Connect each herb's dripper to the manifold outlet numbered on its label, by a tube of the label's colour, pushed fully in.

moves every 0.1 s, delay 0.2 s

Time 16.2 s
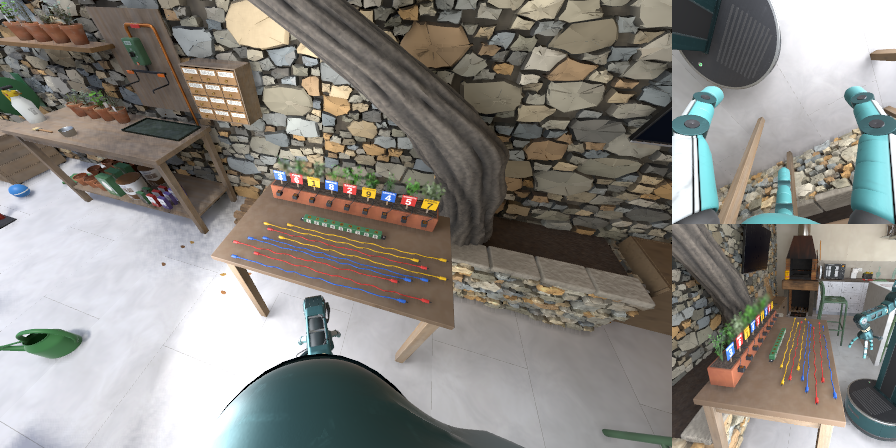C547 R488732310500600500482500598148t500416653i573542653m427542653e496647268

hold
R501498500502498500500t500506500i495497500m505497500
R503496501504494500500t500512500i490494500m510494500
R505493502507490500500i490494500m510494500
R507490503509486500500t500509500i491495500m509495500
R510486503510485500500t500506500i491495500m509495500
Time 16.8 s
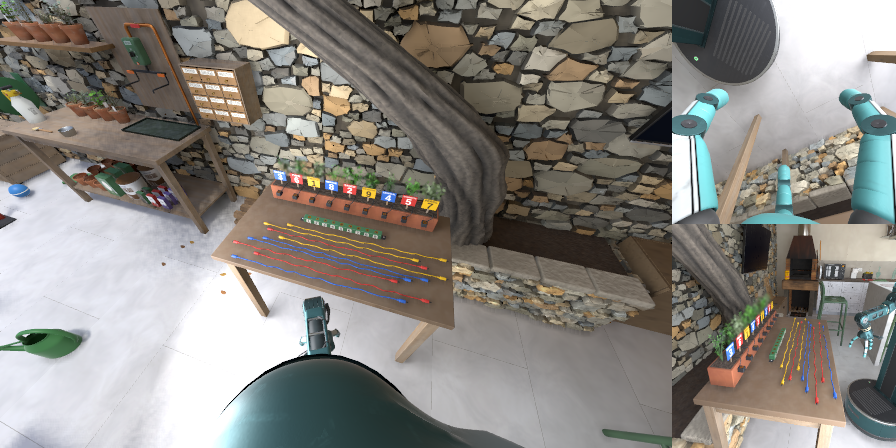C547 R489730311500600506474494596131t500426653i564537653m436537653e497648264

R511483505510484499500t500505500i491495500m509495500
R513481506510484497500t500505500i491495500m509495500
R514479507509484495500t500507500i491495500m509495500
R516477507508485494500t500508500i490495500m510495500
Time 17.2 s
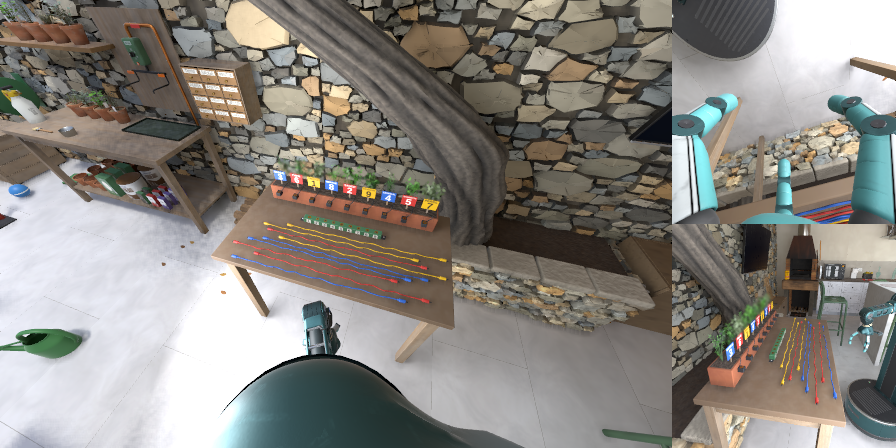C547 R494723313498598520452482586111t500433653i554531653m446531653e498649254

R518475508508485493500t500508500i490494500m510494500
R521473510507485492500t500508500i490494500m510494500
R523472511506485490500t500508500i490494500m510494500
R525472512505486488500t500508500i490494500m510494500
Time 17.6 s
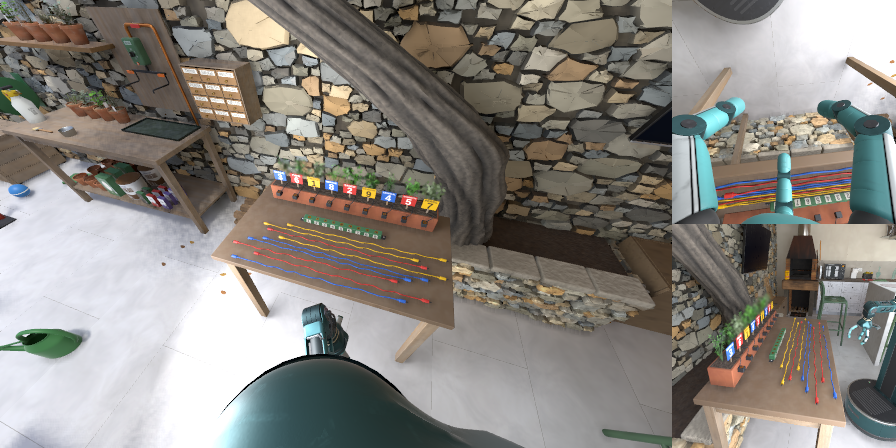C547 R502712317502595531432479570087t500443653i543525653m457525653e500649247

R527472513504487487500t500508500i489494500m511494500
R529473515503488486500t500511500i489494500m511494500
R531474516501489485500t500512500i489494500m511494500
R532475516499490485500t500512500i489493500m511493500
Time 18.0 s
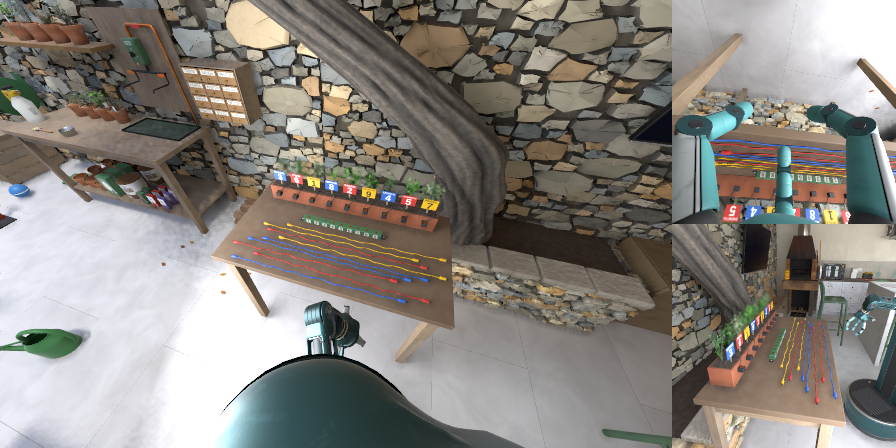C547 R513700323512592537417489554062t500453653i531518653m469518653e500649245

R533476516498491484500t500513499i495497499m505497499
R533478515496491484500t500513499i494497499m506497499
R532480515494492484500t500513500
R531482514493492484500t500503499i494497498m506497498
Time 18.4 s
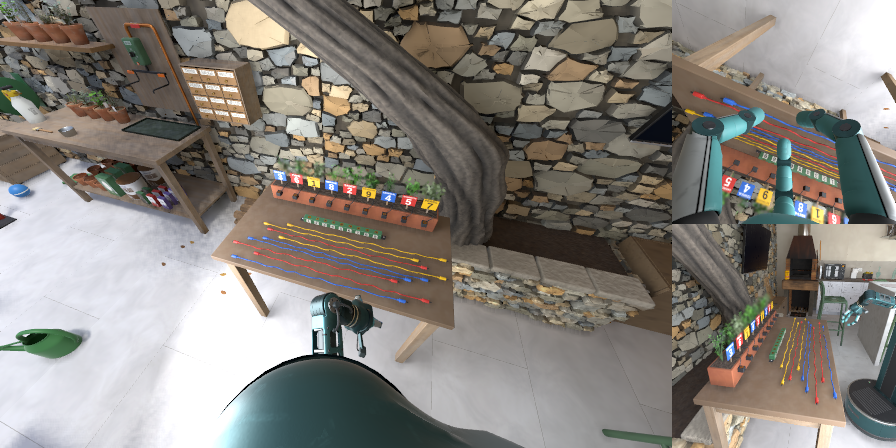C547 R528690329526589537409510541037t500469652i522513652m478513652e499649250

R531483514493492484500t500513494i479488489m521488489
R530484514492493485500t500503500i499500501m501500501
R529485513490493486500t500510497i492495496m508495496
R527486513489493486500t500518492i484491489m516491489
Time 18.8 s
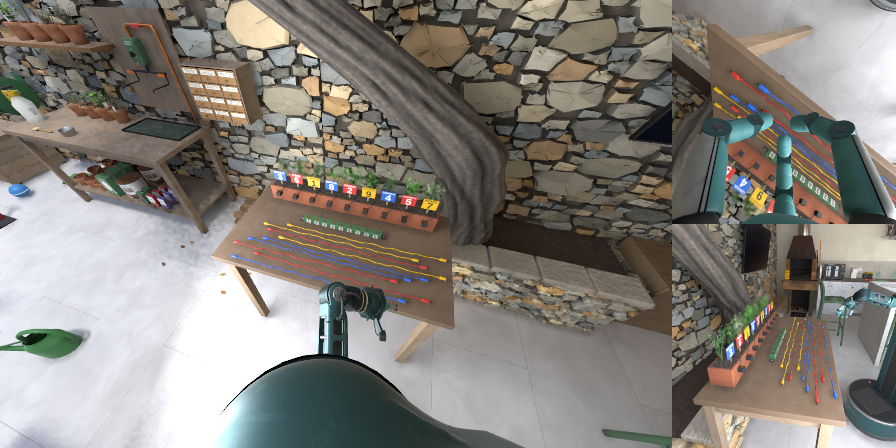C547 R542682335542585531410534528009t500481649i508505647m492505647e500649257

R525488512489493486500t500498502i507504503m493504503
R524489512489493487500
R523489512488492488500
R521489512488492489500
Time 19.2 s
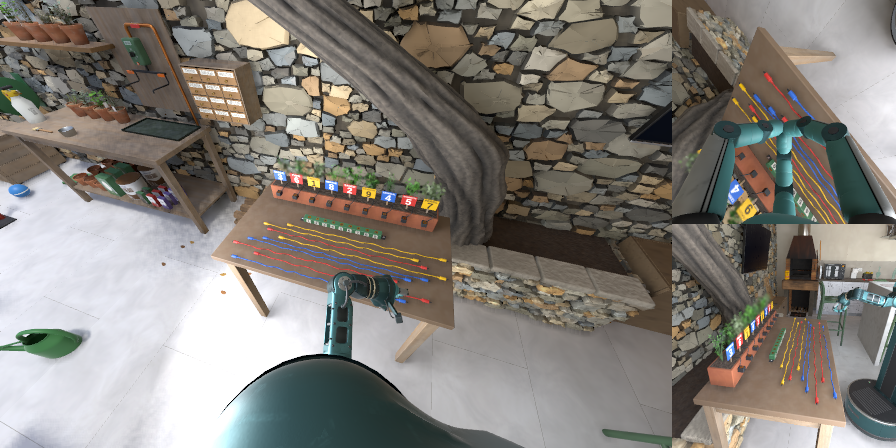C547 R553677340556580522417555511013t500483650i512507650m488507650e501648264

R520491511488492489500
R517493510489493490500
R513495508491495493500
R507496505495497496500
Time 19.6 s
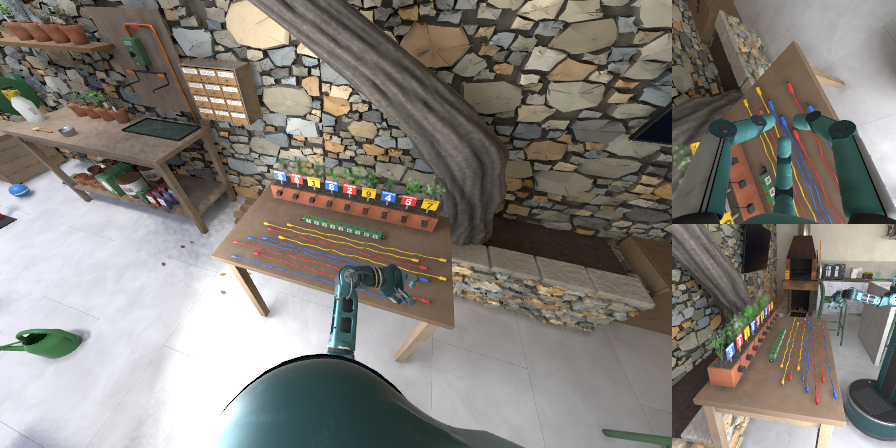C547 R562673345566574515426567491026t500479652i518511652m482511652e502647269

hold
hold
hold
R500503500
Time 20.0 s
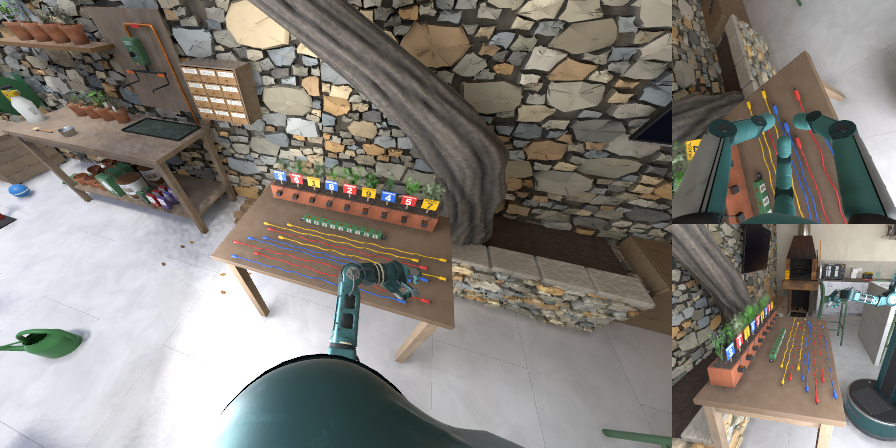C547 R564672346568572513429569486026t500479652i518511652m482511652e503646271

R500510500e500509499
R500518500e500518499
R500524500e500523499
R500525500e500522500
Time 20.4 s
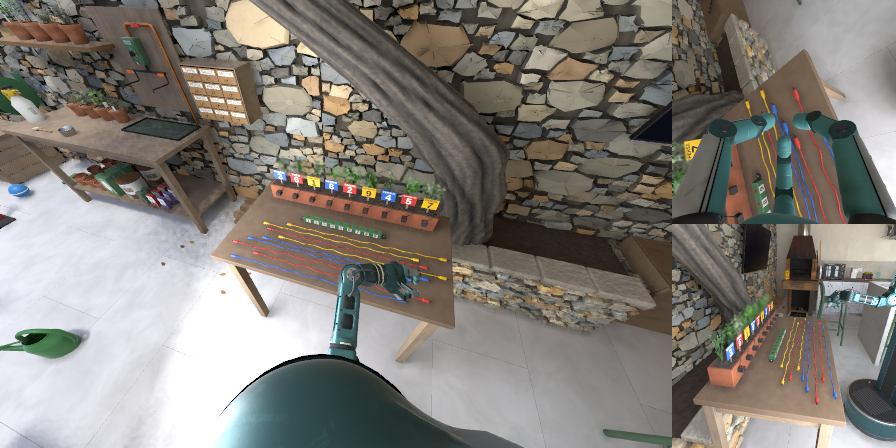C547 R564672346568572513429569486026t500479652i518511652m482511652e503647271

R500524500e500521500
R500521500e500521500
R500517500e500521500
R500510500e500518500
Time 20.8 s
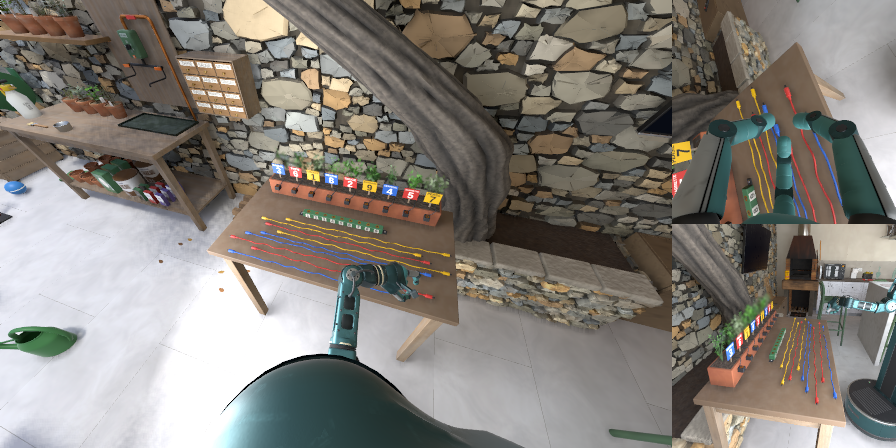C547 R564673346568572513429569486026t500479652i518511652m482511652e503646271

R500504500
hold
hold
hold
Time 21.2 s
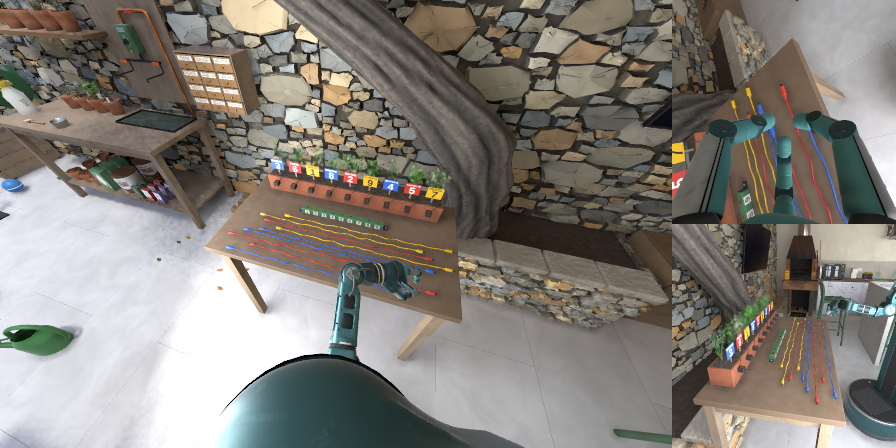C547 R564671346568572513429569486026t500479652i518511652m482511652e503647271

hold
B503500502
B513500509
B527500518
B540501528
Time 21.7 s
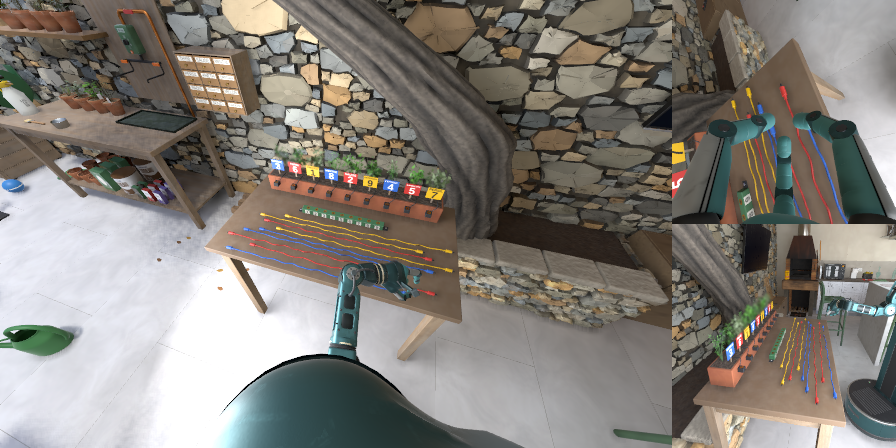C547 R564671346568572513429569486026t500479652i518511652m482511652e502647272

R498502506 B551502536
B558502540
R498501502 B562502541
B562502542
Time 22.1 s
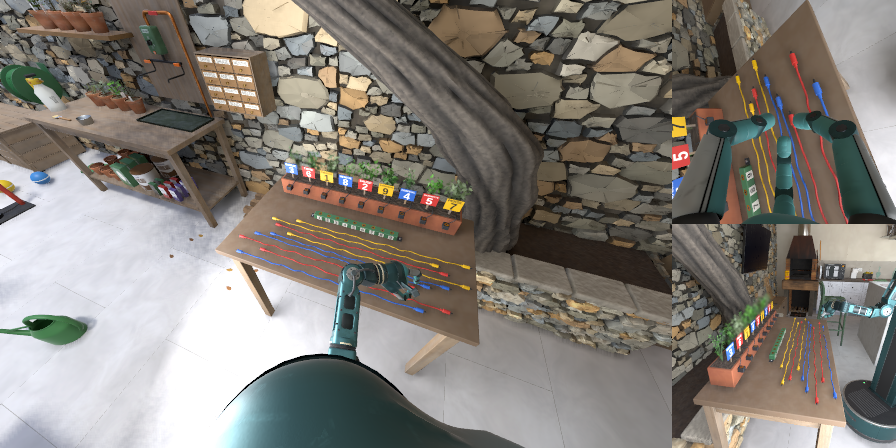C547 R564672346568572513429569486026t500479652i518511652m482511652e501646274

B559502540
B551502535
B541501528
B529501520
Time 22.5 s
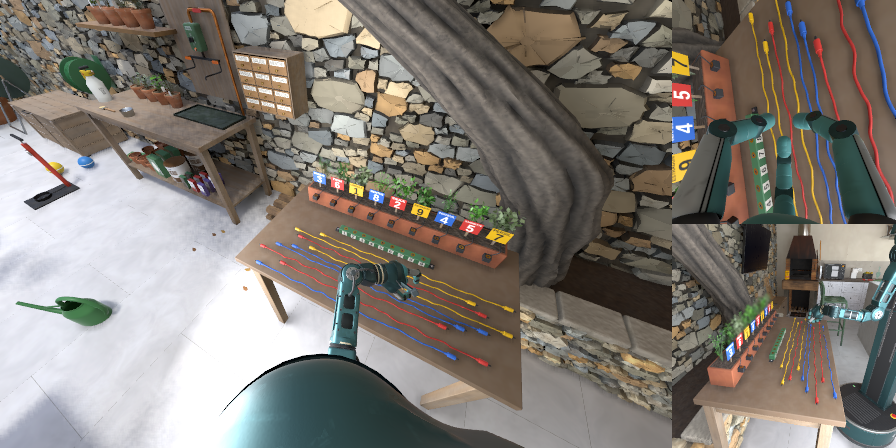C547 R564672346568572513429569486026t500479652i518511652m482511652e502646273

B516501510
R502498496 B506500500
B505500487
B512500474
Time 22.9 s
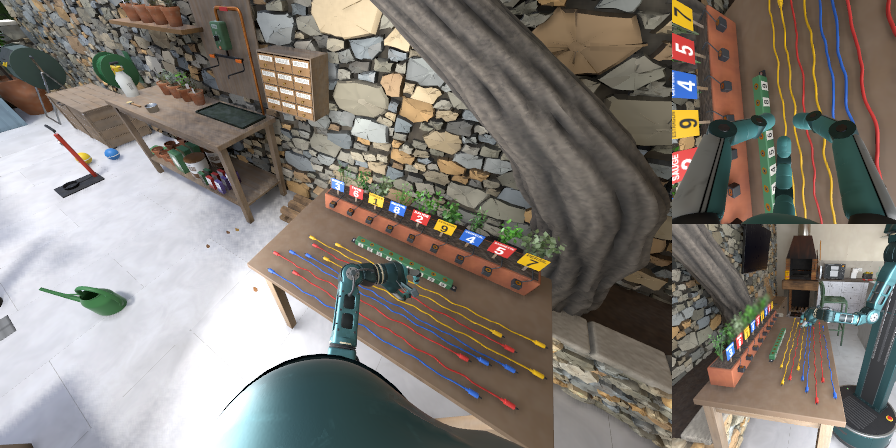C548 R564672345568572513429569486026t500479652i518511652m482511652e503646269

B520500462
R500502504 B526499452
B530499442
B535498434
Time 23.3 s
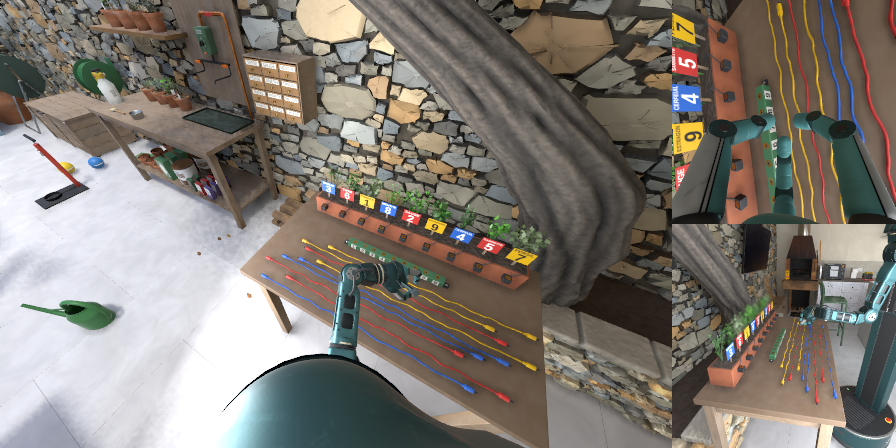C547 R564671347568572514429569487026t500479652i518511652m482511652e503647273

B539498428
R502500499 B541497423
B542497420
B542497419
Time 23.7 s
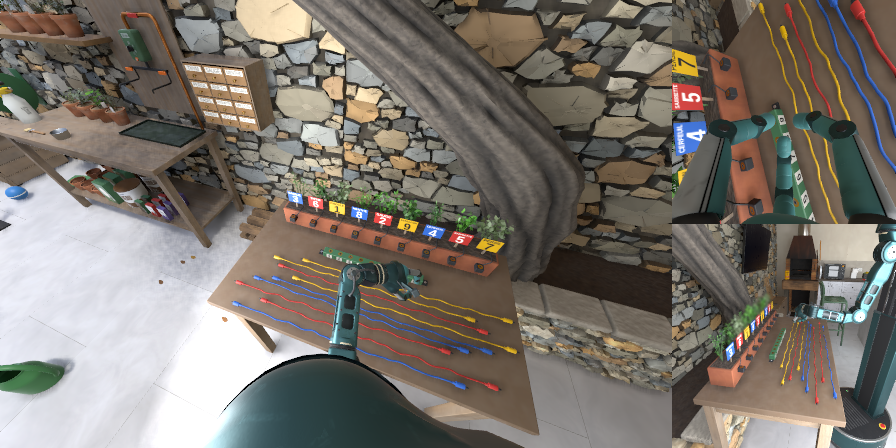C547 R564671346568572513429569486026t500479652i518511652m482511652e504647273

B542497422
B540497424
B537497430
B533498438
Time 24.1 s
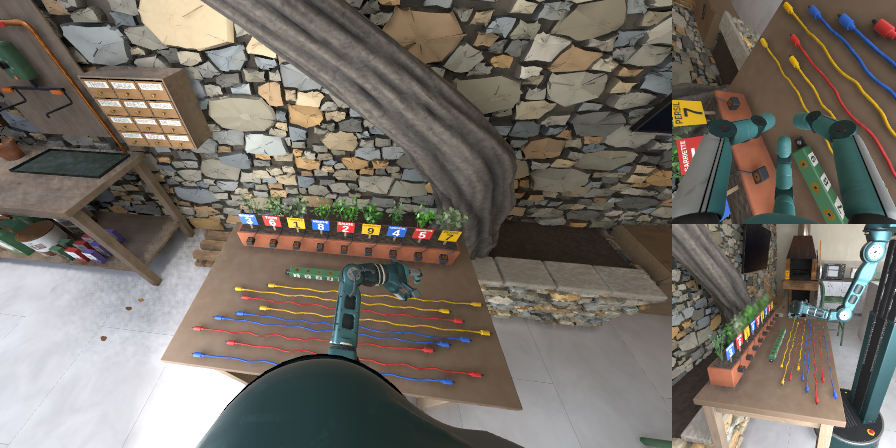C547 R564672346568572513429569486026t500479652i518511652m482511652e504646272

B529498448
B524499457
R499499499 B517499468
B511499481
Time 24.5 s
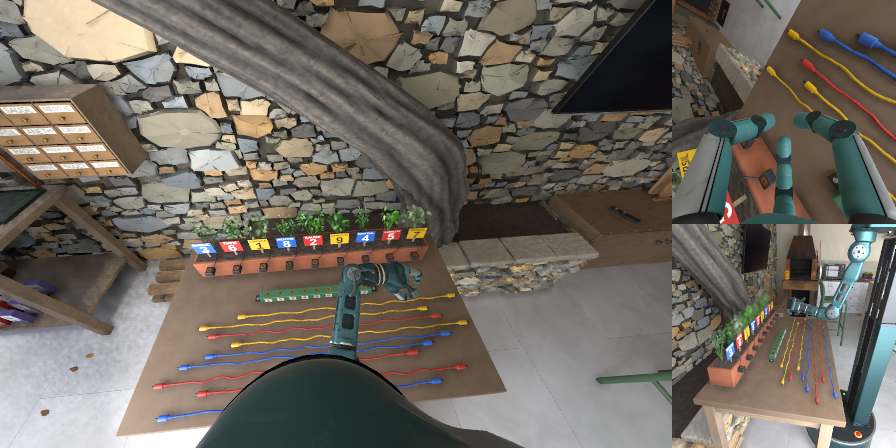C547 R564672346568572513429569486026t500479652i518511652m482511652e503646271

R499499499 B505499492
hold
hold
hold
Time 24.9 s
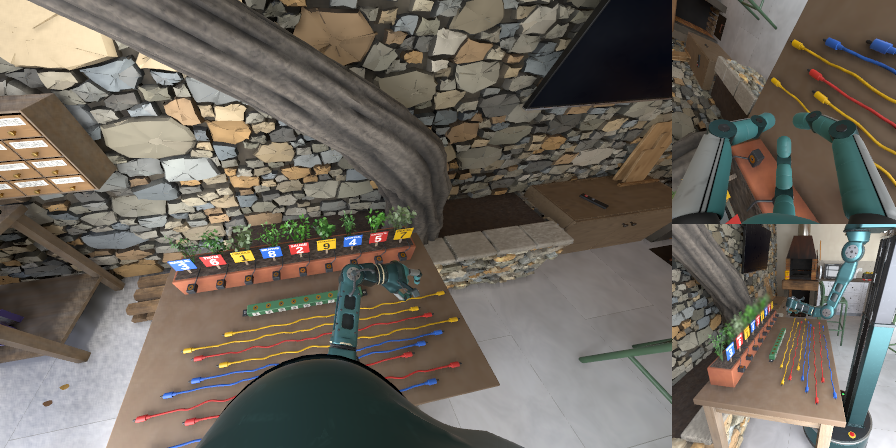C547 R564672346568572513429569486026t500479652i518511652m482511652e503646270

hold
hold
R498513499 B500500500
R496526497
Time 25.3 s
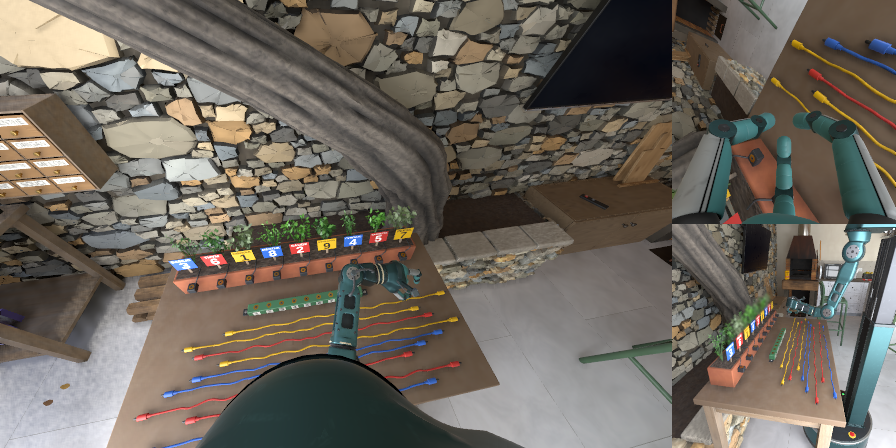C547 R564672346568572513429569486026t500479652i518511652m482511652e503646271

R494535495
R493538496
R494532497
R496523498
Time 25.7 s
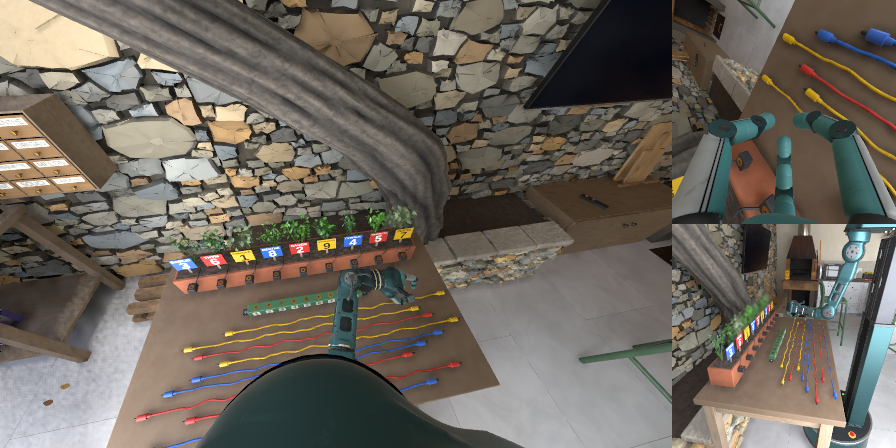C547 R562683345568572513429569486026t500479652i518511652m482511652e502647270

R498512499
R499505499
hold
hold
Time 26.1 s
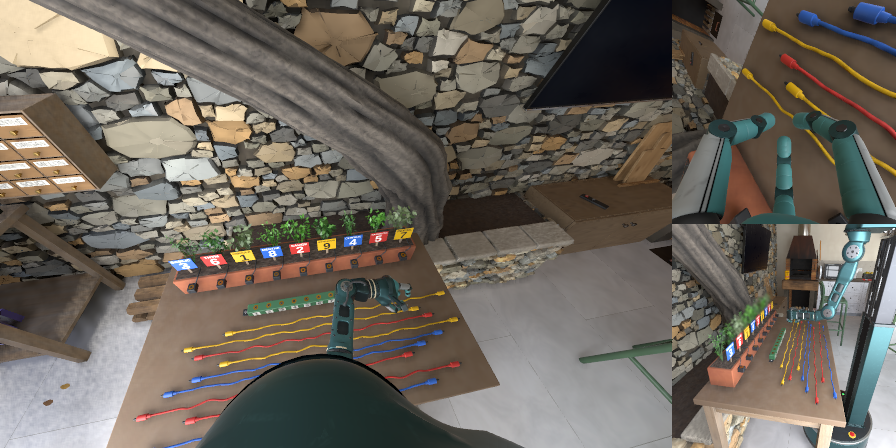C547 R561691344568572513429569486026t500479652i518511652m482511652e502647270

hold
hold
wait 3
R508500496
R517500491
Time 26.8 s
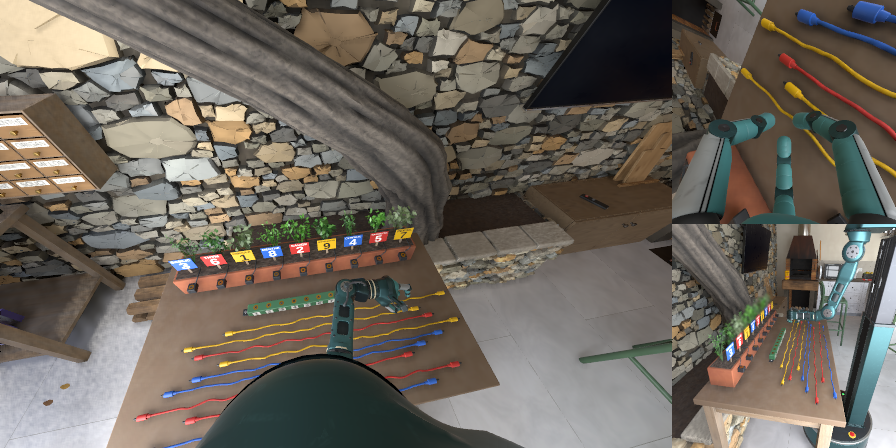C547 R561691344568572513429569486026t500479652i518511652m482511652e502647270

R525501486
R526503486
R519510489
R510516494
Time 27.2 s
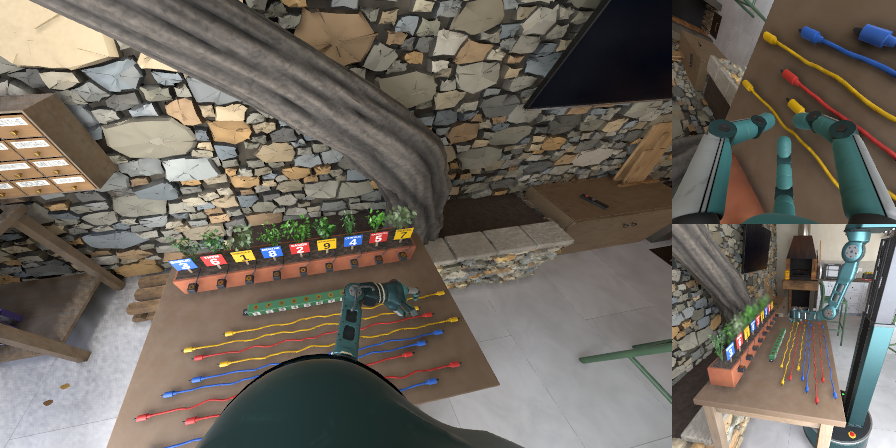C547 R570692339568572513429569486026t500479652i518511652m482511652e503647266

R504516498
R501512500
R500510500
R500508500
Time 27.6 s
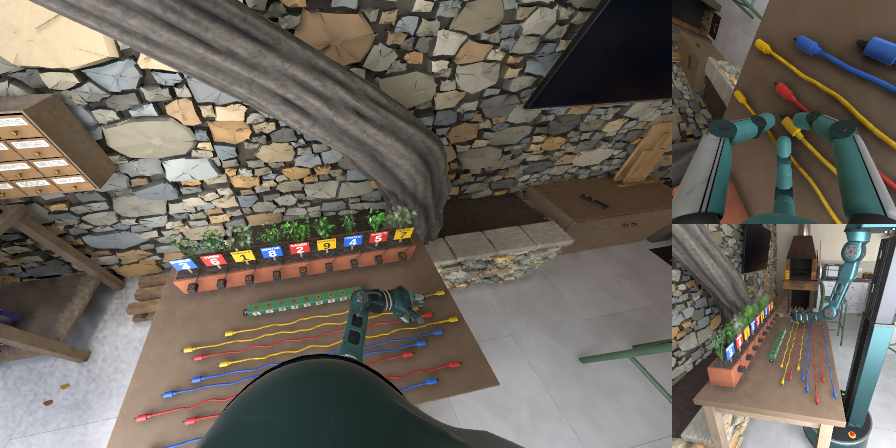C547 R572698337568572513429569486026t500479652i518511652m482511652e504647267

R499506500
Rt500503500i499499501m501499501
R500506500t500505500i497498501m503498501
Rt500505500
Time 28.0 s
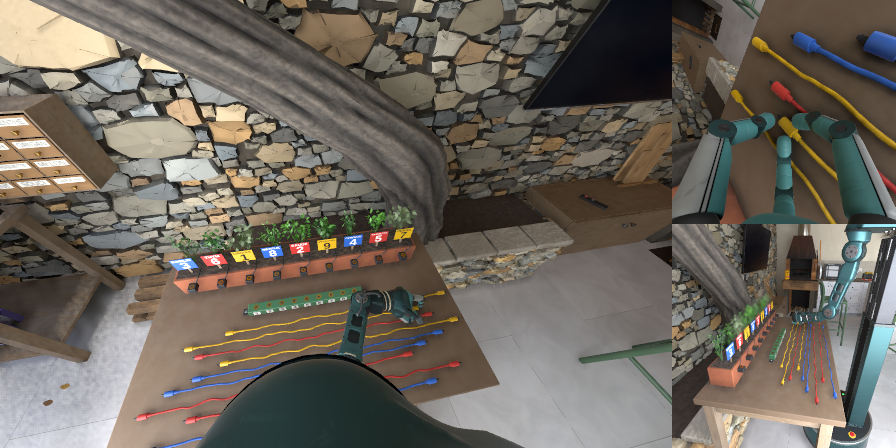C547 R573699338568572513430570487023t500479652i517510652m483510652e505647269

Rt500505500i497498501m503498501
Rt500504499i497498499m504498499
Rt500514493i483490490m517490490
Rt500520488i475485482m525485482
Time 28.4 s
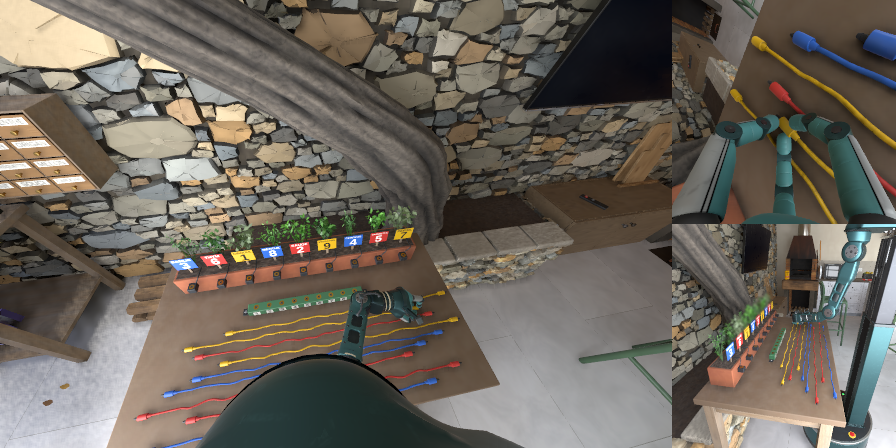C547 R573699338568572513430570486014t500485652i514508652m487508652e505647268

Rt500525483i466481472m534481472
Rt500524482i462478463m539478463
Rt500521485
R500504499t500516489i463479466m537479465
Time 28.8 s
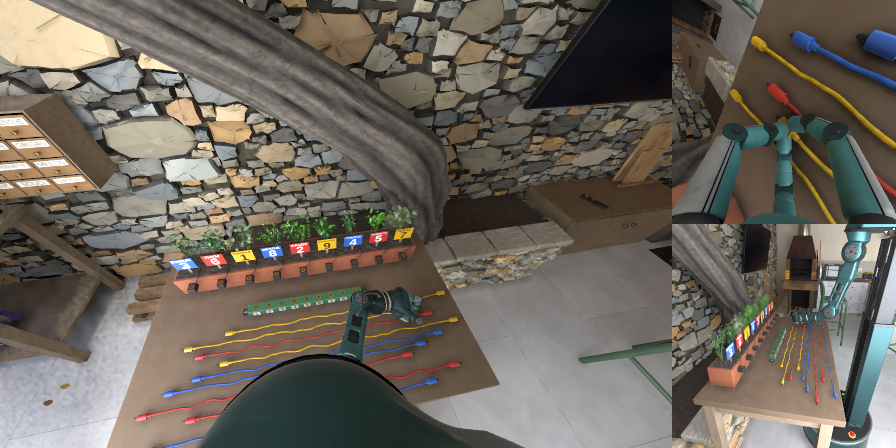C547 R573699338569572513430570487000t500500644i511506651m489506651e505647268

R500500499t500513491i464479467m535480467
R500493499i464479465m536479465
R500484500t500513490i463478464m537478464
R500478500t500513489i462478463m538478463
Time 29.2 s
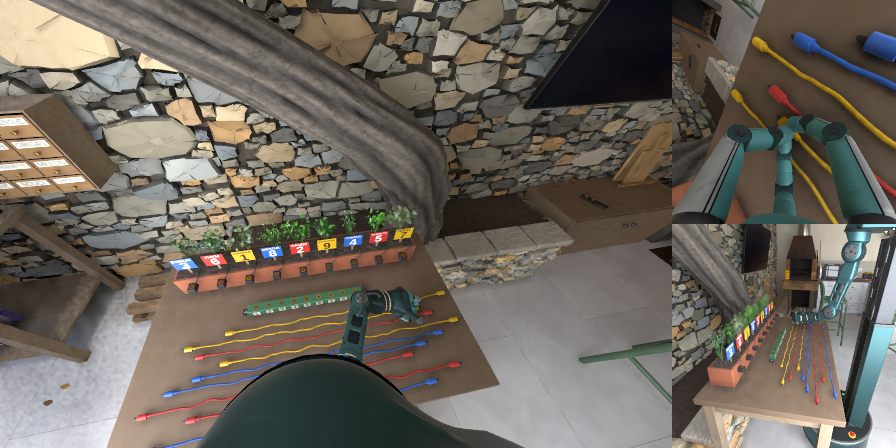C547 R572698337568572513429569486002t500503643i511506651m489506651e504647267

R500483500
hold
hold
hold
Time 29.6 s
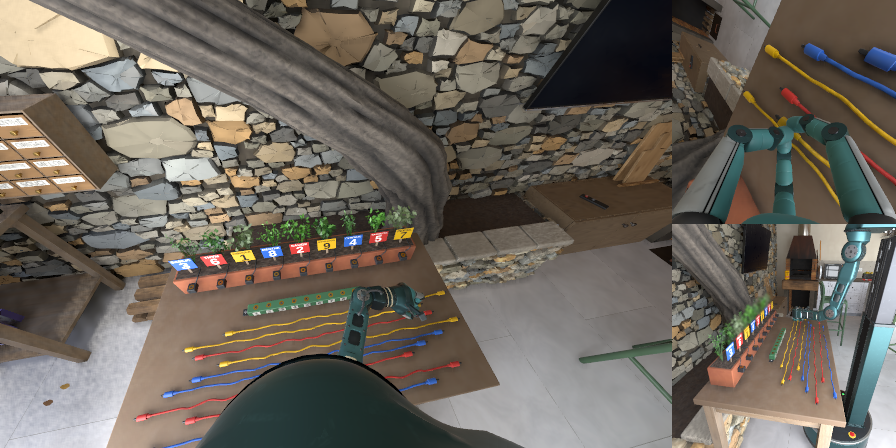C547 R572691338568572513429569486002t500503643i511506651m489506651e504648265

hold
hold
R494494500503501501500
R490488501506502503500
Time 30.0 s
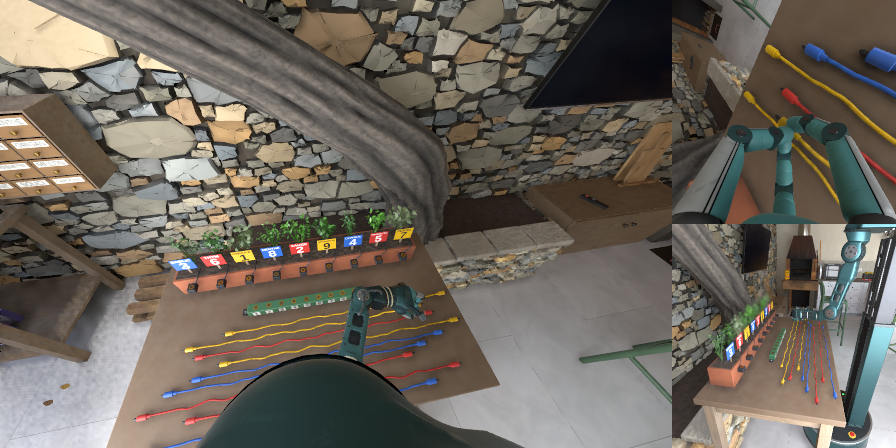C547 R572692338568572513429569486002t500503643i511506651m489506651e504648265

R489487502510504507500
R491488502512506510500
R491488502513507511500
R491488501513508512500
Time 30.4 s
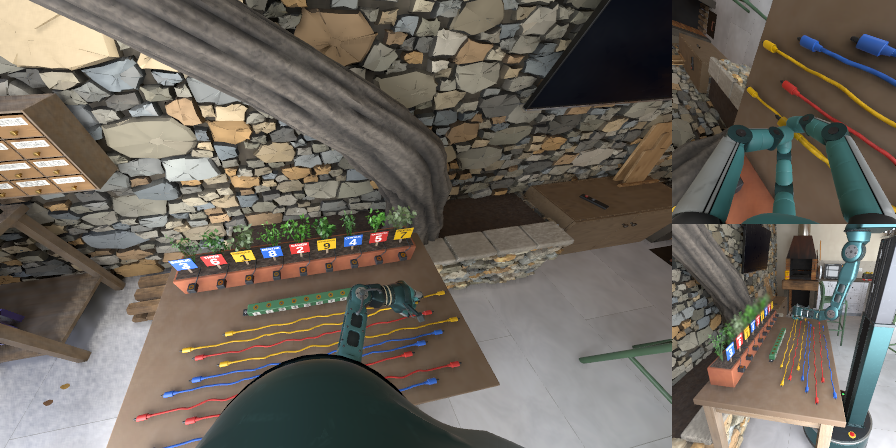C547 R568687339562576520423563499002t500503643i511506651m489506651e503648263

R490489501513508512500
R489489501513508512500
R488490501513508512500
R488491501512507513500
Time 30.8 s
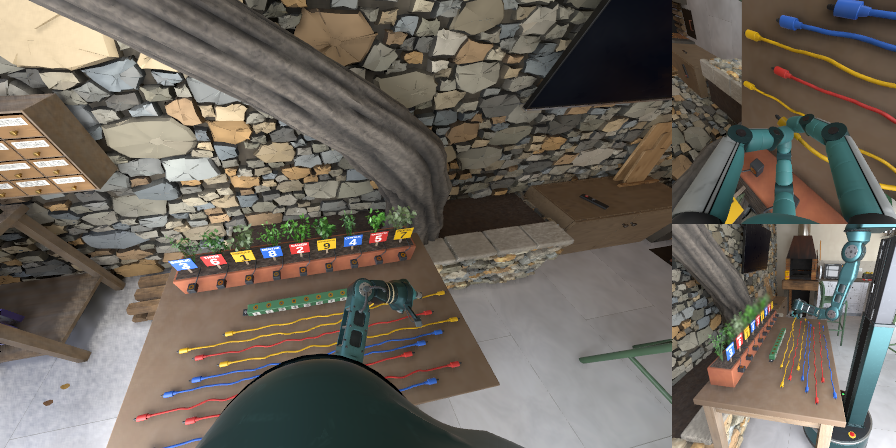C547 R563682339551581528414547519002t500503643i511506651m489506651e503648262

R487492500511507513500
R487493500511507513500
R486494501511507513500
R485495501511508514500
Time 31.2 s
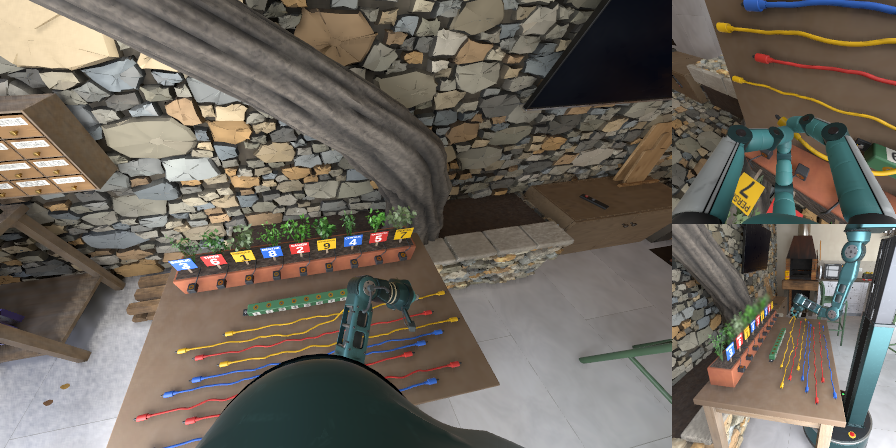C547 R557678340538584539410523537002t500503643i511506651m489506651e503648261

R485496500511508514500
R484497500510508514500
R484497500510507515500
R484498500510507515500
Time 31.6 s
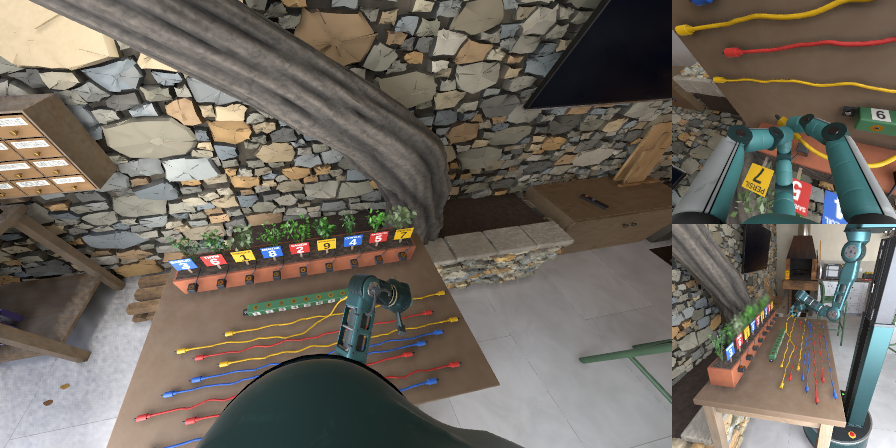C547 R551677340527583548412501548002t500503643i511506651m489506651e503649260

R484499499509508515500
R484500499508508515500
R484500500508508515500
R483500500508508516500
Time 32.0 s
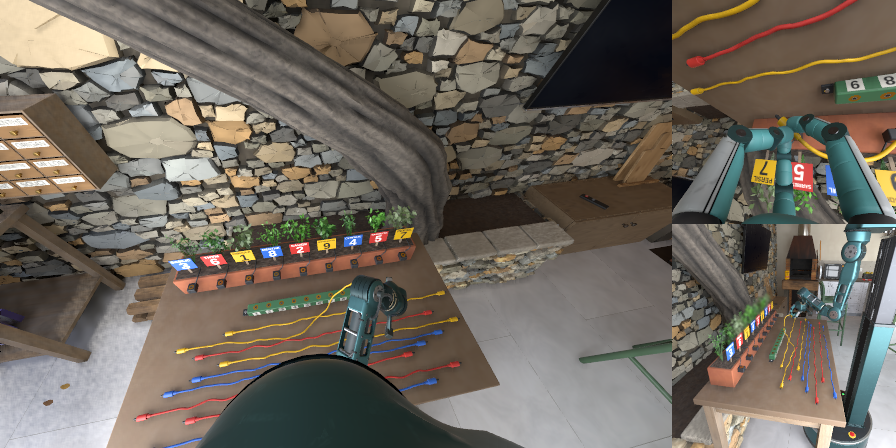C547 R543676340515581557421475556002t500503643i511506651m489506651e502649258

R483500500508508516500
R483501500508508516500
R482502500507508516500
R482501501507507516500
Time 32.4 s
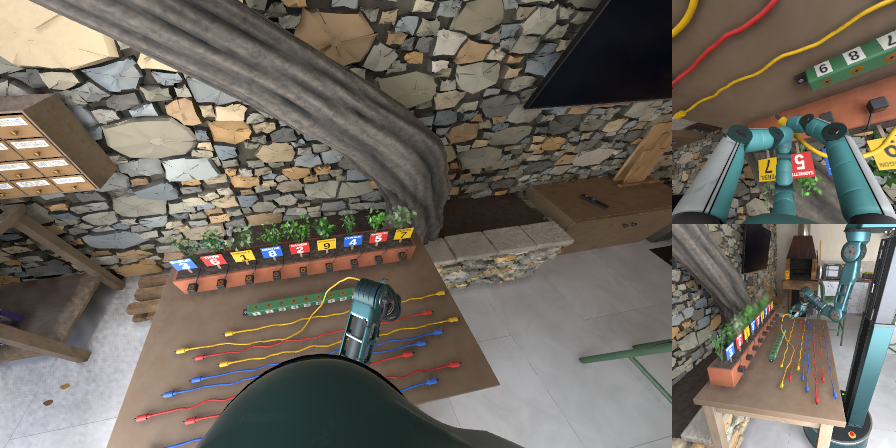C547 R536676341504576565437451560002t500503643i511506651m489506651e502649256

R483501502507507516500
R483503503506508516500
R483504504506508516500
R484505506505508516500
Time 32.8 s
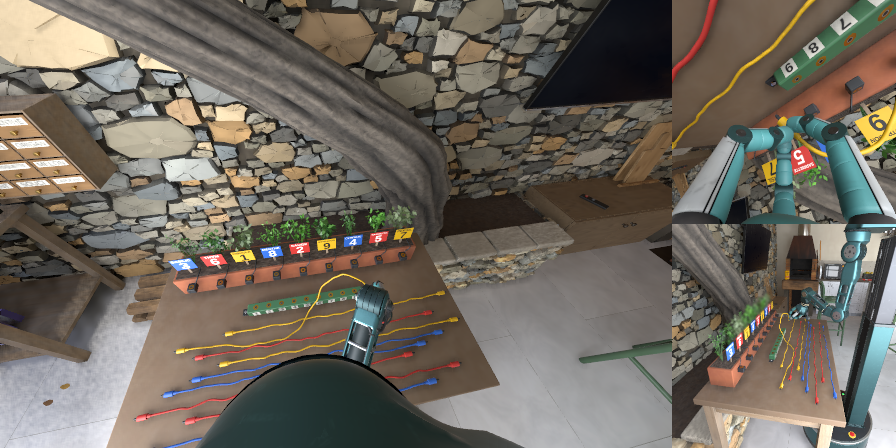C547 R528677342495569573457433561002t500503643i511506651m489506651e501649253

R486507508505508517500
R488509510504507516500
R490512511502505512500
R492513511500502507500
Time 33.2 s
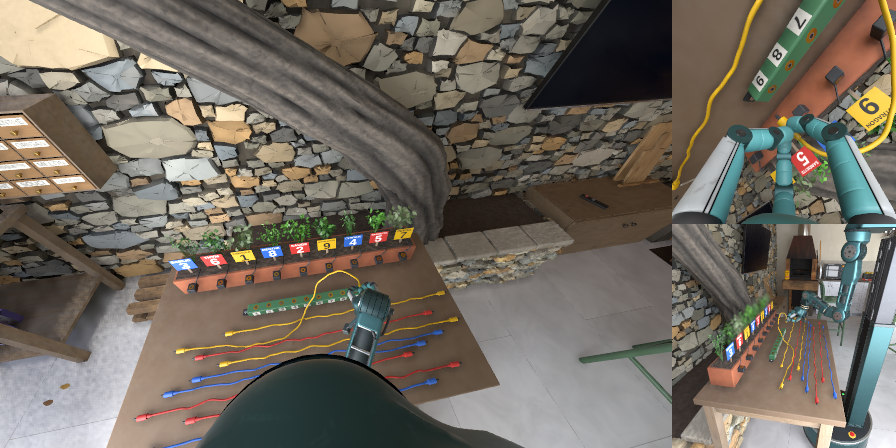C547 R522680345489561578482421559002t500503643i511506651m489506651e501649252

R495514508499500503500
R498512504498499501500
R499507501
R500503500
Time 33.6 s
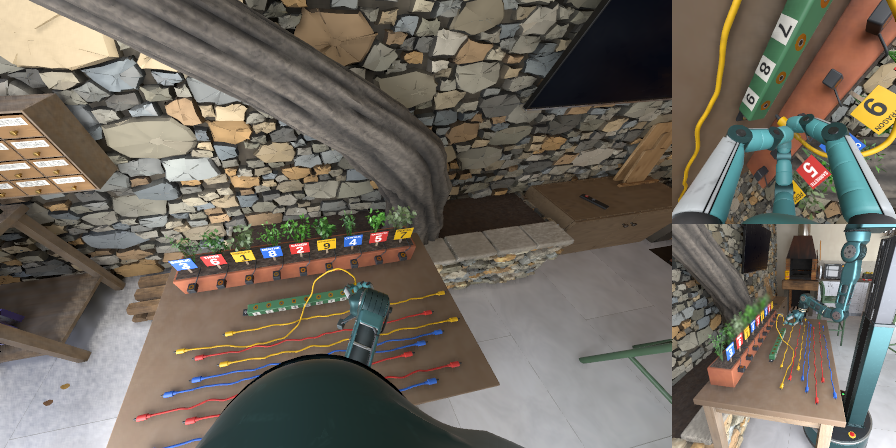C547 R519685348486561578488421560002t500503643i511506651m489506651e502649254

hold
hold
hold
R500504499
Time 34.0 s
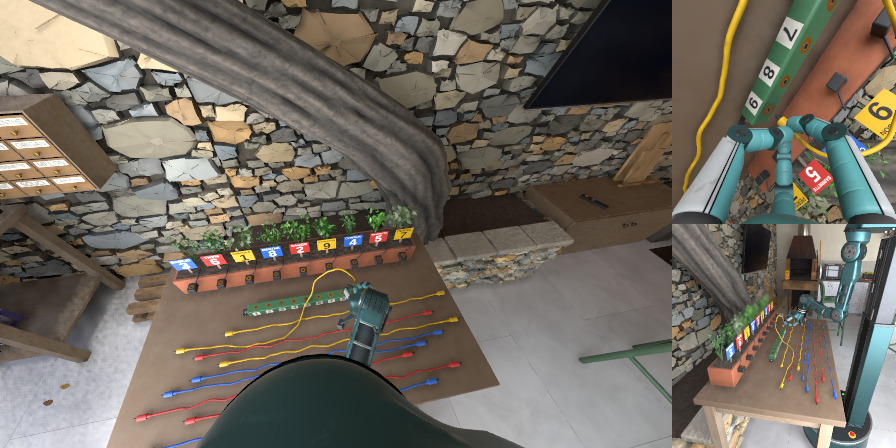C547 R519686349486562577488421561002t500503643i511506651m489506651e502649254

R501507498499500500500
R501508498
R501507500
R500507500
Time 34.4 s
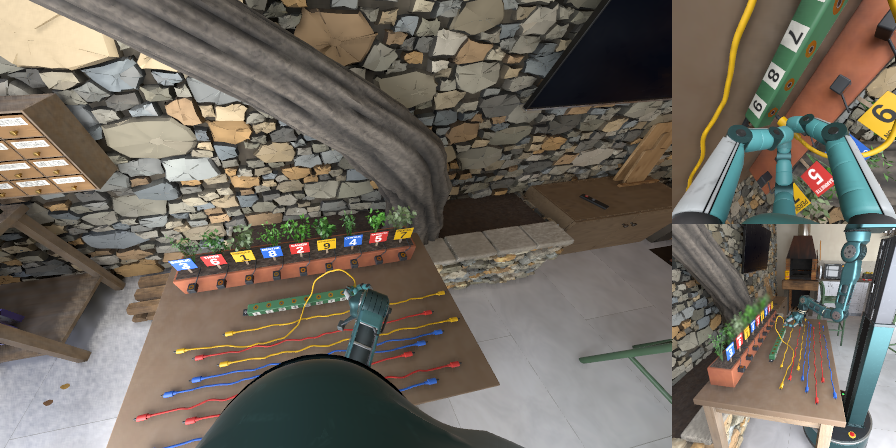C547 R520688348486562577488422561002t500503643i511506651m489506651e502649254

R500506500
R499506499
R499507498
Rt500513490
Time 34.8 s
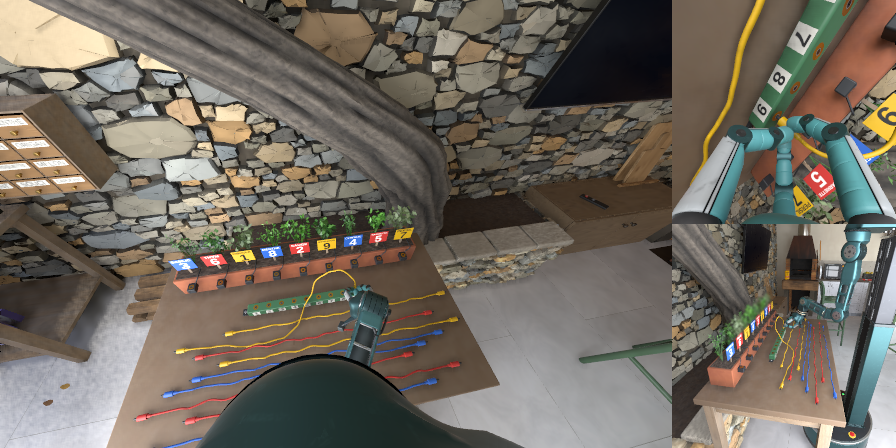C547 R520690348486562577488421561003t500504642i511506651m489506651e502649254

hold
hold
Rt500508494
Rt500499502
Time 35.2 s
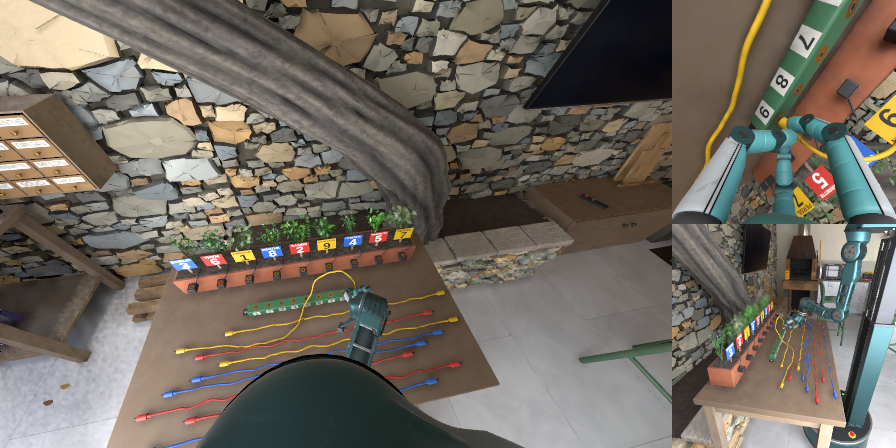C547 R520691348486562577488421561010t500515634i511506651m489506651e501649253

R500503500t500496504
hold
R500505500t500499501
R500509499
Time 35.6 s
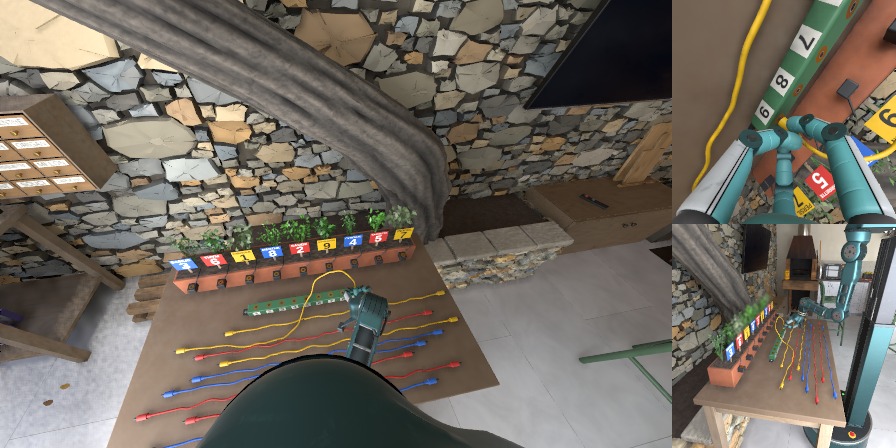C547 R520691348486562577488421560009t500513637i511506651m489506651e501649253

R500510499t500501499
R500501501500500500500
hold
hold
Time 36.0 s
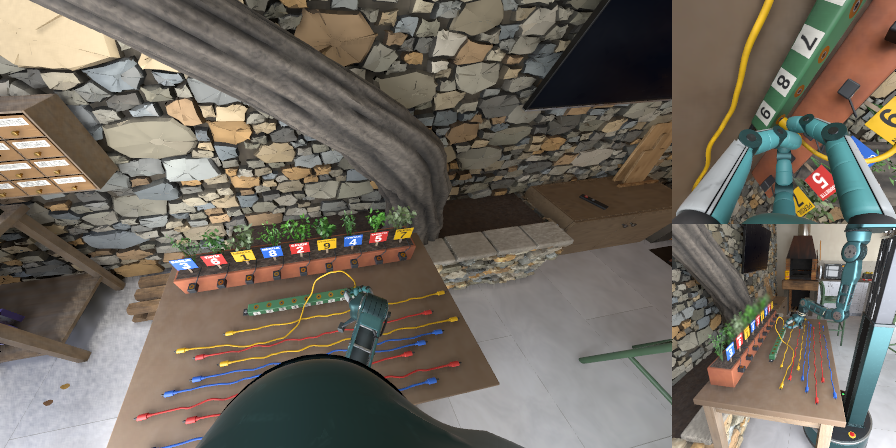C547 R520692348486561578488421560009t500513636i511506651m489506651e501649253

hold
hold
hold
hold
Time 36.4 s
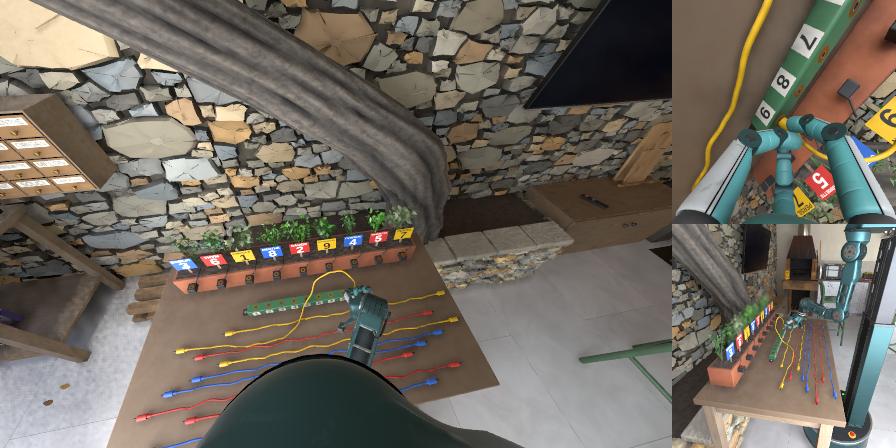C547 R520692348486561578488421560009t500514636i511506651m490506651e501649253

R500502500499500500500
R501504499
R501507499498500500500
R500511499t500500501
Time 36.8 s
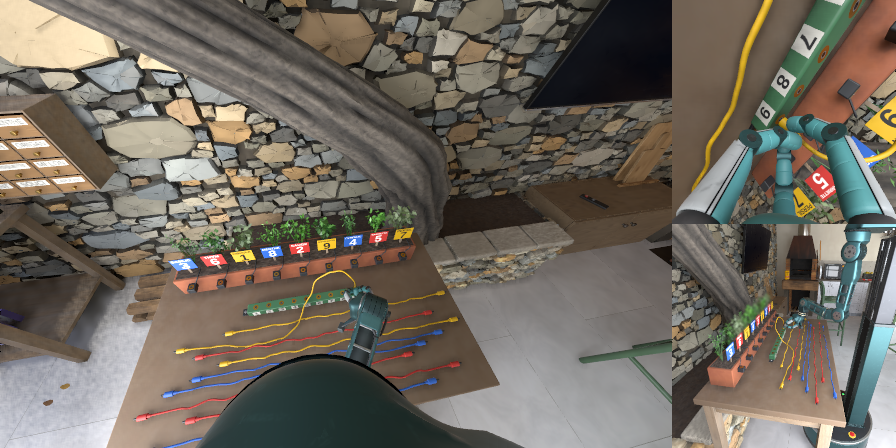C547 R520692348486561578488421560009t500514636i511506651m490506651e501649253

R500516499
R500519498
R500517499t500500499
hold
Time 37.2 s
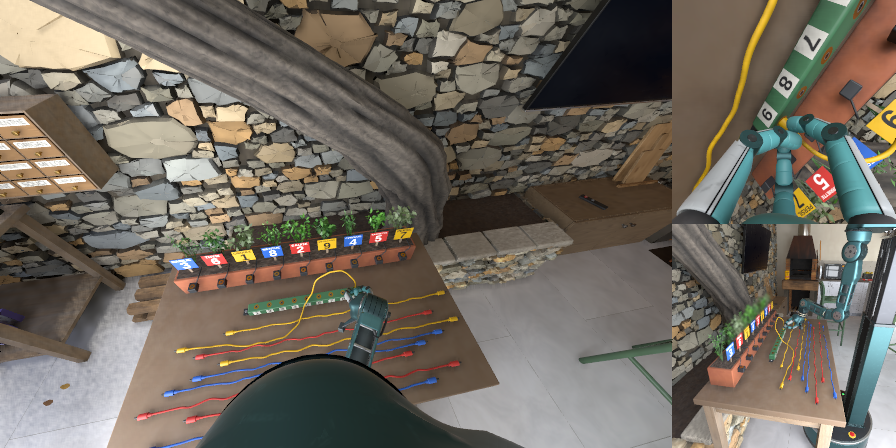C547 R520693349485560579488420559009t500514637i511506651m490506651e502649254

hold
R500507499t500499501
R500500500t500500501i462478464m537479464
R500499500t500494505i470483475m529483475
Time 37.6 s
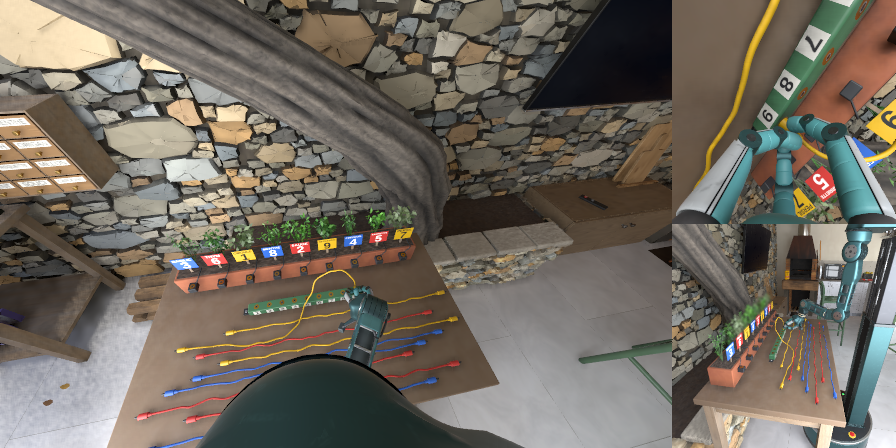C547 R520693349486560579488420559009t500514636i511506651m490506651e502649254

Rt500480511i489493492m511494492
Rt500470515i504502500m496502500
Rt500473513i506503501m493504501
Rt500476511i507504502m493504502
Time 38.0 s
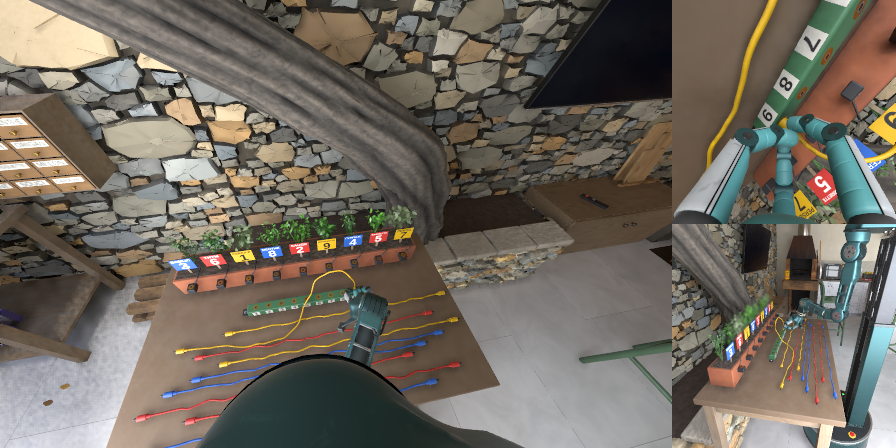C547 R520693348486562577488422561003t500503641i511507651m489506651e502649254

Rt500489504m494504502
Rt500489503i502501501m498501501
Rt500488504
R500503498t500486505i499499500m501499500
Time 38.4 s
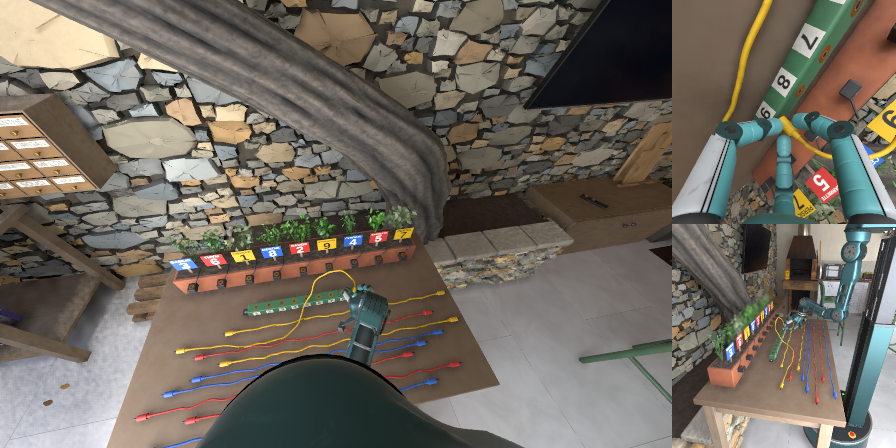C547 R520692349486562577488422561018t500489648i518510653m482510653e502649254

Rt500485506
R500501497t500484506
R500498496t500484506
R501492490t500485506
R502485484500500500500t500487504i502501500m498501500
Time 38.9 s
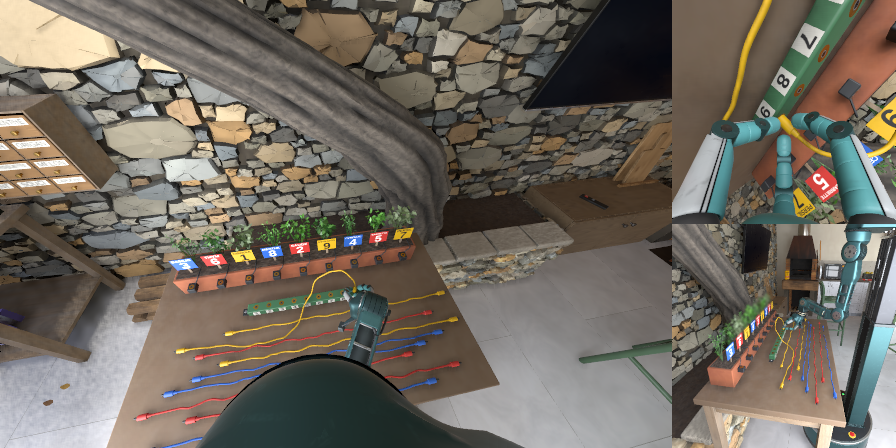C547 R520691348486562577488422561020t500484650i517510653m483510653e501649254

R500475484502500499500t500503499
R494472486504500499500t500508498
R477475486504497499500t500508498
R460482484502496500500
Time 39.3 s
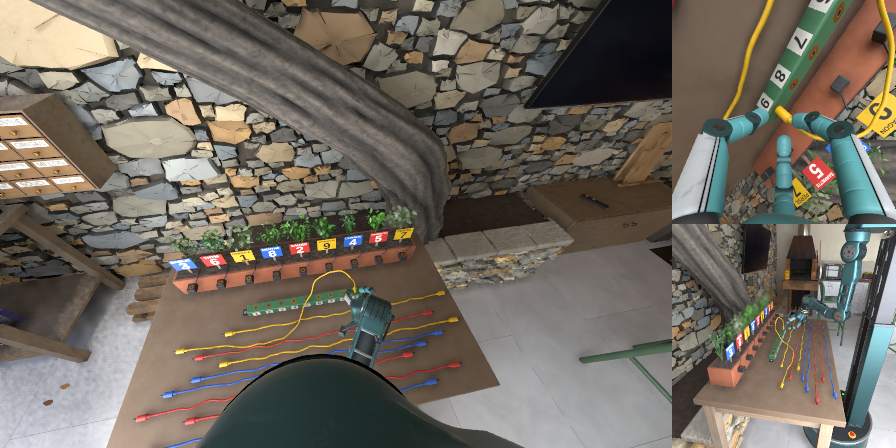C547 R520683342486561578487421560029t500472654i518510653m482510653e499649248

R454490484499500505500
R455494486497505510500
R458497487495508514500
R460498487493509515500
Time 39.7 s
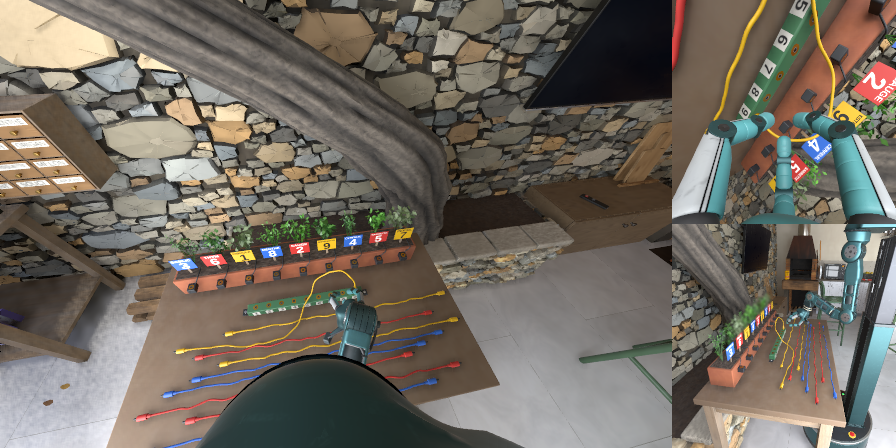C547 R504677336484560578490420559026t500478653i518511653m481511653e498649239

R461500487492509516500
R462500487492508516500
R464501487491508515500
R465502487490508515500
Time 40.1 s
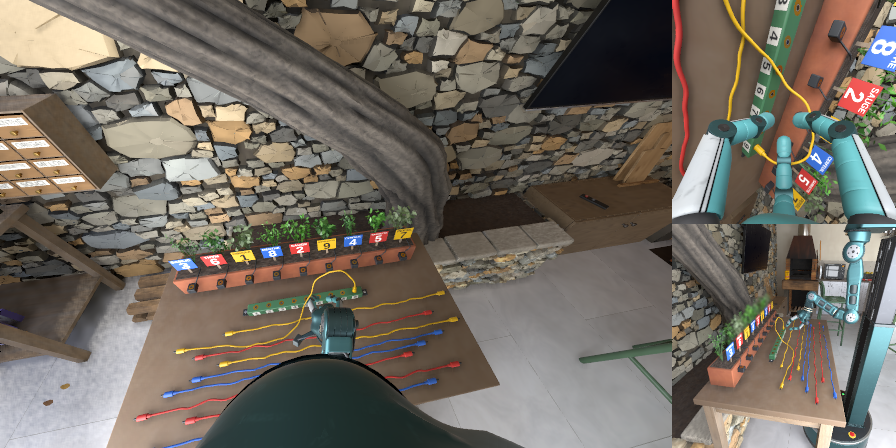C547 R487676330481564575515427566026t500478653i518511653m481511653e499649236

R466502487489508515500
R467503487489508515500
R467503487489507515500
R468503486488507514500
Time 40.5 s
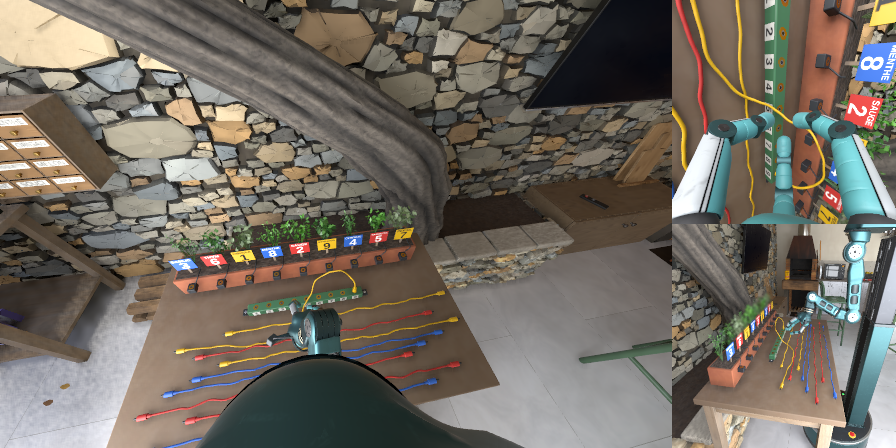C547 R472677324475570567538443573026t500478653i518511653m481511653e501649236

R469504486487507513500
R469504487487507513500
R469504487487506513500
R470504486486506513500
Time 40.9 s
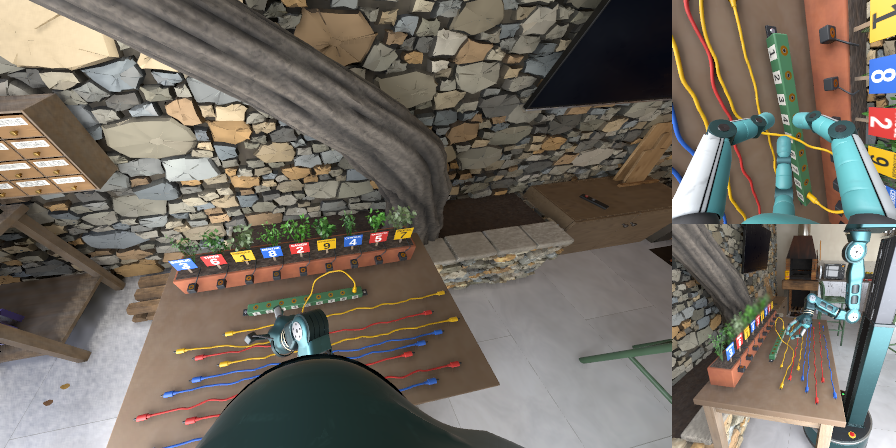C547 R458678318468575558556465576026t500478653i518511653m481511653e503649237

R471505486486506512500
R472505486486506512500
R473505485485506511500
R474505484485506511500
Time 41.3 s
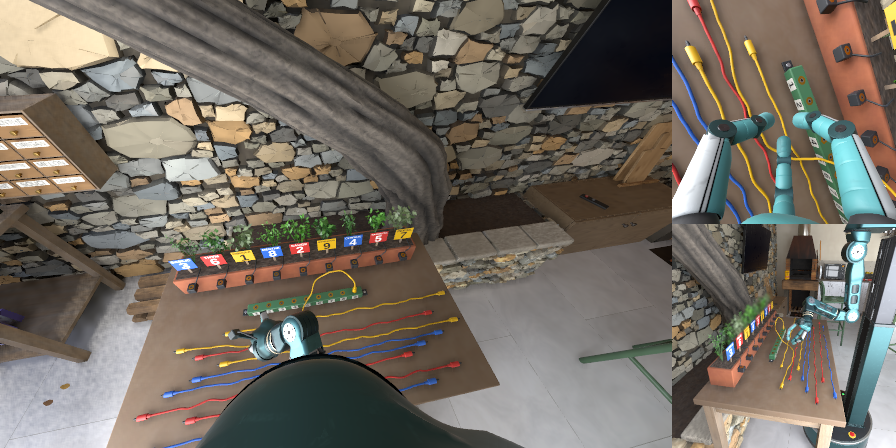C547 R443681311458580544568495573026t500478653i518511653m481511653e503649239

R474505483484506510500
R475506482484506510500
R476506481484506509500
R478506480484506509500
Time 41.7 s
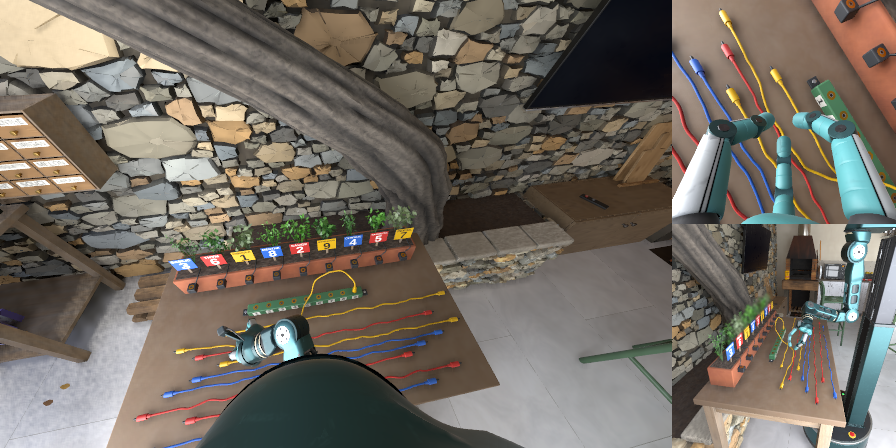C547 R433683304451582531573519566026t500478653i518511653m481511653e504649240

R479506479483506508500
R480507479483506508500
R481508478483506507500
R482508477483505507500
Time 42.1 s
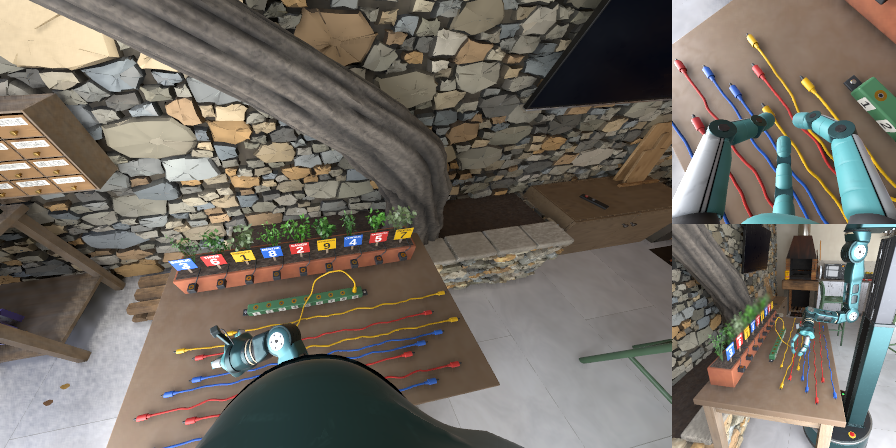C547 R423685295443581516575542552026t500478653i518511653m481511653e505649240

R483507477482505507500
R483507478482505506500
R485507479484505505500
R487506482486504504500
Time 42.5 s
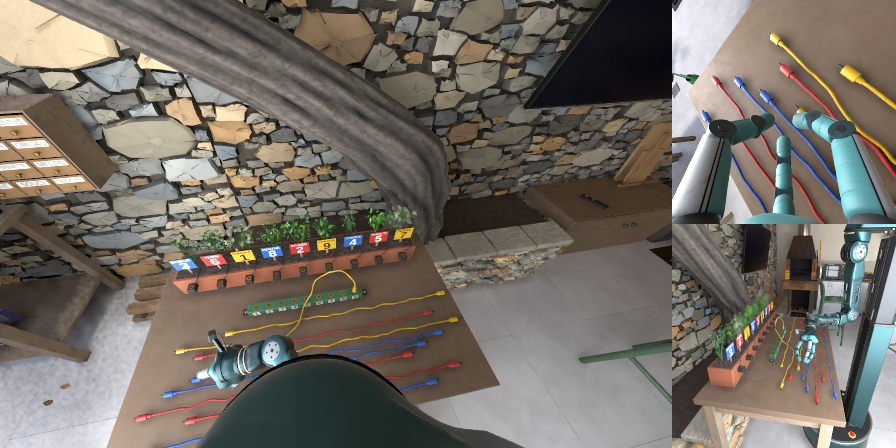C547 R416689285436577500573560532026t500478653i518511653m481511653e507649240

R490505485488503503500
R493503490492502502500
R496501495496501501500
R498500498
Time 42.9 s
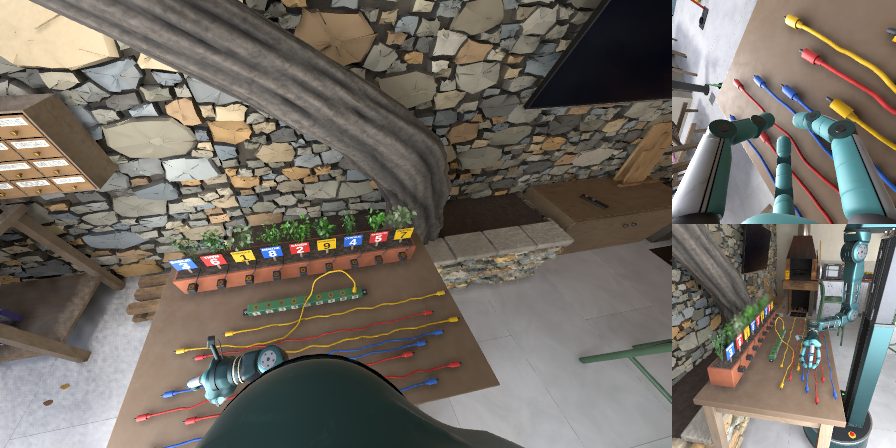C547 R410691277432573489571569515026t500478653i518511653m481511653e508649240

hold
R500500500
hold
hold
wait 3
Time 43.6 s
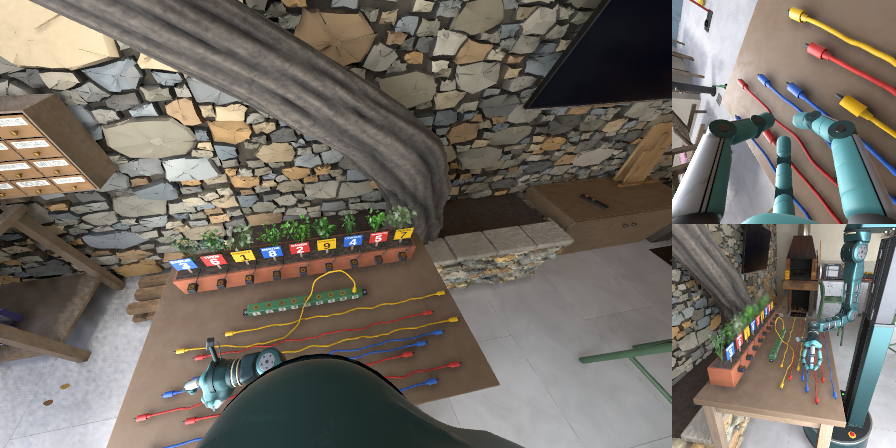C547 R409691276432572488571569514026t500478653i518511653m481511653e508649241

R492500506
R484500512
R478501516
R476504517
R482511513
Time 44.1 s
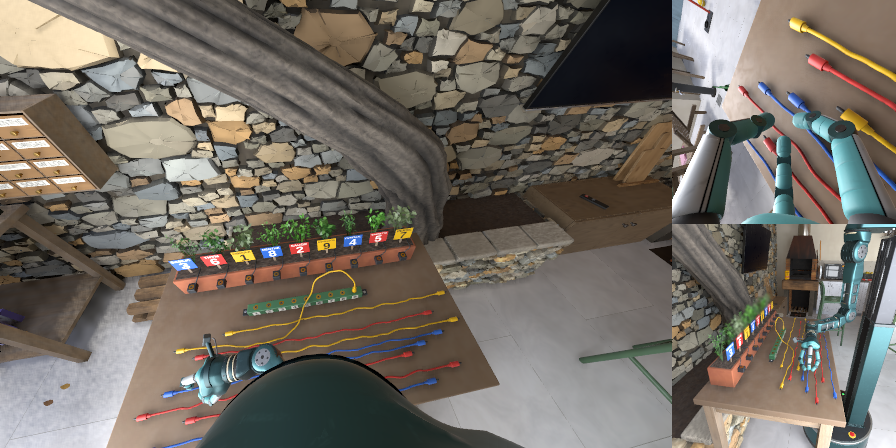C547 R404691281432572488571569513026t500478653i518511653m481511653e503649246

R490516507
R497515503
R500512501
R501510500
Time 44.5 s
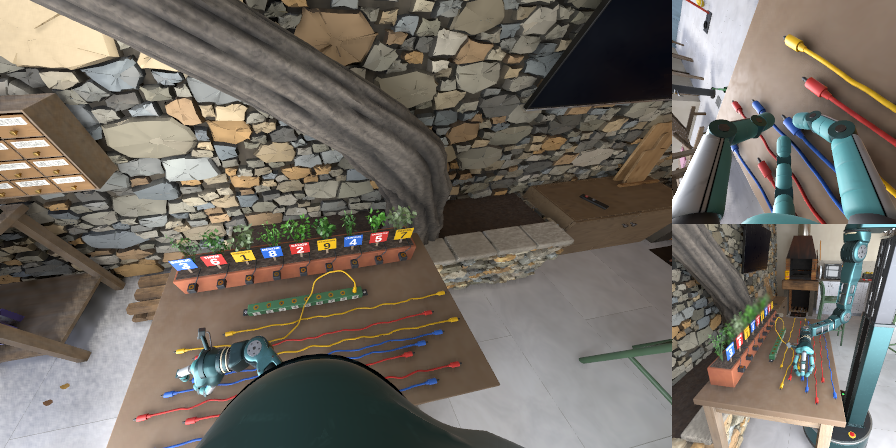C547 R398697284432572488571569514026t500478653i518511653m481511653e497649251

R500508500500499500500
R500507501
Rt500504500i497498500m501499501
Rt500506500i496498500m503498501
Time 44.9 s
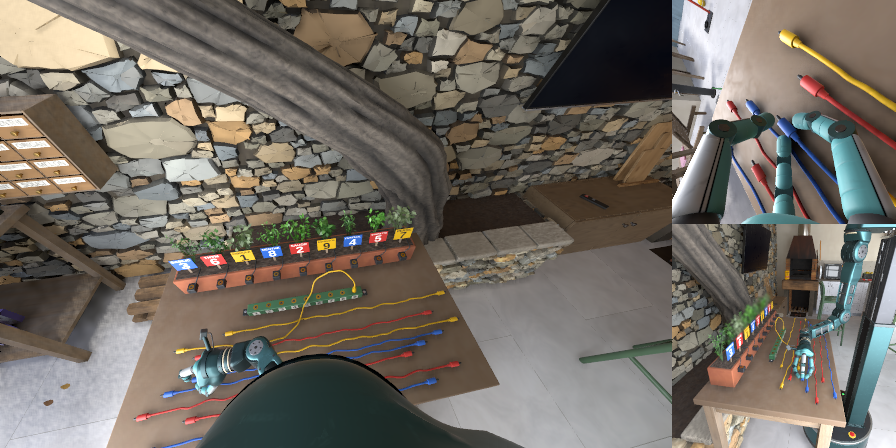C547 R398699285431571487570570514025t500478653i518510652m483510652e495649252

hold
Rt500505500i497498501m503498501
R499504501t500504498i496497498m504498498
Rt500513493i484491491m516491491
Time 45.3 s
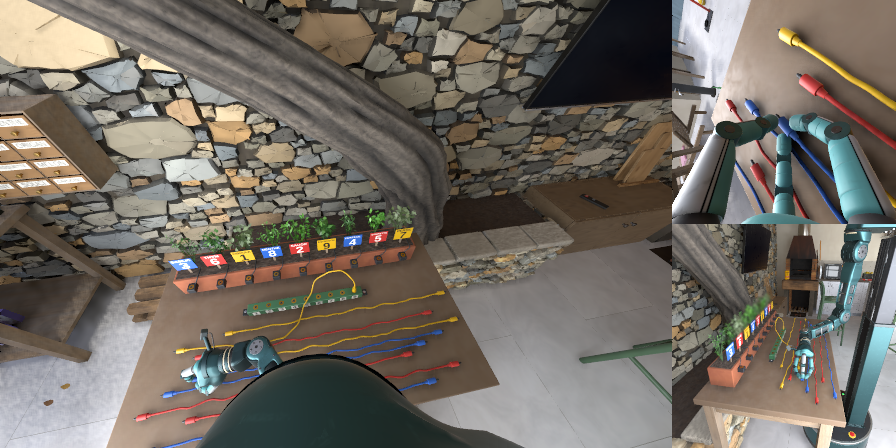C547 R398699284432572486570570514015t500484653i514508652m486508652e496649252

Rt500521488i474485482m526485482
Rt500526483i466480471m534480472
Rt500524482i461478462m539478463
Rt500520485m538478464
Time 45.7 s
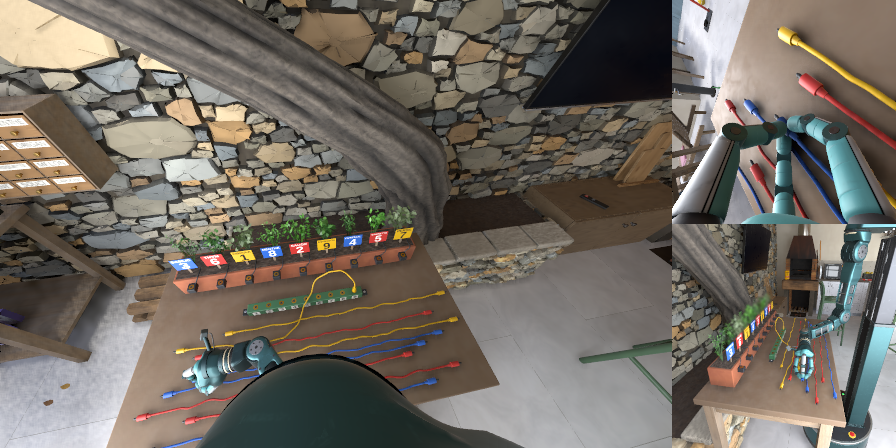C547 R398699284432572487570570514002t500498646i511506651m488507651e496649252

Rt500514490i466480468m535480469
Ri465480467m535480468
Rt500513490i464479466m536479466
R500500499
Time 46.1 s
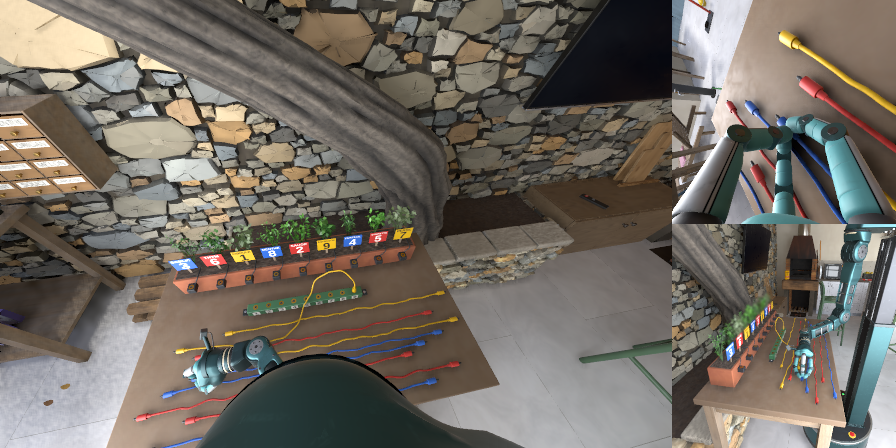C547 R398699285431571487570570514001t500502643i510506651m489506651e496649252

R500493499t500514489i463479464m537479464
R500483500
R500477500
R501483499
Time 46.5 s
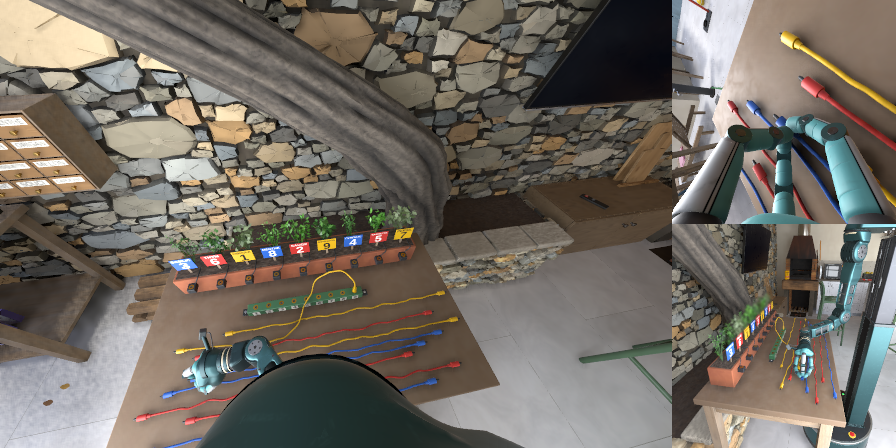C547 R399696284432572487571569514002t500504642i511506651m489506651e497649251

Ri462478463
hold
R499500501
Rt500510492
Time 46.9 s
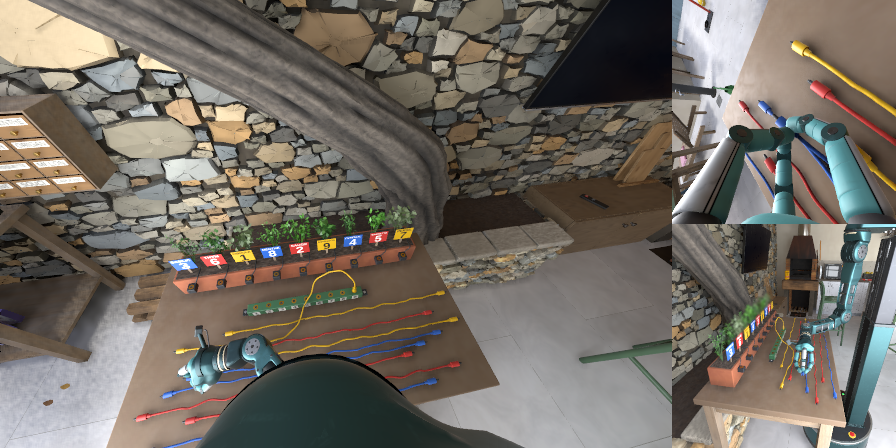C547 R399691284432572487571569514004t500506641i511506651m489506651e498649250

Rt500500502
Rt500497504
hold
R503499502500501500500t500499501
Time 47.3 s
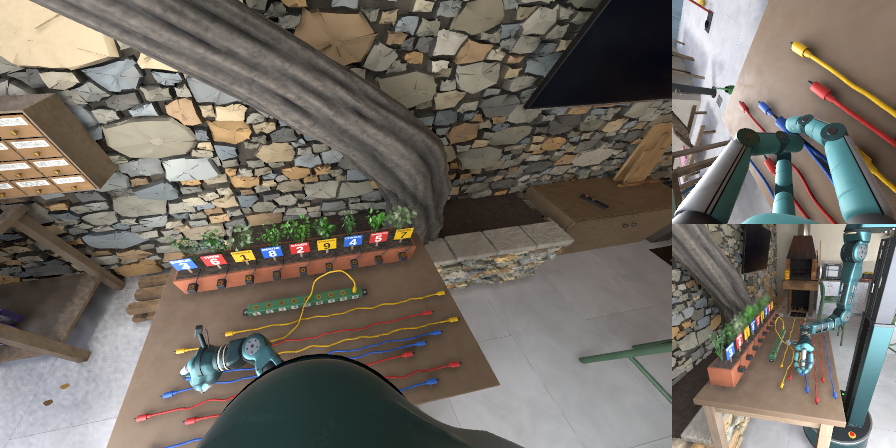C547 R398691284432572487571569514009t500514636i510506651m489506651e498649250

R512494507502502500500t500501500
R514492507503501501500
R509495504
R502499501500500500500
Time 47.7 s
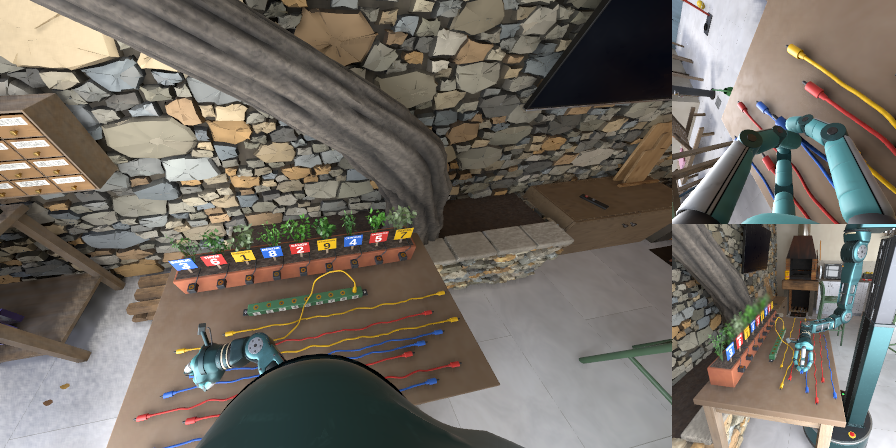C547 R402689286431572490571569515009t500513637i510506651m489506651e500649248

hold
R499500500
hold
hold
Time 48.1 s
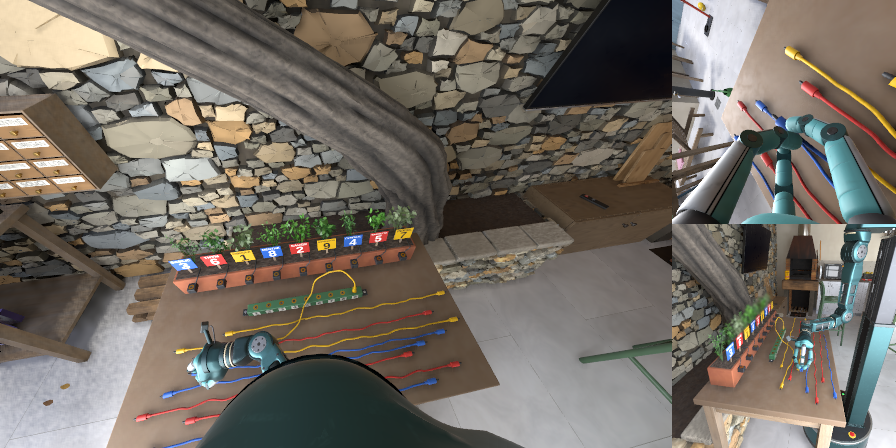C547 R403689287431572490571569515009t500514637i510506651m489506651e500649248

R511494505508498498500
R522488511515497497500
R525486512518496496500
R524487511518495495500
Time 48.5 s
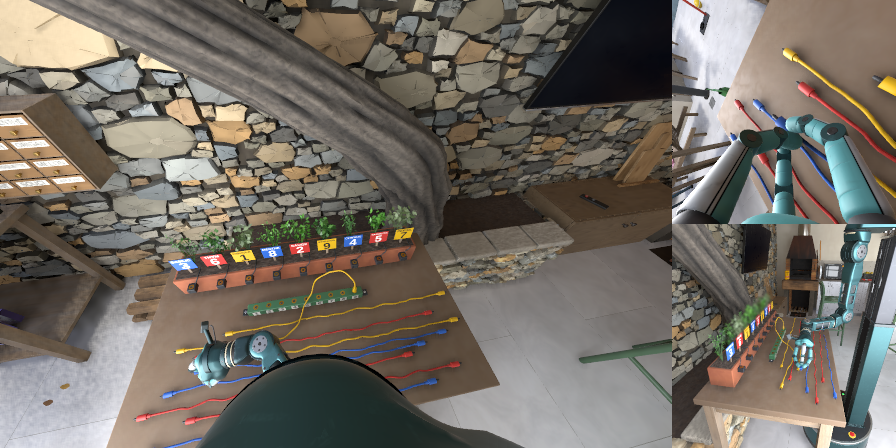C547 R407687289433574496572566523009t500514637i510506651m489506651e502649246

R523488511517495494500
R522490512517495494500
R523491512516495493500
R524492512516495493500
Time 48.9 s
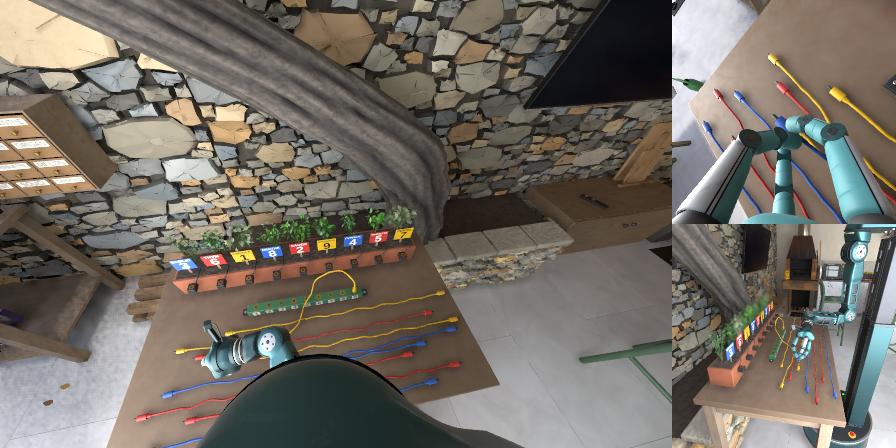C547 R417682295439578511574551544009t500514637i510506651m489506651e504649242

R524492513516495492500
R524493512516495492500
R525495512516496491500
R526496512516496491500
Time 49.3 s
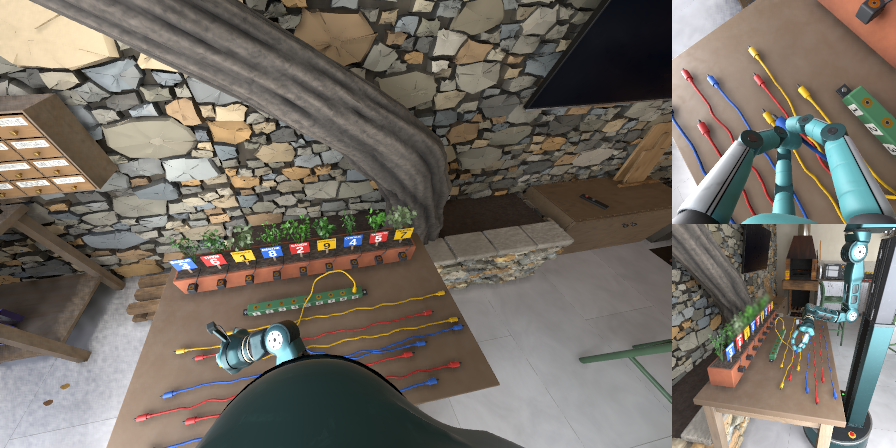C547 R428678300446580526574531559009t500514637i510506651m489506651e505649239

R526496513515495490500
R526497513515495490500
R526498513515495489500
R527498512514495489500
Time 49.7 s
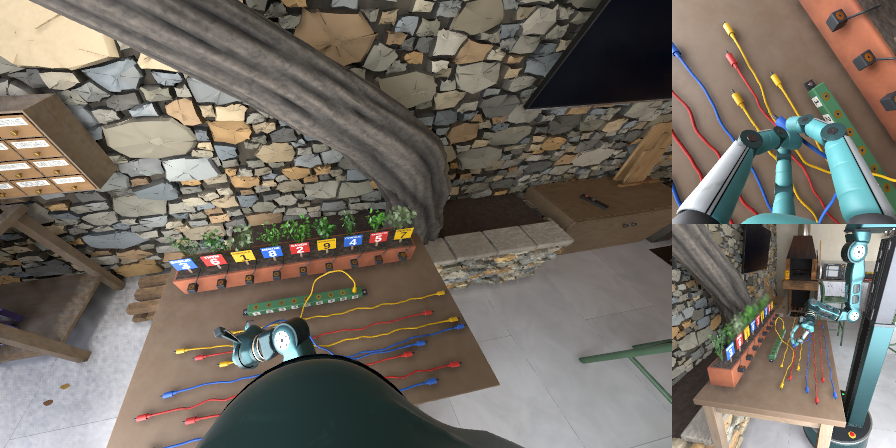C547 R439677306454579541572506569009t500514637i510506651m489506651e505648236

R527498513514495488500
R527499513513495488500
R528499513513495488500
R529500513513495488500
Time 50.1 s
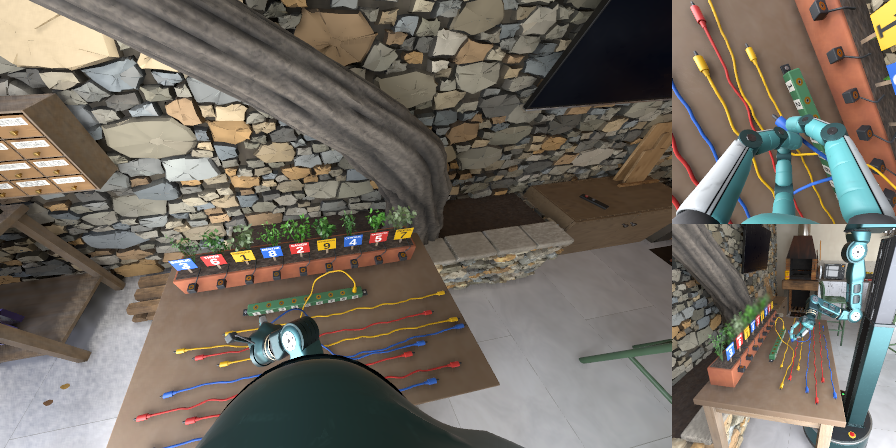C547 R451676312464576554565480573009t500514637i510506651m489506651e505648234

R529500514513495487500
R529500514512494487500
R529500514512494486500
R529501514512494486500
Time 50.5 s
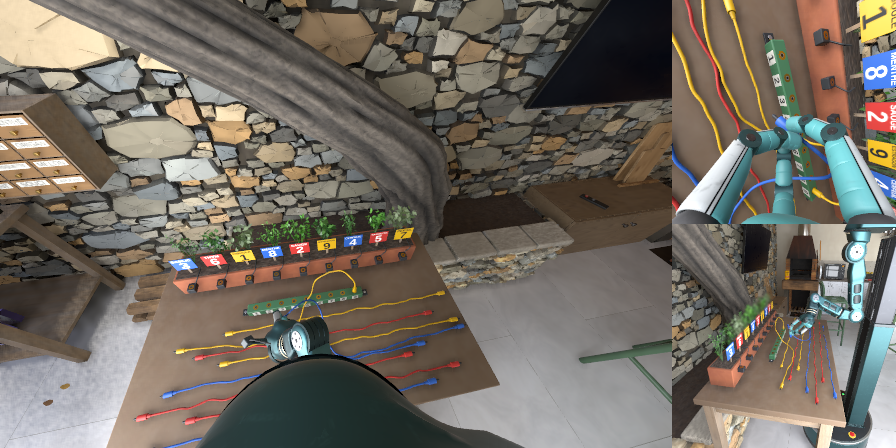C547 R464676318472571565553455572009t500514637i510506651m489506651e503648232

R530501515511494486500
R530501515510494486500
R530501515510494486500
R531501516510493486500
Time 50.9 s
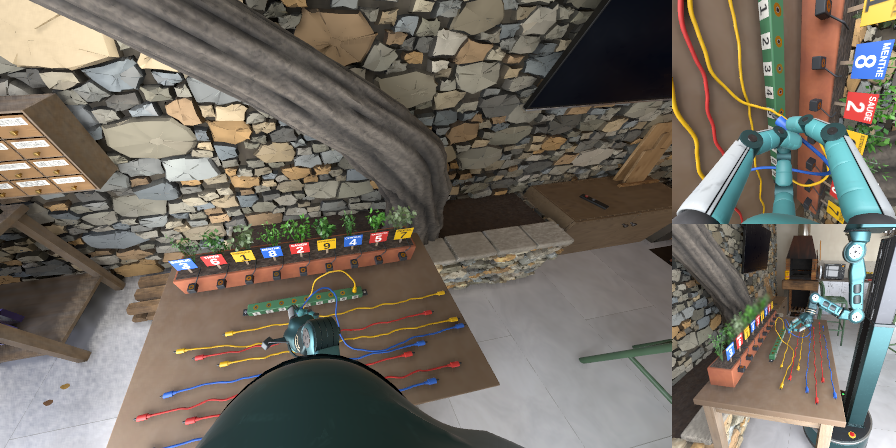C547 R477676324479564574535435567009t500514637i510506651m489506651e501648231

R532502516510493485500
R532502517509493485500
R531502518508492485500
R532503520507492485500
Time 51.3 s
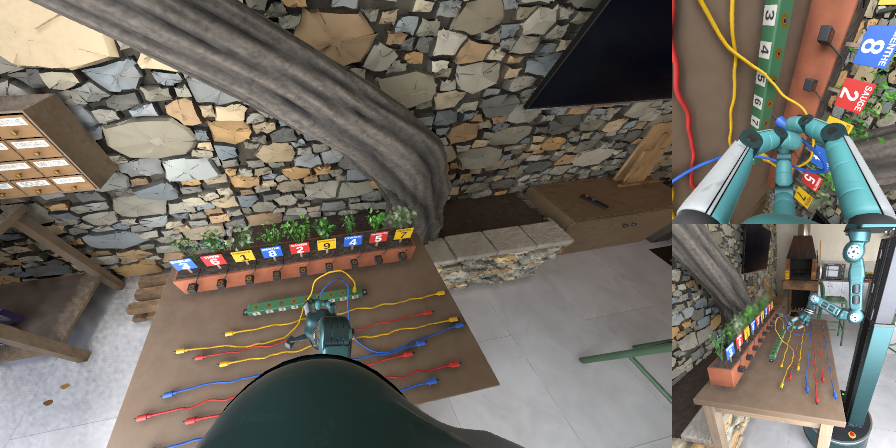C547 R490677331483557580513421559009t500514637i510506651m489506651e499648232

R532507522506493488500
R531510525504495491500
R524513523501499495500
R516515518499501498500
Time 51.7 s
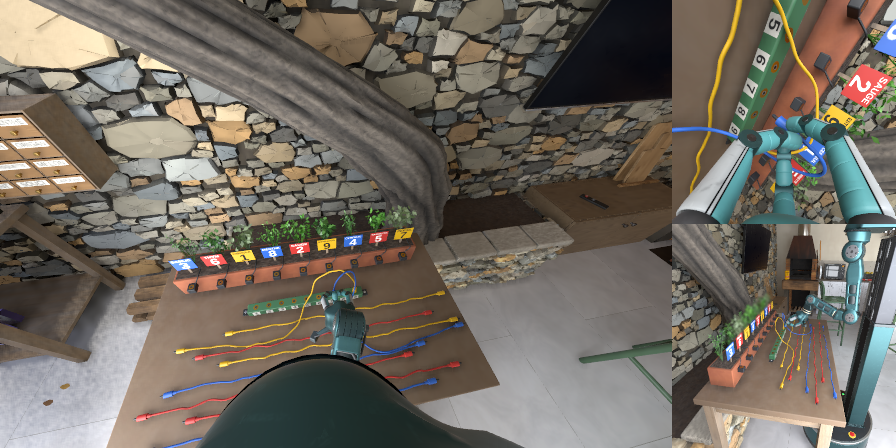C547 R504679341484553583493415553009t500514637i510506651m489506651e497649240

R509514510498501500500
R503511504498501500500
R500507501
hold
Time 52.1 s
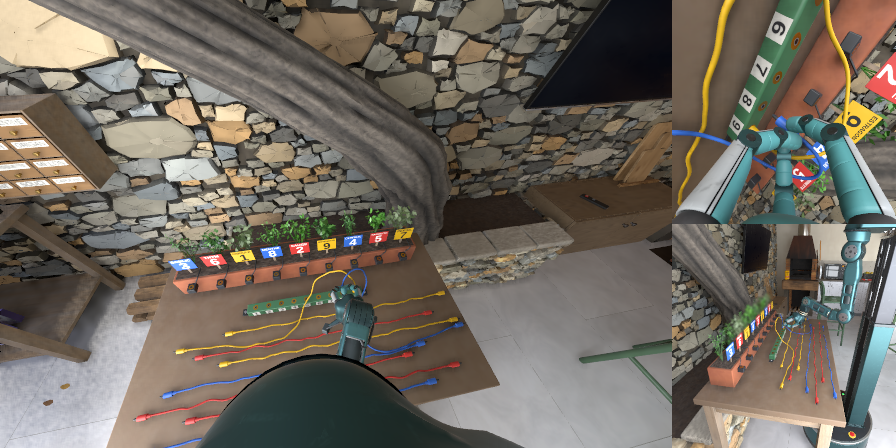C547 R508685346485555582492416554009t500514637i510506651m489506651e499649245

hold
R500500500
hold
hold
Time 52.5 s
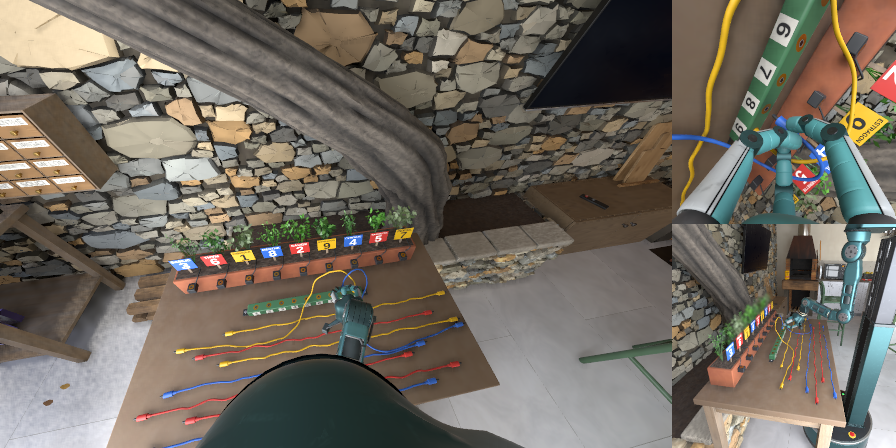C547 R508686346485555582492417555009t500514637i510506651m489506651e499649245

R500503500501500502500
R501507500502500503500
R501508499
R500507499
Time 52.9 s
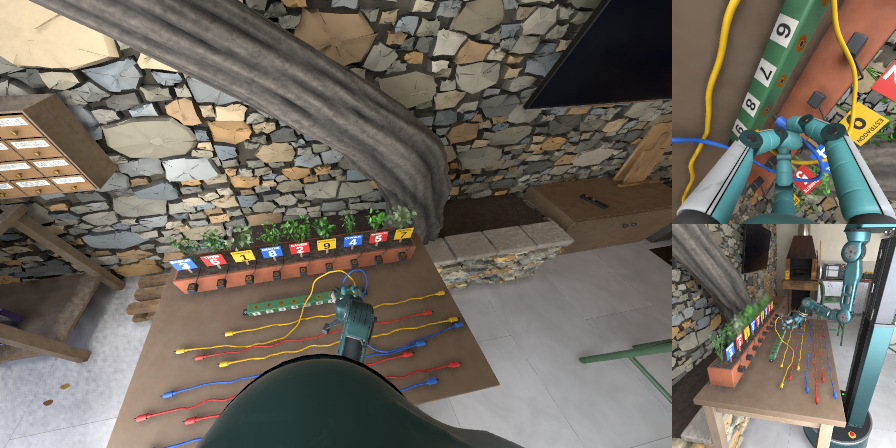C547 R509688346484553583494415553009t500514637i510506651m489506651e498649245

R499506500
R500506500
R500506499
R500506498
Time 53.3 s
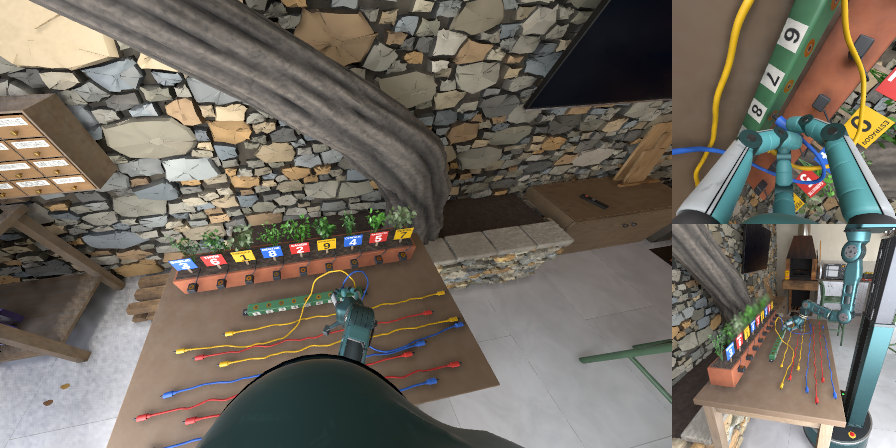C547 R508690347484553583494415553009t500514637i510506651m489506651e498649244

R500506498
hold
hold
hold
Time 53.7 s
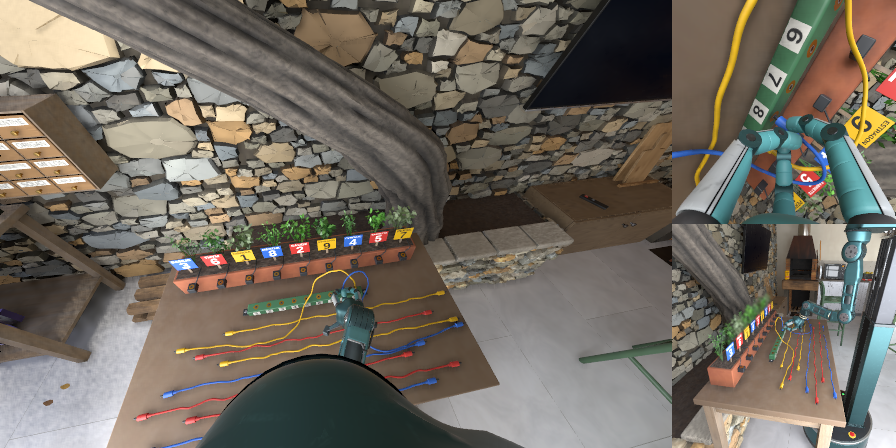C547 R508690347484552584494415552009t500514637i510506651m489506651e498649244

hold
Ri463479463
hold
hold
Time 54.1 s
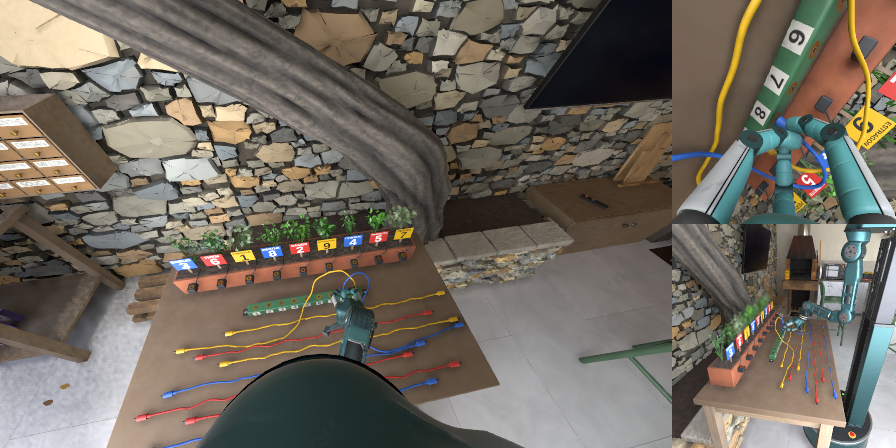C547 R508691346484553584494415552009t500514637i510506651m489506651e498649244

hold
hold
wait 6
R500507500t500500499
R500512500
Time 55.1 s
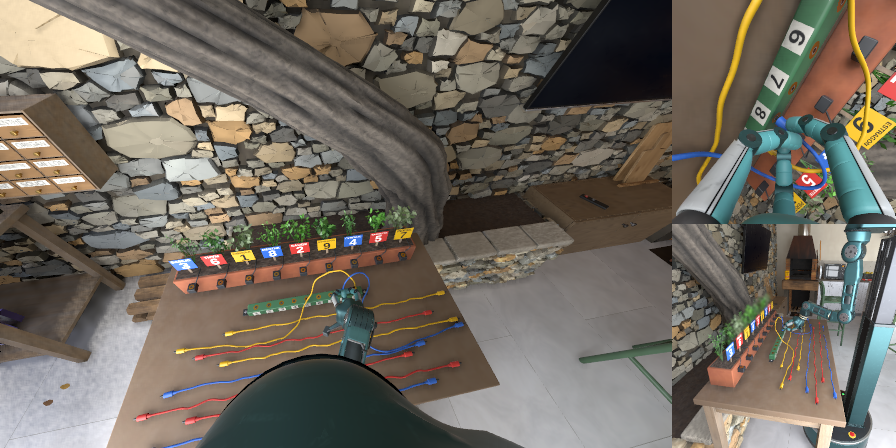C547 R508691346484553584494415552009t500514637i510506651m489506651e498649244

R500516499
R499519498t500499501
R499519498
hold
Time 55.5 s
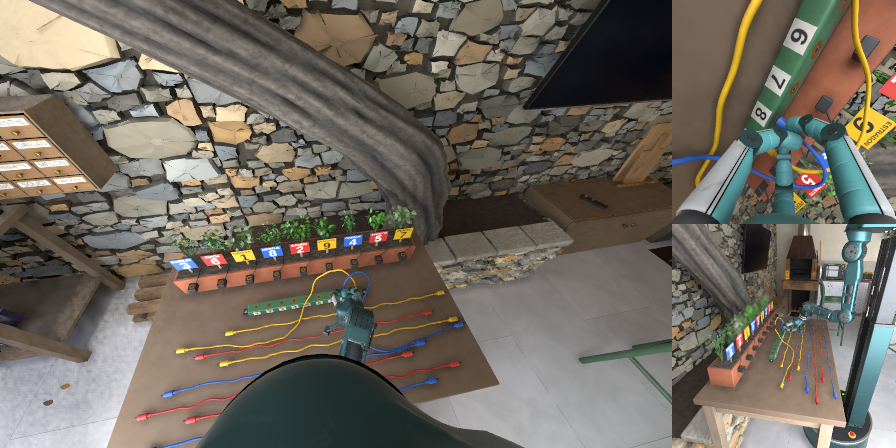C547 R509693348484551585494414550009t500514636i510506651m489506651e498649245

hold
R500507499t500500499
R500501500i463479464m537479465
R500499500t500495503i471483475m529483476
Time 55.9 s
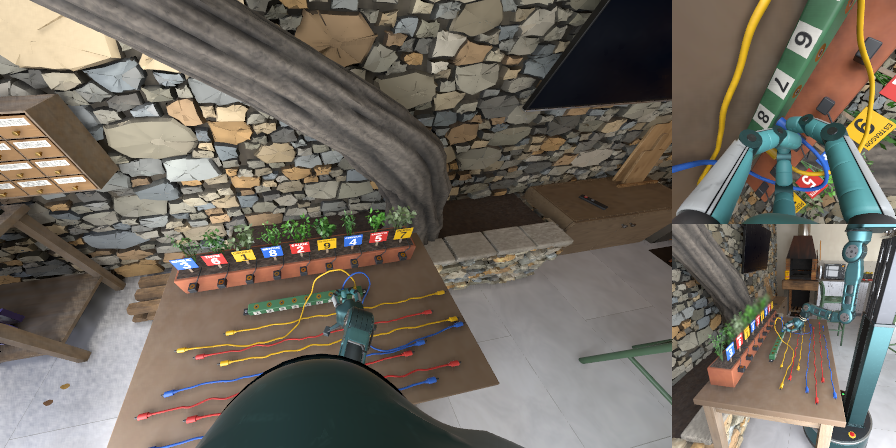C547 R509693348484550585494414550008t500513637i510506651m489506651e498649245

Rt500479513i490494493m511494493
Rt500471515i505503501m496502501
Rt500473514i507504502m494503502
Rt500477511i507504501m494504502
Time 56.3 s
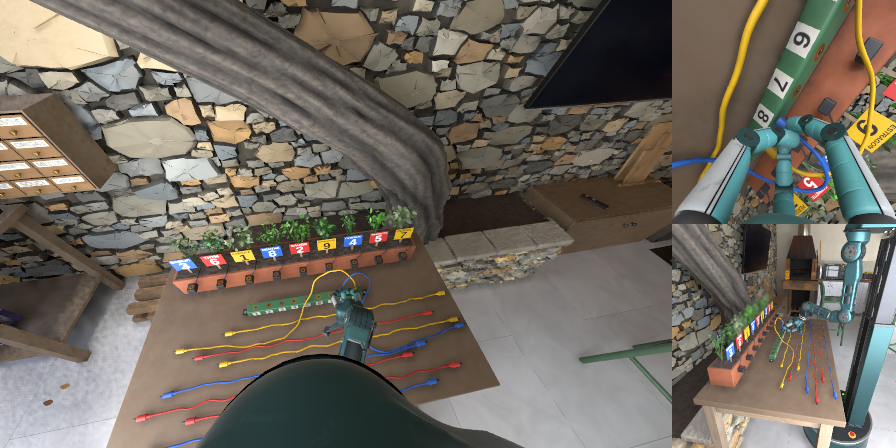C547 R508692346484553583494415553004t500506640i510506651m489506651e498649244

Rt500488505i506503501m494503502
Rt500490502i502501500m498501500
Rt500489502
Rt500487503i499499500m501499500
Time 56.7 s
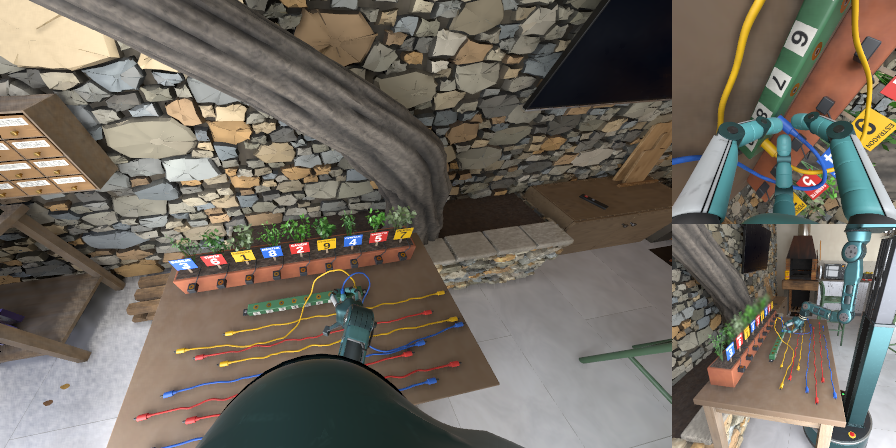C547 R508692347484553583494415553018t500489650i518510653m483510653e498649245

Rt500486504
R500501497t500486505
R501498494t500485506
R502492488t500486506
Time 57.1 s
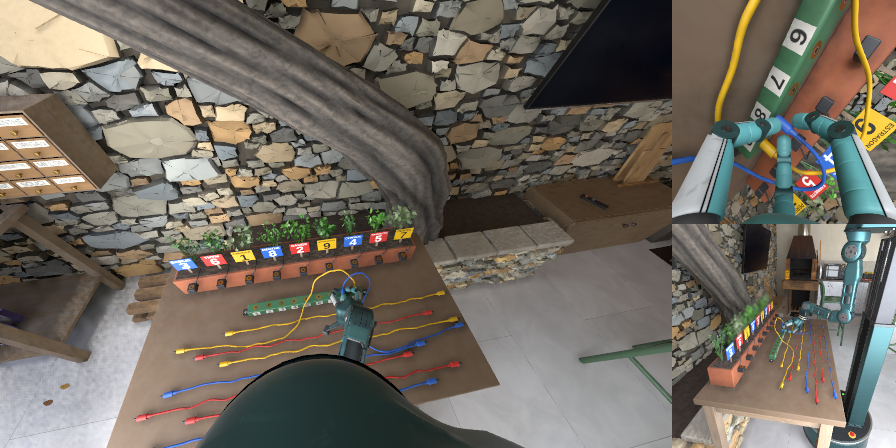C547 R508691347484553584494415552019t500486648i517510653m483510653e498649245

R503488484
R502490489t500501501
R501495495t500508499
hold
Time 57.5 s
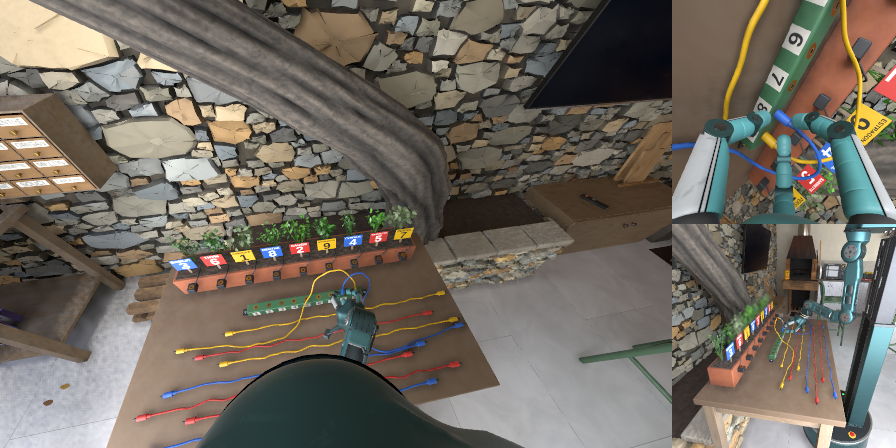C547 R509688342484553583494416553028t500472654i517510653m483510653e497649241

Rt500505499
Rt500502499
hold
R499500499t500499500i502501500m498501500
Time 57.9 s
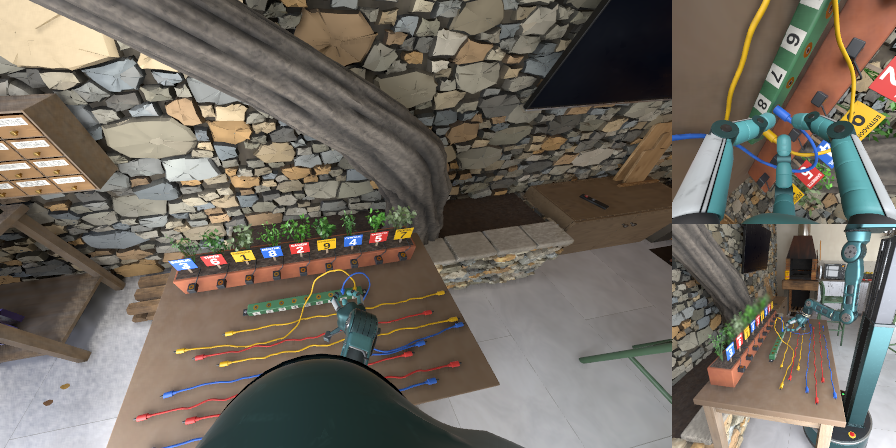C547 R509687341484553583494415553022t500480653i517510653m483510653e497649240

R495498496499503503500t500498500
R491495493497506507500
R487492490495508510500
R484490487494510512500
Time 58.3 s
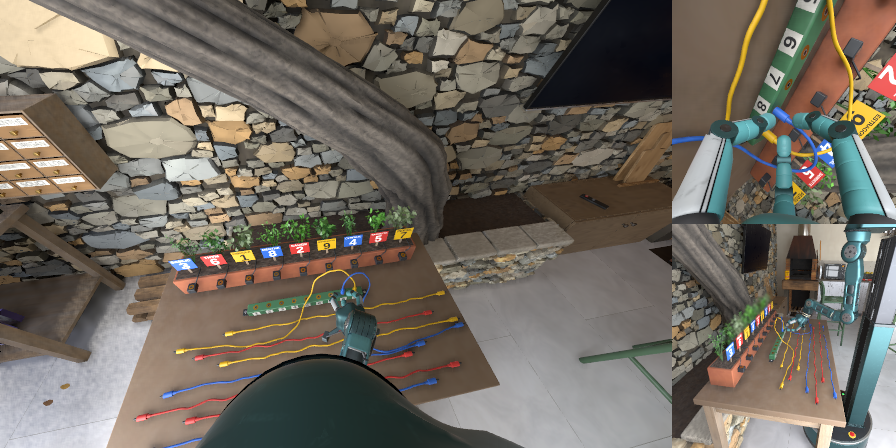C547 R507686340485554583501416555025t500479653i518511653m482510653e497649239

R482490486493511514500
R482491486492511514500
R482492487492510514500
R481494487492510514500
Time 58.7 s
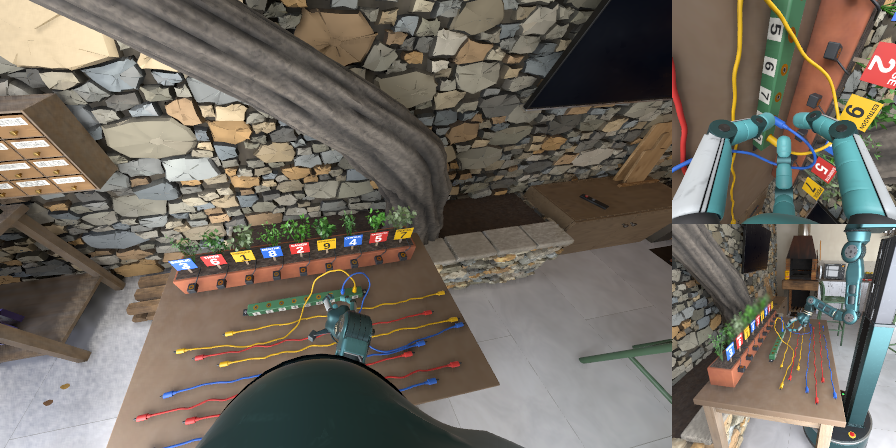C547 R500682334487560579525425561026t500479653i519511653m482511653e497649237

R481495488491509513500
R482496488491509513500
R482497488491509514500
R482498488490508514500
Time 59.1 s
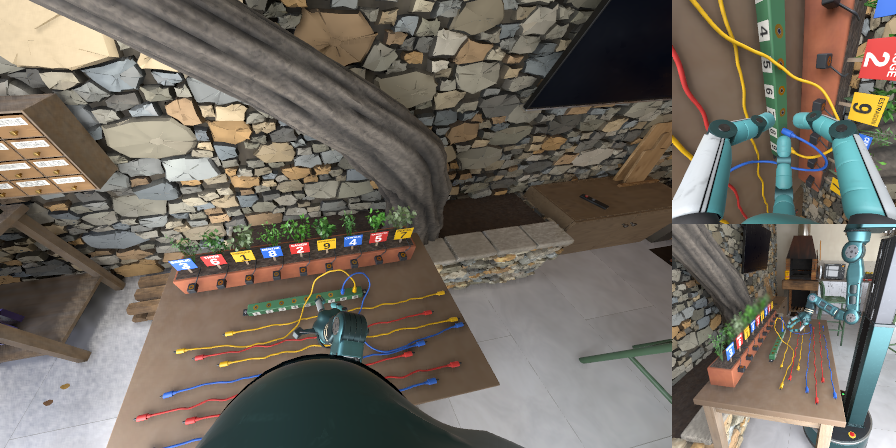C547 R493680329486567573547440564026t500479653i519511653m482511653e497648235

R482498489490508513500
R482499489489508513500
R482500489489508513500
R483500490489508513500
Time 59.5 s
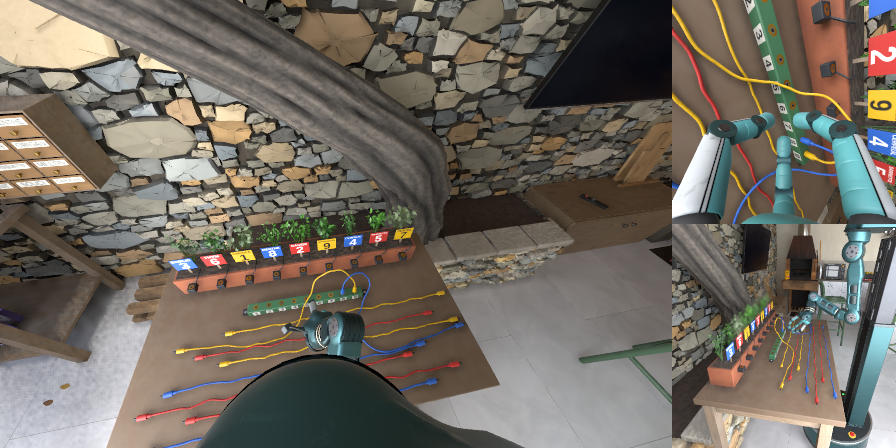C547 R484679323481574564565461565026t500479653i519511653m482511653e497648235

R482500489489508513500
R482500489488507513500
R483501490488507513500
R483501491488507512500
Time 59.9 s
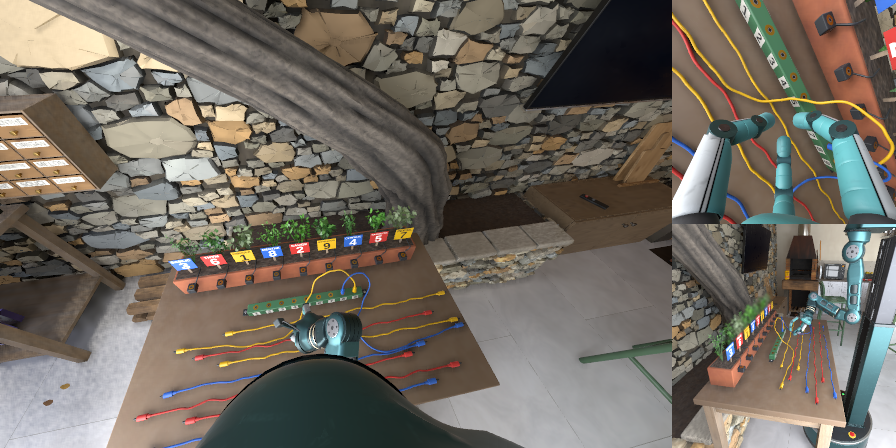C547 R477680318473580554578485561026t500479653i519511653m482511653e498648235

R483501490487507512500
R483501490487507512500
R484501490487506512500
R484502490487506512500
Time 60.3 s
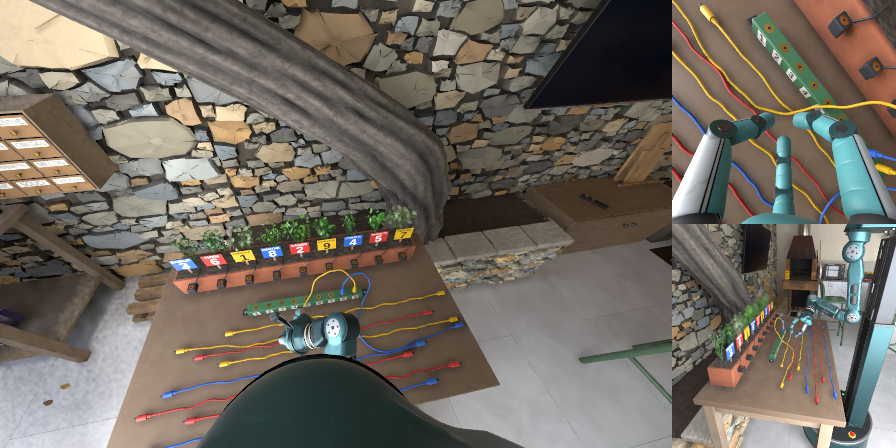C547 R468680313463584540585513551026t500479653i519511653m482511653e498648235

R484502491487506512500
R483503490487506511500
R483502490486506511500
R484502490486506511500
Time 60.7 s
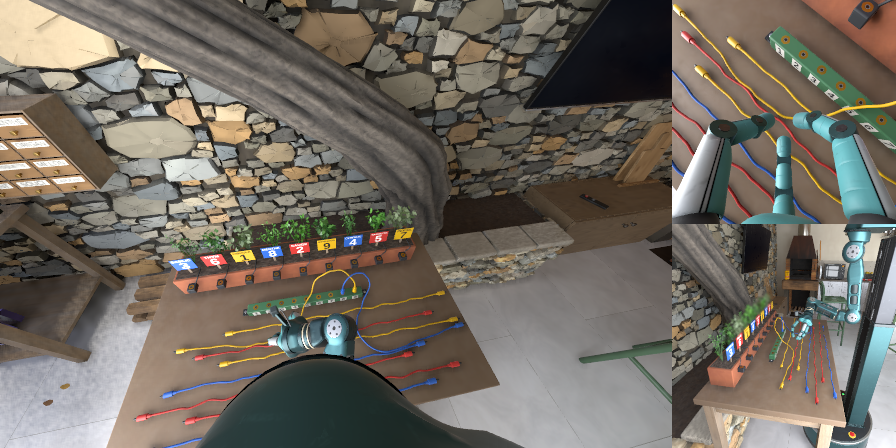C547 R461681308452583527585536538026t500479653i519511653m482511653e498648234

R484503491486505511500
R484503491486505511500
R485503491485505510500
R485503490485505510500
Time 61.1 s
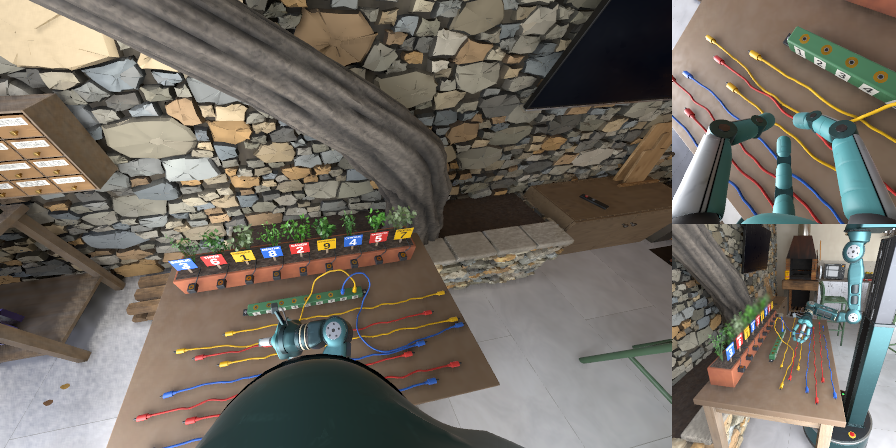C547 R454682304440579514580556522026t500479653i519511653m482511653e499648234

R484504490485504510500
R482505489486503509500
R473507484491497506500
R463511477496491502500
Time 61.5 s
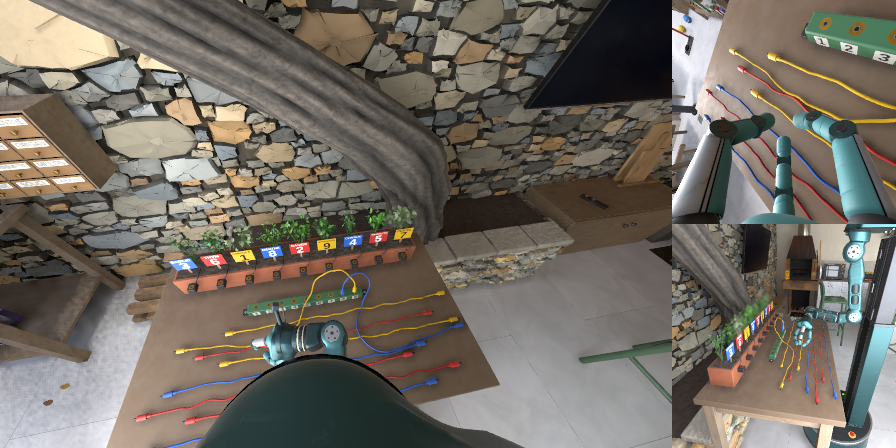C547 R447683300432573503573568506026t500479653i519511653m482511653e499648233

R461514476498489500500
R465515478499491500500
R473512483499493500500
R482509488499495500500
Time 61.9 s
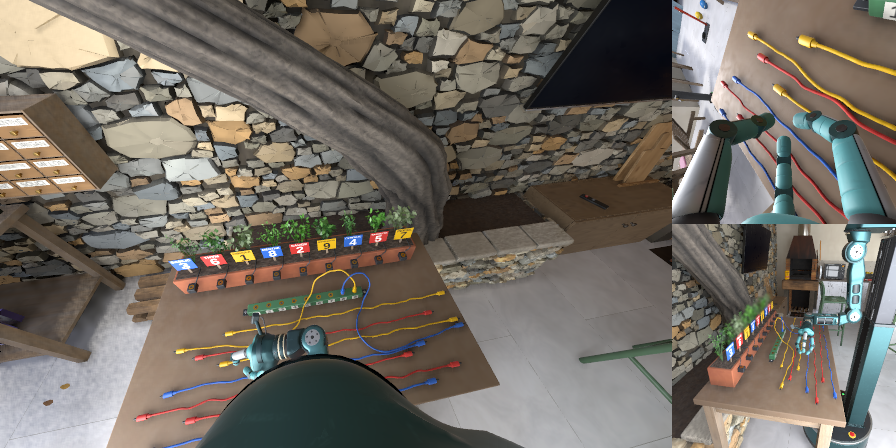C547 R432689290431572490571570511026t500479653i519511653m482511653e504648236

R491505494500497500500
R496502498
hold
hold
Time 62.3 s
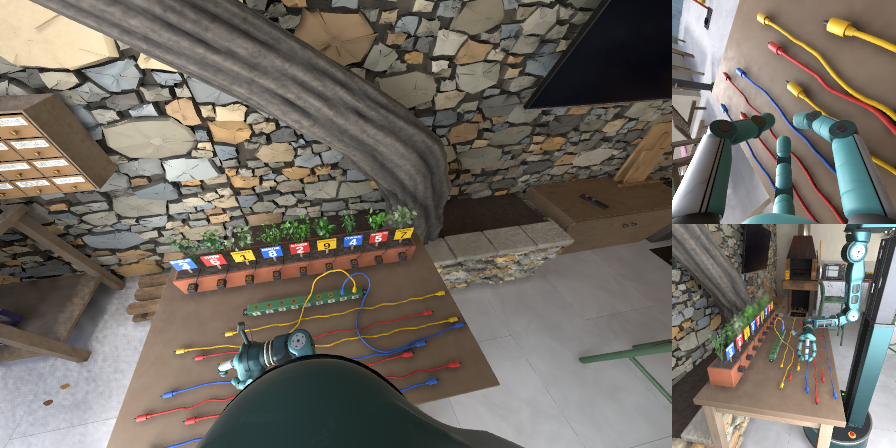C547 R427692286432572486571569514026t500479653i519511653m482511653e504649238

hold
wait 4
R493500505
R484500511
R477501515
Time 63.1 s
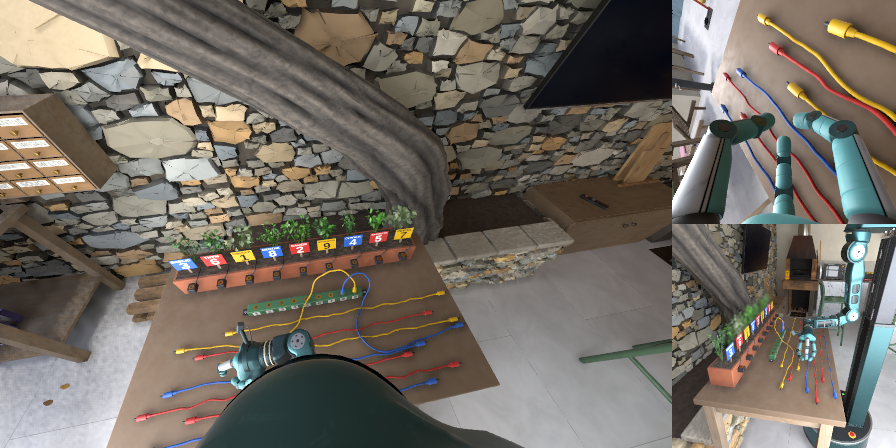C547 R426692287432572486570569514026t500479653i519511653m482511653e504649239

R476503516500501500500
R483510512
R491516506
R497516502
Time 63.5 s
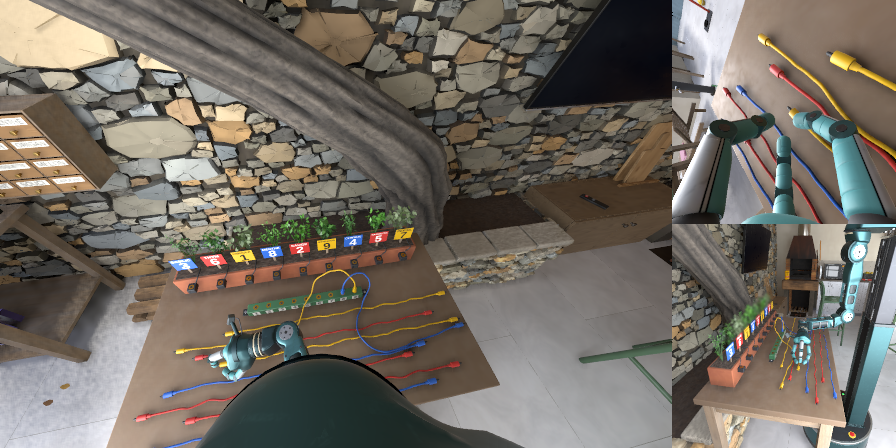C547 R417693293432572487571569514026t500479653i519511653m482511653e500649247

R499512501
R500509500
R500508500
R501506500
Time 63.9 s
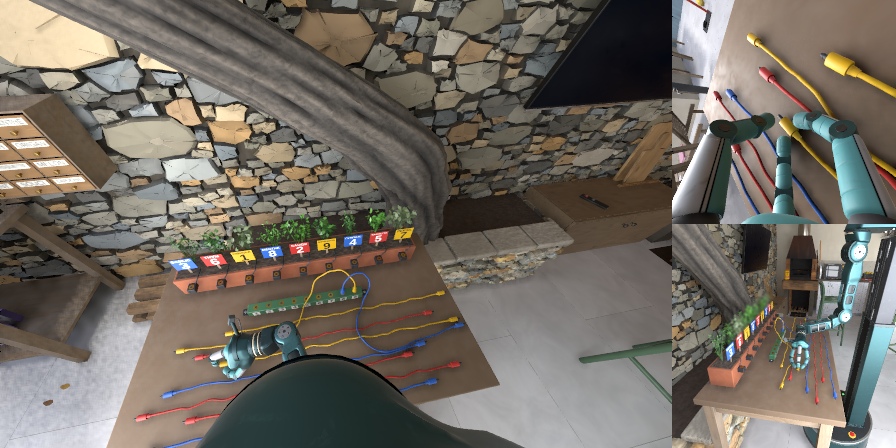C547 R416699294432572487570570514026t500479653i518511652m482510653e499649250

hold
Rt500506500i497498501m503498501
R500505499499500499500
Rt500506500m503498501
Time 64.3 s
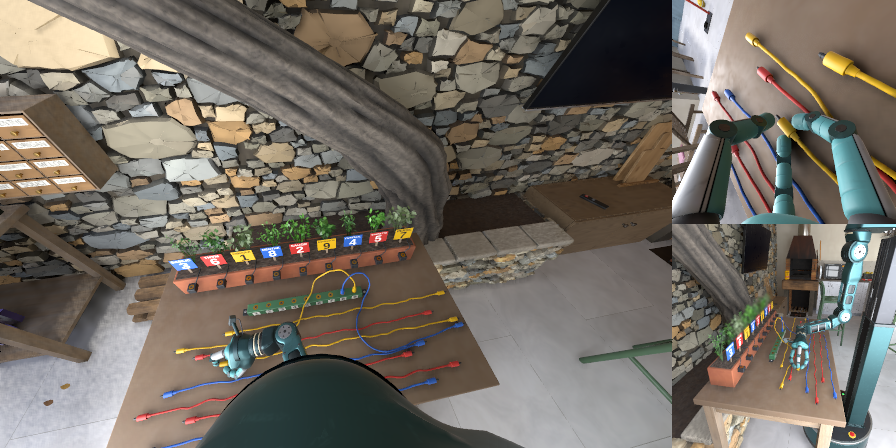C547 R415699294431571487570570514022t500480653i517510652m484509652e499649250

Rt500502499m499500500
Rt500508496i491495495m509495495
Rt500516492i481489489m519489488
Rt500522487i473484480m528484480
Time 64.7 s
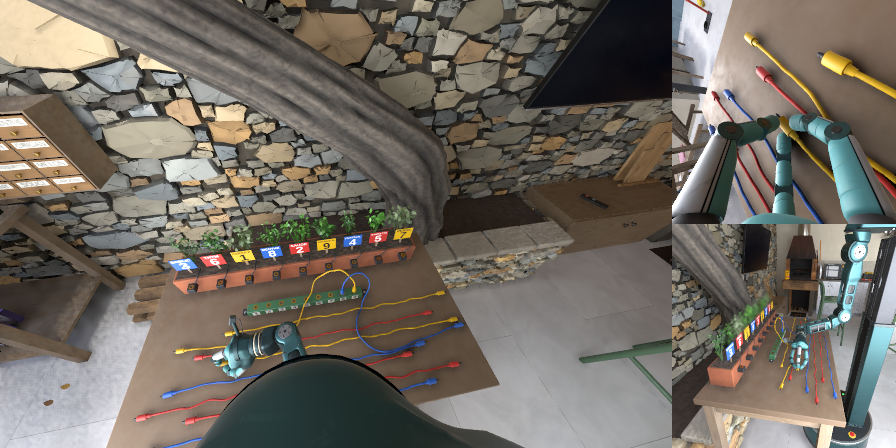C547 R415699294431572487570570514013t500486652i513508652m487508652e498649250

Rt500520487i470483476m531482476
Rt500512492i475485481m526485481
Rt500509495i475486483m524486483
Rt500505498i478487485m522488485
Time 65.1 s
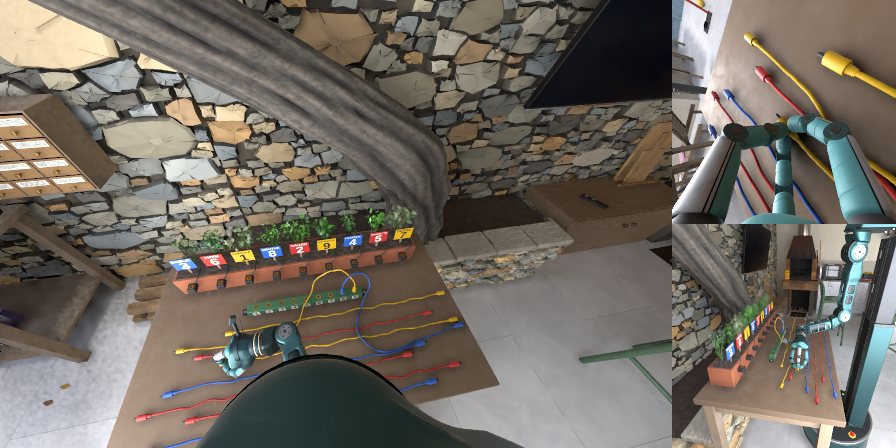C547 R415699294431571487570570514002t500498645i512507651m489506651e498649250

Rt500501500i482490489m517490489
Rt500498502i487493493m512493493
R500504499t500494504i492496496m507496496
R500501499i493496497m506496497
R500495499i492495496m508495496
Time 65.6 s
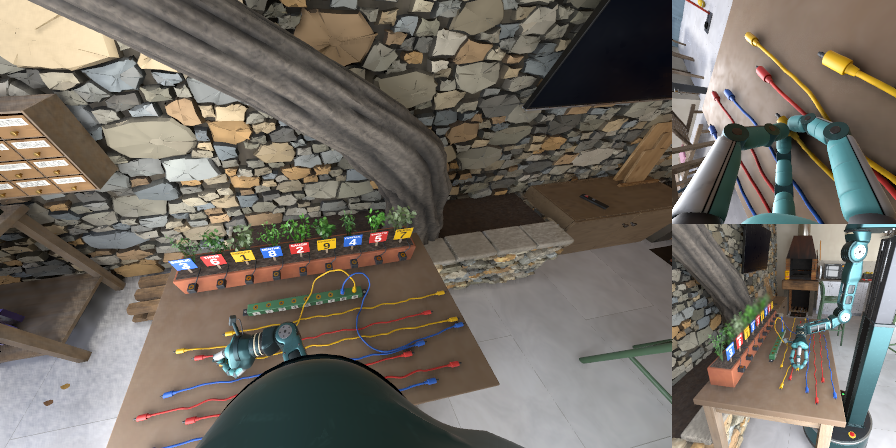C547 R415699294431571487570570514004t500497646i513507651m489506651e498649250

R500486499t500500501i490494495m510494495
R500477500t500502499i489493494m511494494
R500480500t500503498i488493493m512493493
R500490500t500503498i487492493m513493493
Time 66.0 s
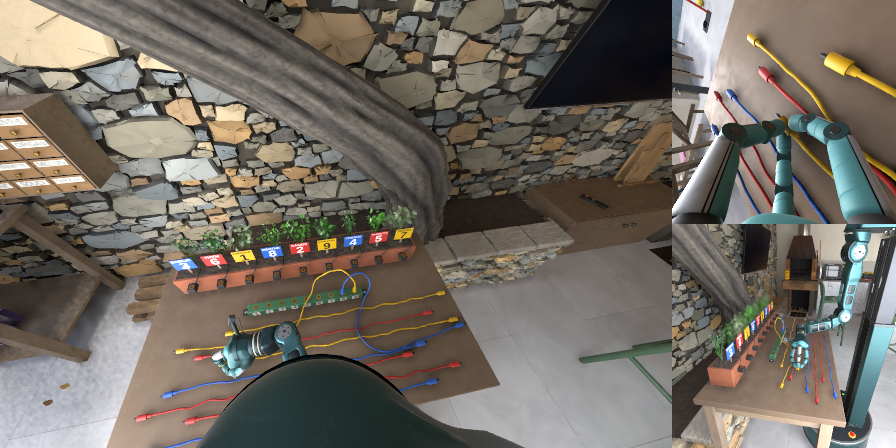C547 R416696294432572487571569514007t500493649i513508652m489507652e500649248

R500497500t500503498i486492492m514492492
Rt500503498i485491491
R500500500t500503498i484491490m515491490
Rt500503499i482490490m516491490
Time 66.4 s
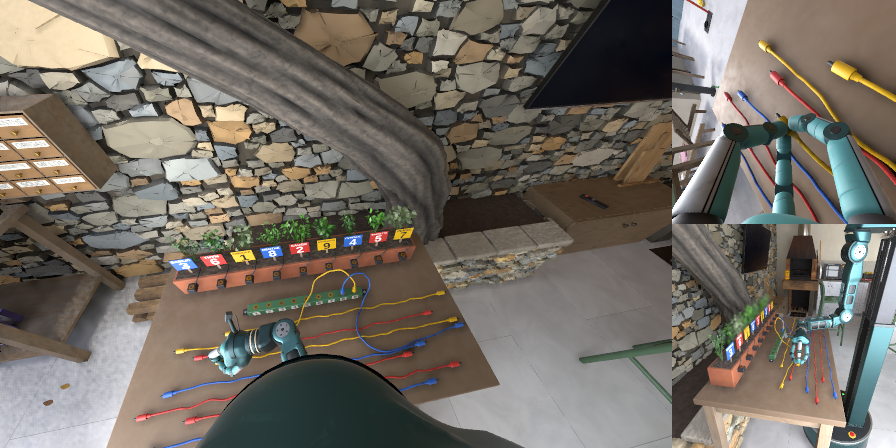C547 R416691294432572486571569514004t500496647i513507652m489506651e500649248

R493498498501498500500t500504499i482489489m518490489
R480495497501495501500t500504498i481489488m519489488
R469491496503493501500t500504497i480488487m520489487
R464487496506491501500t500505497i479488486m521488486
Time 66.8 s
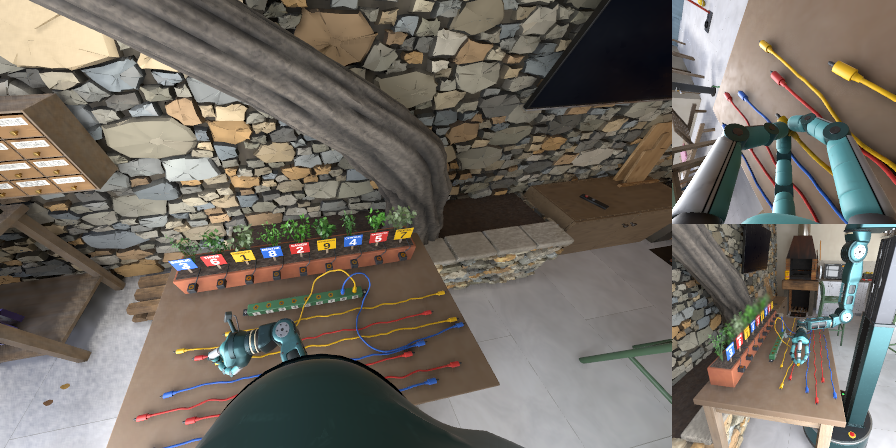C547 R413691293432572486570569516003t500497647i512507652m489506651e498649250

R474485498511491501500i478488485m522488485
R492485503515493501500t500506496i477487484m523487484
R509487506518495500500i476487483m523487483
R519490507519496499500t500507495i475486482m524487482
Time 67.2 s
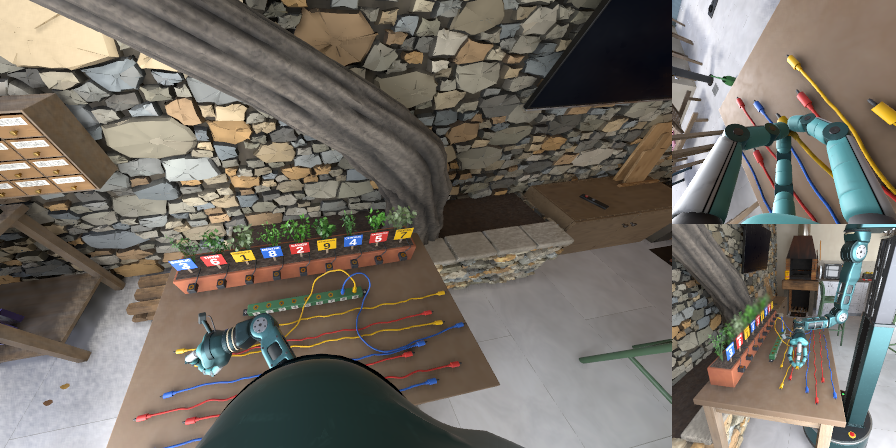C547 R402686292433573486566567532003t500498647i512507652m489506651e495649255

R522492508519496498500i474486481m525486481
R522494508519497497500i473485480m526486480
R522495508518497496500t500506496i472485479m527485479
R524495508518497495500t500507496i471485478m528485478
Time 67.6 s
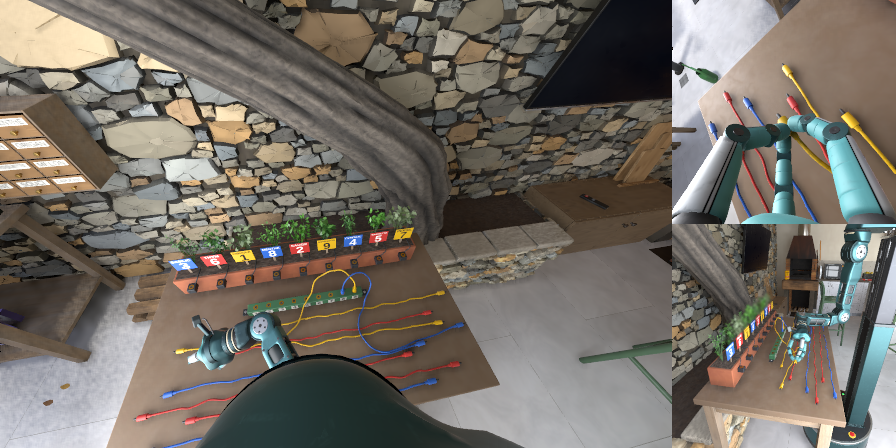C547 R410681297435576505565552556001t500499645i512507652m490506651e498649250

R525495509518496495500i470484477m529485477
R525495509518496494500t500507496i469484476m530484476
R525495509518496493500t500508495i468484474m531484475
R525496510518496492500i468483474m532484474
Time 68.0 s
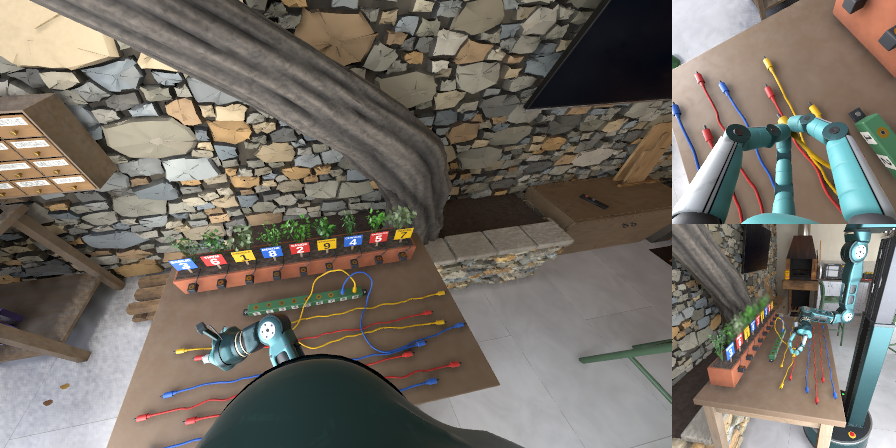C547 R420679300439577520565533569001t500500645i512507651m490506651e502649245

R525497511517496492500t500510493i468484474m532484473
R526497510516496491500t500511492i467483473m533483472
R527497511516496490500i467483472m534483471
R527497512516495490500t500511491i466483470m534482469
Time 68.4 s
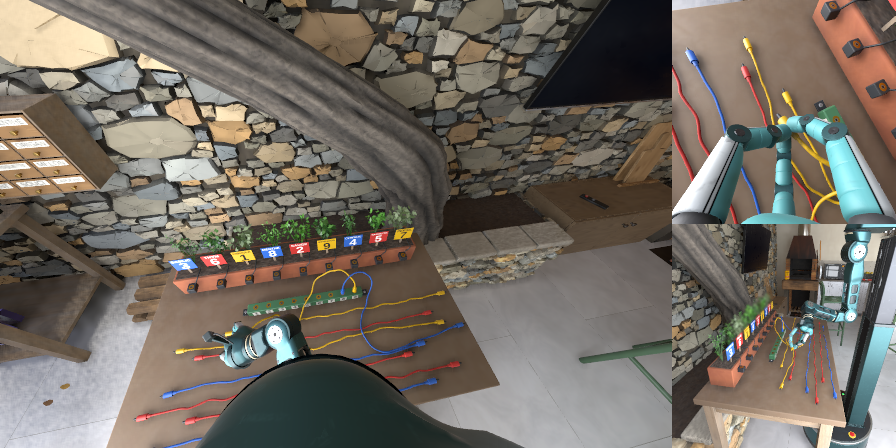C547 R431678305446576537562507578001t500501645i511506651m490506651e504649240

R527498512516495489500t500512491i465482469m535482468
R527498512515495488500i464482468m536481467
R527498513514495488500t500512491i464482467m536481466
R529498513514495487500t500513490m535480467
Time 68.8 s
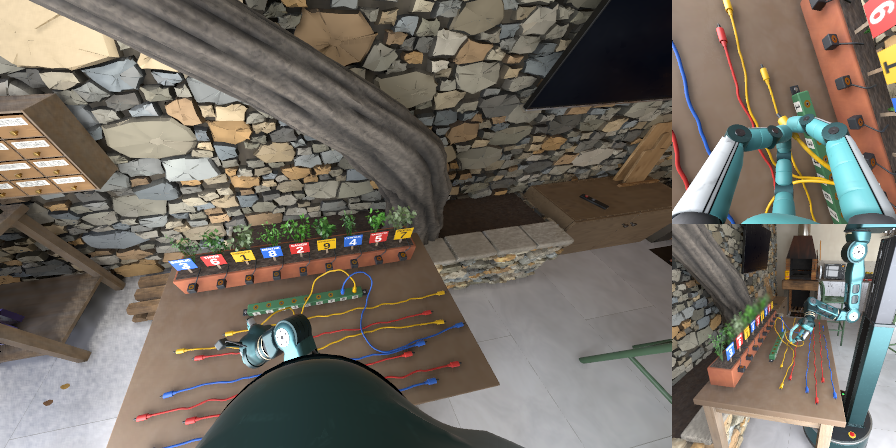C547 R443676310454573551555479581001t500502644i511506651m490506651e504648237

R529499513513495486500i464479466m536479466
R529499514512495486500t500514489i464479464m537479464
R530500515512494486500
R531500515511494485500
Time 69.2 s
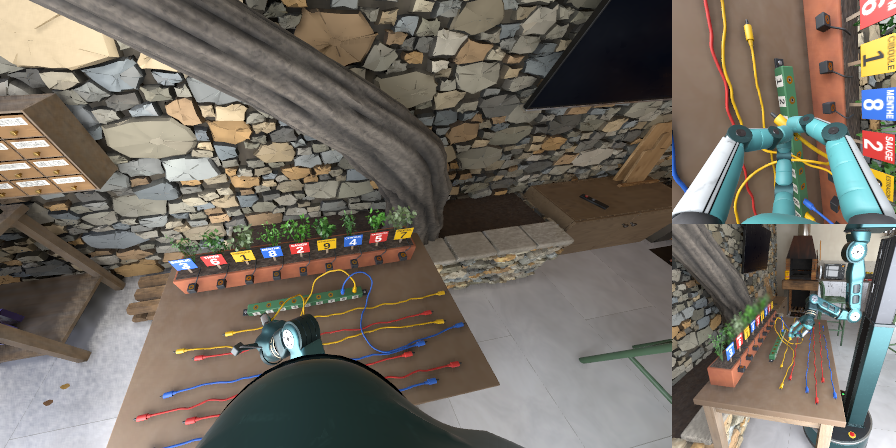C547 R455676316463570561542454578002t500503643i511506651m490506651e504648235

R531500516510494484500
R531500517510494484500
R532501517509493484500
R532501517507493483500
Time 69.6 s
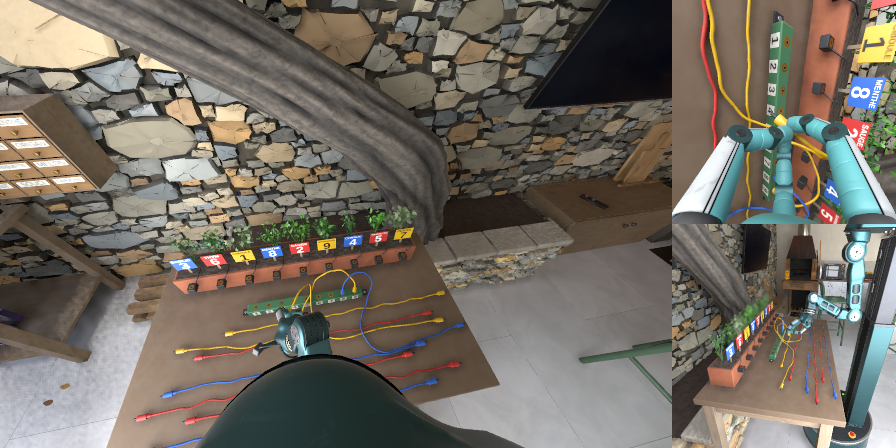C547 R469675323471566569523435572002t500503643i511506651m490506651e502648235

R533502519506493483500
R533503520505493483500
R533505523504494484500
R533507527502495486500
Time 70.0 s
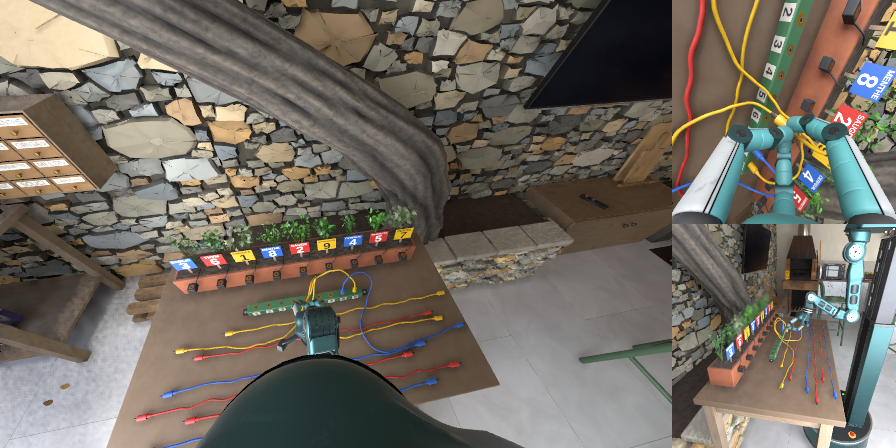C547 R483676331479565573498425566002t500503643i511506651m490506651e500649240

R528511526499498490500
R519515523497501495500
R510515516497502499500
R504513509497502500500
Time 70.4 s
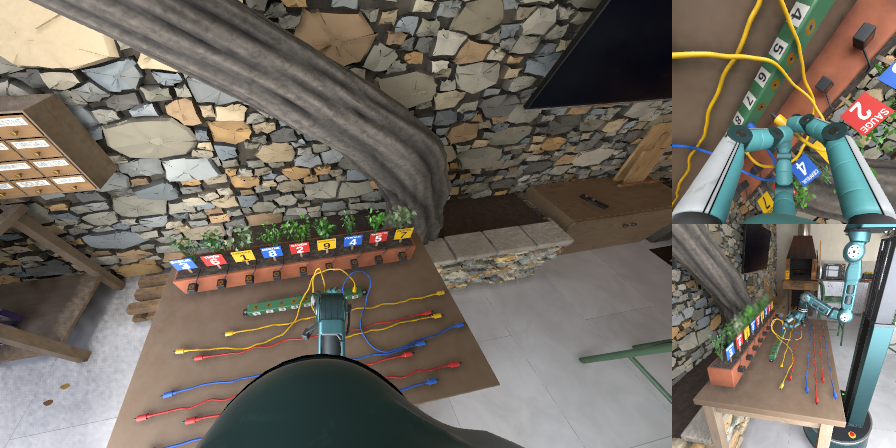C547 R496680341486567573481426565002t500503643i511506651m490506651e499649249

R501510503497501500500
hold
R500502500
R500500500
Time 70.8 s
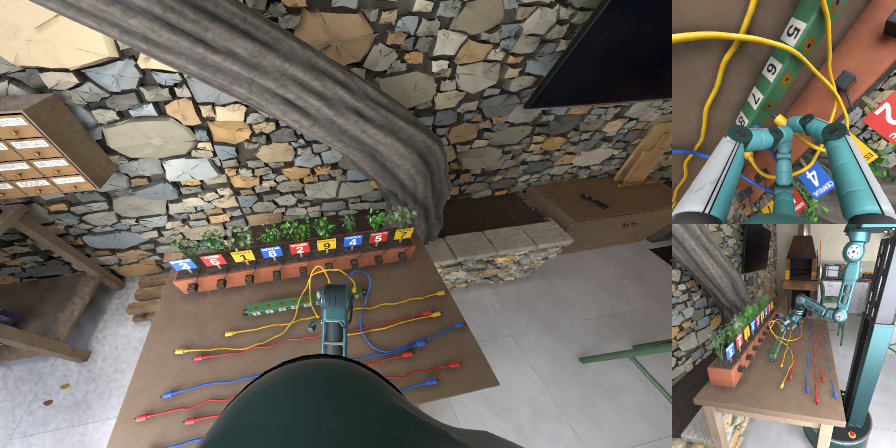C547 R497685345487570570482429568002t500503643i511506651m490506651e500649253

hold
hold
hold
R500501500504500501500
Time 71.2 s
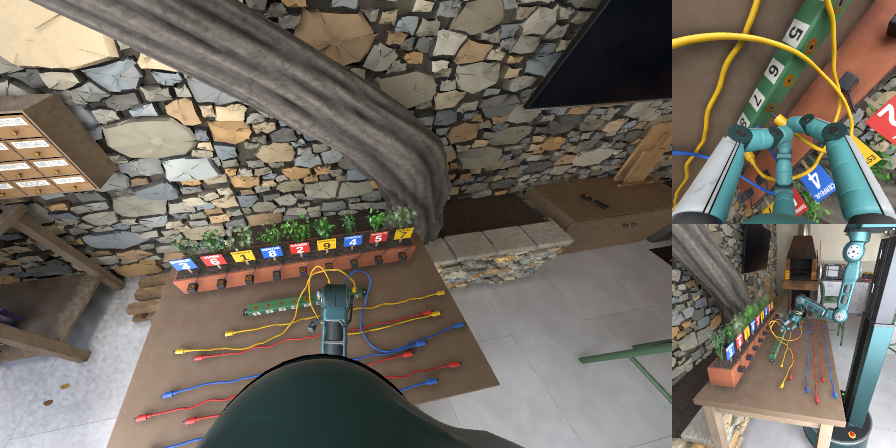C547 R497686345487570570482429568002t500503643i511506651m490506651e500649253

R501502499508500503500
R501503498509500504500
R500502499510500503500
R500503499510500503500
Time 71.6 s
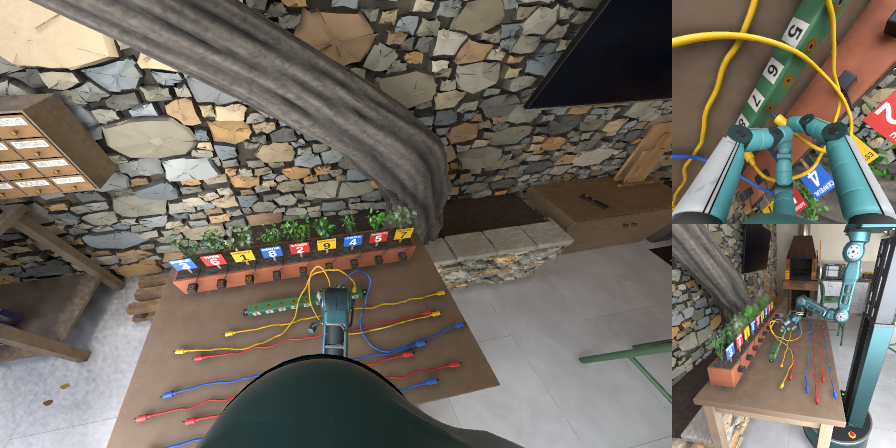C547 R498686345486565575484424563002t500503643i511506651m490506651e499649247

R500503499509500503500
R501503499509500503500
R501503499509500503500
R500505499506500502500
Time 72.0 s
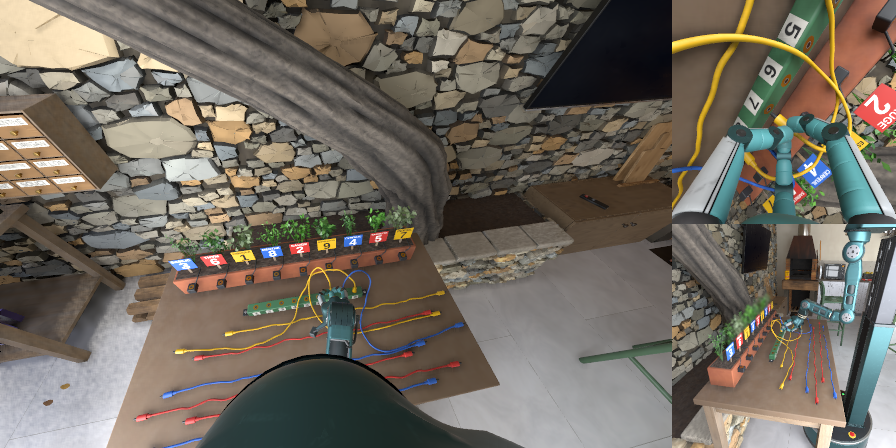C547 R498687345483553583488415552002t500503643i511506651m490506651e499649240

R500506500
R499506500
R499505500
R500506499
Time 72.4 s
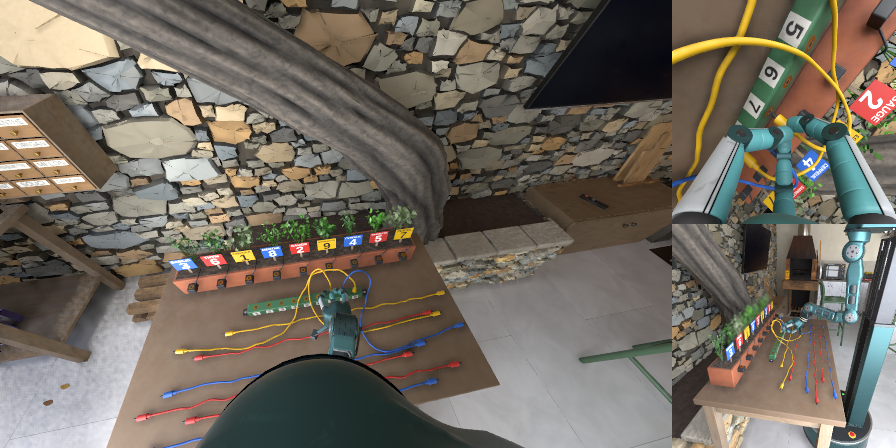C547 R498689345482547587490412546002t500503643i511506651m490506651e498649238

R500506499
R500505499
hold
R500504500
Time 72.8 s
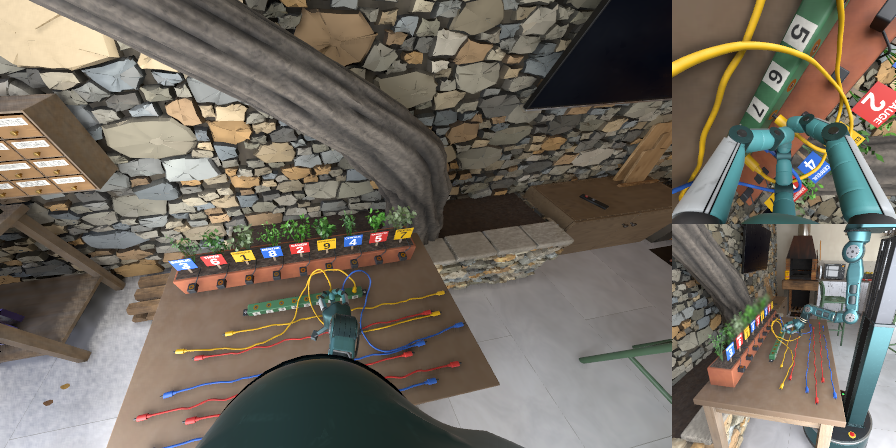C547 R498690345482546587490411545003t500505642i511506651m489506651e498649237

Rt500502499i463479464m537478463
Rt500497503
Rt500496504
R500506499t500498502
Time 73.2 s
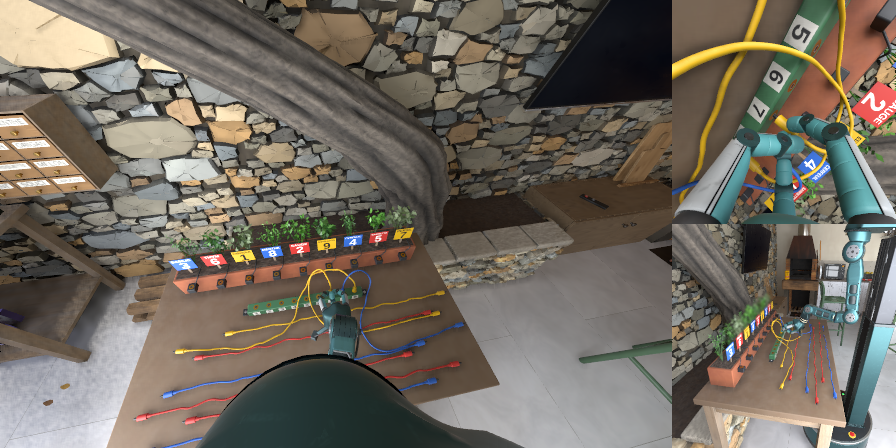C547 R498690345482546587490411545010t500516634i511506651m490506651e498649237

R500510499
R500511499t500501499
hold
R500500501499500500500
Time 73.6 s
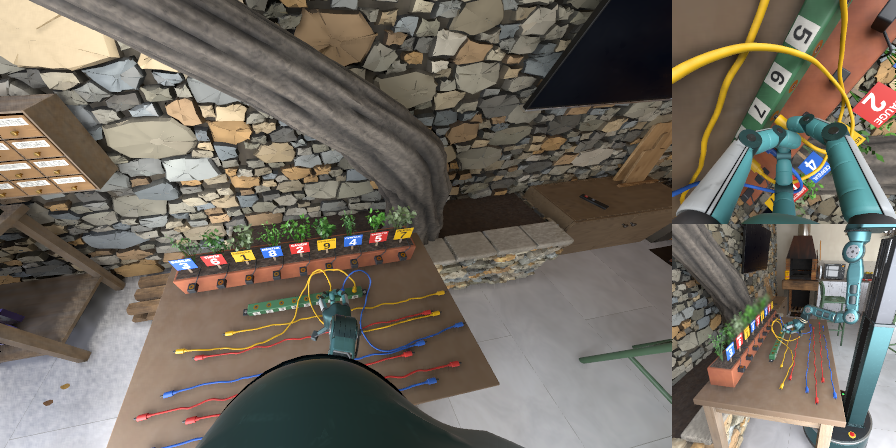C547 R498691345482545587490411544008t500513637i511506651m490506651e498649237

hold
hold
Rt500500501
hold
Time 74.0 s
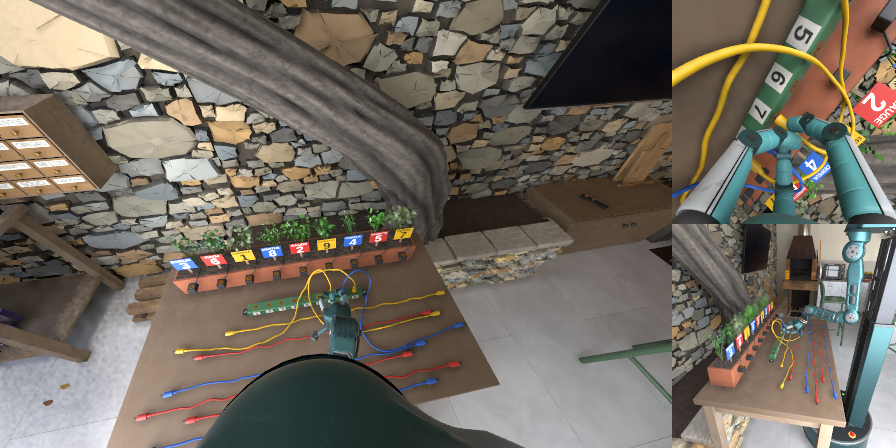C547 R498691345482545587490411544009t500514636i511506651m490506651e498649237

hold
Rt500500499
hold
R500502500
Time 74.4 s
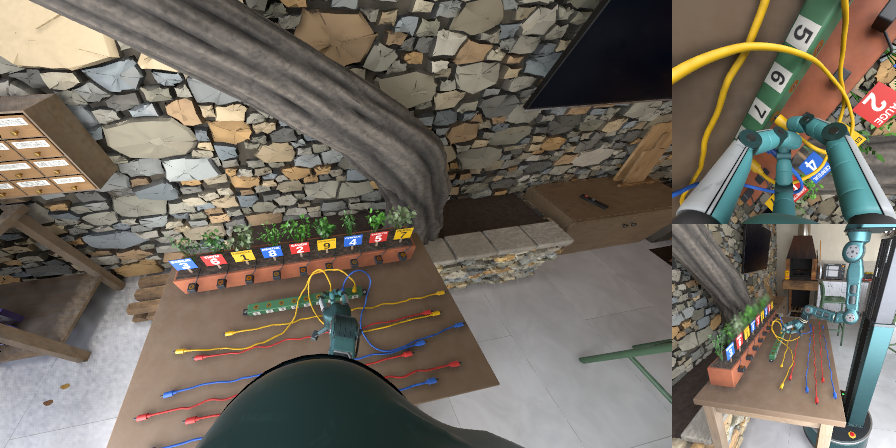C547 R498691345482545587490411544009t500514637i511506651m490506651e498649237

R500505498499500500500t500500501
R500508498498500500500
R500511498
R499516498t500500499
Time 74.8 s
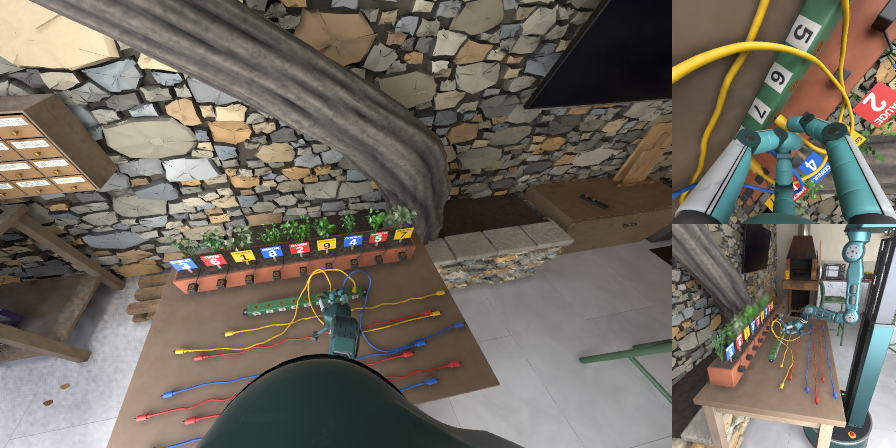C547 R498691345482545587490411544009t500514636i511506651m490506651e498649237

R499520498t500500499
R499519498
hold
Rt500500501
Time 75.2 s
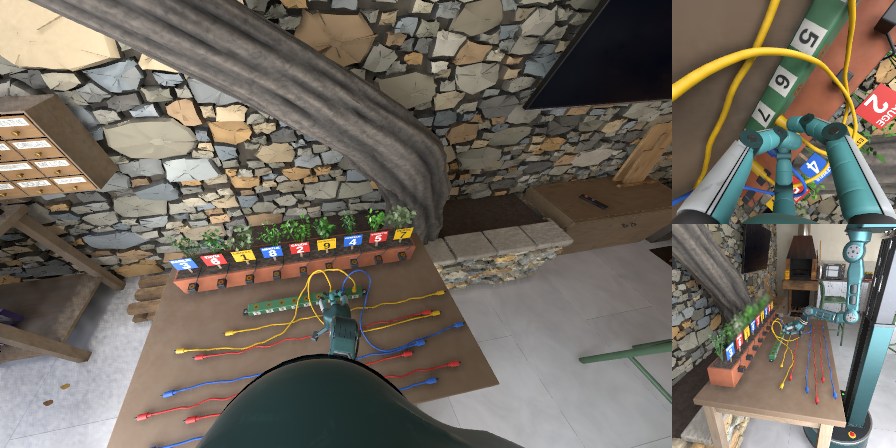C547 R498693346481544588490410542009t500514636i511506651m490506651e498649238

hold
hold
R500509499
R500501500
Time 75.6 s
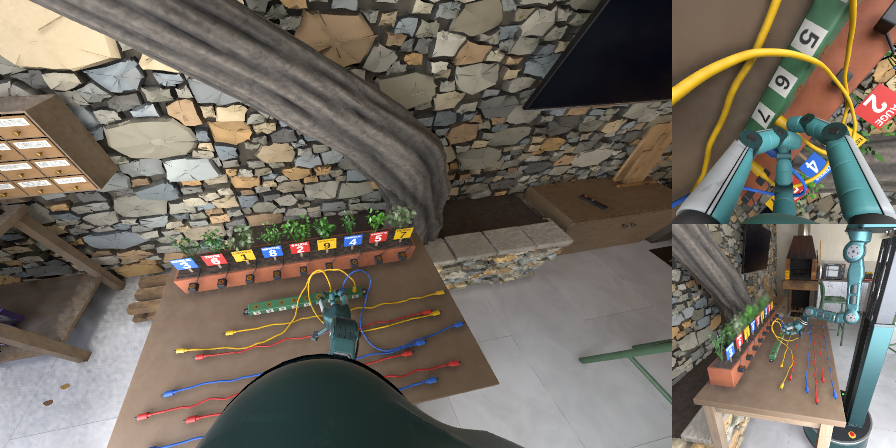C547 R498693346481543588490410542009t500514637i511506651m490506651e498649238

R500500500t500494505i468482473m531482473
R500500500t500483510i485491490m515492490
Rt500474513i502501500m497502500
Rt500473513i506503502m493504502
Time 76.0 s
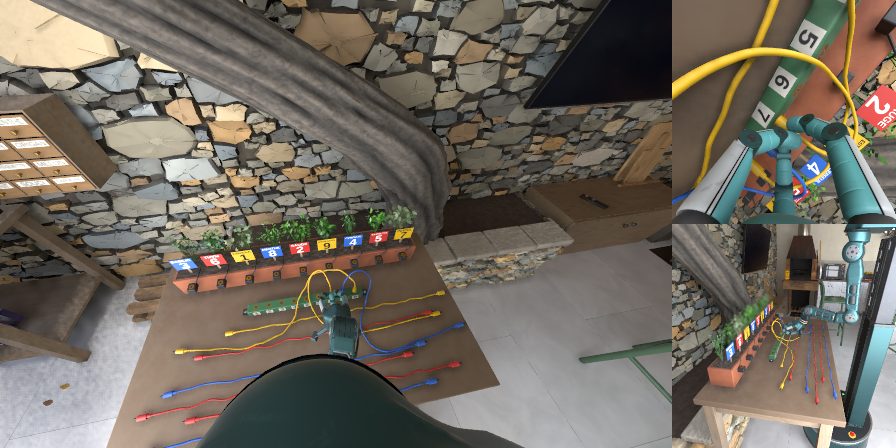C547 R498692344482547587490411545007t500511639i511506651m490506651e498649237

Rt500476511i507504501m493504501
Ri506504502
Rt500489503i502501500m498501500
Rt500489503
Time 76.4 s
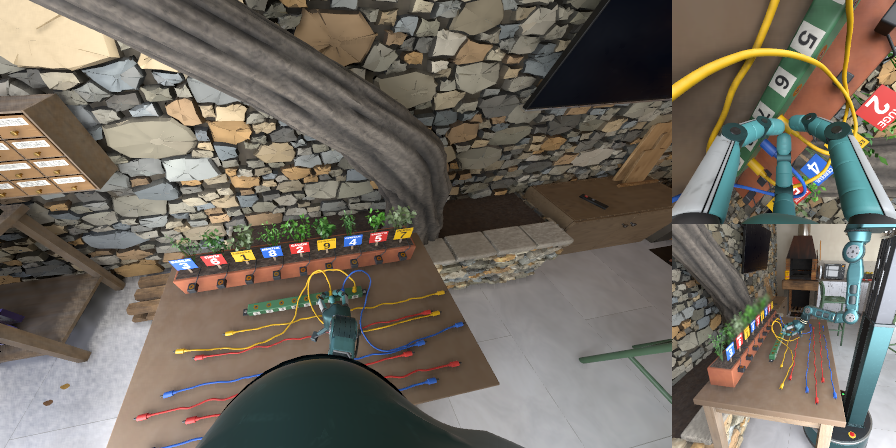C547 R498692345482546587490411545015t500490649i516509652m484509652e498649238

Rt500488503
Rt500487504
R500501497t500486505
R501499495t500486505
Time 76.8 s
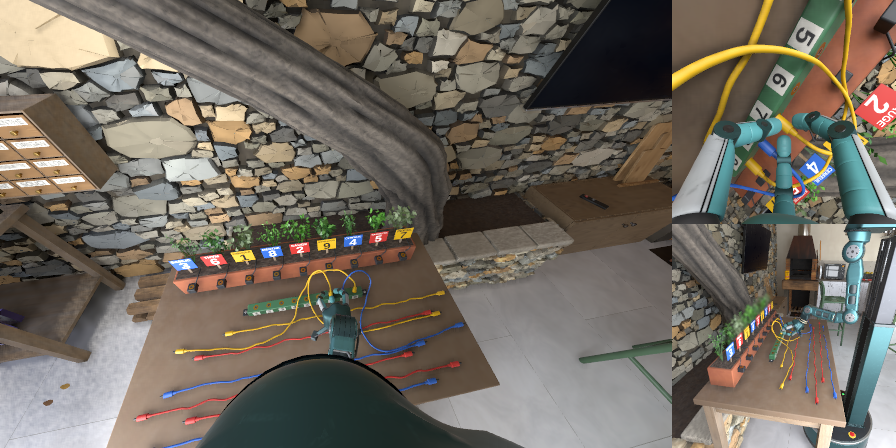C547 R498691345482546587490411545018t500487648i517510652m483510652e498649238

R502494489t500486505
R503488483t500486505i501501500m499501500
R503481485t500493502
R502475490t500504499
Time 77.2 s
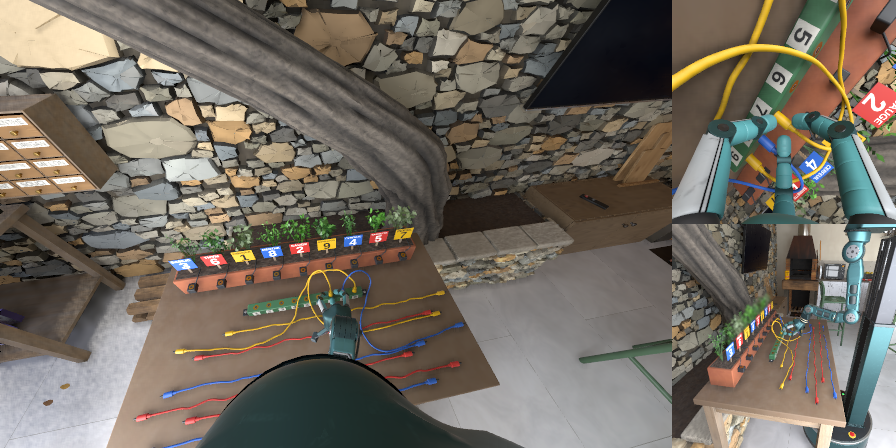C547 R498689342482547586490412546026t500475653i517510652m483510652e497648234

R502467492t500507498
R502459492t500507499
R502458491
R502462490
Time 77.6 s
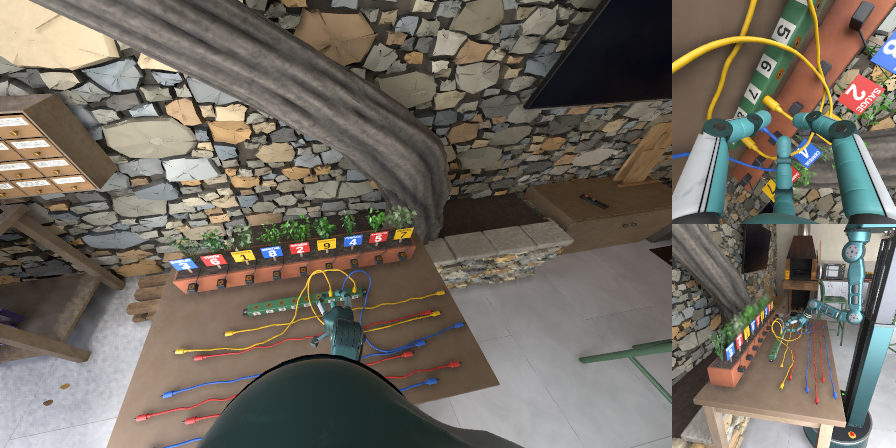C547 R499677337482547586490412546027t500476653i518510652m482510652e496648232

R501471490
R501479492
R501488496
R500495499
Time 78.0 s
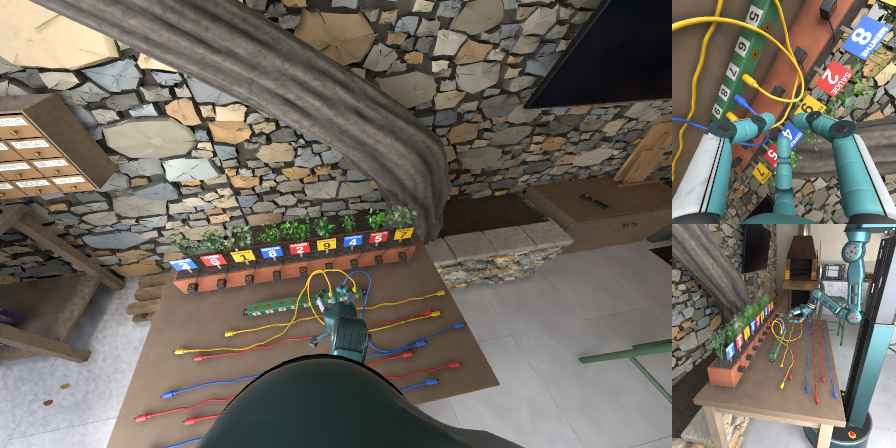C547 R500662333482547586490412546026t500479653i518510652m482510652e496648233

R500499500
hold
hold
R487503500499499501500
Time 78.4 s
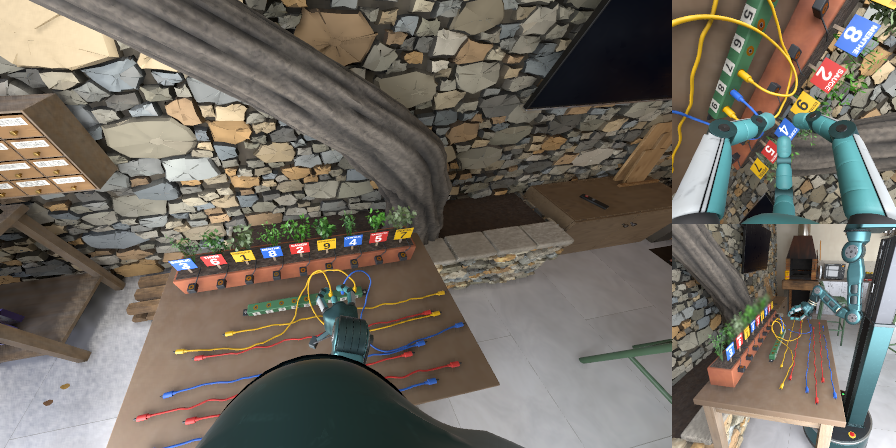C547 R500660332482547586490412546026t500479653i518510652m482510652e496648233

R473507499498499504500
R461509498495501509500
R456510496492504513500
R455510493491506515500
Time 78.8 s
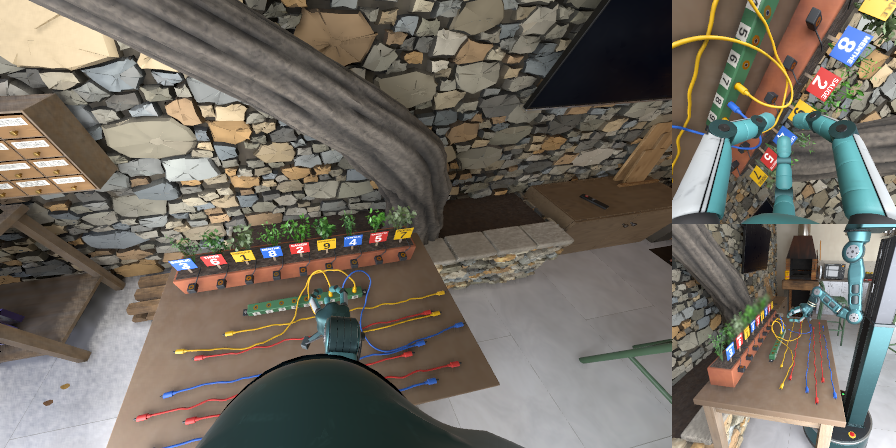C547 R490663332479549585495413549026t500479653i518510652m482510652e499648232

R457510489490506516500
R459510485489505516500
R461509483489505515500
R463508482489506514500
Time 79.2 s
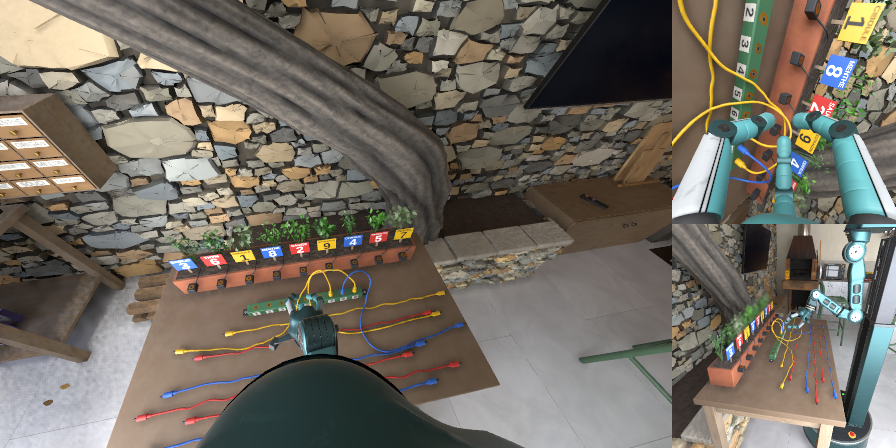C547 R472667327475555579519422560026t500479653i518510652m482510652e503648233

R465508482488506514500
R466508482487505514500
R466507482487505514500
R467507481487505514500
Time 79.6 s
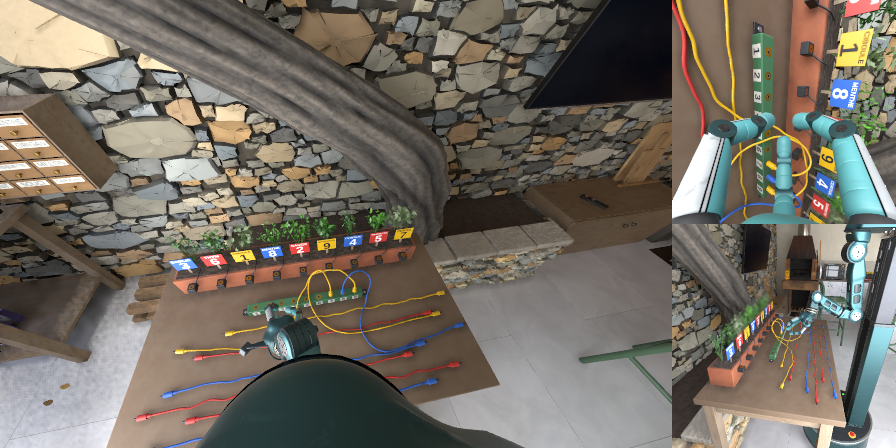C547 R456671319470563572539439570026t500479653i518510652m482510652e506648234

R468507480487505513500
R469507480486505512500
R469507481485505512500
R470507482485505512500
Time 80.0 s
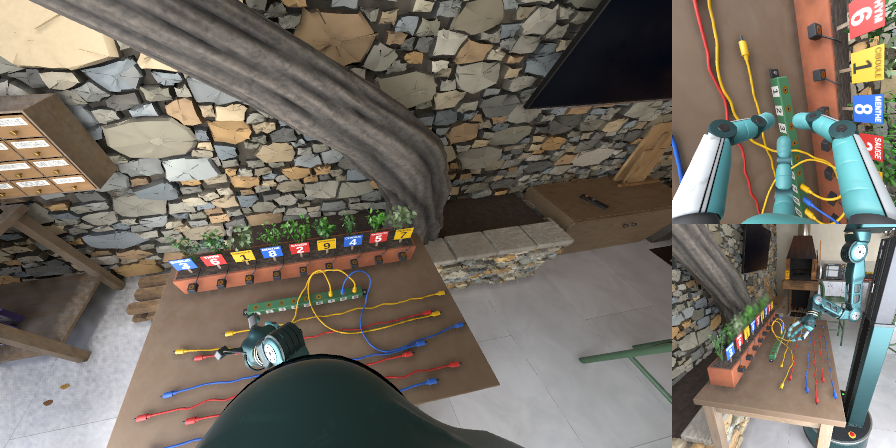C547 R442674311463570561554462575026t500479653i518510652m482510652e508648236

R471506481485505512500
R471506481485505511500
R471507481485505510500
R472507481485505510500
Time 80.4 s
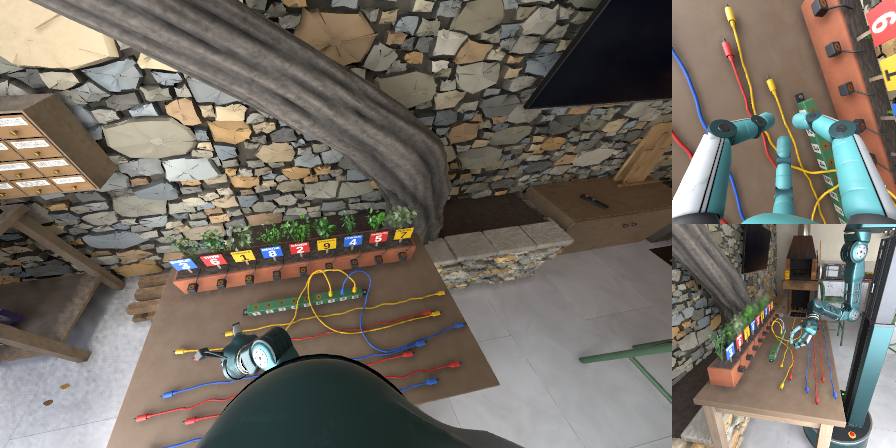C547 R429677302455575549564489576026t500479653i518510652m482510652e508649239

R473507481484505510500
R473506481484505509500
R473506480484505508500
R473507479483505508500
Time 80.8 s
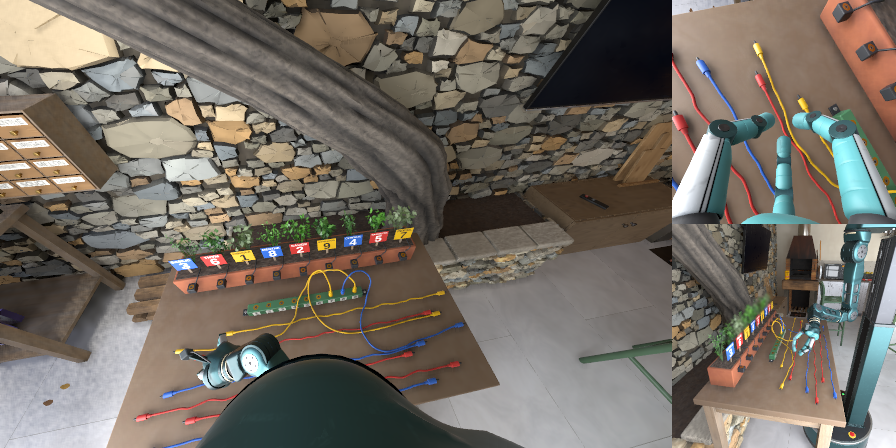C547 R417680293448578535570515570026t500479653i518510652m482510652e507649242

R474507479483505508500
R475507479483505507500
R476507478483505507500
R476507478483506507500
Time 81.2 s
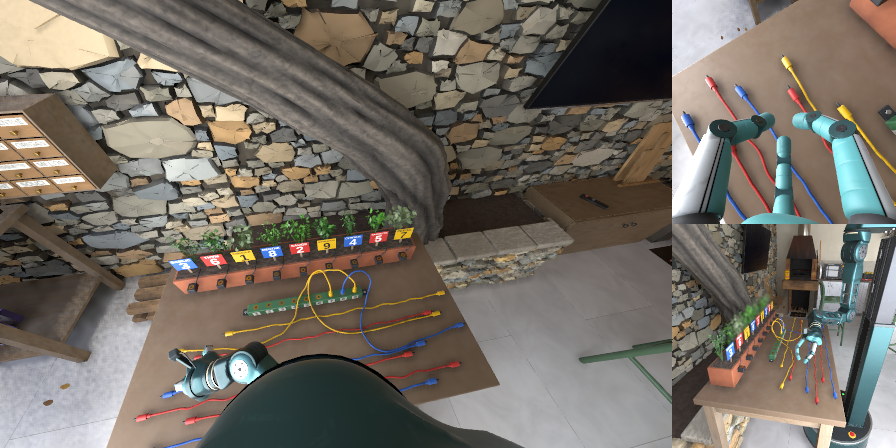C547 R405683284442579519572539557026t500479653i518510652m482510652e505649244

R477507477483506506500
R478507476483505505500
R479508475482505505500
R480508475482506505500
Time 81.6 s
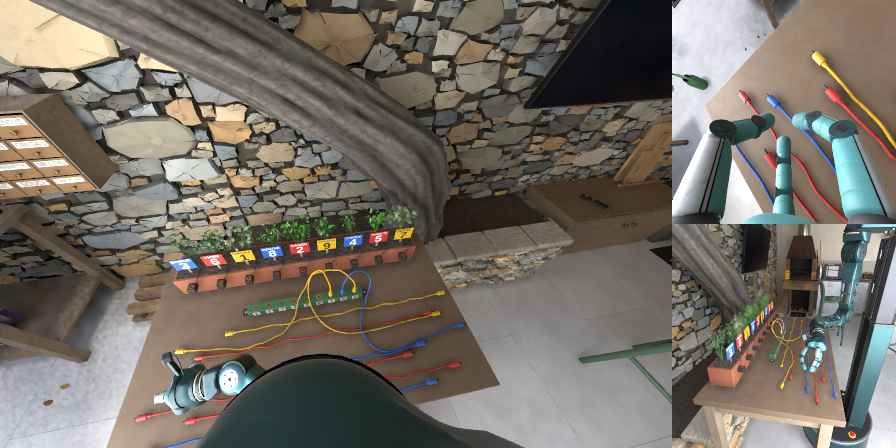C547 R395686274436577505572557539026t500479653i518510652m482510652e503649247

R480508474483506504500
R481508474486504503500
R483507475489502502500
R485505479494500501500
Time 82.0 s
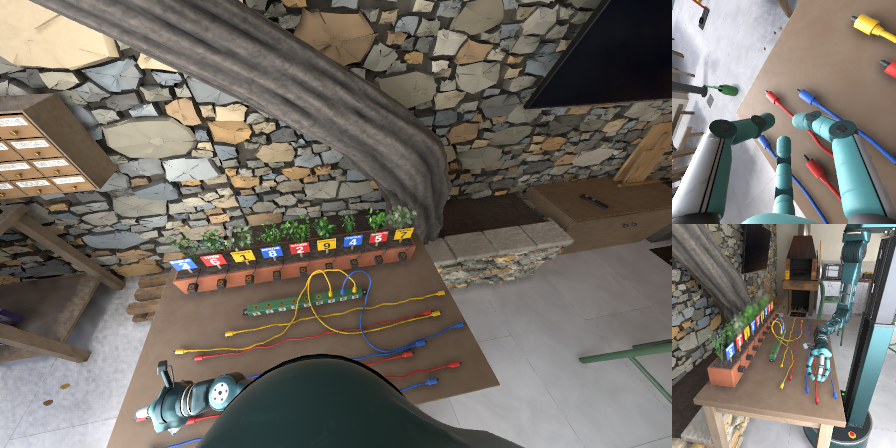C547 R387690262432573491571568518026t500479653i518510652m482510652e500649248

R488504483498498500500
R493502490
R497501496
hold
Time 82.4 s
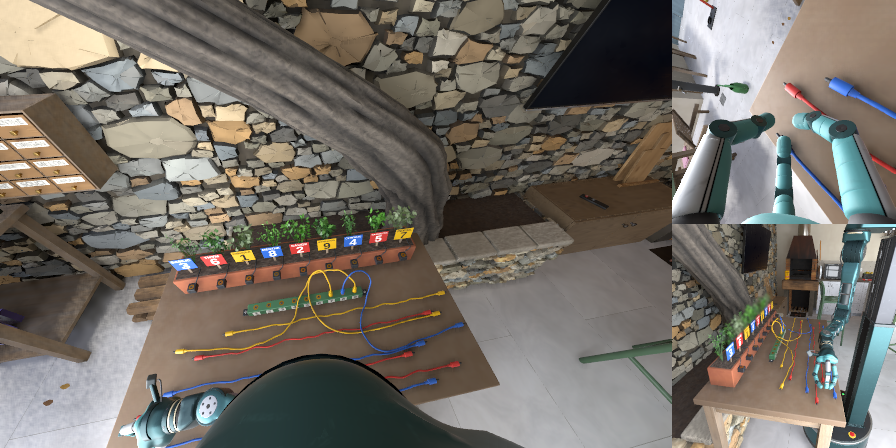C547 R382691255432572486570569515026t500479653i518510652m482510652e496649249

hold
R501500500
hold
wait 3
R492500505
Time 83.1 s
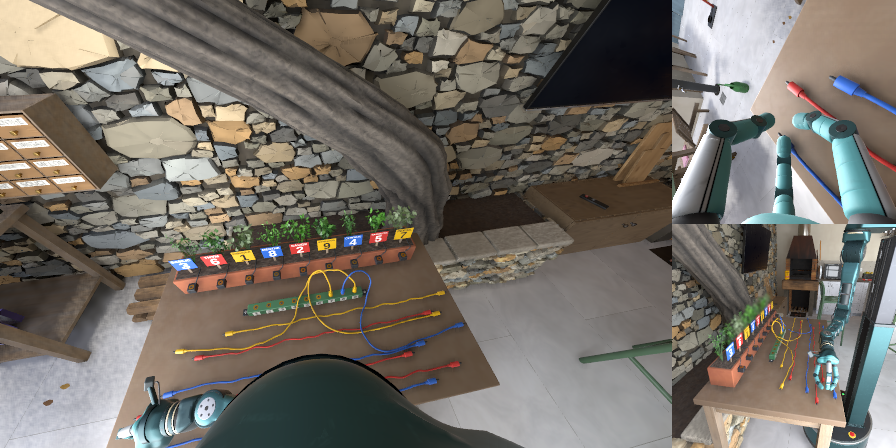C547 R381691255432572486570570515026t500479653i518510652m482510652e496649249

R484500511
R477501516500499500500
R475504516
R481510513
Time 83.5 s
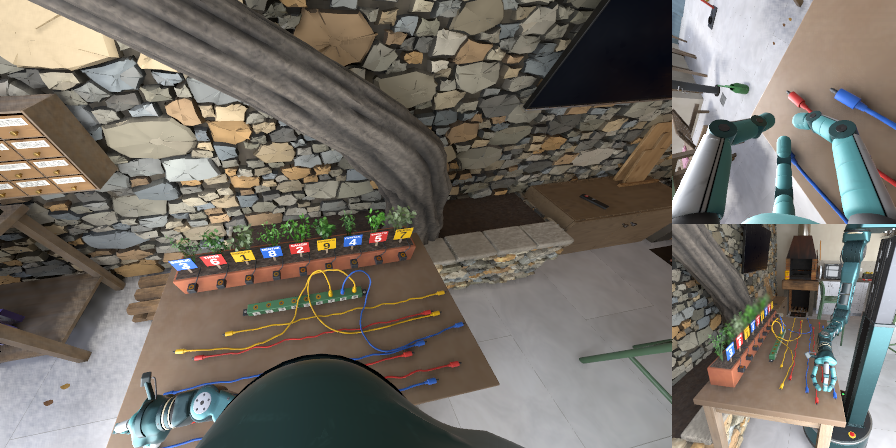C547 R376692258432572486570570515026t500479653i518510652m482510652e489649251

R490515506
R497515502500500500500
R500512501
R501510501
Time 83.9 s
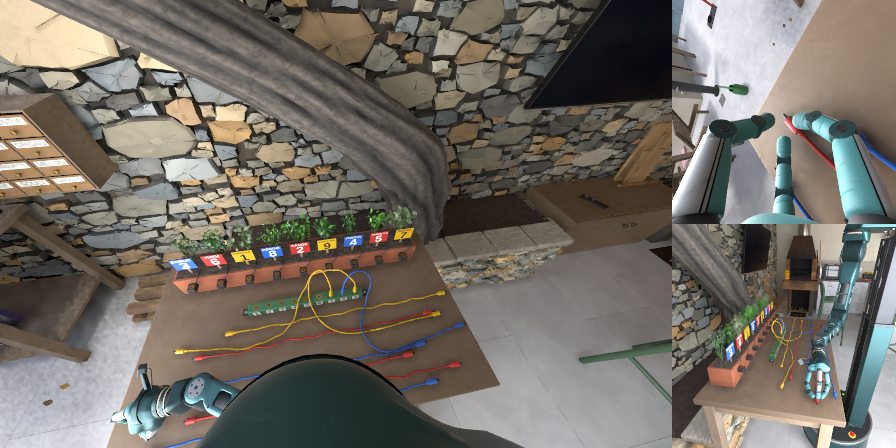C547 R370698262432572486570570515026t500479653i518510652m482510652e482647254

R500508500
R500506500
hold
Rt500503500i500500501m500500501
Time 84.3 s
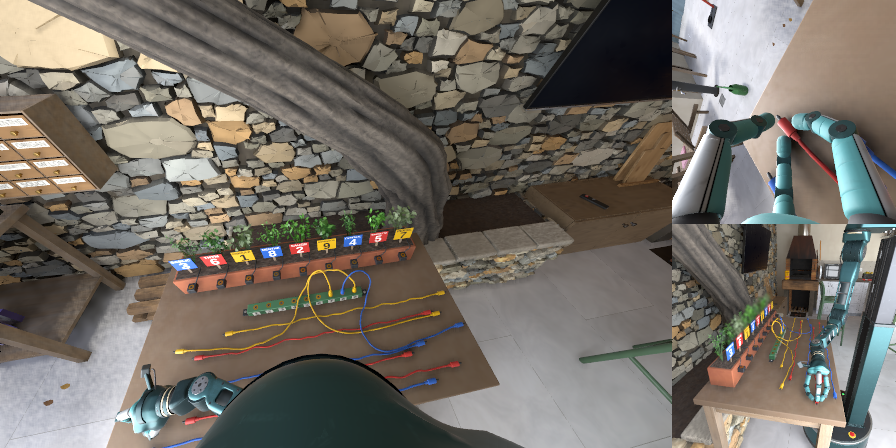C547 R370699262431571486570570515024t500479653i517510651m483510651e480647255

Rt500505500i498499501m502499501
Rt500506500i498499501m502499501
Rt500505500i498499501m502499501
R501504499i497499501m502499501
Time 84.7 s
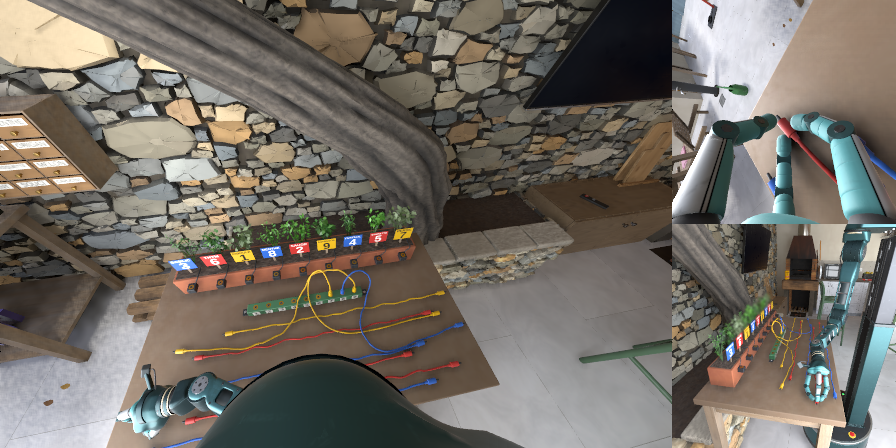C547 R370699262431571486570570515017t500483653i515508651m485508651e480647255

Rt500504498i497498499m503498499
Rt500511494i486492492m514492492
Rt500519489i477487484m523487484
Rt500516490i477487483m523487483
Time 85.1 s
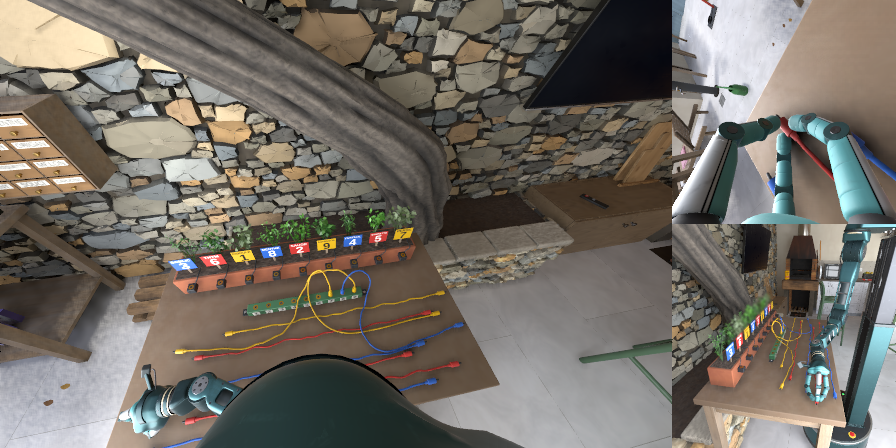C547 R370699262432571486570570515010t500489651i513507652m487507651e480647254

Rt500516490i471483477m529484477
Rt500519486i464480467m535480467
Ri463479465m536479465
Rt500514490m537479464
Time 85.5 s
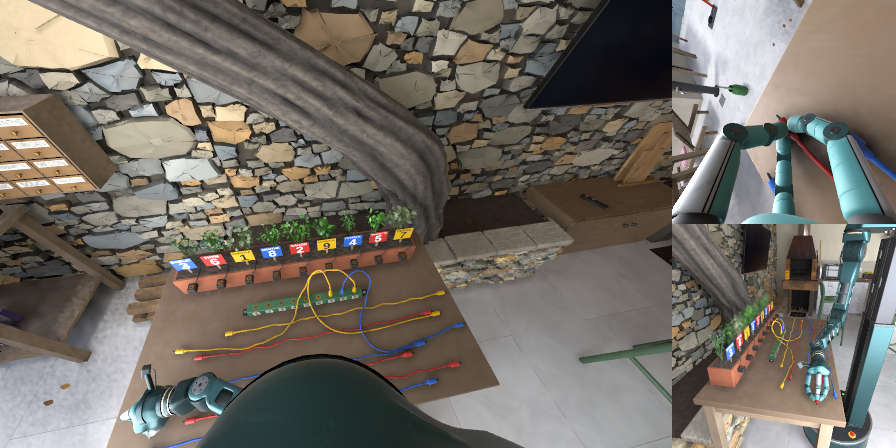C547 R370699262431571486569570515000t500500645i510506650m489507650e480647254

R501504499t500515489i466480467m535480466
R501499499
R501493499
R500483500
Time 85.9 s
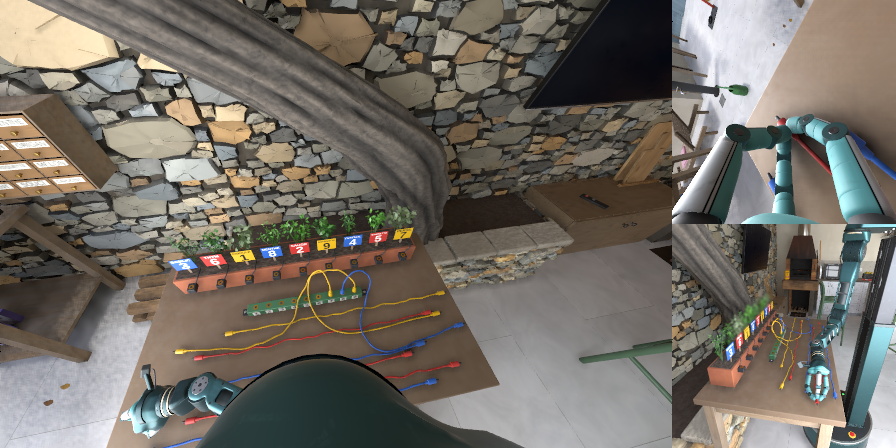C547 R370699262432572486570570515002t500502643i510506650m489507650e481647254

R500477500
R501483500
R501493500
hold
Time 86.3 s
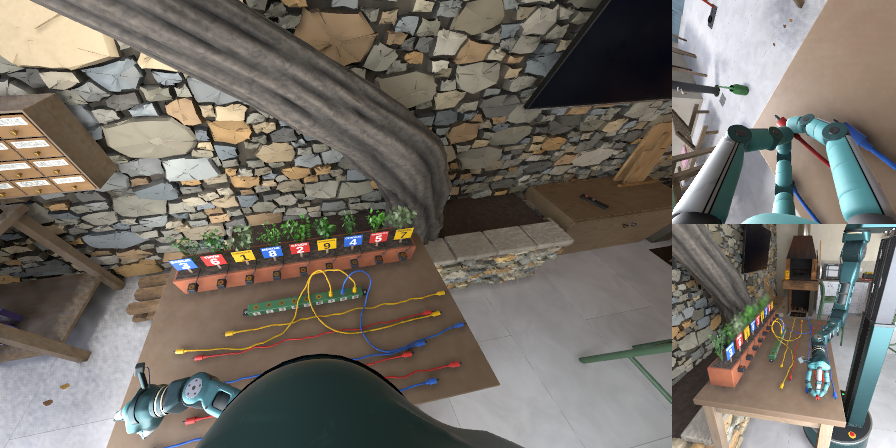C547 R370692262432572486570570515002t500503642i511506650m489506650e483648254

hold
R508496509501500500500
R516491518503500501500
R521488523509498500500
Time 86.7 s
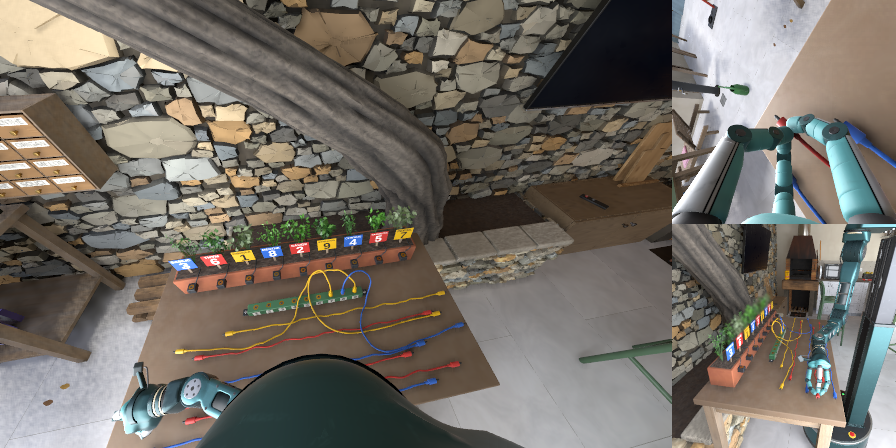C547 R372691263432572486570569516002t500503642i511506650m489506650e485648254

R521487523515496499500
R521488523517495497500
R520490522517494497500
R520490522517494496500
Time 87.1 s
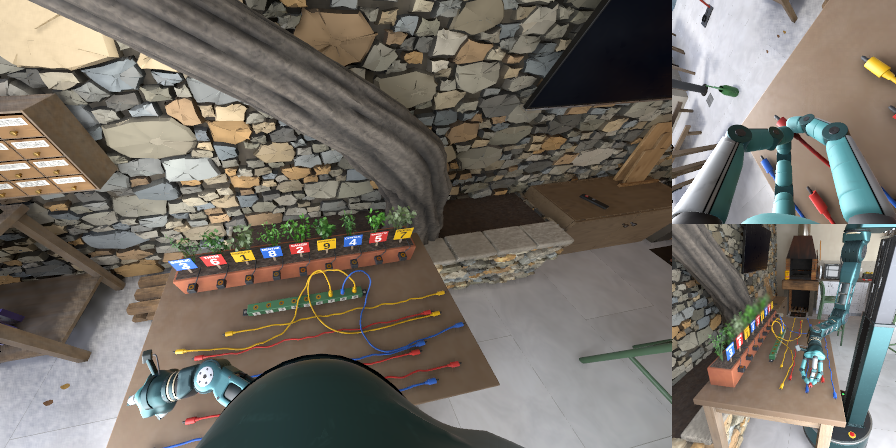C547 R380686273433574496570564531003t500503642i511506650m489506650e490649253

R522490521517494496500
R523490521517494495500
R523491520517494495500
R524493519517494494500
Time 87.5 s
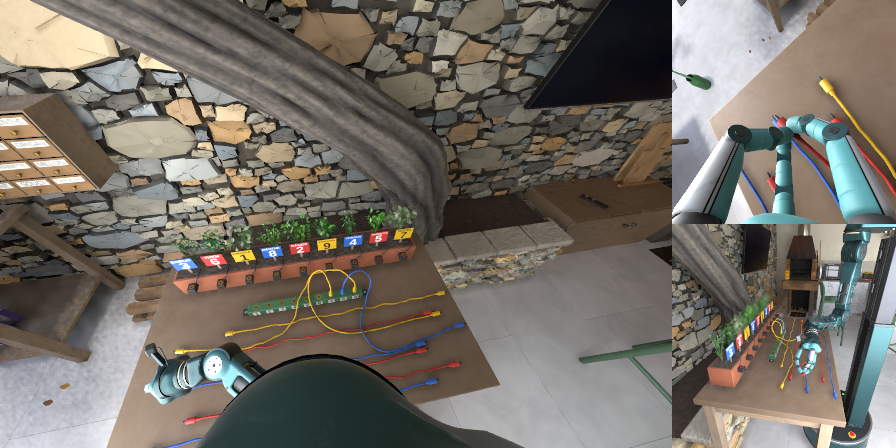C547 R390682283437577510569550552003t500503642i511506650m489506650e494649252

R524494519517494494500
R525494519516494493500
R526495518516495493500
R527496517516495492500
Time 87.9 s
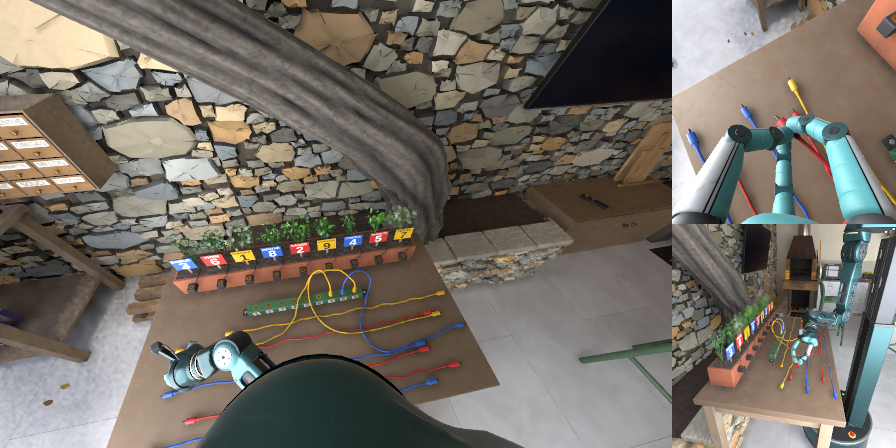C547 R400679292443578524567529568003t500503642i511506650m489506650e497649250

R527496517516494491500
R528497516515494491500
R528498516515494491500
R529498516515494490500
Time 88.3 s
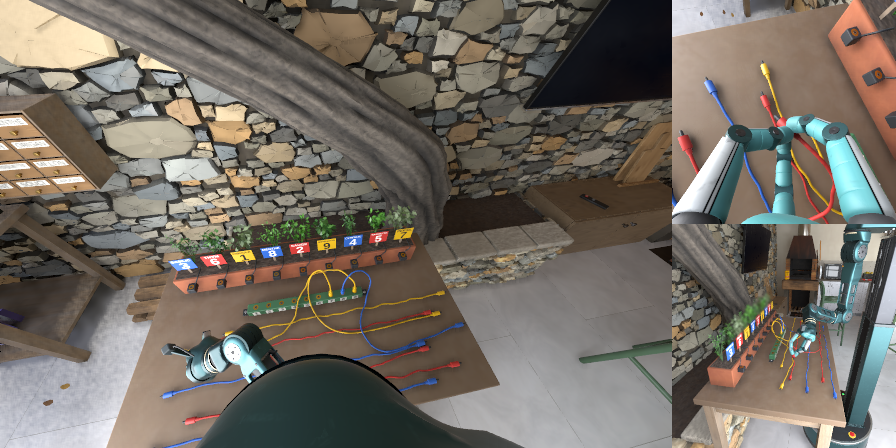C547 R412677299449578537563504578003t500503642i511506650m489506650e500649248

R529498516515495490500
R530499515514495489500
R530500515514494489500
R531500515513494488500
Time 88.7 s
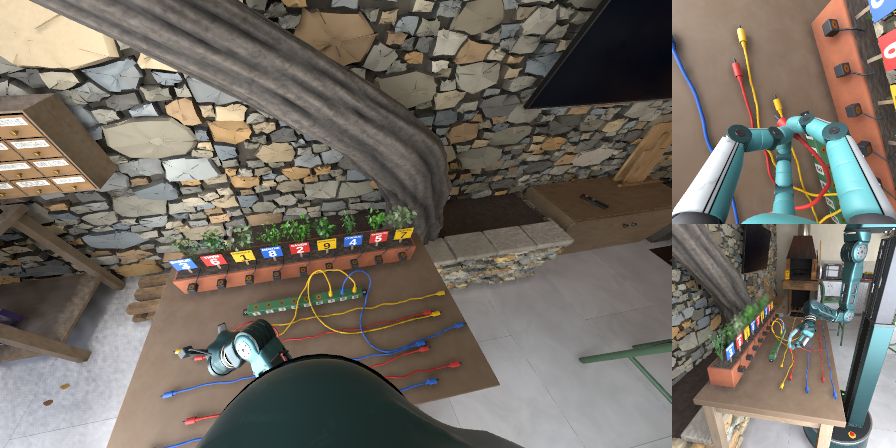C547 R425676306456575550555478581003t500503642i511506650m489506650e502649245

R531500516513495488500
R532500516513495487500
R532501515513494487500
R533500515512494487500
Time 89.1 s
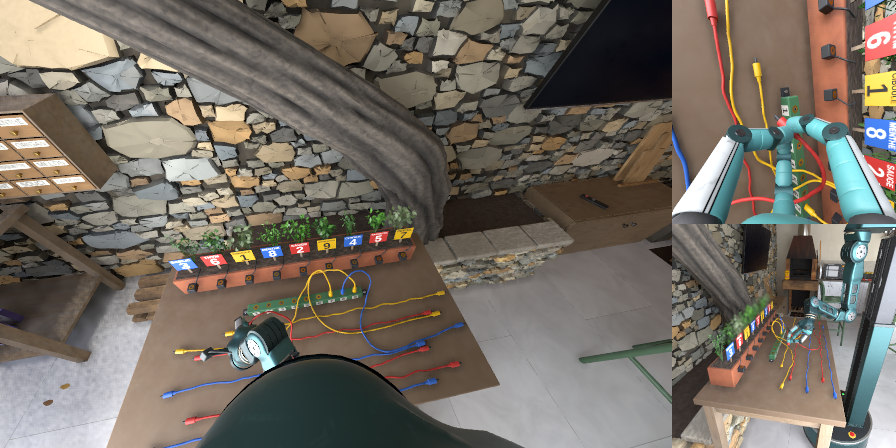C547 R439676313464571561542454578002t500503642i511506650m489506650e504649242

R534500516511494487500
R534501517511495486500
R534501518511495485500
R535501519511494485500
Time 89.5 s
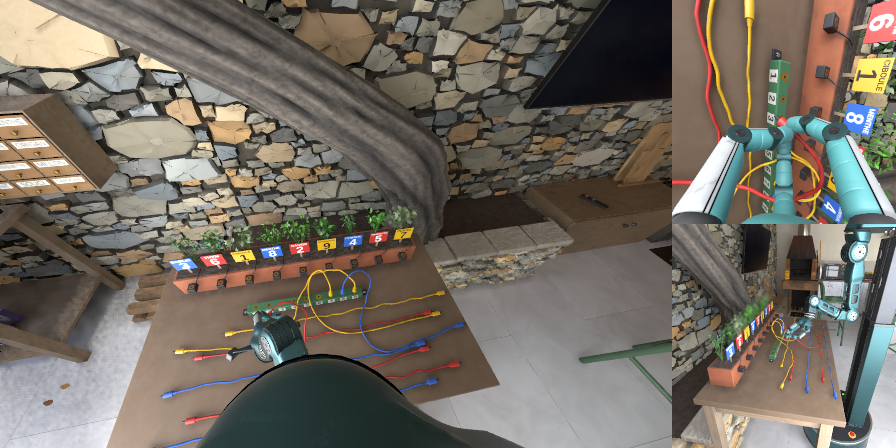C547 R453676320471566569524435572002t500503642i511506650m489506650e505649239

R537502519510494485500
R538503520509494485500
R538504522508494485500
R537507526506497487500
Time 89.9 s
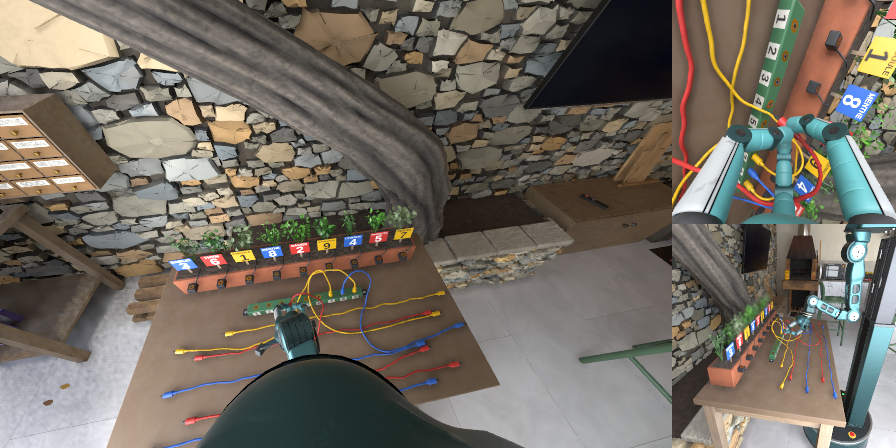C547 R469677329478561576502422562002t500503642i511506650m489506650e504649237

R535511528503500491500
R527513525501501495500
R518514518499502498500
R509513510498502499500
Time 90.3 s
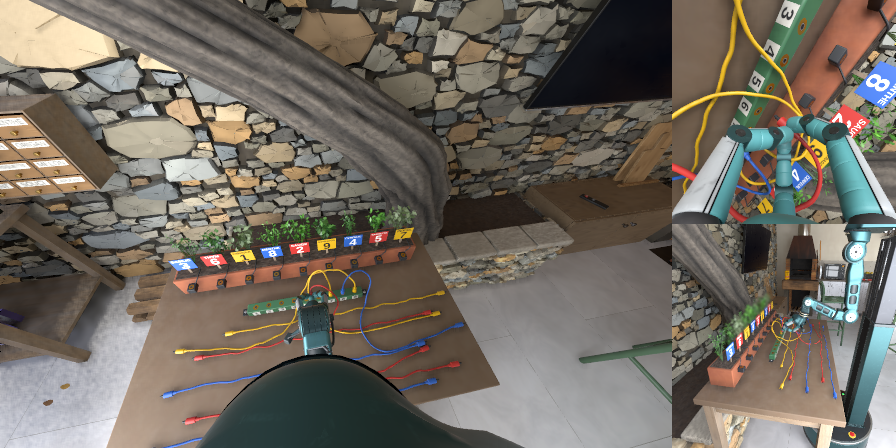C547 R484681340484559579489419558002t500503642i511506650m489506650e501649241

R503511504
R501507501499501500500
R500503500
R500501500
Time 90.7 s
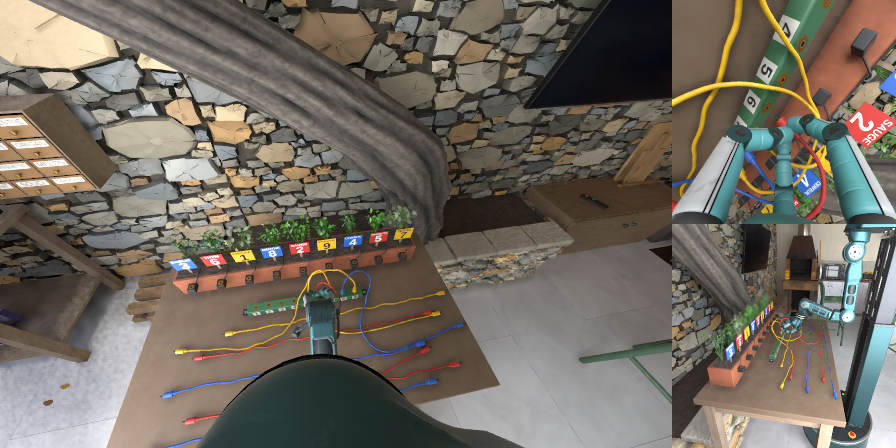C547 R486686343486561578490421560002t500503642i511506650m489506650e500649244

hold
R500500500
hold
hold
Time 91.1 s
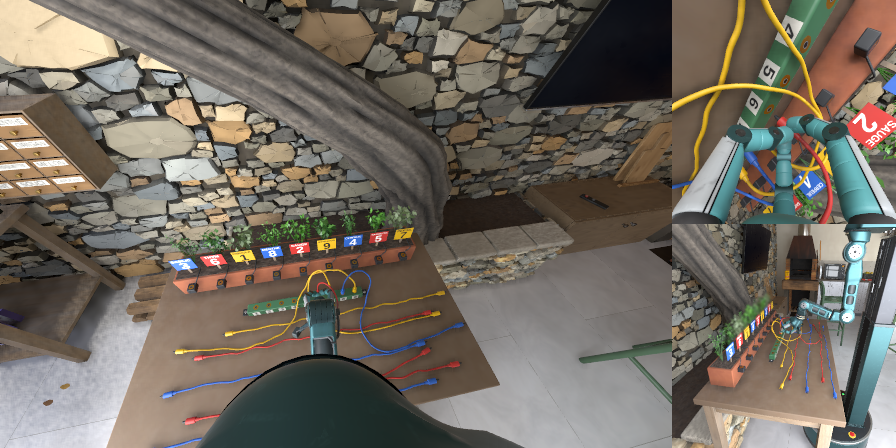C547 R486686343486561578490421560002t500503642i511506650m489506650e500649244

hold
hold
hold
hold
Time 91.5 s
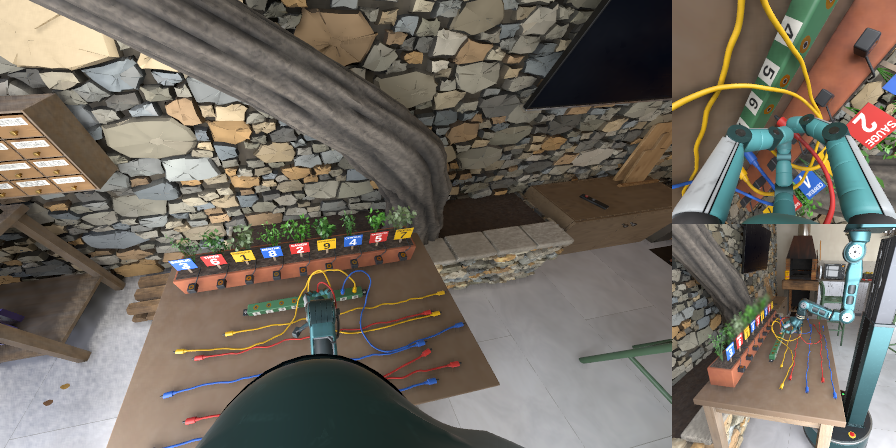C547 R486686343486561578490421560002t500503642i511506650m489506650e500649244

hold
hold
hold
hold
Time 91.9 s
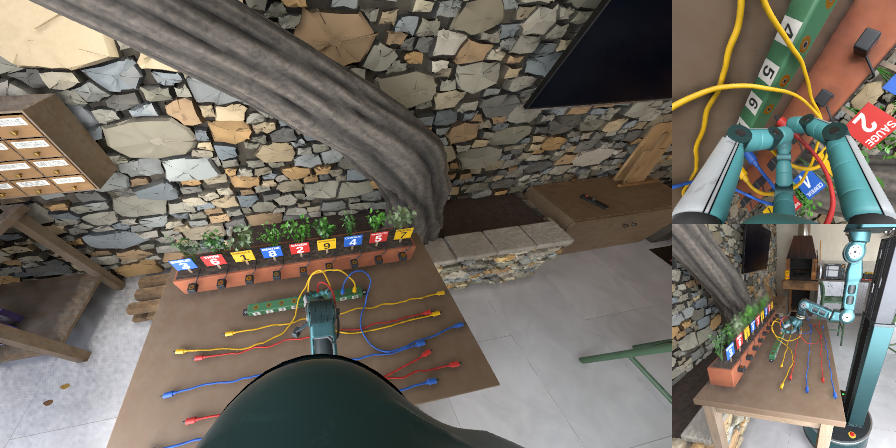C547 R486686343486561578490421560002t500503642i511506650m489506650e500649244

hold
hold
hold
hold
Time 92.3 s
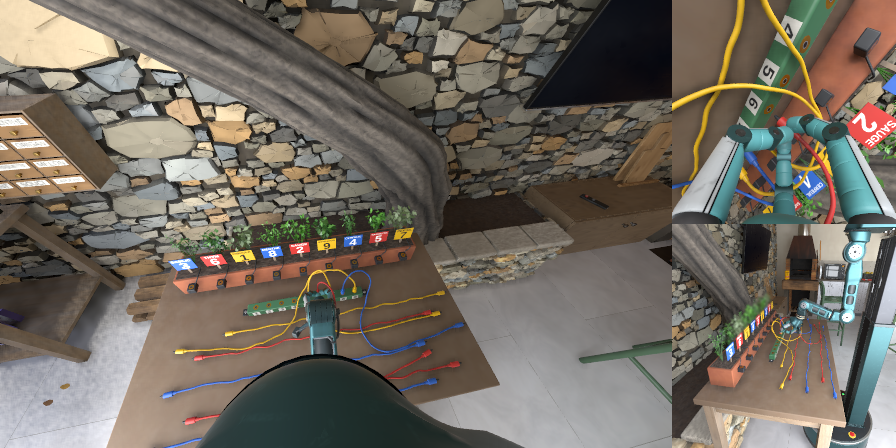C547 R486686343486561578490421560002t500503642i511506650m489506650e500649244

R500504500502500500500
R500507500503500501500
R500508499
R500507500
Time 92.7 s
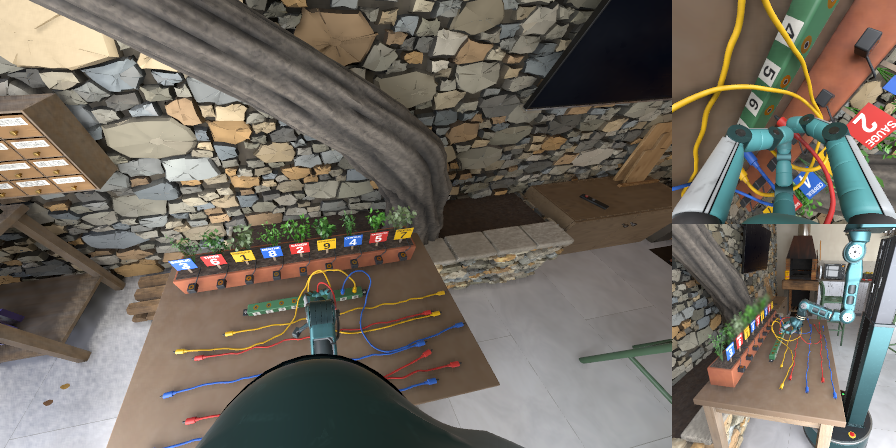C547 R486688343486559579490419558002t500503642i511506650m489506650e500649242

R500506500
R500506500
R500506500
R500507499
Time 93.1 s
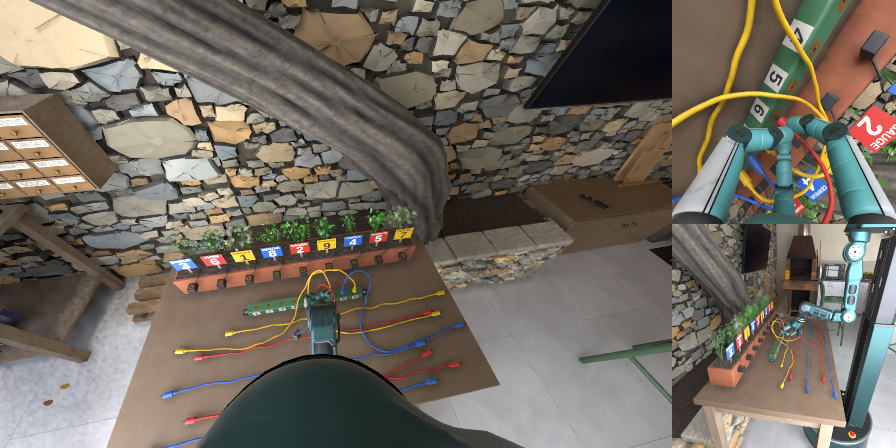C547 R486690343485558580491419558003t500504642i511506650m489506650e500649242

hold
hold
R500503499t500508493i465480466
Rt500499502m535480466
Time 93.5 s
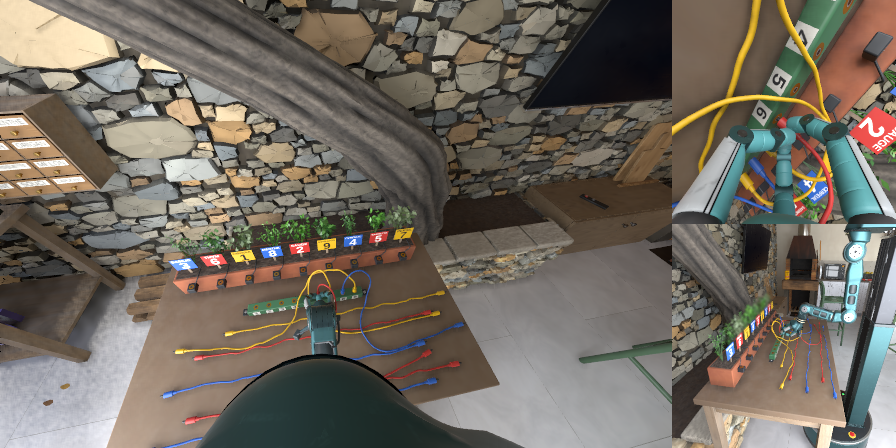C547 R486691343485558580491419557009t500513635i511506650m489506650e500649242

Rt500496504
Rt500497503
R500504499
R500509498t500501500
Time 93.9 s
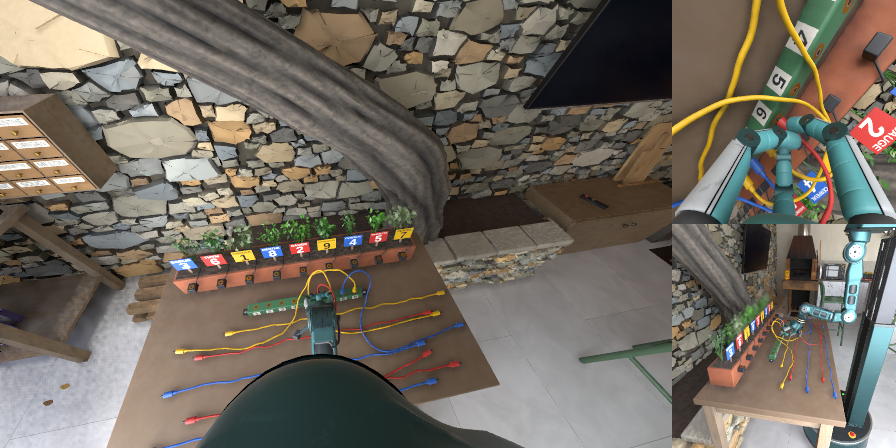C547 R486691343485558580491419557008t500511637i511506650m489506650e500649242

R501510498
R500500500500500500500
hold
hold
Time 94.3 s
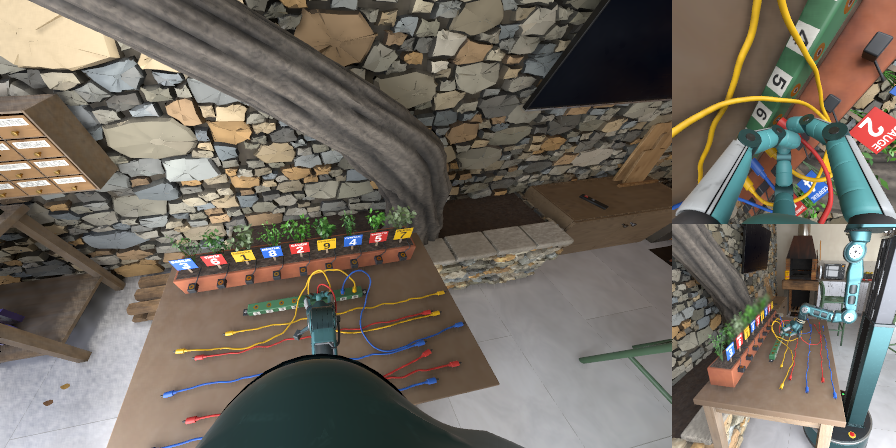C547 R486691343485557581491418556008t500512637i510506650m489506650e500649241

R500500501
hold
hold
R500502500499500500500
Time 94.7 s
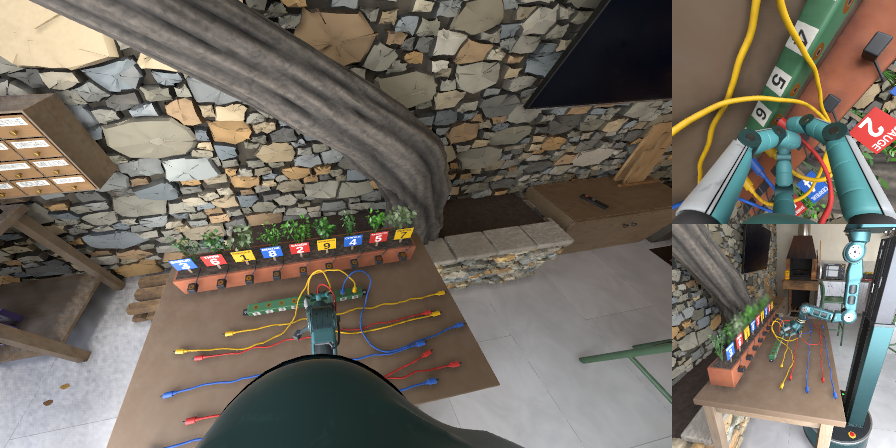C547 R486691343485557581491418557008t500512637i510506650m489506650e500649241

R501505499498500500500
R501508499
R500511499
R500516498t500500499
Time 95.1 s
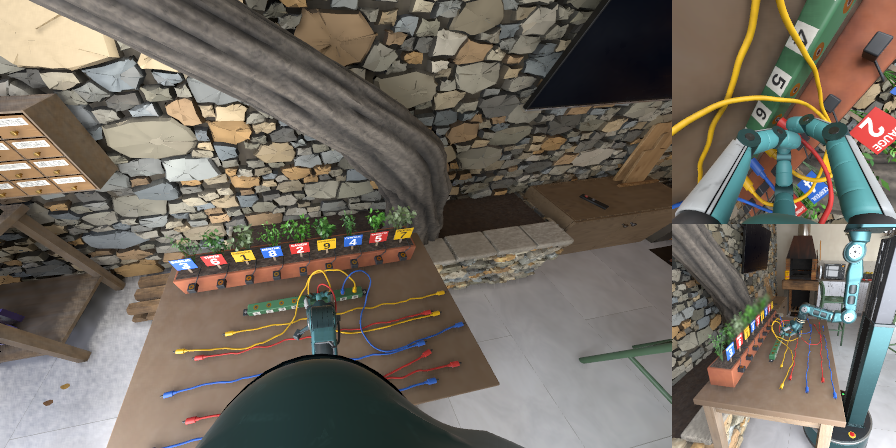C547 R486691344485557581491418557008t500512637i511506650m489506650e500649242

R500518498
R501518497
Rt500499501m535480467
hold
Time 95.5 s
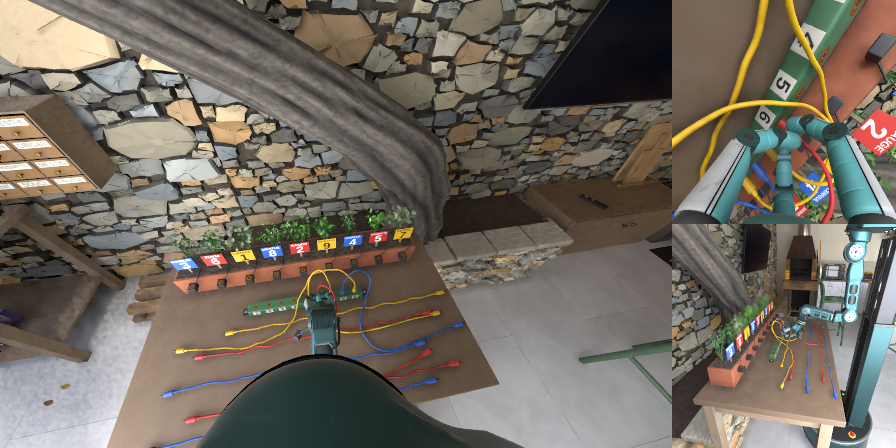C547 R486693344485556582491417555008t500512636i510506650m489506650e500649242

hold
R500507500
R500500501t500498502i466480467
R500499501t500494505i473485478m527484478
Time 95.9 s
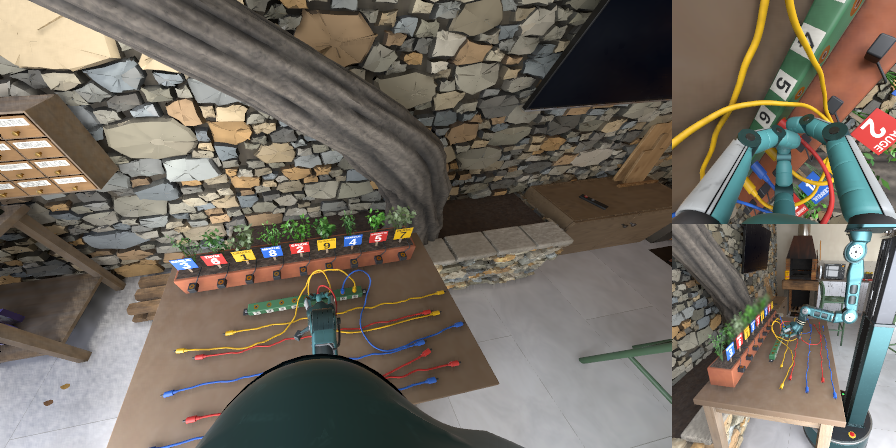C547 R486693344485556581491417556008t500512637i510506650m489506650e500649242

Rt500482511i490494494m510494494
Rt500473514i504502502m496502502
Rt500472514i507504502m494503502
R499501503499500500500t500471512i507504502m493504502
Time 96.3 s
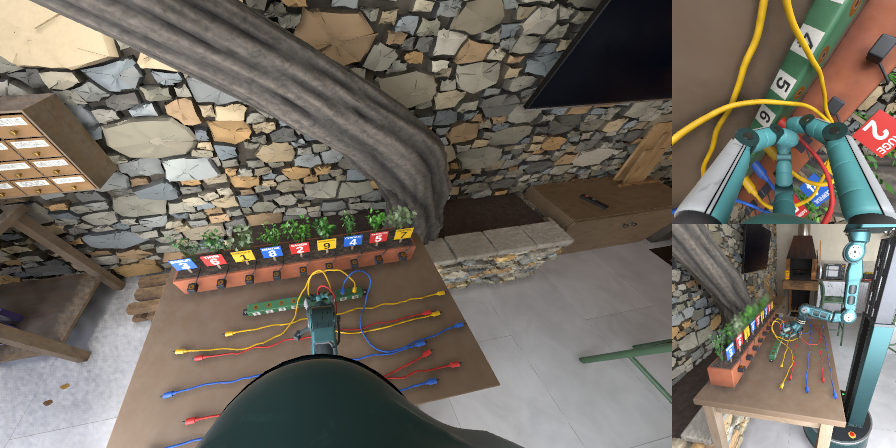C547 R486693343485558580491419558004t500505640i511506651m489507650e500649242

Rt500485506i506504502m494503502
Rt500488504i502501501m498501501
Rt500489503
Rt500488503i499499500m501499500
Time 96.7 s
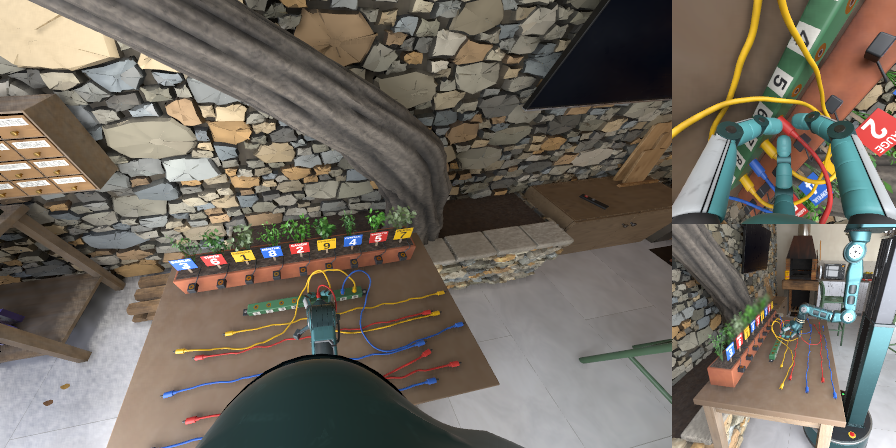C547 R486692344485559580491419558018t500489648i518510653m482510653e500649242

R500504498t500486504
R501501496t500485506
R501498494t500485506
R502492488t500485506
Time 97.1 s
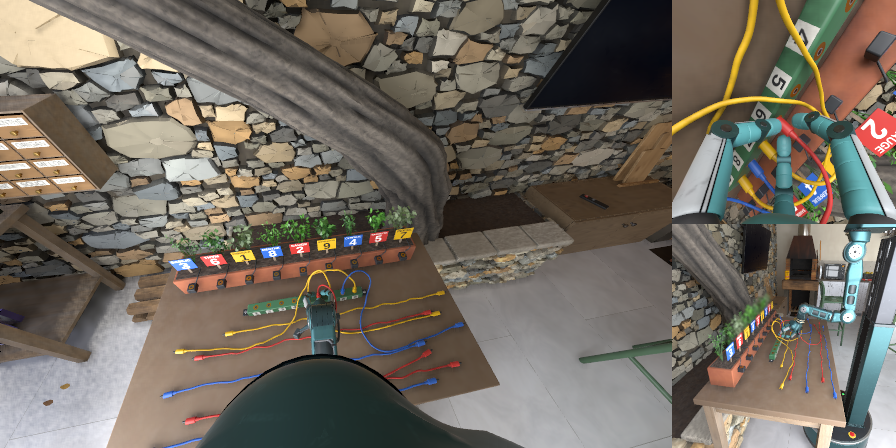C547 R486691344485559580491419558019t500486648i517510653m483510653e500649242

R503486483t500485505i502501500m498501500
R503482481500502502500t500497502
R502481481500504504500t500505500
R499481480498508508500t500508499
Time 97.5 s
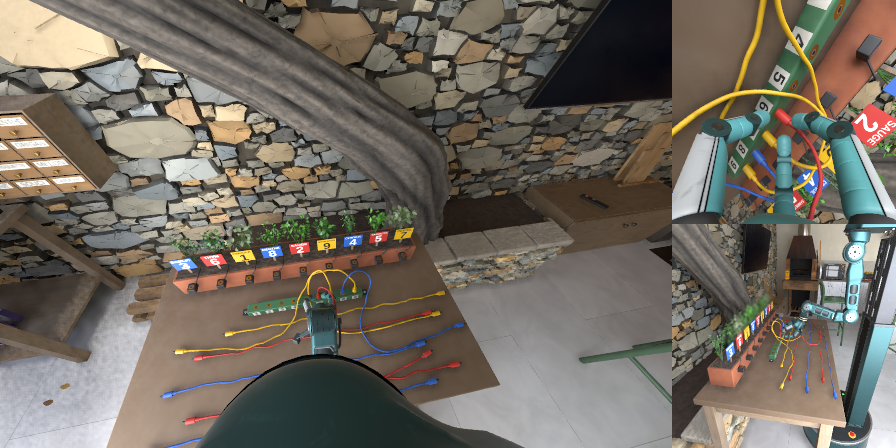C547 R487686337485559579492419559031t500470654i518510653m482510653e501649237

R494481479495510512500t500506499
R486484480493510514500
R478489483493509515500
R473493486492508515500
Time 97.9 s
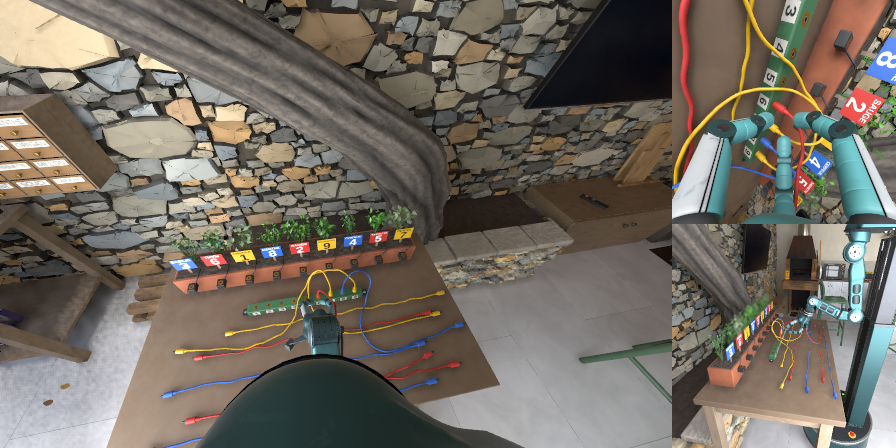C547 R484678328486562577512424563026t500478653i519511653m481511653e501648232

R471495488491508515500
R471496490490507515500
R471498491490507515500
R472499491489507514500
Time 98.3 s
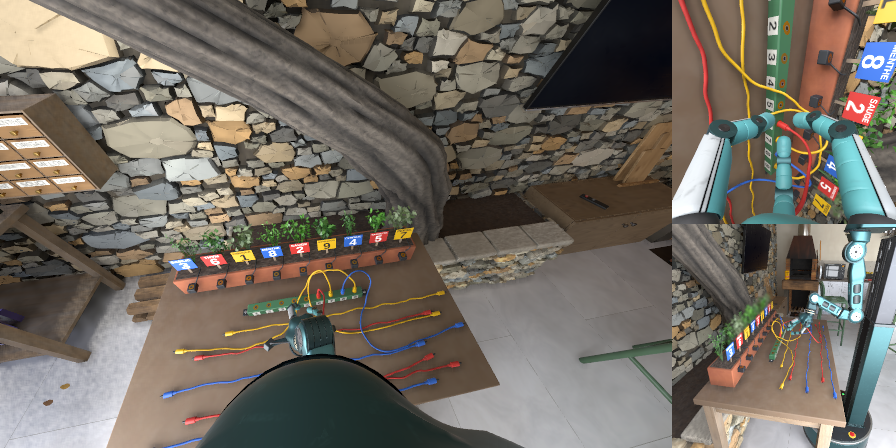C547 R472676323481568571536438569026t500479653i519511653m481511653e503648233

R472500491488506514500
R472501492488506514500
R473502492488507513500
R473502493488507513500
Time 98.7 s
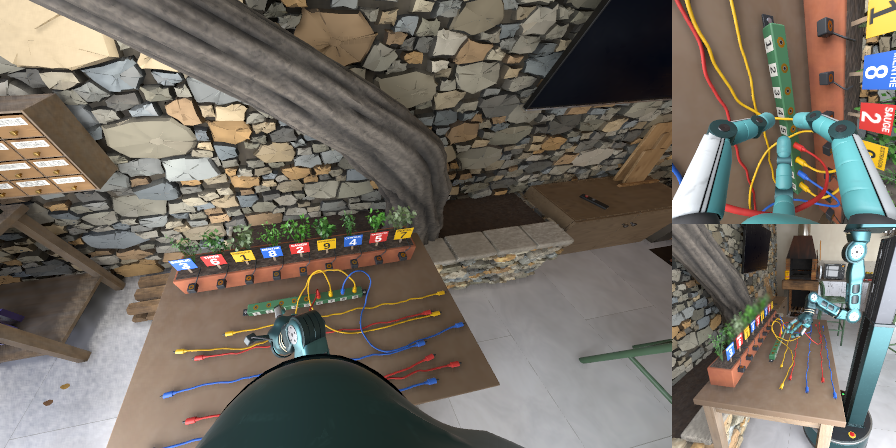C547 R460676319474575561554459574026t500479653i519511653m481511653e503649237

R473502493488506513500
R474503493487506512500
R474504494486506512500
R474504494486506512500
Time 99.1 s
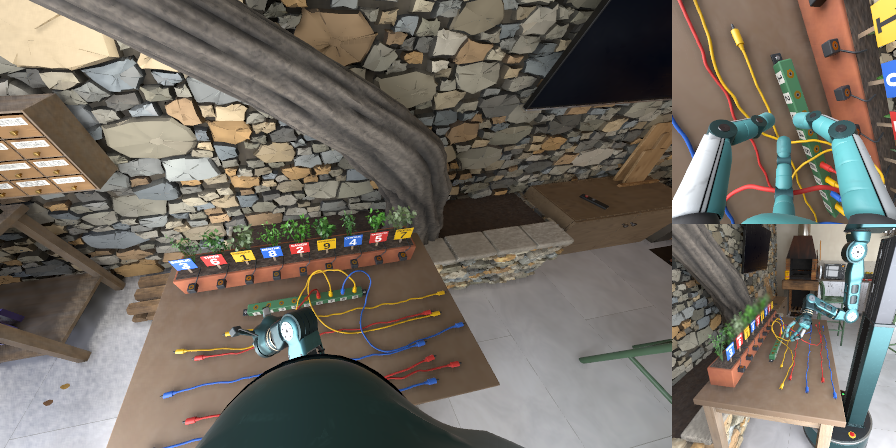C547 R448677315465579550567483573026t500479653i519511653m481511653e503649240

R475504494486506511500
R475505494486506511500
R475505494486506511500
R476506493485506510500
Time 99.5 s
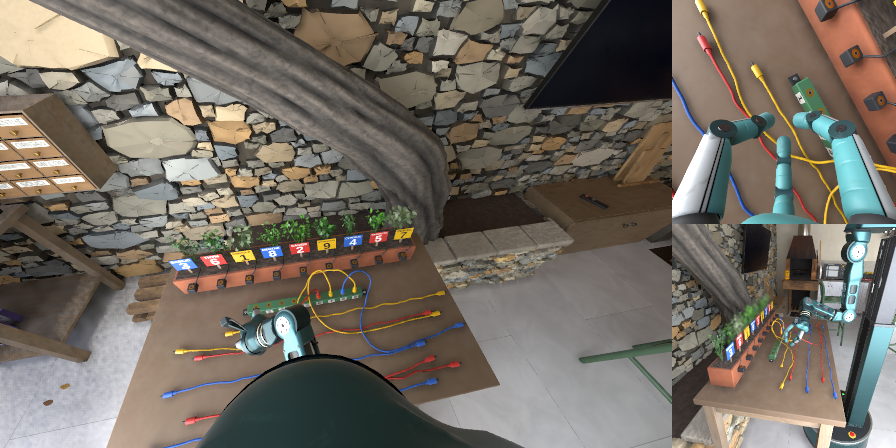C547 R436680312455582535574513566026t500479653i519511653m481511653e501649244

R476506492485506510500
R477506491485506509500
R478506491484505509500
R478507490484505509500
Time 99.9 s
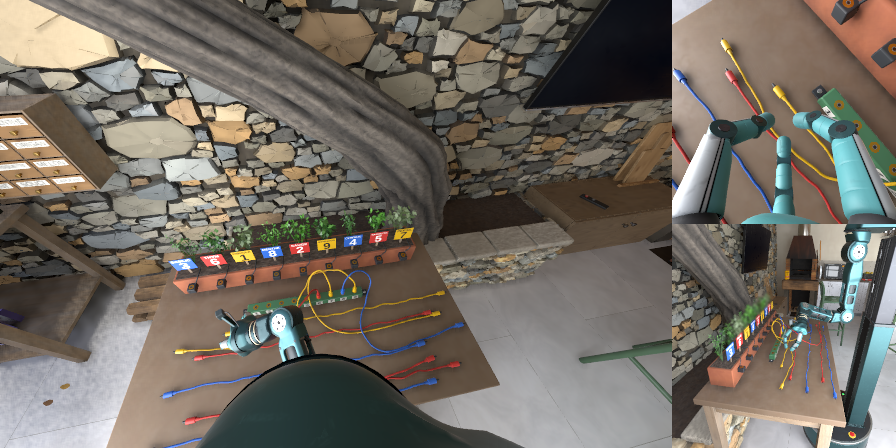C547 R427682308447582522576534555026t500479653i519511653m481511653e500649247

R479507489484506508500
R480508487484506507500
R482508486483505507500
R483508485483505507500
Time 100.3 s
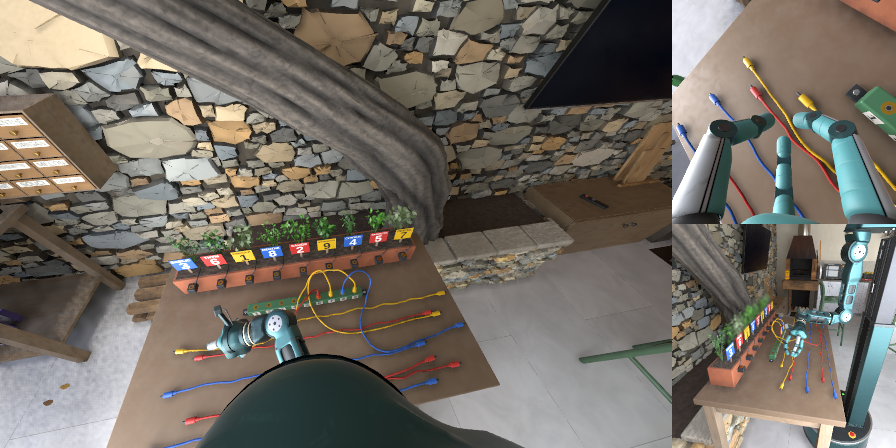C547 R417685303439579508575554538026t500479653i519511653m481511653e499649249

R484509485484505507500
R485509485485505505500
R487508485487503504500
R487507486492501502500
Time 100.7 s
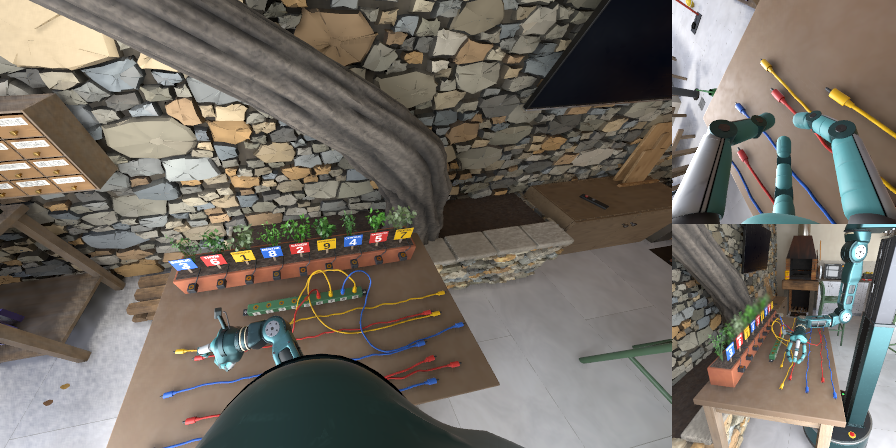C547 R410689296432573494572567517026t500479653i519511653m481511653e499649249

R488507487497499501500
R492504491499498500500
hold
hold
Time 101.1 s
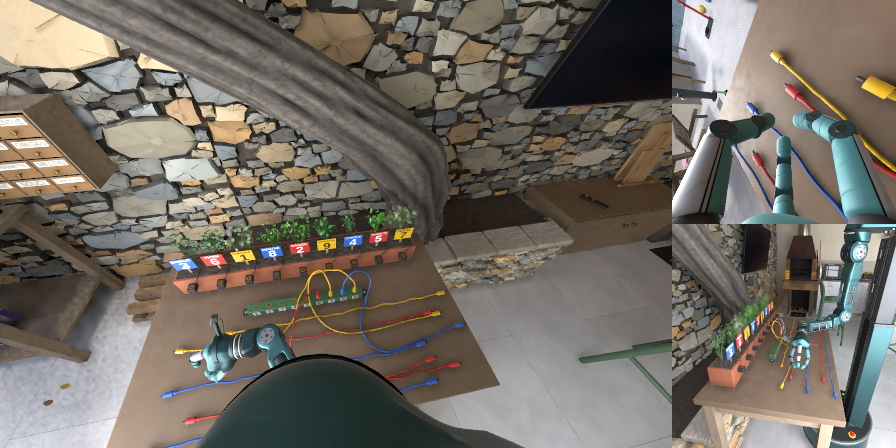C547 R405691291431572488570570512026t500479653i519511653m481511653e498649250

hold
R500500500
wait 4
R493500505
R484500509500501500500
R478502513
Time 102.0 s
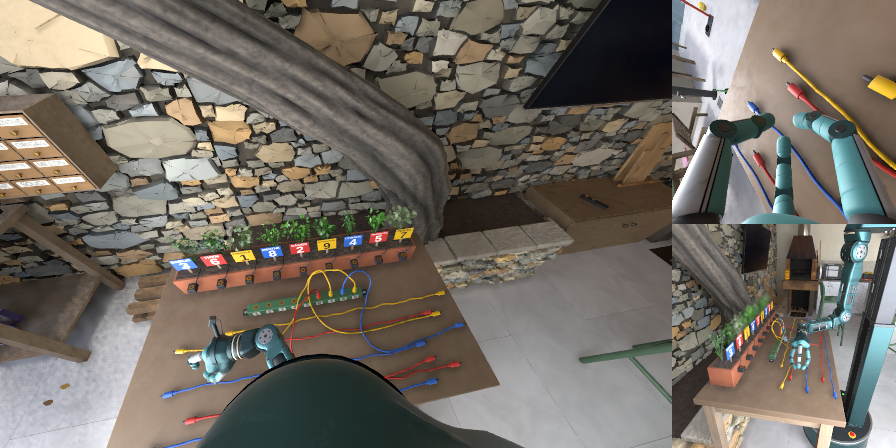C547 R405691291431572488571570512026t500479653i519511653m481511653e497649251

R477505514500501500500
R483510511
R491515506
R497515501
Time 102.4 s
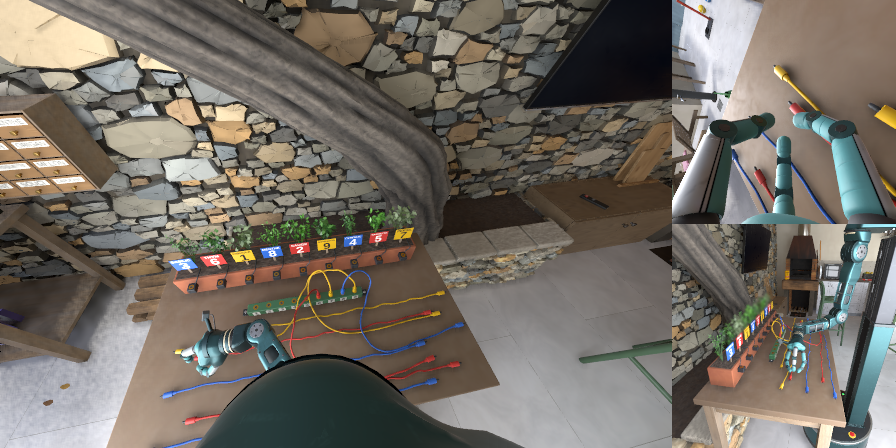C547 R396693296431571488571570512026t500479653i519511653m481511653e491648258

R500512500
R501510500
R500508500
R500506499
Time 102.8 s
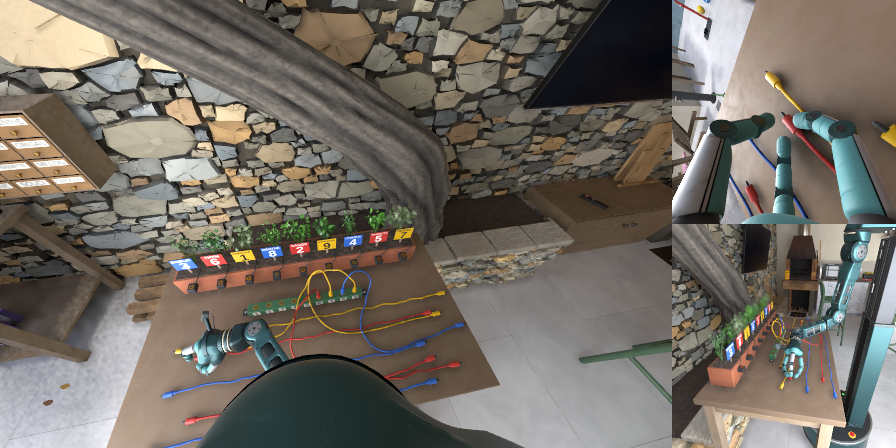C547 R394698297431571488570570512026t500479653i518511653m481511653e489648260

Rt500504499i498499500m502499500
Rt500506499i497498500m504498500
Rt500506500
Ri497498501m503498501
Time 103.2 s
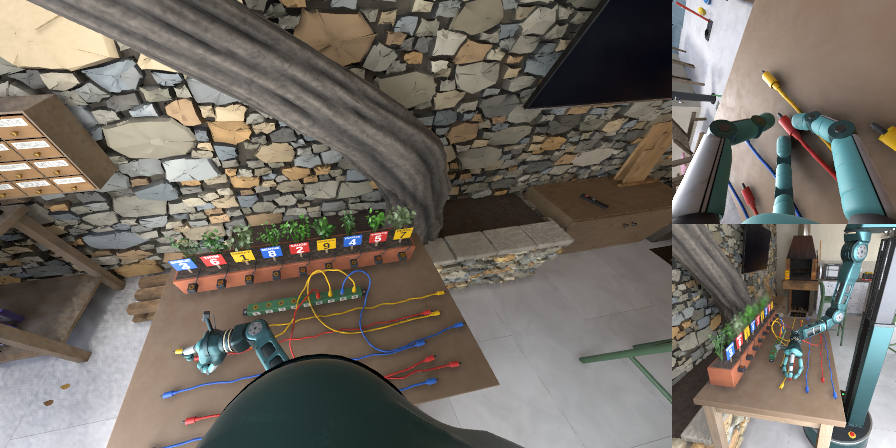C547 R394699298431571489570570512022t500480652i516510652m483510652e488648260

Rt500503501i497498501m503498501
Rt500504498i496498498m505497498
Rt500513494i484491491m516491491
Rt500500499i498499500m501499500
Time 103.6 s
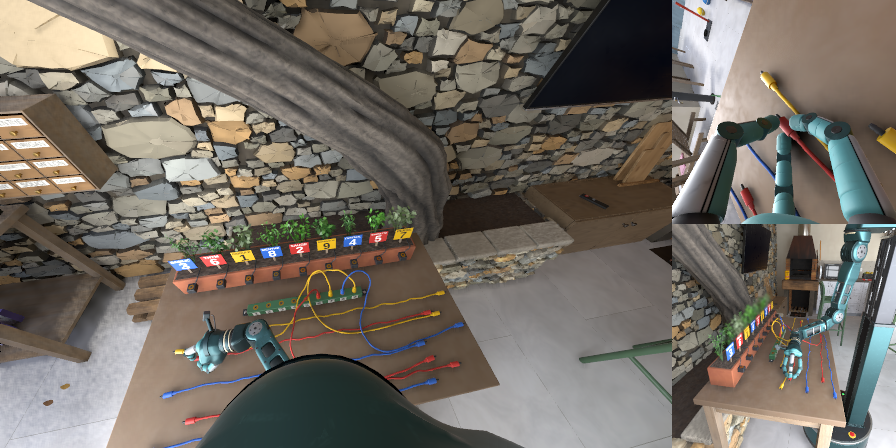C547 R394699298431571489570570512014t500486653i514508653m487508653e488648260

Rt500497502
Rt500500501i494496497m508496496
Rt500517491i477487484m525486483
Rt500530479i464479467m538478466
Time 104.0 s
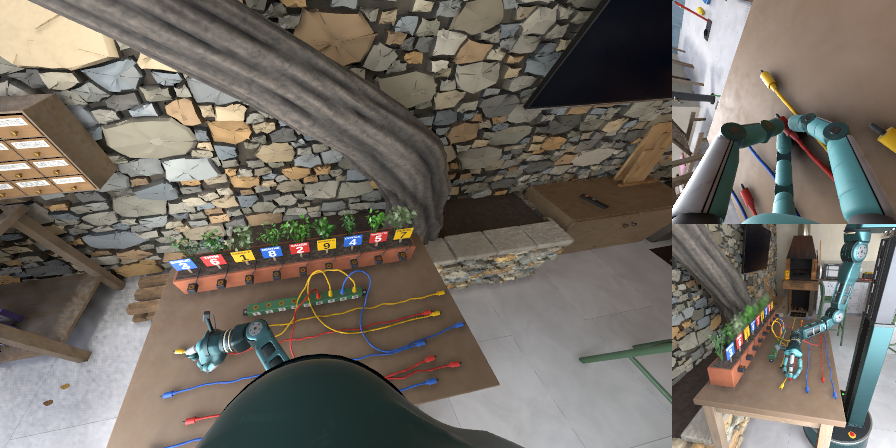C547 R394699298431571489570570512011t500488652i513508653m487507653e488648260

Rt500528478i461477462m540477460
Rt500523482i462478463m539477461
Rt500517487i464479466m537479464
R501503498t500516488i463479464m538478462
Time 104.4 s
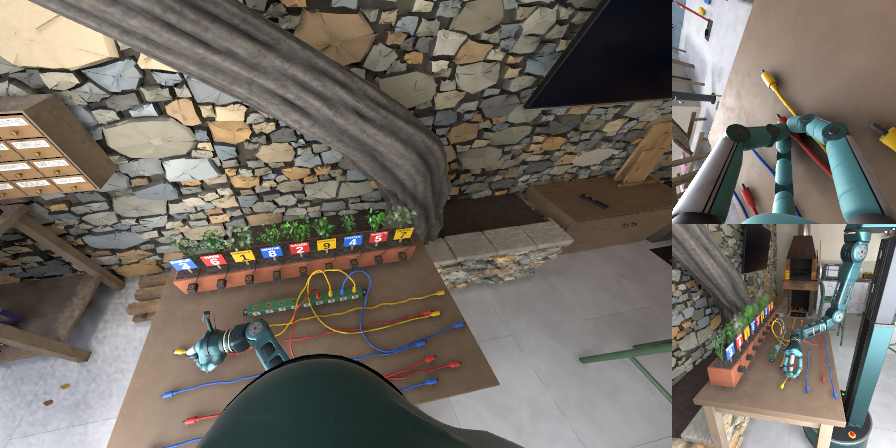C547 R394699298430571489570570512001t500502644i511506651m490506651e488648260

R501497499
R500489499
R499479500
R500479499
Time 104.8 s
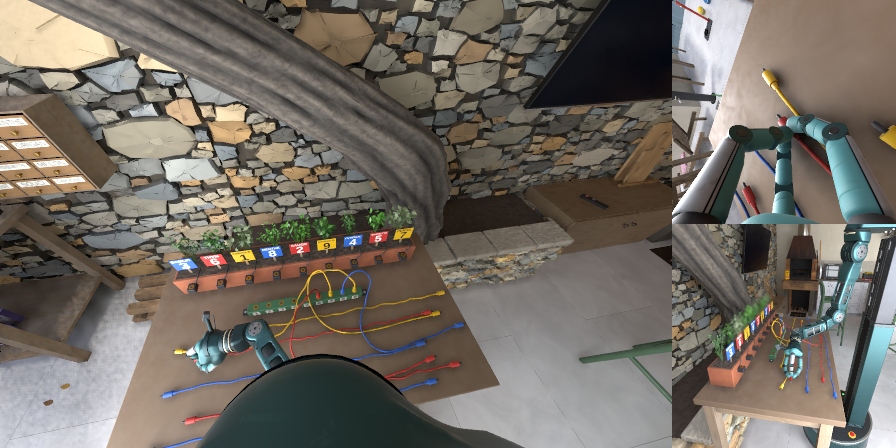C547 R395698297431572489571570512002t500504643i511506651m490506652e490648259

R501489499
hold
Rt500505496i462478463
Rt500497503
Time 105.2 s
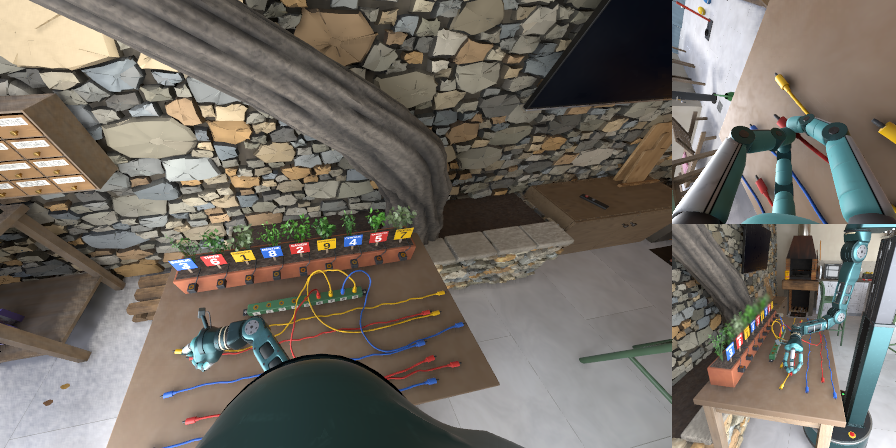C547 R394692297431572489571570512010t500515635i511506651m490506651e490648258

Rt500496504
hold
hold
Rt500501500
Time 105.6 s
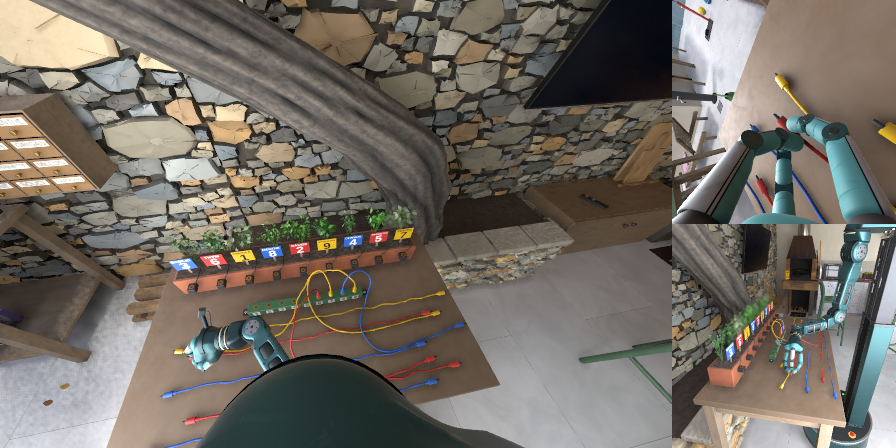C547 R395692297431572488571570512009t500514636i511506651m490506651e491648258

hold
hold
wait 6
R508494504502500499500
R515488508505499498500
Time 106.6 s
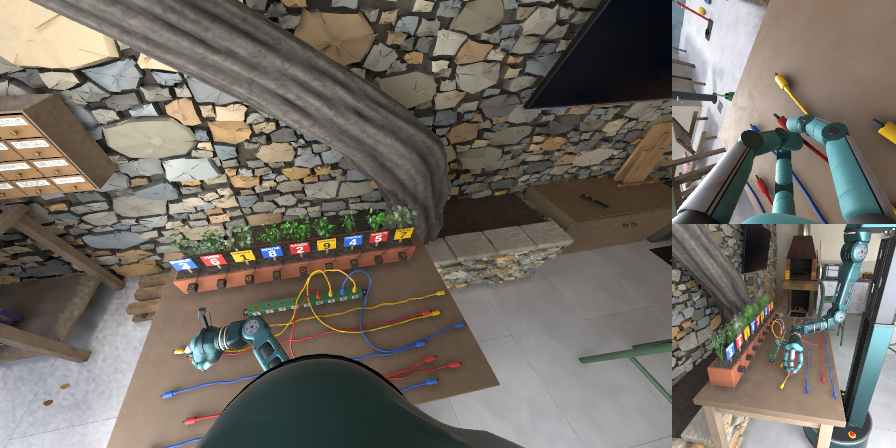C547 R395692297431572488571570512010t500516636i511506651m490506651e491648258

R512490506
R505497502502499500500
hold
hold
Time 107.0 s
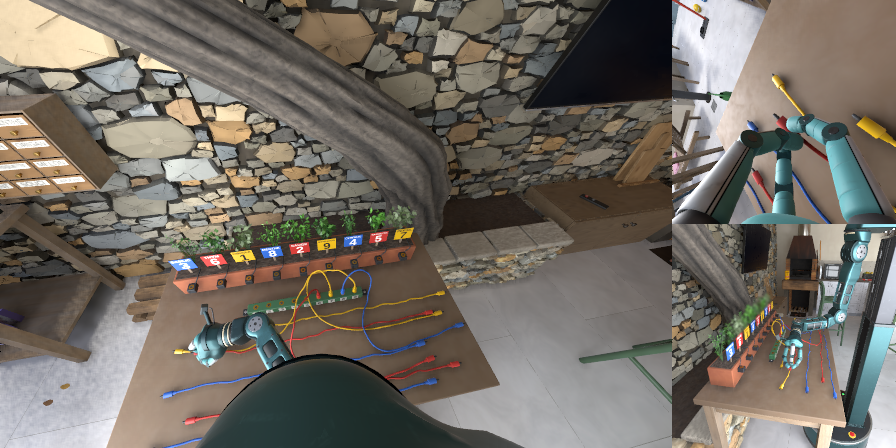C547 R399688299432573491571568516010t500515636i511506651m490506651e492649257

hold
hold
R507494503506497497500
R513489506513494494500
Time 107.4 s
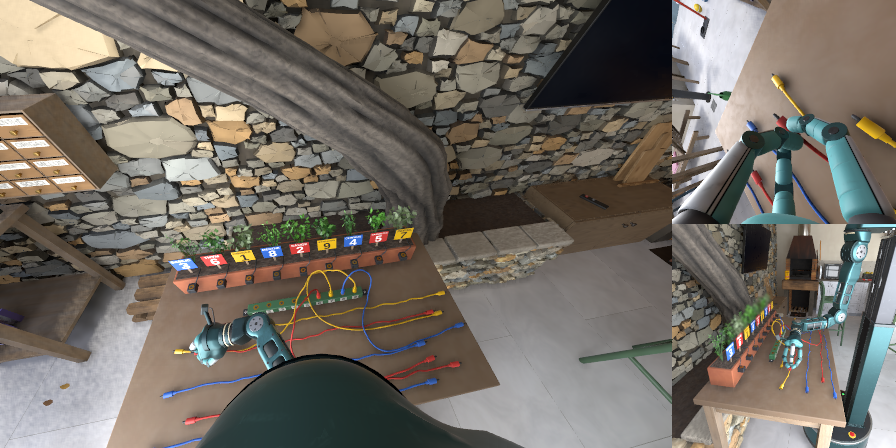C547 R399688299432573491571568516010t500515636i511506651m490506651e493649257

R517487509515493492500
R518487509515493491500
R518488509516492492500
R518489509516492492500
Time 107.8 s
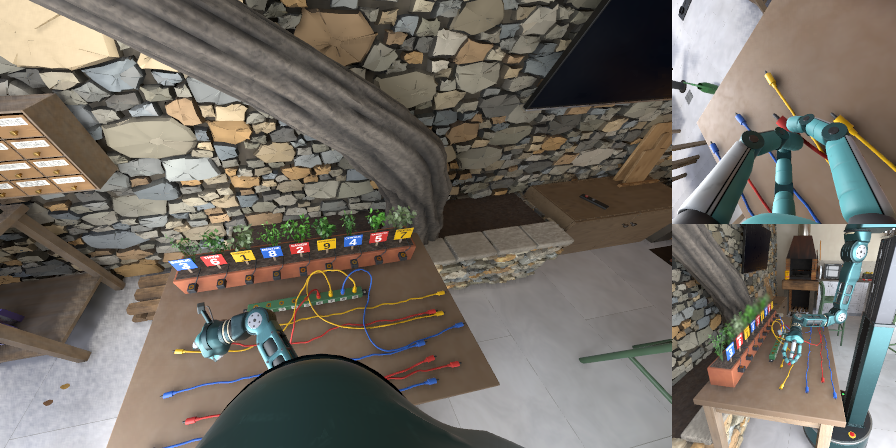C547 R405684303441580501575555536010t500516636i511506651m490506651e494649256

R519490509515492491500
R520491509515492491500
R520493509515492491500
R521495509515492490500
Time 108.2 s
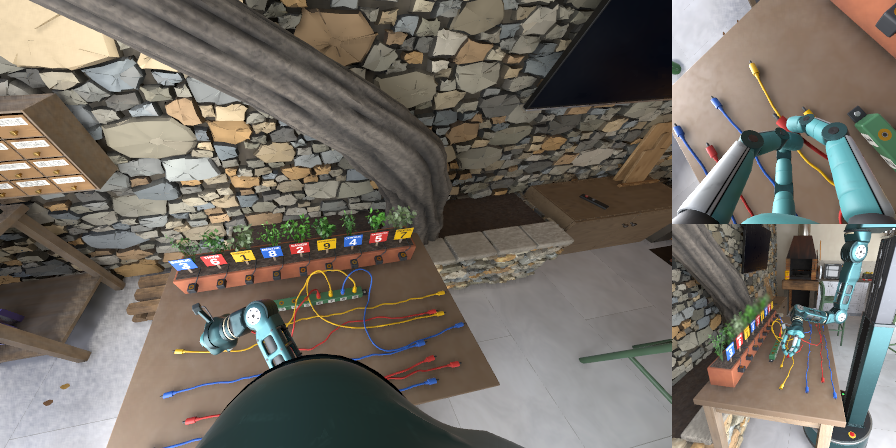C547 R414679307450585514575536555010t500516636i511506651m490506651e494649256

R521496509514492490500
R521496508514492490500
R522497508514492490500
R522497509514493490500
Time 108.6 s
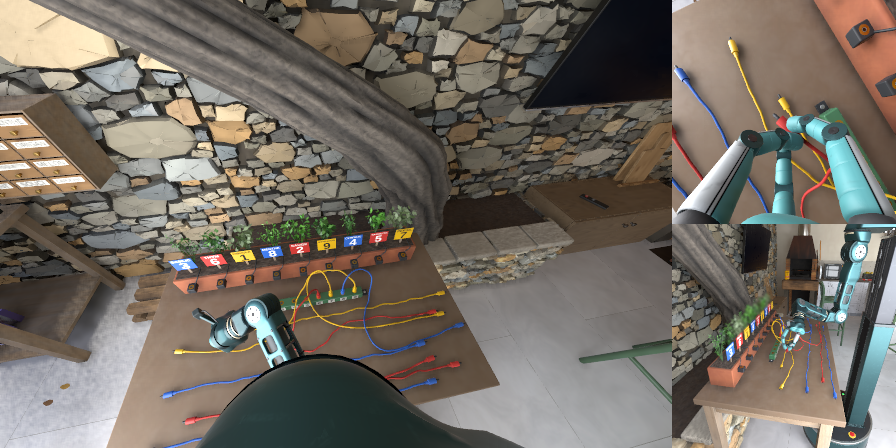C547 R423677311459587527571511569010t500515636i511506651m490506651e495649256

R522498509514493490500
R521498509514492489500
R522499509514492489500
R522500508513492489500
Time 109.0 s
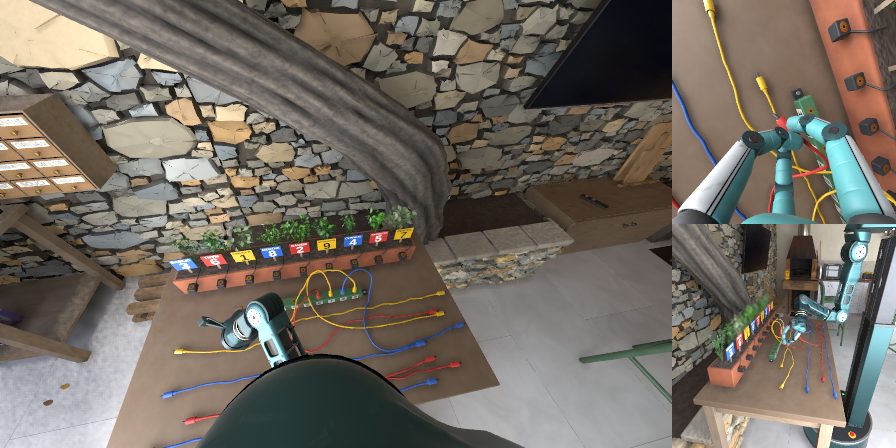C547 R433676315468585541563486577010t500515636i511506651m490506651e496649254

R523500508513492489500
R523500509514492489500
R523501509514492488500
R523501509513492488500
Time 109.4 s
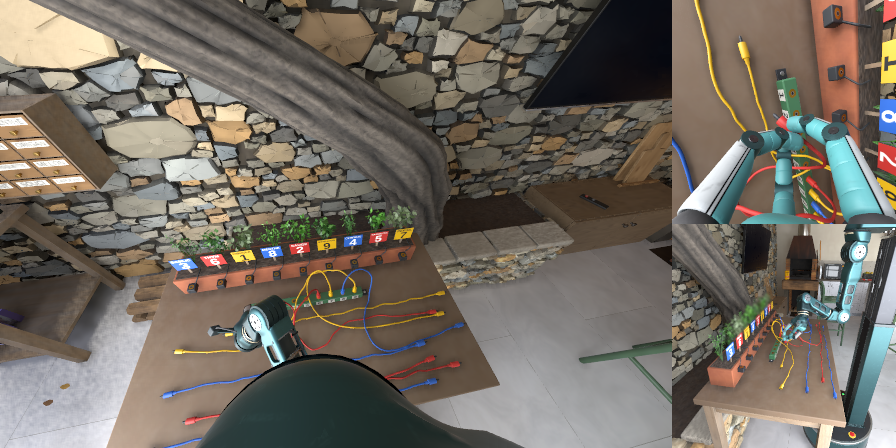C547 R443676320476580555549462578010t500516636i511506651m490506651e498649251

R522500510512492488500
R523501510513492488500
R523501510513492488500
R524502509512492488500
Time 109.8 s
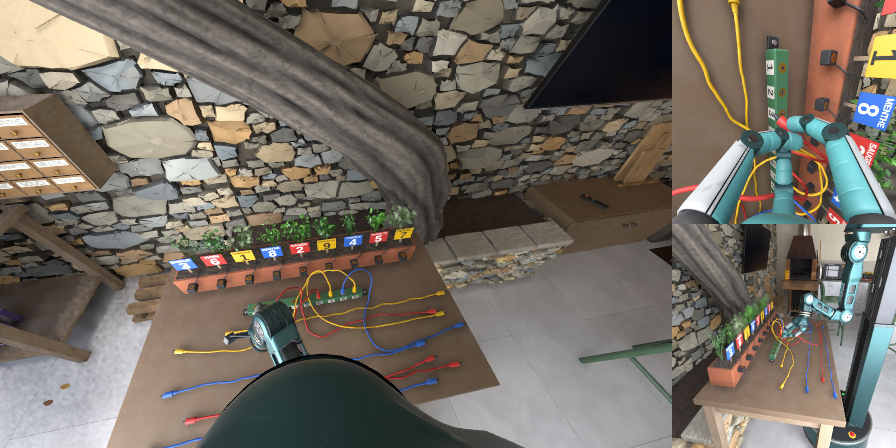C547 R453676324481572567531440574010t500516636i511506651m490506651e501649246

R523502510512491488500
R523503511512491488500
R523503513513492488500t500506498i458476460m542476459
R523504513512492488500
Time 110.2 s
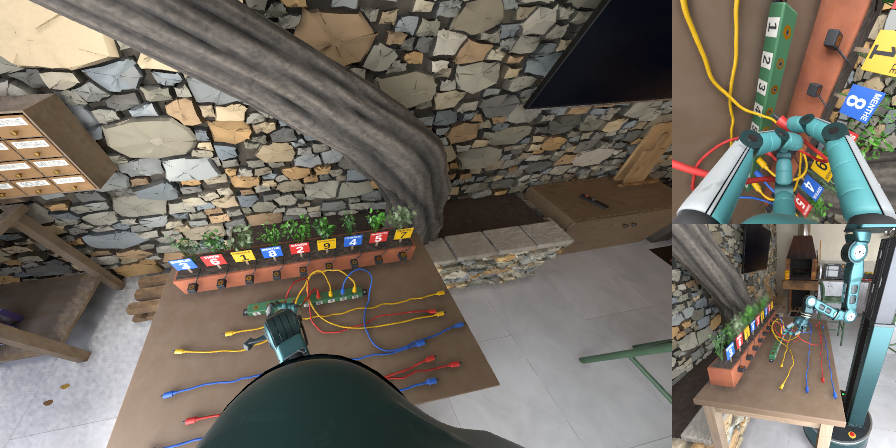C547 R463677329484562576510424564010t500515636i511506651m490506651e504649241

R522506515511492488500i457475459m542475458
R520509518510493489500t500503499i456475457m543475456
R516513519506496493500t500502500i456474456m544475455
R511515517i455474455m544475454
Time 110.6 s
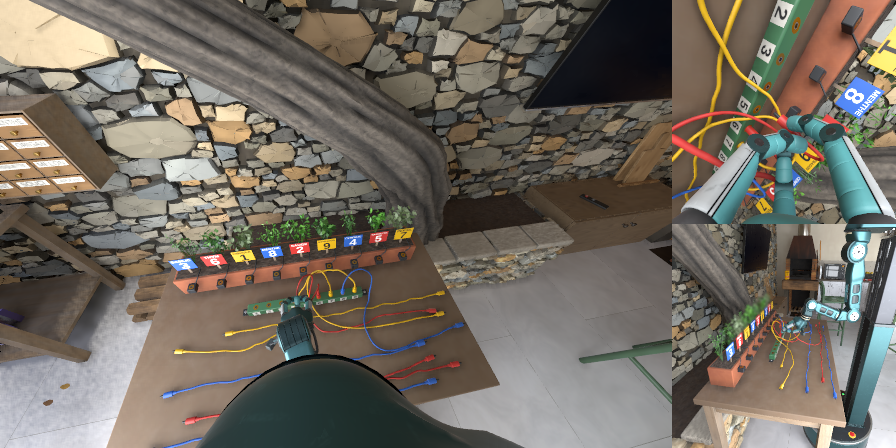C547 R472679336484552584489414551013t500521634i511506653m491505653e504648237

R506515512t500501500i455474454m544474453
R503512506499501500500t500501499m545474452
R501507502t500502499i455474453
R500503500
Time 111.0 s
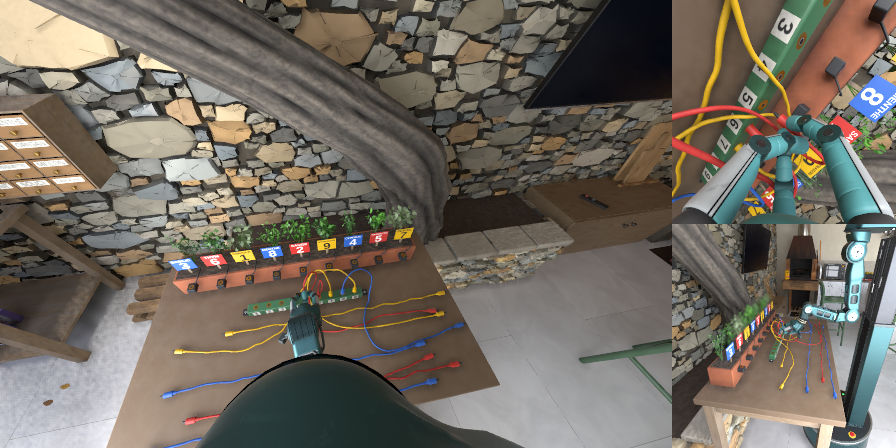C547 R475686341484551584487414550013t500523634i510506654m491505655e503649238

Rt500501500m545474451
Ri454474452
hold
hold
hold
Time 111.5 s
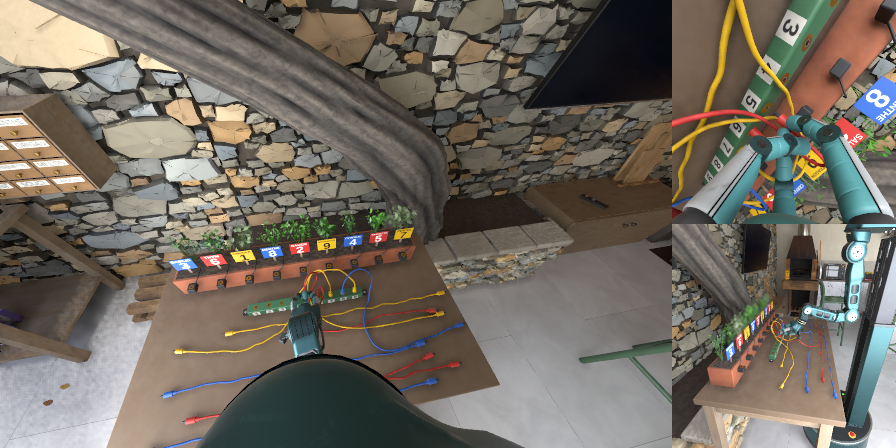C547 R475686341485552584487414550014t500525634i510506655m492505655e503649239

hold
hold
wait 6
R501503499499500499500
R502505498
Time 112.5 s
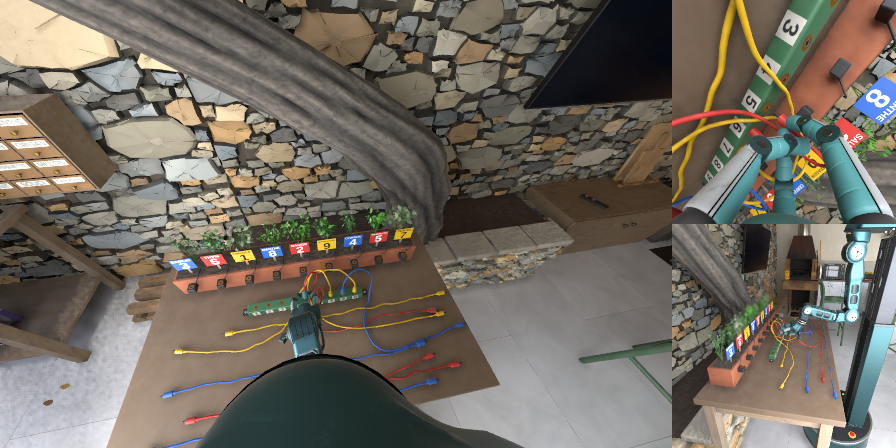C547 R475686341485552584487414550014t500525634i510506655m491505655e503649239

R501506498499500500500
R501507498
R500506499
R500506500
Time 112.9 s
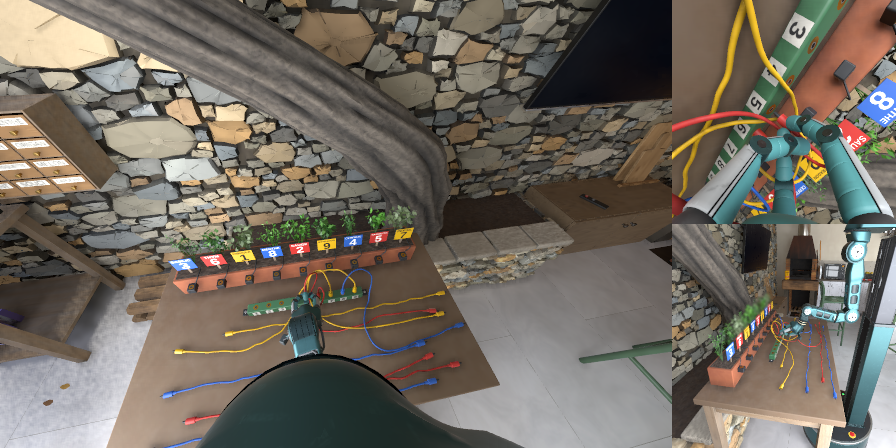C547 R476688340485553584486415551014t500524634i510506655m491505655e503649238

R500506500
R500507499
hold
R500506499
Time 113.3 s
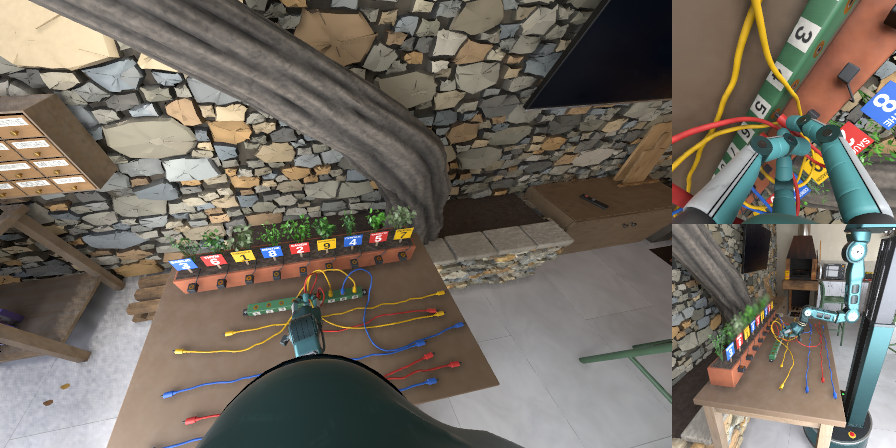C547 R476690340485552584487415550014t500525634i510506655m491505655e503649238

hold
hold
R500510498
R501514498
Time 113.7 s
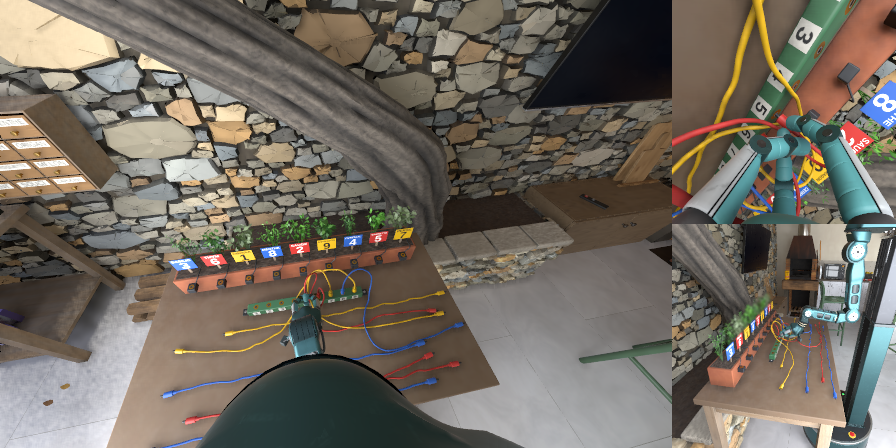C547 R476690340485551584487414550014t500525634i510506655m491505655e503649238

R501517498
R501520498
R500520498
hold
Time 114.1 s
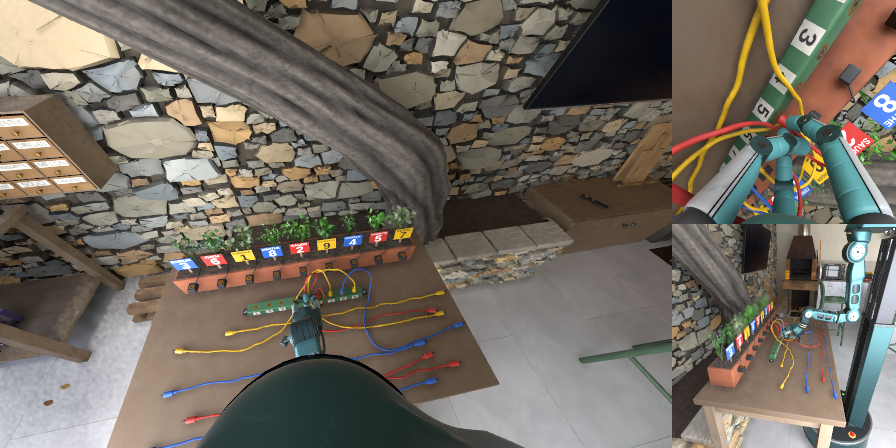C547 R475692341484550585487413548014t500525634i510506655m491505655e503649238

hold
hold
hold
hold
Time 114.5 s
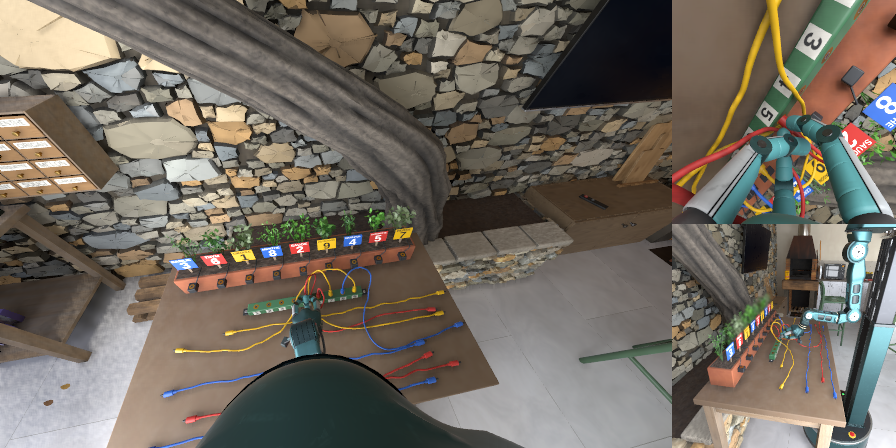C547 R475693341485549586487413548014t500525634i510506655m491505655e503649238

hold
hold
hold
R500507500
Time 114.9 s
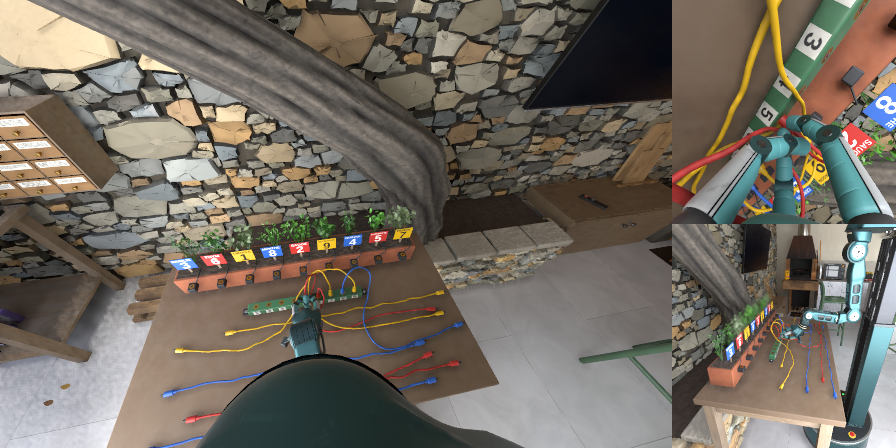C547 R475693341485549586487413548014t500524634i510506655m491505655e503649238

R500501500t500501499i456474454m544474453
R500500500t500493504i464479467m536479466
R500500500t500473515i486492488m513492488
Rt500459518i504502497m495503497
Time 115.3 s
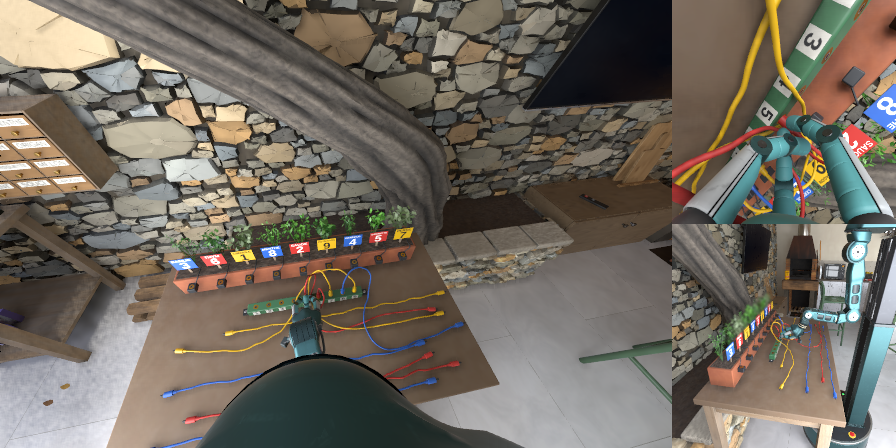C547 R476692340485552584486415550015t500525633i510506655m491505655e503649237

Rt500469513i507504498m492505498
Rt500474510i507504499m492505498
Rt500486504i505503500m492504499
Rt500488503i501501500m494504500
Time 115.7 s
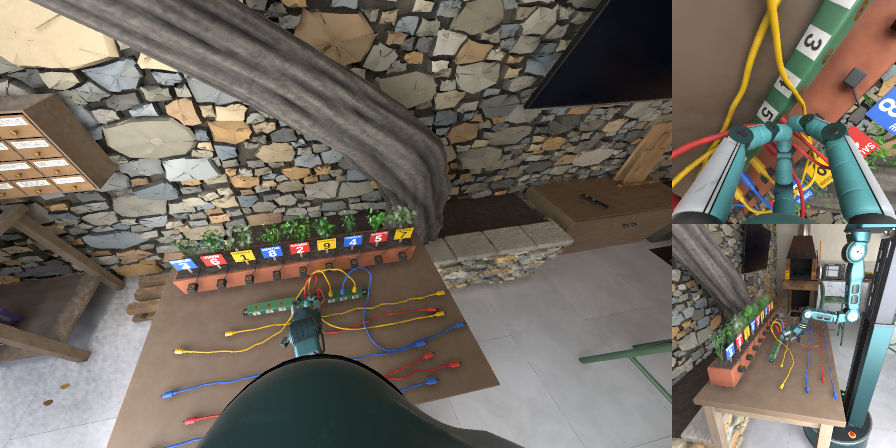C547 R476692340485553584486415551010t500491649i514508652m487507652e503649238

Rt500488503
Rt500489503m501500501
Rt500487503i501501500m501500501
Rt500486504
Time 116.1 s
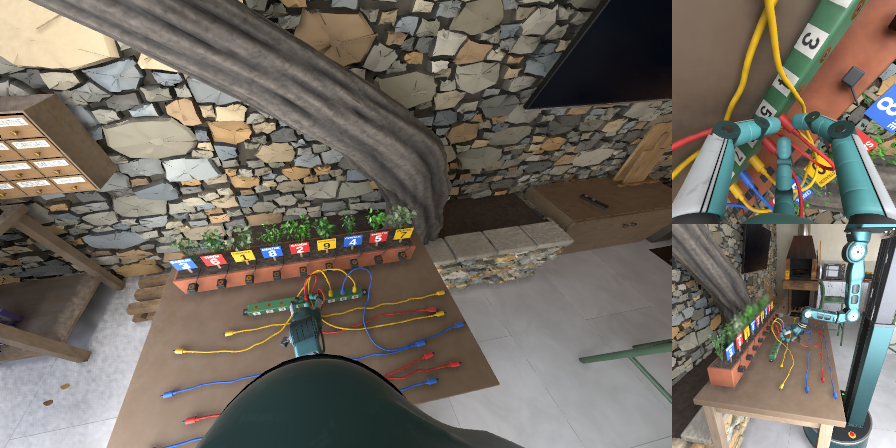C547 R476692340485552584487415551020t500486649i517510652m481511651e503649238

Rt500492504i500500501m501499500
R501501498t500497502i493496497m507496497
R501498495t500511496i477487486m523487486
R502491490t500523486i465480471m535480472
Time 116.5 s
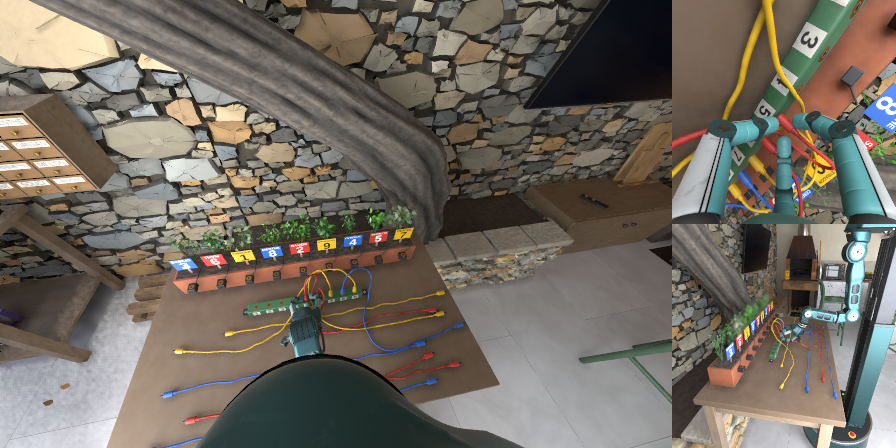C547 R476691340485552584487415551021t500484649i517510652m482510652e503649238

R503483485t500526484i469482471m531482472
R503477485t500512493i481489485m519489485
R501472490t500497502i498499500m502499500
R501465493t500487507i512507507m489506507
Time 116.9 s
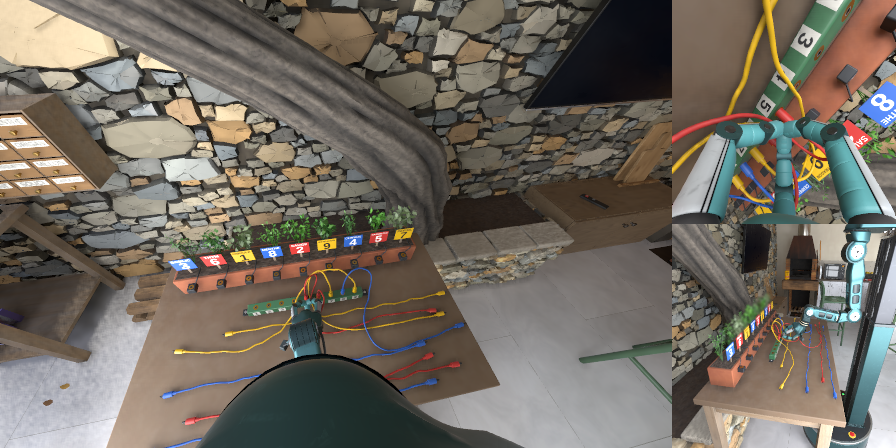C547 R477687335485553583486415551000t500493645i505503645m494503645e505648233

R501460492t500487506i513508506m488507506
R502460491i512507505m489506505
R502464489
R502472490
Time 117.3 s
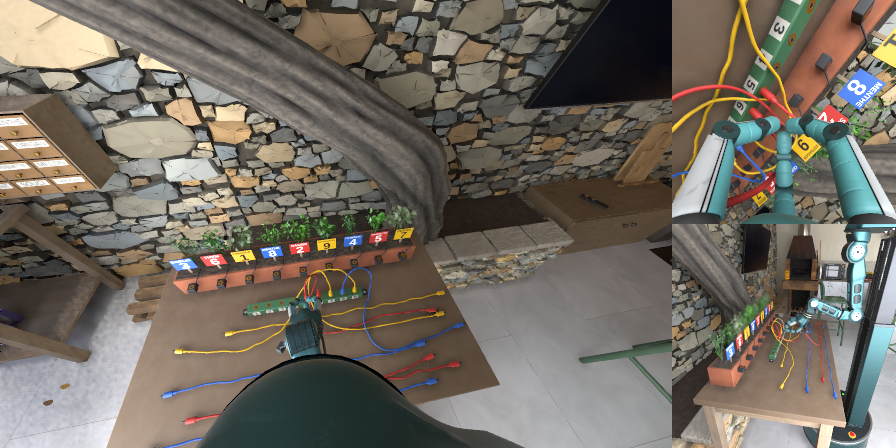C547 R477671331485553583486415551018t500481652i514508651m486508651e505648233

R501481493
R500490497
R500496499
hold
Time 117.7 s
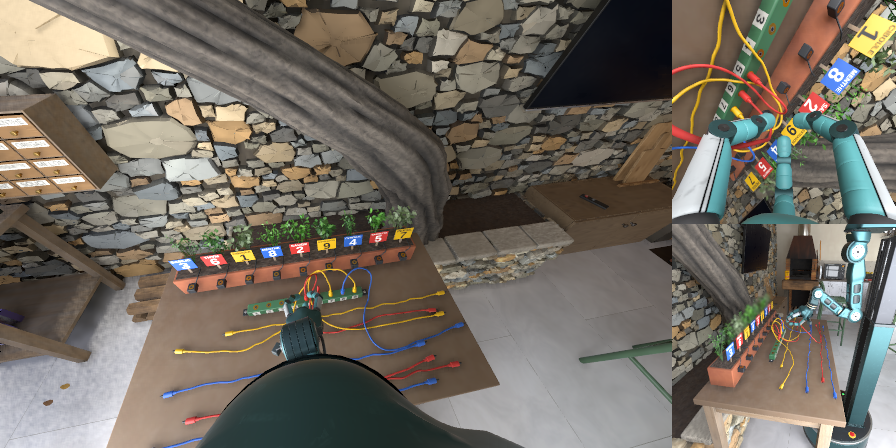C547 R478661327485553584486415551026t500479652i519511652m482510652e505648235

hold
hold
hold
hold
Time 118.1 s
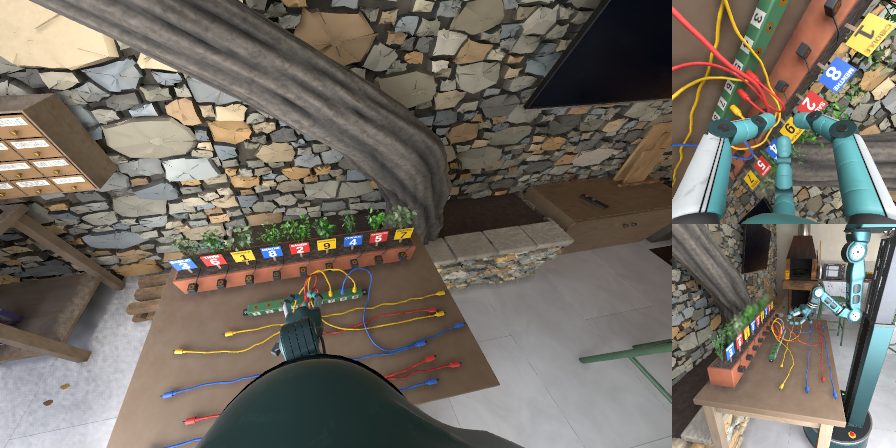C547 R478660327485553584486415551026t500479652i519511652m482510652e505648235

hold
R498501499
R491503494498500502500
R483506488496500504500
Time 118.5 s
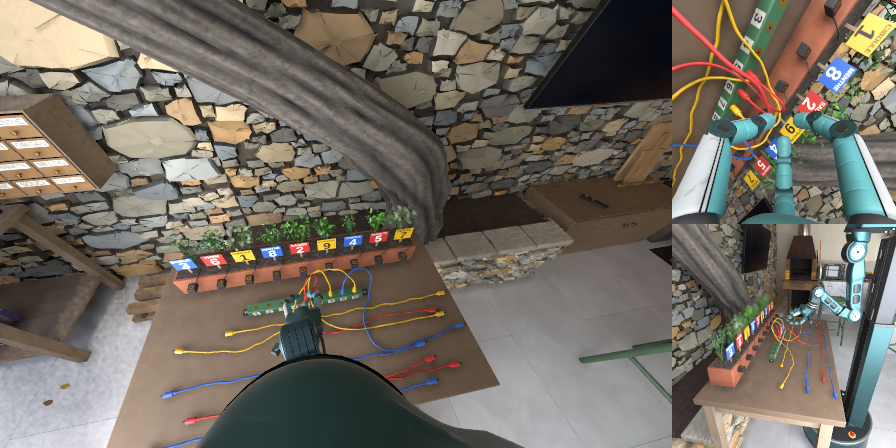C547 R478660327485553584487415551026t500479652i519511652m482510652e505648235

R476509483493502509500
R473510481491505513500
R473509481489507515500
R474509482489507515500
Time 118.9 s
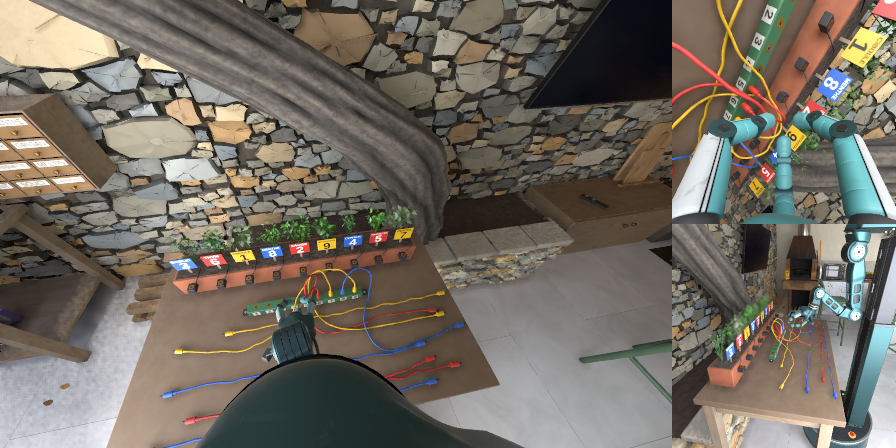C547 R470663322482557580496418557026t500479652i519511652m482510652e507648235

R474509483488506514500
R475508483488506514500
R476507484488507514500
R476508484488507514500
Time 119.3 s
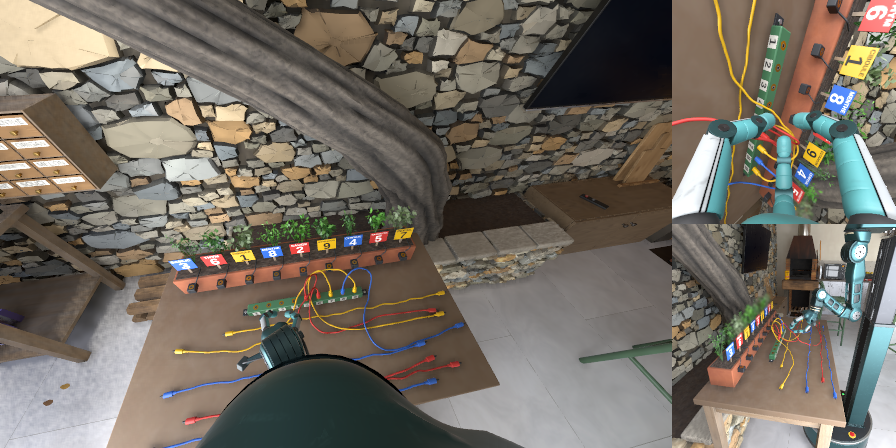C547 R458667314477565572518430569026t500479652i519511652m482510652e508648236

R477508484487507513500
R478507484487507513500
R477507485487506512500
R478507485486506512500
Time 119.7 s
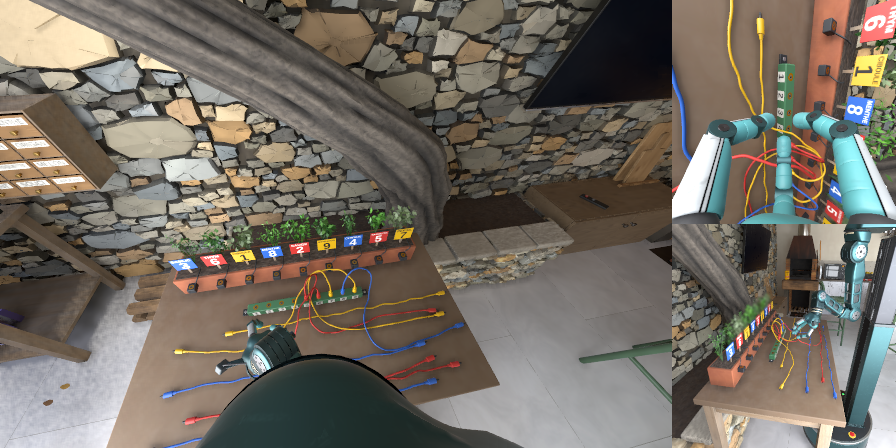C547 R448671306471573562538449577026t500479652i519511652m482510652e509648237

R478507486486507512500
R478507486486507512500
R479506486486507511500
R479506486485507511500
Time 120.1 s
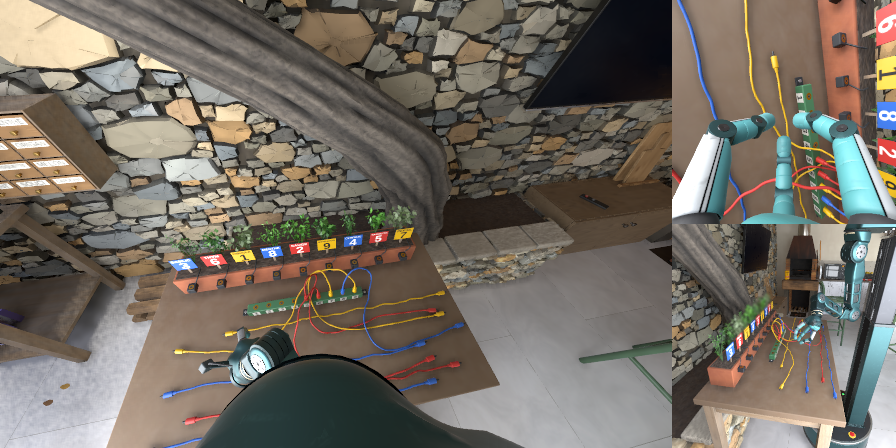C547 R437674299463579549555477580026t500479652i519511652m482510652e509648238

R479507486485507511500
R479507486485507510500
R480507486485507509500
R480507486484507509500
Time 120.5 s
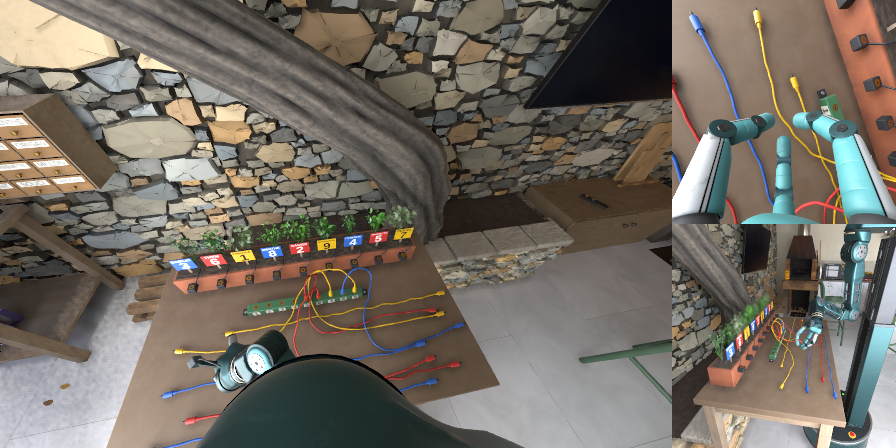C547 R429677293456582537564500577026t500479652i519511652m482510652e509648239

R480507486484507509500
R480507487484506509500
R480508487484506508500
R480508487484507508500
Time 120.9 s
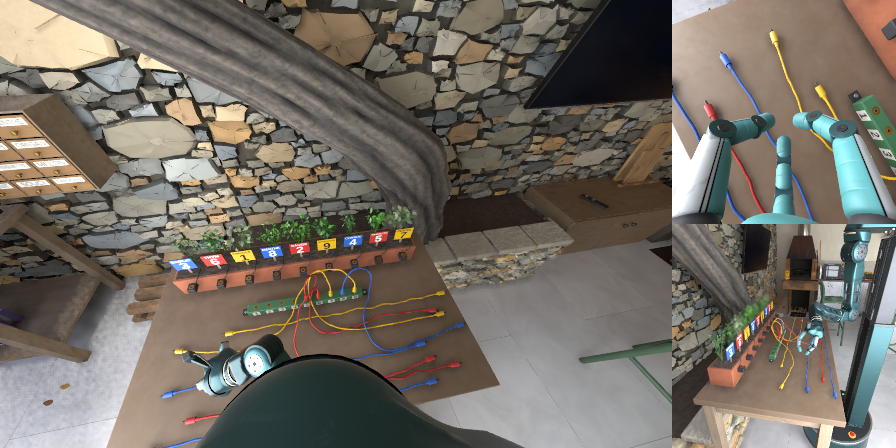C547 R420680287449583523570525566026t500479652i519511652m482510652e508649240

R480508487484507507500
R481508487483507507500
R481508487483507507500
R481508487483507506500
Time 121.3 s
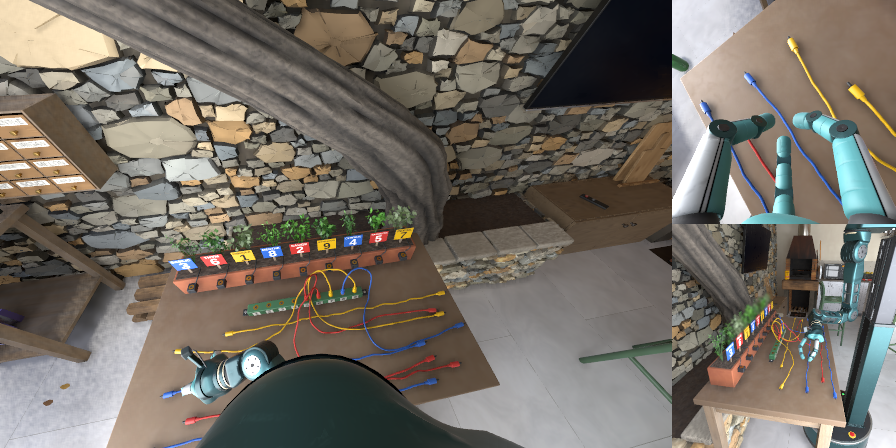C547 R411683281441581509572547550026t500479652i519511652m482510652e508649242

R481509487483507505500
R481510487483507505500
R482509488485506505500
R483509489487505504500
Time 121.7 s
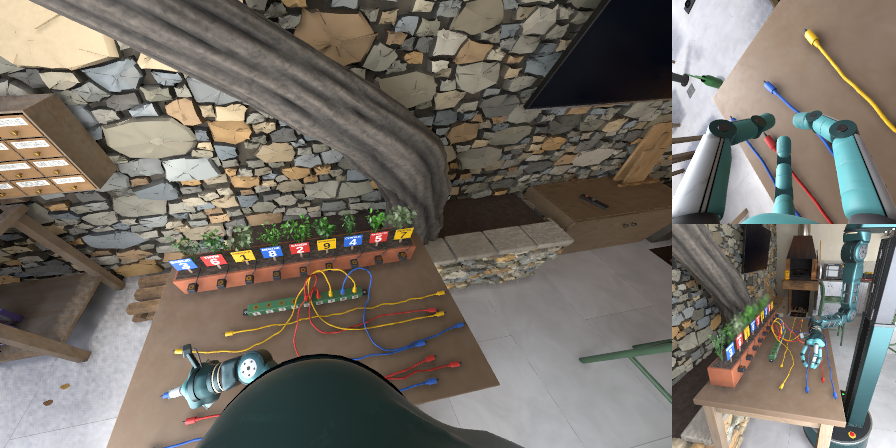C547 R403687275435576495572563528026t500479652i519511652m482510652e506649244

R484508489492502502500
R485507490497499500500
R490504493
R496502497
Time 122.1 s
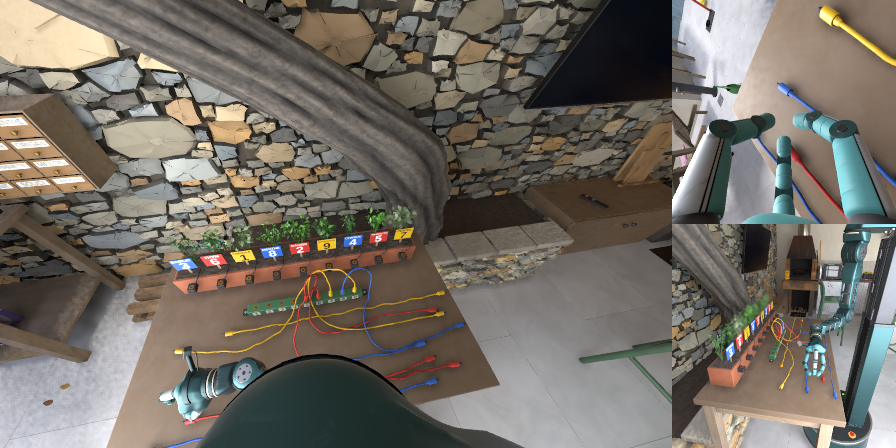C547 R396691270432572487570570514026t500479652i519511652m482510652e503649247

hold
hold
hold
hold
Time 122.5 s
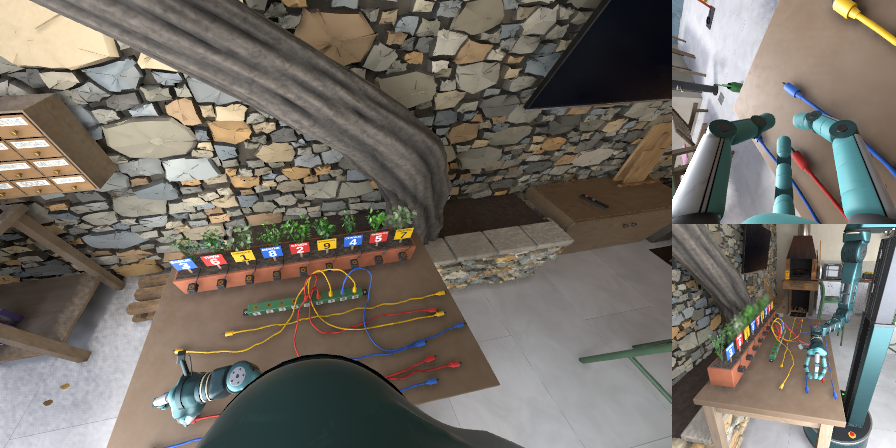C547 R394692268432572486571569514026t500479652i519511652m482510652e502649247

hold
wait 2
R491500505500498500500
R482500510500497500500
R474501514500497500500
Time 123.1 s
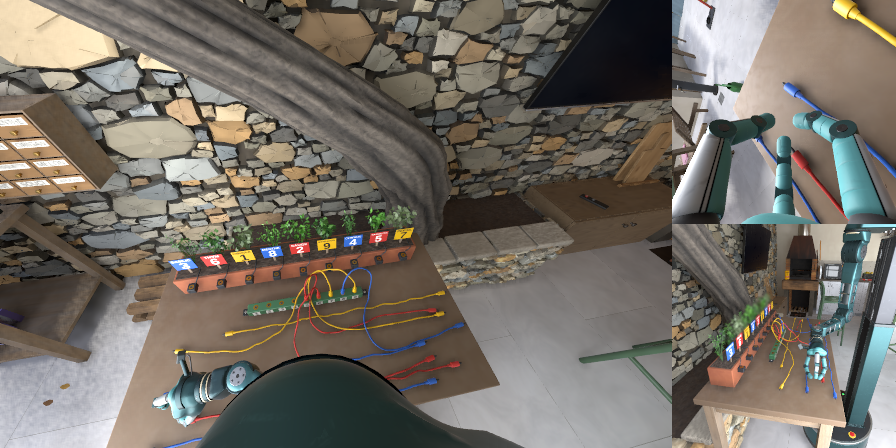C547 R394692269432572486571569515026t500479652i519511652m482510652e501649248

R473504514500496500500
R480510511500497500500
R489515506
R497515502
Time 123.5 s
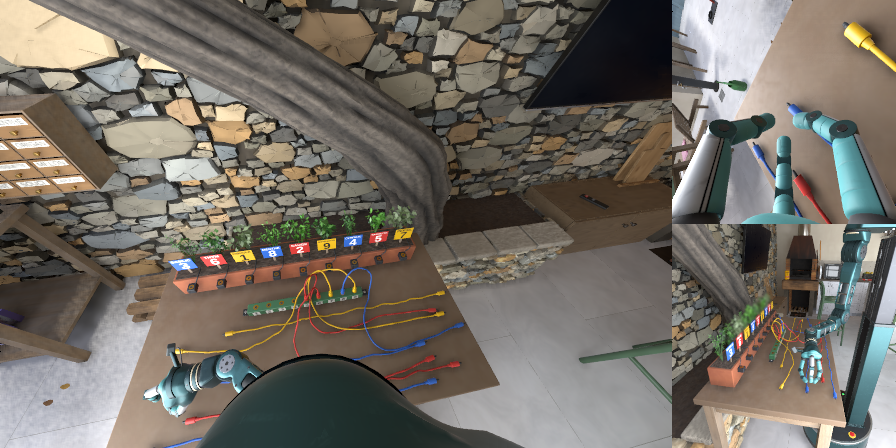C547 R383693274433572482569570519026t500479652i519511652m482510652e489649255

R500512500
R501510499
R500508500
R500506500
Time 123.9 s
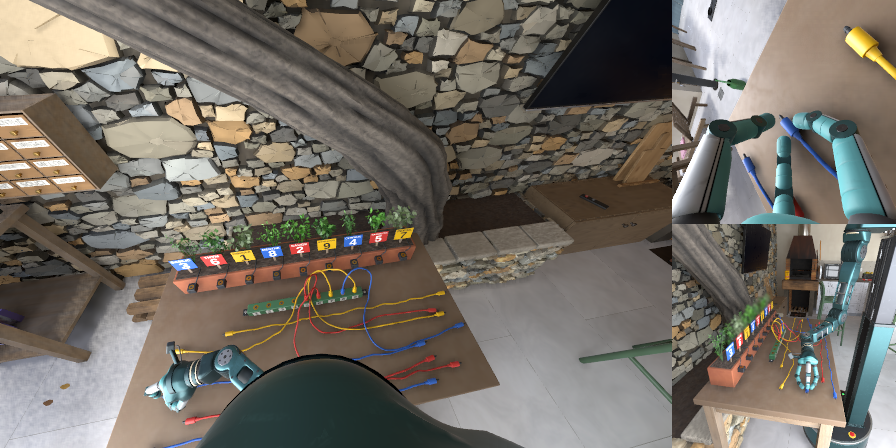C547 R382699275433572482569570519026t500479652i519511652m482510652e486648257

hold
Rt500505500i498499501m503498501
hold
Ri498499501
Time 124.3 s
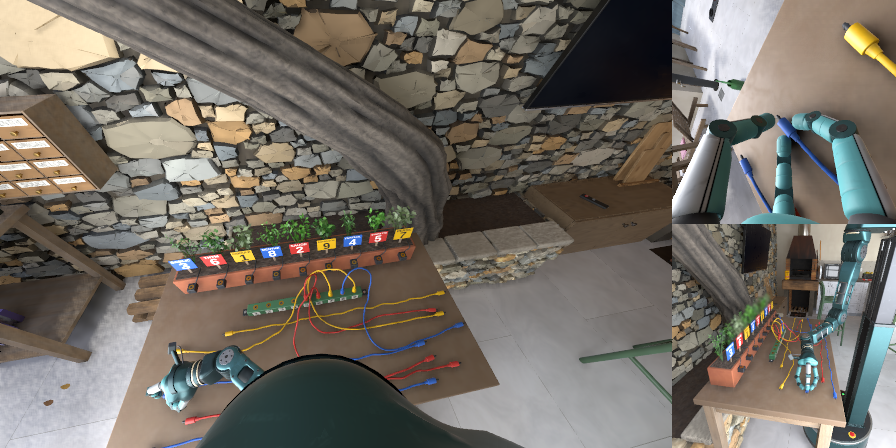C547 R381699275432571482569570519022t500480652i517510651m484509652e485648257

R500504499t500504500i498499501m502499501
Rt500503499i497498499m504498498
Rt500513493i484491490m517490489
Rt500523485i472484478m529483477
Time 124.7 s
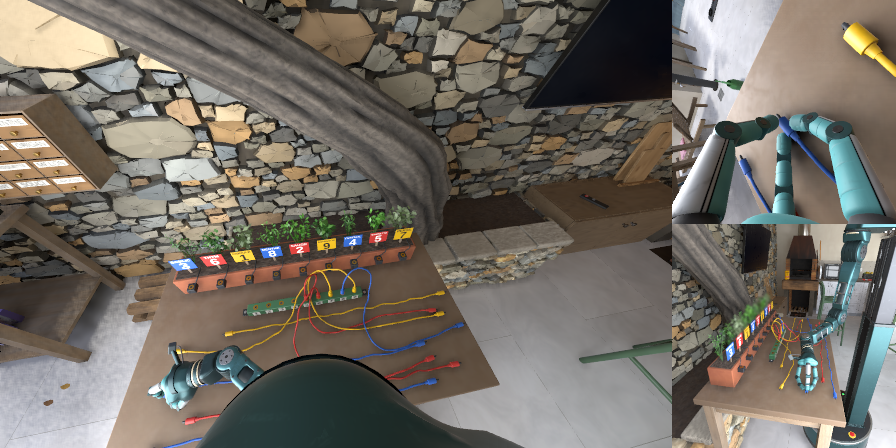C547 R381699275432571482569570519015t500485652i514508652m487508652e485648257

Rt500523484i469482475m532482473
Rt500518487i467481471m534480469
Rt500514491i465480469m535480468
Ri464480466m536480465
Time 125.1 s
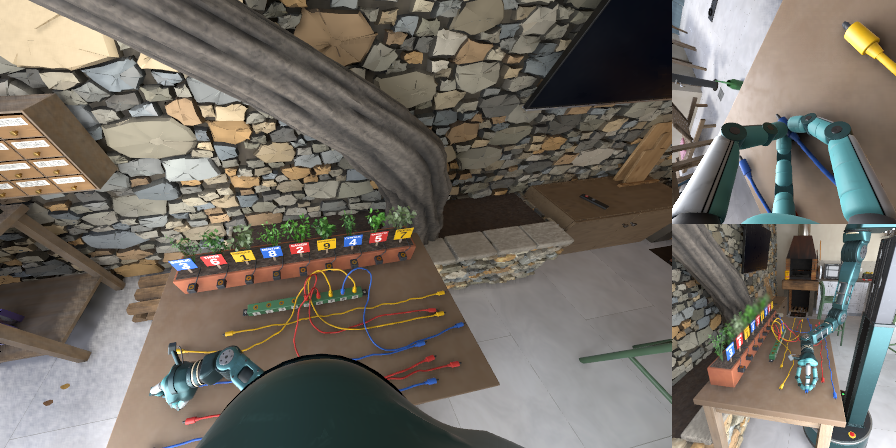C547 R381699275432571482569570519002t500498644i512507650m490506650e486648257

Ri464480465m537480464
Rt500510494i463480465m537480464
Ri463480464m537480463
R500501500t500509494i463480464m537480463
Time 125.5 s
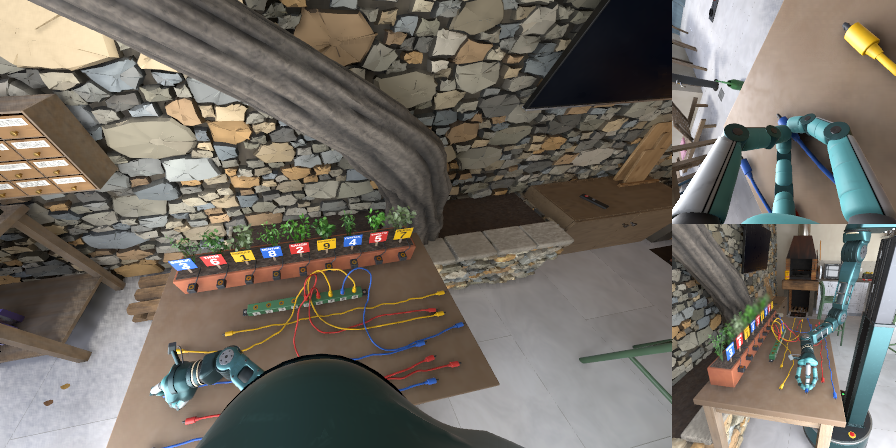C547 R381699275432571482569570519000t500501643i512507650m490506650e486648257

R500496500i463480464m537481463
R500487499t500508495i462481463m538481462
R500477500i462481463m538481462
R501479500t500508496i462481463m538481462
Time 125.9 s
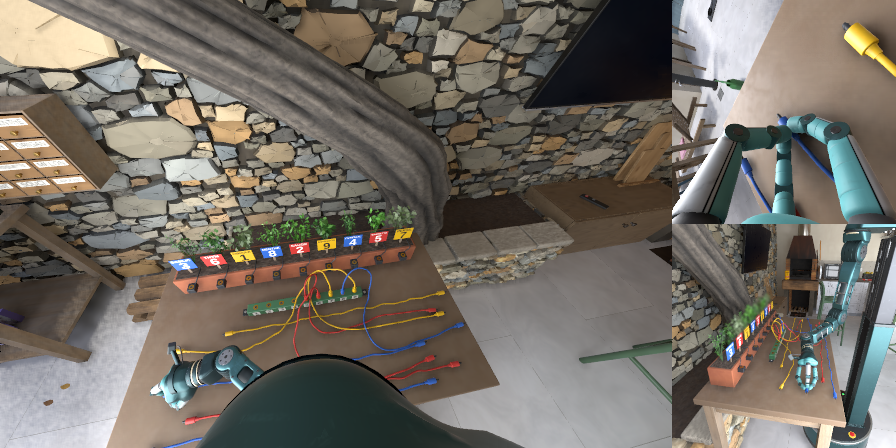C547 R382698275433572482569570519001t500501643i512507650m490506650e487648256

R501490500t500507496i462481463m538481462
Ri462481463m538482462
R499500500t500513490i465480467m535480466
hold
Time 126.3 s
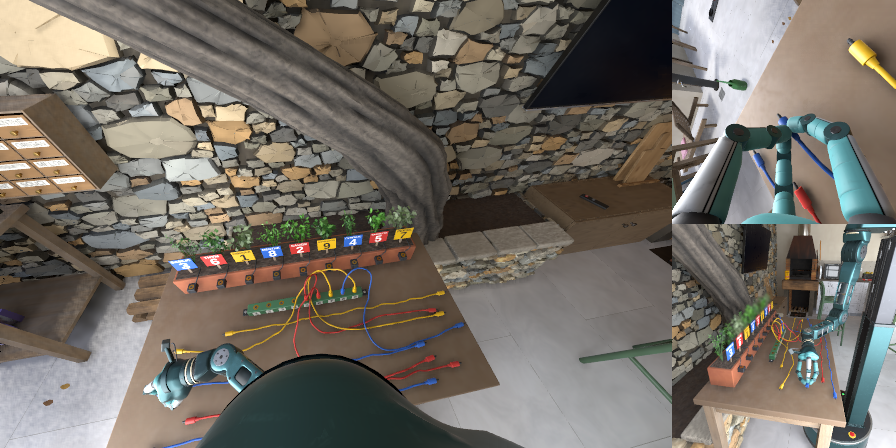C547 R382692275433572482569569519001t500501643i512507650m490506650e488648255

hold
hold
hold
hold
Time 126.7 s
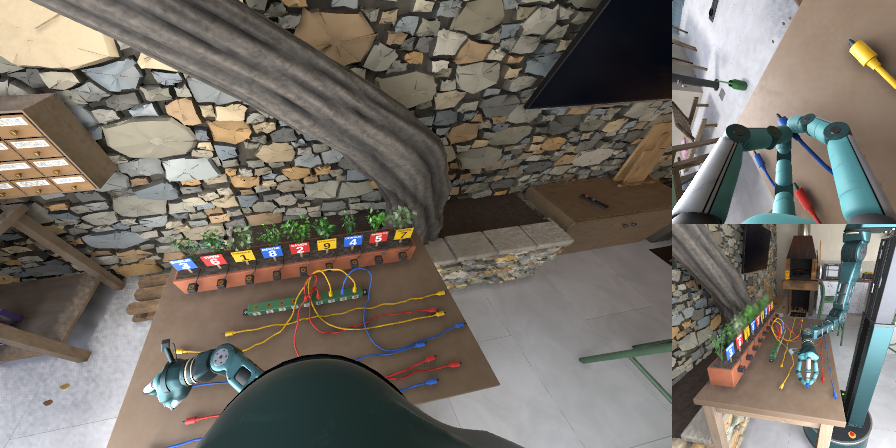C547 R382692275433572482569570519002t500503642i511507650m490506650e488648255

R507495506502500501500
R514489513506500501500
R517487515511499501500
R516488513515497500500
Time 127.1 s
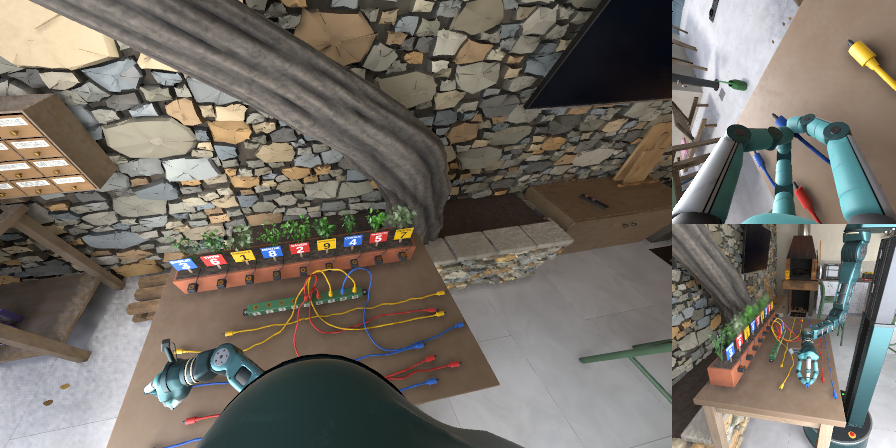C547 R384690276432572484569570520002t500503642i511507650m490506650e491649254

R514489512518495500500
R514490512518494499500
R514490513518494498500
R515490513518495497500
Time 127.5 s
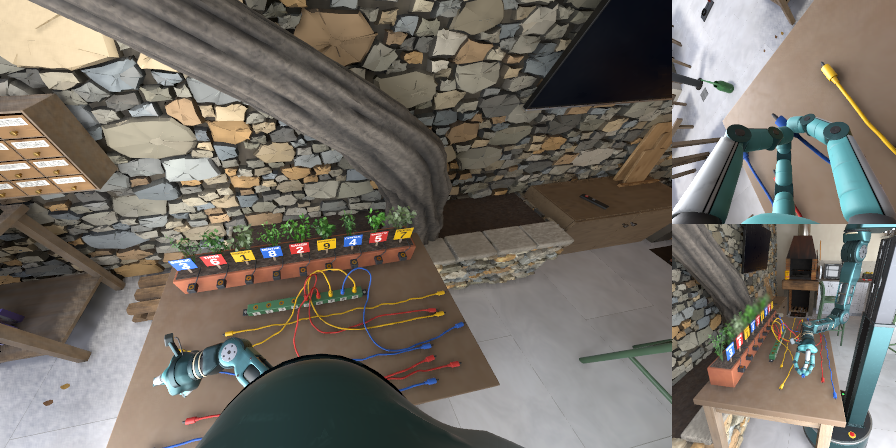C547 R391685283433574498567562542002t500503642i511507650m490506650e494649252

R516491513518495497500
R517492513518495497500
R517493513517495496500
R517493513517495495500
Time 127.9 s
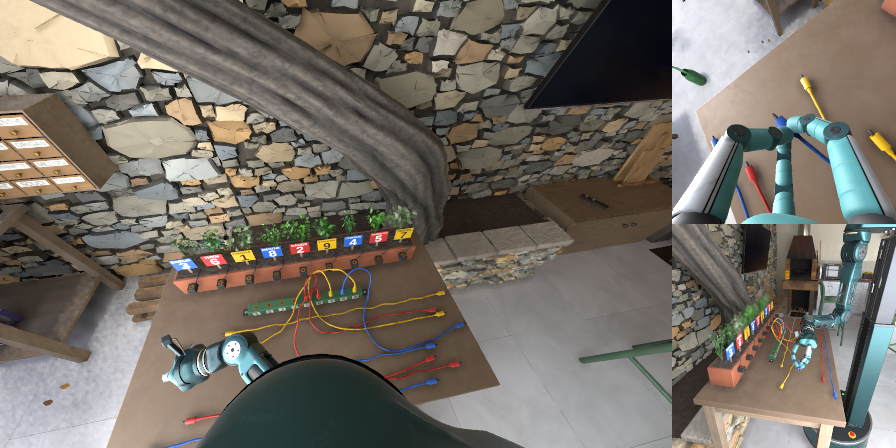C547 R397681289435575511565548559002t500503642i511507650m490506650e497649250

R517494513517494494500
R519495513517494494500
R520496513516495493500
R520496513516495493500
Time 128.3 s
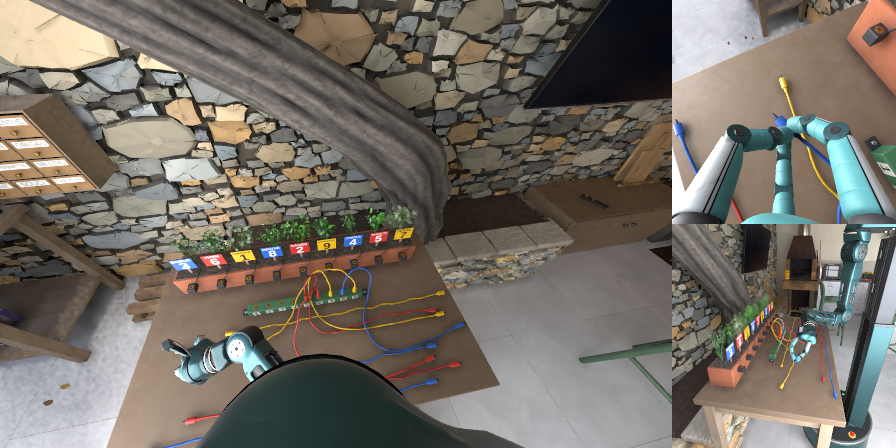C547 R404678295439575525562526574002t500503642i511507650m490506650e499649249

R519497513516495492500
R520498513516495492500
R521498513516494491500
R521498513515494490500
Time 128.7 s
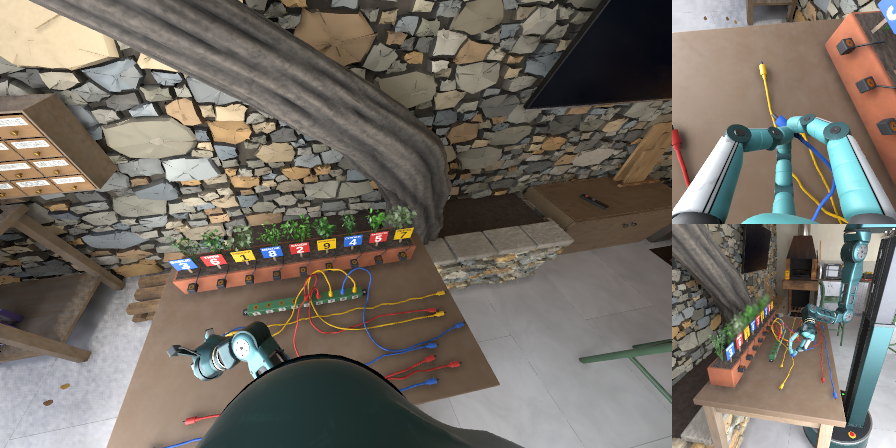C547 R413677301444573539558501582002t500503642i511507650m490506650e501649247

R521498513514495489500
R522499514514495489500
R522500514514494489500
R522500514514494488500
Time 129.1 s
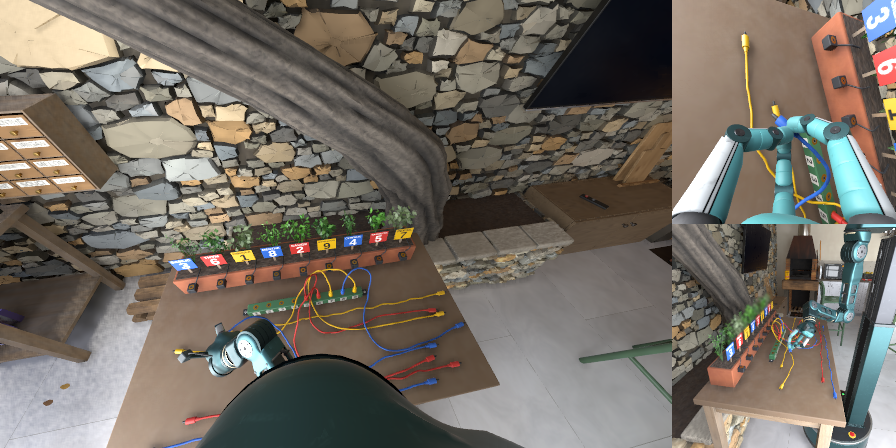C547 R422676306451571550549475584002t500503642i511507650m490506650e502649245

R523500513513494488500
R523500514512494487500
R524500515512495487500
R523500515512495486500
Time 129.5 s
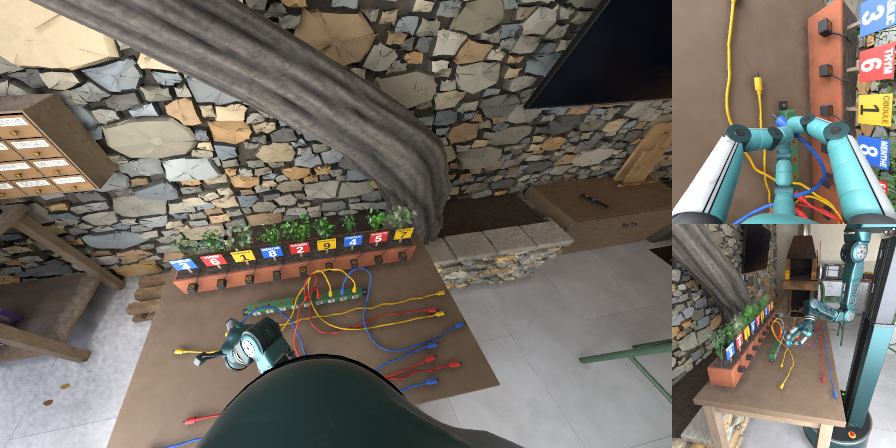C547 R432676313457568560535451580002t500503642i511507650m490506650e503649244

R524501515511494486500
R525501516510494485500
R526501517509495484500
R525501518509495484500
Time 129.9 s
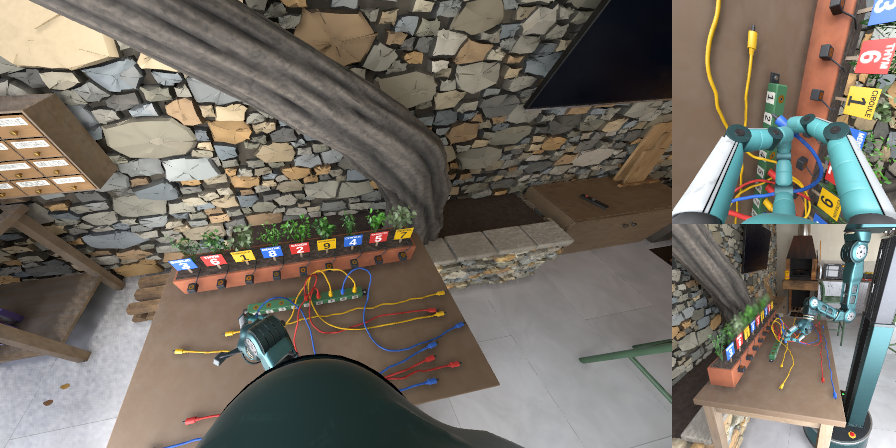C547 R444676320466565568513432572002t500503642i511507650m490506650e503649244

R525503518508495484500
R526504519506495484500
R526506522504497484500
R524509524503499486500
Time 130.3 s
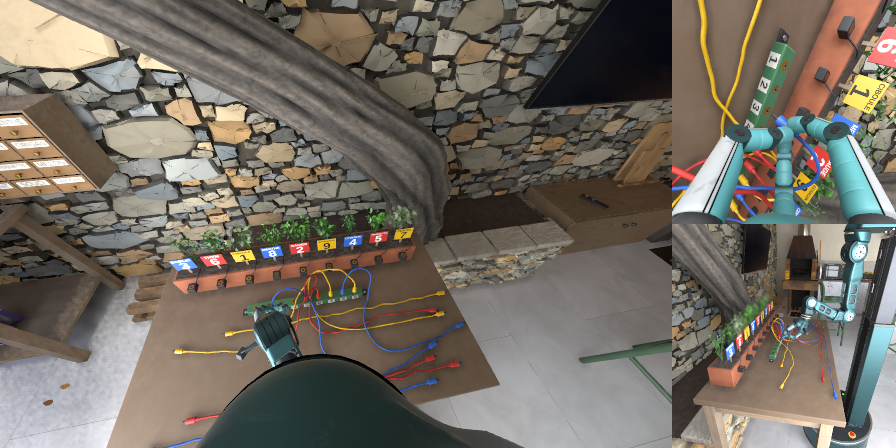C547 R455677328475564573491423563002t500503642i511507650m490506650e502649245

R518513523500501490500
R512515519498503495500
R506514512497503498500
R502512505497501499500
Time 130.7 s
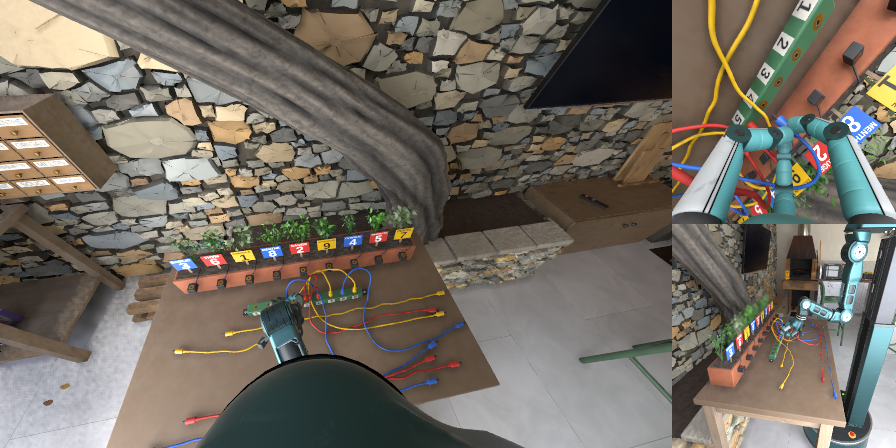C547 R463682337484566574479425563002t500503642i511507650m490506650e499649250

R501507501
hold
R500501499
hold
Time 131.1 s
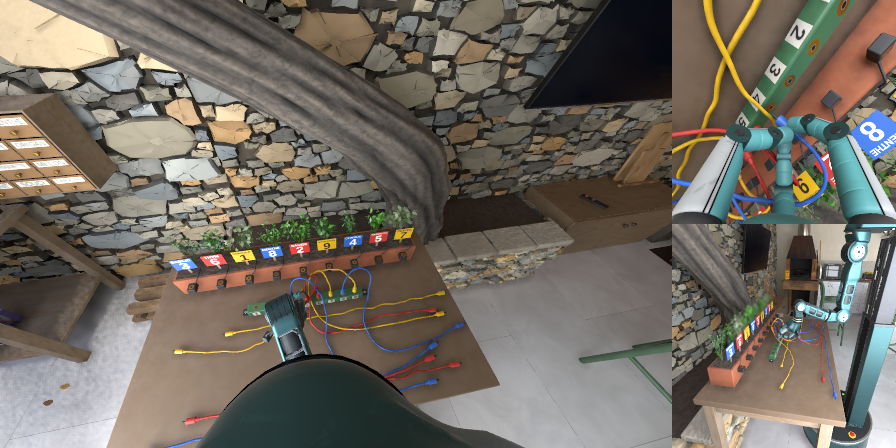C547 R464686339487568572479427565002t500503642i511507650m490506650e498649252

hold
hold
hold
R500501500503500501500
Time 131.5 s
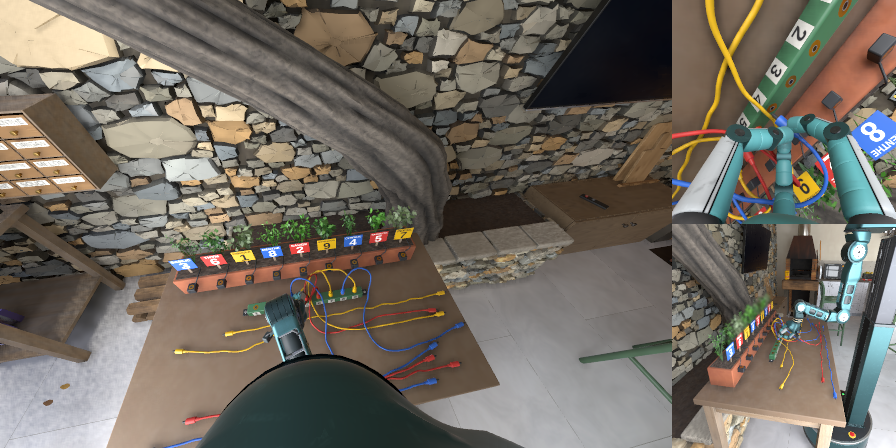C547 R464686339487568572480427565002t500503642i511507650m490506650e498649252

R500502500506500503500
R501502499508500504500
R501502499508501504500
R501502499508500503500t500512492i464479466m537479464
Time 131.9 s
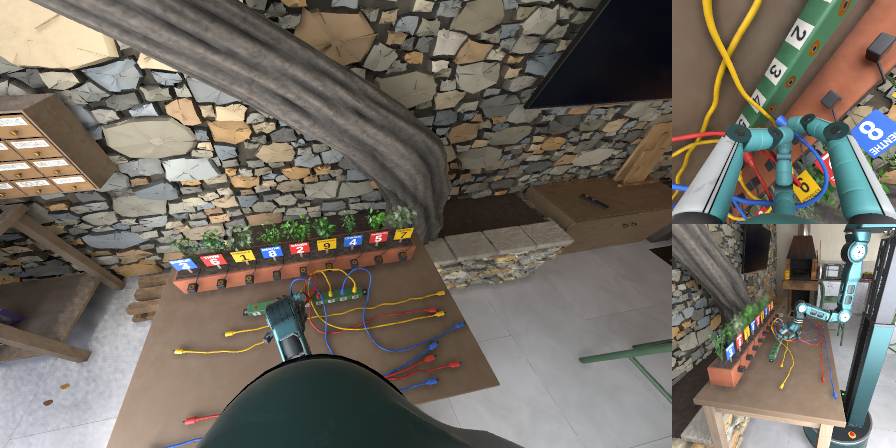C547 R464687339484562577482422560002t500504641i511507650m490506650e500649248

R500502499508500503500
R500503500508500504500
R500503500507500504500
R500504499t500501500i463478464m538478463
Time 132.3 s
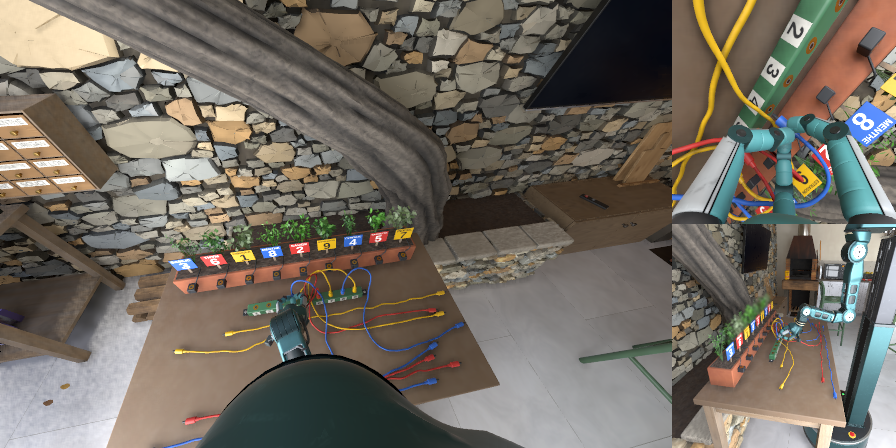C547 R464687339482553583486416552007t500511637i511506650m490506650e503649242

R500505499t500500502i462478464
R500506499t500501502i460477463m540477462
R500504500t500504500i459476462m541476460
R500502500t500505499i457475460m543475459
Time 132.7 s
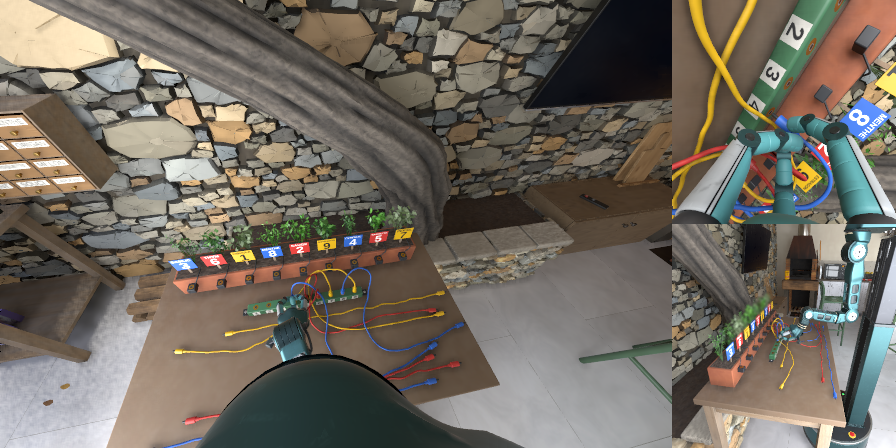C547 R464689339481549585488413548009t500515636i511506651m491505651e504649240

R500501500500500500500t500505498i457475458m543475457
Rt500504499i456475457m544475456
Rt500503499i456474455m545474454
R500500501t500502500i455474455m545474453
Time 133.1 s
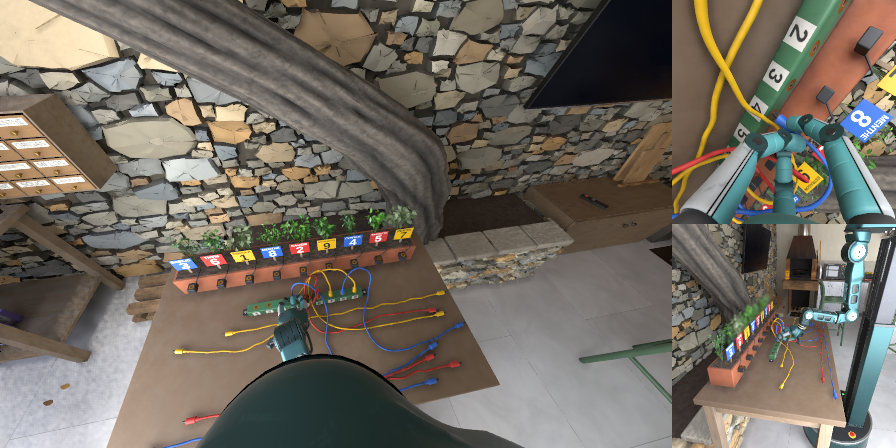C547 R464689339481549585488413547012t500520635i511506653m491505653e504649240

Ri455474454
Rt500501500i455474453m546474452
R499501501t500501499i454474452m546474451
hold
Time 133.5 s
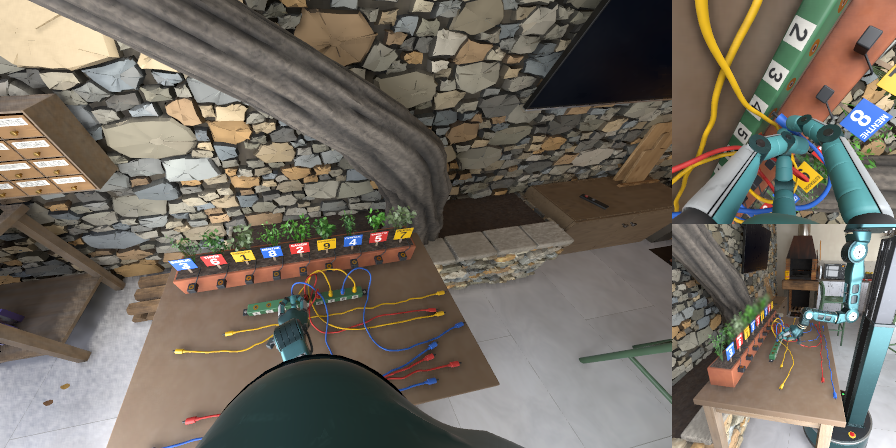C547 R465689339481549585488413547013t500523634i510506654m492505655e504649240

Rt500501500
hold
hold
hold
Rt500501499
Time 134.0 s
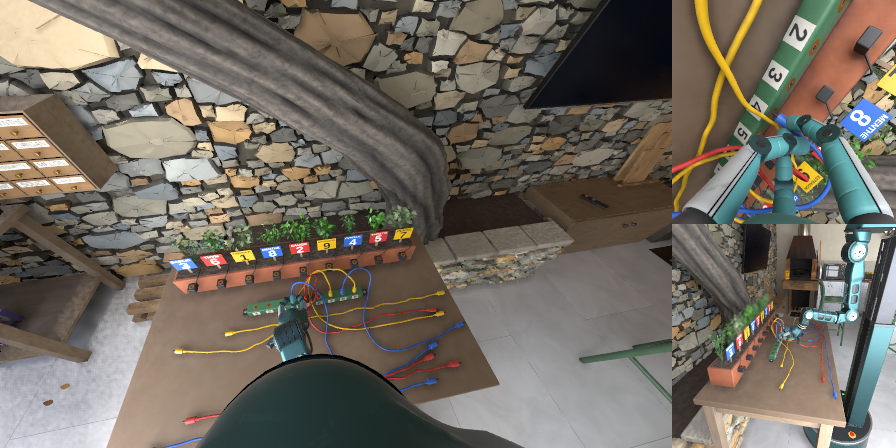C547 R464689339481549585488413547014t500524634i510506655m492505655e504649240

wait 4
Rt500499501
hold
hold
hold
Rt500501499
R499500501
R499497501
R500495501m546473450
R500497499i454473451
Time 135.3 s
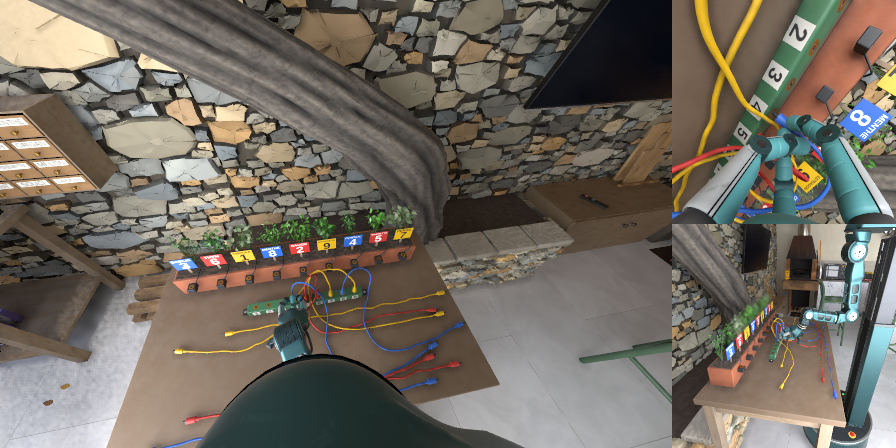C547 R464689339481549585488413547014t500525633i510506655m492505655e504649240

R501499498t500500501
R501502498
R500503499
R500505499t500500499
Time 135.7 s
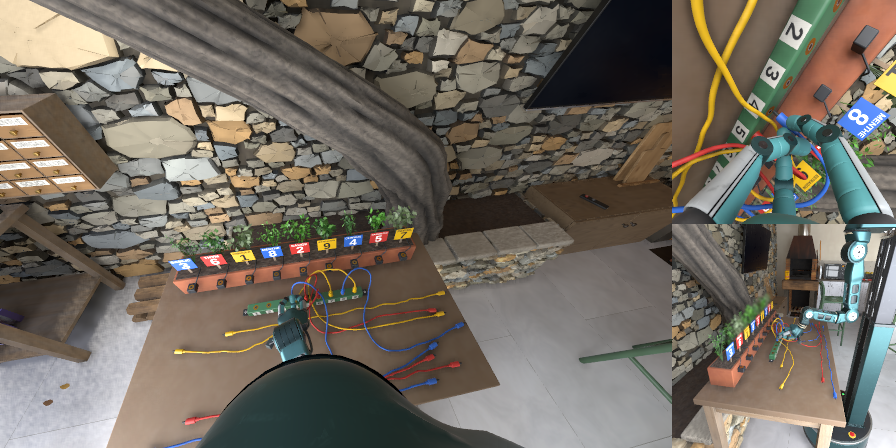C547 R465688338481549585488413547014t500525634i511506655m492505655e504649239

R500506500
R500507499
R500508498t500500501
hold
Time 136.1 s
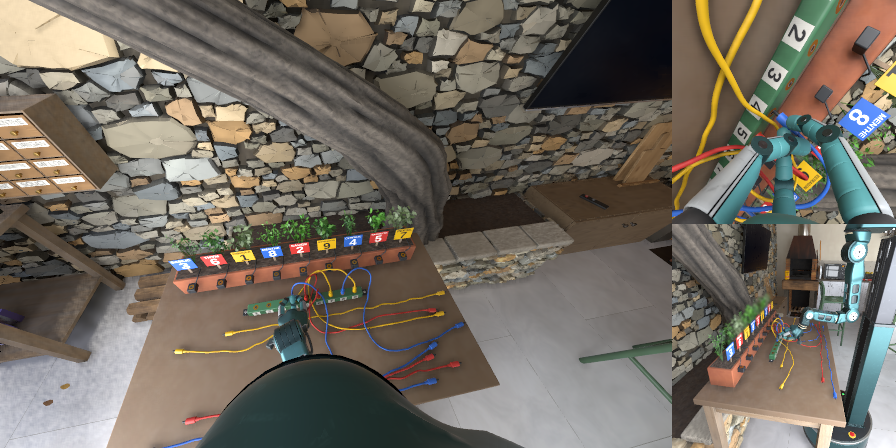C547 R464689339481548586489412546014t500525633i511506655m492505655e504649239

R501508499
Rt500500499
hold
hold
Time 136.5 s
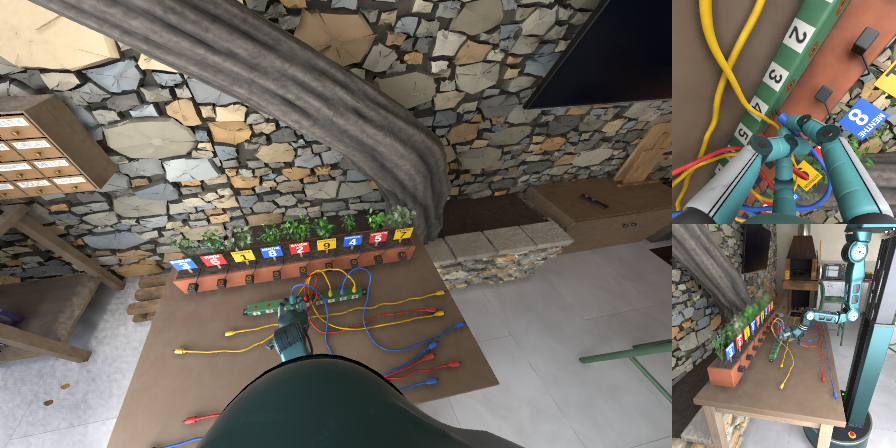C547 R464689339480547586489412546014t500525634i511506655m492505655e505649239

hold
Rt500500501m546473449
hold
hold
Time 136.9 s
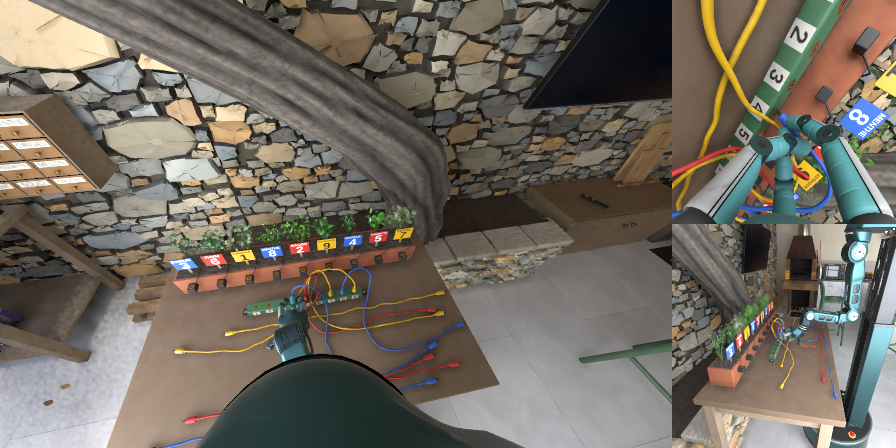C547 R464690339480547586489412546014t500525633i511506655m492505655e505649239

Ri453473450
hold
hold
hold
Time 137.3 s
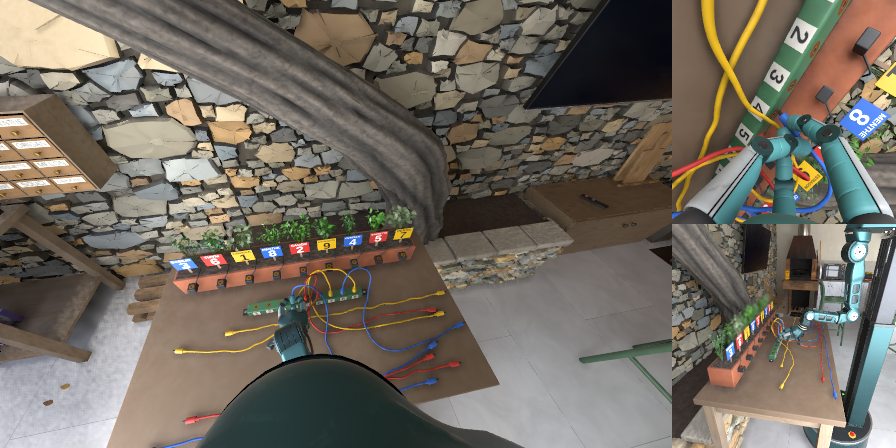C547 R464690339480547586489412546015t500526633i511506655m492505655e505649239

hold
Rt500499501
hold
hold
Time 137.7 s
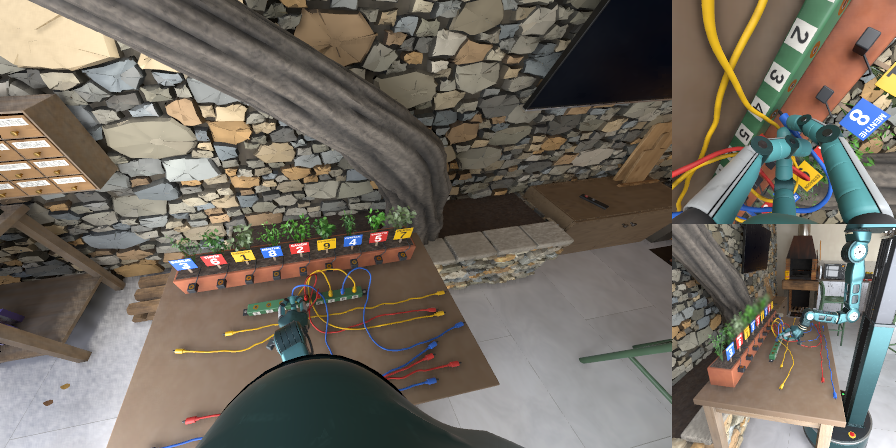C547 R464690339480547586489412546015t500526633i511506655m492505655e505649239

hold
hold
hold
hold
hold
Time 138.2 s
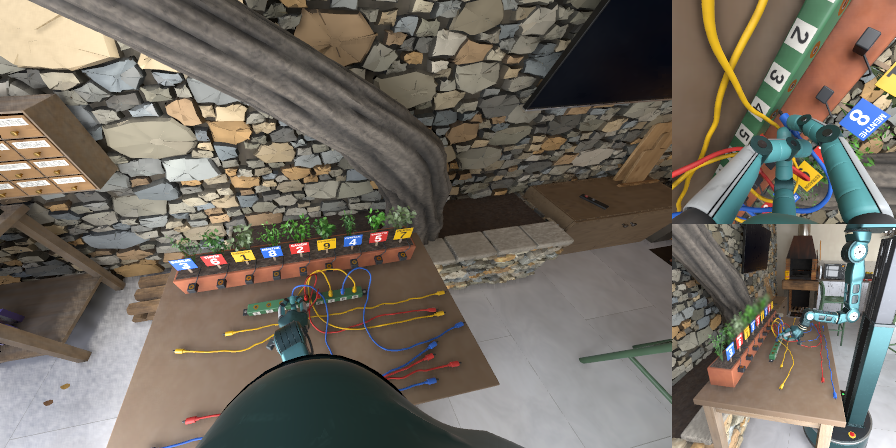C547 R464690339480547586489412546015t500526632i511506655m492504655e505649239

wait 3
R500499500
R501494499
R503492497
R506494494t500500499
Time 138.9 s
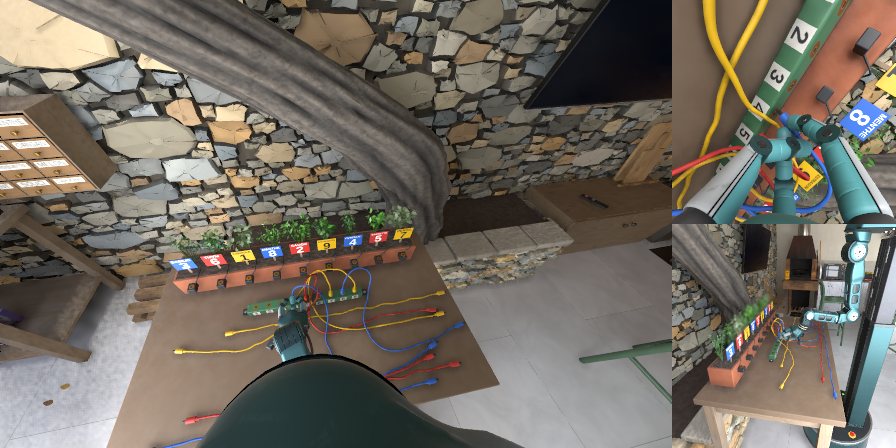C547 R465689338481549585488413547015t500525633i511506655m492504655e505649239

R505499494
R502503497
R500505499t500500501
R500506500t500499502
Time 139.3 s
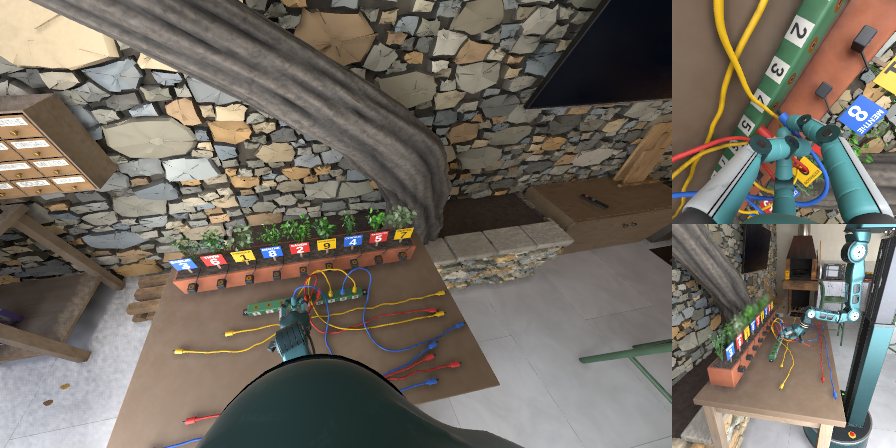C547 R466688336481549585488413547015t500525633i511506655m492504655e505648237

R500506500t500499501
R500505499t500500499
R500504499
Rt500501500
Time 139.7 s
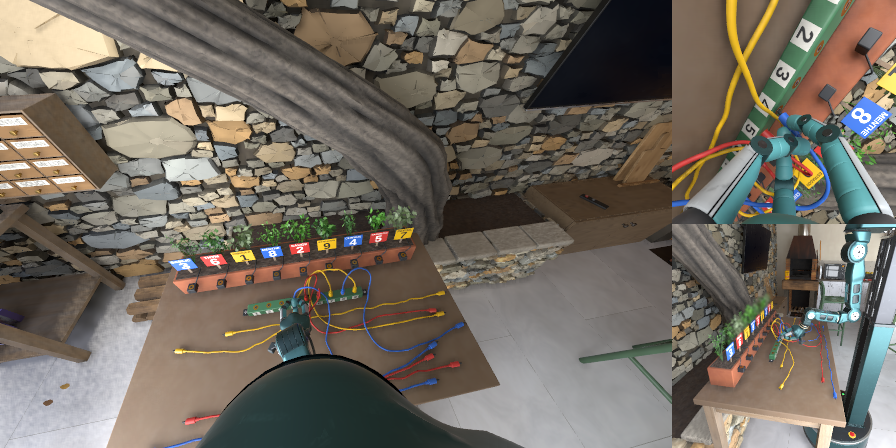C547 R466690336481548585488412547014t500525634i511506655m492504655e506648236

Rt500500501
hold
hold
hold
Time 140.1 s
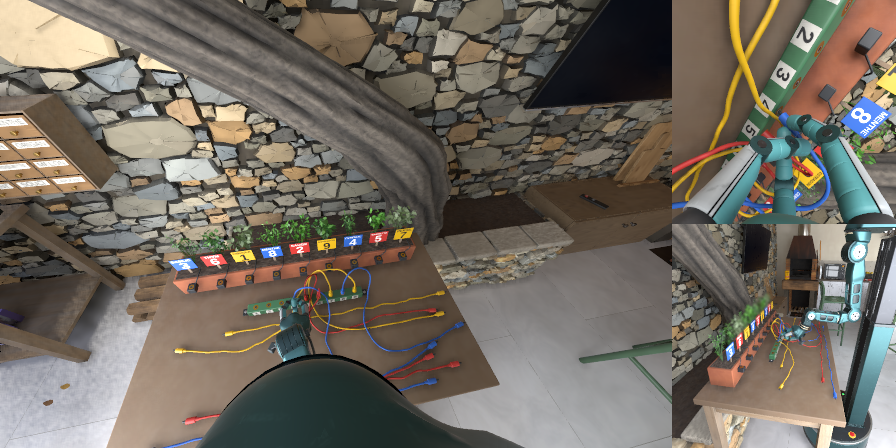C547 R466690336481548586489412547015t500526633i511506655m492504655e506648236

hold
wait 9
R501497499
R501491499
R501492502
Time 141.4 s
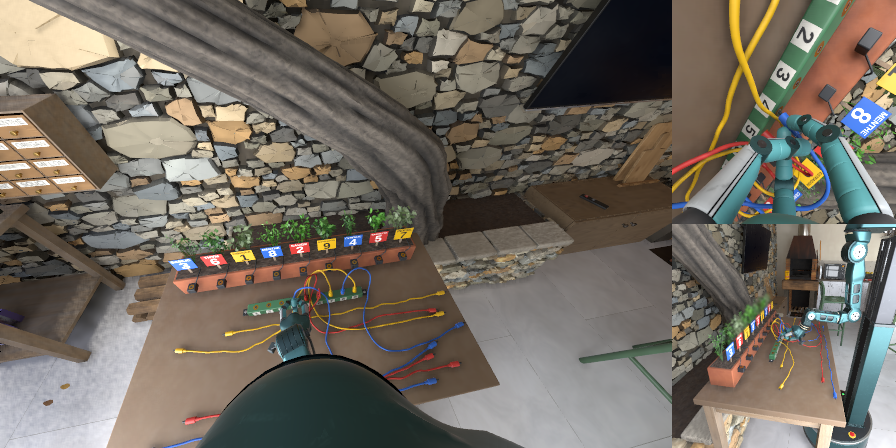C547 R466689336481548585488412547015t500526633i511506655m492504655e506648236

R501496504t500500499
R500501502
R500503500
R500504500t500500501
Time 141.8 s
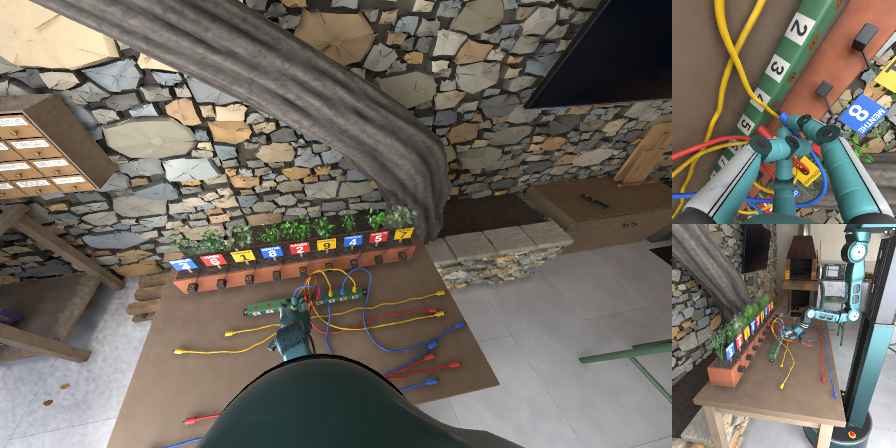C547 R467687337481549585488413547015t500525633i511506655m492504655e505648237

R500505500
R500506499t500500501
R500506499
hold
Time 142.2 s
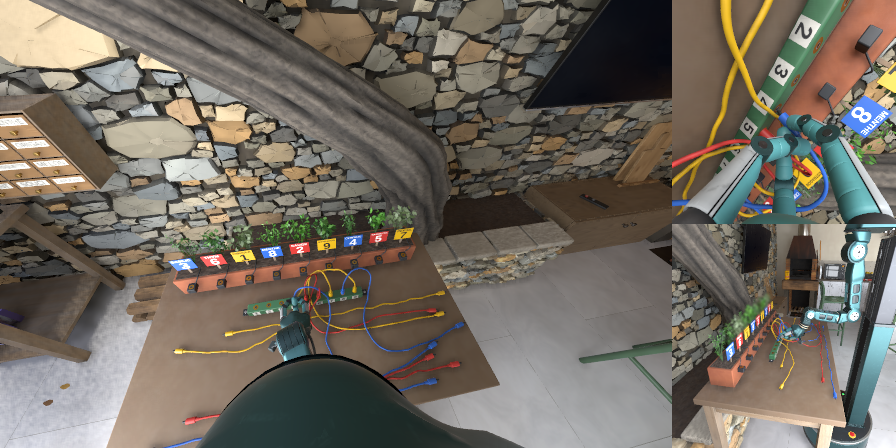C547 R466689337481549585488413547015t500525634i511506655m492504655e505648237

hold
hold
hold
Rt500500499
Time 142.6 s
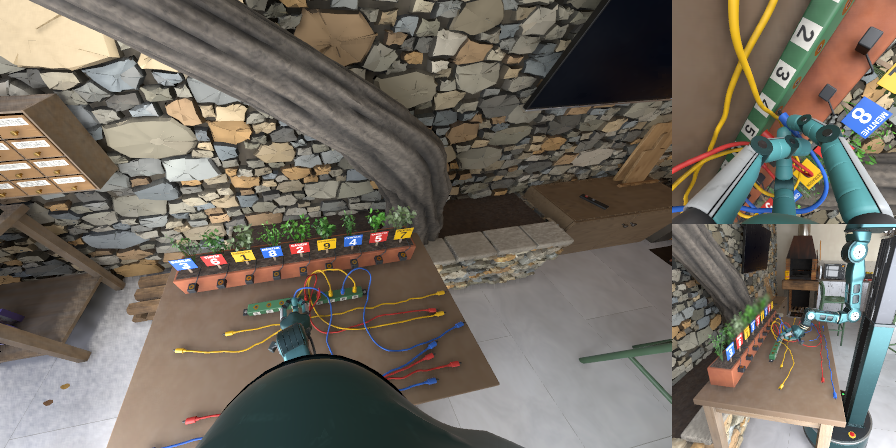C547 R466690337480548585488412547015t500526634i511506655m493504655e505648237

hold
hold
Rt500499501
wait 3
Rt500501500
Rt500501499
R500503500
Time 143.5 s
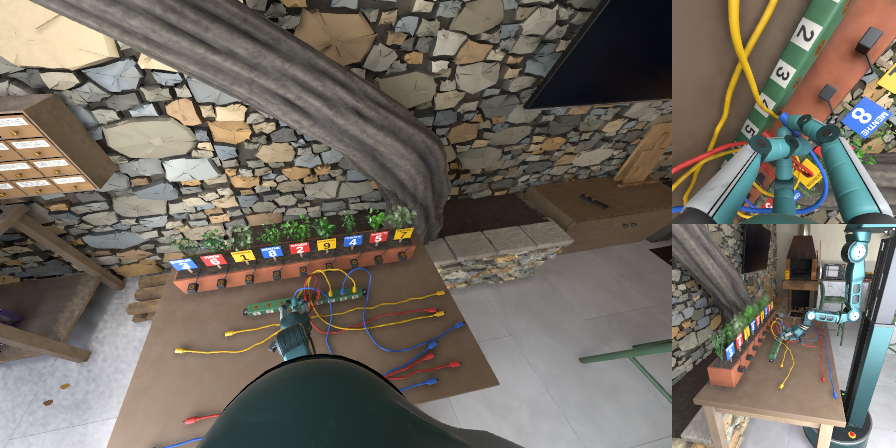C547 R466690337480548585488412547014t500525634i511506655m493504655e506648237

R498503502
R497503503
Rt500499501
hold
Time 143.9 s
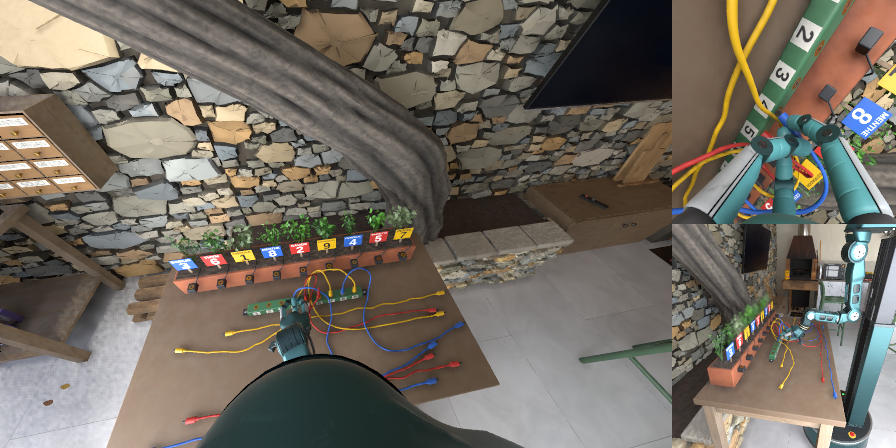C547 R466690337481548586488412547015t500526633i511506655m492504655e505649238

hold
hold
Rt500500499
hold
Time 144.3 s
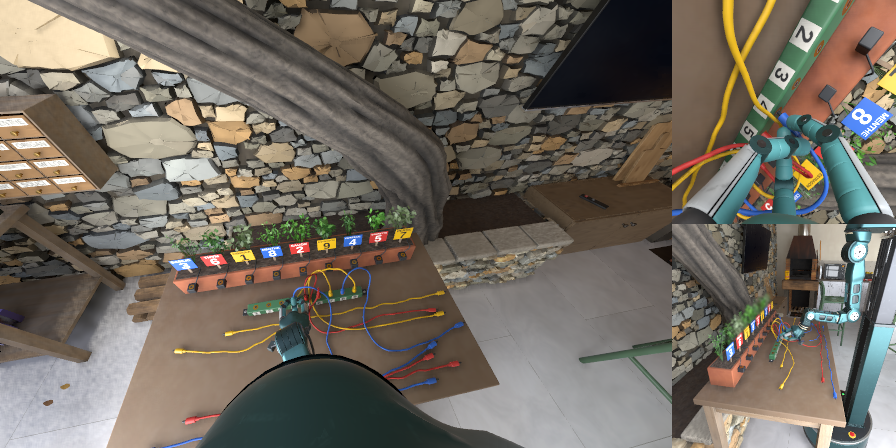C547 R465690337481548585488412547014t500525634i511506655m492504655e505649238

hold
Rt500500501
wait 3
Rt500501499
hold
Rt500500499
hold
R498503502t500499500
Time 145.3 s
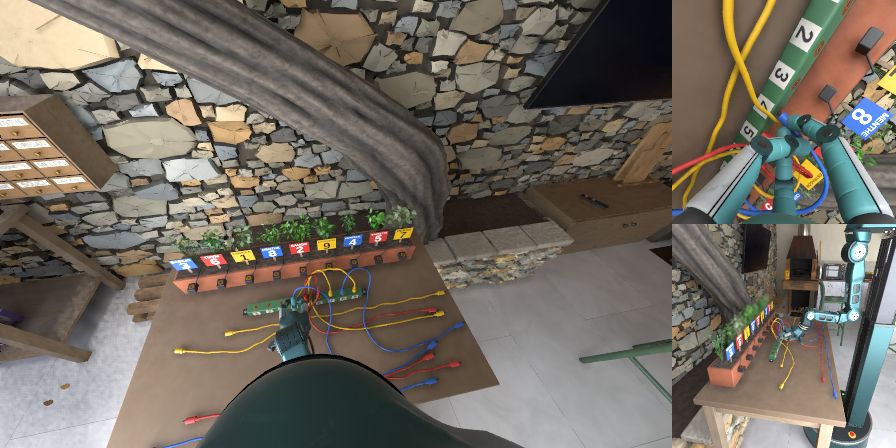C547 R465690337481548585488412547015t500526633i511506655m492504655e505649238

hold
hold
hold
hold
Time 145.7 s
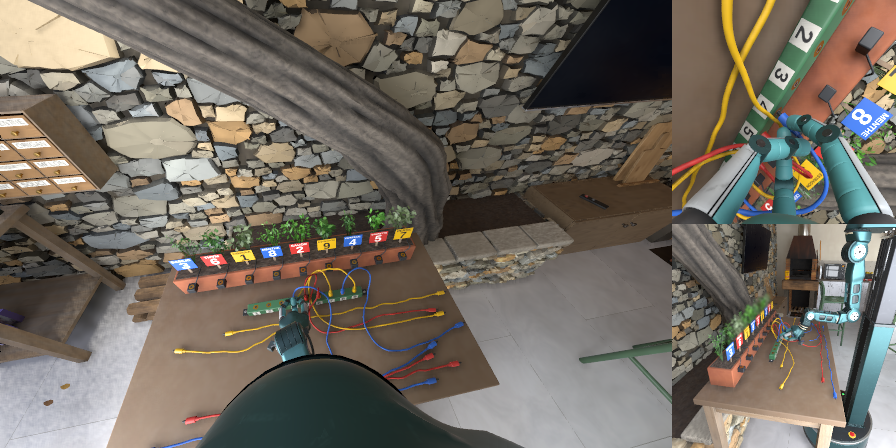C547 R465690337481548585488412547014t500525633i511506655m492504655e505649238

hold
hold
Rt500500501
hold
hold
Rt500501499
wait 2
R498506502
R498509502t500500501
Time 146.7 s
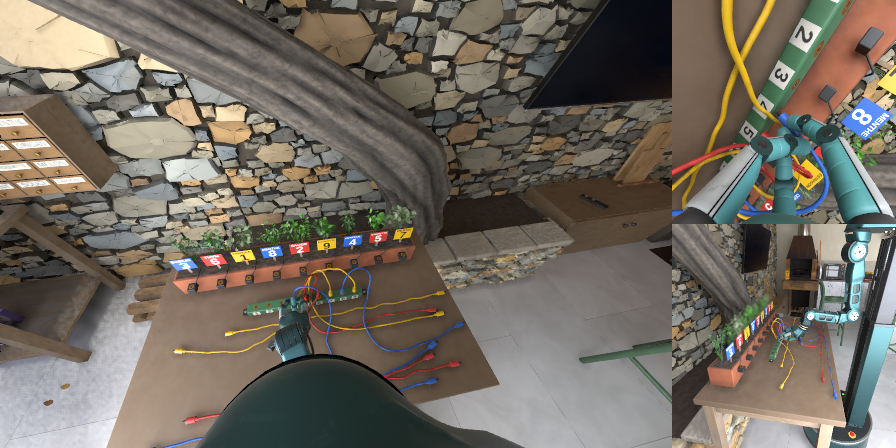C547 R465690337481548585488412547015t500525633i511506655m492504655e505649238

R498513501
R499514501
R499517500t500500499i453473450
R499521500
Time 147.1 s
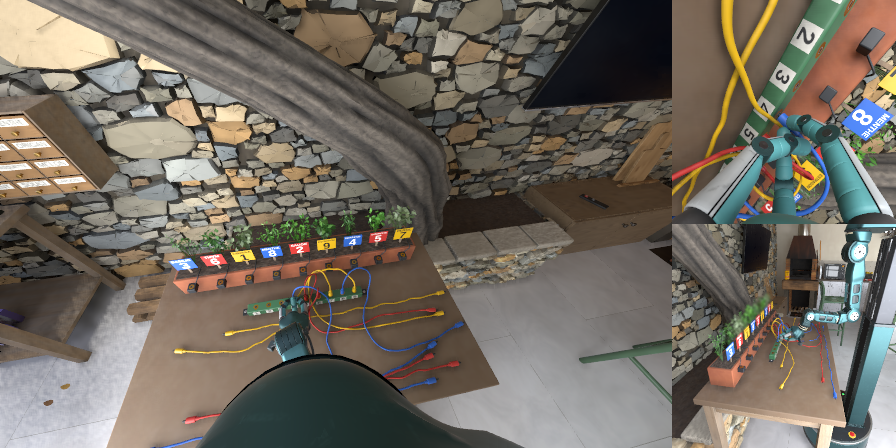C547 R465691338481547586489412545014t500525634i511506655m492505656e505649239

hold
R501516499t500499500
R501516499
hold
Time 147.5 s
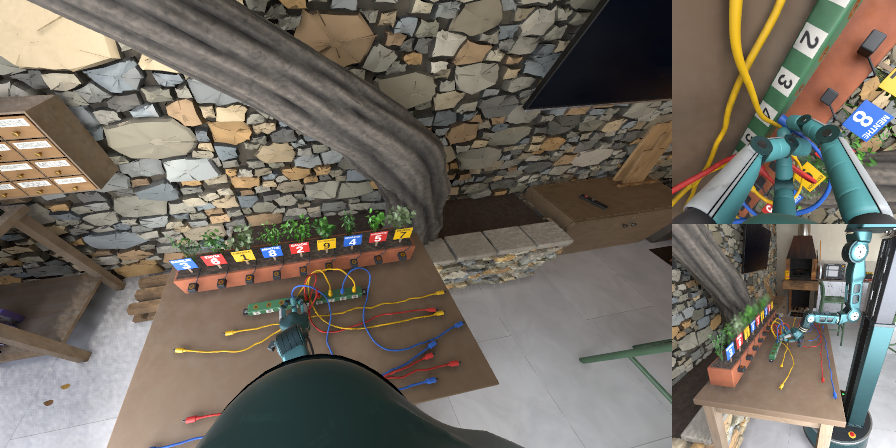C547 R464693339480545587489411544015t500526633i511506655m492505656e505649239

hold
hold
hold
hold
hold
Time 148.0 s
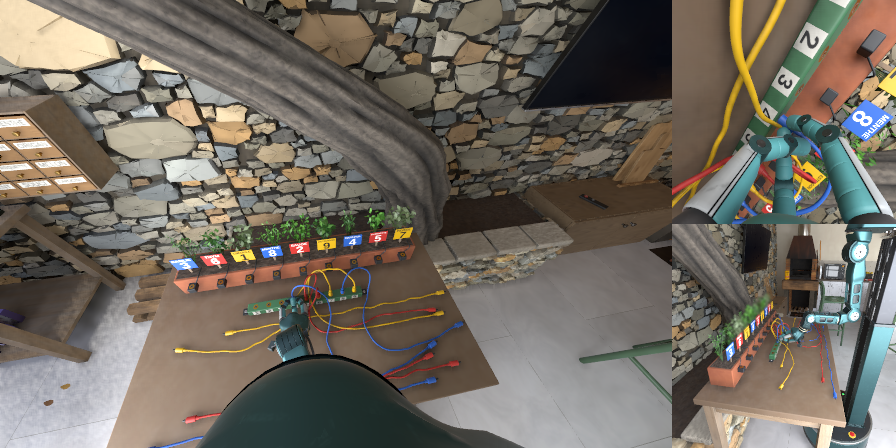C547 R464692339480545587489411544014t500525633i511506655m492505656e505649239

hold
hold
hold
hold
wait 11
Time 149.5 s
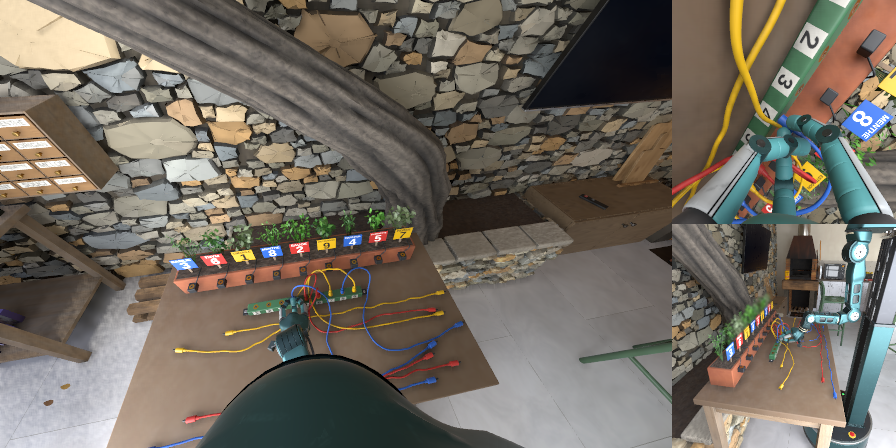C547 R464692339480545587489411544014t500524633i511506655m492505656e505649239

hold
hold
hold
hold
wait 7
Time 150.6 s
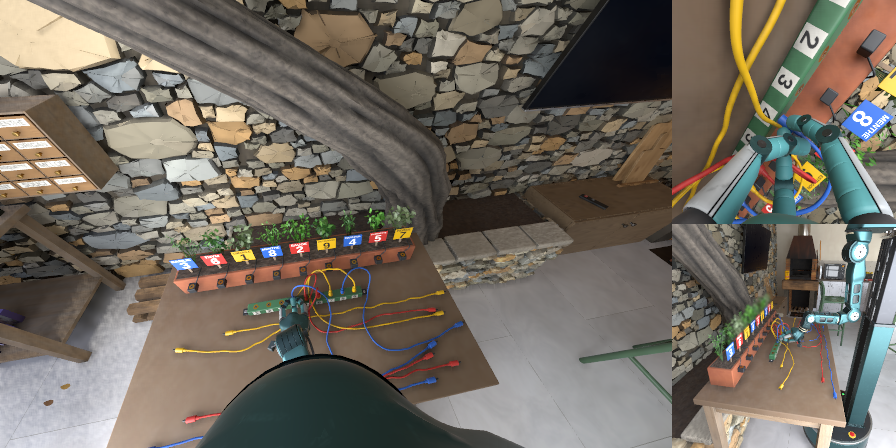C547 R464692339480545587489411544014t500525633i511506655m492505656e505649239

hold
hold
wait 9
R500508500
R500502501t500501500i455474454m545474451
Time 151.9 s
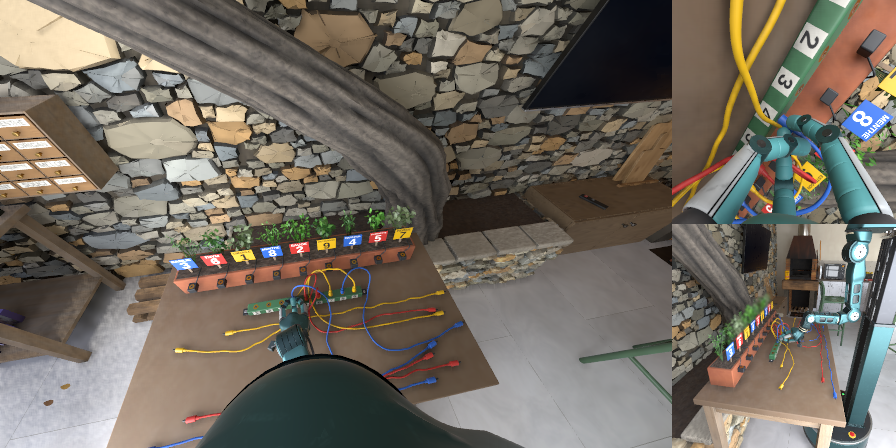C547 R464692339480545587489411544014t500525633i511506655m492505656e505649239

R500501501t500492505i462478466m536479465
R500501501t500473515i485491487m513492487
Rt500459518i503502496m494504496
Rt500467513i506504497m491505497
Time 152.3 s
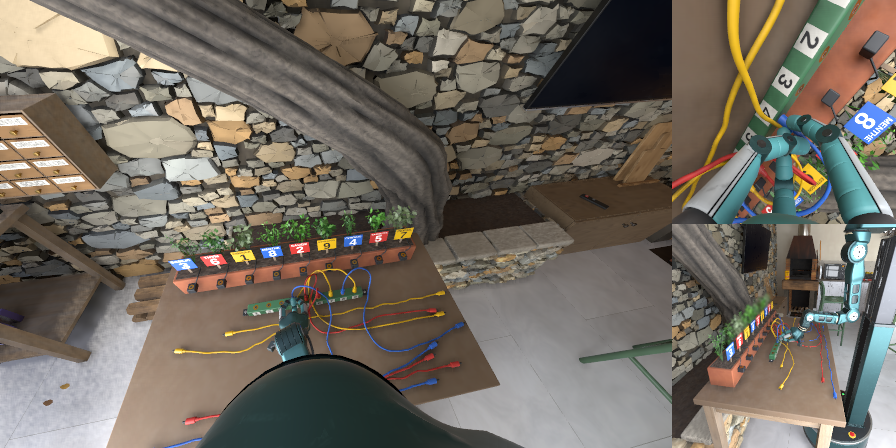C547 R465692338481548585488413547009t500516639i511506655m492505655e505649238

Rt500474510i507504498m491505498
Rt500484505i505503500m495503500
Rt500485505i502501501
Rt500484504i500500501m500500501
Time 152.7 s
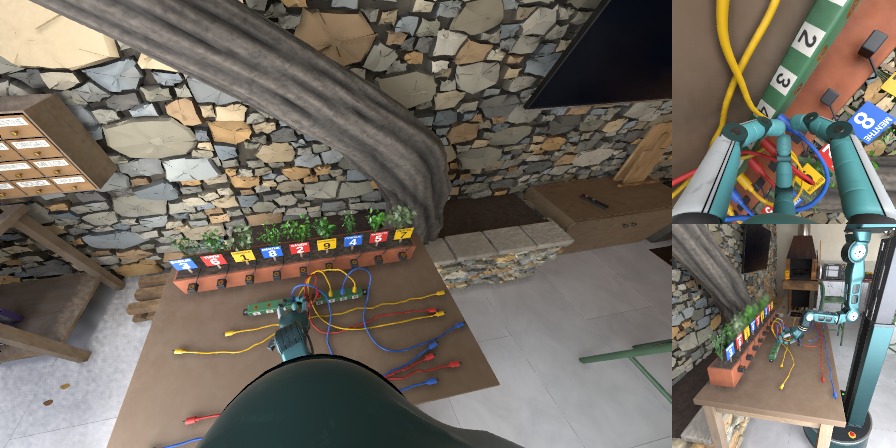C547 R465691338481548585488412547015t500492648i517510651m483510652e505649239

Rt500483505
Rt500481505i501500500m499501500
Rt500481506
Rt500487506i499500500m501500500
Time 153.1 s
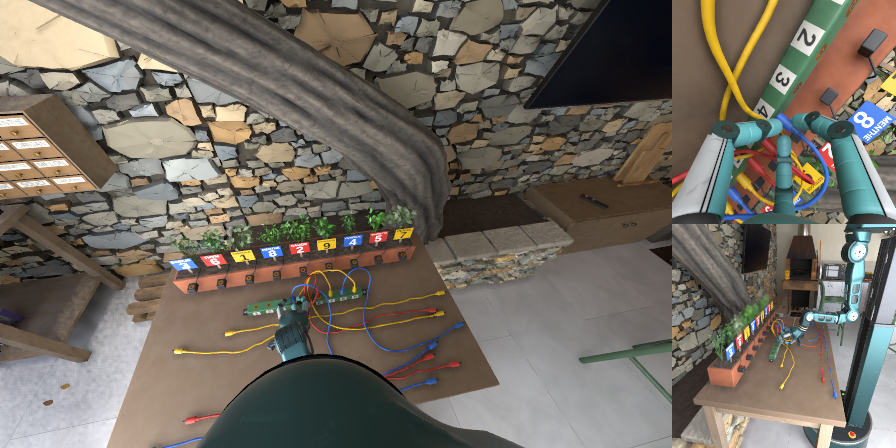C547 R465691339481548586488412547018t500488646i517510652m483510652e504649239

R501503497t500492505i495497498m506497498
R501500494t500503501i481489490m519489490
R503494488t500494505i500500501m500500501
R503487483t500495503i499500500m501500500
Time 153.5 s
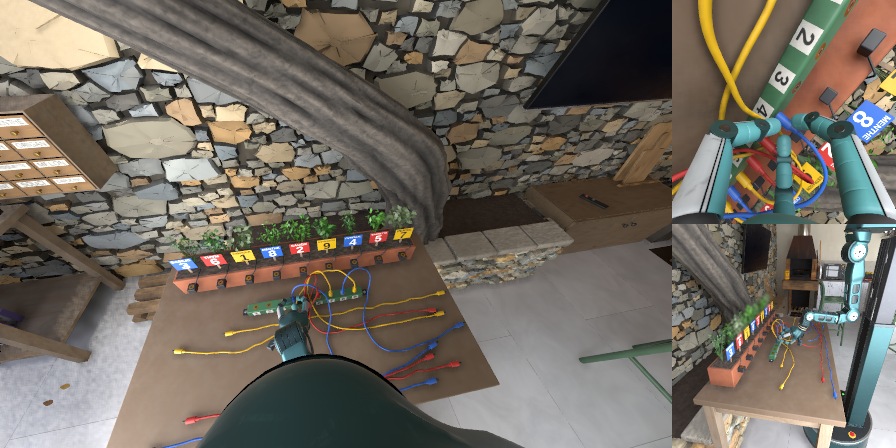C547 R465691337481549585488413547011t500486648i512507650m488507650e505649238

R497485479499501502500i506504503m494504503
R489487479496503503500t500496501i505503501m495503501
R483489478492505505500t500497501i506504502m494504502
R481488478488508508500
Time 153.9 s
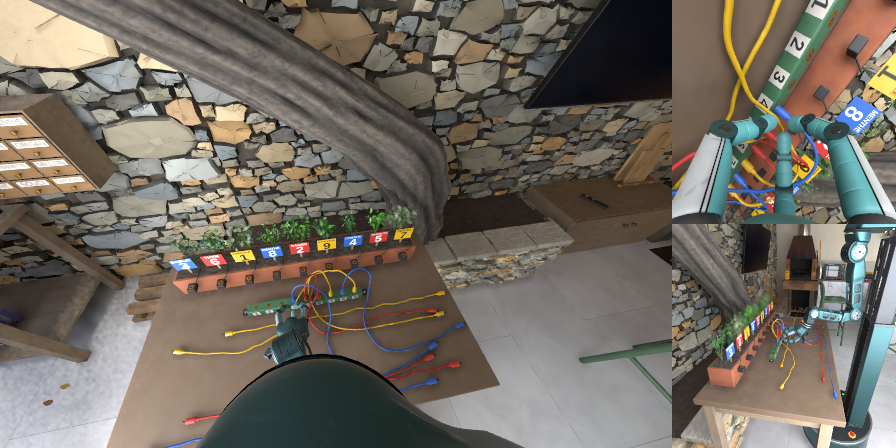C547 R464686329481551584491414550016t500481651i513507651m487507651e509648235

R481489478486509509500
R481491477486509509500
R480493475486509509500
R480494475486509510500
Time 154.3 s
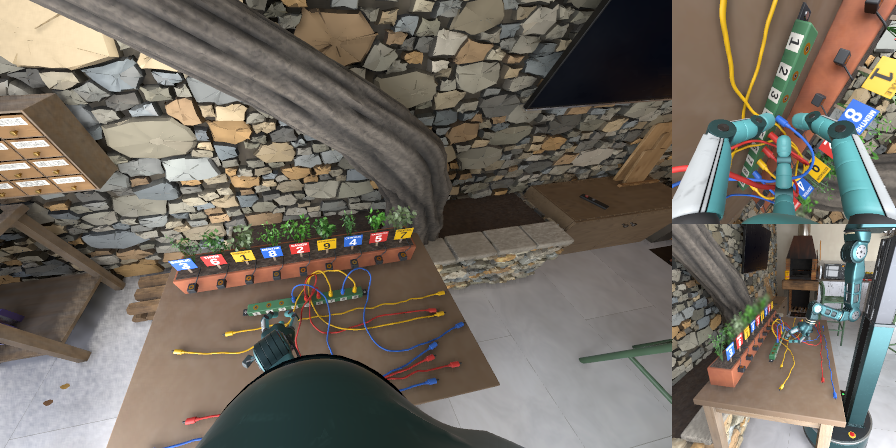C547 R456681319485564576508425565025t500479652i518510652m482510652e508648238

R480495476485509510500
R481497476485509509500
R481499475486509509500
R480499475486509510500
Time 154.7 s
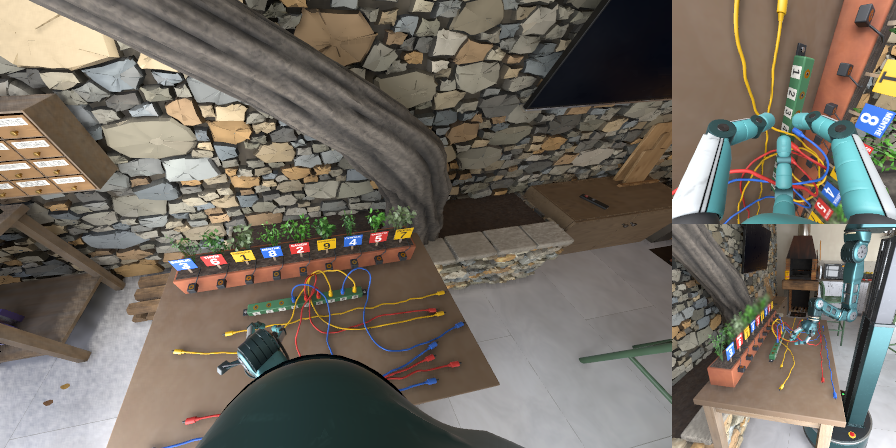C547 R447680308485576563527442577025t500479652i518510652m482510652e506649243

R481500476486509510500
R481500476486509509500
R481501475485509509500
R481501475485509509500
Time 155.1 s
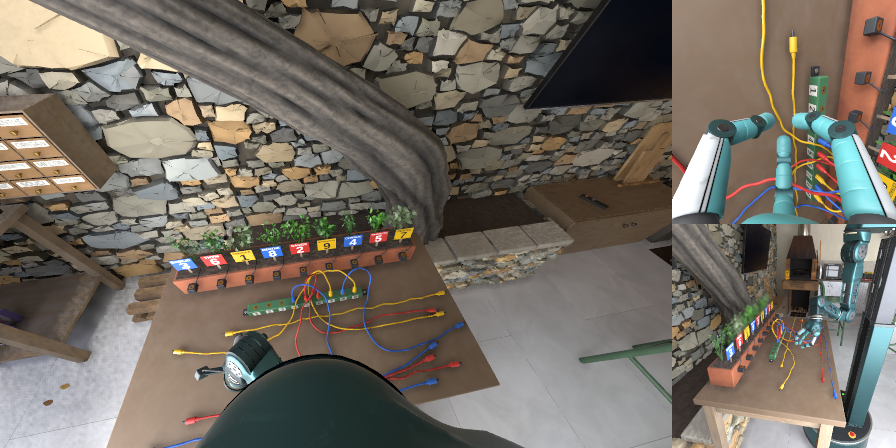C547 R439680297481585549544463582025t500479652i518510652m482510652e505649244

R481502476486509509500
R481502475486509510500
R482502475486509510500
R482503475486509509500
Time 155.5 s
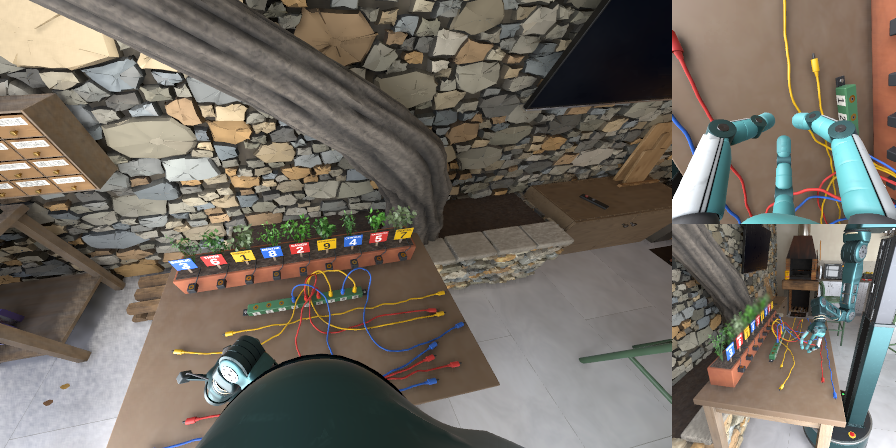C547 R431680286475591533559487580025t500479652i518510652m482510652e505649244

R482503476486509509500
R481503475486509510500
R481503475486509510500
R482504476486509510500
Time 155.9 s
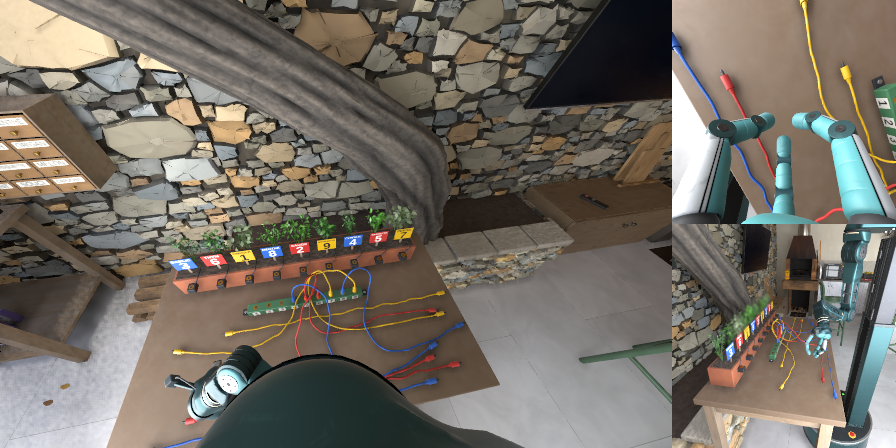C547 R422682274466592518570512571025t500479652i518510652m482510652e508649243

R482504476486509510500
R482504475486509509500
R482505475486509509500
R481506475486509510500
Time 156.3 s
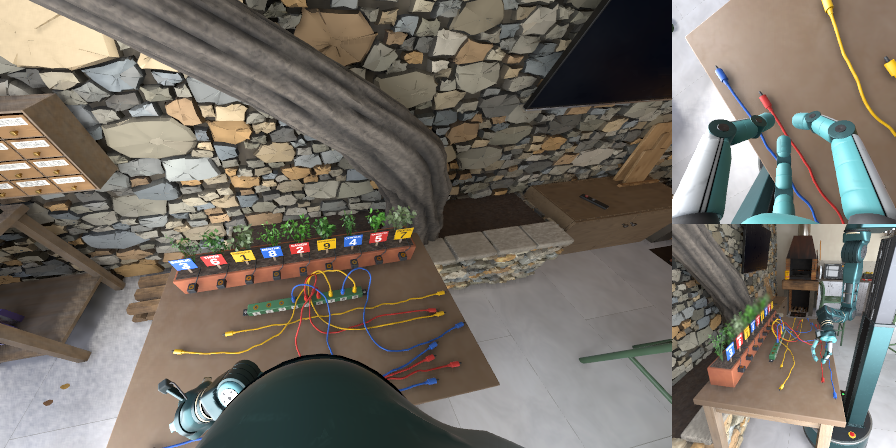C547 R414683264456590504575535556025t500479652i518510652m482510652e512648243

R481506476486509510500
R482507476486509510500
R482508475486510510500
R482509476486509509500
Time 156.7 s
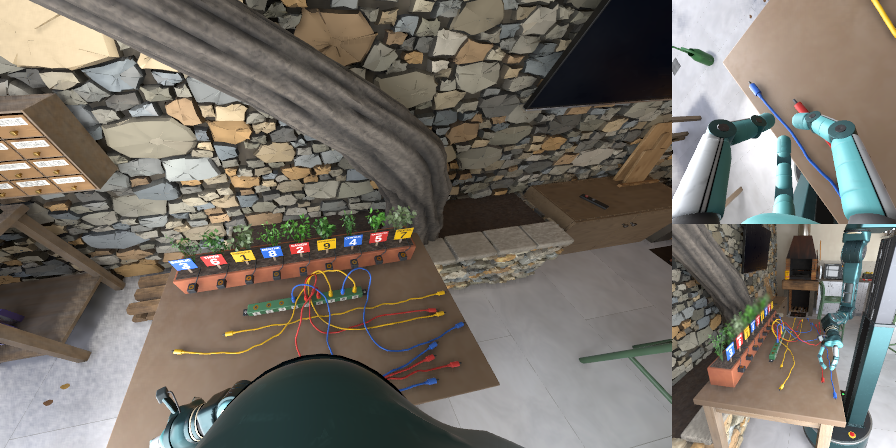C547 R406686253443582493575555537025t500479652i518510652m482510652e515648244

R483509477488508508500
R484509480490507507500
R487509482494504504500
R489508485
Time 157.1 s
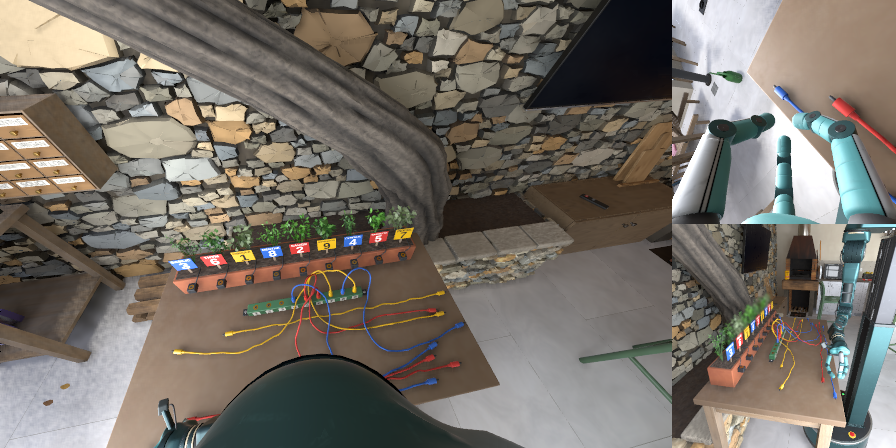C547 R398690242433573486571568516025t500479652i518510652m482510652e514648247

R492504490
hold
hold
R500499500
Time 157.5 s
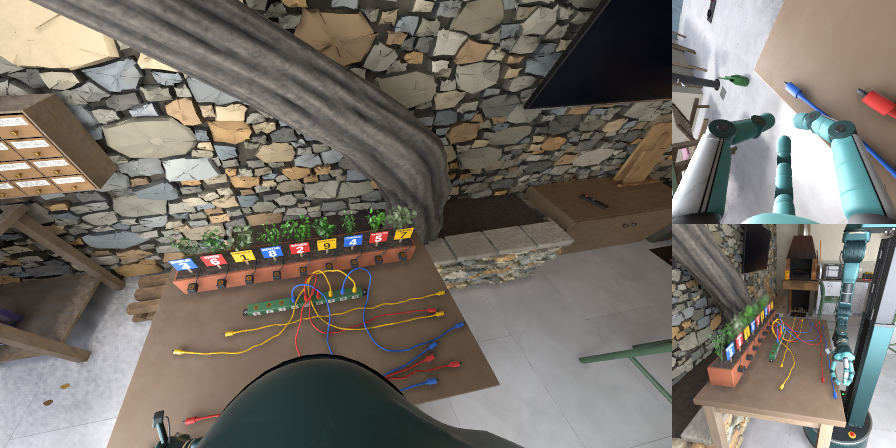C547 R395692238432572486571569514025t500479652i518510652m482510652e512649249

hold
hold
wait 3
R492500505
R484500510
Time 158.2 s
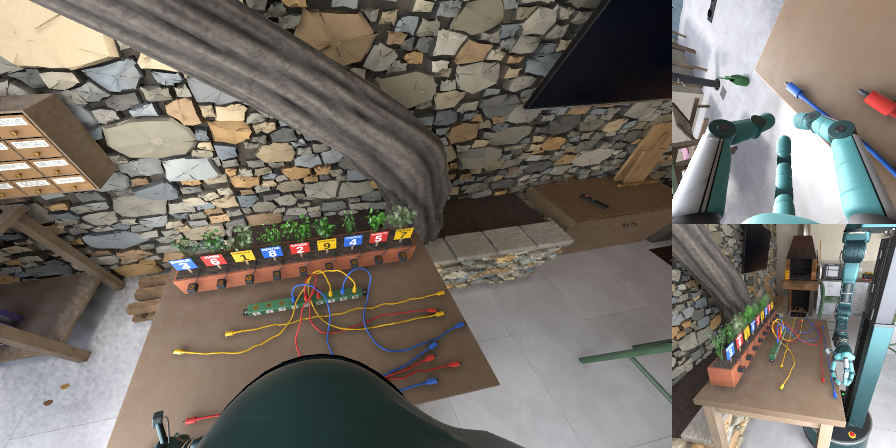C547 R395692238432572486571569515025t500479652i518510652m482510652e511649248

R477501514500501500500
R475504515
R481510512
R490515507
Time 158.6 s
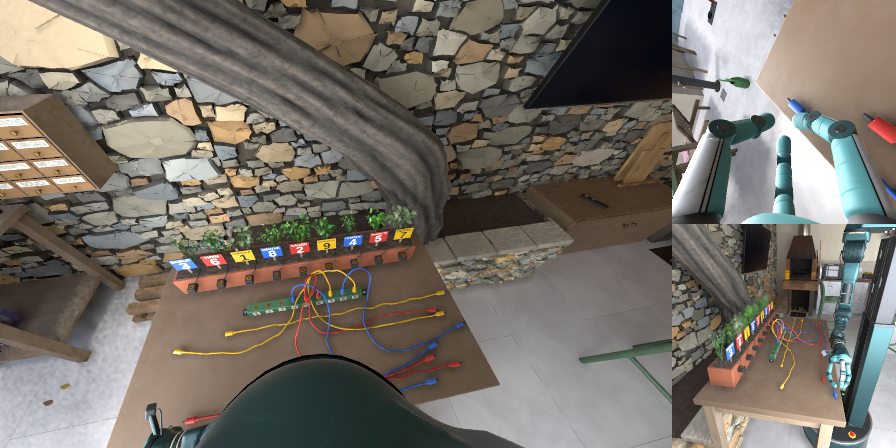C547 R386692243432572486571569514025t500479652i518510652m482510652e503649248

R497515503
R500512501
R501510500
R500509499
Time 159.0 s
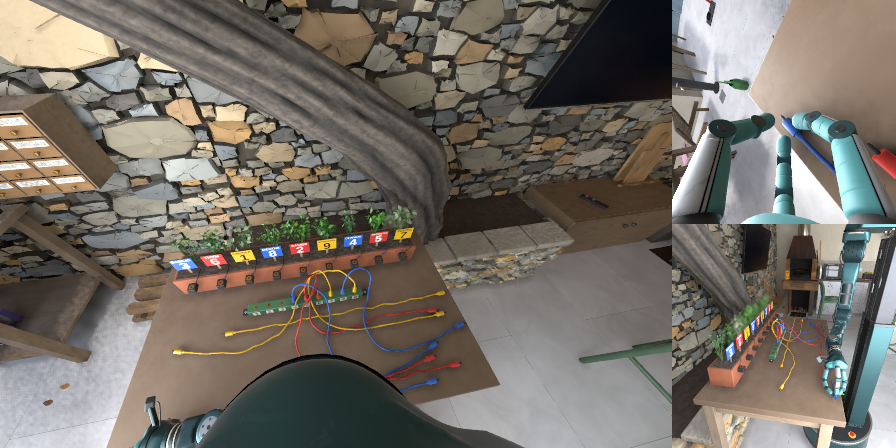C547 R384698245432572486571569514025t500479652i518510652m482510652e498649249

hold
Ri502501501m498501501
R500505500t500505500i498499501m503499501
hold
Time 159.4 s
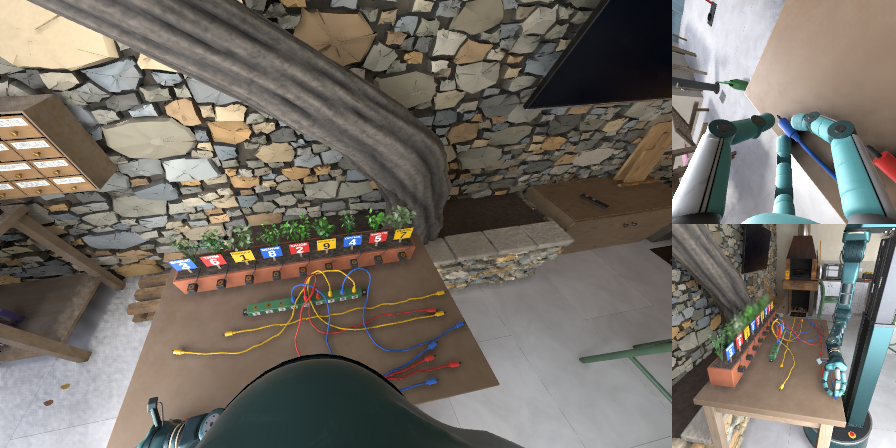C547 R383699245431571486570570514023t500479652i516509652m484509652e497649249

Ri498499501
Rt500504500i502501501m498501501
Rt500507496i491495495m509495495
Rt500518489i477487484m523487484
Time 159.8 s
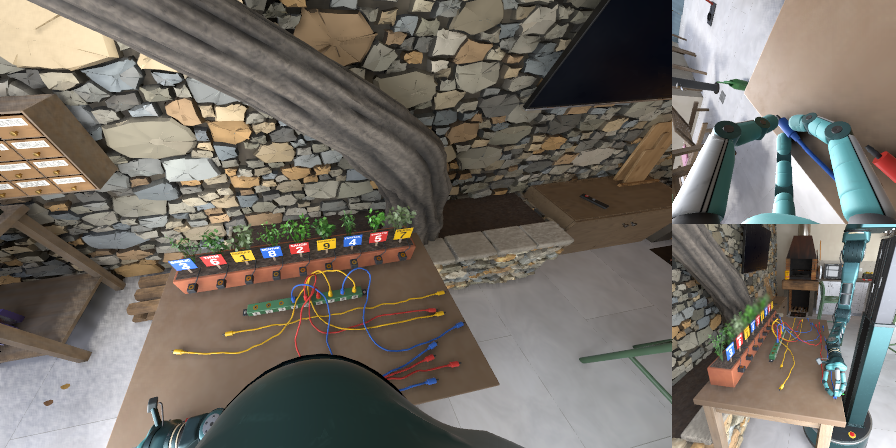C547 R383699245432572486570570514015t500484652i514508652m486508652e497649249

Rt500527481i466480471m534480470
Rt500523483i464479468m536479467
Rt500517488i463479466m537479465
Rt500512493i463479465m537479464
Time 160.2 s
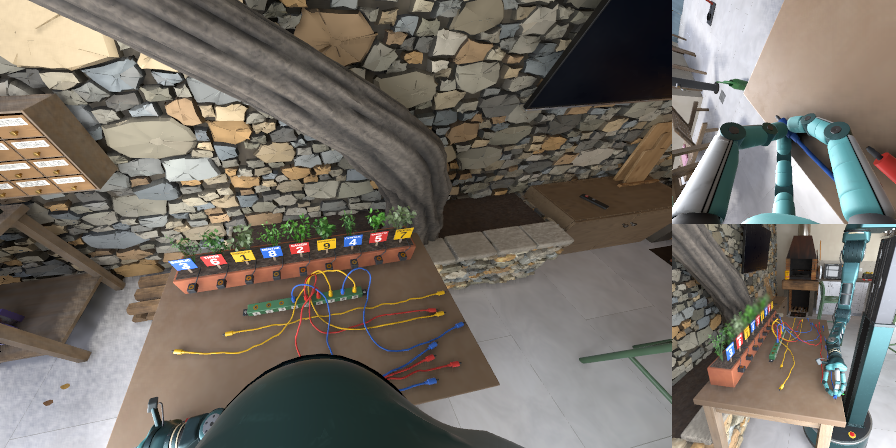C547 R383699245432572486570570514001t500499643i511507650m489506650e497649249

Rt500510494i464480465m537479464
Ri463480465m537479464
Rt500509494i463480464m537480463
Ri463480464m538480463
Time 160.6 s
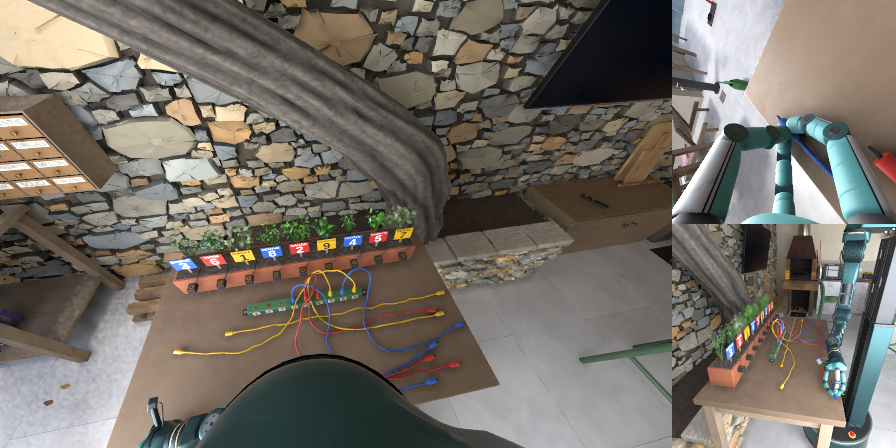C547 R383699245431571486570570514000t500500642i511506650m489506650e497649249

Rt500509495i463481464m538480463
R501501500i463481464m538480463
R501496500t500508496i463481464m538480463
R500487499i462481463m538481462
R500478499t500512491i465480467m536479466
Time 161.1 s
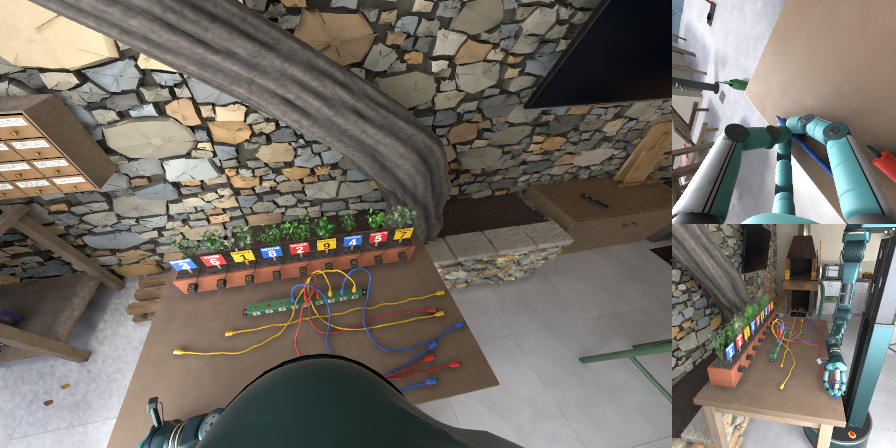C547 R384699245432572486571569514001t500501643i511506650m489506650e498649249

R501479500
hold
hold
R499500500
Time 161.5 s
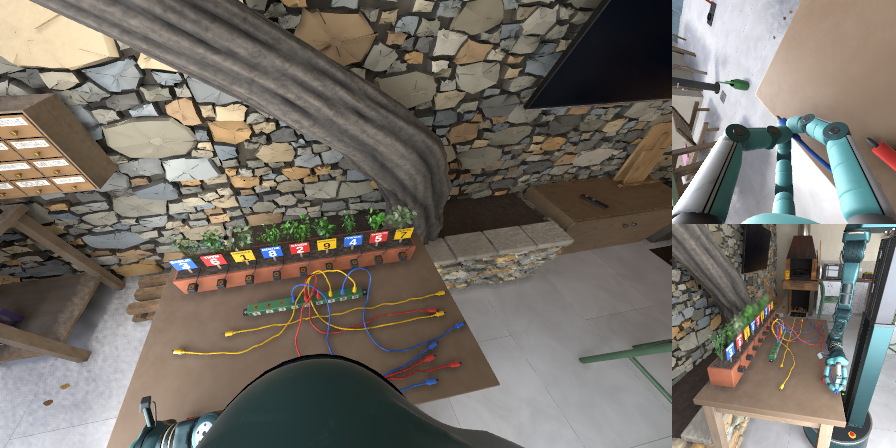C547 R384692245432572486571569514001t500502642i511506650m489506650e500649249

hold
hold
hold
R504496512502500500500
R506492523504500500500
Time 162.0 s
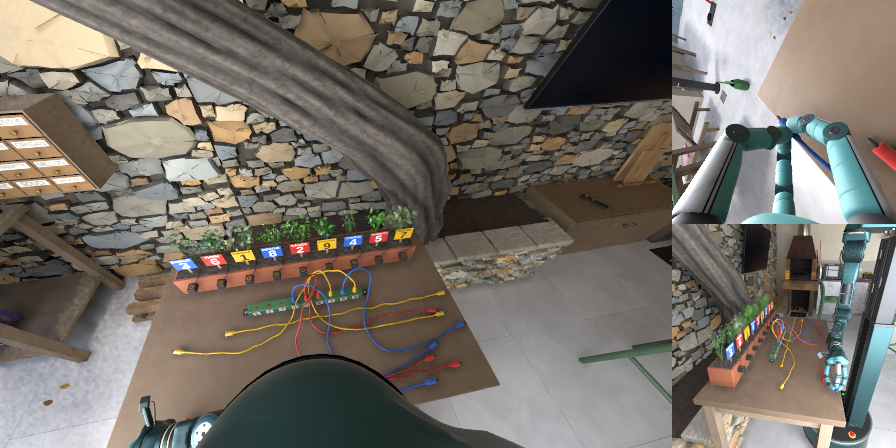C547 R384692245432572486571569514001t500502642i511506650m489506650e500649248

R507491529509498499500
R507491528514495498500
R508491528517493496500
R508491528518493496500
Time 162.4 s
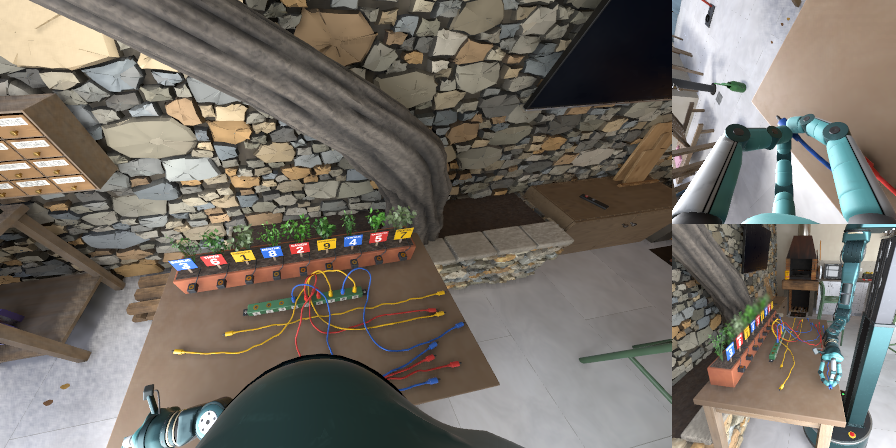C547 R386689254433574492571567522001t500502642i511506650m489506650e501649248

R508491527517493496500
R508491527517492495500
R508491527517492494500
R508492527517493494500
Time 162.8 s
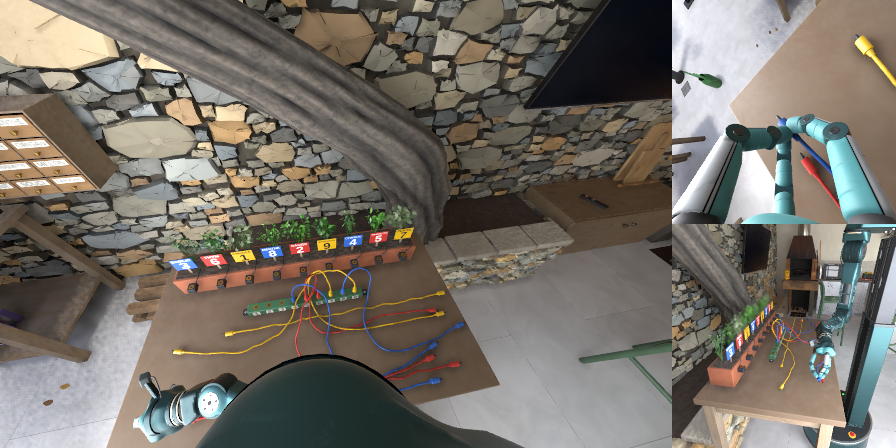C547 R390685266438578504571554545001t500502642i511506650m489506650e500649249

R509493526516493494500
R510493526516493494500
R512493525516493493500
R513493524516493493500
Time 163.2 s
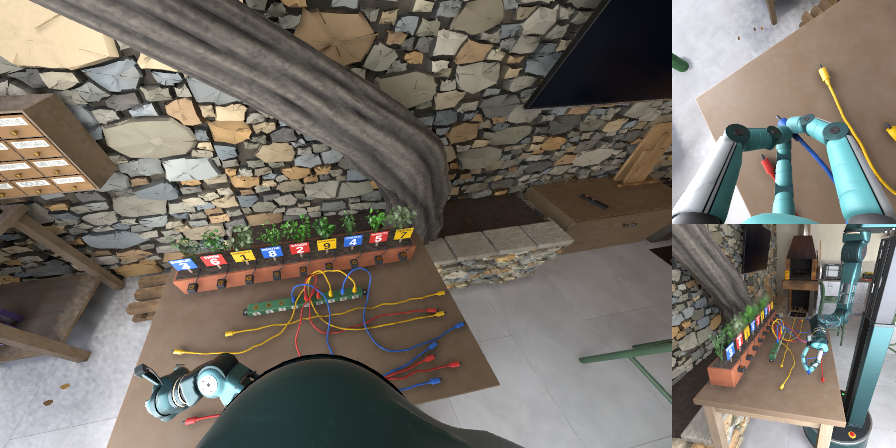C547 R394682278443580517568535564001t500502642i511506650m489506650e497649250

R514494524516493492500
R516495524516493492500
R517495523516493491500
R518496522515493491500
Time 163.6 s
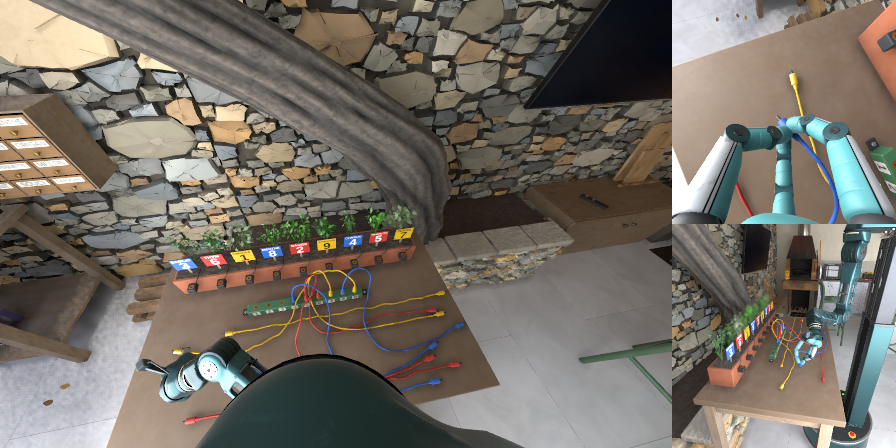C547 R401679290450580532562508578001t500502642i511506650m489506650e495649251

R519497521515493490500
R521498520514493490500
R522498520514493489500
R523498519514493489500
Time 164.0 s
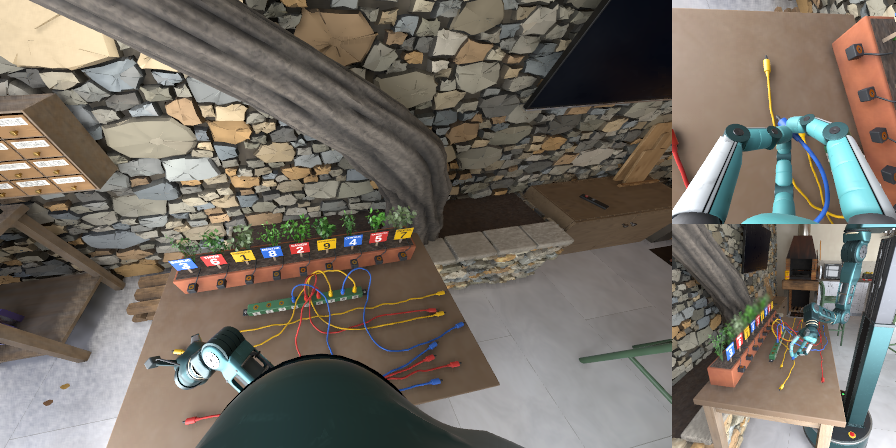C547 R409677300456578545553482583001t500502642i511506650m489506650e495649252

R523499518514493488500
R525500518513493488500
R526500518512493488500
R526500518512493487500
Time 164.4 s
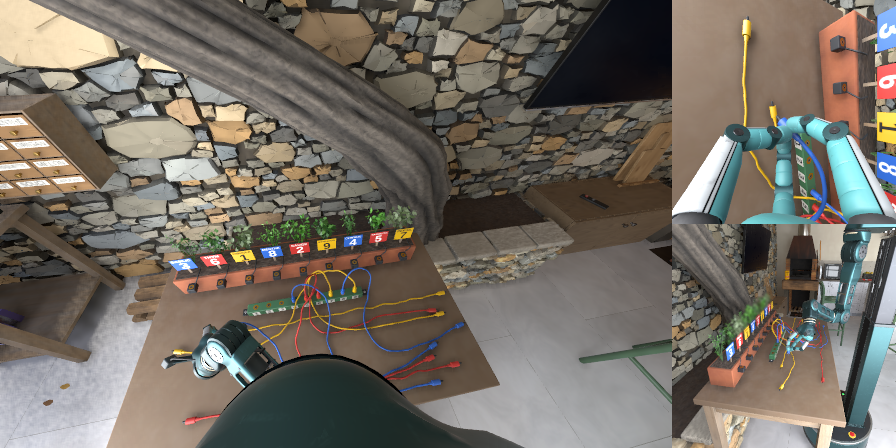C547 R418677307463575555541460582001t500502642i511506650m489506650e495649252

R526500518512493487500
R527501518512494487500
R528501519511494486500
R528502519511493485500
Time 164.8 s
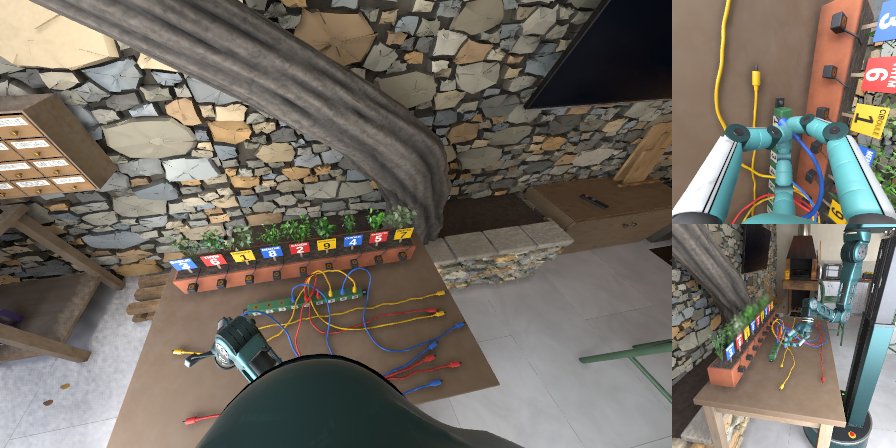C547 R429677315470571564523440577001t500502642i511506650m489506650e497649251

R528502521510493485500
R528504522509494485500
R528506525507496486500
R527510527505498488500
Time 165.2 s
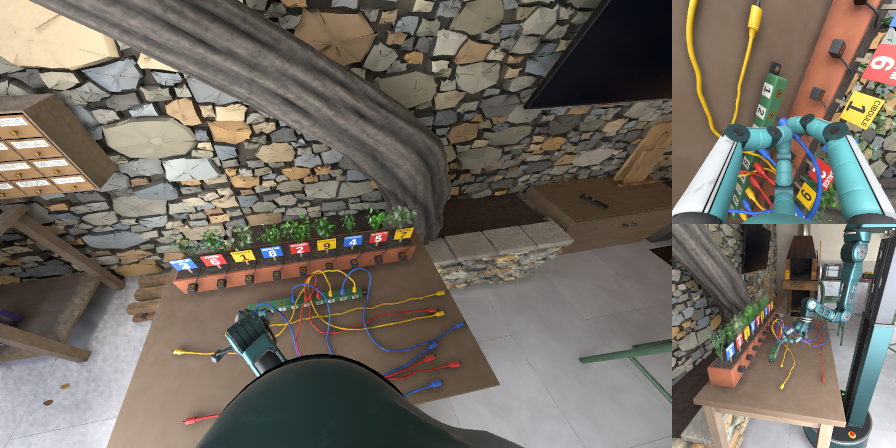C547 R442677324477566572501427568001t500502642i511506650m489506650e498649250

R520513525502500492500
R513516520500502496500t500513491i464479466m537479465
R506515512499502498500
R502512505
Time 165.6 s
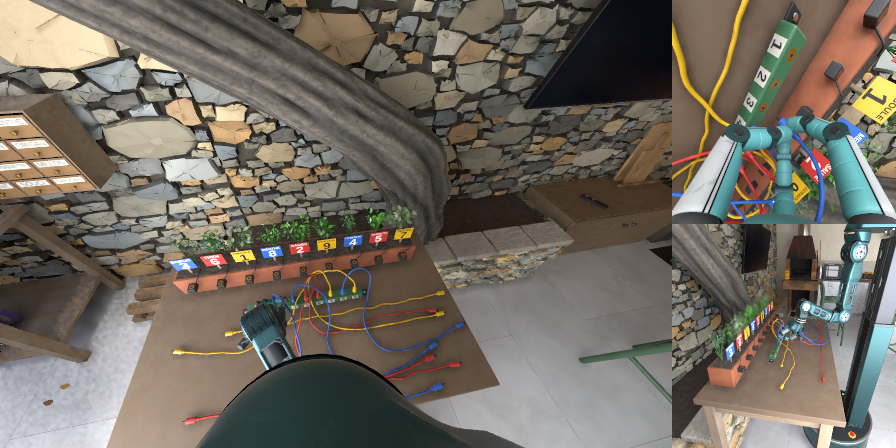C547 R452682335485565575488424564001t500502642i511506650m489506650e497649252

R500507501499501500500t500514490i463479465m538478464
hold
hold
Rt500514489i462478464m538478463
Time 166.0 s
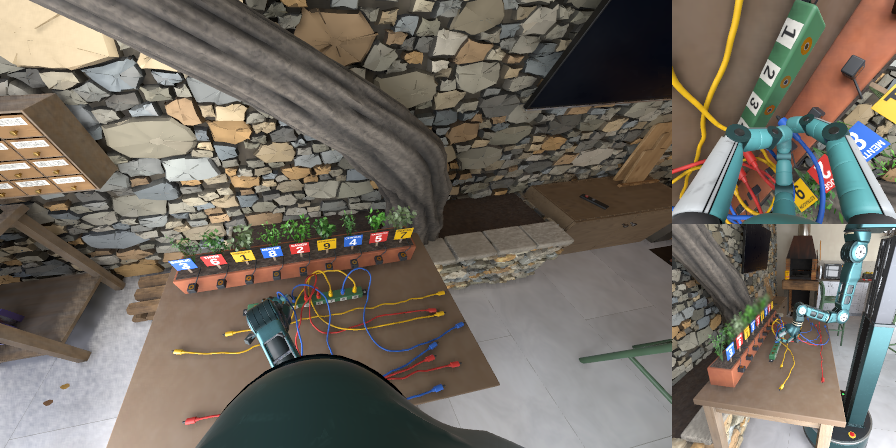C547 R453687337487566574489425565001t500502643i511506651m489506651e496649253

hold
hold
hold
R501504499501500499500
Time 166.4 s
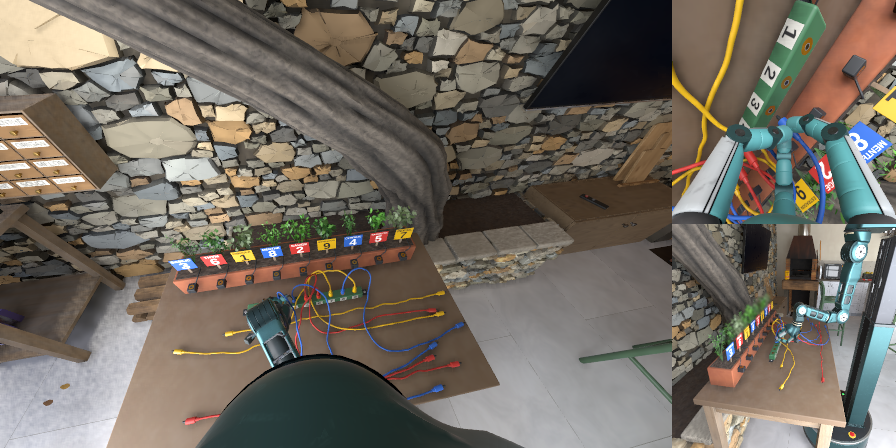C547 R453687337487566574489425565001t500502643i511506651m489506651e496649253

R501507499503500499500
R501507499
R500506500
R500506500
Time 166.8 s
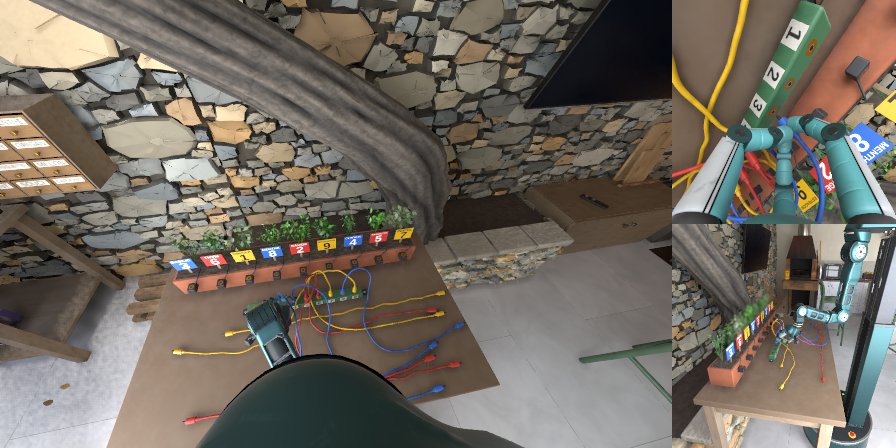C547 R453688337487564576488423563002t500503643i511506651m489506651e497649252

R500506500
R500507499
R500508499
R500508499
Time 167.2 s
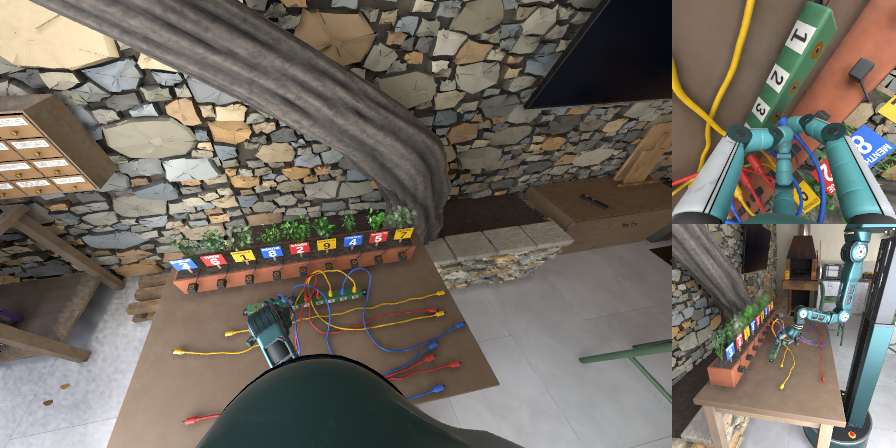C547 R453690337487563576489423562002t500503643i511506651m489506651e497649252

hold
hold
R501501499
R501496499
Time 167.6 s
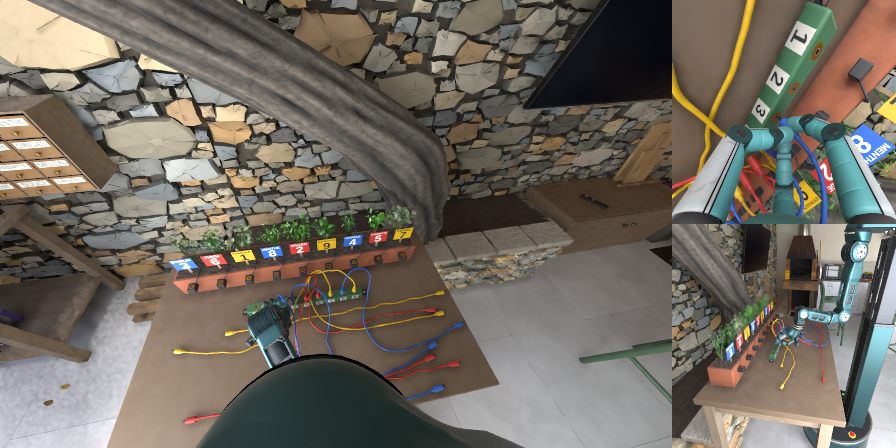C547 R452690338487562577489422561002t500504642i511506651m489506651e497649252

R502495501t500513490i462478462m539478462
hold
R502500499
R501502499
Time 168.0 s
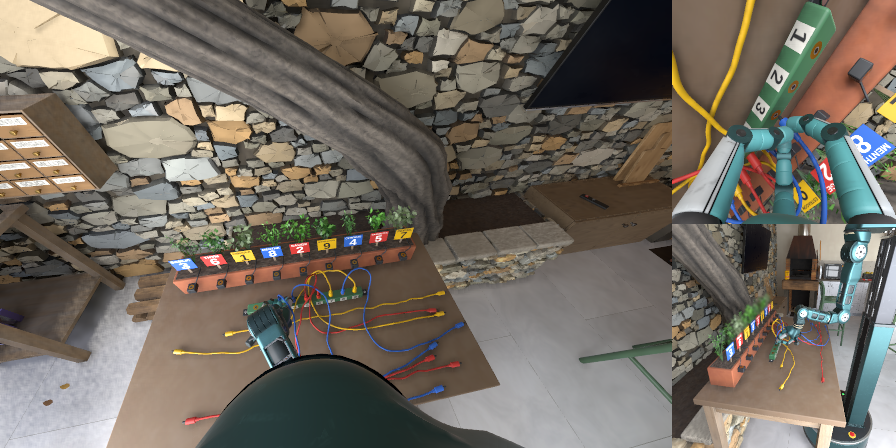C547 R453689337487564576488423563002t500504643i511506651m489506651e497649251

R500505500
R500506500
R500507499
R500508498
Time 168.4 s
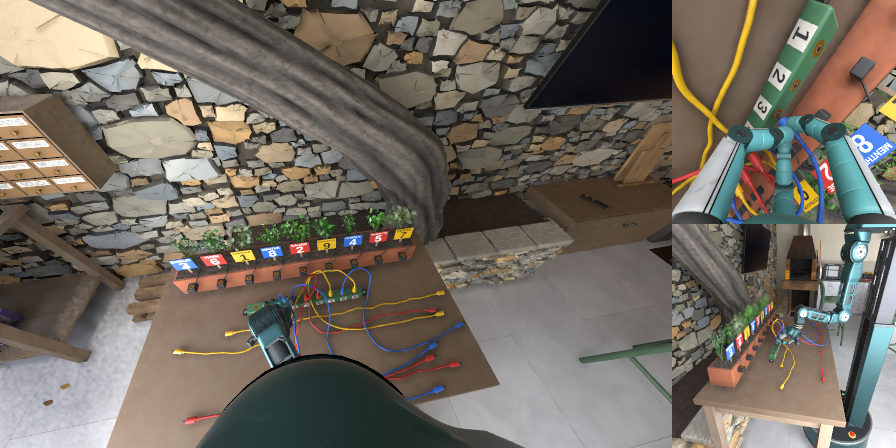C547 R453690337487564576488423563003t500504642i511506651m489506652e497649252

R501508498
hold
hold
R501502499
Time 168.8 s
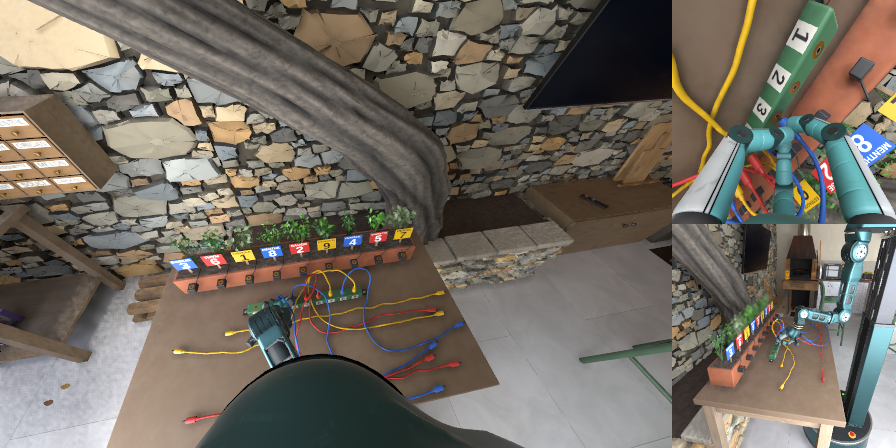C547 R453690337487562577489422561003t500504642i511506651m489506652e497649252

R501496499
R500495499
R499497499
R500501498
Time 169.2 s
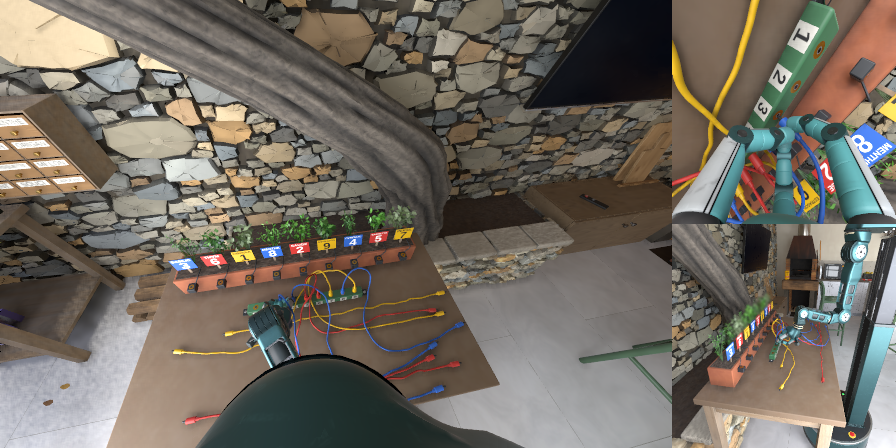C547 R454689336487564576488423563003t500505642i511506652m489506652e497649251

R500503499
R500504500t500503499i460477461m540477461
R500505500t500499503
R500506499t500500503i459476460m541476460
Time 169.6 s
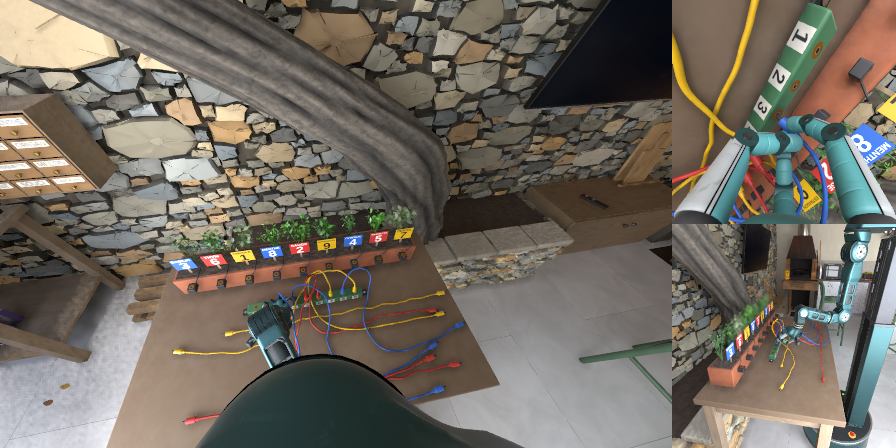C547 R453690336487564576488423563010t500516633i511506652m490506652e497649251

R500509499t500504500i456475458m544475458
R500509499t500506498m544474457
Rt500505498i456475456m545474456
R499501502500500500500t500503499i455474455m545474454
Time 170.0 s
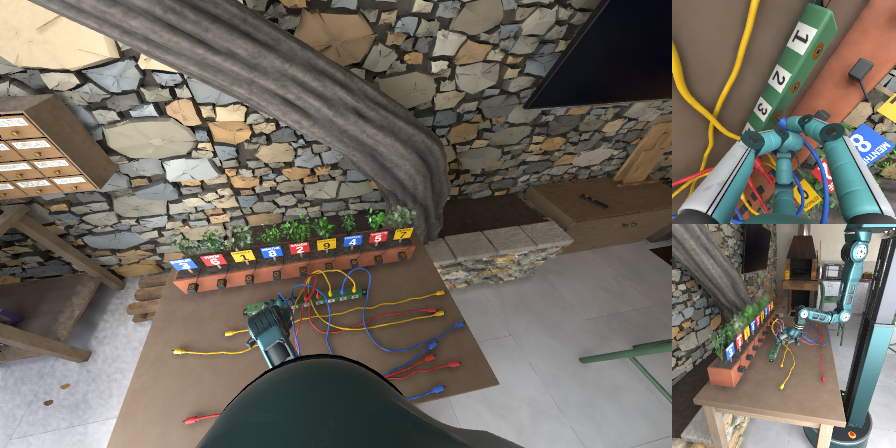C547 R453690337487562577489422561010t500517636i510506653m490506653e497649252

Rt500502500i455474454m546474453
Ri454474453
Rt500502500i454473452m547473451
R500501500
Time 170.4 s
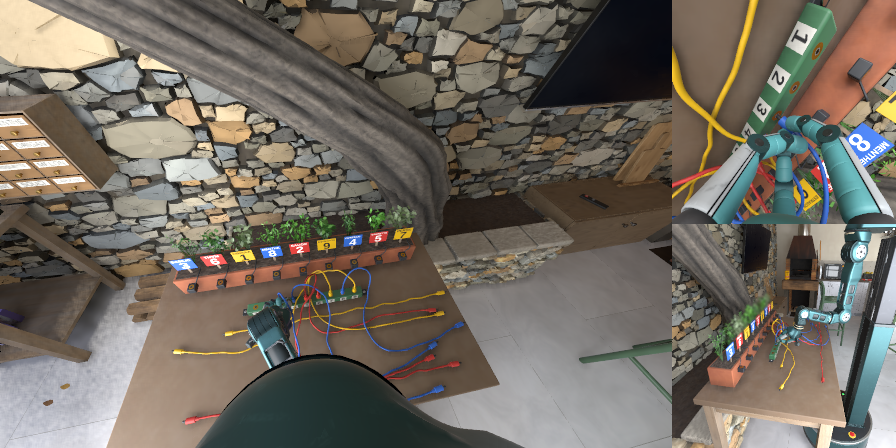C547 R453690337487562577489422561013t500522634i510505654m490506655e498649251

Rt500502499i454473451m547473450
Ri453473450m547473449
hold
Rm547473449
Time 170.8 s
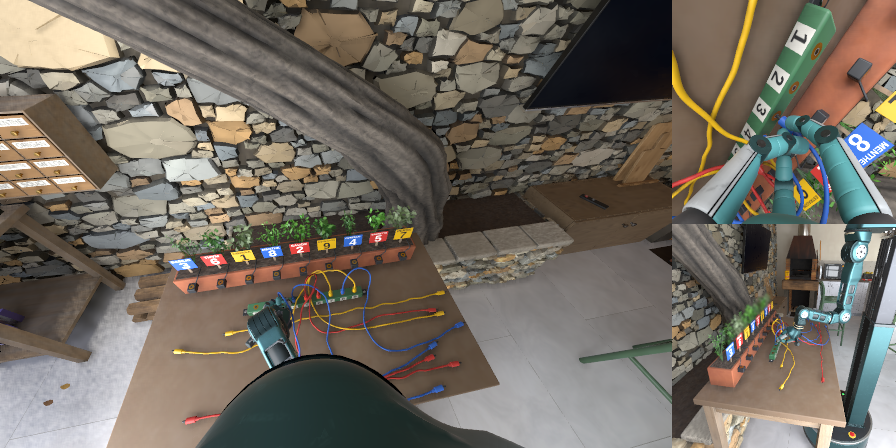C547 R453690337487562577489422561014t500524634i509505655m491505655e498649251

hold
Ri453473449
hold
hold
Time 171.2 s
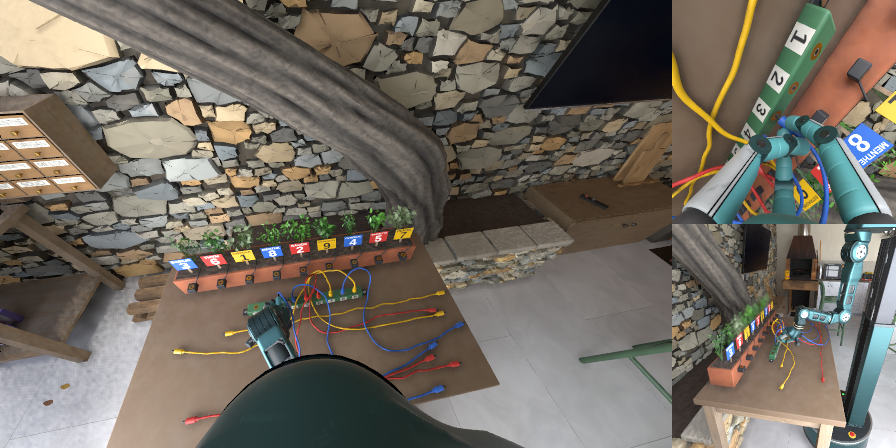C547 R453690337487562577489422561014t500524634i509505655m491505656e498649251

hold
hold
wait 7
R500499501
R500496501499500500500
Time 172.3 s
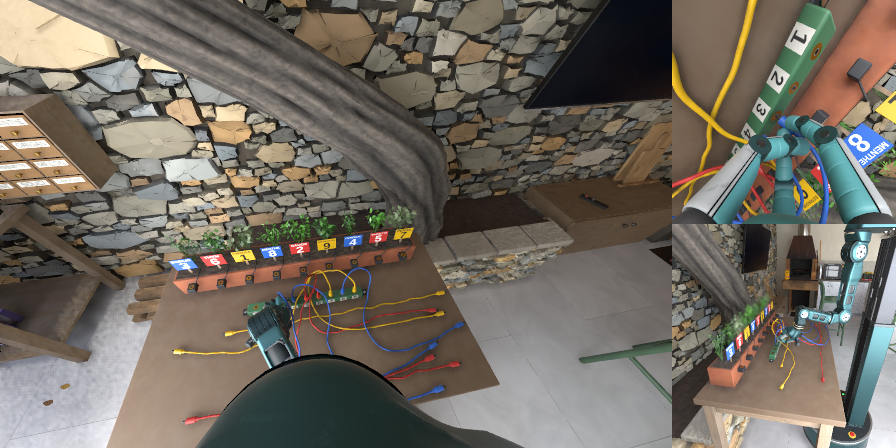C547 R453690337487562577489422561014t500524634i509505655m491505656e498649251

R501496499498500500500
R502498497497499499500m548472448
R502501497
R501502499
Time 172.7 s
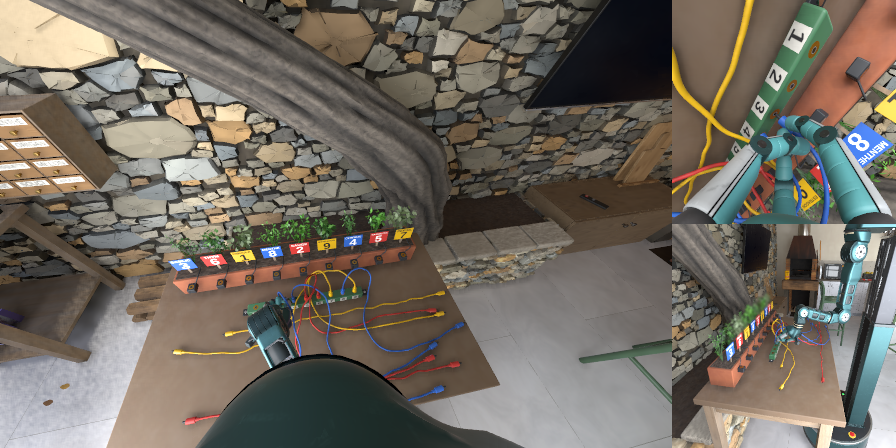C547 R453689336487564575488424563014t500524634i509505656m491505656e498649251

R500504500
R500506500t500501500
R500508499
R500509498
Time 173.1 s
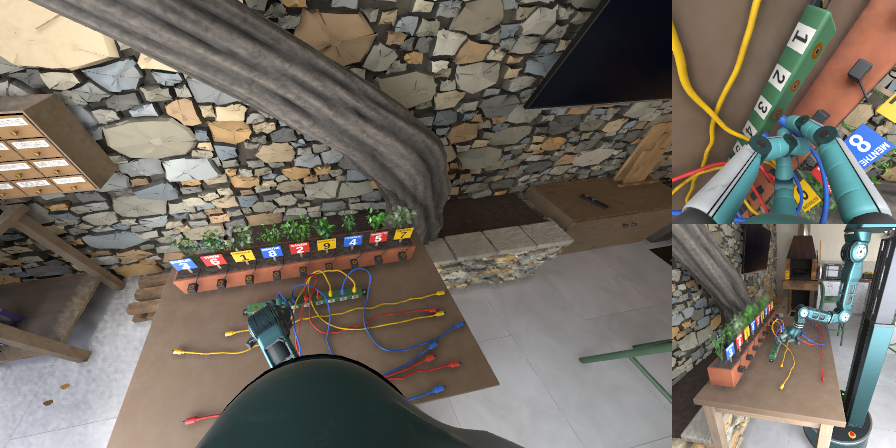C547 R453689336487564576488423563014t500525634i509505656m491505656e497649251

hold
hold
hold
hold
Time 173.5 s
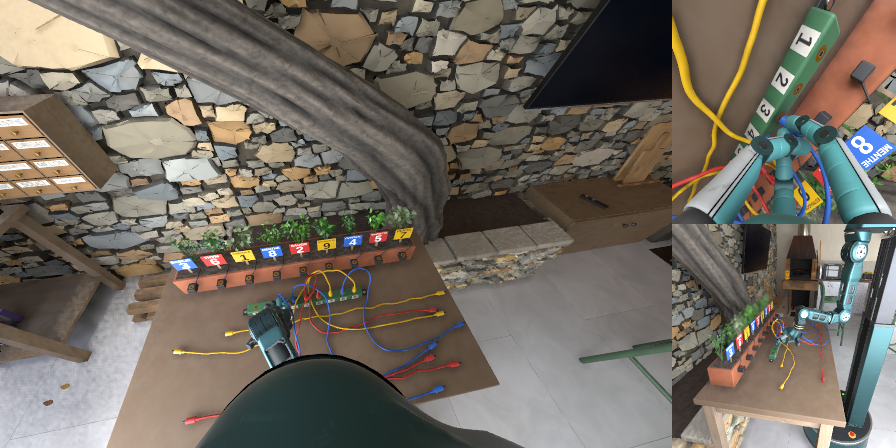C547 R453691336487564576488423563014t500525634i510505656m491505656e498649251

hold
hold
hold
hold
hold
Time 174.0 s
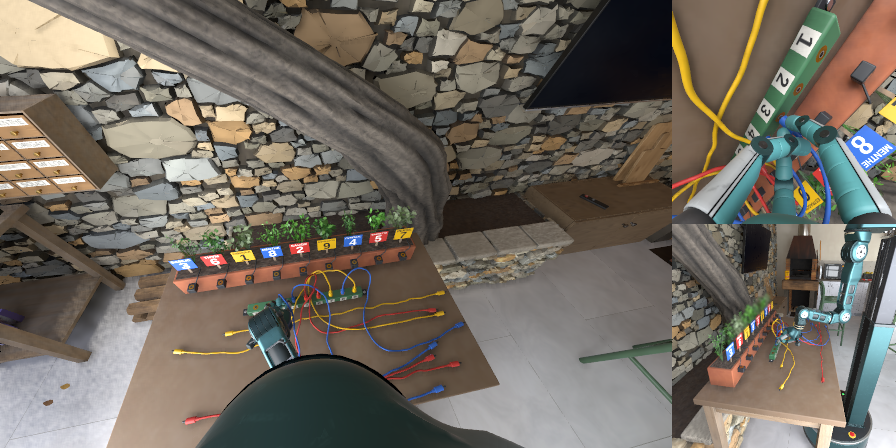C547 R453691336487564576488423563015t500526633i510505656m491505656e498649251

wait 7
R501508498
R501512497
R501517497
R501520498
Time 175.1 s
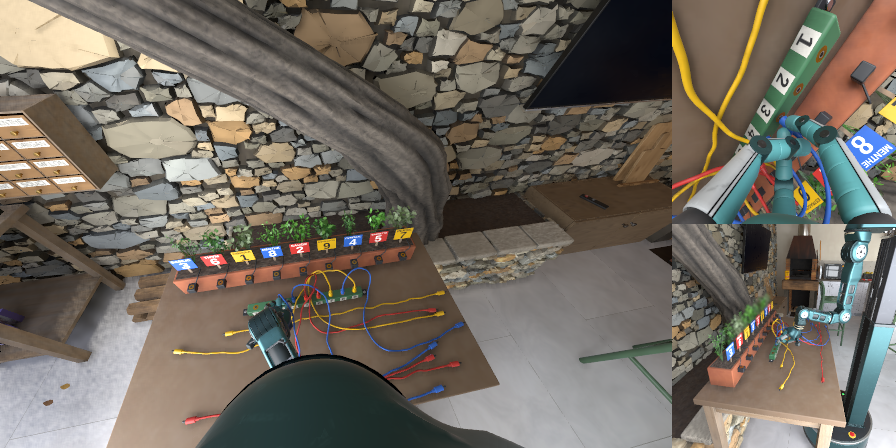C547 R453691336486563576488422562015t500526633i510506656m491505656e498649250

hold
R502515497
hold
hold
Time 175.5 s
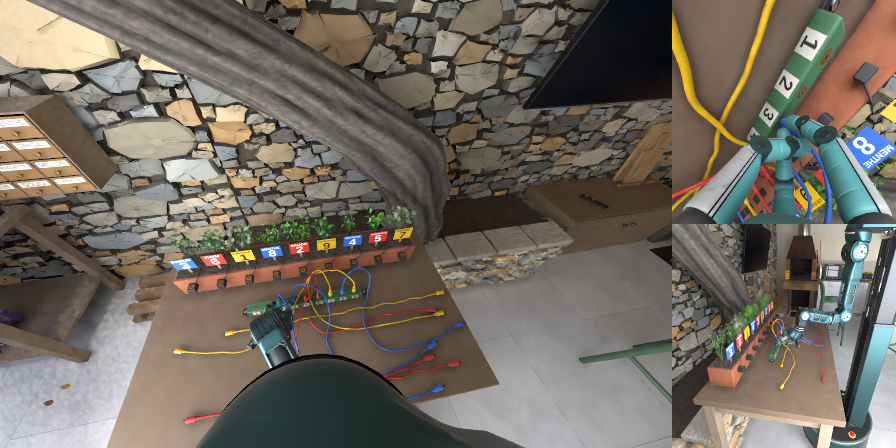C547 R453693336486562578489421561015t500526633i510505656m491505656e498650250

hold
hold
hold
hold
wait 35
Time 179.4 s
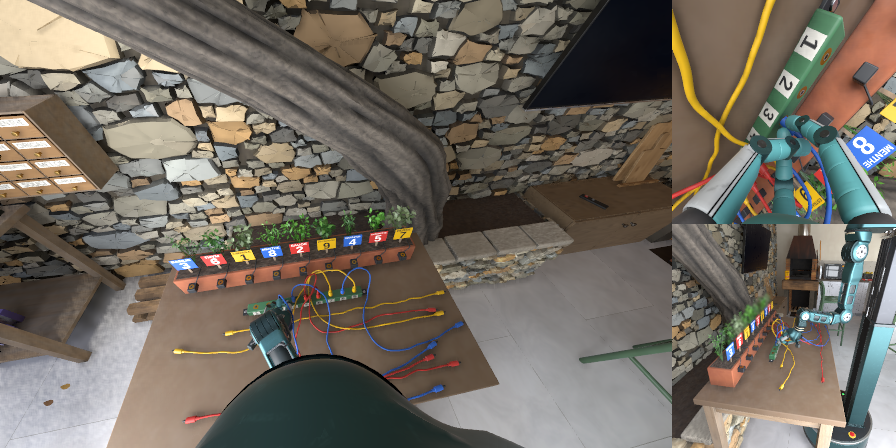C547 R453692336486561578489421560015t500526633i510506656m491505656e498649250

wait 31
R501508498
R501501499t500499500i454474452m546474451
R501500499t500490506i462478464m538478464
Rt500471515i485491487m514492487
Rt500460518i504503496m495503496
Rt500469512i507504497m492505497
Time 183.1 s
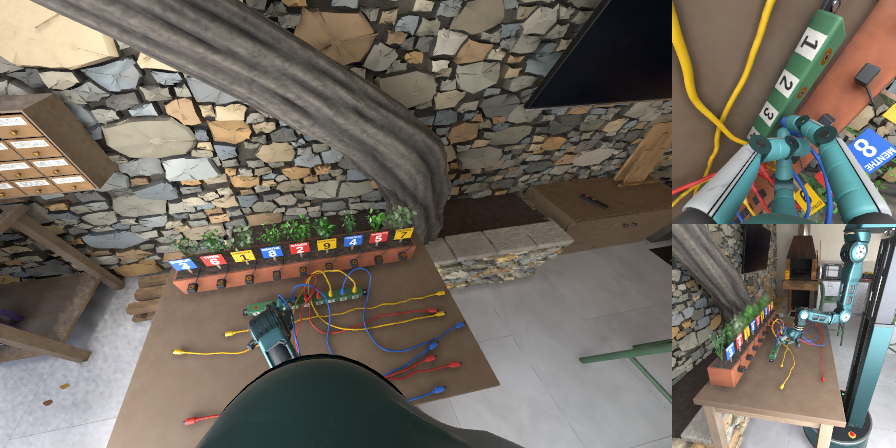C547 R454692335487564575488423563011t500520636i510506656m491505656e498649250

Rt500474510i508504498m492505498
Ri505503500m495503500
hold
Rt500499500
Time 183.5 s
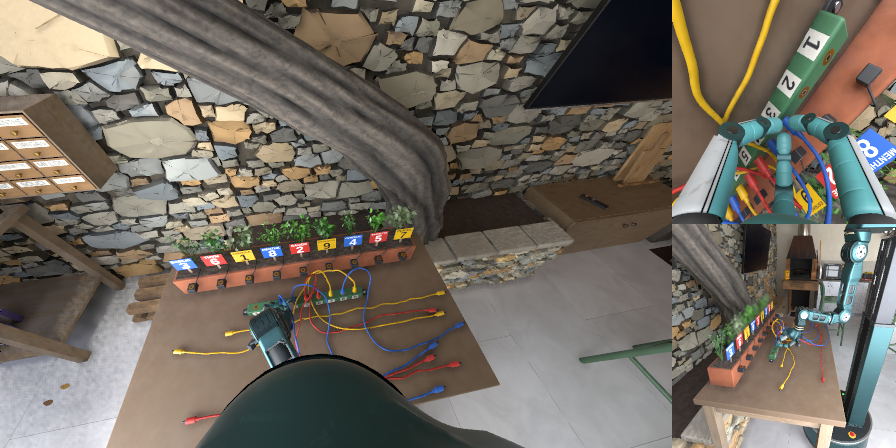C547 R454692335487565575488424564019t500484652i516509652m484509652e498649250

hold
Rt500498500i501501500m499501500
hold
Rt500501500i499500500m501500500
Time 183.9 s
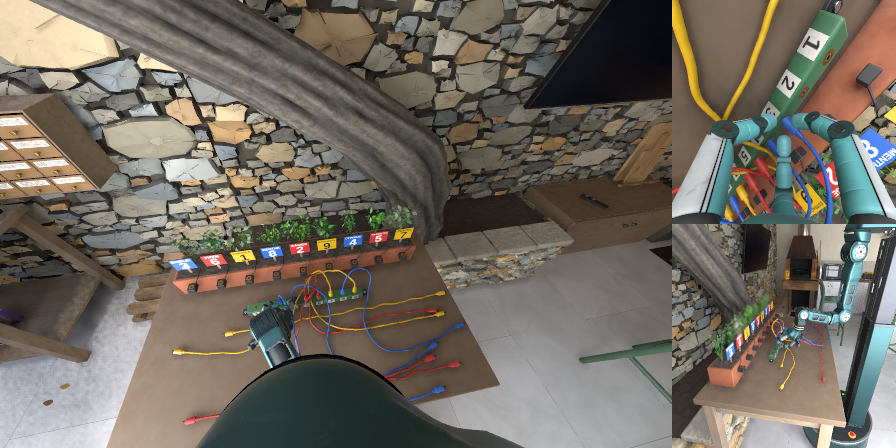C547 R454692335487565575488424564023t500480652i517510652m483510652e498649250

R500498499t500501500
R500494496
R502487490
R502482484t500498500i502501500m498501500
R497482478
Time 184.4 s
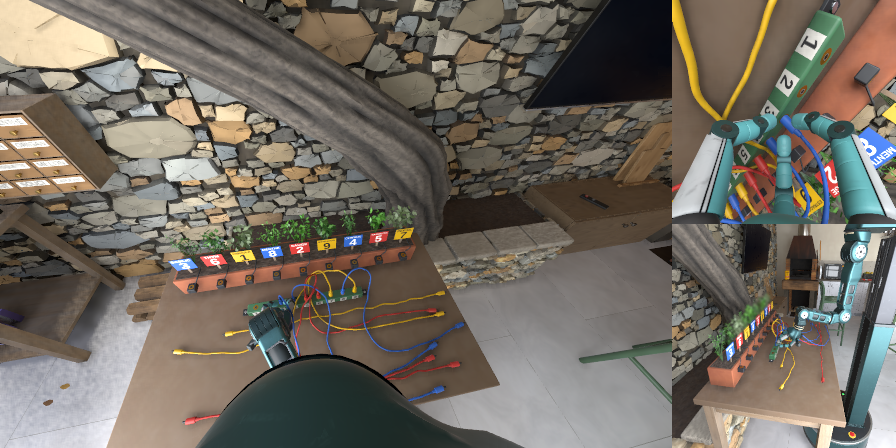C547 R454691334487565575488424564022t500481652i516510652m483510652e499649249

R490484474501499501500
R483485465501497501500
R479486458500496501500
R478490457499497502500
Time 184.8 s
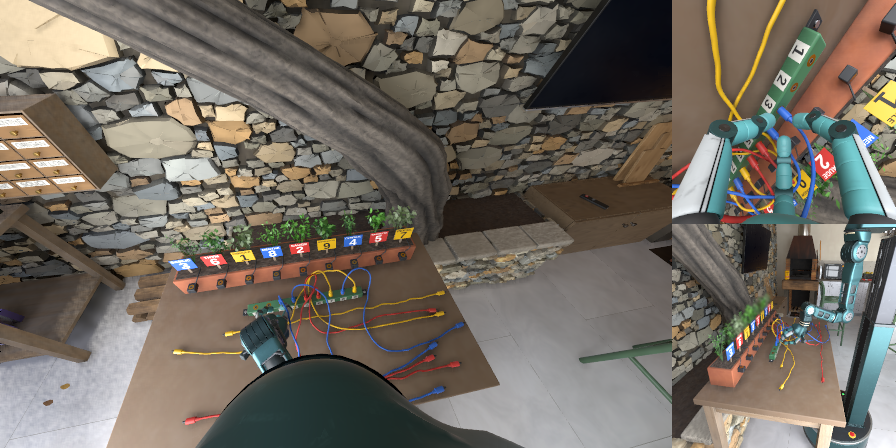C547 R451683324486564575488423563025t500479653i518511652m482511652e503649245

R480495461497499504500
R484499470493503507500
R489500478489507510500
R491501483487509511500
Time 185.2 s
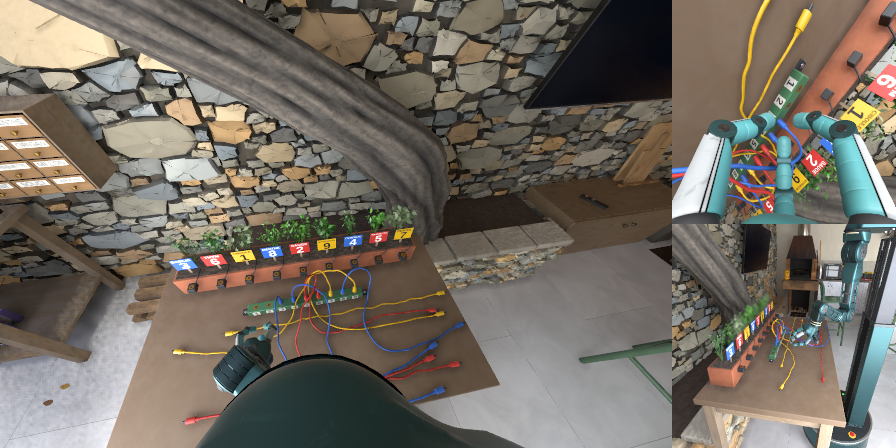C547 R442679307481565573489424565026t500479653i518511652m482511652e506649245

R491501484487510511500
R491501483487510511500
R491501483487509511500
R492501484487509511500
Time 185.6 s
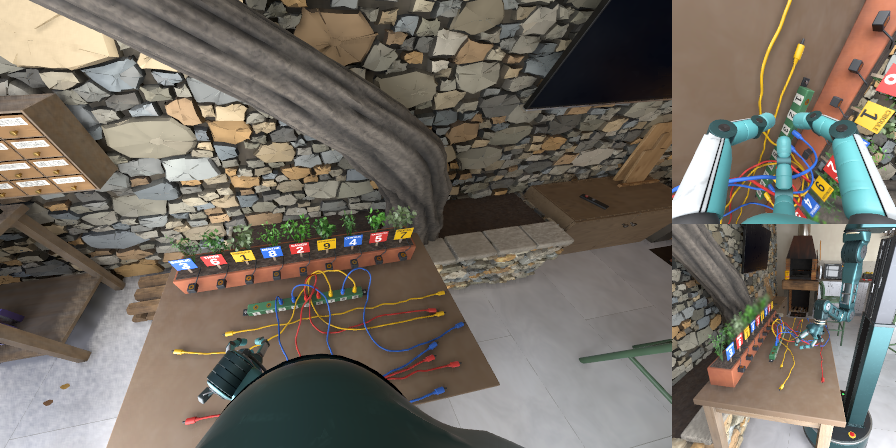C547 R438680298480575563510437577026t500479653i518511652m482511652e506649245

R492501484488510511500
R492502484487510511500
R492502484487510510500
R492502484487510510500
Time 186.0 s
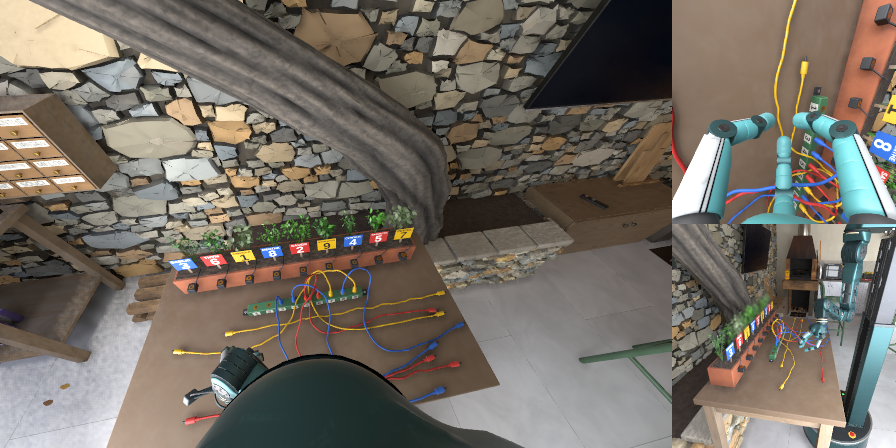C547 R435680291475582552530455584026t500479653i518511652m482511652e507649244

R492502484487509510500
R492502484486509510500
R492502485486510510500
R492502485487510510500
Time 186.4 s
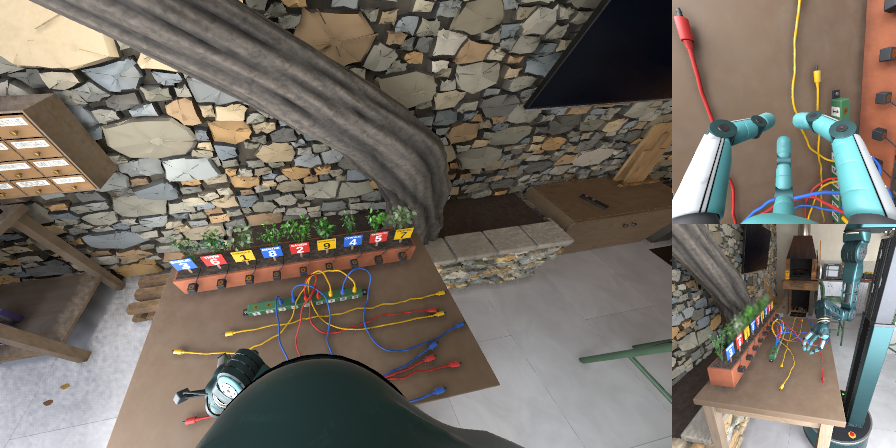C547 R431681284470587539548478585026t500479653i518511652m482511652e510649242

R493503484487510509500
R493503484486509509500
R493503484486509509500
R492503485486510509500
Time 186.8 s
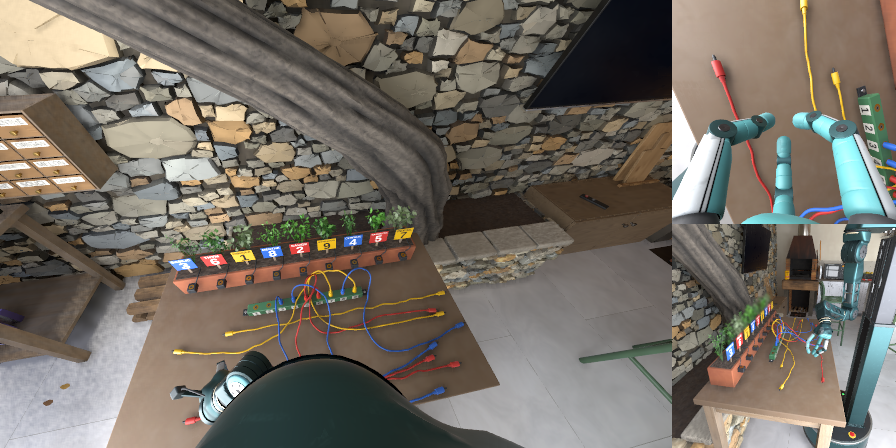C547 R427682277463589527561502579026t500479653i518511652m482511652e513648239

R492504485486510509500
R493505485486509509500
R493505485486509509500
R493506484486510508500
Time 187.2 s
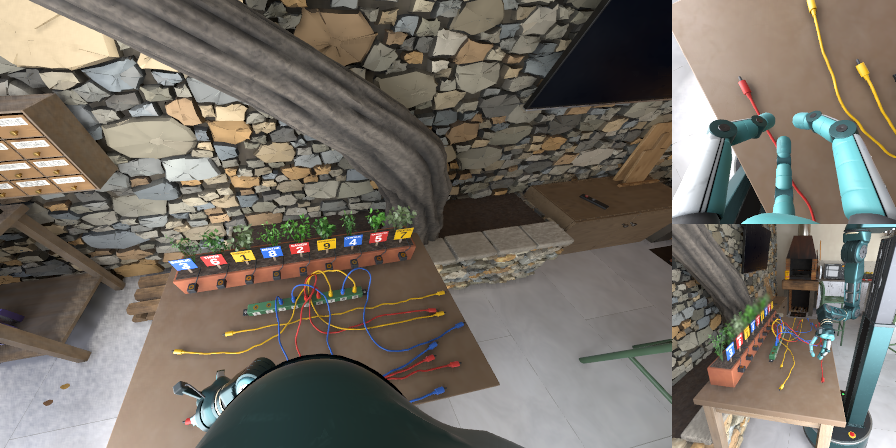C547 R424684270454588514570526566026t500479653i518511652m482511652e518647236

R493506485485510508500
R493506485485509508500
R492507485486509508500
R492508485486510508500
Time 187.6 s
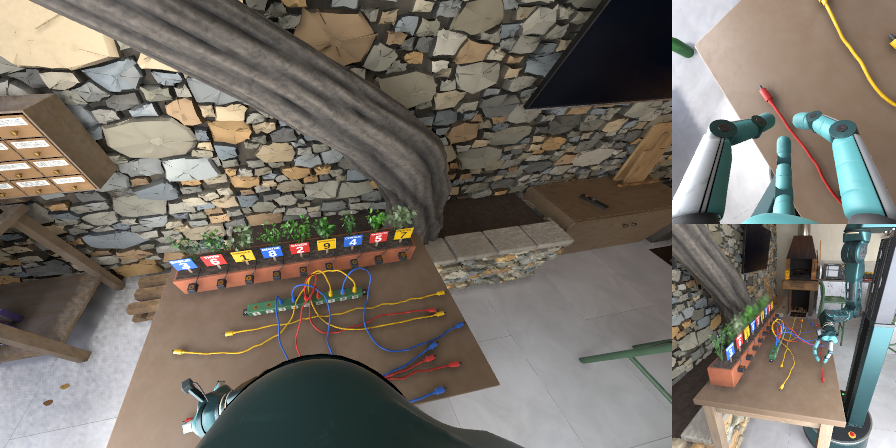C547 R420686263445583503574547548026t500479653i518511652m482511652e522645235

R493508485485510507500
R494508487486509507500
R495507488488507506500
R496506491491506504500
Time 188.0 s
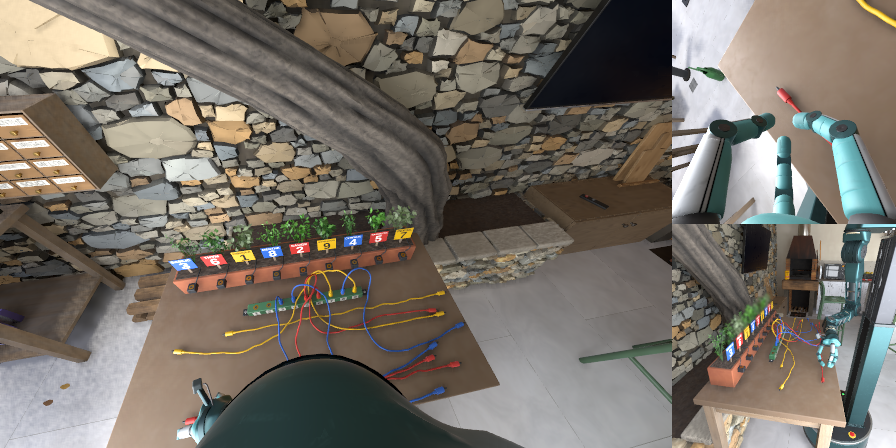C547 R417690256435576493573565523026t500479653i518511652m482511652e526644236

R497504494494504503500
R498502497497502502500
R499500499498501501500
hold
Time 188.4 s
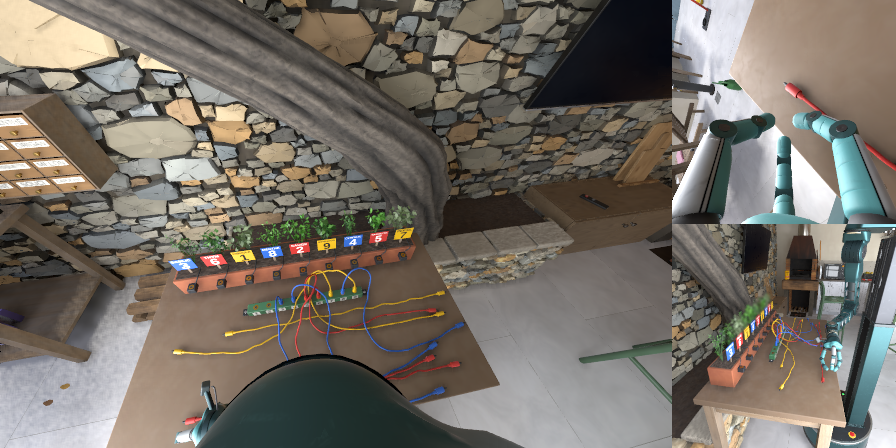C547 R415691253431572490571570512026t500479653i518511652m482511652e527644238

R500500500
hold
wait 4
R492500505
R484500511500499500500
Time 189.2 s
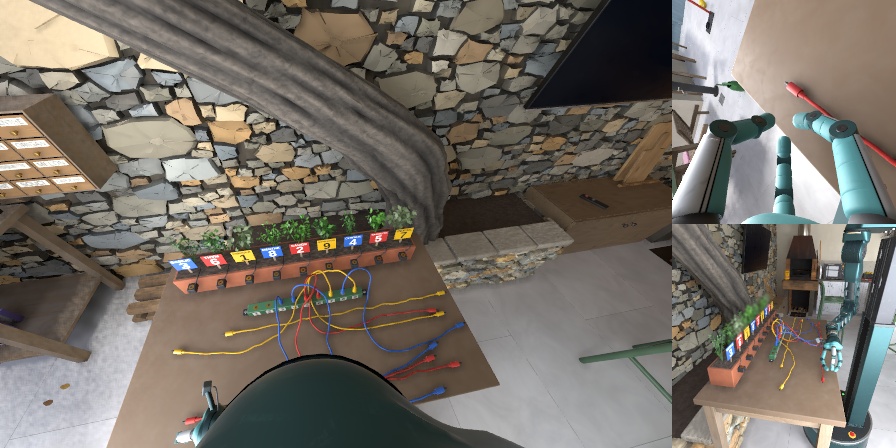C547 R415691253431571490571570511026t500479653i518511652m482511652e527644238

R477501516500498500500
R476503517500498500500
R482510513
R490516507
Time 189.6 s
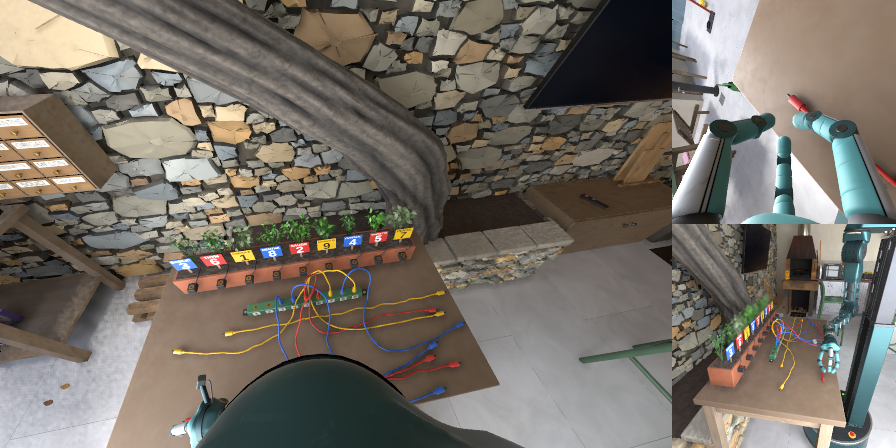C547 R408692258431571488570570512026t500479653i518511652m482511652e517647240

R497515502
R500512501
R501510500
R500508500
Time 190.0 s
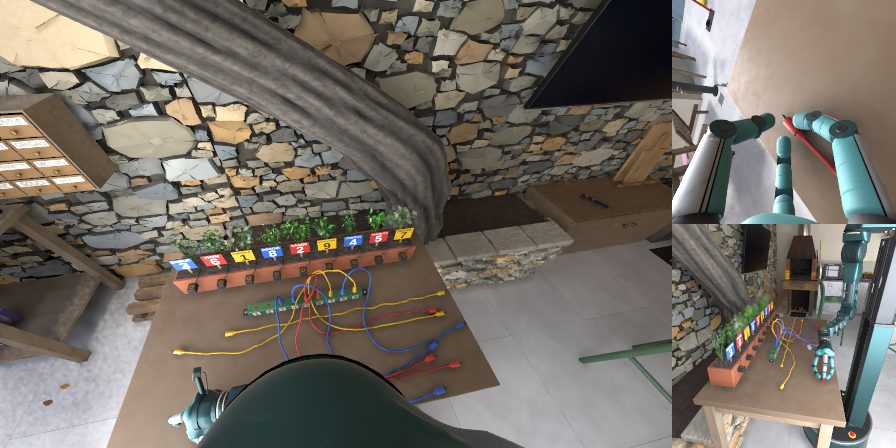C547 R404697260431571488570570512026t500479653i518511652m482511652e513648242

R500506500
hold
Rt500505500i498499501m502499501
hold
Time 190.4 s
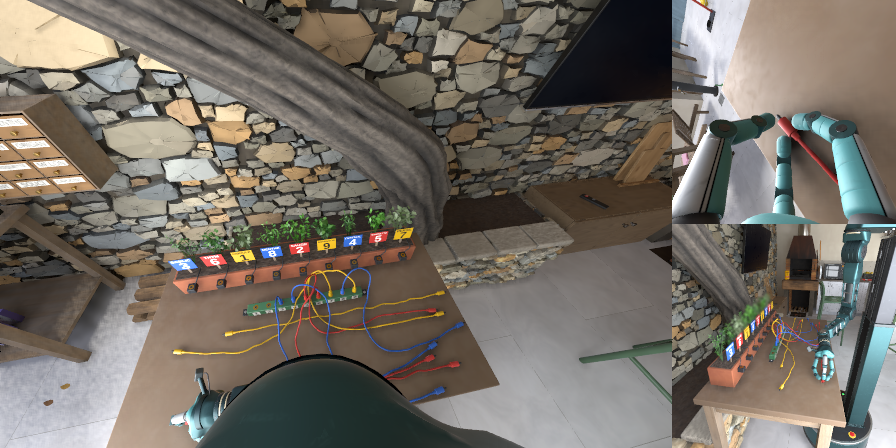C547 R404699260430571488570571512024t500479653i517510651m483510651e512648242

Rt500505500i498499501m502499501
Rt500504500i498499501m502499501
Rt500501500i502501501m499501501
Rt500508496i491495495m509495495
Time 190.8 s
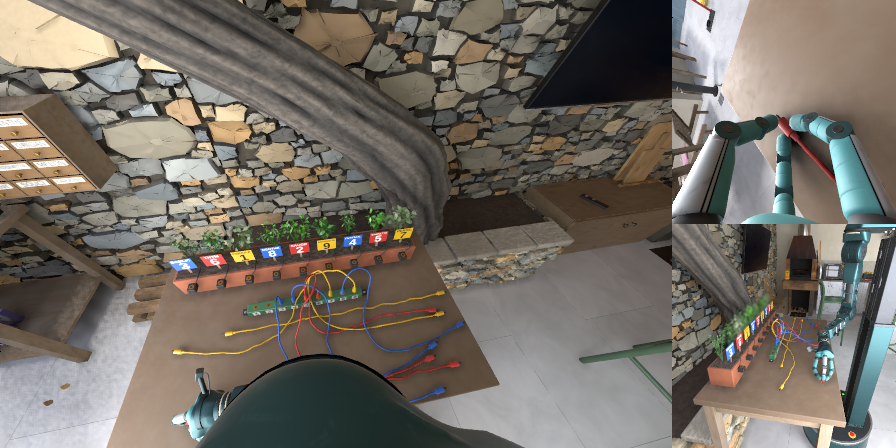C547 R404699260431571488570570512016t500484653i514508651m486508652e512648242

Rt500517490i479488486m521488486
Rt500524484i470483477m530483477
Rt500522485i467481472m533481472
Rt500518488i467481472m533481471
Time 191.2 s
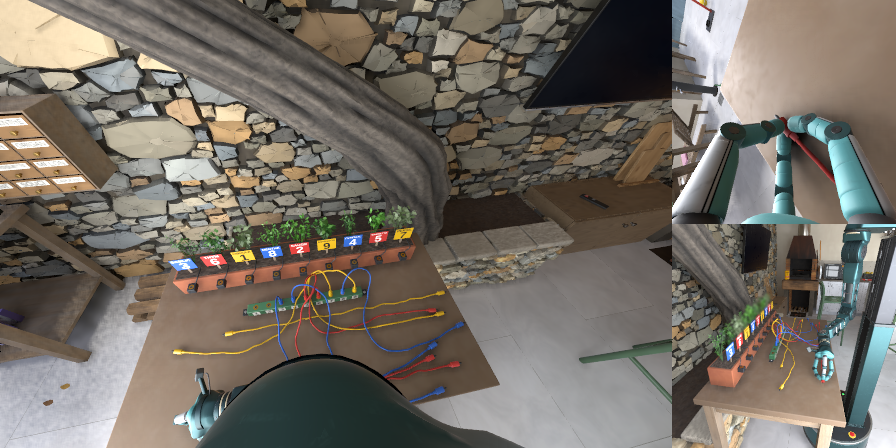C547 R404700260431571488570570512005t500494647i512507650m488507650e512648242

Ri465480467m534481468
Rt500513490
Rt500514489m534480467
hold
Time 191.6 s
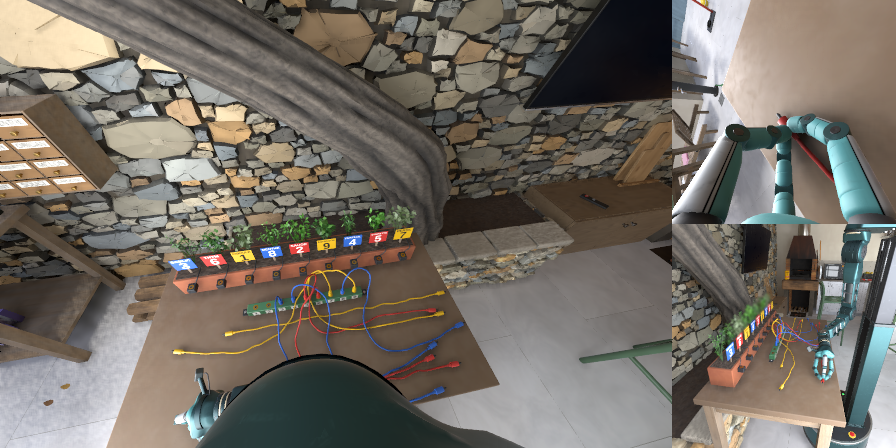C547 R404699260430571488570571512001t500501643i511507650m490506650e512648242

R500504500
R500499500
R500492500
R500482500
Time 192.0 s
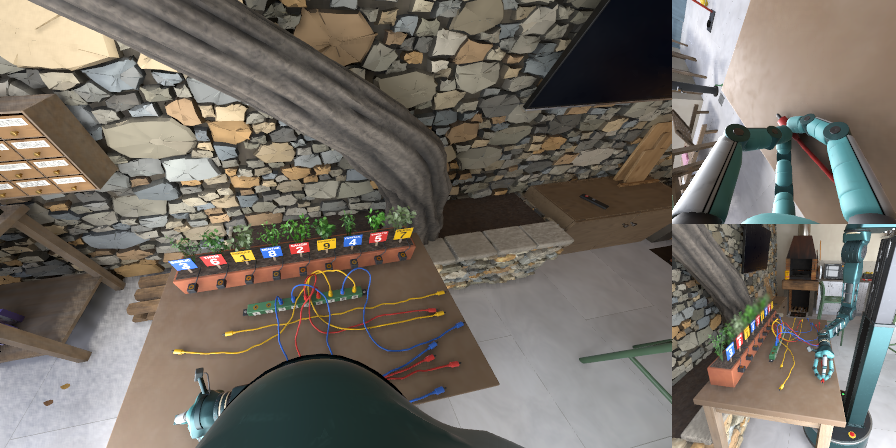C547 R404699260431571488570570512002t500502642i511507650m489506650e512648242

R500477500
R501484500t500510492
hold
hold
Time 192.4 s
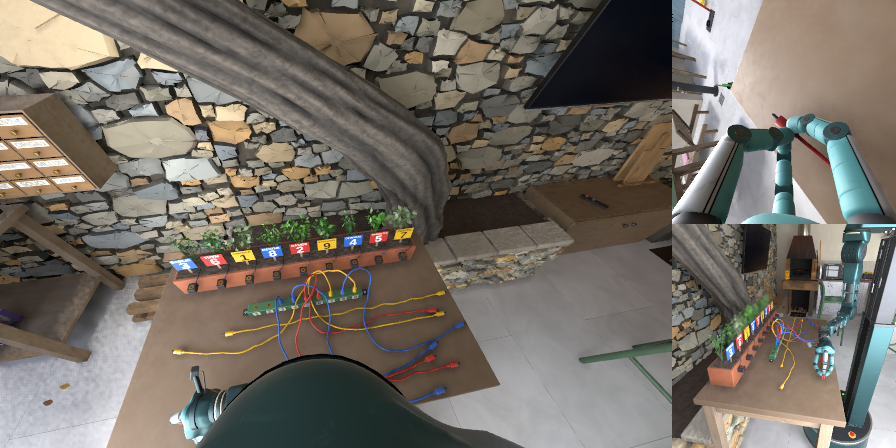C547 R404692260431571488570570512003t500505641i511506650m489506650e514648241

R499500500
Rt500507496
Rt500499502
hold
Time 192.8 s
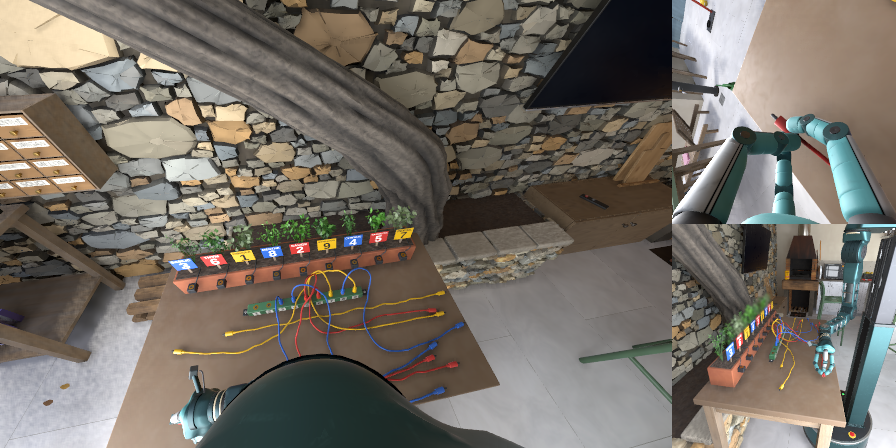C547 R404692260431571488570570512009t500514634i511506650m490506650e515648241

Rt500498502
hold
hold
hold
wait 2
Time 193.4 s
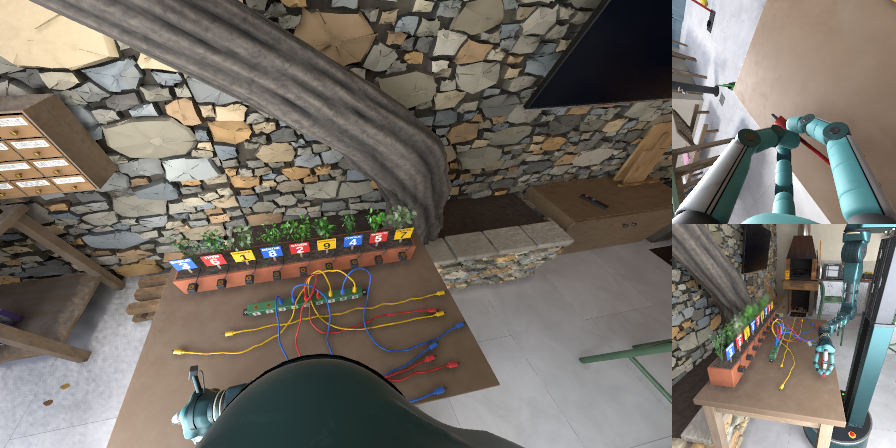C547 R404692260431571488570570512007t500512637i511506650m490506650e514648241

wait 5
R501495509502498499500
R502491518504496497500
R502492518506496496500
R502497509
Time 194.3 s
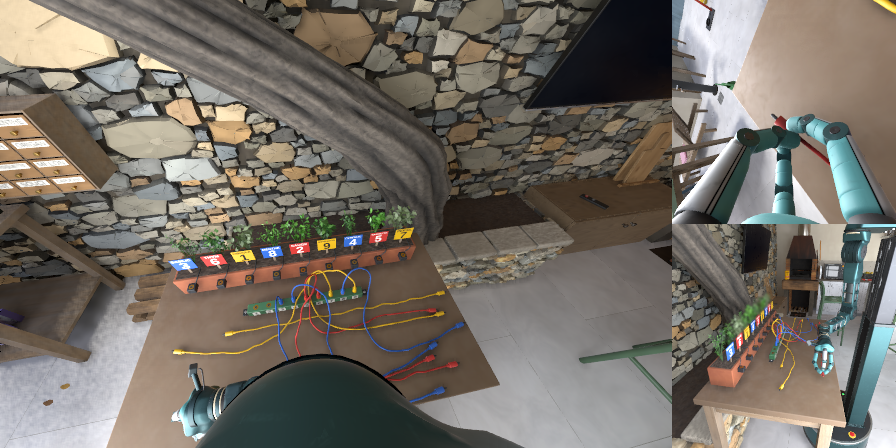C547 R405690264433573488571568516007t500512637i511506650m490506650e512648241

hold
Rt500500499
hold
Rt500501500
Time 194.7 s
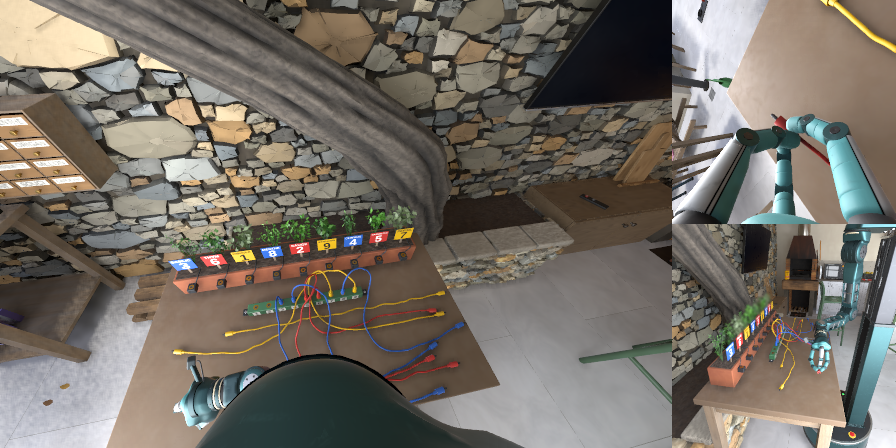C547 R405689266434575490572566520007t500511637i511506650m490506650e511648241

R500499502501499499500t500500501
R501496506504497497500
R502492512508495494500
R503491517511493491500
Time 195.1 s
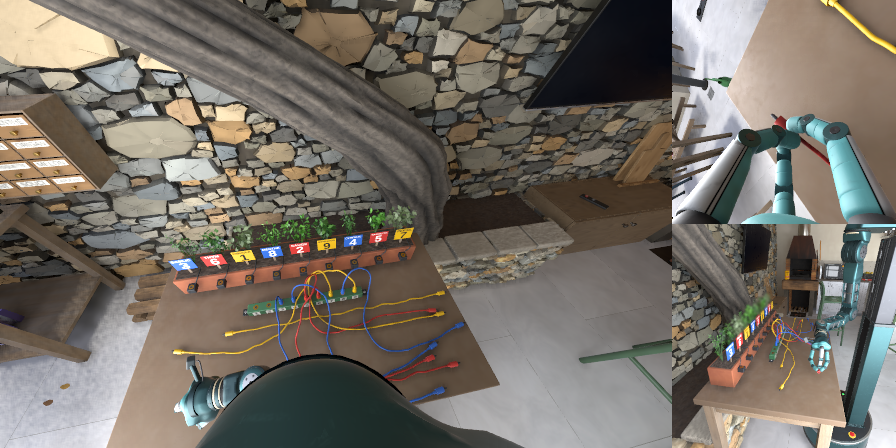C547 R405688267436576490573564523007t500512637i511506650m490506650e511648241

R503491520512491491500
R503490520513491491500
R503490520514491490500
R504491520514491490500
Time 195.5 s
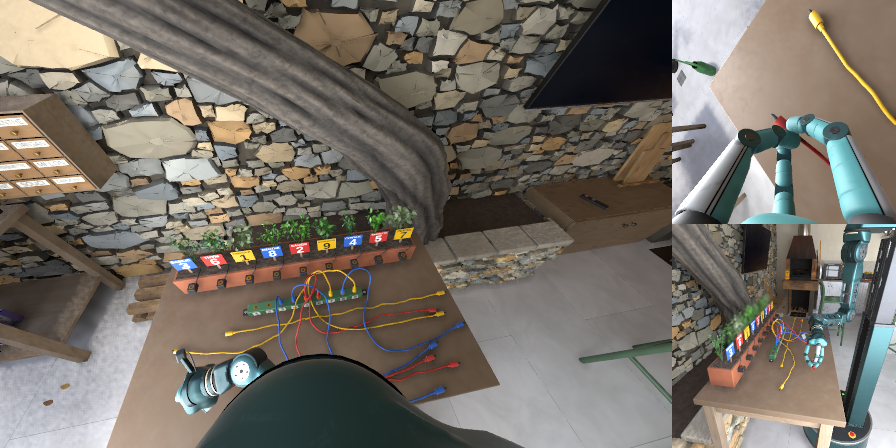C547 R407685275447585497576549542007t500512637i511506650m490506650e504649245

R504491520513491490500
R505491520513491491500
R505492520513491491500
R506493520513491490500t500500499
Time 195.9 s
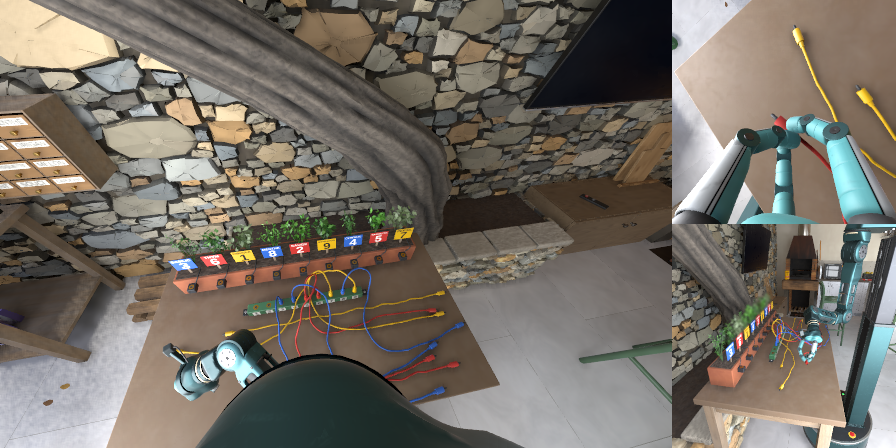C547 R409681284459591509575528560007t500512637i511506650m490506650e497649250

R507493520513491490500
R508494519513491491500
R509494519513491491500t500500501
R510495518513491491500
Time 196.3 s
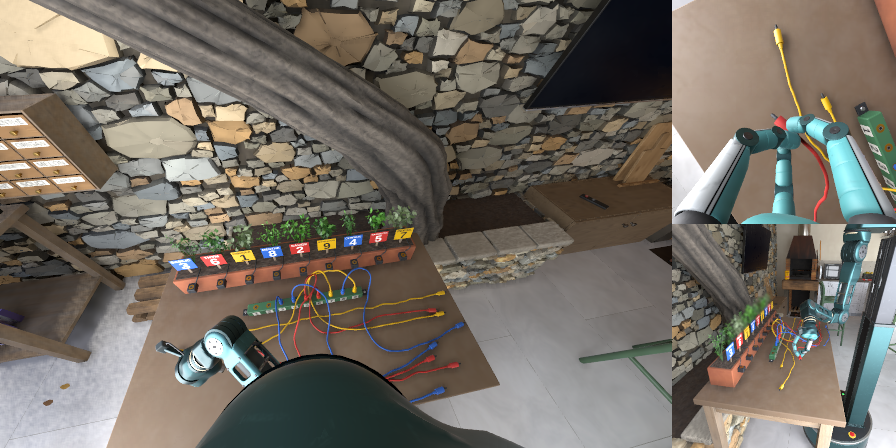C547 R413678294470593524567503574007t500512636i511506650m490506650e491649255

R511496518513491490500
R511497518514491490500
R512497517514491490500
R514498517513491491500
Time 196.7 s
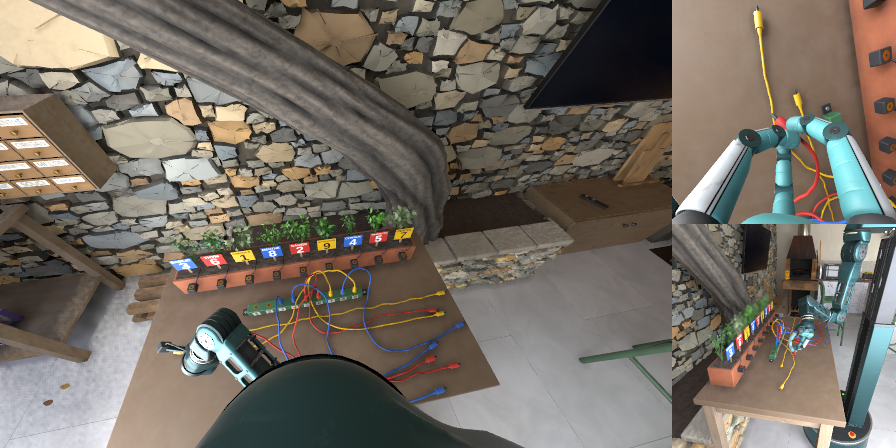C547 R417676301478590536557482580008t500512637i511506650m490506650e488648258

R514499517513491491500
R515500516513491491500
R515500515514491490500
R516500516514492490500
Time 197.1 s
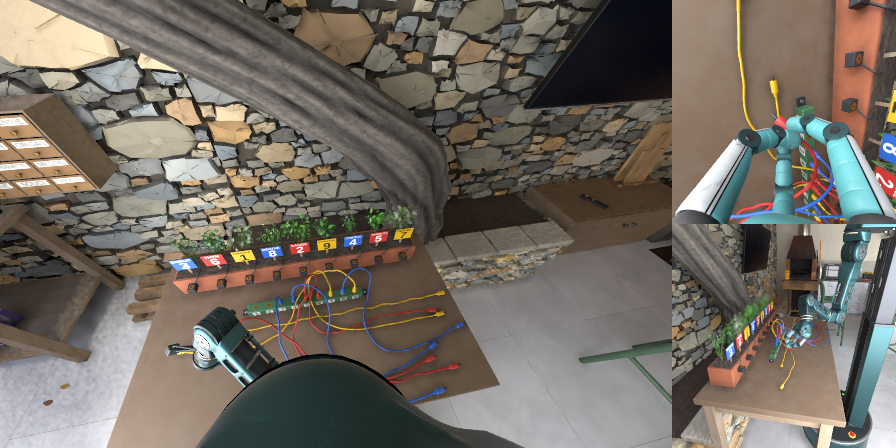C547 R424676309484584551542459581008t500512637i511506650m490506650e488648257

R516501516513492491500
R516502516513491491500
R515502516513491490500
R515502516514491490500
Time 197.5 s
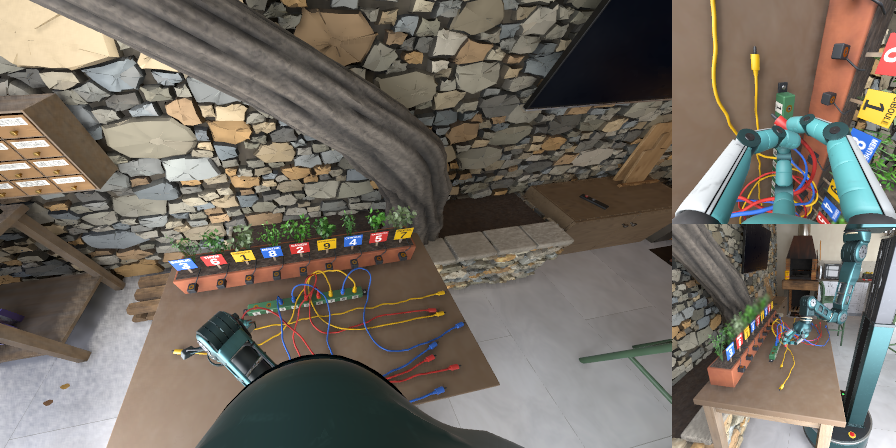C547 R430676316487575565525439575008t500512637i511506650m490506650e490649255

R515502516514491491500t500500499
R514503516513491491500
R514505517513492491500
R512507519513492491500t500499501
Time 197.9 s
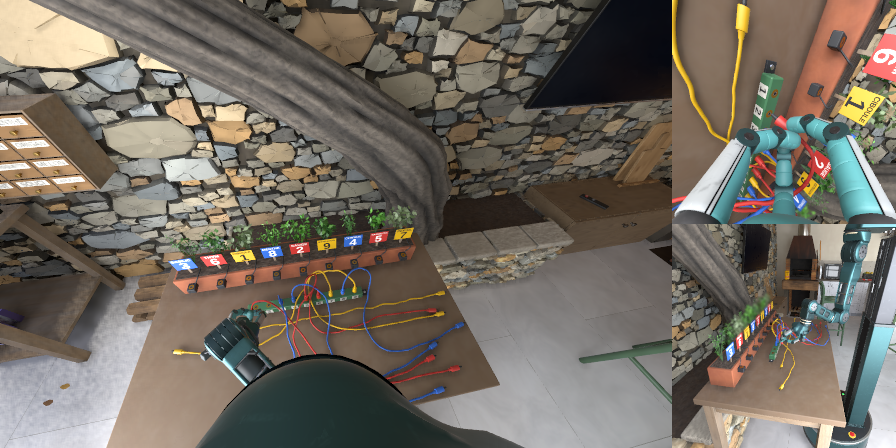C547 R437677324487563577506423564008t500512636i511506650m490506650e494649252

R511510519512492492500
R508513519507495495500
R506516517
R502514511
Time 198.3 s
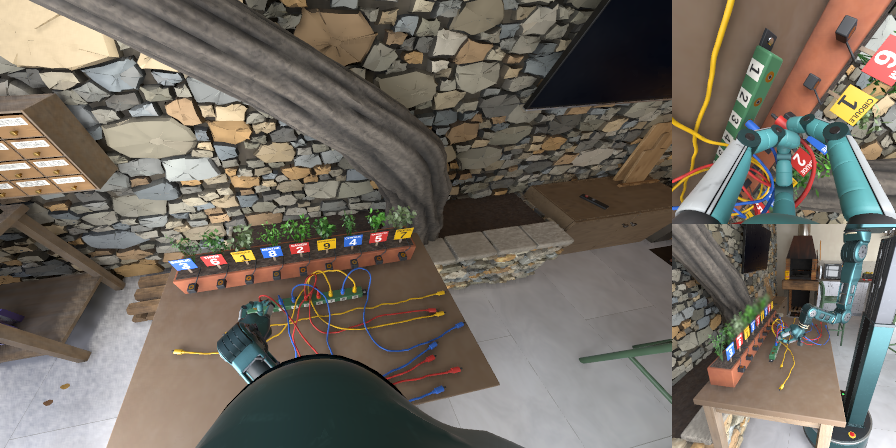C547 R441680332485552584491414551007t500511637i511506650m490506650e498649250

R501512504
R500507500
R500503500
hold
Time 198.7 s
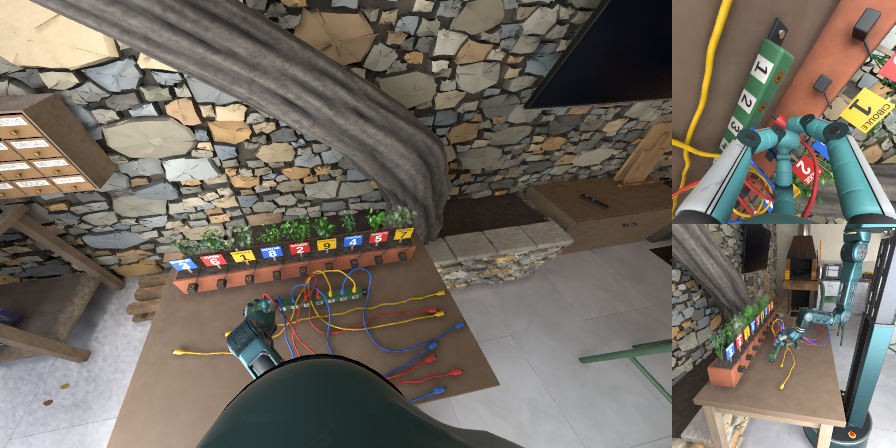C547 R442685335485551584491414551007t500512637i511506650m490506650e497649251

hold
hold
hold
hold
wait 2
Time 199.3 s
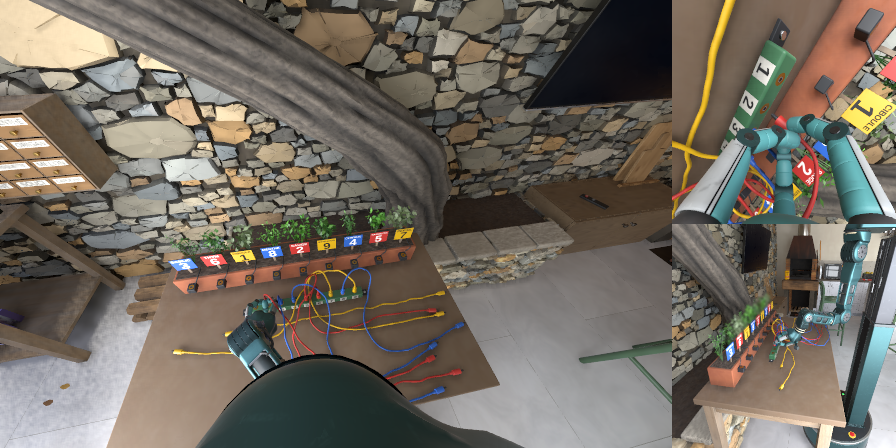C547 R442686335485552584491414551007t500512637i511506650m490506650e497649251

Rt500500499
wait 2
Rt500500501
hold
R501501500501500500500
R501504500502500499500
R501508501503500499500
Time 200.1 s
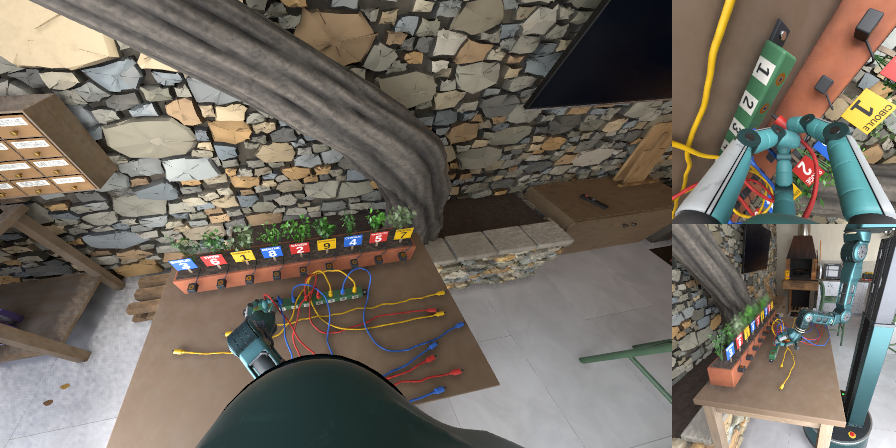C547 R442686335485551585491414550007t500512637i511506650m490506650e497649251

R500508501
R500507500
R500506500
R500506500
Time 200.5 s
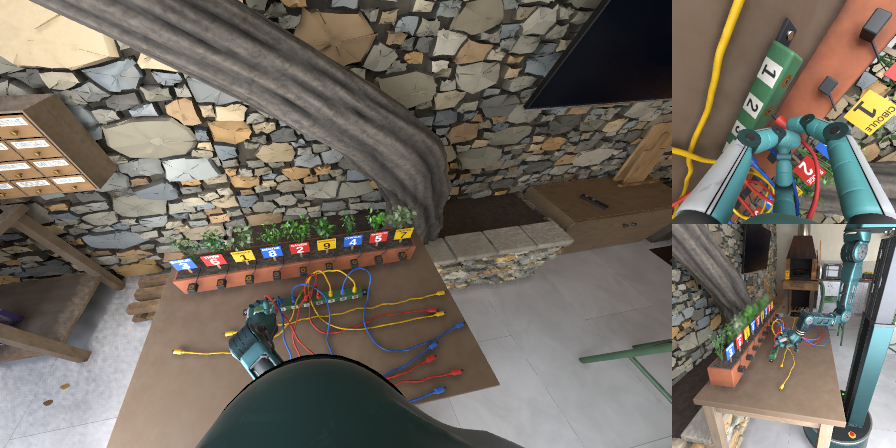C547 R442688335485549586491413548008t500512637i511506650m490506650e498649250

R500506499
R500506499
R500506499
R500505499499500499500t500500499
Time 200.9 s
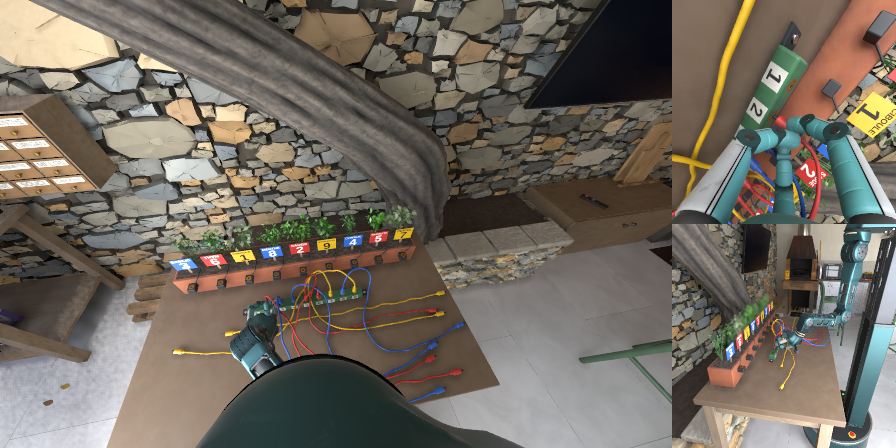C547 R442690336485548586491412547008t500512637i511506650m490506650e498649250

hold
hold
Rt500500501
hold
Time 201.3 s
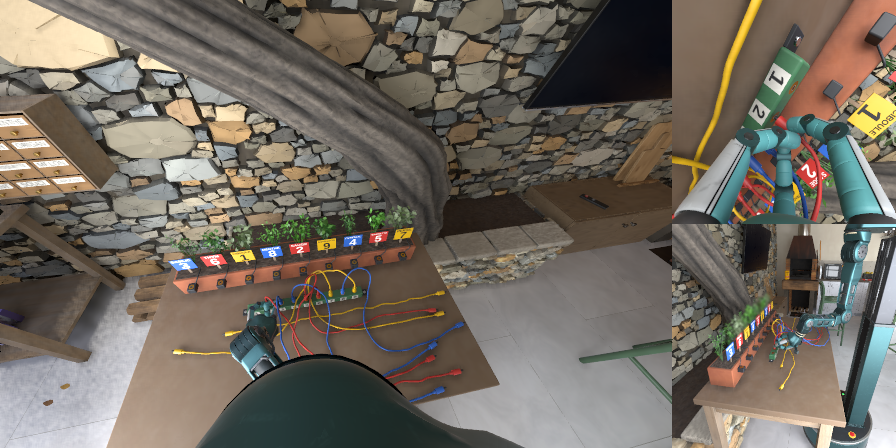C547 R442691335485548586491412547008t500512636i511506650m490506650e498649250

hold
hold
hold
hold
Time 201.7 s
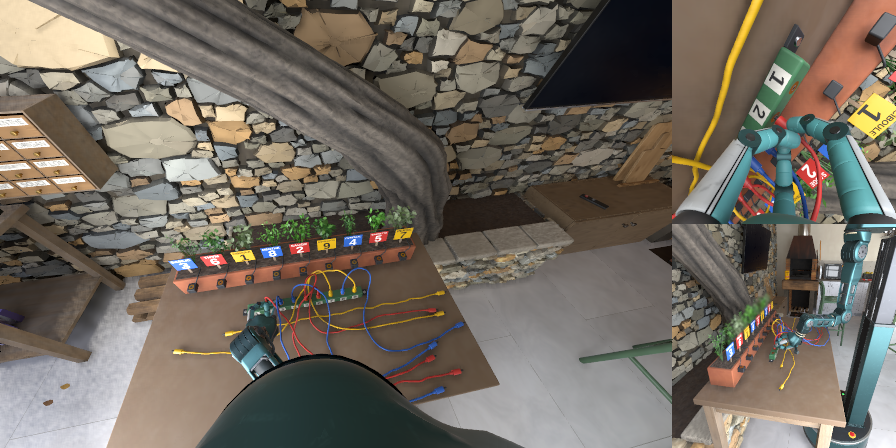C547 R442691335485548586491412547008t500512637i511506650m490506650e498649250

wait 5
Rt500500499
hold
R500506500
R501510499t500499501
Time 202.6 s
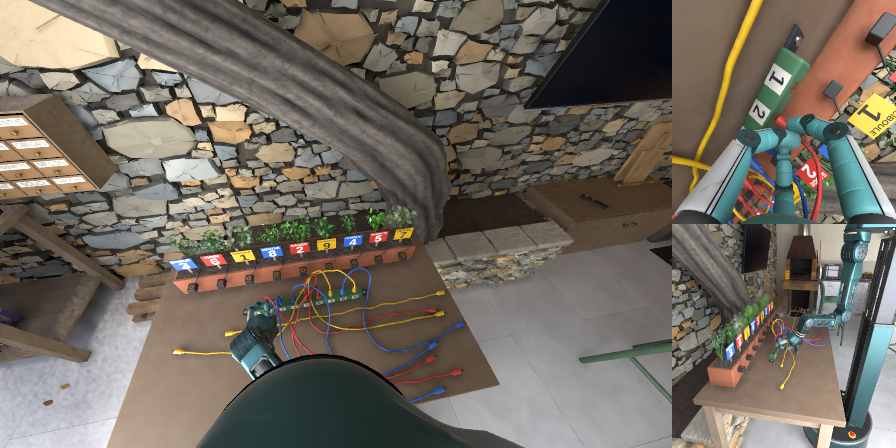C547 R442691335485548586491412547008t500512636i511506650m490506650e498649250

R501515498t500499501
R501519498
R501519499
hold
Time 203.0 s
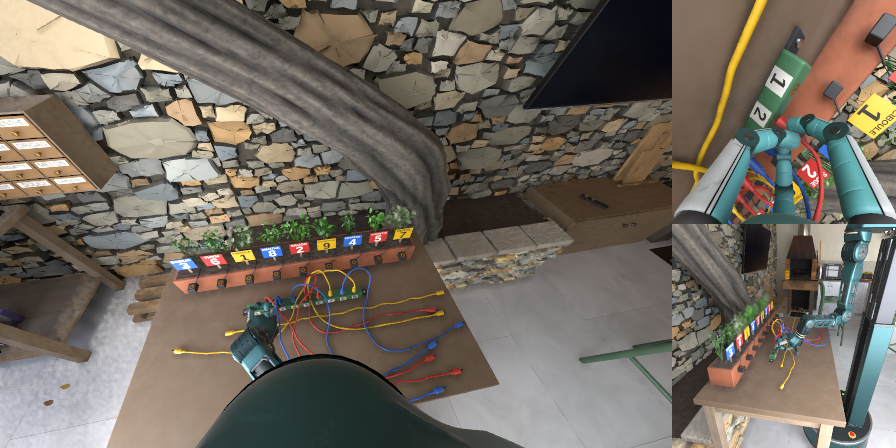C547 R441693336485546587491411546008t500512637i511506650m489506650e497649251

hold
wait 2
R501506499
R501500499t500498502i466480468
R500499500t500495503i473484478m527484478
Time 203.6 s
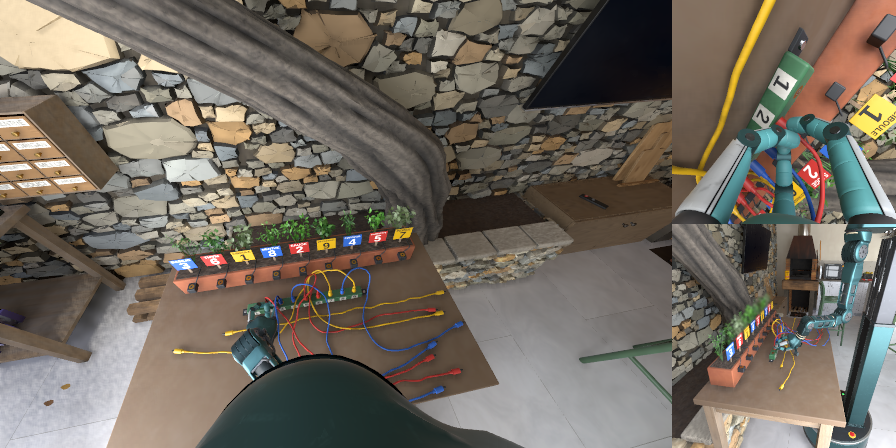C547 R441693336485546587492411545007t500511637i511506650m489506650e497650251

Rt500482510i490494494m510494494
Rt500476513i504502502m496502502
R500500500t500474514i506503503m494504503
Rt500478511i507504502m493504502
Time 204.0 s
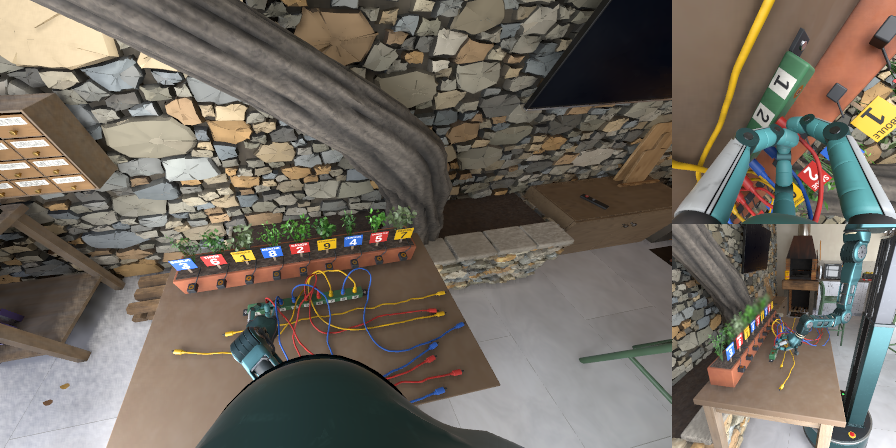C547 R442692335485549586490413548003t500503641i511507650m489506651e498649250

Rt500487505i506503502m494504502
Rt500489503i502501501m498501501
Rt500488503m501500500
Rt500486504i499499500
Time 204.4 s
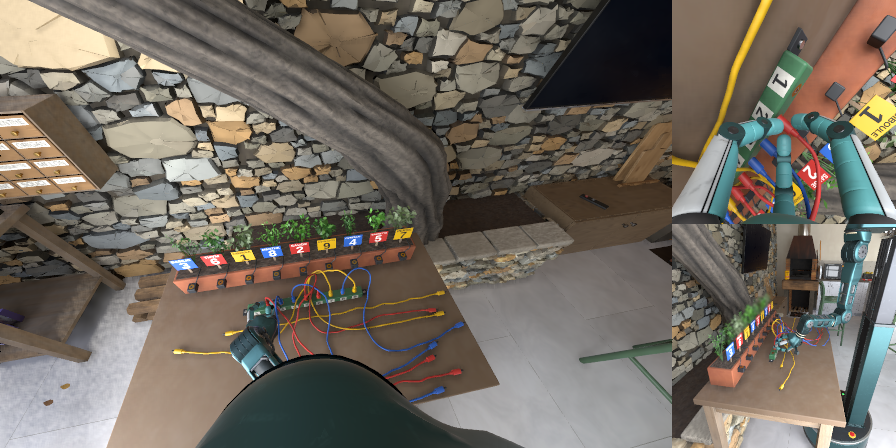C547 R442692335485549586491413548018t500489649i518510653m482510653e498649250

R501503499t500485505
R501501497t500484506
R502499494t500484506
R503493488t500485506
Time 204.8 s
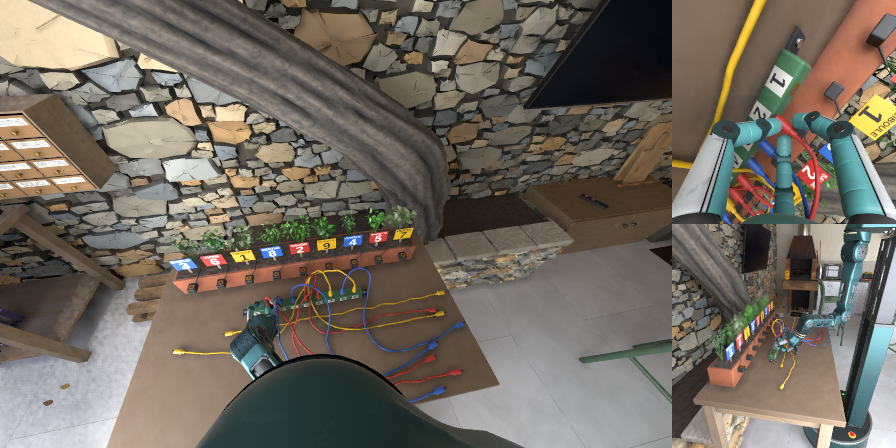C547 R441691336485548586491412547018t500486648i517510653m483510653e498649250

R503488482t500484505i501501500m498501500
R499483481500500501500t500495502
R494482483499501503500t500505499
R493486488495504506500t500509498
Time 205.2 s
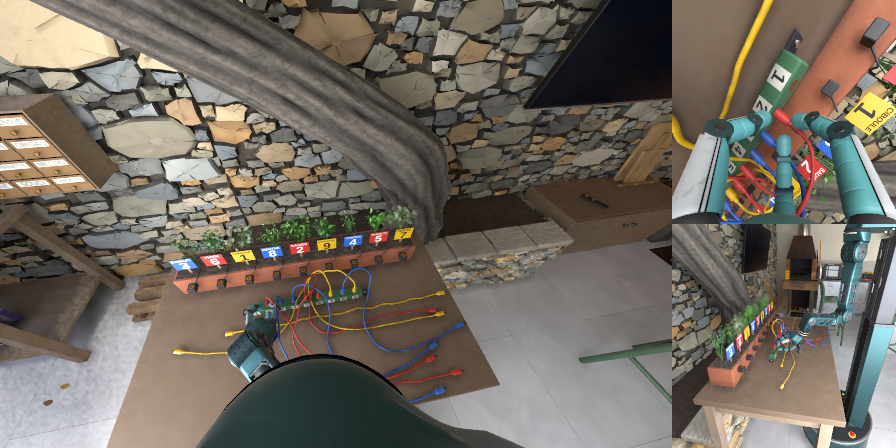C547 R443687329485549586490413548030t500470655i517510653m483510653e501649247

R494489491490507509500
R495491493488509511500
R496491494488509511500
R496491494488509511500
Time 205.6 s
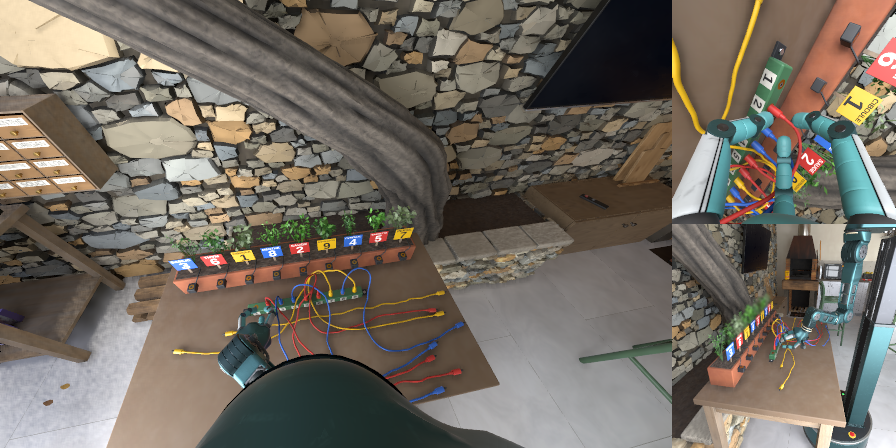C547 R440681324486556582503418557026t500478653i518510653m482511653e500649248

R495491493488509511500
R495492493488509511500
R494493493488509510500
R494493492487509510500
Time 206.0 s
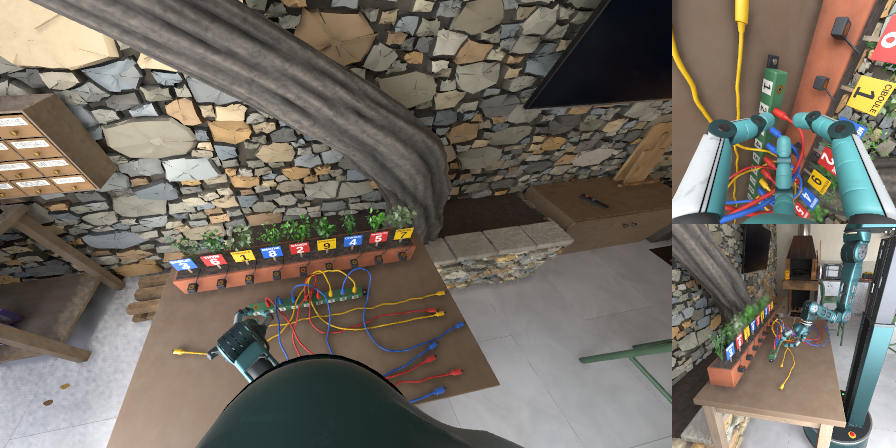C547 R438678321486567573524431568026t500478653i518510653m482511653e497649251

R493493492487509510500
R493494493488509510500
R493496493488509510500
R492497493487509511500
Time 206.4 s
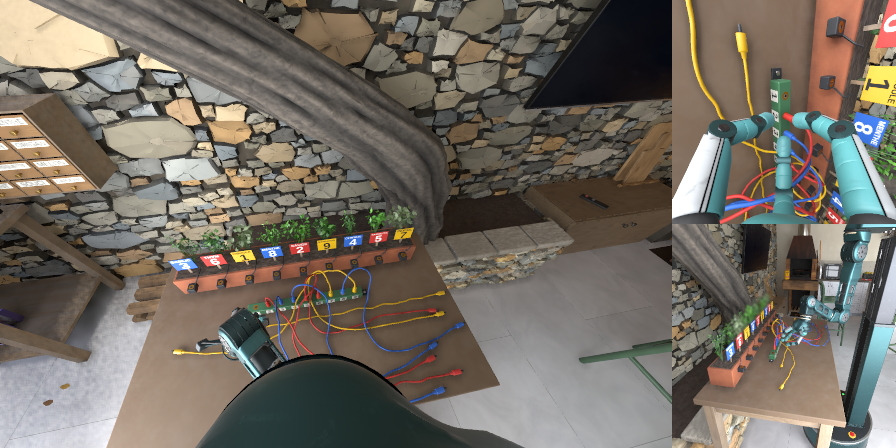C547 R435675317485578561543449575026t500478653i518510653m482511653e494649253

R492497493487509511500
R492498493487509510500
R492499493487508509500
R491500494487508510500
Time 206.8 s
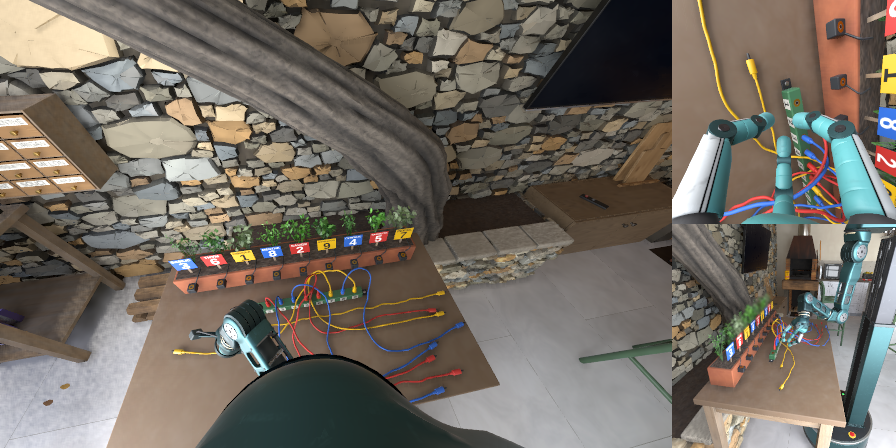C547 R432674314479585548559472576026t500478653i518510653m482511653e494649255

R491500494487508510500
R491501494486508510500
R491502494486509509500
R491503495487509509500
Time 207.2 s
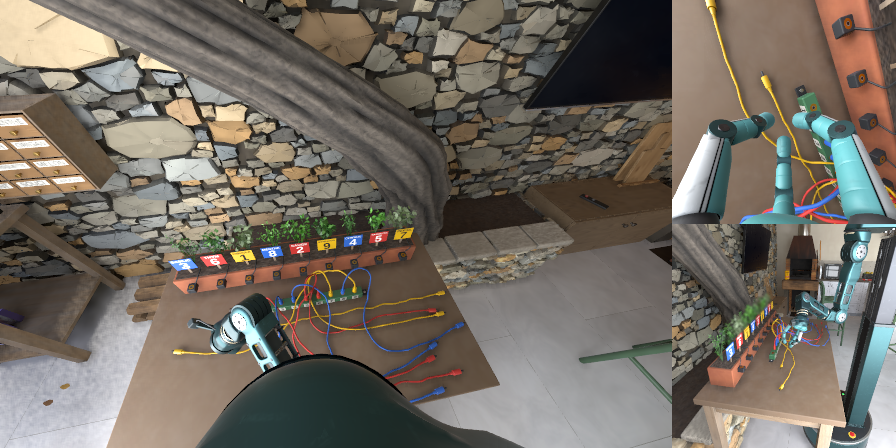C547 R428674311472590534570495571026t500478653i518510653m482511653e493649256

R492504495487508509500
R493506495486508509500
R494507496486508509500
R495509498486509509500
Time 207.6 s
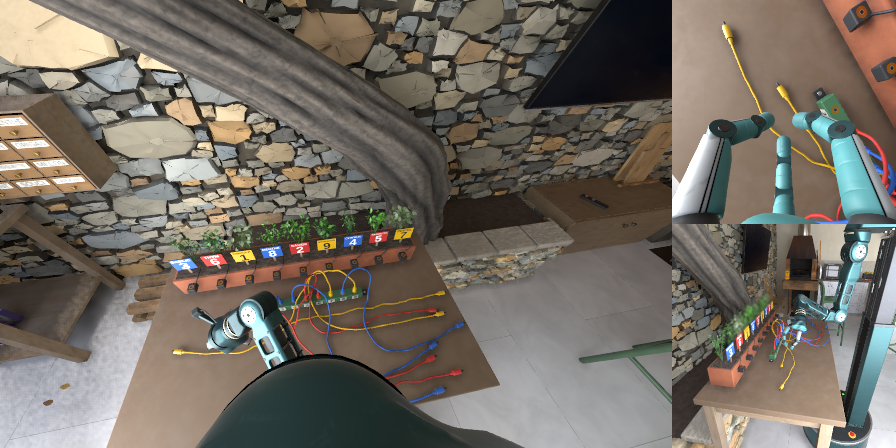C547 R423676308462591517578521558026t500478653i518510653m482511653e494649256

R496511499486509509500
R498511500486509508500
R499511501486509508500
R500512501486508508500
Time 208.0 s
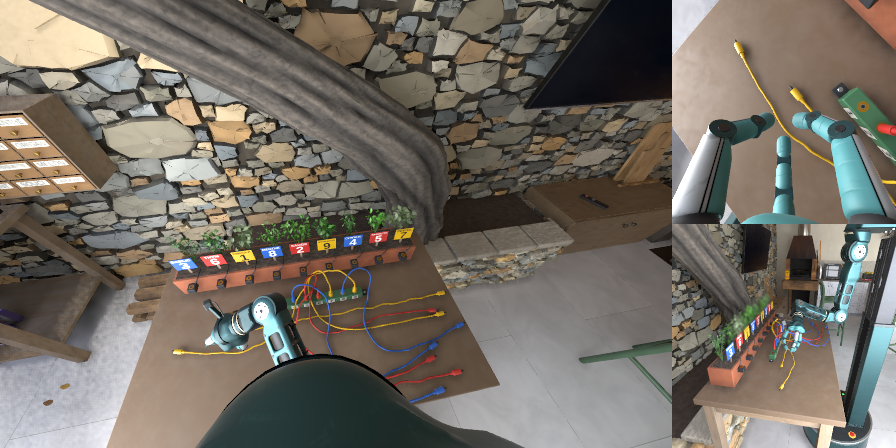C547 R422680307453588505581540543026t500478653i518510653m482511653e496649255

R501512502486508508500
R501511503487508507500
R501512502489507506500
R501515502493504503500
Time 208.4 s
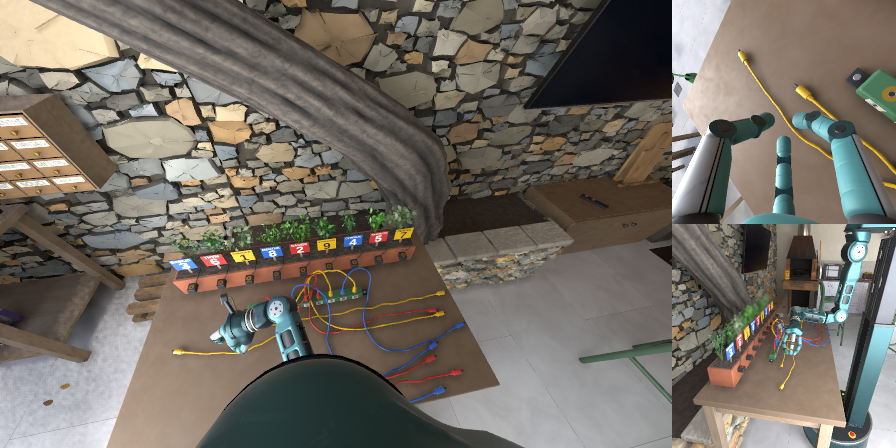C547 R421684307443582494579556523026t500478653i518510653m482511653e496649255

R501517502
R500511503
R500505502500500499500
hold
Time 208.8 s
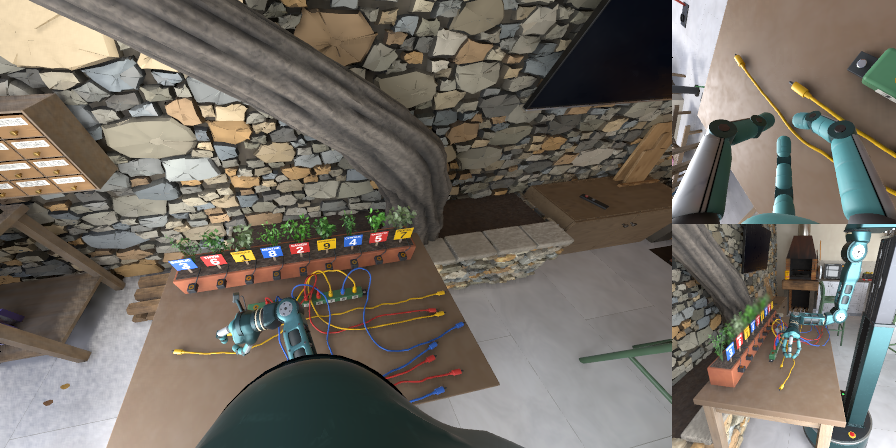C547 R422691308440579489578561514026t500478653i518510653m482511653e496649256

hold
hold
hold
hold
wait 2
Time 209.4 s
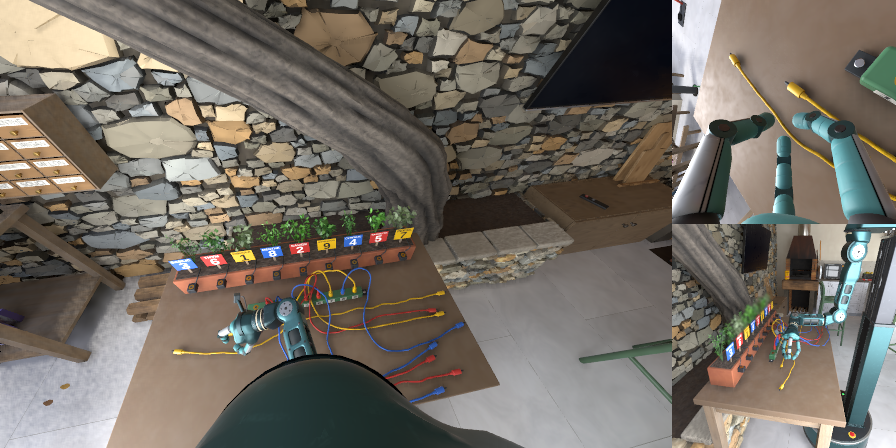C547 R422691308440580489578561514026t500478653i518510653m482511653e496649256

R493500505
R486500512500499500500
R481501517500498500500
R479504519500498500500
R484511514
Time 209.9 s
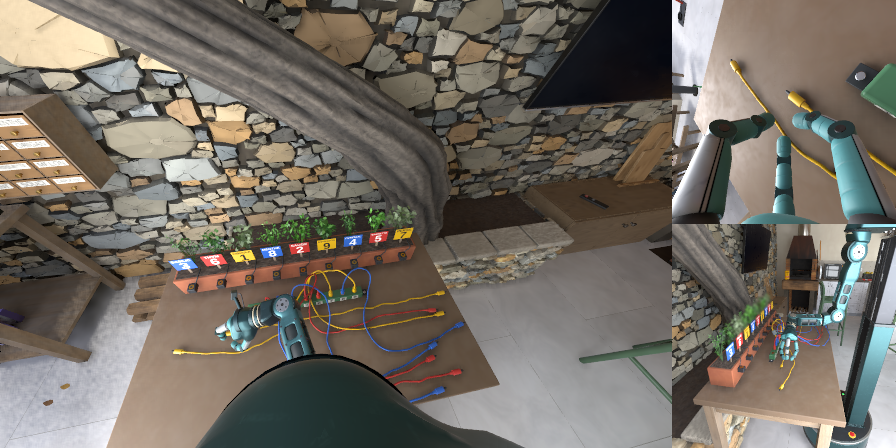C547 R417691312441580488578561515026t500478653i518510653m482511653e493648262

R492516507
R498515501
R500511500
R501509500
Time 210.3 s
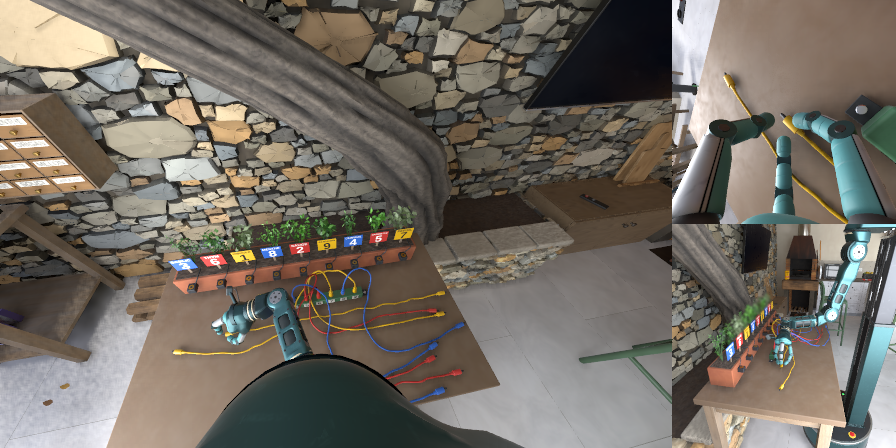C547 R412697316441580488578561516026t500478653i518510653m482511653e489646268

R500508500
R500506500
Ri501501500
Rt500506499i496498500m503498500
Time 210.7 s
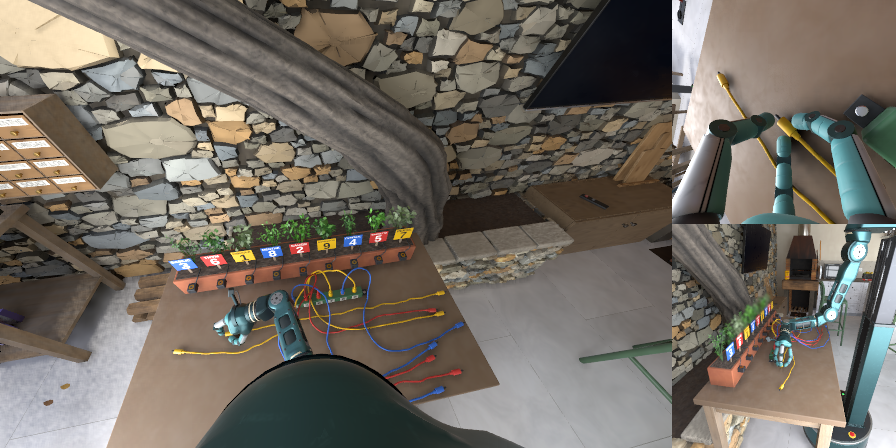C547 R412699316440579488578561516024t500478653i517510652m483510652e489646269

Rt500506500m503498501
Rt500506500
Rt500502500i501501501m498501501
Rt500507496i491495495m508495495
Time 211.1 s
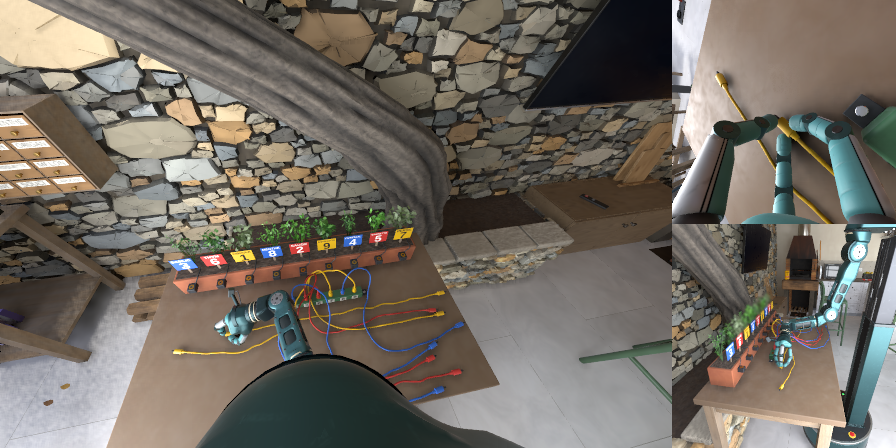C547 R412699316440579488578561516015t500484653i514508652m486508652e489646269

Rt500516490i479488486m520488486
Rt500524484i470482475m530483476
Rt500525482i464479467m536479468
Rt500520486i464479465m536479466
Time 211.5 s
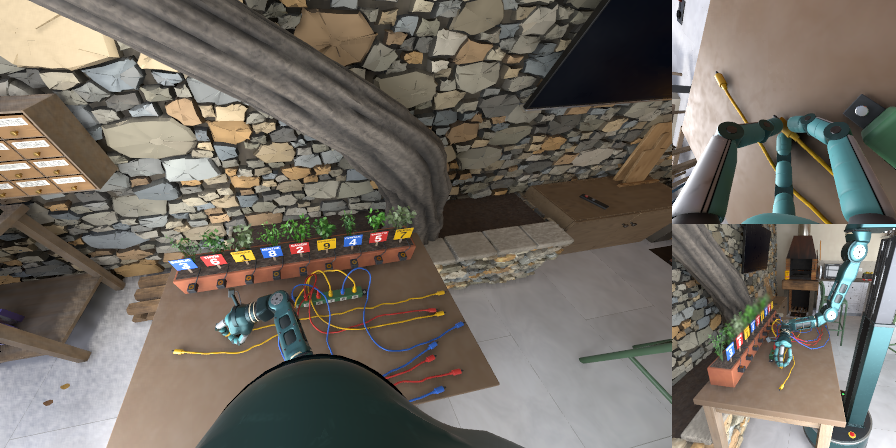C547 R412700316440579488578561516006t500493647i511507650m488507650e489646269

Rt500513492i464480465m537479465
Rt500507497i463480464m537479464
Rt500511493i465480467m535480467
hold
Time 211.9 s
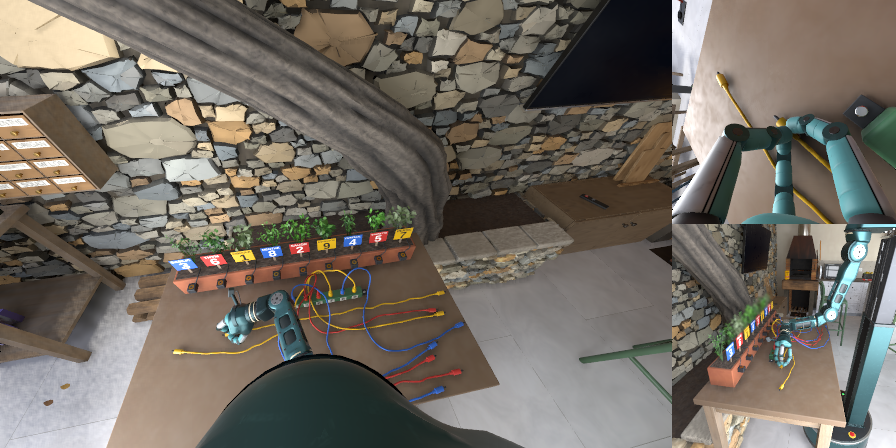C547 R412699316440579488578561516001t500502642i510506650m489506650e489646269

R500503499
R500499499
R500492499
R500482500
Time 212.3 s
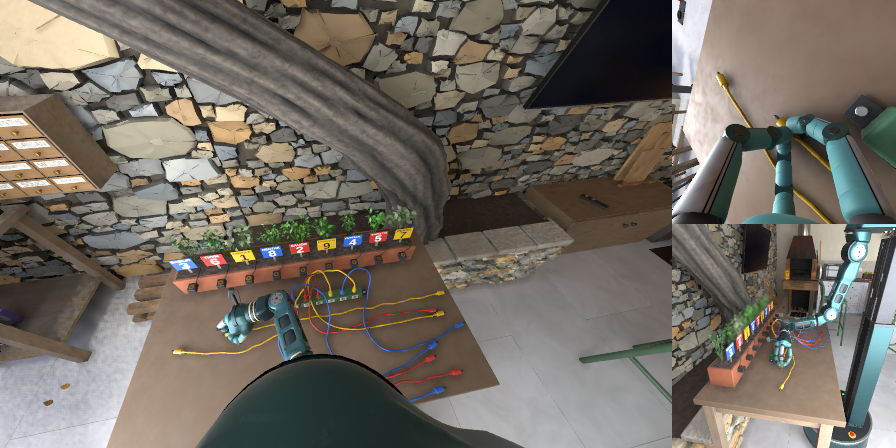C547 R412699316441580488578561516002t500503642i511506650m489506650e489646269

R500477500
R501484499
R500494499
hold
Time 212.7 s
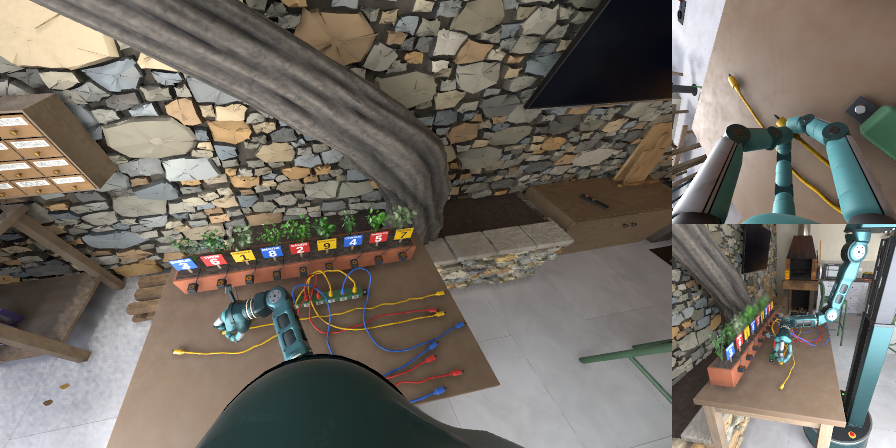C547 R412692316441580488578560516002t500503642i511506650m489506650e490647267

hold
hold
hold
hold
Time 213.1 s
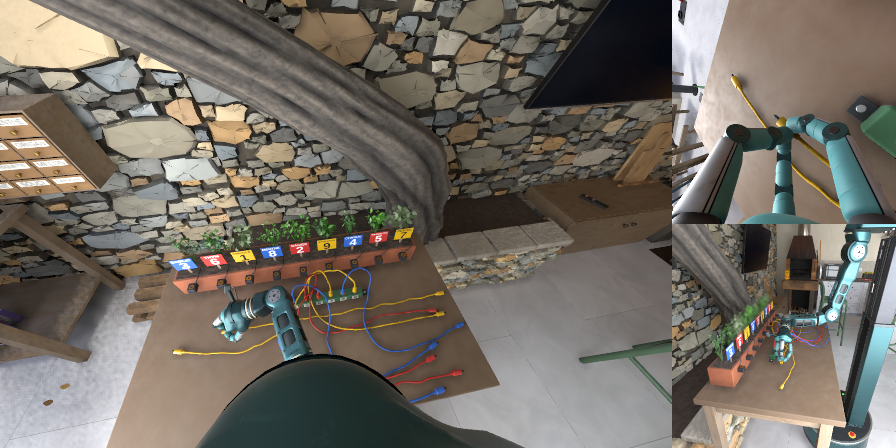C547 R412692316441580488578561516002t500503641i511506650m489506650e490647267

R501499500500499500500
R502495502503498499500
R502490503507496497500
R502489502511494495500
R502489502513492493500
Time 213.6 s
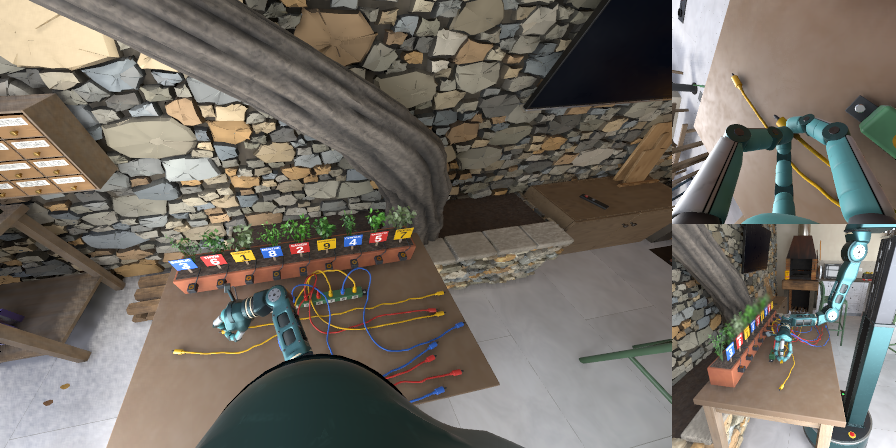C547 R413690316442581489578559519002t500503641i511506650m489506650e490647267

R503490502515491492500
R503489502515490492500
R503490501514490492500
R502490502514490492500
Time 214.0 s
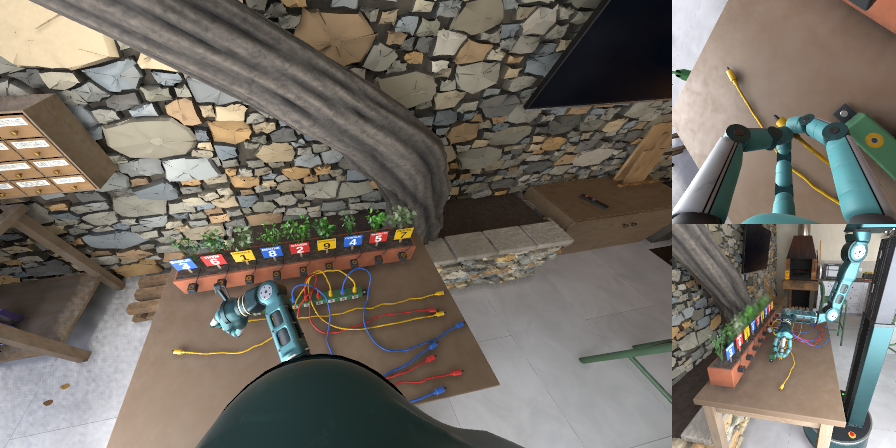C547 R414686318451587500580545539002t500503641i511506650m489506650e489647267

R503490502515490492500
R504490502515490492500
R504490502514491491500
R505491502514491491500
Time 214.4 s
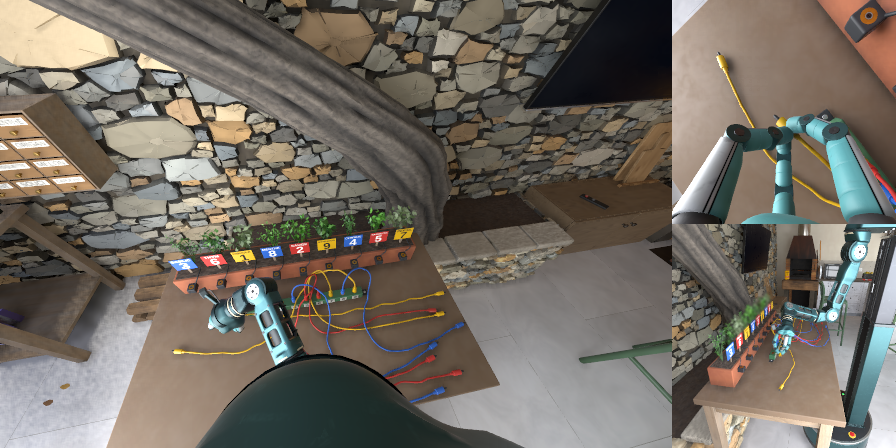C547 R416682319461591513577525559002t500503641i511506650m489506650e487646267

R506492502514490491500
R507493503514490491500
R508494503514491491500
R509496503514491490500
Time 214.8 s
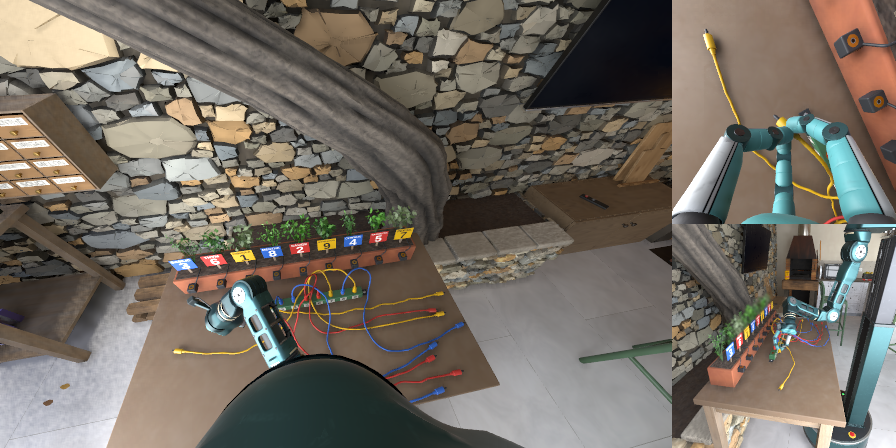C547 R418678320470591527569502572002t500503641i511506650m489506650e486646267

R510498502514490490500
R510498502513490490500
R511499502513491490500
R510501502513491490500
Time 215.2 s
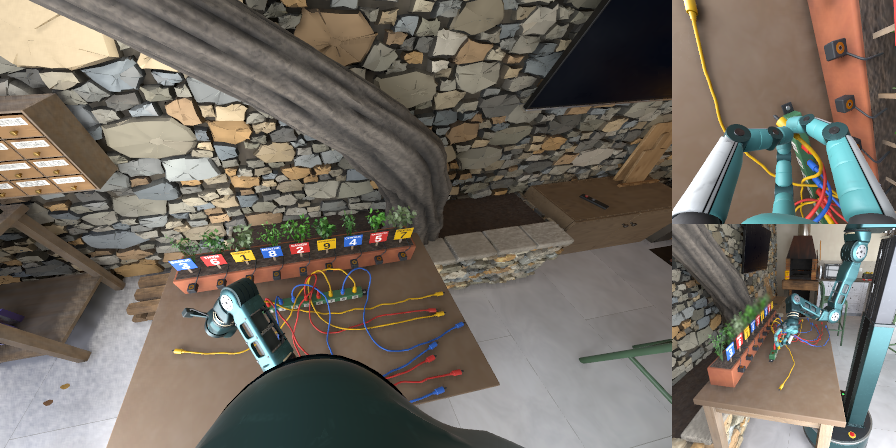C547 R422676322477588542557477579002t500503641i511506650m489506650e485647265

R510502503514490490500
R510502504514490489500
R510503505513491489500
R508504506513491489500
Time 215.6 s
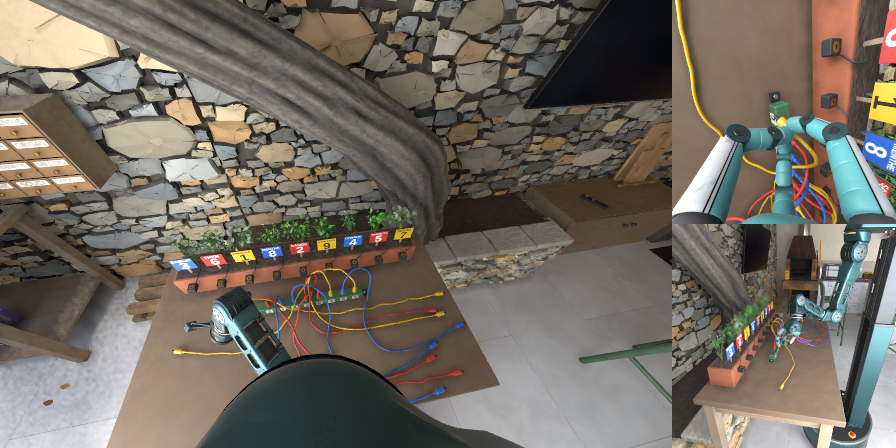C547 R427676323483581556541454579002t500503641i511506650m489506650e487648261

R506505507513490489500
R505506508512490489500
R503506509512490490500
R502507509512490490500
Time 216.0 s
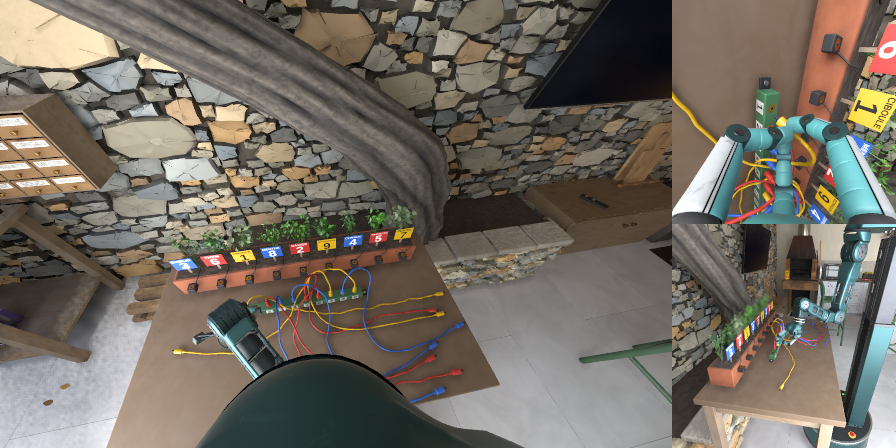C547 R430678327486571569521434572002t500503641i511506650m489506650e488648258

R501508508512490489500
R500508507512491489500
R500508507510493491500
R500508506506495494500
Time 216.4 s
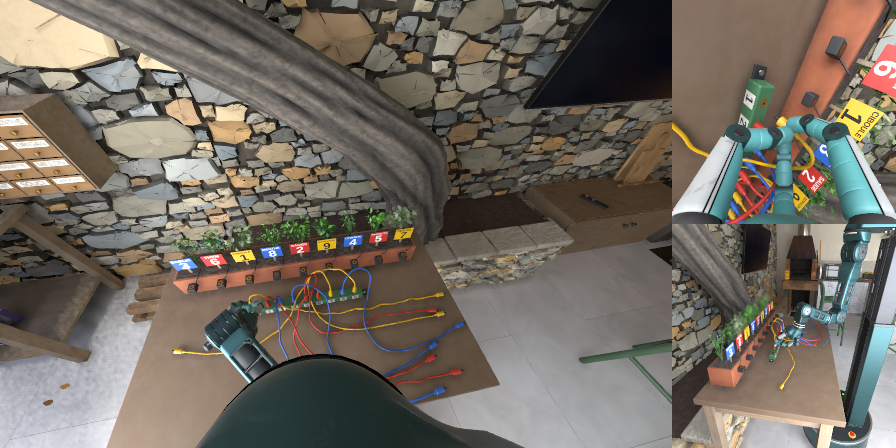C547 R431681331485560578499421561002t500503641i511506650m489506650e490649256

R500510504502498497500
R501511502
R500508501
hold
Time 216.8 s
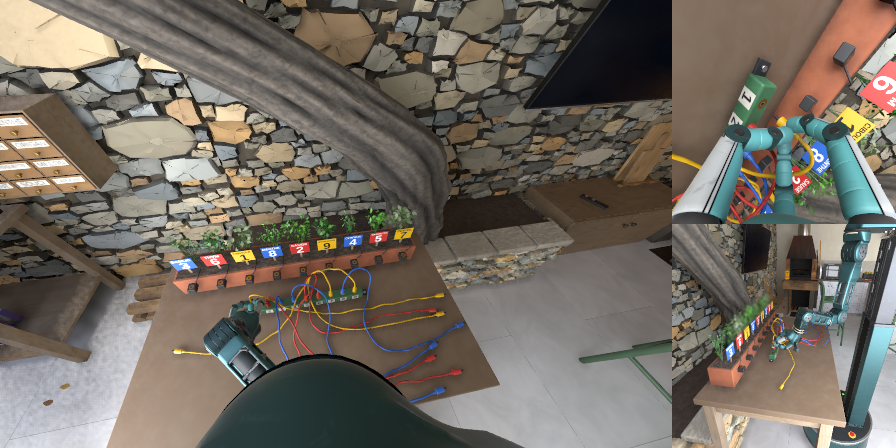C547 R431685333485555582489417554002t500503641i511506650m489506650e490649256

hold
hold
hold
R500504502498500500500
R500507502497500500500
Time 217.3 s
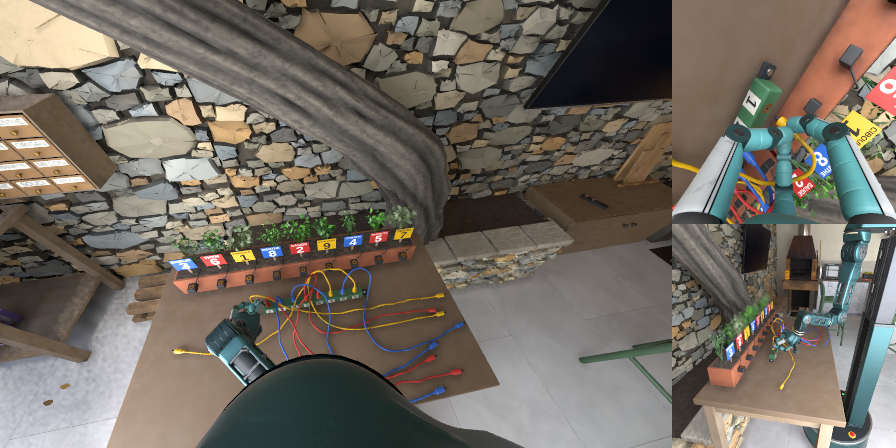C547 R431686333485556582490417555002t500503641i511506650m489506650e490649256

R500508501
R500507500
R500506500
R500506500
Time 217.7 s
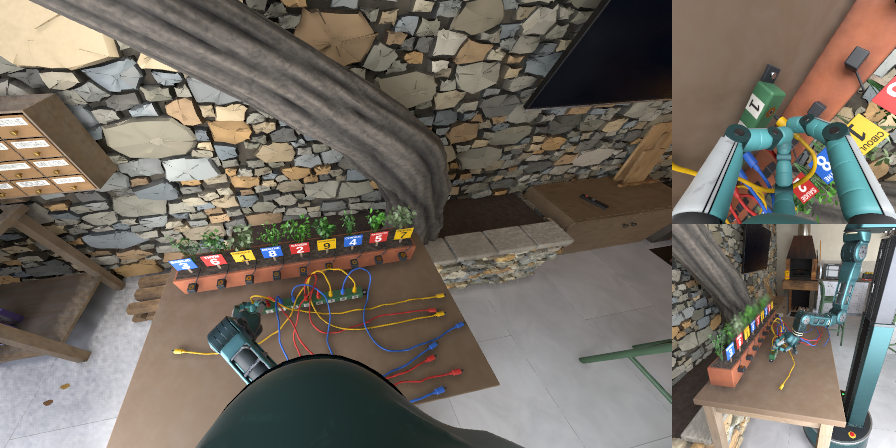C547 R431689333485558580490418557002t500503641i511506650m489506650e489648256

R500506499
R500507499
hold
hold
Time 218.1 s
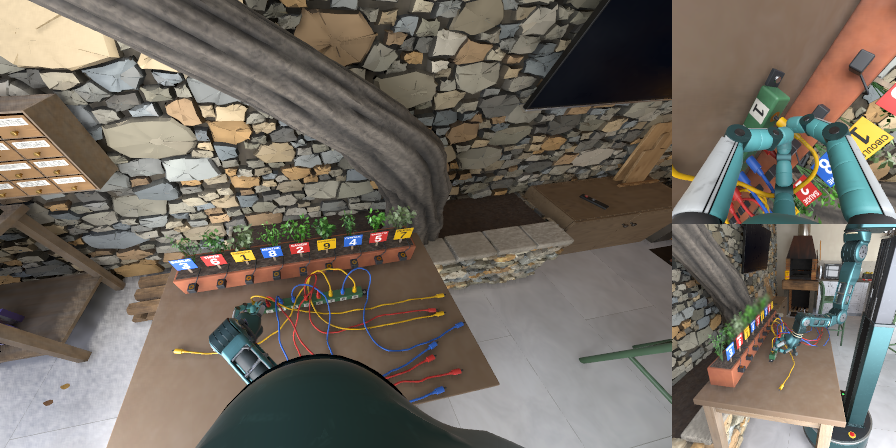C547 R430691334485557581490418556003t500504641i511506650m489506650e489648257

R501503500
hold
hold
hold
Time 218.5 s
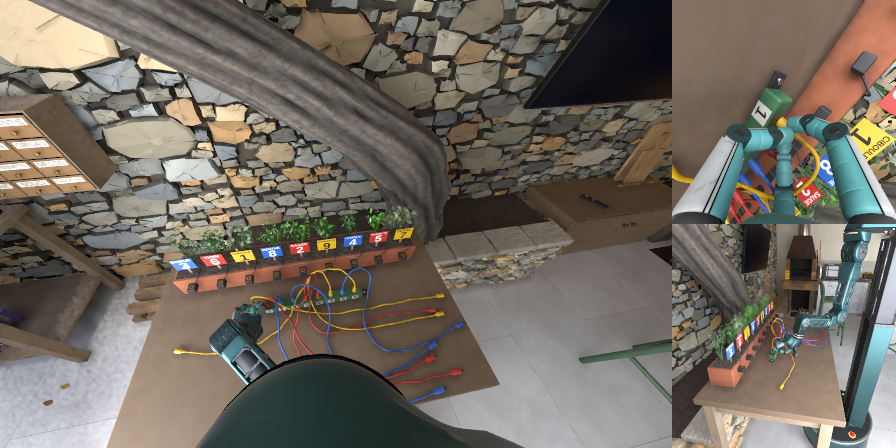C547 R431691333485557581490418556003t500504641i511506650m489506650e489649256

hold
R501507500
R501511499
R502515498
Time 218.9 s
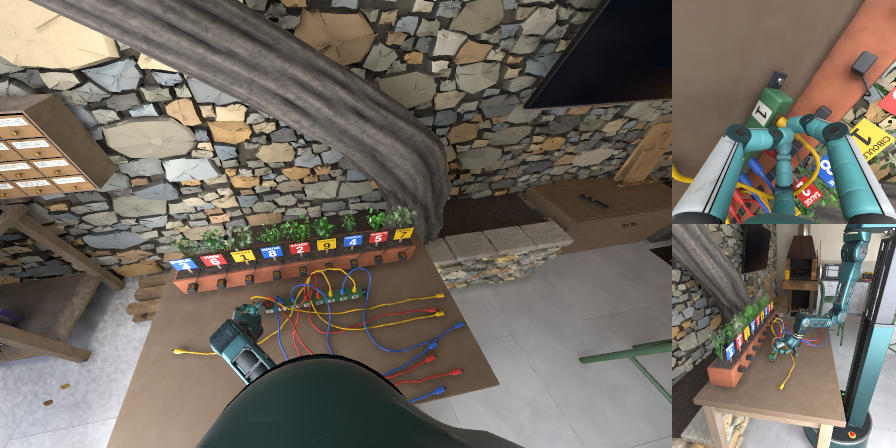C547 R430691334485557581490418556003t500504641i511506650m489506650e489649256

R502518498
R501515500
Rt500502499i465480466
Rt500499501
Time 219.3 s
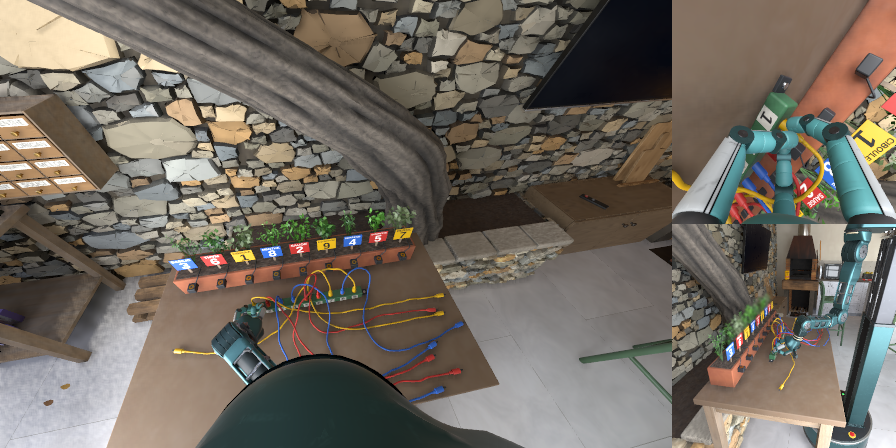C547 R430694334485555582491417555007t500511636i511506650m489506650e489649257

Rt500497502
R501510500
R501507500
R501506500t500500501
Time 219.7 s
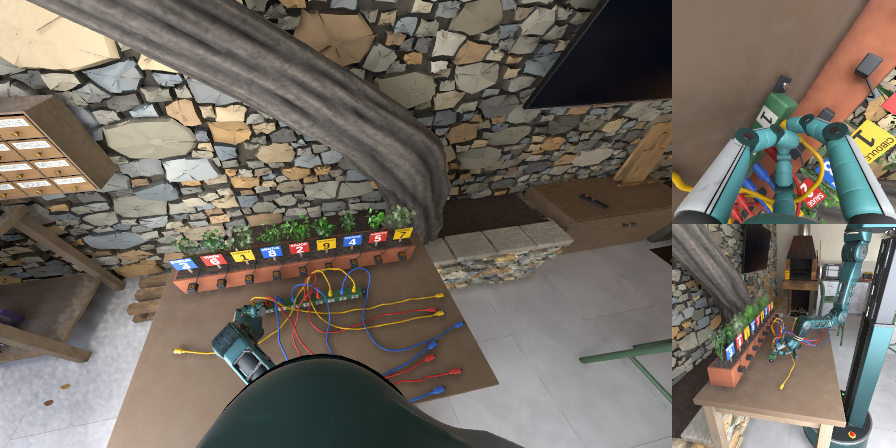C547 R430694334485555582491417555007t500510637i511506650m489506650e489649257

hold
hold
R499501501500500500500
hold
hold
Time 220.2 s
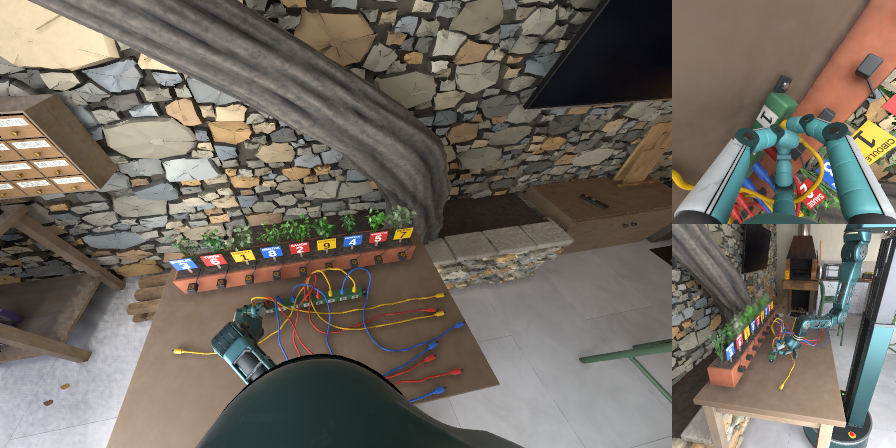C547 R430694334485556581490417555007t500510637i511506650m489506650e490649256

hold
hold
R499500502498499499500t500498503i468481471m532481471
R499500502497499499500t500486510i481489486m520489486
R500498501t500476513i499499499m502499499
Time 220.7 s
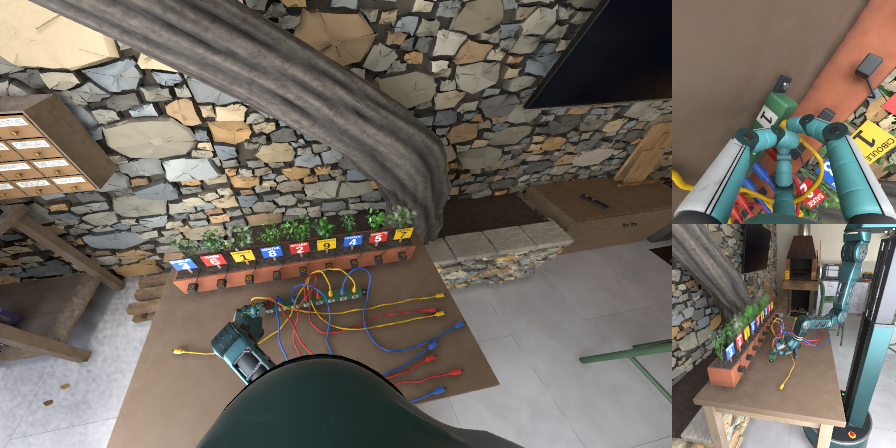C547 R430694333485556581490417555007t500511637i510506650m489506650e489649256

R500495498t500474514i506503502m495503502
R501489492t500470514i507504502m494504502
R502482485t500489507i503502503m497502503
R499484483498502502500t500493502i504502501m495503501
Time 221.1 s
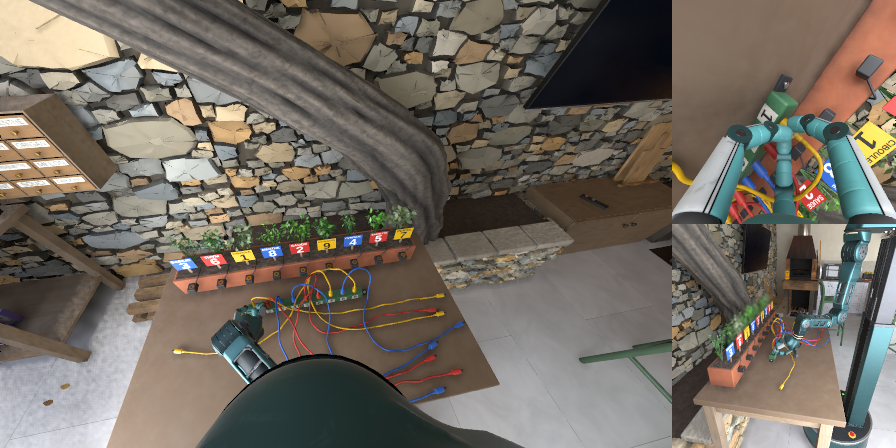C547 R431691331485558580489419557014t500486650i514508651m486508651e490649255

R494487486495505504500i503502500
R491489489492508506500t500497500
R490490490490510508500i502501500m499501500
R490491490489511510500
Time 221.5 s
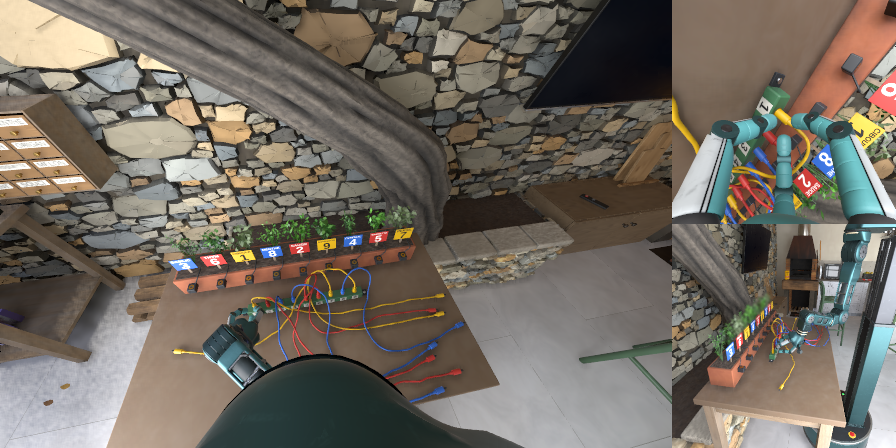C547 R429686326486561578496421561024t500480652i518510652m482510652e489649256

R491491490489511510500
R491491490489511510500
R489492490489511510500
R488494490488511510500
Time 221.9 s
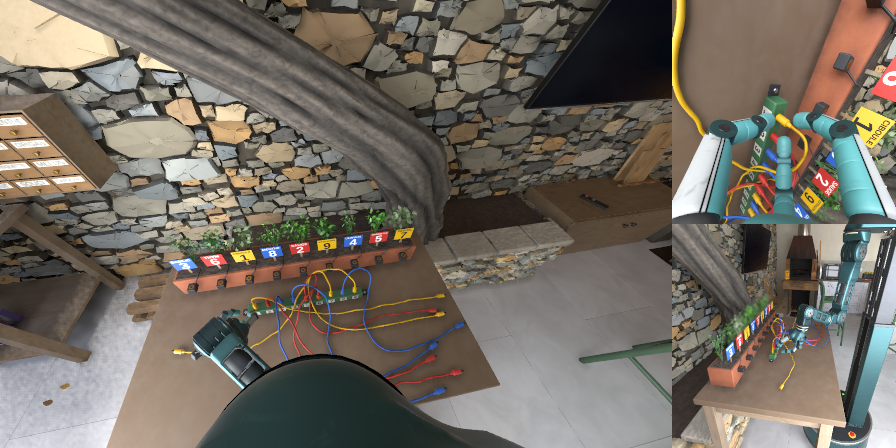C547 R426682321489571569516433572026t500479653i519511652m481511653e486648258

R487496490488511510500
R487496491489511510500
R487498491489511510500
R486499491489511510500
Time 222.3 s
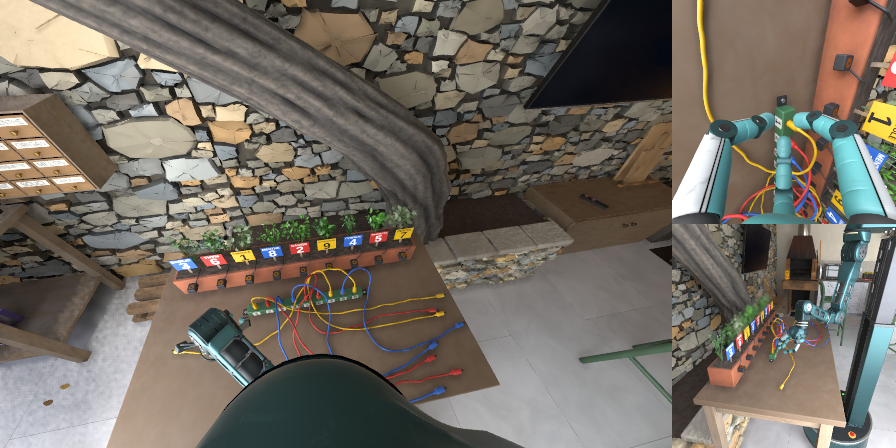C547 R420680316488580558538450578026t500479653i519511652m481511653e484647260

R486499491489511510500
R486500492489511510500
R486501492489511510500
R486502492489511510500
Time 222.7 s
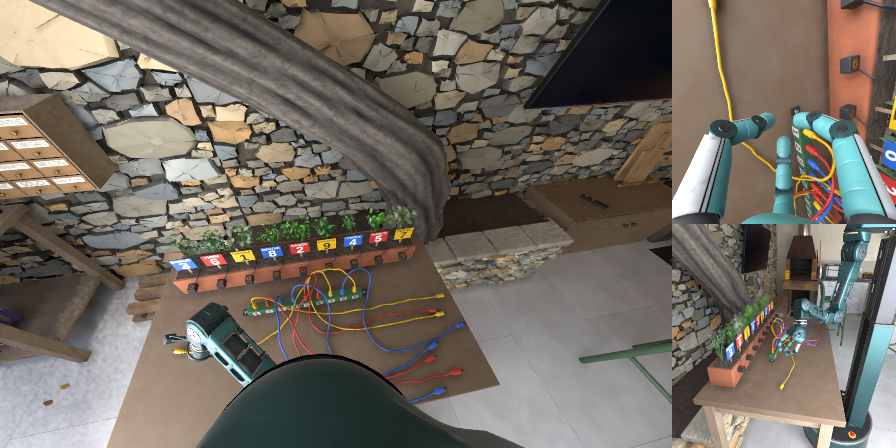C547 R414679312485587547557469576026t500479653i519511652m481511653e482647262

R486502492489511510500
R486502493489511510500
R486502493489511510500
R486503492489511510500
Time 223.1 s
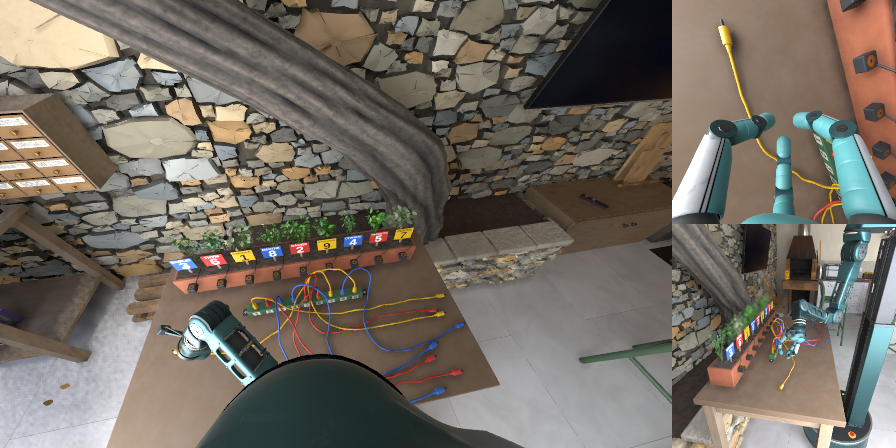C547 R408680308479591535572490569026t500479653i519511652m481511653e482647262

R486503492489511511500
R486504492489511511500
R487503492489511510500
R487504492489511510500
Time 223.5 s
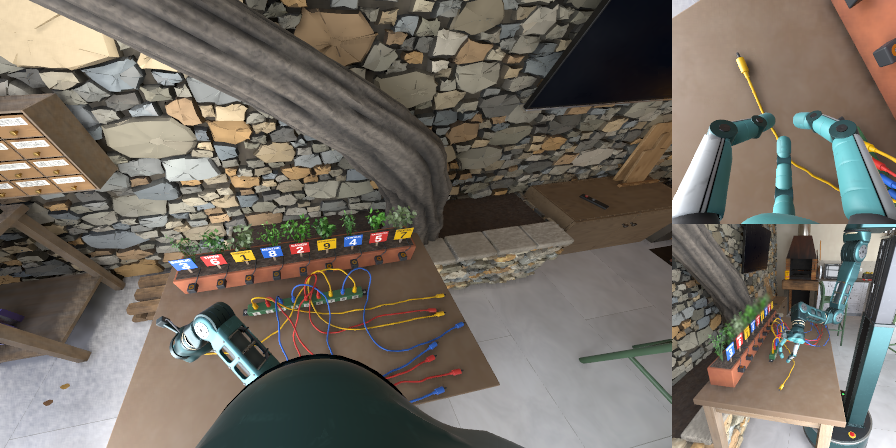C547 R402681305470592524582513556026t500479653i519511652m481511653e484647261

R487505492489511510500
R487505492489511510500
R487505492489511510500
R487506492489511510500
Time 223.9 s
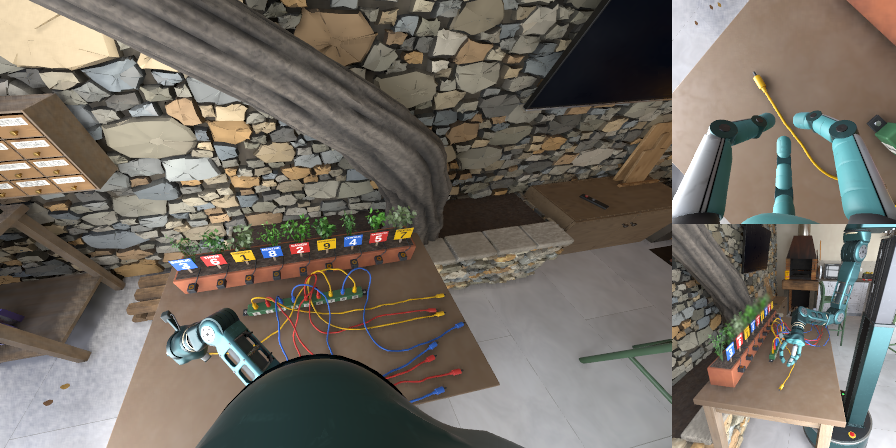C547 R396683301460590514587532538026t500479653i519511652m481511653e486648259

R487507492490511510500
R488508492490512510500
R489509491489511510500
R490509492490510510500
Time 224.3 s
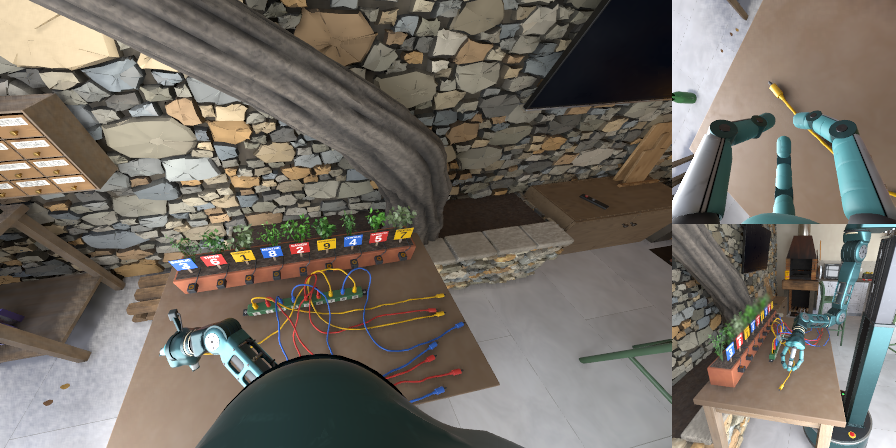C547 R390686298449586508585549517026t500479653i519511652m481511653e488648257

R491509493491509508500
R491509493494506505500
R491508493498503503500
R494505496
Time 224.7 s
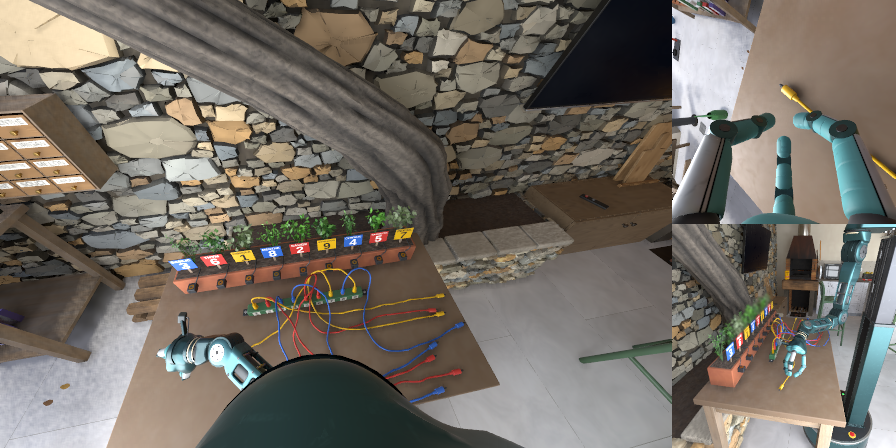C547 R385690294439579504579561497026t500479653i519511652m481511653e489649255

R497502498
hold
hold
hold
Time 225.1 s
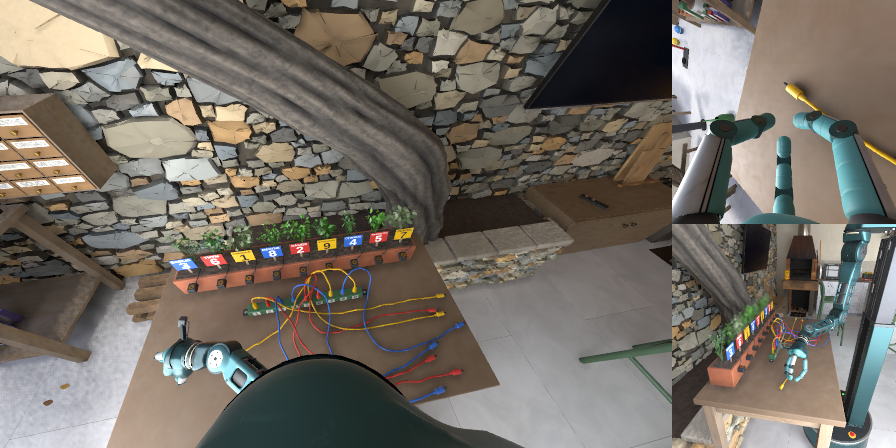C547 R383691293438578504578562495026t500479653i519511652m481511653e489648255

hold
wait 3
R495500507
R489500515
R484501521499499500500
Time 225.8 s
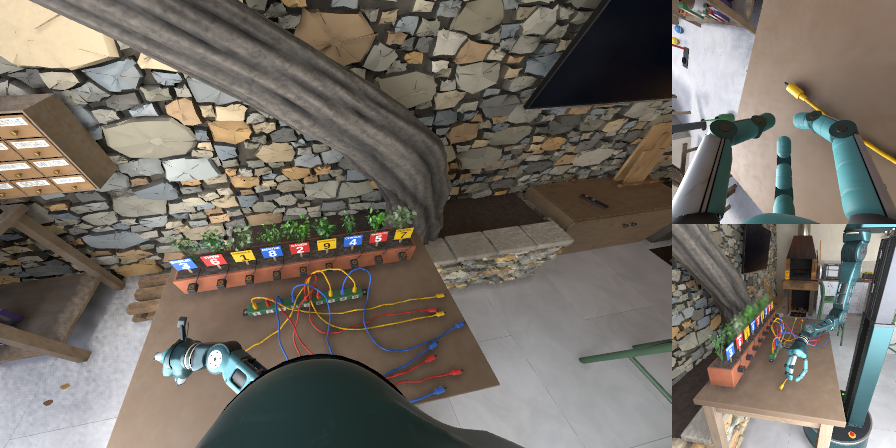C547 R383691293438578504578562495026t500479653i519511652m481511653e488648256

R483504522
R487510517
R494516509
R499516503
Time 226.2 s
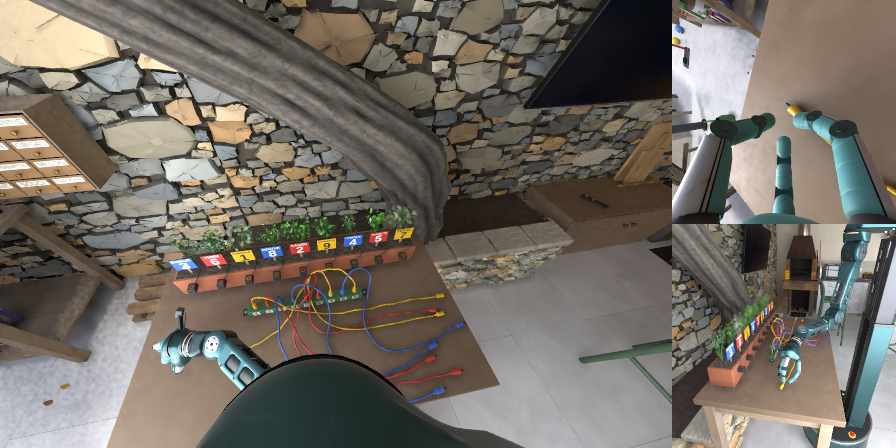C547 R376693301438578503578562496026t500479653i519511652m481511653e479646262

R500512500501500500500
R500509499
R500508500
hold
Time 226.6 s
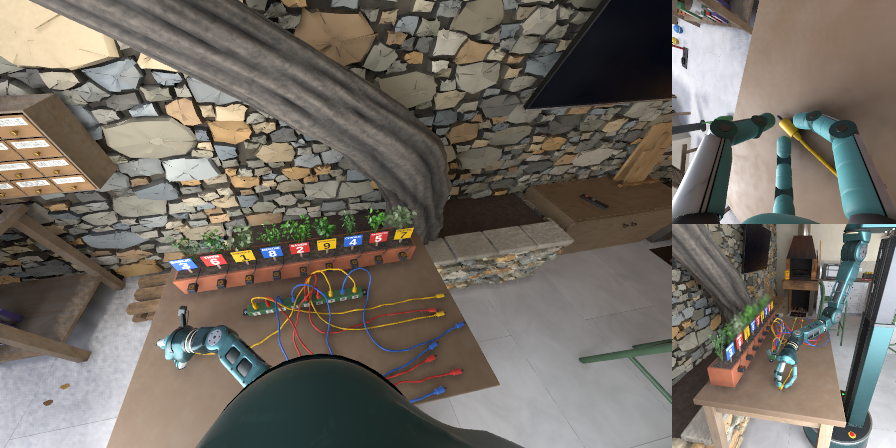C547 R375699302438578503578562496026t500479653i519511652m481511652e477645264

Rt500504500i499499501m501499501
Rt500506500i497498501m503498501
R500505499
R500505499t500504500i497498501m503498501
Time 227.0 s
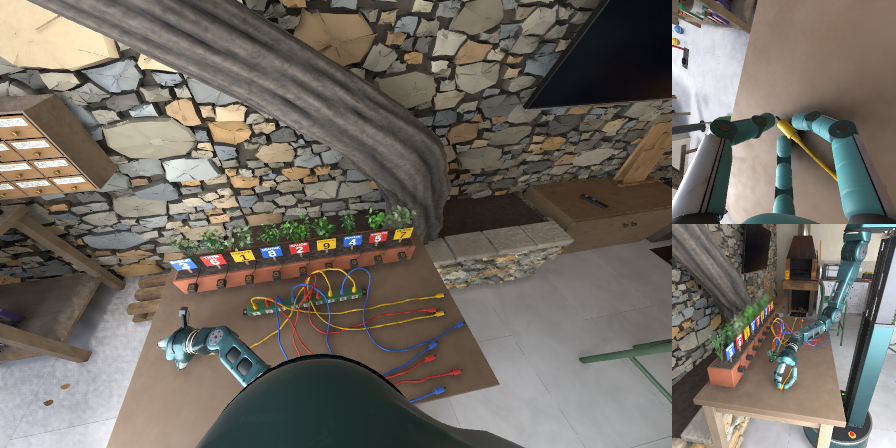C547 R375699303438578504578563496021t500481653i516510652m484509652e476645265

Rt500503498i498499499m502499499
Rt500511494i487493492m513493492
Rt500518490i478487485m522487485
Rt500524484i469482474m531482474
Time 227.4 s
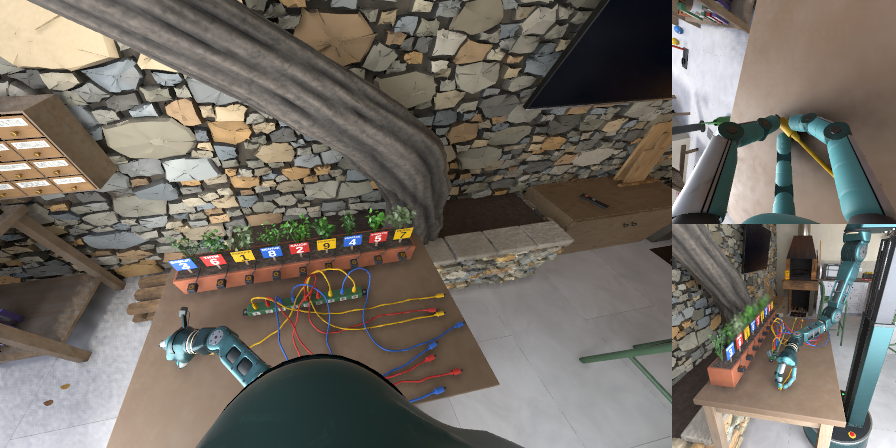C547 R375699303438578504578562496011t500488651i513507651m487507651e476645265

Rt500527480i463479465m537479465
hold
R501502499i464479466m536480466
R501497499t500525481m535480467
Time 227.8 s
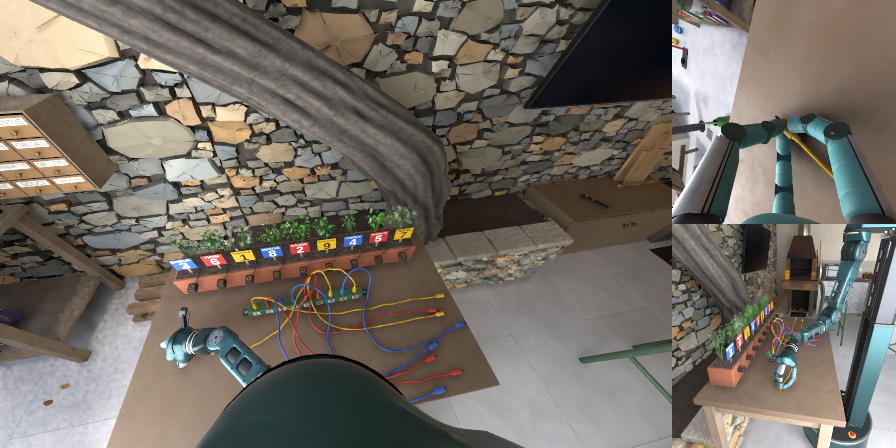C547 R375700303438578504578562496006t500492649i512507650m489506650e476645264

R501490499
R501482500
R501477500
R501483500
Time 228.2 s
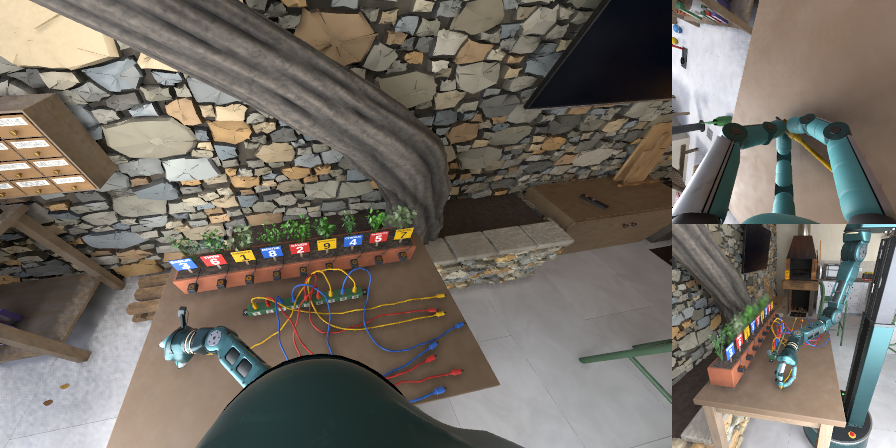C547 R375696302438578504578562496004t500494648i511506649m490506649e478645263

hold
hold
hold
hold
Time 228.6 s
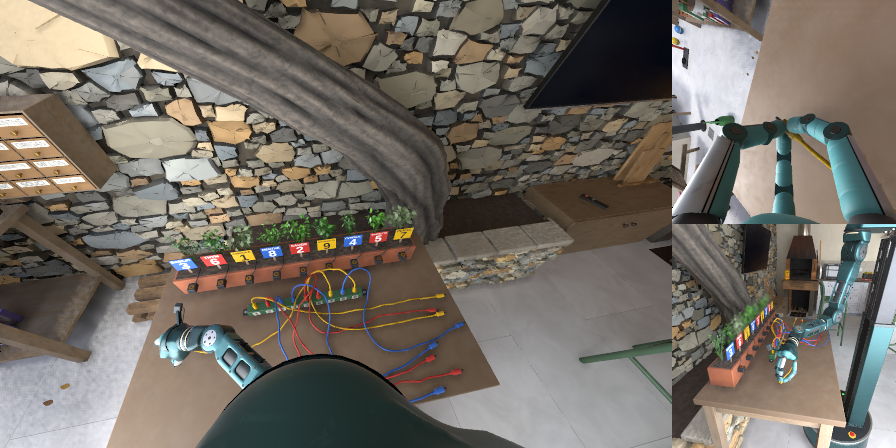C547 R375692302438579504578562496004t500494648i511506649m490506649e479646263

Rt500523482i464480467m535481467
Ri464481466m535481467
Ri464481466m536481467
R503496502i464481466m536481467
R510488506502500501500i464481466m536482467
R517481509506499501500i464481466m536482467
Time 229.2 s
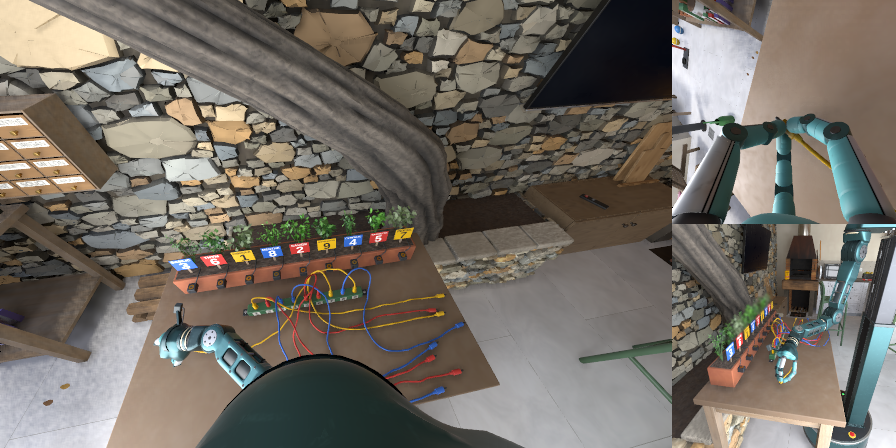C547 R376691303438578504578562496004t500494648i511506649m490506649e479646263

R521478510511496499500i464481466m536482467
R521477510515494497500i464481466m536482467
R520478511516493495500i464481466m536482467
R520480510516493494500i463481467m536482467
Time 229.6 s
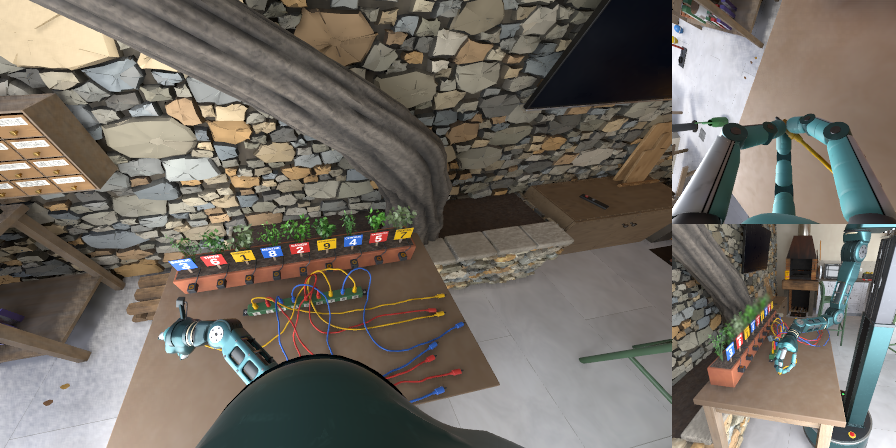C547 R384682307438578512579561509004t500494648i511506649m490506649e485647260

R520480511517493494500i463481467m536482467
R521481511516493494500i463481467m536482467
R522481511516493493500i463482467m536482467
R523482511516493493500i463482467m536482467
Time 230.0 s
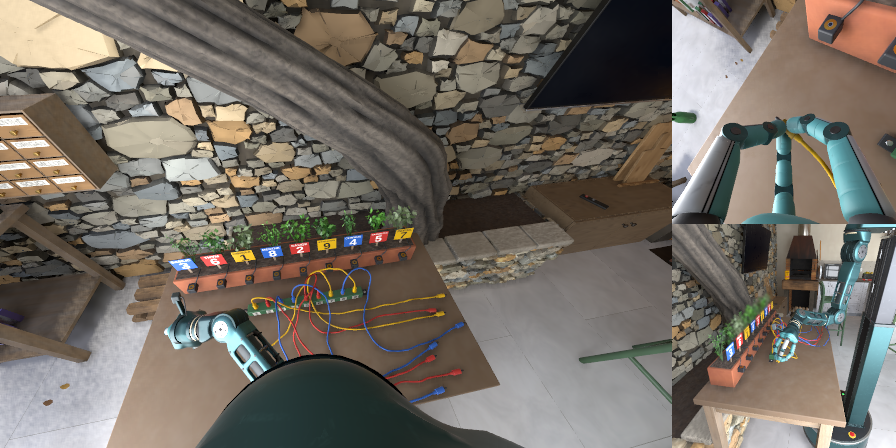C547 R393674312443578525582549531004t500494648i511506650m490506649e488648259

R524484512516494492500i463482467m536483467
R524486512515494492500t500522483i463482466m537483467
R525487513515494491500i463482466m537483467
R526489514515494490500i463482466m537483467
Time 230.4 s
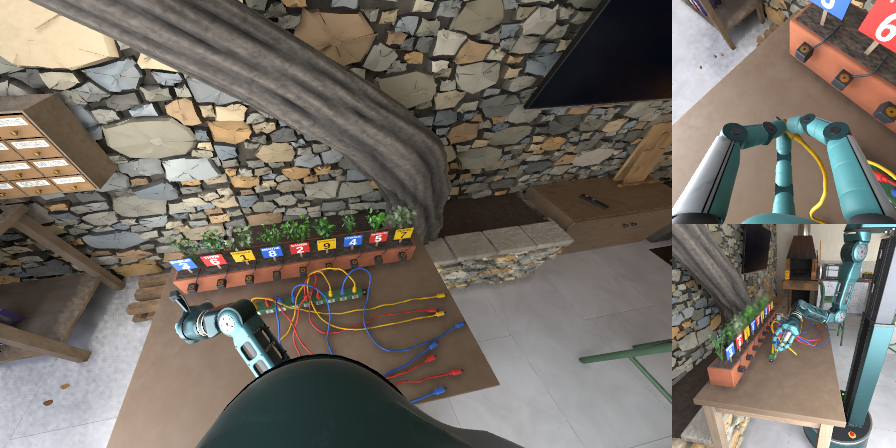C547 R403667317449577538582531548004t500494648i511506650m490506649e490648258

R527490513515494490500i463482466m537483467
R528492513514494489500i463482466m537483467
R528493514514494489500i463482466m537483467
R528494514514494489500i463482466m537483467
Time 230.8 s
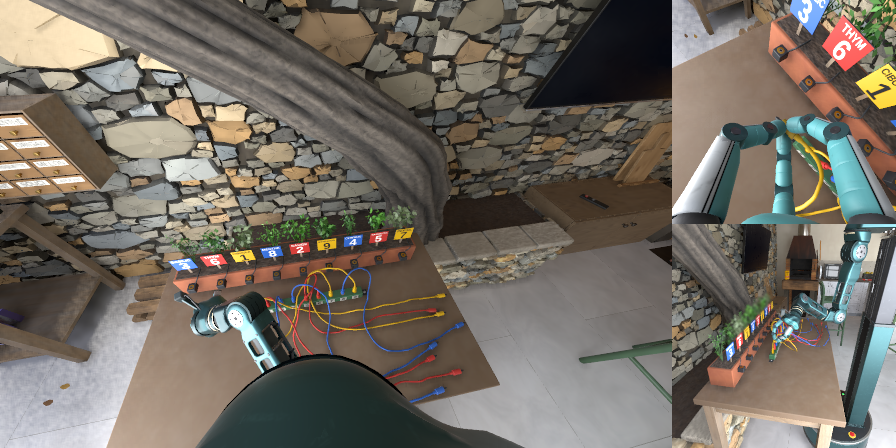C547 R415662323456574551580507560004t500494648i511506650m490506649e492649258

R529496514513495488500i463482465m537483466
R530496514513495487500i463482465m537483466
R530497514512494487500i463482465m537483466
R530498515512494487500i462482465m537483466
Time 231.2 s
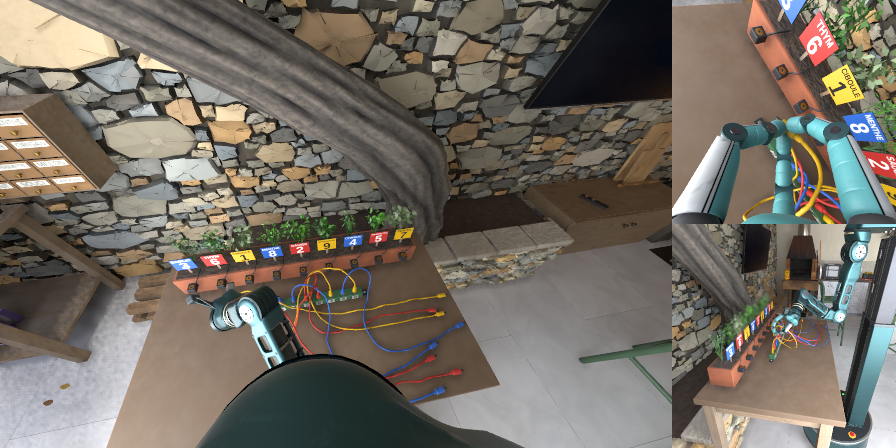C547 R427660330463570562573481565004t500494648i511506649m490506649e494649258

R530498515512495487500i462482465m537483466
R531499515512495486500i462482465m537483466
R532499515511494485500t500522484i462482465m537483466
R532500515510494485500i462482465m537483466
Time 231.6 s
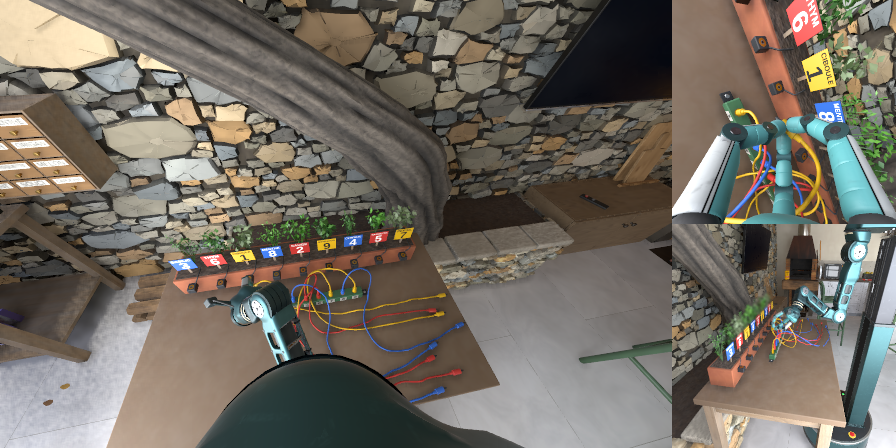C547 R441659336470564571562456566004t500494648i511506650m490506649e495649257

R532501516510494486500i462482465m537483466
R532501516510494485500i462482465m537483466
R533501516509494485500t500521484i462482465m538483466
R534501517509494485500i462482465m538483466
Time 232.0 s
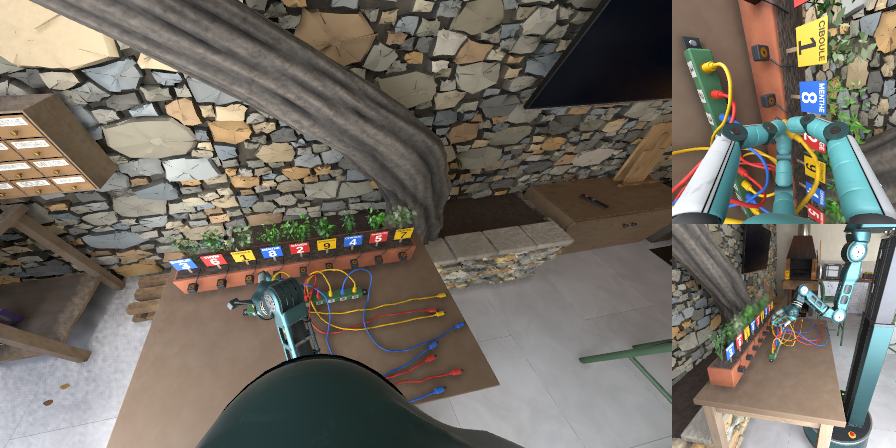C547 R456659344477558578541433562004t500494648i511506650m490506649e496649257

R535502518508493484500t500525481i464479467m535480467
R535503518508493484500
R536503519507493484500
R537505520506493484500
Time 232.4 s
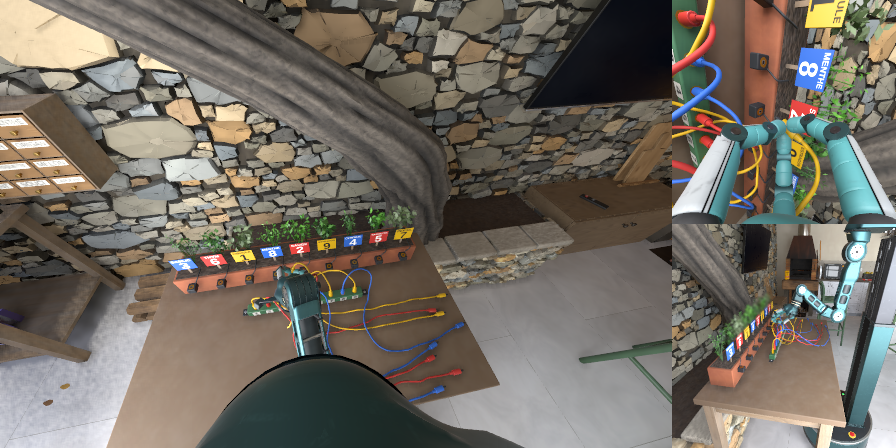C547 R470660351481554582521420557004t500494648i511506650m490506650e497649258

R537506522506492484500
R536511523504492485500
R534518525501495489500
R529523525499498493500
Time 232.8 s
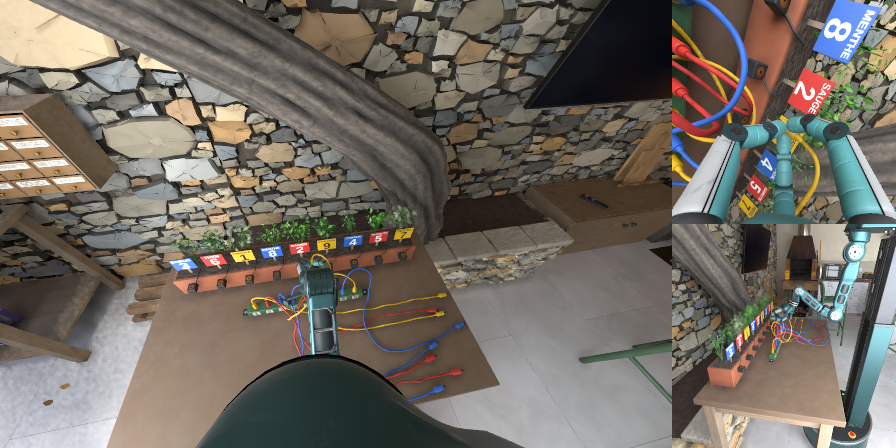C547 R486663360483551584496414551004t500494648i511506650m490506650e499648262

R520523520497500496500
R511520513497501499500
R505516506497501500500
R502511501498501500500
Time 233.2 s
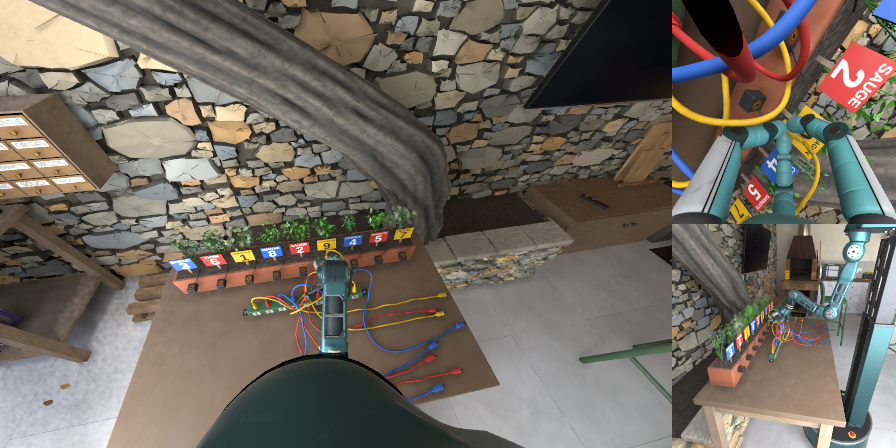C547 R495672368484555582489416554003t500495648i511506650m490506650e500647268

R500505500
R500502500
hold
hold
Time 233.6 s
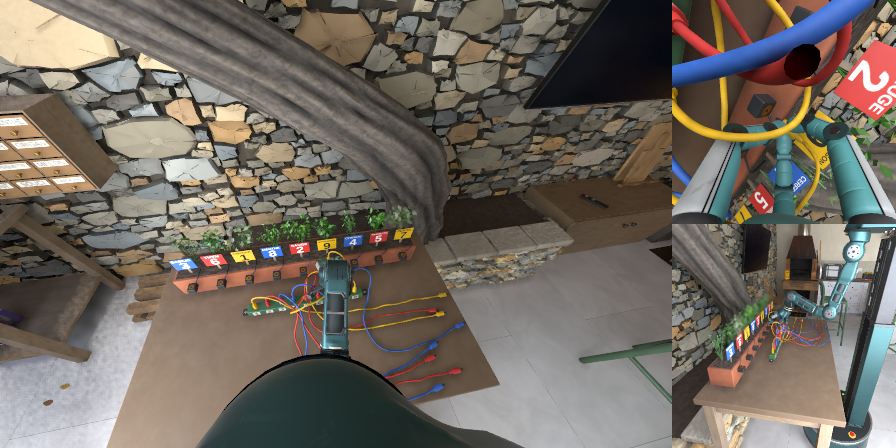C547 R495675369485556581490417555003t500495648i511506650m490506650e500647268

hold
hold
hold
hold
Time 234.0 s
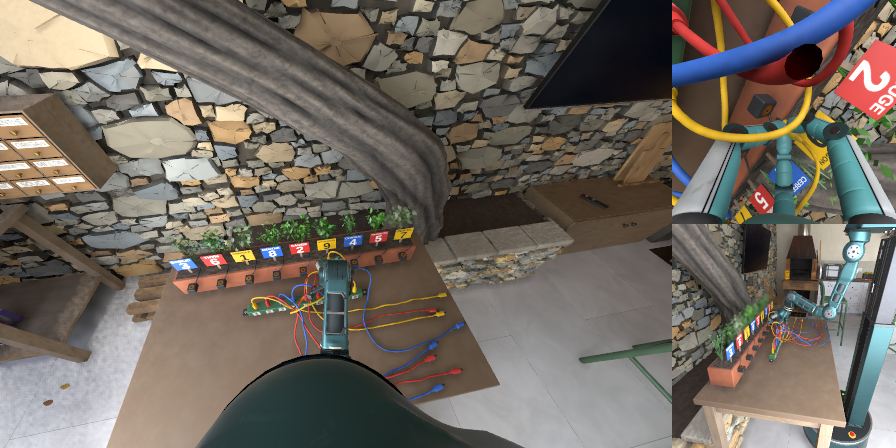C547 R495675369485556581490417555003t500495648i511506650m489506650e500647268

hold
Ri464479466m536479466
hold
hold
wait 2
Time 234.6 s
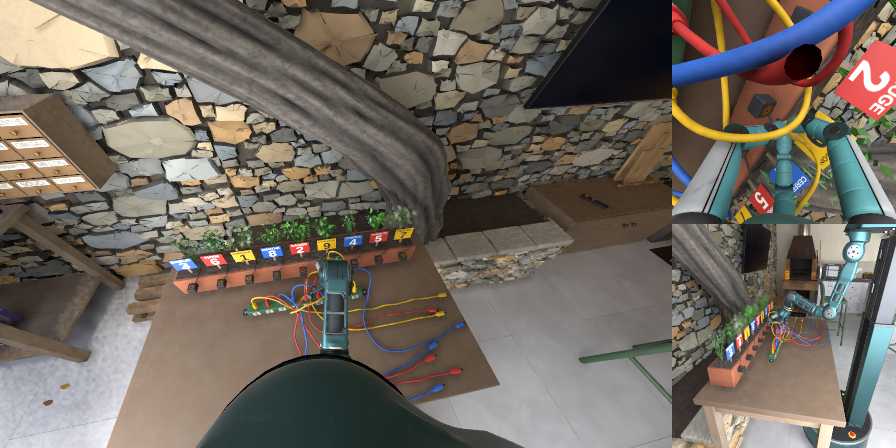C547 R495675369485556581490417555002t500496648i511506650m490506650e500647268

R500504500
R501507500
R501508500
R501507500
R500506500
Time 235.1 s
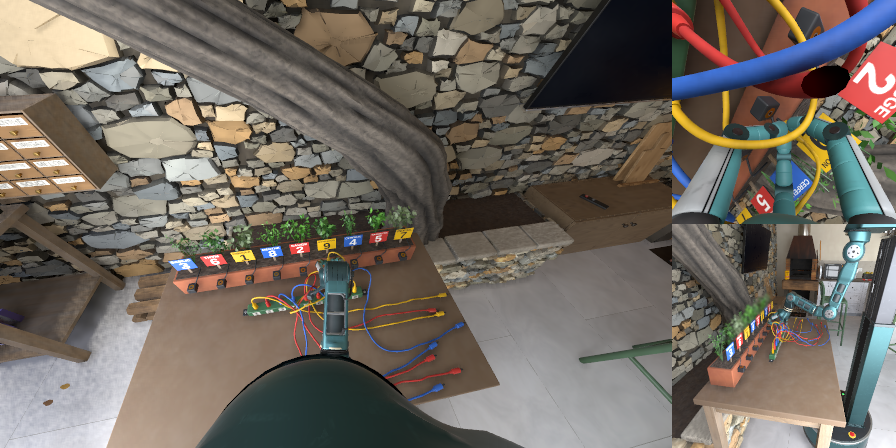C547 R496678369485556581490417555002t500496648i511506650m490506650e500647268

R500506500
R499506499
R499506499
hold
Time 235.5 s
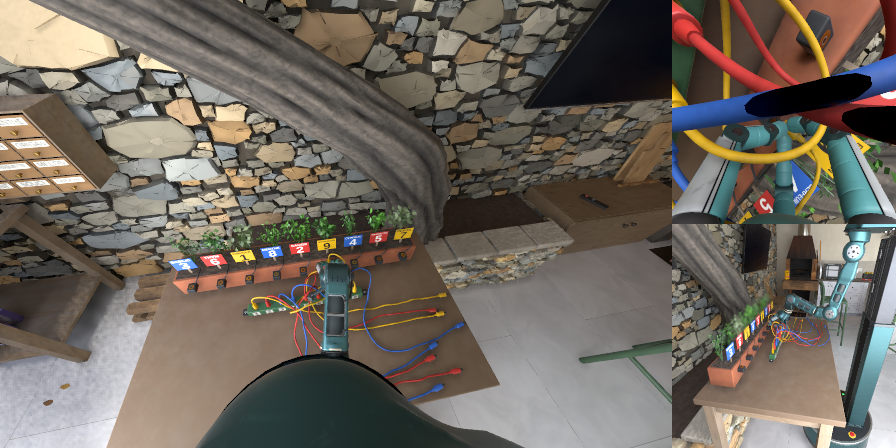C547 R496680369485556581490417555002t500496648i511506650m490506650e500647267

hold
R500501500
hold
hold
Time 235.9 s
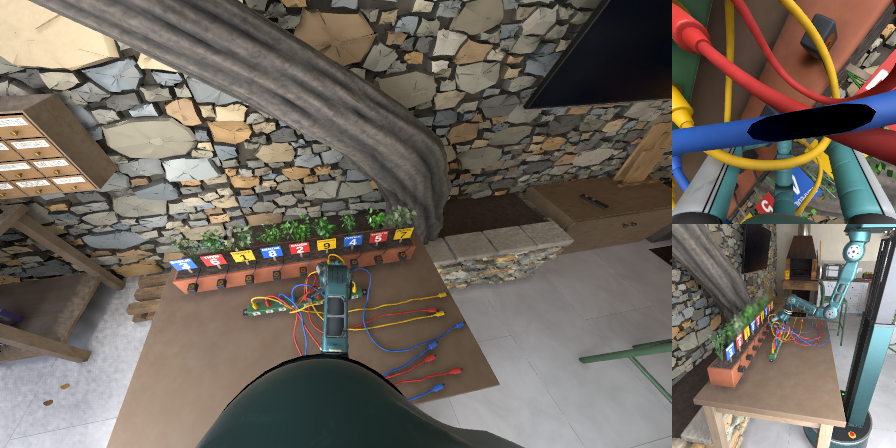C547 R495681369485556582490417555001t500497647i511506650m489506650e500647267

hold
hold
hold
hold
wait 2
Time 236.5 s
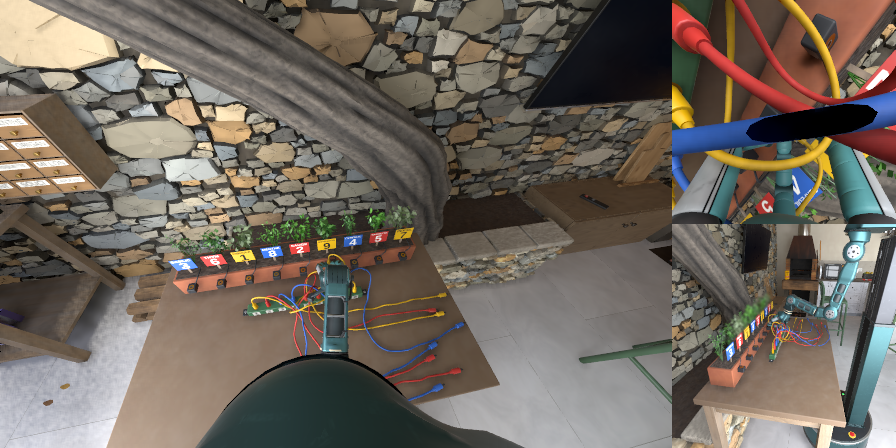C547 R495681369485556581490417555001t500498647i511506650m489506650e500647267

hold
hold
hold
hold
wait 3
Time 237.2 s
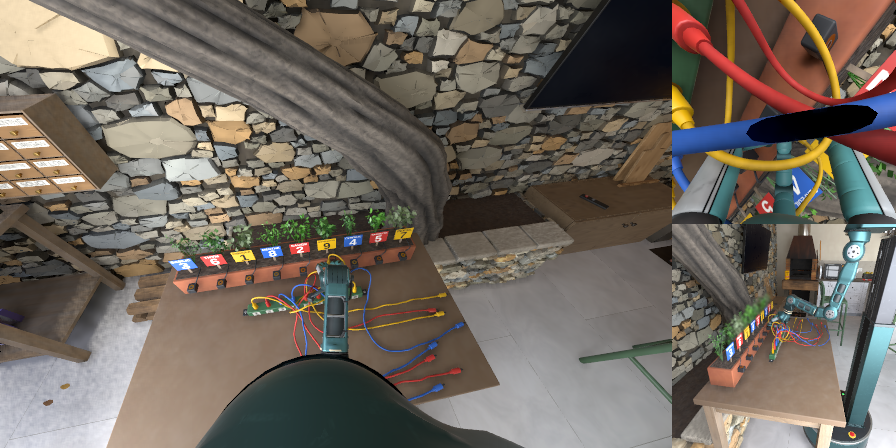C547 R495681369485556581490417555001t500498646i511506650m489506650e500647267

hold
hold
hold
hold
hold
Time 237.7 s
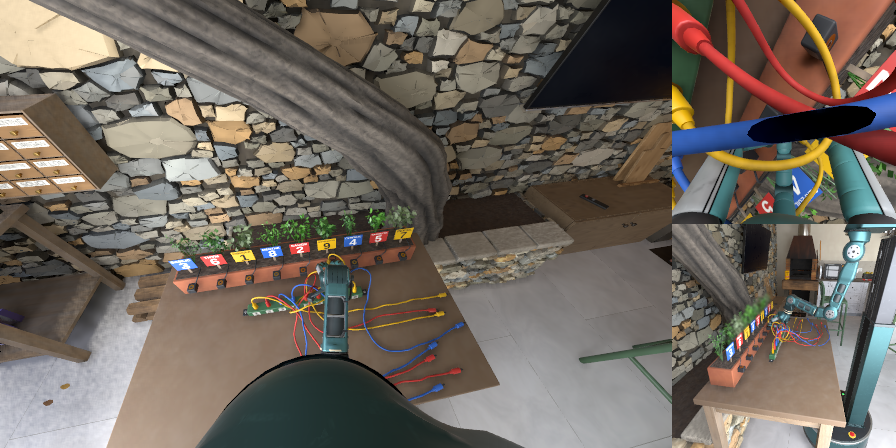C547 R495681369485556581490417555001t500499646i511506650m489506650e500647267

hold
hold
hold
hold
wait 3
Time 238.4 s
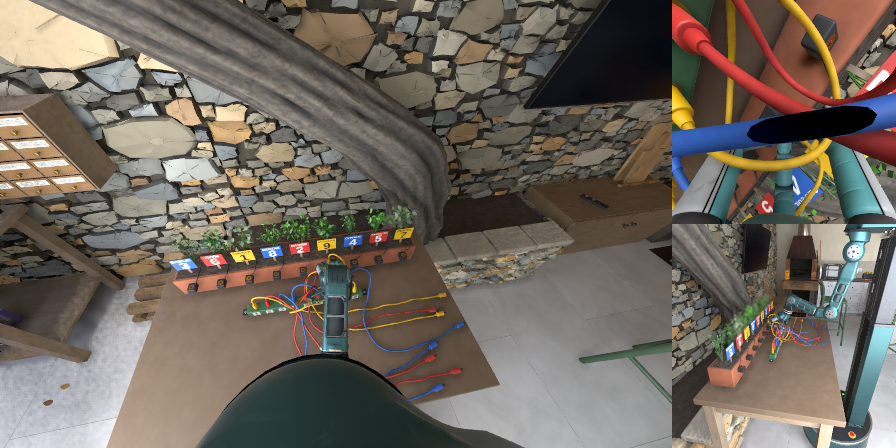C547 R495681369485556581490417555001t500499646i511506650m489506650e500647267

hold
hold
hold
hold
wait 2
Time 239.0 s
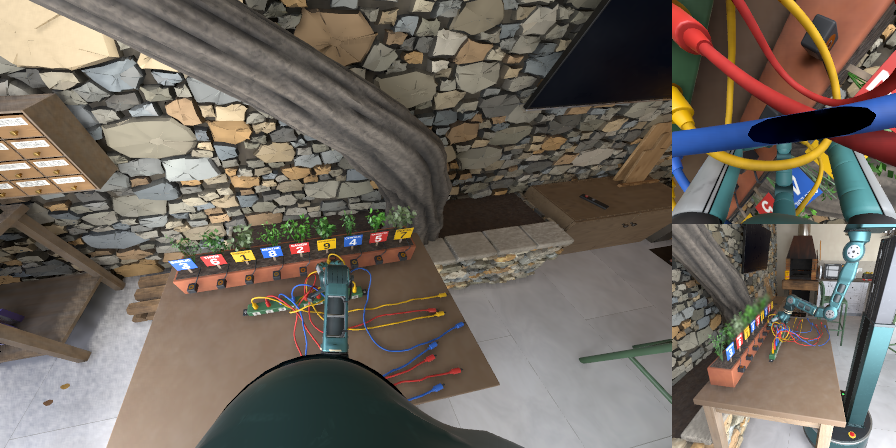C547 R495681369485556581490417555000t500499646i511506650m489506650e500647267

hold
hold
hold
hold
hold
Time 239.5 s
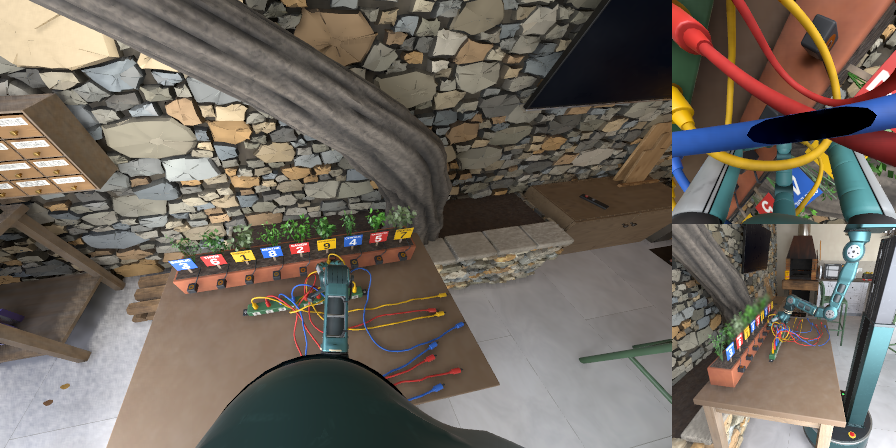C547 R495681369485556581490417555000t500499646i511506650m489506650e500647267

hold
hold
hold
hold
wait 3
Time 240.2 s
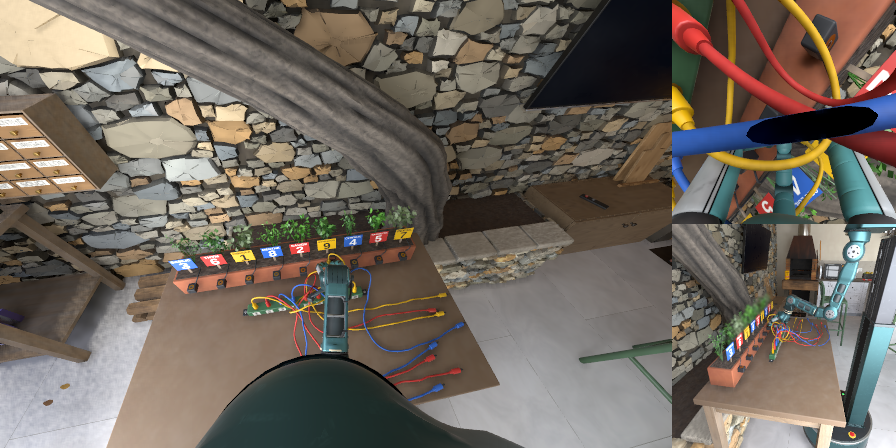C547 R495681369485556581490417555000t500499646i511506650m489506650e500647267

Rt500518486
hold
hold
hold
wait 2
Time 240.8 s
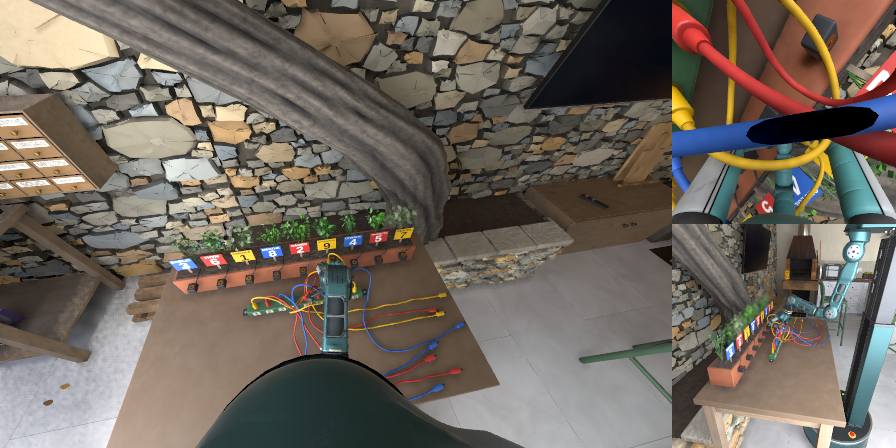C547 R495681369485556581490417555000t500501645i511506650m489506650e500647267

hold
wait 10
R500502500
R501504500
R501504500
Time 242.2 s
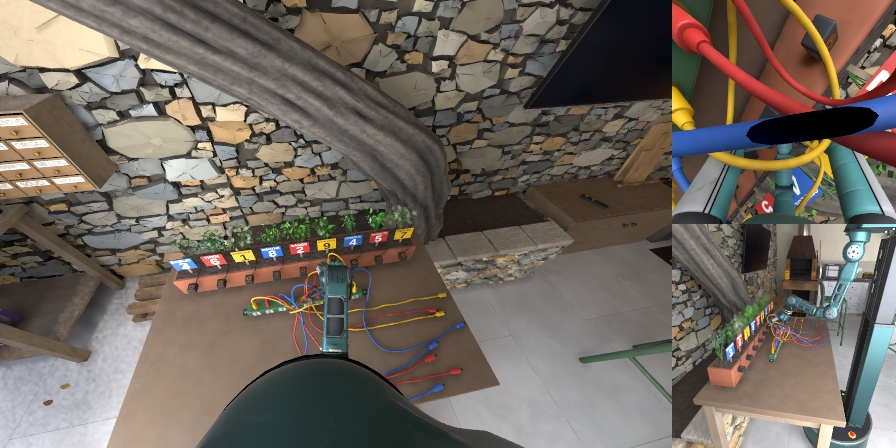C547 R495681369485556581490417555000t500501645i511506650m489506650e500647267

hold
Ri463479465m537479465
hold
hold
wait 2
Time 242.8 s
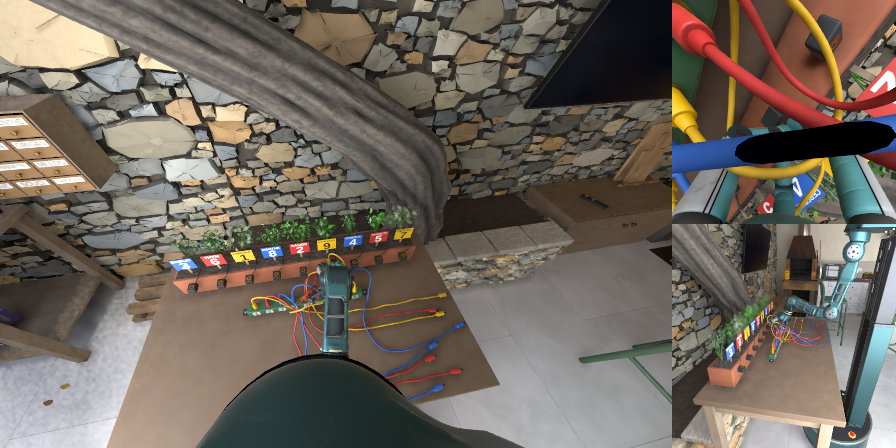C547 R496682369485556581490417555001t500502644i511506651m490506651e500647267

hold
hold
hold
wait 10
Ri463478464m537478464
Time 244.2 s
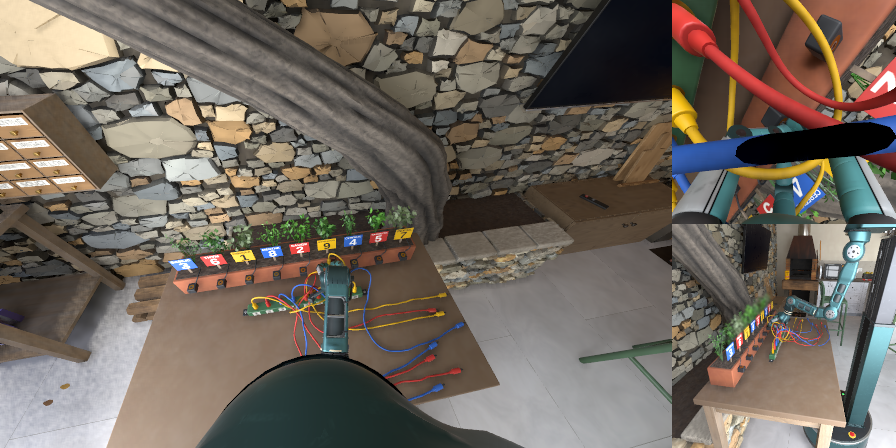C547 R496682369485556581490417555001t500503644i511506651m490506651e500647267

hold
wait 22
R500503500
R500504500
R500504499
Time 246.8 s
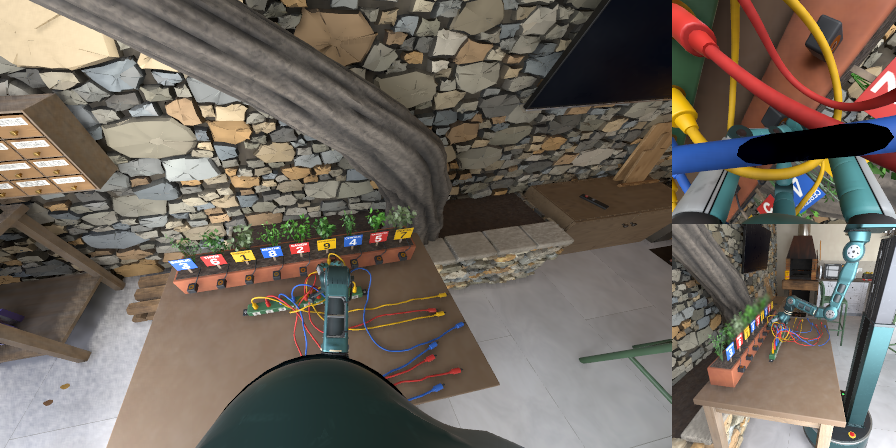C547 R496682369485556582490417555001t500503644i511506651m490506651e500647267

hold
hold
hold
hold
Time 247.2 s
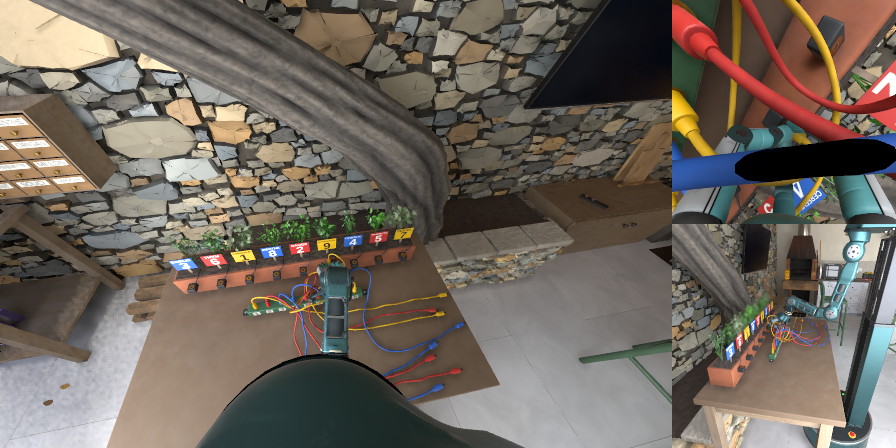C547 R496683369485556582490417555002t500503644i511506651m489506651e500648267

hold
hold
hold
hold
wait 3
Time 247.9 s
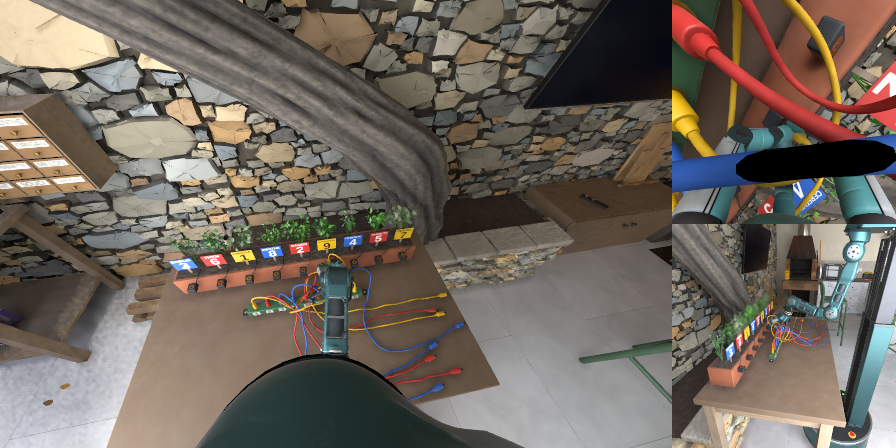C547 R496683369485556582490417555002t500503644i511506651m489506651e500648267

hold
hold
hold
hold
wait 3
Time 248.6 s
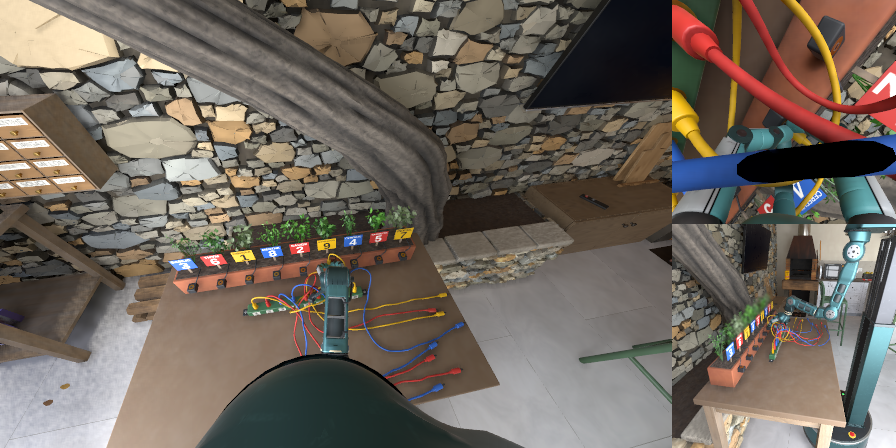C547 R496683369485556582490417555002t500503644i511506651m489506651e500648267

hold
hold
hold
hold
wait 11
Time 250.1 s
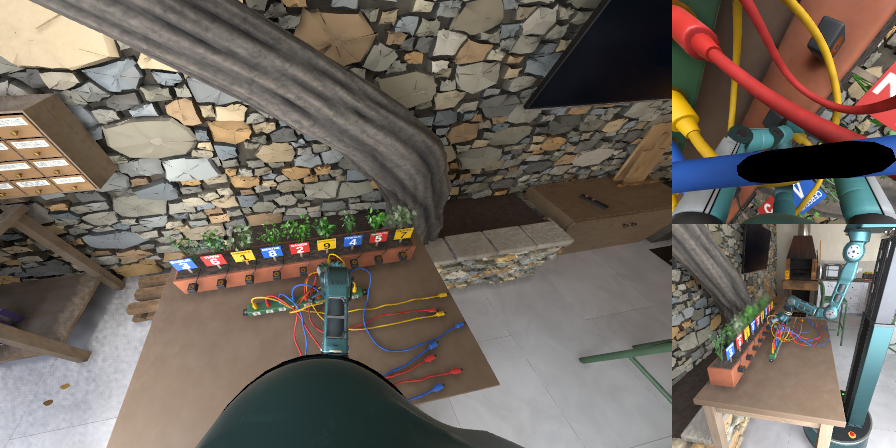C547 R496683369485556582490417555002t500503644i511506651m489506651e500648266

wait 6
R500503500
R500505500
hold
hold
hold
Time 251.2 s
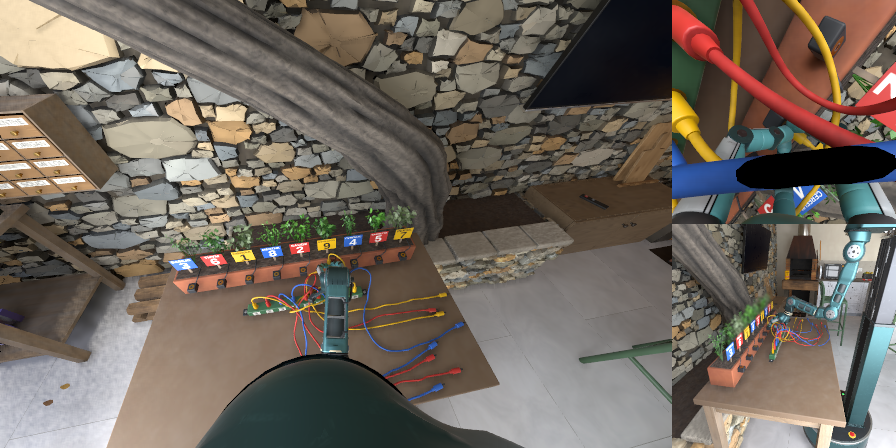C547 R496683369485555582490417555002t500504643i511506651m489506651e500648267

hold
hold
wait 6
R500501500
R499500500t500514488
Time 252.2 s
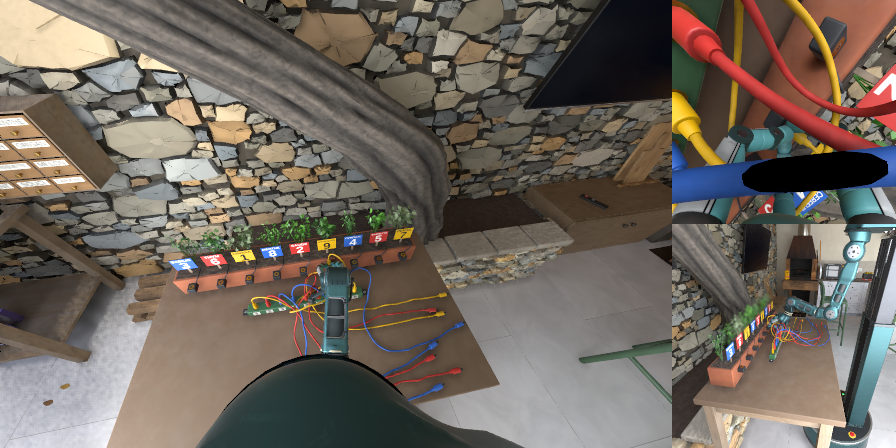C547 R496683369485556582490417555002t500504643i511506651m489506651e500648267

Rt500507495i470483476m530483476
Rt500491504i488493493m512493493
Rt500480509i503502501m497502501
R500500501t500479509i505503502m494503502
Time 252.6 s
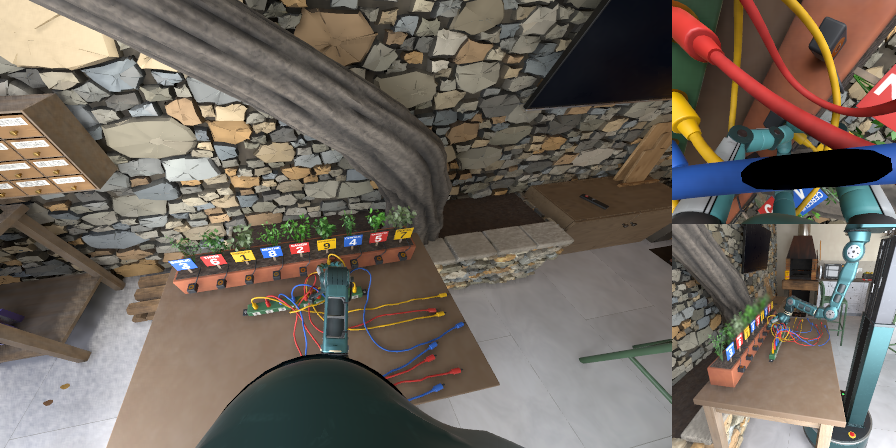C547 R495683369485556581490417555002t500503644i511506651m489506651e500648266

Rt500480508i506504502m494504502
Rt500479508i506503501m494503501
Rt500478509i502501501m496502501
R500505500498500500500t500476509m499500500
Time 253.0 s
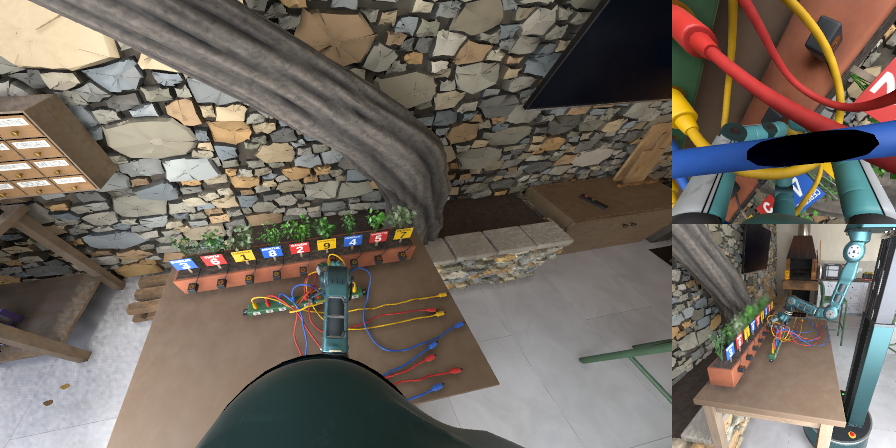C547 R496682370485555582490417554011t500494647i515509652m484509653e500648267

R500503500494500499500t500475509i499499500m501499500
R500501501490500498500t500473509
R500500502488500498500t500474508
R500500501487500498500t500475508
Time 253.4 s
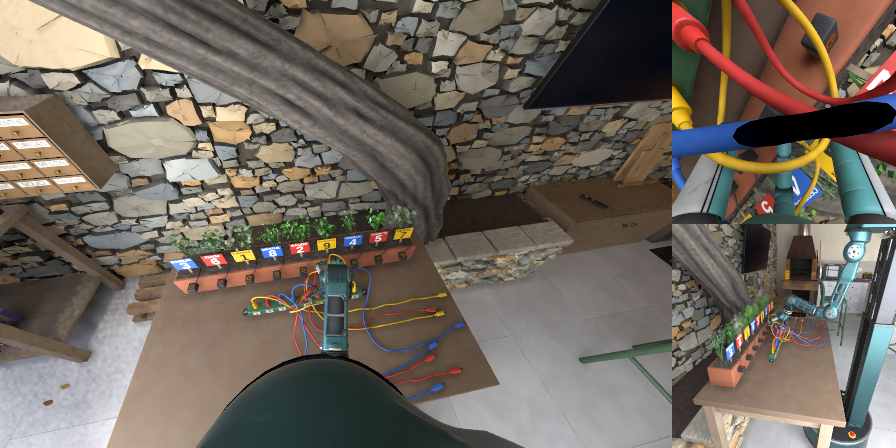C547 R495681370485559580489419558017t500488649i516510653m483510653e500647271

R500499500487500498500t500476507
R500498500488500498500
R500500500492500499500
Rt500496503i497498500m503498500
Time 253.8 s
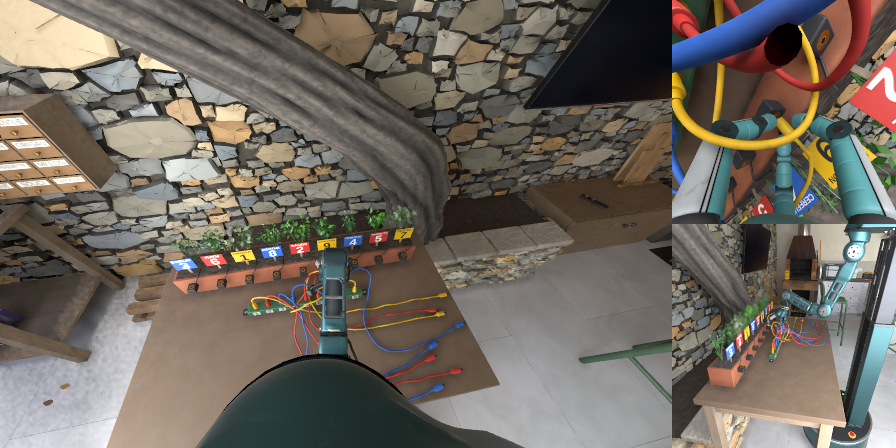C547 R495678370487571569487430570023t500478653i516509653m484510653e500643281

Rt500507500i496497500m505497500
Rt500509499
Rt500511495i490495495m510494495
Rt500522488i475486483m525485483
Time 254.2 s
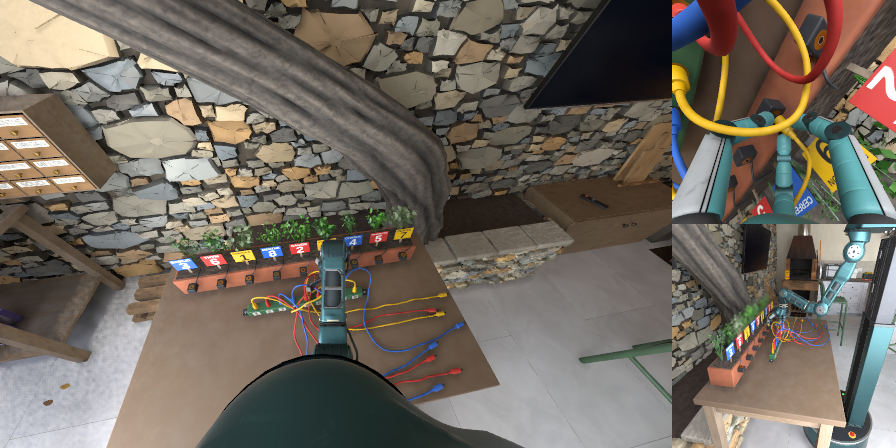C547 R495678370488574566487433573018t500480654i514508653m485508653e500643282

Rt500529482i465480471m535480471
Rt500527480i460477462m540477461
Rt500522484i460477461m540477461
Rt500515488
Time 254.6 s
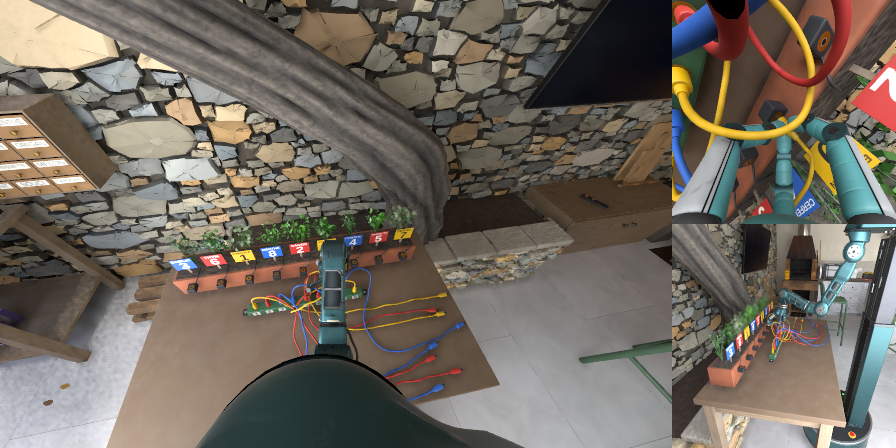C547 R495679369488575565487434574001t500499645i511506652m488507652e500643281

Rt500514489
hold
hold
hold
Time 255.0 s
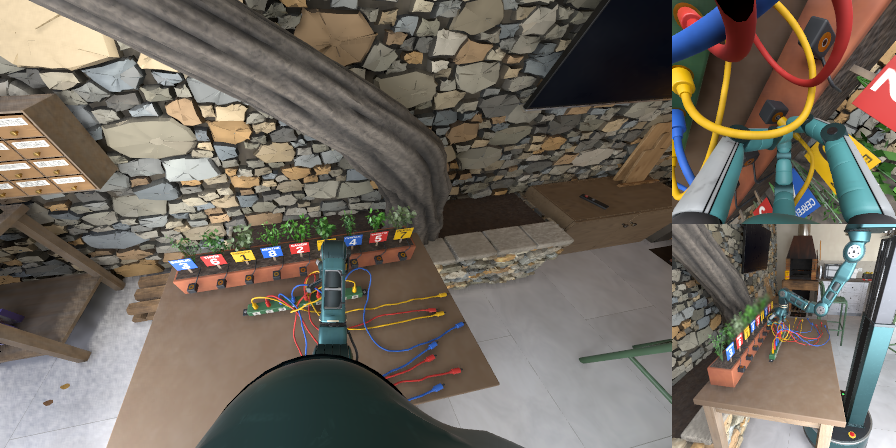C547 R495679370488575565487433574001t500503643i511506651m490506652e500643282

R500504499
R500507497
R500510496
R500514497
R500517498
R500519498
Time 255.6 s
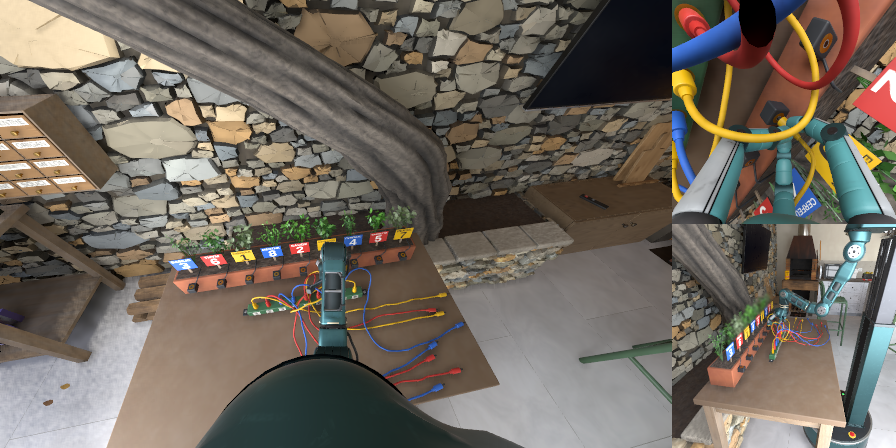C547 R495680370488573567487432572002t500503643i511506651m489506652e500644280

R500519498
Rt500509493m539477461
Rt500501501i461477461
Rt500498505i460477461m540477461
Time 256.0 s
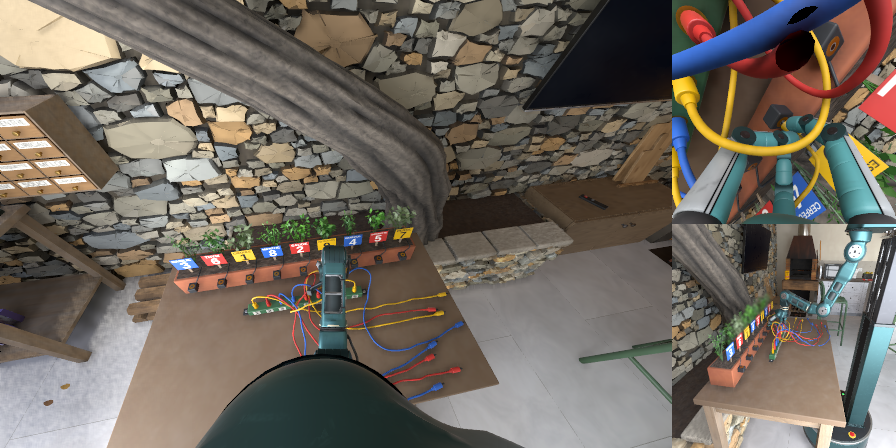C547 R496682370488573567487431572010t500515633i510506652m489506652e500644280

Rt500501504i457475459m543475459
Rt500502503i456475458m544475458
R499505501t500502502i455474457m544474457
R499501502t500502500i457475459m542475459
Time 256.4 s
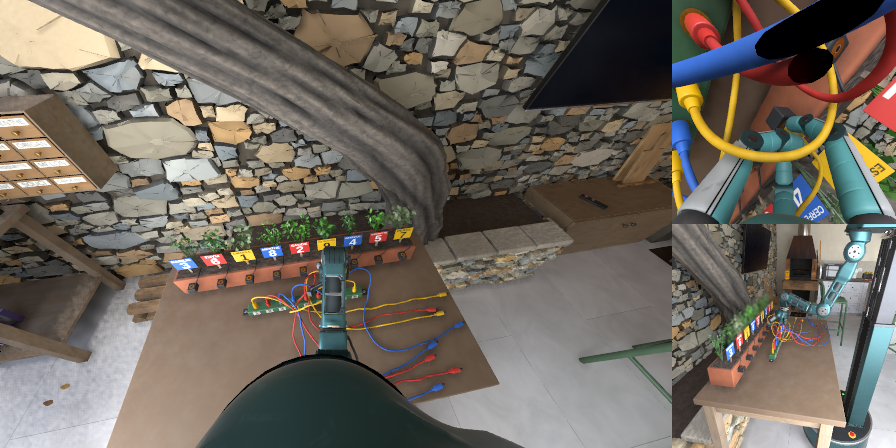C547 R496682370488573567487432572011t500518634i510506653m490506653e500644280

R499501502t500494505i465480469m535480469
Rt500474515i487492489m513492489
Rt500465517i505503498m496502498
Rt500465516i507504498m493504498
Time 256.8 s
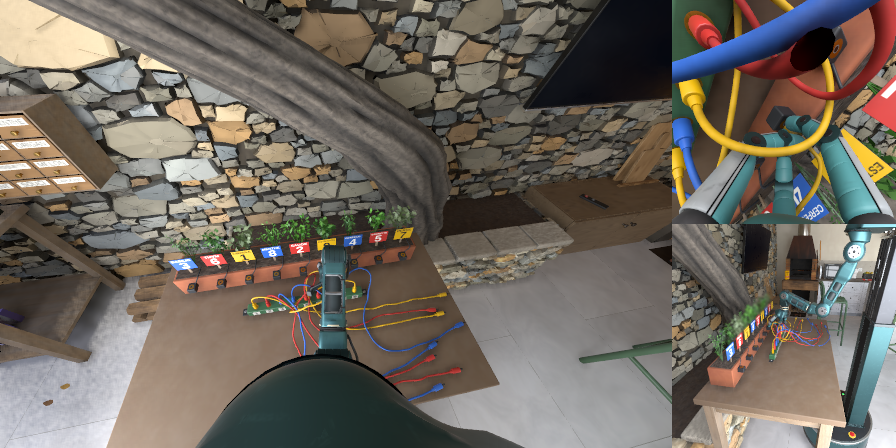C547 R496682368488574566487433573010t500518636i510506654m490506654e500644279

Rt500469512i508504499m493504499
Rt500485505m493504500
Rt500487504i502501500m495503500
Rt500487504
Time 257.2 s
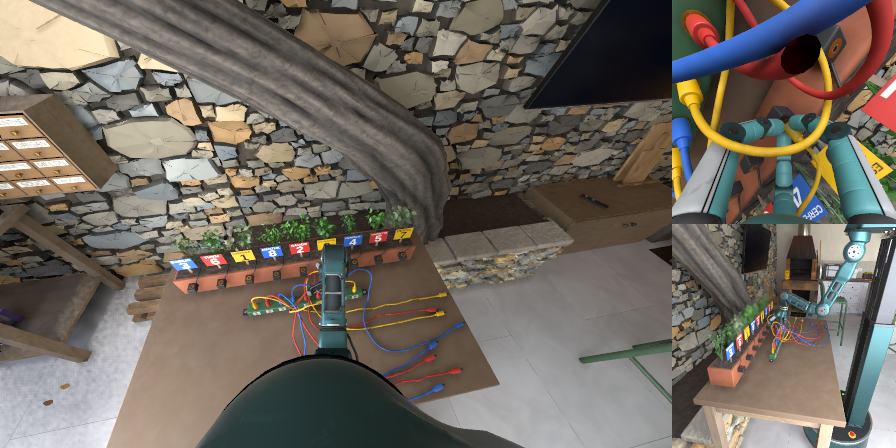C547 R495681369488574566487433573015t500489648i516509652m484509652e500644280

Rt500486504
Rt500484505i501500500m498501500
Rt500487505i499500500
Rt500496503i493496497m507496497
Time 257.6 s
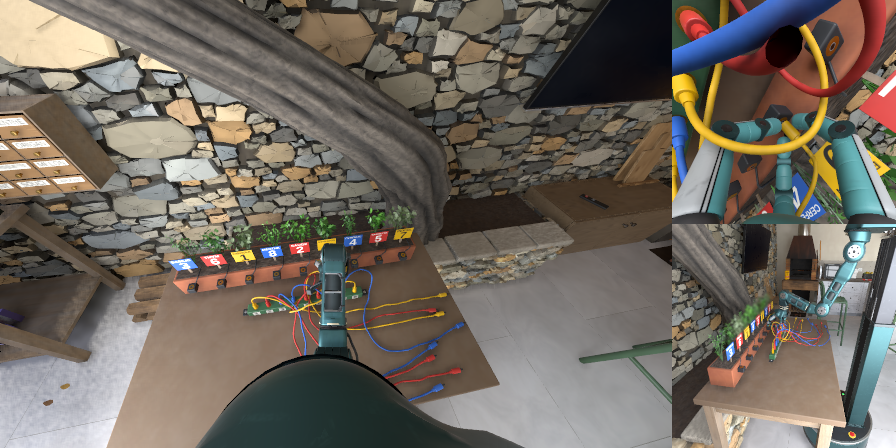C547 R495681370488574566487433573021t500487647i517510652m480511652e500643280

Rt500505500i483490491m517490492
Rt500513495i475486483m526485484
Ri480488486m521488487
Rt500506498i483490490m516491491
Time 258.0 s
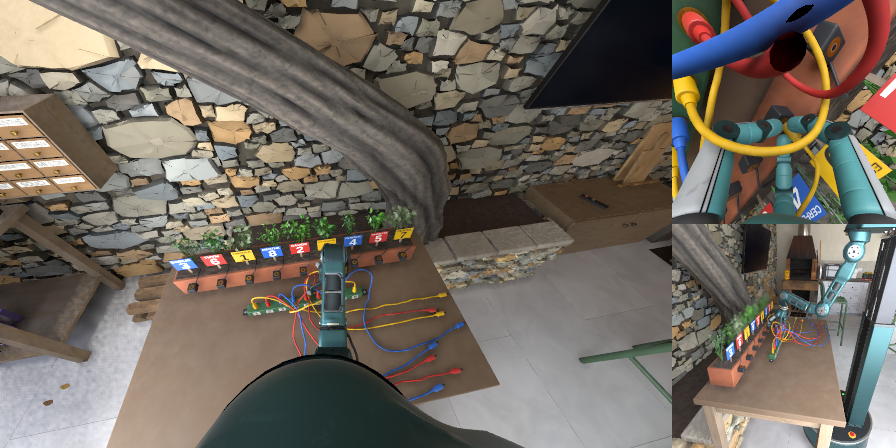C547 R495682369488574566487433573007t500492646i511506649m488507649e500644280

R501500498t500499502i486492492m513492493
R501496496t500495504i489494495m510494496
R502488491t500494504i492496496m507496497
R502484490t500494504i495497498m504497499
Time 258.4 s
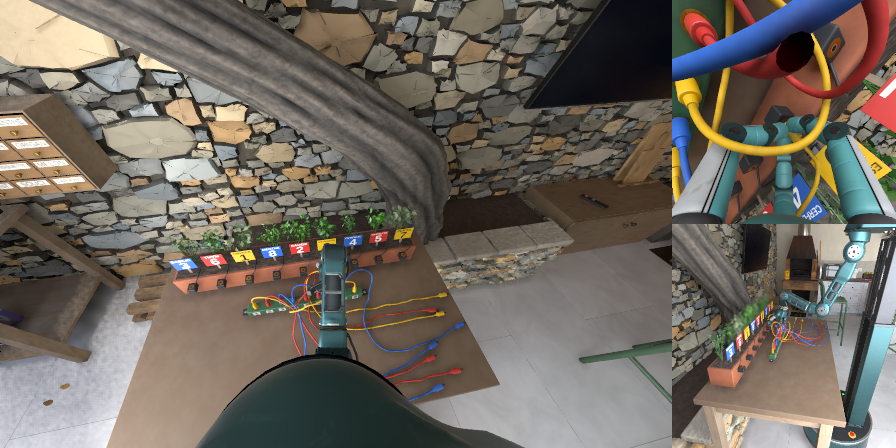C547 R496681368488575565487433573004t500496646i511506650m488507650e500644279

R502488493t500495503i497498499m503498499
Rt500489504i509505504m491505505
Rt500491503m489506505
Rm488507505
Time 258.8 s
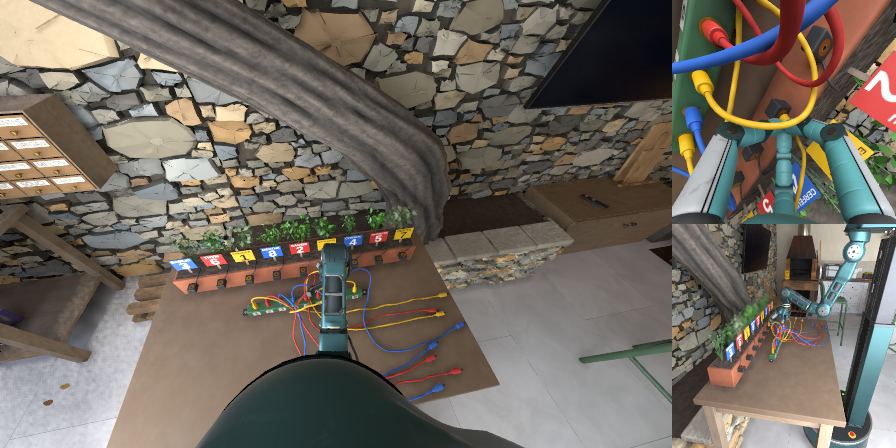C547 R496677366488575565487433573005t500488650i508505650m491505650e500644279

R500500500
Rm495503501
hold
Rm499501500
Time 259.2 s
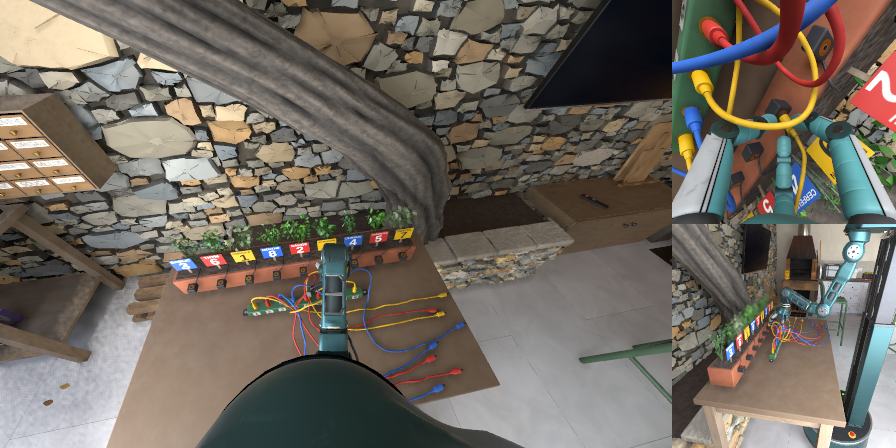C547 R496677365488575565487433573023t500481652i516509652m480512654e500644278

Rm502499499
R501502502503500500500m504498499
R501504503506500501500m505497499
R500505503508500501500m504498499
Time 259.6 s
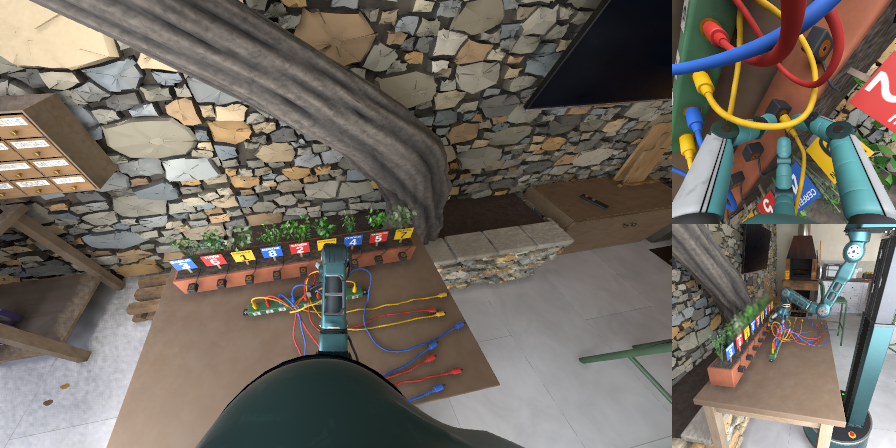C547 R496677366488574567487432572023t500481652i516509652m481511653e500644278

R500504504509500501500
R500504505508500501500
R500504505508500502500
R499504503
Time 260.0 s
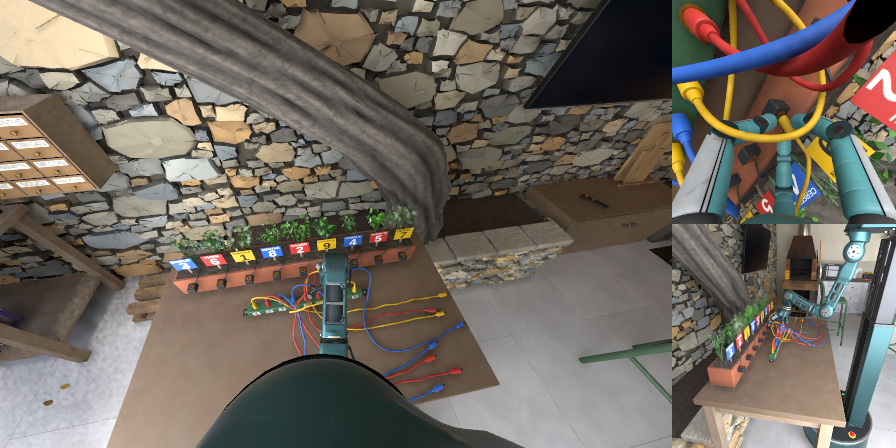C547 R496679368487565575488424564020t500481652i516509652m484509653e500646273

R500502501502500500500
R500500501501500500500t500500501
hold
hold
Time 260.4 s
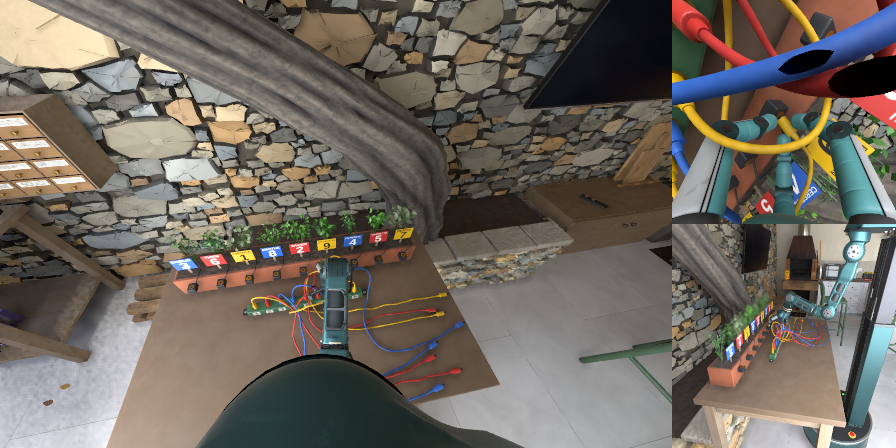C547 R496680369486561578489421560020t500482652i516509652m484509653e500647271

Ri499499500m502499500
Rt500504498i495497498m505497498
Rt500507497i492496496m508496496
hold
R499500502
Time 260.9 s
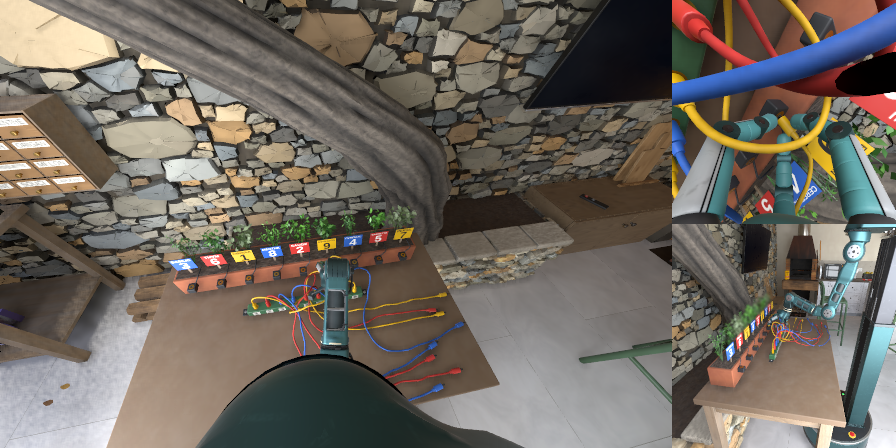C547 R496680369486561578489421560016t500482652i514508652m486508652e500647271

Rm505497498
hold
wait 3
R499498501
R498497500
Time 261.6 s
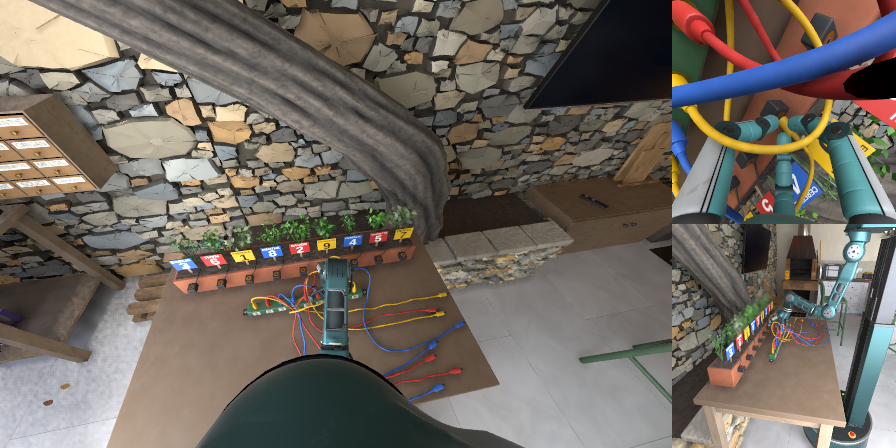C547 R496680368486562578489421561013t500484652i512507651m488507651e500647271

hold
R500499499t500502500i495497498m506497497
Rt500502499i494496497m507496496
R500499499t500503499i493496497m508495496
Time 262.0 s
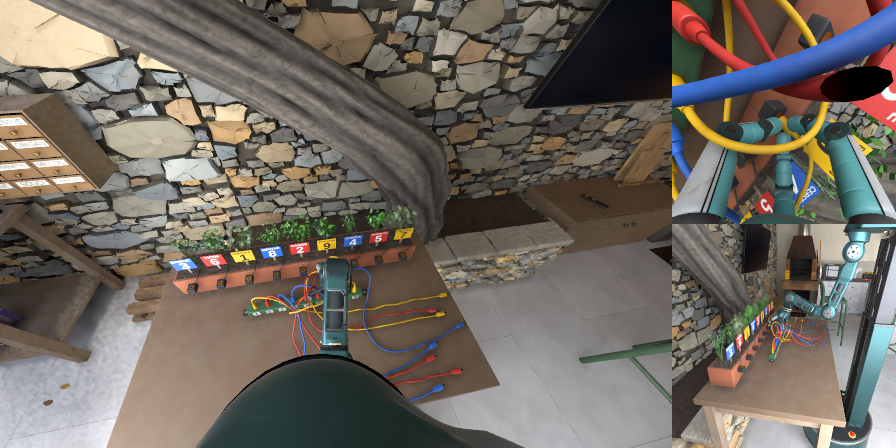C547 R496679368486561578489421560009t500489650i511507651m488507651e500647270

Rt500504499i491495496m510494495
Rt500504498i490494495m511494494
Rt500504498i489494494m512493493
Rt500504498i487493493m513492492
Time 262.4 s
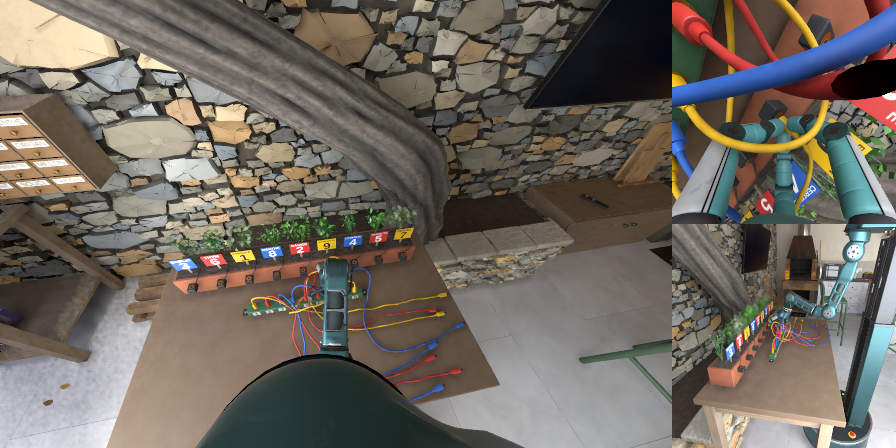C547 R496679368486561578489421560005t500493649i511506651m489506651e500647270

Ri486492492m514492492
Rt500503499m515491491
Rt500503498i484491490m516491490
R500502499t500504498i483490489m517490489
R500505499t500505498i482490489m518489489
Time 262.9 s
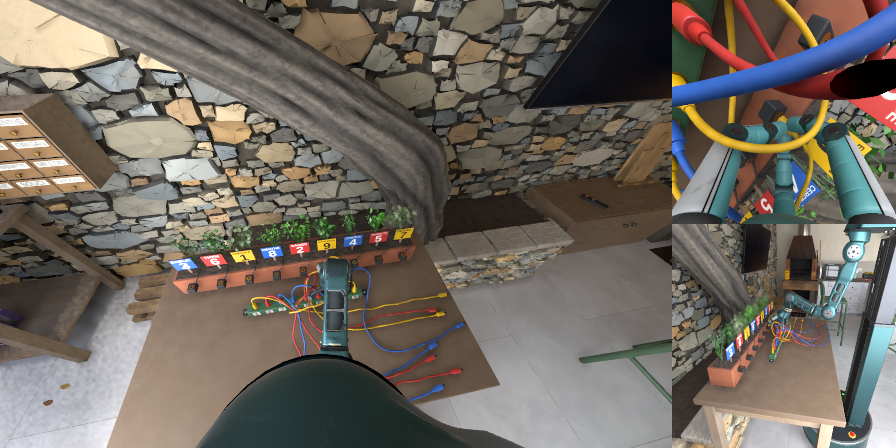C547 R496679368486561578489421560003t500496647i511506651m489506651e500647270

R500508499t500505498i481489488m519489488
R500511499t500505497i480488487m520488487
R500515499t500506497i478488486m522487486
R499518499t500506496i478487485m523487485
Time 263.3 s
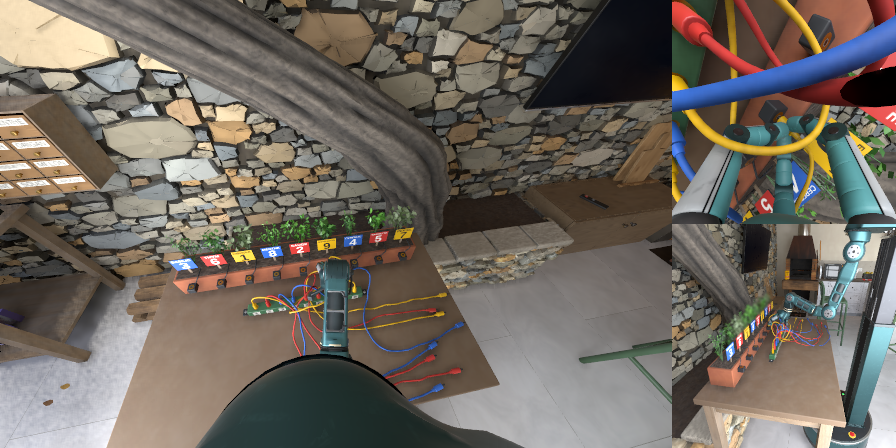C547 R496680369486560579489420559001t500498647i511506651m489506651e500647270

R499515500t500507496i476486484m524486484
Rt500507495i475486483m525486482
Rt500508495i474485482m526485481
Ri473485480m527485480
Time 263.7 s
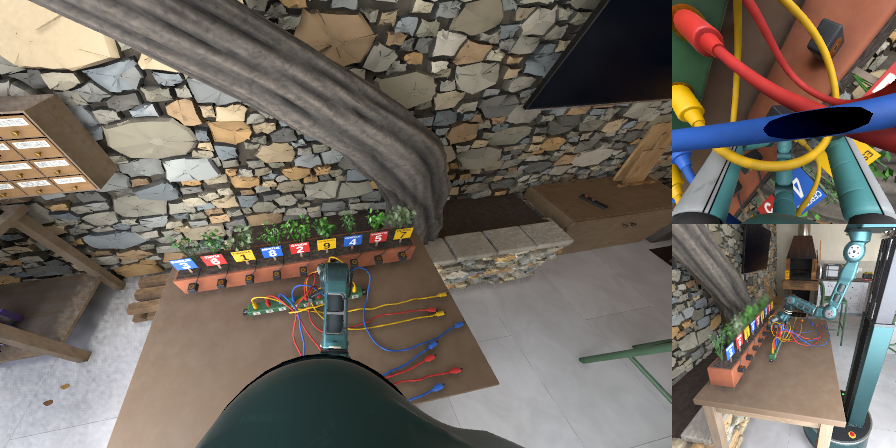C547 R496683369486560579489420559000t500500646i511506651m489506652e500647269

Rt500508494i473484479m528484479
R500507499t500508494i472484478m529483478
R500503500t500509494i471483477m529483477
R500500500
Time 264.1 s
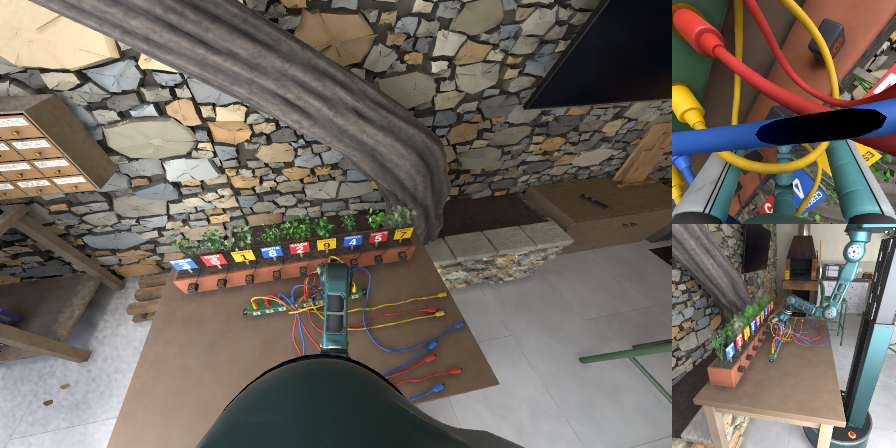C547 R496683369486560579489420559001t500501645i511506652m489506652e500647269

R500499500t500502498i478487484m522487484
Rt500490504i492496495m508496495
Rt500481507i504502500m496502500
Rt500482507i505503501m495503501
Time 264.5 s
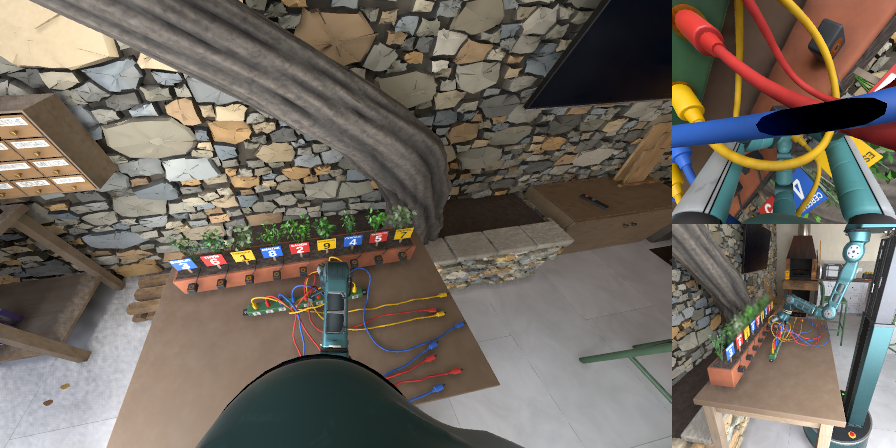C547 R496682368486561578489421560001t500501645i511506652m489506652e500647269

Ri506503501m494504501
Rt500487505m495503501
Rt500486505m496502501
R500503500t500485506i500500501
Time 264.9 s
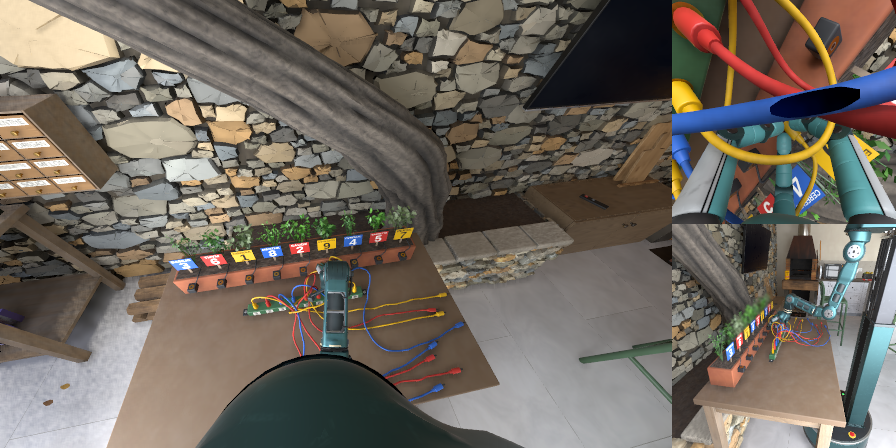C547 R496681368486561578489420560014t500490649i516509652m484509652e500647270

R500497502495500499500t500484506i499500500
R500491503490500498500t500483507
R500488504488500498500t500484505
R500487505489500498500t500492502m501500500
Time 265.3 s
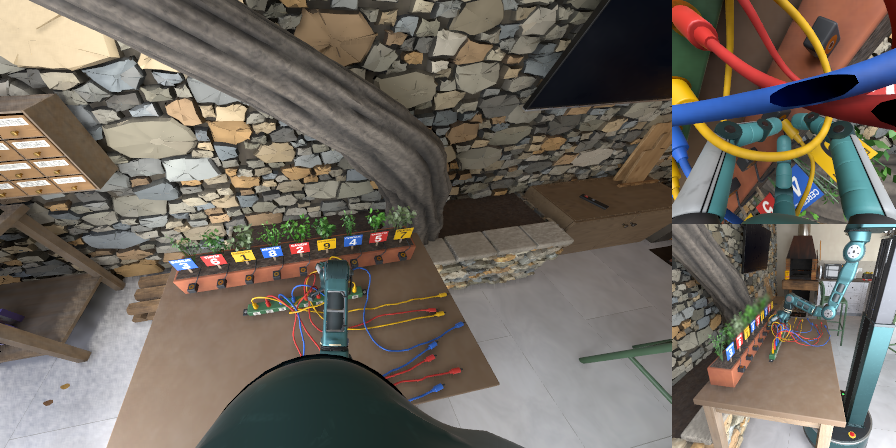C547 R496680369486564576488423563020t500484651i516509653m482510653e500646274

R500490503493500499500t500504499
Rt500509498
Rt500509497
Rt500507498i498499500m502499500
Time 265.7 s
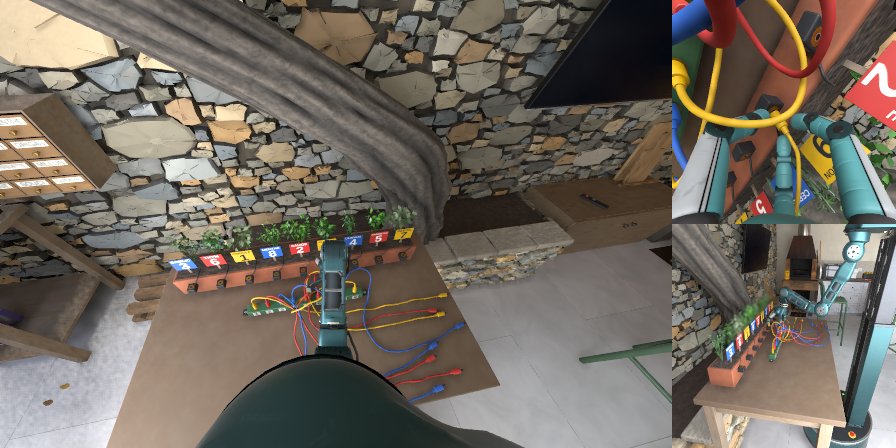C547 R496676369488574567487432572026t500474655i516509652m483510653e500643281

Ri499499499m501499499
Rt500506498i493496497m507496497
Rt500502500i498499500m502499500
Rt500502499i498499499m503498499
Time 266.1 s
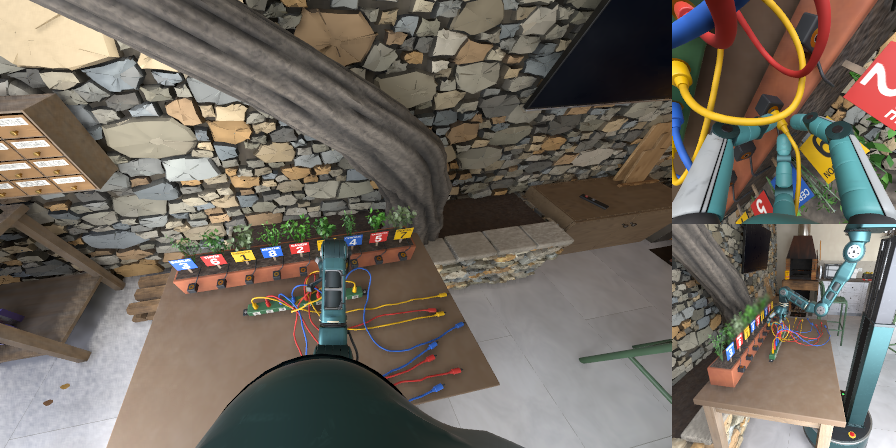C547 R496676369488573567487432572017t500483652i515508652m485508652e500643281

R500499499t500508497i491495496m510494495
Rt500515493i483490490m518490489
Rt500515492i482490488m519489487
Rt500508496i489494494m512493493
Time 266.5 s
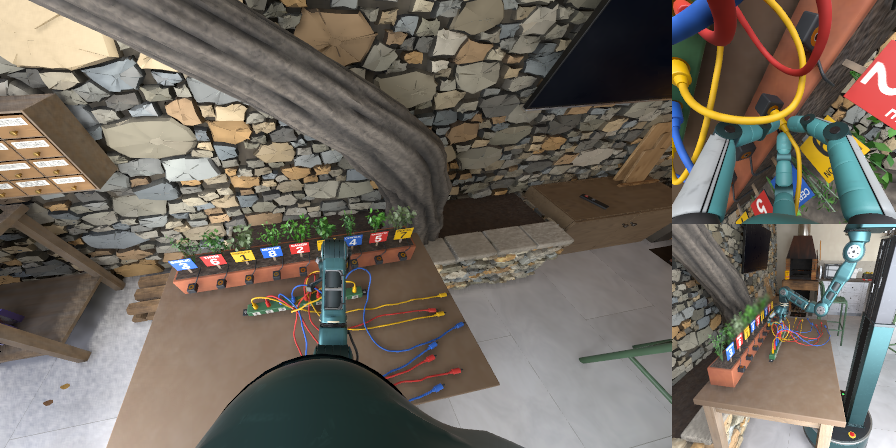C547 R496676369488573567487432572007t500488651i509505650m490506651e500643281

Rt500508496
Rt500504499i492495496m509495495
Rt500505498i491495495m511494494
Rt500506498i489494494m512493493
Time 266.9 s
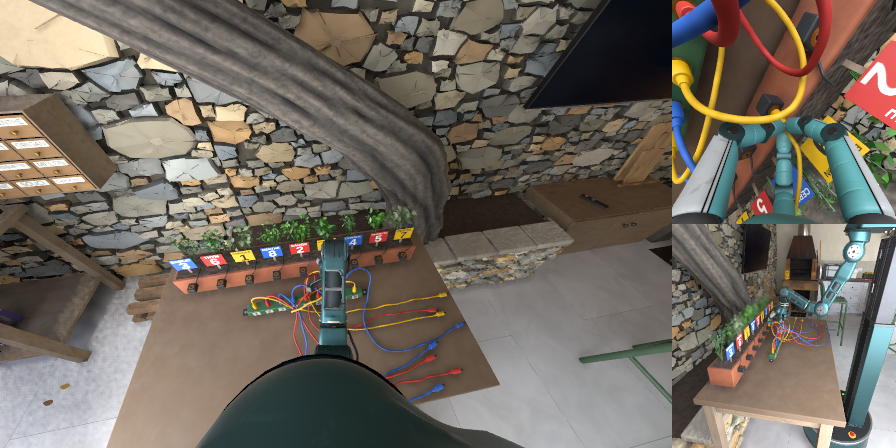C547 R496676369488574567487432572004t500491650i509505650m490506651e500643281

hold
Rt500508496i487493492m514492491
Rt500509495i486492491m516491490
Rt500510495i485491490m517490489
Rt500511494i484491489m518490488
R500503501i483490488m519489487
R500506501t500512493i482490487
R499509500t500513493i481489487m521488486
R499512500t500513493i480489486m521488485
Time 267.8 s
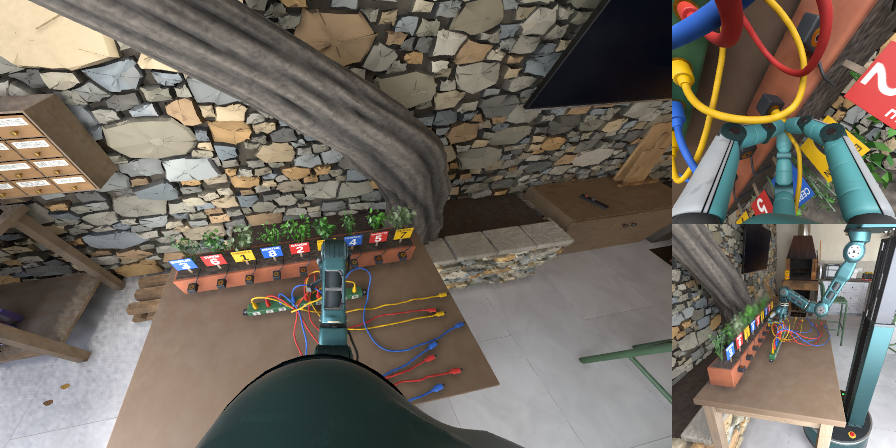C547 R496676370488573567487432572003t500492649i508505650m490506651e500643281

R499516500t500513493i479488485m522487484
R500518501t500512493i478487484m523487483
Rt500512493i477487483m524486483
R501512499t500512492i476486481m525486481
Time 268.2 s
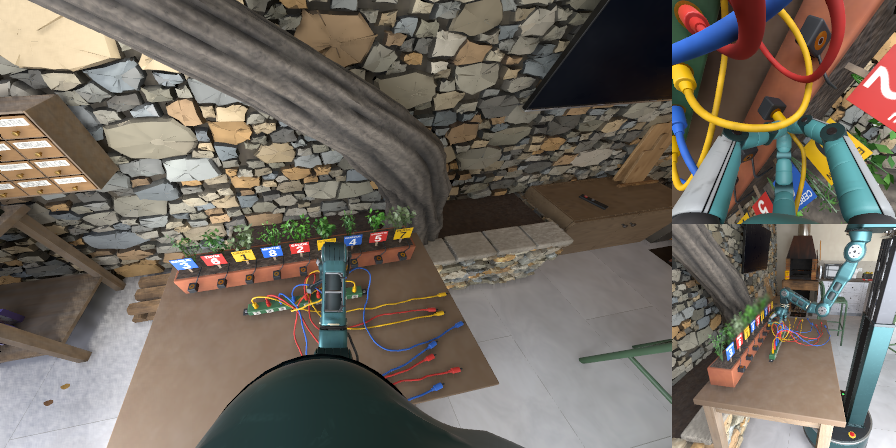C547 R496678370487572568487431571000t500496648i509505651m491505651e500644281

Rt500513492i475485480
Ri474485479m526485479
Rt500514491i473484478m527484478
R501506500
R501500500t500515490i472484477m528484477
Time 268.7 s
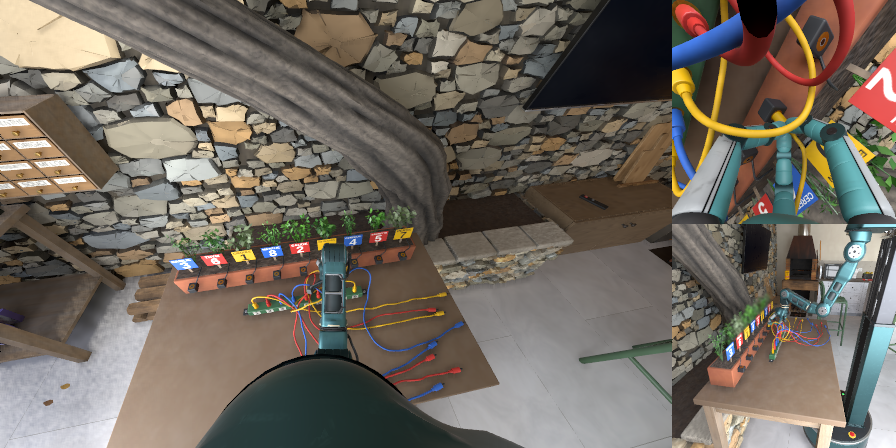C547 R496678370487572569487430570000t500496648i509505651m491505651e500644280

R501499500t500508495i479488485m521488485
Rt500495501i495497496m506497496
Rt500486505i506504502m493504502
Rt500486505i508505502m491505502
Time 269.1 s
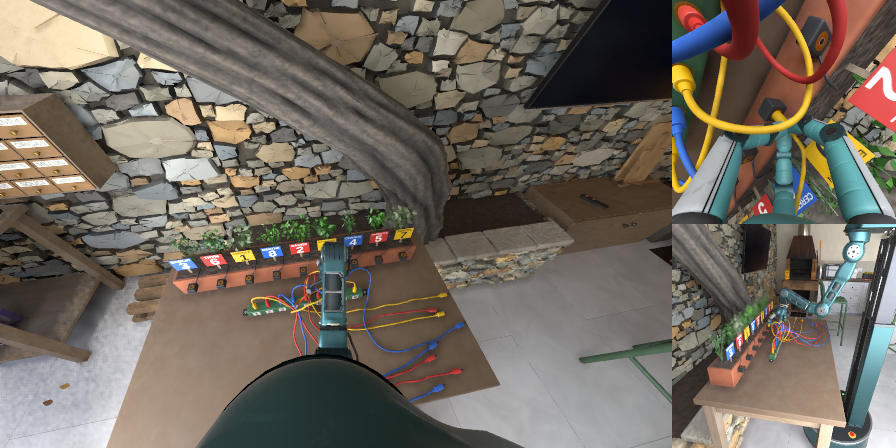C547 R496677369488573567487432572000t500496648i509505651m492505651e500643280

Ri509505502m490506502
Ri506503501m492505502
Rt500498500i502501500
Rt500499500
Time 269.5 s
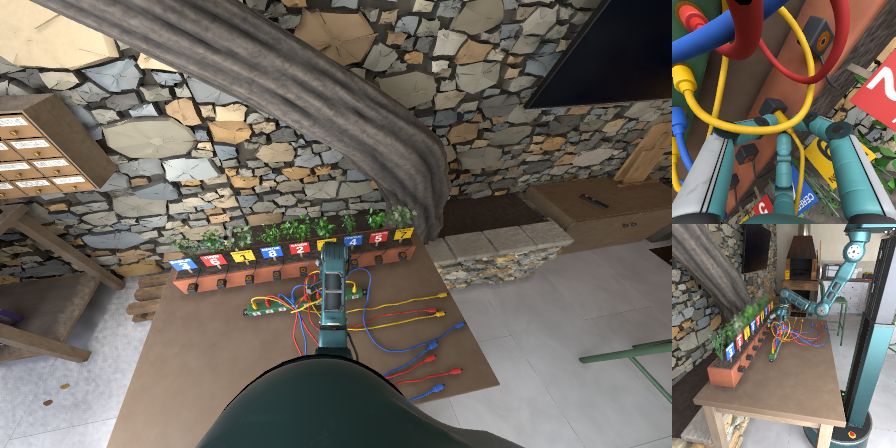C547 R496678369488573567487432572021t500482652i517510652m483510652e500643280

R500496498
R501493497
R502491495
R502494496m499500500
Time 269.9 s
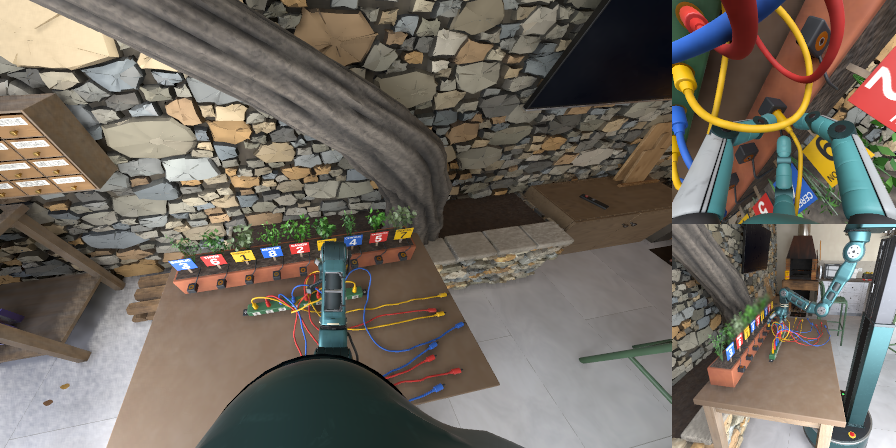C547 R496676368488573567487432572024t500481652i517510652m481511653e500643280

R501497497m500500499
Rm501500500
hold
hold
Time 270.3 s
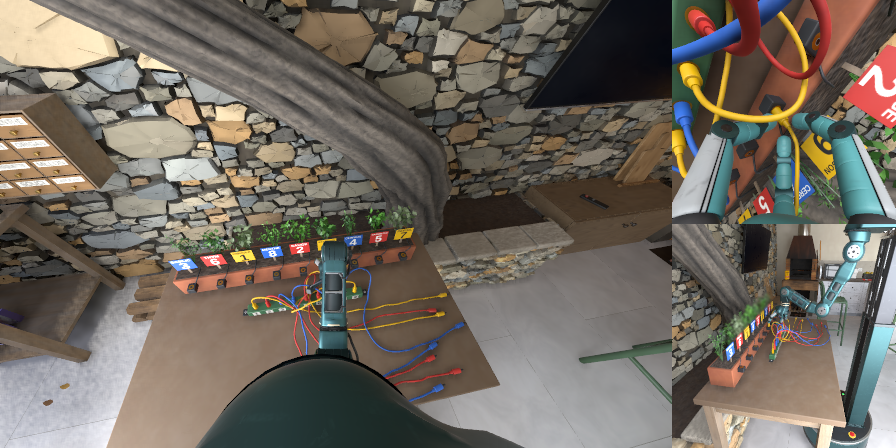C547 R496675367488574567487432572023t500481652i517510652m483510652e500644279

R502492495507500501500
R503484489513500502500m500500499
R505476482516500503500m499500500
R506470478517500502500t500498500i501501500m497502500
R507468475514499499500
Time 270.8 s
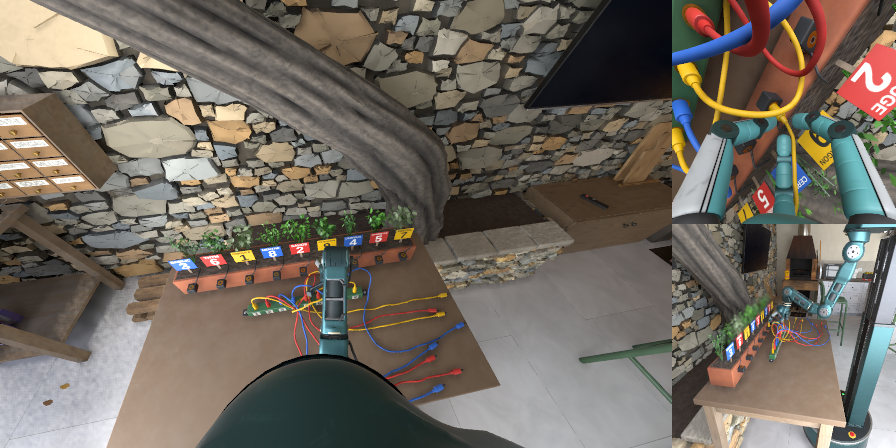C547 R497671364486565574488424564022t500481652i517510652m484509652e501647270

R509469473511498494500t500498500m495503501
R516466470510498488500m492504501
R523464465510497484500t500499500m490506502
R531465461509498482500m487508503
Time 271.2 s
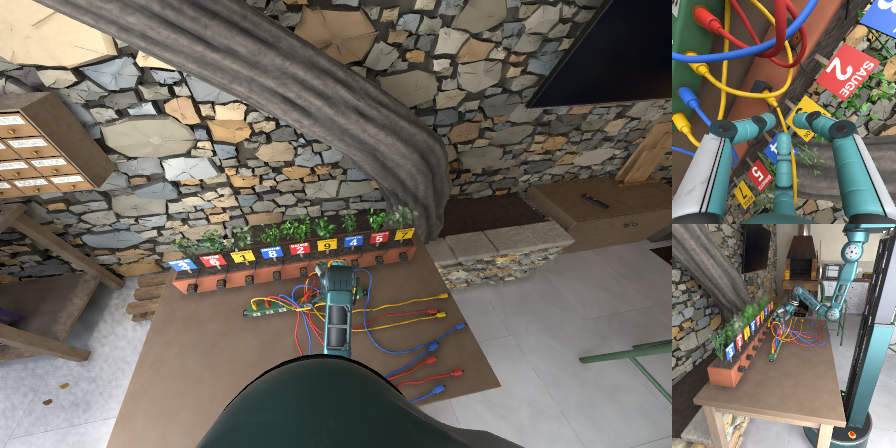C548 R499662353486555582480417552020t500479653i518511652m490506651e501649255

R538469460508500481500m483510504
R503495490501500500500t500501500i499499500 B500500500
R495497497501502506500t500502500m477513506
Rm478513505
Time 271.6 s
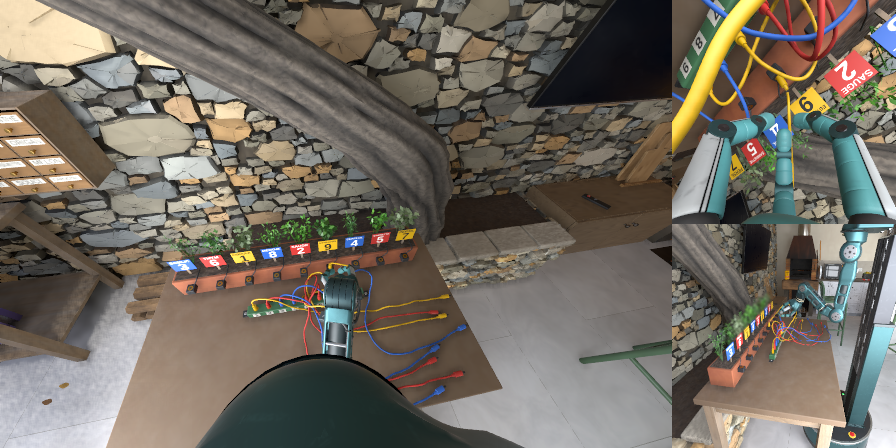C548 R507659346491557582461423550016t500478653i518511652m494503648e502649252

Rm484509503
R505491495505502500500t500501500m484509502
Rm484509502
R505491492m486508502
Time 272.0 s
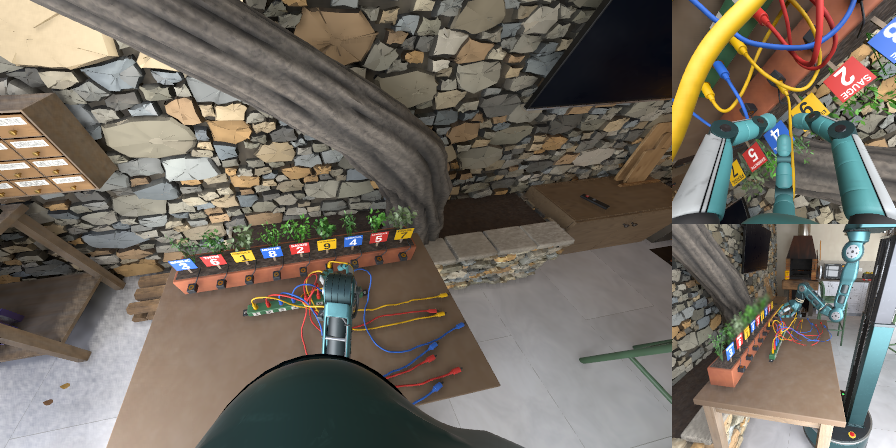C548 R503661349487558580466421551023t500480653i517510652m482510653e501649255

hold
R505492494
R505493495t500499500m488507502
R504493495
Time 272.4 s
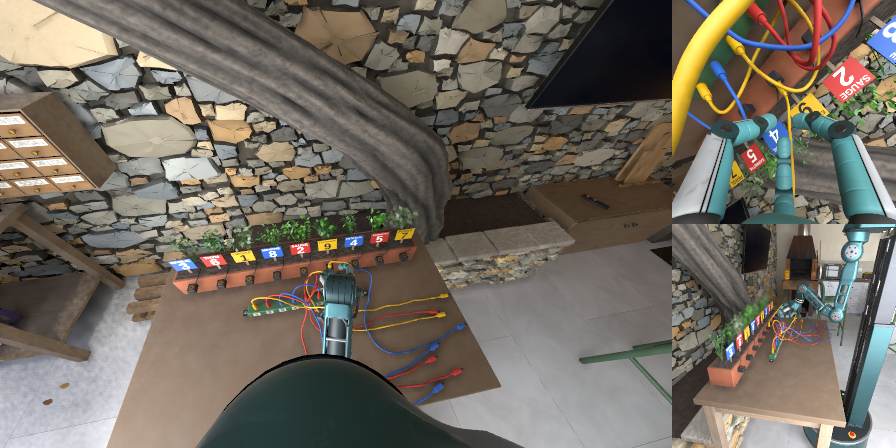C548 R502661349486558581466421551024t500481652i517510652m481511653e501649255

Rm490506502
R504494495
Rm491505502
R504494496m492505501
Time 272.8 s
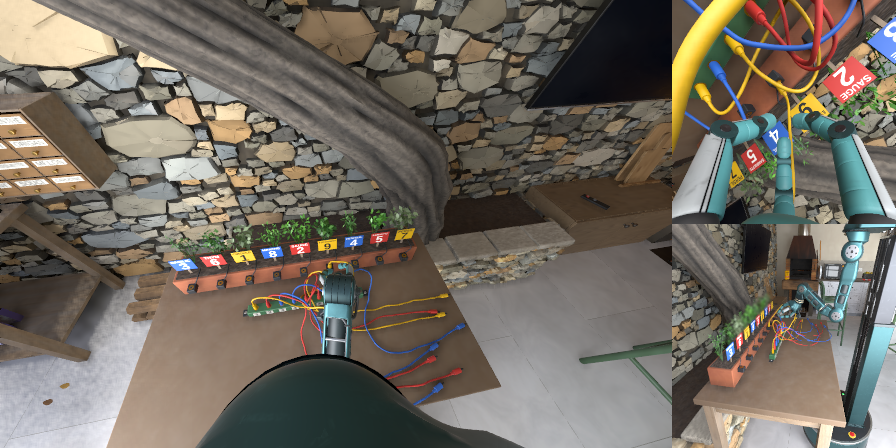C548 R502661350487557581466421550026t500480652i517510652m480512653e501649255

R502494498t500498500i501501500
R499493504
R496493511503502500500
R491493518504503503500m493504501
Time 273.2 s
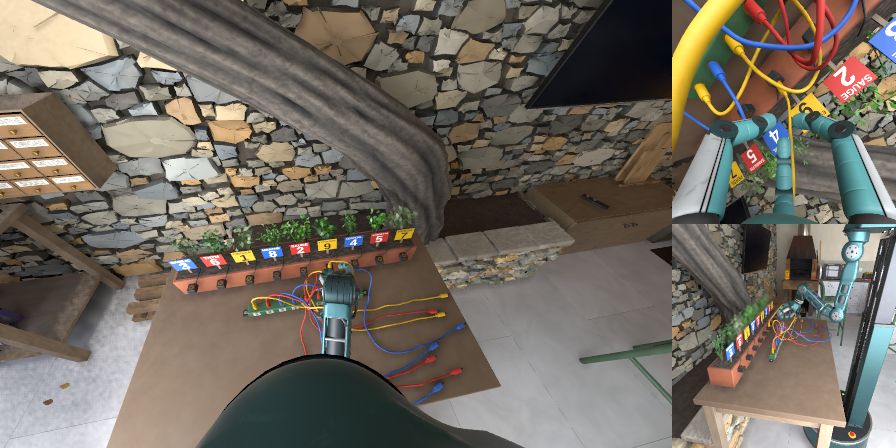C547 R502661351487557581466420550027t500479652i518510652m479512653e500649256

R486491521506504506500m495503501
R481489518506504508500m496502500
R477484511506504509500t500505498i494497498m507496497
R476479504506504509500t500510496i488493495m514492494
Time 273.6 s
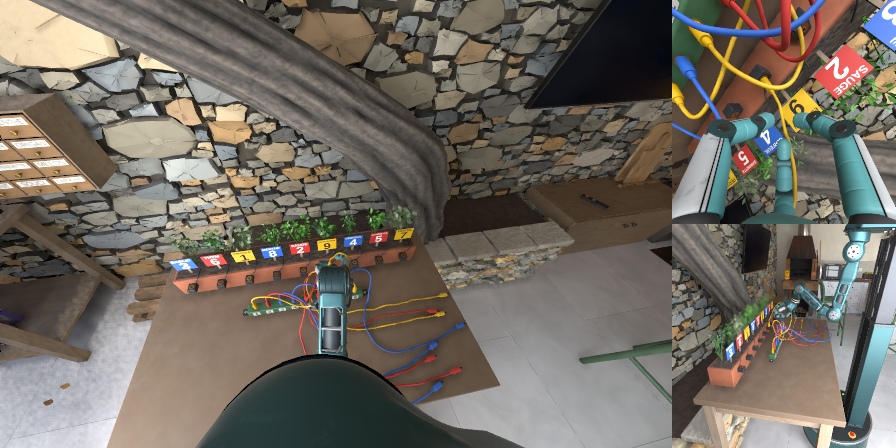C547 R497659360488552585473416547031t500478653i518511652m476514654e499648263

R478475499507504509500t500514494i483490491m518490491
R481472496507503509500t500496502i504503502m496502503
R484472493506503508500m489506506
R489478494t500490504m487508507
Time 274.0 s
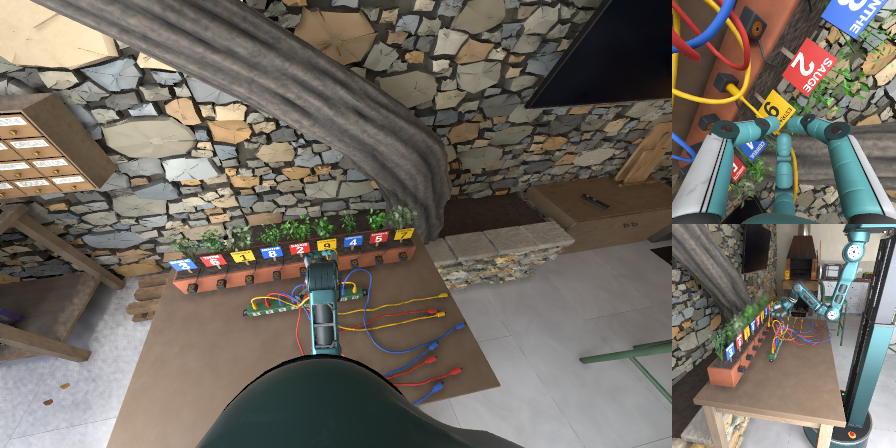C547 R487651361487544589488410542001t500489648i507504647m493504646e498648263

R493487497m495503502
R497494500
Rm501499499
R500500500
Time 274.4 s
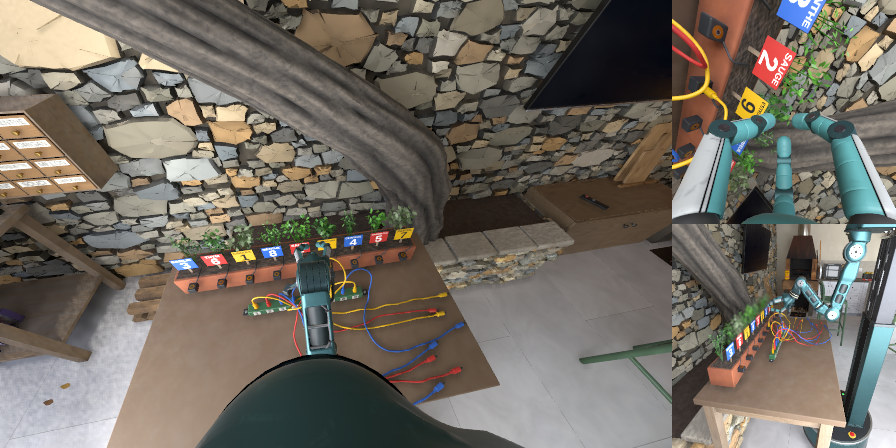C547 R483642361486539591493408538026t500479652i518510653m481511653e497648266

hold
hold
hold
hold
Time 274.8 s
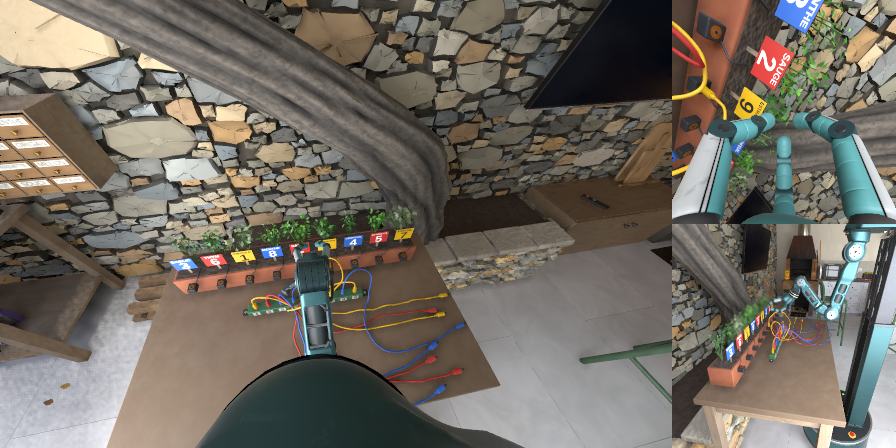C547 R483642360486539591493408538026t500479652i518510653m482511652e497648266

R513499499501502499500
R527498497502503496500
R539497495502503490500
R546496494502502484500
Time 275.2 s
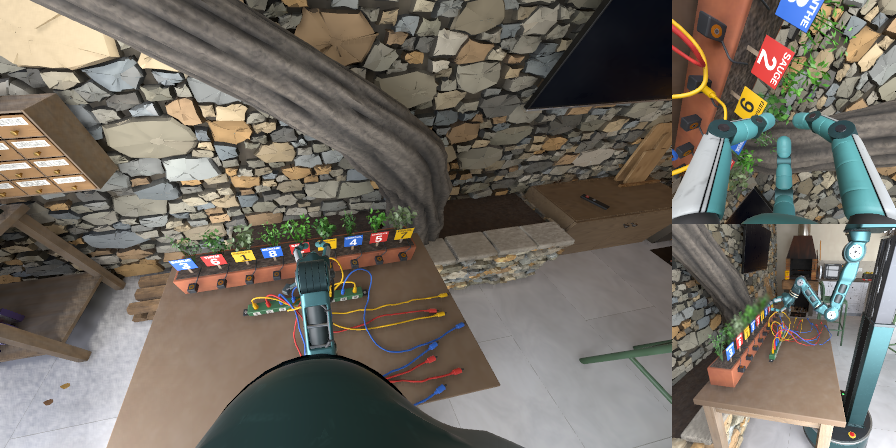C547 R486642360488538592493408538026t500479652i518510653m482511652e498648265

R547497493501501481500
R545499491499501481500
R542501489497501481500
R540503487496501481500
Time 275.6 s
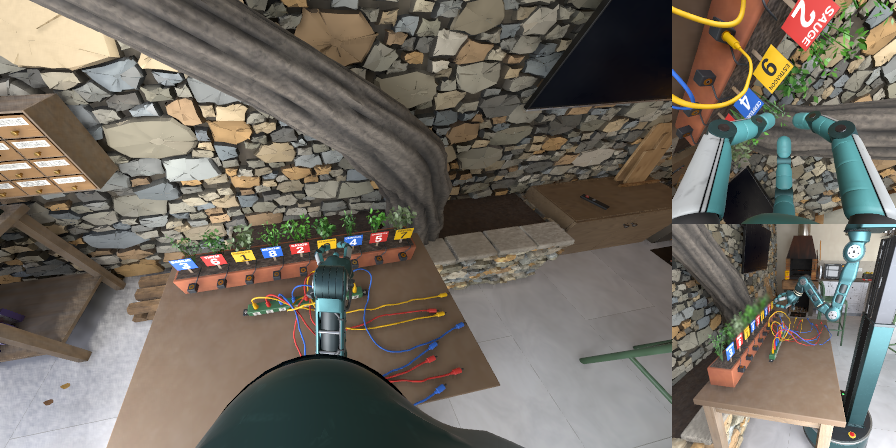C547 R508641357500538592470412537026t500479652i518510653m482511652e500648262

R538504485495501482500
R536505484495500482500
R534506483494500482500
R532507483492500483500
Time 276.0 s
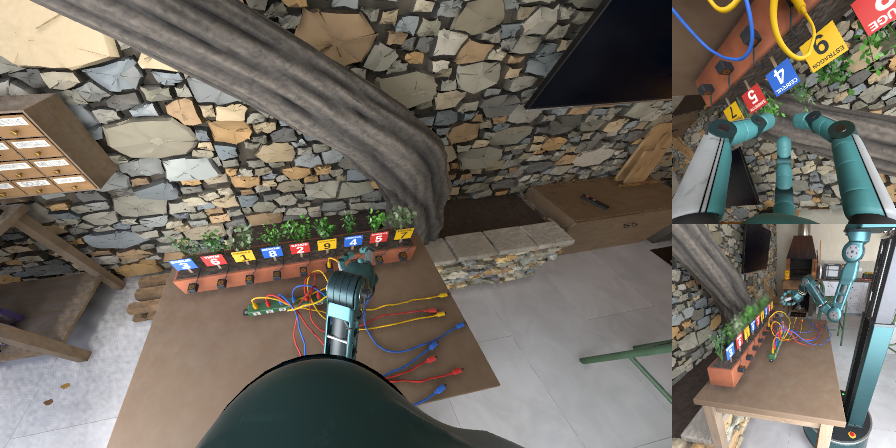C547 R523642352510543590450424542026t500479652i518510653m482511652e501649258

R530507483491500483500
R529508482491500483500
R527510481490500484500
R526511480489500485500
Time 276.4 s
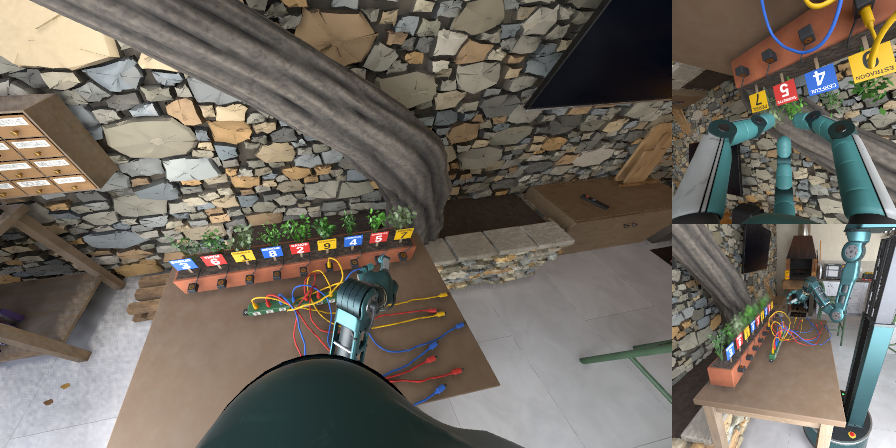C547 R537645344520549585433444548026t500479652i518510653m482511652e501649253

R524511480488500485500
R522512480488499486500
R520512480488499487500
R519513479487499487500
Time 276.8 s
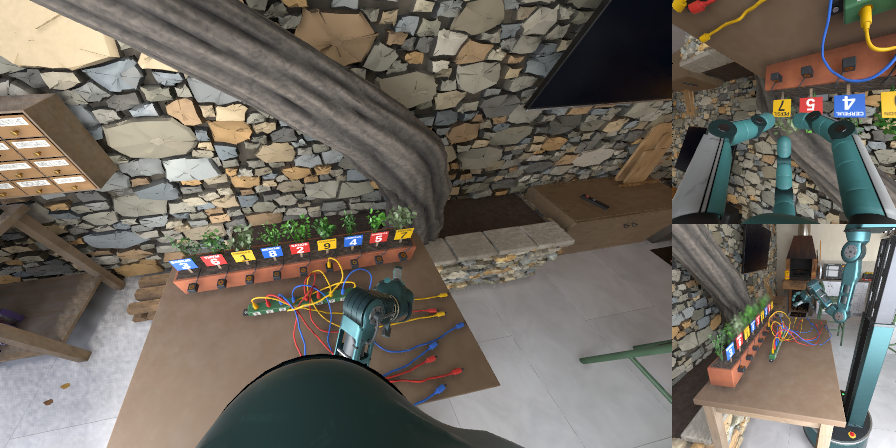C547 R549651334532558575421472555026t500479652i518510653m482511652e499649248

R518514480486498487500
R517514479486498487500
R516514479486498488500
R515515480485498489500
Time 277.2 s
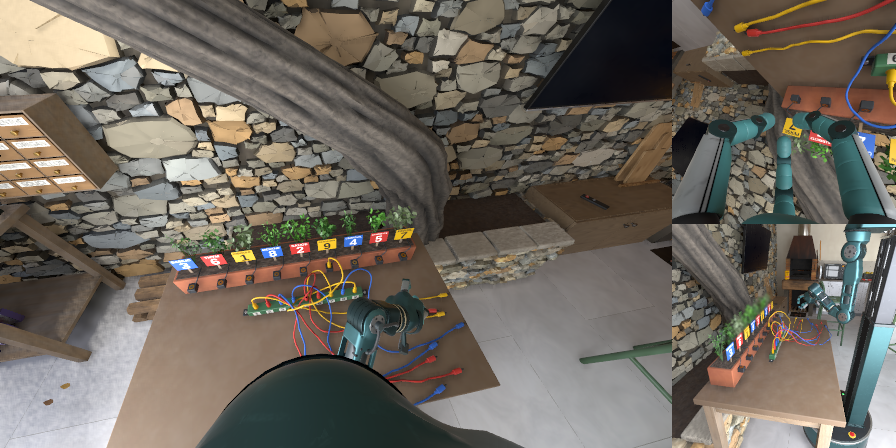C547 R557657325542564564417499556026t500479652i518510653m482511652e497649243

R514515480485498489500
R513515480485498489500
R512516480484498490500
R512516480484498491500
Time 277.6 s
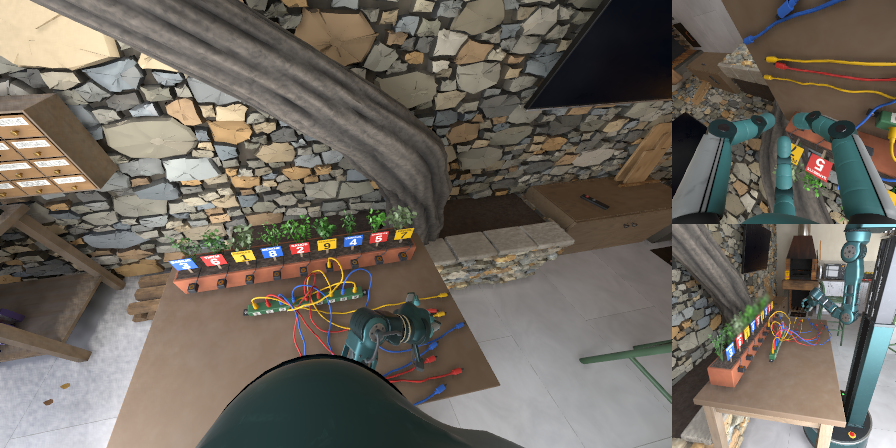C547 R563663317550569552417521551026t500479652i518510653m482511652e495649238

R511516481484497491500
R510517481483497492500
R510517482483497492500
R509518482483497492500
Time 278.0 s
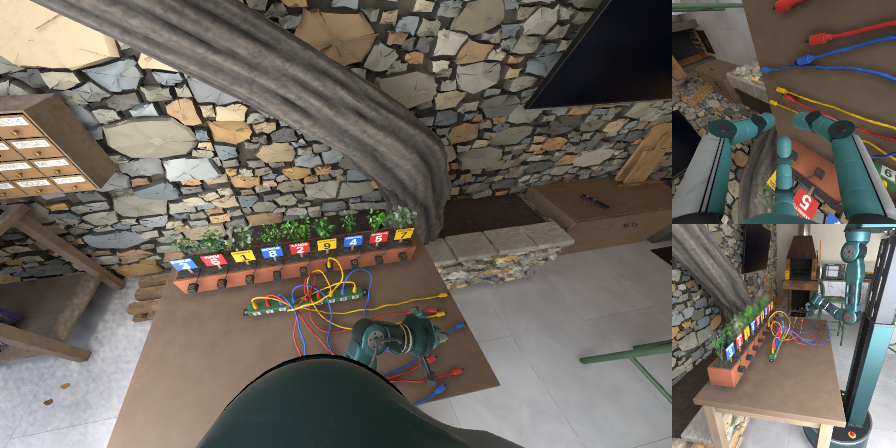C547 R568670308558573537419544540026t500479652i518510653m482511652e493648235

R507518482483496493500
R505519483483496494500
R504519484484496494500
R504519484484496494500
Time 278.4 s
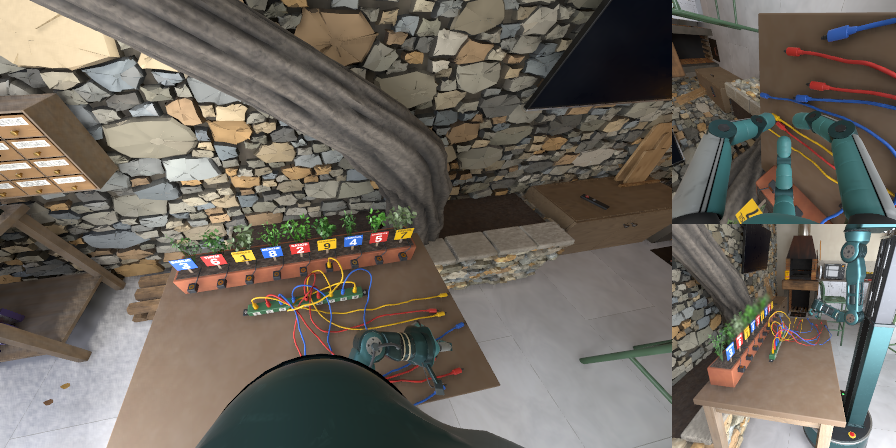C547 R572677300564574522423560522026t500479652i518510653m482511652e491648232

R504520484485497496500
R503520485487498498500
R502518486491500499500
R502515487495501501500
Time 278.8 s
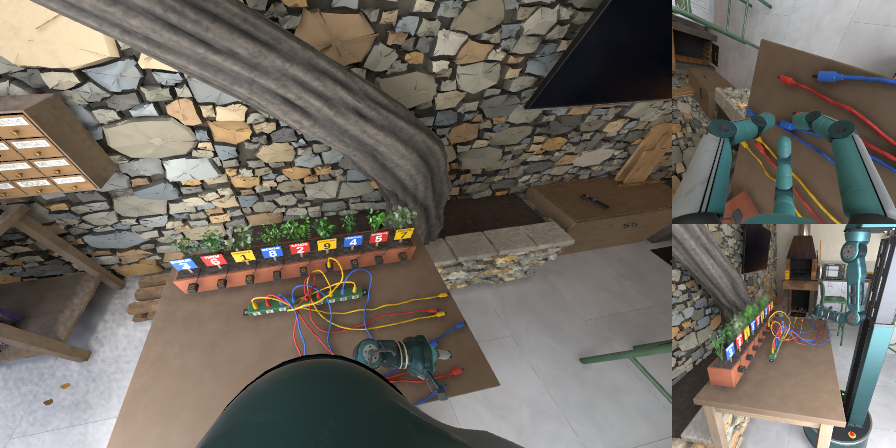C547 R574686293568573508427568504026t500479652i518510653m482511652e490647231

R501510492
hold
R500501500500501500500
hold
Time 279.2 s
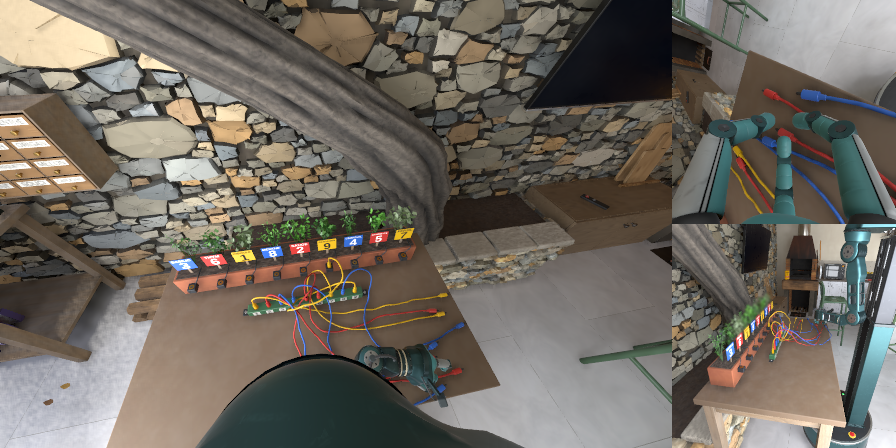C547 R574691289568573503427568499026t500479652i518510653m482511652e489647231

hold
hold
hold
hold
hold
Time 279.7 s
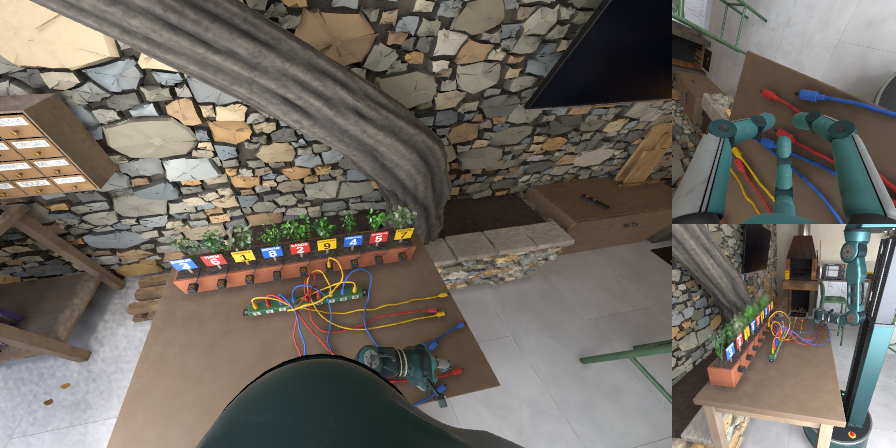C547 R574691289568573503427568500026t500479652i518510653m482511652e489647231

R503499491500494500500
R506499482500489500500
R507499476500486500500
R507499476500485499500
R505503481500488499500
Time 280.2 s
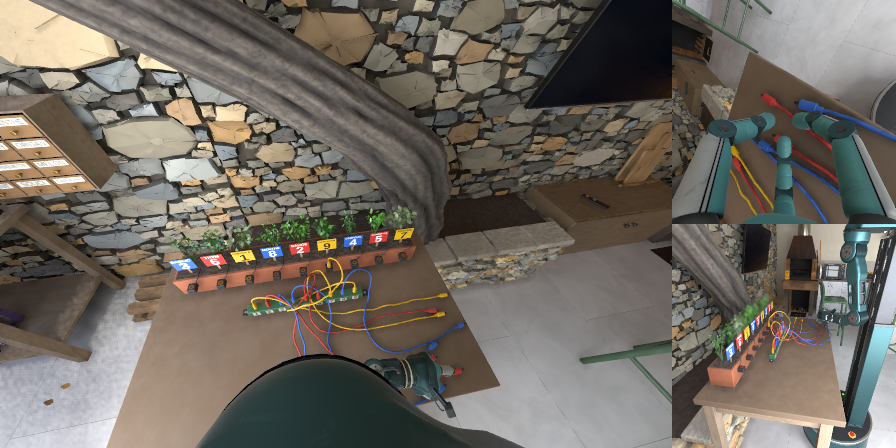C547 R576691283567574511427568490026t500479652i518510653m482511652e480645229

R503509489500492500500
R502513495500495500500
R501514497500497500500
R500512499
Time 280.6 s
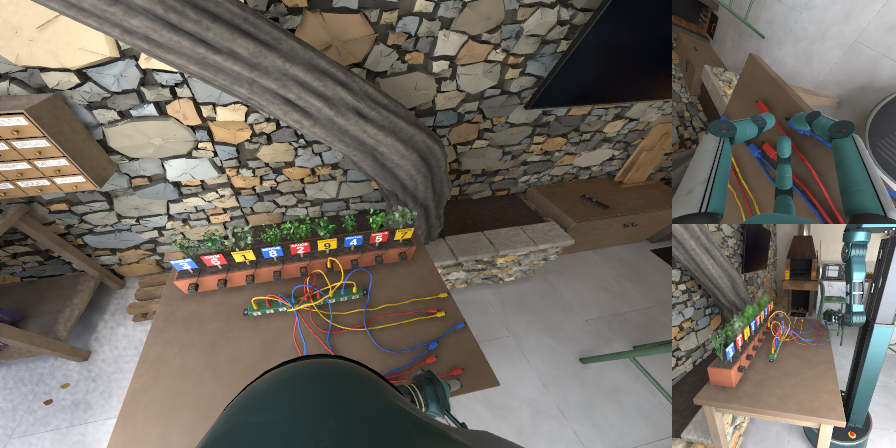C547 R578694277565573520429568481026t500479652i518510653m482511652e471644235

R500510500
R500508500
R500506500
hold
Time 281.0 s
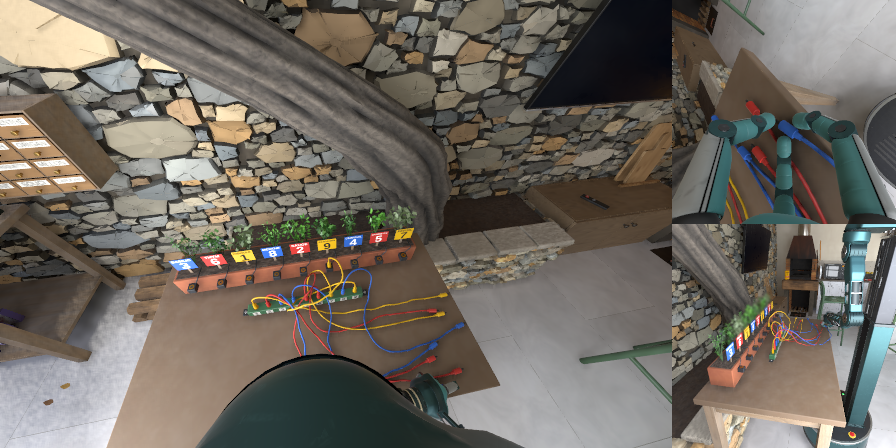C547 R578699277565573520430568480025t500479652i518510652m482511652e472644236

hold
Rt500501500i500500501
Rt500505500i497498500m503498500
hold
Rt500505500i496498500
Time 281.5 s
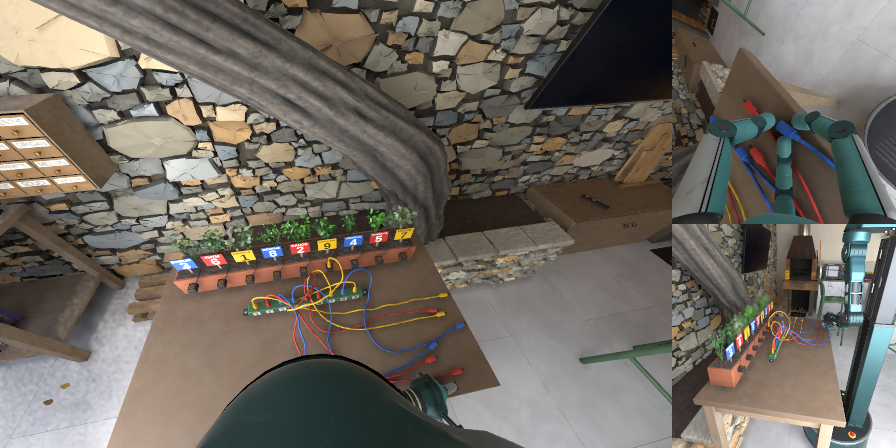C547 R578699277565573521430568480024t500479652i517510652m482510652e472644236

Rt500504500m503498501
Rt500501500i499500500m500500501
Rt500510495i488493493m512493494
Rt500520489i475486484m524486484
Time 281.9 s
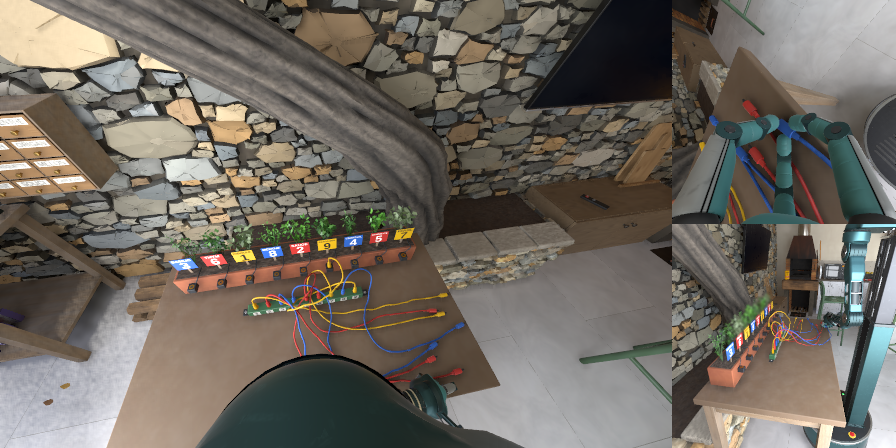C547 R578699277565573521430568480015t500485652i513508652m485508652e472644236

Rt500523486i471483478m529483478
Rt500514491i474485481m526485481
Rt500509495i476486483m524486483
Rt500511493i471483476m530483476
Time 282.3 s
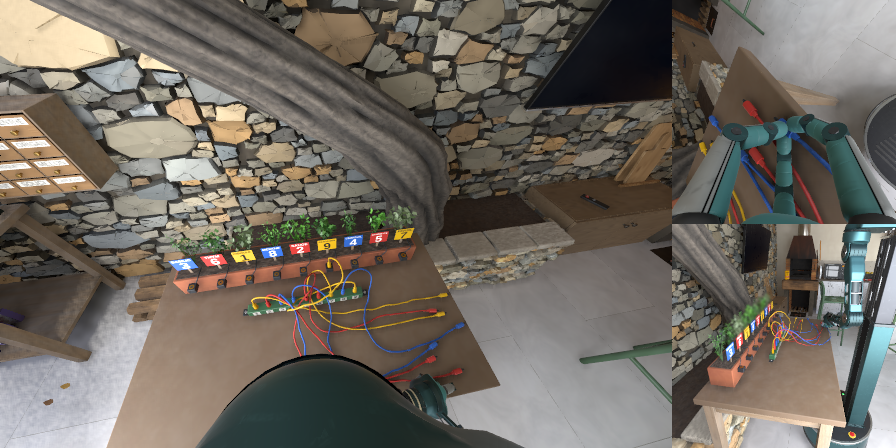C547 R578699277565573521430568480002t500498646i511506651m488507651e472644236

Rt500518487i463479465m537479465
Rt500516488i465480467m536479467
Rt500516488i464479465m536479466
R500500500i463479464m537479464
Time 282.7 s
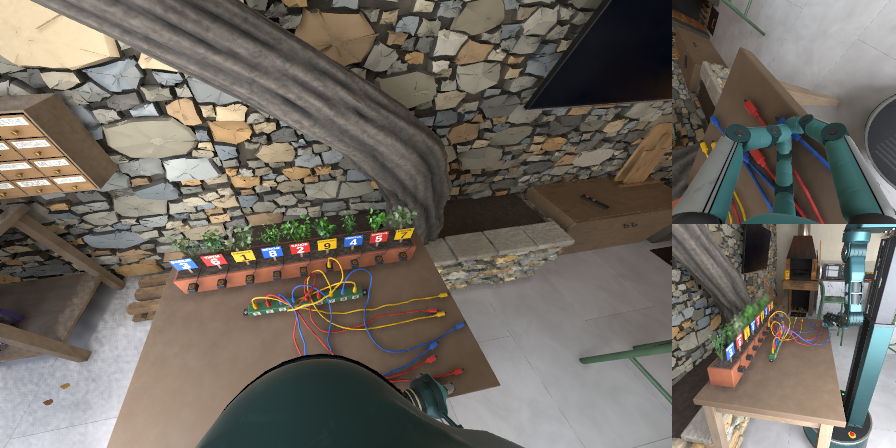C547 R578699277565573521430568480000t500501644i510506651m489507651e472644236

R500495500t500516487
R500489500
R500483500
R500481500
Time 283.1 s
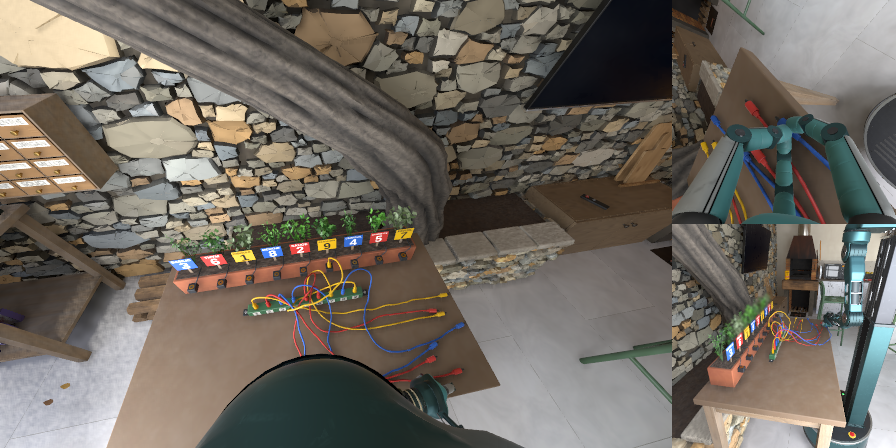C547 R578697277565573521430568480001t500501644i510506651m489507651e471644236

R500484500
R500491501
hold
hold
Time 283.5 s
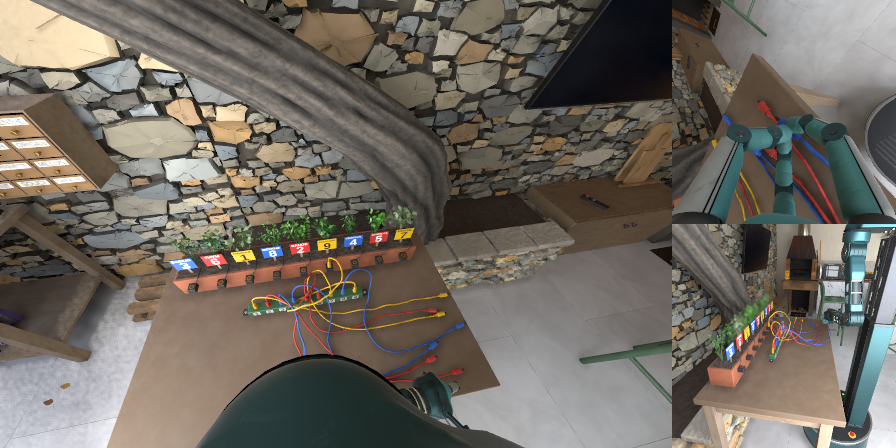C547 R578691277565573521430568480001t500502644i510506651m489507651e470643235

hold
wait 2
R500492500
R500484500
R500480500
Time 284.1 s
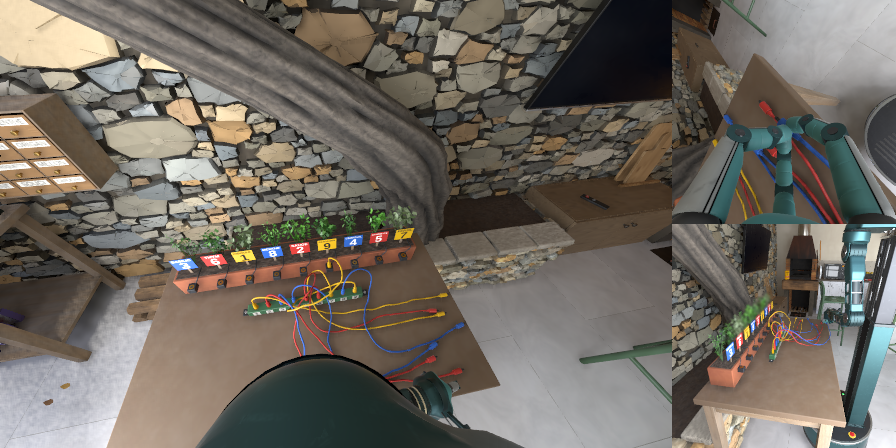C547 R578690277565573521430568480001t500502644i510506651m489507651e470643235

R500477500
R500475499
R500482500
hold
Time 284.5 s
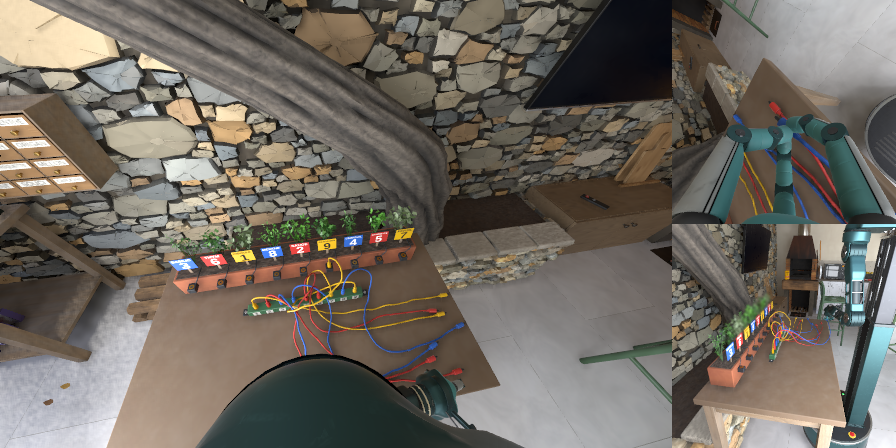C547 R578681277565573521430568480002t500503643i510506651m489506651e468642234

hold
R500500500
hold
R499500500501500501500
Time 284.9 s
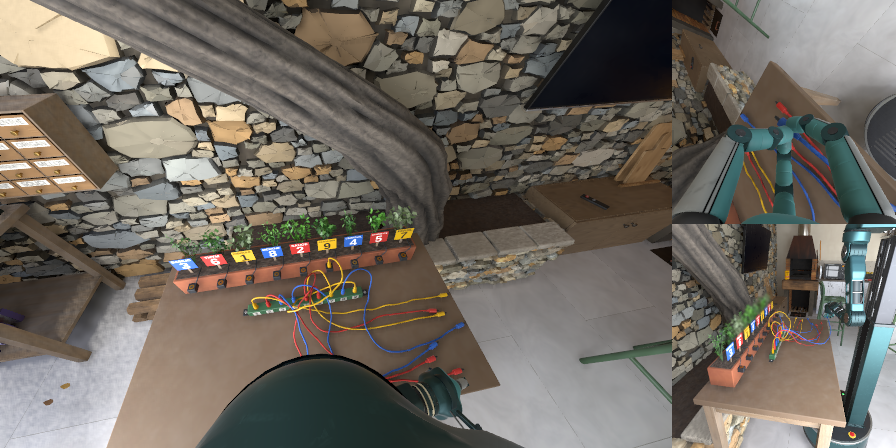C547 R578678277565573521429568480002t500503643i510506651m489506651e468642234

R497503500502501505500
R494506501504502510500
R489509504506503514500
R484511506507503517500
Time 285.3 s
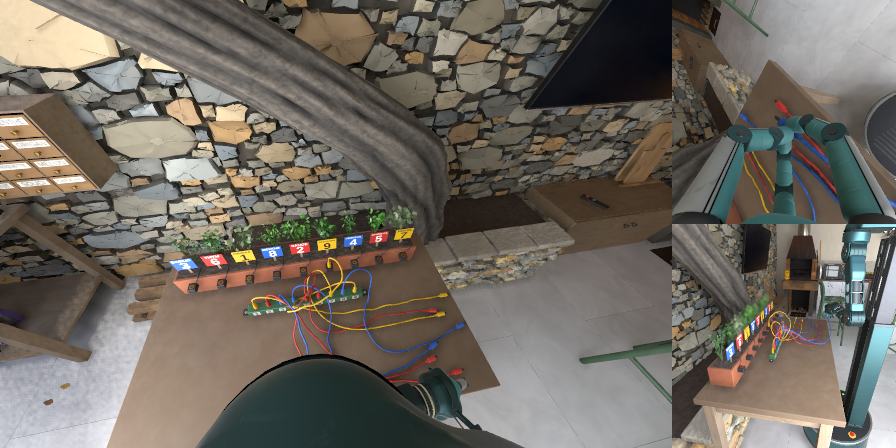C547 R577679277561576521426565482002t500504642i510506651m489506651e468642235

R481511509507503518500
R478511512506502518500t500512491
R475510515506501518500
R473508518507499518500t500500502
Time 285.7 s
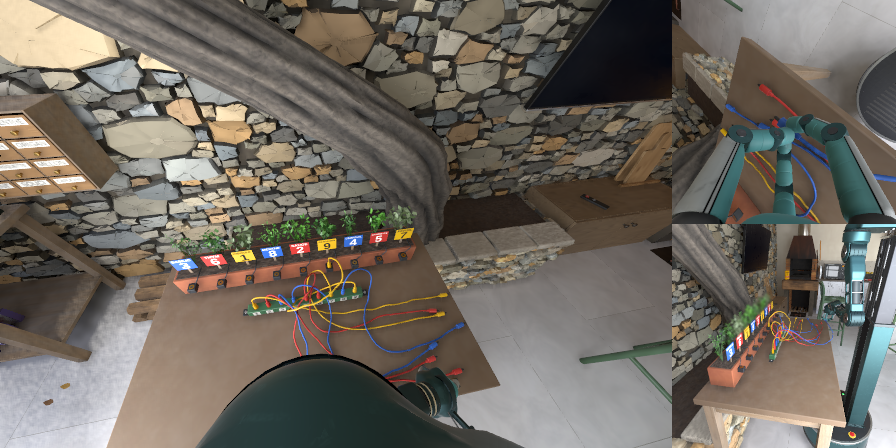C547 R570684280543586527412546491006t500510637i510506651m489506651e470643234

R471505521507498518500t500497504
R470503522507497517500
R468502522506496518500t500499501
R474501517505496514500
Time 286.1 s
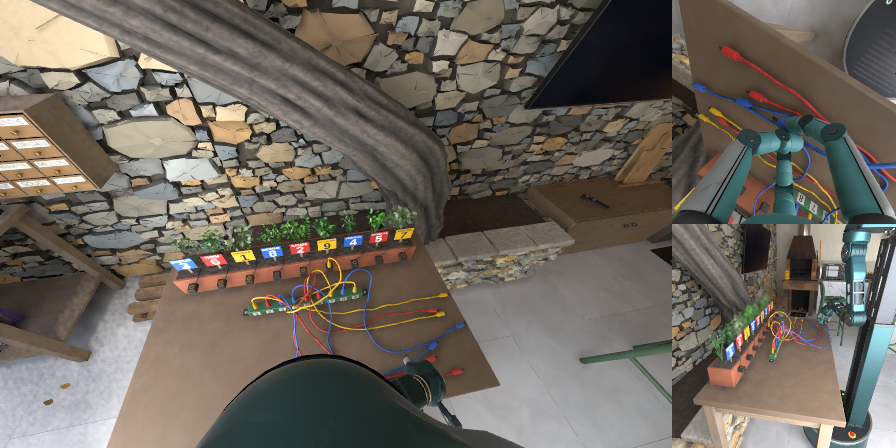C547 R557687288519591536403523493008t500514636i510506651m489506651e473643232

R487500509t500501499
hold
hold
R500500500
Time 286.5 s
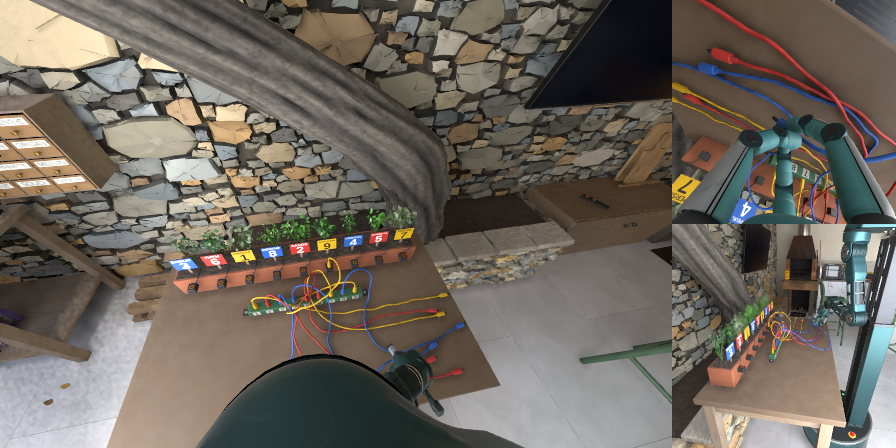C547 R548687294503591542401508490008t500514636i510506651m489506651e474644231

Rt500499501
hold
hold
hold
Rt500501499
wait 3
Rt500499500
hold
Rt500499501
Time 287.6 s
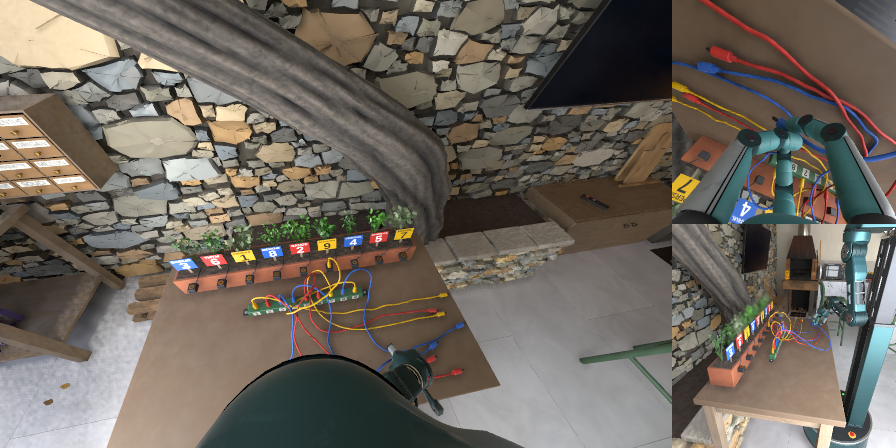C547 R548687294503591542401508490008t500514636i510506651m489506651e474644231

hold
hold
hold
Rt500501499
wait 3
Rt500499501
Rt500499501
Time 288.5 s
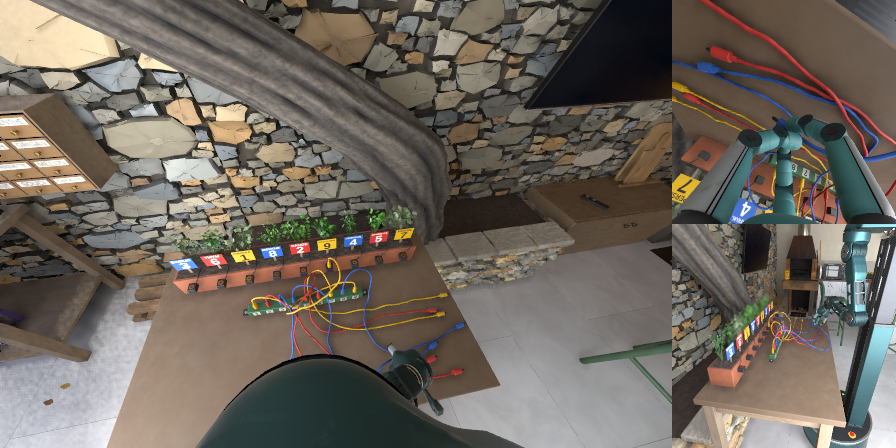C547 R548687294504591542401508490008t500513636i510506651m489506651e474644231

hold
hold
Rt500501499
hold
hold
hold
Rt500499501
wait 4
Rt500501499
hold
hold
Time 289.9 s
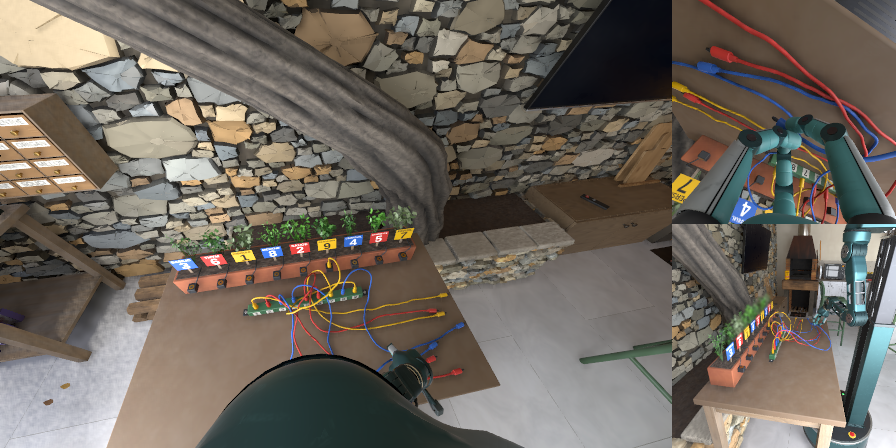C547 R548687294504591542401508490008t500514636i510506651m489506651e474644231

hold
Rt500499501
Rt500499501
hold
hold
Rt500501499
hold
hold
Rt500499500
Rt500499501
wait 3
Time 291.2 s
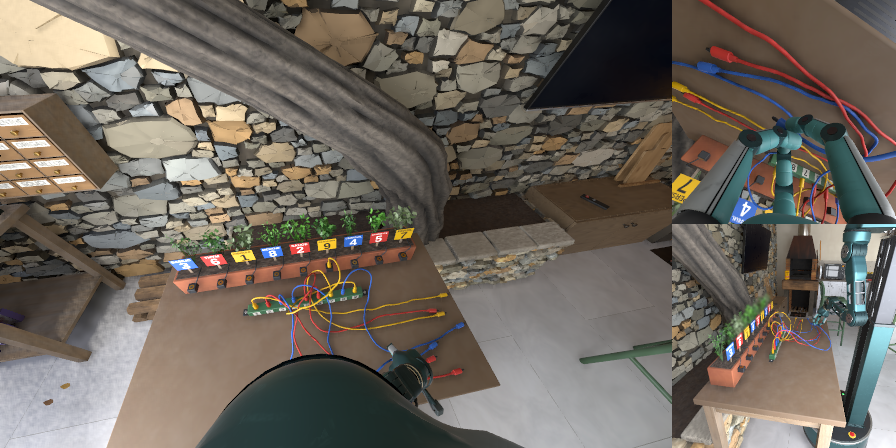C547 R548687294504591542401508490008t500513637i510506651m489506651e474644231

hold
hold
Rt500501499
hold
hold
hold
Rt500499501
hold
hold
Rt500500499
hold
Rt500501499
Rt500500501
hold
hold
hold
Rt500500499
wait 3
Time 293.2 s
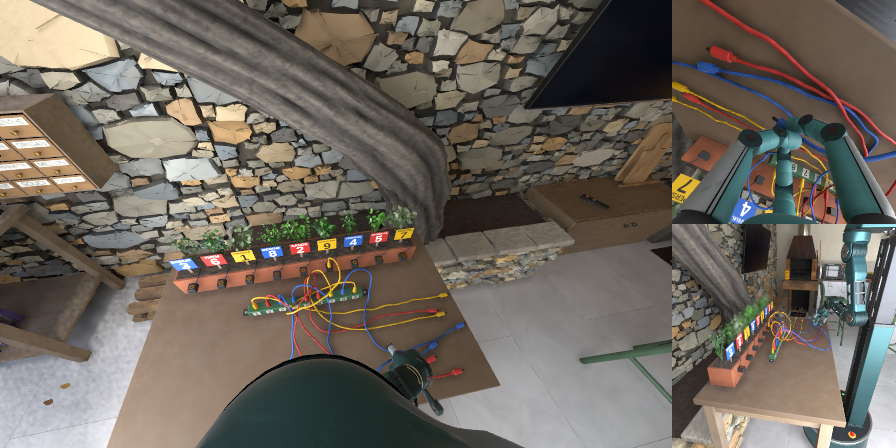C547 R548687294504591542401508490008t500513636i510506651m489506651e474644231

Rt500500501
hold
hold
Rt500500499
hold
hold
Rt500500501
hold
hold
hold
Rt500500499
hold
hold
hold
Rt500500501
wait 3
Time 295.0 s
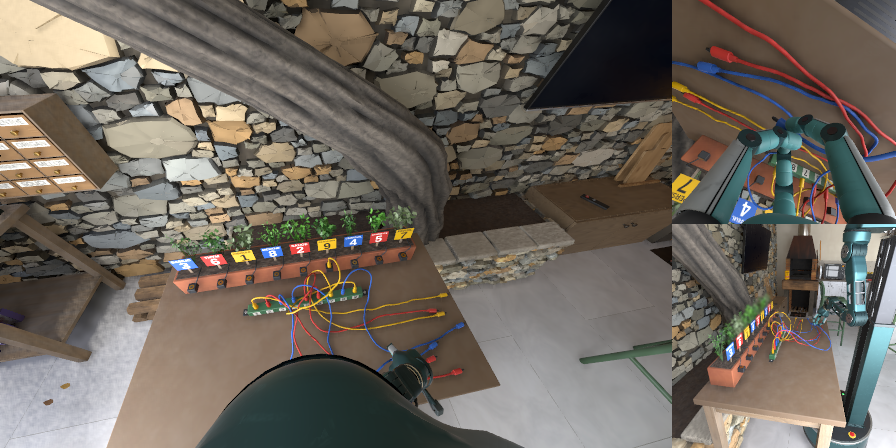C547 R548687294504591542401508490008t500513637i510506651m489506651e474644231

Rt500500499
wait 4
Rt500500501
hold
hold
hold
Rt500500499
hold
hold
hold
Rt500500501
R500499500
R500491502503501499500
R500480505508502498500t500500499
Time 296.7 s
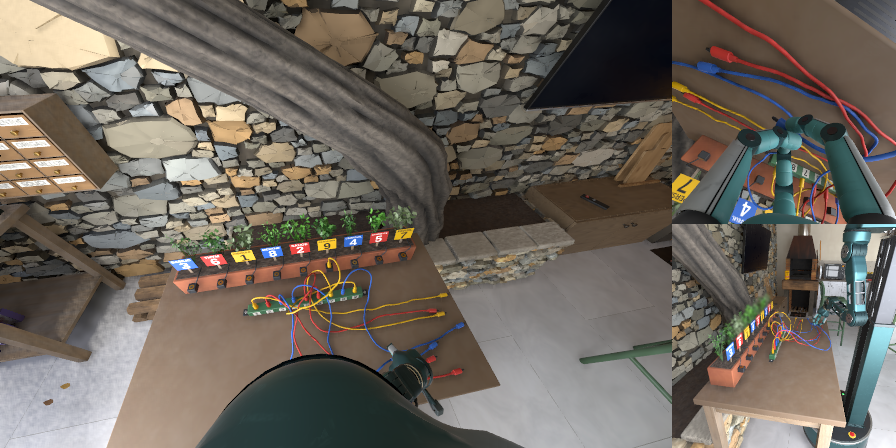C547 R548687294503591542401508490008t500513636i510506651m489506651e474644231

R498474512513502497500
R496473520516500497500
R493477527518498500500t500500501
R490483532518496502500t500500501
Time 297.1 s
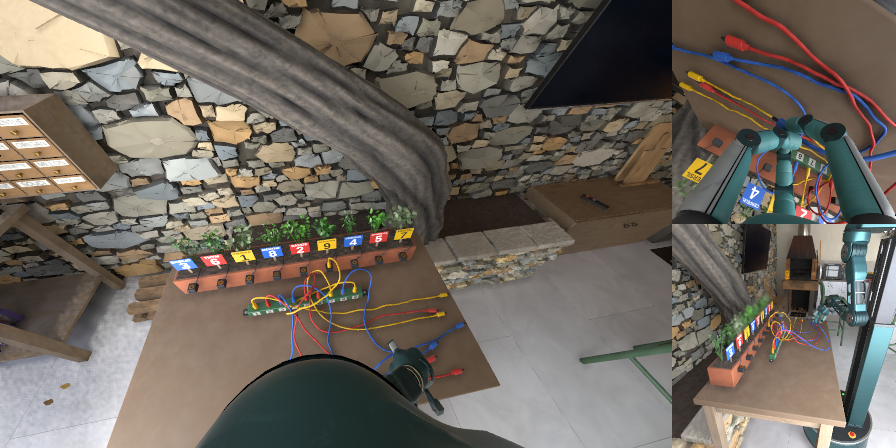C547 R548678300508582556401513494008t500513636i510506651m489506651e471643230

R486489534516494506500
R481492533514493510500
R476494528509494513500
R471494522504494515500
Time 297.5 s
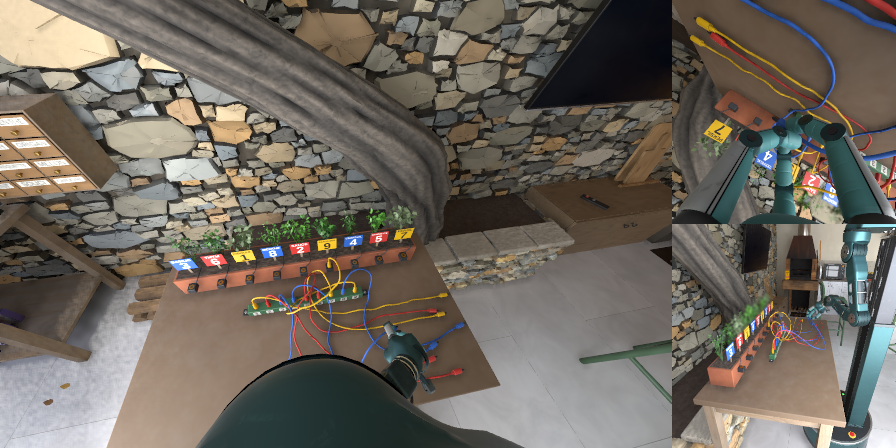C547 R543672312499569573401509490008t500513637i510506651m489506651e474643229

R468493515498494517500
R467493509494494517500
R466494504492495517500
R464494501491496516500
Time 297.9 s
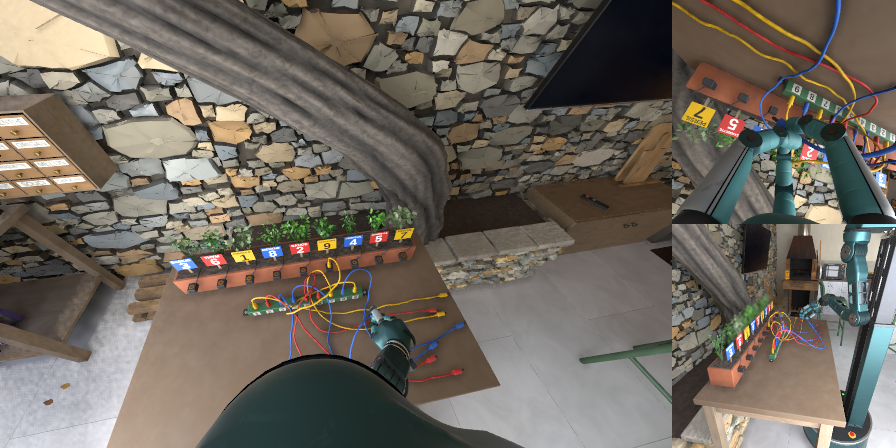C547 R529669321478564574403487482008t500513637i510506651m489506651e481645229

R460494500489497516500
R457494499489497515500
R454494498489497514500
R450495498489497514500
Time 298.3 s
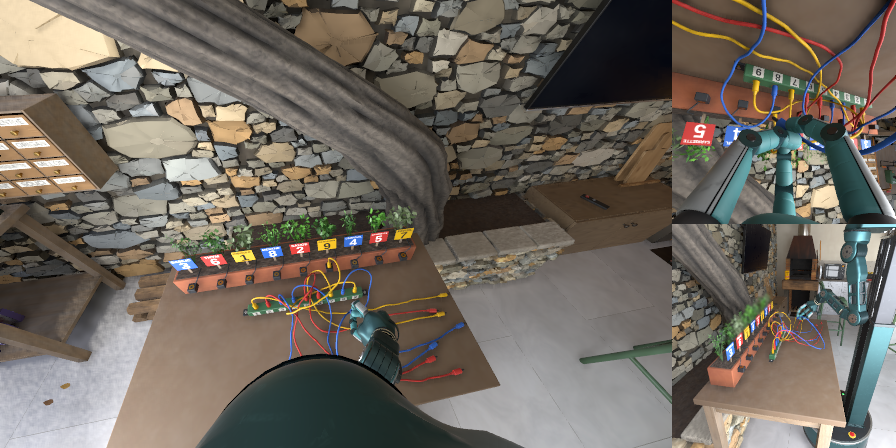C547 R513667321459566563409462481008t500513637i510506651m489506651e488646229

R448496497489496513500
R447497496490496511500t500500499
R447497496491497510500
R447498494492497509500
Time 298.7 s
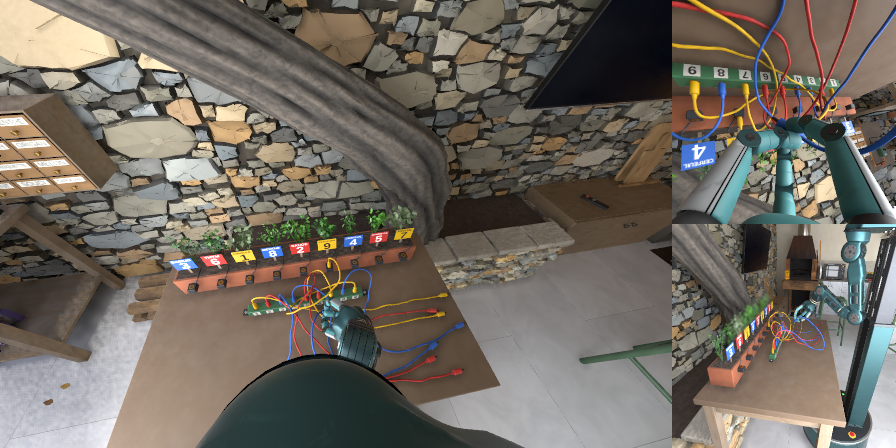C547 R491665319444566551419443485008t500513637i510506651m489506651e496648231

R446498493493498508500t500500501
R446498492494499508500
R447498492495500508500
R447497493496501508500
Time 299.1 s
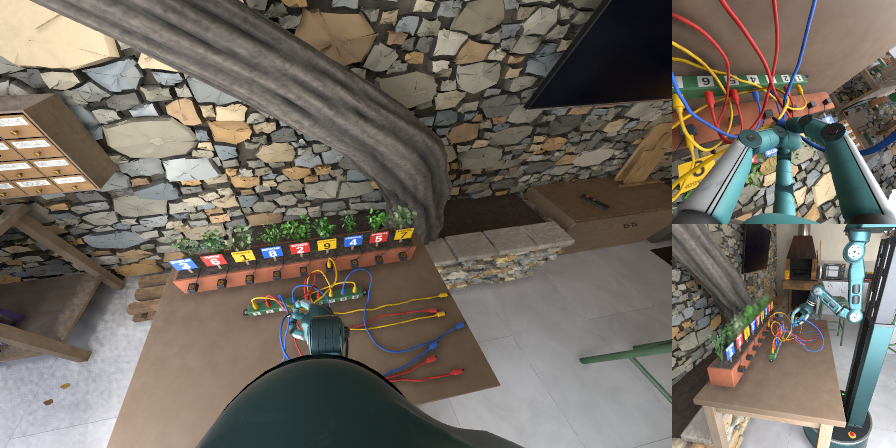C547 R468664316436564542427433490008t500513636i510506651m489506651e503648235

R447495495497503508500t500500499
R446493496497505509500
R447492499498508510500
R447490501499509512500
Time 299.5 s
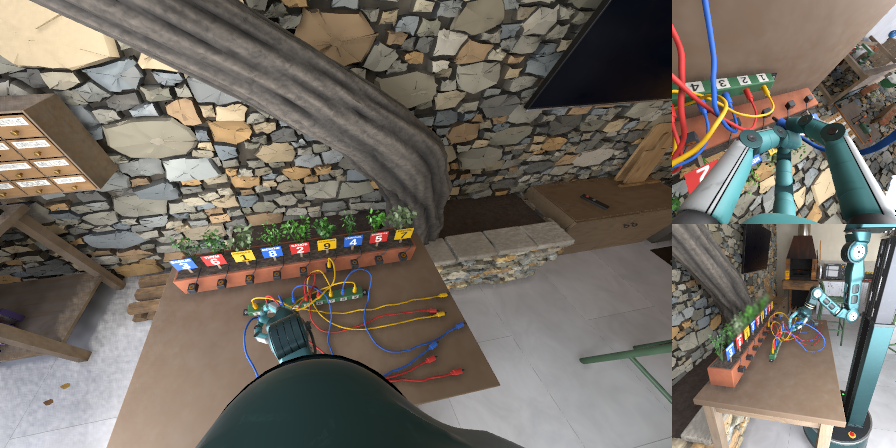C547 R445662313430559541434425496008t500513636i510506651m489506651e504649242

R447490504499511513500t500500501
R448490507498512513500
R448490510497513513500
R449492513496514512500t500500499
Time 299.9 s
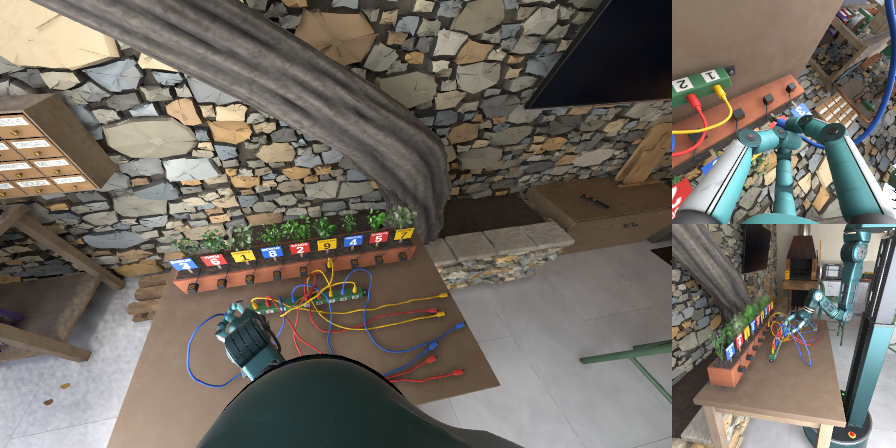C547 R422658314428548551448415507008t500513636i510506651m489506651e496649251

R450495518496514511500
R451497522495514509500
R454500527494514508500t500500501
R457503531494514506500t500500501
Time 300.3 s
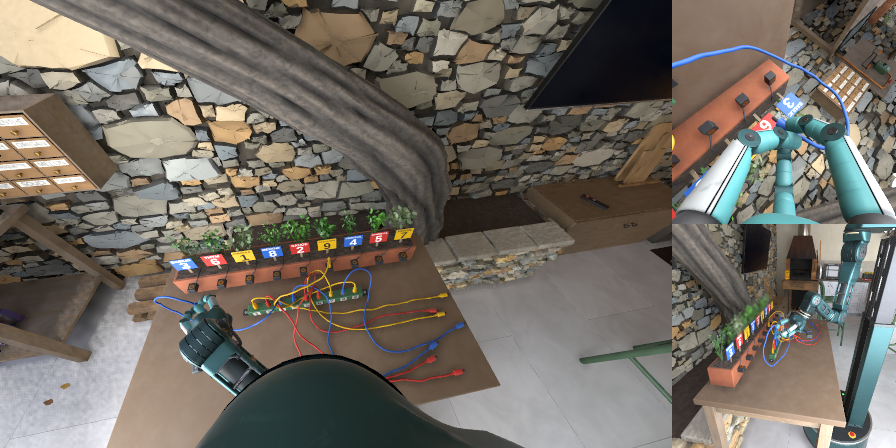C547 R401655321433539563466408520008t500513636i510506651m489506651e481647259

R460509535494514504500
R463513537494514502500
R469522536493514500500
R475530534492514498500
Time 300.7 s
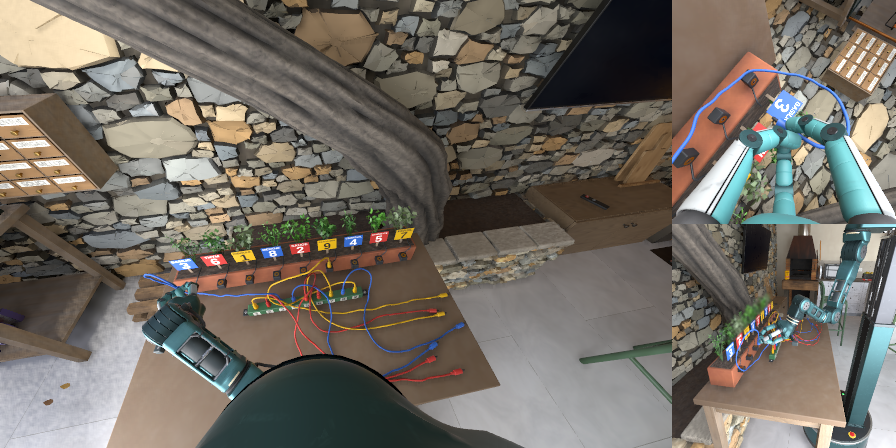C547 R383657334444540573478408534008t500513637i510506651m489506651e463639269

R484533524493511498500
R493529513495507498500
R499523506497504498500
R501515503498503499500
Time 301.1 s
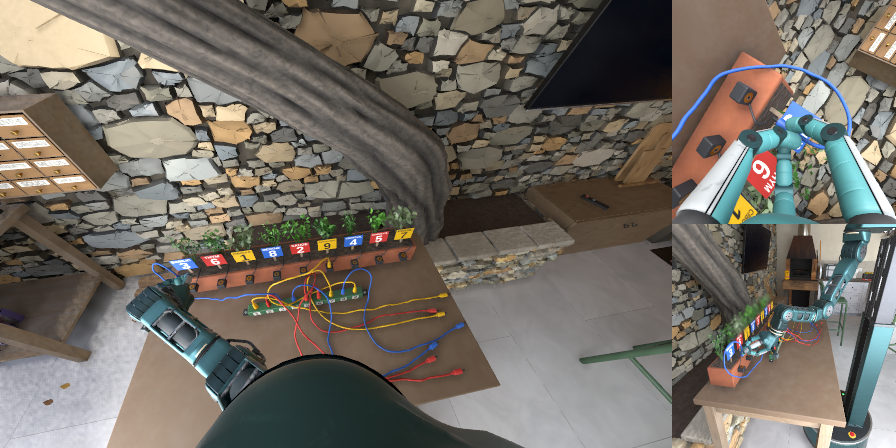C547 R373669346458548577484413546008t500513637i510506651m489506651e451629276

R501509501498502499500
hold
hold
Rt500500499
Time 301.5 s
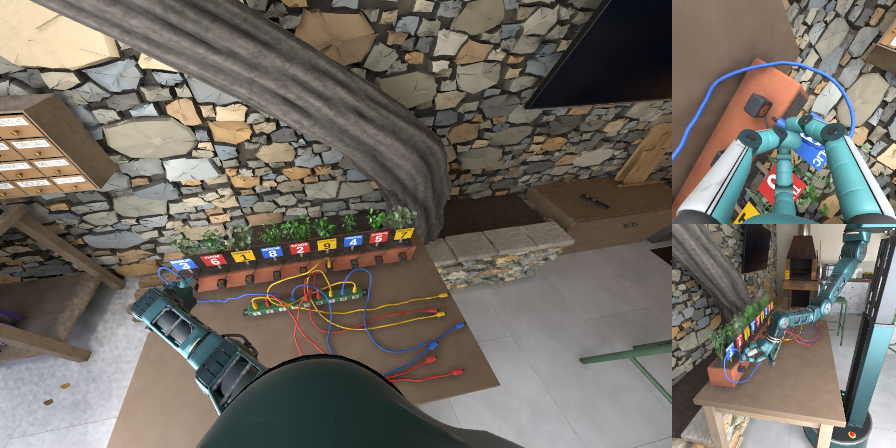C547 R373675347462551577484414549008t500513637i510506651m489506651e449626278

hold
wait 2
Rt500500501
hold
hold
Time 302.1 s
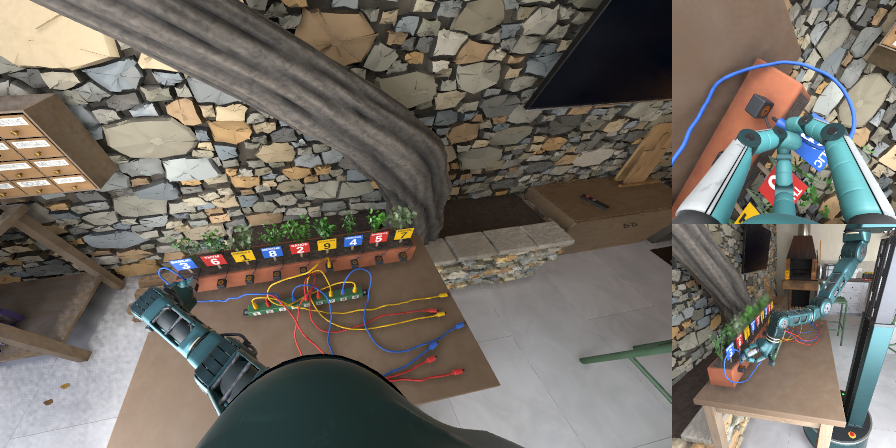C547 R373675347462551577484414549008t500513636i510506651m489506651e449627278

R500500500
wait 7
Rt500500499
hold
hold
Rt500500501
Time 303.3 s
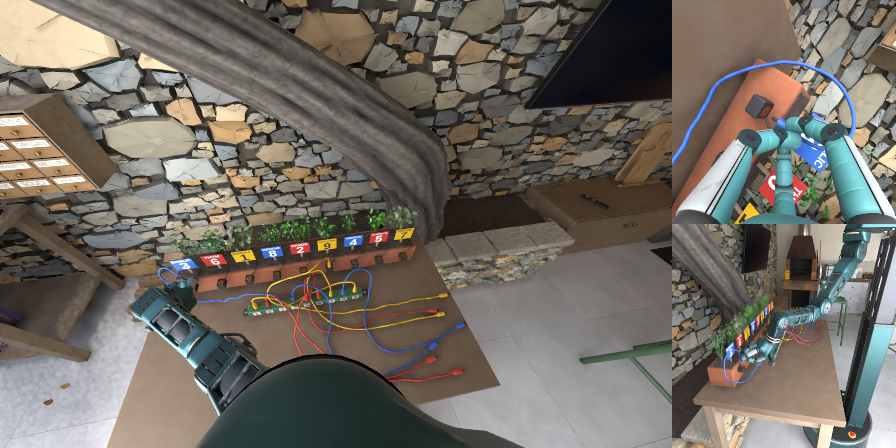C547 R373675347462551577484414549008t500514636i510506651m489506651e449626278

hold
hold
Rt500500499
Rt500500499
hold
hold
Rt500500501
hold
hold
hold
Rt500500499
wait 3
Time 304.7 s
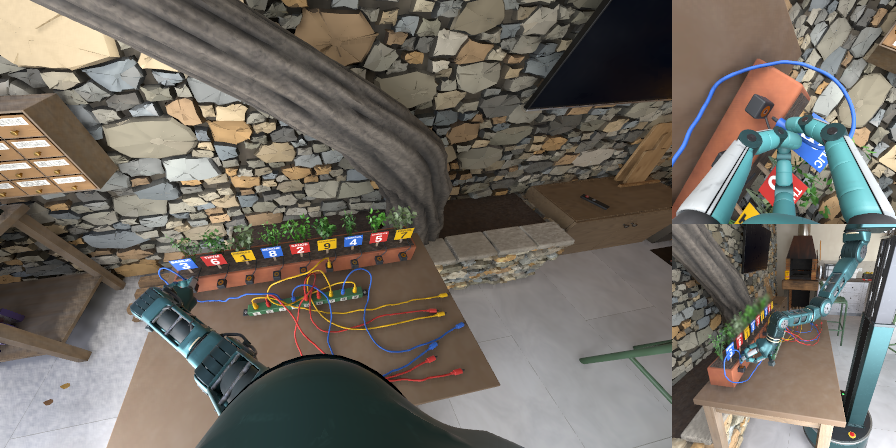C547 R373675347462551577484414549008t500514636i510506651m489506651e449626278

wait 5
Rt500500501
hold
hold
hold
Rt500500499
hold
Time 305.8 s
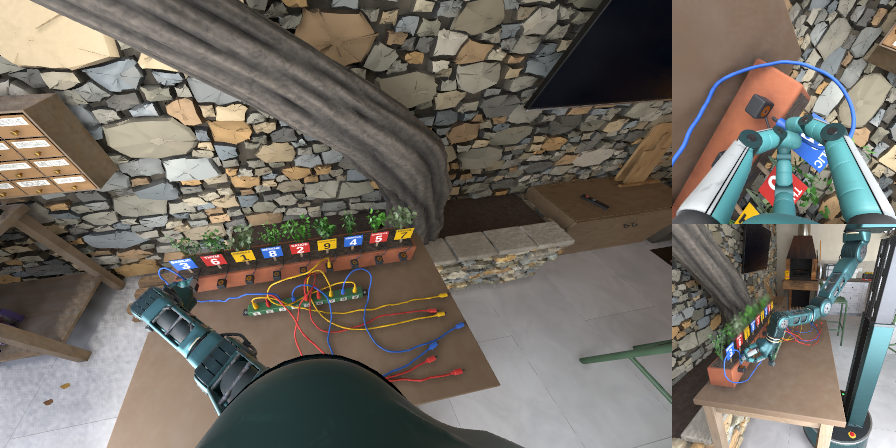C547 R373675347462551577484414549008t500513637i510506651m489506651e449626278

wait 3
Rt500500501
hold
hold
Rt500500499
hold
hold
Rt500500501
Rt500500501
hold
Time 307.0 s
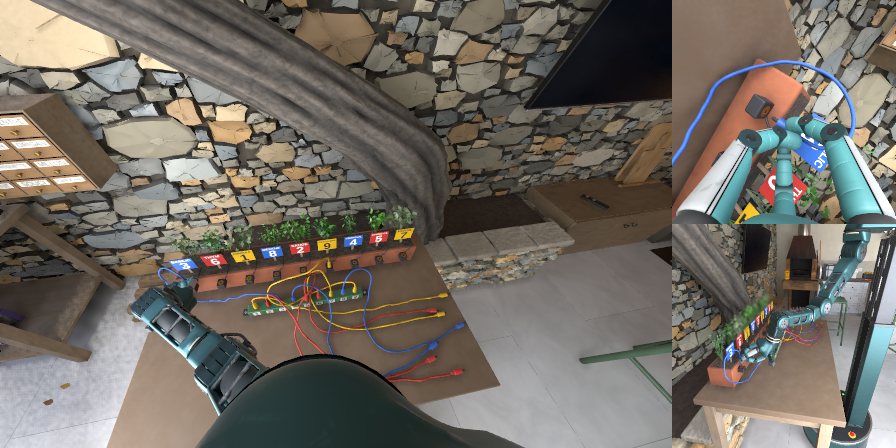C547 R373675347462551577484414549008t500513636i510506651m489506651e449626278

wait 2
Rt500500499
hold
R500502500501500501500
R500505499503500502500
R501508499503500502500t500500501
R501507499
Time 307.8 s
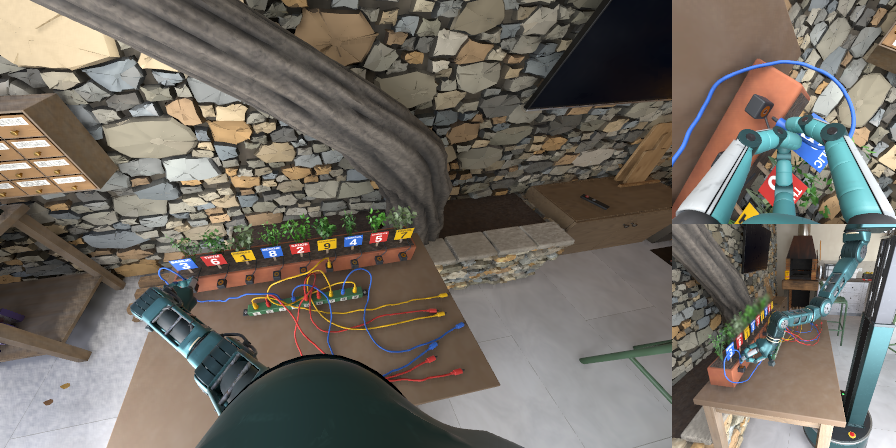C547 R373676347462550578485414548008t500513636i510506651m489506651e450627277

R500506500
R500506500
R500506500t500500499
R500506499
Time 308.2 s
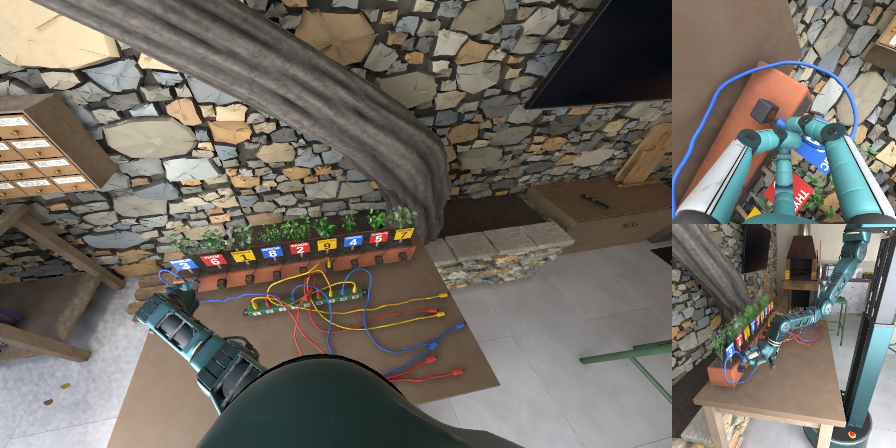C547 R373678347461548579486413546008t500513637i510506651m489506651e450628277

R500506499
R501506499
Rt500500501
hold
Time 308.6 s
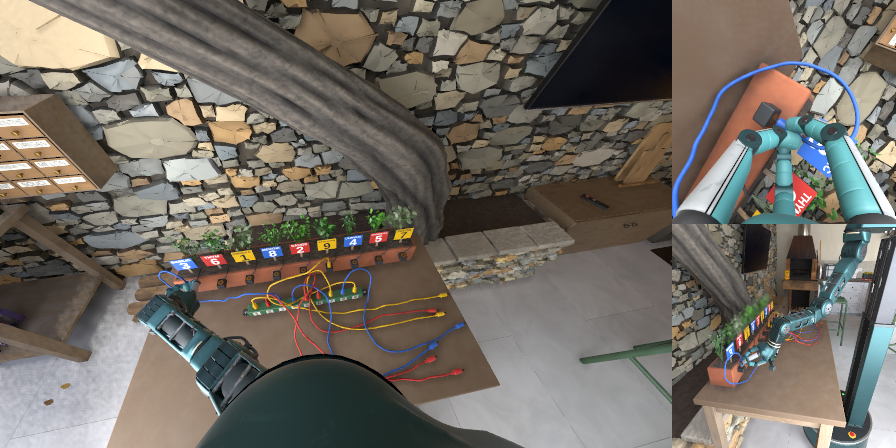C547 R372679347461547579486412546008t500513636i510506651m489506651e449627277

hold
hold
Rt500501499
hold
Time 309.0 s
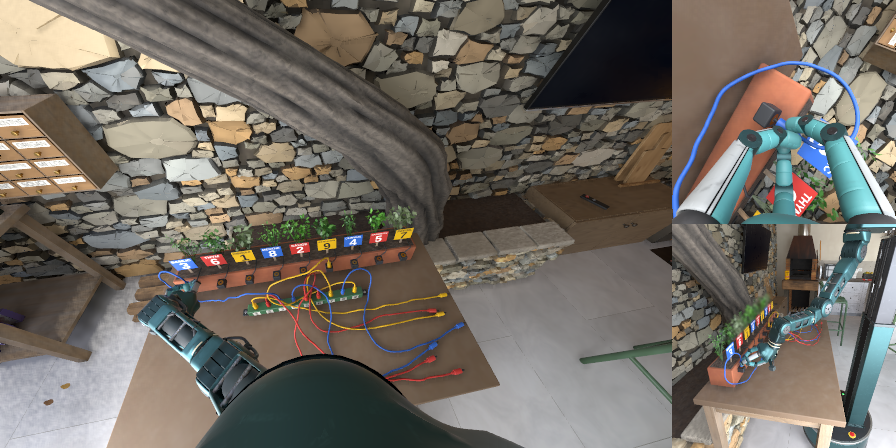C547 R373680347461547579486412546008t500513637i510506651m489506651e449628277

hold
hold
Rt500499500
Rt500499501
hold
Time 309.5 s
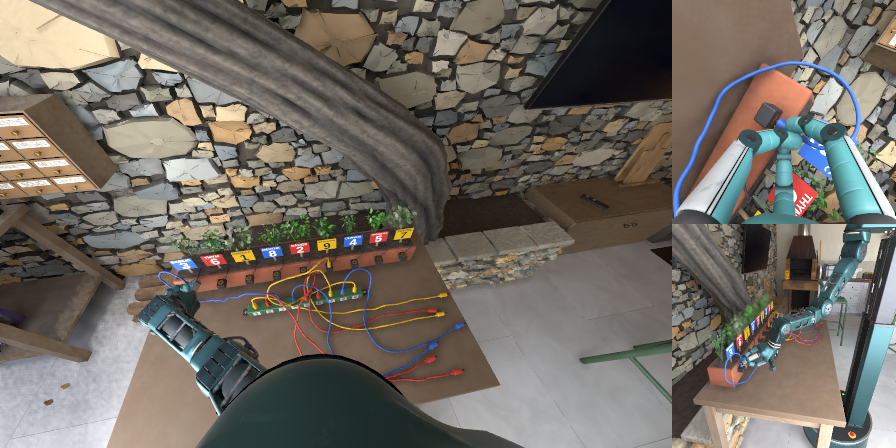C547 R373680347461547579486412546008t500514636i510506651m489506651e450628277

hold
Rt500500499
hold
hold
Rt500500501
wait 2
R501506499
R501511499t500501499
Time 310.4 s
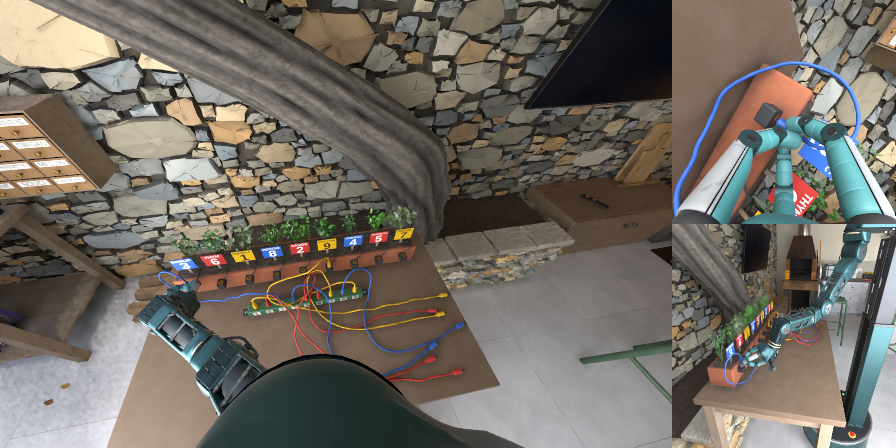C547 R373680347461547579486412546008t500513637i510506651m489506651e450628277

R501516499
R502519499
R502520499
Rt500499501
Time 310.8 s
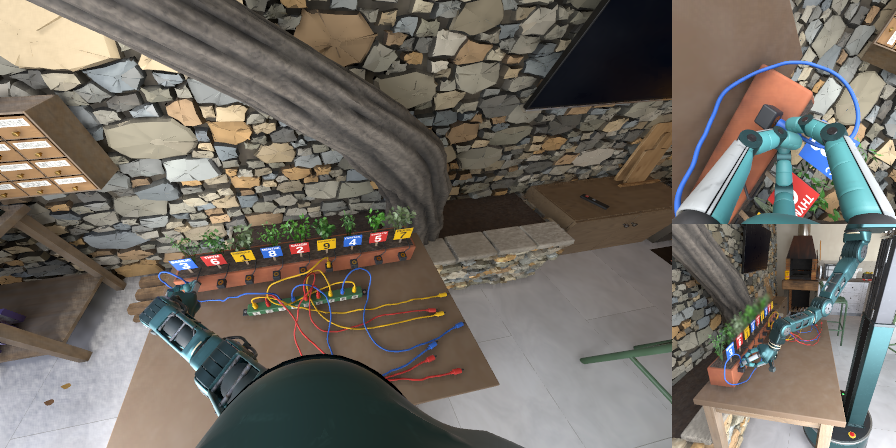C547 R371681348460545580488411544009t500514636i510506651m489507651e448627278

hold
hold
R501517499t500500499
R501520499
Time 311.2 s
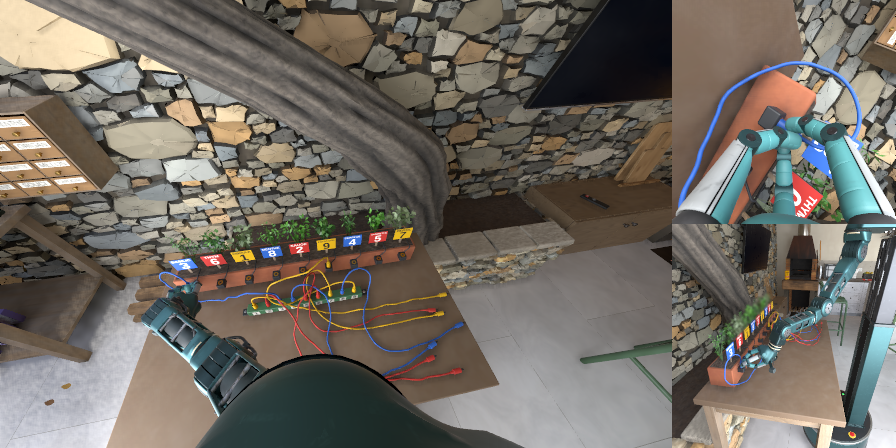C547 R372682348460545580488411544008t500513637i510506651m489507651e448627278

R501521499
R501522499t500500501
R501522499t500500501
hold
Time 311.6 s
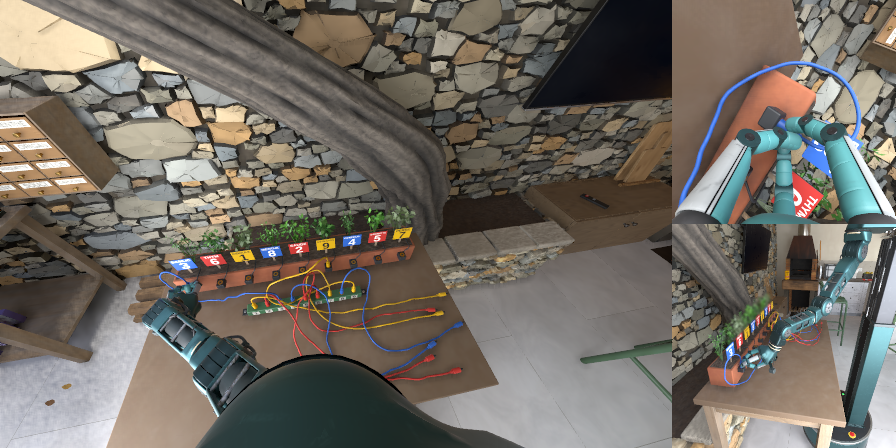C547 R371682348460544580488411544008t500513636i509505651m489507651e447626279

hold
R501511499
R500501500t500498502i464479465m537479465
R500500500t500494505i472484476m529483476
R500500500t500480512i490494493m511494493
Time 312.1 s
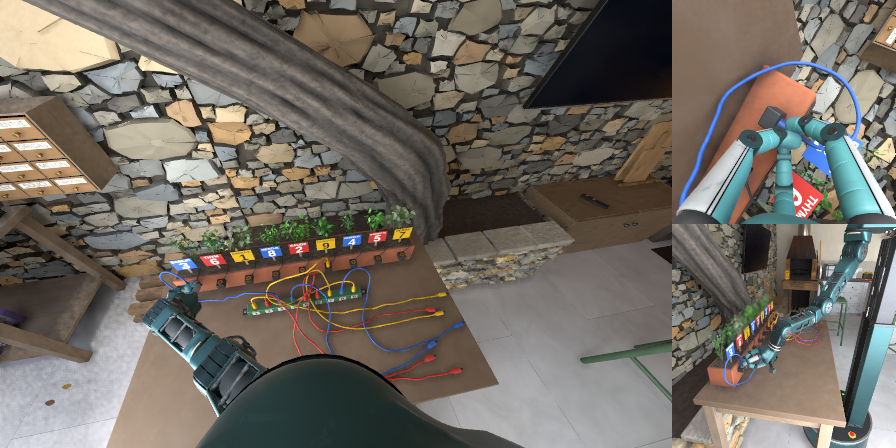C547 R372682348461546580487411545008t500513637i510505651m489506651e448627278

Rt500473514i505503501m497502501
Rt500473514i507504502m494503502
Rt500474512i508504502m494504502
Rt500482506i505503501
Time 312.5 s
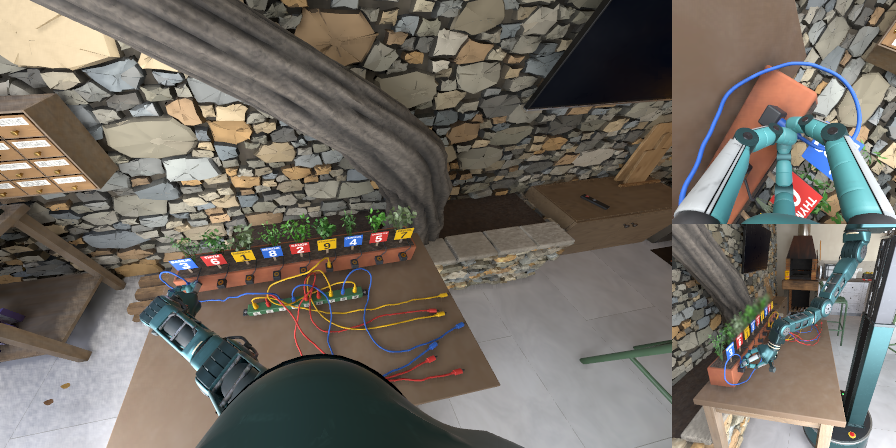C547 R373682347461548579486413546003t500498646i512507651m488507651e449627278

Rt500453508i487493493m513493493
Rt500463508i470483479m530483479
Rt500483506i501501501m499501501
R501513498t500497502i510506505m492504504
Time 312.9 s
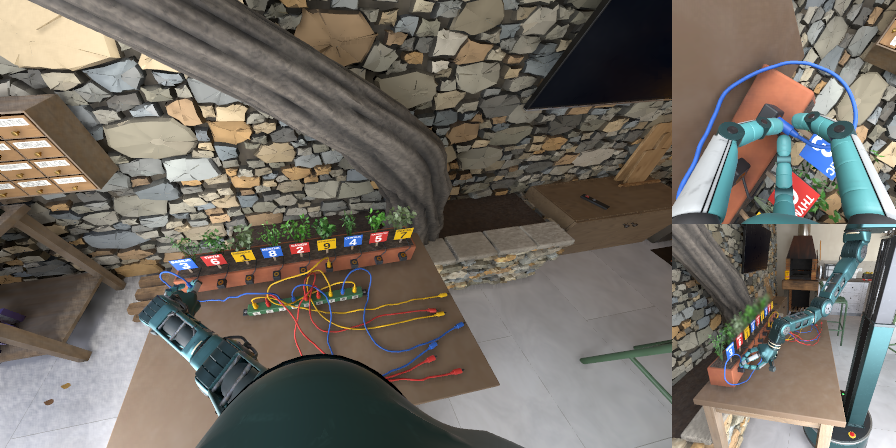C547 R372679348461547579487412545012t500485650i511506650m487507651e449627278

R502511497t500498502i512507505m491505504
R502505497i507504503m492504503
R505495491t500491504i502501500m497502501
R509488484500499499500t500488504i501501500m499501500
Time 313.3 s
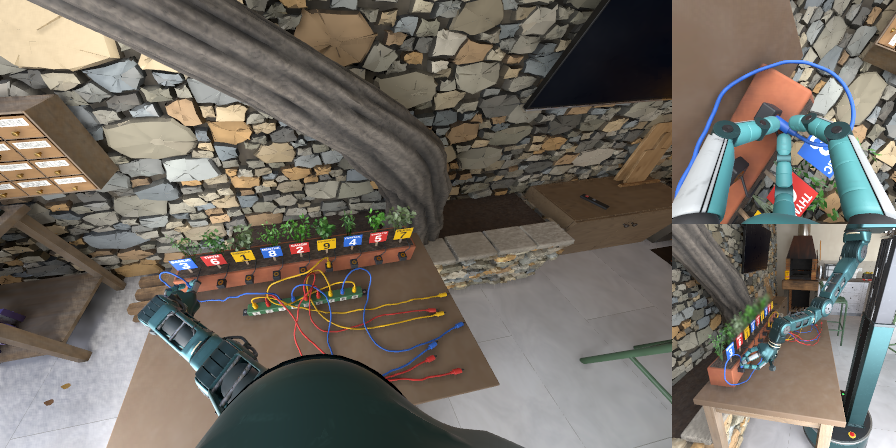C547 R373680346461548579486412546020t500486650i518510653m482510653e450628277

R511483482503497496500m500500499
R511481484505494493500t500499500
R514481484506491490500t500503499
R519480484508490487500
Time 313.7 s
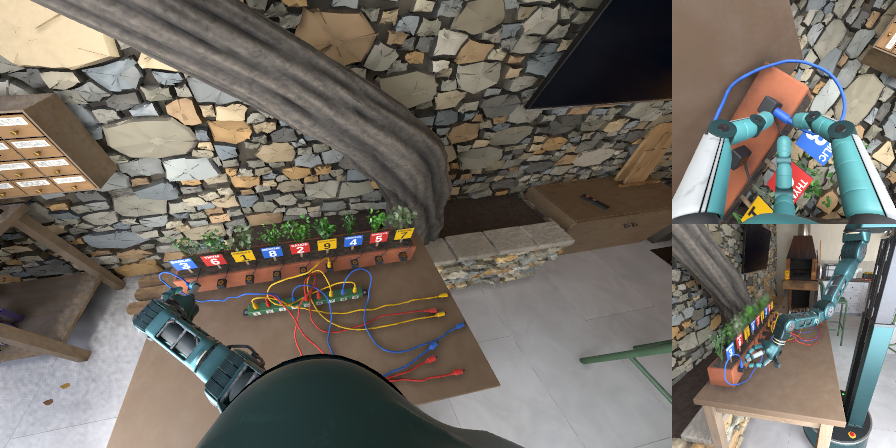C547 R376675340461548579481412544028t500475654i518511653m481511653e455633271

R527479485509490485500
R533480487508490485500
R539483489508491485500
R544485491508492485500
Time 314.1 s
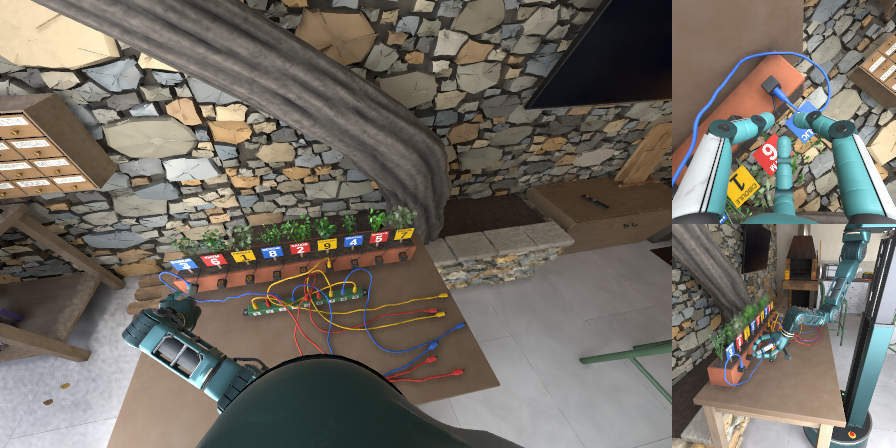C547 R386666334458547578459414530027t500478653i519511653m481511653e463639266

R548488493507492484500
R552491495507493484500
R554493497507493484500
R555494499506494484500
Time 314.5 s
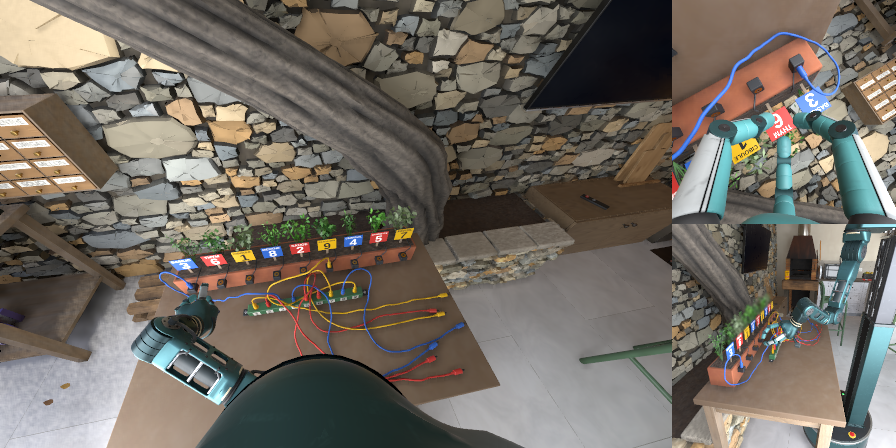C547 R405660330458549577437423514027t500478653i519511653m481511653e475645261

R555495500505495484500
R555497500505495484500
R554498500504496483500
R554498500502497483500
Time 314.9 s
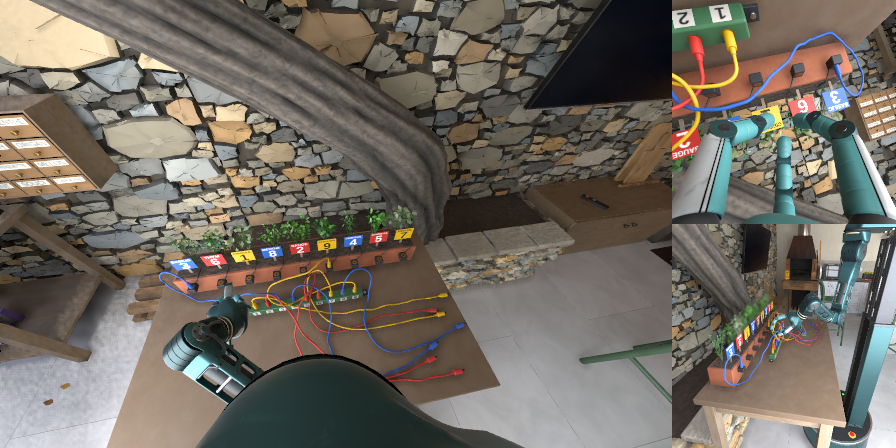C547 R428657329463552577421439502027t500478653i519511653m481511653e488648255

R554498499501499483500
R554499498500500483500
R554500497498501483500
R553500497497501483500
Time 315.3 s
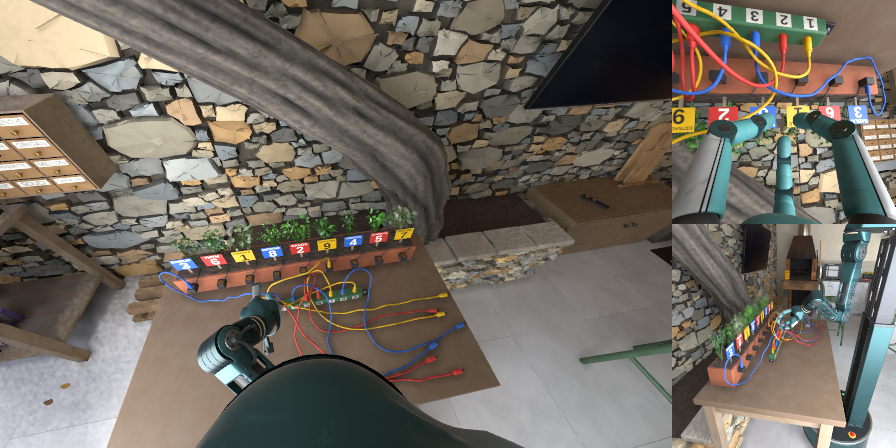C547 R452657329473558577408461497027t500478653i519511653m481511653e499649249

R553501496496502483500
R553502495494504483500
R553502493493505483500
R552502492493505483500
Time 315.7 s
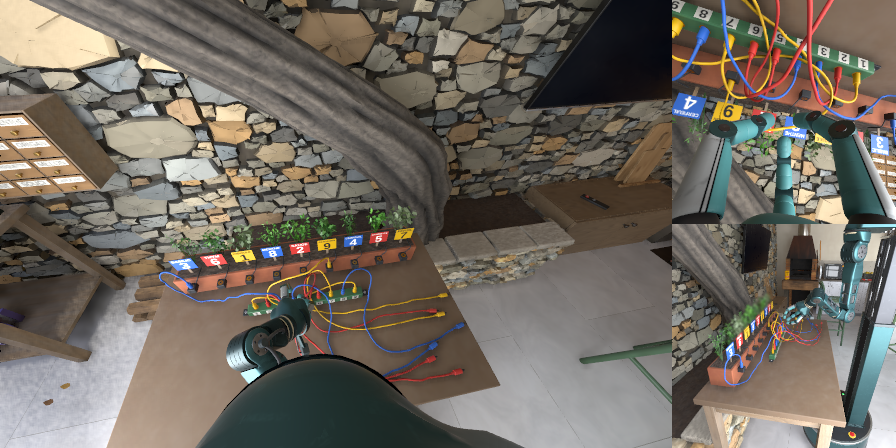C547 R476657327489567574401484500027t500478653i519511653m481511653e505649243

R552503491492505483500
R552504490491506484500
R552504490491506484500
R551504489490506484500
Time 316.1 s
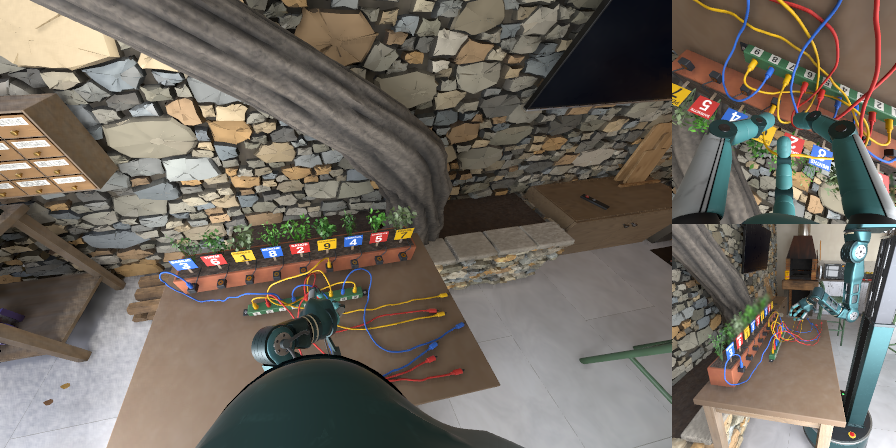C547 R499659323511575565401509507027t500478653i519511653m481511653e506648237

R550505489490506484500
R548506488490506485500
R547507487489506485500
R546508487489506485500
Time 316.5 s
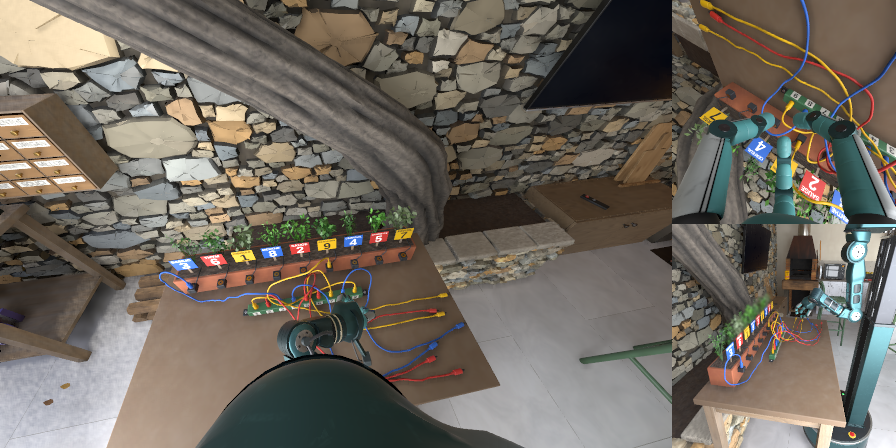C547 R521661318533579552406532512027t500478653i519511653m481511653e504648232

R545510487488505485500
R543512487487504486500
R541515487487502486500
R539520488487501487500
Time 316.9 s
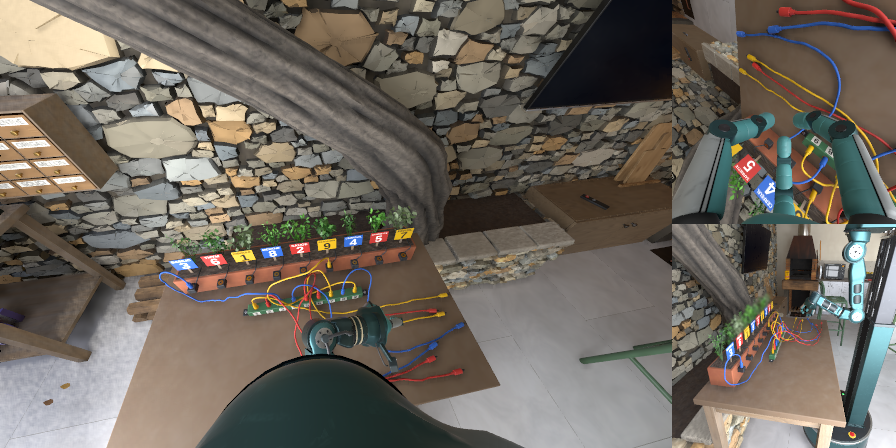C547 R541664312553577535416553511027t500478653i519511653m481511653e500647230

R537528488486499488500
R533535490485497490500
R524540493488496494500
R515541496491495497500
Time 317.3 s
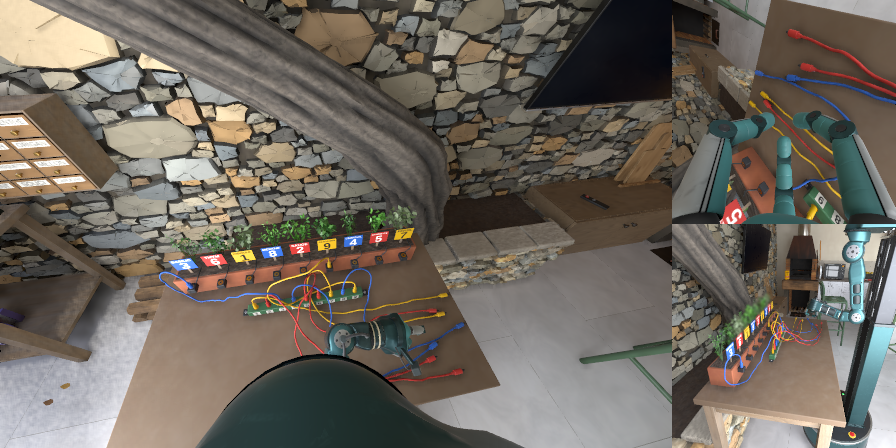C547 R558674305567572519427568499027t500478653i519511653m481511653e496647229

R507534499495495500500
R502524500497497501500
R500513500499498501500
R500505500
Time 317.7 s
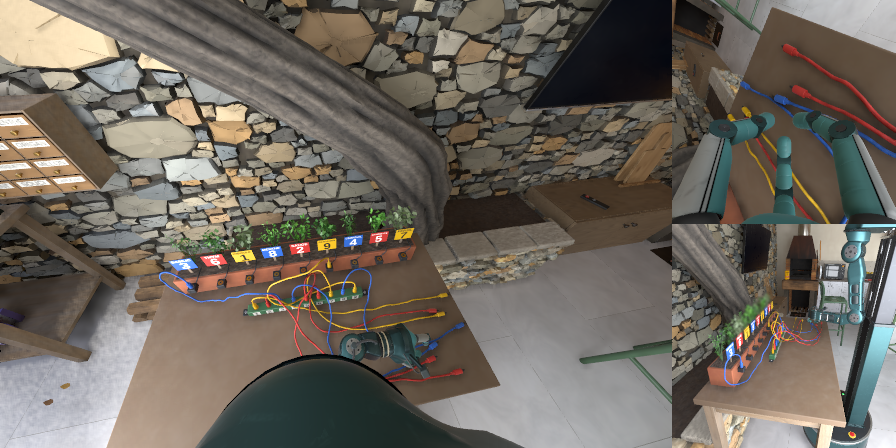C547 R564689304568572514430570486027t500478653i519511653m481511653e494647230

hold
hold
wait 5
R508500495500497500500
R518501490500494500500
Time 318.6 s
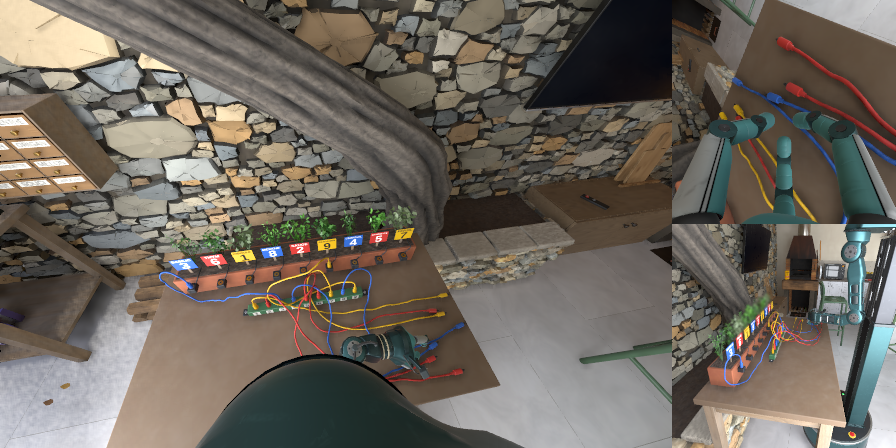C547 R564691304568572515430569484027t500478653i519511653m481511653e494647230

R524502485500492500500
R525503484501490500500
R519509488501492499500
R510516493500496500500
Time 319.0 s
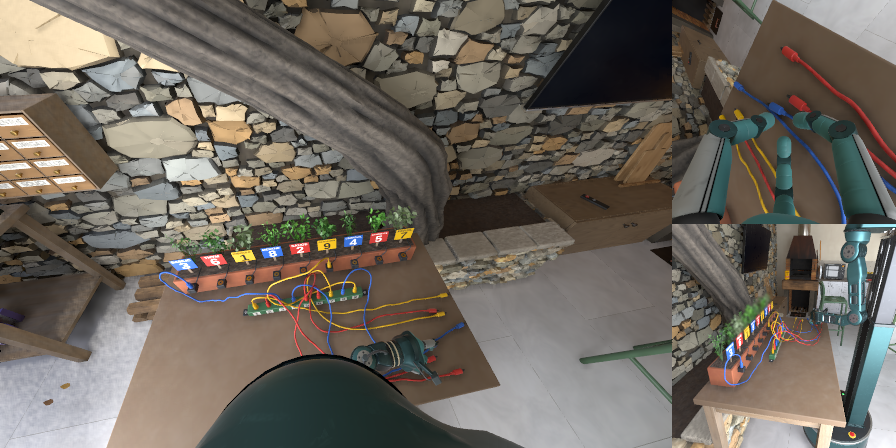C547 R572692299566572521431569478027t500478653i519511653m481511653e486646230

R504516498
R501513500
R500510500
R500508500
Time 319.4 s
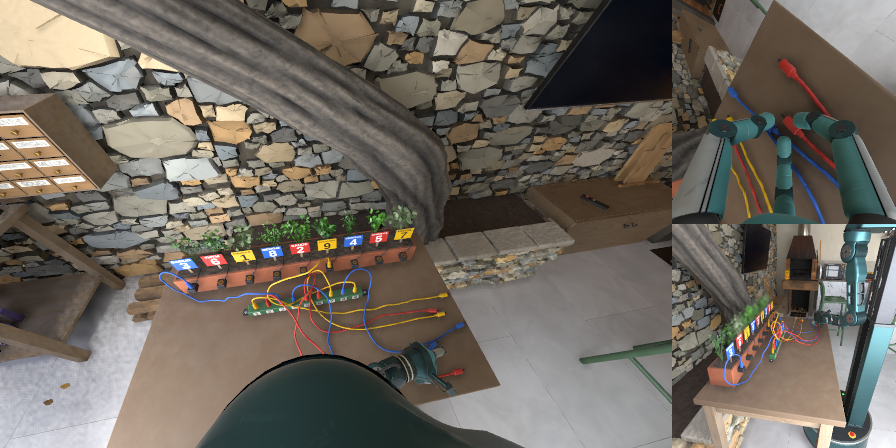C547 R576697297565572525433569474026t500478653i519511653m481511652e484646232

R500508499
R501507498499500500500t500504500i497498500m499500502
R501506498t500506500i495497500m501499502
Rt500506500
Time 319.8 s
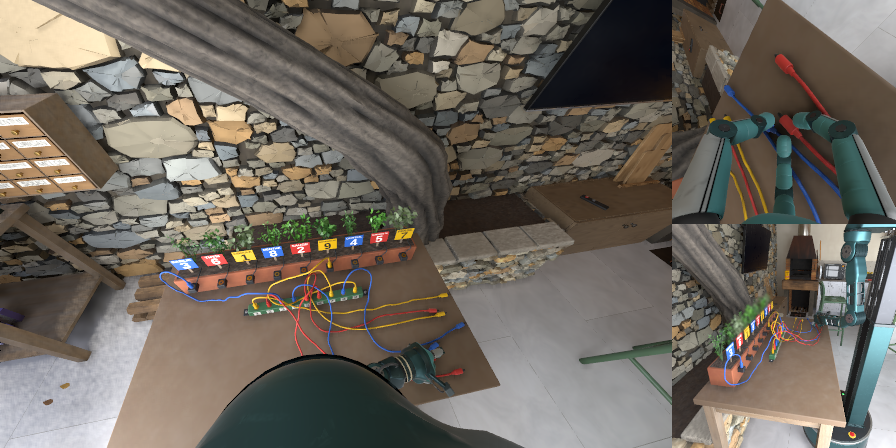C547 R576699297565571526433570475024t500478653i518511653m484509651e485647233

Rt500505500i495497500m501499502
Rm502499501
Rt500502499i498499499m499500501
Rt500508497i491495495m507496497
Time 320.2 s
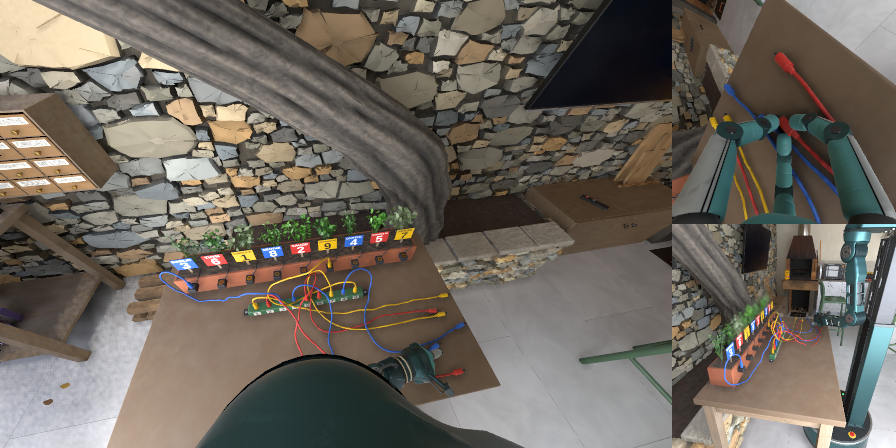C547 R576699297565571527433570475014t500485653i514508653m486508651e485647232

Rt500518490i477487485m520489488
Rt500528482i465480471m532481474
Rt500527479i461477461m537478465
Rt500521483
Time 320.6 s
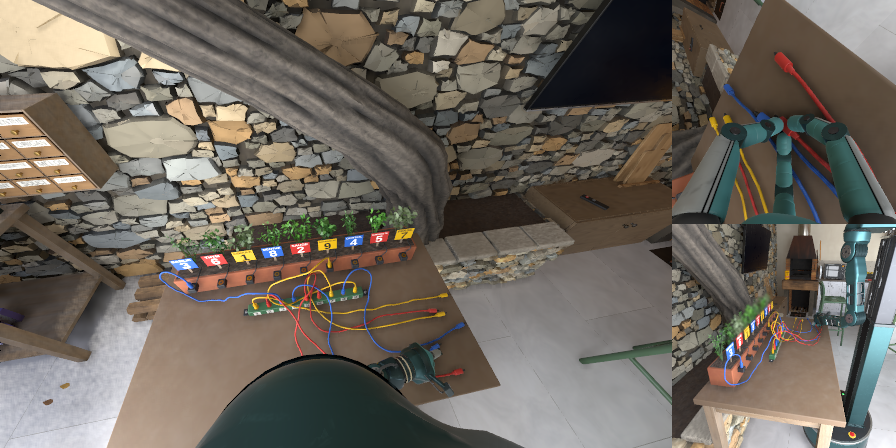C547 R576699297565572526433570475003t500497648i511506652m488507650e485647232

Rt500519485
Rt500517487
R500500499
R500493499
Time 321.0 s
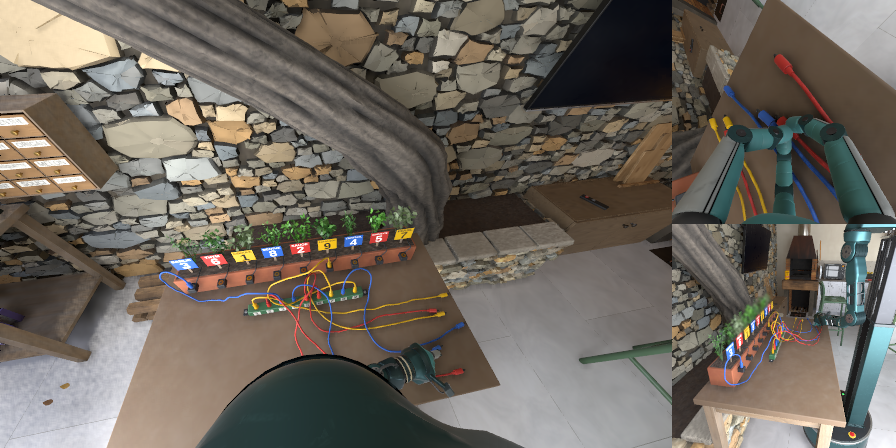C547 R576699297565571526433570475002t500503644i510506651m488507651e485647233

R501483500
R501477500i461478461m537479464
R499484500t500511491
R499494500t500498502
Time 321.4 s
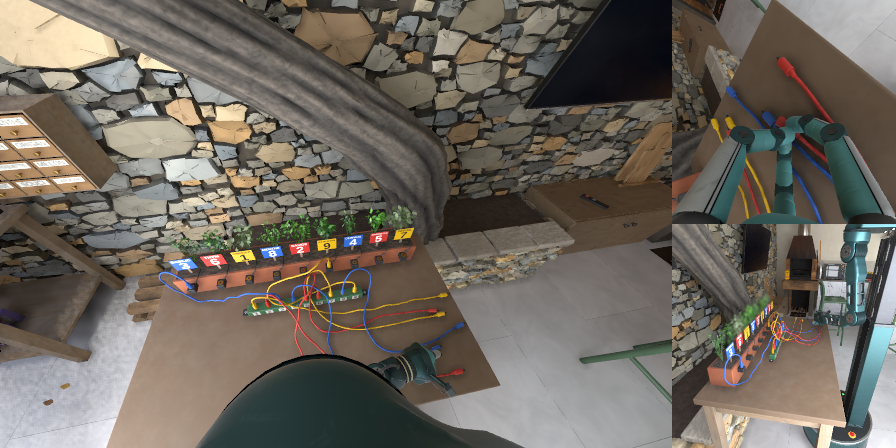C547 R576694297565572525433569474009t500514636i510506652m488507651e483646231

Rt500495505
hold
Rt500499502
Rt500501499
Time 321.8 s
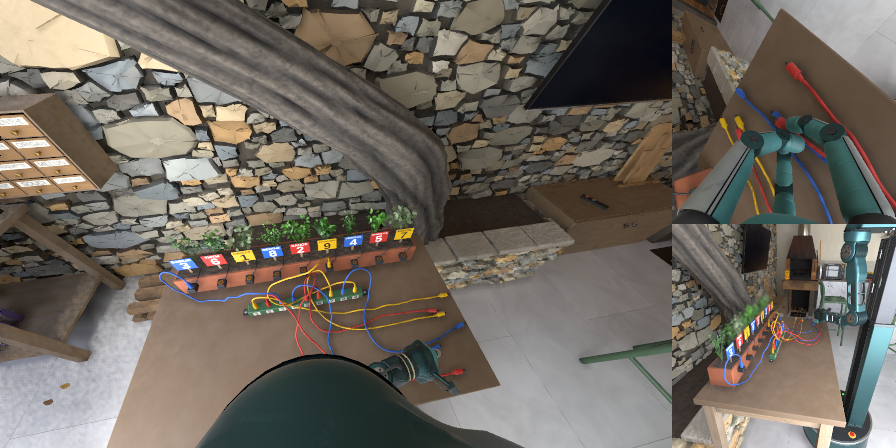C547 R576691297565572525433569474010t500515636i510506652m488507651e483646231

R500499500
hold
hold
Rt500500501
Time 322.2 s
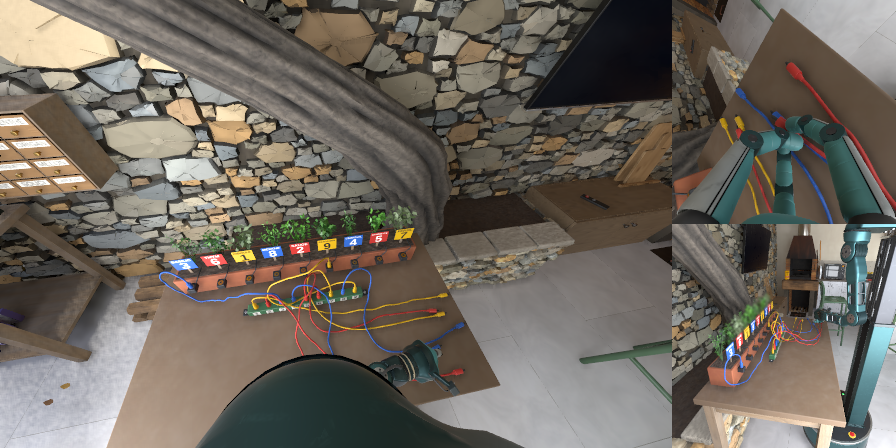C547 R576691297565572525433570474010t500516635i510506652m488507651e483646231

R500497500501502500500
R499491501504506501500
R498485501507510502500t500500499
R497481502508513503500t500500499
R495479502509515504500
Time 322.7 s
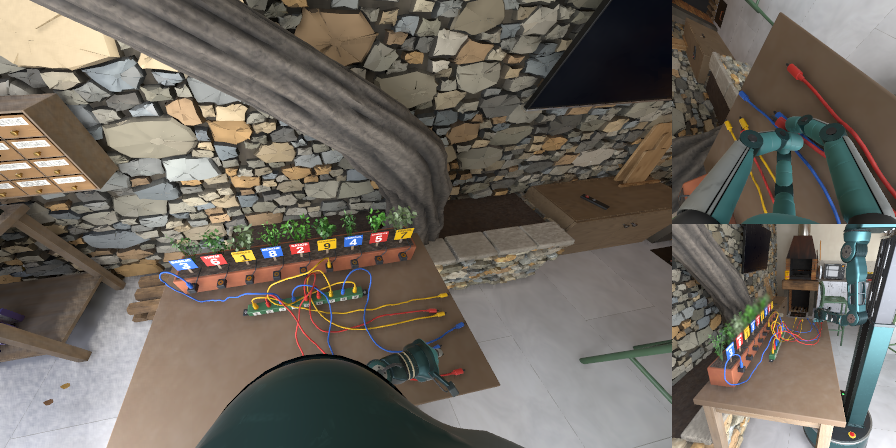C547 R576688297566571524430570484010t500515636i510506652m488507651e484646230

R493480503509515506500t500500501
R490482504509515508500
R488484506509514509500
R484485507509513510500t500500499
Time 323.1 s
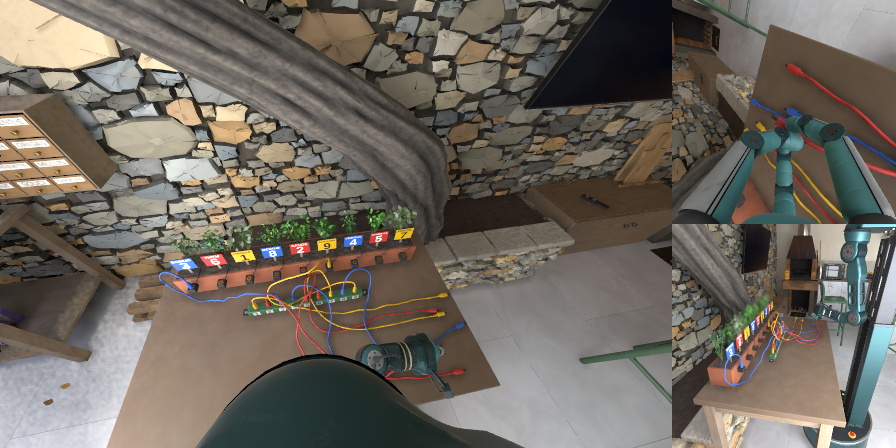C547 R572679298564574519424564509010t500515636i510506652m488507651e489647231

R481486509509512511500
R477488512510511512500
R475489514511510512500t500500501
R473490515512508512500
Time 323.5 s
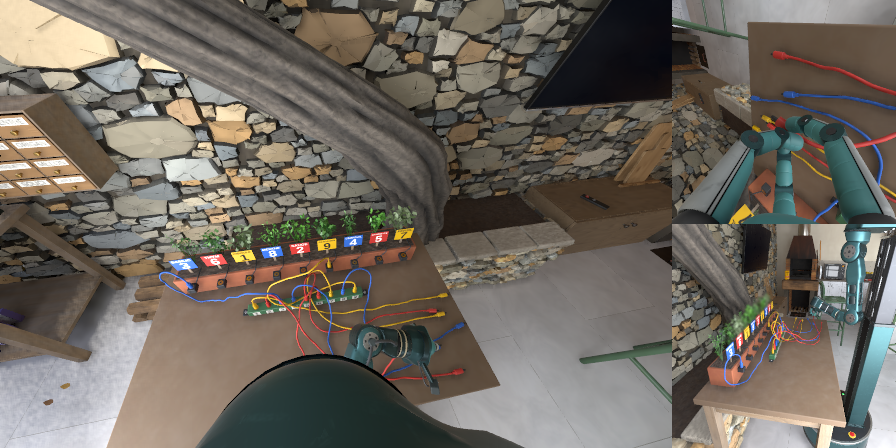C547 R564674302556581520418549531010t500515635i510505652m488507651e494648235

R472492517512507512500
R471494518513506511500t500500499
R470496519515505510500
R471498519516505509500
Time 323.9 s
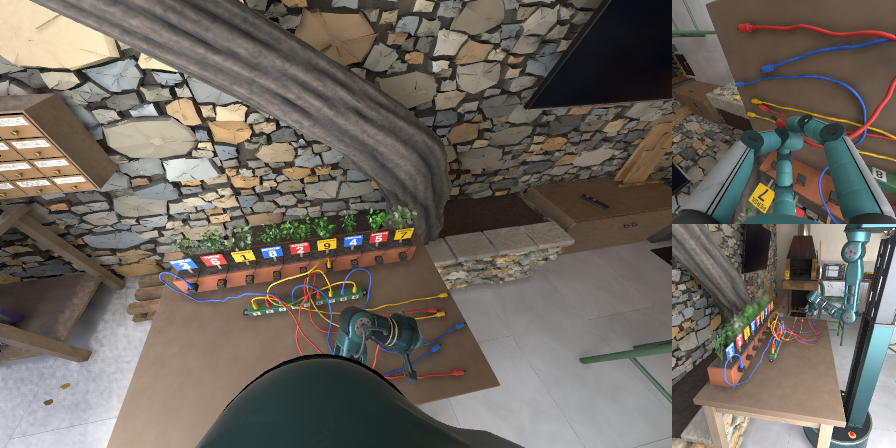C547 R552670309544584530416527547010t500515636i509505652m488507651e497649240

R472499519517505508500t500500501
R473501518517504507500
R475503516517504506500
R476504514517505506500t500500499
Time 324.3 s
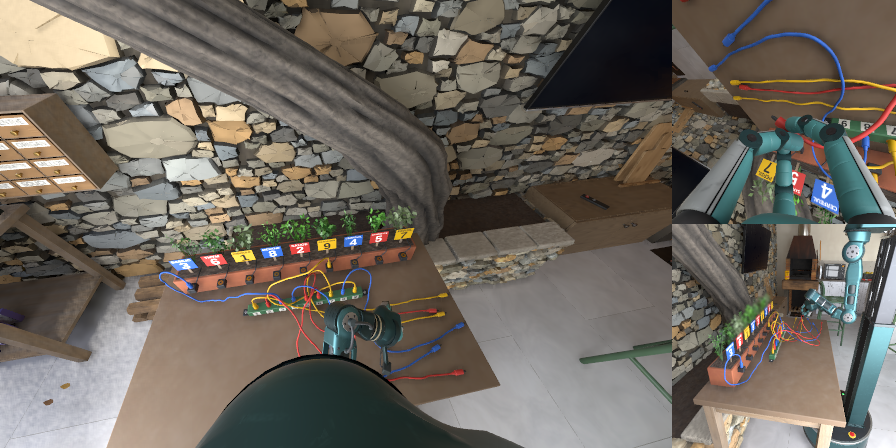C547 R539670318538580547418505557010t500515636i509505652m488507651e499649239

R477504512517505506500
R479504510518504506500
R480504508517504507500t500500501
R479503506516505509500
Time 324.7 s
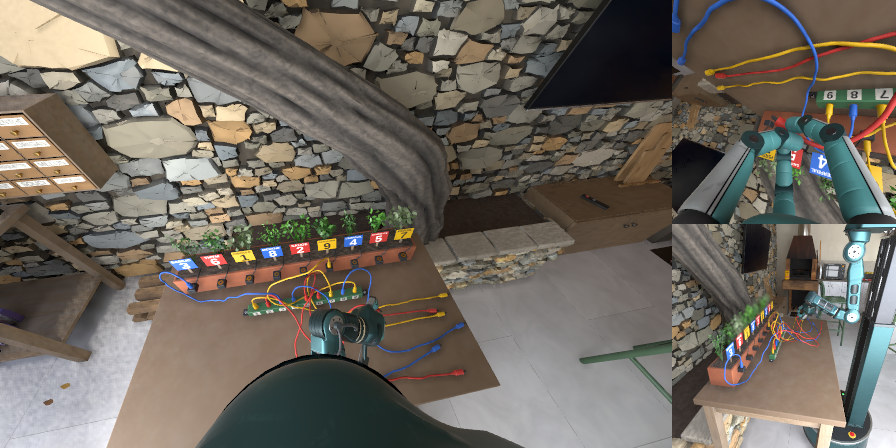C547 R528671324535567566423481561010t500515635i509505652m488507651e501648235

R479502504515506510500
R476501502513505512500t500500499
R472499502511504515500
R467494502508502517500
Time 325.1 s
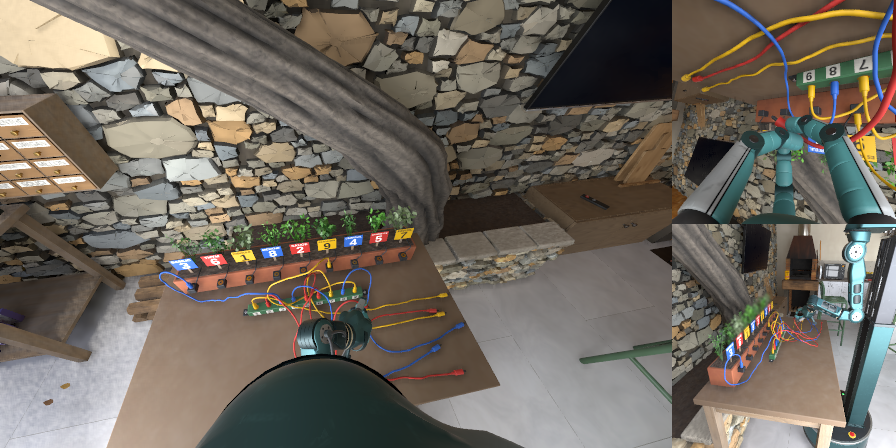C547 R520672326532558575432460561010t500515636i509505652m488507651e504648231

R460489501505498517500t500500501
R454486499505494516500
R451485497505492515500
R451484494506492515500t500500499
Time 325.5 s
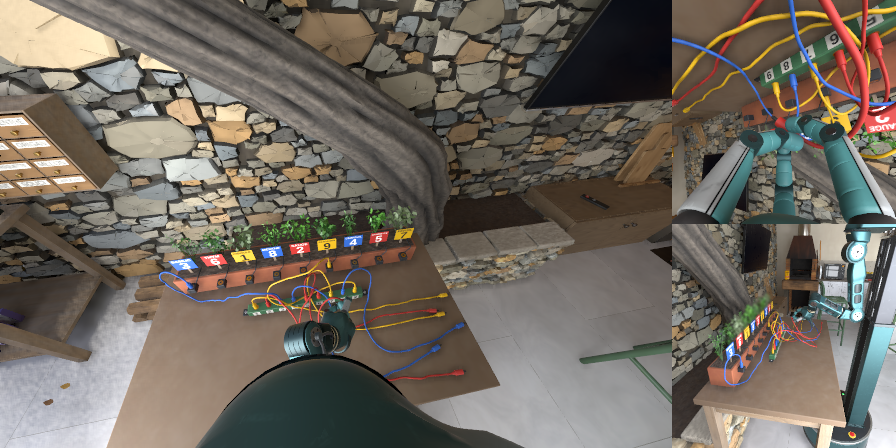C547 R503668326517556581443439555010t500515636i509505652m488507651e506648232

R451483491506492514500
R451484488506493514500
R451485486506493515500
R451487486505495516500t500500501
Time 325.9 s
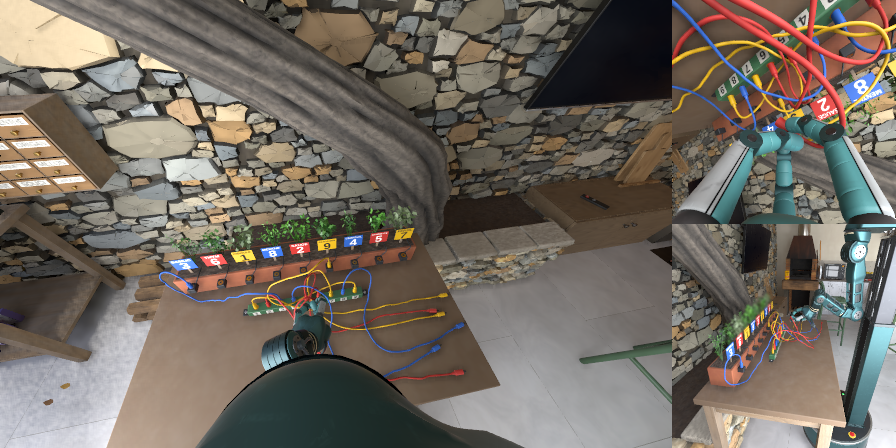C547 R479660322495549587454422542010t500515635i509505652m488507651e511647234

R450488486503496517500t500500501m538478463
R449490490502498517500t500506499i458476458m542476460
R447493495500501517500
R447498502498503515500i458476458m543475460
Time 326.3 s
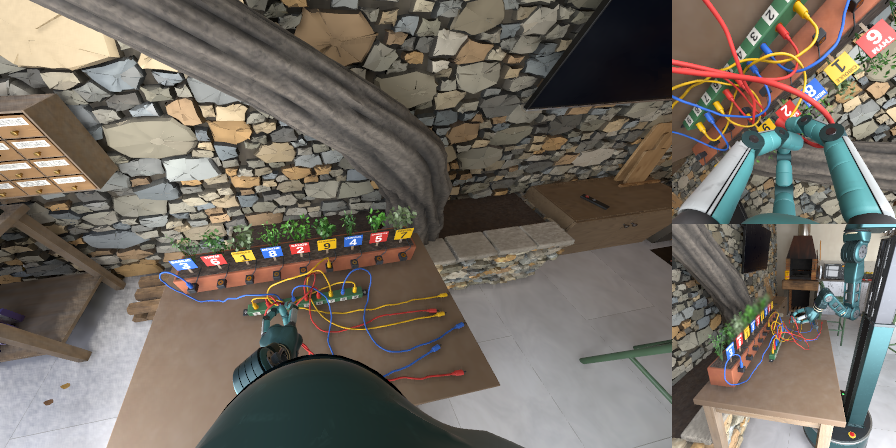C547 R460656317482543588470412537010t500516636i509505652m488507652e512648240

R447502509497503513500t500503499i458476456m544475458
R449506516496504510500i457475456m544474457
R451508521496504507500t500502499i457475454m545474455
R454511525497503504500m545474455
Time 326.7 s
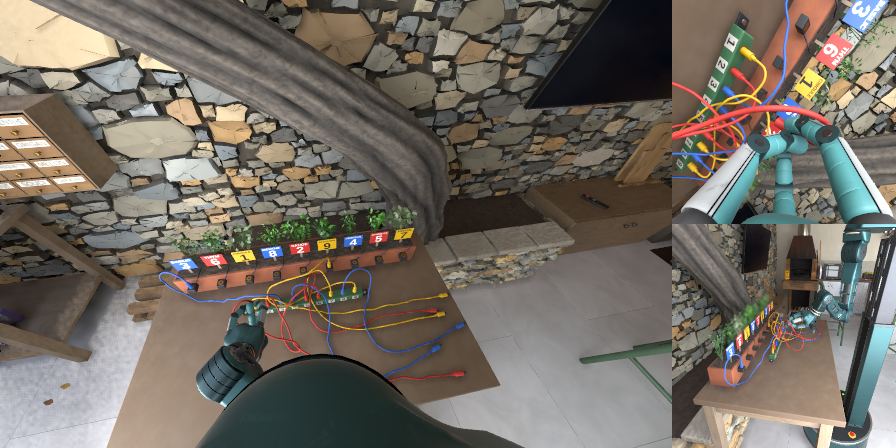C547 R435657321480543588491410542013t500522634i507504654m488507654e497649250

R456514527498502503500t500502499i456475452
R457515529497502502500t500501500
R459516531497502502500m546474454
R461518532497502501500
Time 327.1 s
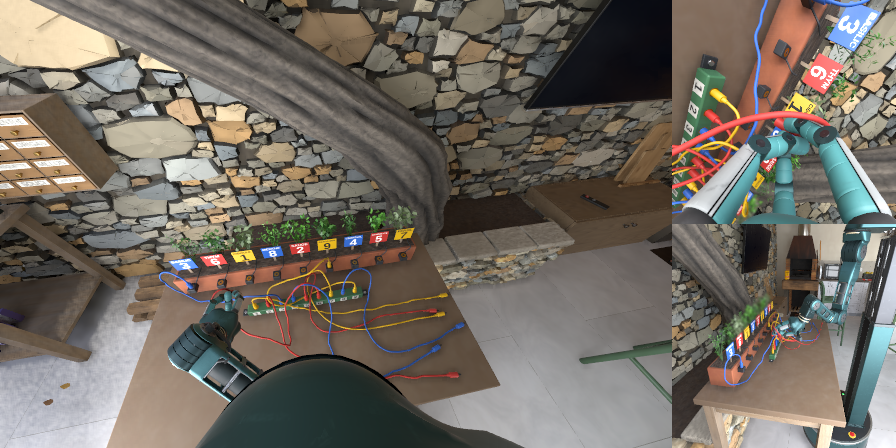C547 R418662332482545587496411545014t500524634i507504654m488507654e481647259

R463521533497502500500t500501500
R469520530497501500500m546473453
R477517523498501500500i456474451
R486512517
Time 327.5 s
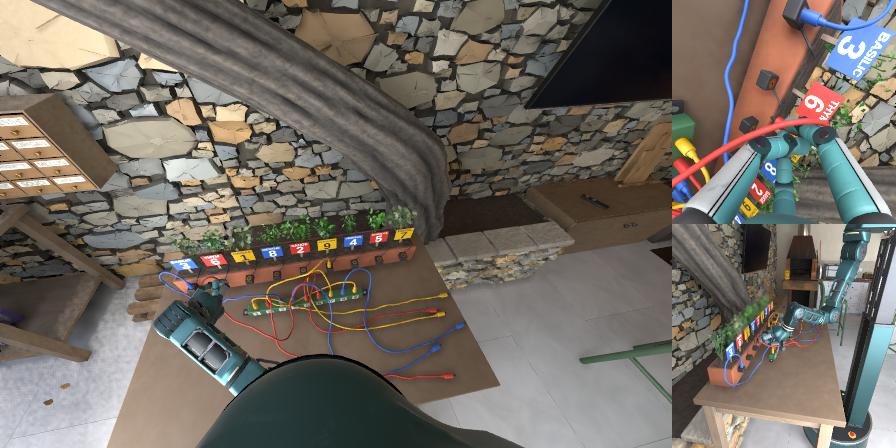C547 R402670345484548586498413549014t500524634i507504655m489507654e466640269

R491508511499500500500
R494505507
R497503503499500500500
R499501501
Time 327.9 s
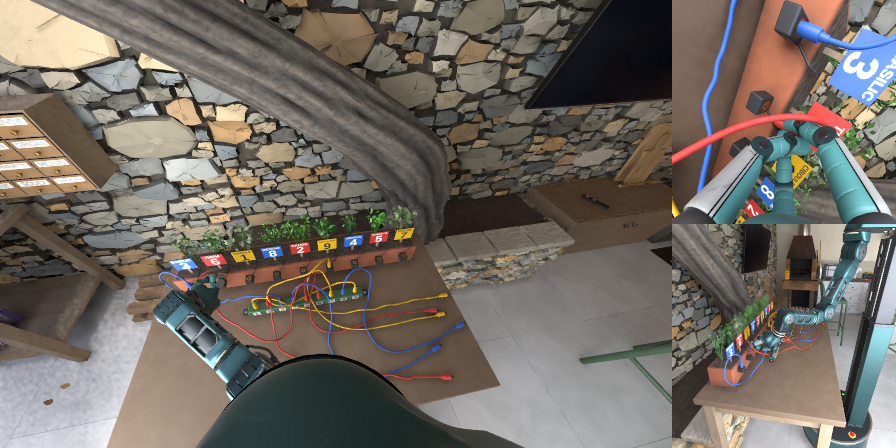C547 R397674350485550586498413550014t500525634i507504655m489507655e461636274

hold
Ri455474450
hold
hold
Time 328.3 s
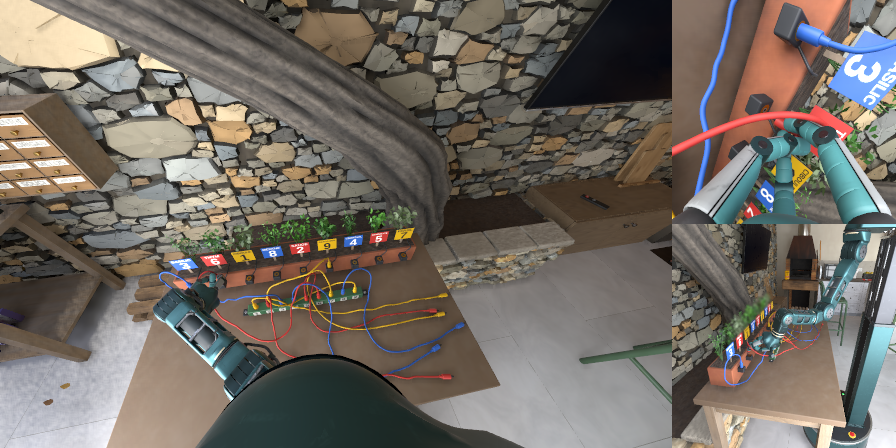C547 R397674351485550585498414550014t500525634i507504655m489507655e460636274

hold
Rm546473452
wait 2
Rt500501499
hold
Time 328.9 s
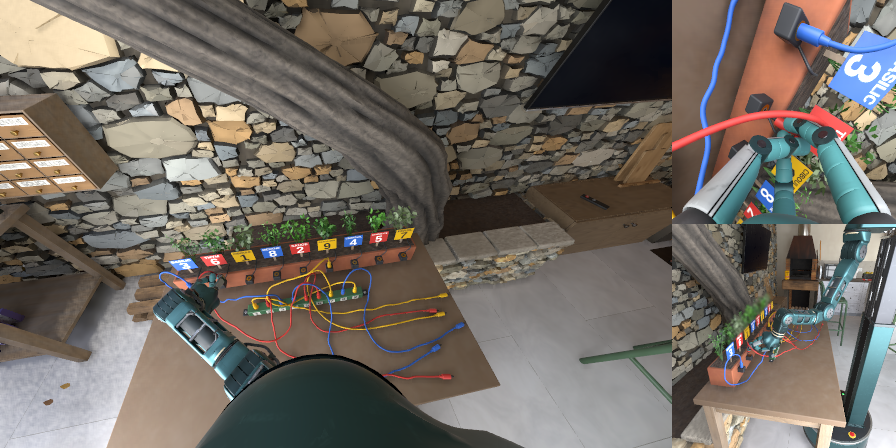C547 R397674351485550585498414550014t500525634i507504655m489507655e461636274

hold
Rt500500501
Rt500499501
hold
Rt500500499
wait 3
Rt500500501
hold
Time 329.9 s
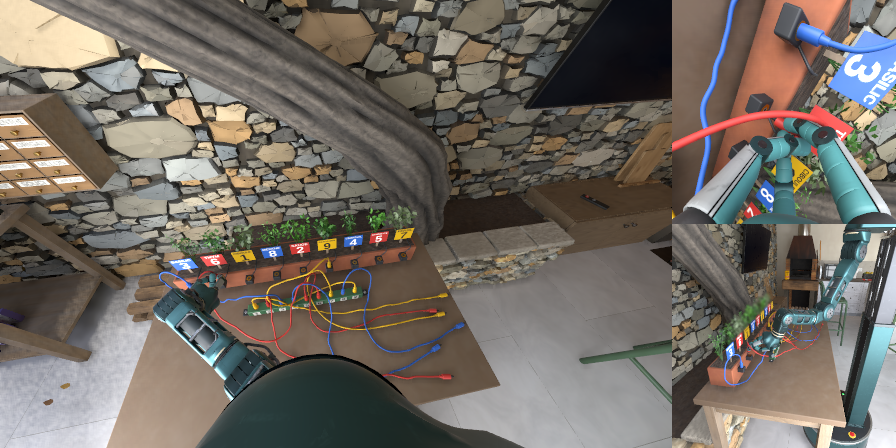C547 R397674351485550585498414550015t500525634i507504655m489507655e461636274

hold
hold
Rt500500499
hold
hold
hold
Rt500500501
hold
hold
Rt500500499
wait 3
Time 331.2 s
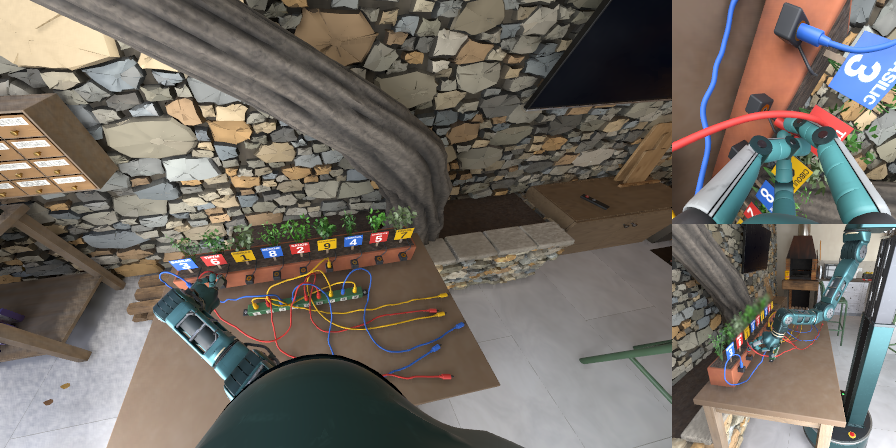C547 R397674351485550585498414550015t500526633i507504655m489507655e461636274

Rt500500501
hold
hold
hold
Rt500500499
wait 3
Rt500500501
hold
hold
Rt500500499
hold
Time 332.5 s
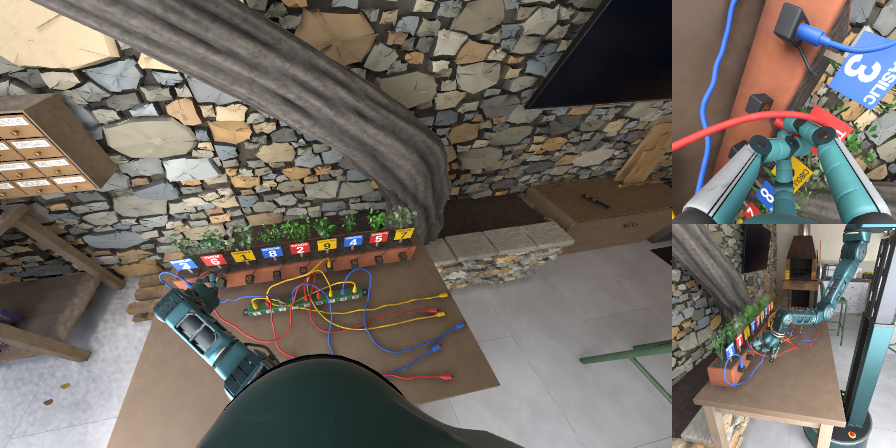C547 R397674351485550585498414550015t500525634i507504655m489507655e461636274

hold
Rt500500501
Rt500500501
hold
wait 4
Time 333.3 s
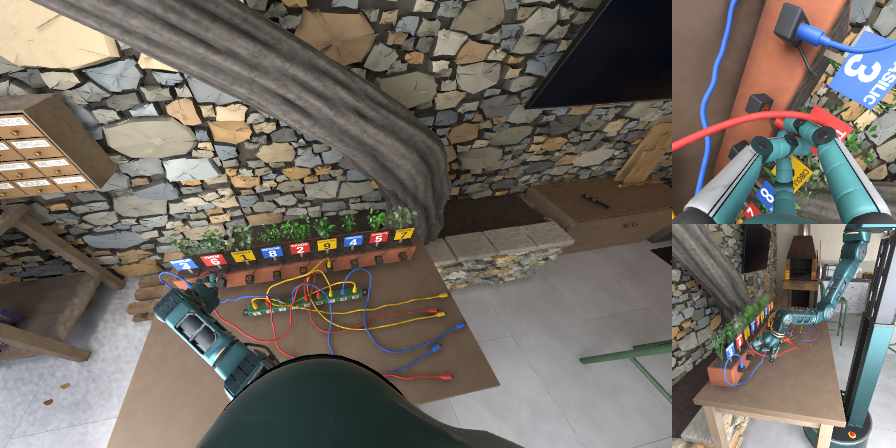C547 R397674351485550585498414550015t500525634i507504655m489507655e461636274

Rt500500499
hold
hold
Rt500500501
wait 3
Rt500500499
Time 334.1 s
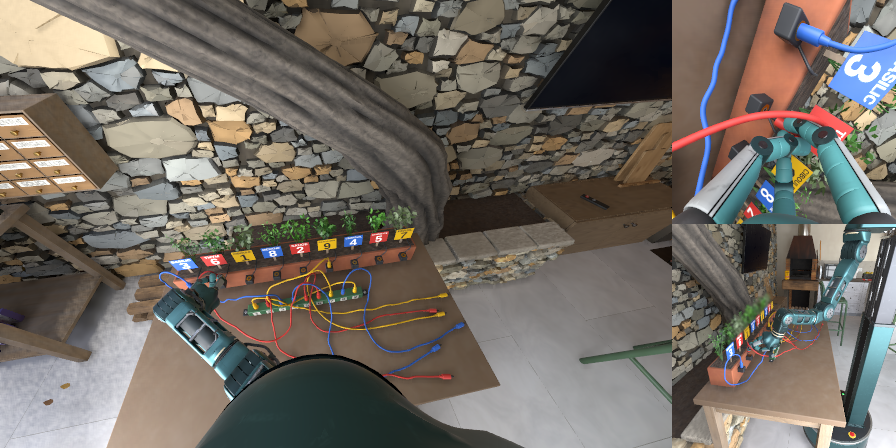C547 R397674351485550585498414550015t500526634i507504655m489507655e461636274

hold
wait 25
R500502499498500504500
R499504498496500507500
R500506499497500505500
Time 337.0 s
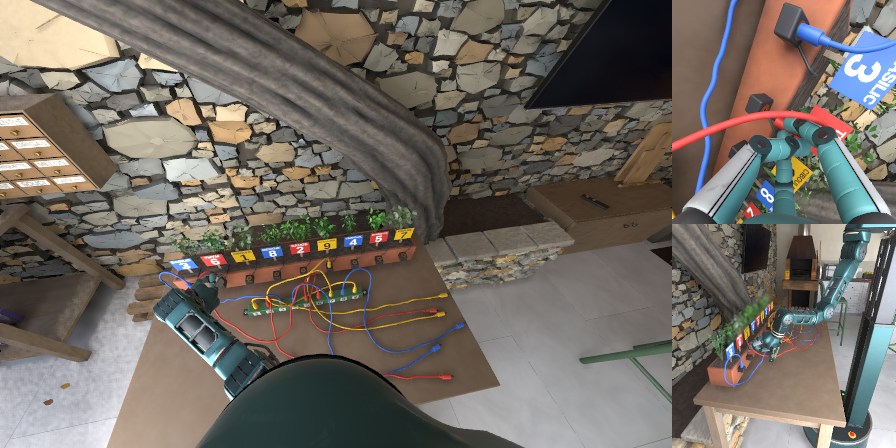C547 R397674351485550585499414551015t500525633i507504655m489507655e461636274

R500506500
R500506499
R499505499
R499506499
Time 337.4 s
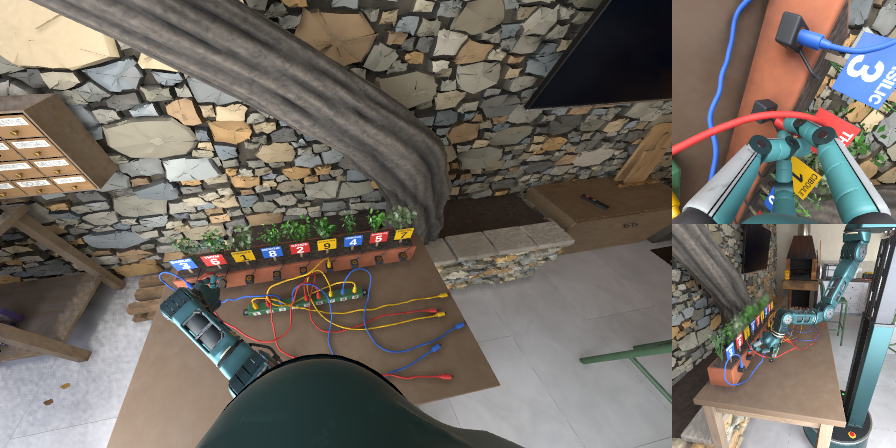C547 R397677350482552583504416554015t500525633i507504655m489507655e462637274

R500507499
hold
hold
hold
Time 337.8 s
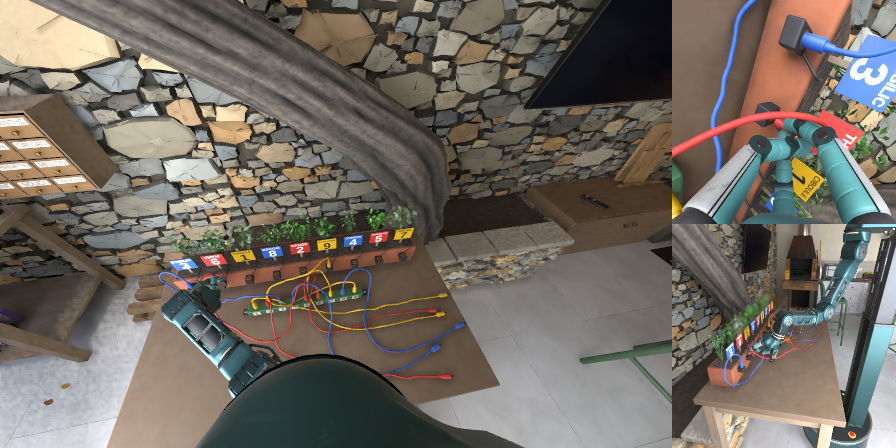C547 R396678350482551584504415553015t500525633i507504655m489507655e462637274

hold
hold
hold
hold
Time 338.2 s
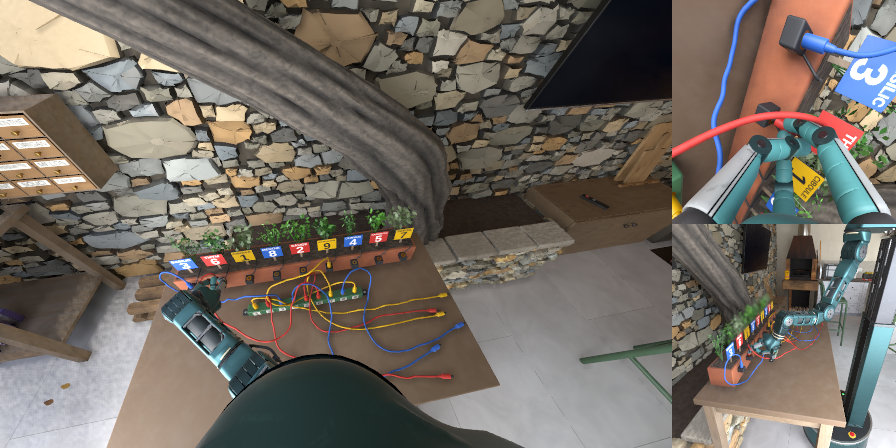C547 R396678350482551584504415553015t500525633i507504655m489507655e462637274

hold
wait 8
R501510499
R501515499
R501517499
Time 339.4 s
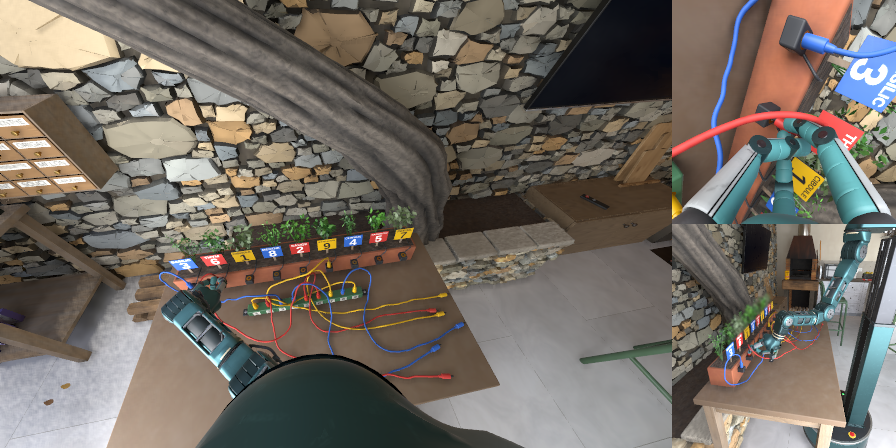C547 R396679350482551584504415552015t500525633i507504655m489507655e462637274

R502519499
R502522499
R502522500
R501520499
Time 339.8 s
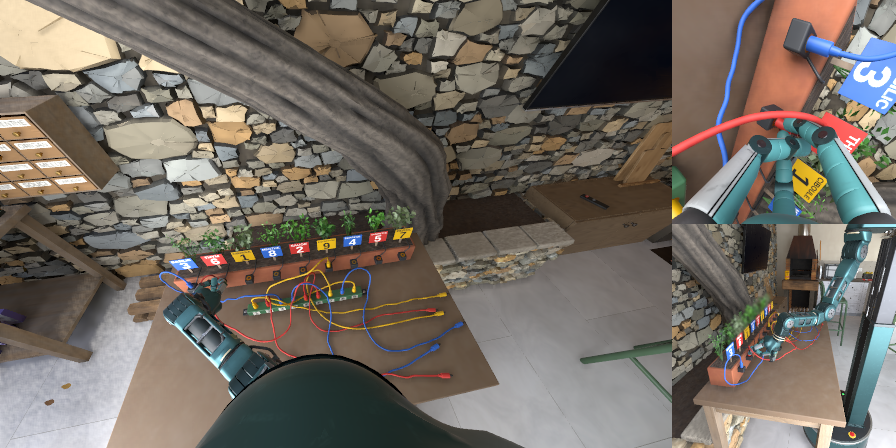C547 R395681351481549585505414551015t500525633i507504655m488507655e461637275

hold
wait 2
R501519500
hold
hold
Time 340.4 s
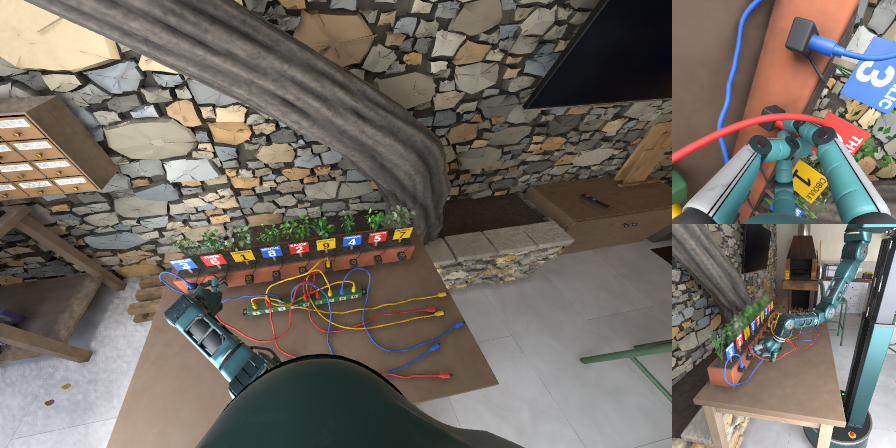C547 R395681351481548585506414550015t500525633i507504655m488507655e461637275

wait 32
R500509500
R500501500t500499501i456475451m545474455
R500499500t500490507i465480466m537478467
Rt500474514i488493488m515491488
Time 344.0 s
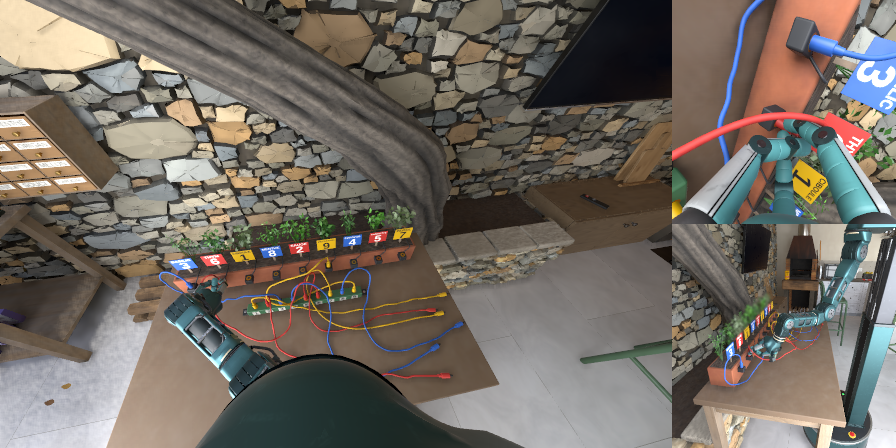C547 R396680350482551584504415552015t500525633i507504655m488507655e462637274

R500500500t500464516i507504497m498501497
Ri510506498m495503498
Rt500473511i510506499m494503499
Rt500484506
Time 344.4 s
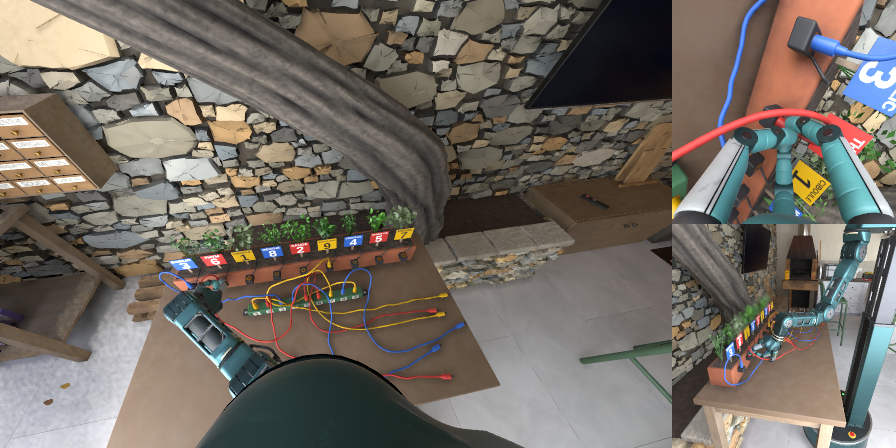C547 R397680350482552583504416554004t500497647i512507652m487507652e462637274

Rm498501500
Rt500495501i501500500
Rt500494501i499499500
Rt500492501i499500500m499501500
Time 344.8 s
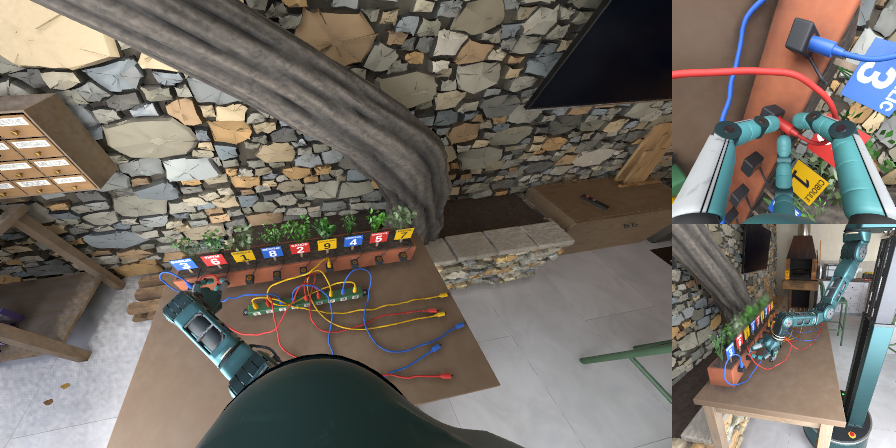C547 R397680350482552583504416553021t500485651i518511652m483510652e462637274

Rt500497500
R500500500m499500500
R501497498t500507498i492496497m508495497
R501494496t500501500i499499500m502499500
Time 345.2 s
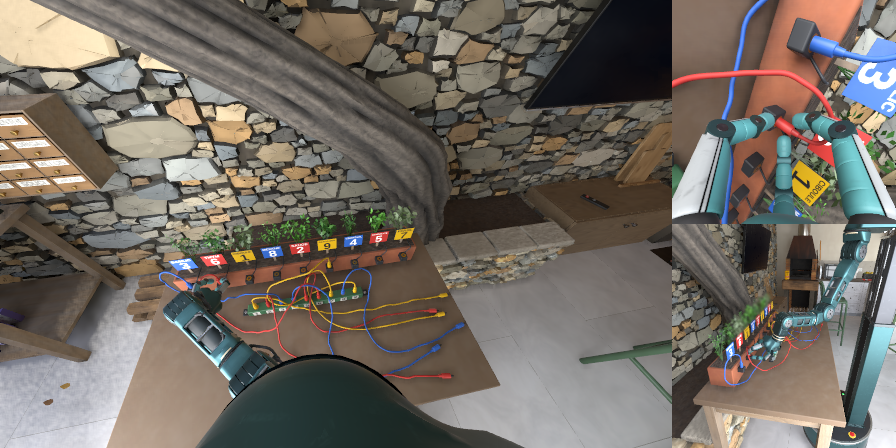C547 R397680350482552583504416554025t500478652i518510652m482510652e462637274

R503489489t500505498i493496497m507496497
R505484483500499500500t500508496i489494494m511494494
R508478480502496498500t500506498i492495496m507496496
R512473479505493496500t500498501i502501501m498501501
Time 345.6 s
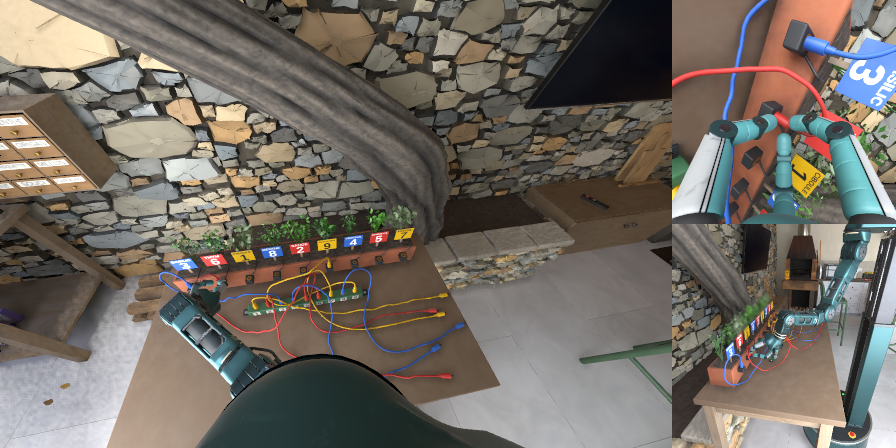C547 R398674344481552583503416554005t500486649i508505648m492505648e464639271

R521469479508491494500t500492504i511506505m489506505
R531467479509490493500t500492503
R539469483509490491500m493504503
R545473489509492490500
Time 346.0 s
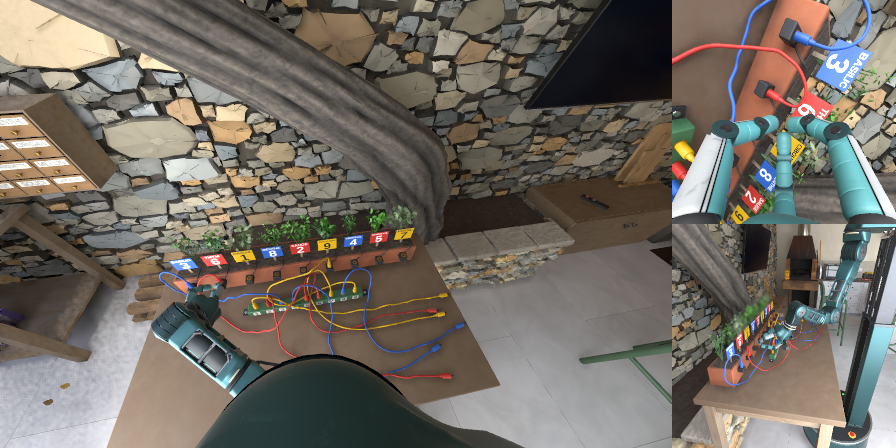C547 R406663336474546585490411545019t500481652i515509652m485509651e473644264

R549478496508494489500
R551482502507495489500
R551486508506496488500
R551489512505498488500
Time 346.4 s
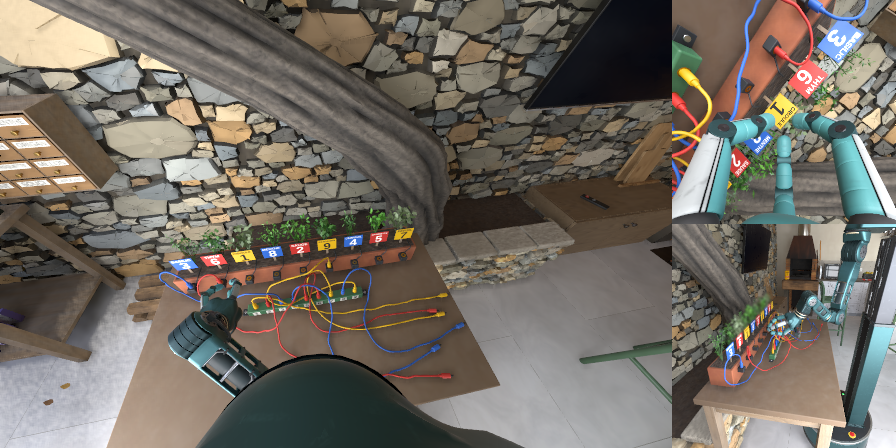C547 R426653334471541587473410533025t500479652i518510652m482510653e485648258

R551491516504499488500
R551494518504500487500
R551496519503501487500
R550497518501502487500
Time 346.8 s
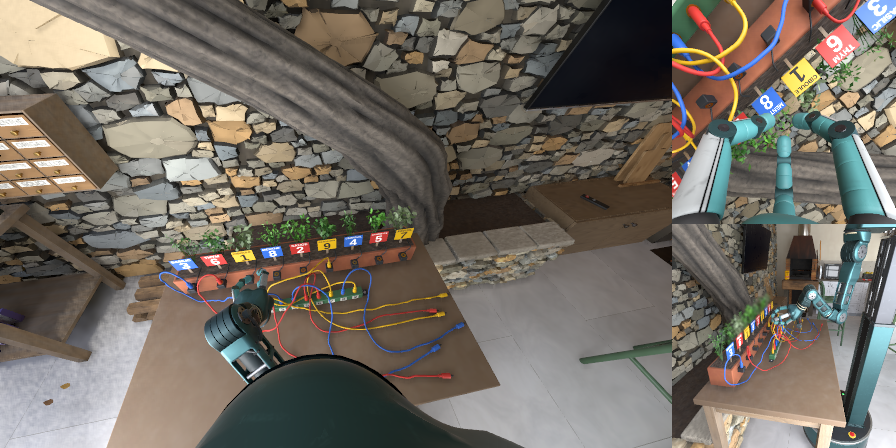C547 R448649340475540588456414527025t500479652i518510652m482510653e492649256

R550498518500502486500
R550500518499502485500
R550502517498503485500
R551502516497503485500
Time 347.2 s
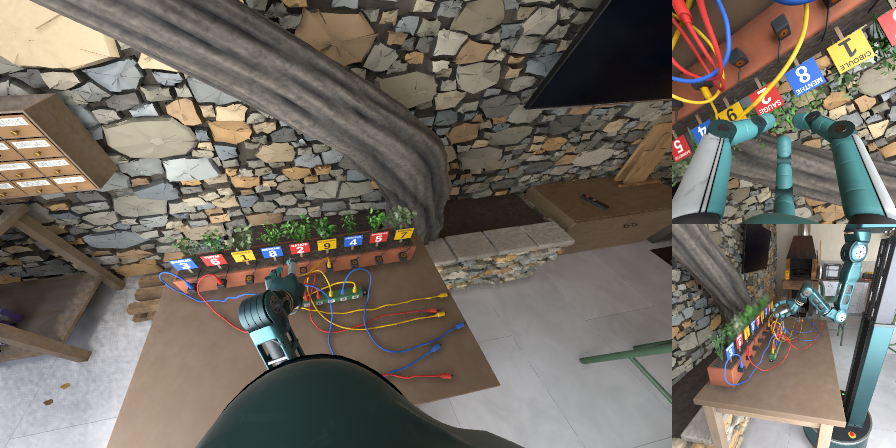C547 R470648348485544589440425527025t500479652i518510652m482510653e495649256

R551503515495503484500
R551503514494503484500
R551504512493503484500
R551505511492504484500
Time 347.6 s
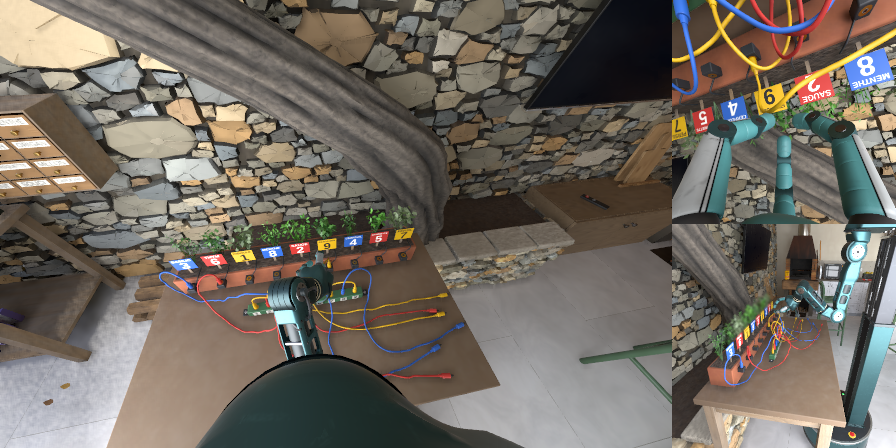C547 R492649354499552586426442534025t500479652i518510652m482510653e496649260

R550505510491504484500
R549506508490503484500
R548506506489503485500
R547506505488504485500
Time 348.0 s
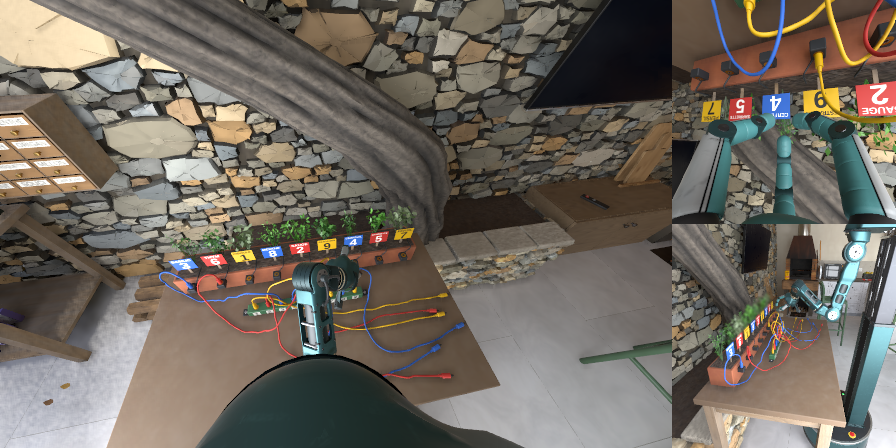C547 R514652358516561578417466543025t500479652i518510652m482510653e497648266

R545507504488504485500
R544507503488503486500
R542507502488502486500
R541507501487502486500
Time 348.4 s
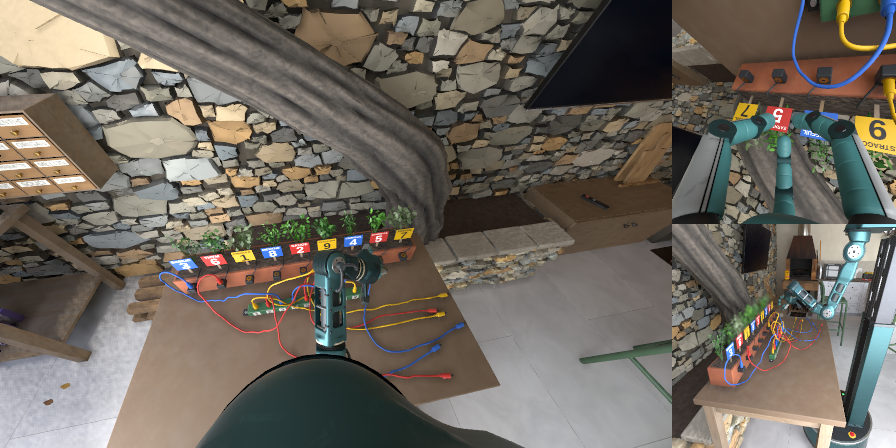C547 R534655359533569565414492551025t500479652i518510652m482510653e500646273

R539507500487501486500
R538507500487500487500
R536508499487500487500
R535508499486499487500
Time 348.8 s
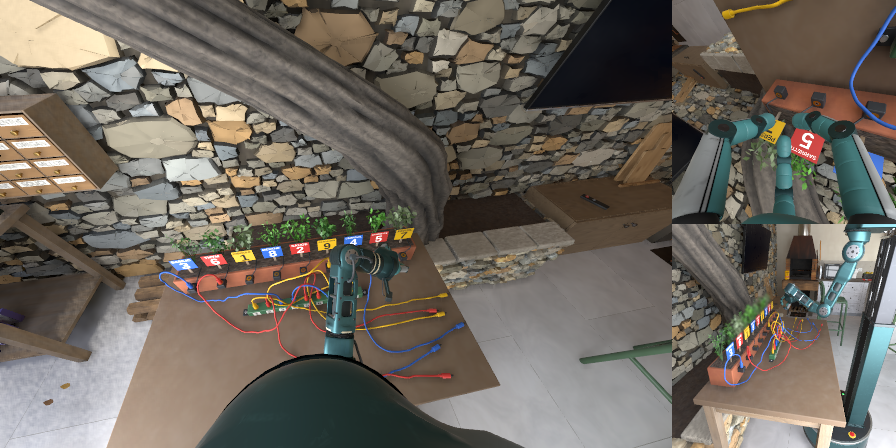C547 R552658359547572551416519551025t500479652i518510652m482510653e503644277

R533508498486498488500
R532509498486497488500
R530510498486496489500
R529511498486495489500
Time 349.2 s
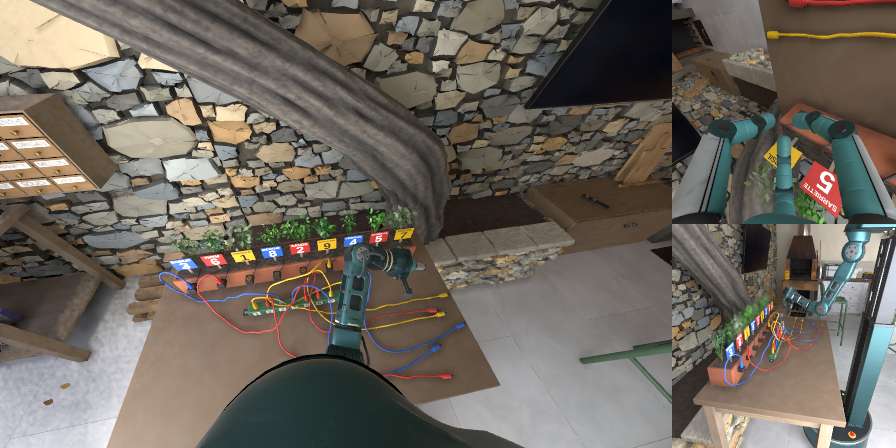C547 R567662358559572537420544542025t500479652i518510652m482510653e506643281

R527513498485494490500
R526515498485494491500
R524517498485493492500
R522520497485492493500
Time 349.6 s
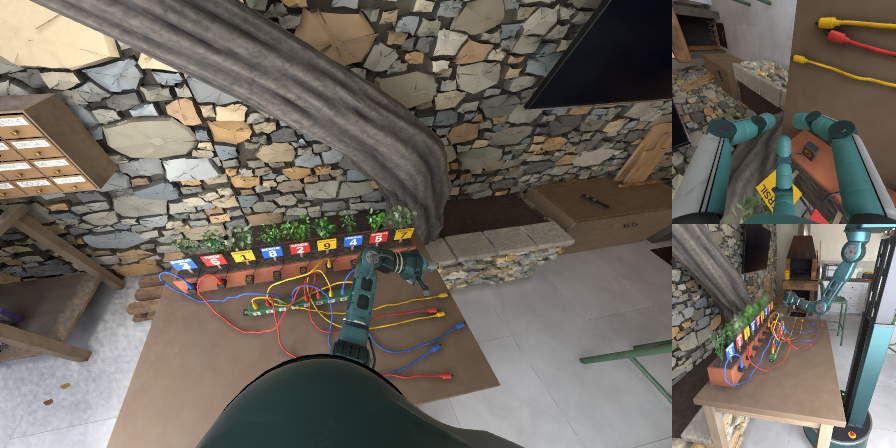C547 R579667357567570526426563523025t500479652i518510652m482510653e509642282

R520525498485491494500
R518529498486490495500
R514532499487490498500
R509533499489490500500
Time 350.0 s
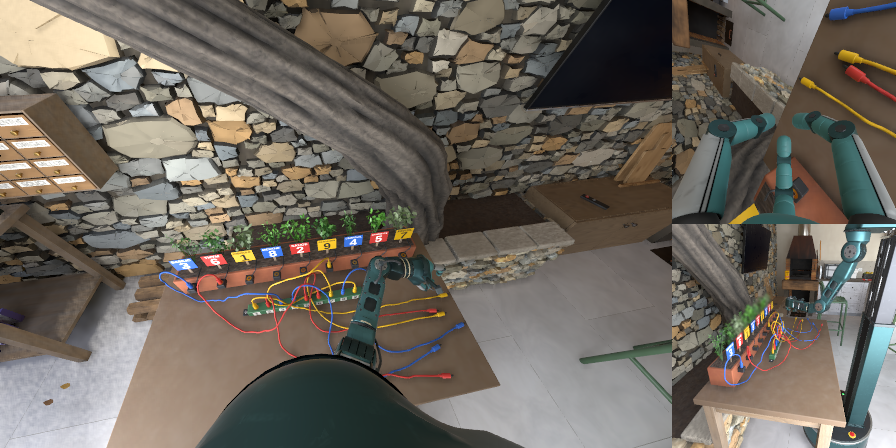C547 R588678356570569520430572499025t500479652i518510652m482510653e512641283

R505529499492492501500
R502522499495494501500
R500512500498497501500
R500505500
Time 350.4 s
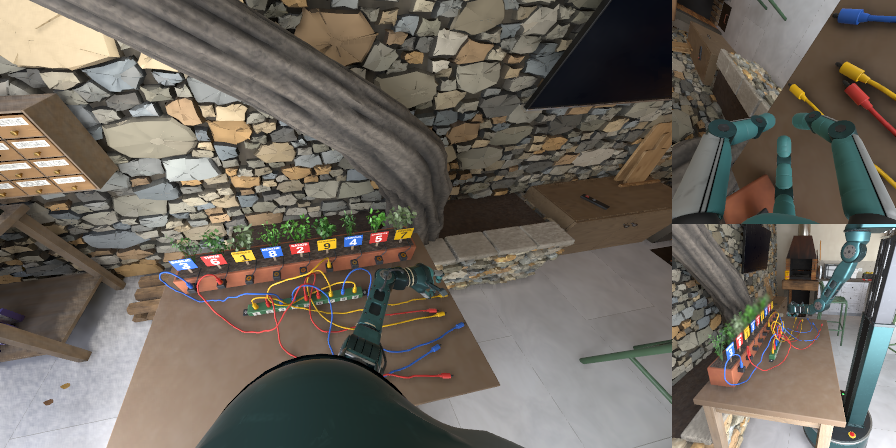C547 R591690355567571519431570481025t500479652i518510652m482510653e515640284

hold
hold
hold
hold
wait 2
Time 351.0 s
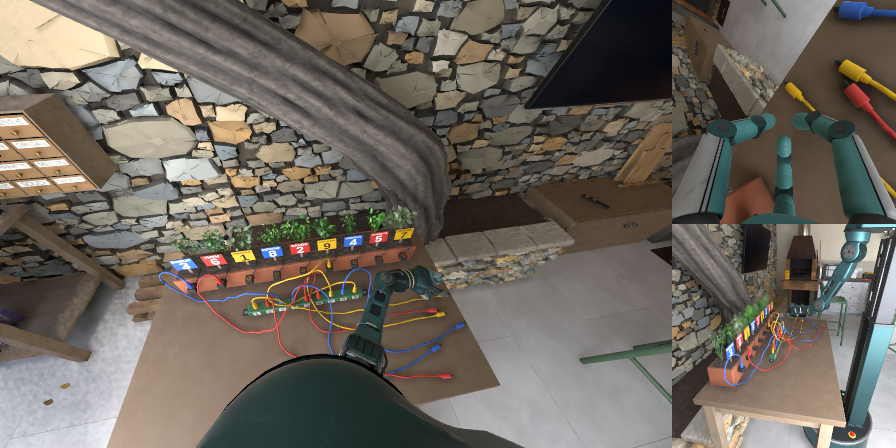C547 R591691355567572519431570480025t500479652i518510652m482510653e515640284

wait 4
R508500496
R517500492
R525501489500499500500
R527503489
R520510491
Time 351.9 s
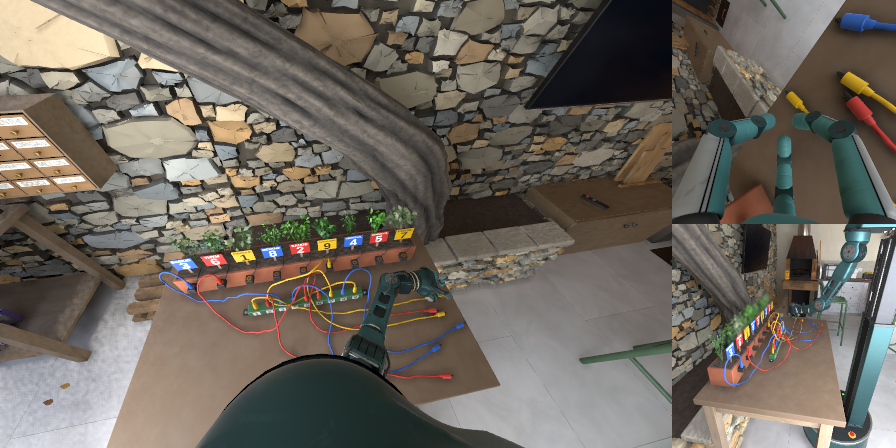C547 R597691353567572519431569480025t500479652i518510652m482510653e518640283

R510516495
R503516498
R501512500
R500510500
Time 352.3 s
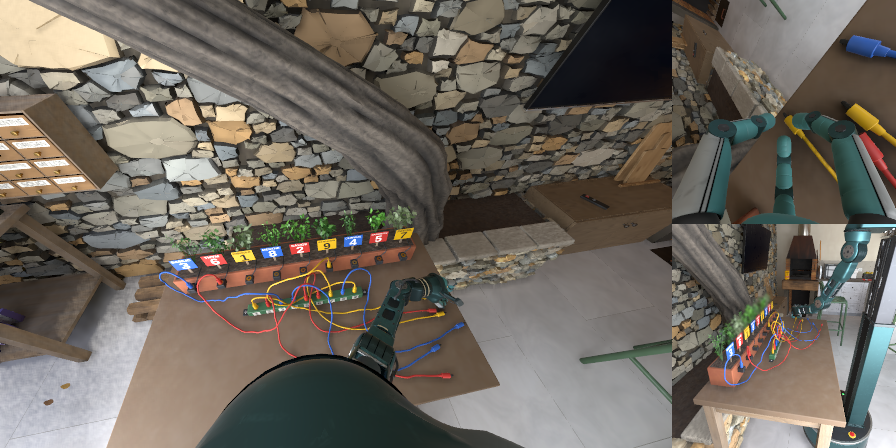C547 R603697350567572520431570480025t500479652i518510652m482510653e521638285

R500507500
R499505500
Ri502501500
Ri502501501m498501501
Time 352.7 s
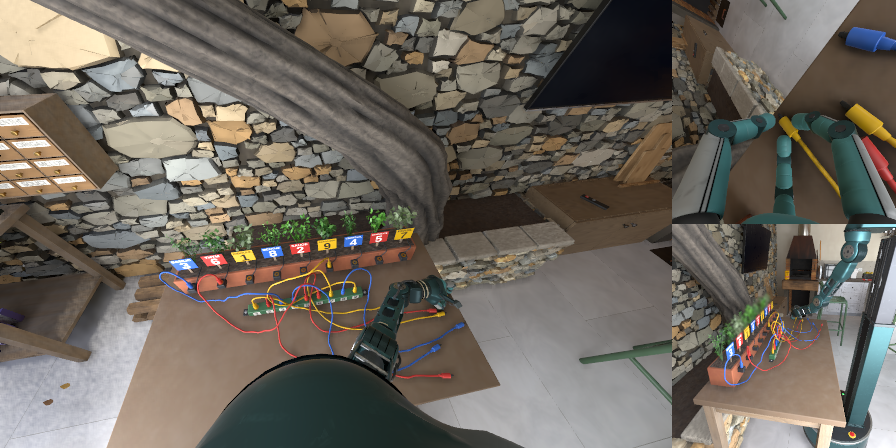C547 R603699351567571520431570480024t500479652i517510652m483510652e523637287

Rt500502501i499500501m501499501
Rt500504500i498499501m503498501
Rt500505500i497498501
R500504499t500506500i497498501m503498501
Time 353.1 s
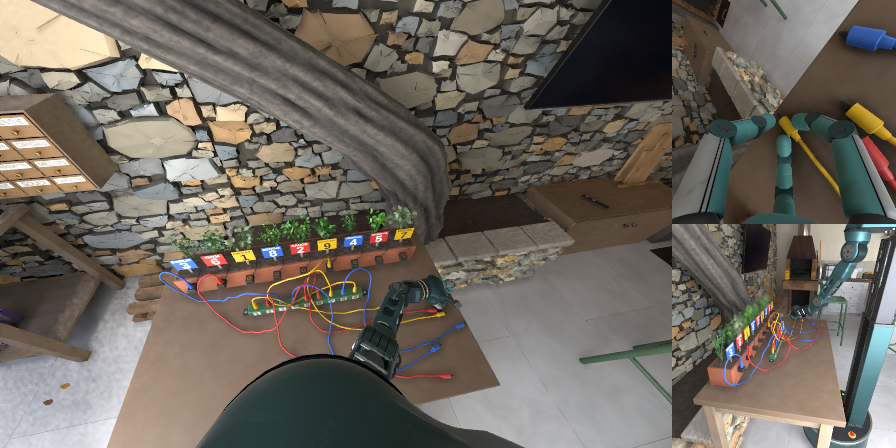C547 R603699351567571520431570480020t500481653i516509652m485509652e523637287

Rt500503499i497499499m503498499
Rt500512494i485491491m516491490
Rt500517489i477487483m524486482
Rt500524484i468482473m533481472
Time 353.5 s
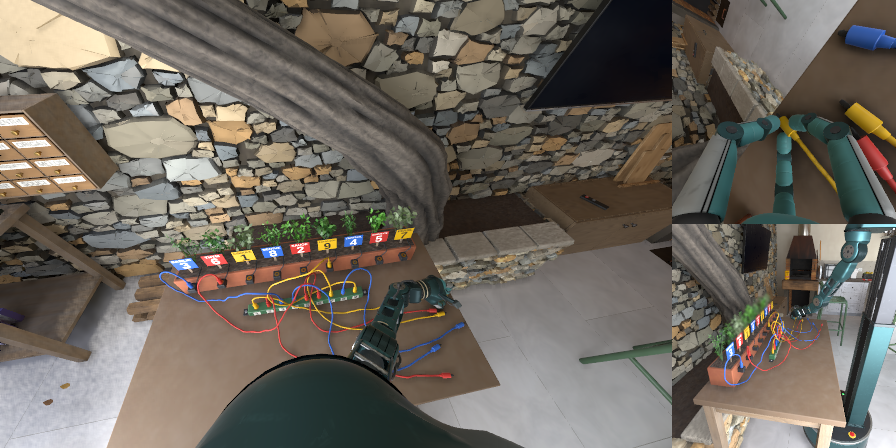C547 R603699351567572520431570480011t500487651i513508652m487507652e523637287

Rt500521484i463479465m538478464
Rt500516488i463479465m537479464
Rt500512492i463479464m537479464
Rt500509495i463479464m537479463
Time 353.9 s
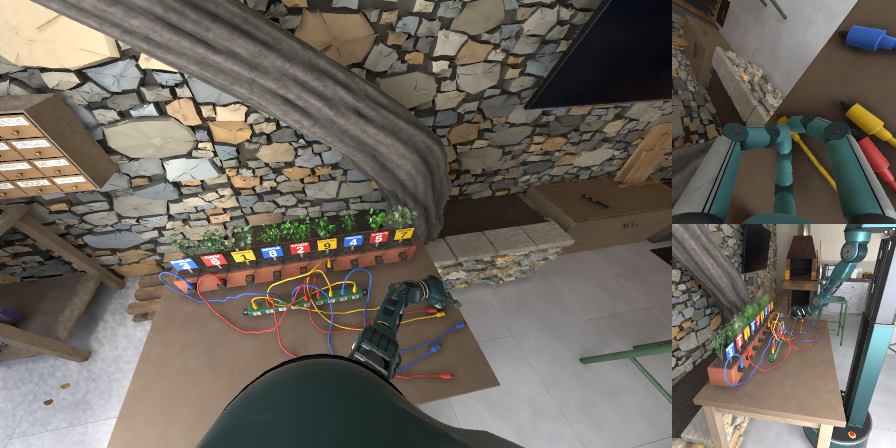C547 R603699351567571520431570480001t500501642i511506650m489506650e523637287

Ri463480464m538479463
R499498499t500508495i463480463m538480462
R500492499i462480463m538480463
R500482500t500507495i462480462m538480462
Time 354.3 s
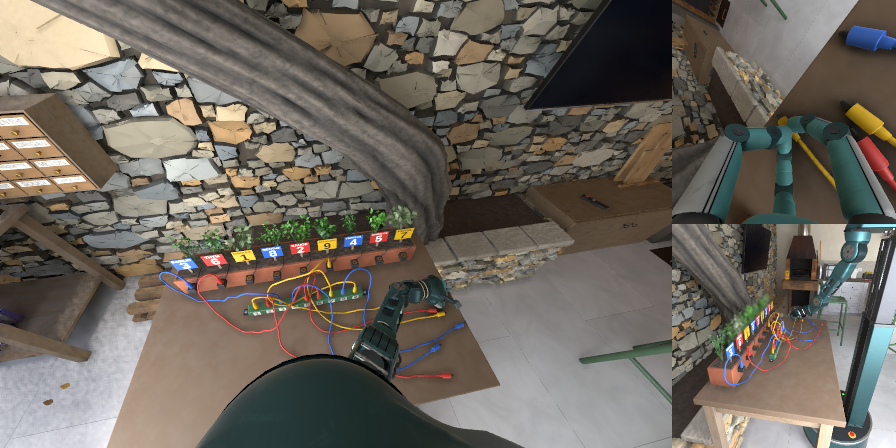C547 R603698350567572520431570480001t500502642i511506650m490506650e522637286

R500477500t500507496i462480462m538481462
R499483500500499500500i462481462m538481462
Rt500506497i462481462m538481462
Ri461481461m539481461
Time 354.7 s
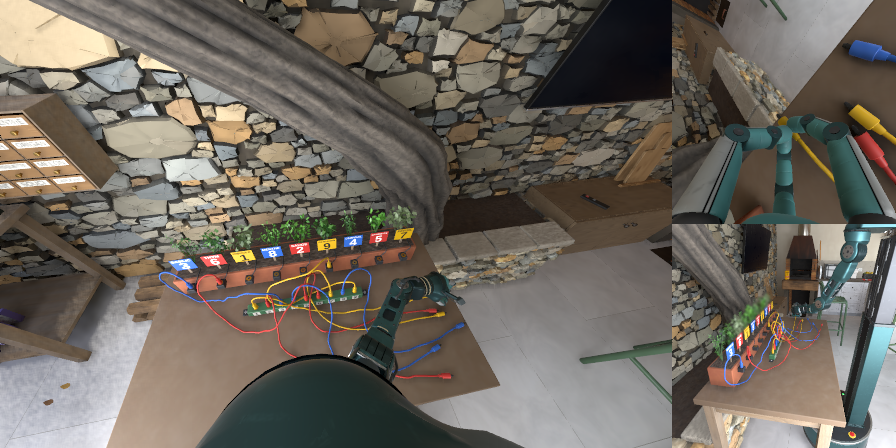C547 R603691350567572520431569479001t500502643i511506650m490506650e520640282

R500501500t500512490i465480466m536479465
hold
hold
Rt500511492
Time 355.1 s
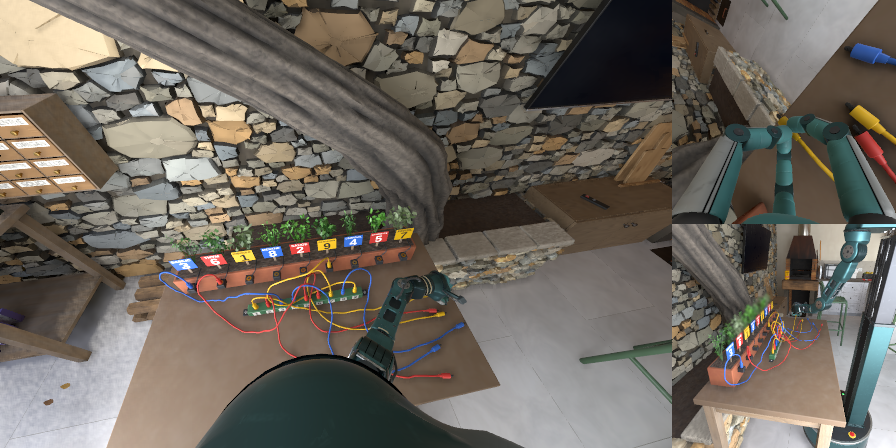C547 R603691350566572520431569479001t500502642i511506650m490506650e520640282

hold
hold
hold
hold
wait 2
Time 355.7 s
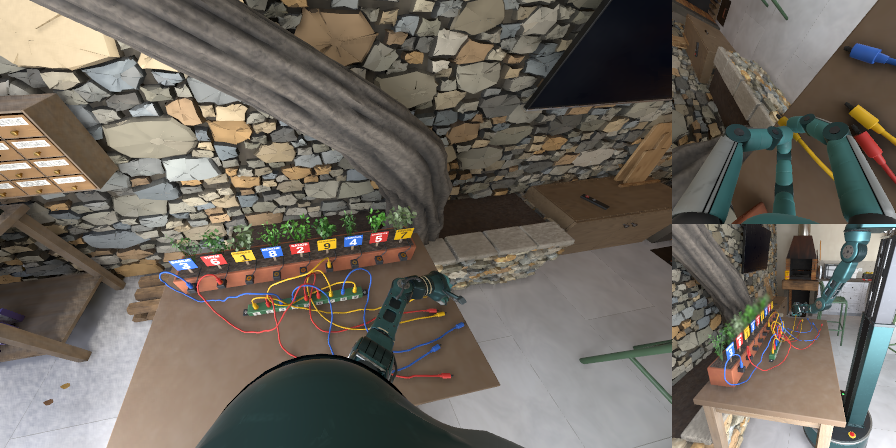C547 R603691350566572520431569479002t500503642i511506650m490506651e520640282

R499497500501501500500
R498487499504503501500
R495476496508505501500t500509493i464480465m536479464
R487465489511507503500
R478460482513509504500
R470462477514508506500
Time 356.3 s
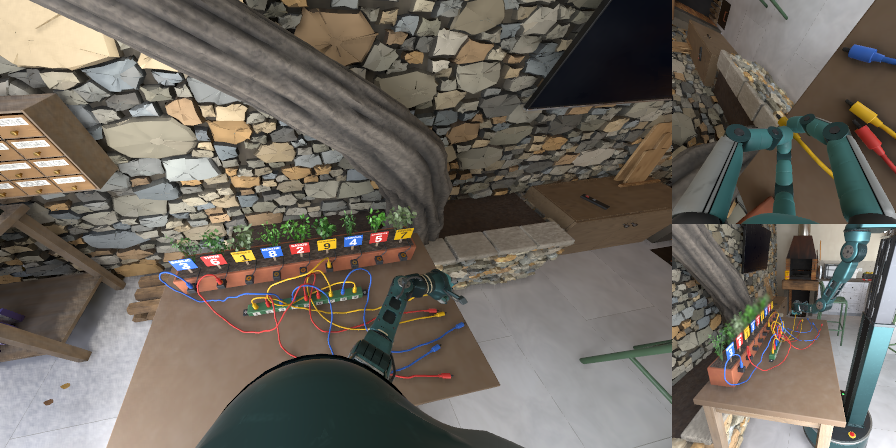C547 R600682348566571523428569491002t500503642i511506650m490506651e516643277

R464468475513506507500
R459474474511505509500
R457479474510505510500
R454483475510504511500
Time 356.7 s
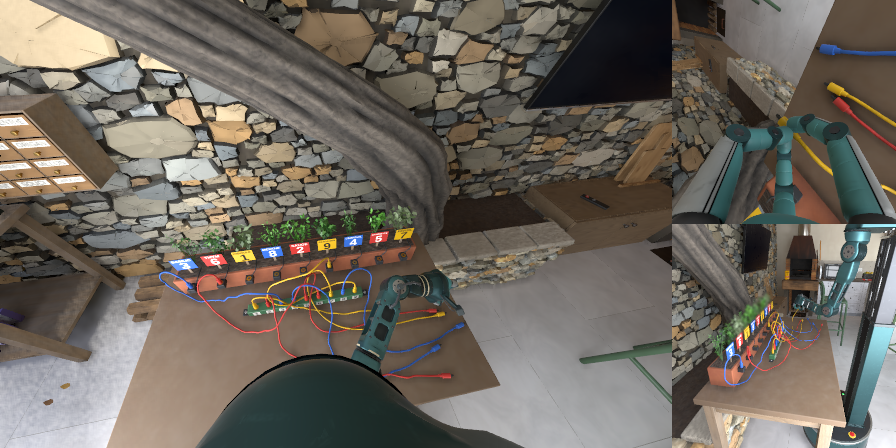C547 R588669340562572530423563509002t500503642i511506650m490506651e507648264

R452487477509504512500
R451491479509503513500
R450494481509503514500
R449496483508503514500
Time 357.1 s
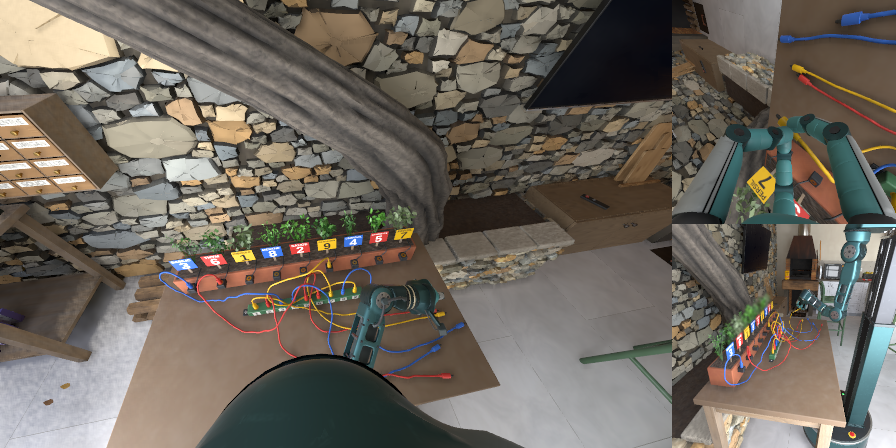C547 R567663329552577537414547522002t500503641i511506650m490506651e501649252

R448498486508502515500
R447499489509501515500t500508495i464480465
R446500491509501515500
R447501493509500515500i464480465m537480463
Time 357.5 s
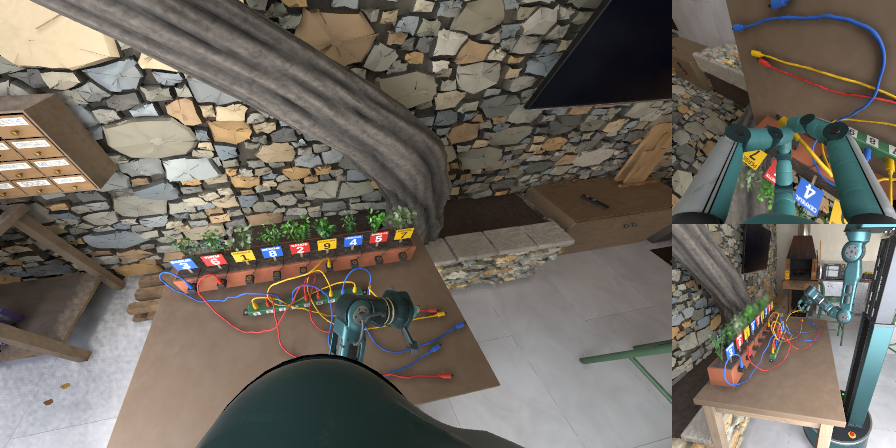C547 R545662323536581546408525529002t500503641i511506650m490506651e499649242

R447502496509498515500t500509492i465480466m536479465
R446502498510497515500t500509493
R446501500510497515500
R446501501510496515500
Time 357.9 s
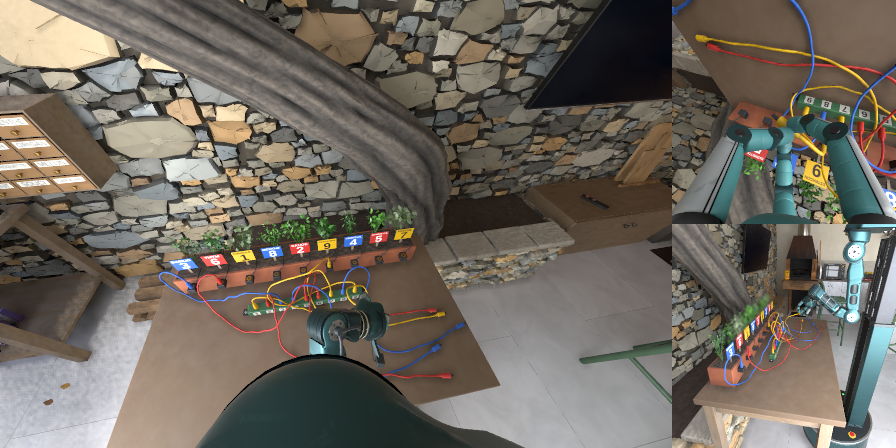C547 R521662320519580557404501529003t500504641i511506650m490506651e502648234

R446501501510495515500
R446500500509495516500
R446500500508496517500
R446499500508497517500t500507494
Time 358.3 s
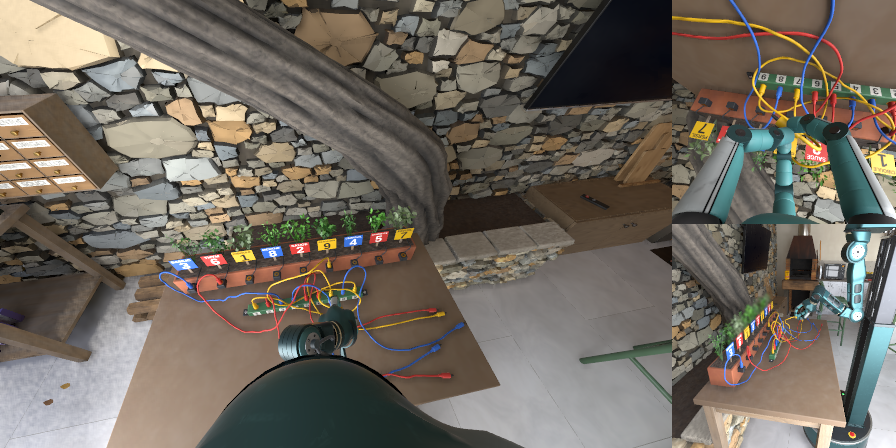C547 R498662320498573569405477522003t500505641i511506650m490506651e508647232

R450499500507498516500
R468499501504499511500t500501500
R487500501t500498502
R497500501
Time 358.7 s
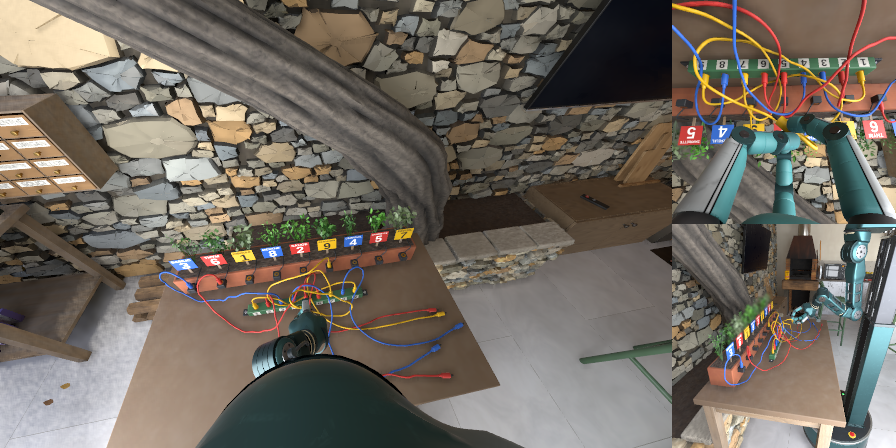C547 R475661320480562575413454515007t500512635i511506650m490506650e511648236

hold
Rt500500501
Rt500500501
hold
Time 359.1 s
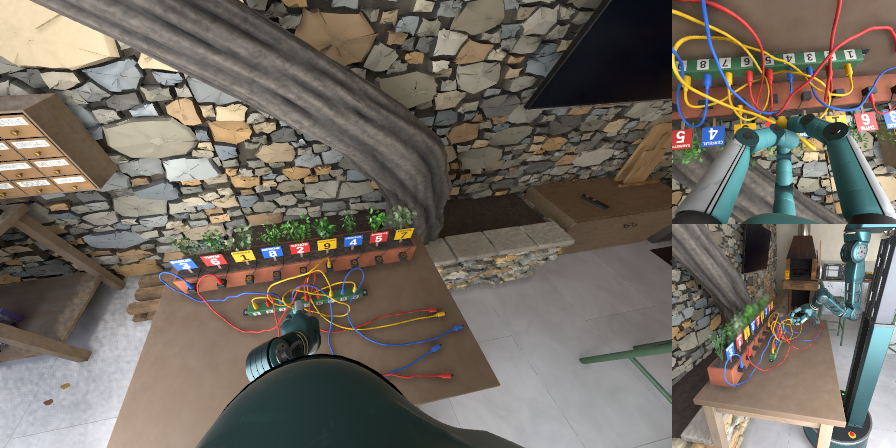C547 R475661320479562575413453515006t500510637i511506650m490506650e511648236

hold
hold
hold
R499499500
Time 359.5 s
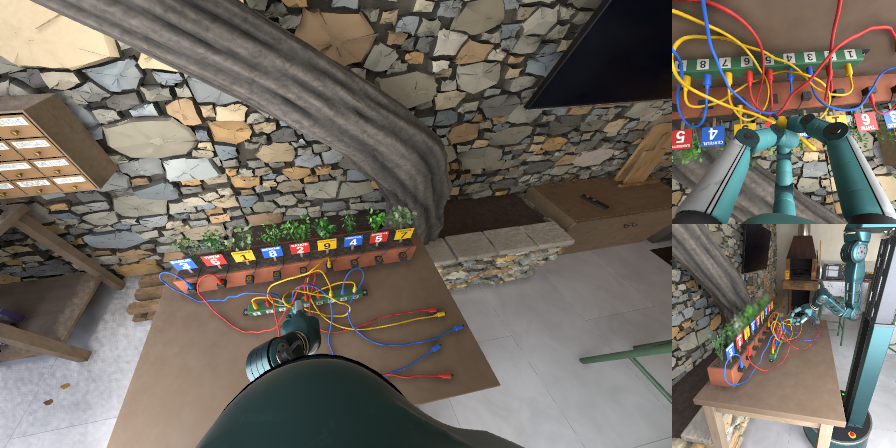C547 R475661320479562575413453514006t500510637i511506650m490506650e511648236

hold
hold
hold
hold
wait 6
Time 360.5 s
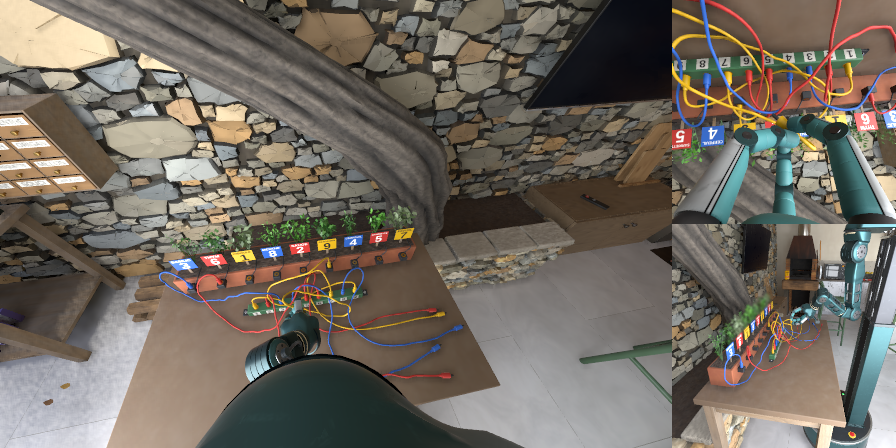C547 R474661320479562575413453514006t500510637i511506650m490506650e511648236

hold
hold
hold
hold
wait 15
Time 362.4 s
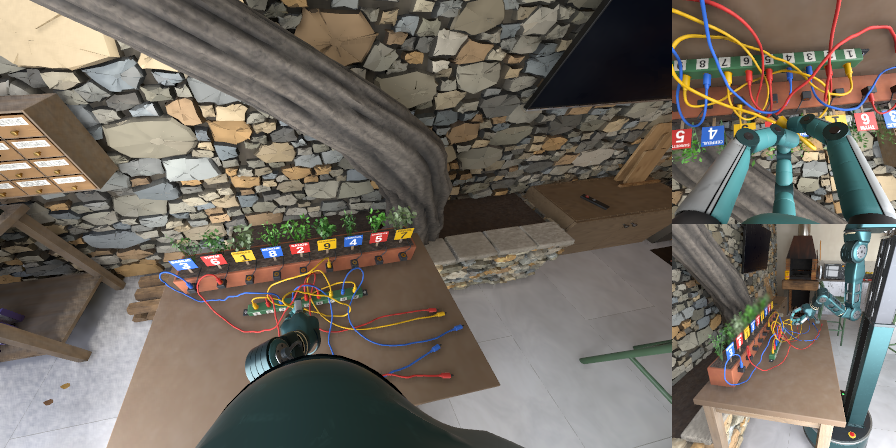C547 R474661320479562575413453514006t500510637i511506650m490506650e511648236

hold
hold
hold
hold
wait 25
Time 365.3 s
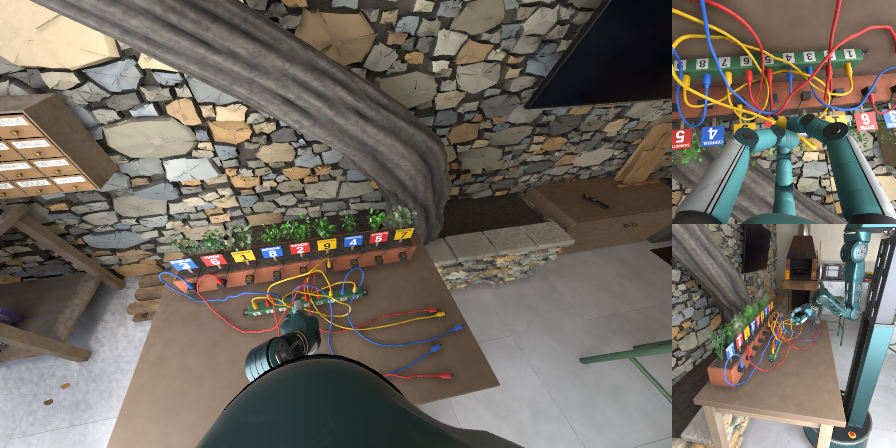C547 R474661320479562575413453514006t500510637i511506650m490506650e511648236

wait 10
R490499501502500505500
R478497502503502509500
R467495504504503513500
R460494506504504516500
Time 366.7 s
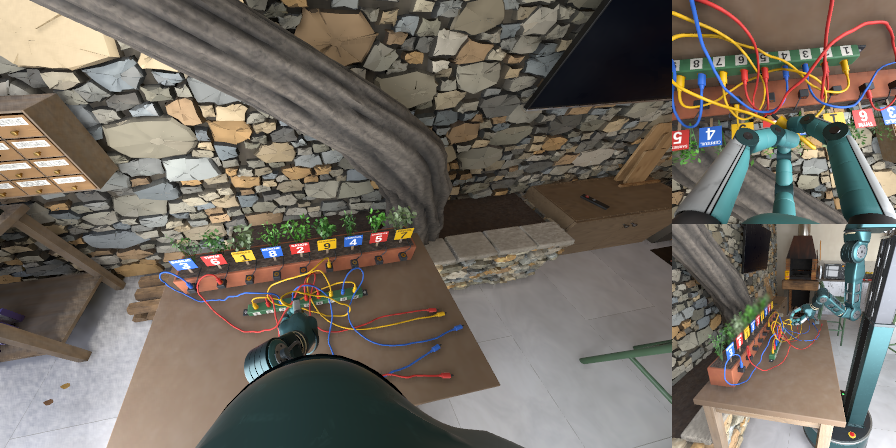C547 R470660321476559577416447514006t500510637i511506650m490506650e510648238

R456493508504505517500
R453493510503506517500
R453493513501507517500
R454493516500509516500
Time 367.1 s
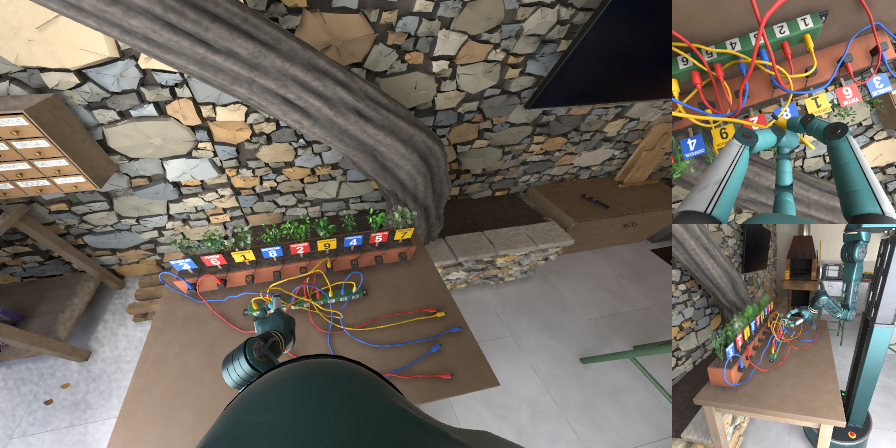C547 R452657324470548582432428517006t500510637i511506650m490506650e504649245

R458494522499510515500
R463495529498511514500
R469497535497512514500
R474500538497512513500
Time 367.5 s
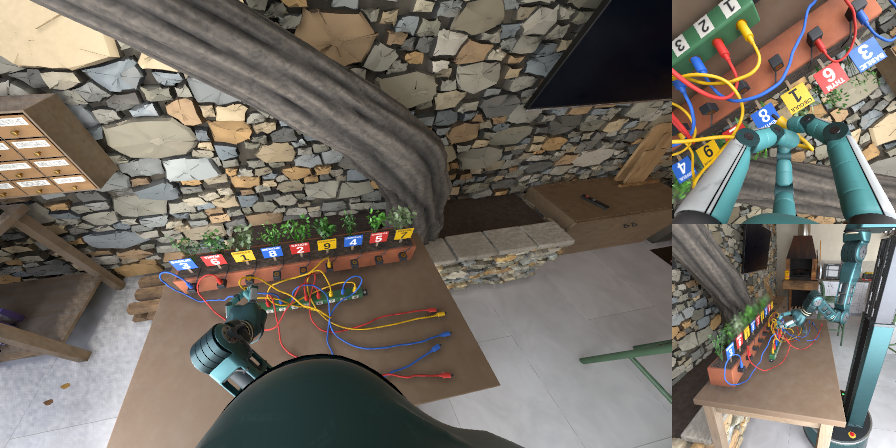C547 R434655333472542586453416526006t500510637i511506650m490506650e489648256

R479505539497512513500
R483511538496511513500
R488525530496510512500
R493536521497509510500
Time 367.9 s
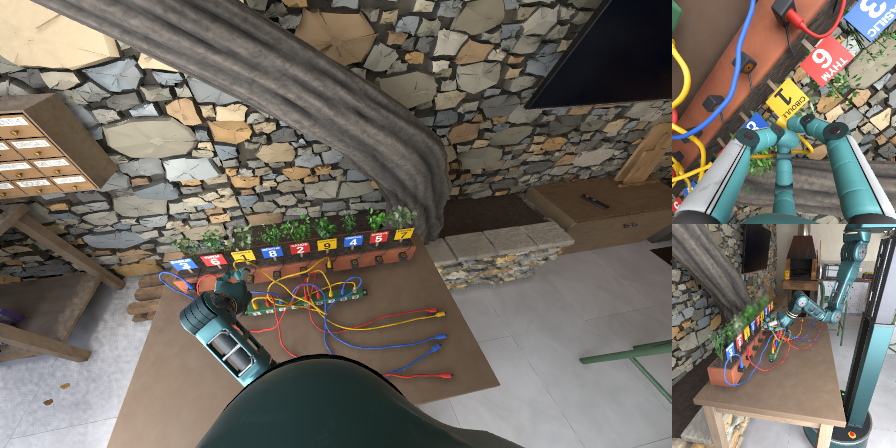C547 R424657350480542589476410537006t500510637i511506650m490506650e478645267

R497537510498506506500
R499530502499502503500
R500522499t500509498i458476462m542476461
R501514499
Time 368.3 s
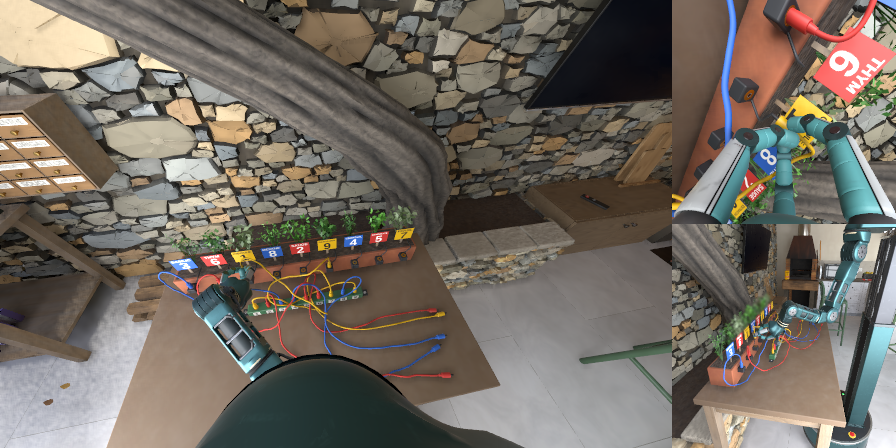C547 R422671356485543589489410541006t500510637i511506650m490506650e477644268

R501508499t500508497i457475461m542476460
Rt500505498i456474457m544475456
R500501500i455474456m545474455
Ri455474454m545474453
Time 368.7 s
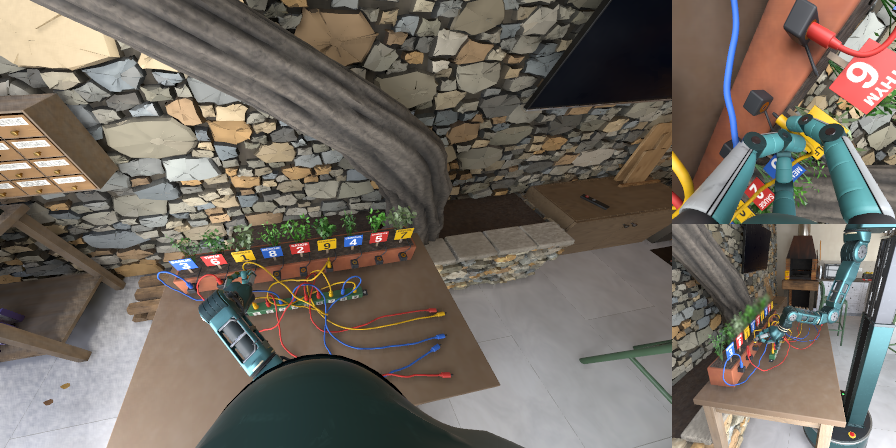C547 R422675355484543589489410541012t500520634i510506654m491505654e478644268

Rt500502500i454473453m546474452
Rt500502500i453473452m546473451
hold
Rt500502499i453473450m547473449
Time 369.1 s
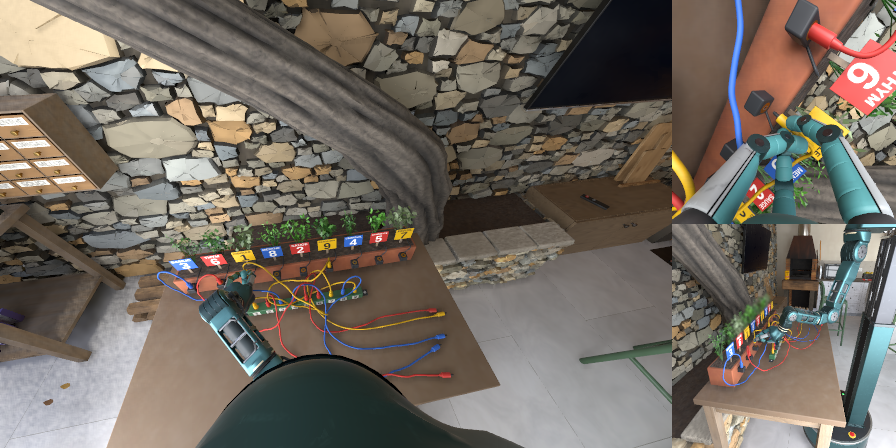C547 R422675355484543589489410541013t500522635i510506655m492505655e478644268

hold
hold
hold
hold
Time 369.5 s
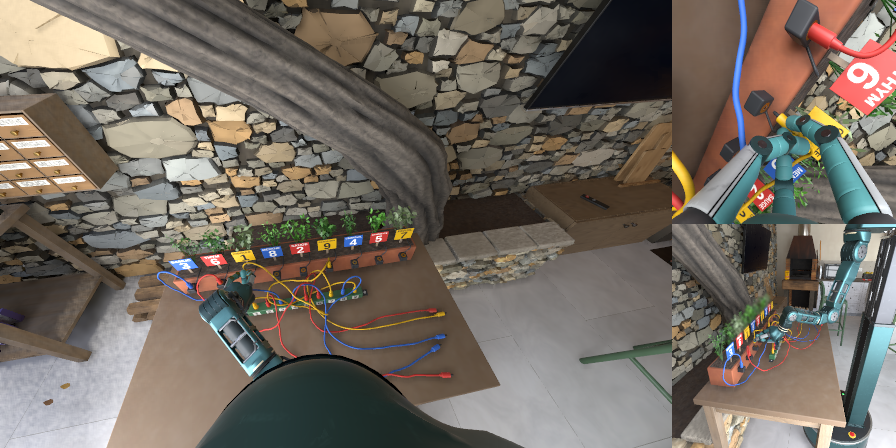C547 R422675355484543589489410541013t500524634i510506655m492505656e478644268

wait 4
Ri452472449
hold
hold
Rm547473448
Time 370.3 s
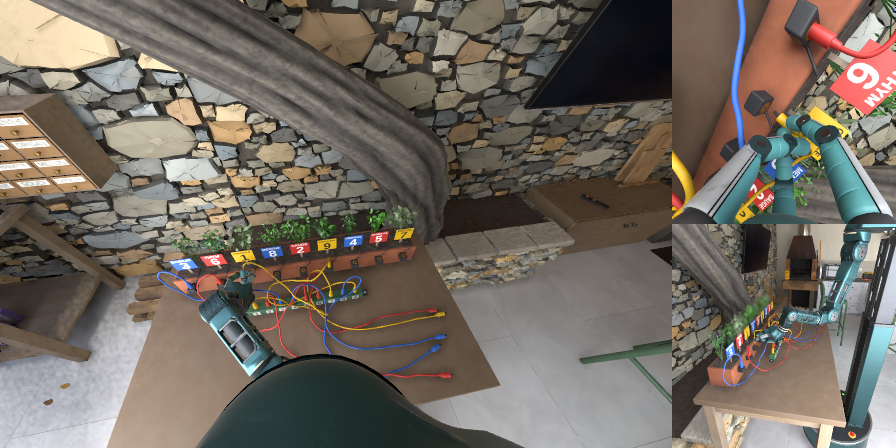C547 R422675355484543589489410541014t500524633i510506656m492505656e478644268

hold
Rt500501500
hold
hold
hold
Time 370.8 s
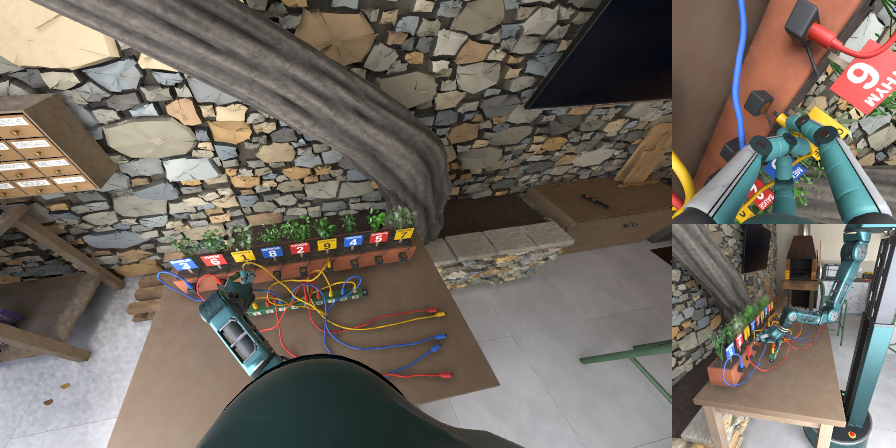C547 R422675355484543589489410541014t500525634i510506656m492505656e478644268

hold
hold
hold
hold
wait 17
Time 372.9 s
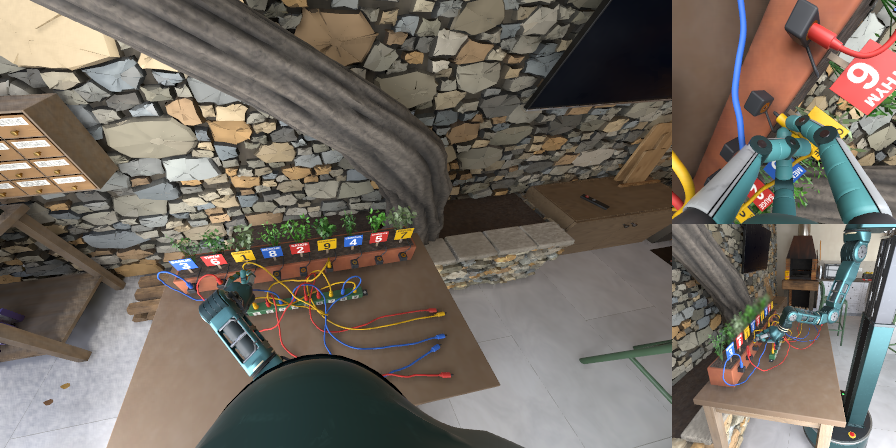C547 R422675355484543589489410541014t500526633i510506656m492505656e478644268

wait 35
R500500500499500500500
R500500499497500499500
R500501499495500499500
R500501498494500499500
R500502498494500498500
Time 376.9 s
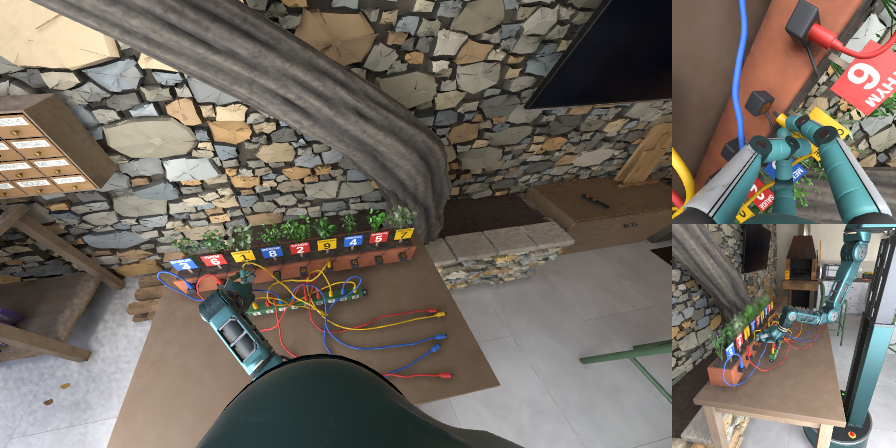C547 R422675355485545588488411544014t500526633i510506656m492505656e477644269

R500503499
R501505500
R501506500
R500506500
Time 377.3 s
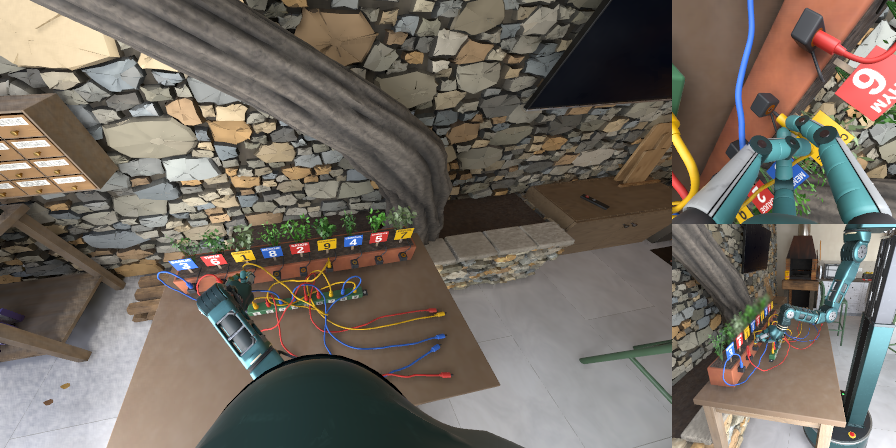C547 R422676354485551585486414549014t500526633i510506656m492505656e476643270

R500506500
R500507499
R500506499499500500500
hold
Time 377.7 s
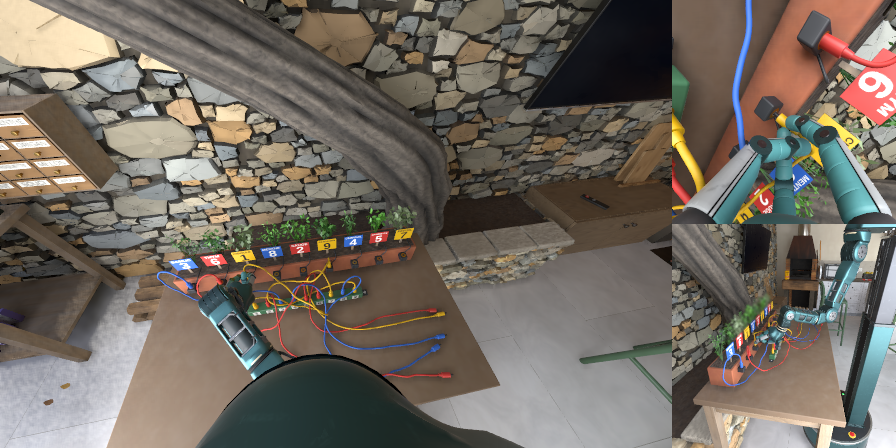C547 R422678355485550585487414549014t500526633i510506656m492505656e476644270

R500505500
hold
hold
hold
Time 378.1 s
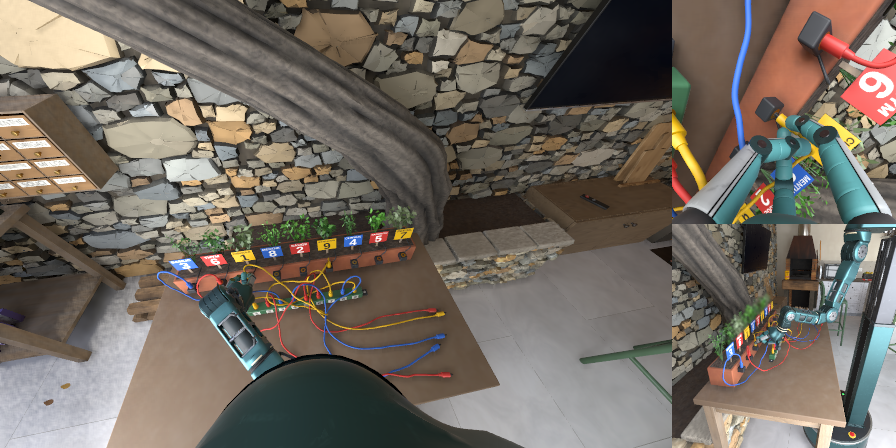C547 R422679355485550585487414549014t500526633i510506656m492505656e476644270

hold
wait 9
R500509499
R500514499
R501517498
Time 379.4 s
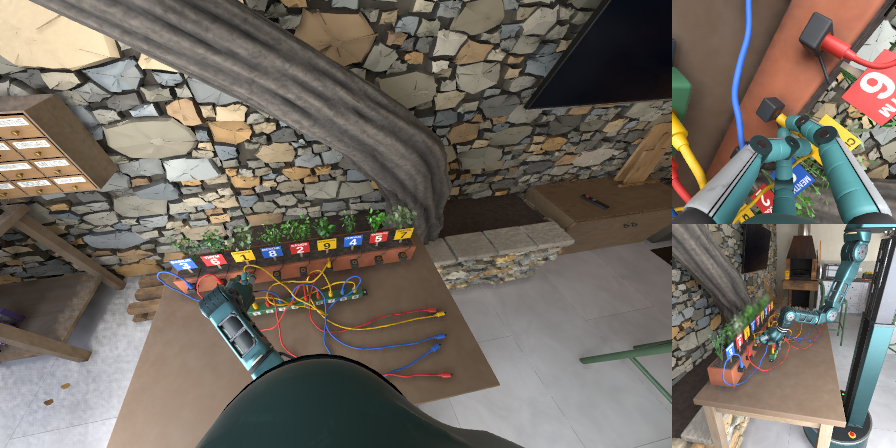C547 R422679355485550585487414549014t500526633i510506656m491505656e476644270

R501519499
R501521499
R500519500m548472447
R500520500
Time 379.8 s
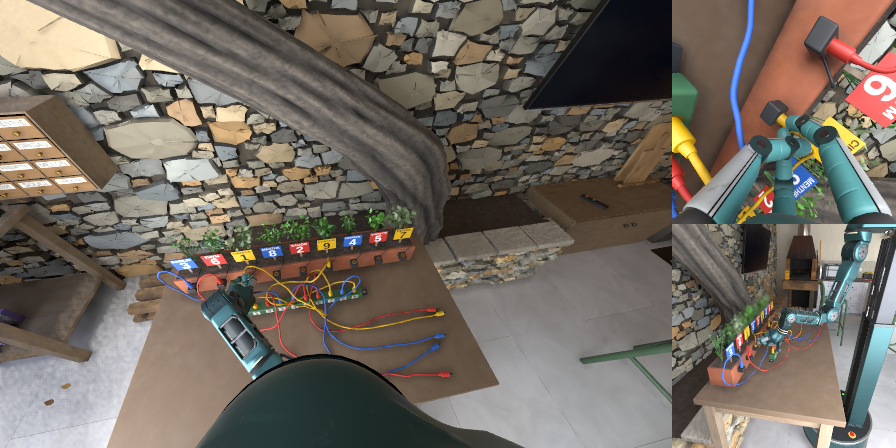C547 R421681355485549586488413547014t500526633i510506656m491505656e476644270

hold
hold
hold
hold
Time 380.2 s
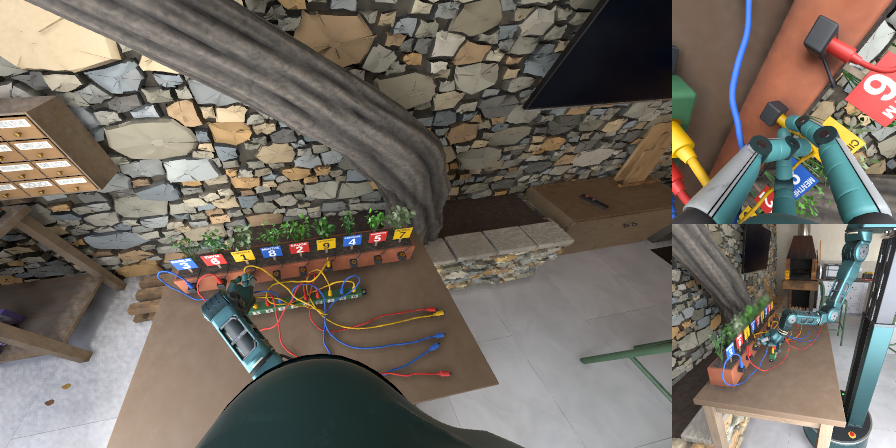C547 R421681356485547587489412546014t500526633i510505656m491505656e476644271

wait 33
R500509500
R500501500t500499500i454474451m546474451
R500499500t500490507i462478465m538478464
Rt500471515i485491487m514492487
Rt500460517i504503496m495503496
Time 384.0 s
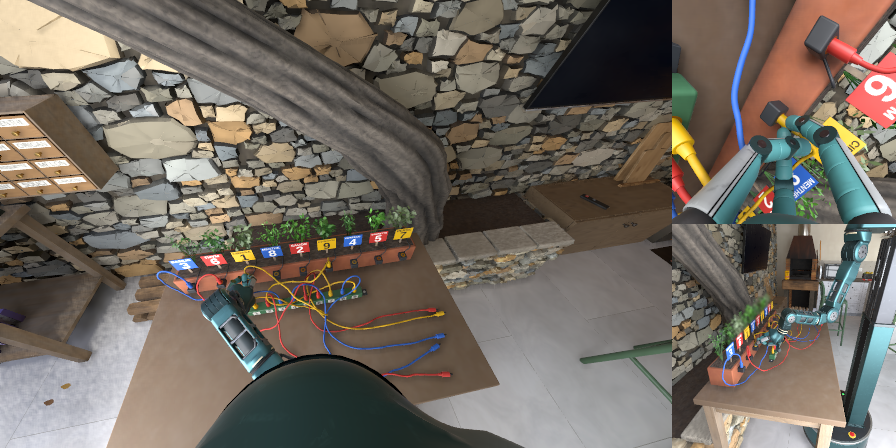C547 R422680354485550585487414549014t500525634i510506656m491505656e477644269

Rt500469511i507504496m492505496
Rt500476509i508504497m492505497
Rt500489504i505503500m495503500
Ri502501501
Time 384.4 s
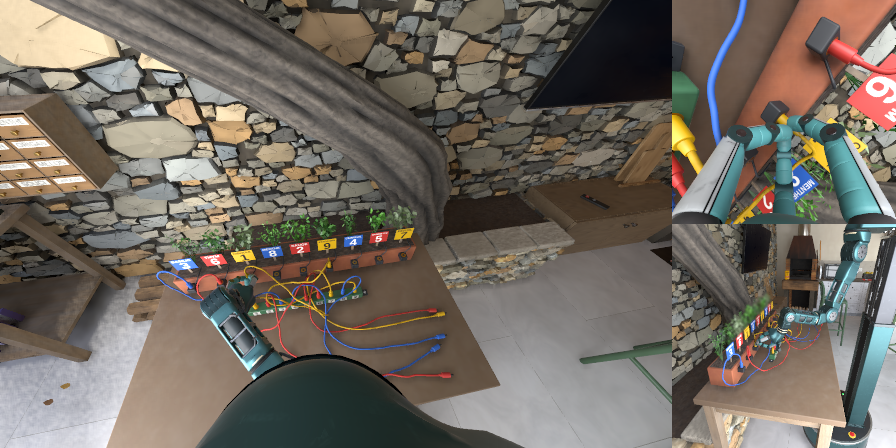C547 R422680354485551585487414550011t500489650i513508652m487508652e477644270

Rt500497500i501500501
Rt500496501i501501501m499501501
hold
hold
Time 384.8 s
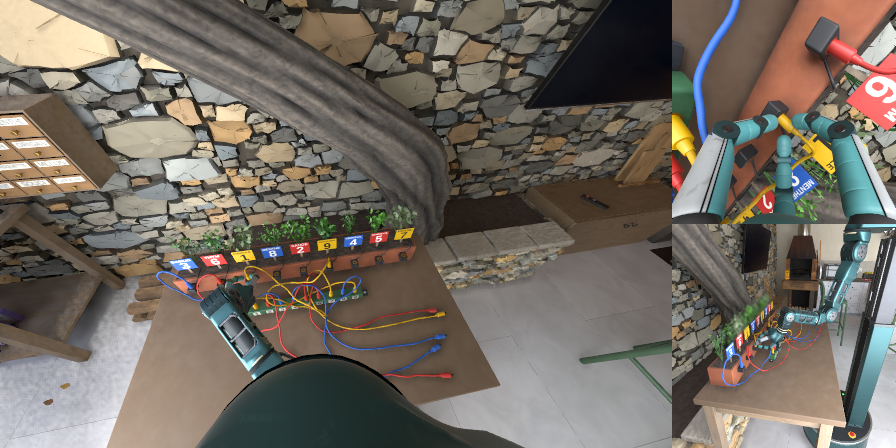C547 R422680354485551585487414550024t500480652i518510653m482510653e477644270

Rt500501500i499499500m501499500
R500498499
R500495496
R502489489
R503484482500499499500t500498500i502501500m498501500
R504479477502496497500
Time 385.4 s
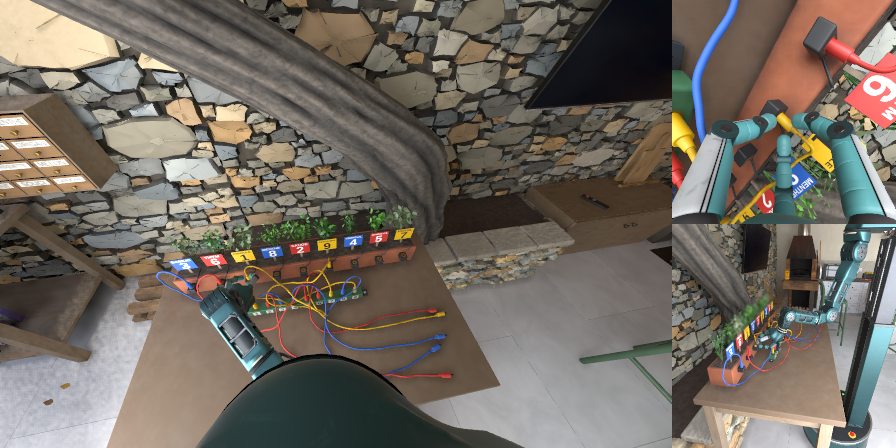C547 R422679353485551585487414550022t500481652i517510653m483510653e477644268

R504476476505492495500
R506474471507488493500
R509472468507485491500
R515474467507485490500
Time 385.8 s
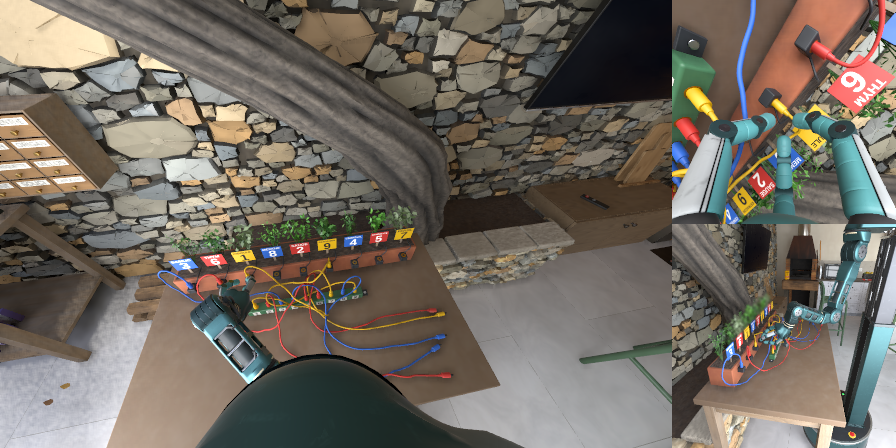C547 R424669343481548585478413544026t500479653i518511653m482511653e482647262

R521477469507485490500
R529483473506486488500
R537488477505487487500
R545494482503488485500
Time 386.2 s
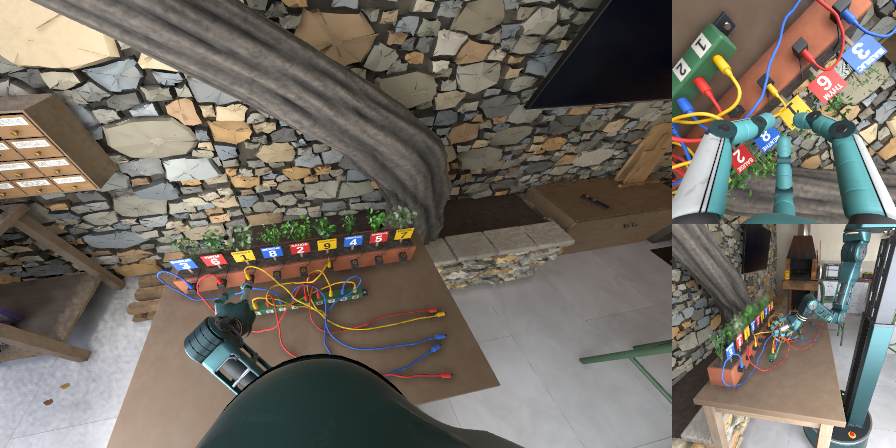C547 R431659329468544584457414529026t500479653i519511653m482511653e493649253

R550499487502490483500
R553503491501493482500
R554505493499495482500
R554506496497496482500
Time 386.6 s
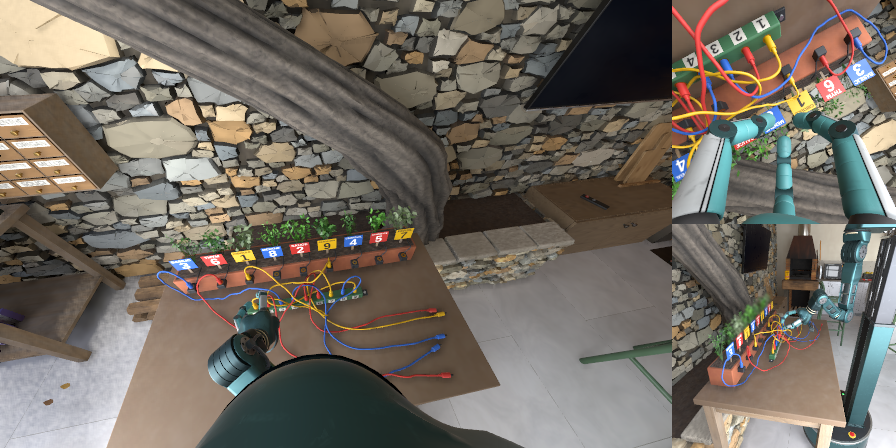C547 R453657321466550580432428516026t500479653i519511653m482511653e506649243

R553507497496496481500
R552508499495497481500
R551507500494499481500
R551507501493500482500
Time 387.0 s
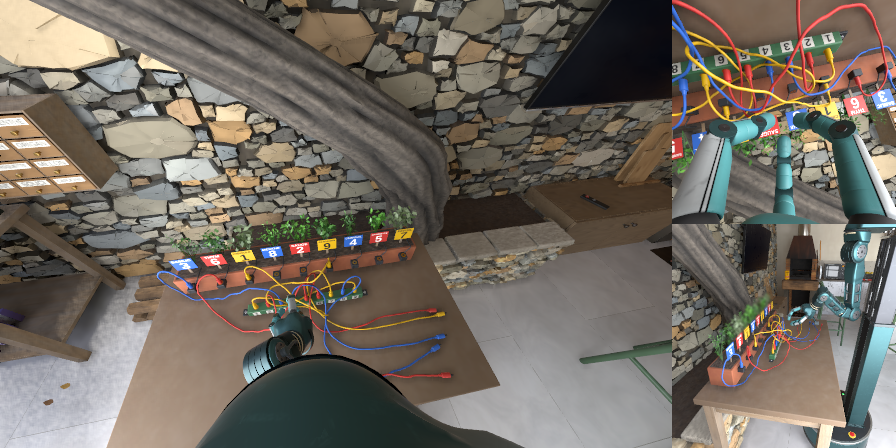C547 R474660320474561575417447514026t500479653i519511653m482511653e511647234

R550507503492500482500
R550507503491500482500
R550506503490501483500
R551506503490501483500
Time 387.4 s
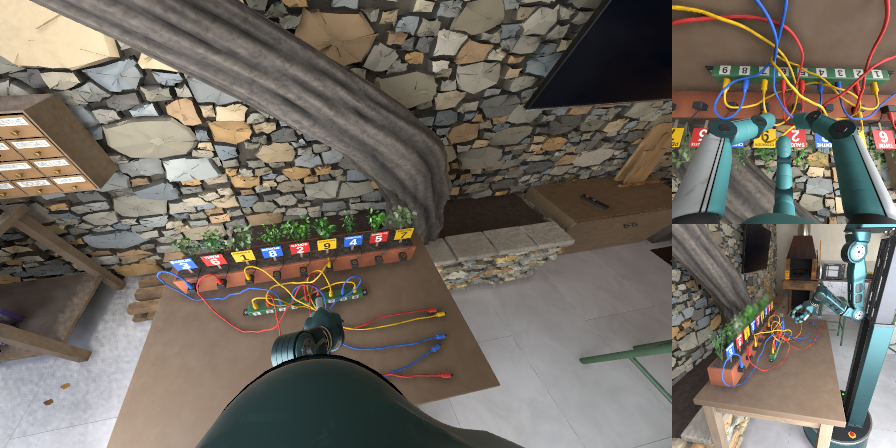C547 R496663320491573568406472517026t500479653i519511653m482511653e506647231

R551505503490500483500
R551504503489500483500
R551503503489500483500
R550502503490499483500
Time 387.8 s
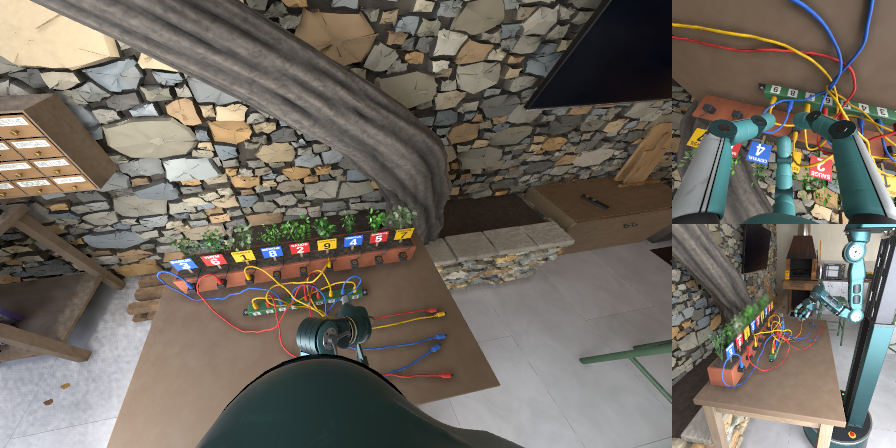C547 R518665320509583556402498520026t500479653i519511653m482511653e500648234

R549502503490499483500
R548503503489499483500
R547504503489499483500
R545504503490499483500
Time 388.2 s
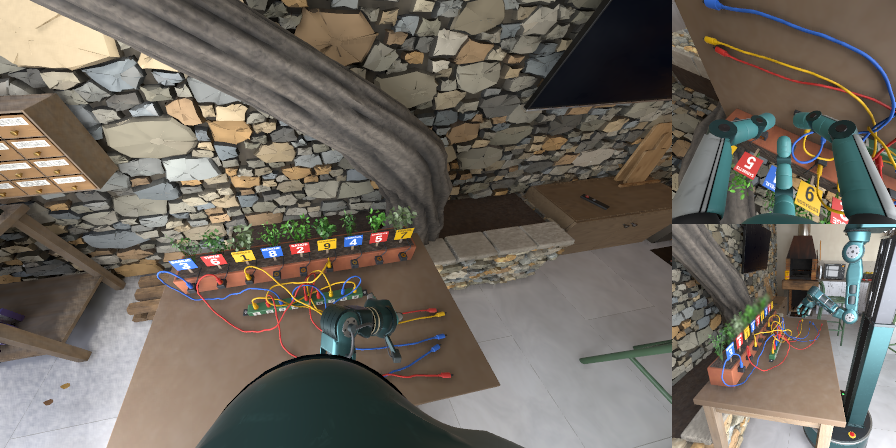C547 R540667320529586542404524516026t500479653i519511653m482511653e498649240

R543506502489499483500
R541510502488498484500
R538514501488498484500
R534520501488497485500
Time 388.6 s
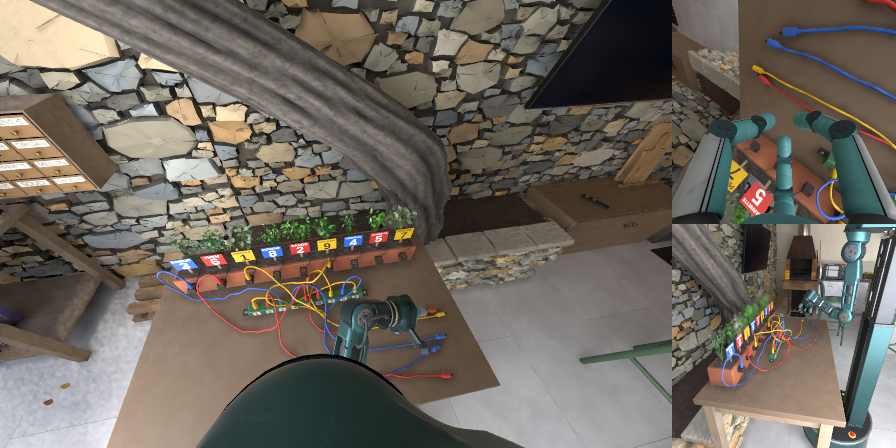C547 R560669320549583528413548509026t500479653i519511653m482511653e499649245

R530526502488497486500
R522534502489496488500
R514538502491495492500
R507534502495496495500
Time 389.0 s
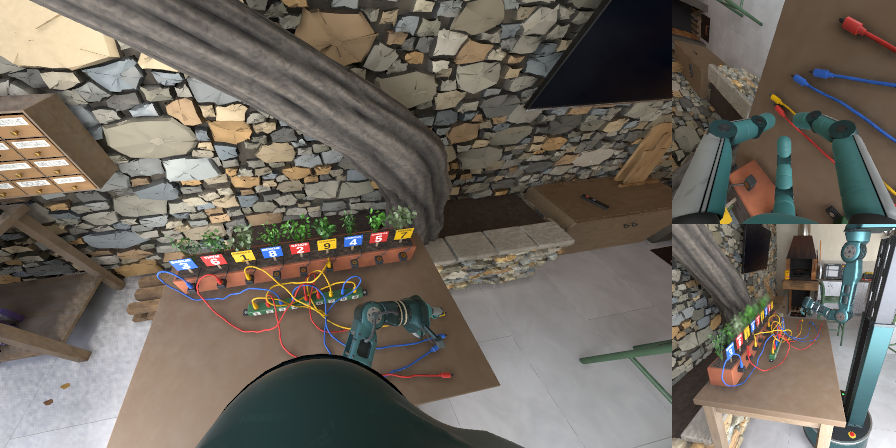C547 R574678320564575516425566495026t500479653i519511653m482511653e500649249

R502525501498498498500
R500513500
R500505500
R500501501500500500500
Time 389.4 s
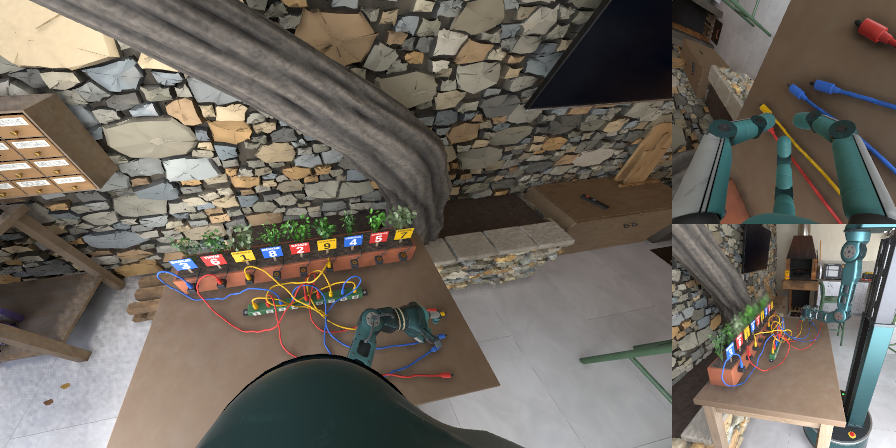C547 R577691320568572513429569487026t500479653i519511653m482511653e500649250

hold
hold
hold
hold
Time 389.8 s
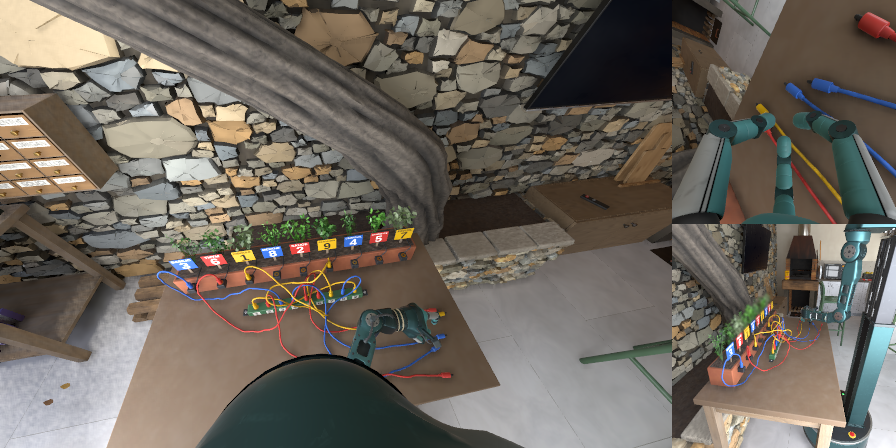C547 R577691320568572513429570487026t500479653i519511653m482511653e500649250

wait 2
R508500495
R516500490500499500500
R523501486
R525504485500499500500
R518510489
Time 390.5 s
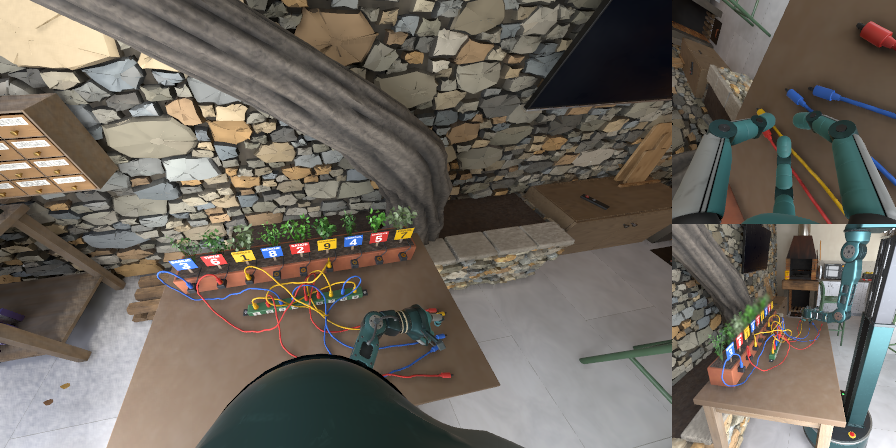C547 R582691318568572514429569486026t500479653i519511653m481511653e500649249

R509516494
R503515498
R501512500
R500511500
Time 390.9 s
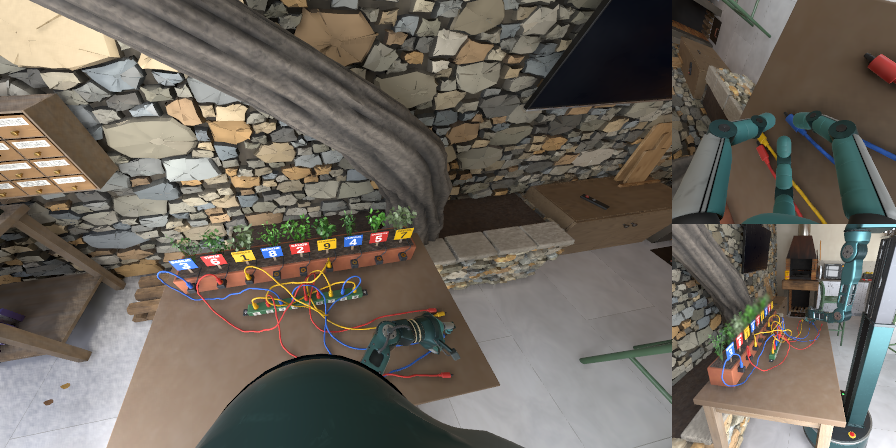C547 R588696313568572514429569485026t500479653i518511653m481511653e501649250

R499512499
Ri507504503
Rt500503500i504503503m503498500
R498510501t500505500i502501503m505497500
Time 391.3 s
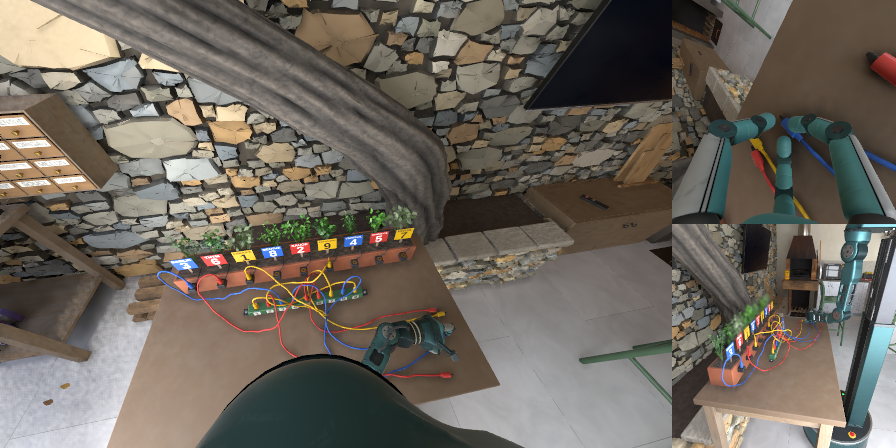C547 R589698314569571514430570485020t500479653i511506649m481511653e502649252

Rt500505500
Rt500505500i502501504m505497500
Rt500508496i497498498m511494494
Rt500516490i486492489m523487484
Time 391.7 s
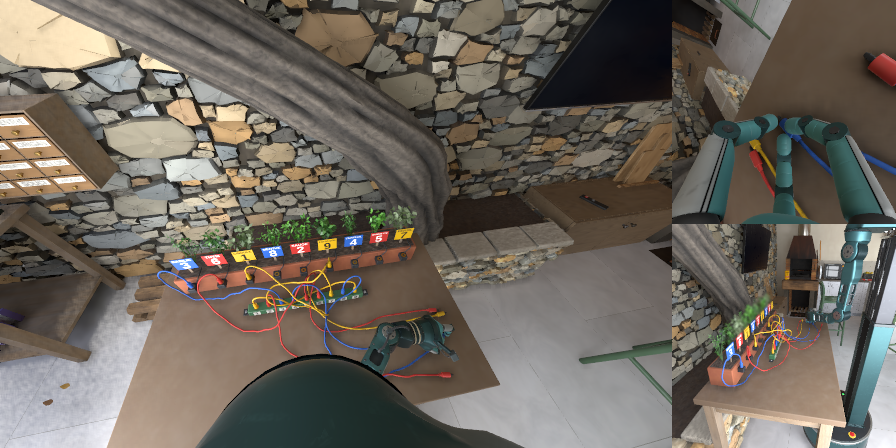C547 R589698314569572513430570485012t500484653i508505649m485509653e502649252

Rt500517489i483490486m526485481
Rt500519486i475485477m534480471
Rt500512492i479488483m530483477
Rt500505497i486492490m523487484
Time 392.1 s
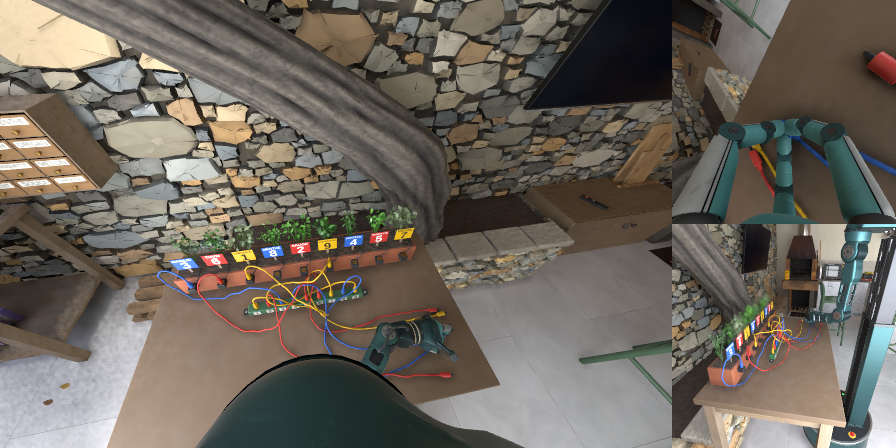C547 R589698314569572513430570485003t500494647i507504648m486508652e502649252

Rt500498501i494496496m516491491
Rt500492504i502501501m507496496
Rt500490504i506503502m503498498
hold
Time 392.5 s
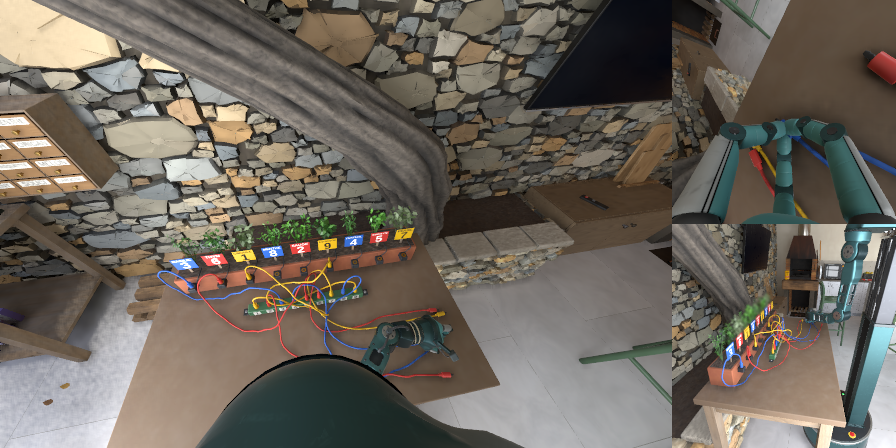C547 R589698314568572513430570485004t500493647i507504649m486508652e502649252

Rt500508495i490494493m518489488
Rt500523485i476486480m532481474
Rt500529480i470482471m539477463
Rt500520486i477487479m533481470
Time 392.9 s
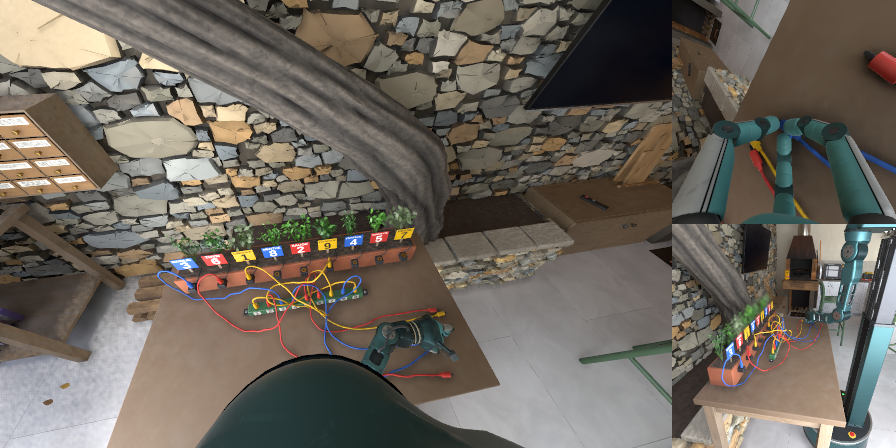C547 R589698314568572513430570485005t500490648i506504647m486508652e502649252

Rt500514491i483490486m523487480
Rt500508494i489494492m516491487
Rt500502498i496498498m509495493
Rt500496502i504502503m501499499
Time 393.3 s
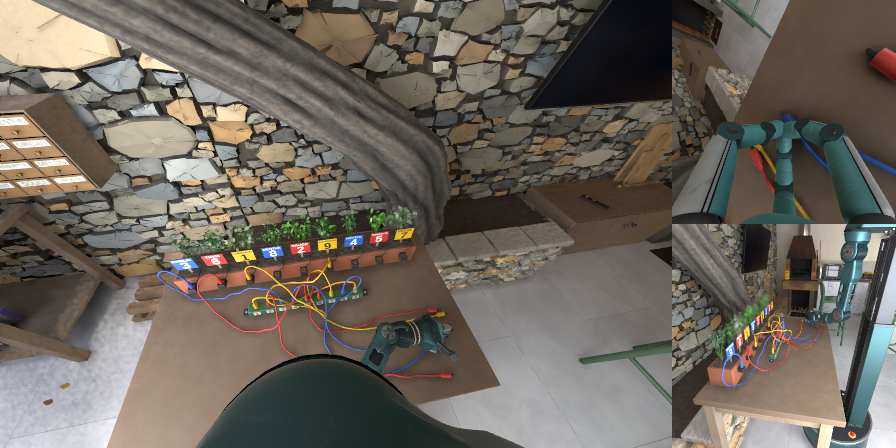C547 R589698314569571514430570485000t500492647i504502645m493504648e502649252

Rt500490504i511506507m494503503
hold
Ri512507507
Rt500511495i497498499m514492491
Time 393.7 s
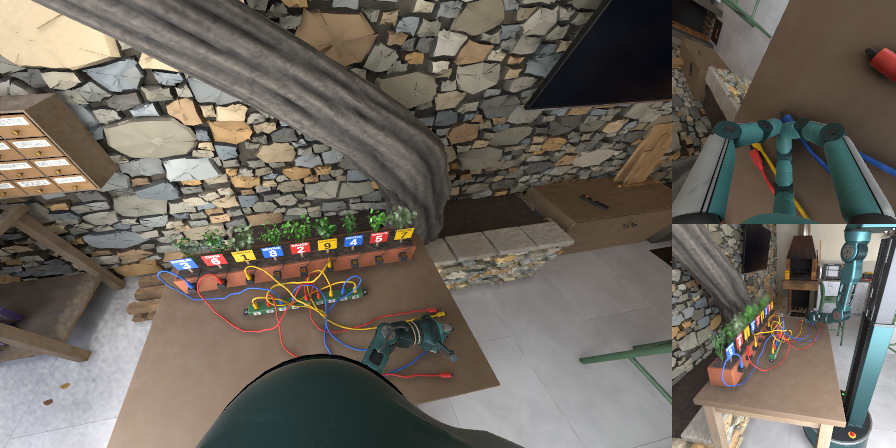C547 R589698314569571514430570486003t500485649i503502644m490506650e502649252

Rt500525485i484491486m529483476
Rt500531479i477487477m534480466
Rt500522485i480488481m531482471
Rt500515490i486492487m523487480
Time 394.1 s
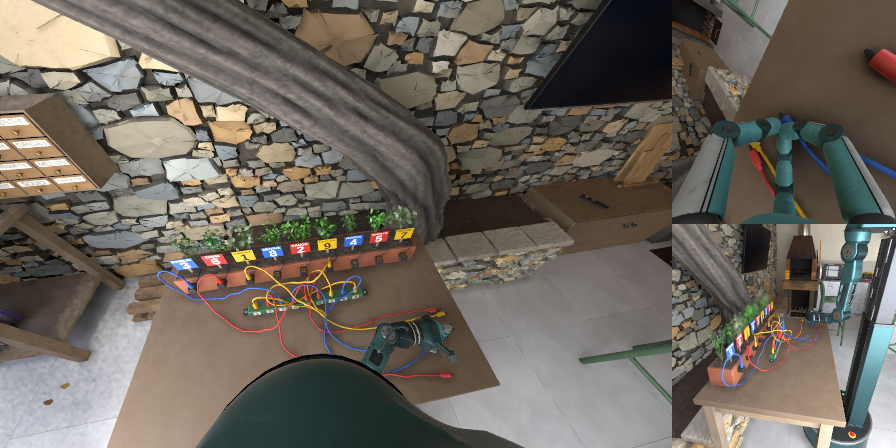C547 R589698314569571514430570485000t500490647i502501643m492505648e502649252

Rt500508494i492495494m516491488
Rt500502498i499499499m509495494
Rt500496501i506504504m501499499
Rt500491504i514508508m494504504
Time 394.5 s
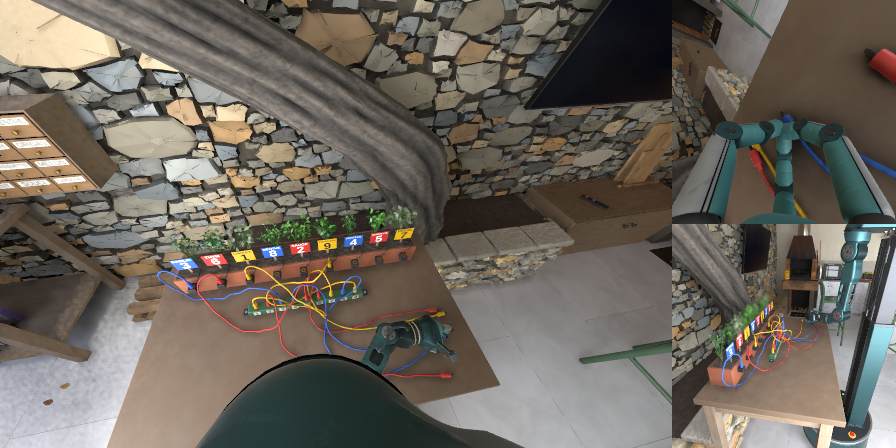C547 R589698314568572514430570485000t500490647i502501643m492505648e502649252

Rm494503503
Rt500501500i507504504m503498498
Rt500518490i492495494m521488484
Rt500530480i479488480m534480468
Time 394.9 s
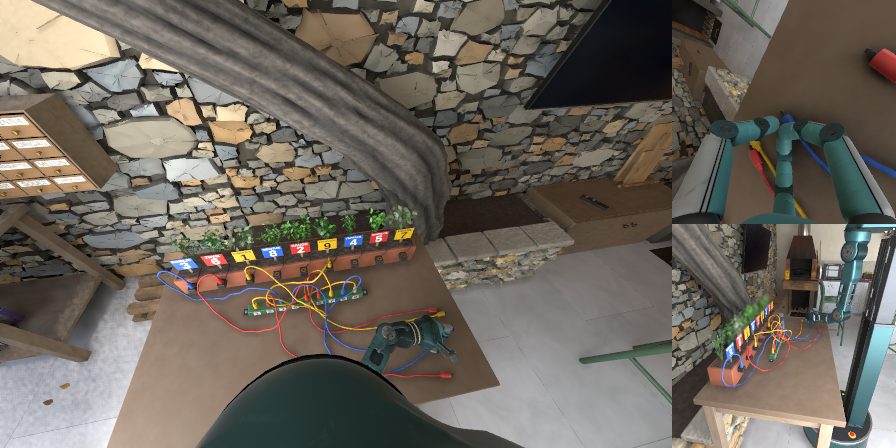C547 R589698314569571514430570485007t500482651i503502644m487508651e502649252

Rt500526482i479488479m532482469
R499506500t500518488i483490485m525485478
Rt500511492i489494491m518490486
Rt500505497i496498497m511494493
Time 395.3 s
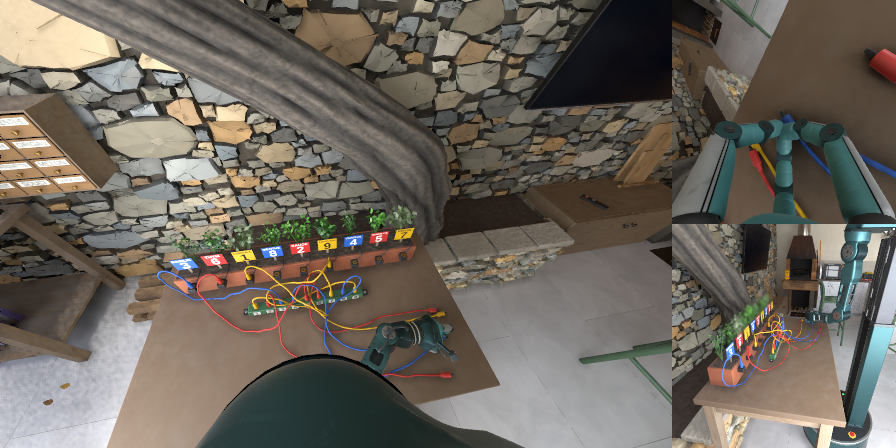C547 R589698314568572514430570485000t500491647i502501643m493504647e502649252

Rt500499500i503502502m504498498
Rt500494503i511506506m496502503
Rt500492504i514508508m493504504
Rt500493503
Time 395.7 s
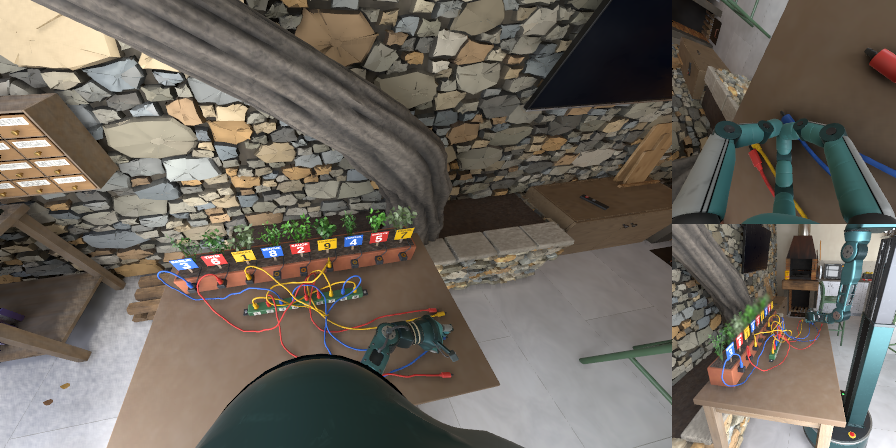C547 R589698314568572514430570485000t500489648i502501643m491505647e502649252

Rt500509495i499499499m512493492
Rt500524485i485491487m528484477
Rt500531479i477487478m535480467
Rt500522485i480489482m528484474
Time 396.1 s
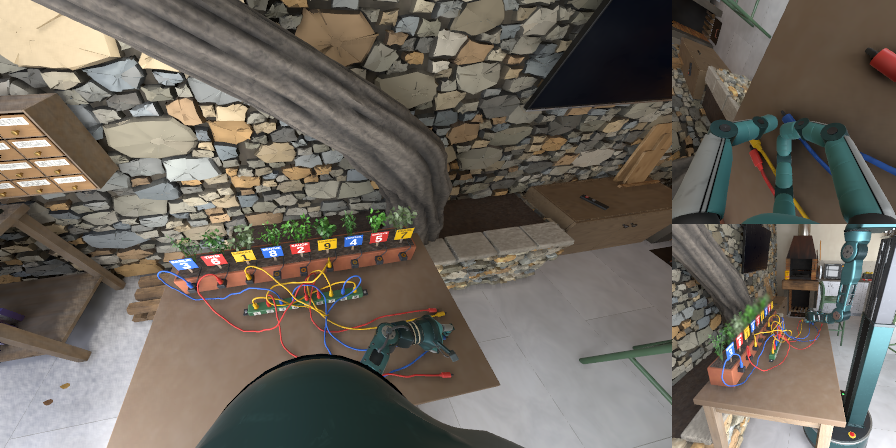C547 R589698314568572514430570485001t500487648i502501643m490506648e502649252

Rt500514491i486492488m521488483
Rt500508495i492495494m514492490
Rt500502498i499499499m507496496
Rt500496502i506503504m499500501
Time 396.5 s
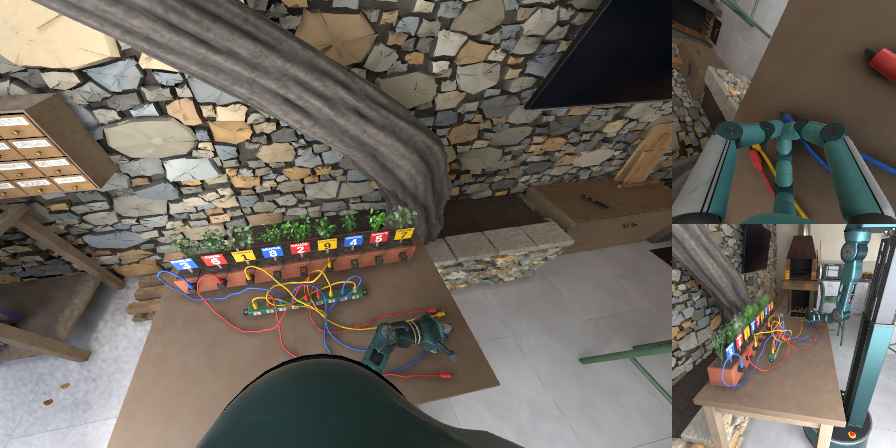C547 R589698314568572514430570485000t500491647i503501643m493504646e502649252

Rt500491504i513508508m492505505
hold
Rt500501500i507504504m502499499
Rt500518490i492495493m521488484
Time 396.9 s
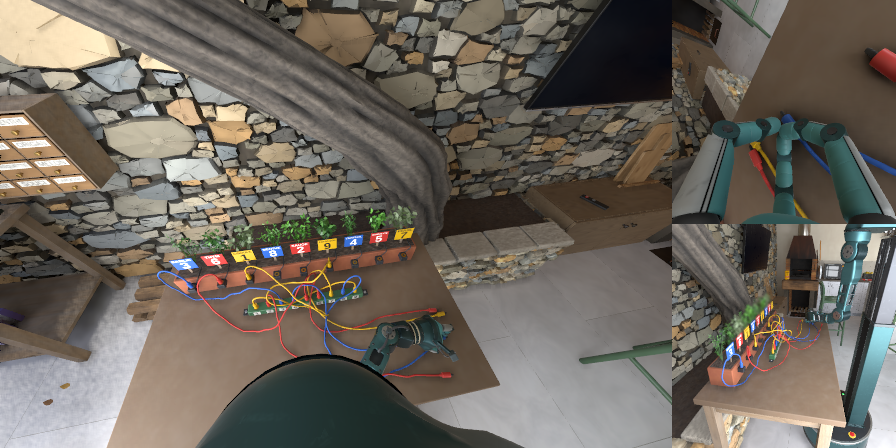C547 R589698314568572514430570485007t500483650i503502643m487508650e502649252

R499506499t500530480i479488480m534480468
R499500499t500526482i479488480m531482470
R499494500t500518488i483490486m524486480
R500484500t500511493i489493491m516491488
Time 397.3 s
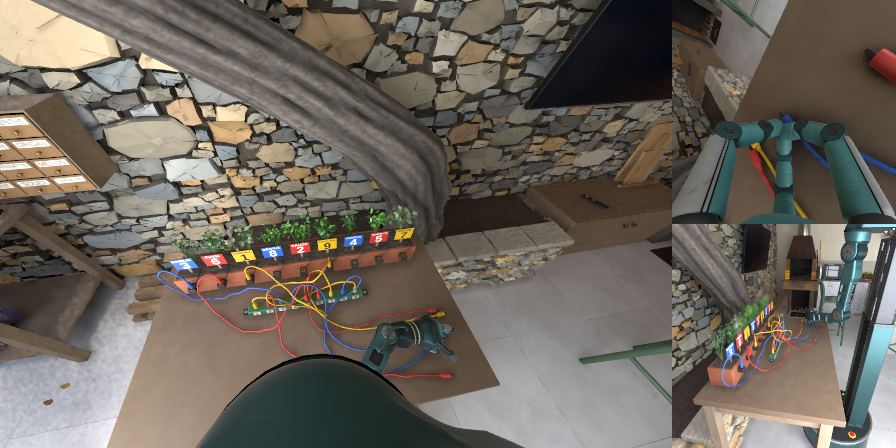C547 R589698314568572514430569485000t500492647i503502643m493504646e501649251

R500477500t500505497i495497497m509495494
R500484499t500499500i502501501m502499499
R500494500t500490505i514508509m489506507
Ri515508509
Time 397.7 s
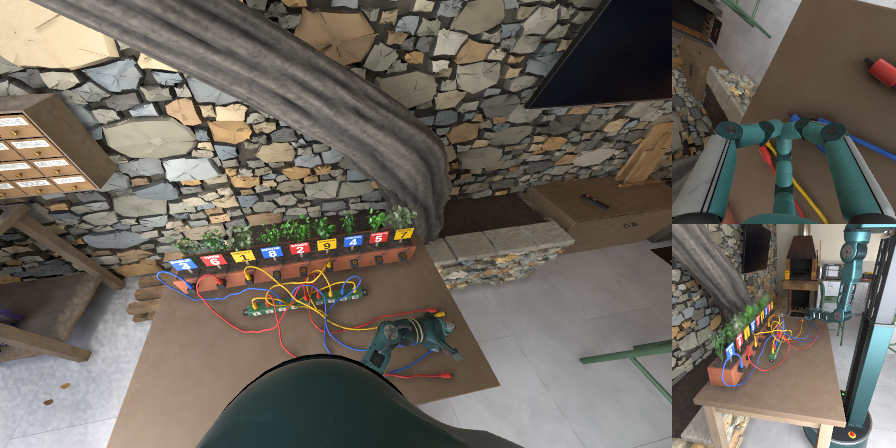C547 R589691314568572514429569485000t500490648i504502643m492504647e500649249

R500500501500499500500t500493504
Rt500499502i505503503m498501502
Rt500502500i501500500
Rt500503500i499499500m503498500
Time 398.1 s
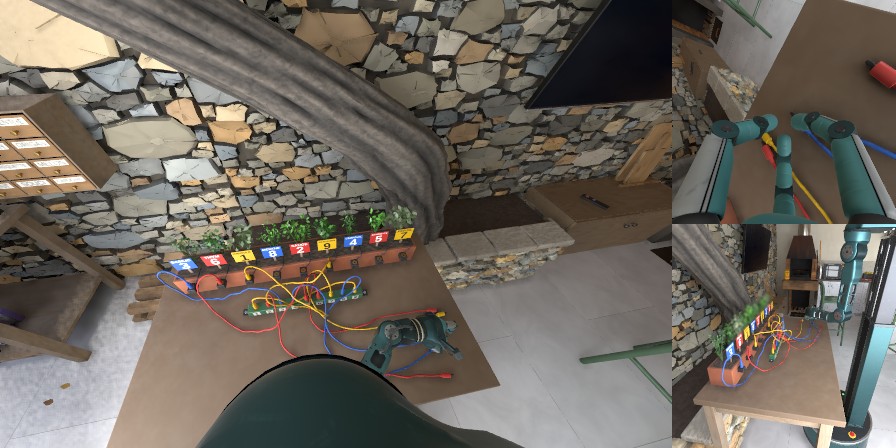C547 R588691314568572515430569485022t500482652i518510652m483510653e500649249

Rt500504500i502501500m504498500
Rm504498499
Rt500504500i502501500m504498499
Rt500504500i501501500m504498500
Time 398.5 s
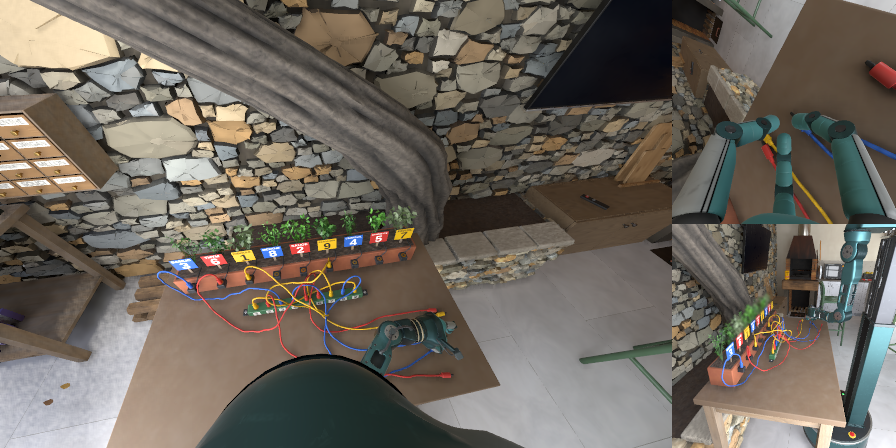C547 R589691314568572515430569485017t500486653i518511652m486508653e500649249

Rt500504500m504498500
Rt500504500m504498500
Rt500505500m505497500
Rt500505500
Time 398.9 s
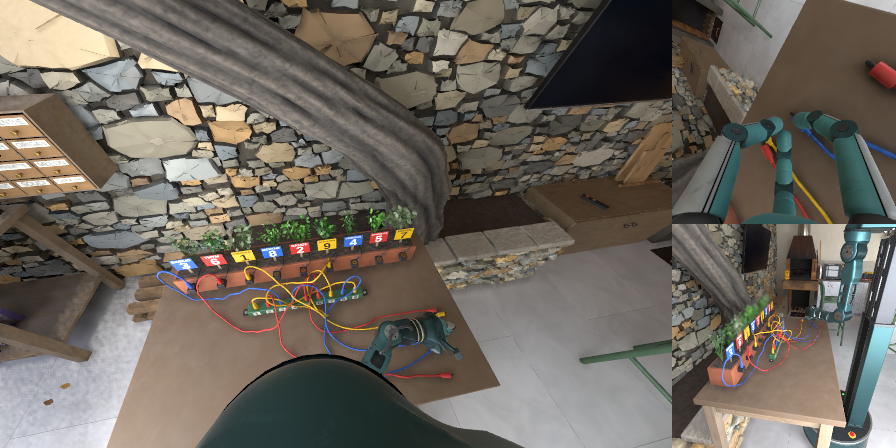C547 R589691314568572515430569485012t500490653i519511652m491505653e500649249

Rt500503499i496498499m504498498
Rt500514492i481489491m519489487
R500502499500501500500t500510493i484491492m514492489
R500505499500503500500t500498498i495497498m501499496
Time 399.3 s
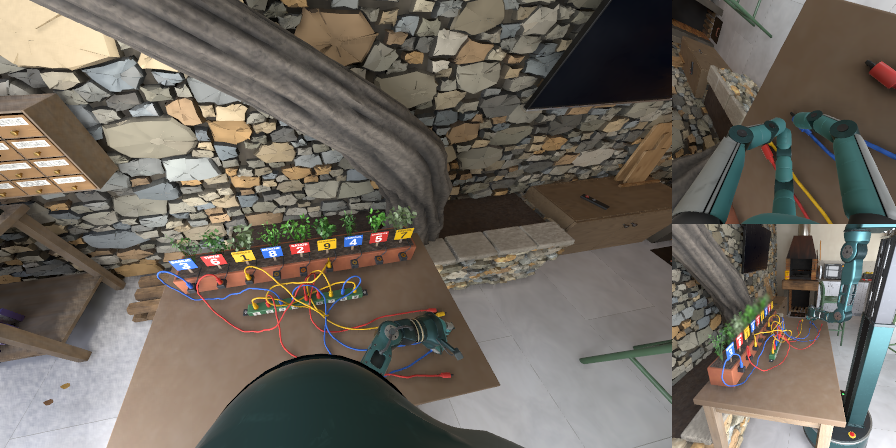C547 R588691314568572515430569485004t500494652i515509651m493504653e500649249

R499507499500504500500t500486500i509505504m490506500
R499508499500503500500t500484501i511506505m487508501
R500511499500502500500
R500515500
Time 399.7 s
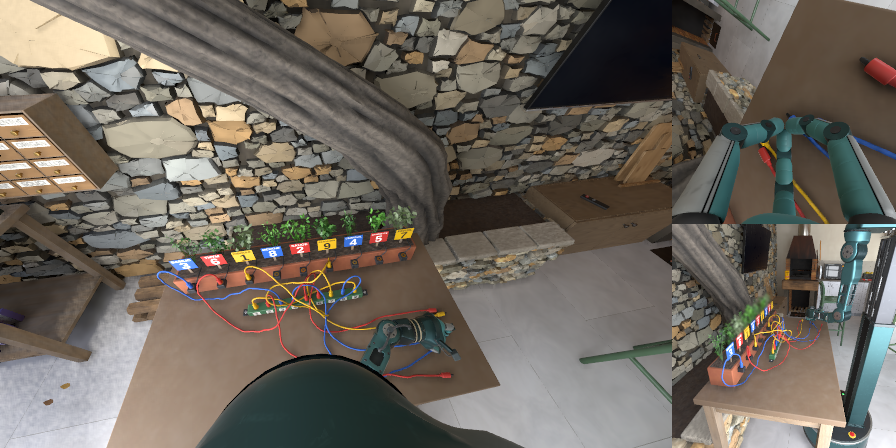C547 R588695313568572511429569488020t500481652i516509651m485509652e501649250

R500514500t500499500
R499513500m500500501
R499512499t500501500m501500500
Ri507504504
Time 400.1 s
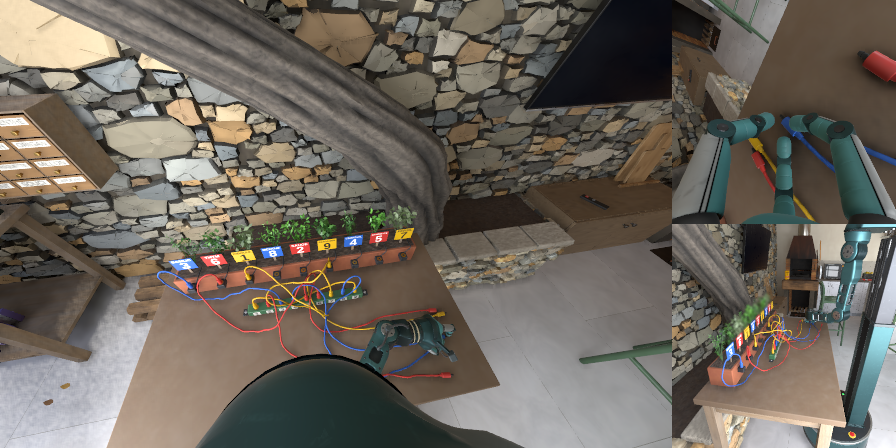C547 R589698314569571511430570488022t500478652i512507649m481511653e502649253

Rt500505500i504502504m505497499
Ri504502504m505497500
Rt500505500i503502504
R499508501t500503500i507504504m501499500
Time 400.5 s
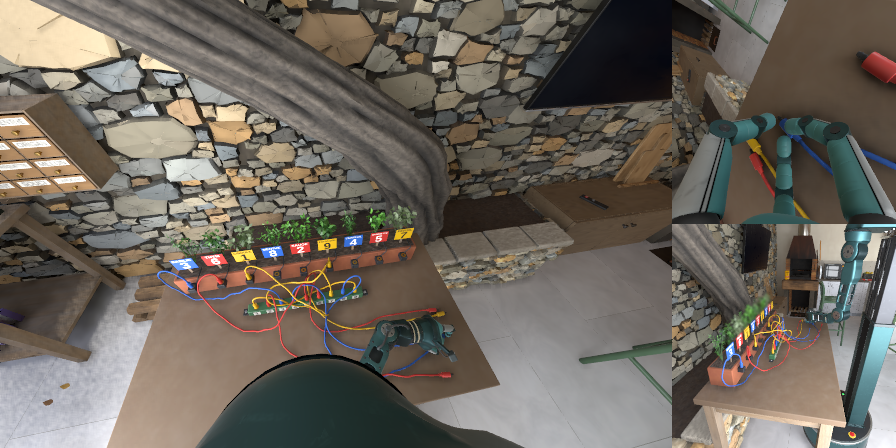C547 R589698313569572510429570488014t500482652i507504648m484509653e502649253

Rt500509495i495497497m513492492
Rt500519488i482490487m527485481
Rt500525483i474485477m535480471
Ri474485477m535480470
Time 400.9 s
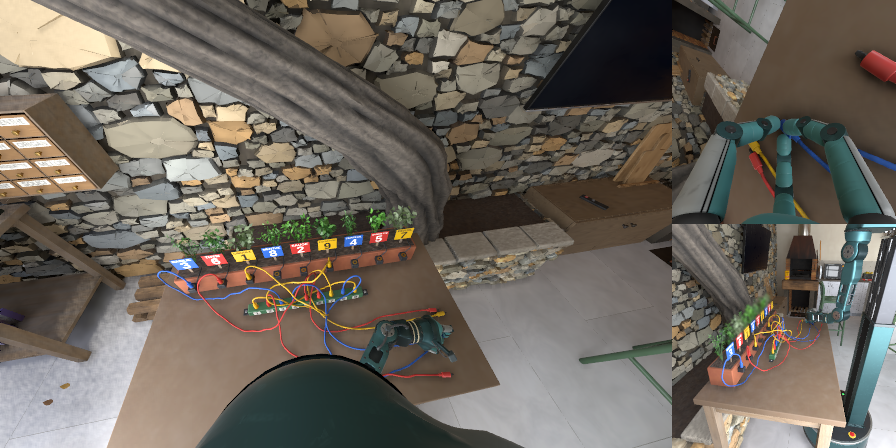C547 R589698313569572511429570488005t500491648i506503648m485509652e502649253

Rt500512492i483490487m528484479
Rt500507496i490494494m514492491
Rt500500499i497498499m506497496
Rt500494503i505503504m498501501
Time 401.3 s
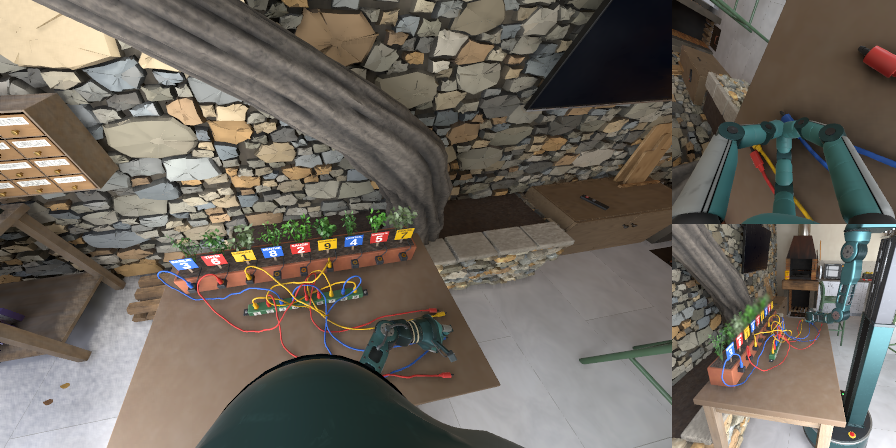C547 R589698314569571511430570489000t500492647i504502645m493504648e502649253

Rt500492503i509505505m495503502
Ri509505506
Rt500505497i500500501m508496495
Rt500520489i486492490m524486482
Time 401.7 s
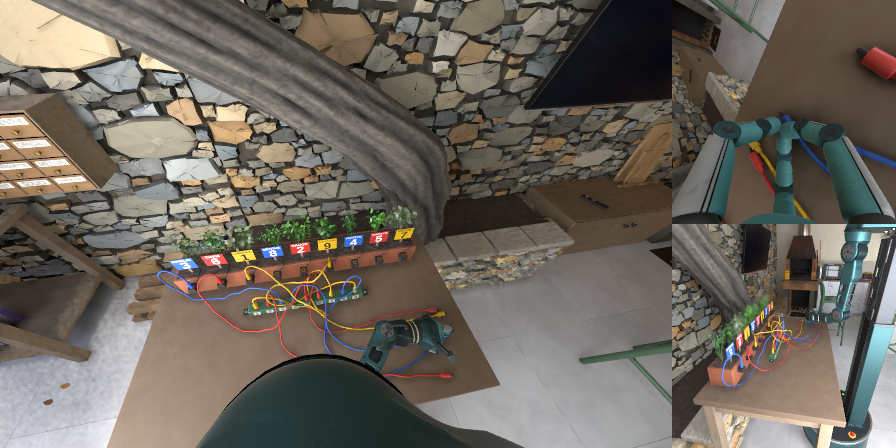C547 R589698313569571511430570489004t500485650i503501644m489507650e502649253

Rt500530479i476486476m535480466
Rt500523484i480488481m531482472
Rt500516490i486492488m523487481
Rt500509494i492495494m516491488
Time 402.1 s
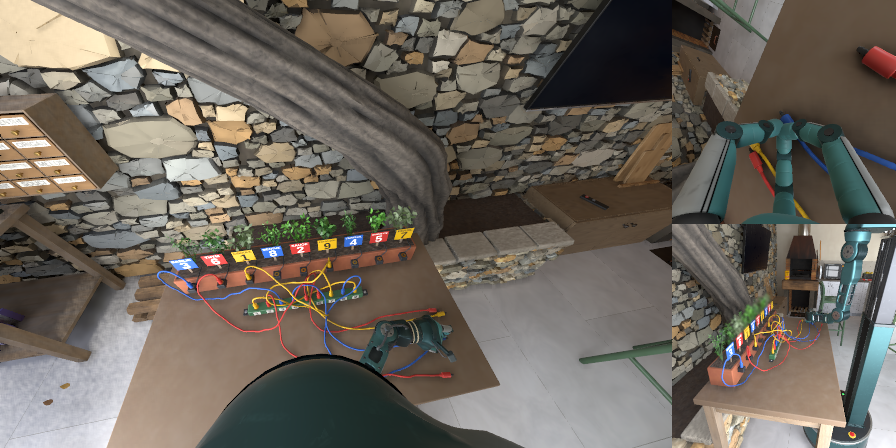C547 R589698314569571511429570489000t500491647i501501644m492505648e502649253

Rt500503498i499500500m508495495
Rt500497501i507504504m501500499
Rt500493503i512507507m495503502
hold
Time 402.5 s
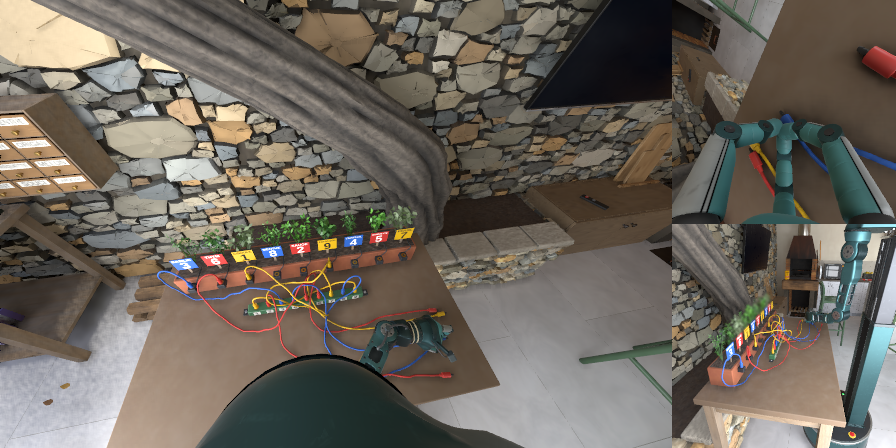C547 R589699314569572511429570489000t500488648i501501643m490506649e502649253

Rt500497501i511506507m499501501
Rt500514493i495497497m517490489
Rt500527483i482490484m531482474
Rt500529480i478487478m534481468
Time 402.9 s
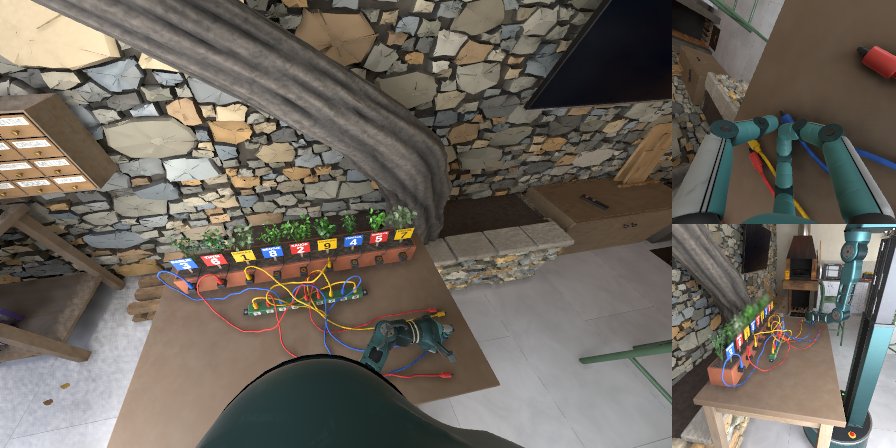C547 R589699314569572511429570489002t500486649i501500643m489506649e502649253

Rt500522485i481489483m529483474
Rt500515490i487493489m522487482
Rt500509494i493496495m515491489
Rt500503498i501500500m508495495
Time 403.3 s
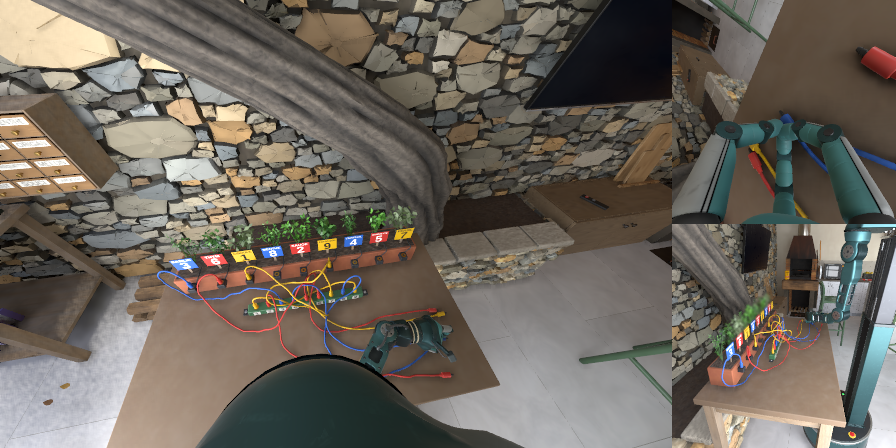C547 R589699313569572511429570488000t500490648i500500643m491505648e502649253

Rt500497501i508505505m501500500
Rt500493503i514508508m495503503
hold
Rt500498501i511507507m498501501
Rt500515493i495497497m517490488
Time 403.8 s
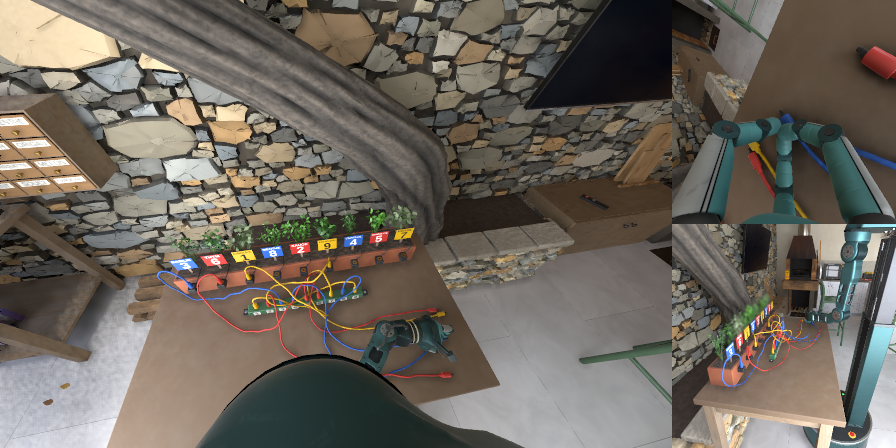C547 R589699314569572511429570489004t500485650i501501643m488507650e502649253

Rt500528483i482490484m531482473
Rt500529480i478487478m534481468
Rt500522485i482489483m528484475
Rt500516490i487493489m521488483
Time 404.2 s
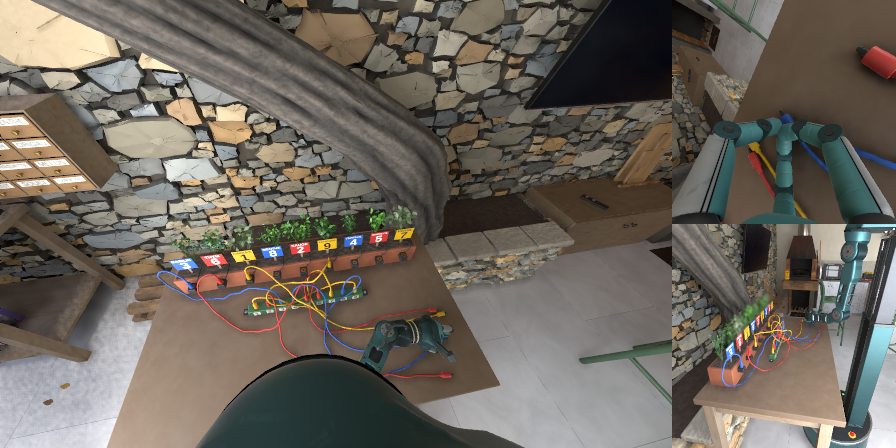C547 R589699313569572511429570488000t500490648i500500643m491505647e502649253

Rt500509494i494496495m514492490
Rt500503498i501500500m507496496
Rt500497501i508504505m499500501
Rt500493503i514508508m494504504
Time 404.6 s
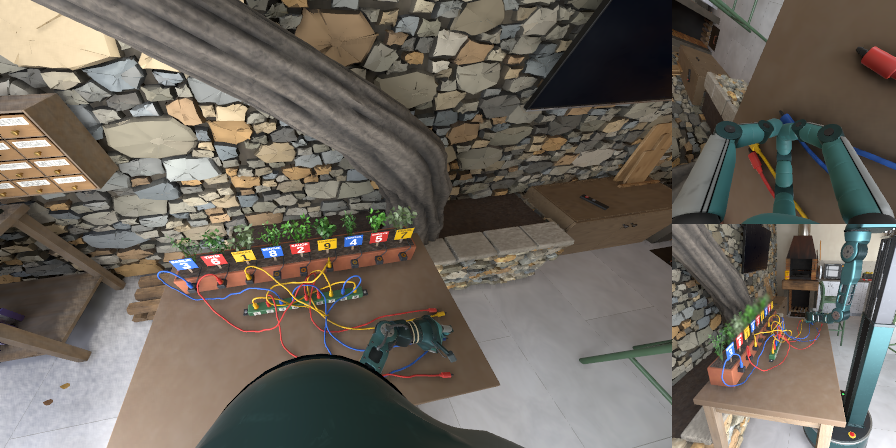C547 R589699313569572511429570488000t500488648i501500643m491505648e502649253

hold
Rt500498501i512507507m498501501
Rt500515493i495497497m517490488
Rt500528483i482490484m532482472
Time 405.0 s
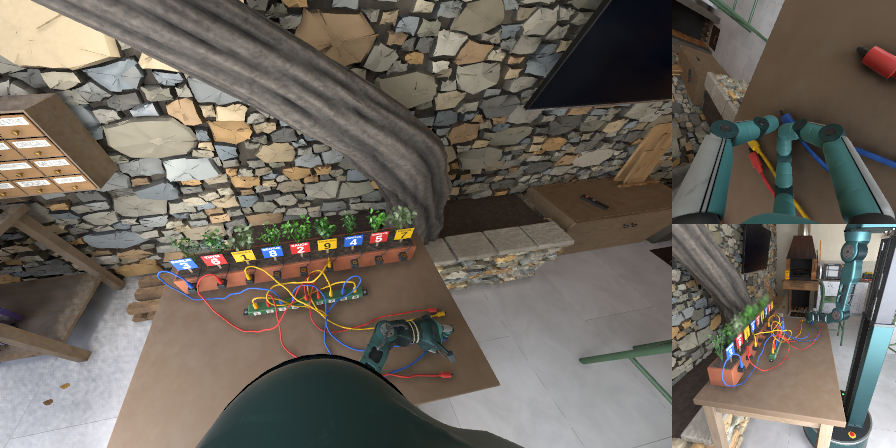C547 R589699314569572511429570489007t500483651i502501643m486508651e502649253

Rt500529481i478487479m533481469
Rt500520487i484491486m525486479
Rt500513492i490494492m517490488
Rt500507496i497498497m510494494
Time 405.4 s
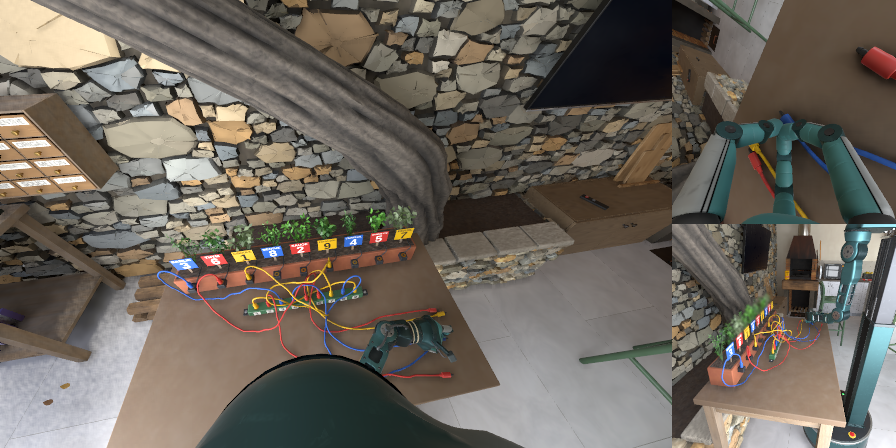C547 R589699313569572511429570488000t500490648i501500643m492505647e502649253

Rt500501499i504502502m503499499
Rt500495502i512507506m495503503
Rt500494503i513508508m493504504
hold
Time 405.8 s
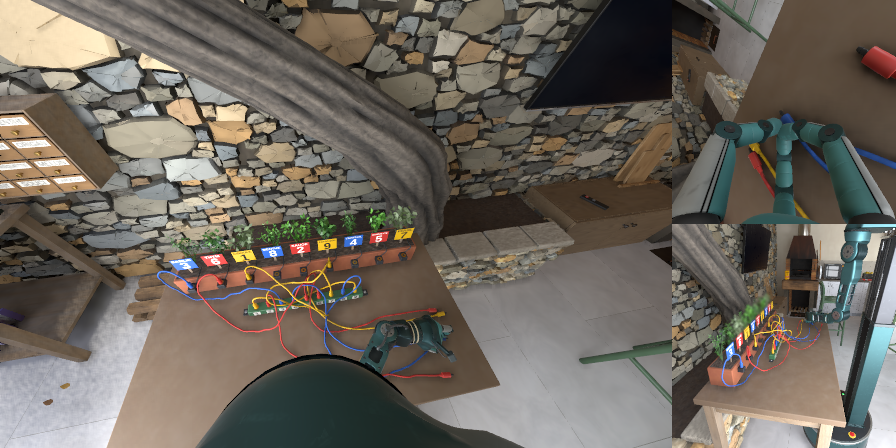C547 R589699313569572511429570488001t500488649i501501643m490506648e502649253

Rt500506497i503502502m508496495
Rt500521488i488493491m526485481
Rt500531478i477487478m536479466
Rt500524484i481489483m528484475
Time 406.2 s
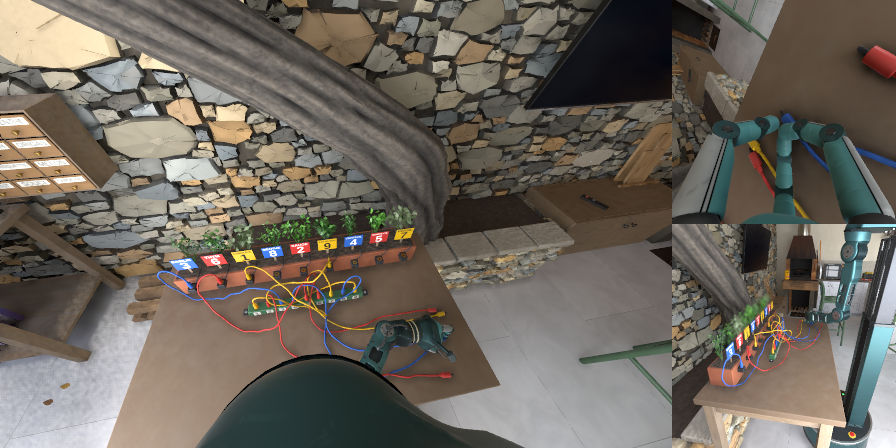C547 R589699313569572511429570488000t500488649i501501642m490506648e502649253

Rt500517490i487492489m521488484
Rt500510494i493496495m514492491
Rt500504498i500500499m506496497
Rt500498501i507504504m499501501
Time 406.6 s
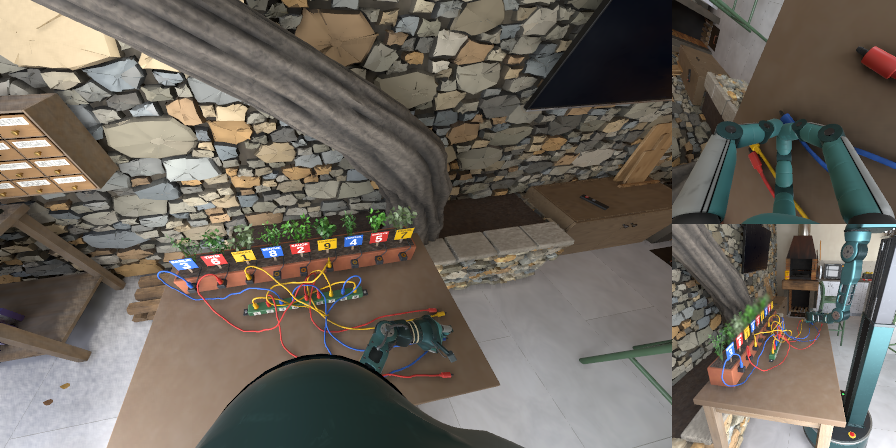C547 R589699313569572511429570488000t500490648i501501643m492505647e502649253

Rt500494503i513507507m493504504
hold
Rt500498501i511506507m497502502
Rt500514492i495497497m517490488
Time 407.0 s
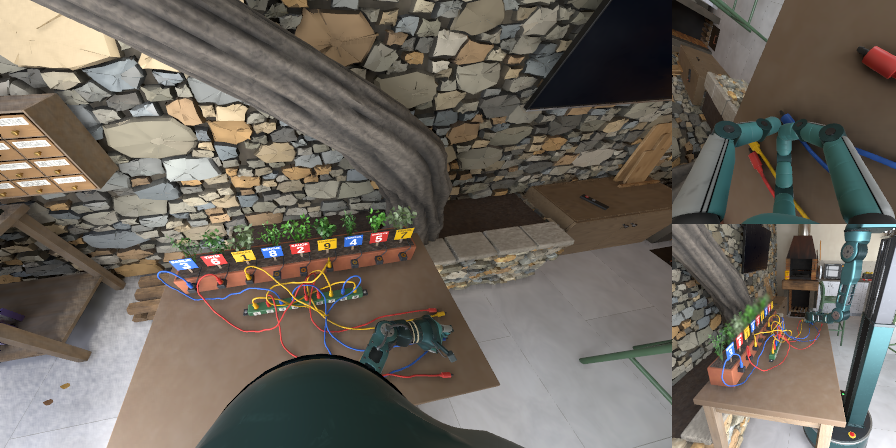C547 R589699314569572511429570488005t500484651i502501643m486508650e502649253

Rt500527482i482490484m532482472
Rt500529479i477487478m534480467
Rt500523485i481489483m527484476
Rt500517490i487492489m520488485
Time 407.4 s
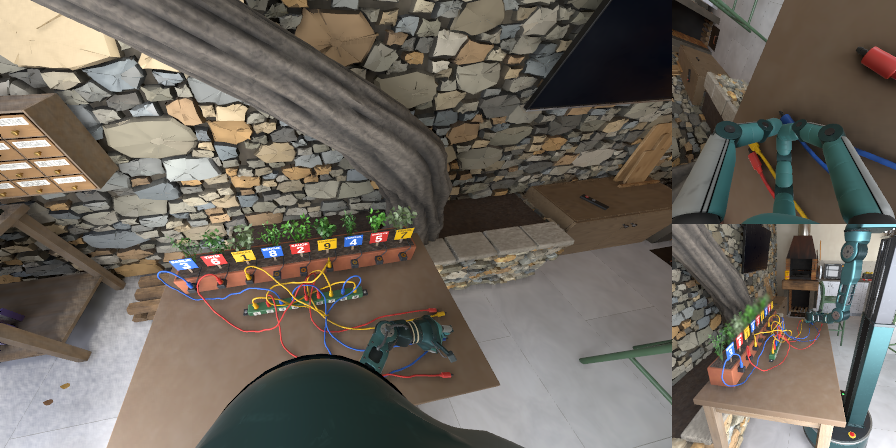C547 R589699313569572511429570488000t500490648i501500643m492505646e502649253

Rt500510494i493496495m513492491
Rt500505498i501500500m506496497
Rt500499501i508504505m499501502
Rt500494502i513508507m493504504
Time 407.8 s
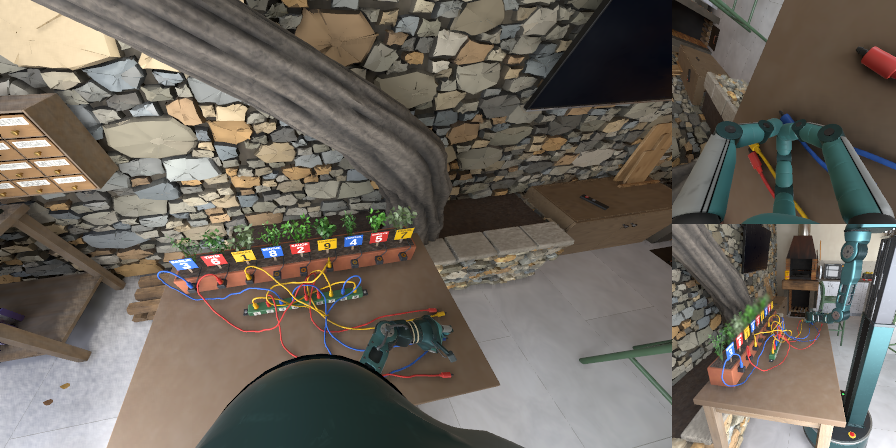C547 R589699313569572511429570488000t500489649i501500643m491505647e502649253

Rt500495502
Rt500498500i511507506m497502501
Rt500514493i495497497m517490489
Rt500527483i482490484m532482473
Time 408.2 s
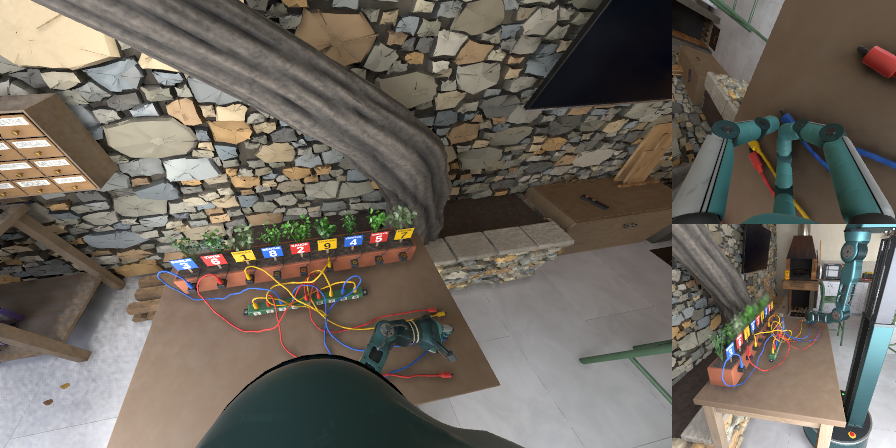C547 R589699314569572511429570489007t500484651i502501643m485509651e502649253

Rt500529480i477487478m534480468
Rt500523485i481489483m527484476
Rt500516490i486492489m520488485
Rt500510494i493496494m513492491
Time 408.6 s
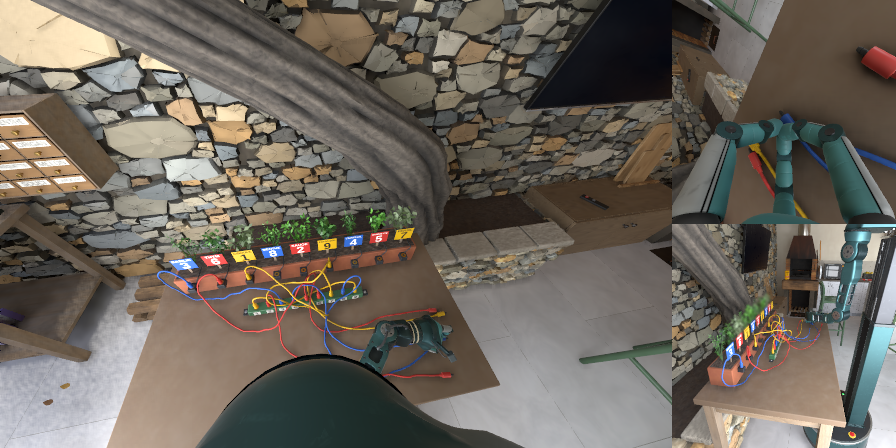C547 R589699314569572511429570488000t500490648i501501643m492505647e502649253

Rt500504498i500500499m506497497
Rt500498501i507504504m498501501
Rt500494502i513507507m492504504
Rt500495502
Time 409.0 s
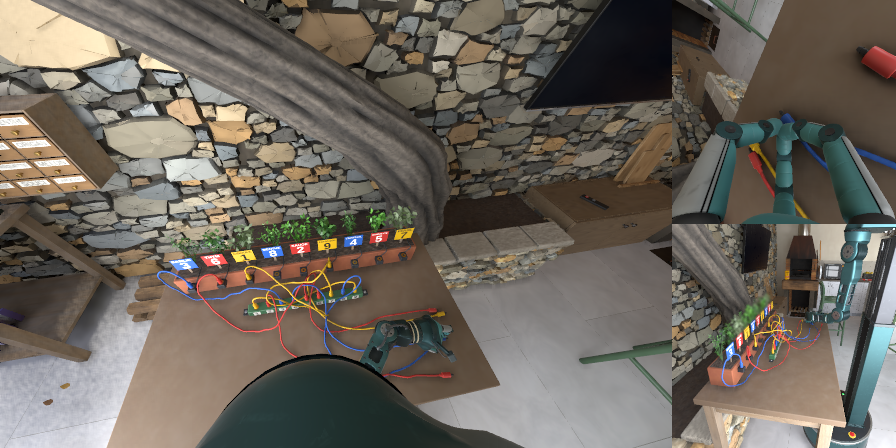C547 R589699314569572511429570488000t500488649i501501643m490506648e502649253

Rt500498501i511506507m497502502
Rt500514493i495497497m517490489
Rt500527483i482490484m532481473
Rt500529480i477487478m534480468
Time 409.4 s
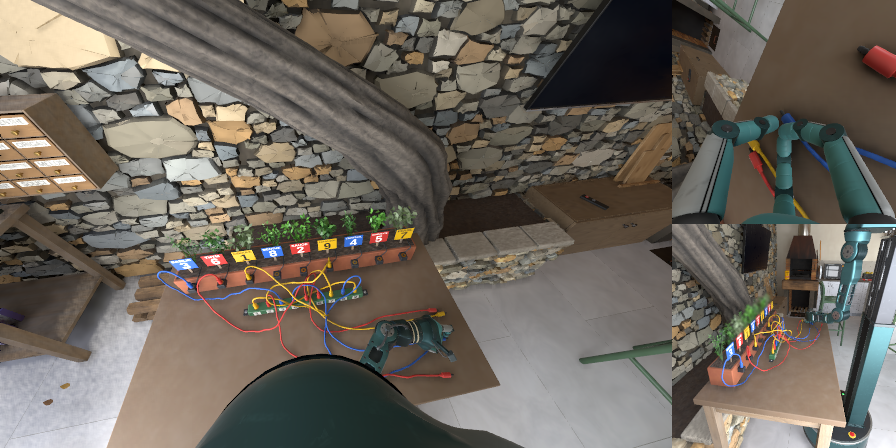C547 R589699314569572511429570488003t500487650i501501643m488507649e502649253

Rt500523484i481489483m527484476
Rt500517490i487492489m520488485
Rt500511494i493496494m513492491
Rt500504498i500500499m506497497
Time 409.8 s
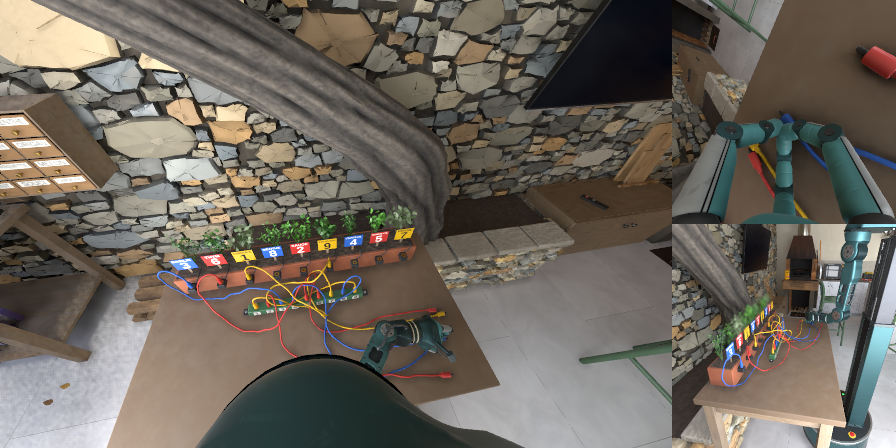C547 R589699313569572511429570488000t500490648i501500643m492505647e502649253

Rt500499500i508504504m498501501
Rt500494502i513508507m492504504
Rt500495502
Rt500498501i511506507m497502502
Rt500514493i495497497m517490489
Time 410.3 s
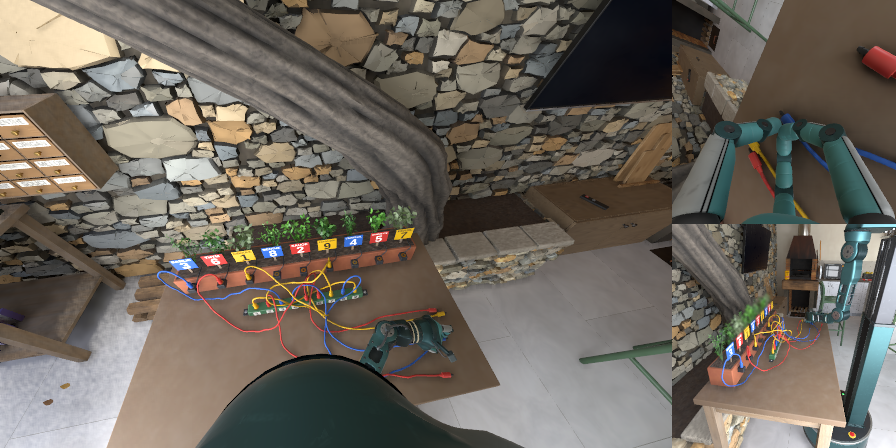C547 R589699314569572511429570488004t500486650i502501643m487507649e502649253

R500502498t500527483i482490484m532481473
R500496499t500529480i477487478m534480468
R500486500t500523484i481489482m527485476
R500477500t500516490i486492488m519489485
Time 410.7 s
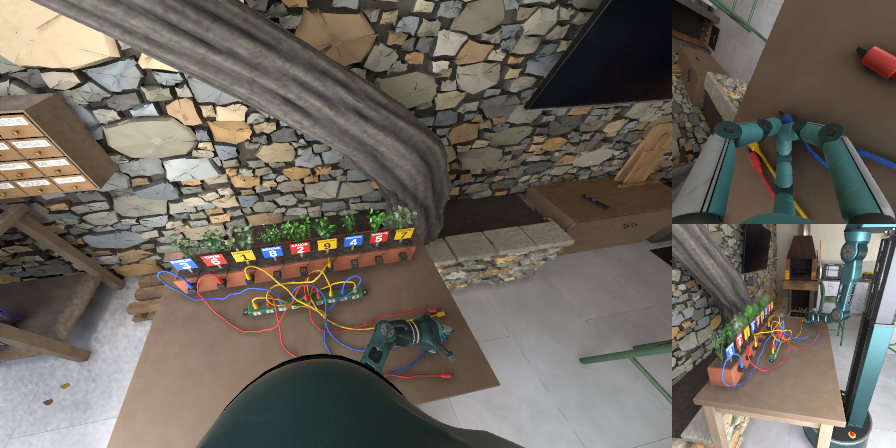C547 R589698313568572511429569488000t500490648i502501643m492505646e502649252

R499481499t500509494i492495494m512493492
R499491499t500491505i514508509m489507507
Rt500493504i513508508m490506506
hold
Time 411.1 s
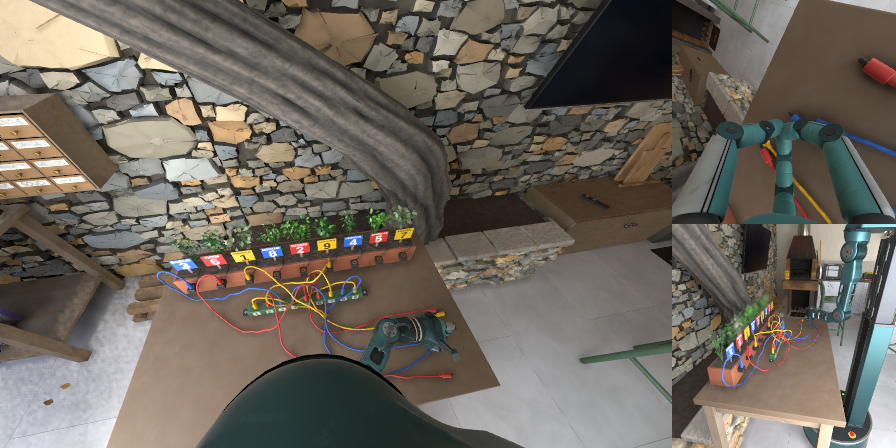C547 R588691313568572511429569488000t500490648i502501644m492505647e501649250

Rt500500501i505503503m497502502
Rm500500501
Rt500503501m501499501
Rt500503500i499499500m503498500
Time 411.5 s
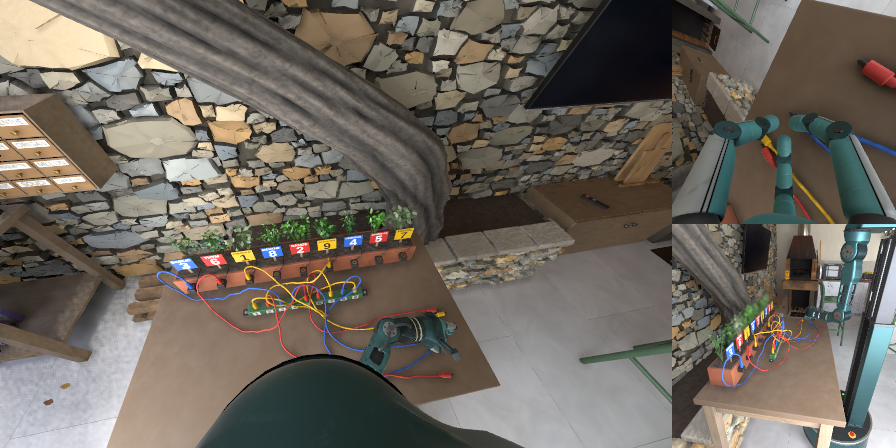C547 R588691313568572511429569488017t500485652i515508652m483510653e501649250

Rt500504500i498499500m504498499
Rt500505500m504497500
Ri498499500m504498500
Rt500504500i497498500m504498500
Rt500505500m505497500
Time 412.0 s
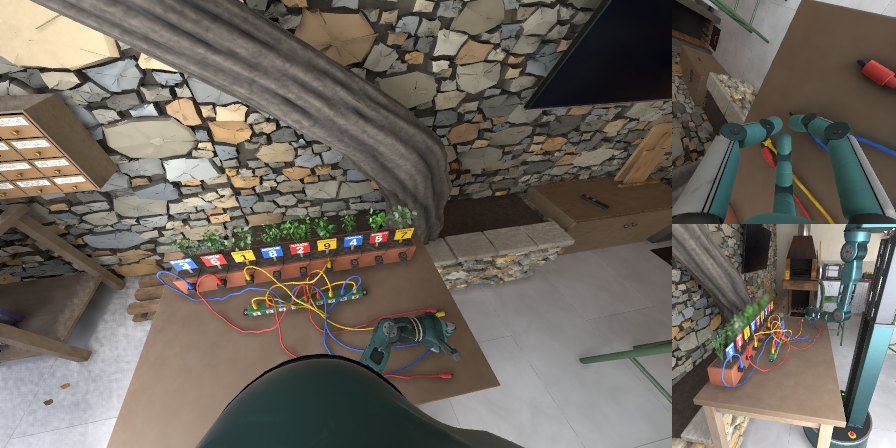C547 R588691313568572511429569489010t500490653i513508652m487508653e501649250

R499500500t500496500i500500501m499500500
R493500498500497500500t500488500i506503501m493504500
R485500495500493500500t500486499i507504500m491505499
R476500492500489500500t500490500i506504500
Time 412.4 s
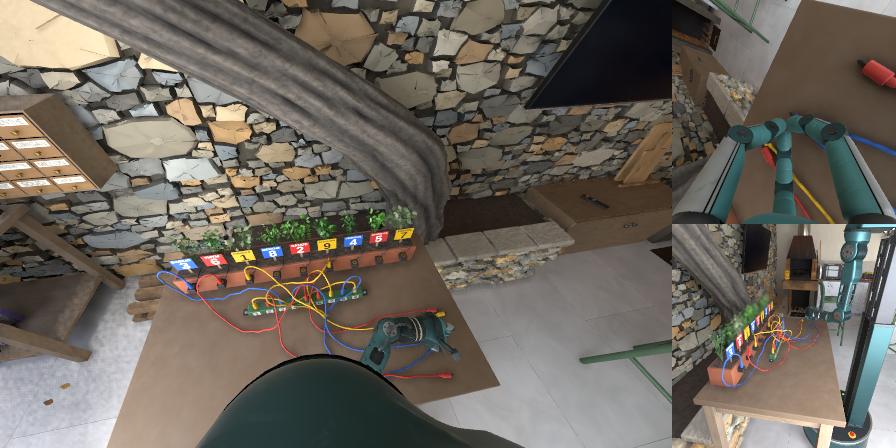C547 R587691313568572512429569487009t500489653i512507653m489507653e500649249

R471499491500486500500
R471499491500485500500
R474500492500486500500
R479500494500490500500
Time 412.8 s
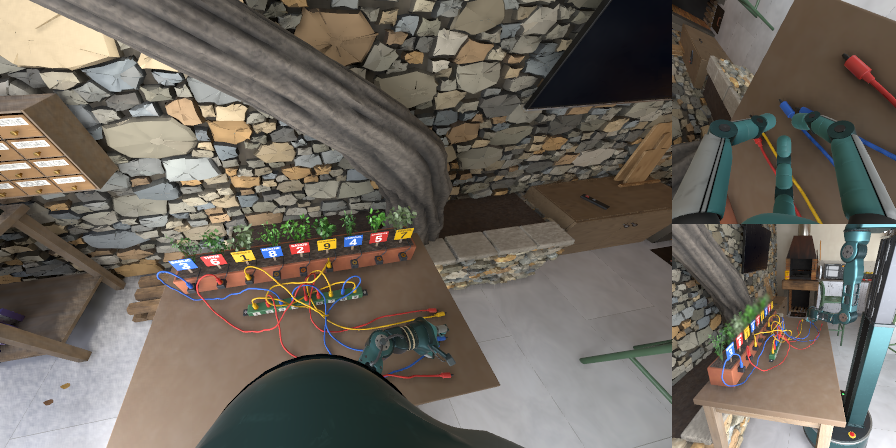C547 R578691310565572523432569476025t500479652i518510653m482510652e492648237

R485500496500494500500
R492500498501497500500
hold
R500500500
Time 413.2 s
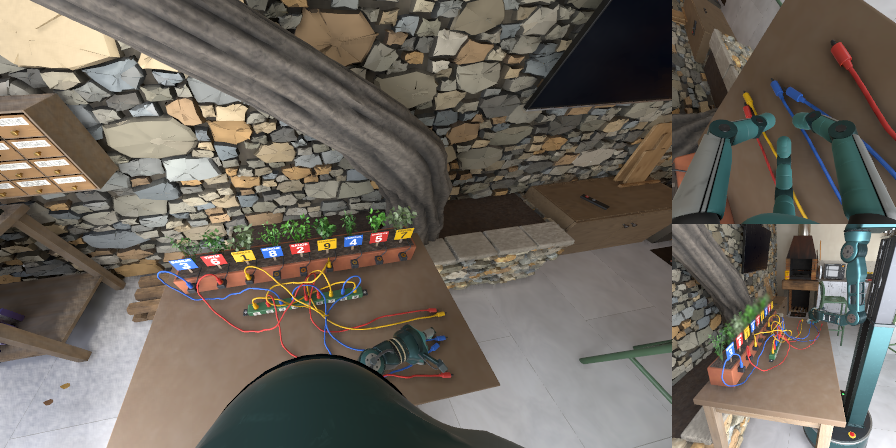C547 R569691308562572531436569468026t500479653i518511653m481511652e488646230

hold
hold
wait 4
R509500498500499500500
R519500496
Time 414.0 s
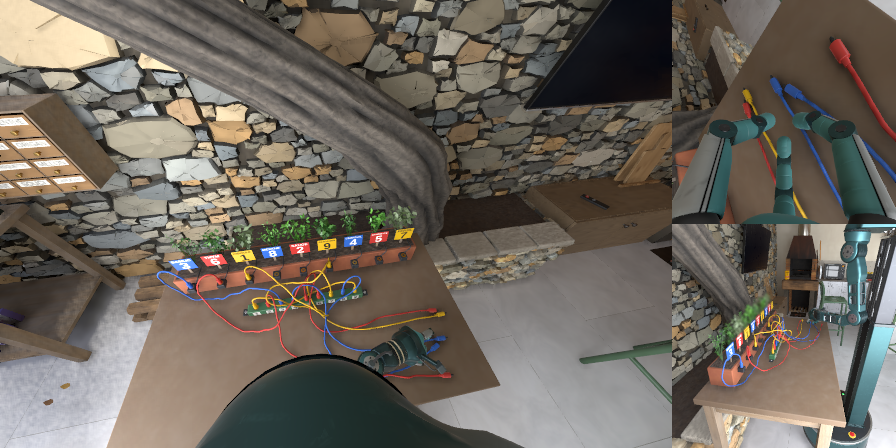C547 R569691308562572532436569468026t500479653i518511653m481511652e487646230

R526502494500499500500
R528504494
R521510495
R511515498500499500500
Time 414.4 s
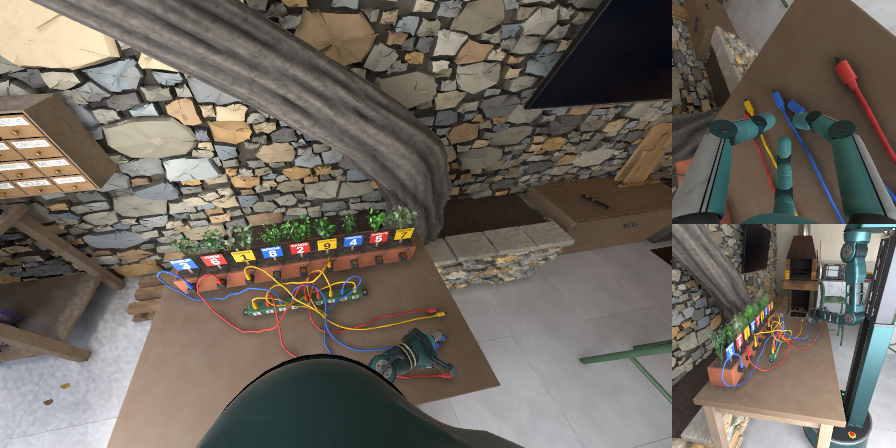C547 R579692306561572532436569467026t500479653i518511653m481511652e487647236

R504516499
R501512499
R499510500
R499508500
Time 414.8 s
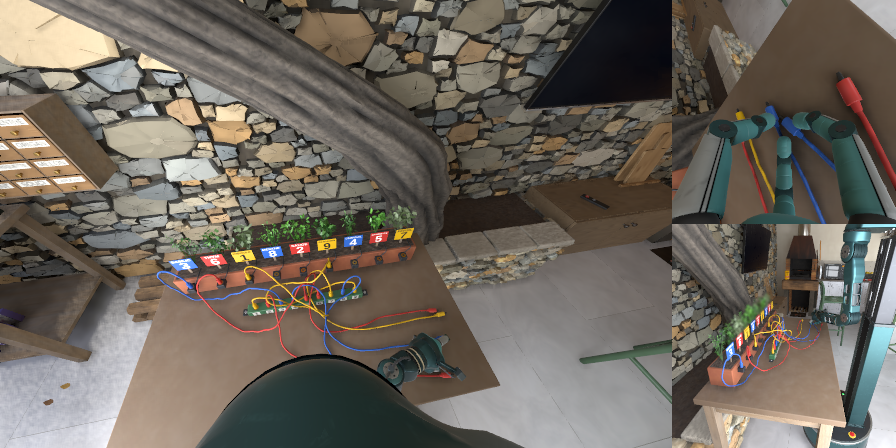C547 R582698305561572533436569466026t500479653i518511653m481511652e488648239

hold
R500505500t500503500i499499501m501499501
Rt500505500i497498501m503498501
Rt500505500
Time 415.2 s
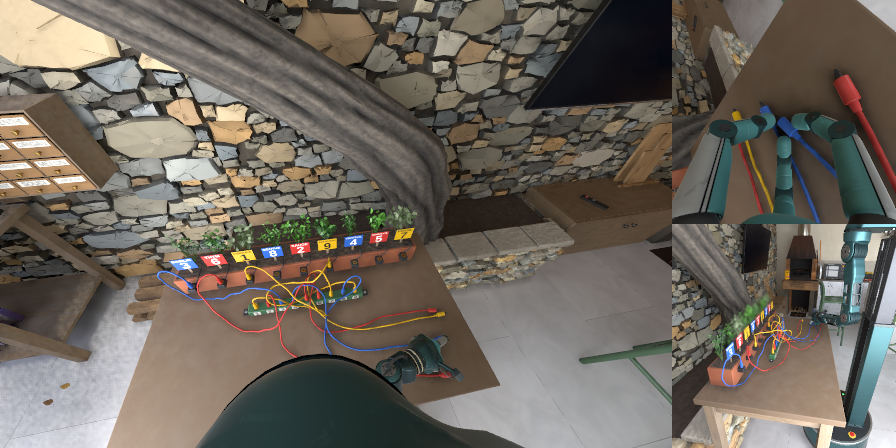C547 R582699305561572534437570467023t500479653i517510652m482510652e489648239

R500504500t500505500i496498501m503498501
Ri500500501m503498501
Rt500508496i491495495m509495495
Rt500516491i480488487m519489488
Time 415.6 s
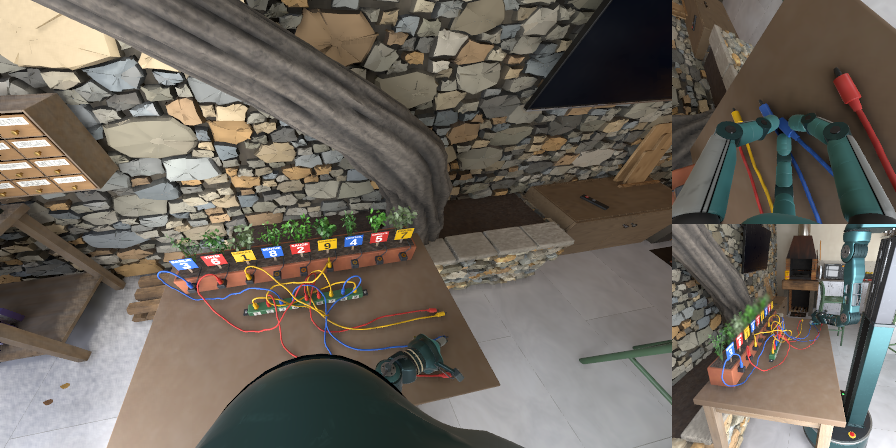C547 R582699305561572534437570467014t500486653i513508653m486508652e489648239

Rt500524485i469482476m530482477
Rt500528480i460477462m539477463
Rt500523483
Rt500517487i464479466m536479467
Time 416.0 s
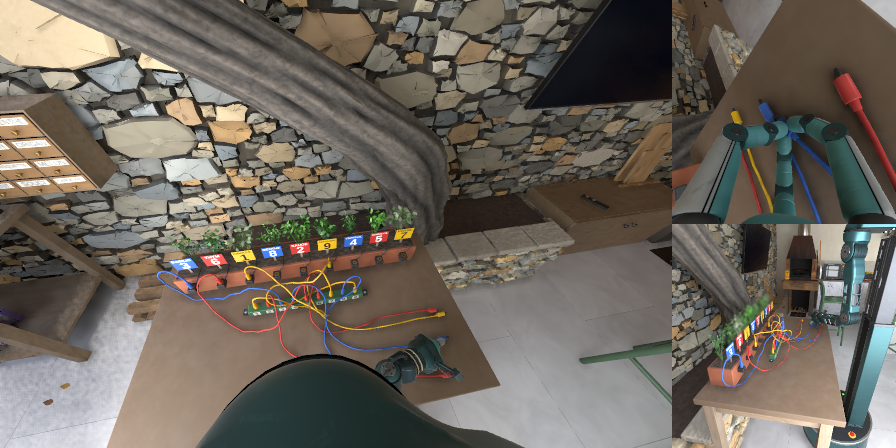C547 R582699305561572534437570467001t500499645i510506651m488507651e489648239

Rt500514490i465480468m535480469
R500504500t500514489i464480466m536479467
R500499500t500515489m536479466
R500493500t500515488i463479464m537479465
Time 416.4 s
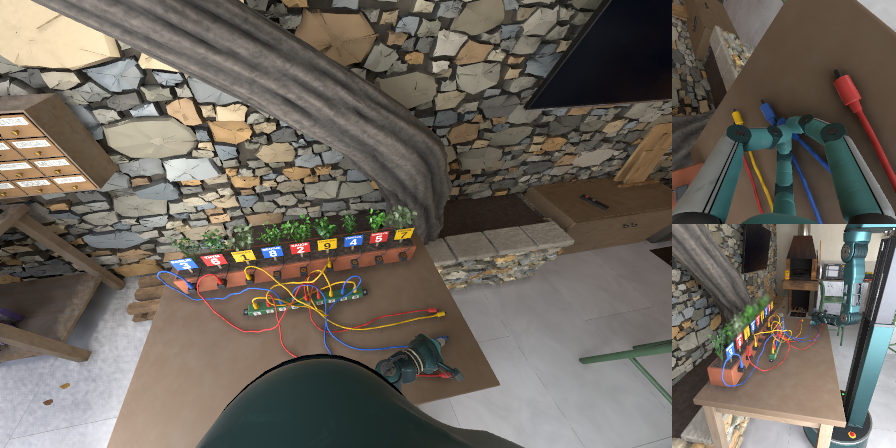C547 R582699305562571533437570466001t500502644i510506651m489507651e489648239

R500483500t500515488i462478463m537478464
R500477500
R499483500
hold
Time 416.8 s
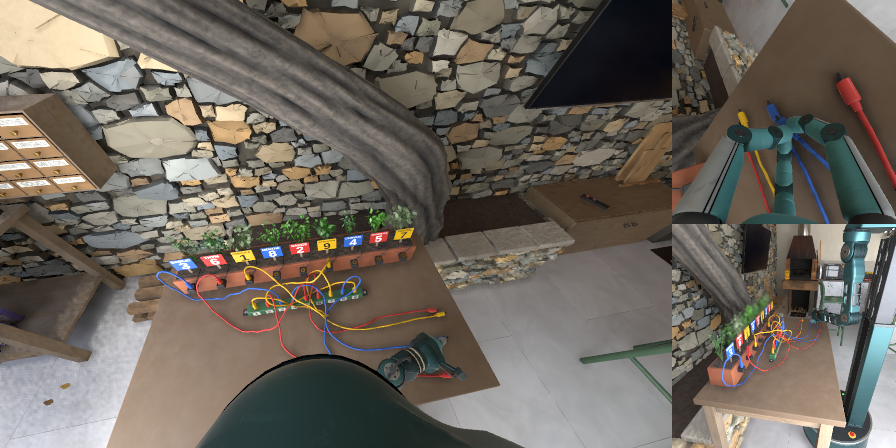C547 R582693305561572533436569466001t500502643i510506651m489507651e487648237

hold
hold
hold
hold
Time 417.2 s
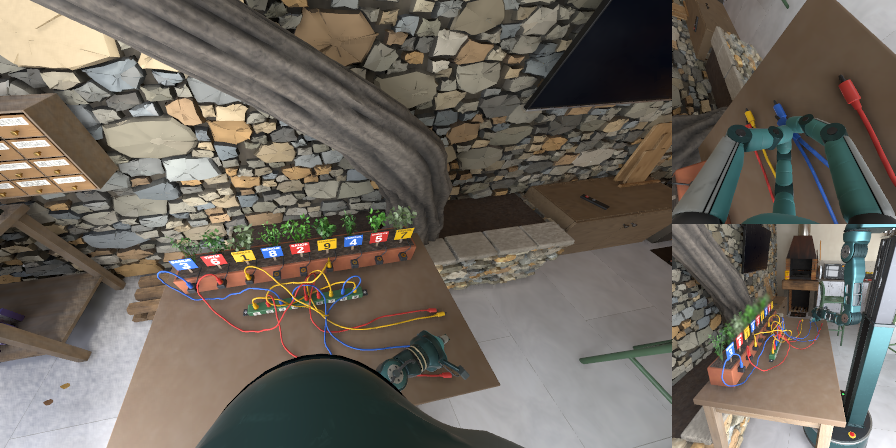C547 R582691305561572533436569466002t500503643i510506651m489506651e487648237

hold
hold
hold
hold
hold
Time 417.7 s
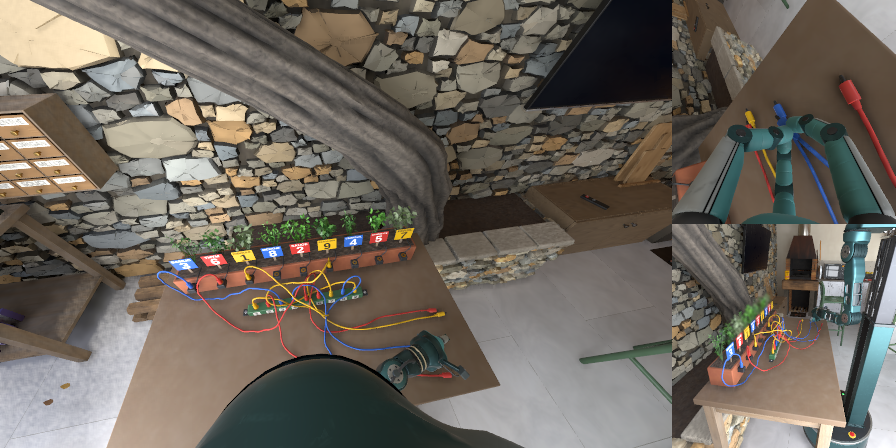C547 R582691305561572533436569466002t500503643i510506651m489506651e487648237

Ri462478462
hold
R500497500501502500500
R500491500504505501500
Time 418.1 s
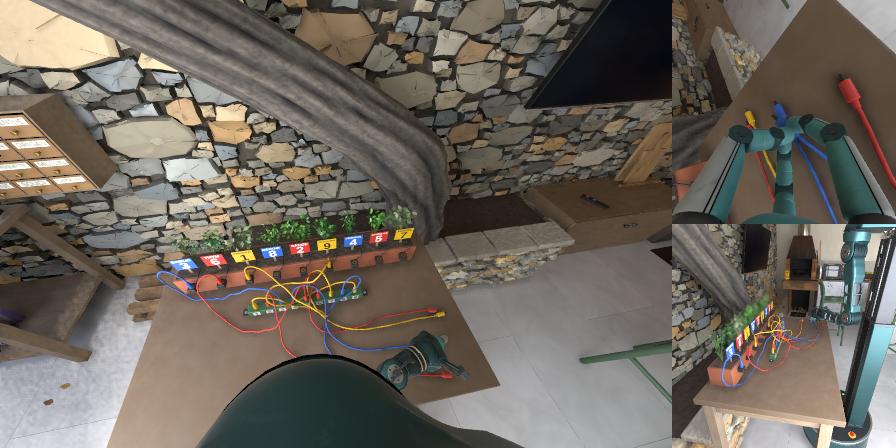C547 R582691305561572533436569466003t500505642i510506651m489506651e487648237

R500485500507508503500t500511492
R500480501509511506500t500500502
R499478503510513508500t500497504
R496479505510512509500
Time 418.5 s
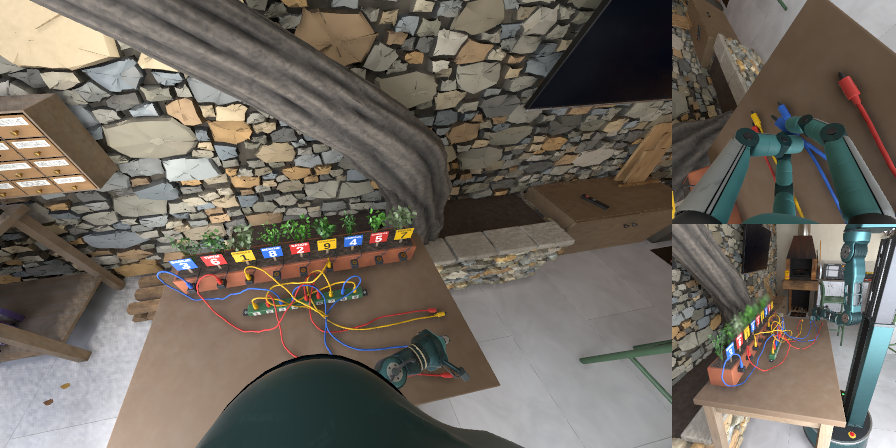C547 R582687305562572533432569477010t500517633i510506651m489506651e487648237

R494481507510511511500
R494486507508508509500
R496494505t500501500
R499499502501501501500
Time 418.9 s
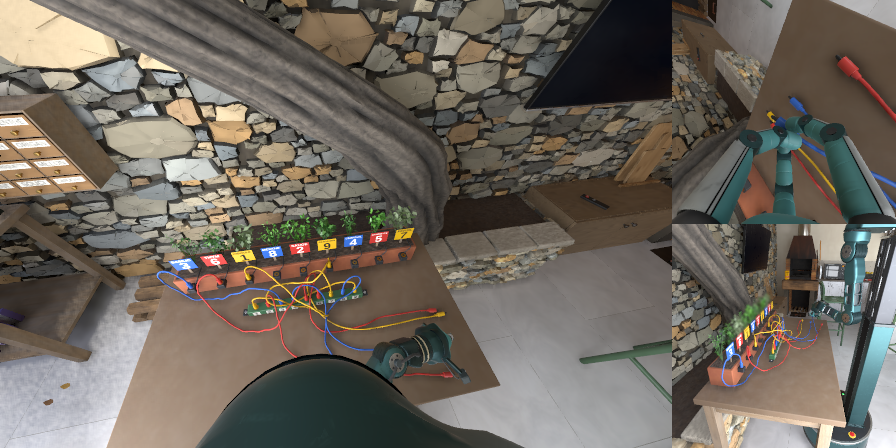C547 R580678307557575534420560499008t500513636i510506651m489506651e490648238

R500500500
hold
R500500500
hold
R500499501
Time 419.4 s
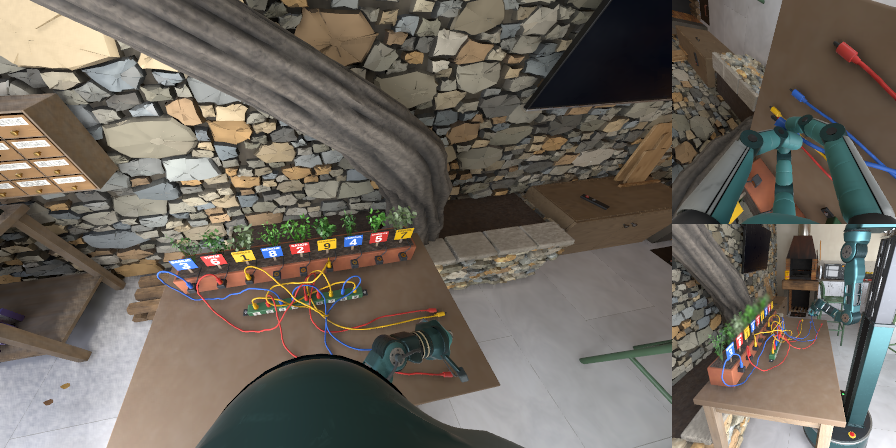C547 R579678308556576534419559502009t500515636i510506651m489506651e491648238

R498496502502502503500
R495492505505504507500
R490489510507506511500
R487488515508507514500
R484488519509507515500
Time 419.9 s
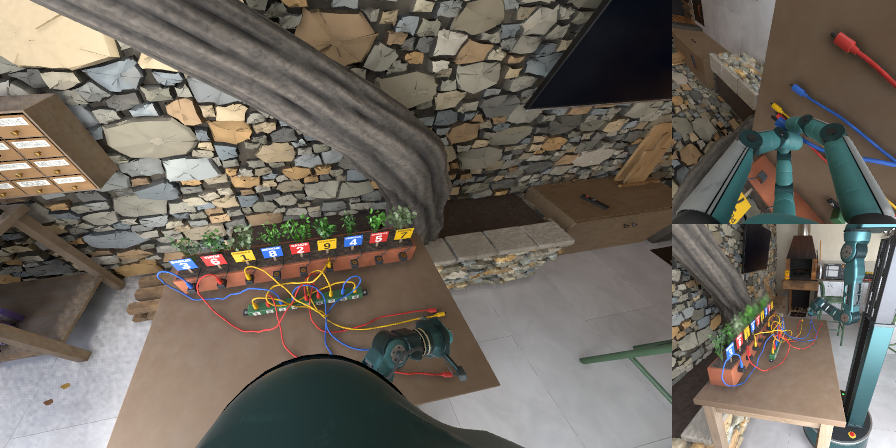C547 R577675310551578536414551510009t500515636i510506651m489506651e493649240

R483489520509506515500
R482489521509506515500
R482489522509506516500
R481489522509506516500
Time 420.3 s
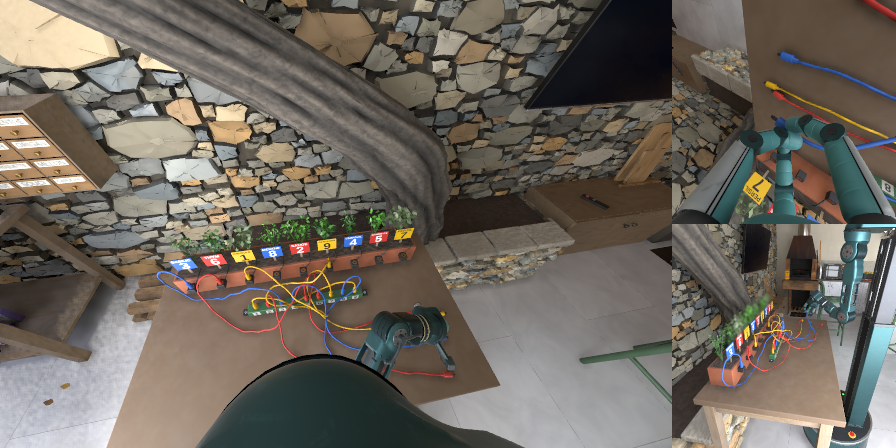C547 R569670319537583543407529524009t500514636i510506651m489506651e498649246

R480490522508507515500
R479491523508507515500
R480491523509507516500
R480491523509507516500
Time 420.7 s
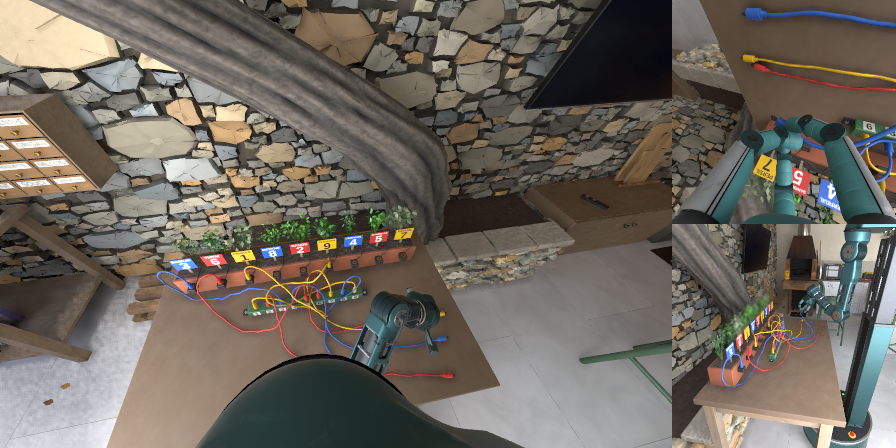C547 R559666330521583551407501537009t500515636i510506651m489506651e503649254

R479491523508506515500
R478492524508506515500
R479492524508507516500
R479492524508508516500
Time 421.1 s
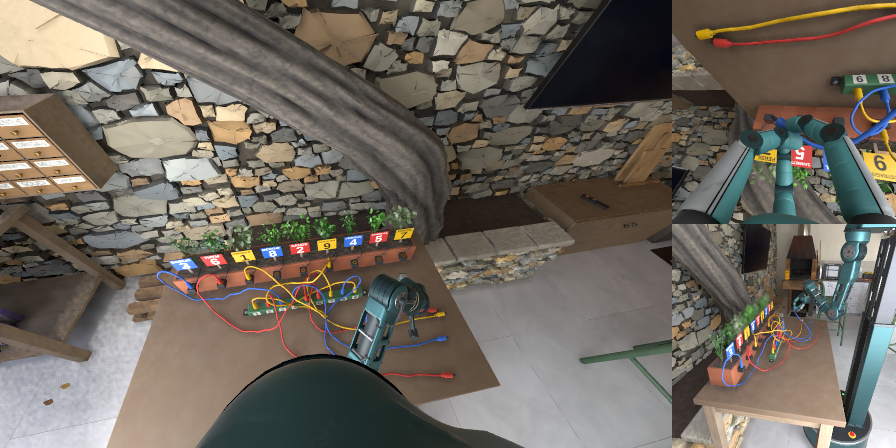C547 R551662339510580559412479543009t500515636i510506651m489506651e506648262

R479492524508507515500
R478491525508507515500
R478491525508507516500
R479492524508507516500
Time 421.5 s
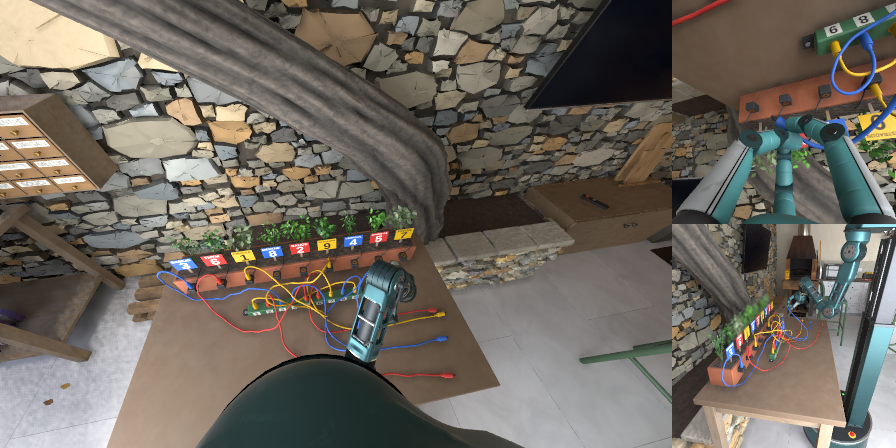C547 R541659350500573568425455549009t500515636i510506651m489506651e508646269

R479493524507507516500
R479494523507507516500
R480496522507507516500
R481499520506507516500
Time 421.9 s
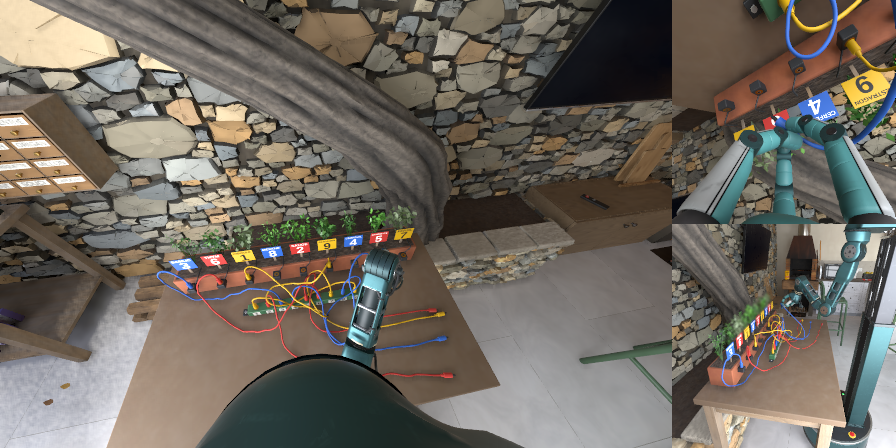C547 R532655360491564576444434550009t500514636i510506651m489506651e509645275

R483503518505507517500
R485509516504508517500
R486515514504508517500
R488524511503508516500t500505498i457475459m542476460
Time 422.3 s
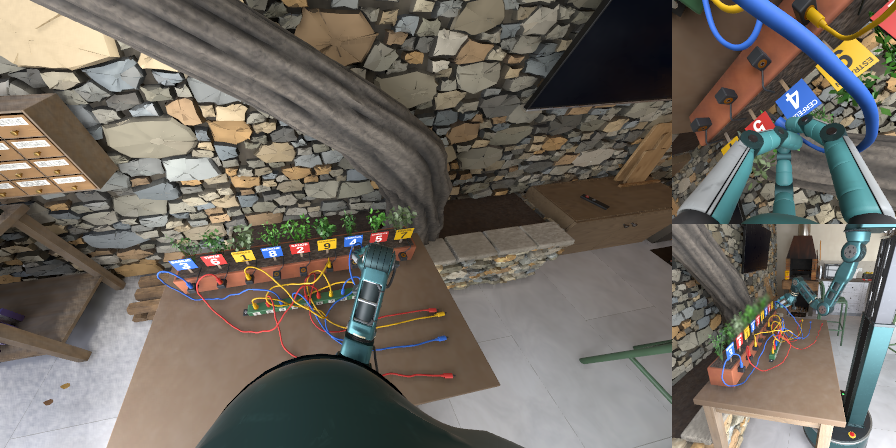C547 R525656368486556582467419549009t500515636i510506651m489506651e509644276

R491531508502508515500t500506498
R495531505502507511500m543475459
R498528502502505507500t500504499i457475455m544474457
R499521500501502503500t500503500i456475454m545474456
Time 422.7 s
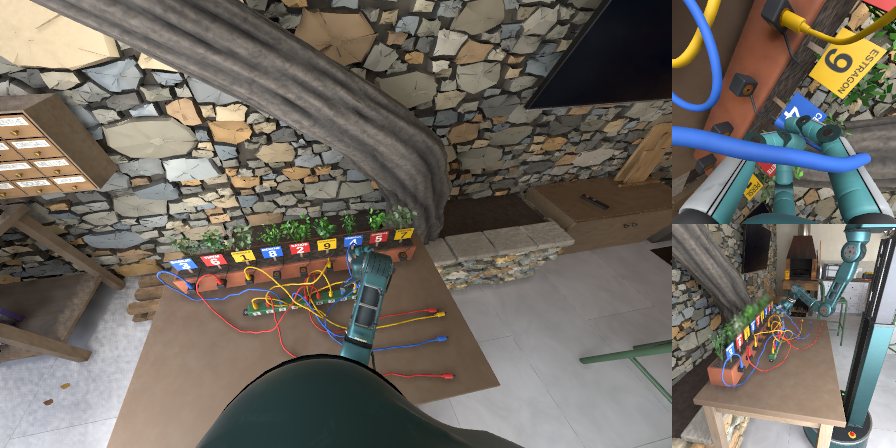C547 R520669373485549586492413548012t500520635i508505654m489506653e508646272

R500515499m545474455
R500507500500500501500t500502500i455474453m546474454
R500503500t500502499i455474452m546474453
Ri455474451
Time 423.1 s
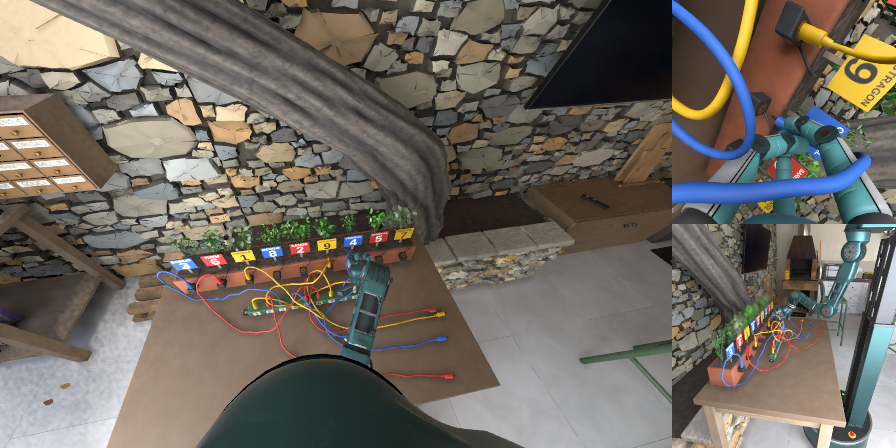C547 R520675373484548586495412548013t500523635i508505655m489506654e507646270

Rm546473452
hold
hold
Ri454474450
hold
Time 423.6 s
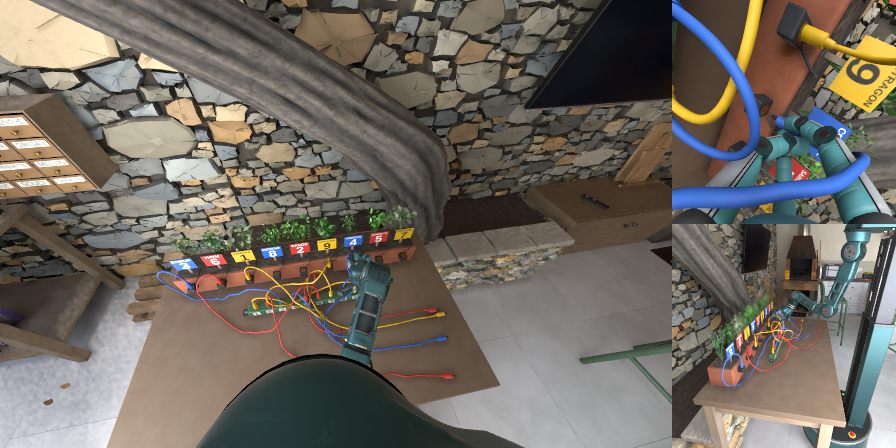C547 R520675373484548586495412548014t500524634i508505655m489506655e507646270

hold
Rm547473451
hold
hold
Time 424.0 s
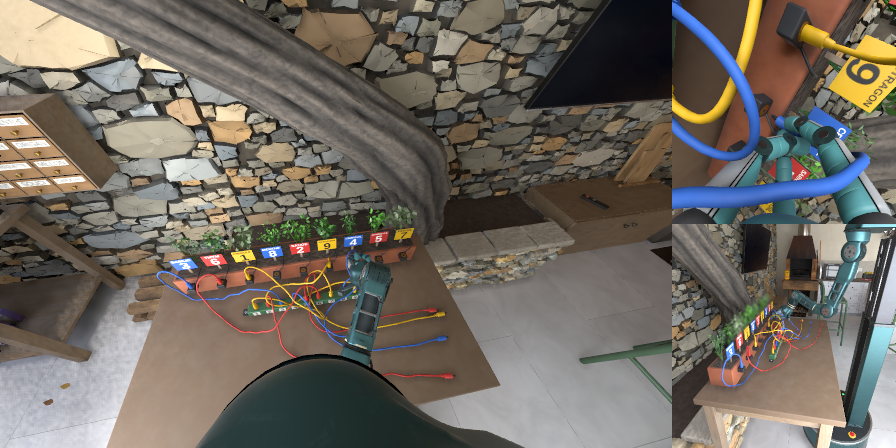C547 R520675373484548586495412548014t500524633i508505655m489506655e507646270

hold
hold
Rm547473450
hold
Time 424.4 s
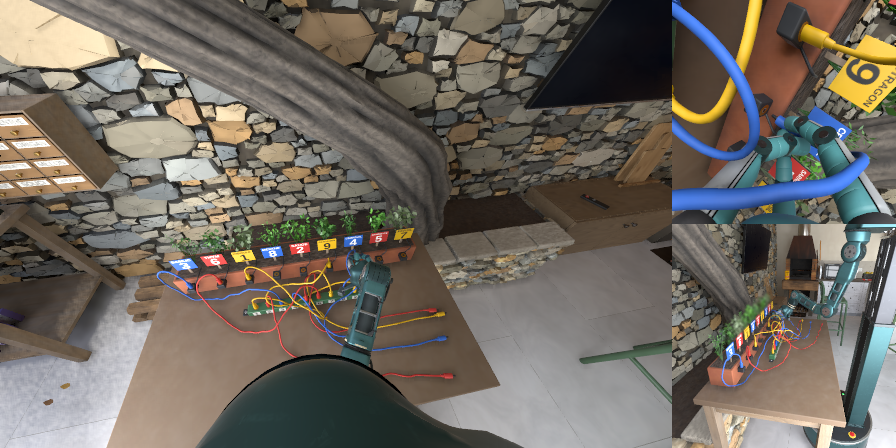C547 R520675373484548586495412548014t500524633i508505655m490506655e507646270

Rt500501500
hold
hold
hold
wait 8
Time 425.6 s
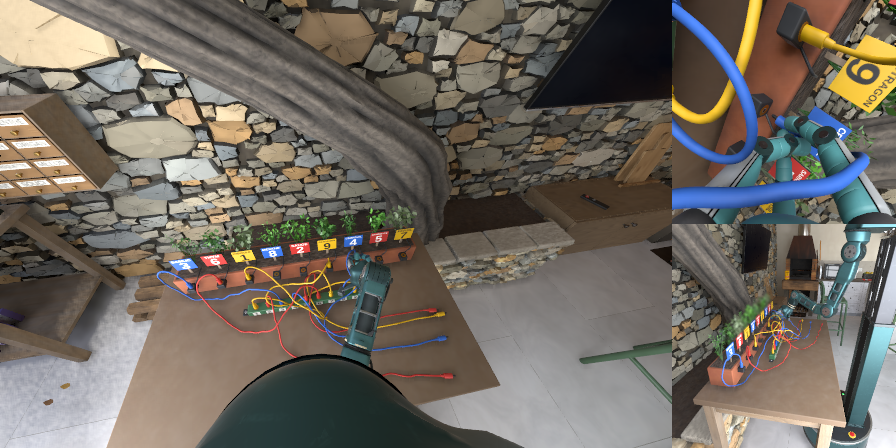C547 R520675373484548586495412548015t500526633i508505655m490506655e507646270

hold
hold
hold
hold
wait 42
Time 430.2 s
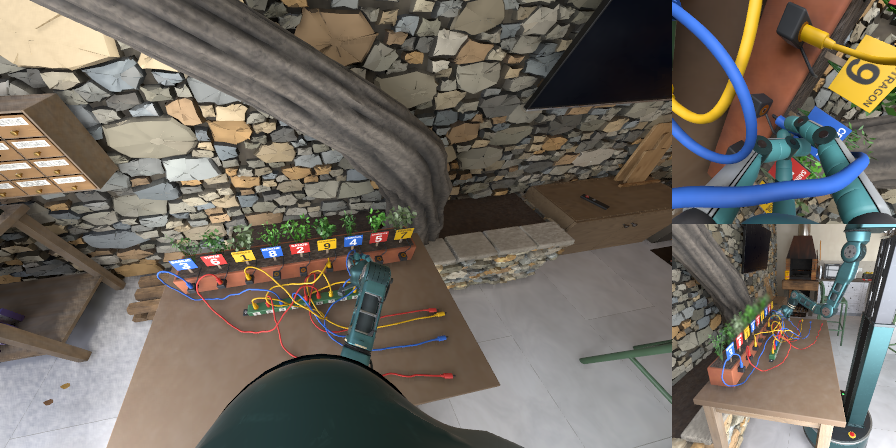C547 R520675373484548586495412548015t500526633i508505655m490506655e507646270

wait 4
Ri454473449
hold
R500501499498500501500
R501501497496500502500
R501501497495500502500
R501502497495500502500
R500504498
R499505499
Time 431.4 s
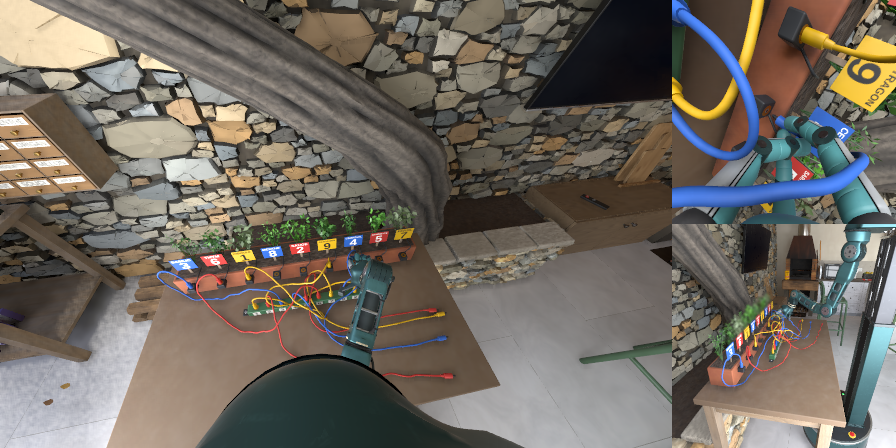C547 R520675372483552584497415553015t500526633i508505655m490506655e508646272

R499506500
R500506500
R500506499
R500506499
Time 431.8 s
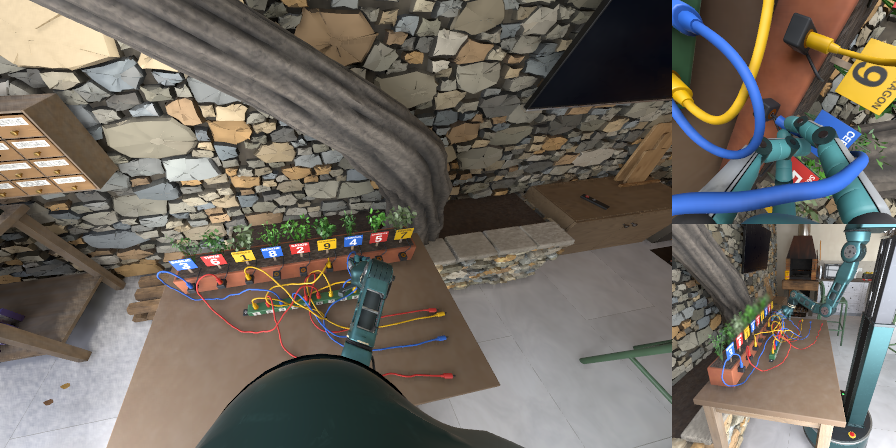C547 R520678371483554583498416554015t500526633i508505655m490506655e508646272

R499506499
hold
hold
hold
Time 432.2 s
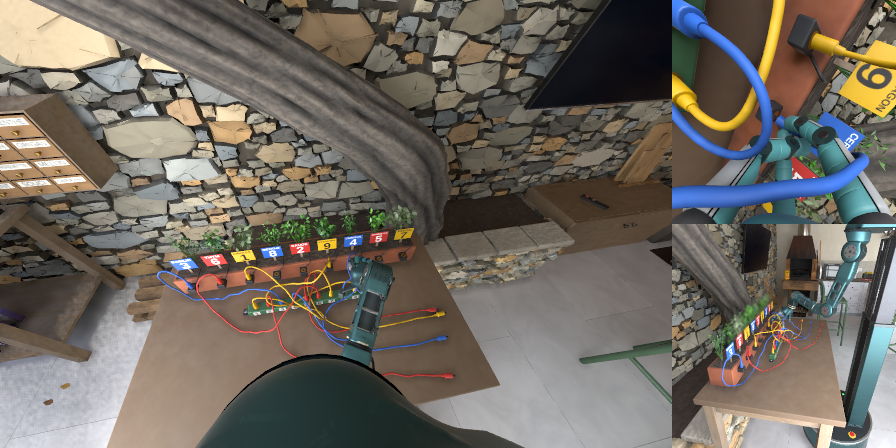C547 R520679371483553583498415553015t500526633i508505655m489506655e508646272

hold
hold
hold
hold
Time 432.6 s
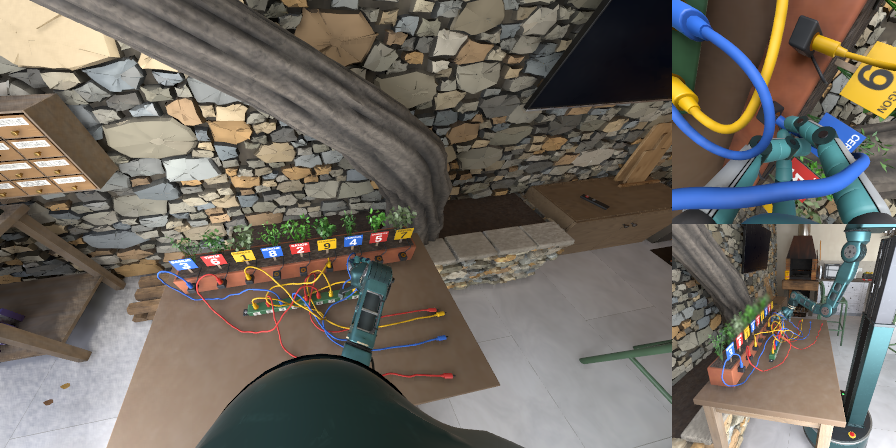C547 R520679371483553583498415553015t500526633i508505655m489506655e508646272

hold
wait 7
R500507500
R500512499
R500516499
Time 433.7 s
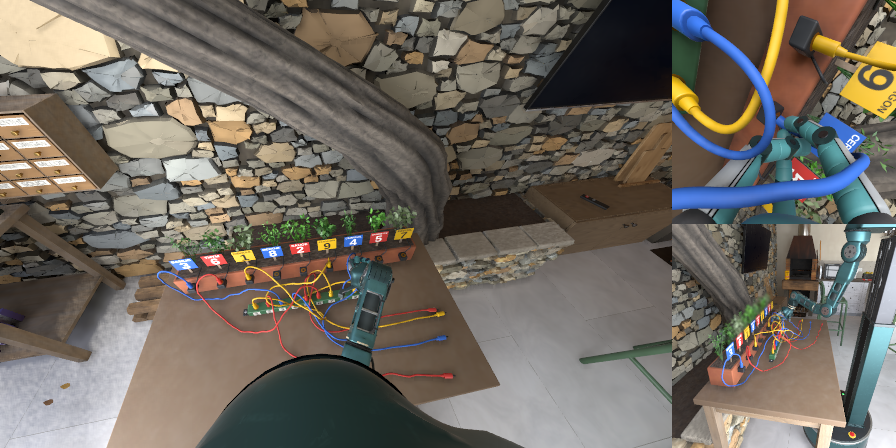C547 R520679372483553583497415553015t500526633i508505655m490506655e508646272

R500519499
R500519500
R500519499
R500520499
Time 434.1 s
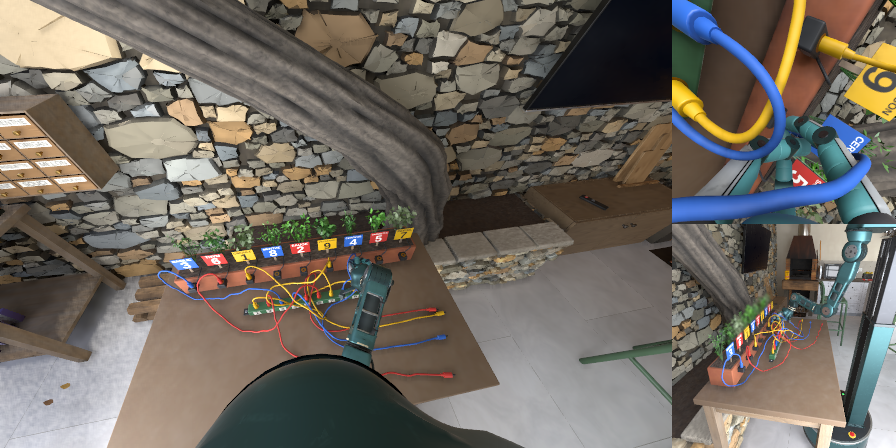C547 R521681373483550585497414551015t500526633i508505656m490506655e508646273

hold
R500519499
hold
hold
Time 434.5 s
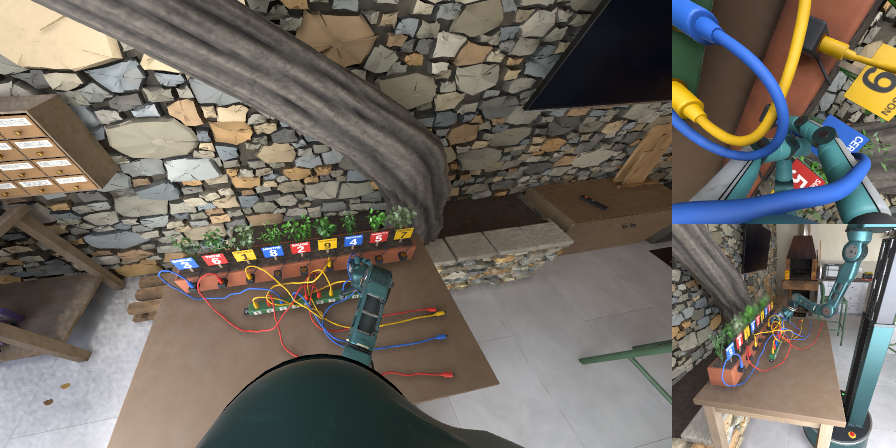C547 R521681373482549585497413550015t500526633i508505656m490506655e508646273

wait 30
R500509499
R500501500t500499500i455474451m545474453
R500500500t500490507i463479465m537478466
R500500500t500471515i487492487m515491487
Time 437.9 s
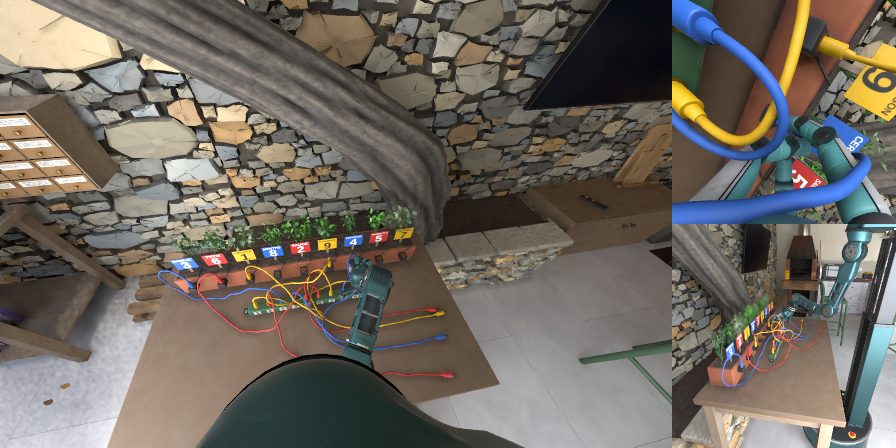C547 R521681372483551584497414552015t500526633i508505656m490506655e508646272

Rt500460517i506503496m496502496
Rt500466512i509505497m493504497
Rt500466511i508505498m493504498
Rt500476505i505503500m495503500
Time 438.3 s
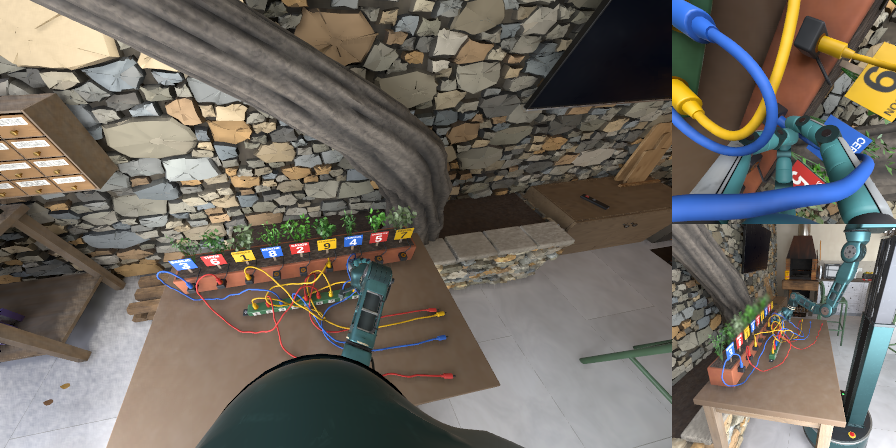C547 R520681371483554583498416554002t500502644i511506653m488507652e508646272

Rt500483503m498501501
Rt500498500i502501501m499501501
Rt500507499
Rt500509499
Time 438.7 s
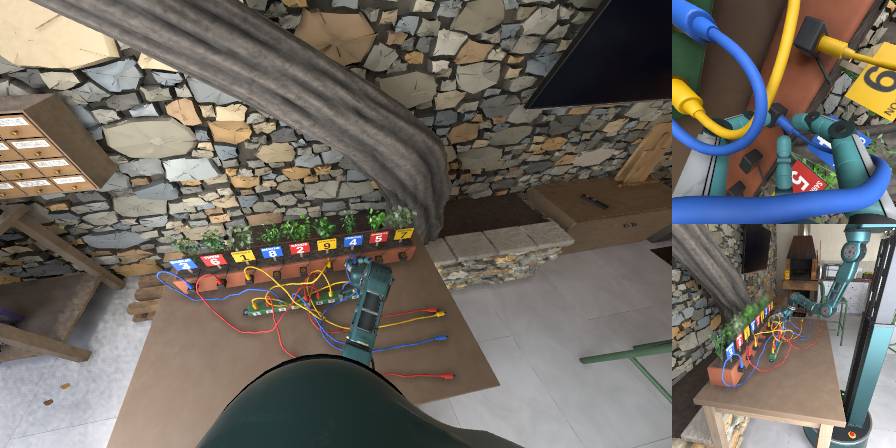C547 R520680371483554583498416554030t500470654i517510652m483510652e508646272

hold
R500500499t500503500i499499500m501499500
R501498498t500503499i496498499m504498499
R501494496t500509496i488493494m512493494
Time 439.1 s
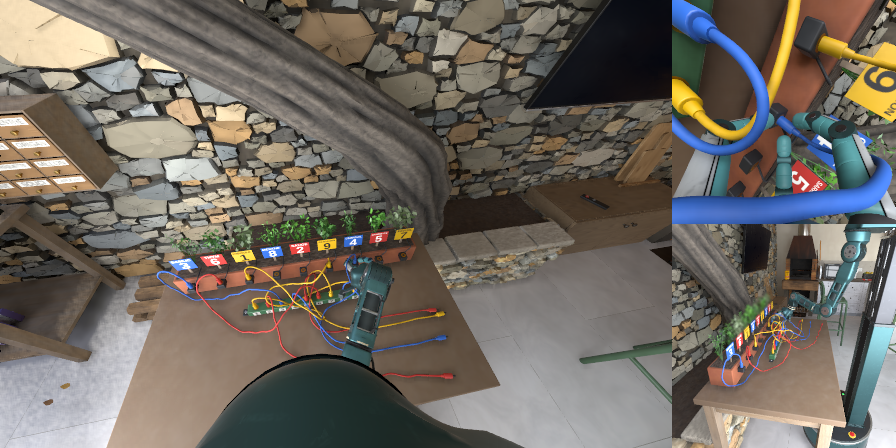C547 R520680371483554583498416554025t500478653i518510653m482510652e508646272

R502489489t500504498i496498498m504498498
R503484482t500505498i495497497m505497497
R504480476t500500501i501501501m499501501
R505478473t500497501i505503502m495503502
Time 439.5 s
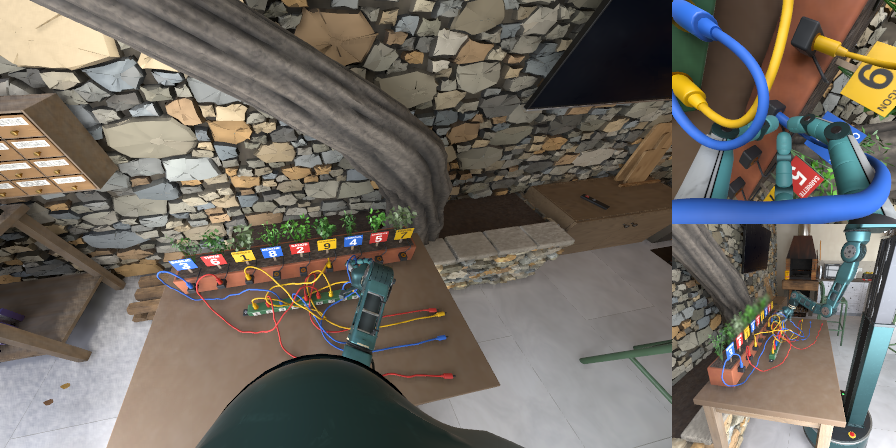C547 R521676367483554583498416554010t500485650i511506649m490506649e507647269

R505478474t500494502i508505503m492505503
R505480478t500494502i508505503
R503488486i507504503
R501496495i503502502m498501501
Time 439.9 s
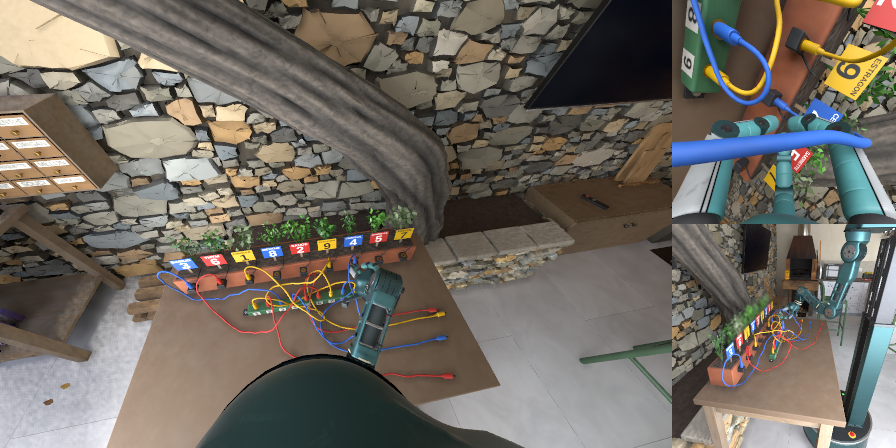C547 R523668357483554583498416554019t500481651i515509651m485509651e507648264

R500499500i501500500
hold
R500500500i499499499
hold
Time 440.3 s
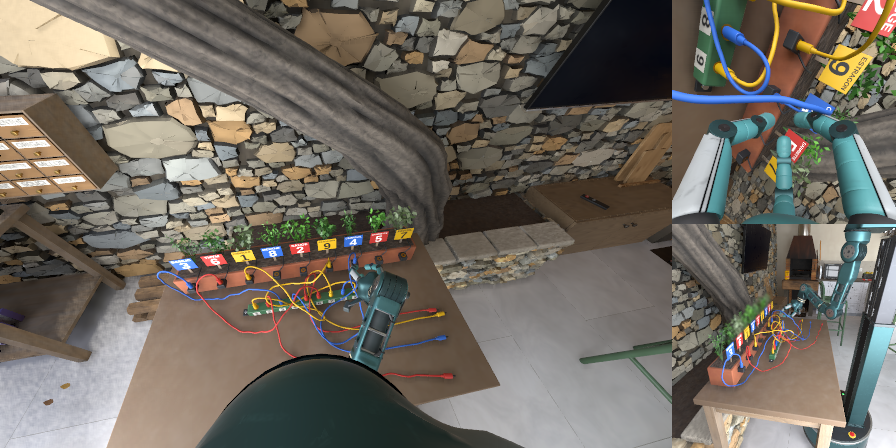C547 R524666355483554583498416554026t500479653i519511653m482511652e507648263

R501500499
R505498498499498495500
R509496497499495490500
R513494496499493486500
R516494494498491485500
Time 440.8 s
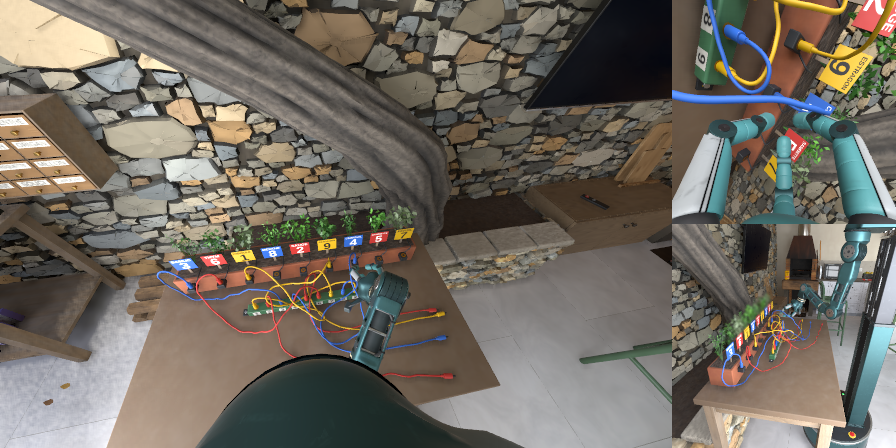C547 R525665354484555582493416554026t500479653i519511652m482511652e507648264

R517494493497491484500
R518495493497491483500
R517496492496491484500
R517497491495492484500
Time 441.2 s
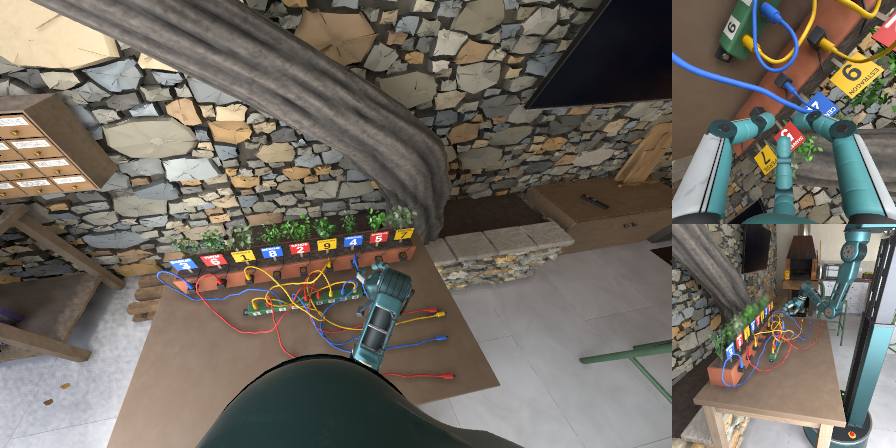C547 R533663351487562578464424554026t500479653i519511652m482511652e508647265

R517498490493492484500
R517499490492492484500
R517500489492492485500
R517501489491492486500
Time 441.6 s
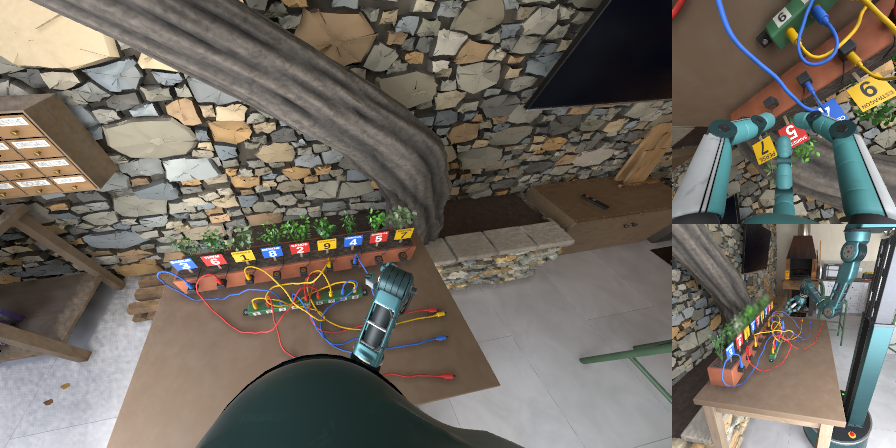C547 R540662347492570571444438555026t500479653i519511652m482511652e509647267

R517502488490493486500
R516502487490493486500
R516502487490492485500
R516502487490492485500
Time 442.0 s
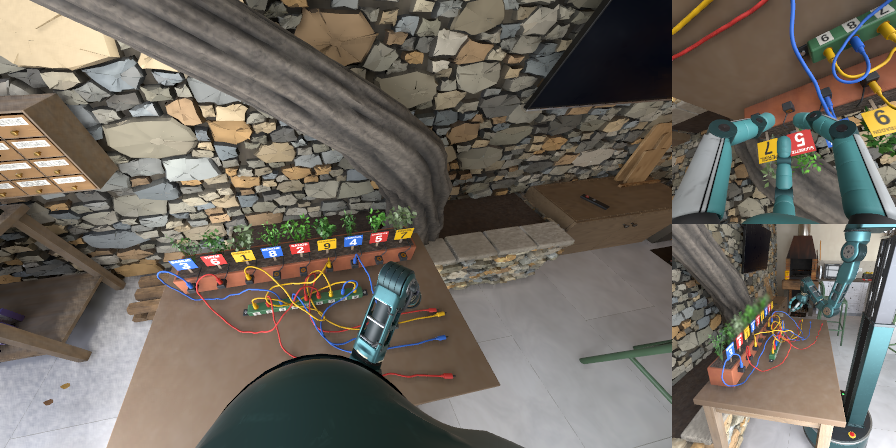C547 R547663342500580560427459554026t500479653i519511652m482511652e509647268

R516503487489493486500
R516503488489493486500
R516502488490493486500
R515502488490493486500
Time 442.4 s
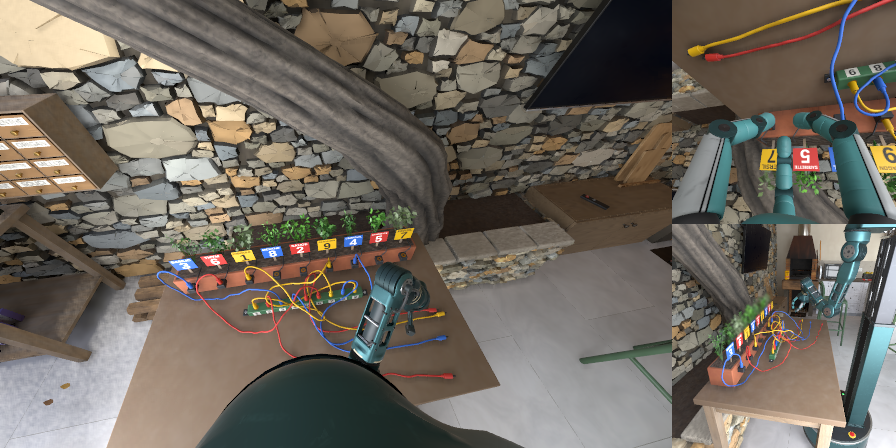C547 R555664336511587548414484549026t500479653i519511652m482511652e509647267

R515503488490493486500
R514504488490493486500
R514504488490493485500
R514504489490493485500
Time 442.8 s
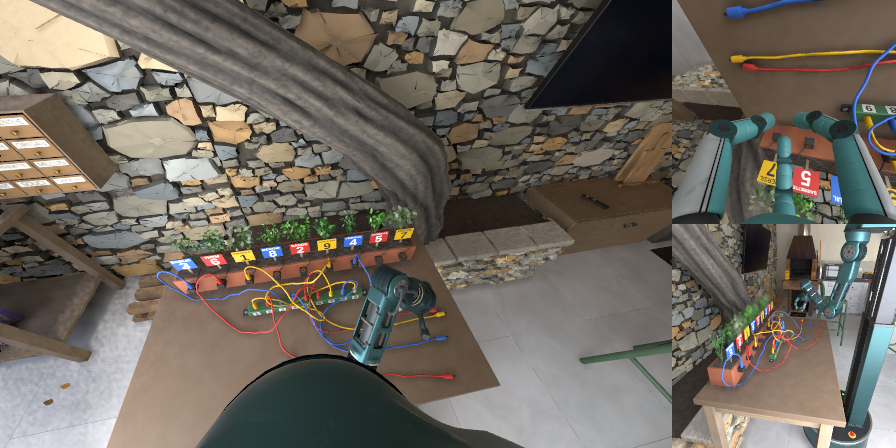C547 R562665330525590537409509540026t500479653i519511652m482511652e507648264

R514505489489493486500
R513506490489493486500
R512507490489493486500
R512509491490493486500
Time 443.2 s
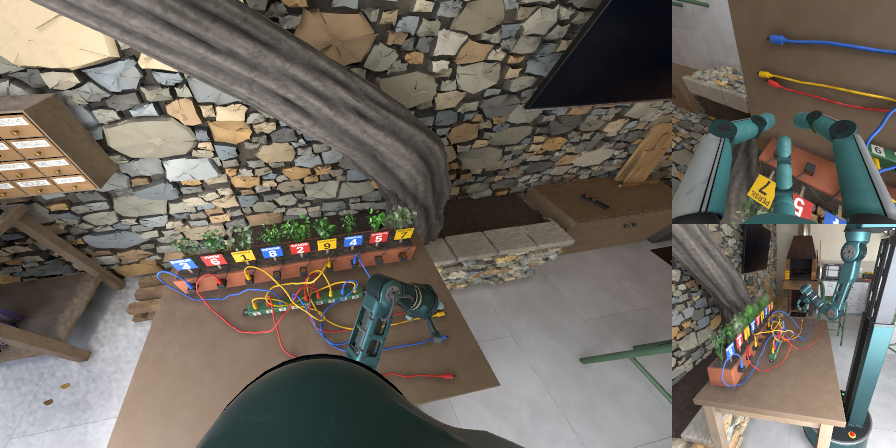C547 R568667325540588526410533527026t500479653i519511652m482511652e504649259

R511512491489493486500
R510515492489493487500
R509520493489493487500
R507526494489493487500
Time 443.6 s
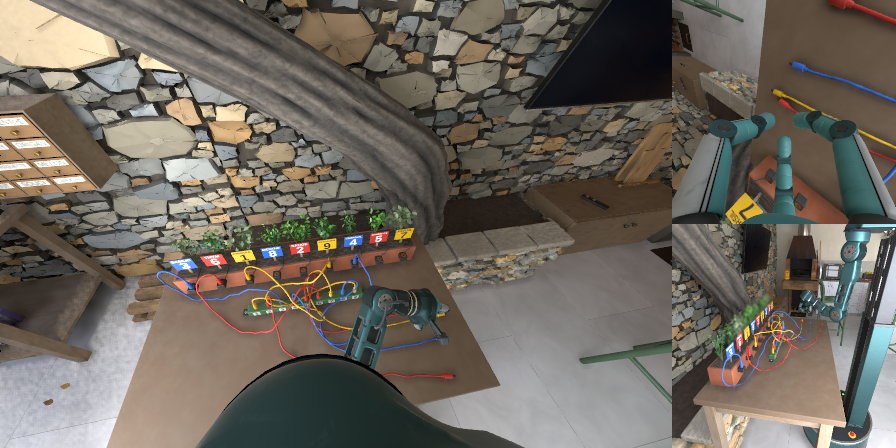C547 R573671321555582517417554510026t500479653i519511652m482511652e502649254

R505532496490493489500
R503536497492493493500
R501532499496495496500
R500523500
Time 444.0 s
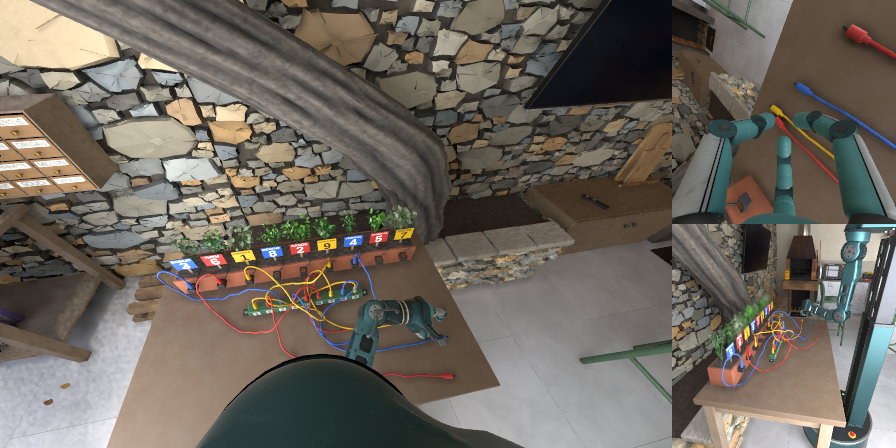C547 R577683319567573511427568492026t500479653i519511652m482511652e500649250

R500512500
R500505500500500500500
R500501500
hold
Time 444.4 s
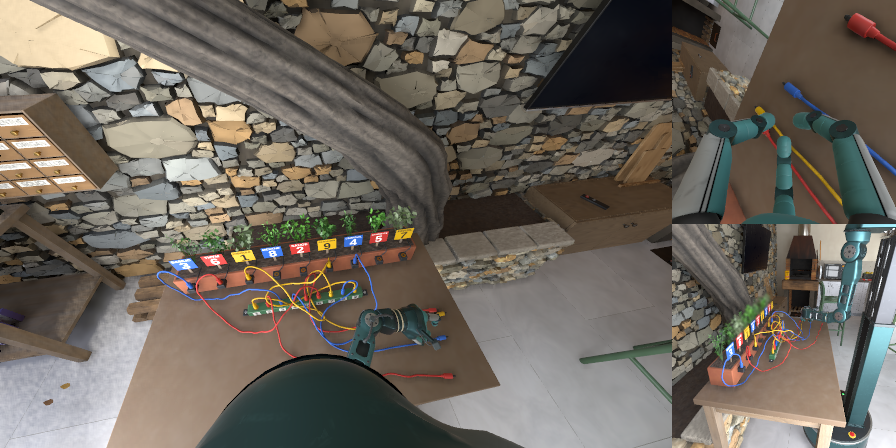C547 R577691319568572512429569489026t500479653i519511652m482511652e500649250

hold
hold
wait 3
R509500495
R518500491
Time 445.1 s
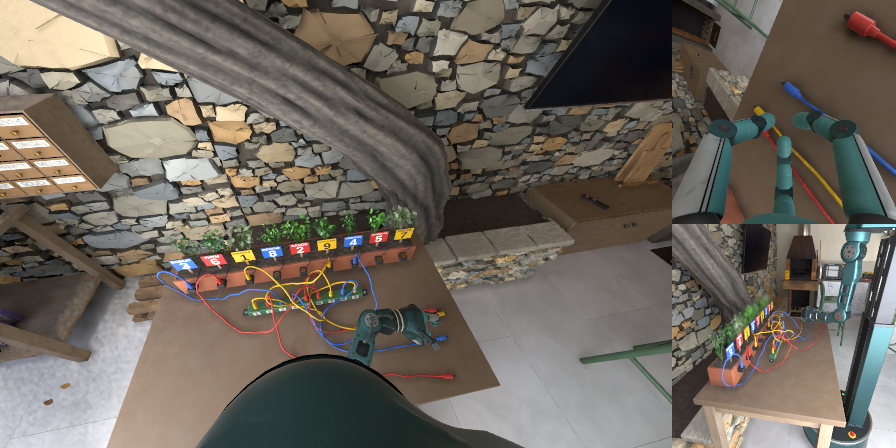C547 R577691319568572512429569489026t500479653i519511652m482511652e500649250

R525501487500499500500
R526503486
R520510489
R511516495
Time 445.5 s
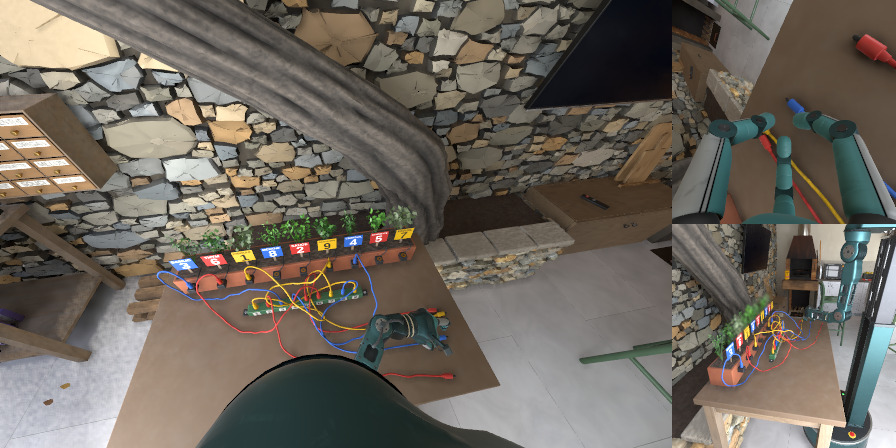C547 R586692314568572512429569488026t500479653i519511652m482511652e500649250

R504516498
R501512500
R500509500
R499508500
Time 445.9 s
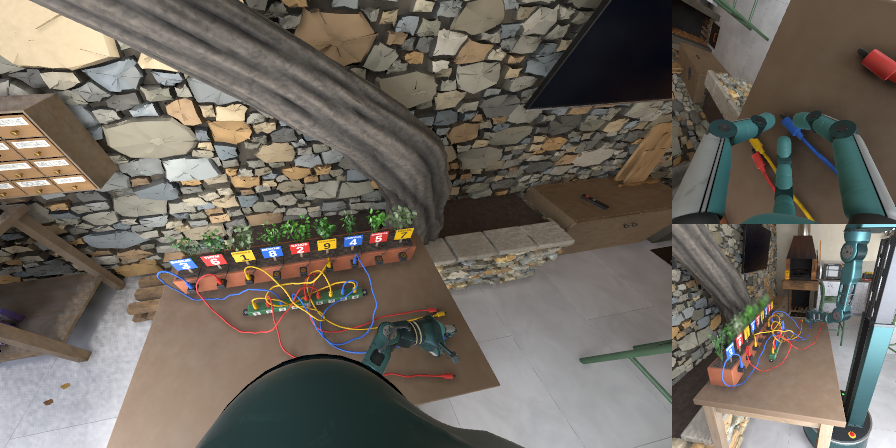C547 R589698313568572512429569488026t500479653i519511652m482511652e501649251

hold
R499505499
Rt500505500i498499501m503498501
hold
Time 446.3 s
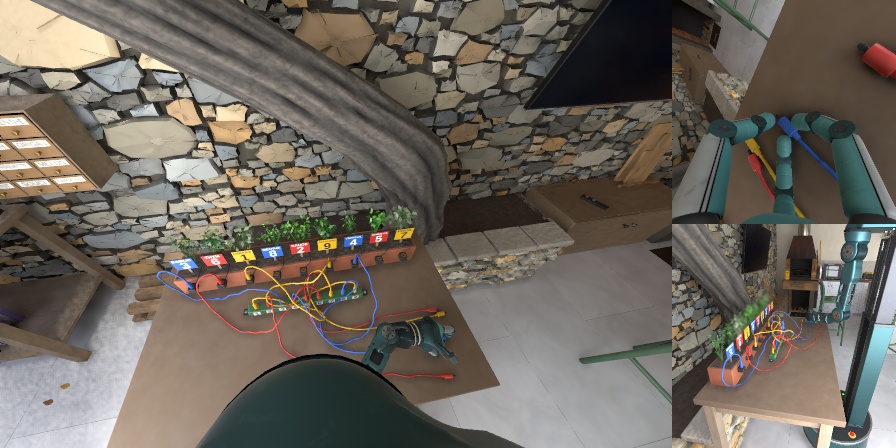C547 R589699313569571513430570488023t500479653i517510651m483510652e502649252

Rt500506500i498499501
Rt500504500i498499501m502499501
Rt500508496i492495496m509495495
Rt500517490i479488486m521488485
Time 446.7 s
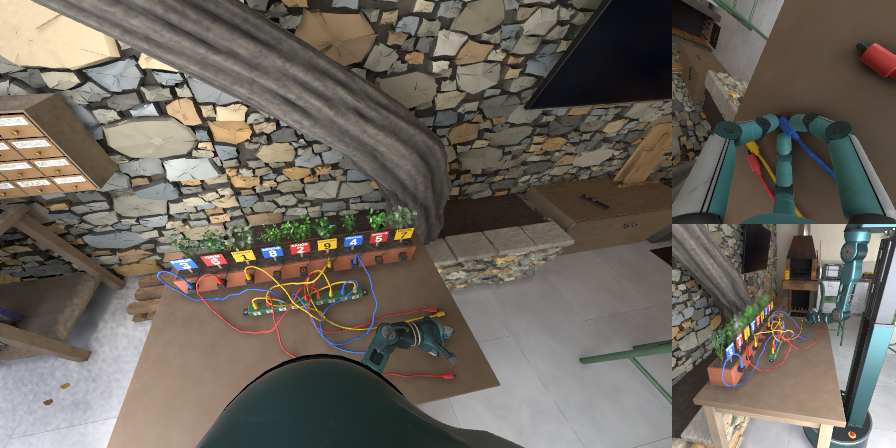C547 R589699313569572512429570488015t500485653i514508652m486508652e502649252

Rt500522485i472484478m529483477
Rt500514490i475485481m526485480
Rt500517488i466480469m535480468
R500503500t500516490i463479465m536479465
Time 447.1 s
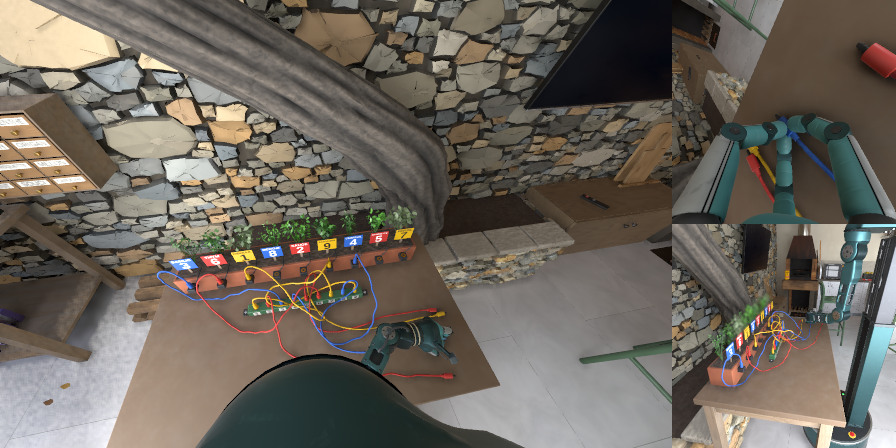C547 R589699313569572512429570488003t500497645i512507651m489506651e502649252

Rt500514492i463479464m537479464
Rt500510493i463480464
R500501500t500510494i463480464m537480463
R500496500i463480464m537480463
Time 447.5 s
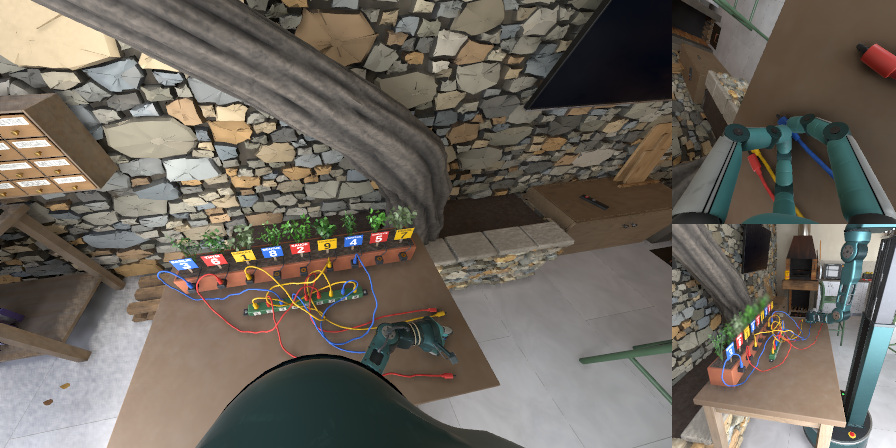C547 R590699313569571512430570488000t500501643i511506650m490506650e502649252

R500487500t500509494i463480463m537480462
R500478500t500509494i462481463m538481462
R499479500i462481462m538481462
Rt500508495i462481463m538481462
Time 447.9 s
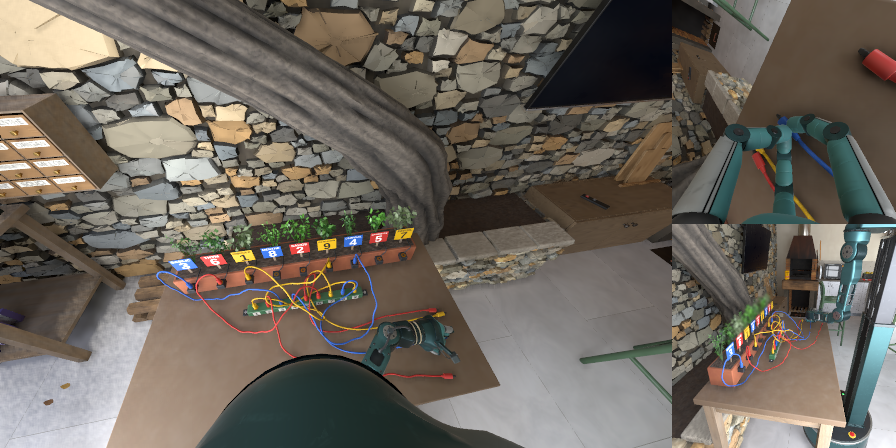C547 R589694312568572512429569488001t500501643i511506650m490506650e501649250

R500497500i462481462m538481462
Ri462481462m539482461
Rt500507496i461482462m539482461
Ri461482461m539482461
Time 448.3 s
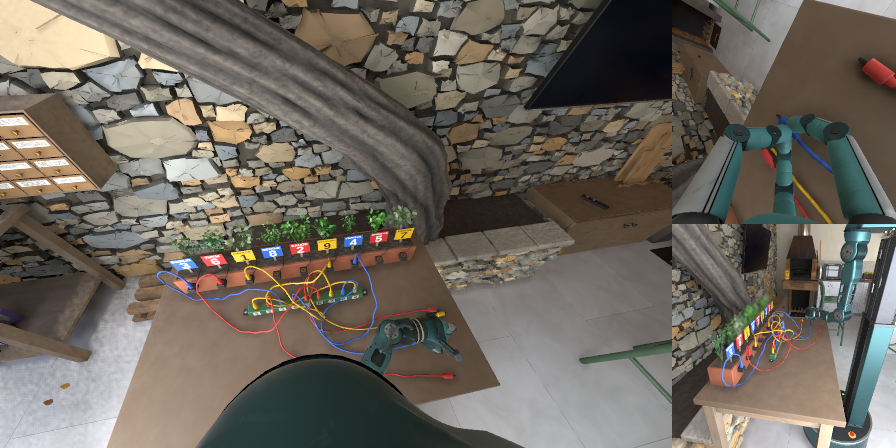C547 R589691313568572512429569488001t500501643i511506650m490506650e500649250

R499494500502501500500i461482461m539482460
R499484500505504501500i461482460m539482460
R495473499509507503500t500514489i465480466m535480465
R488466498512508506500
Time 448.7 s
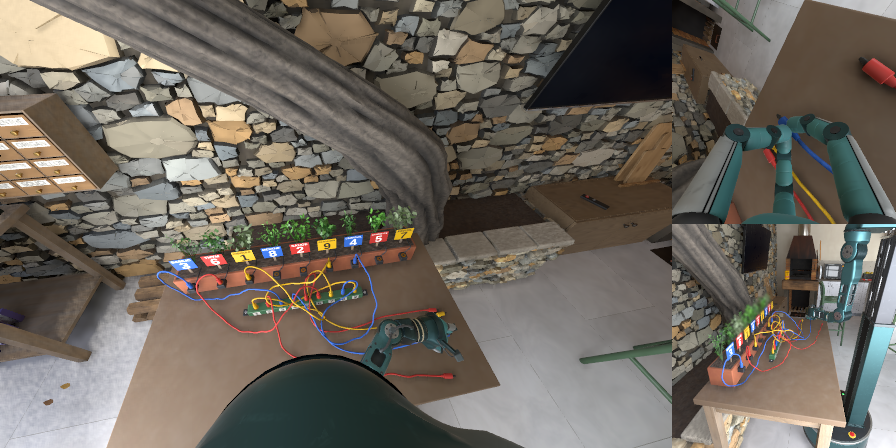C547 R589688313568572513428569492001t500501643i511506650m490506650e500649250

R478465497513508508500
R469467496513507510500
R462472496513506511500
R457478497513505513500
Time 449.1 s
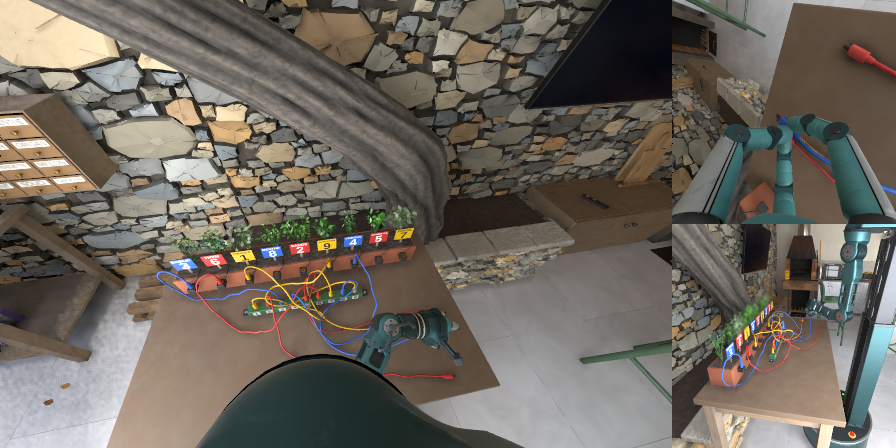C547 R580674312562576519421561512002t500502642i511506650m490506650e498649246

R454483499512505514500
R453486500512504514500
R452490501512504514500
R451493502512504514500
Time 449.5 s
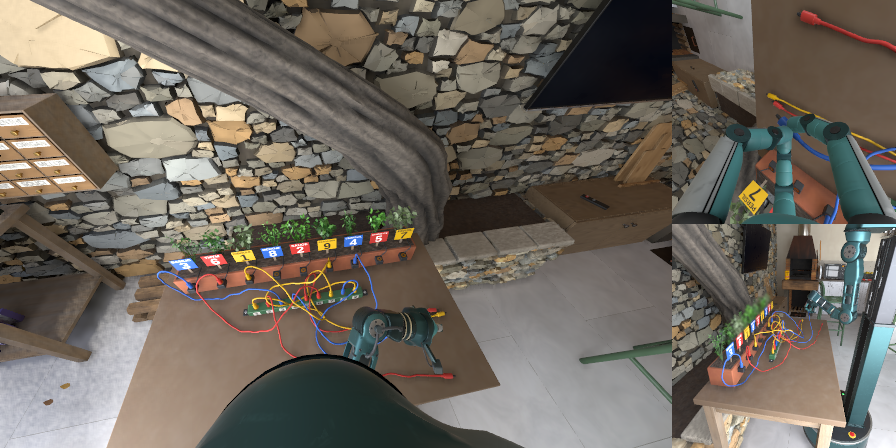C547 R561666311548582531413541528002t500502642i511506650m490506650e496649240

R451495503512503515500
R451497504512502515500
R451498506512501514500
R451499508513501514500
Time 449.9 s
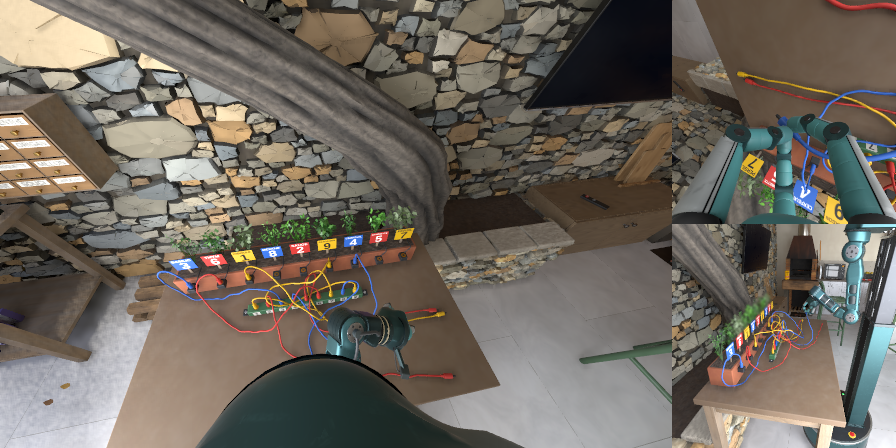C547 R539664313533584544408517537002t500502642i511506650m490506650e498648235

R451499510513500514500
R452500510513499514500
R453500509513498514500
R454499509513499515500
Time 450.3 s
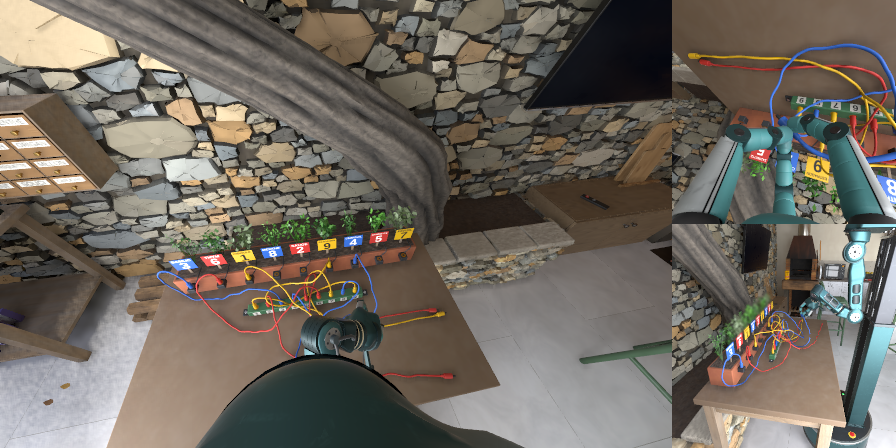C547 R516663317515578561408489537002t500502642i511506650m490506650e503648232

R456498509512499515500
R457497509511500516500
R458495509510500516500
R460493510510501516500
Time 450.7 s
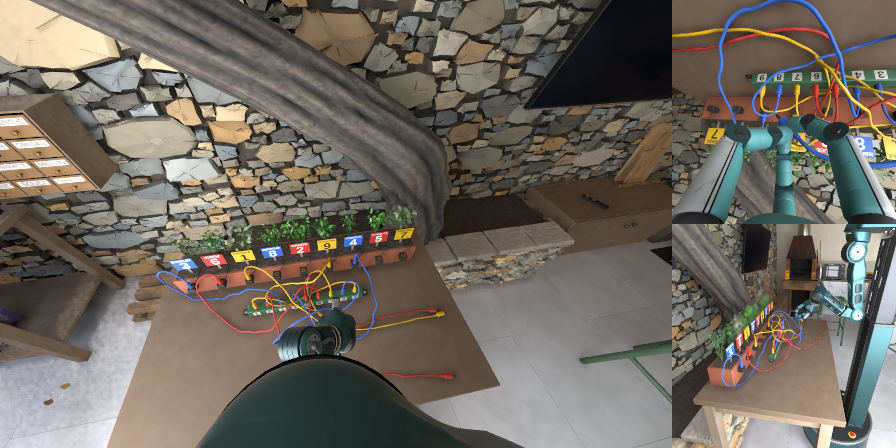C547 R498662321500569572412466533002t500502642i511506650m490506650e507647232

R462492510509501517500
R464491511507502518500
R465490512506503518500
R466490513506503517500
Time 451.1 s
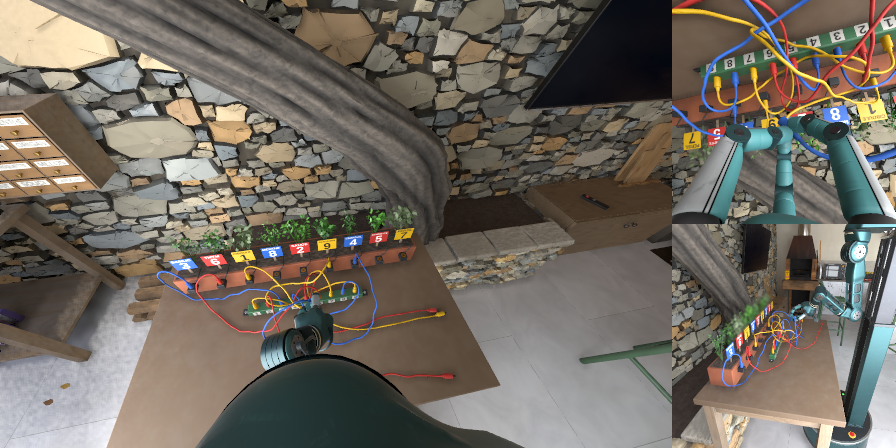C547 R482658325487557581424442529002t500502642i511506650m490506650e508648236

R467490515505504517500
R468489518503505518500
R469490520502506518500
R470491523501507517500
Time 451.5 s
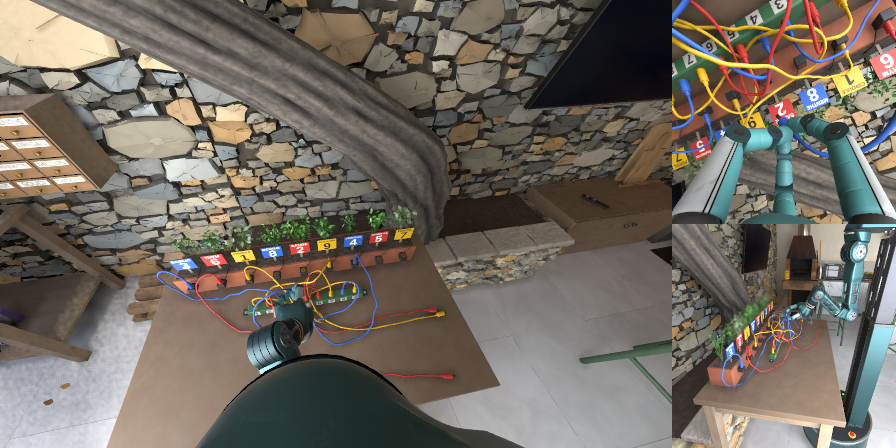C547 R467653332479547586443423528002t500502642i511506650m490506650e503649244

R471493526499507516500
R473496529497508516500
R476502533494510514500
R478509538491510512500
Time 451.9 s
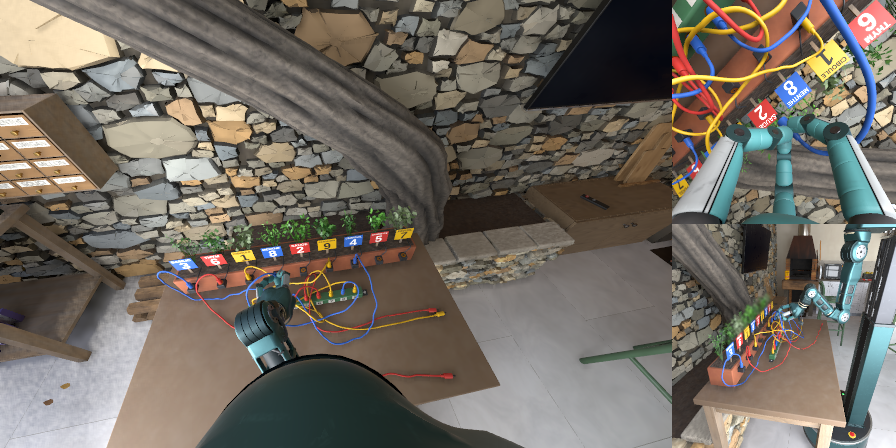C547 R455651342478542588467412534002t500502642i511506650m490506650e494649255

R482514536490509509500i464479466m537479465
R489517527491506505500
R495516517493504502500
R499512509494502500500
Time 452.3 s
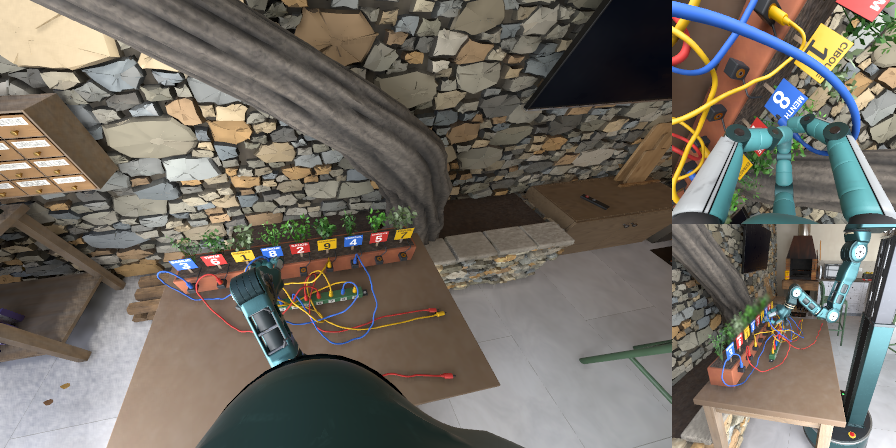C547 R447656356484551584484414549002t500503642i511506650m489506651e486646269

R500508505
R500504502498500500500
hold
R500500501
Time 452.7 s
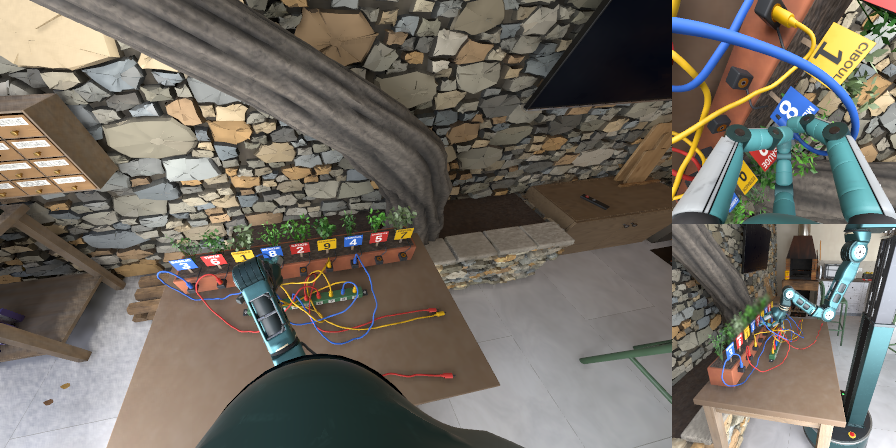C547 R447660360485556582486417554002t500503642i511506650m489506651e484644273

hold
hold
hold
hold
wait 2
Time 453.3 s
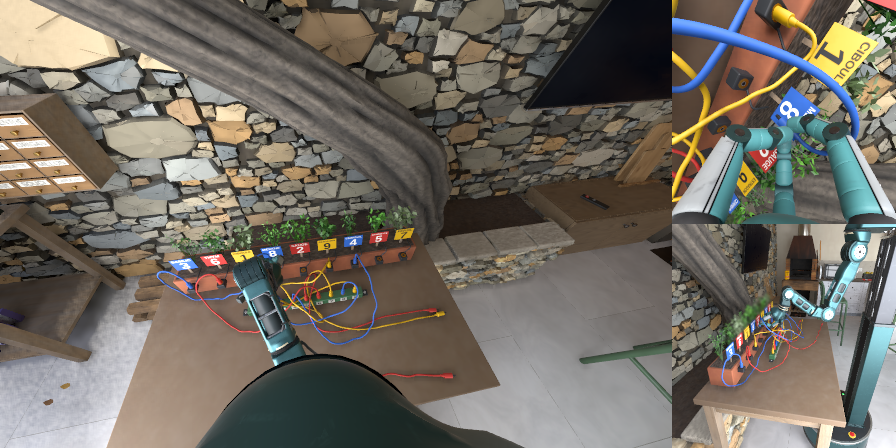C547 R447660360485556581486417554002t500503642i511506650m489506651e484644273

hold
hold
hold
hold
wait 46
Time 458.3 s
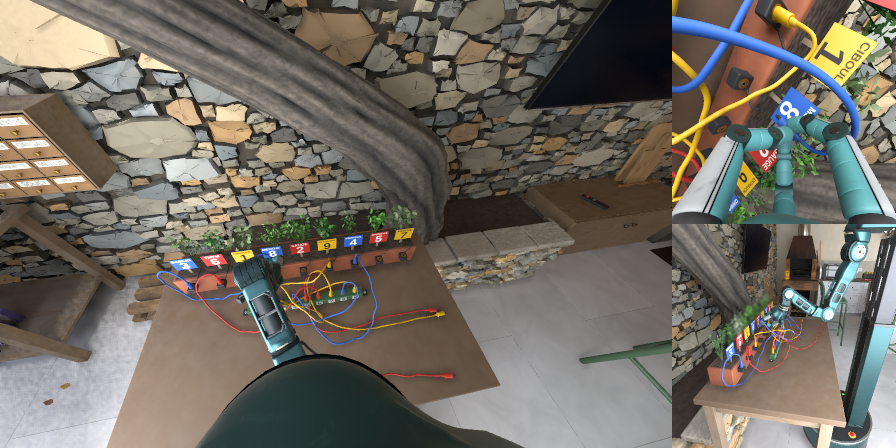C547 R447660360485556581486417554002t500503642i511506650m489506651e484644273

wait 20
R500506500498500500500
R500513500496500499500
R500520501495500499500
R500524501494500499500
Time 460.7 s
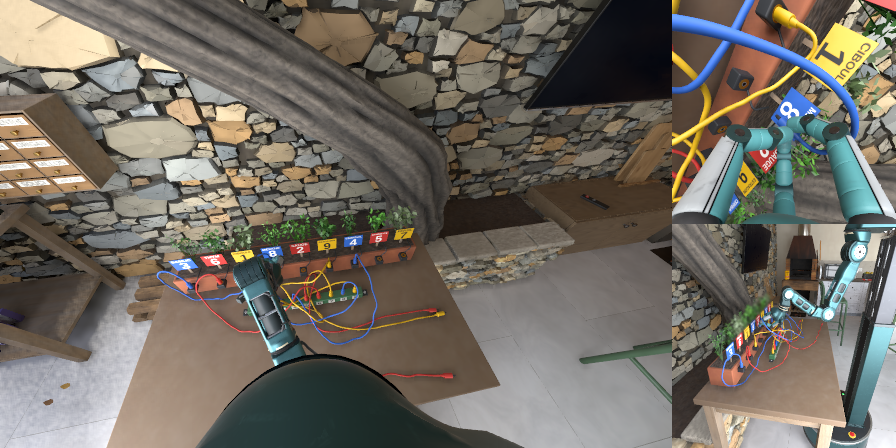C547 R447662360486558580485418556002t500503642i511506650m489506651e484644273

R500522501494500499500
R500517501495500499500
R500512500496500499500
R500508500
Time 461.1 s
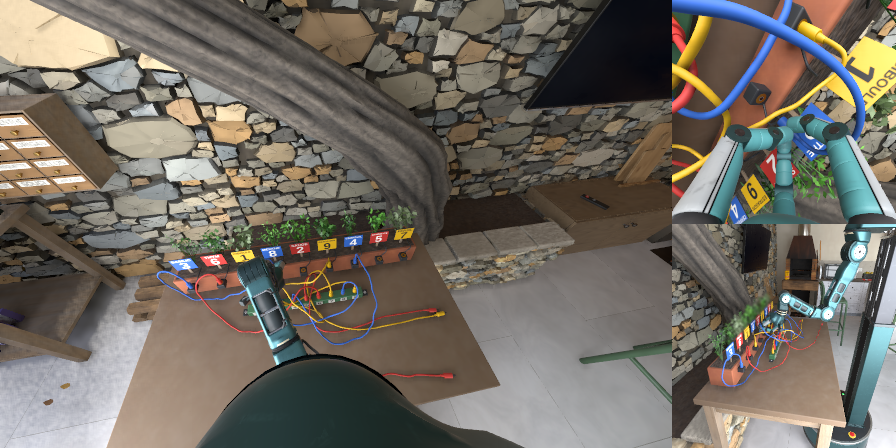C547 R447671360487564576484423562002t500503642i511506650m489506651e484644275

R500504500499500500500
R500502500
hold
hold
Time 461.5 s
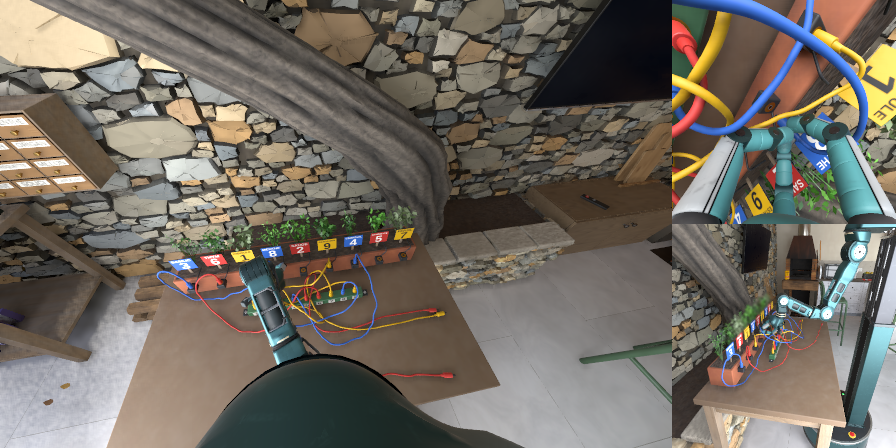C547 R447675360487567573483425565003t500504641i511506650m489506651e484644275

hold
Rt500509495i463479465m537478464
Rt500501502
Rt500500503i462478464m538478463
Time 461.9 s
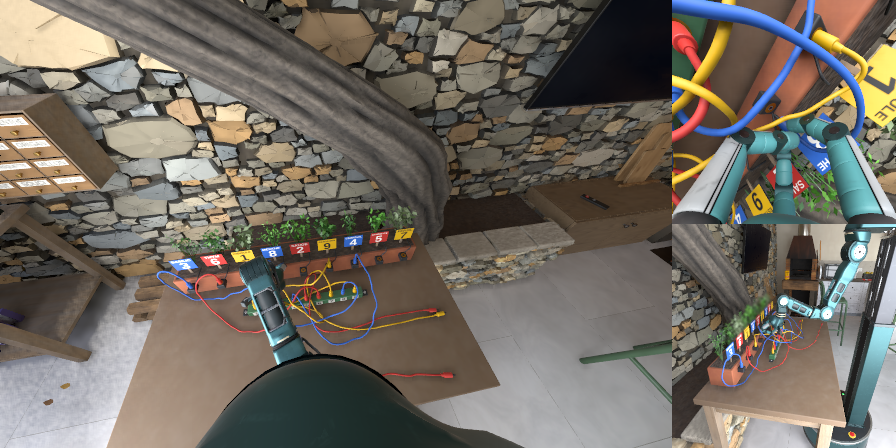C547 R447675360487567573483425565009t500514633i511506650m490506651e484644275

Rt500502501i460477462m540477461
Rt500505499i459476462m542476461
Rt500506498i458476460m543475459
Rt500505499i457475459m543475458
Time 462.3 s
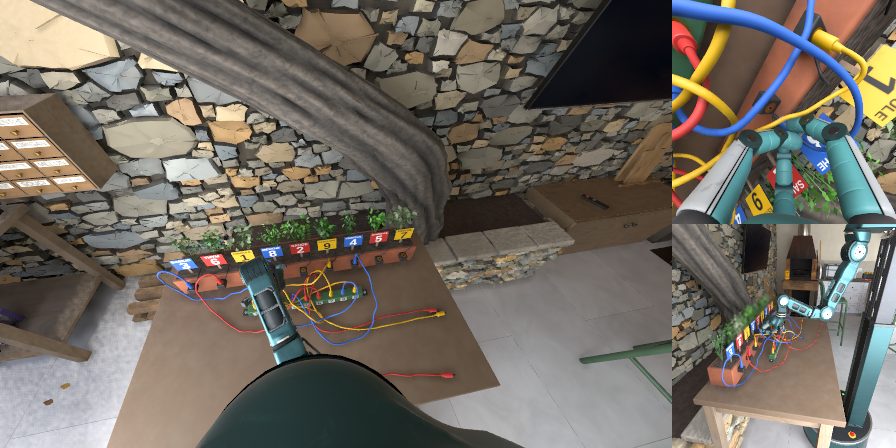C547 R447675360487567573483425565009t500515636i511506651m490506651e484644275

Ri456475457m544475456
Rt500502500i456474456m544474455
Rt500502499i455474454m545474453
Rt500502499
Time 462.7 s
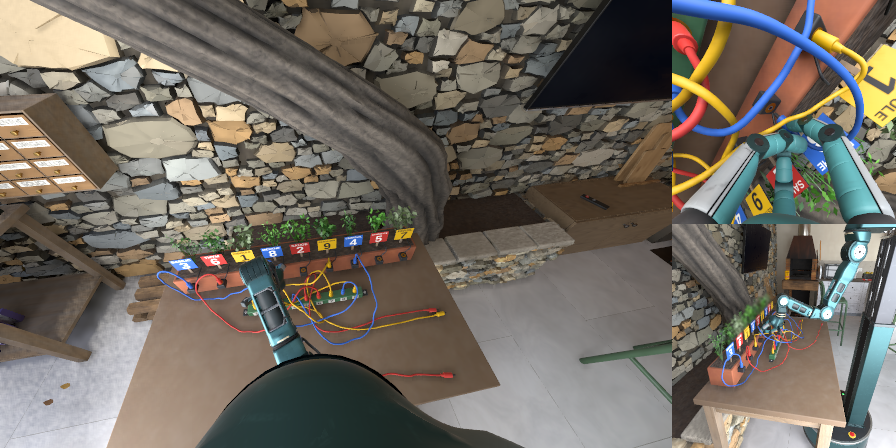C547 R447675360487567574483425565012t500521635i510506654m491505654e484644275

Rt500502499i455474453m546474452
hold
Rt500501500
Ri454474452m546474451
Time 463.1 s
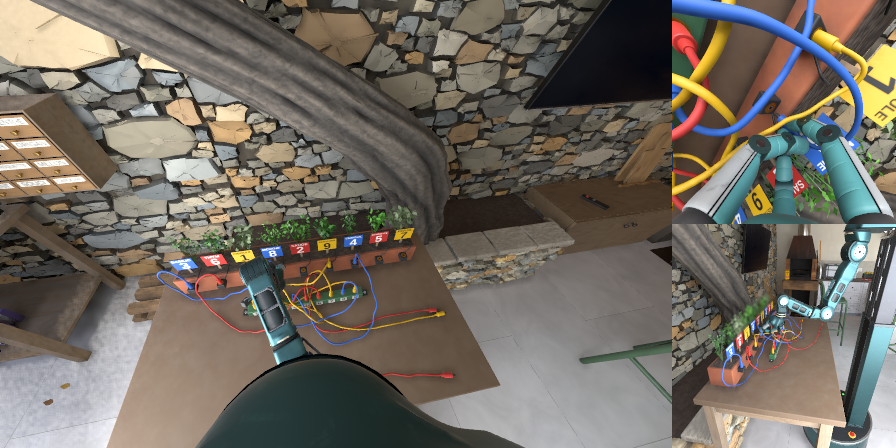C547 R447675360487567574483425565014t500523634i510506654m491505655e484644275

hold
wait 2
Rm546473450
hold
hold
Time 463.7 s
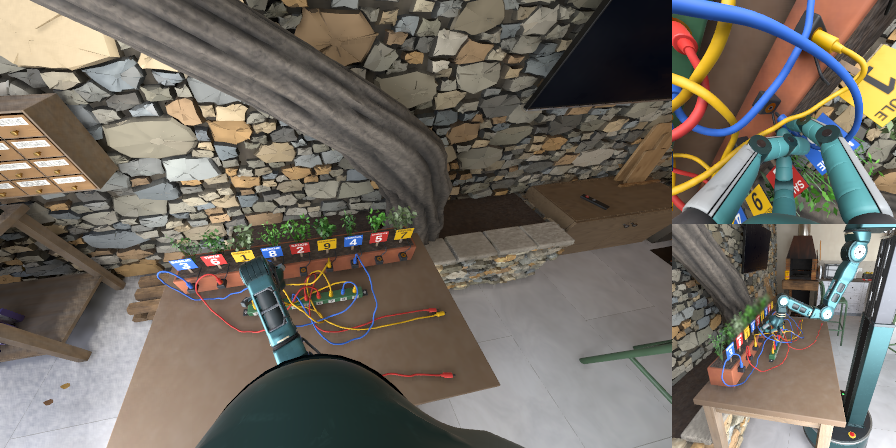C547 R447675360487567574483425565014t500524634i510506655m491505655e484644275

Rt500501500i454473451
hold
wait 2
Rt500500499
hold
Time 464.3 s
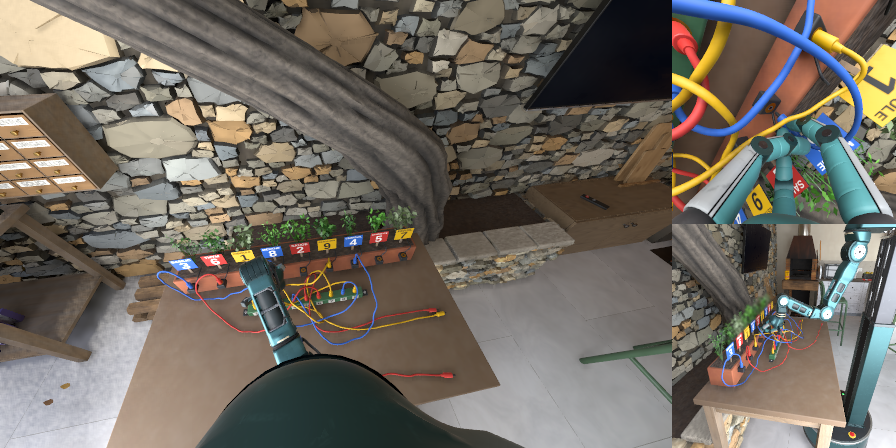C547 R447675360487567574483425565014t500525633i510506655m491505655e484644275

hold
Rt500500501
hold
hold
Rt500500499
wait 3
Rt500500501
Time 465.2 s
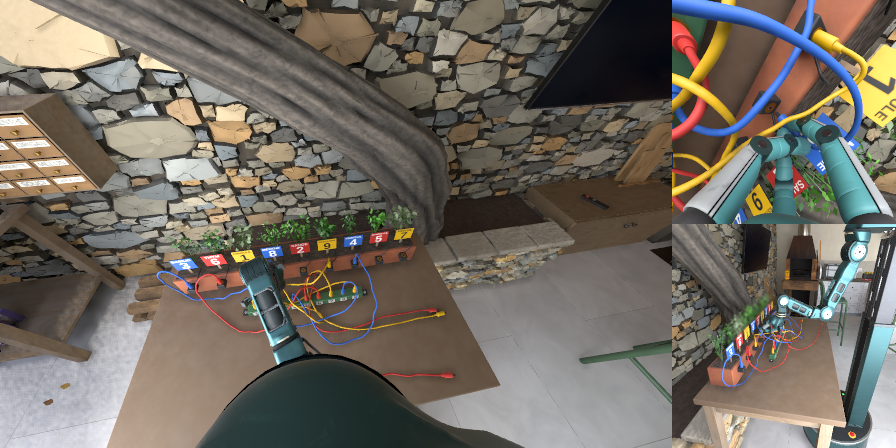C547 R447675360487567574483425565014t500525633i510506655m491505655e484644275

hold
hold
Rt500500499
hold
hold
Rt500500501
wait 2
Rt500500499
Rt500501499
Rt500500499
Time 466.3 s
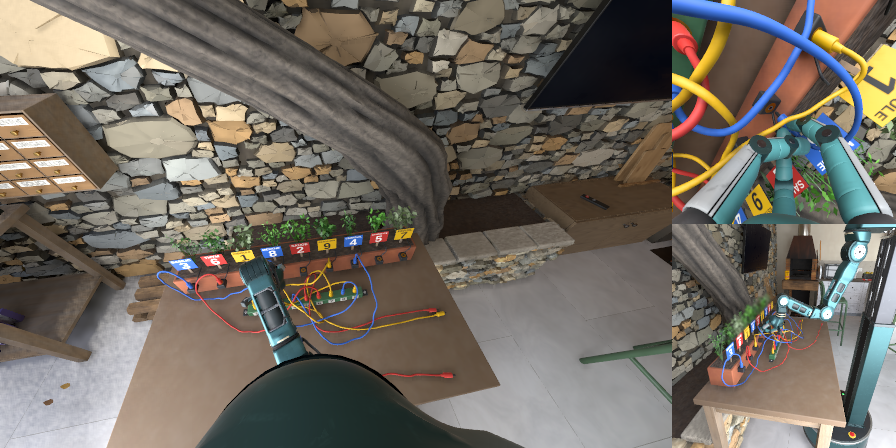C547 R447675360487567574483425565014t500525634i510506655m491505655e484644275

hold
Rt500499501
hold
hold
Rt500501500
Rt500501499
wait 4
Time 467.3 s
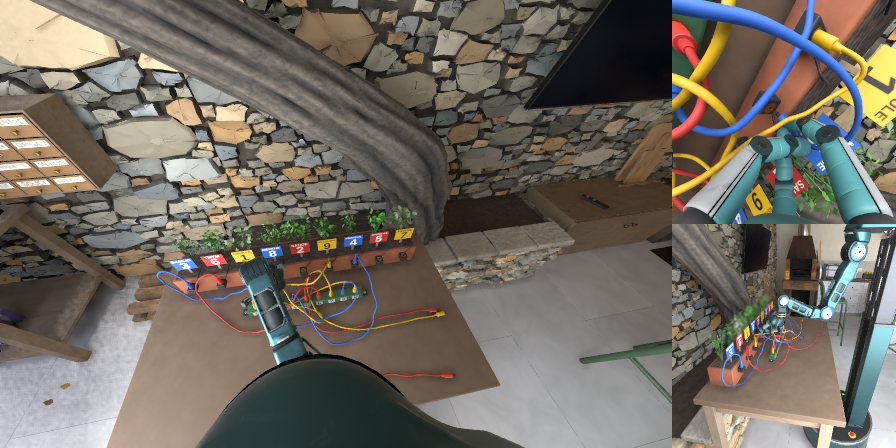C547 R447675360487567574483425565015t500525633i510506655m491505655e484644275

Rt500499501
hold
hold
Rt500500499
hold
hold
Rt500500501
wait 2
Rt500501500
Rt500501499
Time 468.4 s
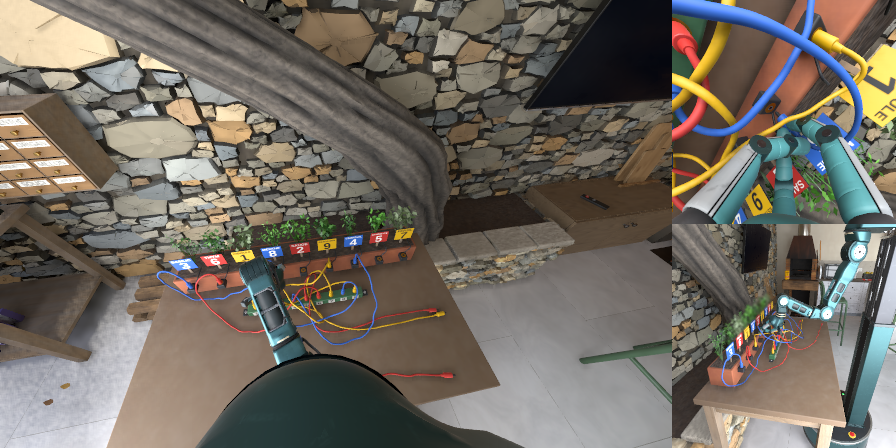C547 R447675360487567574483425565014t500525634i510506655m491505655e484644275

hold
Rt500500499
Rt500499500
hold
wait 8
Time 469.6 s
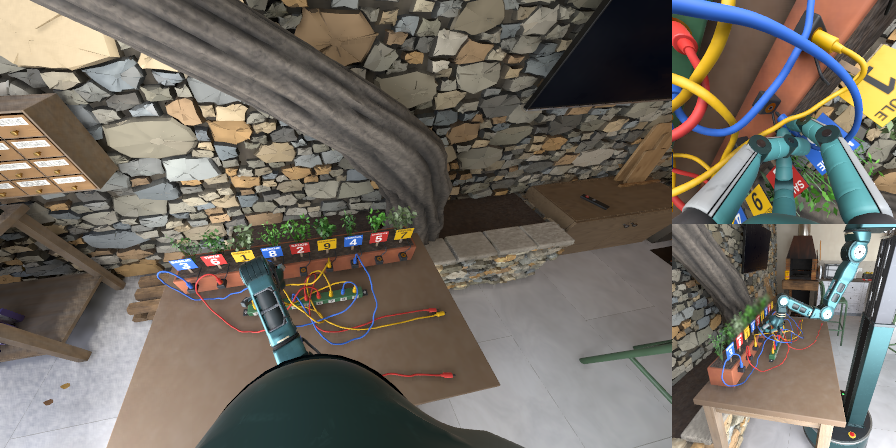C547 R447675360487567574483425565014t500524634i510506655m491505655e484644275

hold
hold
hold
hold
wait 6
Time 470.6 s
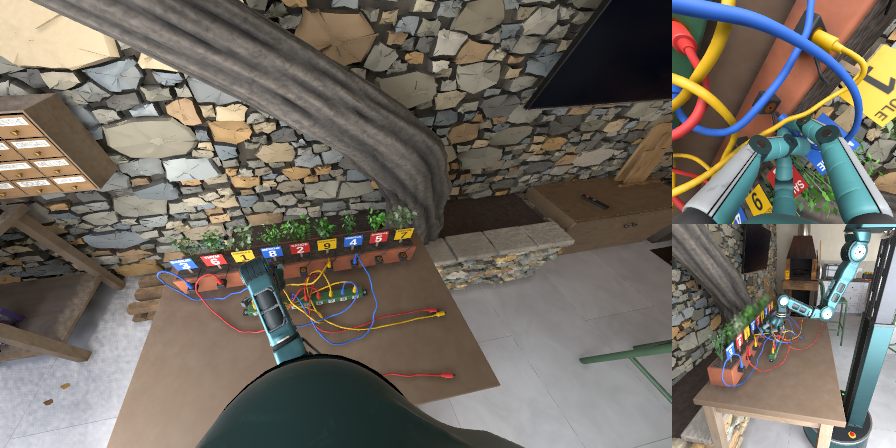C547 R447675360487567574483425565014t500524634i510506655m491505655e484644275

hold
hold
hold
hold
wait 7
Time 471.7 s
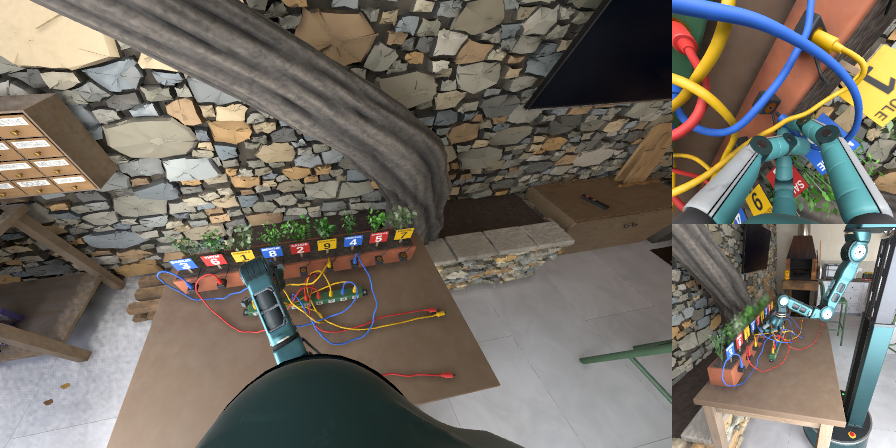C547 R447675360487567574483425565014t500525634i510506655m491505655e484644275

hold
hold
hold
hold
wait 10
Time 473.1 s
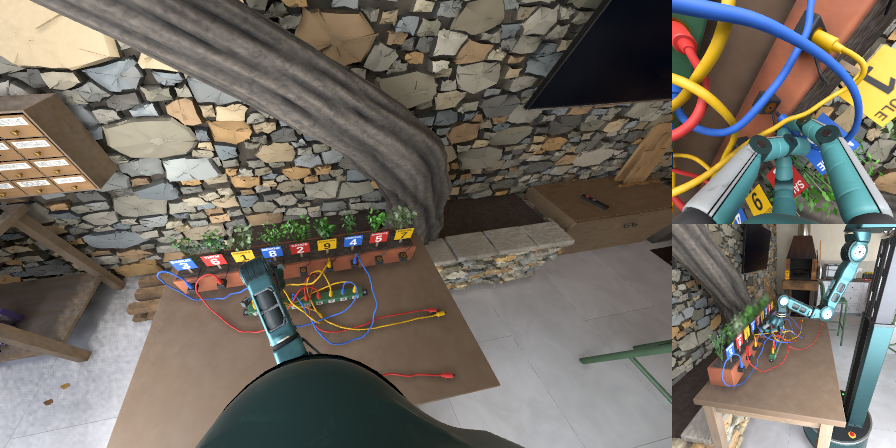C547 R447675360487567574483425565014t500524634i510506655m491505655e484644275

hold
hold
hold
hold
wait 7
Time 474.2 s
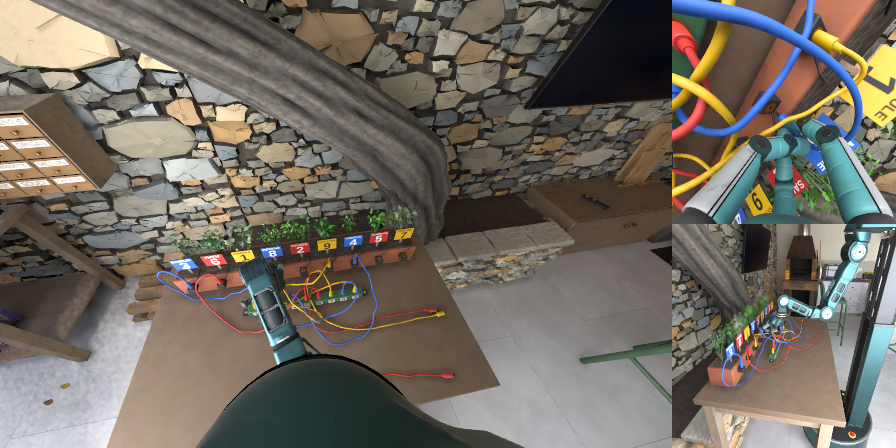C547 R447675360487567574483425565014t500524634i510506655m491505655e484644275

R501502497504500500500
R501504495507500501500
R501504495
R500501498
hold
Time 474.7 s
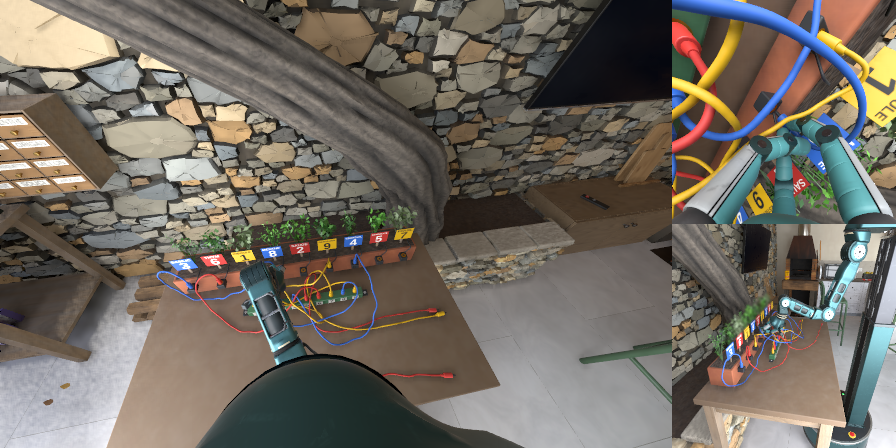C547 R447676359486562577484422560014t500525633i510506655m491505655e486645271

hold
hold
hold
hold
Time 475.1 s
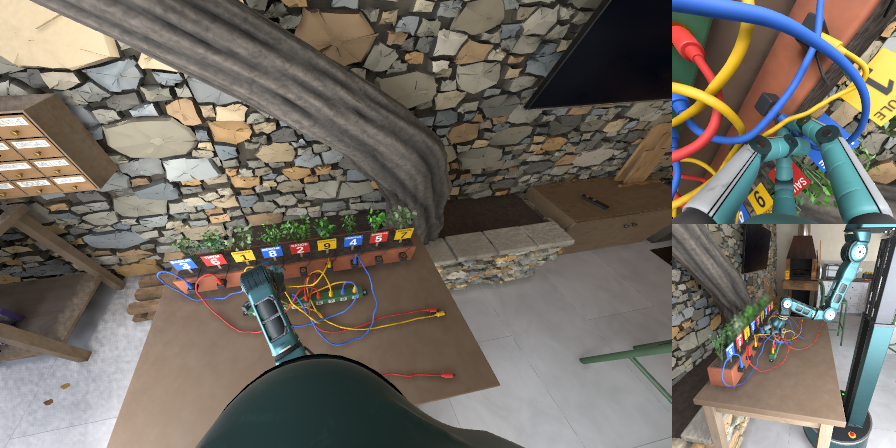C547 R447676359486562577484421560014t500524634i510506655m491505655e486645271

hold
hold
hold
hold
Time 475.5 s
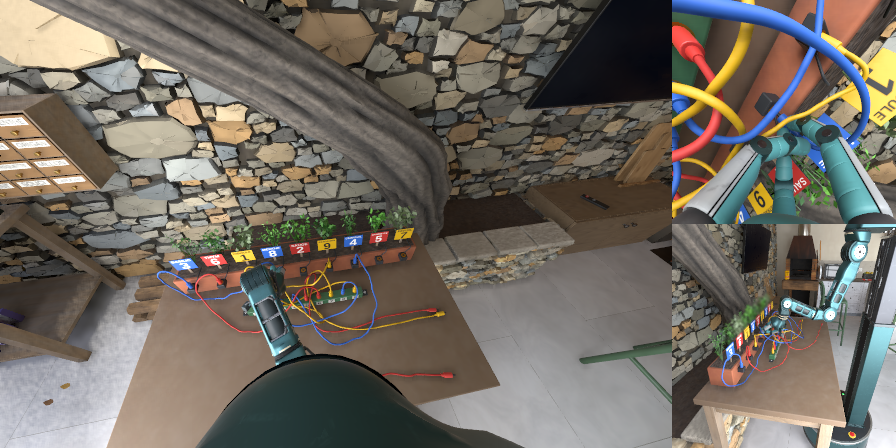C547 R447676359486562577484422560014t500525633i510506655m491505655e486645271

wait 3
R500501500
R500502501
R500503500500500499500
R500503500
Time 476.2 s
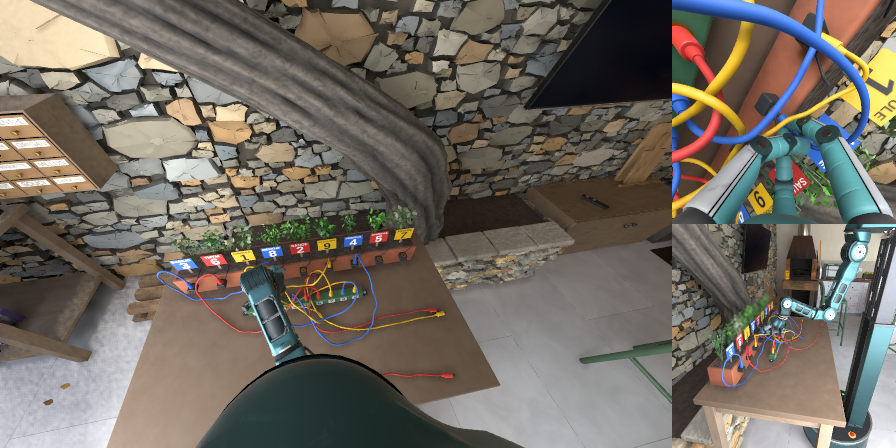C547 R447676359486562577484421560014t500524634i510506655m491505655e486645271

R500505500
R500506500
R500506499
R500507499
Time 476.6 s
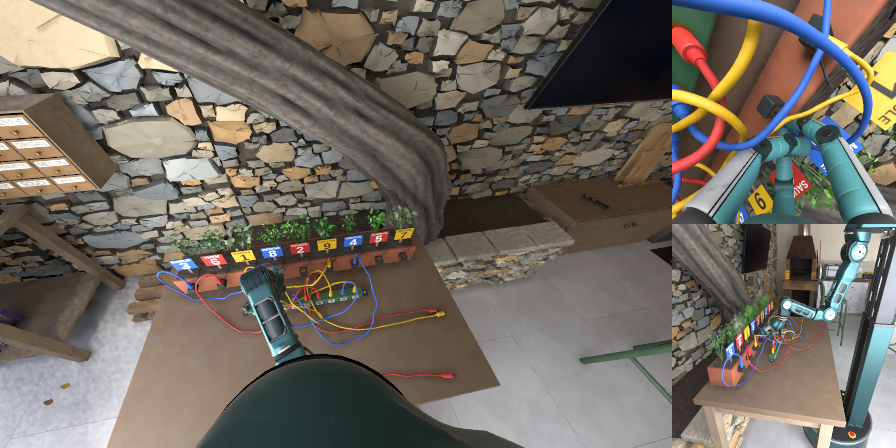C547 R447677359487562578483422560014t500525633i510506655m491505655e486645271

hold
R500506499
hold
hold
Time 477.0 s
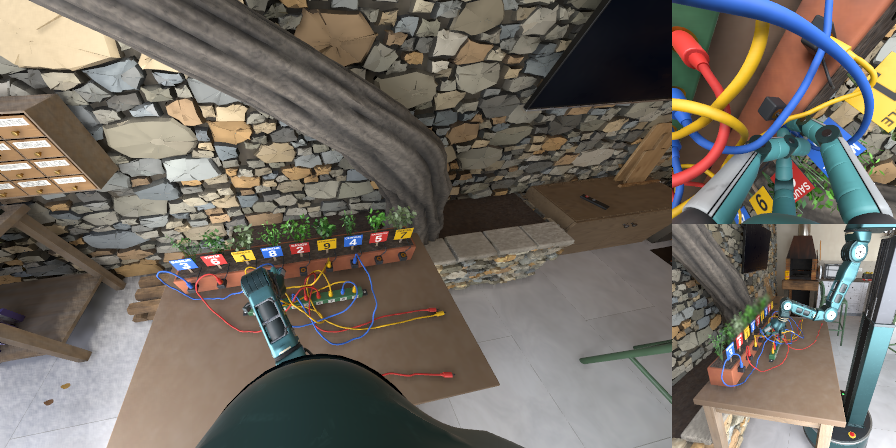C547 R447678359487561578484421559014t500525634i510506655m491505655e486646271

hold
hold
hold
hold
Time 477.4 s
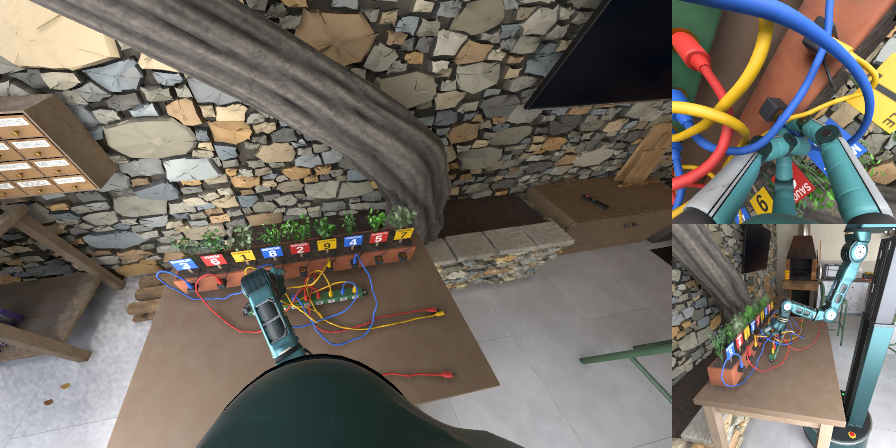C547 R447678359487561578484421559014t500525633i510506655m491505655e486646270

hold
hold
hold
hold
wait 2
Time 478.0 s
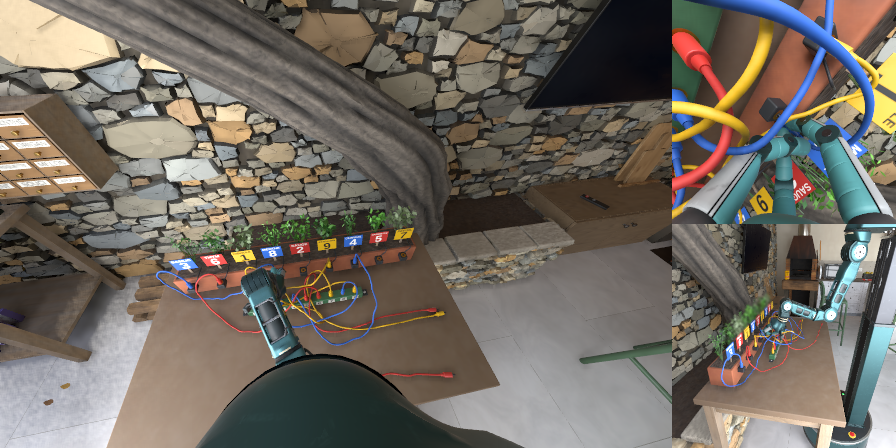C547 R447679359487561578484421559014t500525633i510506655m491505655e486646270

hold
hold
hold
hold
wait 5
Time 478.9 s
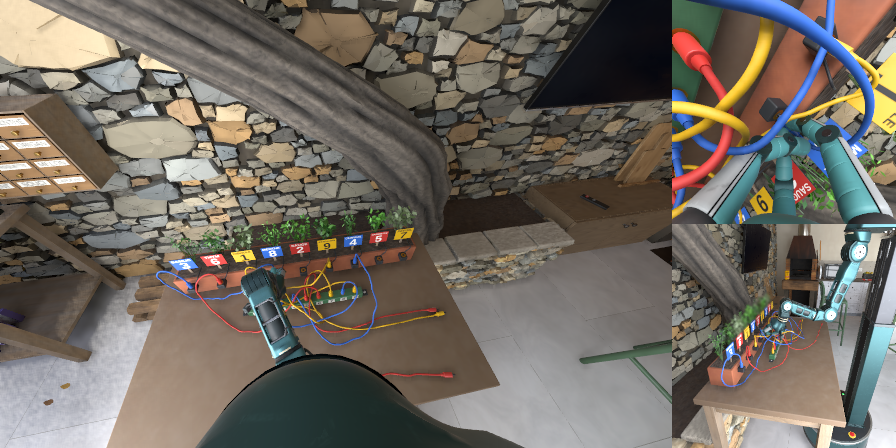C547 R447679359487561578484421559014t500525633i510506655m491505655e486646270

hold
hold
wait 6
R500508500
R500513500
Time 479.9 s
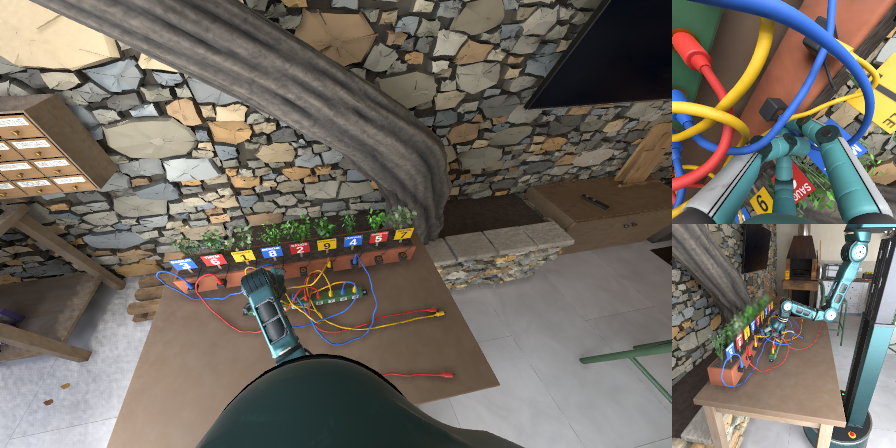C547 R447679359487561578484421559014t500524634i510506655m491505655e486646270

R501517499
R501520498
R501522499
R500520501
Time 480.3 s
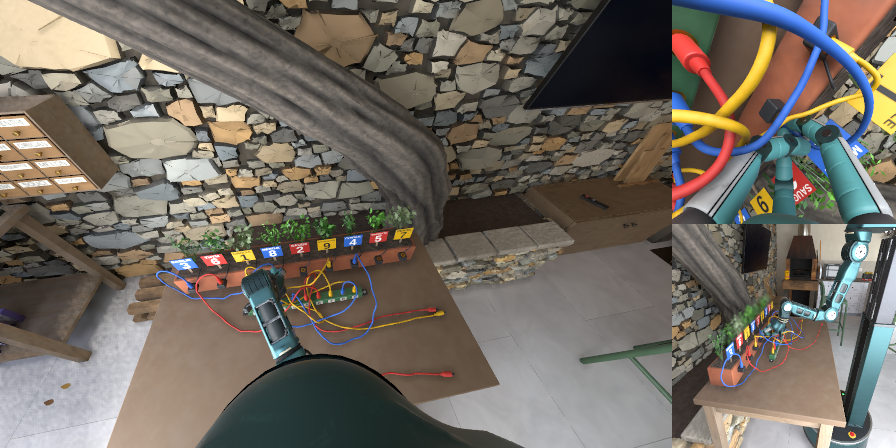C547 R446680360486559579484420557014t500525633i510506655m491505655e486646271

R500520500
hold
hold
R500510500
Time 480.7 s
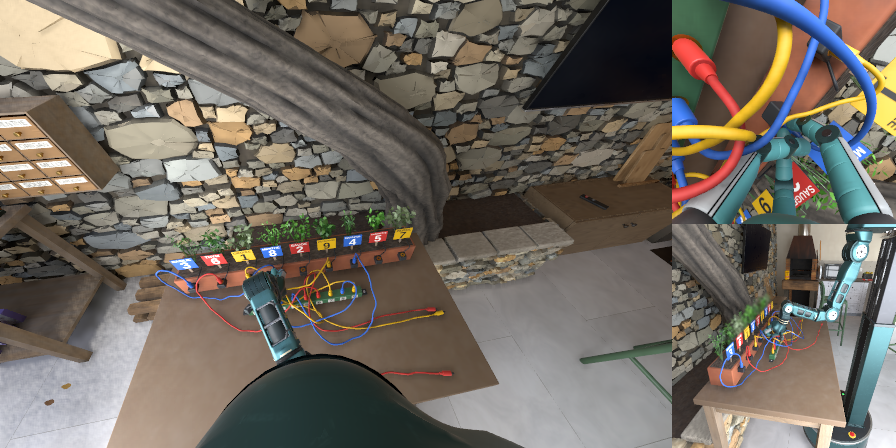C547 R446681361486558580485419556014t500525633i510506655m491505655e485646271

R500501501i455474454m545474453
R500500501t500493505i463479467m537479466
Rt500473515i485492488m514492488
Rt500461518i504502497m495503497
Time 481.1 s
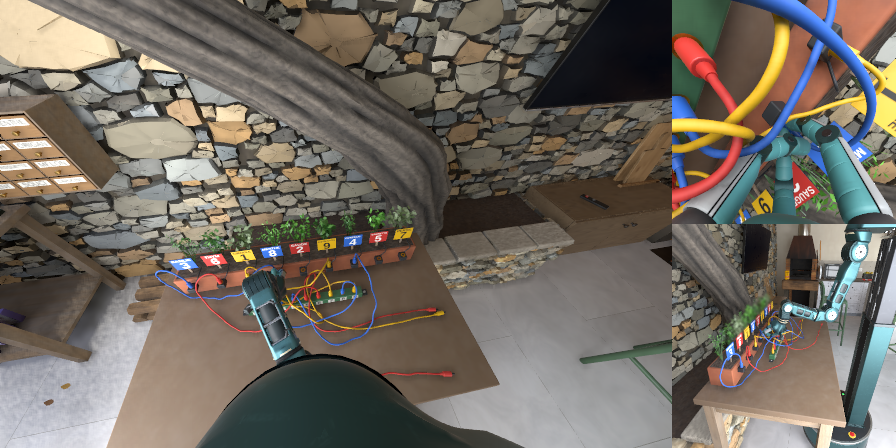C547 R447680359487561578484421559014t500525634i510506655m491505655e486646270

Rt500464513i507504497m492505497
R500500501t500467510i507504498m491505498
Rt500475505m494503500
Rt500484501i502501500m498501500
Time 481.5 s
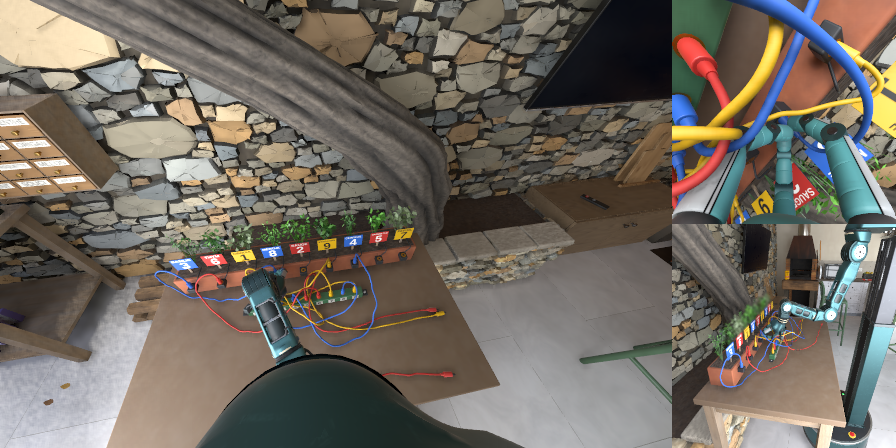C547 R447680359487562577484422560011t500489650i514508652m487508652e486645271

Rt500490499i501501501m499500500
Rt500495498
Rt500499499
Rt500501499
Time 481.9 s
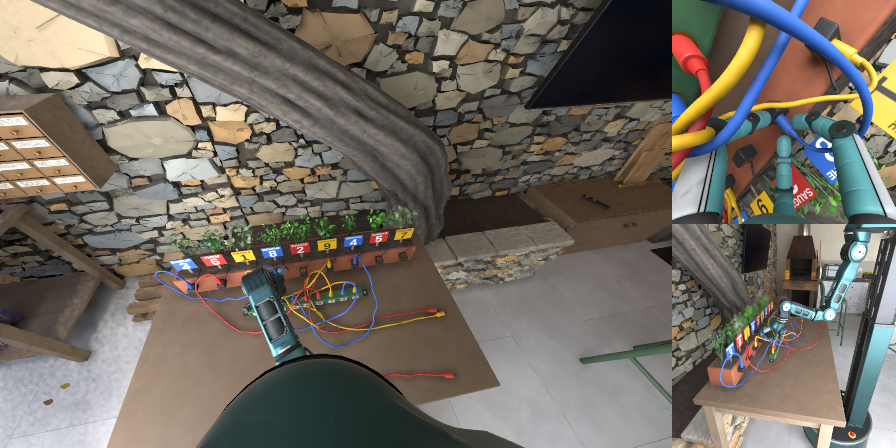C547 R447680359487562577484422560029t500472651i517510652m483510652e486645271

Rt500502500
Rt500503501
Rt500502502
Rt500502502
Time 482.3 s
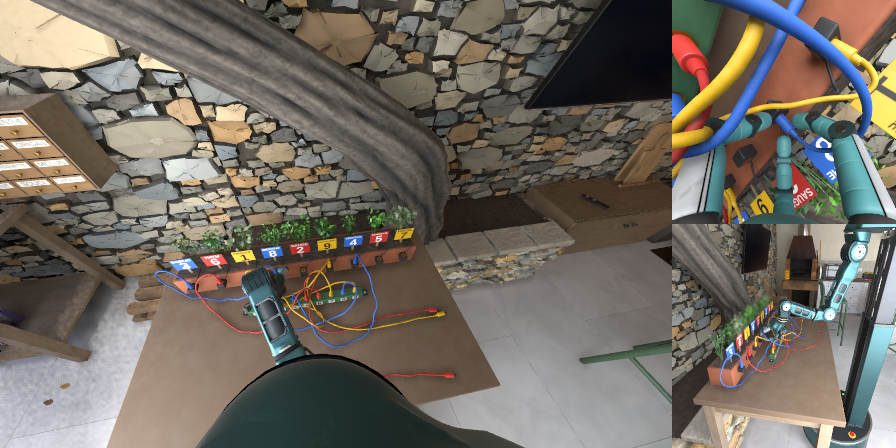C547 R447680359487562577484422560026t500476650i518510652m482510652e486645271

hold
Rt500501501
Rt500501501i499499500m501499501
R501499498t500502499i495497498m504498498
R501495495t500509496i486492493m514492494
R502489489t500500501i500500501m501500500
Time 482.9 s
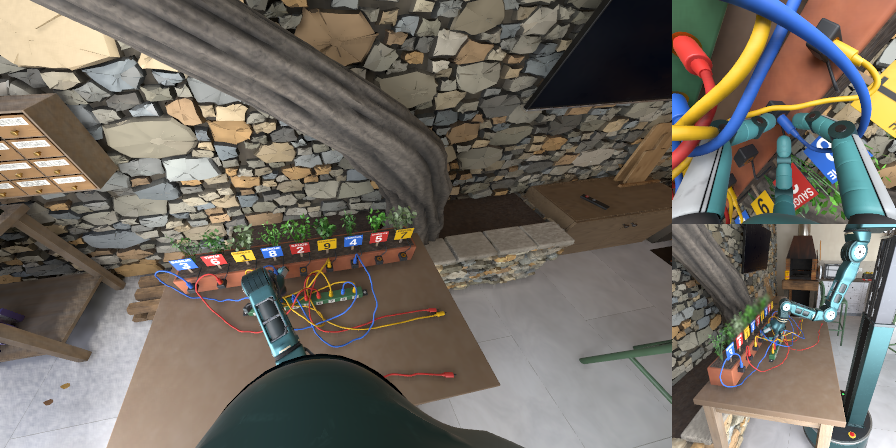C547 R447680359487562577484422560023t500480652i517510652m483510652e486645271

R503482483501500500500t500495502i505503502m495503502
R504477480503500501500t500491503
R506474479506500501500t500492502
R508472480508500501500t500494501
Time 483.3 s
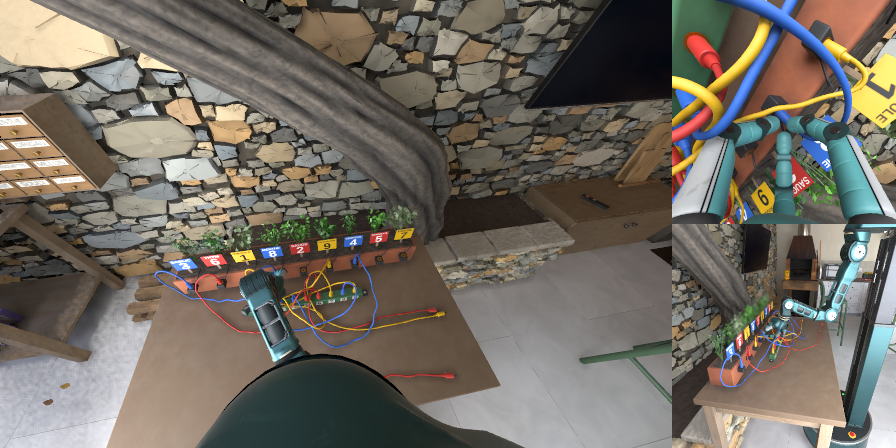C547 R448674354487561578484421559018t500482652i515509652m485509652e488647266

R510470482508500501500
R510473486507500502500t500499500
R508479490506500501500t500502499
R505488494t500503499
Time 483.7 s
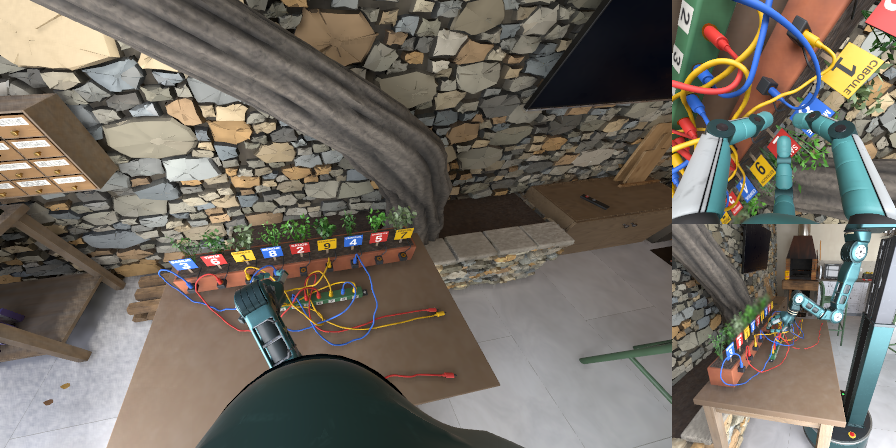C547 R451662346486553584485415551028t500475653i518510653m482511652e492648259

hold
Rt500502500
hold
hold
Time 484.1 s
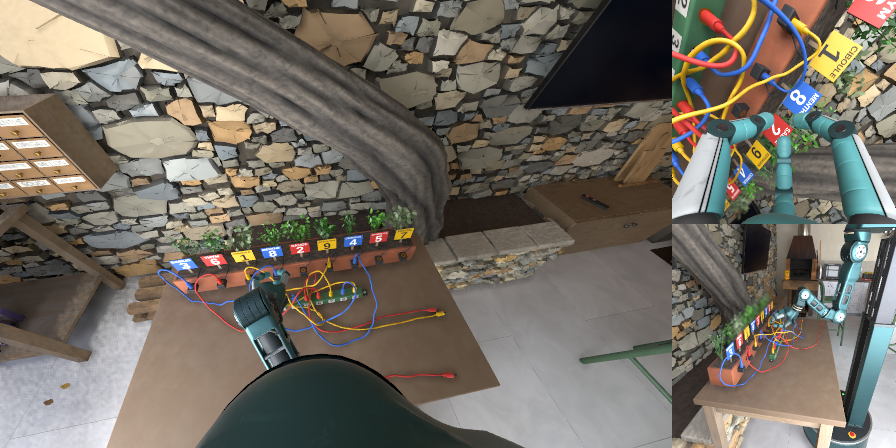C547 R453657344485549586485413547026t500478652i518510653m482511652e493649258

hold
R514497493502496496500
R529496486503492492500
R542498481502490488500
R548501479500490486500
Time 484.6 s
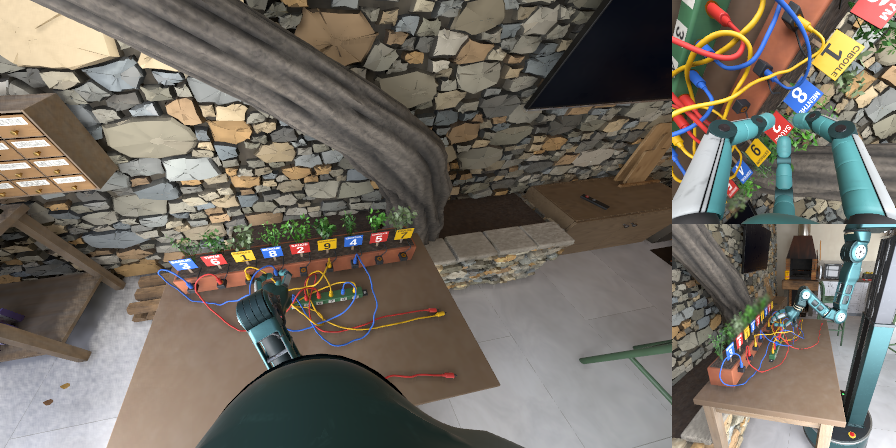C547 R459657341483548586478413544025t500479653i518510653m482511652e496649253

R550505480498490484500
R548508482497491483500
R546510483495493482500
R545510484493494482500
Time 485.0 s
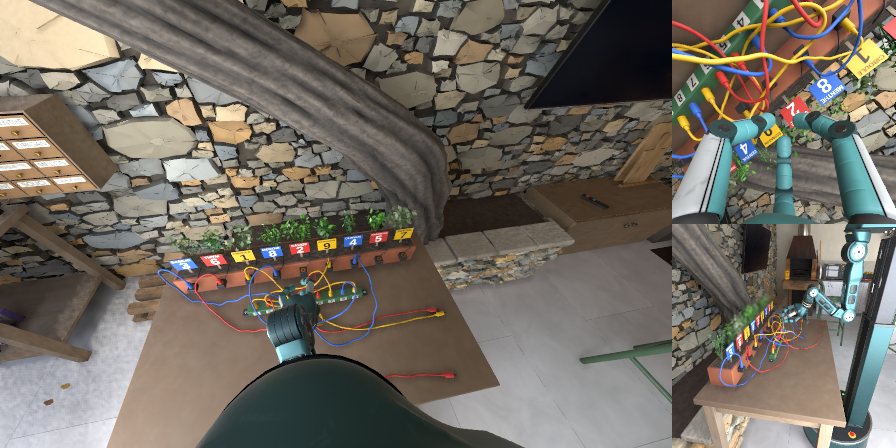C547 R479658333482554582453422541025t500479653i518510653m482511652e502649241

R544510484492494483500
R544509485491495483500
R543508485490495483500
R542508485489496484500
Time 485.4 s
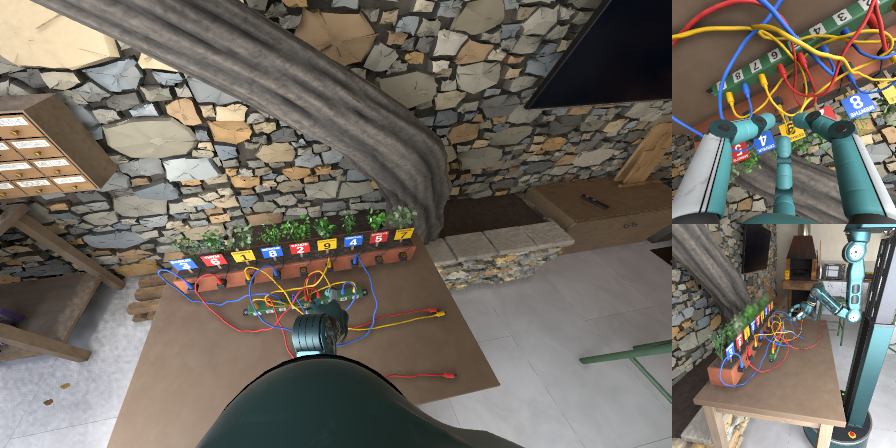C547 R499663326489566574432441543025t500479653i518510653m482511652e502648235

R541507485489496484500
R541505485489496484500
R541504484488496485500
R540503485488495485500
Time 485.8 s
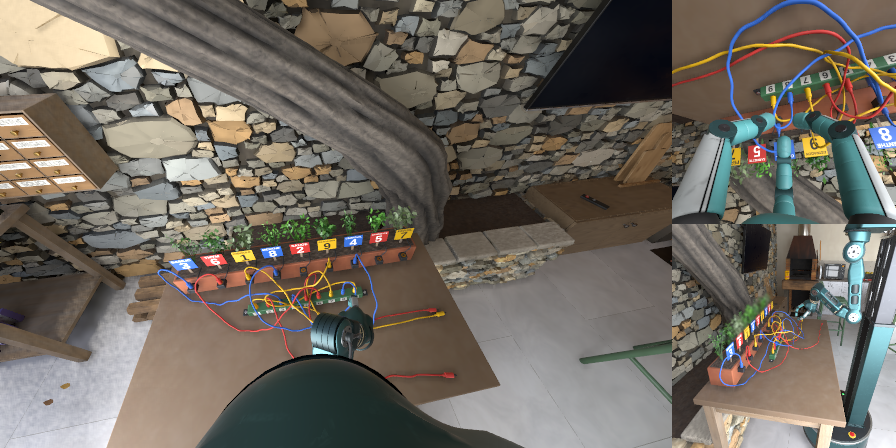C547 R517666318501578562418466545025t500479653i518510653m482511652e499648234

R539502486488495485500
R538502486488496485500
R537501486487497484500
R536501486487497484500
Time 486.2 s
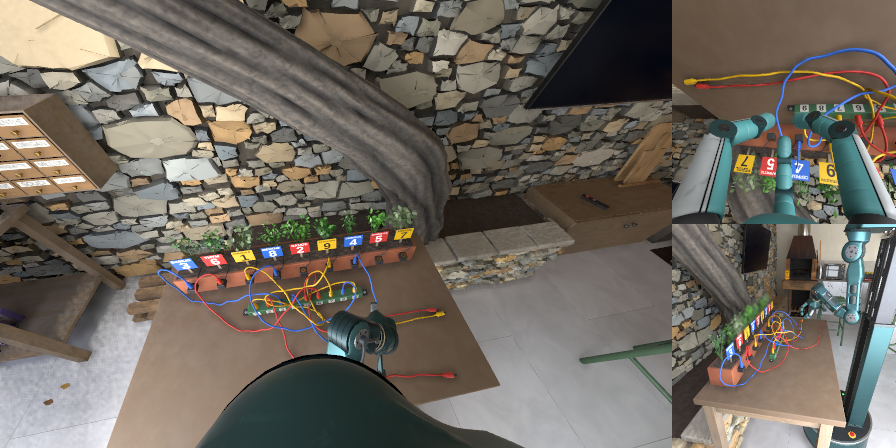C547 R534667312515587548410492543025t500479653i518510653m482511652e496648236

R535501486487496485500
R534501487487496486500
R534501488488497485500
R532502489488497485500
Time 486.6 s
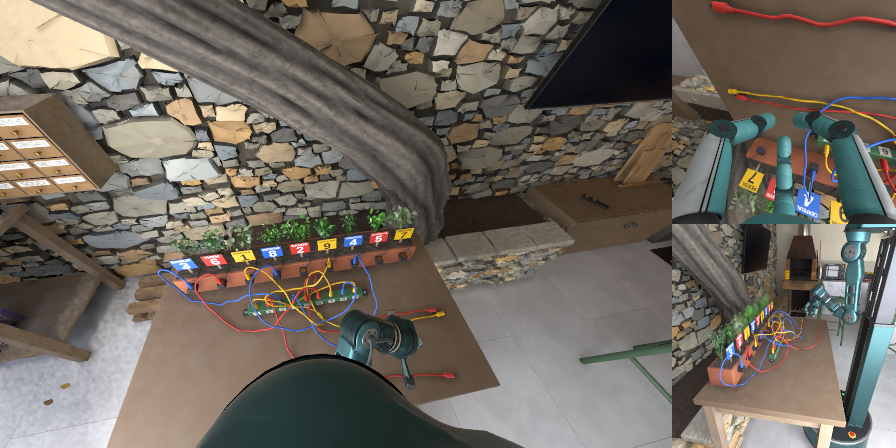C547 R550668305532589532409519537025t500479653i518510653m482511652e495649237

R530504489487497486500
R529506489486497486500
R527509490486497486500
R525513491487497486500
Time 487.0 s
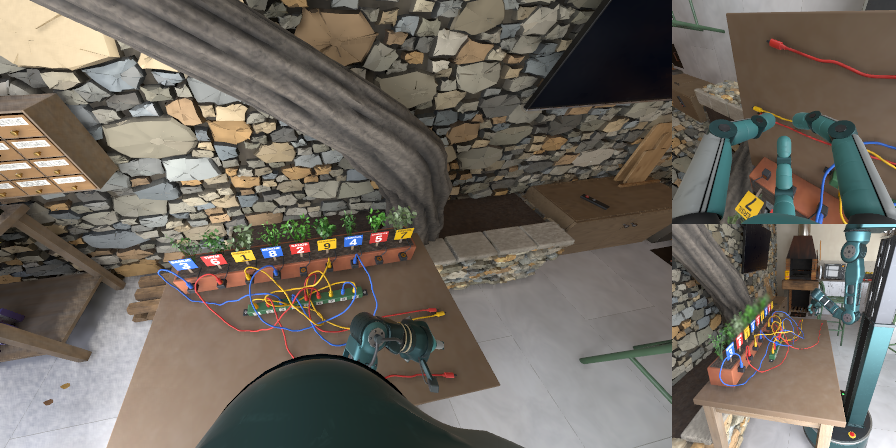C547 R564669300549586517414544526025t500479653i518510653m482511652e495649238

R522519491487496486500
R518525492486495487500
R513532494488495490500
R509537497491495493500
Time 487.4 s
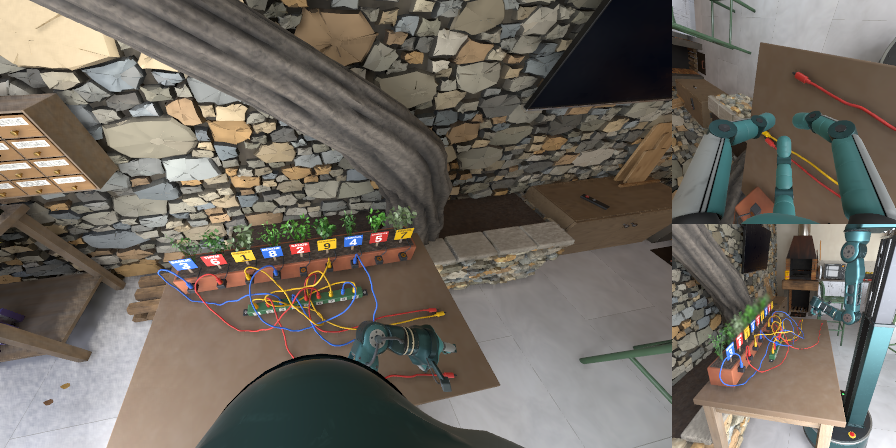C547 R574677296564576503424564510025t500479653i518510653m482511652e494648237

R504533499494496496500
R501524500
R499513500
R499505500
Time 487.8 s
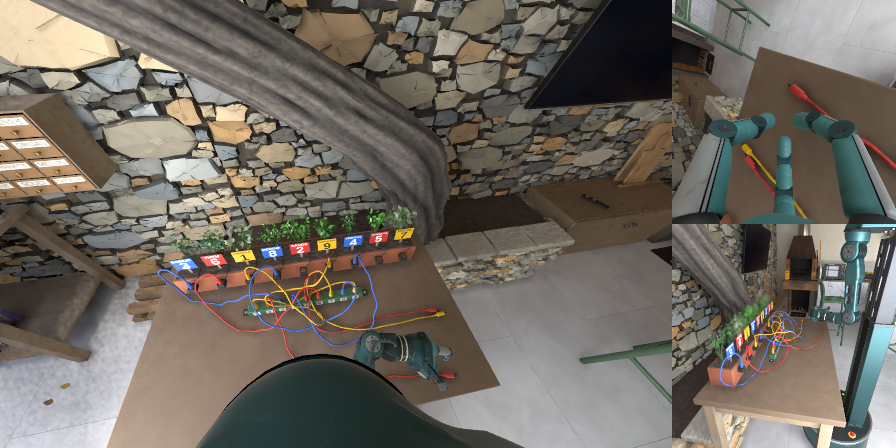C547 R576690295569572500428569500025t500479653i518510653m482511652e494649237

R500501500
hold
hold
hold
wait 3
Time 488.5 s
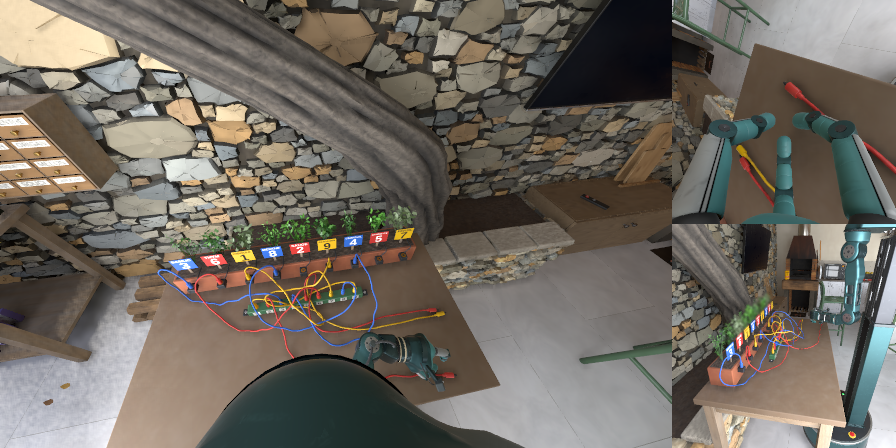C547 R576691295569572500428569500025t500479653i518510653m482511652e494649238

R507500494
R515500487
R520501482
R521503481
R516510486
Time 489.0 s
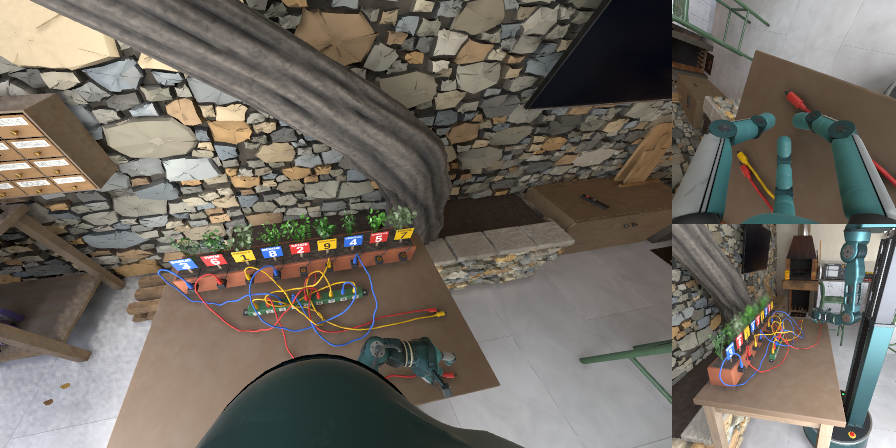C547 R582692291569572500428569500025t500479653i518510653m482511652e492648238

R509516493
R504515498500499499500
R501512499
R500510500
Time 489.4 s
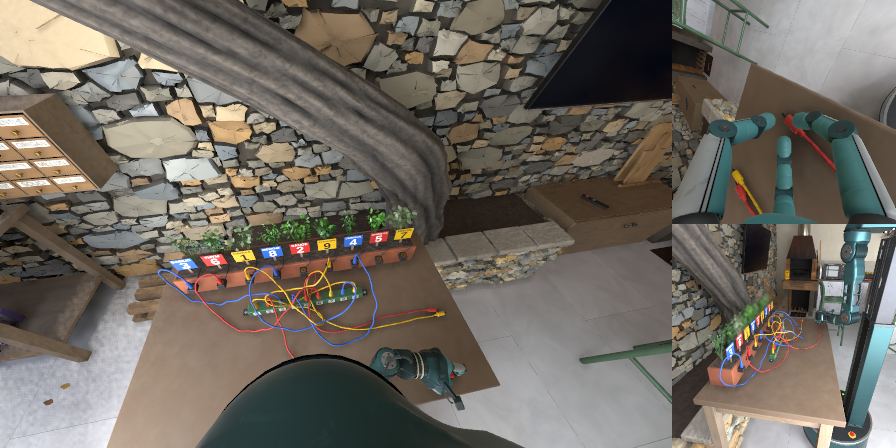C547 R586697287569572500428569500025t500479653i518510653m482511652e491649239

R500508500
hold
Rt500503500i499499501m501499501
Rt500505500i497498501m503498501
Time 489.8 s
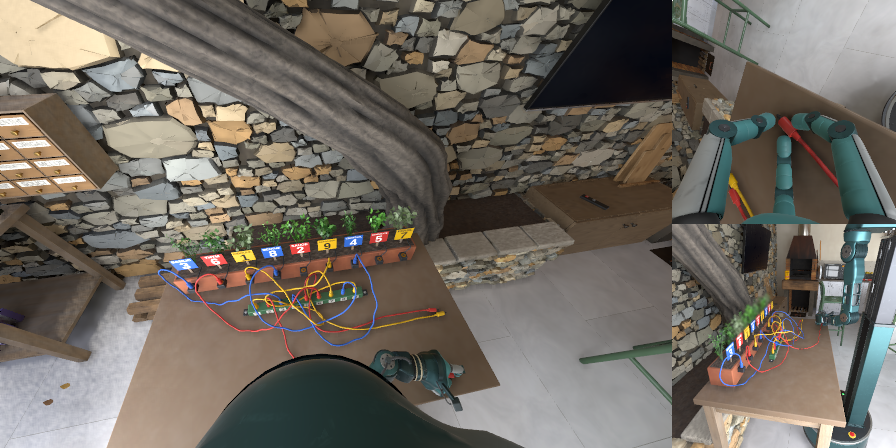C547 R587699287570571501429570500023t500479653i517510652m483510652e492649240

Rt500505500
R500504500t500505500i497498501m503498501
Rt500503498i497498498m503498498
Rt500512494i485491491m515491491
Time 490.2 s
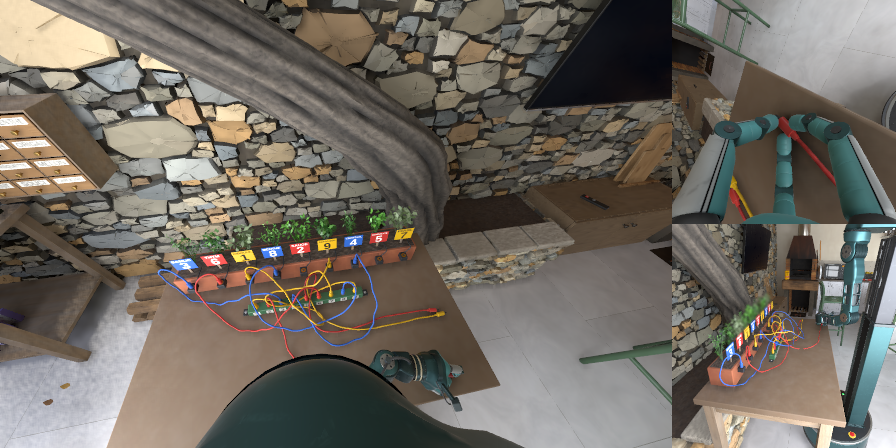C547 R587699287570571501429570499015t500484653i513508652m486508652e492649240

Rt500518489i477486483m523487483
Rt500524484i468482473m532482473
Rt500522484i463479464m537479465
Rt500518487i463479464m537479465
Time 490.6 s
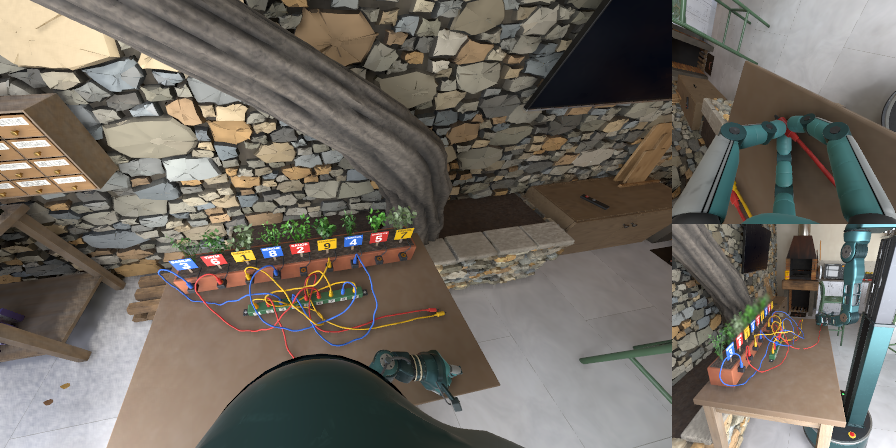C547 R587699287570571501429570499004t500496646i511507651m488507650e492649240

Rt500513491i463479464m537479465
Rt500510494i463479464m537479464
R500503500t500509494i463480463m537480463
R500498500t500509495i463480463m537480463
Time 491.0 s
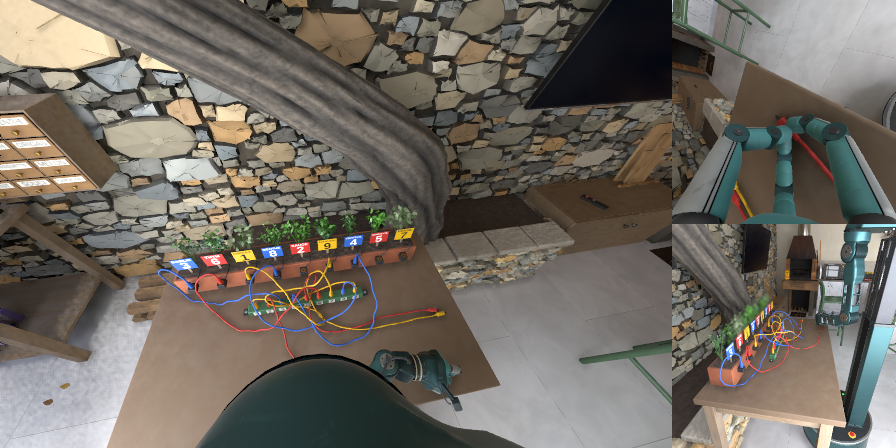C547 R587699287570571501429570500001t500501642i510506650m489506650e492649240

R500492500t500508495i463480463m538480463
R500482500i462480462m538480462
R499477500t500512490i465480465m535480466
R499484500
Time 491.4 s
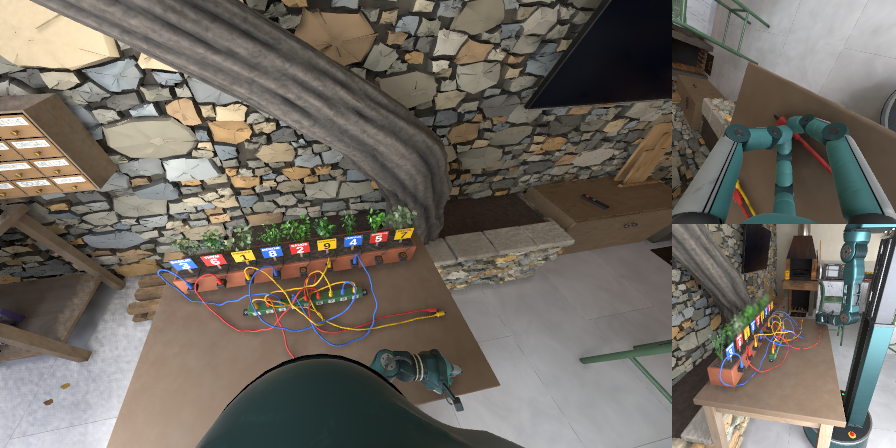C547 R586696286570572501428570499001t500502643i510506650m489506650e491648239

R500494500
hold
hold
hold
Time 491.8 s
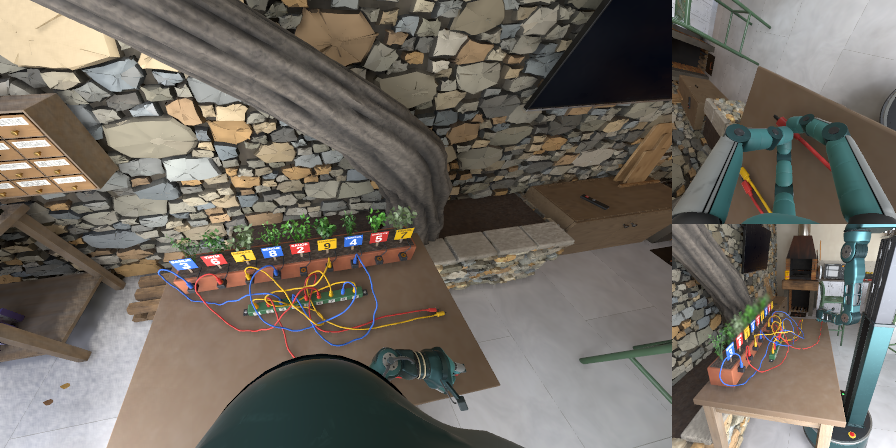C547 R586691286570572501428570499002t500503641i511506650m489506650e490648238

R500490500503503501500
R499479501507506502500
R495471503511509504500
R489469505514509506500t500509493
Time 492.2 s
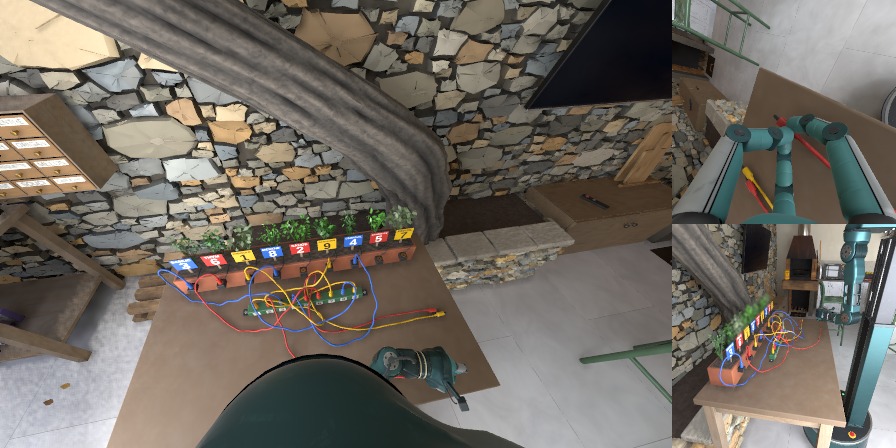C547 R586687287569573501427568506002t500504641i511506650m489506650e490648238

R483470508515508509500
R477474510514506511500
R472478513514504511500
R469482515514503512500
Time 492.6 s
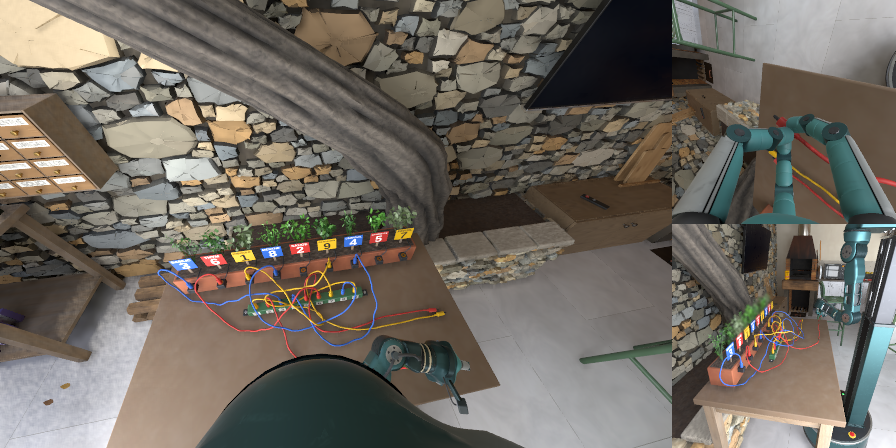C547 R579675290560579510422556528002t500504641i511506650m489506650e491648237

R466485517514503513500
R464486517514502513500
R463489517514502513500
R462491517513502513500
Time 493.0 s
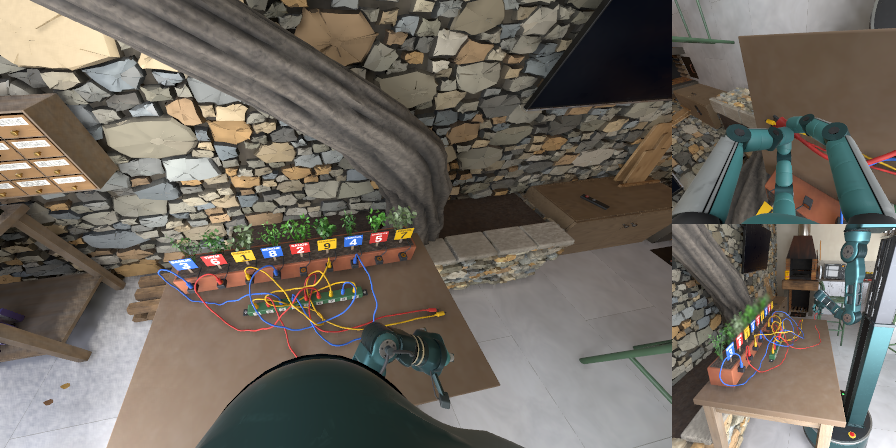C547 R564668297546585525415534540003t500504641i511506650m489506650e492648236

R461493519513502513500
R461494519514502513500
R460496520514502514500
R459498520513502514500
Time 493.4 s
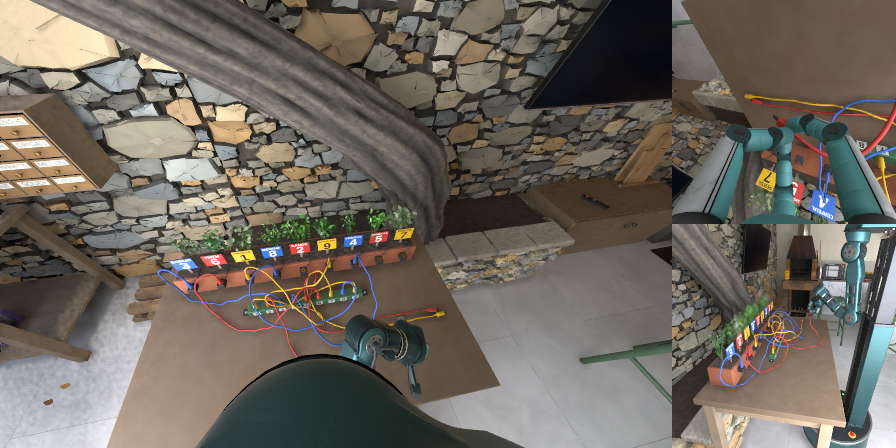C547 R545665306529585543412506548003t500504641i511506650m489506650e495648235

R458500522513501514500
R458501523513501514500
R458501523513501515500
R458500523513501515500
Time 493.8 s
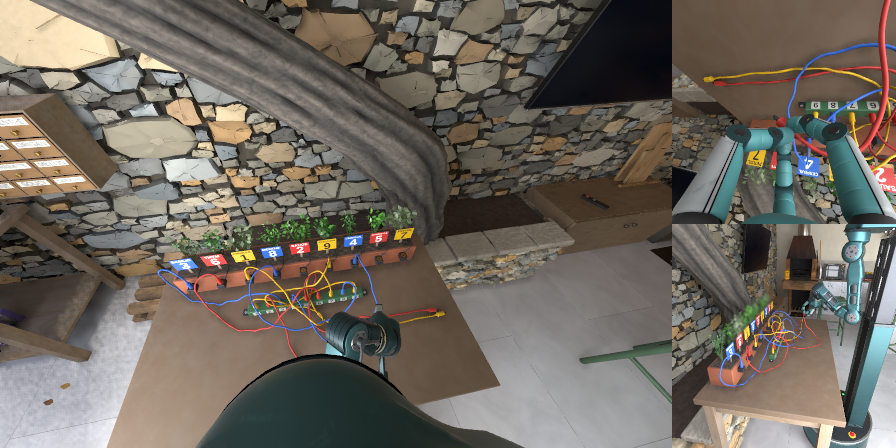C547 R529664315515581557414482548003t500504641i511506650m489506650e498648234

R458499523512502515500
R458498523511502516500
R459495524510502516500
R460492525510503516500
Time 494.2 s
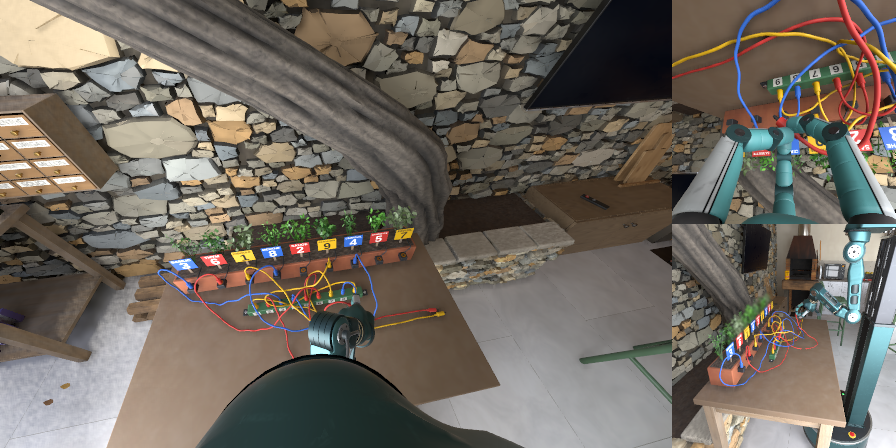C547 R510664325500571570422456545003t500504641i511506650m489506650e500649236

R461490527509503517500
R462488527508503517500
R463487528508504517500
R465488529506505517500
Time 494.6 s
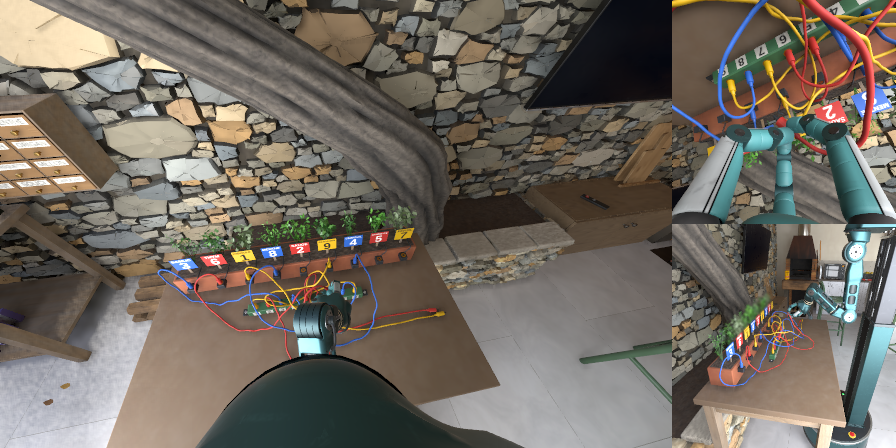C547 R493659336488560579438433541003t500504641i511506650m489506650e500649244

R468490530504506517500
R471494531502507517500
R475502531500509517500
R480511531499510516500t500510493i463479465m537479465
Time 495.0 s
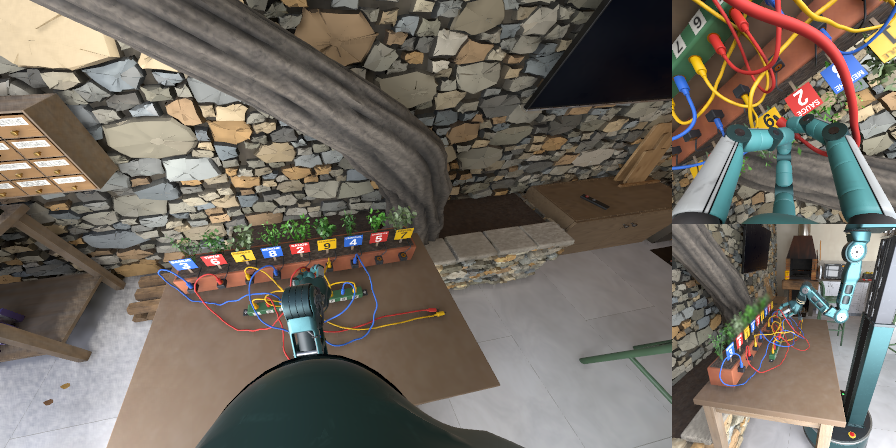C547 R479655349483551584460418541003t500504640i511506650m489506650e497649256

R485524530498510515500
R490534526498509513500
R495535516499507510500
R498530508501504506500t500503499i463478463m538478464
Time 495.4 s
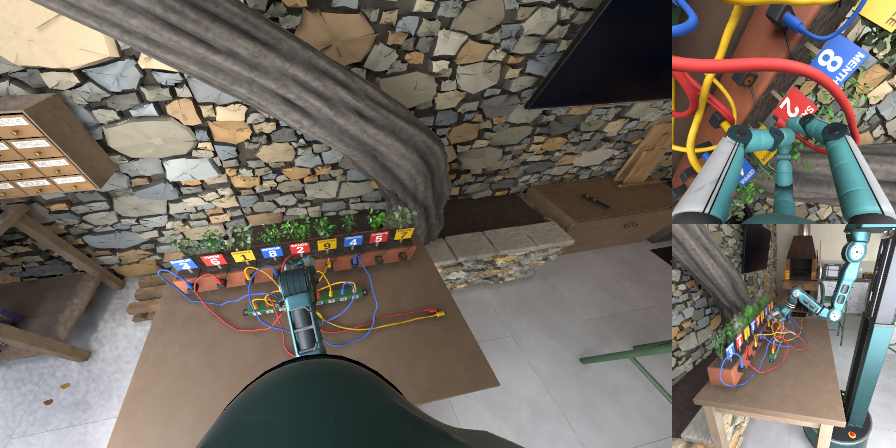C547 R472664362484549586485413547007t500511636i510506651m489506651e495648263

R500522502502502503500t500500502
R501515500501501502500t500500502i461478463m539478463
R501508499t500504500i458476461m542476461
Rt500506499i457475460m543475460
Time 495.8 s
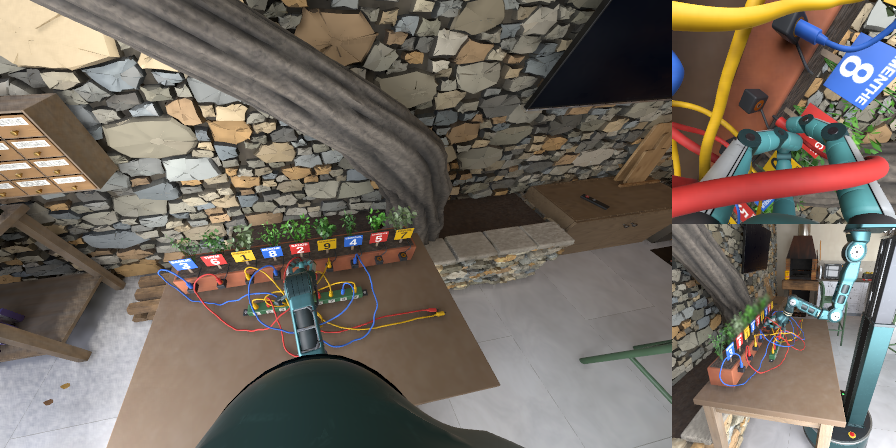C547 R471674364485547587494412547009t500514636i510506651m489506651e496648261

R500501500t500506499i457475458m543475459
Rt500505499i456475455m545474456
Ri455474454m545474454
Rt500502499i455474453
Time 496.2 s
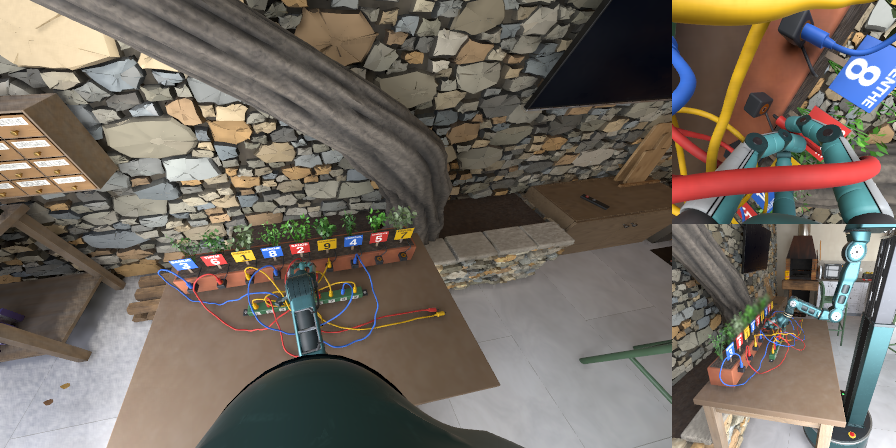C547 R471675364485547587493412547012t500520635i509505654m490506654e496649260

Rt500502499m546474452
Ri454474452
Rt500501500i454474451
Rm547473451
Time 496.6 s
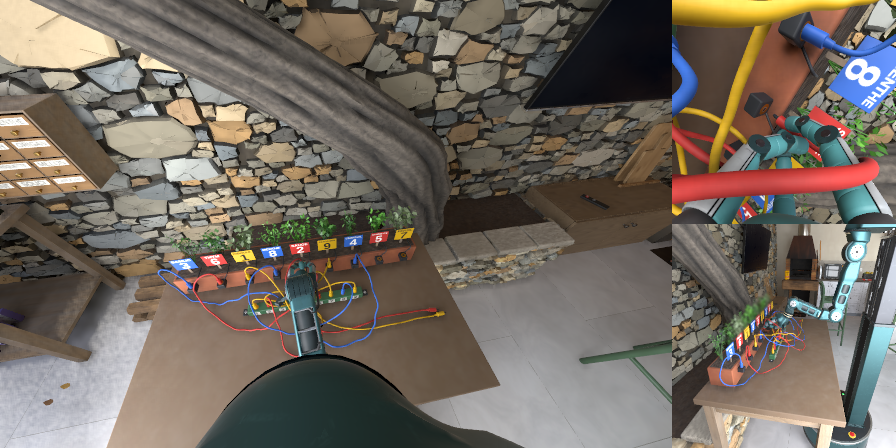C547 R471675364485547587493412547013t500523634i509505655m490506655e496649261

Rt500501500
hold
Ri454473450m547473450
hold
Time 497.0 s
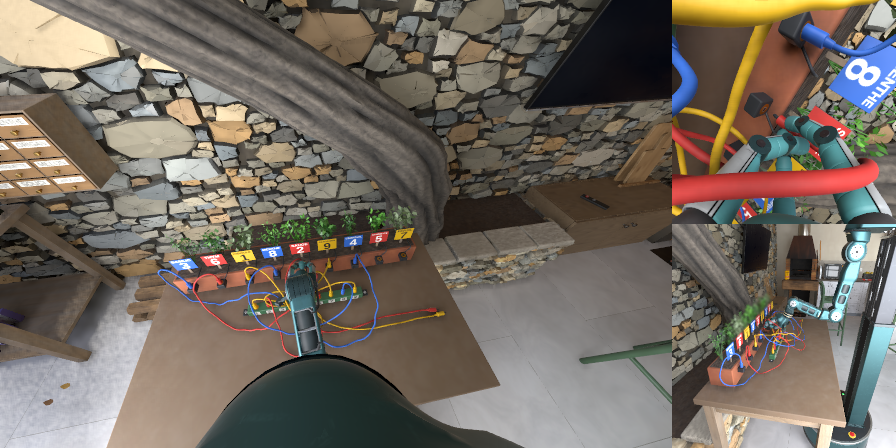C547 R471675364485547587493412547014t500524634i509505655m490506655e496649261

hold
hold
hold
hold
hold
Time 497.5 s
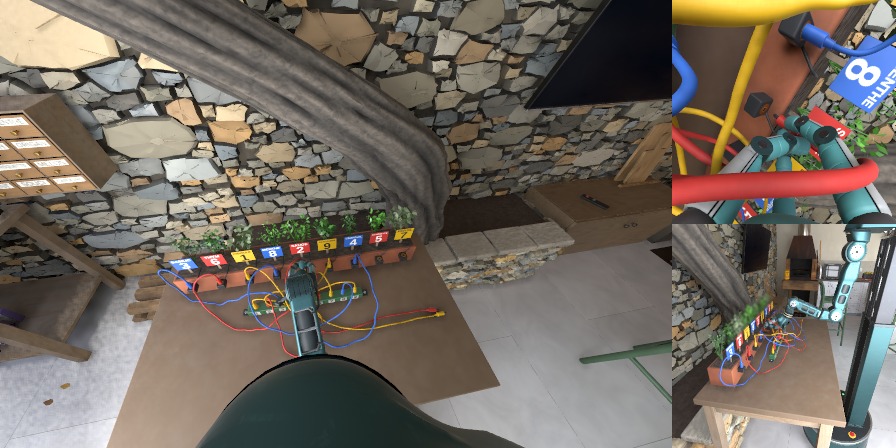C547 R471675364485547587493412547014t500524634i508505655m490506655e496649261

hold
hold
hold
Ri454473449
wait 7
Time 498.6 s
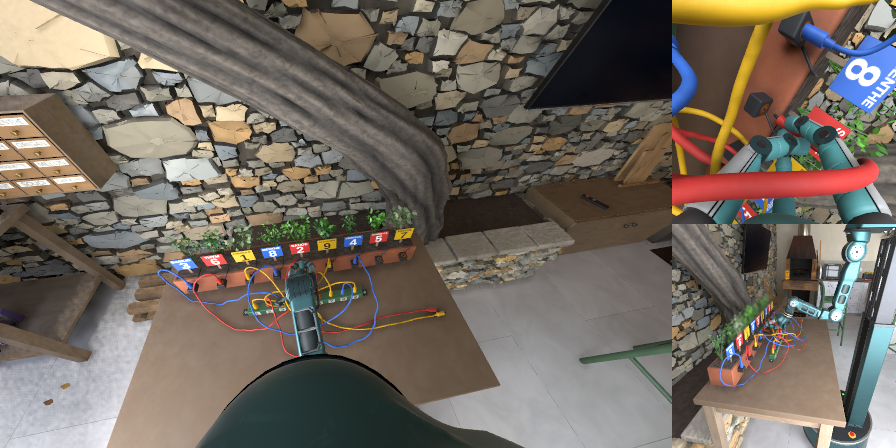C547 R471675364485547587493412547014t500525634i508505655m490506655e496649261

hold
hold
hold
hold
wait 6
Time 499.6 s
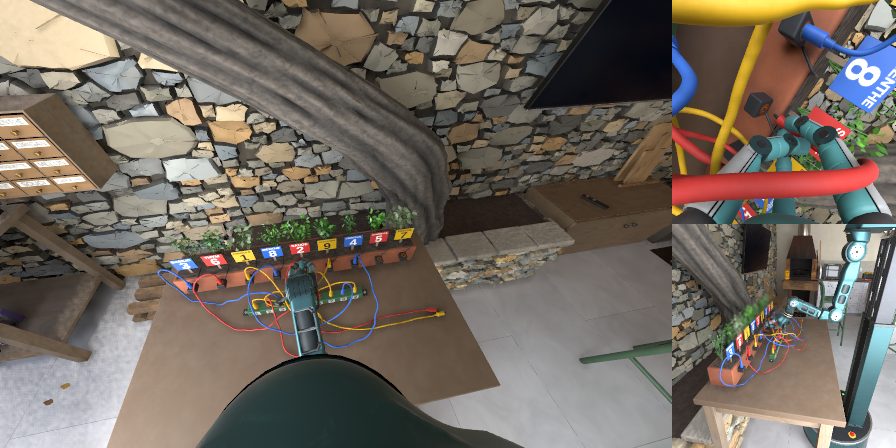C547 R471675364485547587493412547014t500525634i508505655m490506655e496649261

hold
hold
hold
hold
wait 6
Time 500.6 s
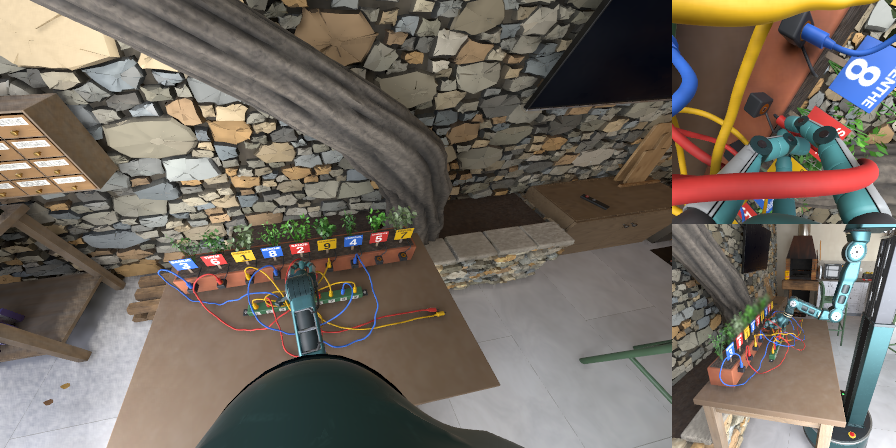C547 R471675364485547587493412547014t500525634i508505655m490506655e496649261

hold
hold
hold
hold
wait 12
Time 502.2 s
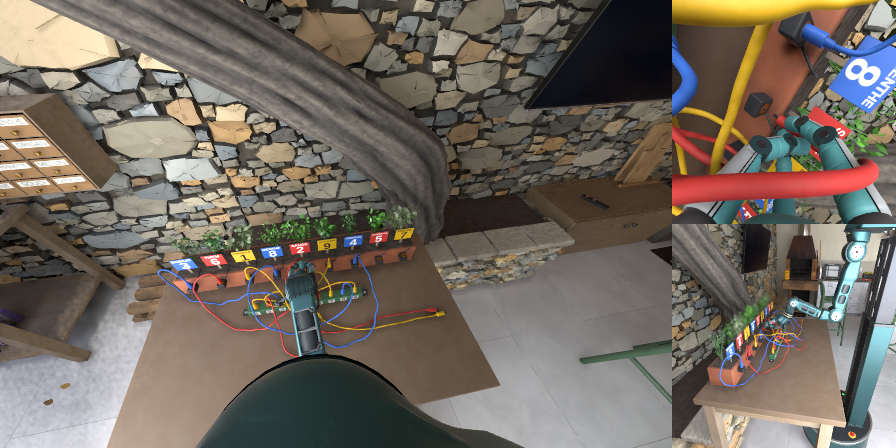C547 R471675364485547587493412547014t500525634i508505655m490506655e496649261

hold
hold
hold
hold
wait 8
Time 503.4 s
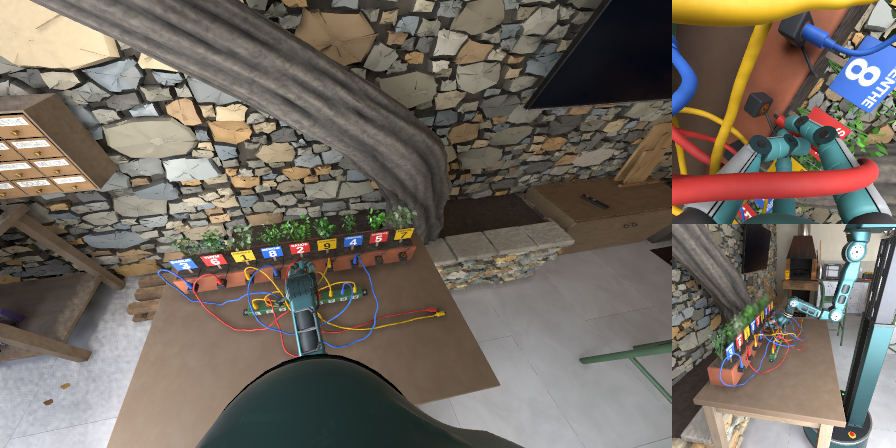C547 R471675364485547587493412547014t500525634i508505655m490506655e496649261

hold
hold
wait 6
R501500499497500501500
R501501498493500501500
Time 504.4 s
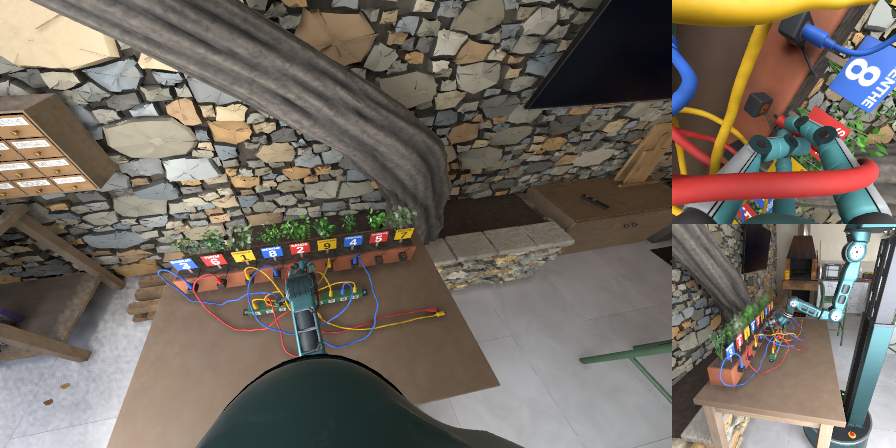C547 R471675364485547587493412547014t500525634i508505655m490506655e496649261

R500501498490500501500
R500502498490500501500
R500503499
R500505499498500500500
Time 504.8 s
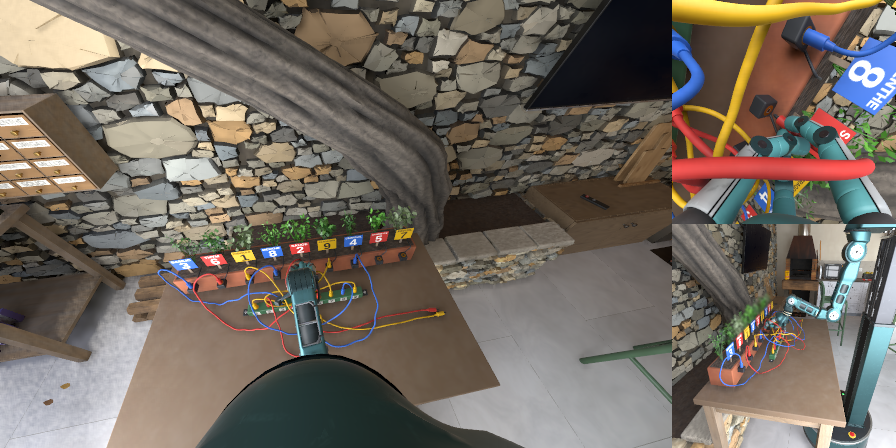C547 R471676363484558580495419558014t500524634i508505655m490506655e495648265

R500506499
R500506499
R500506500
R500507500
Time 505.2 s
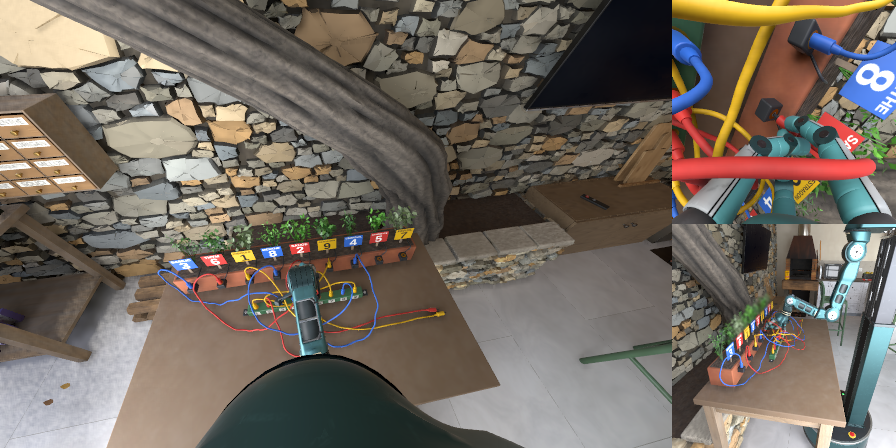C547 R471678363484558580495419558014t500525634i508505655m490506655e495648266

R500506499
hold
hold
hold
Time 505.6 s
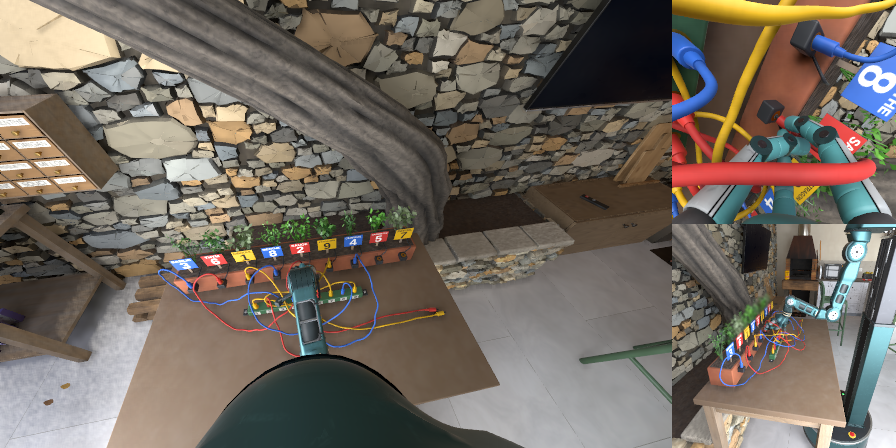C547 R471678363484558580495419558014t500524634i508505655m490506655e495648266

hold
hold
hold
hold
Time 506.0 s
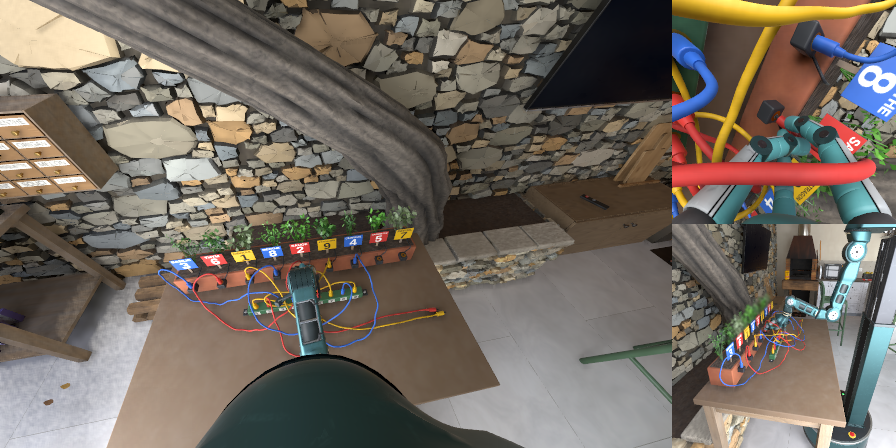C547 R471678363484558580495419558014t500525634i508505655m490506655e495648265

hold
hold
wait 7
R501510499
R501515499
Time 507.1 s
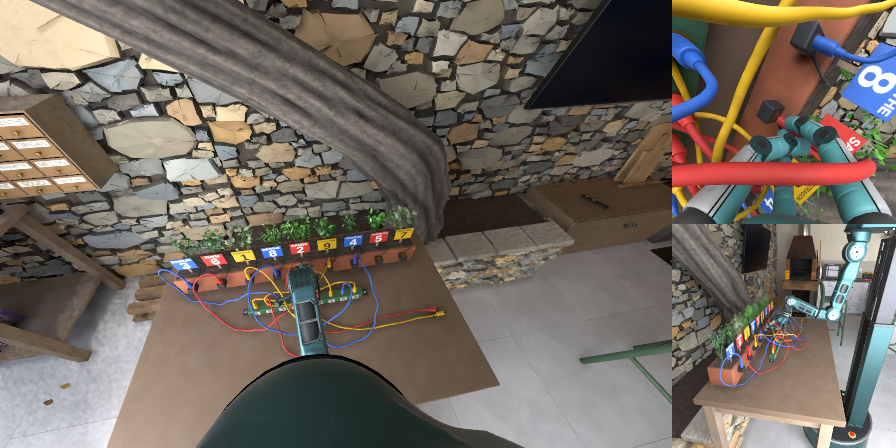C547 R471678363484558580495419558014t500525634i508505655m490506655e495648265

R501517499
R501519499
R500521500
R500523500
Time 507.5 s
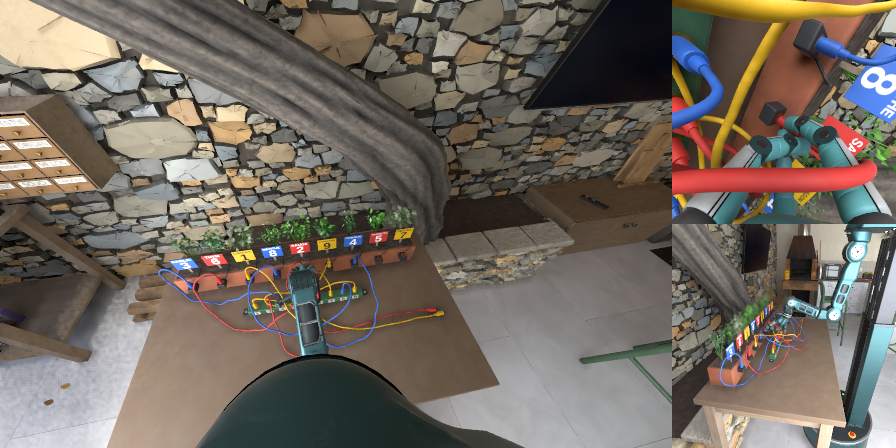C547 R471680364484556581495417556014t500525634i509505655m490506655e495648265

hold
hold
hold
hold
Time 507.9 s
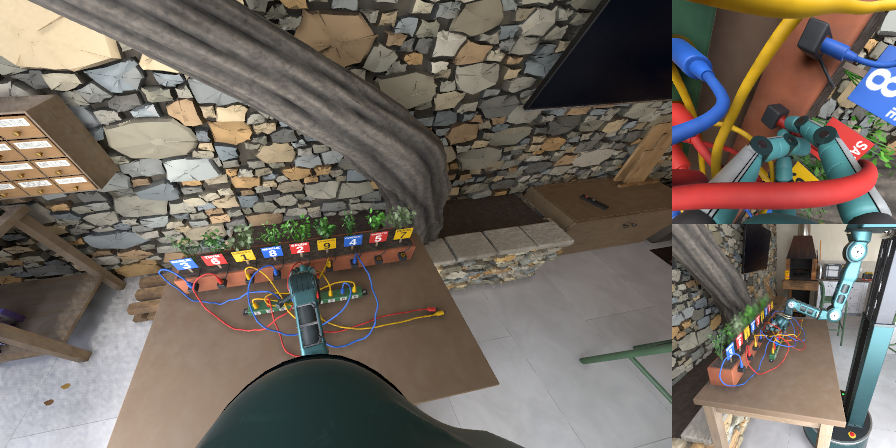C547 R471681364484555582496417555014t500525633i508505655m490506655e495648265

hold
hold
hold
hold
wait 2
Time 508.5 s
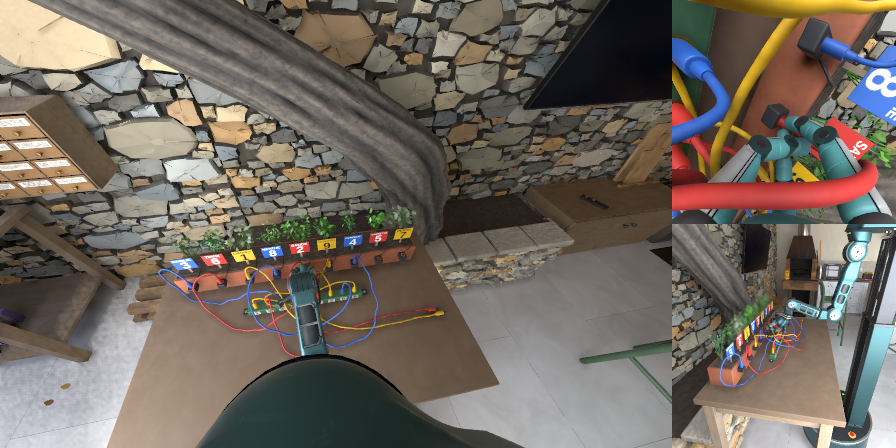C547 R471681364484555582496417555014t500525634i508505655m490506655e495648265

hold
hold
hold
hold
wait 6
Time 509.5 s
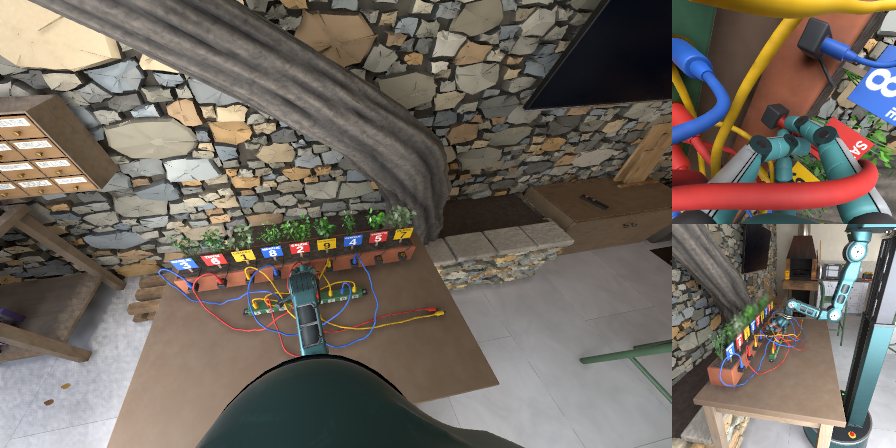C547 R471681364484555582496417555014t500525634i508505655m490506655e495648265

hold
hold
hold
hold
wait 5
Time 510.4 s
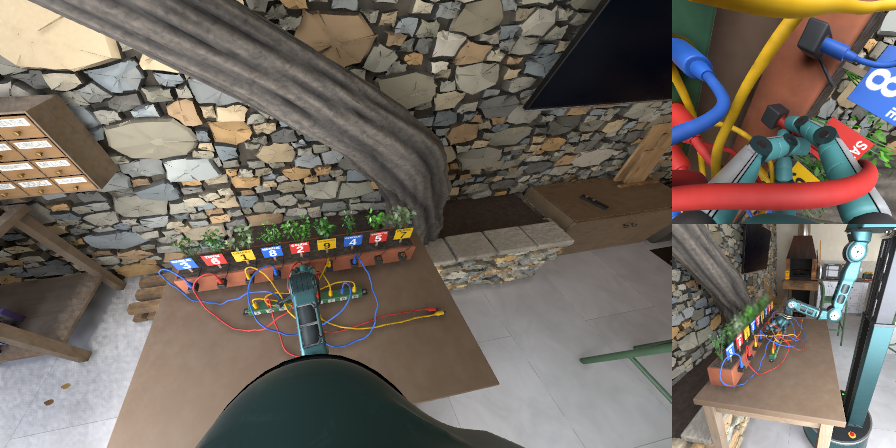C547 R471681364484555582496417555014t500525634i508505655m490506655e495648265

hold
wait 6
R500508499
R500501499t500501499i455474452m545474453
R500499499t500493504i463479465m538478465
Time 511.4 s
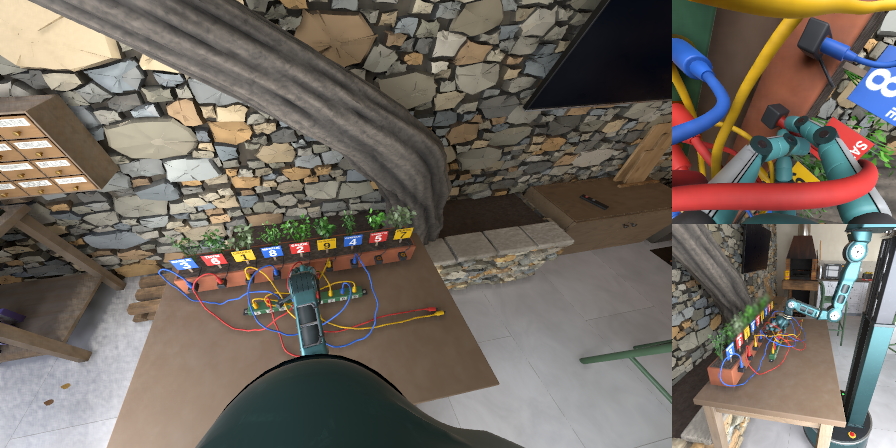C547 R471681364484555582496417555014t500524634i508505655m490506655e495648265

Rt500472515i487492487m515491487
Rt500457519i506503496m496502496
Rt500466513i508505497m493504497
R500500499t500466510i508505498m493504498
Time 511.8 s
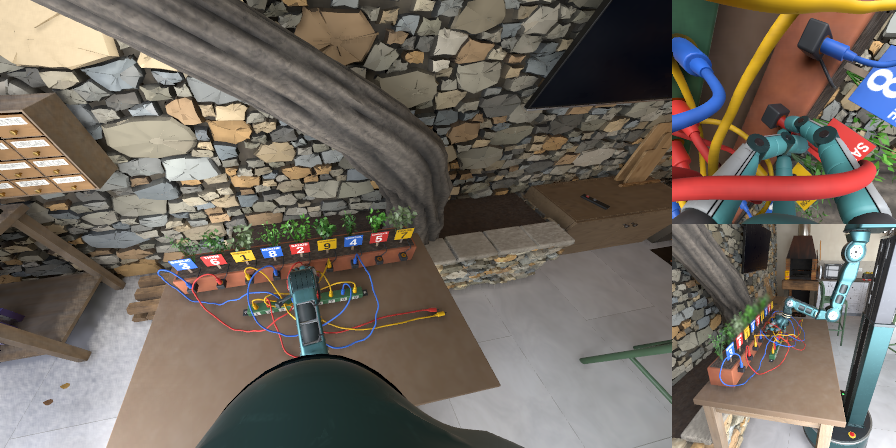C547 R471681362484559580495419559006t500511642i509505654m489506654e495648265

Rt500477504i506504500m495503500
Rt500485501i504502500
Rt500493499i504502501m499501501
Rt500498498
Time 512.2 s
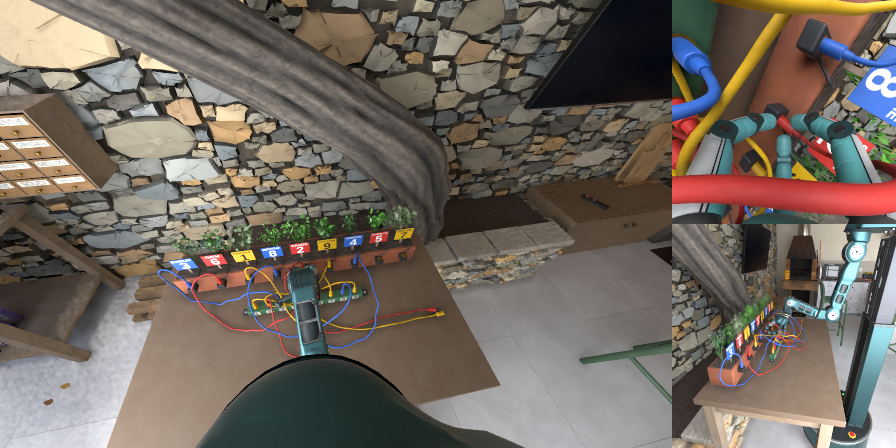C547 R471680363484559579495419559027t500474652i517510652m483510652e495648265

Rt500502498i503502501
Rt500503499
Rt500504500
Rt500504501i500500501
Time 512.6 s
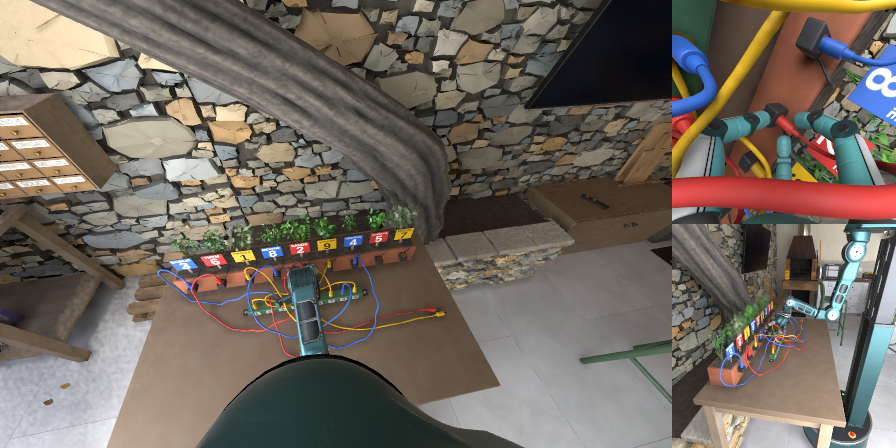C547 R471680363484559579495419559030t500473650i520512652m482510653e495648265

Rt500503501i499500500
Rt500502501
Rt500502501i498499500
Rt500501501i498499500
Rt500500501i497498500m502499500
R501499498t500501500i496498498m504498498
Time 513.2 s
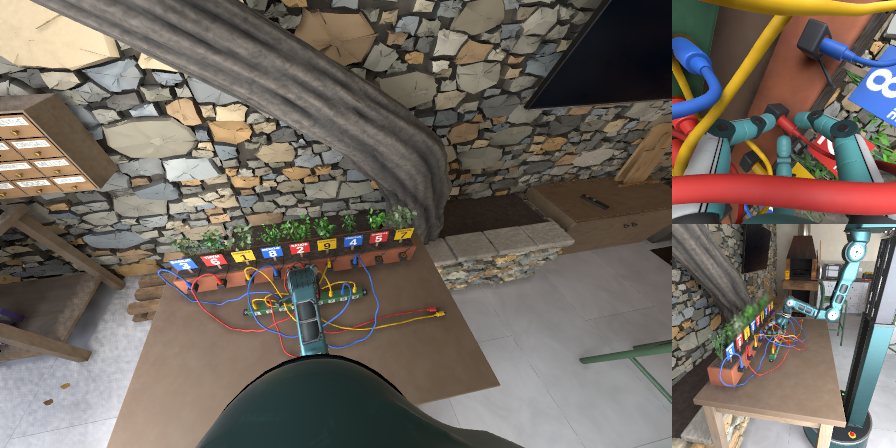C547 R471680363484559579495420559025t500480652i519511653m482510653e495648265

R501495496t500508497i488493494m513493494
R502489489t500501500i496498499m503498499
R504482483t500503499i495497498m504497498
R505479482502500500500t500498501i501501501m498501501
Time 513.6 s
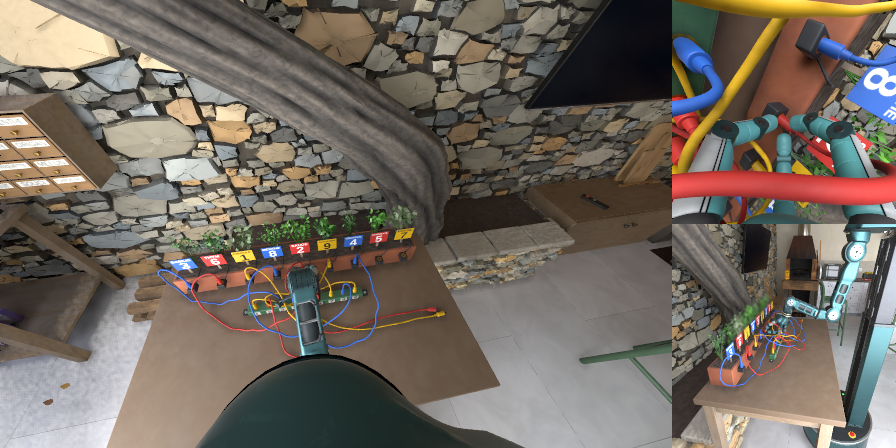C547 R472678360484559579495419559009t500485650i511506649m490506649e496648263

R505479485503500501500t500497501i504502502m496503502
R506478487504500501500t500494502i507504503m493504503
R508476487505500501500i508504502m493504502
R509475488505500501500t500496501i506504501
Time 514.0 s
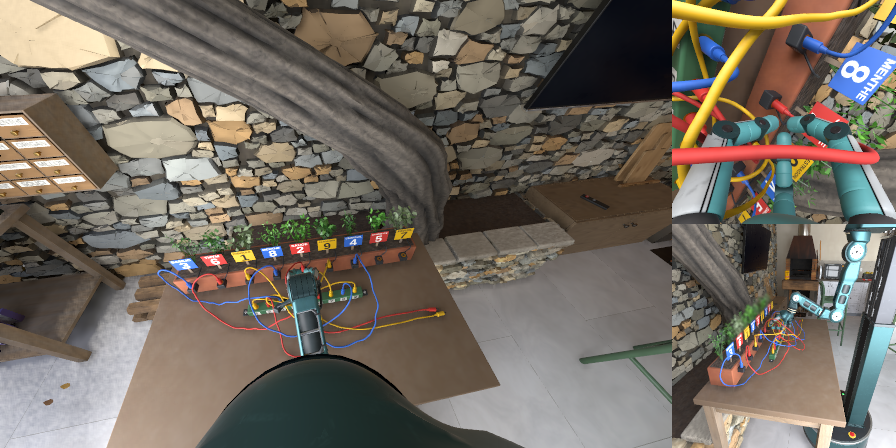C547 R474669354484556581496417556017t500482652i514508651m486508651e497649258

R510476488504500501500t500497501i505503501
R509480490504500500500
R507485493503500500500t500499500i500500501
R503492496502500500500t500501500i499499500
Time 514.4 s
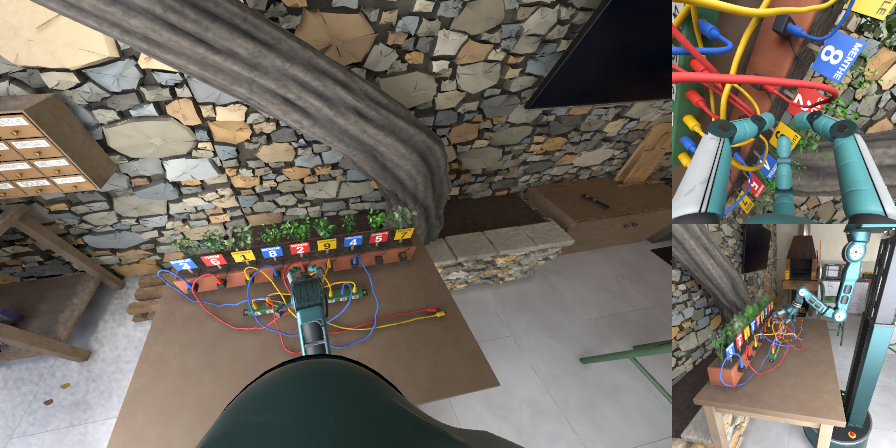C547 R478659349483550585497414550028t500478653i520512653m482511652e498649254

R501497499t500501499
hold
hold
hold
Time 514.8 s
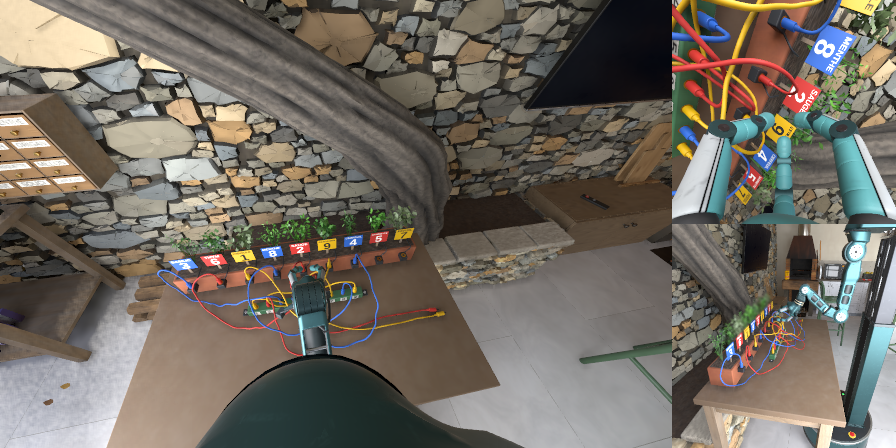C547 R479657348483549586497413549027t500478652i519511653m482511652e499649253

R511499496500497496500
R523499491501495490500
R532500487501493486500
R537502484499492484500
R538504484498492483500
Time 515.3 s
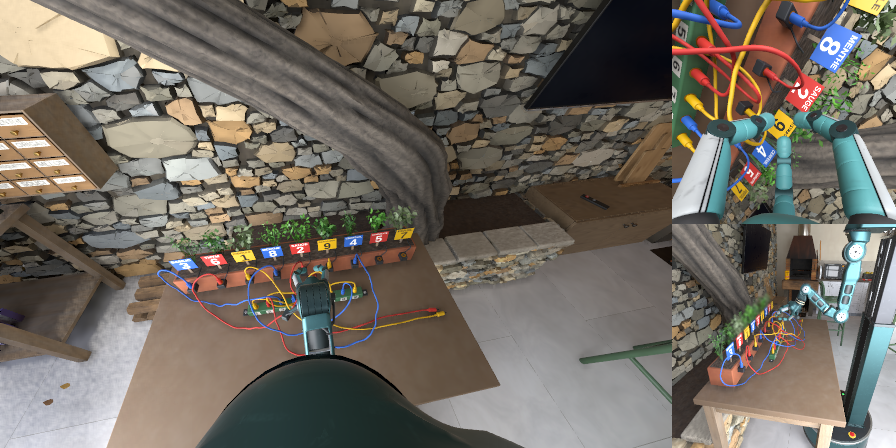C547 R485657346483549585486413548027t500478652i519511653m482511652e499649250

R536505484497493483500
R534506485496493483500
R534506485494493483500
R533506486493493484500
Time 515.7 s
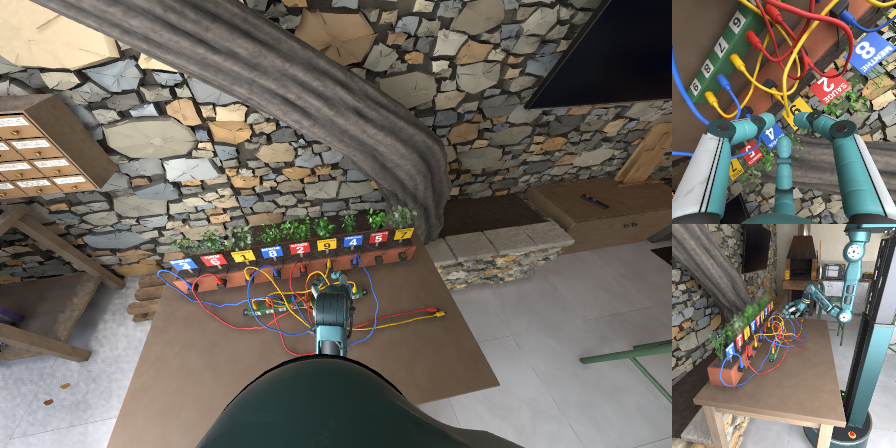C547 R501658339486556582460421547027t500478652i519511653m482511652e499649245

R532506487492494484500
R532506489492494484500
R531505491491494485500
R531505493490495485500
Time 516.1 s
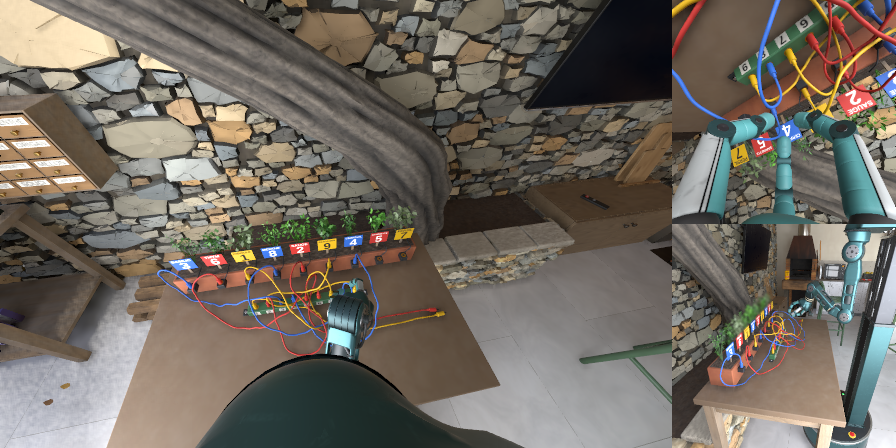C547 R517662332493568573436441549027t500478652i519511653m482511652e499649245

R531505495489495485500
R531504498489495486500
R530503500488495486500
R530503503488495486500
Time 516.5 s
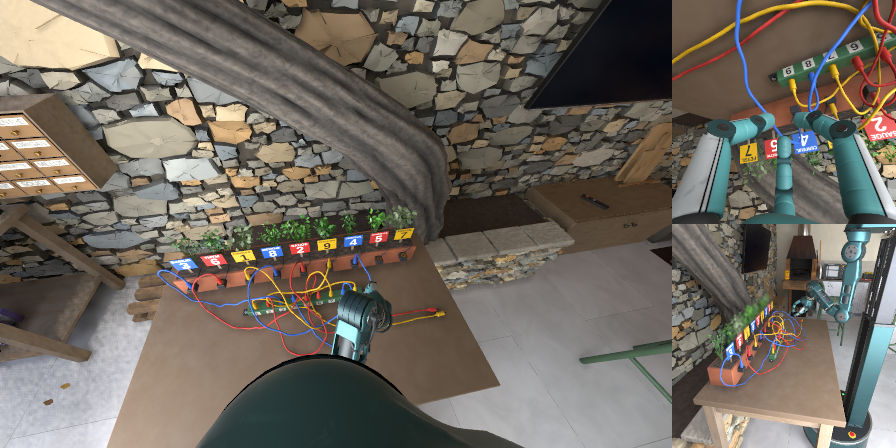C547 R529664330502578563423461551027t500478652i519511653m482511652e500649251

R529503505488494486500
R529502507488495486500
R529501510488495486500
R529501511488495486500
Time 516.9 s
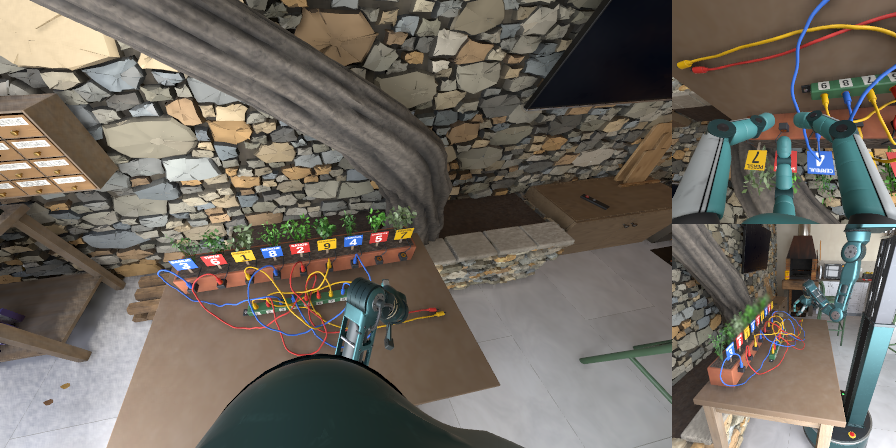C547 R542665331514586549413486548027t500478652i519511653m482511652e503649259

R528501512488496487500
R527501512488496487500
R526502512488496486500
R525503512487496486500
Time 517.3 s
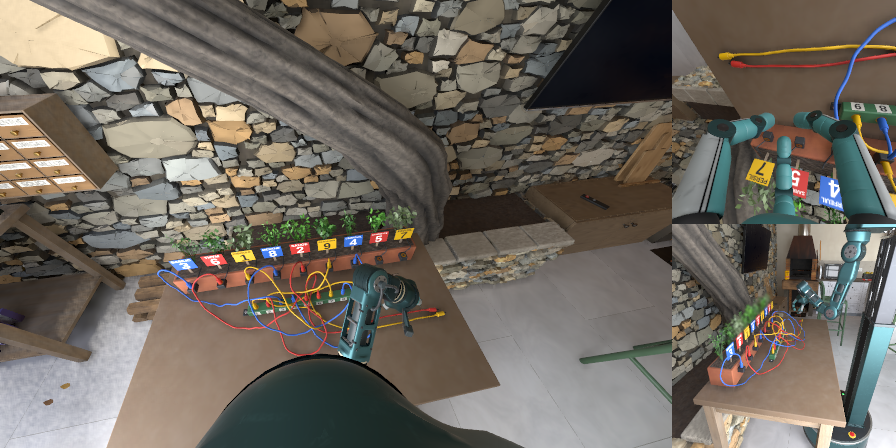C547 R555666335528590534410512542027t500478652i519511653m482511652e505647268

R523504512487496487500
R522506512487495487500
R521508512488495487500
R519511510488496487500
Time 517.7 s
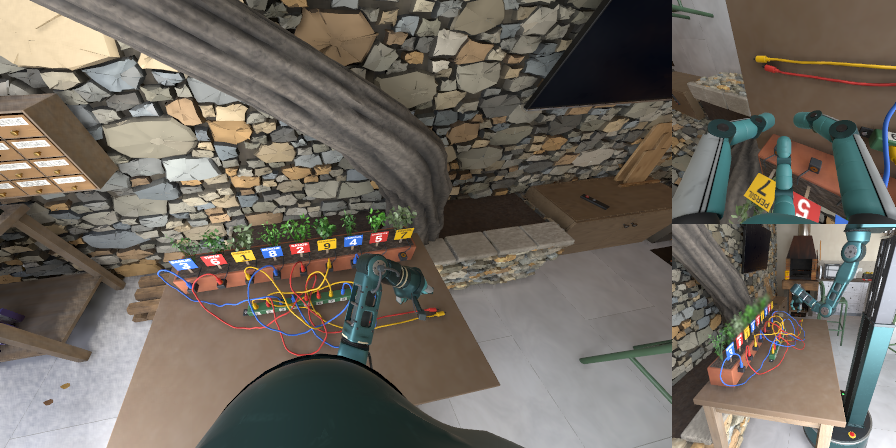C547 R567668340546587517413539530027t500478652i519511653m482511652e507645275

R517515509488496487500
R515521507487495487500
R513526506487494488500
R510533505489494490500
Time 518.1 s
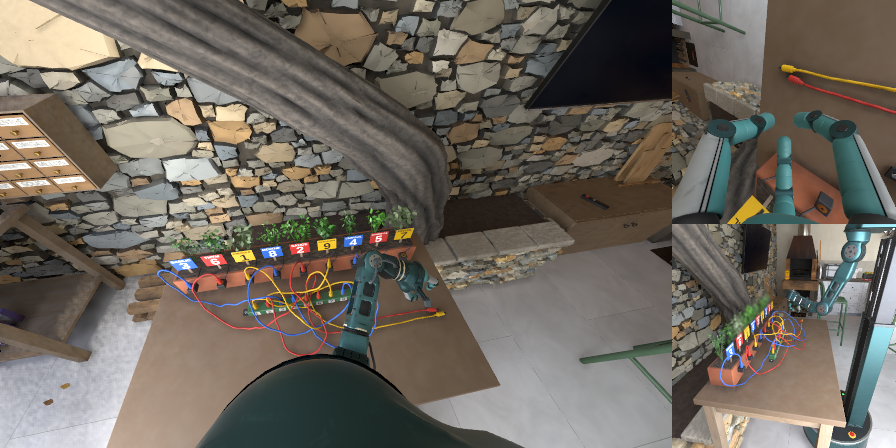C547 R575674344561579505421560515027t500478652i519511653m482511652e508643280

R506537504492495493500
R502533501495497496500
R500524500498498498500
R500513500
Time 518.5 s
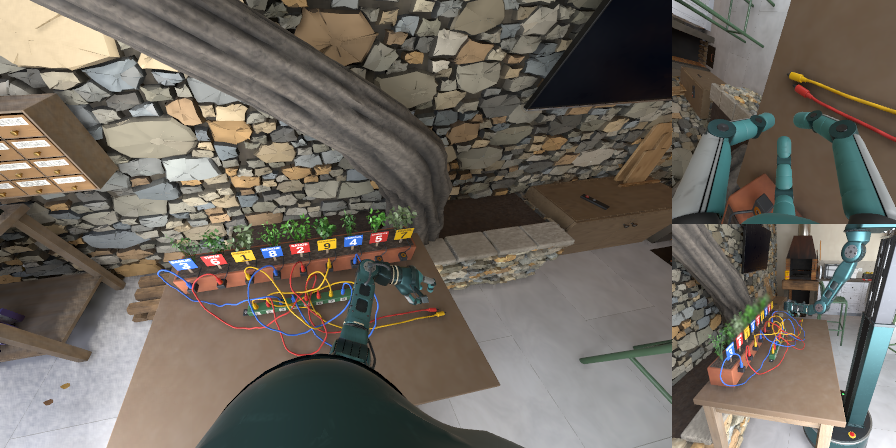C547 R578686345569572500428569502027t500478652i519511653m482511652e509641284

hold
R500501500
hold
hold
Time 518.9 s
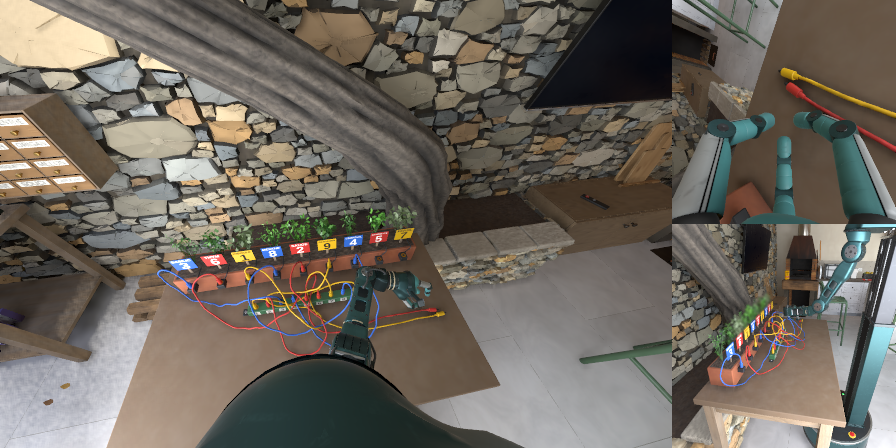C547 R578691345570572500428570501027t500478652i519511653m482511652e509641285

hold
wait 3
R507500494500499500500
R515500488500498500500
R521502482500497500500
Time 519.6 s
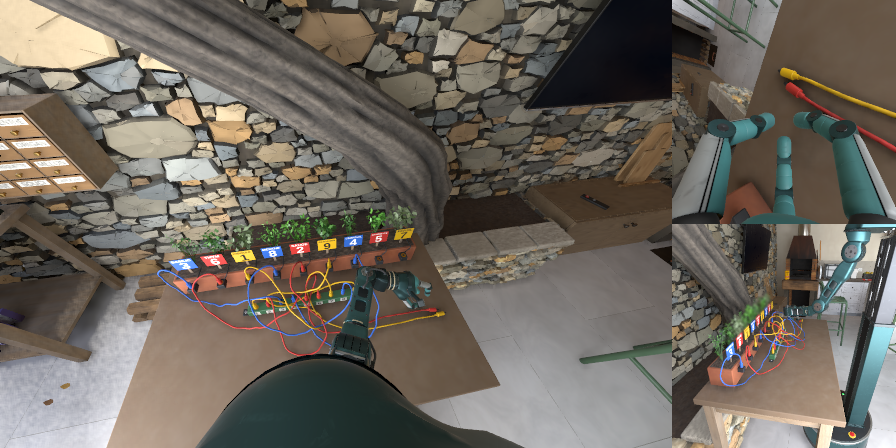C547 R578691345570572500428570500027t500478652i519511653m482511652e509641284

R522503482500497500500
R516510486500498500500
R508516493
R502516498
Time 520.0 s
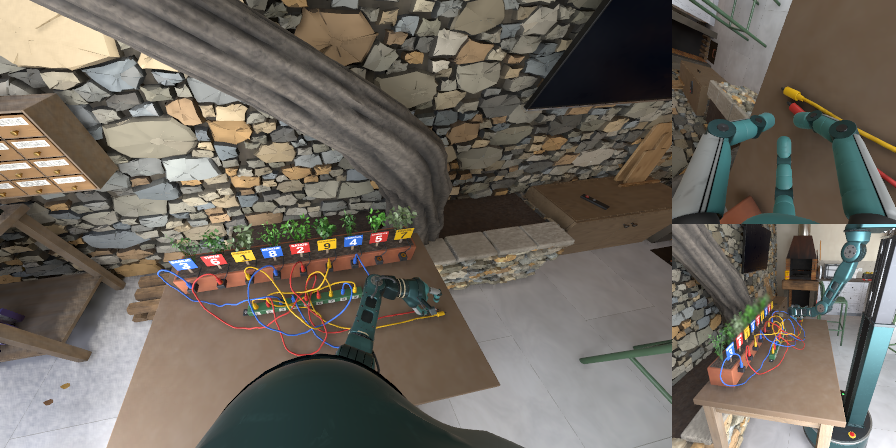C547 R587692339569572503428569498027t500478652i519511653m482511652e511643278

R500512500
R500510500
R500508500
R500506500
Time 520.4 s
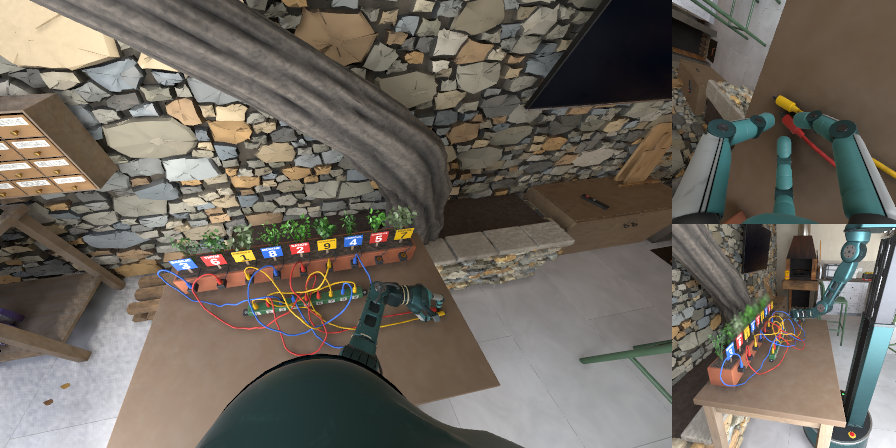C547 R588698337570572503428570497026t500478652i518511653m482511652e512643279

R500506501500499501500t500502500i499499500m502499500
Rt500504501i497498501m503498501
hold
Rt500505500m503498501
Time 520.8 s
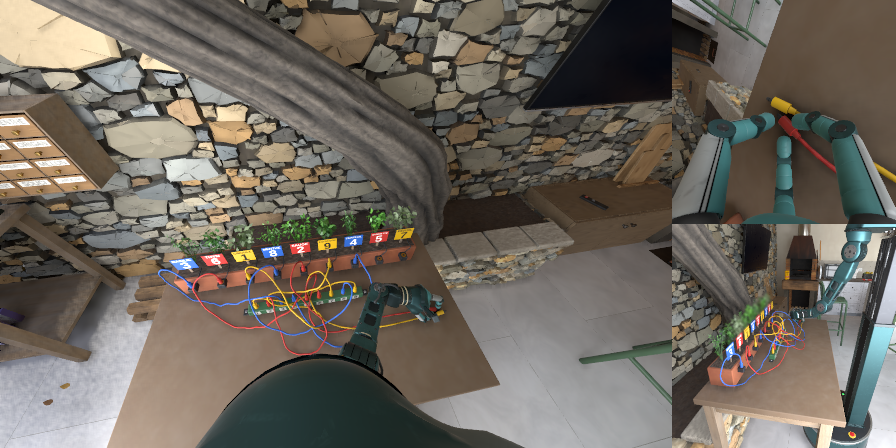C547 R588699338570572503429570497023t500479652i517510652m483510652e513643280

Rm501499500
Rt500510495i489494494m511494494
Rt500519489i477486484m523487484
Rt500526483i468481474m532481474
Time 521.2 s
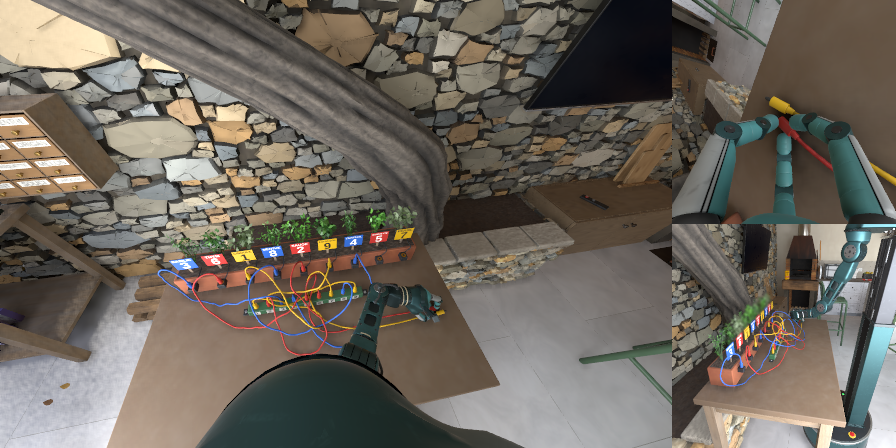C547 R588699338570572503428570496015t500485652i514508652m486508652e513643280

Rt500520487i468482474m532481474
Ri467481473m533481472
Rt500510494i470483476m529483476
Rt500505498i474485481m525486481
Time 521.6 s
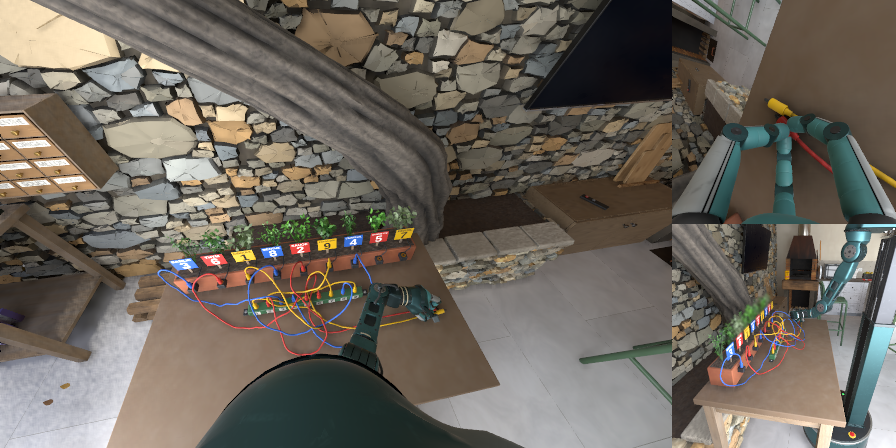C547 R588699338570572503429570497000t500500643i512507650m490506650e513643280

hold
Rt500502500i478487485m521488485
R501504499t500499502i482490490m517490490
R501499499t500495504i487493493m512493494
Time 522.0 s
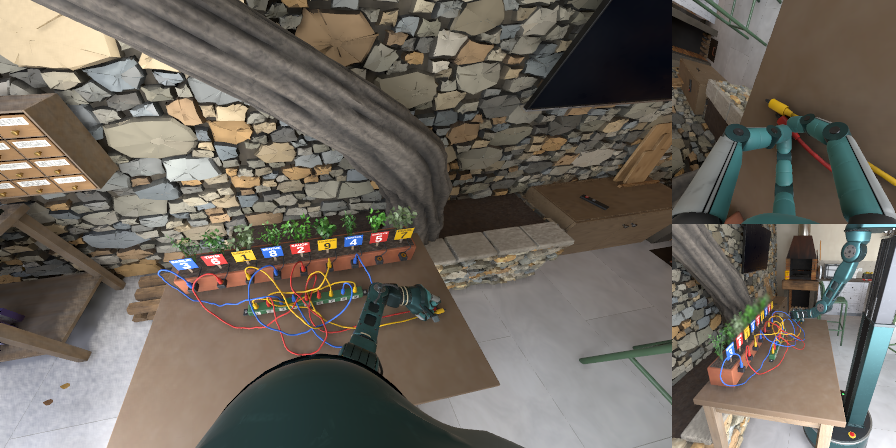C547 R588699338570571503429570497001t500501644i511507651m490506650e513643280

R500493499t500492505i492495496m507496497
R501483500t500492505i493496497m507496497
R500477500t500496503i492495496m508495496
R499483499t500501500i490494495m510494495
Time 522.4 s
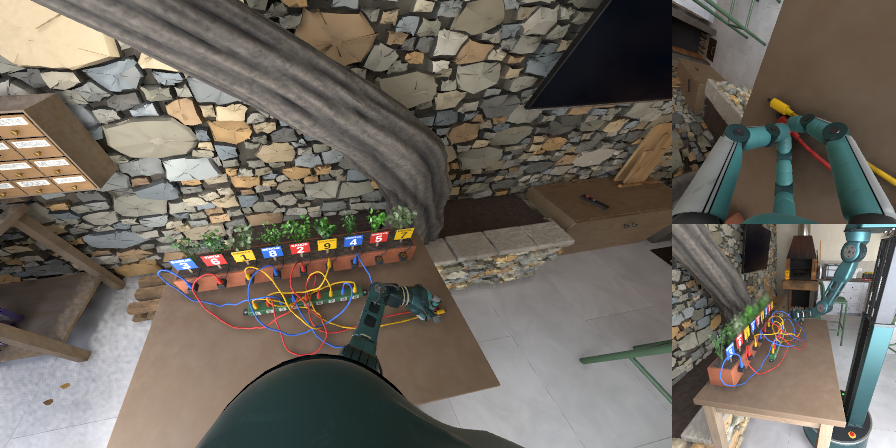C547 R588697337569572503428569497004t500495648i512507651m489507652e511643277

Ri489494494m511494494
Rt500503498i488493493m512493493
Ri487492493m513493493
Rt500503499i486492492m514492492
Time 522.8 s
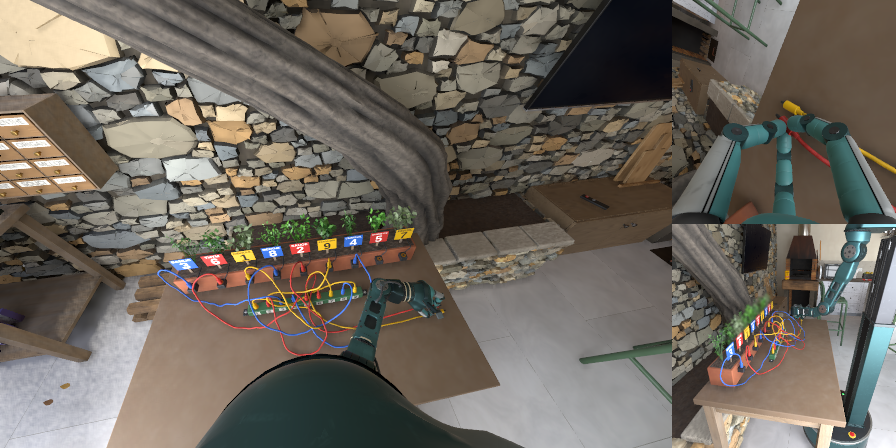C547 R588691337569572503428569497005t500495649i512507652m489507652e511644276

Rt500503498i485491491m515492491
Rt500503498i484491490m516491490
Rt500503498i483490490
Rt500503498i482490489m517490489
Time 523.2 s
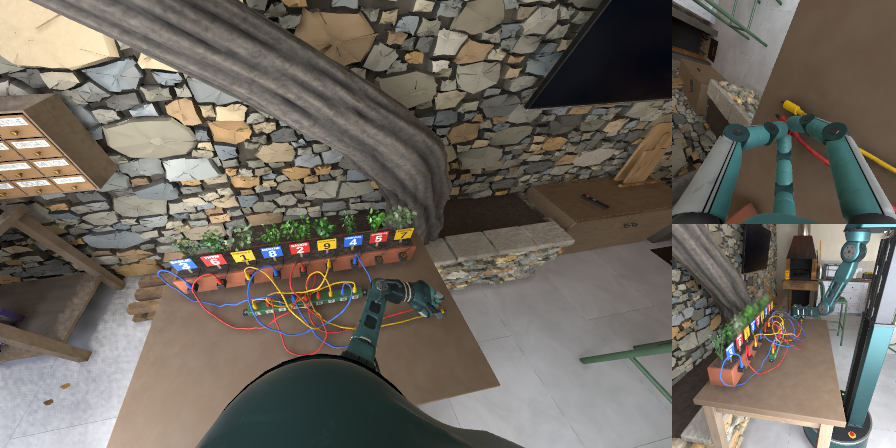C547 R588691337569572503428569497003t500497647i511507652m489506652e511644276

Rt500501500i485491491m515491491
Rt500495503i493496497m507496497
Rt500492504i497498499m503498499
Rt500496502i493496496m507496496
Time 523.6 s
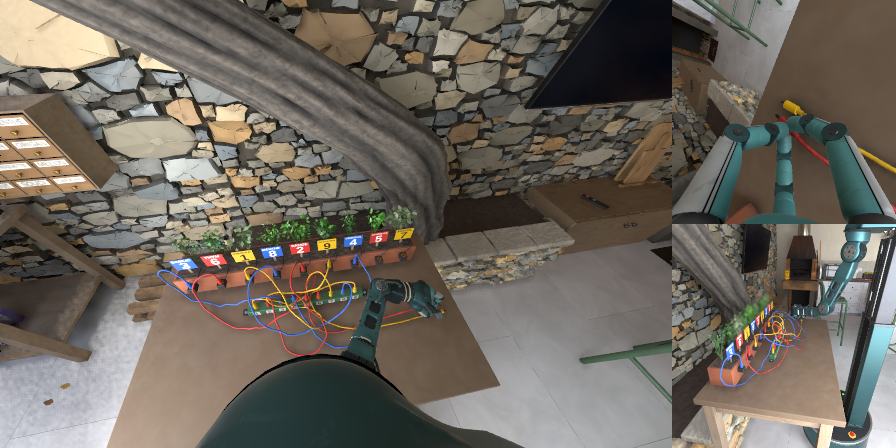C547 R588691337569572503428569497003t500497648i511507652m489506652e511644276

Rt500511493i477487484m523487484
Rt500514491i476486482m524486482
Rt500513492i475486482m525486482
Rt500504498i480489487m520489487
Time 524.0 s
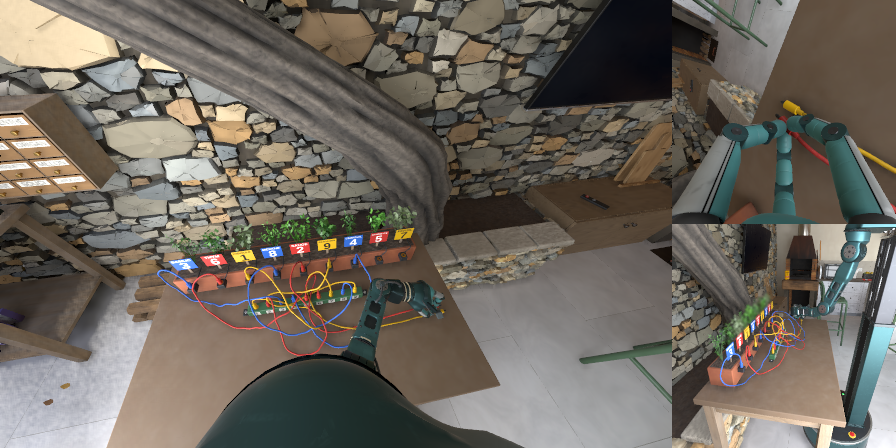C547 R588691337569572503428569497001t500499646i511506651m489506652e511644276

R501499500501501500500t500507496i474485481m526485481
R501495500503503503500t500508495i473485480m527485480
R501491500506506506500i472484479m528484479
R501488500509509508500t500509494i472484478m528484478
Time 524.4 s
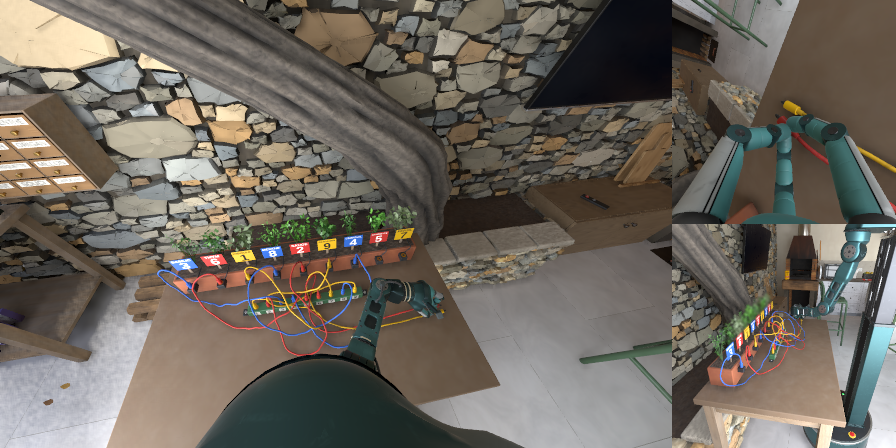C547 R588691337568573503427568499000t500501645i511506651m489506652e511644276

R501486500511510510500i471483477m529483477
R500485501511510511500t500510493i470483476m530483476
R500485501511510512500t500511492i469482474m531482474
R499486501511510512500m532482473
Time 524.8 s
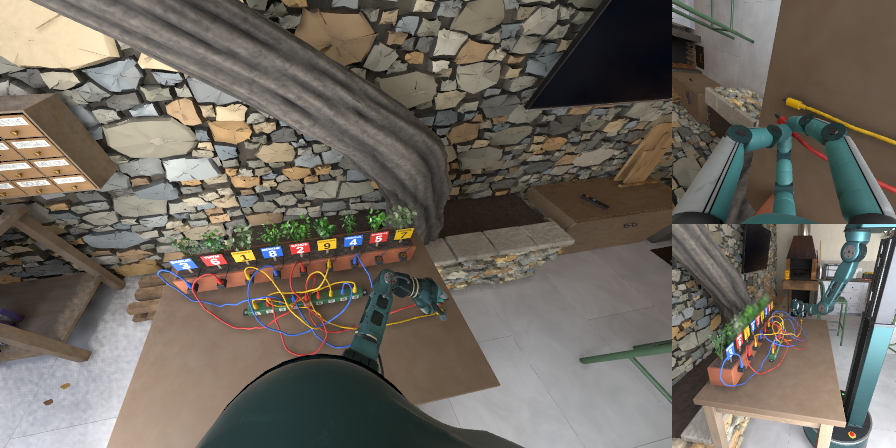C547 R588685337558581506420556519000t500501645i511506652m489506652e513643277

R498487501511509512500t500512491i468481472m532481472
R497488503511509512500i467481471m533481471
R497488504512508513500t500513490i466481470m534481470
R495489505512508513500i466480469m535480469
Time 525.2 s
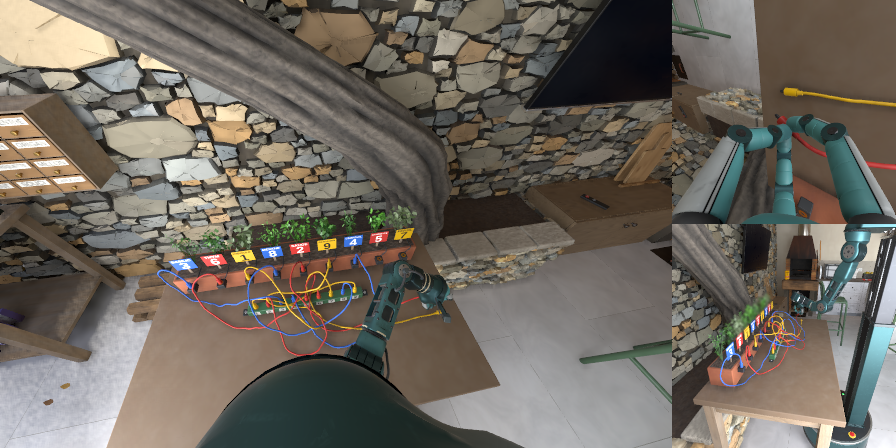C547 R587680338544589513415536538001t500501645i511506651m489506652e516642279

R494490505512508513500t500513490i465480468m535480468
R493492506512508513500t500514490i464479467m536479467
R492493507512507513500t500514489i463479465m537479465
R491493508511507513500t500515488
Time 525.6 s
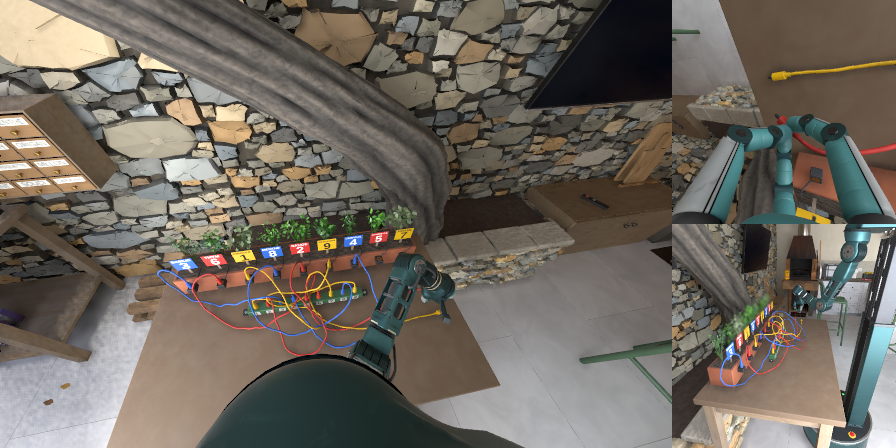C547 R584676341529592526416512553001t500502644i511506651m489506652e519641281

R490493509511507513500t500515487i463478463m538478463
R489494511511507513500
R488495512512508513500t500516487i462478462m539478461
R487495513512508513500
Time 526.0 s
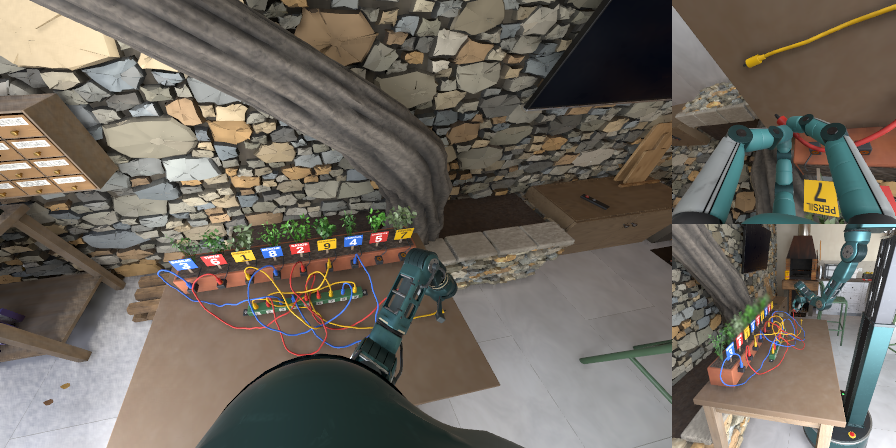C547 R579673345515591539422487561002t500503644i511506652m489506652e522640282

R485495514511507513500
R484496516511507513500
R483497517512507513500
R482497518512507514500
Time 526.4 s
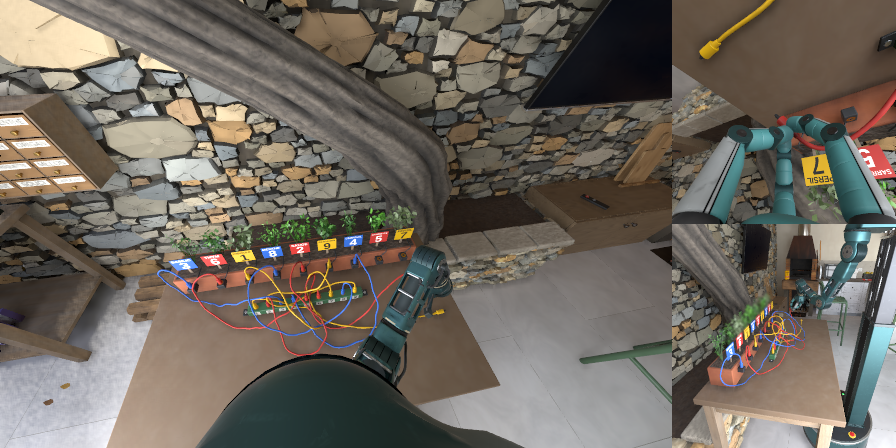C547 R573671352503585553434462565002t500503643i511506652m489506652e523639282

R481497519511507514500
R480496520511507514500
R478496520511507514500
R477496520510507514500t500512490
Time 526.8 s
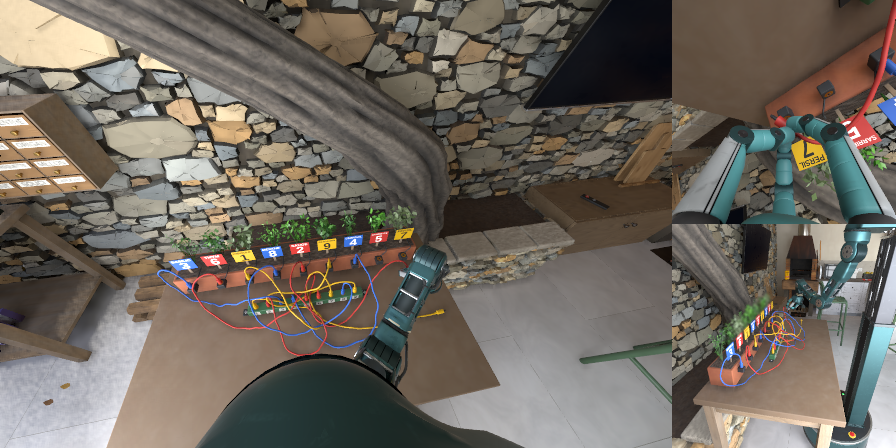C547 R564670360494574567451440563003t500505642i511506652m489506652e523639282

R477496521510507514500t500502499i462478462m538478462
R476494521509507515500t500496505
R475493520509507515500t500496504
R474495521509506512500t500499501
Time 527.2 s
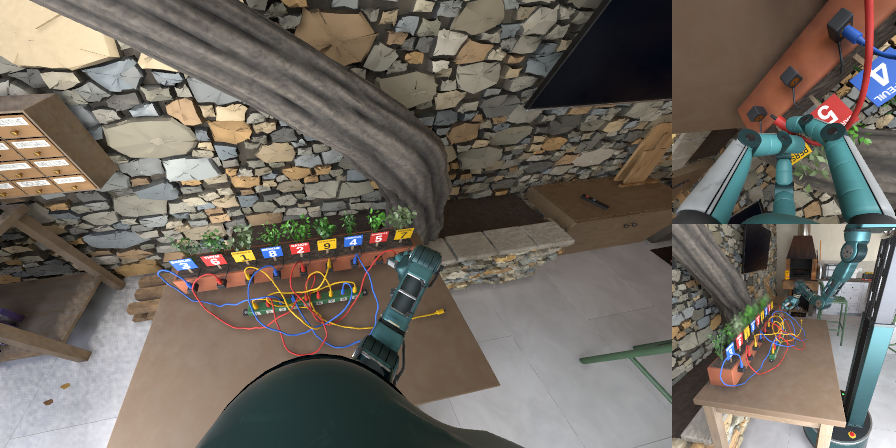C547 R554667370487562577472423557009t500515635i510506651m490506652e522639283

R477498518507505509500t500501499
R488500509
hold
hold
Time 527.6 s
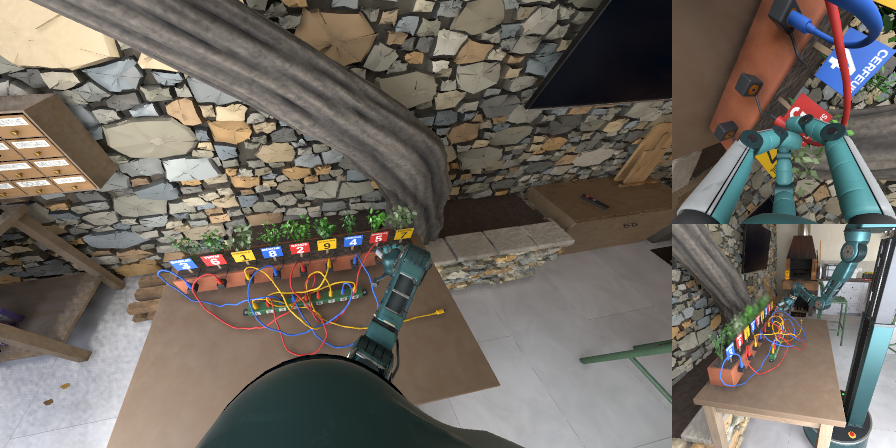C547 R546666377486553584487415551009t500514636i510506651m490506652e520640283

R500500500
R500500500t500500501
R500501500
R500509500
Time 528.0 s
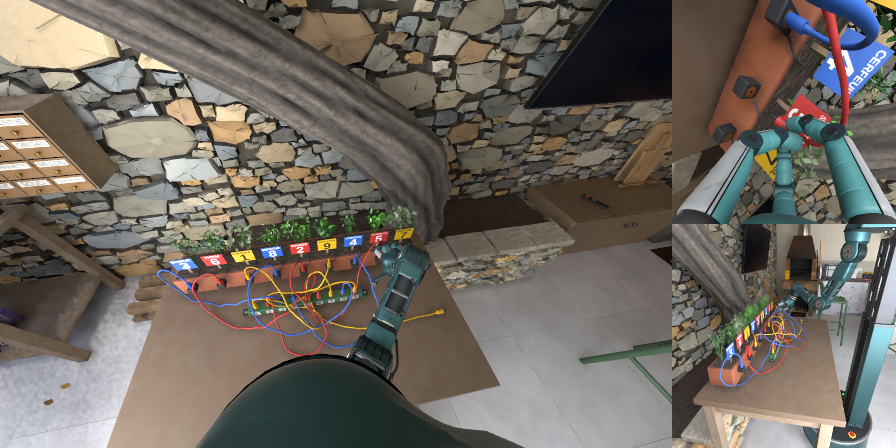C547 R545666377485552584487415551009t500515636i510506651m490506652e519640283

R500519500500500501500t500500499
R500520500
R500515500
R500508500t500500501
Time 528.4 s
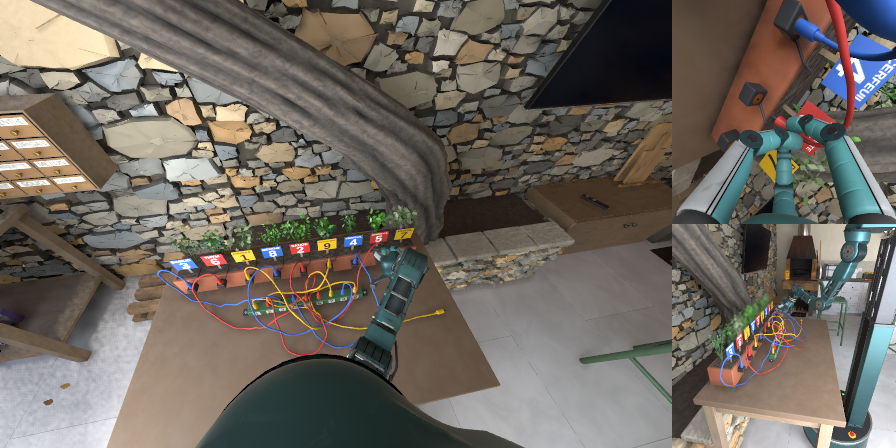C547 R545672377485552584487415551009t500515636i510506651m490506652e519640282

R499503500
hold
Rt500500499
R500500500
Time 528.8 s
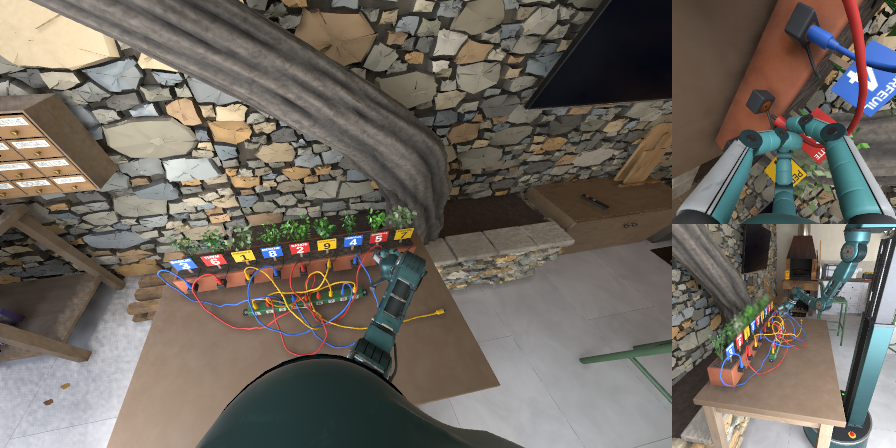C547 R545674377485552584487415551009t500515636i510506651m490506652e519641281

hold
Rt500499501
hold
hold
hold
Rt500501499
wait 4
Rt500499501
hold
hold
Rt500500499
hold
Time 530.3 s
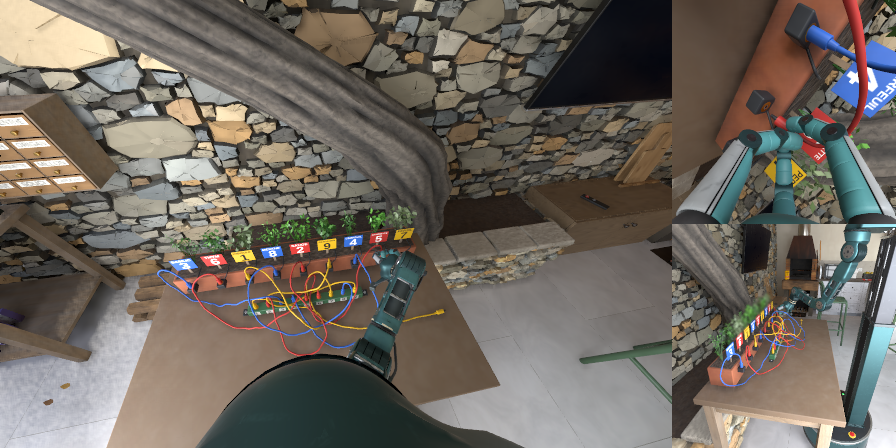C547 R545674377485552584487415551009t500514636i510506651m490506652e519641281

hold
Rt500500501
hold
hold
hold
Rt500501499
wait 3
Rt500499501
hold
hold
Rt500500499
hold
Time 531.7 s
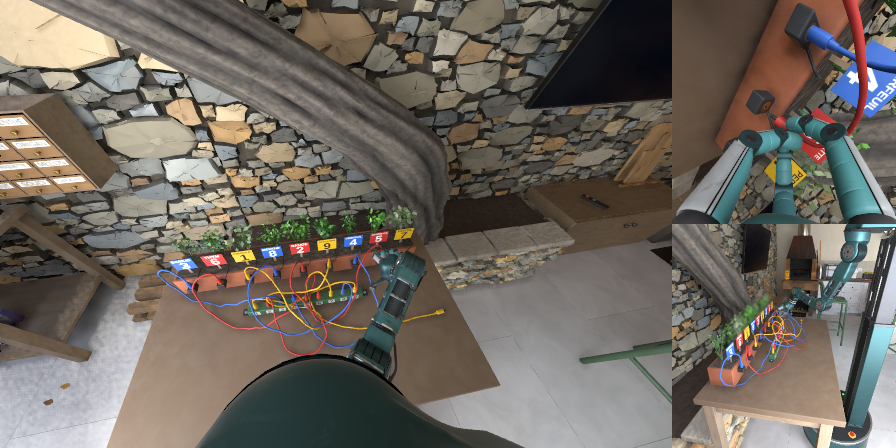C547 R545674377485552584487415551009t500514636i510506651m490506652e519641281

hold
Rt500500501
hold
hold
hold
Rt500500499
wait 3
Rt500500501
hold
hold
Rt500500499
hold
hold
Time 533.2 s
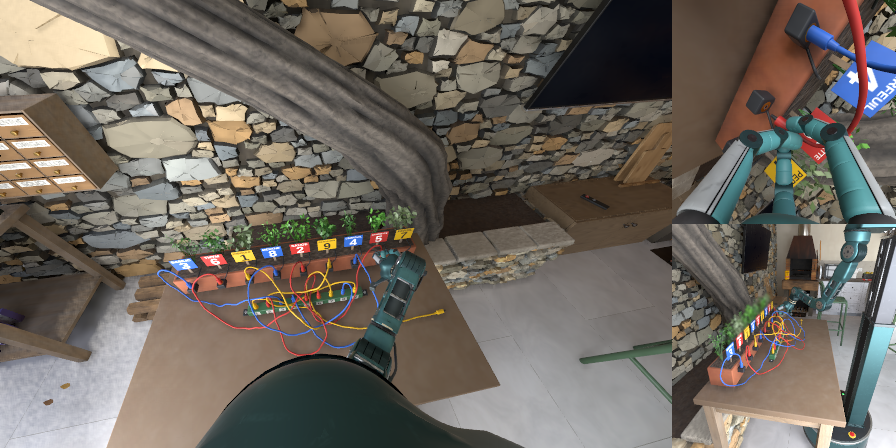C547 R545674377485552584487415551009t500515636i510506651m490506652e519641281

Rt500500501
hold
hold
hold
Rt500500499
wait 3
Rt500500501
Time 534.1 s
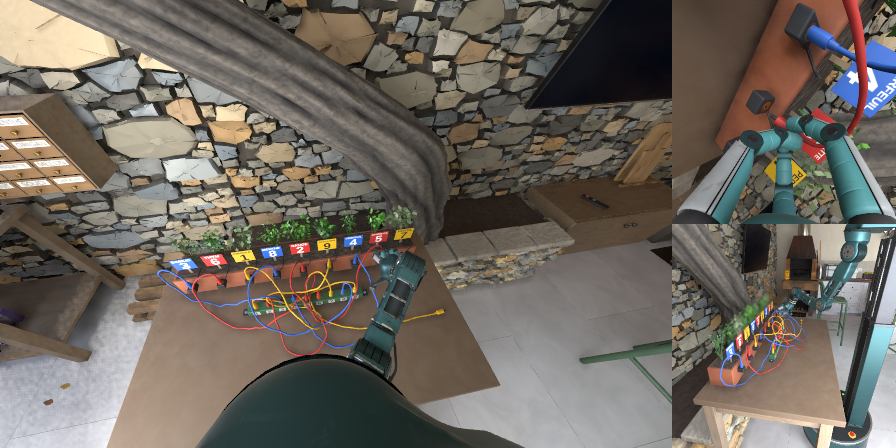C547 R545674377485552584487415551009t500514637i510506651m490506652e519641281

hold
hold
hold
Rt500500499
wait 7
Rt500500501
hold
hold
Rt500500499
hold
hold
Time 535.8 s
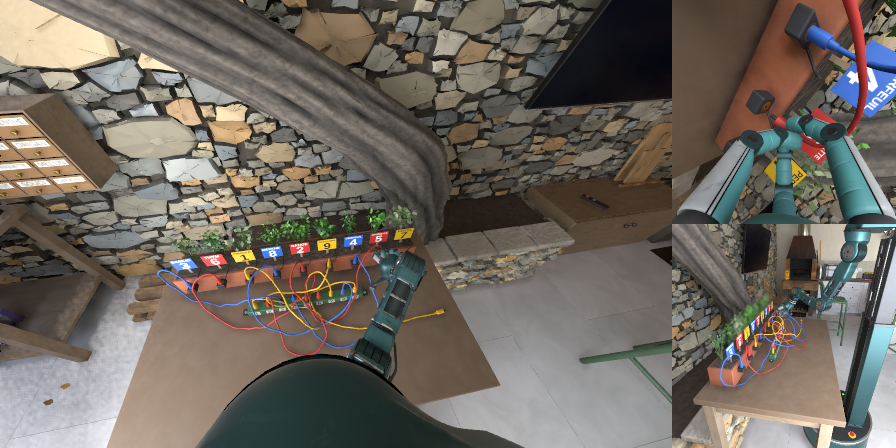C547 R545674377485552584487415551009t500514636i510506651m490506652e519641281

Rt500500501
hold
hold
Rt500500499
hold
hold
Rt500500501
Rt500500501
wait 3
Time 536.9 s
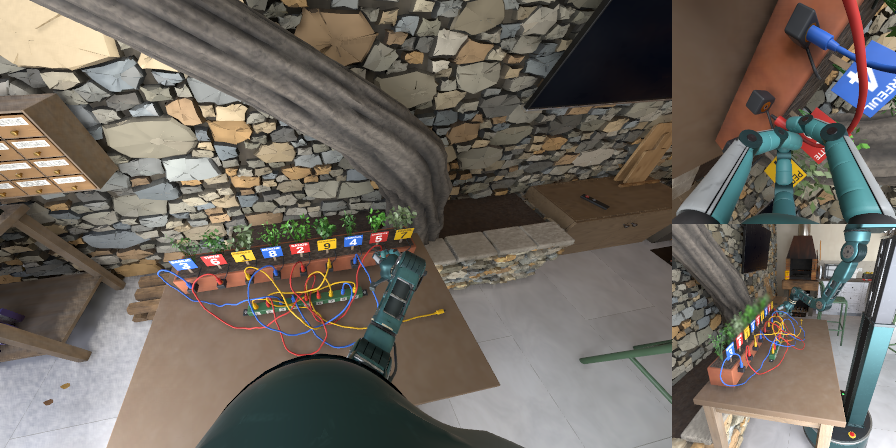C547 R545674377485552584487415551009t500514637i510506651m490506652e519641281

hold
R500502500501500502500
R500504499502500504500
R500505499503500505500
R500505499503500505500
R500505499
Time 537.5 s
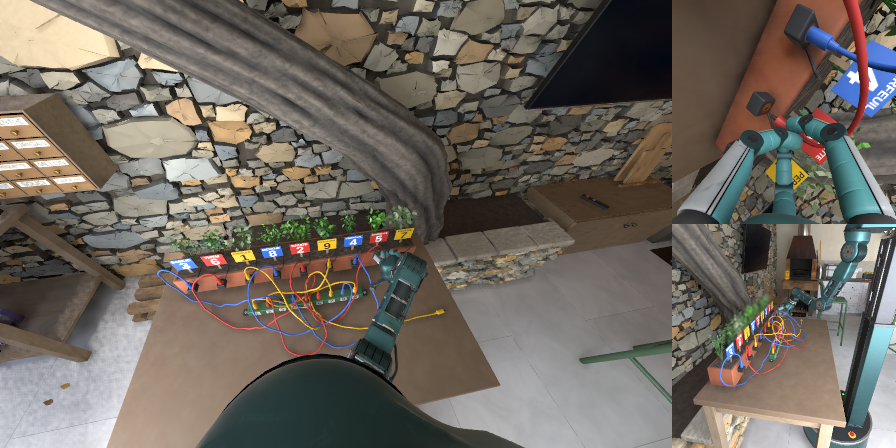C547 R545675377483550585491413549009t500515636i510506651m490506652e519641280

R500505500
R499506500
R499506500
R500506499
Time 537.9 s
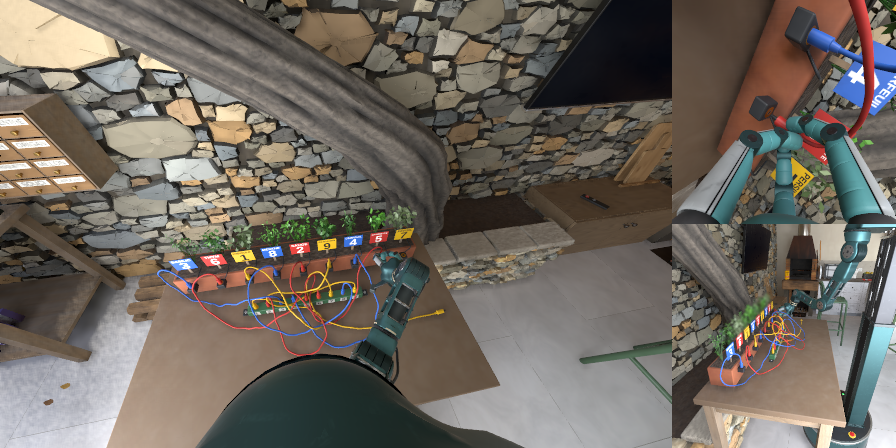C547 R545677377481548586494412547009t500515636i510506651m490506652e519641280

R500506499
R500506498
hold
Rt500500499
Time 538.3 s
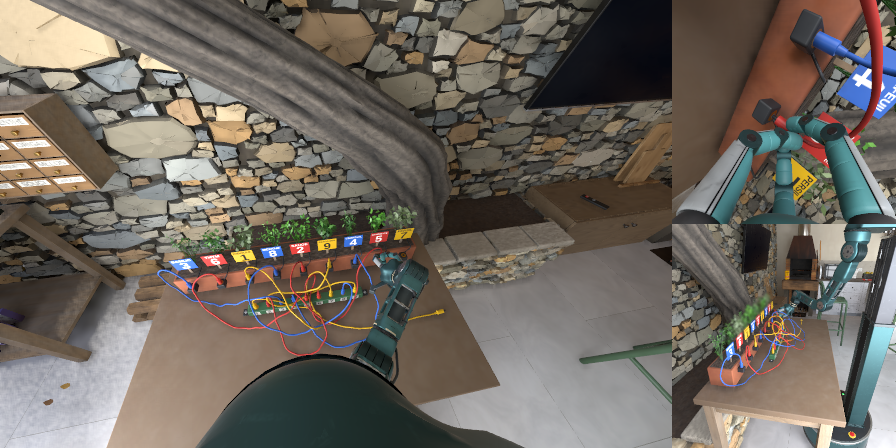C547 R545679377481547586493412546009t500515636i510506651m490506652e519641280

hold
R499506499
R500511499t500500501
R500516499
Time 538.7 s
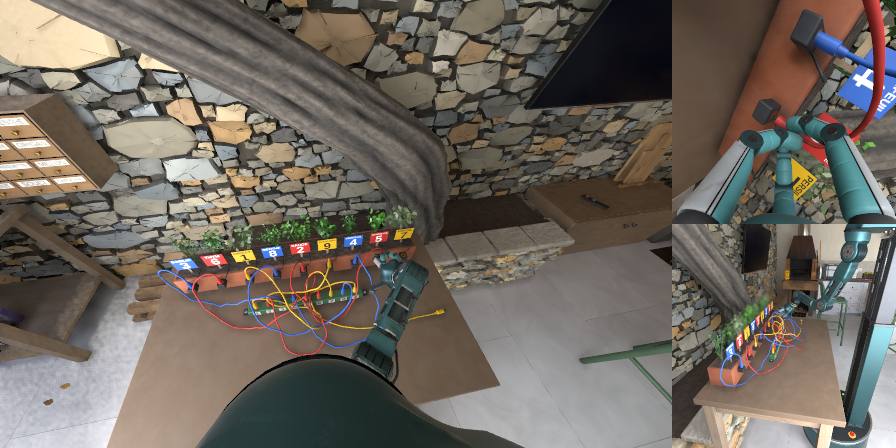C547 R545679377481546587493411546009t500515636i510506651m490506652e519641280

R500517499
R500519498t500500499
R499521499
R499520500
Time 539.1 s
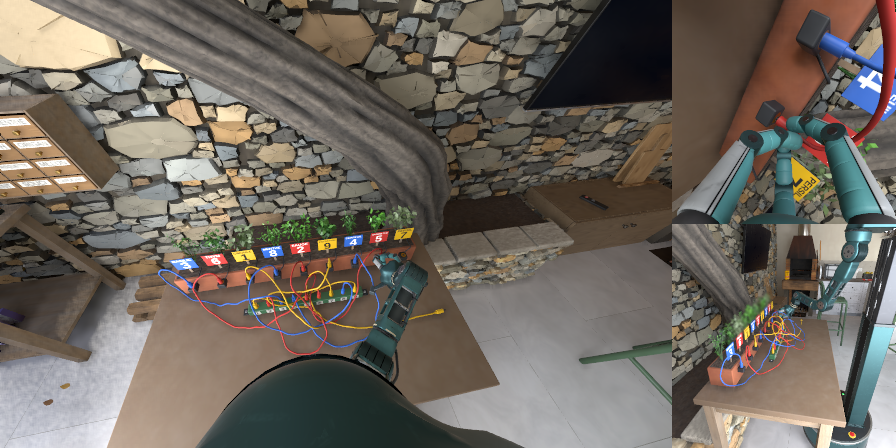C547 R546681378481545587493411545009t500515636i510506652m490506652e520641281

R500519499t500500501
hold
hold
Rt500500499
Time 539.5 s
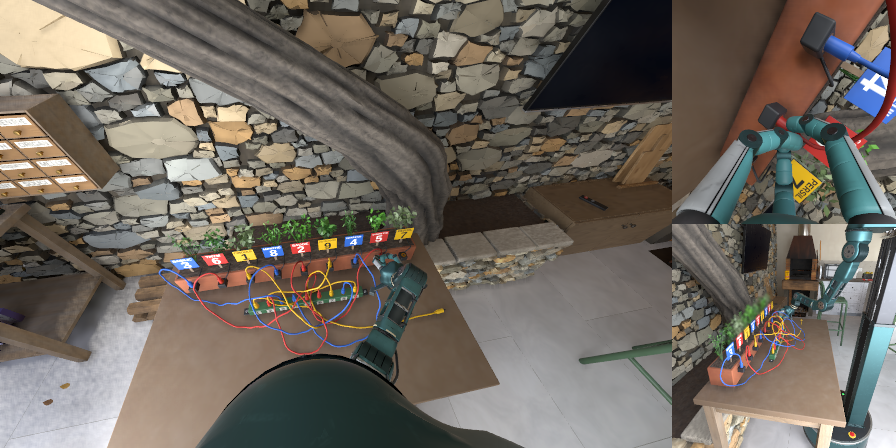C547 R546682379481544588493410544009t500514636i511506651m490506651e520641282

hold
R500516499
R500507499t500500501
R500500500t500499500i463478464m537479464
R500499500t500491507i473484478m527485478
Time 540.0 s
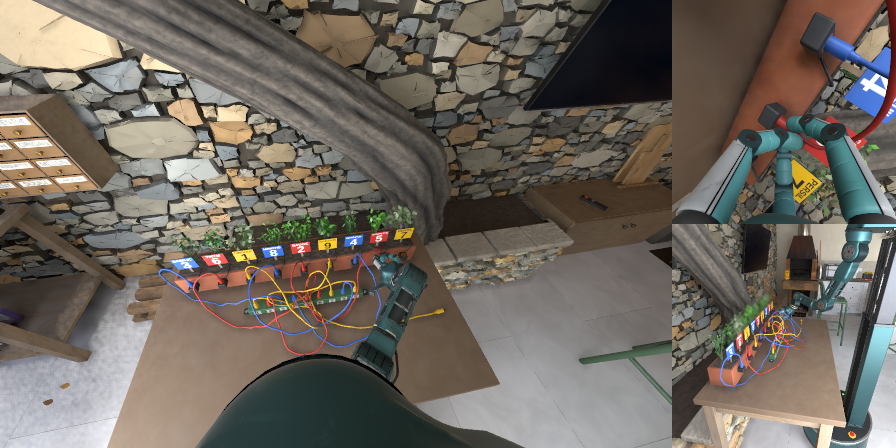C547 R546681378481545587493411545009t500514636i510506652m490506652e520641281

Rt500476514i493496495m507496495
Rt500471515i505503501m494503501
Rt500474512i507504501m493504501
Rt500478510
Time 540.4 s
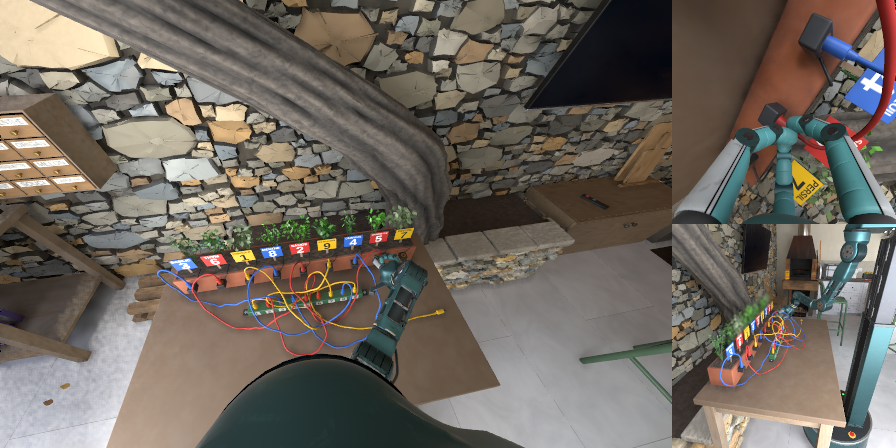C547 R545681377481548586493412547002t500502643i512507652m488507652e519641280

hold
Rt500489503i501501500m499501500
Rt500489501
Rt500488502
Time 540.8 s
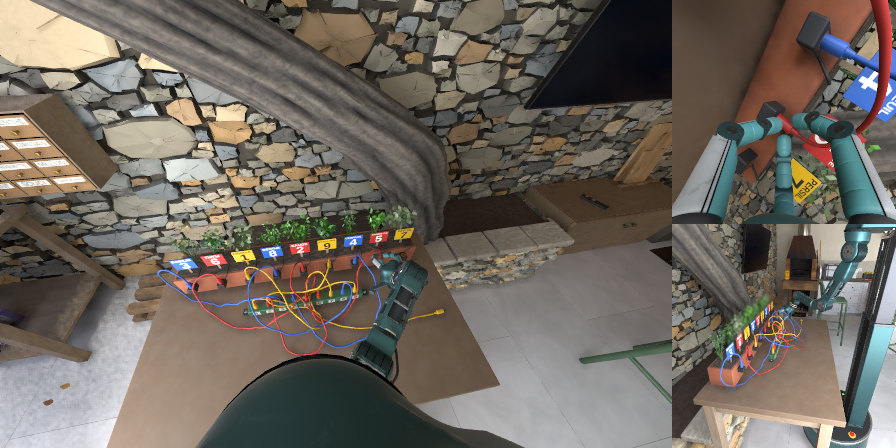C547 R546680377482547586493412547018t500488650i517510653m483510653e520641280

R500503499t500488503i499500500
R500501498t500488504
R501498494t500488505
R502492487
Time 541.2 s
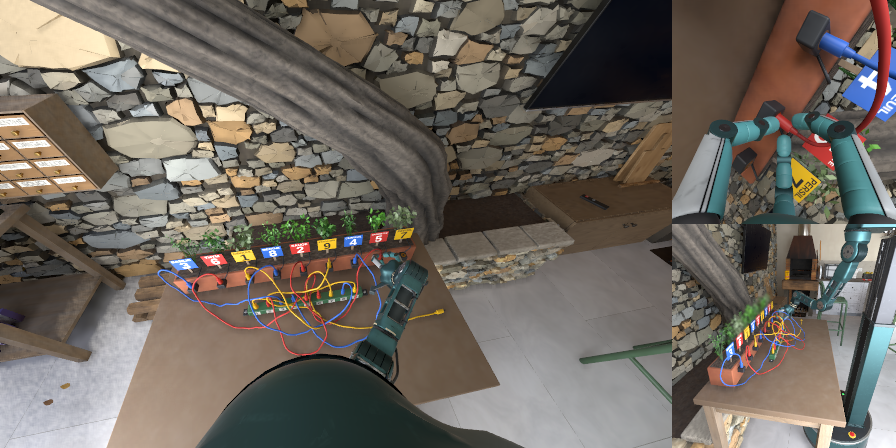C547 R546680377482547586493412547020t500483649i517510652m483510652e520641280

R503486484499499499500t500498502i502501500m498501500
R503487485498496495500t500504500
R503490489496494491500t500505499
R503491490494492488500
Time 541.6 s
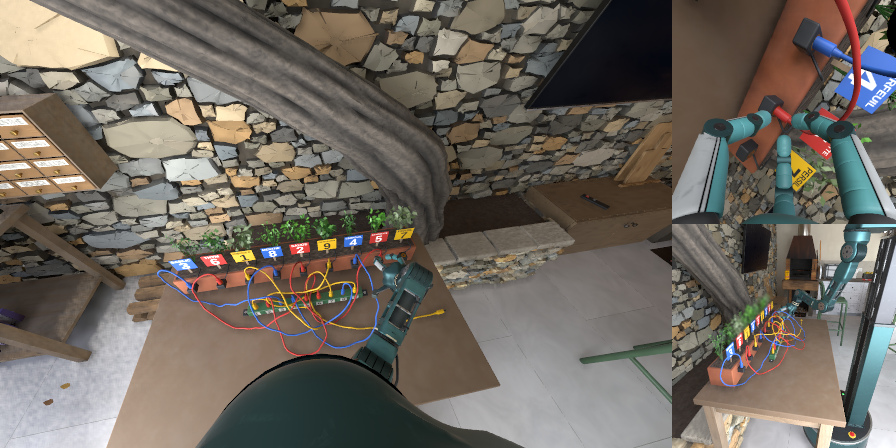C547 R547676371481550585490413549027t500475653i518510652m482510652e519642277

R502491491493490486500
R502491490493490486500
R503491489493490485500
R504492489492490485500
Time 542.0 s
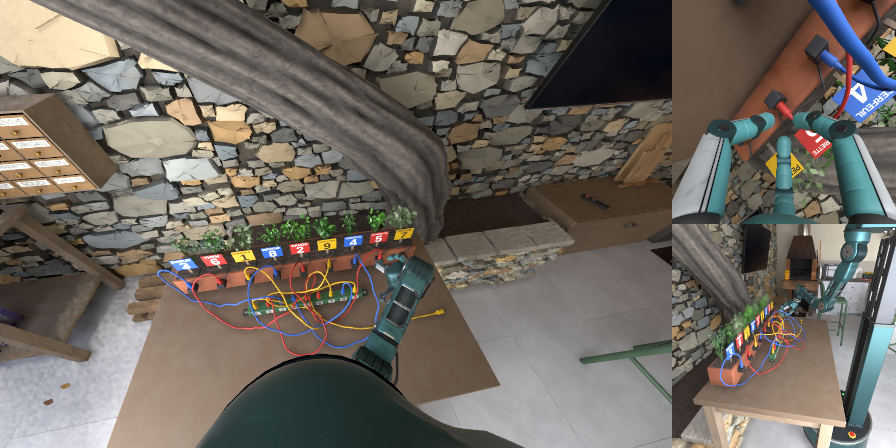C547 R548672366481561577467422554026t500478652i518511652m481511652e518642278

R505494489492491485500
R507497490492491485500
R508499491492491486500
R510500492492491486500
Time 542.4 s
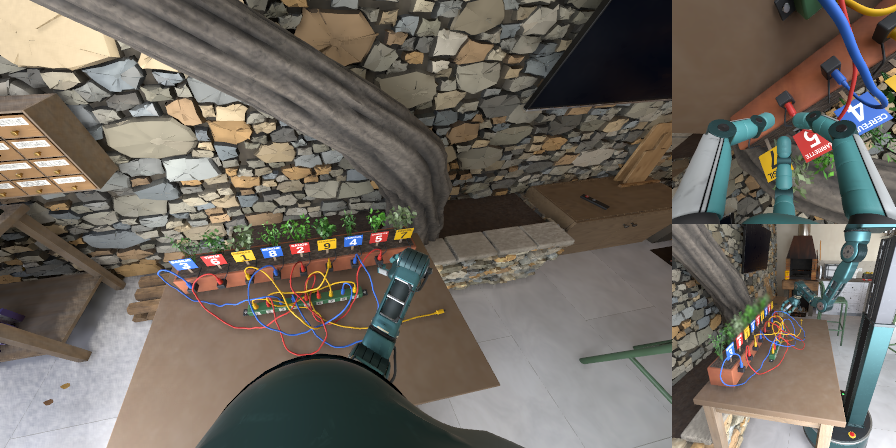C547 R550670361486573567444439555026t500478652i518511652m481511652e517642279

R512501492492491485500
R512502493492491485500
R513503493492491485500
R513503493492491485500
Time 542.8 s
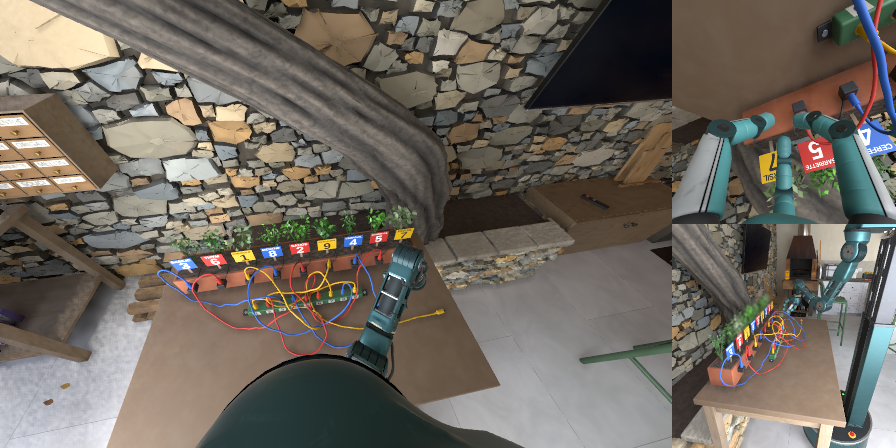C547 R555671357494583556425459553026t500478652i518511652m481511652e517641281

R513503492492491485500
R513502492492492485500
R514502492492492485500
R514501493492492485500
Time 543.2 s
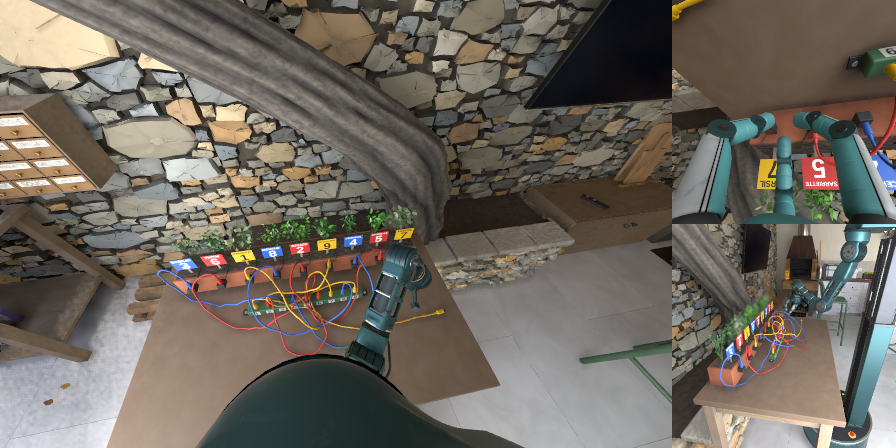C547 R561672354506589546412483545026t500478652i518511652m481511652e515642280

R514501492492492485500
R513500492491492485500
R513499492491491485500
R513498492492491485500
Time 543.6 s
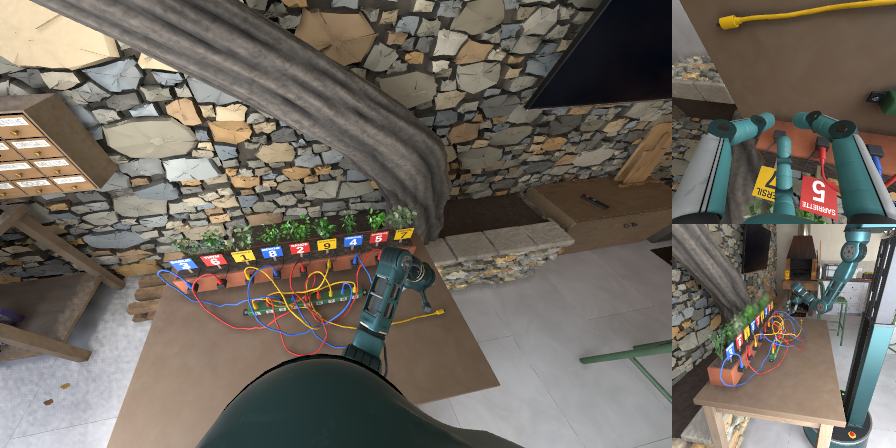C547 R568672350523591535406511533026t500478652i518511652m481511652e513643279

R513499491492492485500
R512499491492492485500
R512499492492492485500
R512500491491493485500
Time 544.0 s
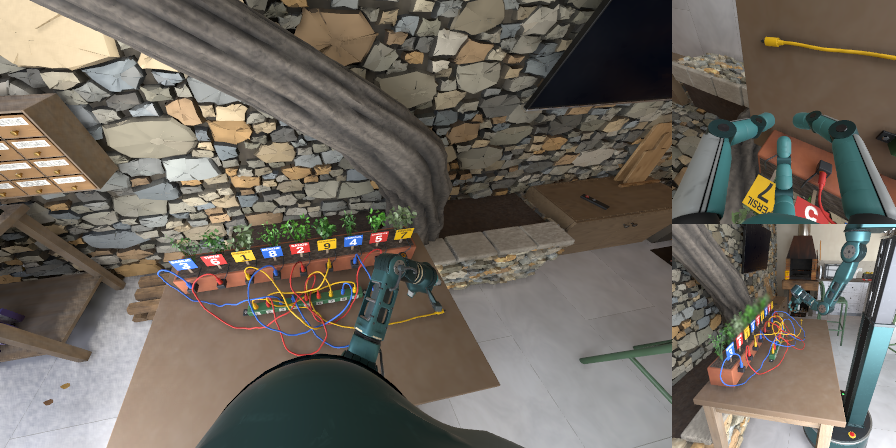C547 R574671346537589528407532520026t500478652i518511652m481511652e511644275

R511502491491493485500
R510506492491493485500
R510510492491492485500
R509516493490492486500
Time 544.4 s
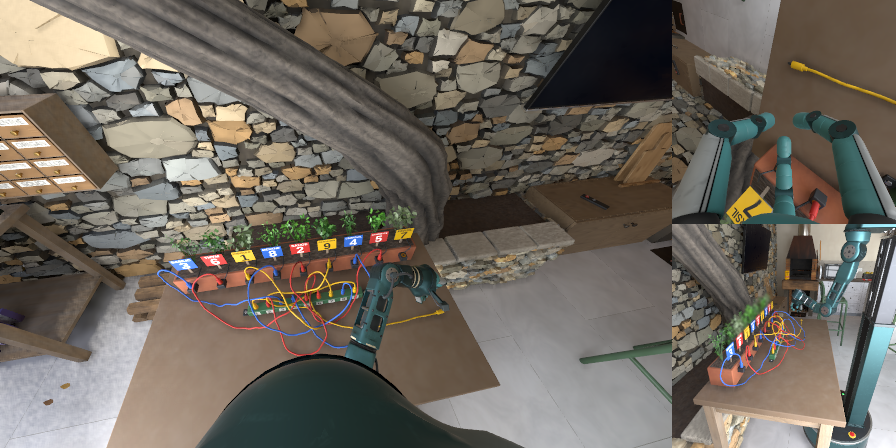C547 R579672342553582521416553505026t500478652i518511652m481511652e509646271

R507523494490492487500
R504532496491492490500
R502535498494493493500
R501530499497496496500
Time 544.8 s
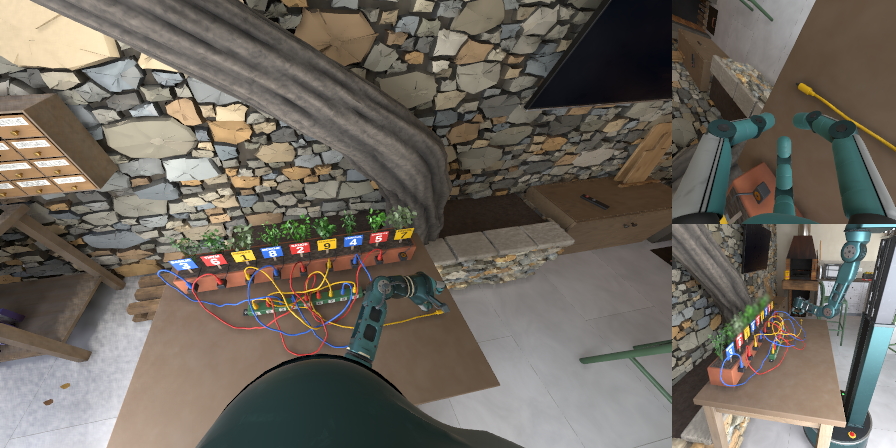C547 R582681340565574517427567486026t500478652i518511652m481511652e507647267

R500522499
R500511500
hold
hold
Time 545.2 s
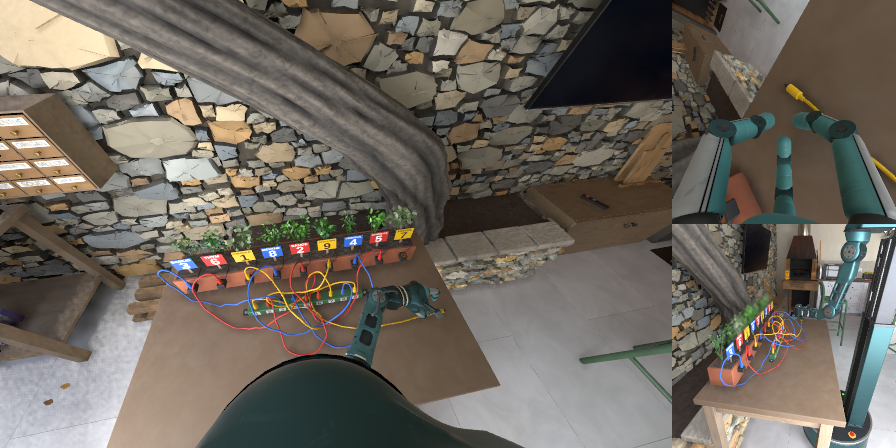C547 R583691340567572518430569482026t500478652i518511652m481511652e507647267

R500500500
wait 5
R508500496500499500500
R518500492
R525501488500499500500
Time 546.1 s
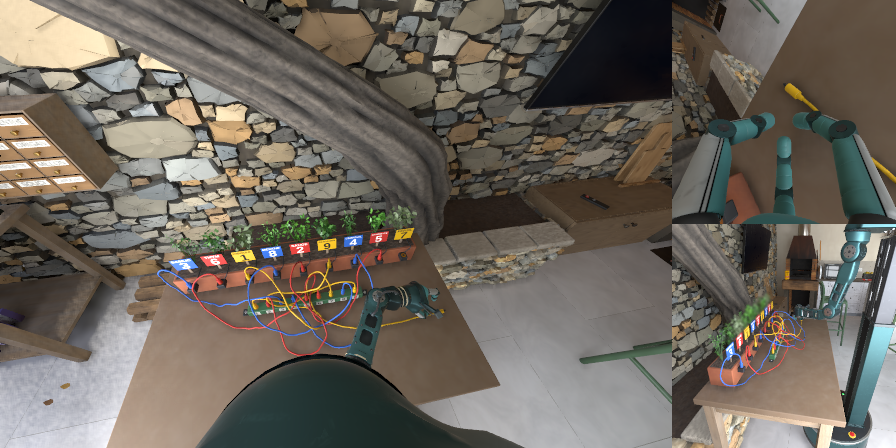C547 R584691339567572518430569481026t500478652i518511652m481511652e507647266

R526504488500499500500
R519511491
R510516495
R503515498
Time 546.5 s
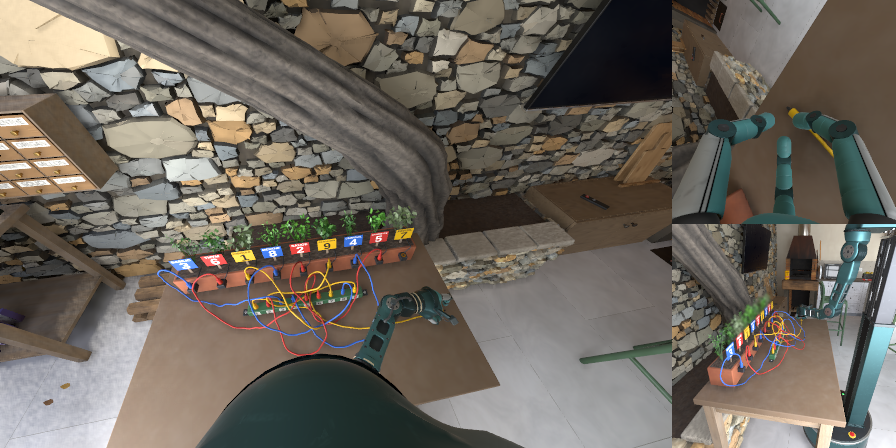C547 R594693335567572519430569480026t500478652i518511652m481511652e510647266

R501512500
R500509500
R500508500
hold
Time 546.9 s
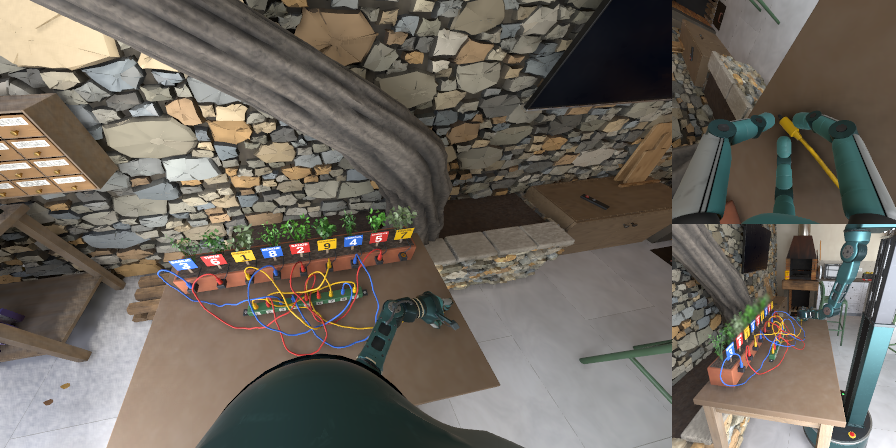C547 R595699334567572519431569481026t500478652i518510652m482511652e511646267

hold
R500505499t500505500i497498501m503498501
hold
Rt500505500
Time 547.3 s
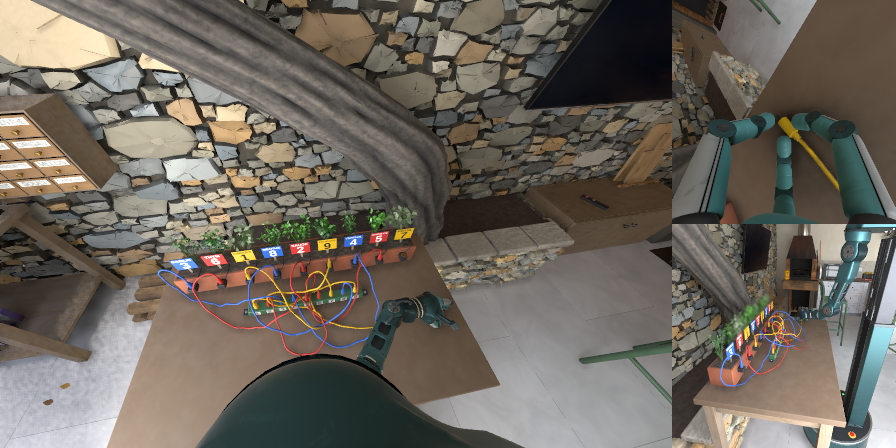C547 R595699335567572519431570481023t500479652i516509652m483510652e512646268

Rt500505500
Rt500508496i491495495m509495495
Rt500518489i477487484m523487484
Rt500525483i468481473m532481473
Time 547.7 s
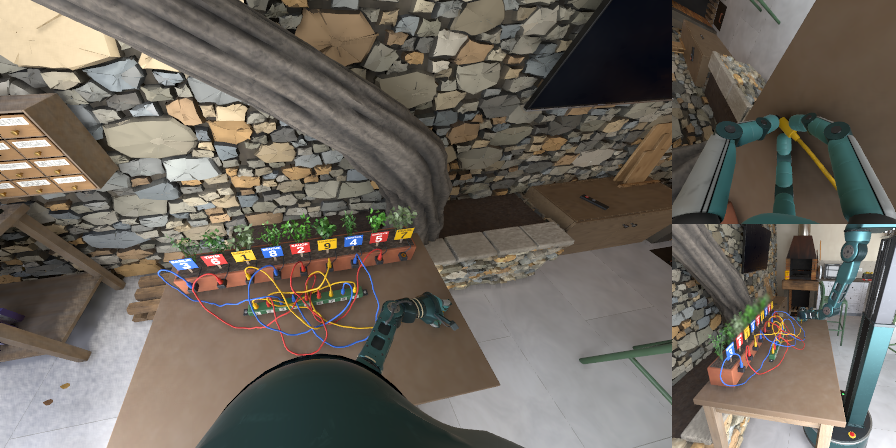C547 R595699335567572519431570481013t500487652i513508652m486508652e512646268

Rt500519487
Rt500516488i465480467m536480467
Rt500512492i464480466
Rt500509494i464480465m536480465
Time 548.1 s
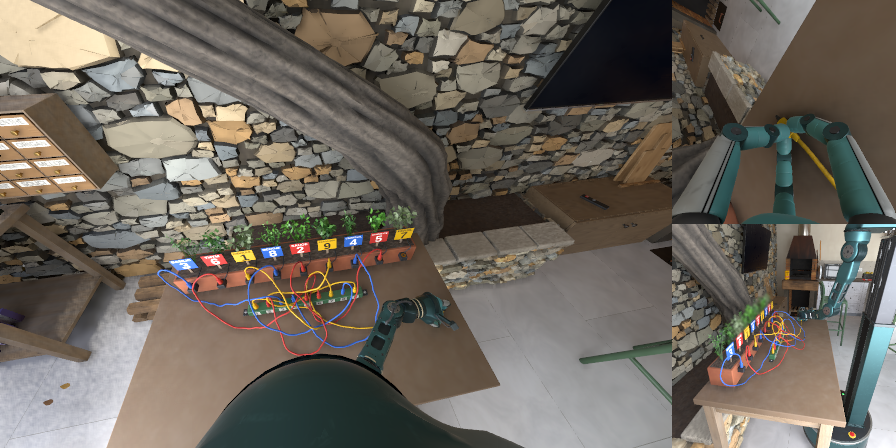C547 R595699335567572519431570481001t500500642i511506650m489506650e512646268

Rt500508496i463480464m537480465
Ri463480464m537480464
Ri463480463m537480464
R499503499i463480463m537480464
R499498499t500507496i462481463m538481463
R500492500i462481463m538481463
R500482500t500507497i462481462m538481463
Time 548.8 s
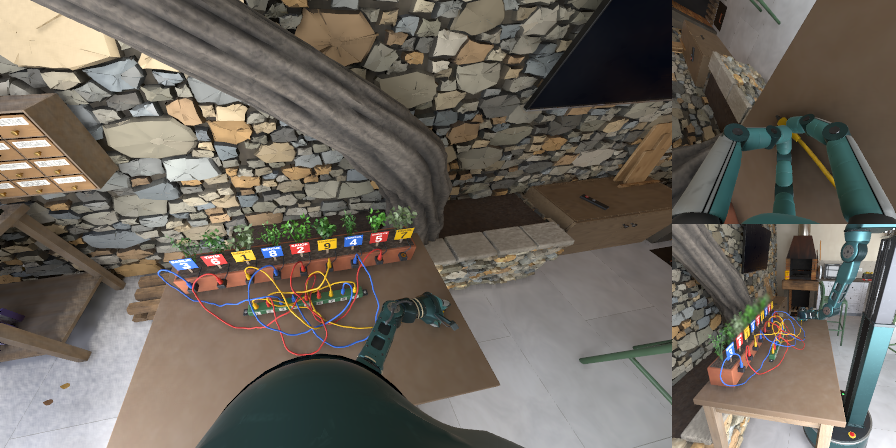C547 R595699334567572519431570481001t500501642i511506650m489506650e511647267

R500477500t500506497i462481462m538481462
R499483500i462481462m539481462
Rt500512490i465480466m535480466
hold
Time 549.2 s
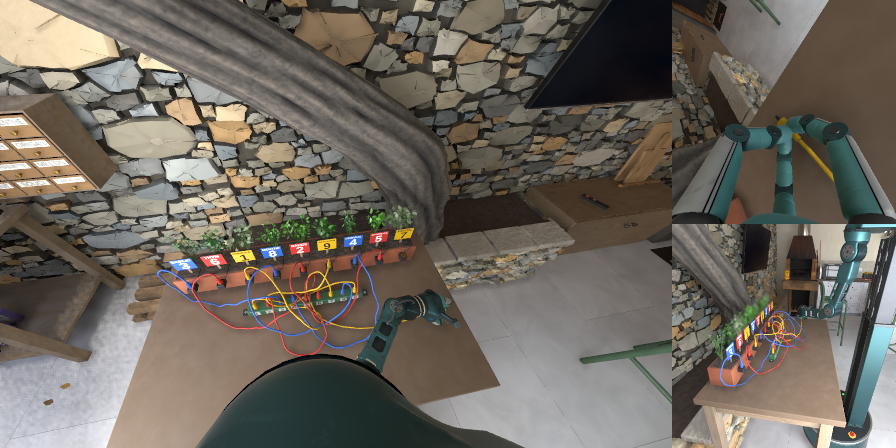C547 R595692334567572519431569481001t500502643i511506650m489506650e510647265

hold
hold
hold
Rt500510492
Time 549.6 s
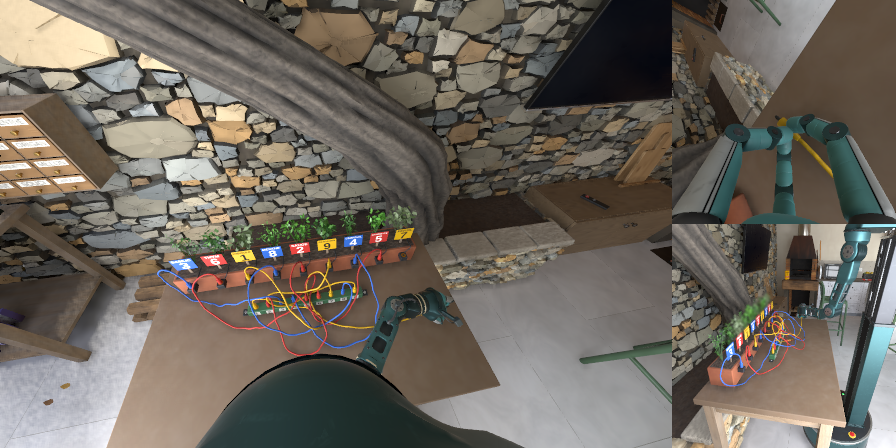C547 R595691334567572519431569480002t500503641i511506650m489506650e510647265

hold
hold
hold
hold
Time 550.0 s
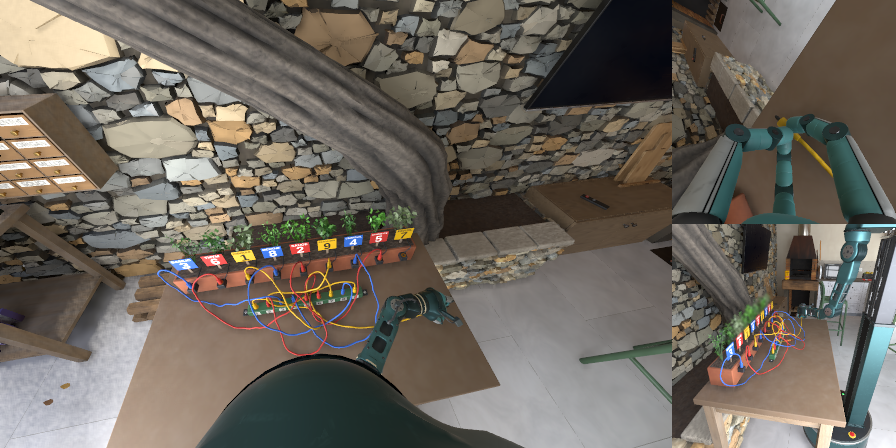C547 R595691334567572519431569481002t500503641i511506650m489506650e510647265

hold
hold
R501491499501501502500
R501483500503503505500
R500480501506506509500
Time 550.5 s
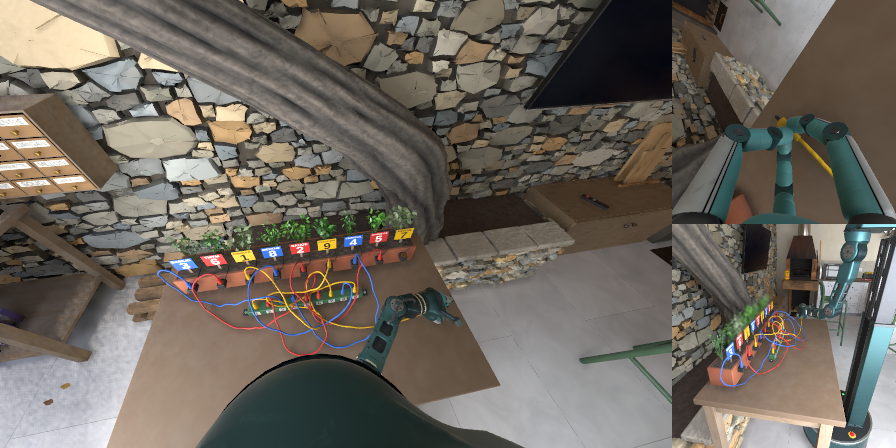C547 R595690334566573519430569481002t500503641i511506650m489506650e510647265

R500482502508509512500
R499483504508510514500
R497484506508510514500
R496486508508510514500
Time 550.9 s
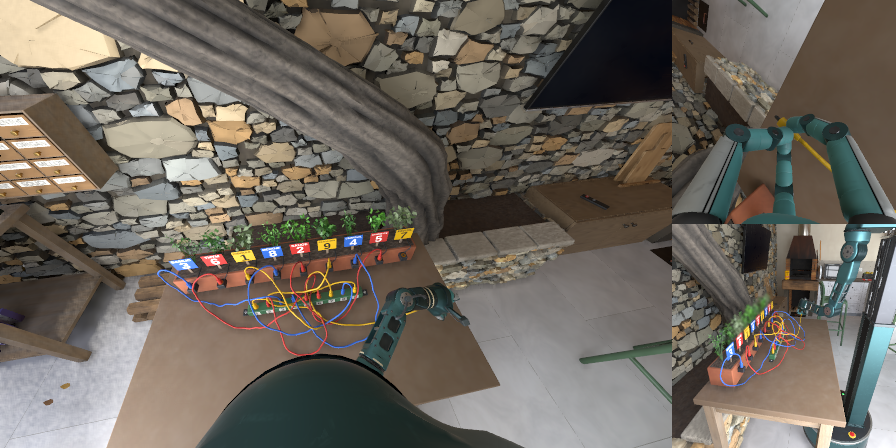C547 R594682335556581520418557497002t500503641i511506650m489506650e512646268

R495487510509510514500
R494488511509510514500
R494490511509510514500
R494490511508509514500
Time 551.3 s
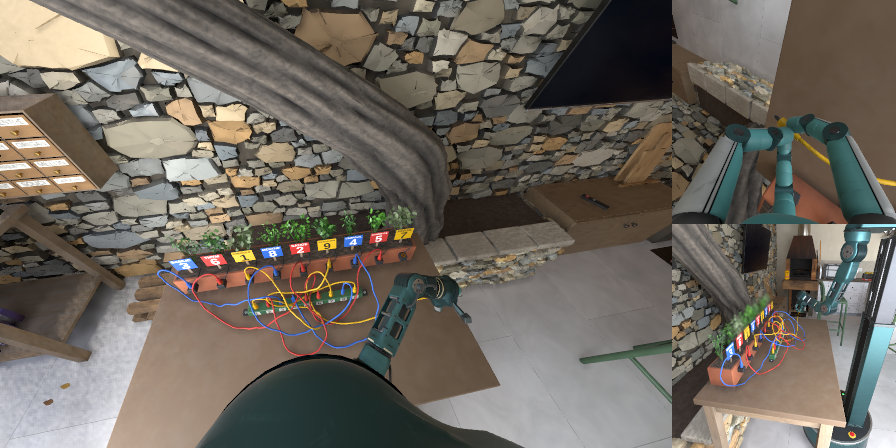C547 R592677339542588524409539516002t500503641i511506650m489506650e516644274

R494491512508509514500
R494492512509510514500
R494493512509510514500
R494493513508510514500
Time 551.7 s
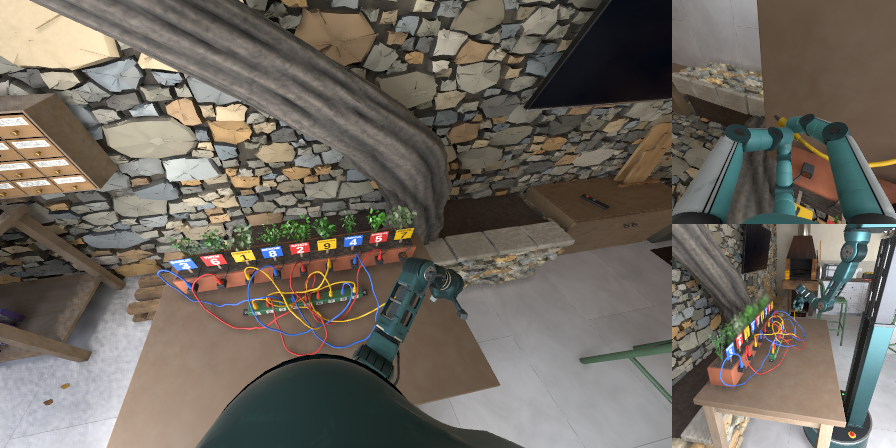C547 R589674344527591531407517532003t500504640i511506650m489506650e521641279

R494493514508510514500
R493494513509510515500
R493495513509510515500
R494495513508510514500
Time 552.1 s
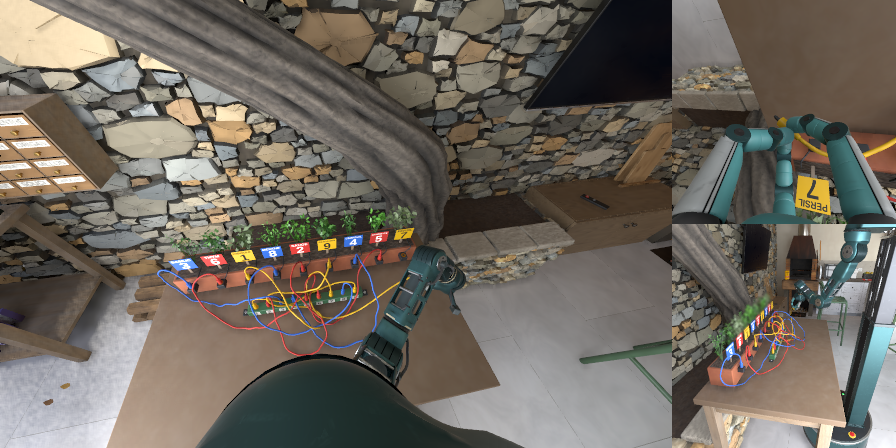C547 R585671350513591539412492546003t500504640i511506650m489506650e525637284

R494495513508509514500t500508494
R493496513509509514500
R493496514509510514500t500502499
R493496514509510514500t500498503
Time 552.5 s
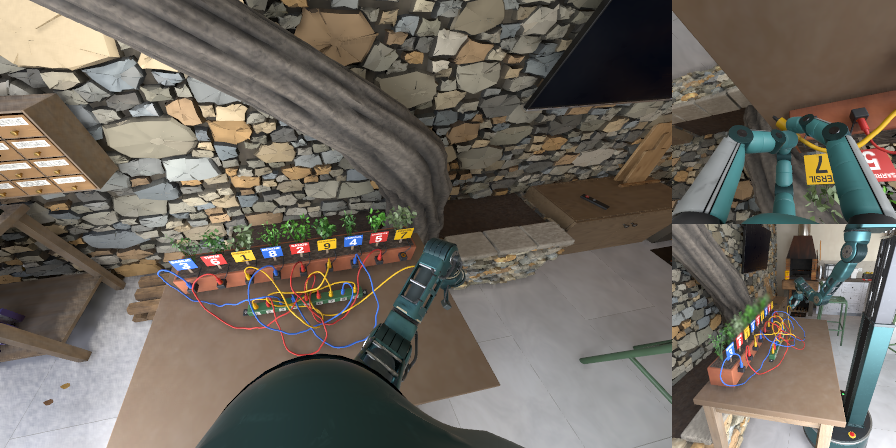C547 R582669356501587550423469556007t500511634i510506650m489506650e530634288

R494496514509510514500
R493497513508509514500
R494497512507508512500
R497498507505505507500
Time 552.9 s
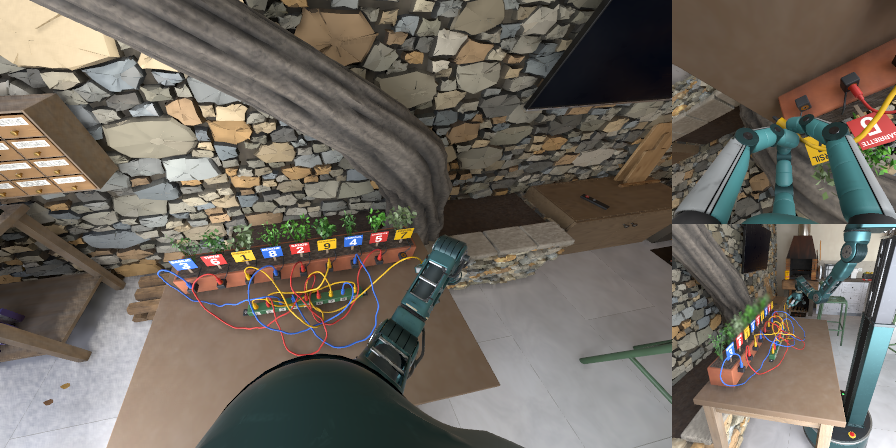C547 R579667363491578562443445561006t500510637i510506650m489506650e533631289

R499500502
hold
hold
R500499500
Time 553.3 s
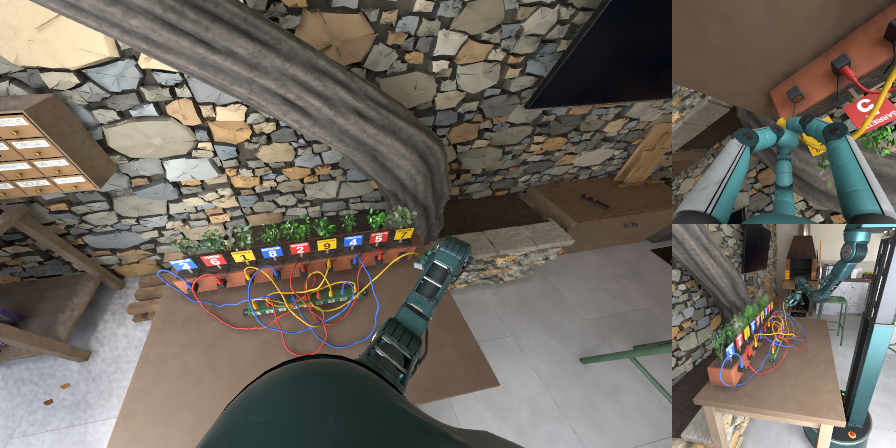C547 R578667364490575565447441560006t500510637i510506650m489506650e534631289

R499499502501501502500
R497499505503503505500
R496499507504505507500
R496499507504505507500
R495499509505506509500
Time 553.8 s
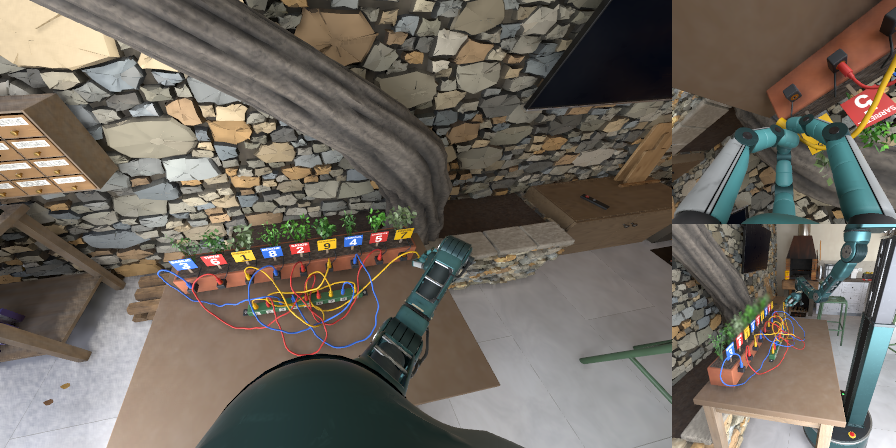C547 R577666366488572568453436560006t500510637i510506650m489506650e534631289

R494499512507508511500
R493499513508509513500t500501500
R493499514509510514500t500501500
R493501515509510514500t500500501
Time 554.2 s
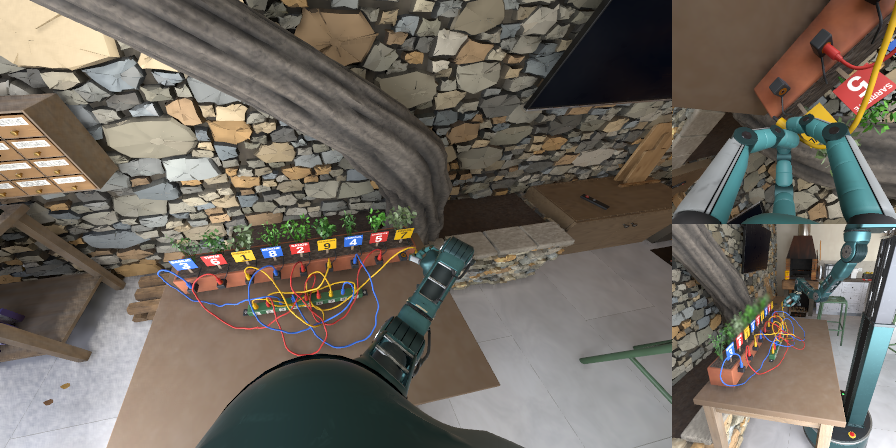C547 R574666371485564576470424558006t500510637i510506650m489506650e535630289

R491503517508509513500t500499500
R491508516506506510500
R492516514503503505500
R495520509
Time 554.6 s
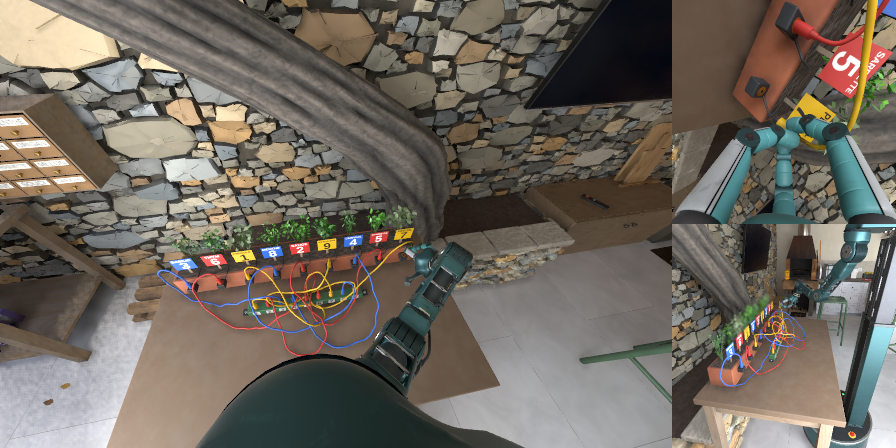C547 R571667378485552584492415551006t500510637i510506650m489506650e535630289

R497517505t500500501
R499511501
R500506500
hold
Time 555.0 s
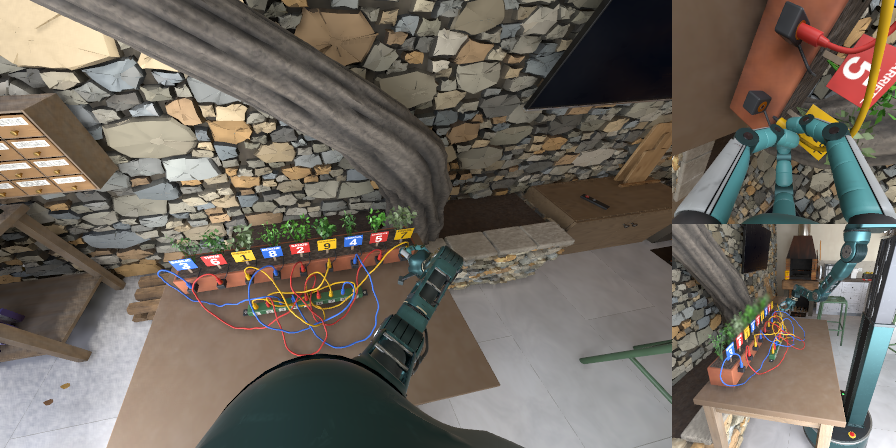C547 R570674381485551585493414551007t500510637i510506650m489506650e535630290

hold
hold
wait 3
Rt500499500
hold
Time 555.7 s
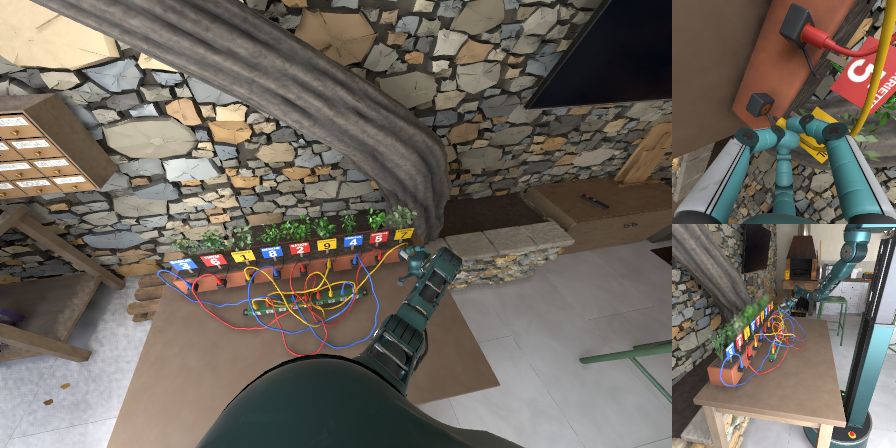C547 R570675381485551585493414551007t500511637i510506650m489506650e535630290

hold
hold
hold
hold
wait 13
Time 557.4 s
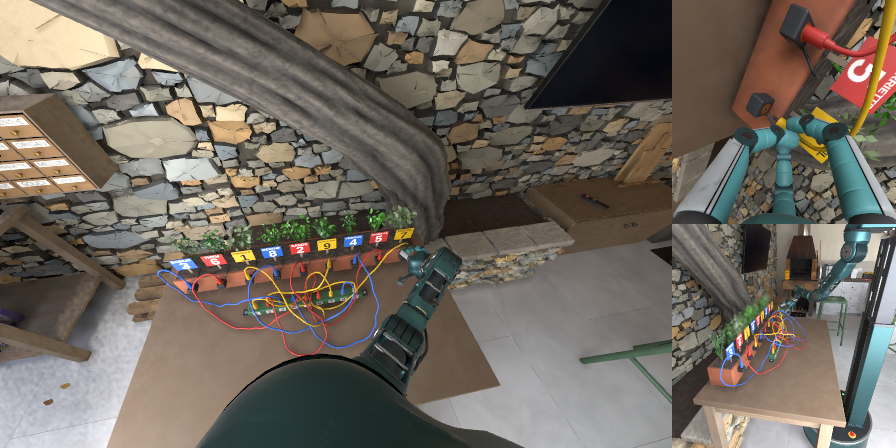C547 R570675381485551585493414551006t500510637i510506650m489506650e535630290

hold
hold
hold
hold
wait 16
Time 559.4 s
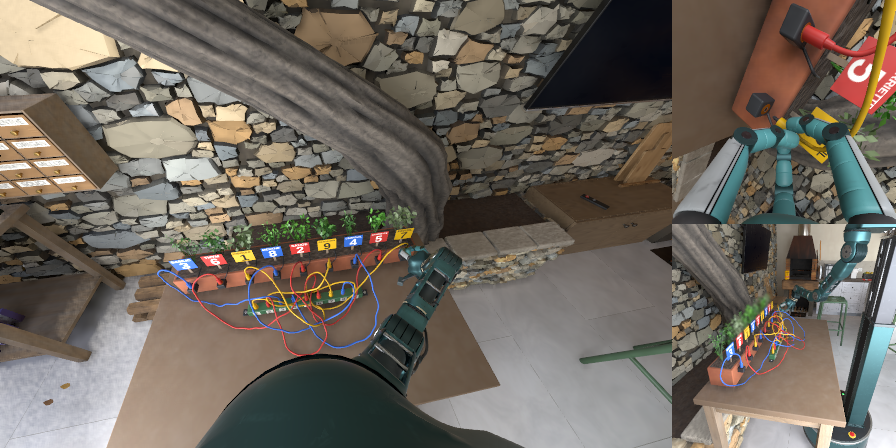C547 R570675381485551585493414551006t500510637i510506650m489506650e535630290

hold
hold
hold
hold
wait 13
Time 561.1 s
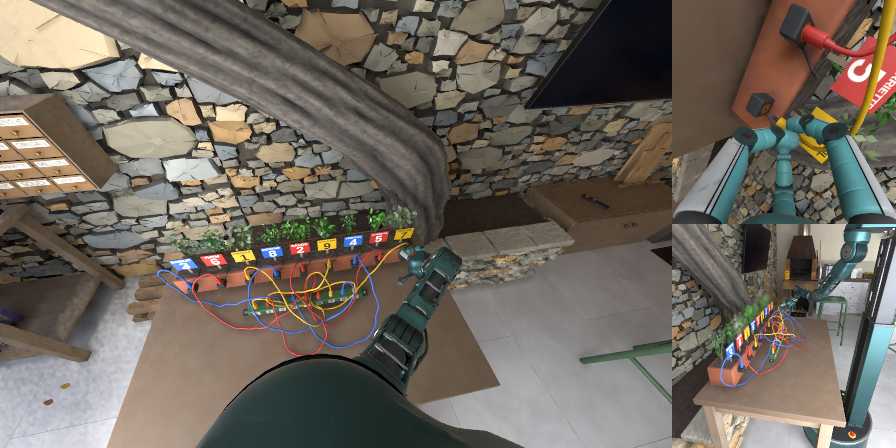C547 R570675381485551585493414551006t500510637i510506650m489506650e535630290

hold
hold
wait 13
R500504501498500501500
R500508502495500502500
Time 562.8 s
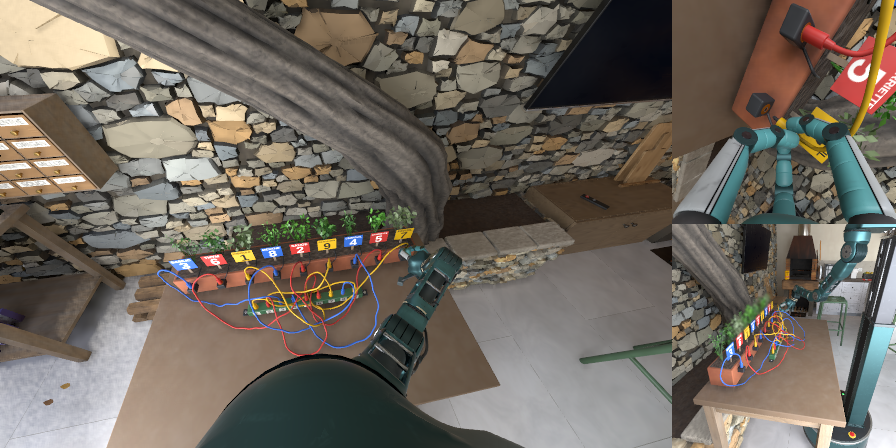C547 R570675381485551585493414551006t500510637i510506650m489506650e535630290

R499508501
R499506500
R499506499
R500506500
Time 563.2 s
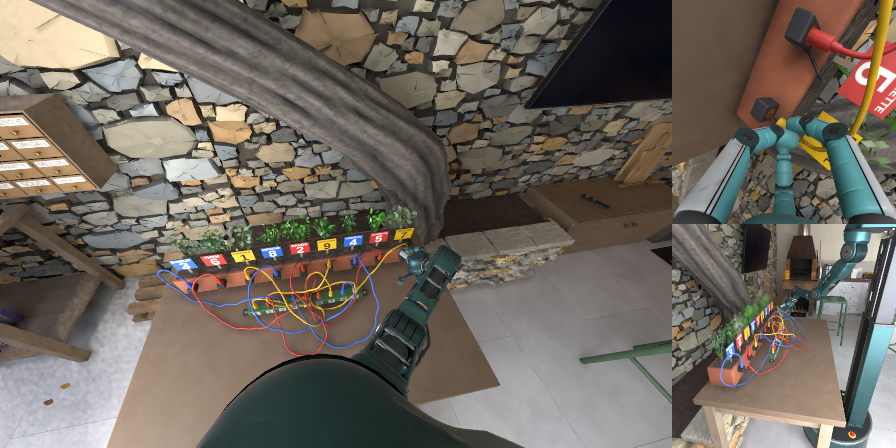C547 R569678381484555582495416555006t500510637i510506650m489506650e535628292

R500506499
R500506499
R500506499
hold
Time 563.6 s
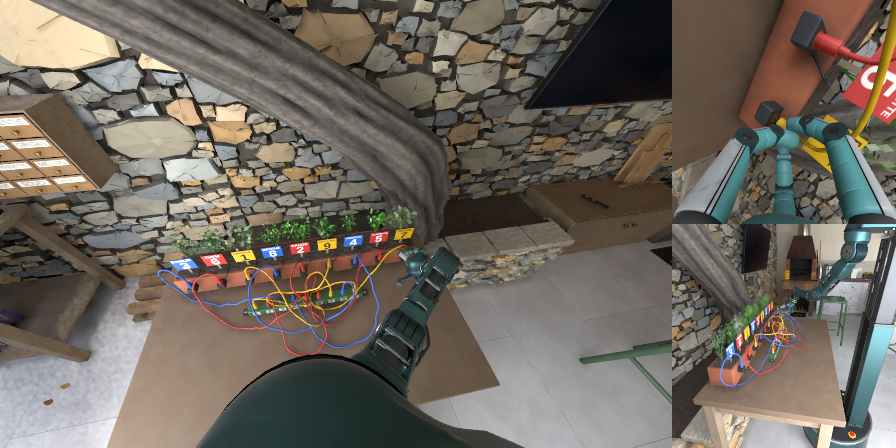C547 R570679382484554583494416554006t500510637i510506650m489506650e536628293

hold
hold
hold
hold
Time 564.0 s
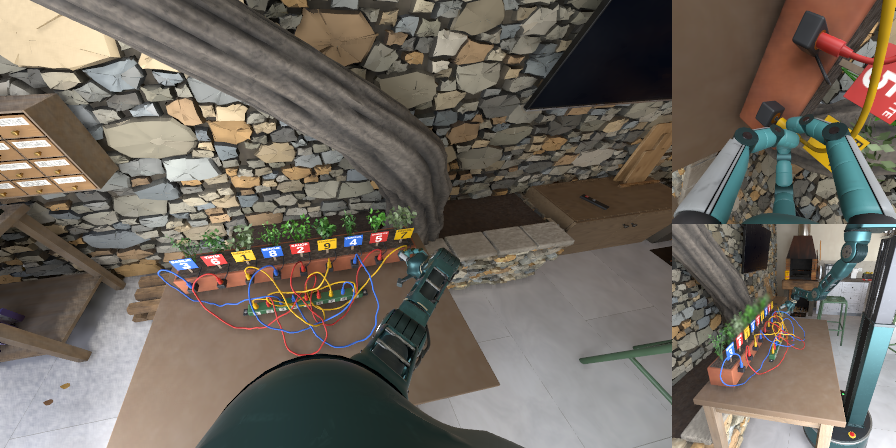C547 R570680382484554583494416554006t500510637i510506650m489506650e536628293

hold
hold
hold
hold
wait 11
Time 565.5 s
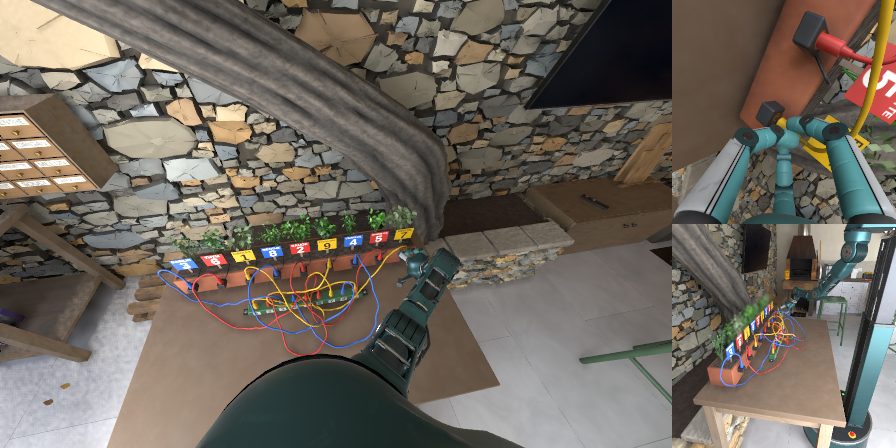C547 R570680382484554583494416554006t500510637i510506650m489506650e536628293

hold
R499509500
R500515500
R500517499
R499519498m535480467
R499521499
R499521500
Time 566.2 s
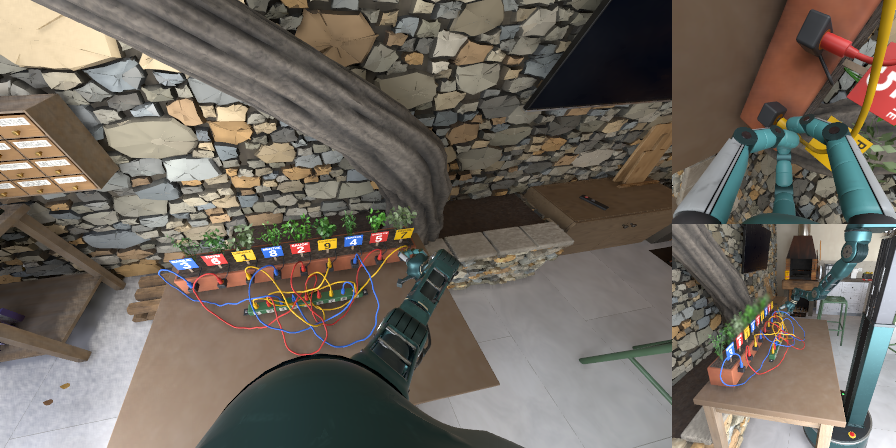C547 R571681383484552584494415552006t500510637i511506650m489506650e537627294

hold
hold
hold
R499509499
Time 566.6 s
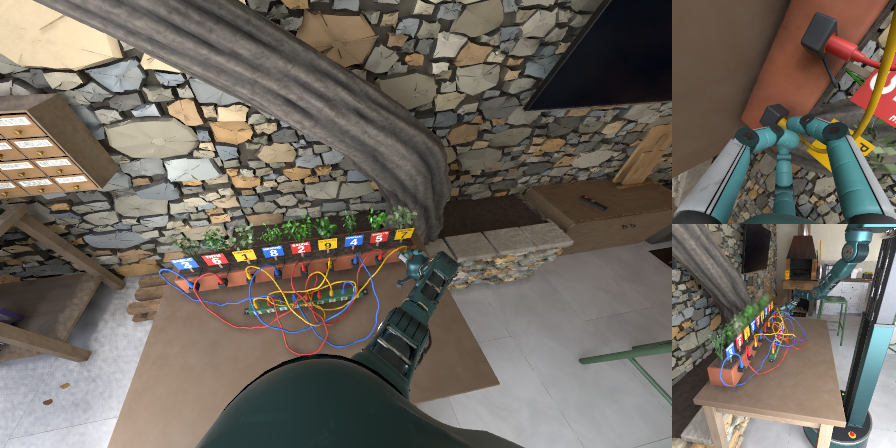C547 R571682384484551584494414551006t500510637i511506650m489506650e538627295

R499501500t500498503i465480467m534480468
R500499500t500495504i473484478m527484478
Rt500481512i490494494m510494494
Rt500475514i504502502m496502502
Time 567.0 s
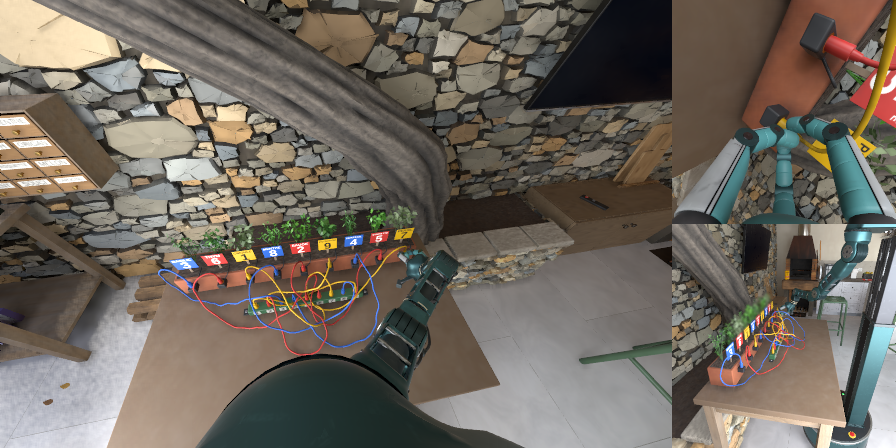C547 R570682381484554583494416554006t500510637i510506650m489506650e536627293

Rt500472514i506504503m494504503
R500501502t500475511i507504502m494504502
Rt500488504m494503502
Rt500489503m498501501
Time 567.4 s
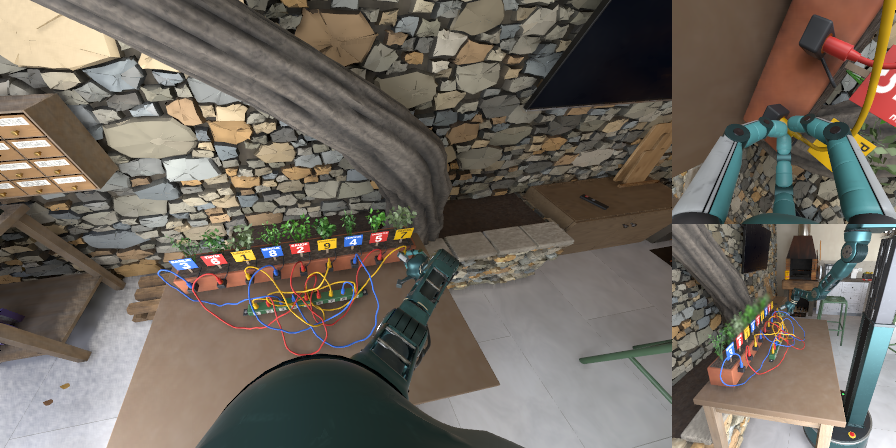C547 R570681382484554582494416554012t500490649i514508652m486508652e536627294

Rt500488503i499500500
Rt500486505m501499500
Rt500485505m501499499
R500502498t500485506
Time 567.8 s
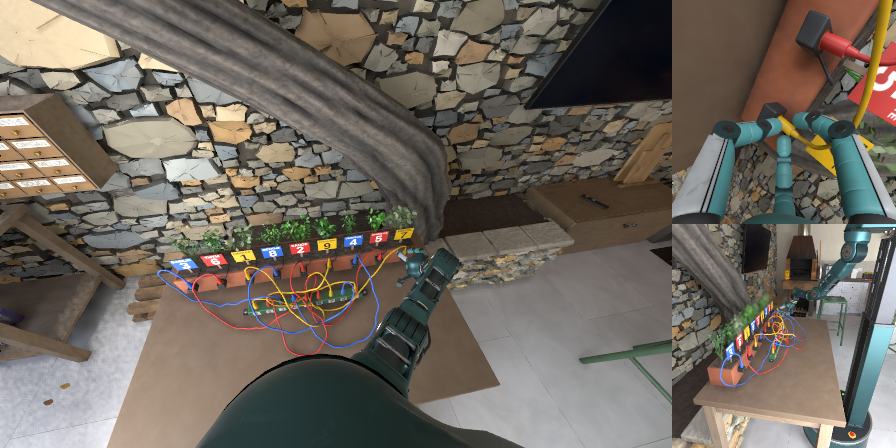C547 R570681382484554583494416554019t500488648i518510653m482510653e536627293

R500499496t500485507
R501493489t500486506
R502487482t500483505i504502500m496502500
R504480480501500501500t500493499i509505500m491505500
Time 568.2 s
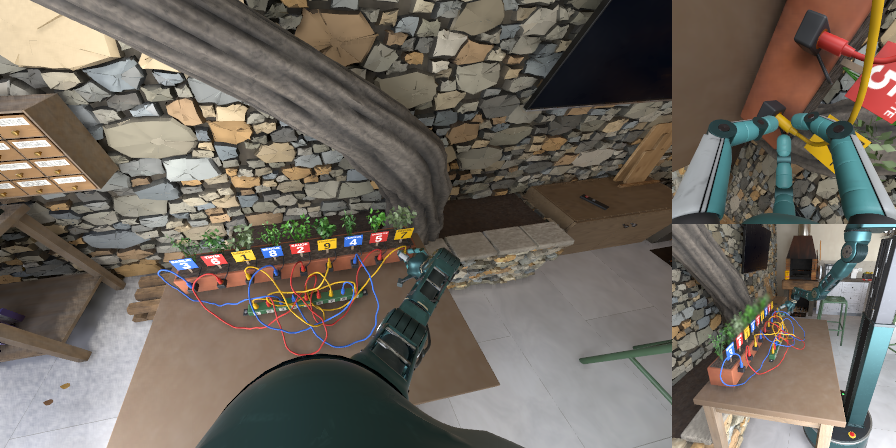C547 R570679381484554582494416554023t500478652i516510653m484510652e536629291

R504479477503500501500t500497498i510506500m490506500
R505475471506500501500t500501498
R506472465507500501500
R507473460507500502500
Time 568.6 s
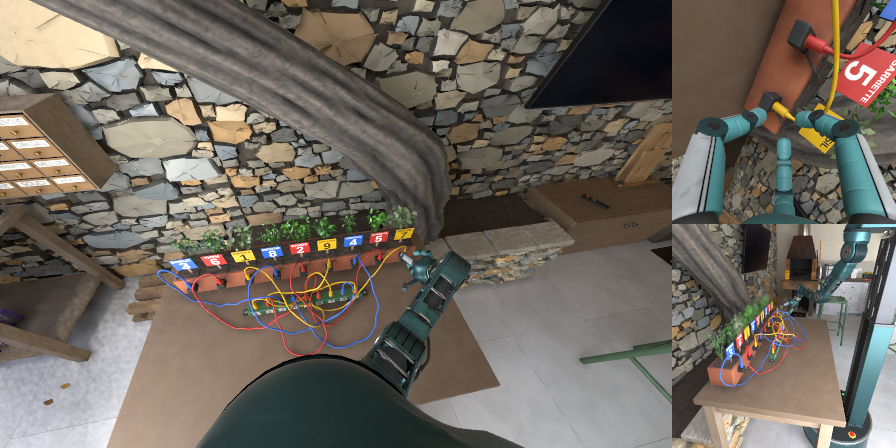C547 R572671371484552584495415552042t500468653i524514653m476514652e534634283

R507478458508499502500t500501500
R507482459508499501500
R507486462506500501500
R505490471504500501500
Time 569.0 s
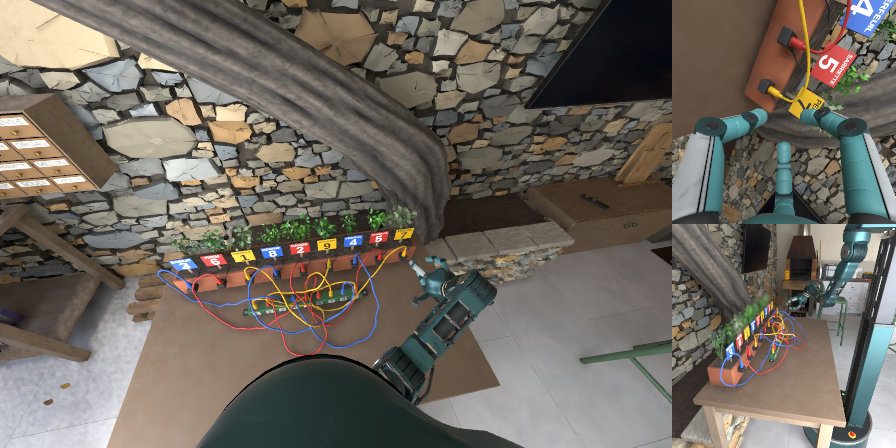C547 R575659352483541589497409542045t500469653i527515653m473516652e533639272

R503494480
R502497490
R501499497
R500500500501500500500
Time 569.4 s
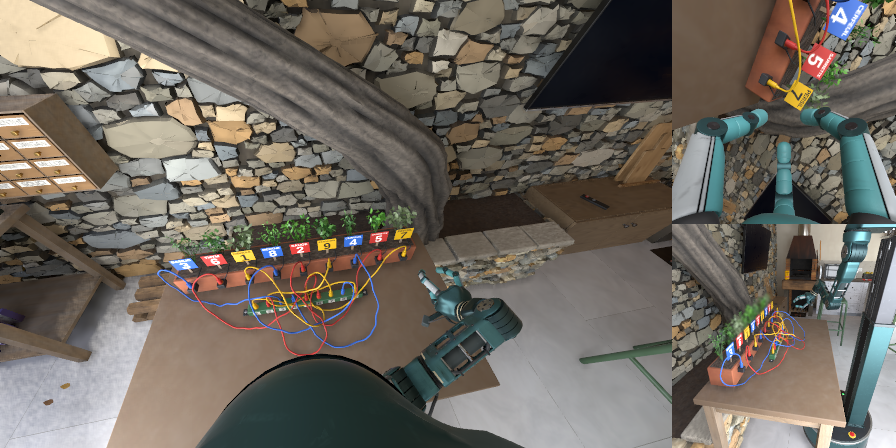C547 R576656343483538591498408538045t500469653i527515653m473516652e532641267

R500500500
hold
hold
hold
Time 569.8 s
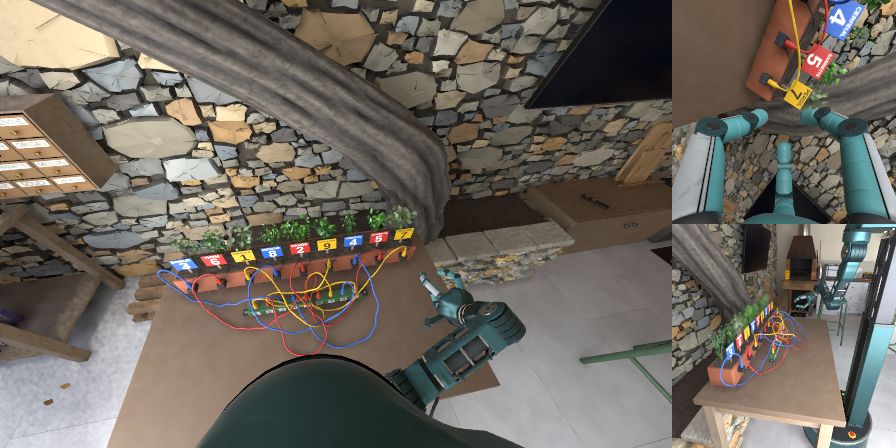C547 R577656343483537591498407538045t500469653i527515653m473516652e532641267

hold
hold
hold
hold
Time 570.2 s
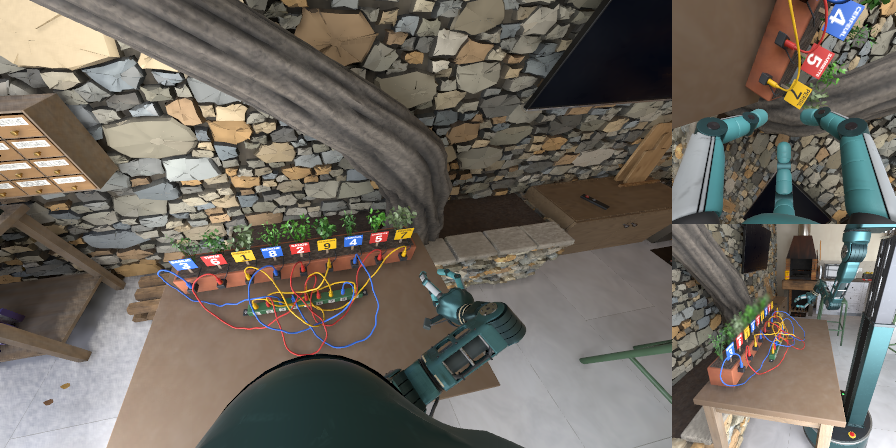C547 R577656343483537591498407538045t500469653i527515653m473516652e532641267

hold
hold
hold
hold
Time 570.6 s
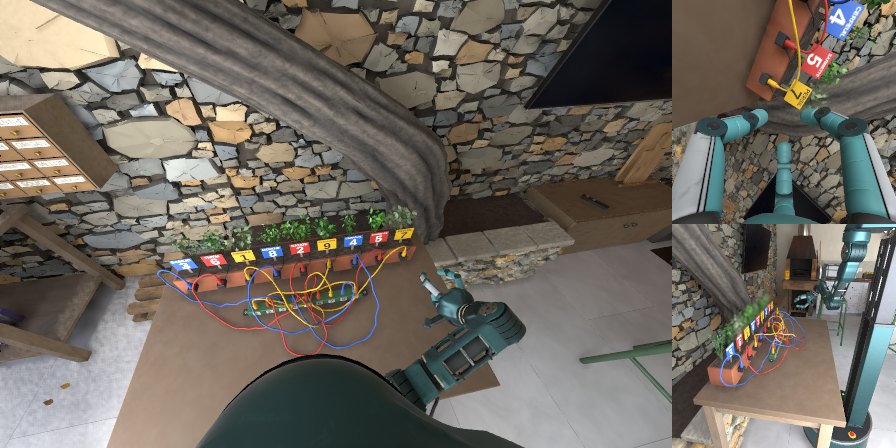C547 R577656343483537591498407538045t500469653i527515653m473516652e532641267

done
